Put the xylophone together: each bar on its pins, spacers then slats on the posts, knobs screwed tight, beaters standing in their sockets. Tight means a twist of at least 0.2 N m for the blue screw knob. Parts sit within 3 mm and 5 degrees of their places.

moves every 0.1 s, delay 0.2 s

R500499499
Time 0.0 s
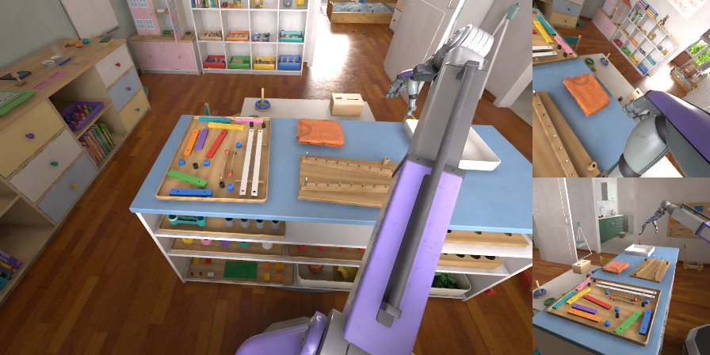C546 R610598427500600500480500598093t515490622i521603619m504605623r487605619l472601598e608559380

hold
Ri501500500r500493502l500498501
Ri502500500m501500500r500464501l501481507
Rm502500500r501442485l504457503
Rm502500500r503441464l509441481
Ri501500500r504464463l509454467
Rr502486474
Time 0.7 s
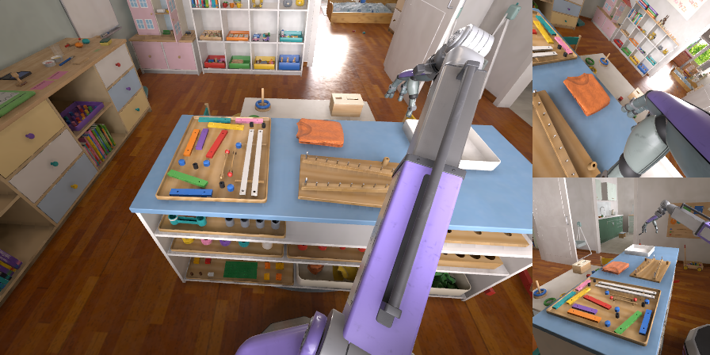C546 R610598426500600500480500598093t515490622i523603619m505605623r487568620l473579605e608559380

Rr501498490l503495489
Rr501499495l502498495
R488494499500501500500t500504500i500497501m500496500r500499496l501499497
R469485498500503500500t500507500i500494502m500493500r500499497
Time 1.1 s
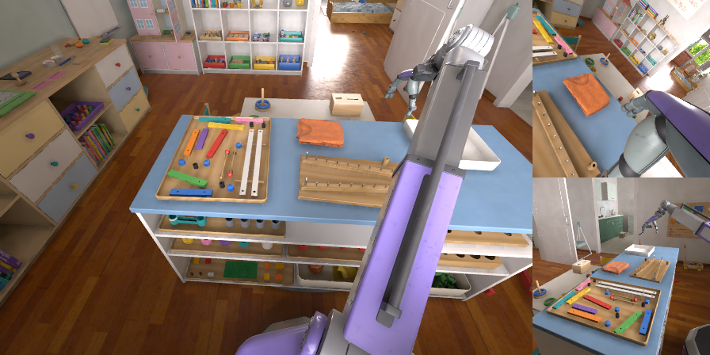C546 R610598426500600500480500598093t515490622i524603619m506605623r491532582l481534574e608559380

R451481496500504500500t500510500i500491503m500490500
R444485495500505500500t500510500i500492502m500490500
R442491495500505500500t500511500i500492502m500489500
R441495496500505500500t500511500i500491501m500489500
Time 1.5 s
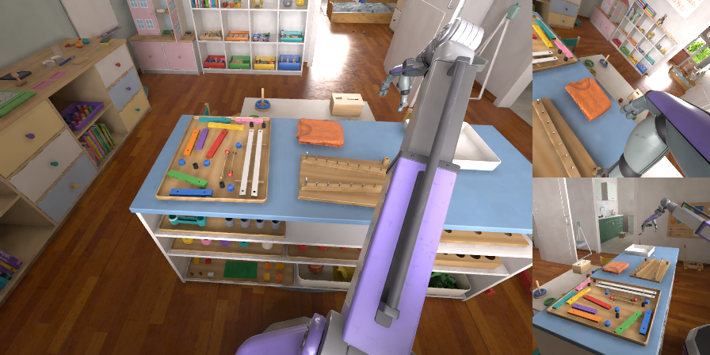C546 R600594426500600500483500599085t515497622i524597621m506598623r491532578l481533571e599555379

R441497496500505500500t500510500i500490501m500489500
R440498496500506500500t500507500i500489500m500489500
R441500496500506501500t500505500i500489500m500489500
R441501496500505501500t500505500i500490500m500495500
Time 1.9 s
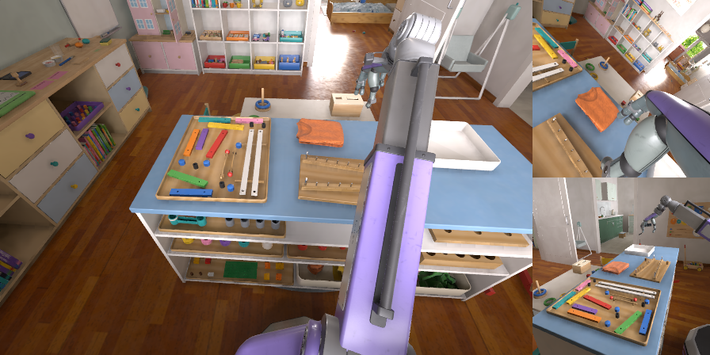C546 R577592424501600500490500599059t515511622i524585623m506584623r491532578l481533571e578554376

R441502496500505501500t500506500i500496500m500495500
R441503495500505500500t500507500i500497500
R441504495500505500500t500499499i500497499m500497499r500500499
R441505495500505500500t500506498i499493499m500494498r500499496l501499497
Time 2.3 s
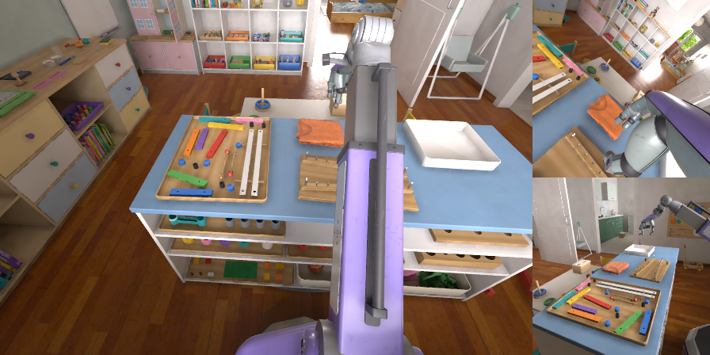C546 R554592422500600500498500600041t515518622i524574623m506574623r491532578l481533571e557555373

R441506496500505501500t500502500i500499500m501500500r500500499l501500500
R443507496500505501500t500503501i500502501m500502501
R442509496500505501500t500502500i500501500m500501500r500500501
R442510496500505500500t500501500i500501500m500501500
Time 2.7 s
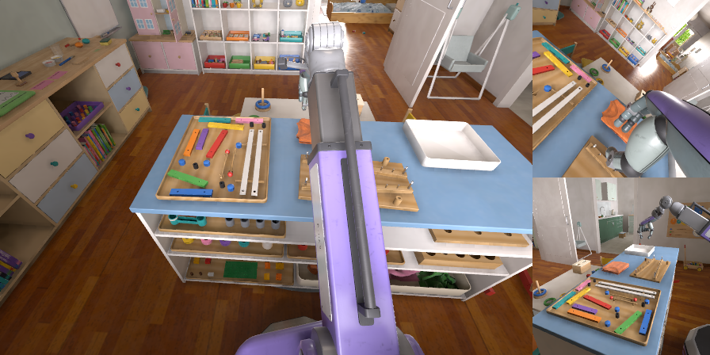C546 R532594420501600500505500600031t515523621i523569622m506569622r491531577l482532569e536557371

R442511496500505500500
R444512496500505501500
R444513495500505501500
R444515495500505501500
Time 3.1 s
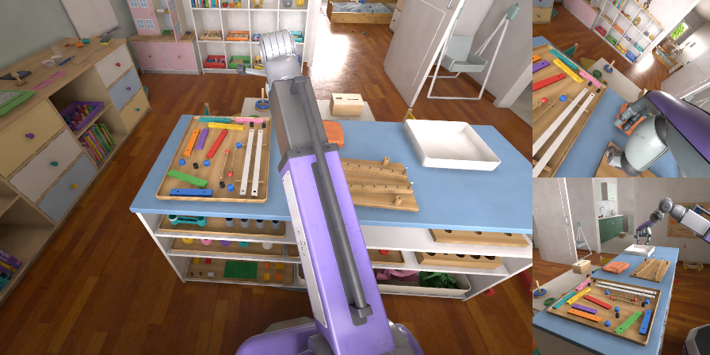C547 R501600417501600500513500599032t515524622i524571623m506571622r492531578l482532570e507562368

R445516496500505500500
R446518496500505500500
R446520496500505500500
R447522496500504501500
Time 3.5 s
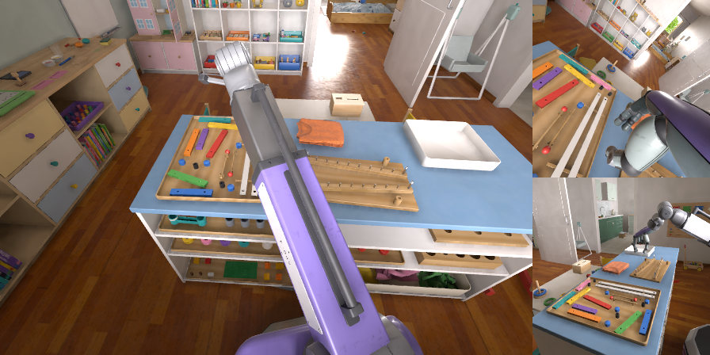C547 R479606415500600500520500598033t515524622i524571623m506572623r492531578l482532570e487567367

R448524496500504501500
R450527496500504501500
R451529496500505501500
R452532496500504501500
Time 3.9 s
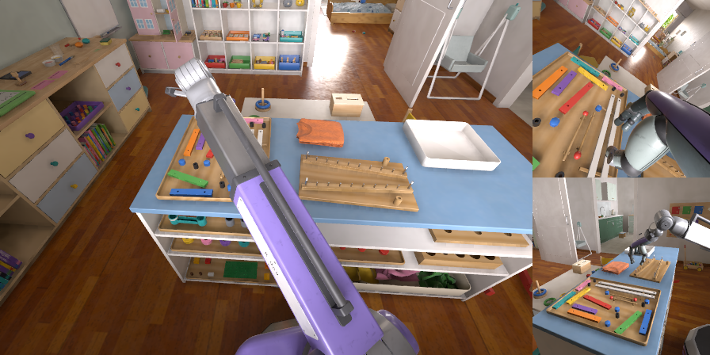C547 R458615414501600500526500597033t515524622i524571623m506572623r492531578l482532570e467574367

R455535496500504500500
R458539497500504500500
R463543497
R468546497500503501500
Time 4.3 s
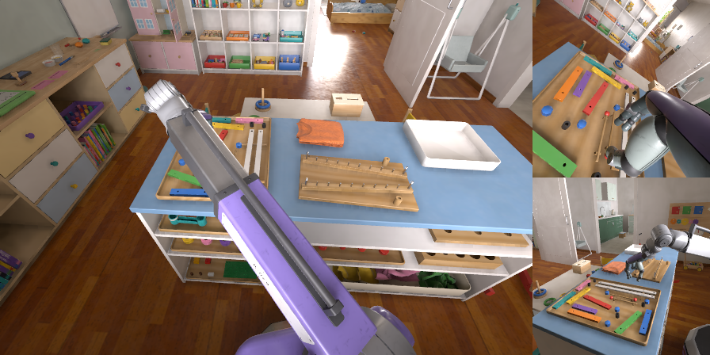C547 R439627412500600500532500595033t515524622i524571623m506572623r492531578l482532570e449584367

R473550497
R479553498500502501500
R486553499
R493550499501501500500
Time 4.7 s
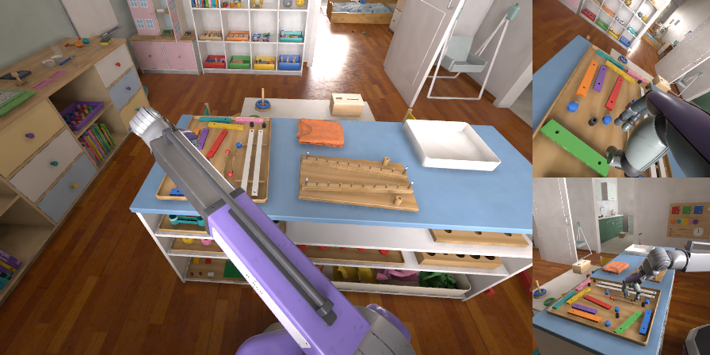C547 R425646411500600499536500593033t515524622i524571623m506572623r492531578l482532570e436599367

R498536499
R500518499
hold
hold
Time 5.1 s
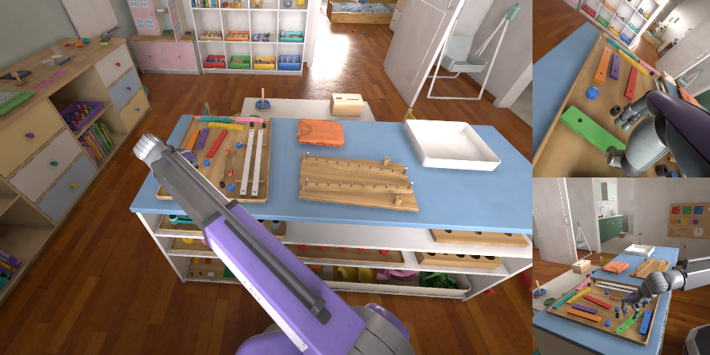C547 R421665411501600500537500593033t515524622i524571623m506572623r492531578l482532570e432616366

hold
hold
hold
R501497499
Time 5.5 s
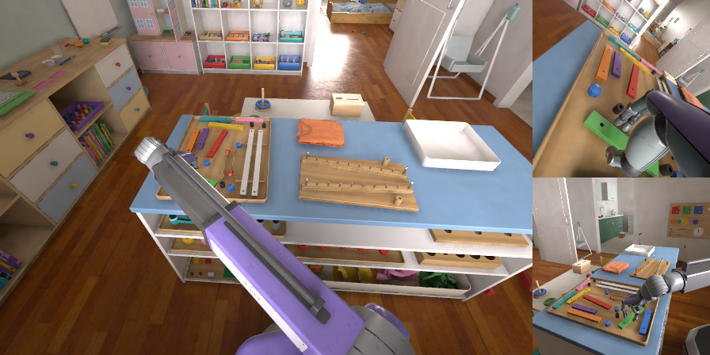C547 R421666411500600500537500593033t515524622i524571623m506572623r492531578l482532570e432617366

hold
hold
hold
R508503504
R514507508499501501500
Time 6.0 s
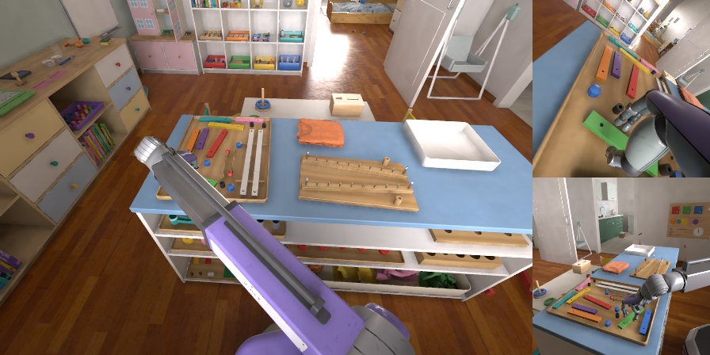C547 R421666411500600500537500593033t515524622i524571623m506572623r492531578l482532570e432617366

R513511507
R507511504
R502511500
R501509499
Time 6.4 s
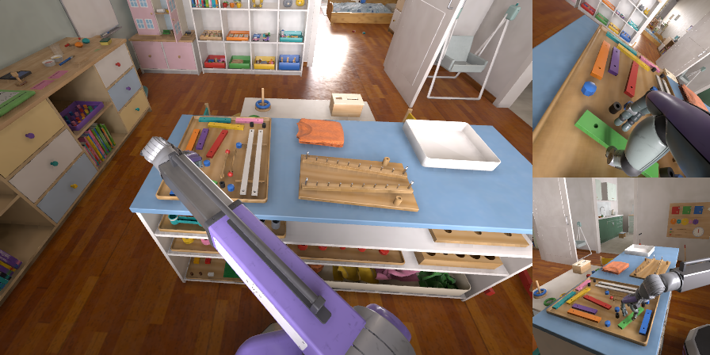C547 R425670413500600499538501593033t515524622i524571623m506572623r492531578l482532570e436620368

R500505499
hold
hold
R501499500
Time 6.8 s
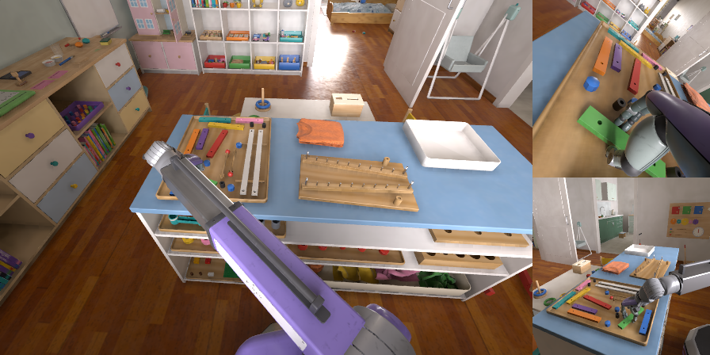C547 R425672413500600499538501593033t515524622i524571623m506572623r492531578l482532570e436622368

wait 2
R501499499t500501500i500499500m500499500
Rt500505500i500496500m500496500
hold
Ri500495500m500496500
Rt500501500i500495500m500496500
R501499500i500499500m500501500
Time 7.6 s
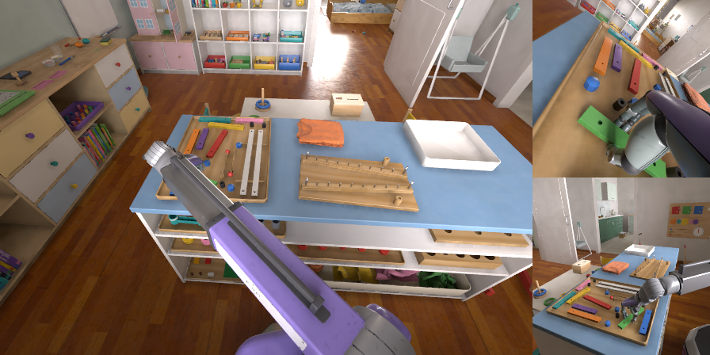C547 R425673413500600499538501593027t515527622i524568623m506569623r492531578l482532570e436622368

R501496500t500508498i500497499m500498499r500500498l501500499
R501492499t501515495i499494498m500495498r500499496l501499496
R501485499t502519494i499491498m499491497r500499496l502499496
R501481499t502517494r500499496l502499496
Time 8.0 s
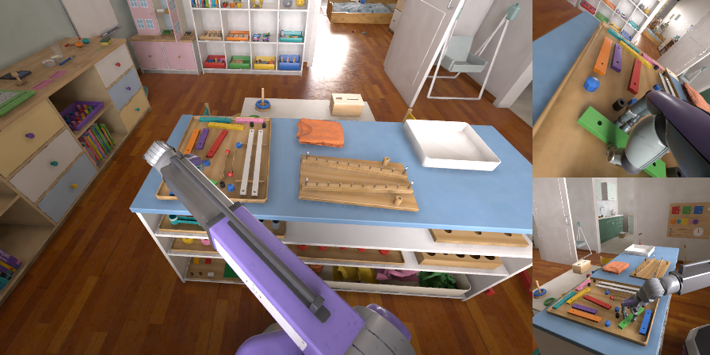C547 R425672414500600499538501593026t515527622i524567623m506568623r492531578l482532570e436622369

R501485500i499490498r500499496l502500496
Rm500491497r500499496l501499496
Rr500499496l501499496
Rr500499496l501499496
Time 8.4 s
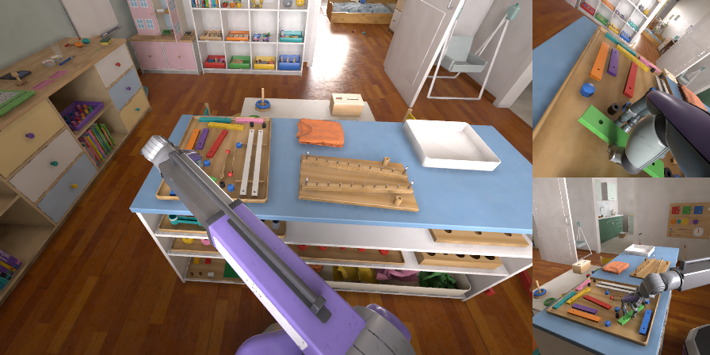C547 R425667413500600499538501593023t515529621i524567623m506567623r492530573l483531564e436617368

Rr500499496
R508490499500501500500r500499496
R520475500500504500500r500500496l500501499
R535466500501508500500
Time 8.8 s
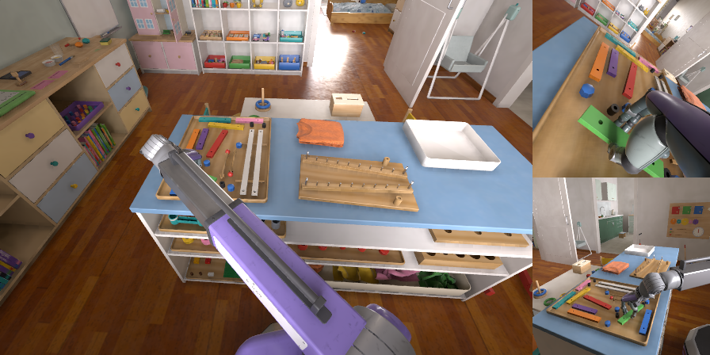C547 R425667414500600499538501593023t515529621i524567623m506567623r492529569l484530559e436617368

R548470501501512500500
R557477501500514500500r500500497l500501499
R561483501500515499500
R562486501500515499500
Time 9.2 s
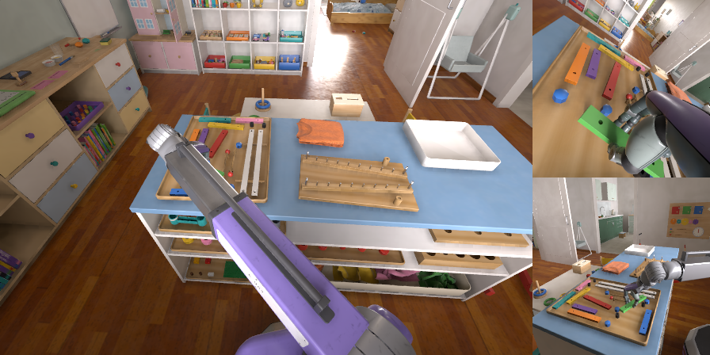C547 R436657414499600500546500589023t515529621i524567623m506567623r492529566l483531558e444609369

R562490501500515499500
R563491501500515499500
R563492501500515499500
R562493501500515499500
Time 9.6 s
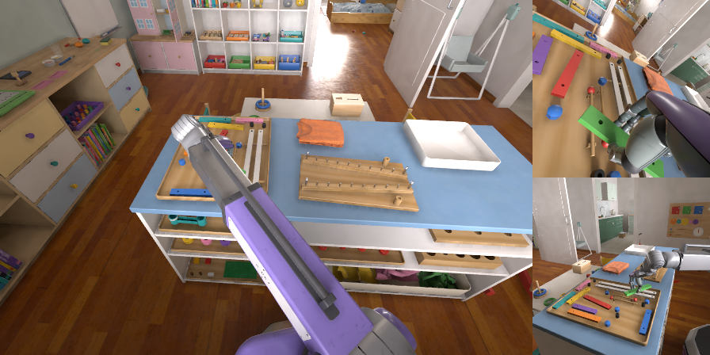C547 R460651415500600500563500578023t515529621i524567623m506567623r492529564l483531556e460605370

R562495501500516499500
R563496501500516499500
R563496501500515499500
R563496501500515499500
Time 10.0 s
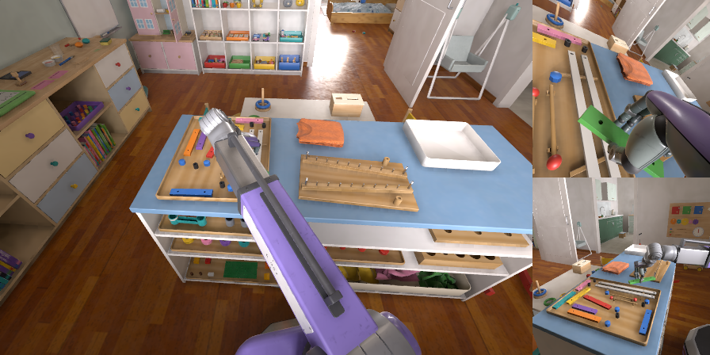C547 R486649415500600500579500562023t515529621i524567623m506567623r492529564l483531556e480603374

R563497501500515499500
R563498501500516499500
R563499501500516499500
R563500501500515499500
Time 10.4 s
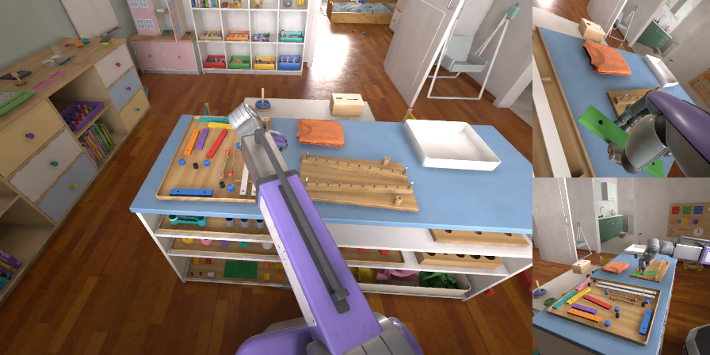C547 R507648416500600500588500547023t515529621i524567623m506567623r492529564l483531556e493602376

R563501501500515499500
R563502501500515499500
R563502501500516499500
R563503501500515499500
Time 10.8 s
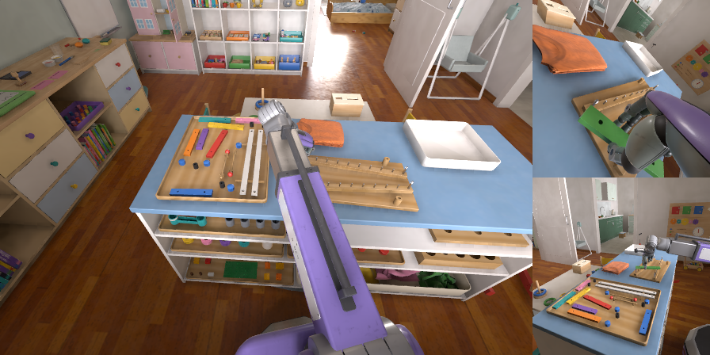C547 R531648417501600500596499528023t515529621i524567623m506567623r492529564l483531556e511602381

R562505501500515499500
R561507501500515499500t503516495i498490498
R561510501500515499500
R555515501500513499500
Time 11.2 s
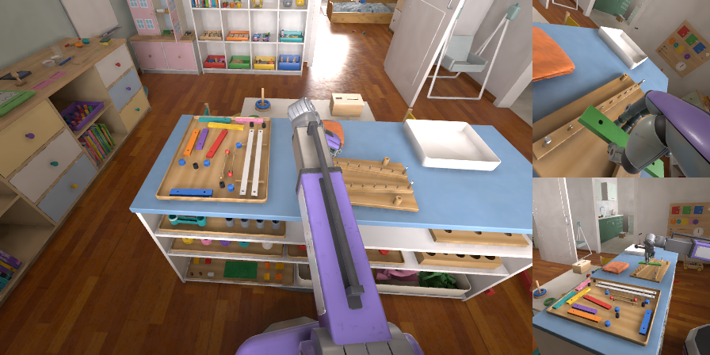C546 R563648419501600500600499509023t515529621i524567623m506567623r492529564l483531556e537602388

R545524501500511499500
R529524500500507499500
R513514500
R504504500500501499500
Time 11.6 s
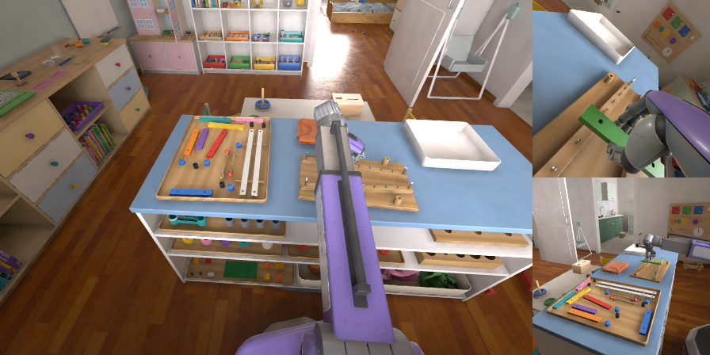C546 R584654420501600499600499491023t516529622i523567623m506566622r492529564l483531556e554607394

hold
hold
hold
hold
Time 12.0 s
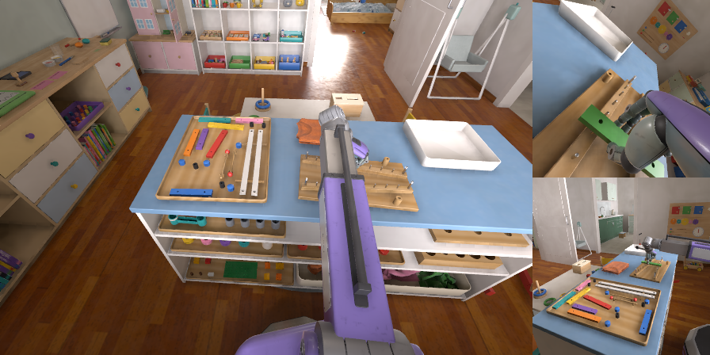C546 R587658420502600499599498488023t516529622i523567623m506566622r492529564l483531556e556610395

R499499499
Rt501517494
hold
hold
R499500498499499501500
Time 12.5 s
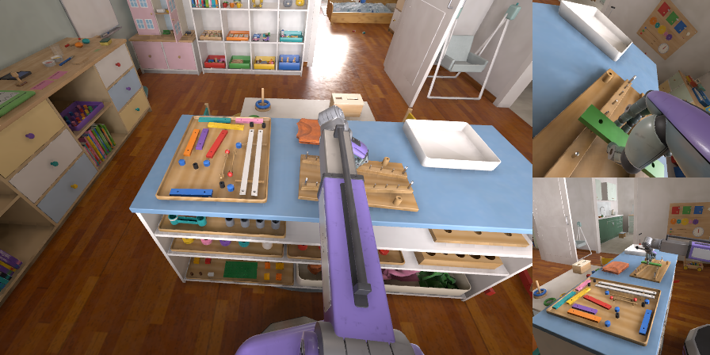C546 R587658420502600499599498488023t516529622i523567623m506566622r492529564l483531556e556610395

R499500497498497502500
R499501497
Rt500516495
R500502499
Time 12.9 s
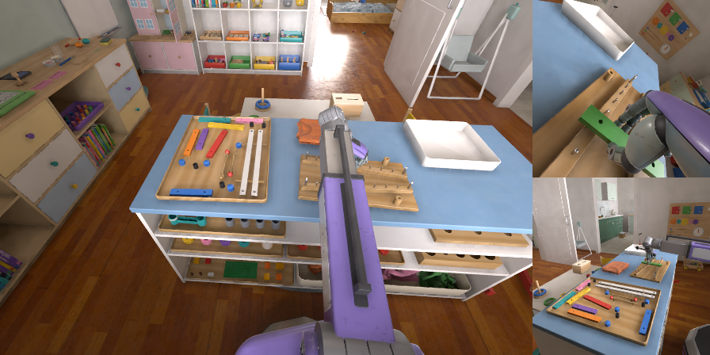C546 R587658420501600498599499490023t516529622i523567623m506566622r492529564l483531556e556610395

R500503500
R500505500
R500506500
R500507499
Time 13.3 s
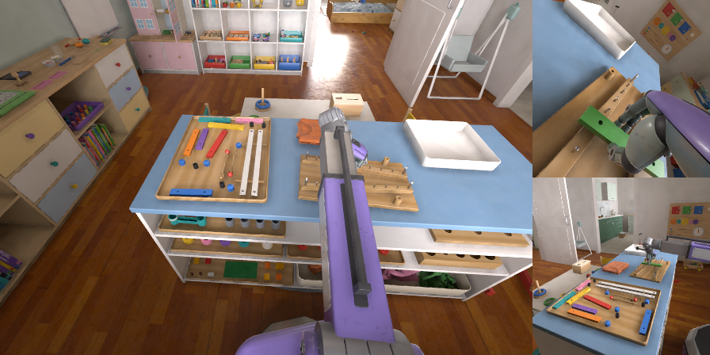C546 R586659419501600497600499490023t515528622i523566623m506567622r492529564l483531556e556611395

R500508499
R500508499
R500507499
hold
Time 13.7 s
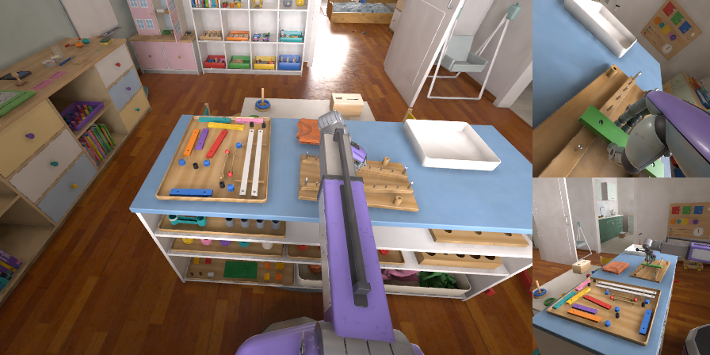C546 R586662419501600497600499490023t515528622i523566623m506567622r492529564l483531556e556613395

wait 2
Rt501508498i500495499m500496499
Rt501500500i500499500m500499500r500500501
Rt500499500i500501500m500501500r500500501
R500500500r500500499
Rt499500500i500501500m500501500r500500499
R500498500t500499500i500501500m500501500
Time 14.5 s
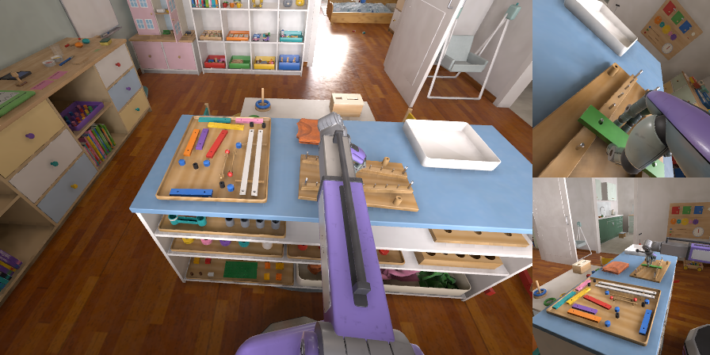C546 R586664419501600497600499490026t516527622i524568623m506568623r492529565l483531556e556615395

R500488499t500497500i500503500m500504500
R501477499m500503500
R501471499i500502500r500500503l500499504
R500472500r499501507l500500504
R500481500r499501505l499501507
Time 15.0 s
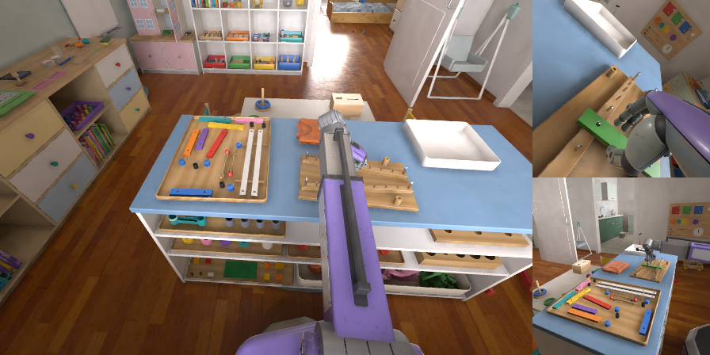C546 R586660419501600497600499490032t515524622i524571623m506571623r492529565l483531556e556612394

Rr499500503l500500505
Rr500502507l500501508
Rl500501507
Rr500501503l500501506
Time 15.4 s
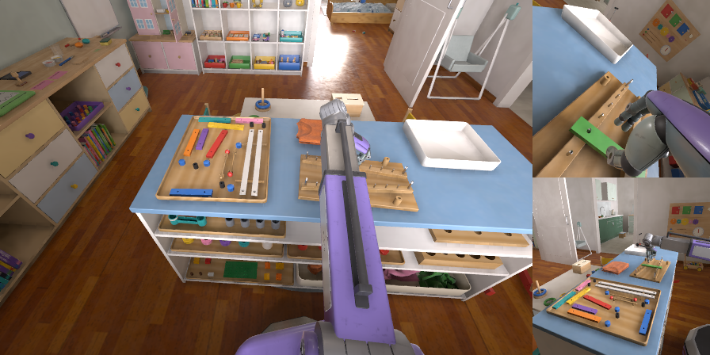C546 R586652420501600497600499490033t515524622i524571623m506572623r492529571l482531563e556605395

Rr500500501 B502502498
B508510492
B517520483
B525529475
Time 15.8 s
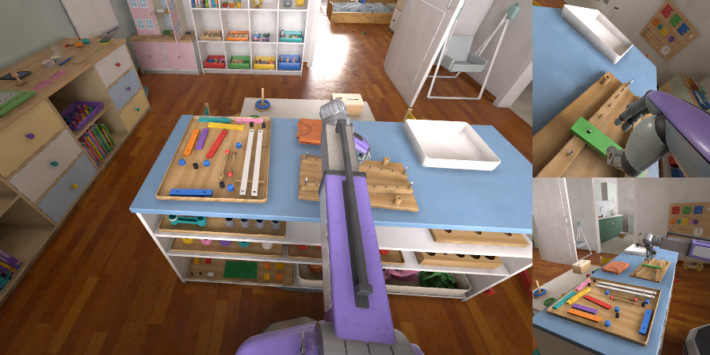C546 R587652420501600497599499490033t515524622i524571623m506572623r492531578l482532570e556605396

B532537469
B537543464
B541547460
B541547459
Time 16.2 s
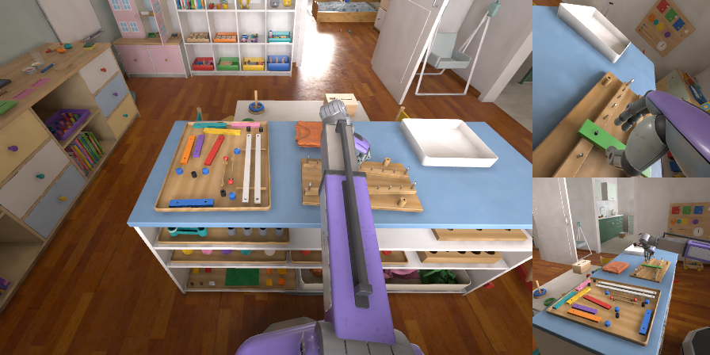C546 R581650417500600497599499488033t515524622i524571623m506572623r492531578l482532570e550603393

B539545461
B536542464
B531536470
B524527477
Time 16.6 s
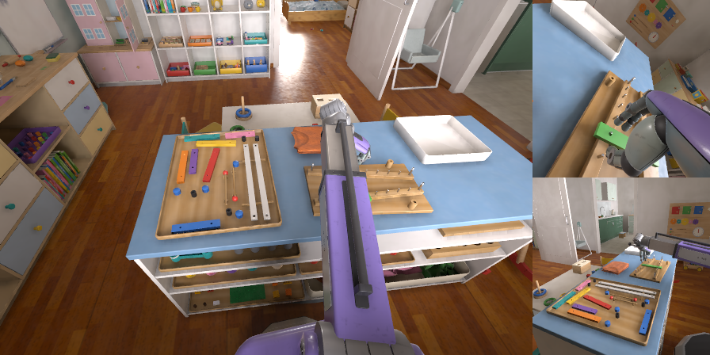C546 R580650413501600497599499487033t515524622i524571623m506572623r492531578l482532570e549603390

B514517485
B506507493
hold
hold
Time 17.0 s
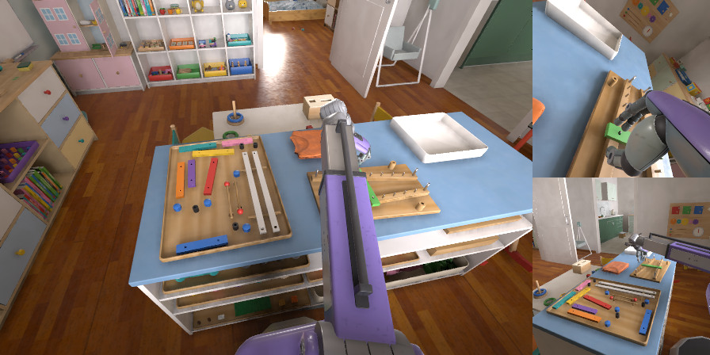C546 R584651416501600497599499489033t515524622i524571623m506572623r492531578l482532570e553604391

hold
R497498500500499500500
R483489503500494500500
R465480507500487500500
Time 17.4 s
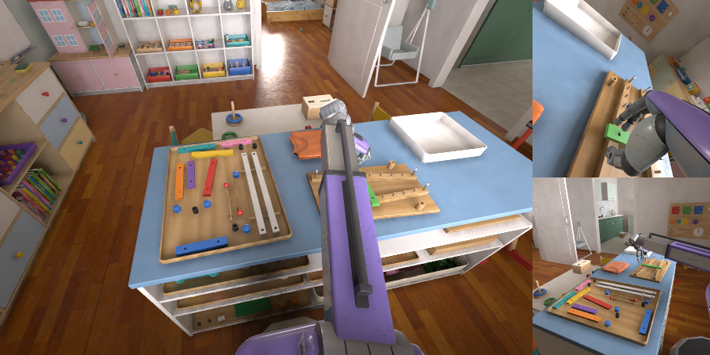C546 R583651418501600497599499490033t515524622i524571623m506572623r492531578l482532570e553604394

R452480511501482500500
R448485512501480500500
R446491512500480501500
R445493512500480501500
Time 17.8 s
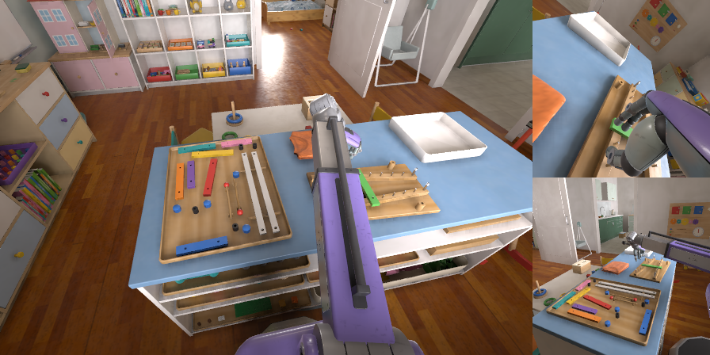C546 R572646421501600498600499504033t515524622i524571623m506572623r492531578l482532570e543600392

R446495512500480501500
R446496512501480501500
R446497512501480501500
R446497512501480501500
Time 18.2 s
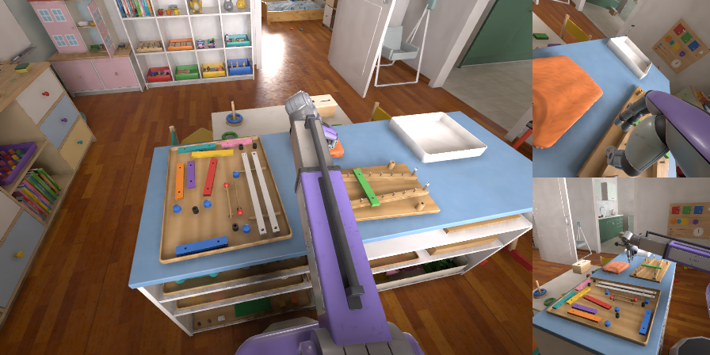C546 R551643425502600498595499531033t515524622i524571623m506572623r492531578l482532570e528597390

R446498512500480501500
R445499512500479501500
R446500512501480501500
R446501512501480501500
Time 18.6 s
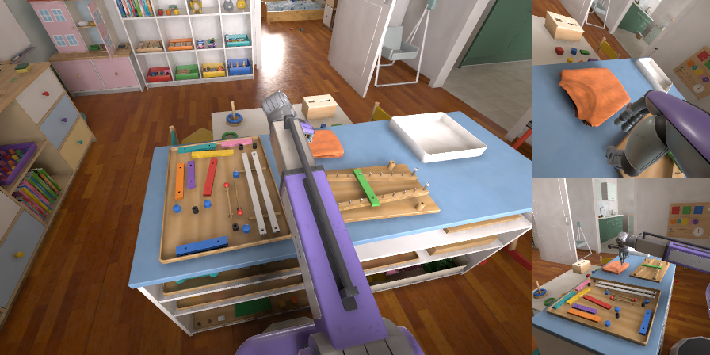C546 R530642430502600499584499555033t515524622i524571623m506572623r492531578l482532570e513597388

R446502512501480501500
R446503513500479501500
R447503513500480502500
R447503513500480502500
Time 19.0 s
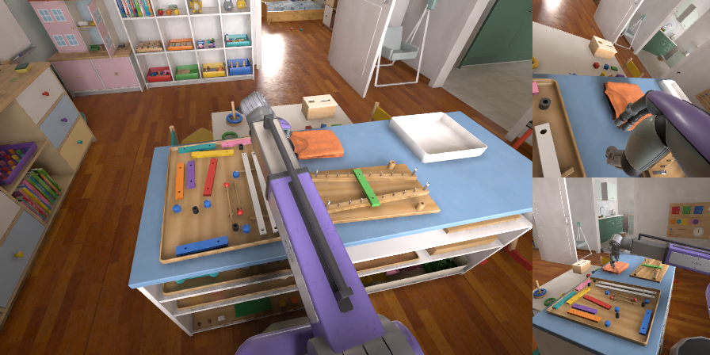C546 R508643435502600499566499575033t515524622i524571623m506572623r492531578l482532570e500597388

R447504512501480501500
R447506512501480501500
R446508512500479501500
R446509513500479501500
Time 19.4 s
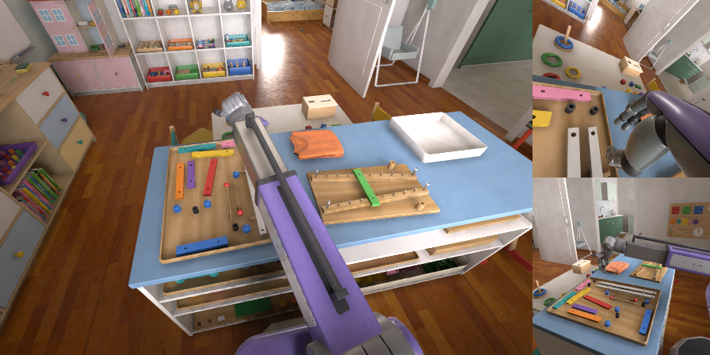C546 R487644440502600500543500590033t515524622i524571623m506572623r492531578l482532570e488598390

R446511513500480501500
R447513513500480502500
R449517512500480502500
R452522511500481502500
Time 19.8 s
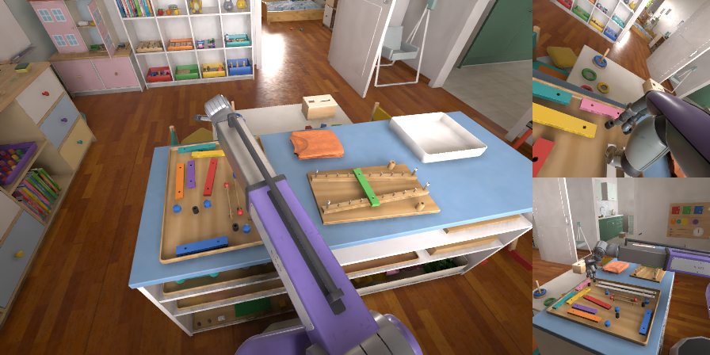C546 R466648444502600500517500599033t515524622i524571623m506572623r492531578l482532570e475601394

R463530509501486501500
R476535506501491501500
R489526503
R498511501500498501500
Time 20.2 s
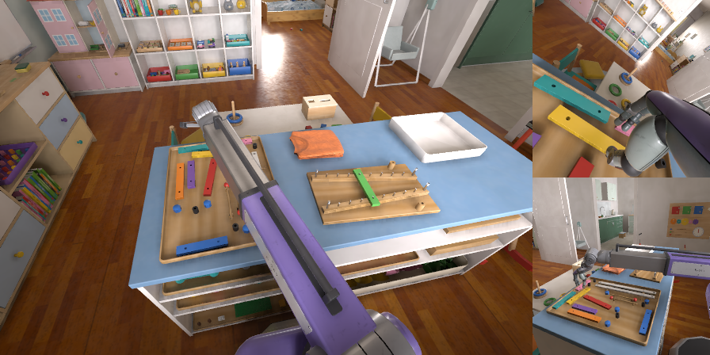C546 R447657449501600500493500600033t515524622i524571623m506572623r492531578l482532570e465608399

hold
R502498499500500501500
hold
hold
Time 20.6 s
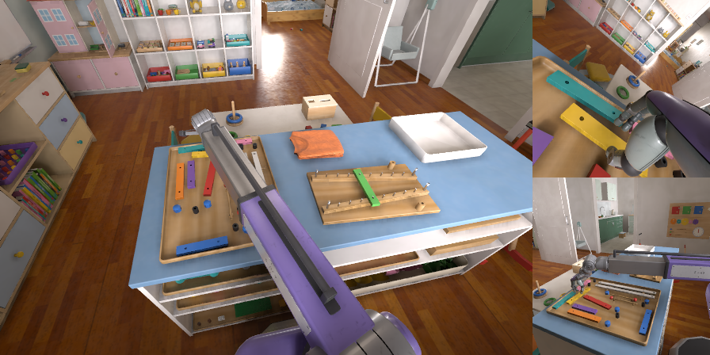C546 R444663449500600500489500599033t515524622i524571623m506572623r492531578l482532570e463614400

R502505500
R502512501
R502516500
R501514500
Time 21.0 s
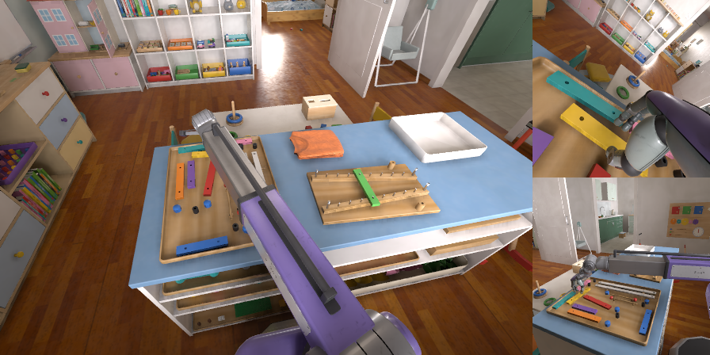C546 R444664449500600500489500599033t515524622i524571623m506572623r492531578l482532570e464614400

R501508499
hold
hold
hold
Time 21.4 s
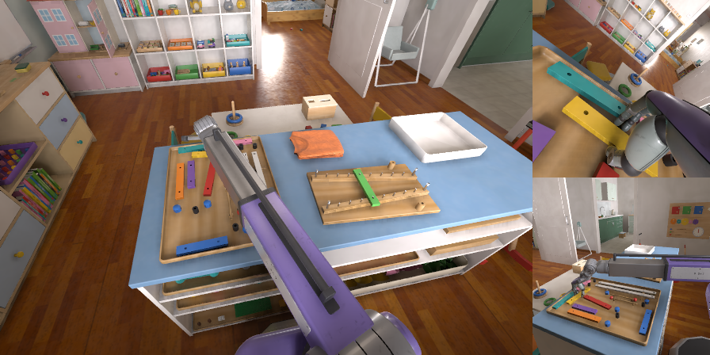C546 R444670450500600500489500599033t515524622i524571623m506572623r492531578l482532570e464619401

hold
hold
R502499500t500499500
hold
hold
Rt499499500
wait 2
Rt499503500i500495500m500496500
Rt500505500i500493500m500495500
Ri500493500m500495500
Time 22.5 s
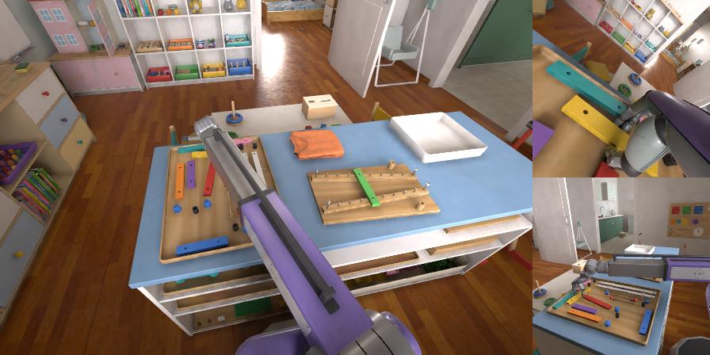C546 R445670450500600500489500599034t515523622i524571623m506571623r492531578l482532570e464619401

Rt500504500i500492499m500495500
Rt500499500i500498500m500495500
R501498499t500503499i500497499m500499499
R501496499t501511497i499494499m500497498r500500497l501500499
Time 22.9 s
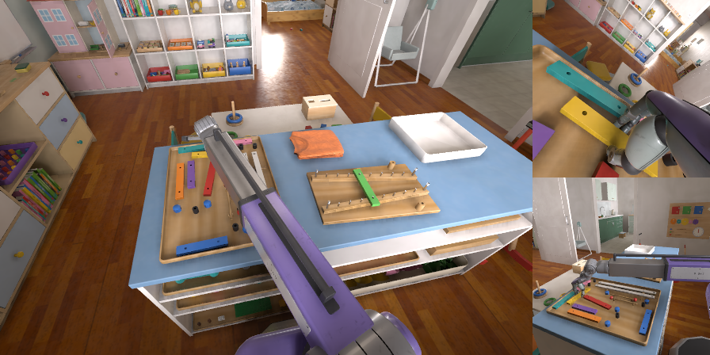C546 R444670450500600500489500599025t515525622i524565623m507566623r492531578l482532570e464619401

R501491499t502519494i498491498m499494497r500499496l501499496
R501485499t502520494i498489498m499492497r500499496l502499496
R501481499r500499496l502499496
R501485500m500491497r500499496l502500496
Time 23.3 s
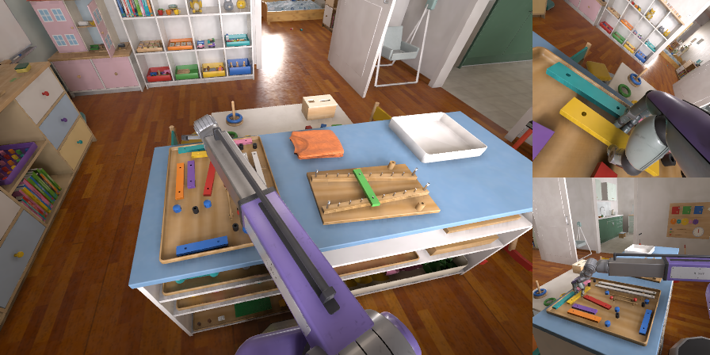C546 R445668450500600500489500599023t515527621i524565623m506565623r492530575l483531567e464619401

Rr500499496l501499496
Rm500492497r500499496l501499496
Rr500499496l500500497
Rt503519494r500499496
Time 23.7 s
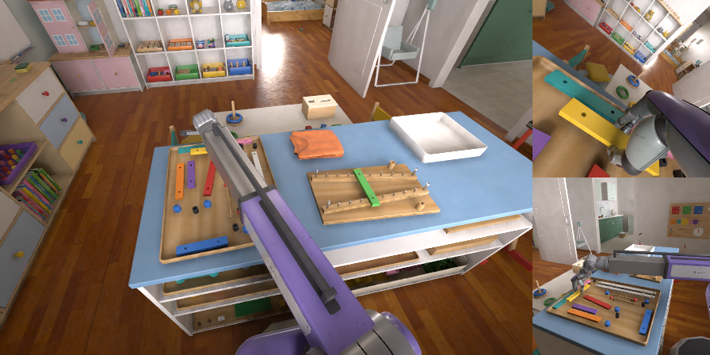C546 R444664450500600500489500599023t514526622i524564623m507565623r492529571l484530561e464614401

R507490497500502500500r500499496l500501498
R518475492500505500500
R532466487500510500500r500500497l500501498
R544469482500514500500
R551477480500516500500
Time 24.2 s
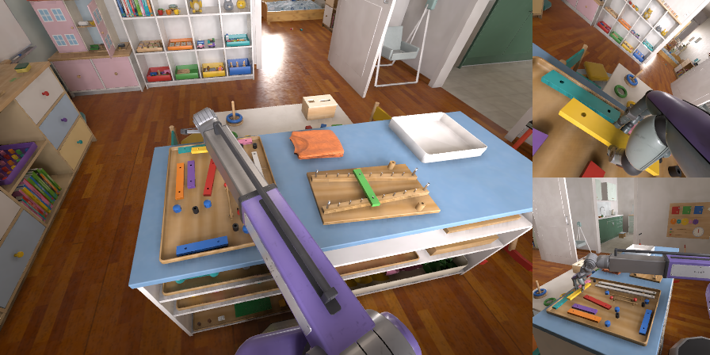C546 R447660449500600500492500600023t514526622i524564623m507565622r492528567l483530558e466611399

R555483478500518500500r500501498
R556486478500518500500
R556489478500519500500
R557491478500519500500
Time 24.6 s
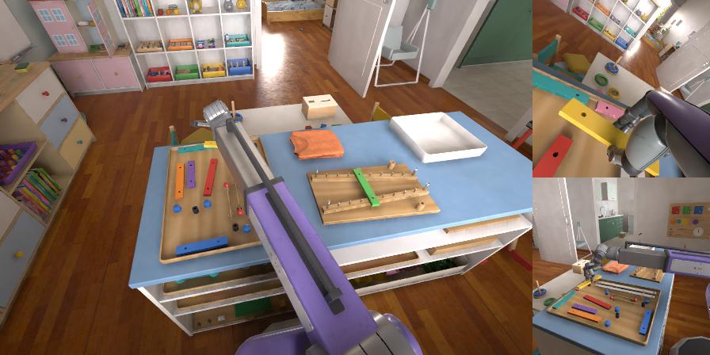C546 R465650442499600500512500599023t514526622i524564623m507565622r492528565l483531557e477603391

R557492477500519500500
R557493477500518499500
R558495477499519499500
R557496478499519499500
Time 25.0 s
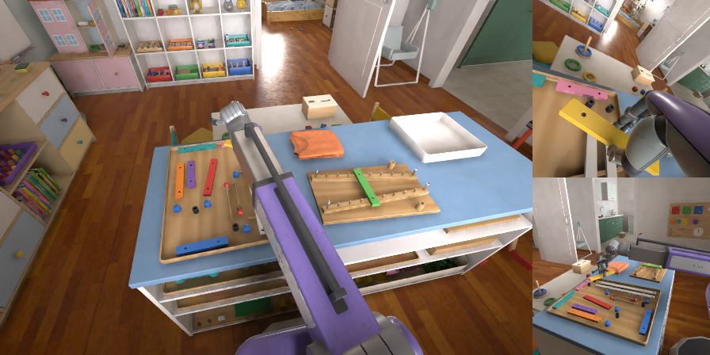C546 R486647434498600501536500593023t514526622i524564623m507565622r492529564l483531556e490601383

R557496478500519500500
R557496477500519500500
R557497477500519499500
R558499478500519499500
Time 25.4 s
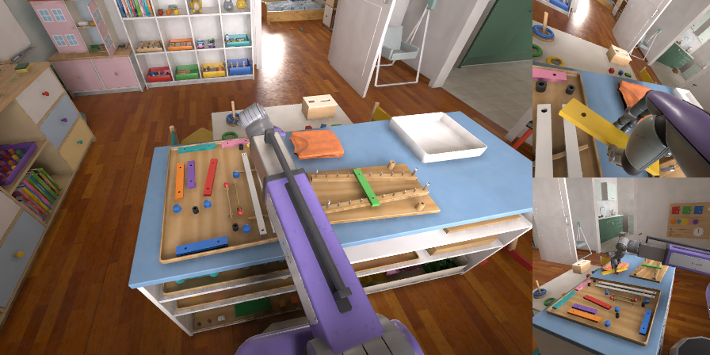C546 R508645425499600501558500582023t514526622i524564623m507565622r492529564l483531556e504600376

R557500478500518499500
R557500477499518499500
R557501477499519499500
R557502477500519500500t504519494r499500498
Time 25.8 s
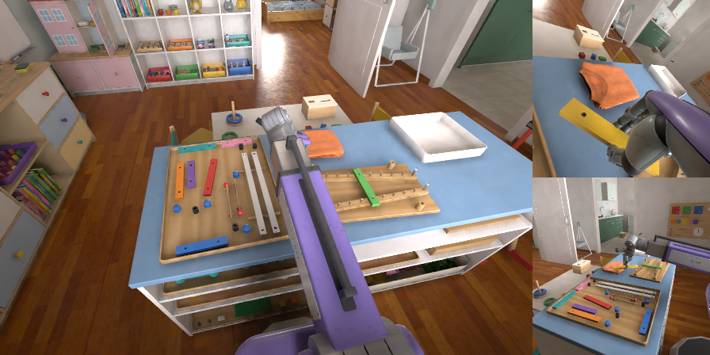C546 R530645417499600502576500565023t514526622i524564623m507565622r492529564l483531556e517600371

R557503478500519499500
R558504478500519499500
R557505478499519499500
R556507477500519499500
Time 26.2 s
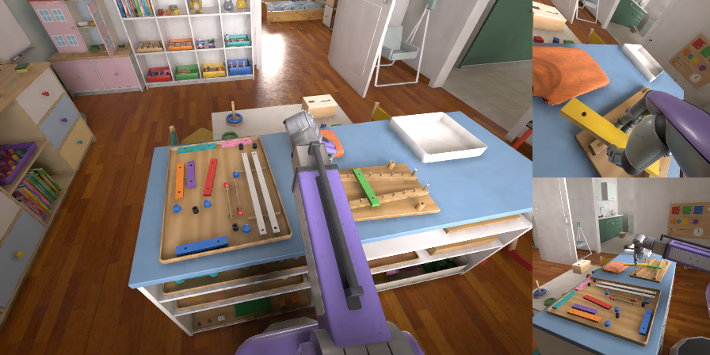C546 R554646408499600502591500542023t515526622i524564623m507564622r492529564l483531556e535601367

R556510478500518499500
R550516480500517499500
R540524484500513500500
R526524490500509500500
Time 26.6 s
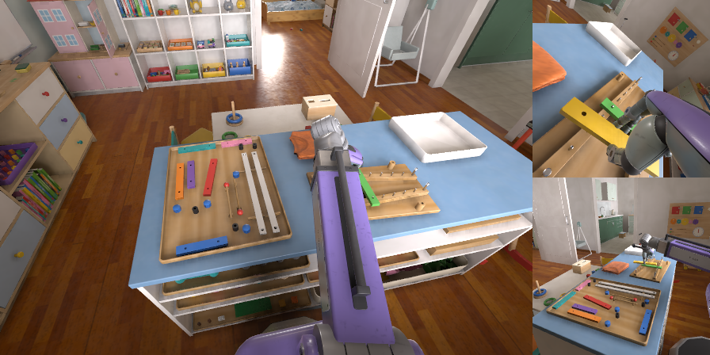C546 R573648400500600503598499521023t515526622i524564623m507564622r492529564l483531556e546603365

R513515495
hold
hold
R500499500499500499500
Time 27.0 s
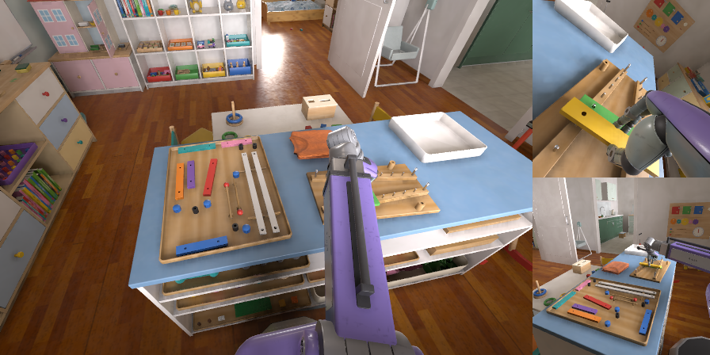C546 R584656396500600503600500508023t515526622i524564623m507564622r492529564l483531556e554609364

hold
hold
hold
hold
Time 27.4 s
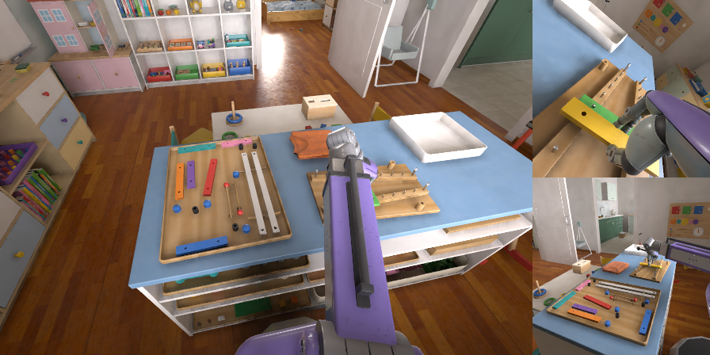C546 R584657396501600502600499508023t515526622i524564623m507564622r492529564l483531556e554609364

R500500499
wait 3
R499500499501498501500
R499500498502496502500
R499501498
R500501499
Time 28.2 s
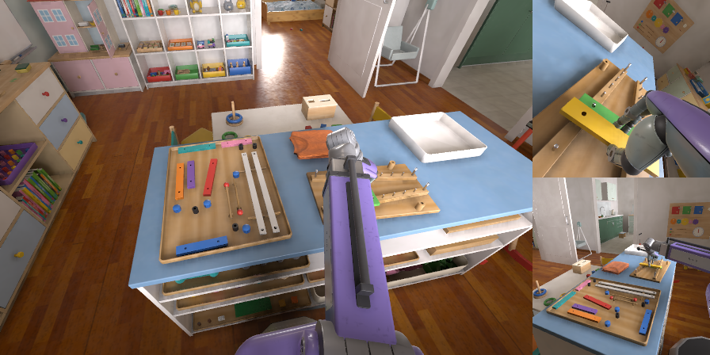C546 R584657396500600502600500509023t515526622i524564623m507564622r492529564l483531556e553610364

R500502500
R500503500
R500505499
R500506499
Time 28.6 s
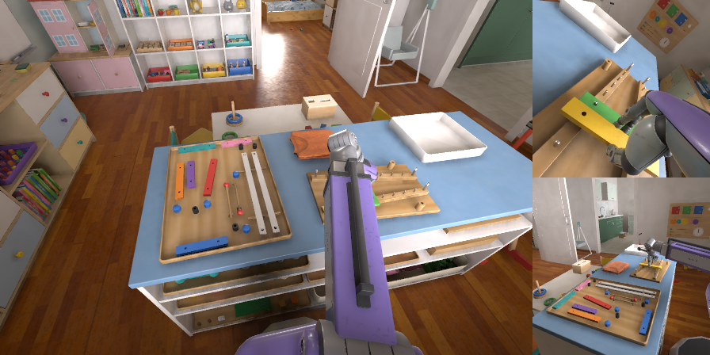C546 R584658396499600503599501511023t515526622i524564623m507564622r492529564l483531556e554610362

R501507500
R501508500
R500508499t502519494m499493498
R500506499
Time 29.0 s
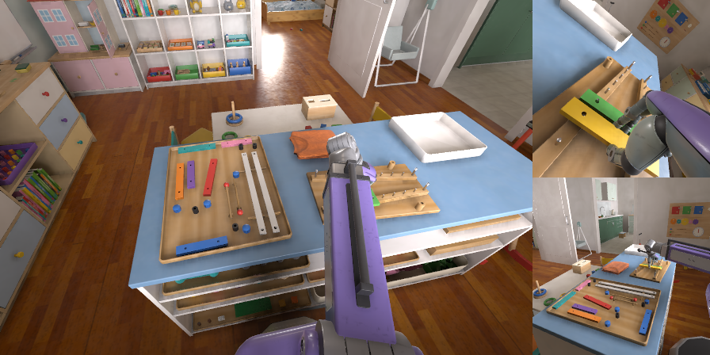C546 R584660396499600503599501511023t515526622i524564623m507564622r492529564l483531556e554612362

R500503500
hold
hold
hold
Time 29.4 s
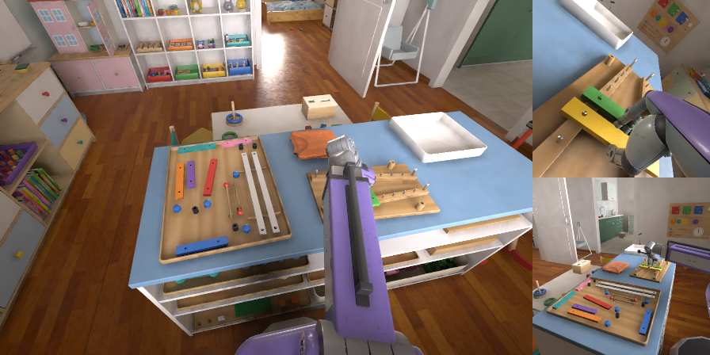C546 R584663396499600503599500511023t515526622i524564623m506564623r492529564l483531556e554614362

Rt501510498i499495499m500497499r500500499
Rt500500499i501500500m500499500r500500501
Rt500499500i500501500m500501500r499500500
Ri500501500r500500499
R500500499i499501500m500502500r500500499
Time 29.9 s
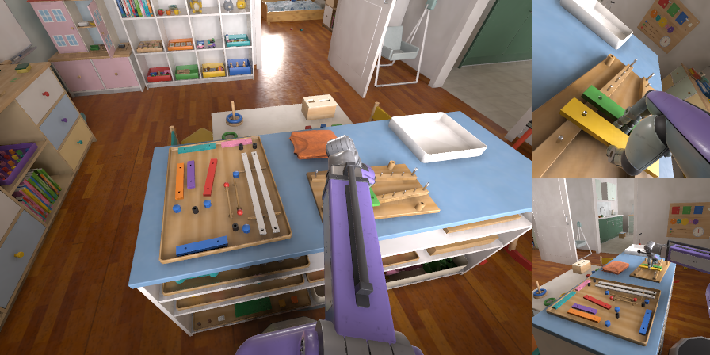C546 R584663396499600503599500511024t515525622i524564623m506564623r492529564l483531556e554614362

R500498500t501500500i500501500m500503500
R496485501500498500500t500496500i500506500m500507500r500500501l500500501
R490471504500496500500i500507500m500508501r500501505l500500502
R474466509500492500500t500498500r500501506l500500507
R459472515500488500500t500501500i500502500m500501500l500500510
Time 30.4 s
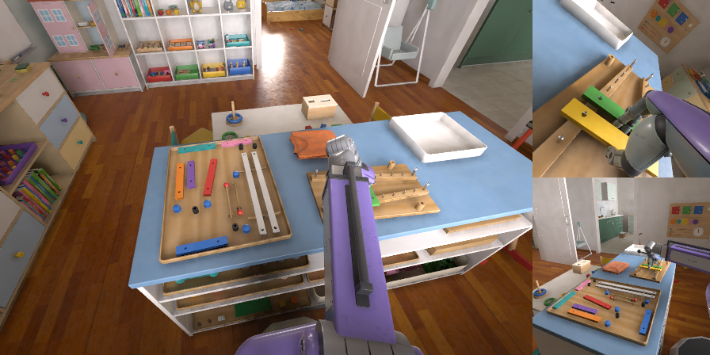C546 R583661396499600503599500512030t515523622i524567623m506568623r492529565l483531556e553613362

R448479519500484500500t500503500r500501504l500500506
R446485520500483500500r499501503
R445488521500483500500r499501503l500501502
R444490521500483500500r499501503l500501502
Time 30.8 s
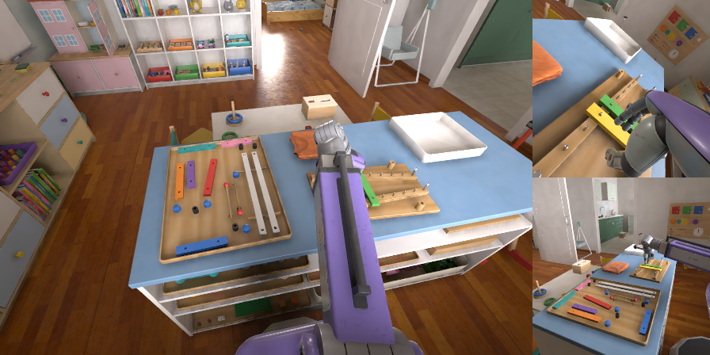C546 R569650401499600503597500526036t515522622i524572623m506572623r492530572l482531565e544604364

R443492521500482501500r500501503l500501502
R443494521500482501500l500501502
R444495521500482501500r500500502l500501502
R443496521500482501500l500500504
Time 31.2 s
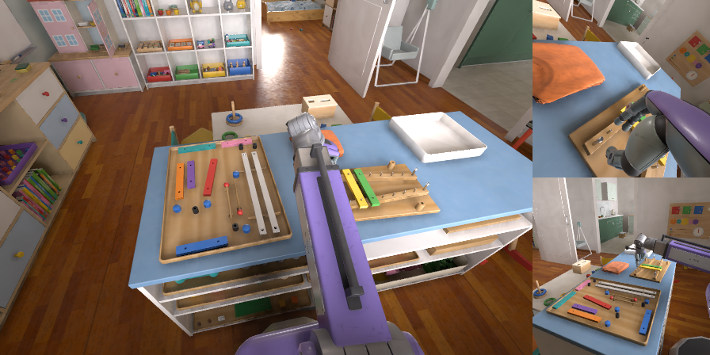C546 R548646409500600502588499547034t515523622i524572623m506572623r491531576l482532567e529601366

R443497521500482501500l500500503
R443498521500482500500
R444498521500482500500
R444499521500482501500
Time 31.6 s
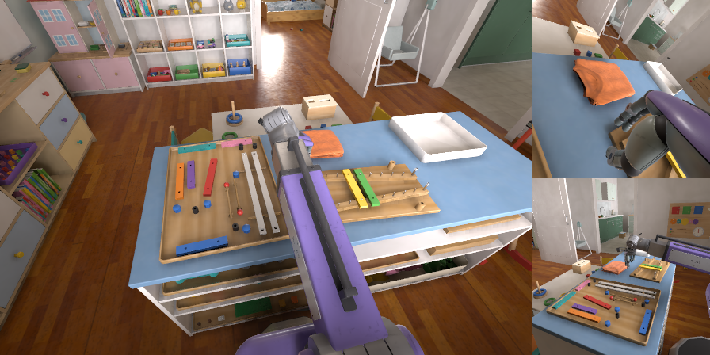C546 R526644416499600501574500567034t515523622i524572623m506572623r491531578l482532570e514599370

R444500521500482501500
R444501521500482501500
R444501521500483501500
R443502521501483501500
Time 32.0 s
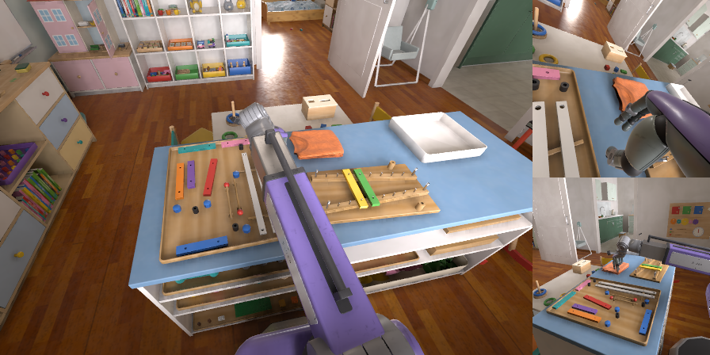C546 R504644424499600501557500582034t515523622i524572623m506572623r491531579l482532570e500598376

R443502521501482501500
R444503521501482501500
R444504522500482501500
R444505521500482500500
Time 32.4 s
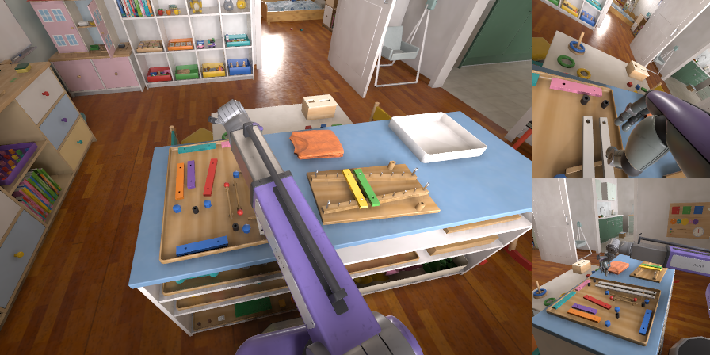C546 R482645432500600500536500593034t515523622i524572623m506572623r491531579l482532570e486599382

R444507521500482500500
R444508521501482501500
R446509521501483501500
R445511520501483501500
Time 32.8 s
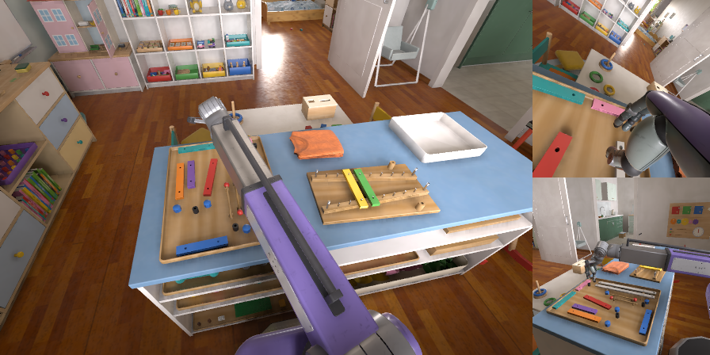C546 R460647440500600500513500599034t515523622i524572623m506572623r491531579l482532570e472600390

R446516520500483501500
R449521519500484501500
R461528515501487501500
R473534510501491501500
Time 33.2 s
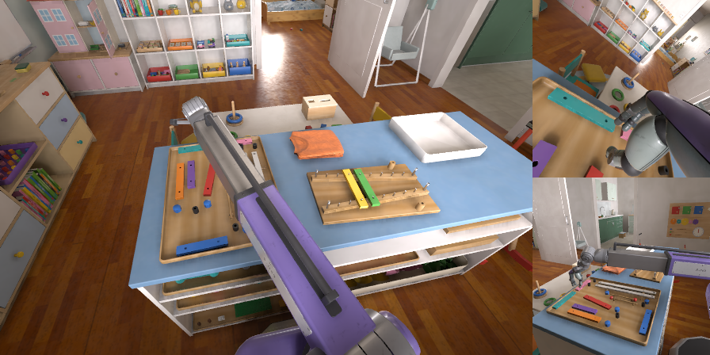C546 R439652448500600500491500600034t515523622i524572623m506572623r491531579l482532570e458604399

R487525505
hold
hold
R501499499
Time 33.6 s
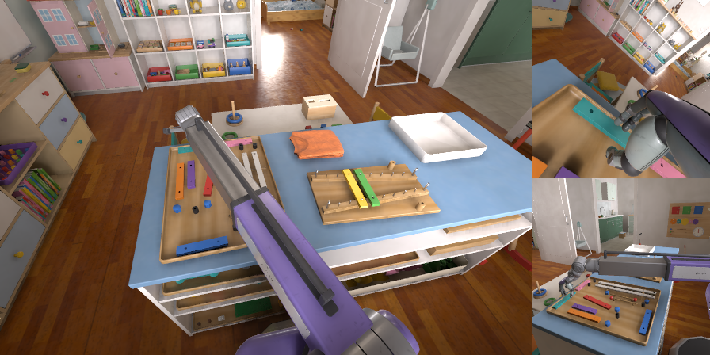C546 R427663453500600500478500597034t515523622i524572623m506572623r491531579l482532570e450614405

hold
R500501505496500499500
R498503513490499498500
R498505516489499498500
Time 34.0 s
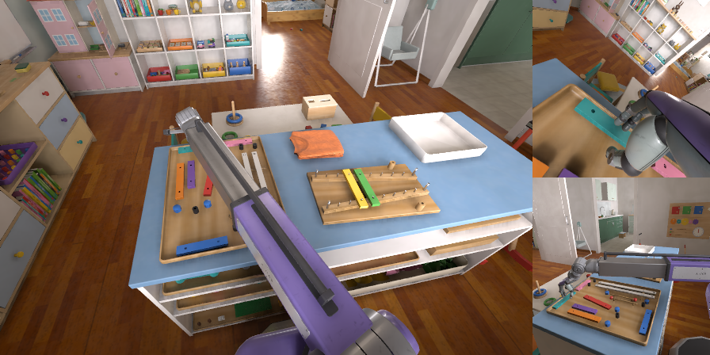C546 R426664453500600500478500597034t515523622i524572623m506572623r491531579l482532570e450614405

R499506510
R501505502
R502506499
R502507497
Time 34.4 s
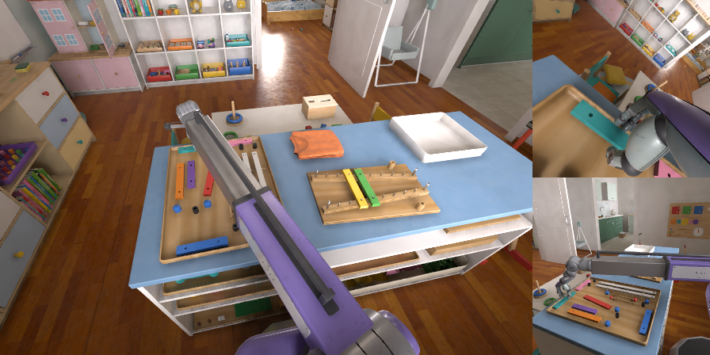C546 R425665457502599489477511597033t515523622i523571623m506571623r491531579l482532570e448613415

R503507494i500501500m501502501
R503507491
R504507490i500500499
R504507489i500497499
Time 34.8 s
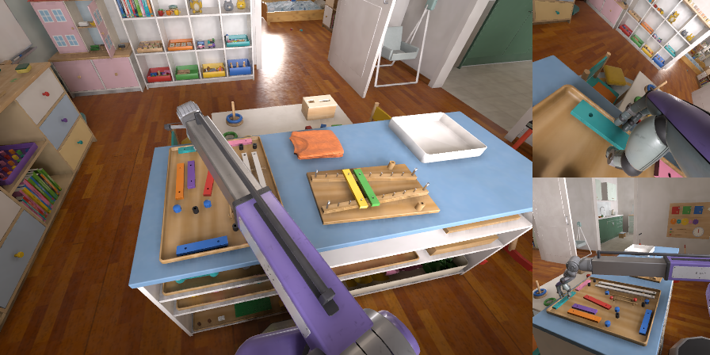C546 R425665457501600491477509597034t515523622i524573623m506572623r491531579l482532570e448614414

R504507489i500493499m499499500
R503507488i499489499
R503507488i499485499
R503502491i500496500m500501500
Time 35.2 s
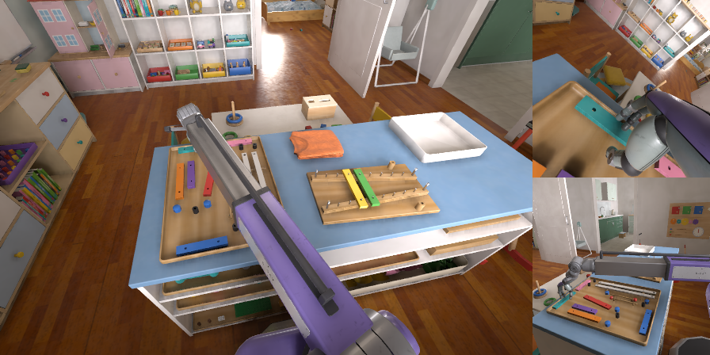C546 R426665454501600491477509597039t515523622i525582623m507572623r491531579l482532570e449614411

R502501494i500501501
R501497497i500503501m501500500
R501492498
R501491501503500501500
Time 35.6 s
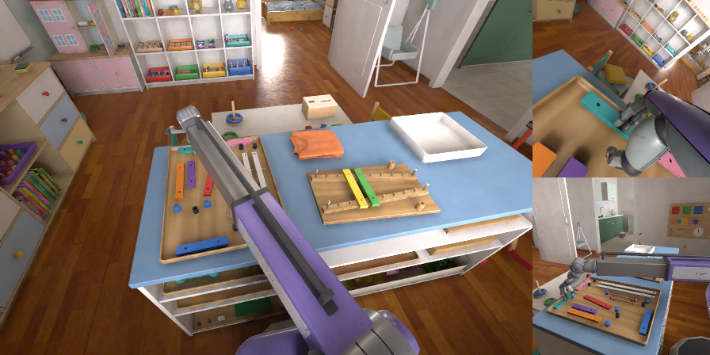C546 R427666451502600490477510597033t515523622i524570623m506572622r491531579l482532570e450614408

R501494505509500502500
R500498505511500503500
R500499503
R501499500503500501500
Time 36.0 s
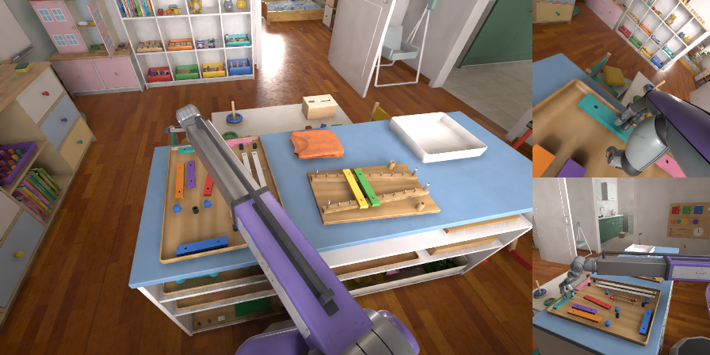C546 R427664451501600494477506597033t515524622i524572623m507572623r491531579l482532570e450613407

hold
R501499499
hold
hold
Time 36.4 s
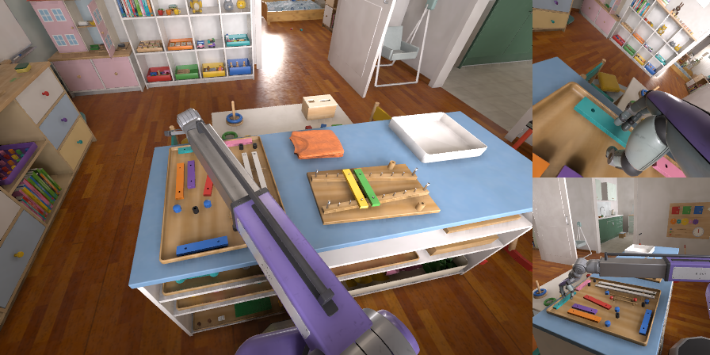C546 R427664452499600501477499597033t515524622i524572623m507572623r491531579l482532570e451615404

hold
R501498499
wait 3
R499500509493501498500
R498501516487501497500
R498503515489501497500
R500504506
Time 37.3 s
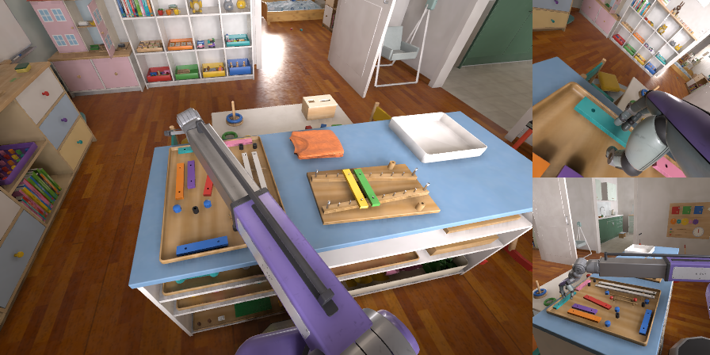C546 R426665454501600496478505597033t515524622i524572623m507572623r491531579l482532570e449614411

R501505500
R501506498
R502506495i500502500
R503506492499500500500i500503500
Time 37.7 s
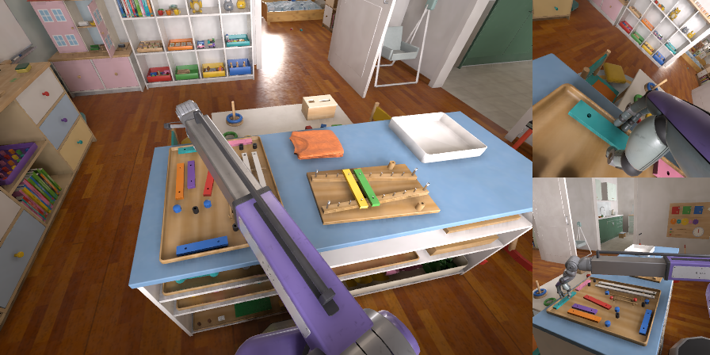C546 R426665457503599489478511597032t515524622i524570623m507572623r491531579l482532570e448613415

R503506489
R503506488
R503506488i500496500
R503506488i500491500
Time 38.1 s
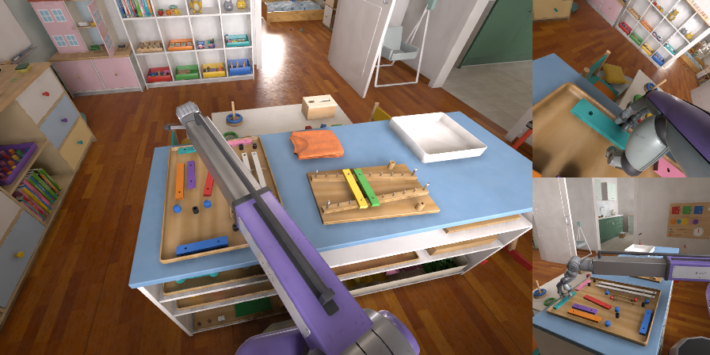C546 R426665455502599490478510597036t515524622i524576623m507572623r491531579l482532570e448614413

R503501492
R502499495i500494500
R501495498i500494500m499500501
R501490499500500500500i500496499
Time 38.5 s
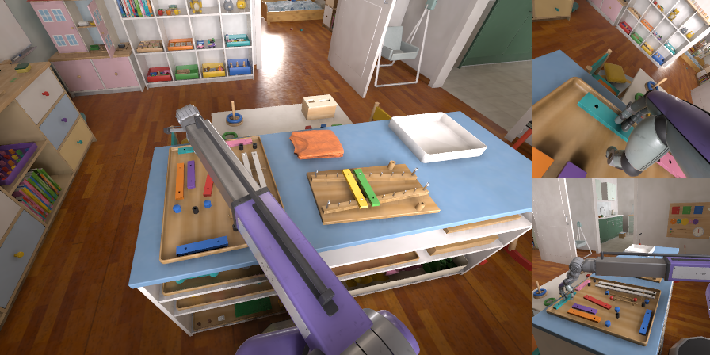C546 R427666451502599490478511597035t515524622i524575623m507572622r491531579l482532570e449614409

R501491502506500501500i500501500
R500495505511500503500
R500499504510500502500
Ri500501500
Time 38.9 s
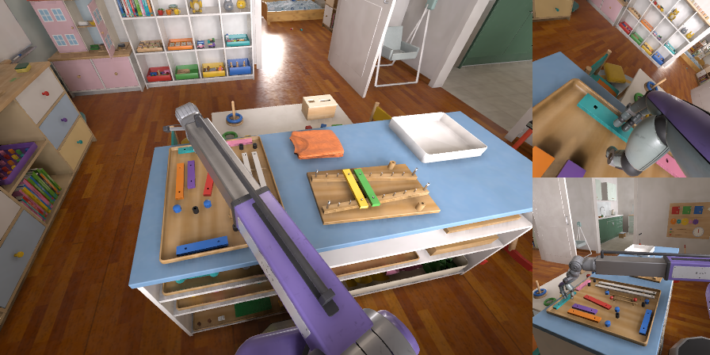C546 R427664451502600491478509597032t515524622i524569623m506572623r491531579l482532570e449612408

R501499500
hold
hold
R499500507494500499500
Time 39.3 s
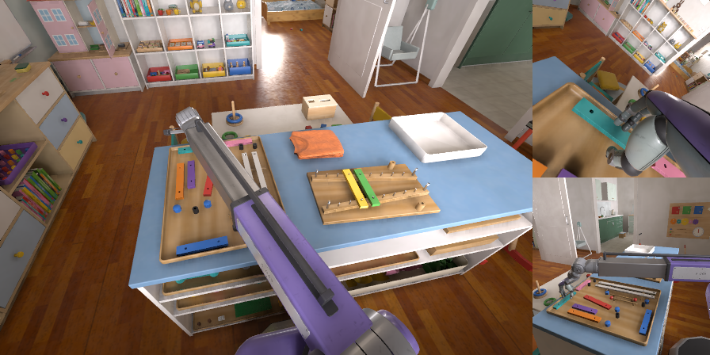C546 R427664453501600500478500598033t515524622i524571623m506572623r491531579l482532570e450614406

R497501513489499499500
R497503513490499499500
R499505505
R501505500
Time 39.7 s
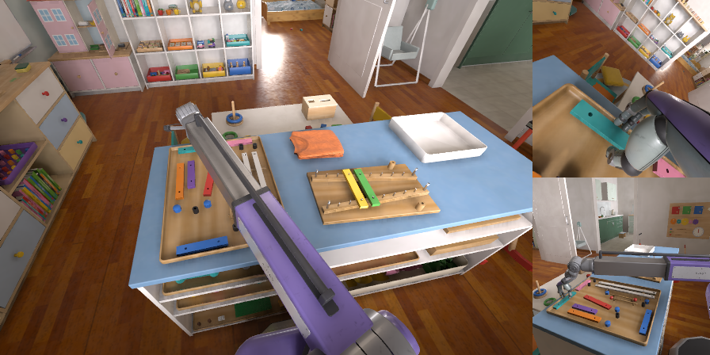C546 R426665456502599490477510597033t515524622i524572623m506572623r491531579l482532570e448613414

R502506498m501502500
R502506496i500501500
R503506492
R503506489498500499500
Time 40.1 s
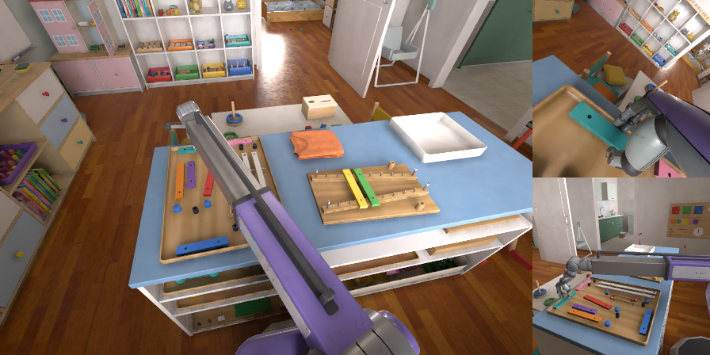C546 R425665457501599490477510597033t515524622i524571623m506571623r491531579l482532570e448614415

R504506488
R504506487
R504506487i499490499
R503505490498500499500i499488499
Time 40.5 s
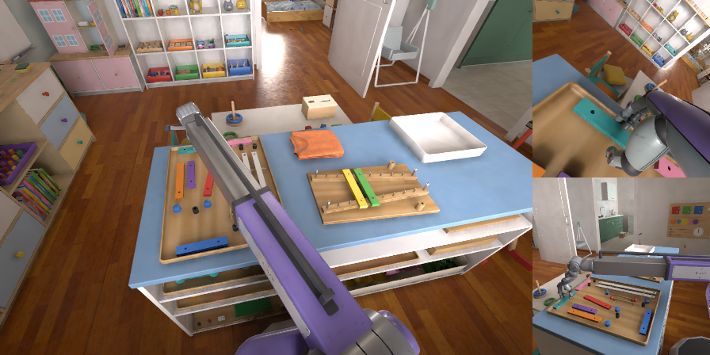C546 R426665454501600490477510597038t515524622i525581623m507572623r491531579l482532570e449614412

R502499496i500497500
R501494498i500501500m500499500
R501490500500500500500
R501492502506500502500i500501500
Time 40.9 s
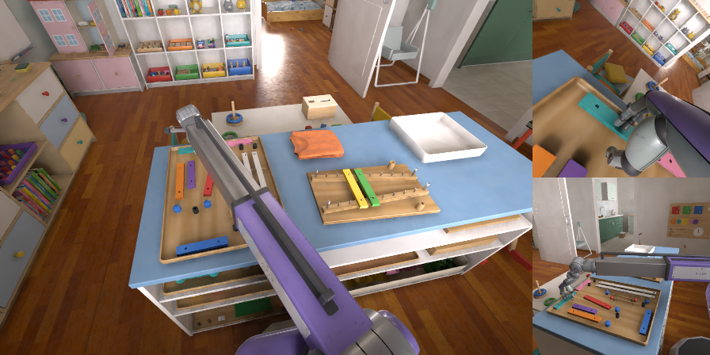C546 R427666451502599489477511597033t515523622i524570623m507572623r491531579l482532570e449614409

R500497505511500503500
R500500503510500502500
hold
hold
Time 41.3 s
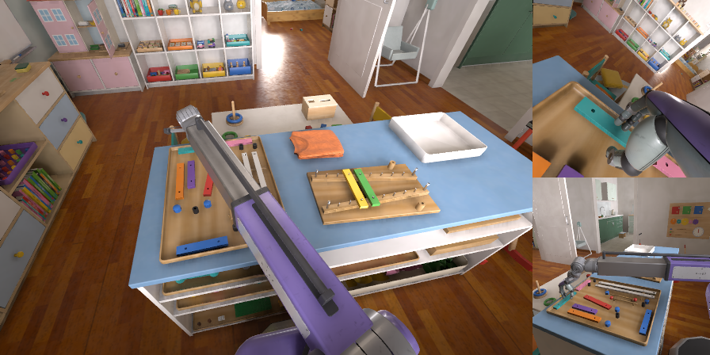C546 R427664453500600499477501597033t515524622i524572623m507572623r491531579l482532570e450614406

hold
R501499507494500499500
R501500513488500498500
R501502512490500498500
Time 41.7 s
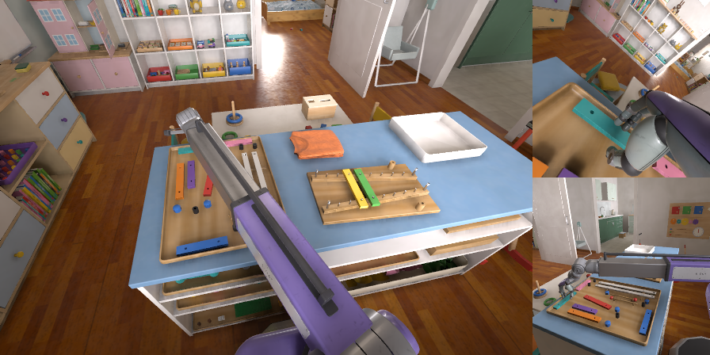C546 R427664453500600500477500597033t515524622i524572623m507572623r491531579l482532570e450615405

R501505505495500499500
R501505500
R502504499
R502502496m500502501
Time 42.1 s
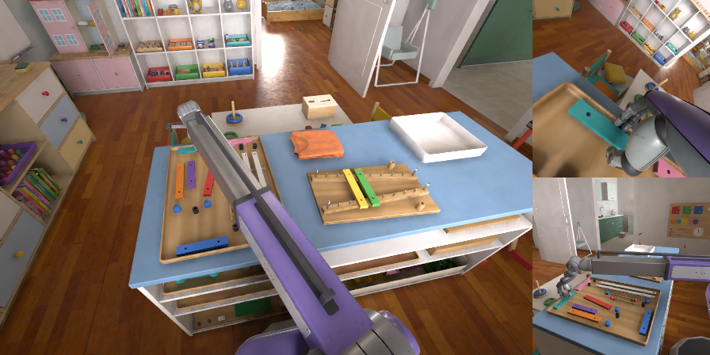C546 R427666456502599488478512597032t515524622i524570623m507571622r491531579l482532570e449613414

R503501493i500503501
R503501491m499503501
R503501490i500501500
R503501489
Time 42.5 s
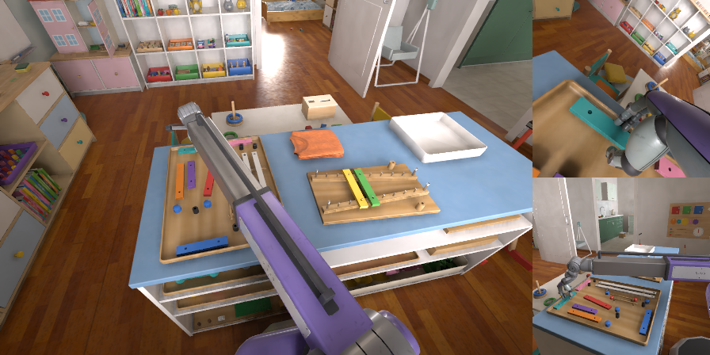C546 R427666455502599489477511597034t515524622i524572623m507573623r491531579l482532570e449614413

R503501489m500498500
R502500492i500499500
R502498496m500497500
R501493499
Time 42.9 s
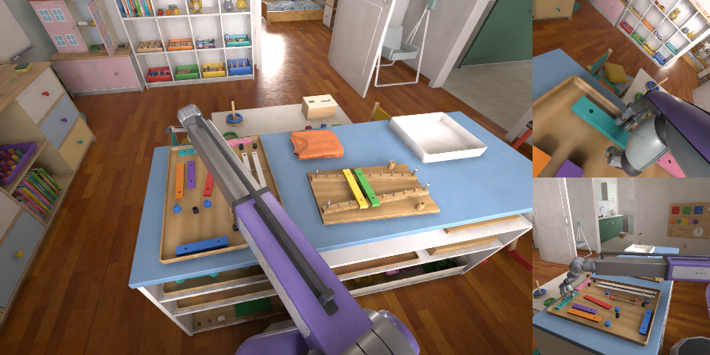C546 R428666451502599489477511597035t515524622i524573623m506574623r491531579l482532570e450614409

R501489500501500500500
R500491503507500502500
R500496505512500503500
R500500504510500502500m500501500
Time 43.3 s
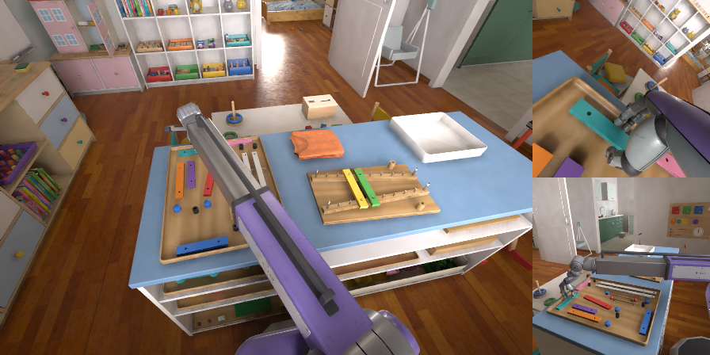C546 R428664451502600492477509597033t515524622i524572623m506571623r491531579l482532570e451612408

R500500502
hold
hold
hold
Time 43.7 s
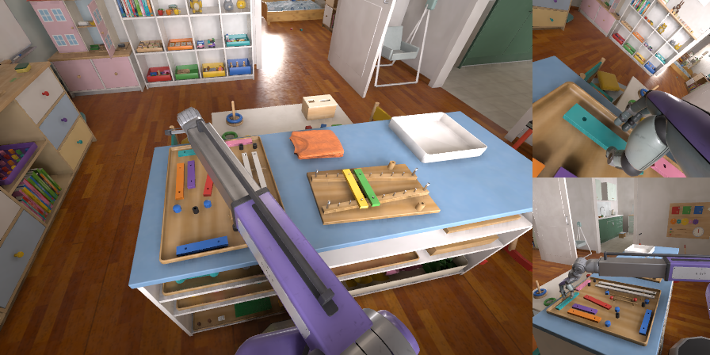C546 R427664453500600500477500597034t515524622i524572623m506572623r491531579l482532570e451615405

R500500499500501501500
R499503498500502501500
R499507498
R500510499
R501510499
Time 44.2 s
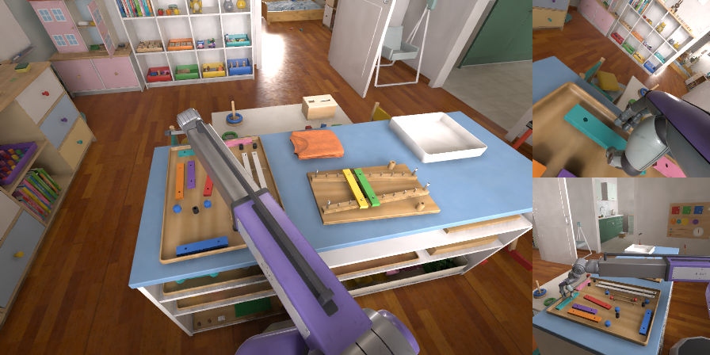C546 R427665453499600500479500598034t515524622i524572623m506572623r491531579l482532570e451615405

R501508499
R501504499
hold
hold
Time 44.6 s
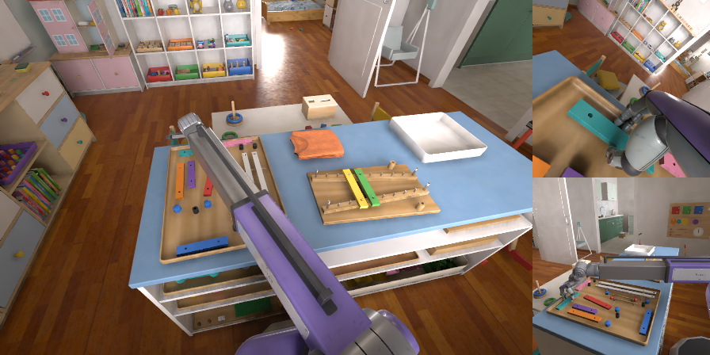C546 R427669453499600500479500598034t515524622i524572623m506572623r491531579l482532570e451619405

Rt500502500i500496500m500498500
Rt500505500i500493500m500495500
Ri500493500m500495500
Rt500505500i500492499m500495500
Rt500500499i500497500m500495500
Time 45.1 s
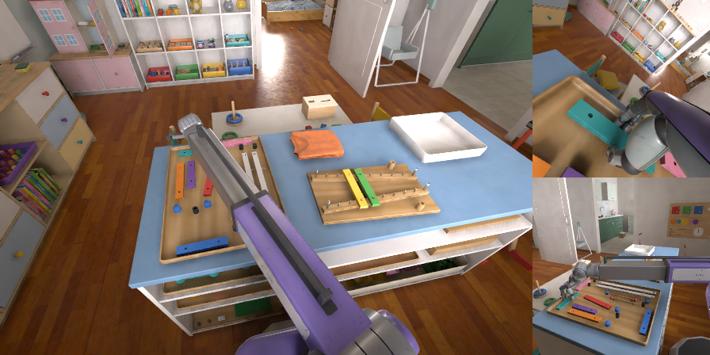C546 R427670453499600500479500598027t515526622i524567623m506569623r491531579l482532570e451619405

Rt500502500i500497500m500499500
R501496500t501509497i499494499m500497498r500500498l501500500
R501492499t502517495i499491498m500494497r500499496l501499497
R501485499t502521493i498489498m500491497l502499496
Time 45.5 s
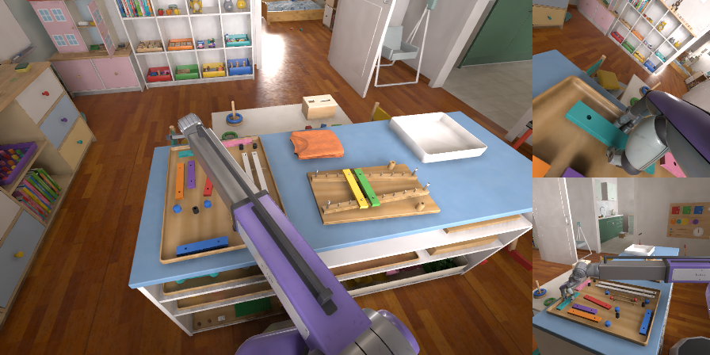C546 R427670453499600500479500598026t515525622i524565623m506566623r491531579l482532570e451619405

R500481499r500499496l502499496
R500484500r500499496l502500496
Rt503519494r500499496l501499496
Rr500499496l501499496
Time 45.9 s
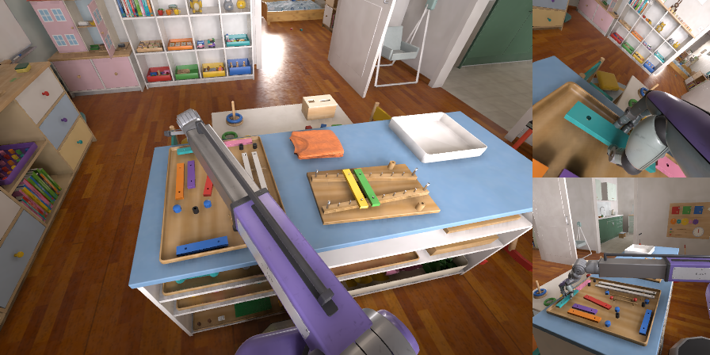C546 R427664453499600500479500598023t514527622i524564623m506565623r491530575l483531565e451616405

Rr500499496l500499496
Rr500499496
R501498499r500499496
R501496499r500499496l500501499
R501495499
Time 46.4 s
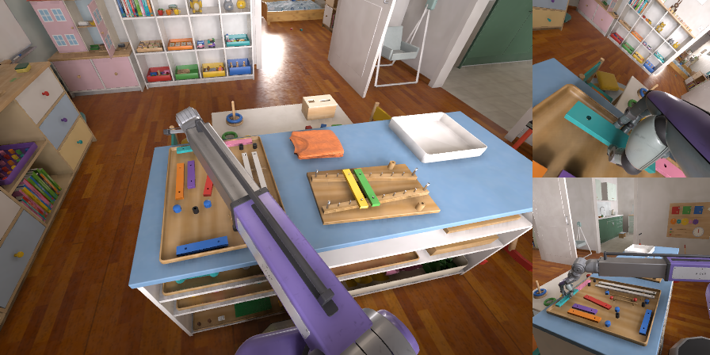C546 R427664453499600500479500598023t515527622i523564623m506565623r492529570l484530559e450614405

Rr500500496l500501499
hold
hold
R501497500
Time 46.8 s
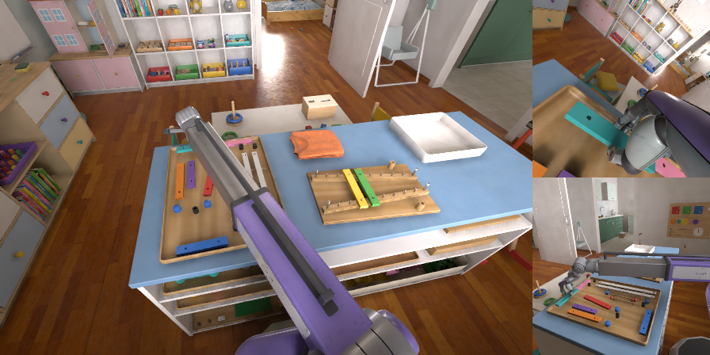C546 R427663453499600500479500598023t515527622i523564623m506565623r492528566l483531558e450614405

R501493500e499495501
R501488499e499490500
R501483499e499484500
R501478499e499480500
R501473500e499475501
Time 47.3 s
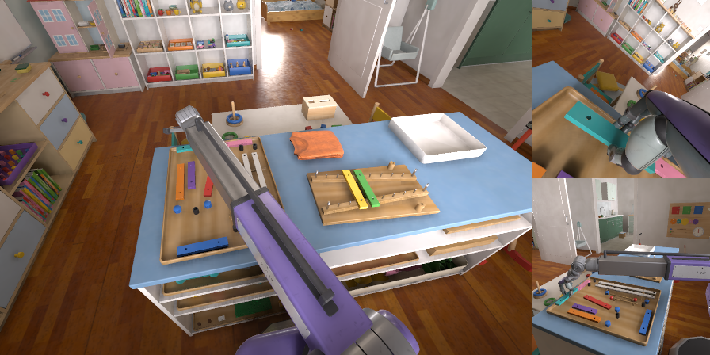C546 R427662453499600500479500598023t515527622i523564623m506565623r492528565l483531557e450613405

R501469499e499472501
R501469499e499472500
R501476499e499478500
R501477500e499478501
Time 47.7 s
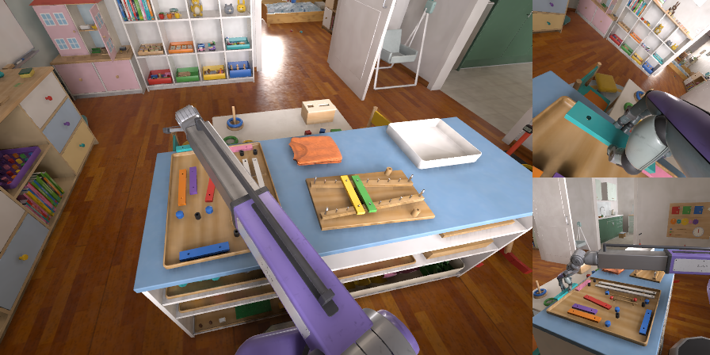C547 R424662452499600500479500598023t515527622i523564623m506565623r492528565l483531557e447613404

R501476500e499477501
R501474499e499475500
R501473499e499475500
R501474499e499475500
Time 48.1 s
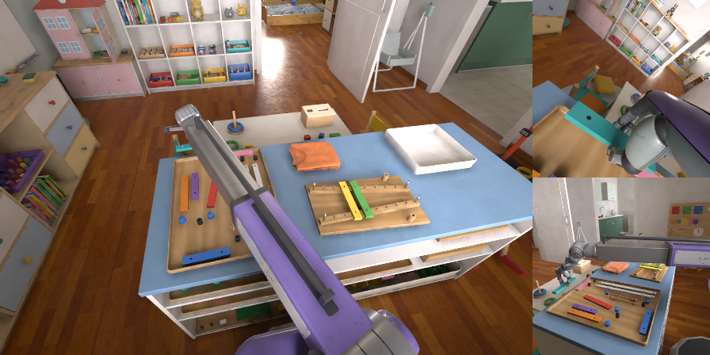C546 R426658452499600500480500598023t515527622i523564623m506565623r492528565l483531557e449609404

R501474499e499475501
R501474499e499476500
R501475500e499477501
R501475500e499477501
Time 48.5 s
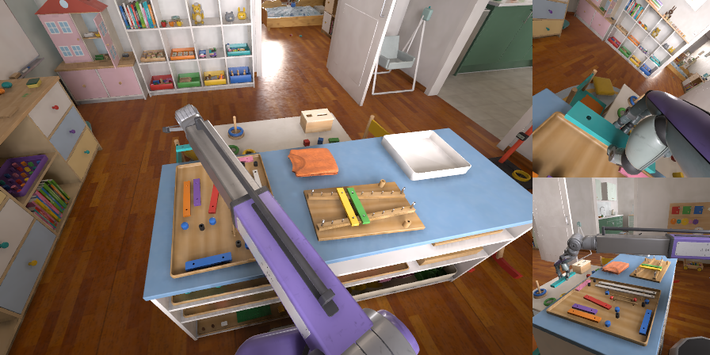C547 R423660450499600500480500598023t515527622i523564623m506565623r492528565l483531557e446611402

R502476499e499477501
R502474499e499475500
R501473499e499475500
R501475499e499477501
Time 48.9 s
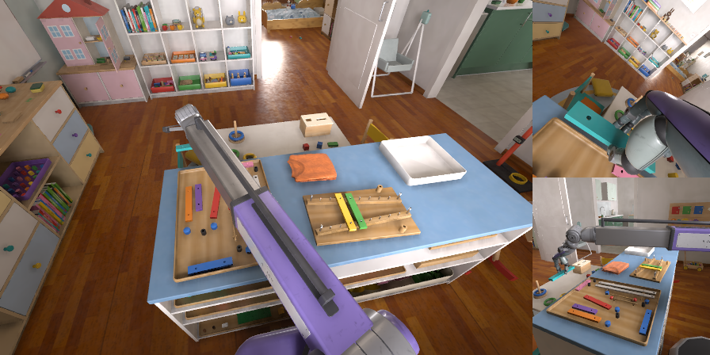C546 R423663455499600500481500598023t515527622i523564623m506565623r492528565l483531557e446614407

R501475499e499476500
R501474499e499476501
R501475500e499476501
R501478499e499479501
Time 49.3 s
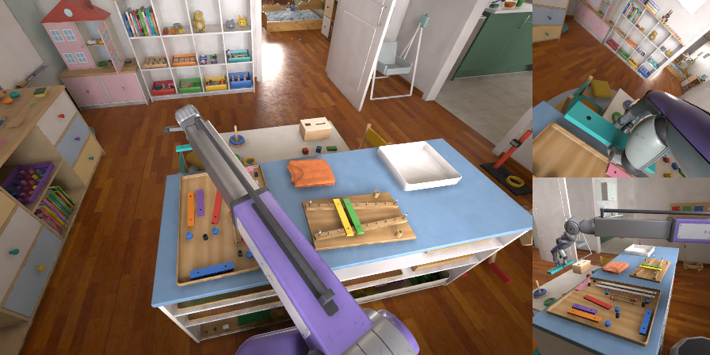C546 R425659453499600500480500598023t515527622i523564623m506565623r492528565l483531557e448610405

R501483499e500484500
R501488499
hold
hold
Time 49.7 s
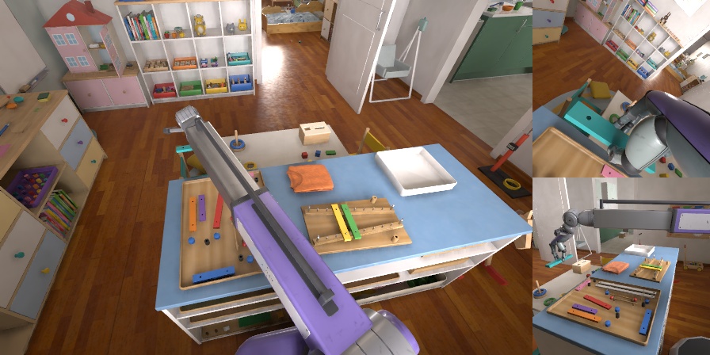C546 R422661450499600500478500598023t515527622i523564623m506565623r492528565l483531557e446612403

hold
hold
R521489493500496500500
R540481487500491500500
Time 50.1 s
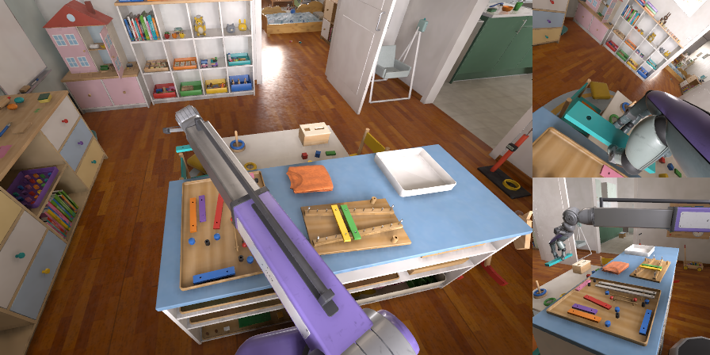C546 R425661452499600500479500598023t515527622i523564623m506565623r492528565l483531557e449611404

R556479482500488500500
R558486481500487500500
R559492481500487500500
R560494481500486500500t504520494i499490498m499492497r500501498l501500500
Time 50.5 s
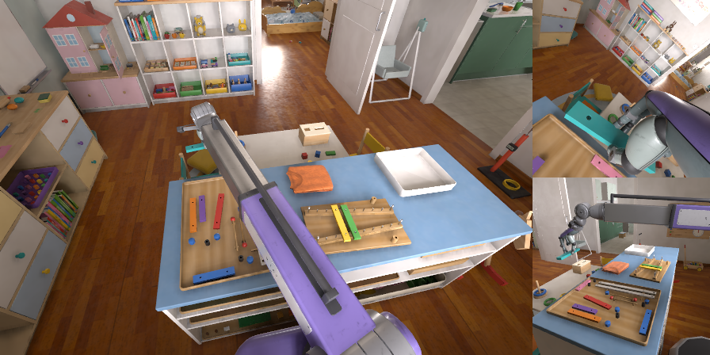C546 R440655447499600500468499595023t515527622i523564623m506565623r492528565l483531557e462607401

R560496481500486500500
R561497481500486500500
R561499481500486500500
R559500481500487500500
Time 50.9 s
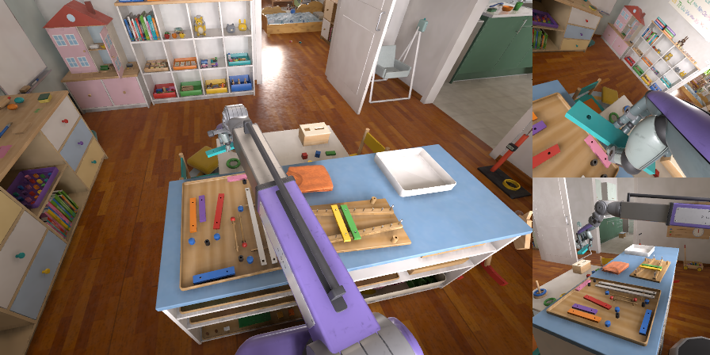C546 R462653440499600501451499587023t515526622i524564623m506565623r492529565l483531556e485606395

R559501481500487500500
R560501481500487500500
R560503481500487500500
R560504481501487500500
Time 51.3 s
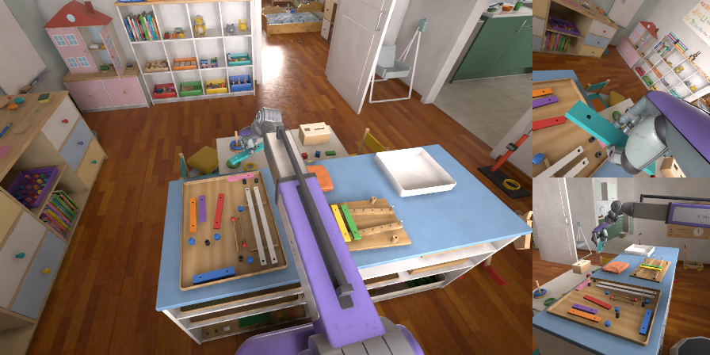C546 R485654433499600502436498577023t516526622i524564623m505565623r492529565l483531556e509606389

R559505481502488499500
R559506481503489499500
R559507481503489499500
R559508481503489498500
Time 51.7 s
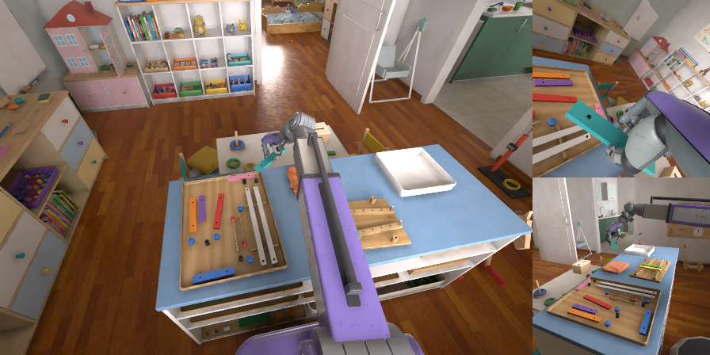C546 R507656426498600504424496565023t516526622i524564623m505565623r492529565l483531556e531608385

R558509481502490498500t502520494m500493497r500500498
R558511481502490497500
R558512481501490497500
R557513481501489497500
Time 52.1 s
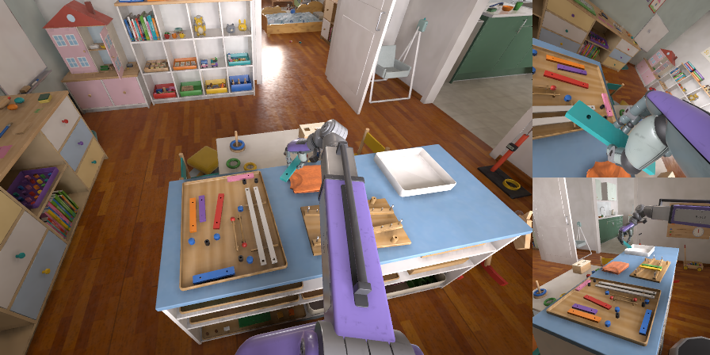C546 R530659420499600509416494553023t515526622i524564623m506565623r492529564l483531556e551611379

R557515482500488497500
R557517482500488496500
R556519482499488496500
R556521482498488496500
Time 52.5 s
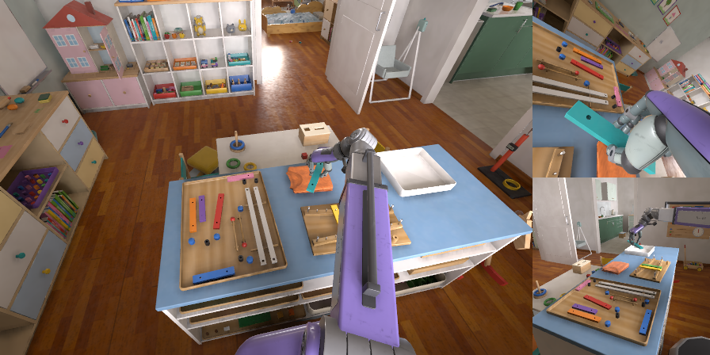C546 R552665413500599511408496540023t515526622i524564623m506565623r492529564l483531556e569615375

R555523483497487497500
R554526484496486498500
R552529485495485499500
R550533485493484500500
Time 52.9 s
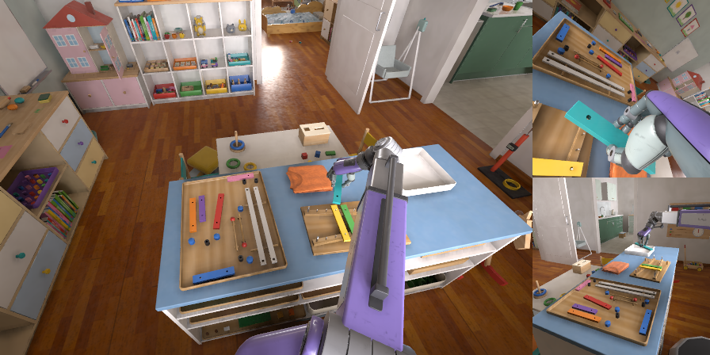C546 R574675406502599510403500524023t515526622i524564623m506565623r492529564l483531556e588624374

R547538486493484501500
R543542488493485502500
R536547490495488501500
R529551492496492500500
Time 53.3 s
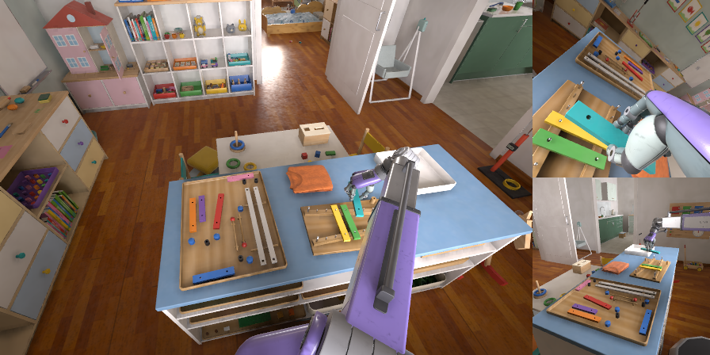C546 R593689400499600504400499504023t515526622i524564623m506565623r492529564l483531556e606634378

R519553494498495500500
R510549496
R503531498
R501513499
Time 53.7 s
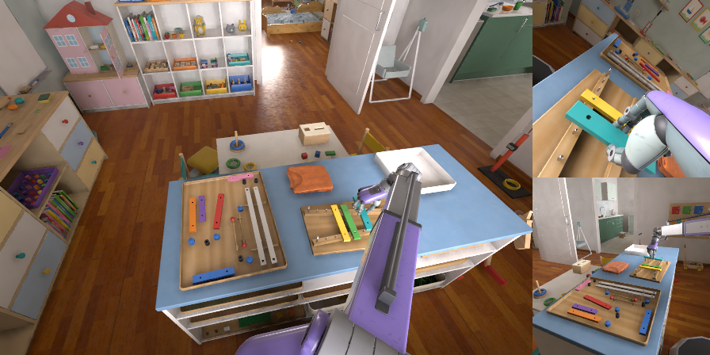C546 R603709397497600500400497493023t515526622i524564623m506565623r492529564l483531556e618652382

hold
Rt501520494
hold
hold
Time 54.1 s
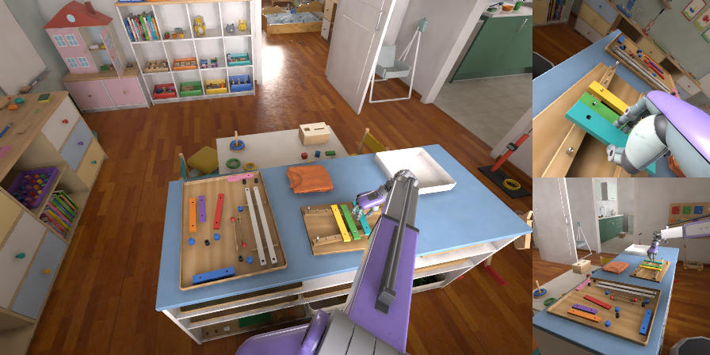C546 R603715397498600500400498493023t515526622i524564623m506565623r492529564l483531556e619659382

hold
R499499499
hold
hold
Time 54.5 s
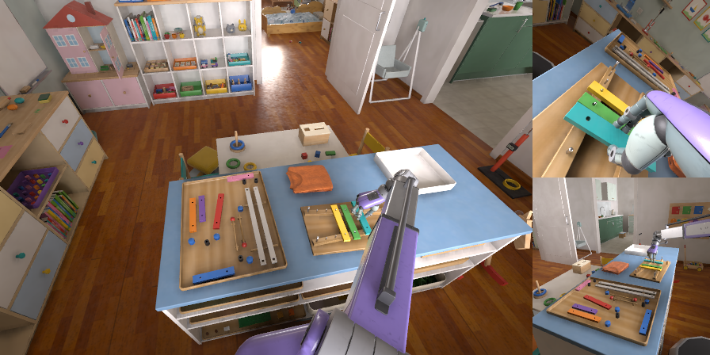C546 R603714397498600499400498493023t514526622i524563623m506565623r492529564l483531556e619659382

hold
R497500500499500498500t504520493i499491498
R496501501498501497500
R496502501
R498502501
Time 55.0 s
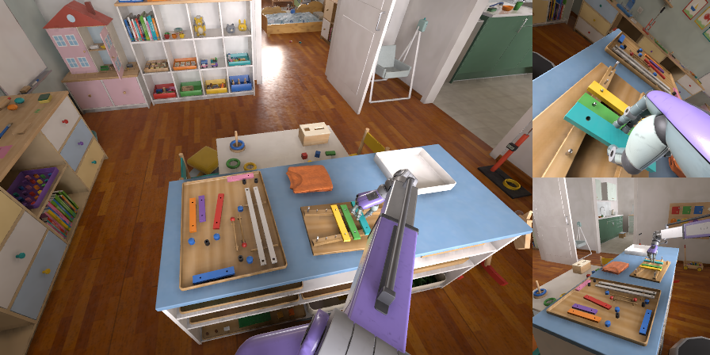C546 R603715397499600499400499493023t514526622i524564623m506565623r492529564l483531556e618659382

R499502500
R500503499
R500504499
R500506499
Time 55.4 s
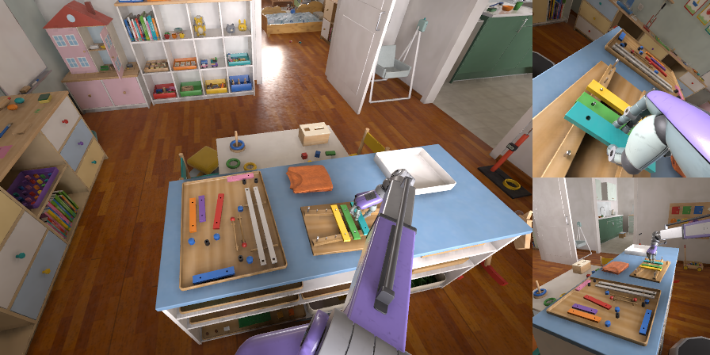C546 R602716397500600498400500494023t515526622i524564623m506565623r492529564l483531556e616659383

R500507500
R500508500
R500507500
R499506499500500499500
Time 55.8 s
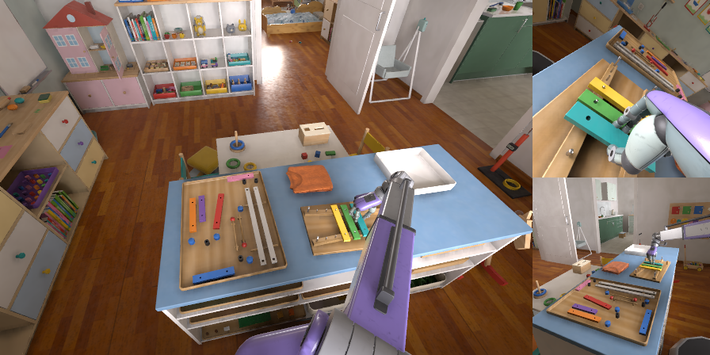C546 R602719397500600498400500494023t515526622i524564623m506565623r492529564l483531556e616661383

hold
hold
R500500500
hold
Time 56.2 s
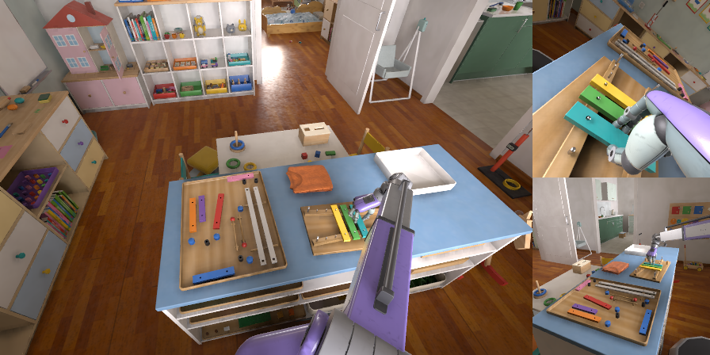C546 R602721397501600498400501494023t515526622i524563623m506565622r492529564l483531556e616663383

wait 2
Rt502515495i499493498m500495498
Rt501505499i500498500m500498500r500500499
Rt500499500i500501500m500501500r499500500
Rr499500500
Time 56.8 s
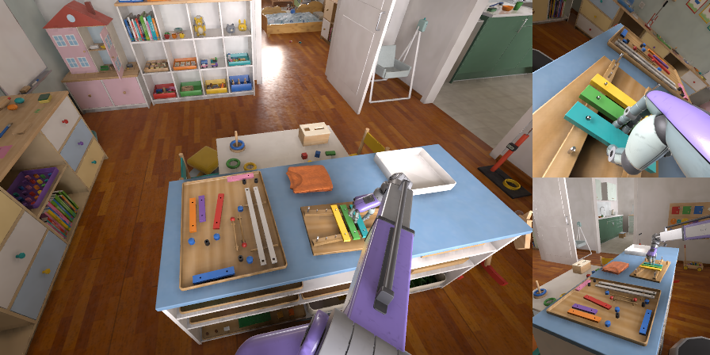C546 R602721397501600498400501494023t515526622i524563623m506565622r492529564l483531556e616663383

Ri500501500m500502500r500500499
R498498499t501500500i500501500r500500499
R492486500t501498500i500503500m500505500
R483474500500499500500t501497500i500506500m500508501r500500503l500499503
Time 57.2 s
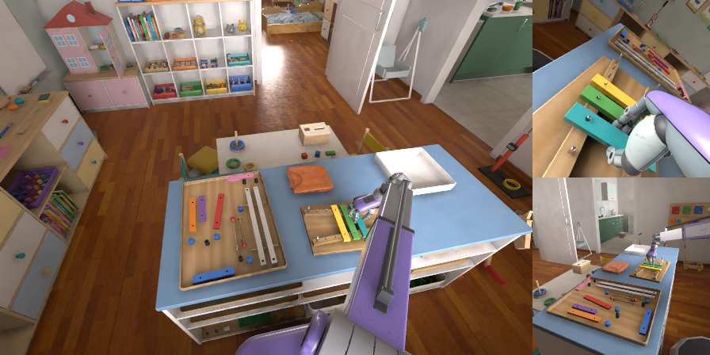C546 R602721397501600498400501494026t514524622i524565623m506565622r492528565l483531556e616663383

R466472502t500498499i500510500m500509501r500499505l500500505
R451479502500499500500t500500499i499506499m500503500r499502509l499501510
R442487503500499501500t500502500i499501500m500499500l499501507
R440490504500498501500r500501504
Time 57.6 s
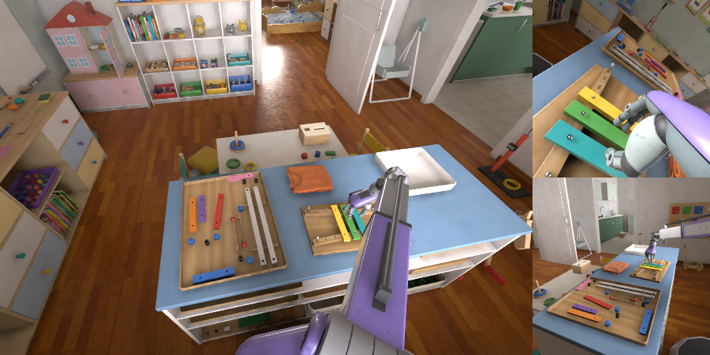C546 R593713398501600498400501493037t515521622i524572623m506573623r492528569l483530560e610657383

R440492504t500502500i500499500r500501503l500501502
R439493504501498501500r500501503l500501505
R439495503
R439496503l500501502
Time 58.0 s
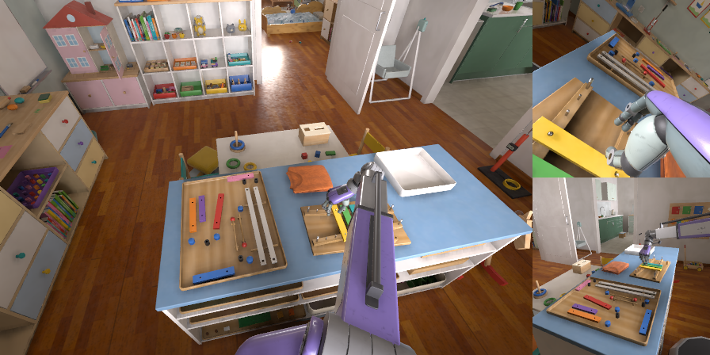C546 R570709399501600497400501491034t515523622i523571623m506571623r492530576l482532566e591653384

R439497504500499501500l500500502
R439497504500498501500l500500501
R439497504
R440497503501499501500
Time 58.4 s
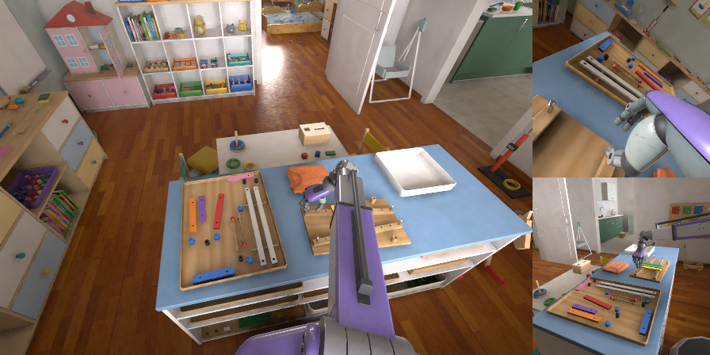C546 R546705401501600498401501488033t515524622i524571623m506571623r491531578l482532570e569649385

R439498503501499501500
R439499504
R440499504500498501500
R440499504
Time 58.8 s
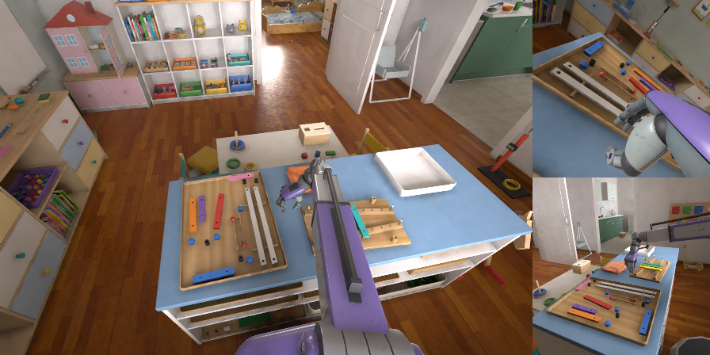C546 R522705402501600498401501486033t515524622i524571623m506571623r492531578l482532570e549649386

R439500504501498501500
R439501504
R440501504501499501500
R440501503500499501500
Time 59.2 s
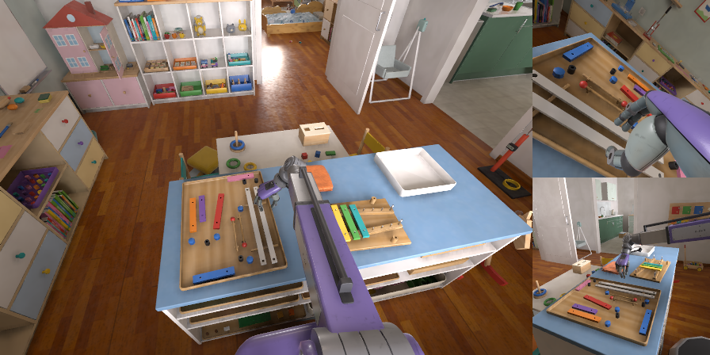C546 R498705403501600498401501484033t515524622i524571623m506571623r492531578l482532570e530649388

R440501504500499501500
R439502504501498501500
R440503504
R440504504501499501500
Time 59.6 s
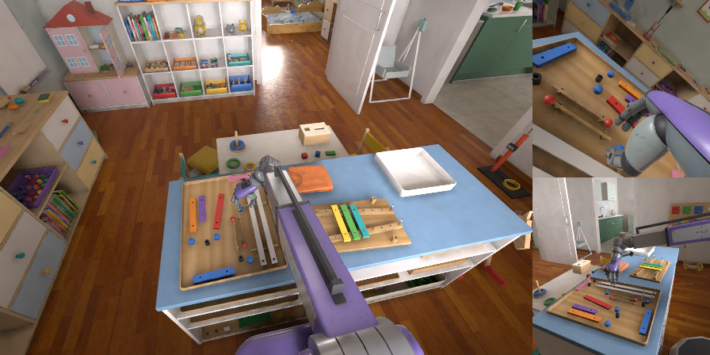C546 R475705405501600498402501482033t515524622i524571623m506571623r492531578l482532570e509649390

R441504504500499501500
R440505504
R440506504501498501500
R441507504
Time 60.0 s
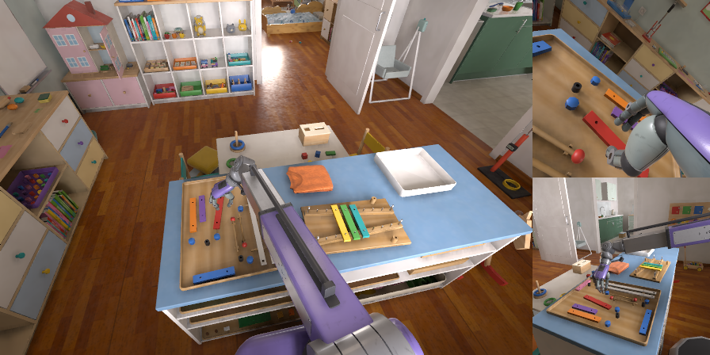C546 R451707406501600499402501480033t515524622i524571623m506571623r492531578l482532570e489651393

R441509504
R443513504500499501500
R453521503
R465527503501499501500
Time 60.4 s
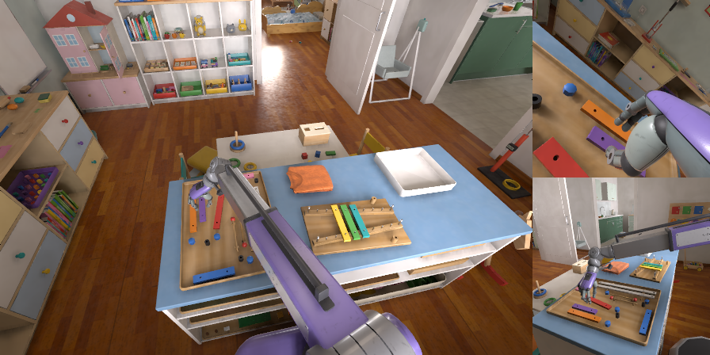C546 R428710407501600499402501479033t515524622i524572623m506571623r492531578l482532570e468654395

R482520502
R494509501
R500501500500500501500
hold
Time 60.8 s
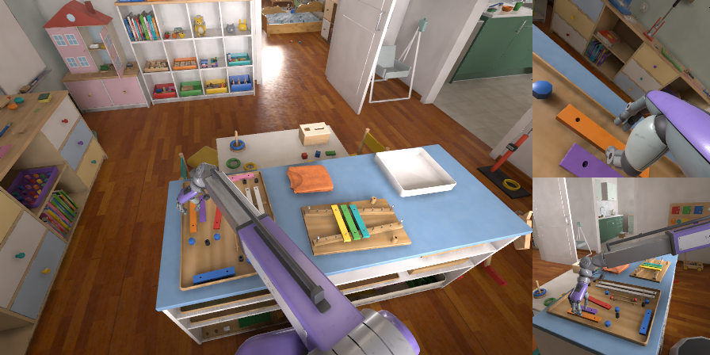C546 R416719408501600500403501477033t515524622i524572623m506571623r492531578l482532570e455661398

hold
Rt500501500
Rt500506499i500497500m500497499r500500499l501500499
Rt500501500i500499500m500499500r500501500l501500501
Rt500503500i500498500m500498500r500500499l500500501
Rt500498500i501500500m501500500r499500500
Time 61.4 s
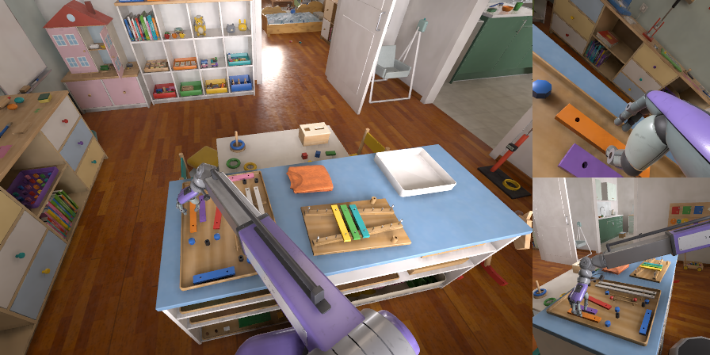C546 R416719408500600499403500477031t515525622i524571623m506571623r492531578l482532570e455662398

Rt500499500i501500500
Ri500501500
Ri499500500
Rr501500500l501501500
hold
hold
R502498500
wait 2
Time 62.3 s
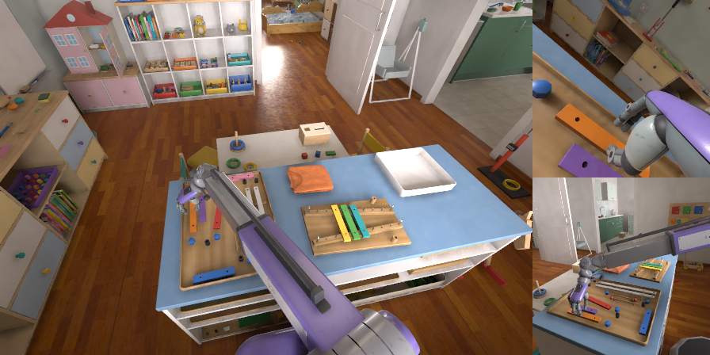C546 R416719408500600499403500477029t515526622i523570623m507570622r492531578l482532570e455662398

hold
R502505499
R503511499501500501500
R502515499
R501514499
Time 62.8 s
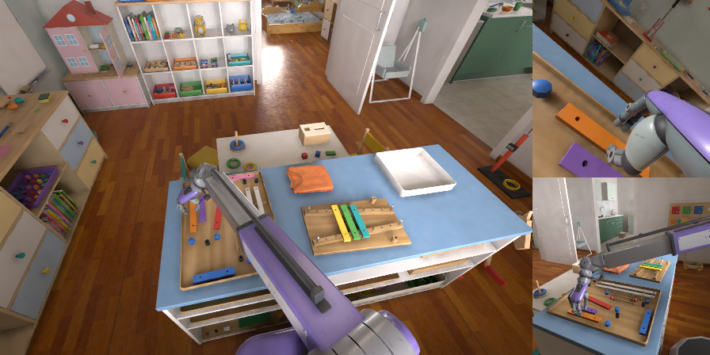C546 R416720409500600499403500477029t515526622i523570623m507570622r492531578l482532570e455663398

R501509499
hold
hold
hold
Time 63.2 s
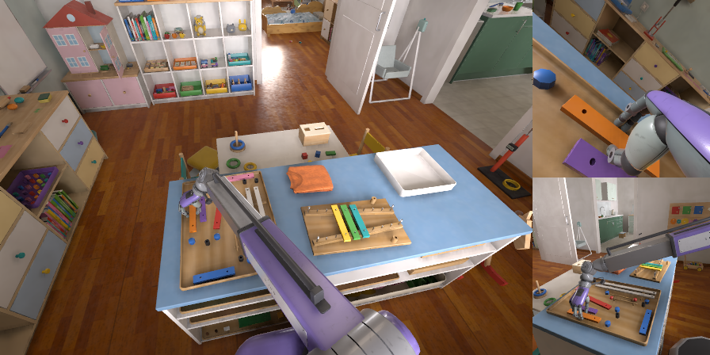C546 R416725408500600500403500477029t515525622i523570623m507570622r492531578l482532570e456668398

Rt500503500i500497500m500498500
Rt500504500i500495500m500496500
Ri500495500
Rt500501500i500499500m500501500
Rt500508498i500497499m499498499r500499498l501500499
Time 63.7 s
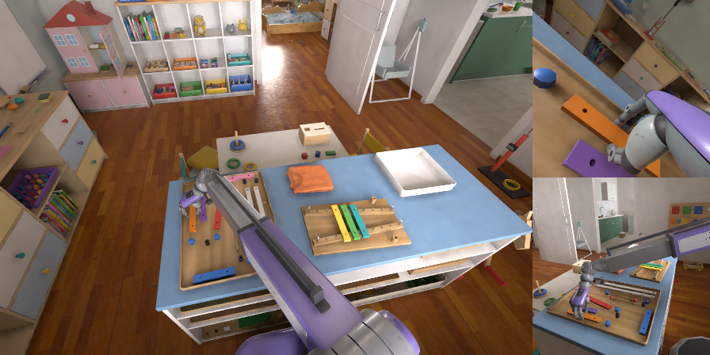C546 R416725408500600500403500477026t515527622i523567623m507568623r492531578l482532570e456668398

Rt501515495i499493498m499494498r500499496l501499496
R501495500t502518494i499490498m499492497
R501491500m500492497r500499496l502499496
R501485499i499490498m500491497r500499496l502500496
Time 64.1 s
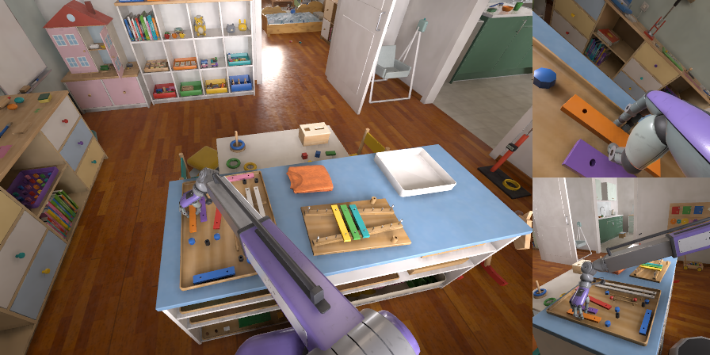C546 R416725409500600500403500477024t515529621i524567623m506567622r492531575l482532567e456667398

R501482499r500499496l501500496
R501485499r500499496l501499496
Rr500499496l500499496
Rm499492498r500499496l500500496
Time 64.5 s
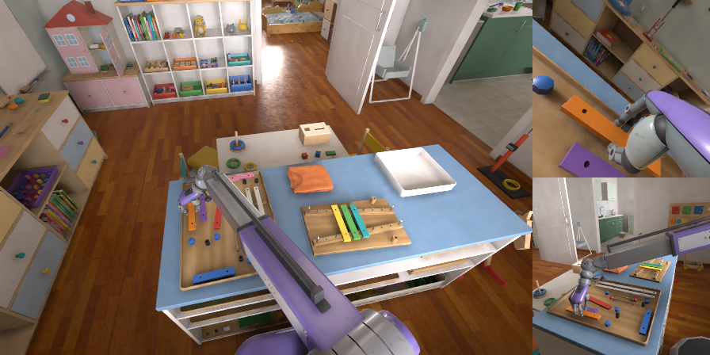C546 R416720408500600500403500477023t515529621i524566623m507567622r492530572l484531562e456664398

Rr500499496
Rr500500496l500500498
R508490498500505500500
R520475497500512500500
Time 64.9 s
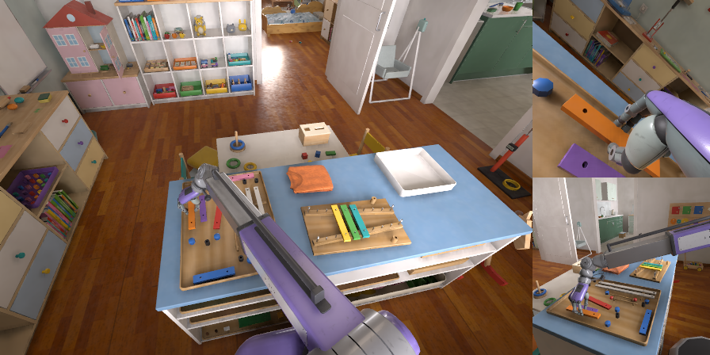C546 R416719409500600500403500477023t515529622i524566623m506567623r492528567l483531558e456662398

R535466496500520500500m500492497r500500497
R547470494500527500500
R555477493500532500500
R557483493500534500500
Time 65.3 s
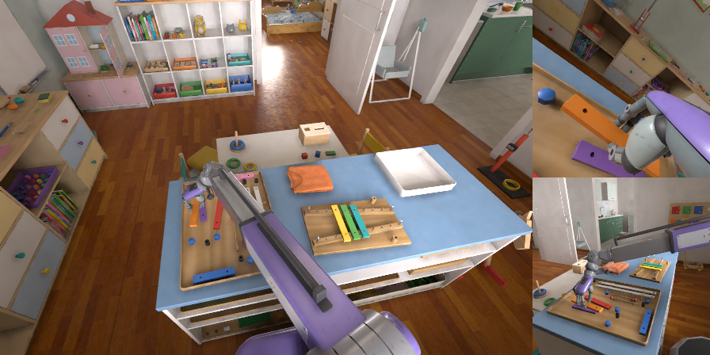C546 R425711408500600500400500496023t515529622i524566623m506567623r492528565l483531557e463656393

R558487494500535500500
R557490494500534500500
R558491495500534499500
R556492495500534499500
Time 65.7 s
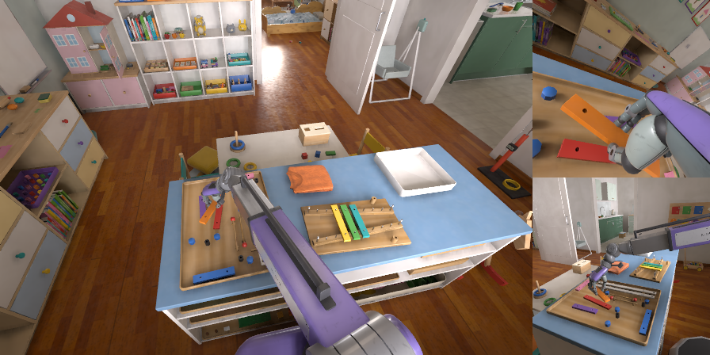C546 R447705406499600500408499540023t515529622i524566623m506567623r492528564l483531556e482649378

R556493497500535499500
R556494498501535499500
R556495499501534499500
R555496500500534499500
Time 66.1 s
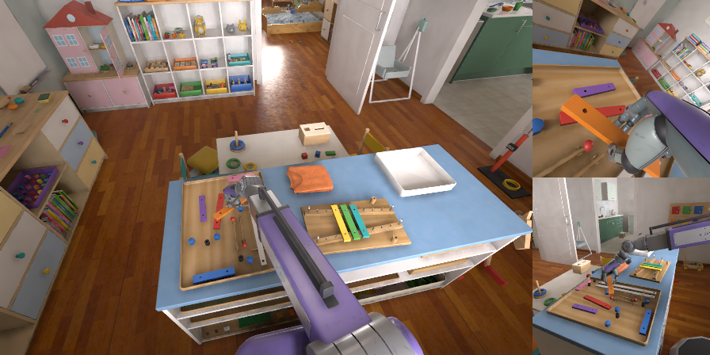C546 R468702404499600500436500577023t515529622i524566623m506567623r492528564l483531556e497646364

R555497501500534499500
R555498502500534499500
R556499501500534499500
R557499500500535498500
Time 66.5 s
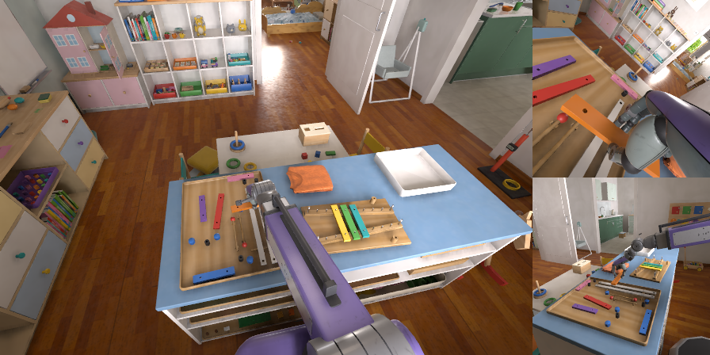C546 R489701405499600500476500597023t515529622i524566623m506567623r492528564l483531556e507644356

R557500499500535498500
R557500498500535498500
R559501497499535499500
R559502495499535499500
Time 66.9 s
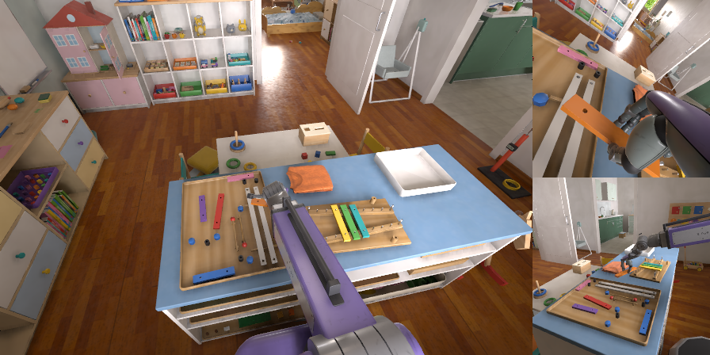C546 R511700405499600500522500598023t515529622i524566623m506567623r492528564l483531556e514644353

R559503494500534499500
R559503493500534498500
R560504490499535498500
R560505487499535499500
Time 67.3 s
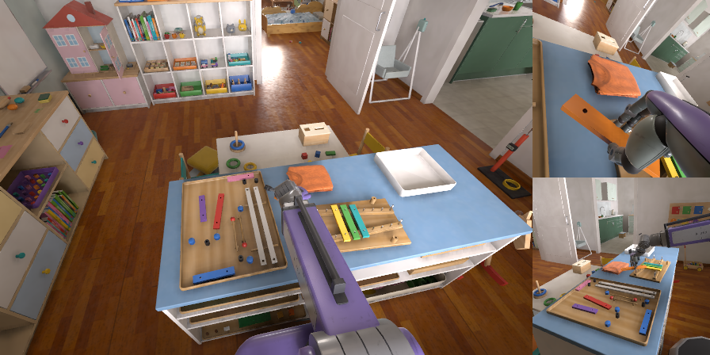C546 R533701403499600500563501578023t515529622i524566623m506567623r492528564l483531556e522644354

R559508483499534499500
R559510481499534499500
R553516482499532499500
R544524487499526499500
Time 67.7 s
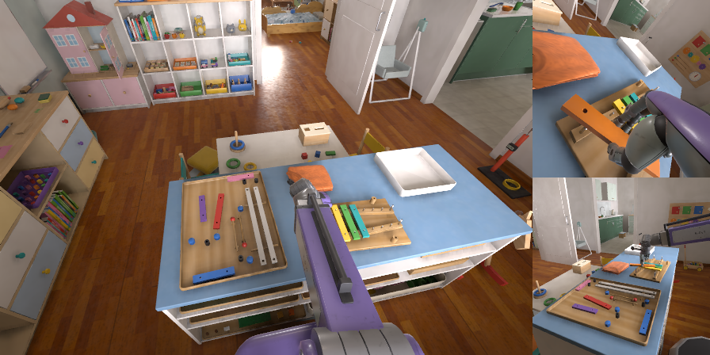C546 R556703398499600500591501542023t515529622i524566623m506567623r492528564l483531556e533646358

R529525493499518499500
R514515498
R504505499
hold
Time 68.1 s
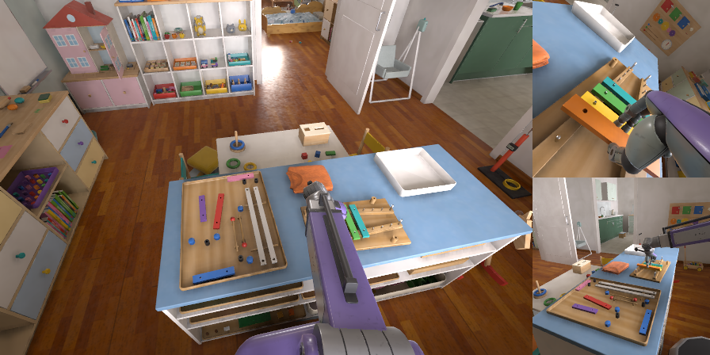C546 R571712393499600500599501512023t515529622i524566623m506567623r492528564l483531556e543653362

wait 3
R500500500
hold
R500500500
hold
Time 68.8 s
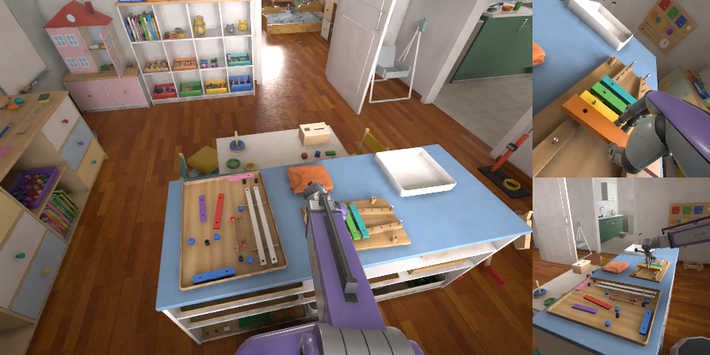C546 R571712393500600500599500512023t515529622i524566623m506567623r492528564l483531556e543654363

hold
R500501500500500499500
R500503500499500498500
R499504500
R500503500
R500504500i498490498
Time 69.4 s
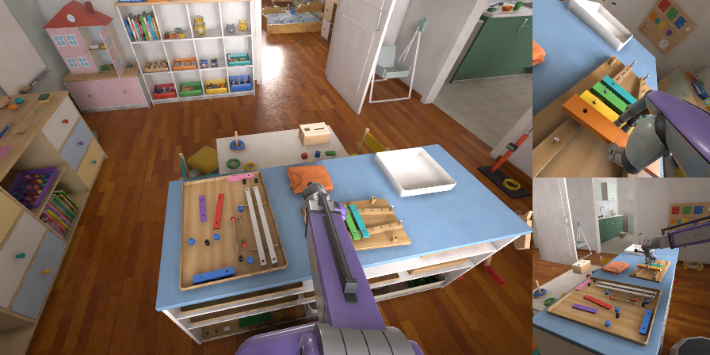C546 R571713393501600499599499512023t515529622i524566623m506567623r492528564l483531556e542655363

R500506500
R500508500
R500508499
R501507499
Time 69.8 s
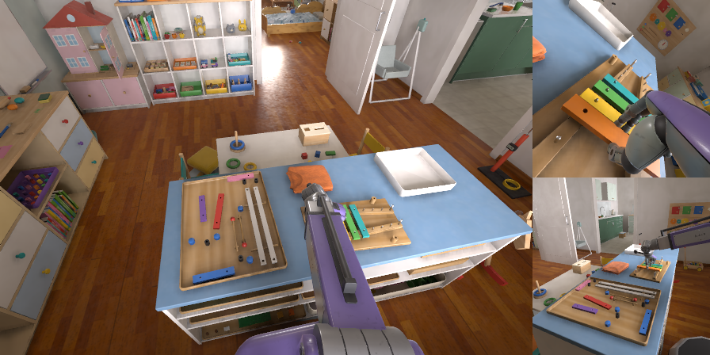C546 R571715394501600499599499512023t515529622i523566623m506567623r492528564l483531556e542656364

R501506500
R500504500
hold
hold
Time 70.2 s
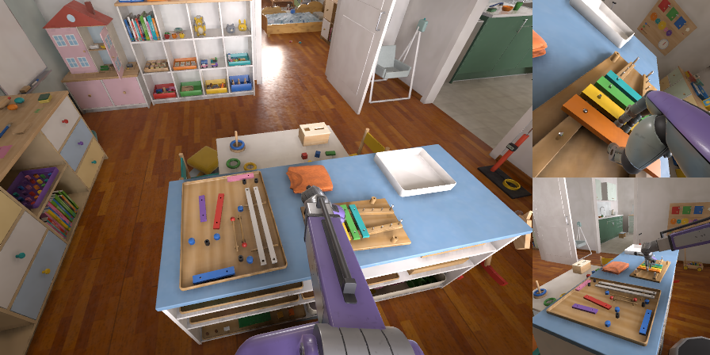C546 R571718394501600499599499512023t515528622i523566623m506567623r492528564l483531556e542659364

hold
Rt501509498i500495499m500496499r500500499
Rt500499500i500499500m500501500r500500499
Ri500501500r499500500
Rm500501500r499500500
Rt500500499i500501500m500501500r500500499
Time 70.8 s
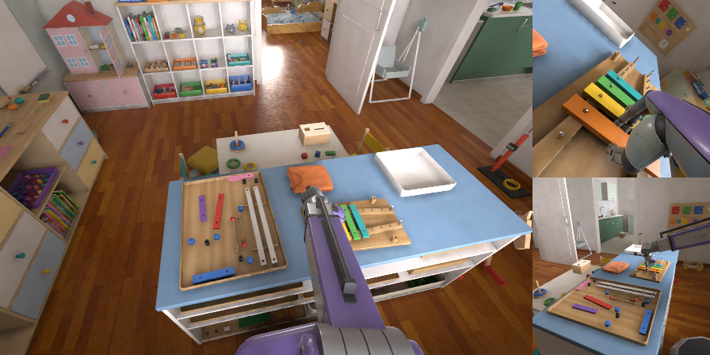C546 R571718394501600499599499512025t515528622i523567623m506567623r493528564l483531556e542659364

R500497500t500499500i500501500m500502500r500500499
R498484499500496500500t500497500i500503500m500505500
R493471500500491500500
R485469506500482500500i500503500m500502500r500500503l500500502
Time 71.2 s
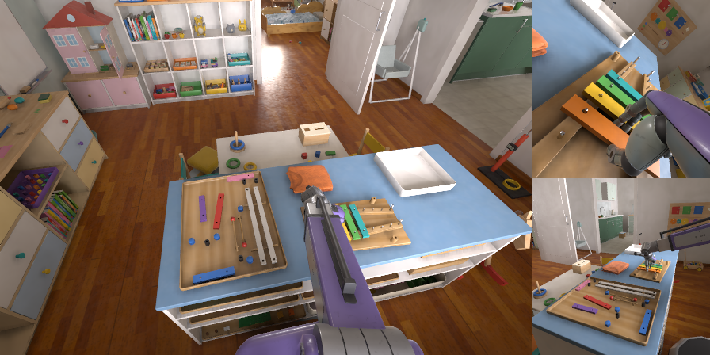C546 R570718394501600499599499512028t515526622i523569623m506569623r492528564l483531556e542659364

R477475514500473500500r500501506l500500505
R472483526500468500500l500501510
R471487535501467500500r499502508l500501506
R470490537501467501500
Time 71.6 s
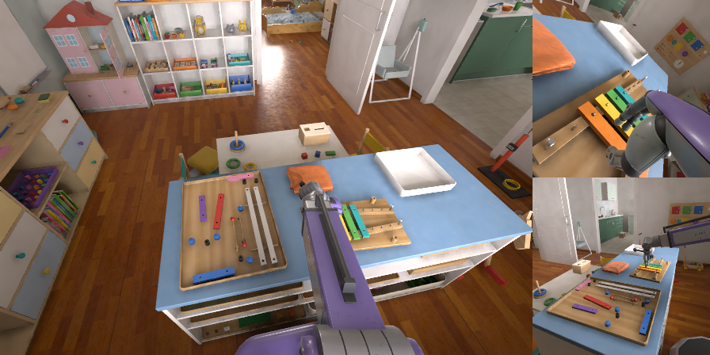C546 R564707397502600499592499538034t515524622i523572623m506572623r492529569l483530560e539651360

R471492532501467501500r499502504l500501502
R471493521500467501500r500501503l500501506
R471493512501467501500
R472494504501467501500l500501502
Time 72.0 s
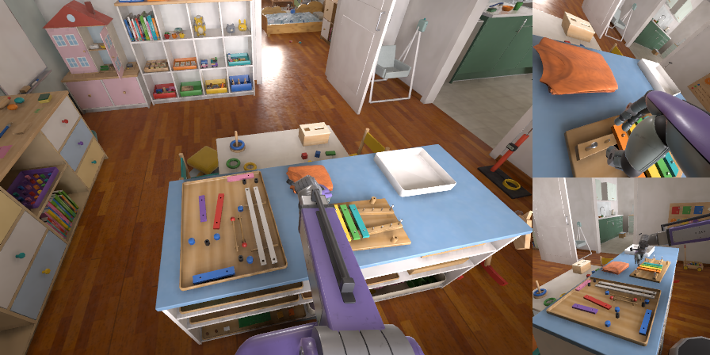C546 R552704410502600499567499574034t515524622i523572623m506572623r491531576l482532566e536647363

R473495499501467501500l500501502
R474495496500467501500
R474496495500467501500
R474497493500466501500l500500501
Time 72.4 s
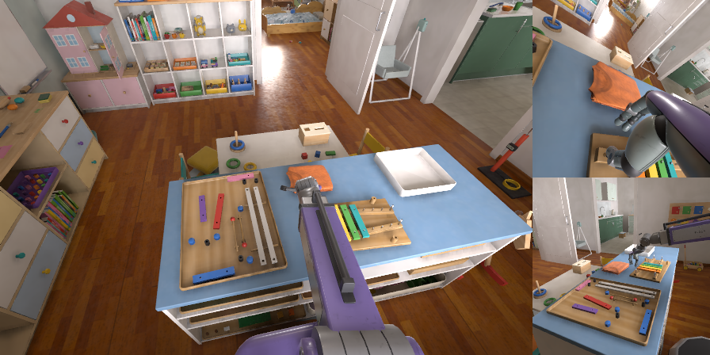C546 R541702412502600500529499596034t515523622i523572623m506572623r492531578l482532570e536645360

R474497491500466502500
R473497490500466502500
R473498489500467502500
R472499488500467501500
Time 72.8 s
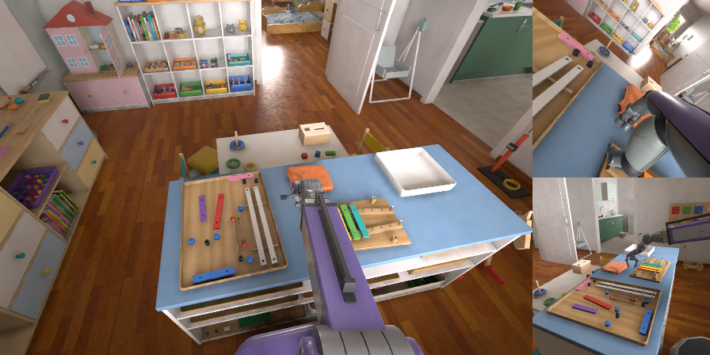C546 R531700409502600501485500599034t515523622i523572623m506572623r492531578l482532570e538644357

R471499486500467501500
R470499485499466501500
R470499484499467502500
R469499483499467502500
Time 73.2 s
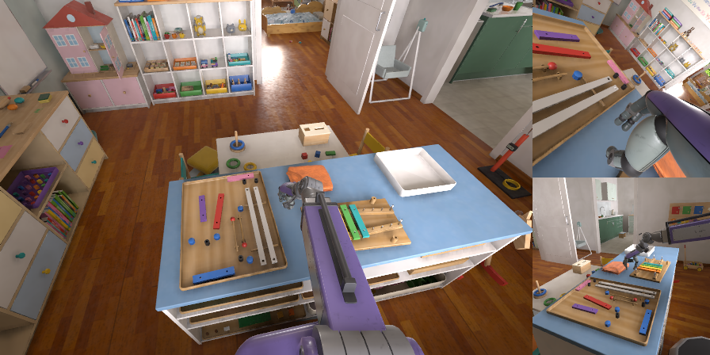C546 R520700404502600502444500583034t515523622i523572623m506572623r492531578l482532570e538644358

R468500482499466501500
R468500480499466501500
R468500478499467501500
R468500476499467501500
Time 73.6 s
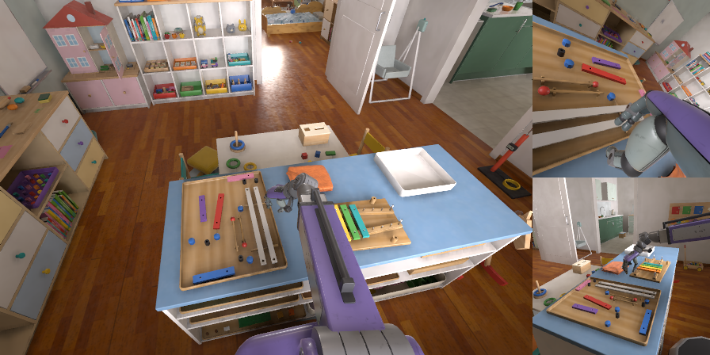C546 R508700397501600501414500551034t515523622i523572623m506572623r492531578l482532570e535644361

R467501474499467501500
R467502473499467501500
R467502471499466500500
R468502469499466500500
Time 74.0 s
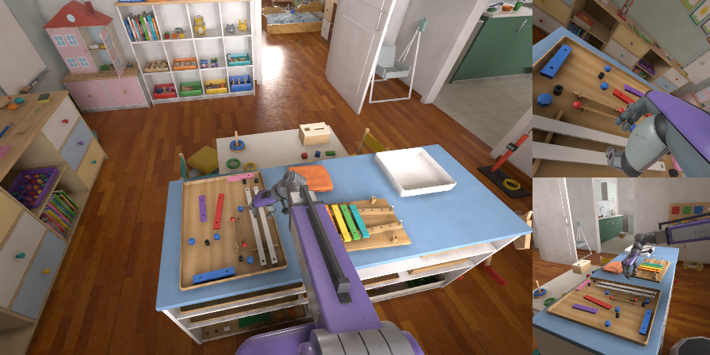C546 R495700388500600501400500510034t515523622i523572623m506572623r492531578l482532570e527644364

R469502466498467500500
R471502465498467500500
R473503465499467500500
R474504465499466501500
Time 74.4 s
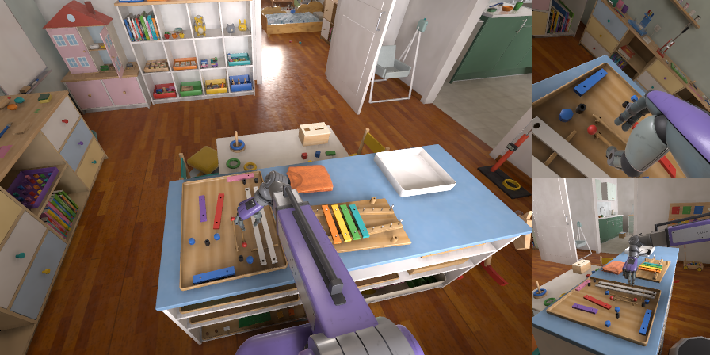C546 R483701376500600501406501466034t515523622i523572623m506572623r492531578l482532570e515645365

R475504464499467500500
R476505466499467500500
R477505467499467500500
R478506470498466500500
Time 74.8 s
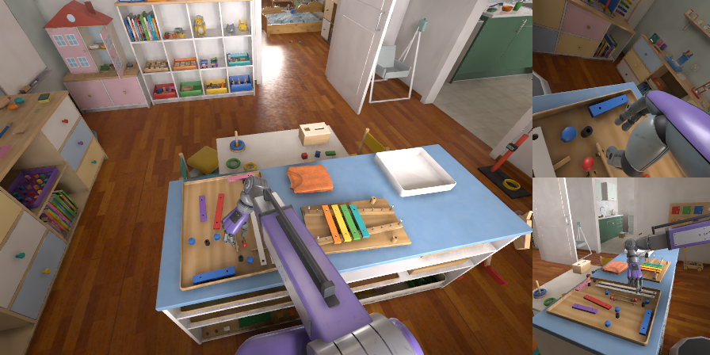C546 R473703363500600501430501429034t515523622i523572623m506572623r492531578l482532570e501646362

R479507472499467500500
R478509475499467500500
R477510478499467500500
R475513482499467499500
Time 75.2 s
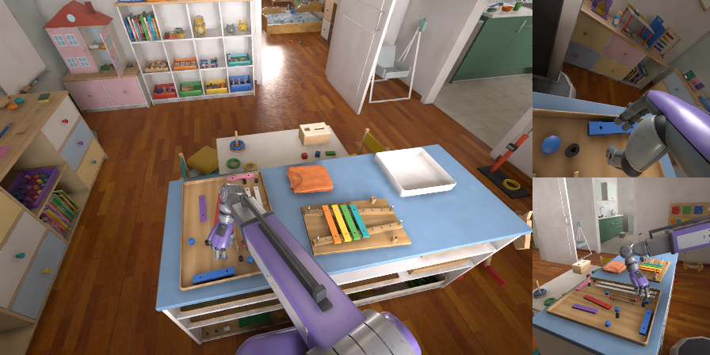C546 R464705351500600501467501405034t515523622i523572623m506572623r492531578l482532570e484648358

R475517485500468500500
R478526489500473500500
R484531492500480500500
R492523496500489500500
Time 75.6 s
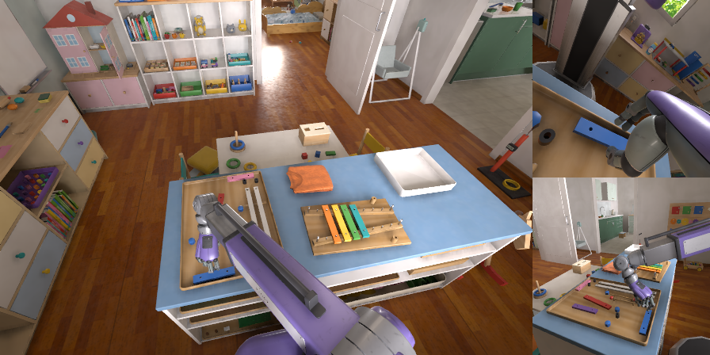C546 R454711345500600501511501401034t515523622i523572623m506572623r492531578l482532570e465653354

R497510498
hold
hold
hold
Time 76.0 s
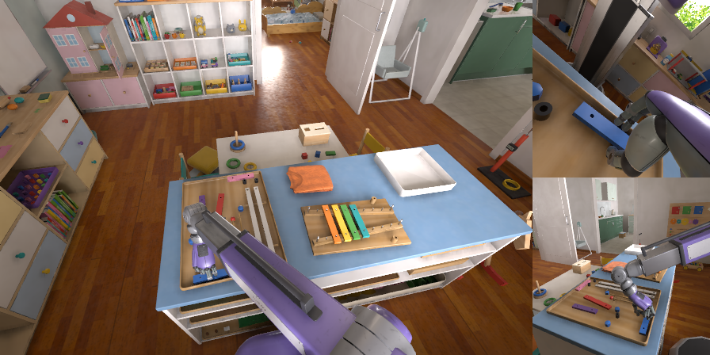C546 R451719343500600501525501403034t515523622i523572623m506572623r492531578l482532570e457661351

hold
R501498500
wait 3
R503502494506500502500
R505506489511500503500
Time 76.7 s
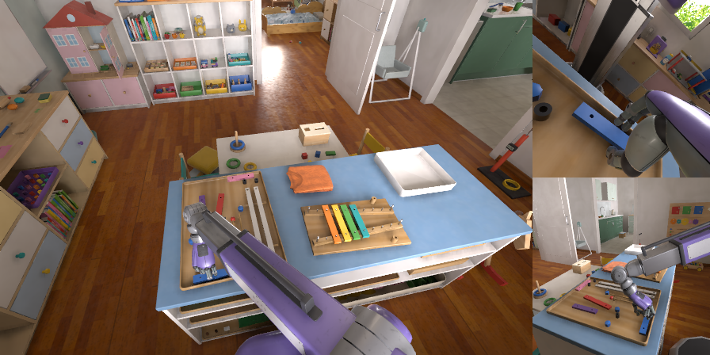C546 R451719343500600501524501403034t515523622i523572623m506572623r492531578l482532570e457660351

R505508490510500503500
R503507495
R501506500
R500504501
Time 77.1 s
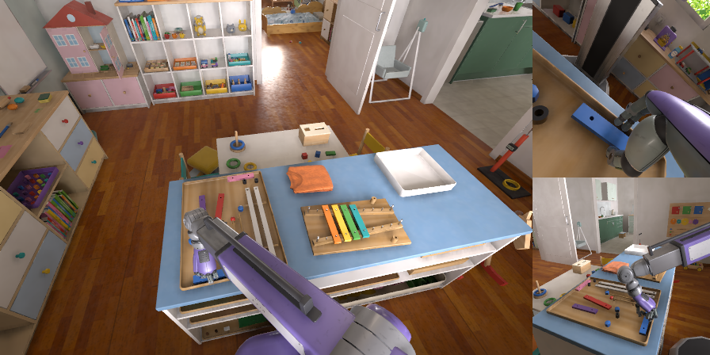C546 R452721341498599511524511404034t515523622i523572623m506572623r492531578l482532570e460660344

R500502503
R500501505i501500500
R499500507
R499499508
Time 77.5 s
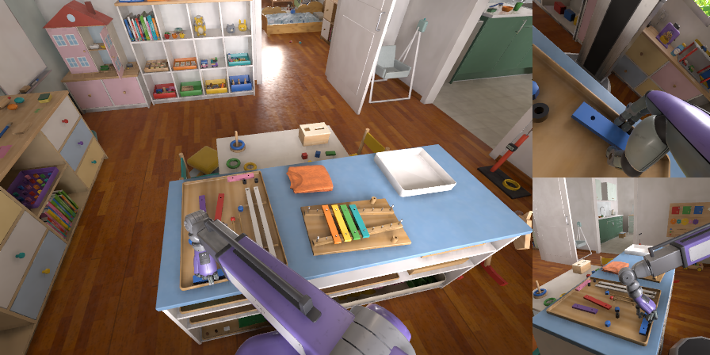C546 R452723341497599511524512404034t515523622i523572623m506572622r492531578l482532570e460661344

R499499508
R499499507
R499498504
R500496502
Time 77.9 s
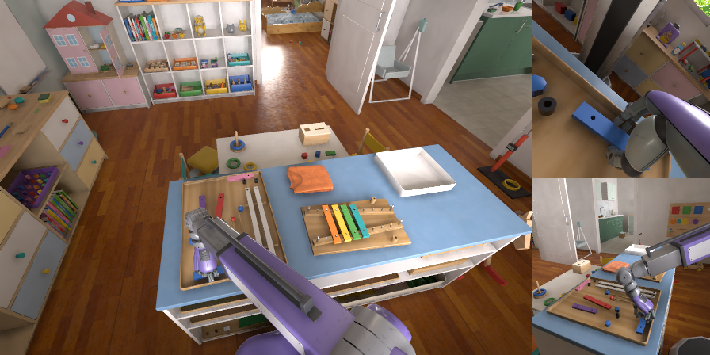C546 R451723344497599511524512404034t515523622i524572623m506572623r492531578l482532570e459661347

R501492500
R501489499499500500500
R501491497493500499500
R501496496488500497500
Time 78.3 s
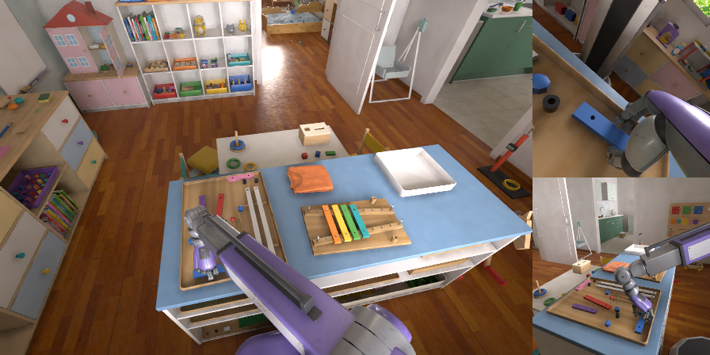C546 R451722345497599511524512404034t515523622i524572623m506572623r492531578l482532570e459660348

R501499497490500497500
hold
hold
hold
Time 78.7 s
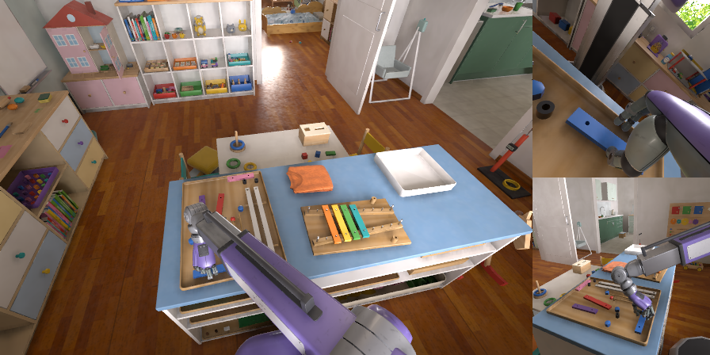C546 R451720344500600500524500403034t515523622i524572623m506572623r492531578l482532570e457661352

R501502501
R500504502
R500508502
R500510501
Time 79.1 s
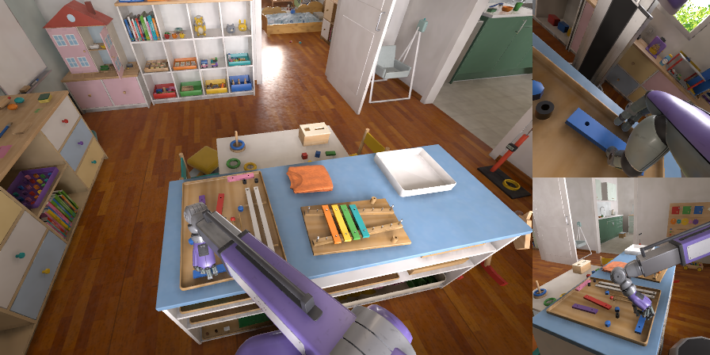C546 R451720344500600500524500403034t515523622i524572623m506572623r492531578l482532570e457662352

R501511500
R501509499
R501505499
hold
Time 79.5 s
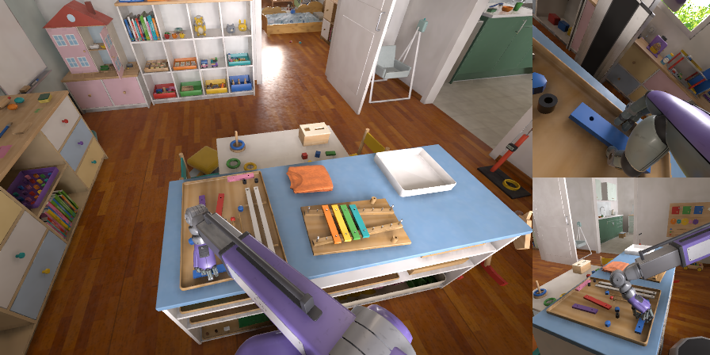C546 R451724344500600500524499403034t515523622i524572623m506572623r492531578l482532570e456665353

R501500500
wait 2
Rt500503500i500494499m500497500
Rt500504500i500493499m500496500
R501499500500500501500i500494500m500496500
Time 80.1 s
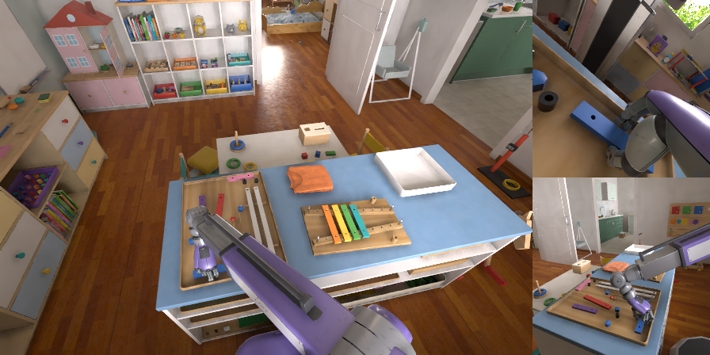C546 R451725344500600500524500403033t515524622i524572623m506572623r492531578l482532570e456666353

Rt500504500m500496500
Rt500499500i499503500m500496500
Rm500495500
R501496500t501506498i499494499m500498499
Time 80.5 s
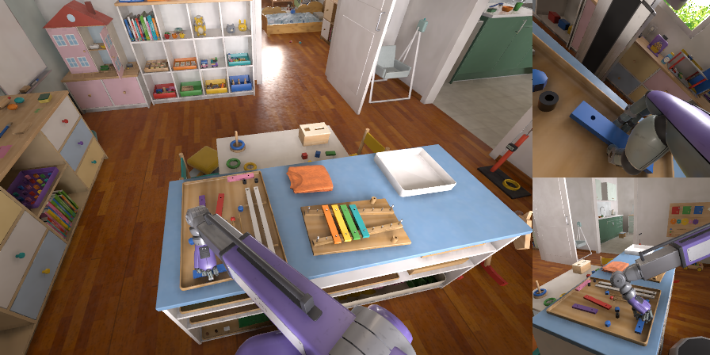C546 R451725344499600500524500403026t515526622i524567623m506567623r492531578l482532570e457666353

R501492500t501515496i499489499m500496498r500499496l501499497
R501485499t502521494i499488498m500493497
R500482499t502518495r500499496l502499496
R501486499t502518495i499489498m499491497r500499496l502500496
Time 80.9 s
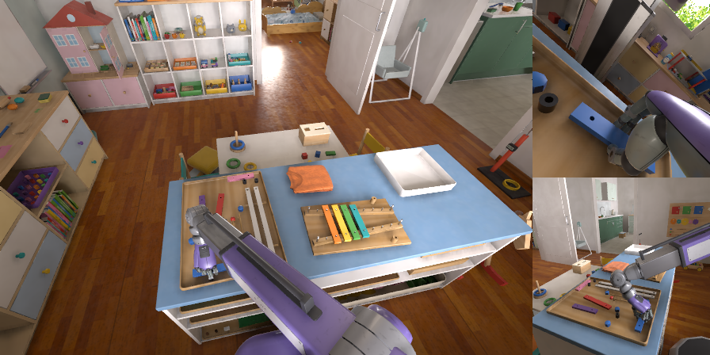C546 R451724344500600500524500403024t515527621i524565623m506566623r492531576l482532569e457665353

R501494500r500499496l502500496
Rt502518494r500499496l501499496
Rr500499496l500499496
hold
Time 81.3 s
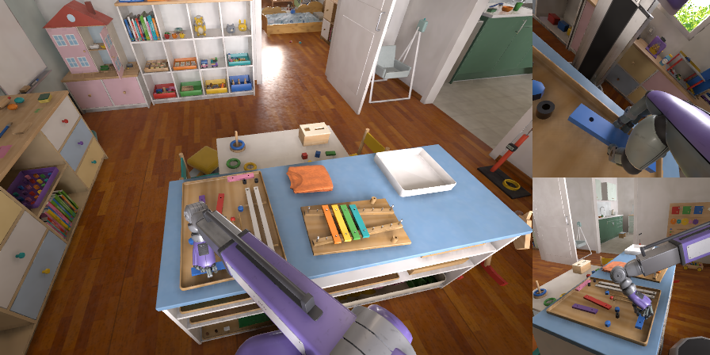C546 R451719344500600500524500403023t514527622i524564623m506565623r492529572l484531563e457661353

R507491502500502500500i498491498m500492497r500499496l500500497
R518476505500505500500t503519494r500499496
R532468510500509500500
R544471514500513499500r500500497l501501499
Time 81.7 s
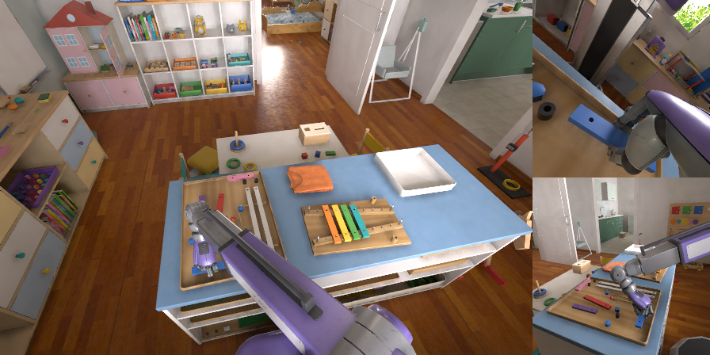C546 R452718345500600500523500403023t514527622i524564623m506565623r492528568l483530559e458660353

R551479516500516499500
R554484517500517499500
R556487518500517499500r500501497
R556489518500517499500
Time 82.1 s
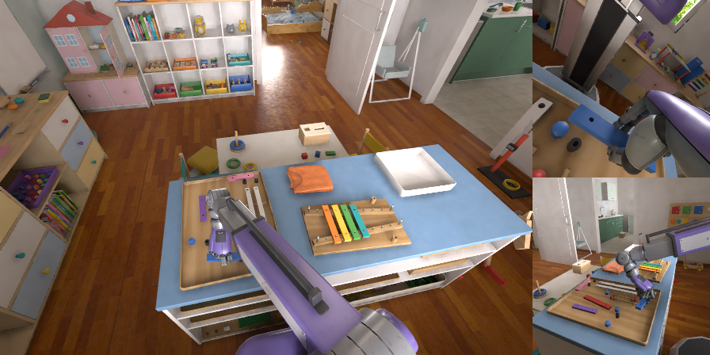C546 R471707351500600500502500400023t514527622i523564623m506565623r492528566l484531557e480650358

R557491518500517499500
R556493518500516499500
R557494518500517499500
R557494518500517499500
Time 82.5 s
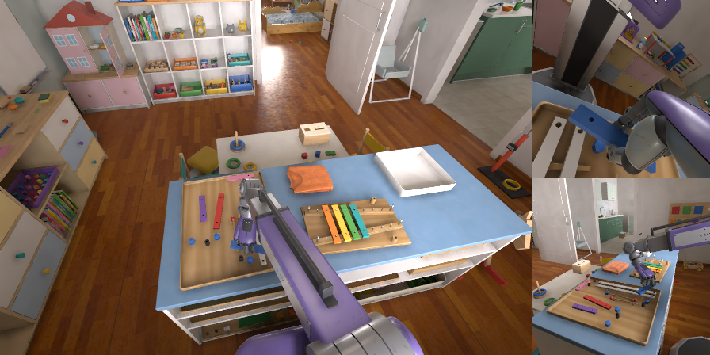C546 R490703357500600499482499402023t514527622i523564623m506565623r492529564l484531557e497647362

R557495519500517499500
R557496519500517498500
R556497519500517498500
R556497518500517499500
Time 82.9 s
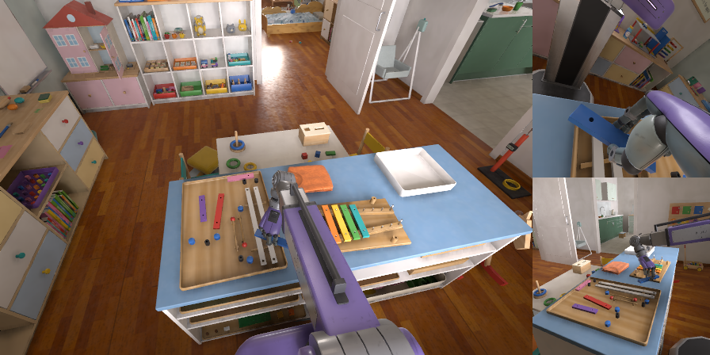C546 R512701365500600499460499408023t514527622i523564623m506565623r492529564l484531557e520646367

R557497519500517499500
R557498519500516499500
R557499519500516499500
R557500518500517499500
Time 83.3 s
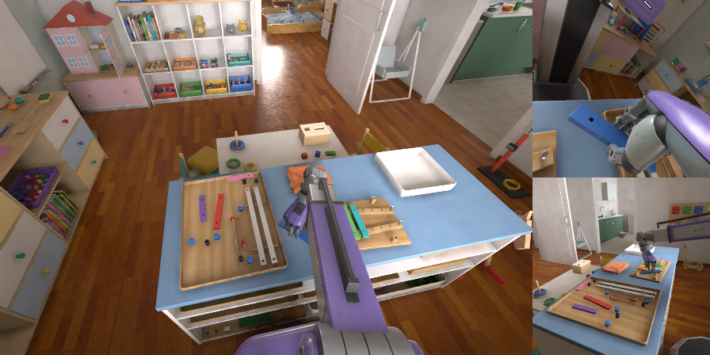C546 R533700372500600498440499420023t514527622i523564623m506565623r492529564l484531557e543645372

R556500518500517498500
R556501519500517498500
R557501519500517499500
R557502519500517499500
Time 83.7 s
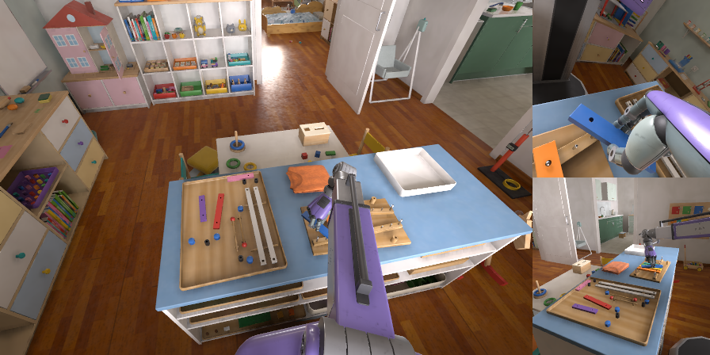C546 R555700379500600498424499436023t514527622i523564623m506565623r492529564l484531557e565645377

R557503519500517499500
R556504519500517499500
R556504519500517499500t504519494m499493497
R556505519500517499500
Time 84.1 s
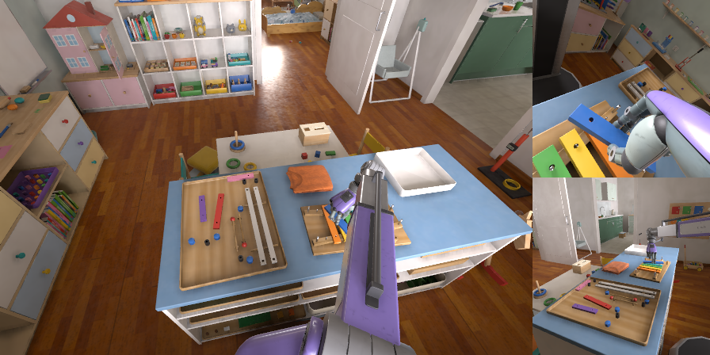C546 R578704386500600497410499456023t514527622i523564623m506565623r492529564l484531557e588649380

R556507519500517499500
R556510519500517499500
R549515517500515499500
R540523513500512499500
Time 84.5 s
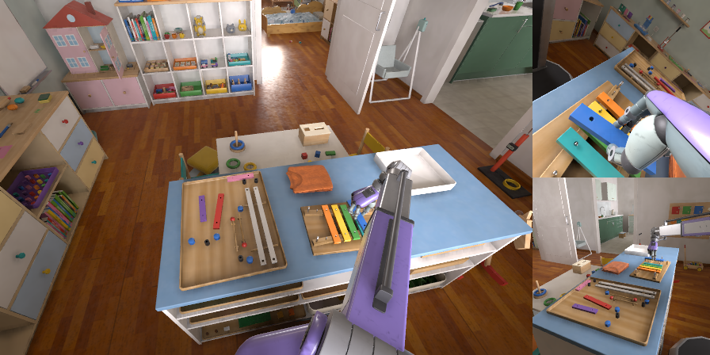C546 R599706393499600496403498477023t515527622i523565623m506565622r492529564l484531557e610651384

R525523509500508499500
R512514504
hold
hold
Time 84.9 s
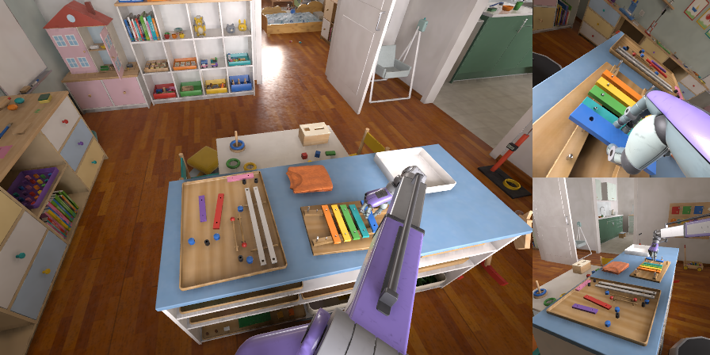C546 R613714398499600496400499492023t515527622i523565623m506565622r492529564l484531557e626658386

hold
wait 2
R498499499
hold
Rt502519494i499490498m500494498
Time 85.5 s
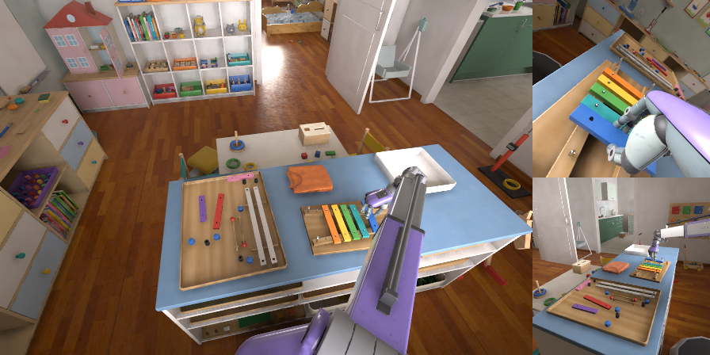C546 R613714398500600496400499492023t515527622i523565623m506565622r492529564l484531557e627659386

hold
hold
R500501500500498500500
R500502500500497500500
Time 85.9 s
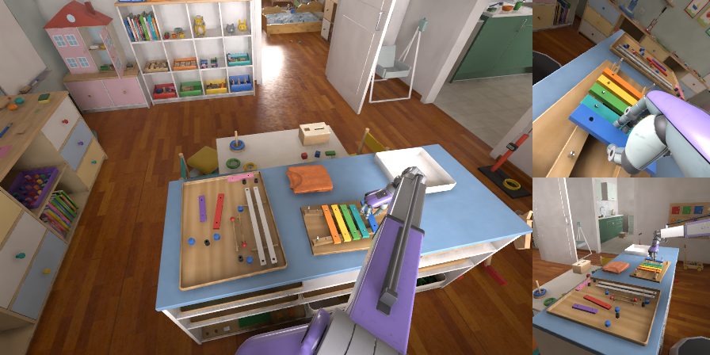C546 R613714398500600496400499492023t515527622i523564623m506565622r492529564l484531557e626659386

R499503500
R499503500500499500500
R499504500
R500506500
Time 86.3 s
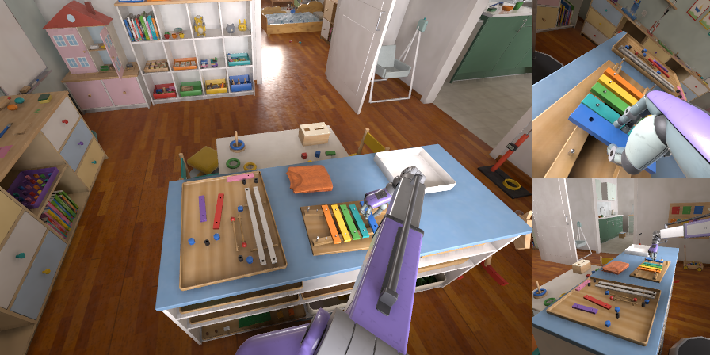C546 R613715398500600496401499489023t515527622i523564623m506565623r492529564l484531557e626659387

R500507499
R500508499
R500507499
R500506500
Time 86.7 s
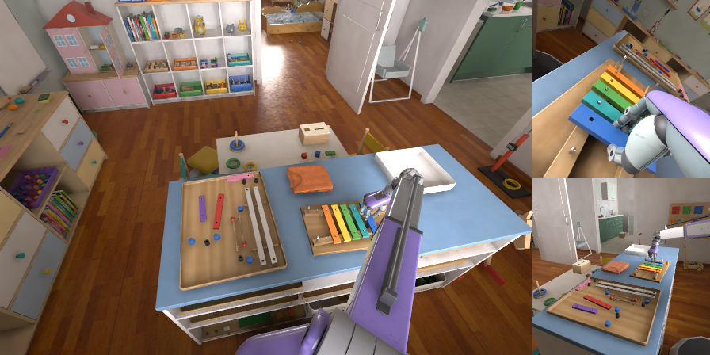C546 R613718398500600496401499489023t515527622i523564623m506565623r492529564l484531557e626662387

R500503500
hold
hold
Rt502515495i499493498m500495498
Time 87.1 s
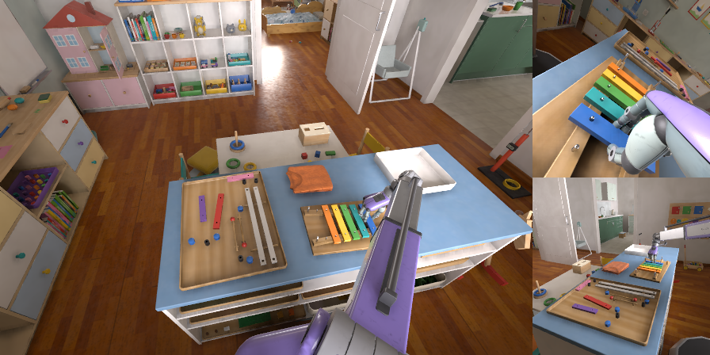C546 R613720398500600496401499489023t515527622i523564623m506565623r492529564l484531557e627664387

Rt501505499i500497500m500498500r500500499l500500501
Rt500499500i500499500m500501500r500500501l500500501
Ri499500500r499500500l501500500
Rt500499500i499500500r500500499l501500500
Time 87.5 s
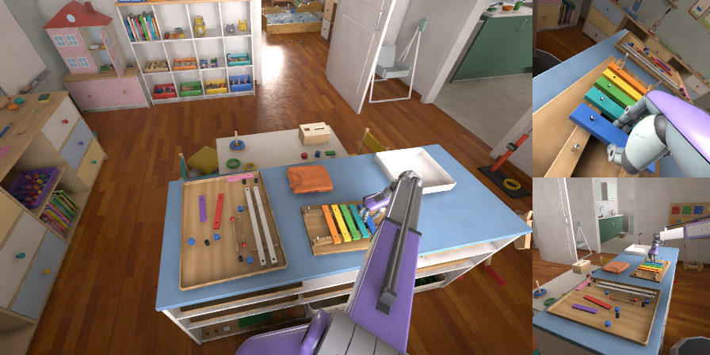C546 R613720398500600496401499489025t515526622i524566623m506566623r493529564l483531557e626664387

R498497499i500501500m500501500r500500499
R492486500t500497500i500503500m500504500
R483474501t500496500i500506500m500506500r500500503l500499503
R466472503501499500500t500497499i500506499m500506500r499501507l499500509
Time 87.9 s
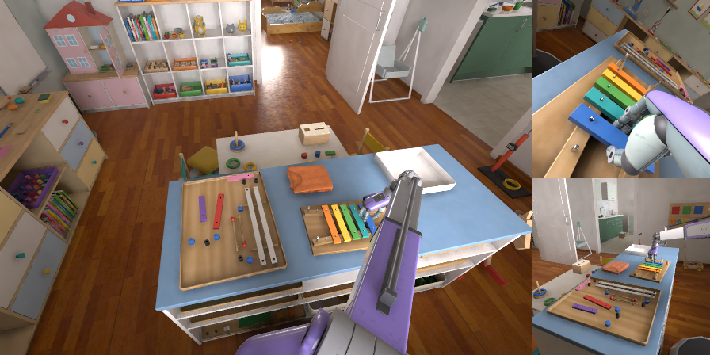C546 R613720398500600496401499489027t515524622i523567623m506567623r493529565l484531556e626664387

R451480504t500500499m500502500r499501505l499500507
R442487506t500502500i501501499r499500503
R440491506500499500500r500501503l500501507
R439492506r500501503
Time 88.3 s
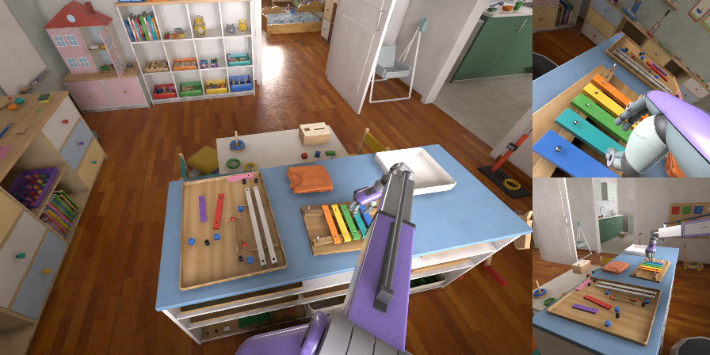C546 R599711400500600497401500488036t515522621i523572623m506572623r492530571l482531563e616656387

R438493506500498501500r500501503l500502505
R438495506r499501503l500501502
R439496506501499501500l500501502
R439497506501499501500
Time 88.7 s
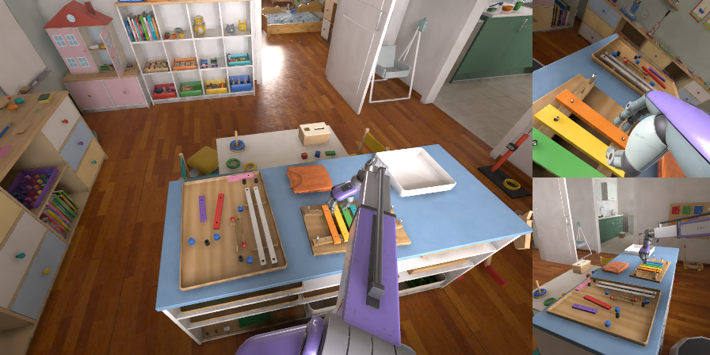C546 R575708402501600497401500486034t515523622i524572623m506572623r492531576l482532569e595653389

R440497506501499501500
R438498506501499501500
R439498506501499501500
R439498506
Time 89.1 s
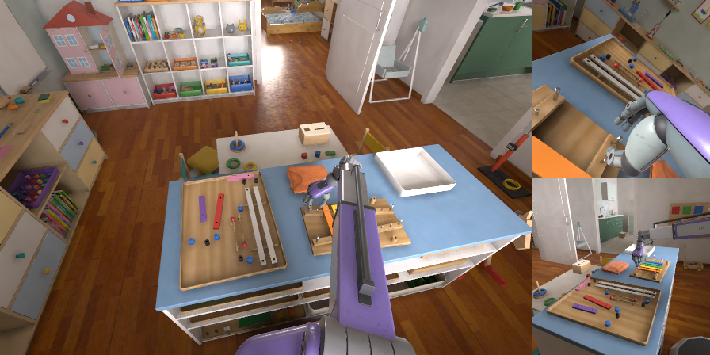C546 R551707405501600497401500485034t515523622i524572623m506572623r491531578l481532570e575652390

R440498506501499501500
R439499506501499501500
R440500506
R439500506500499501500
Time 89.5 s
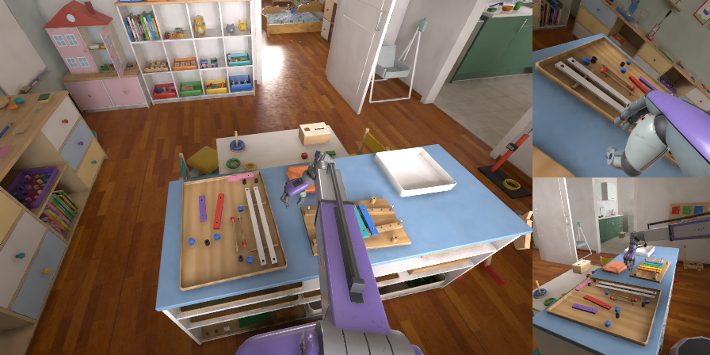C546 R526704407501600498402500482034t515523622i524572623m506572623r491531578l481532570e553649392

R439501506501499501500
R440501506501499501500
R440501506501499501500
R440502507501499501500
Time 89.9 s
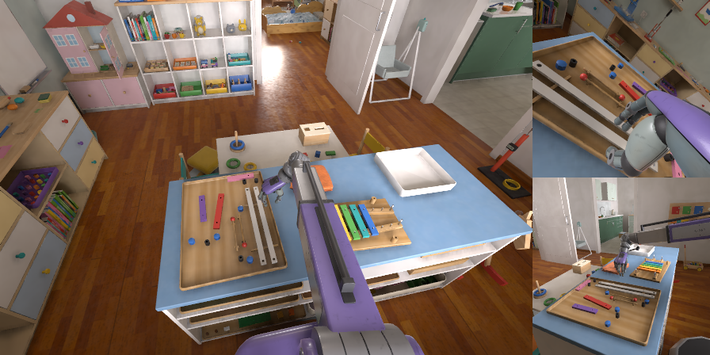C546 R503705410501600498402500481034t515523622i524572623m506572623r491531578l481532570e533649395

R439502507501499501500
R439503507501499501500
R440503506501499501500
R440504506501499501500
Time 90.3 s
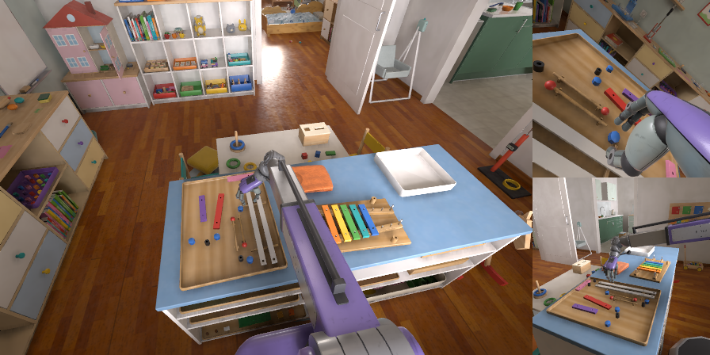C546 R479706412500600499402500479034t515523622i524572623m506572623r491531578l481532570e513650398

R440505507501499501500
R440506507501499501500
R440507507
R440510506501499501500
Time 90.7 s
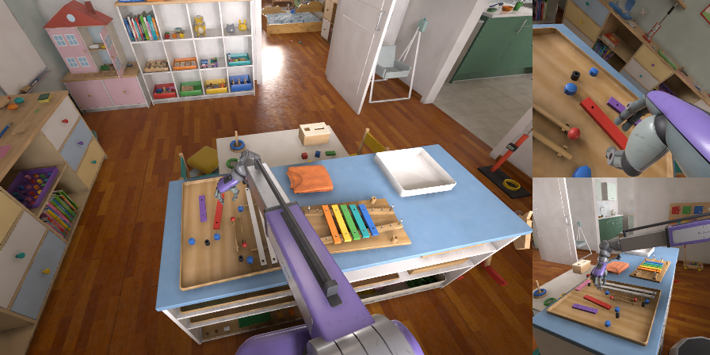C546 R456708414500600500403500478034t515523622i524572623m506572623r491531578l481532570e493651401

R443513506
R453521505501499501500
R466527504
R482521503
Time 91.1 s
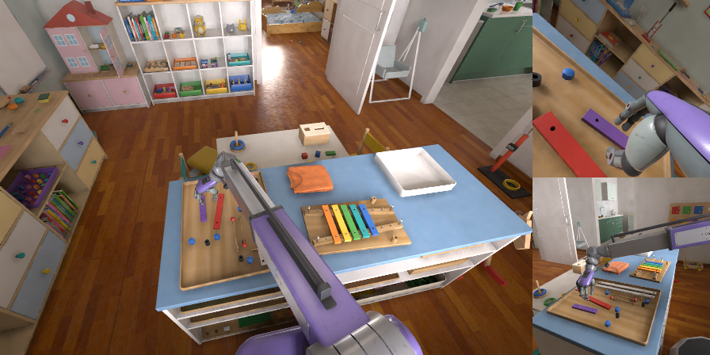C546 R433712417500600500403500476034t515523622i524572623m506572623r491531578l481532570e472655404

hold
hold
hold
hold
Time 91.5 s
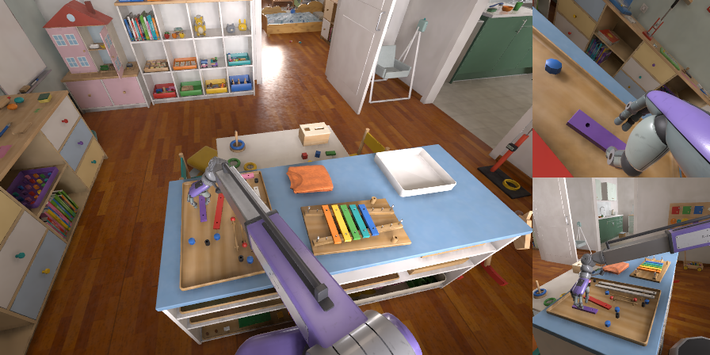C546 R426719417500600500403500476034t515523622i524572623m506572623r491531578l481532570e463662406

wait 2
R502498500
R503498500
hold
R501499499
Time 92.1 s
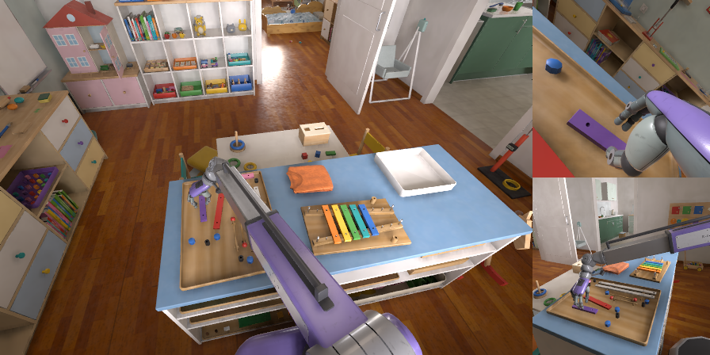C546 R426719418500600501403500476034t515523622i524572623m506572623r491531578l481532570e464662406

hold
hold
R501505499499499500500
R500512498
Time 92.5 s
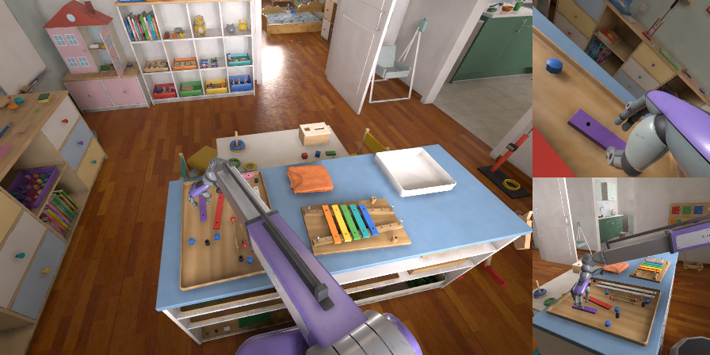C546 R426719418500600501403500476034t515523622i524572623m506572623r491531578l481532570e464662406

R500516499
R500514499
R501508499
hold
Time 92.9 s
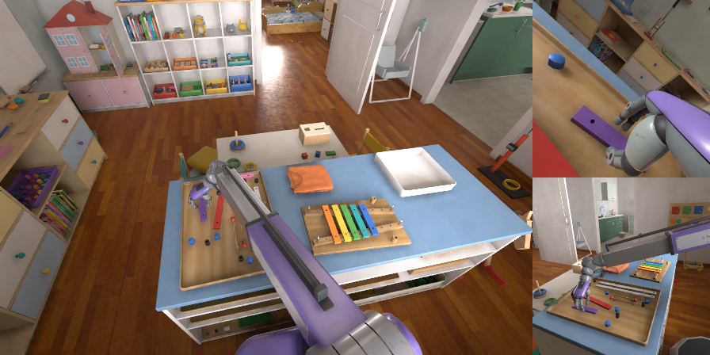C546 R426724417500600500403500475034t515523622i524572623m506572623r491531578l481532570e463666407

hold
Rt500502500m500499500
R501499500t501505500i500497500m500496500
Rm500496500
Rt500505500i500497500m500496500
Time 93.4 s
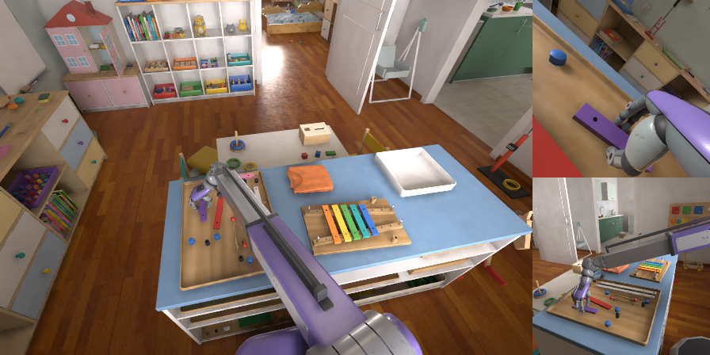C546 R426725417500600500403500475031t515525622i524571623m506571623r491531578l481532570e463668407

Rt500505500i500497500m500496500
Rt500500499i500497500m501500500
R501496499t500500499i500497500m500501500
R501492499t500505499i499500500m500497499
R501485499t501513497i499497499m499493498r500499497l501500498
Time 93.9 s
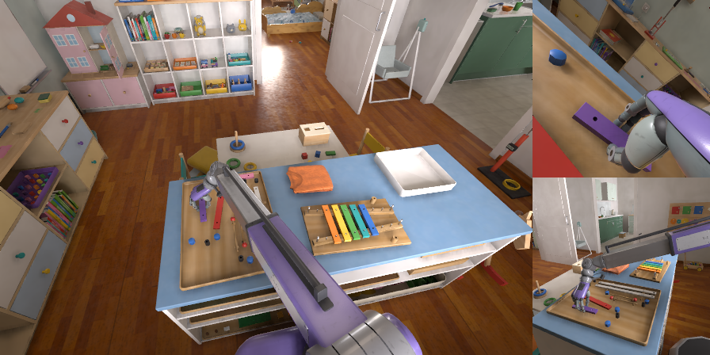C546 R426725417500600500403500475026t515527622i524568623m507568623r491531578l481532570e463668407

R501481499t502519494i499494498m499490497r501499496l502499496
R501485500t502519494i499491498r501499496
R501492500r500499496l502500496
Rt501517494m500490496r500499496l502500496
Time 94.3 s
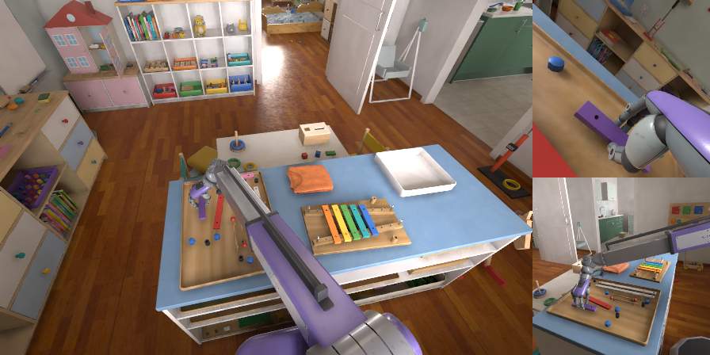C546 R426720417500600500403500475023t515529622i523568622m506567623r492531575l482531567e464664406

Rr500499496l501499496
Rr500499496l501499496
R508491499r500499496l500499496
R521477497r500499496
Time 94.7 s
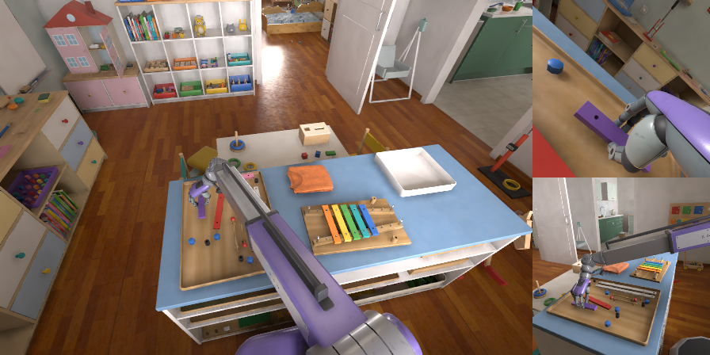C546 R426719417500600500403500475023t515529622i523568623m506567623r492529571l483531562e464663406

R536468496r500499496l500500498
R548471494
R556479495500501500500r500500497l501501499
R559485494
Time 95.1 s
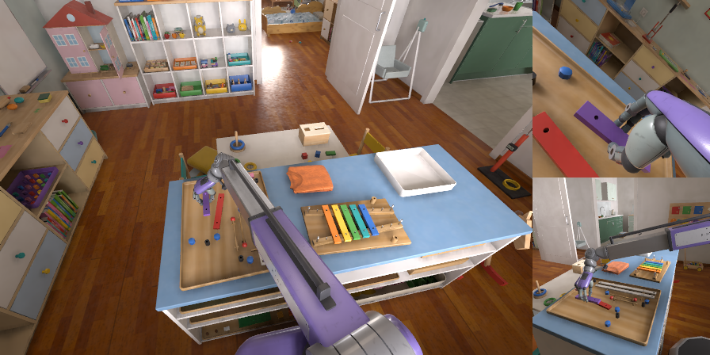C546 R435711417500600500403500475023t515529622i523567623m506567623r492528567l483530558e470657405

R560487494
R560489493
R560491494500500500500t500517494r500501498
R561492494
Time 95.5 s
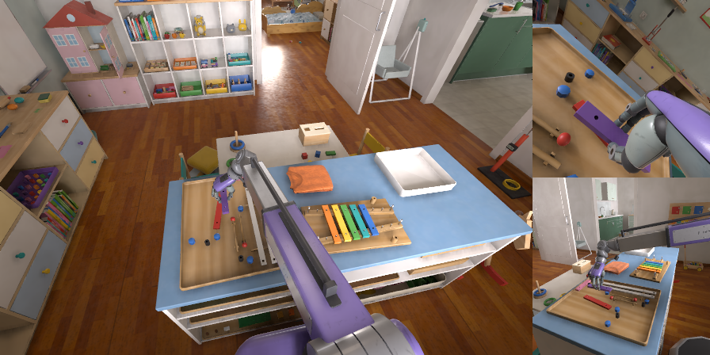C546 R457706415499600500403499476023t515529622i523567623m506567623r492528565l484531557e489651402

R561493494500501499500
R561493494500501499500
R561494494
R561495494
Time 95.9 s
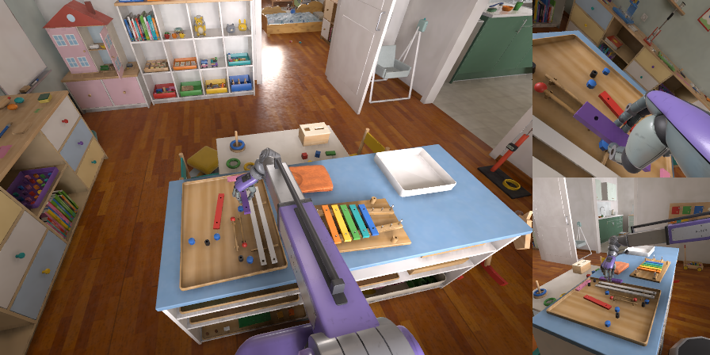C546 R480703412499600500403499477023t514529622i523567623m506567623r493529565l484531557e509648398

R560496494500500500500
R561496494500501500500
R561497494
R562497494
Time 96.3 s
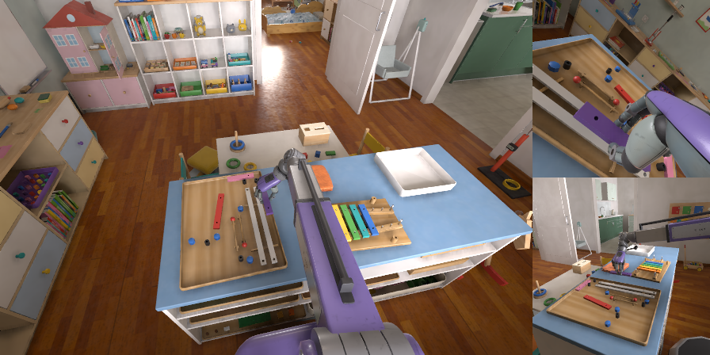C546 R503701410499600501403499478023t514529622i523567623m506567623r493529565l484531557e529646396

R561498494500500499500
R561498494
R560499494500501499500
R561499494
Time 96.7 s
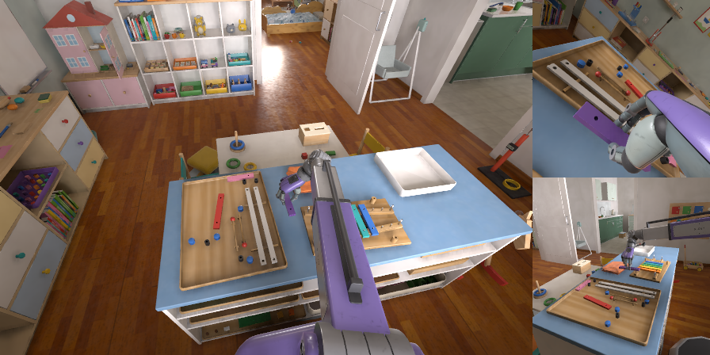C546 R527700408499600501402499479023t514529622i523567623m506567623r493529565l484531557e549646393

R561500494
R561500495500500500500
R561501494
R561501494500501499500
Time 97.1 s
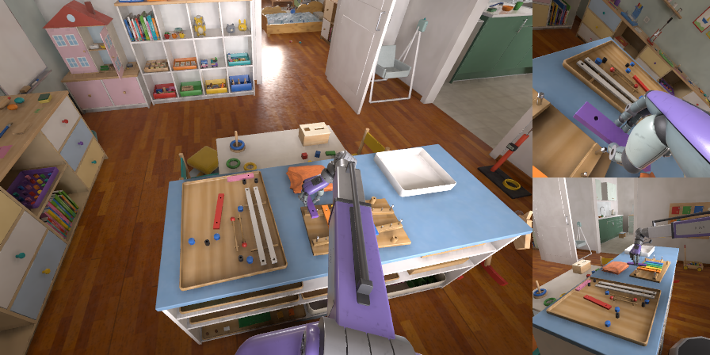C546 R550700406499600501402499480023t514529622i523567623m506567623r493529565l484531557e569645391

R561502494500501499500
R560502495
R561503495
R561503494
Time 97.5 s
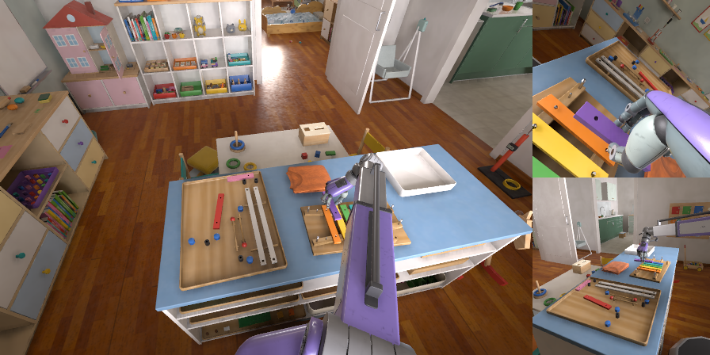C546 R574703404498600502402499482023t514529622i523567623m506567623r493529565l484531557e590648389

R560504494500501499500
R560505494
R559507494
R559509494500500500500
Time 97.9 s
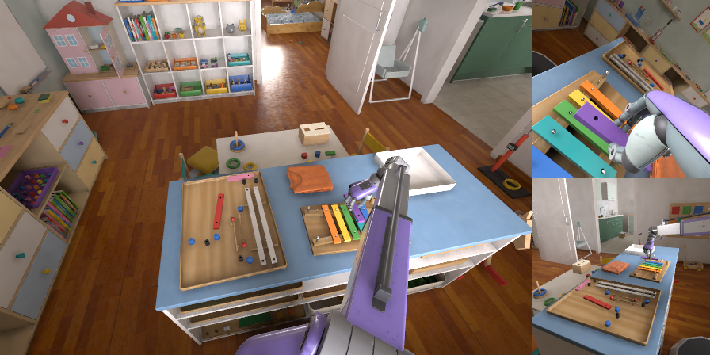C546 R598705402498600502402499482023t514529622i523567623m506567623r493529565l484531557e610650388

R553515495500501500500
R544523496
R528522497
R513513498
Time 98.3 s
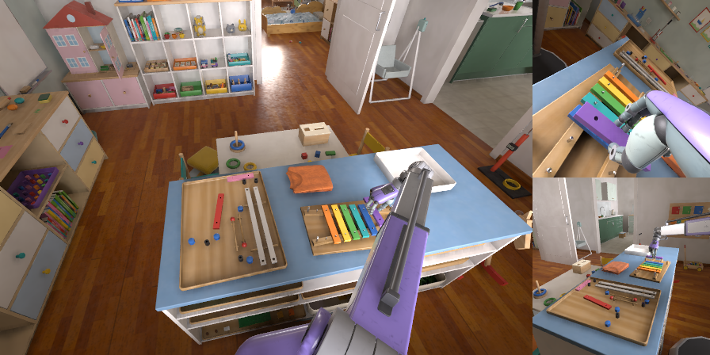C546 R619710400498600502401498483023t514529622i523567623m506567623r493529565l484531557e630654387

hold
hold
Rt502517495r499500498
hold
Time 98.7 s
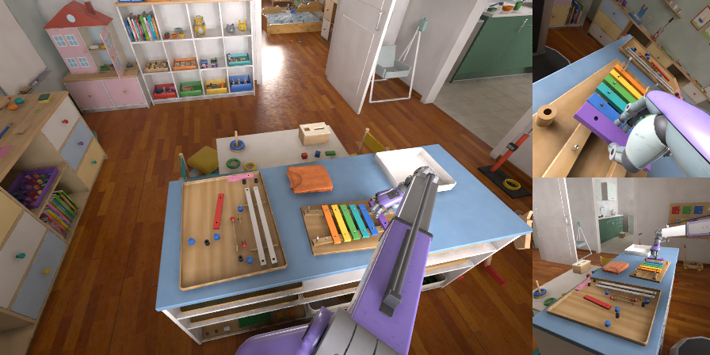C546 R624715399498600502401498483023t514529622i523567623m506567623r493529565l484531557e637659387

hold
R499499499
R498499499
hold
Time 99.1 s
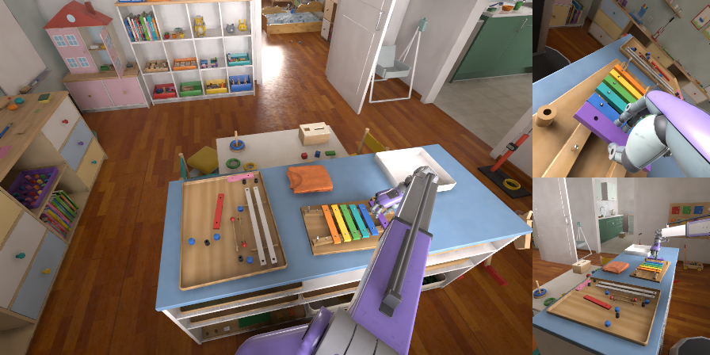C546 R624715399498600502401499483023t515529622i523567623m506567623r492529565l483531557e637659387

hold
hold
R499501500501502499500
R499502500501504499500
R499503499
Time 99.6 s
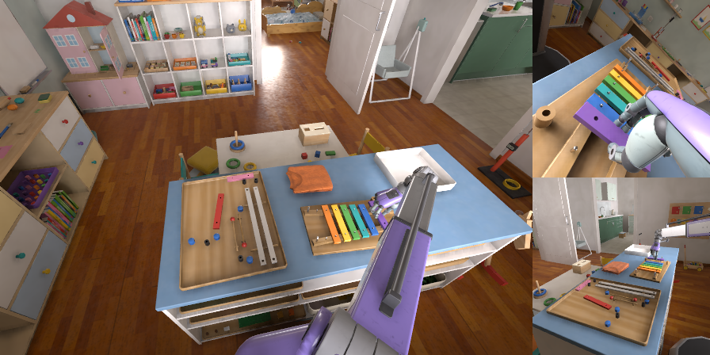C546 R624715399498600502401499483023t515529622i523567623m506567623r492529565l483531557e636659387

R500503499
R500504499
R500506500
R499507500
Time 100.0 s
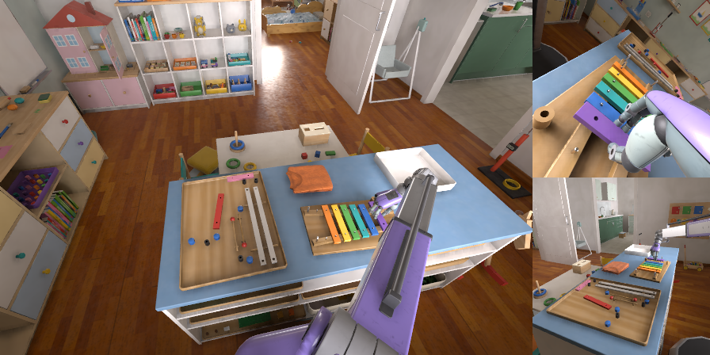C546 R624716399499600503401500487023t515529622i523567623m506567623r492529565l483531557e636660386

R499508500
R499507499
R500506499
R500503499
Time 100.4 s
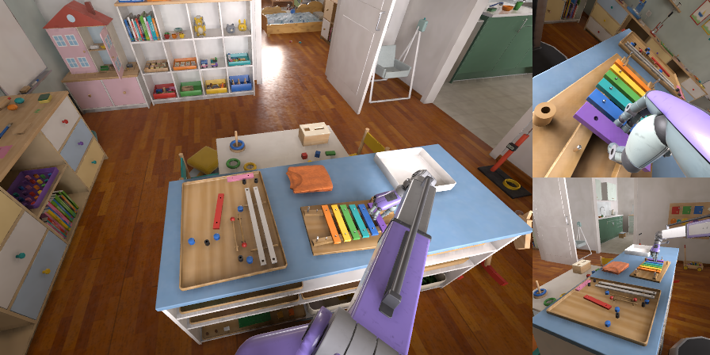C546 R624719399499600503401500487023t515529622i523567623m506567623r492529565l483531557e636662386

hold
hold
Rt501513496i500494499m500492498
Rt500504499i500498500m500497499r500500499l500500501
Rt500499500i500501500m500501500r500499500l499500500
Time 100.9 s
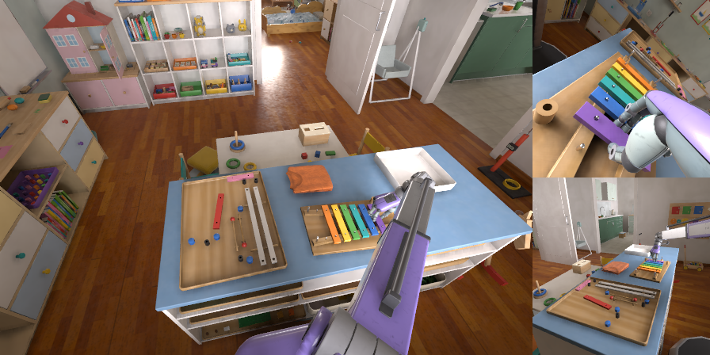C546 R624721399499600503401500487023t515529622i523567623m506567623r492529565l483531557e636664386

Rr499500500l501500500
Ri500501500m500501500r500501500l501500500
R498497500t500499500i500501500m500501500
R493486502500502500500t500497500i500503500m500504500r500500499
R486474505500504500500
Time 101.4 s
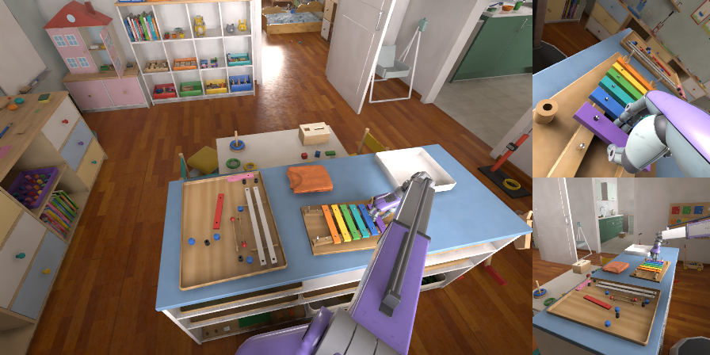C546 R624721399499600503401500487027t515527622i524569623m506568623r492529565l483531556e636664386

R470473511500508500500
R456479516500511500500t500498500r500500503l500500502
R447487520500514500500r500501506l500500508
R445490521500515500500l500500506
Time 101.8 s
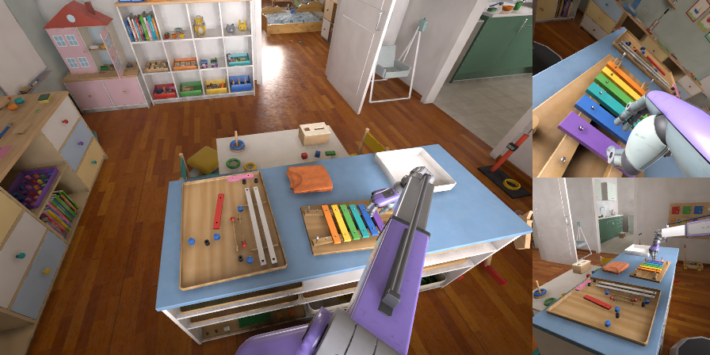C546 R618713401499600503400500492033t514524622i524571623m506572623r492529565l483531556e631657386

R444492521500515500500t501500500l499501509
R444493521501515501500r499501503
R445495521501515501500r499501503
R445496521500515501500r499501503
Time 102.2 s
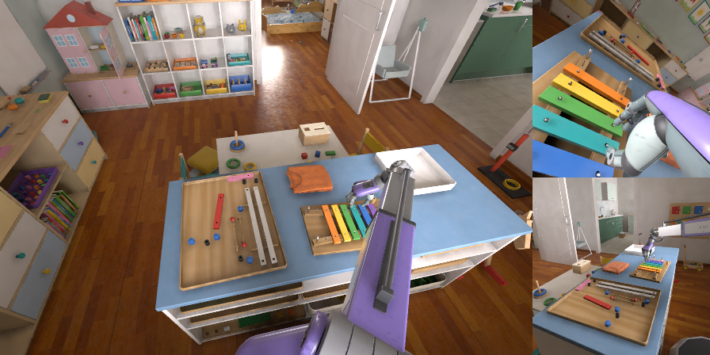C546 R595709411501600502401501514034t515523622i524572623m506572623r492530572l482531565e608653388

R444497521500515500500r500501503l501501502
R443497521501515500500l501501502
R443497522501516500500r500500502l501501502
R444498522501516501500
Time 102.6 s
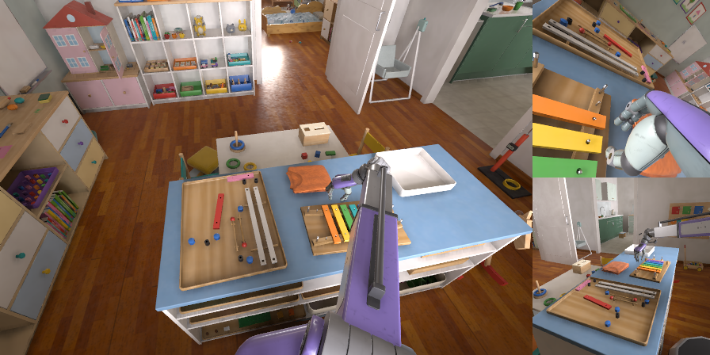C546 R577708418501600501405500530034t515523622i524572623m506572623r491531576l482532568e594652390

R445499522501515501500
R445499521501515501500l500500501
R444500521500515501500
R443500521500515501500
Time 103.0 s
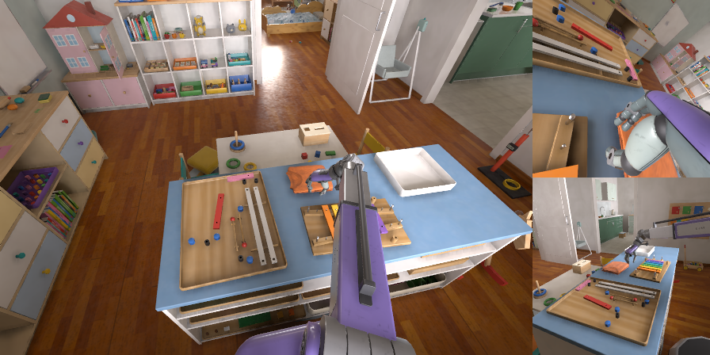C546 R553704427501600501413500549034t515523622i524572623m506572623r491531578l482532570e573649392

R445501521501515500500
R444501521501515500500
R445502521501515500500
R445502522501515501500
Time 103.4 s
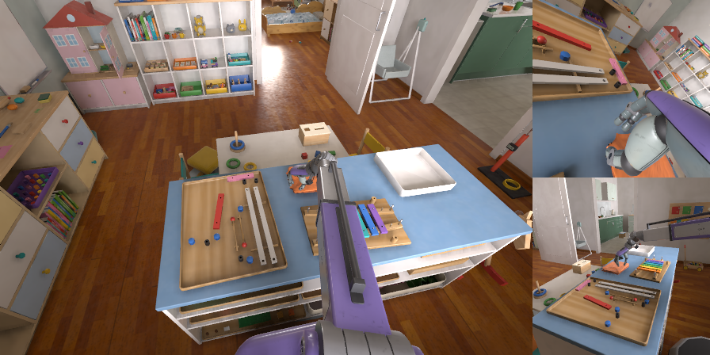C546 R532705435501600500424501565034t515523622i524572623m506572623r491531578l482532570e552649395

R445503522501516501500
R444504522501516501500
R444504521501515500500
R444505521501515500500
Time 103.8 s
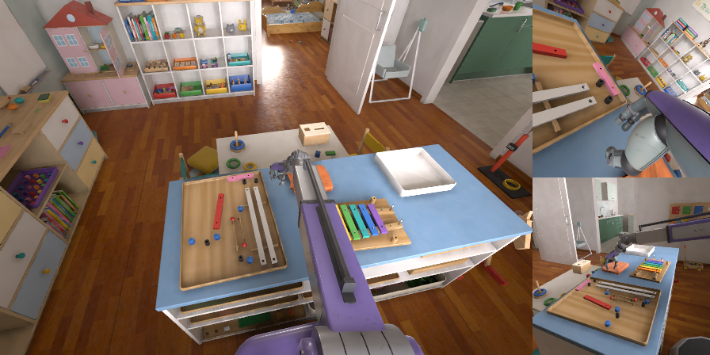C546 R511706443501600500439500579034t515523622i524572623m506572623r491531578l482532570e532650399

R444506522500515500500
R444508522500515501500
R446510521501515501500
R448513520501514500500
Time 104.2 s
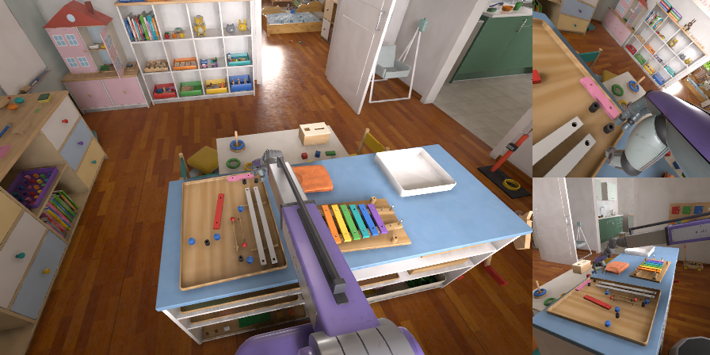C546 R489708451501600500456501590034t515523622i524572623m506572623r491531578l482532570e509652404

R457521516501512500500
R469527512501508500500
R484520506501505501500
hold
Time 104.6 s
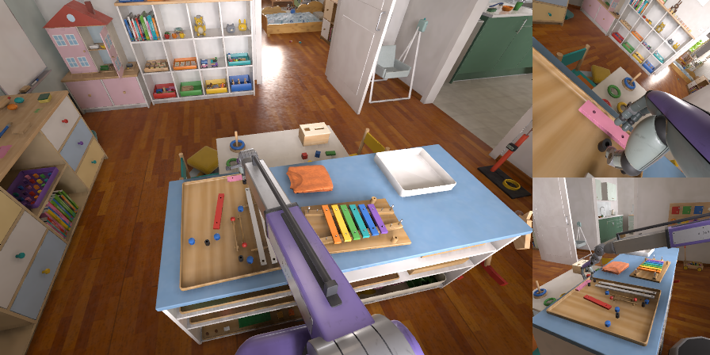C546 R469714459501600499474501596034t515523622i524572623m506572623r491531578l482532570e488657410

R500500499
hold
hold
hold
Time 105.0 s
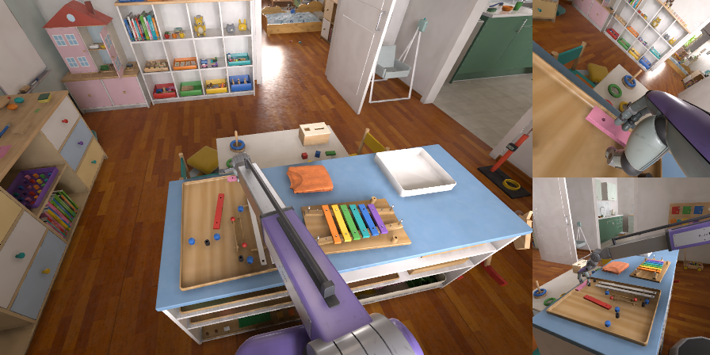C546 R465719461500600500478500598034t515523622i524572623m506572623r491531578l482532570e483662411

hold
R503498499
hold
hold
R501498500
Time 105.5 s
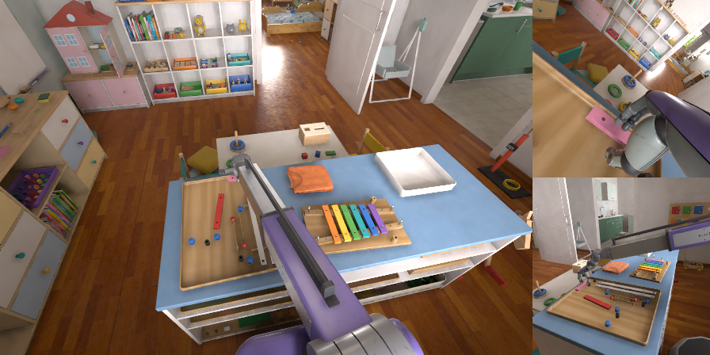C546 R465719461500600500478500598034t515523622i524572623m506572623r491531578l482532570e483662411

hold
hold
R498501509493500498500
R496504517488499497500
R497506516489499497500
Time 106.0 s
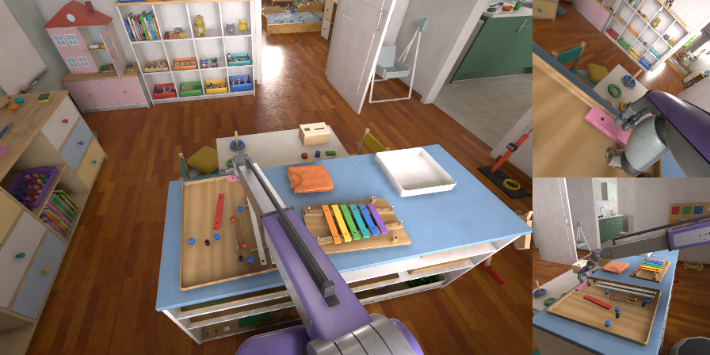C546 R465719461500600500478500598034t515523622i524572623m506572623r491531578l482532570e484662412

R500507506
R501505500
R501505498
R502505495
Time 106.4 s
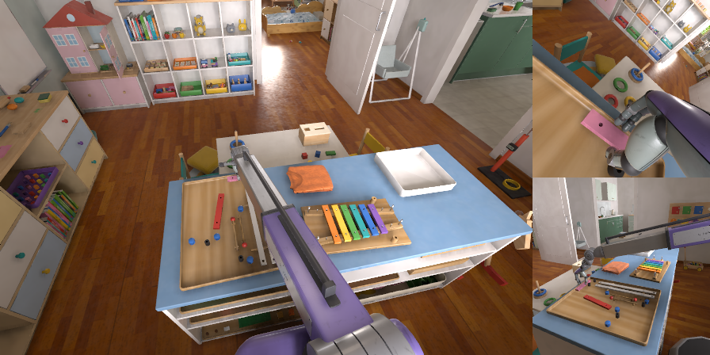C546 R464721466503599488477512597033t515523622i524571623m506571622r491531578l482532570e481661422

R503505492m500502501
R503505489
R503505488m500500501
R503505488
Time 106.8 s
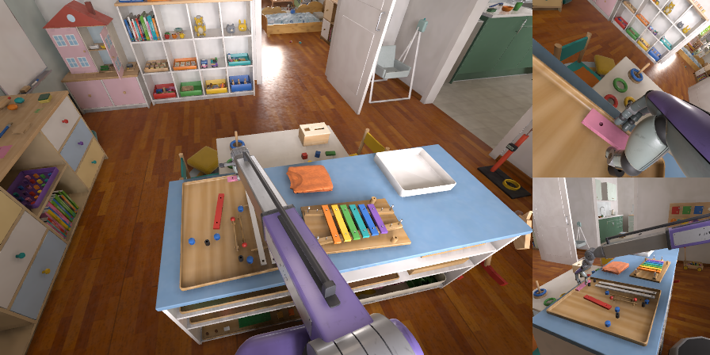C546 R464721465503599489477511597035t515523622i524573623m506573622r491531578l482532570e481662422

R503502489m500499501
R503502489
R503502489
R502501492
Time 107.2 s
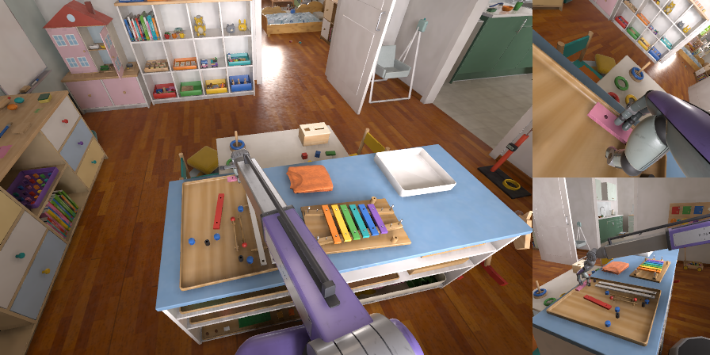C546 R465722461503599489477511597035t515523622i524572623m506573623r491531578l482532570e482662418

R502499495m500498500
R501494498
R501490499501500501500
R500491503506500502500
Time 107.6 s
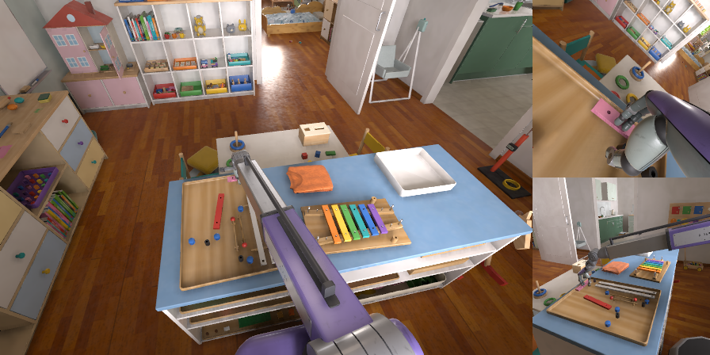C546 R465722459503599489477512597034t515523622i524572623m506572623r491531578l482532570e482662416

R500496505511500503500m500501500
R500500504510500502500
hold
hold
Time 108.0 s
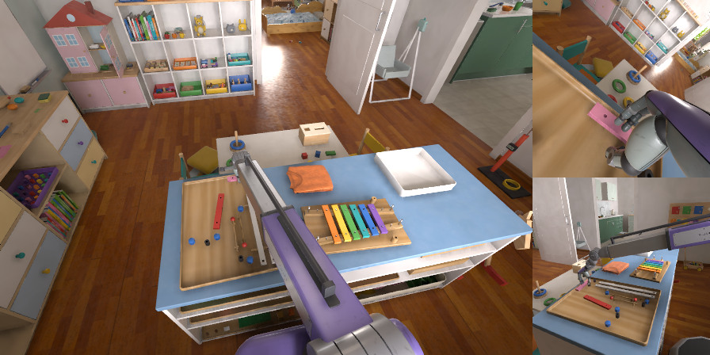C546 R465719460501600495477505597034t515523622i524572623m506571623r491531578l482532570e483661414

hold
R499499509494501500500
R497500517489501499500
R497503515490501499500
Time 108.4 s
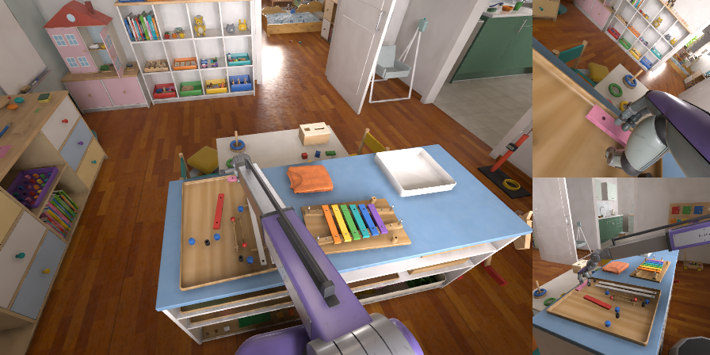C546 R465720461501600500477500597034t515523622i524572623m506572623r491531578l482532570e483663412

R499506506495500499500
R501505500
R502505498
R502505494
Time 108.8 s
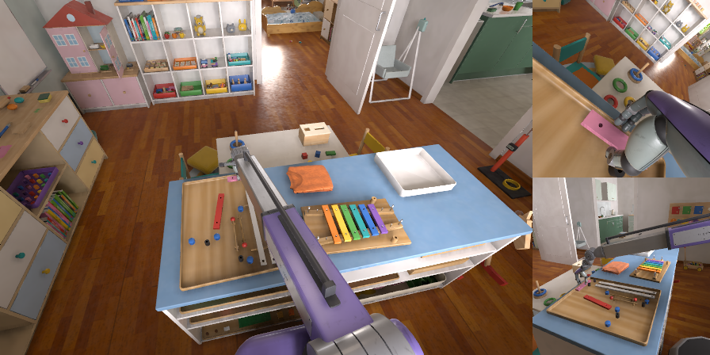C546 R464721465502599489478511597033t515523622i524572623m506571623r491531578l482532570e481662422

R503505489m500502501
R504505486m500502501
R504505485
R504502487
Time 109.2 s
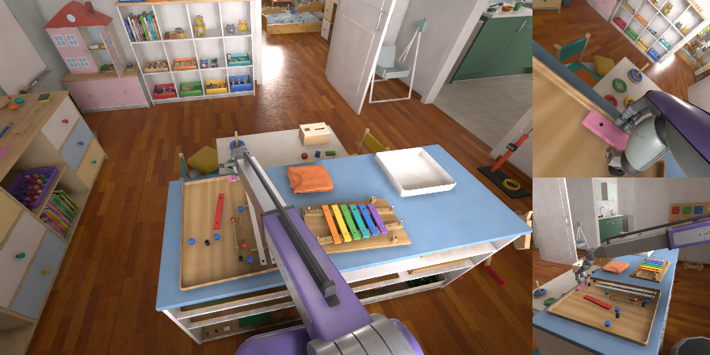C546 R464721465502599490478510597035t515523622i524572623m506573622r491531578l482532570e481662421

R503502487m500499500
R503500491
R502498495m500500501
R501493498
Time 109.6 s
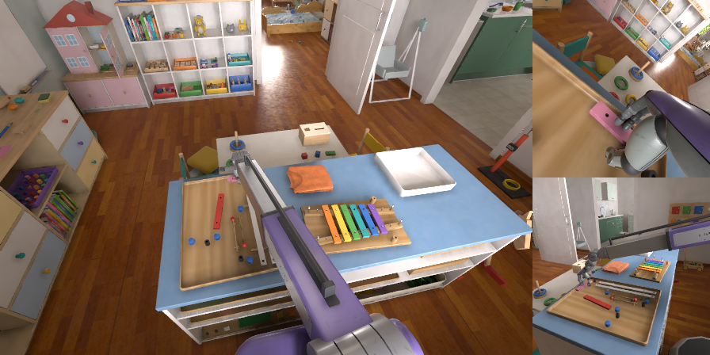C546 R465722460502599489478511597034t515523622i524572623m506571622r491531578l482532570e482663416

R501489499500500500500
R500491503506500502500
R499497505511500503500
R499500504510500502500
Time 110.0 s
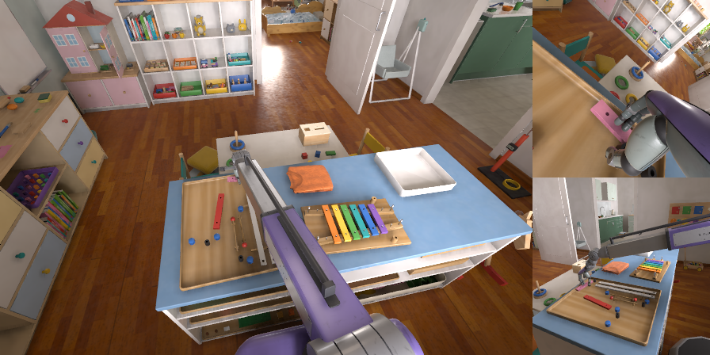C546 R466720459502599489478511597034t515523622i524572623m506572623r491531578l482532570e483661415

hold
hold
hold
R504499503497505500500
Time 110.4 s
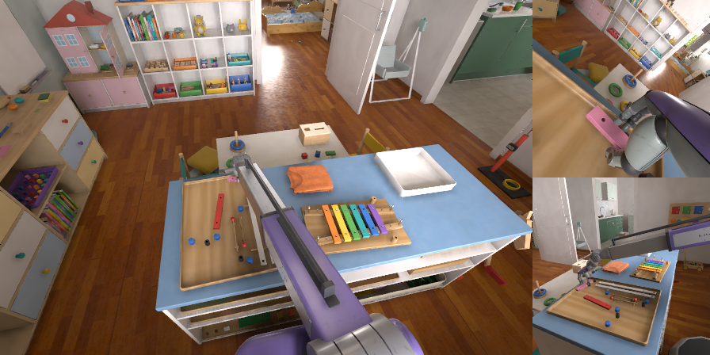C546 R465720461500600500478500597034t515523622i524572623m506572623r491531578l482532570e483663412

R506500507494509500500
R507500509492512499500
R506501508492511499500
R505503505495507499500
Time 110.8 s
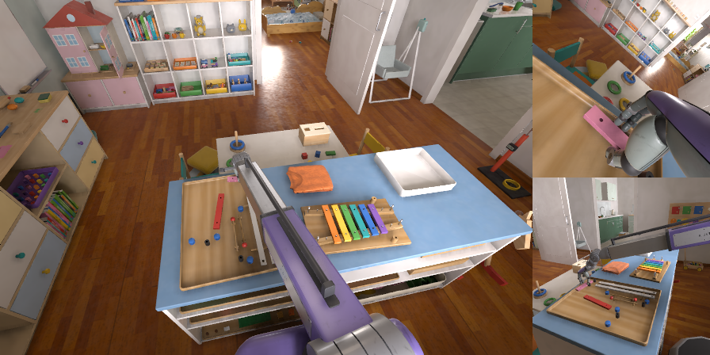C546 R466720462500600496483504599034t515523622i524572623m506572623r491531578l482532570e483662414

R503506502498503500500
R501506499
R500504498
R501502495
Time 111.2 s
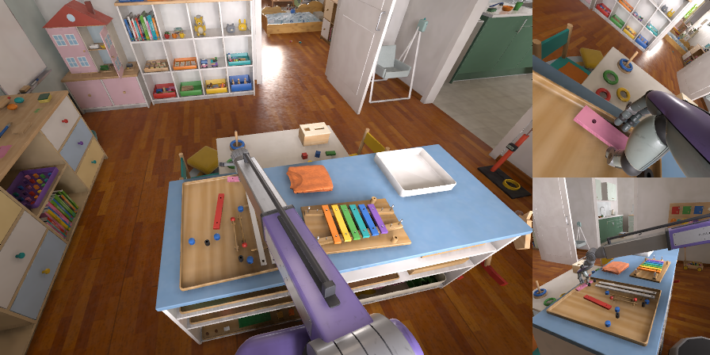C546 R467722464500599489494511599033t515523622i524571623m506572623r491531578l482532570e481663419

R501500491i500502501
R502499488
R501498488
R501497492
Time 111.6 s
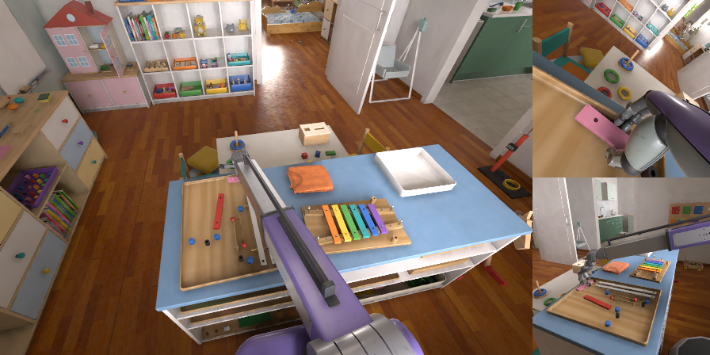C546 R467723463500599489494511599034t515523622i524572623m506572623r491531578l482532570e482664418

R501495496
R501491499
R501488500
R501491502506500500500
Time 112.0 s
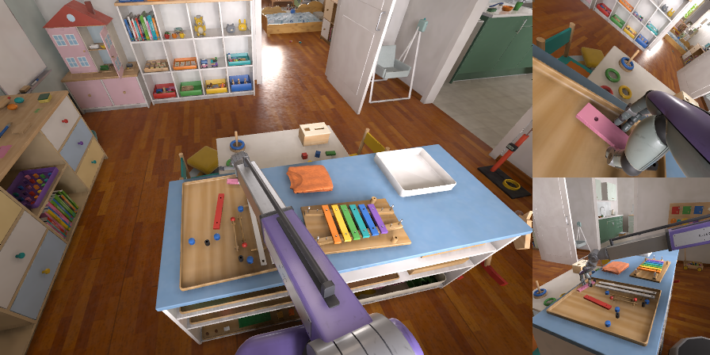C546 R467722460500599489494511599034t515523622i524572624m506572623r491531578l482532570e482663415

R501496504512500501500
R501499503511500501500
hold
hold
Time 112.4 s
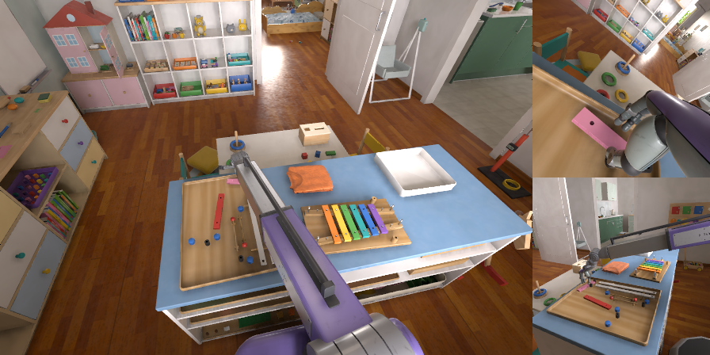C546 R467720461500600496494504600034t515523622i524572624m506572623r491531578l482532570e482662412

hold
R500500498500503499500
R500502496500505499500
R500506496
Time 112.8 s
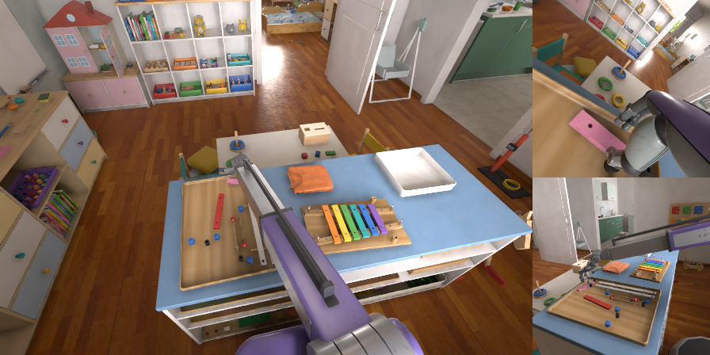C546 R467720461499600500494499600034t515523622i524572624m506572623r491531578l482532570e482663411

R500509498500502500500
R500511499
R500510499
R501506499
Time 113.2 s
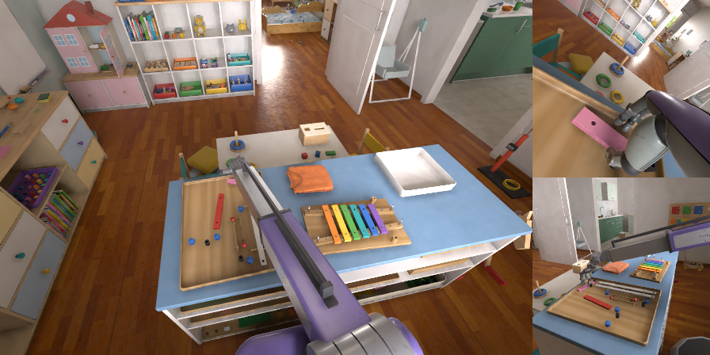C546 R467723461500600500499500600034t515523622i524572624m506572623r491531578l482532570e481665410

hold
hold
Rt500503500i500493500m500497500
Rt500506499i500490499m500494499
Rt500506500i500490499m500494500
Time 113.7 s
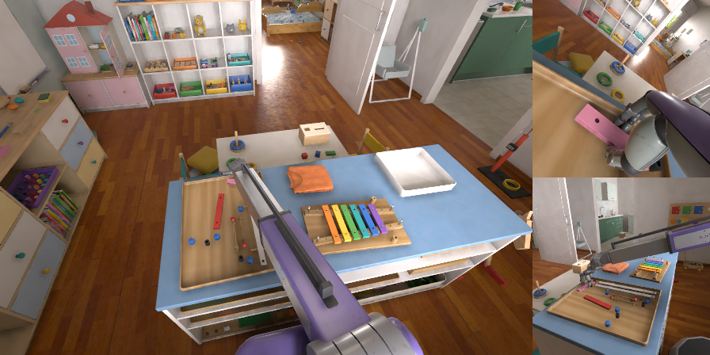C546 R467725461500600500499500600034t515523622i524572624m506572623r491531578l482532570e480668410

Rt499500500i500495499m500494500
Rt500501500i500498500m500499500
R501498499t501509497i499496499m500497498r500500499l501500500
R501495499t502517495i499493498m500495497r500499496l501499497
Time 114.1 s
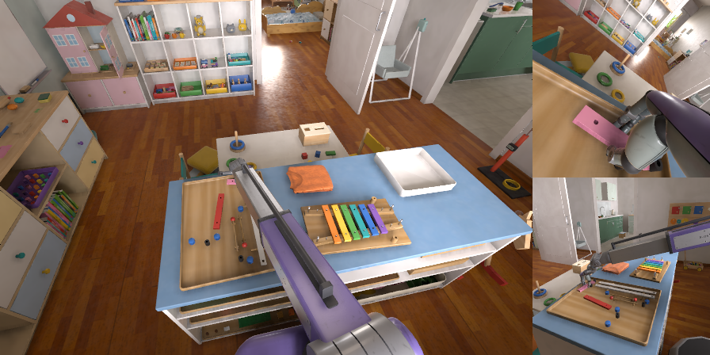C546 R467725461500600500499500600025t515525623i524565623m506566623r491531578l482532570e480668410

R501491499t502521493i498490497m500492496l502499496
R501485499t502519494r500499496
R501482499i498489498m499492497r500499496l502500496
R501486499r500499496l501500496
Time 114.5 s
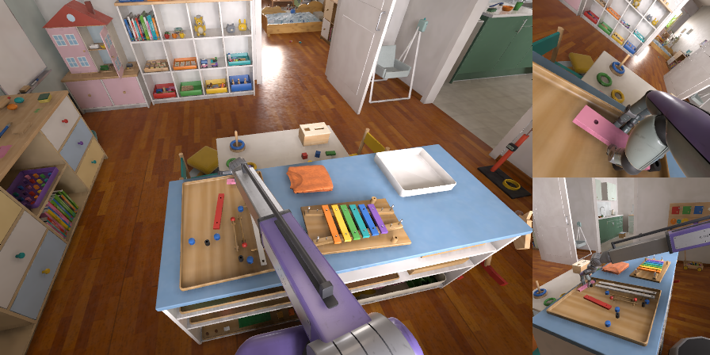C546 R467724461500600500499500600023t515527622i524565623m507565622r491531575l482531567e480667410

Rr500499496l501499496
R501497500r500499496l501499496
Rr500499496l501500496
Ri499490498r500499496
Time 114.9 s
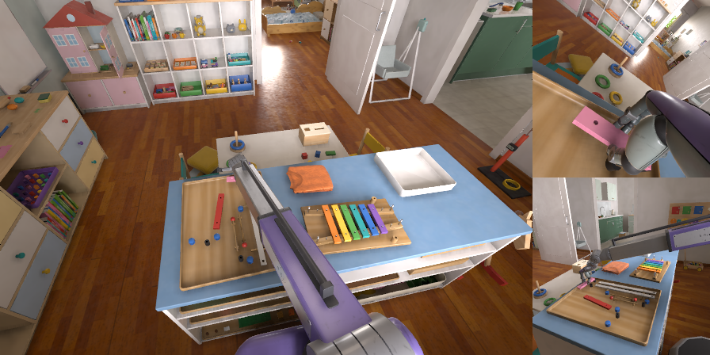C546 R467719460500600500499500600023t515526622i523564623m506565622r492529571l483531562e480663410

R507490497500498500500r500500496
R519476493500495500500r500500496l500501498
R534468487500491500500
R546471483500488500500
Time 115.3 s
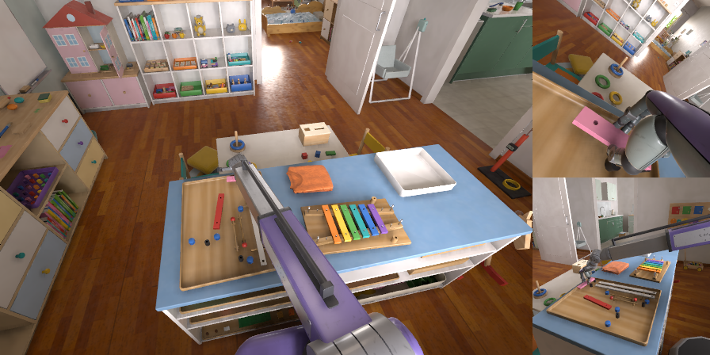C546 R468718460500600500498500600023t515526622i524564623m506565622r492528567l484531558e481662410

R552478480500485501500r500500497
R556484480500484501500
R557487479500484500500
R558488479500484500500
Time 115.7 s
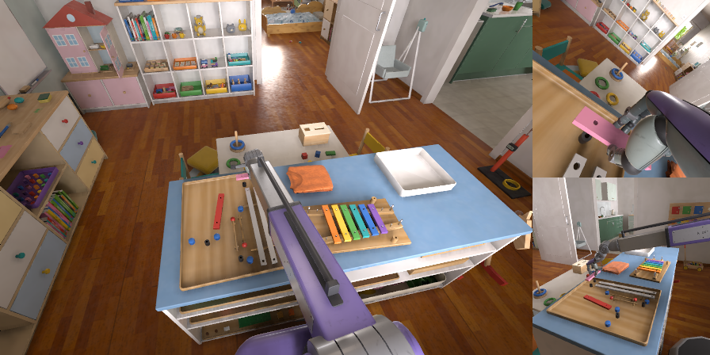C546 R483708455500600501483500599023t515526622i524564623m506565622r492528565l483531556e498652404

R558490478499484500500
R558492479499484500500
R557493479500484500500
R558494479500483500500
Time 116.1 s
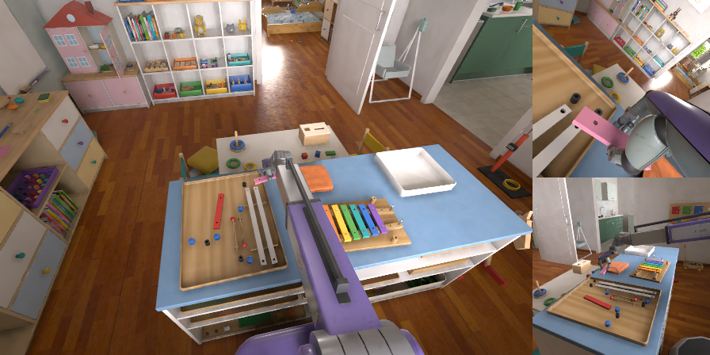C546 R505704447500600501463499593023t515526622i524564623m506565622r492528564l483531556e522648398

R558494479500483500500
R559495479500483500500
R558496479499484500500
R558497479499484500500
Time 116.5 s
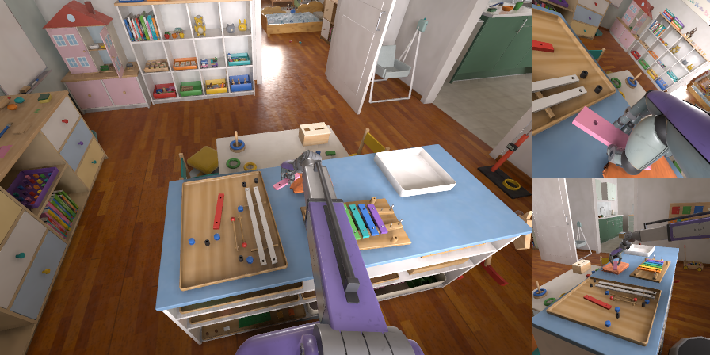C546 R527702439499600501443499582023t515526622i524564623m506565622r492528564l483531556e545647393

R557498479499484500500
R558498479499483500500
R559499479499483499500
R559499479499483499500
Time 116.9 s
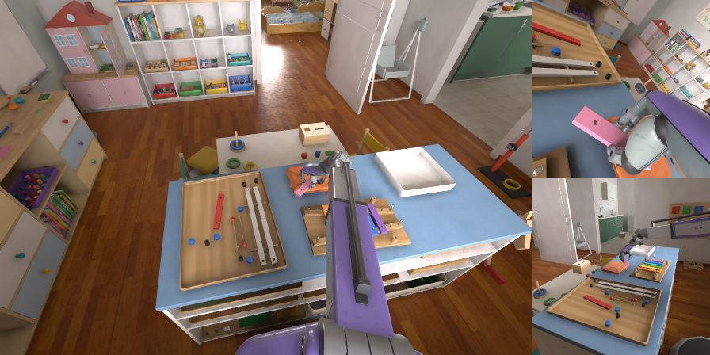C546 R549700431498600501427498568023t515526622i524564623m506565622r492528564l483531556e567646390

R558500479499484499500
R558501479499484500500
R558502478499484500500
R558502478499484499500
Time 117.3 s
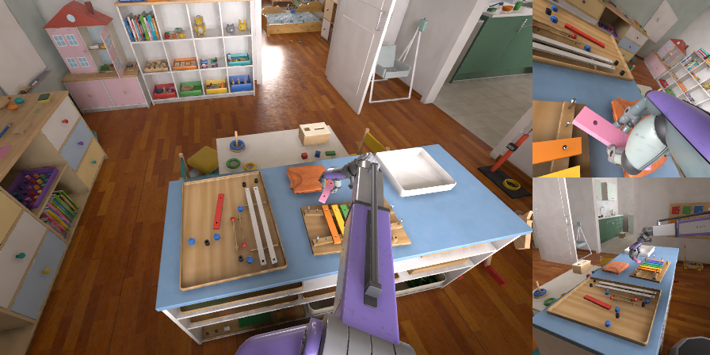C546 R572702423499600501414498551023t515526622i524564623m506565622r492528564l483531556e590648389

R558503479499483499500
R558504479499483499500
R557505479498483500500
R557506479498484499500
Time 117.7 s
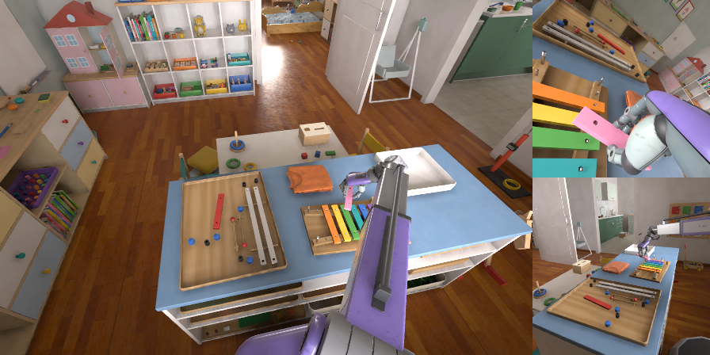C546 R595703415498600501405498531023t515526622i524564623m506565622r492528564l483531556e611649388

R557508479499484499500m500493498
R557510479499484499500
R551515481498485499500
R541524485498488499500
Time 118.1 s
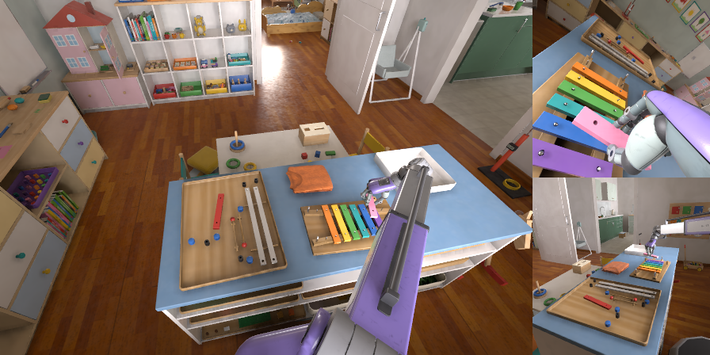C546 R617705407498600501400498510023t515526622i524564623m506565622r492528564l483531556e631651388

R527524490499492499500
R513514495
R504504498
hold
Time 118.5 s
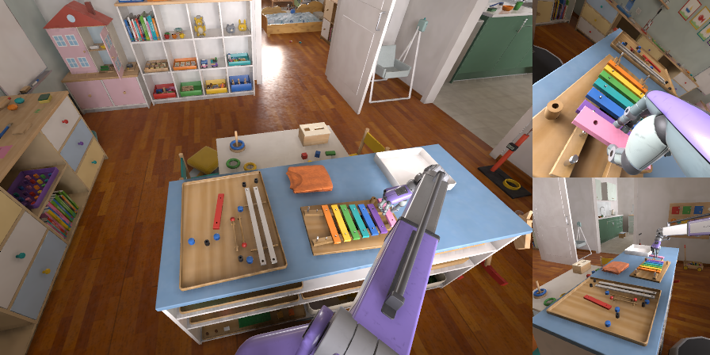C546 R633713401497600500400497493023t515526622i524564623m506565623r492528564l483531556e646658388

hold
R499499500
hold
R498499500
hold
R498499499
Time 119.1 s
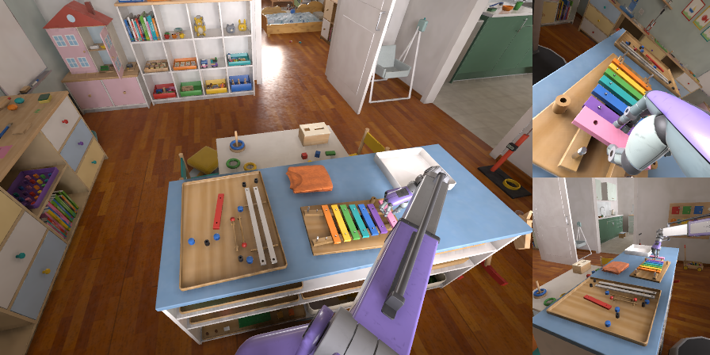C546 R634714401498600499400498492023t515527622i524564623m506565623r492528564l483531556e646659388

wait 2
R499499500
hold
R499501500499500499500
R499503500498500498500
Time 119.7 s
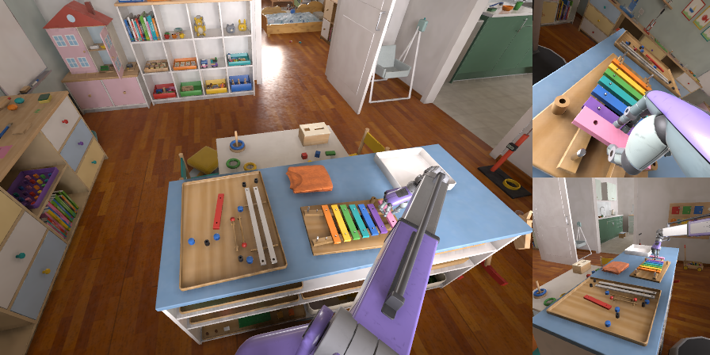C546 R633714401498600499400498492023t515527622i524564623m506565623r492528564l483531556e646659388

R499504500
R499504500
R500504499
R500505499
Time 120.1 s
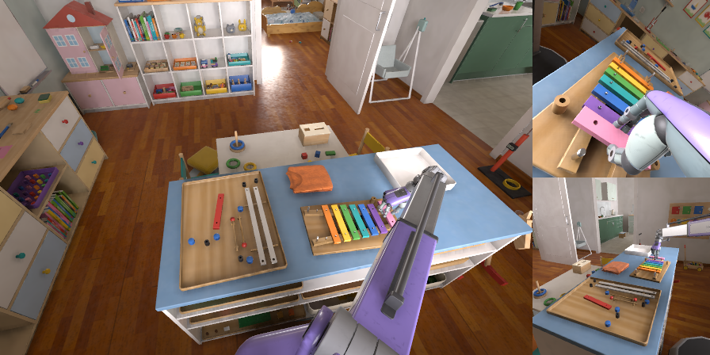C546 R633716401500600498400500492023t515527622i524564623m506565623r492528564l483531556e645660389

R500506499
R499507500
R499507500
R499507500
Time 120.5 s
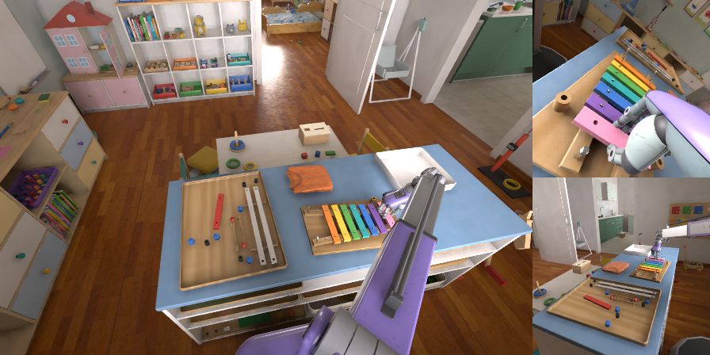C546 R633718401500600497400500492023t515527622i524564623m506565623r492528564l483531556e645662389

hold
hold
R500500499
hold
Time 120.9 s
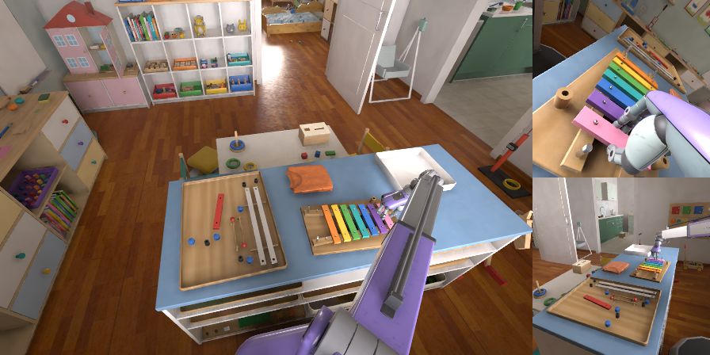C546 R633721401500600497400500492023t515526622i524564623m506565622r492528564l483531556e645664389

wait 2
Rt503516495i499492498m500495498
Rt501507498i500496499m500498499r500500499
Rt499500500i500501500m500501500r499500500
R499500500500499500500t499500500r499500500
Rt500500499m500501500r500500499
R498497500500500500500t500500499i500501500m500502500r500500499
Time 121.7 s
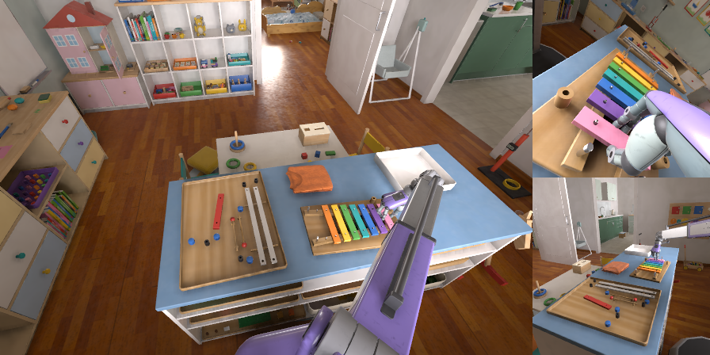C546 R633721401500600498400500492025t515524622i524565623m506565622r492528564l483531556e645664389

R492486500500504500500t500499500i500503500m500504501r501500500l500500501
R483474500500508500500t500497500i500506500m500508501r500500503l500499503
R466472501500516500500t501497500i500508500m500508501r500501506l500500504
R450478503500524500500t501499500m500504500l500500506
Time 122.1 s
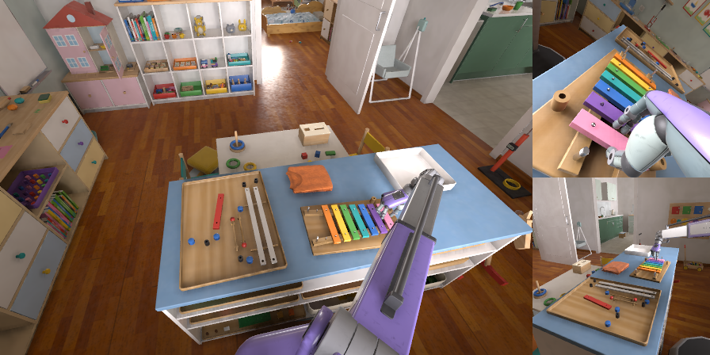C546 R632718401500600497400499495029t514522622i524565623m506567623r492528565l483531556e644663389

R441486503500529500500t500502500i500502500m500500499r499502508l499501510
R438490504501530500500m500499500r499501504l500500507
R439493504501531500500i500499500r499501503l500500505
R438494504501531500500t500501500r500501503l500501504
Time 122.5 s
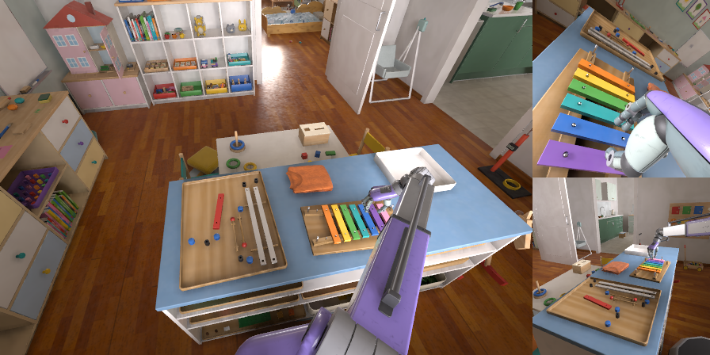C546 R613710402500600497403500526036t515522622i524573623m506572623r492530574l482531565e629655382

R438495503501531500500r500501503l500501502
R438495503501531500500l500501502
R438496504501530500500l500501502
R438497504501530500500
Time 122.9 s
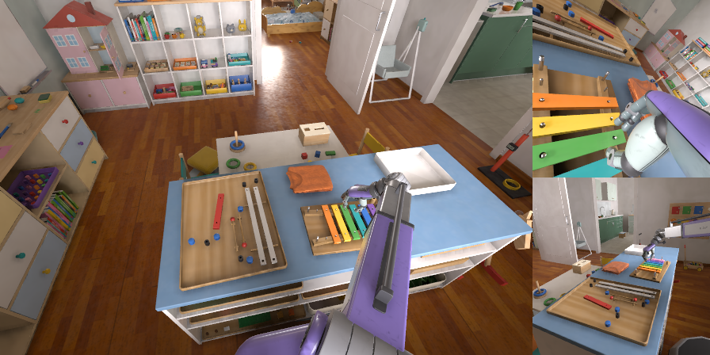C546 R590708404499600498422501562034t515523622i524572623m506572623r491531578l482532569e605652371

R438498504501530500500
R438498504501531500500
R438498504502531500500
R438498504501531500500
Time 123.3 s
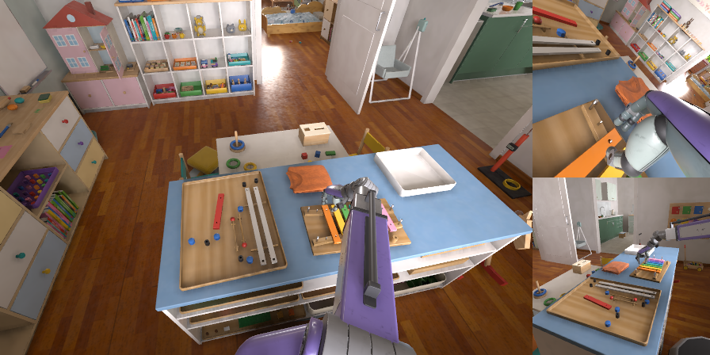C546 R566707406499600498453501588034t515523622i524572623m506572623r491531578l482532570e578651362

R438499504501530500500
R438500504501530500500
R438500504501530500500
R437500505501531500500
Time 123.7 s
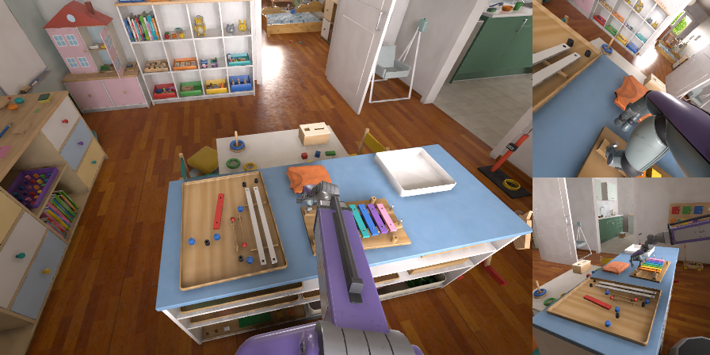C546 R541705408499600499491501600034t515523622i524572623m506572623r491531578l482532570e549647357

R438500505501531500500
R439500505501531500500
R440501505500530500500
R439502505500531500500
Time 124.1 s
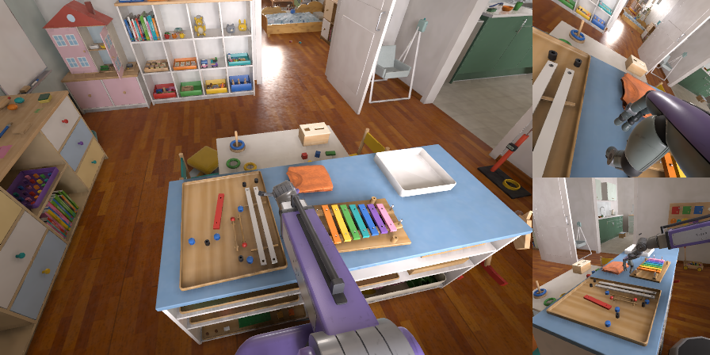C546 R517705409499600500531500595034t515523622i524572623m506572623r491531578l482532570e521648358

R440503505500530500500
R439503505500531500500
R439504505499531500500
R439505505499531501500
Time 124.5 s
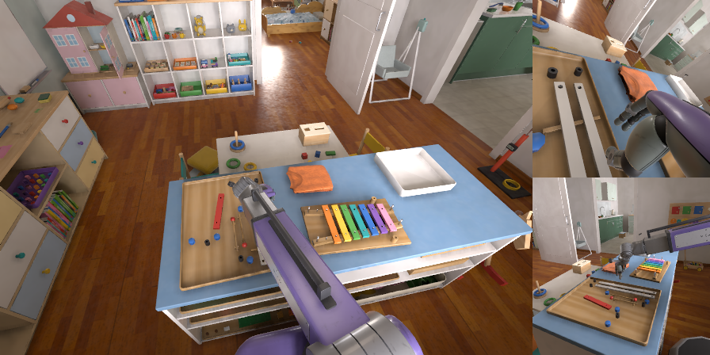C546 R493706411500600501566500575034t515523622i524572623m506572623r491531578l482532570e492649364

R440506505499530501500
R441507504499530501500
R440510504499530501500
R442514504499529501500
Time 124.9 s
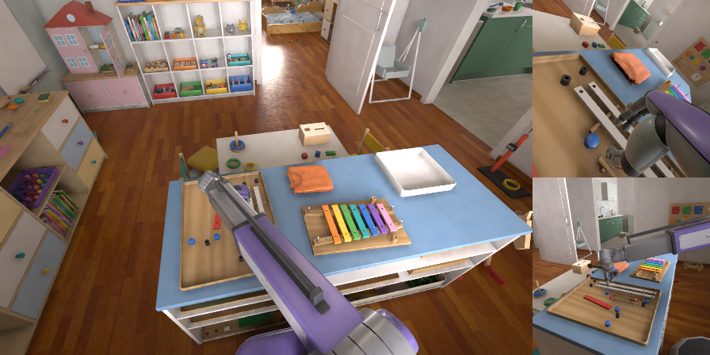C546 R470708413500600501591500542034t515523622i524572623m506572623r491531578l482532570e463652376

R453521504499523501500
R465527503499518501500
R482521502499510501500
hold
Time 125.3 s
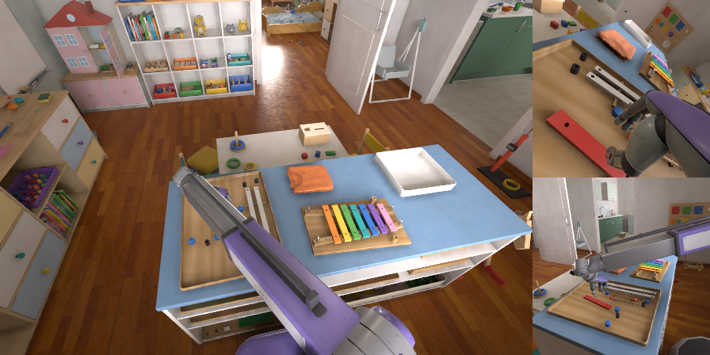C546 R449715414501600501600499508034t515523622i524572623m506572623r491531578l482532570e439657388

hold
hold
hold
hold
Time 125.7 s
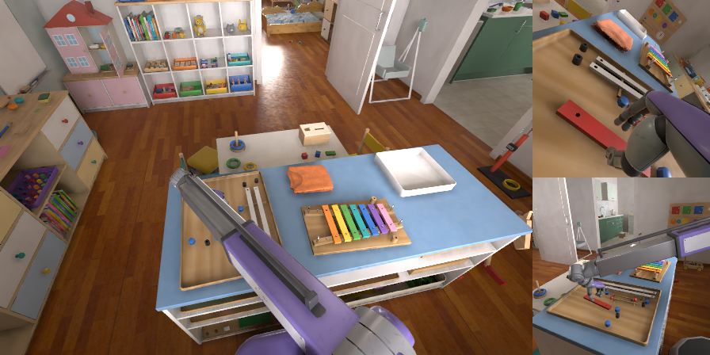C546 R446719414500600500600500502034t515523622i524572623m506572623r491531578l482532570e433662391

hold
R502499500
hold
hold
R502499499
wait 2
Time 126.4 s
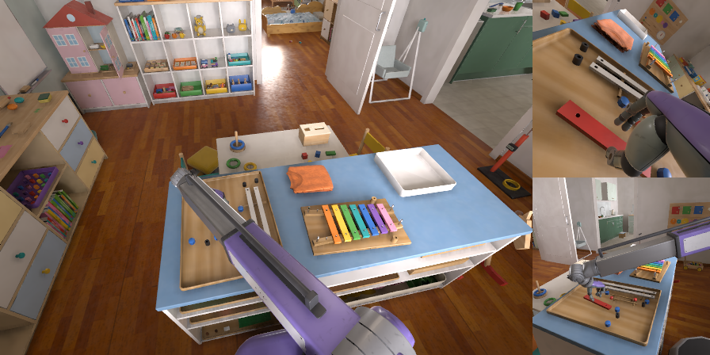C546 R446719414500600500600500502034t515523622i524572623m506572623r491531578l482532570e434662391

R501505499500501500500
R501511499
R501515499
R501513500
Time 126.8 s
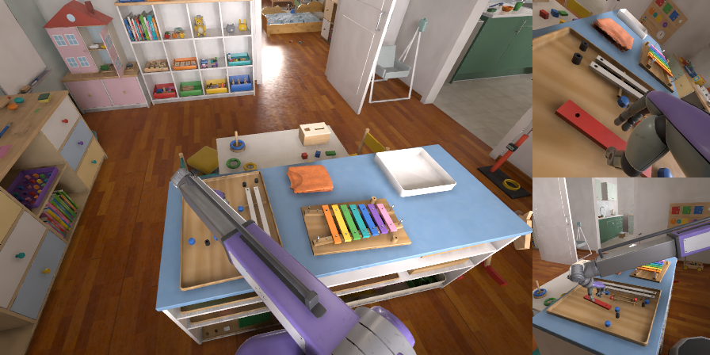C546 R446720414500600500600500502034t515523622i524572623m506572623r491531578l482532570e434663391

R501508500
hold
hold
R501499499
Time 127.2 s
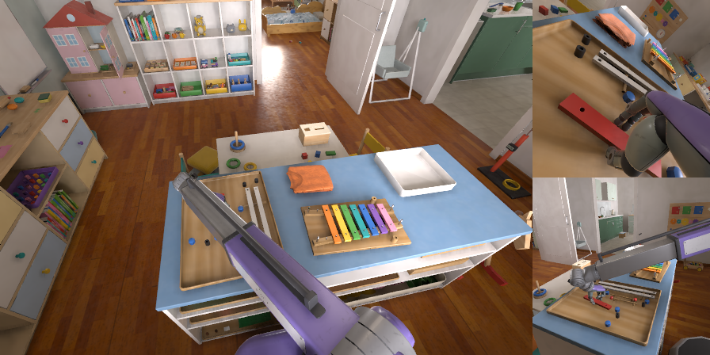C546 R446725414500600500600500501034t515523622i524572623m506572623r491531578l482532570e434668392

hold
Rt500503500i500495500m500496500
Rt500505500i500493500m500495500
Ri500493500m500494500
Rt500504500i500492499m500494500
Rt500499500i500498500m500494500
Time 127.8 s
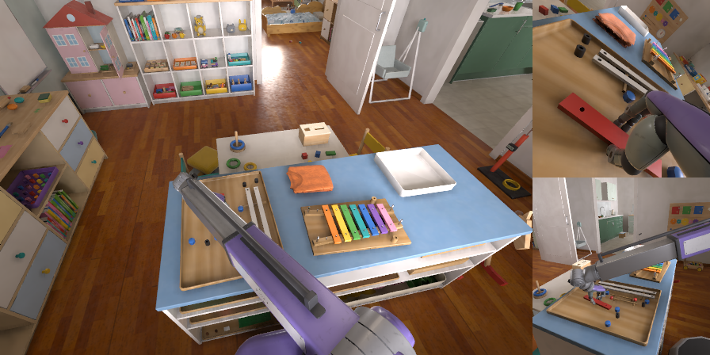C546 R446725414500600500600500501027t515526622i524567623m506568623r491531578l482532570e434668392

Rt501507498i499495499m500498499r500500499l501500500
R501497499t502516495i499493498m500496497r500499496l501499497
R501494499t502522493i498490498m500493496l502499496
R501488500t502520494r500499496l502499496
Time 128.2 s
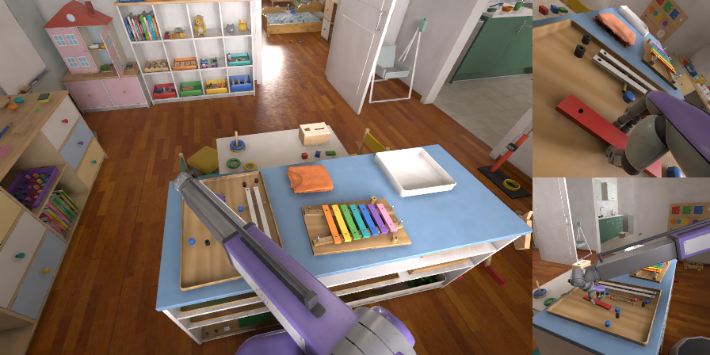C546 R446725414500600500600500501025t515525622i524564623m506565623r491531578l482532570e434668392

R501482500t502518494i498489497m499491497r500499496l502499496
R501483500r500499496l501499496
R501489499r500499496l501499496
Ri499489498m500492497r500499496l501500496
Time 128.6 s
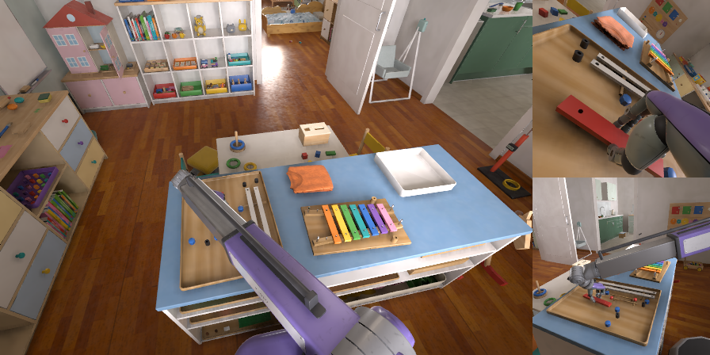C546 R446721414500600500600500501023t515527622i523565623m506565623r492530573l484531564e434665391

Rr500499496
Rr500499496l500500498
R502496499r500499496l500500498
R509480498
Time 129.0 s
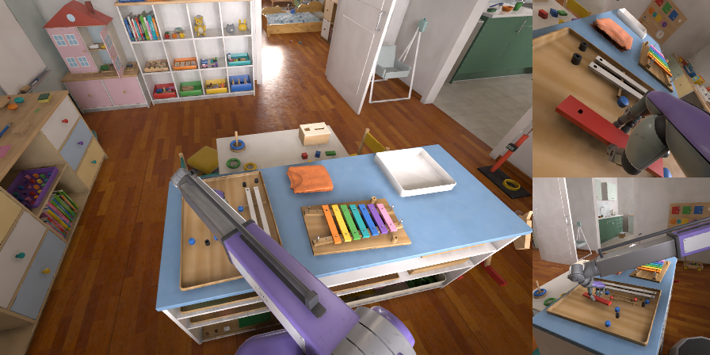C546 R446719414500600500600500501023t515527622i524564623m507565623r492529569l484530559e434662391

R518464496r500500497l500501499
R531459493
R542464491500499500500
R550472490r500501497
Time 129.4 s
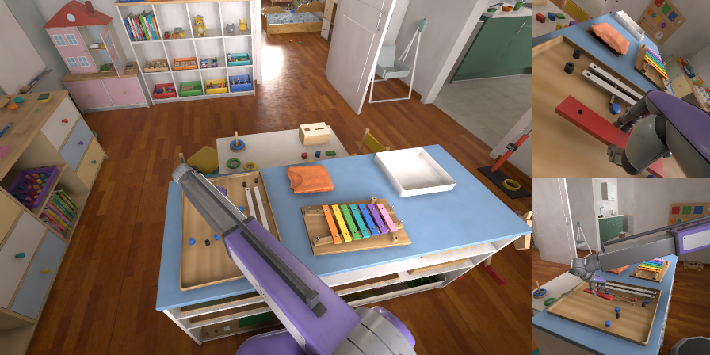C546 R450711413500600500600500502023t514527622i524564623m507565623r492528566l483531557e437657390

R555477489501498499500
R556483488
R557485488
R557488488500499500500
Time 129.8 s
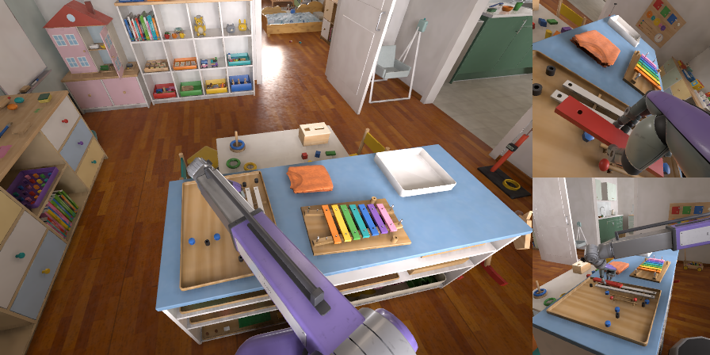C546 R469701410500600500600500503023t514527622i524564623m507565623r492529564l483531556e454646385

R557491488
R558493488500499499500
R558495488501499499500
R558496488501499499500
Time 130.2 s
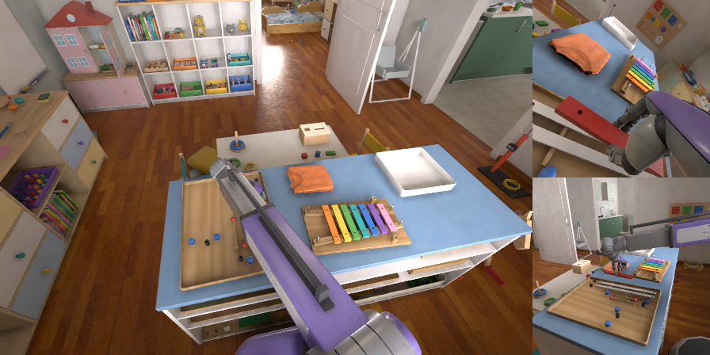C546 R494696405500600500600500505023t514527622i524564623m507565623r492529564l483531556e478642378

R558498488501499499500t504519494m499492497
R558499488500499499500
R558501488500498499500
R558503487
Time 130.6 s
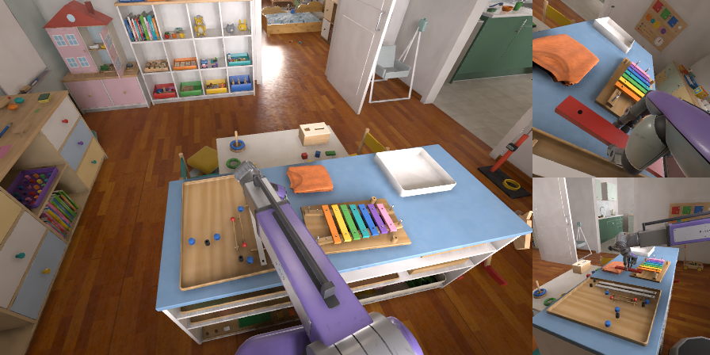C546 R513696401500600501600500506023t515527622i524564623m506565623r492529564l483531556e493641373

R558505487501499499500
R558507488501499499500
R557510489
R555515489501499499500
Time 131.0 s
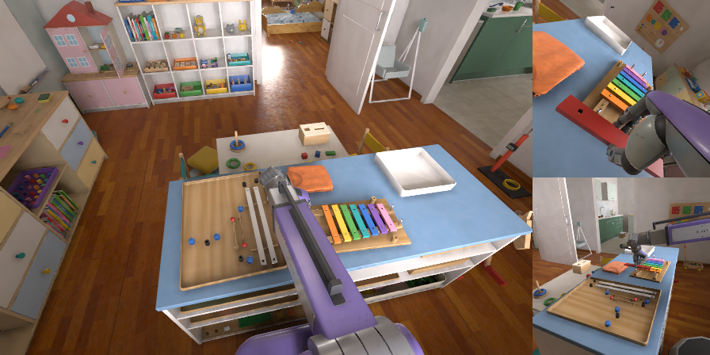C546 R536697397500600502600500508023t515526622i524564623m506565623r492529564l483531556e512642367

R552521489
R540529491
R527534494500499499500
R513525497
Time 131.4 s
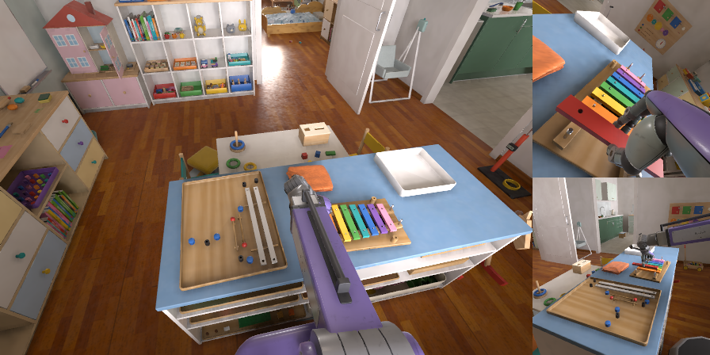C546 R556704393500600503600499510023t515526622i524564623m506565623r492529564l483531556e529646362

R505511499
hold
hold
hold
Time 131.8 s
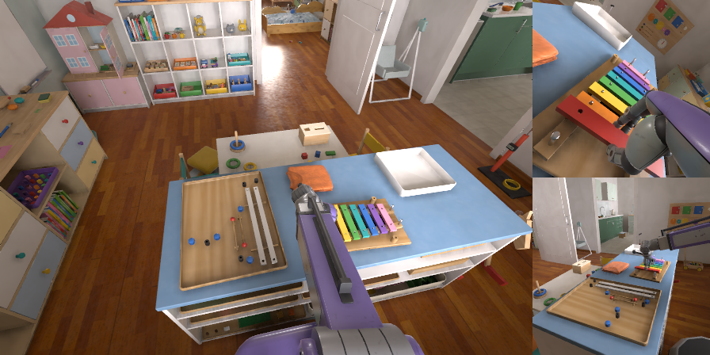C546 R561712392501600502599499511023t515526622i524564623m506565623r492529564l483531556e534654360

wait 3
R500500500
hold
hold
R500499499
hold
R500501499500500501500
R501502499500500502500
R501503499
R501503499
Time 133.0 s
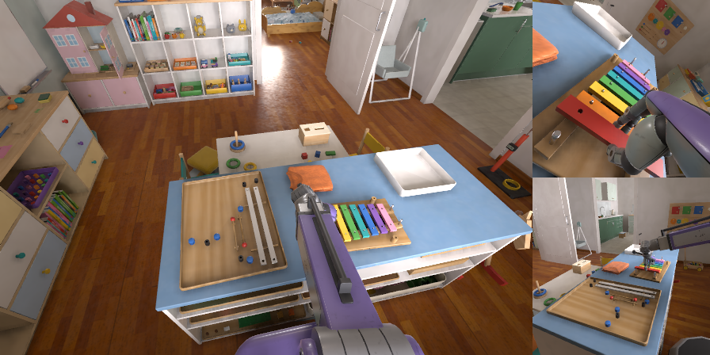C546 R561713392501600502599499511023t515526622i524564623m506565623r492529564l483531556e534654360

R500505500
R500506500
R500507500
R500507499t502519494m500493498
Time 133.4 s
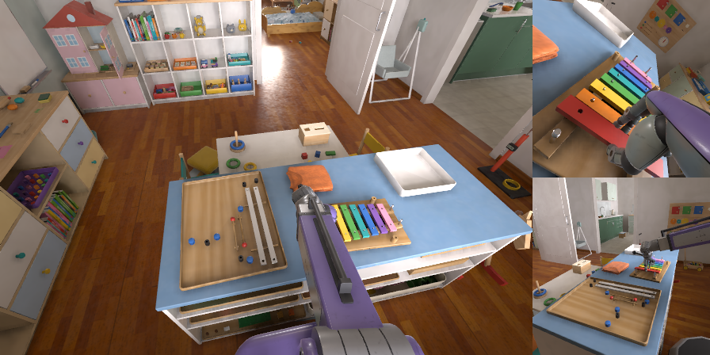C546 R561714392500600502599500511023t515526622i524564623m506565623r492529564l483531556e535655360

R501507499
R501506500
R501504500
hold
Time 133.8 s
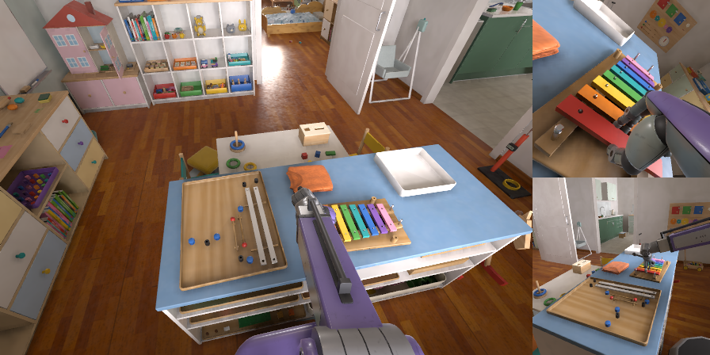C546 R561717392500600502599500511023t515527622i524564623m507565623r492529564l483531556e535658360

R500500499
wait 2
Rt501510498i499495499m500497499r500500499
Rt499500500i500499500m500499500r500501500l500500499
Rt500499500i500501500m500501500r499500500l499500500
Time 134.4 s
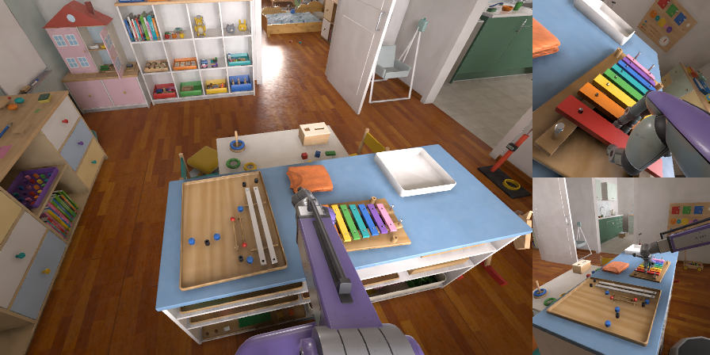C546 R561718392500600502599500511023t515526622i524564623m507565623r492529564l483531556e535659361

Ri500501500r500499500l500500501
Ri500501500m500502500r500499500l500500501
R500497500t500500499i500501500m500502500l501500500
R495486499t500496499i500506500m500507500r500501500l501500501
R487473498500501500500i500507500m500508500r500500503l500500506
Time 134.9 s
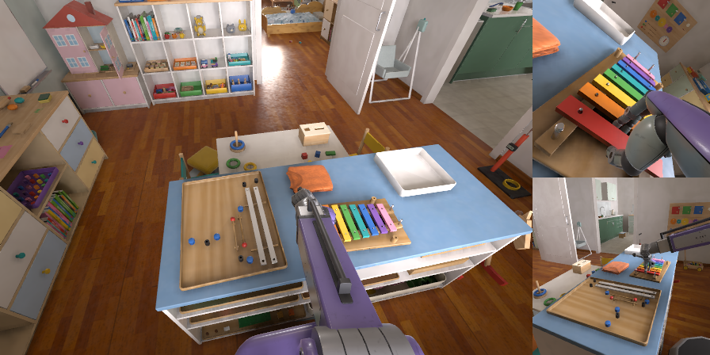C546 R561718392500600502599500511026t515524622i524566623m507565623r492528565l483531556e535659361

R470471495500503500500t500498500i500505499m500504500r499502509l500499507
R455478492500505500500t500501501i500501500r499501508l500501509
R445485491500506500500t500503501m500499500l500501505
R442489491500506500500r500501503
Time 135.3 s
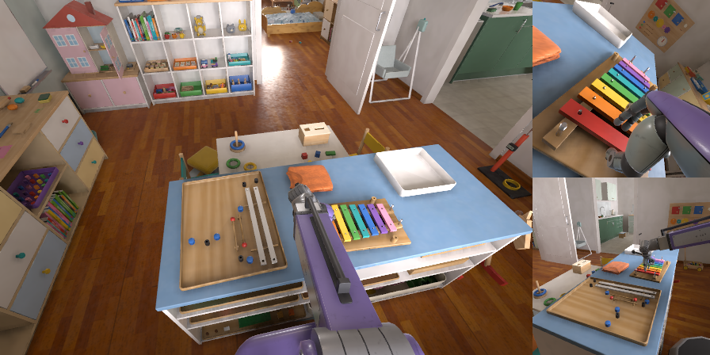C546 R555711391500600502600500509037t515521621i524572623m507573623r492529569l483531561e530652360

R441492491499506501500r500501503l500501502
R440494491499506501500r500501503l500501502
R441496491499506501500l500501505
R440497491499506501500
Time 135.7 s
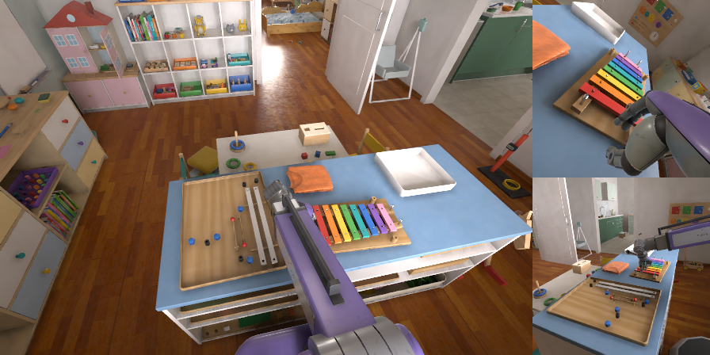C546 R534706387501600503600499501033t515524622i524572623m507572623r491531576l482532566e512649359

R441498491499506501500l500500502
R441499491499506501500l500500501
R441500491499506501500
R441501491499506501500
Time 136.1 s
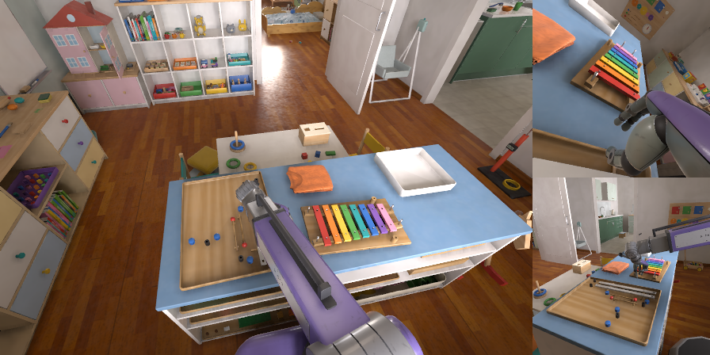C546 R511704384501600502600499493033t515524622i524571623m507572623r491531578l482532570e493648359

R441502491499507501500
R441502491499507501500
R441503491500506501500
R441504491500506502500
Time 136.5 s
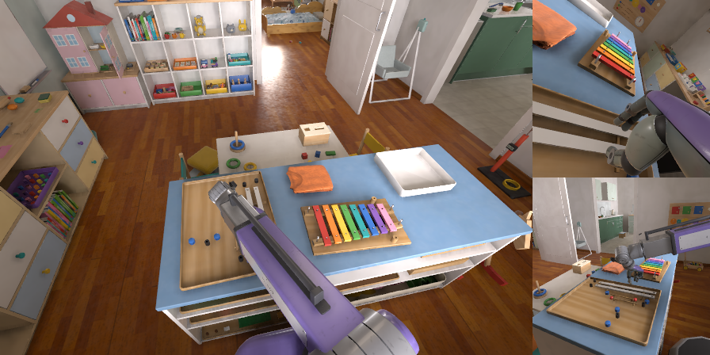C546 R488705380501600501599499485033t515524622i524571623m507572623r491531578l482532570e473649360

R441506491499506502500
R442507492499506501500
R442510492499506501500
R445514491499506501500
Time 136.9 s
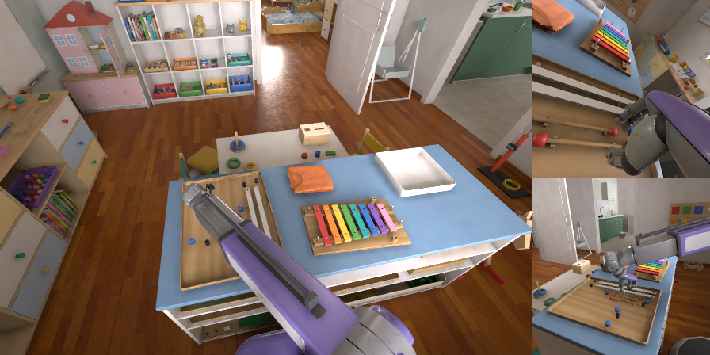C546 R465706376500600501597500476033t515524622i524571623m507572623r491531578l482532570e453650360

R454523492500505501500
R467528495500504501500
R483522497
hold
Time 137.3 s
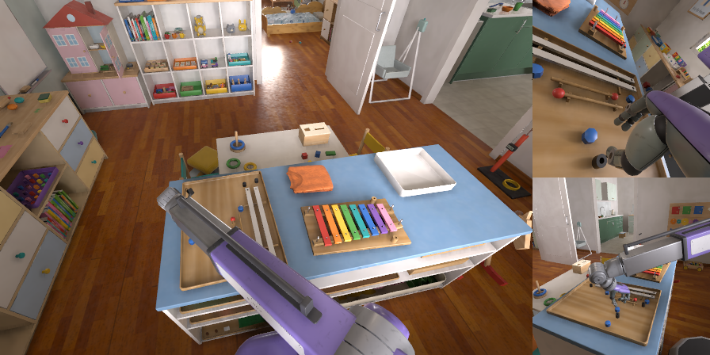C546 R444712373501600501595499469033t515524622i524571623m507572623r491531578l482532570e434656361

hold
R501499500
hold
R500503500t500505500i500493500m500496500
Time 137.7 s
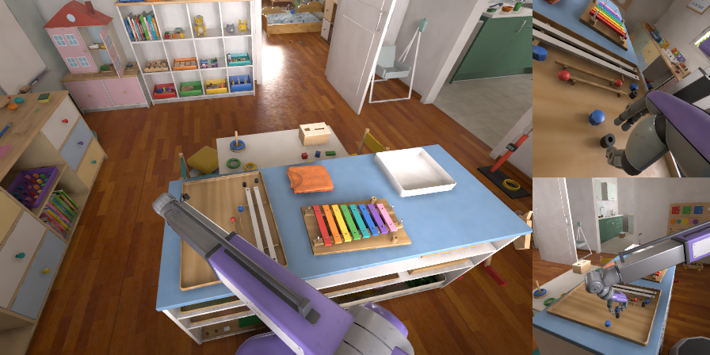C546 R440718372500600500595500467033t515524622i524571623m507572623r491531578l482532570e430661361

R501509501t500506500i500491500m500495500
R501514501499499501500t500506500i500491499m500495500
R502516501t500505500i500493499m500495500
R501512500t500505500i500495499m500495500
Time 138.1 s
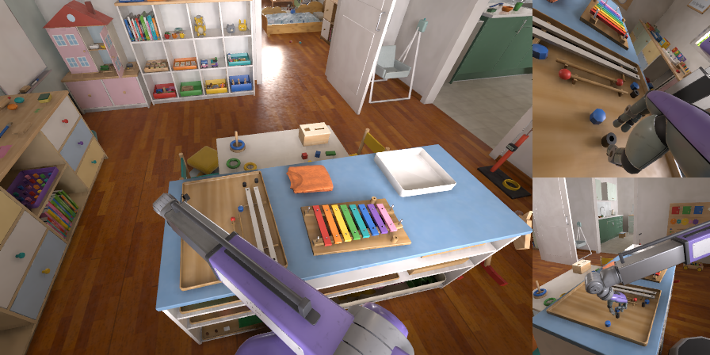C546 R440719373500600500595500467025t515527622i524566623m507569623r491531578l482532570e430662362

Rt500505500i500496499m500495500
Rt500505500i500496499m500495500
R501499499t500503498i499500500m500498499
Rt501510496i499497500m499495498r500499497l501500499
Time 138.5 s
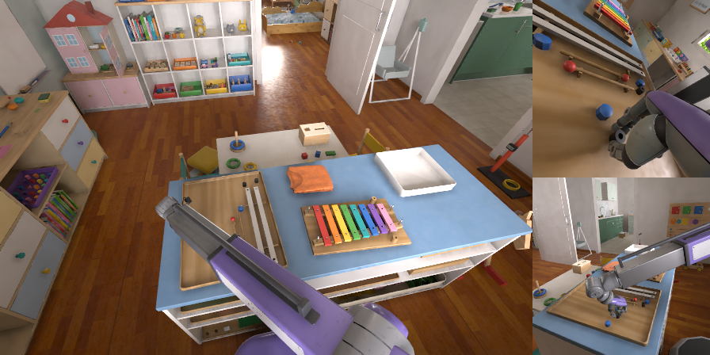C546 R440724373499600499595501468013t515533623i524558622m507563623r491531578l482532570e431666362

Rt502517493i498494498m499492496r500499496l501499496
R501496500t502518493i498491498m499491496r500499496l502499496
R501492500i498491497m500490496r500499496l502499496
R501485500r500499496l501499496
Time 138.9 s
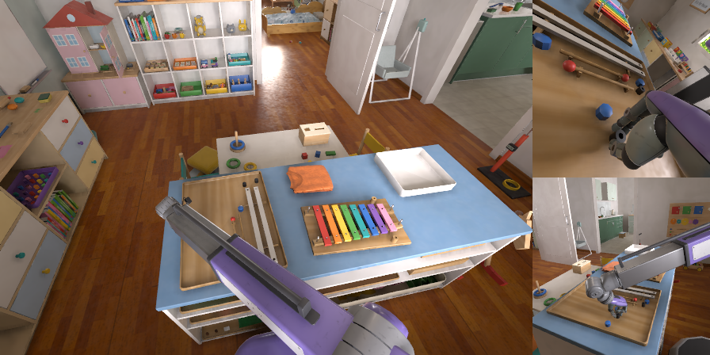C546 R440724373499600500595501468011t515534622i524558622m506562623r492531577l482532568e431666362

R501482499r500499496l501499496
R501486499r500499496l501499496
Ri499492498r500499496l501500497
Rt501518493r500499496
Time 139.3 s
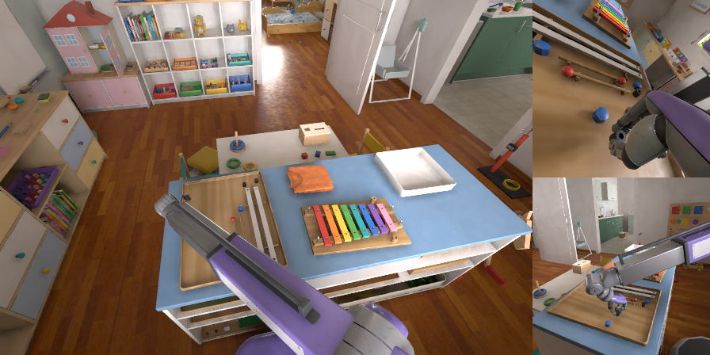C546 R440720373499600500595501468010t515534622i523557622m507562623r492529572l484530563e431662362

Rr500499496l500501498
hold
R506489500500501500500i498493498r500500496l500501499
R514471500t501512496i499496499m499493497l500501499
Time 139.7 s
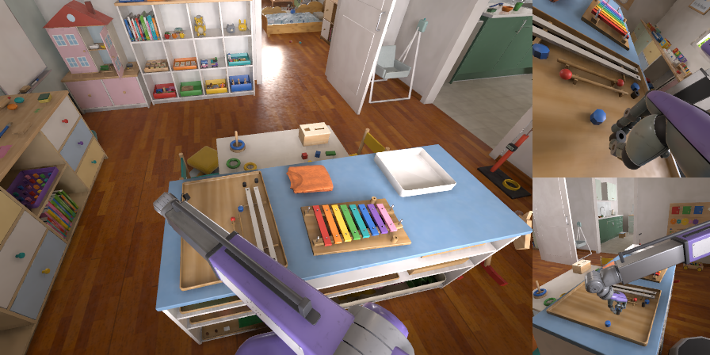C546 R440718373499600500595501468010t515534622i524557622m507562623r492528568l484530559e431661362

R527460500500502500500
R541462499500503500500r500501497
R552470499500505500500t501515495i499495499m500492497
R558477499500505499500t502516494m500491497
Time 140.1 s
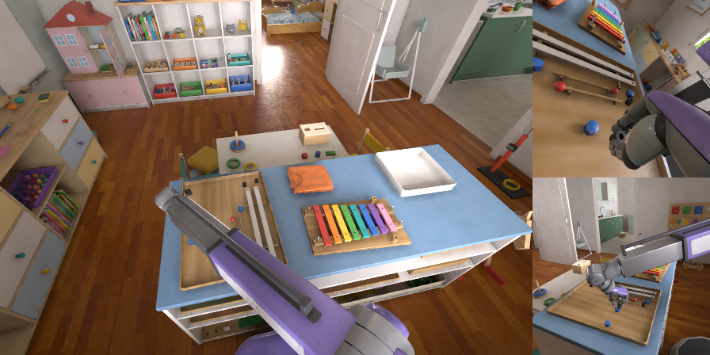C546 R445710373499600499594501467011t515534622i524557622m506562623r492528565l483531557e436653362

R560481500500505499500t502518493i498493498m500490496
R560485500500505499500
R561488500500505499500
R561491500500505499500
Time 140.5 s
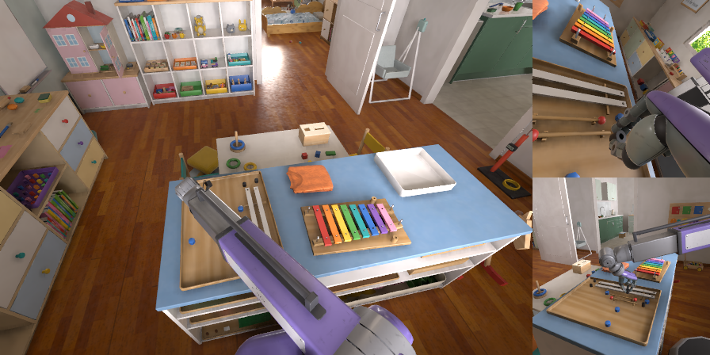C546 R465700373499600500592501461010t515534622i524557622m507562623r492529564l483531556e455645362

R562493500500505499500
R561494499500505499500
R561496499500505499500
R561497500500505499500
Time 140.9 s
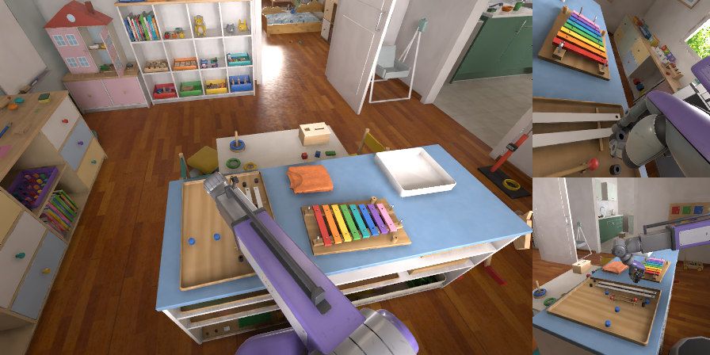C546 R488696373499600499589501455010t515534622i523557622m507562623r492529564l483531556e476641362

R562499500500505499500
R563501500500505499500
R562503500500505499500
R562504500501505499500
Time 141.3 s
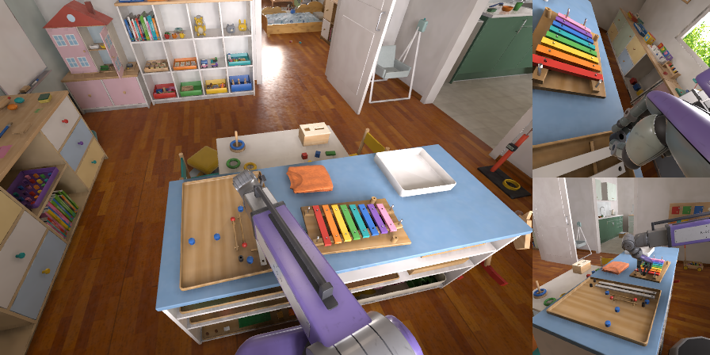C546 R512695373499600499586501449010t515534622i523557622m507562623r492529564l483531556e496640362

R562507500501505499500
R561510500500505499500
R554517500500504499500
R542526500500503499500
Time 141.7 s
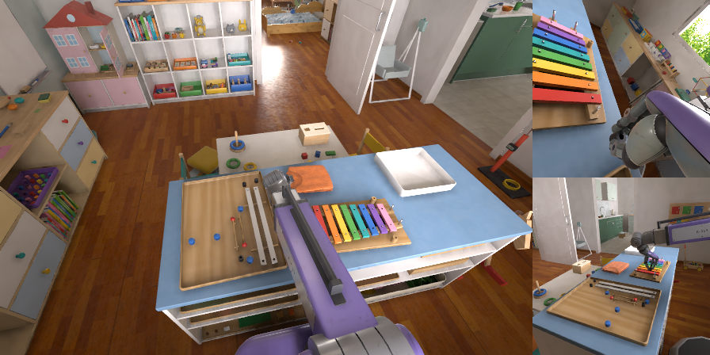C546 R535697373499600500582501443010t515534622i523557622m507562623r492529564l483531556e517641362

R527526500
R513516500500501499500
hold
hold
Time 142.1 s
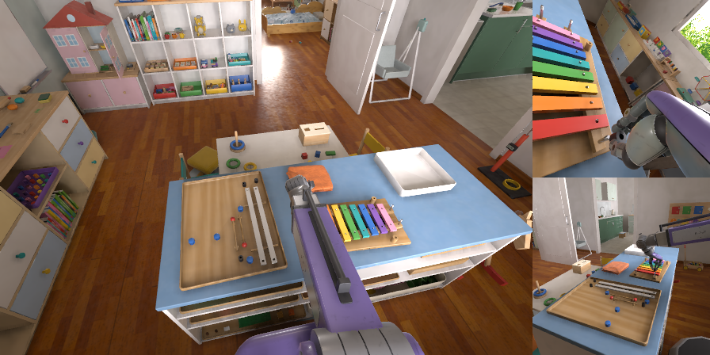C546 R552705373499600499580501440010t515534622i523557622m507562623r492529564l483531556e530648363

hold
R501501500
R501503500501500499500
R501504500
R500505500
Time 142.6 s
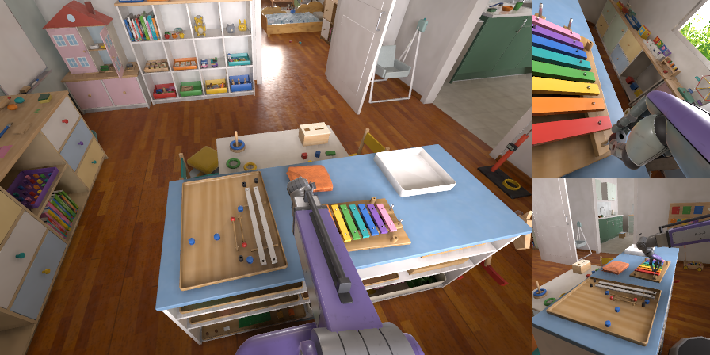C546 R553707373500600500579500439010t515534622i523557622m507562623r492529564l483531556e531649363

R500508500
R500512500
R501515500
R501516500
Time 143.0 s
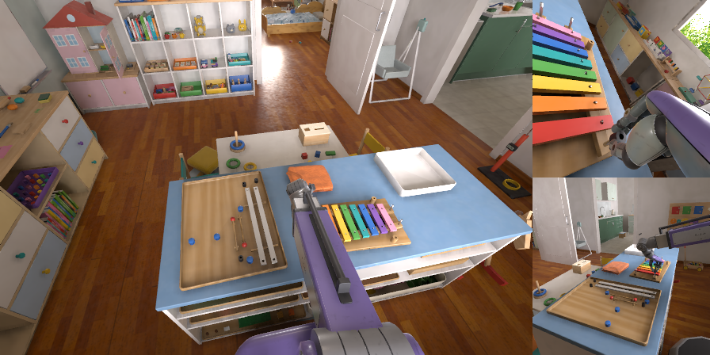C546 R553709373500600500579500439010t515534622i523557622m507562623r492529564l483531556e531651363

R501515500t501517493i499494498m499489495
R500513499
R500509499
hold
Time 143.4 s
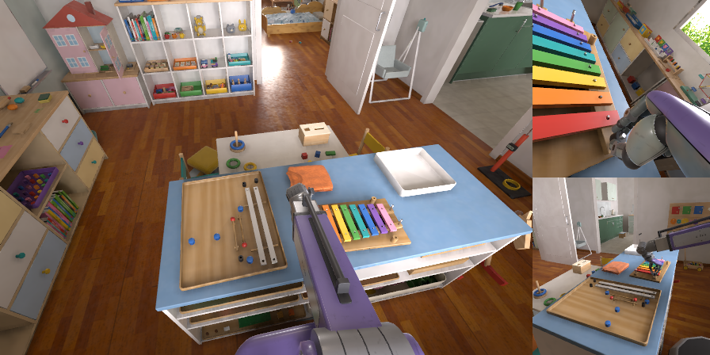C546 R553715373501600500579500439010t515534622i523557622m507562623r492529564l483531556e531656364

hold
hold
Rt501509497i499497499m500495498r500500499
Rt500499500i500501500m500499500r500500501l500500501
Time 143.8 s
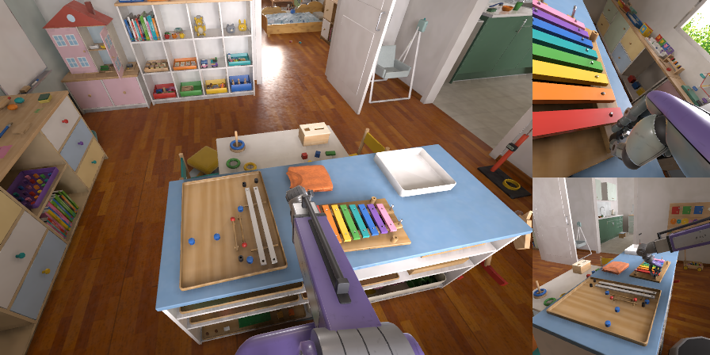C546 R553717373500600500579500439010t515534622i524557622m506562623r492529564l483531556e531658364

Rm500501500r499500500l499500500
Rr500500499l500500499
Rt500500499i500501501m500501500r500500499l501500500
R501497500t500499500i500502501m500501500r500500501l501500501
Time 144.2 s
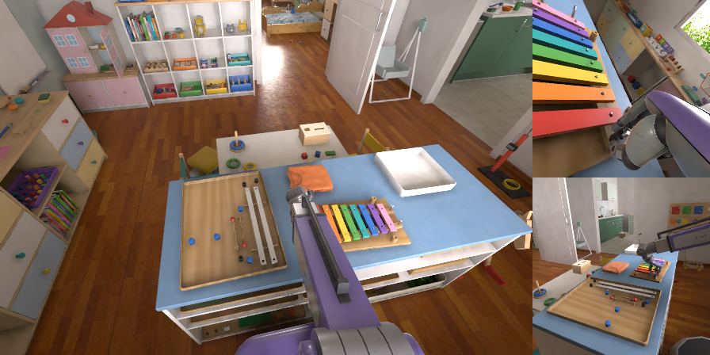C546 R553717373500600500579500439013t515532622i524558622m506563623r492529565l483531556e531658364

R501486500t500495500i500505501m500505500l500500502
R500474500500499500500t500492500i500510500m500508499r500500503l500500508
R495468501500492500500t500493500i500511501m500507500r500500503l500499508
R489469504500483500500i500507500r499502508l500500506
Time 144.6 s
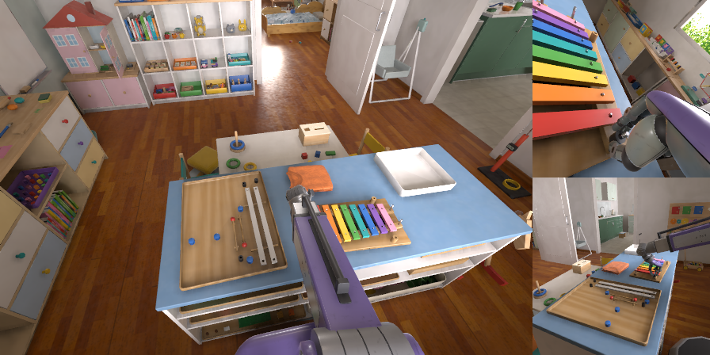C546 R553716373500600500579500439018t515531622i524561623m506565623r492529565l483531557e531657364

R482477514500475500500m500501500r499502507l500500505
R477484525500470500500r499502506l500500505
R472491537500467500500l500500504
R470493543500467500500r500501502l500501502
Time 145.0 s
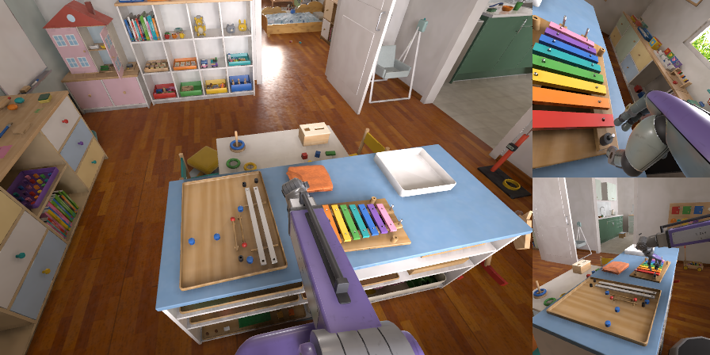C546 R549704375500600500589500455033t514524622i524571623m506572623r492530574l482531565e526647361

R468495541500468500500l500501502
R467495534501467501500r500500501
R467495527501466501500l500501502
R469496522501466501500
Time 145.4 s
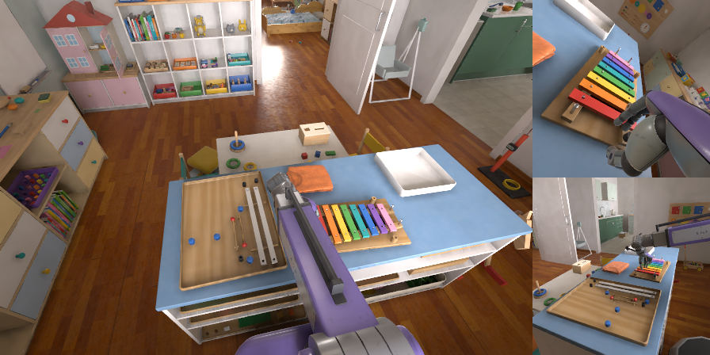C546 R538701390501600499600499497033t514524622i524571623m506572623r491532577l482531569e516645364

R470497519501466501500
R471497516501466501500
R472497513501466501500
R474498511501466501500
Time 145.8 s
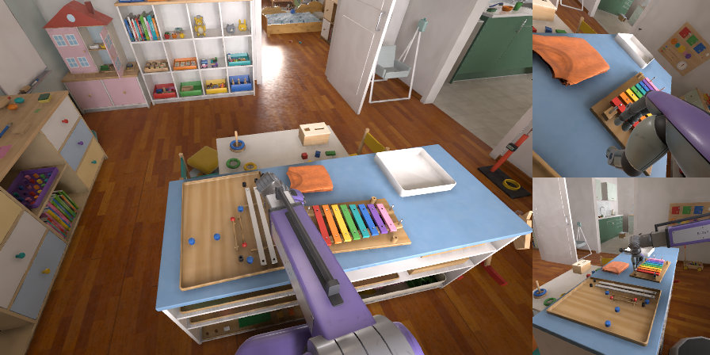C546 R526700400500600499592500540033t514524622i524571623m506572623r491531578l482532570e509644362

R476499509501466501500
R477499507501465501500
R479499504501466501500
R481499502500466501500
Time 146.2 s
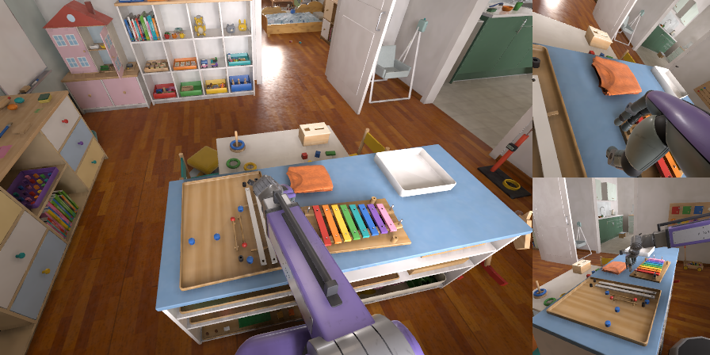C546 R515699405500600499564500576033t514524622i524571623m506572623r491531578l482532570e508643358

R484499501500466501500
R486499501500466501500
R487500499501466501500
R487500498501466501500
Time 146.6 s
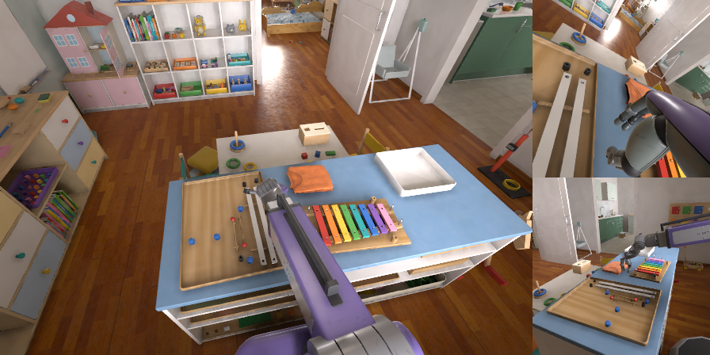C546 R507699406501600499524501597033t514524622i524571623m506572623r491531578l482532570e511643355

R487501496500466501500
R487501496500466501500
R487501494500466501500
R486501493500466501500
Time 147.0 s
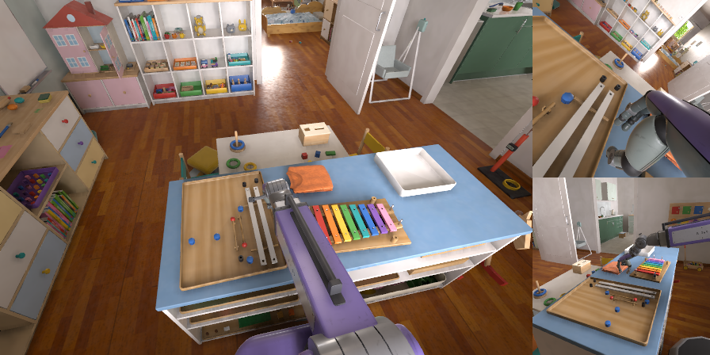C546 R502699405501600499479501598033t514524622i524571623m506572623r491531578l482532570e516643356

R486502490500466501500
R485502488499466502500
R484503485499466502500
R483503483499467501500
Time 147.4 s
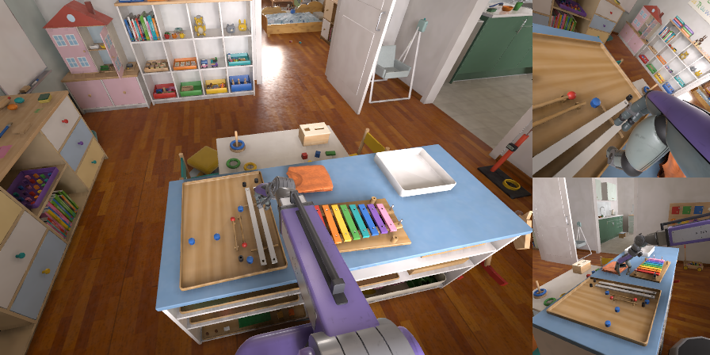C546 R496700403502600500438501579033t514524622i524571623m506572623r491531578l482532570e520644359

R482504480499467501500
R482504477499466501500
R481505473499465501500
R482505469499466501500
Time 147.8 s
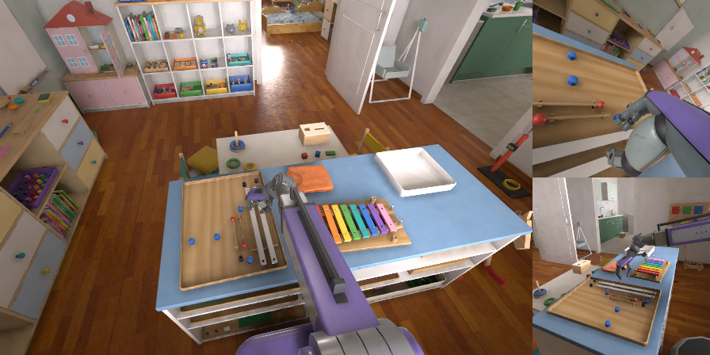C546 R489702396501600500411501545033t514524622i524571623m506572623r491531578l482532570e520645363

R483506464499467501500
R485507458499467500500
R489508449499468500500
R494508444499470500500
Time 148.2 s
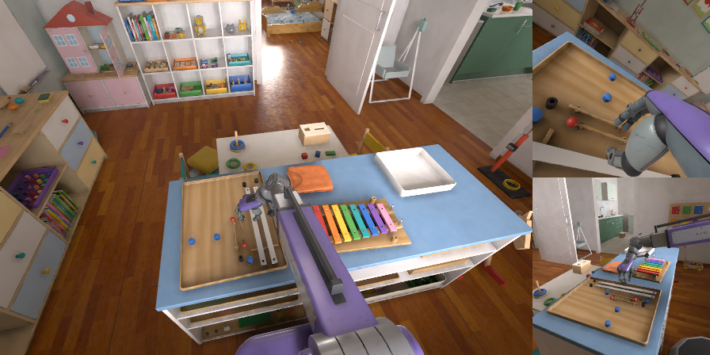C546 R482704385501600501400501501033t514524622i524571623m506572623r491531578l482532570e515647365

R495511445499470501500
R494516451499468500500
R493525466499472500500
R493531480498479500500
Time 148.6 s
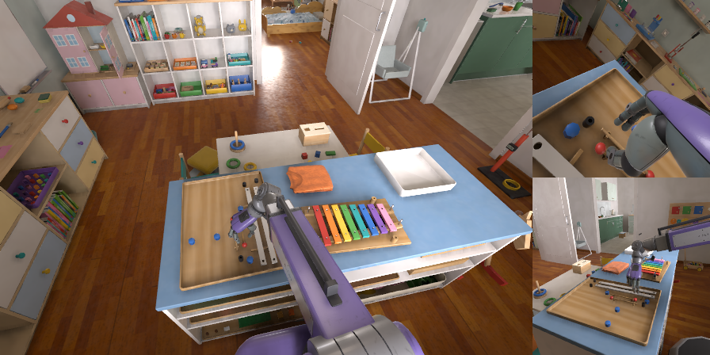C546 R479707365501600502408501460033t514524622i524571623m506572623r491531578l482532570e510649356

R496524491498488500500
hold
hold
hold
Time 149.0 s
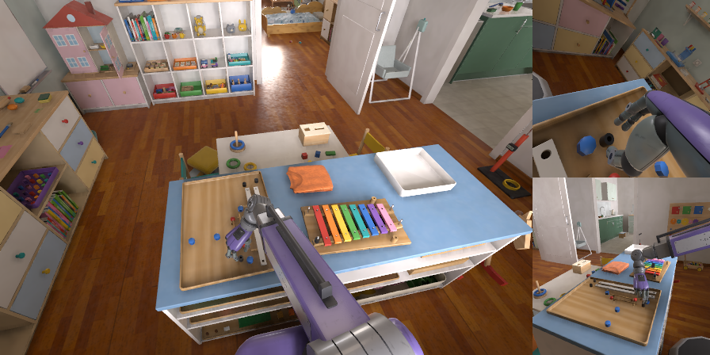C546 R476717356501600501424501435033t514524622i524571623m506572623r491531578l482532570e503658355

hold
R501506499t501502500i500497500m500499500
R500513499500500501500t501505500i500494500m500495500
R500517499i500494500
R501515499t500504500i500493499m500495500
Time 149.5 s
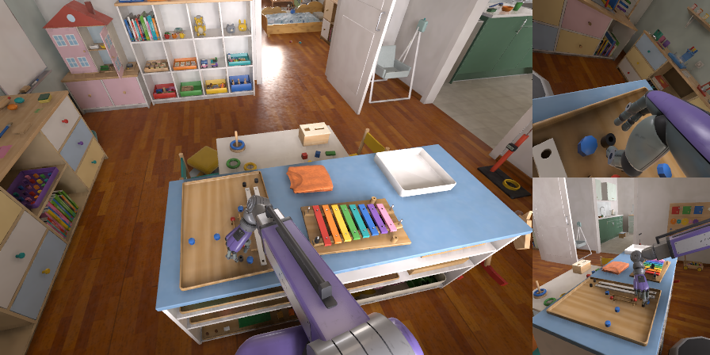C546 R476718356501600500425501434032t515524622i524571623m506572623r491531578l482532570e503659355

R501509499t500504500i500493499m500495500
Rt500504500m500495500
Rt500504500m500495500
R501499500t500504500i500497499m500495500
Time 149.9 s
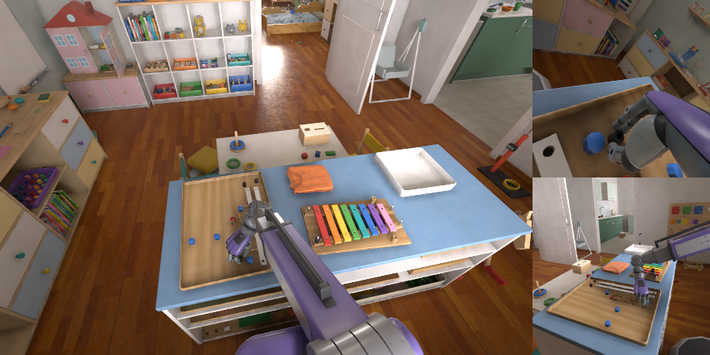C546 R476724355500600500425500434019t515530622i524562623m506565623r491531578l482532570e503664355

Rt500499500i500495499m499500500
Rt500501499i500501500m500499499
R501499500t500509497i499499500m500496498r500499498l501500499
R501496500t501515495i499497499m500493497r500499496l501499496
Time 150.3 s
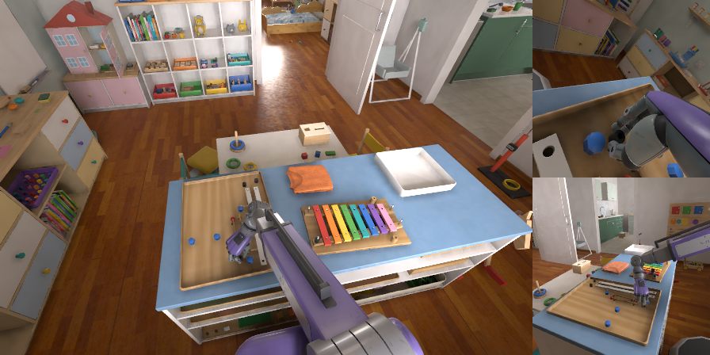C546 R476724355500600500425500434014t515531622i524558622m506561623r491531578l482532570e503664355

R501492500t501511497m500494498l502499496
R501486500t501511496i499494498m500493497r500499496l502499496
R501482499r500499496l502500496
R501486499t501512496m499492497r500499496l501499496
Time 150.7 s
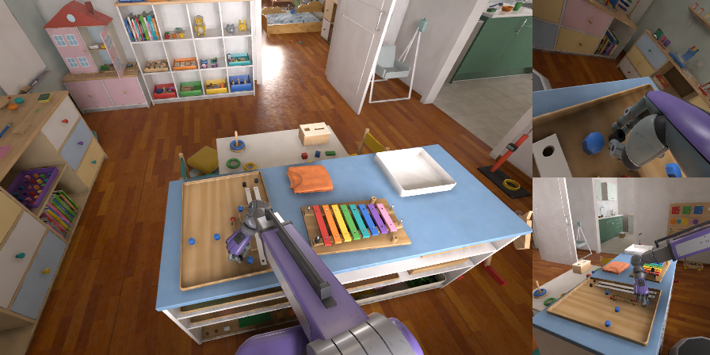C546 R476723355500600500425500434012t515534621i524559622m506561623r491531576l483531567e503663355

Rr500499496l501499496
Rr500499496l500500497
Rt501513495r500499496l500500498
Rr500499496l500500498
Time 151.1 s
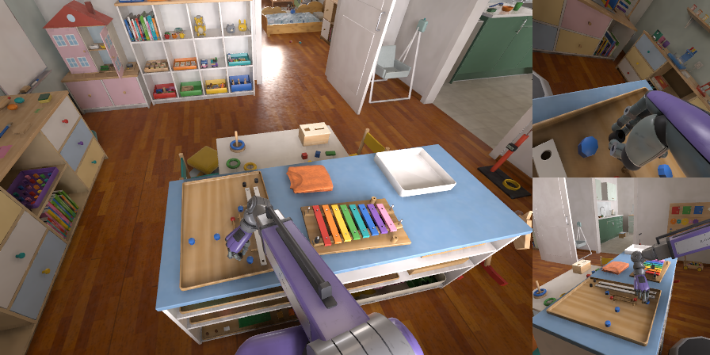C546 R476718355500600500425500434011t515533621i524558622m506561623r492529571l484530561e503659355

R506490501500501500500t501514495i498494499r500500496l500501498
R516474504500503500500r500500496
R530464507500507500500i498493498m500492496
R543467511500510500500t501515495i499492498r500500497
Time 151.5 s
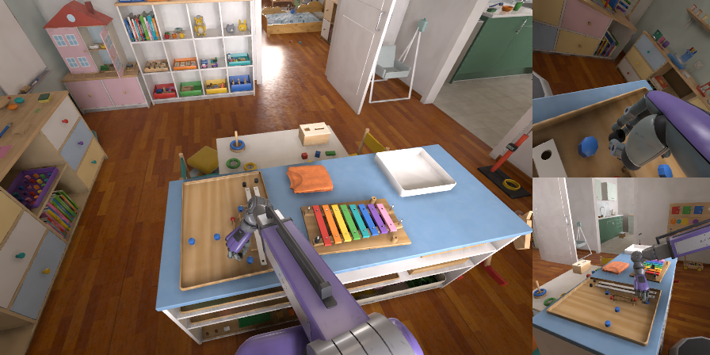C546 R476718355500600500424500435011t515534621i524559622m506561623r492528567l483530558e504658355

R552474514500512500500t502516494m500491496
R555481516500513500500
R557484516500513499500l501500500
R558487514499513499500
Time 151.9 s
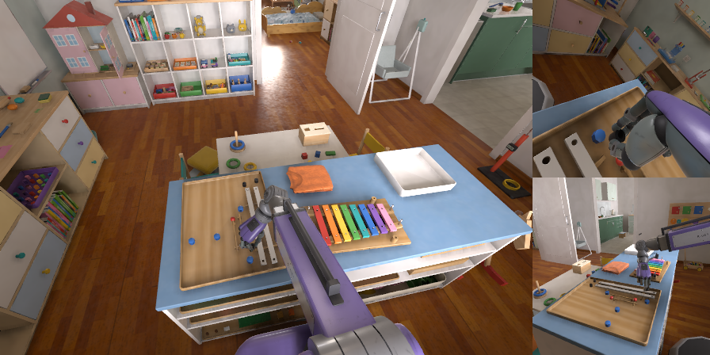C546 R491705359499600500417500444011t515534621i524558622m506560622r492528565l483531557e518648355

R559489514500513499500
R559491513500514499500
R559492512500514499500
R560493511500514499500
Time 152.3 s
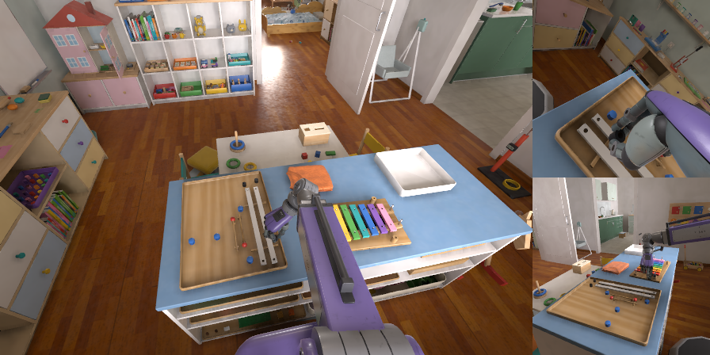C546 R513700365499600500409499459011t515534621i524558622m506560622r492528565l483531556e537644356

R560493511500513499500
R561494511500513499500
R560495511500514499500
R560497511500514499500
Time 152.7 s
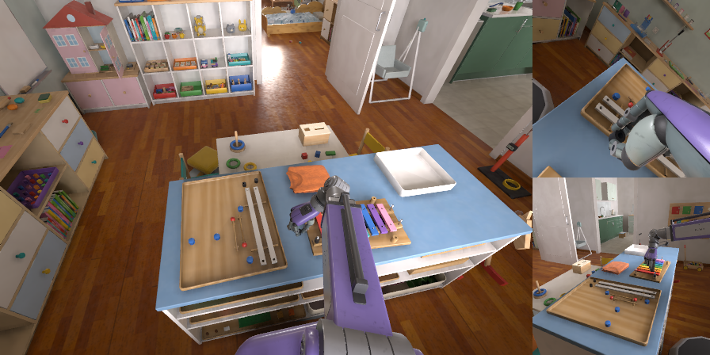C546 R535697370499600500403499477011t515534621i524558622m506560622r492528565l483531556e557642356

R560497510500514499500
R561498511500514499500
R561498511500514499500
R560499512500514499500
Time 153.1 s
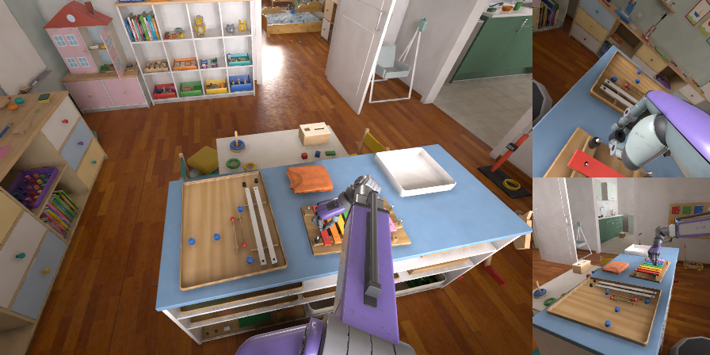C546 R558696374499600500400499495011t515534621i524558622m506560622r492528565l483531556e577641357

R560499512500514499500
R560500513500514499500
R559500513500514499500
R560501513500514499500
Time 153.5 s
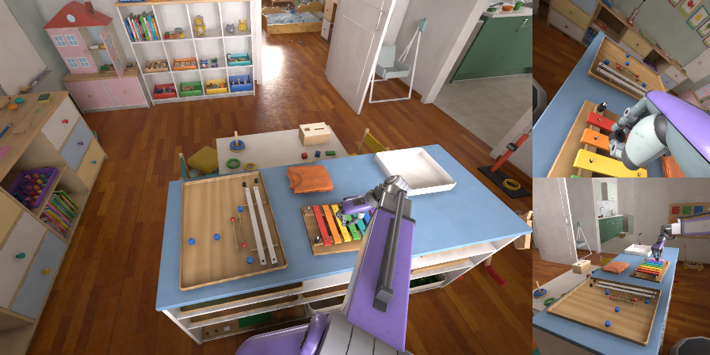C546 R582698379499600500401499514011t515534621i524558622m506560622r492528565l483531556e598643357

R559502512500514499500
R559503512500514499500
R559504513500514499500
R559505513500514499500
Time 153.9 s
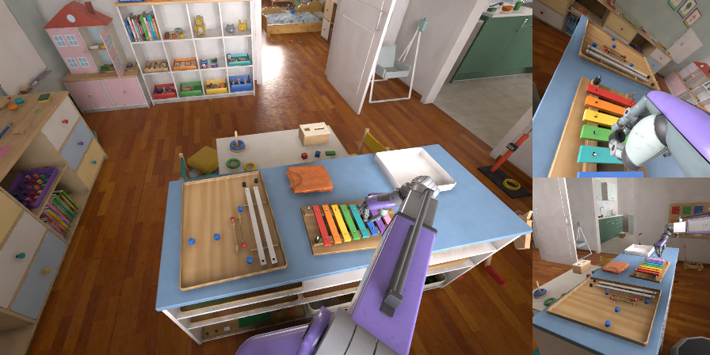C546 R605698383499600500405499532011t515534621i524558622m506560622r492528565l483531556e617644359

R560507513500514499500
R559509513500514499500
R553515512500513499500
R542523509500510499500
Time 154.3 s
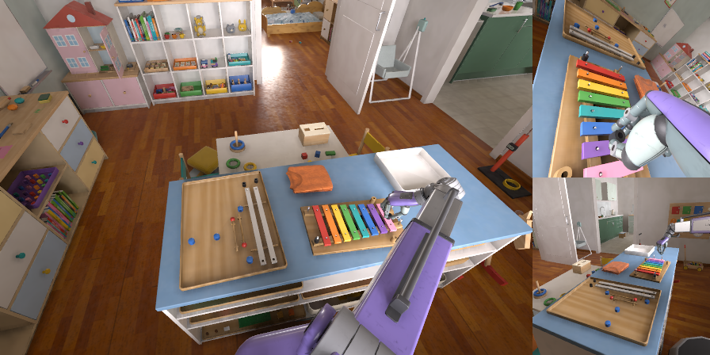C546 R627700388499600499413499549011t515534621i524558622m506560622r492528565l483531556e636646360

R528523506501507499500
R513514503
hold
R499500500500500499500
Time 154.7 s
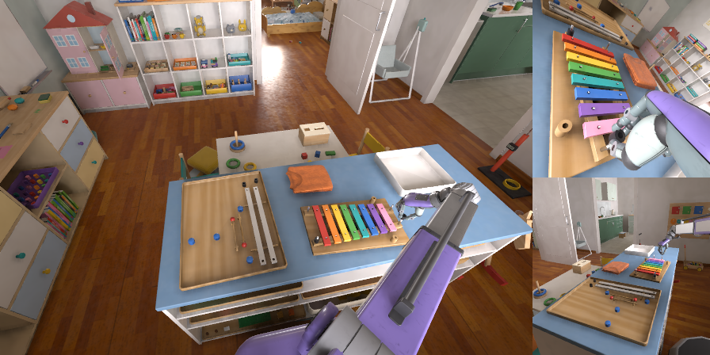C546 R644708392499600499421500561011t515534621i524558622m506560622r492528565l483531556e651653362

R499499500
hold
R499501500500500499500
R498503500
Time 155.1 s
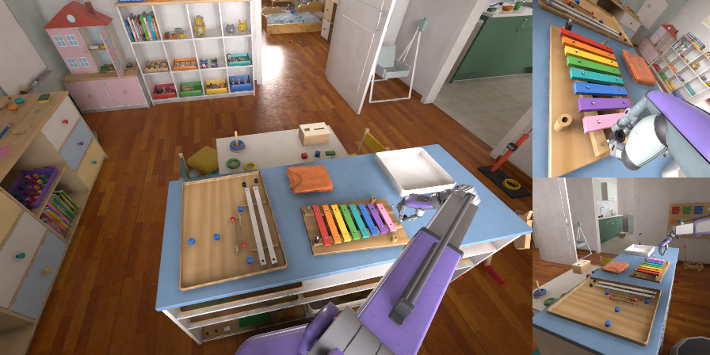C546 R645709392500600500421500562011t515534621i524558622m506560622r492528565l483531556e651654362

R498504500
R499504500
R500508500
R500512500
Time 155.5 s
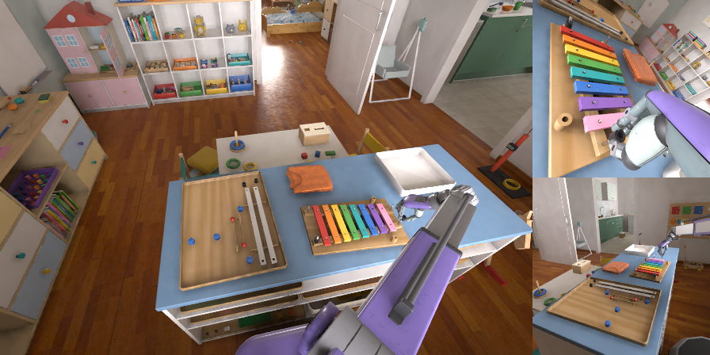C546 R645710392501600500421501562011t515534621i524558622m506560622r492528565l483531556e650654362

R499515499
R499515499
R500515500
R500513500
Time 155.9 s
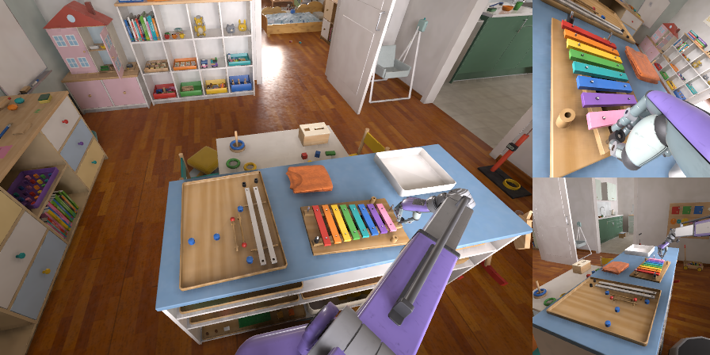C546 R645715392500600500421501561011t515534621i524558622m506560622r492528565l483531556e651658362

R499509500
R499503499
hold
hold
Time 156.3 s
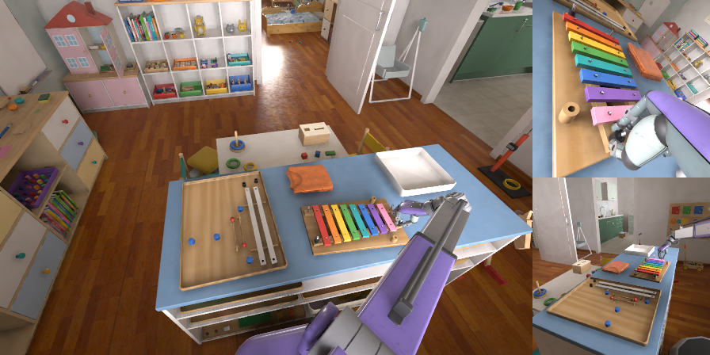C546 R645720392500600500421501562011t515534621i524558622m506560622r492528565l483531556e651663362

hold
Rt501512496i499494499m500494498
Rt500504499i500498500m500498500r500500499
Rt500499500i500501500m500501500r500500499
Rr499500500
Ri500501500m500501499r499500500
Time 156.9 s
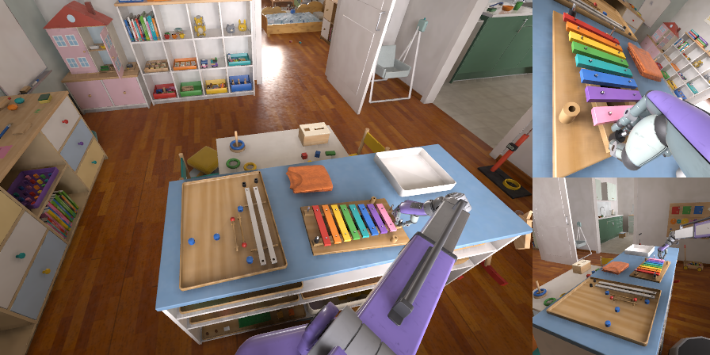C546 R645720392500600500421501562011t515533622i524558622m506561623r492528565l483531556e651663362

R500497500t500500499i500501500r500500499
R500486500t500497500i500503501m500503500r500500499
R498474501t500493500i500510501m500507500r500500503l500499504
R488467504t500491500i499512500m500509500r500501506l499500505
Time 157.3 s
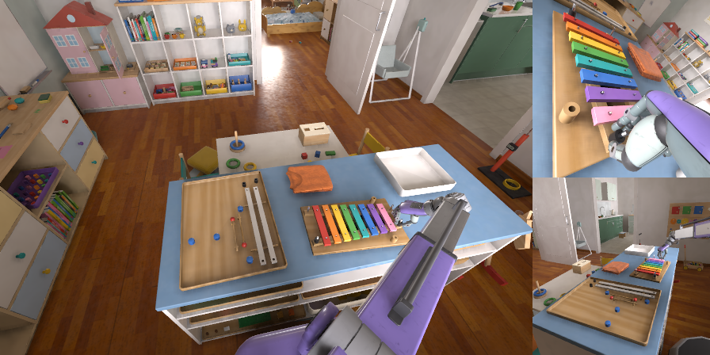C546 R645720392501600500421501562015t515532622i524560622m506563622r492528565l483531556e651663362

R477468509500501500500t500495500i500508500m500506500l499501510
R463475516l500501508
R453483521500502500500r500501503l500500503
R446488523r499501503l500501502
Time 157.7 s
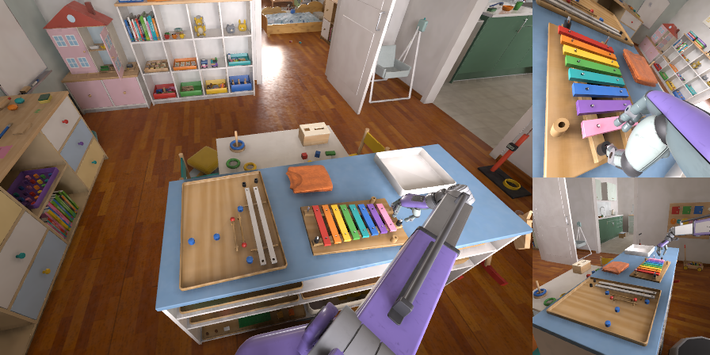C546 R641709394501600500421501562033t515524622i524571624m506571622r492529570l482531562e647653363

R445491523500502500500r499501503l500501502
R445493524501502500500r500501503l500501502
R445495524501502501500r500501503l500501502
R445496523501502501500l500501502
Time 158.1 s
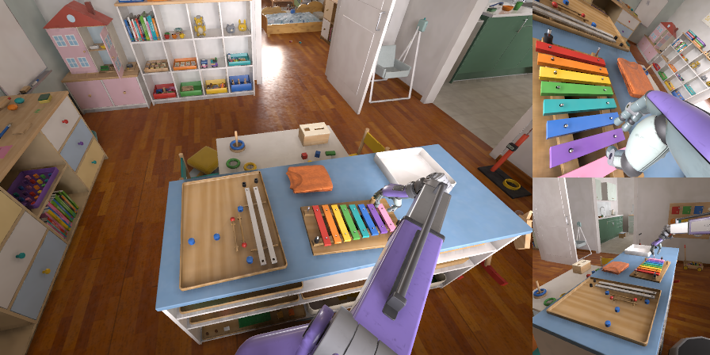C546 R622704402501600499423501564033t515524622i524572623m506572622r491530575l482532566e629648369

R445497523500502500500l500500503
R445497523500502500500
R445497524
R445498524501502501500
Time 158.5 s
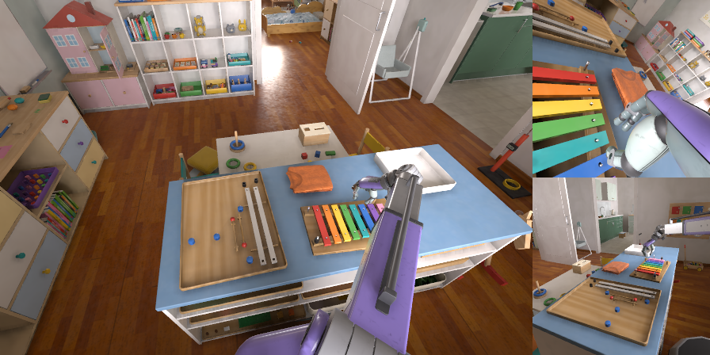C546 R601702412501600499425501566033t515524622i524572623m506572622r491531578l482533569e611647376

R445499524501502501500
R446500523501502501500
R446500523501502500500
R446500523501502500500
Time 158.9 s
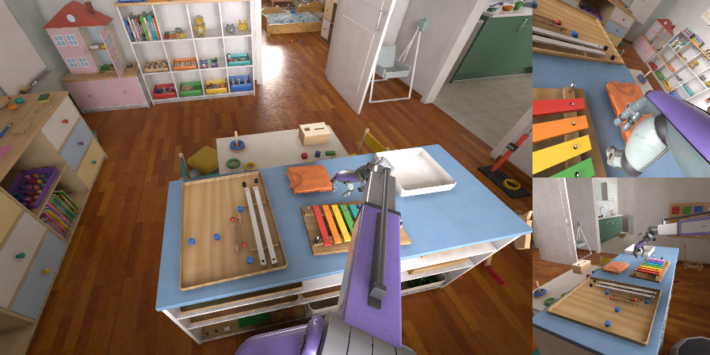C546 R580702421501600499426501568033t515524622i524572623m506572622r491531578l482532570e592646383

R445500523501502500500
R446501523500502501500
R446502523500502501500
R446503524501502501500
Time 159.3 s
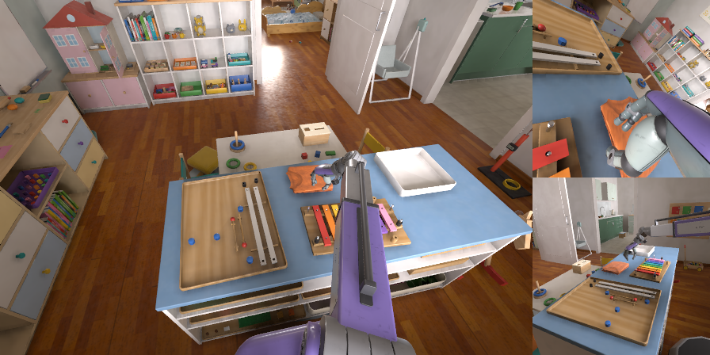C546 R556702432501600499428501570033t515524622i524572623m506572622r491531578l482532570e570647392

R446503523501502500500
R446504523501502500500
R446505523501502501500
R446506524501502501500
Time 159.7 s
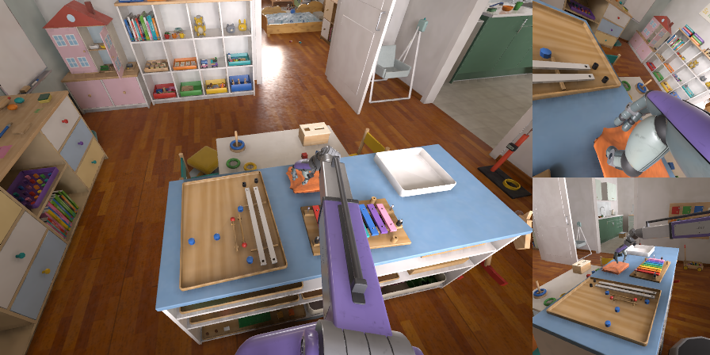C546 R533701441501600499430502571033t515524622i524572623m506572622r491531578l482532570e550646401

R446507523501502501500
R447508523500502500500
R447510523500502500500
R448514523501502500500
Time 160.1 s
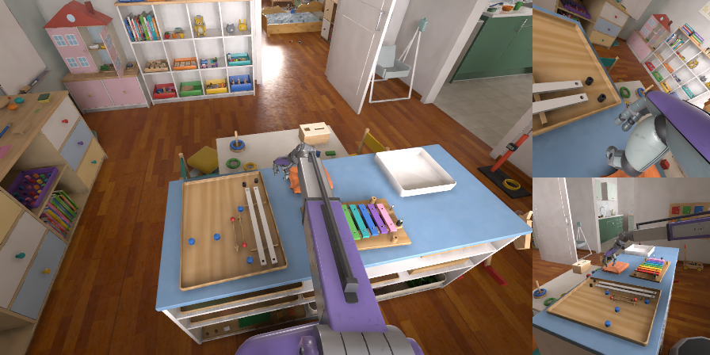C546 R515703449501600499431501573033t515524622i524572623m506572622r491531578l482532570e537648407

R451518521501502501500
R461526517
R473531512
R487523506
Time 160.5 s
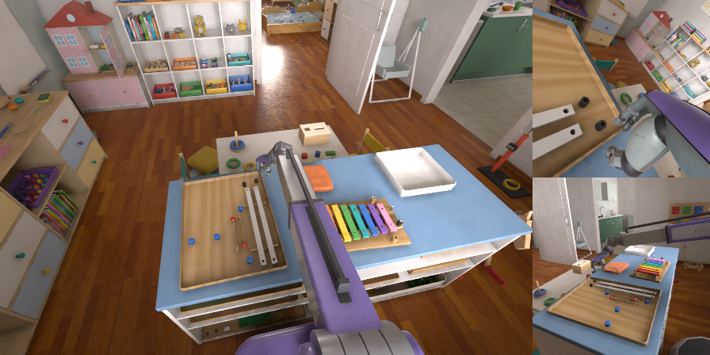C546 R494709458501600499433501575033t515524622i524572623m506572622r491531578l482532570e519653415

hold
hold
hold
hold
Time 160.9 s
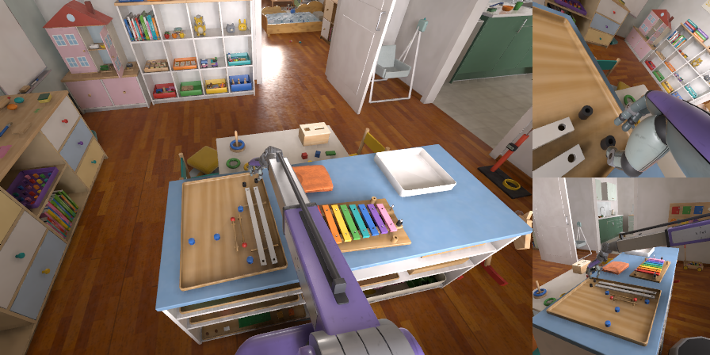C546 R487718461501600499434501575033t515524622i524572623m506572622r491531578l482532570e512661419

hold
R501499499
hold
R502498499
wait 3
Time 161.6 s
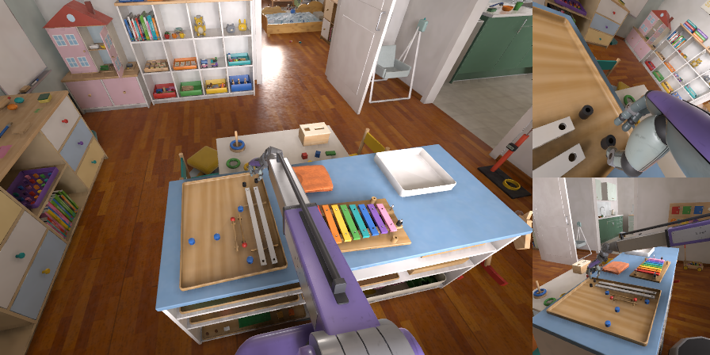C546 R487718461500600499434501575033t515524622i524572623m506572622r491531578l482532570e513661419

R500506499501501500500t500501501i500497500
R500513499t500504501i500494500m500496501
R501517499t500505500
R501514499t500506500i500494500m500496501
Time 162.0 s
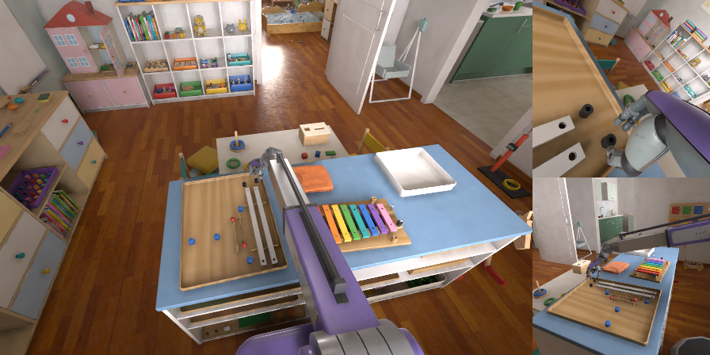C546 R487719461500600500434500575032t515524622i524570623m506571622r491531578l482532570e513661419

R501509499t500505500i500494500m500494500
Rt500505499i500494499m500494499
Rt500505499i500495499m500493499
Rt500505500m500494500
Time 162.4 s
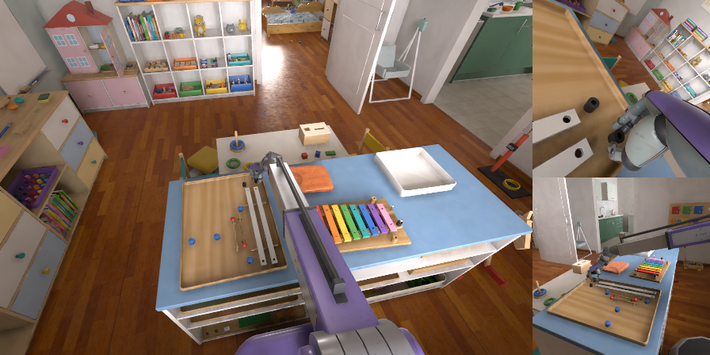C546 R487725461500600500434500575018t515531622i524562623m506565623r491531578l482532570e512667418

Rt500501500i499503501m501500500
R501496499t501508497i499500500m500498498r500499498l501500499
R501493499t502514494i498495499m499494496r500499496l502499496
R501488499t501511496
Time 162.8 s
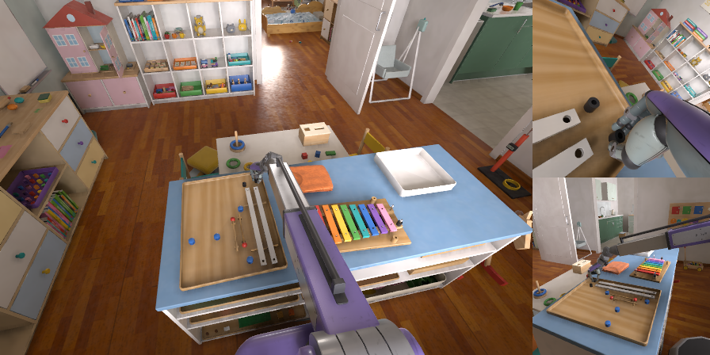C546 R487724461500600500434500575014t515532622i524561623m507562623r491531578l482532570e512667419

R500483499t500510496i499492498m500492497r500499496l502499496
R500483499r500499496l501499496
Rm500493498r500499496l501499496
Rt500512496i499495499r500499496l501500496
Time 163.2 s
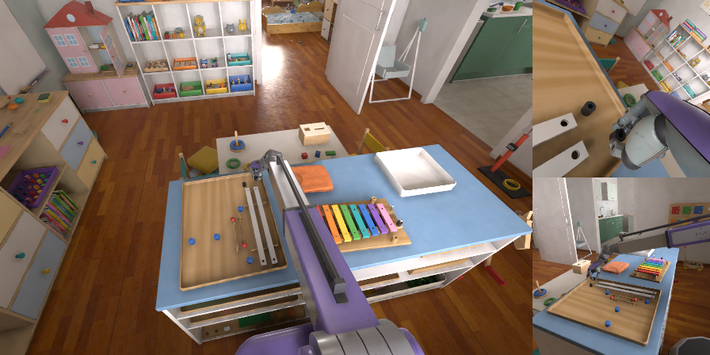C546 R487720461500600500434500575011t516534621i523560622m506561622r492530574l483531565e513664418

Rr500499496l501500497
Rr500499496l501500497
R503496499t501512496m500493497r500499496l500500498
R511481496r500500496
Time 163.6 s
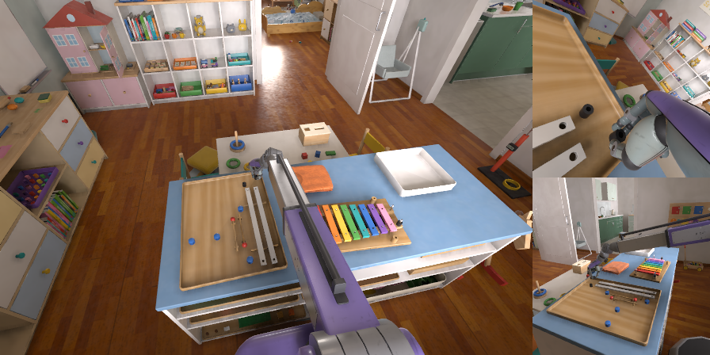C546 R487719461500600500434500575011t515534621i524559622m506561623r492529569l484530560e512662418

R522466492t501513496r500500496l500501499
R536463487i499494499m500492497l500501499
R547469484500501500500t501514495r500500497
R554477482t502516494i499493498m500491496
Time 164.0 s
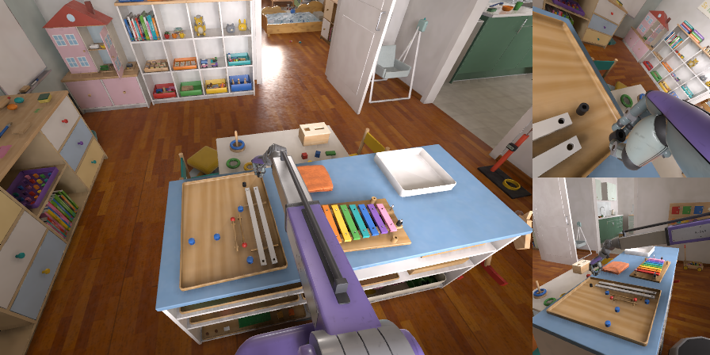C546 R493711459500600501434500575011t515534622i524559622m506561623r492528566l483531557e516656417

R556481482
R557485481
R558487481499501500500m499491496
R557489481
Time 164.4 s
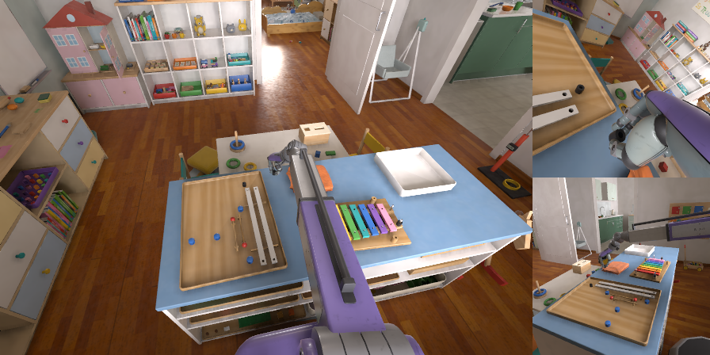C546 R513702453500600501435500576011t515534622i524559622m507561623r492528564l483531557e532648410

R558490481
R558492480500501500500
R558493481
R558494480
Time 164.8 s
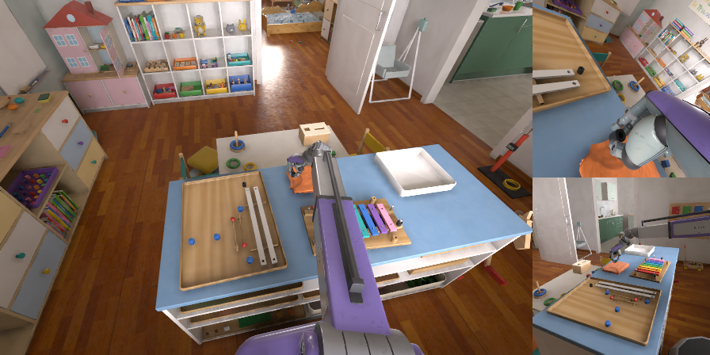C546 R535698446500600500436500577011t515534622i524559622m506561623r492528564l483531556e551644403

R558495481
R558496480499501499500
R558496481
R557497481
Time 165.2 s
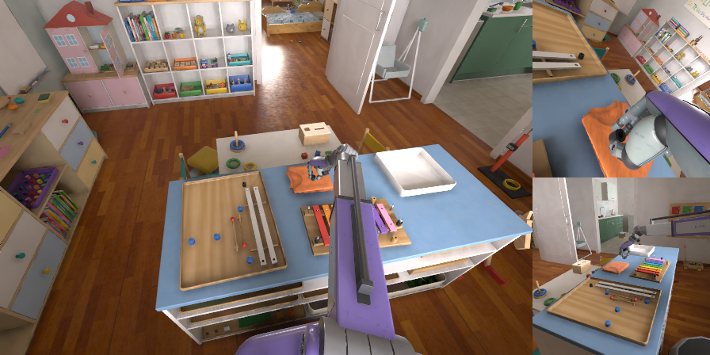C546 R557696439500600501436499577011t515534622i524559622m506561623r492528564l483531556e570642396

R558498480500501500500
R558499480
R558499480
R558500481
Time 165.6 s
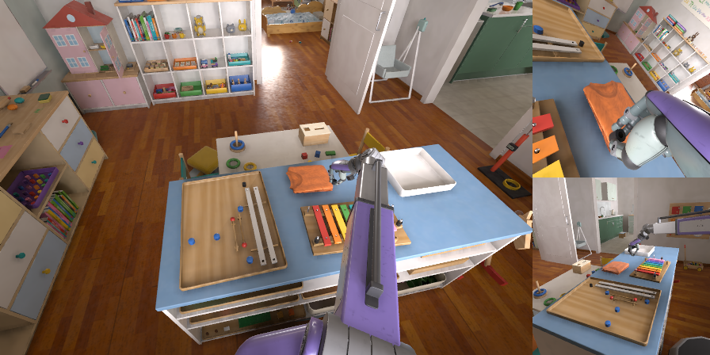C546 R581698431500600501438499579011t515534622i524559622m506561623r492528564l483531556e590644389

R558501481500501499500
R557502481
R557503481
R557504481499501500500
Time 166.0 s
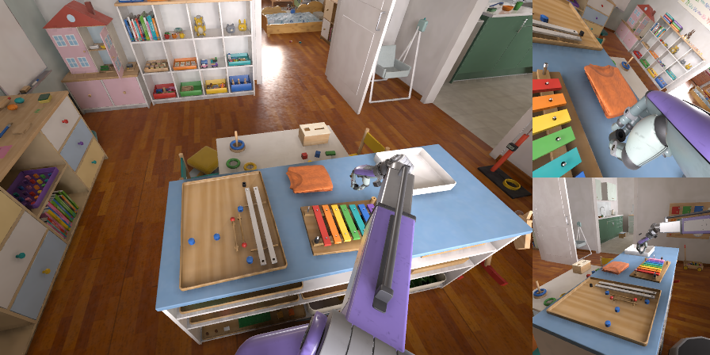C546 R603698424500600501439499579011t515534622i524559622m506561623r492528564l483531556e609644383

R556505481
R557508480
R555511481
R546519485500501499500
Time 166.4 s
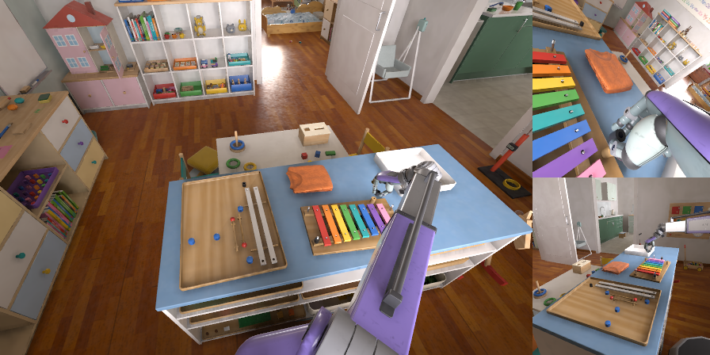C546 R626700416499600500440499580011t515534622i524559622m506561623r492528564l483531556e628646378

R534524489
R518519493
hold
hold
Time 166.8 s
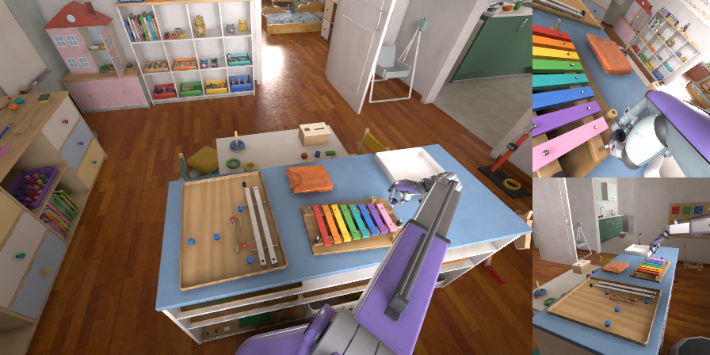C546 R642708411500600501440499580011t515534622i524559622m506561623r492528564l483531556e644652373

hold
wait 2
R498499500
hold
R498499500
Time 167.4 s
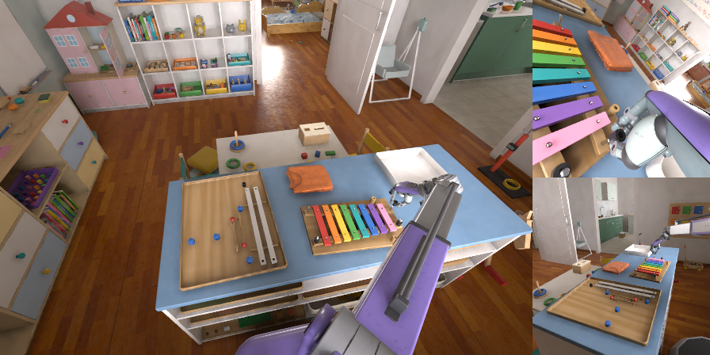C546 R643709411500600500440500580011t515534622i524559622m506561623r492528564l483531556e645654373

Rt500516493
hold
hold
R500501500
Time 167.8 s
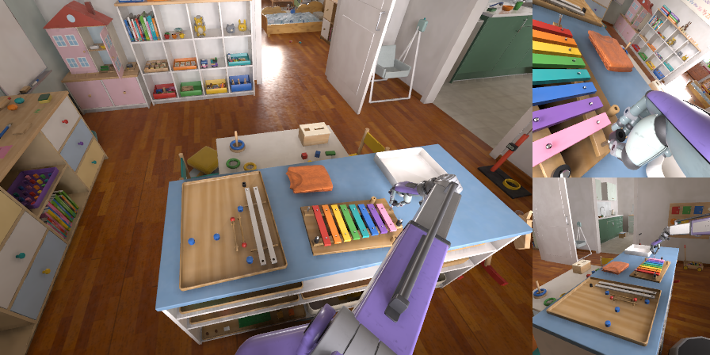C546 R642709411500600500440500580010t515534621i524559622m506561623r492528564l483531556e645654373

R500503501
R500504501
R500505500
R500508499
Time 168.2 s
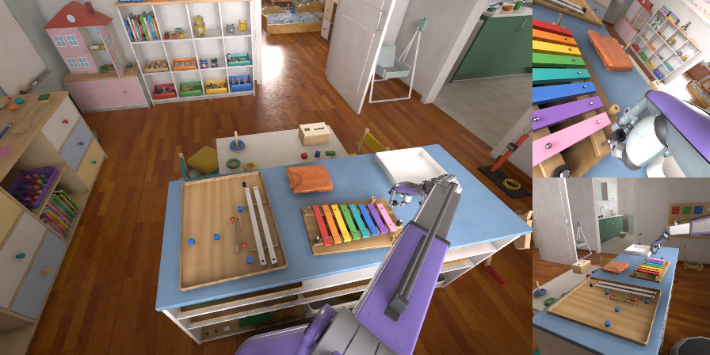C546 R643710411500600500440500580010t514535621i524559622m506561623r492528564l483531556e645654373

R500512499t502515494
R499515499
R499516500
R499515500
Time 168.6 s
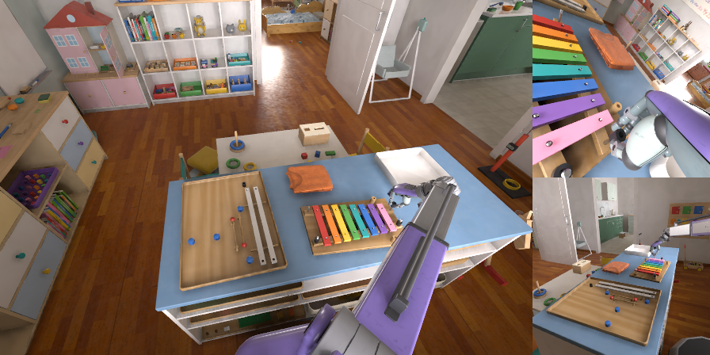C546 R643713411500600500440500580010t515535621i524559622m506561623r492528564l483531556e645657373

R500513500
R500508499
hold
hold
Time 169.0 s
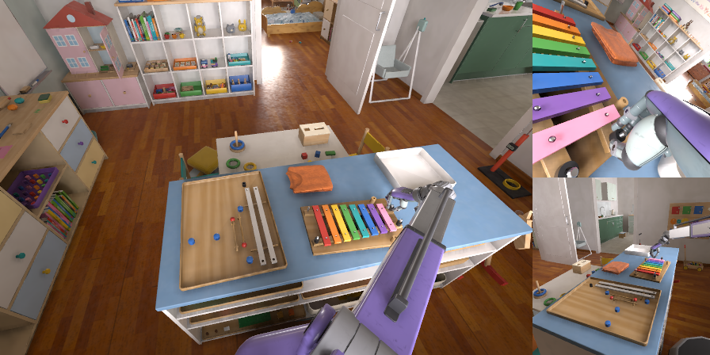C546 R643719411500600500440500580010t515535621i524559622m506561623r492528564l483531556e645663373

hold
Rt500508498i499496499m500495498
Rt500501500i500499500m500499500r500500501
Rt500499500i500501500m500501500r500499500
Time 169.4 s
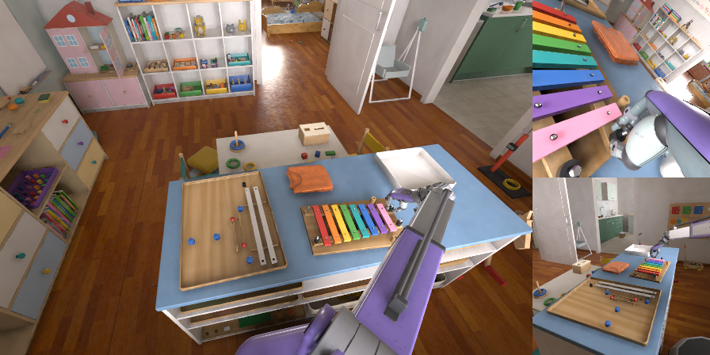C546 R643720411500600500440500580011t515535621i524559622m506561623r492528564l483531556e645663373

Ri500501500r500500499
Ri500501500m500501500r500500499
R499497500t500500499i500502500m500501500
R499486500t500495499i501509500m500506499r500500501
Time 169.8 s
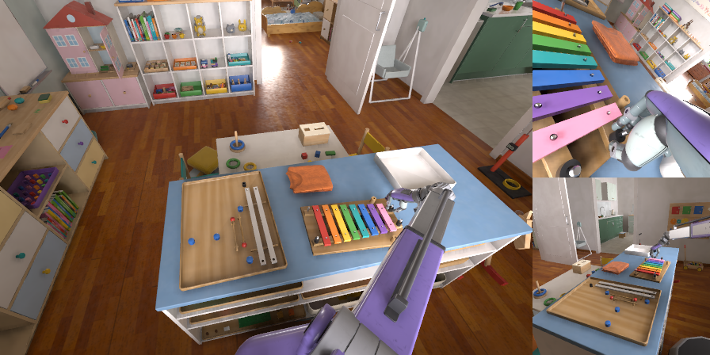C546 R643720411500600500440500580014t515532622i524561623m506562623r492528565l483531557e645663373

R497474500t500490500i500512499m500510499r500500503l499501504
R487467502500502500500t500492501i499508500m500508500r499502507l499500506
R474467506499504500500i499503500m500503501r499501507l500500510
R459474510499507500500r499502508l500501507
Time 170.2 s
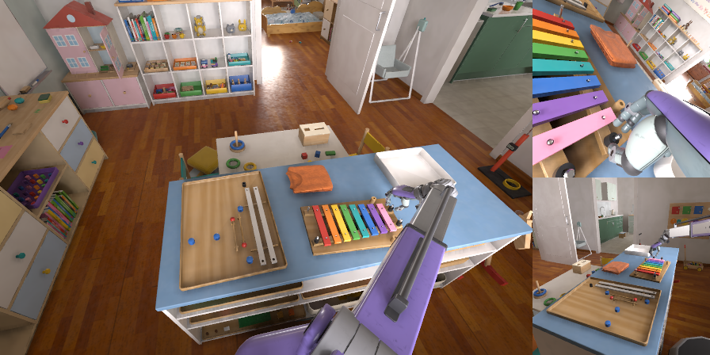C546 R642714411500600500440500580030t515526621i525570622m506570622r492528567l482532559e645659373

R449482513500508500500r500502506
R442489514501509500500r500501503l500501502
R441492514501510500500r500501502l500500504
R441493514500510500500
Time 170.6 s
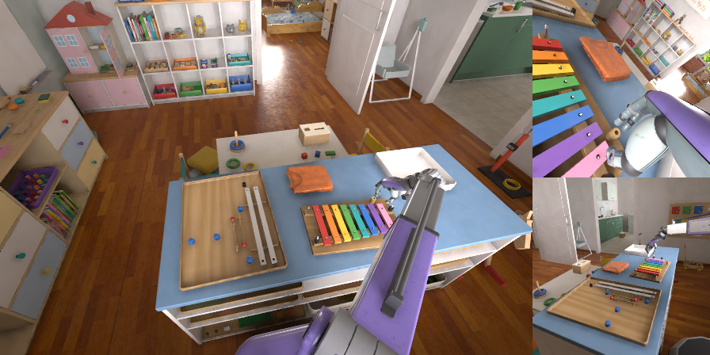C546 R626705416500600500448501585033t515523622i524572623m506571623r491531577l482532567e631650374

R441494515500510501500l500500502
R441496515500509501500
R441497514501509500500
R441497514501509500500
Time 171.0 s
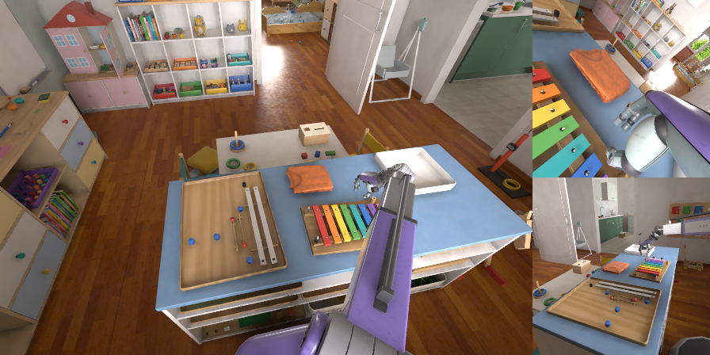C546 R603703421500600499460501592033t515523622i524572623m506571623r491531578l482532570e608647376

R441497514501510500500
R441498515500510501500
R442499514500510500500
R442499515501509500500
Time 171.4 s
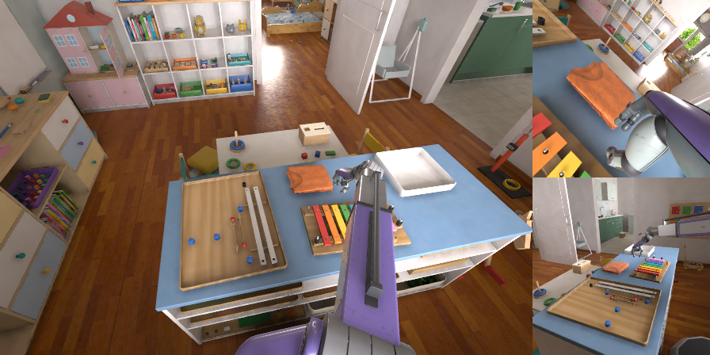C546 R580702427501600500472501596033t515523622i524572623m506571623r491531578l482532570e586647378

R441499514501509500500
R441500515501509501500
R441501514500510501500
R442502514500510500500
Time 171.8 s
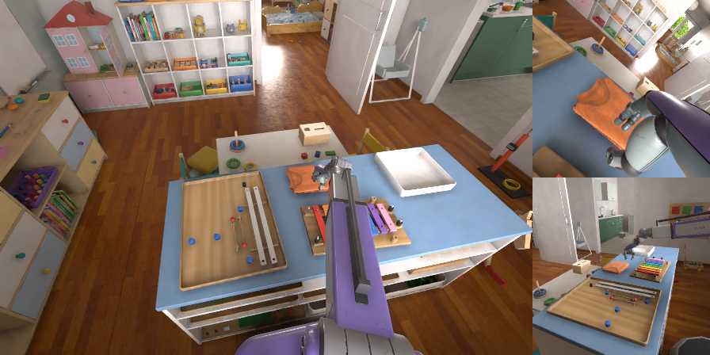C546 R556699433501600499484501599033t515523622i524572623m506571623r491531578l482532570e563644382

R441502514500510500500
R441502515501510500500
R441502515501510501500
R442503515501509501500
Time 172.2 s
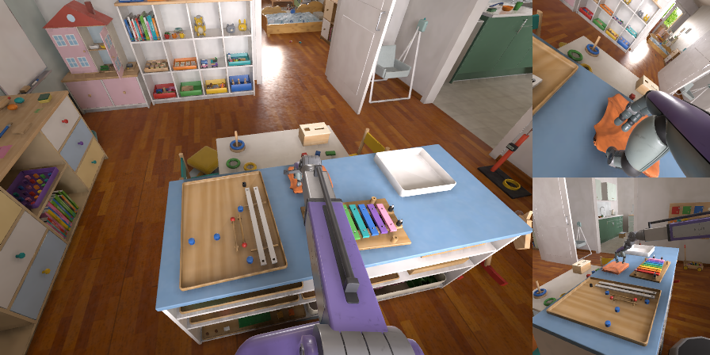C546 R533701439500600499498501600033t515523622i524572623m506571623r491531578l482532570e541645386

R442505514500509501500
R442506514500510500500
R443507514500510500500
R442508514500509500500
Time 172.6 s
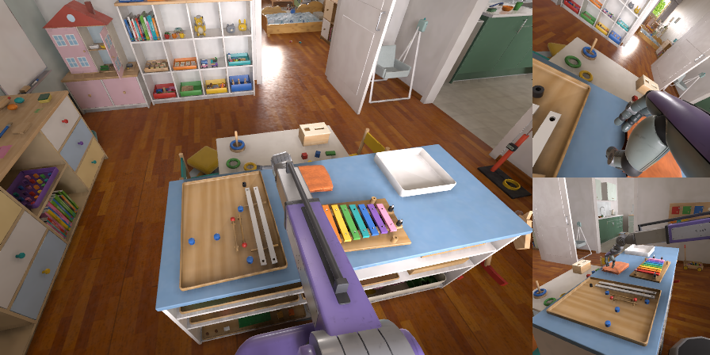C546 R511702445500600499510501599033t515523622i524572623m506571623r491531578l482532570e519647392

R442510514500509501500
R444513514501509500500
R446517514501509500500
R457526511500507500500
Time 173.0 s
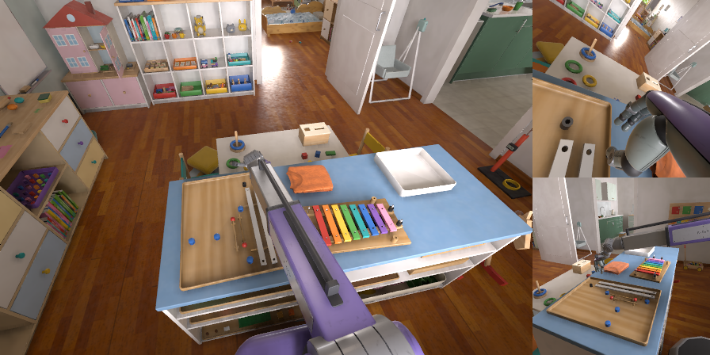C546 R488706450500600499523501597033t515523622i524572623m506571623r491531578l482532570e496650398

R470531507500505501500
R485523503
R495509500
hold
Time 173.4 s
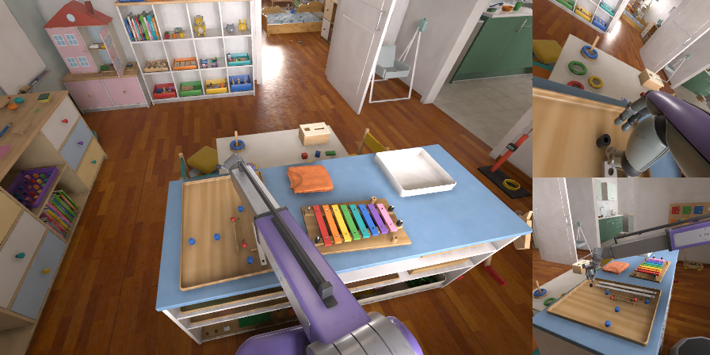C546 R473717454500600499532501595033t515523622i524572623m506571623r491531578l482532570e478658404

R501499499500500500500
hold
hold
R502502500t500504500i500498500m500496499
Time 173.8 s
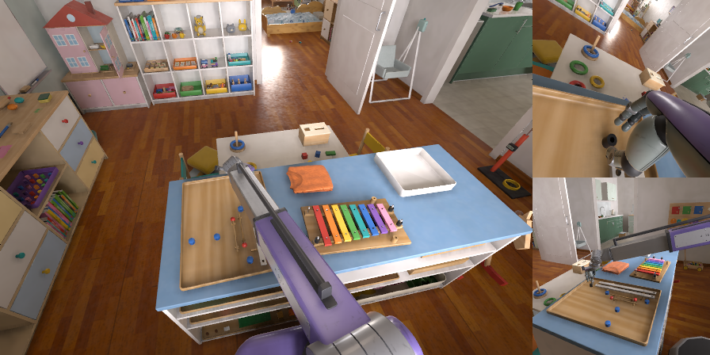C546 R472718454500600500532500595033t515523622i524572623m506571623r491531578l482532570e477661405

R503506500501501500500t500505500i500497500m500494500
R503510500t500505500i500497500
R502510500t500504500i500497500m500495500
R501510499t500504500i500497500m500494500
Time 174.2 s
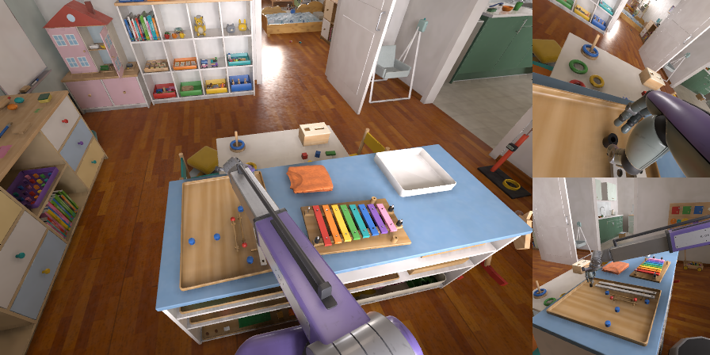C546 R472720454500600500533500595026t515527622i524569623m506567623r491531578l482532570e477662405

R501509499t500504500i500497500m500495500
R501506499t500504500i500497500m500495500
Rt500504500i500497500m500494500
Rt500504500i500497500m500494500
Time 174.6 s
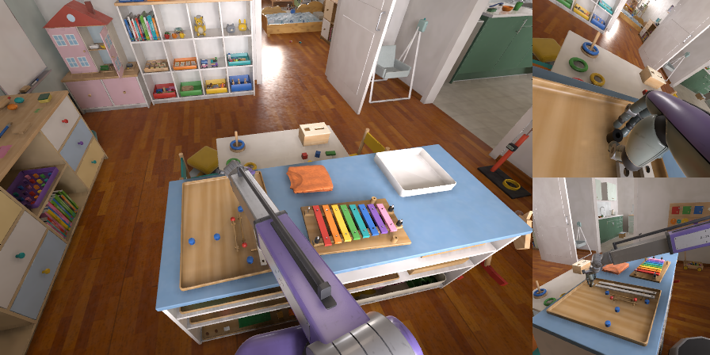C546 R473724454500600500533500594016t515532622i524566623m506561623r491531578l482532570e477666405

Rt500499500i500496500m500500499
Rt500501499i500499500m500498499
Rt501508497i499498500m500495498r500500498
Rt502515495i499496499m500492497r500499496l501499497
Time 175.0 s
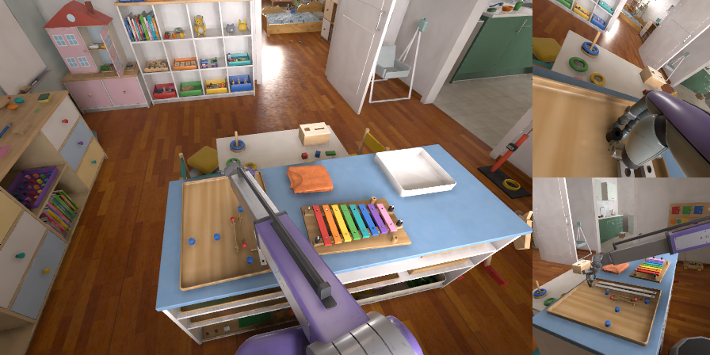C546 R473724455500600500533500594013t515532622i524563623m506557623r491531578l482532570e477667405

R502498499i499495498l502499496
Rt501511496i499492498r500499496
Ri498489498m500499500r500499496l502500496
Rr500499496l501499496
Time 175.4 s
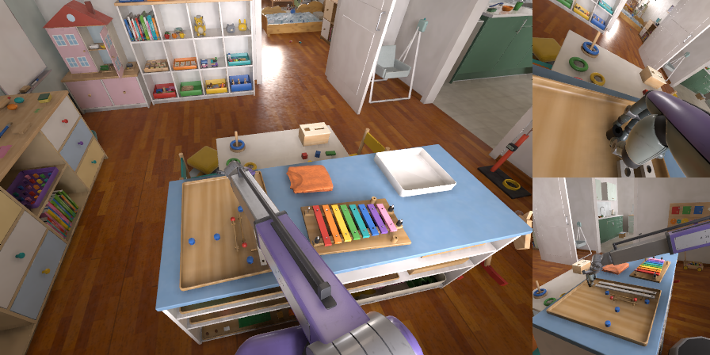C546 R473724454500600500533500594006t516538621i524565623m506552621r492531575l483531567e477667405

Rr500499496l501499496
Rr500499496l501499496
R501497499i499491498r500499496
R501494499r500499496
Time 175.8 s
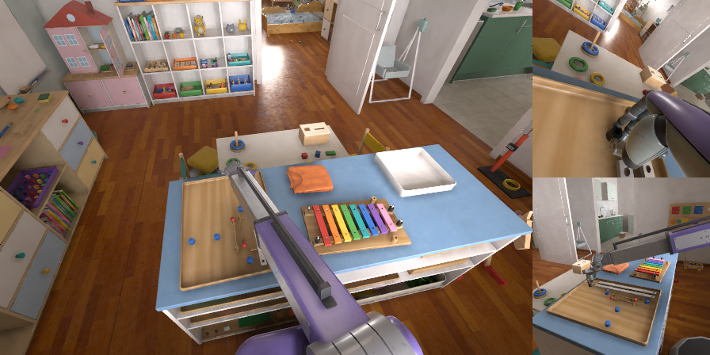C546 R473724454500600500533500594006t515536621i524564623m506552621r492529571l484530562e477667405

R501488499r500499496l500501499
R501482500
R501483499
R502490499r500500497l500501499
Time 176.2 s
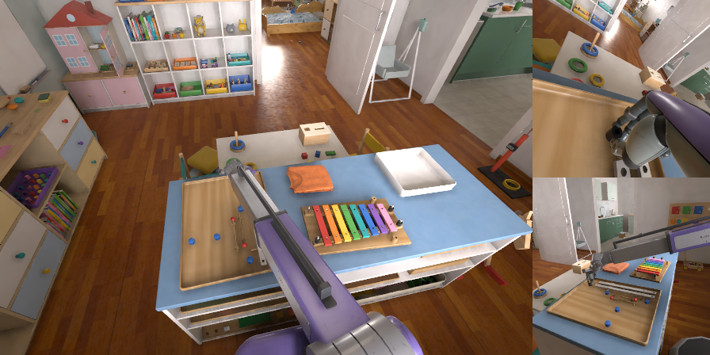C546 R473722454500600500533500594006t515536621i524563623m506552622r492528567l484530558e477665405

hold
R501498500
Rm500501501r500501498
R502495499
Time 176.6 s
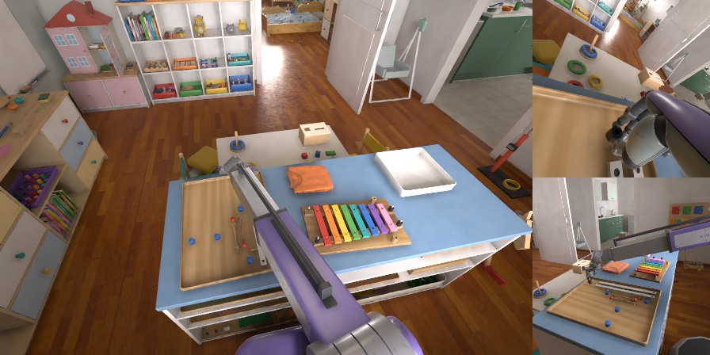C546 R473718454500600500533500594006t515536621i524563623m506552622r492528565l483531557e477662404

R508479495
R516462490
R528457482
R539462476500501500500t503511496m500499499
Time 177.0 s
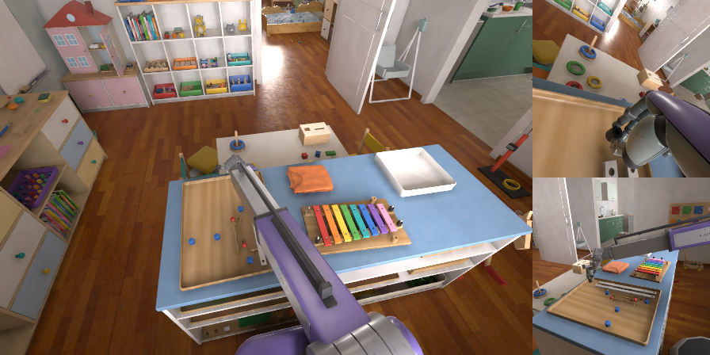C546 R475714454500600500533500594006t514537621i524563623m506552622r492529564l483531556e478659404

R546471472t504513495i498490497m500498499
R549477470500501500500t504515495i497489497m500498499
R551484468499501500500t503515494i497488497
R552487468499502500500t503515494i497486496m500497499
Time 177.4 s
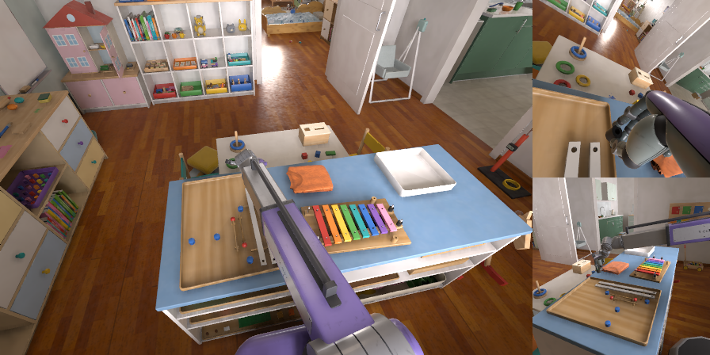C546 R489700445500600501534499594006t515537621i524564623m506552622r492529564l483531556e490646395

R552490468i498485496
R552492468500502500500
R553495467
R554498467
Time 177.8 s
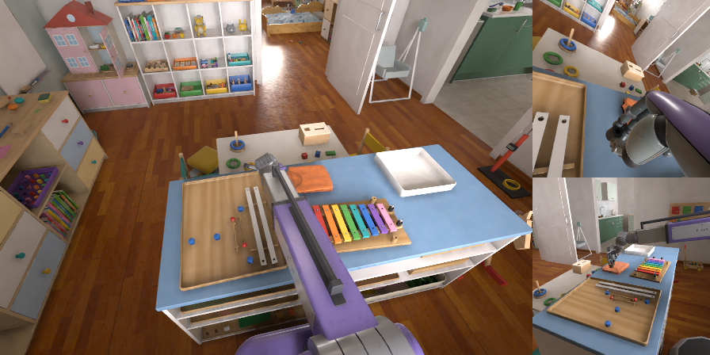C546 R509696433499600500535500594005t515538621i524564623m506551622r492529564l483531556e507641383

R553501467500501499500
R553504467500502499500
R552508468
R550512470499502500500
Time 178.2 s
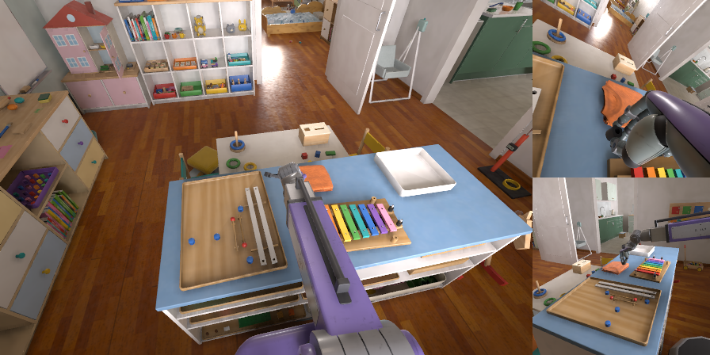C546 R530695420499600501537499593005t515538621i524564623m506551622r492529564l483531556e524640370

R541522475
R530529481
R516522490i497485496m500499500
R506509496
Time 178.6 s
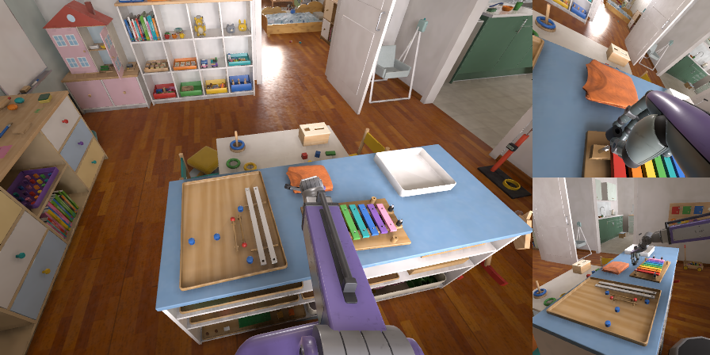C546 R547702410499600500538500592005t515538621i524564623m506551622r492529564l483531556e539644359

hold
Rt502509497i499488497m500501500r500500498
hold
hold
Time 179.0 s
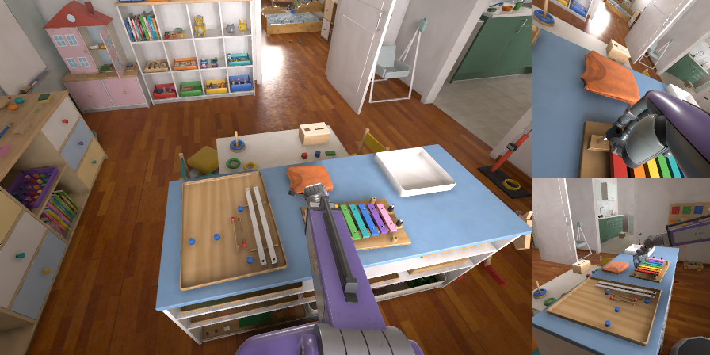C546 R550706408499600500538500592006t515538621i523564623m506552622r492529564l483531556e542649357

hold
R500500500
hold
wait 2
R499502499
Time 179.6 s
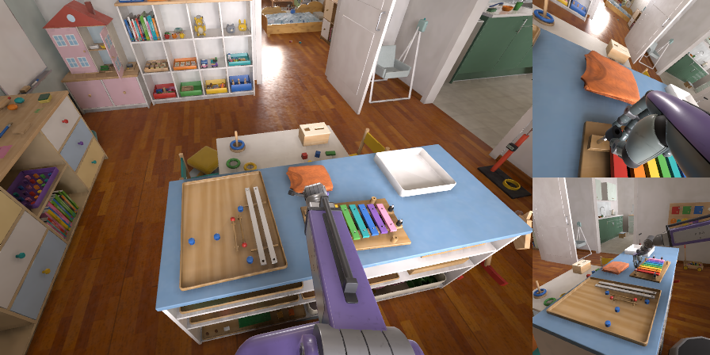C546 R549706408500600500539500592006t515537621i525564623m506552622r492529564l483531556e542649357

R499504499500500499500
R499505499
R500505499
R500508499
R501512499
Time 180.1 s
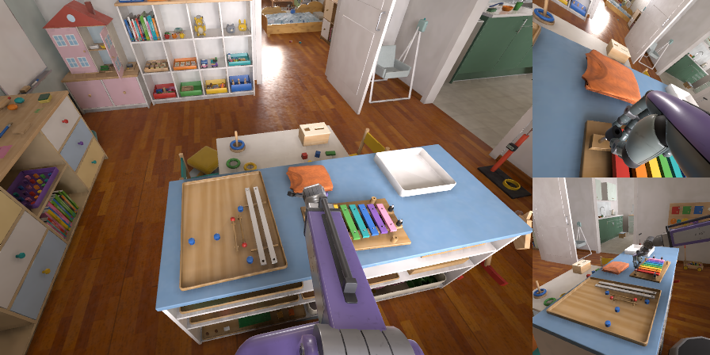C546 R549708408500600500538500592006t515537621i525564623m506552622r492529564l483531556e541650357

R501515500
R500515500
R500515499
R500514499
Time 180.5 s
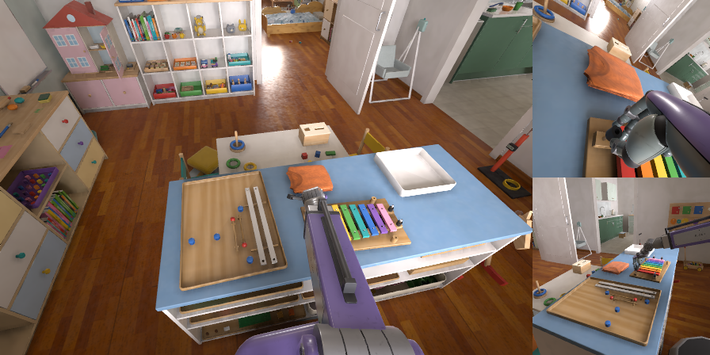C546 R549712408501600500539500592006t515537621i525564623m506552622r492529564l483531556e541653357

Rt503511496
R500503500
hold
R500500499
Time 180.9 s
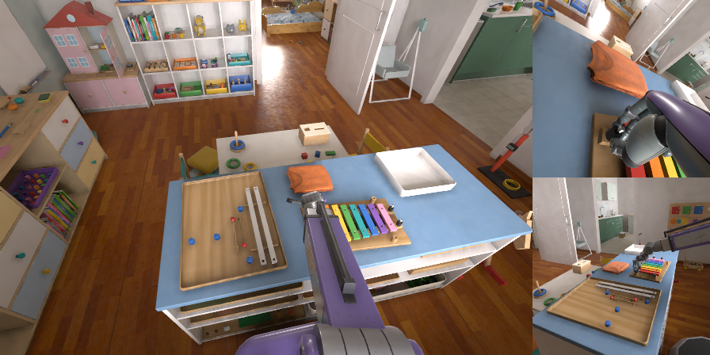C546 R549717408501600500539500592006t515537621i525564623m506552622r492529564l483531556e541658357

hold
hold
Rt503508497i498491498r500500499
Rt501503499i499497499
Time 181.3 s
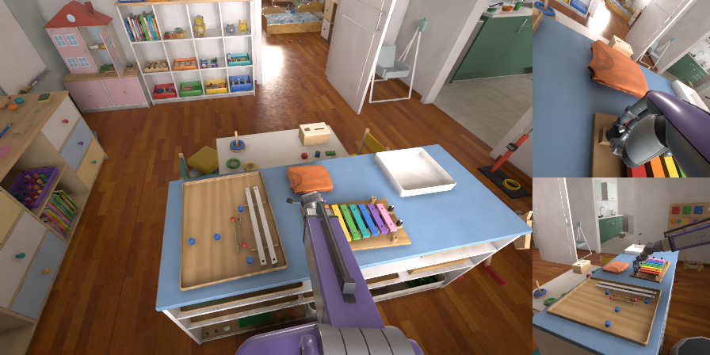C546 R549717408501600500539500592006t515537621i525564623m506552622r492529564l483531556e541658357

Rt500499500i500501500r499500500
Rm500501500r499500500
Rt500499500m500502500r500500499
R501497500t500499500i500501500m500502500r500500499
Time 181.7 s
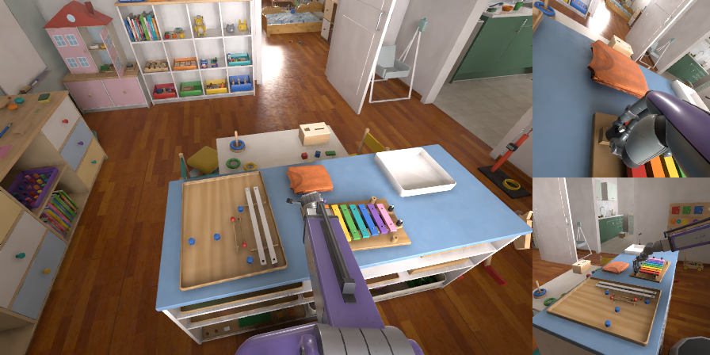C546 R549717408501600500539500592008t515536622i525566623m506552622r492529564l483531556e541658357

R501487500t500497500i500502500m500504500
R499475500501501500500t500493500i500507499m500511500r500500503l500499504
R491468498501504500500t500490500i499509499m500516500l500500505
R480468497500509500500i499506500r499501508l500500506
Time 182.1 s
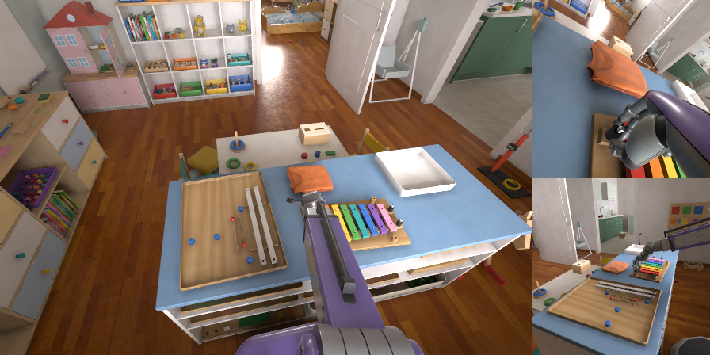C546 R549716408501600500538500592012t515534622i525567623m506555622r492529564l483531557e541657357

R468477495500514500500i499501500l500500506
R459486494500518500500l500501508
R455493493500520501500i500497500r500501503
R454496493500520501500r500501503l500502505
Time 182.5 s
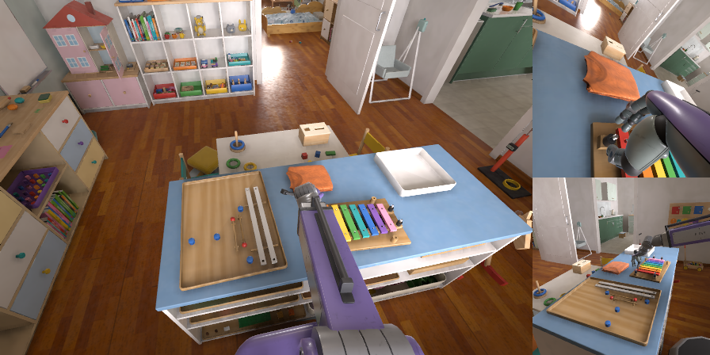C546 R542705407501600500548499588033t515525622i524575623m506570622r492529572l482531563e533648356

R455499493500520500500i500497500r500501503l500501502
R454500494499520500500l500501502
R453502494499520500500
R453504493499520501500
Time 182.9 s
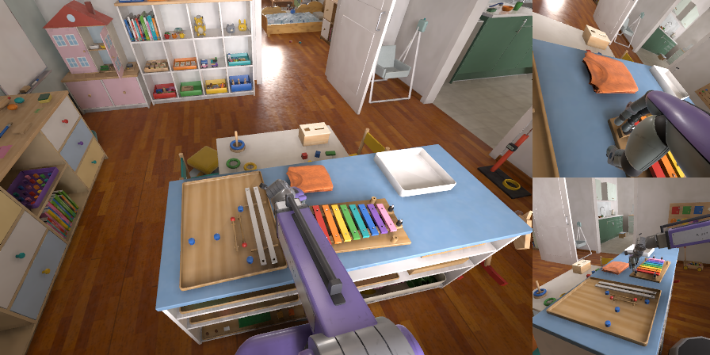C546 R525703404500600501570499572032t515525622i524572623m506571622r492531577l482532569e514646357

R454507493500520501500
R455509493500520501500
R454514493499520501500
R456519494499519501500
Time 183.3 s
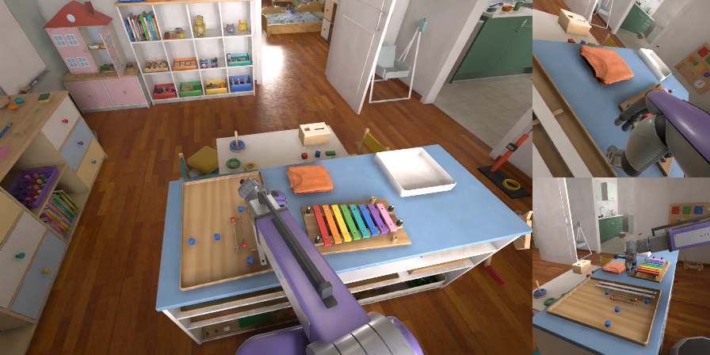C546 R507704401500600501586499550031t515525622i524571623m506571622r492531578l482532570e495648361

R465529495499516501500
R476534497499511501500
R488526498
R496511499
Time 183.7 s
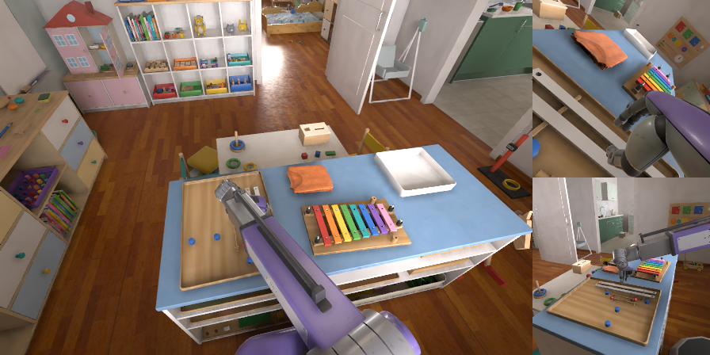C546 R490711399500600501596499527031t515525622i524571623m506571622r492531578l482532570e477654366

hold
R502500499500500500500
hold
hold
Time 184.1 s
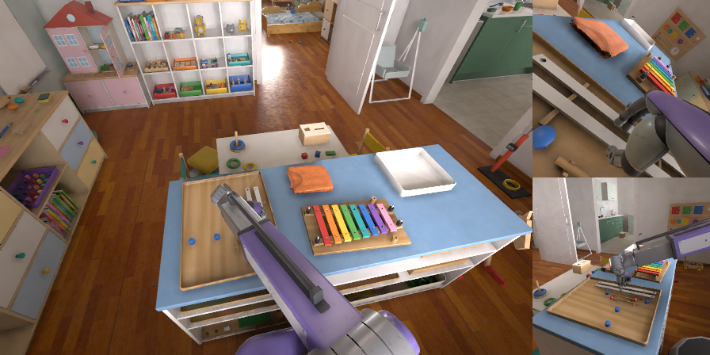C546 R487718398500600501597500522031t515525622i524571623m506571622r492531578l482532570e474660368

R502505500t500502500i500499500m500498500
R502512500499500500500t500504500i500497500m500496500
R502516500
R502514500t500504500i500497500m500496500
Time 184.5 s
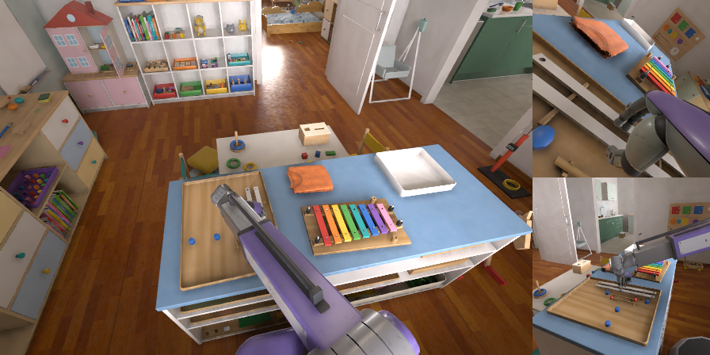C546 R487719398500600501597500522031t515525622i524570623m506570622r492531578l482532570e474661368

R501509500t500503500i500497500m500497500
Rt500503500i500497500m500496500
Rt500503500i500497500m500501500
R501499499t500499500i500497500
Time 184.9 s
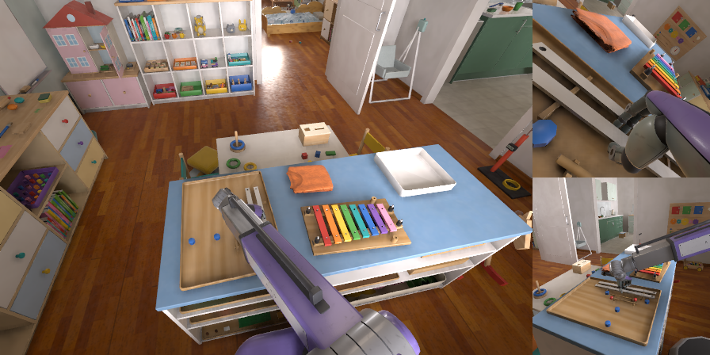C546 R488725398500600500597500522022t515530622i524566623m506566622r492531578l482532570e474666369

Rt500502499i499500500m500498500
Rt501511496i499496499m500493498r500500497l501500499
Rt502520493i499492498m499490497r500499496l502499496
Rt502521492i499490497m499489496r500499496
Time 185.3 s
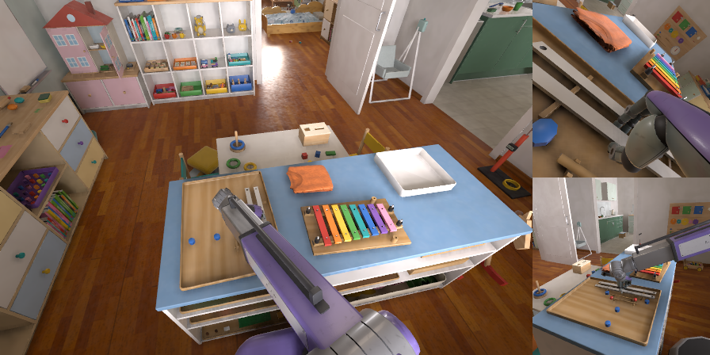C546 R487725398500600500597500522021t515530622i524565623m506566623r492531578l482532570e474666368

R501499500500501501500i499490497r500499496l502499496
Rr500499496l501499496
Rr500499496l501499496
Rr500499496l501500496
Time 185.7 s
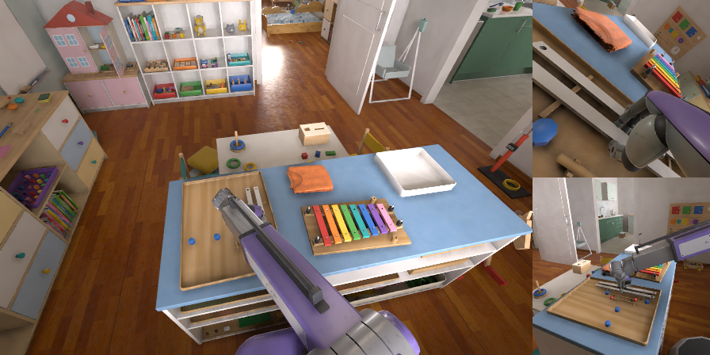C546 R487725398500600500598500522017t515532621i523564622m506564623r492530574l483531565e474666369

Rr500499496l501500497
Rr500499496l500500497
R501497500r500499496
R501494500
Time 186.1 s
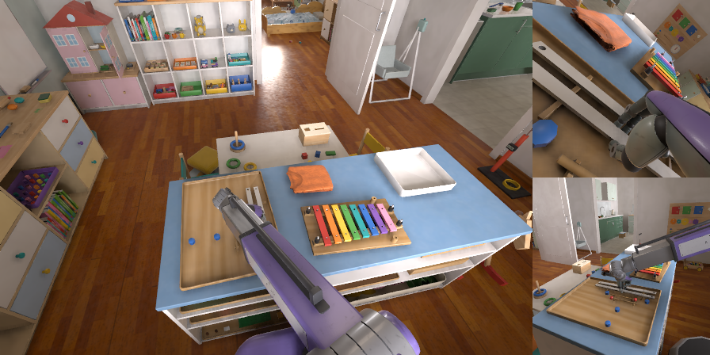C546 R487725398500600500598500522017t515532621i523564622m506564623r492529569l484530560e474666369

R501488499r500500497l500501499
R501483499
R501483499
hold
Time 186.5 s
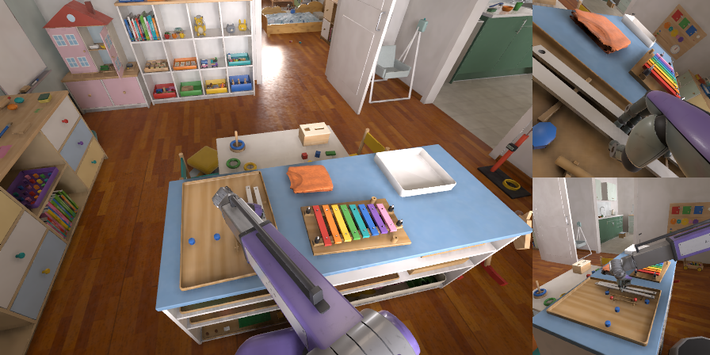C546 R487722398500600500598500522017t515532621i523564622m506564623r492528565l483531557e474664369

R501496500r500501498l501500500
hold
hold
R511481500500496500500
R522464501500492500500
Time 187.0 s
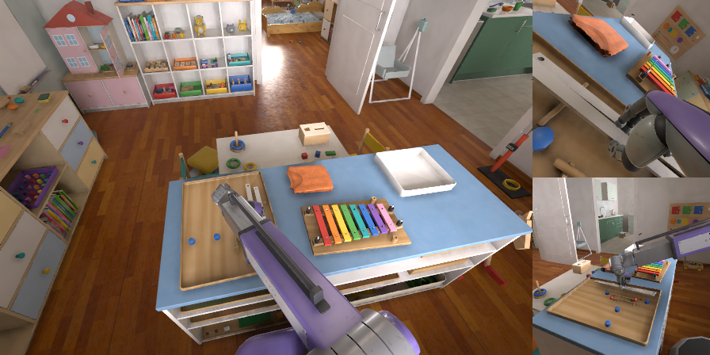C546 R487719398500600500598500522017t515532621i523564622m506564623r492529564l483531556e474660369

R537459503500487500500
R547468505500483499500
R554476506500480499500
R556481505500479499500
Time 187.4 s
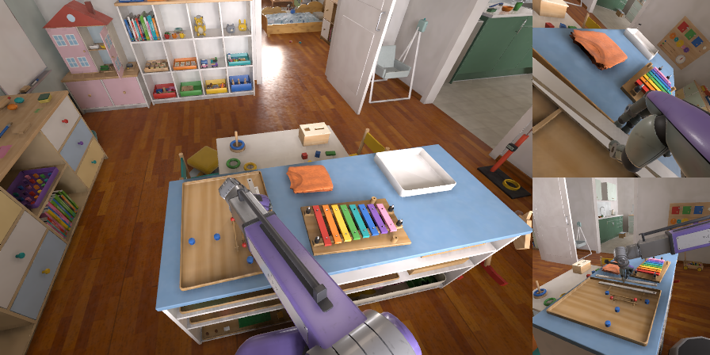C546 R497707400500600499594501533017t515532621i523564622m506564623r492529564l483531556e482652366

R557485506500479499500
R557489507501479499500
R557491508501479499500
R556493508501479500500t501519493m500489495
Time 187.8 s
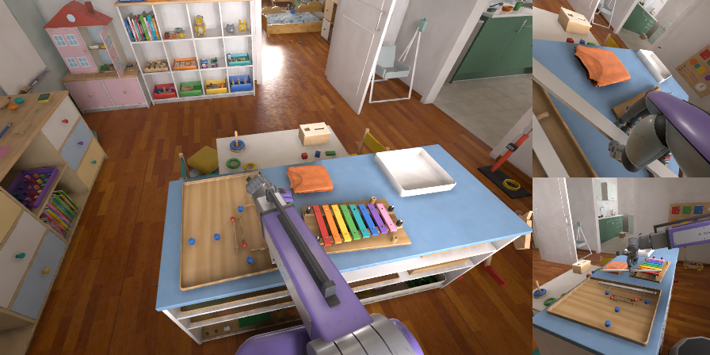C546 R518700402501600498581500558017t515532621i523564622m506564623r492529564l483531556e503644361

R557494508500480499500
R558496508501480499500
R558497507501479499500
R558499506501479499500
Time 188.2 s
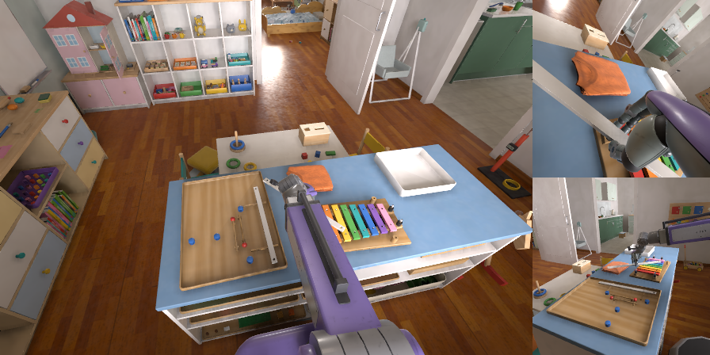C546 R540698405502600498562500578017t515532621i523564622m507564622r492529564l483531556e525642358

R558500505501479499500
R559502504501479499500
R557503504501479500500
R557505503500479499500
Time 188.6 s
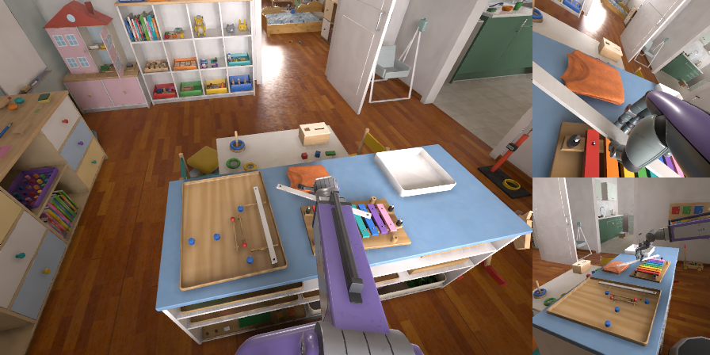C546 R562698408502600500538500593017t515532621i523564622m507564622r492529564l483531556e548642357

R556508503500479499500
R555512503501480499500
R545521503501483499500
R533527502501488499500
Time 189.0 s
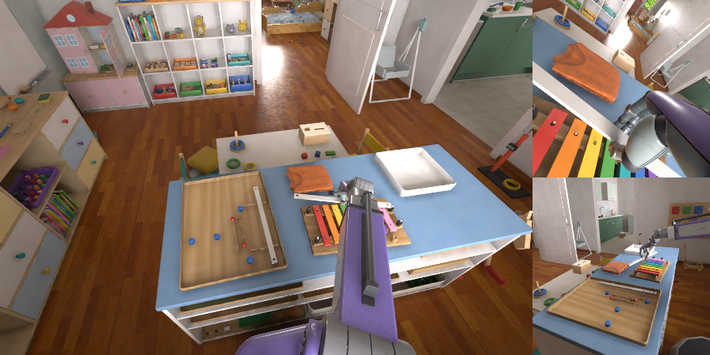C546 R586701410503600501507499600017t515532621i523564622m507564622r492529564l483531556e577645359

R518521501500493499500
R507509500
R501501499
hold
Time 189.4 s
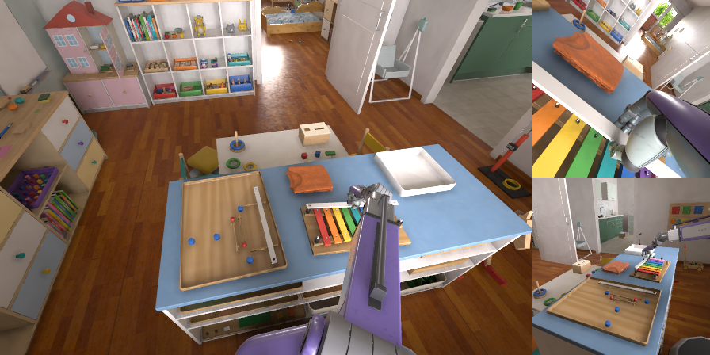C546 R596711410503600502496499600017t515532621i523564622m507564622r492529564l483531556e588654360

hold
Rt502520492i499491498l501500504
hold
Rl501500504
hold
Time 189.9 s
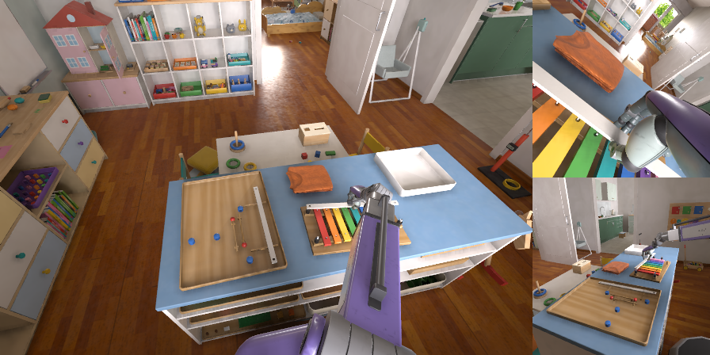C546 R596711410504600501496499600017t515532621i524564622m507564622r492529565l483531557e589654360

Rl501500503
hold
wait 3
R500501500500501502500
R499502500500502503500
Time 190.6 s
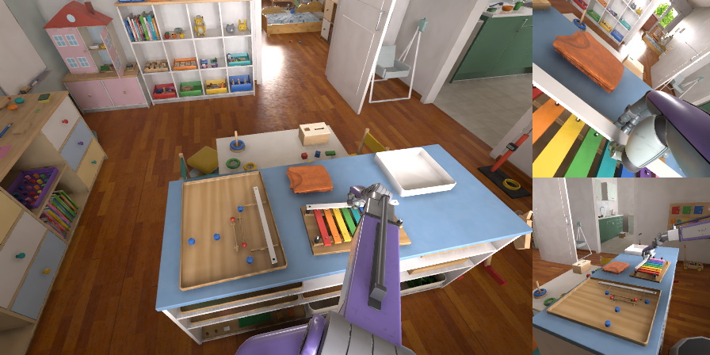C546 R596711410504600501496499600017t515532621i524564622m507564622r493529565l483531559e588654360

R499503500500501503500
R499503499
R500504499
R500506500
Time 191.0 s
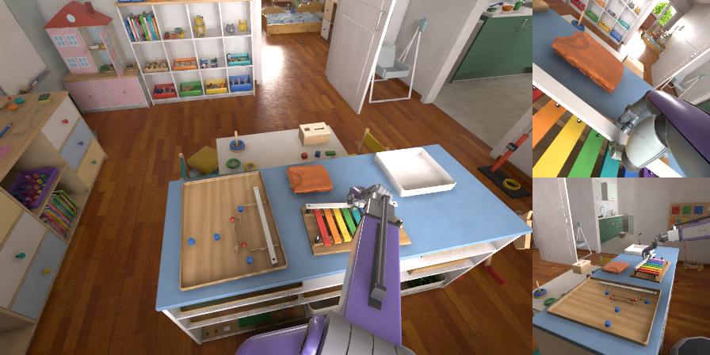C546 R596713410500600501498499600017t515532621i524564622m507564622r493529565l483531559e589655360

R500507500
R500508500
R500507499
R500506499
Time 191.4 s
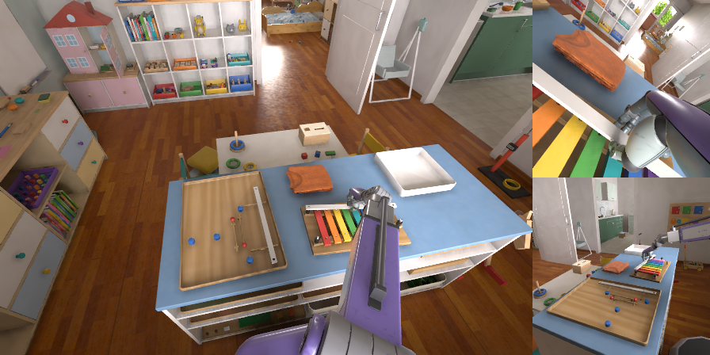C546 R596715410500600501498499600017t515532621i524564622m507564622r493529565l483531559e589657361

R500504499
R500501500
hold
hold
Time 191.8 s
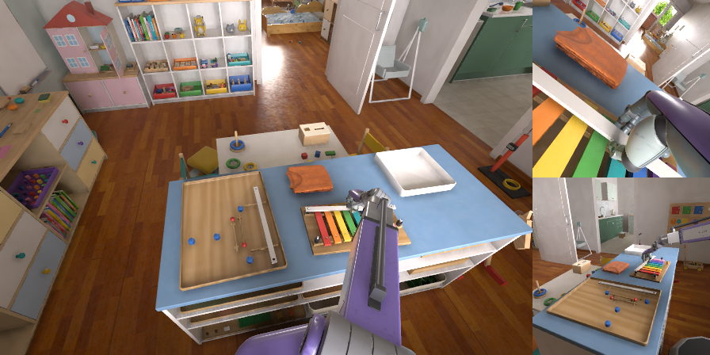C546 R596717410500600501498499600017t515532621i524564622m507564622r493529565l483531559e589659361

hold
Rt501510497i499495499m500495498r500500499l500500502
Rt501500500i500501500m500499500r500500501l500500501
Rt500499500m500501500r499500500l501500500
Rr500500499l501500499
Rt500500499i500501500m500501500r500500499
R500498500t500499500m500501500
R500486500t500496500i500504500m500504500
R500475499i500503500
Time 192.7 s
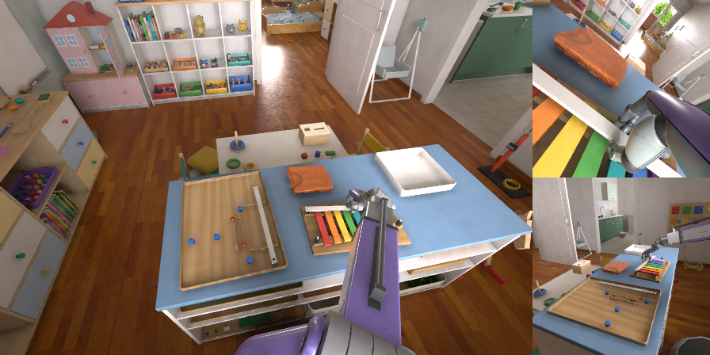C546 R596717410500600501498499600021t515530621i524566623m507566623r493529565l483530559e589659361

R500478499t500497500r499500503l500500502
Rt500498500i500501500r499501507l500501505
Ri500501500r499501505
Rm499501500r499500503l500502508
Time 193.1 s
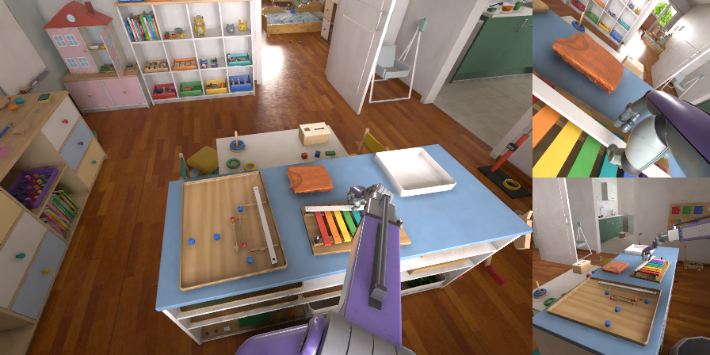C546 R596711410500600501498499600028t515526621i524569623m507569623r493529566l482530559e589654360

Ri500501500r500501503
Rt500496500i500504500m500504500r500501503l500501505
Rt500492500i500508500m500507500r500501503l500501504
Rt500490500i500510500m500510500r499501503l500501502
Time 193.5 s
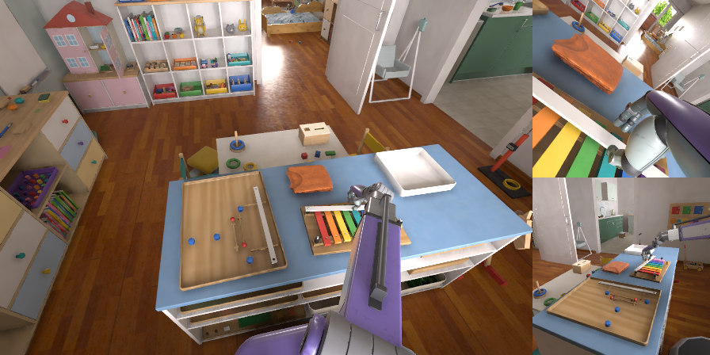C546 R596710410500600501498499600030t515525621i524570623m506570623r492530573l482532567e589654360

Rt500489500i500511500m500511500
Rt500489500i500511500m500511500l501500501
Rt500489501i500509500m500511500
Rt500489500i500510499m500510500
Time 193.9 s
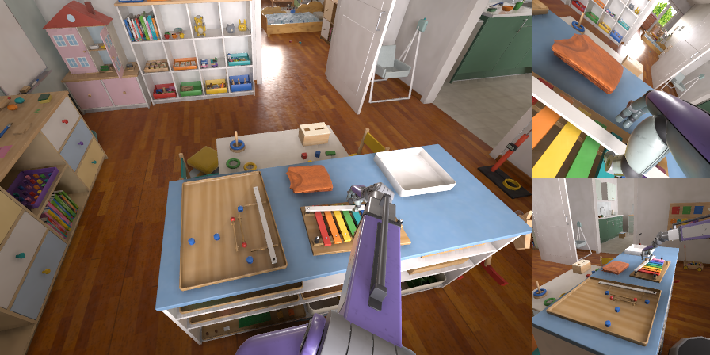C546 R596710410500600501498499600051t515515621i524581623m506581623r491531578l481533570e589654360

Rt500489500i500510498m500510500
Rt500489500i500510497m500511500
Rt500489500i500509497m500511500
Rt500493500i500506498m500507500
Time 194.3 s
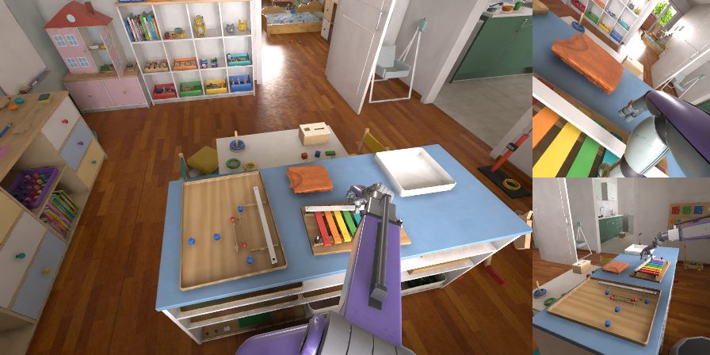C546 R596710410500600501498499600079t515501622i524594622m506595623r491532578l482532570e589654360

R495496499500502500500t500504500i500501500m500496500
R481486498500508500500t500510500i500495502m500490500
R465478496500514500500t500511500i500492503m500488500
R455478495500518500500t500510500i500491503m500489500
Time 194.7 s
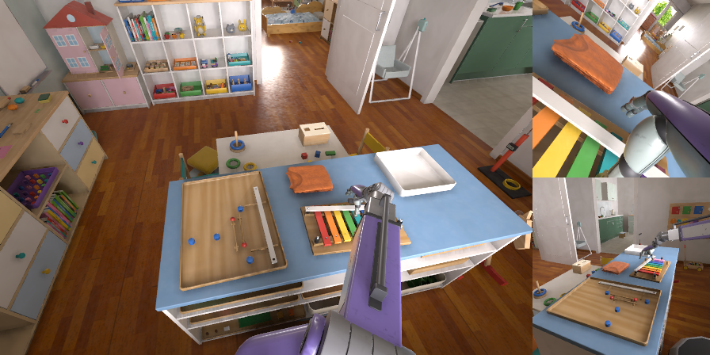C546 R596710410500600501498499600093t515492622i524603619m506603623r491532578l482532570e589653360

R451485494499519500500t500510500i500490502m500490500
R451491495499520500500t500510500i500490501m500490500
R451494495500520500500t500508500i500489501m500489500
R451495495500520500500t500506500i500490500m500489500
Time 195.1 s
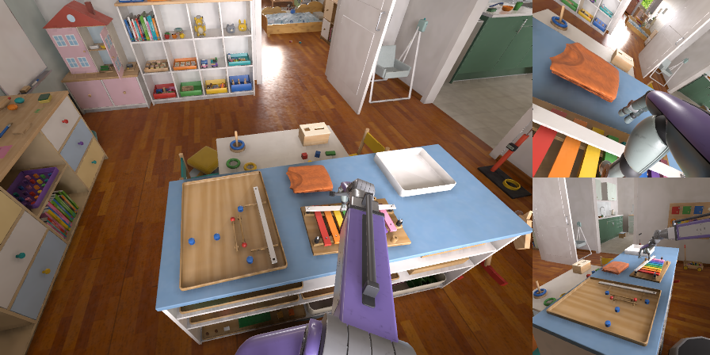C546 R579701409500600501519499598069t515506622i524592622m506588623r491532578l482532570e570645357

R451497495500520501500t500505500i500489500m500489500
R452498495500520501500t500505500i500490500m500495500
R452500495500520501500t500506500i500496500m500497500
R451501495500520500500t500507500i500496500
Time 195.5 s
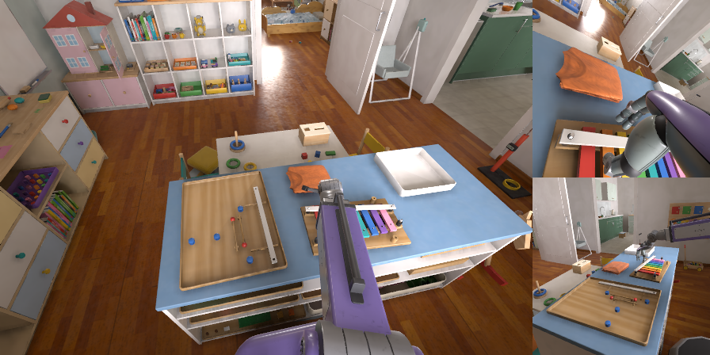C546 R560699407501600500544500590046t515515622i524578623m506574623r491532578l482532570e548643356

R451502495500520500500t500500499i500496499m500496499
R451503495500521501500t500499500i500498500m500499500
R452505495499520501500t500502500
R451506495499520501500t500507499i500499500m500498499
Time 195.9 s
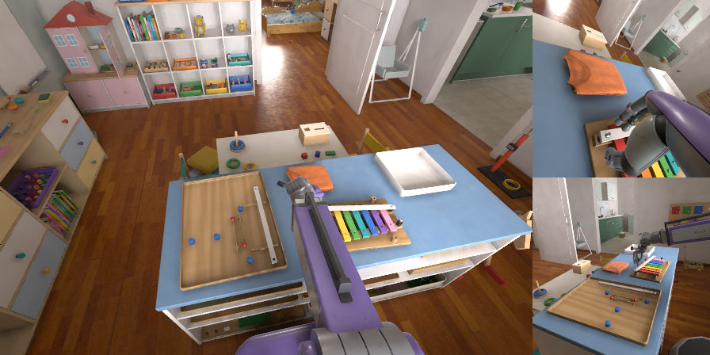C546 R541699405501600500567499574034t515522622i524571623m506570623r491532578l482532570e528643357

R452508495499520501500t500501500i499500500m500501500
R451510495499520501500t500501500i500501500
R451514495499520501500i500501500
R452519495499520501500t500501500
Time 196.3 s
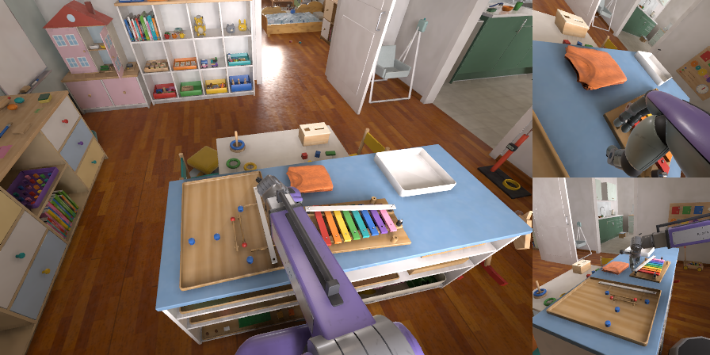C546 R522701403501600500584499554030t515524622i524570623m506569622r491532578l482532570e508645361

R456526496499518502500
R467534497499514502500
R479535498499509501500
R491524498
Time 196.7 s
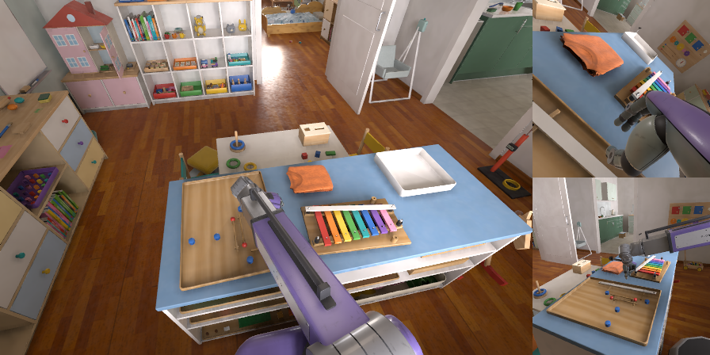C546 R504708401500600500595499530032t515524622i524571623m506571623r491532578l482532570e489652367

R498509499500501501500
hold
hold
R501506500m500499500
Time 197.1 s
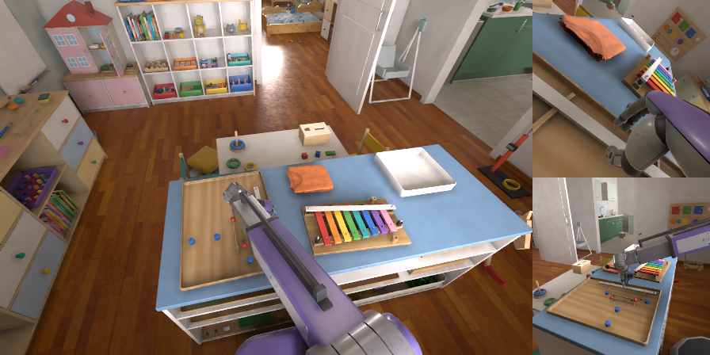C546 R498718400500600500597500522032t515524622i524571623m506571623r491532578l482532570e483660369

R502512500t500504500i500497500m500496500
R502516500t500505500i500496500m500495500
R501514500i500496500m500495500
R501509499t500504500i500496500m500495500
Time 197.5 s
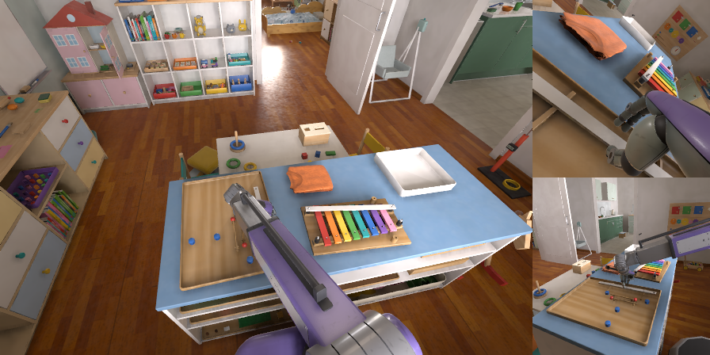C546 R498720400499600500597501522030t515525622i524570623m506569623r491532578l482532570e483662369

Rt500504500i500496500m500495500
Rt500501500i500495500m500499500
Rt500499500i500495500
Rt500506498i500498499m500496498
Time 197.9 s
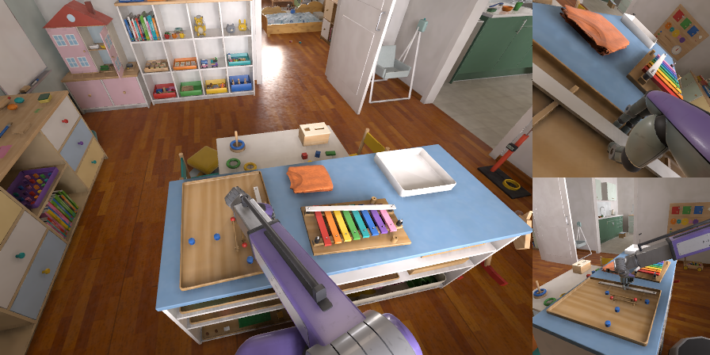C546 R498724400499600500597501522020t515530622i524565623m506564623r491532578l482532570e483665369

R500498500t501516495i499495499m500491497r500499496l501499497
R500494500t502524491i498491498m499489496l502499496
R501488500t503524491i498490497m499488495r500499496
R501483500i498489497m499487495r500499496l502500496
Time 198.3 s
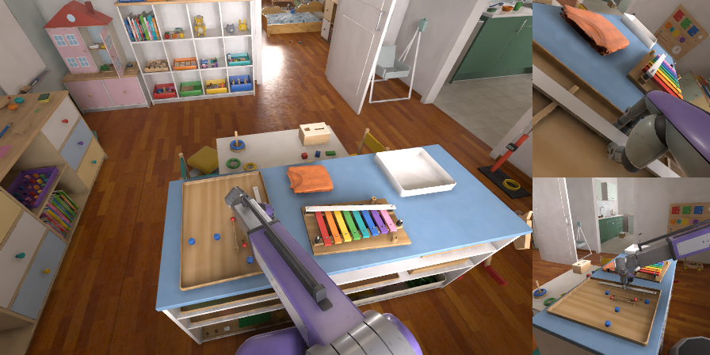C546 R498724400499600500597501522018t515530622i524563623m507563623r491531577l482532570e483665369

R501484499i499488497r500499496l501499496
R501490499r500499496l501499496
Rt502523491r500499496l501500496
Ri498489497r500499496l501500497
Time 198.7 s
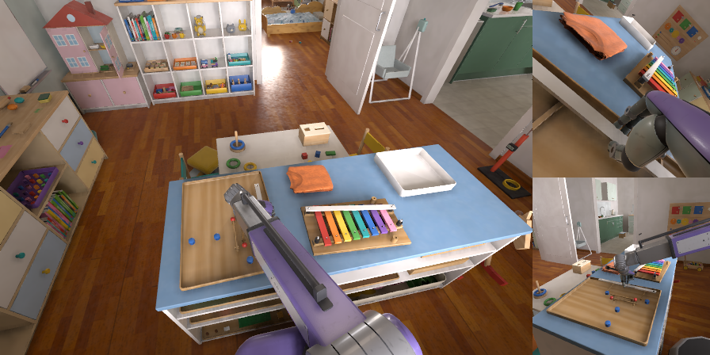C546 R498719400499600500597501522017t516531622i523563623m506562623r491530573l483531564e483661369

R501499500r500499496l501500497
R502496500500501500500r500500496
R510481498500504500500r500500496l500501498
R520465496500508500500
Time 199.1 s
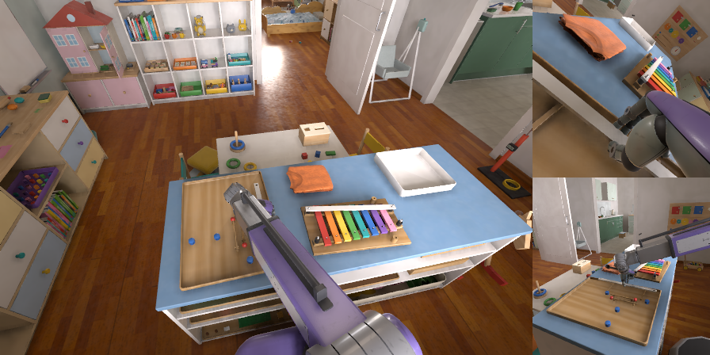C546 R498719400499600500597501522017t516531622i523563623m506562623r492529569l483530559e484660369

R533461493500514500500r500500496
R542468492499518500500
R547477492499521500500
R548483491499521499500
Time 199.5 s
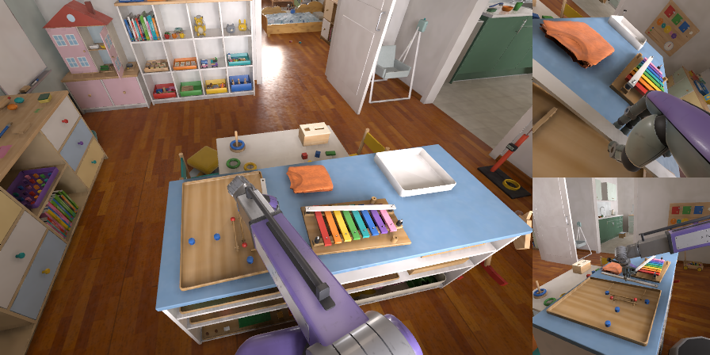C546 R505708399499600500599501513017t516531622i523563623m506562623r492529565l483531557e489651370

R548486491500521499500
R548489491500521499500
R548491491499521499500
R547493492499521499500
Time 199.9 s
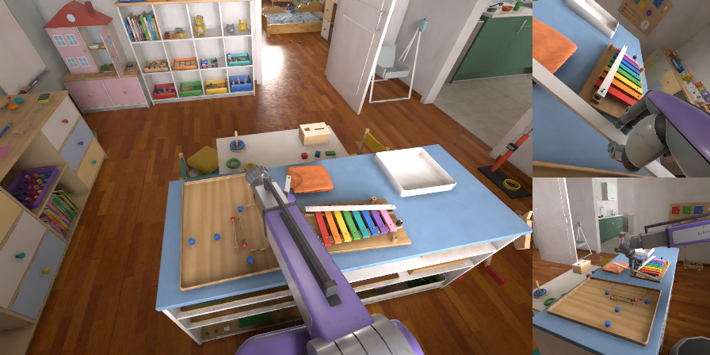C546 R523701396499600500599501485017t516531622i523563623m506562623r492529564l483531556e503645373

R548494492500521500500
R548495491500521500500
R548496491499521499500
R547497491499521499500
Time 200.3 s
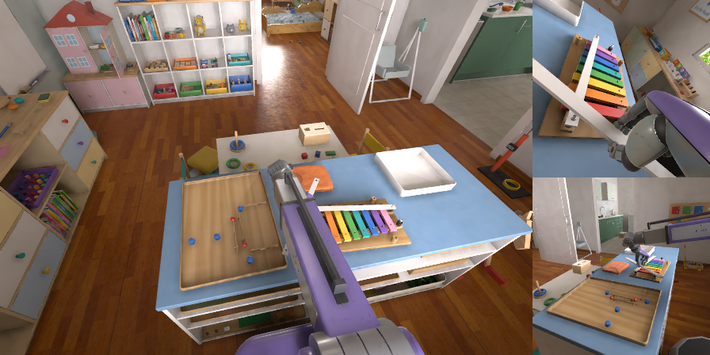C546 R541698393499600500591501458017t516531622i523563623m506562623r492529564l483531556e519643377

R548499491499521500500
R548500491500521500500
R547501491500520500500
R547501491500520499500
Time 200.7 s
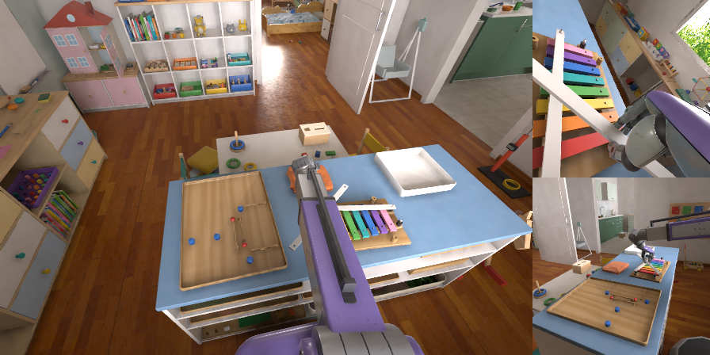C546 R559697390499600499575500434017t516531622i523563623m506562623r492529564l483531556e537642381

R547503491499521499500
R547505491499521499500
R547508491499521500500
R546512491500520500500
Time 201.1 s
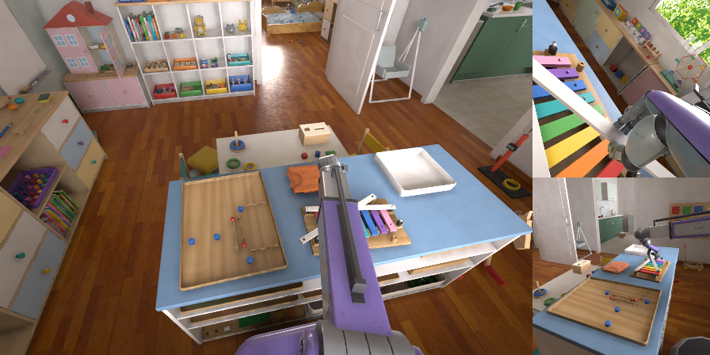C546 R577698387498600499554500416017t516531622i523563623m506562623r492529564l483531556e557643384

R538521493500516500500
R529526494500512499500
R516520497500507499500
R506509499
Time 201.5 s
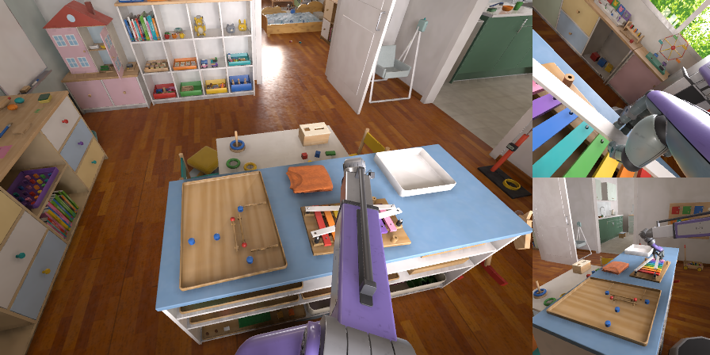C546 R596706383498600499530500404017t516531622i523563623m506562623r492529564l483531556e578650385

hold
R500499499500500500500t501523491
hold
Rl501500504
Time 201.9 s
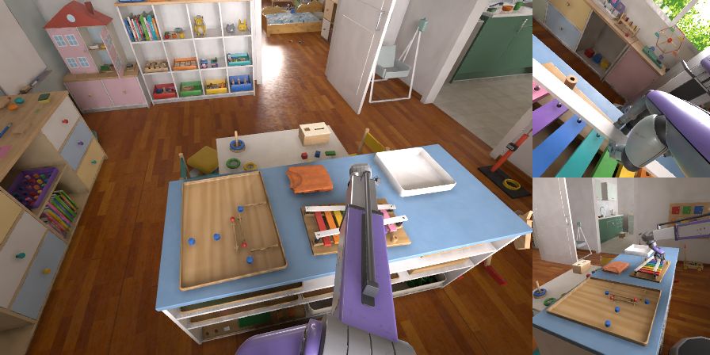C546 R600711382498600499523500403017t516531622i523563623m506562623r492529564l483531556e582655386

Rm499487494
hold
Rl501500503
hold
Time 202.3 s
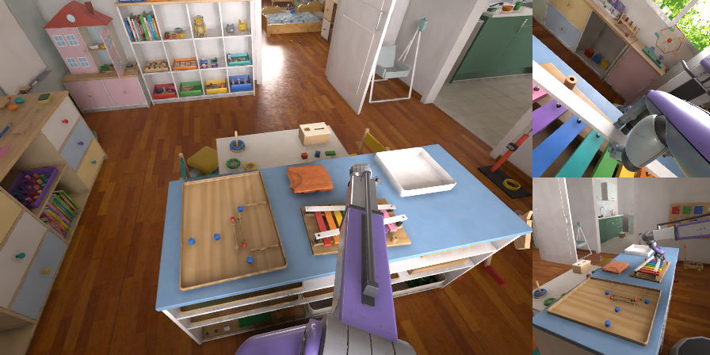C546 R600711382498600499523500403017t515531622i523563623m506562623r492529565l483531558e583655386

Rl501500503
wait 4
R500501499
R500502499
R500503499
R500503499
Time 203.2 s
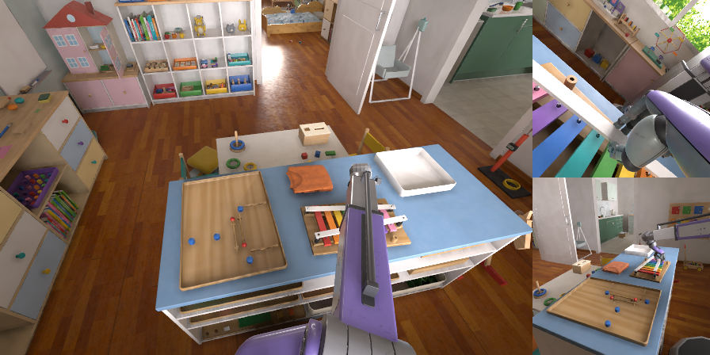C546 R600711382498600499523500403017t515531622i523563623m506562623r492529565l483531559e583655386

R500505499
R500506499
R500507500
R500508500
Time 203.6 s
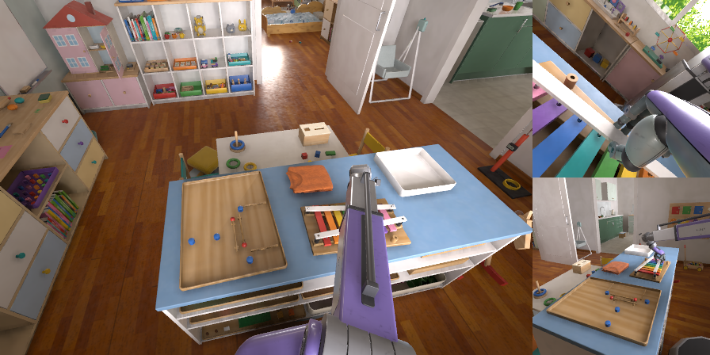C546 R600713382498600499523500403017t515531622i523563623m506562623r492529565l483531559e583656386

R500507500
R500506499
hold
R500501499
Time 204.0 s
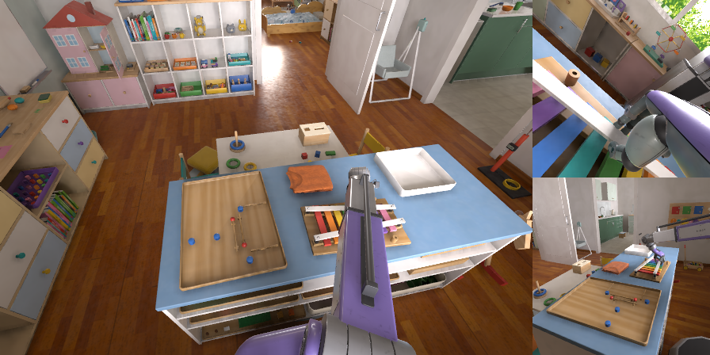C546 R600716382498600499523500403017t515531622i523563623m506562623r492529565l483531559e583659386

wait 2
Rt501512496i499495498m500493497r500500499l500500502
Rt501500500i500501500m500499500r500501500l501500500
Rt500499500m500501500r500500499l501500500
Rr500500499
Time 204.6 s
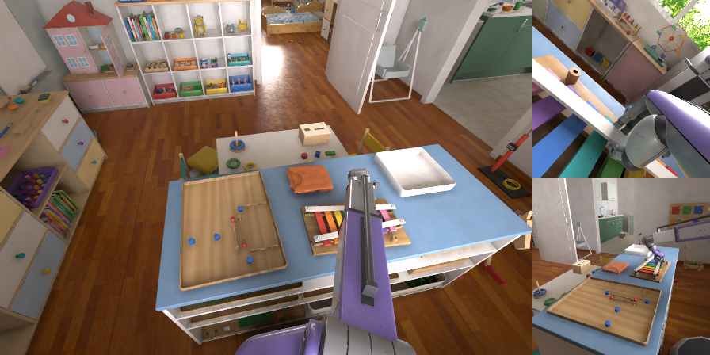C546 R600717382498600499523500403017t515531622i523563623m506562623r492529565l483531559e583660386

R500500500t500500499i500501500m500501500
R500498500t500499500m500501500
R500491500t500496500i500505500m500505500r500500501l500500501
R500484499t500495500i500506500m500507499r499500503l500500506
R500486499t500497500i500504500m500505499l500500505
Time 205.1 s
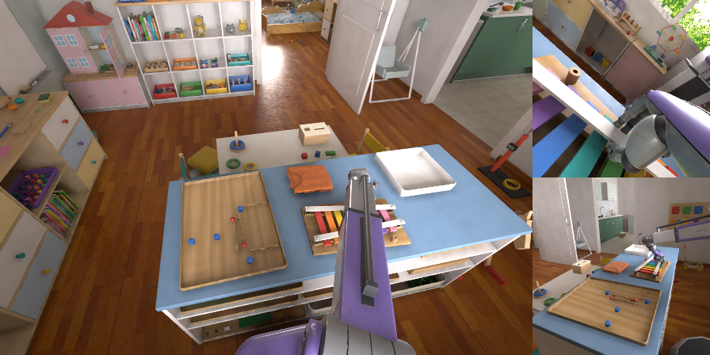C546 R600717382498600499523500403022t515528622i523565623m506565623r493529565l483531559e583660386

Rr499502508
Rl501500505
Rr500502506l501500505
Rr500501503
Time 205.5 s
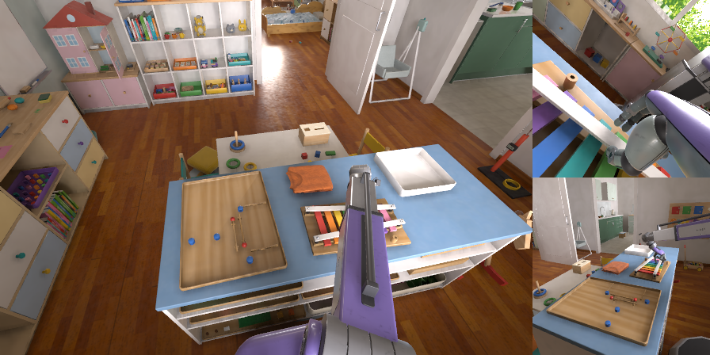C546 R600712382498600499523500403031t515524622i523570623m506571623r492529571l482530563e583656386

Rt500499500i500502500m500499500
Rt500492502i499510501m500492497
Rt500480502i496522499m499483491l500501501
Rt500473500i496527496m500471473r500500501
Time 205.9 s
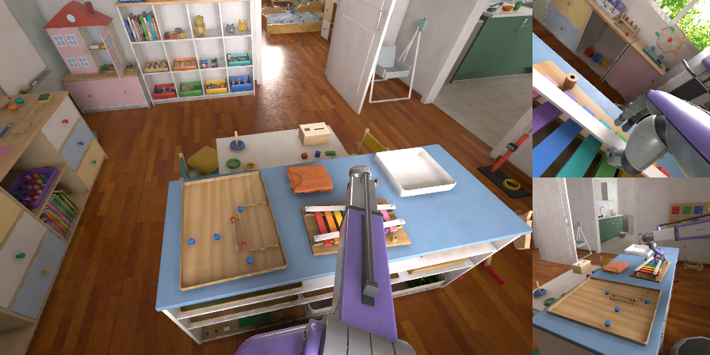C546 R600713382498600499523500403032t515524622i523572623m506570622r492531577l483530568e583656386

Rt500475498i495522495m501476472l500501501
Ri495512496l500501502
Rm501495492
R500499500m500498494
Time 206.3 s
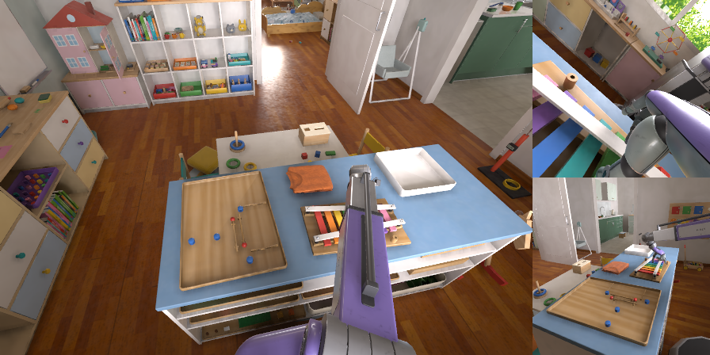C546 R600713382498600499523500403061t515494623i518601620m506540595r492531578l482531569e583656386

Rt500499500l500501501
R490494499500495500500t500503500i500497501
R471485498500485499500t500507500i500494502
R453480497500476499500t500510500i500491503
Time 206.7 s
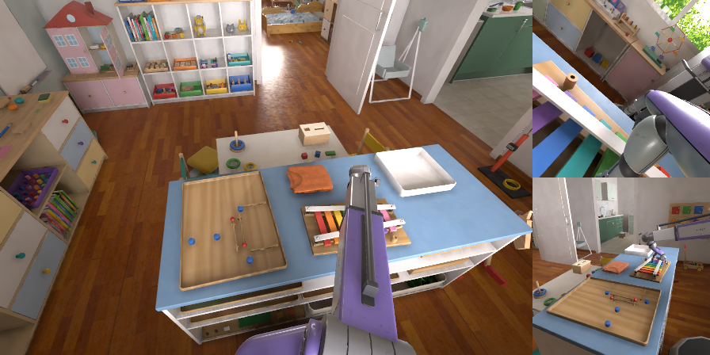C546 R599712382498600499525500403064t515491622i515603619m506537587r492531578l482532570e581656386

R444483497500471500500t500511500i500490503
R441489497500470500500t500511500i500490502
R441492497500470500500t500511500i500490502
R440494497500470501500t500509500i500490501
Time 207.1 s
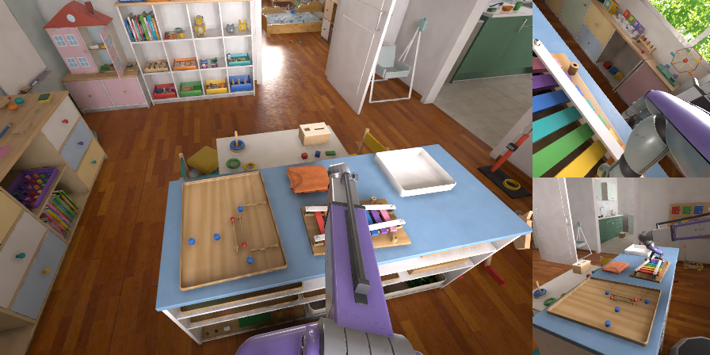C546 R581704382499600499554499416047t515503622i515592622m506537587r492531578l482532570e562648381

R441495497500470501500t500507500i500490501
R440496497500470501500t500505500
R441497497501470501500t500504500
R441497497501469501500t500505500i499500500
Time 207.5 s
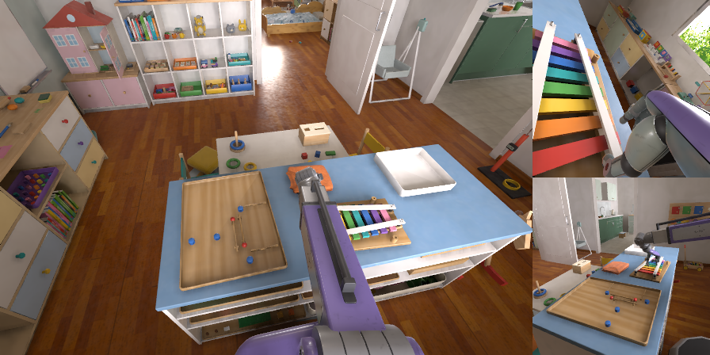C546 R558702381500600498583499444030t515513622i516580623m506537587r492531578l482532570e537646371

R441498497500469501500t500505500i499498500
R441498497500469501500t500501500i500496500
R441499497500470501500t500500499
R441500497500470501500t500501500
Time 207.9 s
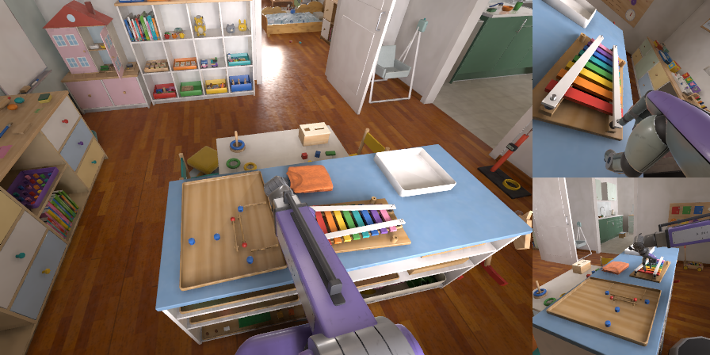C546 R535701380501600499598499482023t515519622i515577623m506537587r492531578l482532570e515645359

R440501498500470501500
R440501498500469502500
R440501497500469502500
R441501497500469502500
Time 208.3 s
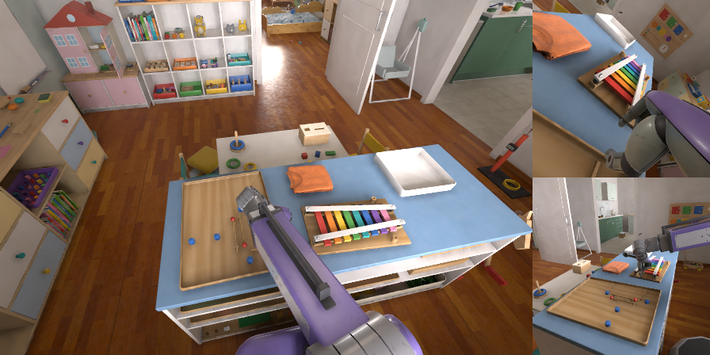C546 R511701379502600499597499523021t515520622i515574623m506537587r492531578l482532570e498645349

R442502498500469501500
R441503498500469501500
R442504498500470502500
R441504498500470502500
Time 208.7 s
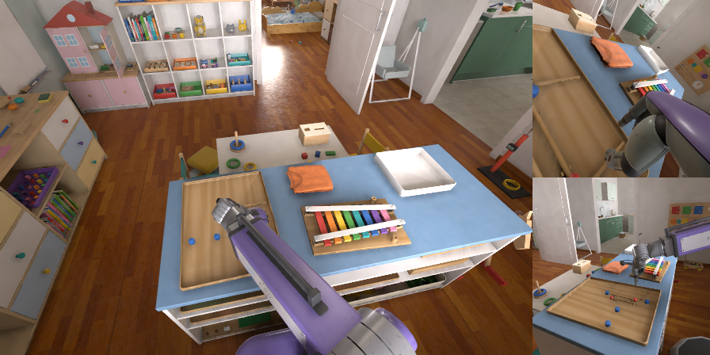C546 R488702377502600499580499560020t515520622i515574623m506537587r492531578l482532570e484645339

R442504498500470502500
R442505498500469502500
R442506498500469502500
R442507498500470502500
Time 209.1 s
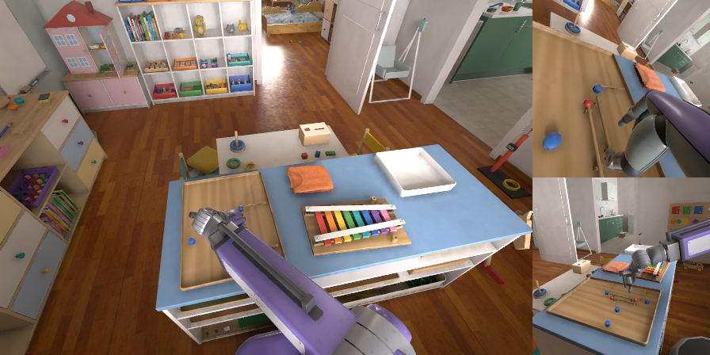C546 R465703376502600499549500587020t515520622i515574623m506537587r492531578l482532570e472646333

R442509498500470502500
R442512498500470502500
R443515499500470501500
R450522499500474501500
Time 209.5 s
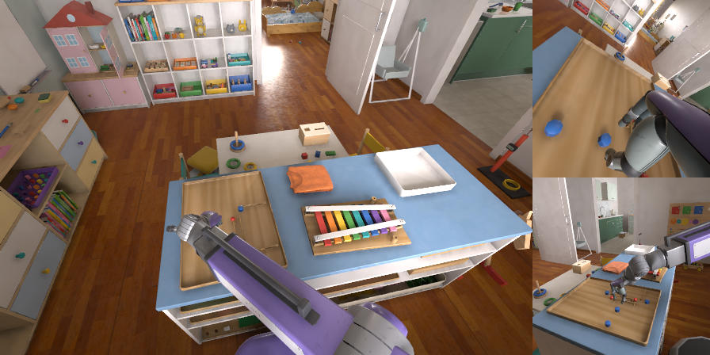C546 R442707375501600500511500599020t515520622i515574623m506537587r492531578l482532570e462649331

R463530500500480502500
R478528500500488502500
R490516500
hold
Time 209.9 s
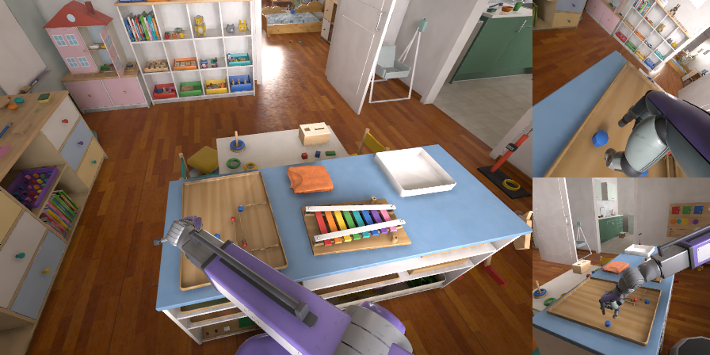C546 R424716374501600500478500598020t515520622i515574623m506537587r492531578l482532570e453656332

R501500501499500501500
R502500501
hold
Rt500502500i500492500
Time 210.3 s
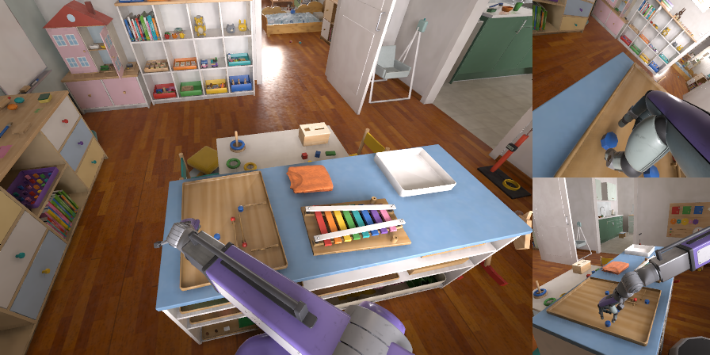C546 R423719374500600500476500597020t515520622i515574623m506537587r492531578l482532570e451660333

R501503501t500505500i500489499
R502507501t500505500
R502510501t500505500i501495500
R501511500t500505500
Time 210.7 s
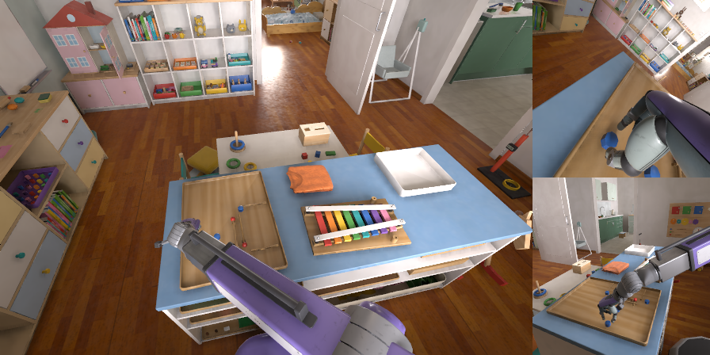C546 R423720374500600500476501597013t515523622i515566623m506537587r492531578l482532570e452660333

R501511500t500505500i500498500
R501510500t500506499i500496499
Rt500504499
R501508499500501500500t501509497i501492498m500499497r500499497l501500499
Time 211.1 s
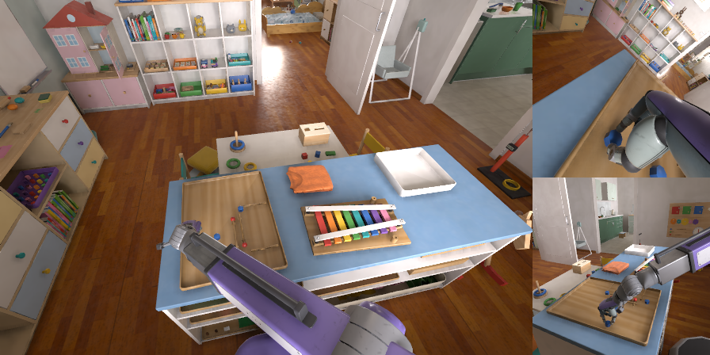C546 R423723375500600500476500597007t515528623i516563622m506537587r492531578l482532570e451663334

R501504500500500500500i502488498m500498496r500499496l501499497
Rt501511497i502488498m500498496r500499496l501499496
Rt501512497i502487497m500498496r500499496l501499496
Rt501514496i502487497m501498496r500499496l501499496
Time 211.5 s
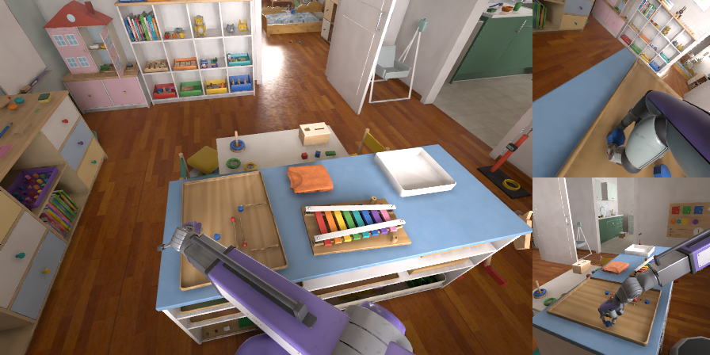C546 R423725375500600500476500597007t515528622i516564622m506535584r492530576l482532568e452665334

Rt502515495i502486496m501499496r500499496l501500497
Rt502517495i502485496m500499496r500499496l501500497
Rt502518494i502483495m500499496r500499496l501500497
Ri503482495m500499496r500499496l501500497
Rt502520493i503481494m500499496r500500496
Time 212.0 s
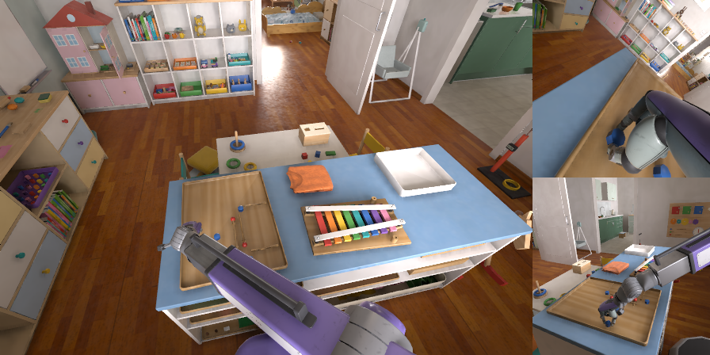C546 R423725375500600500476500597005t515528622i516563622m507533578r492529570l483531562e452665334

R501498499m500500496r500500496l500500498
R500494499
R500488500i503481495m500500497r500500497l500500499
R501483500
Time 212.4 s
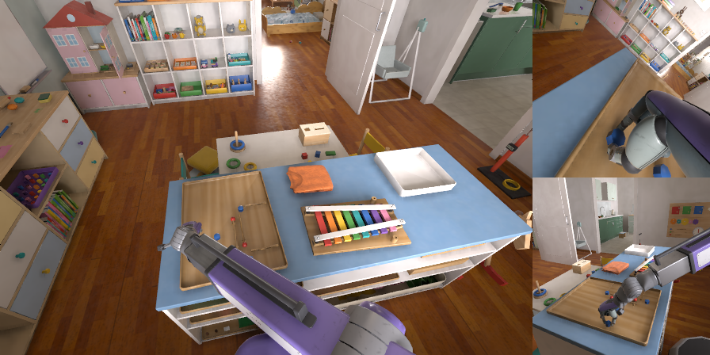C546 R423725375500600500476500597005t515528622i516563622m507532573r492528566l483531558e452665334

R501484500
R501490500
R501496500
hold
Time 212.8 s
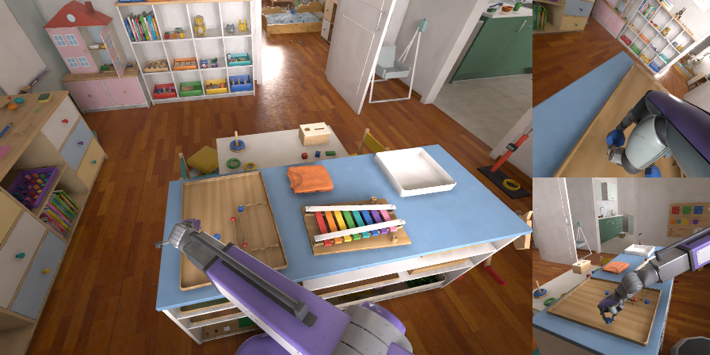C546 R423719375500600500476500597005t515527622i516562622m507532570r492528565l483531557e452661334

hold
R510480502500495500500
R521463505500489500500
R537457509500480501500
R547465512500474500500
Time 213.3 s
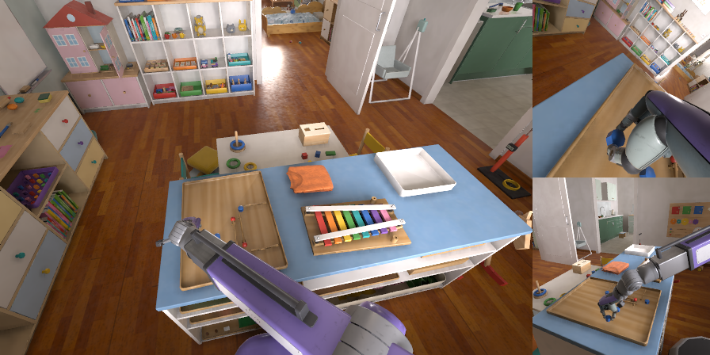C546 R425715375500600500472500596005t515527622i516561622m507532570r492528565l483531557e453659334

R555473515500470500500
R559479516500468500500
R560483516500467500500
R560486516500466500500
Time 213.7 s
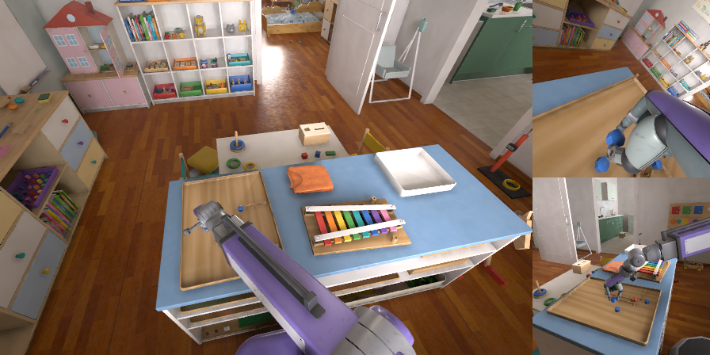C546 R443702380500600500442500581005t515527622i516561622m507532570r492528565l483531557e474647339

R559488516500466500500
R560490516500465500500
R561492516500465500500
R562494516500465500500
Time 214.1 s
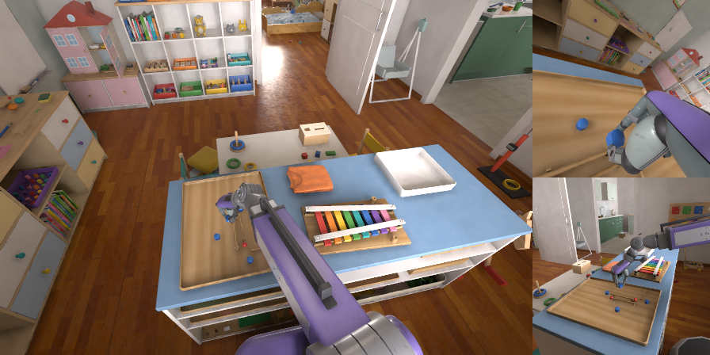C546 R465697386500600500412500548005t515527622i516561622m507532570r492528565l483531557e498642351

R562496516499465500500
R562497517499465499500
R562498517499465499500
R562500516499465498500t504521493i503483495r499501498l501500500
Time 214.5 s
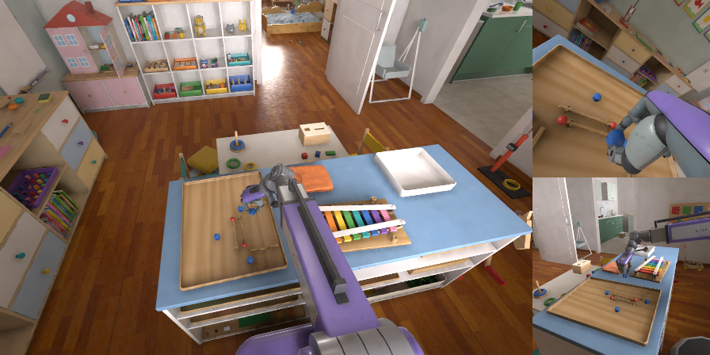C546 R489695392499600501400499504005t515527622i516561622m507532570r492528565l483531557e519640368

R562501516499465498500
R562502516499465498500
R562504516499465498500
R561506516499466498500
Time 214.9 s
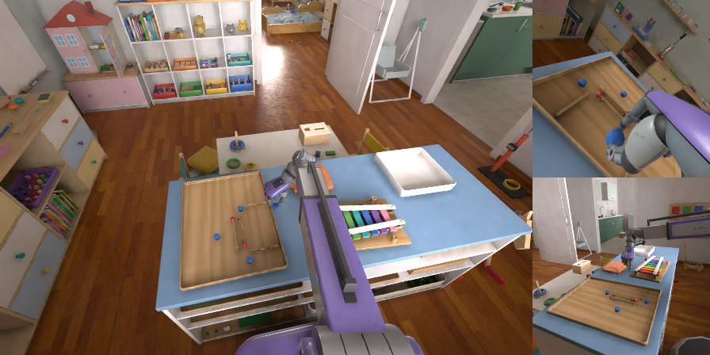C546 R512695399499600502409499459005t516527622i517562622m507532570r492529564l483531557e535641386

R561509516499466498500
R558512515500467498500
R548521513500472498500
R536527509499479498500
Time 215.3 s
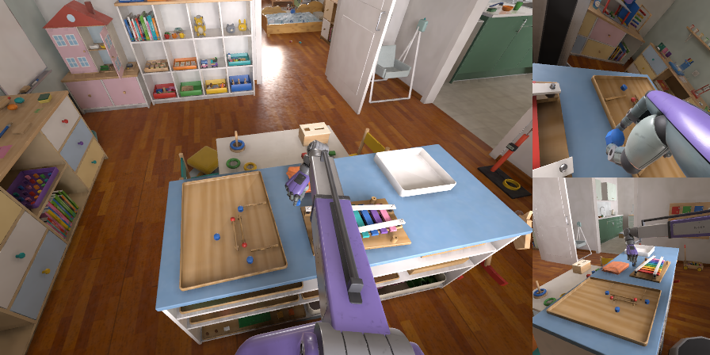C546 R535698405498600501436500423005t516527622i517562622m507532570r492529564l483531557e548643402

R520521505499488498500
R509510501
R502501500500499498500
hold
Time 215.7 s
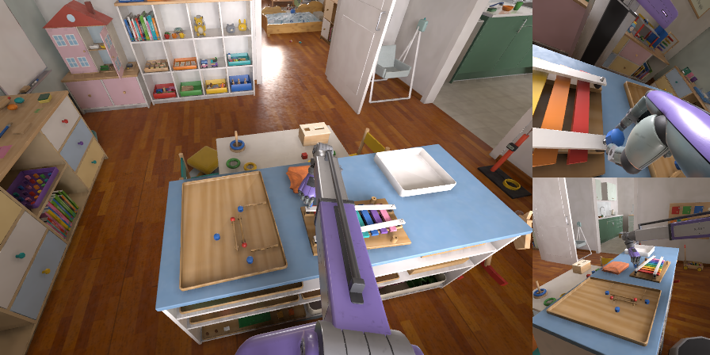C546 R547706409498600501457500410005t516527622i517562622m507532570r492529564l483531557e555650410

hold
R499503499500500498500
R498506499499500498500
R499507499
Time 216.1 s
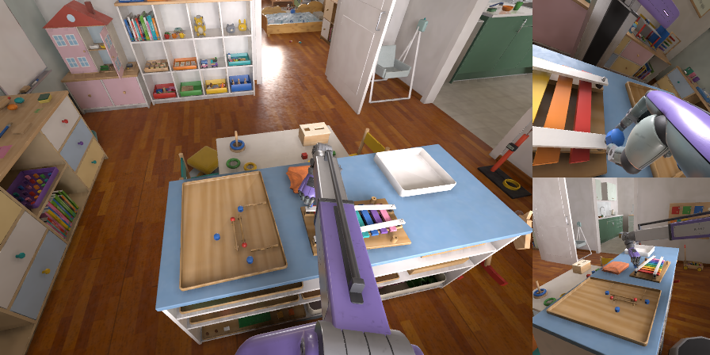C546 R548706409499600501457500410005t516527622i517562622m507532570r492529564l483531557e554650411

R500505499
R500505499
R500505499
R500504499
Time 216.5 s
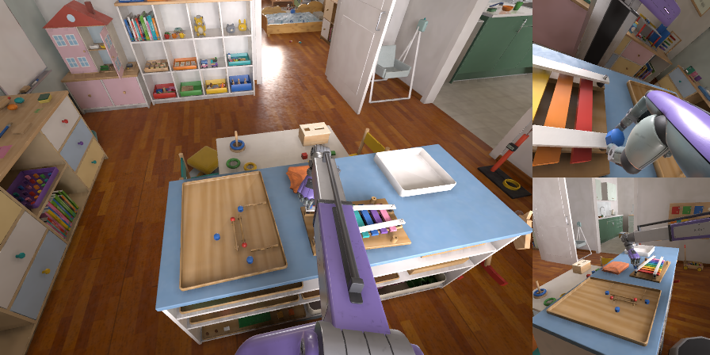C546 R547709409501600500457500410005t516527622i517562622m507532570r492529564l483531557e553653411

R500502500500504500500
R500500500501522500500
R500500501501543500500
R500499501500556500500t501520494
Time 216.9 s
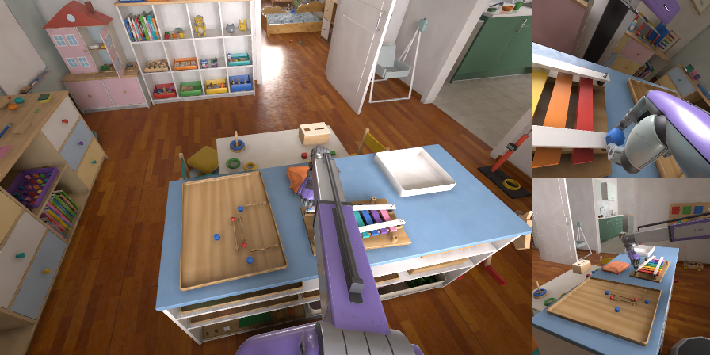C546 R547710409501600499453500412005t516527622i517562622m507532570r492529564l483531557e553654411

R500499502500560500500
R501499501501561501500
R501500501501561501500
R501500501501561501500
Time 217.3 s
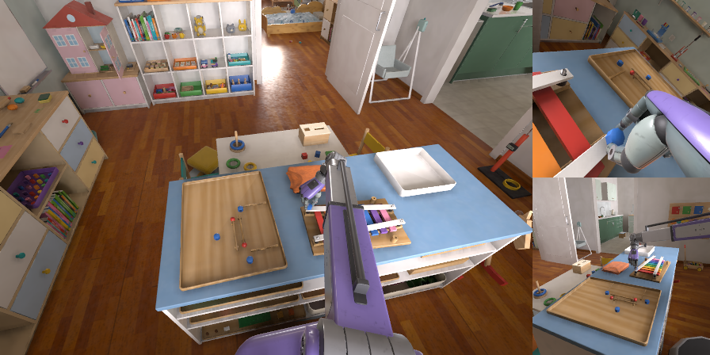C546 R548712409502600499406501465005t516527622i517562622m507532570r492529564l483531557e566656401

R501500501501560500500
R502500501501560500500
R502500501501560500500
R502500500501560499500
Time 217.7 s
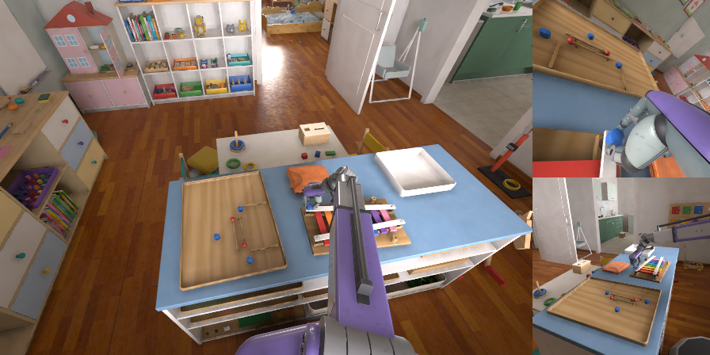C546 R547710410500600498410501544005t516527623i517562622m507532570r492529564l483531557e569653381

R502500499501559499500
R502500499501554499500
R502500499501550499500
R501500499501546499500
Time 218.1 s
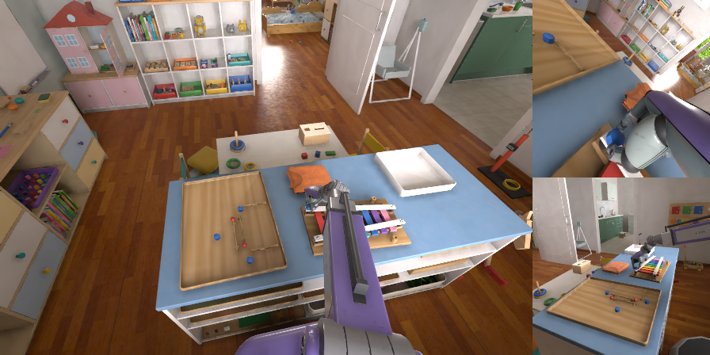C546 R548710410499600498469501595005t516528622i517562622m507532570r492529564l483531557e559652364

R501500499500546499500
R501500499500546499500
R501500499500551498500
R502500499500555498500
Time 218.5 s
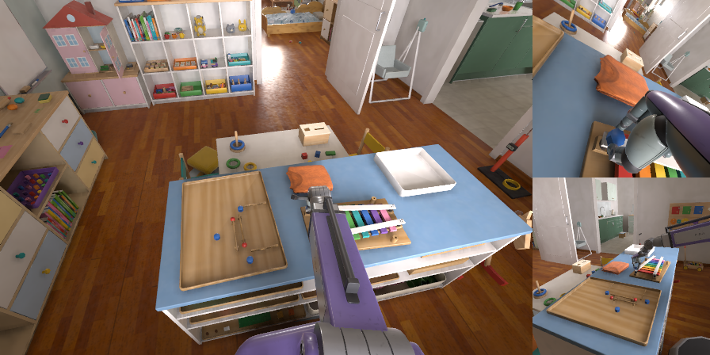C546 R548710410497600499531501595005t515528622i517562622m507532570r492529564l483531557e545652358

R502500498499559498500t504520493i502481494
R501500498499560499500
R500500498499561499500
R500499498499560499500
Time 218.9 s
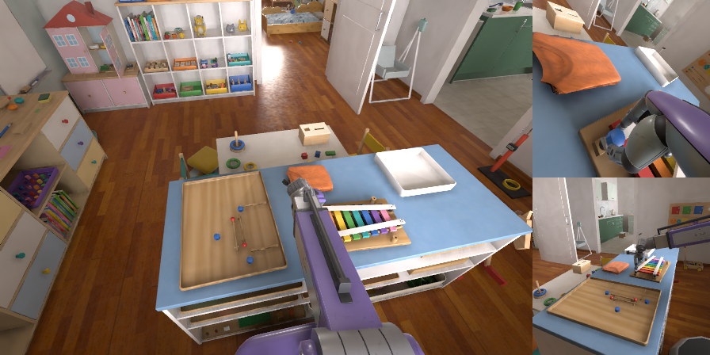C546 R549710409498600501587501550005t515528622i516562622m507532570r492529564l483531557e531652366

R500500498498561499500
R499500498498561500500
R499499499498561500500
R499499499498561500500
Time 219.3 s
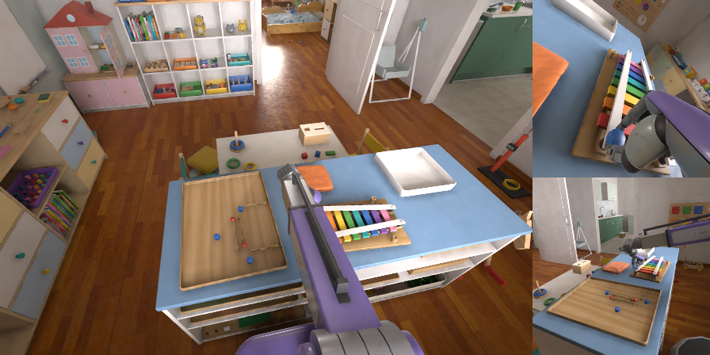C546 R549710409500600503596501473005t515528622i516562622m507532570r492529564l483531557e524653384

R499500499497560501500
R499499500498559501500
R499499500498543501500
R499499500498521501500
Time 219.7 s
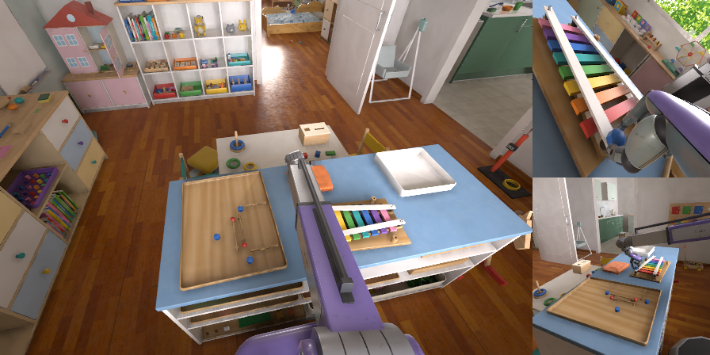C546 R548710408501600502538501407005t515528622i516562622m507532570r492529564l483531557e534654407

hold
hold
Rt502516495i502484496r500500499
Rt501507498i501493498l501500500
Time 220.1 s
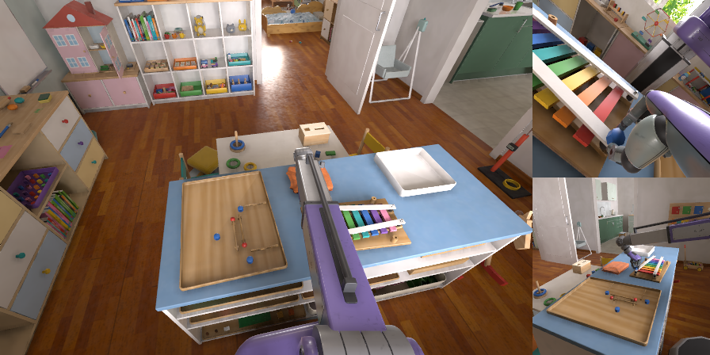C546 R548710408501600500520500402005t516528622i516562622m507532570r492529564l483531557e538654410

Rt500499500i500499500r499500500l499500500
R500499499500496500500i500501500r499500500l500500501
R500499500500479500500r500501500l501500500
R500500500500459500500t500499500r501500500l501500500
R501500500500446500500t500498500i500501500
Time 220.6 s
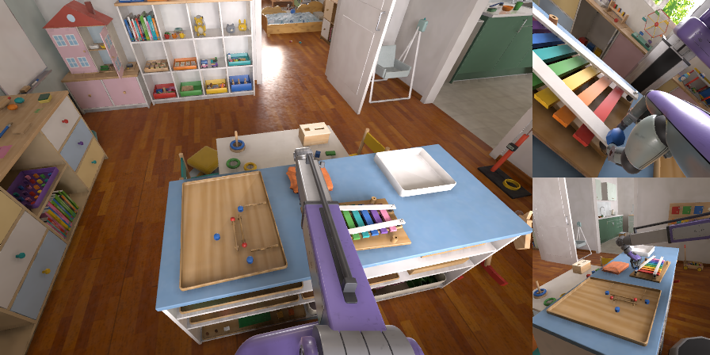C546 R548710408501600500521500402007t516526622i515565623m507532570r492529564l482531557e538654410

R501499500501442500500t500494500i500506500m500500503r500500502l500500502
R501498501501442500500i500508500m500501507r499499505l500499505
R501498500501442499500t500497500m500501506r499501509l500501507
R500499500501442499500i500503500m499503510l500500507
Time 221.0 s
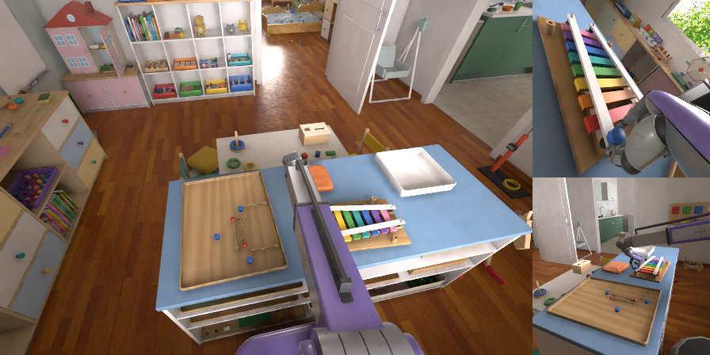C546 R548711409499600501580501440013t516523622i515569623m507532572r492529566l483530558e525654396

R501499499501442499500r500502506l500502508
R500499499501442500500i500499500m500502507r500501503l500502507
R501499498501442500500t499501499m500501503r500501503l500502504
R501499498501442500500m500501503l500501502
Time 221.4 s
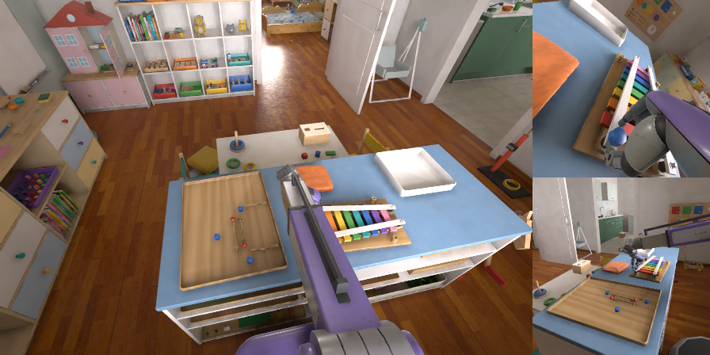C546 R548710409499600500600501503019t516521622i515574623m506535582r492530575l482531566e524653380

R501499499501443500500l500500502
R500498499501445500500
R501499499501447501500l500500501
R502499499502451501500
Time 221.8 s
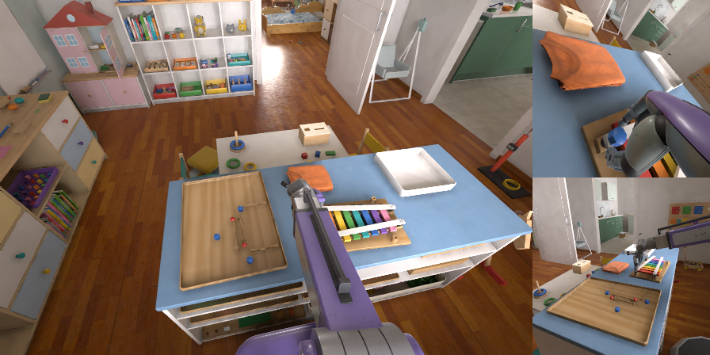C546 R548711409499600499570502571018t515522622i515573623m506536586r492531578l482532570e533652363

R502499500502453501500
R502498500502453501500
R502498500501451501500
R501498500501449501500
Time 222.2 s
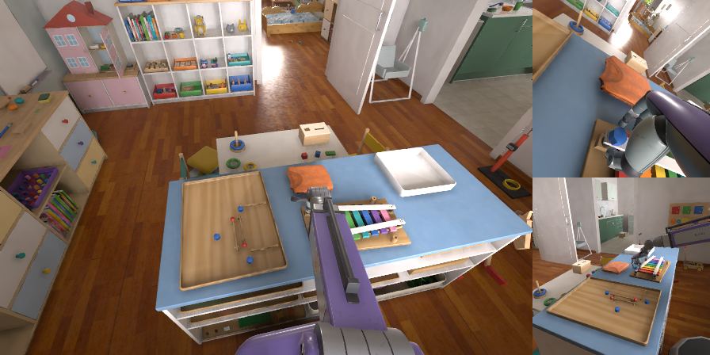C546 R548711409500600498510502600018t515522621i515573623m506536586r492531578l482532570e547652358

R501499501500445501500
R501499501500444502500
R501499501500442502500
R501499500500442502500
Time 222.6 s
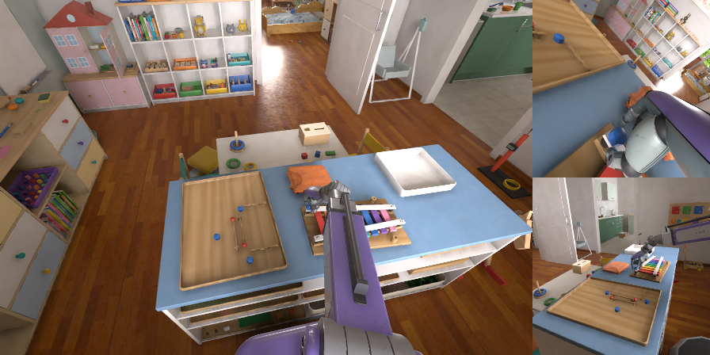C546 R548710409501600499445502584018t515522621i515573623m506536586r492531578l482532570e561652365

R501499500499442501500
R501499500499443501500
R500499500499442501500
R500499500499443500500
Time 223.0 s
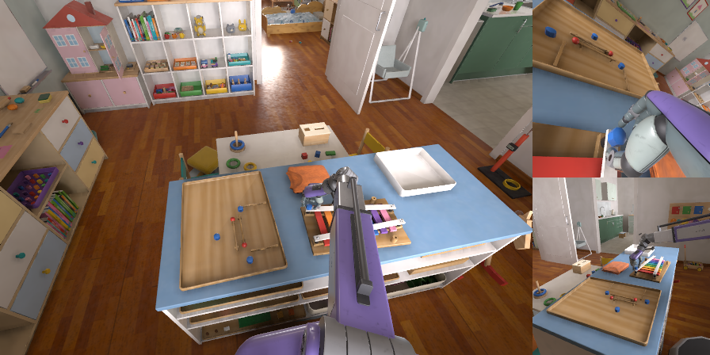C546 R548711409501600500403501523018t515522621i515573623m506536586r492531578l482532571e569653383

R500499500499442500500
R500499500499442500500
R500499500499442500500
R501499500499446499500
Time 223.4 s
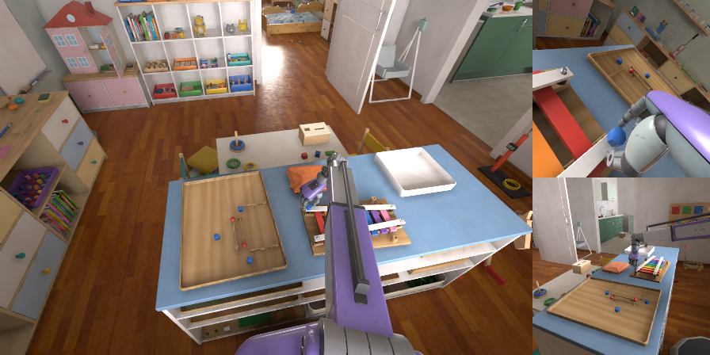C546 R549713409501600501414501449018t515522621i515573623m506536586r492531578l482532571e566656402

R501498500499464499500
R500498499
R500499499499496500500
hold
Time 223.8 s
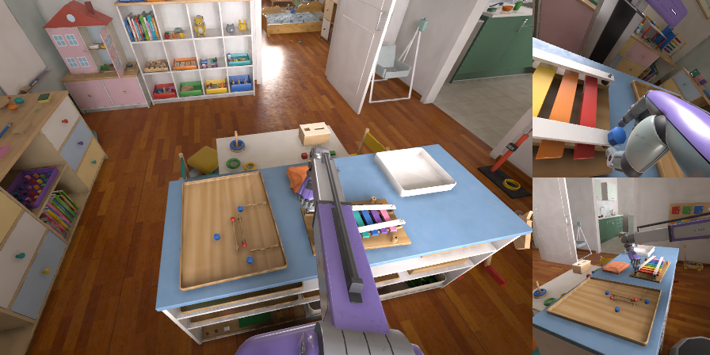C546 R548710409501600501465501406018t515522621i515573623m506536586r492531578l482532571e552654411

hold
R501499499t500502500i499498500
Rt500506500i499495500
Rt500504501i500492500
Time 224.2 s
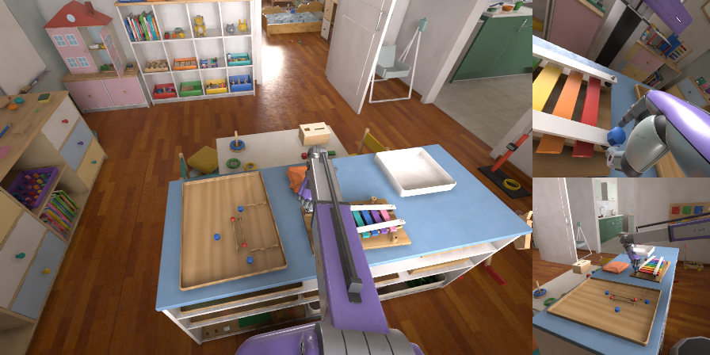C546 R548710409501600500468500405018t515522621i515573623m506536586r492531578l482532571e551654412

R501499499t500503501i500496500
Rt500504500i500496499
Rt500501500i500498500
Rt501509497i502489498m500500499r500500498l501500499
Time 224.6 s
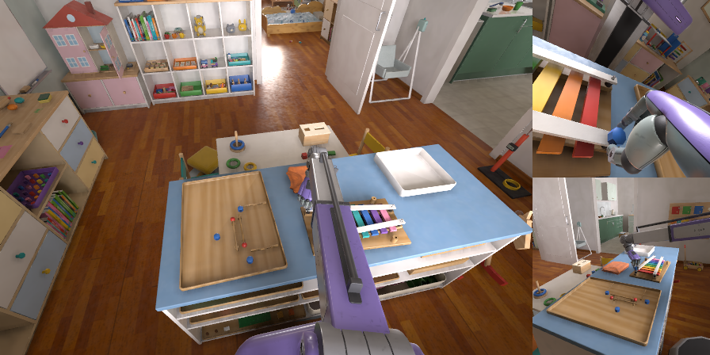C546 R548710409501600500468500405010t515527622i515567623m506536587r492531578l482532571e551654412

Rt502522492i504476494m500498496r500499496l501499497
Rt504533484i506464486r500499496l502499496
Rt504531485i506466487m500498496r500499496l502499496
Rt504528488i505469489m500498496r500499496l502500496
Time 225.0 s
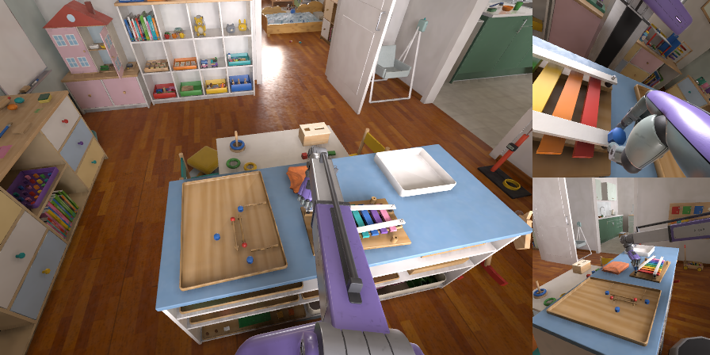C546 R548710409501600500468500405006t515530622i516565623m506535584r492531576l482531568e551654412

R501498500500511501500t503522492i503476493m500499496r500499496l501499496
R501499500500532501500t503517494i503481495m500499496r500499496l501499496
R501499500500549500500t503513496i502486497m501499496r500499496l501500496
R501499500500557500500t503509497i501490498m501499496r500499496
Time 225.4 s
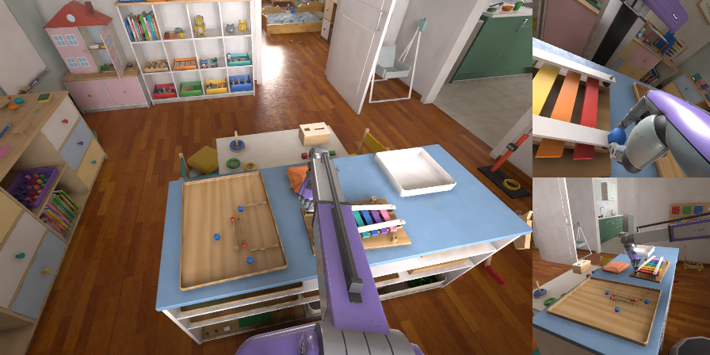C546 R548710409500600499460500408004t514530622i515564622m506533579r492529571l483530563e552655412

R501499500501558500500t503507498i501493498m500499496r500499496
R501499500501558500500t503505499i501494499m500500497r500500497l500501499
R501499500501559501500t503506499i501493499l500501501
R501499500501558501500t502510497i501490498l500500501
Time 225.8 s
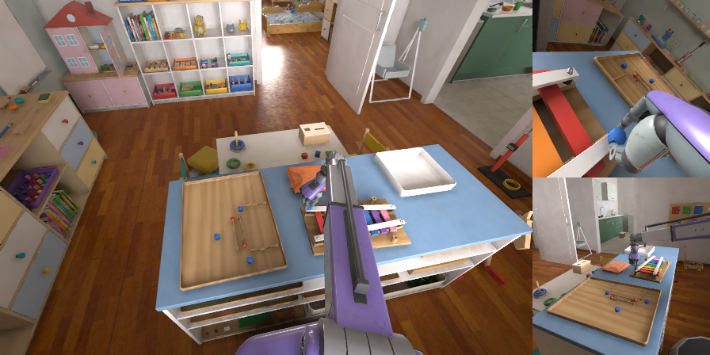C546 R548711409501600499409500458005t514529622i515565623m507532574r492528567l484530559e565654402

R501499499501558501500t502511497i501489498m500500498r499500497l501500500
R501499499501558500500l500500499
R501499499501558500500t502512496i502487497m500500498
R501499499501558500500m500500498r500500497
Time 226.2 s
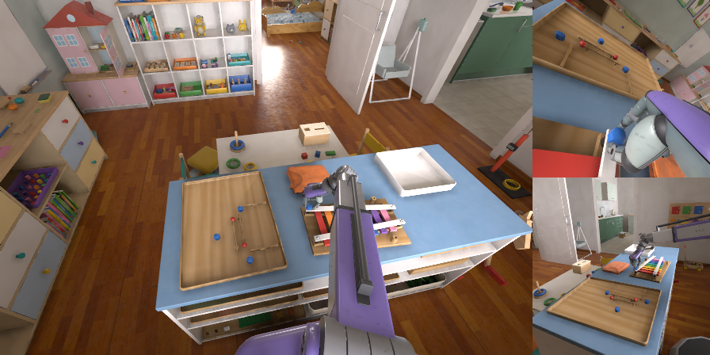C546 R548711409500600499406500534005t515529622i515565623m507532572r492529566l483531558e570654383

R501499499501558500500t502511497l501500500
R501499499501556499500t502515495i502482496r500501498
R501499499501553499500t503523491i504473492l501500501
R500499498501549499500t504524490i505471491l501500501
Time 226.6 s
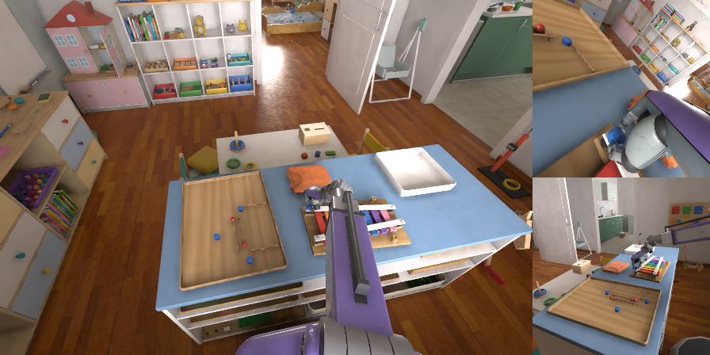C546 R548711409499600499455501589004t515530622i516565623m507532570r492528564l483531557e561653365

R500499498501547499500t503520492i504477493l501500500
R500499498501548499500t502516494i503482495
R500499499501549499500t501512496i502485496
R500499499501552499500t501510497i501486497
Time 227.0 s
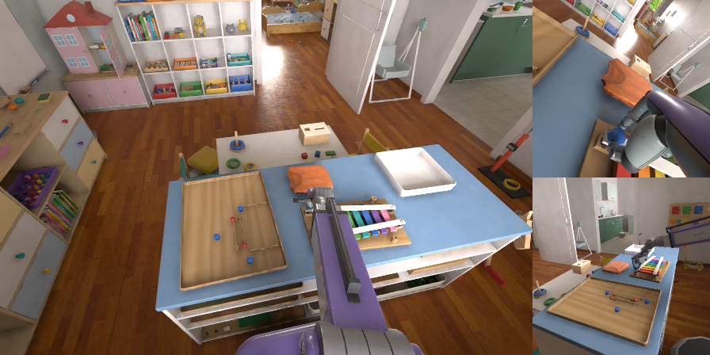C546 R548711409499600499519501598003t516530621i516565623m507532570r492529564l483531557e547652357

R500499500500554498500t502516495i503479495
R501499500500557498500t502521492i504474492
R501499500500558499500t502519493i503478494
R500499499500558499500t502515495i502484496
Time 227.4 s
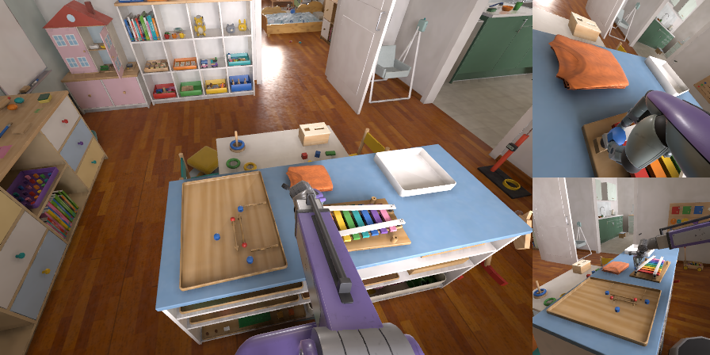C546 R548711409499600500577501563004t516529622i515564622m507532570r492529564l483531557e533653363

R500499499499558499500t502512496i502488497
R500499499499558499500t501509497i501490498
R500499500499558500500t501508498i501491498
R500499500499558500500t502514496i502486497m500500501l501500502
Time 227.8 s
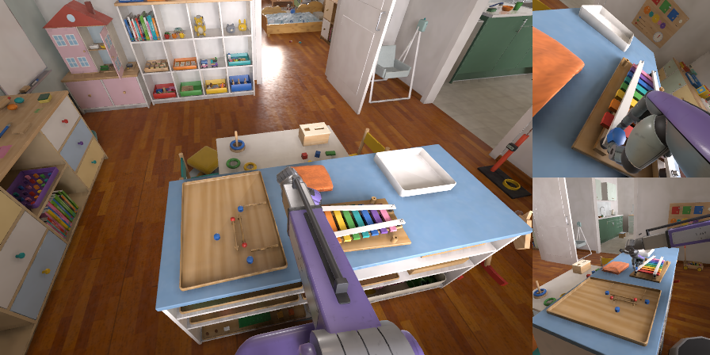C546 R548711409500600501600500492005t516529622i515564622m507532570r492529564l483531556e524654380

R500499500499559500500t503518494i503482495
R500499500499558500500l500500501
R501499500499558501500t502514496i502485497m500500499
R501499500499546501500t503516495i502483496m500500499
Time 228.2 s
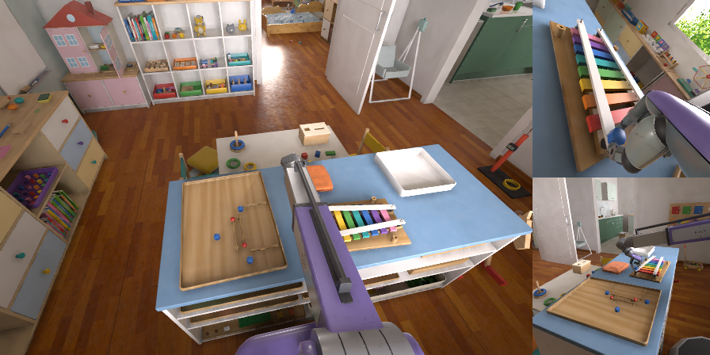C546 R548711409501600501566500425004t515529622i516564623m507532571r492529564l483531557e527654400

R501498500499526501500t504522492i504477493
Rt504518494i503481495l501500500
Rt504514496i501485497
Rt503510497i499489497
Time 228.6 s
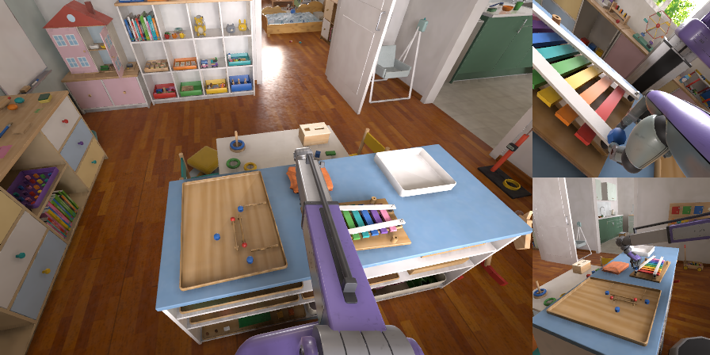C546 R548711409500600500521500402004t515530622i517564623m507532570r492529564l482531557e538655411

R500499500500500500500t502507498i500493498
R500499500t501503500i501498500r500500499
Rt500501500i501500500r500500501l500500501
Rt500500499i501500500r500500501l500500501
R501499500500497500500t500500499i501500500r499500500l500501500
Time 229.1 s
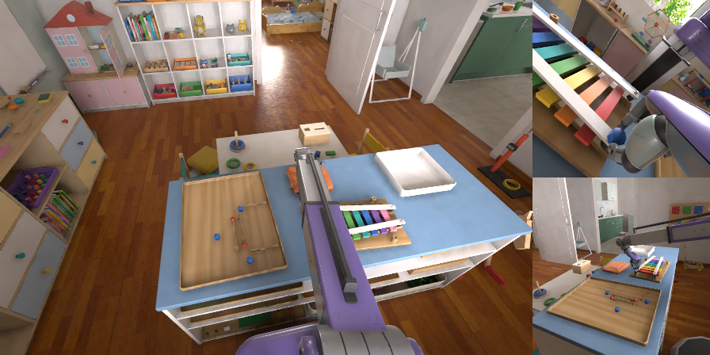C546 R548711409500600500520500402006t515528622i516566623m507532570r492529564l483531557e539655411

R501499499500479500500t500499500i500501500r500500499l500500499
R500499499500459500500t500497500i500502500
R499499499500445500500t500494500i499507500m500500504r500500503l501499504
R500499499500442500500t500493500i499507500m500501507r499501506l501500508
R501499499501441499500t500497500i499504500m499500508l500500506
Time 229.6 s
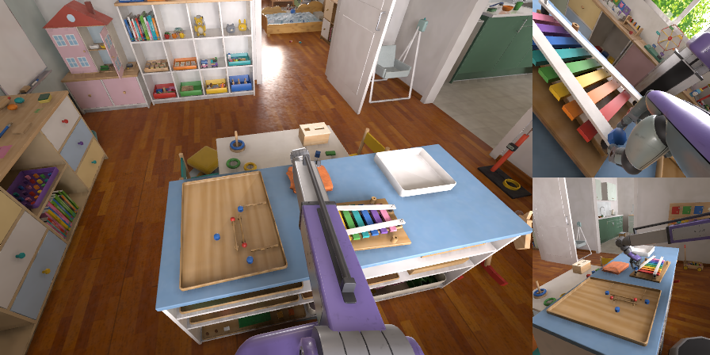C546 R548711409500600500544500410009t515526622i516568623m507532570r492529564l482531556e534655408

R500499499501441499500m499502509r500500503l500502508
R500499498501441499500r500501503
R500499498501441500500m500503506r500501503l500501506
R500499499501441500500m500501503r499501503
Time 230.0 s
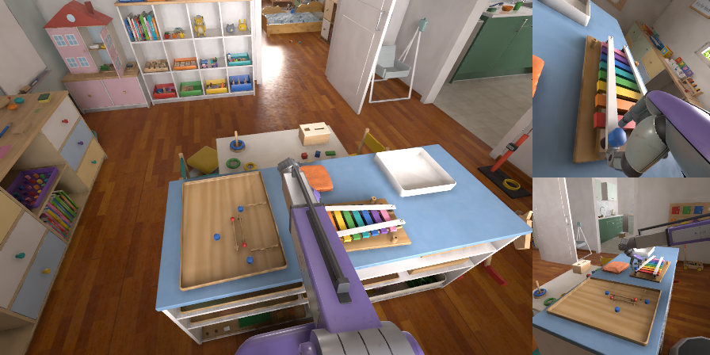C546 R548711409500600500594500466017t514521622i515574623m507533579r492530571l482531564e524654391

R500499499501442500500m500501503r499501503l500501502
R501499499501442500500t501500500m500501502l501501502
R501499498501442500500r500500502
R501499498501445501500
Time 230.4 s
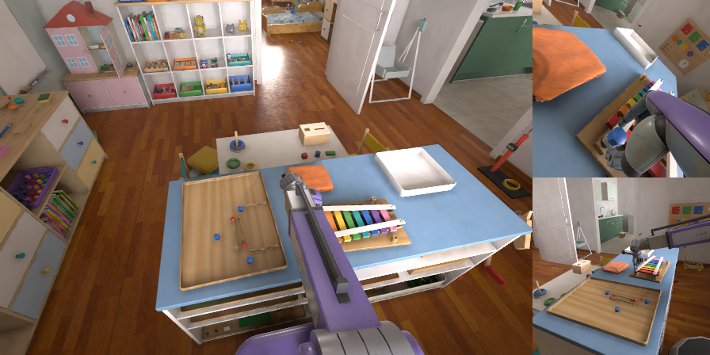C546 R548711409500600499591501542018t514521622i515574623m506535585r491531576l481532569e527653371

R501499498502449501500
R501498500502452501500
R502498500501454501500
R502499500501455501500
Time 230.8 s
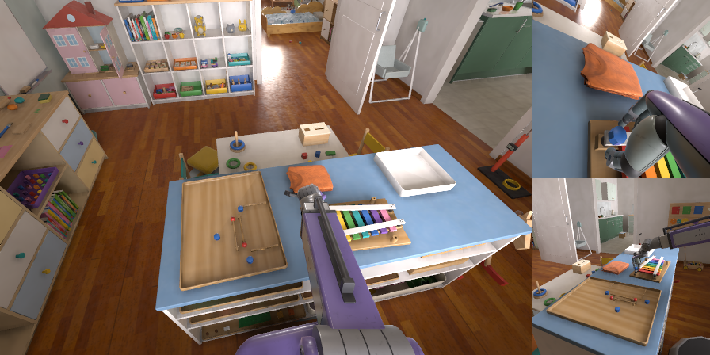C546 R548711409500600498539501592019t515521622i515573623m507536586r491531578l482532570e540652359

R502499500501451501500
R501499501501448502500
R501498501501444502500
R500498501501442502500
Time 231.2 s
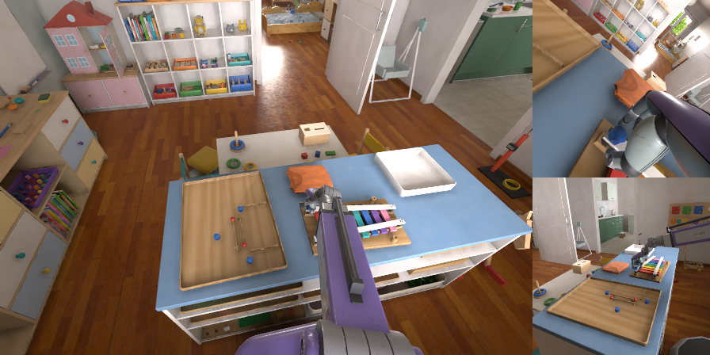C546 R548711408501600499478501598019t515521622i515573623m507536586r491531578l482532570e554652359

R500499500500442502500
R501499500500441501500
R501499500499442501500
R501499500499441501500
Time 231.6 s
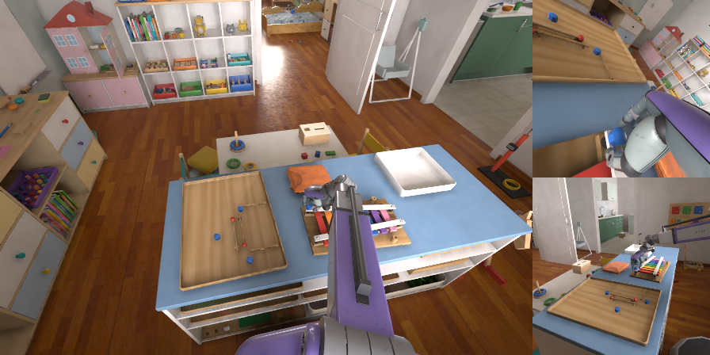C546 R548711409501600500417500556019t515521622i515573623m507536586r491531578l482532570e567653373

R500499500499442501500
R500499500499442500500
R500499500498442500500
R500499500498441500500
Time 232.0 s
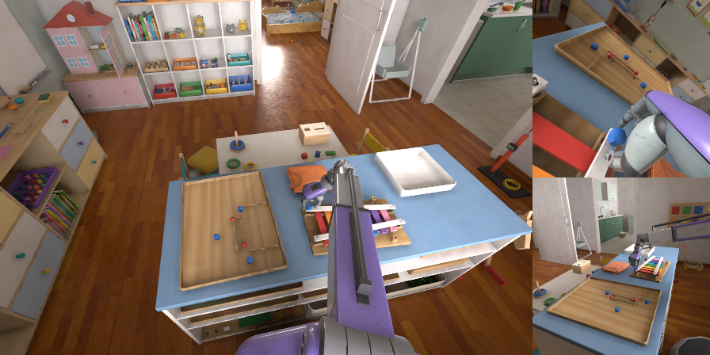C546 R549713409500600501402500482019t515521622i515573623m507536586r491531578l482532570e570656393

R500499500499441500500
R500499500499444500500
R500499500499461499500
R500499500499482499500
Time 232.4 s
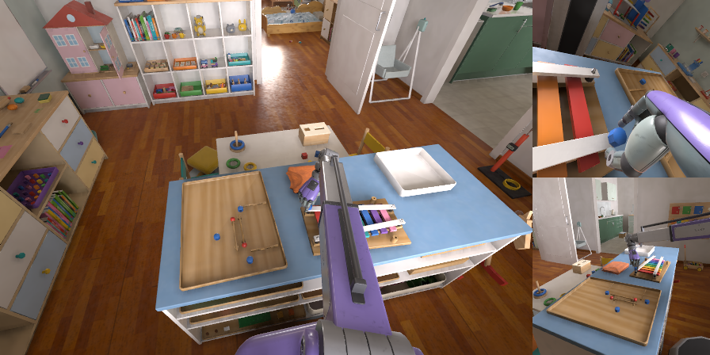C546 R548711409500600501443500418019t515521622i515573623m507536586r491531578l482532570e558655409

hold
hold
R500498499500501500500t500501500i500496500
Rt500505500i500493500
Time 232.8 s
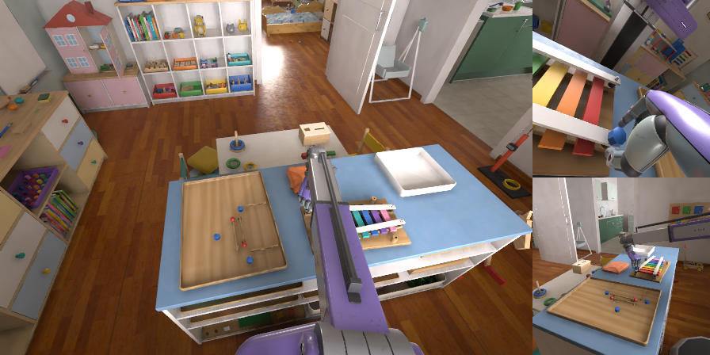C546 R548711409500600500474500403019t515521622i515573623m507536586r491531578l482532570e550655412

Ri500492499
R501499499t499504500
Rt500504500i500501500
Rt500504500i500503500
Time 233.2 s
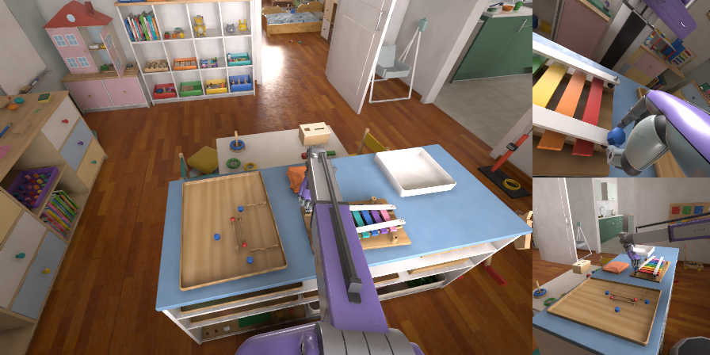C546 R548710409500600500474500404012t515525622i515567623m507536586r491531578l482532570e550654412

Rt501500500i500502500
Rt501516495i502484497m500499498r500499498l501500499
Rt504531486i506467489m500498496r500499496l501499496
Rt506541477i508458480m500498496r500499496l502499496
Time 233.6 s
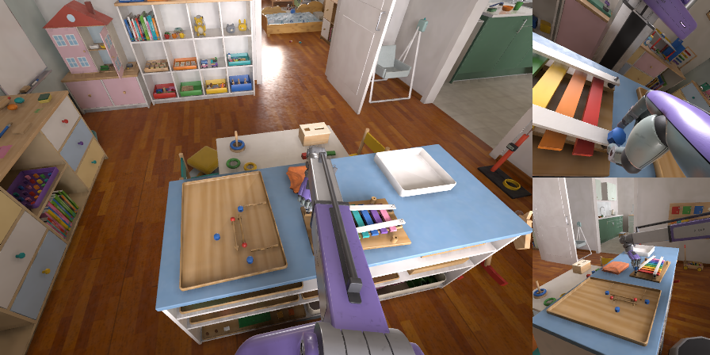C546 R548710409500600500474500404010t515528622i515568623m506536586r491531578l482532570e550654412

Rt506539478i508461481m500498496r500499496l502499496
Rt506538479i508461482m500498496r500499496l502500496
Rt505536481i507464484m500499496r500499496l501499496
R500498498t504533484i506467487m500499496r500499496l501499496
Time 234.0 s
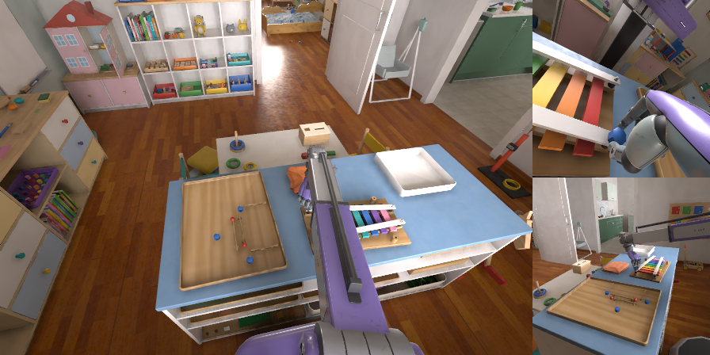C546 R548711409500600500474500404004t515530621i515565622m507534582r491530574l483531565e550655412

Rt504528487i505472490m500499496r500499496l501500496
R500498498t503524490i504477493m500499496r500499496
Rt502520492i503481495m500499496r500499496
Rt502518494i503484496m500499496r500500496l500500498
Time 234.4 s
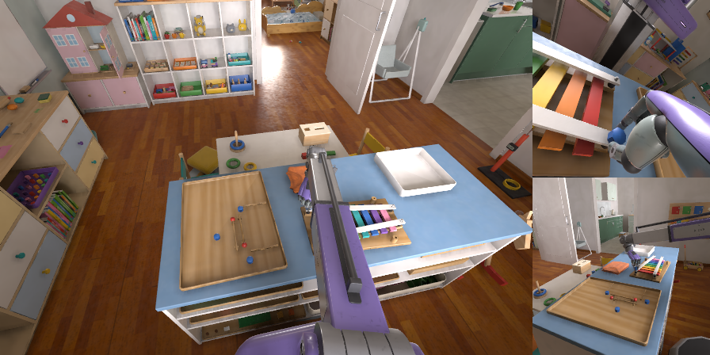C546 R548710409500600500474500404004t515530622i516565622m507532576r492529569l484530559e550654412

Rt502516494i502485496m500500496r500500496
R500498498500512500500t501516494l500501499
R501498498500532500500t502521492i502482495m500501498r500500497
R501498499500549500500t502527489i503476493
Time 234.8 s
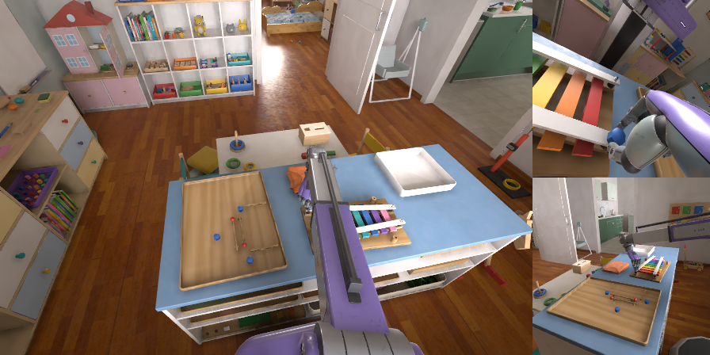C546 R548710409500600500473500404005t516529622i516565622m507532572r492528566l483530557e550654412

R501499499500557501500t504532486i504472490r500501498
R500499499500559501500t505531486i505471489
R500498499500559501500t505527488i504474491
R500498499500559501500t506525490i501477493
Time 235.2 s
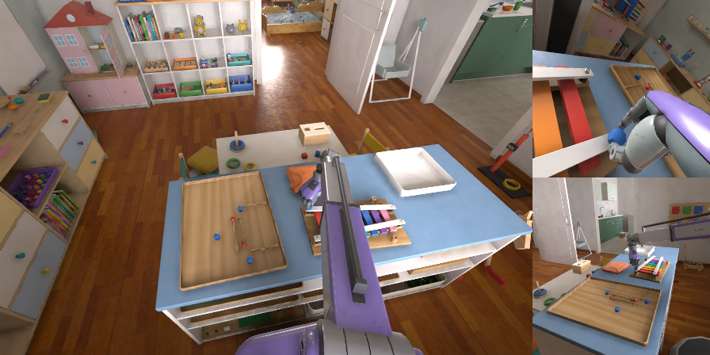C546 R549713408500600500421500439004t513530621i517564623m507533570r492529564l483531556e563657406

R500498499501559500500t506524490i501478493
R500498499501559500500t506523491i503478493
R501499499501559500500t504519493i503482495
R501499499501559500500t503517494i502485496
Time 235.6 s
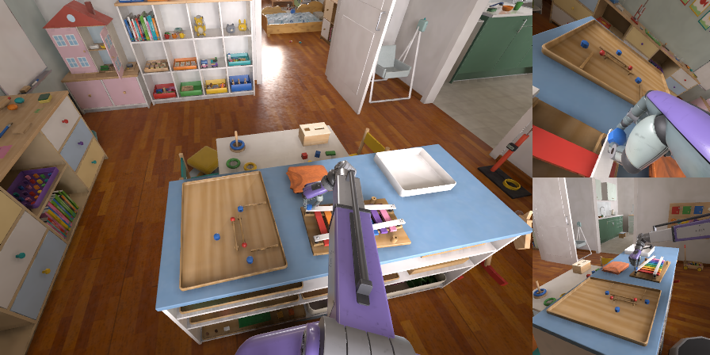C546 R549713408500600499401501512004t515530621i515565623m507533570r492529564l483531556e571656388

R501498499501559500500t503518494i502483496
R500499499502558500500t503521492i503478494
R501499499502557499500t504522491i504475493
R501499499501555499500t503520492i504477493
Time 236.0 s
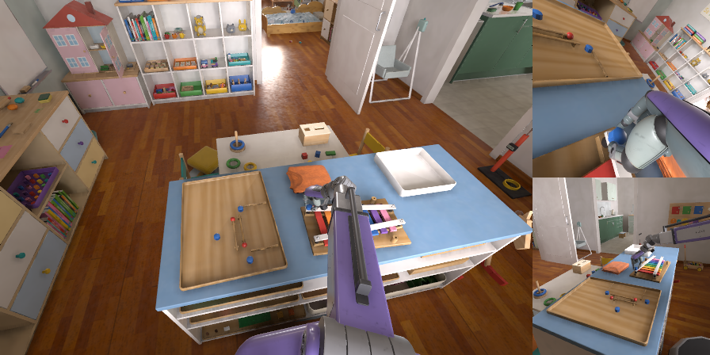C546 R548711409500600498437501578004t516531621i515566623m507533570r492529564l483531556e565653369

R501499499501551499500t502518493i503478494
R500499499501548499500t501517494i502479494
R500499499501547499500t501519493i502476493
R500498499501548499500t501519492
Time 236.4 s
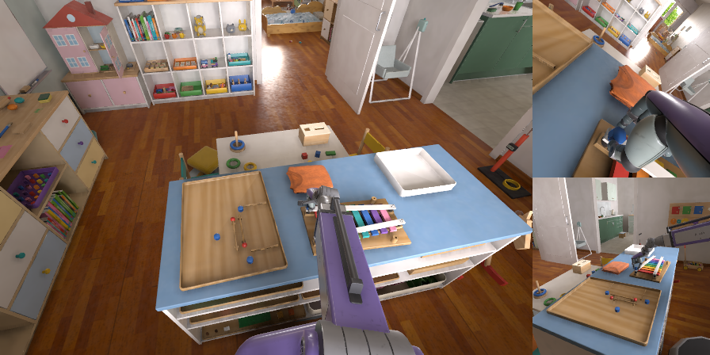C546 R548711408499600499503501600004t517531621i516567623m507533570r492529564l483531556e551652358

R501498499500551499500t501520492i504474492
R501499499500554499500
R502499499500558498500i504475493
R501498499500559498500
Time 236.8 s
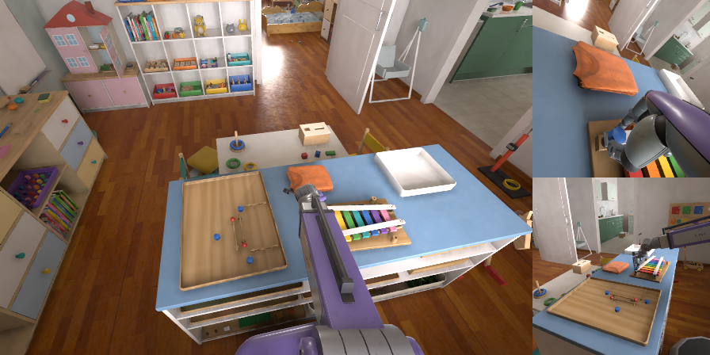C546 R548711408498600500563501578004t517531621i515567623m507533570r492529564l483531556e537652359

R501498499499558499500t500521491i505474492
R501499499499557499500
R501499499499558499500t499521492i502476493
R501499500499558500500t502523491i498477492
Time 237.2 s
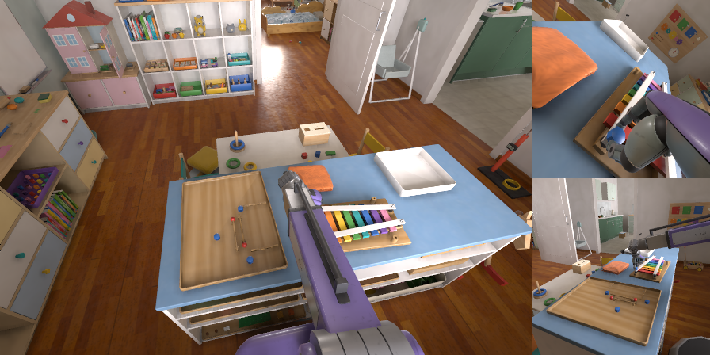C546 R548711408499600501599500511004t517530621i520565623m507533570r492529564l483531556e525653375

R501499499499558500500t504525489i498475491
R501499498499558500500t505524490i500477492
R500498498499557501500t504523491i501478493
R500498498499558501500i502479493
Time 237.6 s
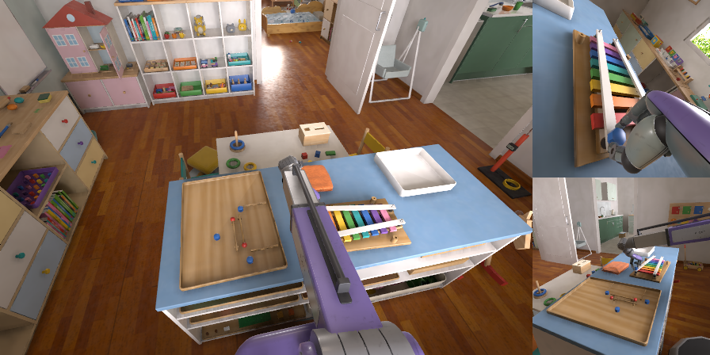C546 R548711409501600501579500438004t516529622i517564623m507533570r492529564l483531556e525654396

R500498499499546501500
R500498499499525500500
Rt502525490i503478493
R500498499500501500500t502524490i503479493
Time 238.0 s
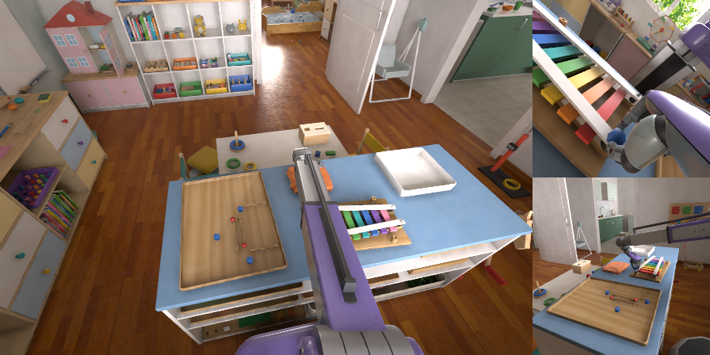C547 R549713408500600500522500402004t517529622i516564622m507533570r492529564l483531556e538657409

Rt502527488i504476492
Rt501521492i503481495
Rt500507498i500494499r500500499
Rt500499500i499500500r500500501l500500501
Rt500499500i499500500r499500500l499500500
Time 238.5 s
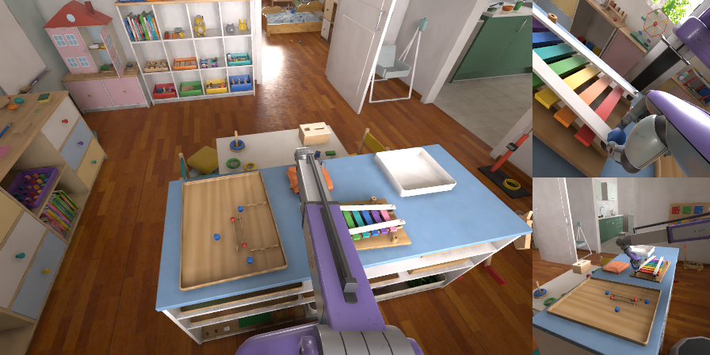C546 R548711408500600500519500402005t517529622i516565623m507533570r492529564l483531556e539655411

R500499499500496500500i500501500r500500499l500500499
R500500499500478500500t500500499r500500499l501500500
R500500499500458500500t500498500i500502500l501500500
R500499499500446500500t499494500i500506500m500500504r500500503l500499504
R500499499501442500500i500507500m500501505r500501506l500499507
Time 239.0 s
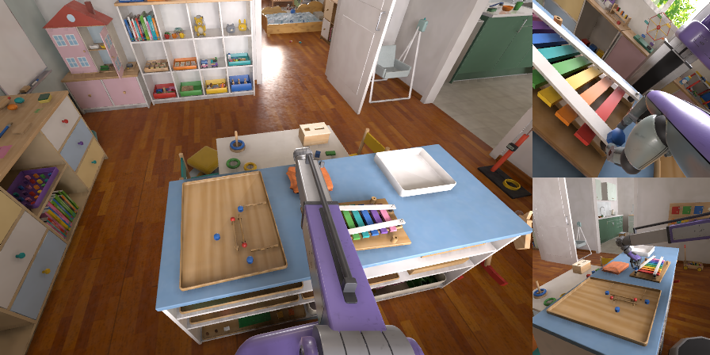C546 R548711409500600499529499404008t517526622i516567623m507533570r492529564l483531556e537655410

R500499499501441500500t499497500m500502511l500500506
R500499498501441499500t499499500i500502500m500502507l500501509
R500499499501441499500t499500500m499503505r499501503
R501499499501441499500i499500500m500501503r499501503
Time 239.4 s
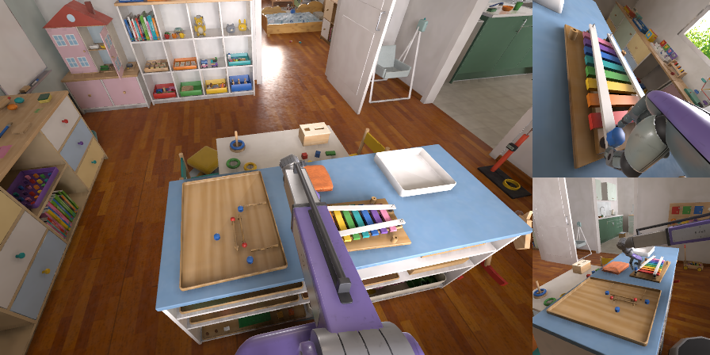C546 R548711408499600500586501448017t516521622i516573623m507534577r492530570l483530561e525654396

R501499499501441500500m500501503r499501503l500502504
R500499499501442500500r500501503l500501502
R500499499501441500500m500501502l500501502
R501498499502442500500m500500502r500500502l500501502
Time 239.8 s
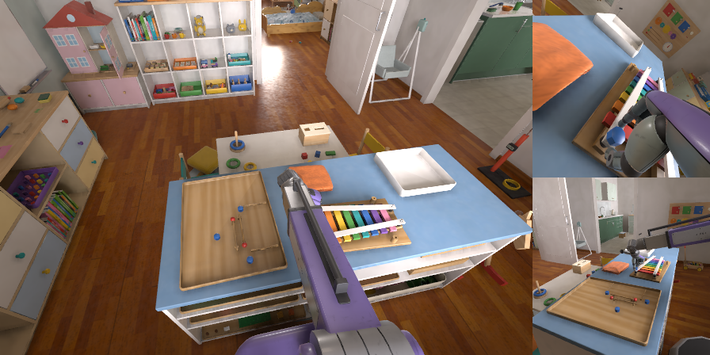C546 R548711408500600499597501523019t516521622i515574623m507536583r491531575l482531568e525653375

R501498499502444500500
R501499499501448500500m500500502
R501499499501452501500l501500501
R502498500502454501500
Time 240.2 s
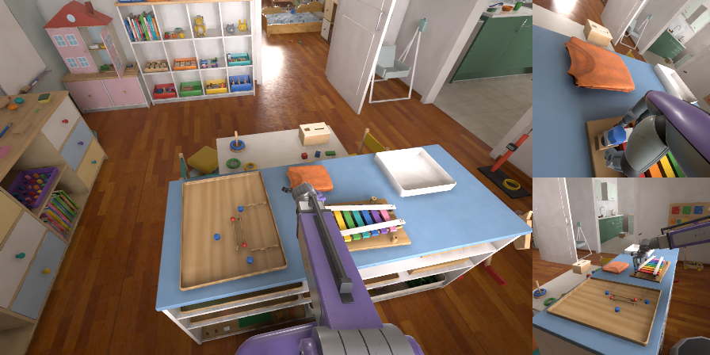C546 R548711408500600499547501588019t516521622i515574623m507536585r491532578l481533570e540652358

R502498500502454501500
R502498501502451501500
R501498501501447501500
R501498501501444501500
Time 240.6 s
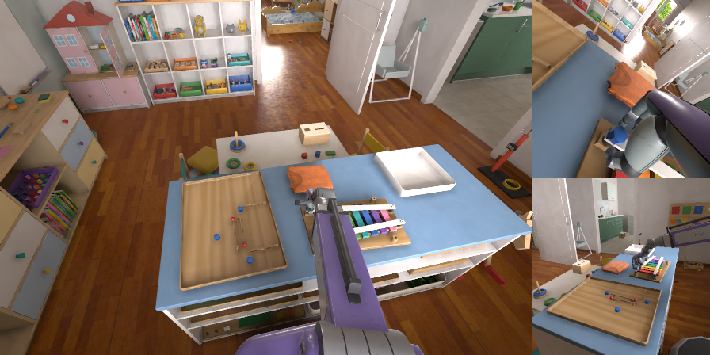C546 R548711408500600499495501600019t516521622i515574623m507536586r491532578l482532571e550652357

R501499500501442501500
R501499500500442501500
R501499501500442501500
R501499501499442501500
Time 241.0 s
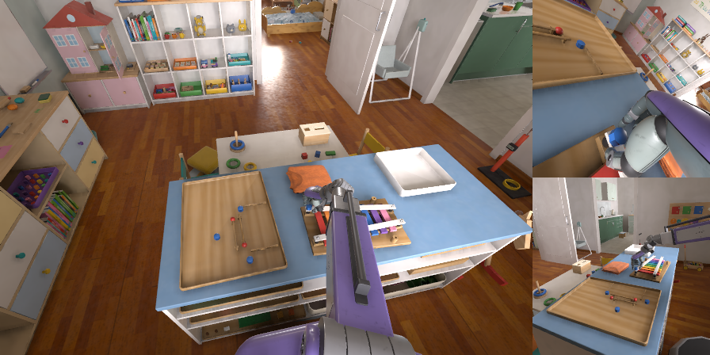C546 R548711408501600500430501571019t516521622i515574623m507536587r491532578l482532571e564653368

R502500500499441501500
R501499500499441501500
R501499500499441500500
R501499500499442500500
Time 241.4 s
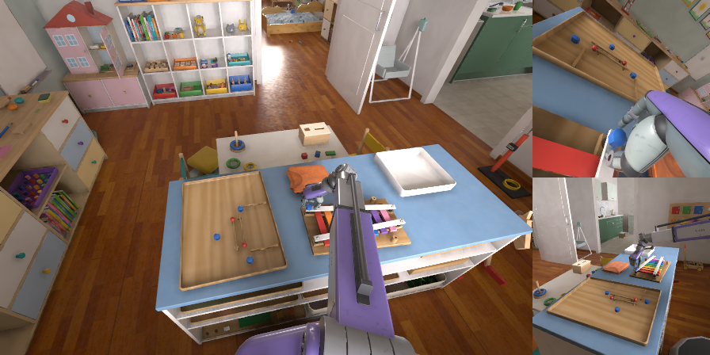C546 R548711408500600501400500502019t516521622i515574623m507536587r491532578l482532571e570654388

R500500500499442500500
R500500500499442500500
R500499500499444499500
R500498500499461499500
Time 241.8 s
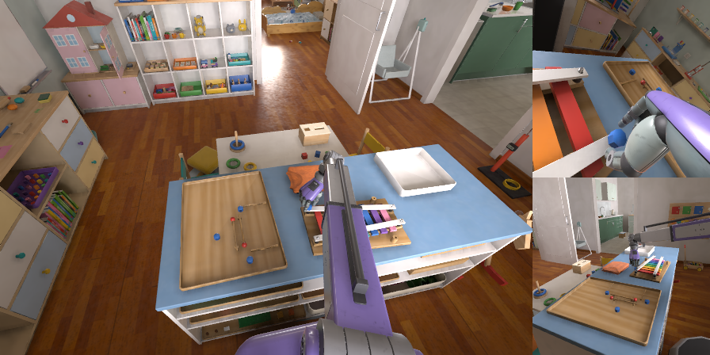C546 R548711408500600501427500431019t516521622i515574623m507536587r491532578l482532571e562655405

R500498500499481499500
hold
hold
R500500499500500500500
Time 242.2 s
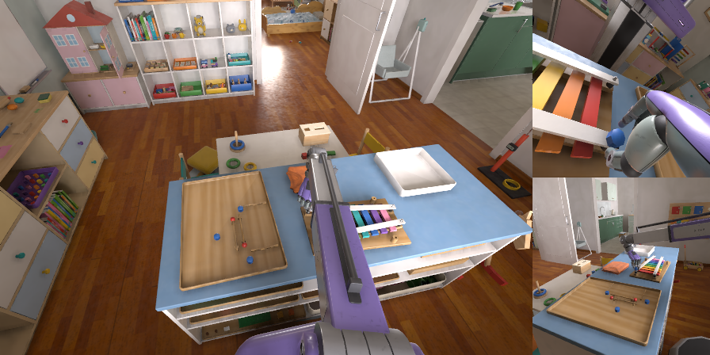C546 R548711408500600500473500404019t516521622i515574623m507536587r491532578l482532571e550655412

R501500500t500503500i501491499
R501500501t500505500
R501500501501500500500
Rt499504500i500499500
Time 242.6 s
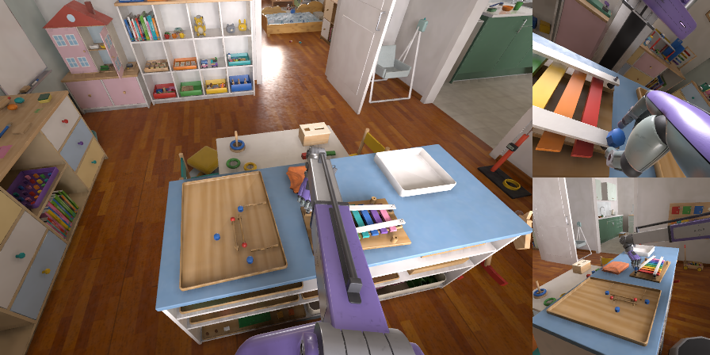C546 R548711408500600499474499404015t516523622i515568623m507536587r491532578l482532571e550655412

Rt499504500i499504500
Rt500504500
Rt500505499i500497500
Rt502521492i503477495m500499497r500499496l501499497
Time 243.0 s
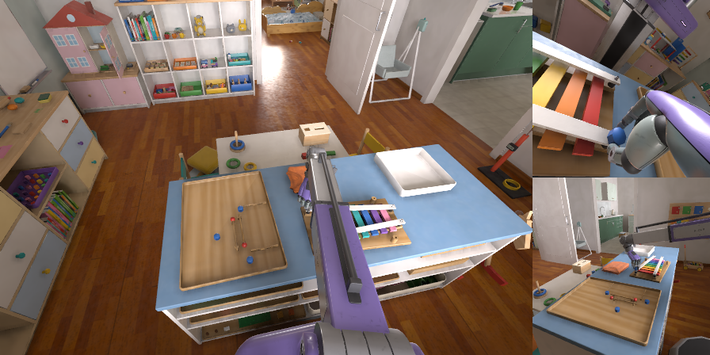C546 R548711409500600500474500404010t515528622i515568623m507536587r491532578l482532571e550655412

Rt505535482i507462485m500498496l501499496
Rt505537480i507461483m500498496r500499496l502499496
Rt504533483i506466486m500498496r500499496l502500496
R501498499500502500500t504530485i505470488m500498496r500499496l502500496
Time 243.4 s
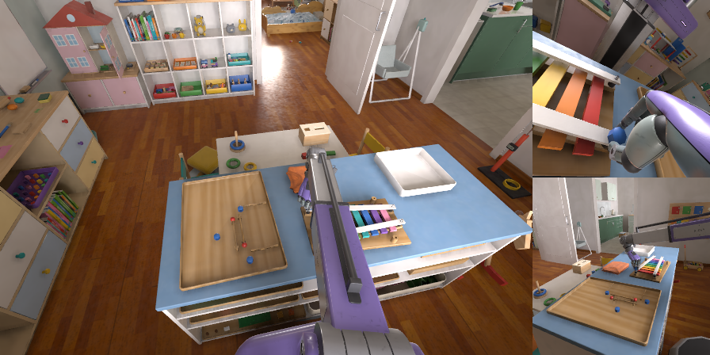C546 R548711409500600500474500404004t515531621i515564622m507535583r492531575l482531567e550655412

R501498499500519500500t504526487i504473490m500499496r500499496l501499496
R501498499500540500500t503522491i503478493m500499496r500499496l501499496
R501498499500554500500t504519493i502482495m500499496r500499496l500499496
R501498499500557501500t504518493m500499496r500499496
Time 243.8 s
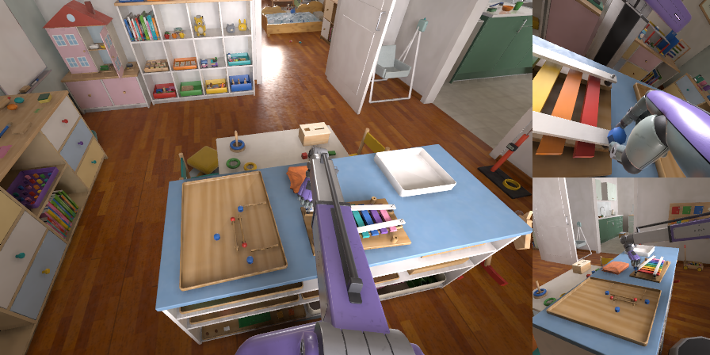C546 R548711409500600500459500409003t514531621i517564623m507533579r492529571l484531562e552655412

R501498499501558501500t505517493i501484495m500499496r500499496l500500498
R501498499501559500500t505518493i501483495m500500496r500500496l500501499
R501498499501560500500t505521492i502479494l500501499
R500498499501559501500t505527488i504472490m500500497r500500497
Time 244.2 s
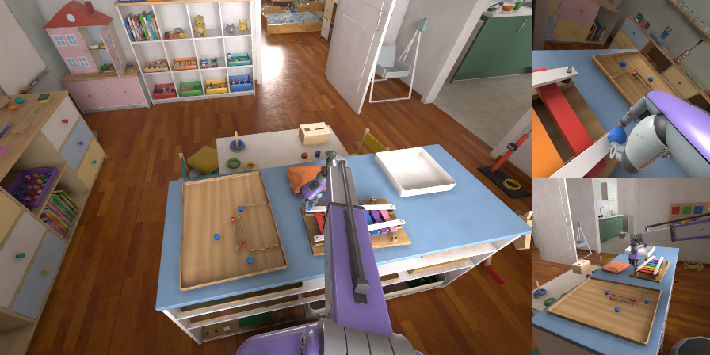C546 R548711409500600500408500461003t515531621i517565623m507532574r492528567l483530558e566655402

R500498499501559501500t505528487i505471489m500500498r500500497
R500498499501559500500t504527488i504472490
R500498499501559499500i505473491
R501498498501558499500
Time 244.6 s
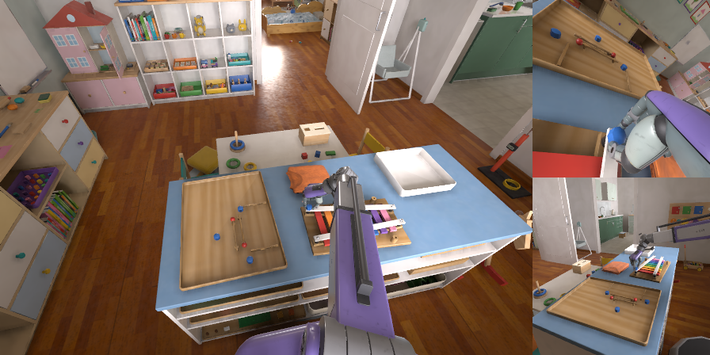C546 R549714409500600499408500538003t516531621i515564622m507532570r492528565l483531557e571657381

R500498498501557500500
R500499499501556499500t503523490i504476492
R500499499501553499500t503521491i504478493
R500498499501550499500t502519492i503479494
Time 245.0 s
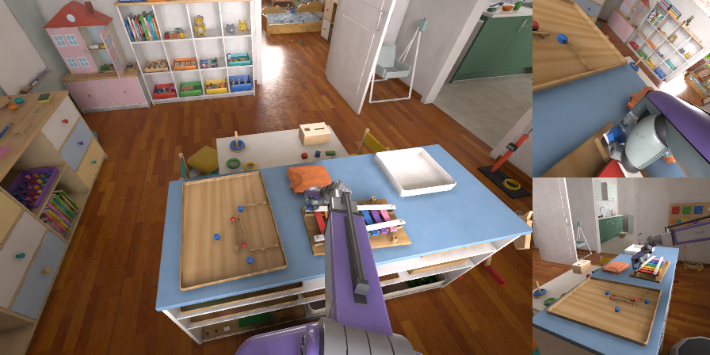C546 R548711409500600498459501591002t516531621i515565623m507532570r492528564l483531557e560653364

R500498499501547499500
R499499499501548499500t502521491i504477493
R500498500501549498500
R500498500501552498500
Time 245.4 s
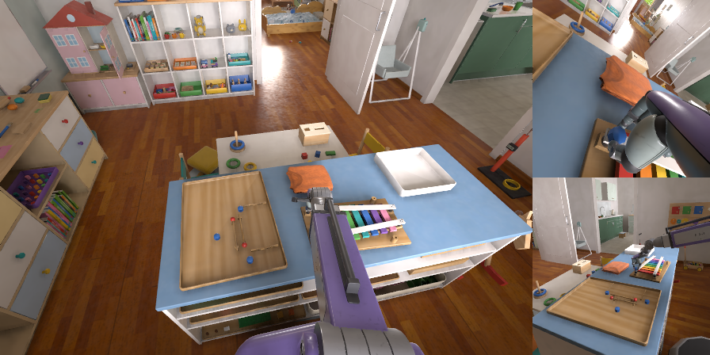C546 R548711409499600499524502597003t516531621i515566623m507532570r492528564l483531557e546653358

R500498500500555498500i503475492
R500498500500558499500t504523491
R501498500500558499500t504523490i503475491
R501498500500559499500
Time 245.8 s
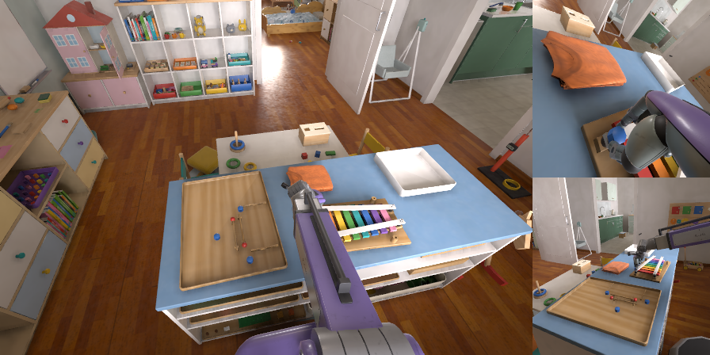C546 R548711409499600500581501559003t515531621i516565623m507532570r492528564l483531557e532653364

R501498500499559499500i503476492
R500498500499559500500t504528487i504473490
R500498500499558500500t504531485i505471489
R500498500499558500500t504530486
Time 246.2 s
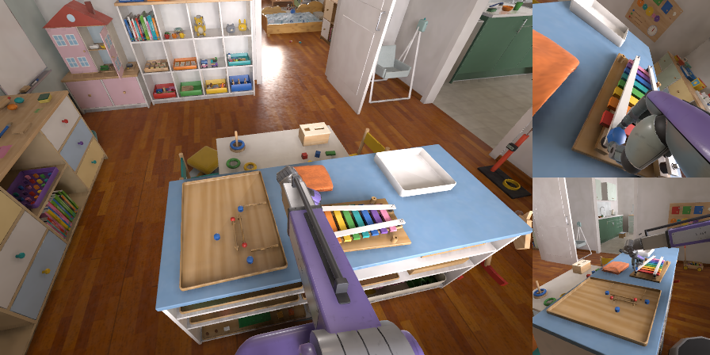C546 R548711409500600501599501485003t516530621i515564622m507532570r492528564l483531557e524654382

R501498500499558500500
R501498500499559501500
R501498500499556501500t506528487i503472489
R501498500499539501500t506527488i502473490
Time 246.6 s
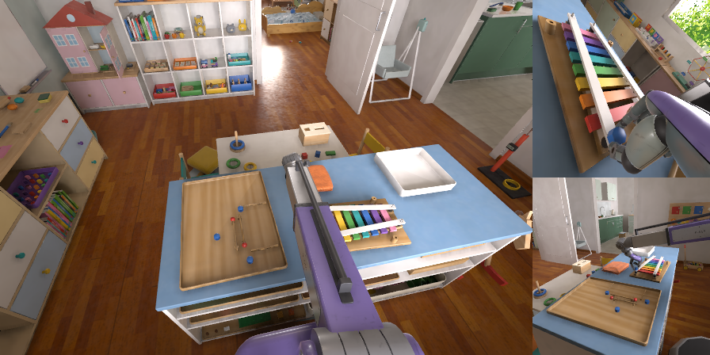C546 R548712409500600501560501420003t514531621i518564622m507532570r492528564l483531557e528655402

Rt506526488i503474491
hold
hold
Rt505521492i500478493
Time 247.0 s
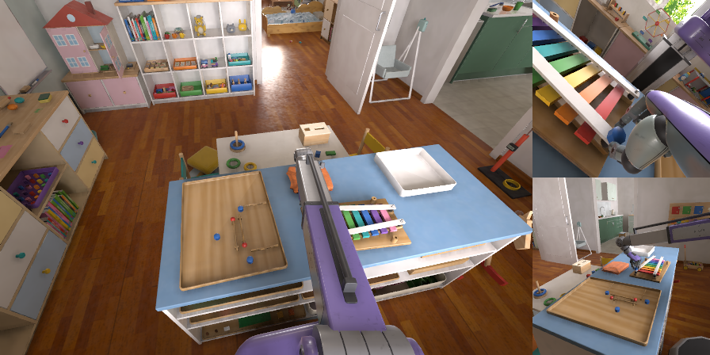C546 R548712409500600500520500402003t515531621i520564623m507532570r492528564l483531557e539655410

R502498499500500500500t502508498i499492498r500500499
Rt500499500i501500500r500500499
R501498499500497500500i501500500r499500500
R501499500500479500500t501500499i501501500r499500500
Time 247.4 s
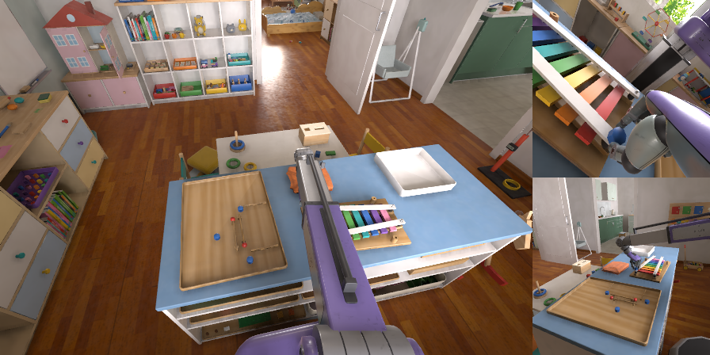C546 R548711409500600500520500402004t514529621i517565623m507532570r492528564l483531557e539655411

R500499500500458500500t501500499i501501500r500500499
R500499499500445500500t501498500i501502500r500500499
R499499499500442500500t500494500i500506500m500501504r500500503l500500502
R500499499501441499500t500492500i498507500m500502509r500501506l500499506
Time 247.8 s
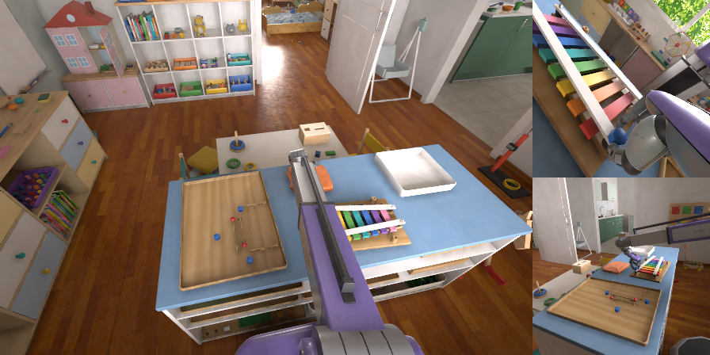C546 R548711409499600500552500415007t515528621i519567623m507532570r492528565l483531557e534655408

R500499499501442499500t500495501i497505500m500502509l500501507
R500499498501441499500i497502500m500503509l500500506
R500499498501442500500t500501501i498500500m499502508r499502505l500501507
R500499499501441500500t500501500r499502505l500501506
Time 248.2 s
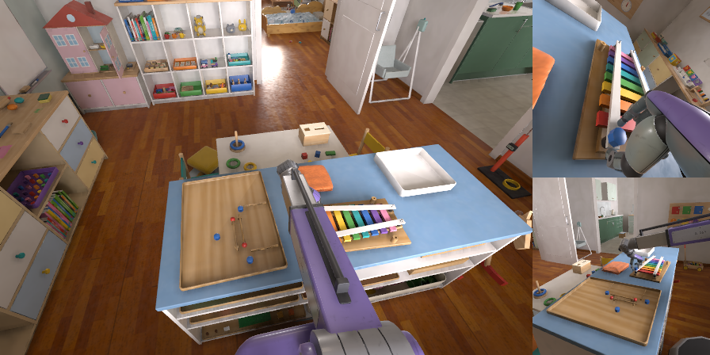C546 R548711409500600499597500475019t515520622i517574623m507534579r492529571l482531563e524654391

R500499499501441500500i499499500m500501503r500501503l500502505
R500499499501441500500m500501502r500501502l500501502
R501499499501442500500r500500502l500501502
R501499499501445500500
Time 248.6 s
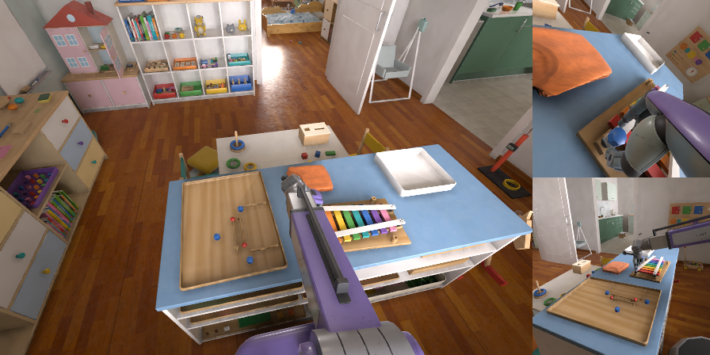C546 R548711409500600499586501551018t515521622i515574623m506536586r492531576l482532569e527654371

R501499498501448501500
R501499499501451501500
R501499500502453501500
R501499500502453501500
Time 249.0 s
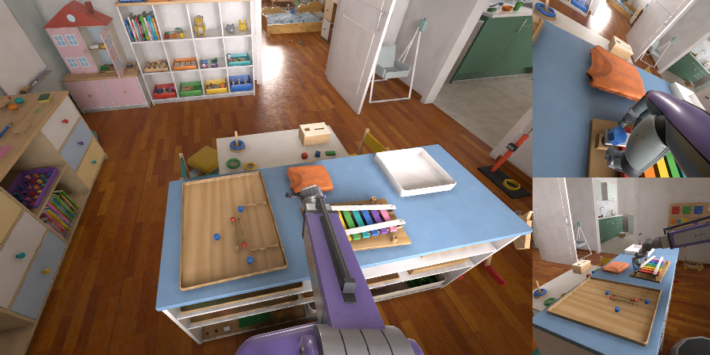C546 R548712409501600498531502595019t515521622i515573623m506536587r491531578l482533570e540653359

R501498500501450502500
R501498501501446502500
R501498501501443502500
R501499501501442502500
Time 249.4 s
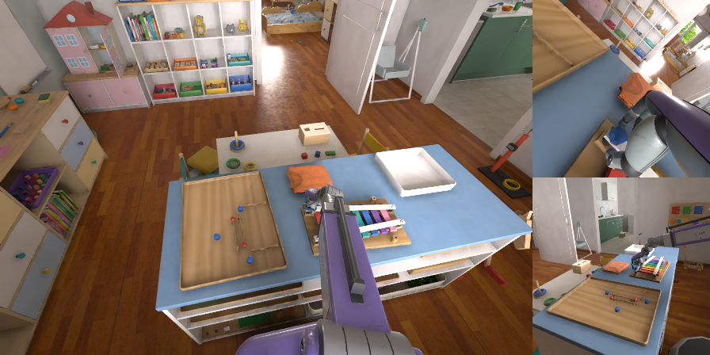C546 R548711408501600499468502595019t515521622i515573623m506536587r491531578l482533570e554653359

R501499500500442501500
R501499500499442501500
R500499500499442501500
R500500500499441501500
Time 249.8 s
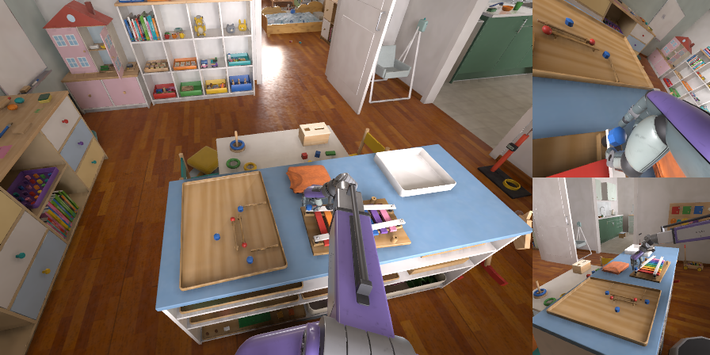C546 R548711409501600501411501546019t515521622i515573623m506536587r491531578l482533570e567654373

R500499501499441501500
R500499500499441501500
R500499500498441500500
R500499500498441500500
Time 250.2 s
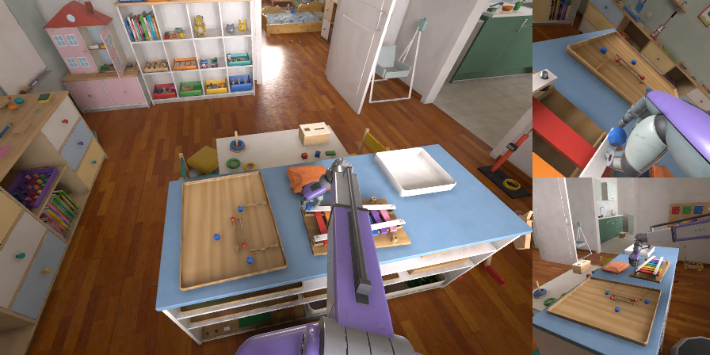C546 R549714409500600502404501471019t515521622i515573623m506536587r491531578l482533570e570657393

R500499500499442499500
R500499500499445500500
R499499500499464500500
R500499500499483499500
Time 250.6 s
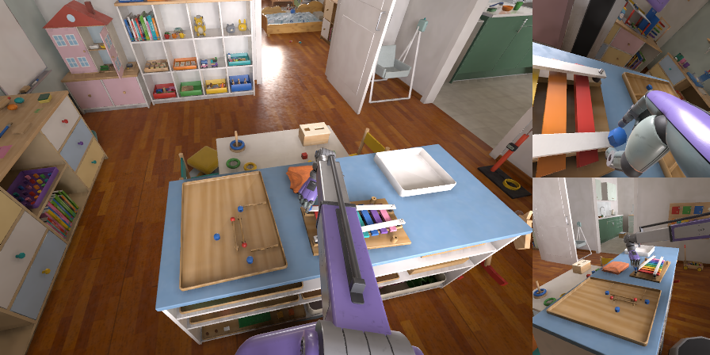C546 R548711409500600501452501412019t515521622i515573623m506536587r491531578l482533570e558655409

R500499499
hold
hold
Rt500503500i500497500
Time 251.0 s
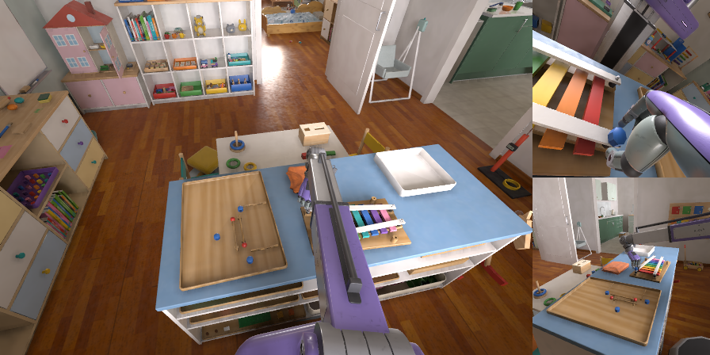C546 R548711409500600500474500403019t515521622i515573623m506536587r491531578l482533570e550655412

R500499499500501501500t500505500i500495500
Ri500495500
R500499499500500500500t500504500i500495500
Rt500504500i500495499
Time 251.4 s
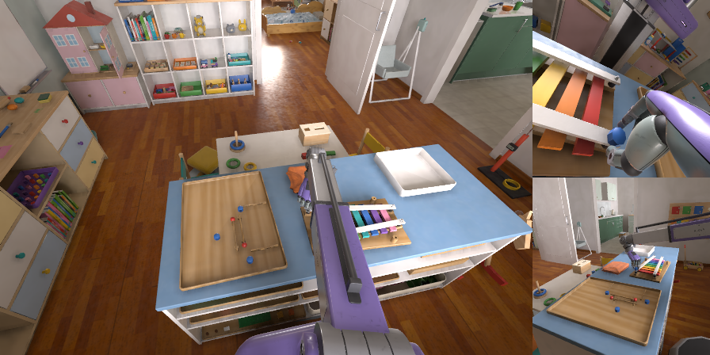C546 R548711409500600500473500404013t515525622i515570623m506536587r491531578l482533570e550655412

Rt500504500i500497500
Rt501505498i501494499r500500499
Rt502519493i503480495m500499496r500499496l501499498
Rt504531486i506467488m500498496l501499496
Rt504532485i507466486m500498496r500499496l502499496
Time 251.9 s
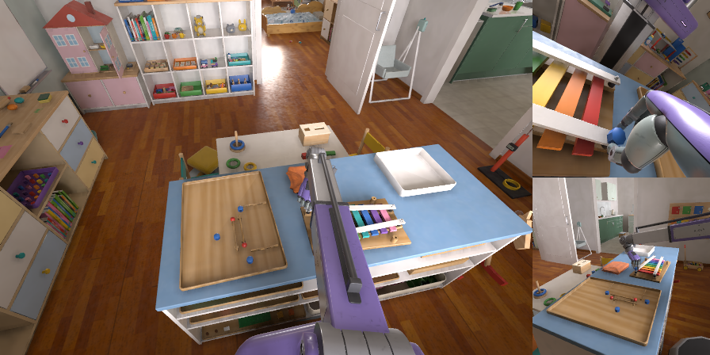C546 R548711409500600500474500404008t515528622i515565623m506536587r491531578l482533570e550655412

R501498500i506467487m500498496r500499496l502500496
Rt503530487i506469488m500498496r500499496l502500496
Rt503527488i505471489m501499496r500499496l501499496
R502498500t502524490i504473491m501499496r500499496l500499496
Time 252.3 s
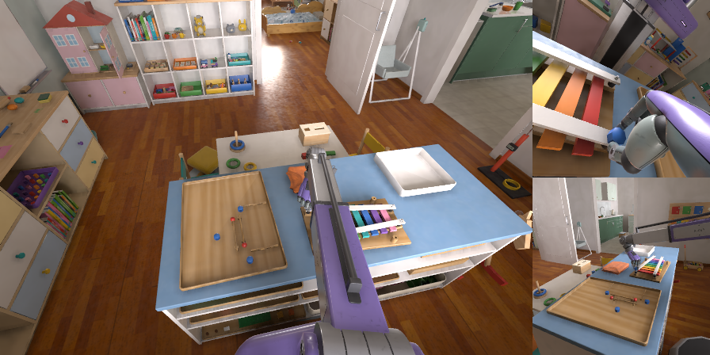C546 R548711409500600500474500404004t516530621i516564622m506534582r492530574l483531565e550655412

Rt502521492i504477493m500499496r500499496l500499496
R502498500t504519493i500479493m500499496r500499496
Rt508515495i496482495m500499496r500499496l500500498
Rt508512496i498486496m500499496r500500496
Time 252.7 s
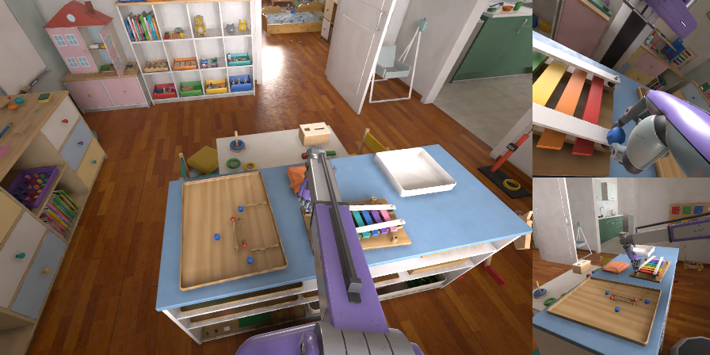C546 R548711409500600500474500404003t511531621i522563623m507533577r492529569l483530560e550655412

Rm500500497l500501499
R501498500500511500500t504509498i501489498m500501498r500500497
R501498500500531500500t504510497i502487497m500501498r500501498
R502498499500548500500t503517494i503480495m500500499l501500501
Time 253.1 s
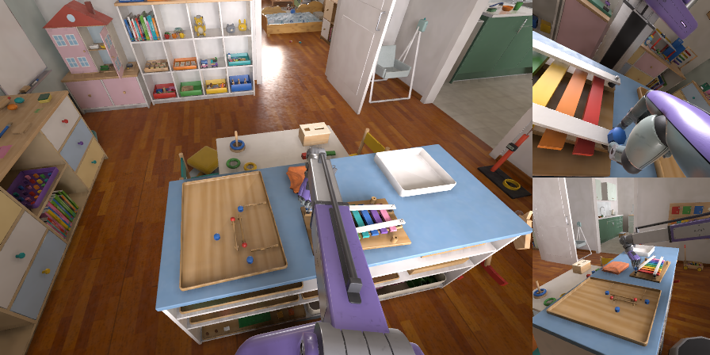C546 R548711409500600500474500403004t515530621i515565623m507532572r492528566l483531557e550655412

R501498499501555500500t503516494i503480495
R501498499501557501500i503481495r500500498
R501498499501557501500t503513495i502484496
R502498499500557501500t503512496i502486497
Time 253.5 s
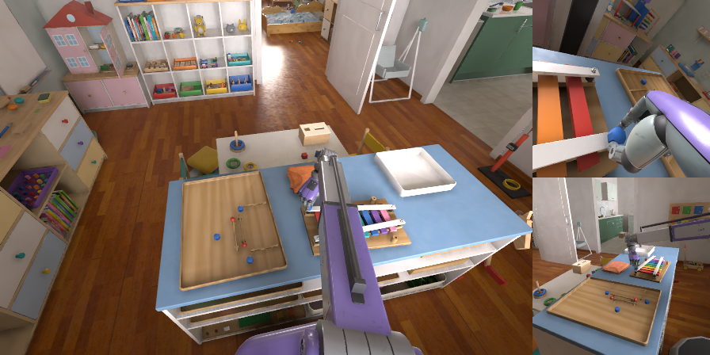C546 R548711409501600500429500429004t516530621i515565623m507532570r492529565l483531557e561655407

R501498499500557501500i502485497
R501498499501557500500t503516495i503481495
R501498499501557500500t502515495i502483496
R501497499501557500500t501512496i502485497
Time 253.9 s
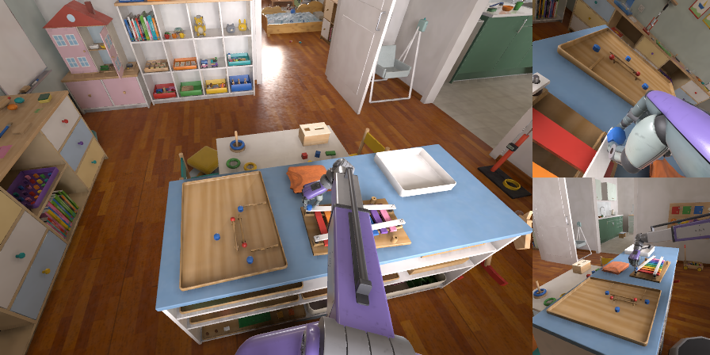C546 R548711409500600499400500497004t516529622i515565623m507532570r492529564l483531557e570655390

R501498499501557500500t501511496i502487497
R501498498501557499500t501510497i501489498
R501498498501557499500t501509497i501490498
R501498498502554499500t501508497i501491498
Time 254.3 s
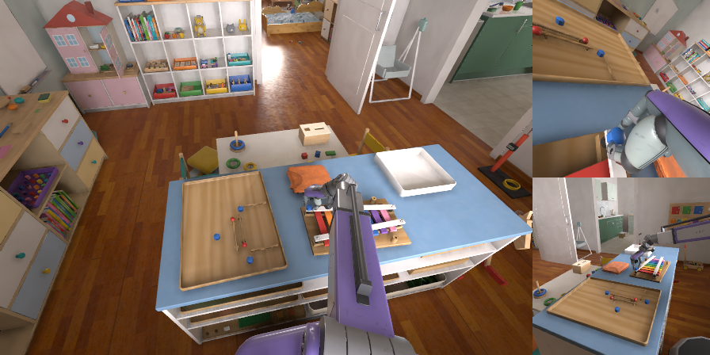C546 R548711409500600499425501567004t516529622i515564623m507532570r492529564l483531557e566654371

R501498498502550499500
R500497499502544499500t502509498i502489498
R500497499501528499500t502511497i502486497
R500497499501513500500t503513496
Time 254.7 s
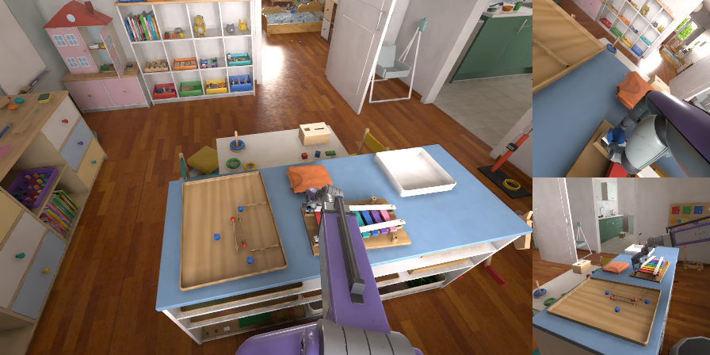C546 R548711409500600499488501599005t515529621i515565623m507532570r492529564l483531557e552653359

Rt504512496i501487497
Rt505511497i501489498
Rt505510497i501490498
Rt502505499i500495499r500500499l500500501
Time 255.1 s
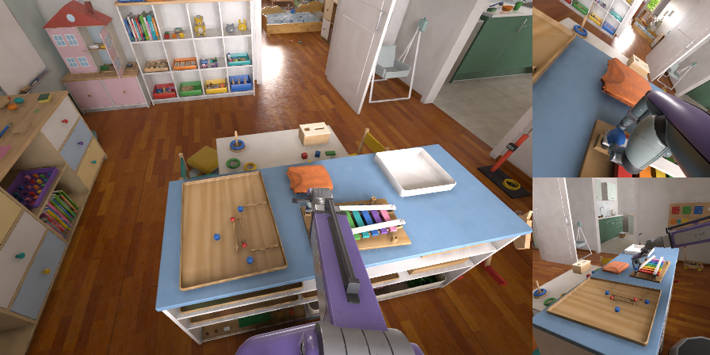C546 R548711409500600500513500599005t514528622i516564623m507532570r492529564l483531557e547653357

Rt499500500i499500500r500500501l499500500
Rt500499500i500501500r499500500l501500500
R501498499r500500499l501500500
R500499499500499495500t500499500i501500500r500500499
R498499500499497487500i500501500
R497500500498494480500t500495500i499505500m500500501r500500501l500500501
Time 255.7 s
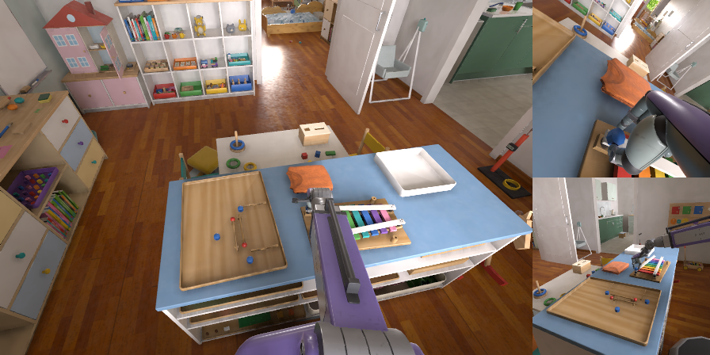C546 R548711409502600500513500599008t514527622i516567623m507532570r492529564l483531556e546653357

R496500500498493477500t501494500i499508500m500500506r499501505l500500505
R496501499498493476500t501496500i499506500m500502510r499501506
R496501499499493476500t501499500m500502507l500501509
R496501499499493477500r500501503l500500505
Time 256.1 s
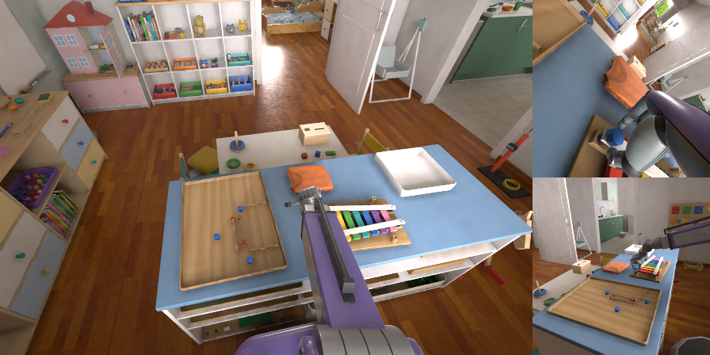C546 R548711409526597499506500600016t514522622i515573623m507532574r492529568l483531559e539653358

R496501499500493477500m499501503r500501503l500500506
R497502499501493476500r500501503l500500505
R497502499501493476500i500499500m500501503r500501503
R497502499502493476500m500501503r500501503
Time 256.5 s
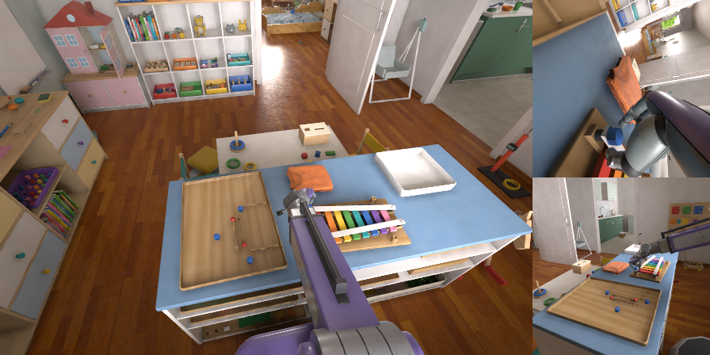C546 R547711409554584502496500600018t515522622i515574623m506534581r492530574l482531566e529657357

R498502498502493477500m500501503l500501502
R498503498503493477500m500501503
R498503498503493477500m500501503
R498502499503494482500l500501501
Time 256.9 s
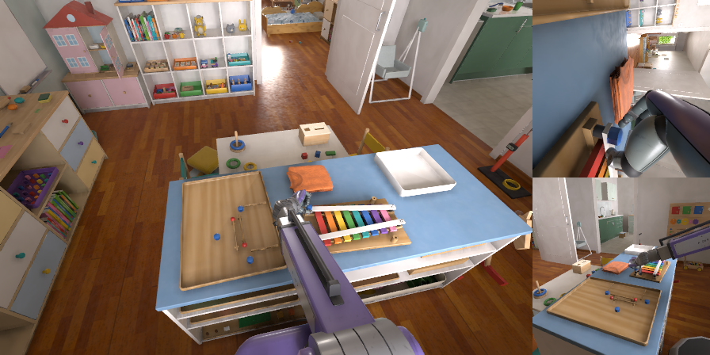C546 R547711409577563511487500599018t515522622i515573623m506535584r492532577l482531569e520665355

R499501499502497490500
hold
R501499500500500499500
hold
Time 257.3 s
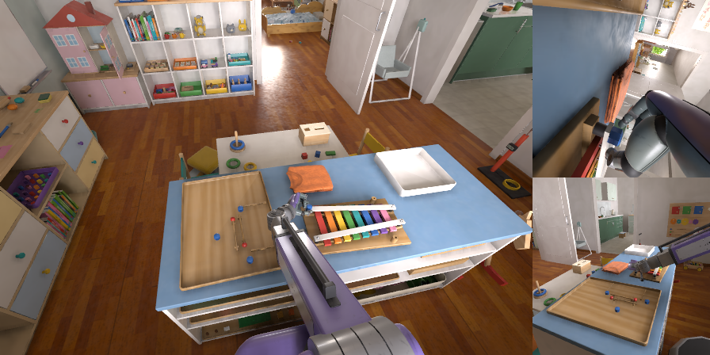C546 R547712409587545518480500598018t515522622i515573623m506536587r492532578l482532570e516673352

Rt500502500i500497500
R501501500t500505500i500494500
Ri500493500
R502501500t500505500i500493499
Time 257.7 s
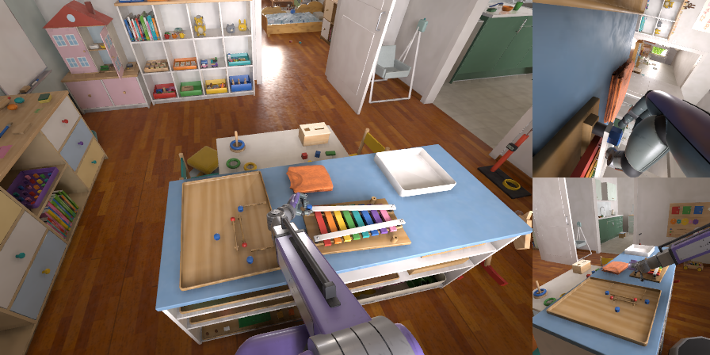C546 R547712409588545518480500598016t515523622i515571623m506536587r492532578l482532570e516673352

Rt500504500i501495499
Rt500501500i500501500
Rt501515495i502485497m500499498r500499498l501500499
Rt504531486i506468489m500498496r500499496l501499497
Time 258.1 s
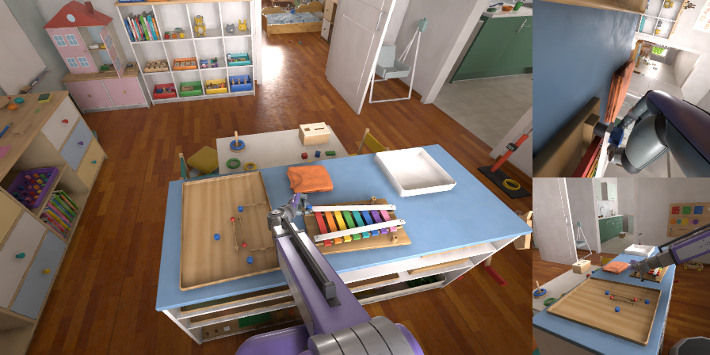C546 R547712409588545518480500598009t515527622i515566622m506536587r492532578l482532570e516674352

Rt506541477i509456479m500498496l502499496
Rm500498496r500499496l502499496
Rt506541477i509456477m500498496r500499496l502500496
Rm500499496r500499496l501499496
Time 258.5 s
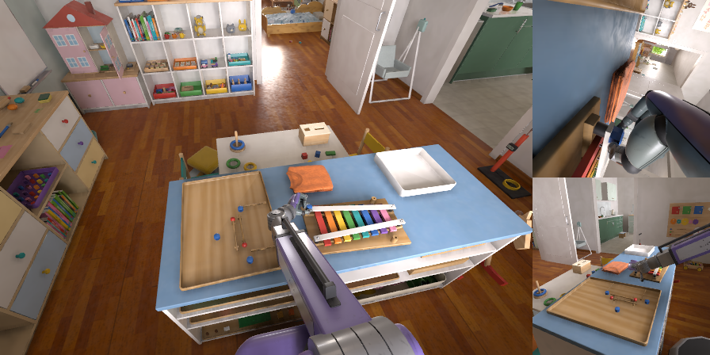C546 R547712409588545517480500598004t515530621i515564622m507534583r492531574l483531567e516674352

Rm500499496r500499496l501499496
Rt506541476m500499496r500499496l501500496
Rm500499496r500499496
Rm500499496r500499496
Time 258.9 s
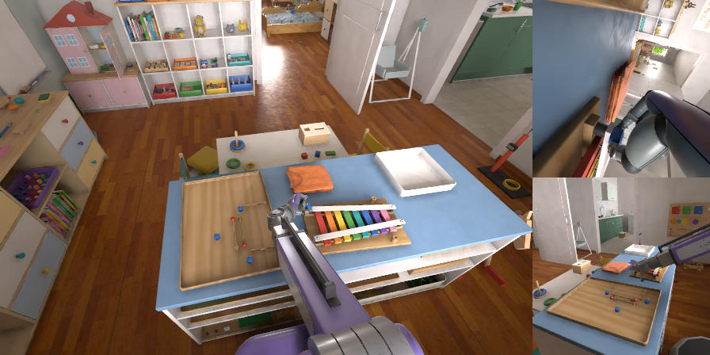C546 R547712409588545517481500598003t515530622i516563622m507532577r492529569l484530560e516674352

Rm500499496r500499496l500500498
R500500499
R500501499m500500497r499500497l500501499
hold
R500501499
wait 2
R500501500499507500500
R500501502499515500500
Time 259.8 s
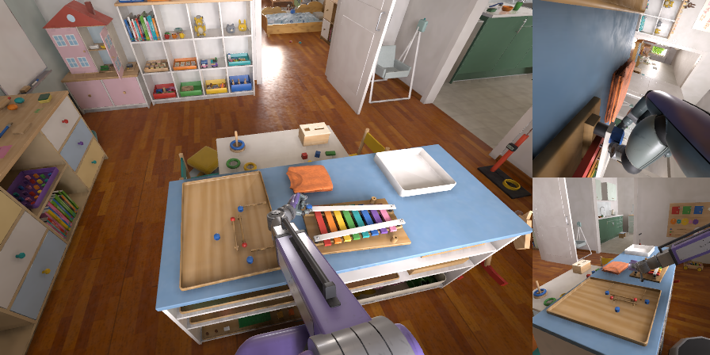C546 R547712409588545518481500598003t515530621i516563622m507532571r492528565l483531556e516674352

R499501503499520500500
R500500503500522501500
R500500503500522500500
R500500503499522500500
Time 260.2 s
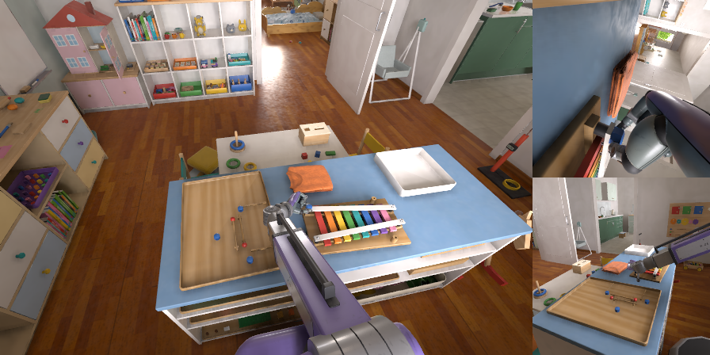C546 R547712409589545504496500600003t514530622i516563622m507532571r492528565l483531556e511674358

R500500503499521500500
R500500503499522500500
R501500503500522500500
R501500503499522500500
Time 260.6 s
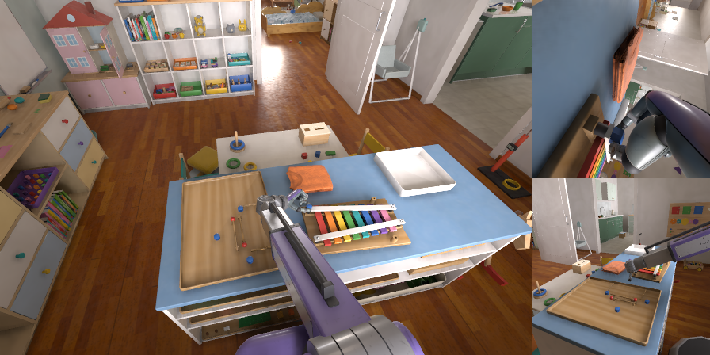C546 R547712409587545479524500597003t514530622i516563622m507532571r492528565l483531556e506675371

R501500503499522500500t508542475i509458478m500501499r500501498
R501500503499522500500
R501500502500522500500
R501500502500522500500
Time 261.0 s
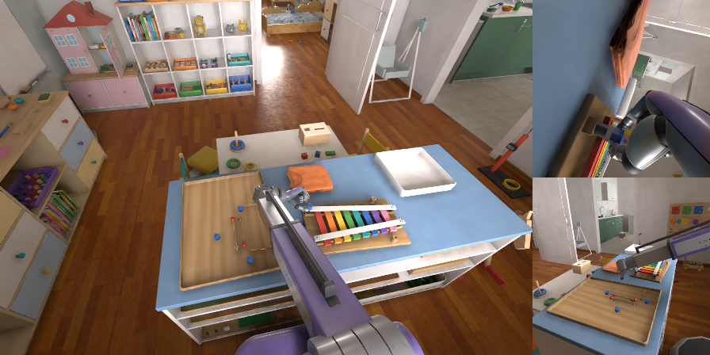C546 R547712410577545456550500587003t514530622i516563622m507532570r492529564l483531556e503676385

R502500503499523501500
R502499503499523501500
R502499503499522501500
R501499502499521500500
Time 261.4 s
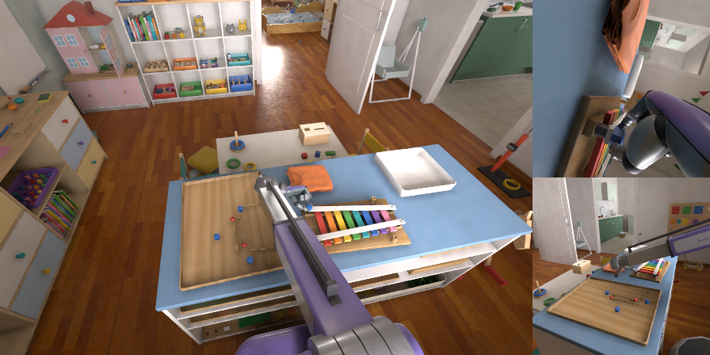C546 R548713410562546436572500570003t513530622i516563622m507533570r492529564l483531556e504677398

R501499502499515500500t510543475
R500499501
hold
hold
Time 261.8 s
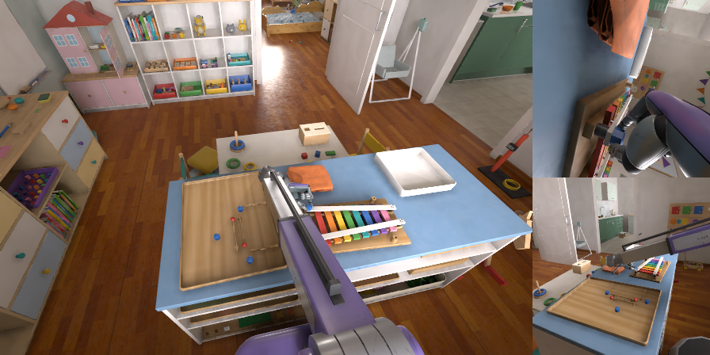C546 R548713410545545423586500550003t513529622i516562622m507533570r492529564l483531556e507678410

Rt506524490i504478492r500500499
Rt499500500i500499500r500500501l499500500
Rt500499500i500501500r499500500l499500500
Rr500500499l501500500
Ri500499500r500500499l501500500
R500499499500499500500t500499500i500499500
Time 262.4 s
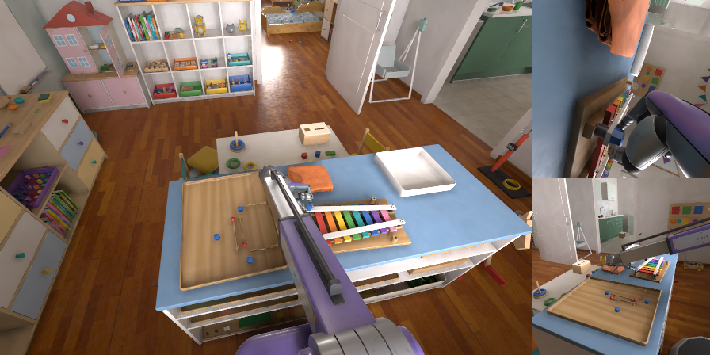C546 R548713410544545422587500549007t513527622i516565623m507533570r492529565l482531556e507677411

R499499498500491500500t500495499i499504500m500500501r500500501l500500501
R498499497500481500500t501491499i499511500m500502505r500500505l500499505
R498499496500476500500t501494500i499512500m500501510r499501510l500500509
R498499496500474500500t501498500i500507500m500500509l500501510
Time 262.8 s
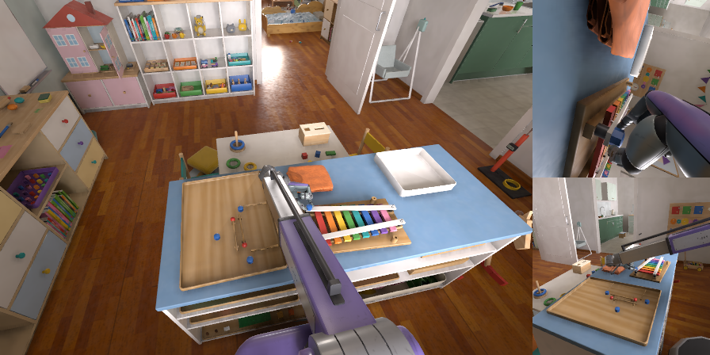C546 R547713410546545424586500552009t513526622i516566623m507533570r492529564l483531556e507677410

R498500496500474501500t501501500i500501499m500502509r500502506l500501505
R498500495501473501500i500498500m499503507r500501503l500502504
R499499495501473500500i500497500r500501503l500501502
R499499495501474500500l500501502
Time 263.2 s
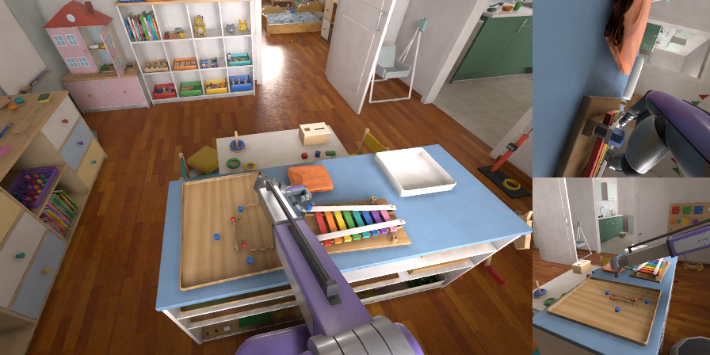C546 R547713410568545442564501577020t514520622i515576623m507534581r491530575l482531566e503677394

R499499496500474500500m500500502l500500502
R500499495500474500500l500500503
R500500495500474500500
R501500495500474501500
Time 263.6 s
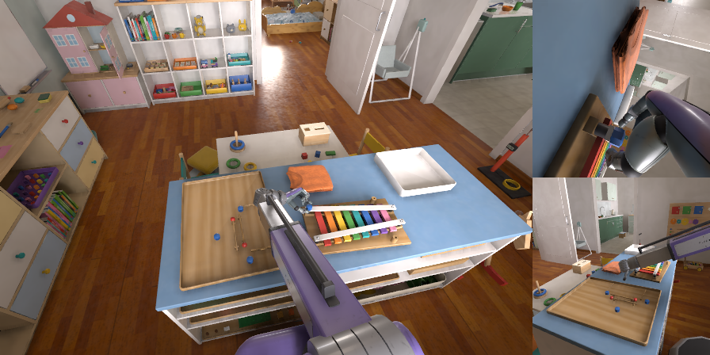C546 R547713410584545470534501594019t515521622i515574623m506536586r491531578l482532568e504676376

R501500495500474501500
R502499495501475501500
R501499497501483500500
hold
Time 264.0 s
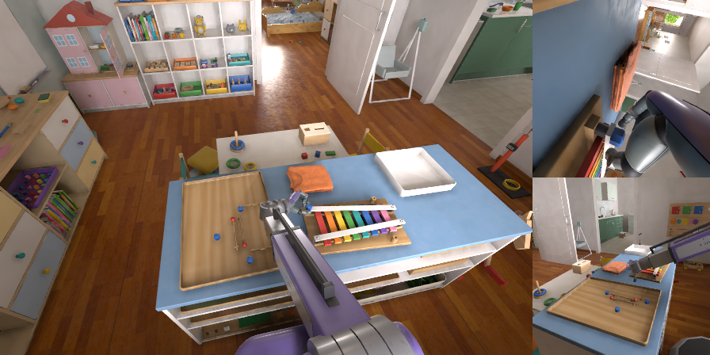C546 R547713409589545500500501600019t515521622i515574623m506536587r491531578l482532570e511674360

R501500500500498500500
hold
hold
R500499499500500501500t500503500i500497500
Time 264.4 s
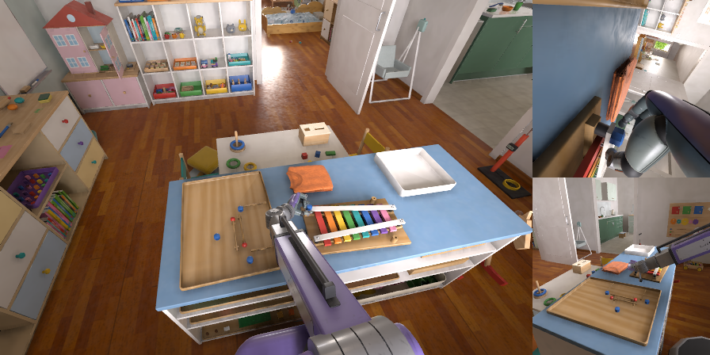C546 R547713409588545513485501599019t515521622i515574623m506536587r491531578l482532570e515674354

R500498499501501502500t500504500i500496500
R500498500501500501500t500504500i500495500
Rt500504500i500495500
Rt500504500i500495499
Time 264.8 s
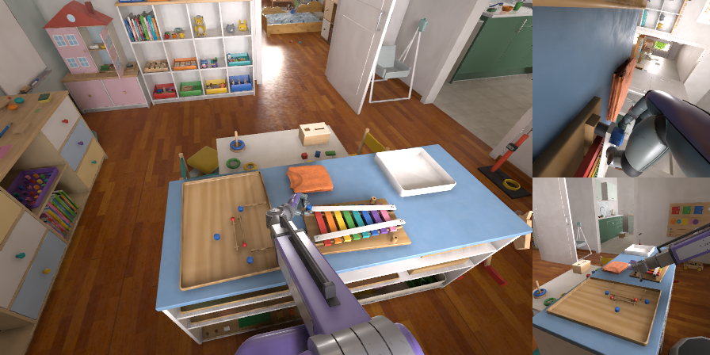C546 R547712409588546513485500599015t515524622i515571623m506536587r491531578l482532570e515674354

Rt500504500i500494499
Rt500504500i500499500
Rt501508498i501494499m500500499r500500499
Rt503524491i504476493m500499496r500499496l501500497
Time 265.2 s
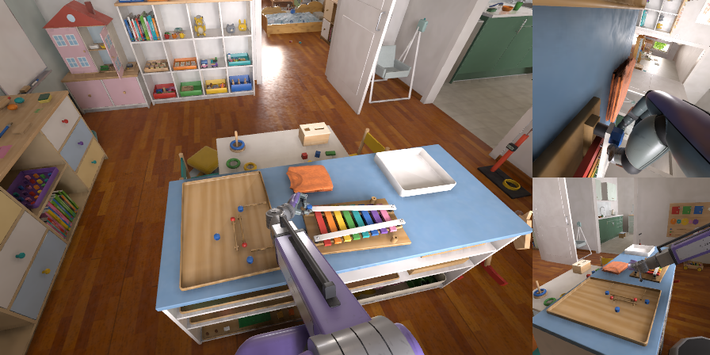C546 R547712409588546514484500599009t515527622i515566622m506536587r491531578l482532570e515674354

Rt505537480i507461482m500498496l501499496
Rt505540477i508458479m500498496r500499496l502499496
Ri508458479m500498496r500499496l502499496
Rm501498496r500499496l501500496
Rm501499496r500499496l501499496
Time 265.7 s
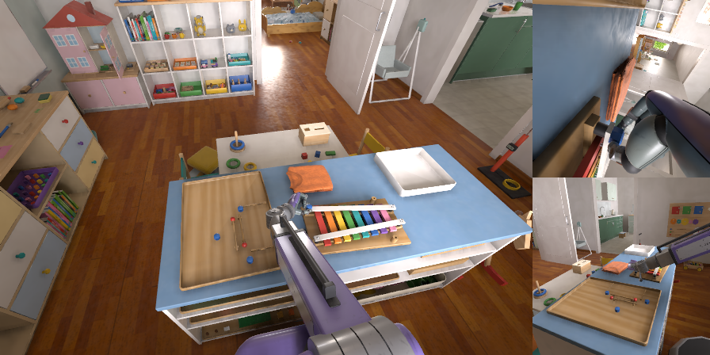C546 R547712409588546514485500599004t516530621i516564622m506534583r492530575l483531566e515674354

Rt505539478m500499496r500499496l501499496
Rm500499496r500499496l500500497
R500499501500505500500m500499496r500499496l500500498
R500499502500513500500m500499496r500499496l500501498
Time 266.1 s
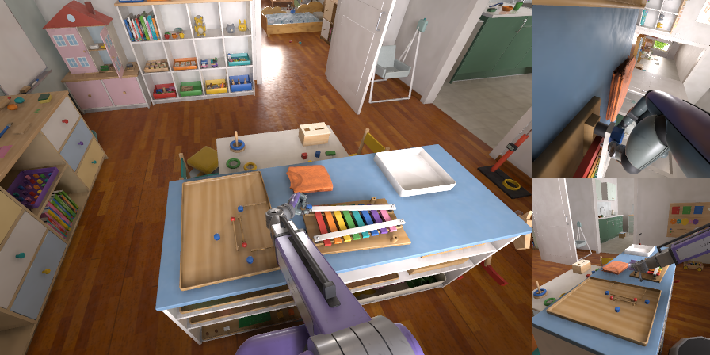C546 R547712409588546514485500599003t516530621i516564622m507533578r492529571l484530561e515674354

R500500503500519500500
R500500503500521500500m500500497r500500497
R500499503500521500500
R501499503499522500500
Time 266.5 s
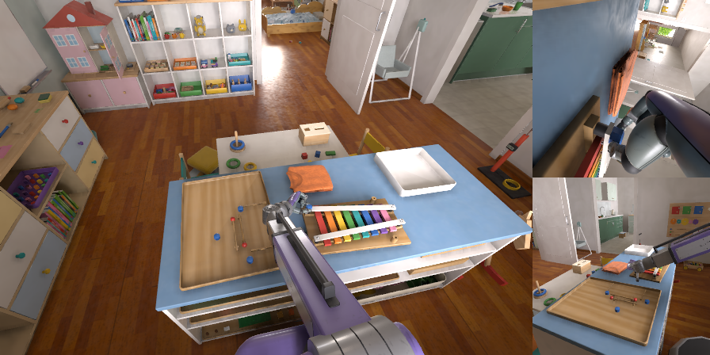C546 R547712409589546501499500600002t515530621i516563622m507532573r492528567l483531557e511674359

R501499502499522500500t507541476m500501498r500501497
R500499502499523500500
R500498502500523500500
R501498502499523500500
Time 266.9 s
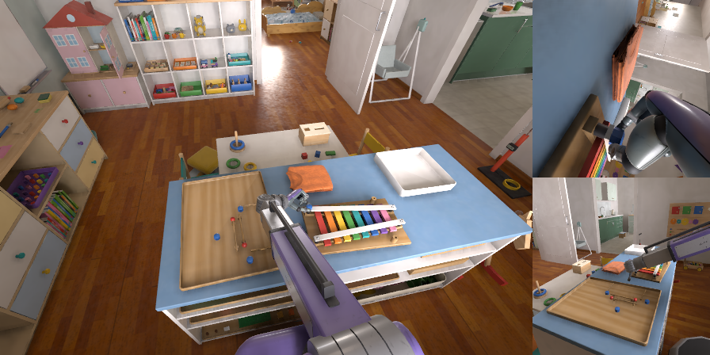C546 R547712410586546478525500597003t513529622i516562622m507532571r492528565l483531557e506675372

R501498502499523500500t509542475i508461480
R501498502499523500500
R500498501499518500500
hold
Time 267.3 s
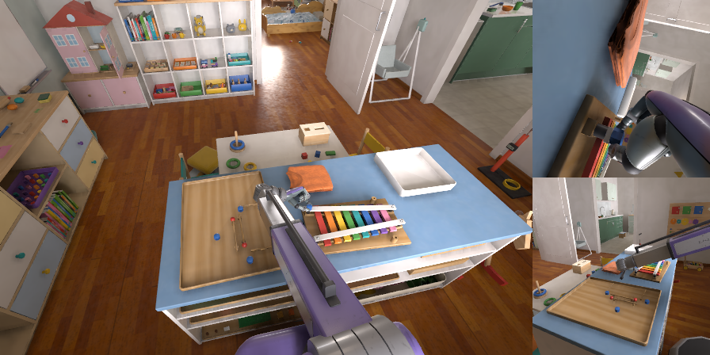C546 R548713410576546455551499586004t513528622i516562622m507533570r492529564l483531557e503676385

hold
R499498499
hold
Rt507530486i505474490r500500499
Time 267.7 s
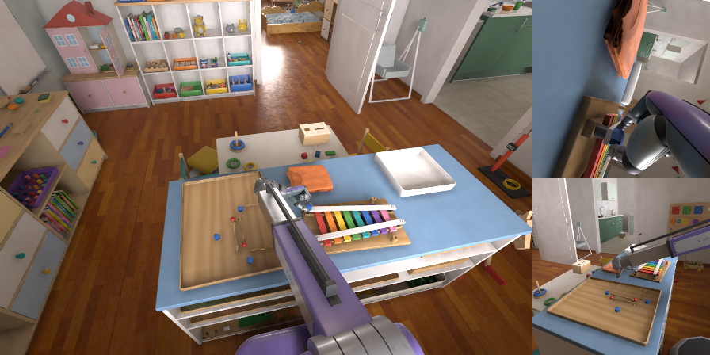C546 R549715410569546444563499578004t513528622i516562622m507533570r492529564l483531557e504679392

Rt501507498i501494499l501500500
R498498500500502500500t500499500i500501500r499500500l500500499
Rr499500500l500500501
Rt500499500i500499500r500500499l500500501
R500499499t500499500i500499500r501500500
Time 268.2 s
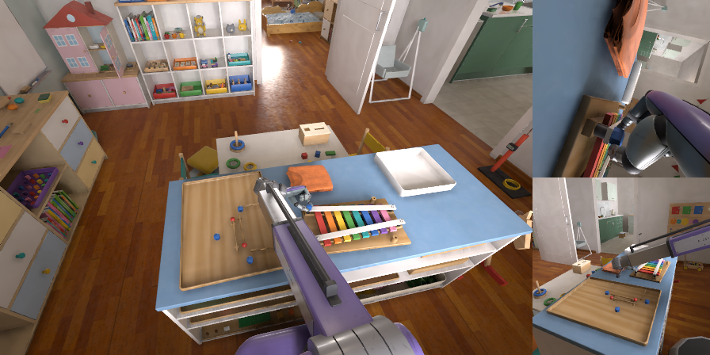C546 R547712410569546444563500578007t513527622i516564623m507533570r492529564l483531556e503676393

R499495500t500497499i500502499
R496484503t501493499i500509500m500500505r500500503l500501504
R489474505501501501500t502493500i500514500m500501506r499501507l500500508
R479472505504505505500t502496500i500510500m500502511r499501505l500499508
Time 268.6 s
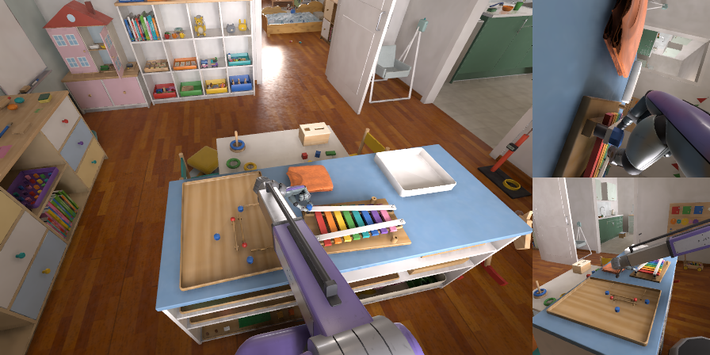C546 R547712410568546443564500577010t513525622i515566623m507533570r493529565l483531557e503676393

R469476504508509510500t501500500i500503500m500501505r499500503l500500507
R463483503511512512500m500501503r500501503l499502504
R462489502513513512500i499498500m499501503r500501503l500502504
R463493502513513511500t500501500i499497500r500501503
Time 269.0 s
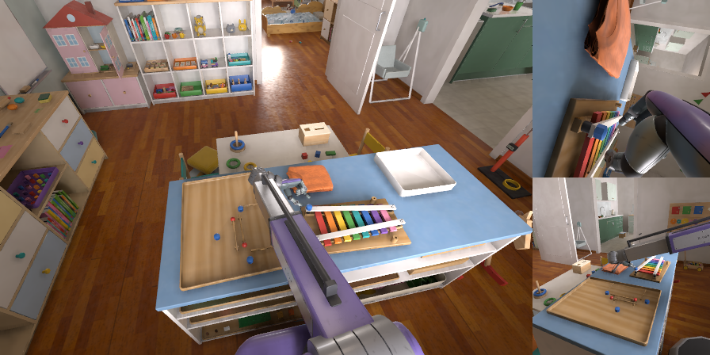C546 R539703412562553442568500573022t515519622i515578623m507534580r492530572l482531565e498665396

R463495502513512511500m500501503r499501503
R462497502514512511500m500501503l500500502
R462498501514513510500m500501503
R461498501514513510500r500500501
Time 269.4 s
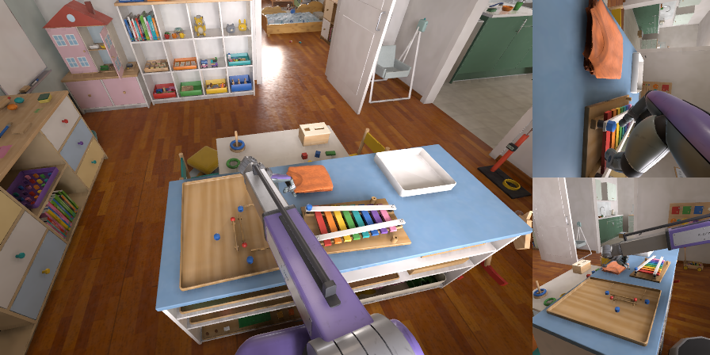C546 R524700413543571444579499561020t515520622i515575623m506535583r492531576l482532568e490656399

R462500501514512509500m500501502l501500501
R462502501515512508500
R462502501516513508500m500500501
R462503501516513508500l500500501
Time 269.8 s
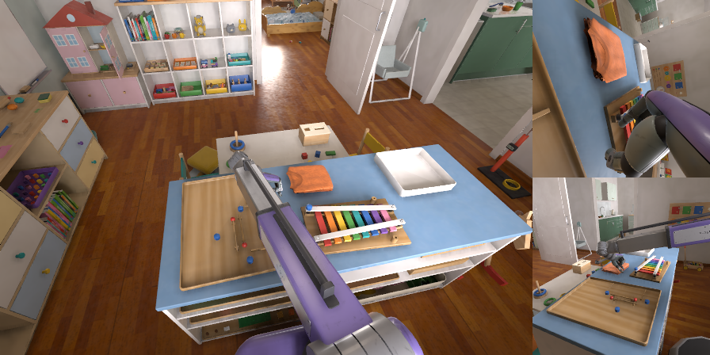C546 R508701414525585454588500547020t515520622i515575623m506536586r491531578l482532570e482651398

R462505500516512507500
R461508500517512506500
R461511500517512505500
R461515500517512504500
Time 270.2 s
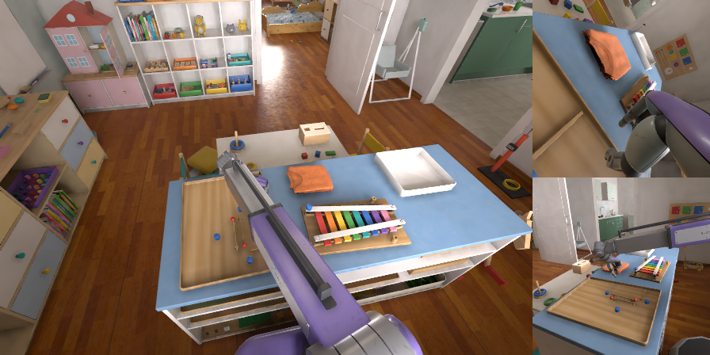C546 R492703415509595471595500531020t515520622i515575623m506536587r491531579l482532570e473649396

R464521500516511504500
R471531500512509503500
R481535500508506502500
R491524500504503501500
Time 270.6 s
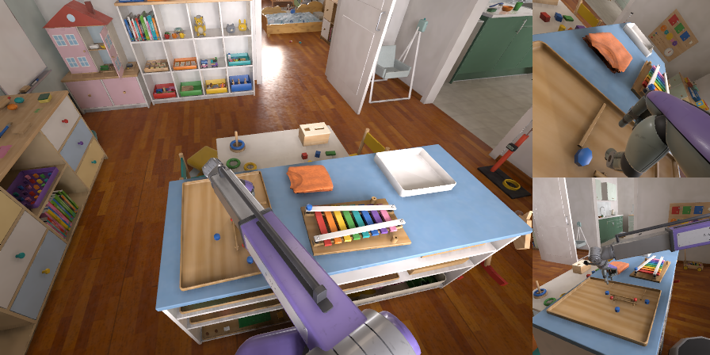C546 R476709416501600492599500516020t515520622i515575623m506536587r491531579l482532570e462653391

hold
hold
hold
hold
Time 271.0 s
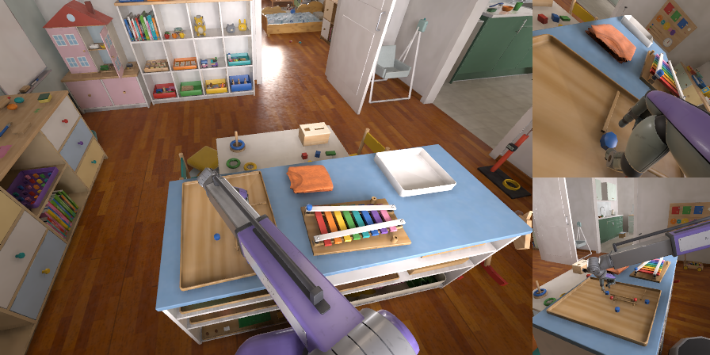C546 R471719416499600499599501510020t515520622i515575623m506536587r491531579l482532570e457662390

hold
hold
hold
R501498500
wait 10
R501505499501500500500t500502500i501491499
R501512499t500505500i501489499
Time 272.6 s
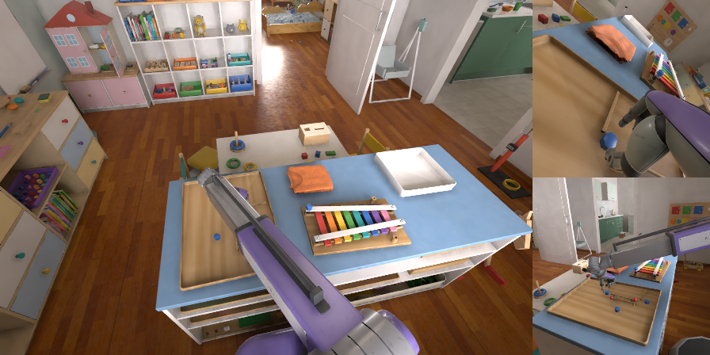C546 R471719417499600499599501511020t515520622i515575623m506536587r491531579l482532570e458661390

R500516499501500499500i501492499
R500514499t500504500i500498500
R501509499t500504500i499504500
R501503499500501500500t500502499i500501500r500500499
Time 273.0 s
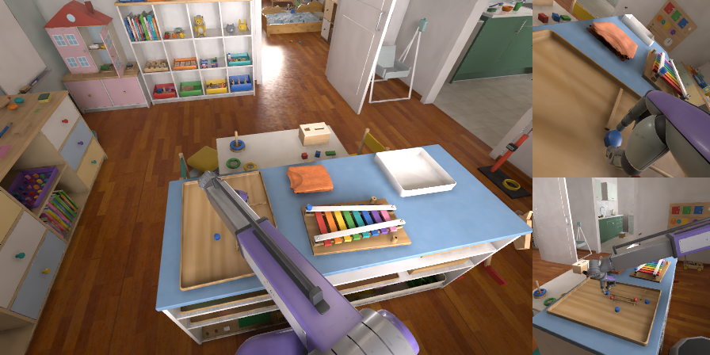C546 R471723416500600500599500511011t515525622i516565622m506536587r491531579l482532570e457665390

Rt501510498i501492499m500499497r500499497l501500498
R501499500500500501500t501515495i502484497m500498496r500499496l502499496
Rt501516495i502483496m500498496r500499496
Rt502518494i503482495m500498496r500499496l502499496
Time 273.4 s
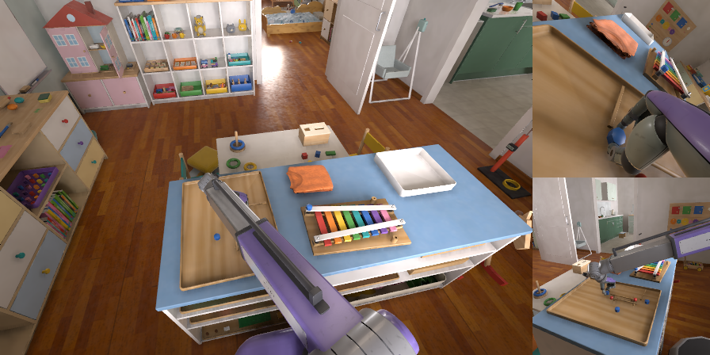C546 R471725416500600500600500510007t515529621i515565623m506536585r491531577l482532569e457667390

R501498499m500498496r500499496l501499496
Rm500499496r500499496l501499496
Ri502484496m500499496r500499496l501500496
Rm500499496r500499496l501500497
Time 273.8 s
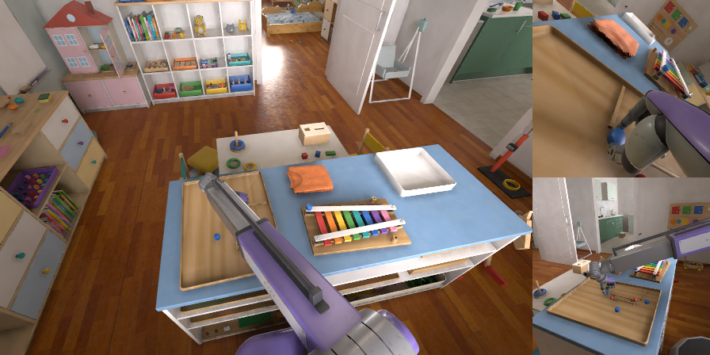C546 R471725416500600500599500510005t515529621i516563622m506533580r492530573l483530563e457667390

Rm500499496r500499496l501500498
R501497500m500499496r500499496l500500498
R501494499
R501488499m500500497r500500496l500501499
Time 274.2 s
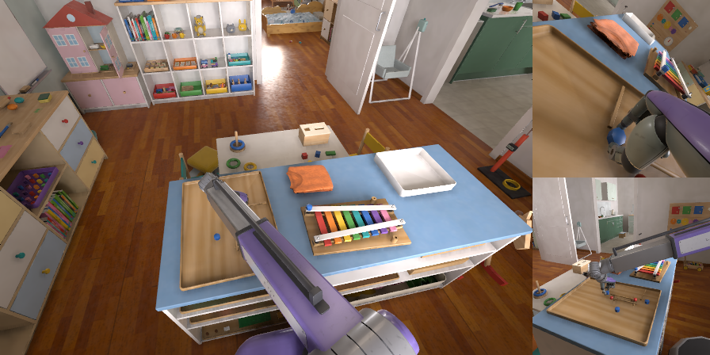C546 R471725416500600500599500510004t515529621i515564622m507532575r492528569l484530559e457667390

R501483499
R501483500
Rm500501498r500501497l500501500
hold
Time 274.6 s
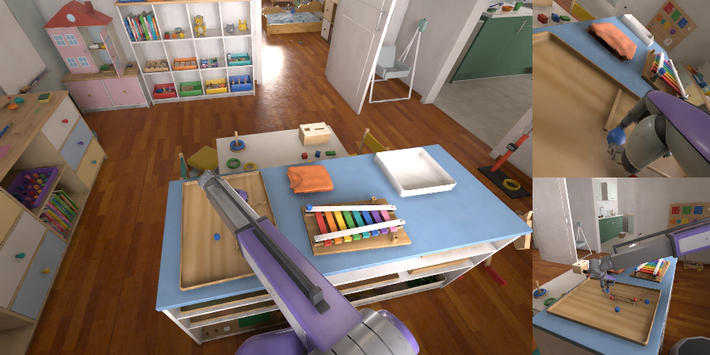C546 R471720416500600500599500510004t515529621i515564622m507532572r492528566l483531557e457664389

hold
R500482499
R501468499
R501471499
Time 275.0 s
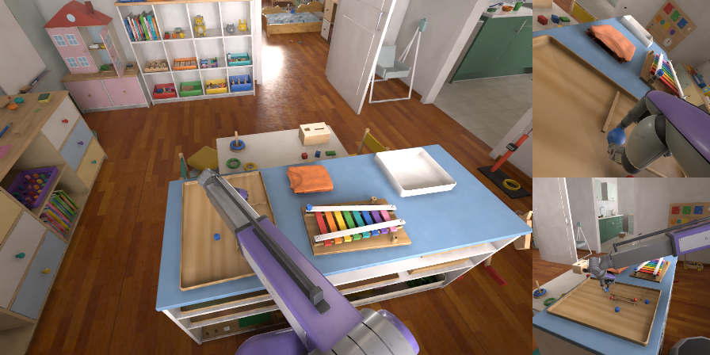C546 R471719416500600500599500510005t515529621i515564622m507533570r492529564l483531557e457662389

hold
hold
hold
hold
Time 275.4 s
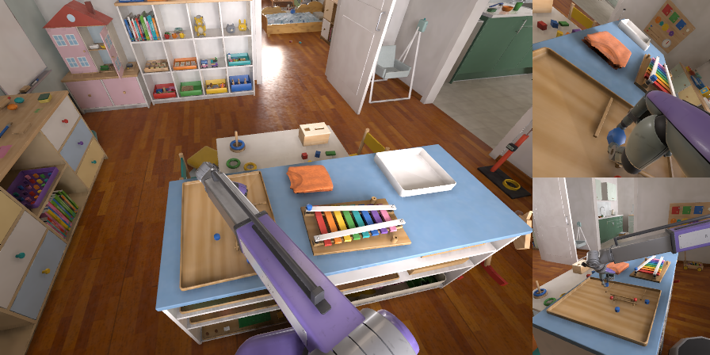C546 R471711417500600500599500510005t515529621i515564622m507533570r492529564l483531557e457654389

B500499500
B500491500
B501476500
R503498500500500500500 B501461501
B501453501
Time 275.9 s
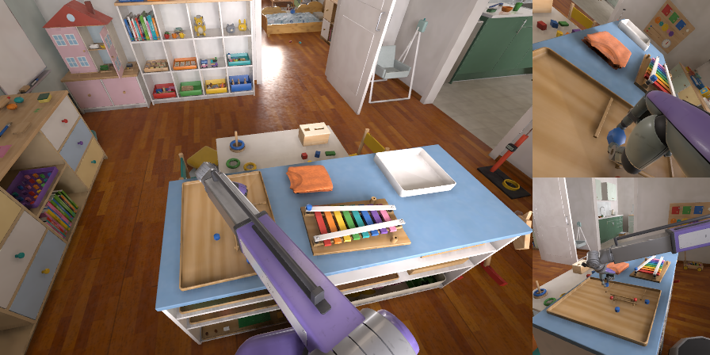C546 R473711417500600500599500510005t515529621i515564622m507533570r492529564l483531557e462654390

B500454501
B500462501
B500476500
hold
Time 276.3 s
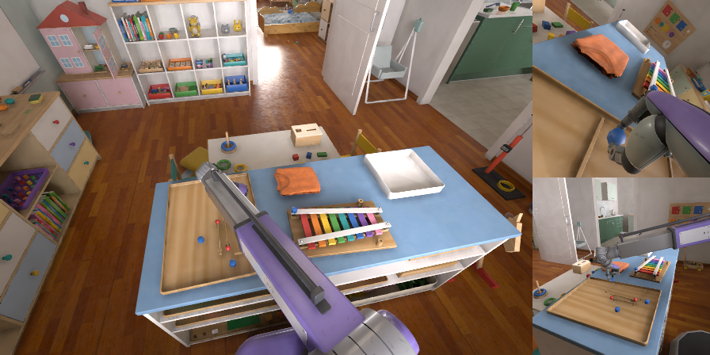C547 R473713415500600500600500510005t515529621i515564622m507533570r492529564l483531557e459657388

hold
hold
hold
hold
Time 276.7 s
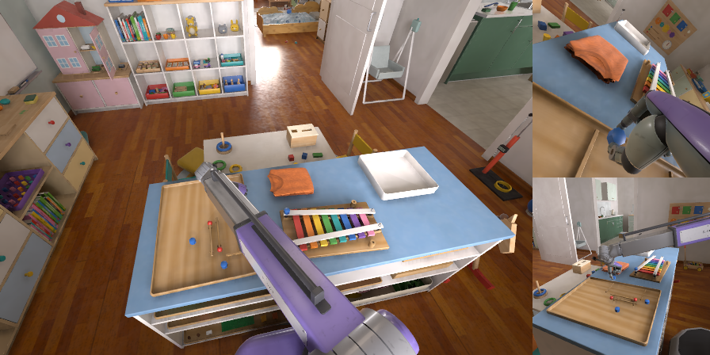C546 R469706420500600500600500509005t515529621i515564622m507533570r492529564l483531557e455650393

R516485498500490500500
R531472497500479500500
R543470496500470500500
R546478496500468500500
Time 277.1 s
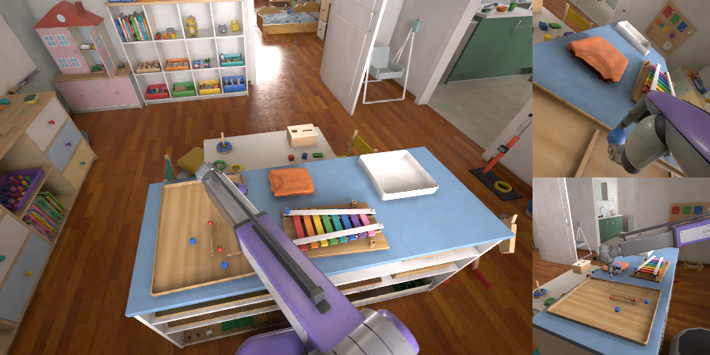C546 R470705420500600500599500513005t515529621i515564622m507533570r492529564l483531557e457649392

R547485496501467500500
R547488496501467500500
R547491496501467500500
R548492496501467500500
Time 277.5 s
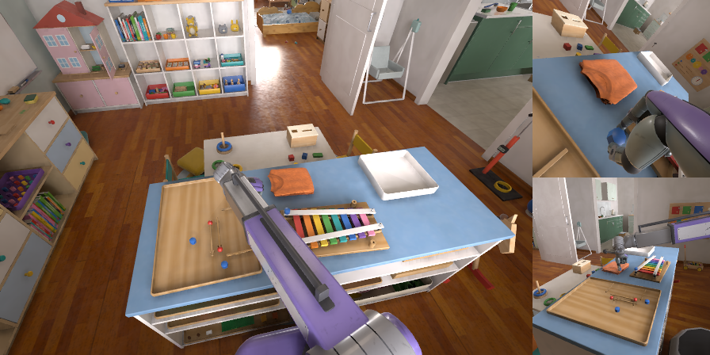C546 R487696419500600499586500552005t515529621i515564622m507533570r492529564l483531557e477641380

R548493496501467500500
R547494496501467500500
R547495496500466500500
R548495496500466500500
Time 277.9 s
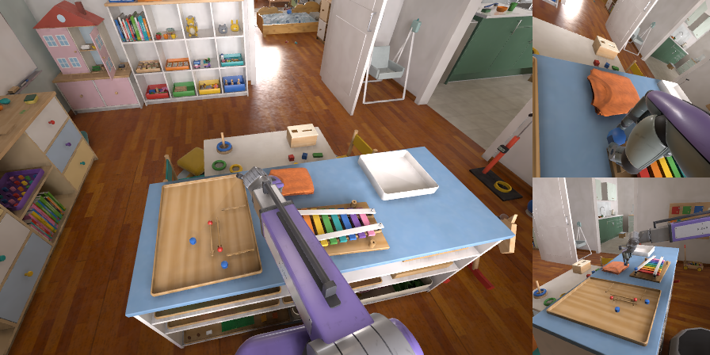C546 R505693417500600499555500583005t515529621i515564622m507533570r492529564l483531557e501637369

R548495496501467501500
R548496496501468501500
R547497496501467500500
R547497497500467500500
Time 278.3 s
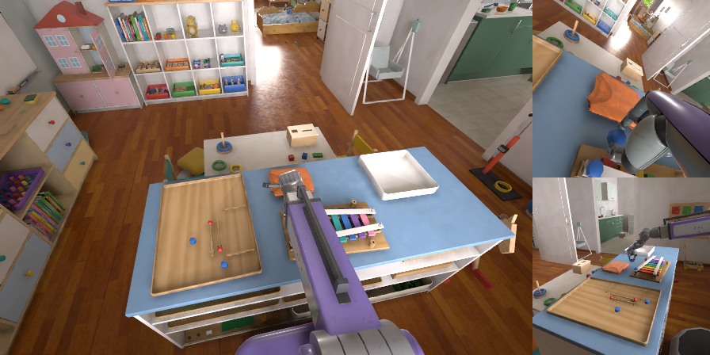C546 R523691416500600499513501599005t515529621i515564622m507533570r492529564l483531557e526636364

R547498497500466500500
R547498497500466500500
R546499496500466500500
R546499496500466500500
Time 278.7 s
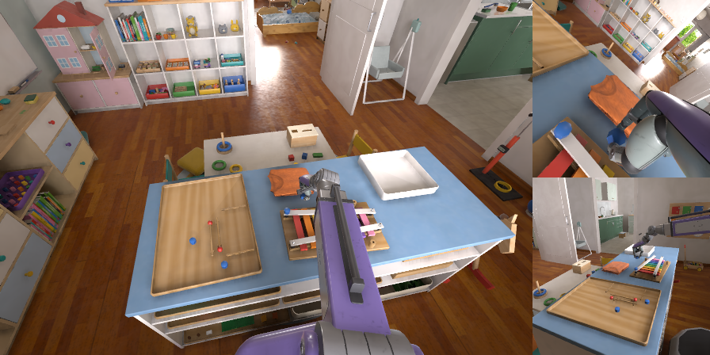C546 R541690415500600499469501595005t515529621i515564622m507533570r492529564l483531557e550635365

R546500496500467500500
R547501496500467500500
R547501496499466500500
R546501496499466500500
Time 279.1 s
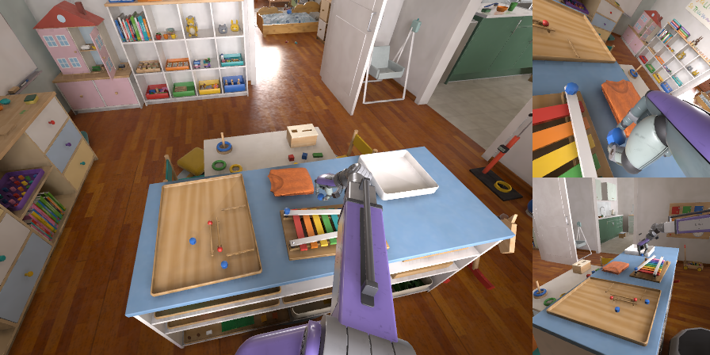C546 R559690413500600501431500572005t515529621i515564622m507533570r492529564l483531557e572635372

R546502497499466500500
R546503496499467499500
R546504496499466499500
R546504496498466499500
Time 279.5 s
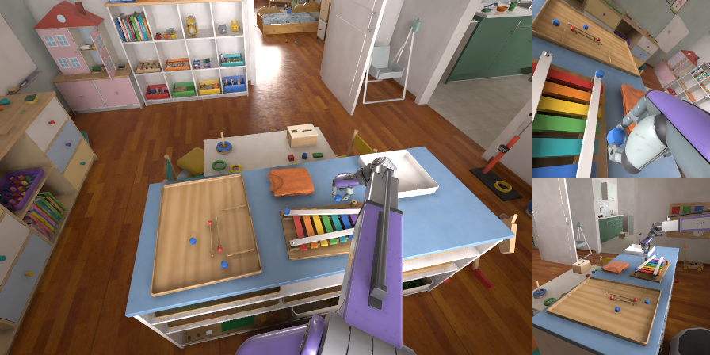C546 R576691412499600501407499536005t515529621i515564622m507533570r492529564l483531557e593637382

R546505496498467499500
R546506496498467499500
R546508496499466499500
R545511497499467499500
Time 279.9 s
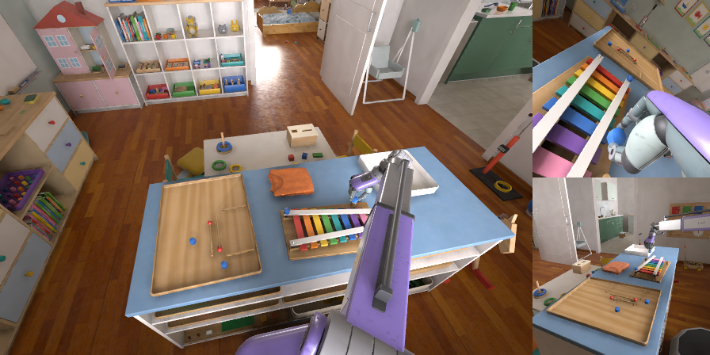C546 R594692410499600501400499492005t515529621i515564622m507533570r492529564l483531557e610638394

R538519497499472498500
R529525497499478498500
R516520498499487498500
R506509499
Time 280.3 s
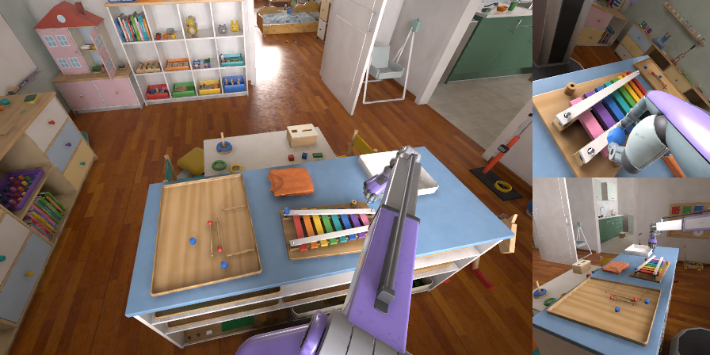C546 R611697409499600501412499452004t515529621i515564622m507533570r492529564l483531557e622642404

hold
R500499499499499499500
hold
hold
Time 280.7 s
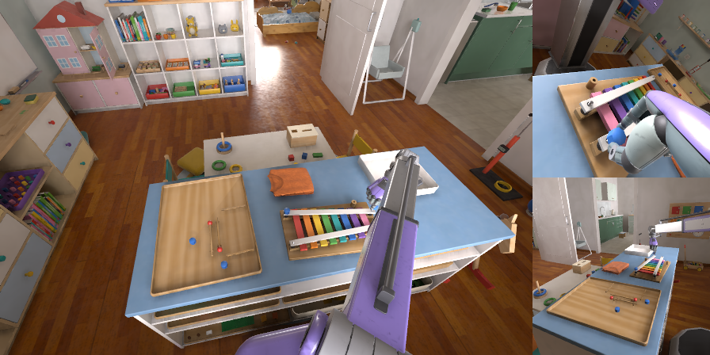C546 R616702409500600501418500442004t515529621i515564622m507533570r492529564l483531557e623647406

R498503500
R497506500
R498507500t503517495
R499506499
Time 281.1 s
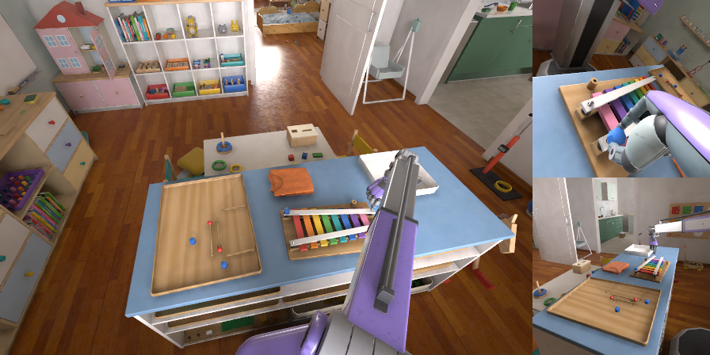C546 R616702409500600500419500441004t515529621i515564622m507533570r492529564l483531557e623647407

R499505499
R499505499
R500503500
R500501500500504500500
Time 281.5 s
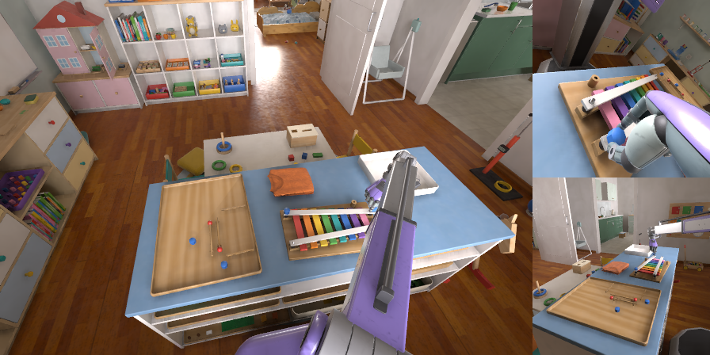C546 R615705409500600500419500441004t516529622i515564622m507533570r492529564l483531557e623650407

R500500499500522500500
R500500499500542500500
R500500499500555500500
R500500499500558500500
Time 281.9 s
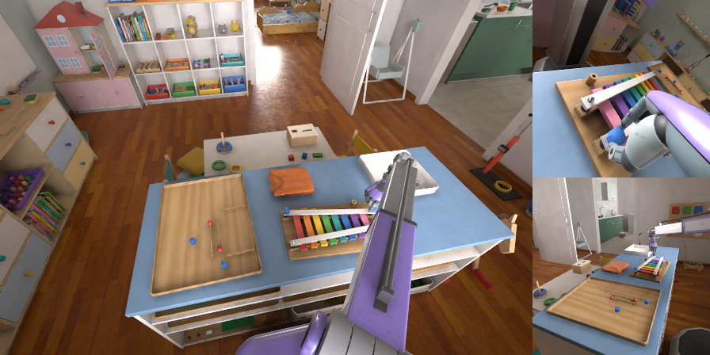C546 R615706409500600500414500449004t516529622i515564622m507533570r492529564l483531557e624651406

R500500499501559500500
R501500499501558500500
R501500499501559500500
R501500499501559500500
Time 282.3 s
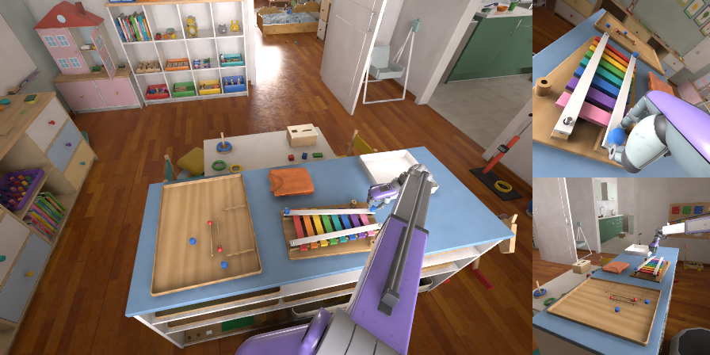C546 R615706409500600499402501521004t515529622i515564622m507533570r492529564l483531557e628650388

R500500499501559500500
R500500499501559500500
R500500498501559499500
R500500498501559499500
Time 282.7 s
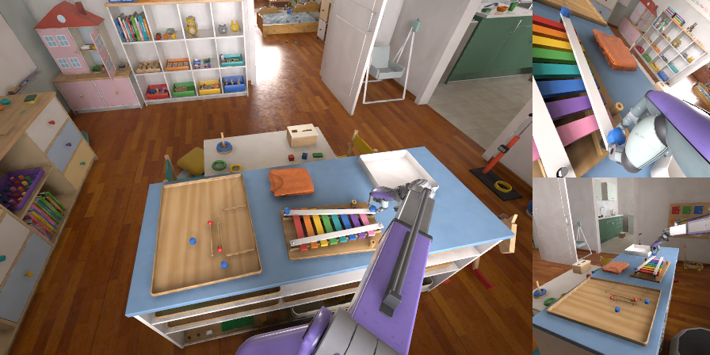C546 R615706409499600499445501584004t515529622i515564622m507533570r492529564l483531557e619650370

R500500498501555499500
R500500499501551499500
R499500499500549498500
R499500499500549498500
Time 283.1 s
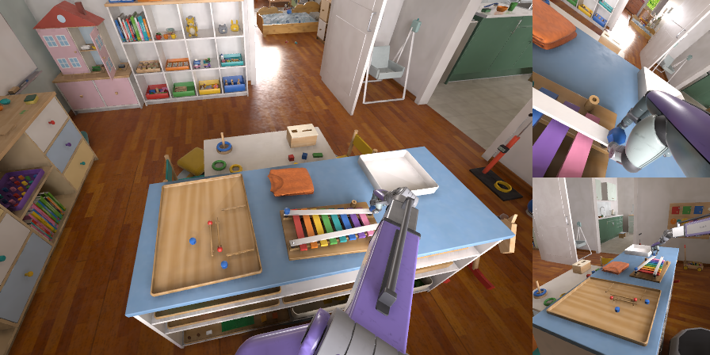C546 R616706409498600499519501598004t516530622i515565623m507533570r492529564l483531557e601649361

R500500499500550498500
R500500499500553499500
R500500499499556499500
R500500499499558499500
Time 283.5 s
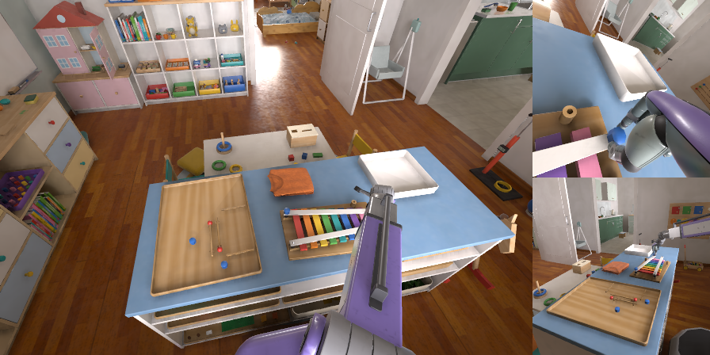C546 R616706409499600500575501566004t516530622i515565623m507533570r492529564l483531557e587649366

R500500499499560499500
R500500499499560499500
R500500499499560499500
R499500499498559500500
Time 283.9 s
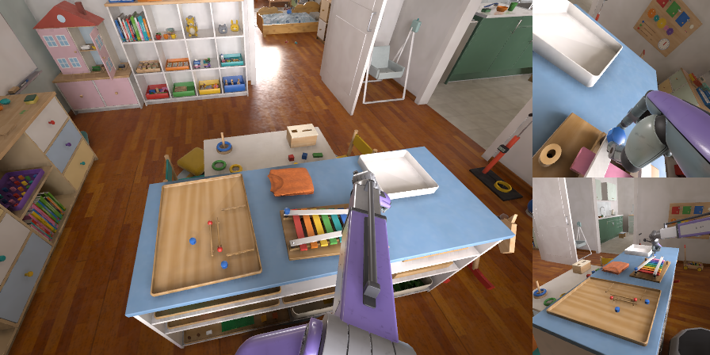C546 R616706409499600501600501497004t517530622i515564623m507533570r492529564l483531557e580649382

R499500499498558500500
R500500500499558500500t501517494
R500500499499559500500
R500500499499559501500
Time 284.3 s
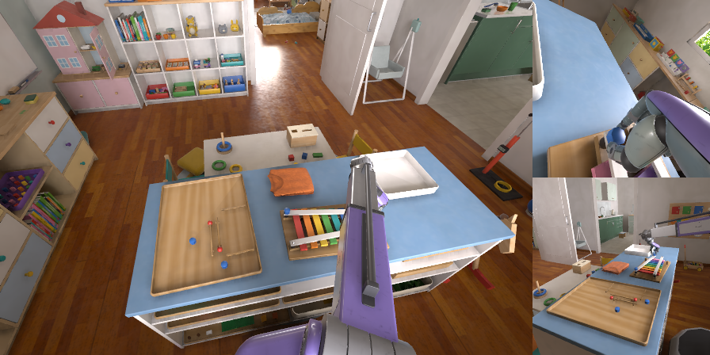C546 R615706409500600501569501428004t517529622i515564622m507533570r492529564l483531557e585650403

R500500499499552502500
R500500499499533501500
hold
hold
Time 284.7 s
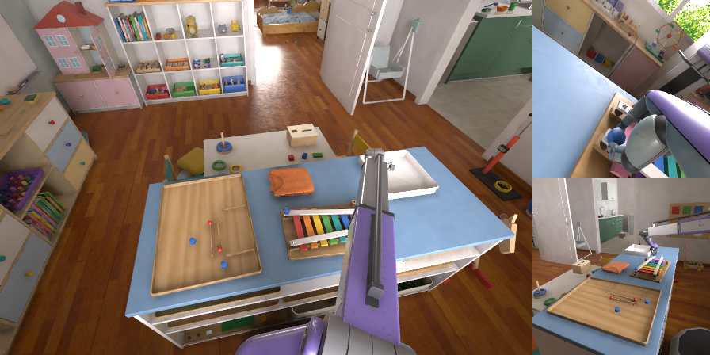C546 R615706409501600501500501400004t515529622i515564622m507533570r492529564l483531557e601651414

hold
R500500499t501512496i501489497
Rt500503499i500498499r500500499
Rt500499500i500501500r500499500l500500499
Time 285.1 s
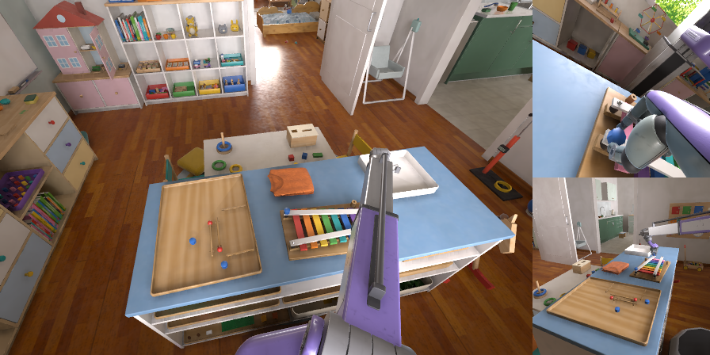C546 R615706409501600500488500401004t515529622i515564622m507533570r492529564l483531557e604651414

R500500499500497501500r499500500l499500500
R500500499500478500500i500501500r500501500l500500501
R500499500500458500500t501499500i500501500r500501500l501500500
R499498500500444500500t500497500i499504501m500500501l501500501
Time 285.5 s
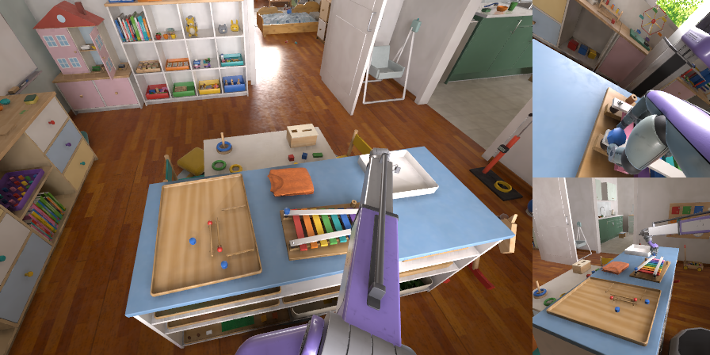C546 R615707409500600500492500400007t515527622i515565622m507533570r492529564l482531556e604651414

R499498500500441500500t500493500i500508501m500501504r500500503l500499504
R499498500500441499500i500508500m500501510l500500509
R499498500501440499500t500497500i500504500m500501506r499501510l500499508
R499498500501441499500m500502509l500501507
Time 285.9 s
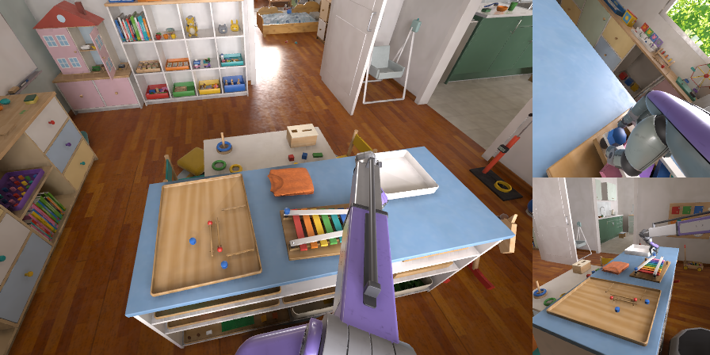C546 R615707409499600500559501419015t515522622i515572623m507533573r492529567l482531559e590650408

R499498499501440499500t500501500i500499500m500502507r499502506
R500499499501440499500m500501506r500501503l500502505
R499499499501440499500m499501503r500501502l500501502
R499499499501441500500m499501502l500501502
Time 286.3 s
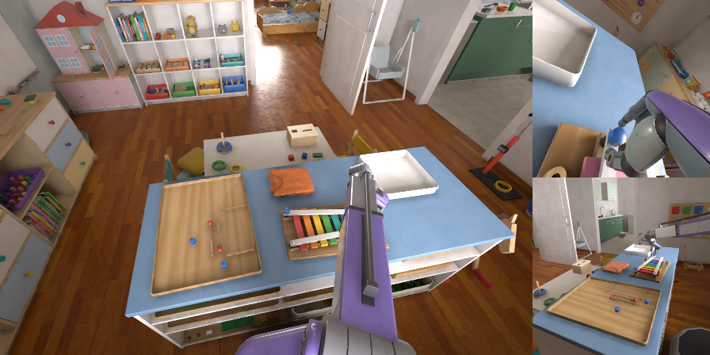C546 R615706409499600500599501485019t515521622i515574623m507535584r491531576l482531567e580650390

R500498499501441500500l500500502
R500498499502445500500
R501498499502448500500
R501498499502450500500
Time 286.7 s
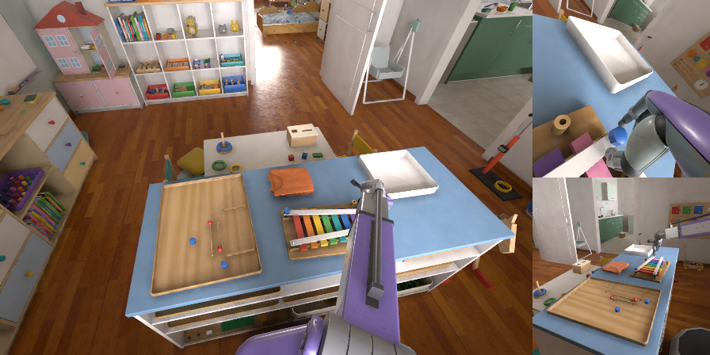C546 R615706409499600498581502559019t515521622i515574623m506536586r491532578l482532570e584649371

R501498500502450500500
R501499500502450501500
R501499500501446501500
R501499500501443501500
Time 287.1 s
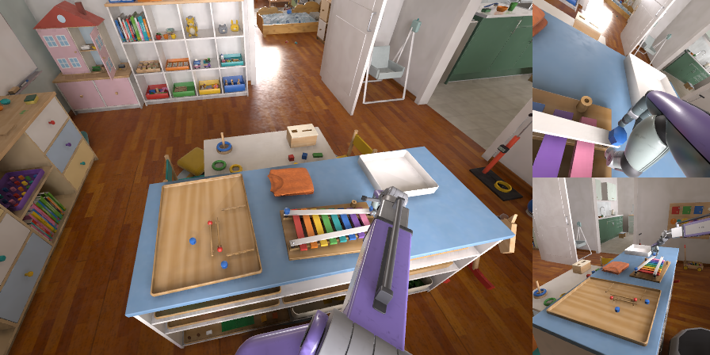C546 R615706409500600499527501596019t515521622i515574623m506536586r491532578l481532570e596649362

R500498501501441501500
R500498501501441502500
R500498501500440502500
R500499500500440502500
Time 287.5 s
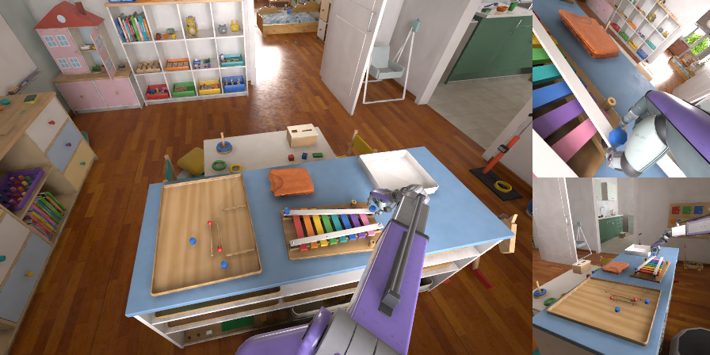C546 R615706409501600500454501589019t515521622i515574623m506536586r491532578l481532570e613649366

R500499500499440501500
R500499500499441501500
R500498501499441501500
R500499500499441501500
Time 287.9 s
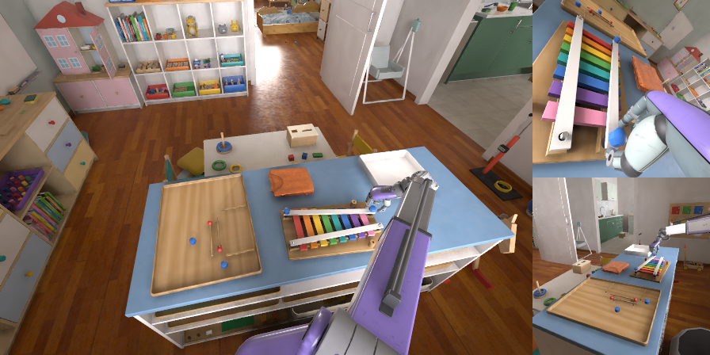C546 R615706409501600500404501529019t515521622i515574623m506536586r491532578l481532570e627650382

R500499500499441500500
R500499500499447500500
R499498501499467500500
R499498500499486500500
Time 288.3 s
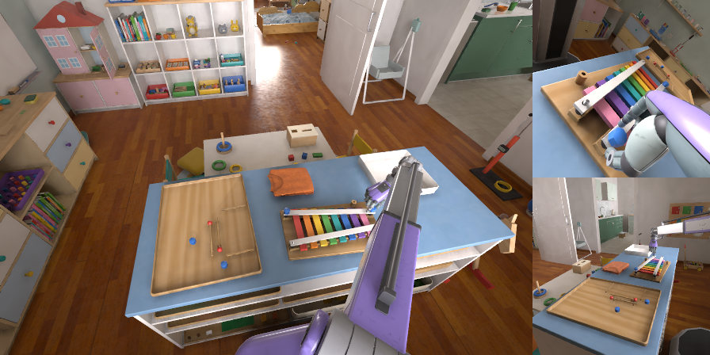C546 R615706409500600501411501454019t515521622i515574623m506536586r491532578l481532570e626651402

hold
hold
hold
hold
R499499500
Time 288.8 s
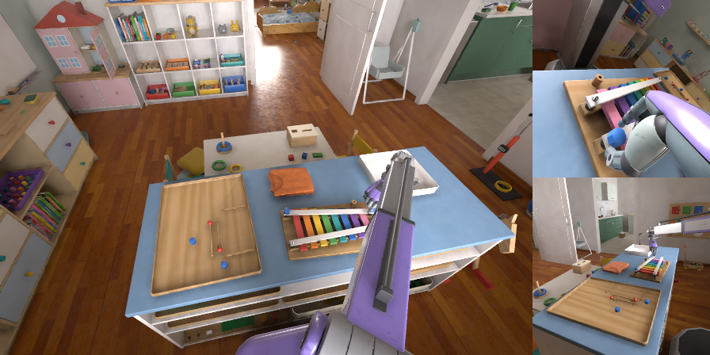C546 R615706409500600500423500437019t515521622i515574623m506536586r491532578l481532570e622651408

R498499499
hold
hold
hold
R501499500t500502500i500492499
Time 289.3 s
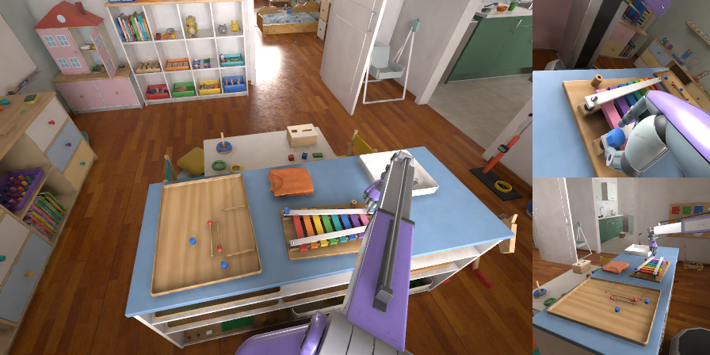C546 R615706409500600500423500437019t515521622i515574623m506536586r491532578l481532570e621651408

R502499500t500505500i500491499
hold
R500499500500499500500t500505500i500498500
Rt500504500i500503500
Rt500504500
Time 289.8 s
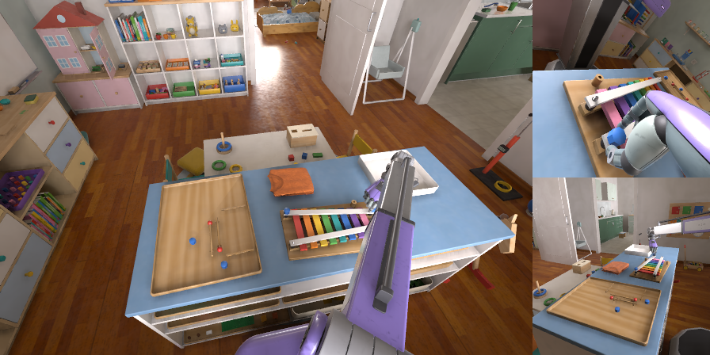C546 R615706409500600500423500437011t515525622i515567623m506536586r491532578l481532570e622651408

R500499499t500509497i501491498m500499499r500499498l501500499
Rt501520492i503477494m501498496r500499496l502500497
Rt503527487i505471490l502499496
Rt504530486i506470489m500498496r500499496l502499496
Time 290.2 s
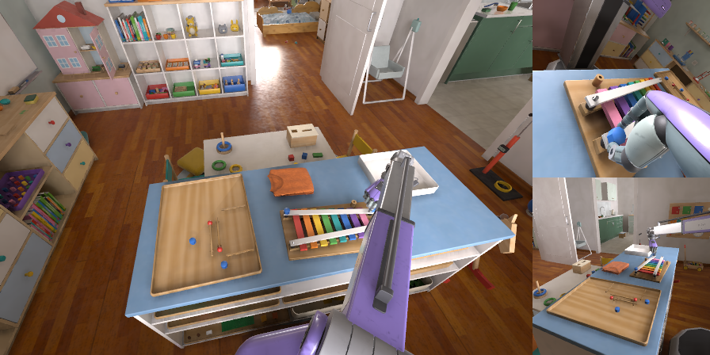C546 R615706409500600500423500436006t515530622i515566623m506536586r491531577l482532570e622651409

Rt504531484i506467487m500498496r500499496l502499496
Rt504531484m500498496r500499496l501499496
Rt504530486i506468488m500499496r500499496l501499496
R500497499t504527487i505471489m500499496r500499496l501500497
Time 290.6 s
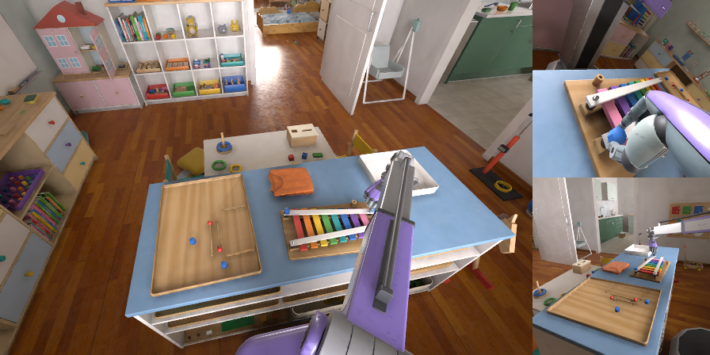C546 R615706409500600500423500436003t515531621i515564622m506533581r491530573l483530564e622651409

Rt504525489i505474491m500499496r500499496l501500497
Rt503521492i504478494m500499496r500499496
Rt502517493i503482495m500499496r500500496l500501498
Rt502515494i502484496m500500496r500500496
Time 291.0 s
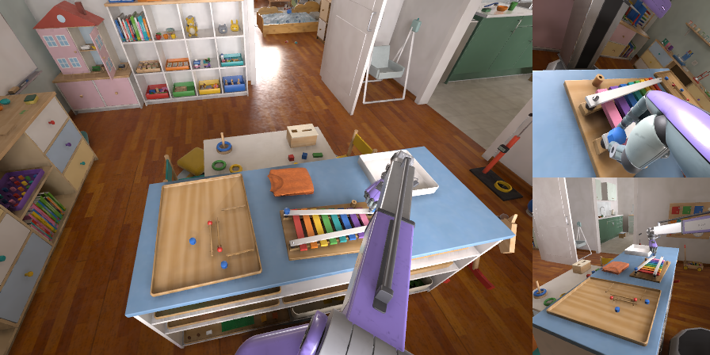C546 R615706409500600500423500436003t515531621i515565622m507532576r492529569l484530559e622651409

Rt502511496i501488497r500500496l500501499
R500497499500512500500t502513496i502487497m500501498
R500497499500533500500t503517494i503483496m500501498r500500497
R500498499501551500500t503522491i504478493
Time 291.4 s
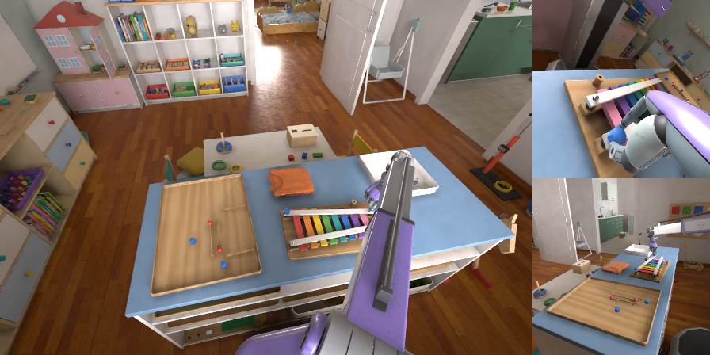C546 R615706409500600499423500437004t515530621i515565623m507532572r492529565l483531557e622651409

R500498498501558500500t503523490i503476492
R500498498501559500500t504524490i503475492
R500497499501559500500t504527489i504473491
R500497499501560500500t504528488i505472491
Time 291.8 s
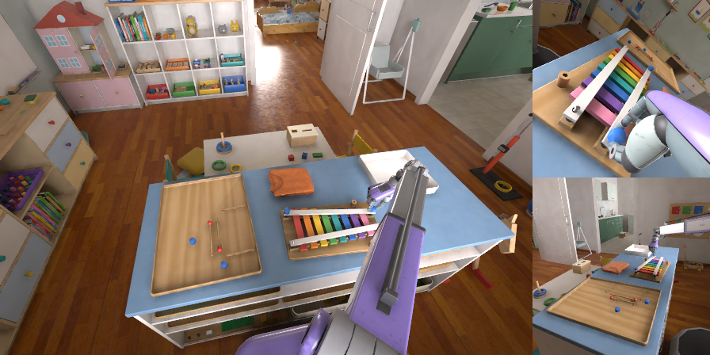C546 R615706409500600499400500496003t515530621i515564622m507533570r492528564l483531556e628651396

R500498498501559500500t505527488
R499498498501559500500t508524490i499475492
R500498499501560500500t505518493i502482495
R500498499501560499500t504513495i501488497
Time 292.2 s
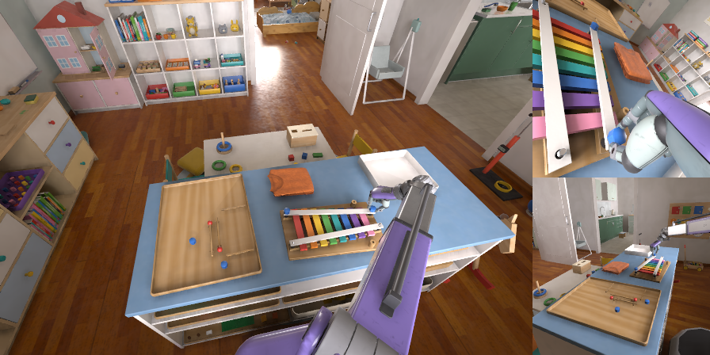C546 R615706409500600499427501568003t515530622i515564623m507533570r492528564l483531556e624650377

R499498498501560499500t503510497i499492498
R499498499501558499500t502507498i501493499
R499498499501553499500t502512496i502487497m500500501r500501499l501500501
R499498499501550499500t502519493i503479495l501500502
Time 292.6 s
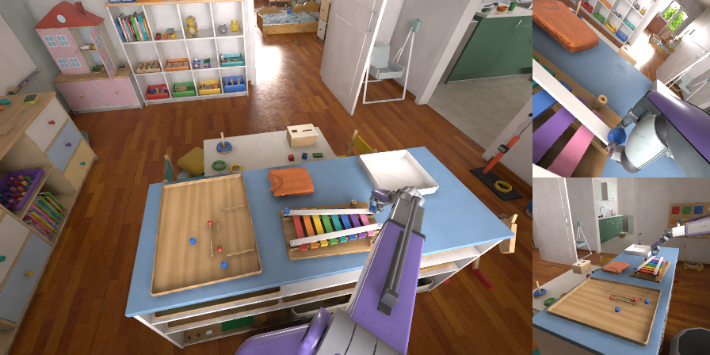C546 R615706409499600499507501600005t517530622i515566623m507533570r492528564l483531556e604649362

R499498499500549499500l501500501
R499498500500549498500m500500499
R499498499500552498500t502515495i502483496
R499498499500556498500t502512496i502487497
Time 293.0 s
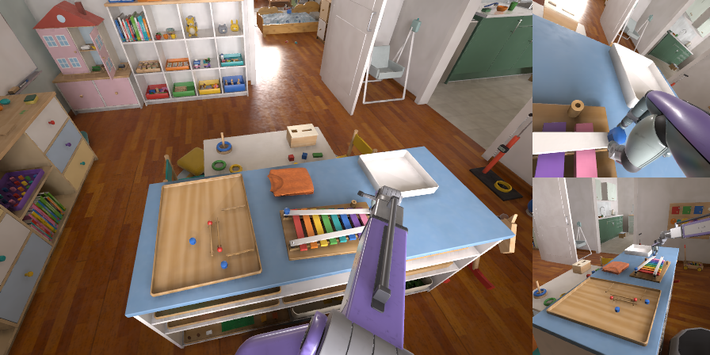C546 R615707409498600500560501580003t516531621i515565623m507533571r492529565l483531557e592649363

R500498499499559499500t502510497i501490498
R500498500499560499500t501508497i501491498
R500498500499560499500t501510497i501489498
R500498500499560499500t501514495i502485497
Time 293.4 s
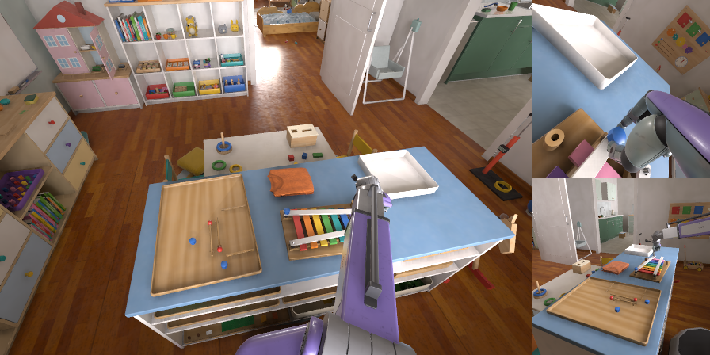C546 R615706409498600501598501519004t517530622i515566623m507533570r492529565l483531557e581649375

R500498500499559499500t502521492i503479494
R500498500498560500500t502518493i503482495
R500498500498560500500t502515495i502486497
R500498500499559501500
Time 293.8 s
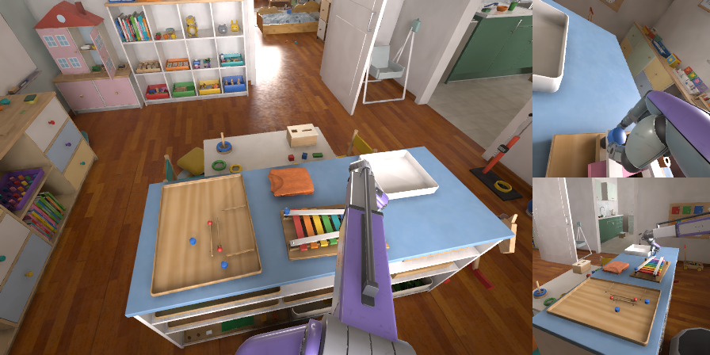C546 R615707409500600502582501443004t516530622i515564623m507533570r492529565l483531557e581650395

R500498499499559501500t503520492i503480494
R500498499499558501500t503517494i503483496
R500498500499543501500t502514496i502486497
R500497500499522501500t502516494i502485496
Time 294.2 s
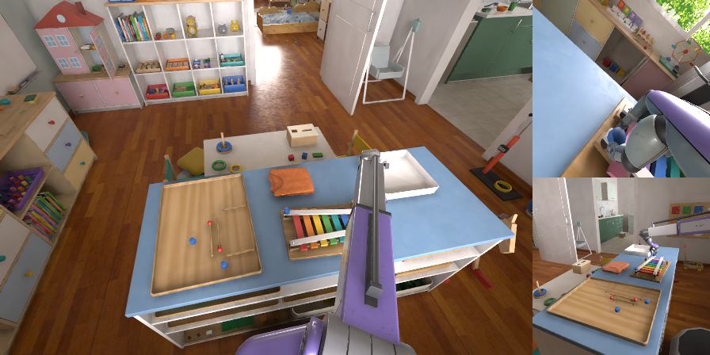C546 R615707409501600501517501401004t516530622i515564623m507533570r492529565l483531557e595650411

Rt502515495
R500498499t502512496i502487497
Rt502516494i502484496
Rt502512496i502488497
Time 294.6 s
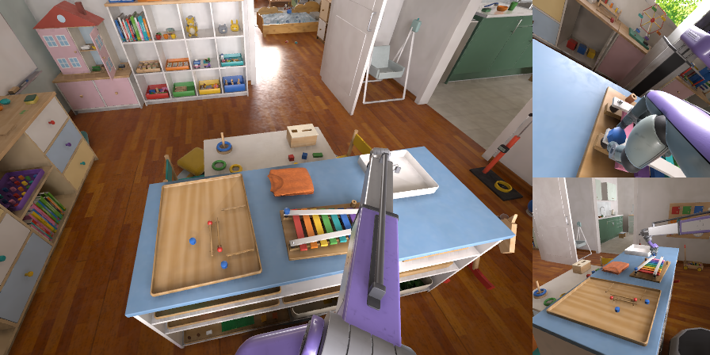C546 R615707409500600500488500401004t516530622i515565623m507533570r492529565l483531557e604651415

Rt500503499i500497499r500500499
Rt500499500i500501500r500500499
Rr499500500
R500498499500494500500t500499500i500501500r499500500
R500498499500474500500i500501500r500500499
R499499499500454500500t500497500i500504500r500500499
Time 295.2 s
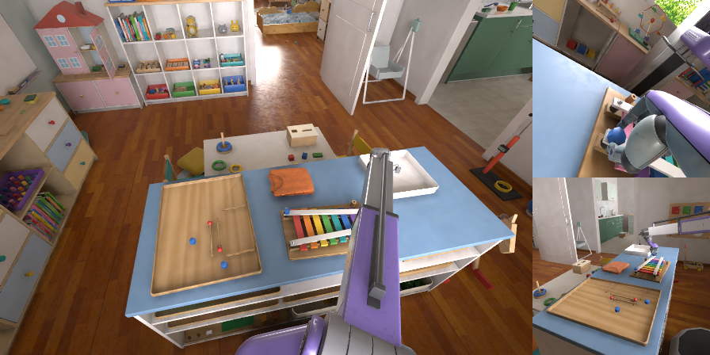C546 R615706409500600500488500401007t516528622i515567623m507533570r492529565l483531557e605651415

R499499499500443500500t500493500i500506501m500500505r500500503l500500505
R499499499500441499500m500501506r500499506
R499499499501441499500t500497500m500502511r499501509l499501509
R499499499501440499500t499499500m500501505l499500505
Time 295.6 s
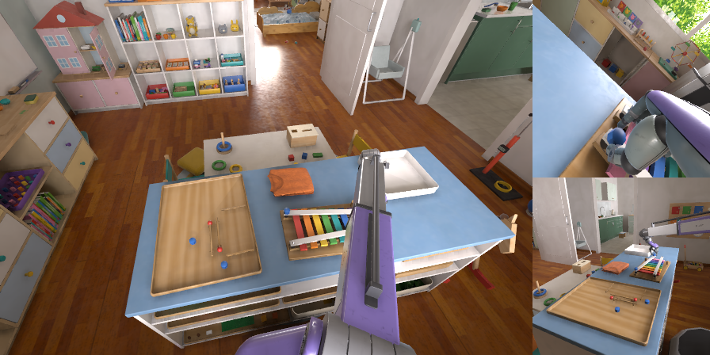C546 R616706409499600500537500407012t516525622i515571623m507533571r492529566l483531558e593650411

R499499499501440499500m500501503r499502505
R499499499501440499500m500501503l500501502
R500499499501441499500r500501502l500501505
R499499499501440500500m499501503r500501502l500501505
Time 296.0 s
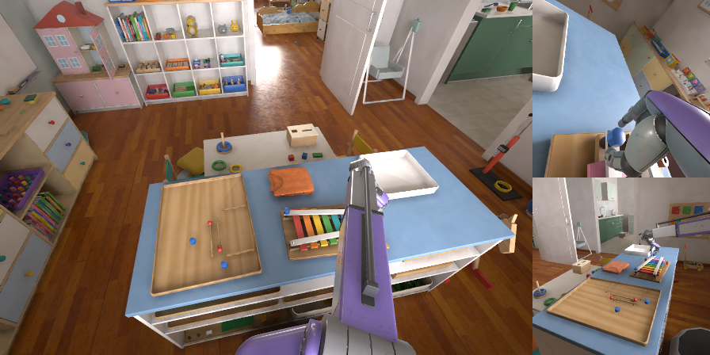C546 R615706409499600500595501470018t515521622i515574623m507534580r491530576l482531565e580649388

R499499499501440500500m499502505
R500498499502442500500
R500498499502446500500
R501499499502449500500m500500501
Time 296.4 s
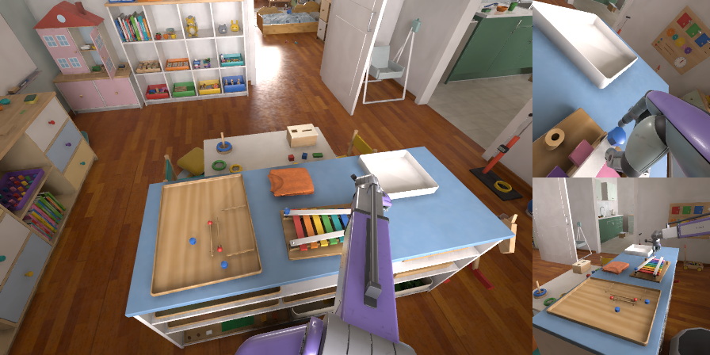C546 R615706409499600498592501538019t515521622i515574623m506536584r491531578l482532570e582649374

R501499499502450500500
R501499500502451500500
R501499500501449501500
R501499500501445501500
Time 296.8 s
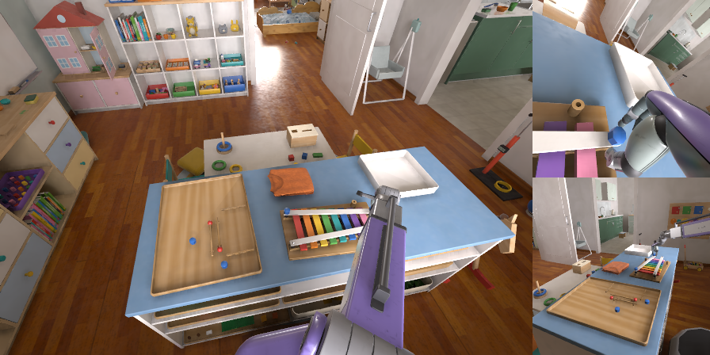C546 R615706409500600499547501588019t515521622i515574623m506537587r491532579l482532570e593649362

R501499500501442501500
R500498501501440501500
R500498501501440502500
R500499500500441502500
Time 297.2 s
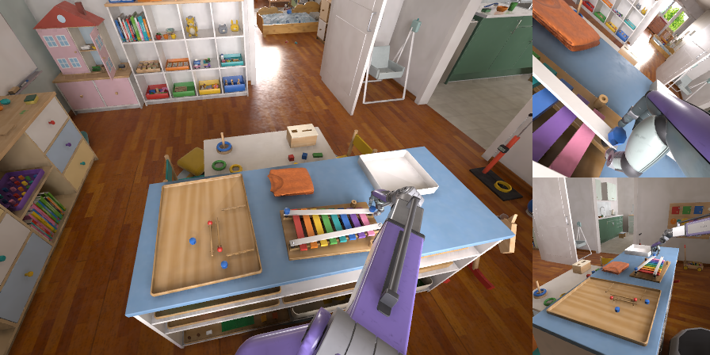C546 R615706409501600499477501597019t515521622i515573623m506536587r491532579l482532570e610649364

R500499500500441502500
R500499500499440501500
R500499501499440501500
R500499501499440501500
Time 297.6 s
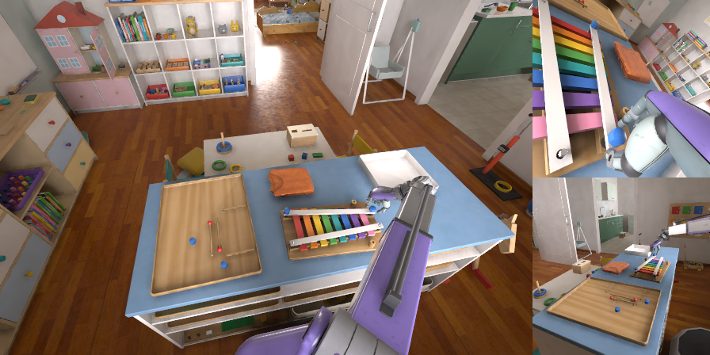C546 R615706409501600500415501553019t515521622i515573623m506536587r491532579l482532570e625650378

R500499500499441501500
R499499500499441500500
R499499500499450500500
R499499500498471500500
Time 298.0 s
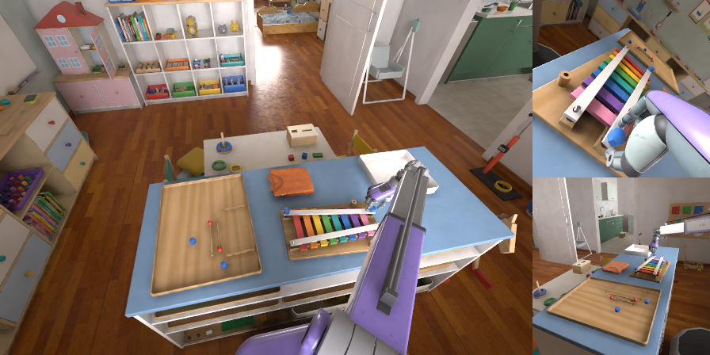C546 R615706409500600501403500477019t515521622i515573623m506536587r491532579l482532570e628650398

hold
R500499500
R500499500500500500500
hold
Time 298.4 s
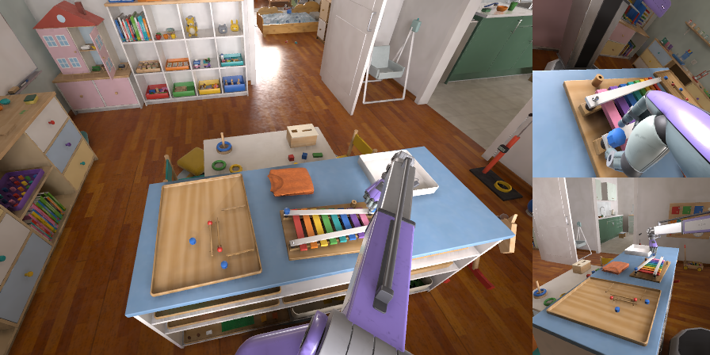C546 R615706409500600500423500437019t515521622i515573623m506536587r491532579l482532570e622651408

Rt500502500i500493499
Rt500505500i500491499
R499500499t500505500
Rt500505500i499500500
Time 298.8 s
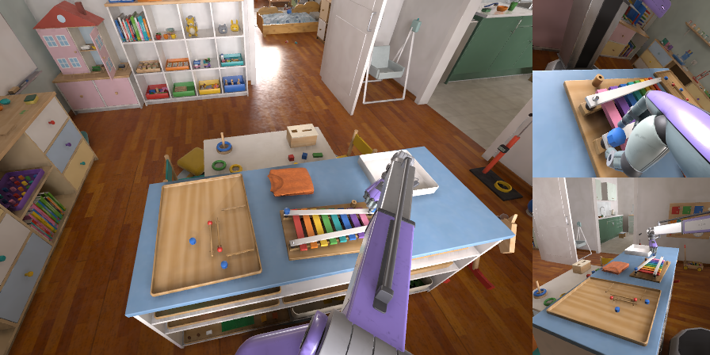C546 R615706409500600500423500437016t515522622i515569623m506536587r491532579l482532570e622651409

Rt500504500i500504500
Rt500504500
Rt501513496i502487498m500499498r500499498l501500500
Rt504529487i505469490m500498496r500499496l501500497
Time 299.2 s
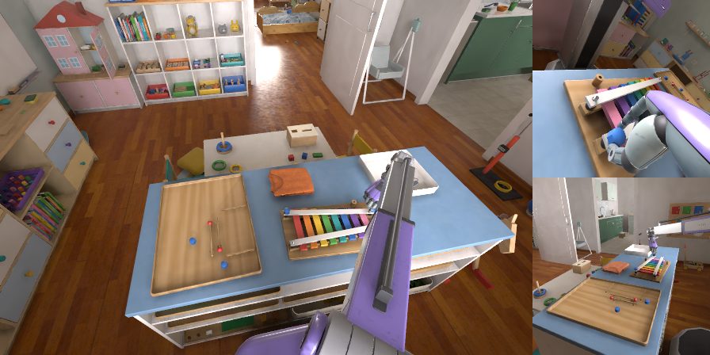C546 R615706409500600500423500437010t515527622i515569623m506536587r491532579l482532570e622651408

Rt506540477i508457480m500498496l502499496
Rt505537479i507462482m501498496r500499496l502499496
Rt505536481i507463484m501498496r500499496l501499496
Rt504533483i506466486m500498496r500499496l501499496
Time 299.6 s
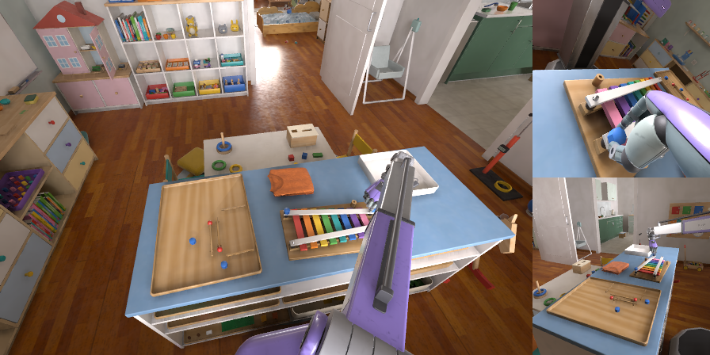C546 R615707409500600500423500437004t515531621i516564622m506535583r491531576l483531566e622651408

R499498499501510500500t503528487i504471490m500499496r500499496l501499496
R499498499501530500500t503523490i504477492m500499496r500499496l501500496
R500498499500548500500t502518493i501483495m500499496r500499496
R500498499500557500500t503513496i498488497m500499496r500499496
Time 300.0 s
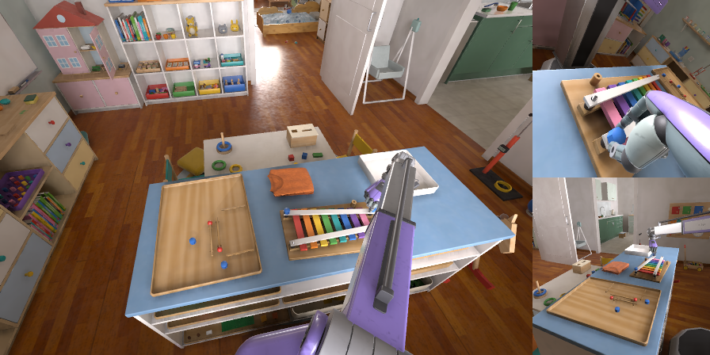C546 R615707409500600500418500443003t515530622i518564623m507533578r492529571l484530561e622651408

R500498499501559500500t504512496i498489497m500499496r500499496l500501498
R499498499501559500500t504513495i501488497m500500497r500500496
R500499499501560500500t503517494i502485496m500500498r500500496
R500498499501560500500t503522491i503480494m500501498
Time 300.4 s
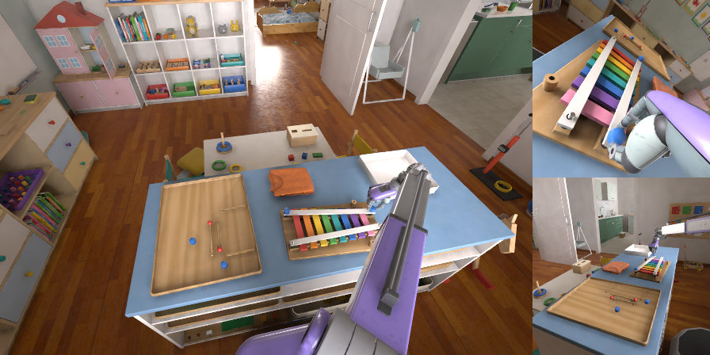C546 R615707409501600500401501514004t515530622i515565622m507531573r492528567l484531558e628651392

R500498499501559500500t504529488i505473491m500501498r500500497
R500498499501559499500t504530486i505471489
R500498499501560499500
R499498499501560499500t504528487i505472490r500501498
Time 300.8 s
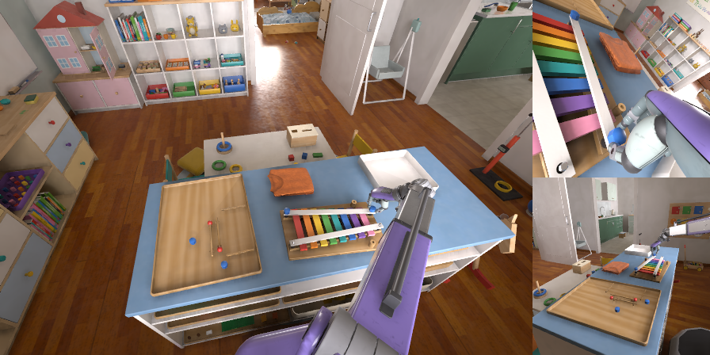C546 R615707409500600499440501580003t515530621i515564622m507532571r492528565l483531556e622650373

R499498499501557499500t505526489i504474491
R500498499501554498500t505524490i503475492
R500498499501551498500t505523491i504477493
R499498499500550499500t504520492i504479494
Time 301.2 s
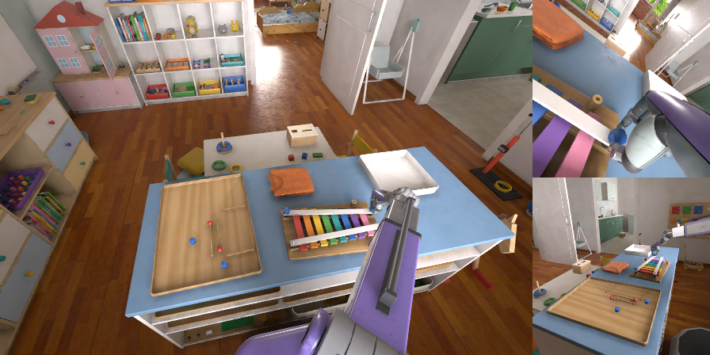C546 R615707409499600499513501599003t515531621i515565622m507533570r492529565l483531556e604649362

R499499499500550499500t503518493i503481495
R499499500500551498500t503516494i502483495
R500498500500555498500t503515495i501483496
R500498500499558498500
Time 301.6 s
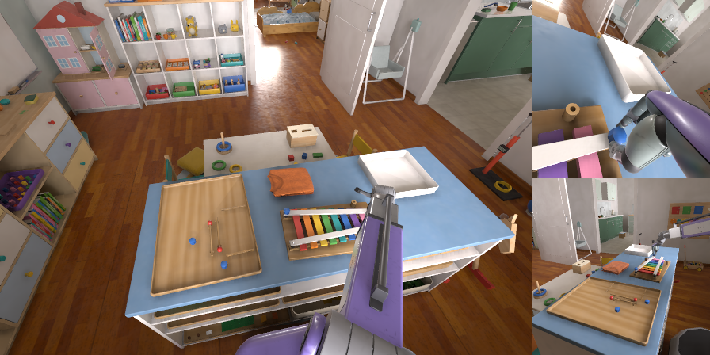C546 R615707409498600499572502570003t515531621i516565623m507533570r492529565l483531556e589649365

R500498499499560499500t503519493i503478494
R500499499499559499500t502518493i503480495
R500499500499559499500t501514495i502485496m500500499
R500498500499559499500t501511496i502489497
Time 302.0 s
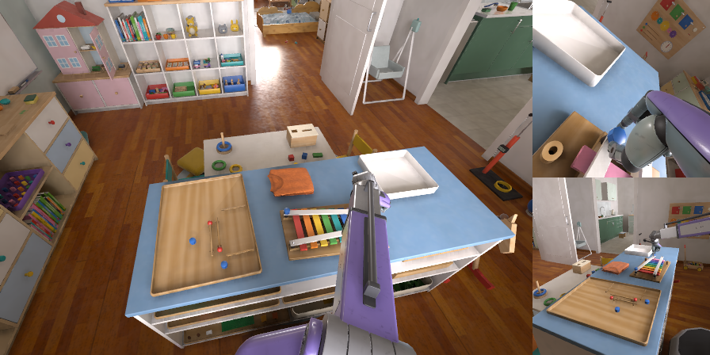C546 R615707409499600501600501500003t516531622i515565623m507533570r492529565l483531556e580649380

R500498500499560500500t501509497i502491498
R500498499499560501500t502514496i502485497m500500501
R500498499498559501500t503523491i503476493l500500502
R500499500498559501500t504529487i505469489
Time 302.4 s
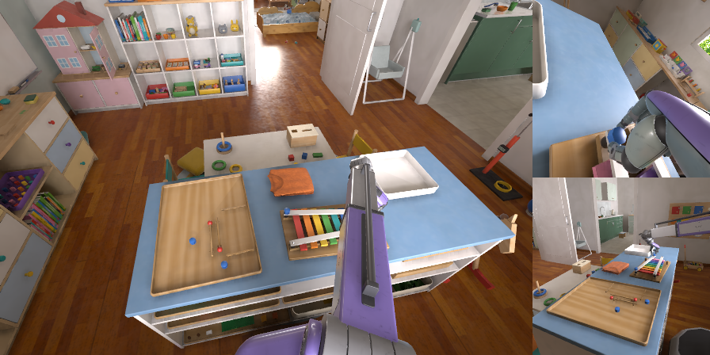C546 R615707409500600502571501429004t515530622i516566623m507533570r492529565l483531556e583650400

R500499500499559501500t503525489i504475491l500500501
R500498500499546501500t502520492i503481494m500500499
R500498499499524501500t502516494i503483496l501500500
Rt502519493i503481495
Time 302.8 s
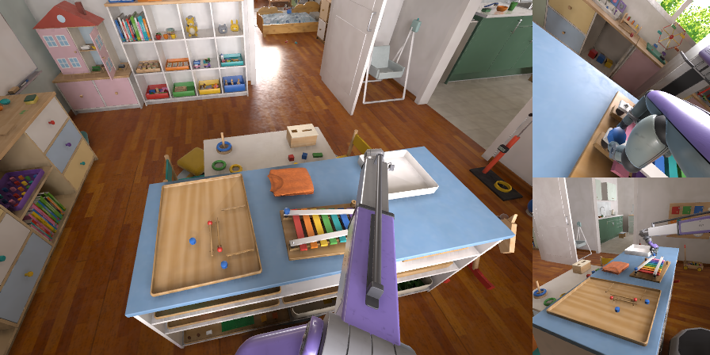C546 R615707409501600501501501400003t515530622i515564622m507533571r492529564l483531557e599651413

Rt503521491i504477493
Rt502519493i503480495
Rt501512496i501488497
Rt500504499i500497499r500500499
Rt500500499i500501500r500500501
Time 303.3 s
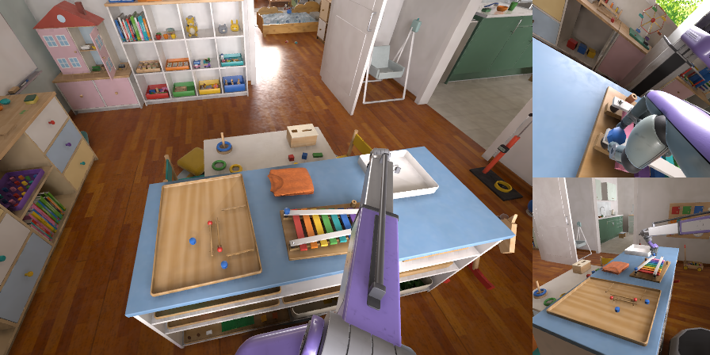C546 R615707409500600500489500401004t515530622i516565623m507533570r492529564l483531556e605651415

Rt500499500r499500500
R499498499500496500500i500501500r500500499
R499499499500477500500r500500499
R500499500500456500500t500498500i499503500
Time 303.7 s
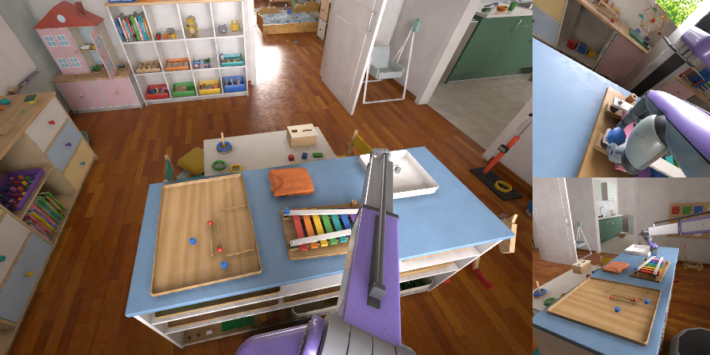C546 R615707409500600500489500401007t515528622i516567623m507533570r492529565l483531557e605651415

R499499500500444500500t500493499i499507500m500500503r500500503l500500502
R499499499500441499500t500493500m500501510l499500508
R499499499501441499500t500496500i500503500m500501507r499501509l500500506
R500499499501440499500m499502510l500501509
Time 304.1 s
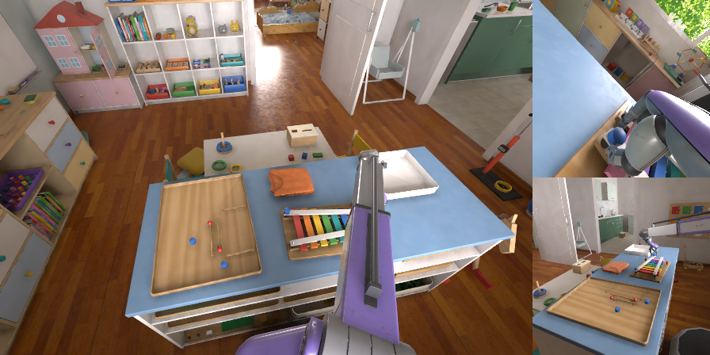C546 R615707409499600500543500410014t515523622i515572623m507533572r492529566l483531558e594651411

R499498499501440499500m499502507r499502506l500501505
R499499499501440499500m499502507r500501503l499501504
R499499499501441499500m500501503r500501503
R499499499501441500500m500501503l500501502
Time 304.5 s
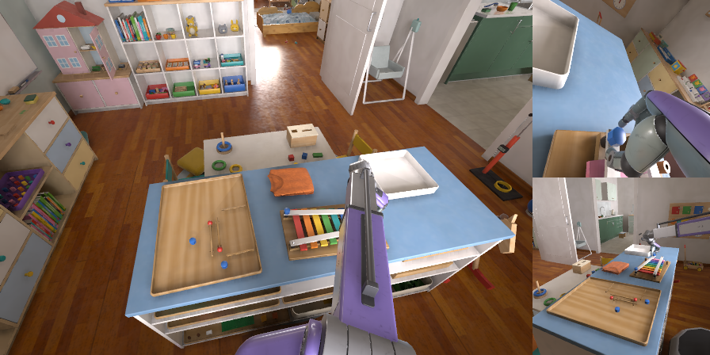C546 R615707409499600499595501468018t515521622i515573623m506535583r491531576l482532567e581650394

R499499499501440500500l500501503
R500499499501441500500m500501501
R500499499502445500500
R501498499502449500500
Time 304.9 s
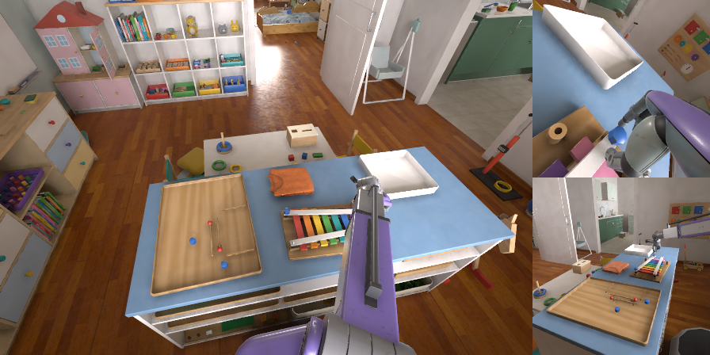C546 R615707409499600498589502545019t515521622i515573623m506536587r491531578l482533570e582649374

R501498499502451500500
R501498500502451500500
R501499500502449501500
R501499500501445501500
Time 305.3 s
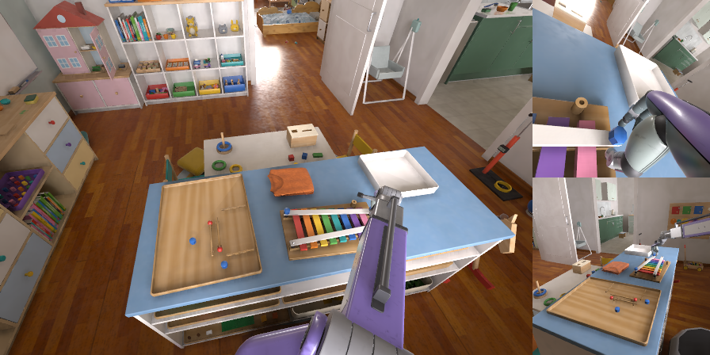C546 R615707409501600498541502591019t515521622i515573623m506536587r491531578l482533570e593649363

R501499500501442501500
R500498501501440501500
R500498501501440502500
R501499501500441502500
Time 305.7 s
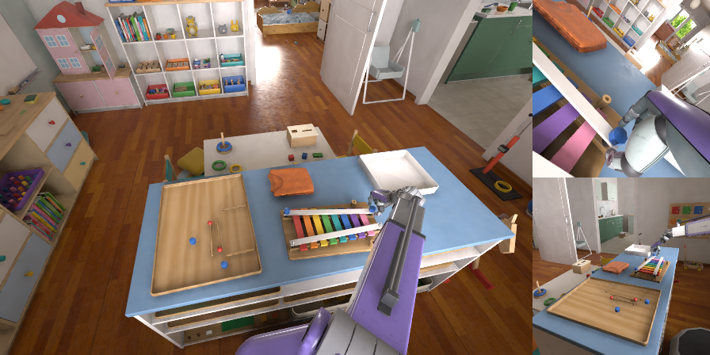C546 R615707409502600499470501595019t515521622i515573623m506536587r491531578l482533570e609649364

R501499500500441502500
R500499500499441501500
R500499500499441501500
R500499500499441501500
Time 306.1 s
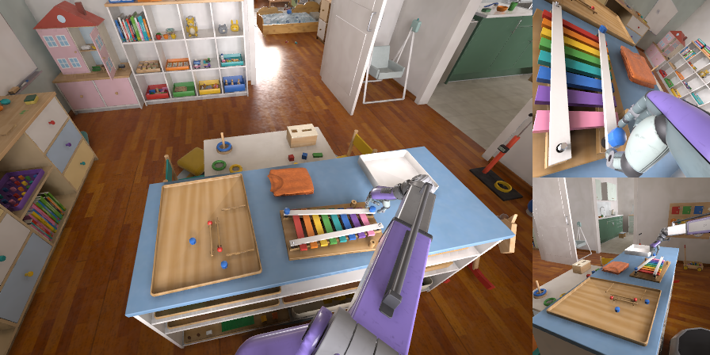C546 R615707409501600501411501545019t515521622i515573623m506536587r491531578l482533570e625650378

R500499500499441501500
R499499501499441500500
R499499501499449500500
R499499500499469500500
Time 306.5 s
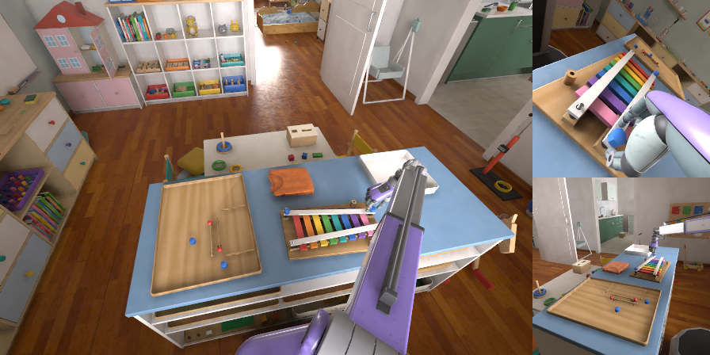C546 R615707409500600501405501469019t515521622i515573623m506536587r491531578l482533570e627651398

hold
hold
R500499500
hold
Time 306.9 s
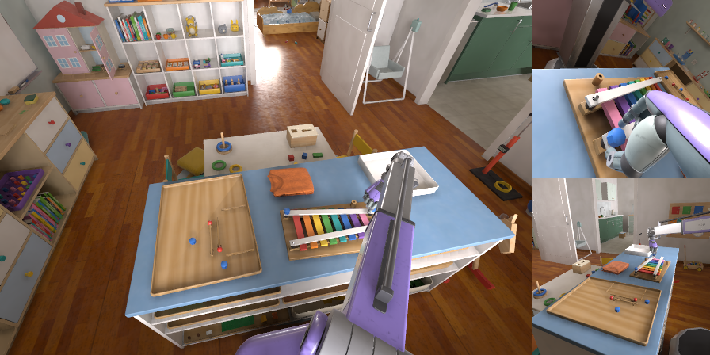C546 R615707409500600501423500437019t515521622i515573623m506536587r491531578l482533570e622651408

hold
hold
R500500499
hold
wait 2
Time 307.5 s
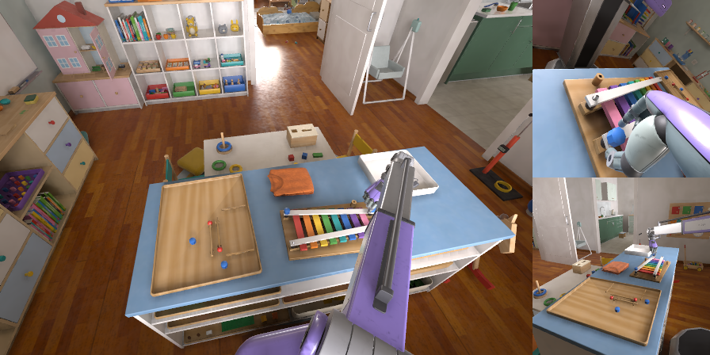C546 R615707409500600500423500437019t515521622i515573623m506536587r491531578l482533570e622651408

R500498500t500502500i500499500
R500498500499500500500t500506500i500496500
Rt500504500i500492500
Rt500504500i500492500
Rt500503500i500497500
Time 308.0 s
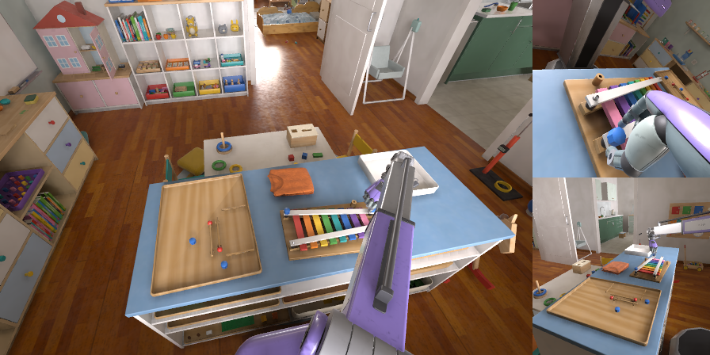C546 R615707409500600500423500437014t515525622i515571623m506536587r491531578l482533570e622651408

Rt500503500i500501500
Rt500504500
Rt500505499i501492499r500500499
Rt502516494i503479495m500499496r500499496l501499497
Rt503526489i505469490m500498496
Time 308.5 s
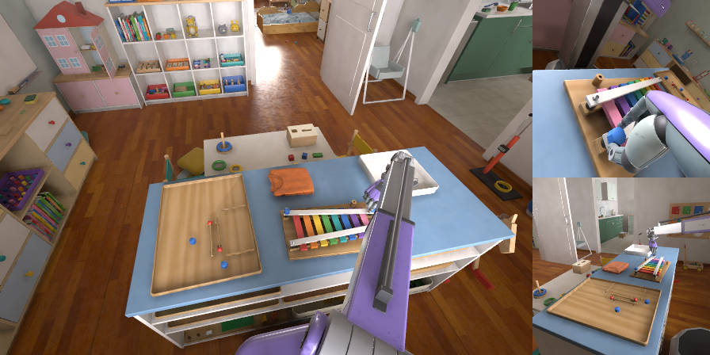C546 R615707409500600500423500437009t515528622i515568623m506536587r491531578l482533570e622651409

Rt502523490i504473491m500498496r500499496l502499496
R500498499500511500500t502520492i503477493m500498496r500499496l502500496
R500498499500532500500t503518493i499479494m500498496r500499496l502500496
R501498499500550500500t507519492m500499496r500499496l501499496
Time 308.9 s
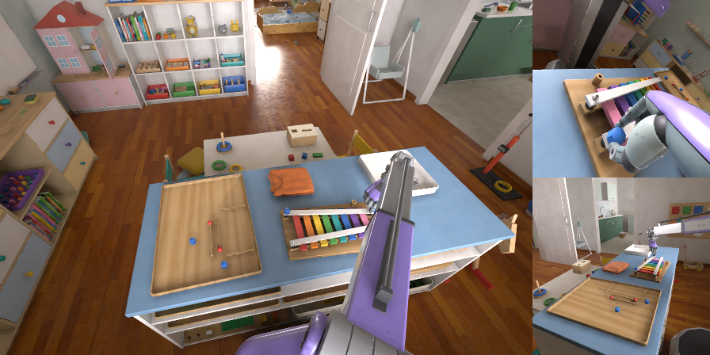C546 R615707409500600499422500437004t513530621i523563623m506534582r492530574l483532566e622651409

R500498499501558500500t505517494i502481495m501499496r500499496l500499496
R500498499501560500500t503513496i502486497m501499496r500499496l500499496
R501498499501559500500t501510497i501490498m500499496r500499496
R501498499501560500500t501507498i501494499m500499496r500499496l501500498
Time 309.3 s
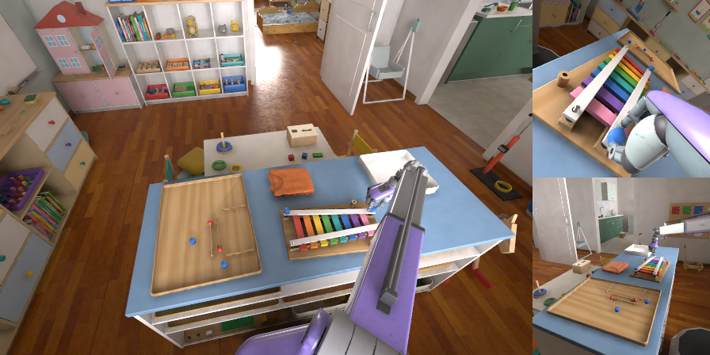C546 R615707409500600499400500496004t516529621i515564622m507533577r492529570l483531560e628651397

R501498499501559500500t501506498i500496499m500500497r500500496
R500498499501559500500r500501498
R500499499501560500500t502510497i501492498m500501498r500501498
R500499498501560499500t502513496i502488497r500501498
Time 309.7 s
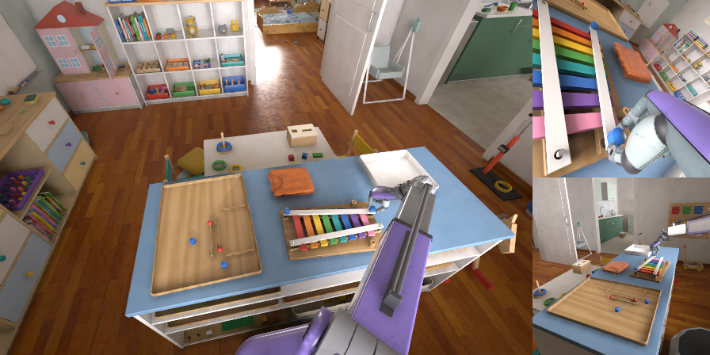C546 R615707409500600499427500568005t516528622i515565623m507532573r492528566l484530557e625650377

R500499498501559499500t502515495i502485496r500500497
R499498499501557499500t503522491i504476493
R499498499501554498500t505532484i507465486
R499498499500550498500t505533484i507464485
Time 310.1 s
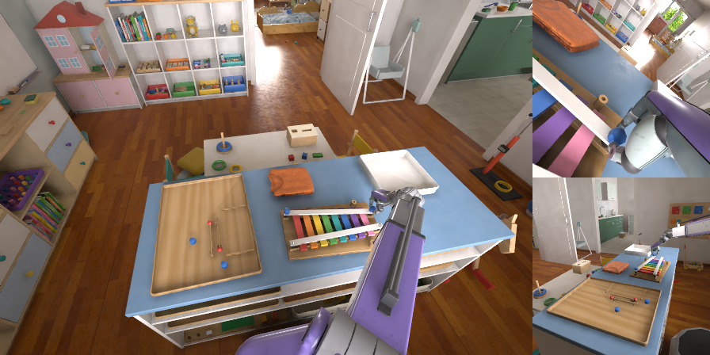C546 R615707409498600499497501600004t516530621i515565622m507533571r492529565l484531557e609650363

R499498499500549499500t505531485i506465486m500500499
R499498499500549499500t504528487i506468488
R499498499500551498500t504525489i505471490l500501500
R499498500499555498500t503520492i504475492
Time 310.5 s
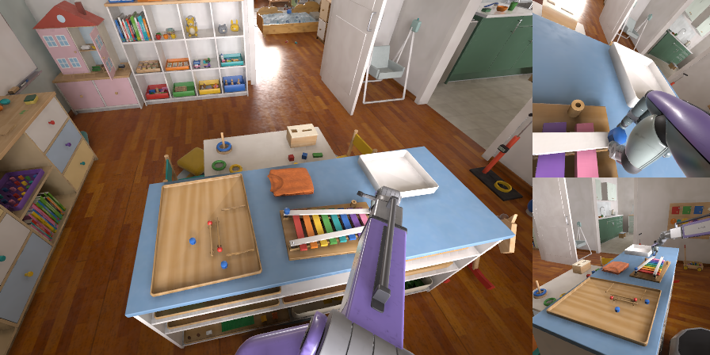C546 R615707409498600500561501579003t516531621i516564623m507533571r492529565l484531557e592649363

R500498500499559498500t502515495i503480495
R500498500499560498500t502512496i503484496
R500498499499559499500t502510497i502487497
R499498500499559499500t502507498i501492498
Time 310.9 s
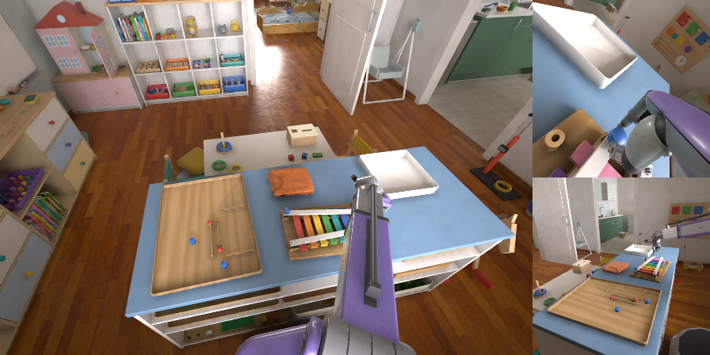C546 R615707409499600501598501518004t515530621i515564623m507533570r492529564l483531556e581650375

R499498500499559500500t501505499i500495499
R499498500499559500500m500500501r499501499l501500502
R499499500498560500500t502508498i501492499
R499499500498560500500t502510497i501490498
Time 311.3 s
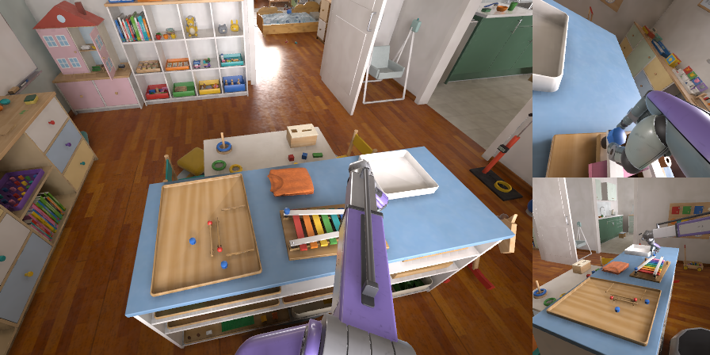C546 R615707409500600502582501443005t515528622i516565623m507533570r492529564l483531556e581650395

R500498501499559501500t502510497m500500499l500500501
R500498500499558501500t501511497i501488498r500500498
R500498500499544501500t501512496i502486497
R500498500499523501500t501513496i502485497l501500500
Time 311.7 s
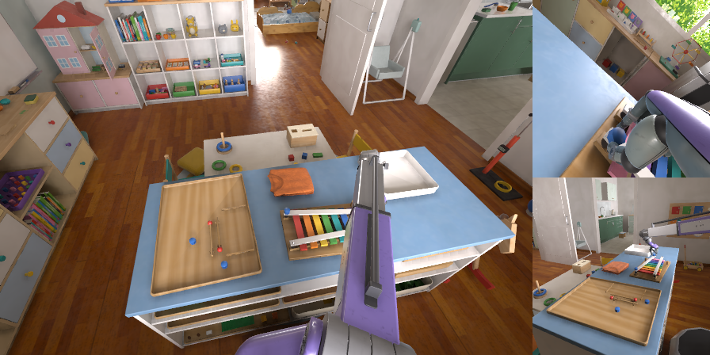C546 R615707409501600501518501402005t516529622i515565623m507533571r492529565l483531557e595651411

Rt502512496i502486497
Rt502511496i502487497
Rt502510497i502488498
Rt501506498i501492498r500500499
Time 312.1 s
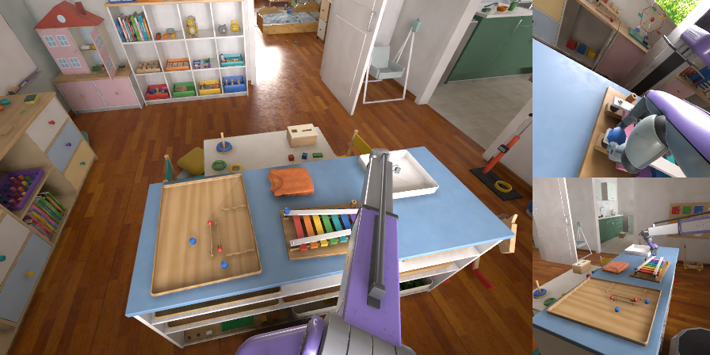C546 R615707409501600500488500401004t516530622i516565623m507533570r492529564l483531557e604651415

Rt500502500i500498500r500500499
Rt499500500i499500500r499500500l500500501
Rt500499500i500501500r499500500l499500500
R500499499500493500500r500500499l501500500
R500499499500473500500t500499500i500501500r501500500l501500500
R500499499500454500500t500497500i499503500
R499499500500443500500t500494500i500508500m500500505r500500503l500501504
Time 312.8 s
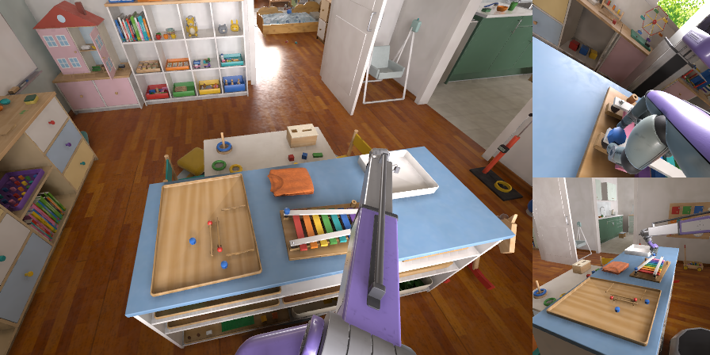C546 R615707409500600500494500400008t516528622i516567623m507533570r492529564l483531556e604651415

R499499499500440499500i500506500m500501506r499500503l500500508
R499499499500439499500i500503500m499502511r499501509l499500510
R499498499500440499500m499501505r499501506l500500505
R499498499501439499500m500501503
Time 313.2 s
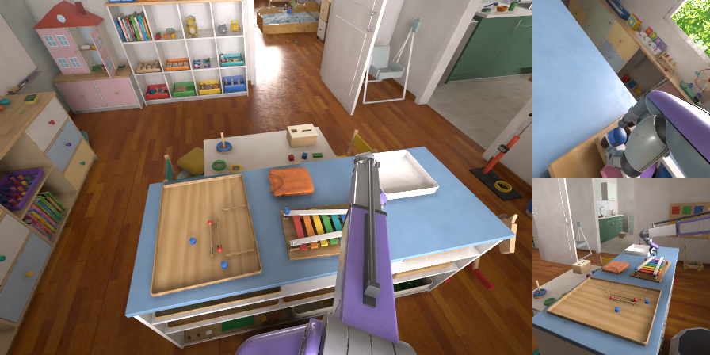C546 R615707409499600500570500428017t516522622i515574623m507534577r492529570l482531563e586651403

R500499499501440499500m500501503r500501503l500501502
R500499498501440499500r500501503
R500499499501440500500m500501503r500501503l500501502
R499498499501439500500m500501503r500501502l500501504
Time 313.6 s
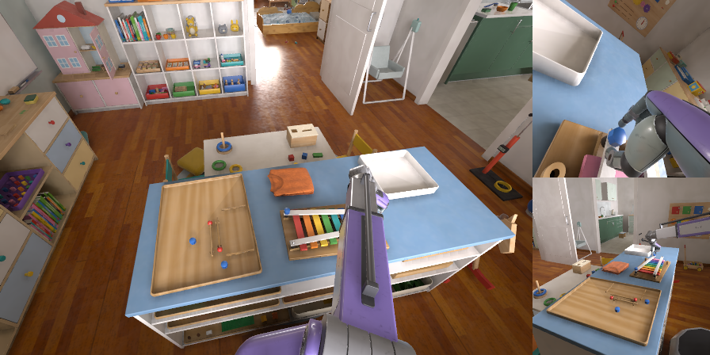C546 R615707409499600499600501490018t516522622i515574623m507535581r492530575l482532566e580650388

R500499499501441500500m500501503
R500499498502445500500
R501499499502448500500m500501502
R502498499502450500500
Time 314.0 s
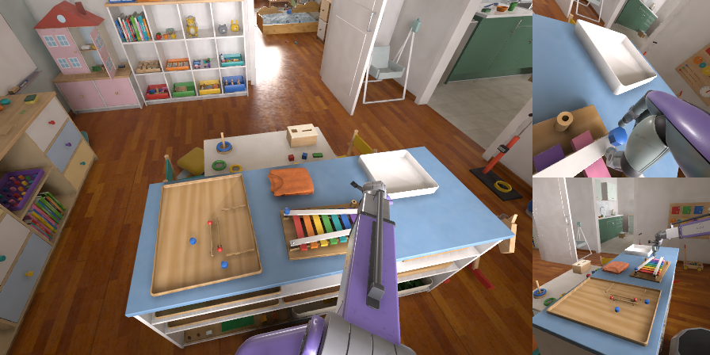C546 R615707409499600498577502564018t516522622i515574623m507536585r492532578l482533570e585649369

R502498500502451500500
R501498500502448501500
R500499500501445501500
R501499500501442501500
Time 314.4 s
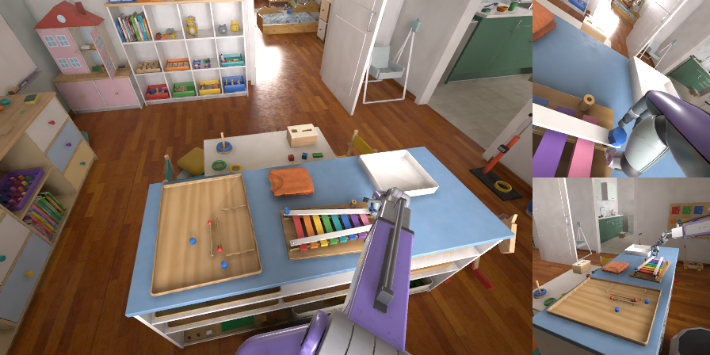C546 R615707409501600499520501598019t516522622i515574623m507537587r492532578l482533570e598649362

R501499500501440501500
R501498500500440502500
R500499500500440502500
R500499500500439501500
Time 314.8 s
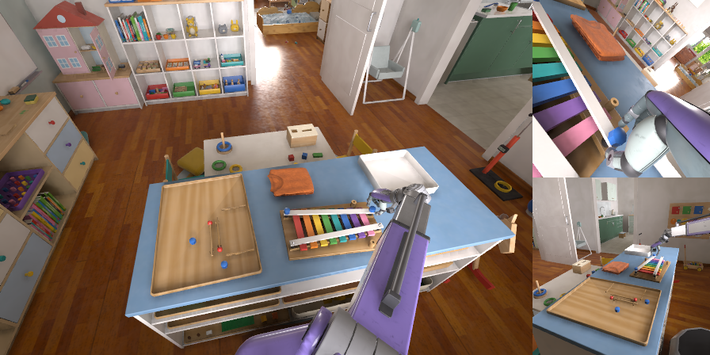C546 R615707409501600500446501584019t516522622i515574623m507537587r492532578l482533570e616650367

R500499500500439501500
R500499500499440501500
R500499501498440501500
R500499501498440500500
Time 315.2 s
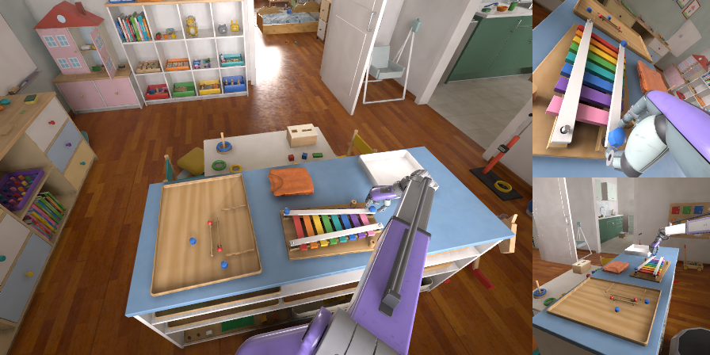C546 R615707409501600501402500521019t516522622i515574623m507537587r492532578l482533570e627651384

R500499500499440500500
R499498500499450500500
R499498500499470500500
hold
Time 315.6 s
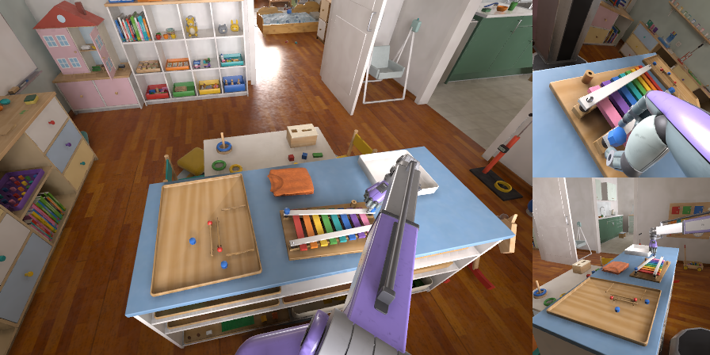C546 R615707409500600501417501445019t516522622i515574623m507537587r492532578l482533570e625651404

R500499499499498500500
hold
Rt500501500i500496500
Rt499504500i500493499
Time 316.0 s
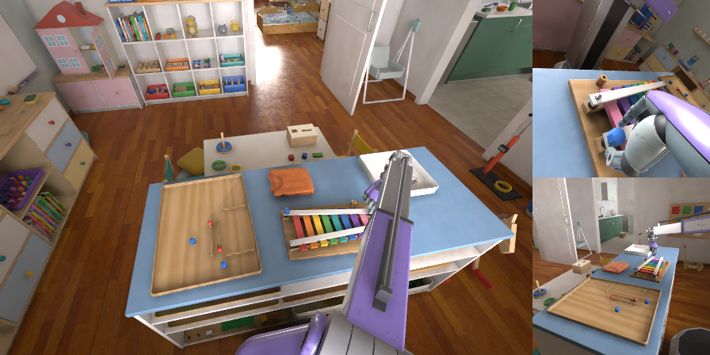C546 R615707409500600500427500432019t516522622i515574623m507537587r492532578l482533570e621651410

R500499499500501500500i500492499
Rt499504500
Rt500504500i500502500
Rt500504500i500504500
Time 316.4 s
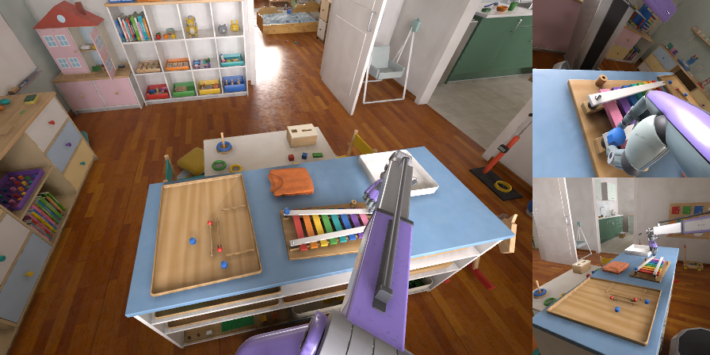C546 R615707409500600500426500432012t515525622i515567622m507537587r492532578l482533570e621651410

Rt500504500
Rt502513496i502487498m500499498r500499498l501499499
Rt504529487i505469491m500498496r500499496l501499497
Rt506540477i507459481m500498496l502499496
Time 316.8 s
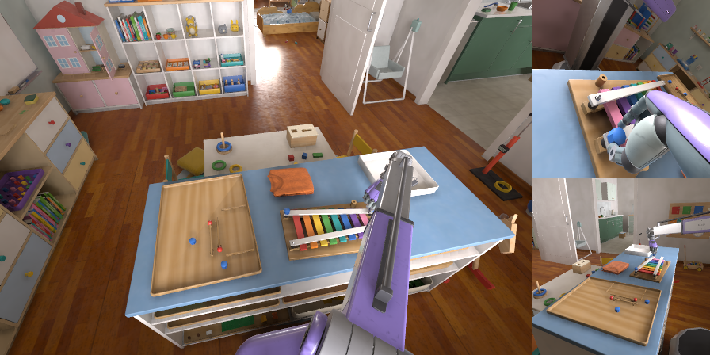C546 R615707409500600500426500432010t515529622i515570622m507537587r492532578l482533570e621651409

Rm500498496r500499496l502499496
Rt509539477i501461481m500498496r500499496l502500496
R499498500500509500500t511537479i504463483m500499496r500499496l501499496
R498498500500530500500t510533483i504468487m500499496r500499496l501499496
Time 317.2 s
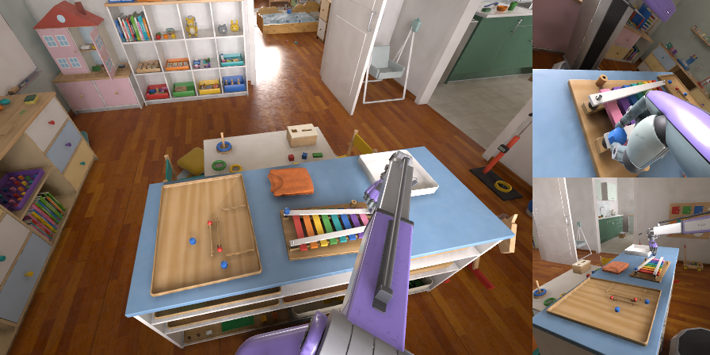C546 R616707409500600499426499432003t511531621i518564622m507534582r492530574l483531565e621652409

R499498499500548500500t507528487i503472490m500499496r500499496l500499496
R499498499500556500500t504523490i503477493m500499496r500499496
R499498499500557500500t503519492i502481494m500499496r500499496l500500498
R499498498501558500500t503517494i500484496m500499496r500500496l501501498
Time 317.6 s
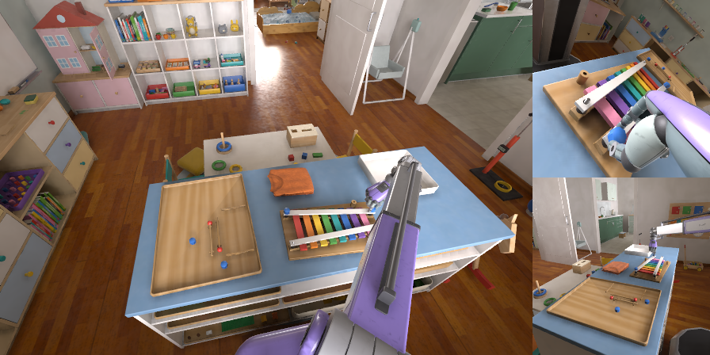C546 R615707409500600499405500469003t516531621i518565623m507533576r492529569l483530560e626651403

R500498499501558500500t502515495i501486497m500500496r500500496
R500498499501558500500t502517493i502485496l500501499
R500499499501558500500t502520492i503482495m500501498r499500497
R499499499501558499500
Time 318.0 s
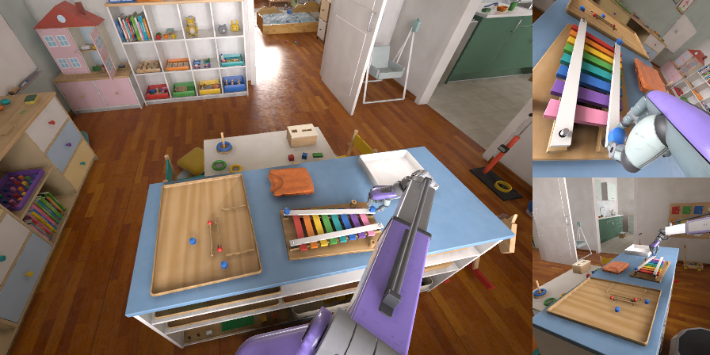C546 R615707409499600499410500544004t517530622i515566623m507532571r492529565l484531557e628651384

R499498499501558499500t502524490i504477493
R500498499501557499500t503527488i504474491
R500498499501556499500t504528487i504472490
R500498499501555498500
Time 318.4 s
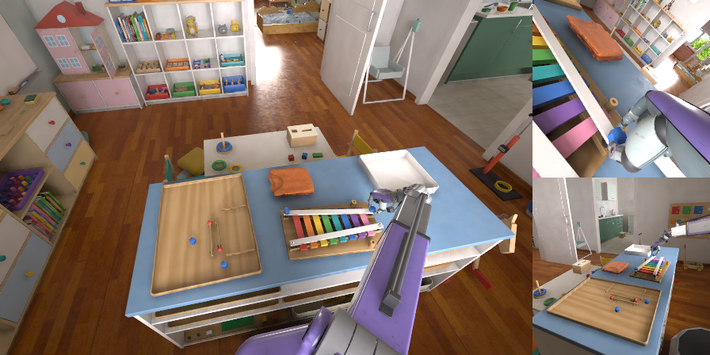C546 R615707409498600499466500594003t516531621i517565623m507533570r492529564l483531556e616650367

R500498499500554498500t503528488
R500498499500551498500
R499498499500549499500t502526489i505474492
R500498499500550498500t501524490i504476493
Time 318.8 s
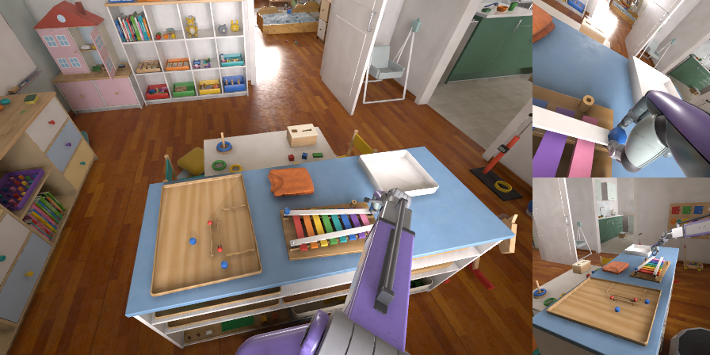C546 R615707409498600500537501593003t517531621i515565622m507533570r492529564l483531556e599650361

R500498500500552498500t502521492i500478493
R500498501499554498500t507518493i495480494
R501498500499556498500t507516494i499483495
R500498499500543498500t505514495i500486497
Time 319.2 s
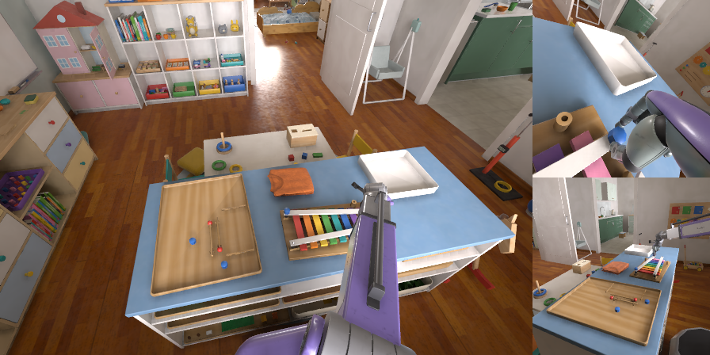C546 R615707409499600501587501549003t513531622i518565623m507533570r492528564l483531556e585650368

R500498499t504514495i501487497
R500498499499507500500t504516495i501486497
R500498499499501500500t504513496i501488498
Rt504512496i501490498
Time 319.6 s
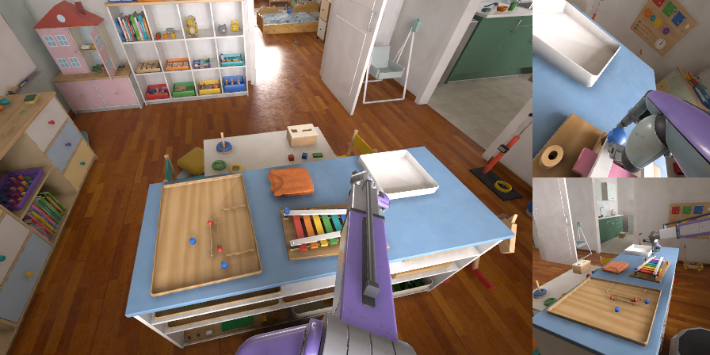C546 R615707409501600501600499504004t515530622i516565623m507533570r492528564l483531556e579650380

Rt503508498i501494499r500500499
Rt501502500i500499500r500500499
Rt500500499i499500500r499500500l499500500
Rt500500499i499501500r499500500l499500500
R500499499498498500500t500500499r500500499l501500500
R500499500493491500500t500499500i500501500r501500500l501500500
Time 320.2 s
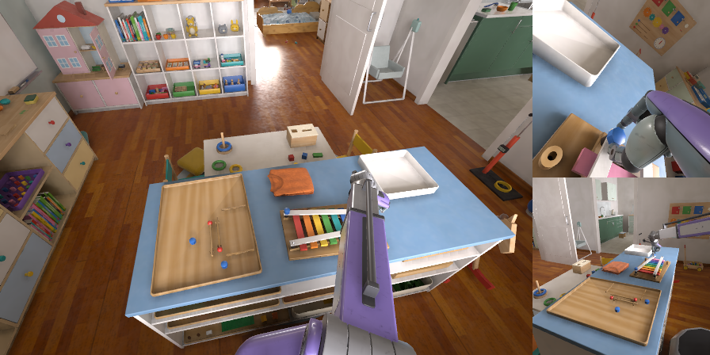C546 R615707409501600500600499504007t514528622i515567623m507533570r491528564l482531556e579650381

R499499501488485499500t500497500i500504500
R499500502485482498500t500492500i500508500m500500505r500500503l500501504
R498500502484481496500t501494500i500506500m500501506r499501509l500500506
R498500502484481495500i500502500m500502510l500500507
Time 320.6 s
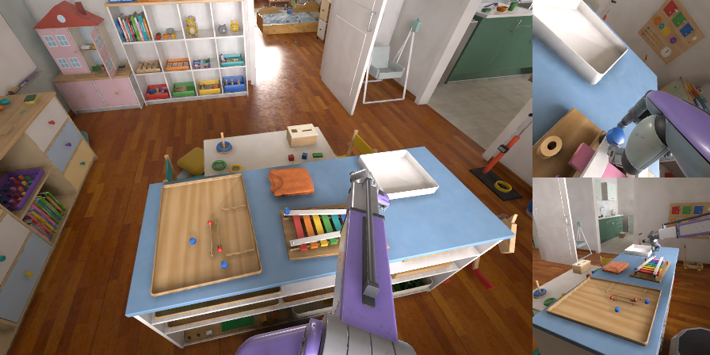C546 R615707409502599490599500517010t514526622i515570623m507533570r492528564l482531556e579650382

R498500502485481495500m500501505r500501505l500500509
R498501502486481494500m500501503r500502506l500501509
R498501501486481493500m500501503r500501503
R497501501486481492500t500501500r500501502l500501502
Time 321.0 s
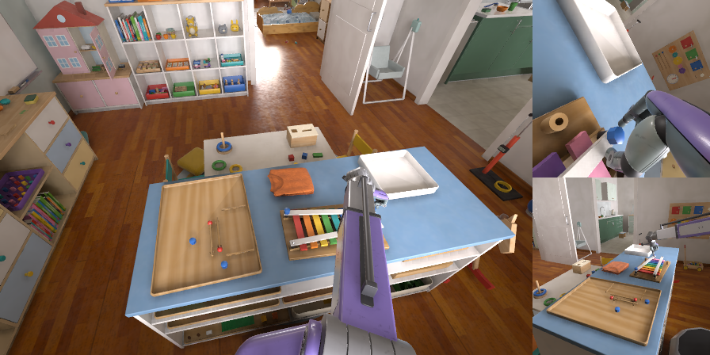C546 R615707409513595471591500541018t515521622i515574623m507534579r492530574l482531566e577651386

R497501500487481491500m499501503r500501501l500501502
R497501500488481490500m499501503
R497501500488481489500m500501503
R497501500489481489500m500501503
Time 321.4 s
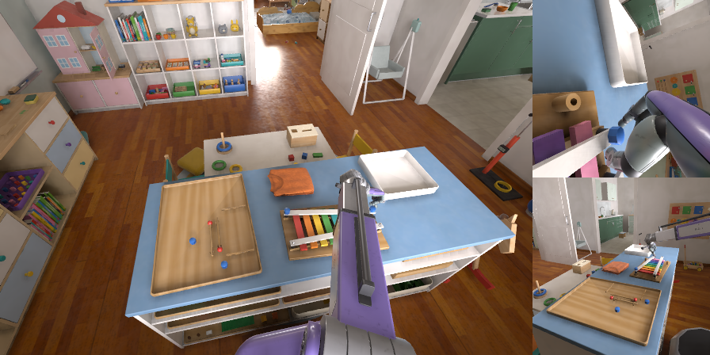C546 R615707409533586460577500563018t515522622i515573623m506535583r491531578l482532570e573654386

R497502499490481488500
R497501498491481487500m500500502
R496502498491481487500m500500501
R497502498492481486500
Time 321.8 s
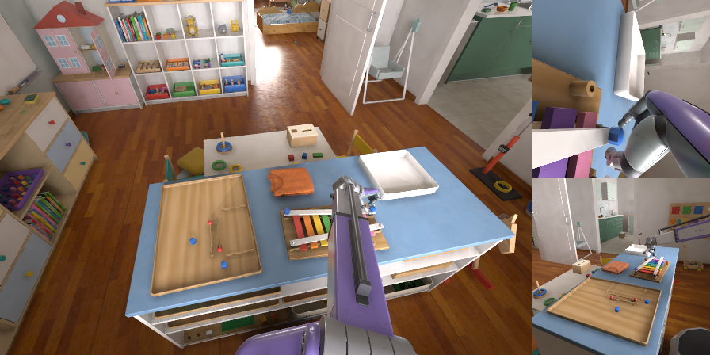C546 R614707409558571460556500583018t515522622i515573623m506536586r491532578l482532570e566660382

R498502498493483487500
R499501499496490492500
R499500499499496497500
hold
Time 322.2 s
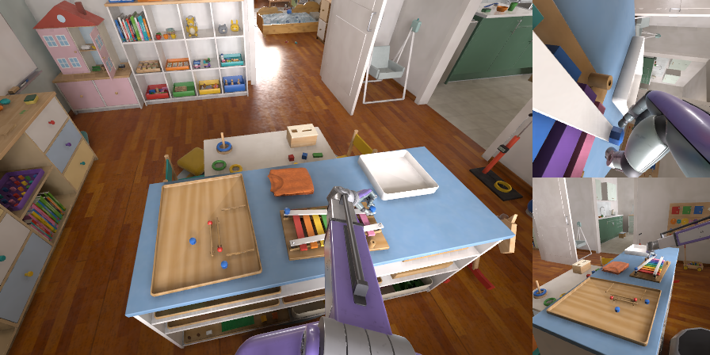C546 R614708409576557468538501593018t515522622i515573623m506536587r491532578l482532570e563665377

hold
R501499500
R502499501t500503500i500496500
R502499501501500500500t500504500
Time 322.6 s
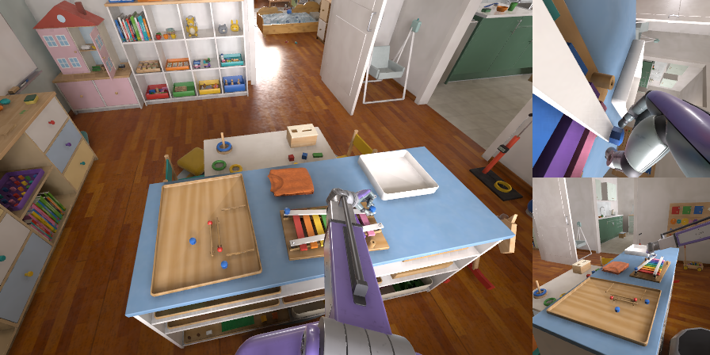C546 R614708409577556469536501593018t515522622i515573623m506536587r491532578l482532570e562666376

Rt500504500i500495500
Rt500504500i500495499
Rt500503500i500495499
Rt500503500
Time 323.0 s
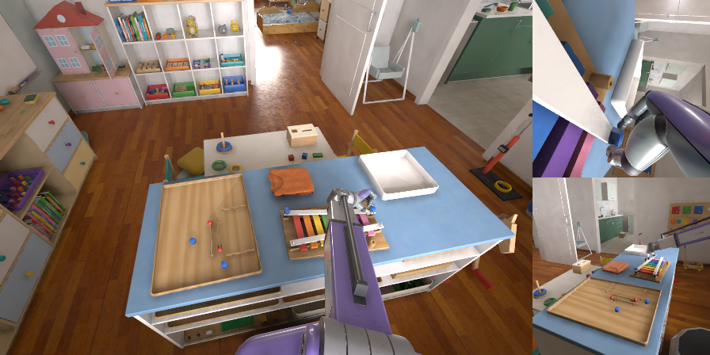C546 R614708410577557470536500593012t515526622i515568623m506536587r491532578l482532570e563666376

Rt500506499i500497500
Rt502523492i503480495m500499496r500499496l501499497
Rt505536482i507464485m500498496l501499496
Rt505540477i508459480m500498496r500499496l502499496
Rt505541477i509458479m500498496r500499496l502500496
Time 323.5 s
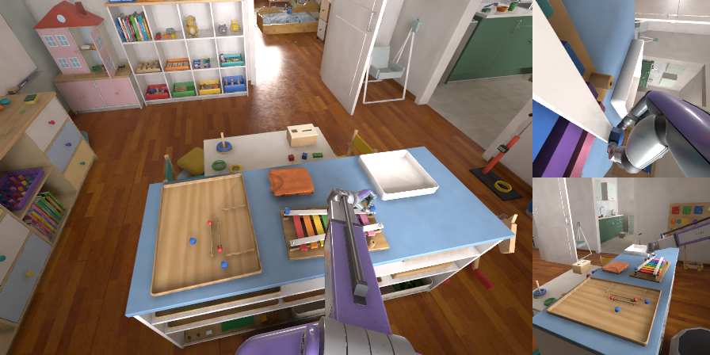C546 R615708410577557470536500593006t516530622i515565622m506536585r492531577l482532569e563666376

Rm500498496r500499496l501500496
Rm500499496r500499496l501499496
Rm500499496r500499496l501499496
R500500500500504500500m500499496r500499496l501500496
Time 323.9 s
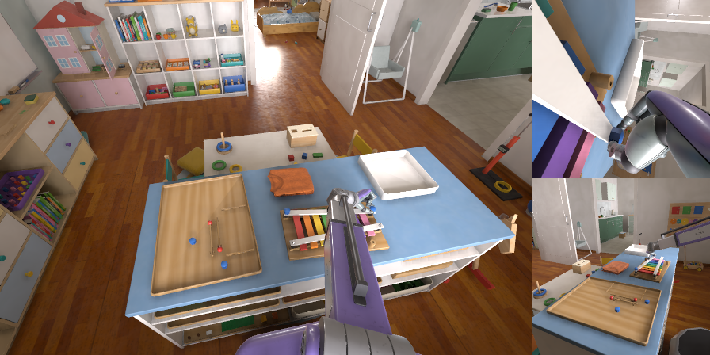C546 R615708410577556470537500593003t516530622i515564622m506533580r492530572l483531563e563666376

R501500501500511500500m500499496r500499496l500500497
R501499502500518500500m500499496r500499496
R501499502500520500500m500499496r500500496l500500498
R502499502500521500500
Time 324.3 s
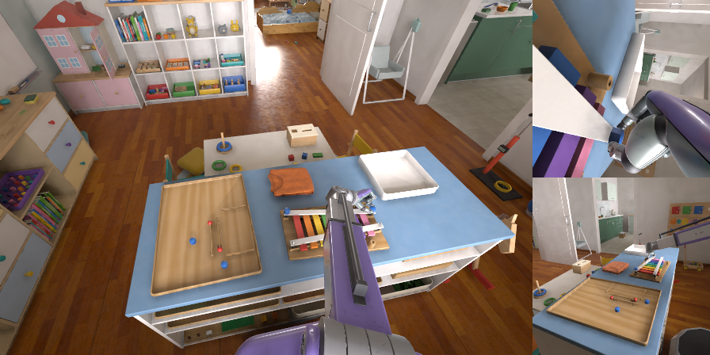C546 R615708410574557463545500589003t515530622i516564622m507532575r492529568l484531558e562666379

R502499502500521500500t506541476m500500497r500500497
R502499502500522500500
R502499502500522500500
R502499501499521500500
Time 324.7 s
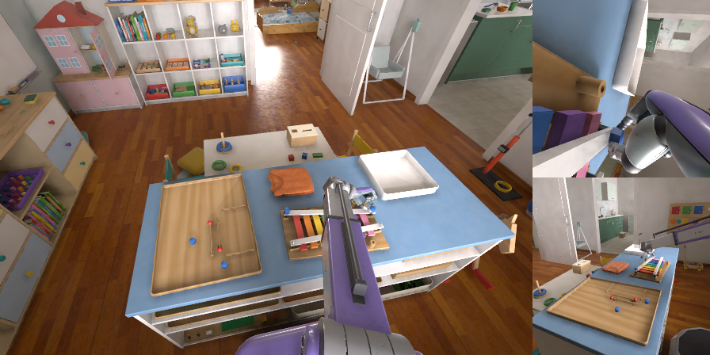C546 R615708410561557444568500574002t515530622i516563622m507532571r492529565l483531556e562667391

R502499501499521501500
R503499501500521501500
R503498501500521500500
R502498501499522500500t508542475i508460480m500501499r500500498
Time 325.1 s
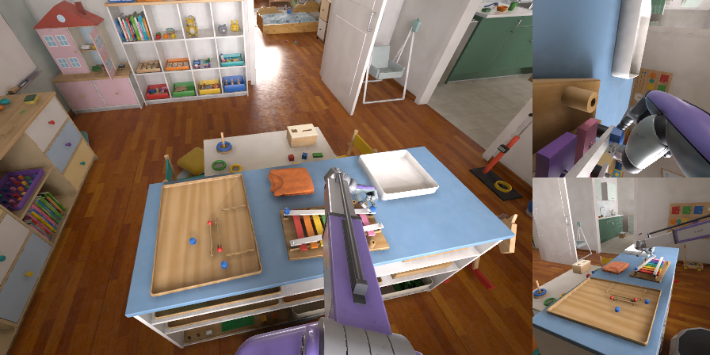C546 R615708410543557430585500552003t514530622i516563622m507532570r492528565l483531556e565668404

R502498501499522500500
R502498501500522501500
R502498501500522501500
R502498501499518501500
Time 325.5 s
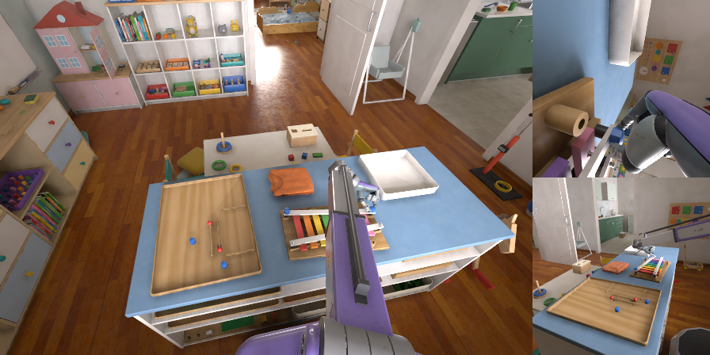C546 R615708410522557421596499527003t514530622i516563622m507533570r492528564l483531556e571668416

hold
hold
R499498500
Rt510543474
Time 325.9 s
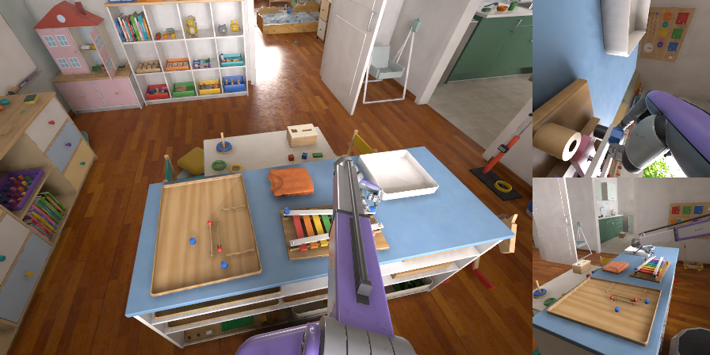C546 R616708410507557418600500509003t513529622i516563622m507533570r492528564l483531556e578669423

Rt507534483i505469487
Rt502513496i501489497r500500499
Rt499500500i500501500r500500499
Rt500500499r499500500
Rt500500499r499500500
Rt500499500i500499500r500500499
R500497500t500497500i500502500r500500499
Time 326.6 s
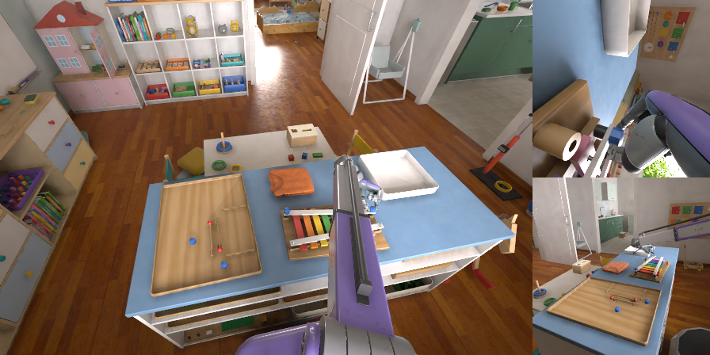C546 R615708410507556418600500508007t514528622i516565623m507533570r492528564l483531556e578668424

R500487503t500493499i499507500m500500504r500500503l500499503
R496476506501499500500t501492500i499513500m500501505l500500508
R479470503503491500500t501495500i499510500m500502511r499502508l500500507
R461472496505482501500t501499500i499504500m500501506r500501505l499502510
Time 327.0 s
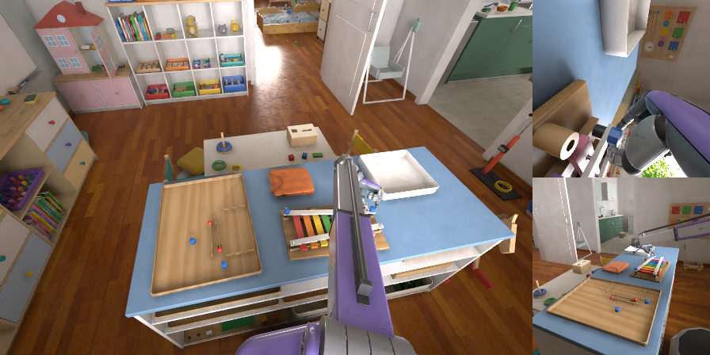C546 R615706411506556418600500508012t514524622i516568623m507533571r492528565l483530557e579667425

R446478489507475502500m500501504r500501503
R440484487508472502500i500498500m500501503r500501503
R437489488508471503500i500498500r499501503
R437492489508471504500i500497500m500501503r499501503l501501502
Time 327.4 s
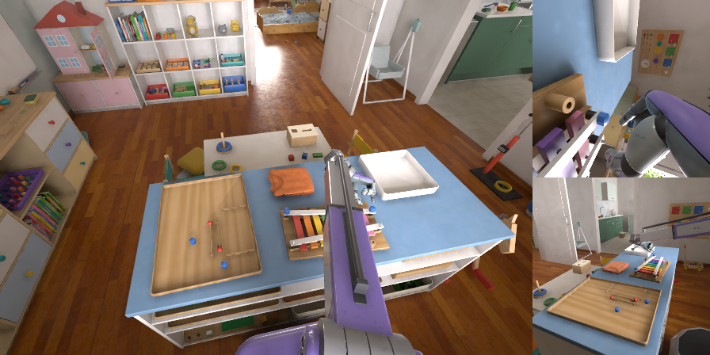C546 R604696411521561424596500527021t515520622i515578623m507534579r492530573l482531567e563656415

R438494491507471506500m500501503l501501502
R438495493507471506500m499501503
R439496496506471507500m499501503
R439496499506472507500
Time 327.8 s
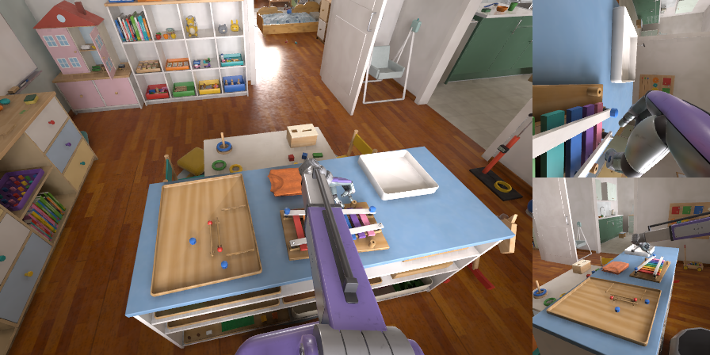C546 R580693408545570444578500562020t515520622i515575623m507535583r491531577l482532570e537649392

R439497501505472508500m500501502
R440498502504473508500
R441499503503473508500m500500501
R440499503502473509500
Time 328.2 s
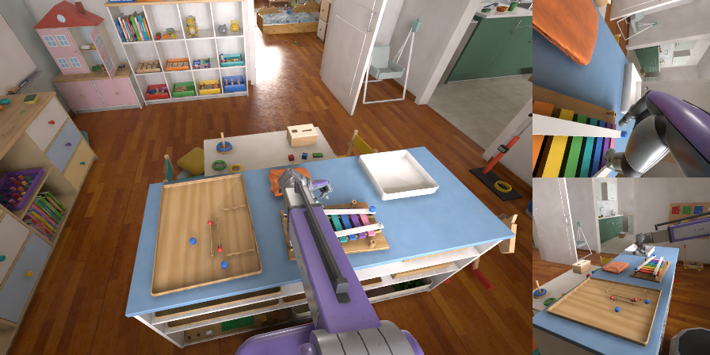C546 R557692408556577469549500587020t515520622i515574623m506536586r491531578l482532570e521644374

R441499502502473509500
R441499501501473509500
R441500499500473509500
R441501497500473510500
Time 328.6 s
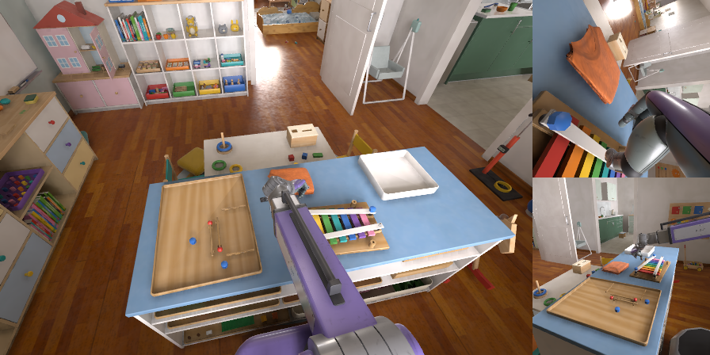C546 R533692410555583492515500599020t515520622i515574623m506536587r491531578l482532570e511641363

R442502495499473510500
R442502493498472509500
R443502492497472509500
R443502490496472509500
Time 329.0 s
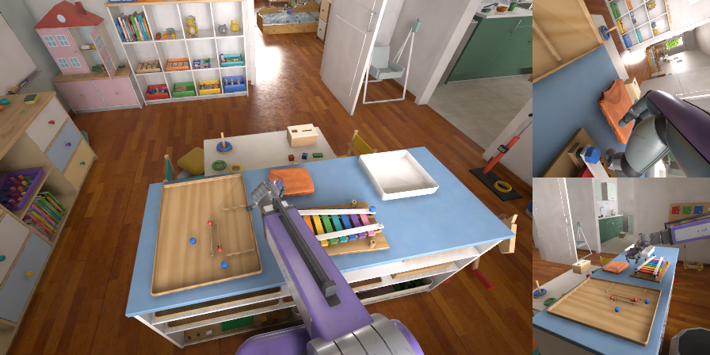C546 R510692409545589510478500598020t515520622i515574623m506536587r491531578l482532570e505640355

R443503489495472509500
R443504487495471508500
R444504486494470508500
R444505484493470508500
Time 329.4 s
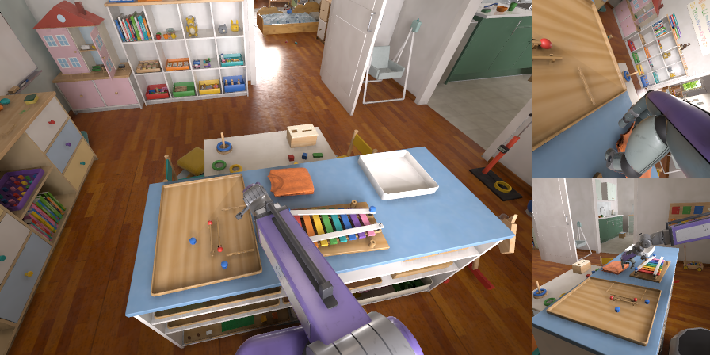C546 R487693406530593520444501583020t515520622i515574623m506536587r491531578l482532570e499639353

R446506481492471507500
R446507478492471506500
R448507475491470505500
R448509473491469505500
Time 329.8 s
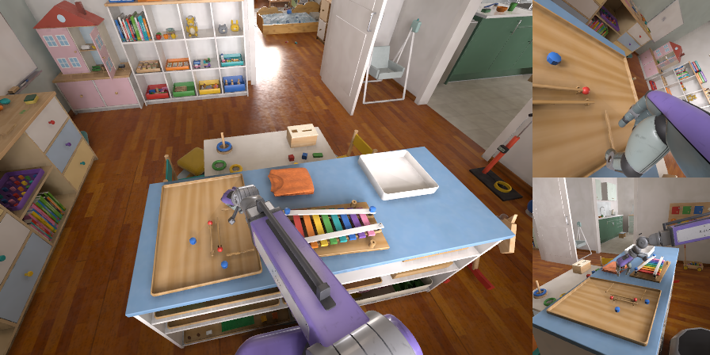C546 R464695399515597521417501556020t515520622i515574623m506536587r491531578l482532570e493640355

R451511470490469504500
R452513469490470503500
R452517473490471502500
R452523479491472501500
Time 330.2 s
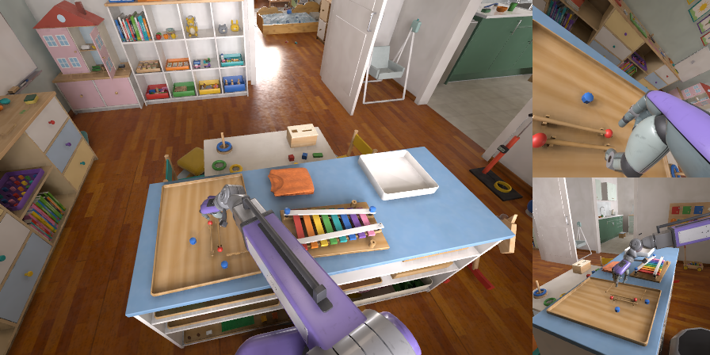C546 R444699389504599513402501518020t515520622i515574623m506536587r491531578l482532570e482642359

R461531488492478501500
R472535494494485500500
R486525498497492500500
R495511500
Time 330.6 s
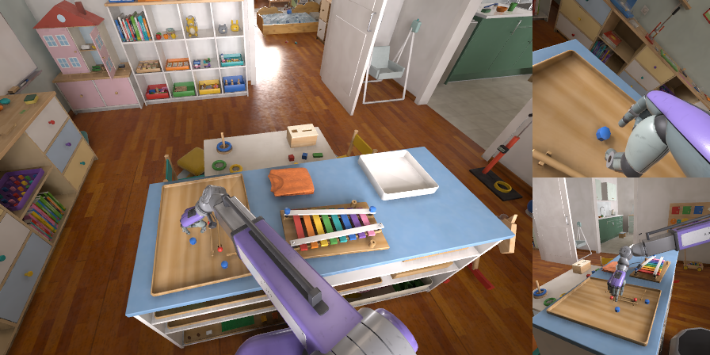C546 R423710376500600503401501483020t515520622i515574623m506536587r491531578l482532570e464652363

hold
hold
hold
hold
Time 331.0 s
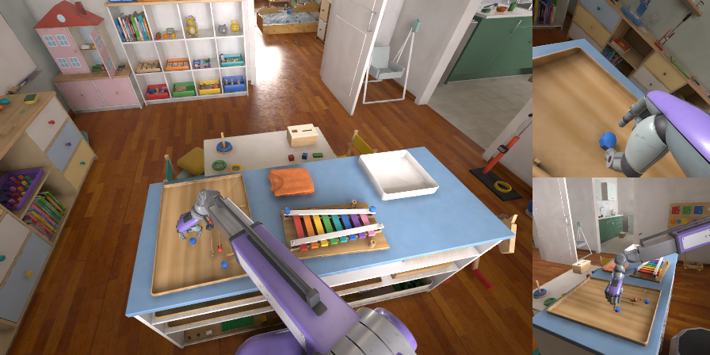C546 R419716376500600501403500476020t515520622i515574623m506536587r491531578l482532570e459658366

hold
R502499500
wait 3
R501505499499500500500t500501500
R501512498t500504500i500496500
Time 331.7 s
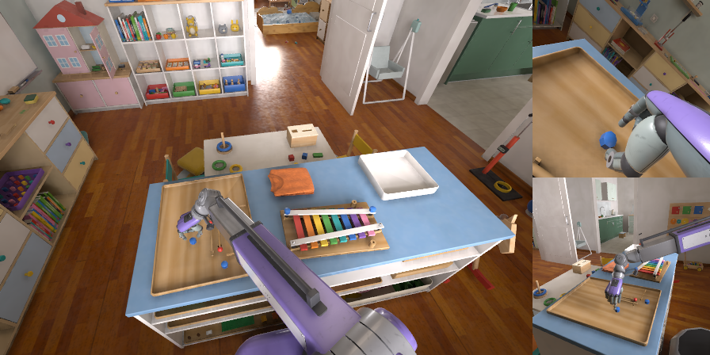C546 R420716376500600501403500476020t515520622i515574623m506536587r491531578l482532570e460658366

R501516498
R500514499t500504500
R500508500500500501500t500504500i500497500
Ri500497500
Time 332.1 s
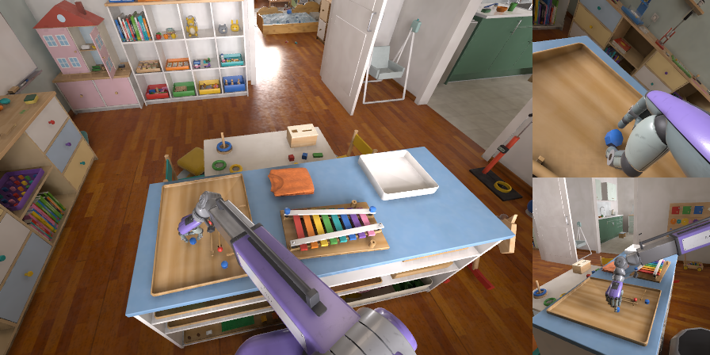C546 R420721376500600500403500476015t515523622i515571623m506536587r491531578l482532570e460662367

Rt500504500i500496500
R501499499500499500500t500504500i500496500
Rt500504500i500496499
R501499500500500500500t500502500
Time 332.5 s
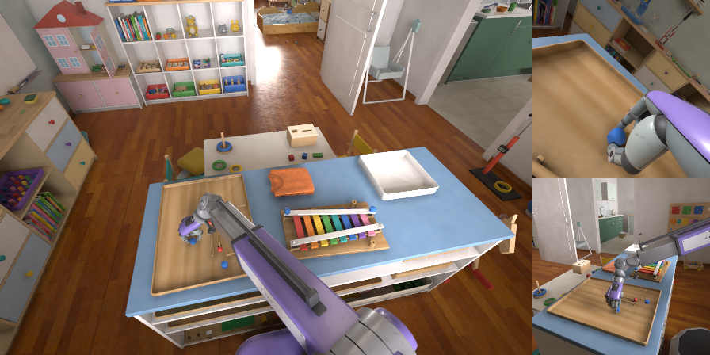C546 R419723376499600500403499476009t515527622i515567623m506536587r491531578l482532570e460664367

Rt501509497i501491498m500499497r500499497l501500498
Rt501516495i502484497m500498496r500499496l502499496
Rt502517494i503483496m500498496r500499496
Ri503483496m501498496r500499496l502499496
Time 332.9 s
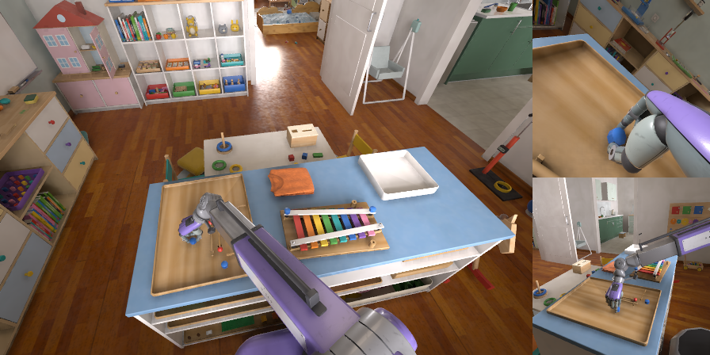C546 R419723376500600499403500476006t515529622i515565622m506536585r491531577l482532569e460664367

Rt502518494i503482496m501498496r500499496l501499496
R501497499m500499496r500499496l501499496
R501494499m500499496r500499496l501500496
R501488499m500499496r500499496l501500497
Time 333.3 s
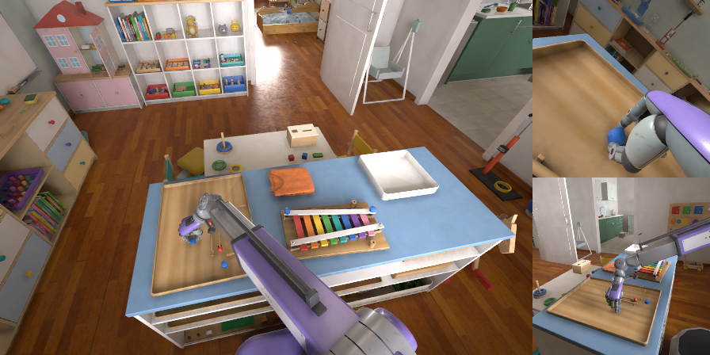C546 R419723376500600499403500476004t515529622i516564623m507533580r491529572l483530563e460664367

R501483500i502484496m500499496r500499496l501500497
R501483500m500499496r500500496
R501489500
Rt503519493m500500497r500500496l500501499
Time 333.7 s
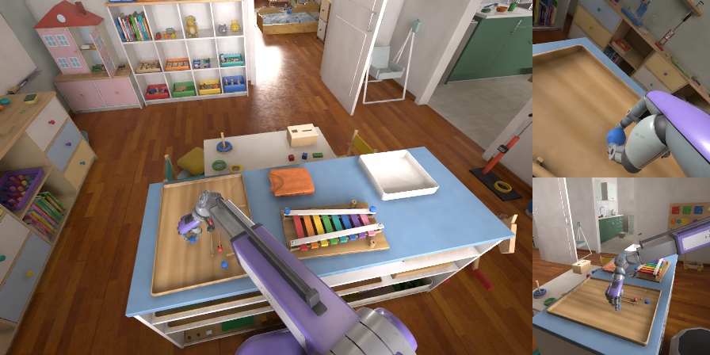C546 R420718376500600500403500476004t515529622i517563622m507532575r492528568l483530559e460661367

hold
hold
R512483500m500501498r500501497
R524467501500499500500
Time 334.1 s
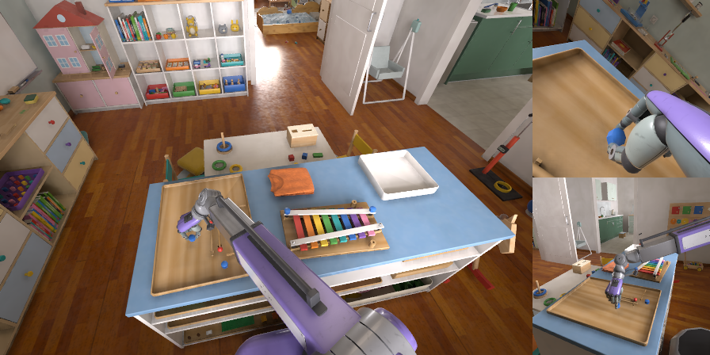C546 R420717376500600499403500476004t515529622i517563622m507532572r492528565l483531557e460659367

R540462502500498500500
R549470502500497500500
R556478503500497500500
R559482503500497500500
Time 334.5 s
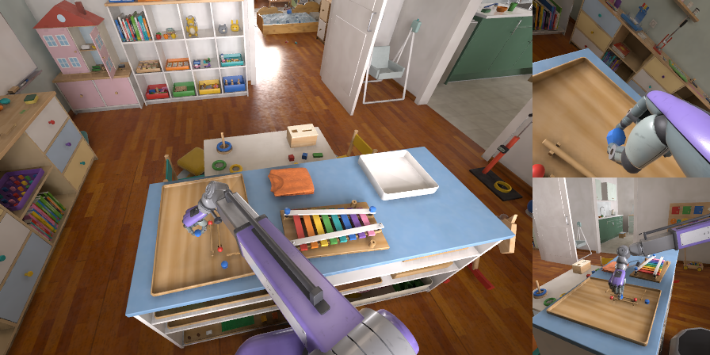C546 R430706376499600500403499474004t515529622i517563622m507533570r492529564l483531556e467651367

R560485503500496499500
R560487504500496499500
R561489504500496499500
R561491503499497499500
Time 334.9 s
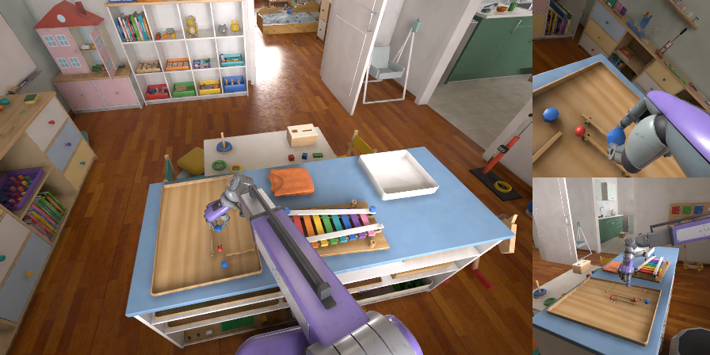C546 R454698380499600500405499470004t515529622i517563622m507533570r492529564l483531556e488642370

R562492503499497499500
R562493503500497499500
R561493503500496499500
R561494503500496499500t504519493i501485496
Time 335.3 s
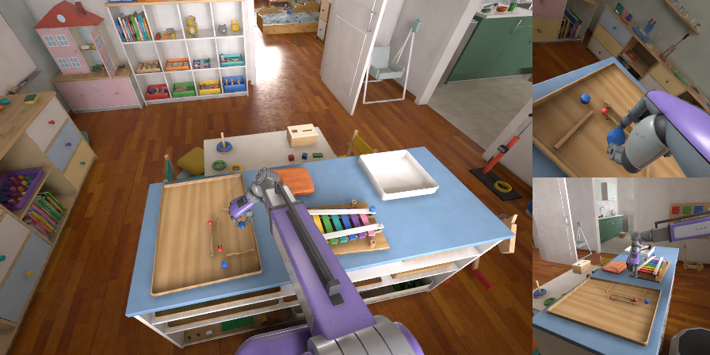C546 R478694382499600500406499466004t515529622i517563622m507533570r492529564l483531556e507639371

R561495504499496499500
R561496504499497499500
R561496504500497499500
R562497504500497499500
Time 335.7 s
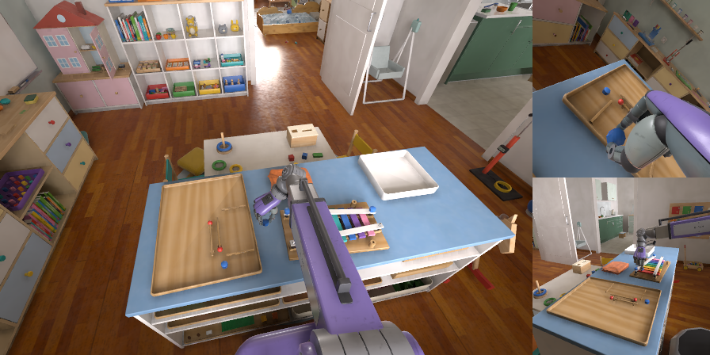C546 R500692383499600500408499462004t517528622i516563622m507533570r492529564l483531556e525637372

R561497503500496499500
R561498504500496499500
R561498504500496499500t500519493
R561499504499497499500
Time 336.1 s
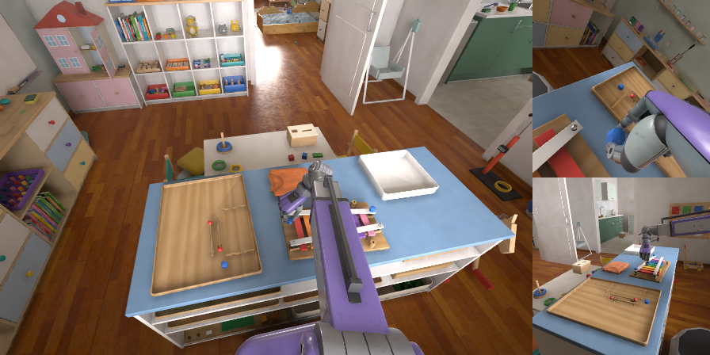C546 R524691384499600500409499458004t518528622i516563622m507533570r492529564l483531556e544636375

R561500503499497499500
R561500503500497499500
R562500503500496499500
R562501504500496498500
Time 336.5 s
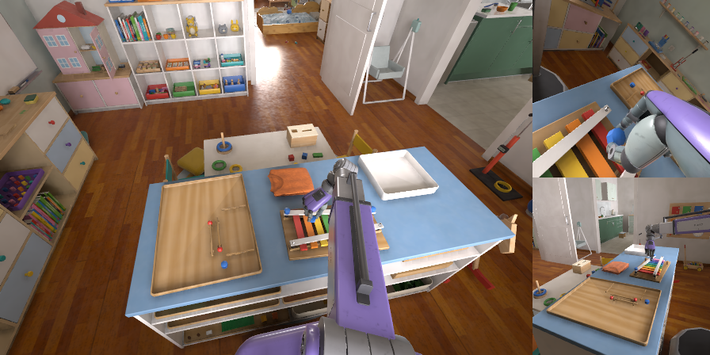C546 R547691386498600500411498454004t516528622i516563622m507533570r492529564l483531556e562636378

R561502504500497498500
R561502504500497499500
R561502503500497499500
R561503504501496499500
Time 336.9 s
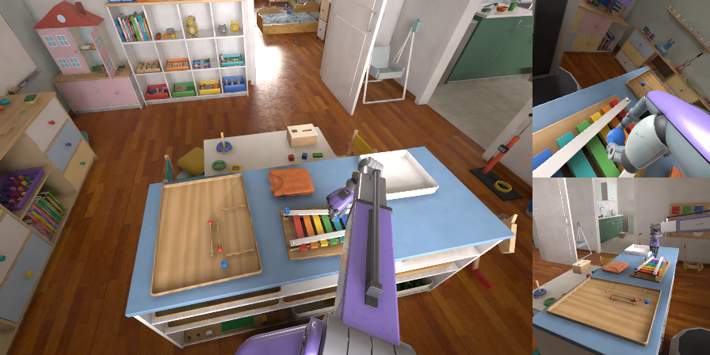C546 R570691387499600500413499451004t516528622i516563622m507533570r492529564l483531556e581637381

R560504503501496498500
R561506504500496498500
R561508504499497499500
R558511504499497500500
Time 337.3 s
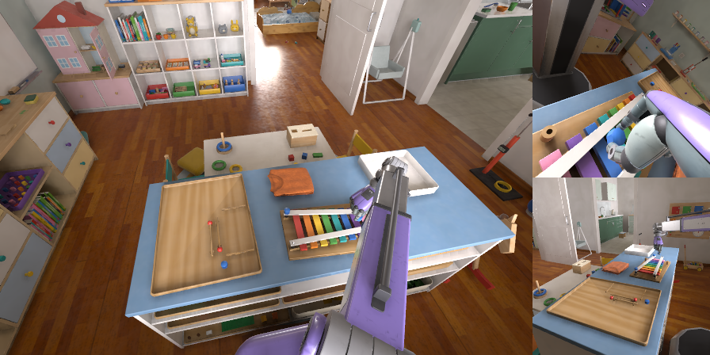C546 R593693389499600501415500447004t516528622i516563622m507533570r492529564l483531556e601638384

R549519503499497499500
R537524502500497499500
R521519501
R509509500
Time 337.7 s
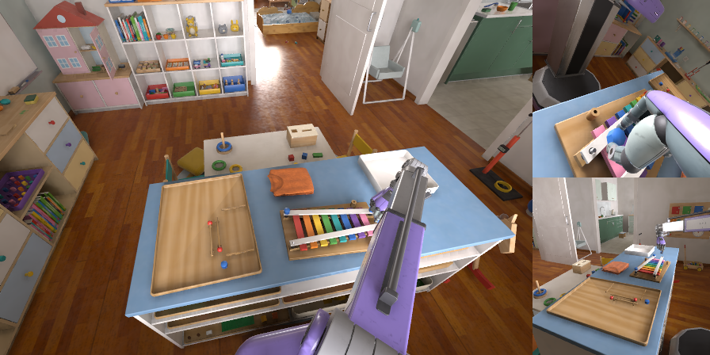C546 R614698390499600500417499444004t516528622i516563622m507533570r492529564l483531556e620642388

hold
hold
hold
hold
Rt500520493
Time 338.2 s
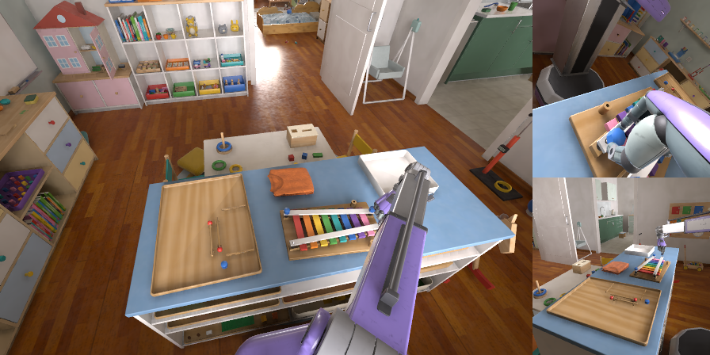C546 R618702390500600500418500443004t516528622i516563622m507533570r492529564l483531556e624647389

R499499500
R498499500
hold
R499499499
hold
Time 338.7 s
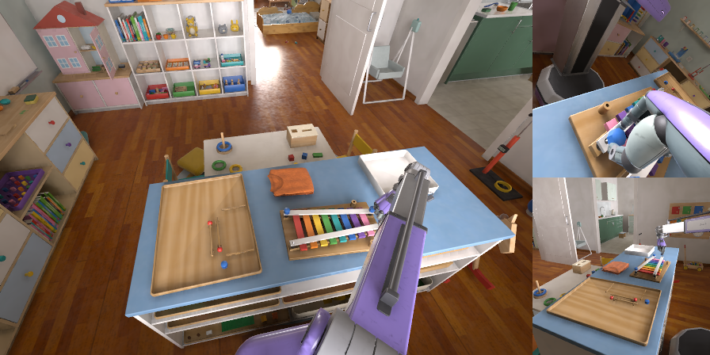C546 R617702390500600500418500443004t515529622i516563622m507533570r492529564l483531556e624647389

hold
R500503499
R500507498
R501508498
R500506499
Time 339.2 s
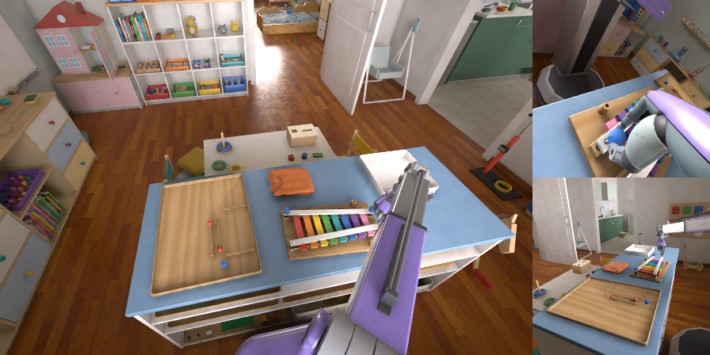C546 R617702390500600500418500443004t515529622i516563622m507533570r492529564l483531556e624647389

R500506500
R499506500
hold
R500500499500504500500
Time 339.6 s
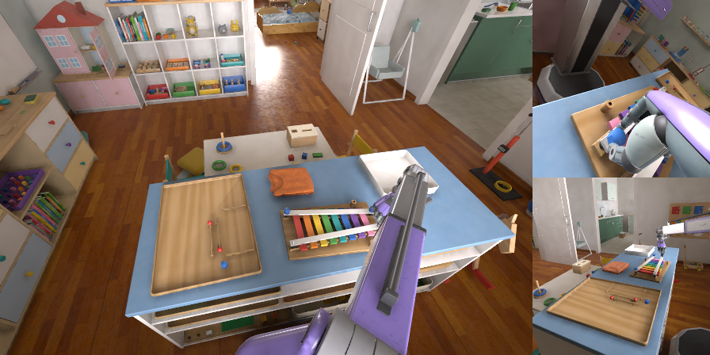C546 R617705390500600500418500443004t515529622i516563622m507533570r492529564l483531556e624650389

R500500499500522500500t503520493
R500501500500543500500
R500500500500556500500
R500500500500559500500
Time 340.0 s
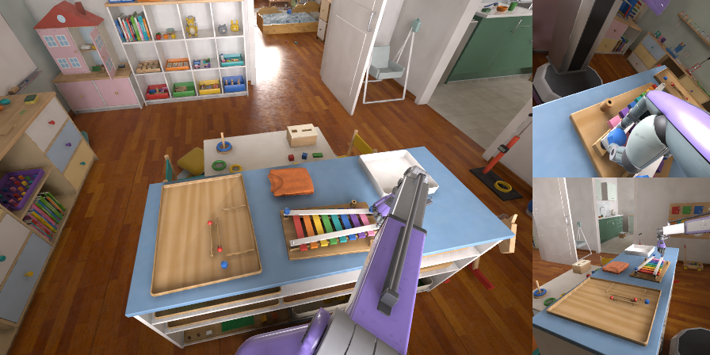C546 R617706390500600500413500451004t513529622i516563622m507533570r492529564l483531556e625650387

R500500500500560501500
R500500500501560501500t505520493
R500500500501560500500
R501500499501560499500
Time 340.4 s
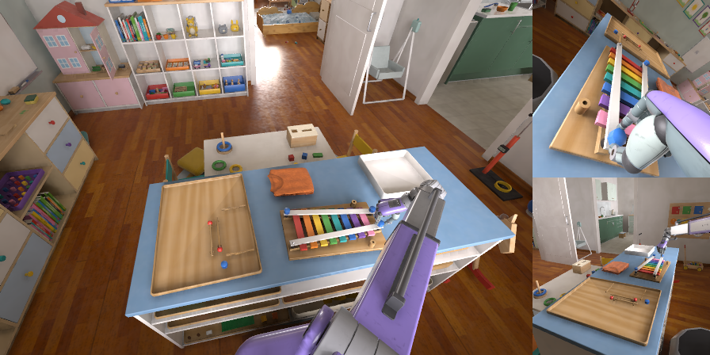C546 R617706390500600499403500524004t513529622i516563622m507533570r492529564l483531556e629650369

R501500499501560499500
R501500499501560500500
R501501499501560499500
R500501499501559499500
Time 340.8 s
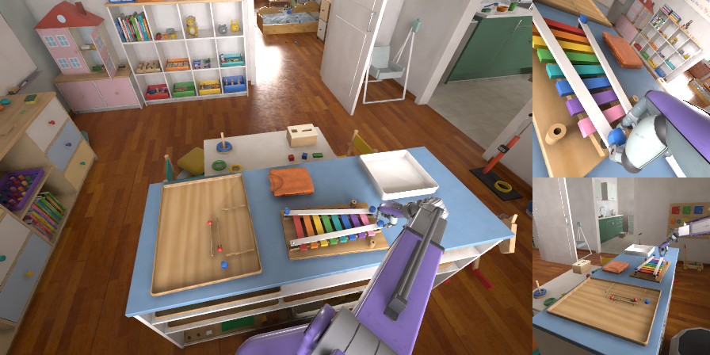C546 R617706391500600499449501586004t515529622i516564622m507533570r492529564l483531556e618649351

R500500499501556499500
R500500499501550499500
R500501499500547499500
R500501499500546499500
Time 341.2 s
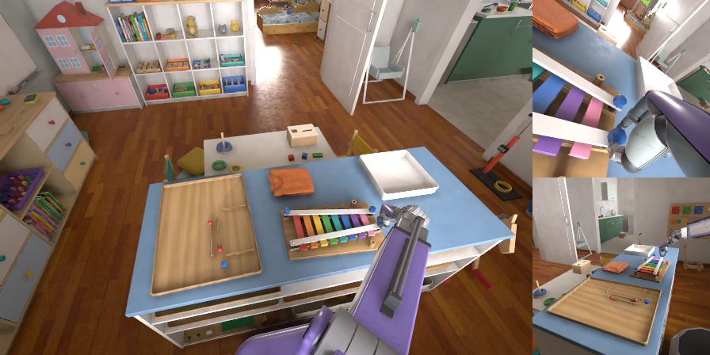C546 R618706391499600500533501595004t516530622i515564622m507533570r492529564l483531556e597648345

R500500499500546499500
R500500499500550498500
R500500499499555498500
R500500499499559498500
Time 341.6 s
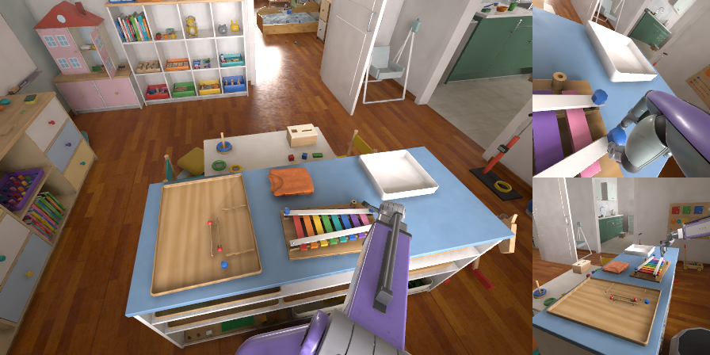C546 R618706390498600501576501565004t516530622i515564622m507533570r492529564l483531556e588648349

R500500499499560499500
R500500499499560499500
R500500499499560500500
R500500499499560500500
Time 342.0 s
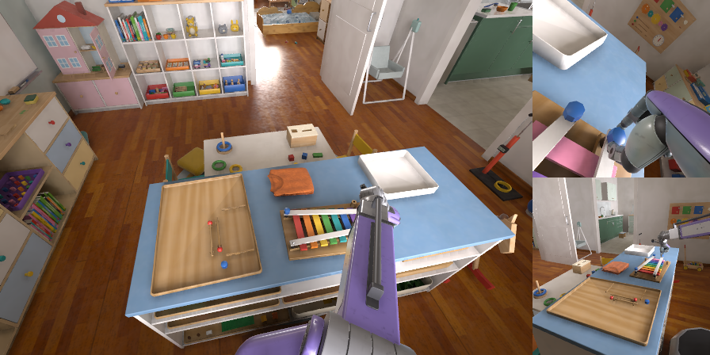C546 R618706390500600501600500495004t516529622i516564622m507533570r492529564l483531556e581649365

R500500499498560500500
R500500499498560500500
R500500499499560501500
R500500499499560501500
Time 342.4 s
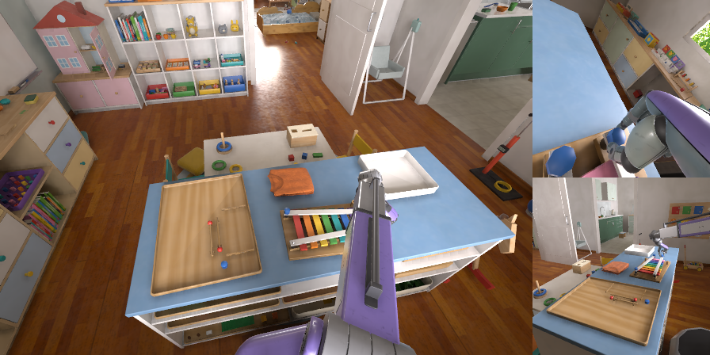C546 R618706390501600501566501425004t516529622i516563622m507533570r492529564l483531556e587650385

R500500499499559501500
R500500499499542501500
R500500499499521501500
hold
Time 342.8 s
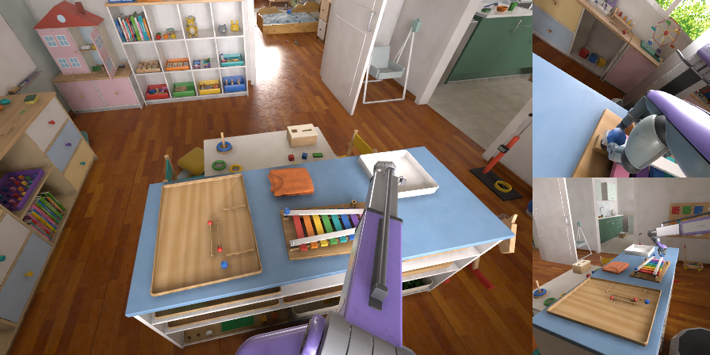C546 R618706390501600500494500400004t515529622i516563622m507533570r492529564l483531556e604650396

hold
Rt502517494i502488497r500500499
Rt501507498i501495499l501500500
Rt501500500i500501500r499500500l499500500
R500500499500496500500t501500500r499500500l499500500
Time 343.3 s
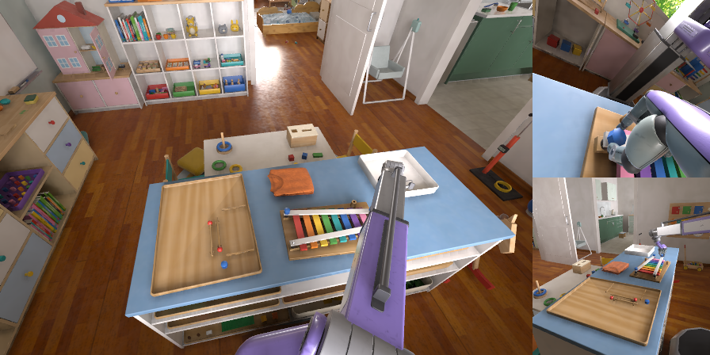C546 R618706390500600500475500403005t515528622i516563622m507533570r492529564l483531556e609651396

R500500499500478500500t501500500r500500499l500500501
R500499500500457500500t500500499i500501500r501500500l501500500
R499498500500443500500t500498499i500502500
R499498501500439500500t499495500i499508501m500500503r500500503l500500502
R499498500500438499500t499493500i499510500m500500506l500500508
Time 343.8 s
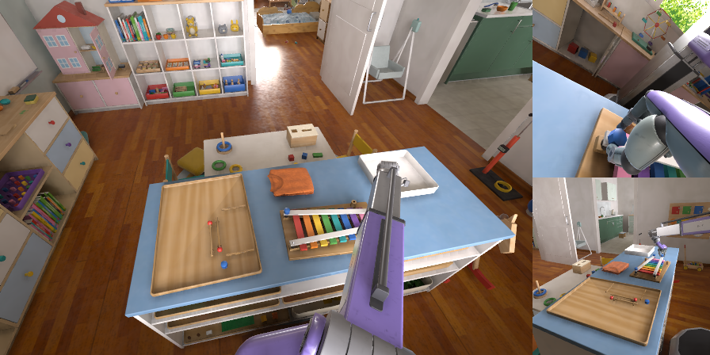C546 R618707390500600500501500400008t516526622i516565623m507533570r492529564l482531556e603651396

R499498500500438499500t500496500i500507500m500502511r499501509l500501510
R499498500500439499500t500499500i500502500m500502507l500500505
R500498499501439499500t500502501l501500505
R500499499501438499500m500501503r500501503l500500505
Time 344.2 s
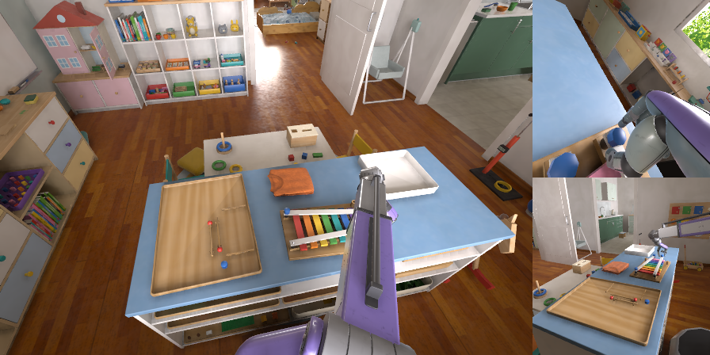C546 R618706390499600500574500433019t515520622i515574623m507533577r492529569l482531563e586650384

R499499499501438499500t500501500r500501503l500501505
R499499499501440499500m499501503r500501503l500501502
R499498499502442500500m499501503l500501502
R500499499502446500500m500501503
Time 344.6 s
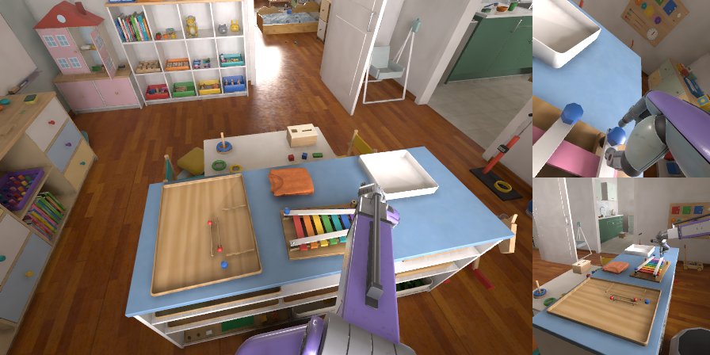C546 R618707390500600499600500508018t515522622i515574623m507535582r492531576l482531569e581649363

R501499499502450500500
R501499499501452500500m500501502
R501498499501453500500m500500501
R501498500502453500500
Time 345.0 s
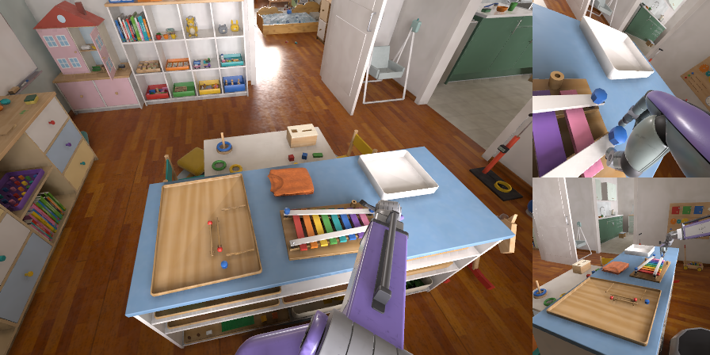C546 R617707390500600499569501572019t515522622i515574623m507536586r492531578l482532570e588648348

R501498501502449501500
R501498501501444501500
R501499501501440501500
R501499501501439502500
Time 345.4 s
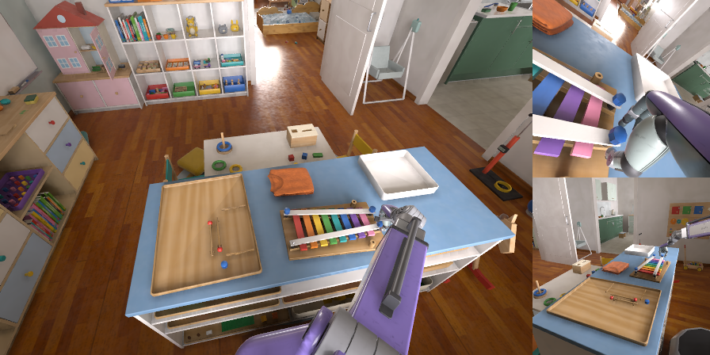C546 R617706390501600499513501599019t515521622i515574623m507536587r492531578l482532570e602648344

R501499500500439502500
R500499500500439501500
R500499500500438501500
R500498501499439501500
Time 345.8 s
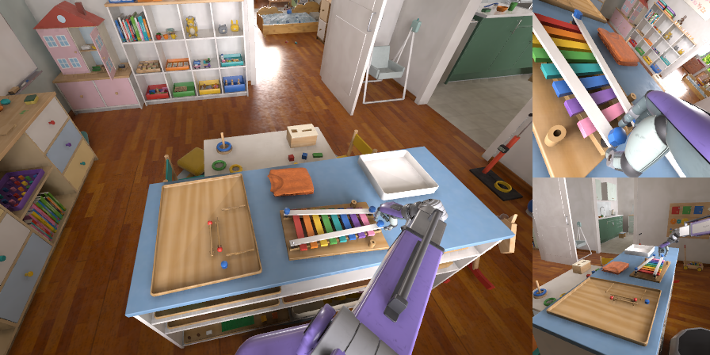C546 R617706390501600500438500578019t515521622i515574623m507536587r492531578l482532570e621649353

R500499501499439501500
R500499500499438501500
R500499500499439501500
R500498500498439500500
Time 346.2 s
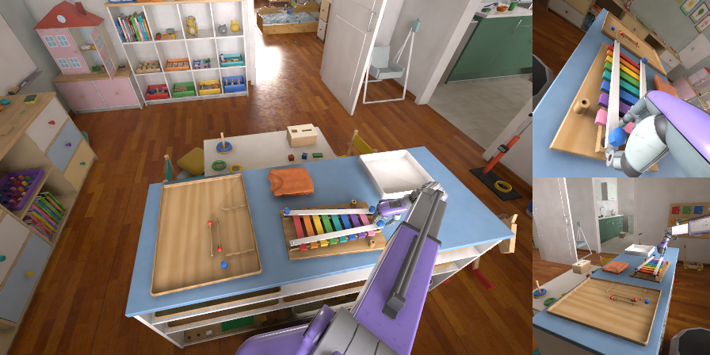C546 R618706390501600501400500508019t515521622i515574623m507536587r492531578l482532570e629650372

R499498501498455500500
R499498501499476500500
hold
hold
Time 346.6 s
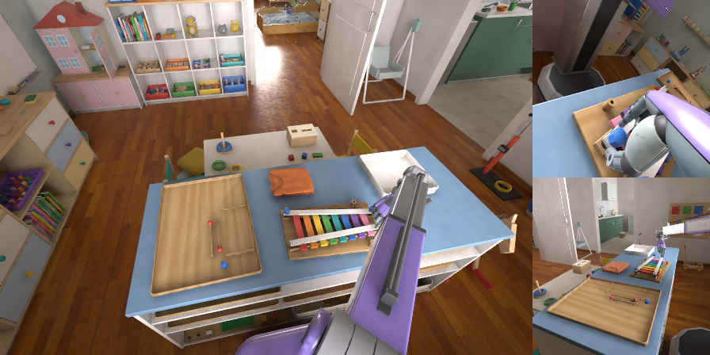C546 R618706390500600500421500438019t515521622i515574623m507536587r492531578l482532570e623650390

hold
Rt500502500i500494500
R499499500t500505500i500492499
Ri501492499
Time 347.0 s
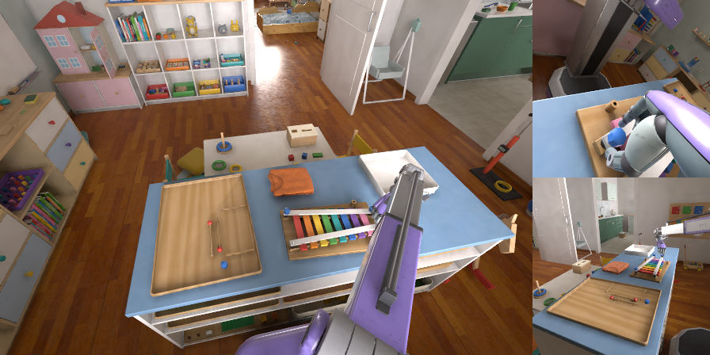C546 R618706390500600500426500433018t515522622i515573623m507536587r492531578l482532570e622650391

R499499500500500499500t500504500
Rt500504500i500504500
Rt500504500
Rt500507498i500496500
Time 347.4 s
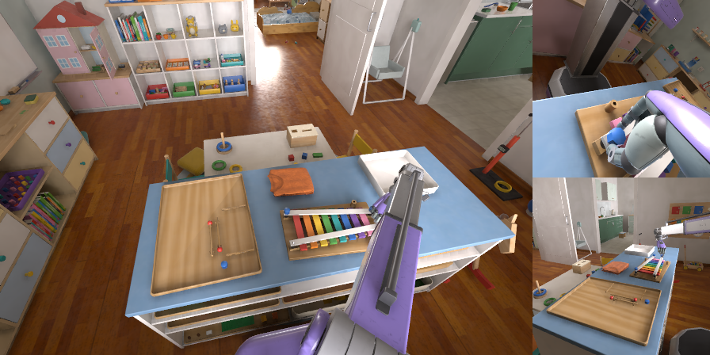C546 R617706390500600500426500433010t515527622i516566622m507536587r492531578l482532570e622650391

R500499499t502523491i503476494m500499497r500499497l501500498
Rt505537480i507461484m500498496r500499496l502499496
Rt505538479i507462482m500498496r500499496
Rt505537480i507463484m500498496r500499496l502499496
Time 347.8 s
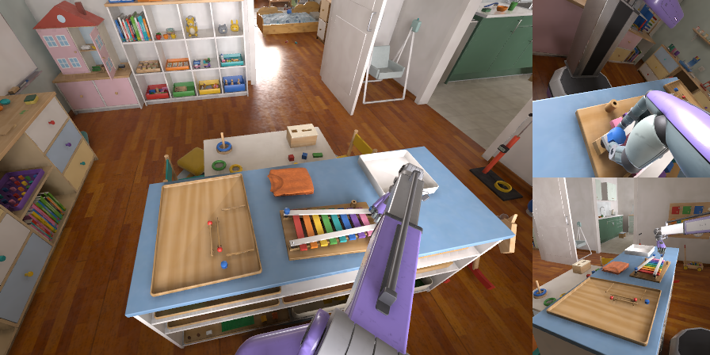C546 R617706390500600500426500433005t515530621i515565622m507536585r492531577l482532569e622650391

Rt505535482i507465485m500498496r500499496l501500496
R500498499t505533483i506468487m500499496r500499496l501499496
R500497498t504528487i505473490m500499496r500499496l501500496
Rt504523491i504478494m500499496r500499496l501500496
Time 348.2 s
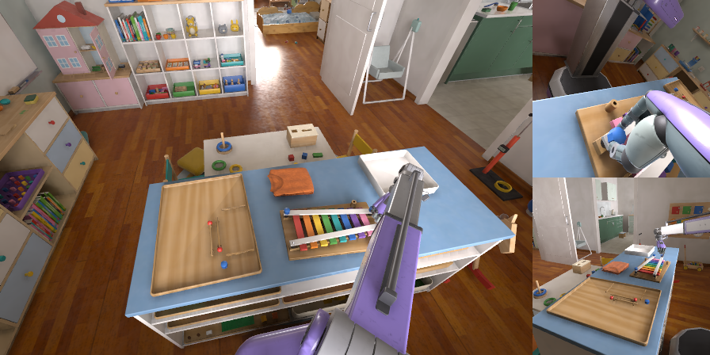C546 R617706390500600500426500433003t515531621i515564622m507533580r492529572l483531563e622650391

Rt503519493i503482495m500499496r500499496
Rt503517494i502485496m500499496r500499496l500500498
Rt503513496i501489498m500500496r500500496
Rt503512496i501491498l500501499
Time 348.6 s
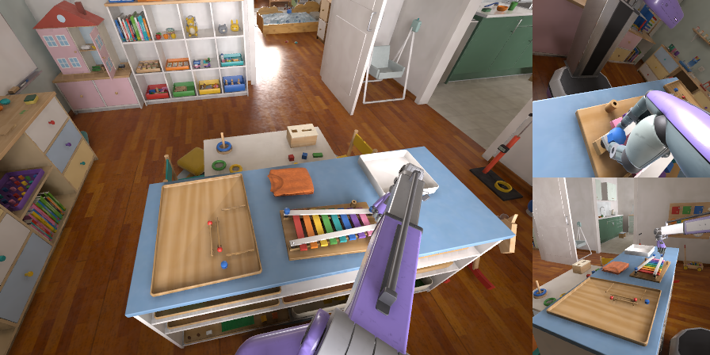C546 R618706390500600500426500433004t514530622i516565623m507532575r492528568l484530559e622650391

R500498499500512500500t504519493i503484496m500500497
R500498499500532500500t503516495i502487497r500501498
R500498499500549500500t503513496i501490498m500500498r500501498
R500498498500556500500t504515495i501488497
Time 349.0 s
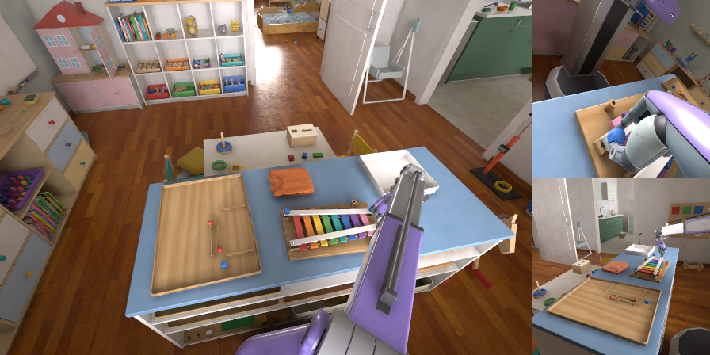C546 R618706390500600499420500440004t514530622i516565623m507532571r492528565l483531557e622650390

R500498498501559500500t504519493i502484496
R500498499501559500500i502483496
R500498499501558501500t505521492i503480495
R500498499501558501500t505522491i503479494
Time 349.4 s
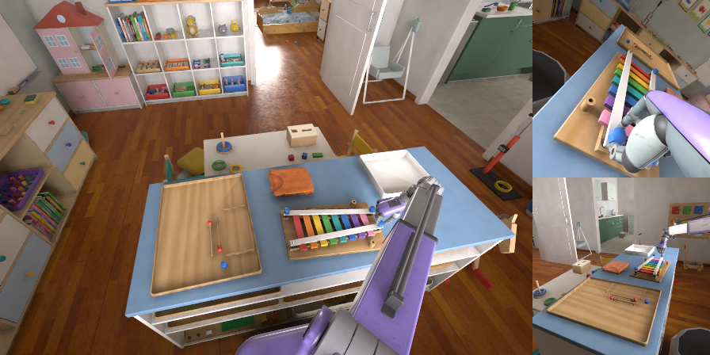C546 R617706390501600499400501509004t514530622i515565623m507532570r492529564l483531557e629650376

R499498499501558500500t505519493i503481495r499500498
R499498498501559499500t503515495i502485497
R499498498501558499500t503514495i502487497
R500498499501558499500
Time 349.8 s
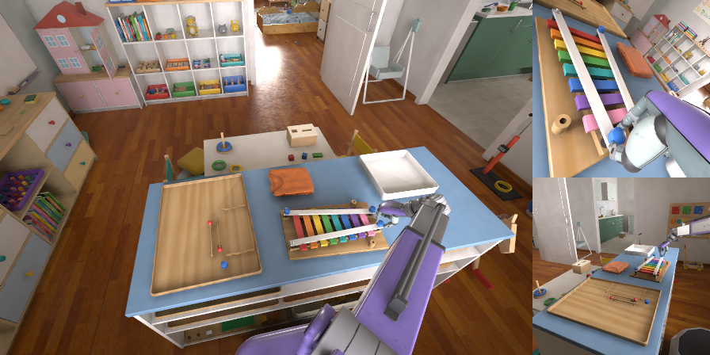C546 R617706390499600499435500576003t515530622i515565623m507532570r492529564l483531556e624650357

R500498499501557499500t504512496i502489497
R499498499501556499500t504513496i502487497
R499498499501554499500t503520492i503479494m500500501r500500499
R499498499501551499500t504527488i505470490
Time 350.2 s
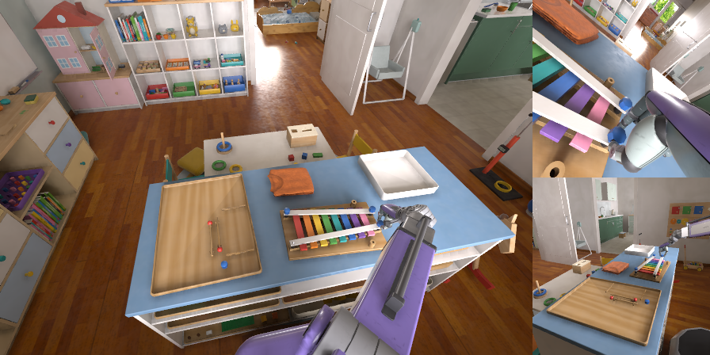C546 R618706390499600499515501599003t516531621i516567623m507532570r492529564l483531556e603648344

R499498500500548499500t504529486i505467488
R499498500500548499500
R499498500500549498500t503527487i505469489m500501500
R500498500500552498500t504526488i504471490
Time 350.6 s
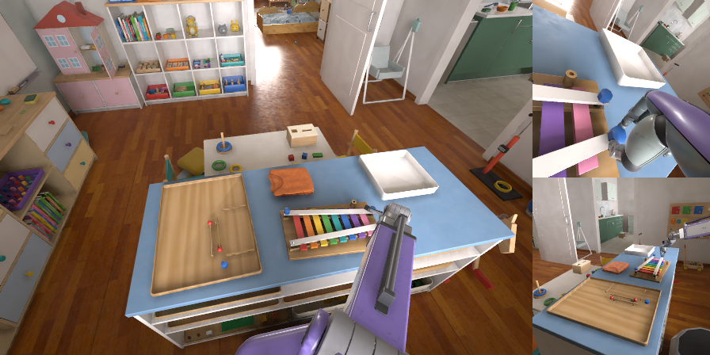C546 R618707390498600500566501575002t516532621i516566623m507532570r492529564l483531556e591648346

R500498500500555498500t504524489i502473491
R500498500499557499500t504521491i503476493
R500498500499558499500t502520492i504479494
R501498500499558500500t501518493i503481495
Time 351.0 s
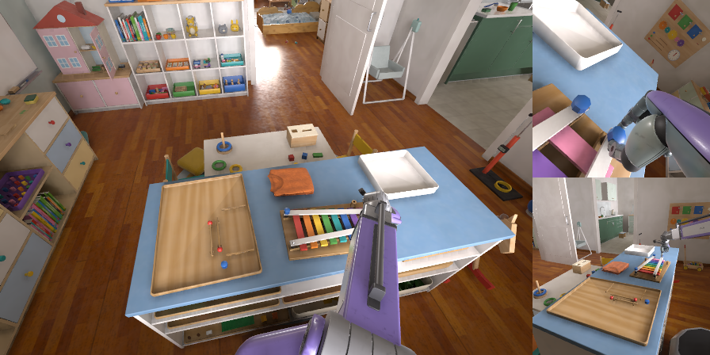C546 R618706390499600501599500515003t517531622i515566622m507533570r492529564l483531556e581648357

R501498500499558500500t501517493i501482495
R501498500499558500500t502517494i501484496
R500498500499558500500t503519493i502483496
R500498499499557500500t503523491i503479494
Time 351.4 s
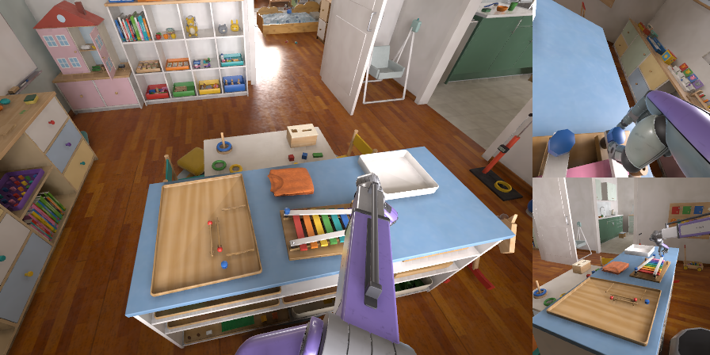C546 R618706390500600501581501442004t516530622i515565622m507533570r492529564l483531556e583649377

R500498499499558501500
R500498499499558501500t503521492i503481495
R501498499500558501500t503520492i503483495
R501498499500544501500t502519493i502484496
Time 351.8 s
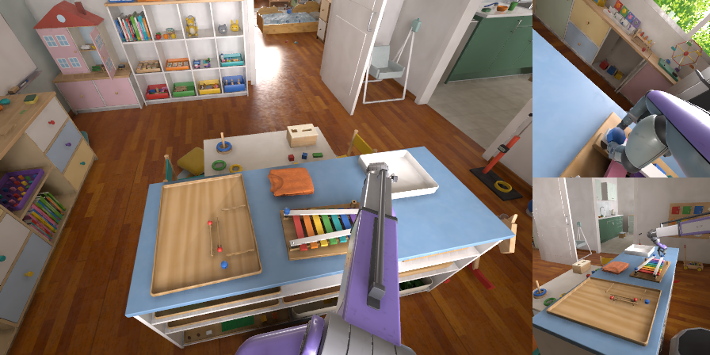C546 R617706390501600500518500402004t516530622i515564622m507533570r492529564l483531556e595650393

R501498499500524501500t502518493i502485496
Rt504521492i503483495
R500498499500501501500i503482495
Ri503481495
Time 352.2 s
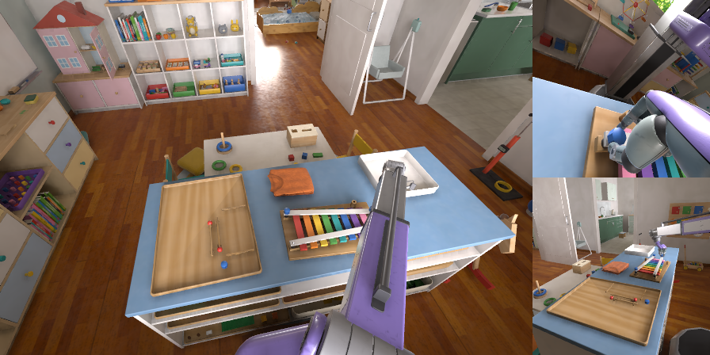C546 R618707390501600499469500405004t514530622i515565622m507533570r492529564l483531556e610651396

Rt503517494i502485496
Rt501505499i501496499r500500499
Rt500499500i500501500r500500501l500501500
Rr499500500l499500500
R500498499501495500500i500501500r500500499l500499500
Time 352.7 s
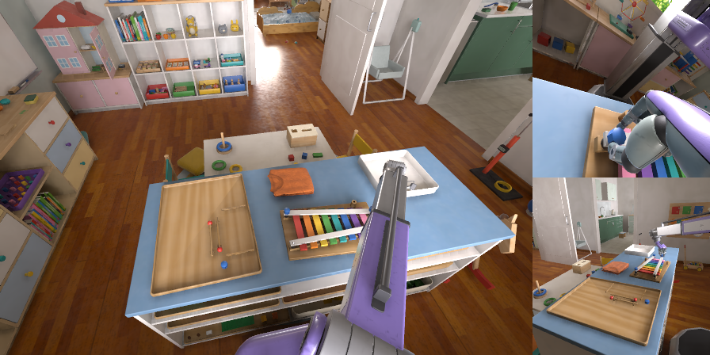C546 R618706390501600499469499405006t514529622i516565622m507533570r492529564l483531556e610651396

R500499499501477500500t501500500r500500499l501500500
R499499499500457500500t501498499i500503500l501500500
R499499499500446500500t500493499i499506500m500500503r500500503l500499504
R499499500500442500500t500493499i499507500m500501510r500501507l500500505
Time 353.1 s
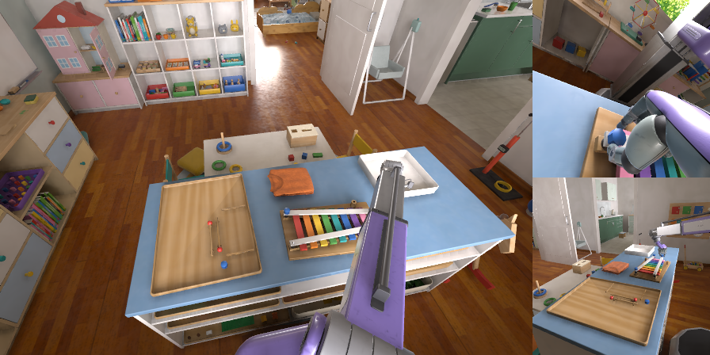C546 R618706390501600500487500401008t515527622i516567623m507533570r492529564l483531556e608650396

R499499500500441499500t500496500m500501506r500501505l500500506
R499499499500442499500t500500501i500501500m499502509r500500503l500500506
R499499499500443499500m499502508r499502507l500501509
R499500499501443499500
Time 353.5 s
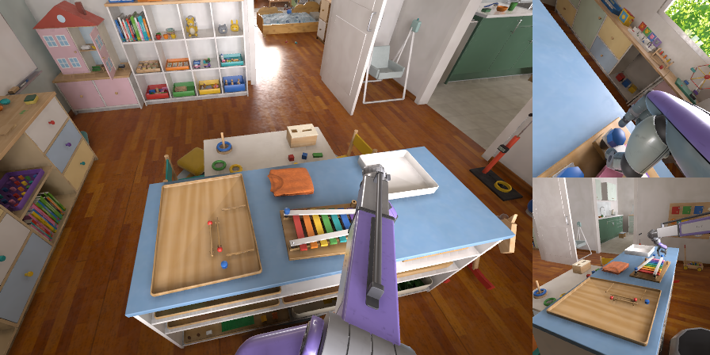C546 R618706390500600500559500419019t515520621i515574623m507534578r492529570l483531562e591650390

R499499500501442499500r499501503
R499499499501441500500m500501502r500500502l500501502
R500499499501442500500r500500501l500501502
R500499499501442500500
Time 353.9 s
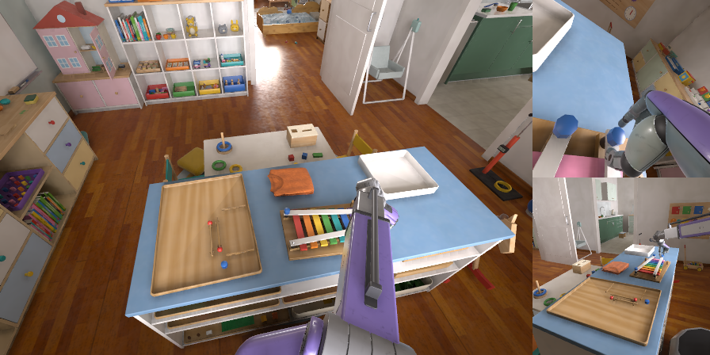C546 R618706390500600500598500482018t515521622i515574623m506535585r491531577l482531569e581649372

R500499499501445499500
R500499499502448500500
R500499499502451500500
R501499499502453500500
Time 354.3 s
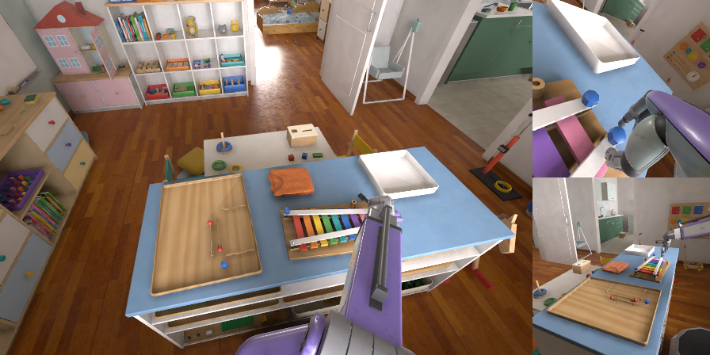C546 R617706390500600499584501554018t515521622i515573623m506536586r491531579l482532570e584648353

R501499500502453500500
R502499500501451501500
R501498501501449501500
R501499501501446501500
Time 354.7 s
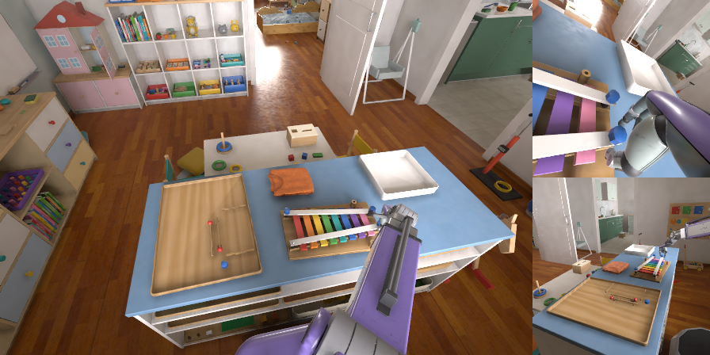C546 R617706390500600499535501594018t515521622i515573623m506536586r491531579l482532570e595648344

R500499501502444501500
R501499500501442501500
R501499500501442502500
R500499500500442502500
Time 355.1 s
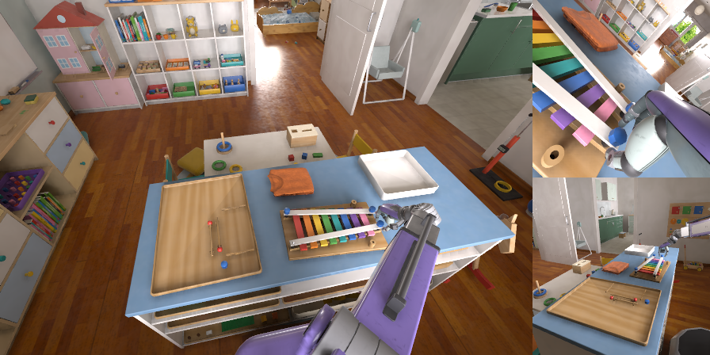C546 R617706390501600500465501594018t515521622i515573623m506536586r491531579l482532570e611649347

R500499501500442501500
R500499501499442501500
R500499501499442501500
R500499500499442501500
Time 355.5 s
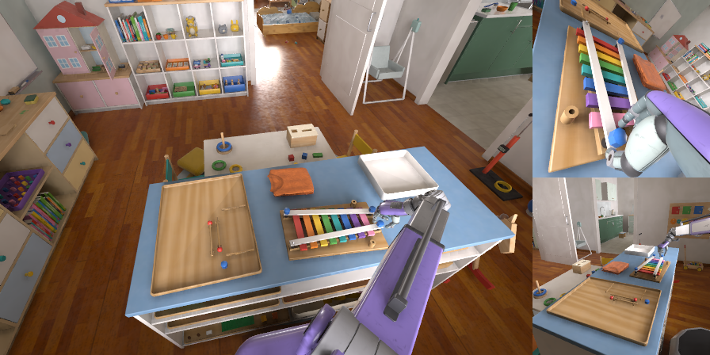C546 R617706390501600500410500543018t515521622i515573623m506536586r491531579l482532570e626650361

R500499500499442501500
R500499500499443500500
R500499501499447500500
R499499501499465500500
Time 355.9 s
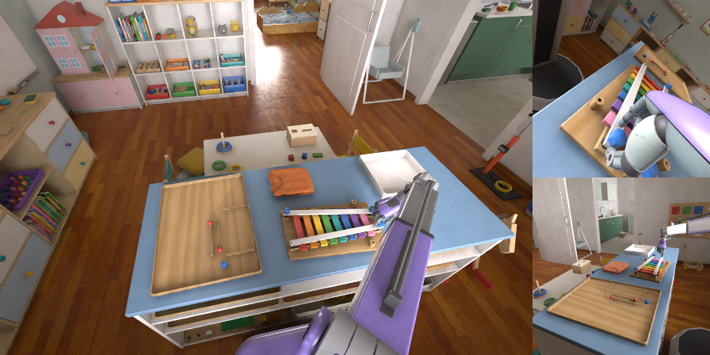C546 R617706390500600500405500468018t515521622i515573623m506536586r491531579l482532570e628650380

hold
R500499500499497500500
hold
Rt500501500i500503501
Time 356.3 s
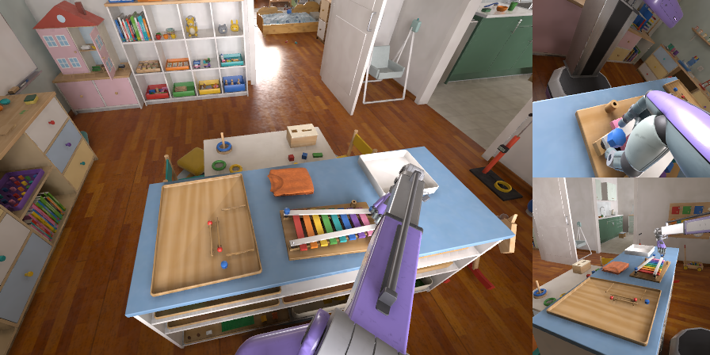C546 R618706390500600500425500434018t515521622i515573623m506536586r491531579l482532570e622650391

Rt500504500i500499501
R499500500501500500500t500506500i500495500
Ri500491500
R500500500500499500500t500505500i500492499
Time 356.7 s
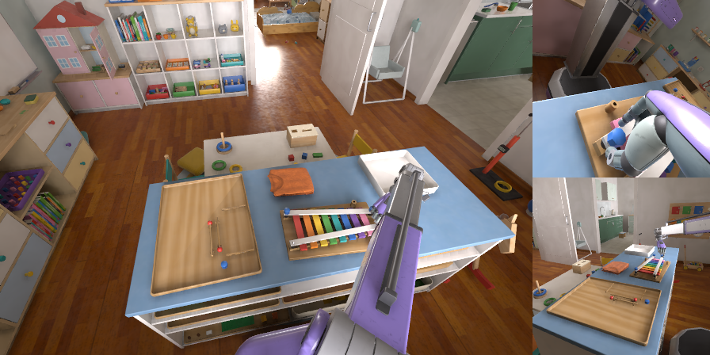C546 R618706390500600499425500433016t515524622i516574623m506536586r491531579l482532570e622650391

R500499500500499500500t500501500i500498500
Rt501512496i501488498m500500498r500499497l501500499
Rt503525490i504474493m500498496r500499496l501499496
Rt504532484i506465486m500498496r500499496l502499496
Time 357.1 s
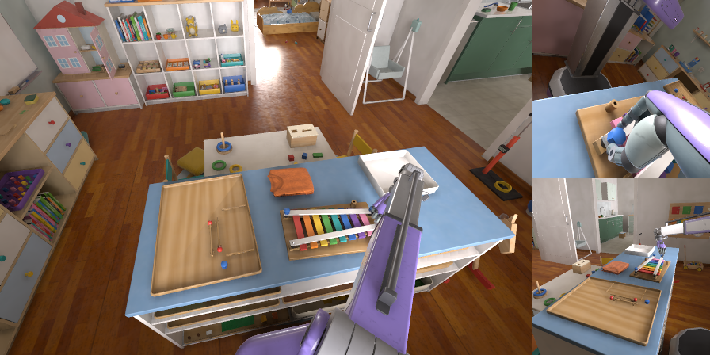C546 R618706390500600500426500433009t515528622i515568623m506536586r491531578l482532570e622651392

Rt503528488i505470490m500498496r500499496l502499496
Rt502523491i504475492m500498496r500499496l502500496
Rt501518494i503480495m501499496r500499496l501499496
Rt500514495i500484496m501499496r500499496l501499496
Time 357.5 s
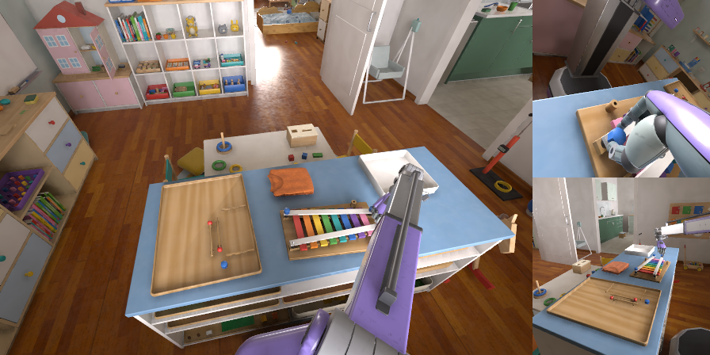C546 R618706390500600500426500433005t516530622i516565623m506534581r492530574l483531565e622651391

R500499499t501508498i497492498m500499496r500499496l500499496
R500499500500514500500t502507499i498494499m500499496r500499496l500500498
R500499500500534500500t503507498i500494499m500500497r500500496l500501499
R500500499500550500500t502505498i500495499m500501499r500501498l500501502
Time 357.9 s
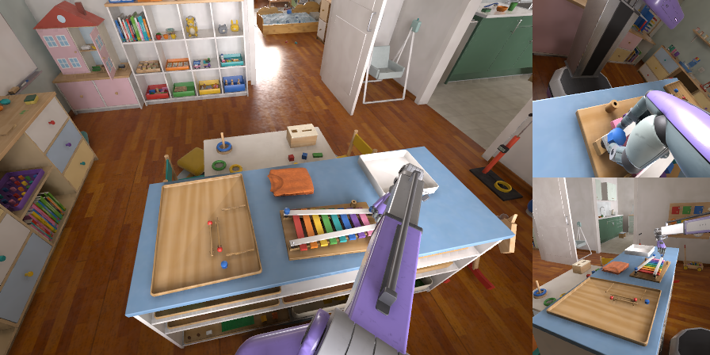C546 R618706390500600500425500433005t514529622i516566623m507532576r492529570l484530560e622651391

R500500499501556500500m500501501l500501503
R500499499501558500500t502507499i501493499
R500499499501558500500t502512497i502488498
R500499499501558500500t503519494i503481495m500500499r500500497l501500500
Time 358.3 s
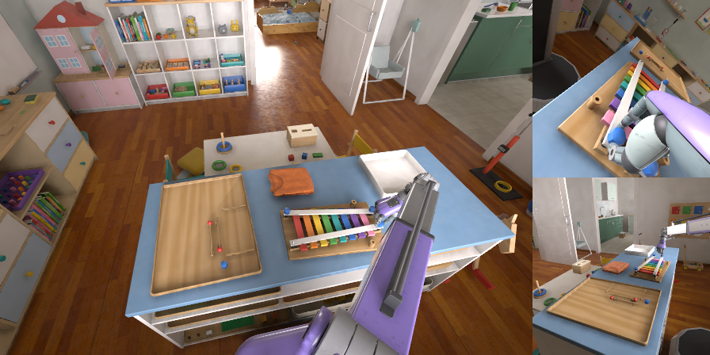C546 R617707390500600499400500501006t515529622i515566623m507533575r492529569l483531560e629650375

R500499499501558500500t503522492i503477494m500500497r500500496l501500499
R500499499501558500500t504520493i503480495m500499496l501500498
R500499499501558500500t504518494i503482496r500500496
R500499498501558499500t503514495i501488497m500500497l500500499
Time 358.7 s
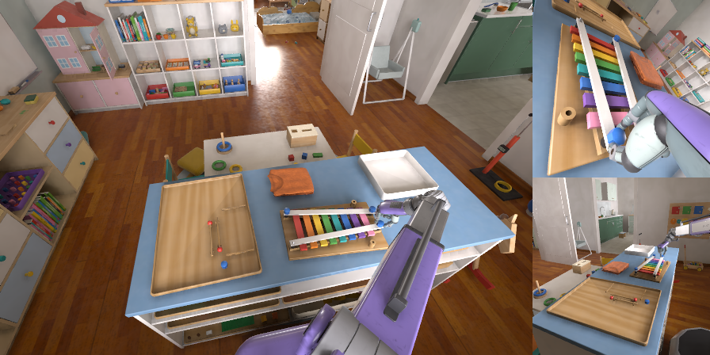C546 R617707390500600499423500563004t514529622i515564622m507533573r492529567l483531559e626650361

R500499498501558499500t503511497i500491498m500500498
R499499498501557499500t503508498i500494499m500500499
R500499498501556499500t503506498i501495499m500500502l501500502
R499499499500553499500m500500504r499500501l501500503
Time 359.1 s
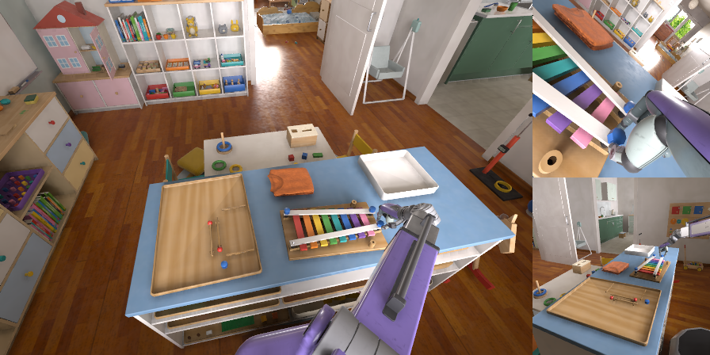C546 R618707390499600499489501599005t515529622i515565623m507533570r492529565l483531557e611649347

R499499499500550499500t502507498i501492499
R499499499500547498500t502510497i501488498m500500501r500500499l501500501
R499499500500547498500t502512496i502486497m500500498r500500497l501500500
R499499500500549498500m500500497l501500499
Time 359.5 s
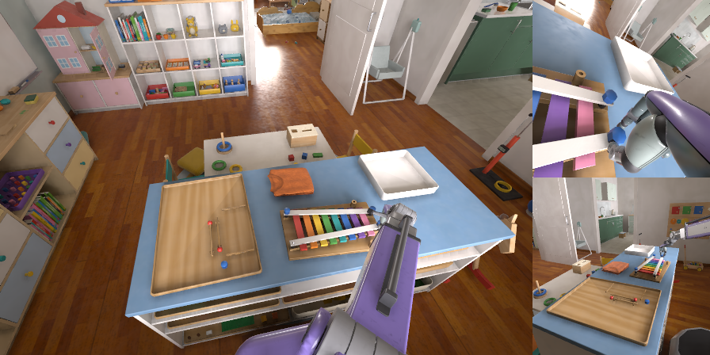C546 R618707390498600500555501583005t515529622i516566623m507533574r492529567l483531559e594648345

R499499500500552498500
R500499500499555499500t503513496i502484496m500500498
R500499500499557499500t503517494i502481495
R500499500499557499500t504520493i503478494l501500500
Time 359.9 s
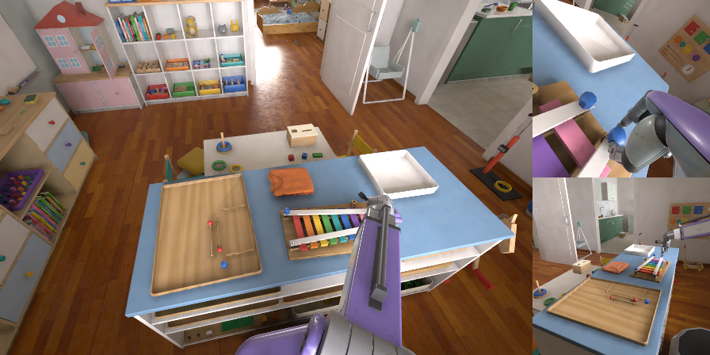C546 R617707390499600501595501531004t515530621i516566623m507533571r492529565l483531557e583648354

R500499500498558499500t504523491i504476493
R500499500498558500500r500500498
R500499500499558500500t504521493i501479494
R500499500499558500500t506516494i499483495
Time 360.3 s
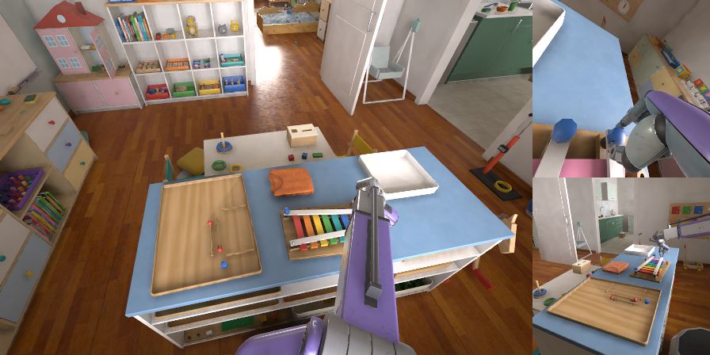C546 R618707390500600501590501457004t514530622i518564623m507533570r492529565l483530557e581649373

R500499500499558500500t506512496i499488497
R500499500499558501500t504509497i501492498
R500499500499558501500t503510497i501491498
R500499500499557501500t502515495i502485496r499500499
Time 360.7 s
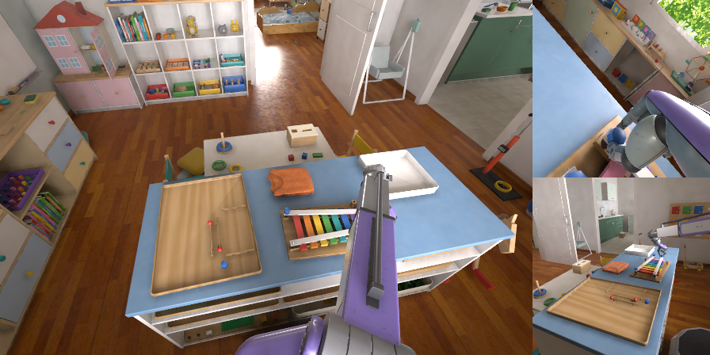C546 R618707390501600501535501406004t516530622i516565623m507533570r493529564l483530557e592650390

R501498500499542501500t503523491i504476493m500500501
R501498500499522501500t503529488i505470490
Rt504529487i505470489m500499500
Rt505527489i504471490m500500499
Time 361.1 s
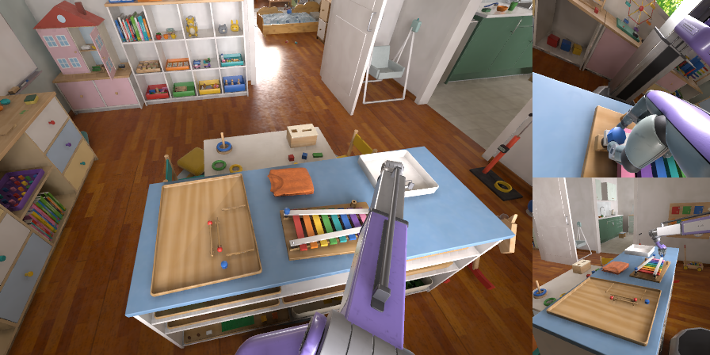C546 R617707390501600500472500404004t515530622i517565623m507533571r492529564l483530557e608651396

Rt505522491i503476493
Rt503514495i502486496r500500499
Rt501504499i501497499m500500501r500500499l500501500
R500499499t499500500i500501500r499500500l499500500
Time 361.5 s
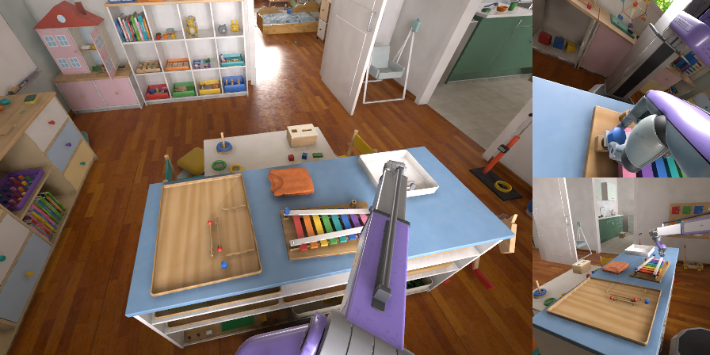C546 R618707390500600500469500405004t515530622i515565623m507533570r492529564l483530557e610651397

Rt500499500r499500500l500499500
R499499499500494500500r500500501l501500500
R499499499500475500500t500500499i499500500r501500500l501500500
R499499499500456500500t500497499i500503500
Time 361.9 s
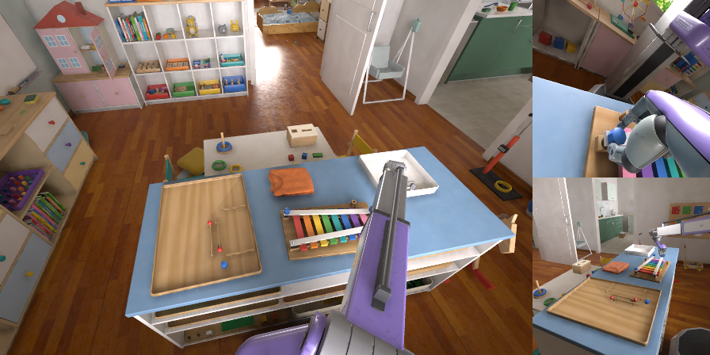C546 R618707390500600500470500405007t514528622i515567623m507533571r492529564l482530557e610651397

R499499500500444500500t500492500i500507500m500500505r500500503l500500502
R499499500500442500500t500492500m500501507r499501507l500501508
R500499499500442499500t500496500i500503500m500500508r499501505l500500506
R500499499500442499500m499502509r499501503l500501505
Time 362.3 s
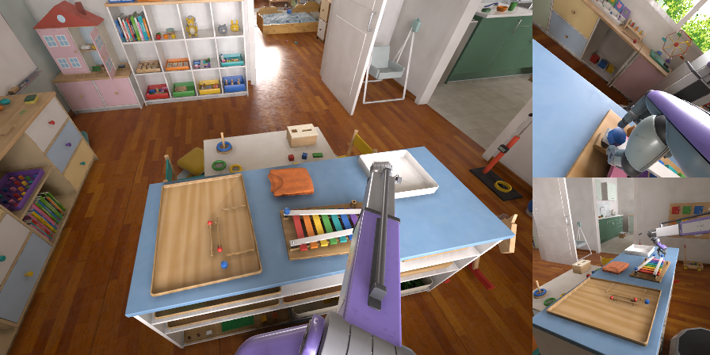C546 R618707390500600500526500403014t515523622i515572623m507533574r492529567l482530558e599651395

R499499499500442499500t500501500m499502507r500501503l500500505
R499499499501442500500m499503505r500501503l500500505
R499499499501442500500m500501503r500501503l500500505
R500499499501442499500m500501502r500501503l500501502
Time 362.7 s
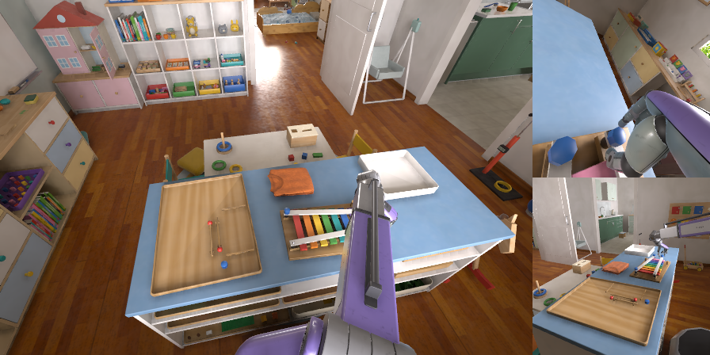C546 R618707390499600499586500449018t515521622i515573623m506534584r492530573l482531565e584650382

R500500499501442499500l500501502
R499499499502443500500m500501501r500500502l500501502
R499499499502445500500
R500499499502448500500l500501502
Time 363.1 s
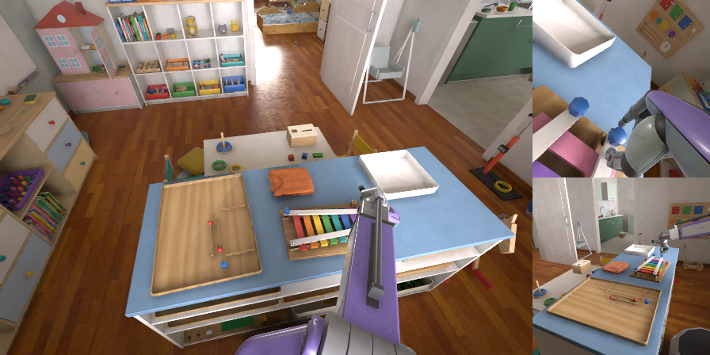C546 R618707390499600499597501523019t515521622i515573623m506536586r492531577l482531569e581649362

R501499499501451500500
R502499499501453500500
R502498499502453500500
R501499500502451501500
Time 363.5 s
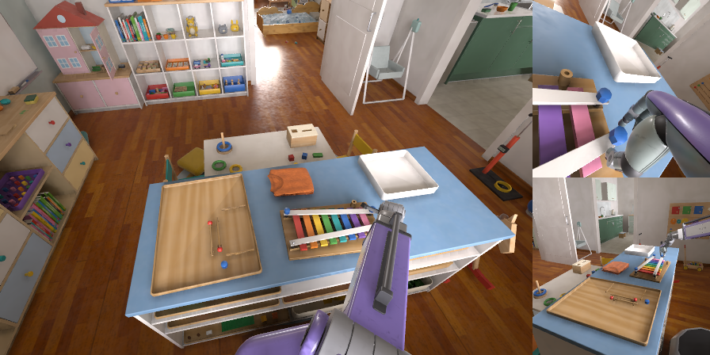C546 R617707390500600498561502579019t515521622i515573623m506536587r492531578l482532570e589648348

R501499501502448501500
R500499501501445501500
R500499500501443501500
R500499500501442501500
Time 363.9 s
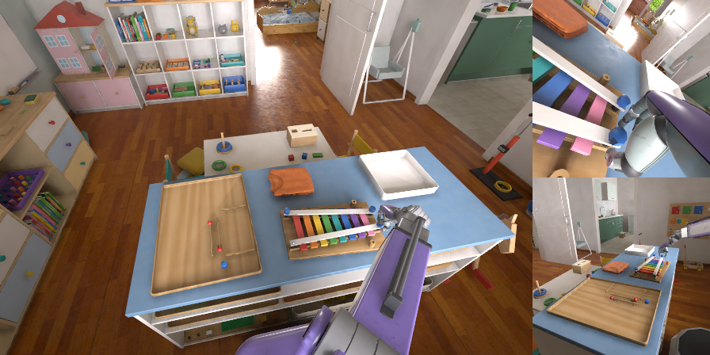C546 R617707390501600499499501600019t515521622i515573623m506536587r492531578l481532571e603649344

R501499500500442502500
R501499500500442502500
R501499500499442501500
R500499501499442501500
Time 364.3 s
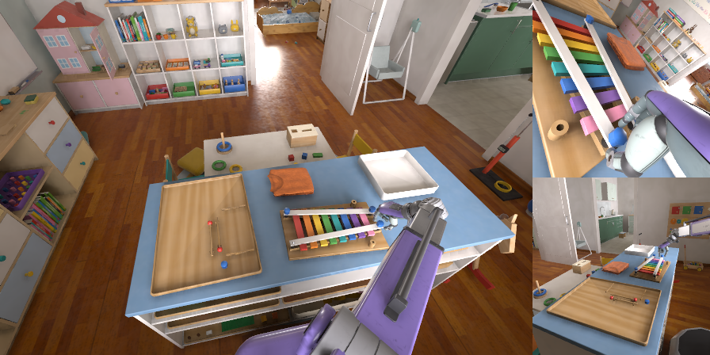C546 R617707390501600500430501572019t515521622i515573623m506536587r492531578l481532571e620650353

R500499501499442501500
R500499500499442501500
R500499500499443501500
R499499500499442500500
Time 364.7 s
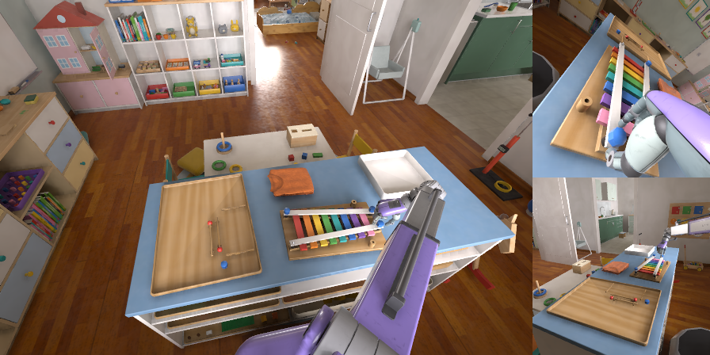C546 R617707390501600501400501503019t515521622i515573623m506536587r492531578l481532571e629650372

R500499500499448500500
R499499500499468500500
R500499500498487500500
R500499500
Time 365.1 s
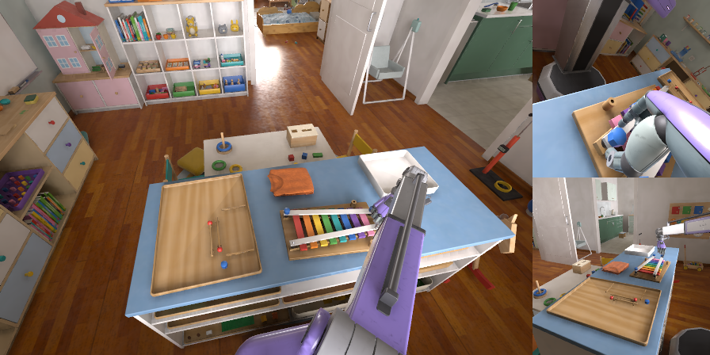C546 R617707390500600501422501437019t515521622i515573623m506536587r492531578l481532571e624651389

hold
R499499500500500500500
hold
hold
R499500500
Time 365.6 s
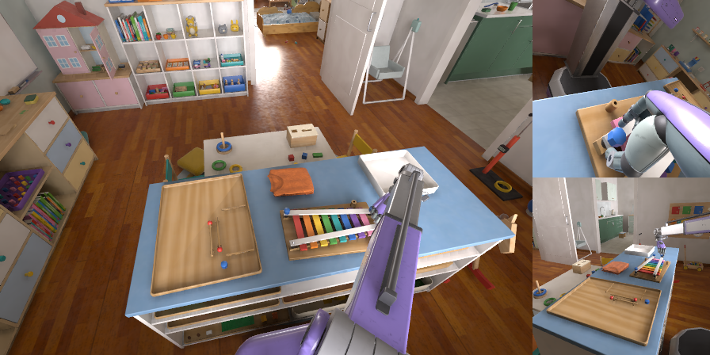C546 R617707390500600500426500433019t515521622i515573623m506536587r492531578l481532571e622651392

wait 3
R501499499t500502500i500499500
R501498499t500505500i500496500
R501498499501500500500t500508500i500493500
Rt500504500i500497500
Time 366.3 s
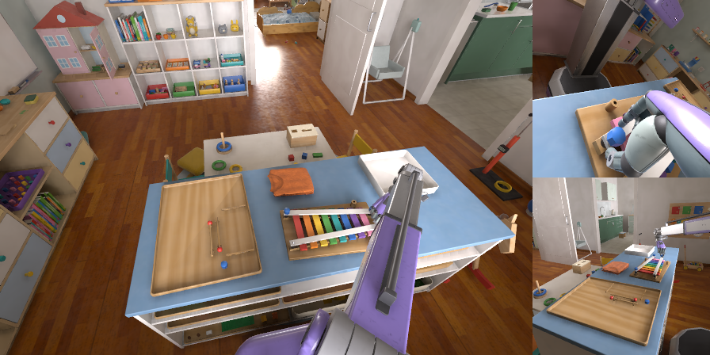C546 R617707390500600500426500433018t515522622i515573623m506536587r492531578l481532571e622651392

Rt500503501i500496500
Rt500503500i500496499
Rt501507498i501492499l501500500
Rt503522491i504476493m500499496r500499496l501500497
Rt505534482i507463485m500498496l502499496
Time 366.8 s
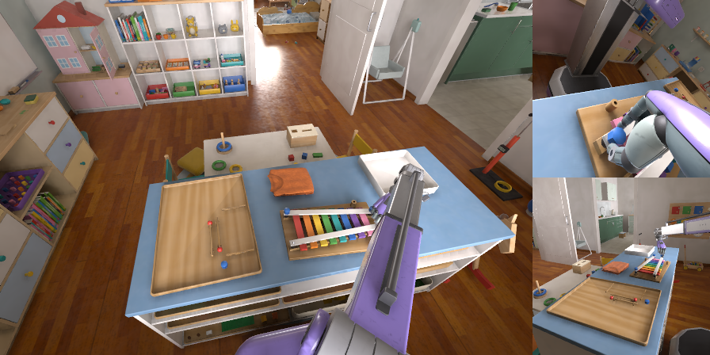C546 R618707390500600500426500433009t515528622i515567623m506536587r492531578l482532571e622651391

Rt504531484i506465486m500498496r500499496
Rt502523490i504474491m500498496r500499496l502500496
R499498500500512500500t502527488i505471489m500498496r500499496l501499496
R500499499500532500500t502525490i503473491m500499496r500499496l501499496
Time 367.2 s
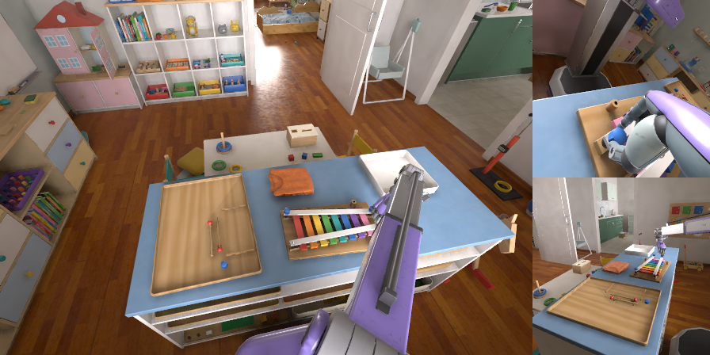C546 R618707390500600500426500433004t516530621i516565623m506534582r492530574l483531566e622651391

R500499499500549500500t502517494i500483495m500499496r500499496l501499496
R500499500501556500500t501511496i502488497m500499496r500499496l501500496
R499499500501558500500t501513496i502485497m500499496r500499496
R500499500501558500500t501515495i502483496m500499496r500499496l500500498
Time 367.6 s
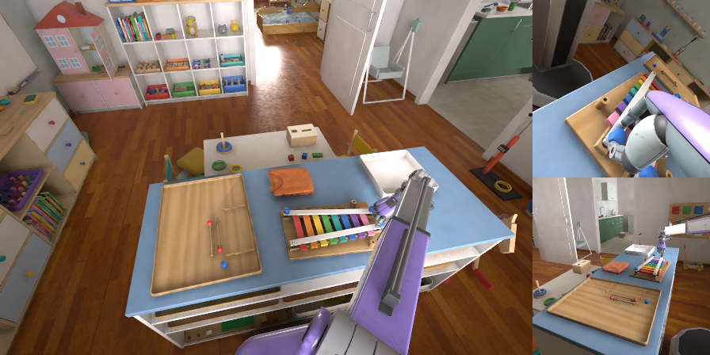C546 R618707390500600500404500471004t516530621i516566623m506533577r492529570l483530561e627651385

R500499500501558500500t502520492i504477493m500500496r500500496l500501498
R500499500501558500500t502521492
R500499499501557500500m500500497
R500499499501557500500t504524490i502475492r499501498
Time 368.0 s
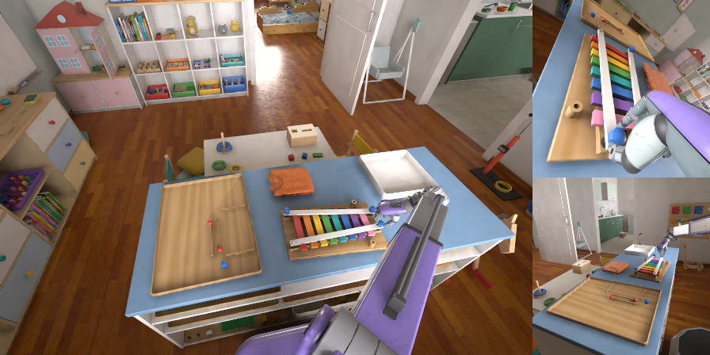C546 R617707390500600500411500547004t515529621i517565623m507532572r492528565l483531557e628650366

R500499499500557499500t505527488i502472490
R500499499500557499500t506528487i502471489
R500499499500556498500t506527488r500500498
R500499499500554498500t505525489i504473491m500501500
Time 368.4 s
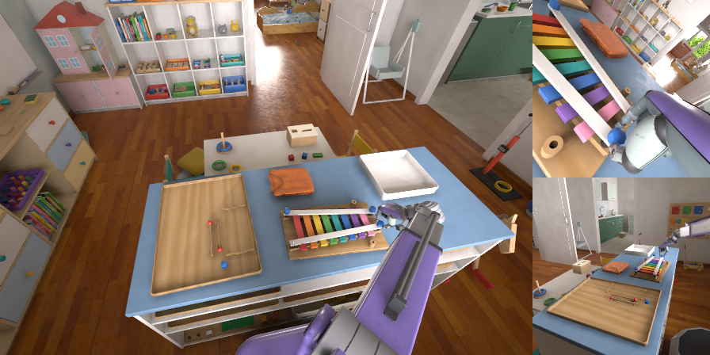C546 R618707390499600499469501595003t514530621i518565623m507532570r492529564l483531556e616650349

R500499499500552498500t504523490i504475492
R499499499500549499500t504522491i503477492
R499499499500546499500t505520492i502478493
R499499499499547499500t503519493i503479494
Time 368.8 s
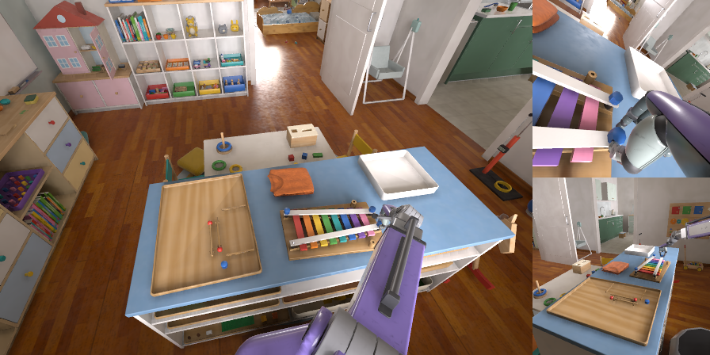C546 R618707390499600499539501592004t516530621i515565623m507533570r492529564l483531556e598649344

R500499499499548498500t503521491i503476492
R500499500499551498500t504523491i504474492
R500499499499554498500
R500499499498556499500t503523490i504473491
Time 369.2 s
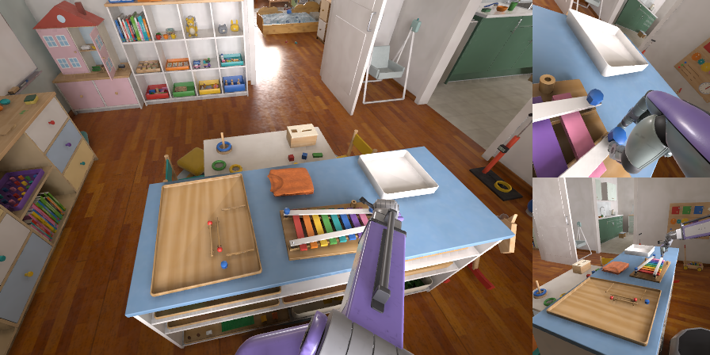C546 R617707390498600501586501551004t516531621i515565622m507533570r492529564l483531556e586648350

R500499500498557499500t505523490i501474491
R500499501498558499500t507522491
R500498501498557500500t511522491
R500498500498557501500
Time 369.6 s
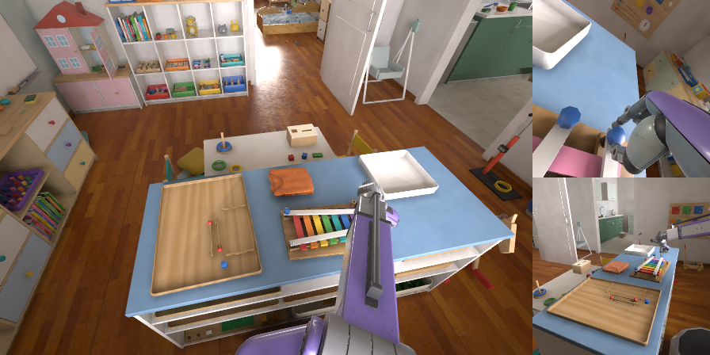C546 R618707390499600502598501478002t511531621i524563623m507533570r492529564l483531556e581649367

R500499500498557501500t512521491i497478492
R500499501498557501500t511521492
R501499501498558501500t509521492i498479493
R501499500499557501500i502480494
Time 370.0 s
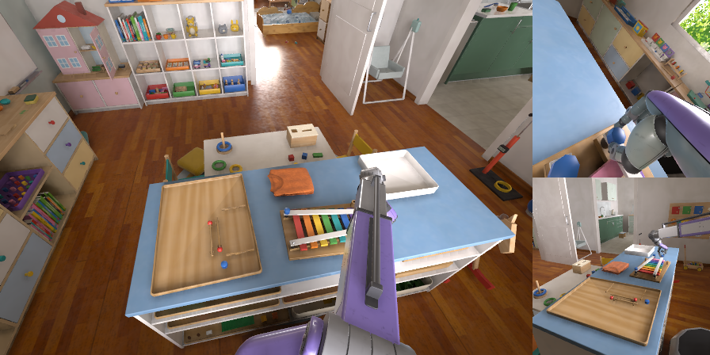C546 R618707390500600502555501417004t516530621i519564623m507533570r492529564l483531556e588650386

R501499500499557501500t503521492
R501498500499546501500
R502498500499526501500t503522491i502478493
hold
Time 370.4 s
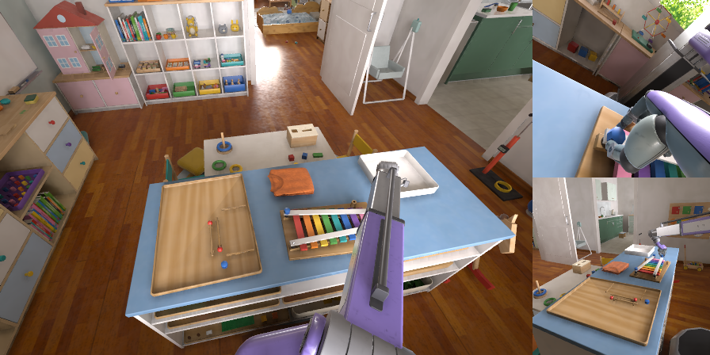C546 R617707390501600501482501402004t519530621i517565623m507533570r492529564l483531556e605651396

hold
Rt504523491i504476493
Rt503518493i503482495r500500499
Rt501506498i501494499
Rt500499500i500500499r499500500
Ri500501500r499500500
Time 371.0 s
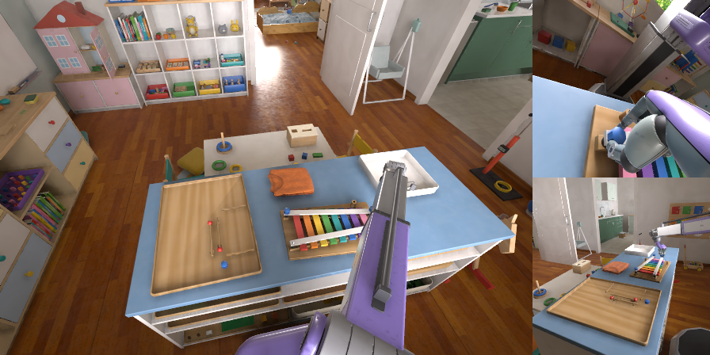C546 R618707390500600500469501405004t518530621i515565623m507533570r492529564l483531556e611651396

R500499499500496501500t501499500r500500499
R500499499500478501500r500500499
R500499499500458500500t501497500i500502500
R499499500500446499500t499493500i500505500m500500504r500500503l500499504
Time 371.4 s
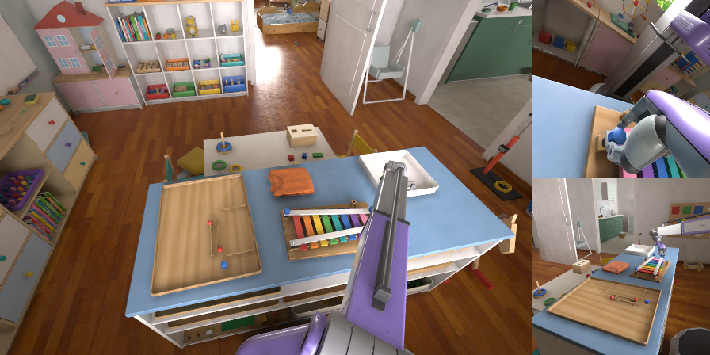C546 R618707390500600500470500405007t518528622i515568623m507533570r492529565l483531556e610651396

R499499500500442499500t498494500i500506500m500501506r500501507l499500505
R499499499500441499500t498496500m500502511r500501505l500500509
R499499499500441499500t498499500i500501500m500501505r500500503l500501505
R499499499500442499500m500500507r499501503l500501504
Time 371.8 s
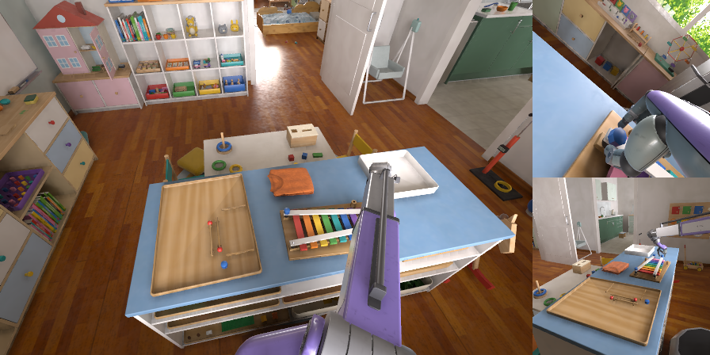C546 R618707390499600501531501405015t517523622i515572623m507533574r492529568l482531559e596651393

R499499499500441499500m500501506r499501503
R499498499500442499500m499502506r500501503l500501503
R500499499501441499500m500501503r500501503
R500499499501441499500m500501502r500501503l500501502
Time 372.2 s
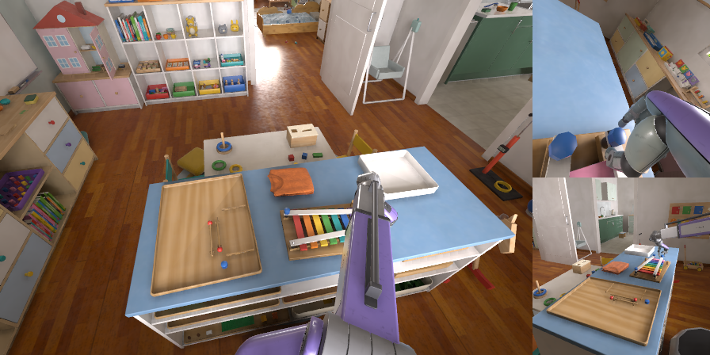C546 R618707390499600500589501454017t516521622i515573623m507534583r491530573l482531565e583650377

R500499499501441500500m500501501l500501502
R499499499501445500500r500500502l500500503
R500499499501449500500
R500499498501452500500
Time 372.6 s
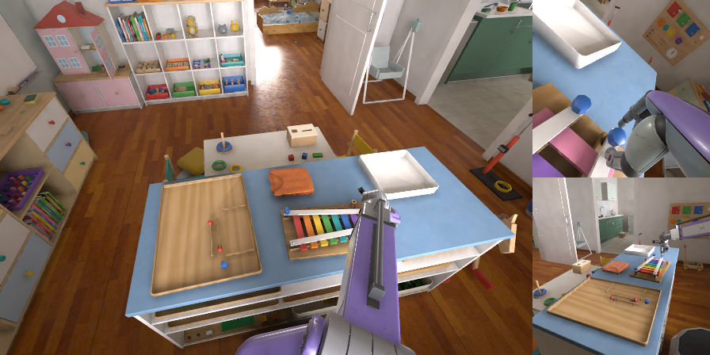C546 R618707390499600499595501531018t515521622i515573623m507536587r492531577l482533568e582649358

R501499499502453500500
R501499499502453500500
R501499500502450500500
R501499500501448500500
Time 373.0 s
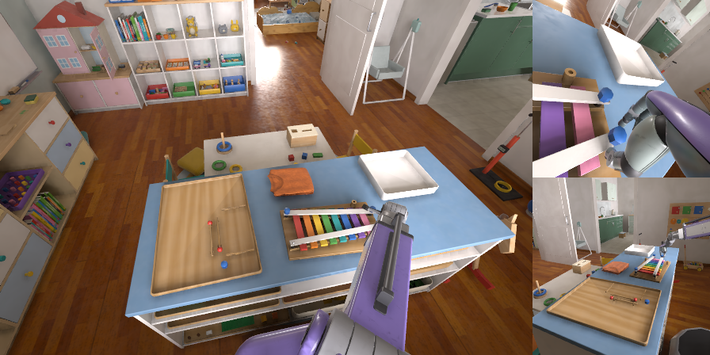C546 R617707390500600498557502582018t515521622i515573623m506536587r492531578l482532570e591648346

R501499501501445501500
R500499500501443501500
R500499500501442502500
R500499500500441501500
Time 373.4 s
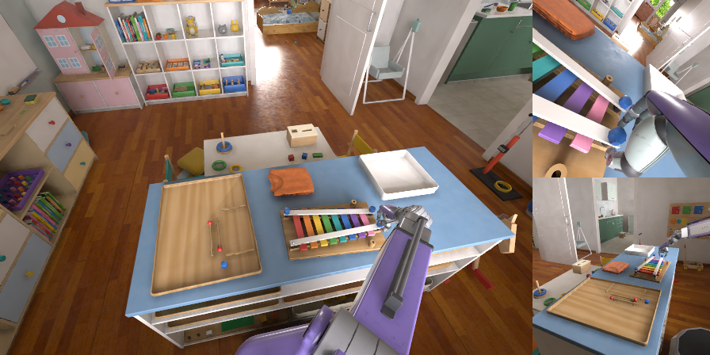C546 R618707390501600499492501600018t515521622i515573623m506536587r492531578l482532570e607649345

R501499501500441501500
R500499500499441501500
R500499500499441501500
R500499500499441501500
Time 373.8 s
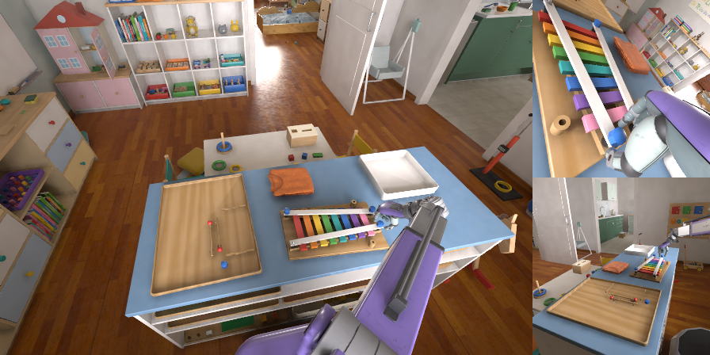C546 R618707390502600501419501559018t515521622i515573623m506536587r492531578l482532570e626650361

R500500500499441501500
R500499500499441501500
R500499500498442500500
R500499501498444500500
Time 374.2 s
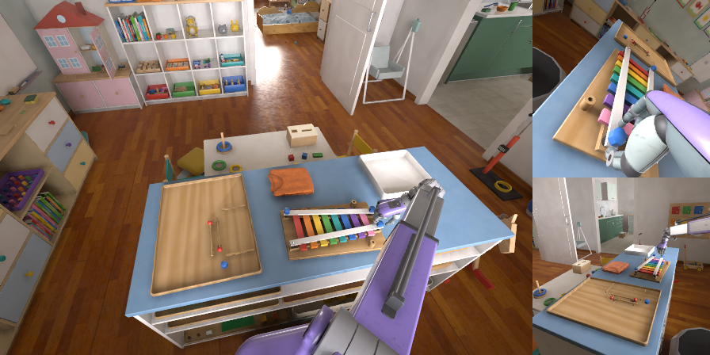C546 R618707390501600501400501494018t515521622i515573623m506536587r492531578l482532570e629651376

R499499501499461500500
R499498500499482500500
R499499499499495500500
hold
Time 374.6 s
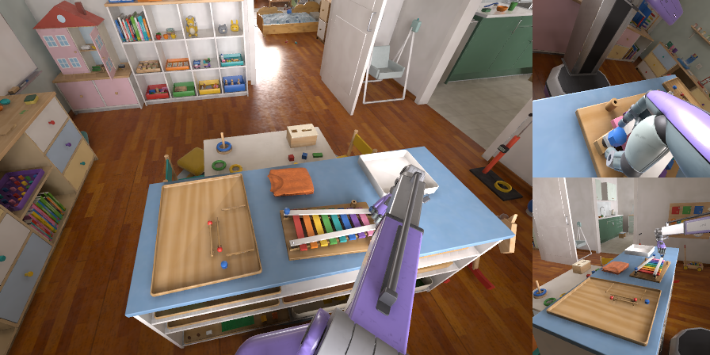C546 R618707390500600501427501432018t515521622i515573623m506536587r492531578l482532570e622651391

hold
Rt500502500i500499500
Rt500506500i500495500
R500499500t500504500i500492500
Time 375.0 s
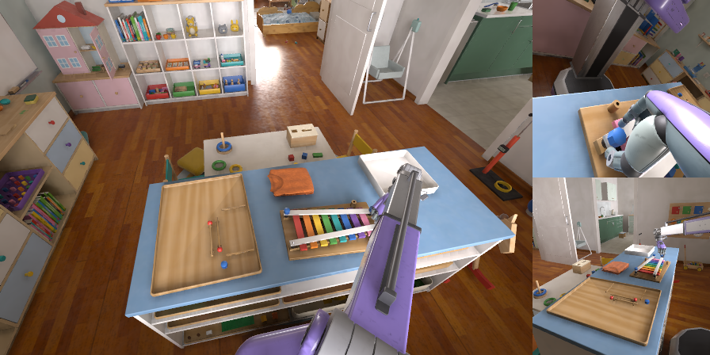C546 R618707390500600500430500429018t515521622i515573623m506536587r492531578l482532570e621651392

Rt500504500i500495500
Rt500503501i500497500
Ri500501500
Rt499501500i500499500
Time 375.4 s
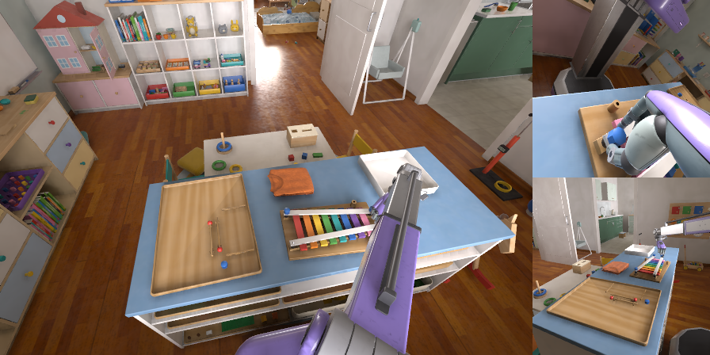C546 R618707390500600500430500429010t516527622i515567623m506536587r492531578l482532570e621651392

Rt500509497i501488498m500499498r500500498l501500499
Rt501519493i503478495m500498496r500499496l501499496
Rt502522491i504475493m500498496r500499496l502499496
Rt502519493i503479494m500498496r500499496l502499496
R500498500500511500500t502514495i502485496m500498496r500499496l502500496
R500498500500530500500t502511496i502487497m500499496r500499496l501499496
R500499500500547500500t501510496i502488497m500499496r500499496l501499496
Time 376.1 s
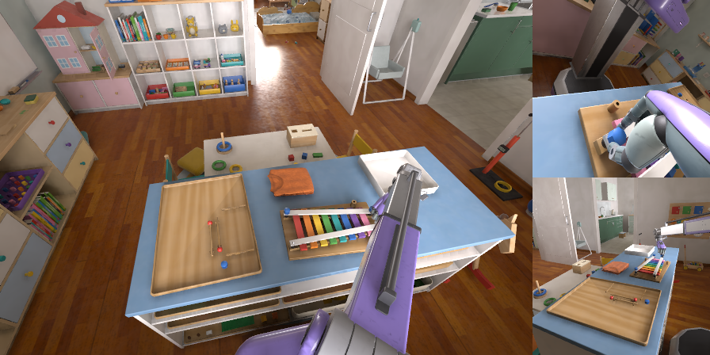C546 R618707390500600500430500429005t515530622i515564623m506534582r492530575l483531566e621651392

R500499499500554500500t502516494i503482495m500499496r500499496l500500497
R500498499500556500500t503522492i504476493m500499496r500499496l500500498
R500498499501556500500t504528488i505470489m500499496r500499496l500500498
R500498499501556500500t504530486i505468487m500499496r500499496l500500498
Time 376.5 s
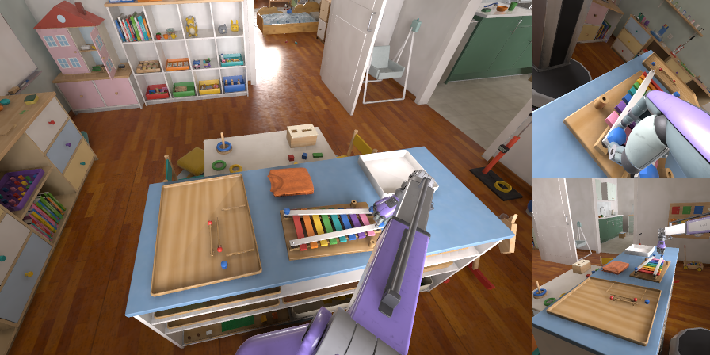C546 R617707390500600499404500473004t515529621i516565622m506532577r492529570l484530560e628651382

R500498499501556500500t504528487i504469488m500500497r500500496
R500498499501556500500t504526489i505471490m500500497l500501499
R500498499501556500500t504524490i504474491m500501498
R500498499501556500500t504522491i504475492m500501498r500501498
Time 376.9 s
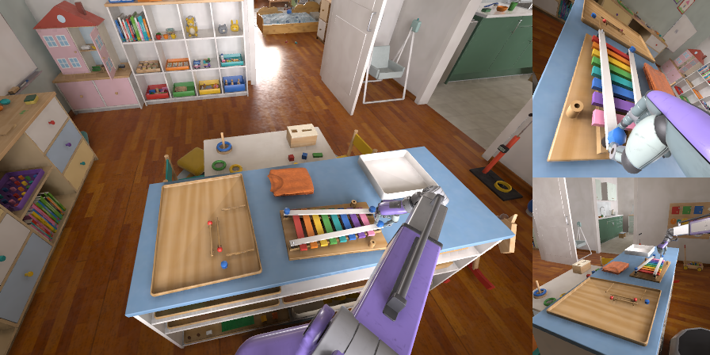C546 R617707390500600499411500545003t515530621i516564622m507532573r492528566l483530557e627651364

R500498499501556499500t503518493i504479494r500501498
R500498499501556499500t502515494i503482495
R499498499501556499500t502513496i501484496
R499498499501554499500
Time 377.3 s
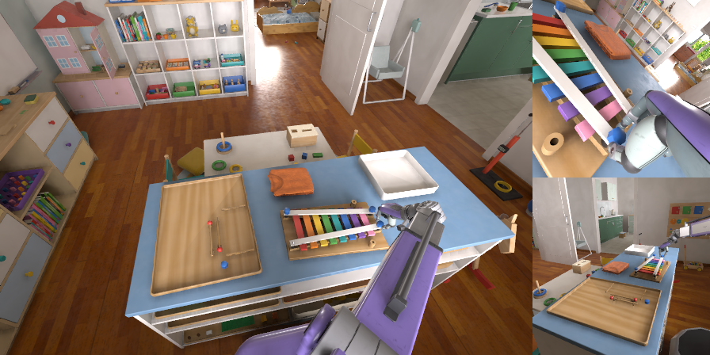C546 R618707390499600499465501594004t516530621i517565623m507533570r492529565l483531556e615650348

R499498499500550499500t502517494i502481495
R499498499500548499500i502480495
R499498499500547498500t502515495i502481495
R499498499500546498500t503512496i502484496
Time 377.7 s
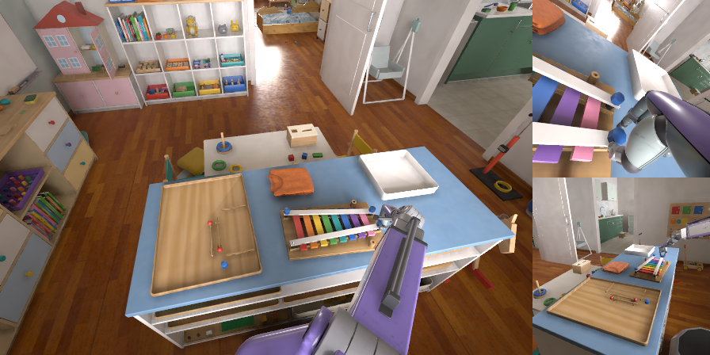C546 R618707390498600499535501594004t516530621i516565623m507533570r492529564l483531556e598649344

R500498499500535498500t503510497i502487497
Rt503509497i502487497
R500498499500505499500t504513496i502485497
R500498499500501499500t505520493i503479494
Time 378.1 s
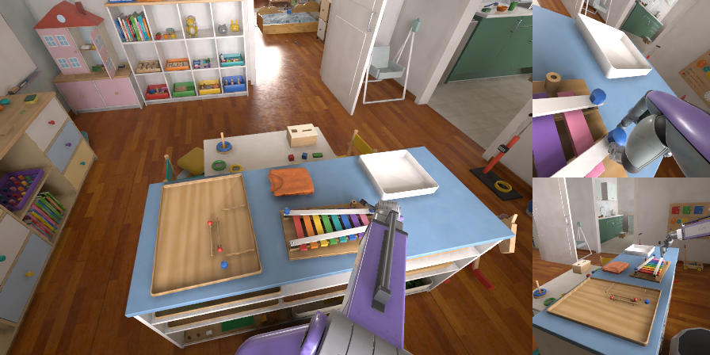C546 R618707390499600500580501560005t515529622i516565623m507533570r492529564l483531556e586649350

Rt505523491i503476492
Rt505519493i502479494
Rt503512496i501488497
Rt501503500i501497500r500500499
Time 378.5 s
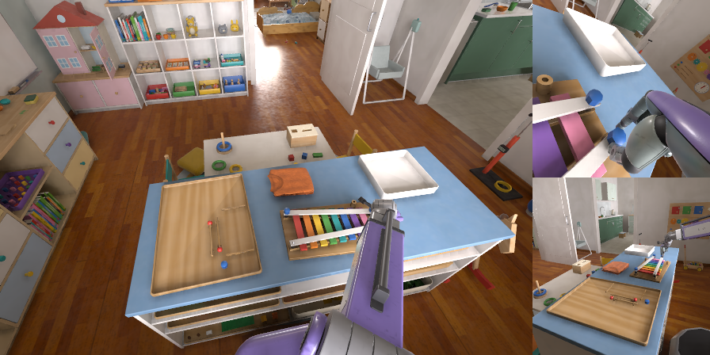C546 R618707390500600501583500556004t514529622i517564623m507533570r492529564l483531556e585649351

R500498499500500500500t500499500i501500500r500500501
Ri501500500r499500500
R499499499498499499500t500499500i500501500r500500499
R498499500491495494500r500500499
R497500502485492489500t500497500i499503500
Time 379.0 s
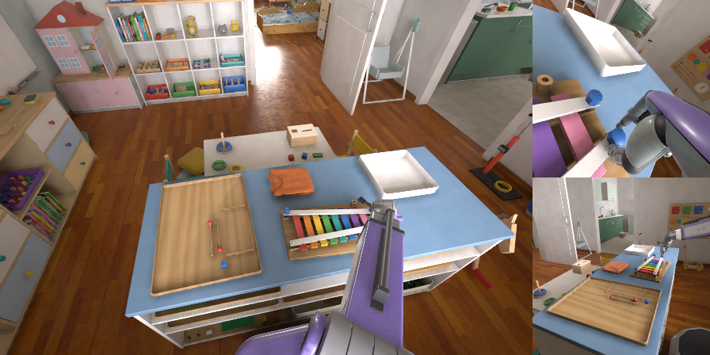C546 R618707390500600500583500556007t514527622i517566623m507533570r492529565l483531557e585649351

R497500503482490485500t501494500i499507500m500500505r500500503l500499504
R497501503481489484500t501495500i499507500m500501505r499501507l500499507
R496501502481489484500i499504500m500502511r499501505l500500506
R496501502482489483500i499500500m500501506r500500503l500501504
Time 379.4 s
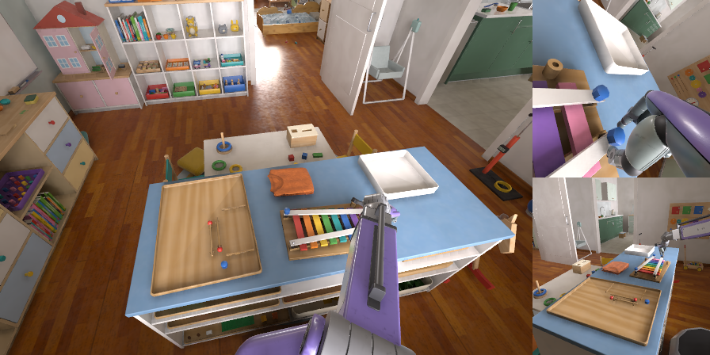C546 R617707390516597482576499565014t514523622i516572623m507533573r492529567l483531559e581649356

R496501502483489483500r500501503l500502508
R497502502484489482500m500501503r500501503
R496503501485489482500m500502504r500501503l500501506
R496503501485489481500m500501503r499501503l500501502
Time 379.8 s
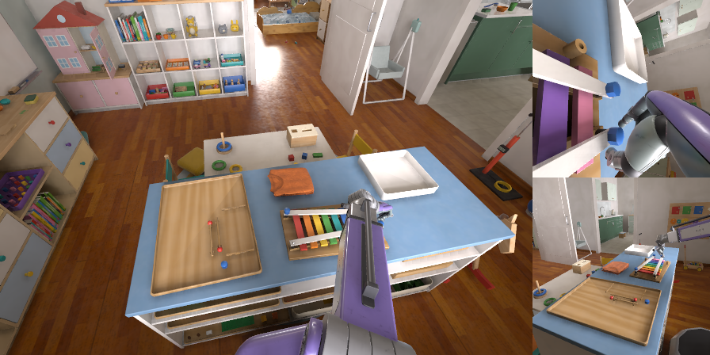C546 R617707391541584464566500575017t515522622i515574623m507534580r492530574l482531567e574653363

R496503500486489480500m500501503l500501502
R497502501488490482500m500501503
R498501500493494489500
hold
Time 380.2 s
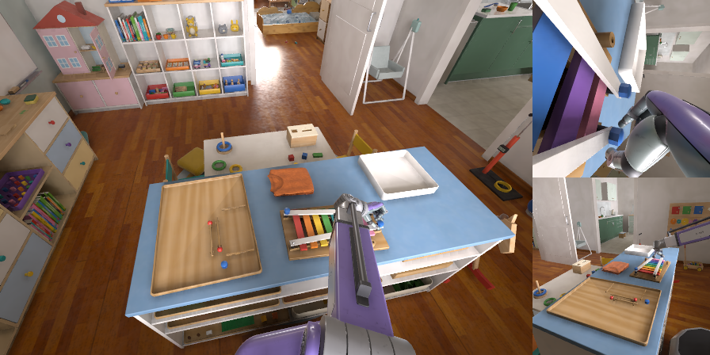C546 R617708391566563458554500584018t515522622i515573623m507536584r491532578l482532570e565661365

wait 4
R501500499
hold
R501500499
hold
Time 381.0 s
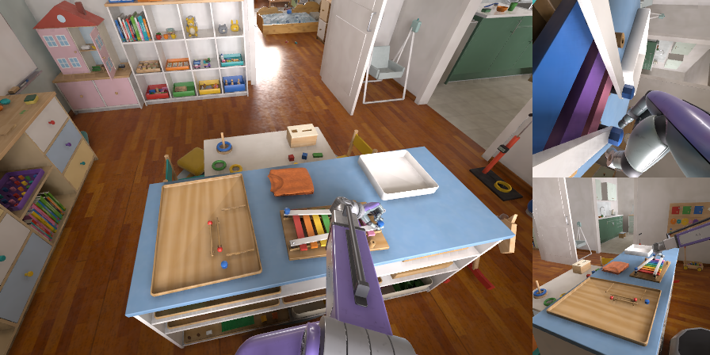C546 R617708391571556458551500586018t515522622i515573623m507536586r491532578l481532570e563665365

hold
Rt500503500i500492499
R500500500t500505500i500490499
Rt500505500
Rt500504500i500502500
Rt500504500
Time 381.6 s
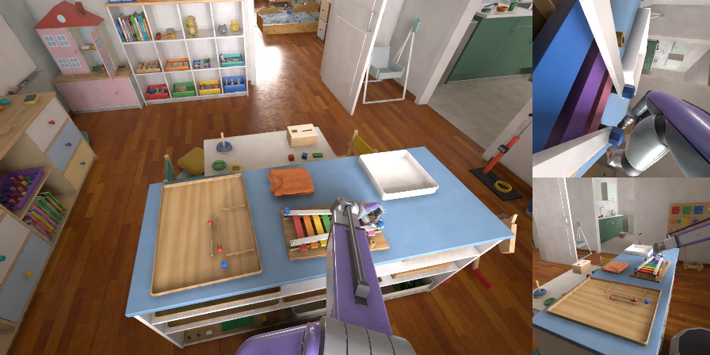C546 R617708391571556458551500586012t515525622i515567623m507536586r491532578l481532570e563665365

Rt500504500
Rt500505500i500502500
Rt500504499i500497500l501500500
Rt502518493i503482496m500499498r500499497l501499498
Rt504532484i505467488m500498496r501499496l502499496
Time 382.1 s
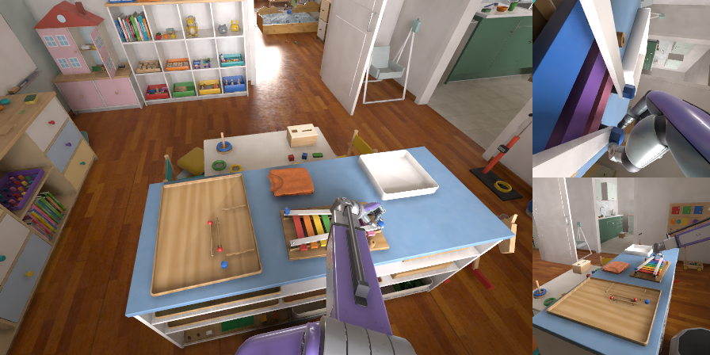C546 R617708391571556458551500586009t515529622i515569623m507536586r491532578l481532570e563665365

Rt506541475i508459480m500498496r501499496
Rt505540476m500498496r500499496l502500496
R500500501t505540476i506460480m500498496r500499496l502499496
Rm500499496r500499496l501499496
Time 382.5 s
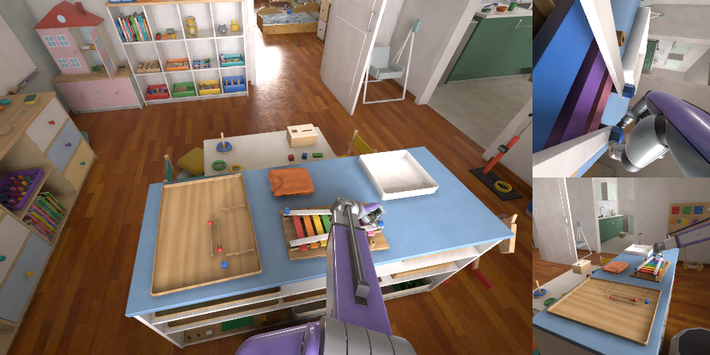C546 R617708391571556458551500586003t516532621i516565622m507534582r492531574l483531566e563665365

Rm500499496r500499496l501499496
R500499501500504500500m500499496r500499496l501500497
R501499502500512500500m500499496r500499496l501500497
R502499503500518500500m500499496r500499496
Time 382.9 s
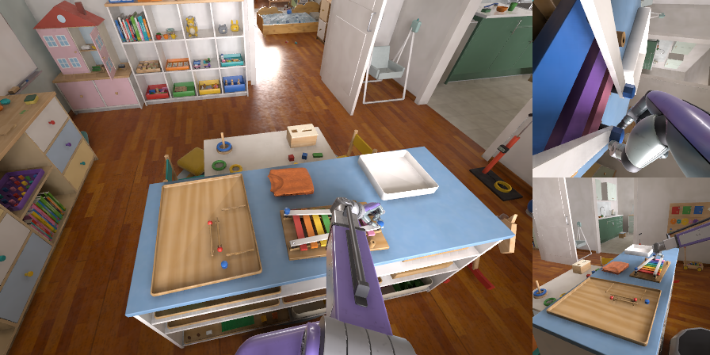C546 R617708391571556457551500586002t516532621i516565622m507533577r492529570l484530561e563665365

R502499503500521500500
R502499503500522500500i507461481m500500497r500500496l500501499
R502499503500522500500
R503499502500522500500
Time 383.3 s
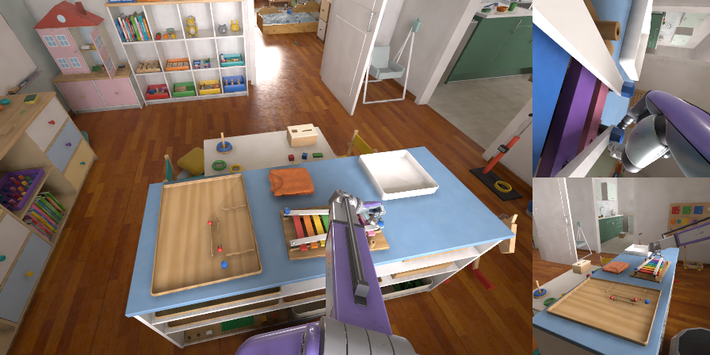C546 R617708391559557443569500572002t515531622i516564622m507532573r492528567l484530558e564666374

R503499502500522500500t507541475m500500498r499501498
R503499502499523500500
R503499502499523500500
R503499501499523500500
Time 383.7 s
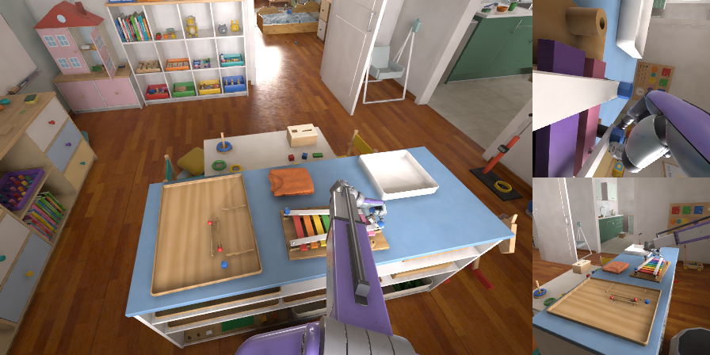C546 R617708391541557429587500550002t514531622i516564622m507532571r492529565l483531557e567667387

R503499501499523500500
R503499501499523500500
R503498501500523501500
R503498500500523501500
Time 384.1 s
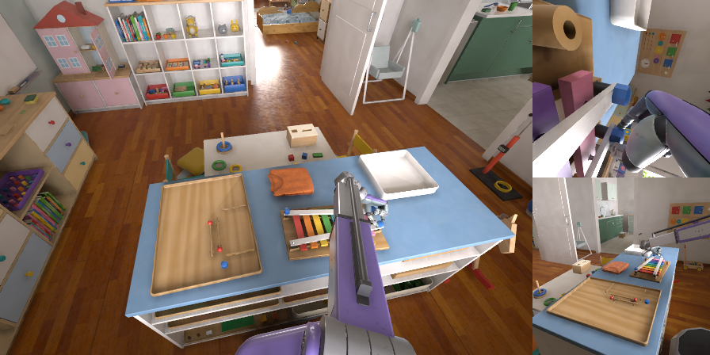C546 R618708391519557420597500523002t513531622i516564622m507532570r492529565l483531557e574668399

R503498500500523501500t510542474r500500498
R503498500499518500500
R501498500499511500500
hold
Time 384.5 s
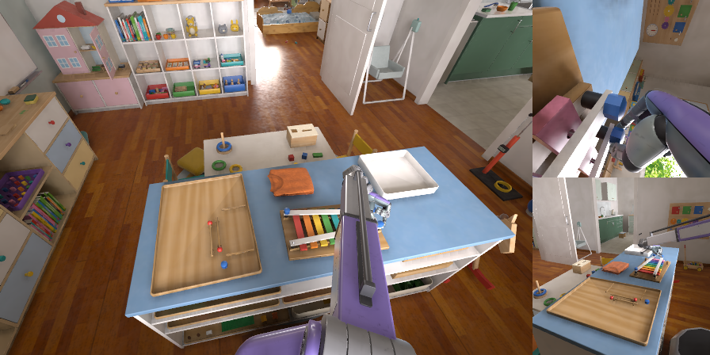C546 R618708391496557418600500495003t513530622i517563622m507532570r492529564l483531557e583668408

hold
Rt508534483i504471488r500500499
R500498500500502501500t503513496i501490497l501500500
Rt500499500i500501500r499500500l500500499
R499498500500501501500r499500500l500500501
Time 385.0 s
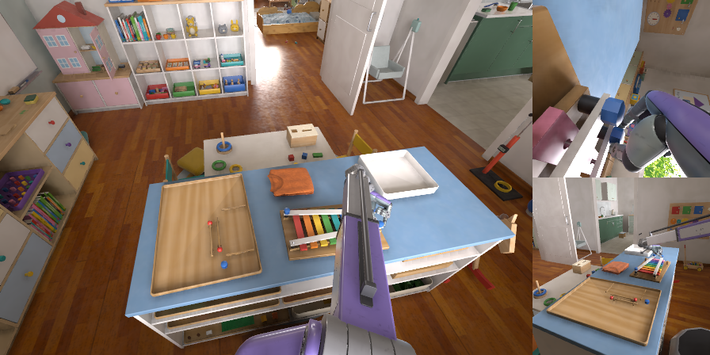C546 R618708391492557418599499490004t513529623i517563622m507532570r492529564l483531557e586668411

Rt500500499i500501500r500500499l500500501
R500497500t500500499r501500500
R501487504500501500500t500498499i500502500
R499476507500499500500t501494500i499508501m500501505r500500503l500500502
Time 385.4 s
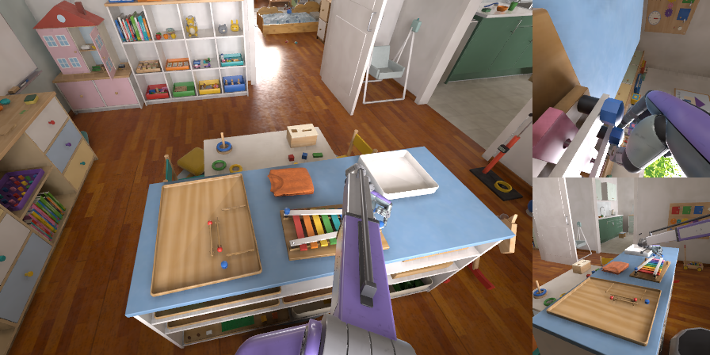C546 R618708391491556418599500489007t513527622i517567622m507532570r492529565l483531557e587668411

R484470503503490500500t501491500i498513501m500502510r499501507l500500508
R468472495505479500500t502494500i499510500m500502511r499501505l500500506
R456478492507472500500i499504500m499502508l500501508
R452485494508469501500t501500500i500499500m499502507r500501503
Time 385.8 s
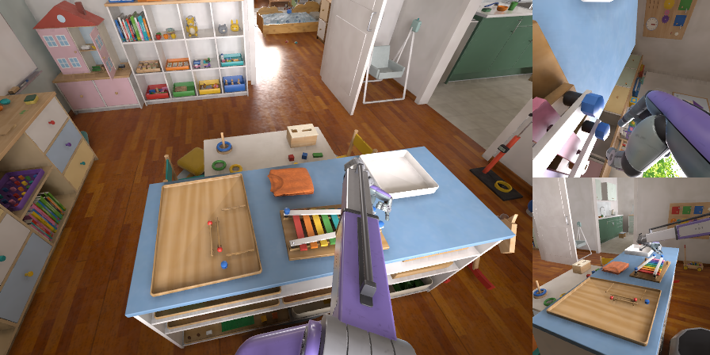C546 R615700393497558419600500497020t514521622i516577623m507533577r492529570l483531562e584661411

R452490502508468502500t500501500m500501503r500501503l500501504
R453493509507468503500t500501500i500498500m500501503r500501503
R452494517507468504500i499498500m500501502r499501503l500501502
R451495521507468505500i499497500l500501502
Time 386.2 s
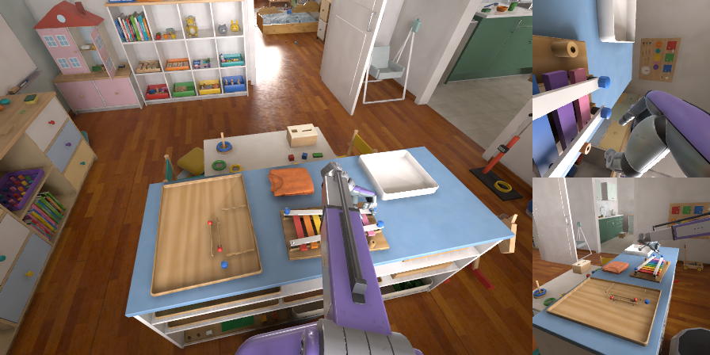C546 R598694393528566430593500538022t515520622i516578623m506535585r492531575l482532567e558652393

R449496525507468506500r500500502l500501502
R448496527506468506500
R447497527506468507500
R447498526505468508500l500500502
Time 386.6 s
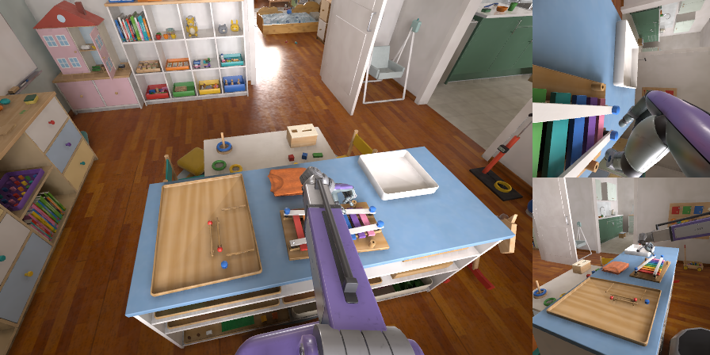C546 R580693402549573453568500573020t515520622i515575623m506536587r491531578l482533569e540647381

R446498522504468508500
R446498519503468509500
R447499514502467509500
R449500510502467509500
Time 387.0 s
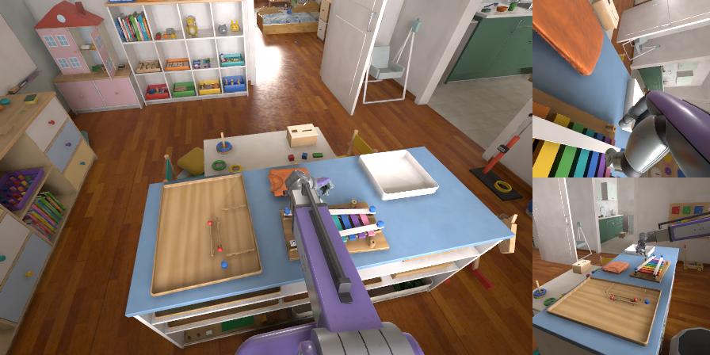C546 R559692413557580480532501595020t515520622i515575623m506536587r492531578l482532571e528643372

R451500506501468509500
R452500502500468510500
R454501499498468510500
R456501496498468509500
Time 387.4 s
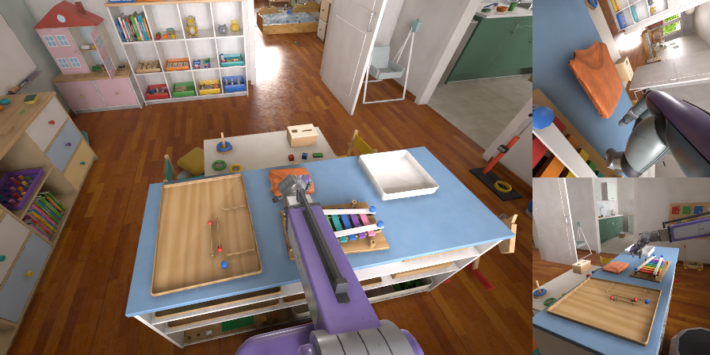C546 R538692417551586505489501599020t515520622i515575623m506536587r492531578l481532571e523641364

R457501494497467509500
R457502491496467509500
R457503490495467508500
R456503488494467508500
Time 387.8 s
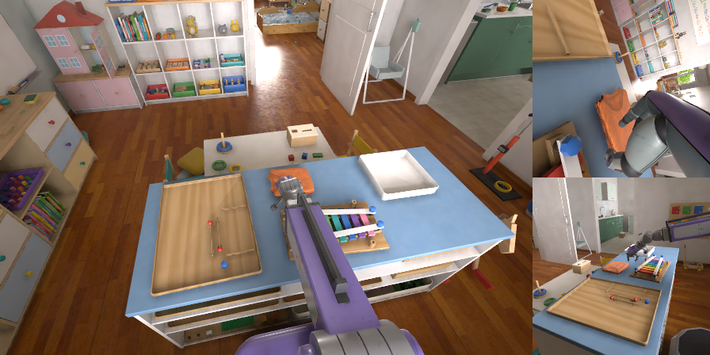C546 R520693416536591521448501585020t515520622i515575623m506536587r492531578l481532571e523639360

R455503486493467507500
R454504484493468507500
R452505480492467506500
R450505476492467505500
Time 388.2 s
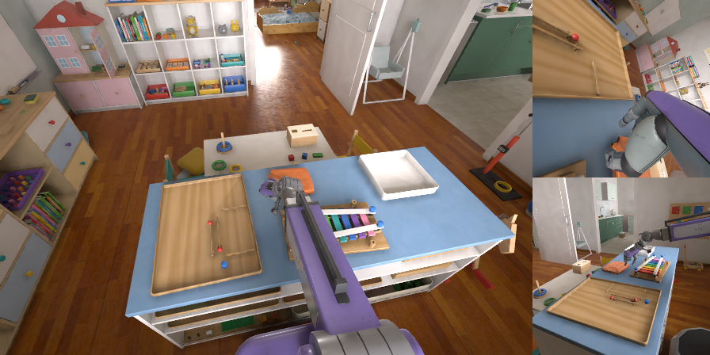C546 R502694411519595526417502556020t515520622i515575623m506536587r492531578l481532571e522639361

R451506473491468504500
R451507469491468503500
R455507464491470502500
R460507459492471501500
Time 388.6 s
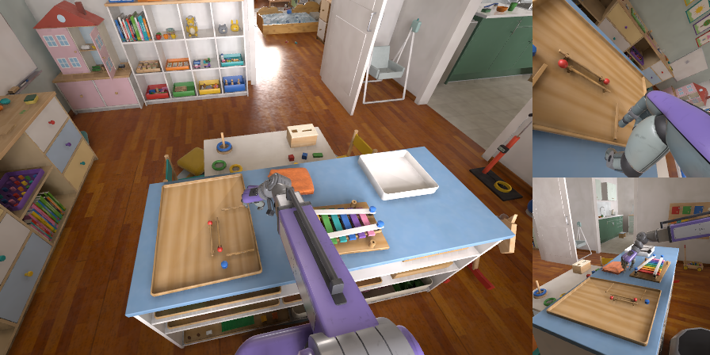C546 R483697401505598521401501516020t515520622i515575623m506536587r492531578l481532571e515640366

R470507452493475500500
R479508446493479500500
R486508442494481500500
R489509442494481499500
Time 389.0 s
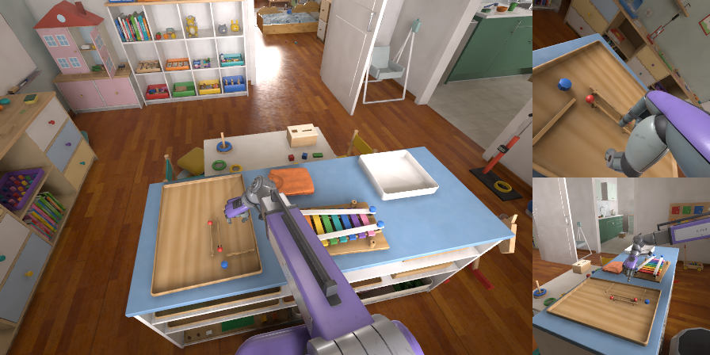C546 R468699385499599513402501481020t515520622i515575623m506536587r492531578l481532571e504642365

R488512443494478498500
R485518447493477498500
R485527461494480498500
R486534476495484498500
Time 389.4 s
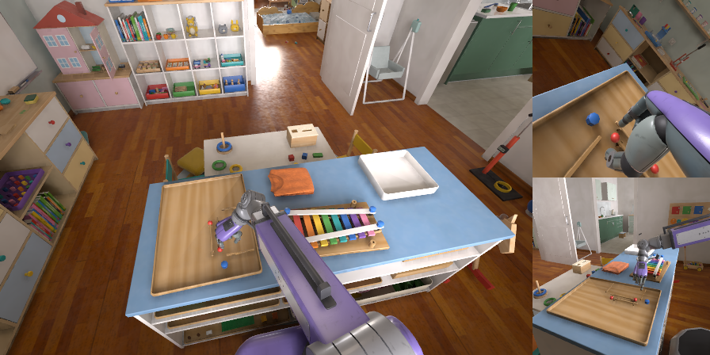C546 R463704362499600506411501455020t515520622i515575623m506536587r492531578l481532571e498645354

R492526489496491499500
R497512496498496500500
hold
R501499500
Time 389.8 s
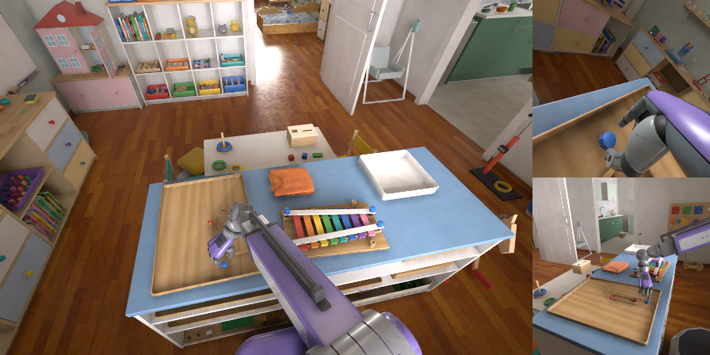C546 R456716350500600501420501439020t515520622i515575623m506536587r492531578l481532571e487656349

hold
hold
hold
R502499501
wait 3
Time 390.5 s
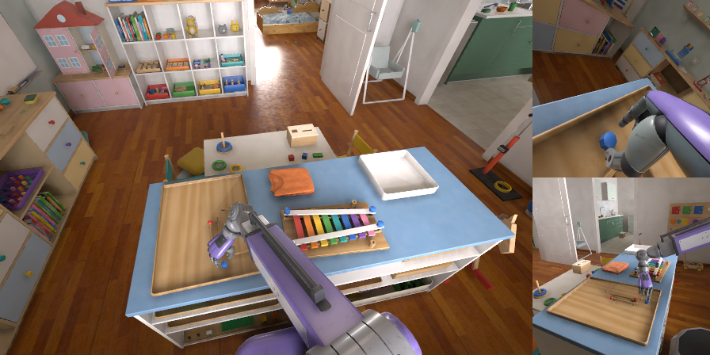C546 R458714353500600500421500439020t515520622i515575623m506536587r492531578l481532571e489655353

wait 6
R501500499i500498500
R501505499t500504500i501490499
R501511498t500505500i501489499
R501515499i501493499
R501514499t500504500i500498500
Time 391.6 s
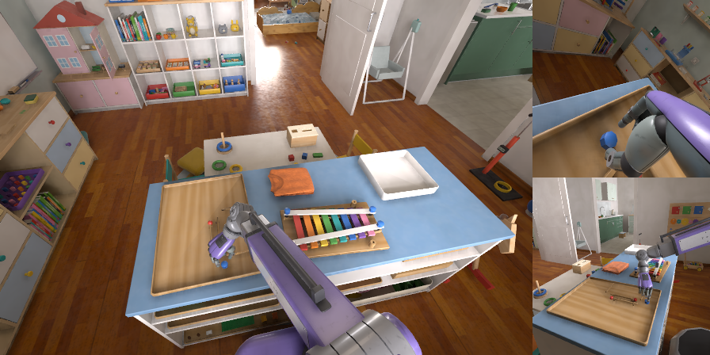C546 R458716353500600500421500439015t515522622i515568623m506536587r492531578l481532571e489657353

R501509500t500504500
Rt500501500i499503501
Rt501507498i501496499m500499499r500500498l501500499
Rt501513496i502488498m500498496r500499496l502499496
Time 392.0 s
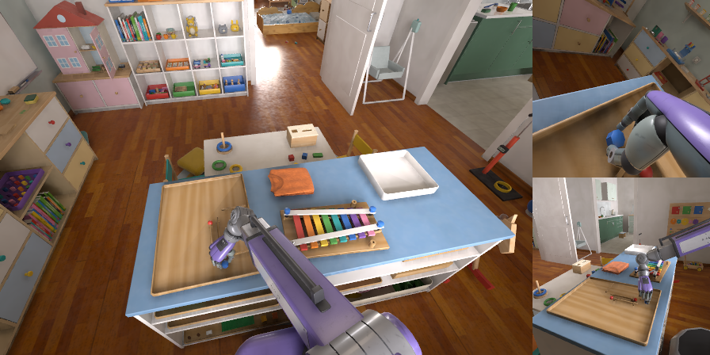C546 R459720353500600500421500439010t515526622i515565623m506536587r492531578l481532571e489660353

Rt502519494i503481496
Rm500498496r500499496l502499496
Rt502519494i502483495m500498496r500499496l502499496
Rm500499496r500499496l501499496
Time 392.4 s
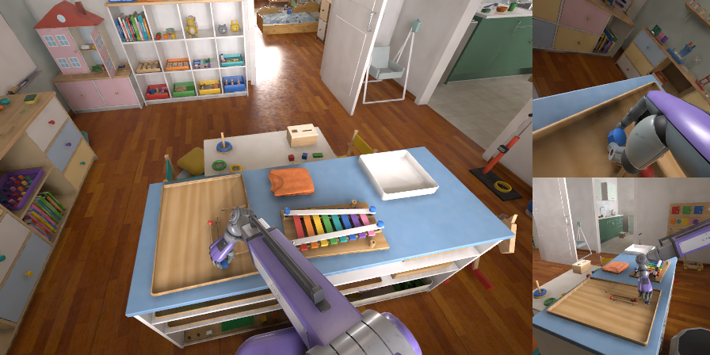C546 R459721353500600500421500439006t515529621i516564622m506534583r492531575l483532567e489660353

Rm500499496r500499496l501499496
Rm500499496r500499496l501500496
Rm500499496r500499496
R501497499m500499496r500499496l500500498
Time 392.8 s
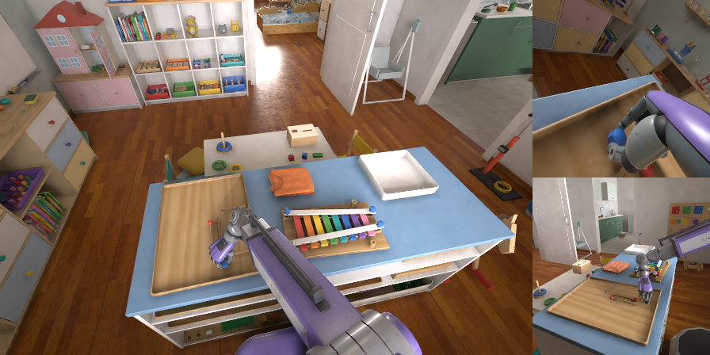C546 R458721353500600500421500439004t515529622i516563622m506533579r492529571l484530562e489660353

R501494499m500499496r500499496l500500498
R501489500
R501483500m500500497r500500497l500501499
R501484500499500500500
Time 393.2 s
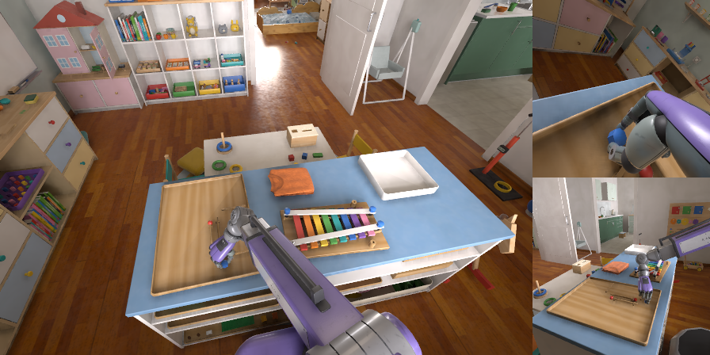C546 R459720353500600500421500439004t515529622i516563622m507532574r492528567l484530558e489659352

R501490499
Rm500501498r500501498
hold
hold
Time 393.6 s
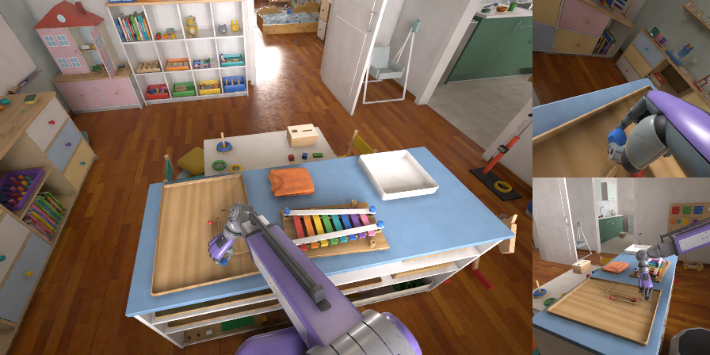C546 R458715353500600500421500439004t515529622i516564622m507532571r492528565l483531557e489655353

R501488500
R501478500
R501480500
hold
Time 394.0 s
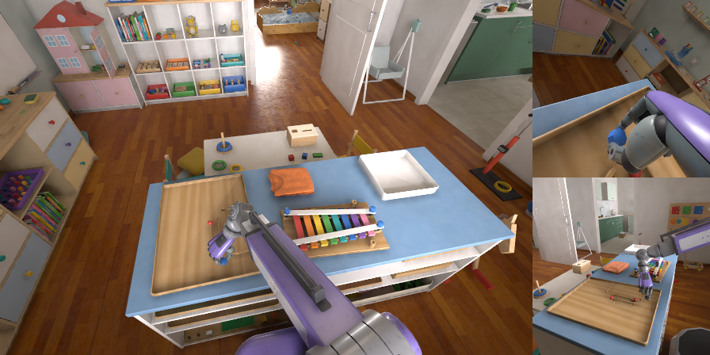C546 R458712353500600500421500439004t515529622i516564622m507533570r492529564l483531556e490654352

hold
hold
B500502500
B499510500
B499520501
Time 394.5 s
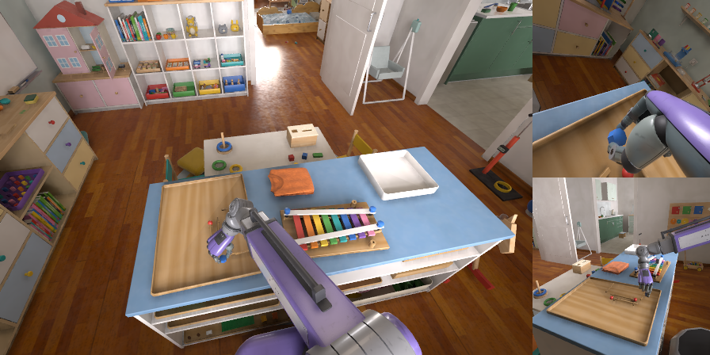C546 R458709353500600500421500439004t515529622i516564622m507533570r492529564l483531556e490650352

B498530501
B498540501
B497549502
B497556502
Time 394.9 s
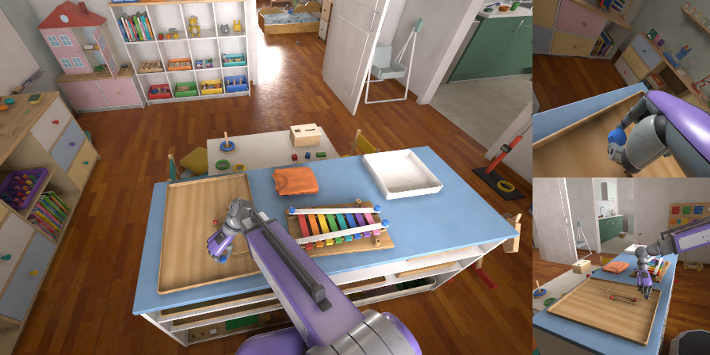C546 R458713349500600499421500439004t515529622i516564622m507533570r492529564l483531556e489654348

B496561502
B496566502
R500499499 B496569503
B496569503
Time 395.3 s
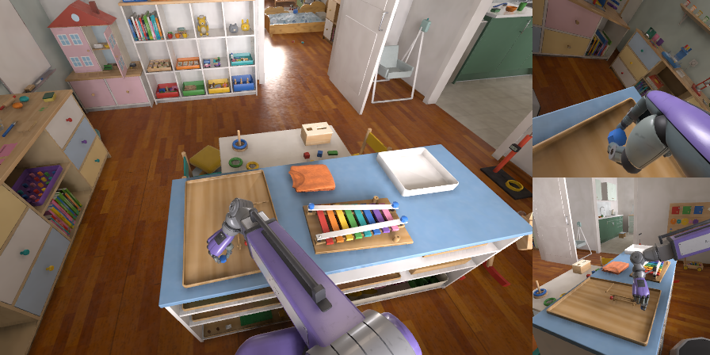C546 R454712349500600500421500438004t515529622i516564622m507533570r492529564l483531556e485654348

B496566502
B496563502
B497558502
B497551502
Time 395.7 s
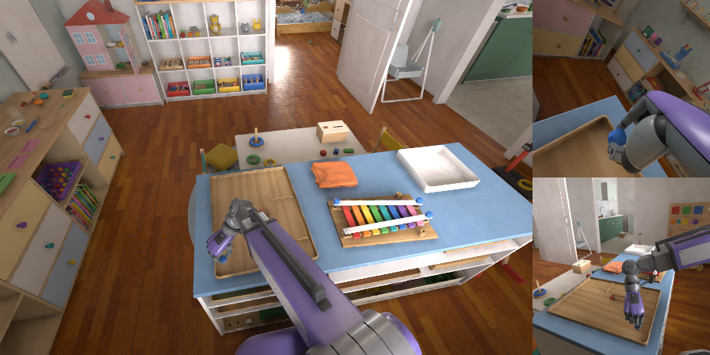C546 R457713347500600500421500438004t515529622i516564622m507533570r492529564l483531556e489654347

B497543501
B498534501
B499524501
B499513501
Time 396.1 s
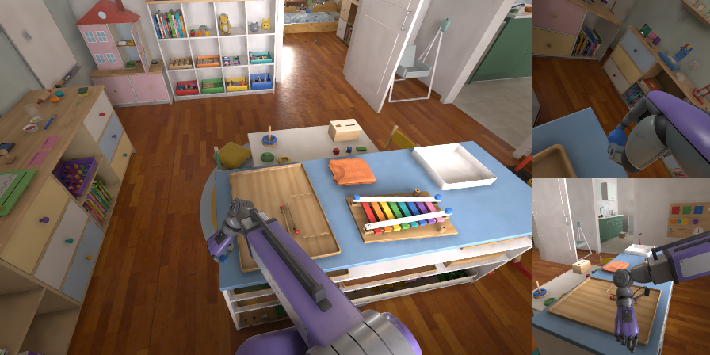C546 R460714349500600500420500439004t515529622i516564622m507533570r492529564l483531556e492656349

hold
hold
hold
hold
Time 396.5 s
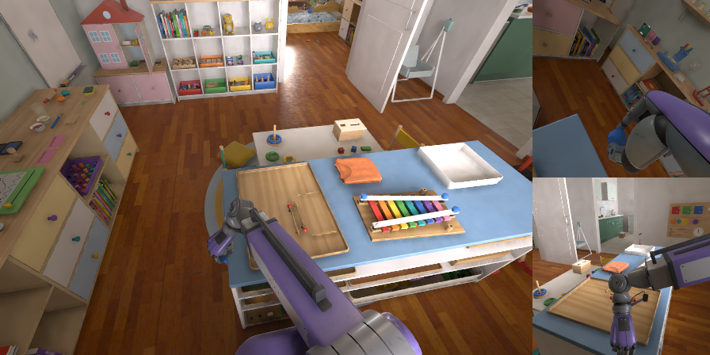C547 R462717347500600500421500439004t515529622i516564622m507533570r492529564l483531556e493658347

R515484503
R531470507
R546468511
R552476512
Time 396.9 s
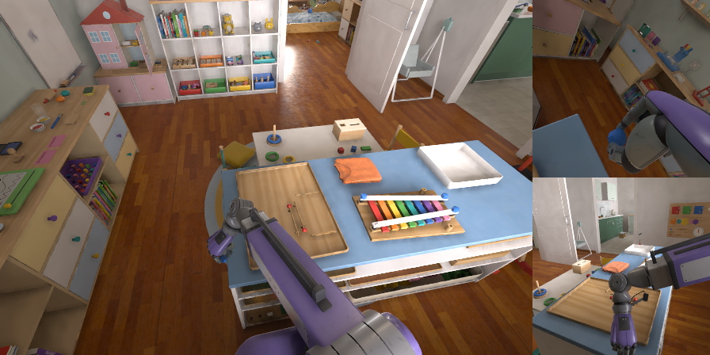C547 R462715348500600500421500439004t515529622i516564622m507533570r492529564l483531557e493657347

R556483513
R556486513
R557489514
R558491514
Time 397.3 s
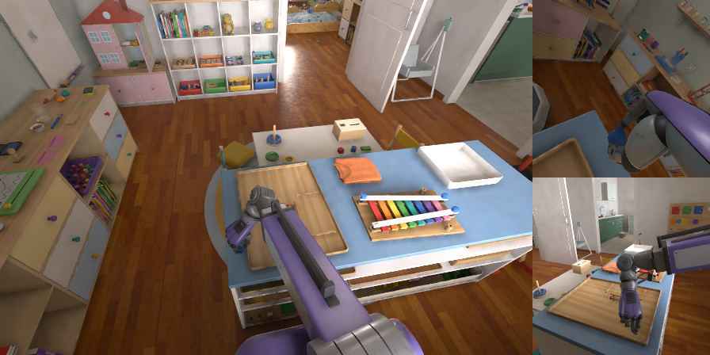C547 R481705352499600500421499439004t515529622i516564622m507533570r492529564l483531557e509649349

R559492514500501499500
R559493514t503519494r499500498
R558494514
R559495514
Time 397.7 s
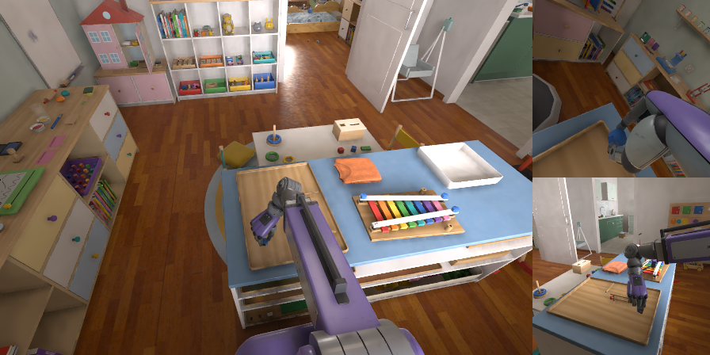C547 R503701357499600500421499439004t515529622i516564622m507533570r492529564l483531557e526646353

R559496514
R559497514
R559497514
R558498514
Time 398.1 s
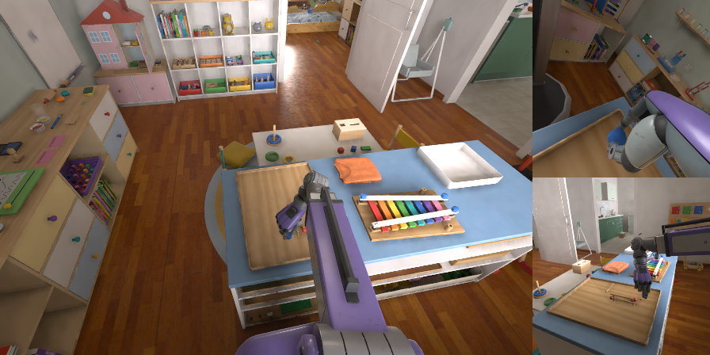C547 R525699363499600500420499440004t516529622i515564622m507533570r492529564l483531556e544644358

R558499514
R559499514
R558500514
R558500514501501498500
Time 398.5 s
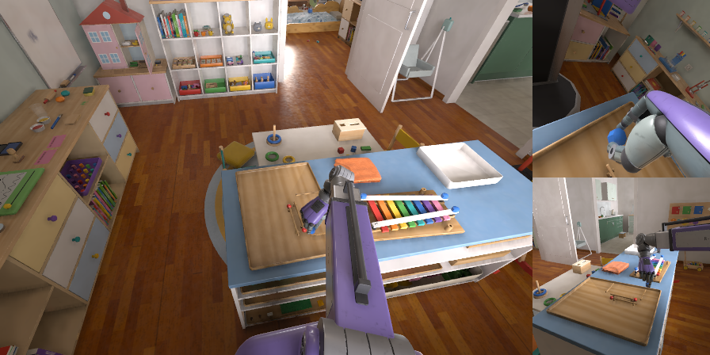C547 R547699368499600500420499440004t516529622i515564622m507533570r492529564l483531556e562644364

R558501514
R558502514
R558503514501500499500
R559504514
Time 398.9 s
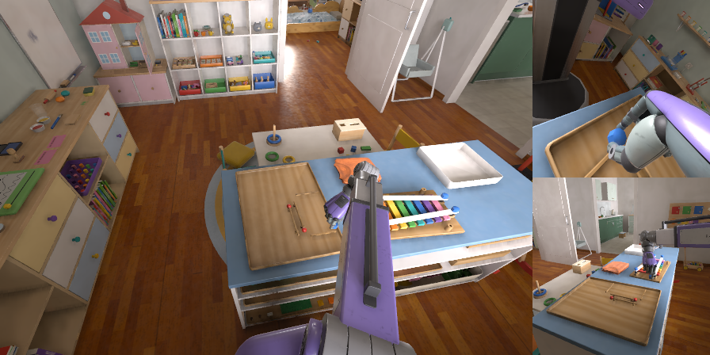C547 R572699375500600501420500440004t516529622i515564622m507533570r492529564l483531556e585644372

R558505514501500498500
R558506514501500498500
R558508514500500499500
R555511513
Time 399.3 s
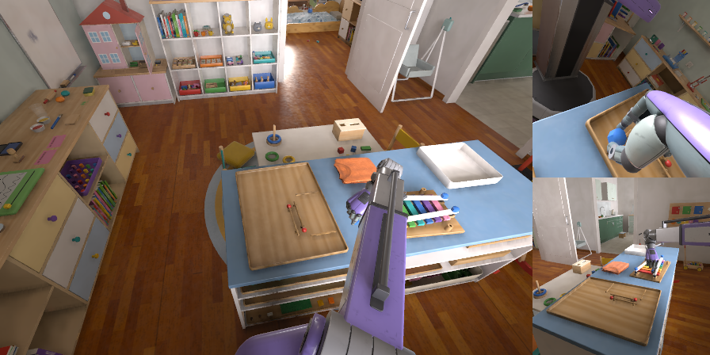C547 R591700379500600501420501441004t516529622i515564622m507533570r492529564l483531556e600646376

R547520511499500500500
R535525508
R519520505
hold
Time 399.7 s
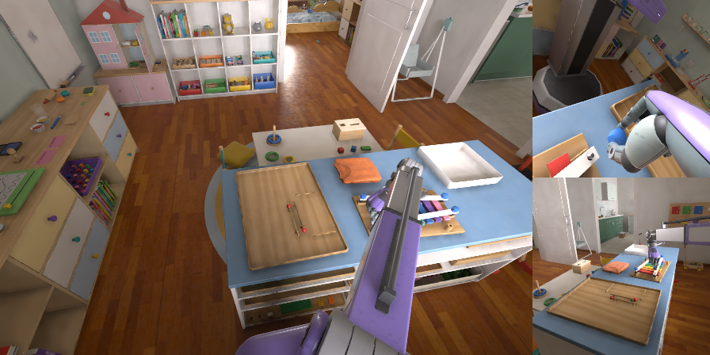C547 R612705384500600501419500441004t516529622i515564622m507533570r492529564l483531556e619650383

hold
hold
hold
hold
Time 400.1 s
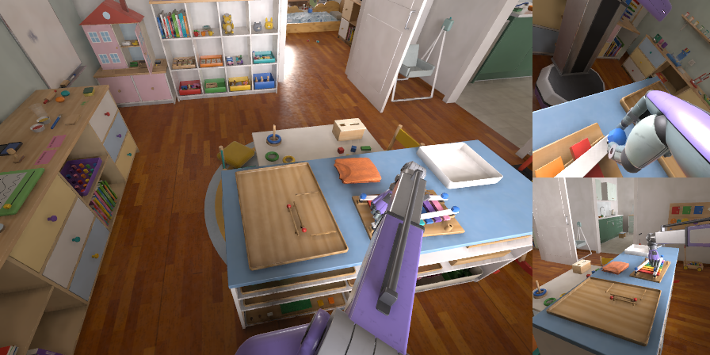C547 R617710386500600500419500441004t516529622i515564622m507533570r492529564l483531556e623655385

hold
R499499499
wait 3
R499502500499500500500
R500505501
R500506501t501519493
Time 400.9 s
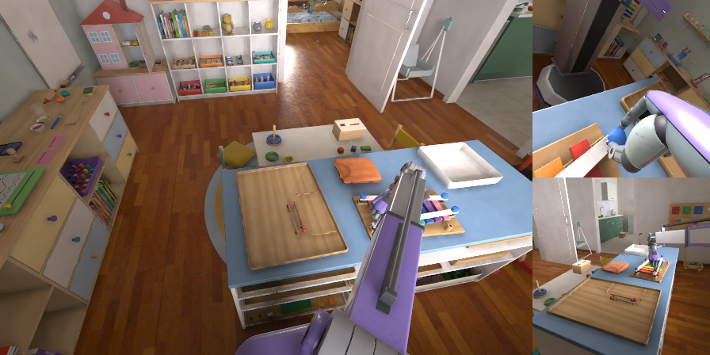C547 R616710386500600501419500441004t516529622i515564622m507533570r492529564l483531556e623655384

R500506500
R499506499
R499505499
R500503499
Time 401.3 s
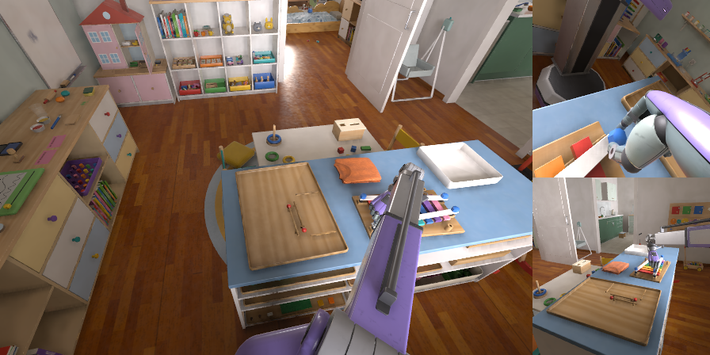C547 R616713386500600500419500441004t515529622i515564622m507533570r492529564l483531556e623657385

R500501500500503500500
R500500500500522500500
R499500500500543500500
R499499500500555500500
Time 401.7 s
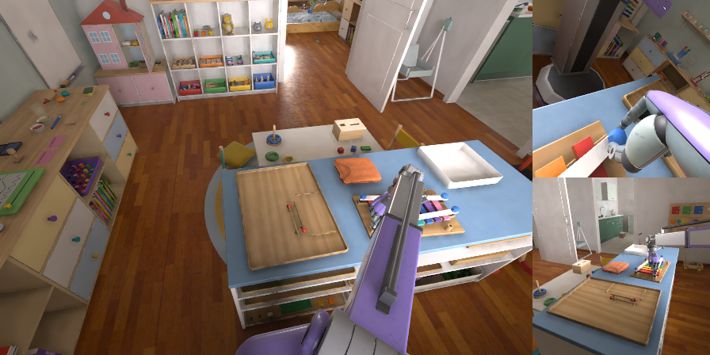C547 R616714386500600499417500444004t515530622i515564622m507533570r492529564l483531556e623658385

R499499500501559500500
R499499500501560500500
R499499500501559500500
R499500500501559500500
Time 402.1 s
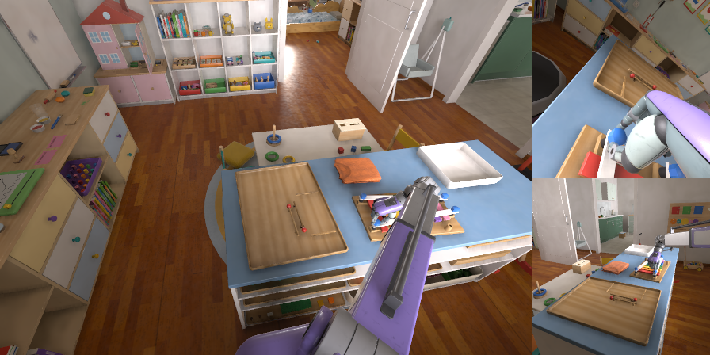C547 R616714386500600499401500513004t515530622i515564622m507533570r492529564l483531556e629658371

R499500500501559500500
R500499500501559500500
R500500500501559499500
R500500499500560499500
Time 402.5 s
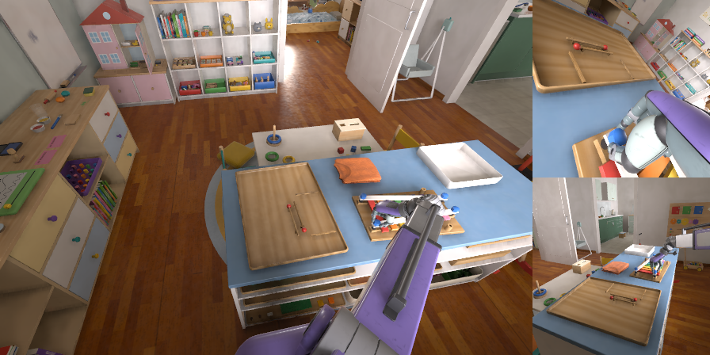C547 R616714386499600499439500580004t515529622i516564622m507533570r492529564l483531556e622657351

R499500499500559499500
R500500500500555499500
R499500500500549498500
R499500500500546498500
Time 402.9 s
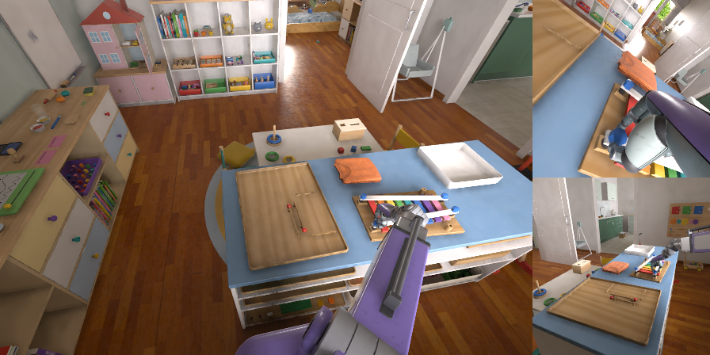C547 R616714386498600500514501599004t515530621i515565622m507533570r492529564l483531556e604656340

R499500500500545499500
R500500500499546499500t503517494
R500500500499550499500
R501500499498555498500
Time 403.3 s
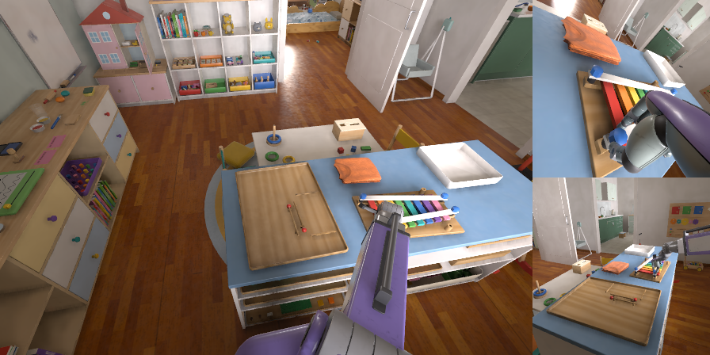C547 R616714387498600501569500572003t514530621i515565622m507533570r492529564l483531556e590656342

R501500499498559498500
R501499499498559499500
R500499499498560499500
R500500499498560499500
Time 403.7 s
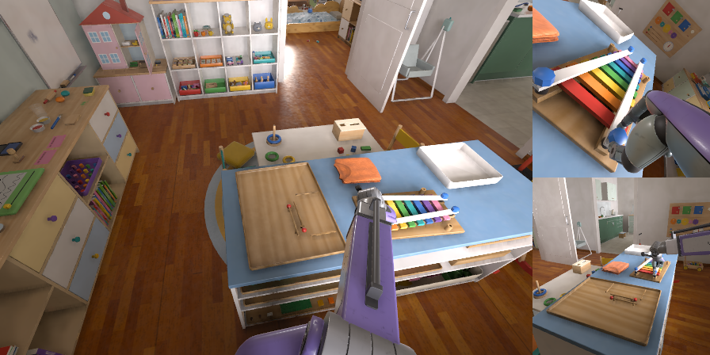C547 R616714387499600502600501507003t515530621i515565622m507533570r492529564l483531556e581656355

R500500499498561500500
R500499499498560501500
R500499499498560501500
R500499499498560501500
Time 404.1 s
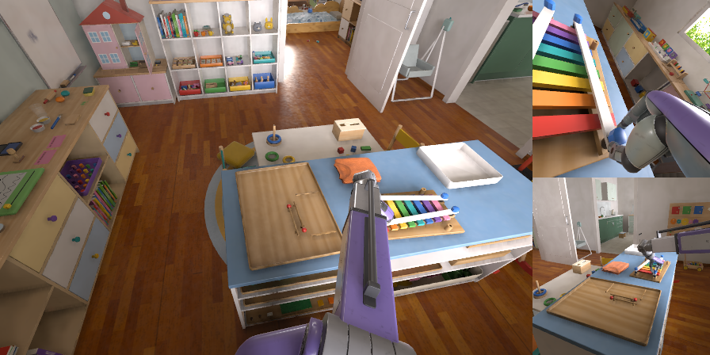C547 R617714386501600502575501434004t516530621i515565622m507533570r492529564l483531556e583657376

R500499499498560501500
R500499499498558501500
R500499499499541501500
R499499499499520502500
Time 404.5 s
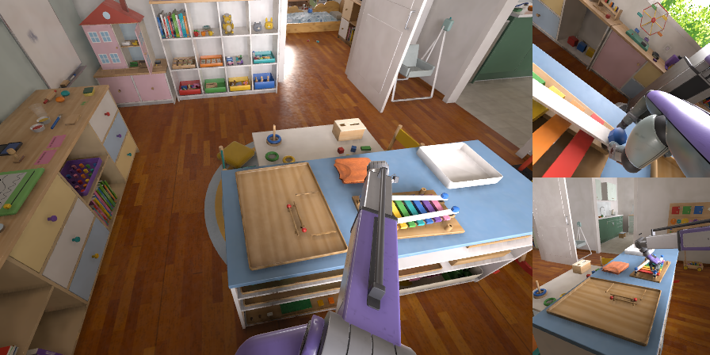C547 R617714386502600501504501400004t516530622i515565622m507533570r492529564l483531556e598658390

hold
hold
Rt501515495i502484496r500500499
R499499500500499500500t501506498i501493499
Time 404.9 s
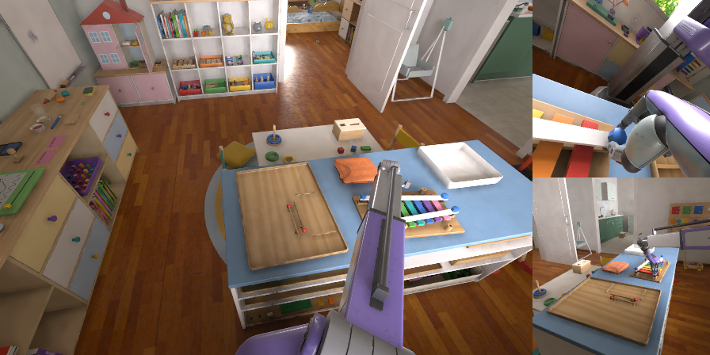C547 R617714386500600500477500403004t516530622i515564622m507533570r492529564l483531556e608658392

Rt500499500i500501500r499500500l499500500
R499499500500496500500r499500500l499500500
R500499499500478500500r500500499l501500500
R499499499500456500500t500499500i500501500r501500500l501500500
R499499499500442500500t500498500i500502500
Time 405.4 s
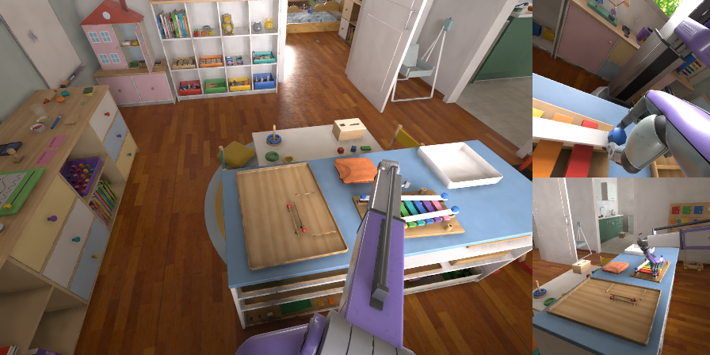C547 R617714386500600500479500402006t516528622i515566623m507533570r491529564l482531556e607658392

R499499500500439499500t499494500i500506500m500500503r500500503l500500502
R499498499500439499500t499493500i500507500m500500507l500500508
R499498499500439499500t499496500i500505500m500502511r499502509l500501510
R499498499500438499500m500502507l500500505
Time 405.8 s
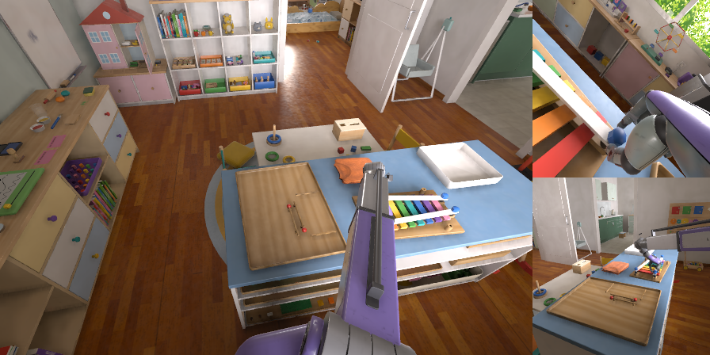C547 R614713386499600500543500410011t516525622i515569623m507533570r492529565l482531556e589656386

R500499499501438499500m500501503r500500505l500500505
R500499499501438499500i500499500m500501503r500501503l500500505
R500499498501439499500r500501503l500501505
R499499499501439499500m500501503
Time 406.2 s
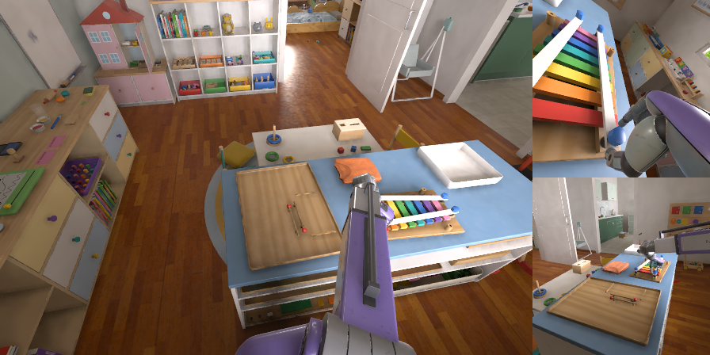C547 R616714386499600500595501470018t515521622i515574623m507534580r492530574l482531565e581657369

R499498499501441500500m500501503r500501502
R500499499501445500500m499501503r500500501l500501501
R501499498502449500500m499501503l500501501
R502499499502452500500
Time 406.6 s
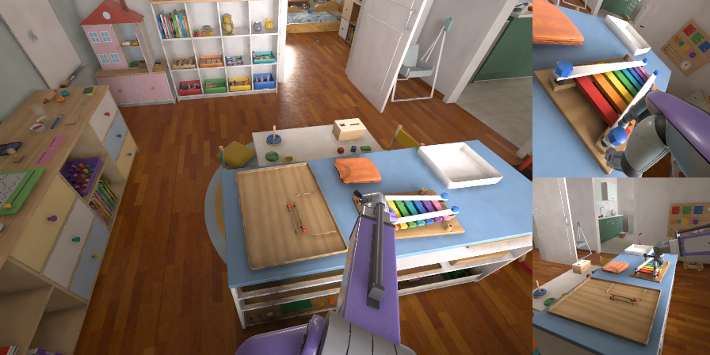C547 R616714386499600499588501547018t515521622i516573623m507535584r492531578l482532570e583656349

R502498499502453500500
R502498500501453500500
R501499500501448500500
R501499501501443501500
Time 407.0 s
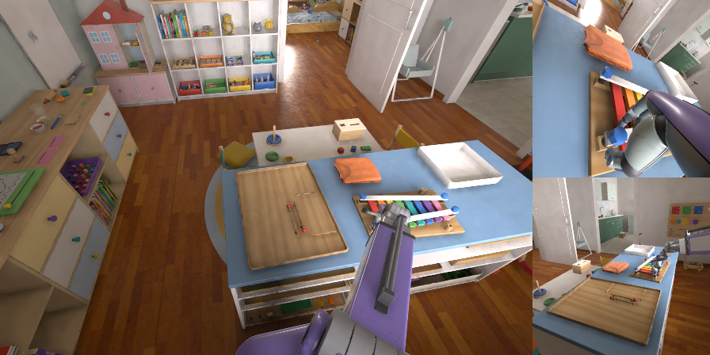C547 R616714386500600499542501591018t515521622i516573623m506536586r492531578l482532570e595656340

R500499501501440501500
R501499500501438501500
R501499500501439501500
R501499500500439502500
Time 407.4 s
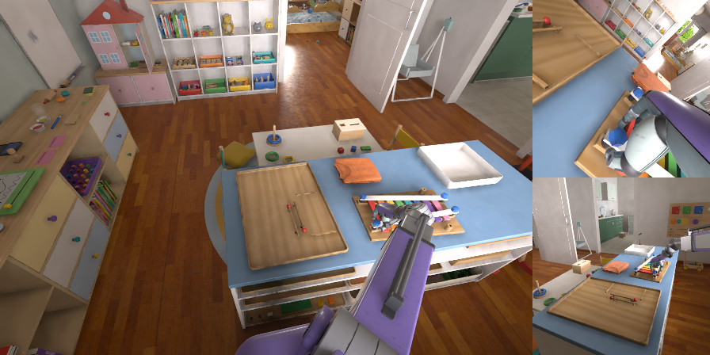C547 R616714386501600499471501596018t515521622i516573623m506536586r492531578l482532570e612657343

R500499500499438501500
R500499500499438501500
R500499500499439501500
R501499500499439501500
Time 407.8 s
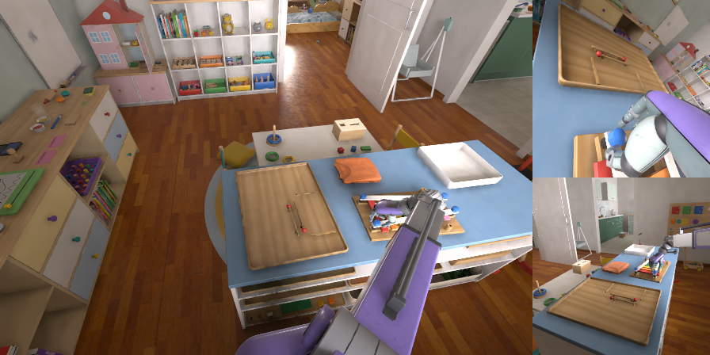C547 R616714386501600501410500544018t515521622i516573623m506536586r492531578l482532570e626657359

R500499500499438500500
R500499500499439500500
R500499500498454500500
R500499500498476500500
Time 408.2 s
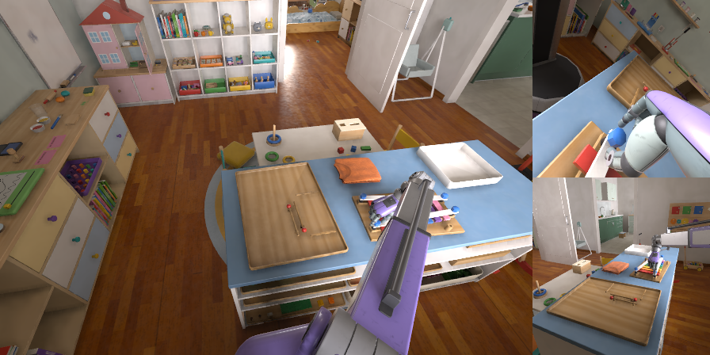C547 R616714386500600501406500465018t515521622i516573623m506536586r492531578l482532570e626658379

R500499500
hold
hold
Rt500502500i500498500
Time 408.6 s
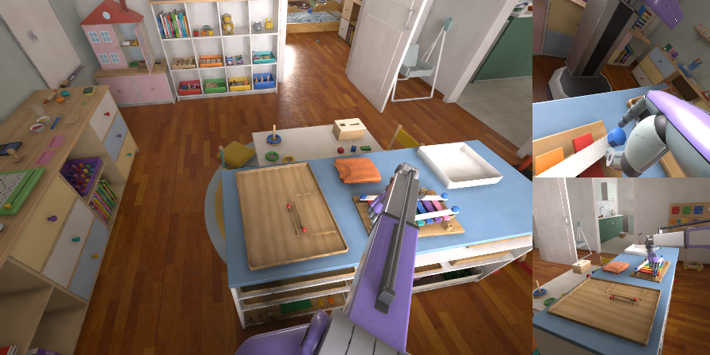C547 R613713385500600500428500431018t515521622i516573623m506536586r492531578l482532570e618657387

Rt500505500i500495500
hold
Rt500504500i500494500
Rt500504500i500495499
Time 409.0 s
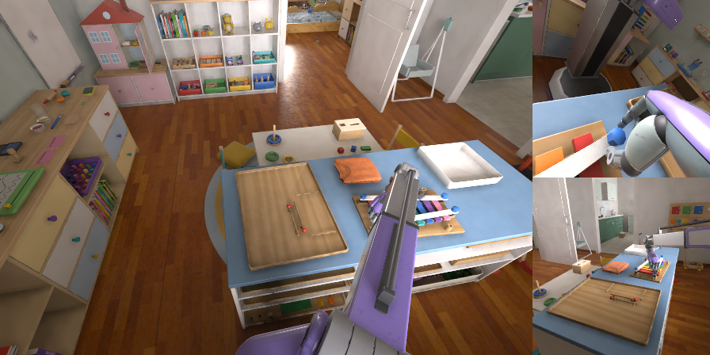C547 R616714386500600499428500431014t515524622i516570623m506536586r492531578l482532570e621658388

Rt500504500
Rt500500499i500499500
Rt501514495i502485497m500499498r500499497l501500499
Rt503528488i505469490m501498496r500499496l501499496
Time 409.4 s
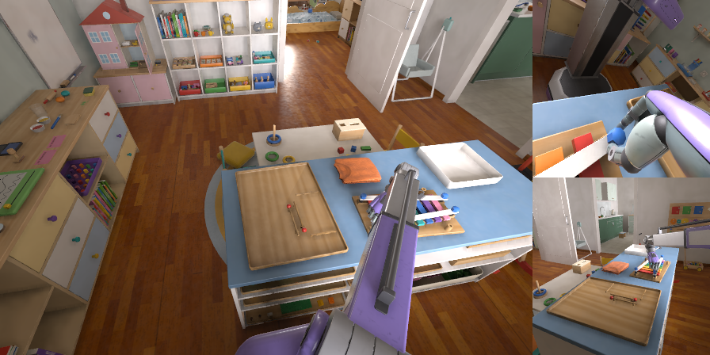C547 R616714386500600499428500431009t515528622i515566622m506536586r492531578l482532570e621658388

Rt505537481i508460482m501498496r500499496l502499496
Rt504534483i507464484m501498496r500499496l502499496
R500498500501512500500t503526489i505472490m500498496r500499496l502500496
R500498500501532500500t502521492i504478493m500499496r500499496l501499496
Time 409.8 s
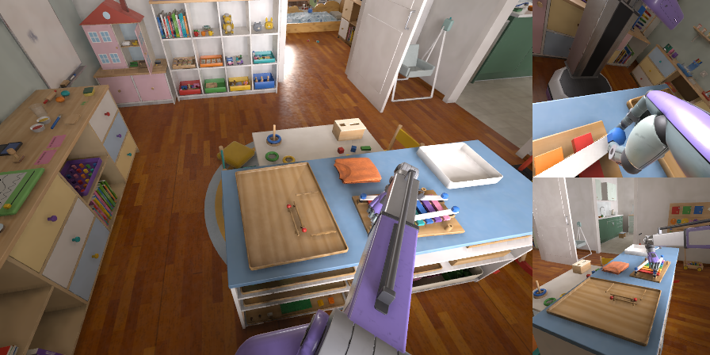C547 R616714386500600499428499431004t516530621i516563622m507534583r492530575l483531566e621659388

R501498499500549500500t501518493i503481494m500499496r500499496l501499496
R501498499500556500500t501515495i502484496m500499496r500499496l500499496
R500498499500557500500t502514495i501485496m500499496r500499496
R500498499501558500500t504517494i503481495m500499496r500499496l500500498
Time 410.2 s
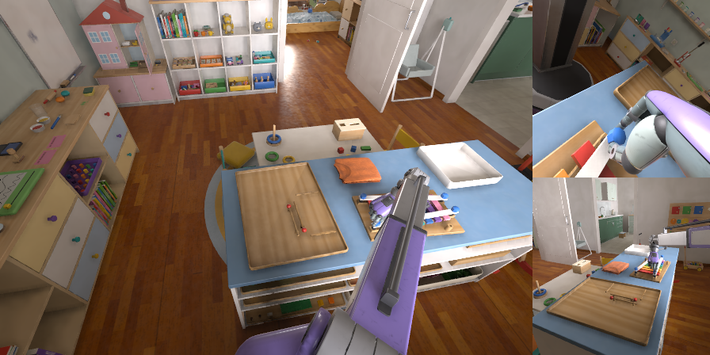C547 R616714386500600499405500469004t514530621i516564623m507533578r492529570l484530561e626658381

R500498500501558500500t504516494m500500496r500500496l500501498
R500498499501559500500t503519493i503479494
R500498499501558500500t503520493m500500497r500500497
R500498499501558499500t503519493i503480494m500500498r500500497
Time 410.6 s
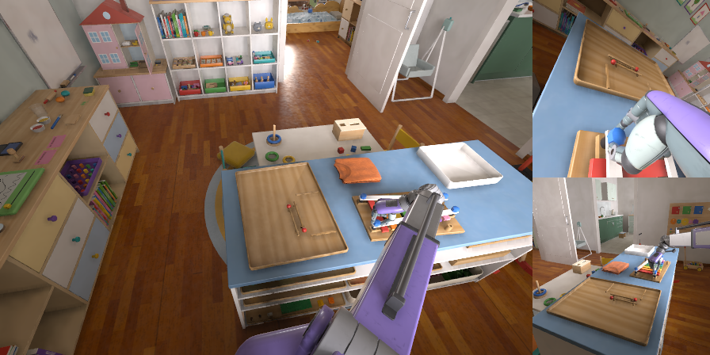C547 R616714386500600499410500543004t515529621i516564623m507532573r492528566l483531557e628658362

R500498499501558499500t503518494
R500498498501558499500t503517494i503481495r500501498
R500498498501558499500t504521492i504477493
R500498498501555499500t504523491i504475492
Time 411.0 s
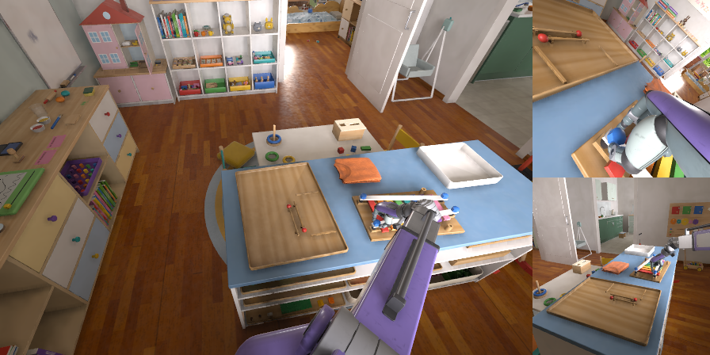C547 R616714386499600499465501594004t515529621i516564622m507532571r492528564l483531557e616657346

R499499499500553499500t504519493i503477493
R499499499500550499500t503517494i502480494
R499498499500547499500t502515495i503482495
R499499499500547499500t503514495
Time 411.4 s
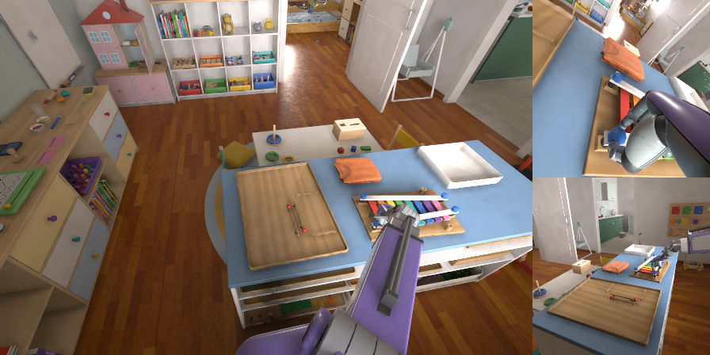C547 R613713386499600499536501593003t515530621i515565623m507532570r492529564l483531556e595655339

R499499499500549498500t503518493i504477493
R499498499500552498500t503521492i504473492
R499498500499555498500t504524490i504471490
R500498500499557499500i504470490
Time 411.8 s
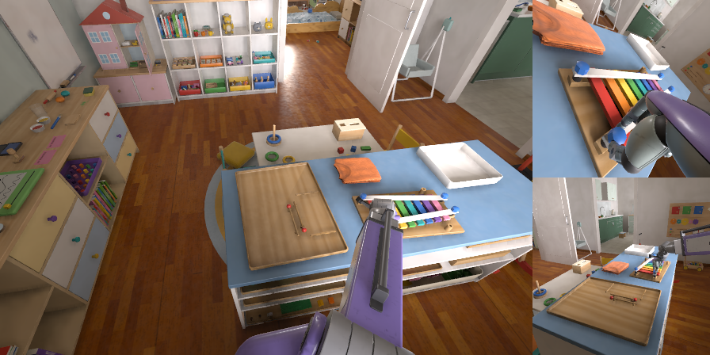C547 R616715386499600500584501553003t515530621i516565623m507532570r492529564l483531556e586656345

R499498500499558499500t504519493i503477493
R499498500499558499500t504514495i501483495m500500499
R499498500499558500500t503510497i499488497
R499499500499558500500t503507498i500491498
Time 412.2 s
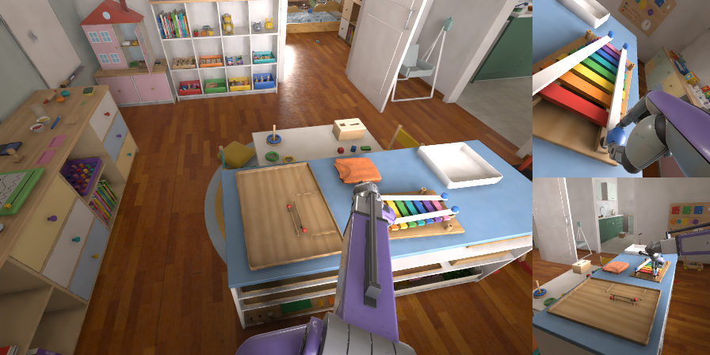C547 R616714386500600501598501481004t515530621i517564623m507532570r492529564l483531556e580657362

R500499500499558500500t502511497i501486497
R500499500499558500500t502517494i503480495m500500501
R500499500499558501500t502520492i504477493
R500499500499558501500t502516494i503483495
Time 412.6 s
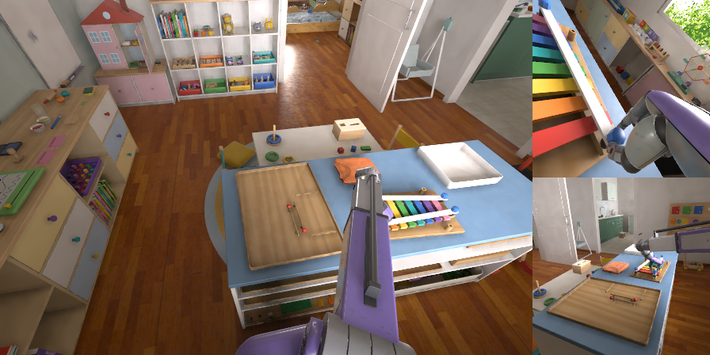C547 R616715386501600501558500418004t516529622i515564623m507532570r492529564l483531556e586658381

R500498500499558501500t502512496i502487497
R500498500499547501500t502513496i501486497m500500499
R500498500500527501500t503521492i503478493m500501500
R500498500500509501500t503524490i504474491
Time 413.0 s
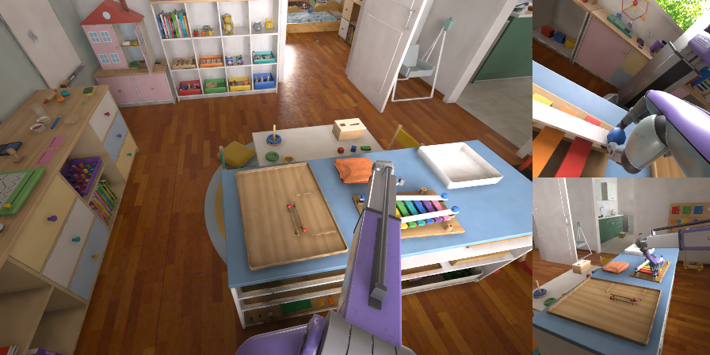C547 R616715386501600500486500401004t516529621i516564623m507532570r492529564l483531556e603658392

Rt503519493i503479494
Rt503517494i502481495
Rt502515495i502483496
Rt500505499i501494499r500500499
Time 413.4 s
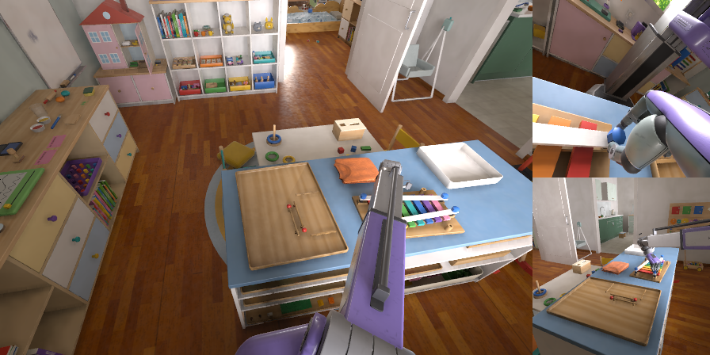C547 R616715386500600500471500404004t516529621i516564623m507533571r492529564l483531556e609659392

Rt499500500i501500500r500499500
Rt500500499i501501500r499500500
R500499500500496500500t500500499r500501500
R500499500500479500500t500499500i500501500
R500499499500459500500t500497500i500502500r500500499
R499499499500446500500t500494500i500505500m500500504r500500503l500500503
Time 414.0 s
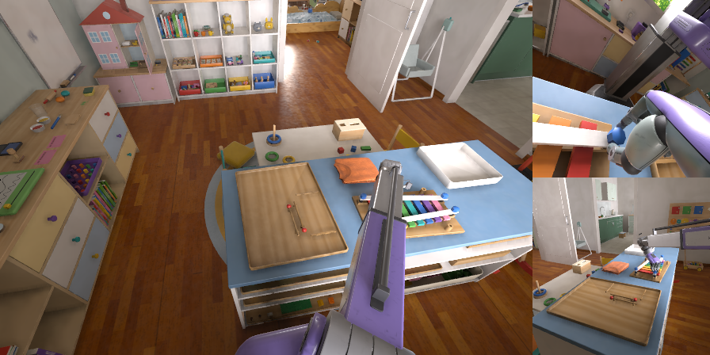C547 R616714386500600500473500404007t516527621i516566623m507533571r492529565l483531557e609658392

R499499499500442499500t500495500i499507499m500501506r499501507l500500505
R499499500500442499500i499504500m499502510r499501506l500501510
R499499499500443499500m499502507l500500505
R500500499501442499500m500502505r500501503
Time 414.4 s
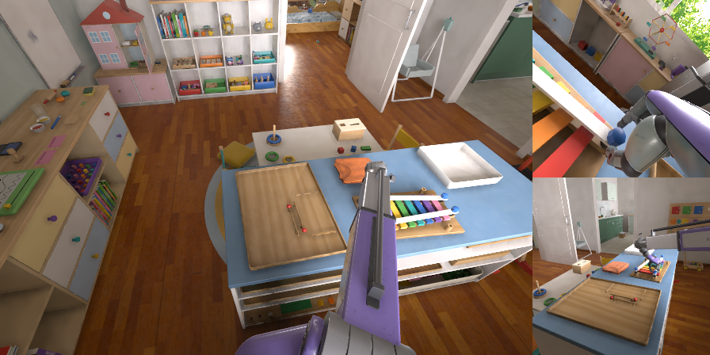C547 R613713386499600500534500406015t515523621i516572623m507533574r492529568l483531559e591656388

R499499499501441499500m500501503r500501503l500500505
R499499499501442499500m500501503
R500499499501442499500r499501503
R500500499501442500500m500501502r499500502l500501502
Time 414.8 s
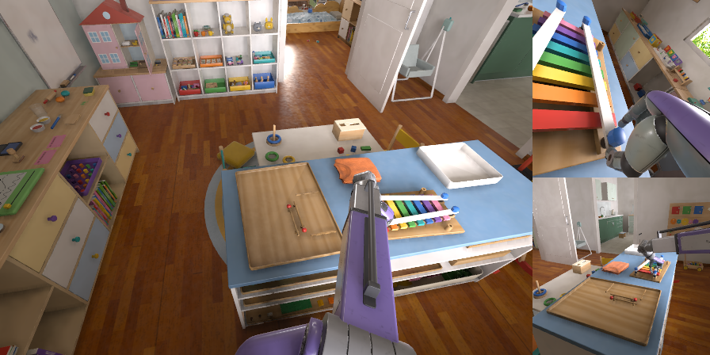C547 R617715386499600500590501456018t515522622i515573623m507536582r492531574l482531565e582657373

R499499499501443500500m500500502r500500502l500501502
R499499499501445500500r500500501
R500499498501448500500m500500502
R501499499502451500500l500501501
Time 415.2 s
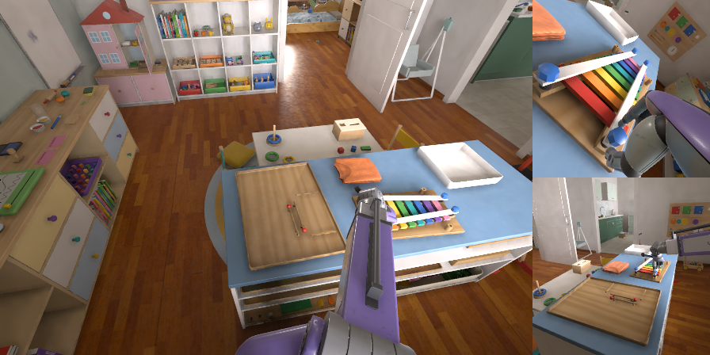C547 R616715386499600499592501540018t515521622i515573623m506536585r491531578l482532570e583656349

R501499499502453500500
R501499499502453500500
R501498500501451501500
R501498501501449501500
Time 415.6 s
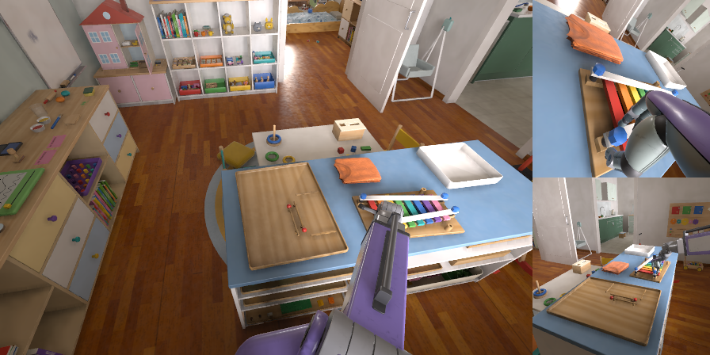C547 R616715386500600498549501587018t515521622i515573623m506536587r491532578l482532570e594656340

R501499501501446501500
R500499500501443501500
R500499500501442502500
R501499500501442502500
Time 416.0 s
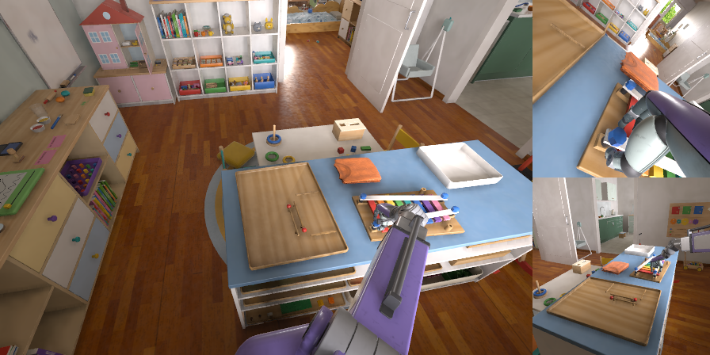C547 R616715386501600499491501600018t515521622i515573623m506536587r491532578l482532570e607656341

R501500500500443502500
R500499500499442501500
R500499500499442501500
R500499500499442501500
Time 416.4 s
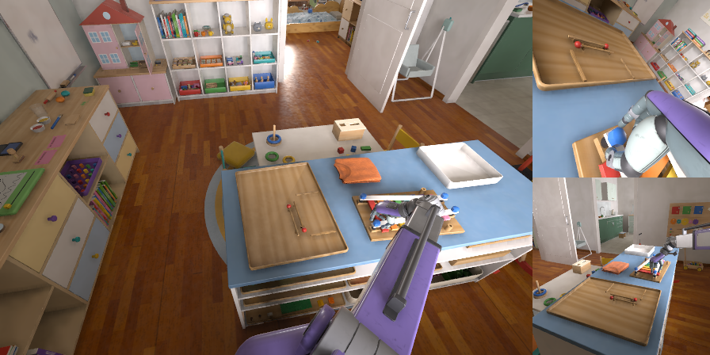C547 R616715386501600500425501566018t515521622i515573623m506536587r491532578l482532570e623658352

R500500500499442501500
R500499501499443501500
R499499500499442500500
R499499500499446500500
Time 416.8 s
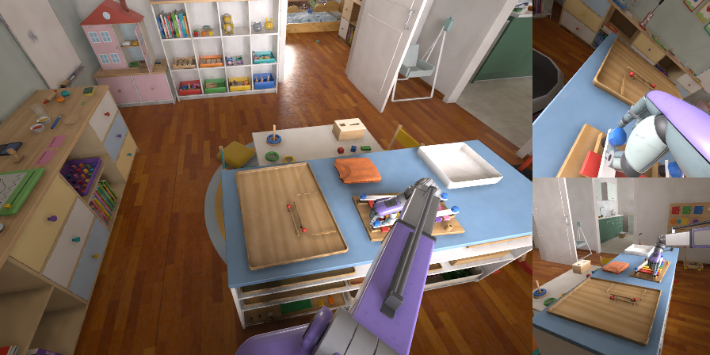C547 R616715386501600501400501495018t515521622i515573623m506536587r491532578l482532570e628658372

R499499500498464500500
R500499500498484500500
R500499500499496500500
hold
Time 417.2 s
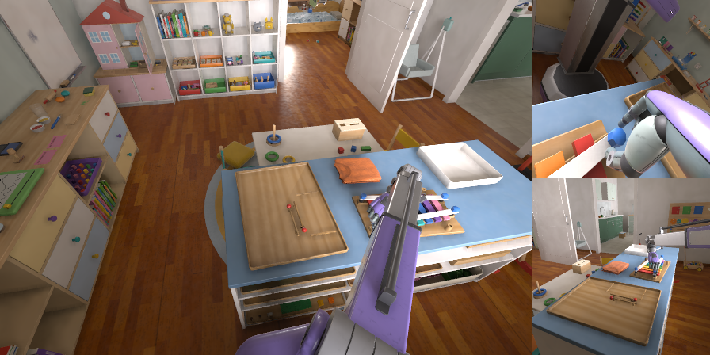C547 R616714386500600501425500434018t515521622i515573623m506536587r491532578l482532570e621658386

hold
Rt500503501i500494500
Rt500506500i500493499
Rt499504500i500493499
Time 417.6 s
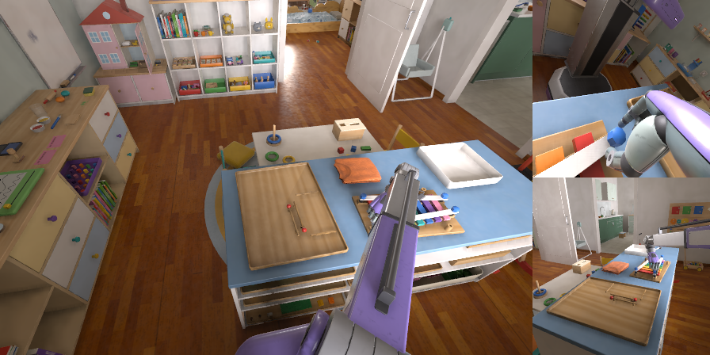C547 R616714386500600500428500431018t515522622i515573623m506536587r491532578l482532570e621659387

Rt499505500
Rt500504500i500504500
Rt500504500
Rt502515495i502487497m500499498r500499498l501500499
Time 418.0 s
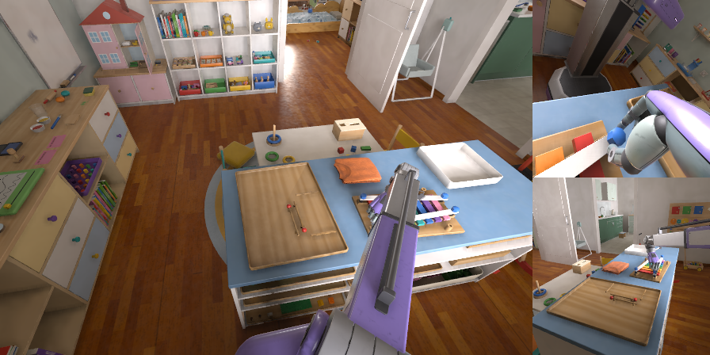C547 R616714386500600500427500431010t515527622i515567622m506536587r491532578l482532570e621659387

Rt504530486i505468490m500498496r500499496l501499496
R499498499t506541476i508458481m500498496l502499496
R499498499m500498496r500499496l502499496
Ri508460481m500498496r500499496l502500496
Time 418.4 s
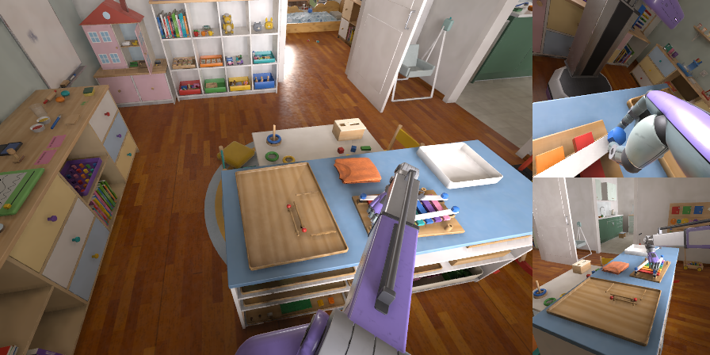C547 R613713386500600500427500431005t515530621i515565622m506535584r491531576l482532568e618657387

Rt505538479i507462483m500499496r500499496l501499496
R499498499500504500500t504533483i506467487m500499496r500499496l501499496
R499498499500521500500t504528487i505472490m500499496r500499496l500499496
R499499499500541499500t503524489i504476492m500499496r500499496
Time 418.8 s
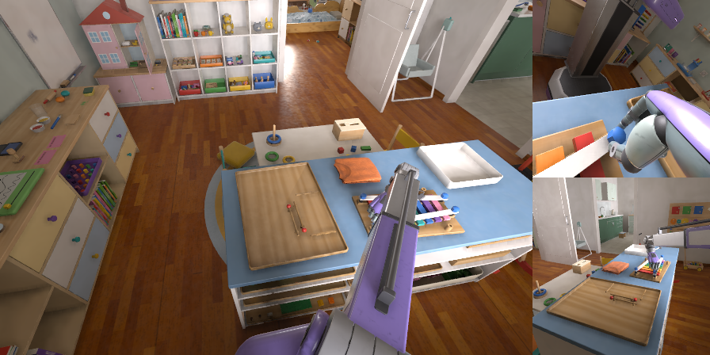C547 R614713388500600500427500431004t515531622i516565622m507533579r492530572l484531562e619657389

R500499499501554500500t502521491i503480494m500499496r500499496l500500498
R500499499501558500500t502519493i503482495m500499496r500500496l501501498
R500499499501558500500t502519493m500500496r500500496
R499498499500558500500t503523490i503478493l500501499
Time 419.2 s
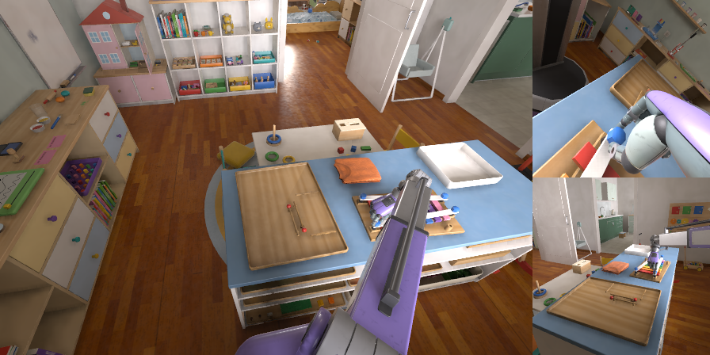C547 R613713386500600500402500478004t515530621i516565622m507532574r492528568l483530558e624657379

R499499499501558500500t504528488i504474491m500501498r500500497
R499499499501558500500t505531485i505471489
R499499499501558500500t506532484i502469488m500500499
R499498499501557499500t509535482i498468486
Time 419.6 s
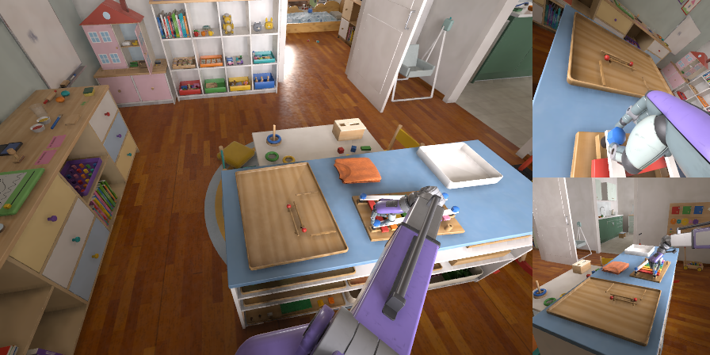C546 R615713386500600499415501553003t513530621i523563623m507533571r492528565l483531556e625656359

R500498500501558499500t510534483i503468487
R500499500501558499500t508531485i504470488
R500499499501556499500t506528487i503473490
R499498499501553499500t504522491i503479493
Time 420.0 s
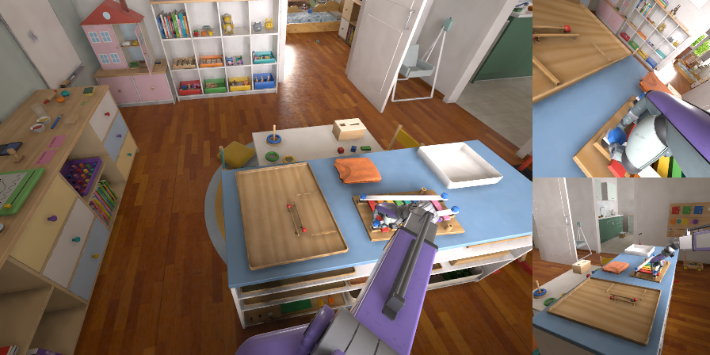C547 R616715386499600499475501597003t515530621i516565622m507532570r492528564l483531556e614657344

R498499500500550499500t503520492i500480494
R498499500500548499500t505519493i499480494
R499499500500547498500t504521492i502478494
R499499500500548498500t504524490i505474492
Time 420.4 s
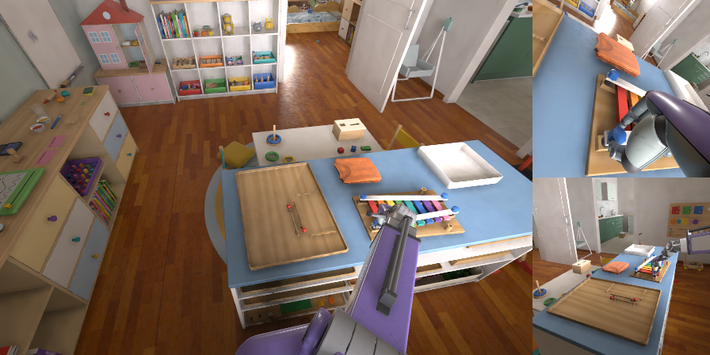C547 R616715386498600499544501590003t516531621i515566622m507532570r492528564l483531556e597656340

R500498500500549498500t503524490i505473491
R500498501499552499500t503522490i502474491
R500499502499555499500t506522491i496475491
R500499501499557499500t509525489i497473490
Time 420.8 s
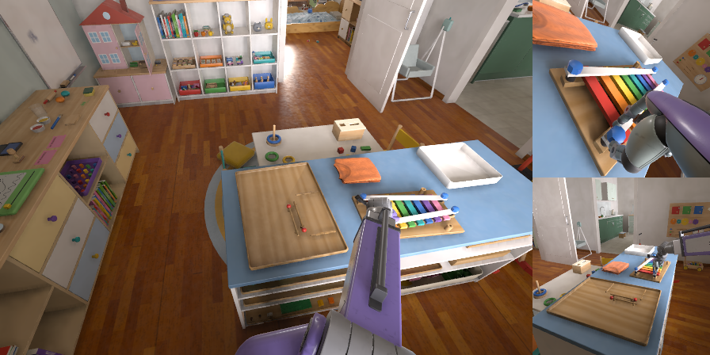C547 R616715386498600501589501545002t514532621i525564623m507532570r492528564l483531556e584656347

R500498499499558499500t508527488
R500499499498557499500
R500498500498557500500t502525489i505474491
R500498500498558500500t500524490i504475492
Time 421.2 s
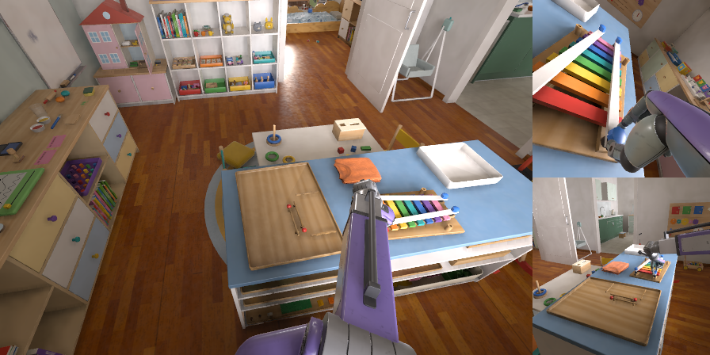C547 R613713386499600502596501472003t519531621i515565622m507532570r492528564l483531556e577655364

R501498500499558500500
R501499500499558500500
R500498500499558501500t500523490i504477492
R500498499499558501500
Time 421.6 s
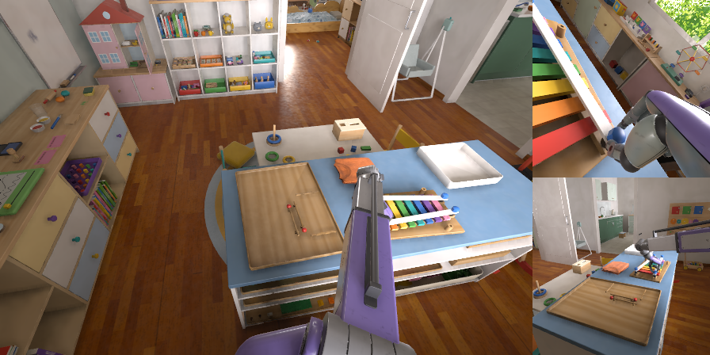C547 R613713386501600501549501413003t519531621i515565622m507532570r492528564l483531556e585656383

R500498499499554501500t500522491i504478493
R500498499499536501500t500525489i504474491
Rt501528487i505471490
Ri505471489
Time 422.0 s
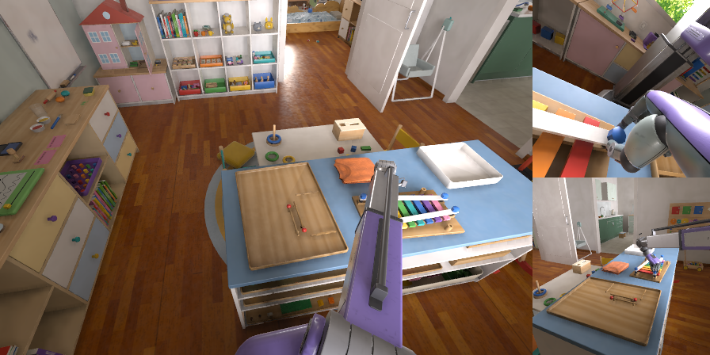C547 R613713386501600500478500402003t518530621i516565622m507532570r492528564l483531556e602657391

R500498499500500501500t501529487
Rt500527488
Rt500515495i501485496
Rt501500500i499500500r500500501
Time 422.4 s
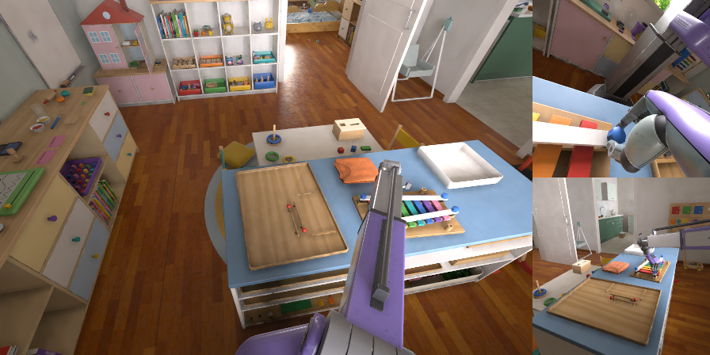C547 R613713386500600500471500404003t518531621i517565622m507532570r492528564l483531556e606657392

Rt501500500i499501500r500500499
Rt501500500r500500499
R500499499500489500500t501500500i500500499r500500499
R500499499501468500500i500501500
R499499499501450500500t500496499i500505500m500500501r500500501
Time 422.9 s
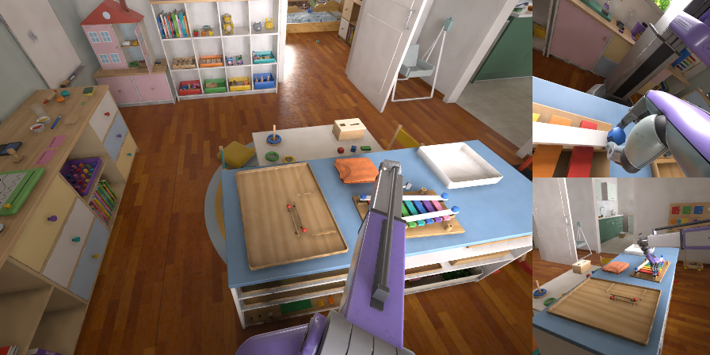C547 R613713386500600500472500404007t518528622i516567623m507532570r492528565l483531556e606657392

R498499500500443500500t498492499i499507500m500500503r500501505l500500502
R499499500500442499500t497494500m500502511r500501506l499500507
R500499500500442499500i499502500m500501507r499502509l499500510
R499499499500441499500m500500507r499502508l499501507
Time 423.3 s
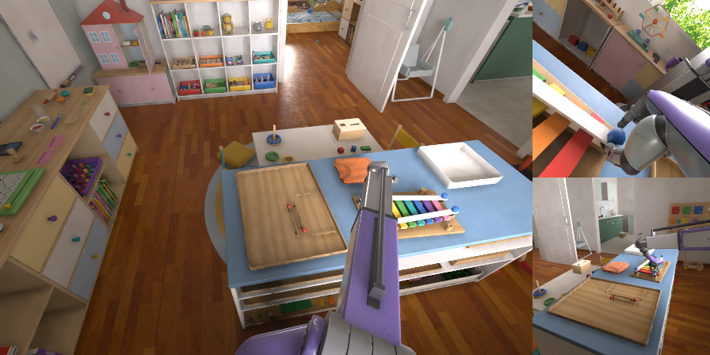C547 R613713386499600500525501403013t518524621i516571622m507532571r492529567l483531557e593657389

R499500499500441499500m499503507l500501506
R499500499501441499500m499503507r500501503l500501505
R499499499501441499500
R499499499501442499500m500501503
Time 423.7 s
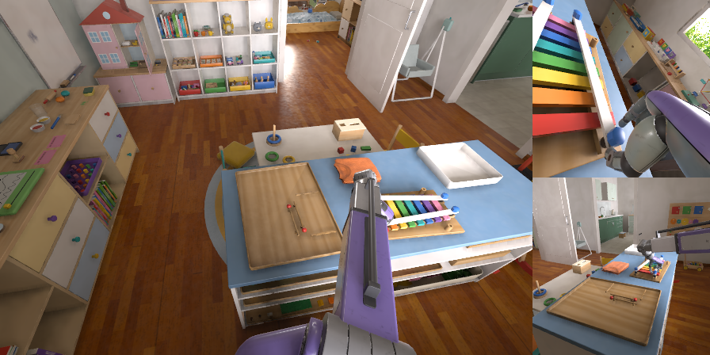C547 R616715386499600499586500449018t516521622i515574622m507534582r491531576l482532567e583658375

R499499499501442500500
R500499499502444500500
R500499499502447500500
R500499499502450500500
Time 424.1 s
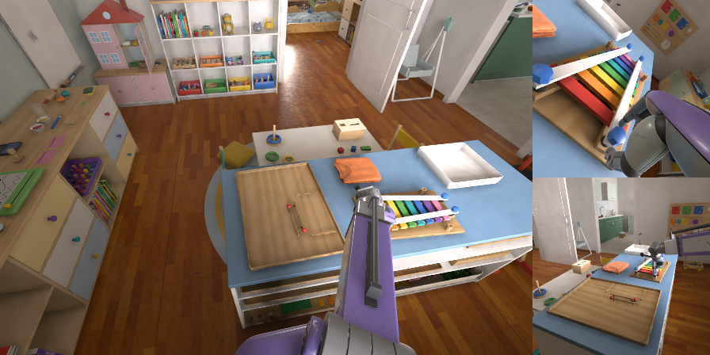C547 R616715386499600498597501524019t516521622i515574623m506536587r491531578l482532570e581657355

R501499500501452500500
R501499500501453500500
R501498500502451501500
R501498500502450501500
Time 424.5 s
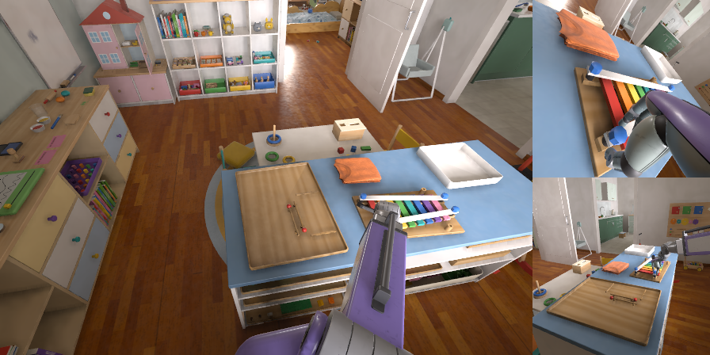C547 R616715386500600498561501579019t516521622i515574623m506536587r491531578l482532570e590656342

R501498501502447501500
R501499501501445501500
R501499501501443502500
R501499501500442502500
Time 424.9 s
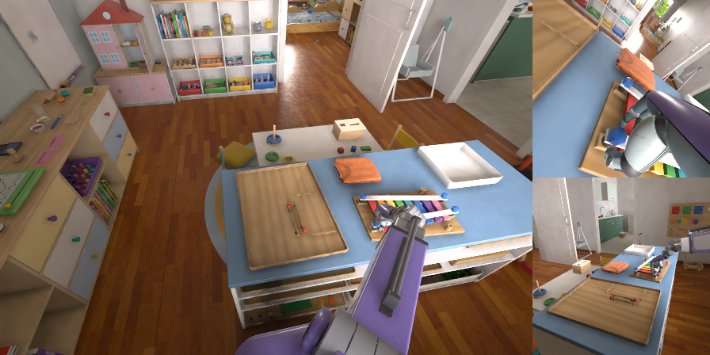C547 R616715386501600499498501600019t516521622i515574623m506536587r491531578l482532570e605657340

R500499500500441501500
R500500500500442501500
R500499500500442501500
R500499501499442501500
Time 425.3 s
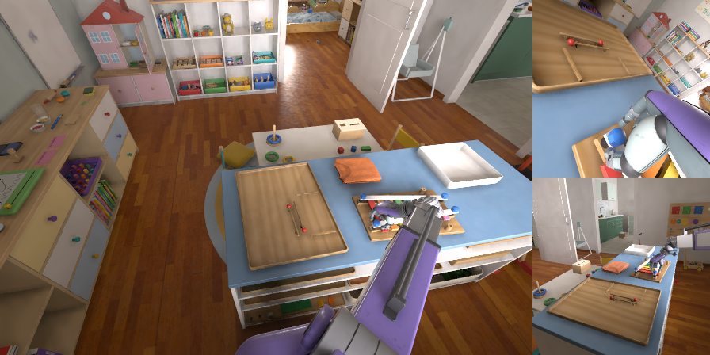C547 R616715386501600500429501571019t516521622i515574623m506536587r491531578l482532570e622657351

R500499501499441501500
R500500500498442501500
R500499500498441500500
R499499501499442500500
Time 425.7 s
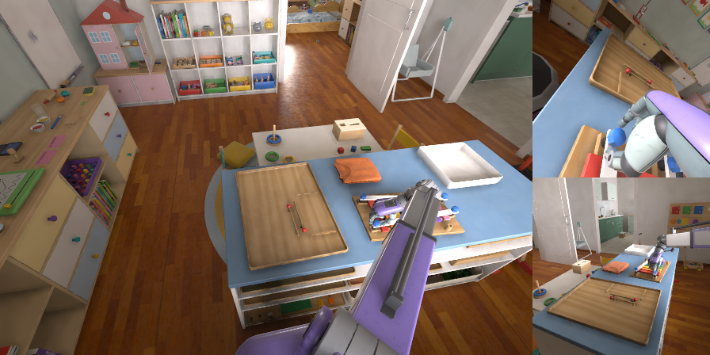C547 R616715386501600501400501501019t516521622i515574623m506536587r491531578l482532570e628658370

R499499501499452500500
R499499500499472500500
hold
R500499500499498500500
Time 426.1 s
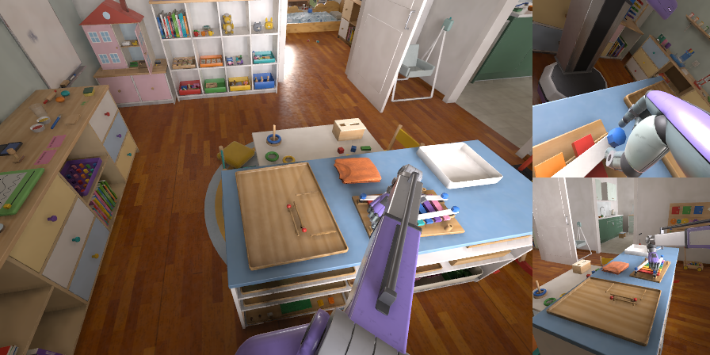C547 R616715386500600501425501433019t516521622i515574623m506536587r491531578l482532570e621659386

hold
Rt499501500i500502500
Rt499505500i500498500
Ri500494500
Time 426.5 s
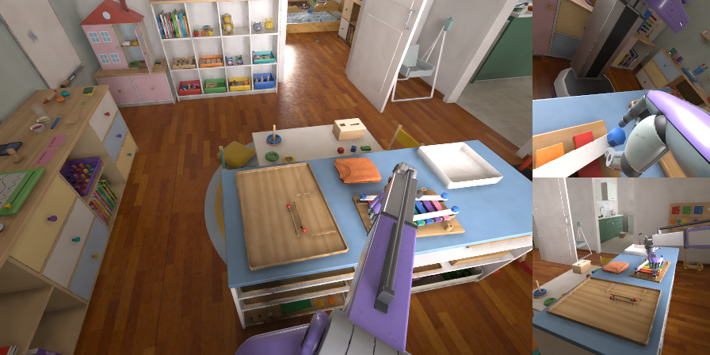C547 R616715386500600500432500427019t516521622i515574623m506536587r491531578l482532570e620659388

Rt500504500i500491500
R501499500500499500500t500504500i500493500
Ri500498500
Rt500504500i500502500
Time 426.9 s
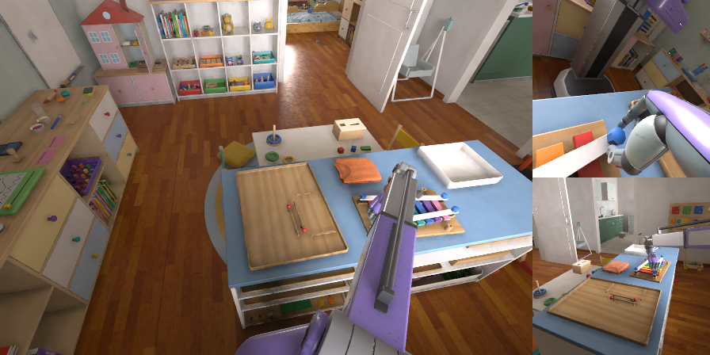C547 R616715386500600500432500427012t515526622i515569623m506536587r491531578l482532570e620659388

Rt501504499i501494499m500500499r500500499
Rt502517494i503480496m500499496r500499496l501500498
R499499499t503528487i505468489m500498496l501499496
Rt504532484i507463486m500498496r500499496l502499496
Rt503527487i504469488m500498496r500499496l502500496
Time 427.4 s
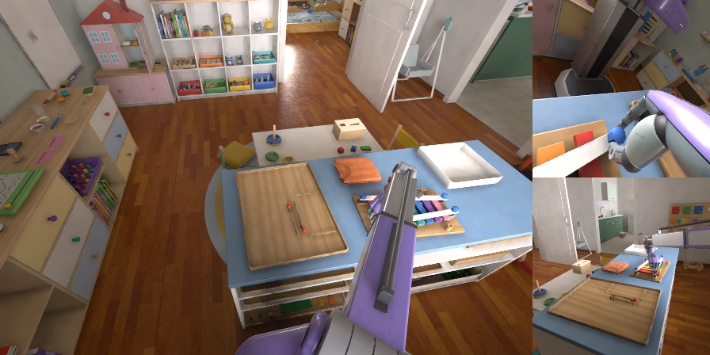C547 R617715386500600500432500426006t515530621i515566623m506536586r491531577l482532569e620659389

R500499499500511500500t503522490i502476492m500498496r500499496l501500496
R500499499500532500500t503518493i502480494m501499496r500499496l501499496
R500499500500550500500t504517494i503483495m501499496r500499496l501499496
R501499500500559500500i503482495m500499496r500499496l501500496
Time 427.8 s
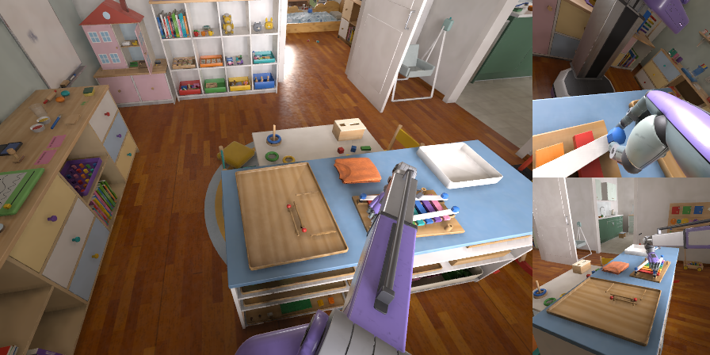C547 R613713386500600499429500429004t514530621i516564622m506533580r492530573l483531563e617657387

R500499499501561500500t504519493i503481495m500499496r500499496
R500498499501561500500t503523491i503476493m500499496r500499496l500500498
R500498499501562500500t504525489i504473491m500500496r500500496l500500499
R500499499501562500500t504524490i504475492
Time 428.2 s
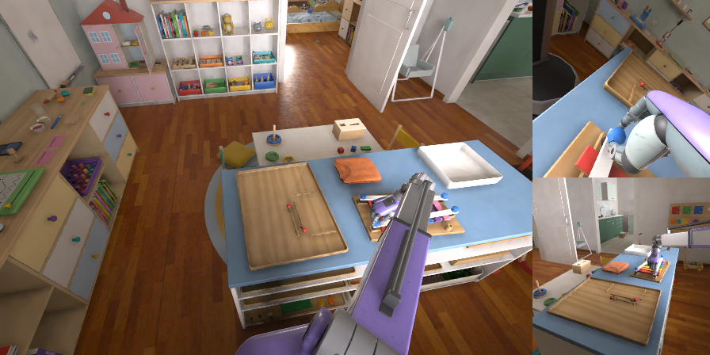C547 R616715386500600499400500493004t515530621i516565623m507532575r492529568l484531558e629659373

R500499499501561500500t503520493i503479494m500501498r500500497
R500498499501561500500t503518494i503482495m500500498r500500497
R500499499501561499500t503516495i502484496
R500499499501561499500t503514495i502487497m500500499
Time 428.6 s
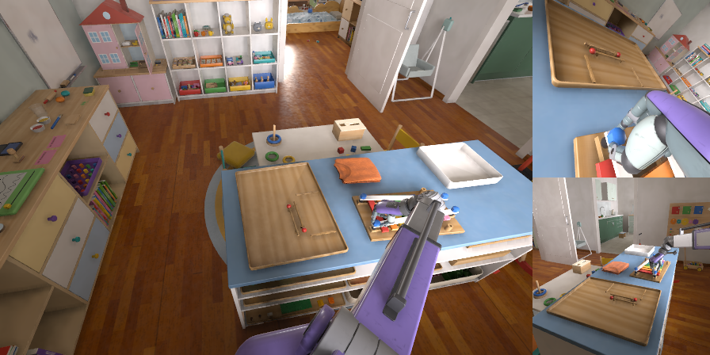C547 R616715386499600499426500568004t515530621i515564622m507532571r492528566l484531557e623658353

R500499498501559499500
R499499499501555499500
R499499499500551498500t502516495i502484496
R499499499500549499500t503518493i503480494
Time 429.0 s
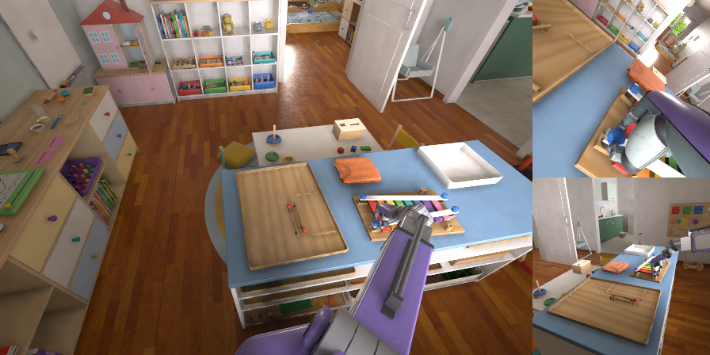C547 R617715386498600499498501600004t515530621i515565623m507532570r492528565l483531556e606657341

R499499500500547499500t503519493i503479494
R499499500500546499500t503521492i504476493
R499499500500549498500t504525489i505472491
R500499500499553498500
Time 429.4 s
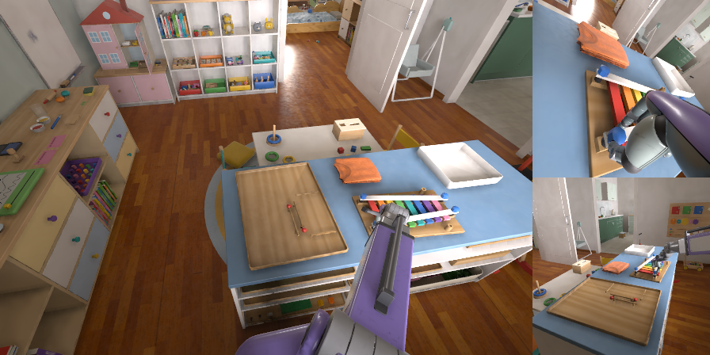C547 R616715386498600500560501580003t515530621i515565622m507532570r492528565l483531556e591657341

R500498500499558498500t504524490i504473491
R500498500499560499500t504520492i504477493
R499499501499561499500t504516494i498483495
R500499501499562499500t509513496i492487496
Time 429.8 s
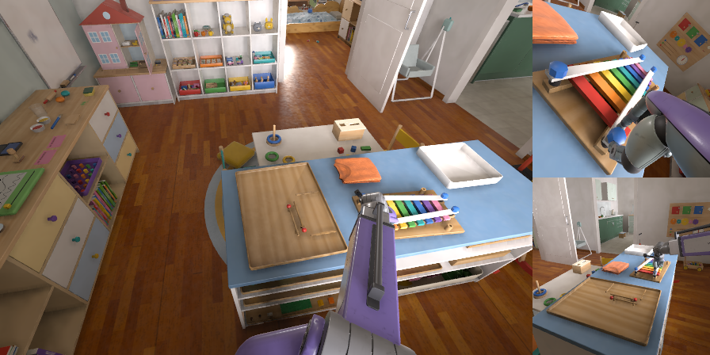C547 R617715386499600501597501524003t514530621i521564623m507532570r492528565l483531556e581657354

R500499500498561499500t508514495i498486496
R500499500499561500500t506517494
R500499500499561501500
R501498500499561501500t503521492i502481495
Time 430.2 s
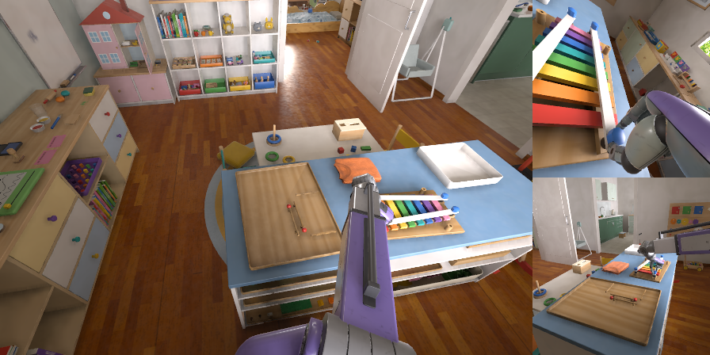C547 R613714386501600501584500445004t516529622i517564623m507532570r492528565l483531556e579656374

R501499500499562501500t504523490i503478493
R501498500499558501500t504524490
R501498499498538501500t504519493i503482495
R501498499499517501500t503517494i502483496
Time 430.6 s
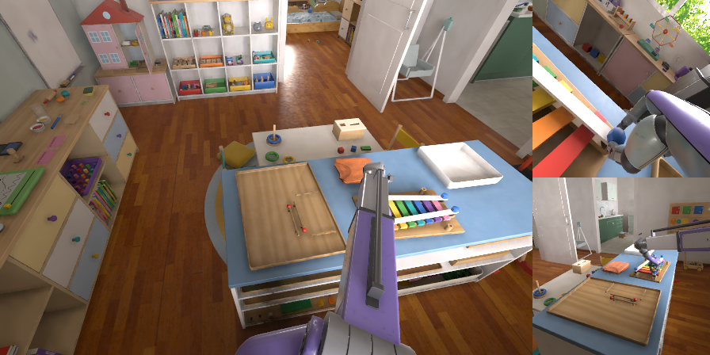C547 R613714386501600501518501402004t516530621i515564622m507532570r492528565l483531556e594657390

R501498499t503521492i503480494
hold
Rt503516495i502485496
Rt502508498i501492499r500500499
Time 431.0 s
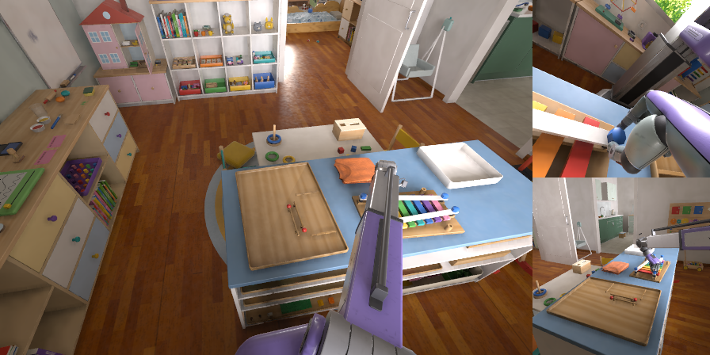C547 R613714386500600500484500401004t516530621i515564622m507532570r492528565l483531556e603657392

Rt501500500i500499500r500500499l500500499
Rt501500500i500501500r499500500l500500499
Rt500500499r499500500l500500501
R500499499500488500500t500500499r501500500l500500501
R500499500500466500500t501499500i500501500r501500500
R499499500500448500500t501496500i500505500m500500501l500500501
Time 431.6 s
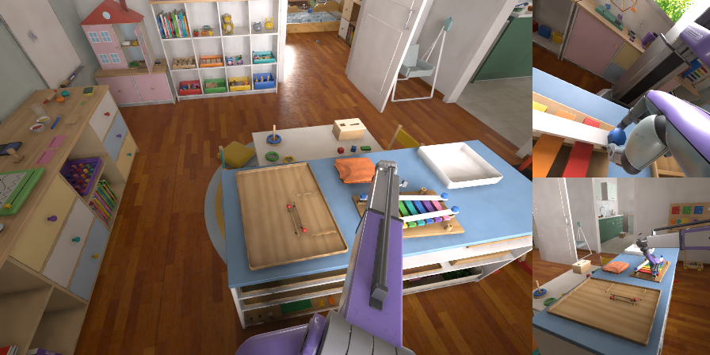C547 R613713386500600500485500401007t516527622i515566623m507532570r492528565l483531556e603657392

R499499500500441499500t500493500i500509500m500500503r499501505l500500506
R499499499500439499500t499495500i500507500m500502511r499501506l500499507
R499499500500439499500i500503500m500501507l499501507
R499499499500438499500t499500501m499500507r500501503l500501504
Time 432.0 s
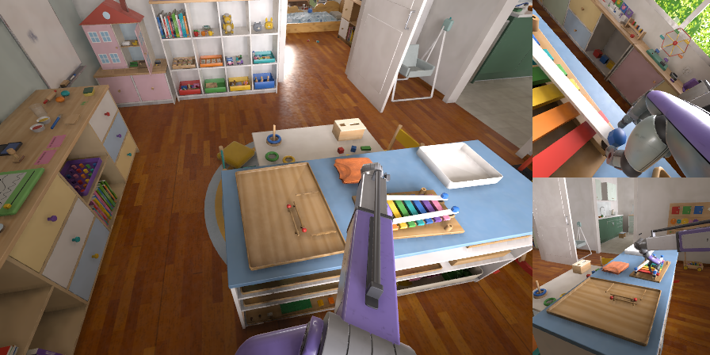C547 R613713386500600500549500413016t516522621i515573623m507532572r492529568l483531560e590657387

R499499499501439499500m499501506r500501503
R499499499501438500500i500499500r500501503l500501502
R499499499501439500500r500501503l500501502
R500499499501440499500m500501503r500501503l500501502
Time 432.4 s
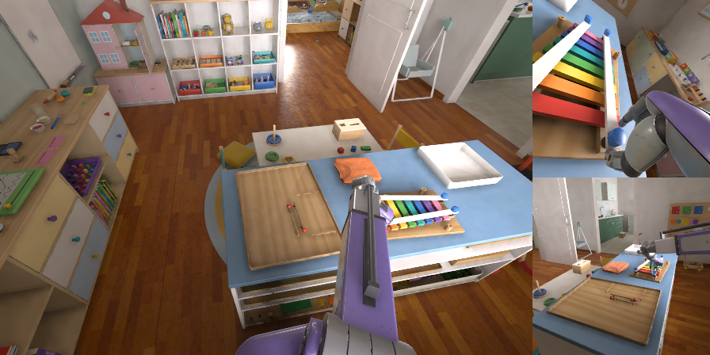C547 R616715387499600500599501486018t515521622i515574623m506534583r492530574l482531565e580657365

R500499499501442499500m500501502r499501503l500501505
R499500499501445500500m500502502
R500499499502449500500r500500501l500500502
R501499499502453501500l500500501
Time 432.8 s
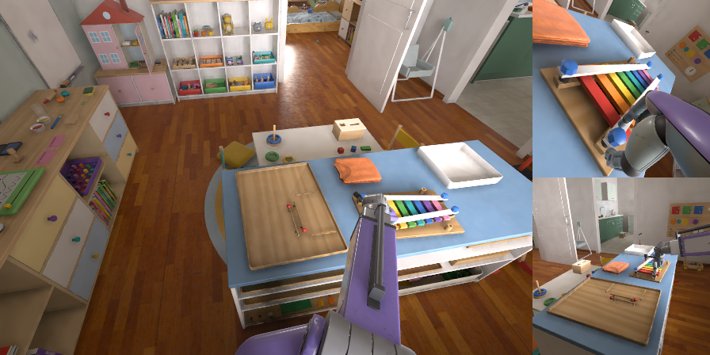C547 R616715387500600499585501552018t515521622i515573623m506535586r491531578l482532569e583657350

R502499499502454501500l500500501
R501499500501453500500
R501498500502451500500
R501498500501446501500
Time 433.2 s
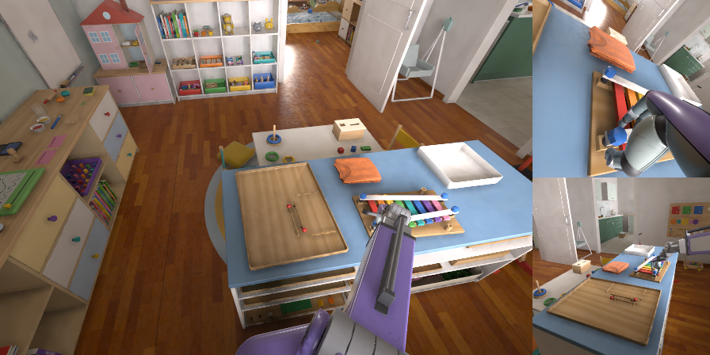C547 R616715386500600499538501593019t515521622i515573623m506536587r491531578l482532570e594657341

R501499500501442502500
R500499501501440502500
R500499501501439502500
R500499500500438501500
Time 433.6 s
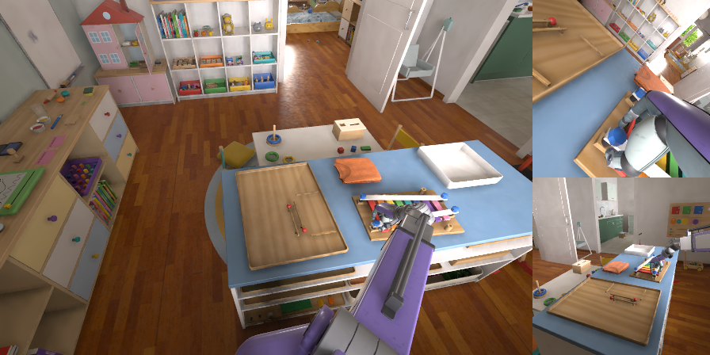C547 R616715386501600499467501594019t515521622i515573623m506536587r492531578l482532570e610657343

R501500499499439501500
R501499500499439501500
R500499501499439501500
R499499501499439501500
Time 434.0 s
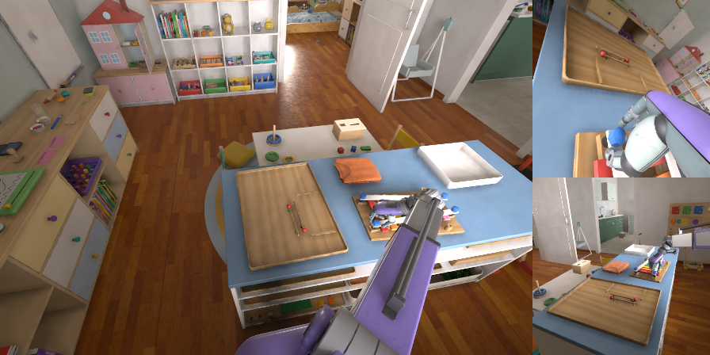C547 R616715386501600500408501540019t515521622i515573623m506536587r492531578l482532570e626658358

R499499500499439501500
R500499500498439501500
R500499500498444500500
R499498501498464500500
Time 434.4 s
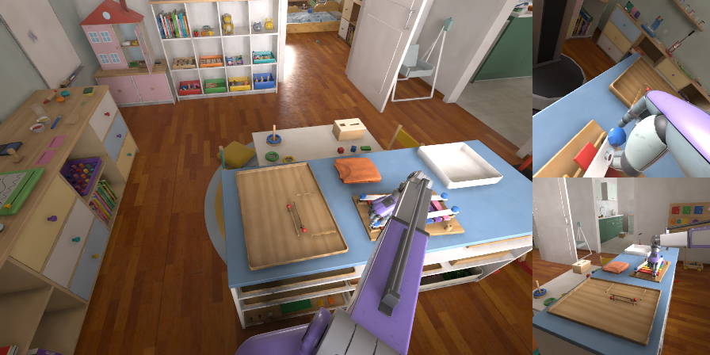C547 R616715386500600501408501462019t515521622i515573623m506536587r492531578l482532570e627659378

R499498500499484500500
hold
hold
Rt500501500i500498500
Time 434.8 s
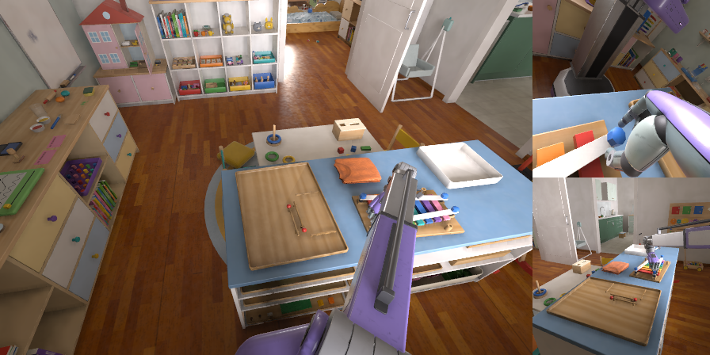C547 R613713386500600500432500427019t515521622i515573623m506536587r492531578l482532570e617657388

R500500499500501500500t500505500i500494500
Rt500506500i500493500
Rt500506499i500494499
Rt500505500
Rt500504498i500495499r500500499
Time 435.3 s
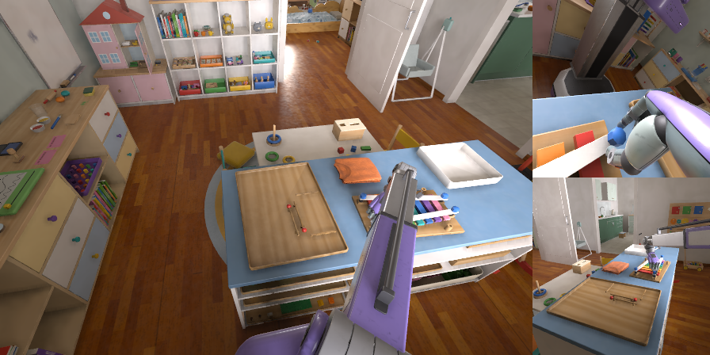C547 R616715386500600500432500427012t515525622i515568623m506536587r492531578l482532570e620659389

Rt502518493i503479495m500499497r500499496l501500498
Rt504532485i507464487m500498496l501499496
Rt505539478i509456479m500498496r500499496
Rt504537480i508459481m500498496r500499496l501499496
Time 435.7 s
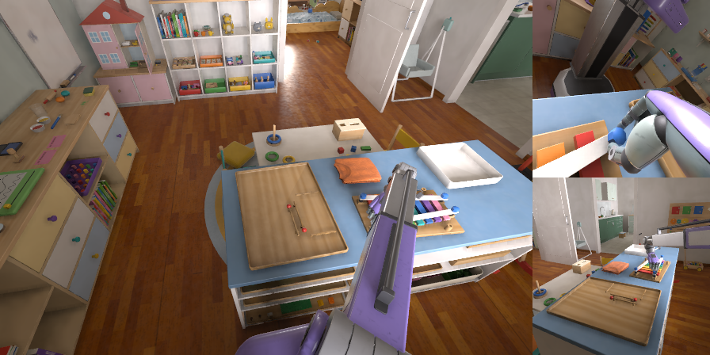C547 R616715386500600500432500427007t516529621i515566623m506536586r492531578l482532569e620659389

Rt504534483i507462484m500498496r500499496l502500496
Rt503530486i506467487m500499496r500499496l502500496
Rt503525489i505472490m501499496r500499496l501500496
R500499500500503499500t502517494i503480495m501499496r500499496l500499496
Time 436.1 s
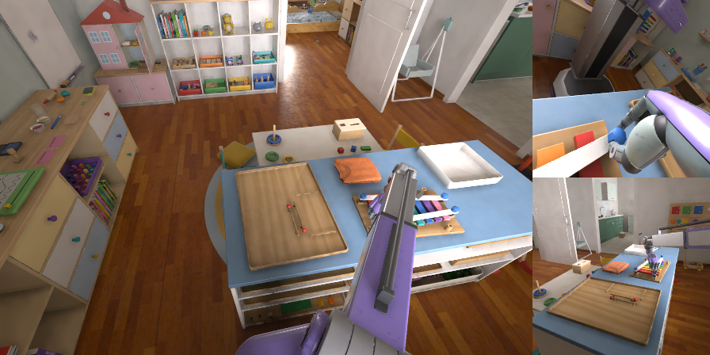C547 R616715386500600499431499427004t515530621i516565623m506534581r492530573l483531564e620659389

R500499500500520499500t502510497i502487497m500499496r500499496l500499496
R500499499501539500500t502507498i502491498m500499496r500499496l500500497
R500499499501551500500t502505499i501493499m500500496r500500496l500501499
R500499500501554500500t502504499i500495499r500501498l500501501
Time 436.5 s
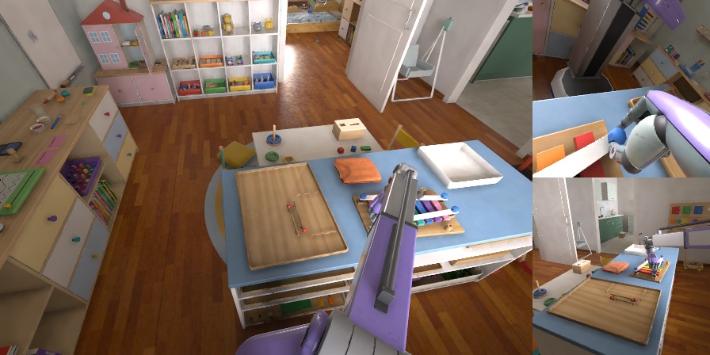C547 R616715386501600499426500433004t514530621i516565623m507532576r492528568l483530558e621659388

R500499500500555500500t502506498i500494499m500501500l500500503
R501499499501555501500t502508498i500492499r500501498
R501499499501555501500t502511497i501489498m500500499l501500501
R501499499501555500500t502513496i501487497l501500499
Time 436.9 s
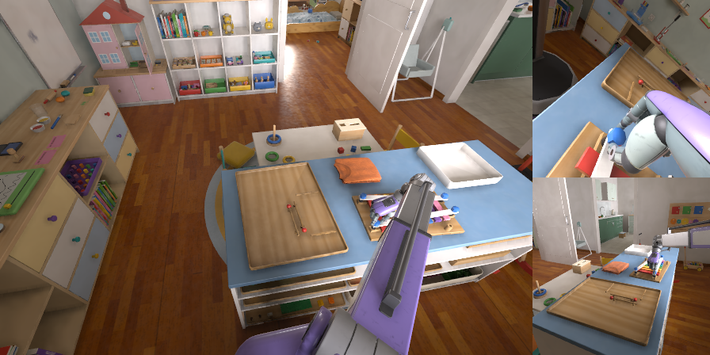C547 R616715387501600499400501496006t515528622i516565623m507533572r492529566l483531558e628659373

R500499499501555500500i502487497m500500498r499500497
R500499499501555499500t502511496
R500498499501555499500t502514495i502485496
R500499499501554499500t503520493i503478494
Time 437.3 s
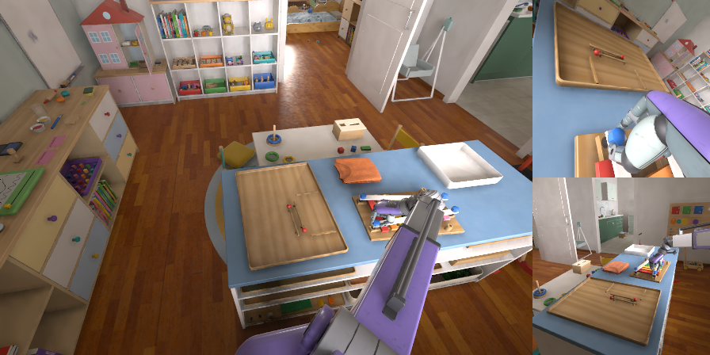C547 R616715387500600499422500563005t515529622i515565623m507533571r492529565l483531557e624658354

R500499498501555500500t504525490i505473491
R500498498501555500500t504527489i505471490
R500498498500552499500t504524490i505474491m500500499
R500498499500549498500t503519493i503478494
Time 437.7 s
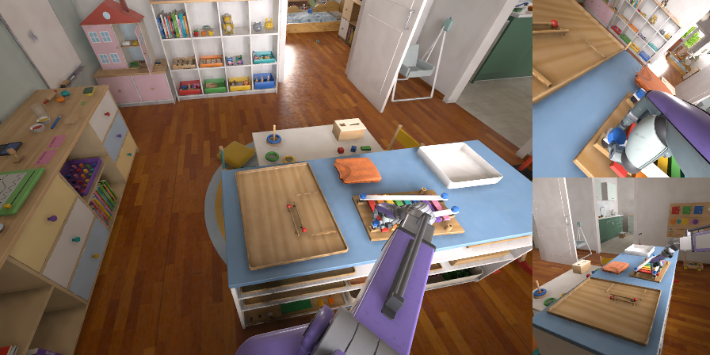C547 R616715387499600499484501599004t515530621i515565623m507533571r492529564l483531557e609657342

R500498499501535498500t503515494i503481495
R500497499501518499500t503514495i502483496
R500498499t504511496i502487497
R500498499500501499500t504508498i501490498
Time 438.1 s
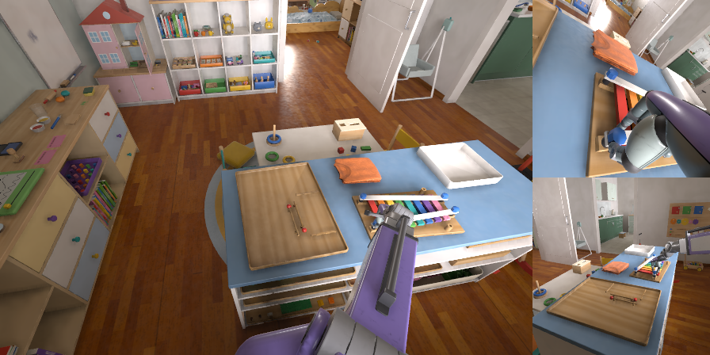C547 R613714386499600500545500590004t514530622i515565623m507533570r492529564l483531557e591655340

Rt504507498i501492498
Rt504509497i501490498
Rt503507498i501493499r500500499l501500500
Rt500502500i500498500r500500499l501500500
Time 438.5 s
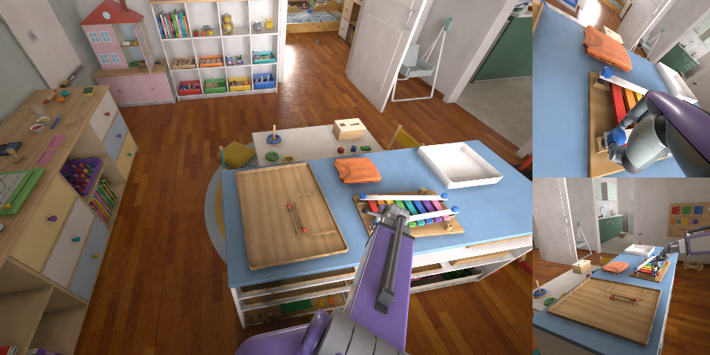C547 R613714386500600500549500587005t514529622i516565623m507533570r492529564l483531557e590655340

Rt500499500i499500500r499500500l500500501
Rt500499500i500501500r499500500l500500501
R500499499499500498500t500499500
R498500500495499491500t500499500i500501500l501500500
R497500500491498484500t500496500i499503500
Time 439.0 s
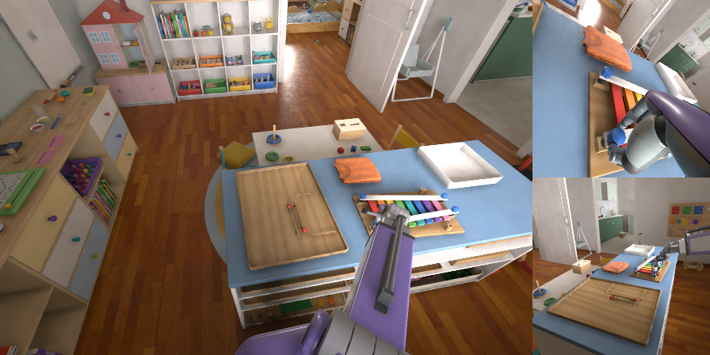C547 R616715387500600500548500587008t514527622i515567623m507533570r492529565l482531557e593657341

R496500501489497480500t501494500i500507500m500500505r500500503l501500504
R496501501488497479500i500507500m500501506r500501507l501499506
R496501502489497479500i500504500m499502511r500501505l500500506
R496501502489497479500i499500500m499501505r500501503l500501504
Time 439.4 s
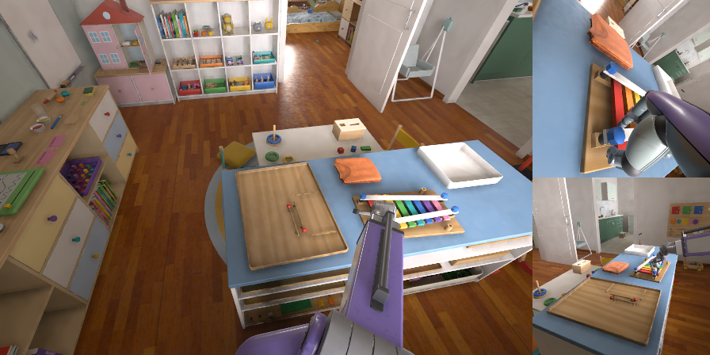C547 R616715386520597489546500589015t514523622i515572623m507533573r492529567l482530559e586657344

R496501501489498479500m500500507r500501503l500502508
R496502501490498478500i500499500m500501505r500501503
R497502501490497478500r500501503
R497502501490497478500m500501503r499501503
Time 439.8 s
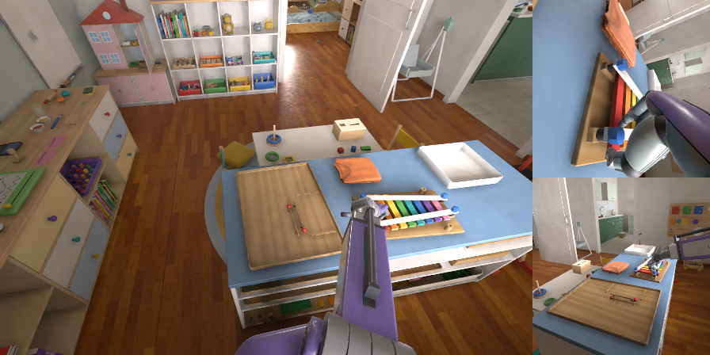C547 R616715387547585477543501590018t515521622i515574623m507534582r492530574l482531567e576661349

R497502501490497478500m500501502l500501502
R497503501490497478500m500501502
R497503501491497479500
R498502501492497481500
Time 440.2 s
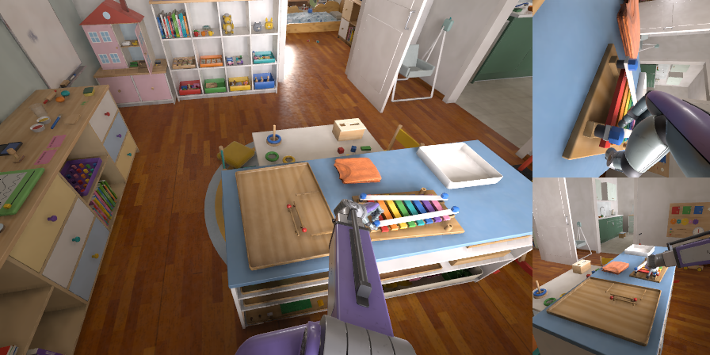C547 R615716387570564470540500592018t515521622i515573623m507535586r491532578l481532570e566668353

R498501500495498488500
hold
R500500499
hold
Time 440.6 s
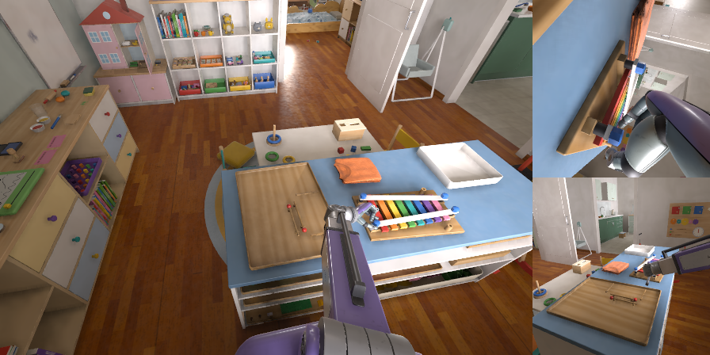C547 R615716387583545467537500593019t515521622i515573623m507536587r491532578l481532570e560677355

hold
hold
hold
R501500499
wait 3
R500500501t500502500i500492499
Rt500505500i500490499
hold
Rt500504500i500502500
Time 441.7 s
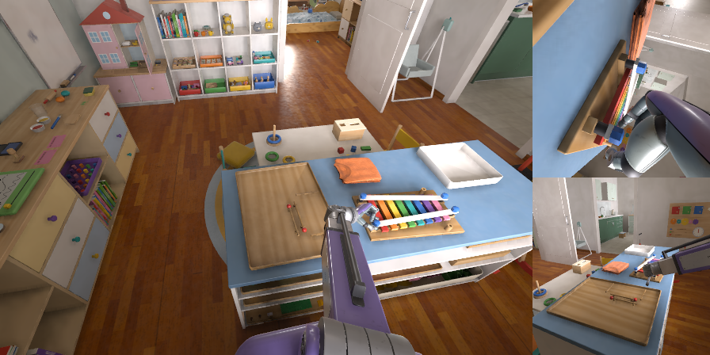C547 R615716387583545467537500593017t515522622i515571623m507536587r491532578l481532570e560678355

Rt500504500
Rt500504500
Rt500504500i500502500
Rt500500499i500502500
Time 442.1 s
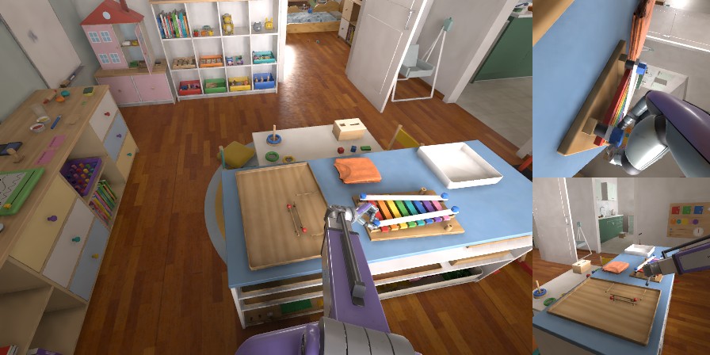C547 R615716387583545467537500593010t515527622i515568623m507536587r491532578l481532570e560678356

Rt501511497i501490499m500500498r500499499l501500499
Rt503525490i504474493m500498496r501499496l502500497
Rt505538480i507461484m500498496l502499496
Rt506540476i508459480m500498496r500499496l502499496
Rt506541476i508459480m500498496r500499496l502499496
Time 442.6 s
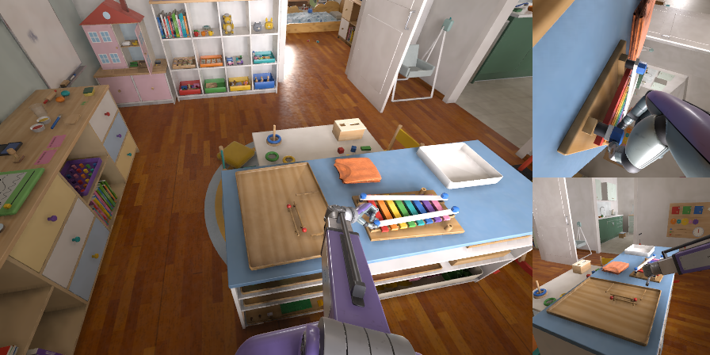C547 R615716387583545467537500593005t515531621i515566623m507535585r491531577l482532569e560678356

Rm500498496r500499496l501500496
Rm500499496r500499496l501500496
Rm500499496r500499496l501500496
R501500501500501499500m500499496r500499496l501500496
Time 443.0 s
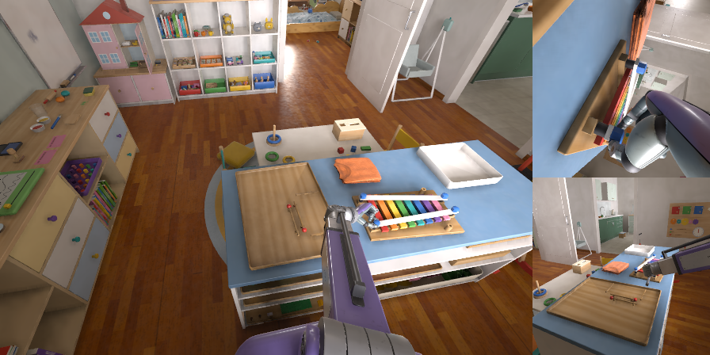C547 R615716387583545467537500593002t516532621i515565622m507533580r492530572l483531563e560678356

R501500501500507499500m500499496r500499496
R502500502500514500500m500499496r500500496l500500498
R502500503500519500500
R502499503500520500500m500500497r500500497
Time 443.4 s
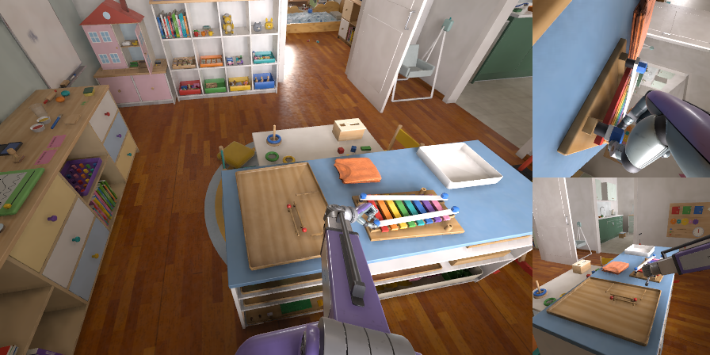C547 R615716387582545464540500592002t516532621i515565622m507532575r492529567l484531558e560678357

R502499503500521500500
R502499503500521500500
R502499502500521500500t506541475m500501498r500500498
R502499502500520500500
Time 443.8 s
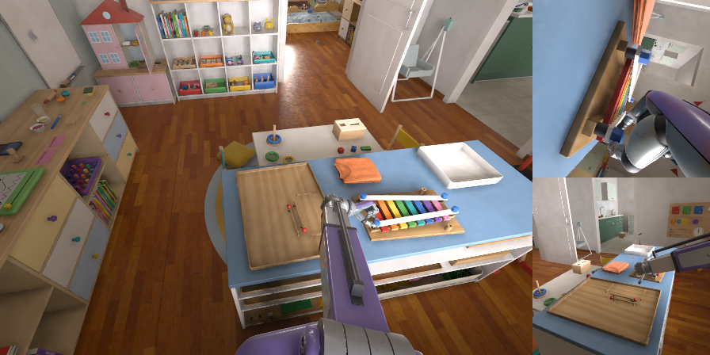C547 R615716387570545445561500579002t515531622i516564622m507532571r492529565l483531557e560679370

R503499502500521500500
R503499502499521500500
R503499502499521500500
R503499501499521500500
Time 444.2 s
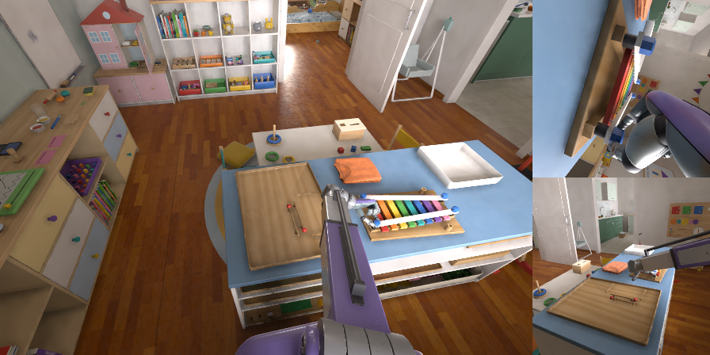C547 R612715387553545428580499559002t514531622i516564622m507532570r492528564l483531557e560678382

R503499501500521500500t508542474i508461481
R503499501500521501500
R503499501500521501500
R503499501500521500500
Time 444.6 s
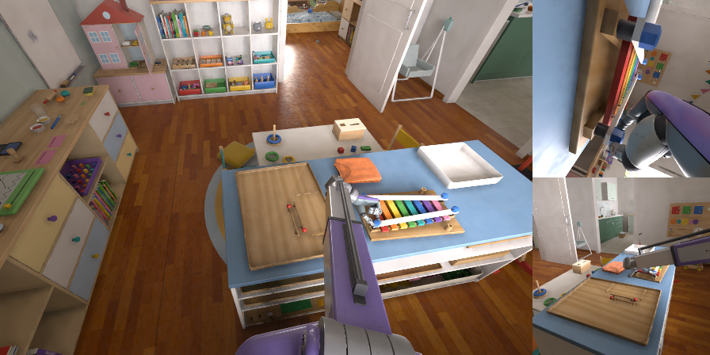C547 R613715387532545417593499536003t514531622i516564622m507533570r492528564l483531557e566679395

R503499500500521500500
R503499500499520501500
R502498500499514501500
hold
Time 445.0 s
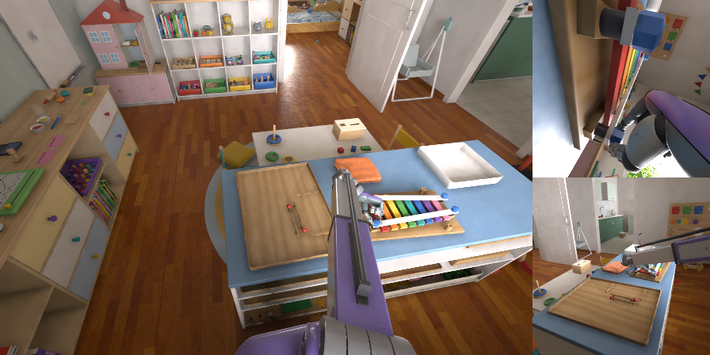C547 R613715387509545411599499510003t514530622i516564622m507533570r492528564l483531557e575680404

hold
hold
Rt504524490i503479493r500500499
Rt499500500i499500500r500500501
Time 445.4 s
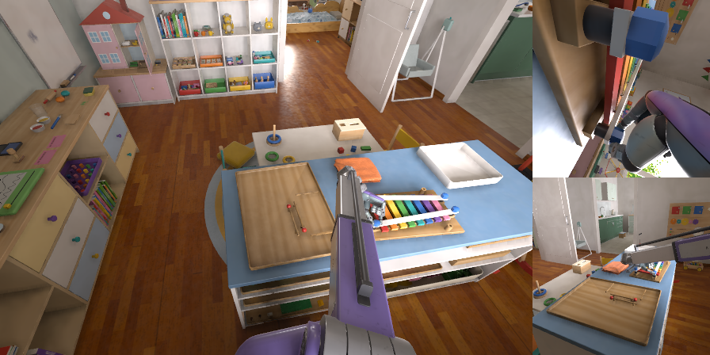C547 R613715387499545411600500499003t514530622i516563622m507533570r492528564l483531557e579680408

Rt500499500i500501500r499500500
R499499500r500500499
Rt500500499i501500500r500500499
R500497500
R500487504t500496499i500504500m500500501r500500501l500500501
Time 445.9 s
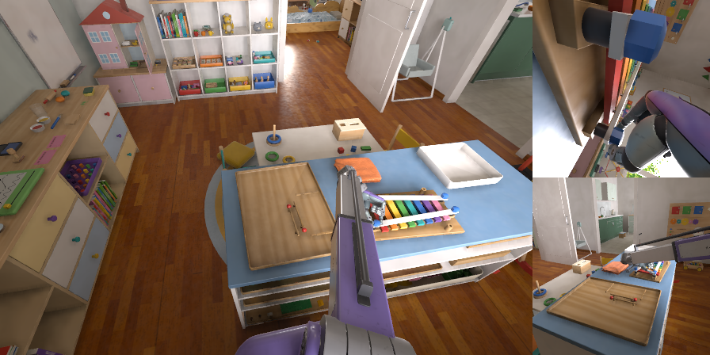C547 R613715387498545411600500498007t514528623i515566622m507533570r492528565l483530557e580680408

R500477508t501491499i499511500m500500503r499501506l500499505
R500480507t501491500i499513500m500502511l500501508
Rt501496500i499508500m500501507l500501505
R500498500i500501500m499502511r500501503l500502508
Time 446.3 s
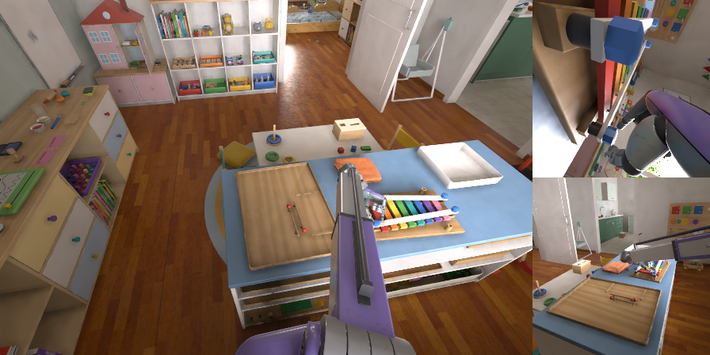C547 R613710389498545411600500498013t514524621i516571623m507532571r492529567l483530559e580676410

Rt501501500i500498500m499502508r500501503
Ri500497500m500501503r500501503l500501506
Rt500500501i500499500m500501500l500501502
Rt500493502i501507500m499505509l500501502
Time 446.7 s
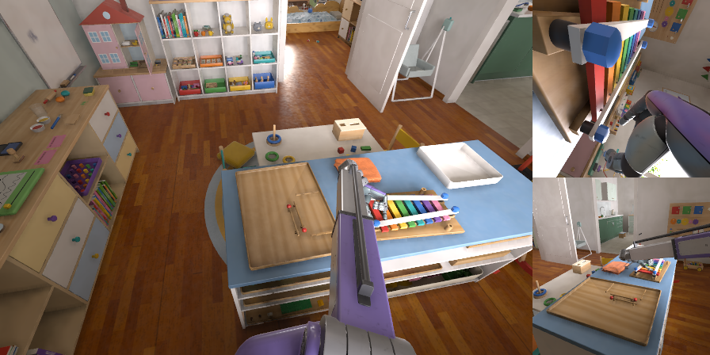C547 R613708390498545411600500498022t515520621i515578623m506534584r492530574l482531567e580674411

Rt500483502i504517499m498524531r499500500
Rt500476500i507523497m498545536r500500501
Rt500478498i506518496m500555525r500500502
Ri505510497m502546509
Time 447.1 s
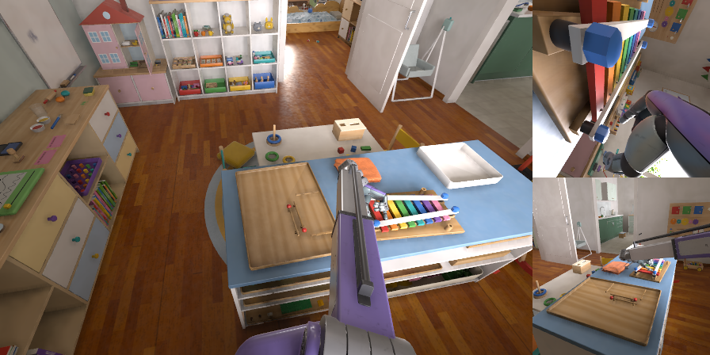C547 R613708390498545411600500498037t515512624i517585623m505542598r492531576l482532569e580674411

Rt500494499m502527501
hold
hold
R483486502506499500500t500505500i500497501m500495500
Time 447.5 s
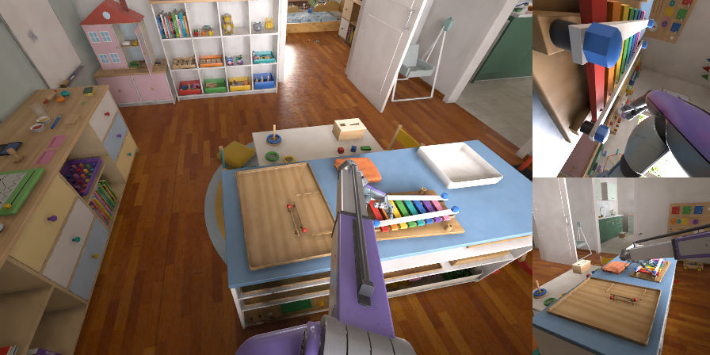C547 R613708390498545411600500498093t515491622i524603619m506602623r492531578l482532570e580674411

R466475505512498500500t500508500i500494502m500491500
R451473507516497500500t500511500i500491503m500488500
R446480507518496500500t500511500i500490502m500489500
R443488508519496500500t500511500i500490502m500489500
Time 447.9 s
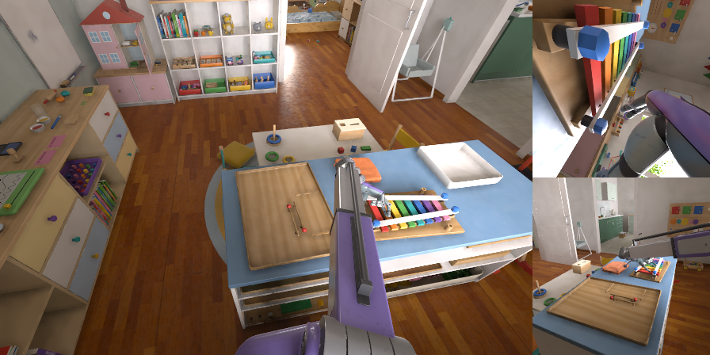C547 R608704393499551414600500499090t515495622i524601620m506600623r492531578l482532570e575668411

R443492508519496501500t500511500i500490501m500489500
R442495508519496501500t500509500i500490501m500489500
R442497508519496502500t500507500i500490500m500489500
R442500508519497502500t500505500i500490500m500489500
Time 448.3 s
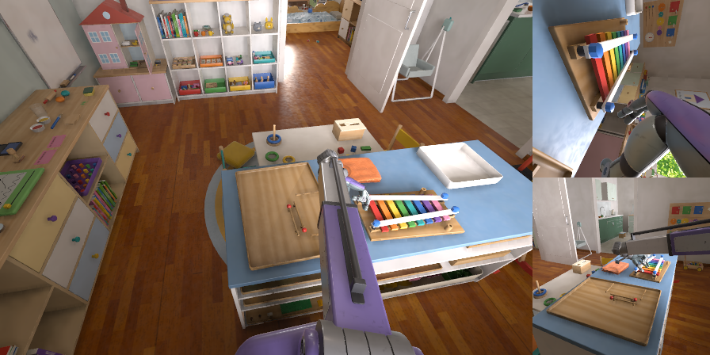C547 R586699395504570429600499505063t515509622i524588623m506585623r492531578l482532570e554656402

R443502508519497503500t500505500i500490500m500490500
R444505508519496503500t500506500i500490500m500495500
R443508507520496503500t500507500m500495500
R444511507519496503500t500507500i500494500m500496500
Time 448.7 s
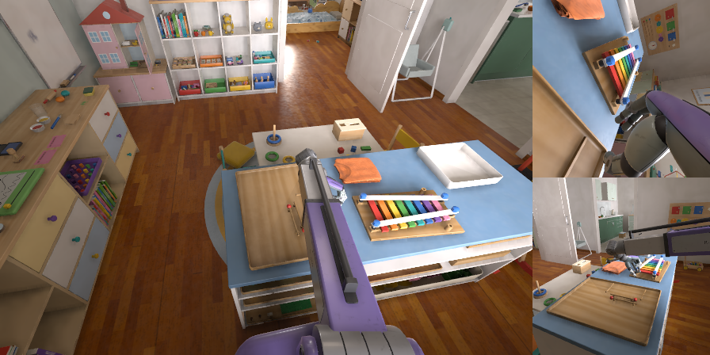C547 R564700399506586449599499510041t515517622i524575623m506571623r492531578l482532570e534650394

R445515507519497503500t500508500
R449522507518497504500t500505500
R453529506516497504500
R466537505512497503500t500505498i499497499m500497499r500500498l501500499
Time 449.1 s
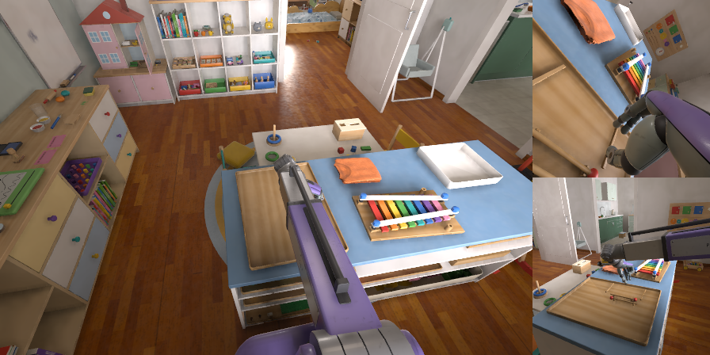C547 R542704403505596472599499516026t515525622i524566623m506566623r492531578l482532570e517650385

R479540503507498502500t500502500i499500500m500499500r499500500l501500501
R492528501t500501500i500501500
Rm500501500l500500501
R501501500501500501500m500501500
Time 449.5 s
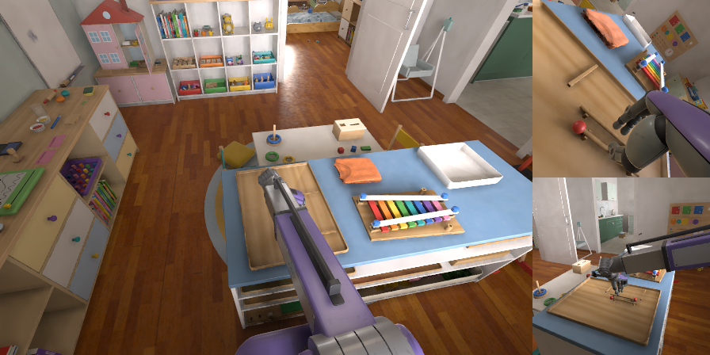C547 R528718405503599488598500519019t515530621i523564623m506564622r491531577l482532570e506660379

Rr500500499
hold
R501503499
R501509499
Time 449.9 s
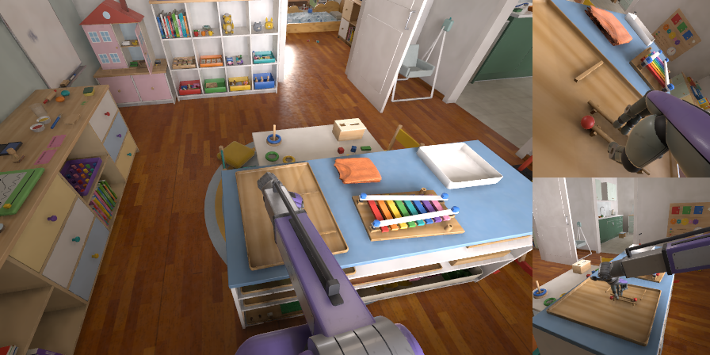C547 R527721406502599490598500519020t515530622i524565623m506565623r491531578l481532571e506662379

R501514499501500500500
R501516500
R501514499
R500509499
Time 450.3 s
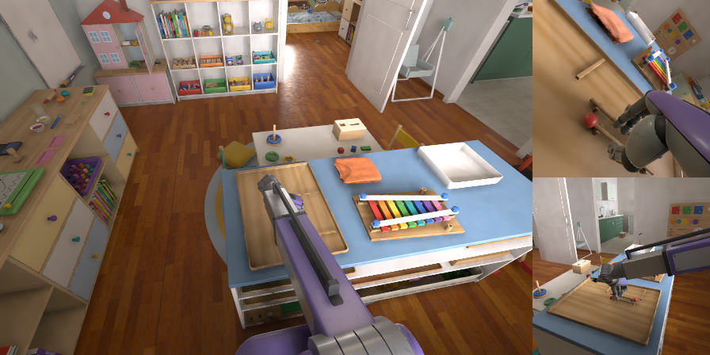C547 R527724406502599490598500519020t515530622i524565623m506565623r491531578l481532570e506665379

R500504499
R501502500
R501502500
hold
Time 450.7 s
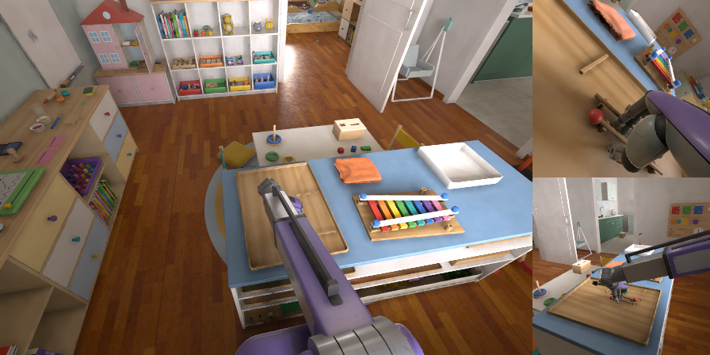C547 R530729406502600491598500520020t515530622i524565623m506564622r491531578l481532570e509670379

hold
R501499500t500502501i500497500m500498501
R501497500t500504501i500495500m500496501
R501496500t500505500i500495499m500496500
Rt500506499i500496499m500494499
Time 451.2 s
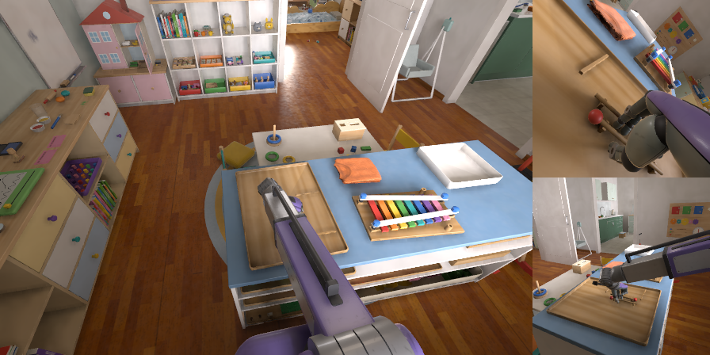C547 R530729406502600491598500520018t515531622i524564623m506563623r491531578l481532570e509670379

Rt500505500m500494500
Rt500504500
Rt500499500i500501500m500501500
hold
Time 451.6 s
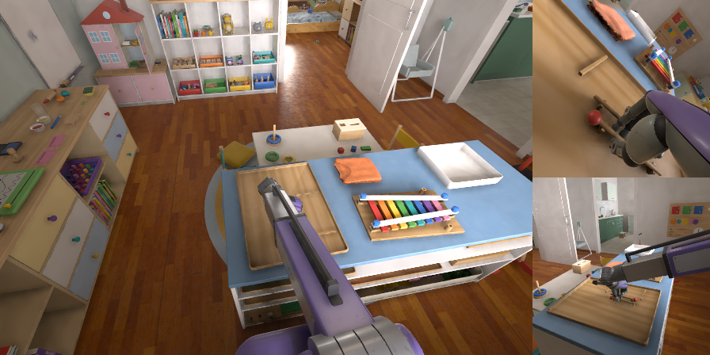C547 R527727406502600490598500519007t515536622i524559622m506557623r491531578l481532570e506667379

hold
hold
Rt500505498i500503500m500497499l501500500
Rt500502500i500504501m500499500
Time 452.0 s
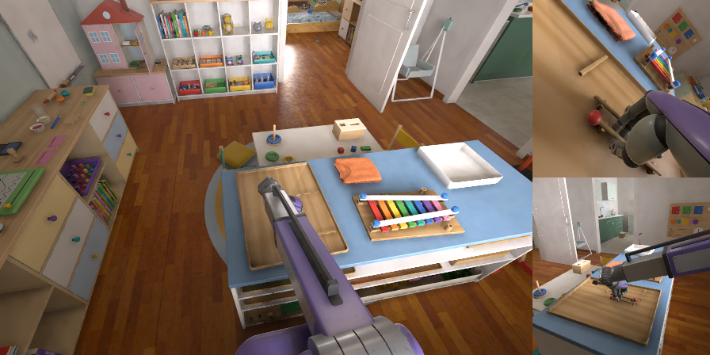C547 R527727406502600490598500519009t515535622i524560622m506558623r491531578l481532570e506668378

Rt500502500i500500501m500496500
Rt500499500i500499500m500501500
Ri500497500m500501500
Ri500496499
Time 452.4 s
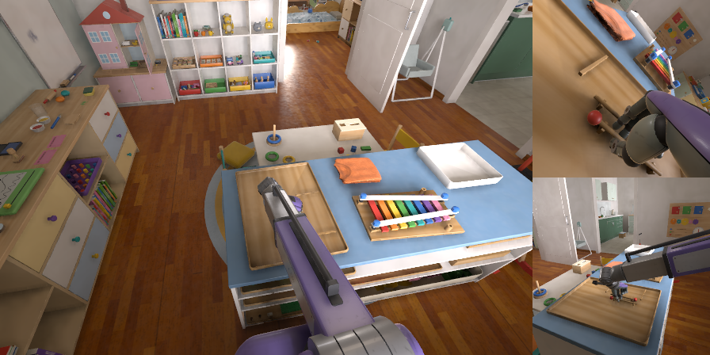C547 R527727406502600490598500519008t515536622i524562623m506557623r491531578l482532570e506667379

Ri500495499
Ri500497499
Ri500499500
Ri500497499
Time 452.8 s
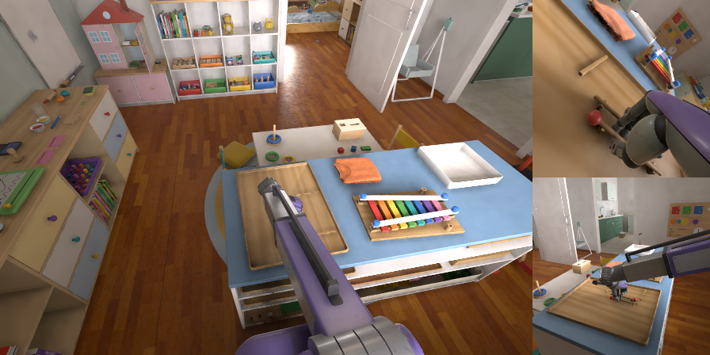C547 R527727406502600490598500519007t515535622i524557622m506558623r491531578l482532570e506667379

Ri500501500
hold
Rt501505499i499499500m500497499r500500499l501500500
Rt501506498m500496498r501499496l501500497
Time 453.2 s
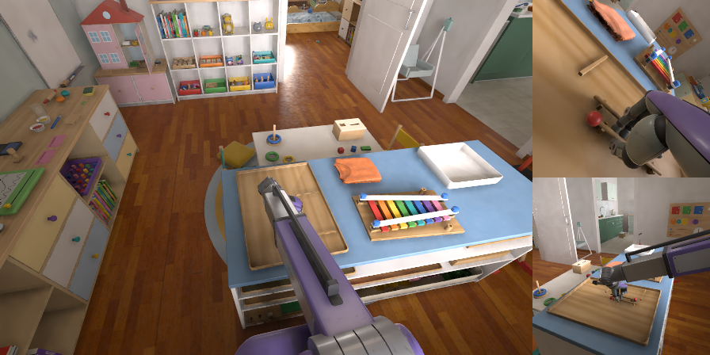C547 R527727406502600490598500519008t515535622i524557622m506558623r491531578l482532570e506668379

Rl502499496
Rt500505498i500497499m500497499r500499496
Rr500499496l501499496
Rr500499496l501500497
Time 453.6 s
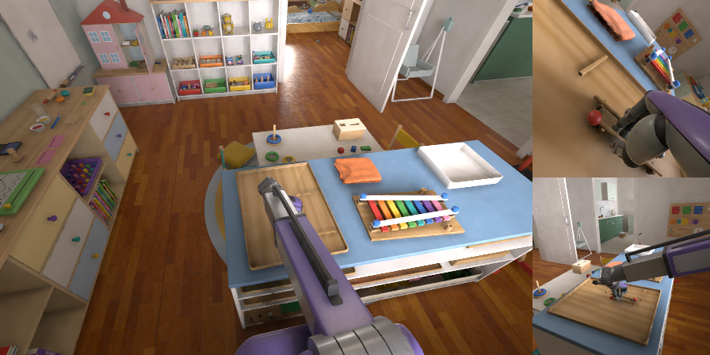C547 R527727406502600490598500519005t515537621i523557622m506557622r492530575l482531567e506667379

Rr500499496l501500497
hold
R500498499r500500497l501500499
R500494499
R500489499
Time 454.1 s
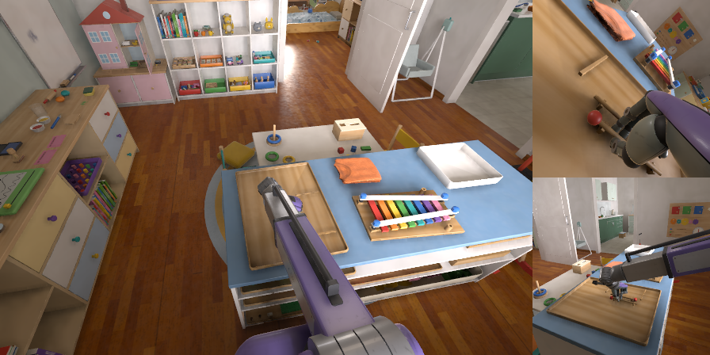C547 R527727406502600490598500519005t515537621i524556621m506557623r492529570l483531562e506668379

R501483500
R501484500t501505499r500500497
R501490500
hold
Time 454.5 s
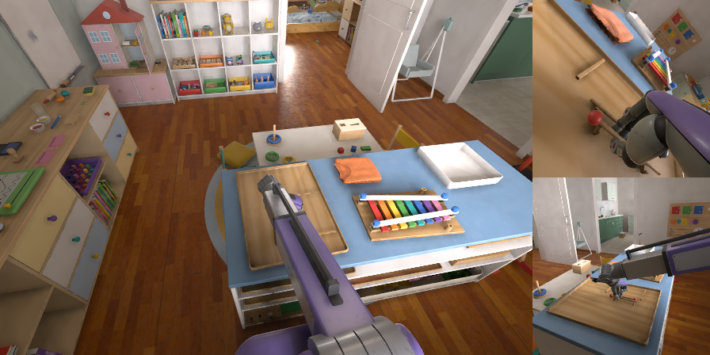C547 R527722406502600490598500519005t515537621i524556621m506557623r492529569l483531562e506664378

hold
R506478500501497499500
R512458501501493499500
R524448503499485496500
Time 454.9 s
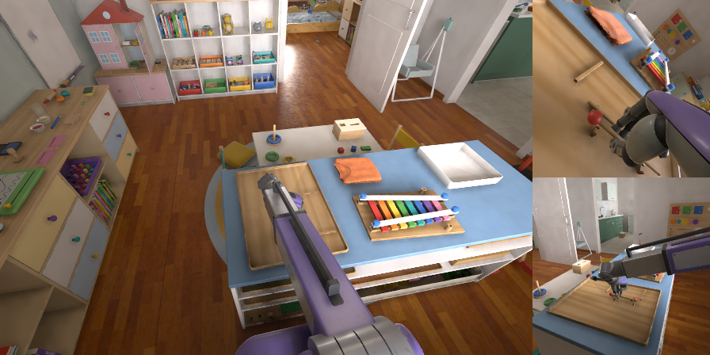C547 R527721406502600490598500520005t515537622i524556621m506557623r492529568l483531561e506662378

R534453506495479493500
R541461509490475490500
R543468510486474488500
R543475510484474486500
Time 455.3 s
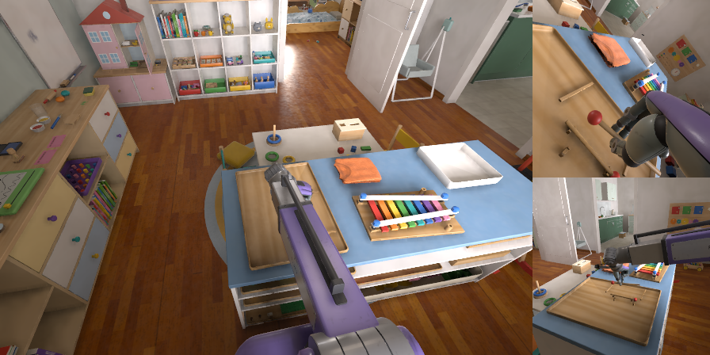C547 R540704408510599488591495540005t515537622i524556621m506557623r492529568l483530561e515651375

R542479509483475485500
R541483509482476484500
R540486509481477484500
R539489509480478484500
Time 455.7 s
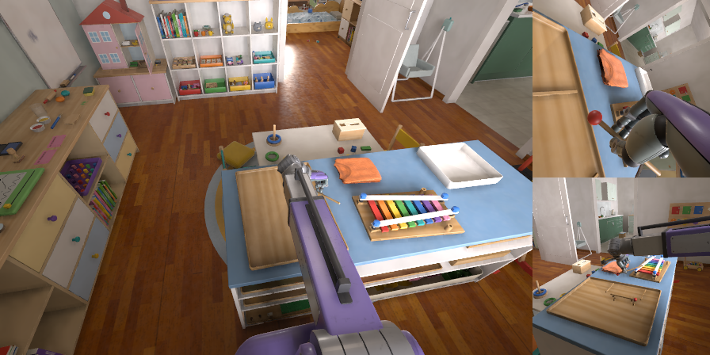C547 R554692411534591475571493570005t515537622i524556621m506557623r492529568l483530561e522643377

R539490508479479484500
R538491508478480484500
R538492507477481484500
R537494507477481484500
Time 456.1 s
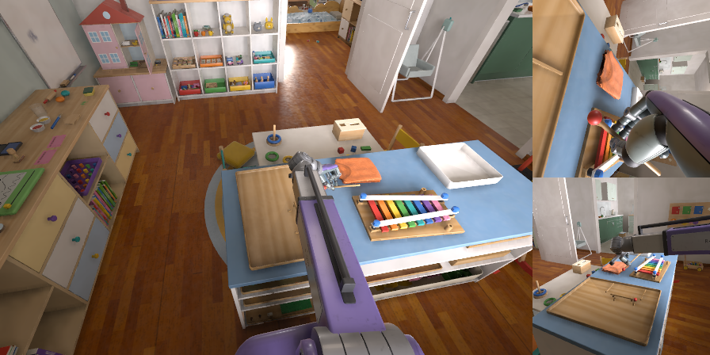C547 R570687414560572466548503588005t515537622i524556621m506557623r492529568l483530561e530643381

R537495507477482484500
R536496506476483484500
R536497506475484484500
R536497506474484485500
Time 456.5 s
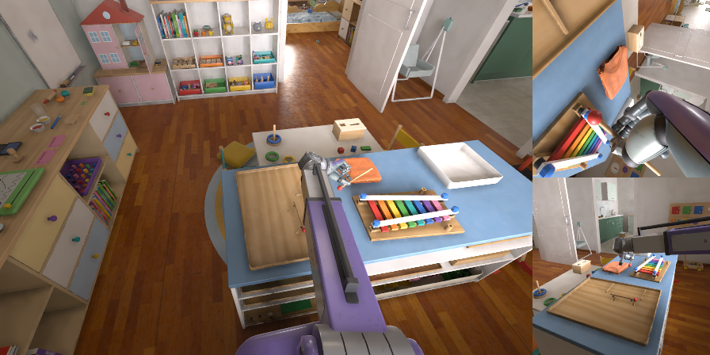C547 R585684417581546464528523593005t515537622i524556621m506557623r492529568l483530561e537646384

R536497505474485485500
R537498505474486485500
R537498504473486485500
R536498505473487485500
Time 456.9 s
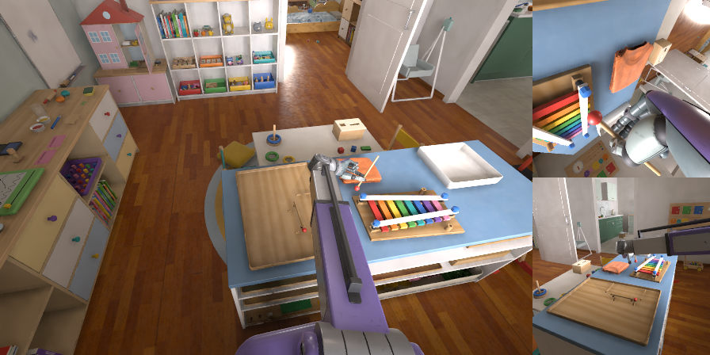C547 R600682420595516472517551585005t515537622i524556621m506557623r492529568l483530561e546650388

R536498504472487485500
R536499504472488485500
R537499503472489486500
R537499504472489486500
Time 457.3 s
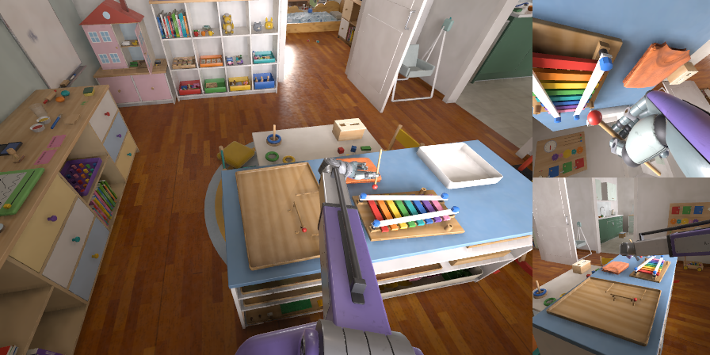C547 R614681423599489488516575564005t515537622i524556621m506557623r492529568l483530561e555656390

R537499504471490486500
R537500504471490486500
R537500503470491486500
R537499503471491486500
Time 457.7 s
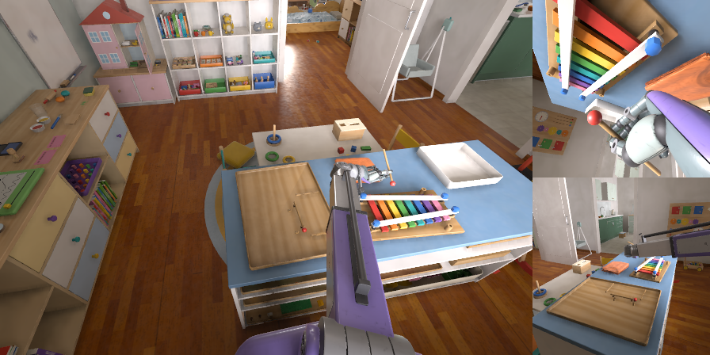C547 R628680426595470510525590534005t515537622i524556621m506557623r492529568l483530561e566661391

R537499503471492486500
R537499503471492487500
R537500503470493487500
R537500503470493487500
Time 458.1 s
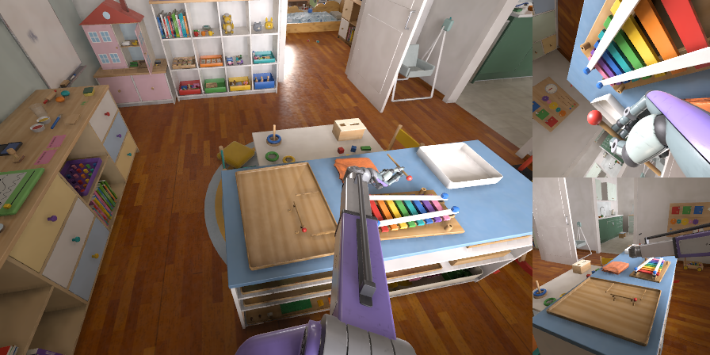C547 R642680428586461534541591501005t515537622i524556621m506557623r492529568l483530561e578666391

R537500504470493487500
R537499504470493487500
R537500504469494487500
R536500504469495487500
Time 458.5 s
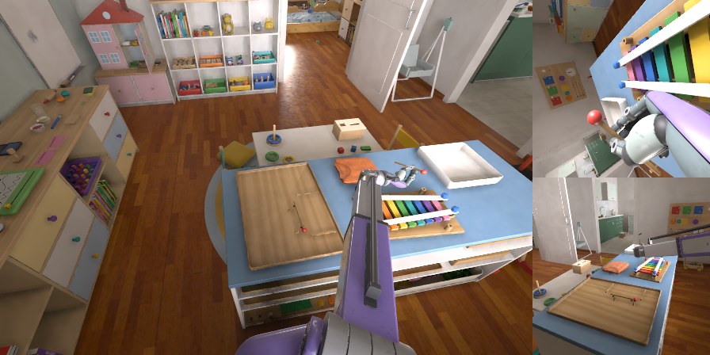C547 R656680431575466557557577471005t515537622i524556621m506557623r492529568l483530561e591669391

R536501504470495487500
R537501504470495487500
R536502505470495487500
R535503505469495488500
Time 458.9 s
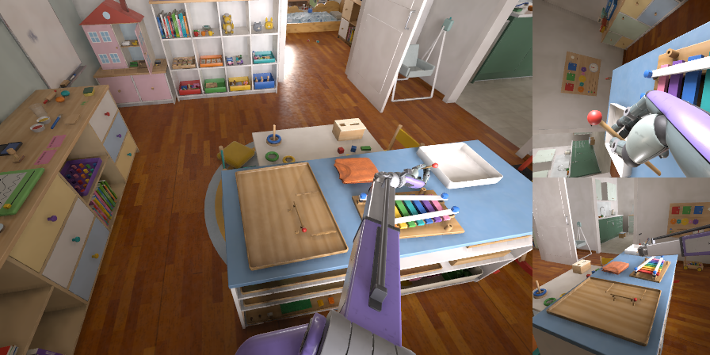C547 R670681433565481574571549450005t515537622i524556621m506557623r492529568l483530561e604672391

R534506505470496488500
R529513504474496490500
R523520503479497492500
R512516502488498496500
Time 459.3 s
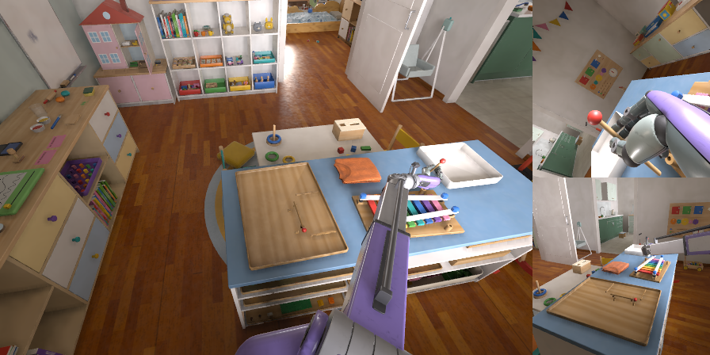C547 R687686437559503581580514442005t515537622i524556621m506557623r492529568l483530561e621676392

hold
R500500499t500506498i499499500m500498499
hold
hold
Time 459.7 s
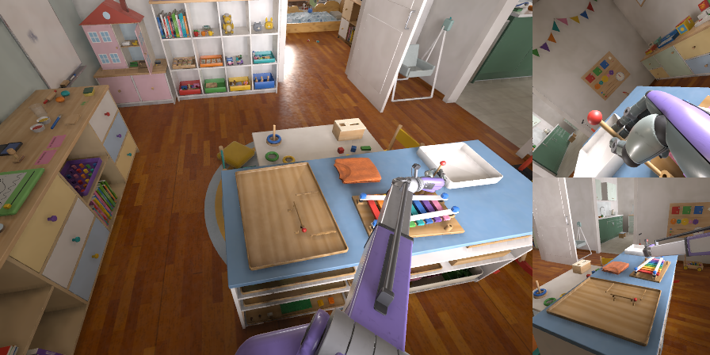C546 R689690439557512581582501442005t515537622i524557621m506557623r492529568l483530561e625679394

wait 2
R499498499
hold
R499498499
hold
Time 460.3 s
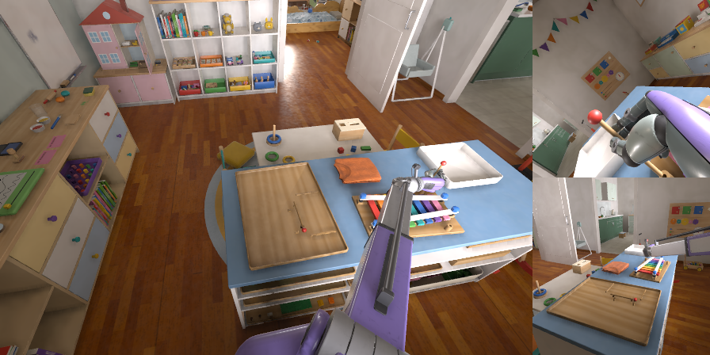C546 R689689439557512581582501442005t515538622i523557622m507557623r492529568l483530561e625678394

hold
Rt500505498i500497499
hold
hold
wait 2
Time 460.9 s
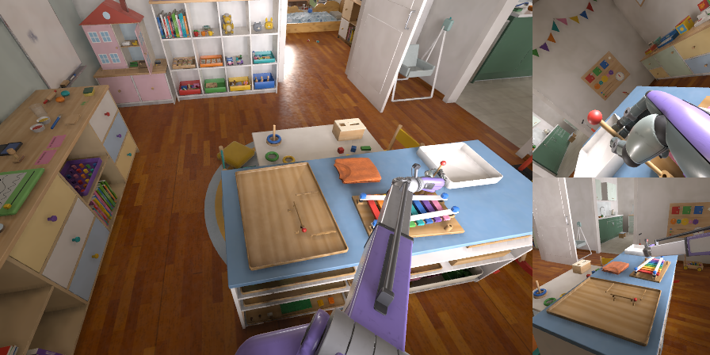C546 R690689436558512581581501442005t515537621i524557622m507557623r492529568l483530561e625678392

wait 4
R499503500
R499507500500501500500
R499509500
R499507499
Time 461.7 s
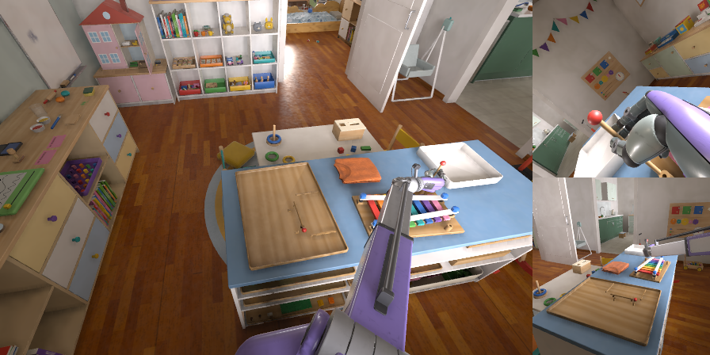C547 R691692437557512581582501442005t515537621i524557621m507557623r492529568l483530561e627681393

R499505499
R499504499
R500503500
hold
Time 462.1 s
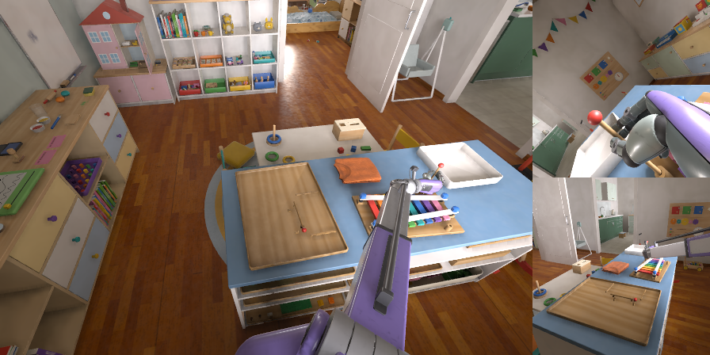C546 R689693439558512581581501442005t515537621i524557621m507557623r492529568l483530561e624682395

hold
hold
R499504499
R499509499
R499512499
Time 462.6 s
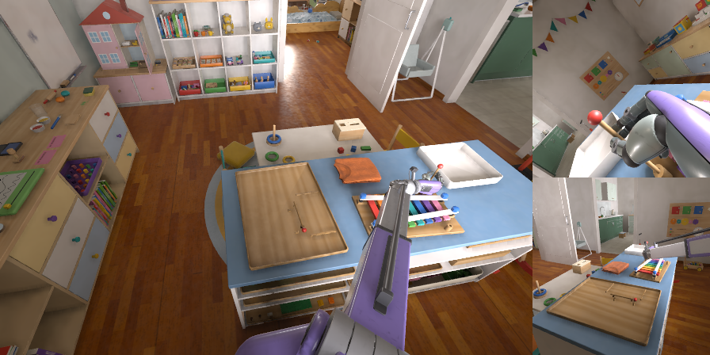C546 R689694439558512581581501442005t515537621i524557621m507557623r492529568l483530561e624683395

R500511499
R500509499
R500506499
hold
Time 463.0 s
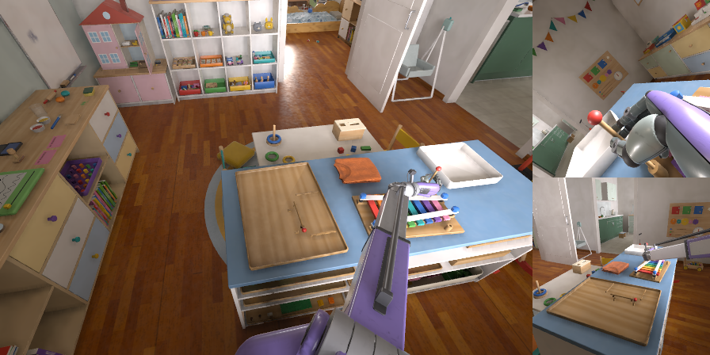C546 R689698439558512581581501442005t515537621i524557621m507557623r492529568l483530561e624686395

R499500500
hold
hold
R500499499
Rt500503499i500499499m500499499r500500499l500500501
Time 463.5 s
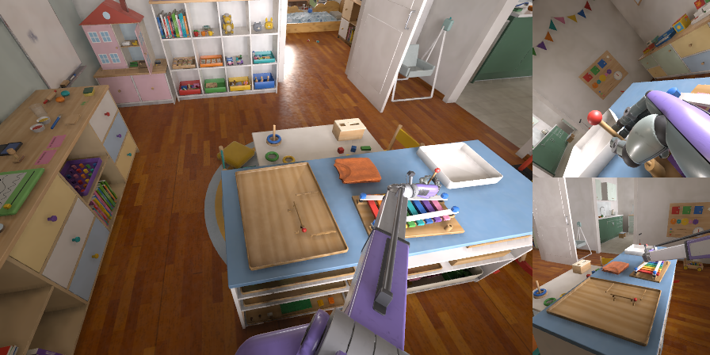C547 R691702438558512581581501442005t515537621i524557621m507557623r492529568l483530561e627690394

Rt500499500i499500500m500499500r500500501l500500501
Ri500501500m500501500r499500500l501500500
Ri500499500r500500499l501500500
Rt500501500i501500500r500500499
Rm500499500
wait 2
Ri499499500
hold
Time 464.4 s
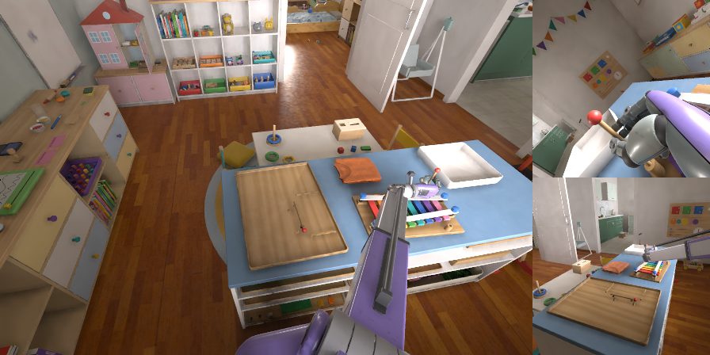C547 R691702438558512581581501442007t515536622i524558622m507558623r492529569l483530561e627690393

hold
Rt500498499i500503500m500503499
Rt500496499i501506500m500506499
Ri501504500m500505500
Rt500496501i500504501m500504501r499500503l500501504
Ri500503501r499502505l500501505
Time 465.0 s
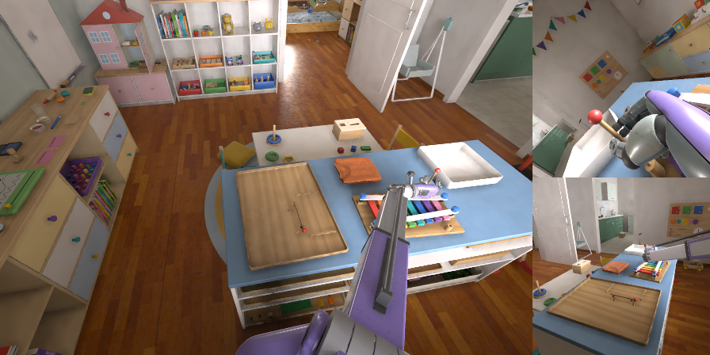C547 R691702438558512581581501442011t515535621i524560622m507561622r492529569l483530561e627690393

Ri499503501r499502505
Rt500499500r500501503
Ri499500500r500501503l500501502
Ri500499500l500501502
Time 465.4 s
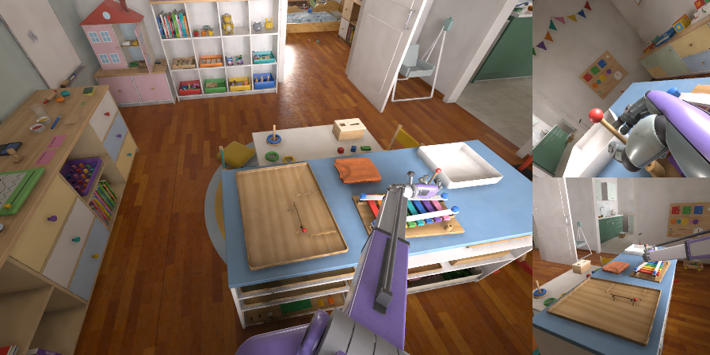C547 R691702438558512581581501442019t515531622i524565623m507564623r492531574l482531565e627690393

Rr500500502l500501502
R498498498l500501504
R495497493
R492496489l500500502
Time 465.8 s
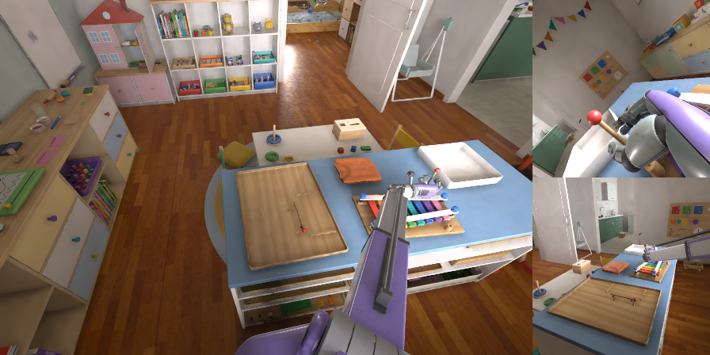C547 R691702437558512581581501442020t515530622i524565623m507564623r492531577l482532568e627690393

R491495487
R492496489
R495497493
hold
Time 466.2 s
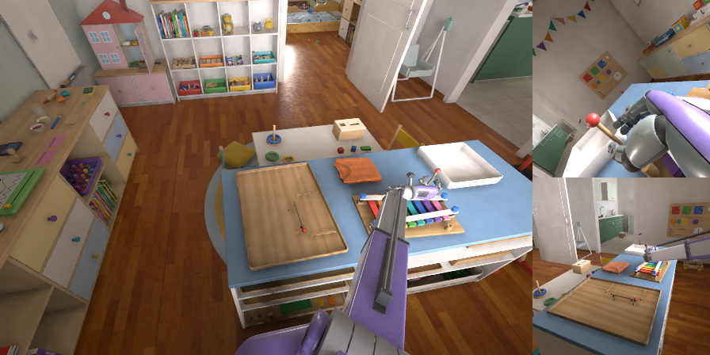C547 R689701434558512581581501442020t515530622i524565623m507564623r492531578l482532570e624689390

hold
R484491494506502504500
R467483488512505508500
R451480485517508513500
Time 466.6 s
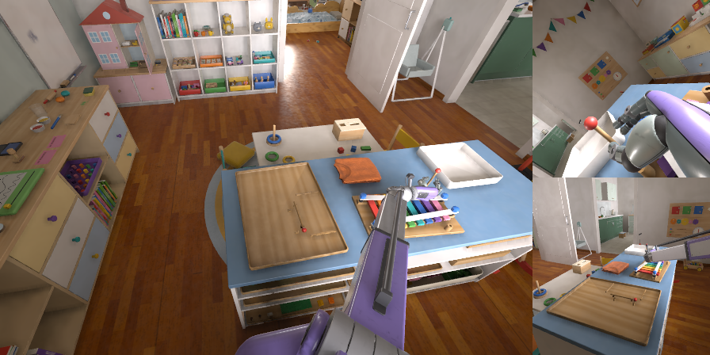C547 R688701433558512581581501442020t515530622i524565623m507564623r492531578l482532570e623688389

R443484486520509518500
R439489487521510521500
R437492487521511523500
R437494487520512524500
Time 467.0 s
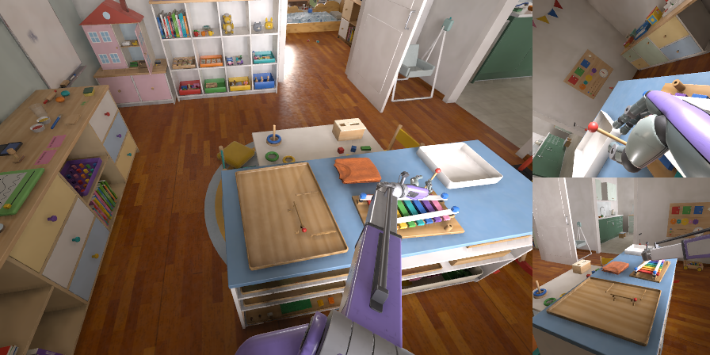C547 R672695428563506577574525438020t515530622i524565623m507565623r492531578l482532570e608679386

R437495487518512524500
R437496488517512525500
R437497488516512526500
R438498488515512527500
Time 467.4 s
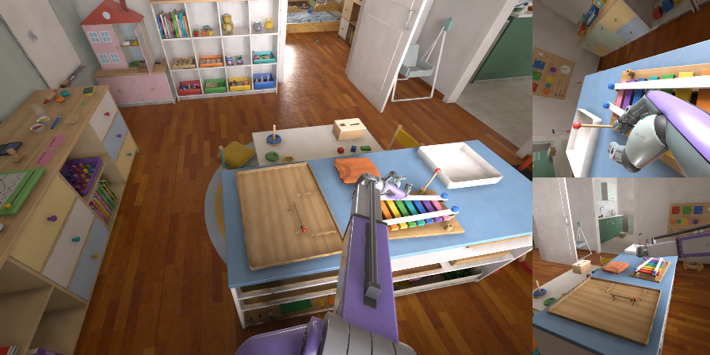C547 R645691422573507568551562440020t515530622i524565623m507565623r492531578l482532570e585665383

R439499487513512528500
R439499487512512529500
R438500487510513530500
R439501488509513530500
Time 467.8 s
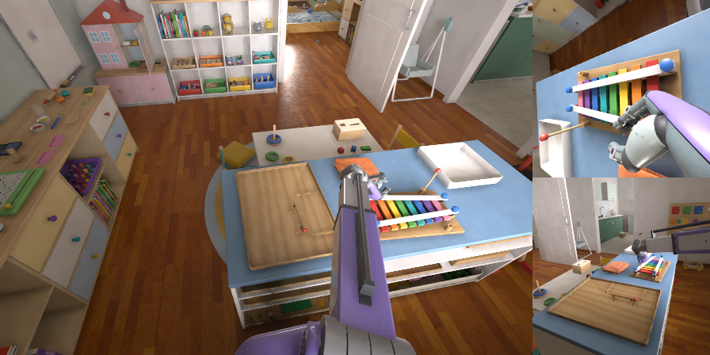C547 R622691416578520559516585449020t515530622i524565623m507565623r492531578l482532570e569653380

R439502488507512531500
R440503487505511531500
R441503487503511532500
R442506487501511532500
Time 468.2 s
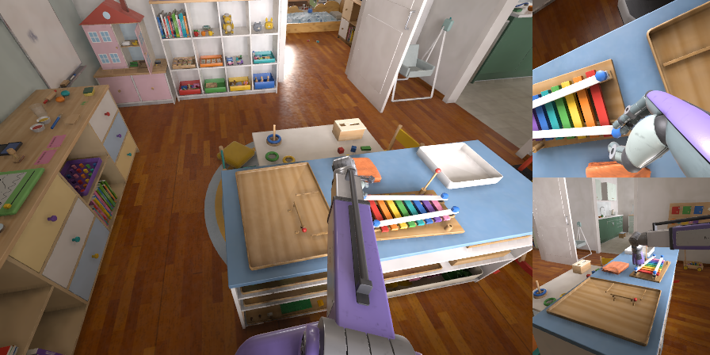C547 R598692411575544549474588461020t515530622i524565623m507565623r492531578l482532570e560642376

R443507488499511532500
R443510488497511533500
R444512488495510533500
R445516488493509533500
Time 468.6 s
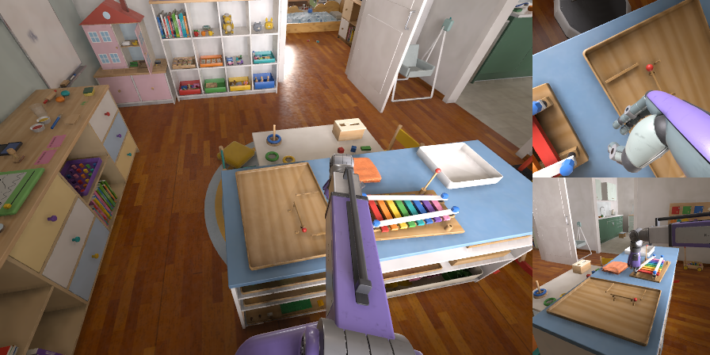C547 R578697406558570541436570470020t515530622i524565623m507565623r492531578l482532570e560638373

R447519488491508532500
R451525490489508531500
R455532491487507529500
R467541494488505522500
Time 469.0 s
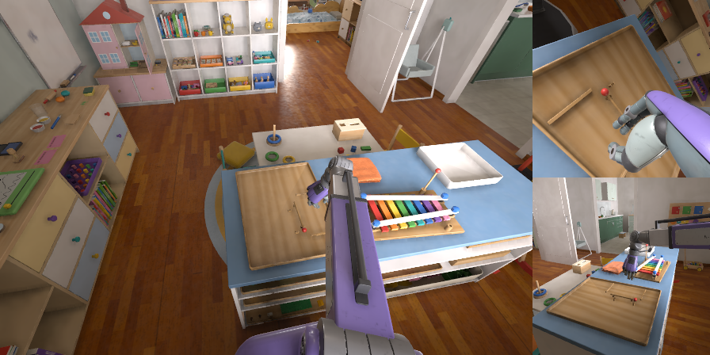C547 R555704401528592528410535476020t515530622i524565623m507565623r492531578l482532570e561643373

R479543496490503515500
R490531498494502508500
hold
R500502499
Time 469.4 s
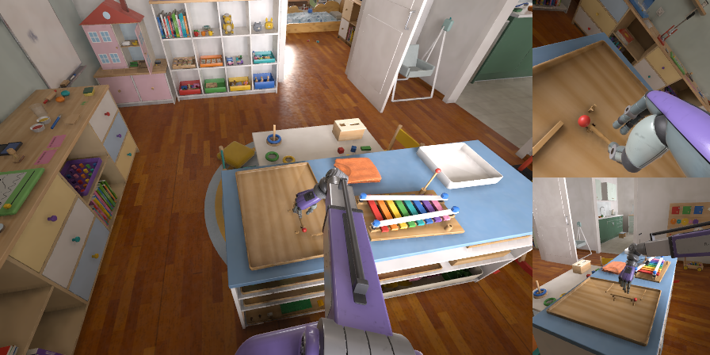C547 R541718398502599512402504480020t515530622i524565623m507565623r492531578l482532570e562659377

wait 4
R501500500
hold
hold
hold
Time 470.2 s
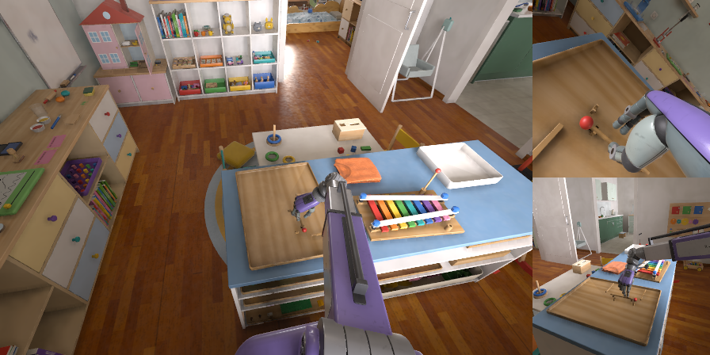C547 R540722398499600510402501481020t515530622i524565623m507565623r492531578l482532570e562663378

R500507499500499500500
R500514499500499501500
R500517499
R501516499
R501512499
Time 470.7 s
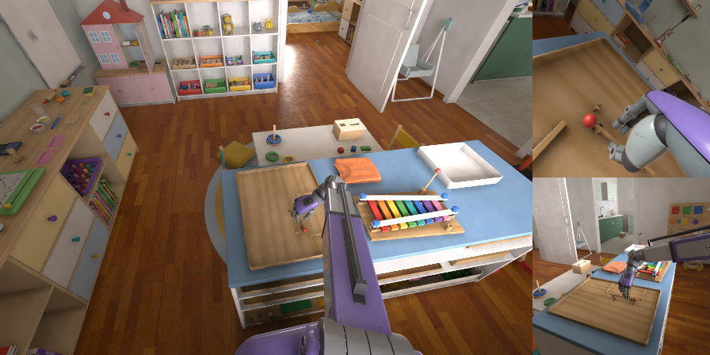C547 R540725397498600510402500480020t515530622i524565623m507565623r492531578l482532570e563666379

R501507500
R500502500
hold
hold
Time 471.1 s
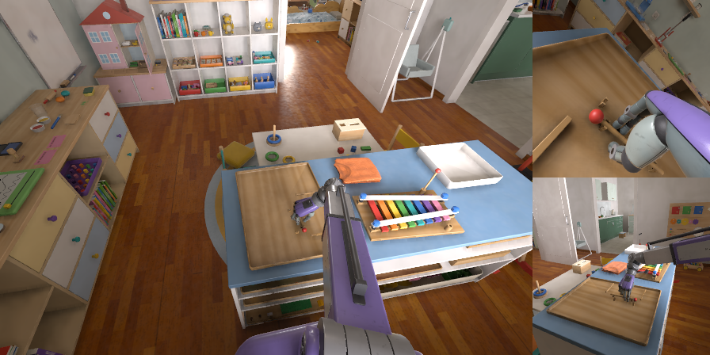C547 R540729397498600510402500480019t515530622i524565623m507565623r492531578l482532570e563670379

R500499500t500503501i500496500m499495500
R500497500t500504500i500495499m499494499
R500496500t500505500i500495499m500494499
Rt500505500m500495500
Rt500504500m500496500
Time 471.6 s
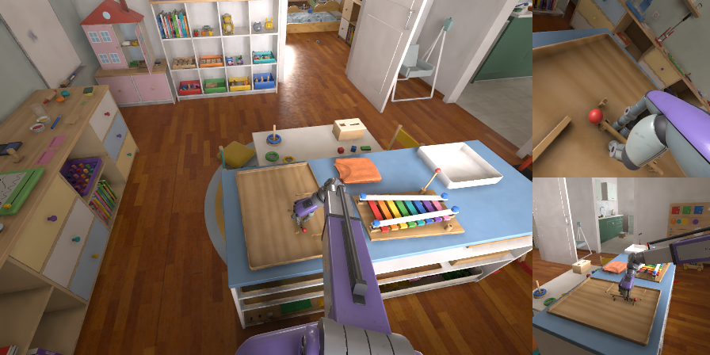C547 R540729397498600510402500480012t515533622i524560622m506560623r492531578l482532570e563670379

Rt500504500m500501500
Rt500505500m500501500
Rt500500499
hold
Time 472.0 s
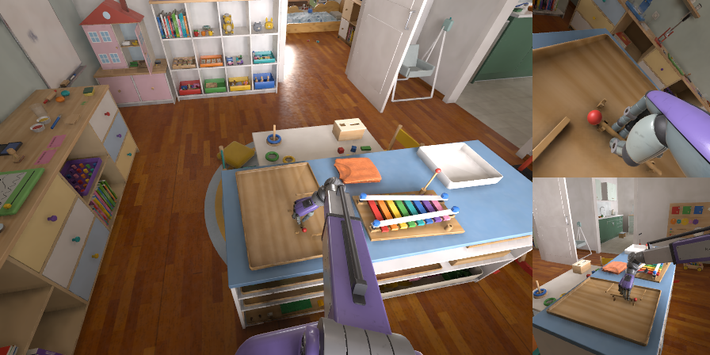C547 R540728397498600510402500480007t515537622i524559622m506558623r492531578l482532570e563669379

Rt501505498i500503500m500497498
Rt501508498i500501500m500496498r500499496l501499497
Rl501499496
Rt500505499m500495499r500499496
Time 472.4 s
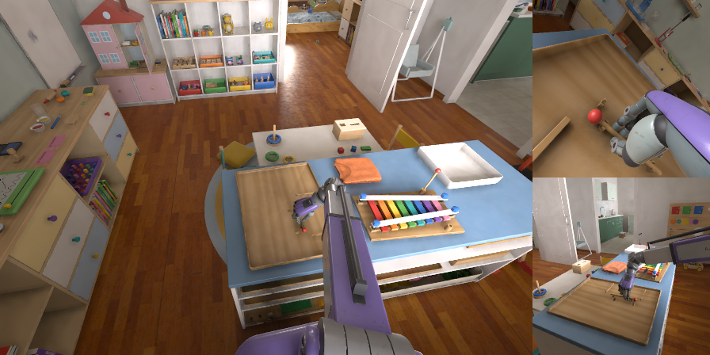C547 R537727397498600510402500480006t515539621i524560622m506558623r492531578l482532570e560668378

Rr500499496l501499496
Rm499495498r500499496
R500498499r500499496l501500497
R500494499
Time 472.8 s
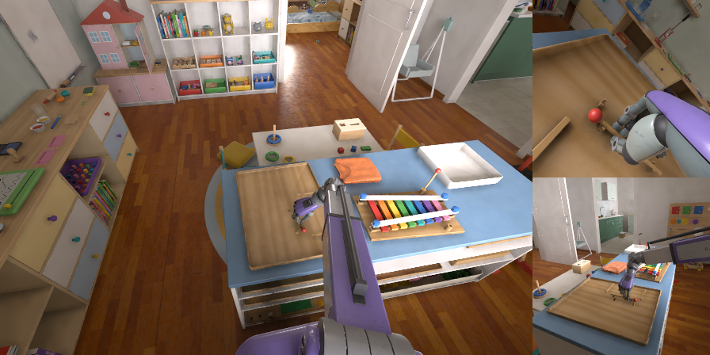C547 R537727397498600510402500480005t515539622i524560622m507559624r492530573l483531565e560668378

R500489499r500500497l501501499
R501483500
R501484500
R501490499r499500497
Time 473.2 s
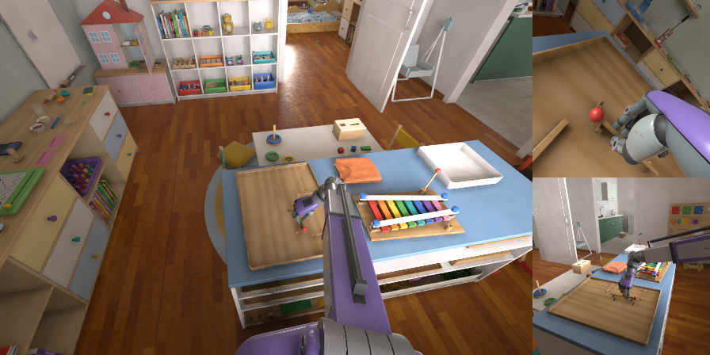C547 R537724397498600510402500480005t515539622i524560622m506558623r492529570l483531562e560666378

hold
hold
R500500500
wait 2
R505478499502503500500
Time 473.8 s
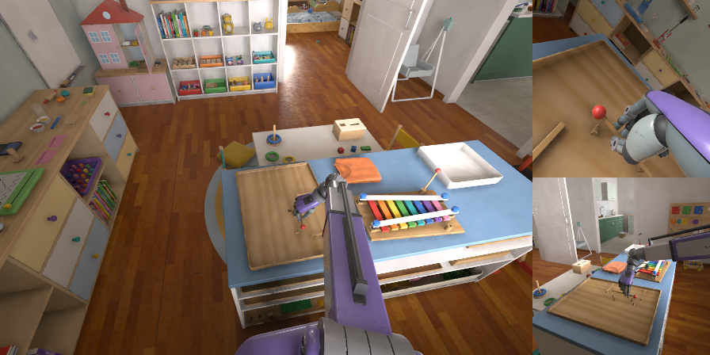C547 R540722397498600510402500480005t515540622i524561622m506558623r492529569l483531561e563664378

R512457498505507501500
R525447496506514502500i499499500m500497499r500500498
R536451495504521504500
R546459495502526507500
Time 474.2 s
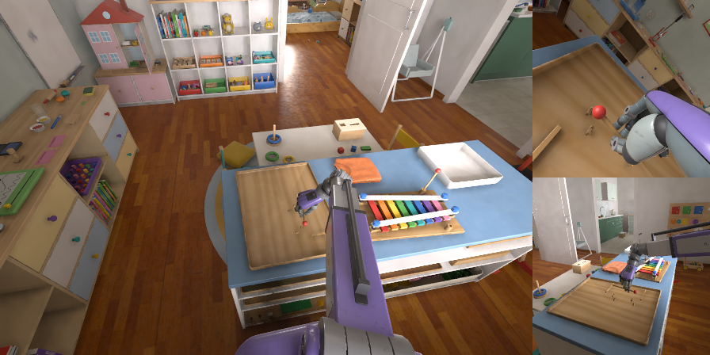C547 R540711397498599514401500486005t515540622i524561622m506558623r492529569l483531561e562656375

R552465496501529510500
R557471495500531511500
R559474495499532512500
R559479495498531513500
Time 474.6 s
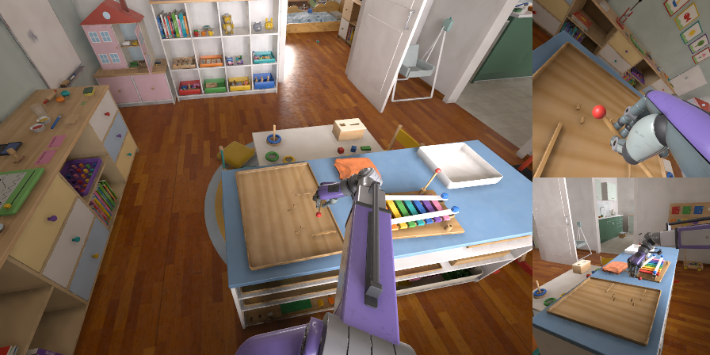C547 R560697396493598518403490520005t515540622i523561623m506558623r492529569l483531561e579646364

R559482495498531515500t499505498i500498500
R561484495498530516500
R562486494499530516500
R562488494499529517500
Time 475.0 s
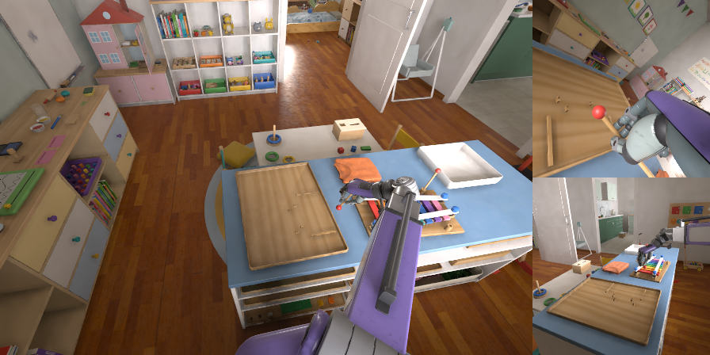C547 R582689394483596520423474558005t515540622i523561623m506558623r492529569l483531561e599643352

R562490494499528519500
R564492494499527520500
R564494494500527520500
R564495494501526521500
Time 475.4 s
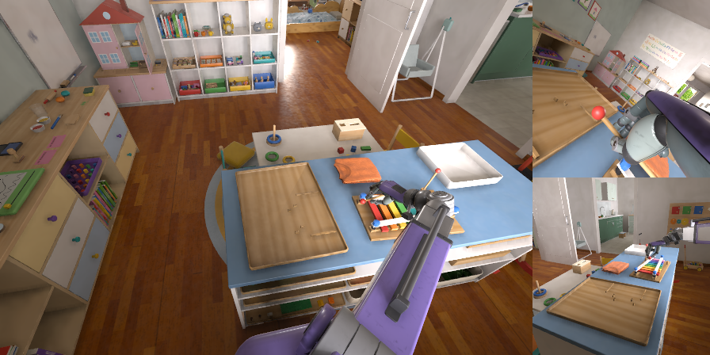C547 R606684393468591527458461582005t515540622i523561623m506558623r492529569l483531561e617645342

R564496493501525522500
R564497493502524523500
R563498493503523523500
R563500494503521523500
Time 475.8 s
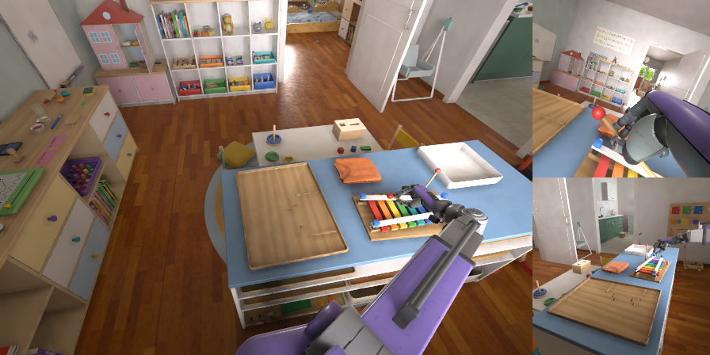C547 R630681391455579541500454589005t515540622i523561623m506558623r492529569l483531561e634650333

R564501494504520524500
R563503494505519524500
R563505493505519524500
R563506493506518525500
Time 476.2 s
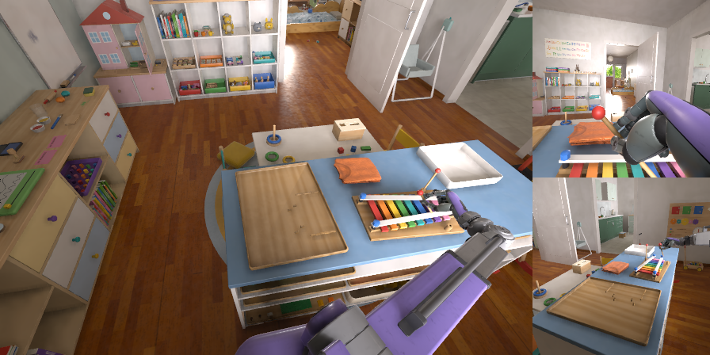C546 R653679388446561558538456582005t515540622i523561623m506558623r492529569l483531561e649655326

R563508493507517525500
R561511494507515525500
R559514494507514524500
R549522496506512521500
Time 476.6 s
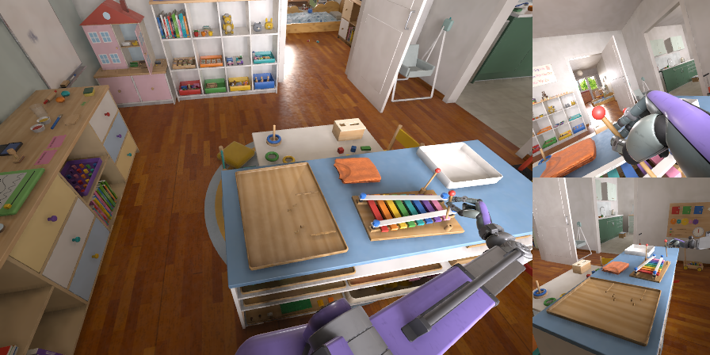C546 R677681386444537574568468567005t515540622i523561623m506558623r492529569l483531561e664665321

R537528497505509517500
R520522499503505510500
hold
R500501500
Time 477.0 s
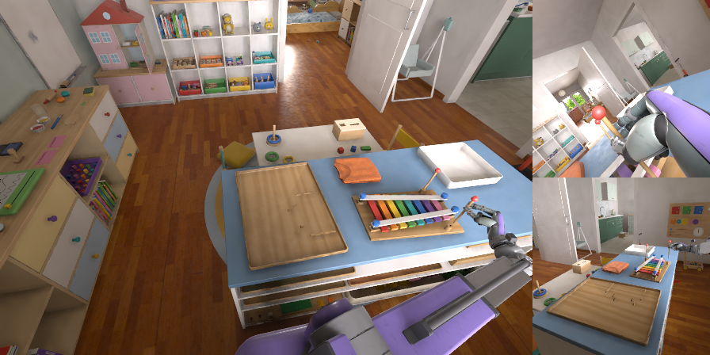C546 R695688385448516584582484555005t515540622i523561623m506558623r492529569l483531561e676677319

hold
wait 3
R498499500
hold
hold
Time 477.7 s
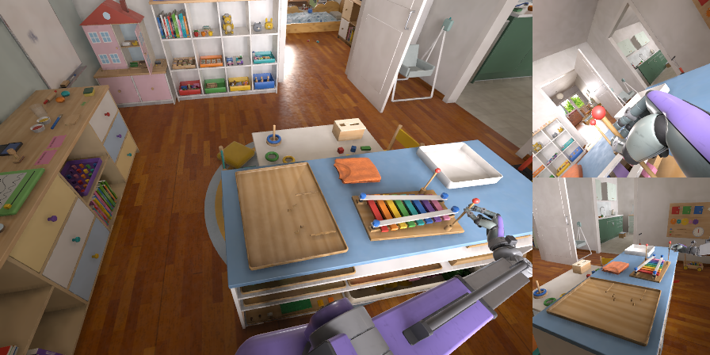C546 R696690385448515584583485554005t515540622i523561623m506558623r492529569l483531561e678681319

R499499501
hold
hold
Rt498505498m500497499l501500500
hold
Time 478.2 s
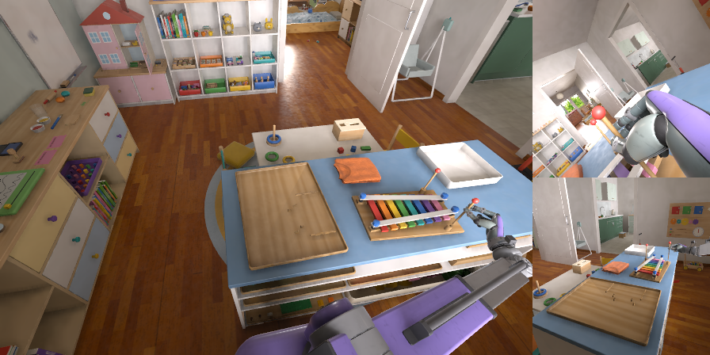C546 R696690385448515584583485554005t515540622i523561623m506558623r492529569l483531561e677681319

hold
hold
Rt500505498
hold
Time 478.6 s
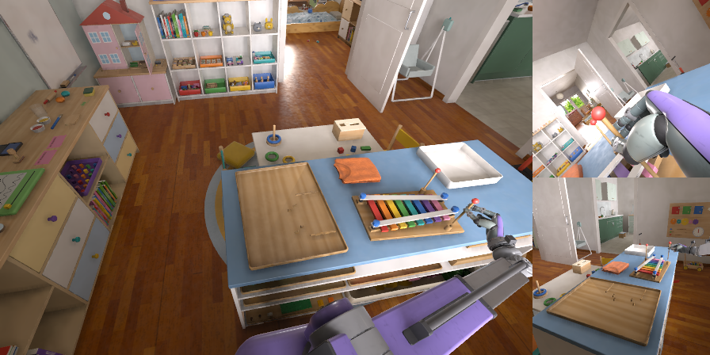C546 R696690385448515584583485554005t514540622i523561623m506559623r492529568l483531561e677681319

hold
hold
hold
R499502500499501503500
R499504500497502505500
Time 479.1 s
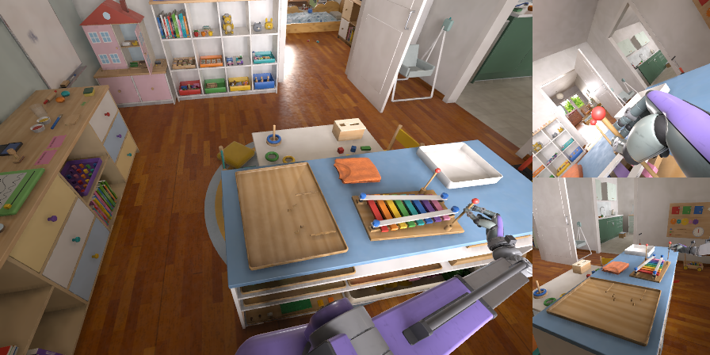C546 R696690385448515584583485554005t514540621i523561622m506559623r492529568l483531561e677681319

R499505500498502504500
R498503500
R499503500
R499504500
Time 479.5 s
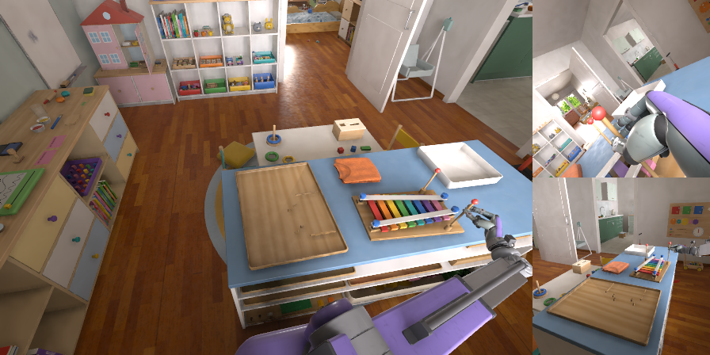C546 R696691385449515585585490552005t514540621i523561623m506559623r492529568l483531561e676681319

R499506500
R499506500
hold
hold
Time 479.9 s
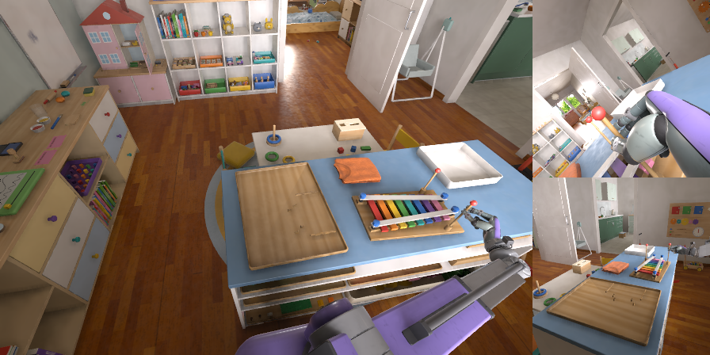C546 R695693385450515585585490552005t514540621i523561623m506559623r492529568l483531561e676683319

hold
R499504500
R499509500
R499513500
R499512500
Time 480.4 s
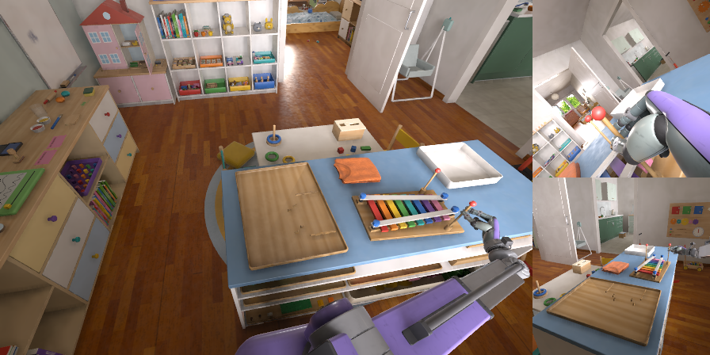C546 R695695385449515585585490552005t514540621i523561622m506559623r492529568l483531561e676684319

R499509499
R499506499
R499503500
hold
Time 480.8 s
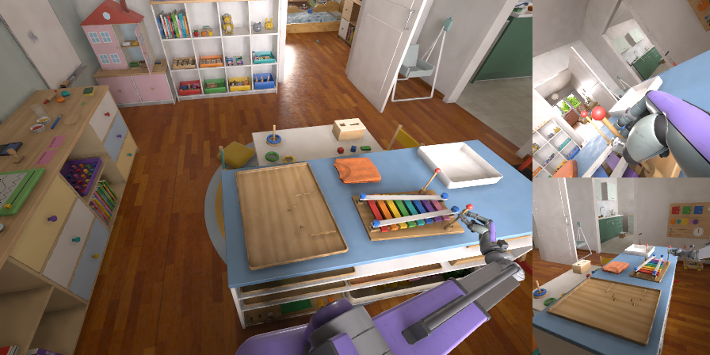C546 R695699385449515585585490552005t514540621i523561623m506559623r492529568l483531561e677688319

hold
hold
hold
hold
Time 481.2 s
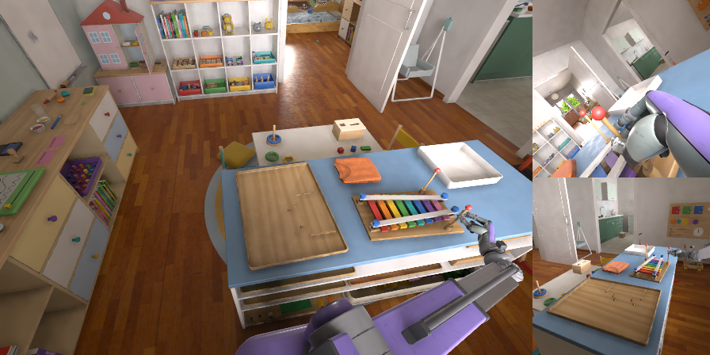C546 R695700385449515585585490552005t514540621i523561623m506559623r492529568l483531561e677689319

hold
hold
hold
hold
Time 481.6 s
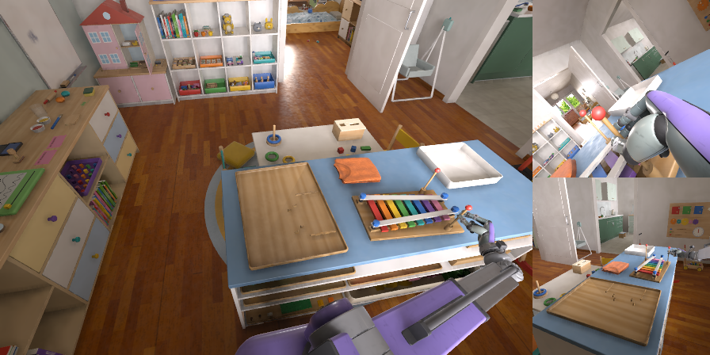C546 R695700385449515585585490552005t514540621i523561623m506559623r492529568l483531561e677689319

Rt500503499i500499500m500498499r500500499l500500501
Rt500501500m500499500l500500501
Rt500499500i500501500m500501500r499500500l501500500
Rr499500500l501500500
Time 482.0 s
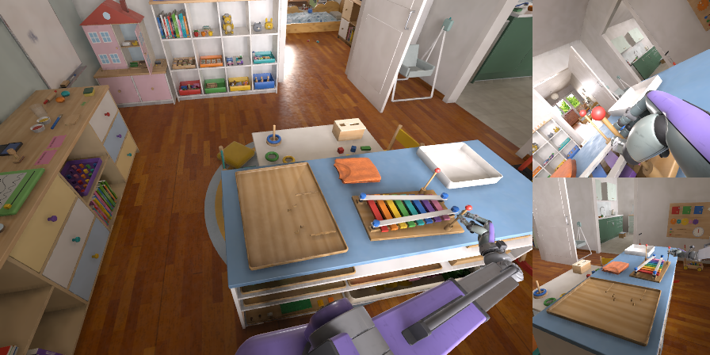C546 R695700385450515585585490552005t514540622i523561623m506559624r492529568l483531561e677689319

Rt500499500i500502501m500501500r500500499
Rm500501500r500500499
hold
Rt500498500i500499500r500500501l500500502
Rt500497500i500498500r500501503l500501506
Rm500500499r500500505
Rt501498500i500498500r500500505l500501505
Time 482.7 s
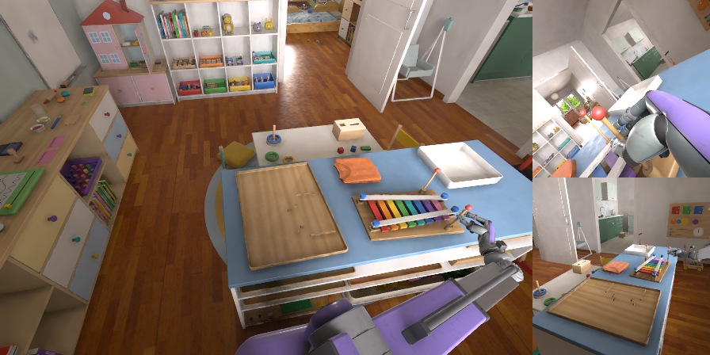C546 R695700385449515585585490552009t514537622i523562623m506561624r492529570l483531561e677689319

Rr500501503
Rt501496500i500503500m500503500r500501502l500501502
Rt500495500i500505500m500504500r499501502l500501502
Rm500504500l500501502
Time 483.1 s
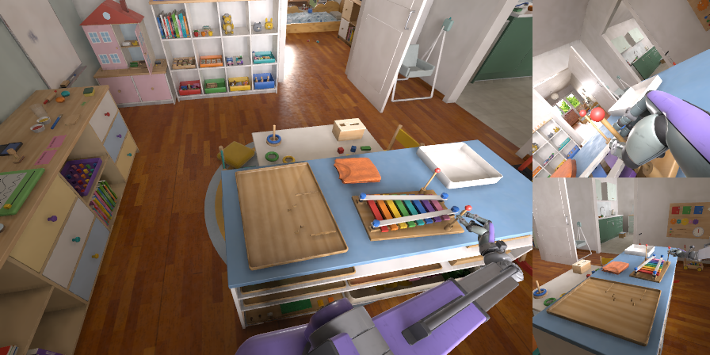C546 R695700385450515585585490552011t515535622i523560622m506561623r492530576l482532567e677689319

Rr500501501l500500502
hold
hold
Rl500500501
hold
Rl500500501
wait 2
R498499499
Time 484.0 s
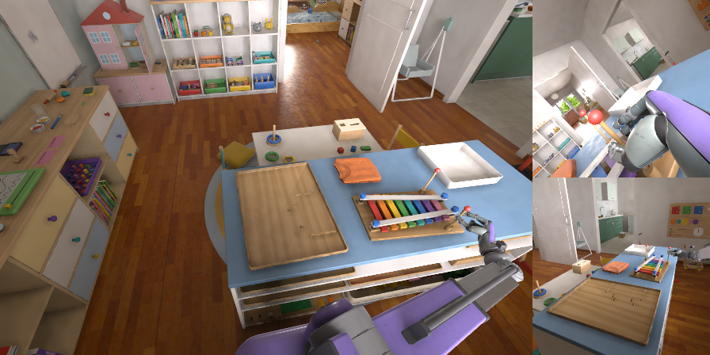C546 R695700385450515585585490552020t515530622i523565623m506565623r492532578l482532570e677689319

R497499498
hold
hold
hold
Rt500502500i500496499m500498500
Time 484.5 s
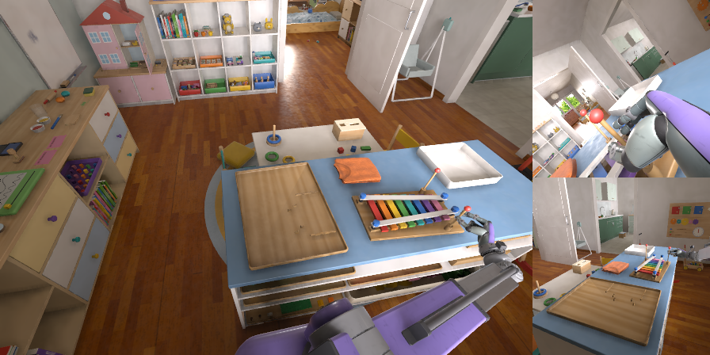C546 R695700385450515585585490552020t515530622i523565623m506565623r492532578l482532570e676689318

Rt500505500i500493499m500495500
Rm500495500
Rt500504500i500498500m500495500
Rt500504500i500498499m500495500
Rt500504500i500496499m500495500
Rt500504500i500499500m500495500
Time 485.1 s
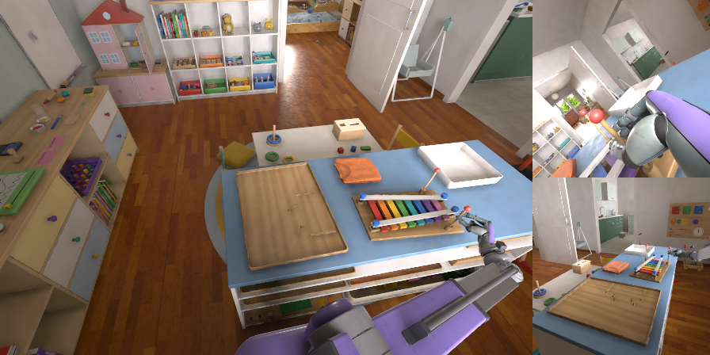C546 R695700385449515585585490552009t515535622i523559622m506560623r492532578l482532570e676689318

Rt500502499i500505501m500499499
Rt501506497i500503500m500497498r500499497l501500498
Ri500502500r500499496l501499496
Rt501506498i500499500m499495498r500499496
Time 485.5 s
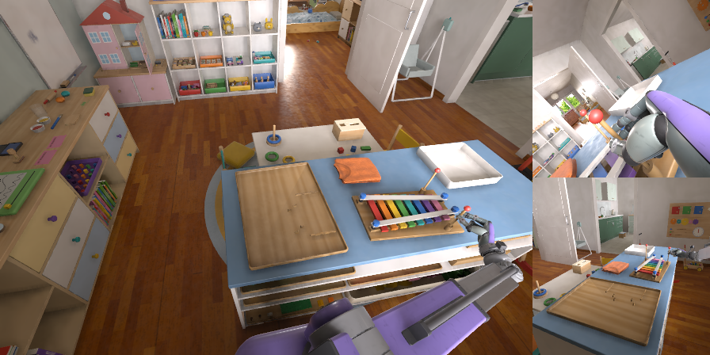C546 R695700385450515585585490552006t515537622i523559622m507557624r492532578l482532570e676689318

Rt500505499r500499496l501499496
Rr500499496l501500496
Rl502499500
Rl501499500
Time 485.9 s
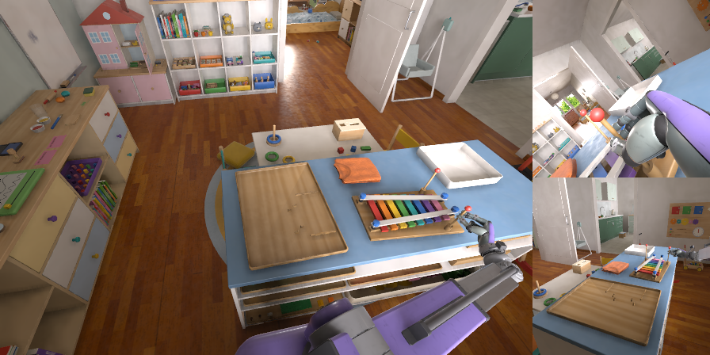C546 R695700385450515585585490552005t515538621i523560622m506557623r492530574l482531566e676689318

Rl501499500
Rl501500500
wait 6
R501499502
R502499503
R502499502
hold
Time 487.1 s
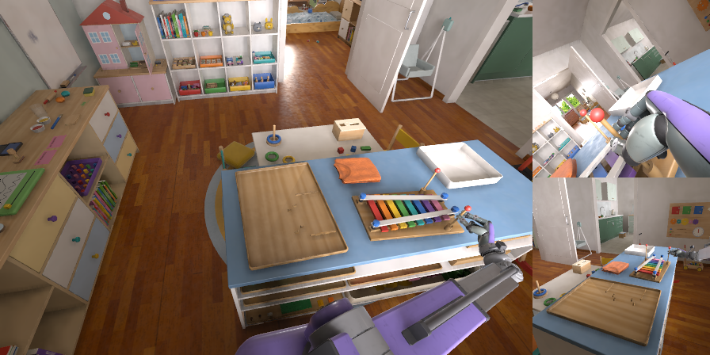C546 R695700385450515585585490552005t515538622i523560622m506557623r492530572l483530563e676689319

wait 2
Rt500502499m500498499l500500501
Rt501500500m501500500r500500499l500500499
Rt500499500i500501500m500501500r501500500l501500500
Rr500500501l501500500
Rt500499500i500502501m499501500r499500500
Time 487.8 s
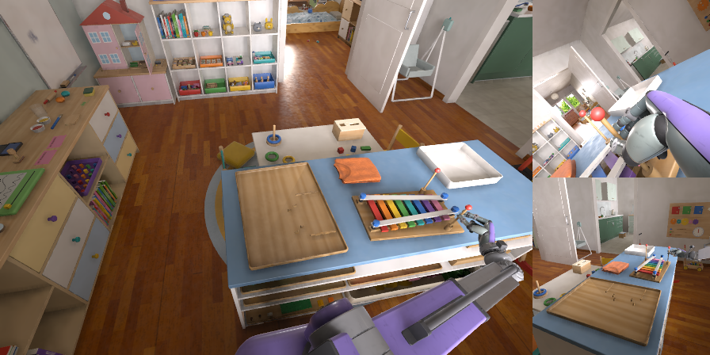C546 R696700385450515585585490552007t515537622i523560622m506558623r492530572l483530563e677689319

Rt500499500i500501500r499500500
Ri500499500
Rt500499500m500502500r500501502l500501502
Rr500501503
Rt500499500m501501500r500501503l500500503
Rr500501503l500500503
hold
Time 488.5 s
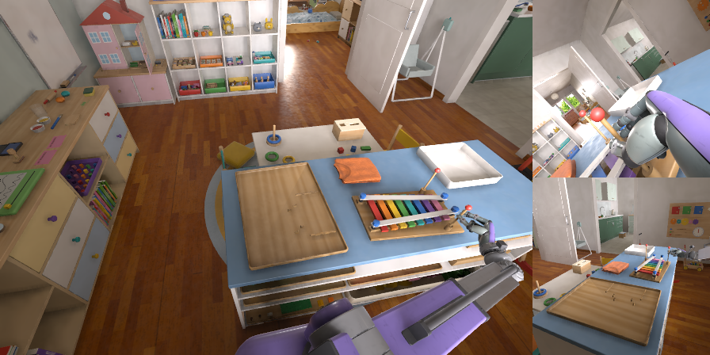C546 R696700385449515585585490552010t515536622i523560622m506560623r492531575l483530565e677689319

Rr499500502l500501502
Rl499502504
Rl500501502
hold
Rl500501501
hold
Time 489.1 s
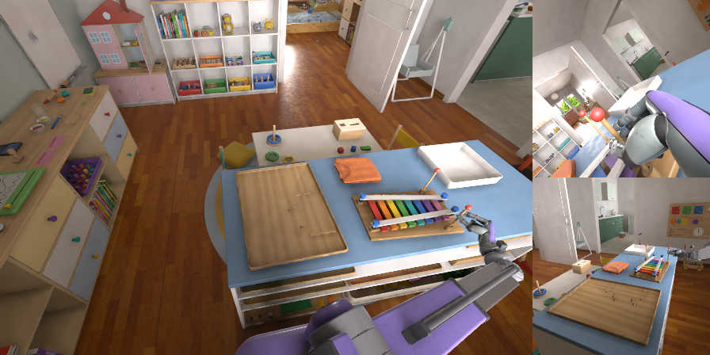C546 R696700385450515585585490552010t515535622i523560622m506560623r491531578l482531569e677689319

hold
Rt500497500i500503501m500503500
Rt500495500i500505501m500505500
hold
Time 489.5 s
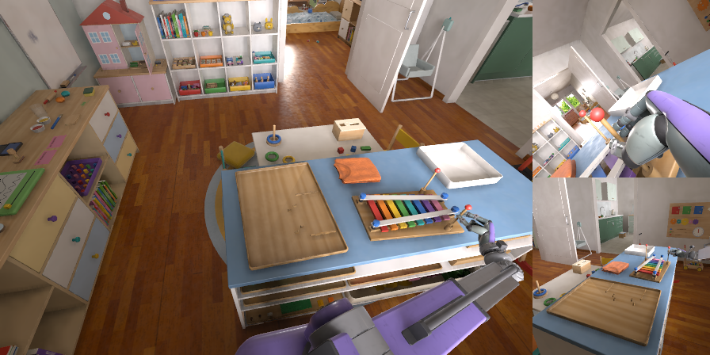C546 R696700385450515585585490552010t515535622i523560622m506560623r491531579l482532570e677689319

hold
hold
hold
hold
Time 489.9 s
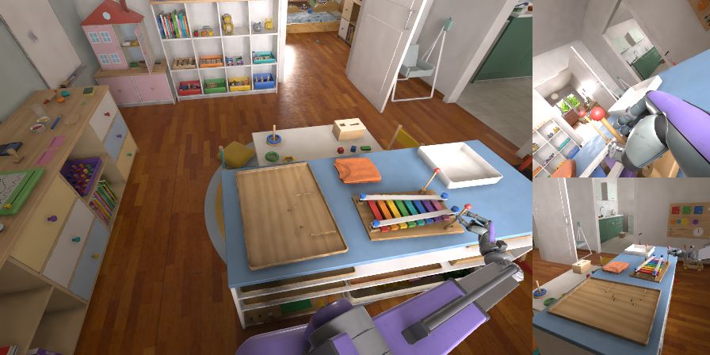C546 R696700385449515585585490552019t515531622i523565623m506565623r491531579l482532570e677689319

hold
R500500503
R502500504
R501499504
hold
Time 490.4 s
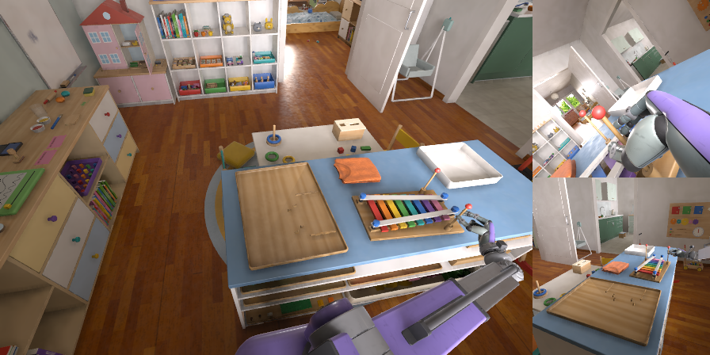C546 R696700386450515585585490552020t515530622i523565623m506565623r491531579l482532570e677689319

hold
hold
Rt500504500i500495499m500495500
Rt500505500i500493499m500494500
Rt500505500m500494500
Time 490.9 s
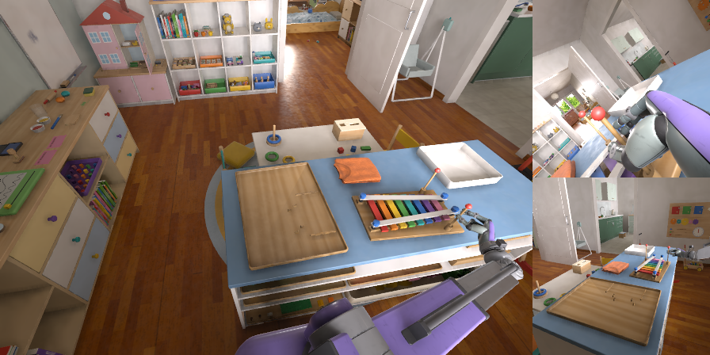C546 R696700387449515585585490552020t515530622i523565623m506565623r491531579l482532570e678689320

Rt500504500m500494500
Rt500504500i500497499m500494499
Rt500504500i500496499m500494500
Rt500503499i500499500m500498499
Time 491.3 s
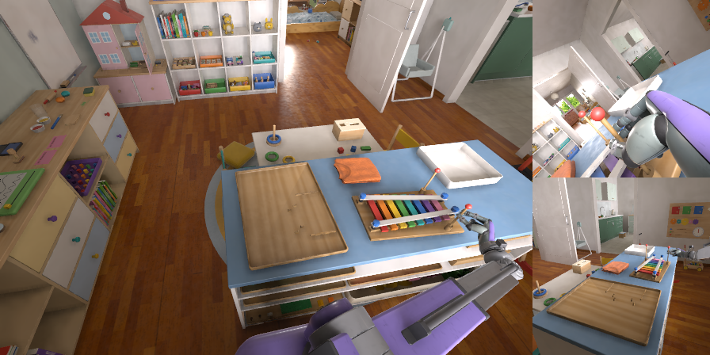C546 R696700387449515585585490552008t515536622i524559622m506558623r491531579l482532570e678689320

Rt501507497i499499500m499498498r501499496l501500498
Rl501499496
Rt501507497i499496499m500495498r500499496
Rt500506498r500499496l501499496
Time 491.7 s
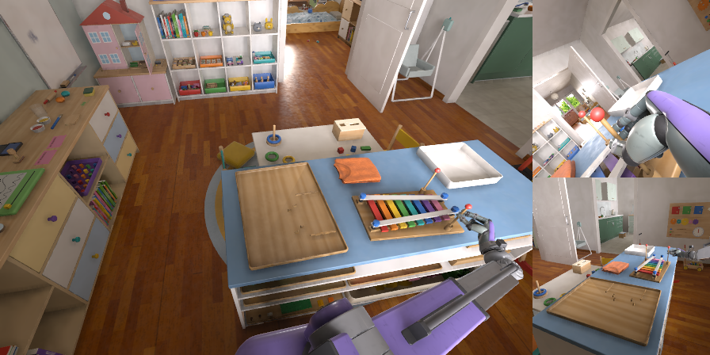C546 R696700387449515585585490552005t515537622i524558622m506555623r491531578l482532569e678689320

Ri500496499r500499496
hold
Ri500498500r500499496l501499500
Rm499497499l501499500
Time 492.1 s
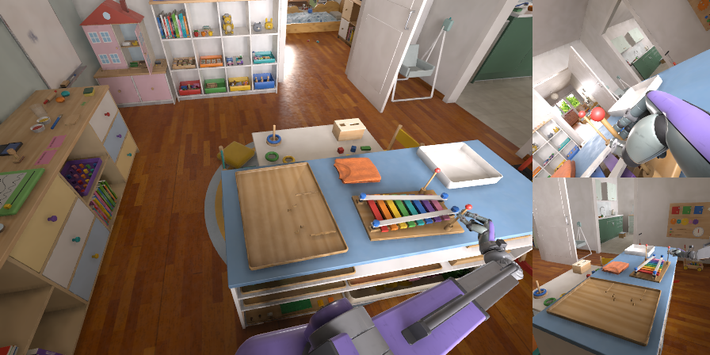C546 R696700387449515585585490552004t515537622i523557622m507555623r492530573l483531564e678689320

hold
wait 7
R499499499
R499499498
R499499498
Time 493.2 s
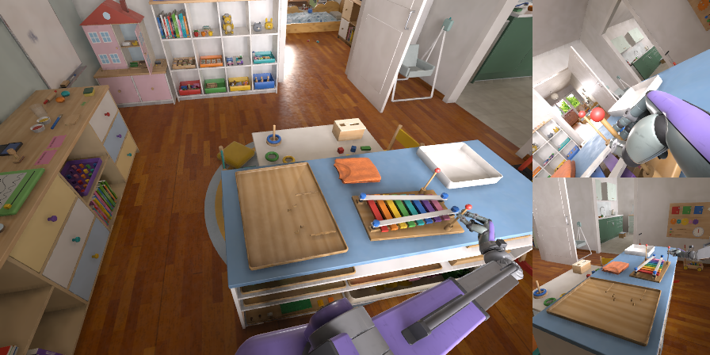C546 R696700387449515585585490552004t515537622i524557622m506555623r492528571l483530562e678689320

hold
hold
Rt500505499m500497499l500500501
Rt500502500i500499500m500499500r500500499
Rt500499500i500501500m500501500r500500501l501500500
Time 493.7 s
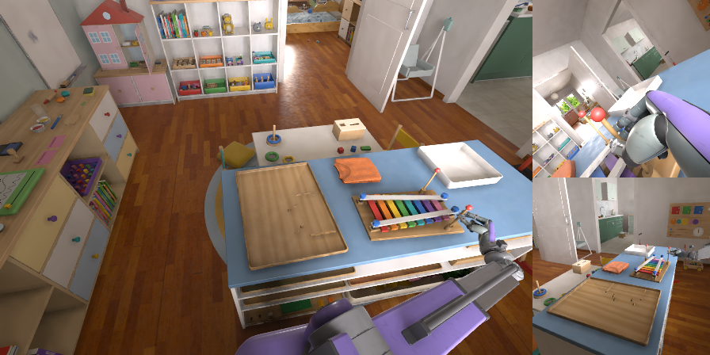C546 R696700386450515585585490552004t515537622i524557622m506555623r492528571l483530562e677689320

Rr500500501l501500500
Rt500499499i500501500r500500499
Ri500501501m500501500r500500499
Rt500498500i500502501m500502500
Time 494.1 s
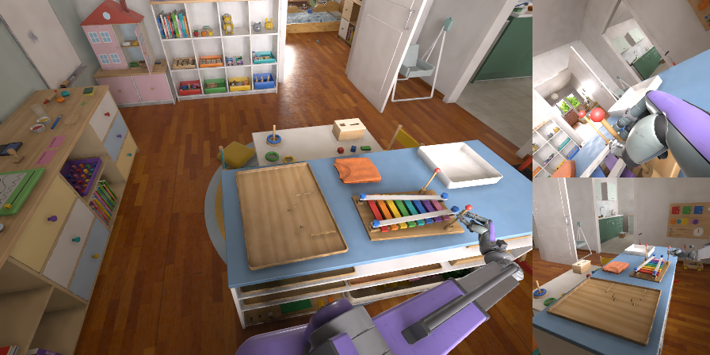C546 R696700386449515585585490552007t515535622i524557622m506556624r492528572l483529562e677689320

Rm500503499r500500501l500500501
Rt500500501m500504499r500501503l500500503
Rt500501500i500501500m500502500r499502505l499502505
Rl499502505
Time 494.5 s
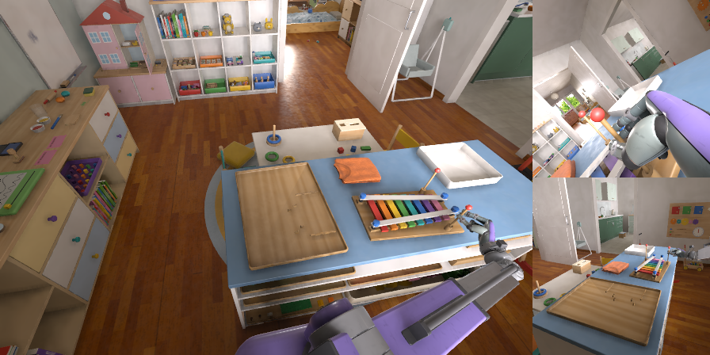C546 R696700386450515585585490552010t515534622i524559622m506558623r492528571l483529562e677689320

Rl500501503
Rr500501502l500501502
Rl500501502
Rt500497500i500503501m500503500l500501502
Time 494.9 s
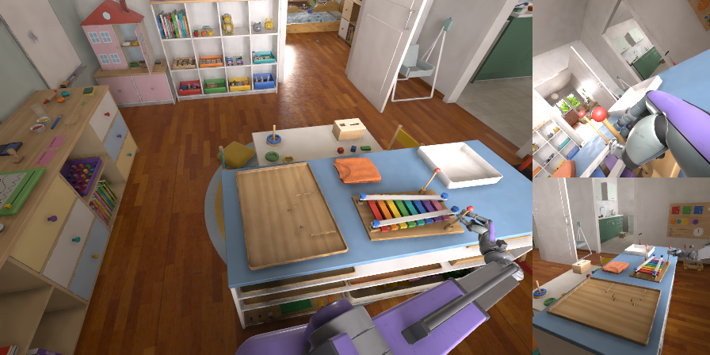C546 R696700386450515585585490552011t515535622i524560622m506560623r491531577l482531568e677689320

Rt500495500i500505501m500505500l500501502
Rt500496500
hold
hold
hold
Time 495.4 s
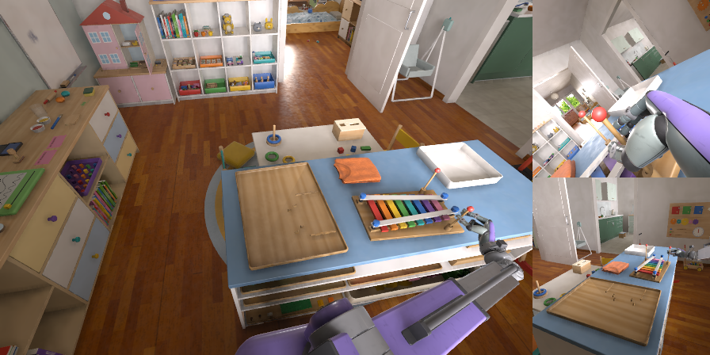C546 R696700386450515585585490552020t515530622i524565623m506565623r491531578l482532570e677689320

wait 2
R499499496
R499500494
R499500495
R499499498
hold
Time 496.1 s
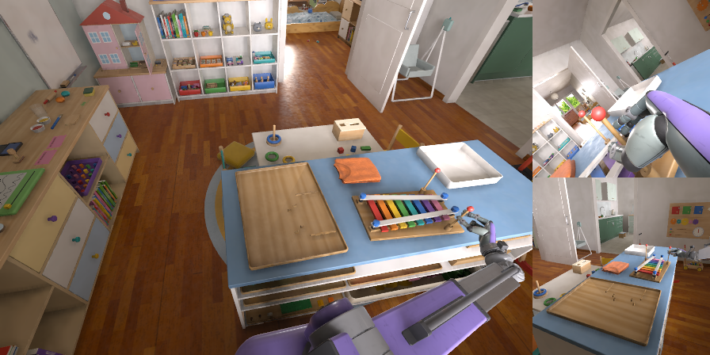C546 R696701385450515585585490552020t515530622i524565623m506565623r491531578l482532570e677689319

hold
Rt500504500i500495499m500496500
Rt500506500i500493499m500494500
Ri500495499m500494500
Rt500505500m500494500
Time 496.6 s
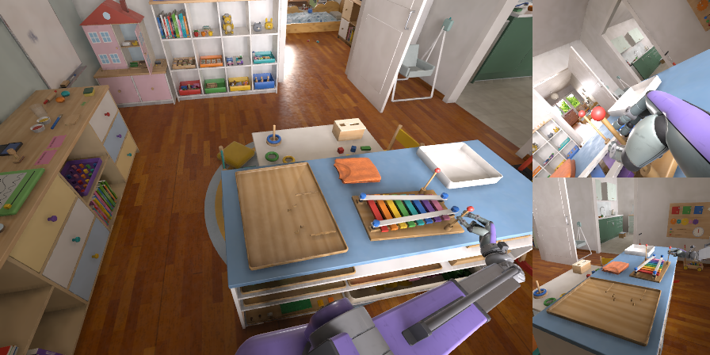C546 R696700384449515585585490552015t515532622i524562623m506563623r491531578l482532570e677689318

Rt500504500i500497499m500494500
Rt500504500i500495499m500494500
Rt500501499i500501500m500498499
Rt501507497i499500500m500497498r500500498l501500499
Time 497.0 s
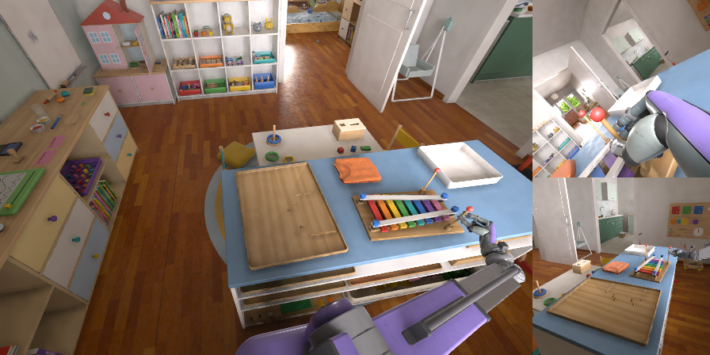C546 R696700384449515585585490552006t515536623i524558622m506556624r491531578l482532570e677689318

Rt501508497r500499496l501499497
Ri499497500m499495498r500499496l501499496
Rr500499496l501499496
Rr500499496l501500496
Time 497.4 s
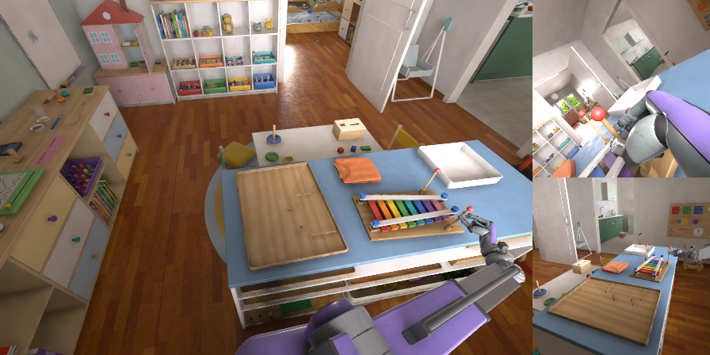C546 R696700384450515585585490552005t515538622i523558622m507556624r491531576l482531568e677689318

Rr500499496l501500497
Rm500496498l501499500
Rl501499500
hold
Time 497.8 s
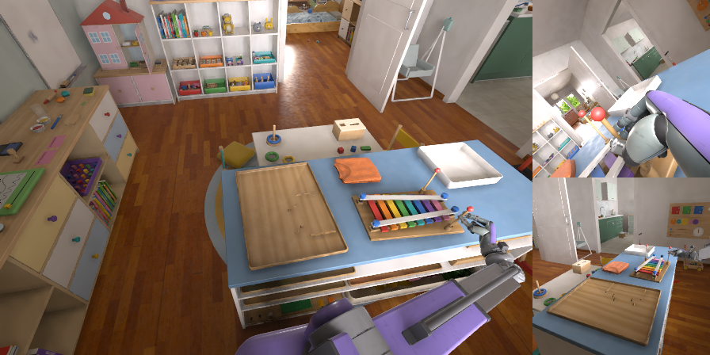C546 R696700384450515585585490552004t515538622i523558622m506556624r492530572l483531563e677689318

hold
hold
Rm500497499
hold
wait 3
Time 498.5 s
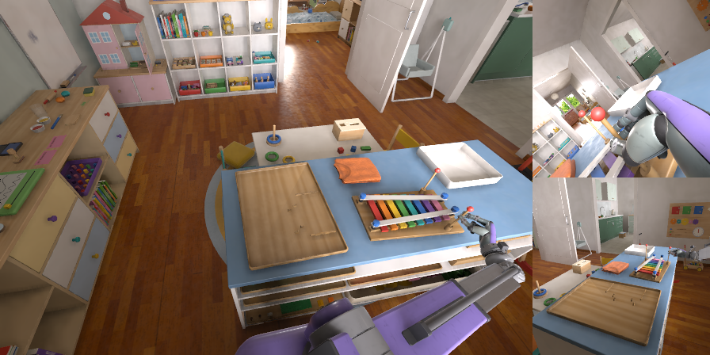C546 R696700384450515585585490552004t515538622i523558622m506556624r492529571l483530563e677689318

R499499502
R498498504
R498499504
hold
R499500501
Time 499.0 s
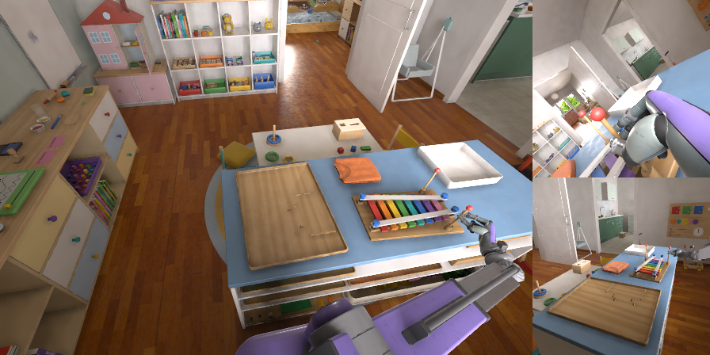C546 R696700385449515585585490552004t515538622i523558622m507556624r492529571l483530563e677689319

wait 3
Rt500503499i500499500m500498500
Rt499500500i499500500m500501500r500500501
Rt500499500i500501500r500500501
Rr500500499
Rt500499500i500501501m500501500r500500499
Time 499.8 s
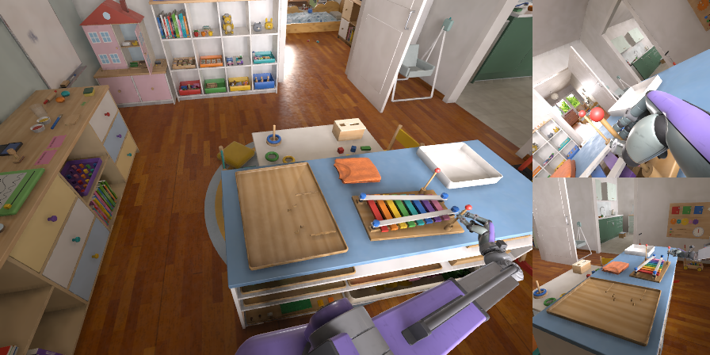C546 R696701386450515585585490552006t515537622i523558622m507557624r492529572l483530563e677689319

Rt500499500i500502500m500502500
Rt500498500
Rt500499499m500503499r500500501l500500502
Rt501500500i501500500r500501503l499501504
Rt500501500m500501499
Rr500501503l500502504
Rr499501503l500502504
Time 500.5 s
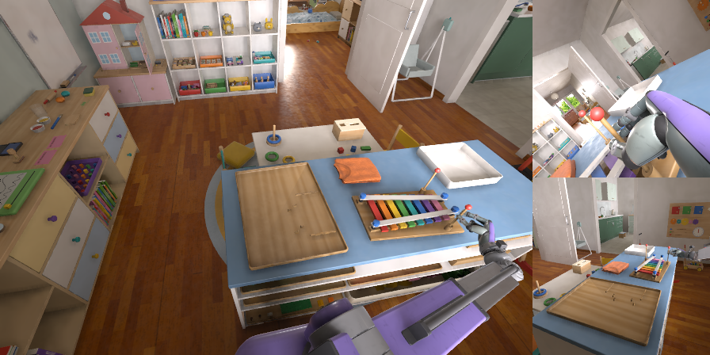C546 R696701386450515585585490552011t515535622i523561622m507561623r492530574l483530565e677689319

Rl500501502
Rl500501502
Rt500497500i500502500m500502500
Rt500495500i500505500m500505500
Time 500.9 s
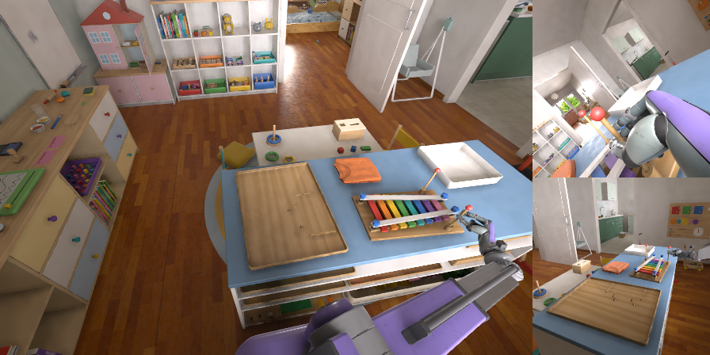C546 R696701386449515585585490552010t515535622i524560622m507561623r491531578l482532569e677689319

Rt500495500l500500501
hold
hold
hold
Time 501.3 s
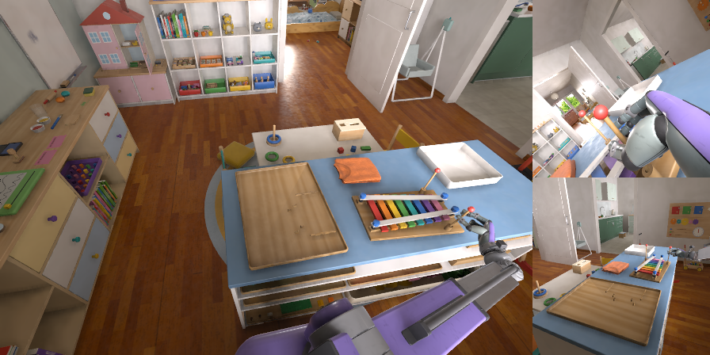C546 R696701386449515585585490552018t515531622i524564622m507565623r491531578l482532570e677689319

R501499497
R502498495
R502498495
hold
hold
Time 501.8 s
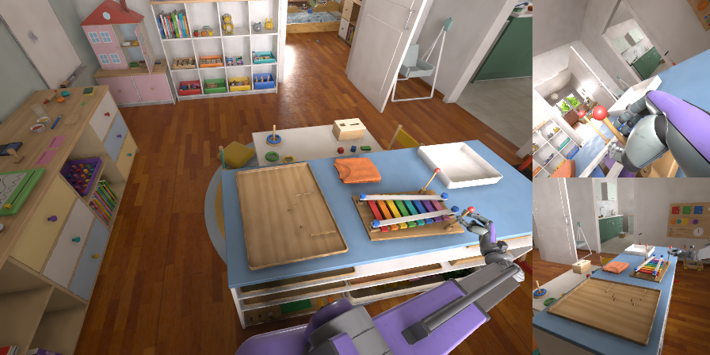C546 R697700385450515585585490552020t515530622i524565622m507565623r491531578l482532570e678689319

hold
Rt500504500m500497500
Rt500506500i500498500m500496500
Rm500496500
Rt500504500m500495500
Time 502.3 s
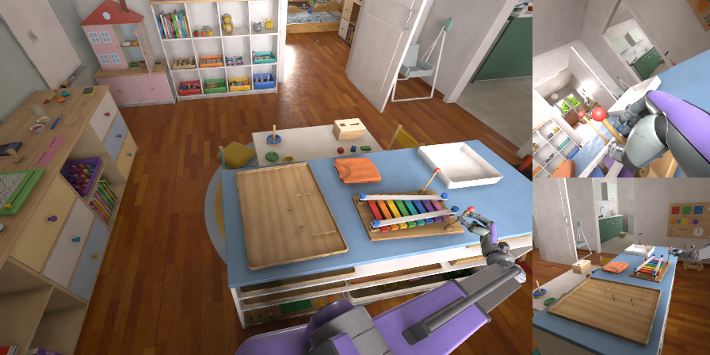C546 R697700384449515585585490552018t515532622i524565622m507564623r491531578l482532570e678689318

Rt500504500i500498500m500495500
Rt500504500m500495500
Rt500504500i500498500m500495500
Rt500499500i500498500m499500500
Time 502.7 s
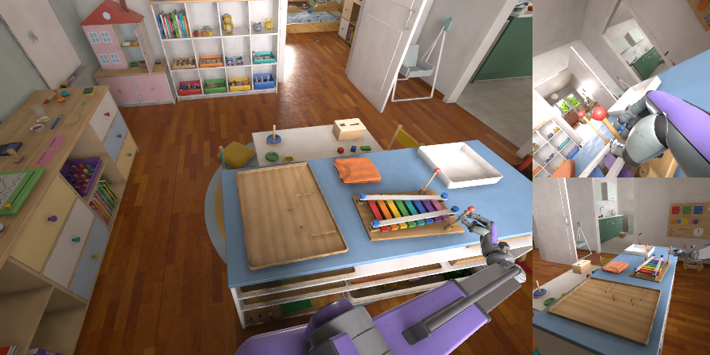C546 R697700384449515585585490552008t515537622i524563622m507558623r491531578l482532570e678689318

Ri500498500
Ri500498499m500501499
Ri500496499
Ri500499500
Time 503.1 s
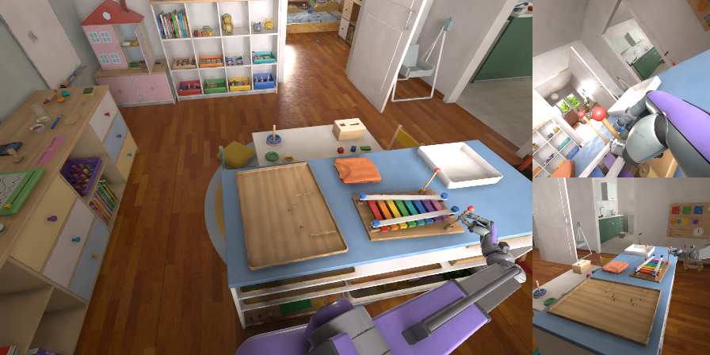C546 R697700384449515585585490552007t515537622i524560622m506558623r491531578l482532570e678689318

Ri500502501
Rt501506498i499504500m500498499r500500498l501500500
Rt501509497i499501500m500496499r501499496l501499497
Rl501499496
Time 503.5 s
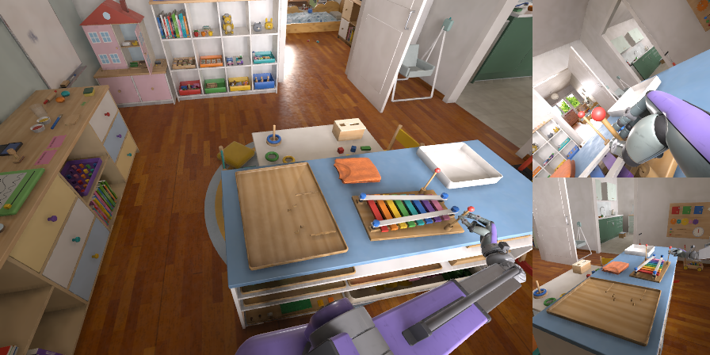C546 R697700384449515585585490552008t515537622i524560622m507558623r491531578l482532570e678689318

Rt500505499i500499500m499496499r500499496l501499496
Rr500499496l501500496
Rm499495498r500499496
Rt500505498i500499500m500495498r500499496l501500497
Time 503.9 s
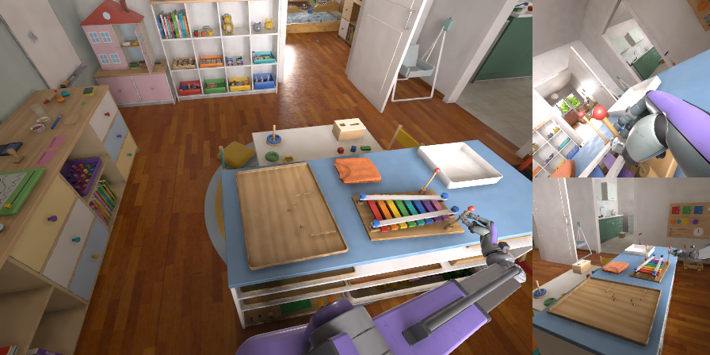C546 R697700384450515585585490552005t515539622i523561623m506558623r492530574l483531565e678689318

Ri500498500r500499496l501499500
Rl501499500
Rm500496499
Rt501506498
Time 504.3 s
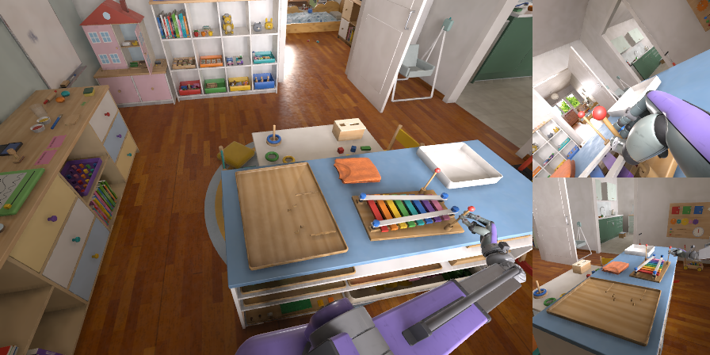C546 R697700384450515585585490552005t515539622i523560622m506558623r492529570l483530562e678689318

hold
hold
hold
hold
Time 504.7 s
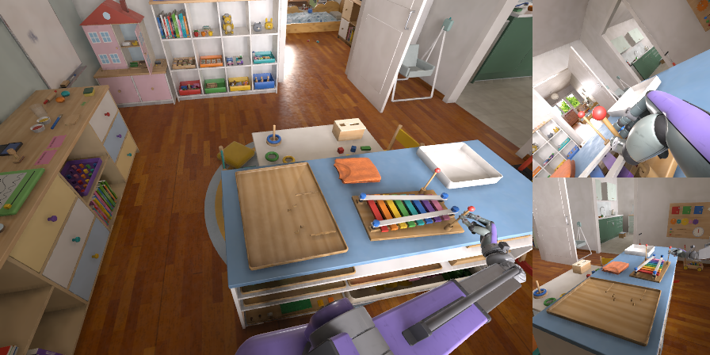C546 R697700384450515585585490552005t515539622i523560622m507558623r492529570l483530562e678689318

hold
hold
R496499502
R494498503
R495499503
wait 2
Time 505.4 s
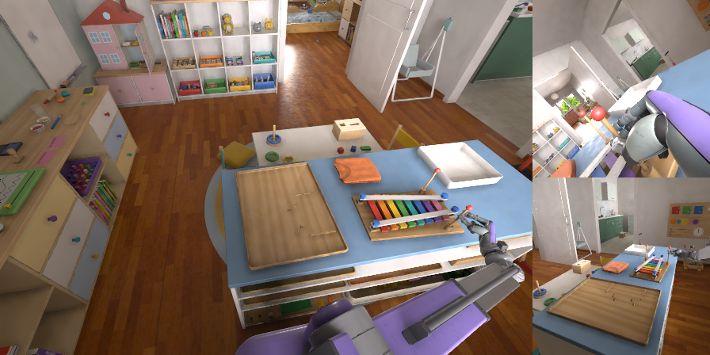C546 R696700385450515585585490552005t515539622i523560622m507558624r492529570l483530562e677689319

hold
Rt501504499m500497499r500500499l500500501
Rt500501500i500499500m500499500
Rt500499500i500501500m500501500r499500500l501500500
Rr499500500l501500500
Ri500502500r501500500
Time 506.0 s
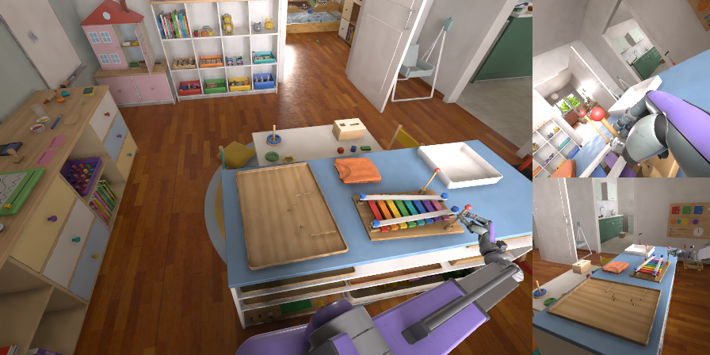C546 R696700385450515585585490552005t515539622i523560622m507558624r492529570l483530562e677689319

Rt500499500m500501500r501500500
Rm500501500
Rm500501500
Rt500498500i500499500m500501500r499501503l499501504
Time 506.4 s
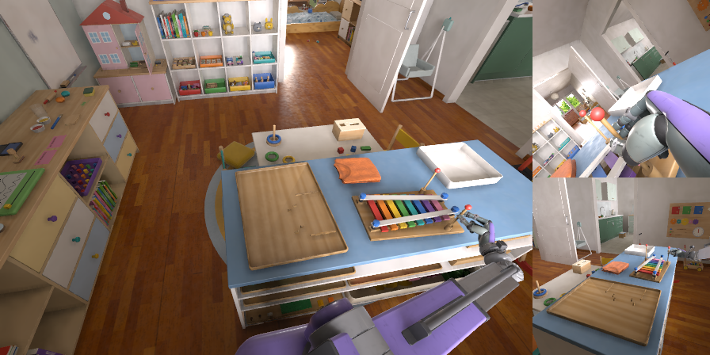C546 R696700385450515585585490552008t515538622i523562623m507559624r492529570l483530562e677689319

Ri500498500l499501505
Rm500500499r499501503
Rr500501503l500501504
Rr500501503
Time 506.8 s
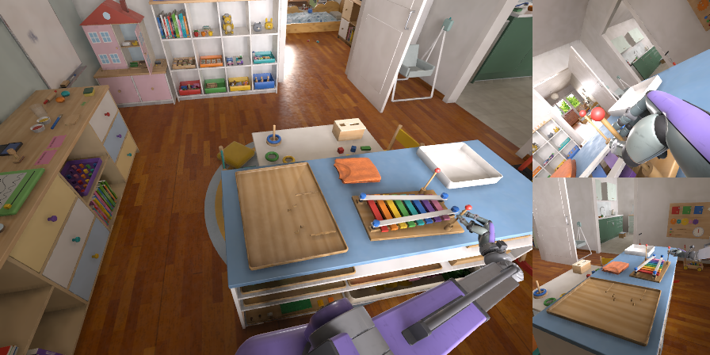C546 R696700385449515585585490552010t515536622i523561623m507561624r492530573l482530565e677689319

Rr500501503
Rt500496500i500503501m500503500l500501502
Rt500495500i500505501m500505500l500501502
Rl500501502
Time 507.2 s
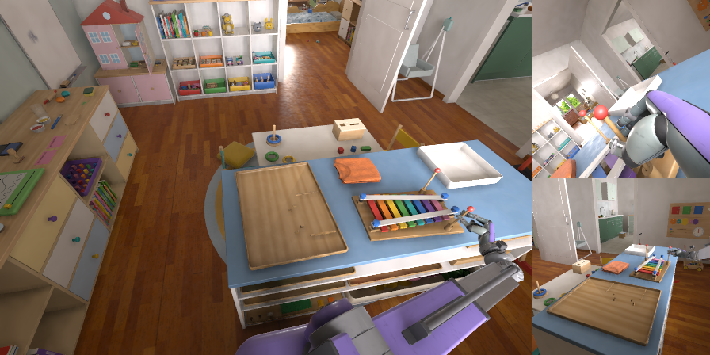C546 R696700385449515585585490552010t515535622i523560622m507560623r492531577l482531568e677689319

hold
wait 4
R501499499
R502500498
R502500498
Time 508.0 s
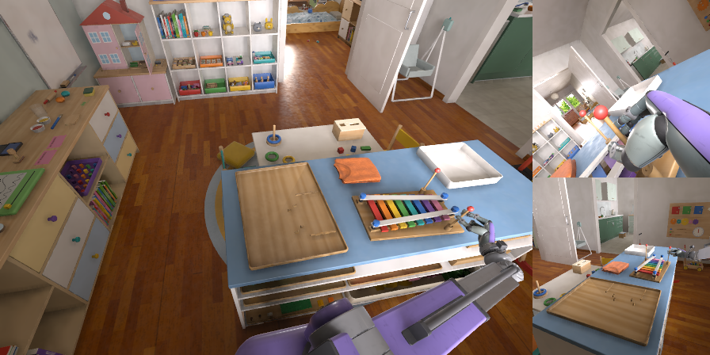C546 R696700385449515585585490552020t515530622i524565623m507565623r492531578l482532570e677689319

hold
hold
hold
Rt500505500i500494499m499497500
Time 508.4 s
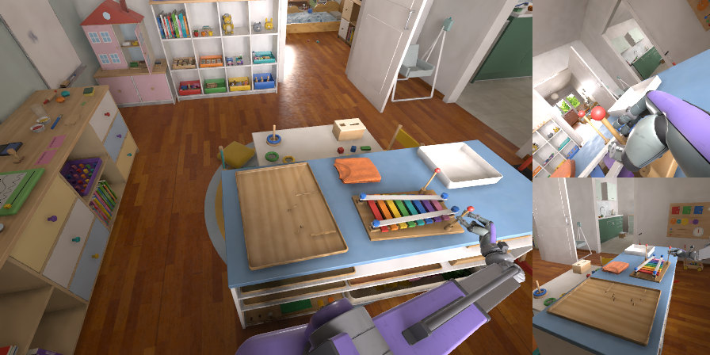C546 R696701385449515585585490552020t515530622i524565623m507565623r492531578l482532570e678689318

Rt500507500i500493499m499495500
Ri500494499m500495500
Rt500505500i500495499m500495500
Rt500505500i500496499m500495500
Rt500500499i500501500m500495500
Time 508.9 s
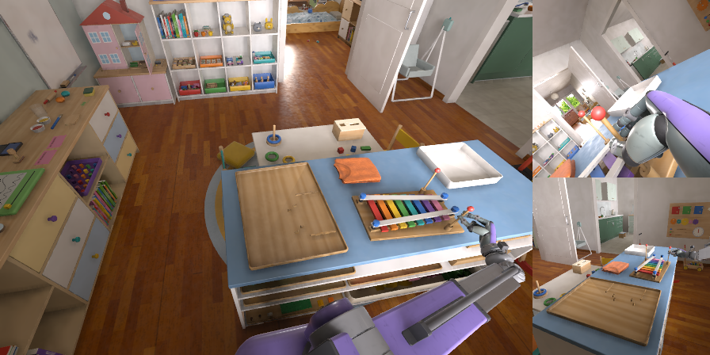C546 R697701385449515585585490552008t515536622i524559622m506560623r492531578l482532570e678689318

Ri500501500m500495500
Rt500505498i500498499m500499499
Rt501511497i499496499m500498498r500499497l501500498
Rr500499496l501499496
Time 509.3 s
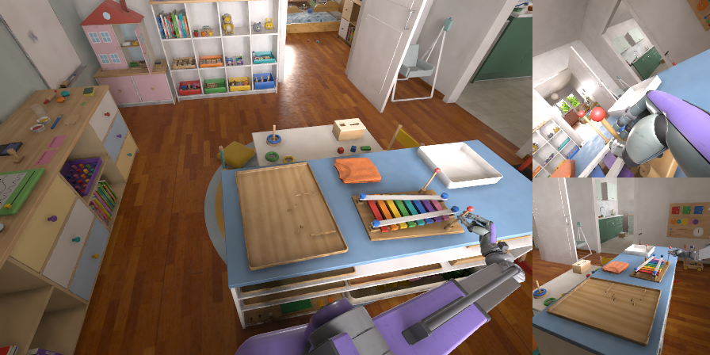C546 R697701385450515585585490552006t515536622i524558622m506555624r492531578l482532570e678689318

Rt501508498r500499496
Rt500506498i499496499m499496498r500499496l501499496
Rr500499496l501499496
Rl502499500
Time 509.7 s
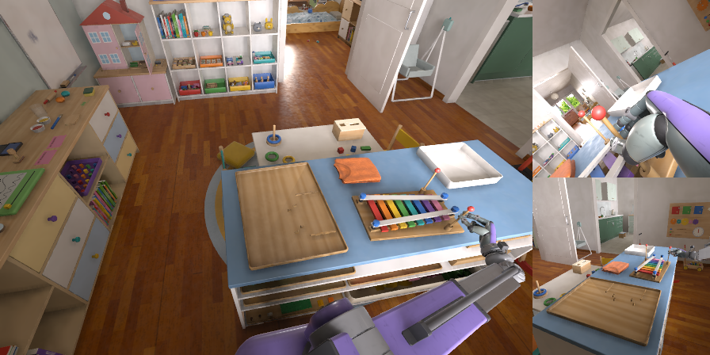C546 R697701385449515585585490552004t515538622i524558622m507557623r492530575l482531566e678689318

Rl501499500
hold
Rt501507498
Rl501500501
Rm500497499
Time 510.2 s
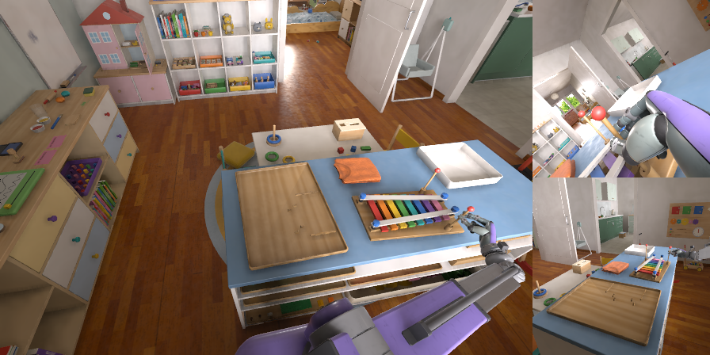C546 R697701385449515585585490552004t515538622i523558622m506557623r492529572l483530564e678689318

hold
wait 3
R498498502
R497498504
R497498504
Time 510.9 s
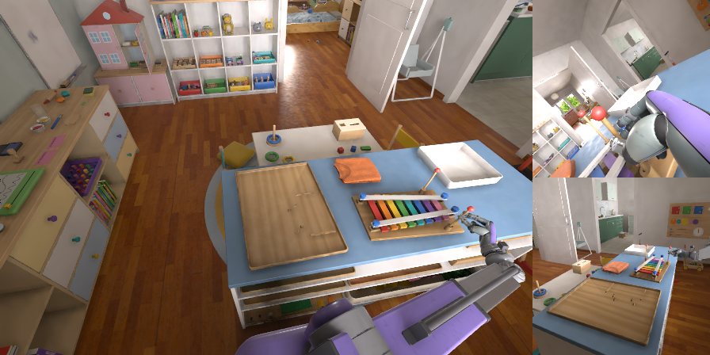C546 R697701385449515585585490552004t515538622i523558622m506557623r492529572l483530564e678689318

R498499502
hold
R499500500
hold
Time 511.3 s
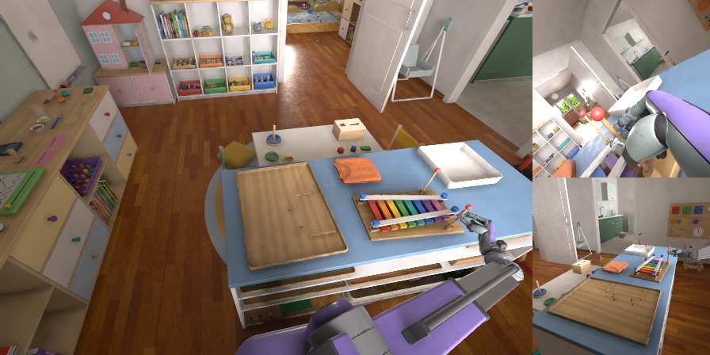C546 R696700386450515585585490552004t515538622i523558622m506557623r492529572l483530564e677689319

hold
hold
Rt500504499i500498500m500498500r500500499l500500501
Rt501500500i500501500m500499500r500500501l499500500
Rt500499500m500501500r499500500l501500500
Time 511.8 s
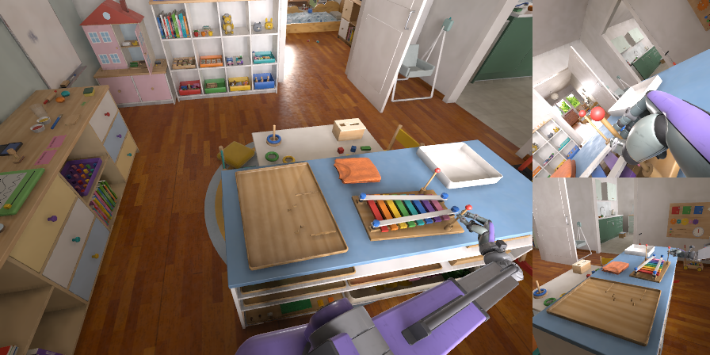C546 R696701386449515585585490552004t515538623i523558622m506557623r492529572l483530564e677689319

Rr500500499l501500500
Rt500499500i500501500m500502500r500500499
Ri500501500
hold
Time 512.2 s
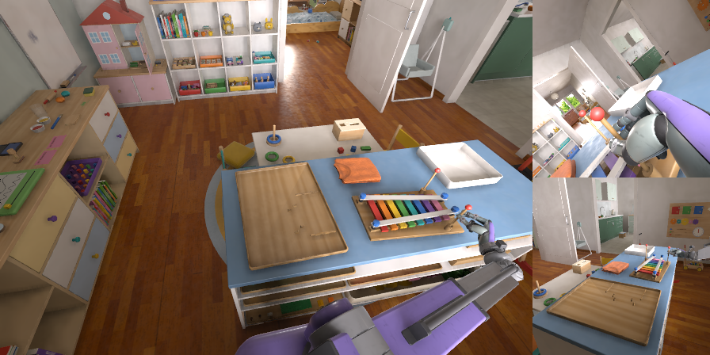C546 R696701386450515585585490552007t515536623i523559622m506558623r492529572l483529564e677689319

Rt500498499i500502500m500501499r500501502l500501502
Rt500499499r500501503
Rm500501500l500501503
Rr499501503
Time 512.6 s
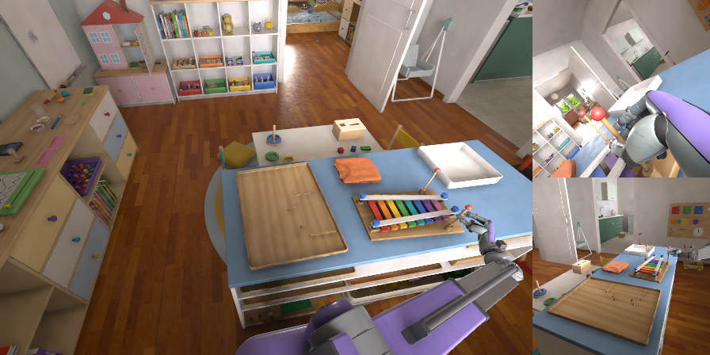C546 R696701386450515585585490552010t515535622i523561622m506559623r492530574l483530565e677689319

Ri500499500l500501503
hold
Rr500500501l500501502
Rt500496500i500503501m500504500l500501502
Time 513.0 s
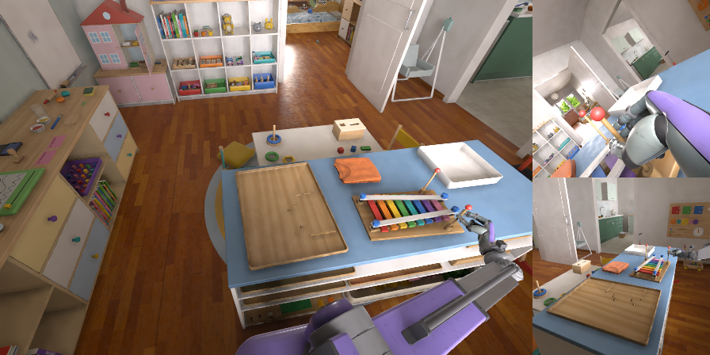C546 R696701386449515585585490552011t515535622i523561622m506560623r491531577l483531568e677689319

Rt500495500i500504501m500505500
Rl500501502
hold
hold
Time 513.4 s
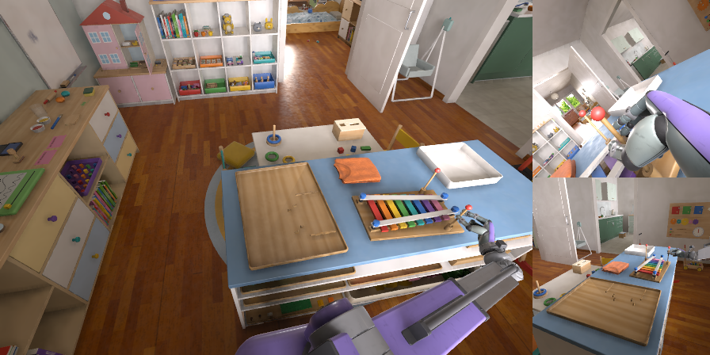C546 R696701386450515585585490552018t515531622i523564623m506564623r491531578l482532569e677689319

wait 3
R502497495
R505496490
R507495487
R506495487
R504496491
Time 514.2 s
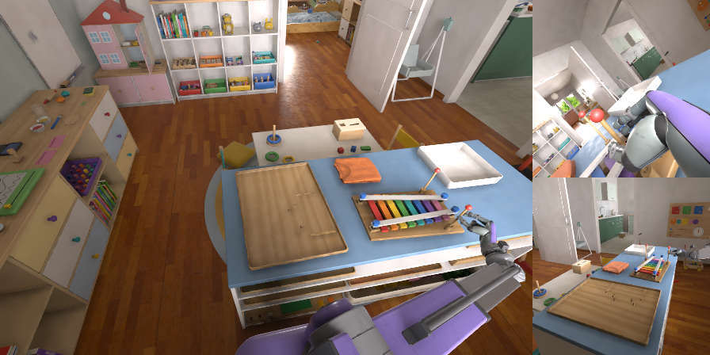C546 R697700384450515585585490552020t515530622i523565623m506565623r491531579l482532570e678689318

hold
hold
hold
R504488493t500497500i500503500m500503500
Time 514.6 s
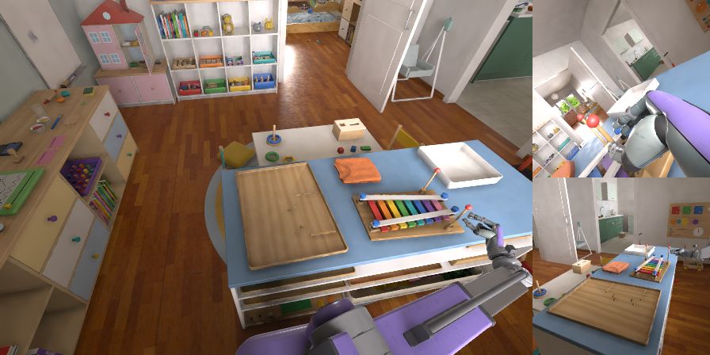C546 R699699381450515585585490552020t515530622i523565623m506565623r491531579l482532570e680688315

R508476485t500493500i500507500m500506500
R510466481t500491500i500510500m500509500
R510462482t500489500i500511499m500510500
R509461484t500489500i500511499m500511500
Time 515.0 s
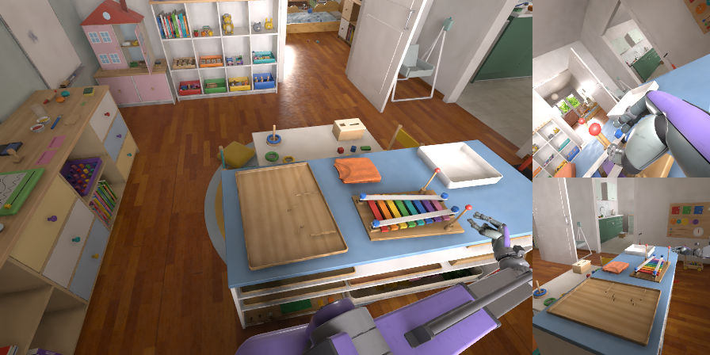C546 R701693377450515585585490552029t515526622i523569624m506570623r491531579l482532570e681684313

R509460484t500489500i500510500m500511500
R509461483
R508462484
R509461484500500500500m500501500
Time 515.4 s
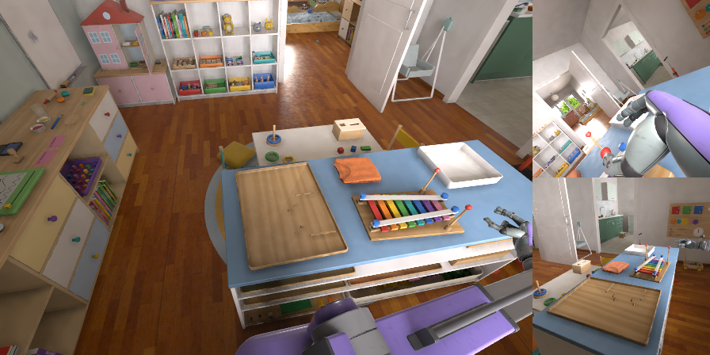C546 R705679371450515585585490552056t515512622i523583623m506583623r491531579l482532570e684671307

R508463485
R505475490
hold
hold
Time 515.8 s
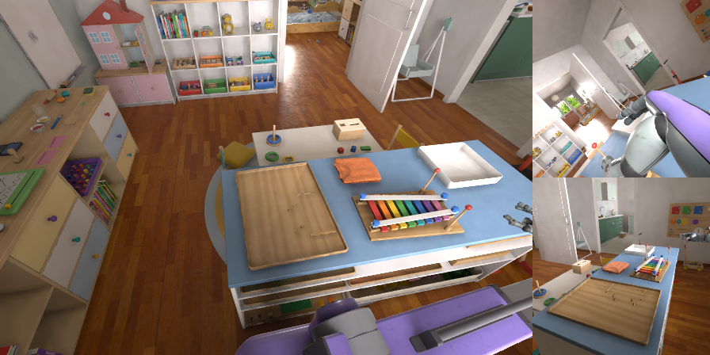C546 R708665365450515585585490552060t515510622i523585623m506585623r491531579l482532570e687659301

hold
hold
hold
hold
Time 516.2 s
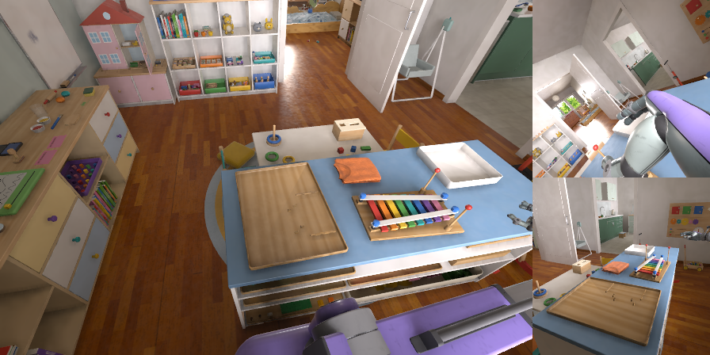C546 R709664364449515585585490552060t515510622i523585623m506585623r491531579l482532570e687657300

hold
hold
hold
hold
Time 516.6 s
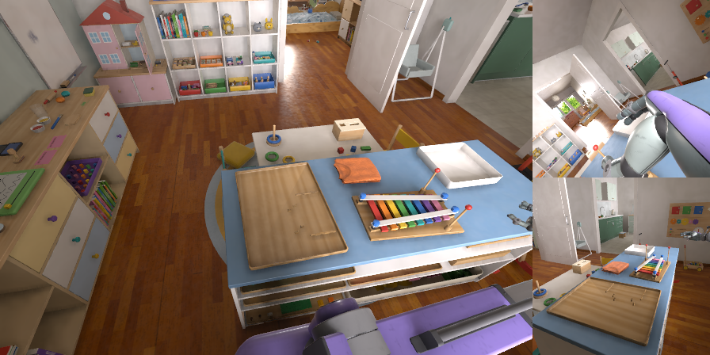C546 R709664364449515585585490552060t515510622i523585623m506585623r491531579l482532570e687657300

hold
hold
hold
hold
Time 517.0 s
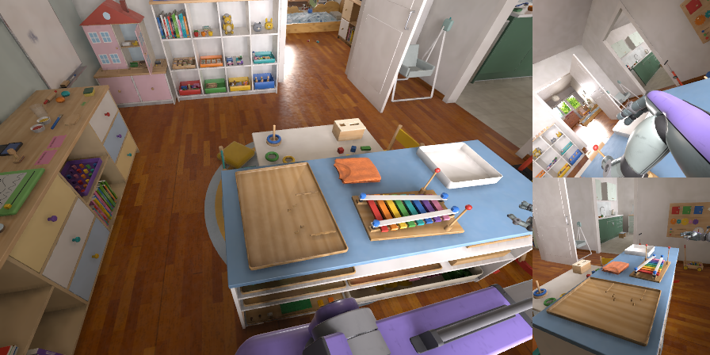C546 R709664364450515585585490552060t515510622i523585623m506585623r491531579l482532570e687657300

done
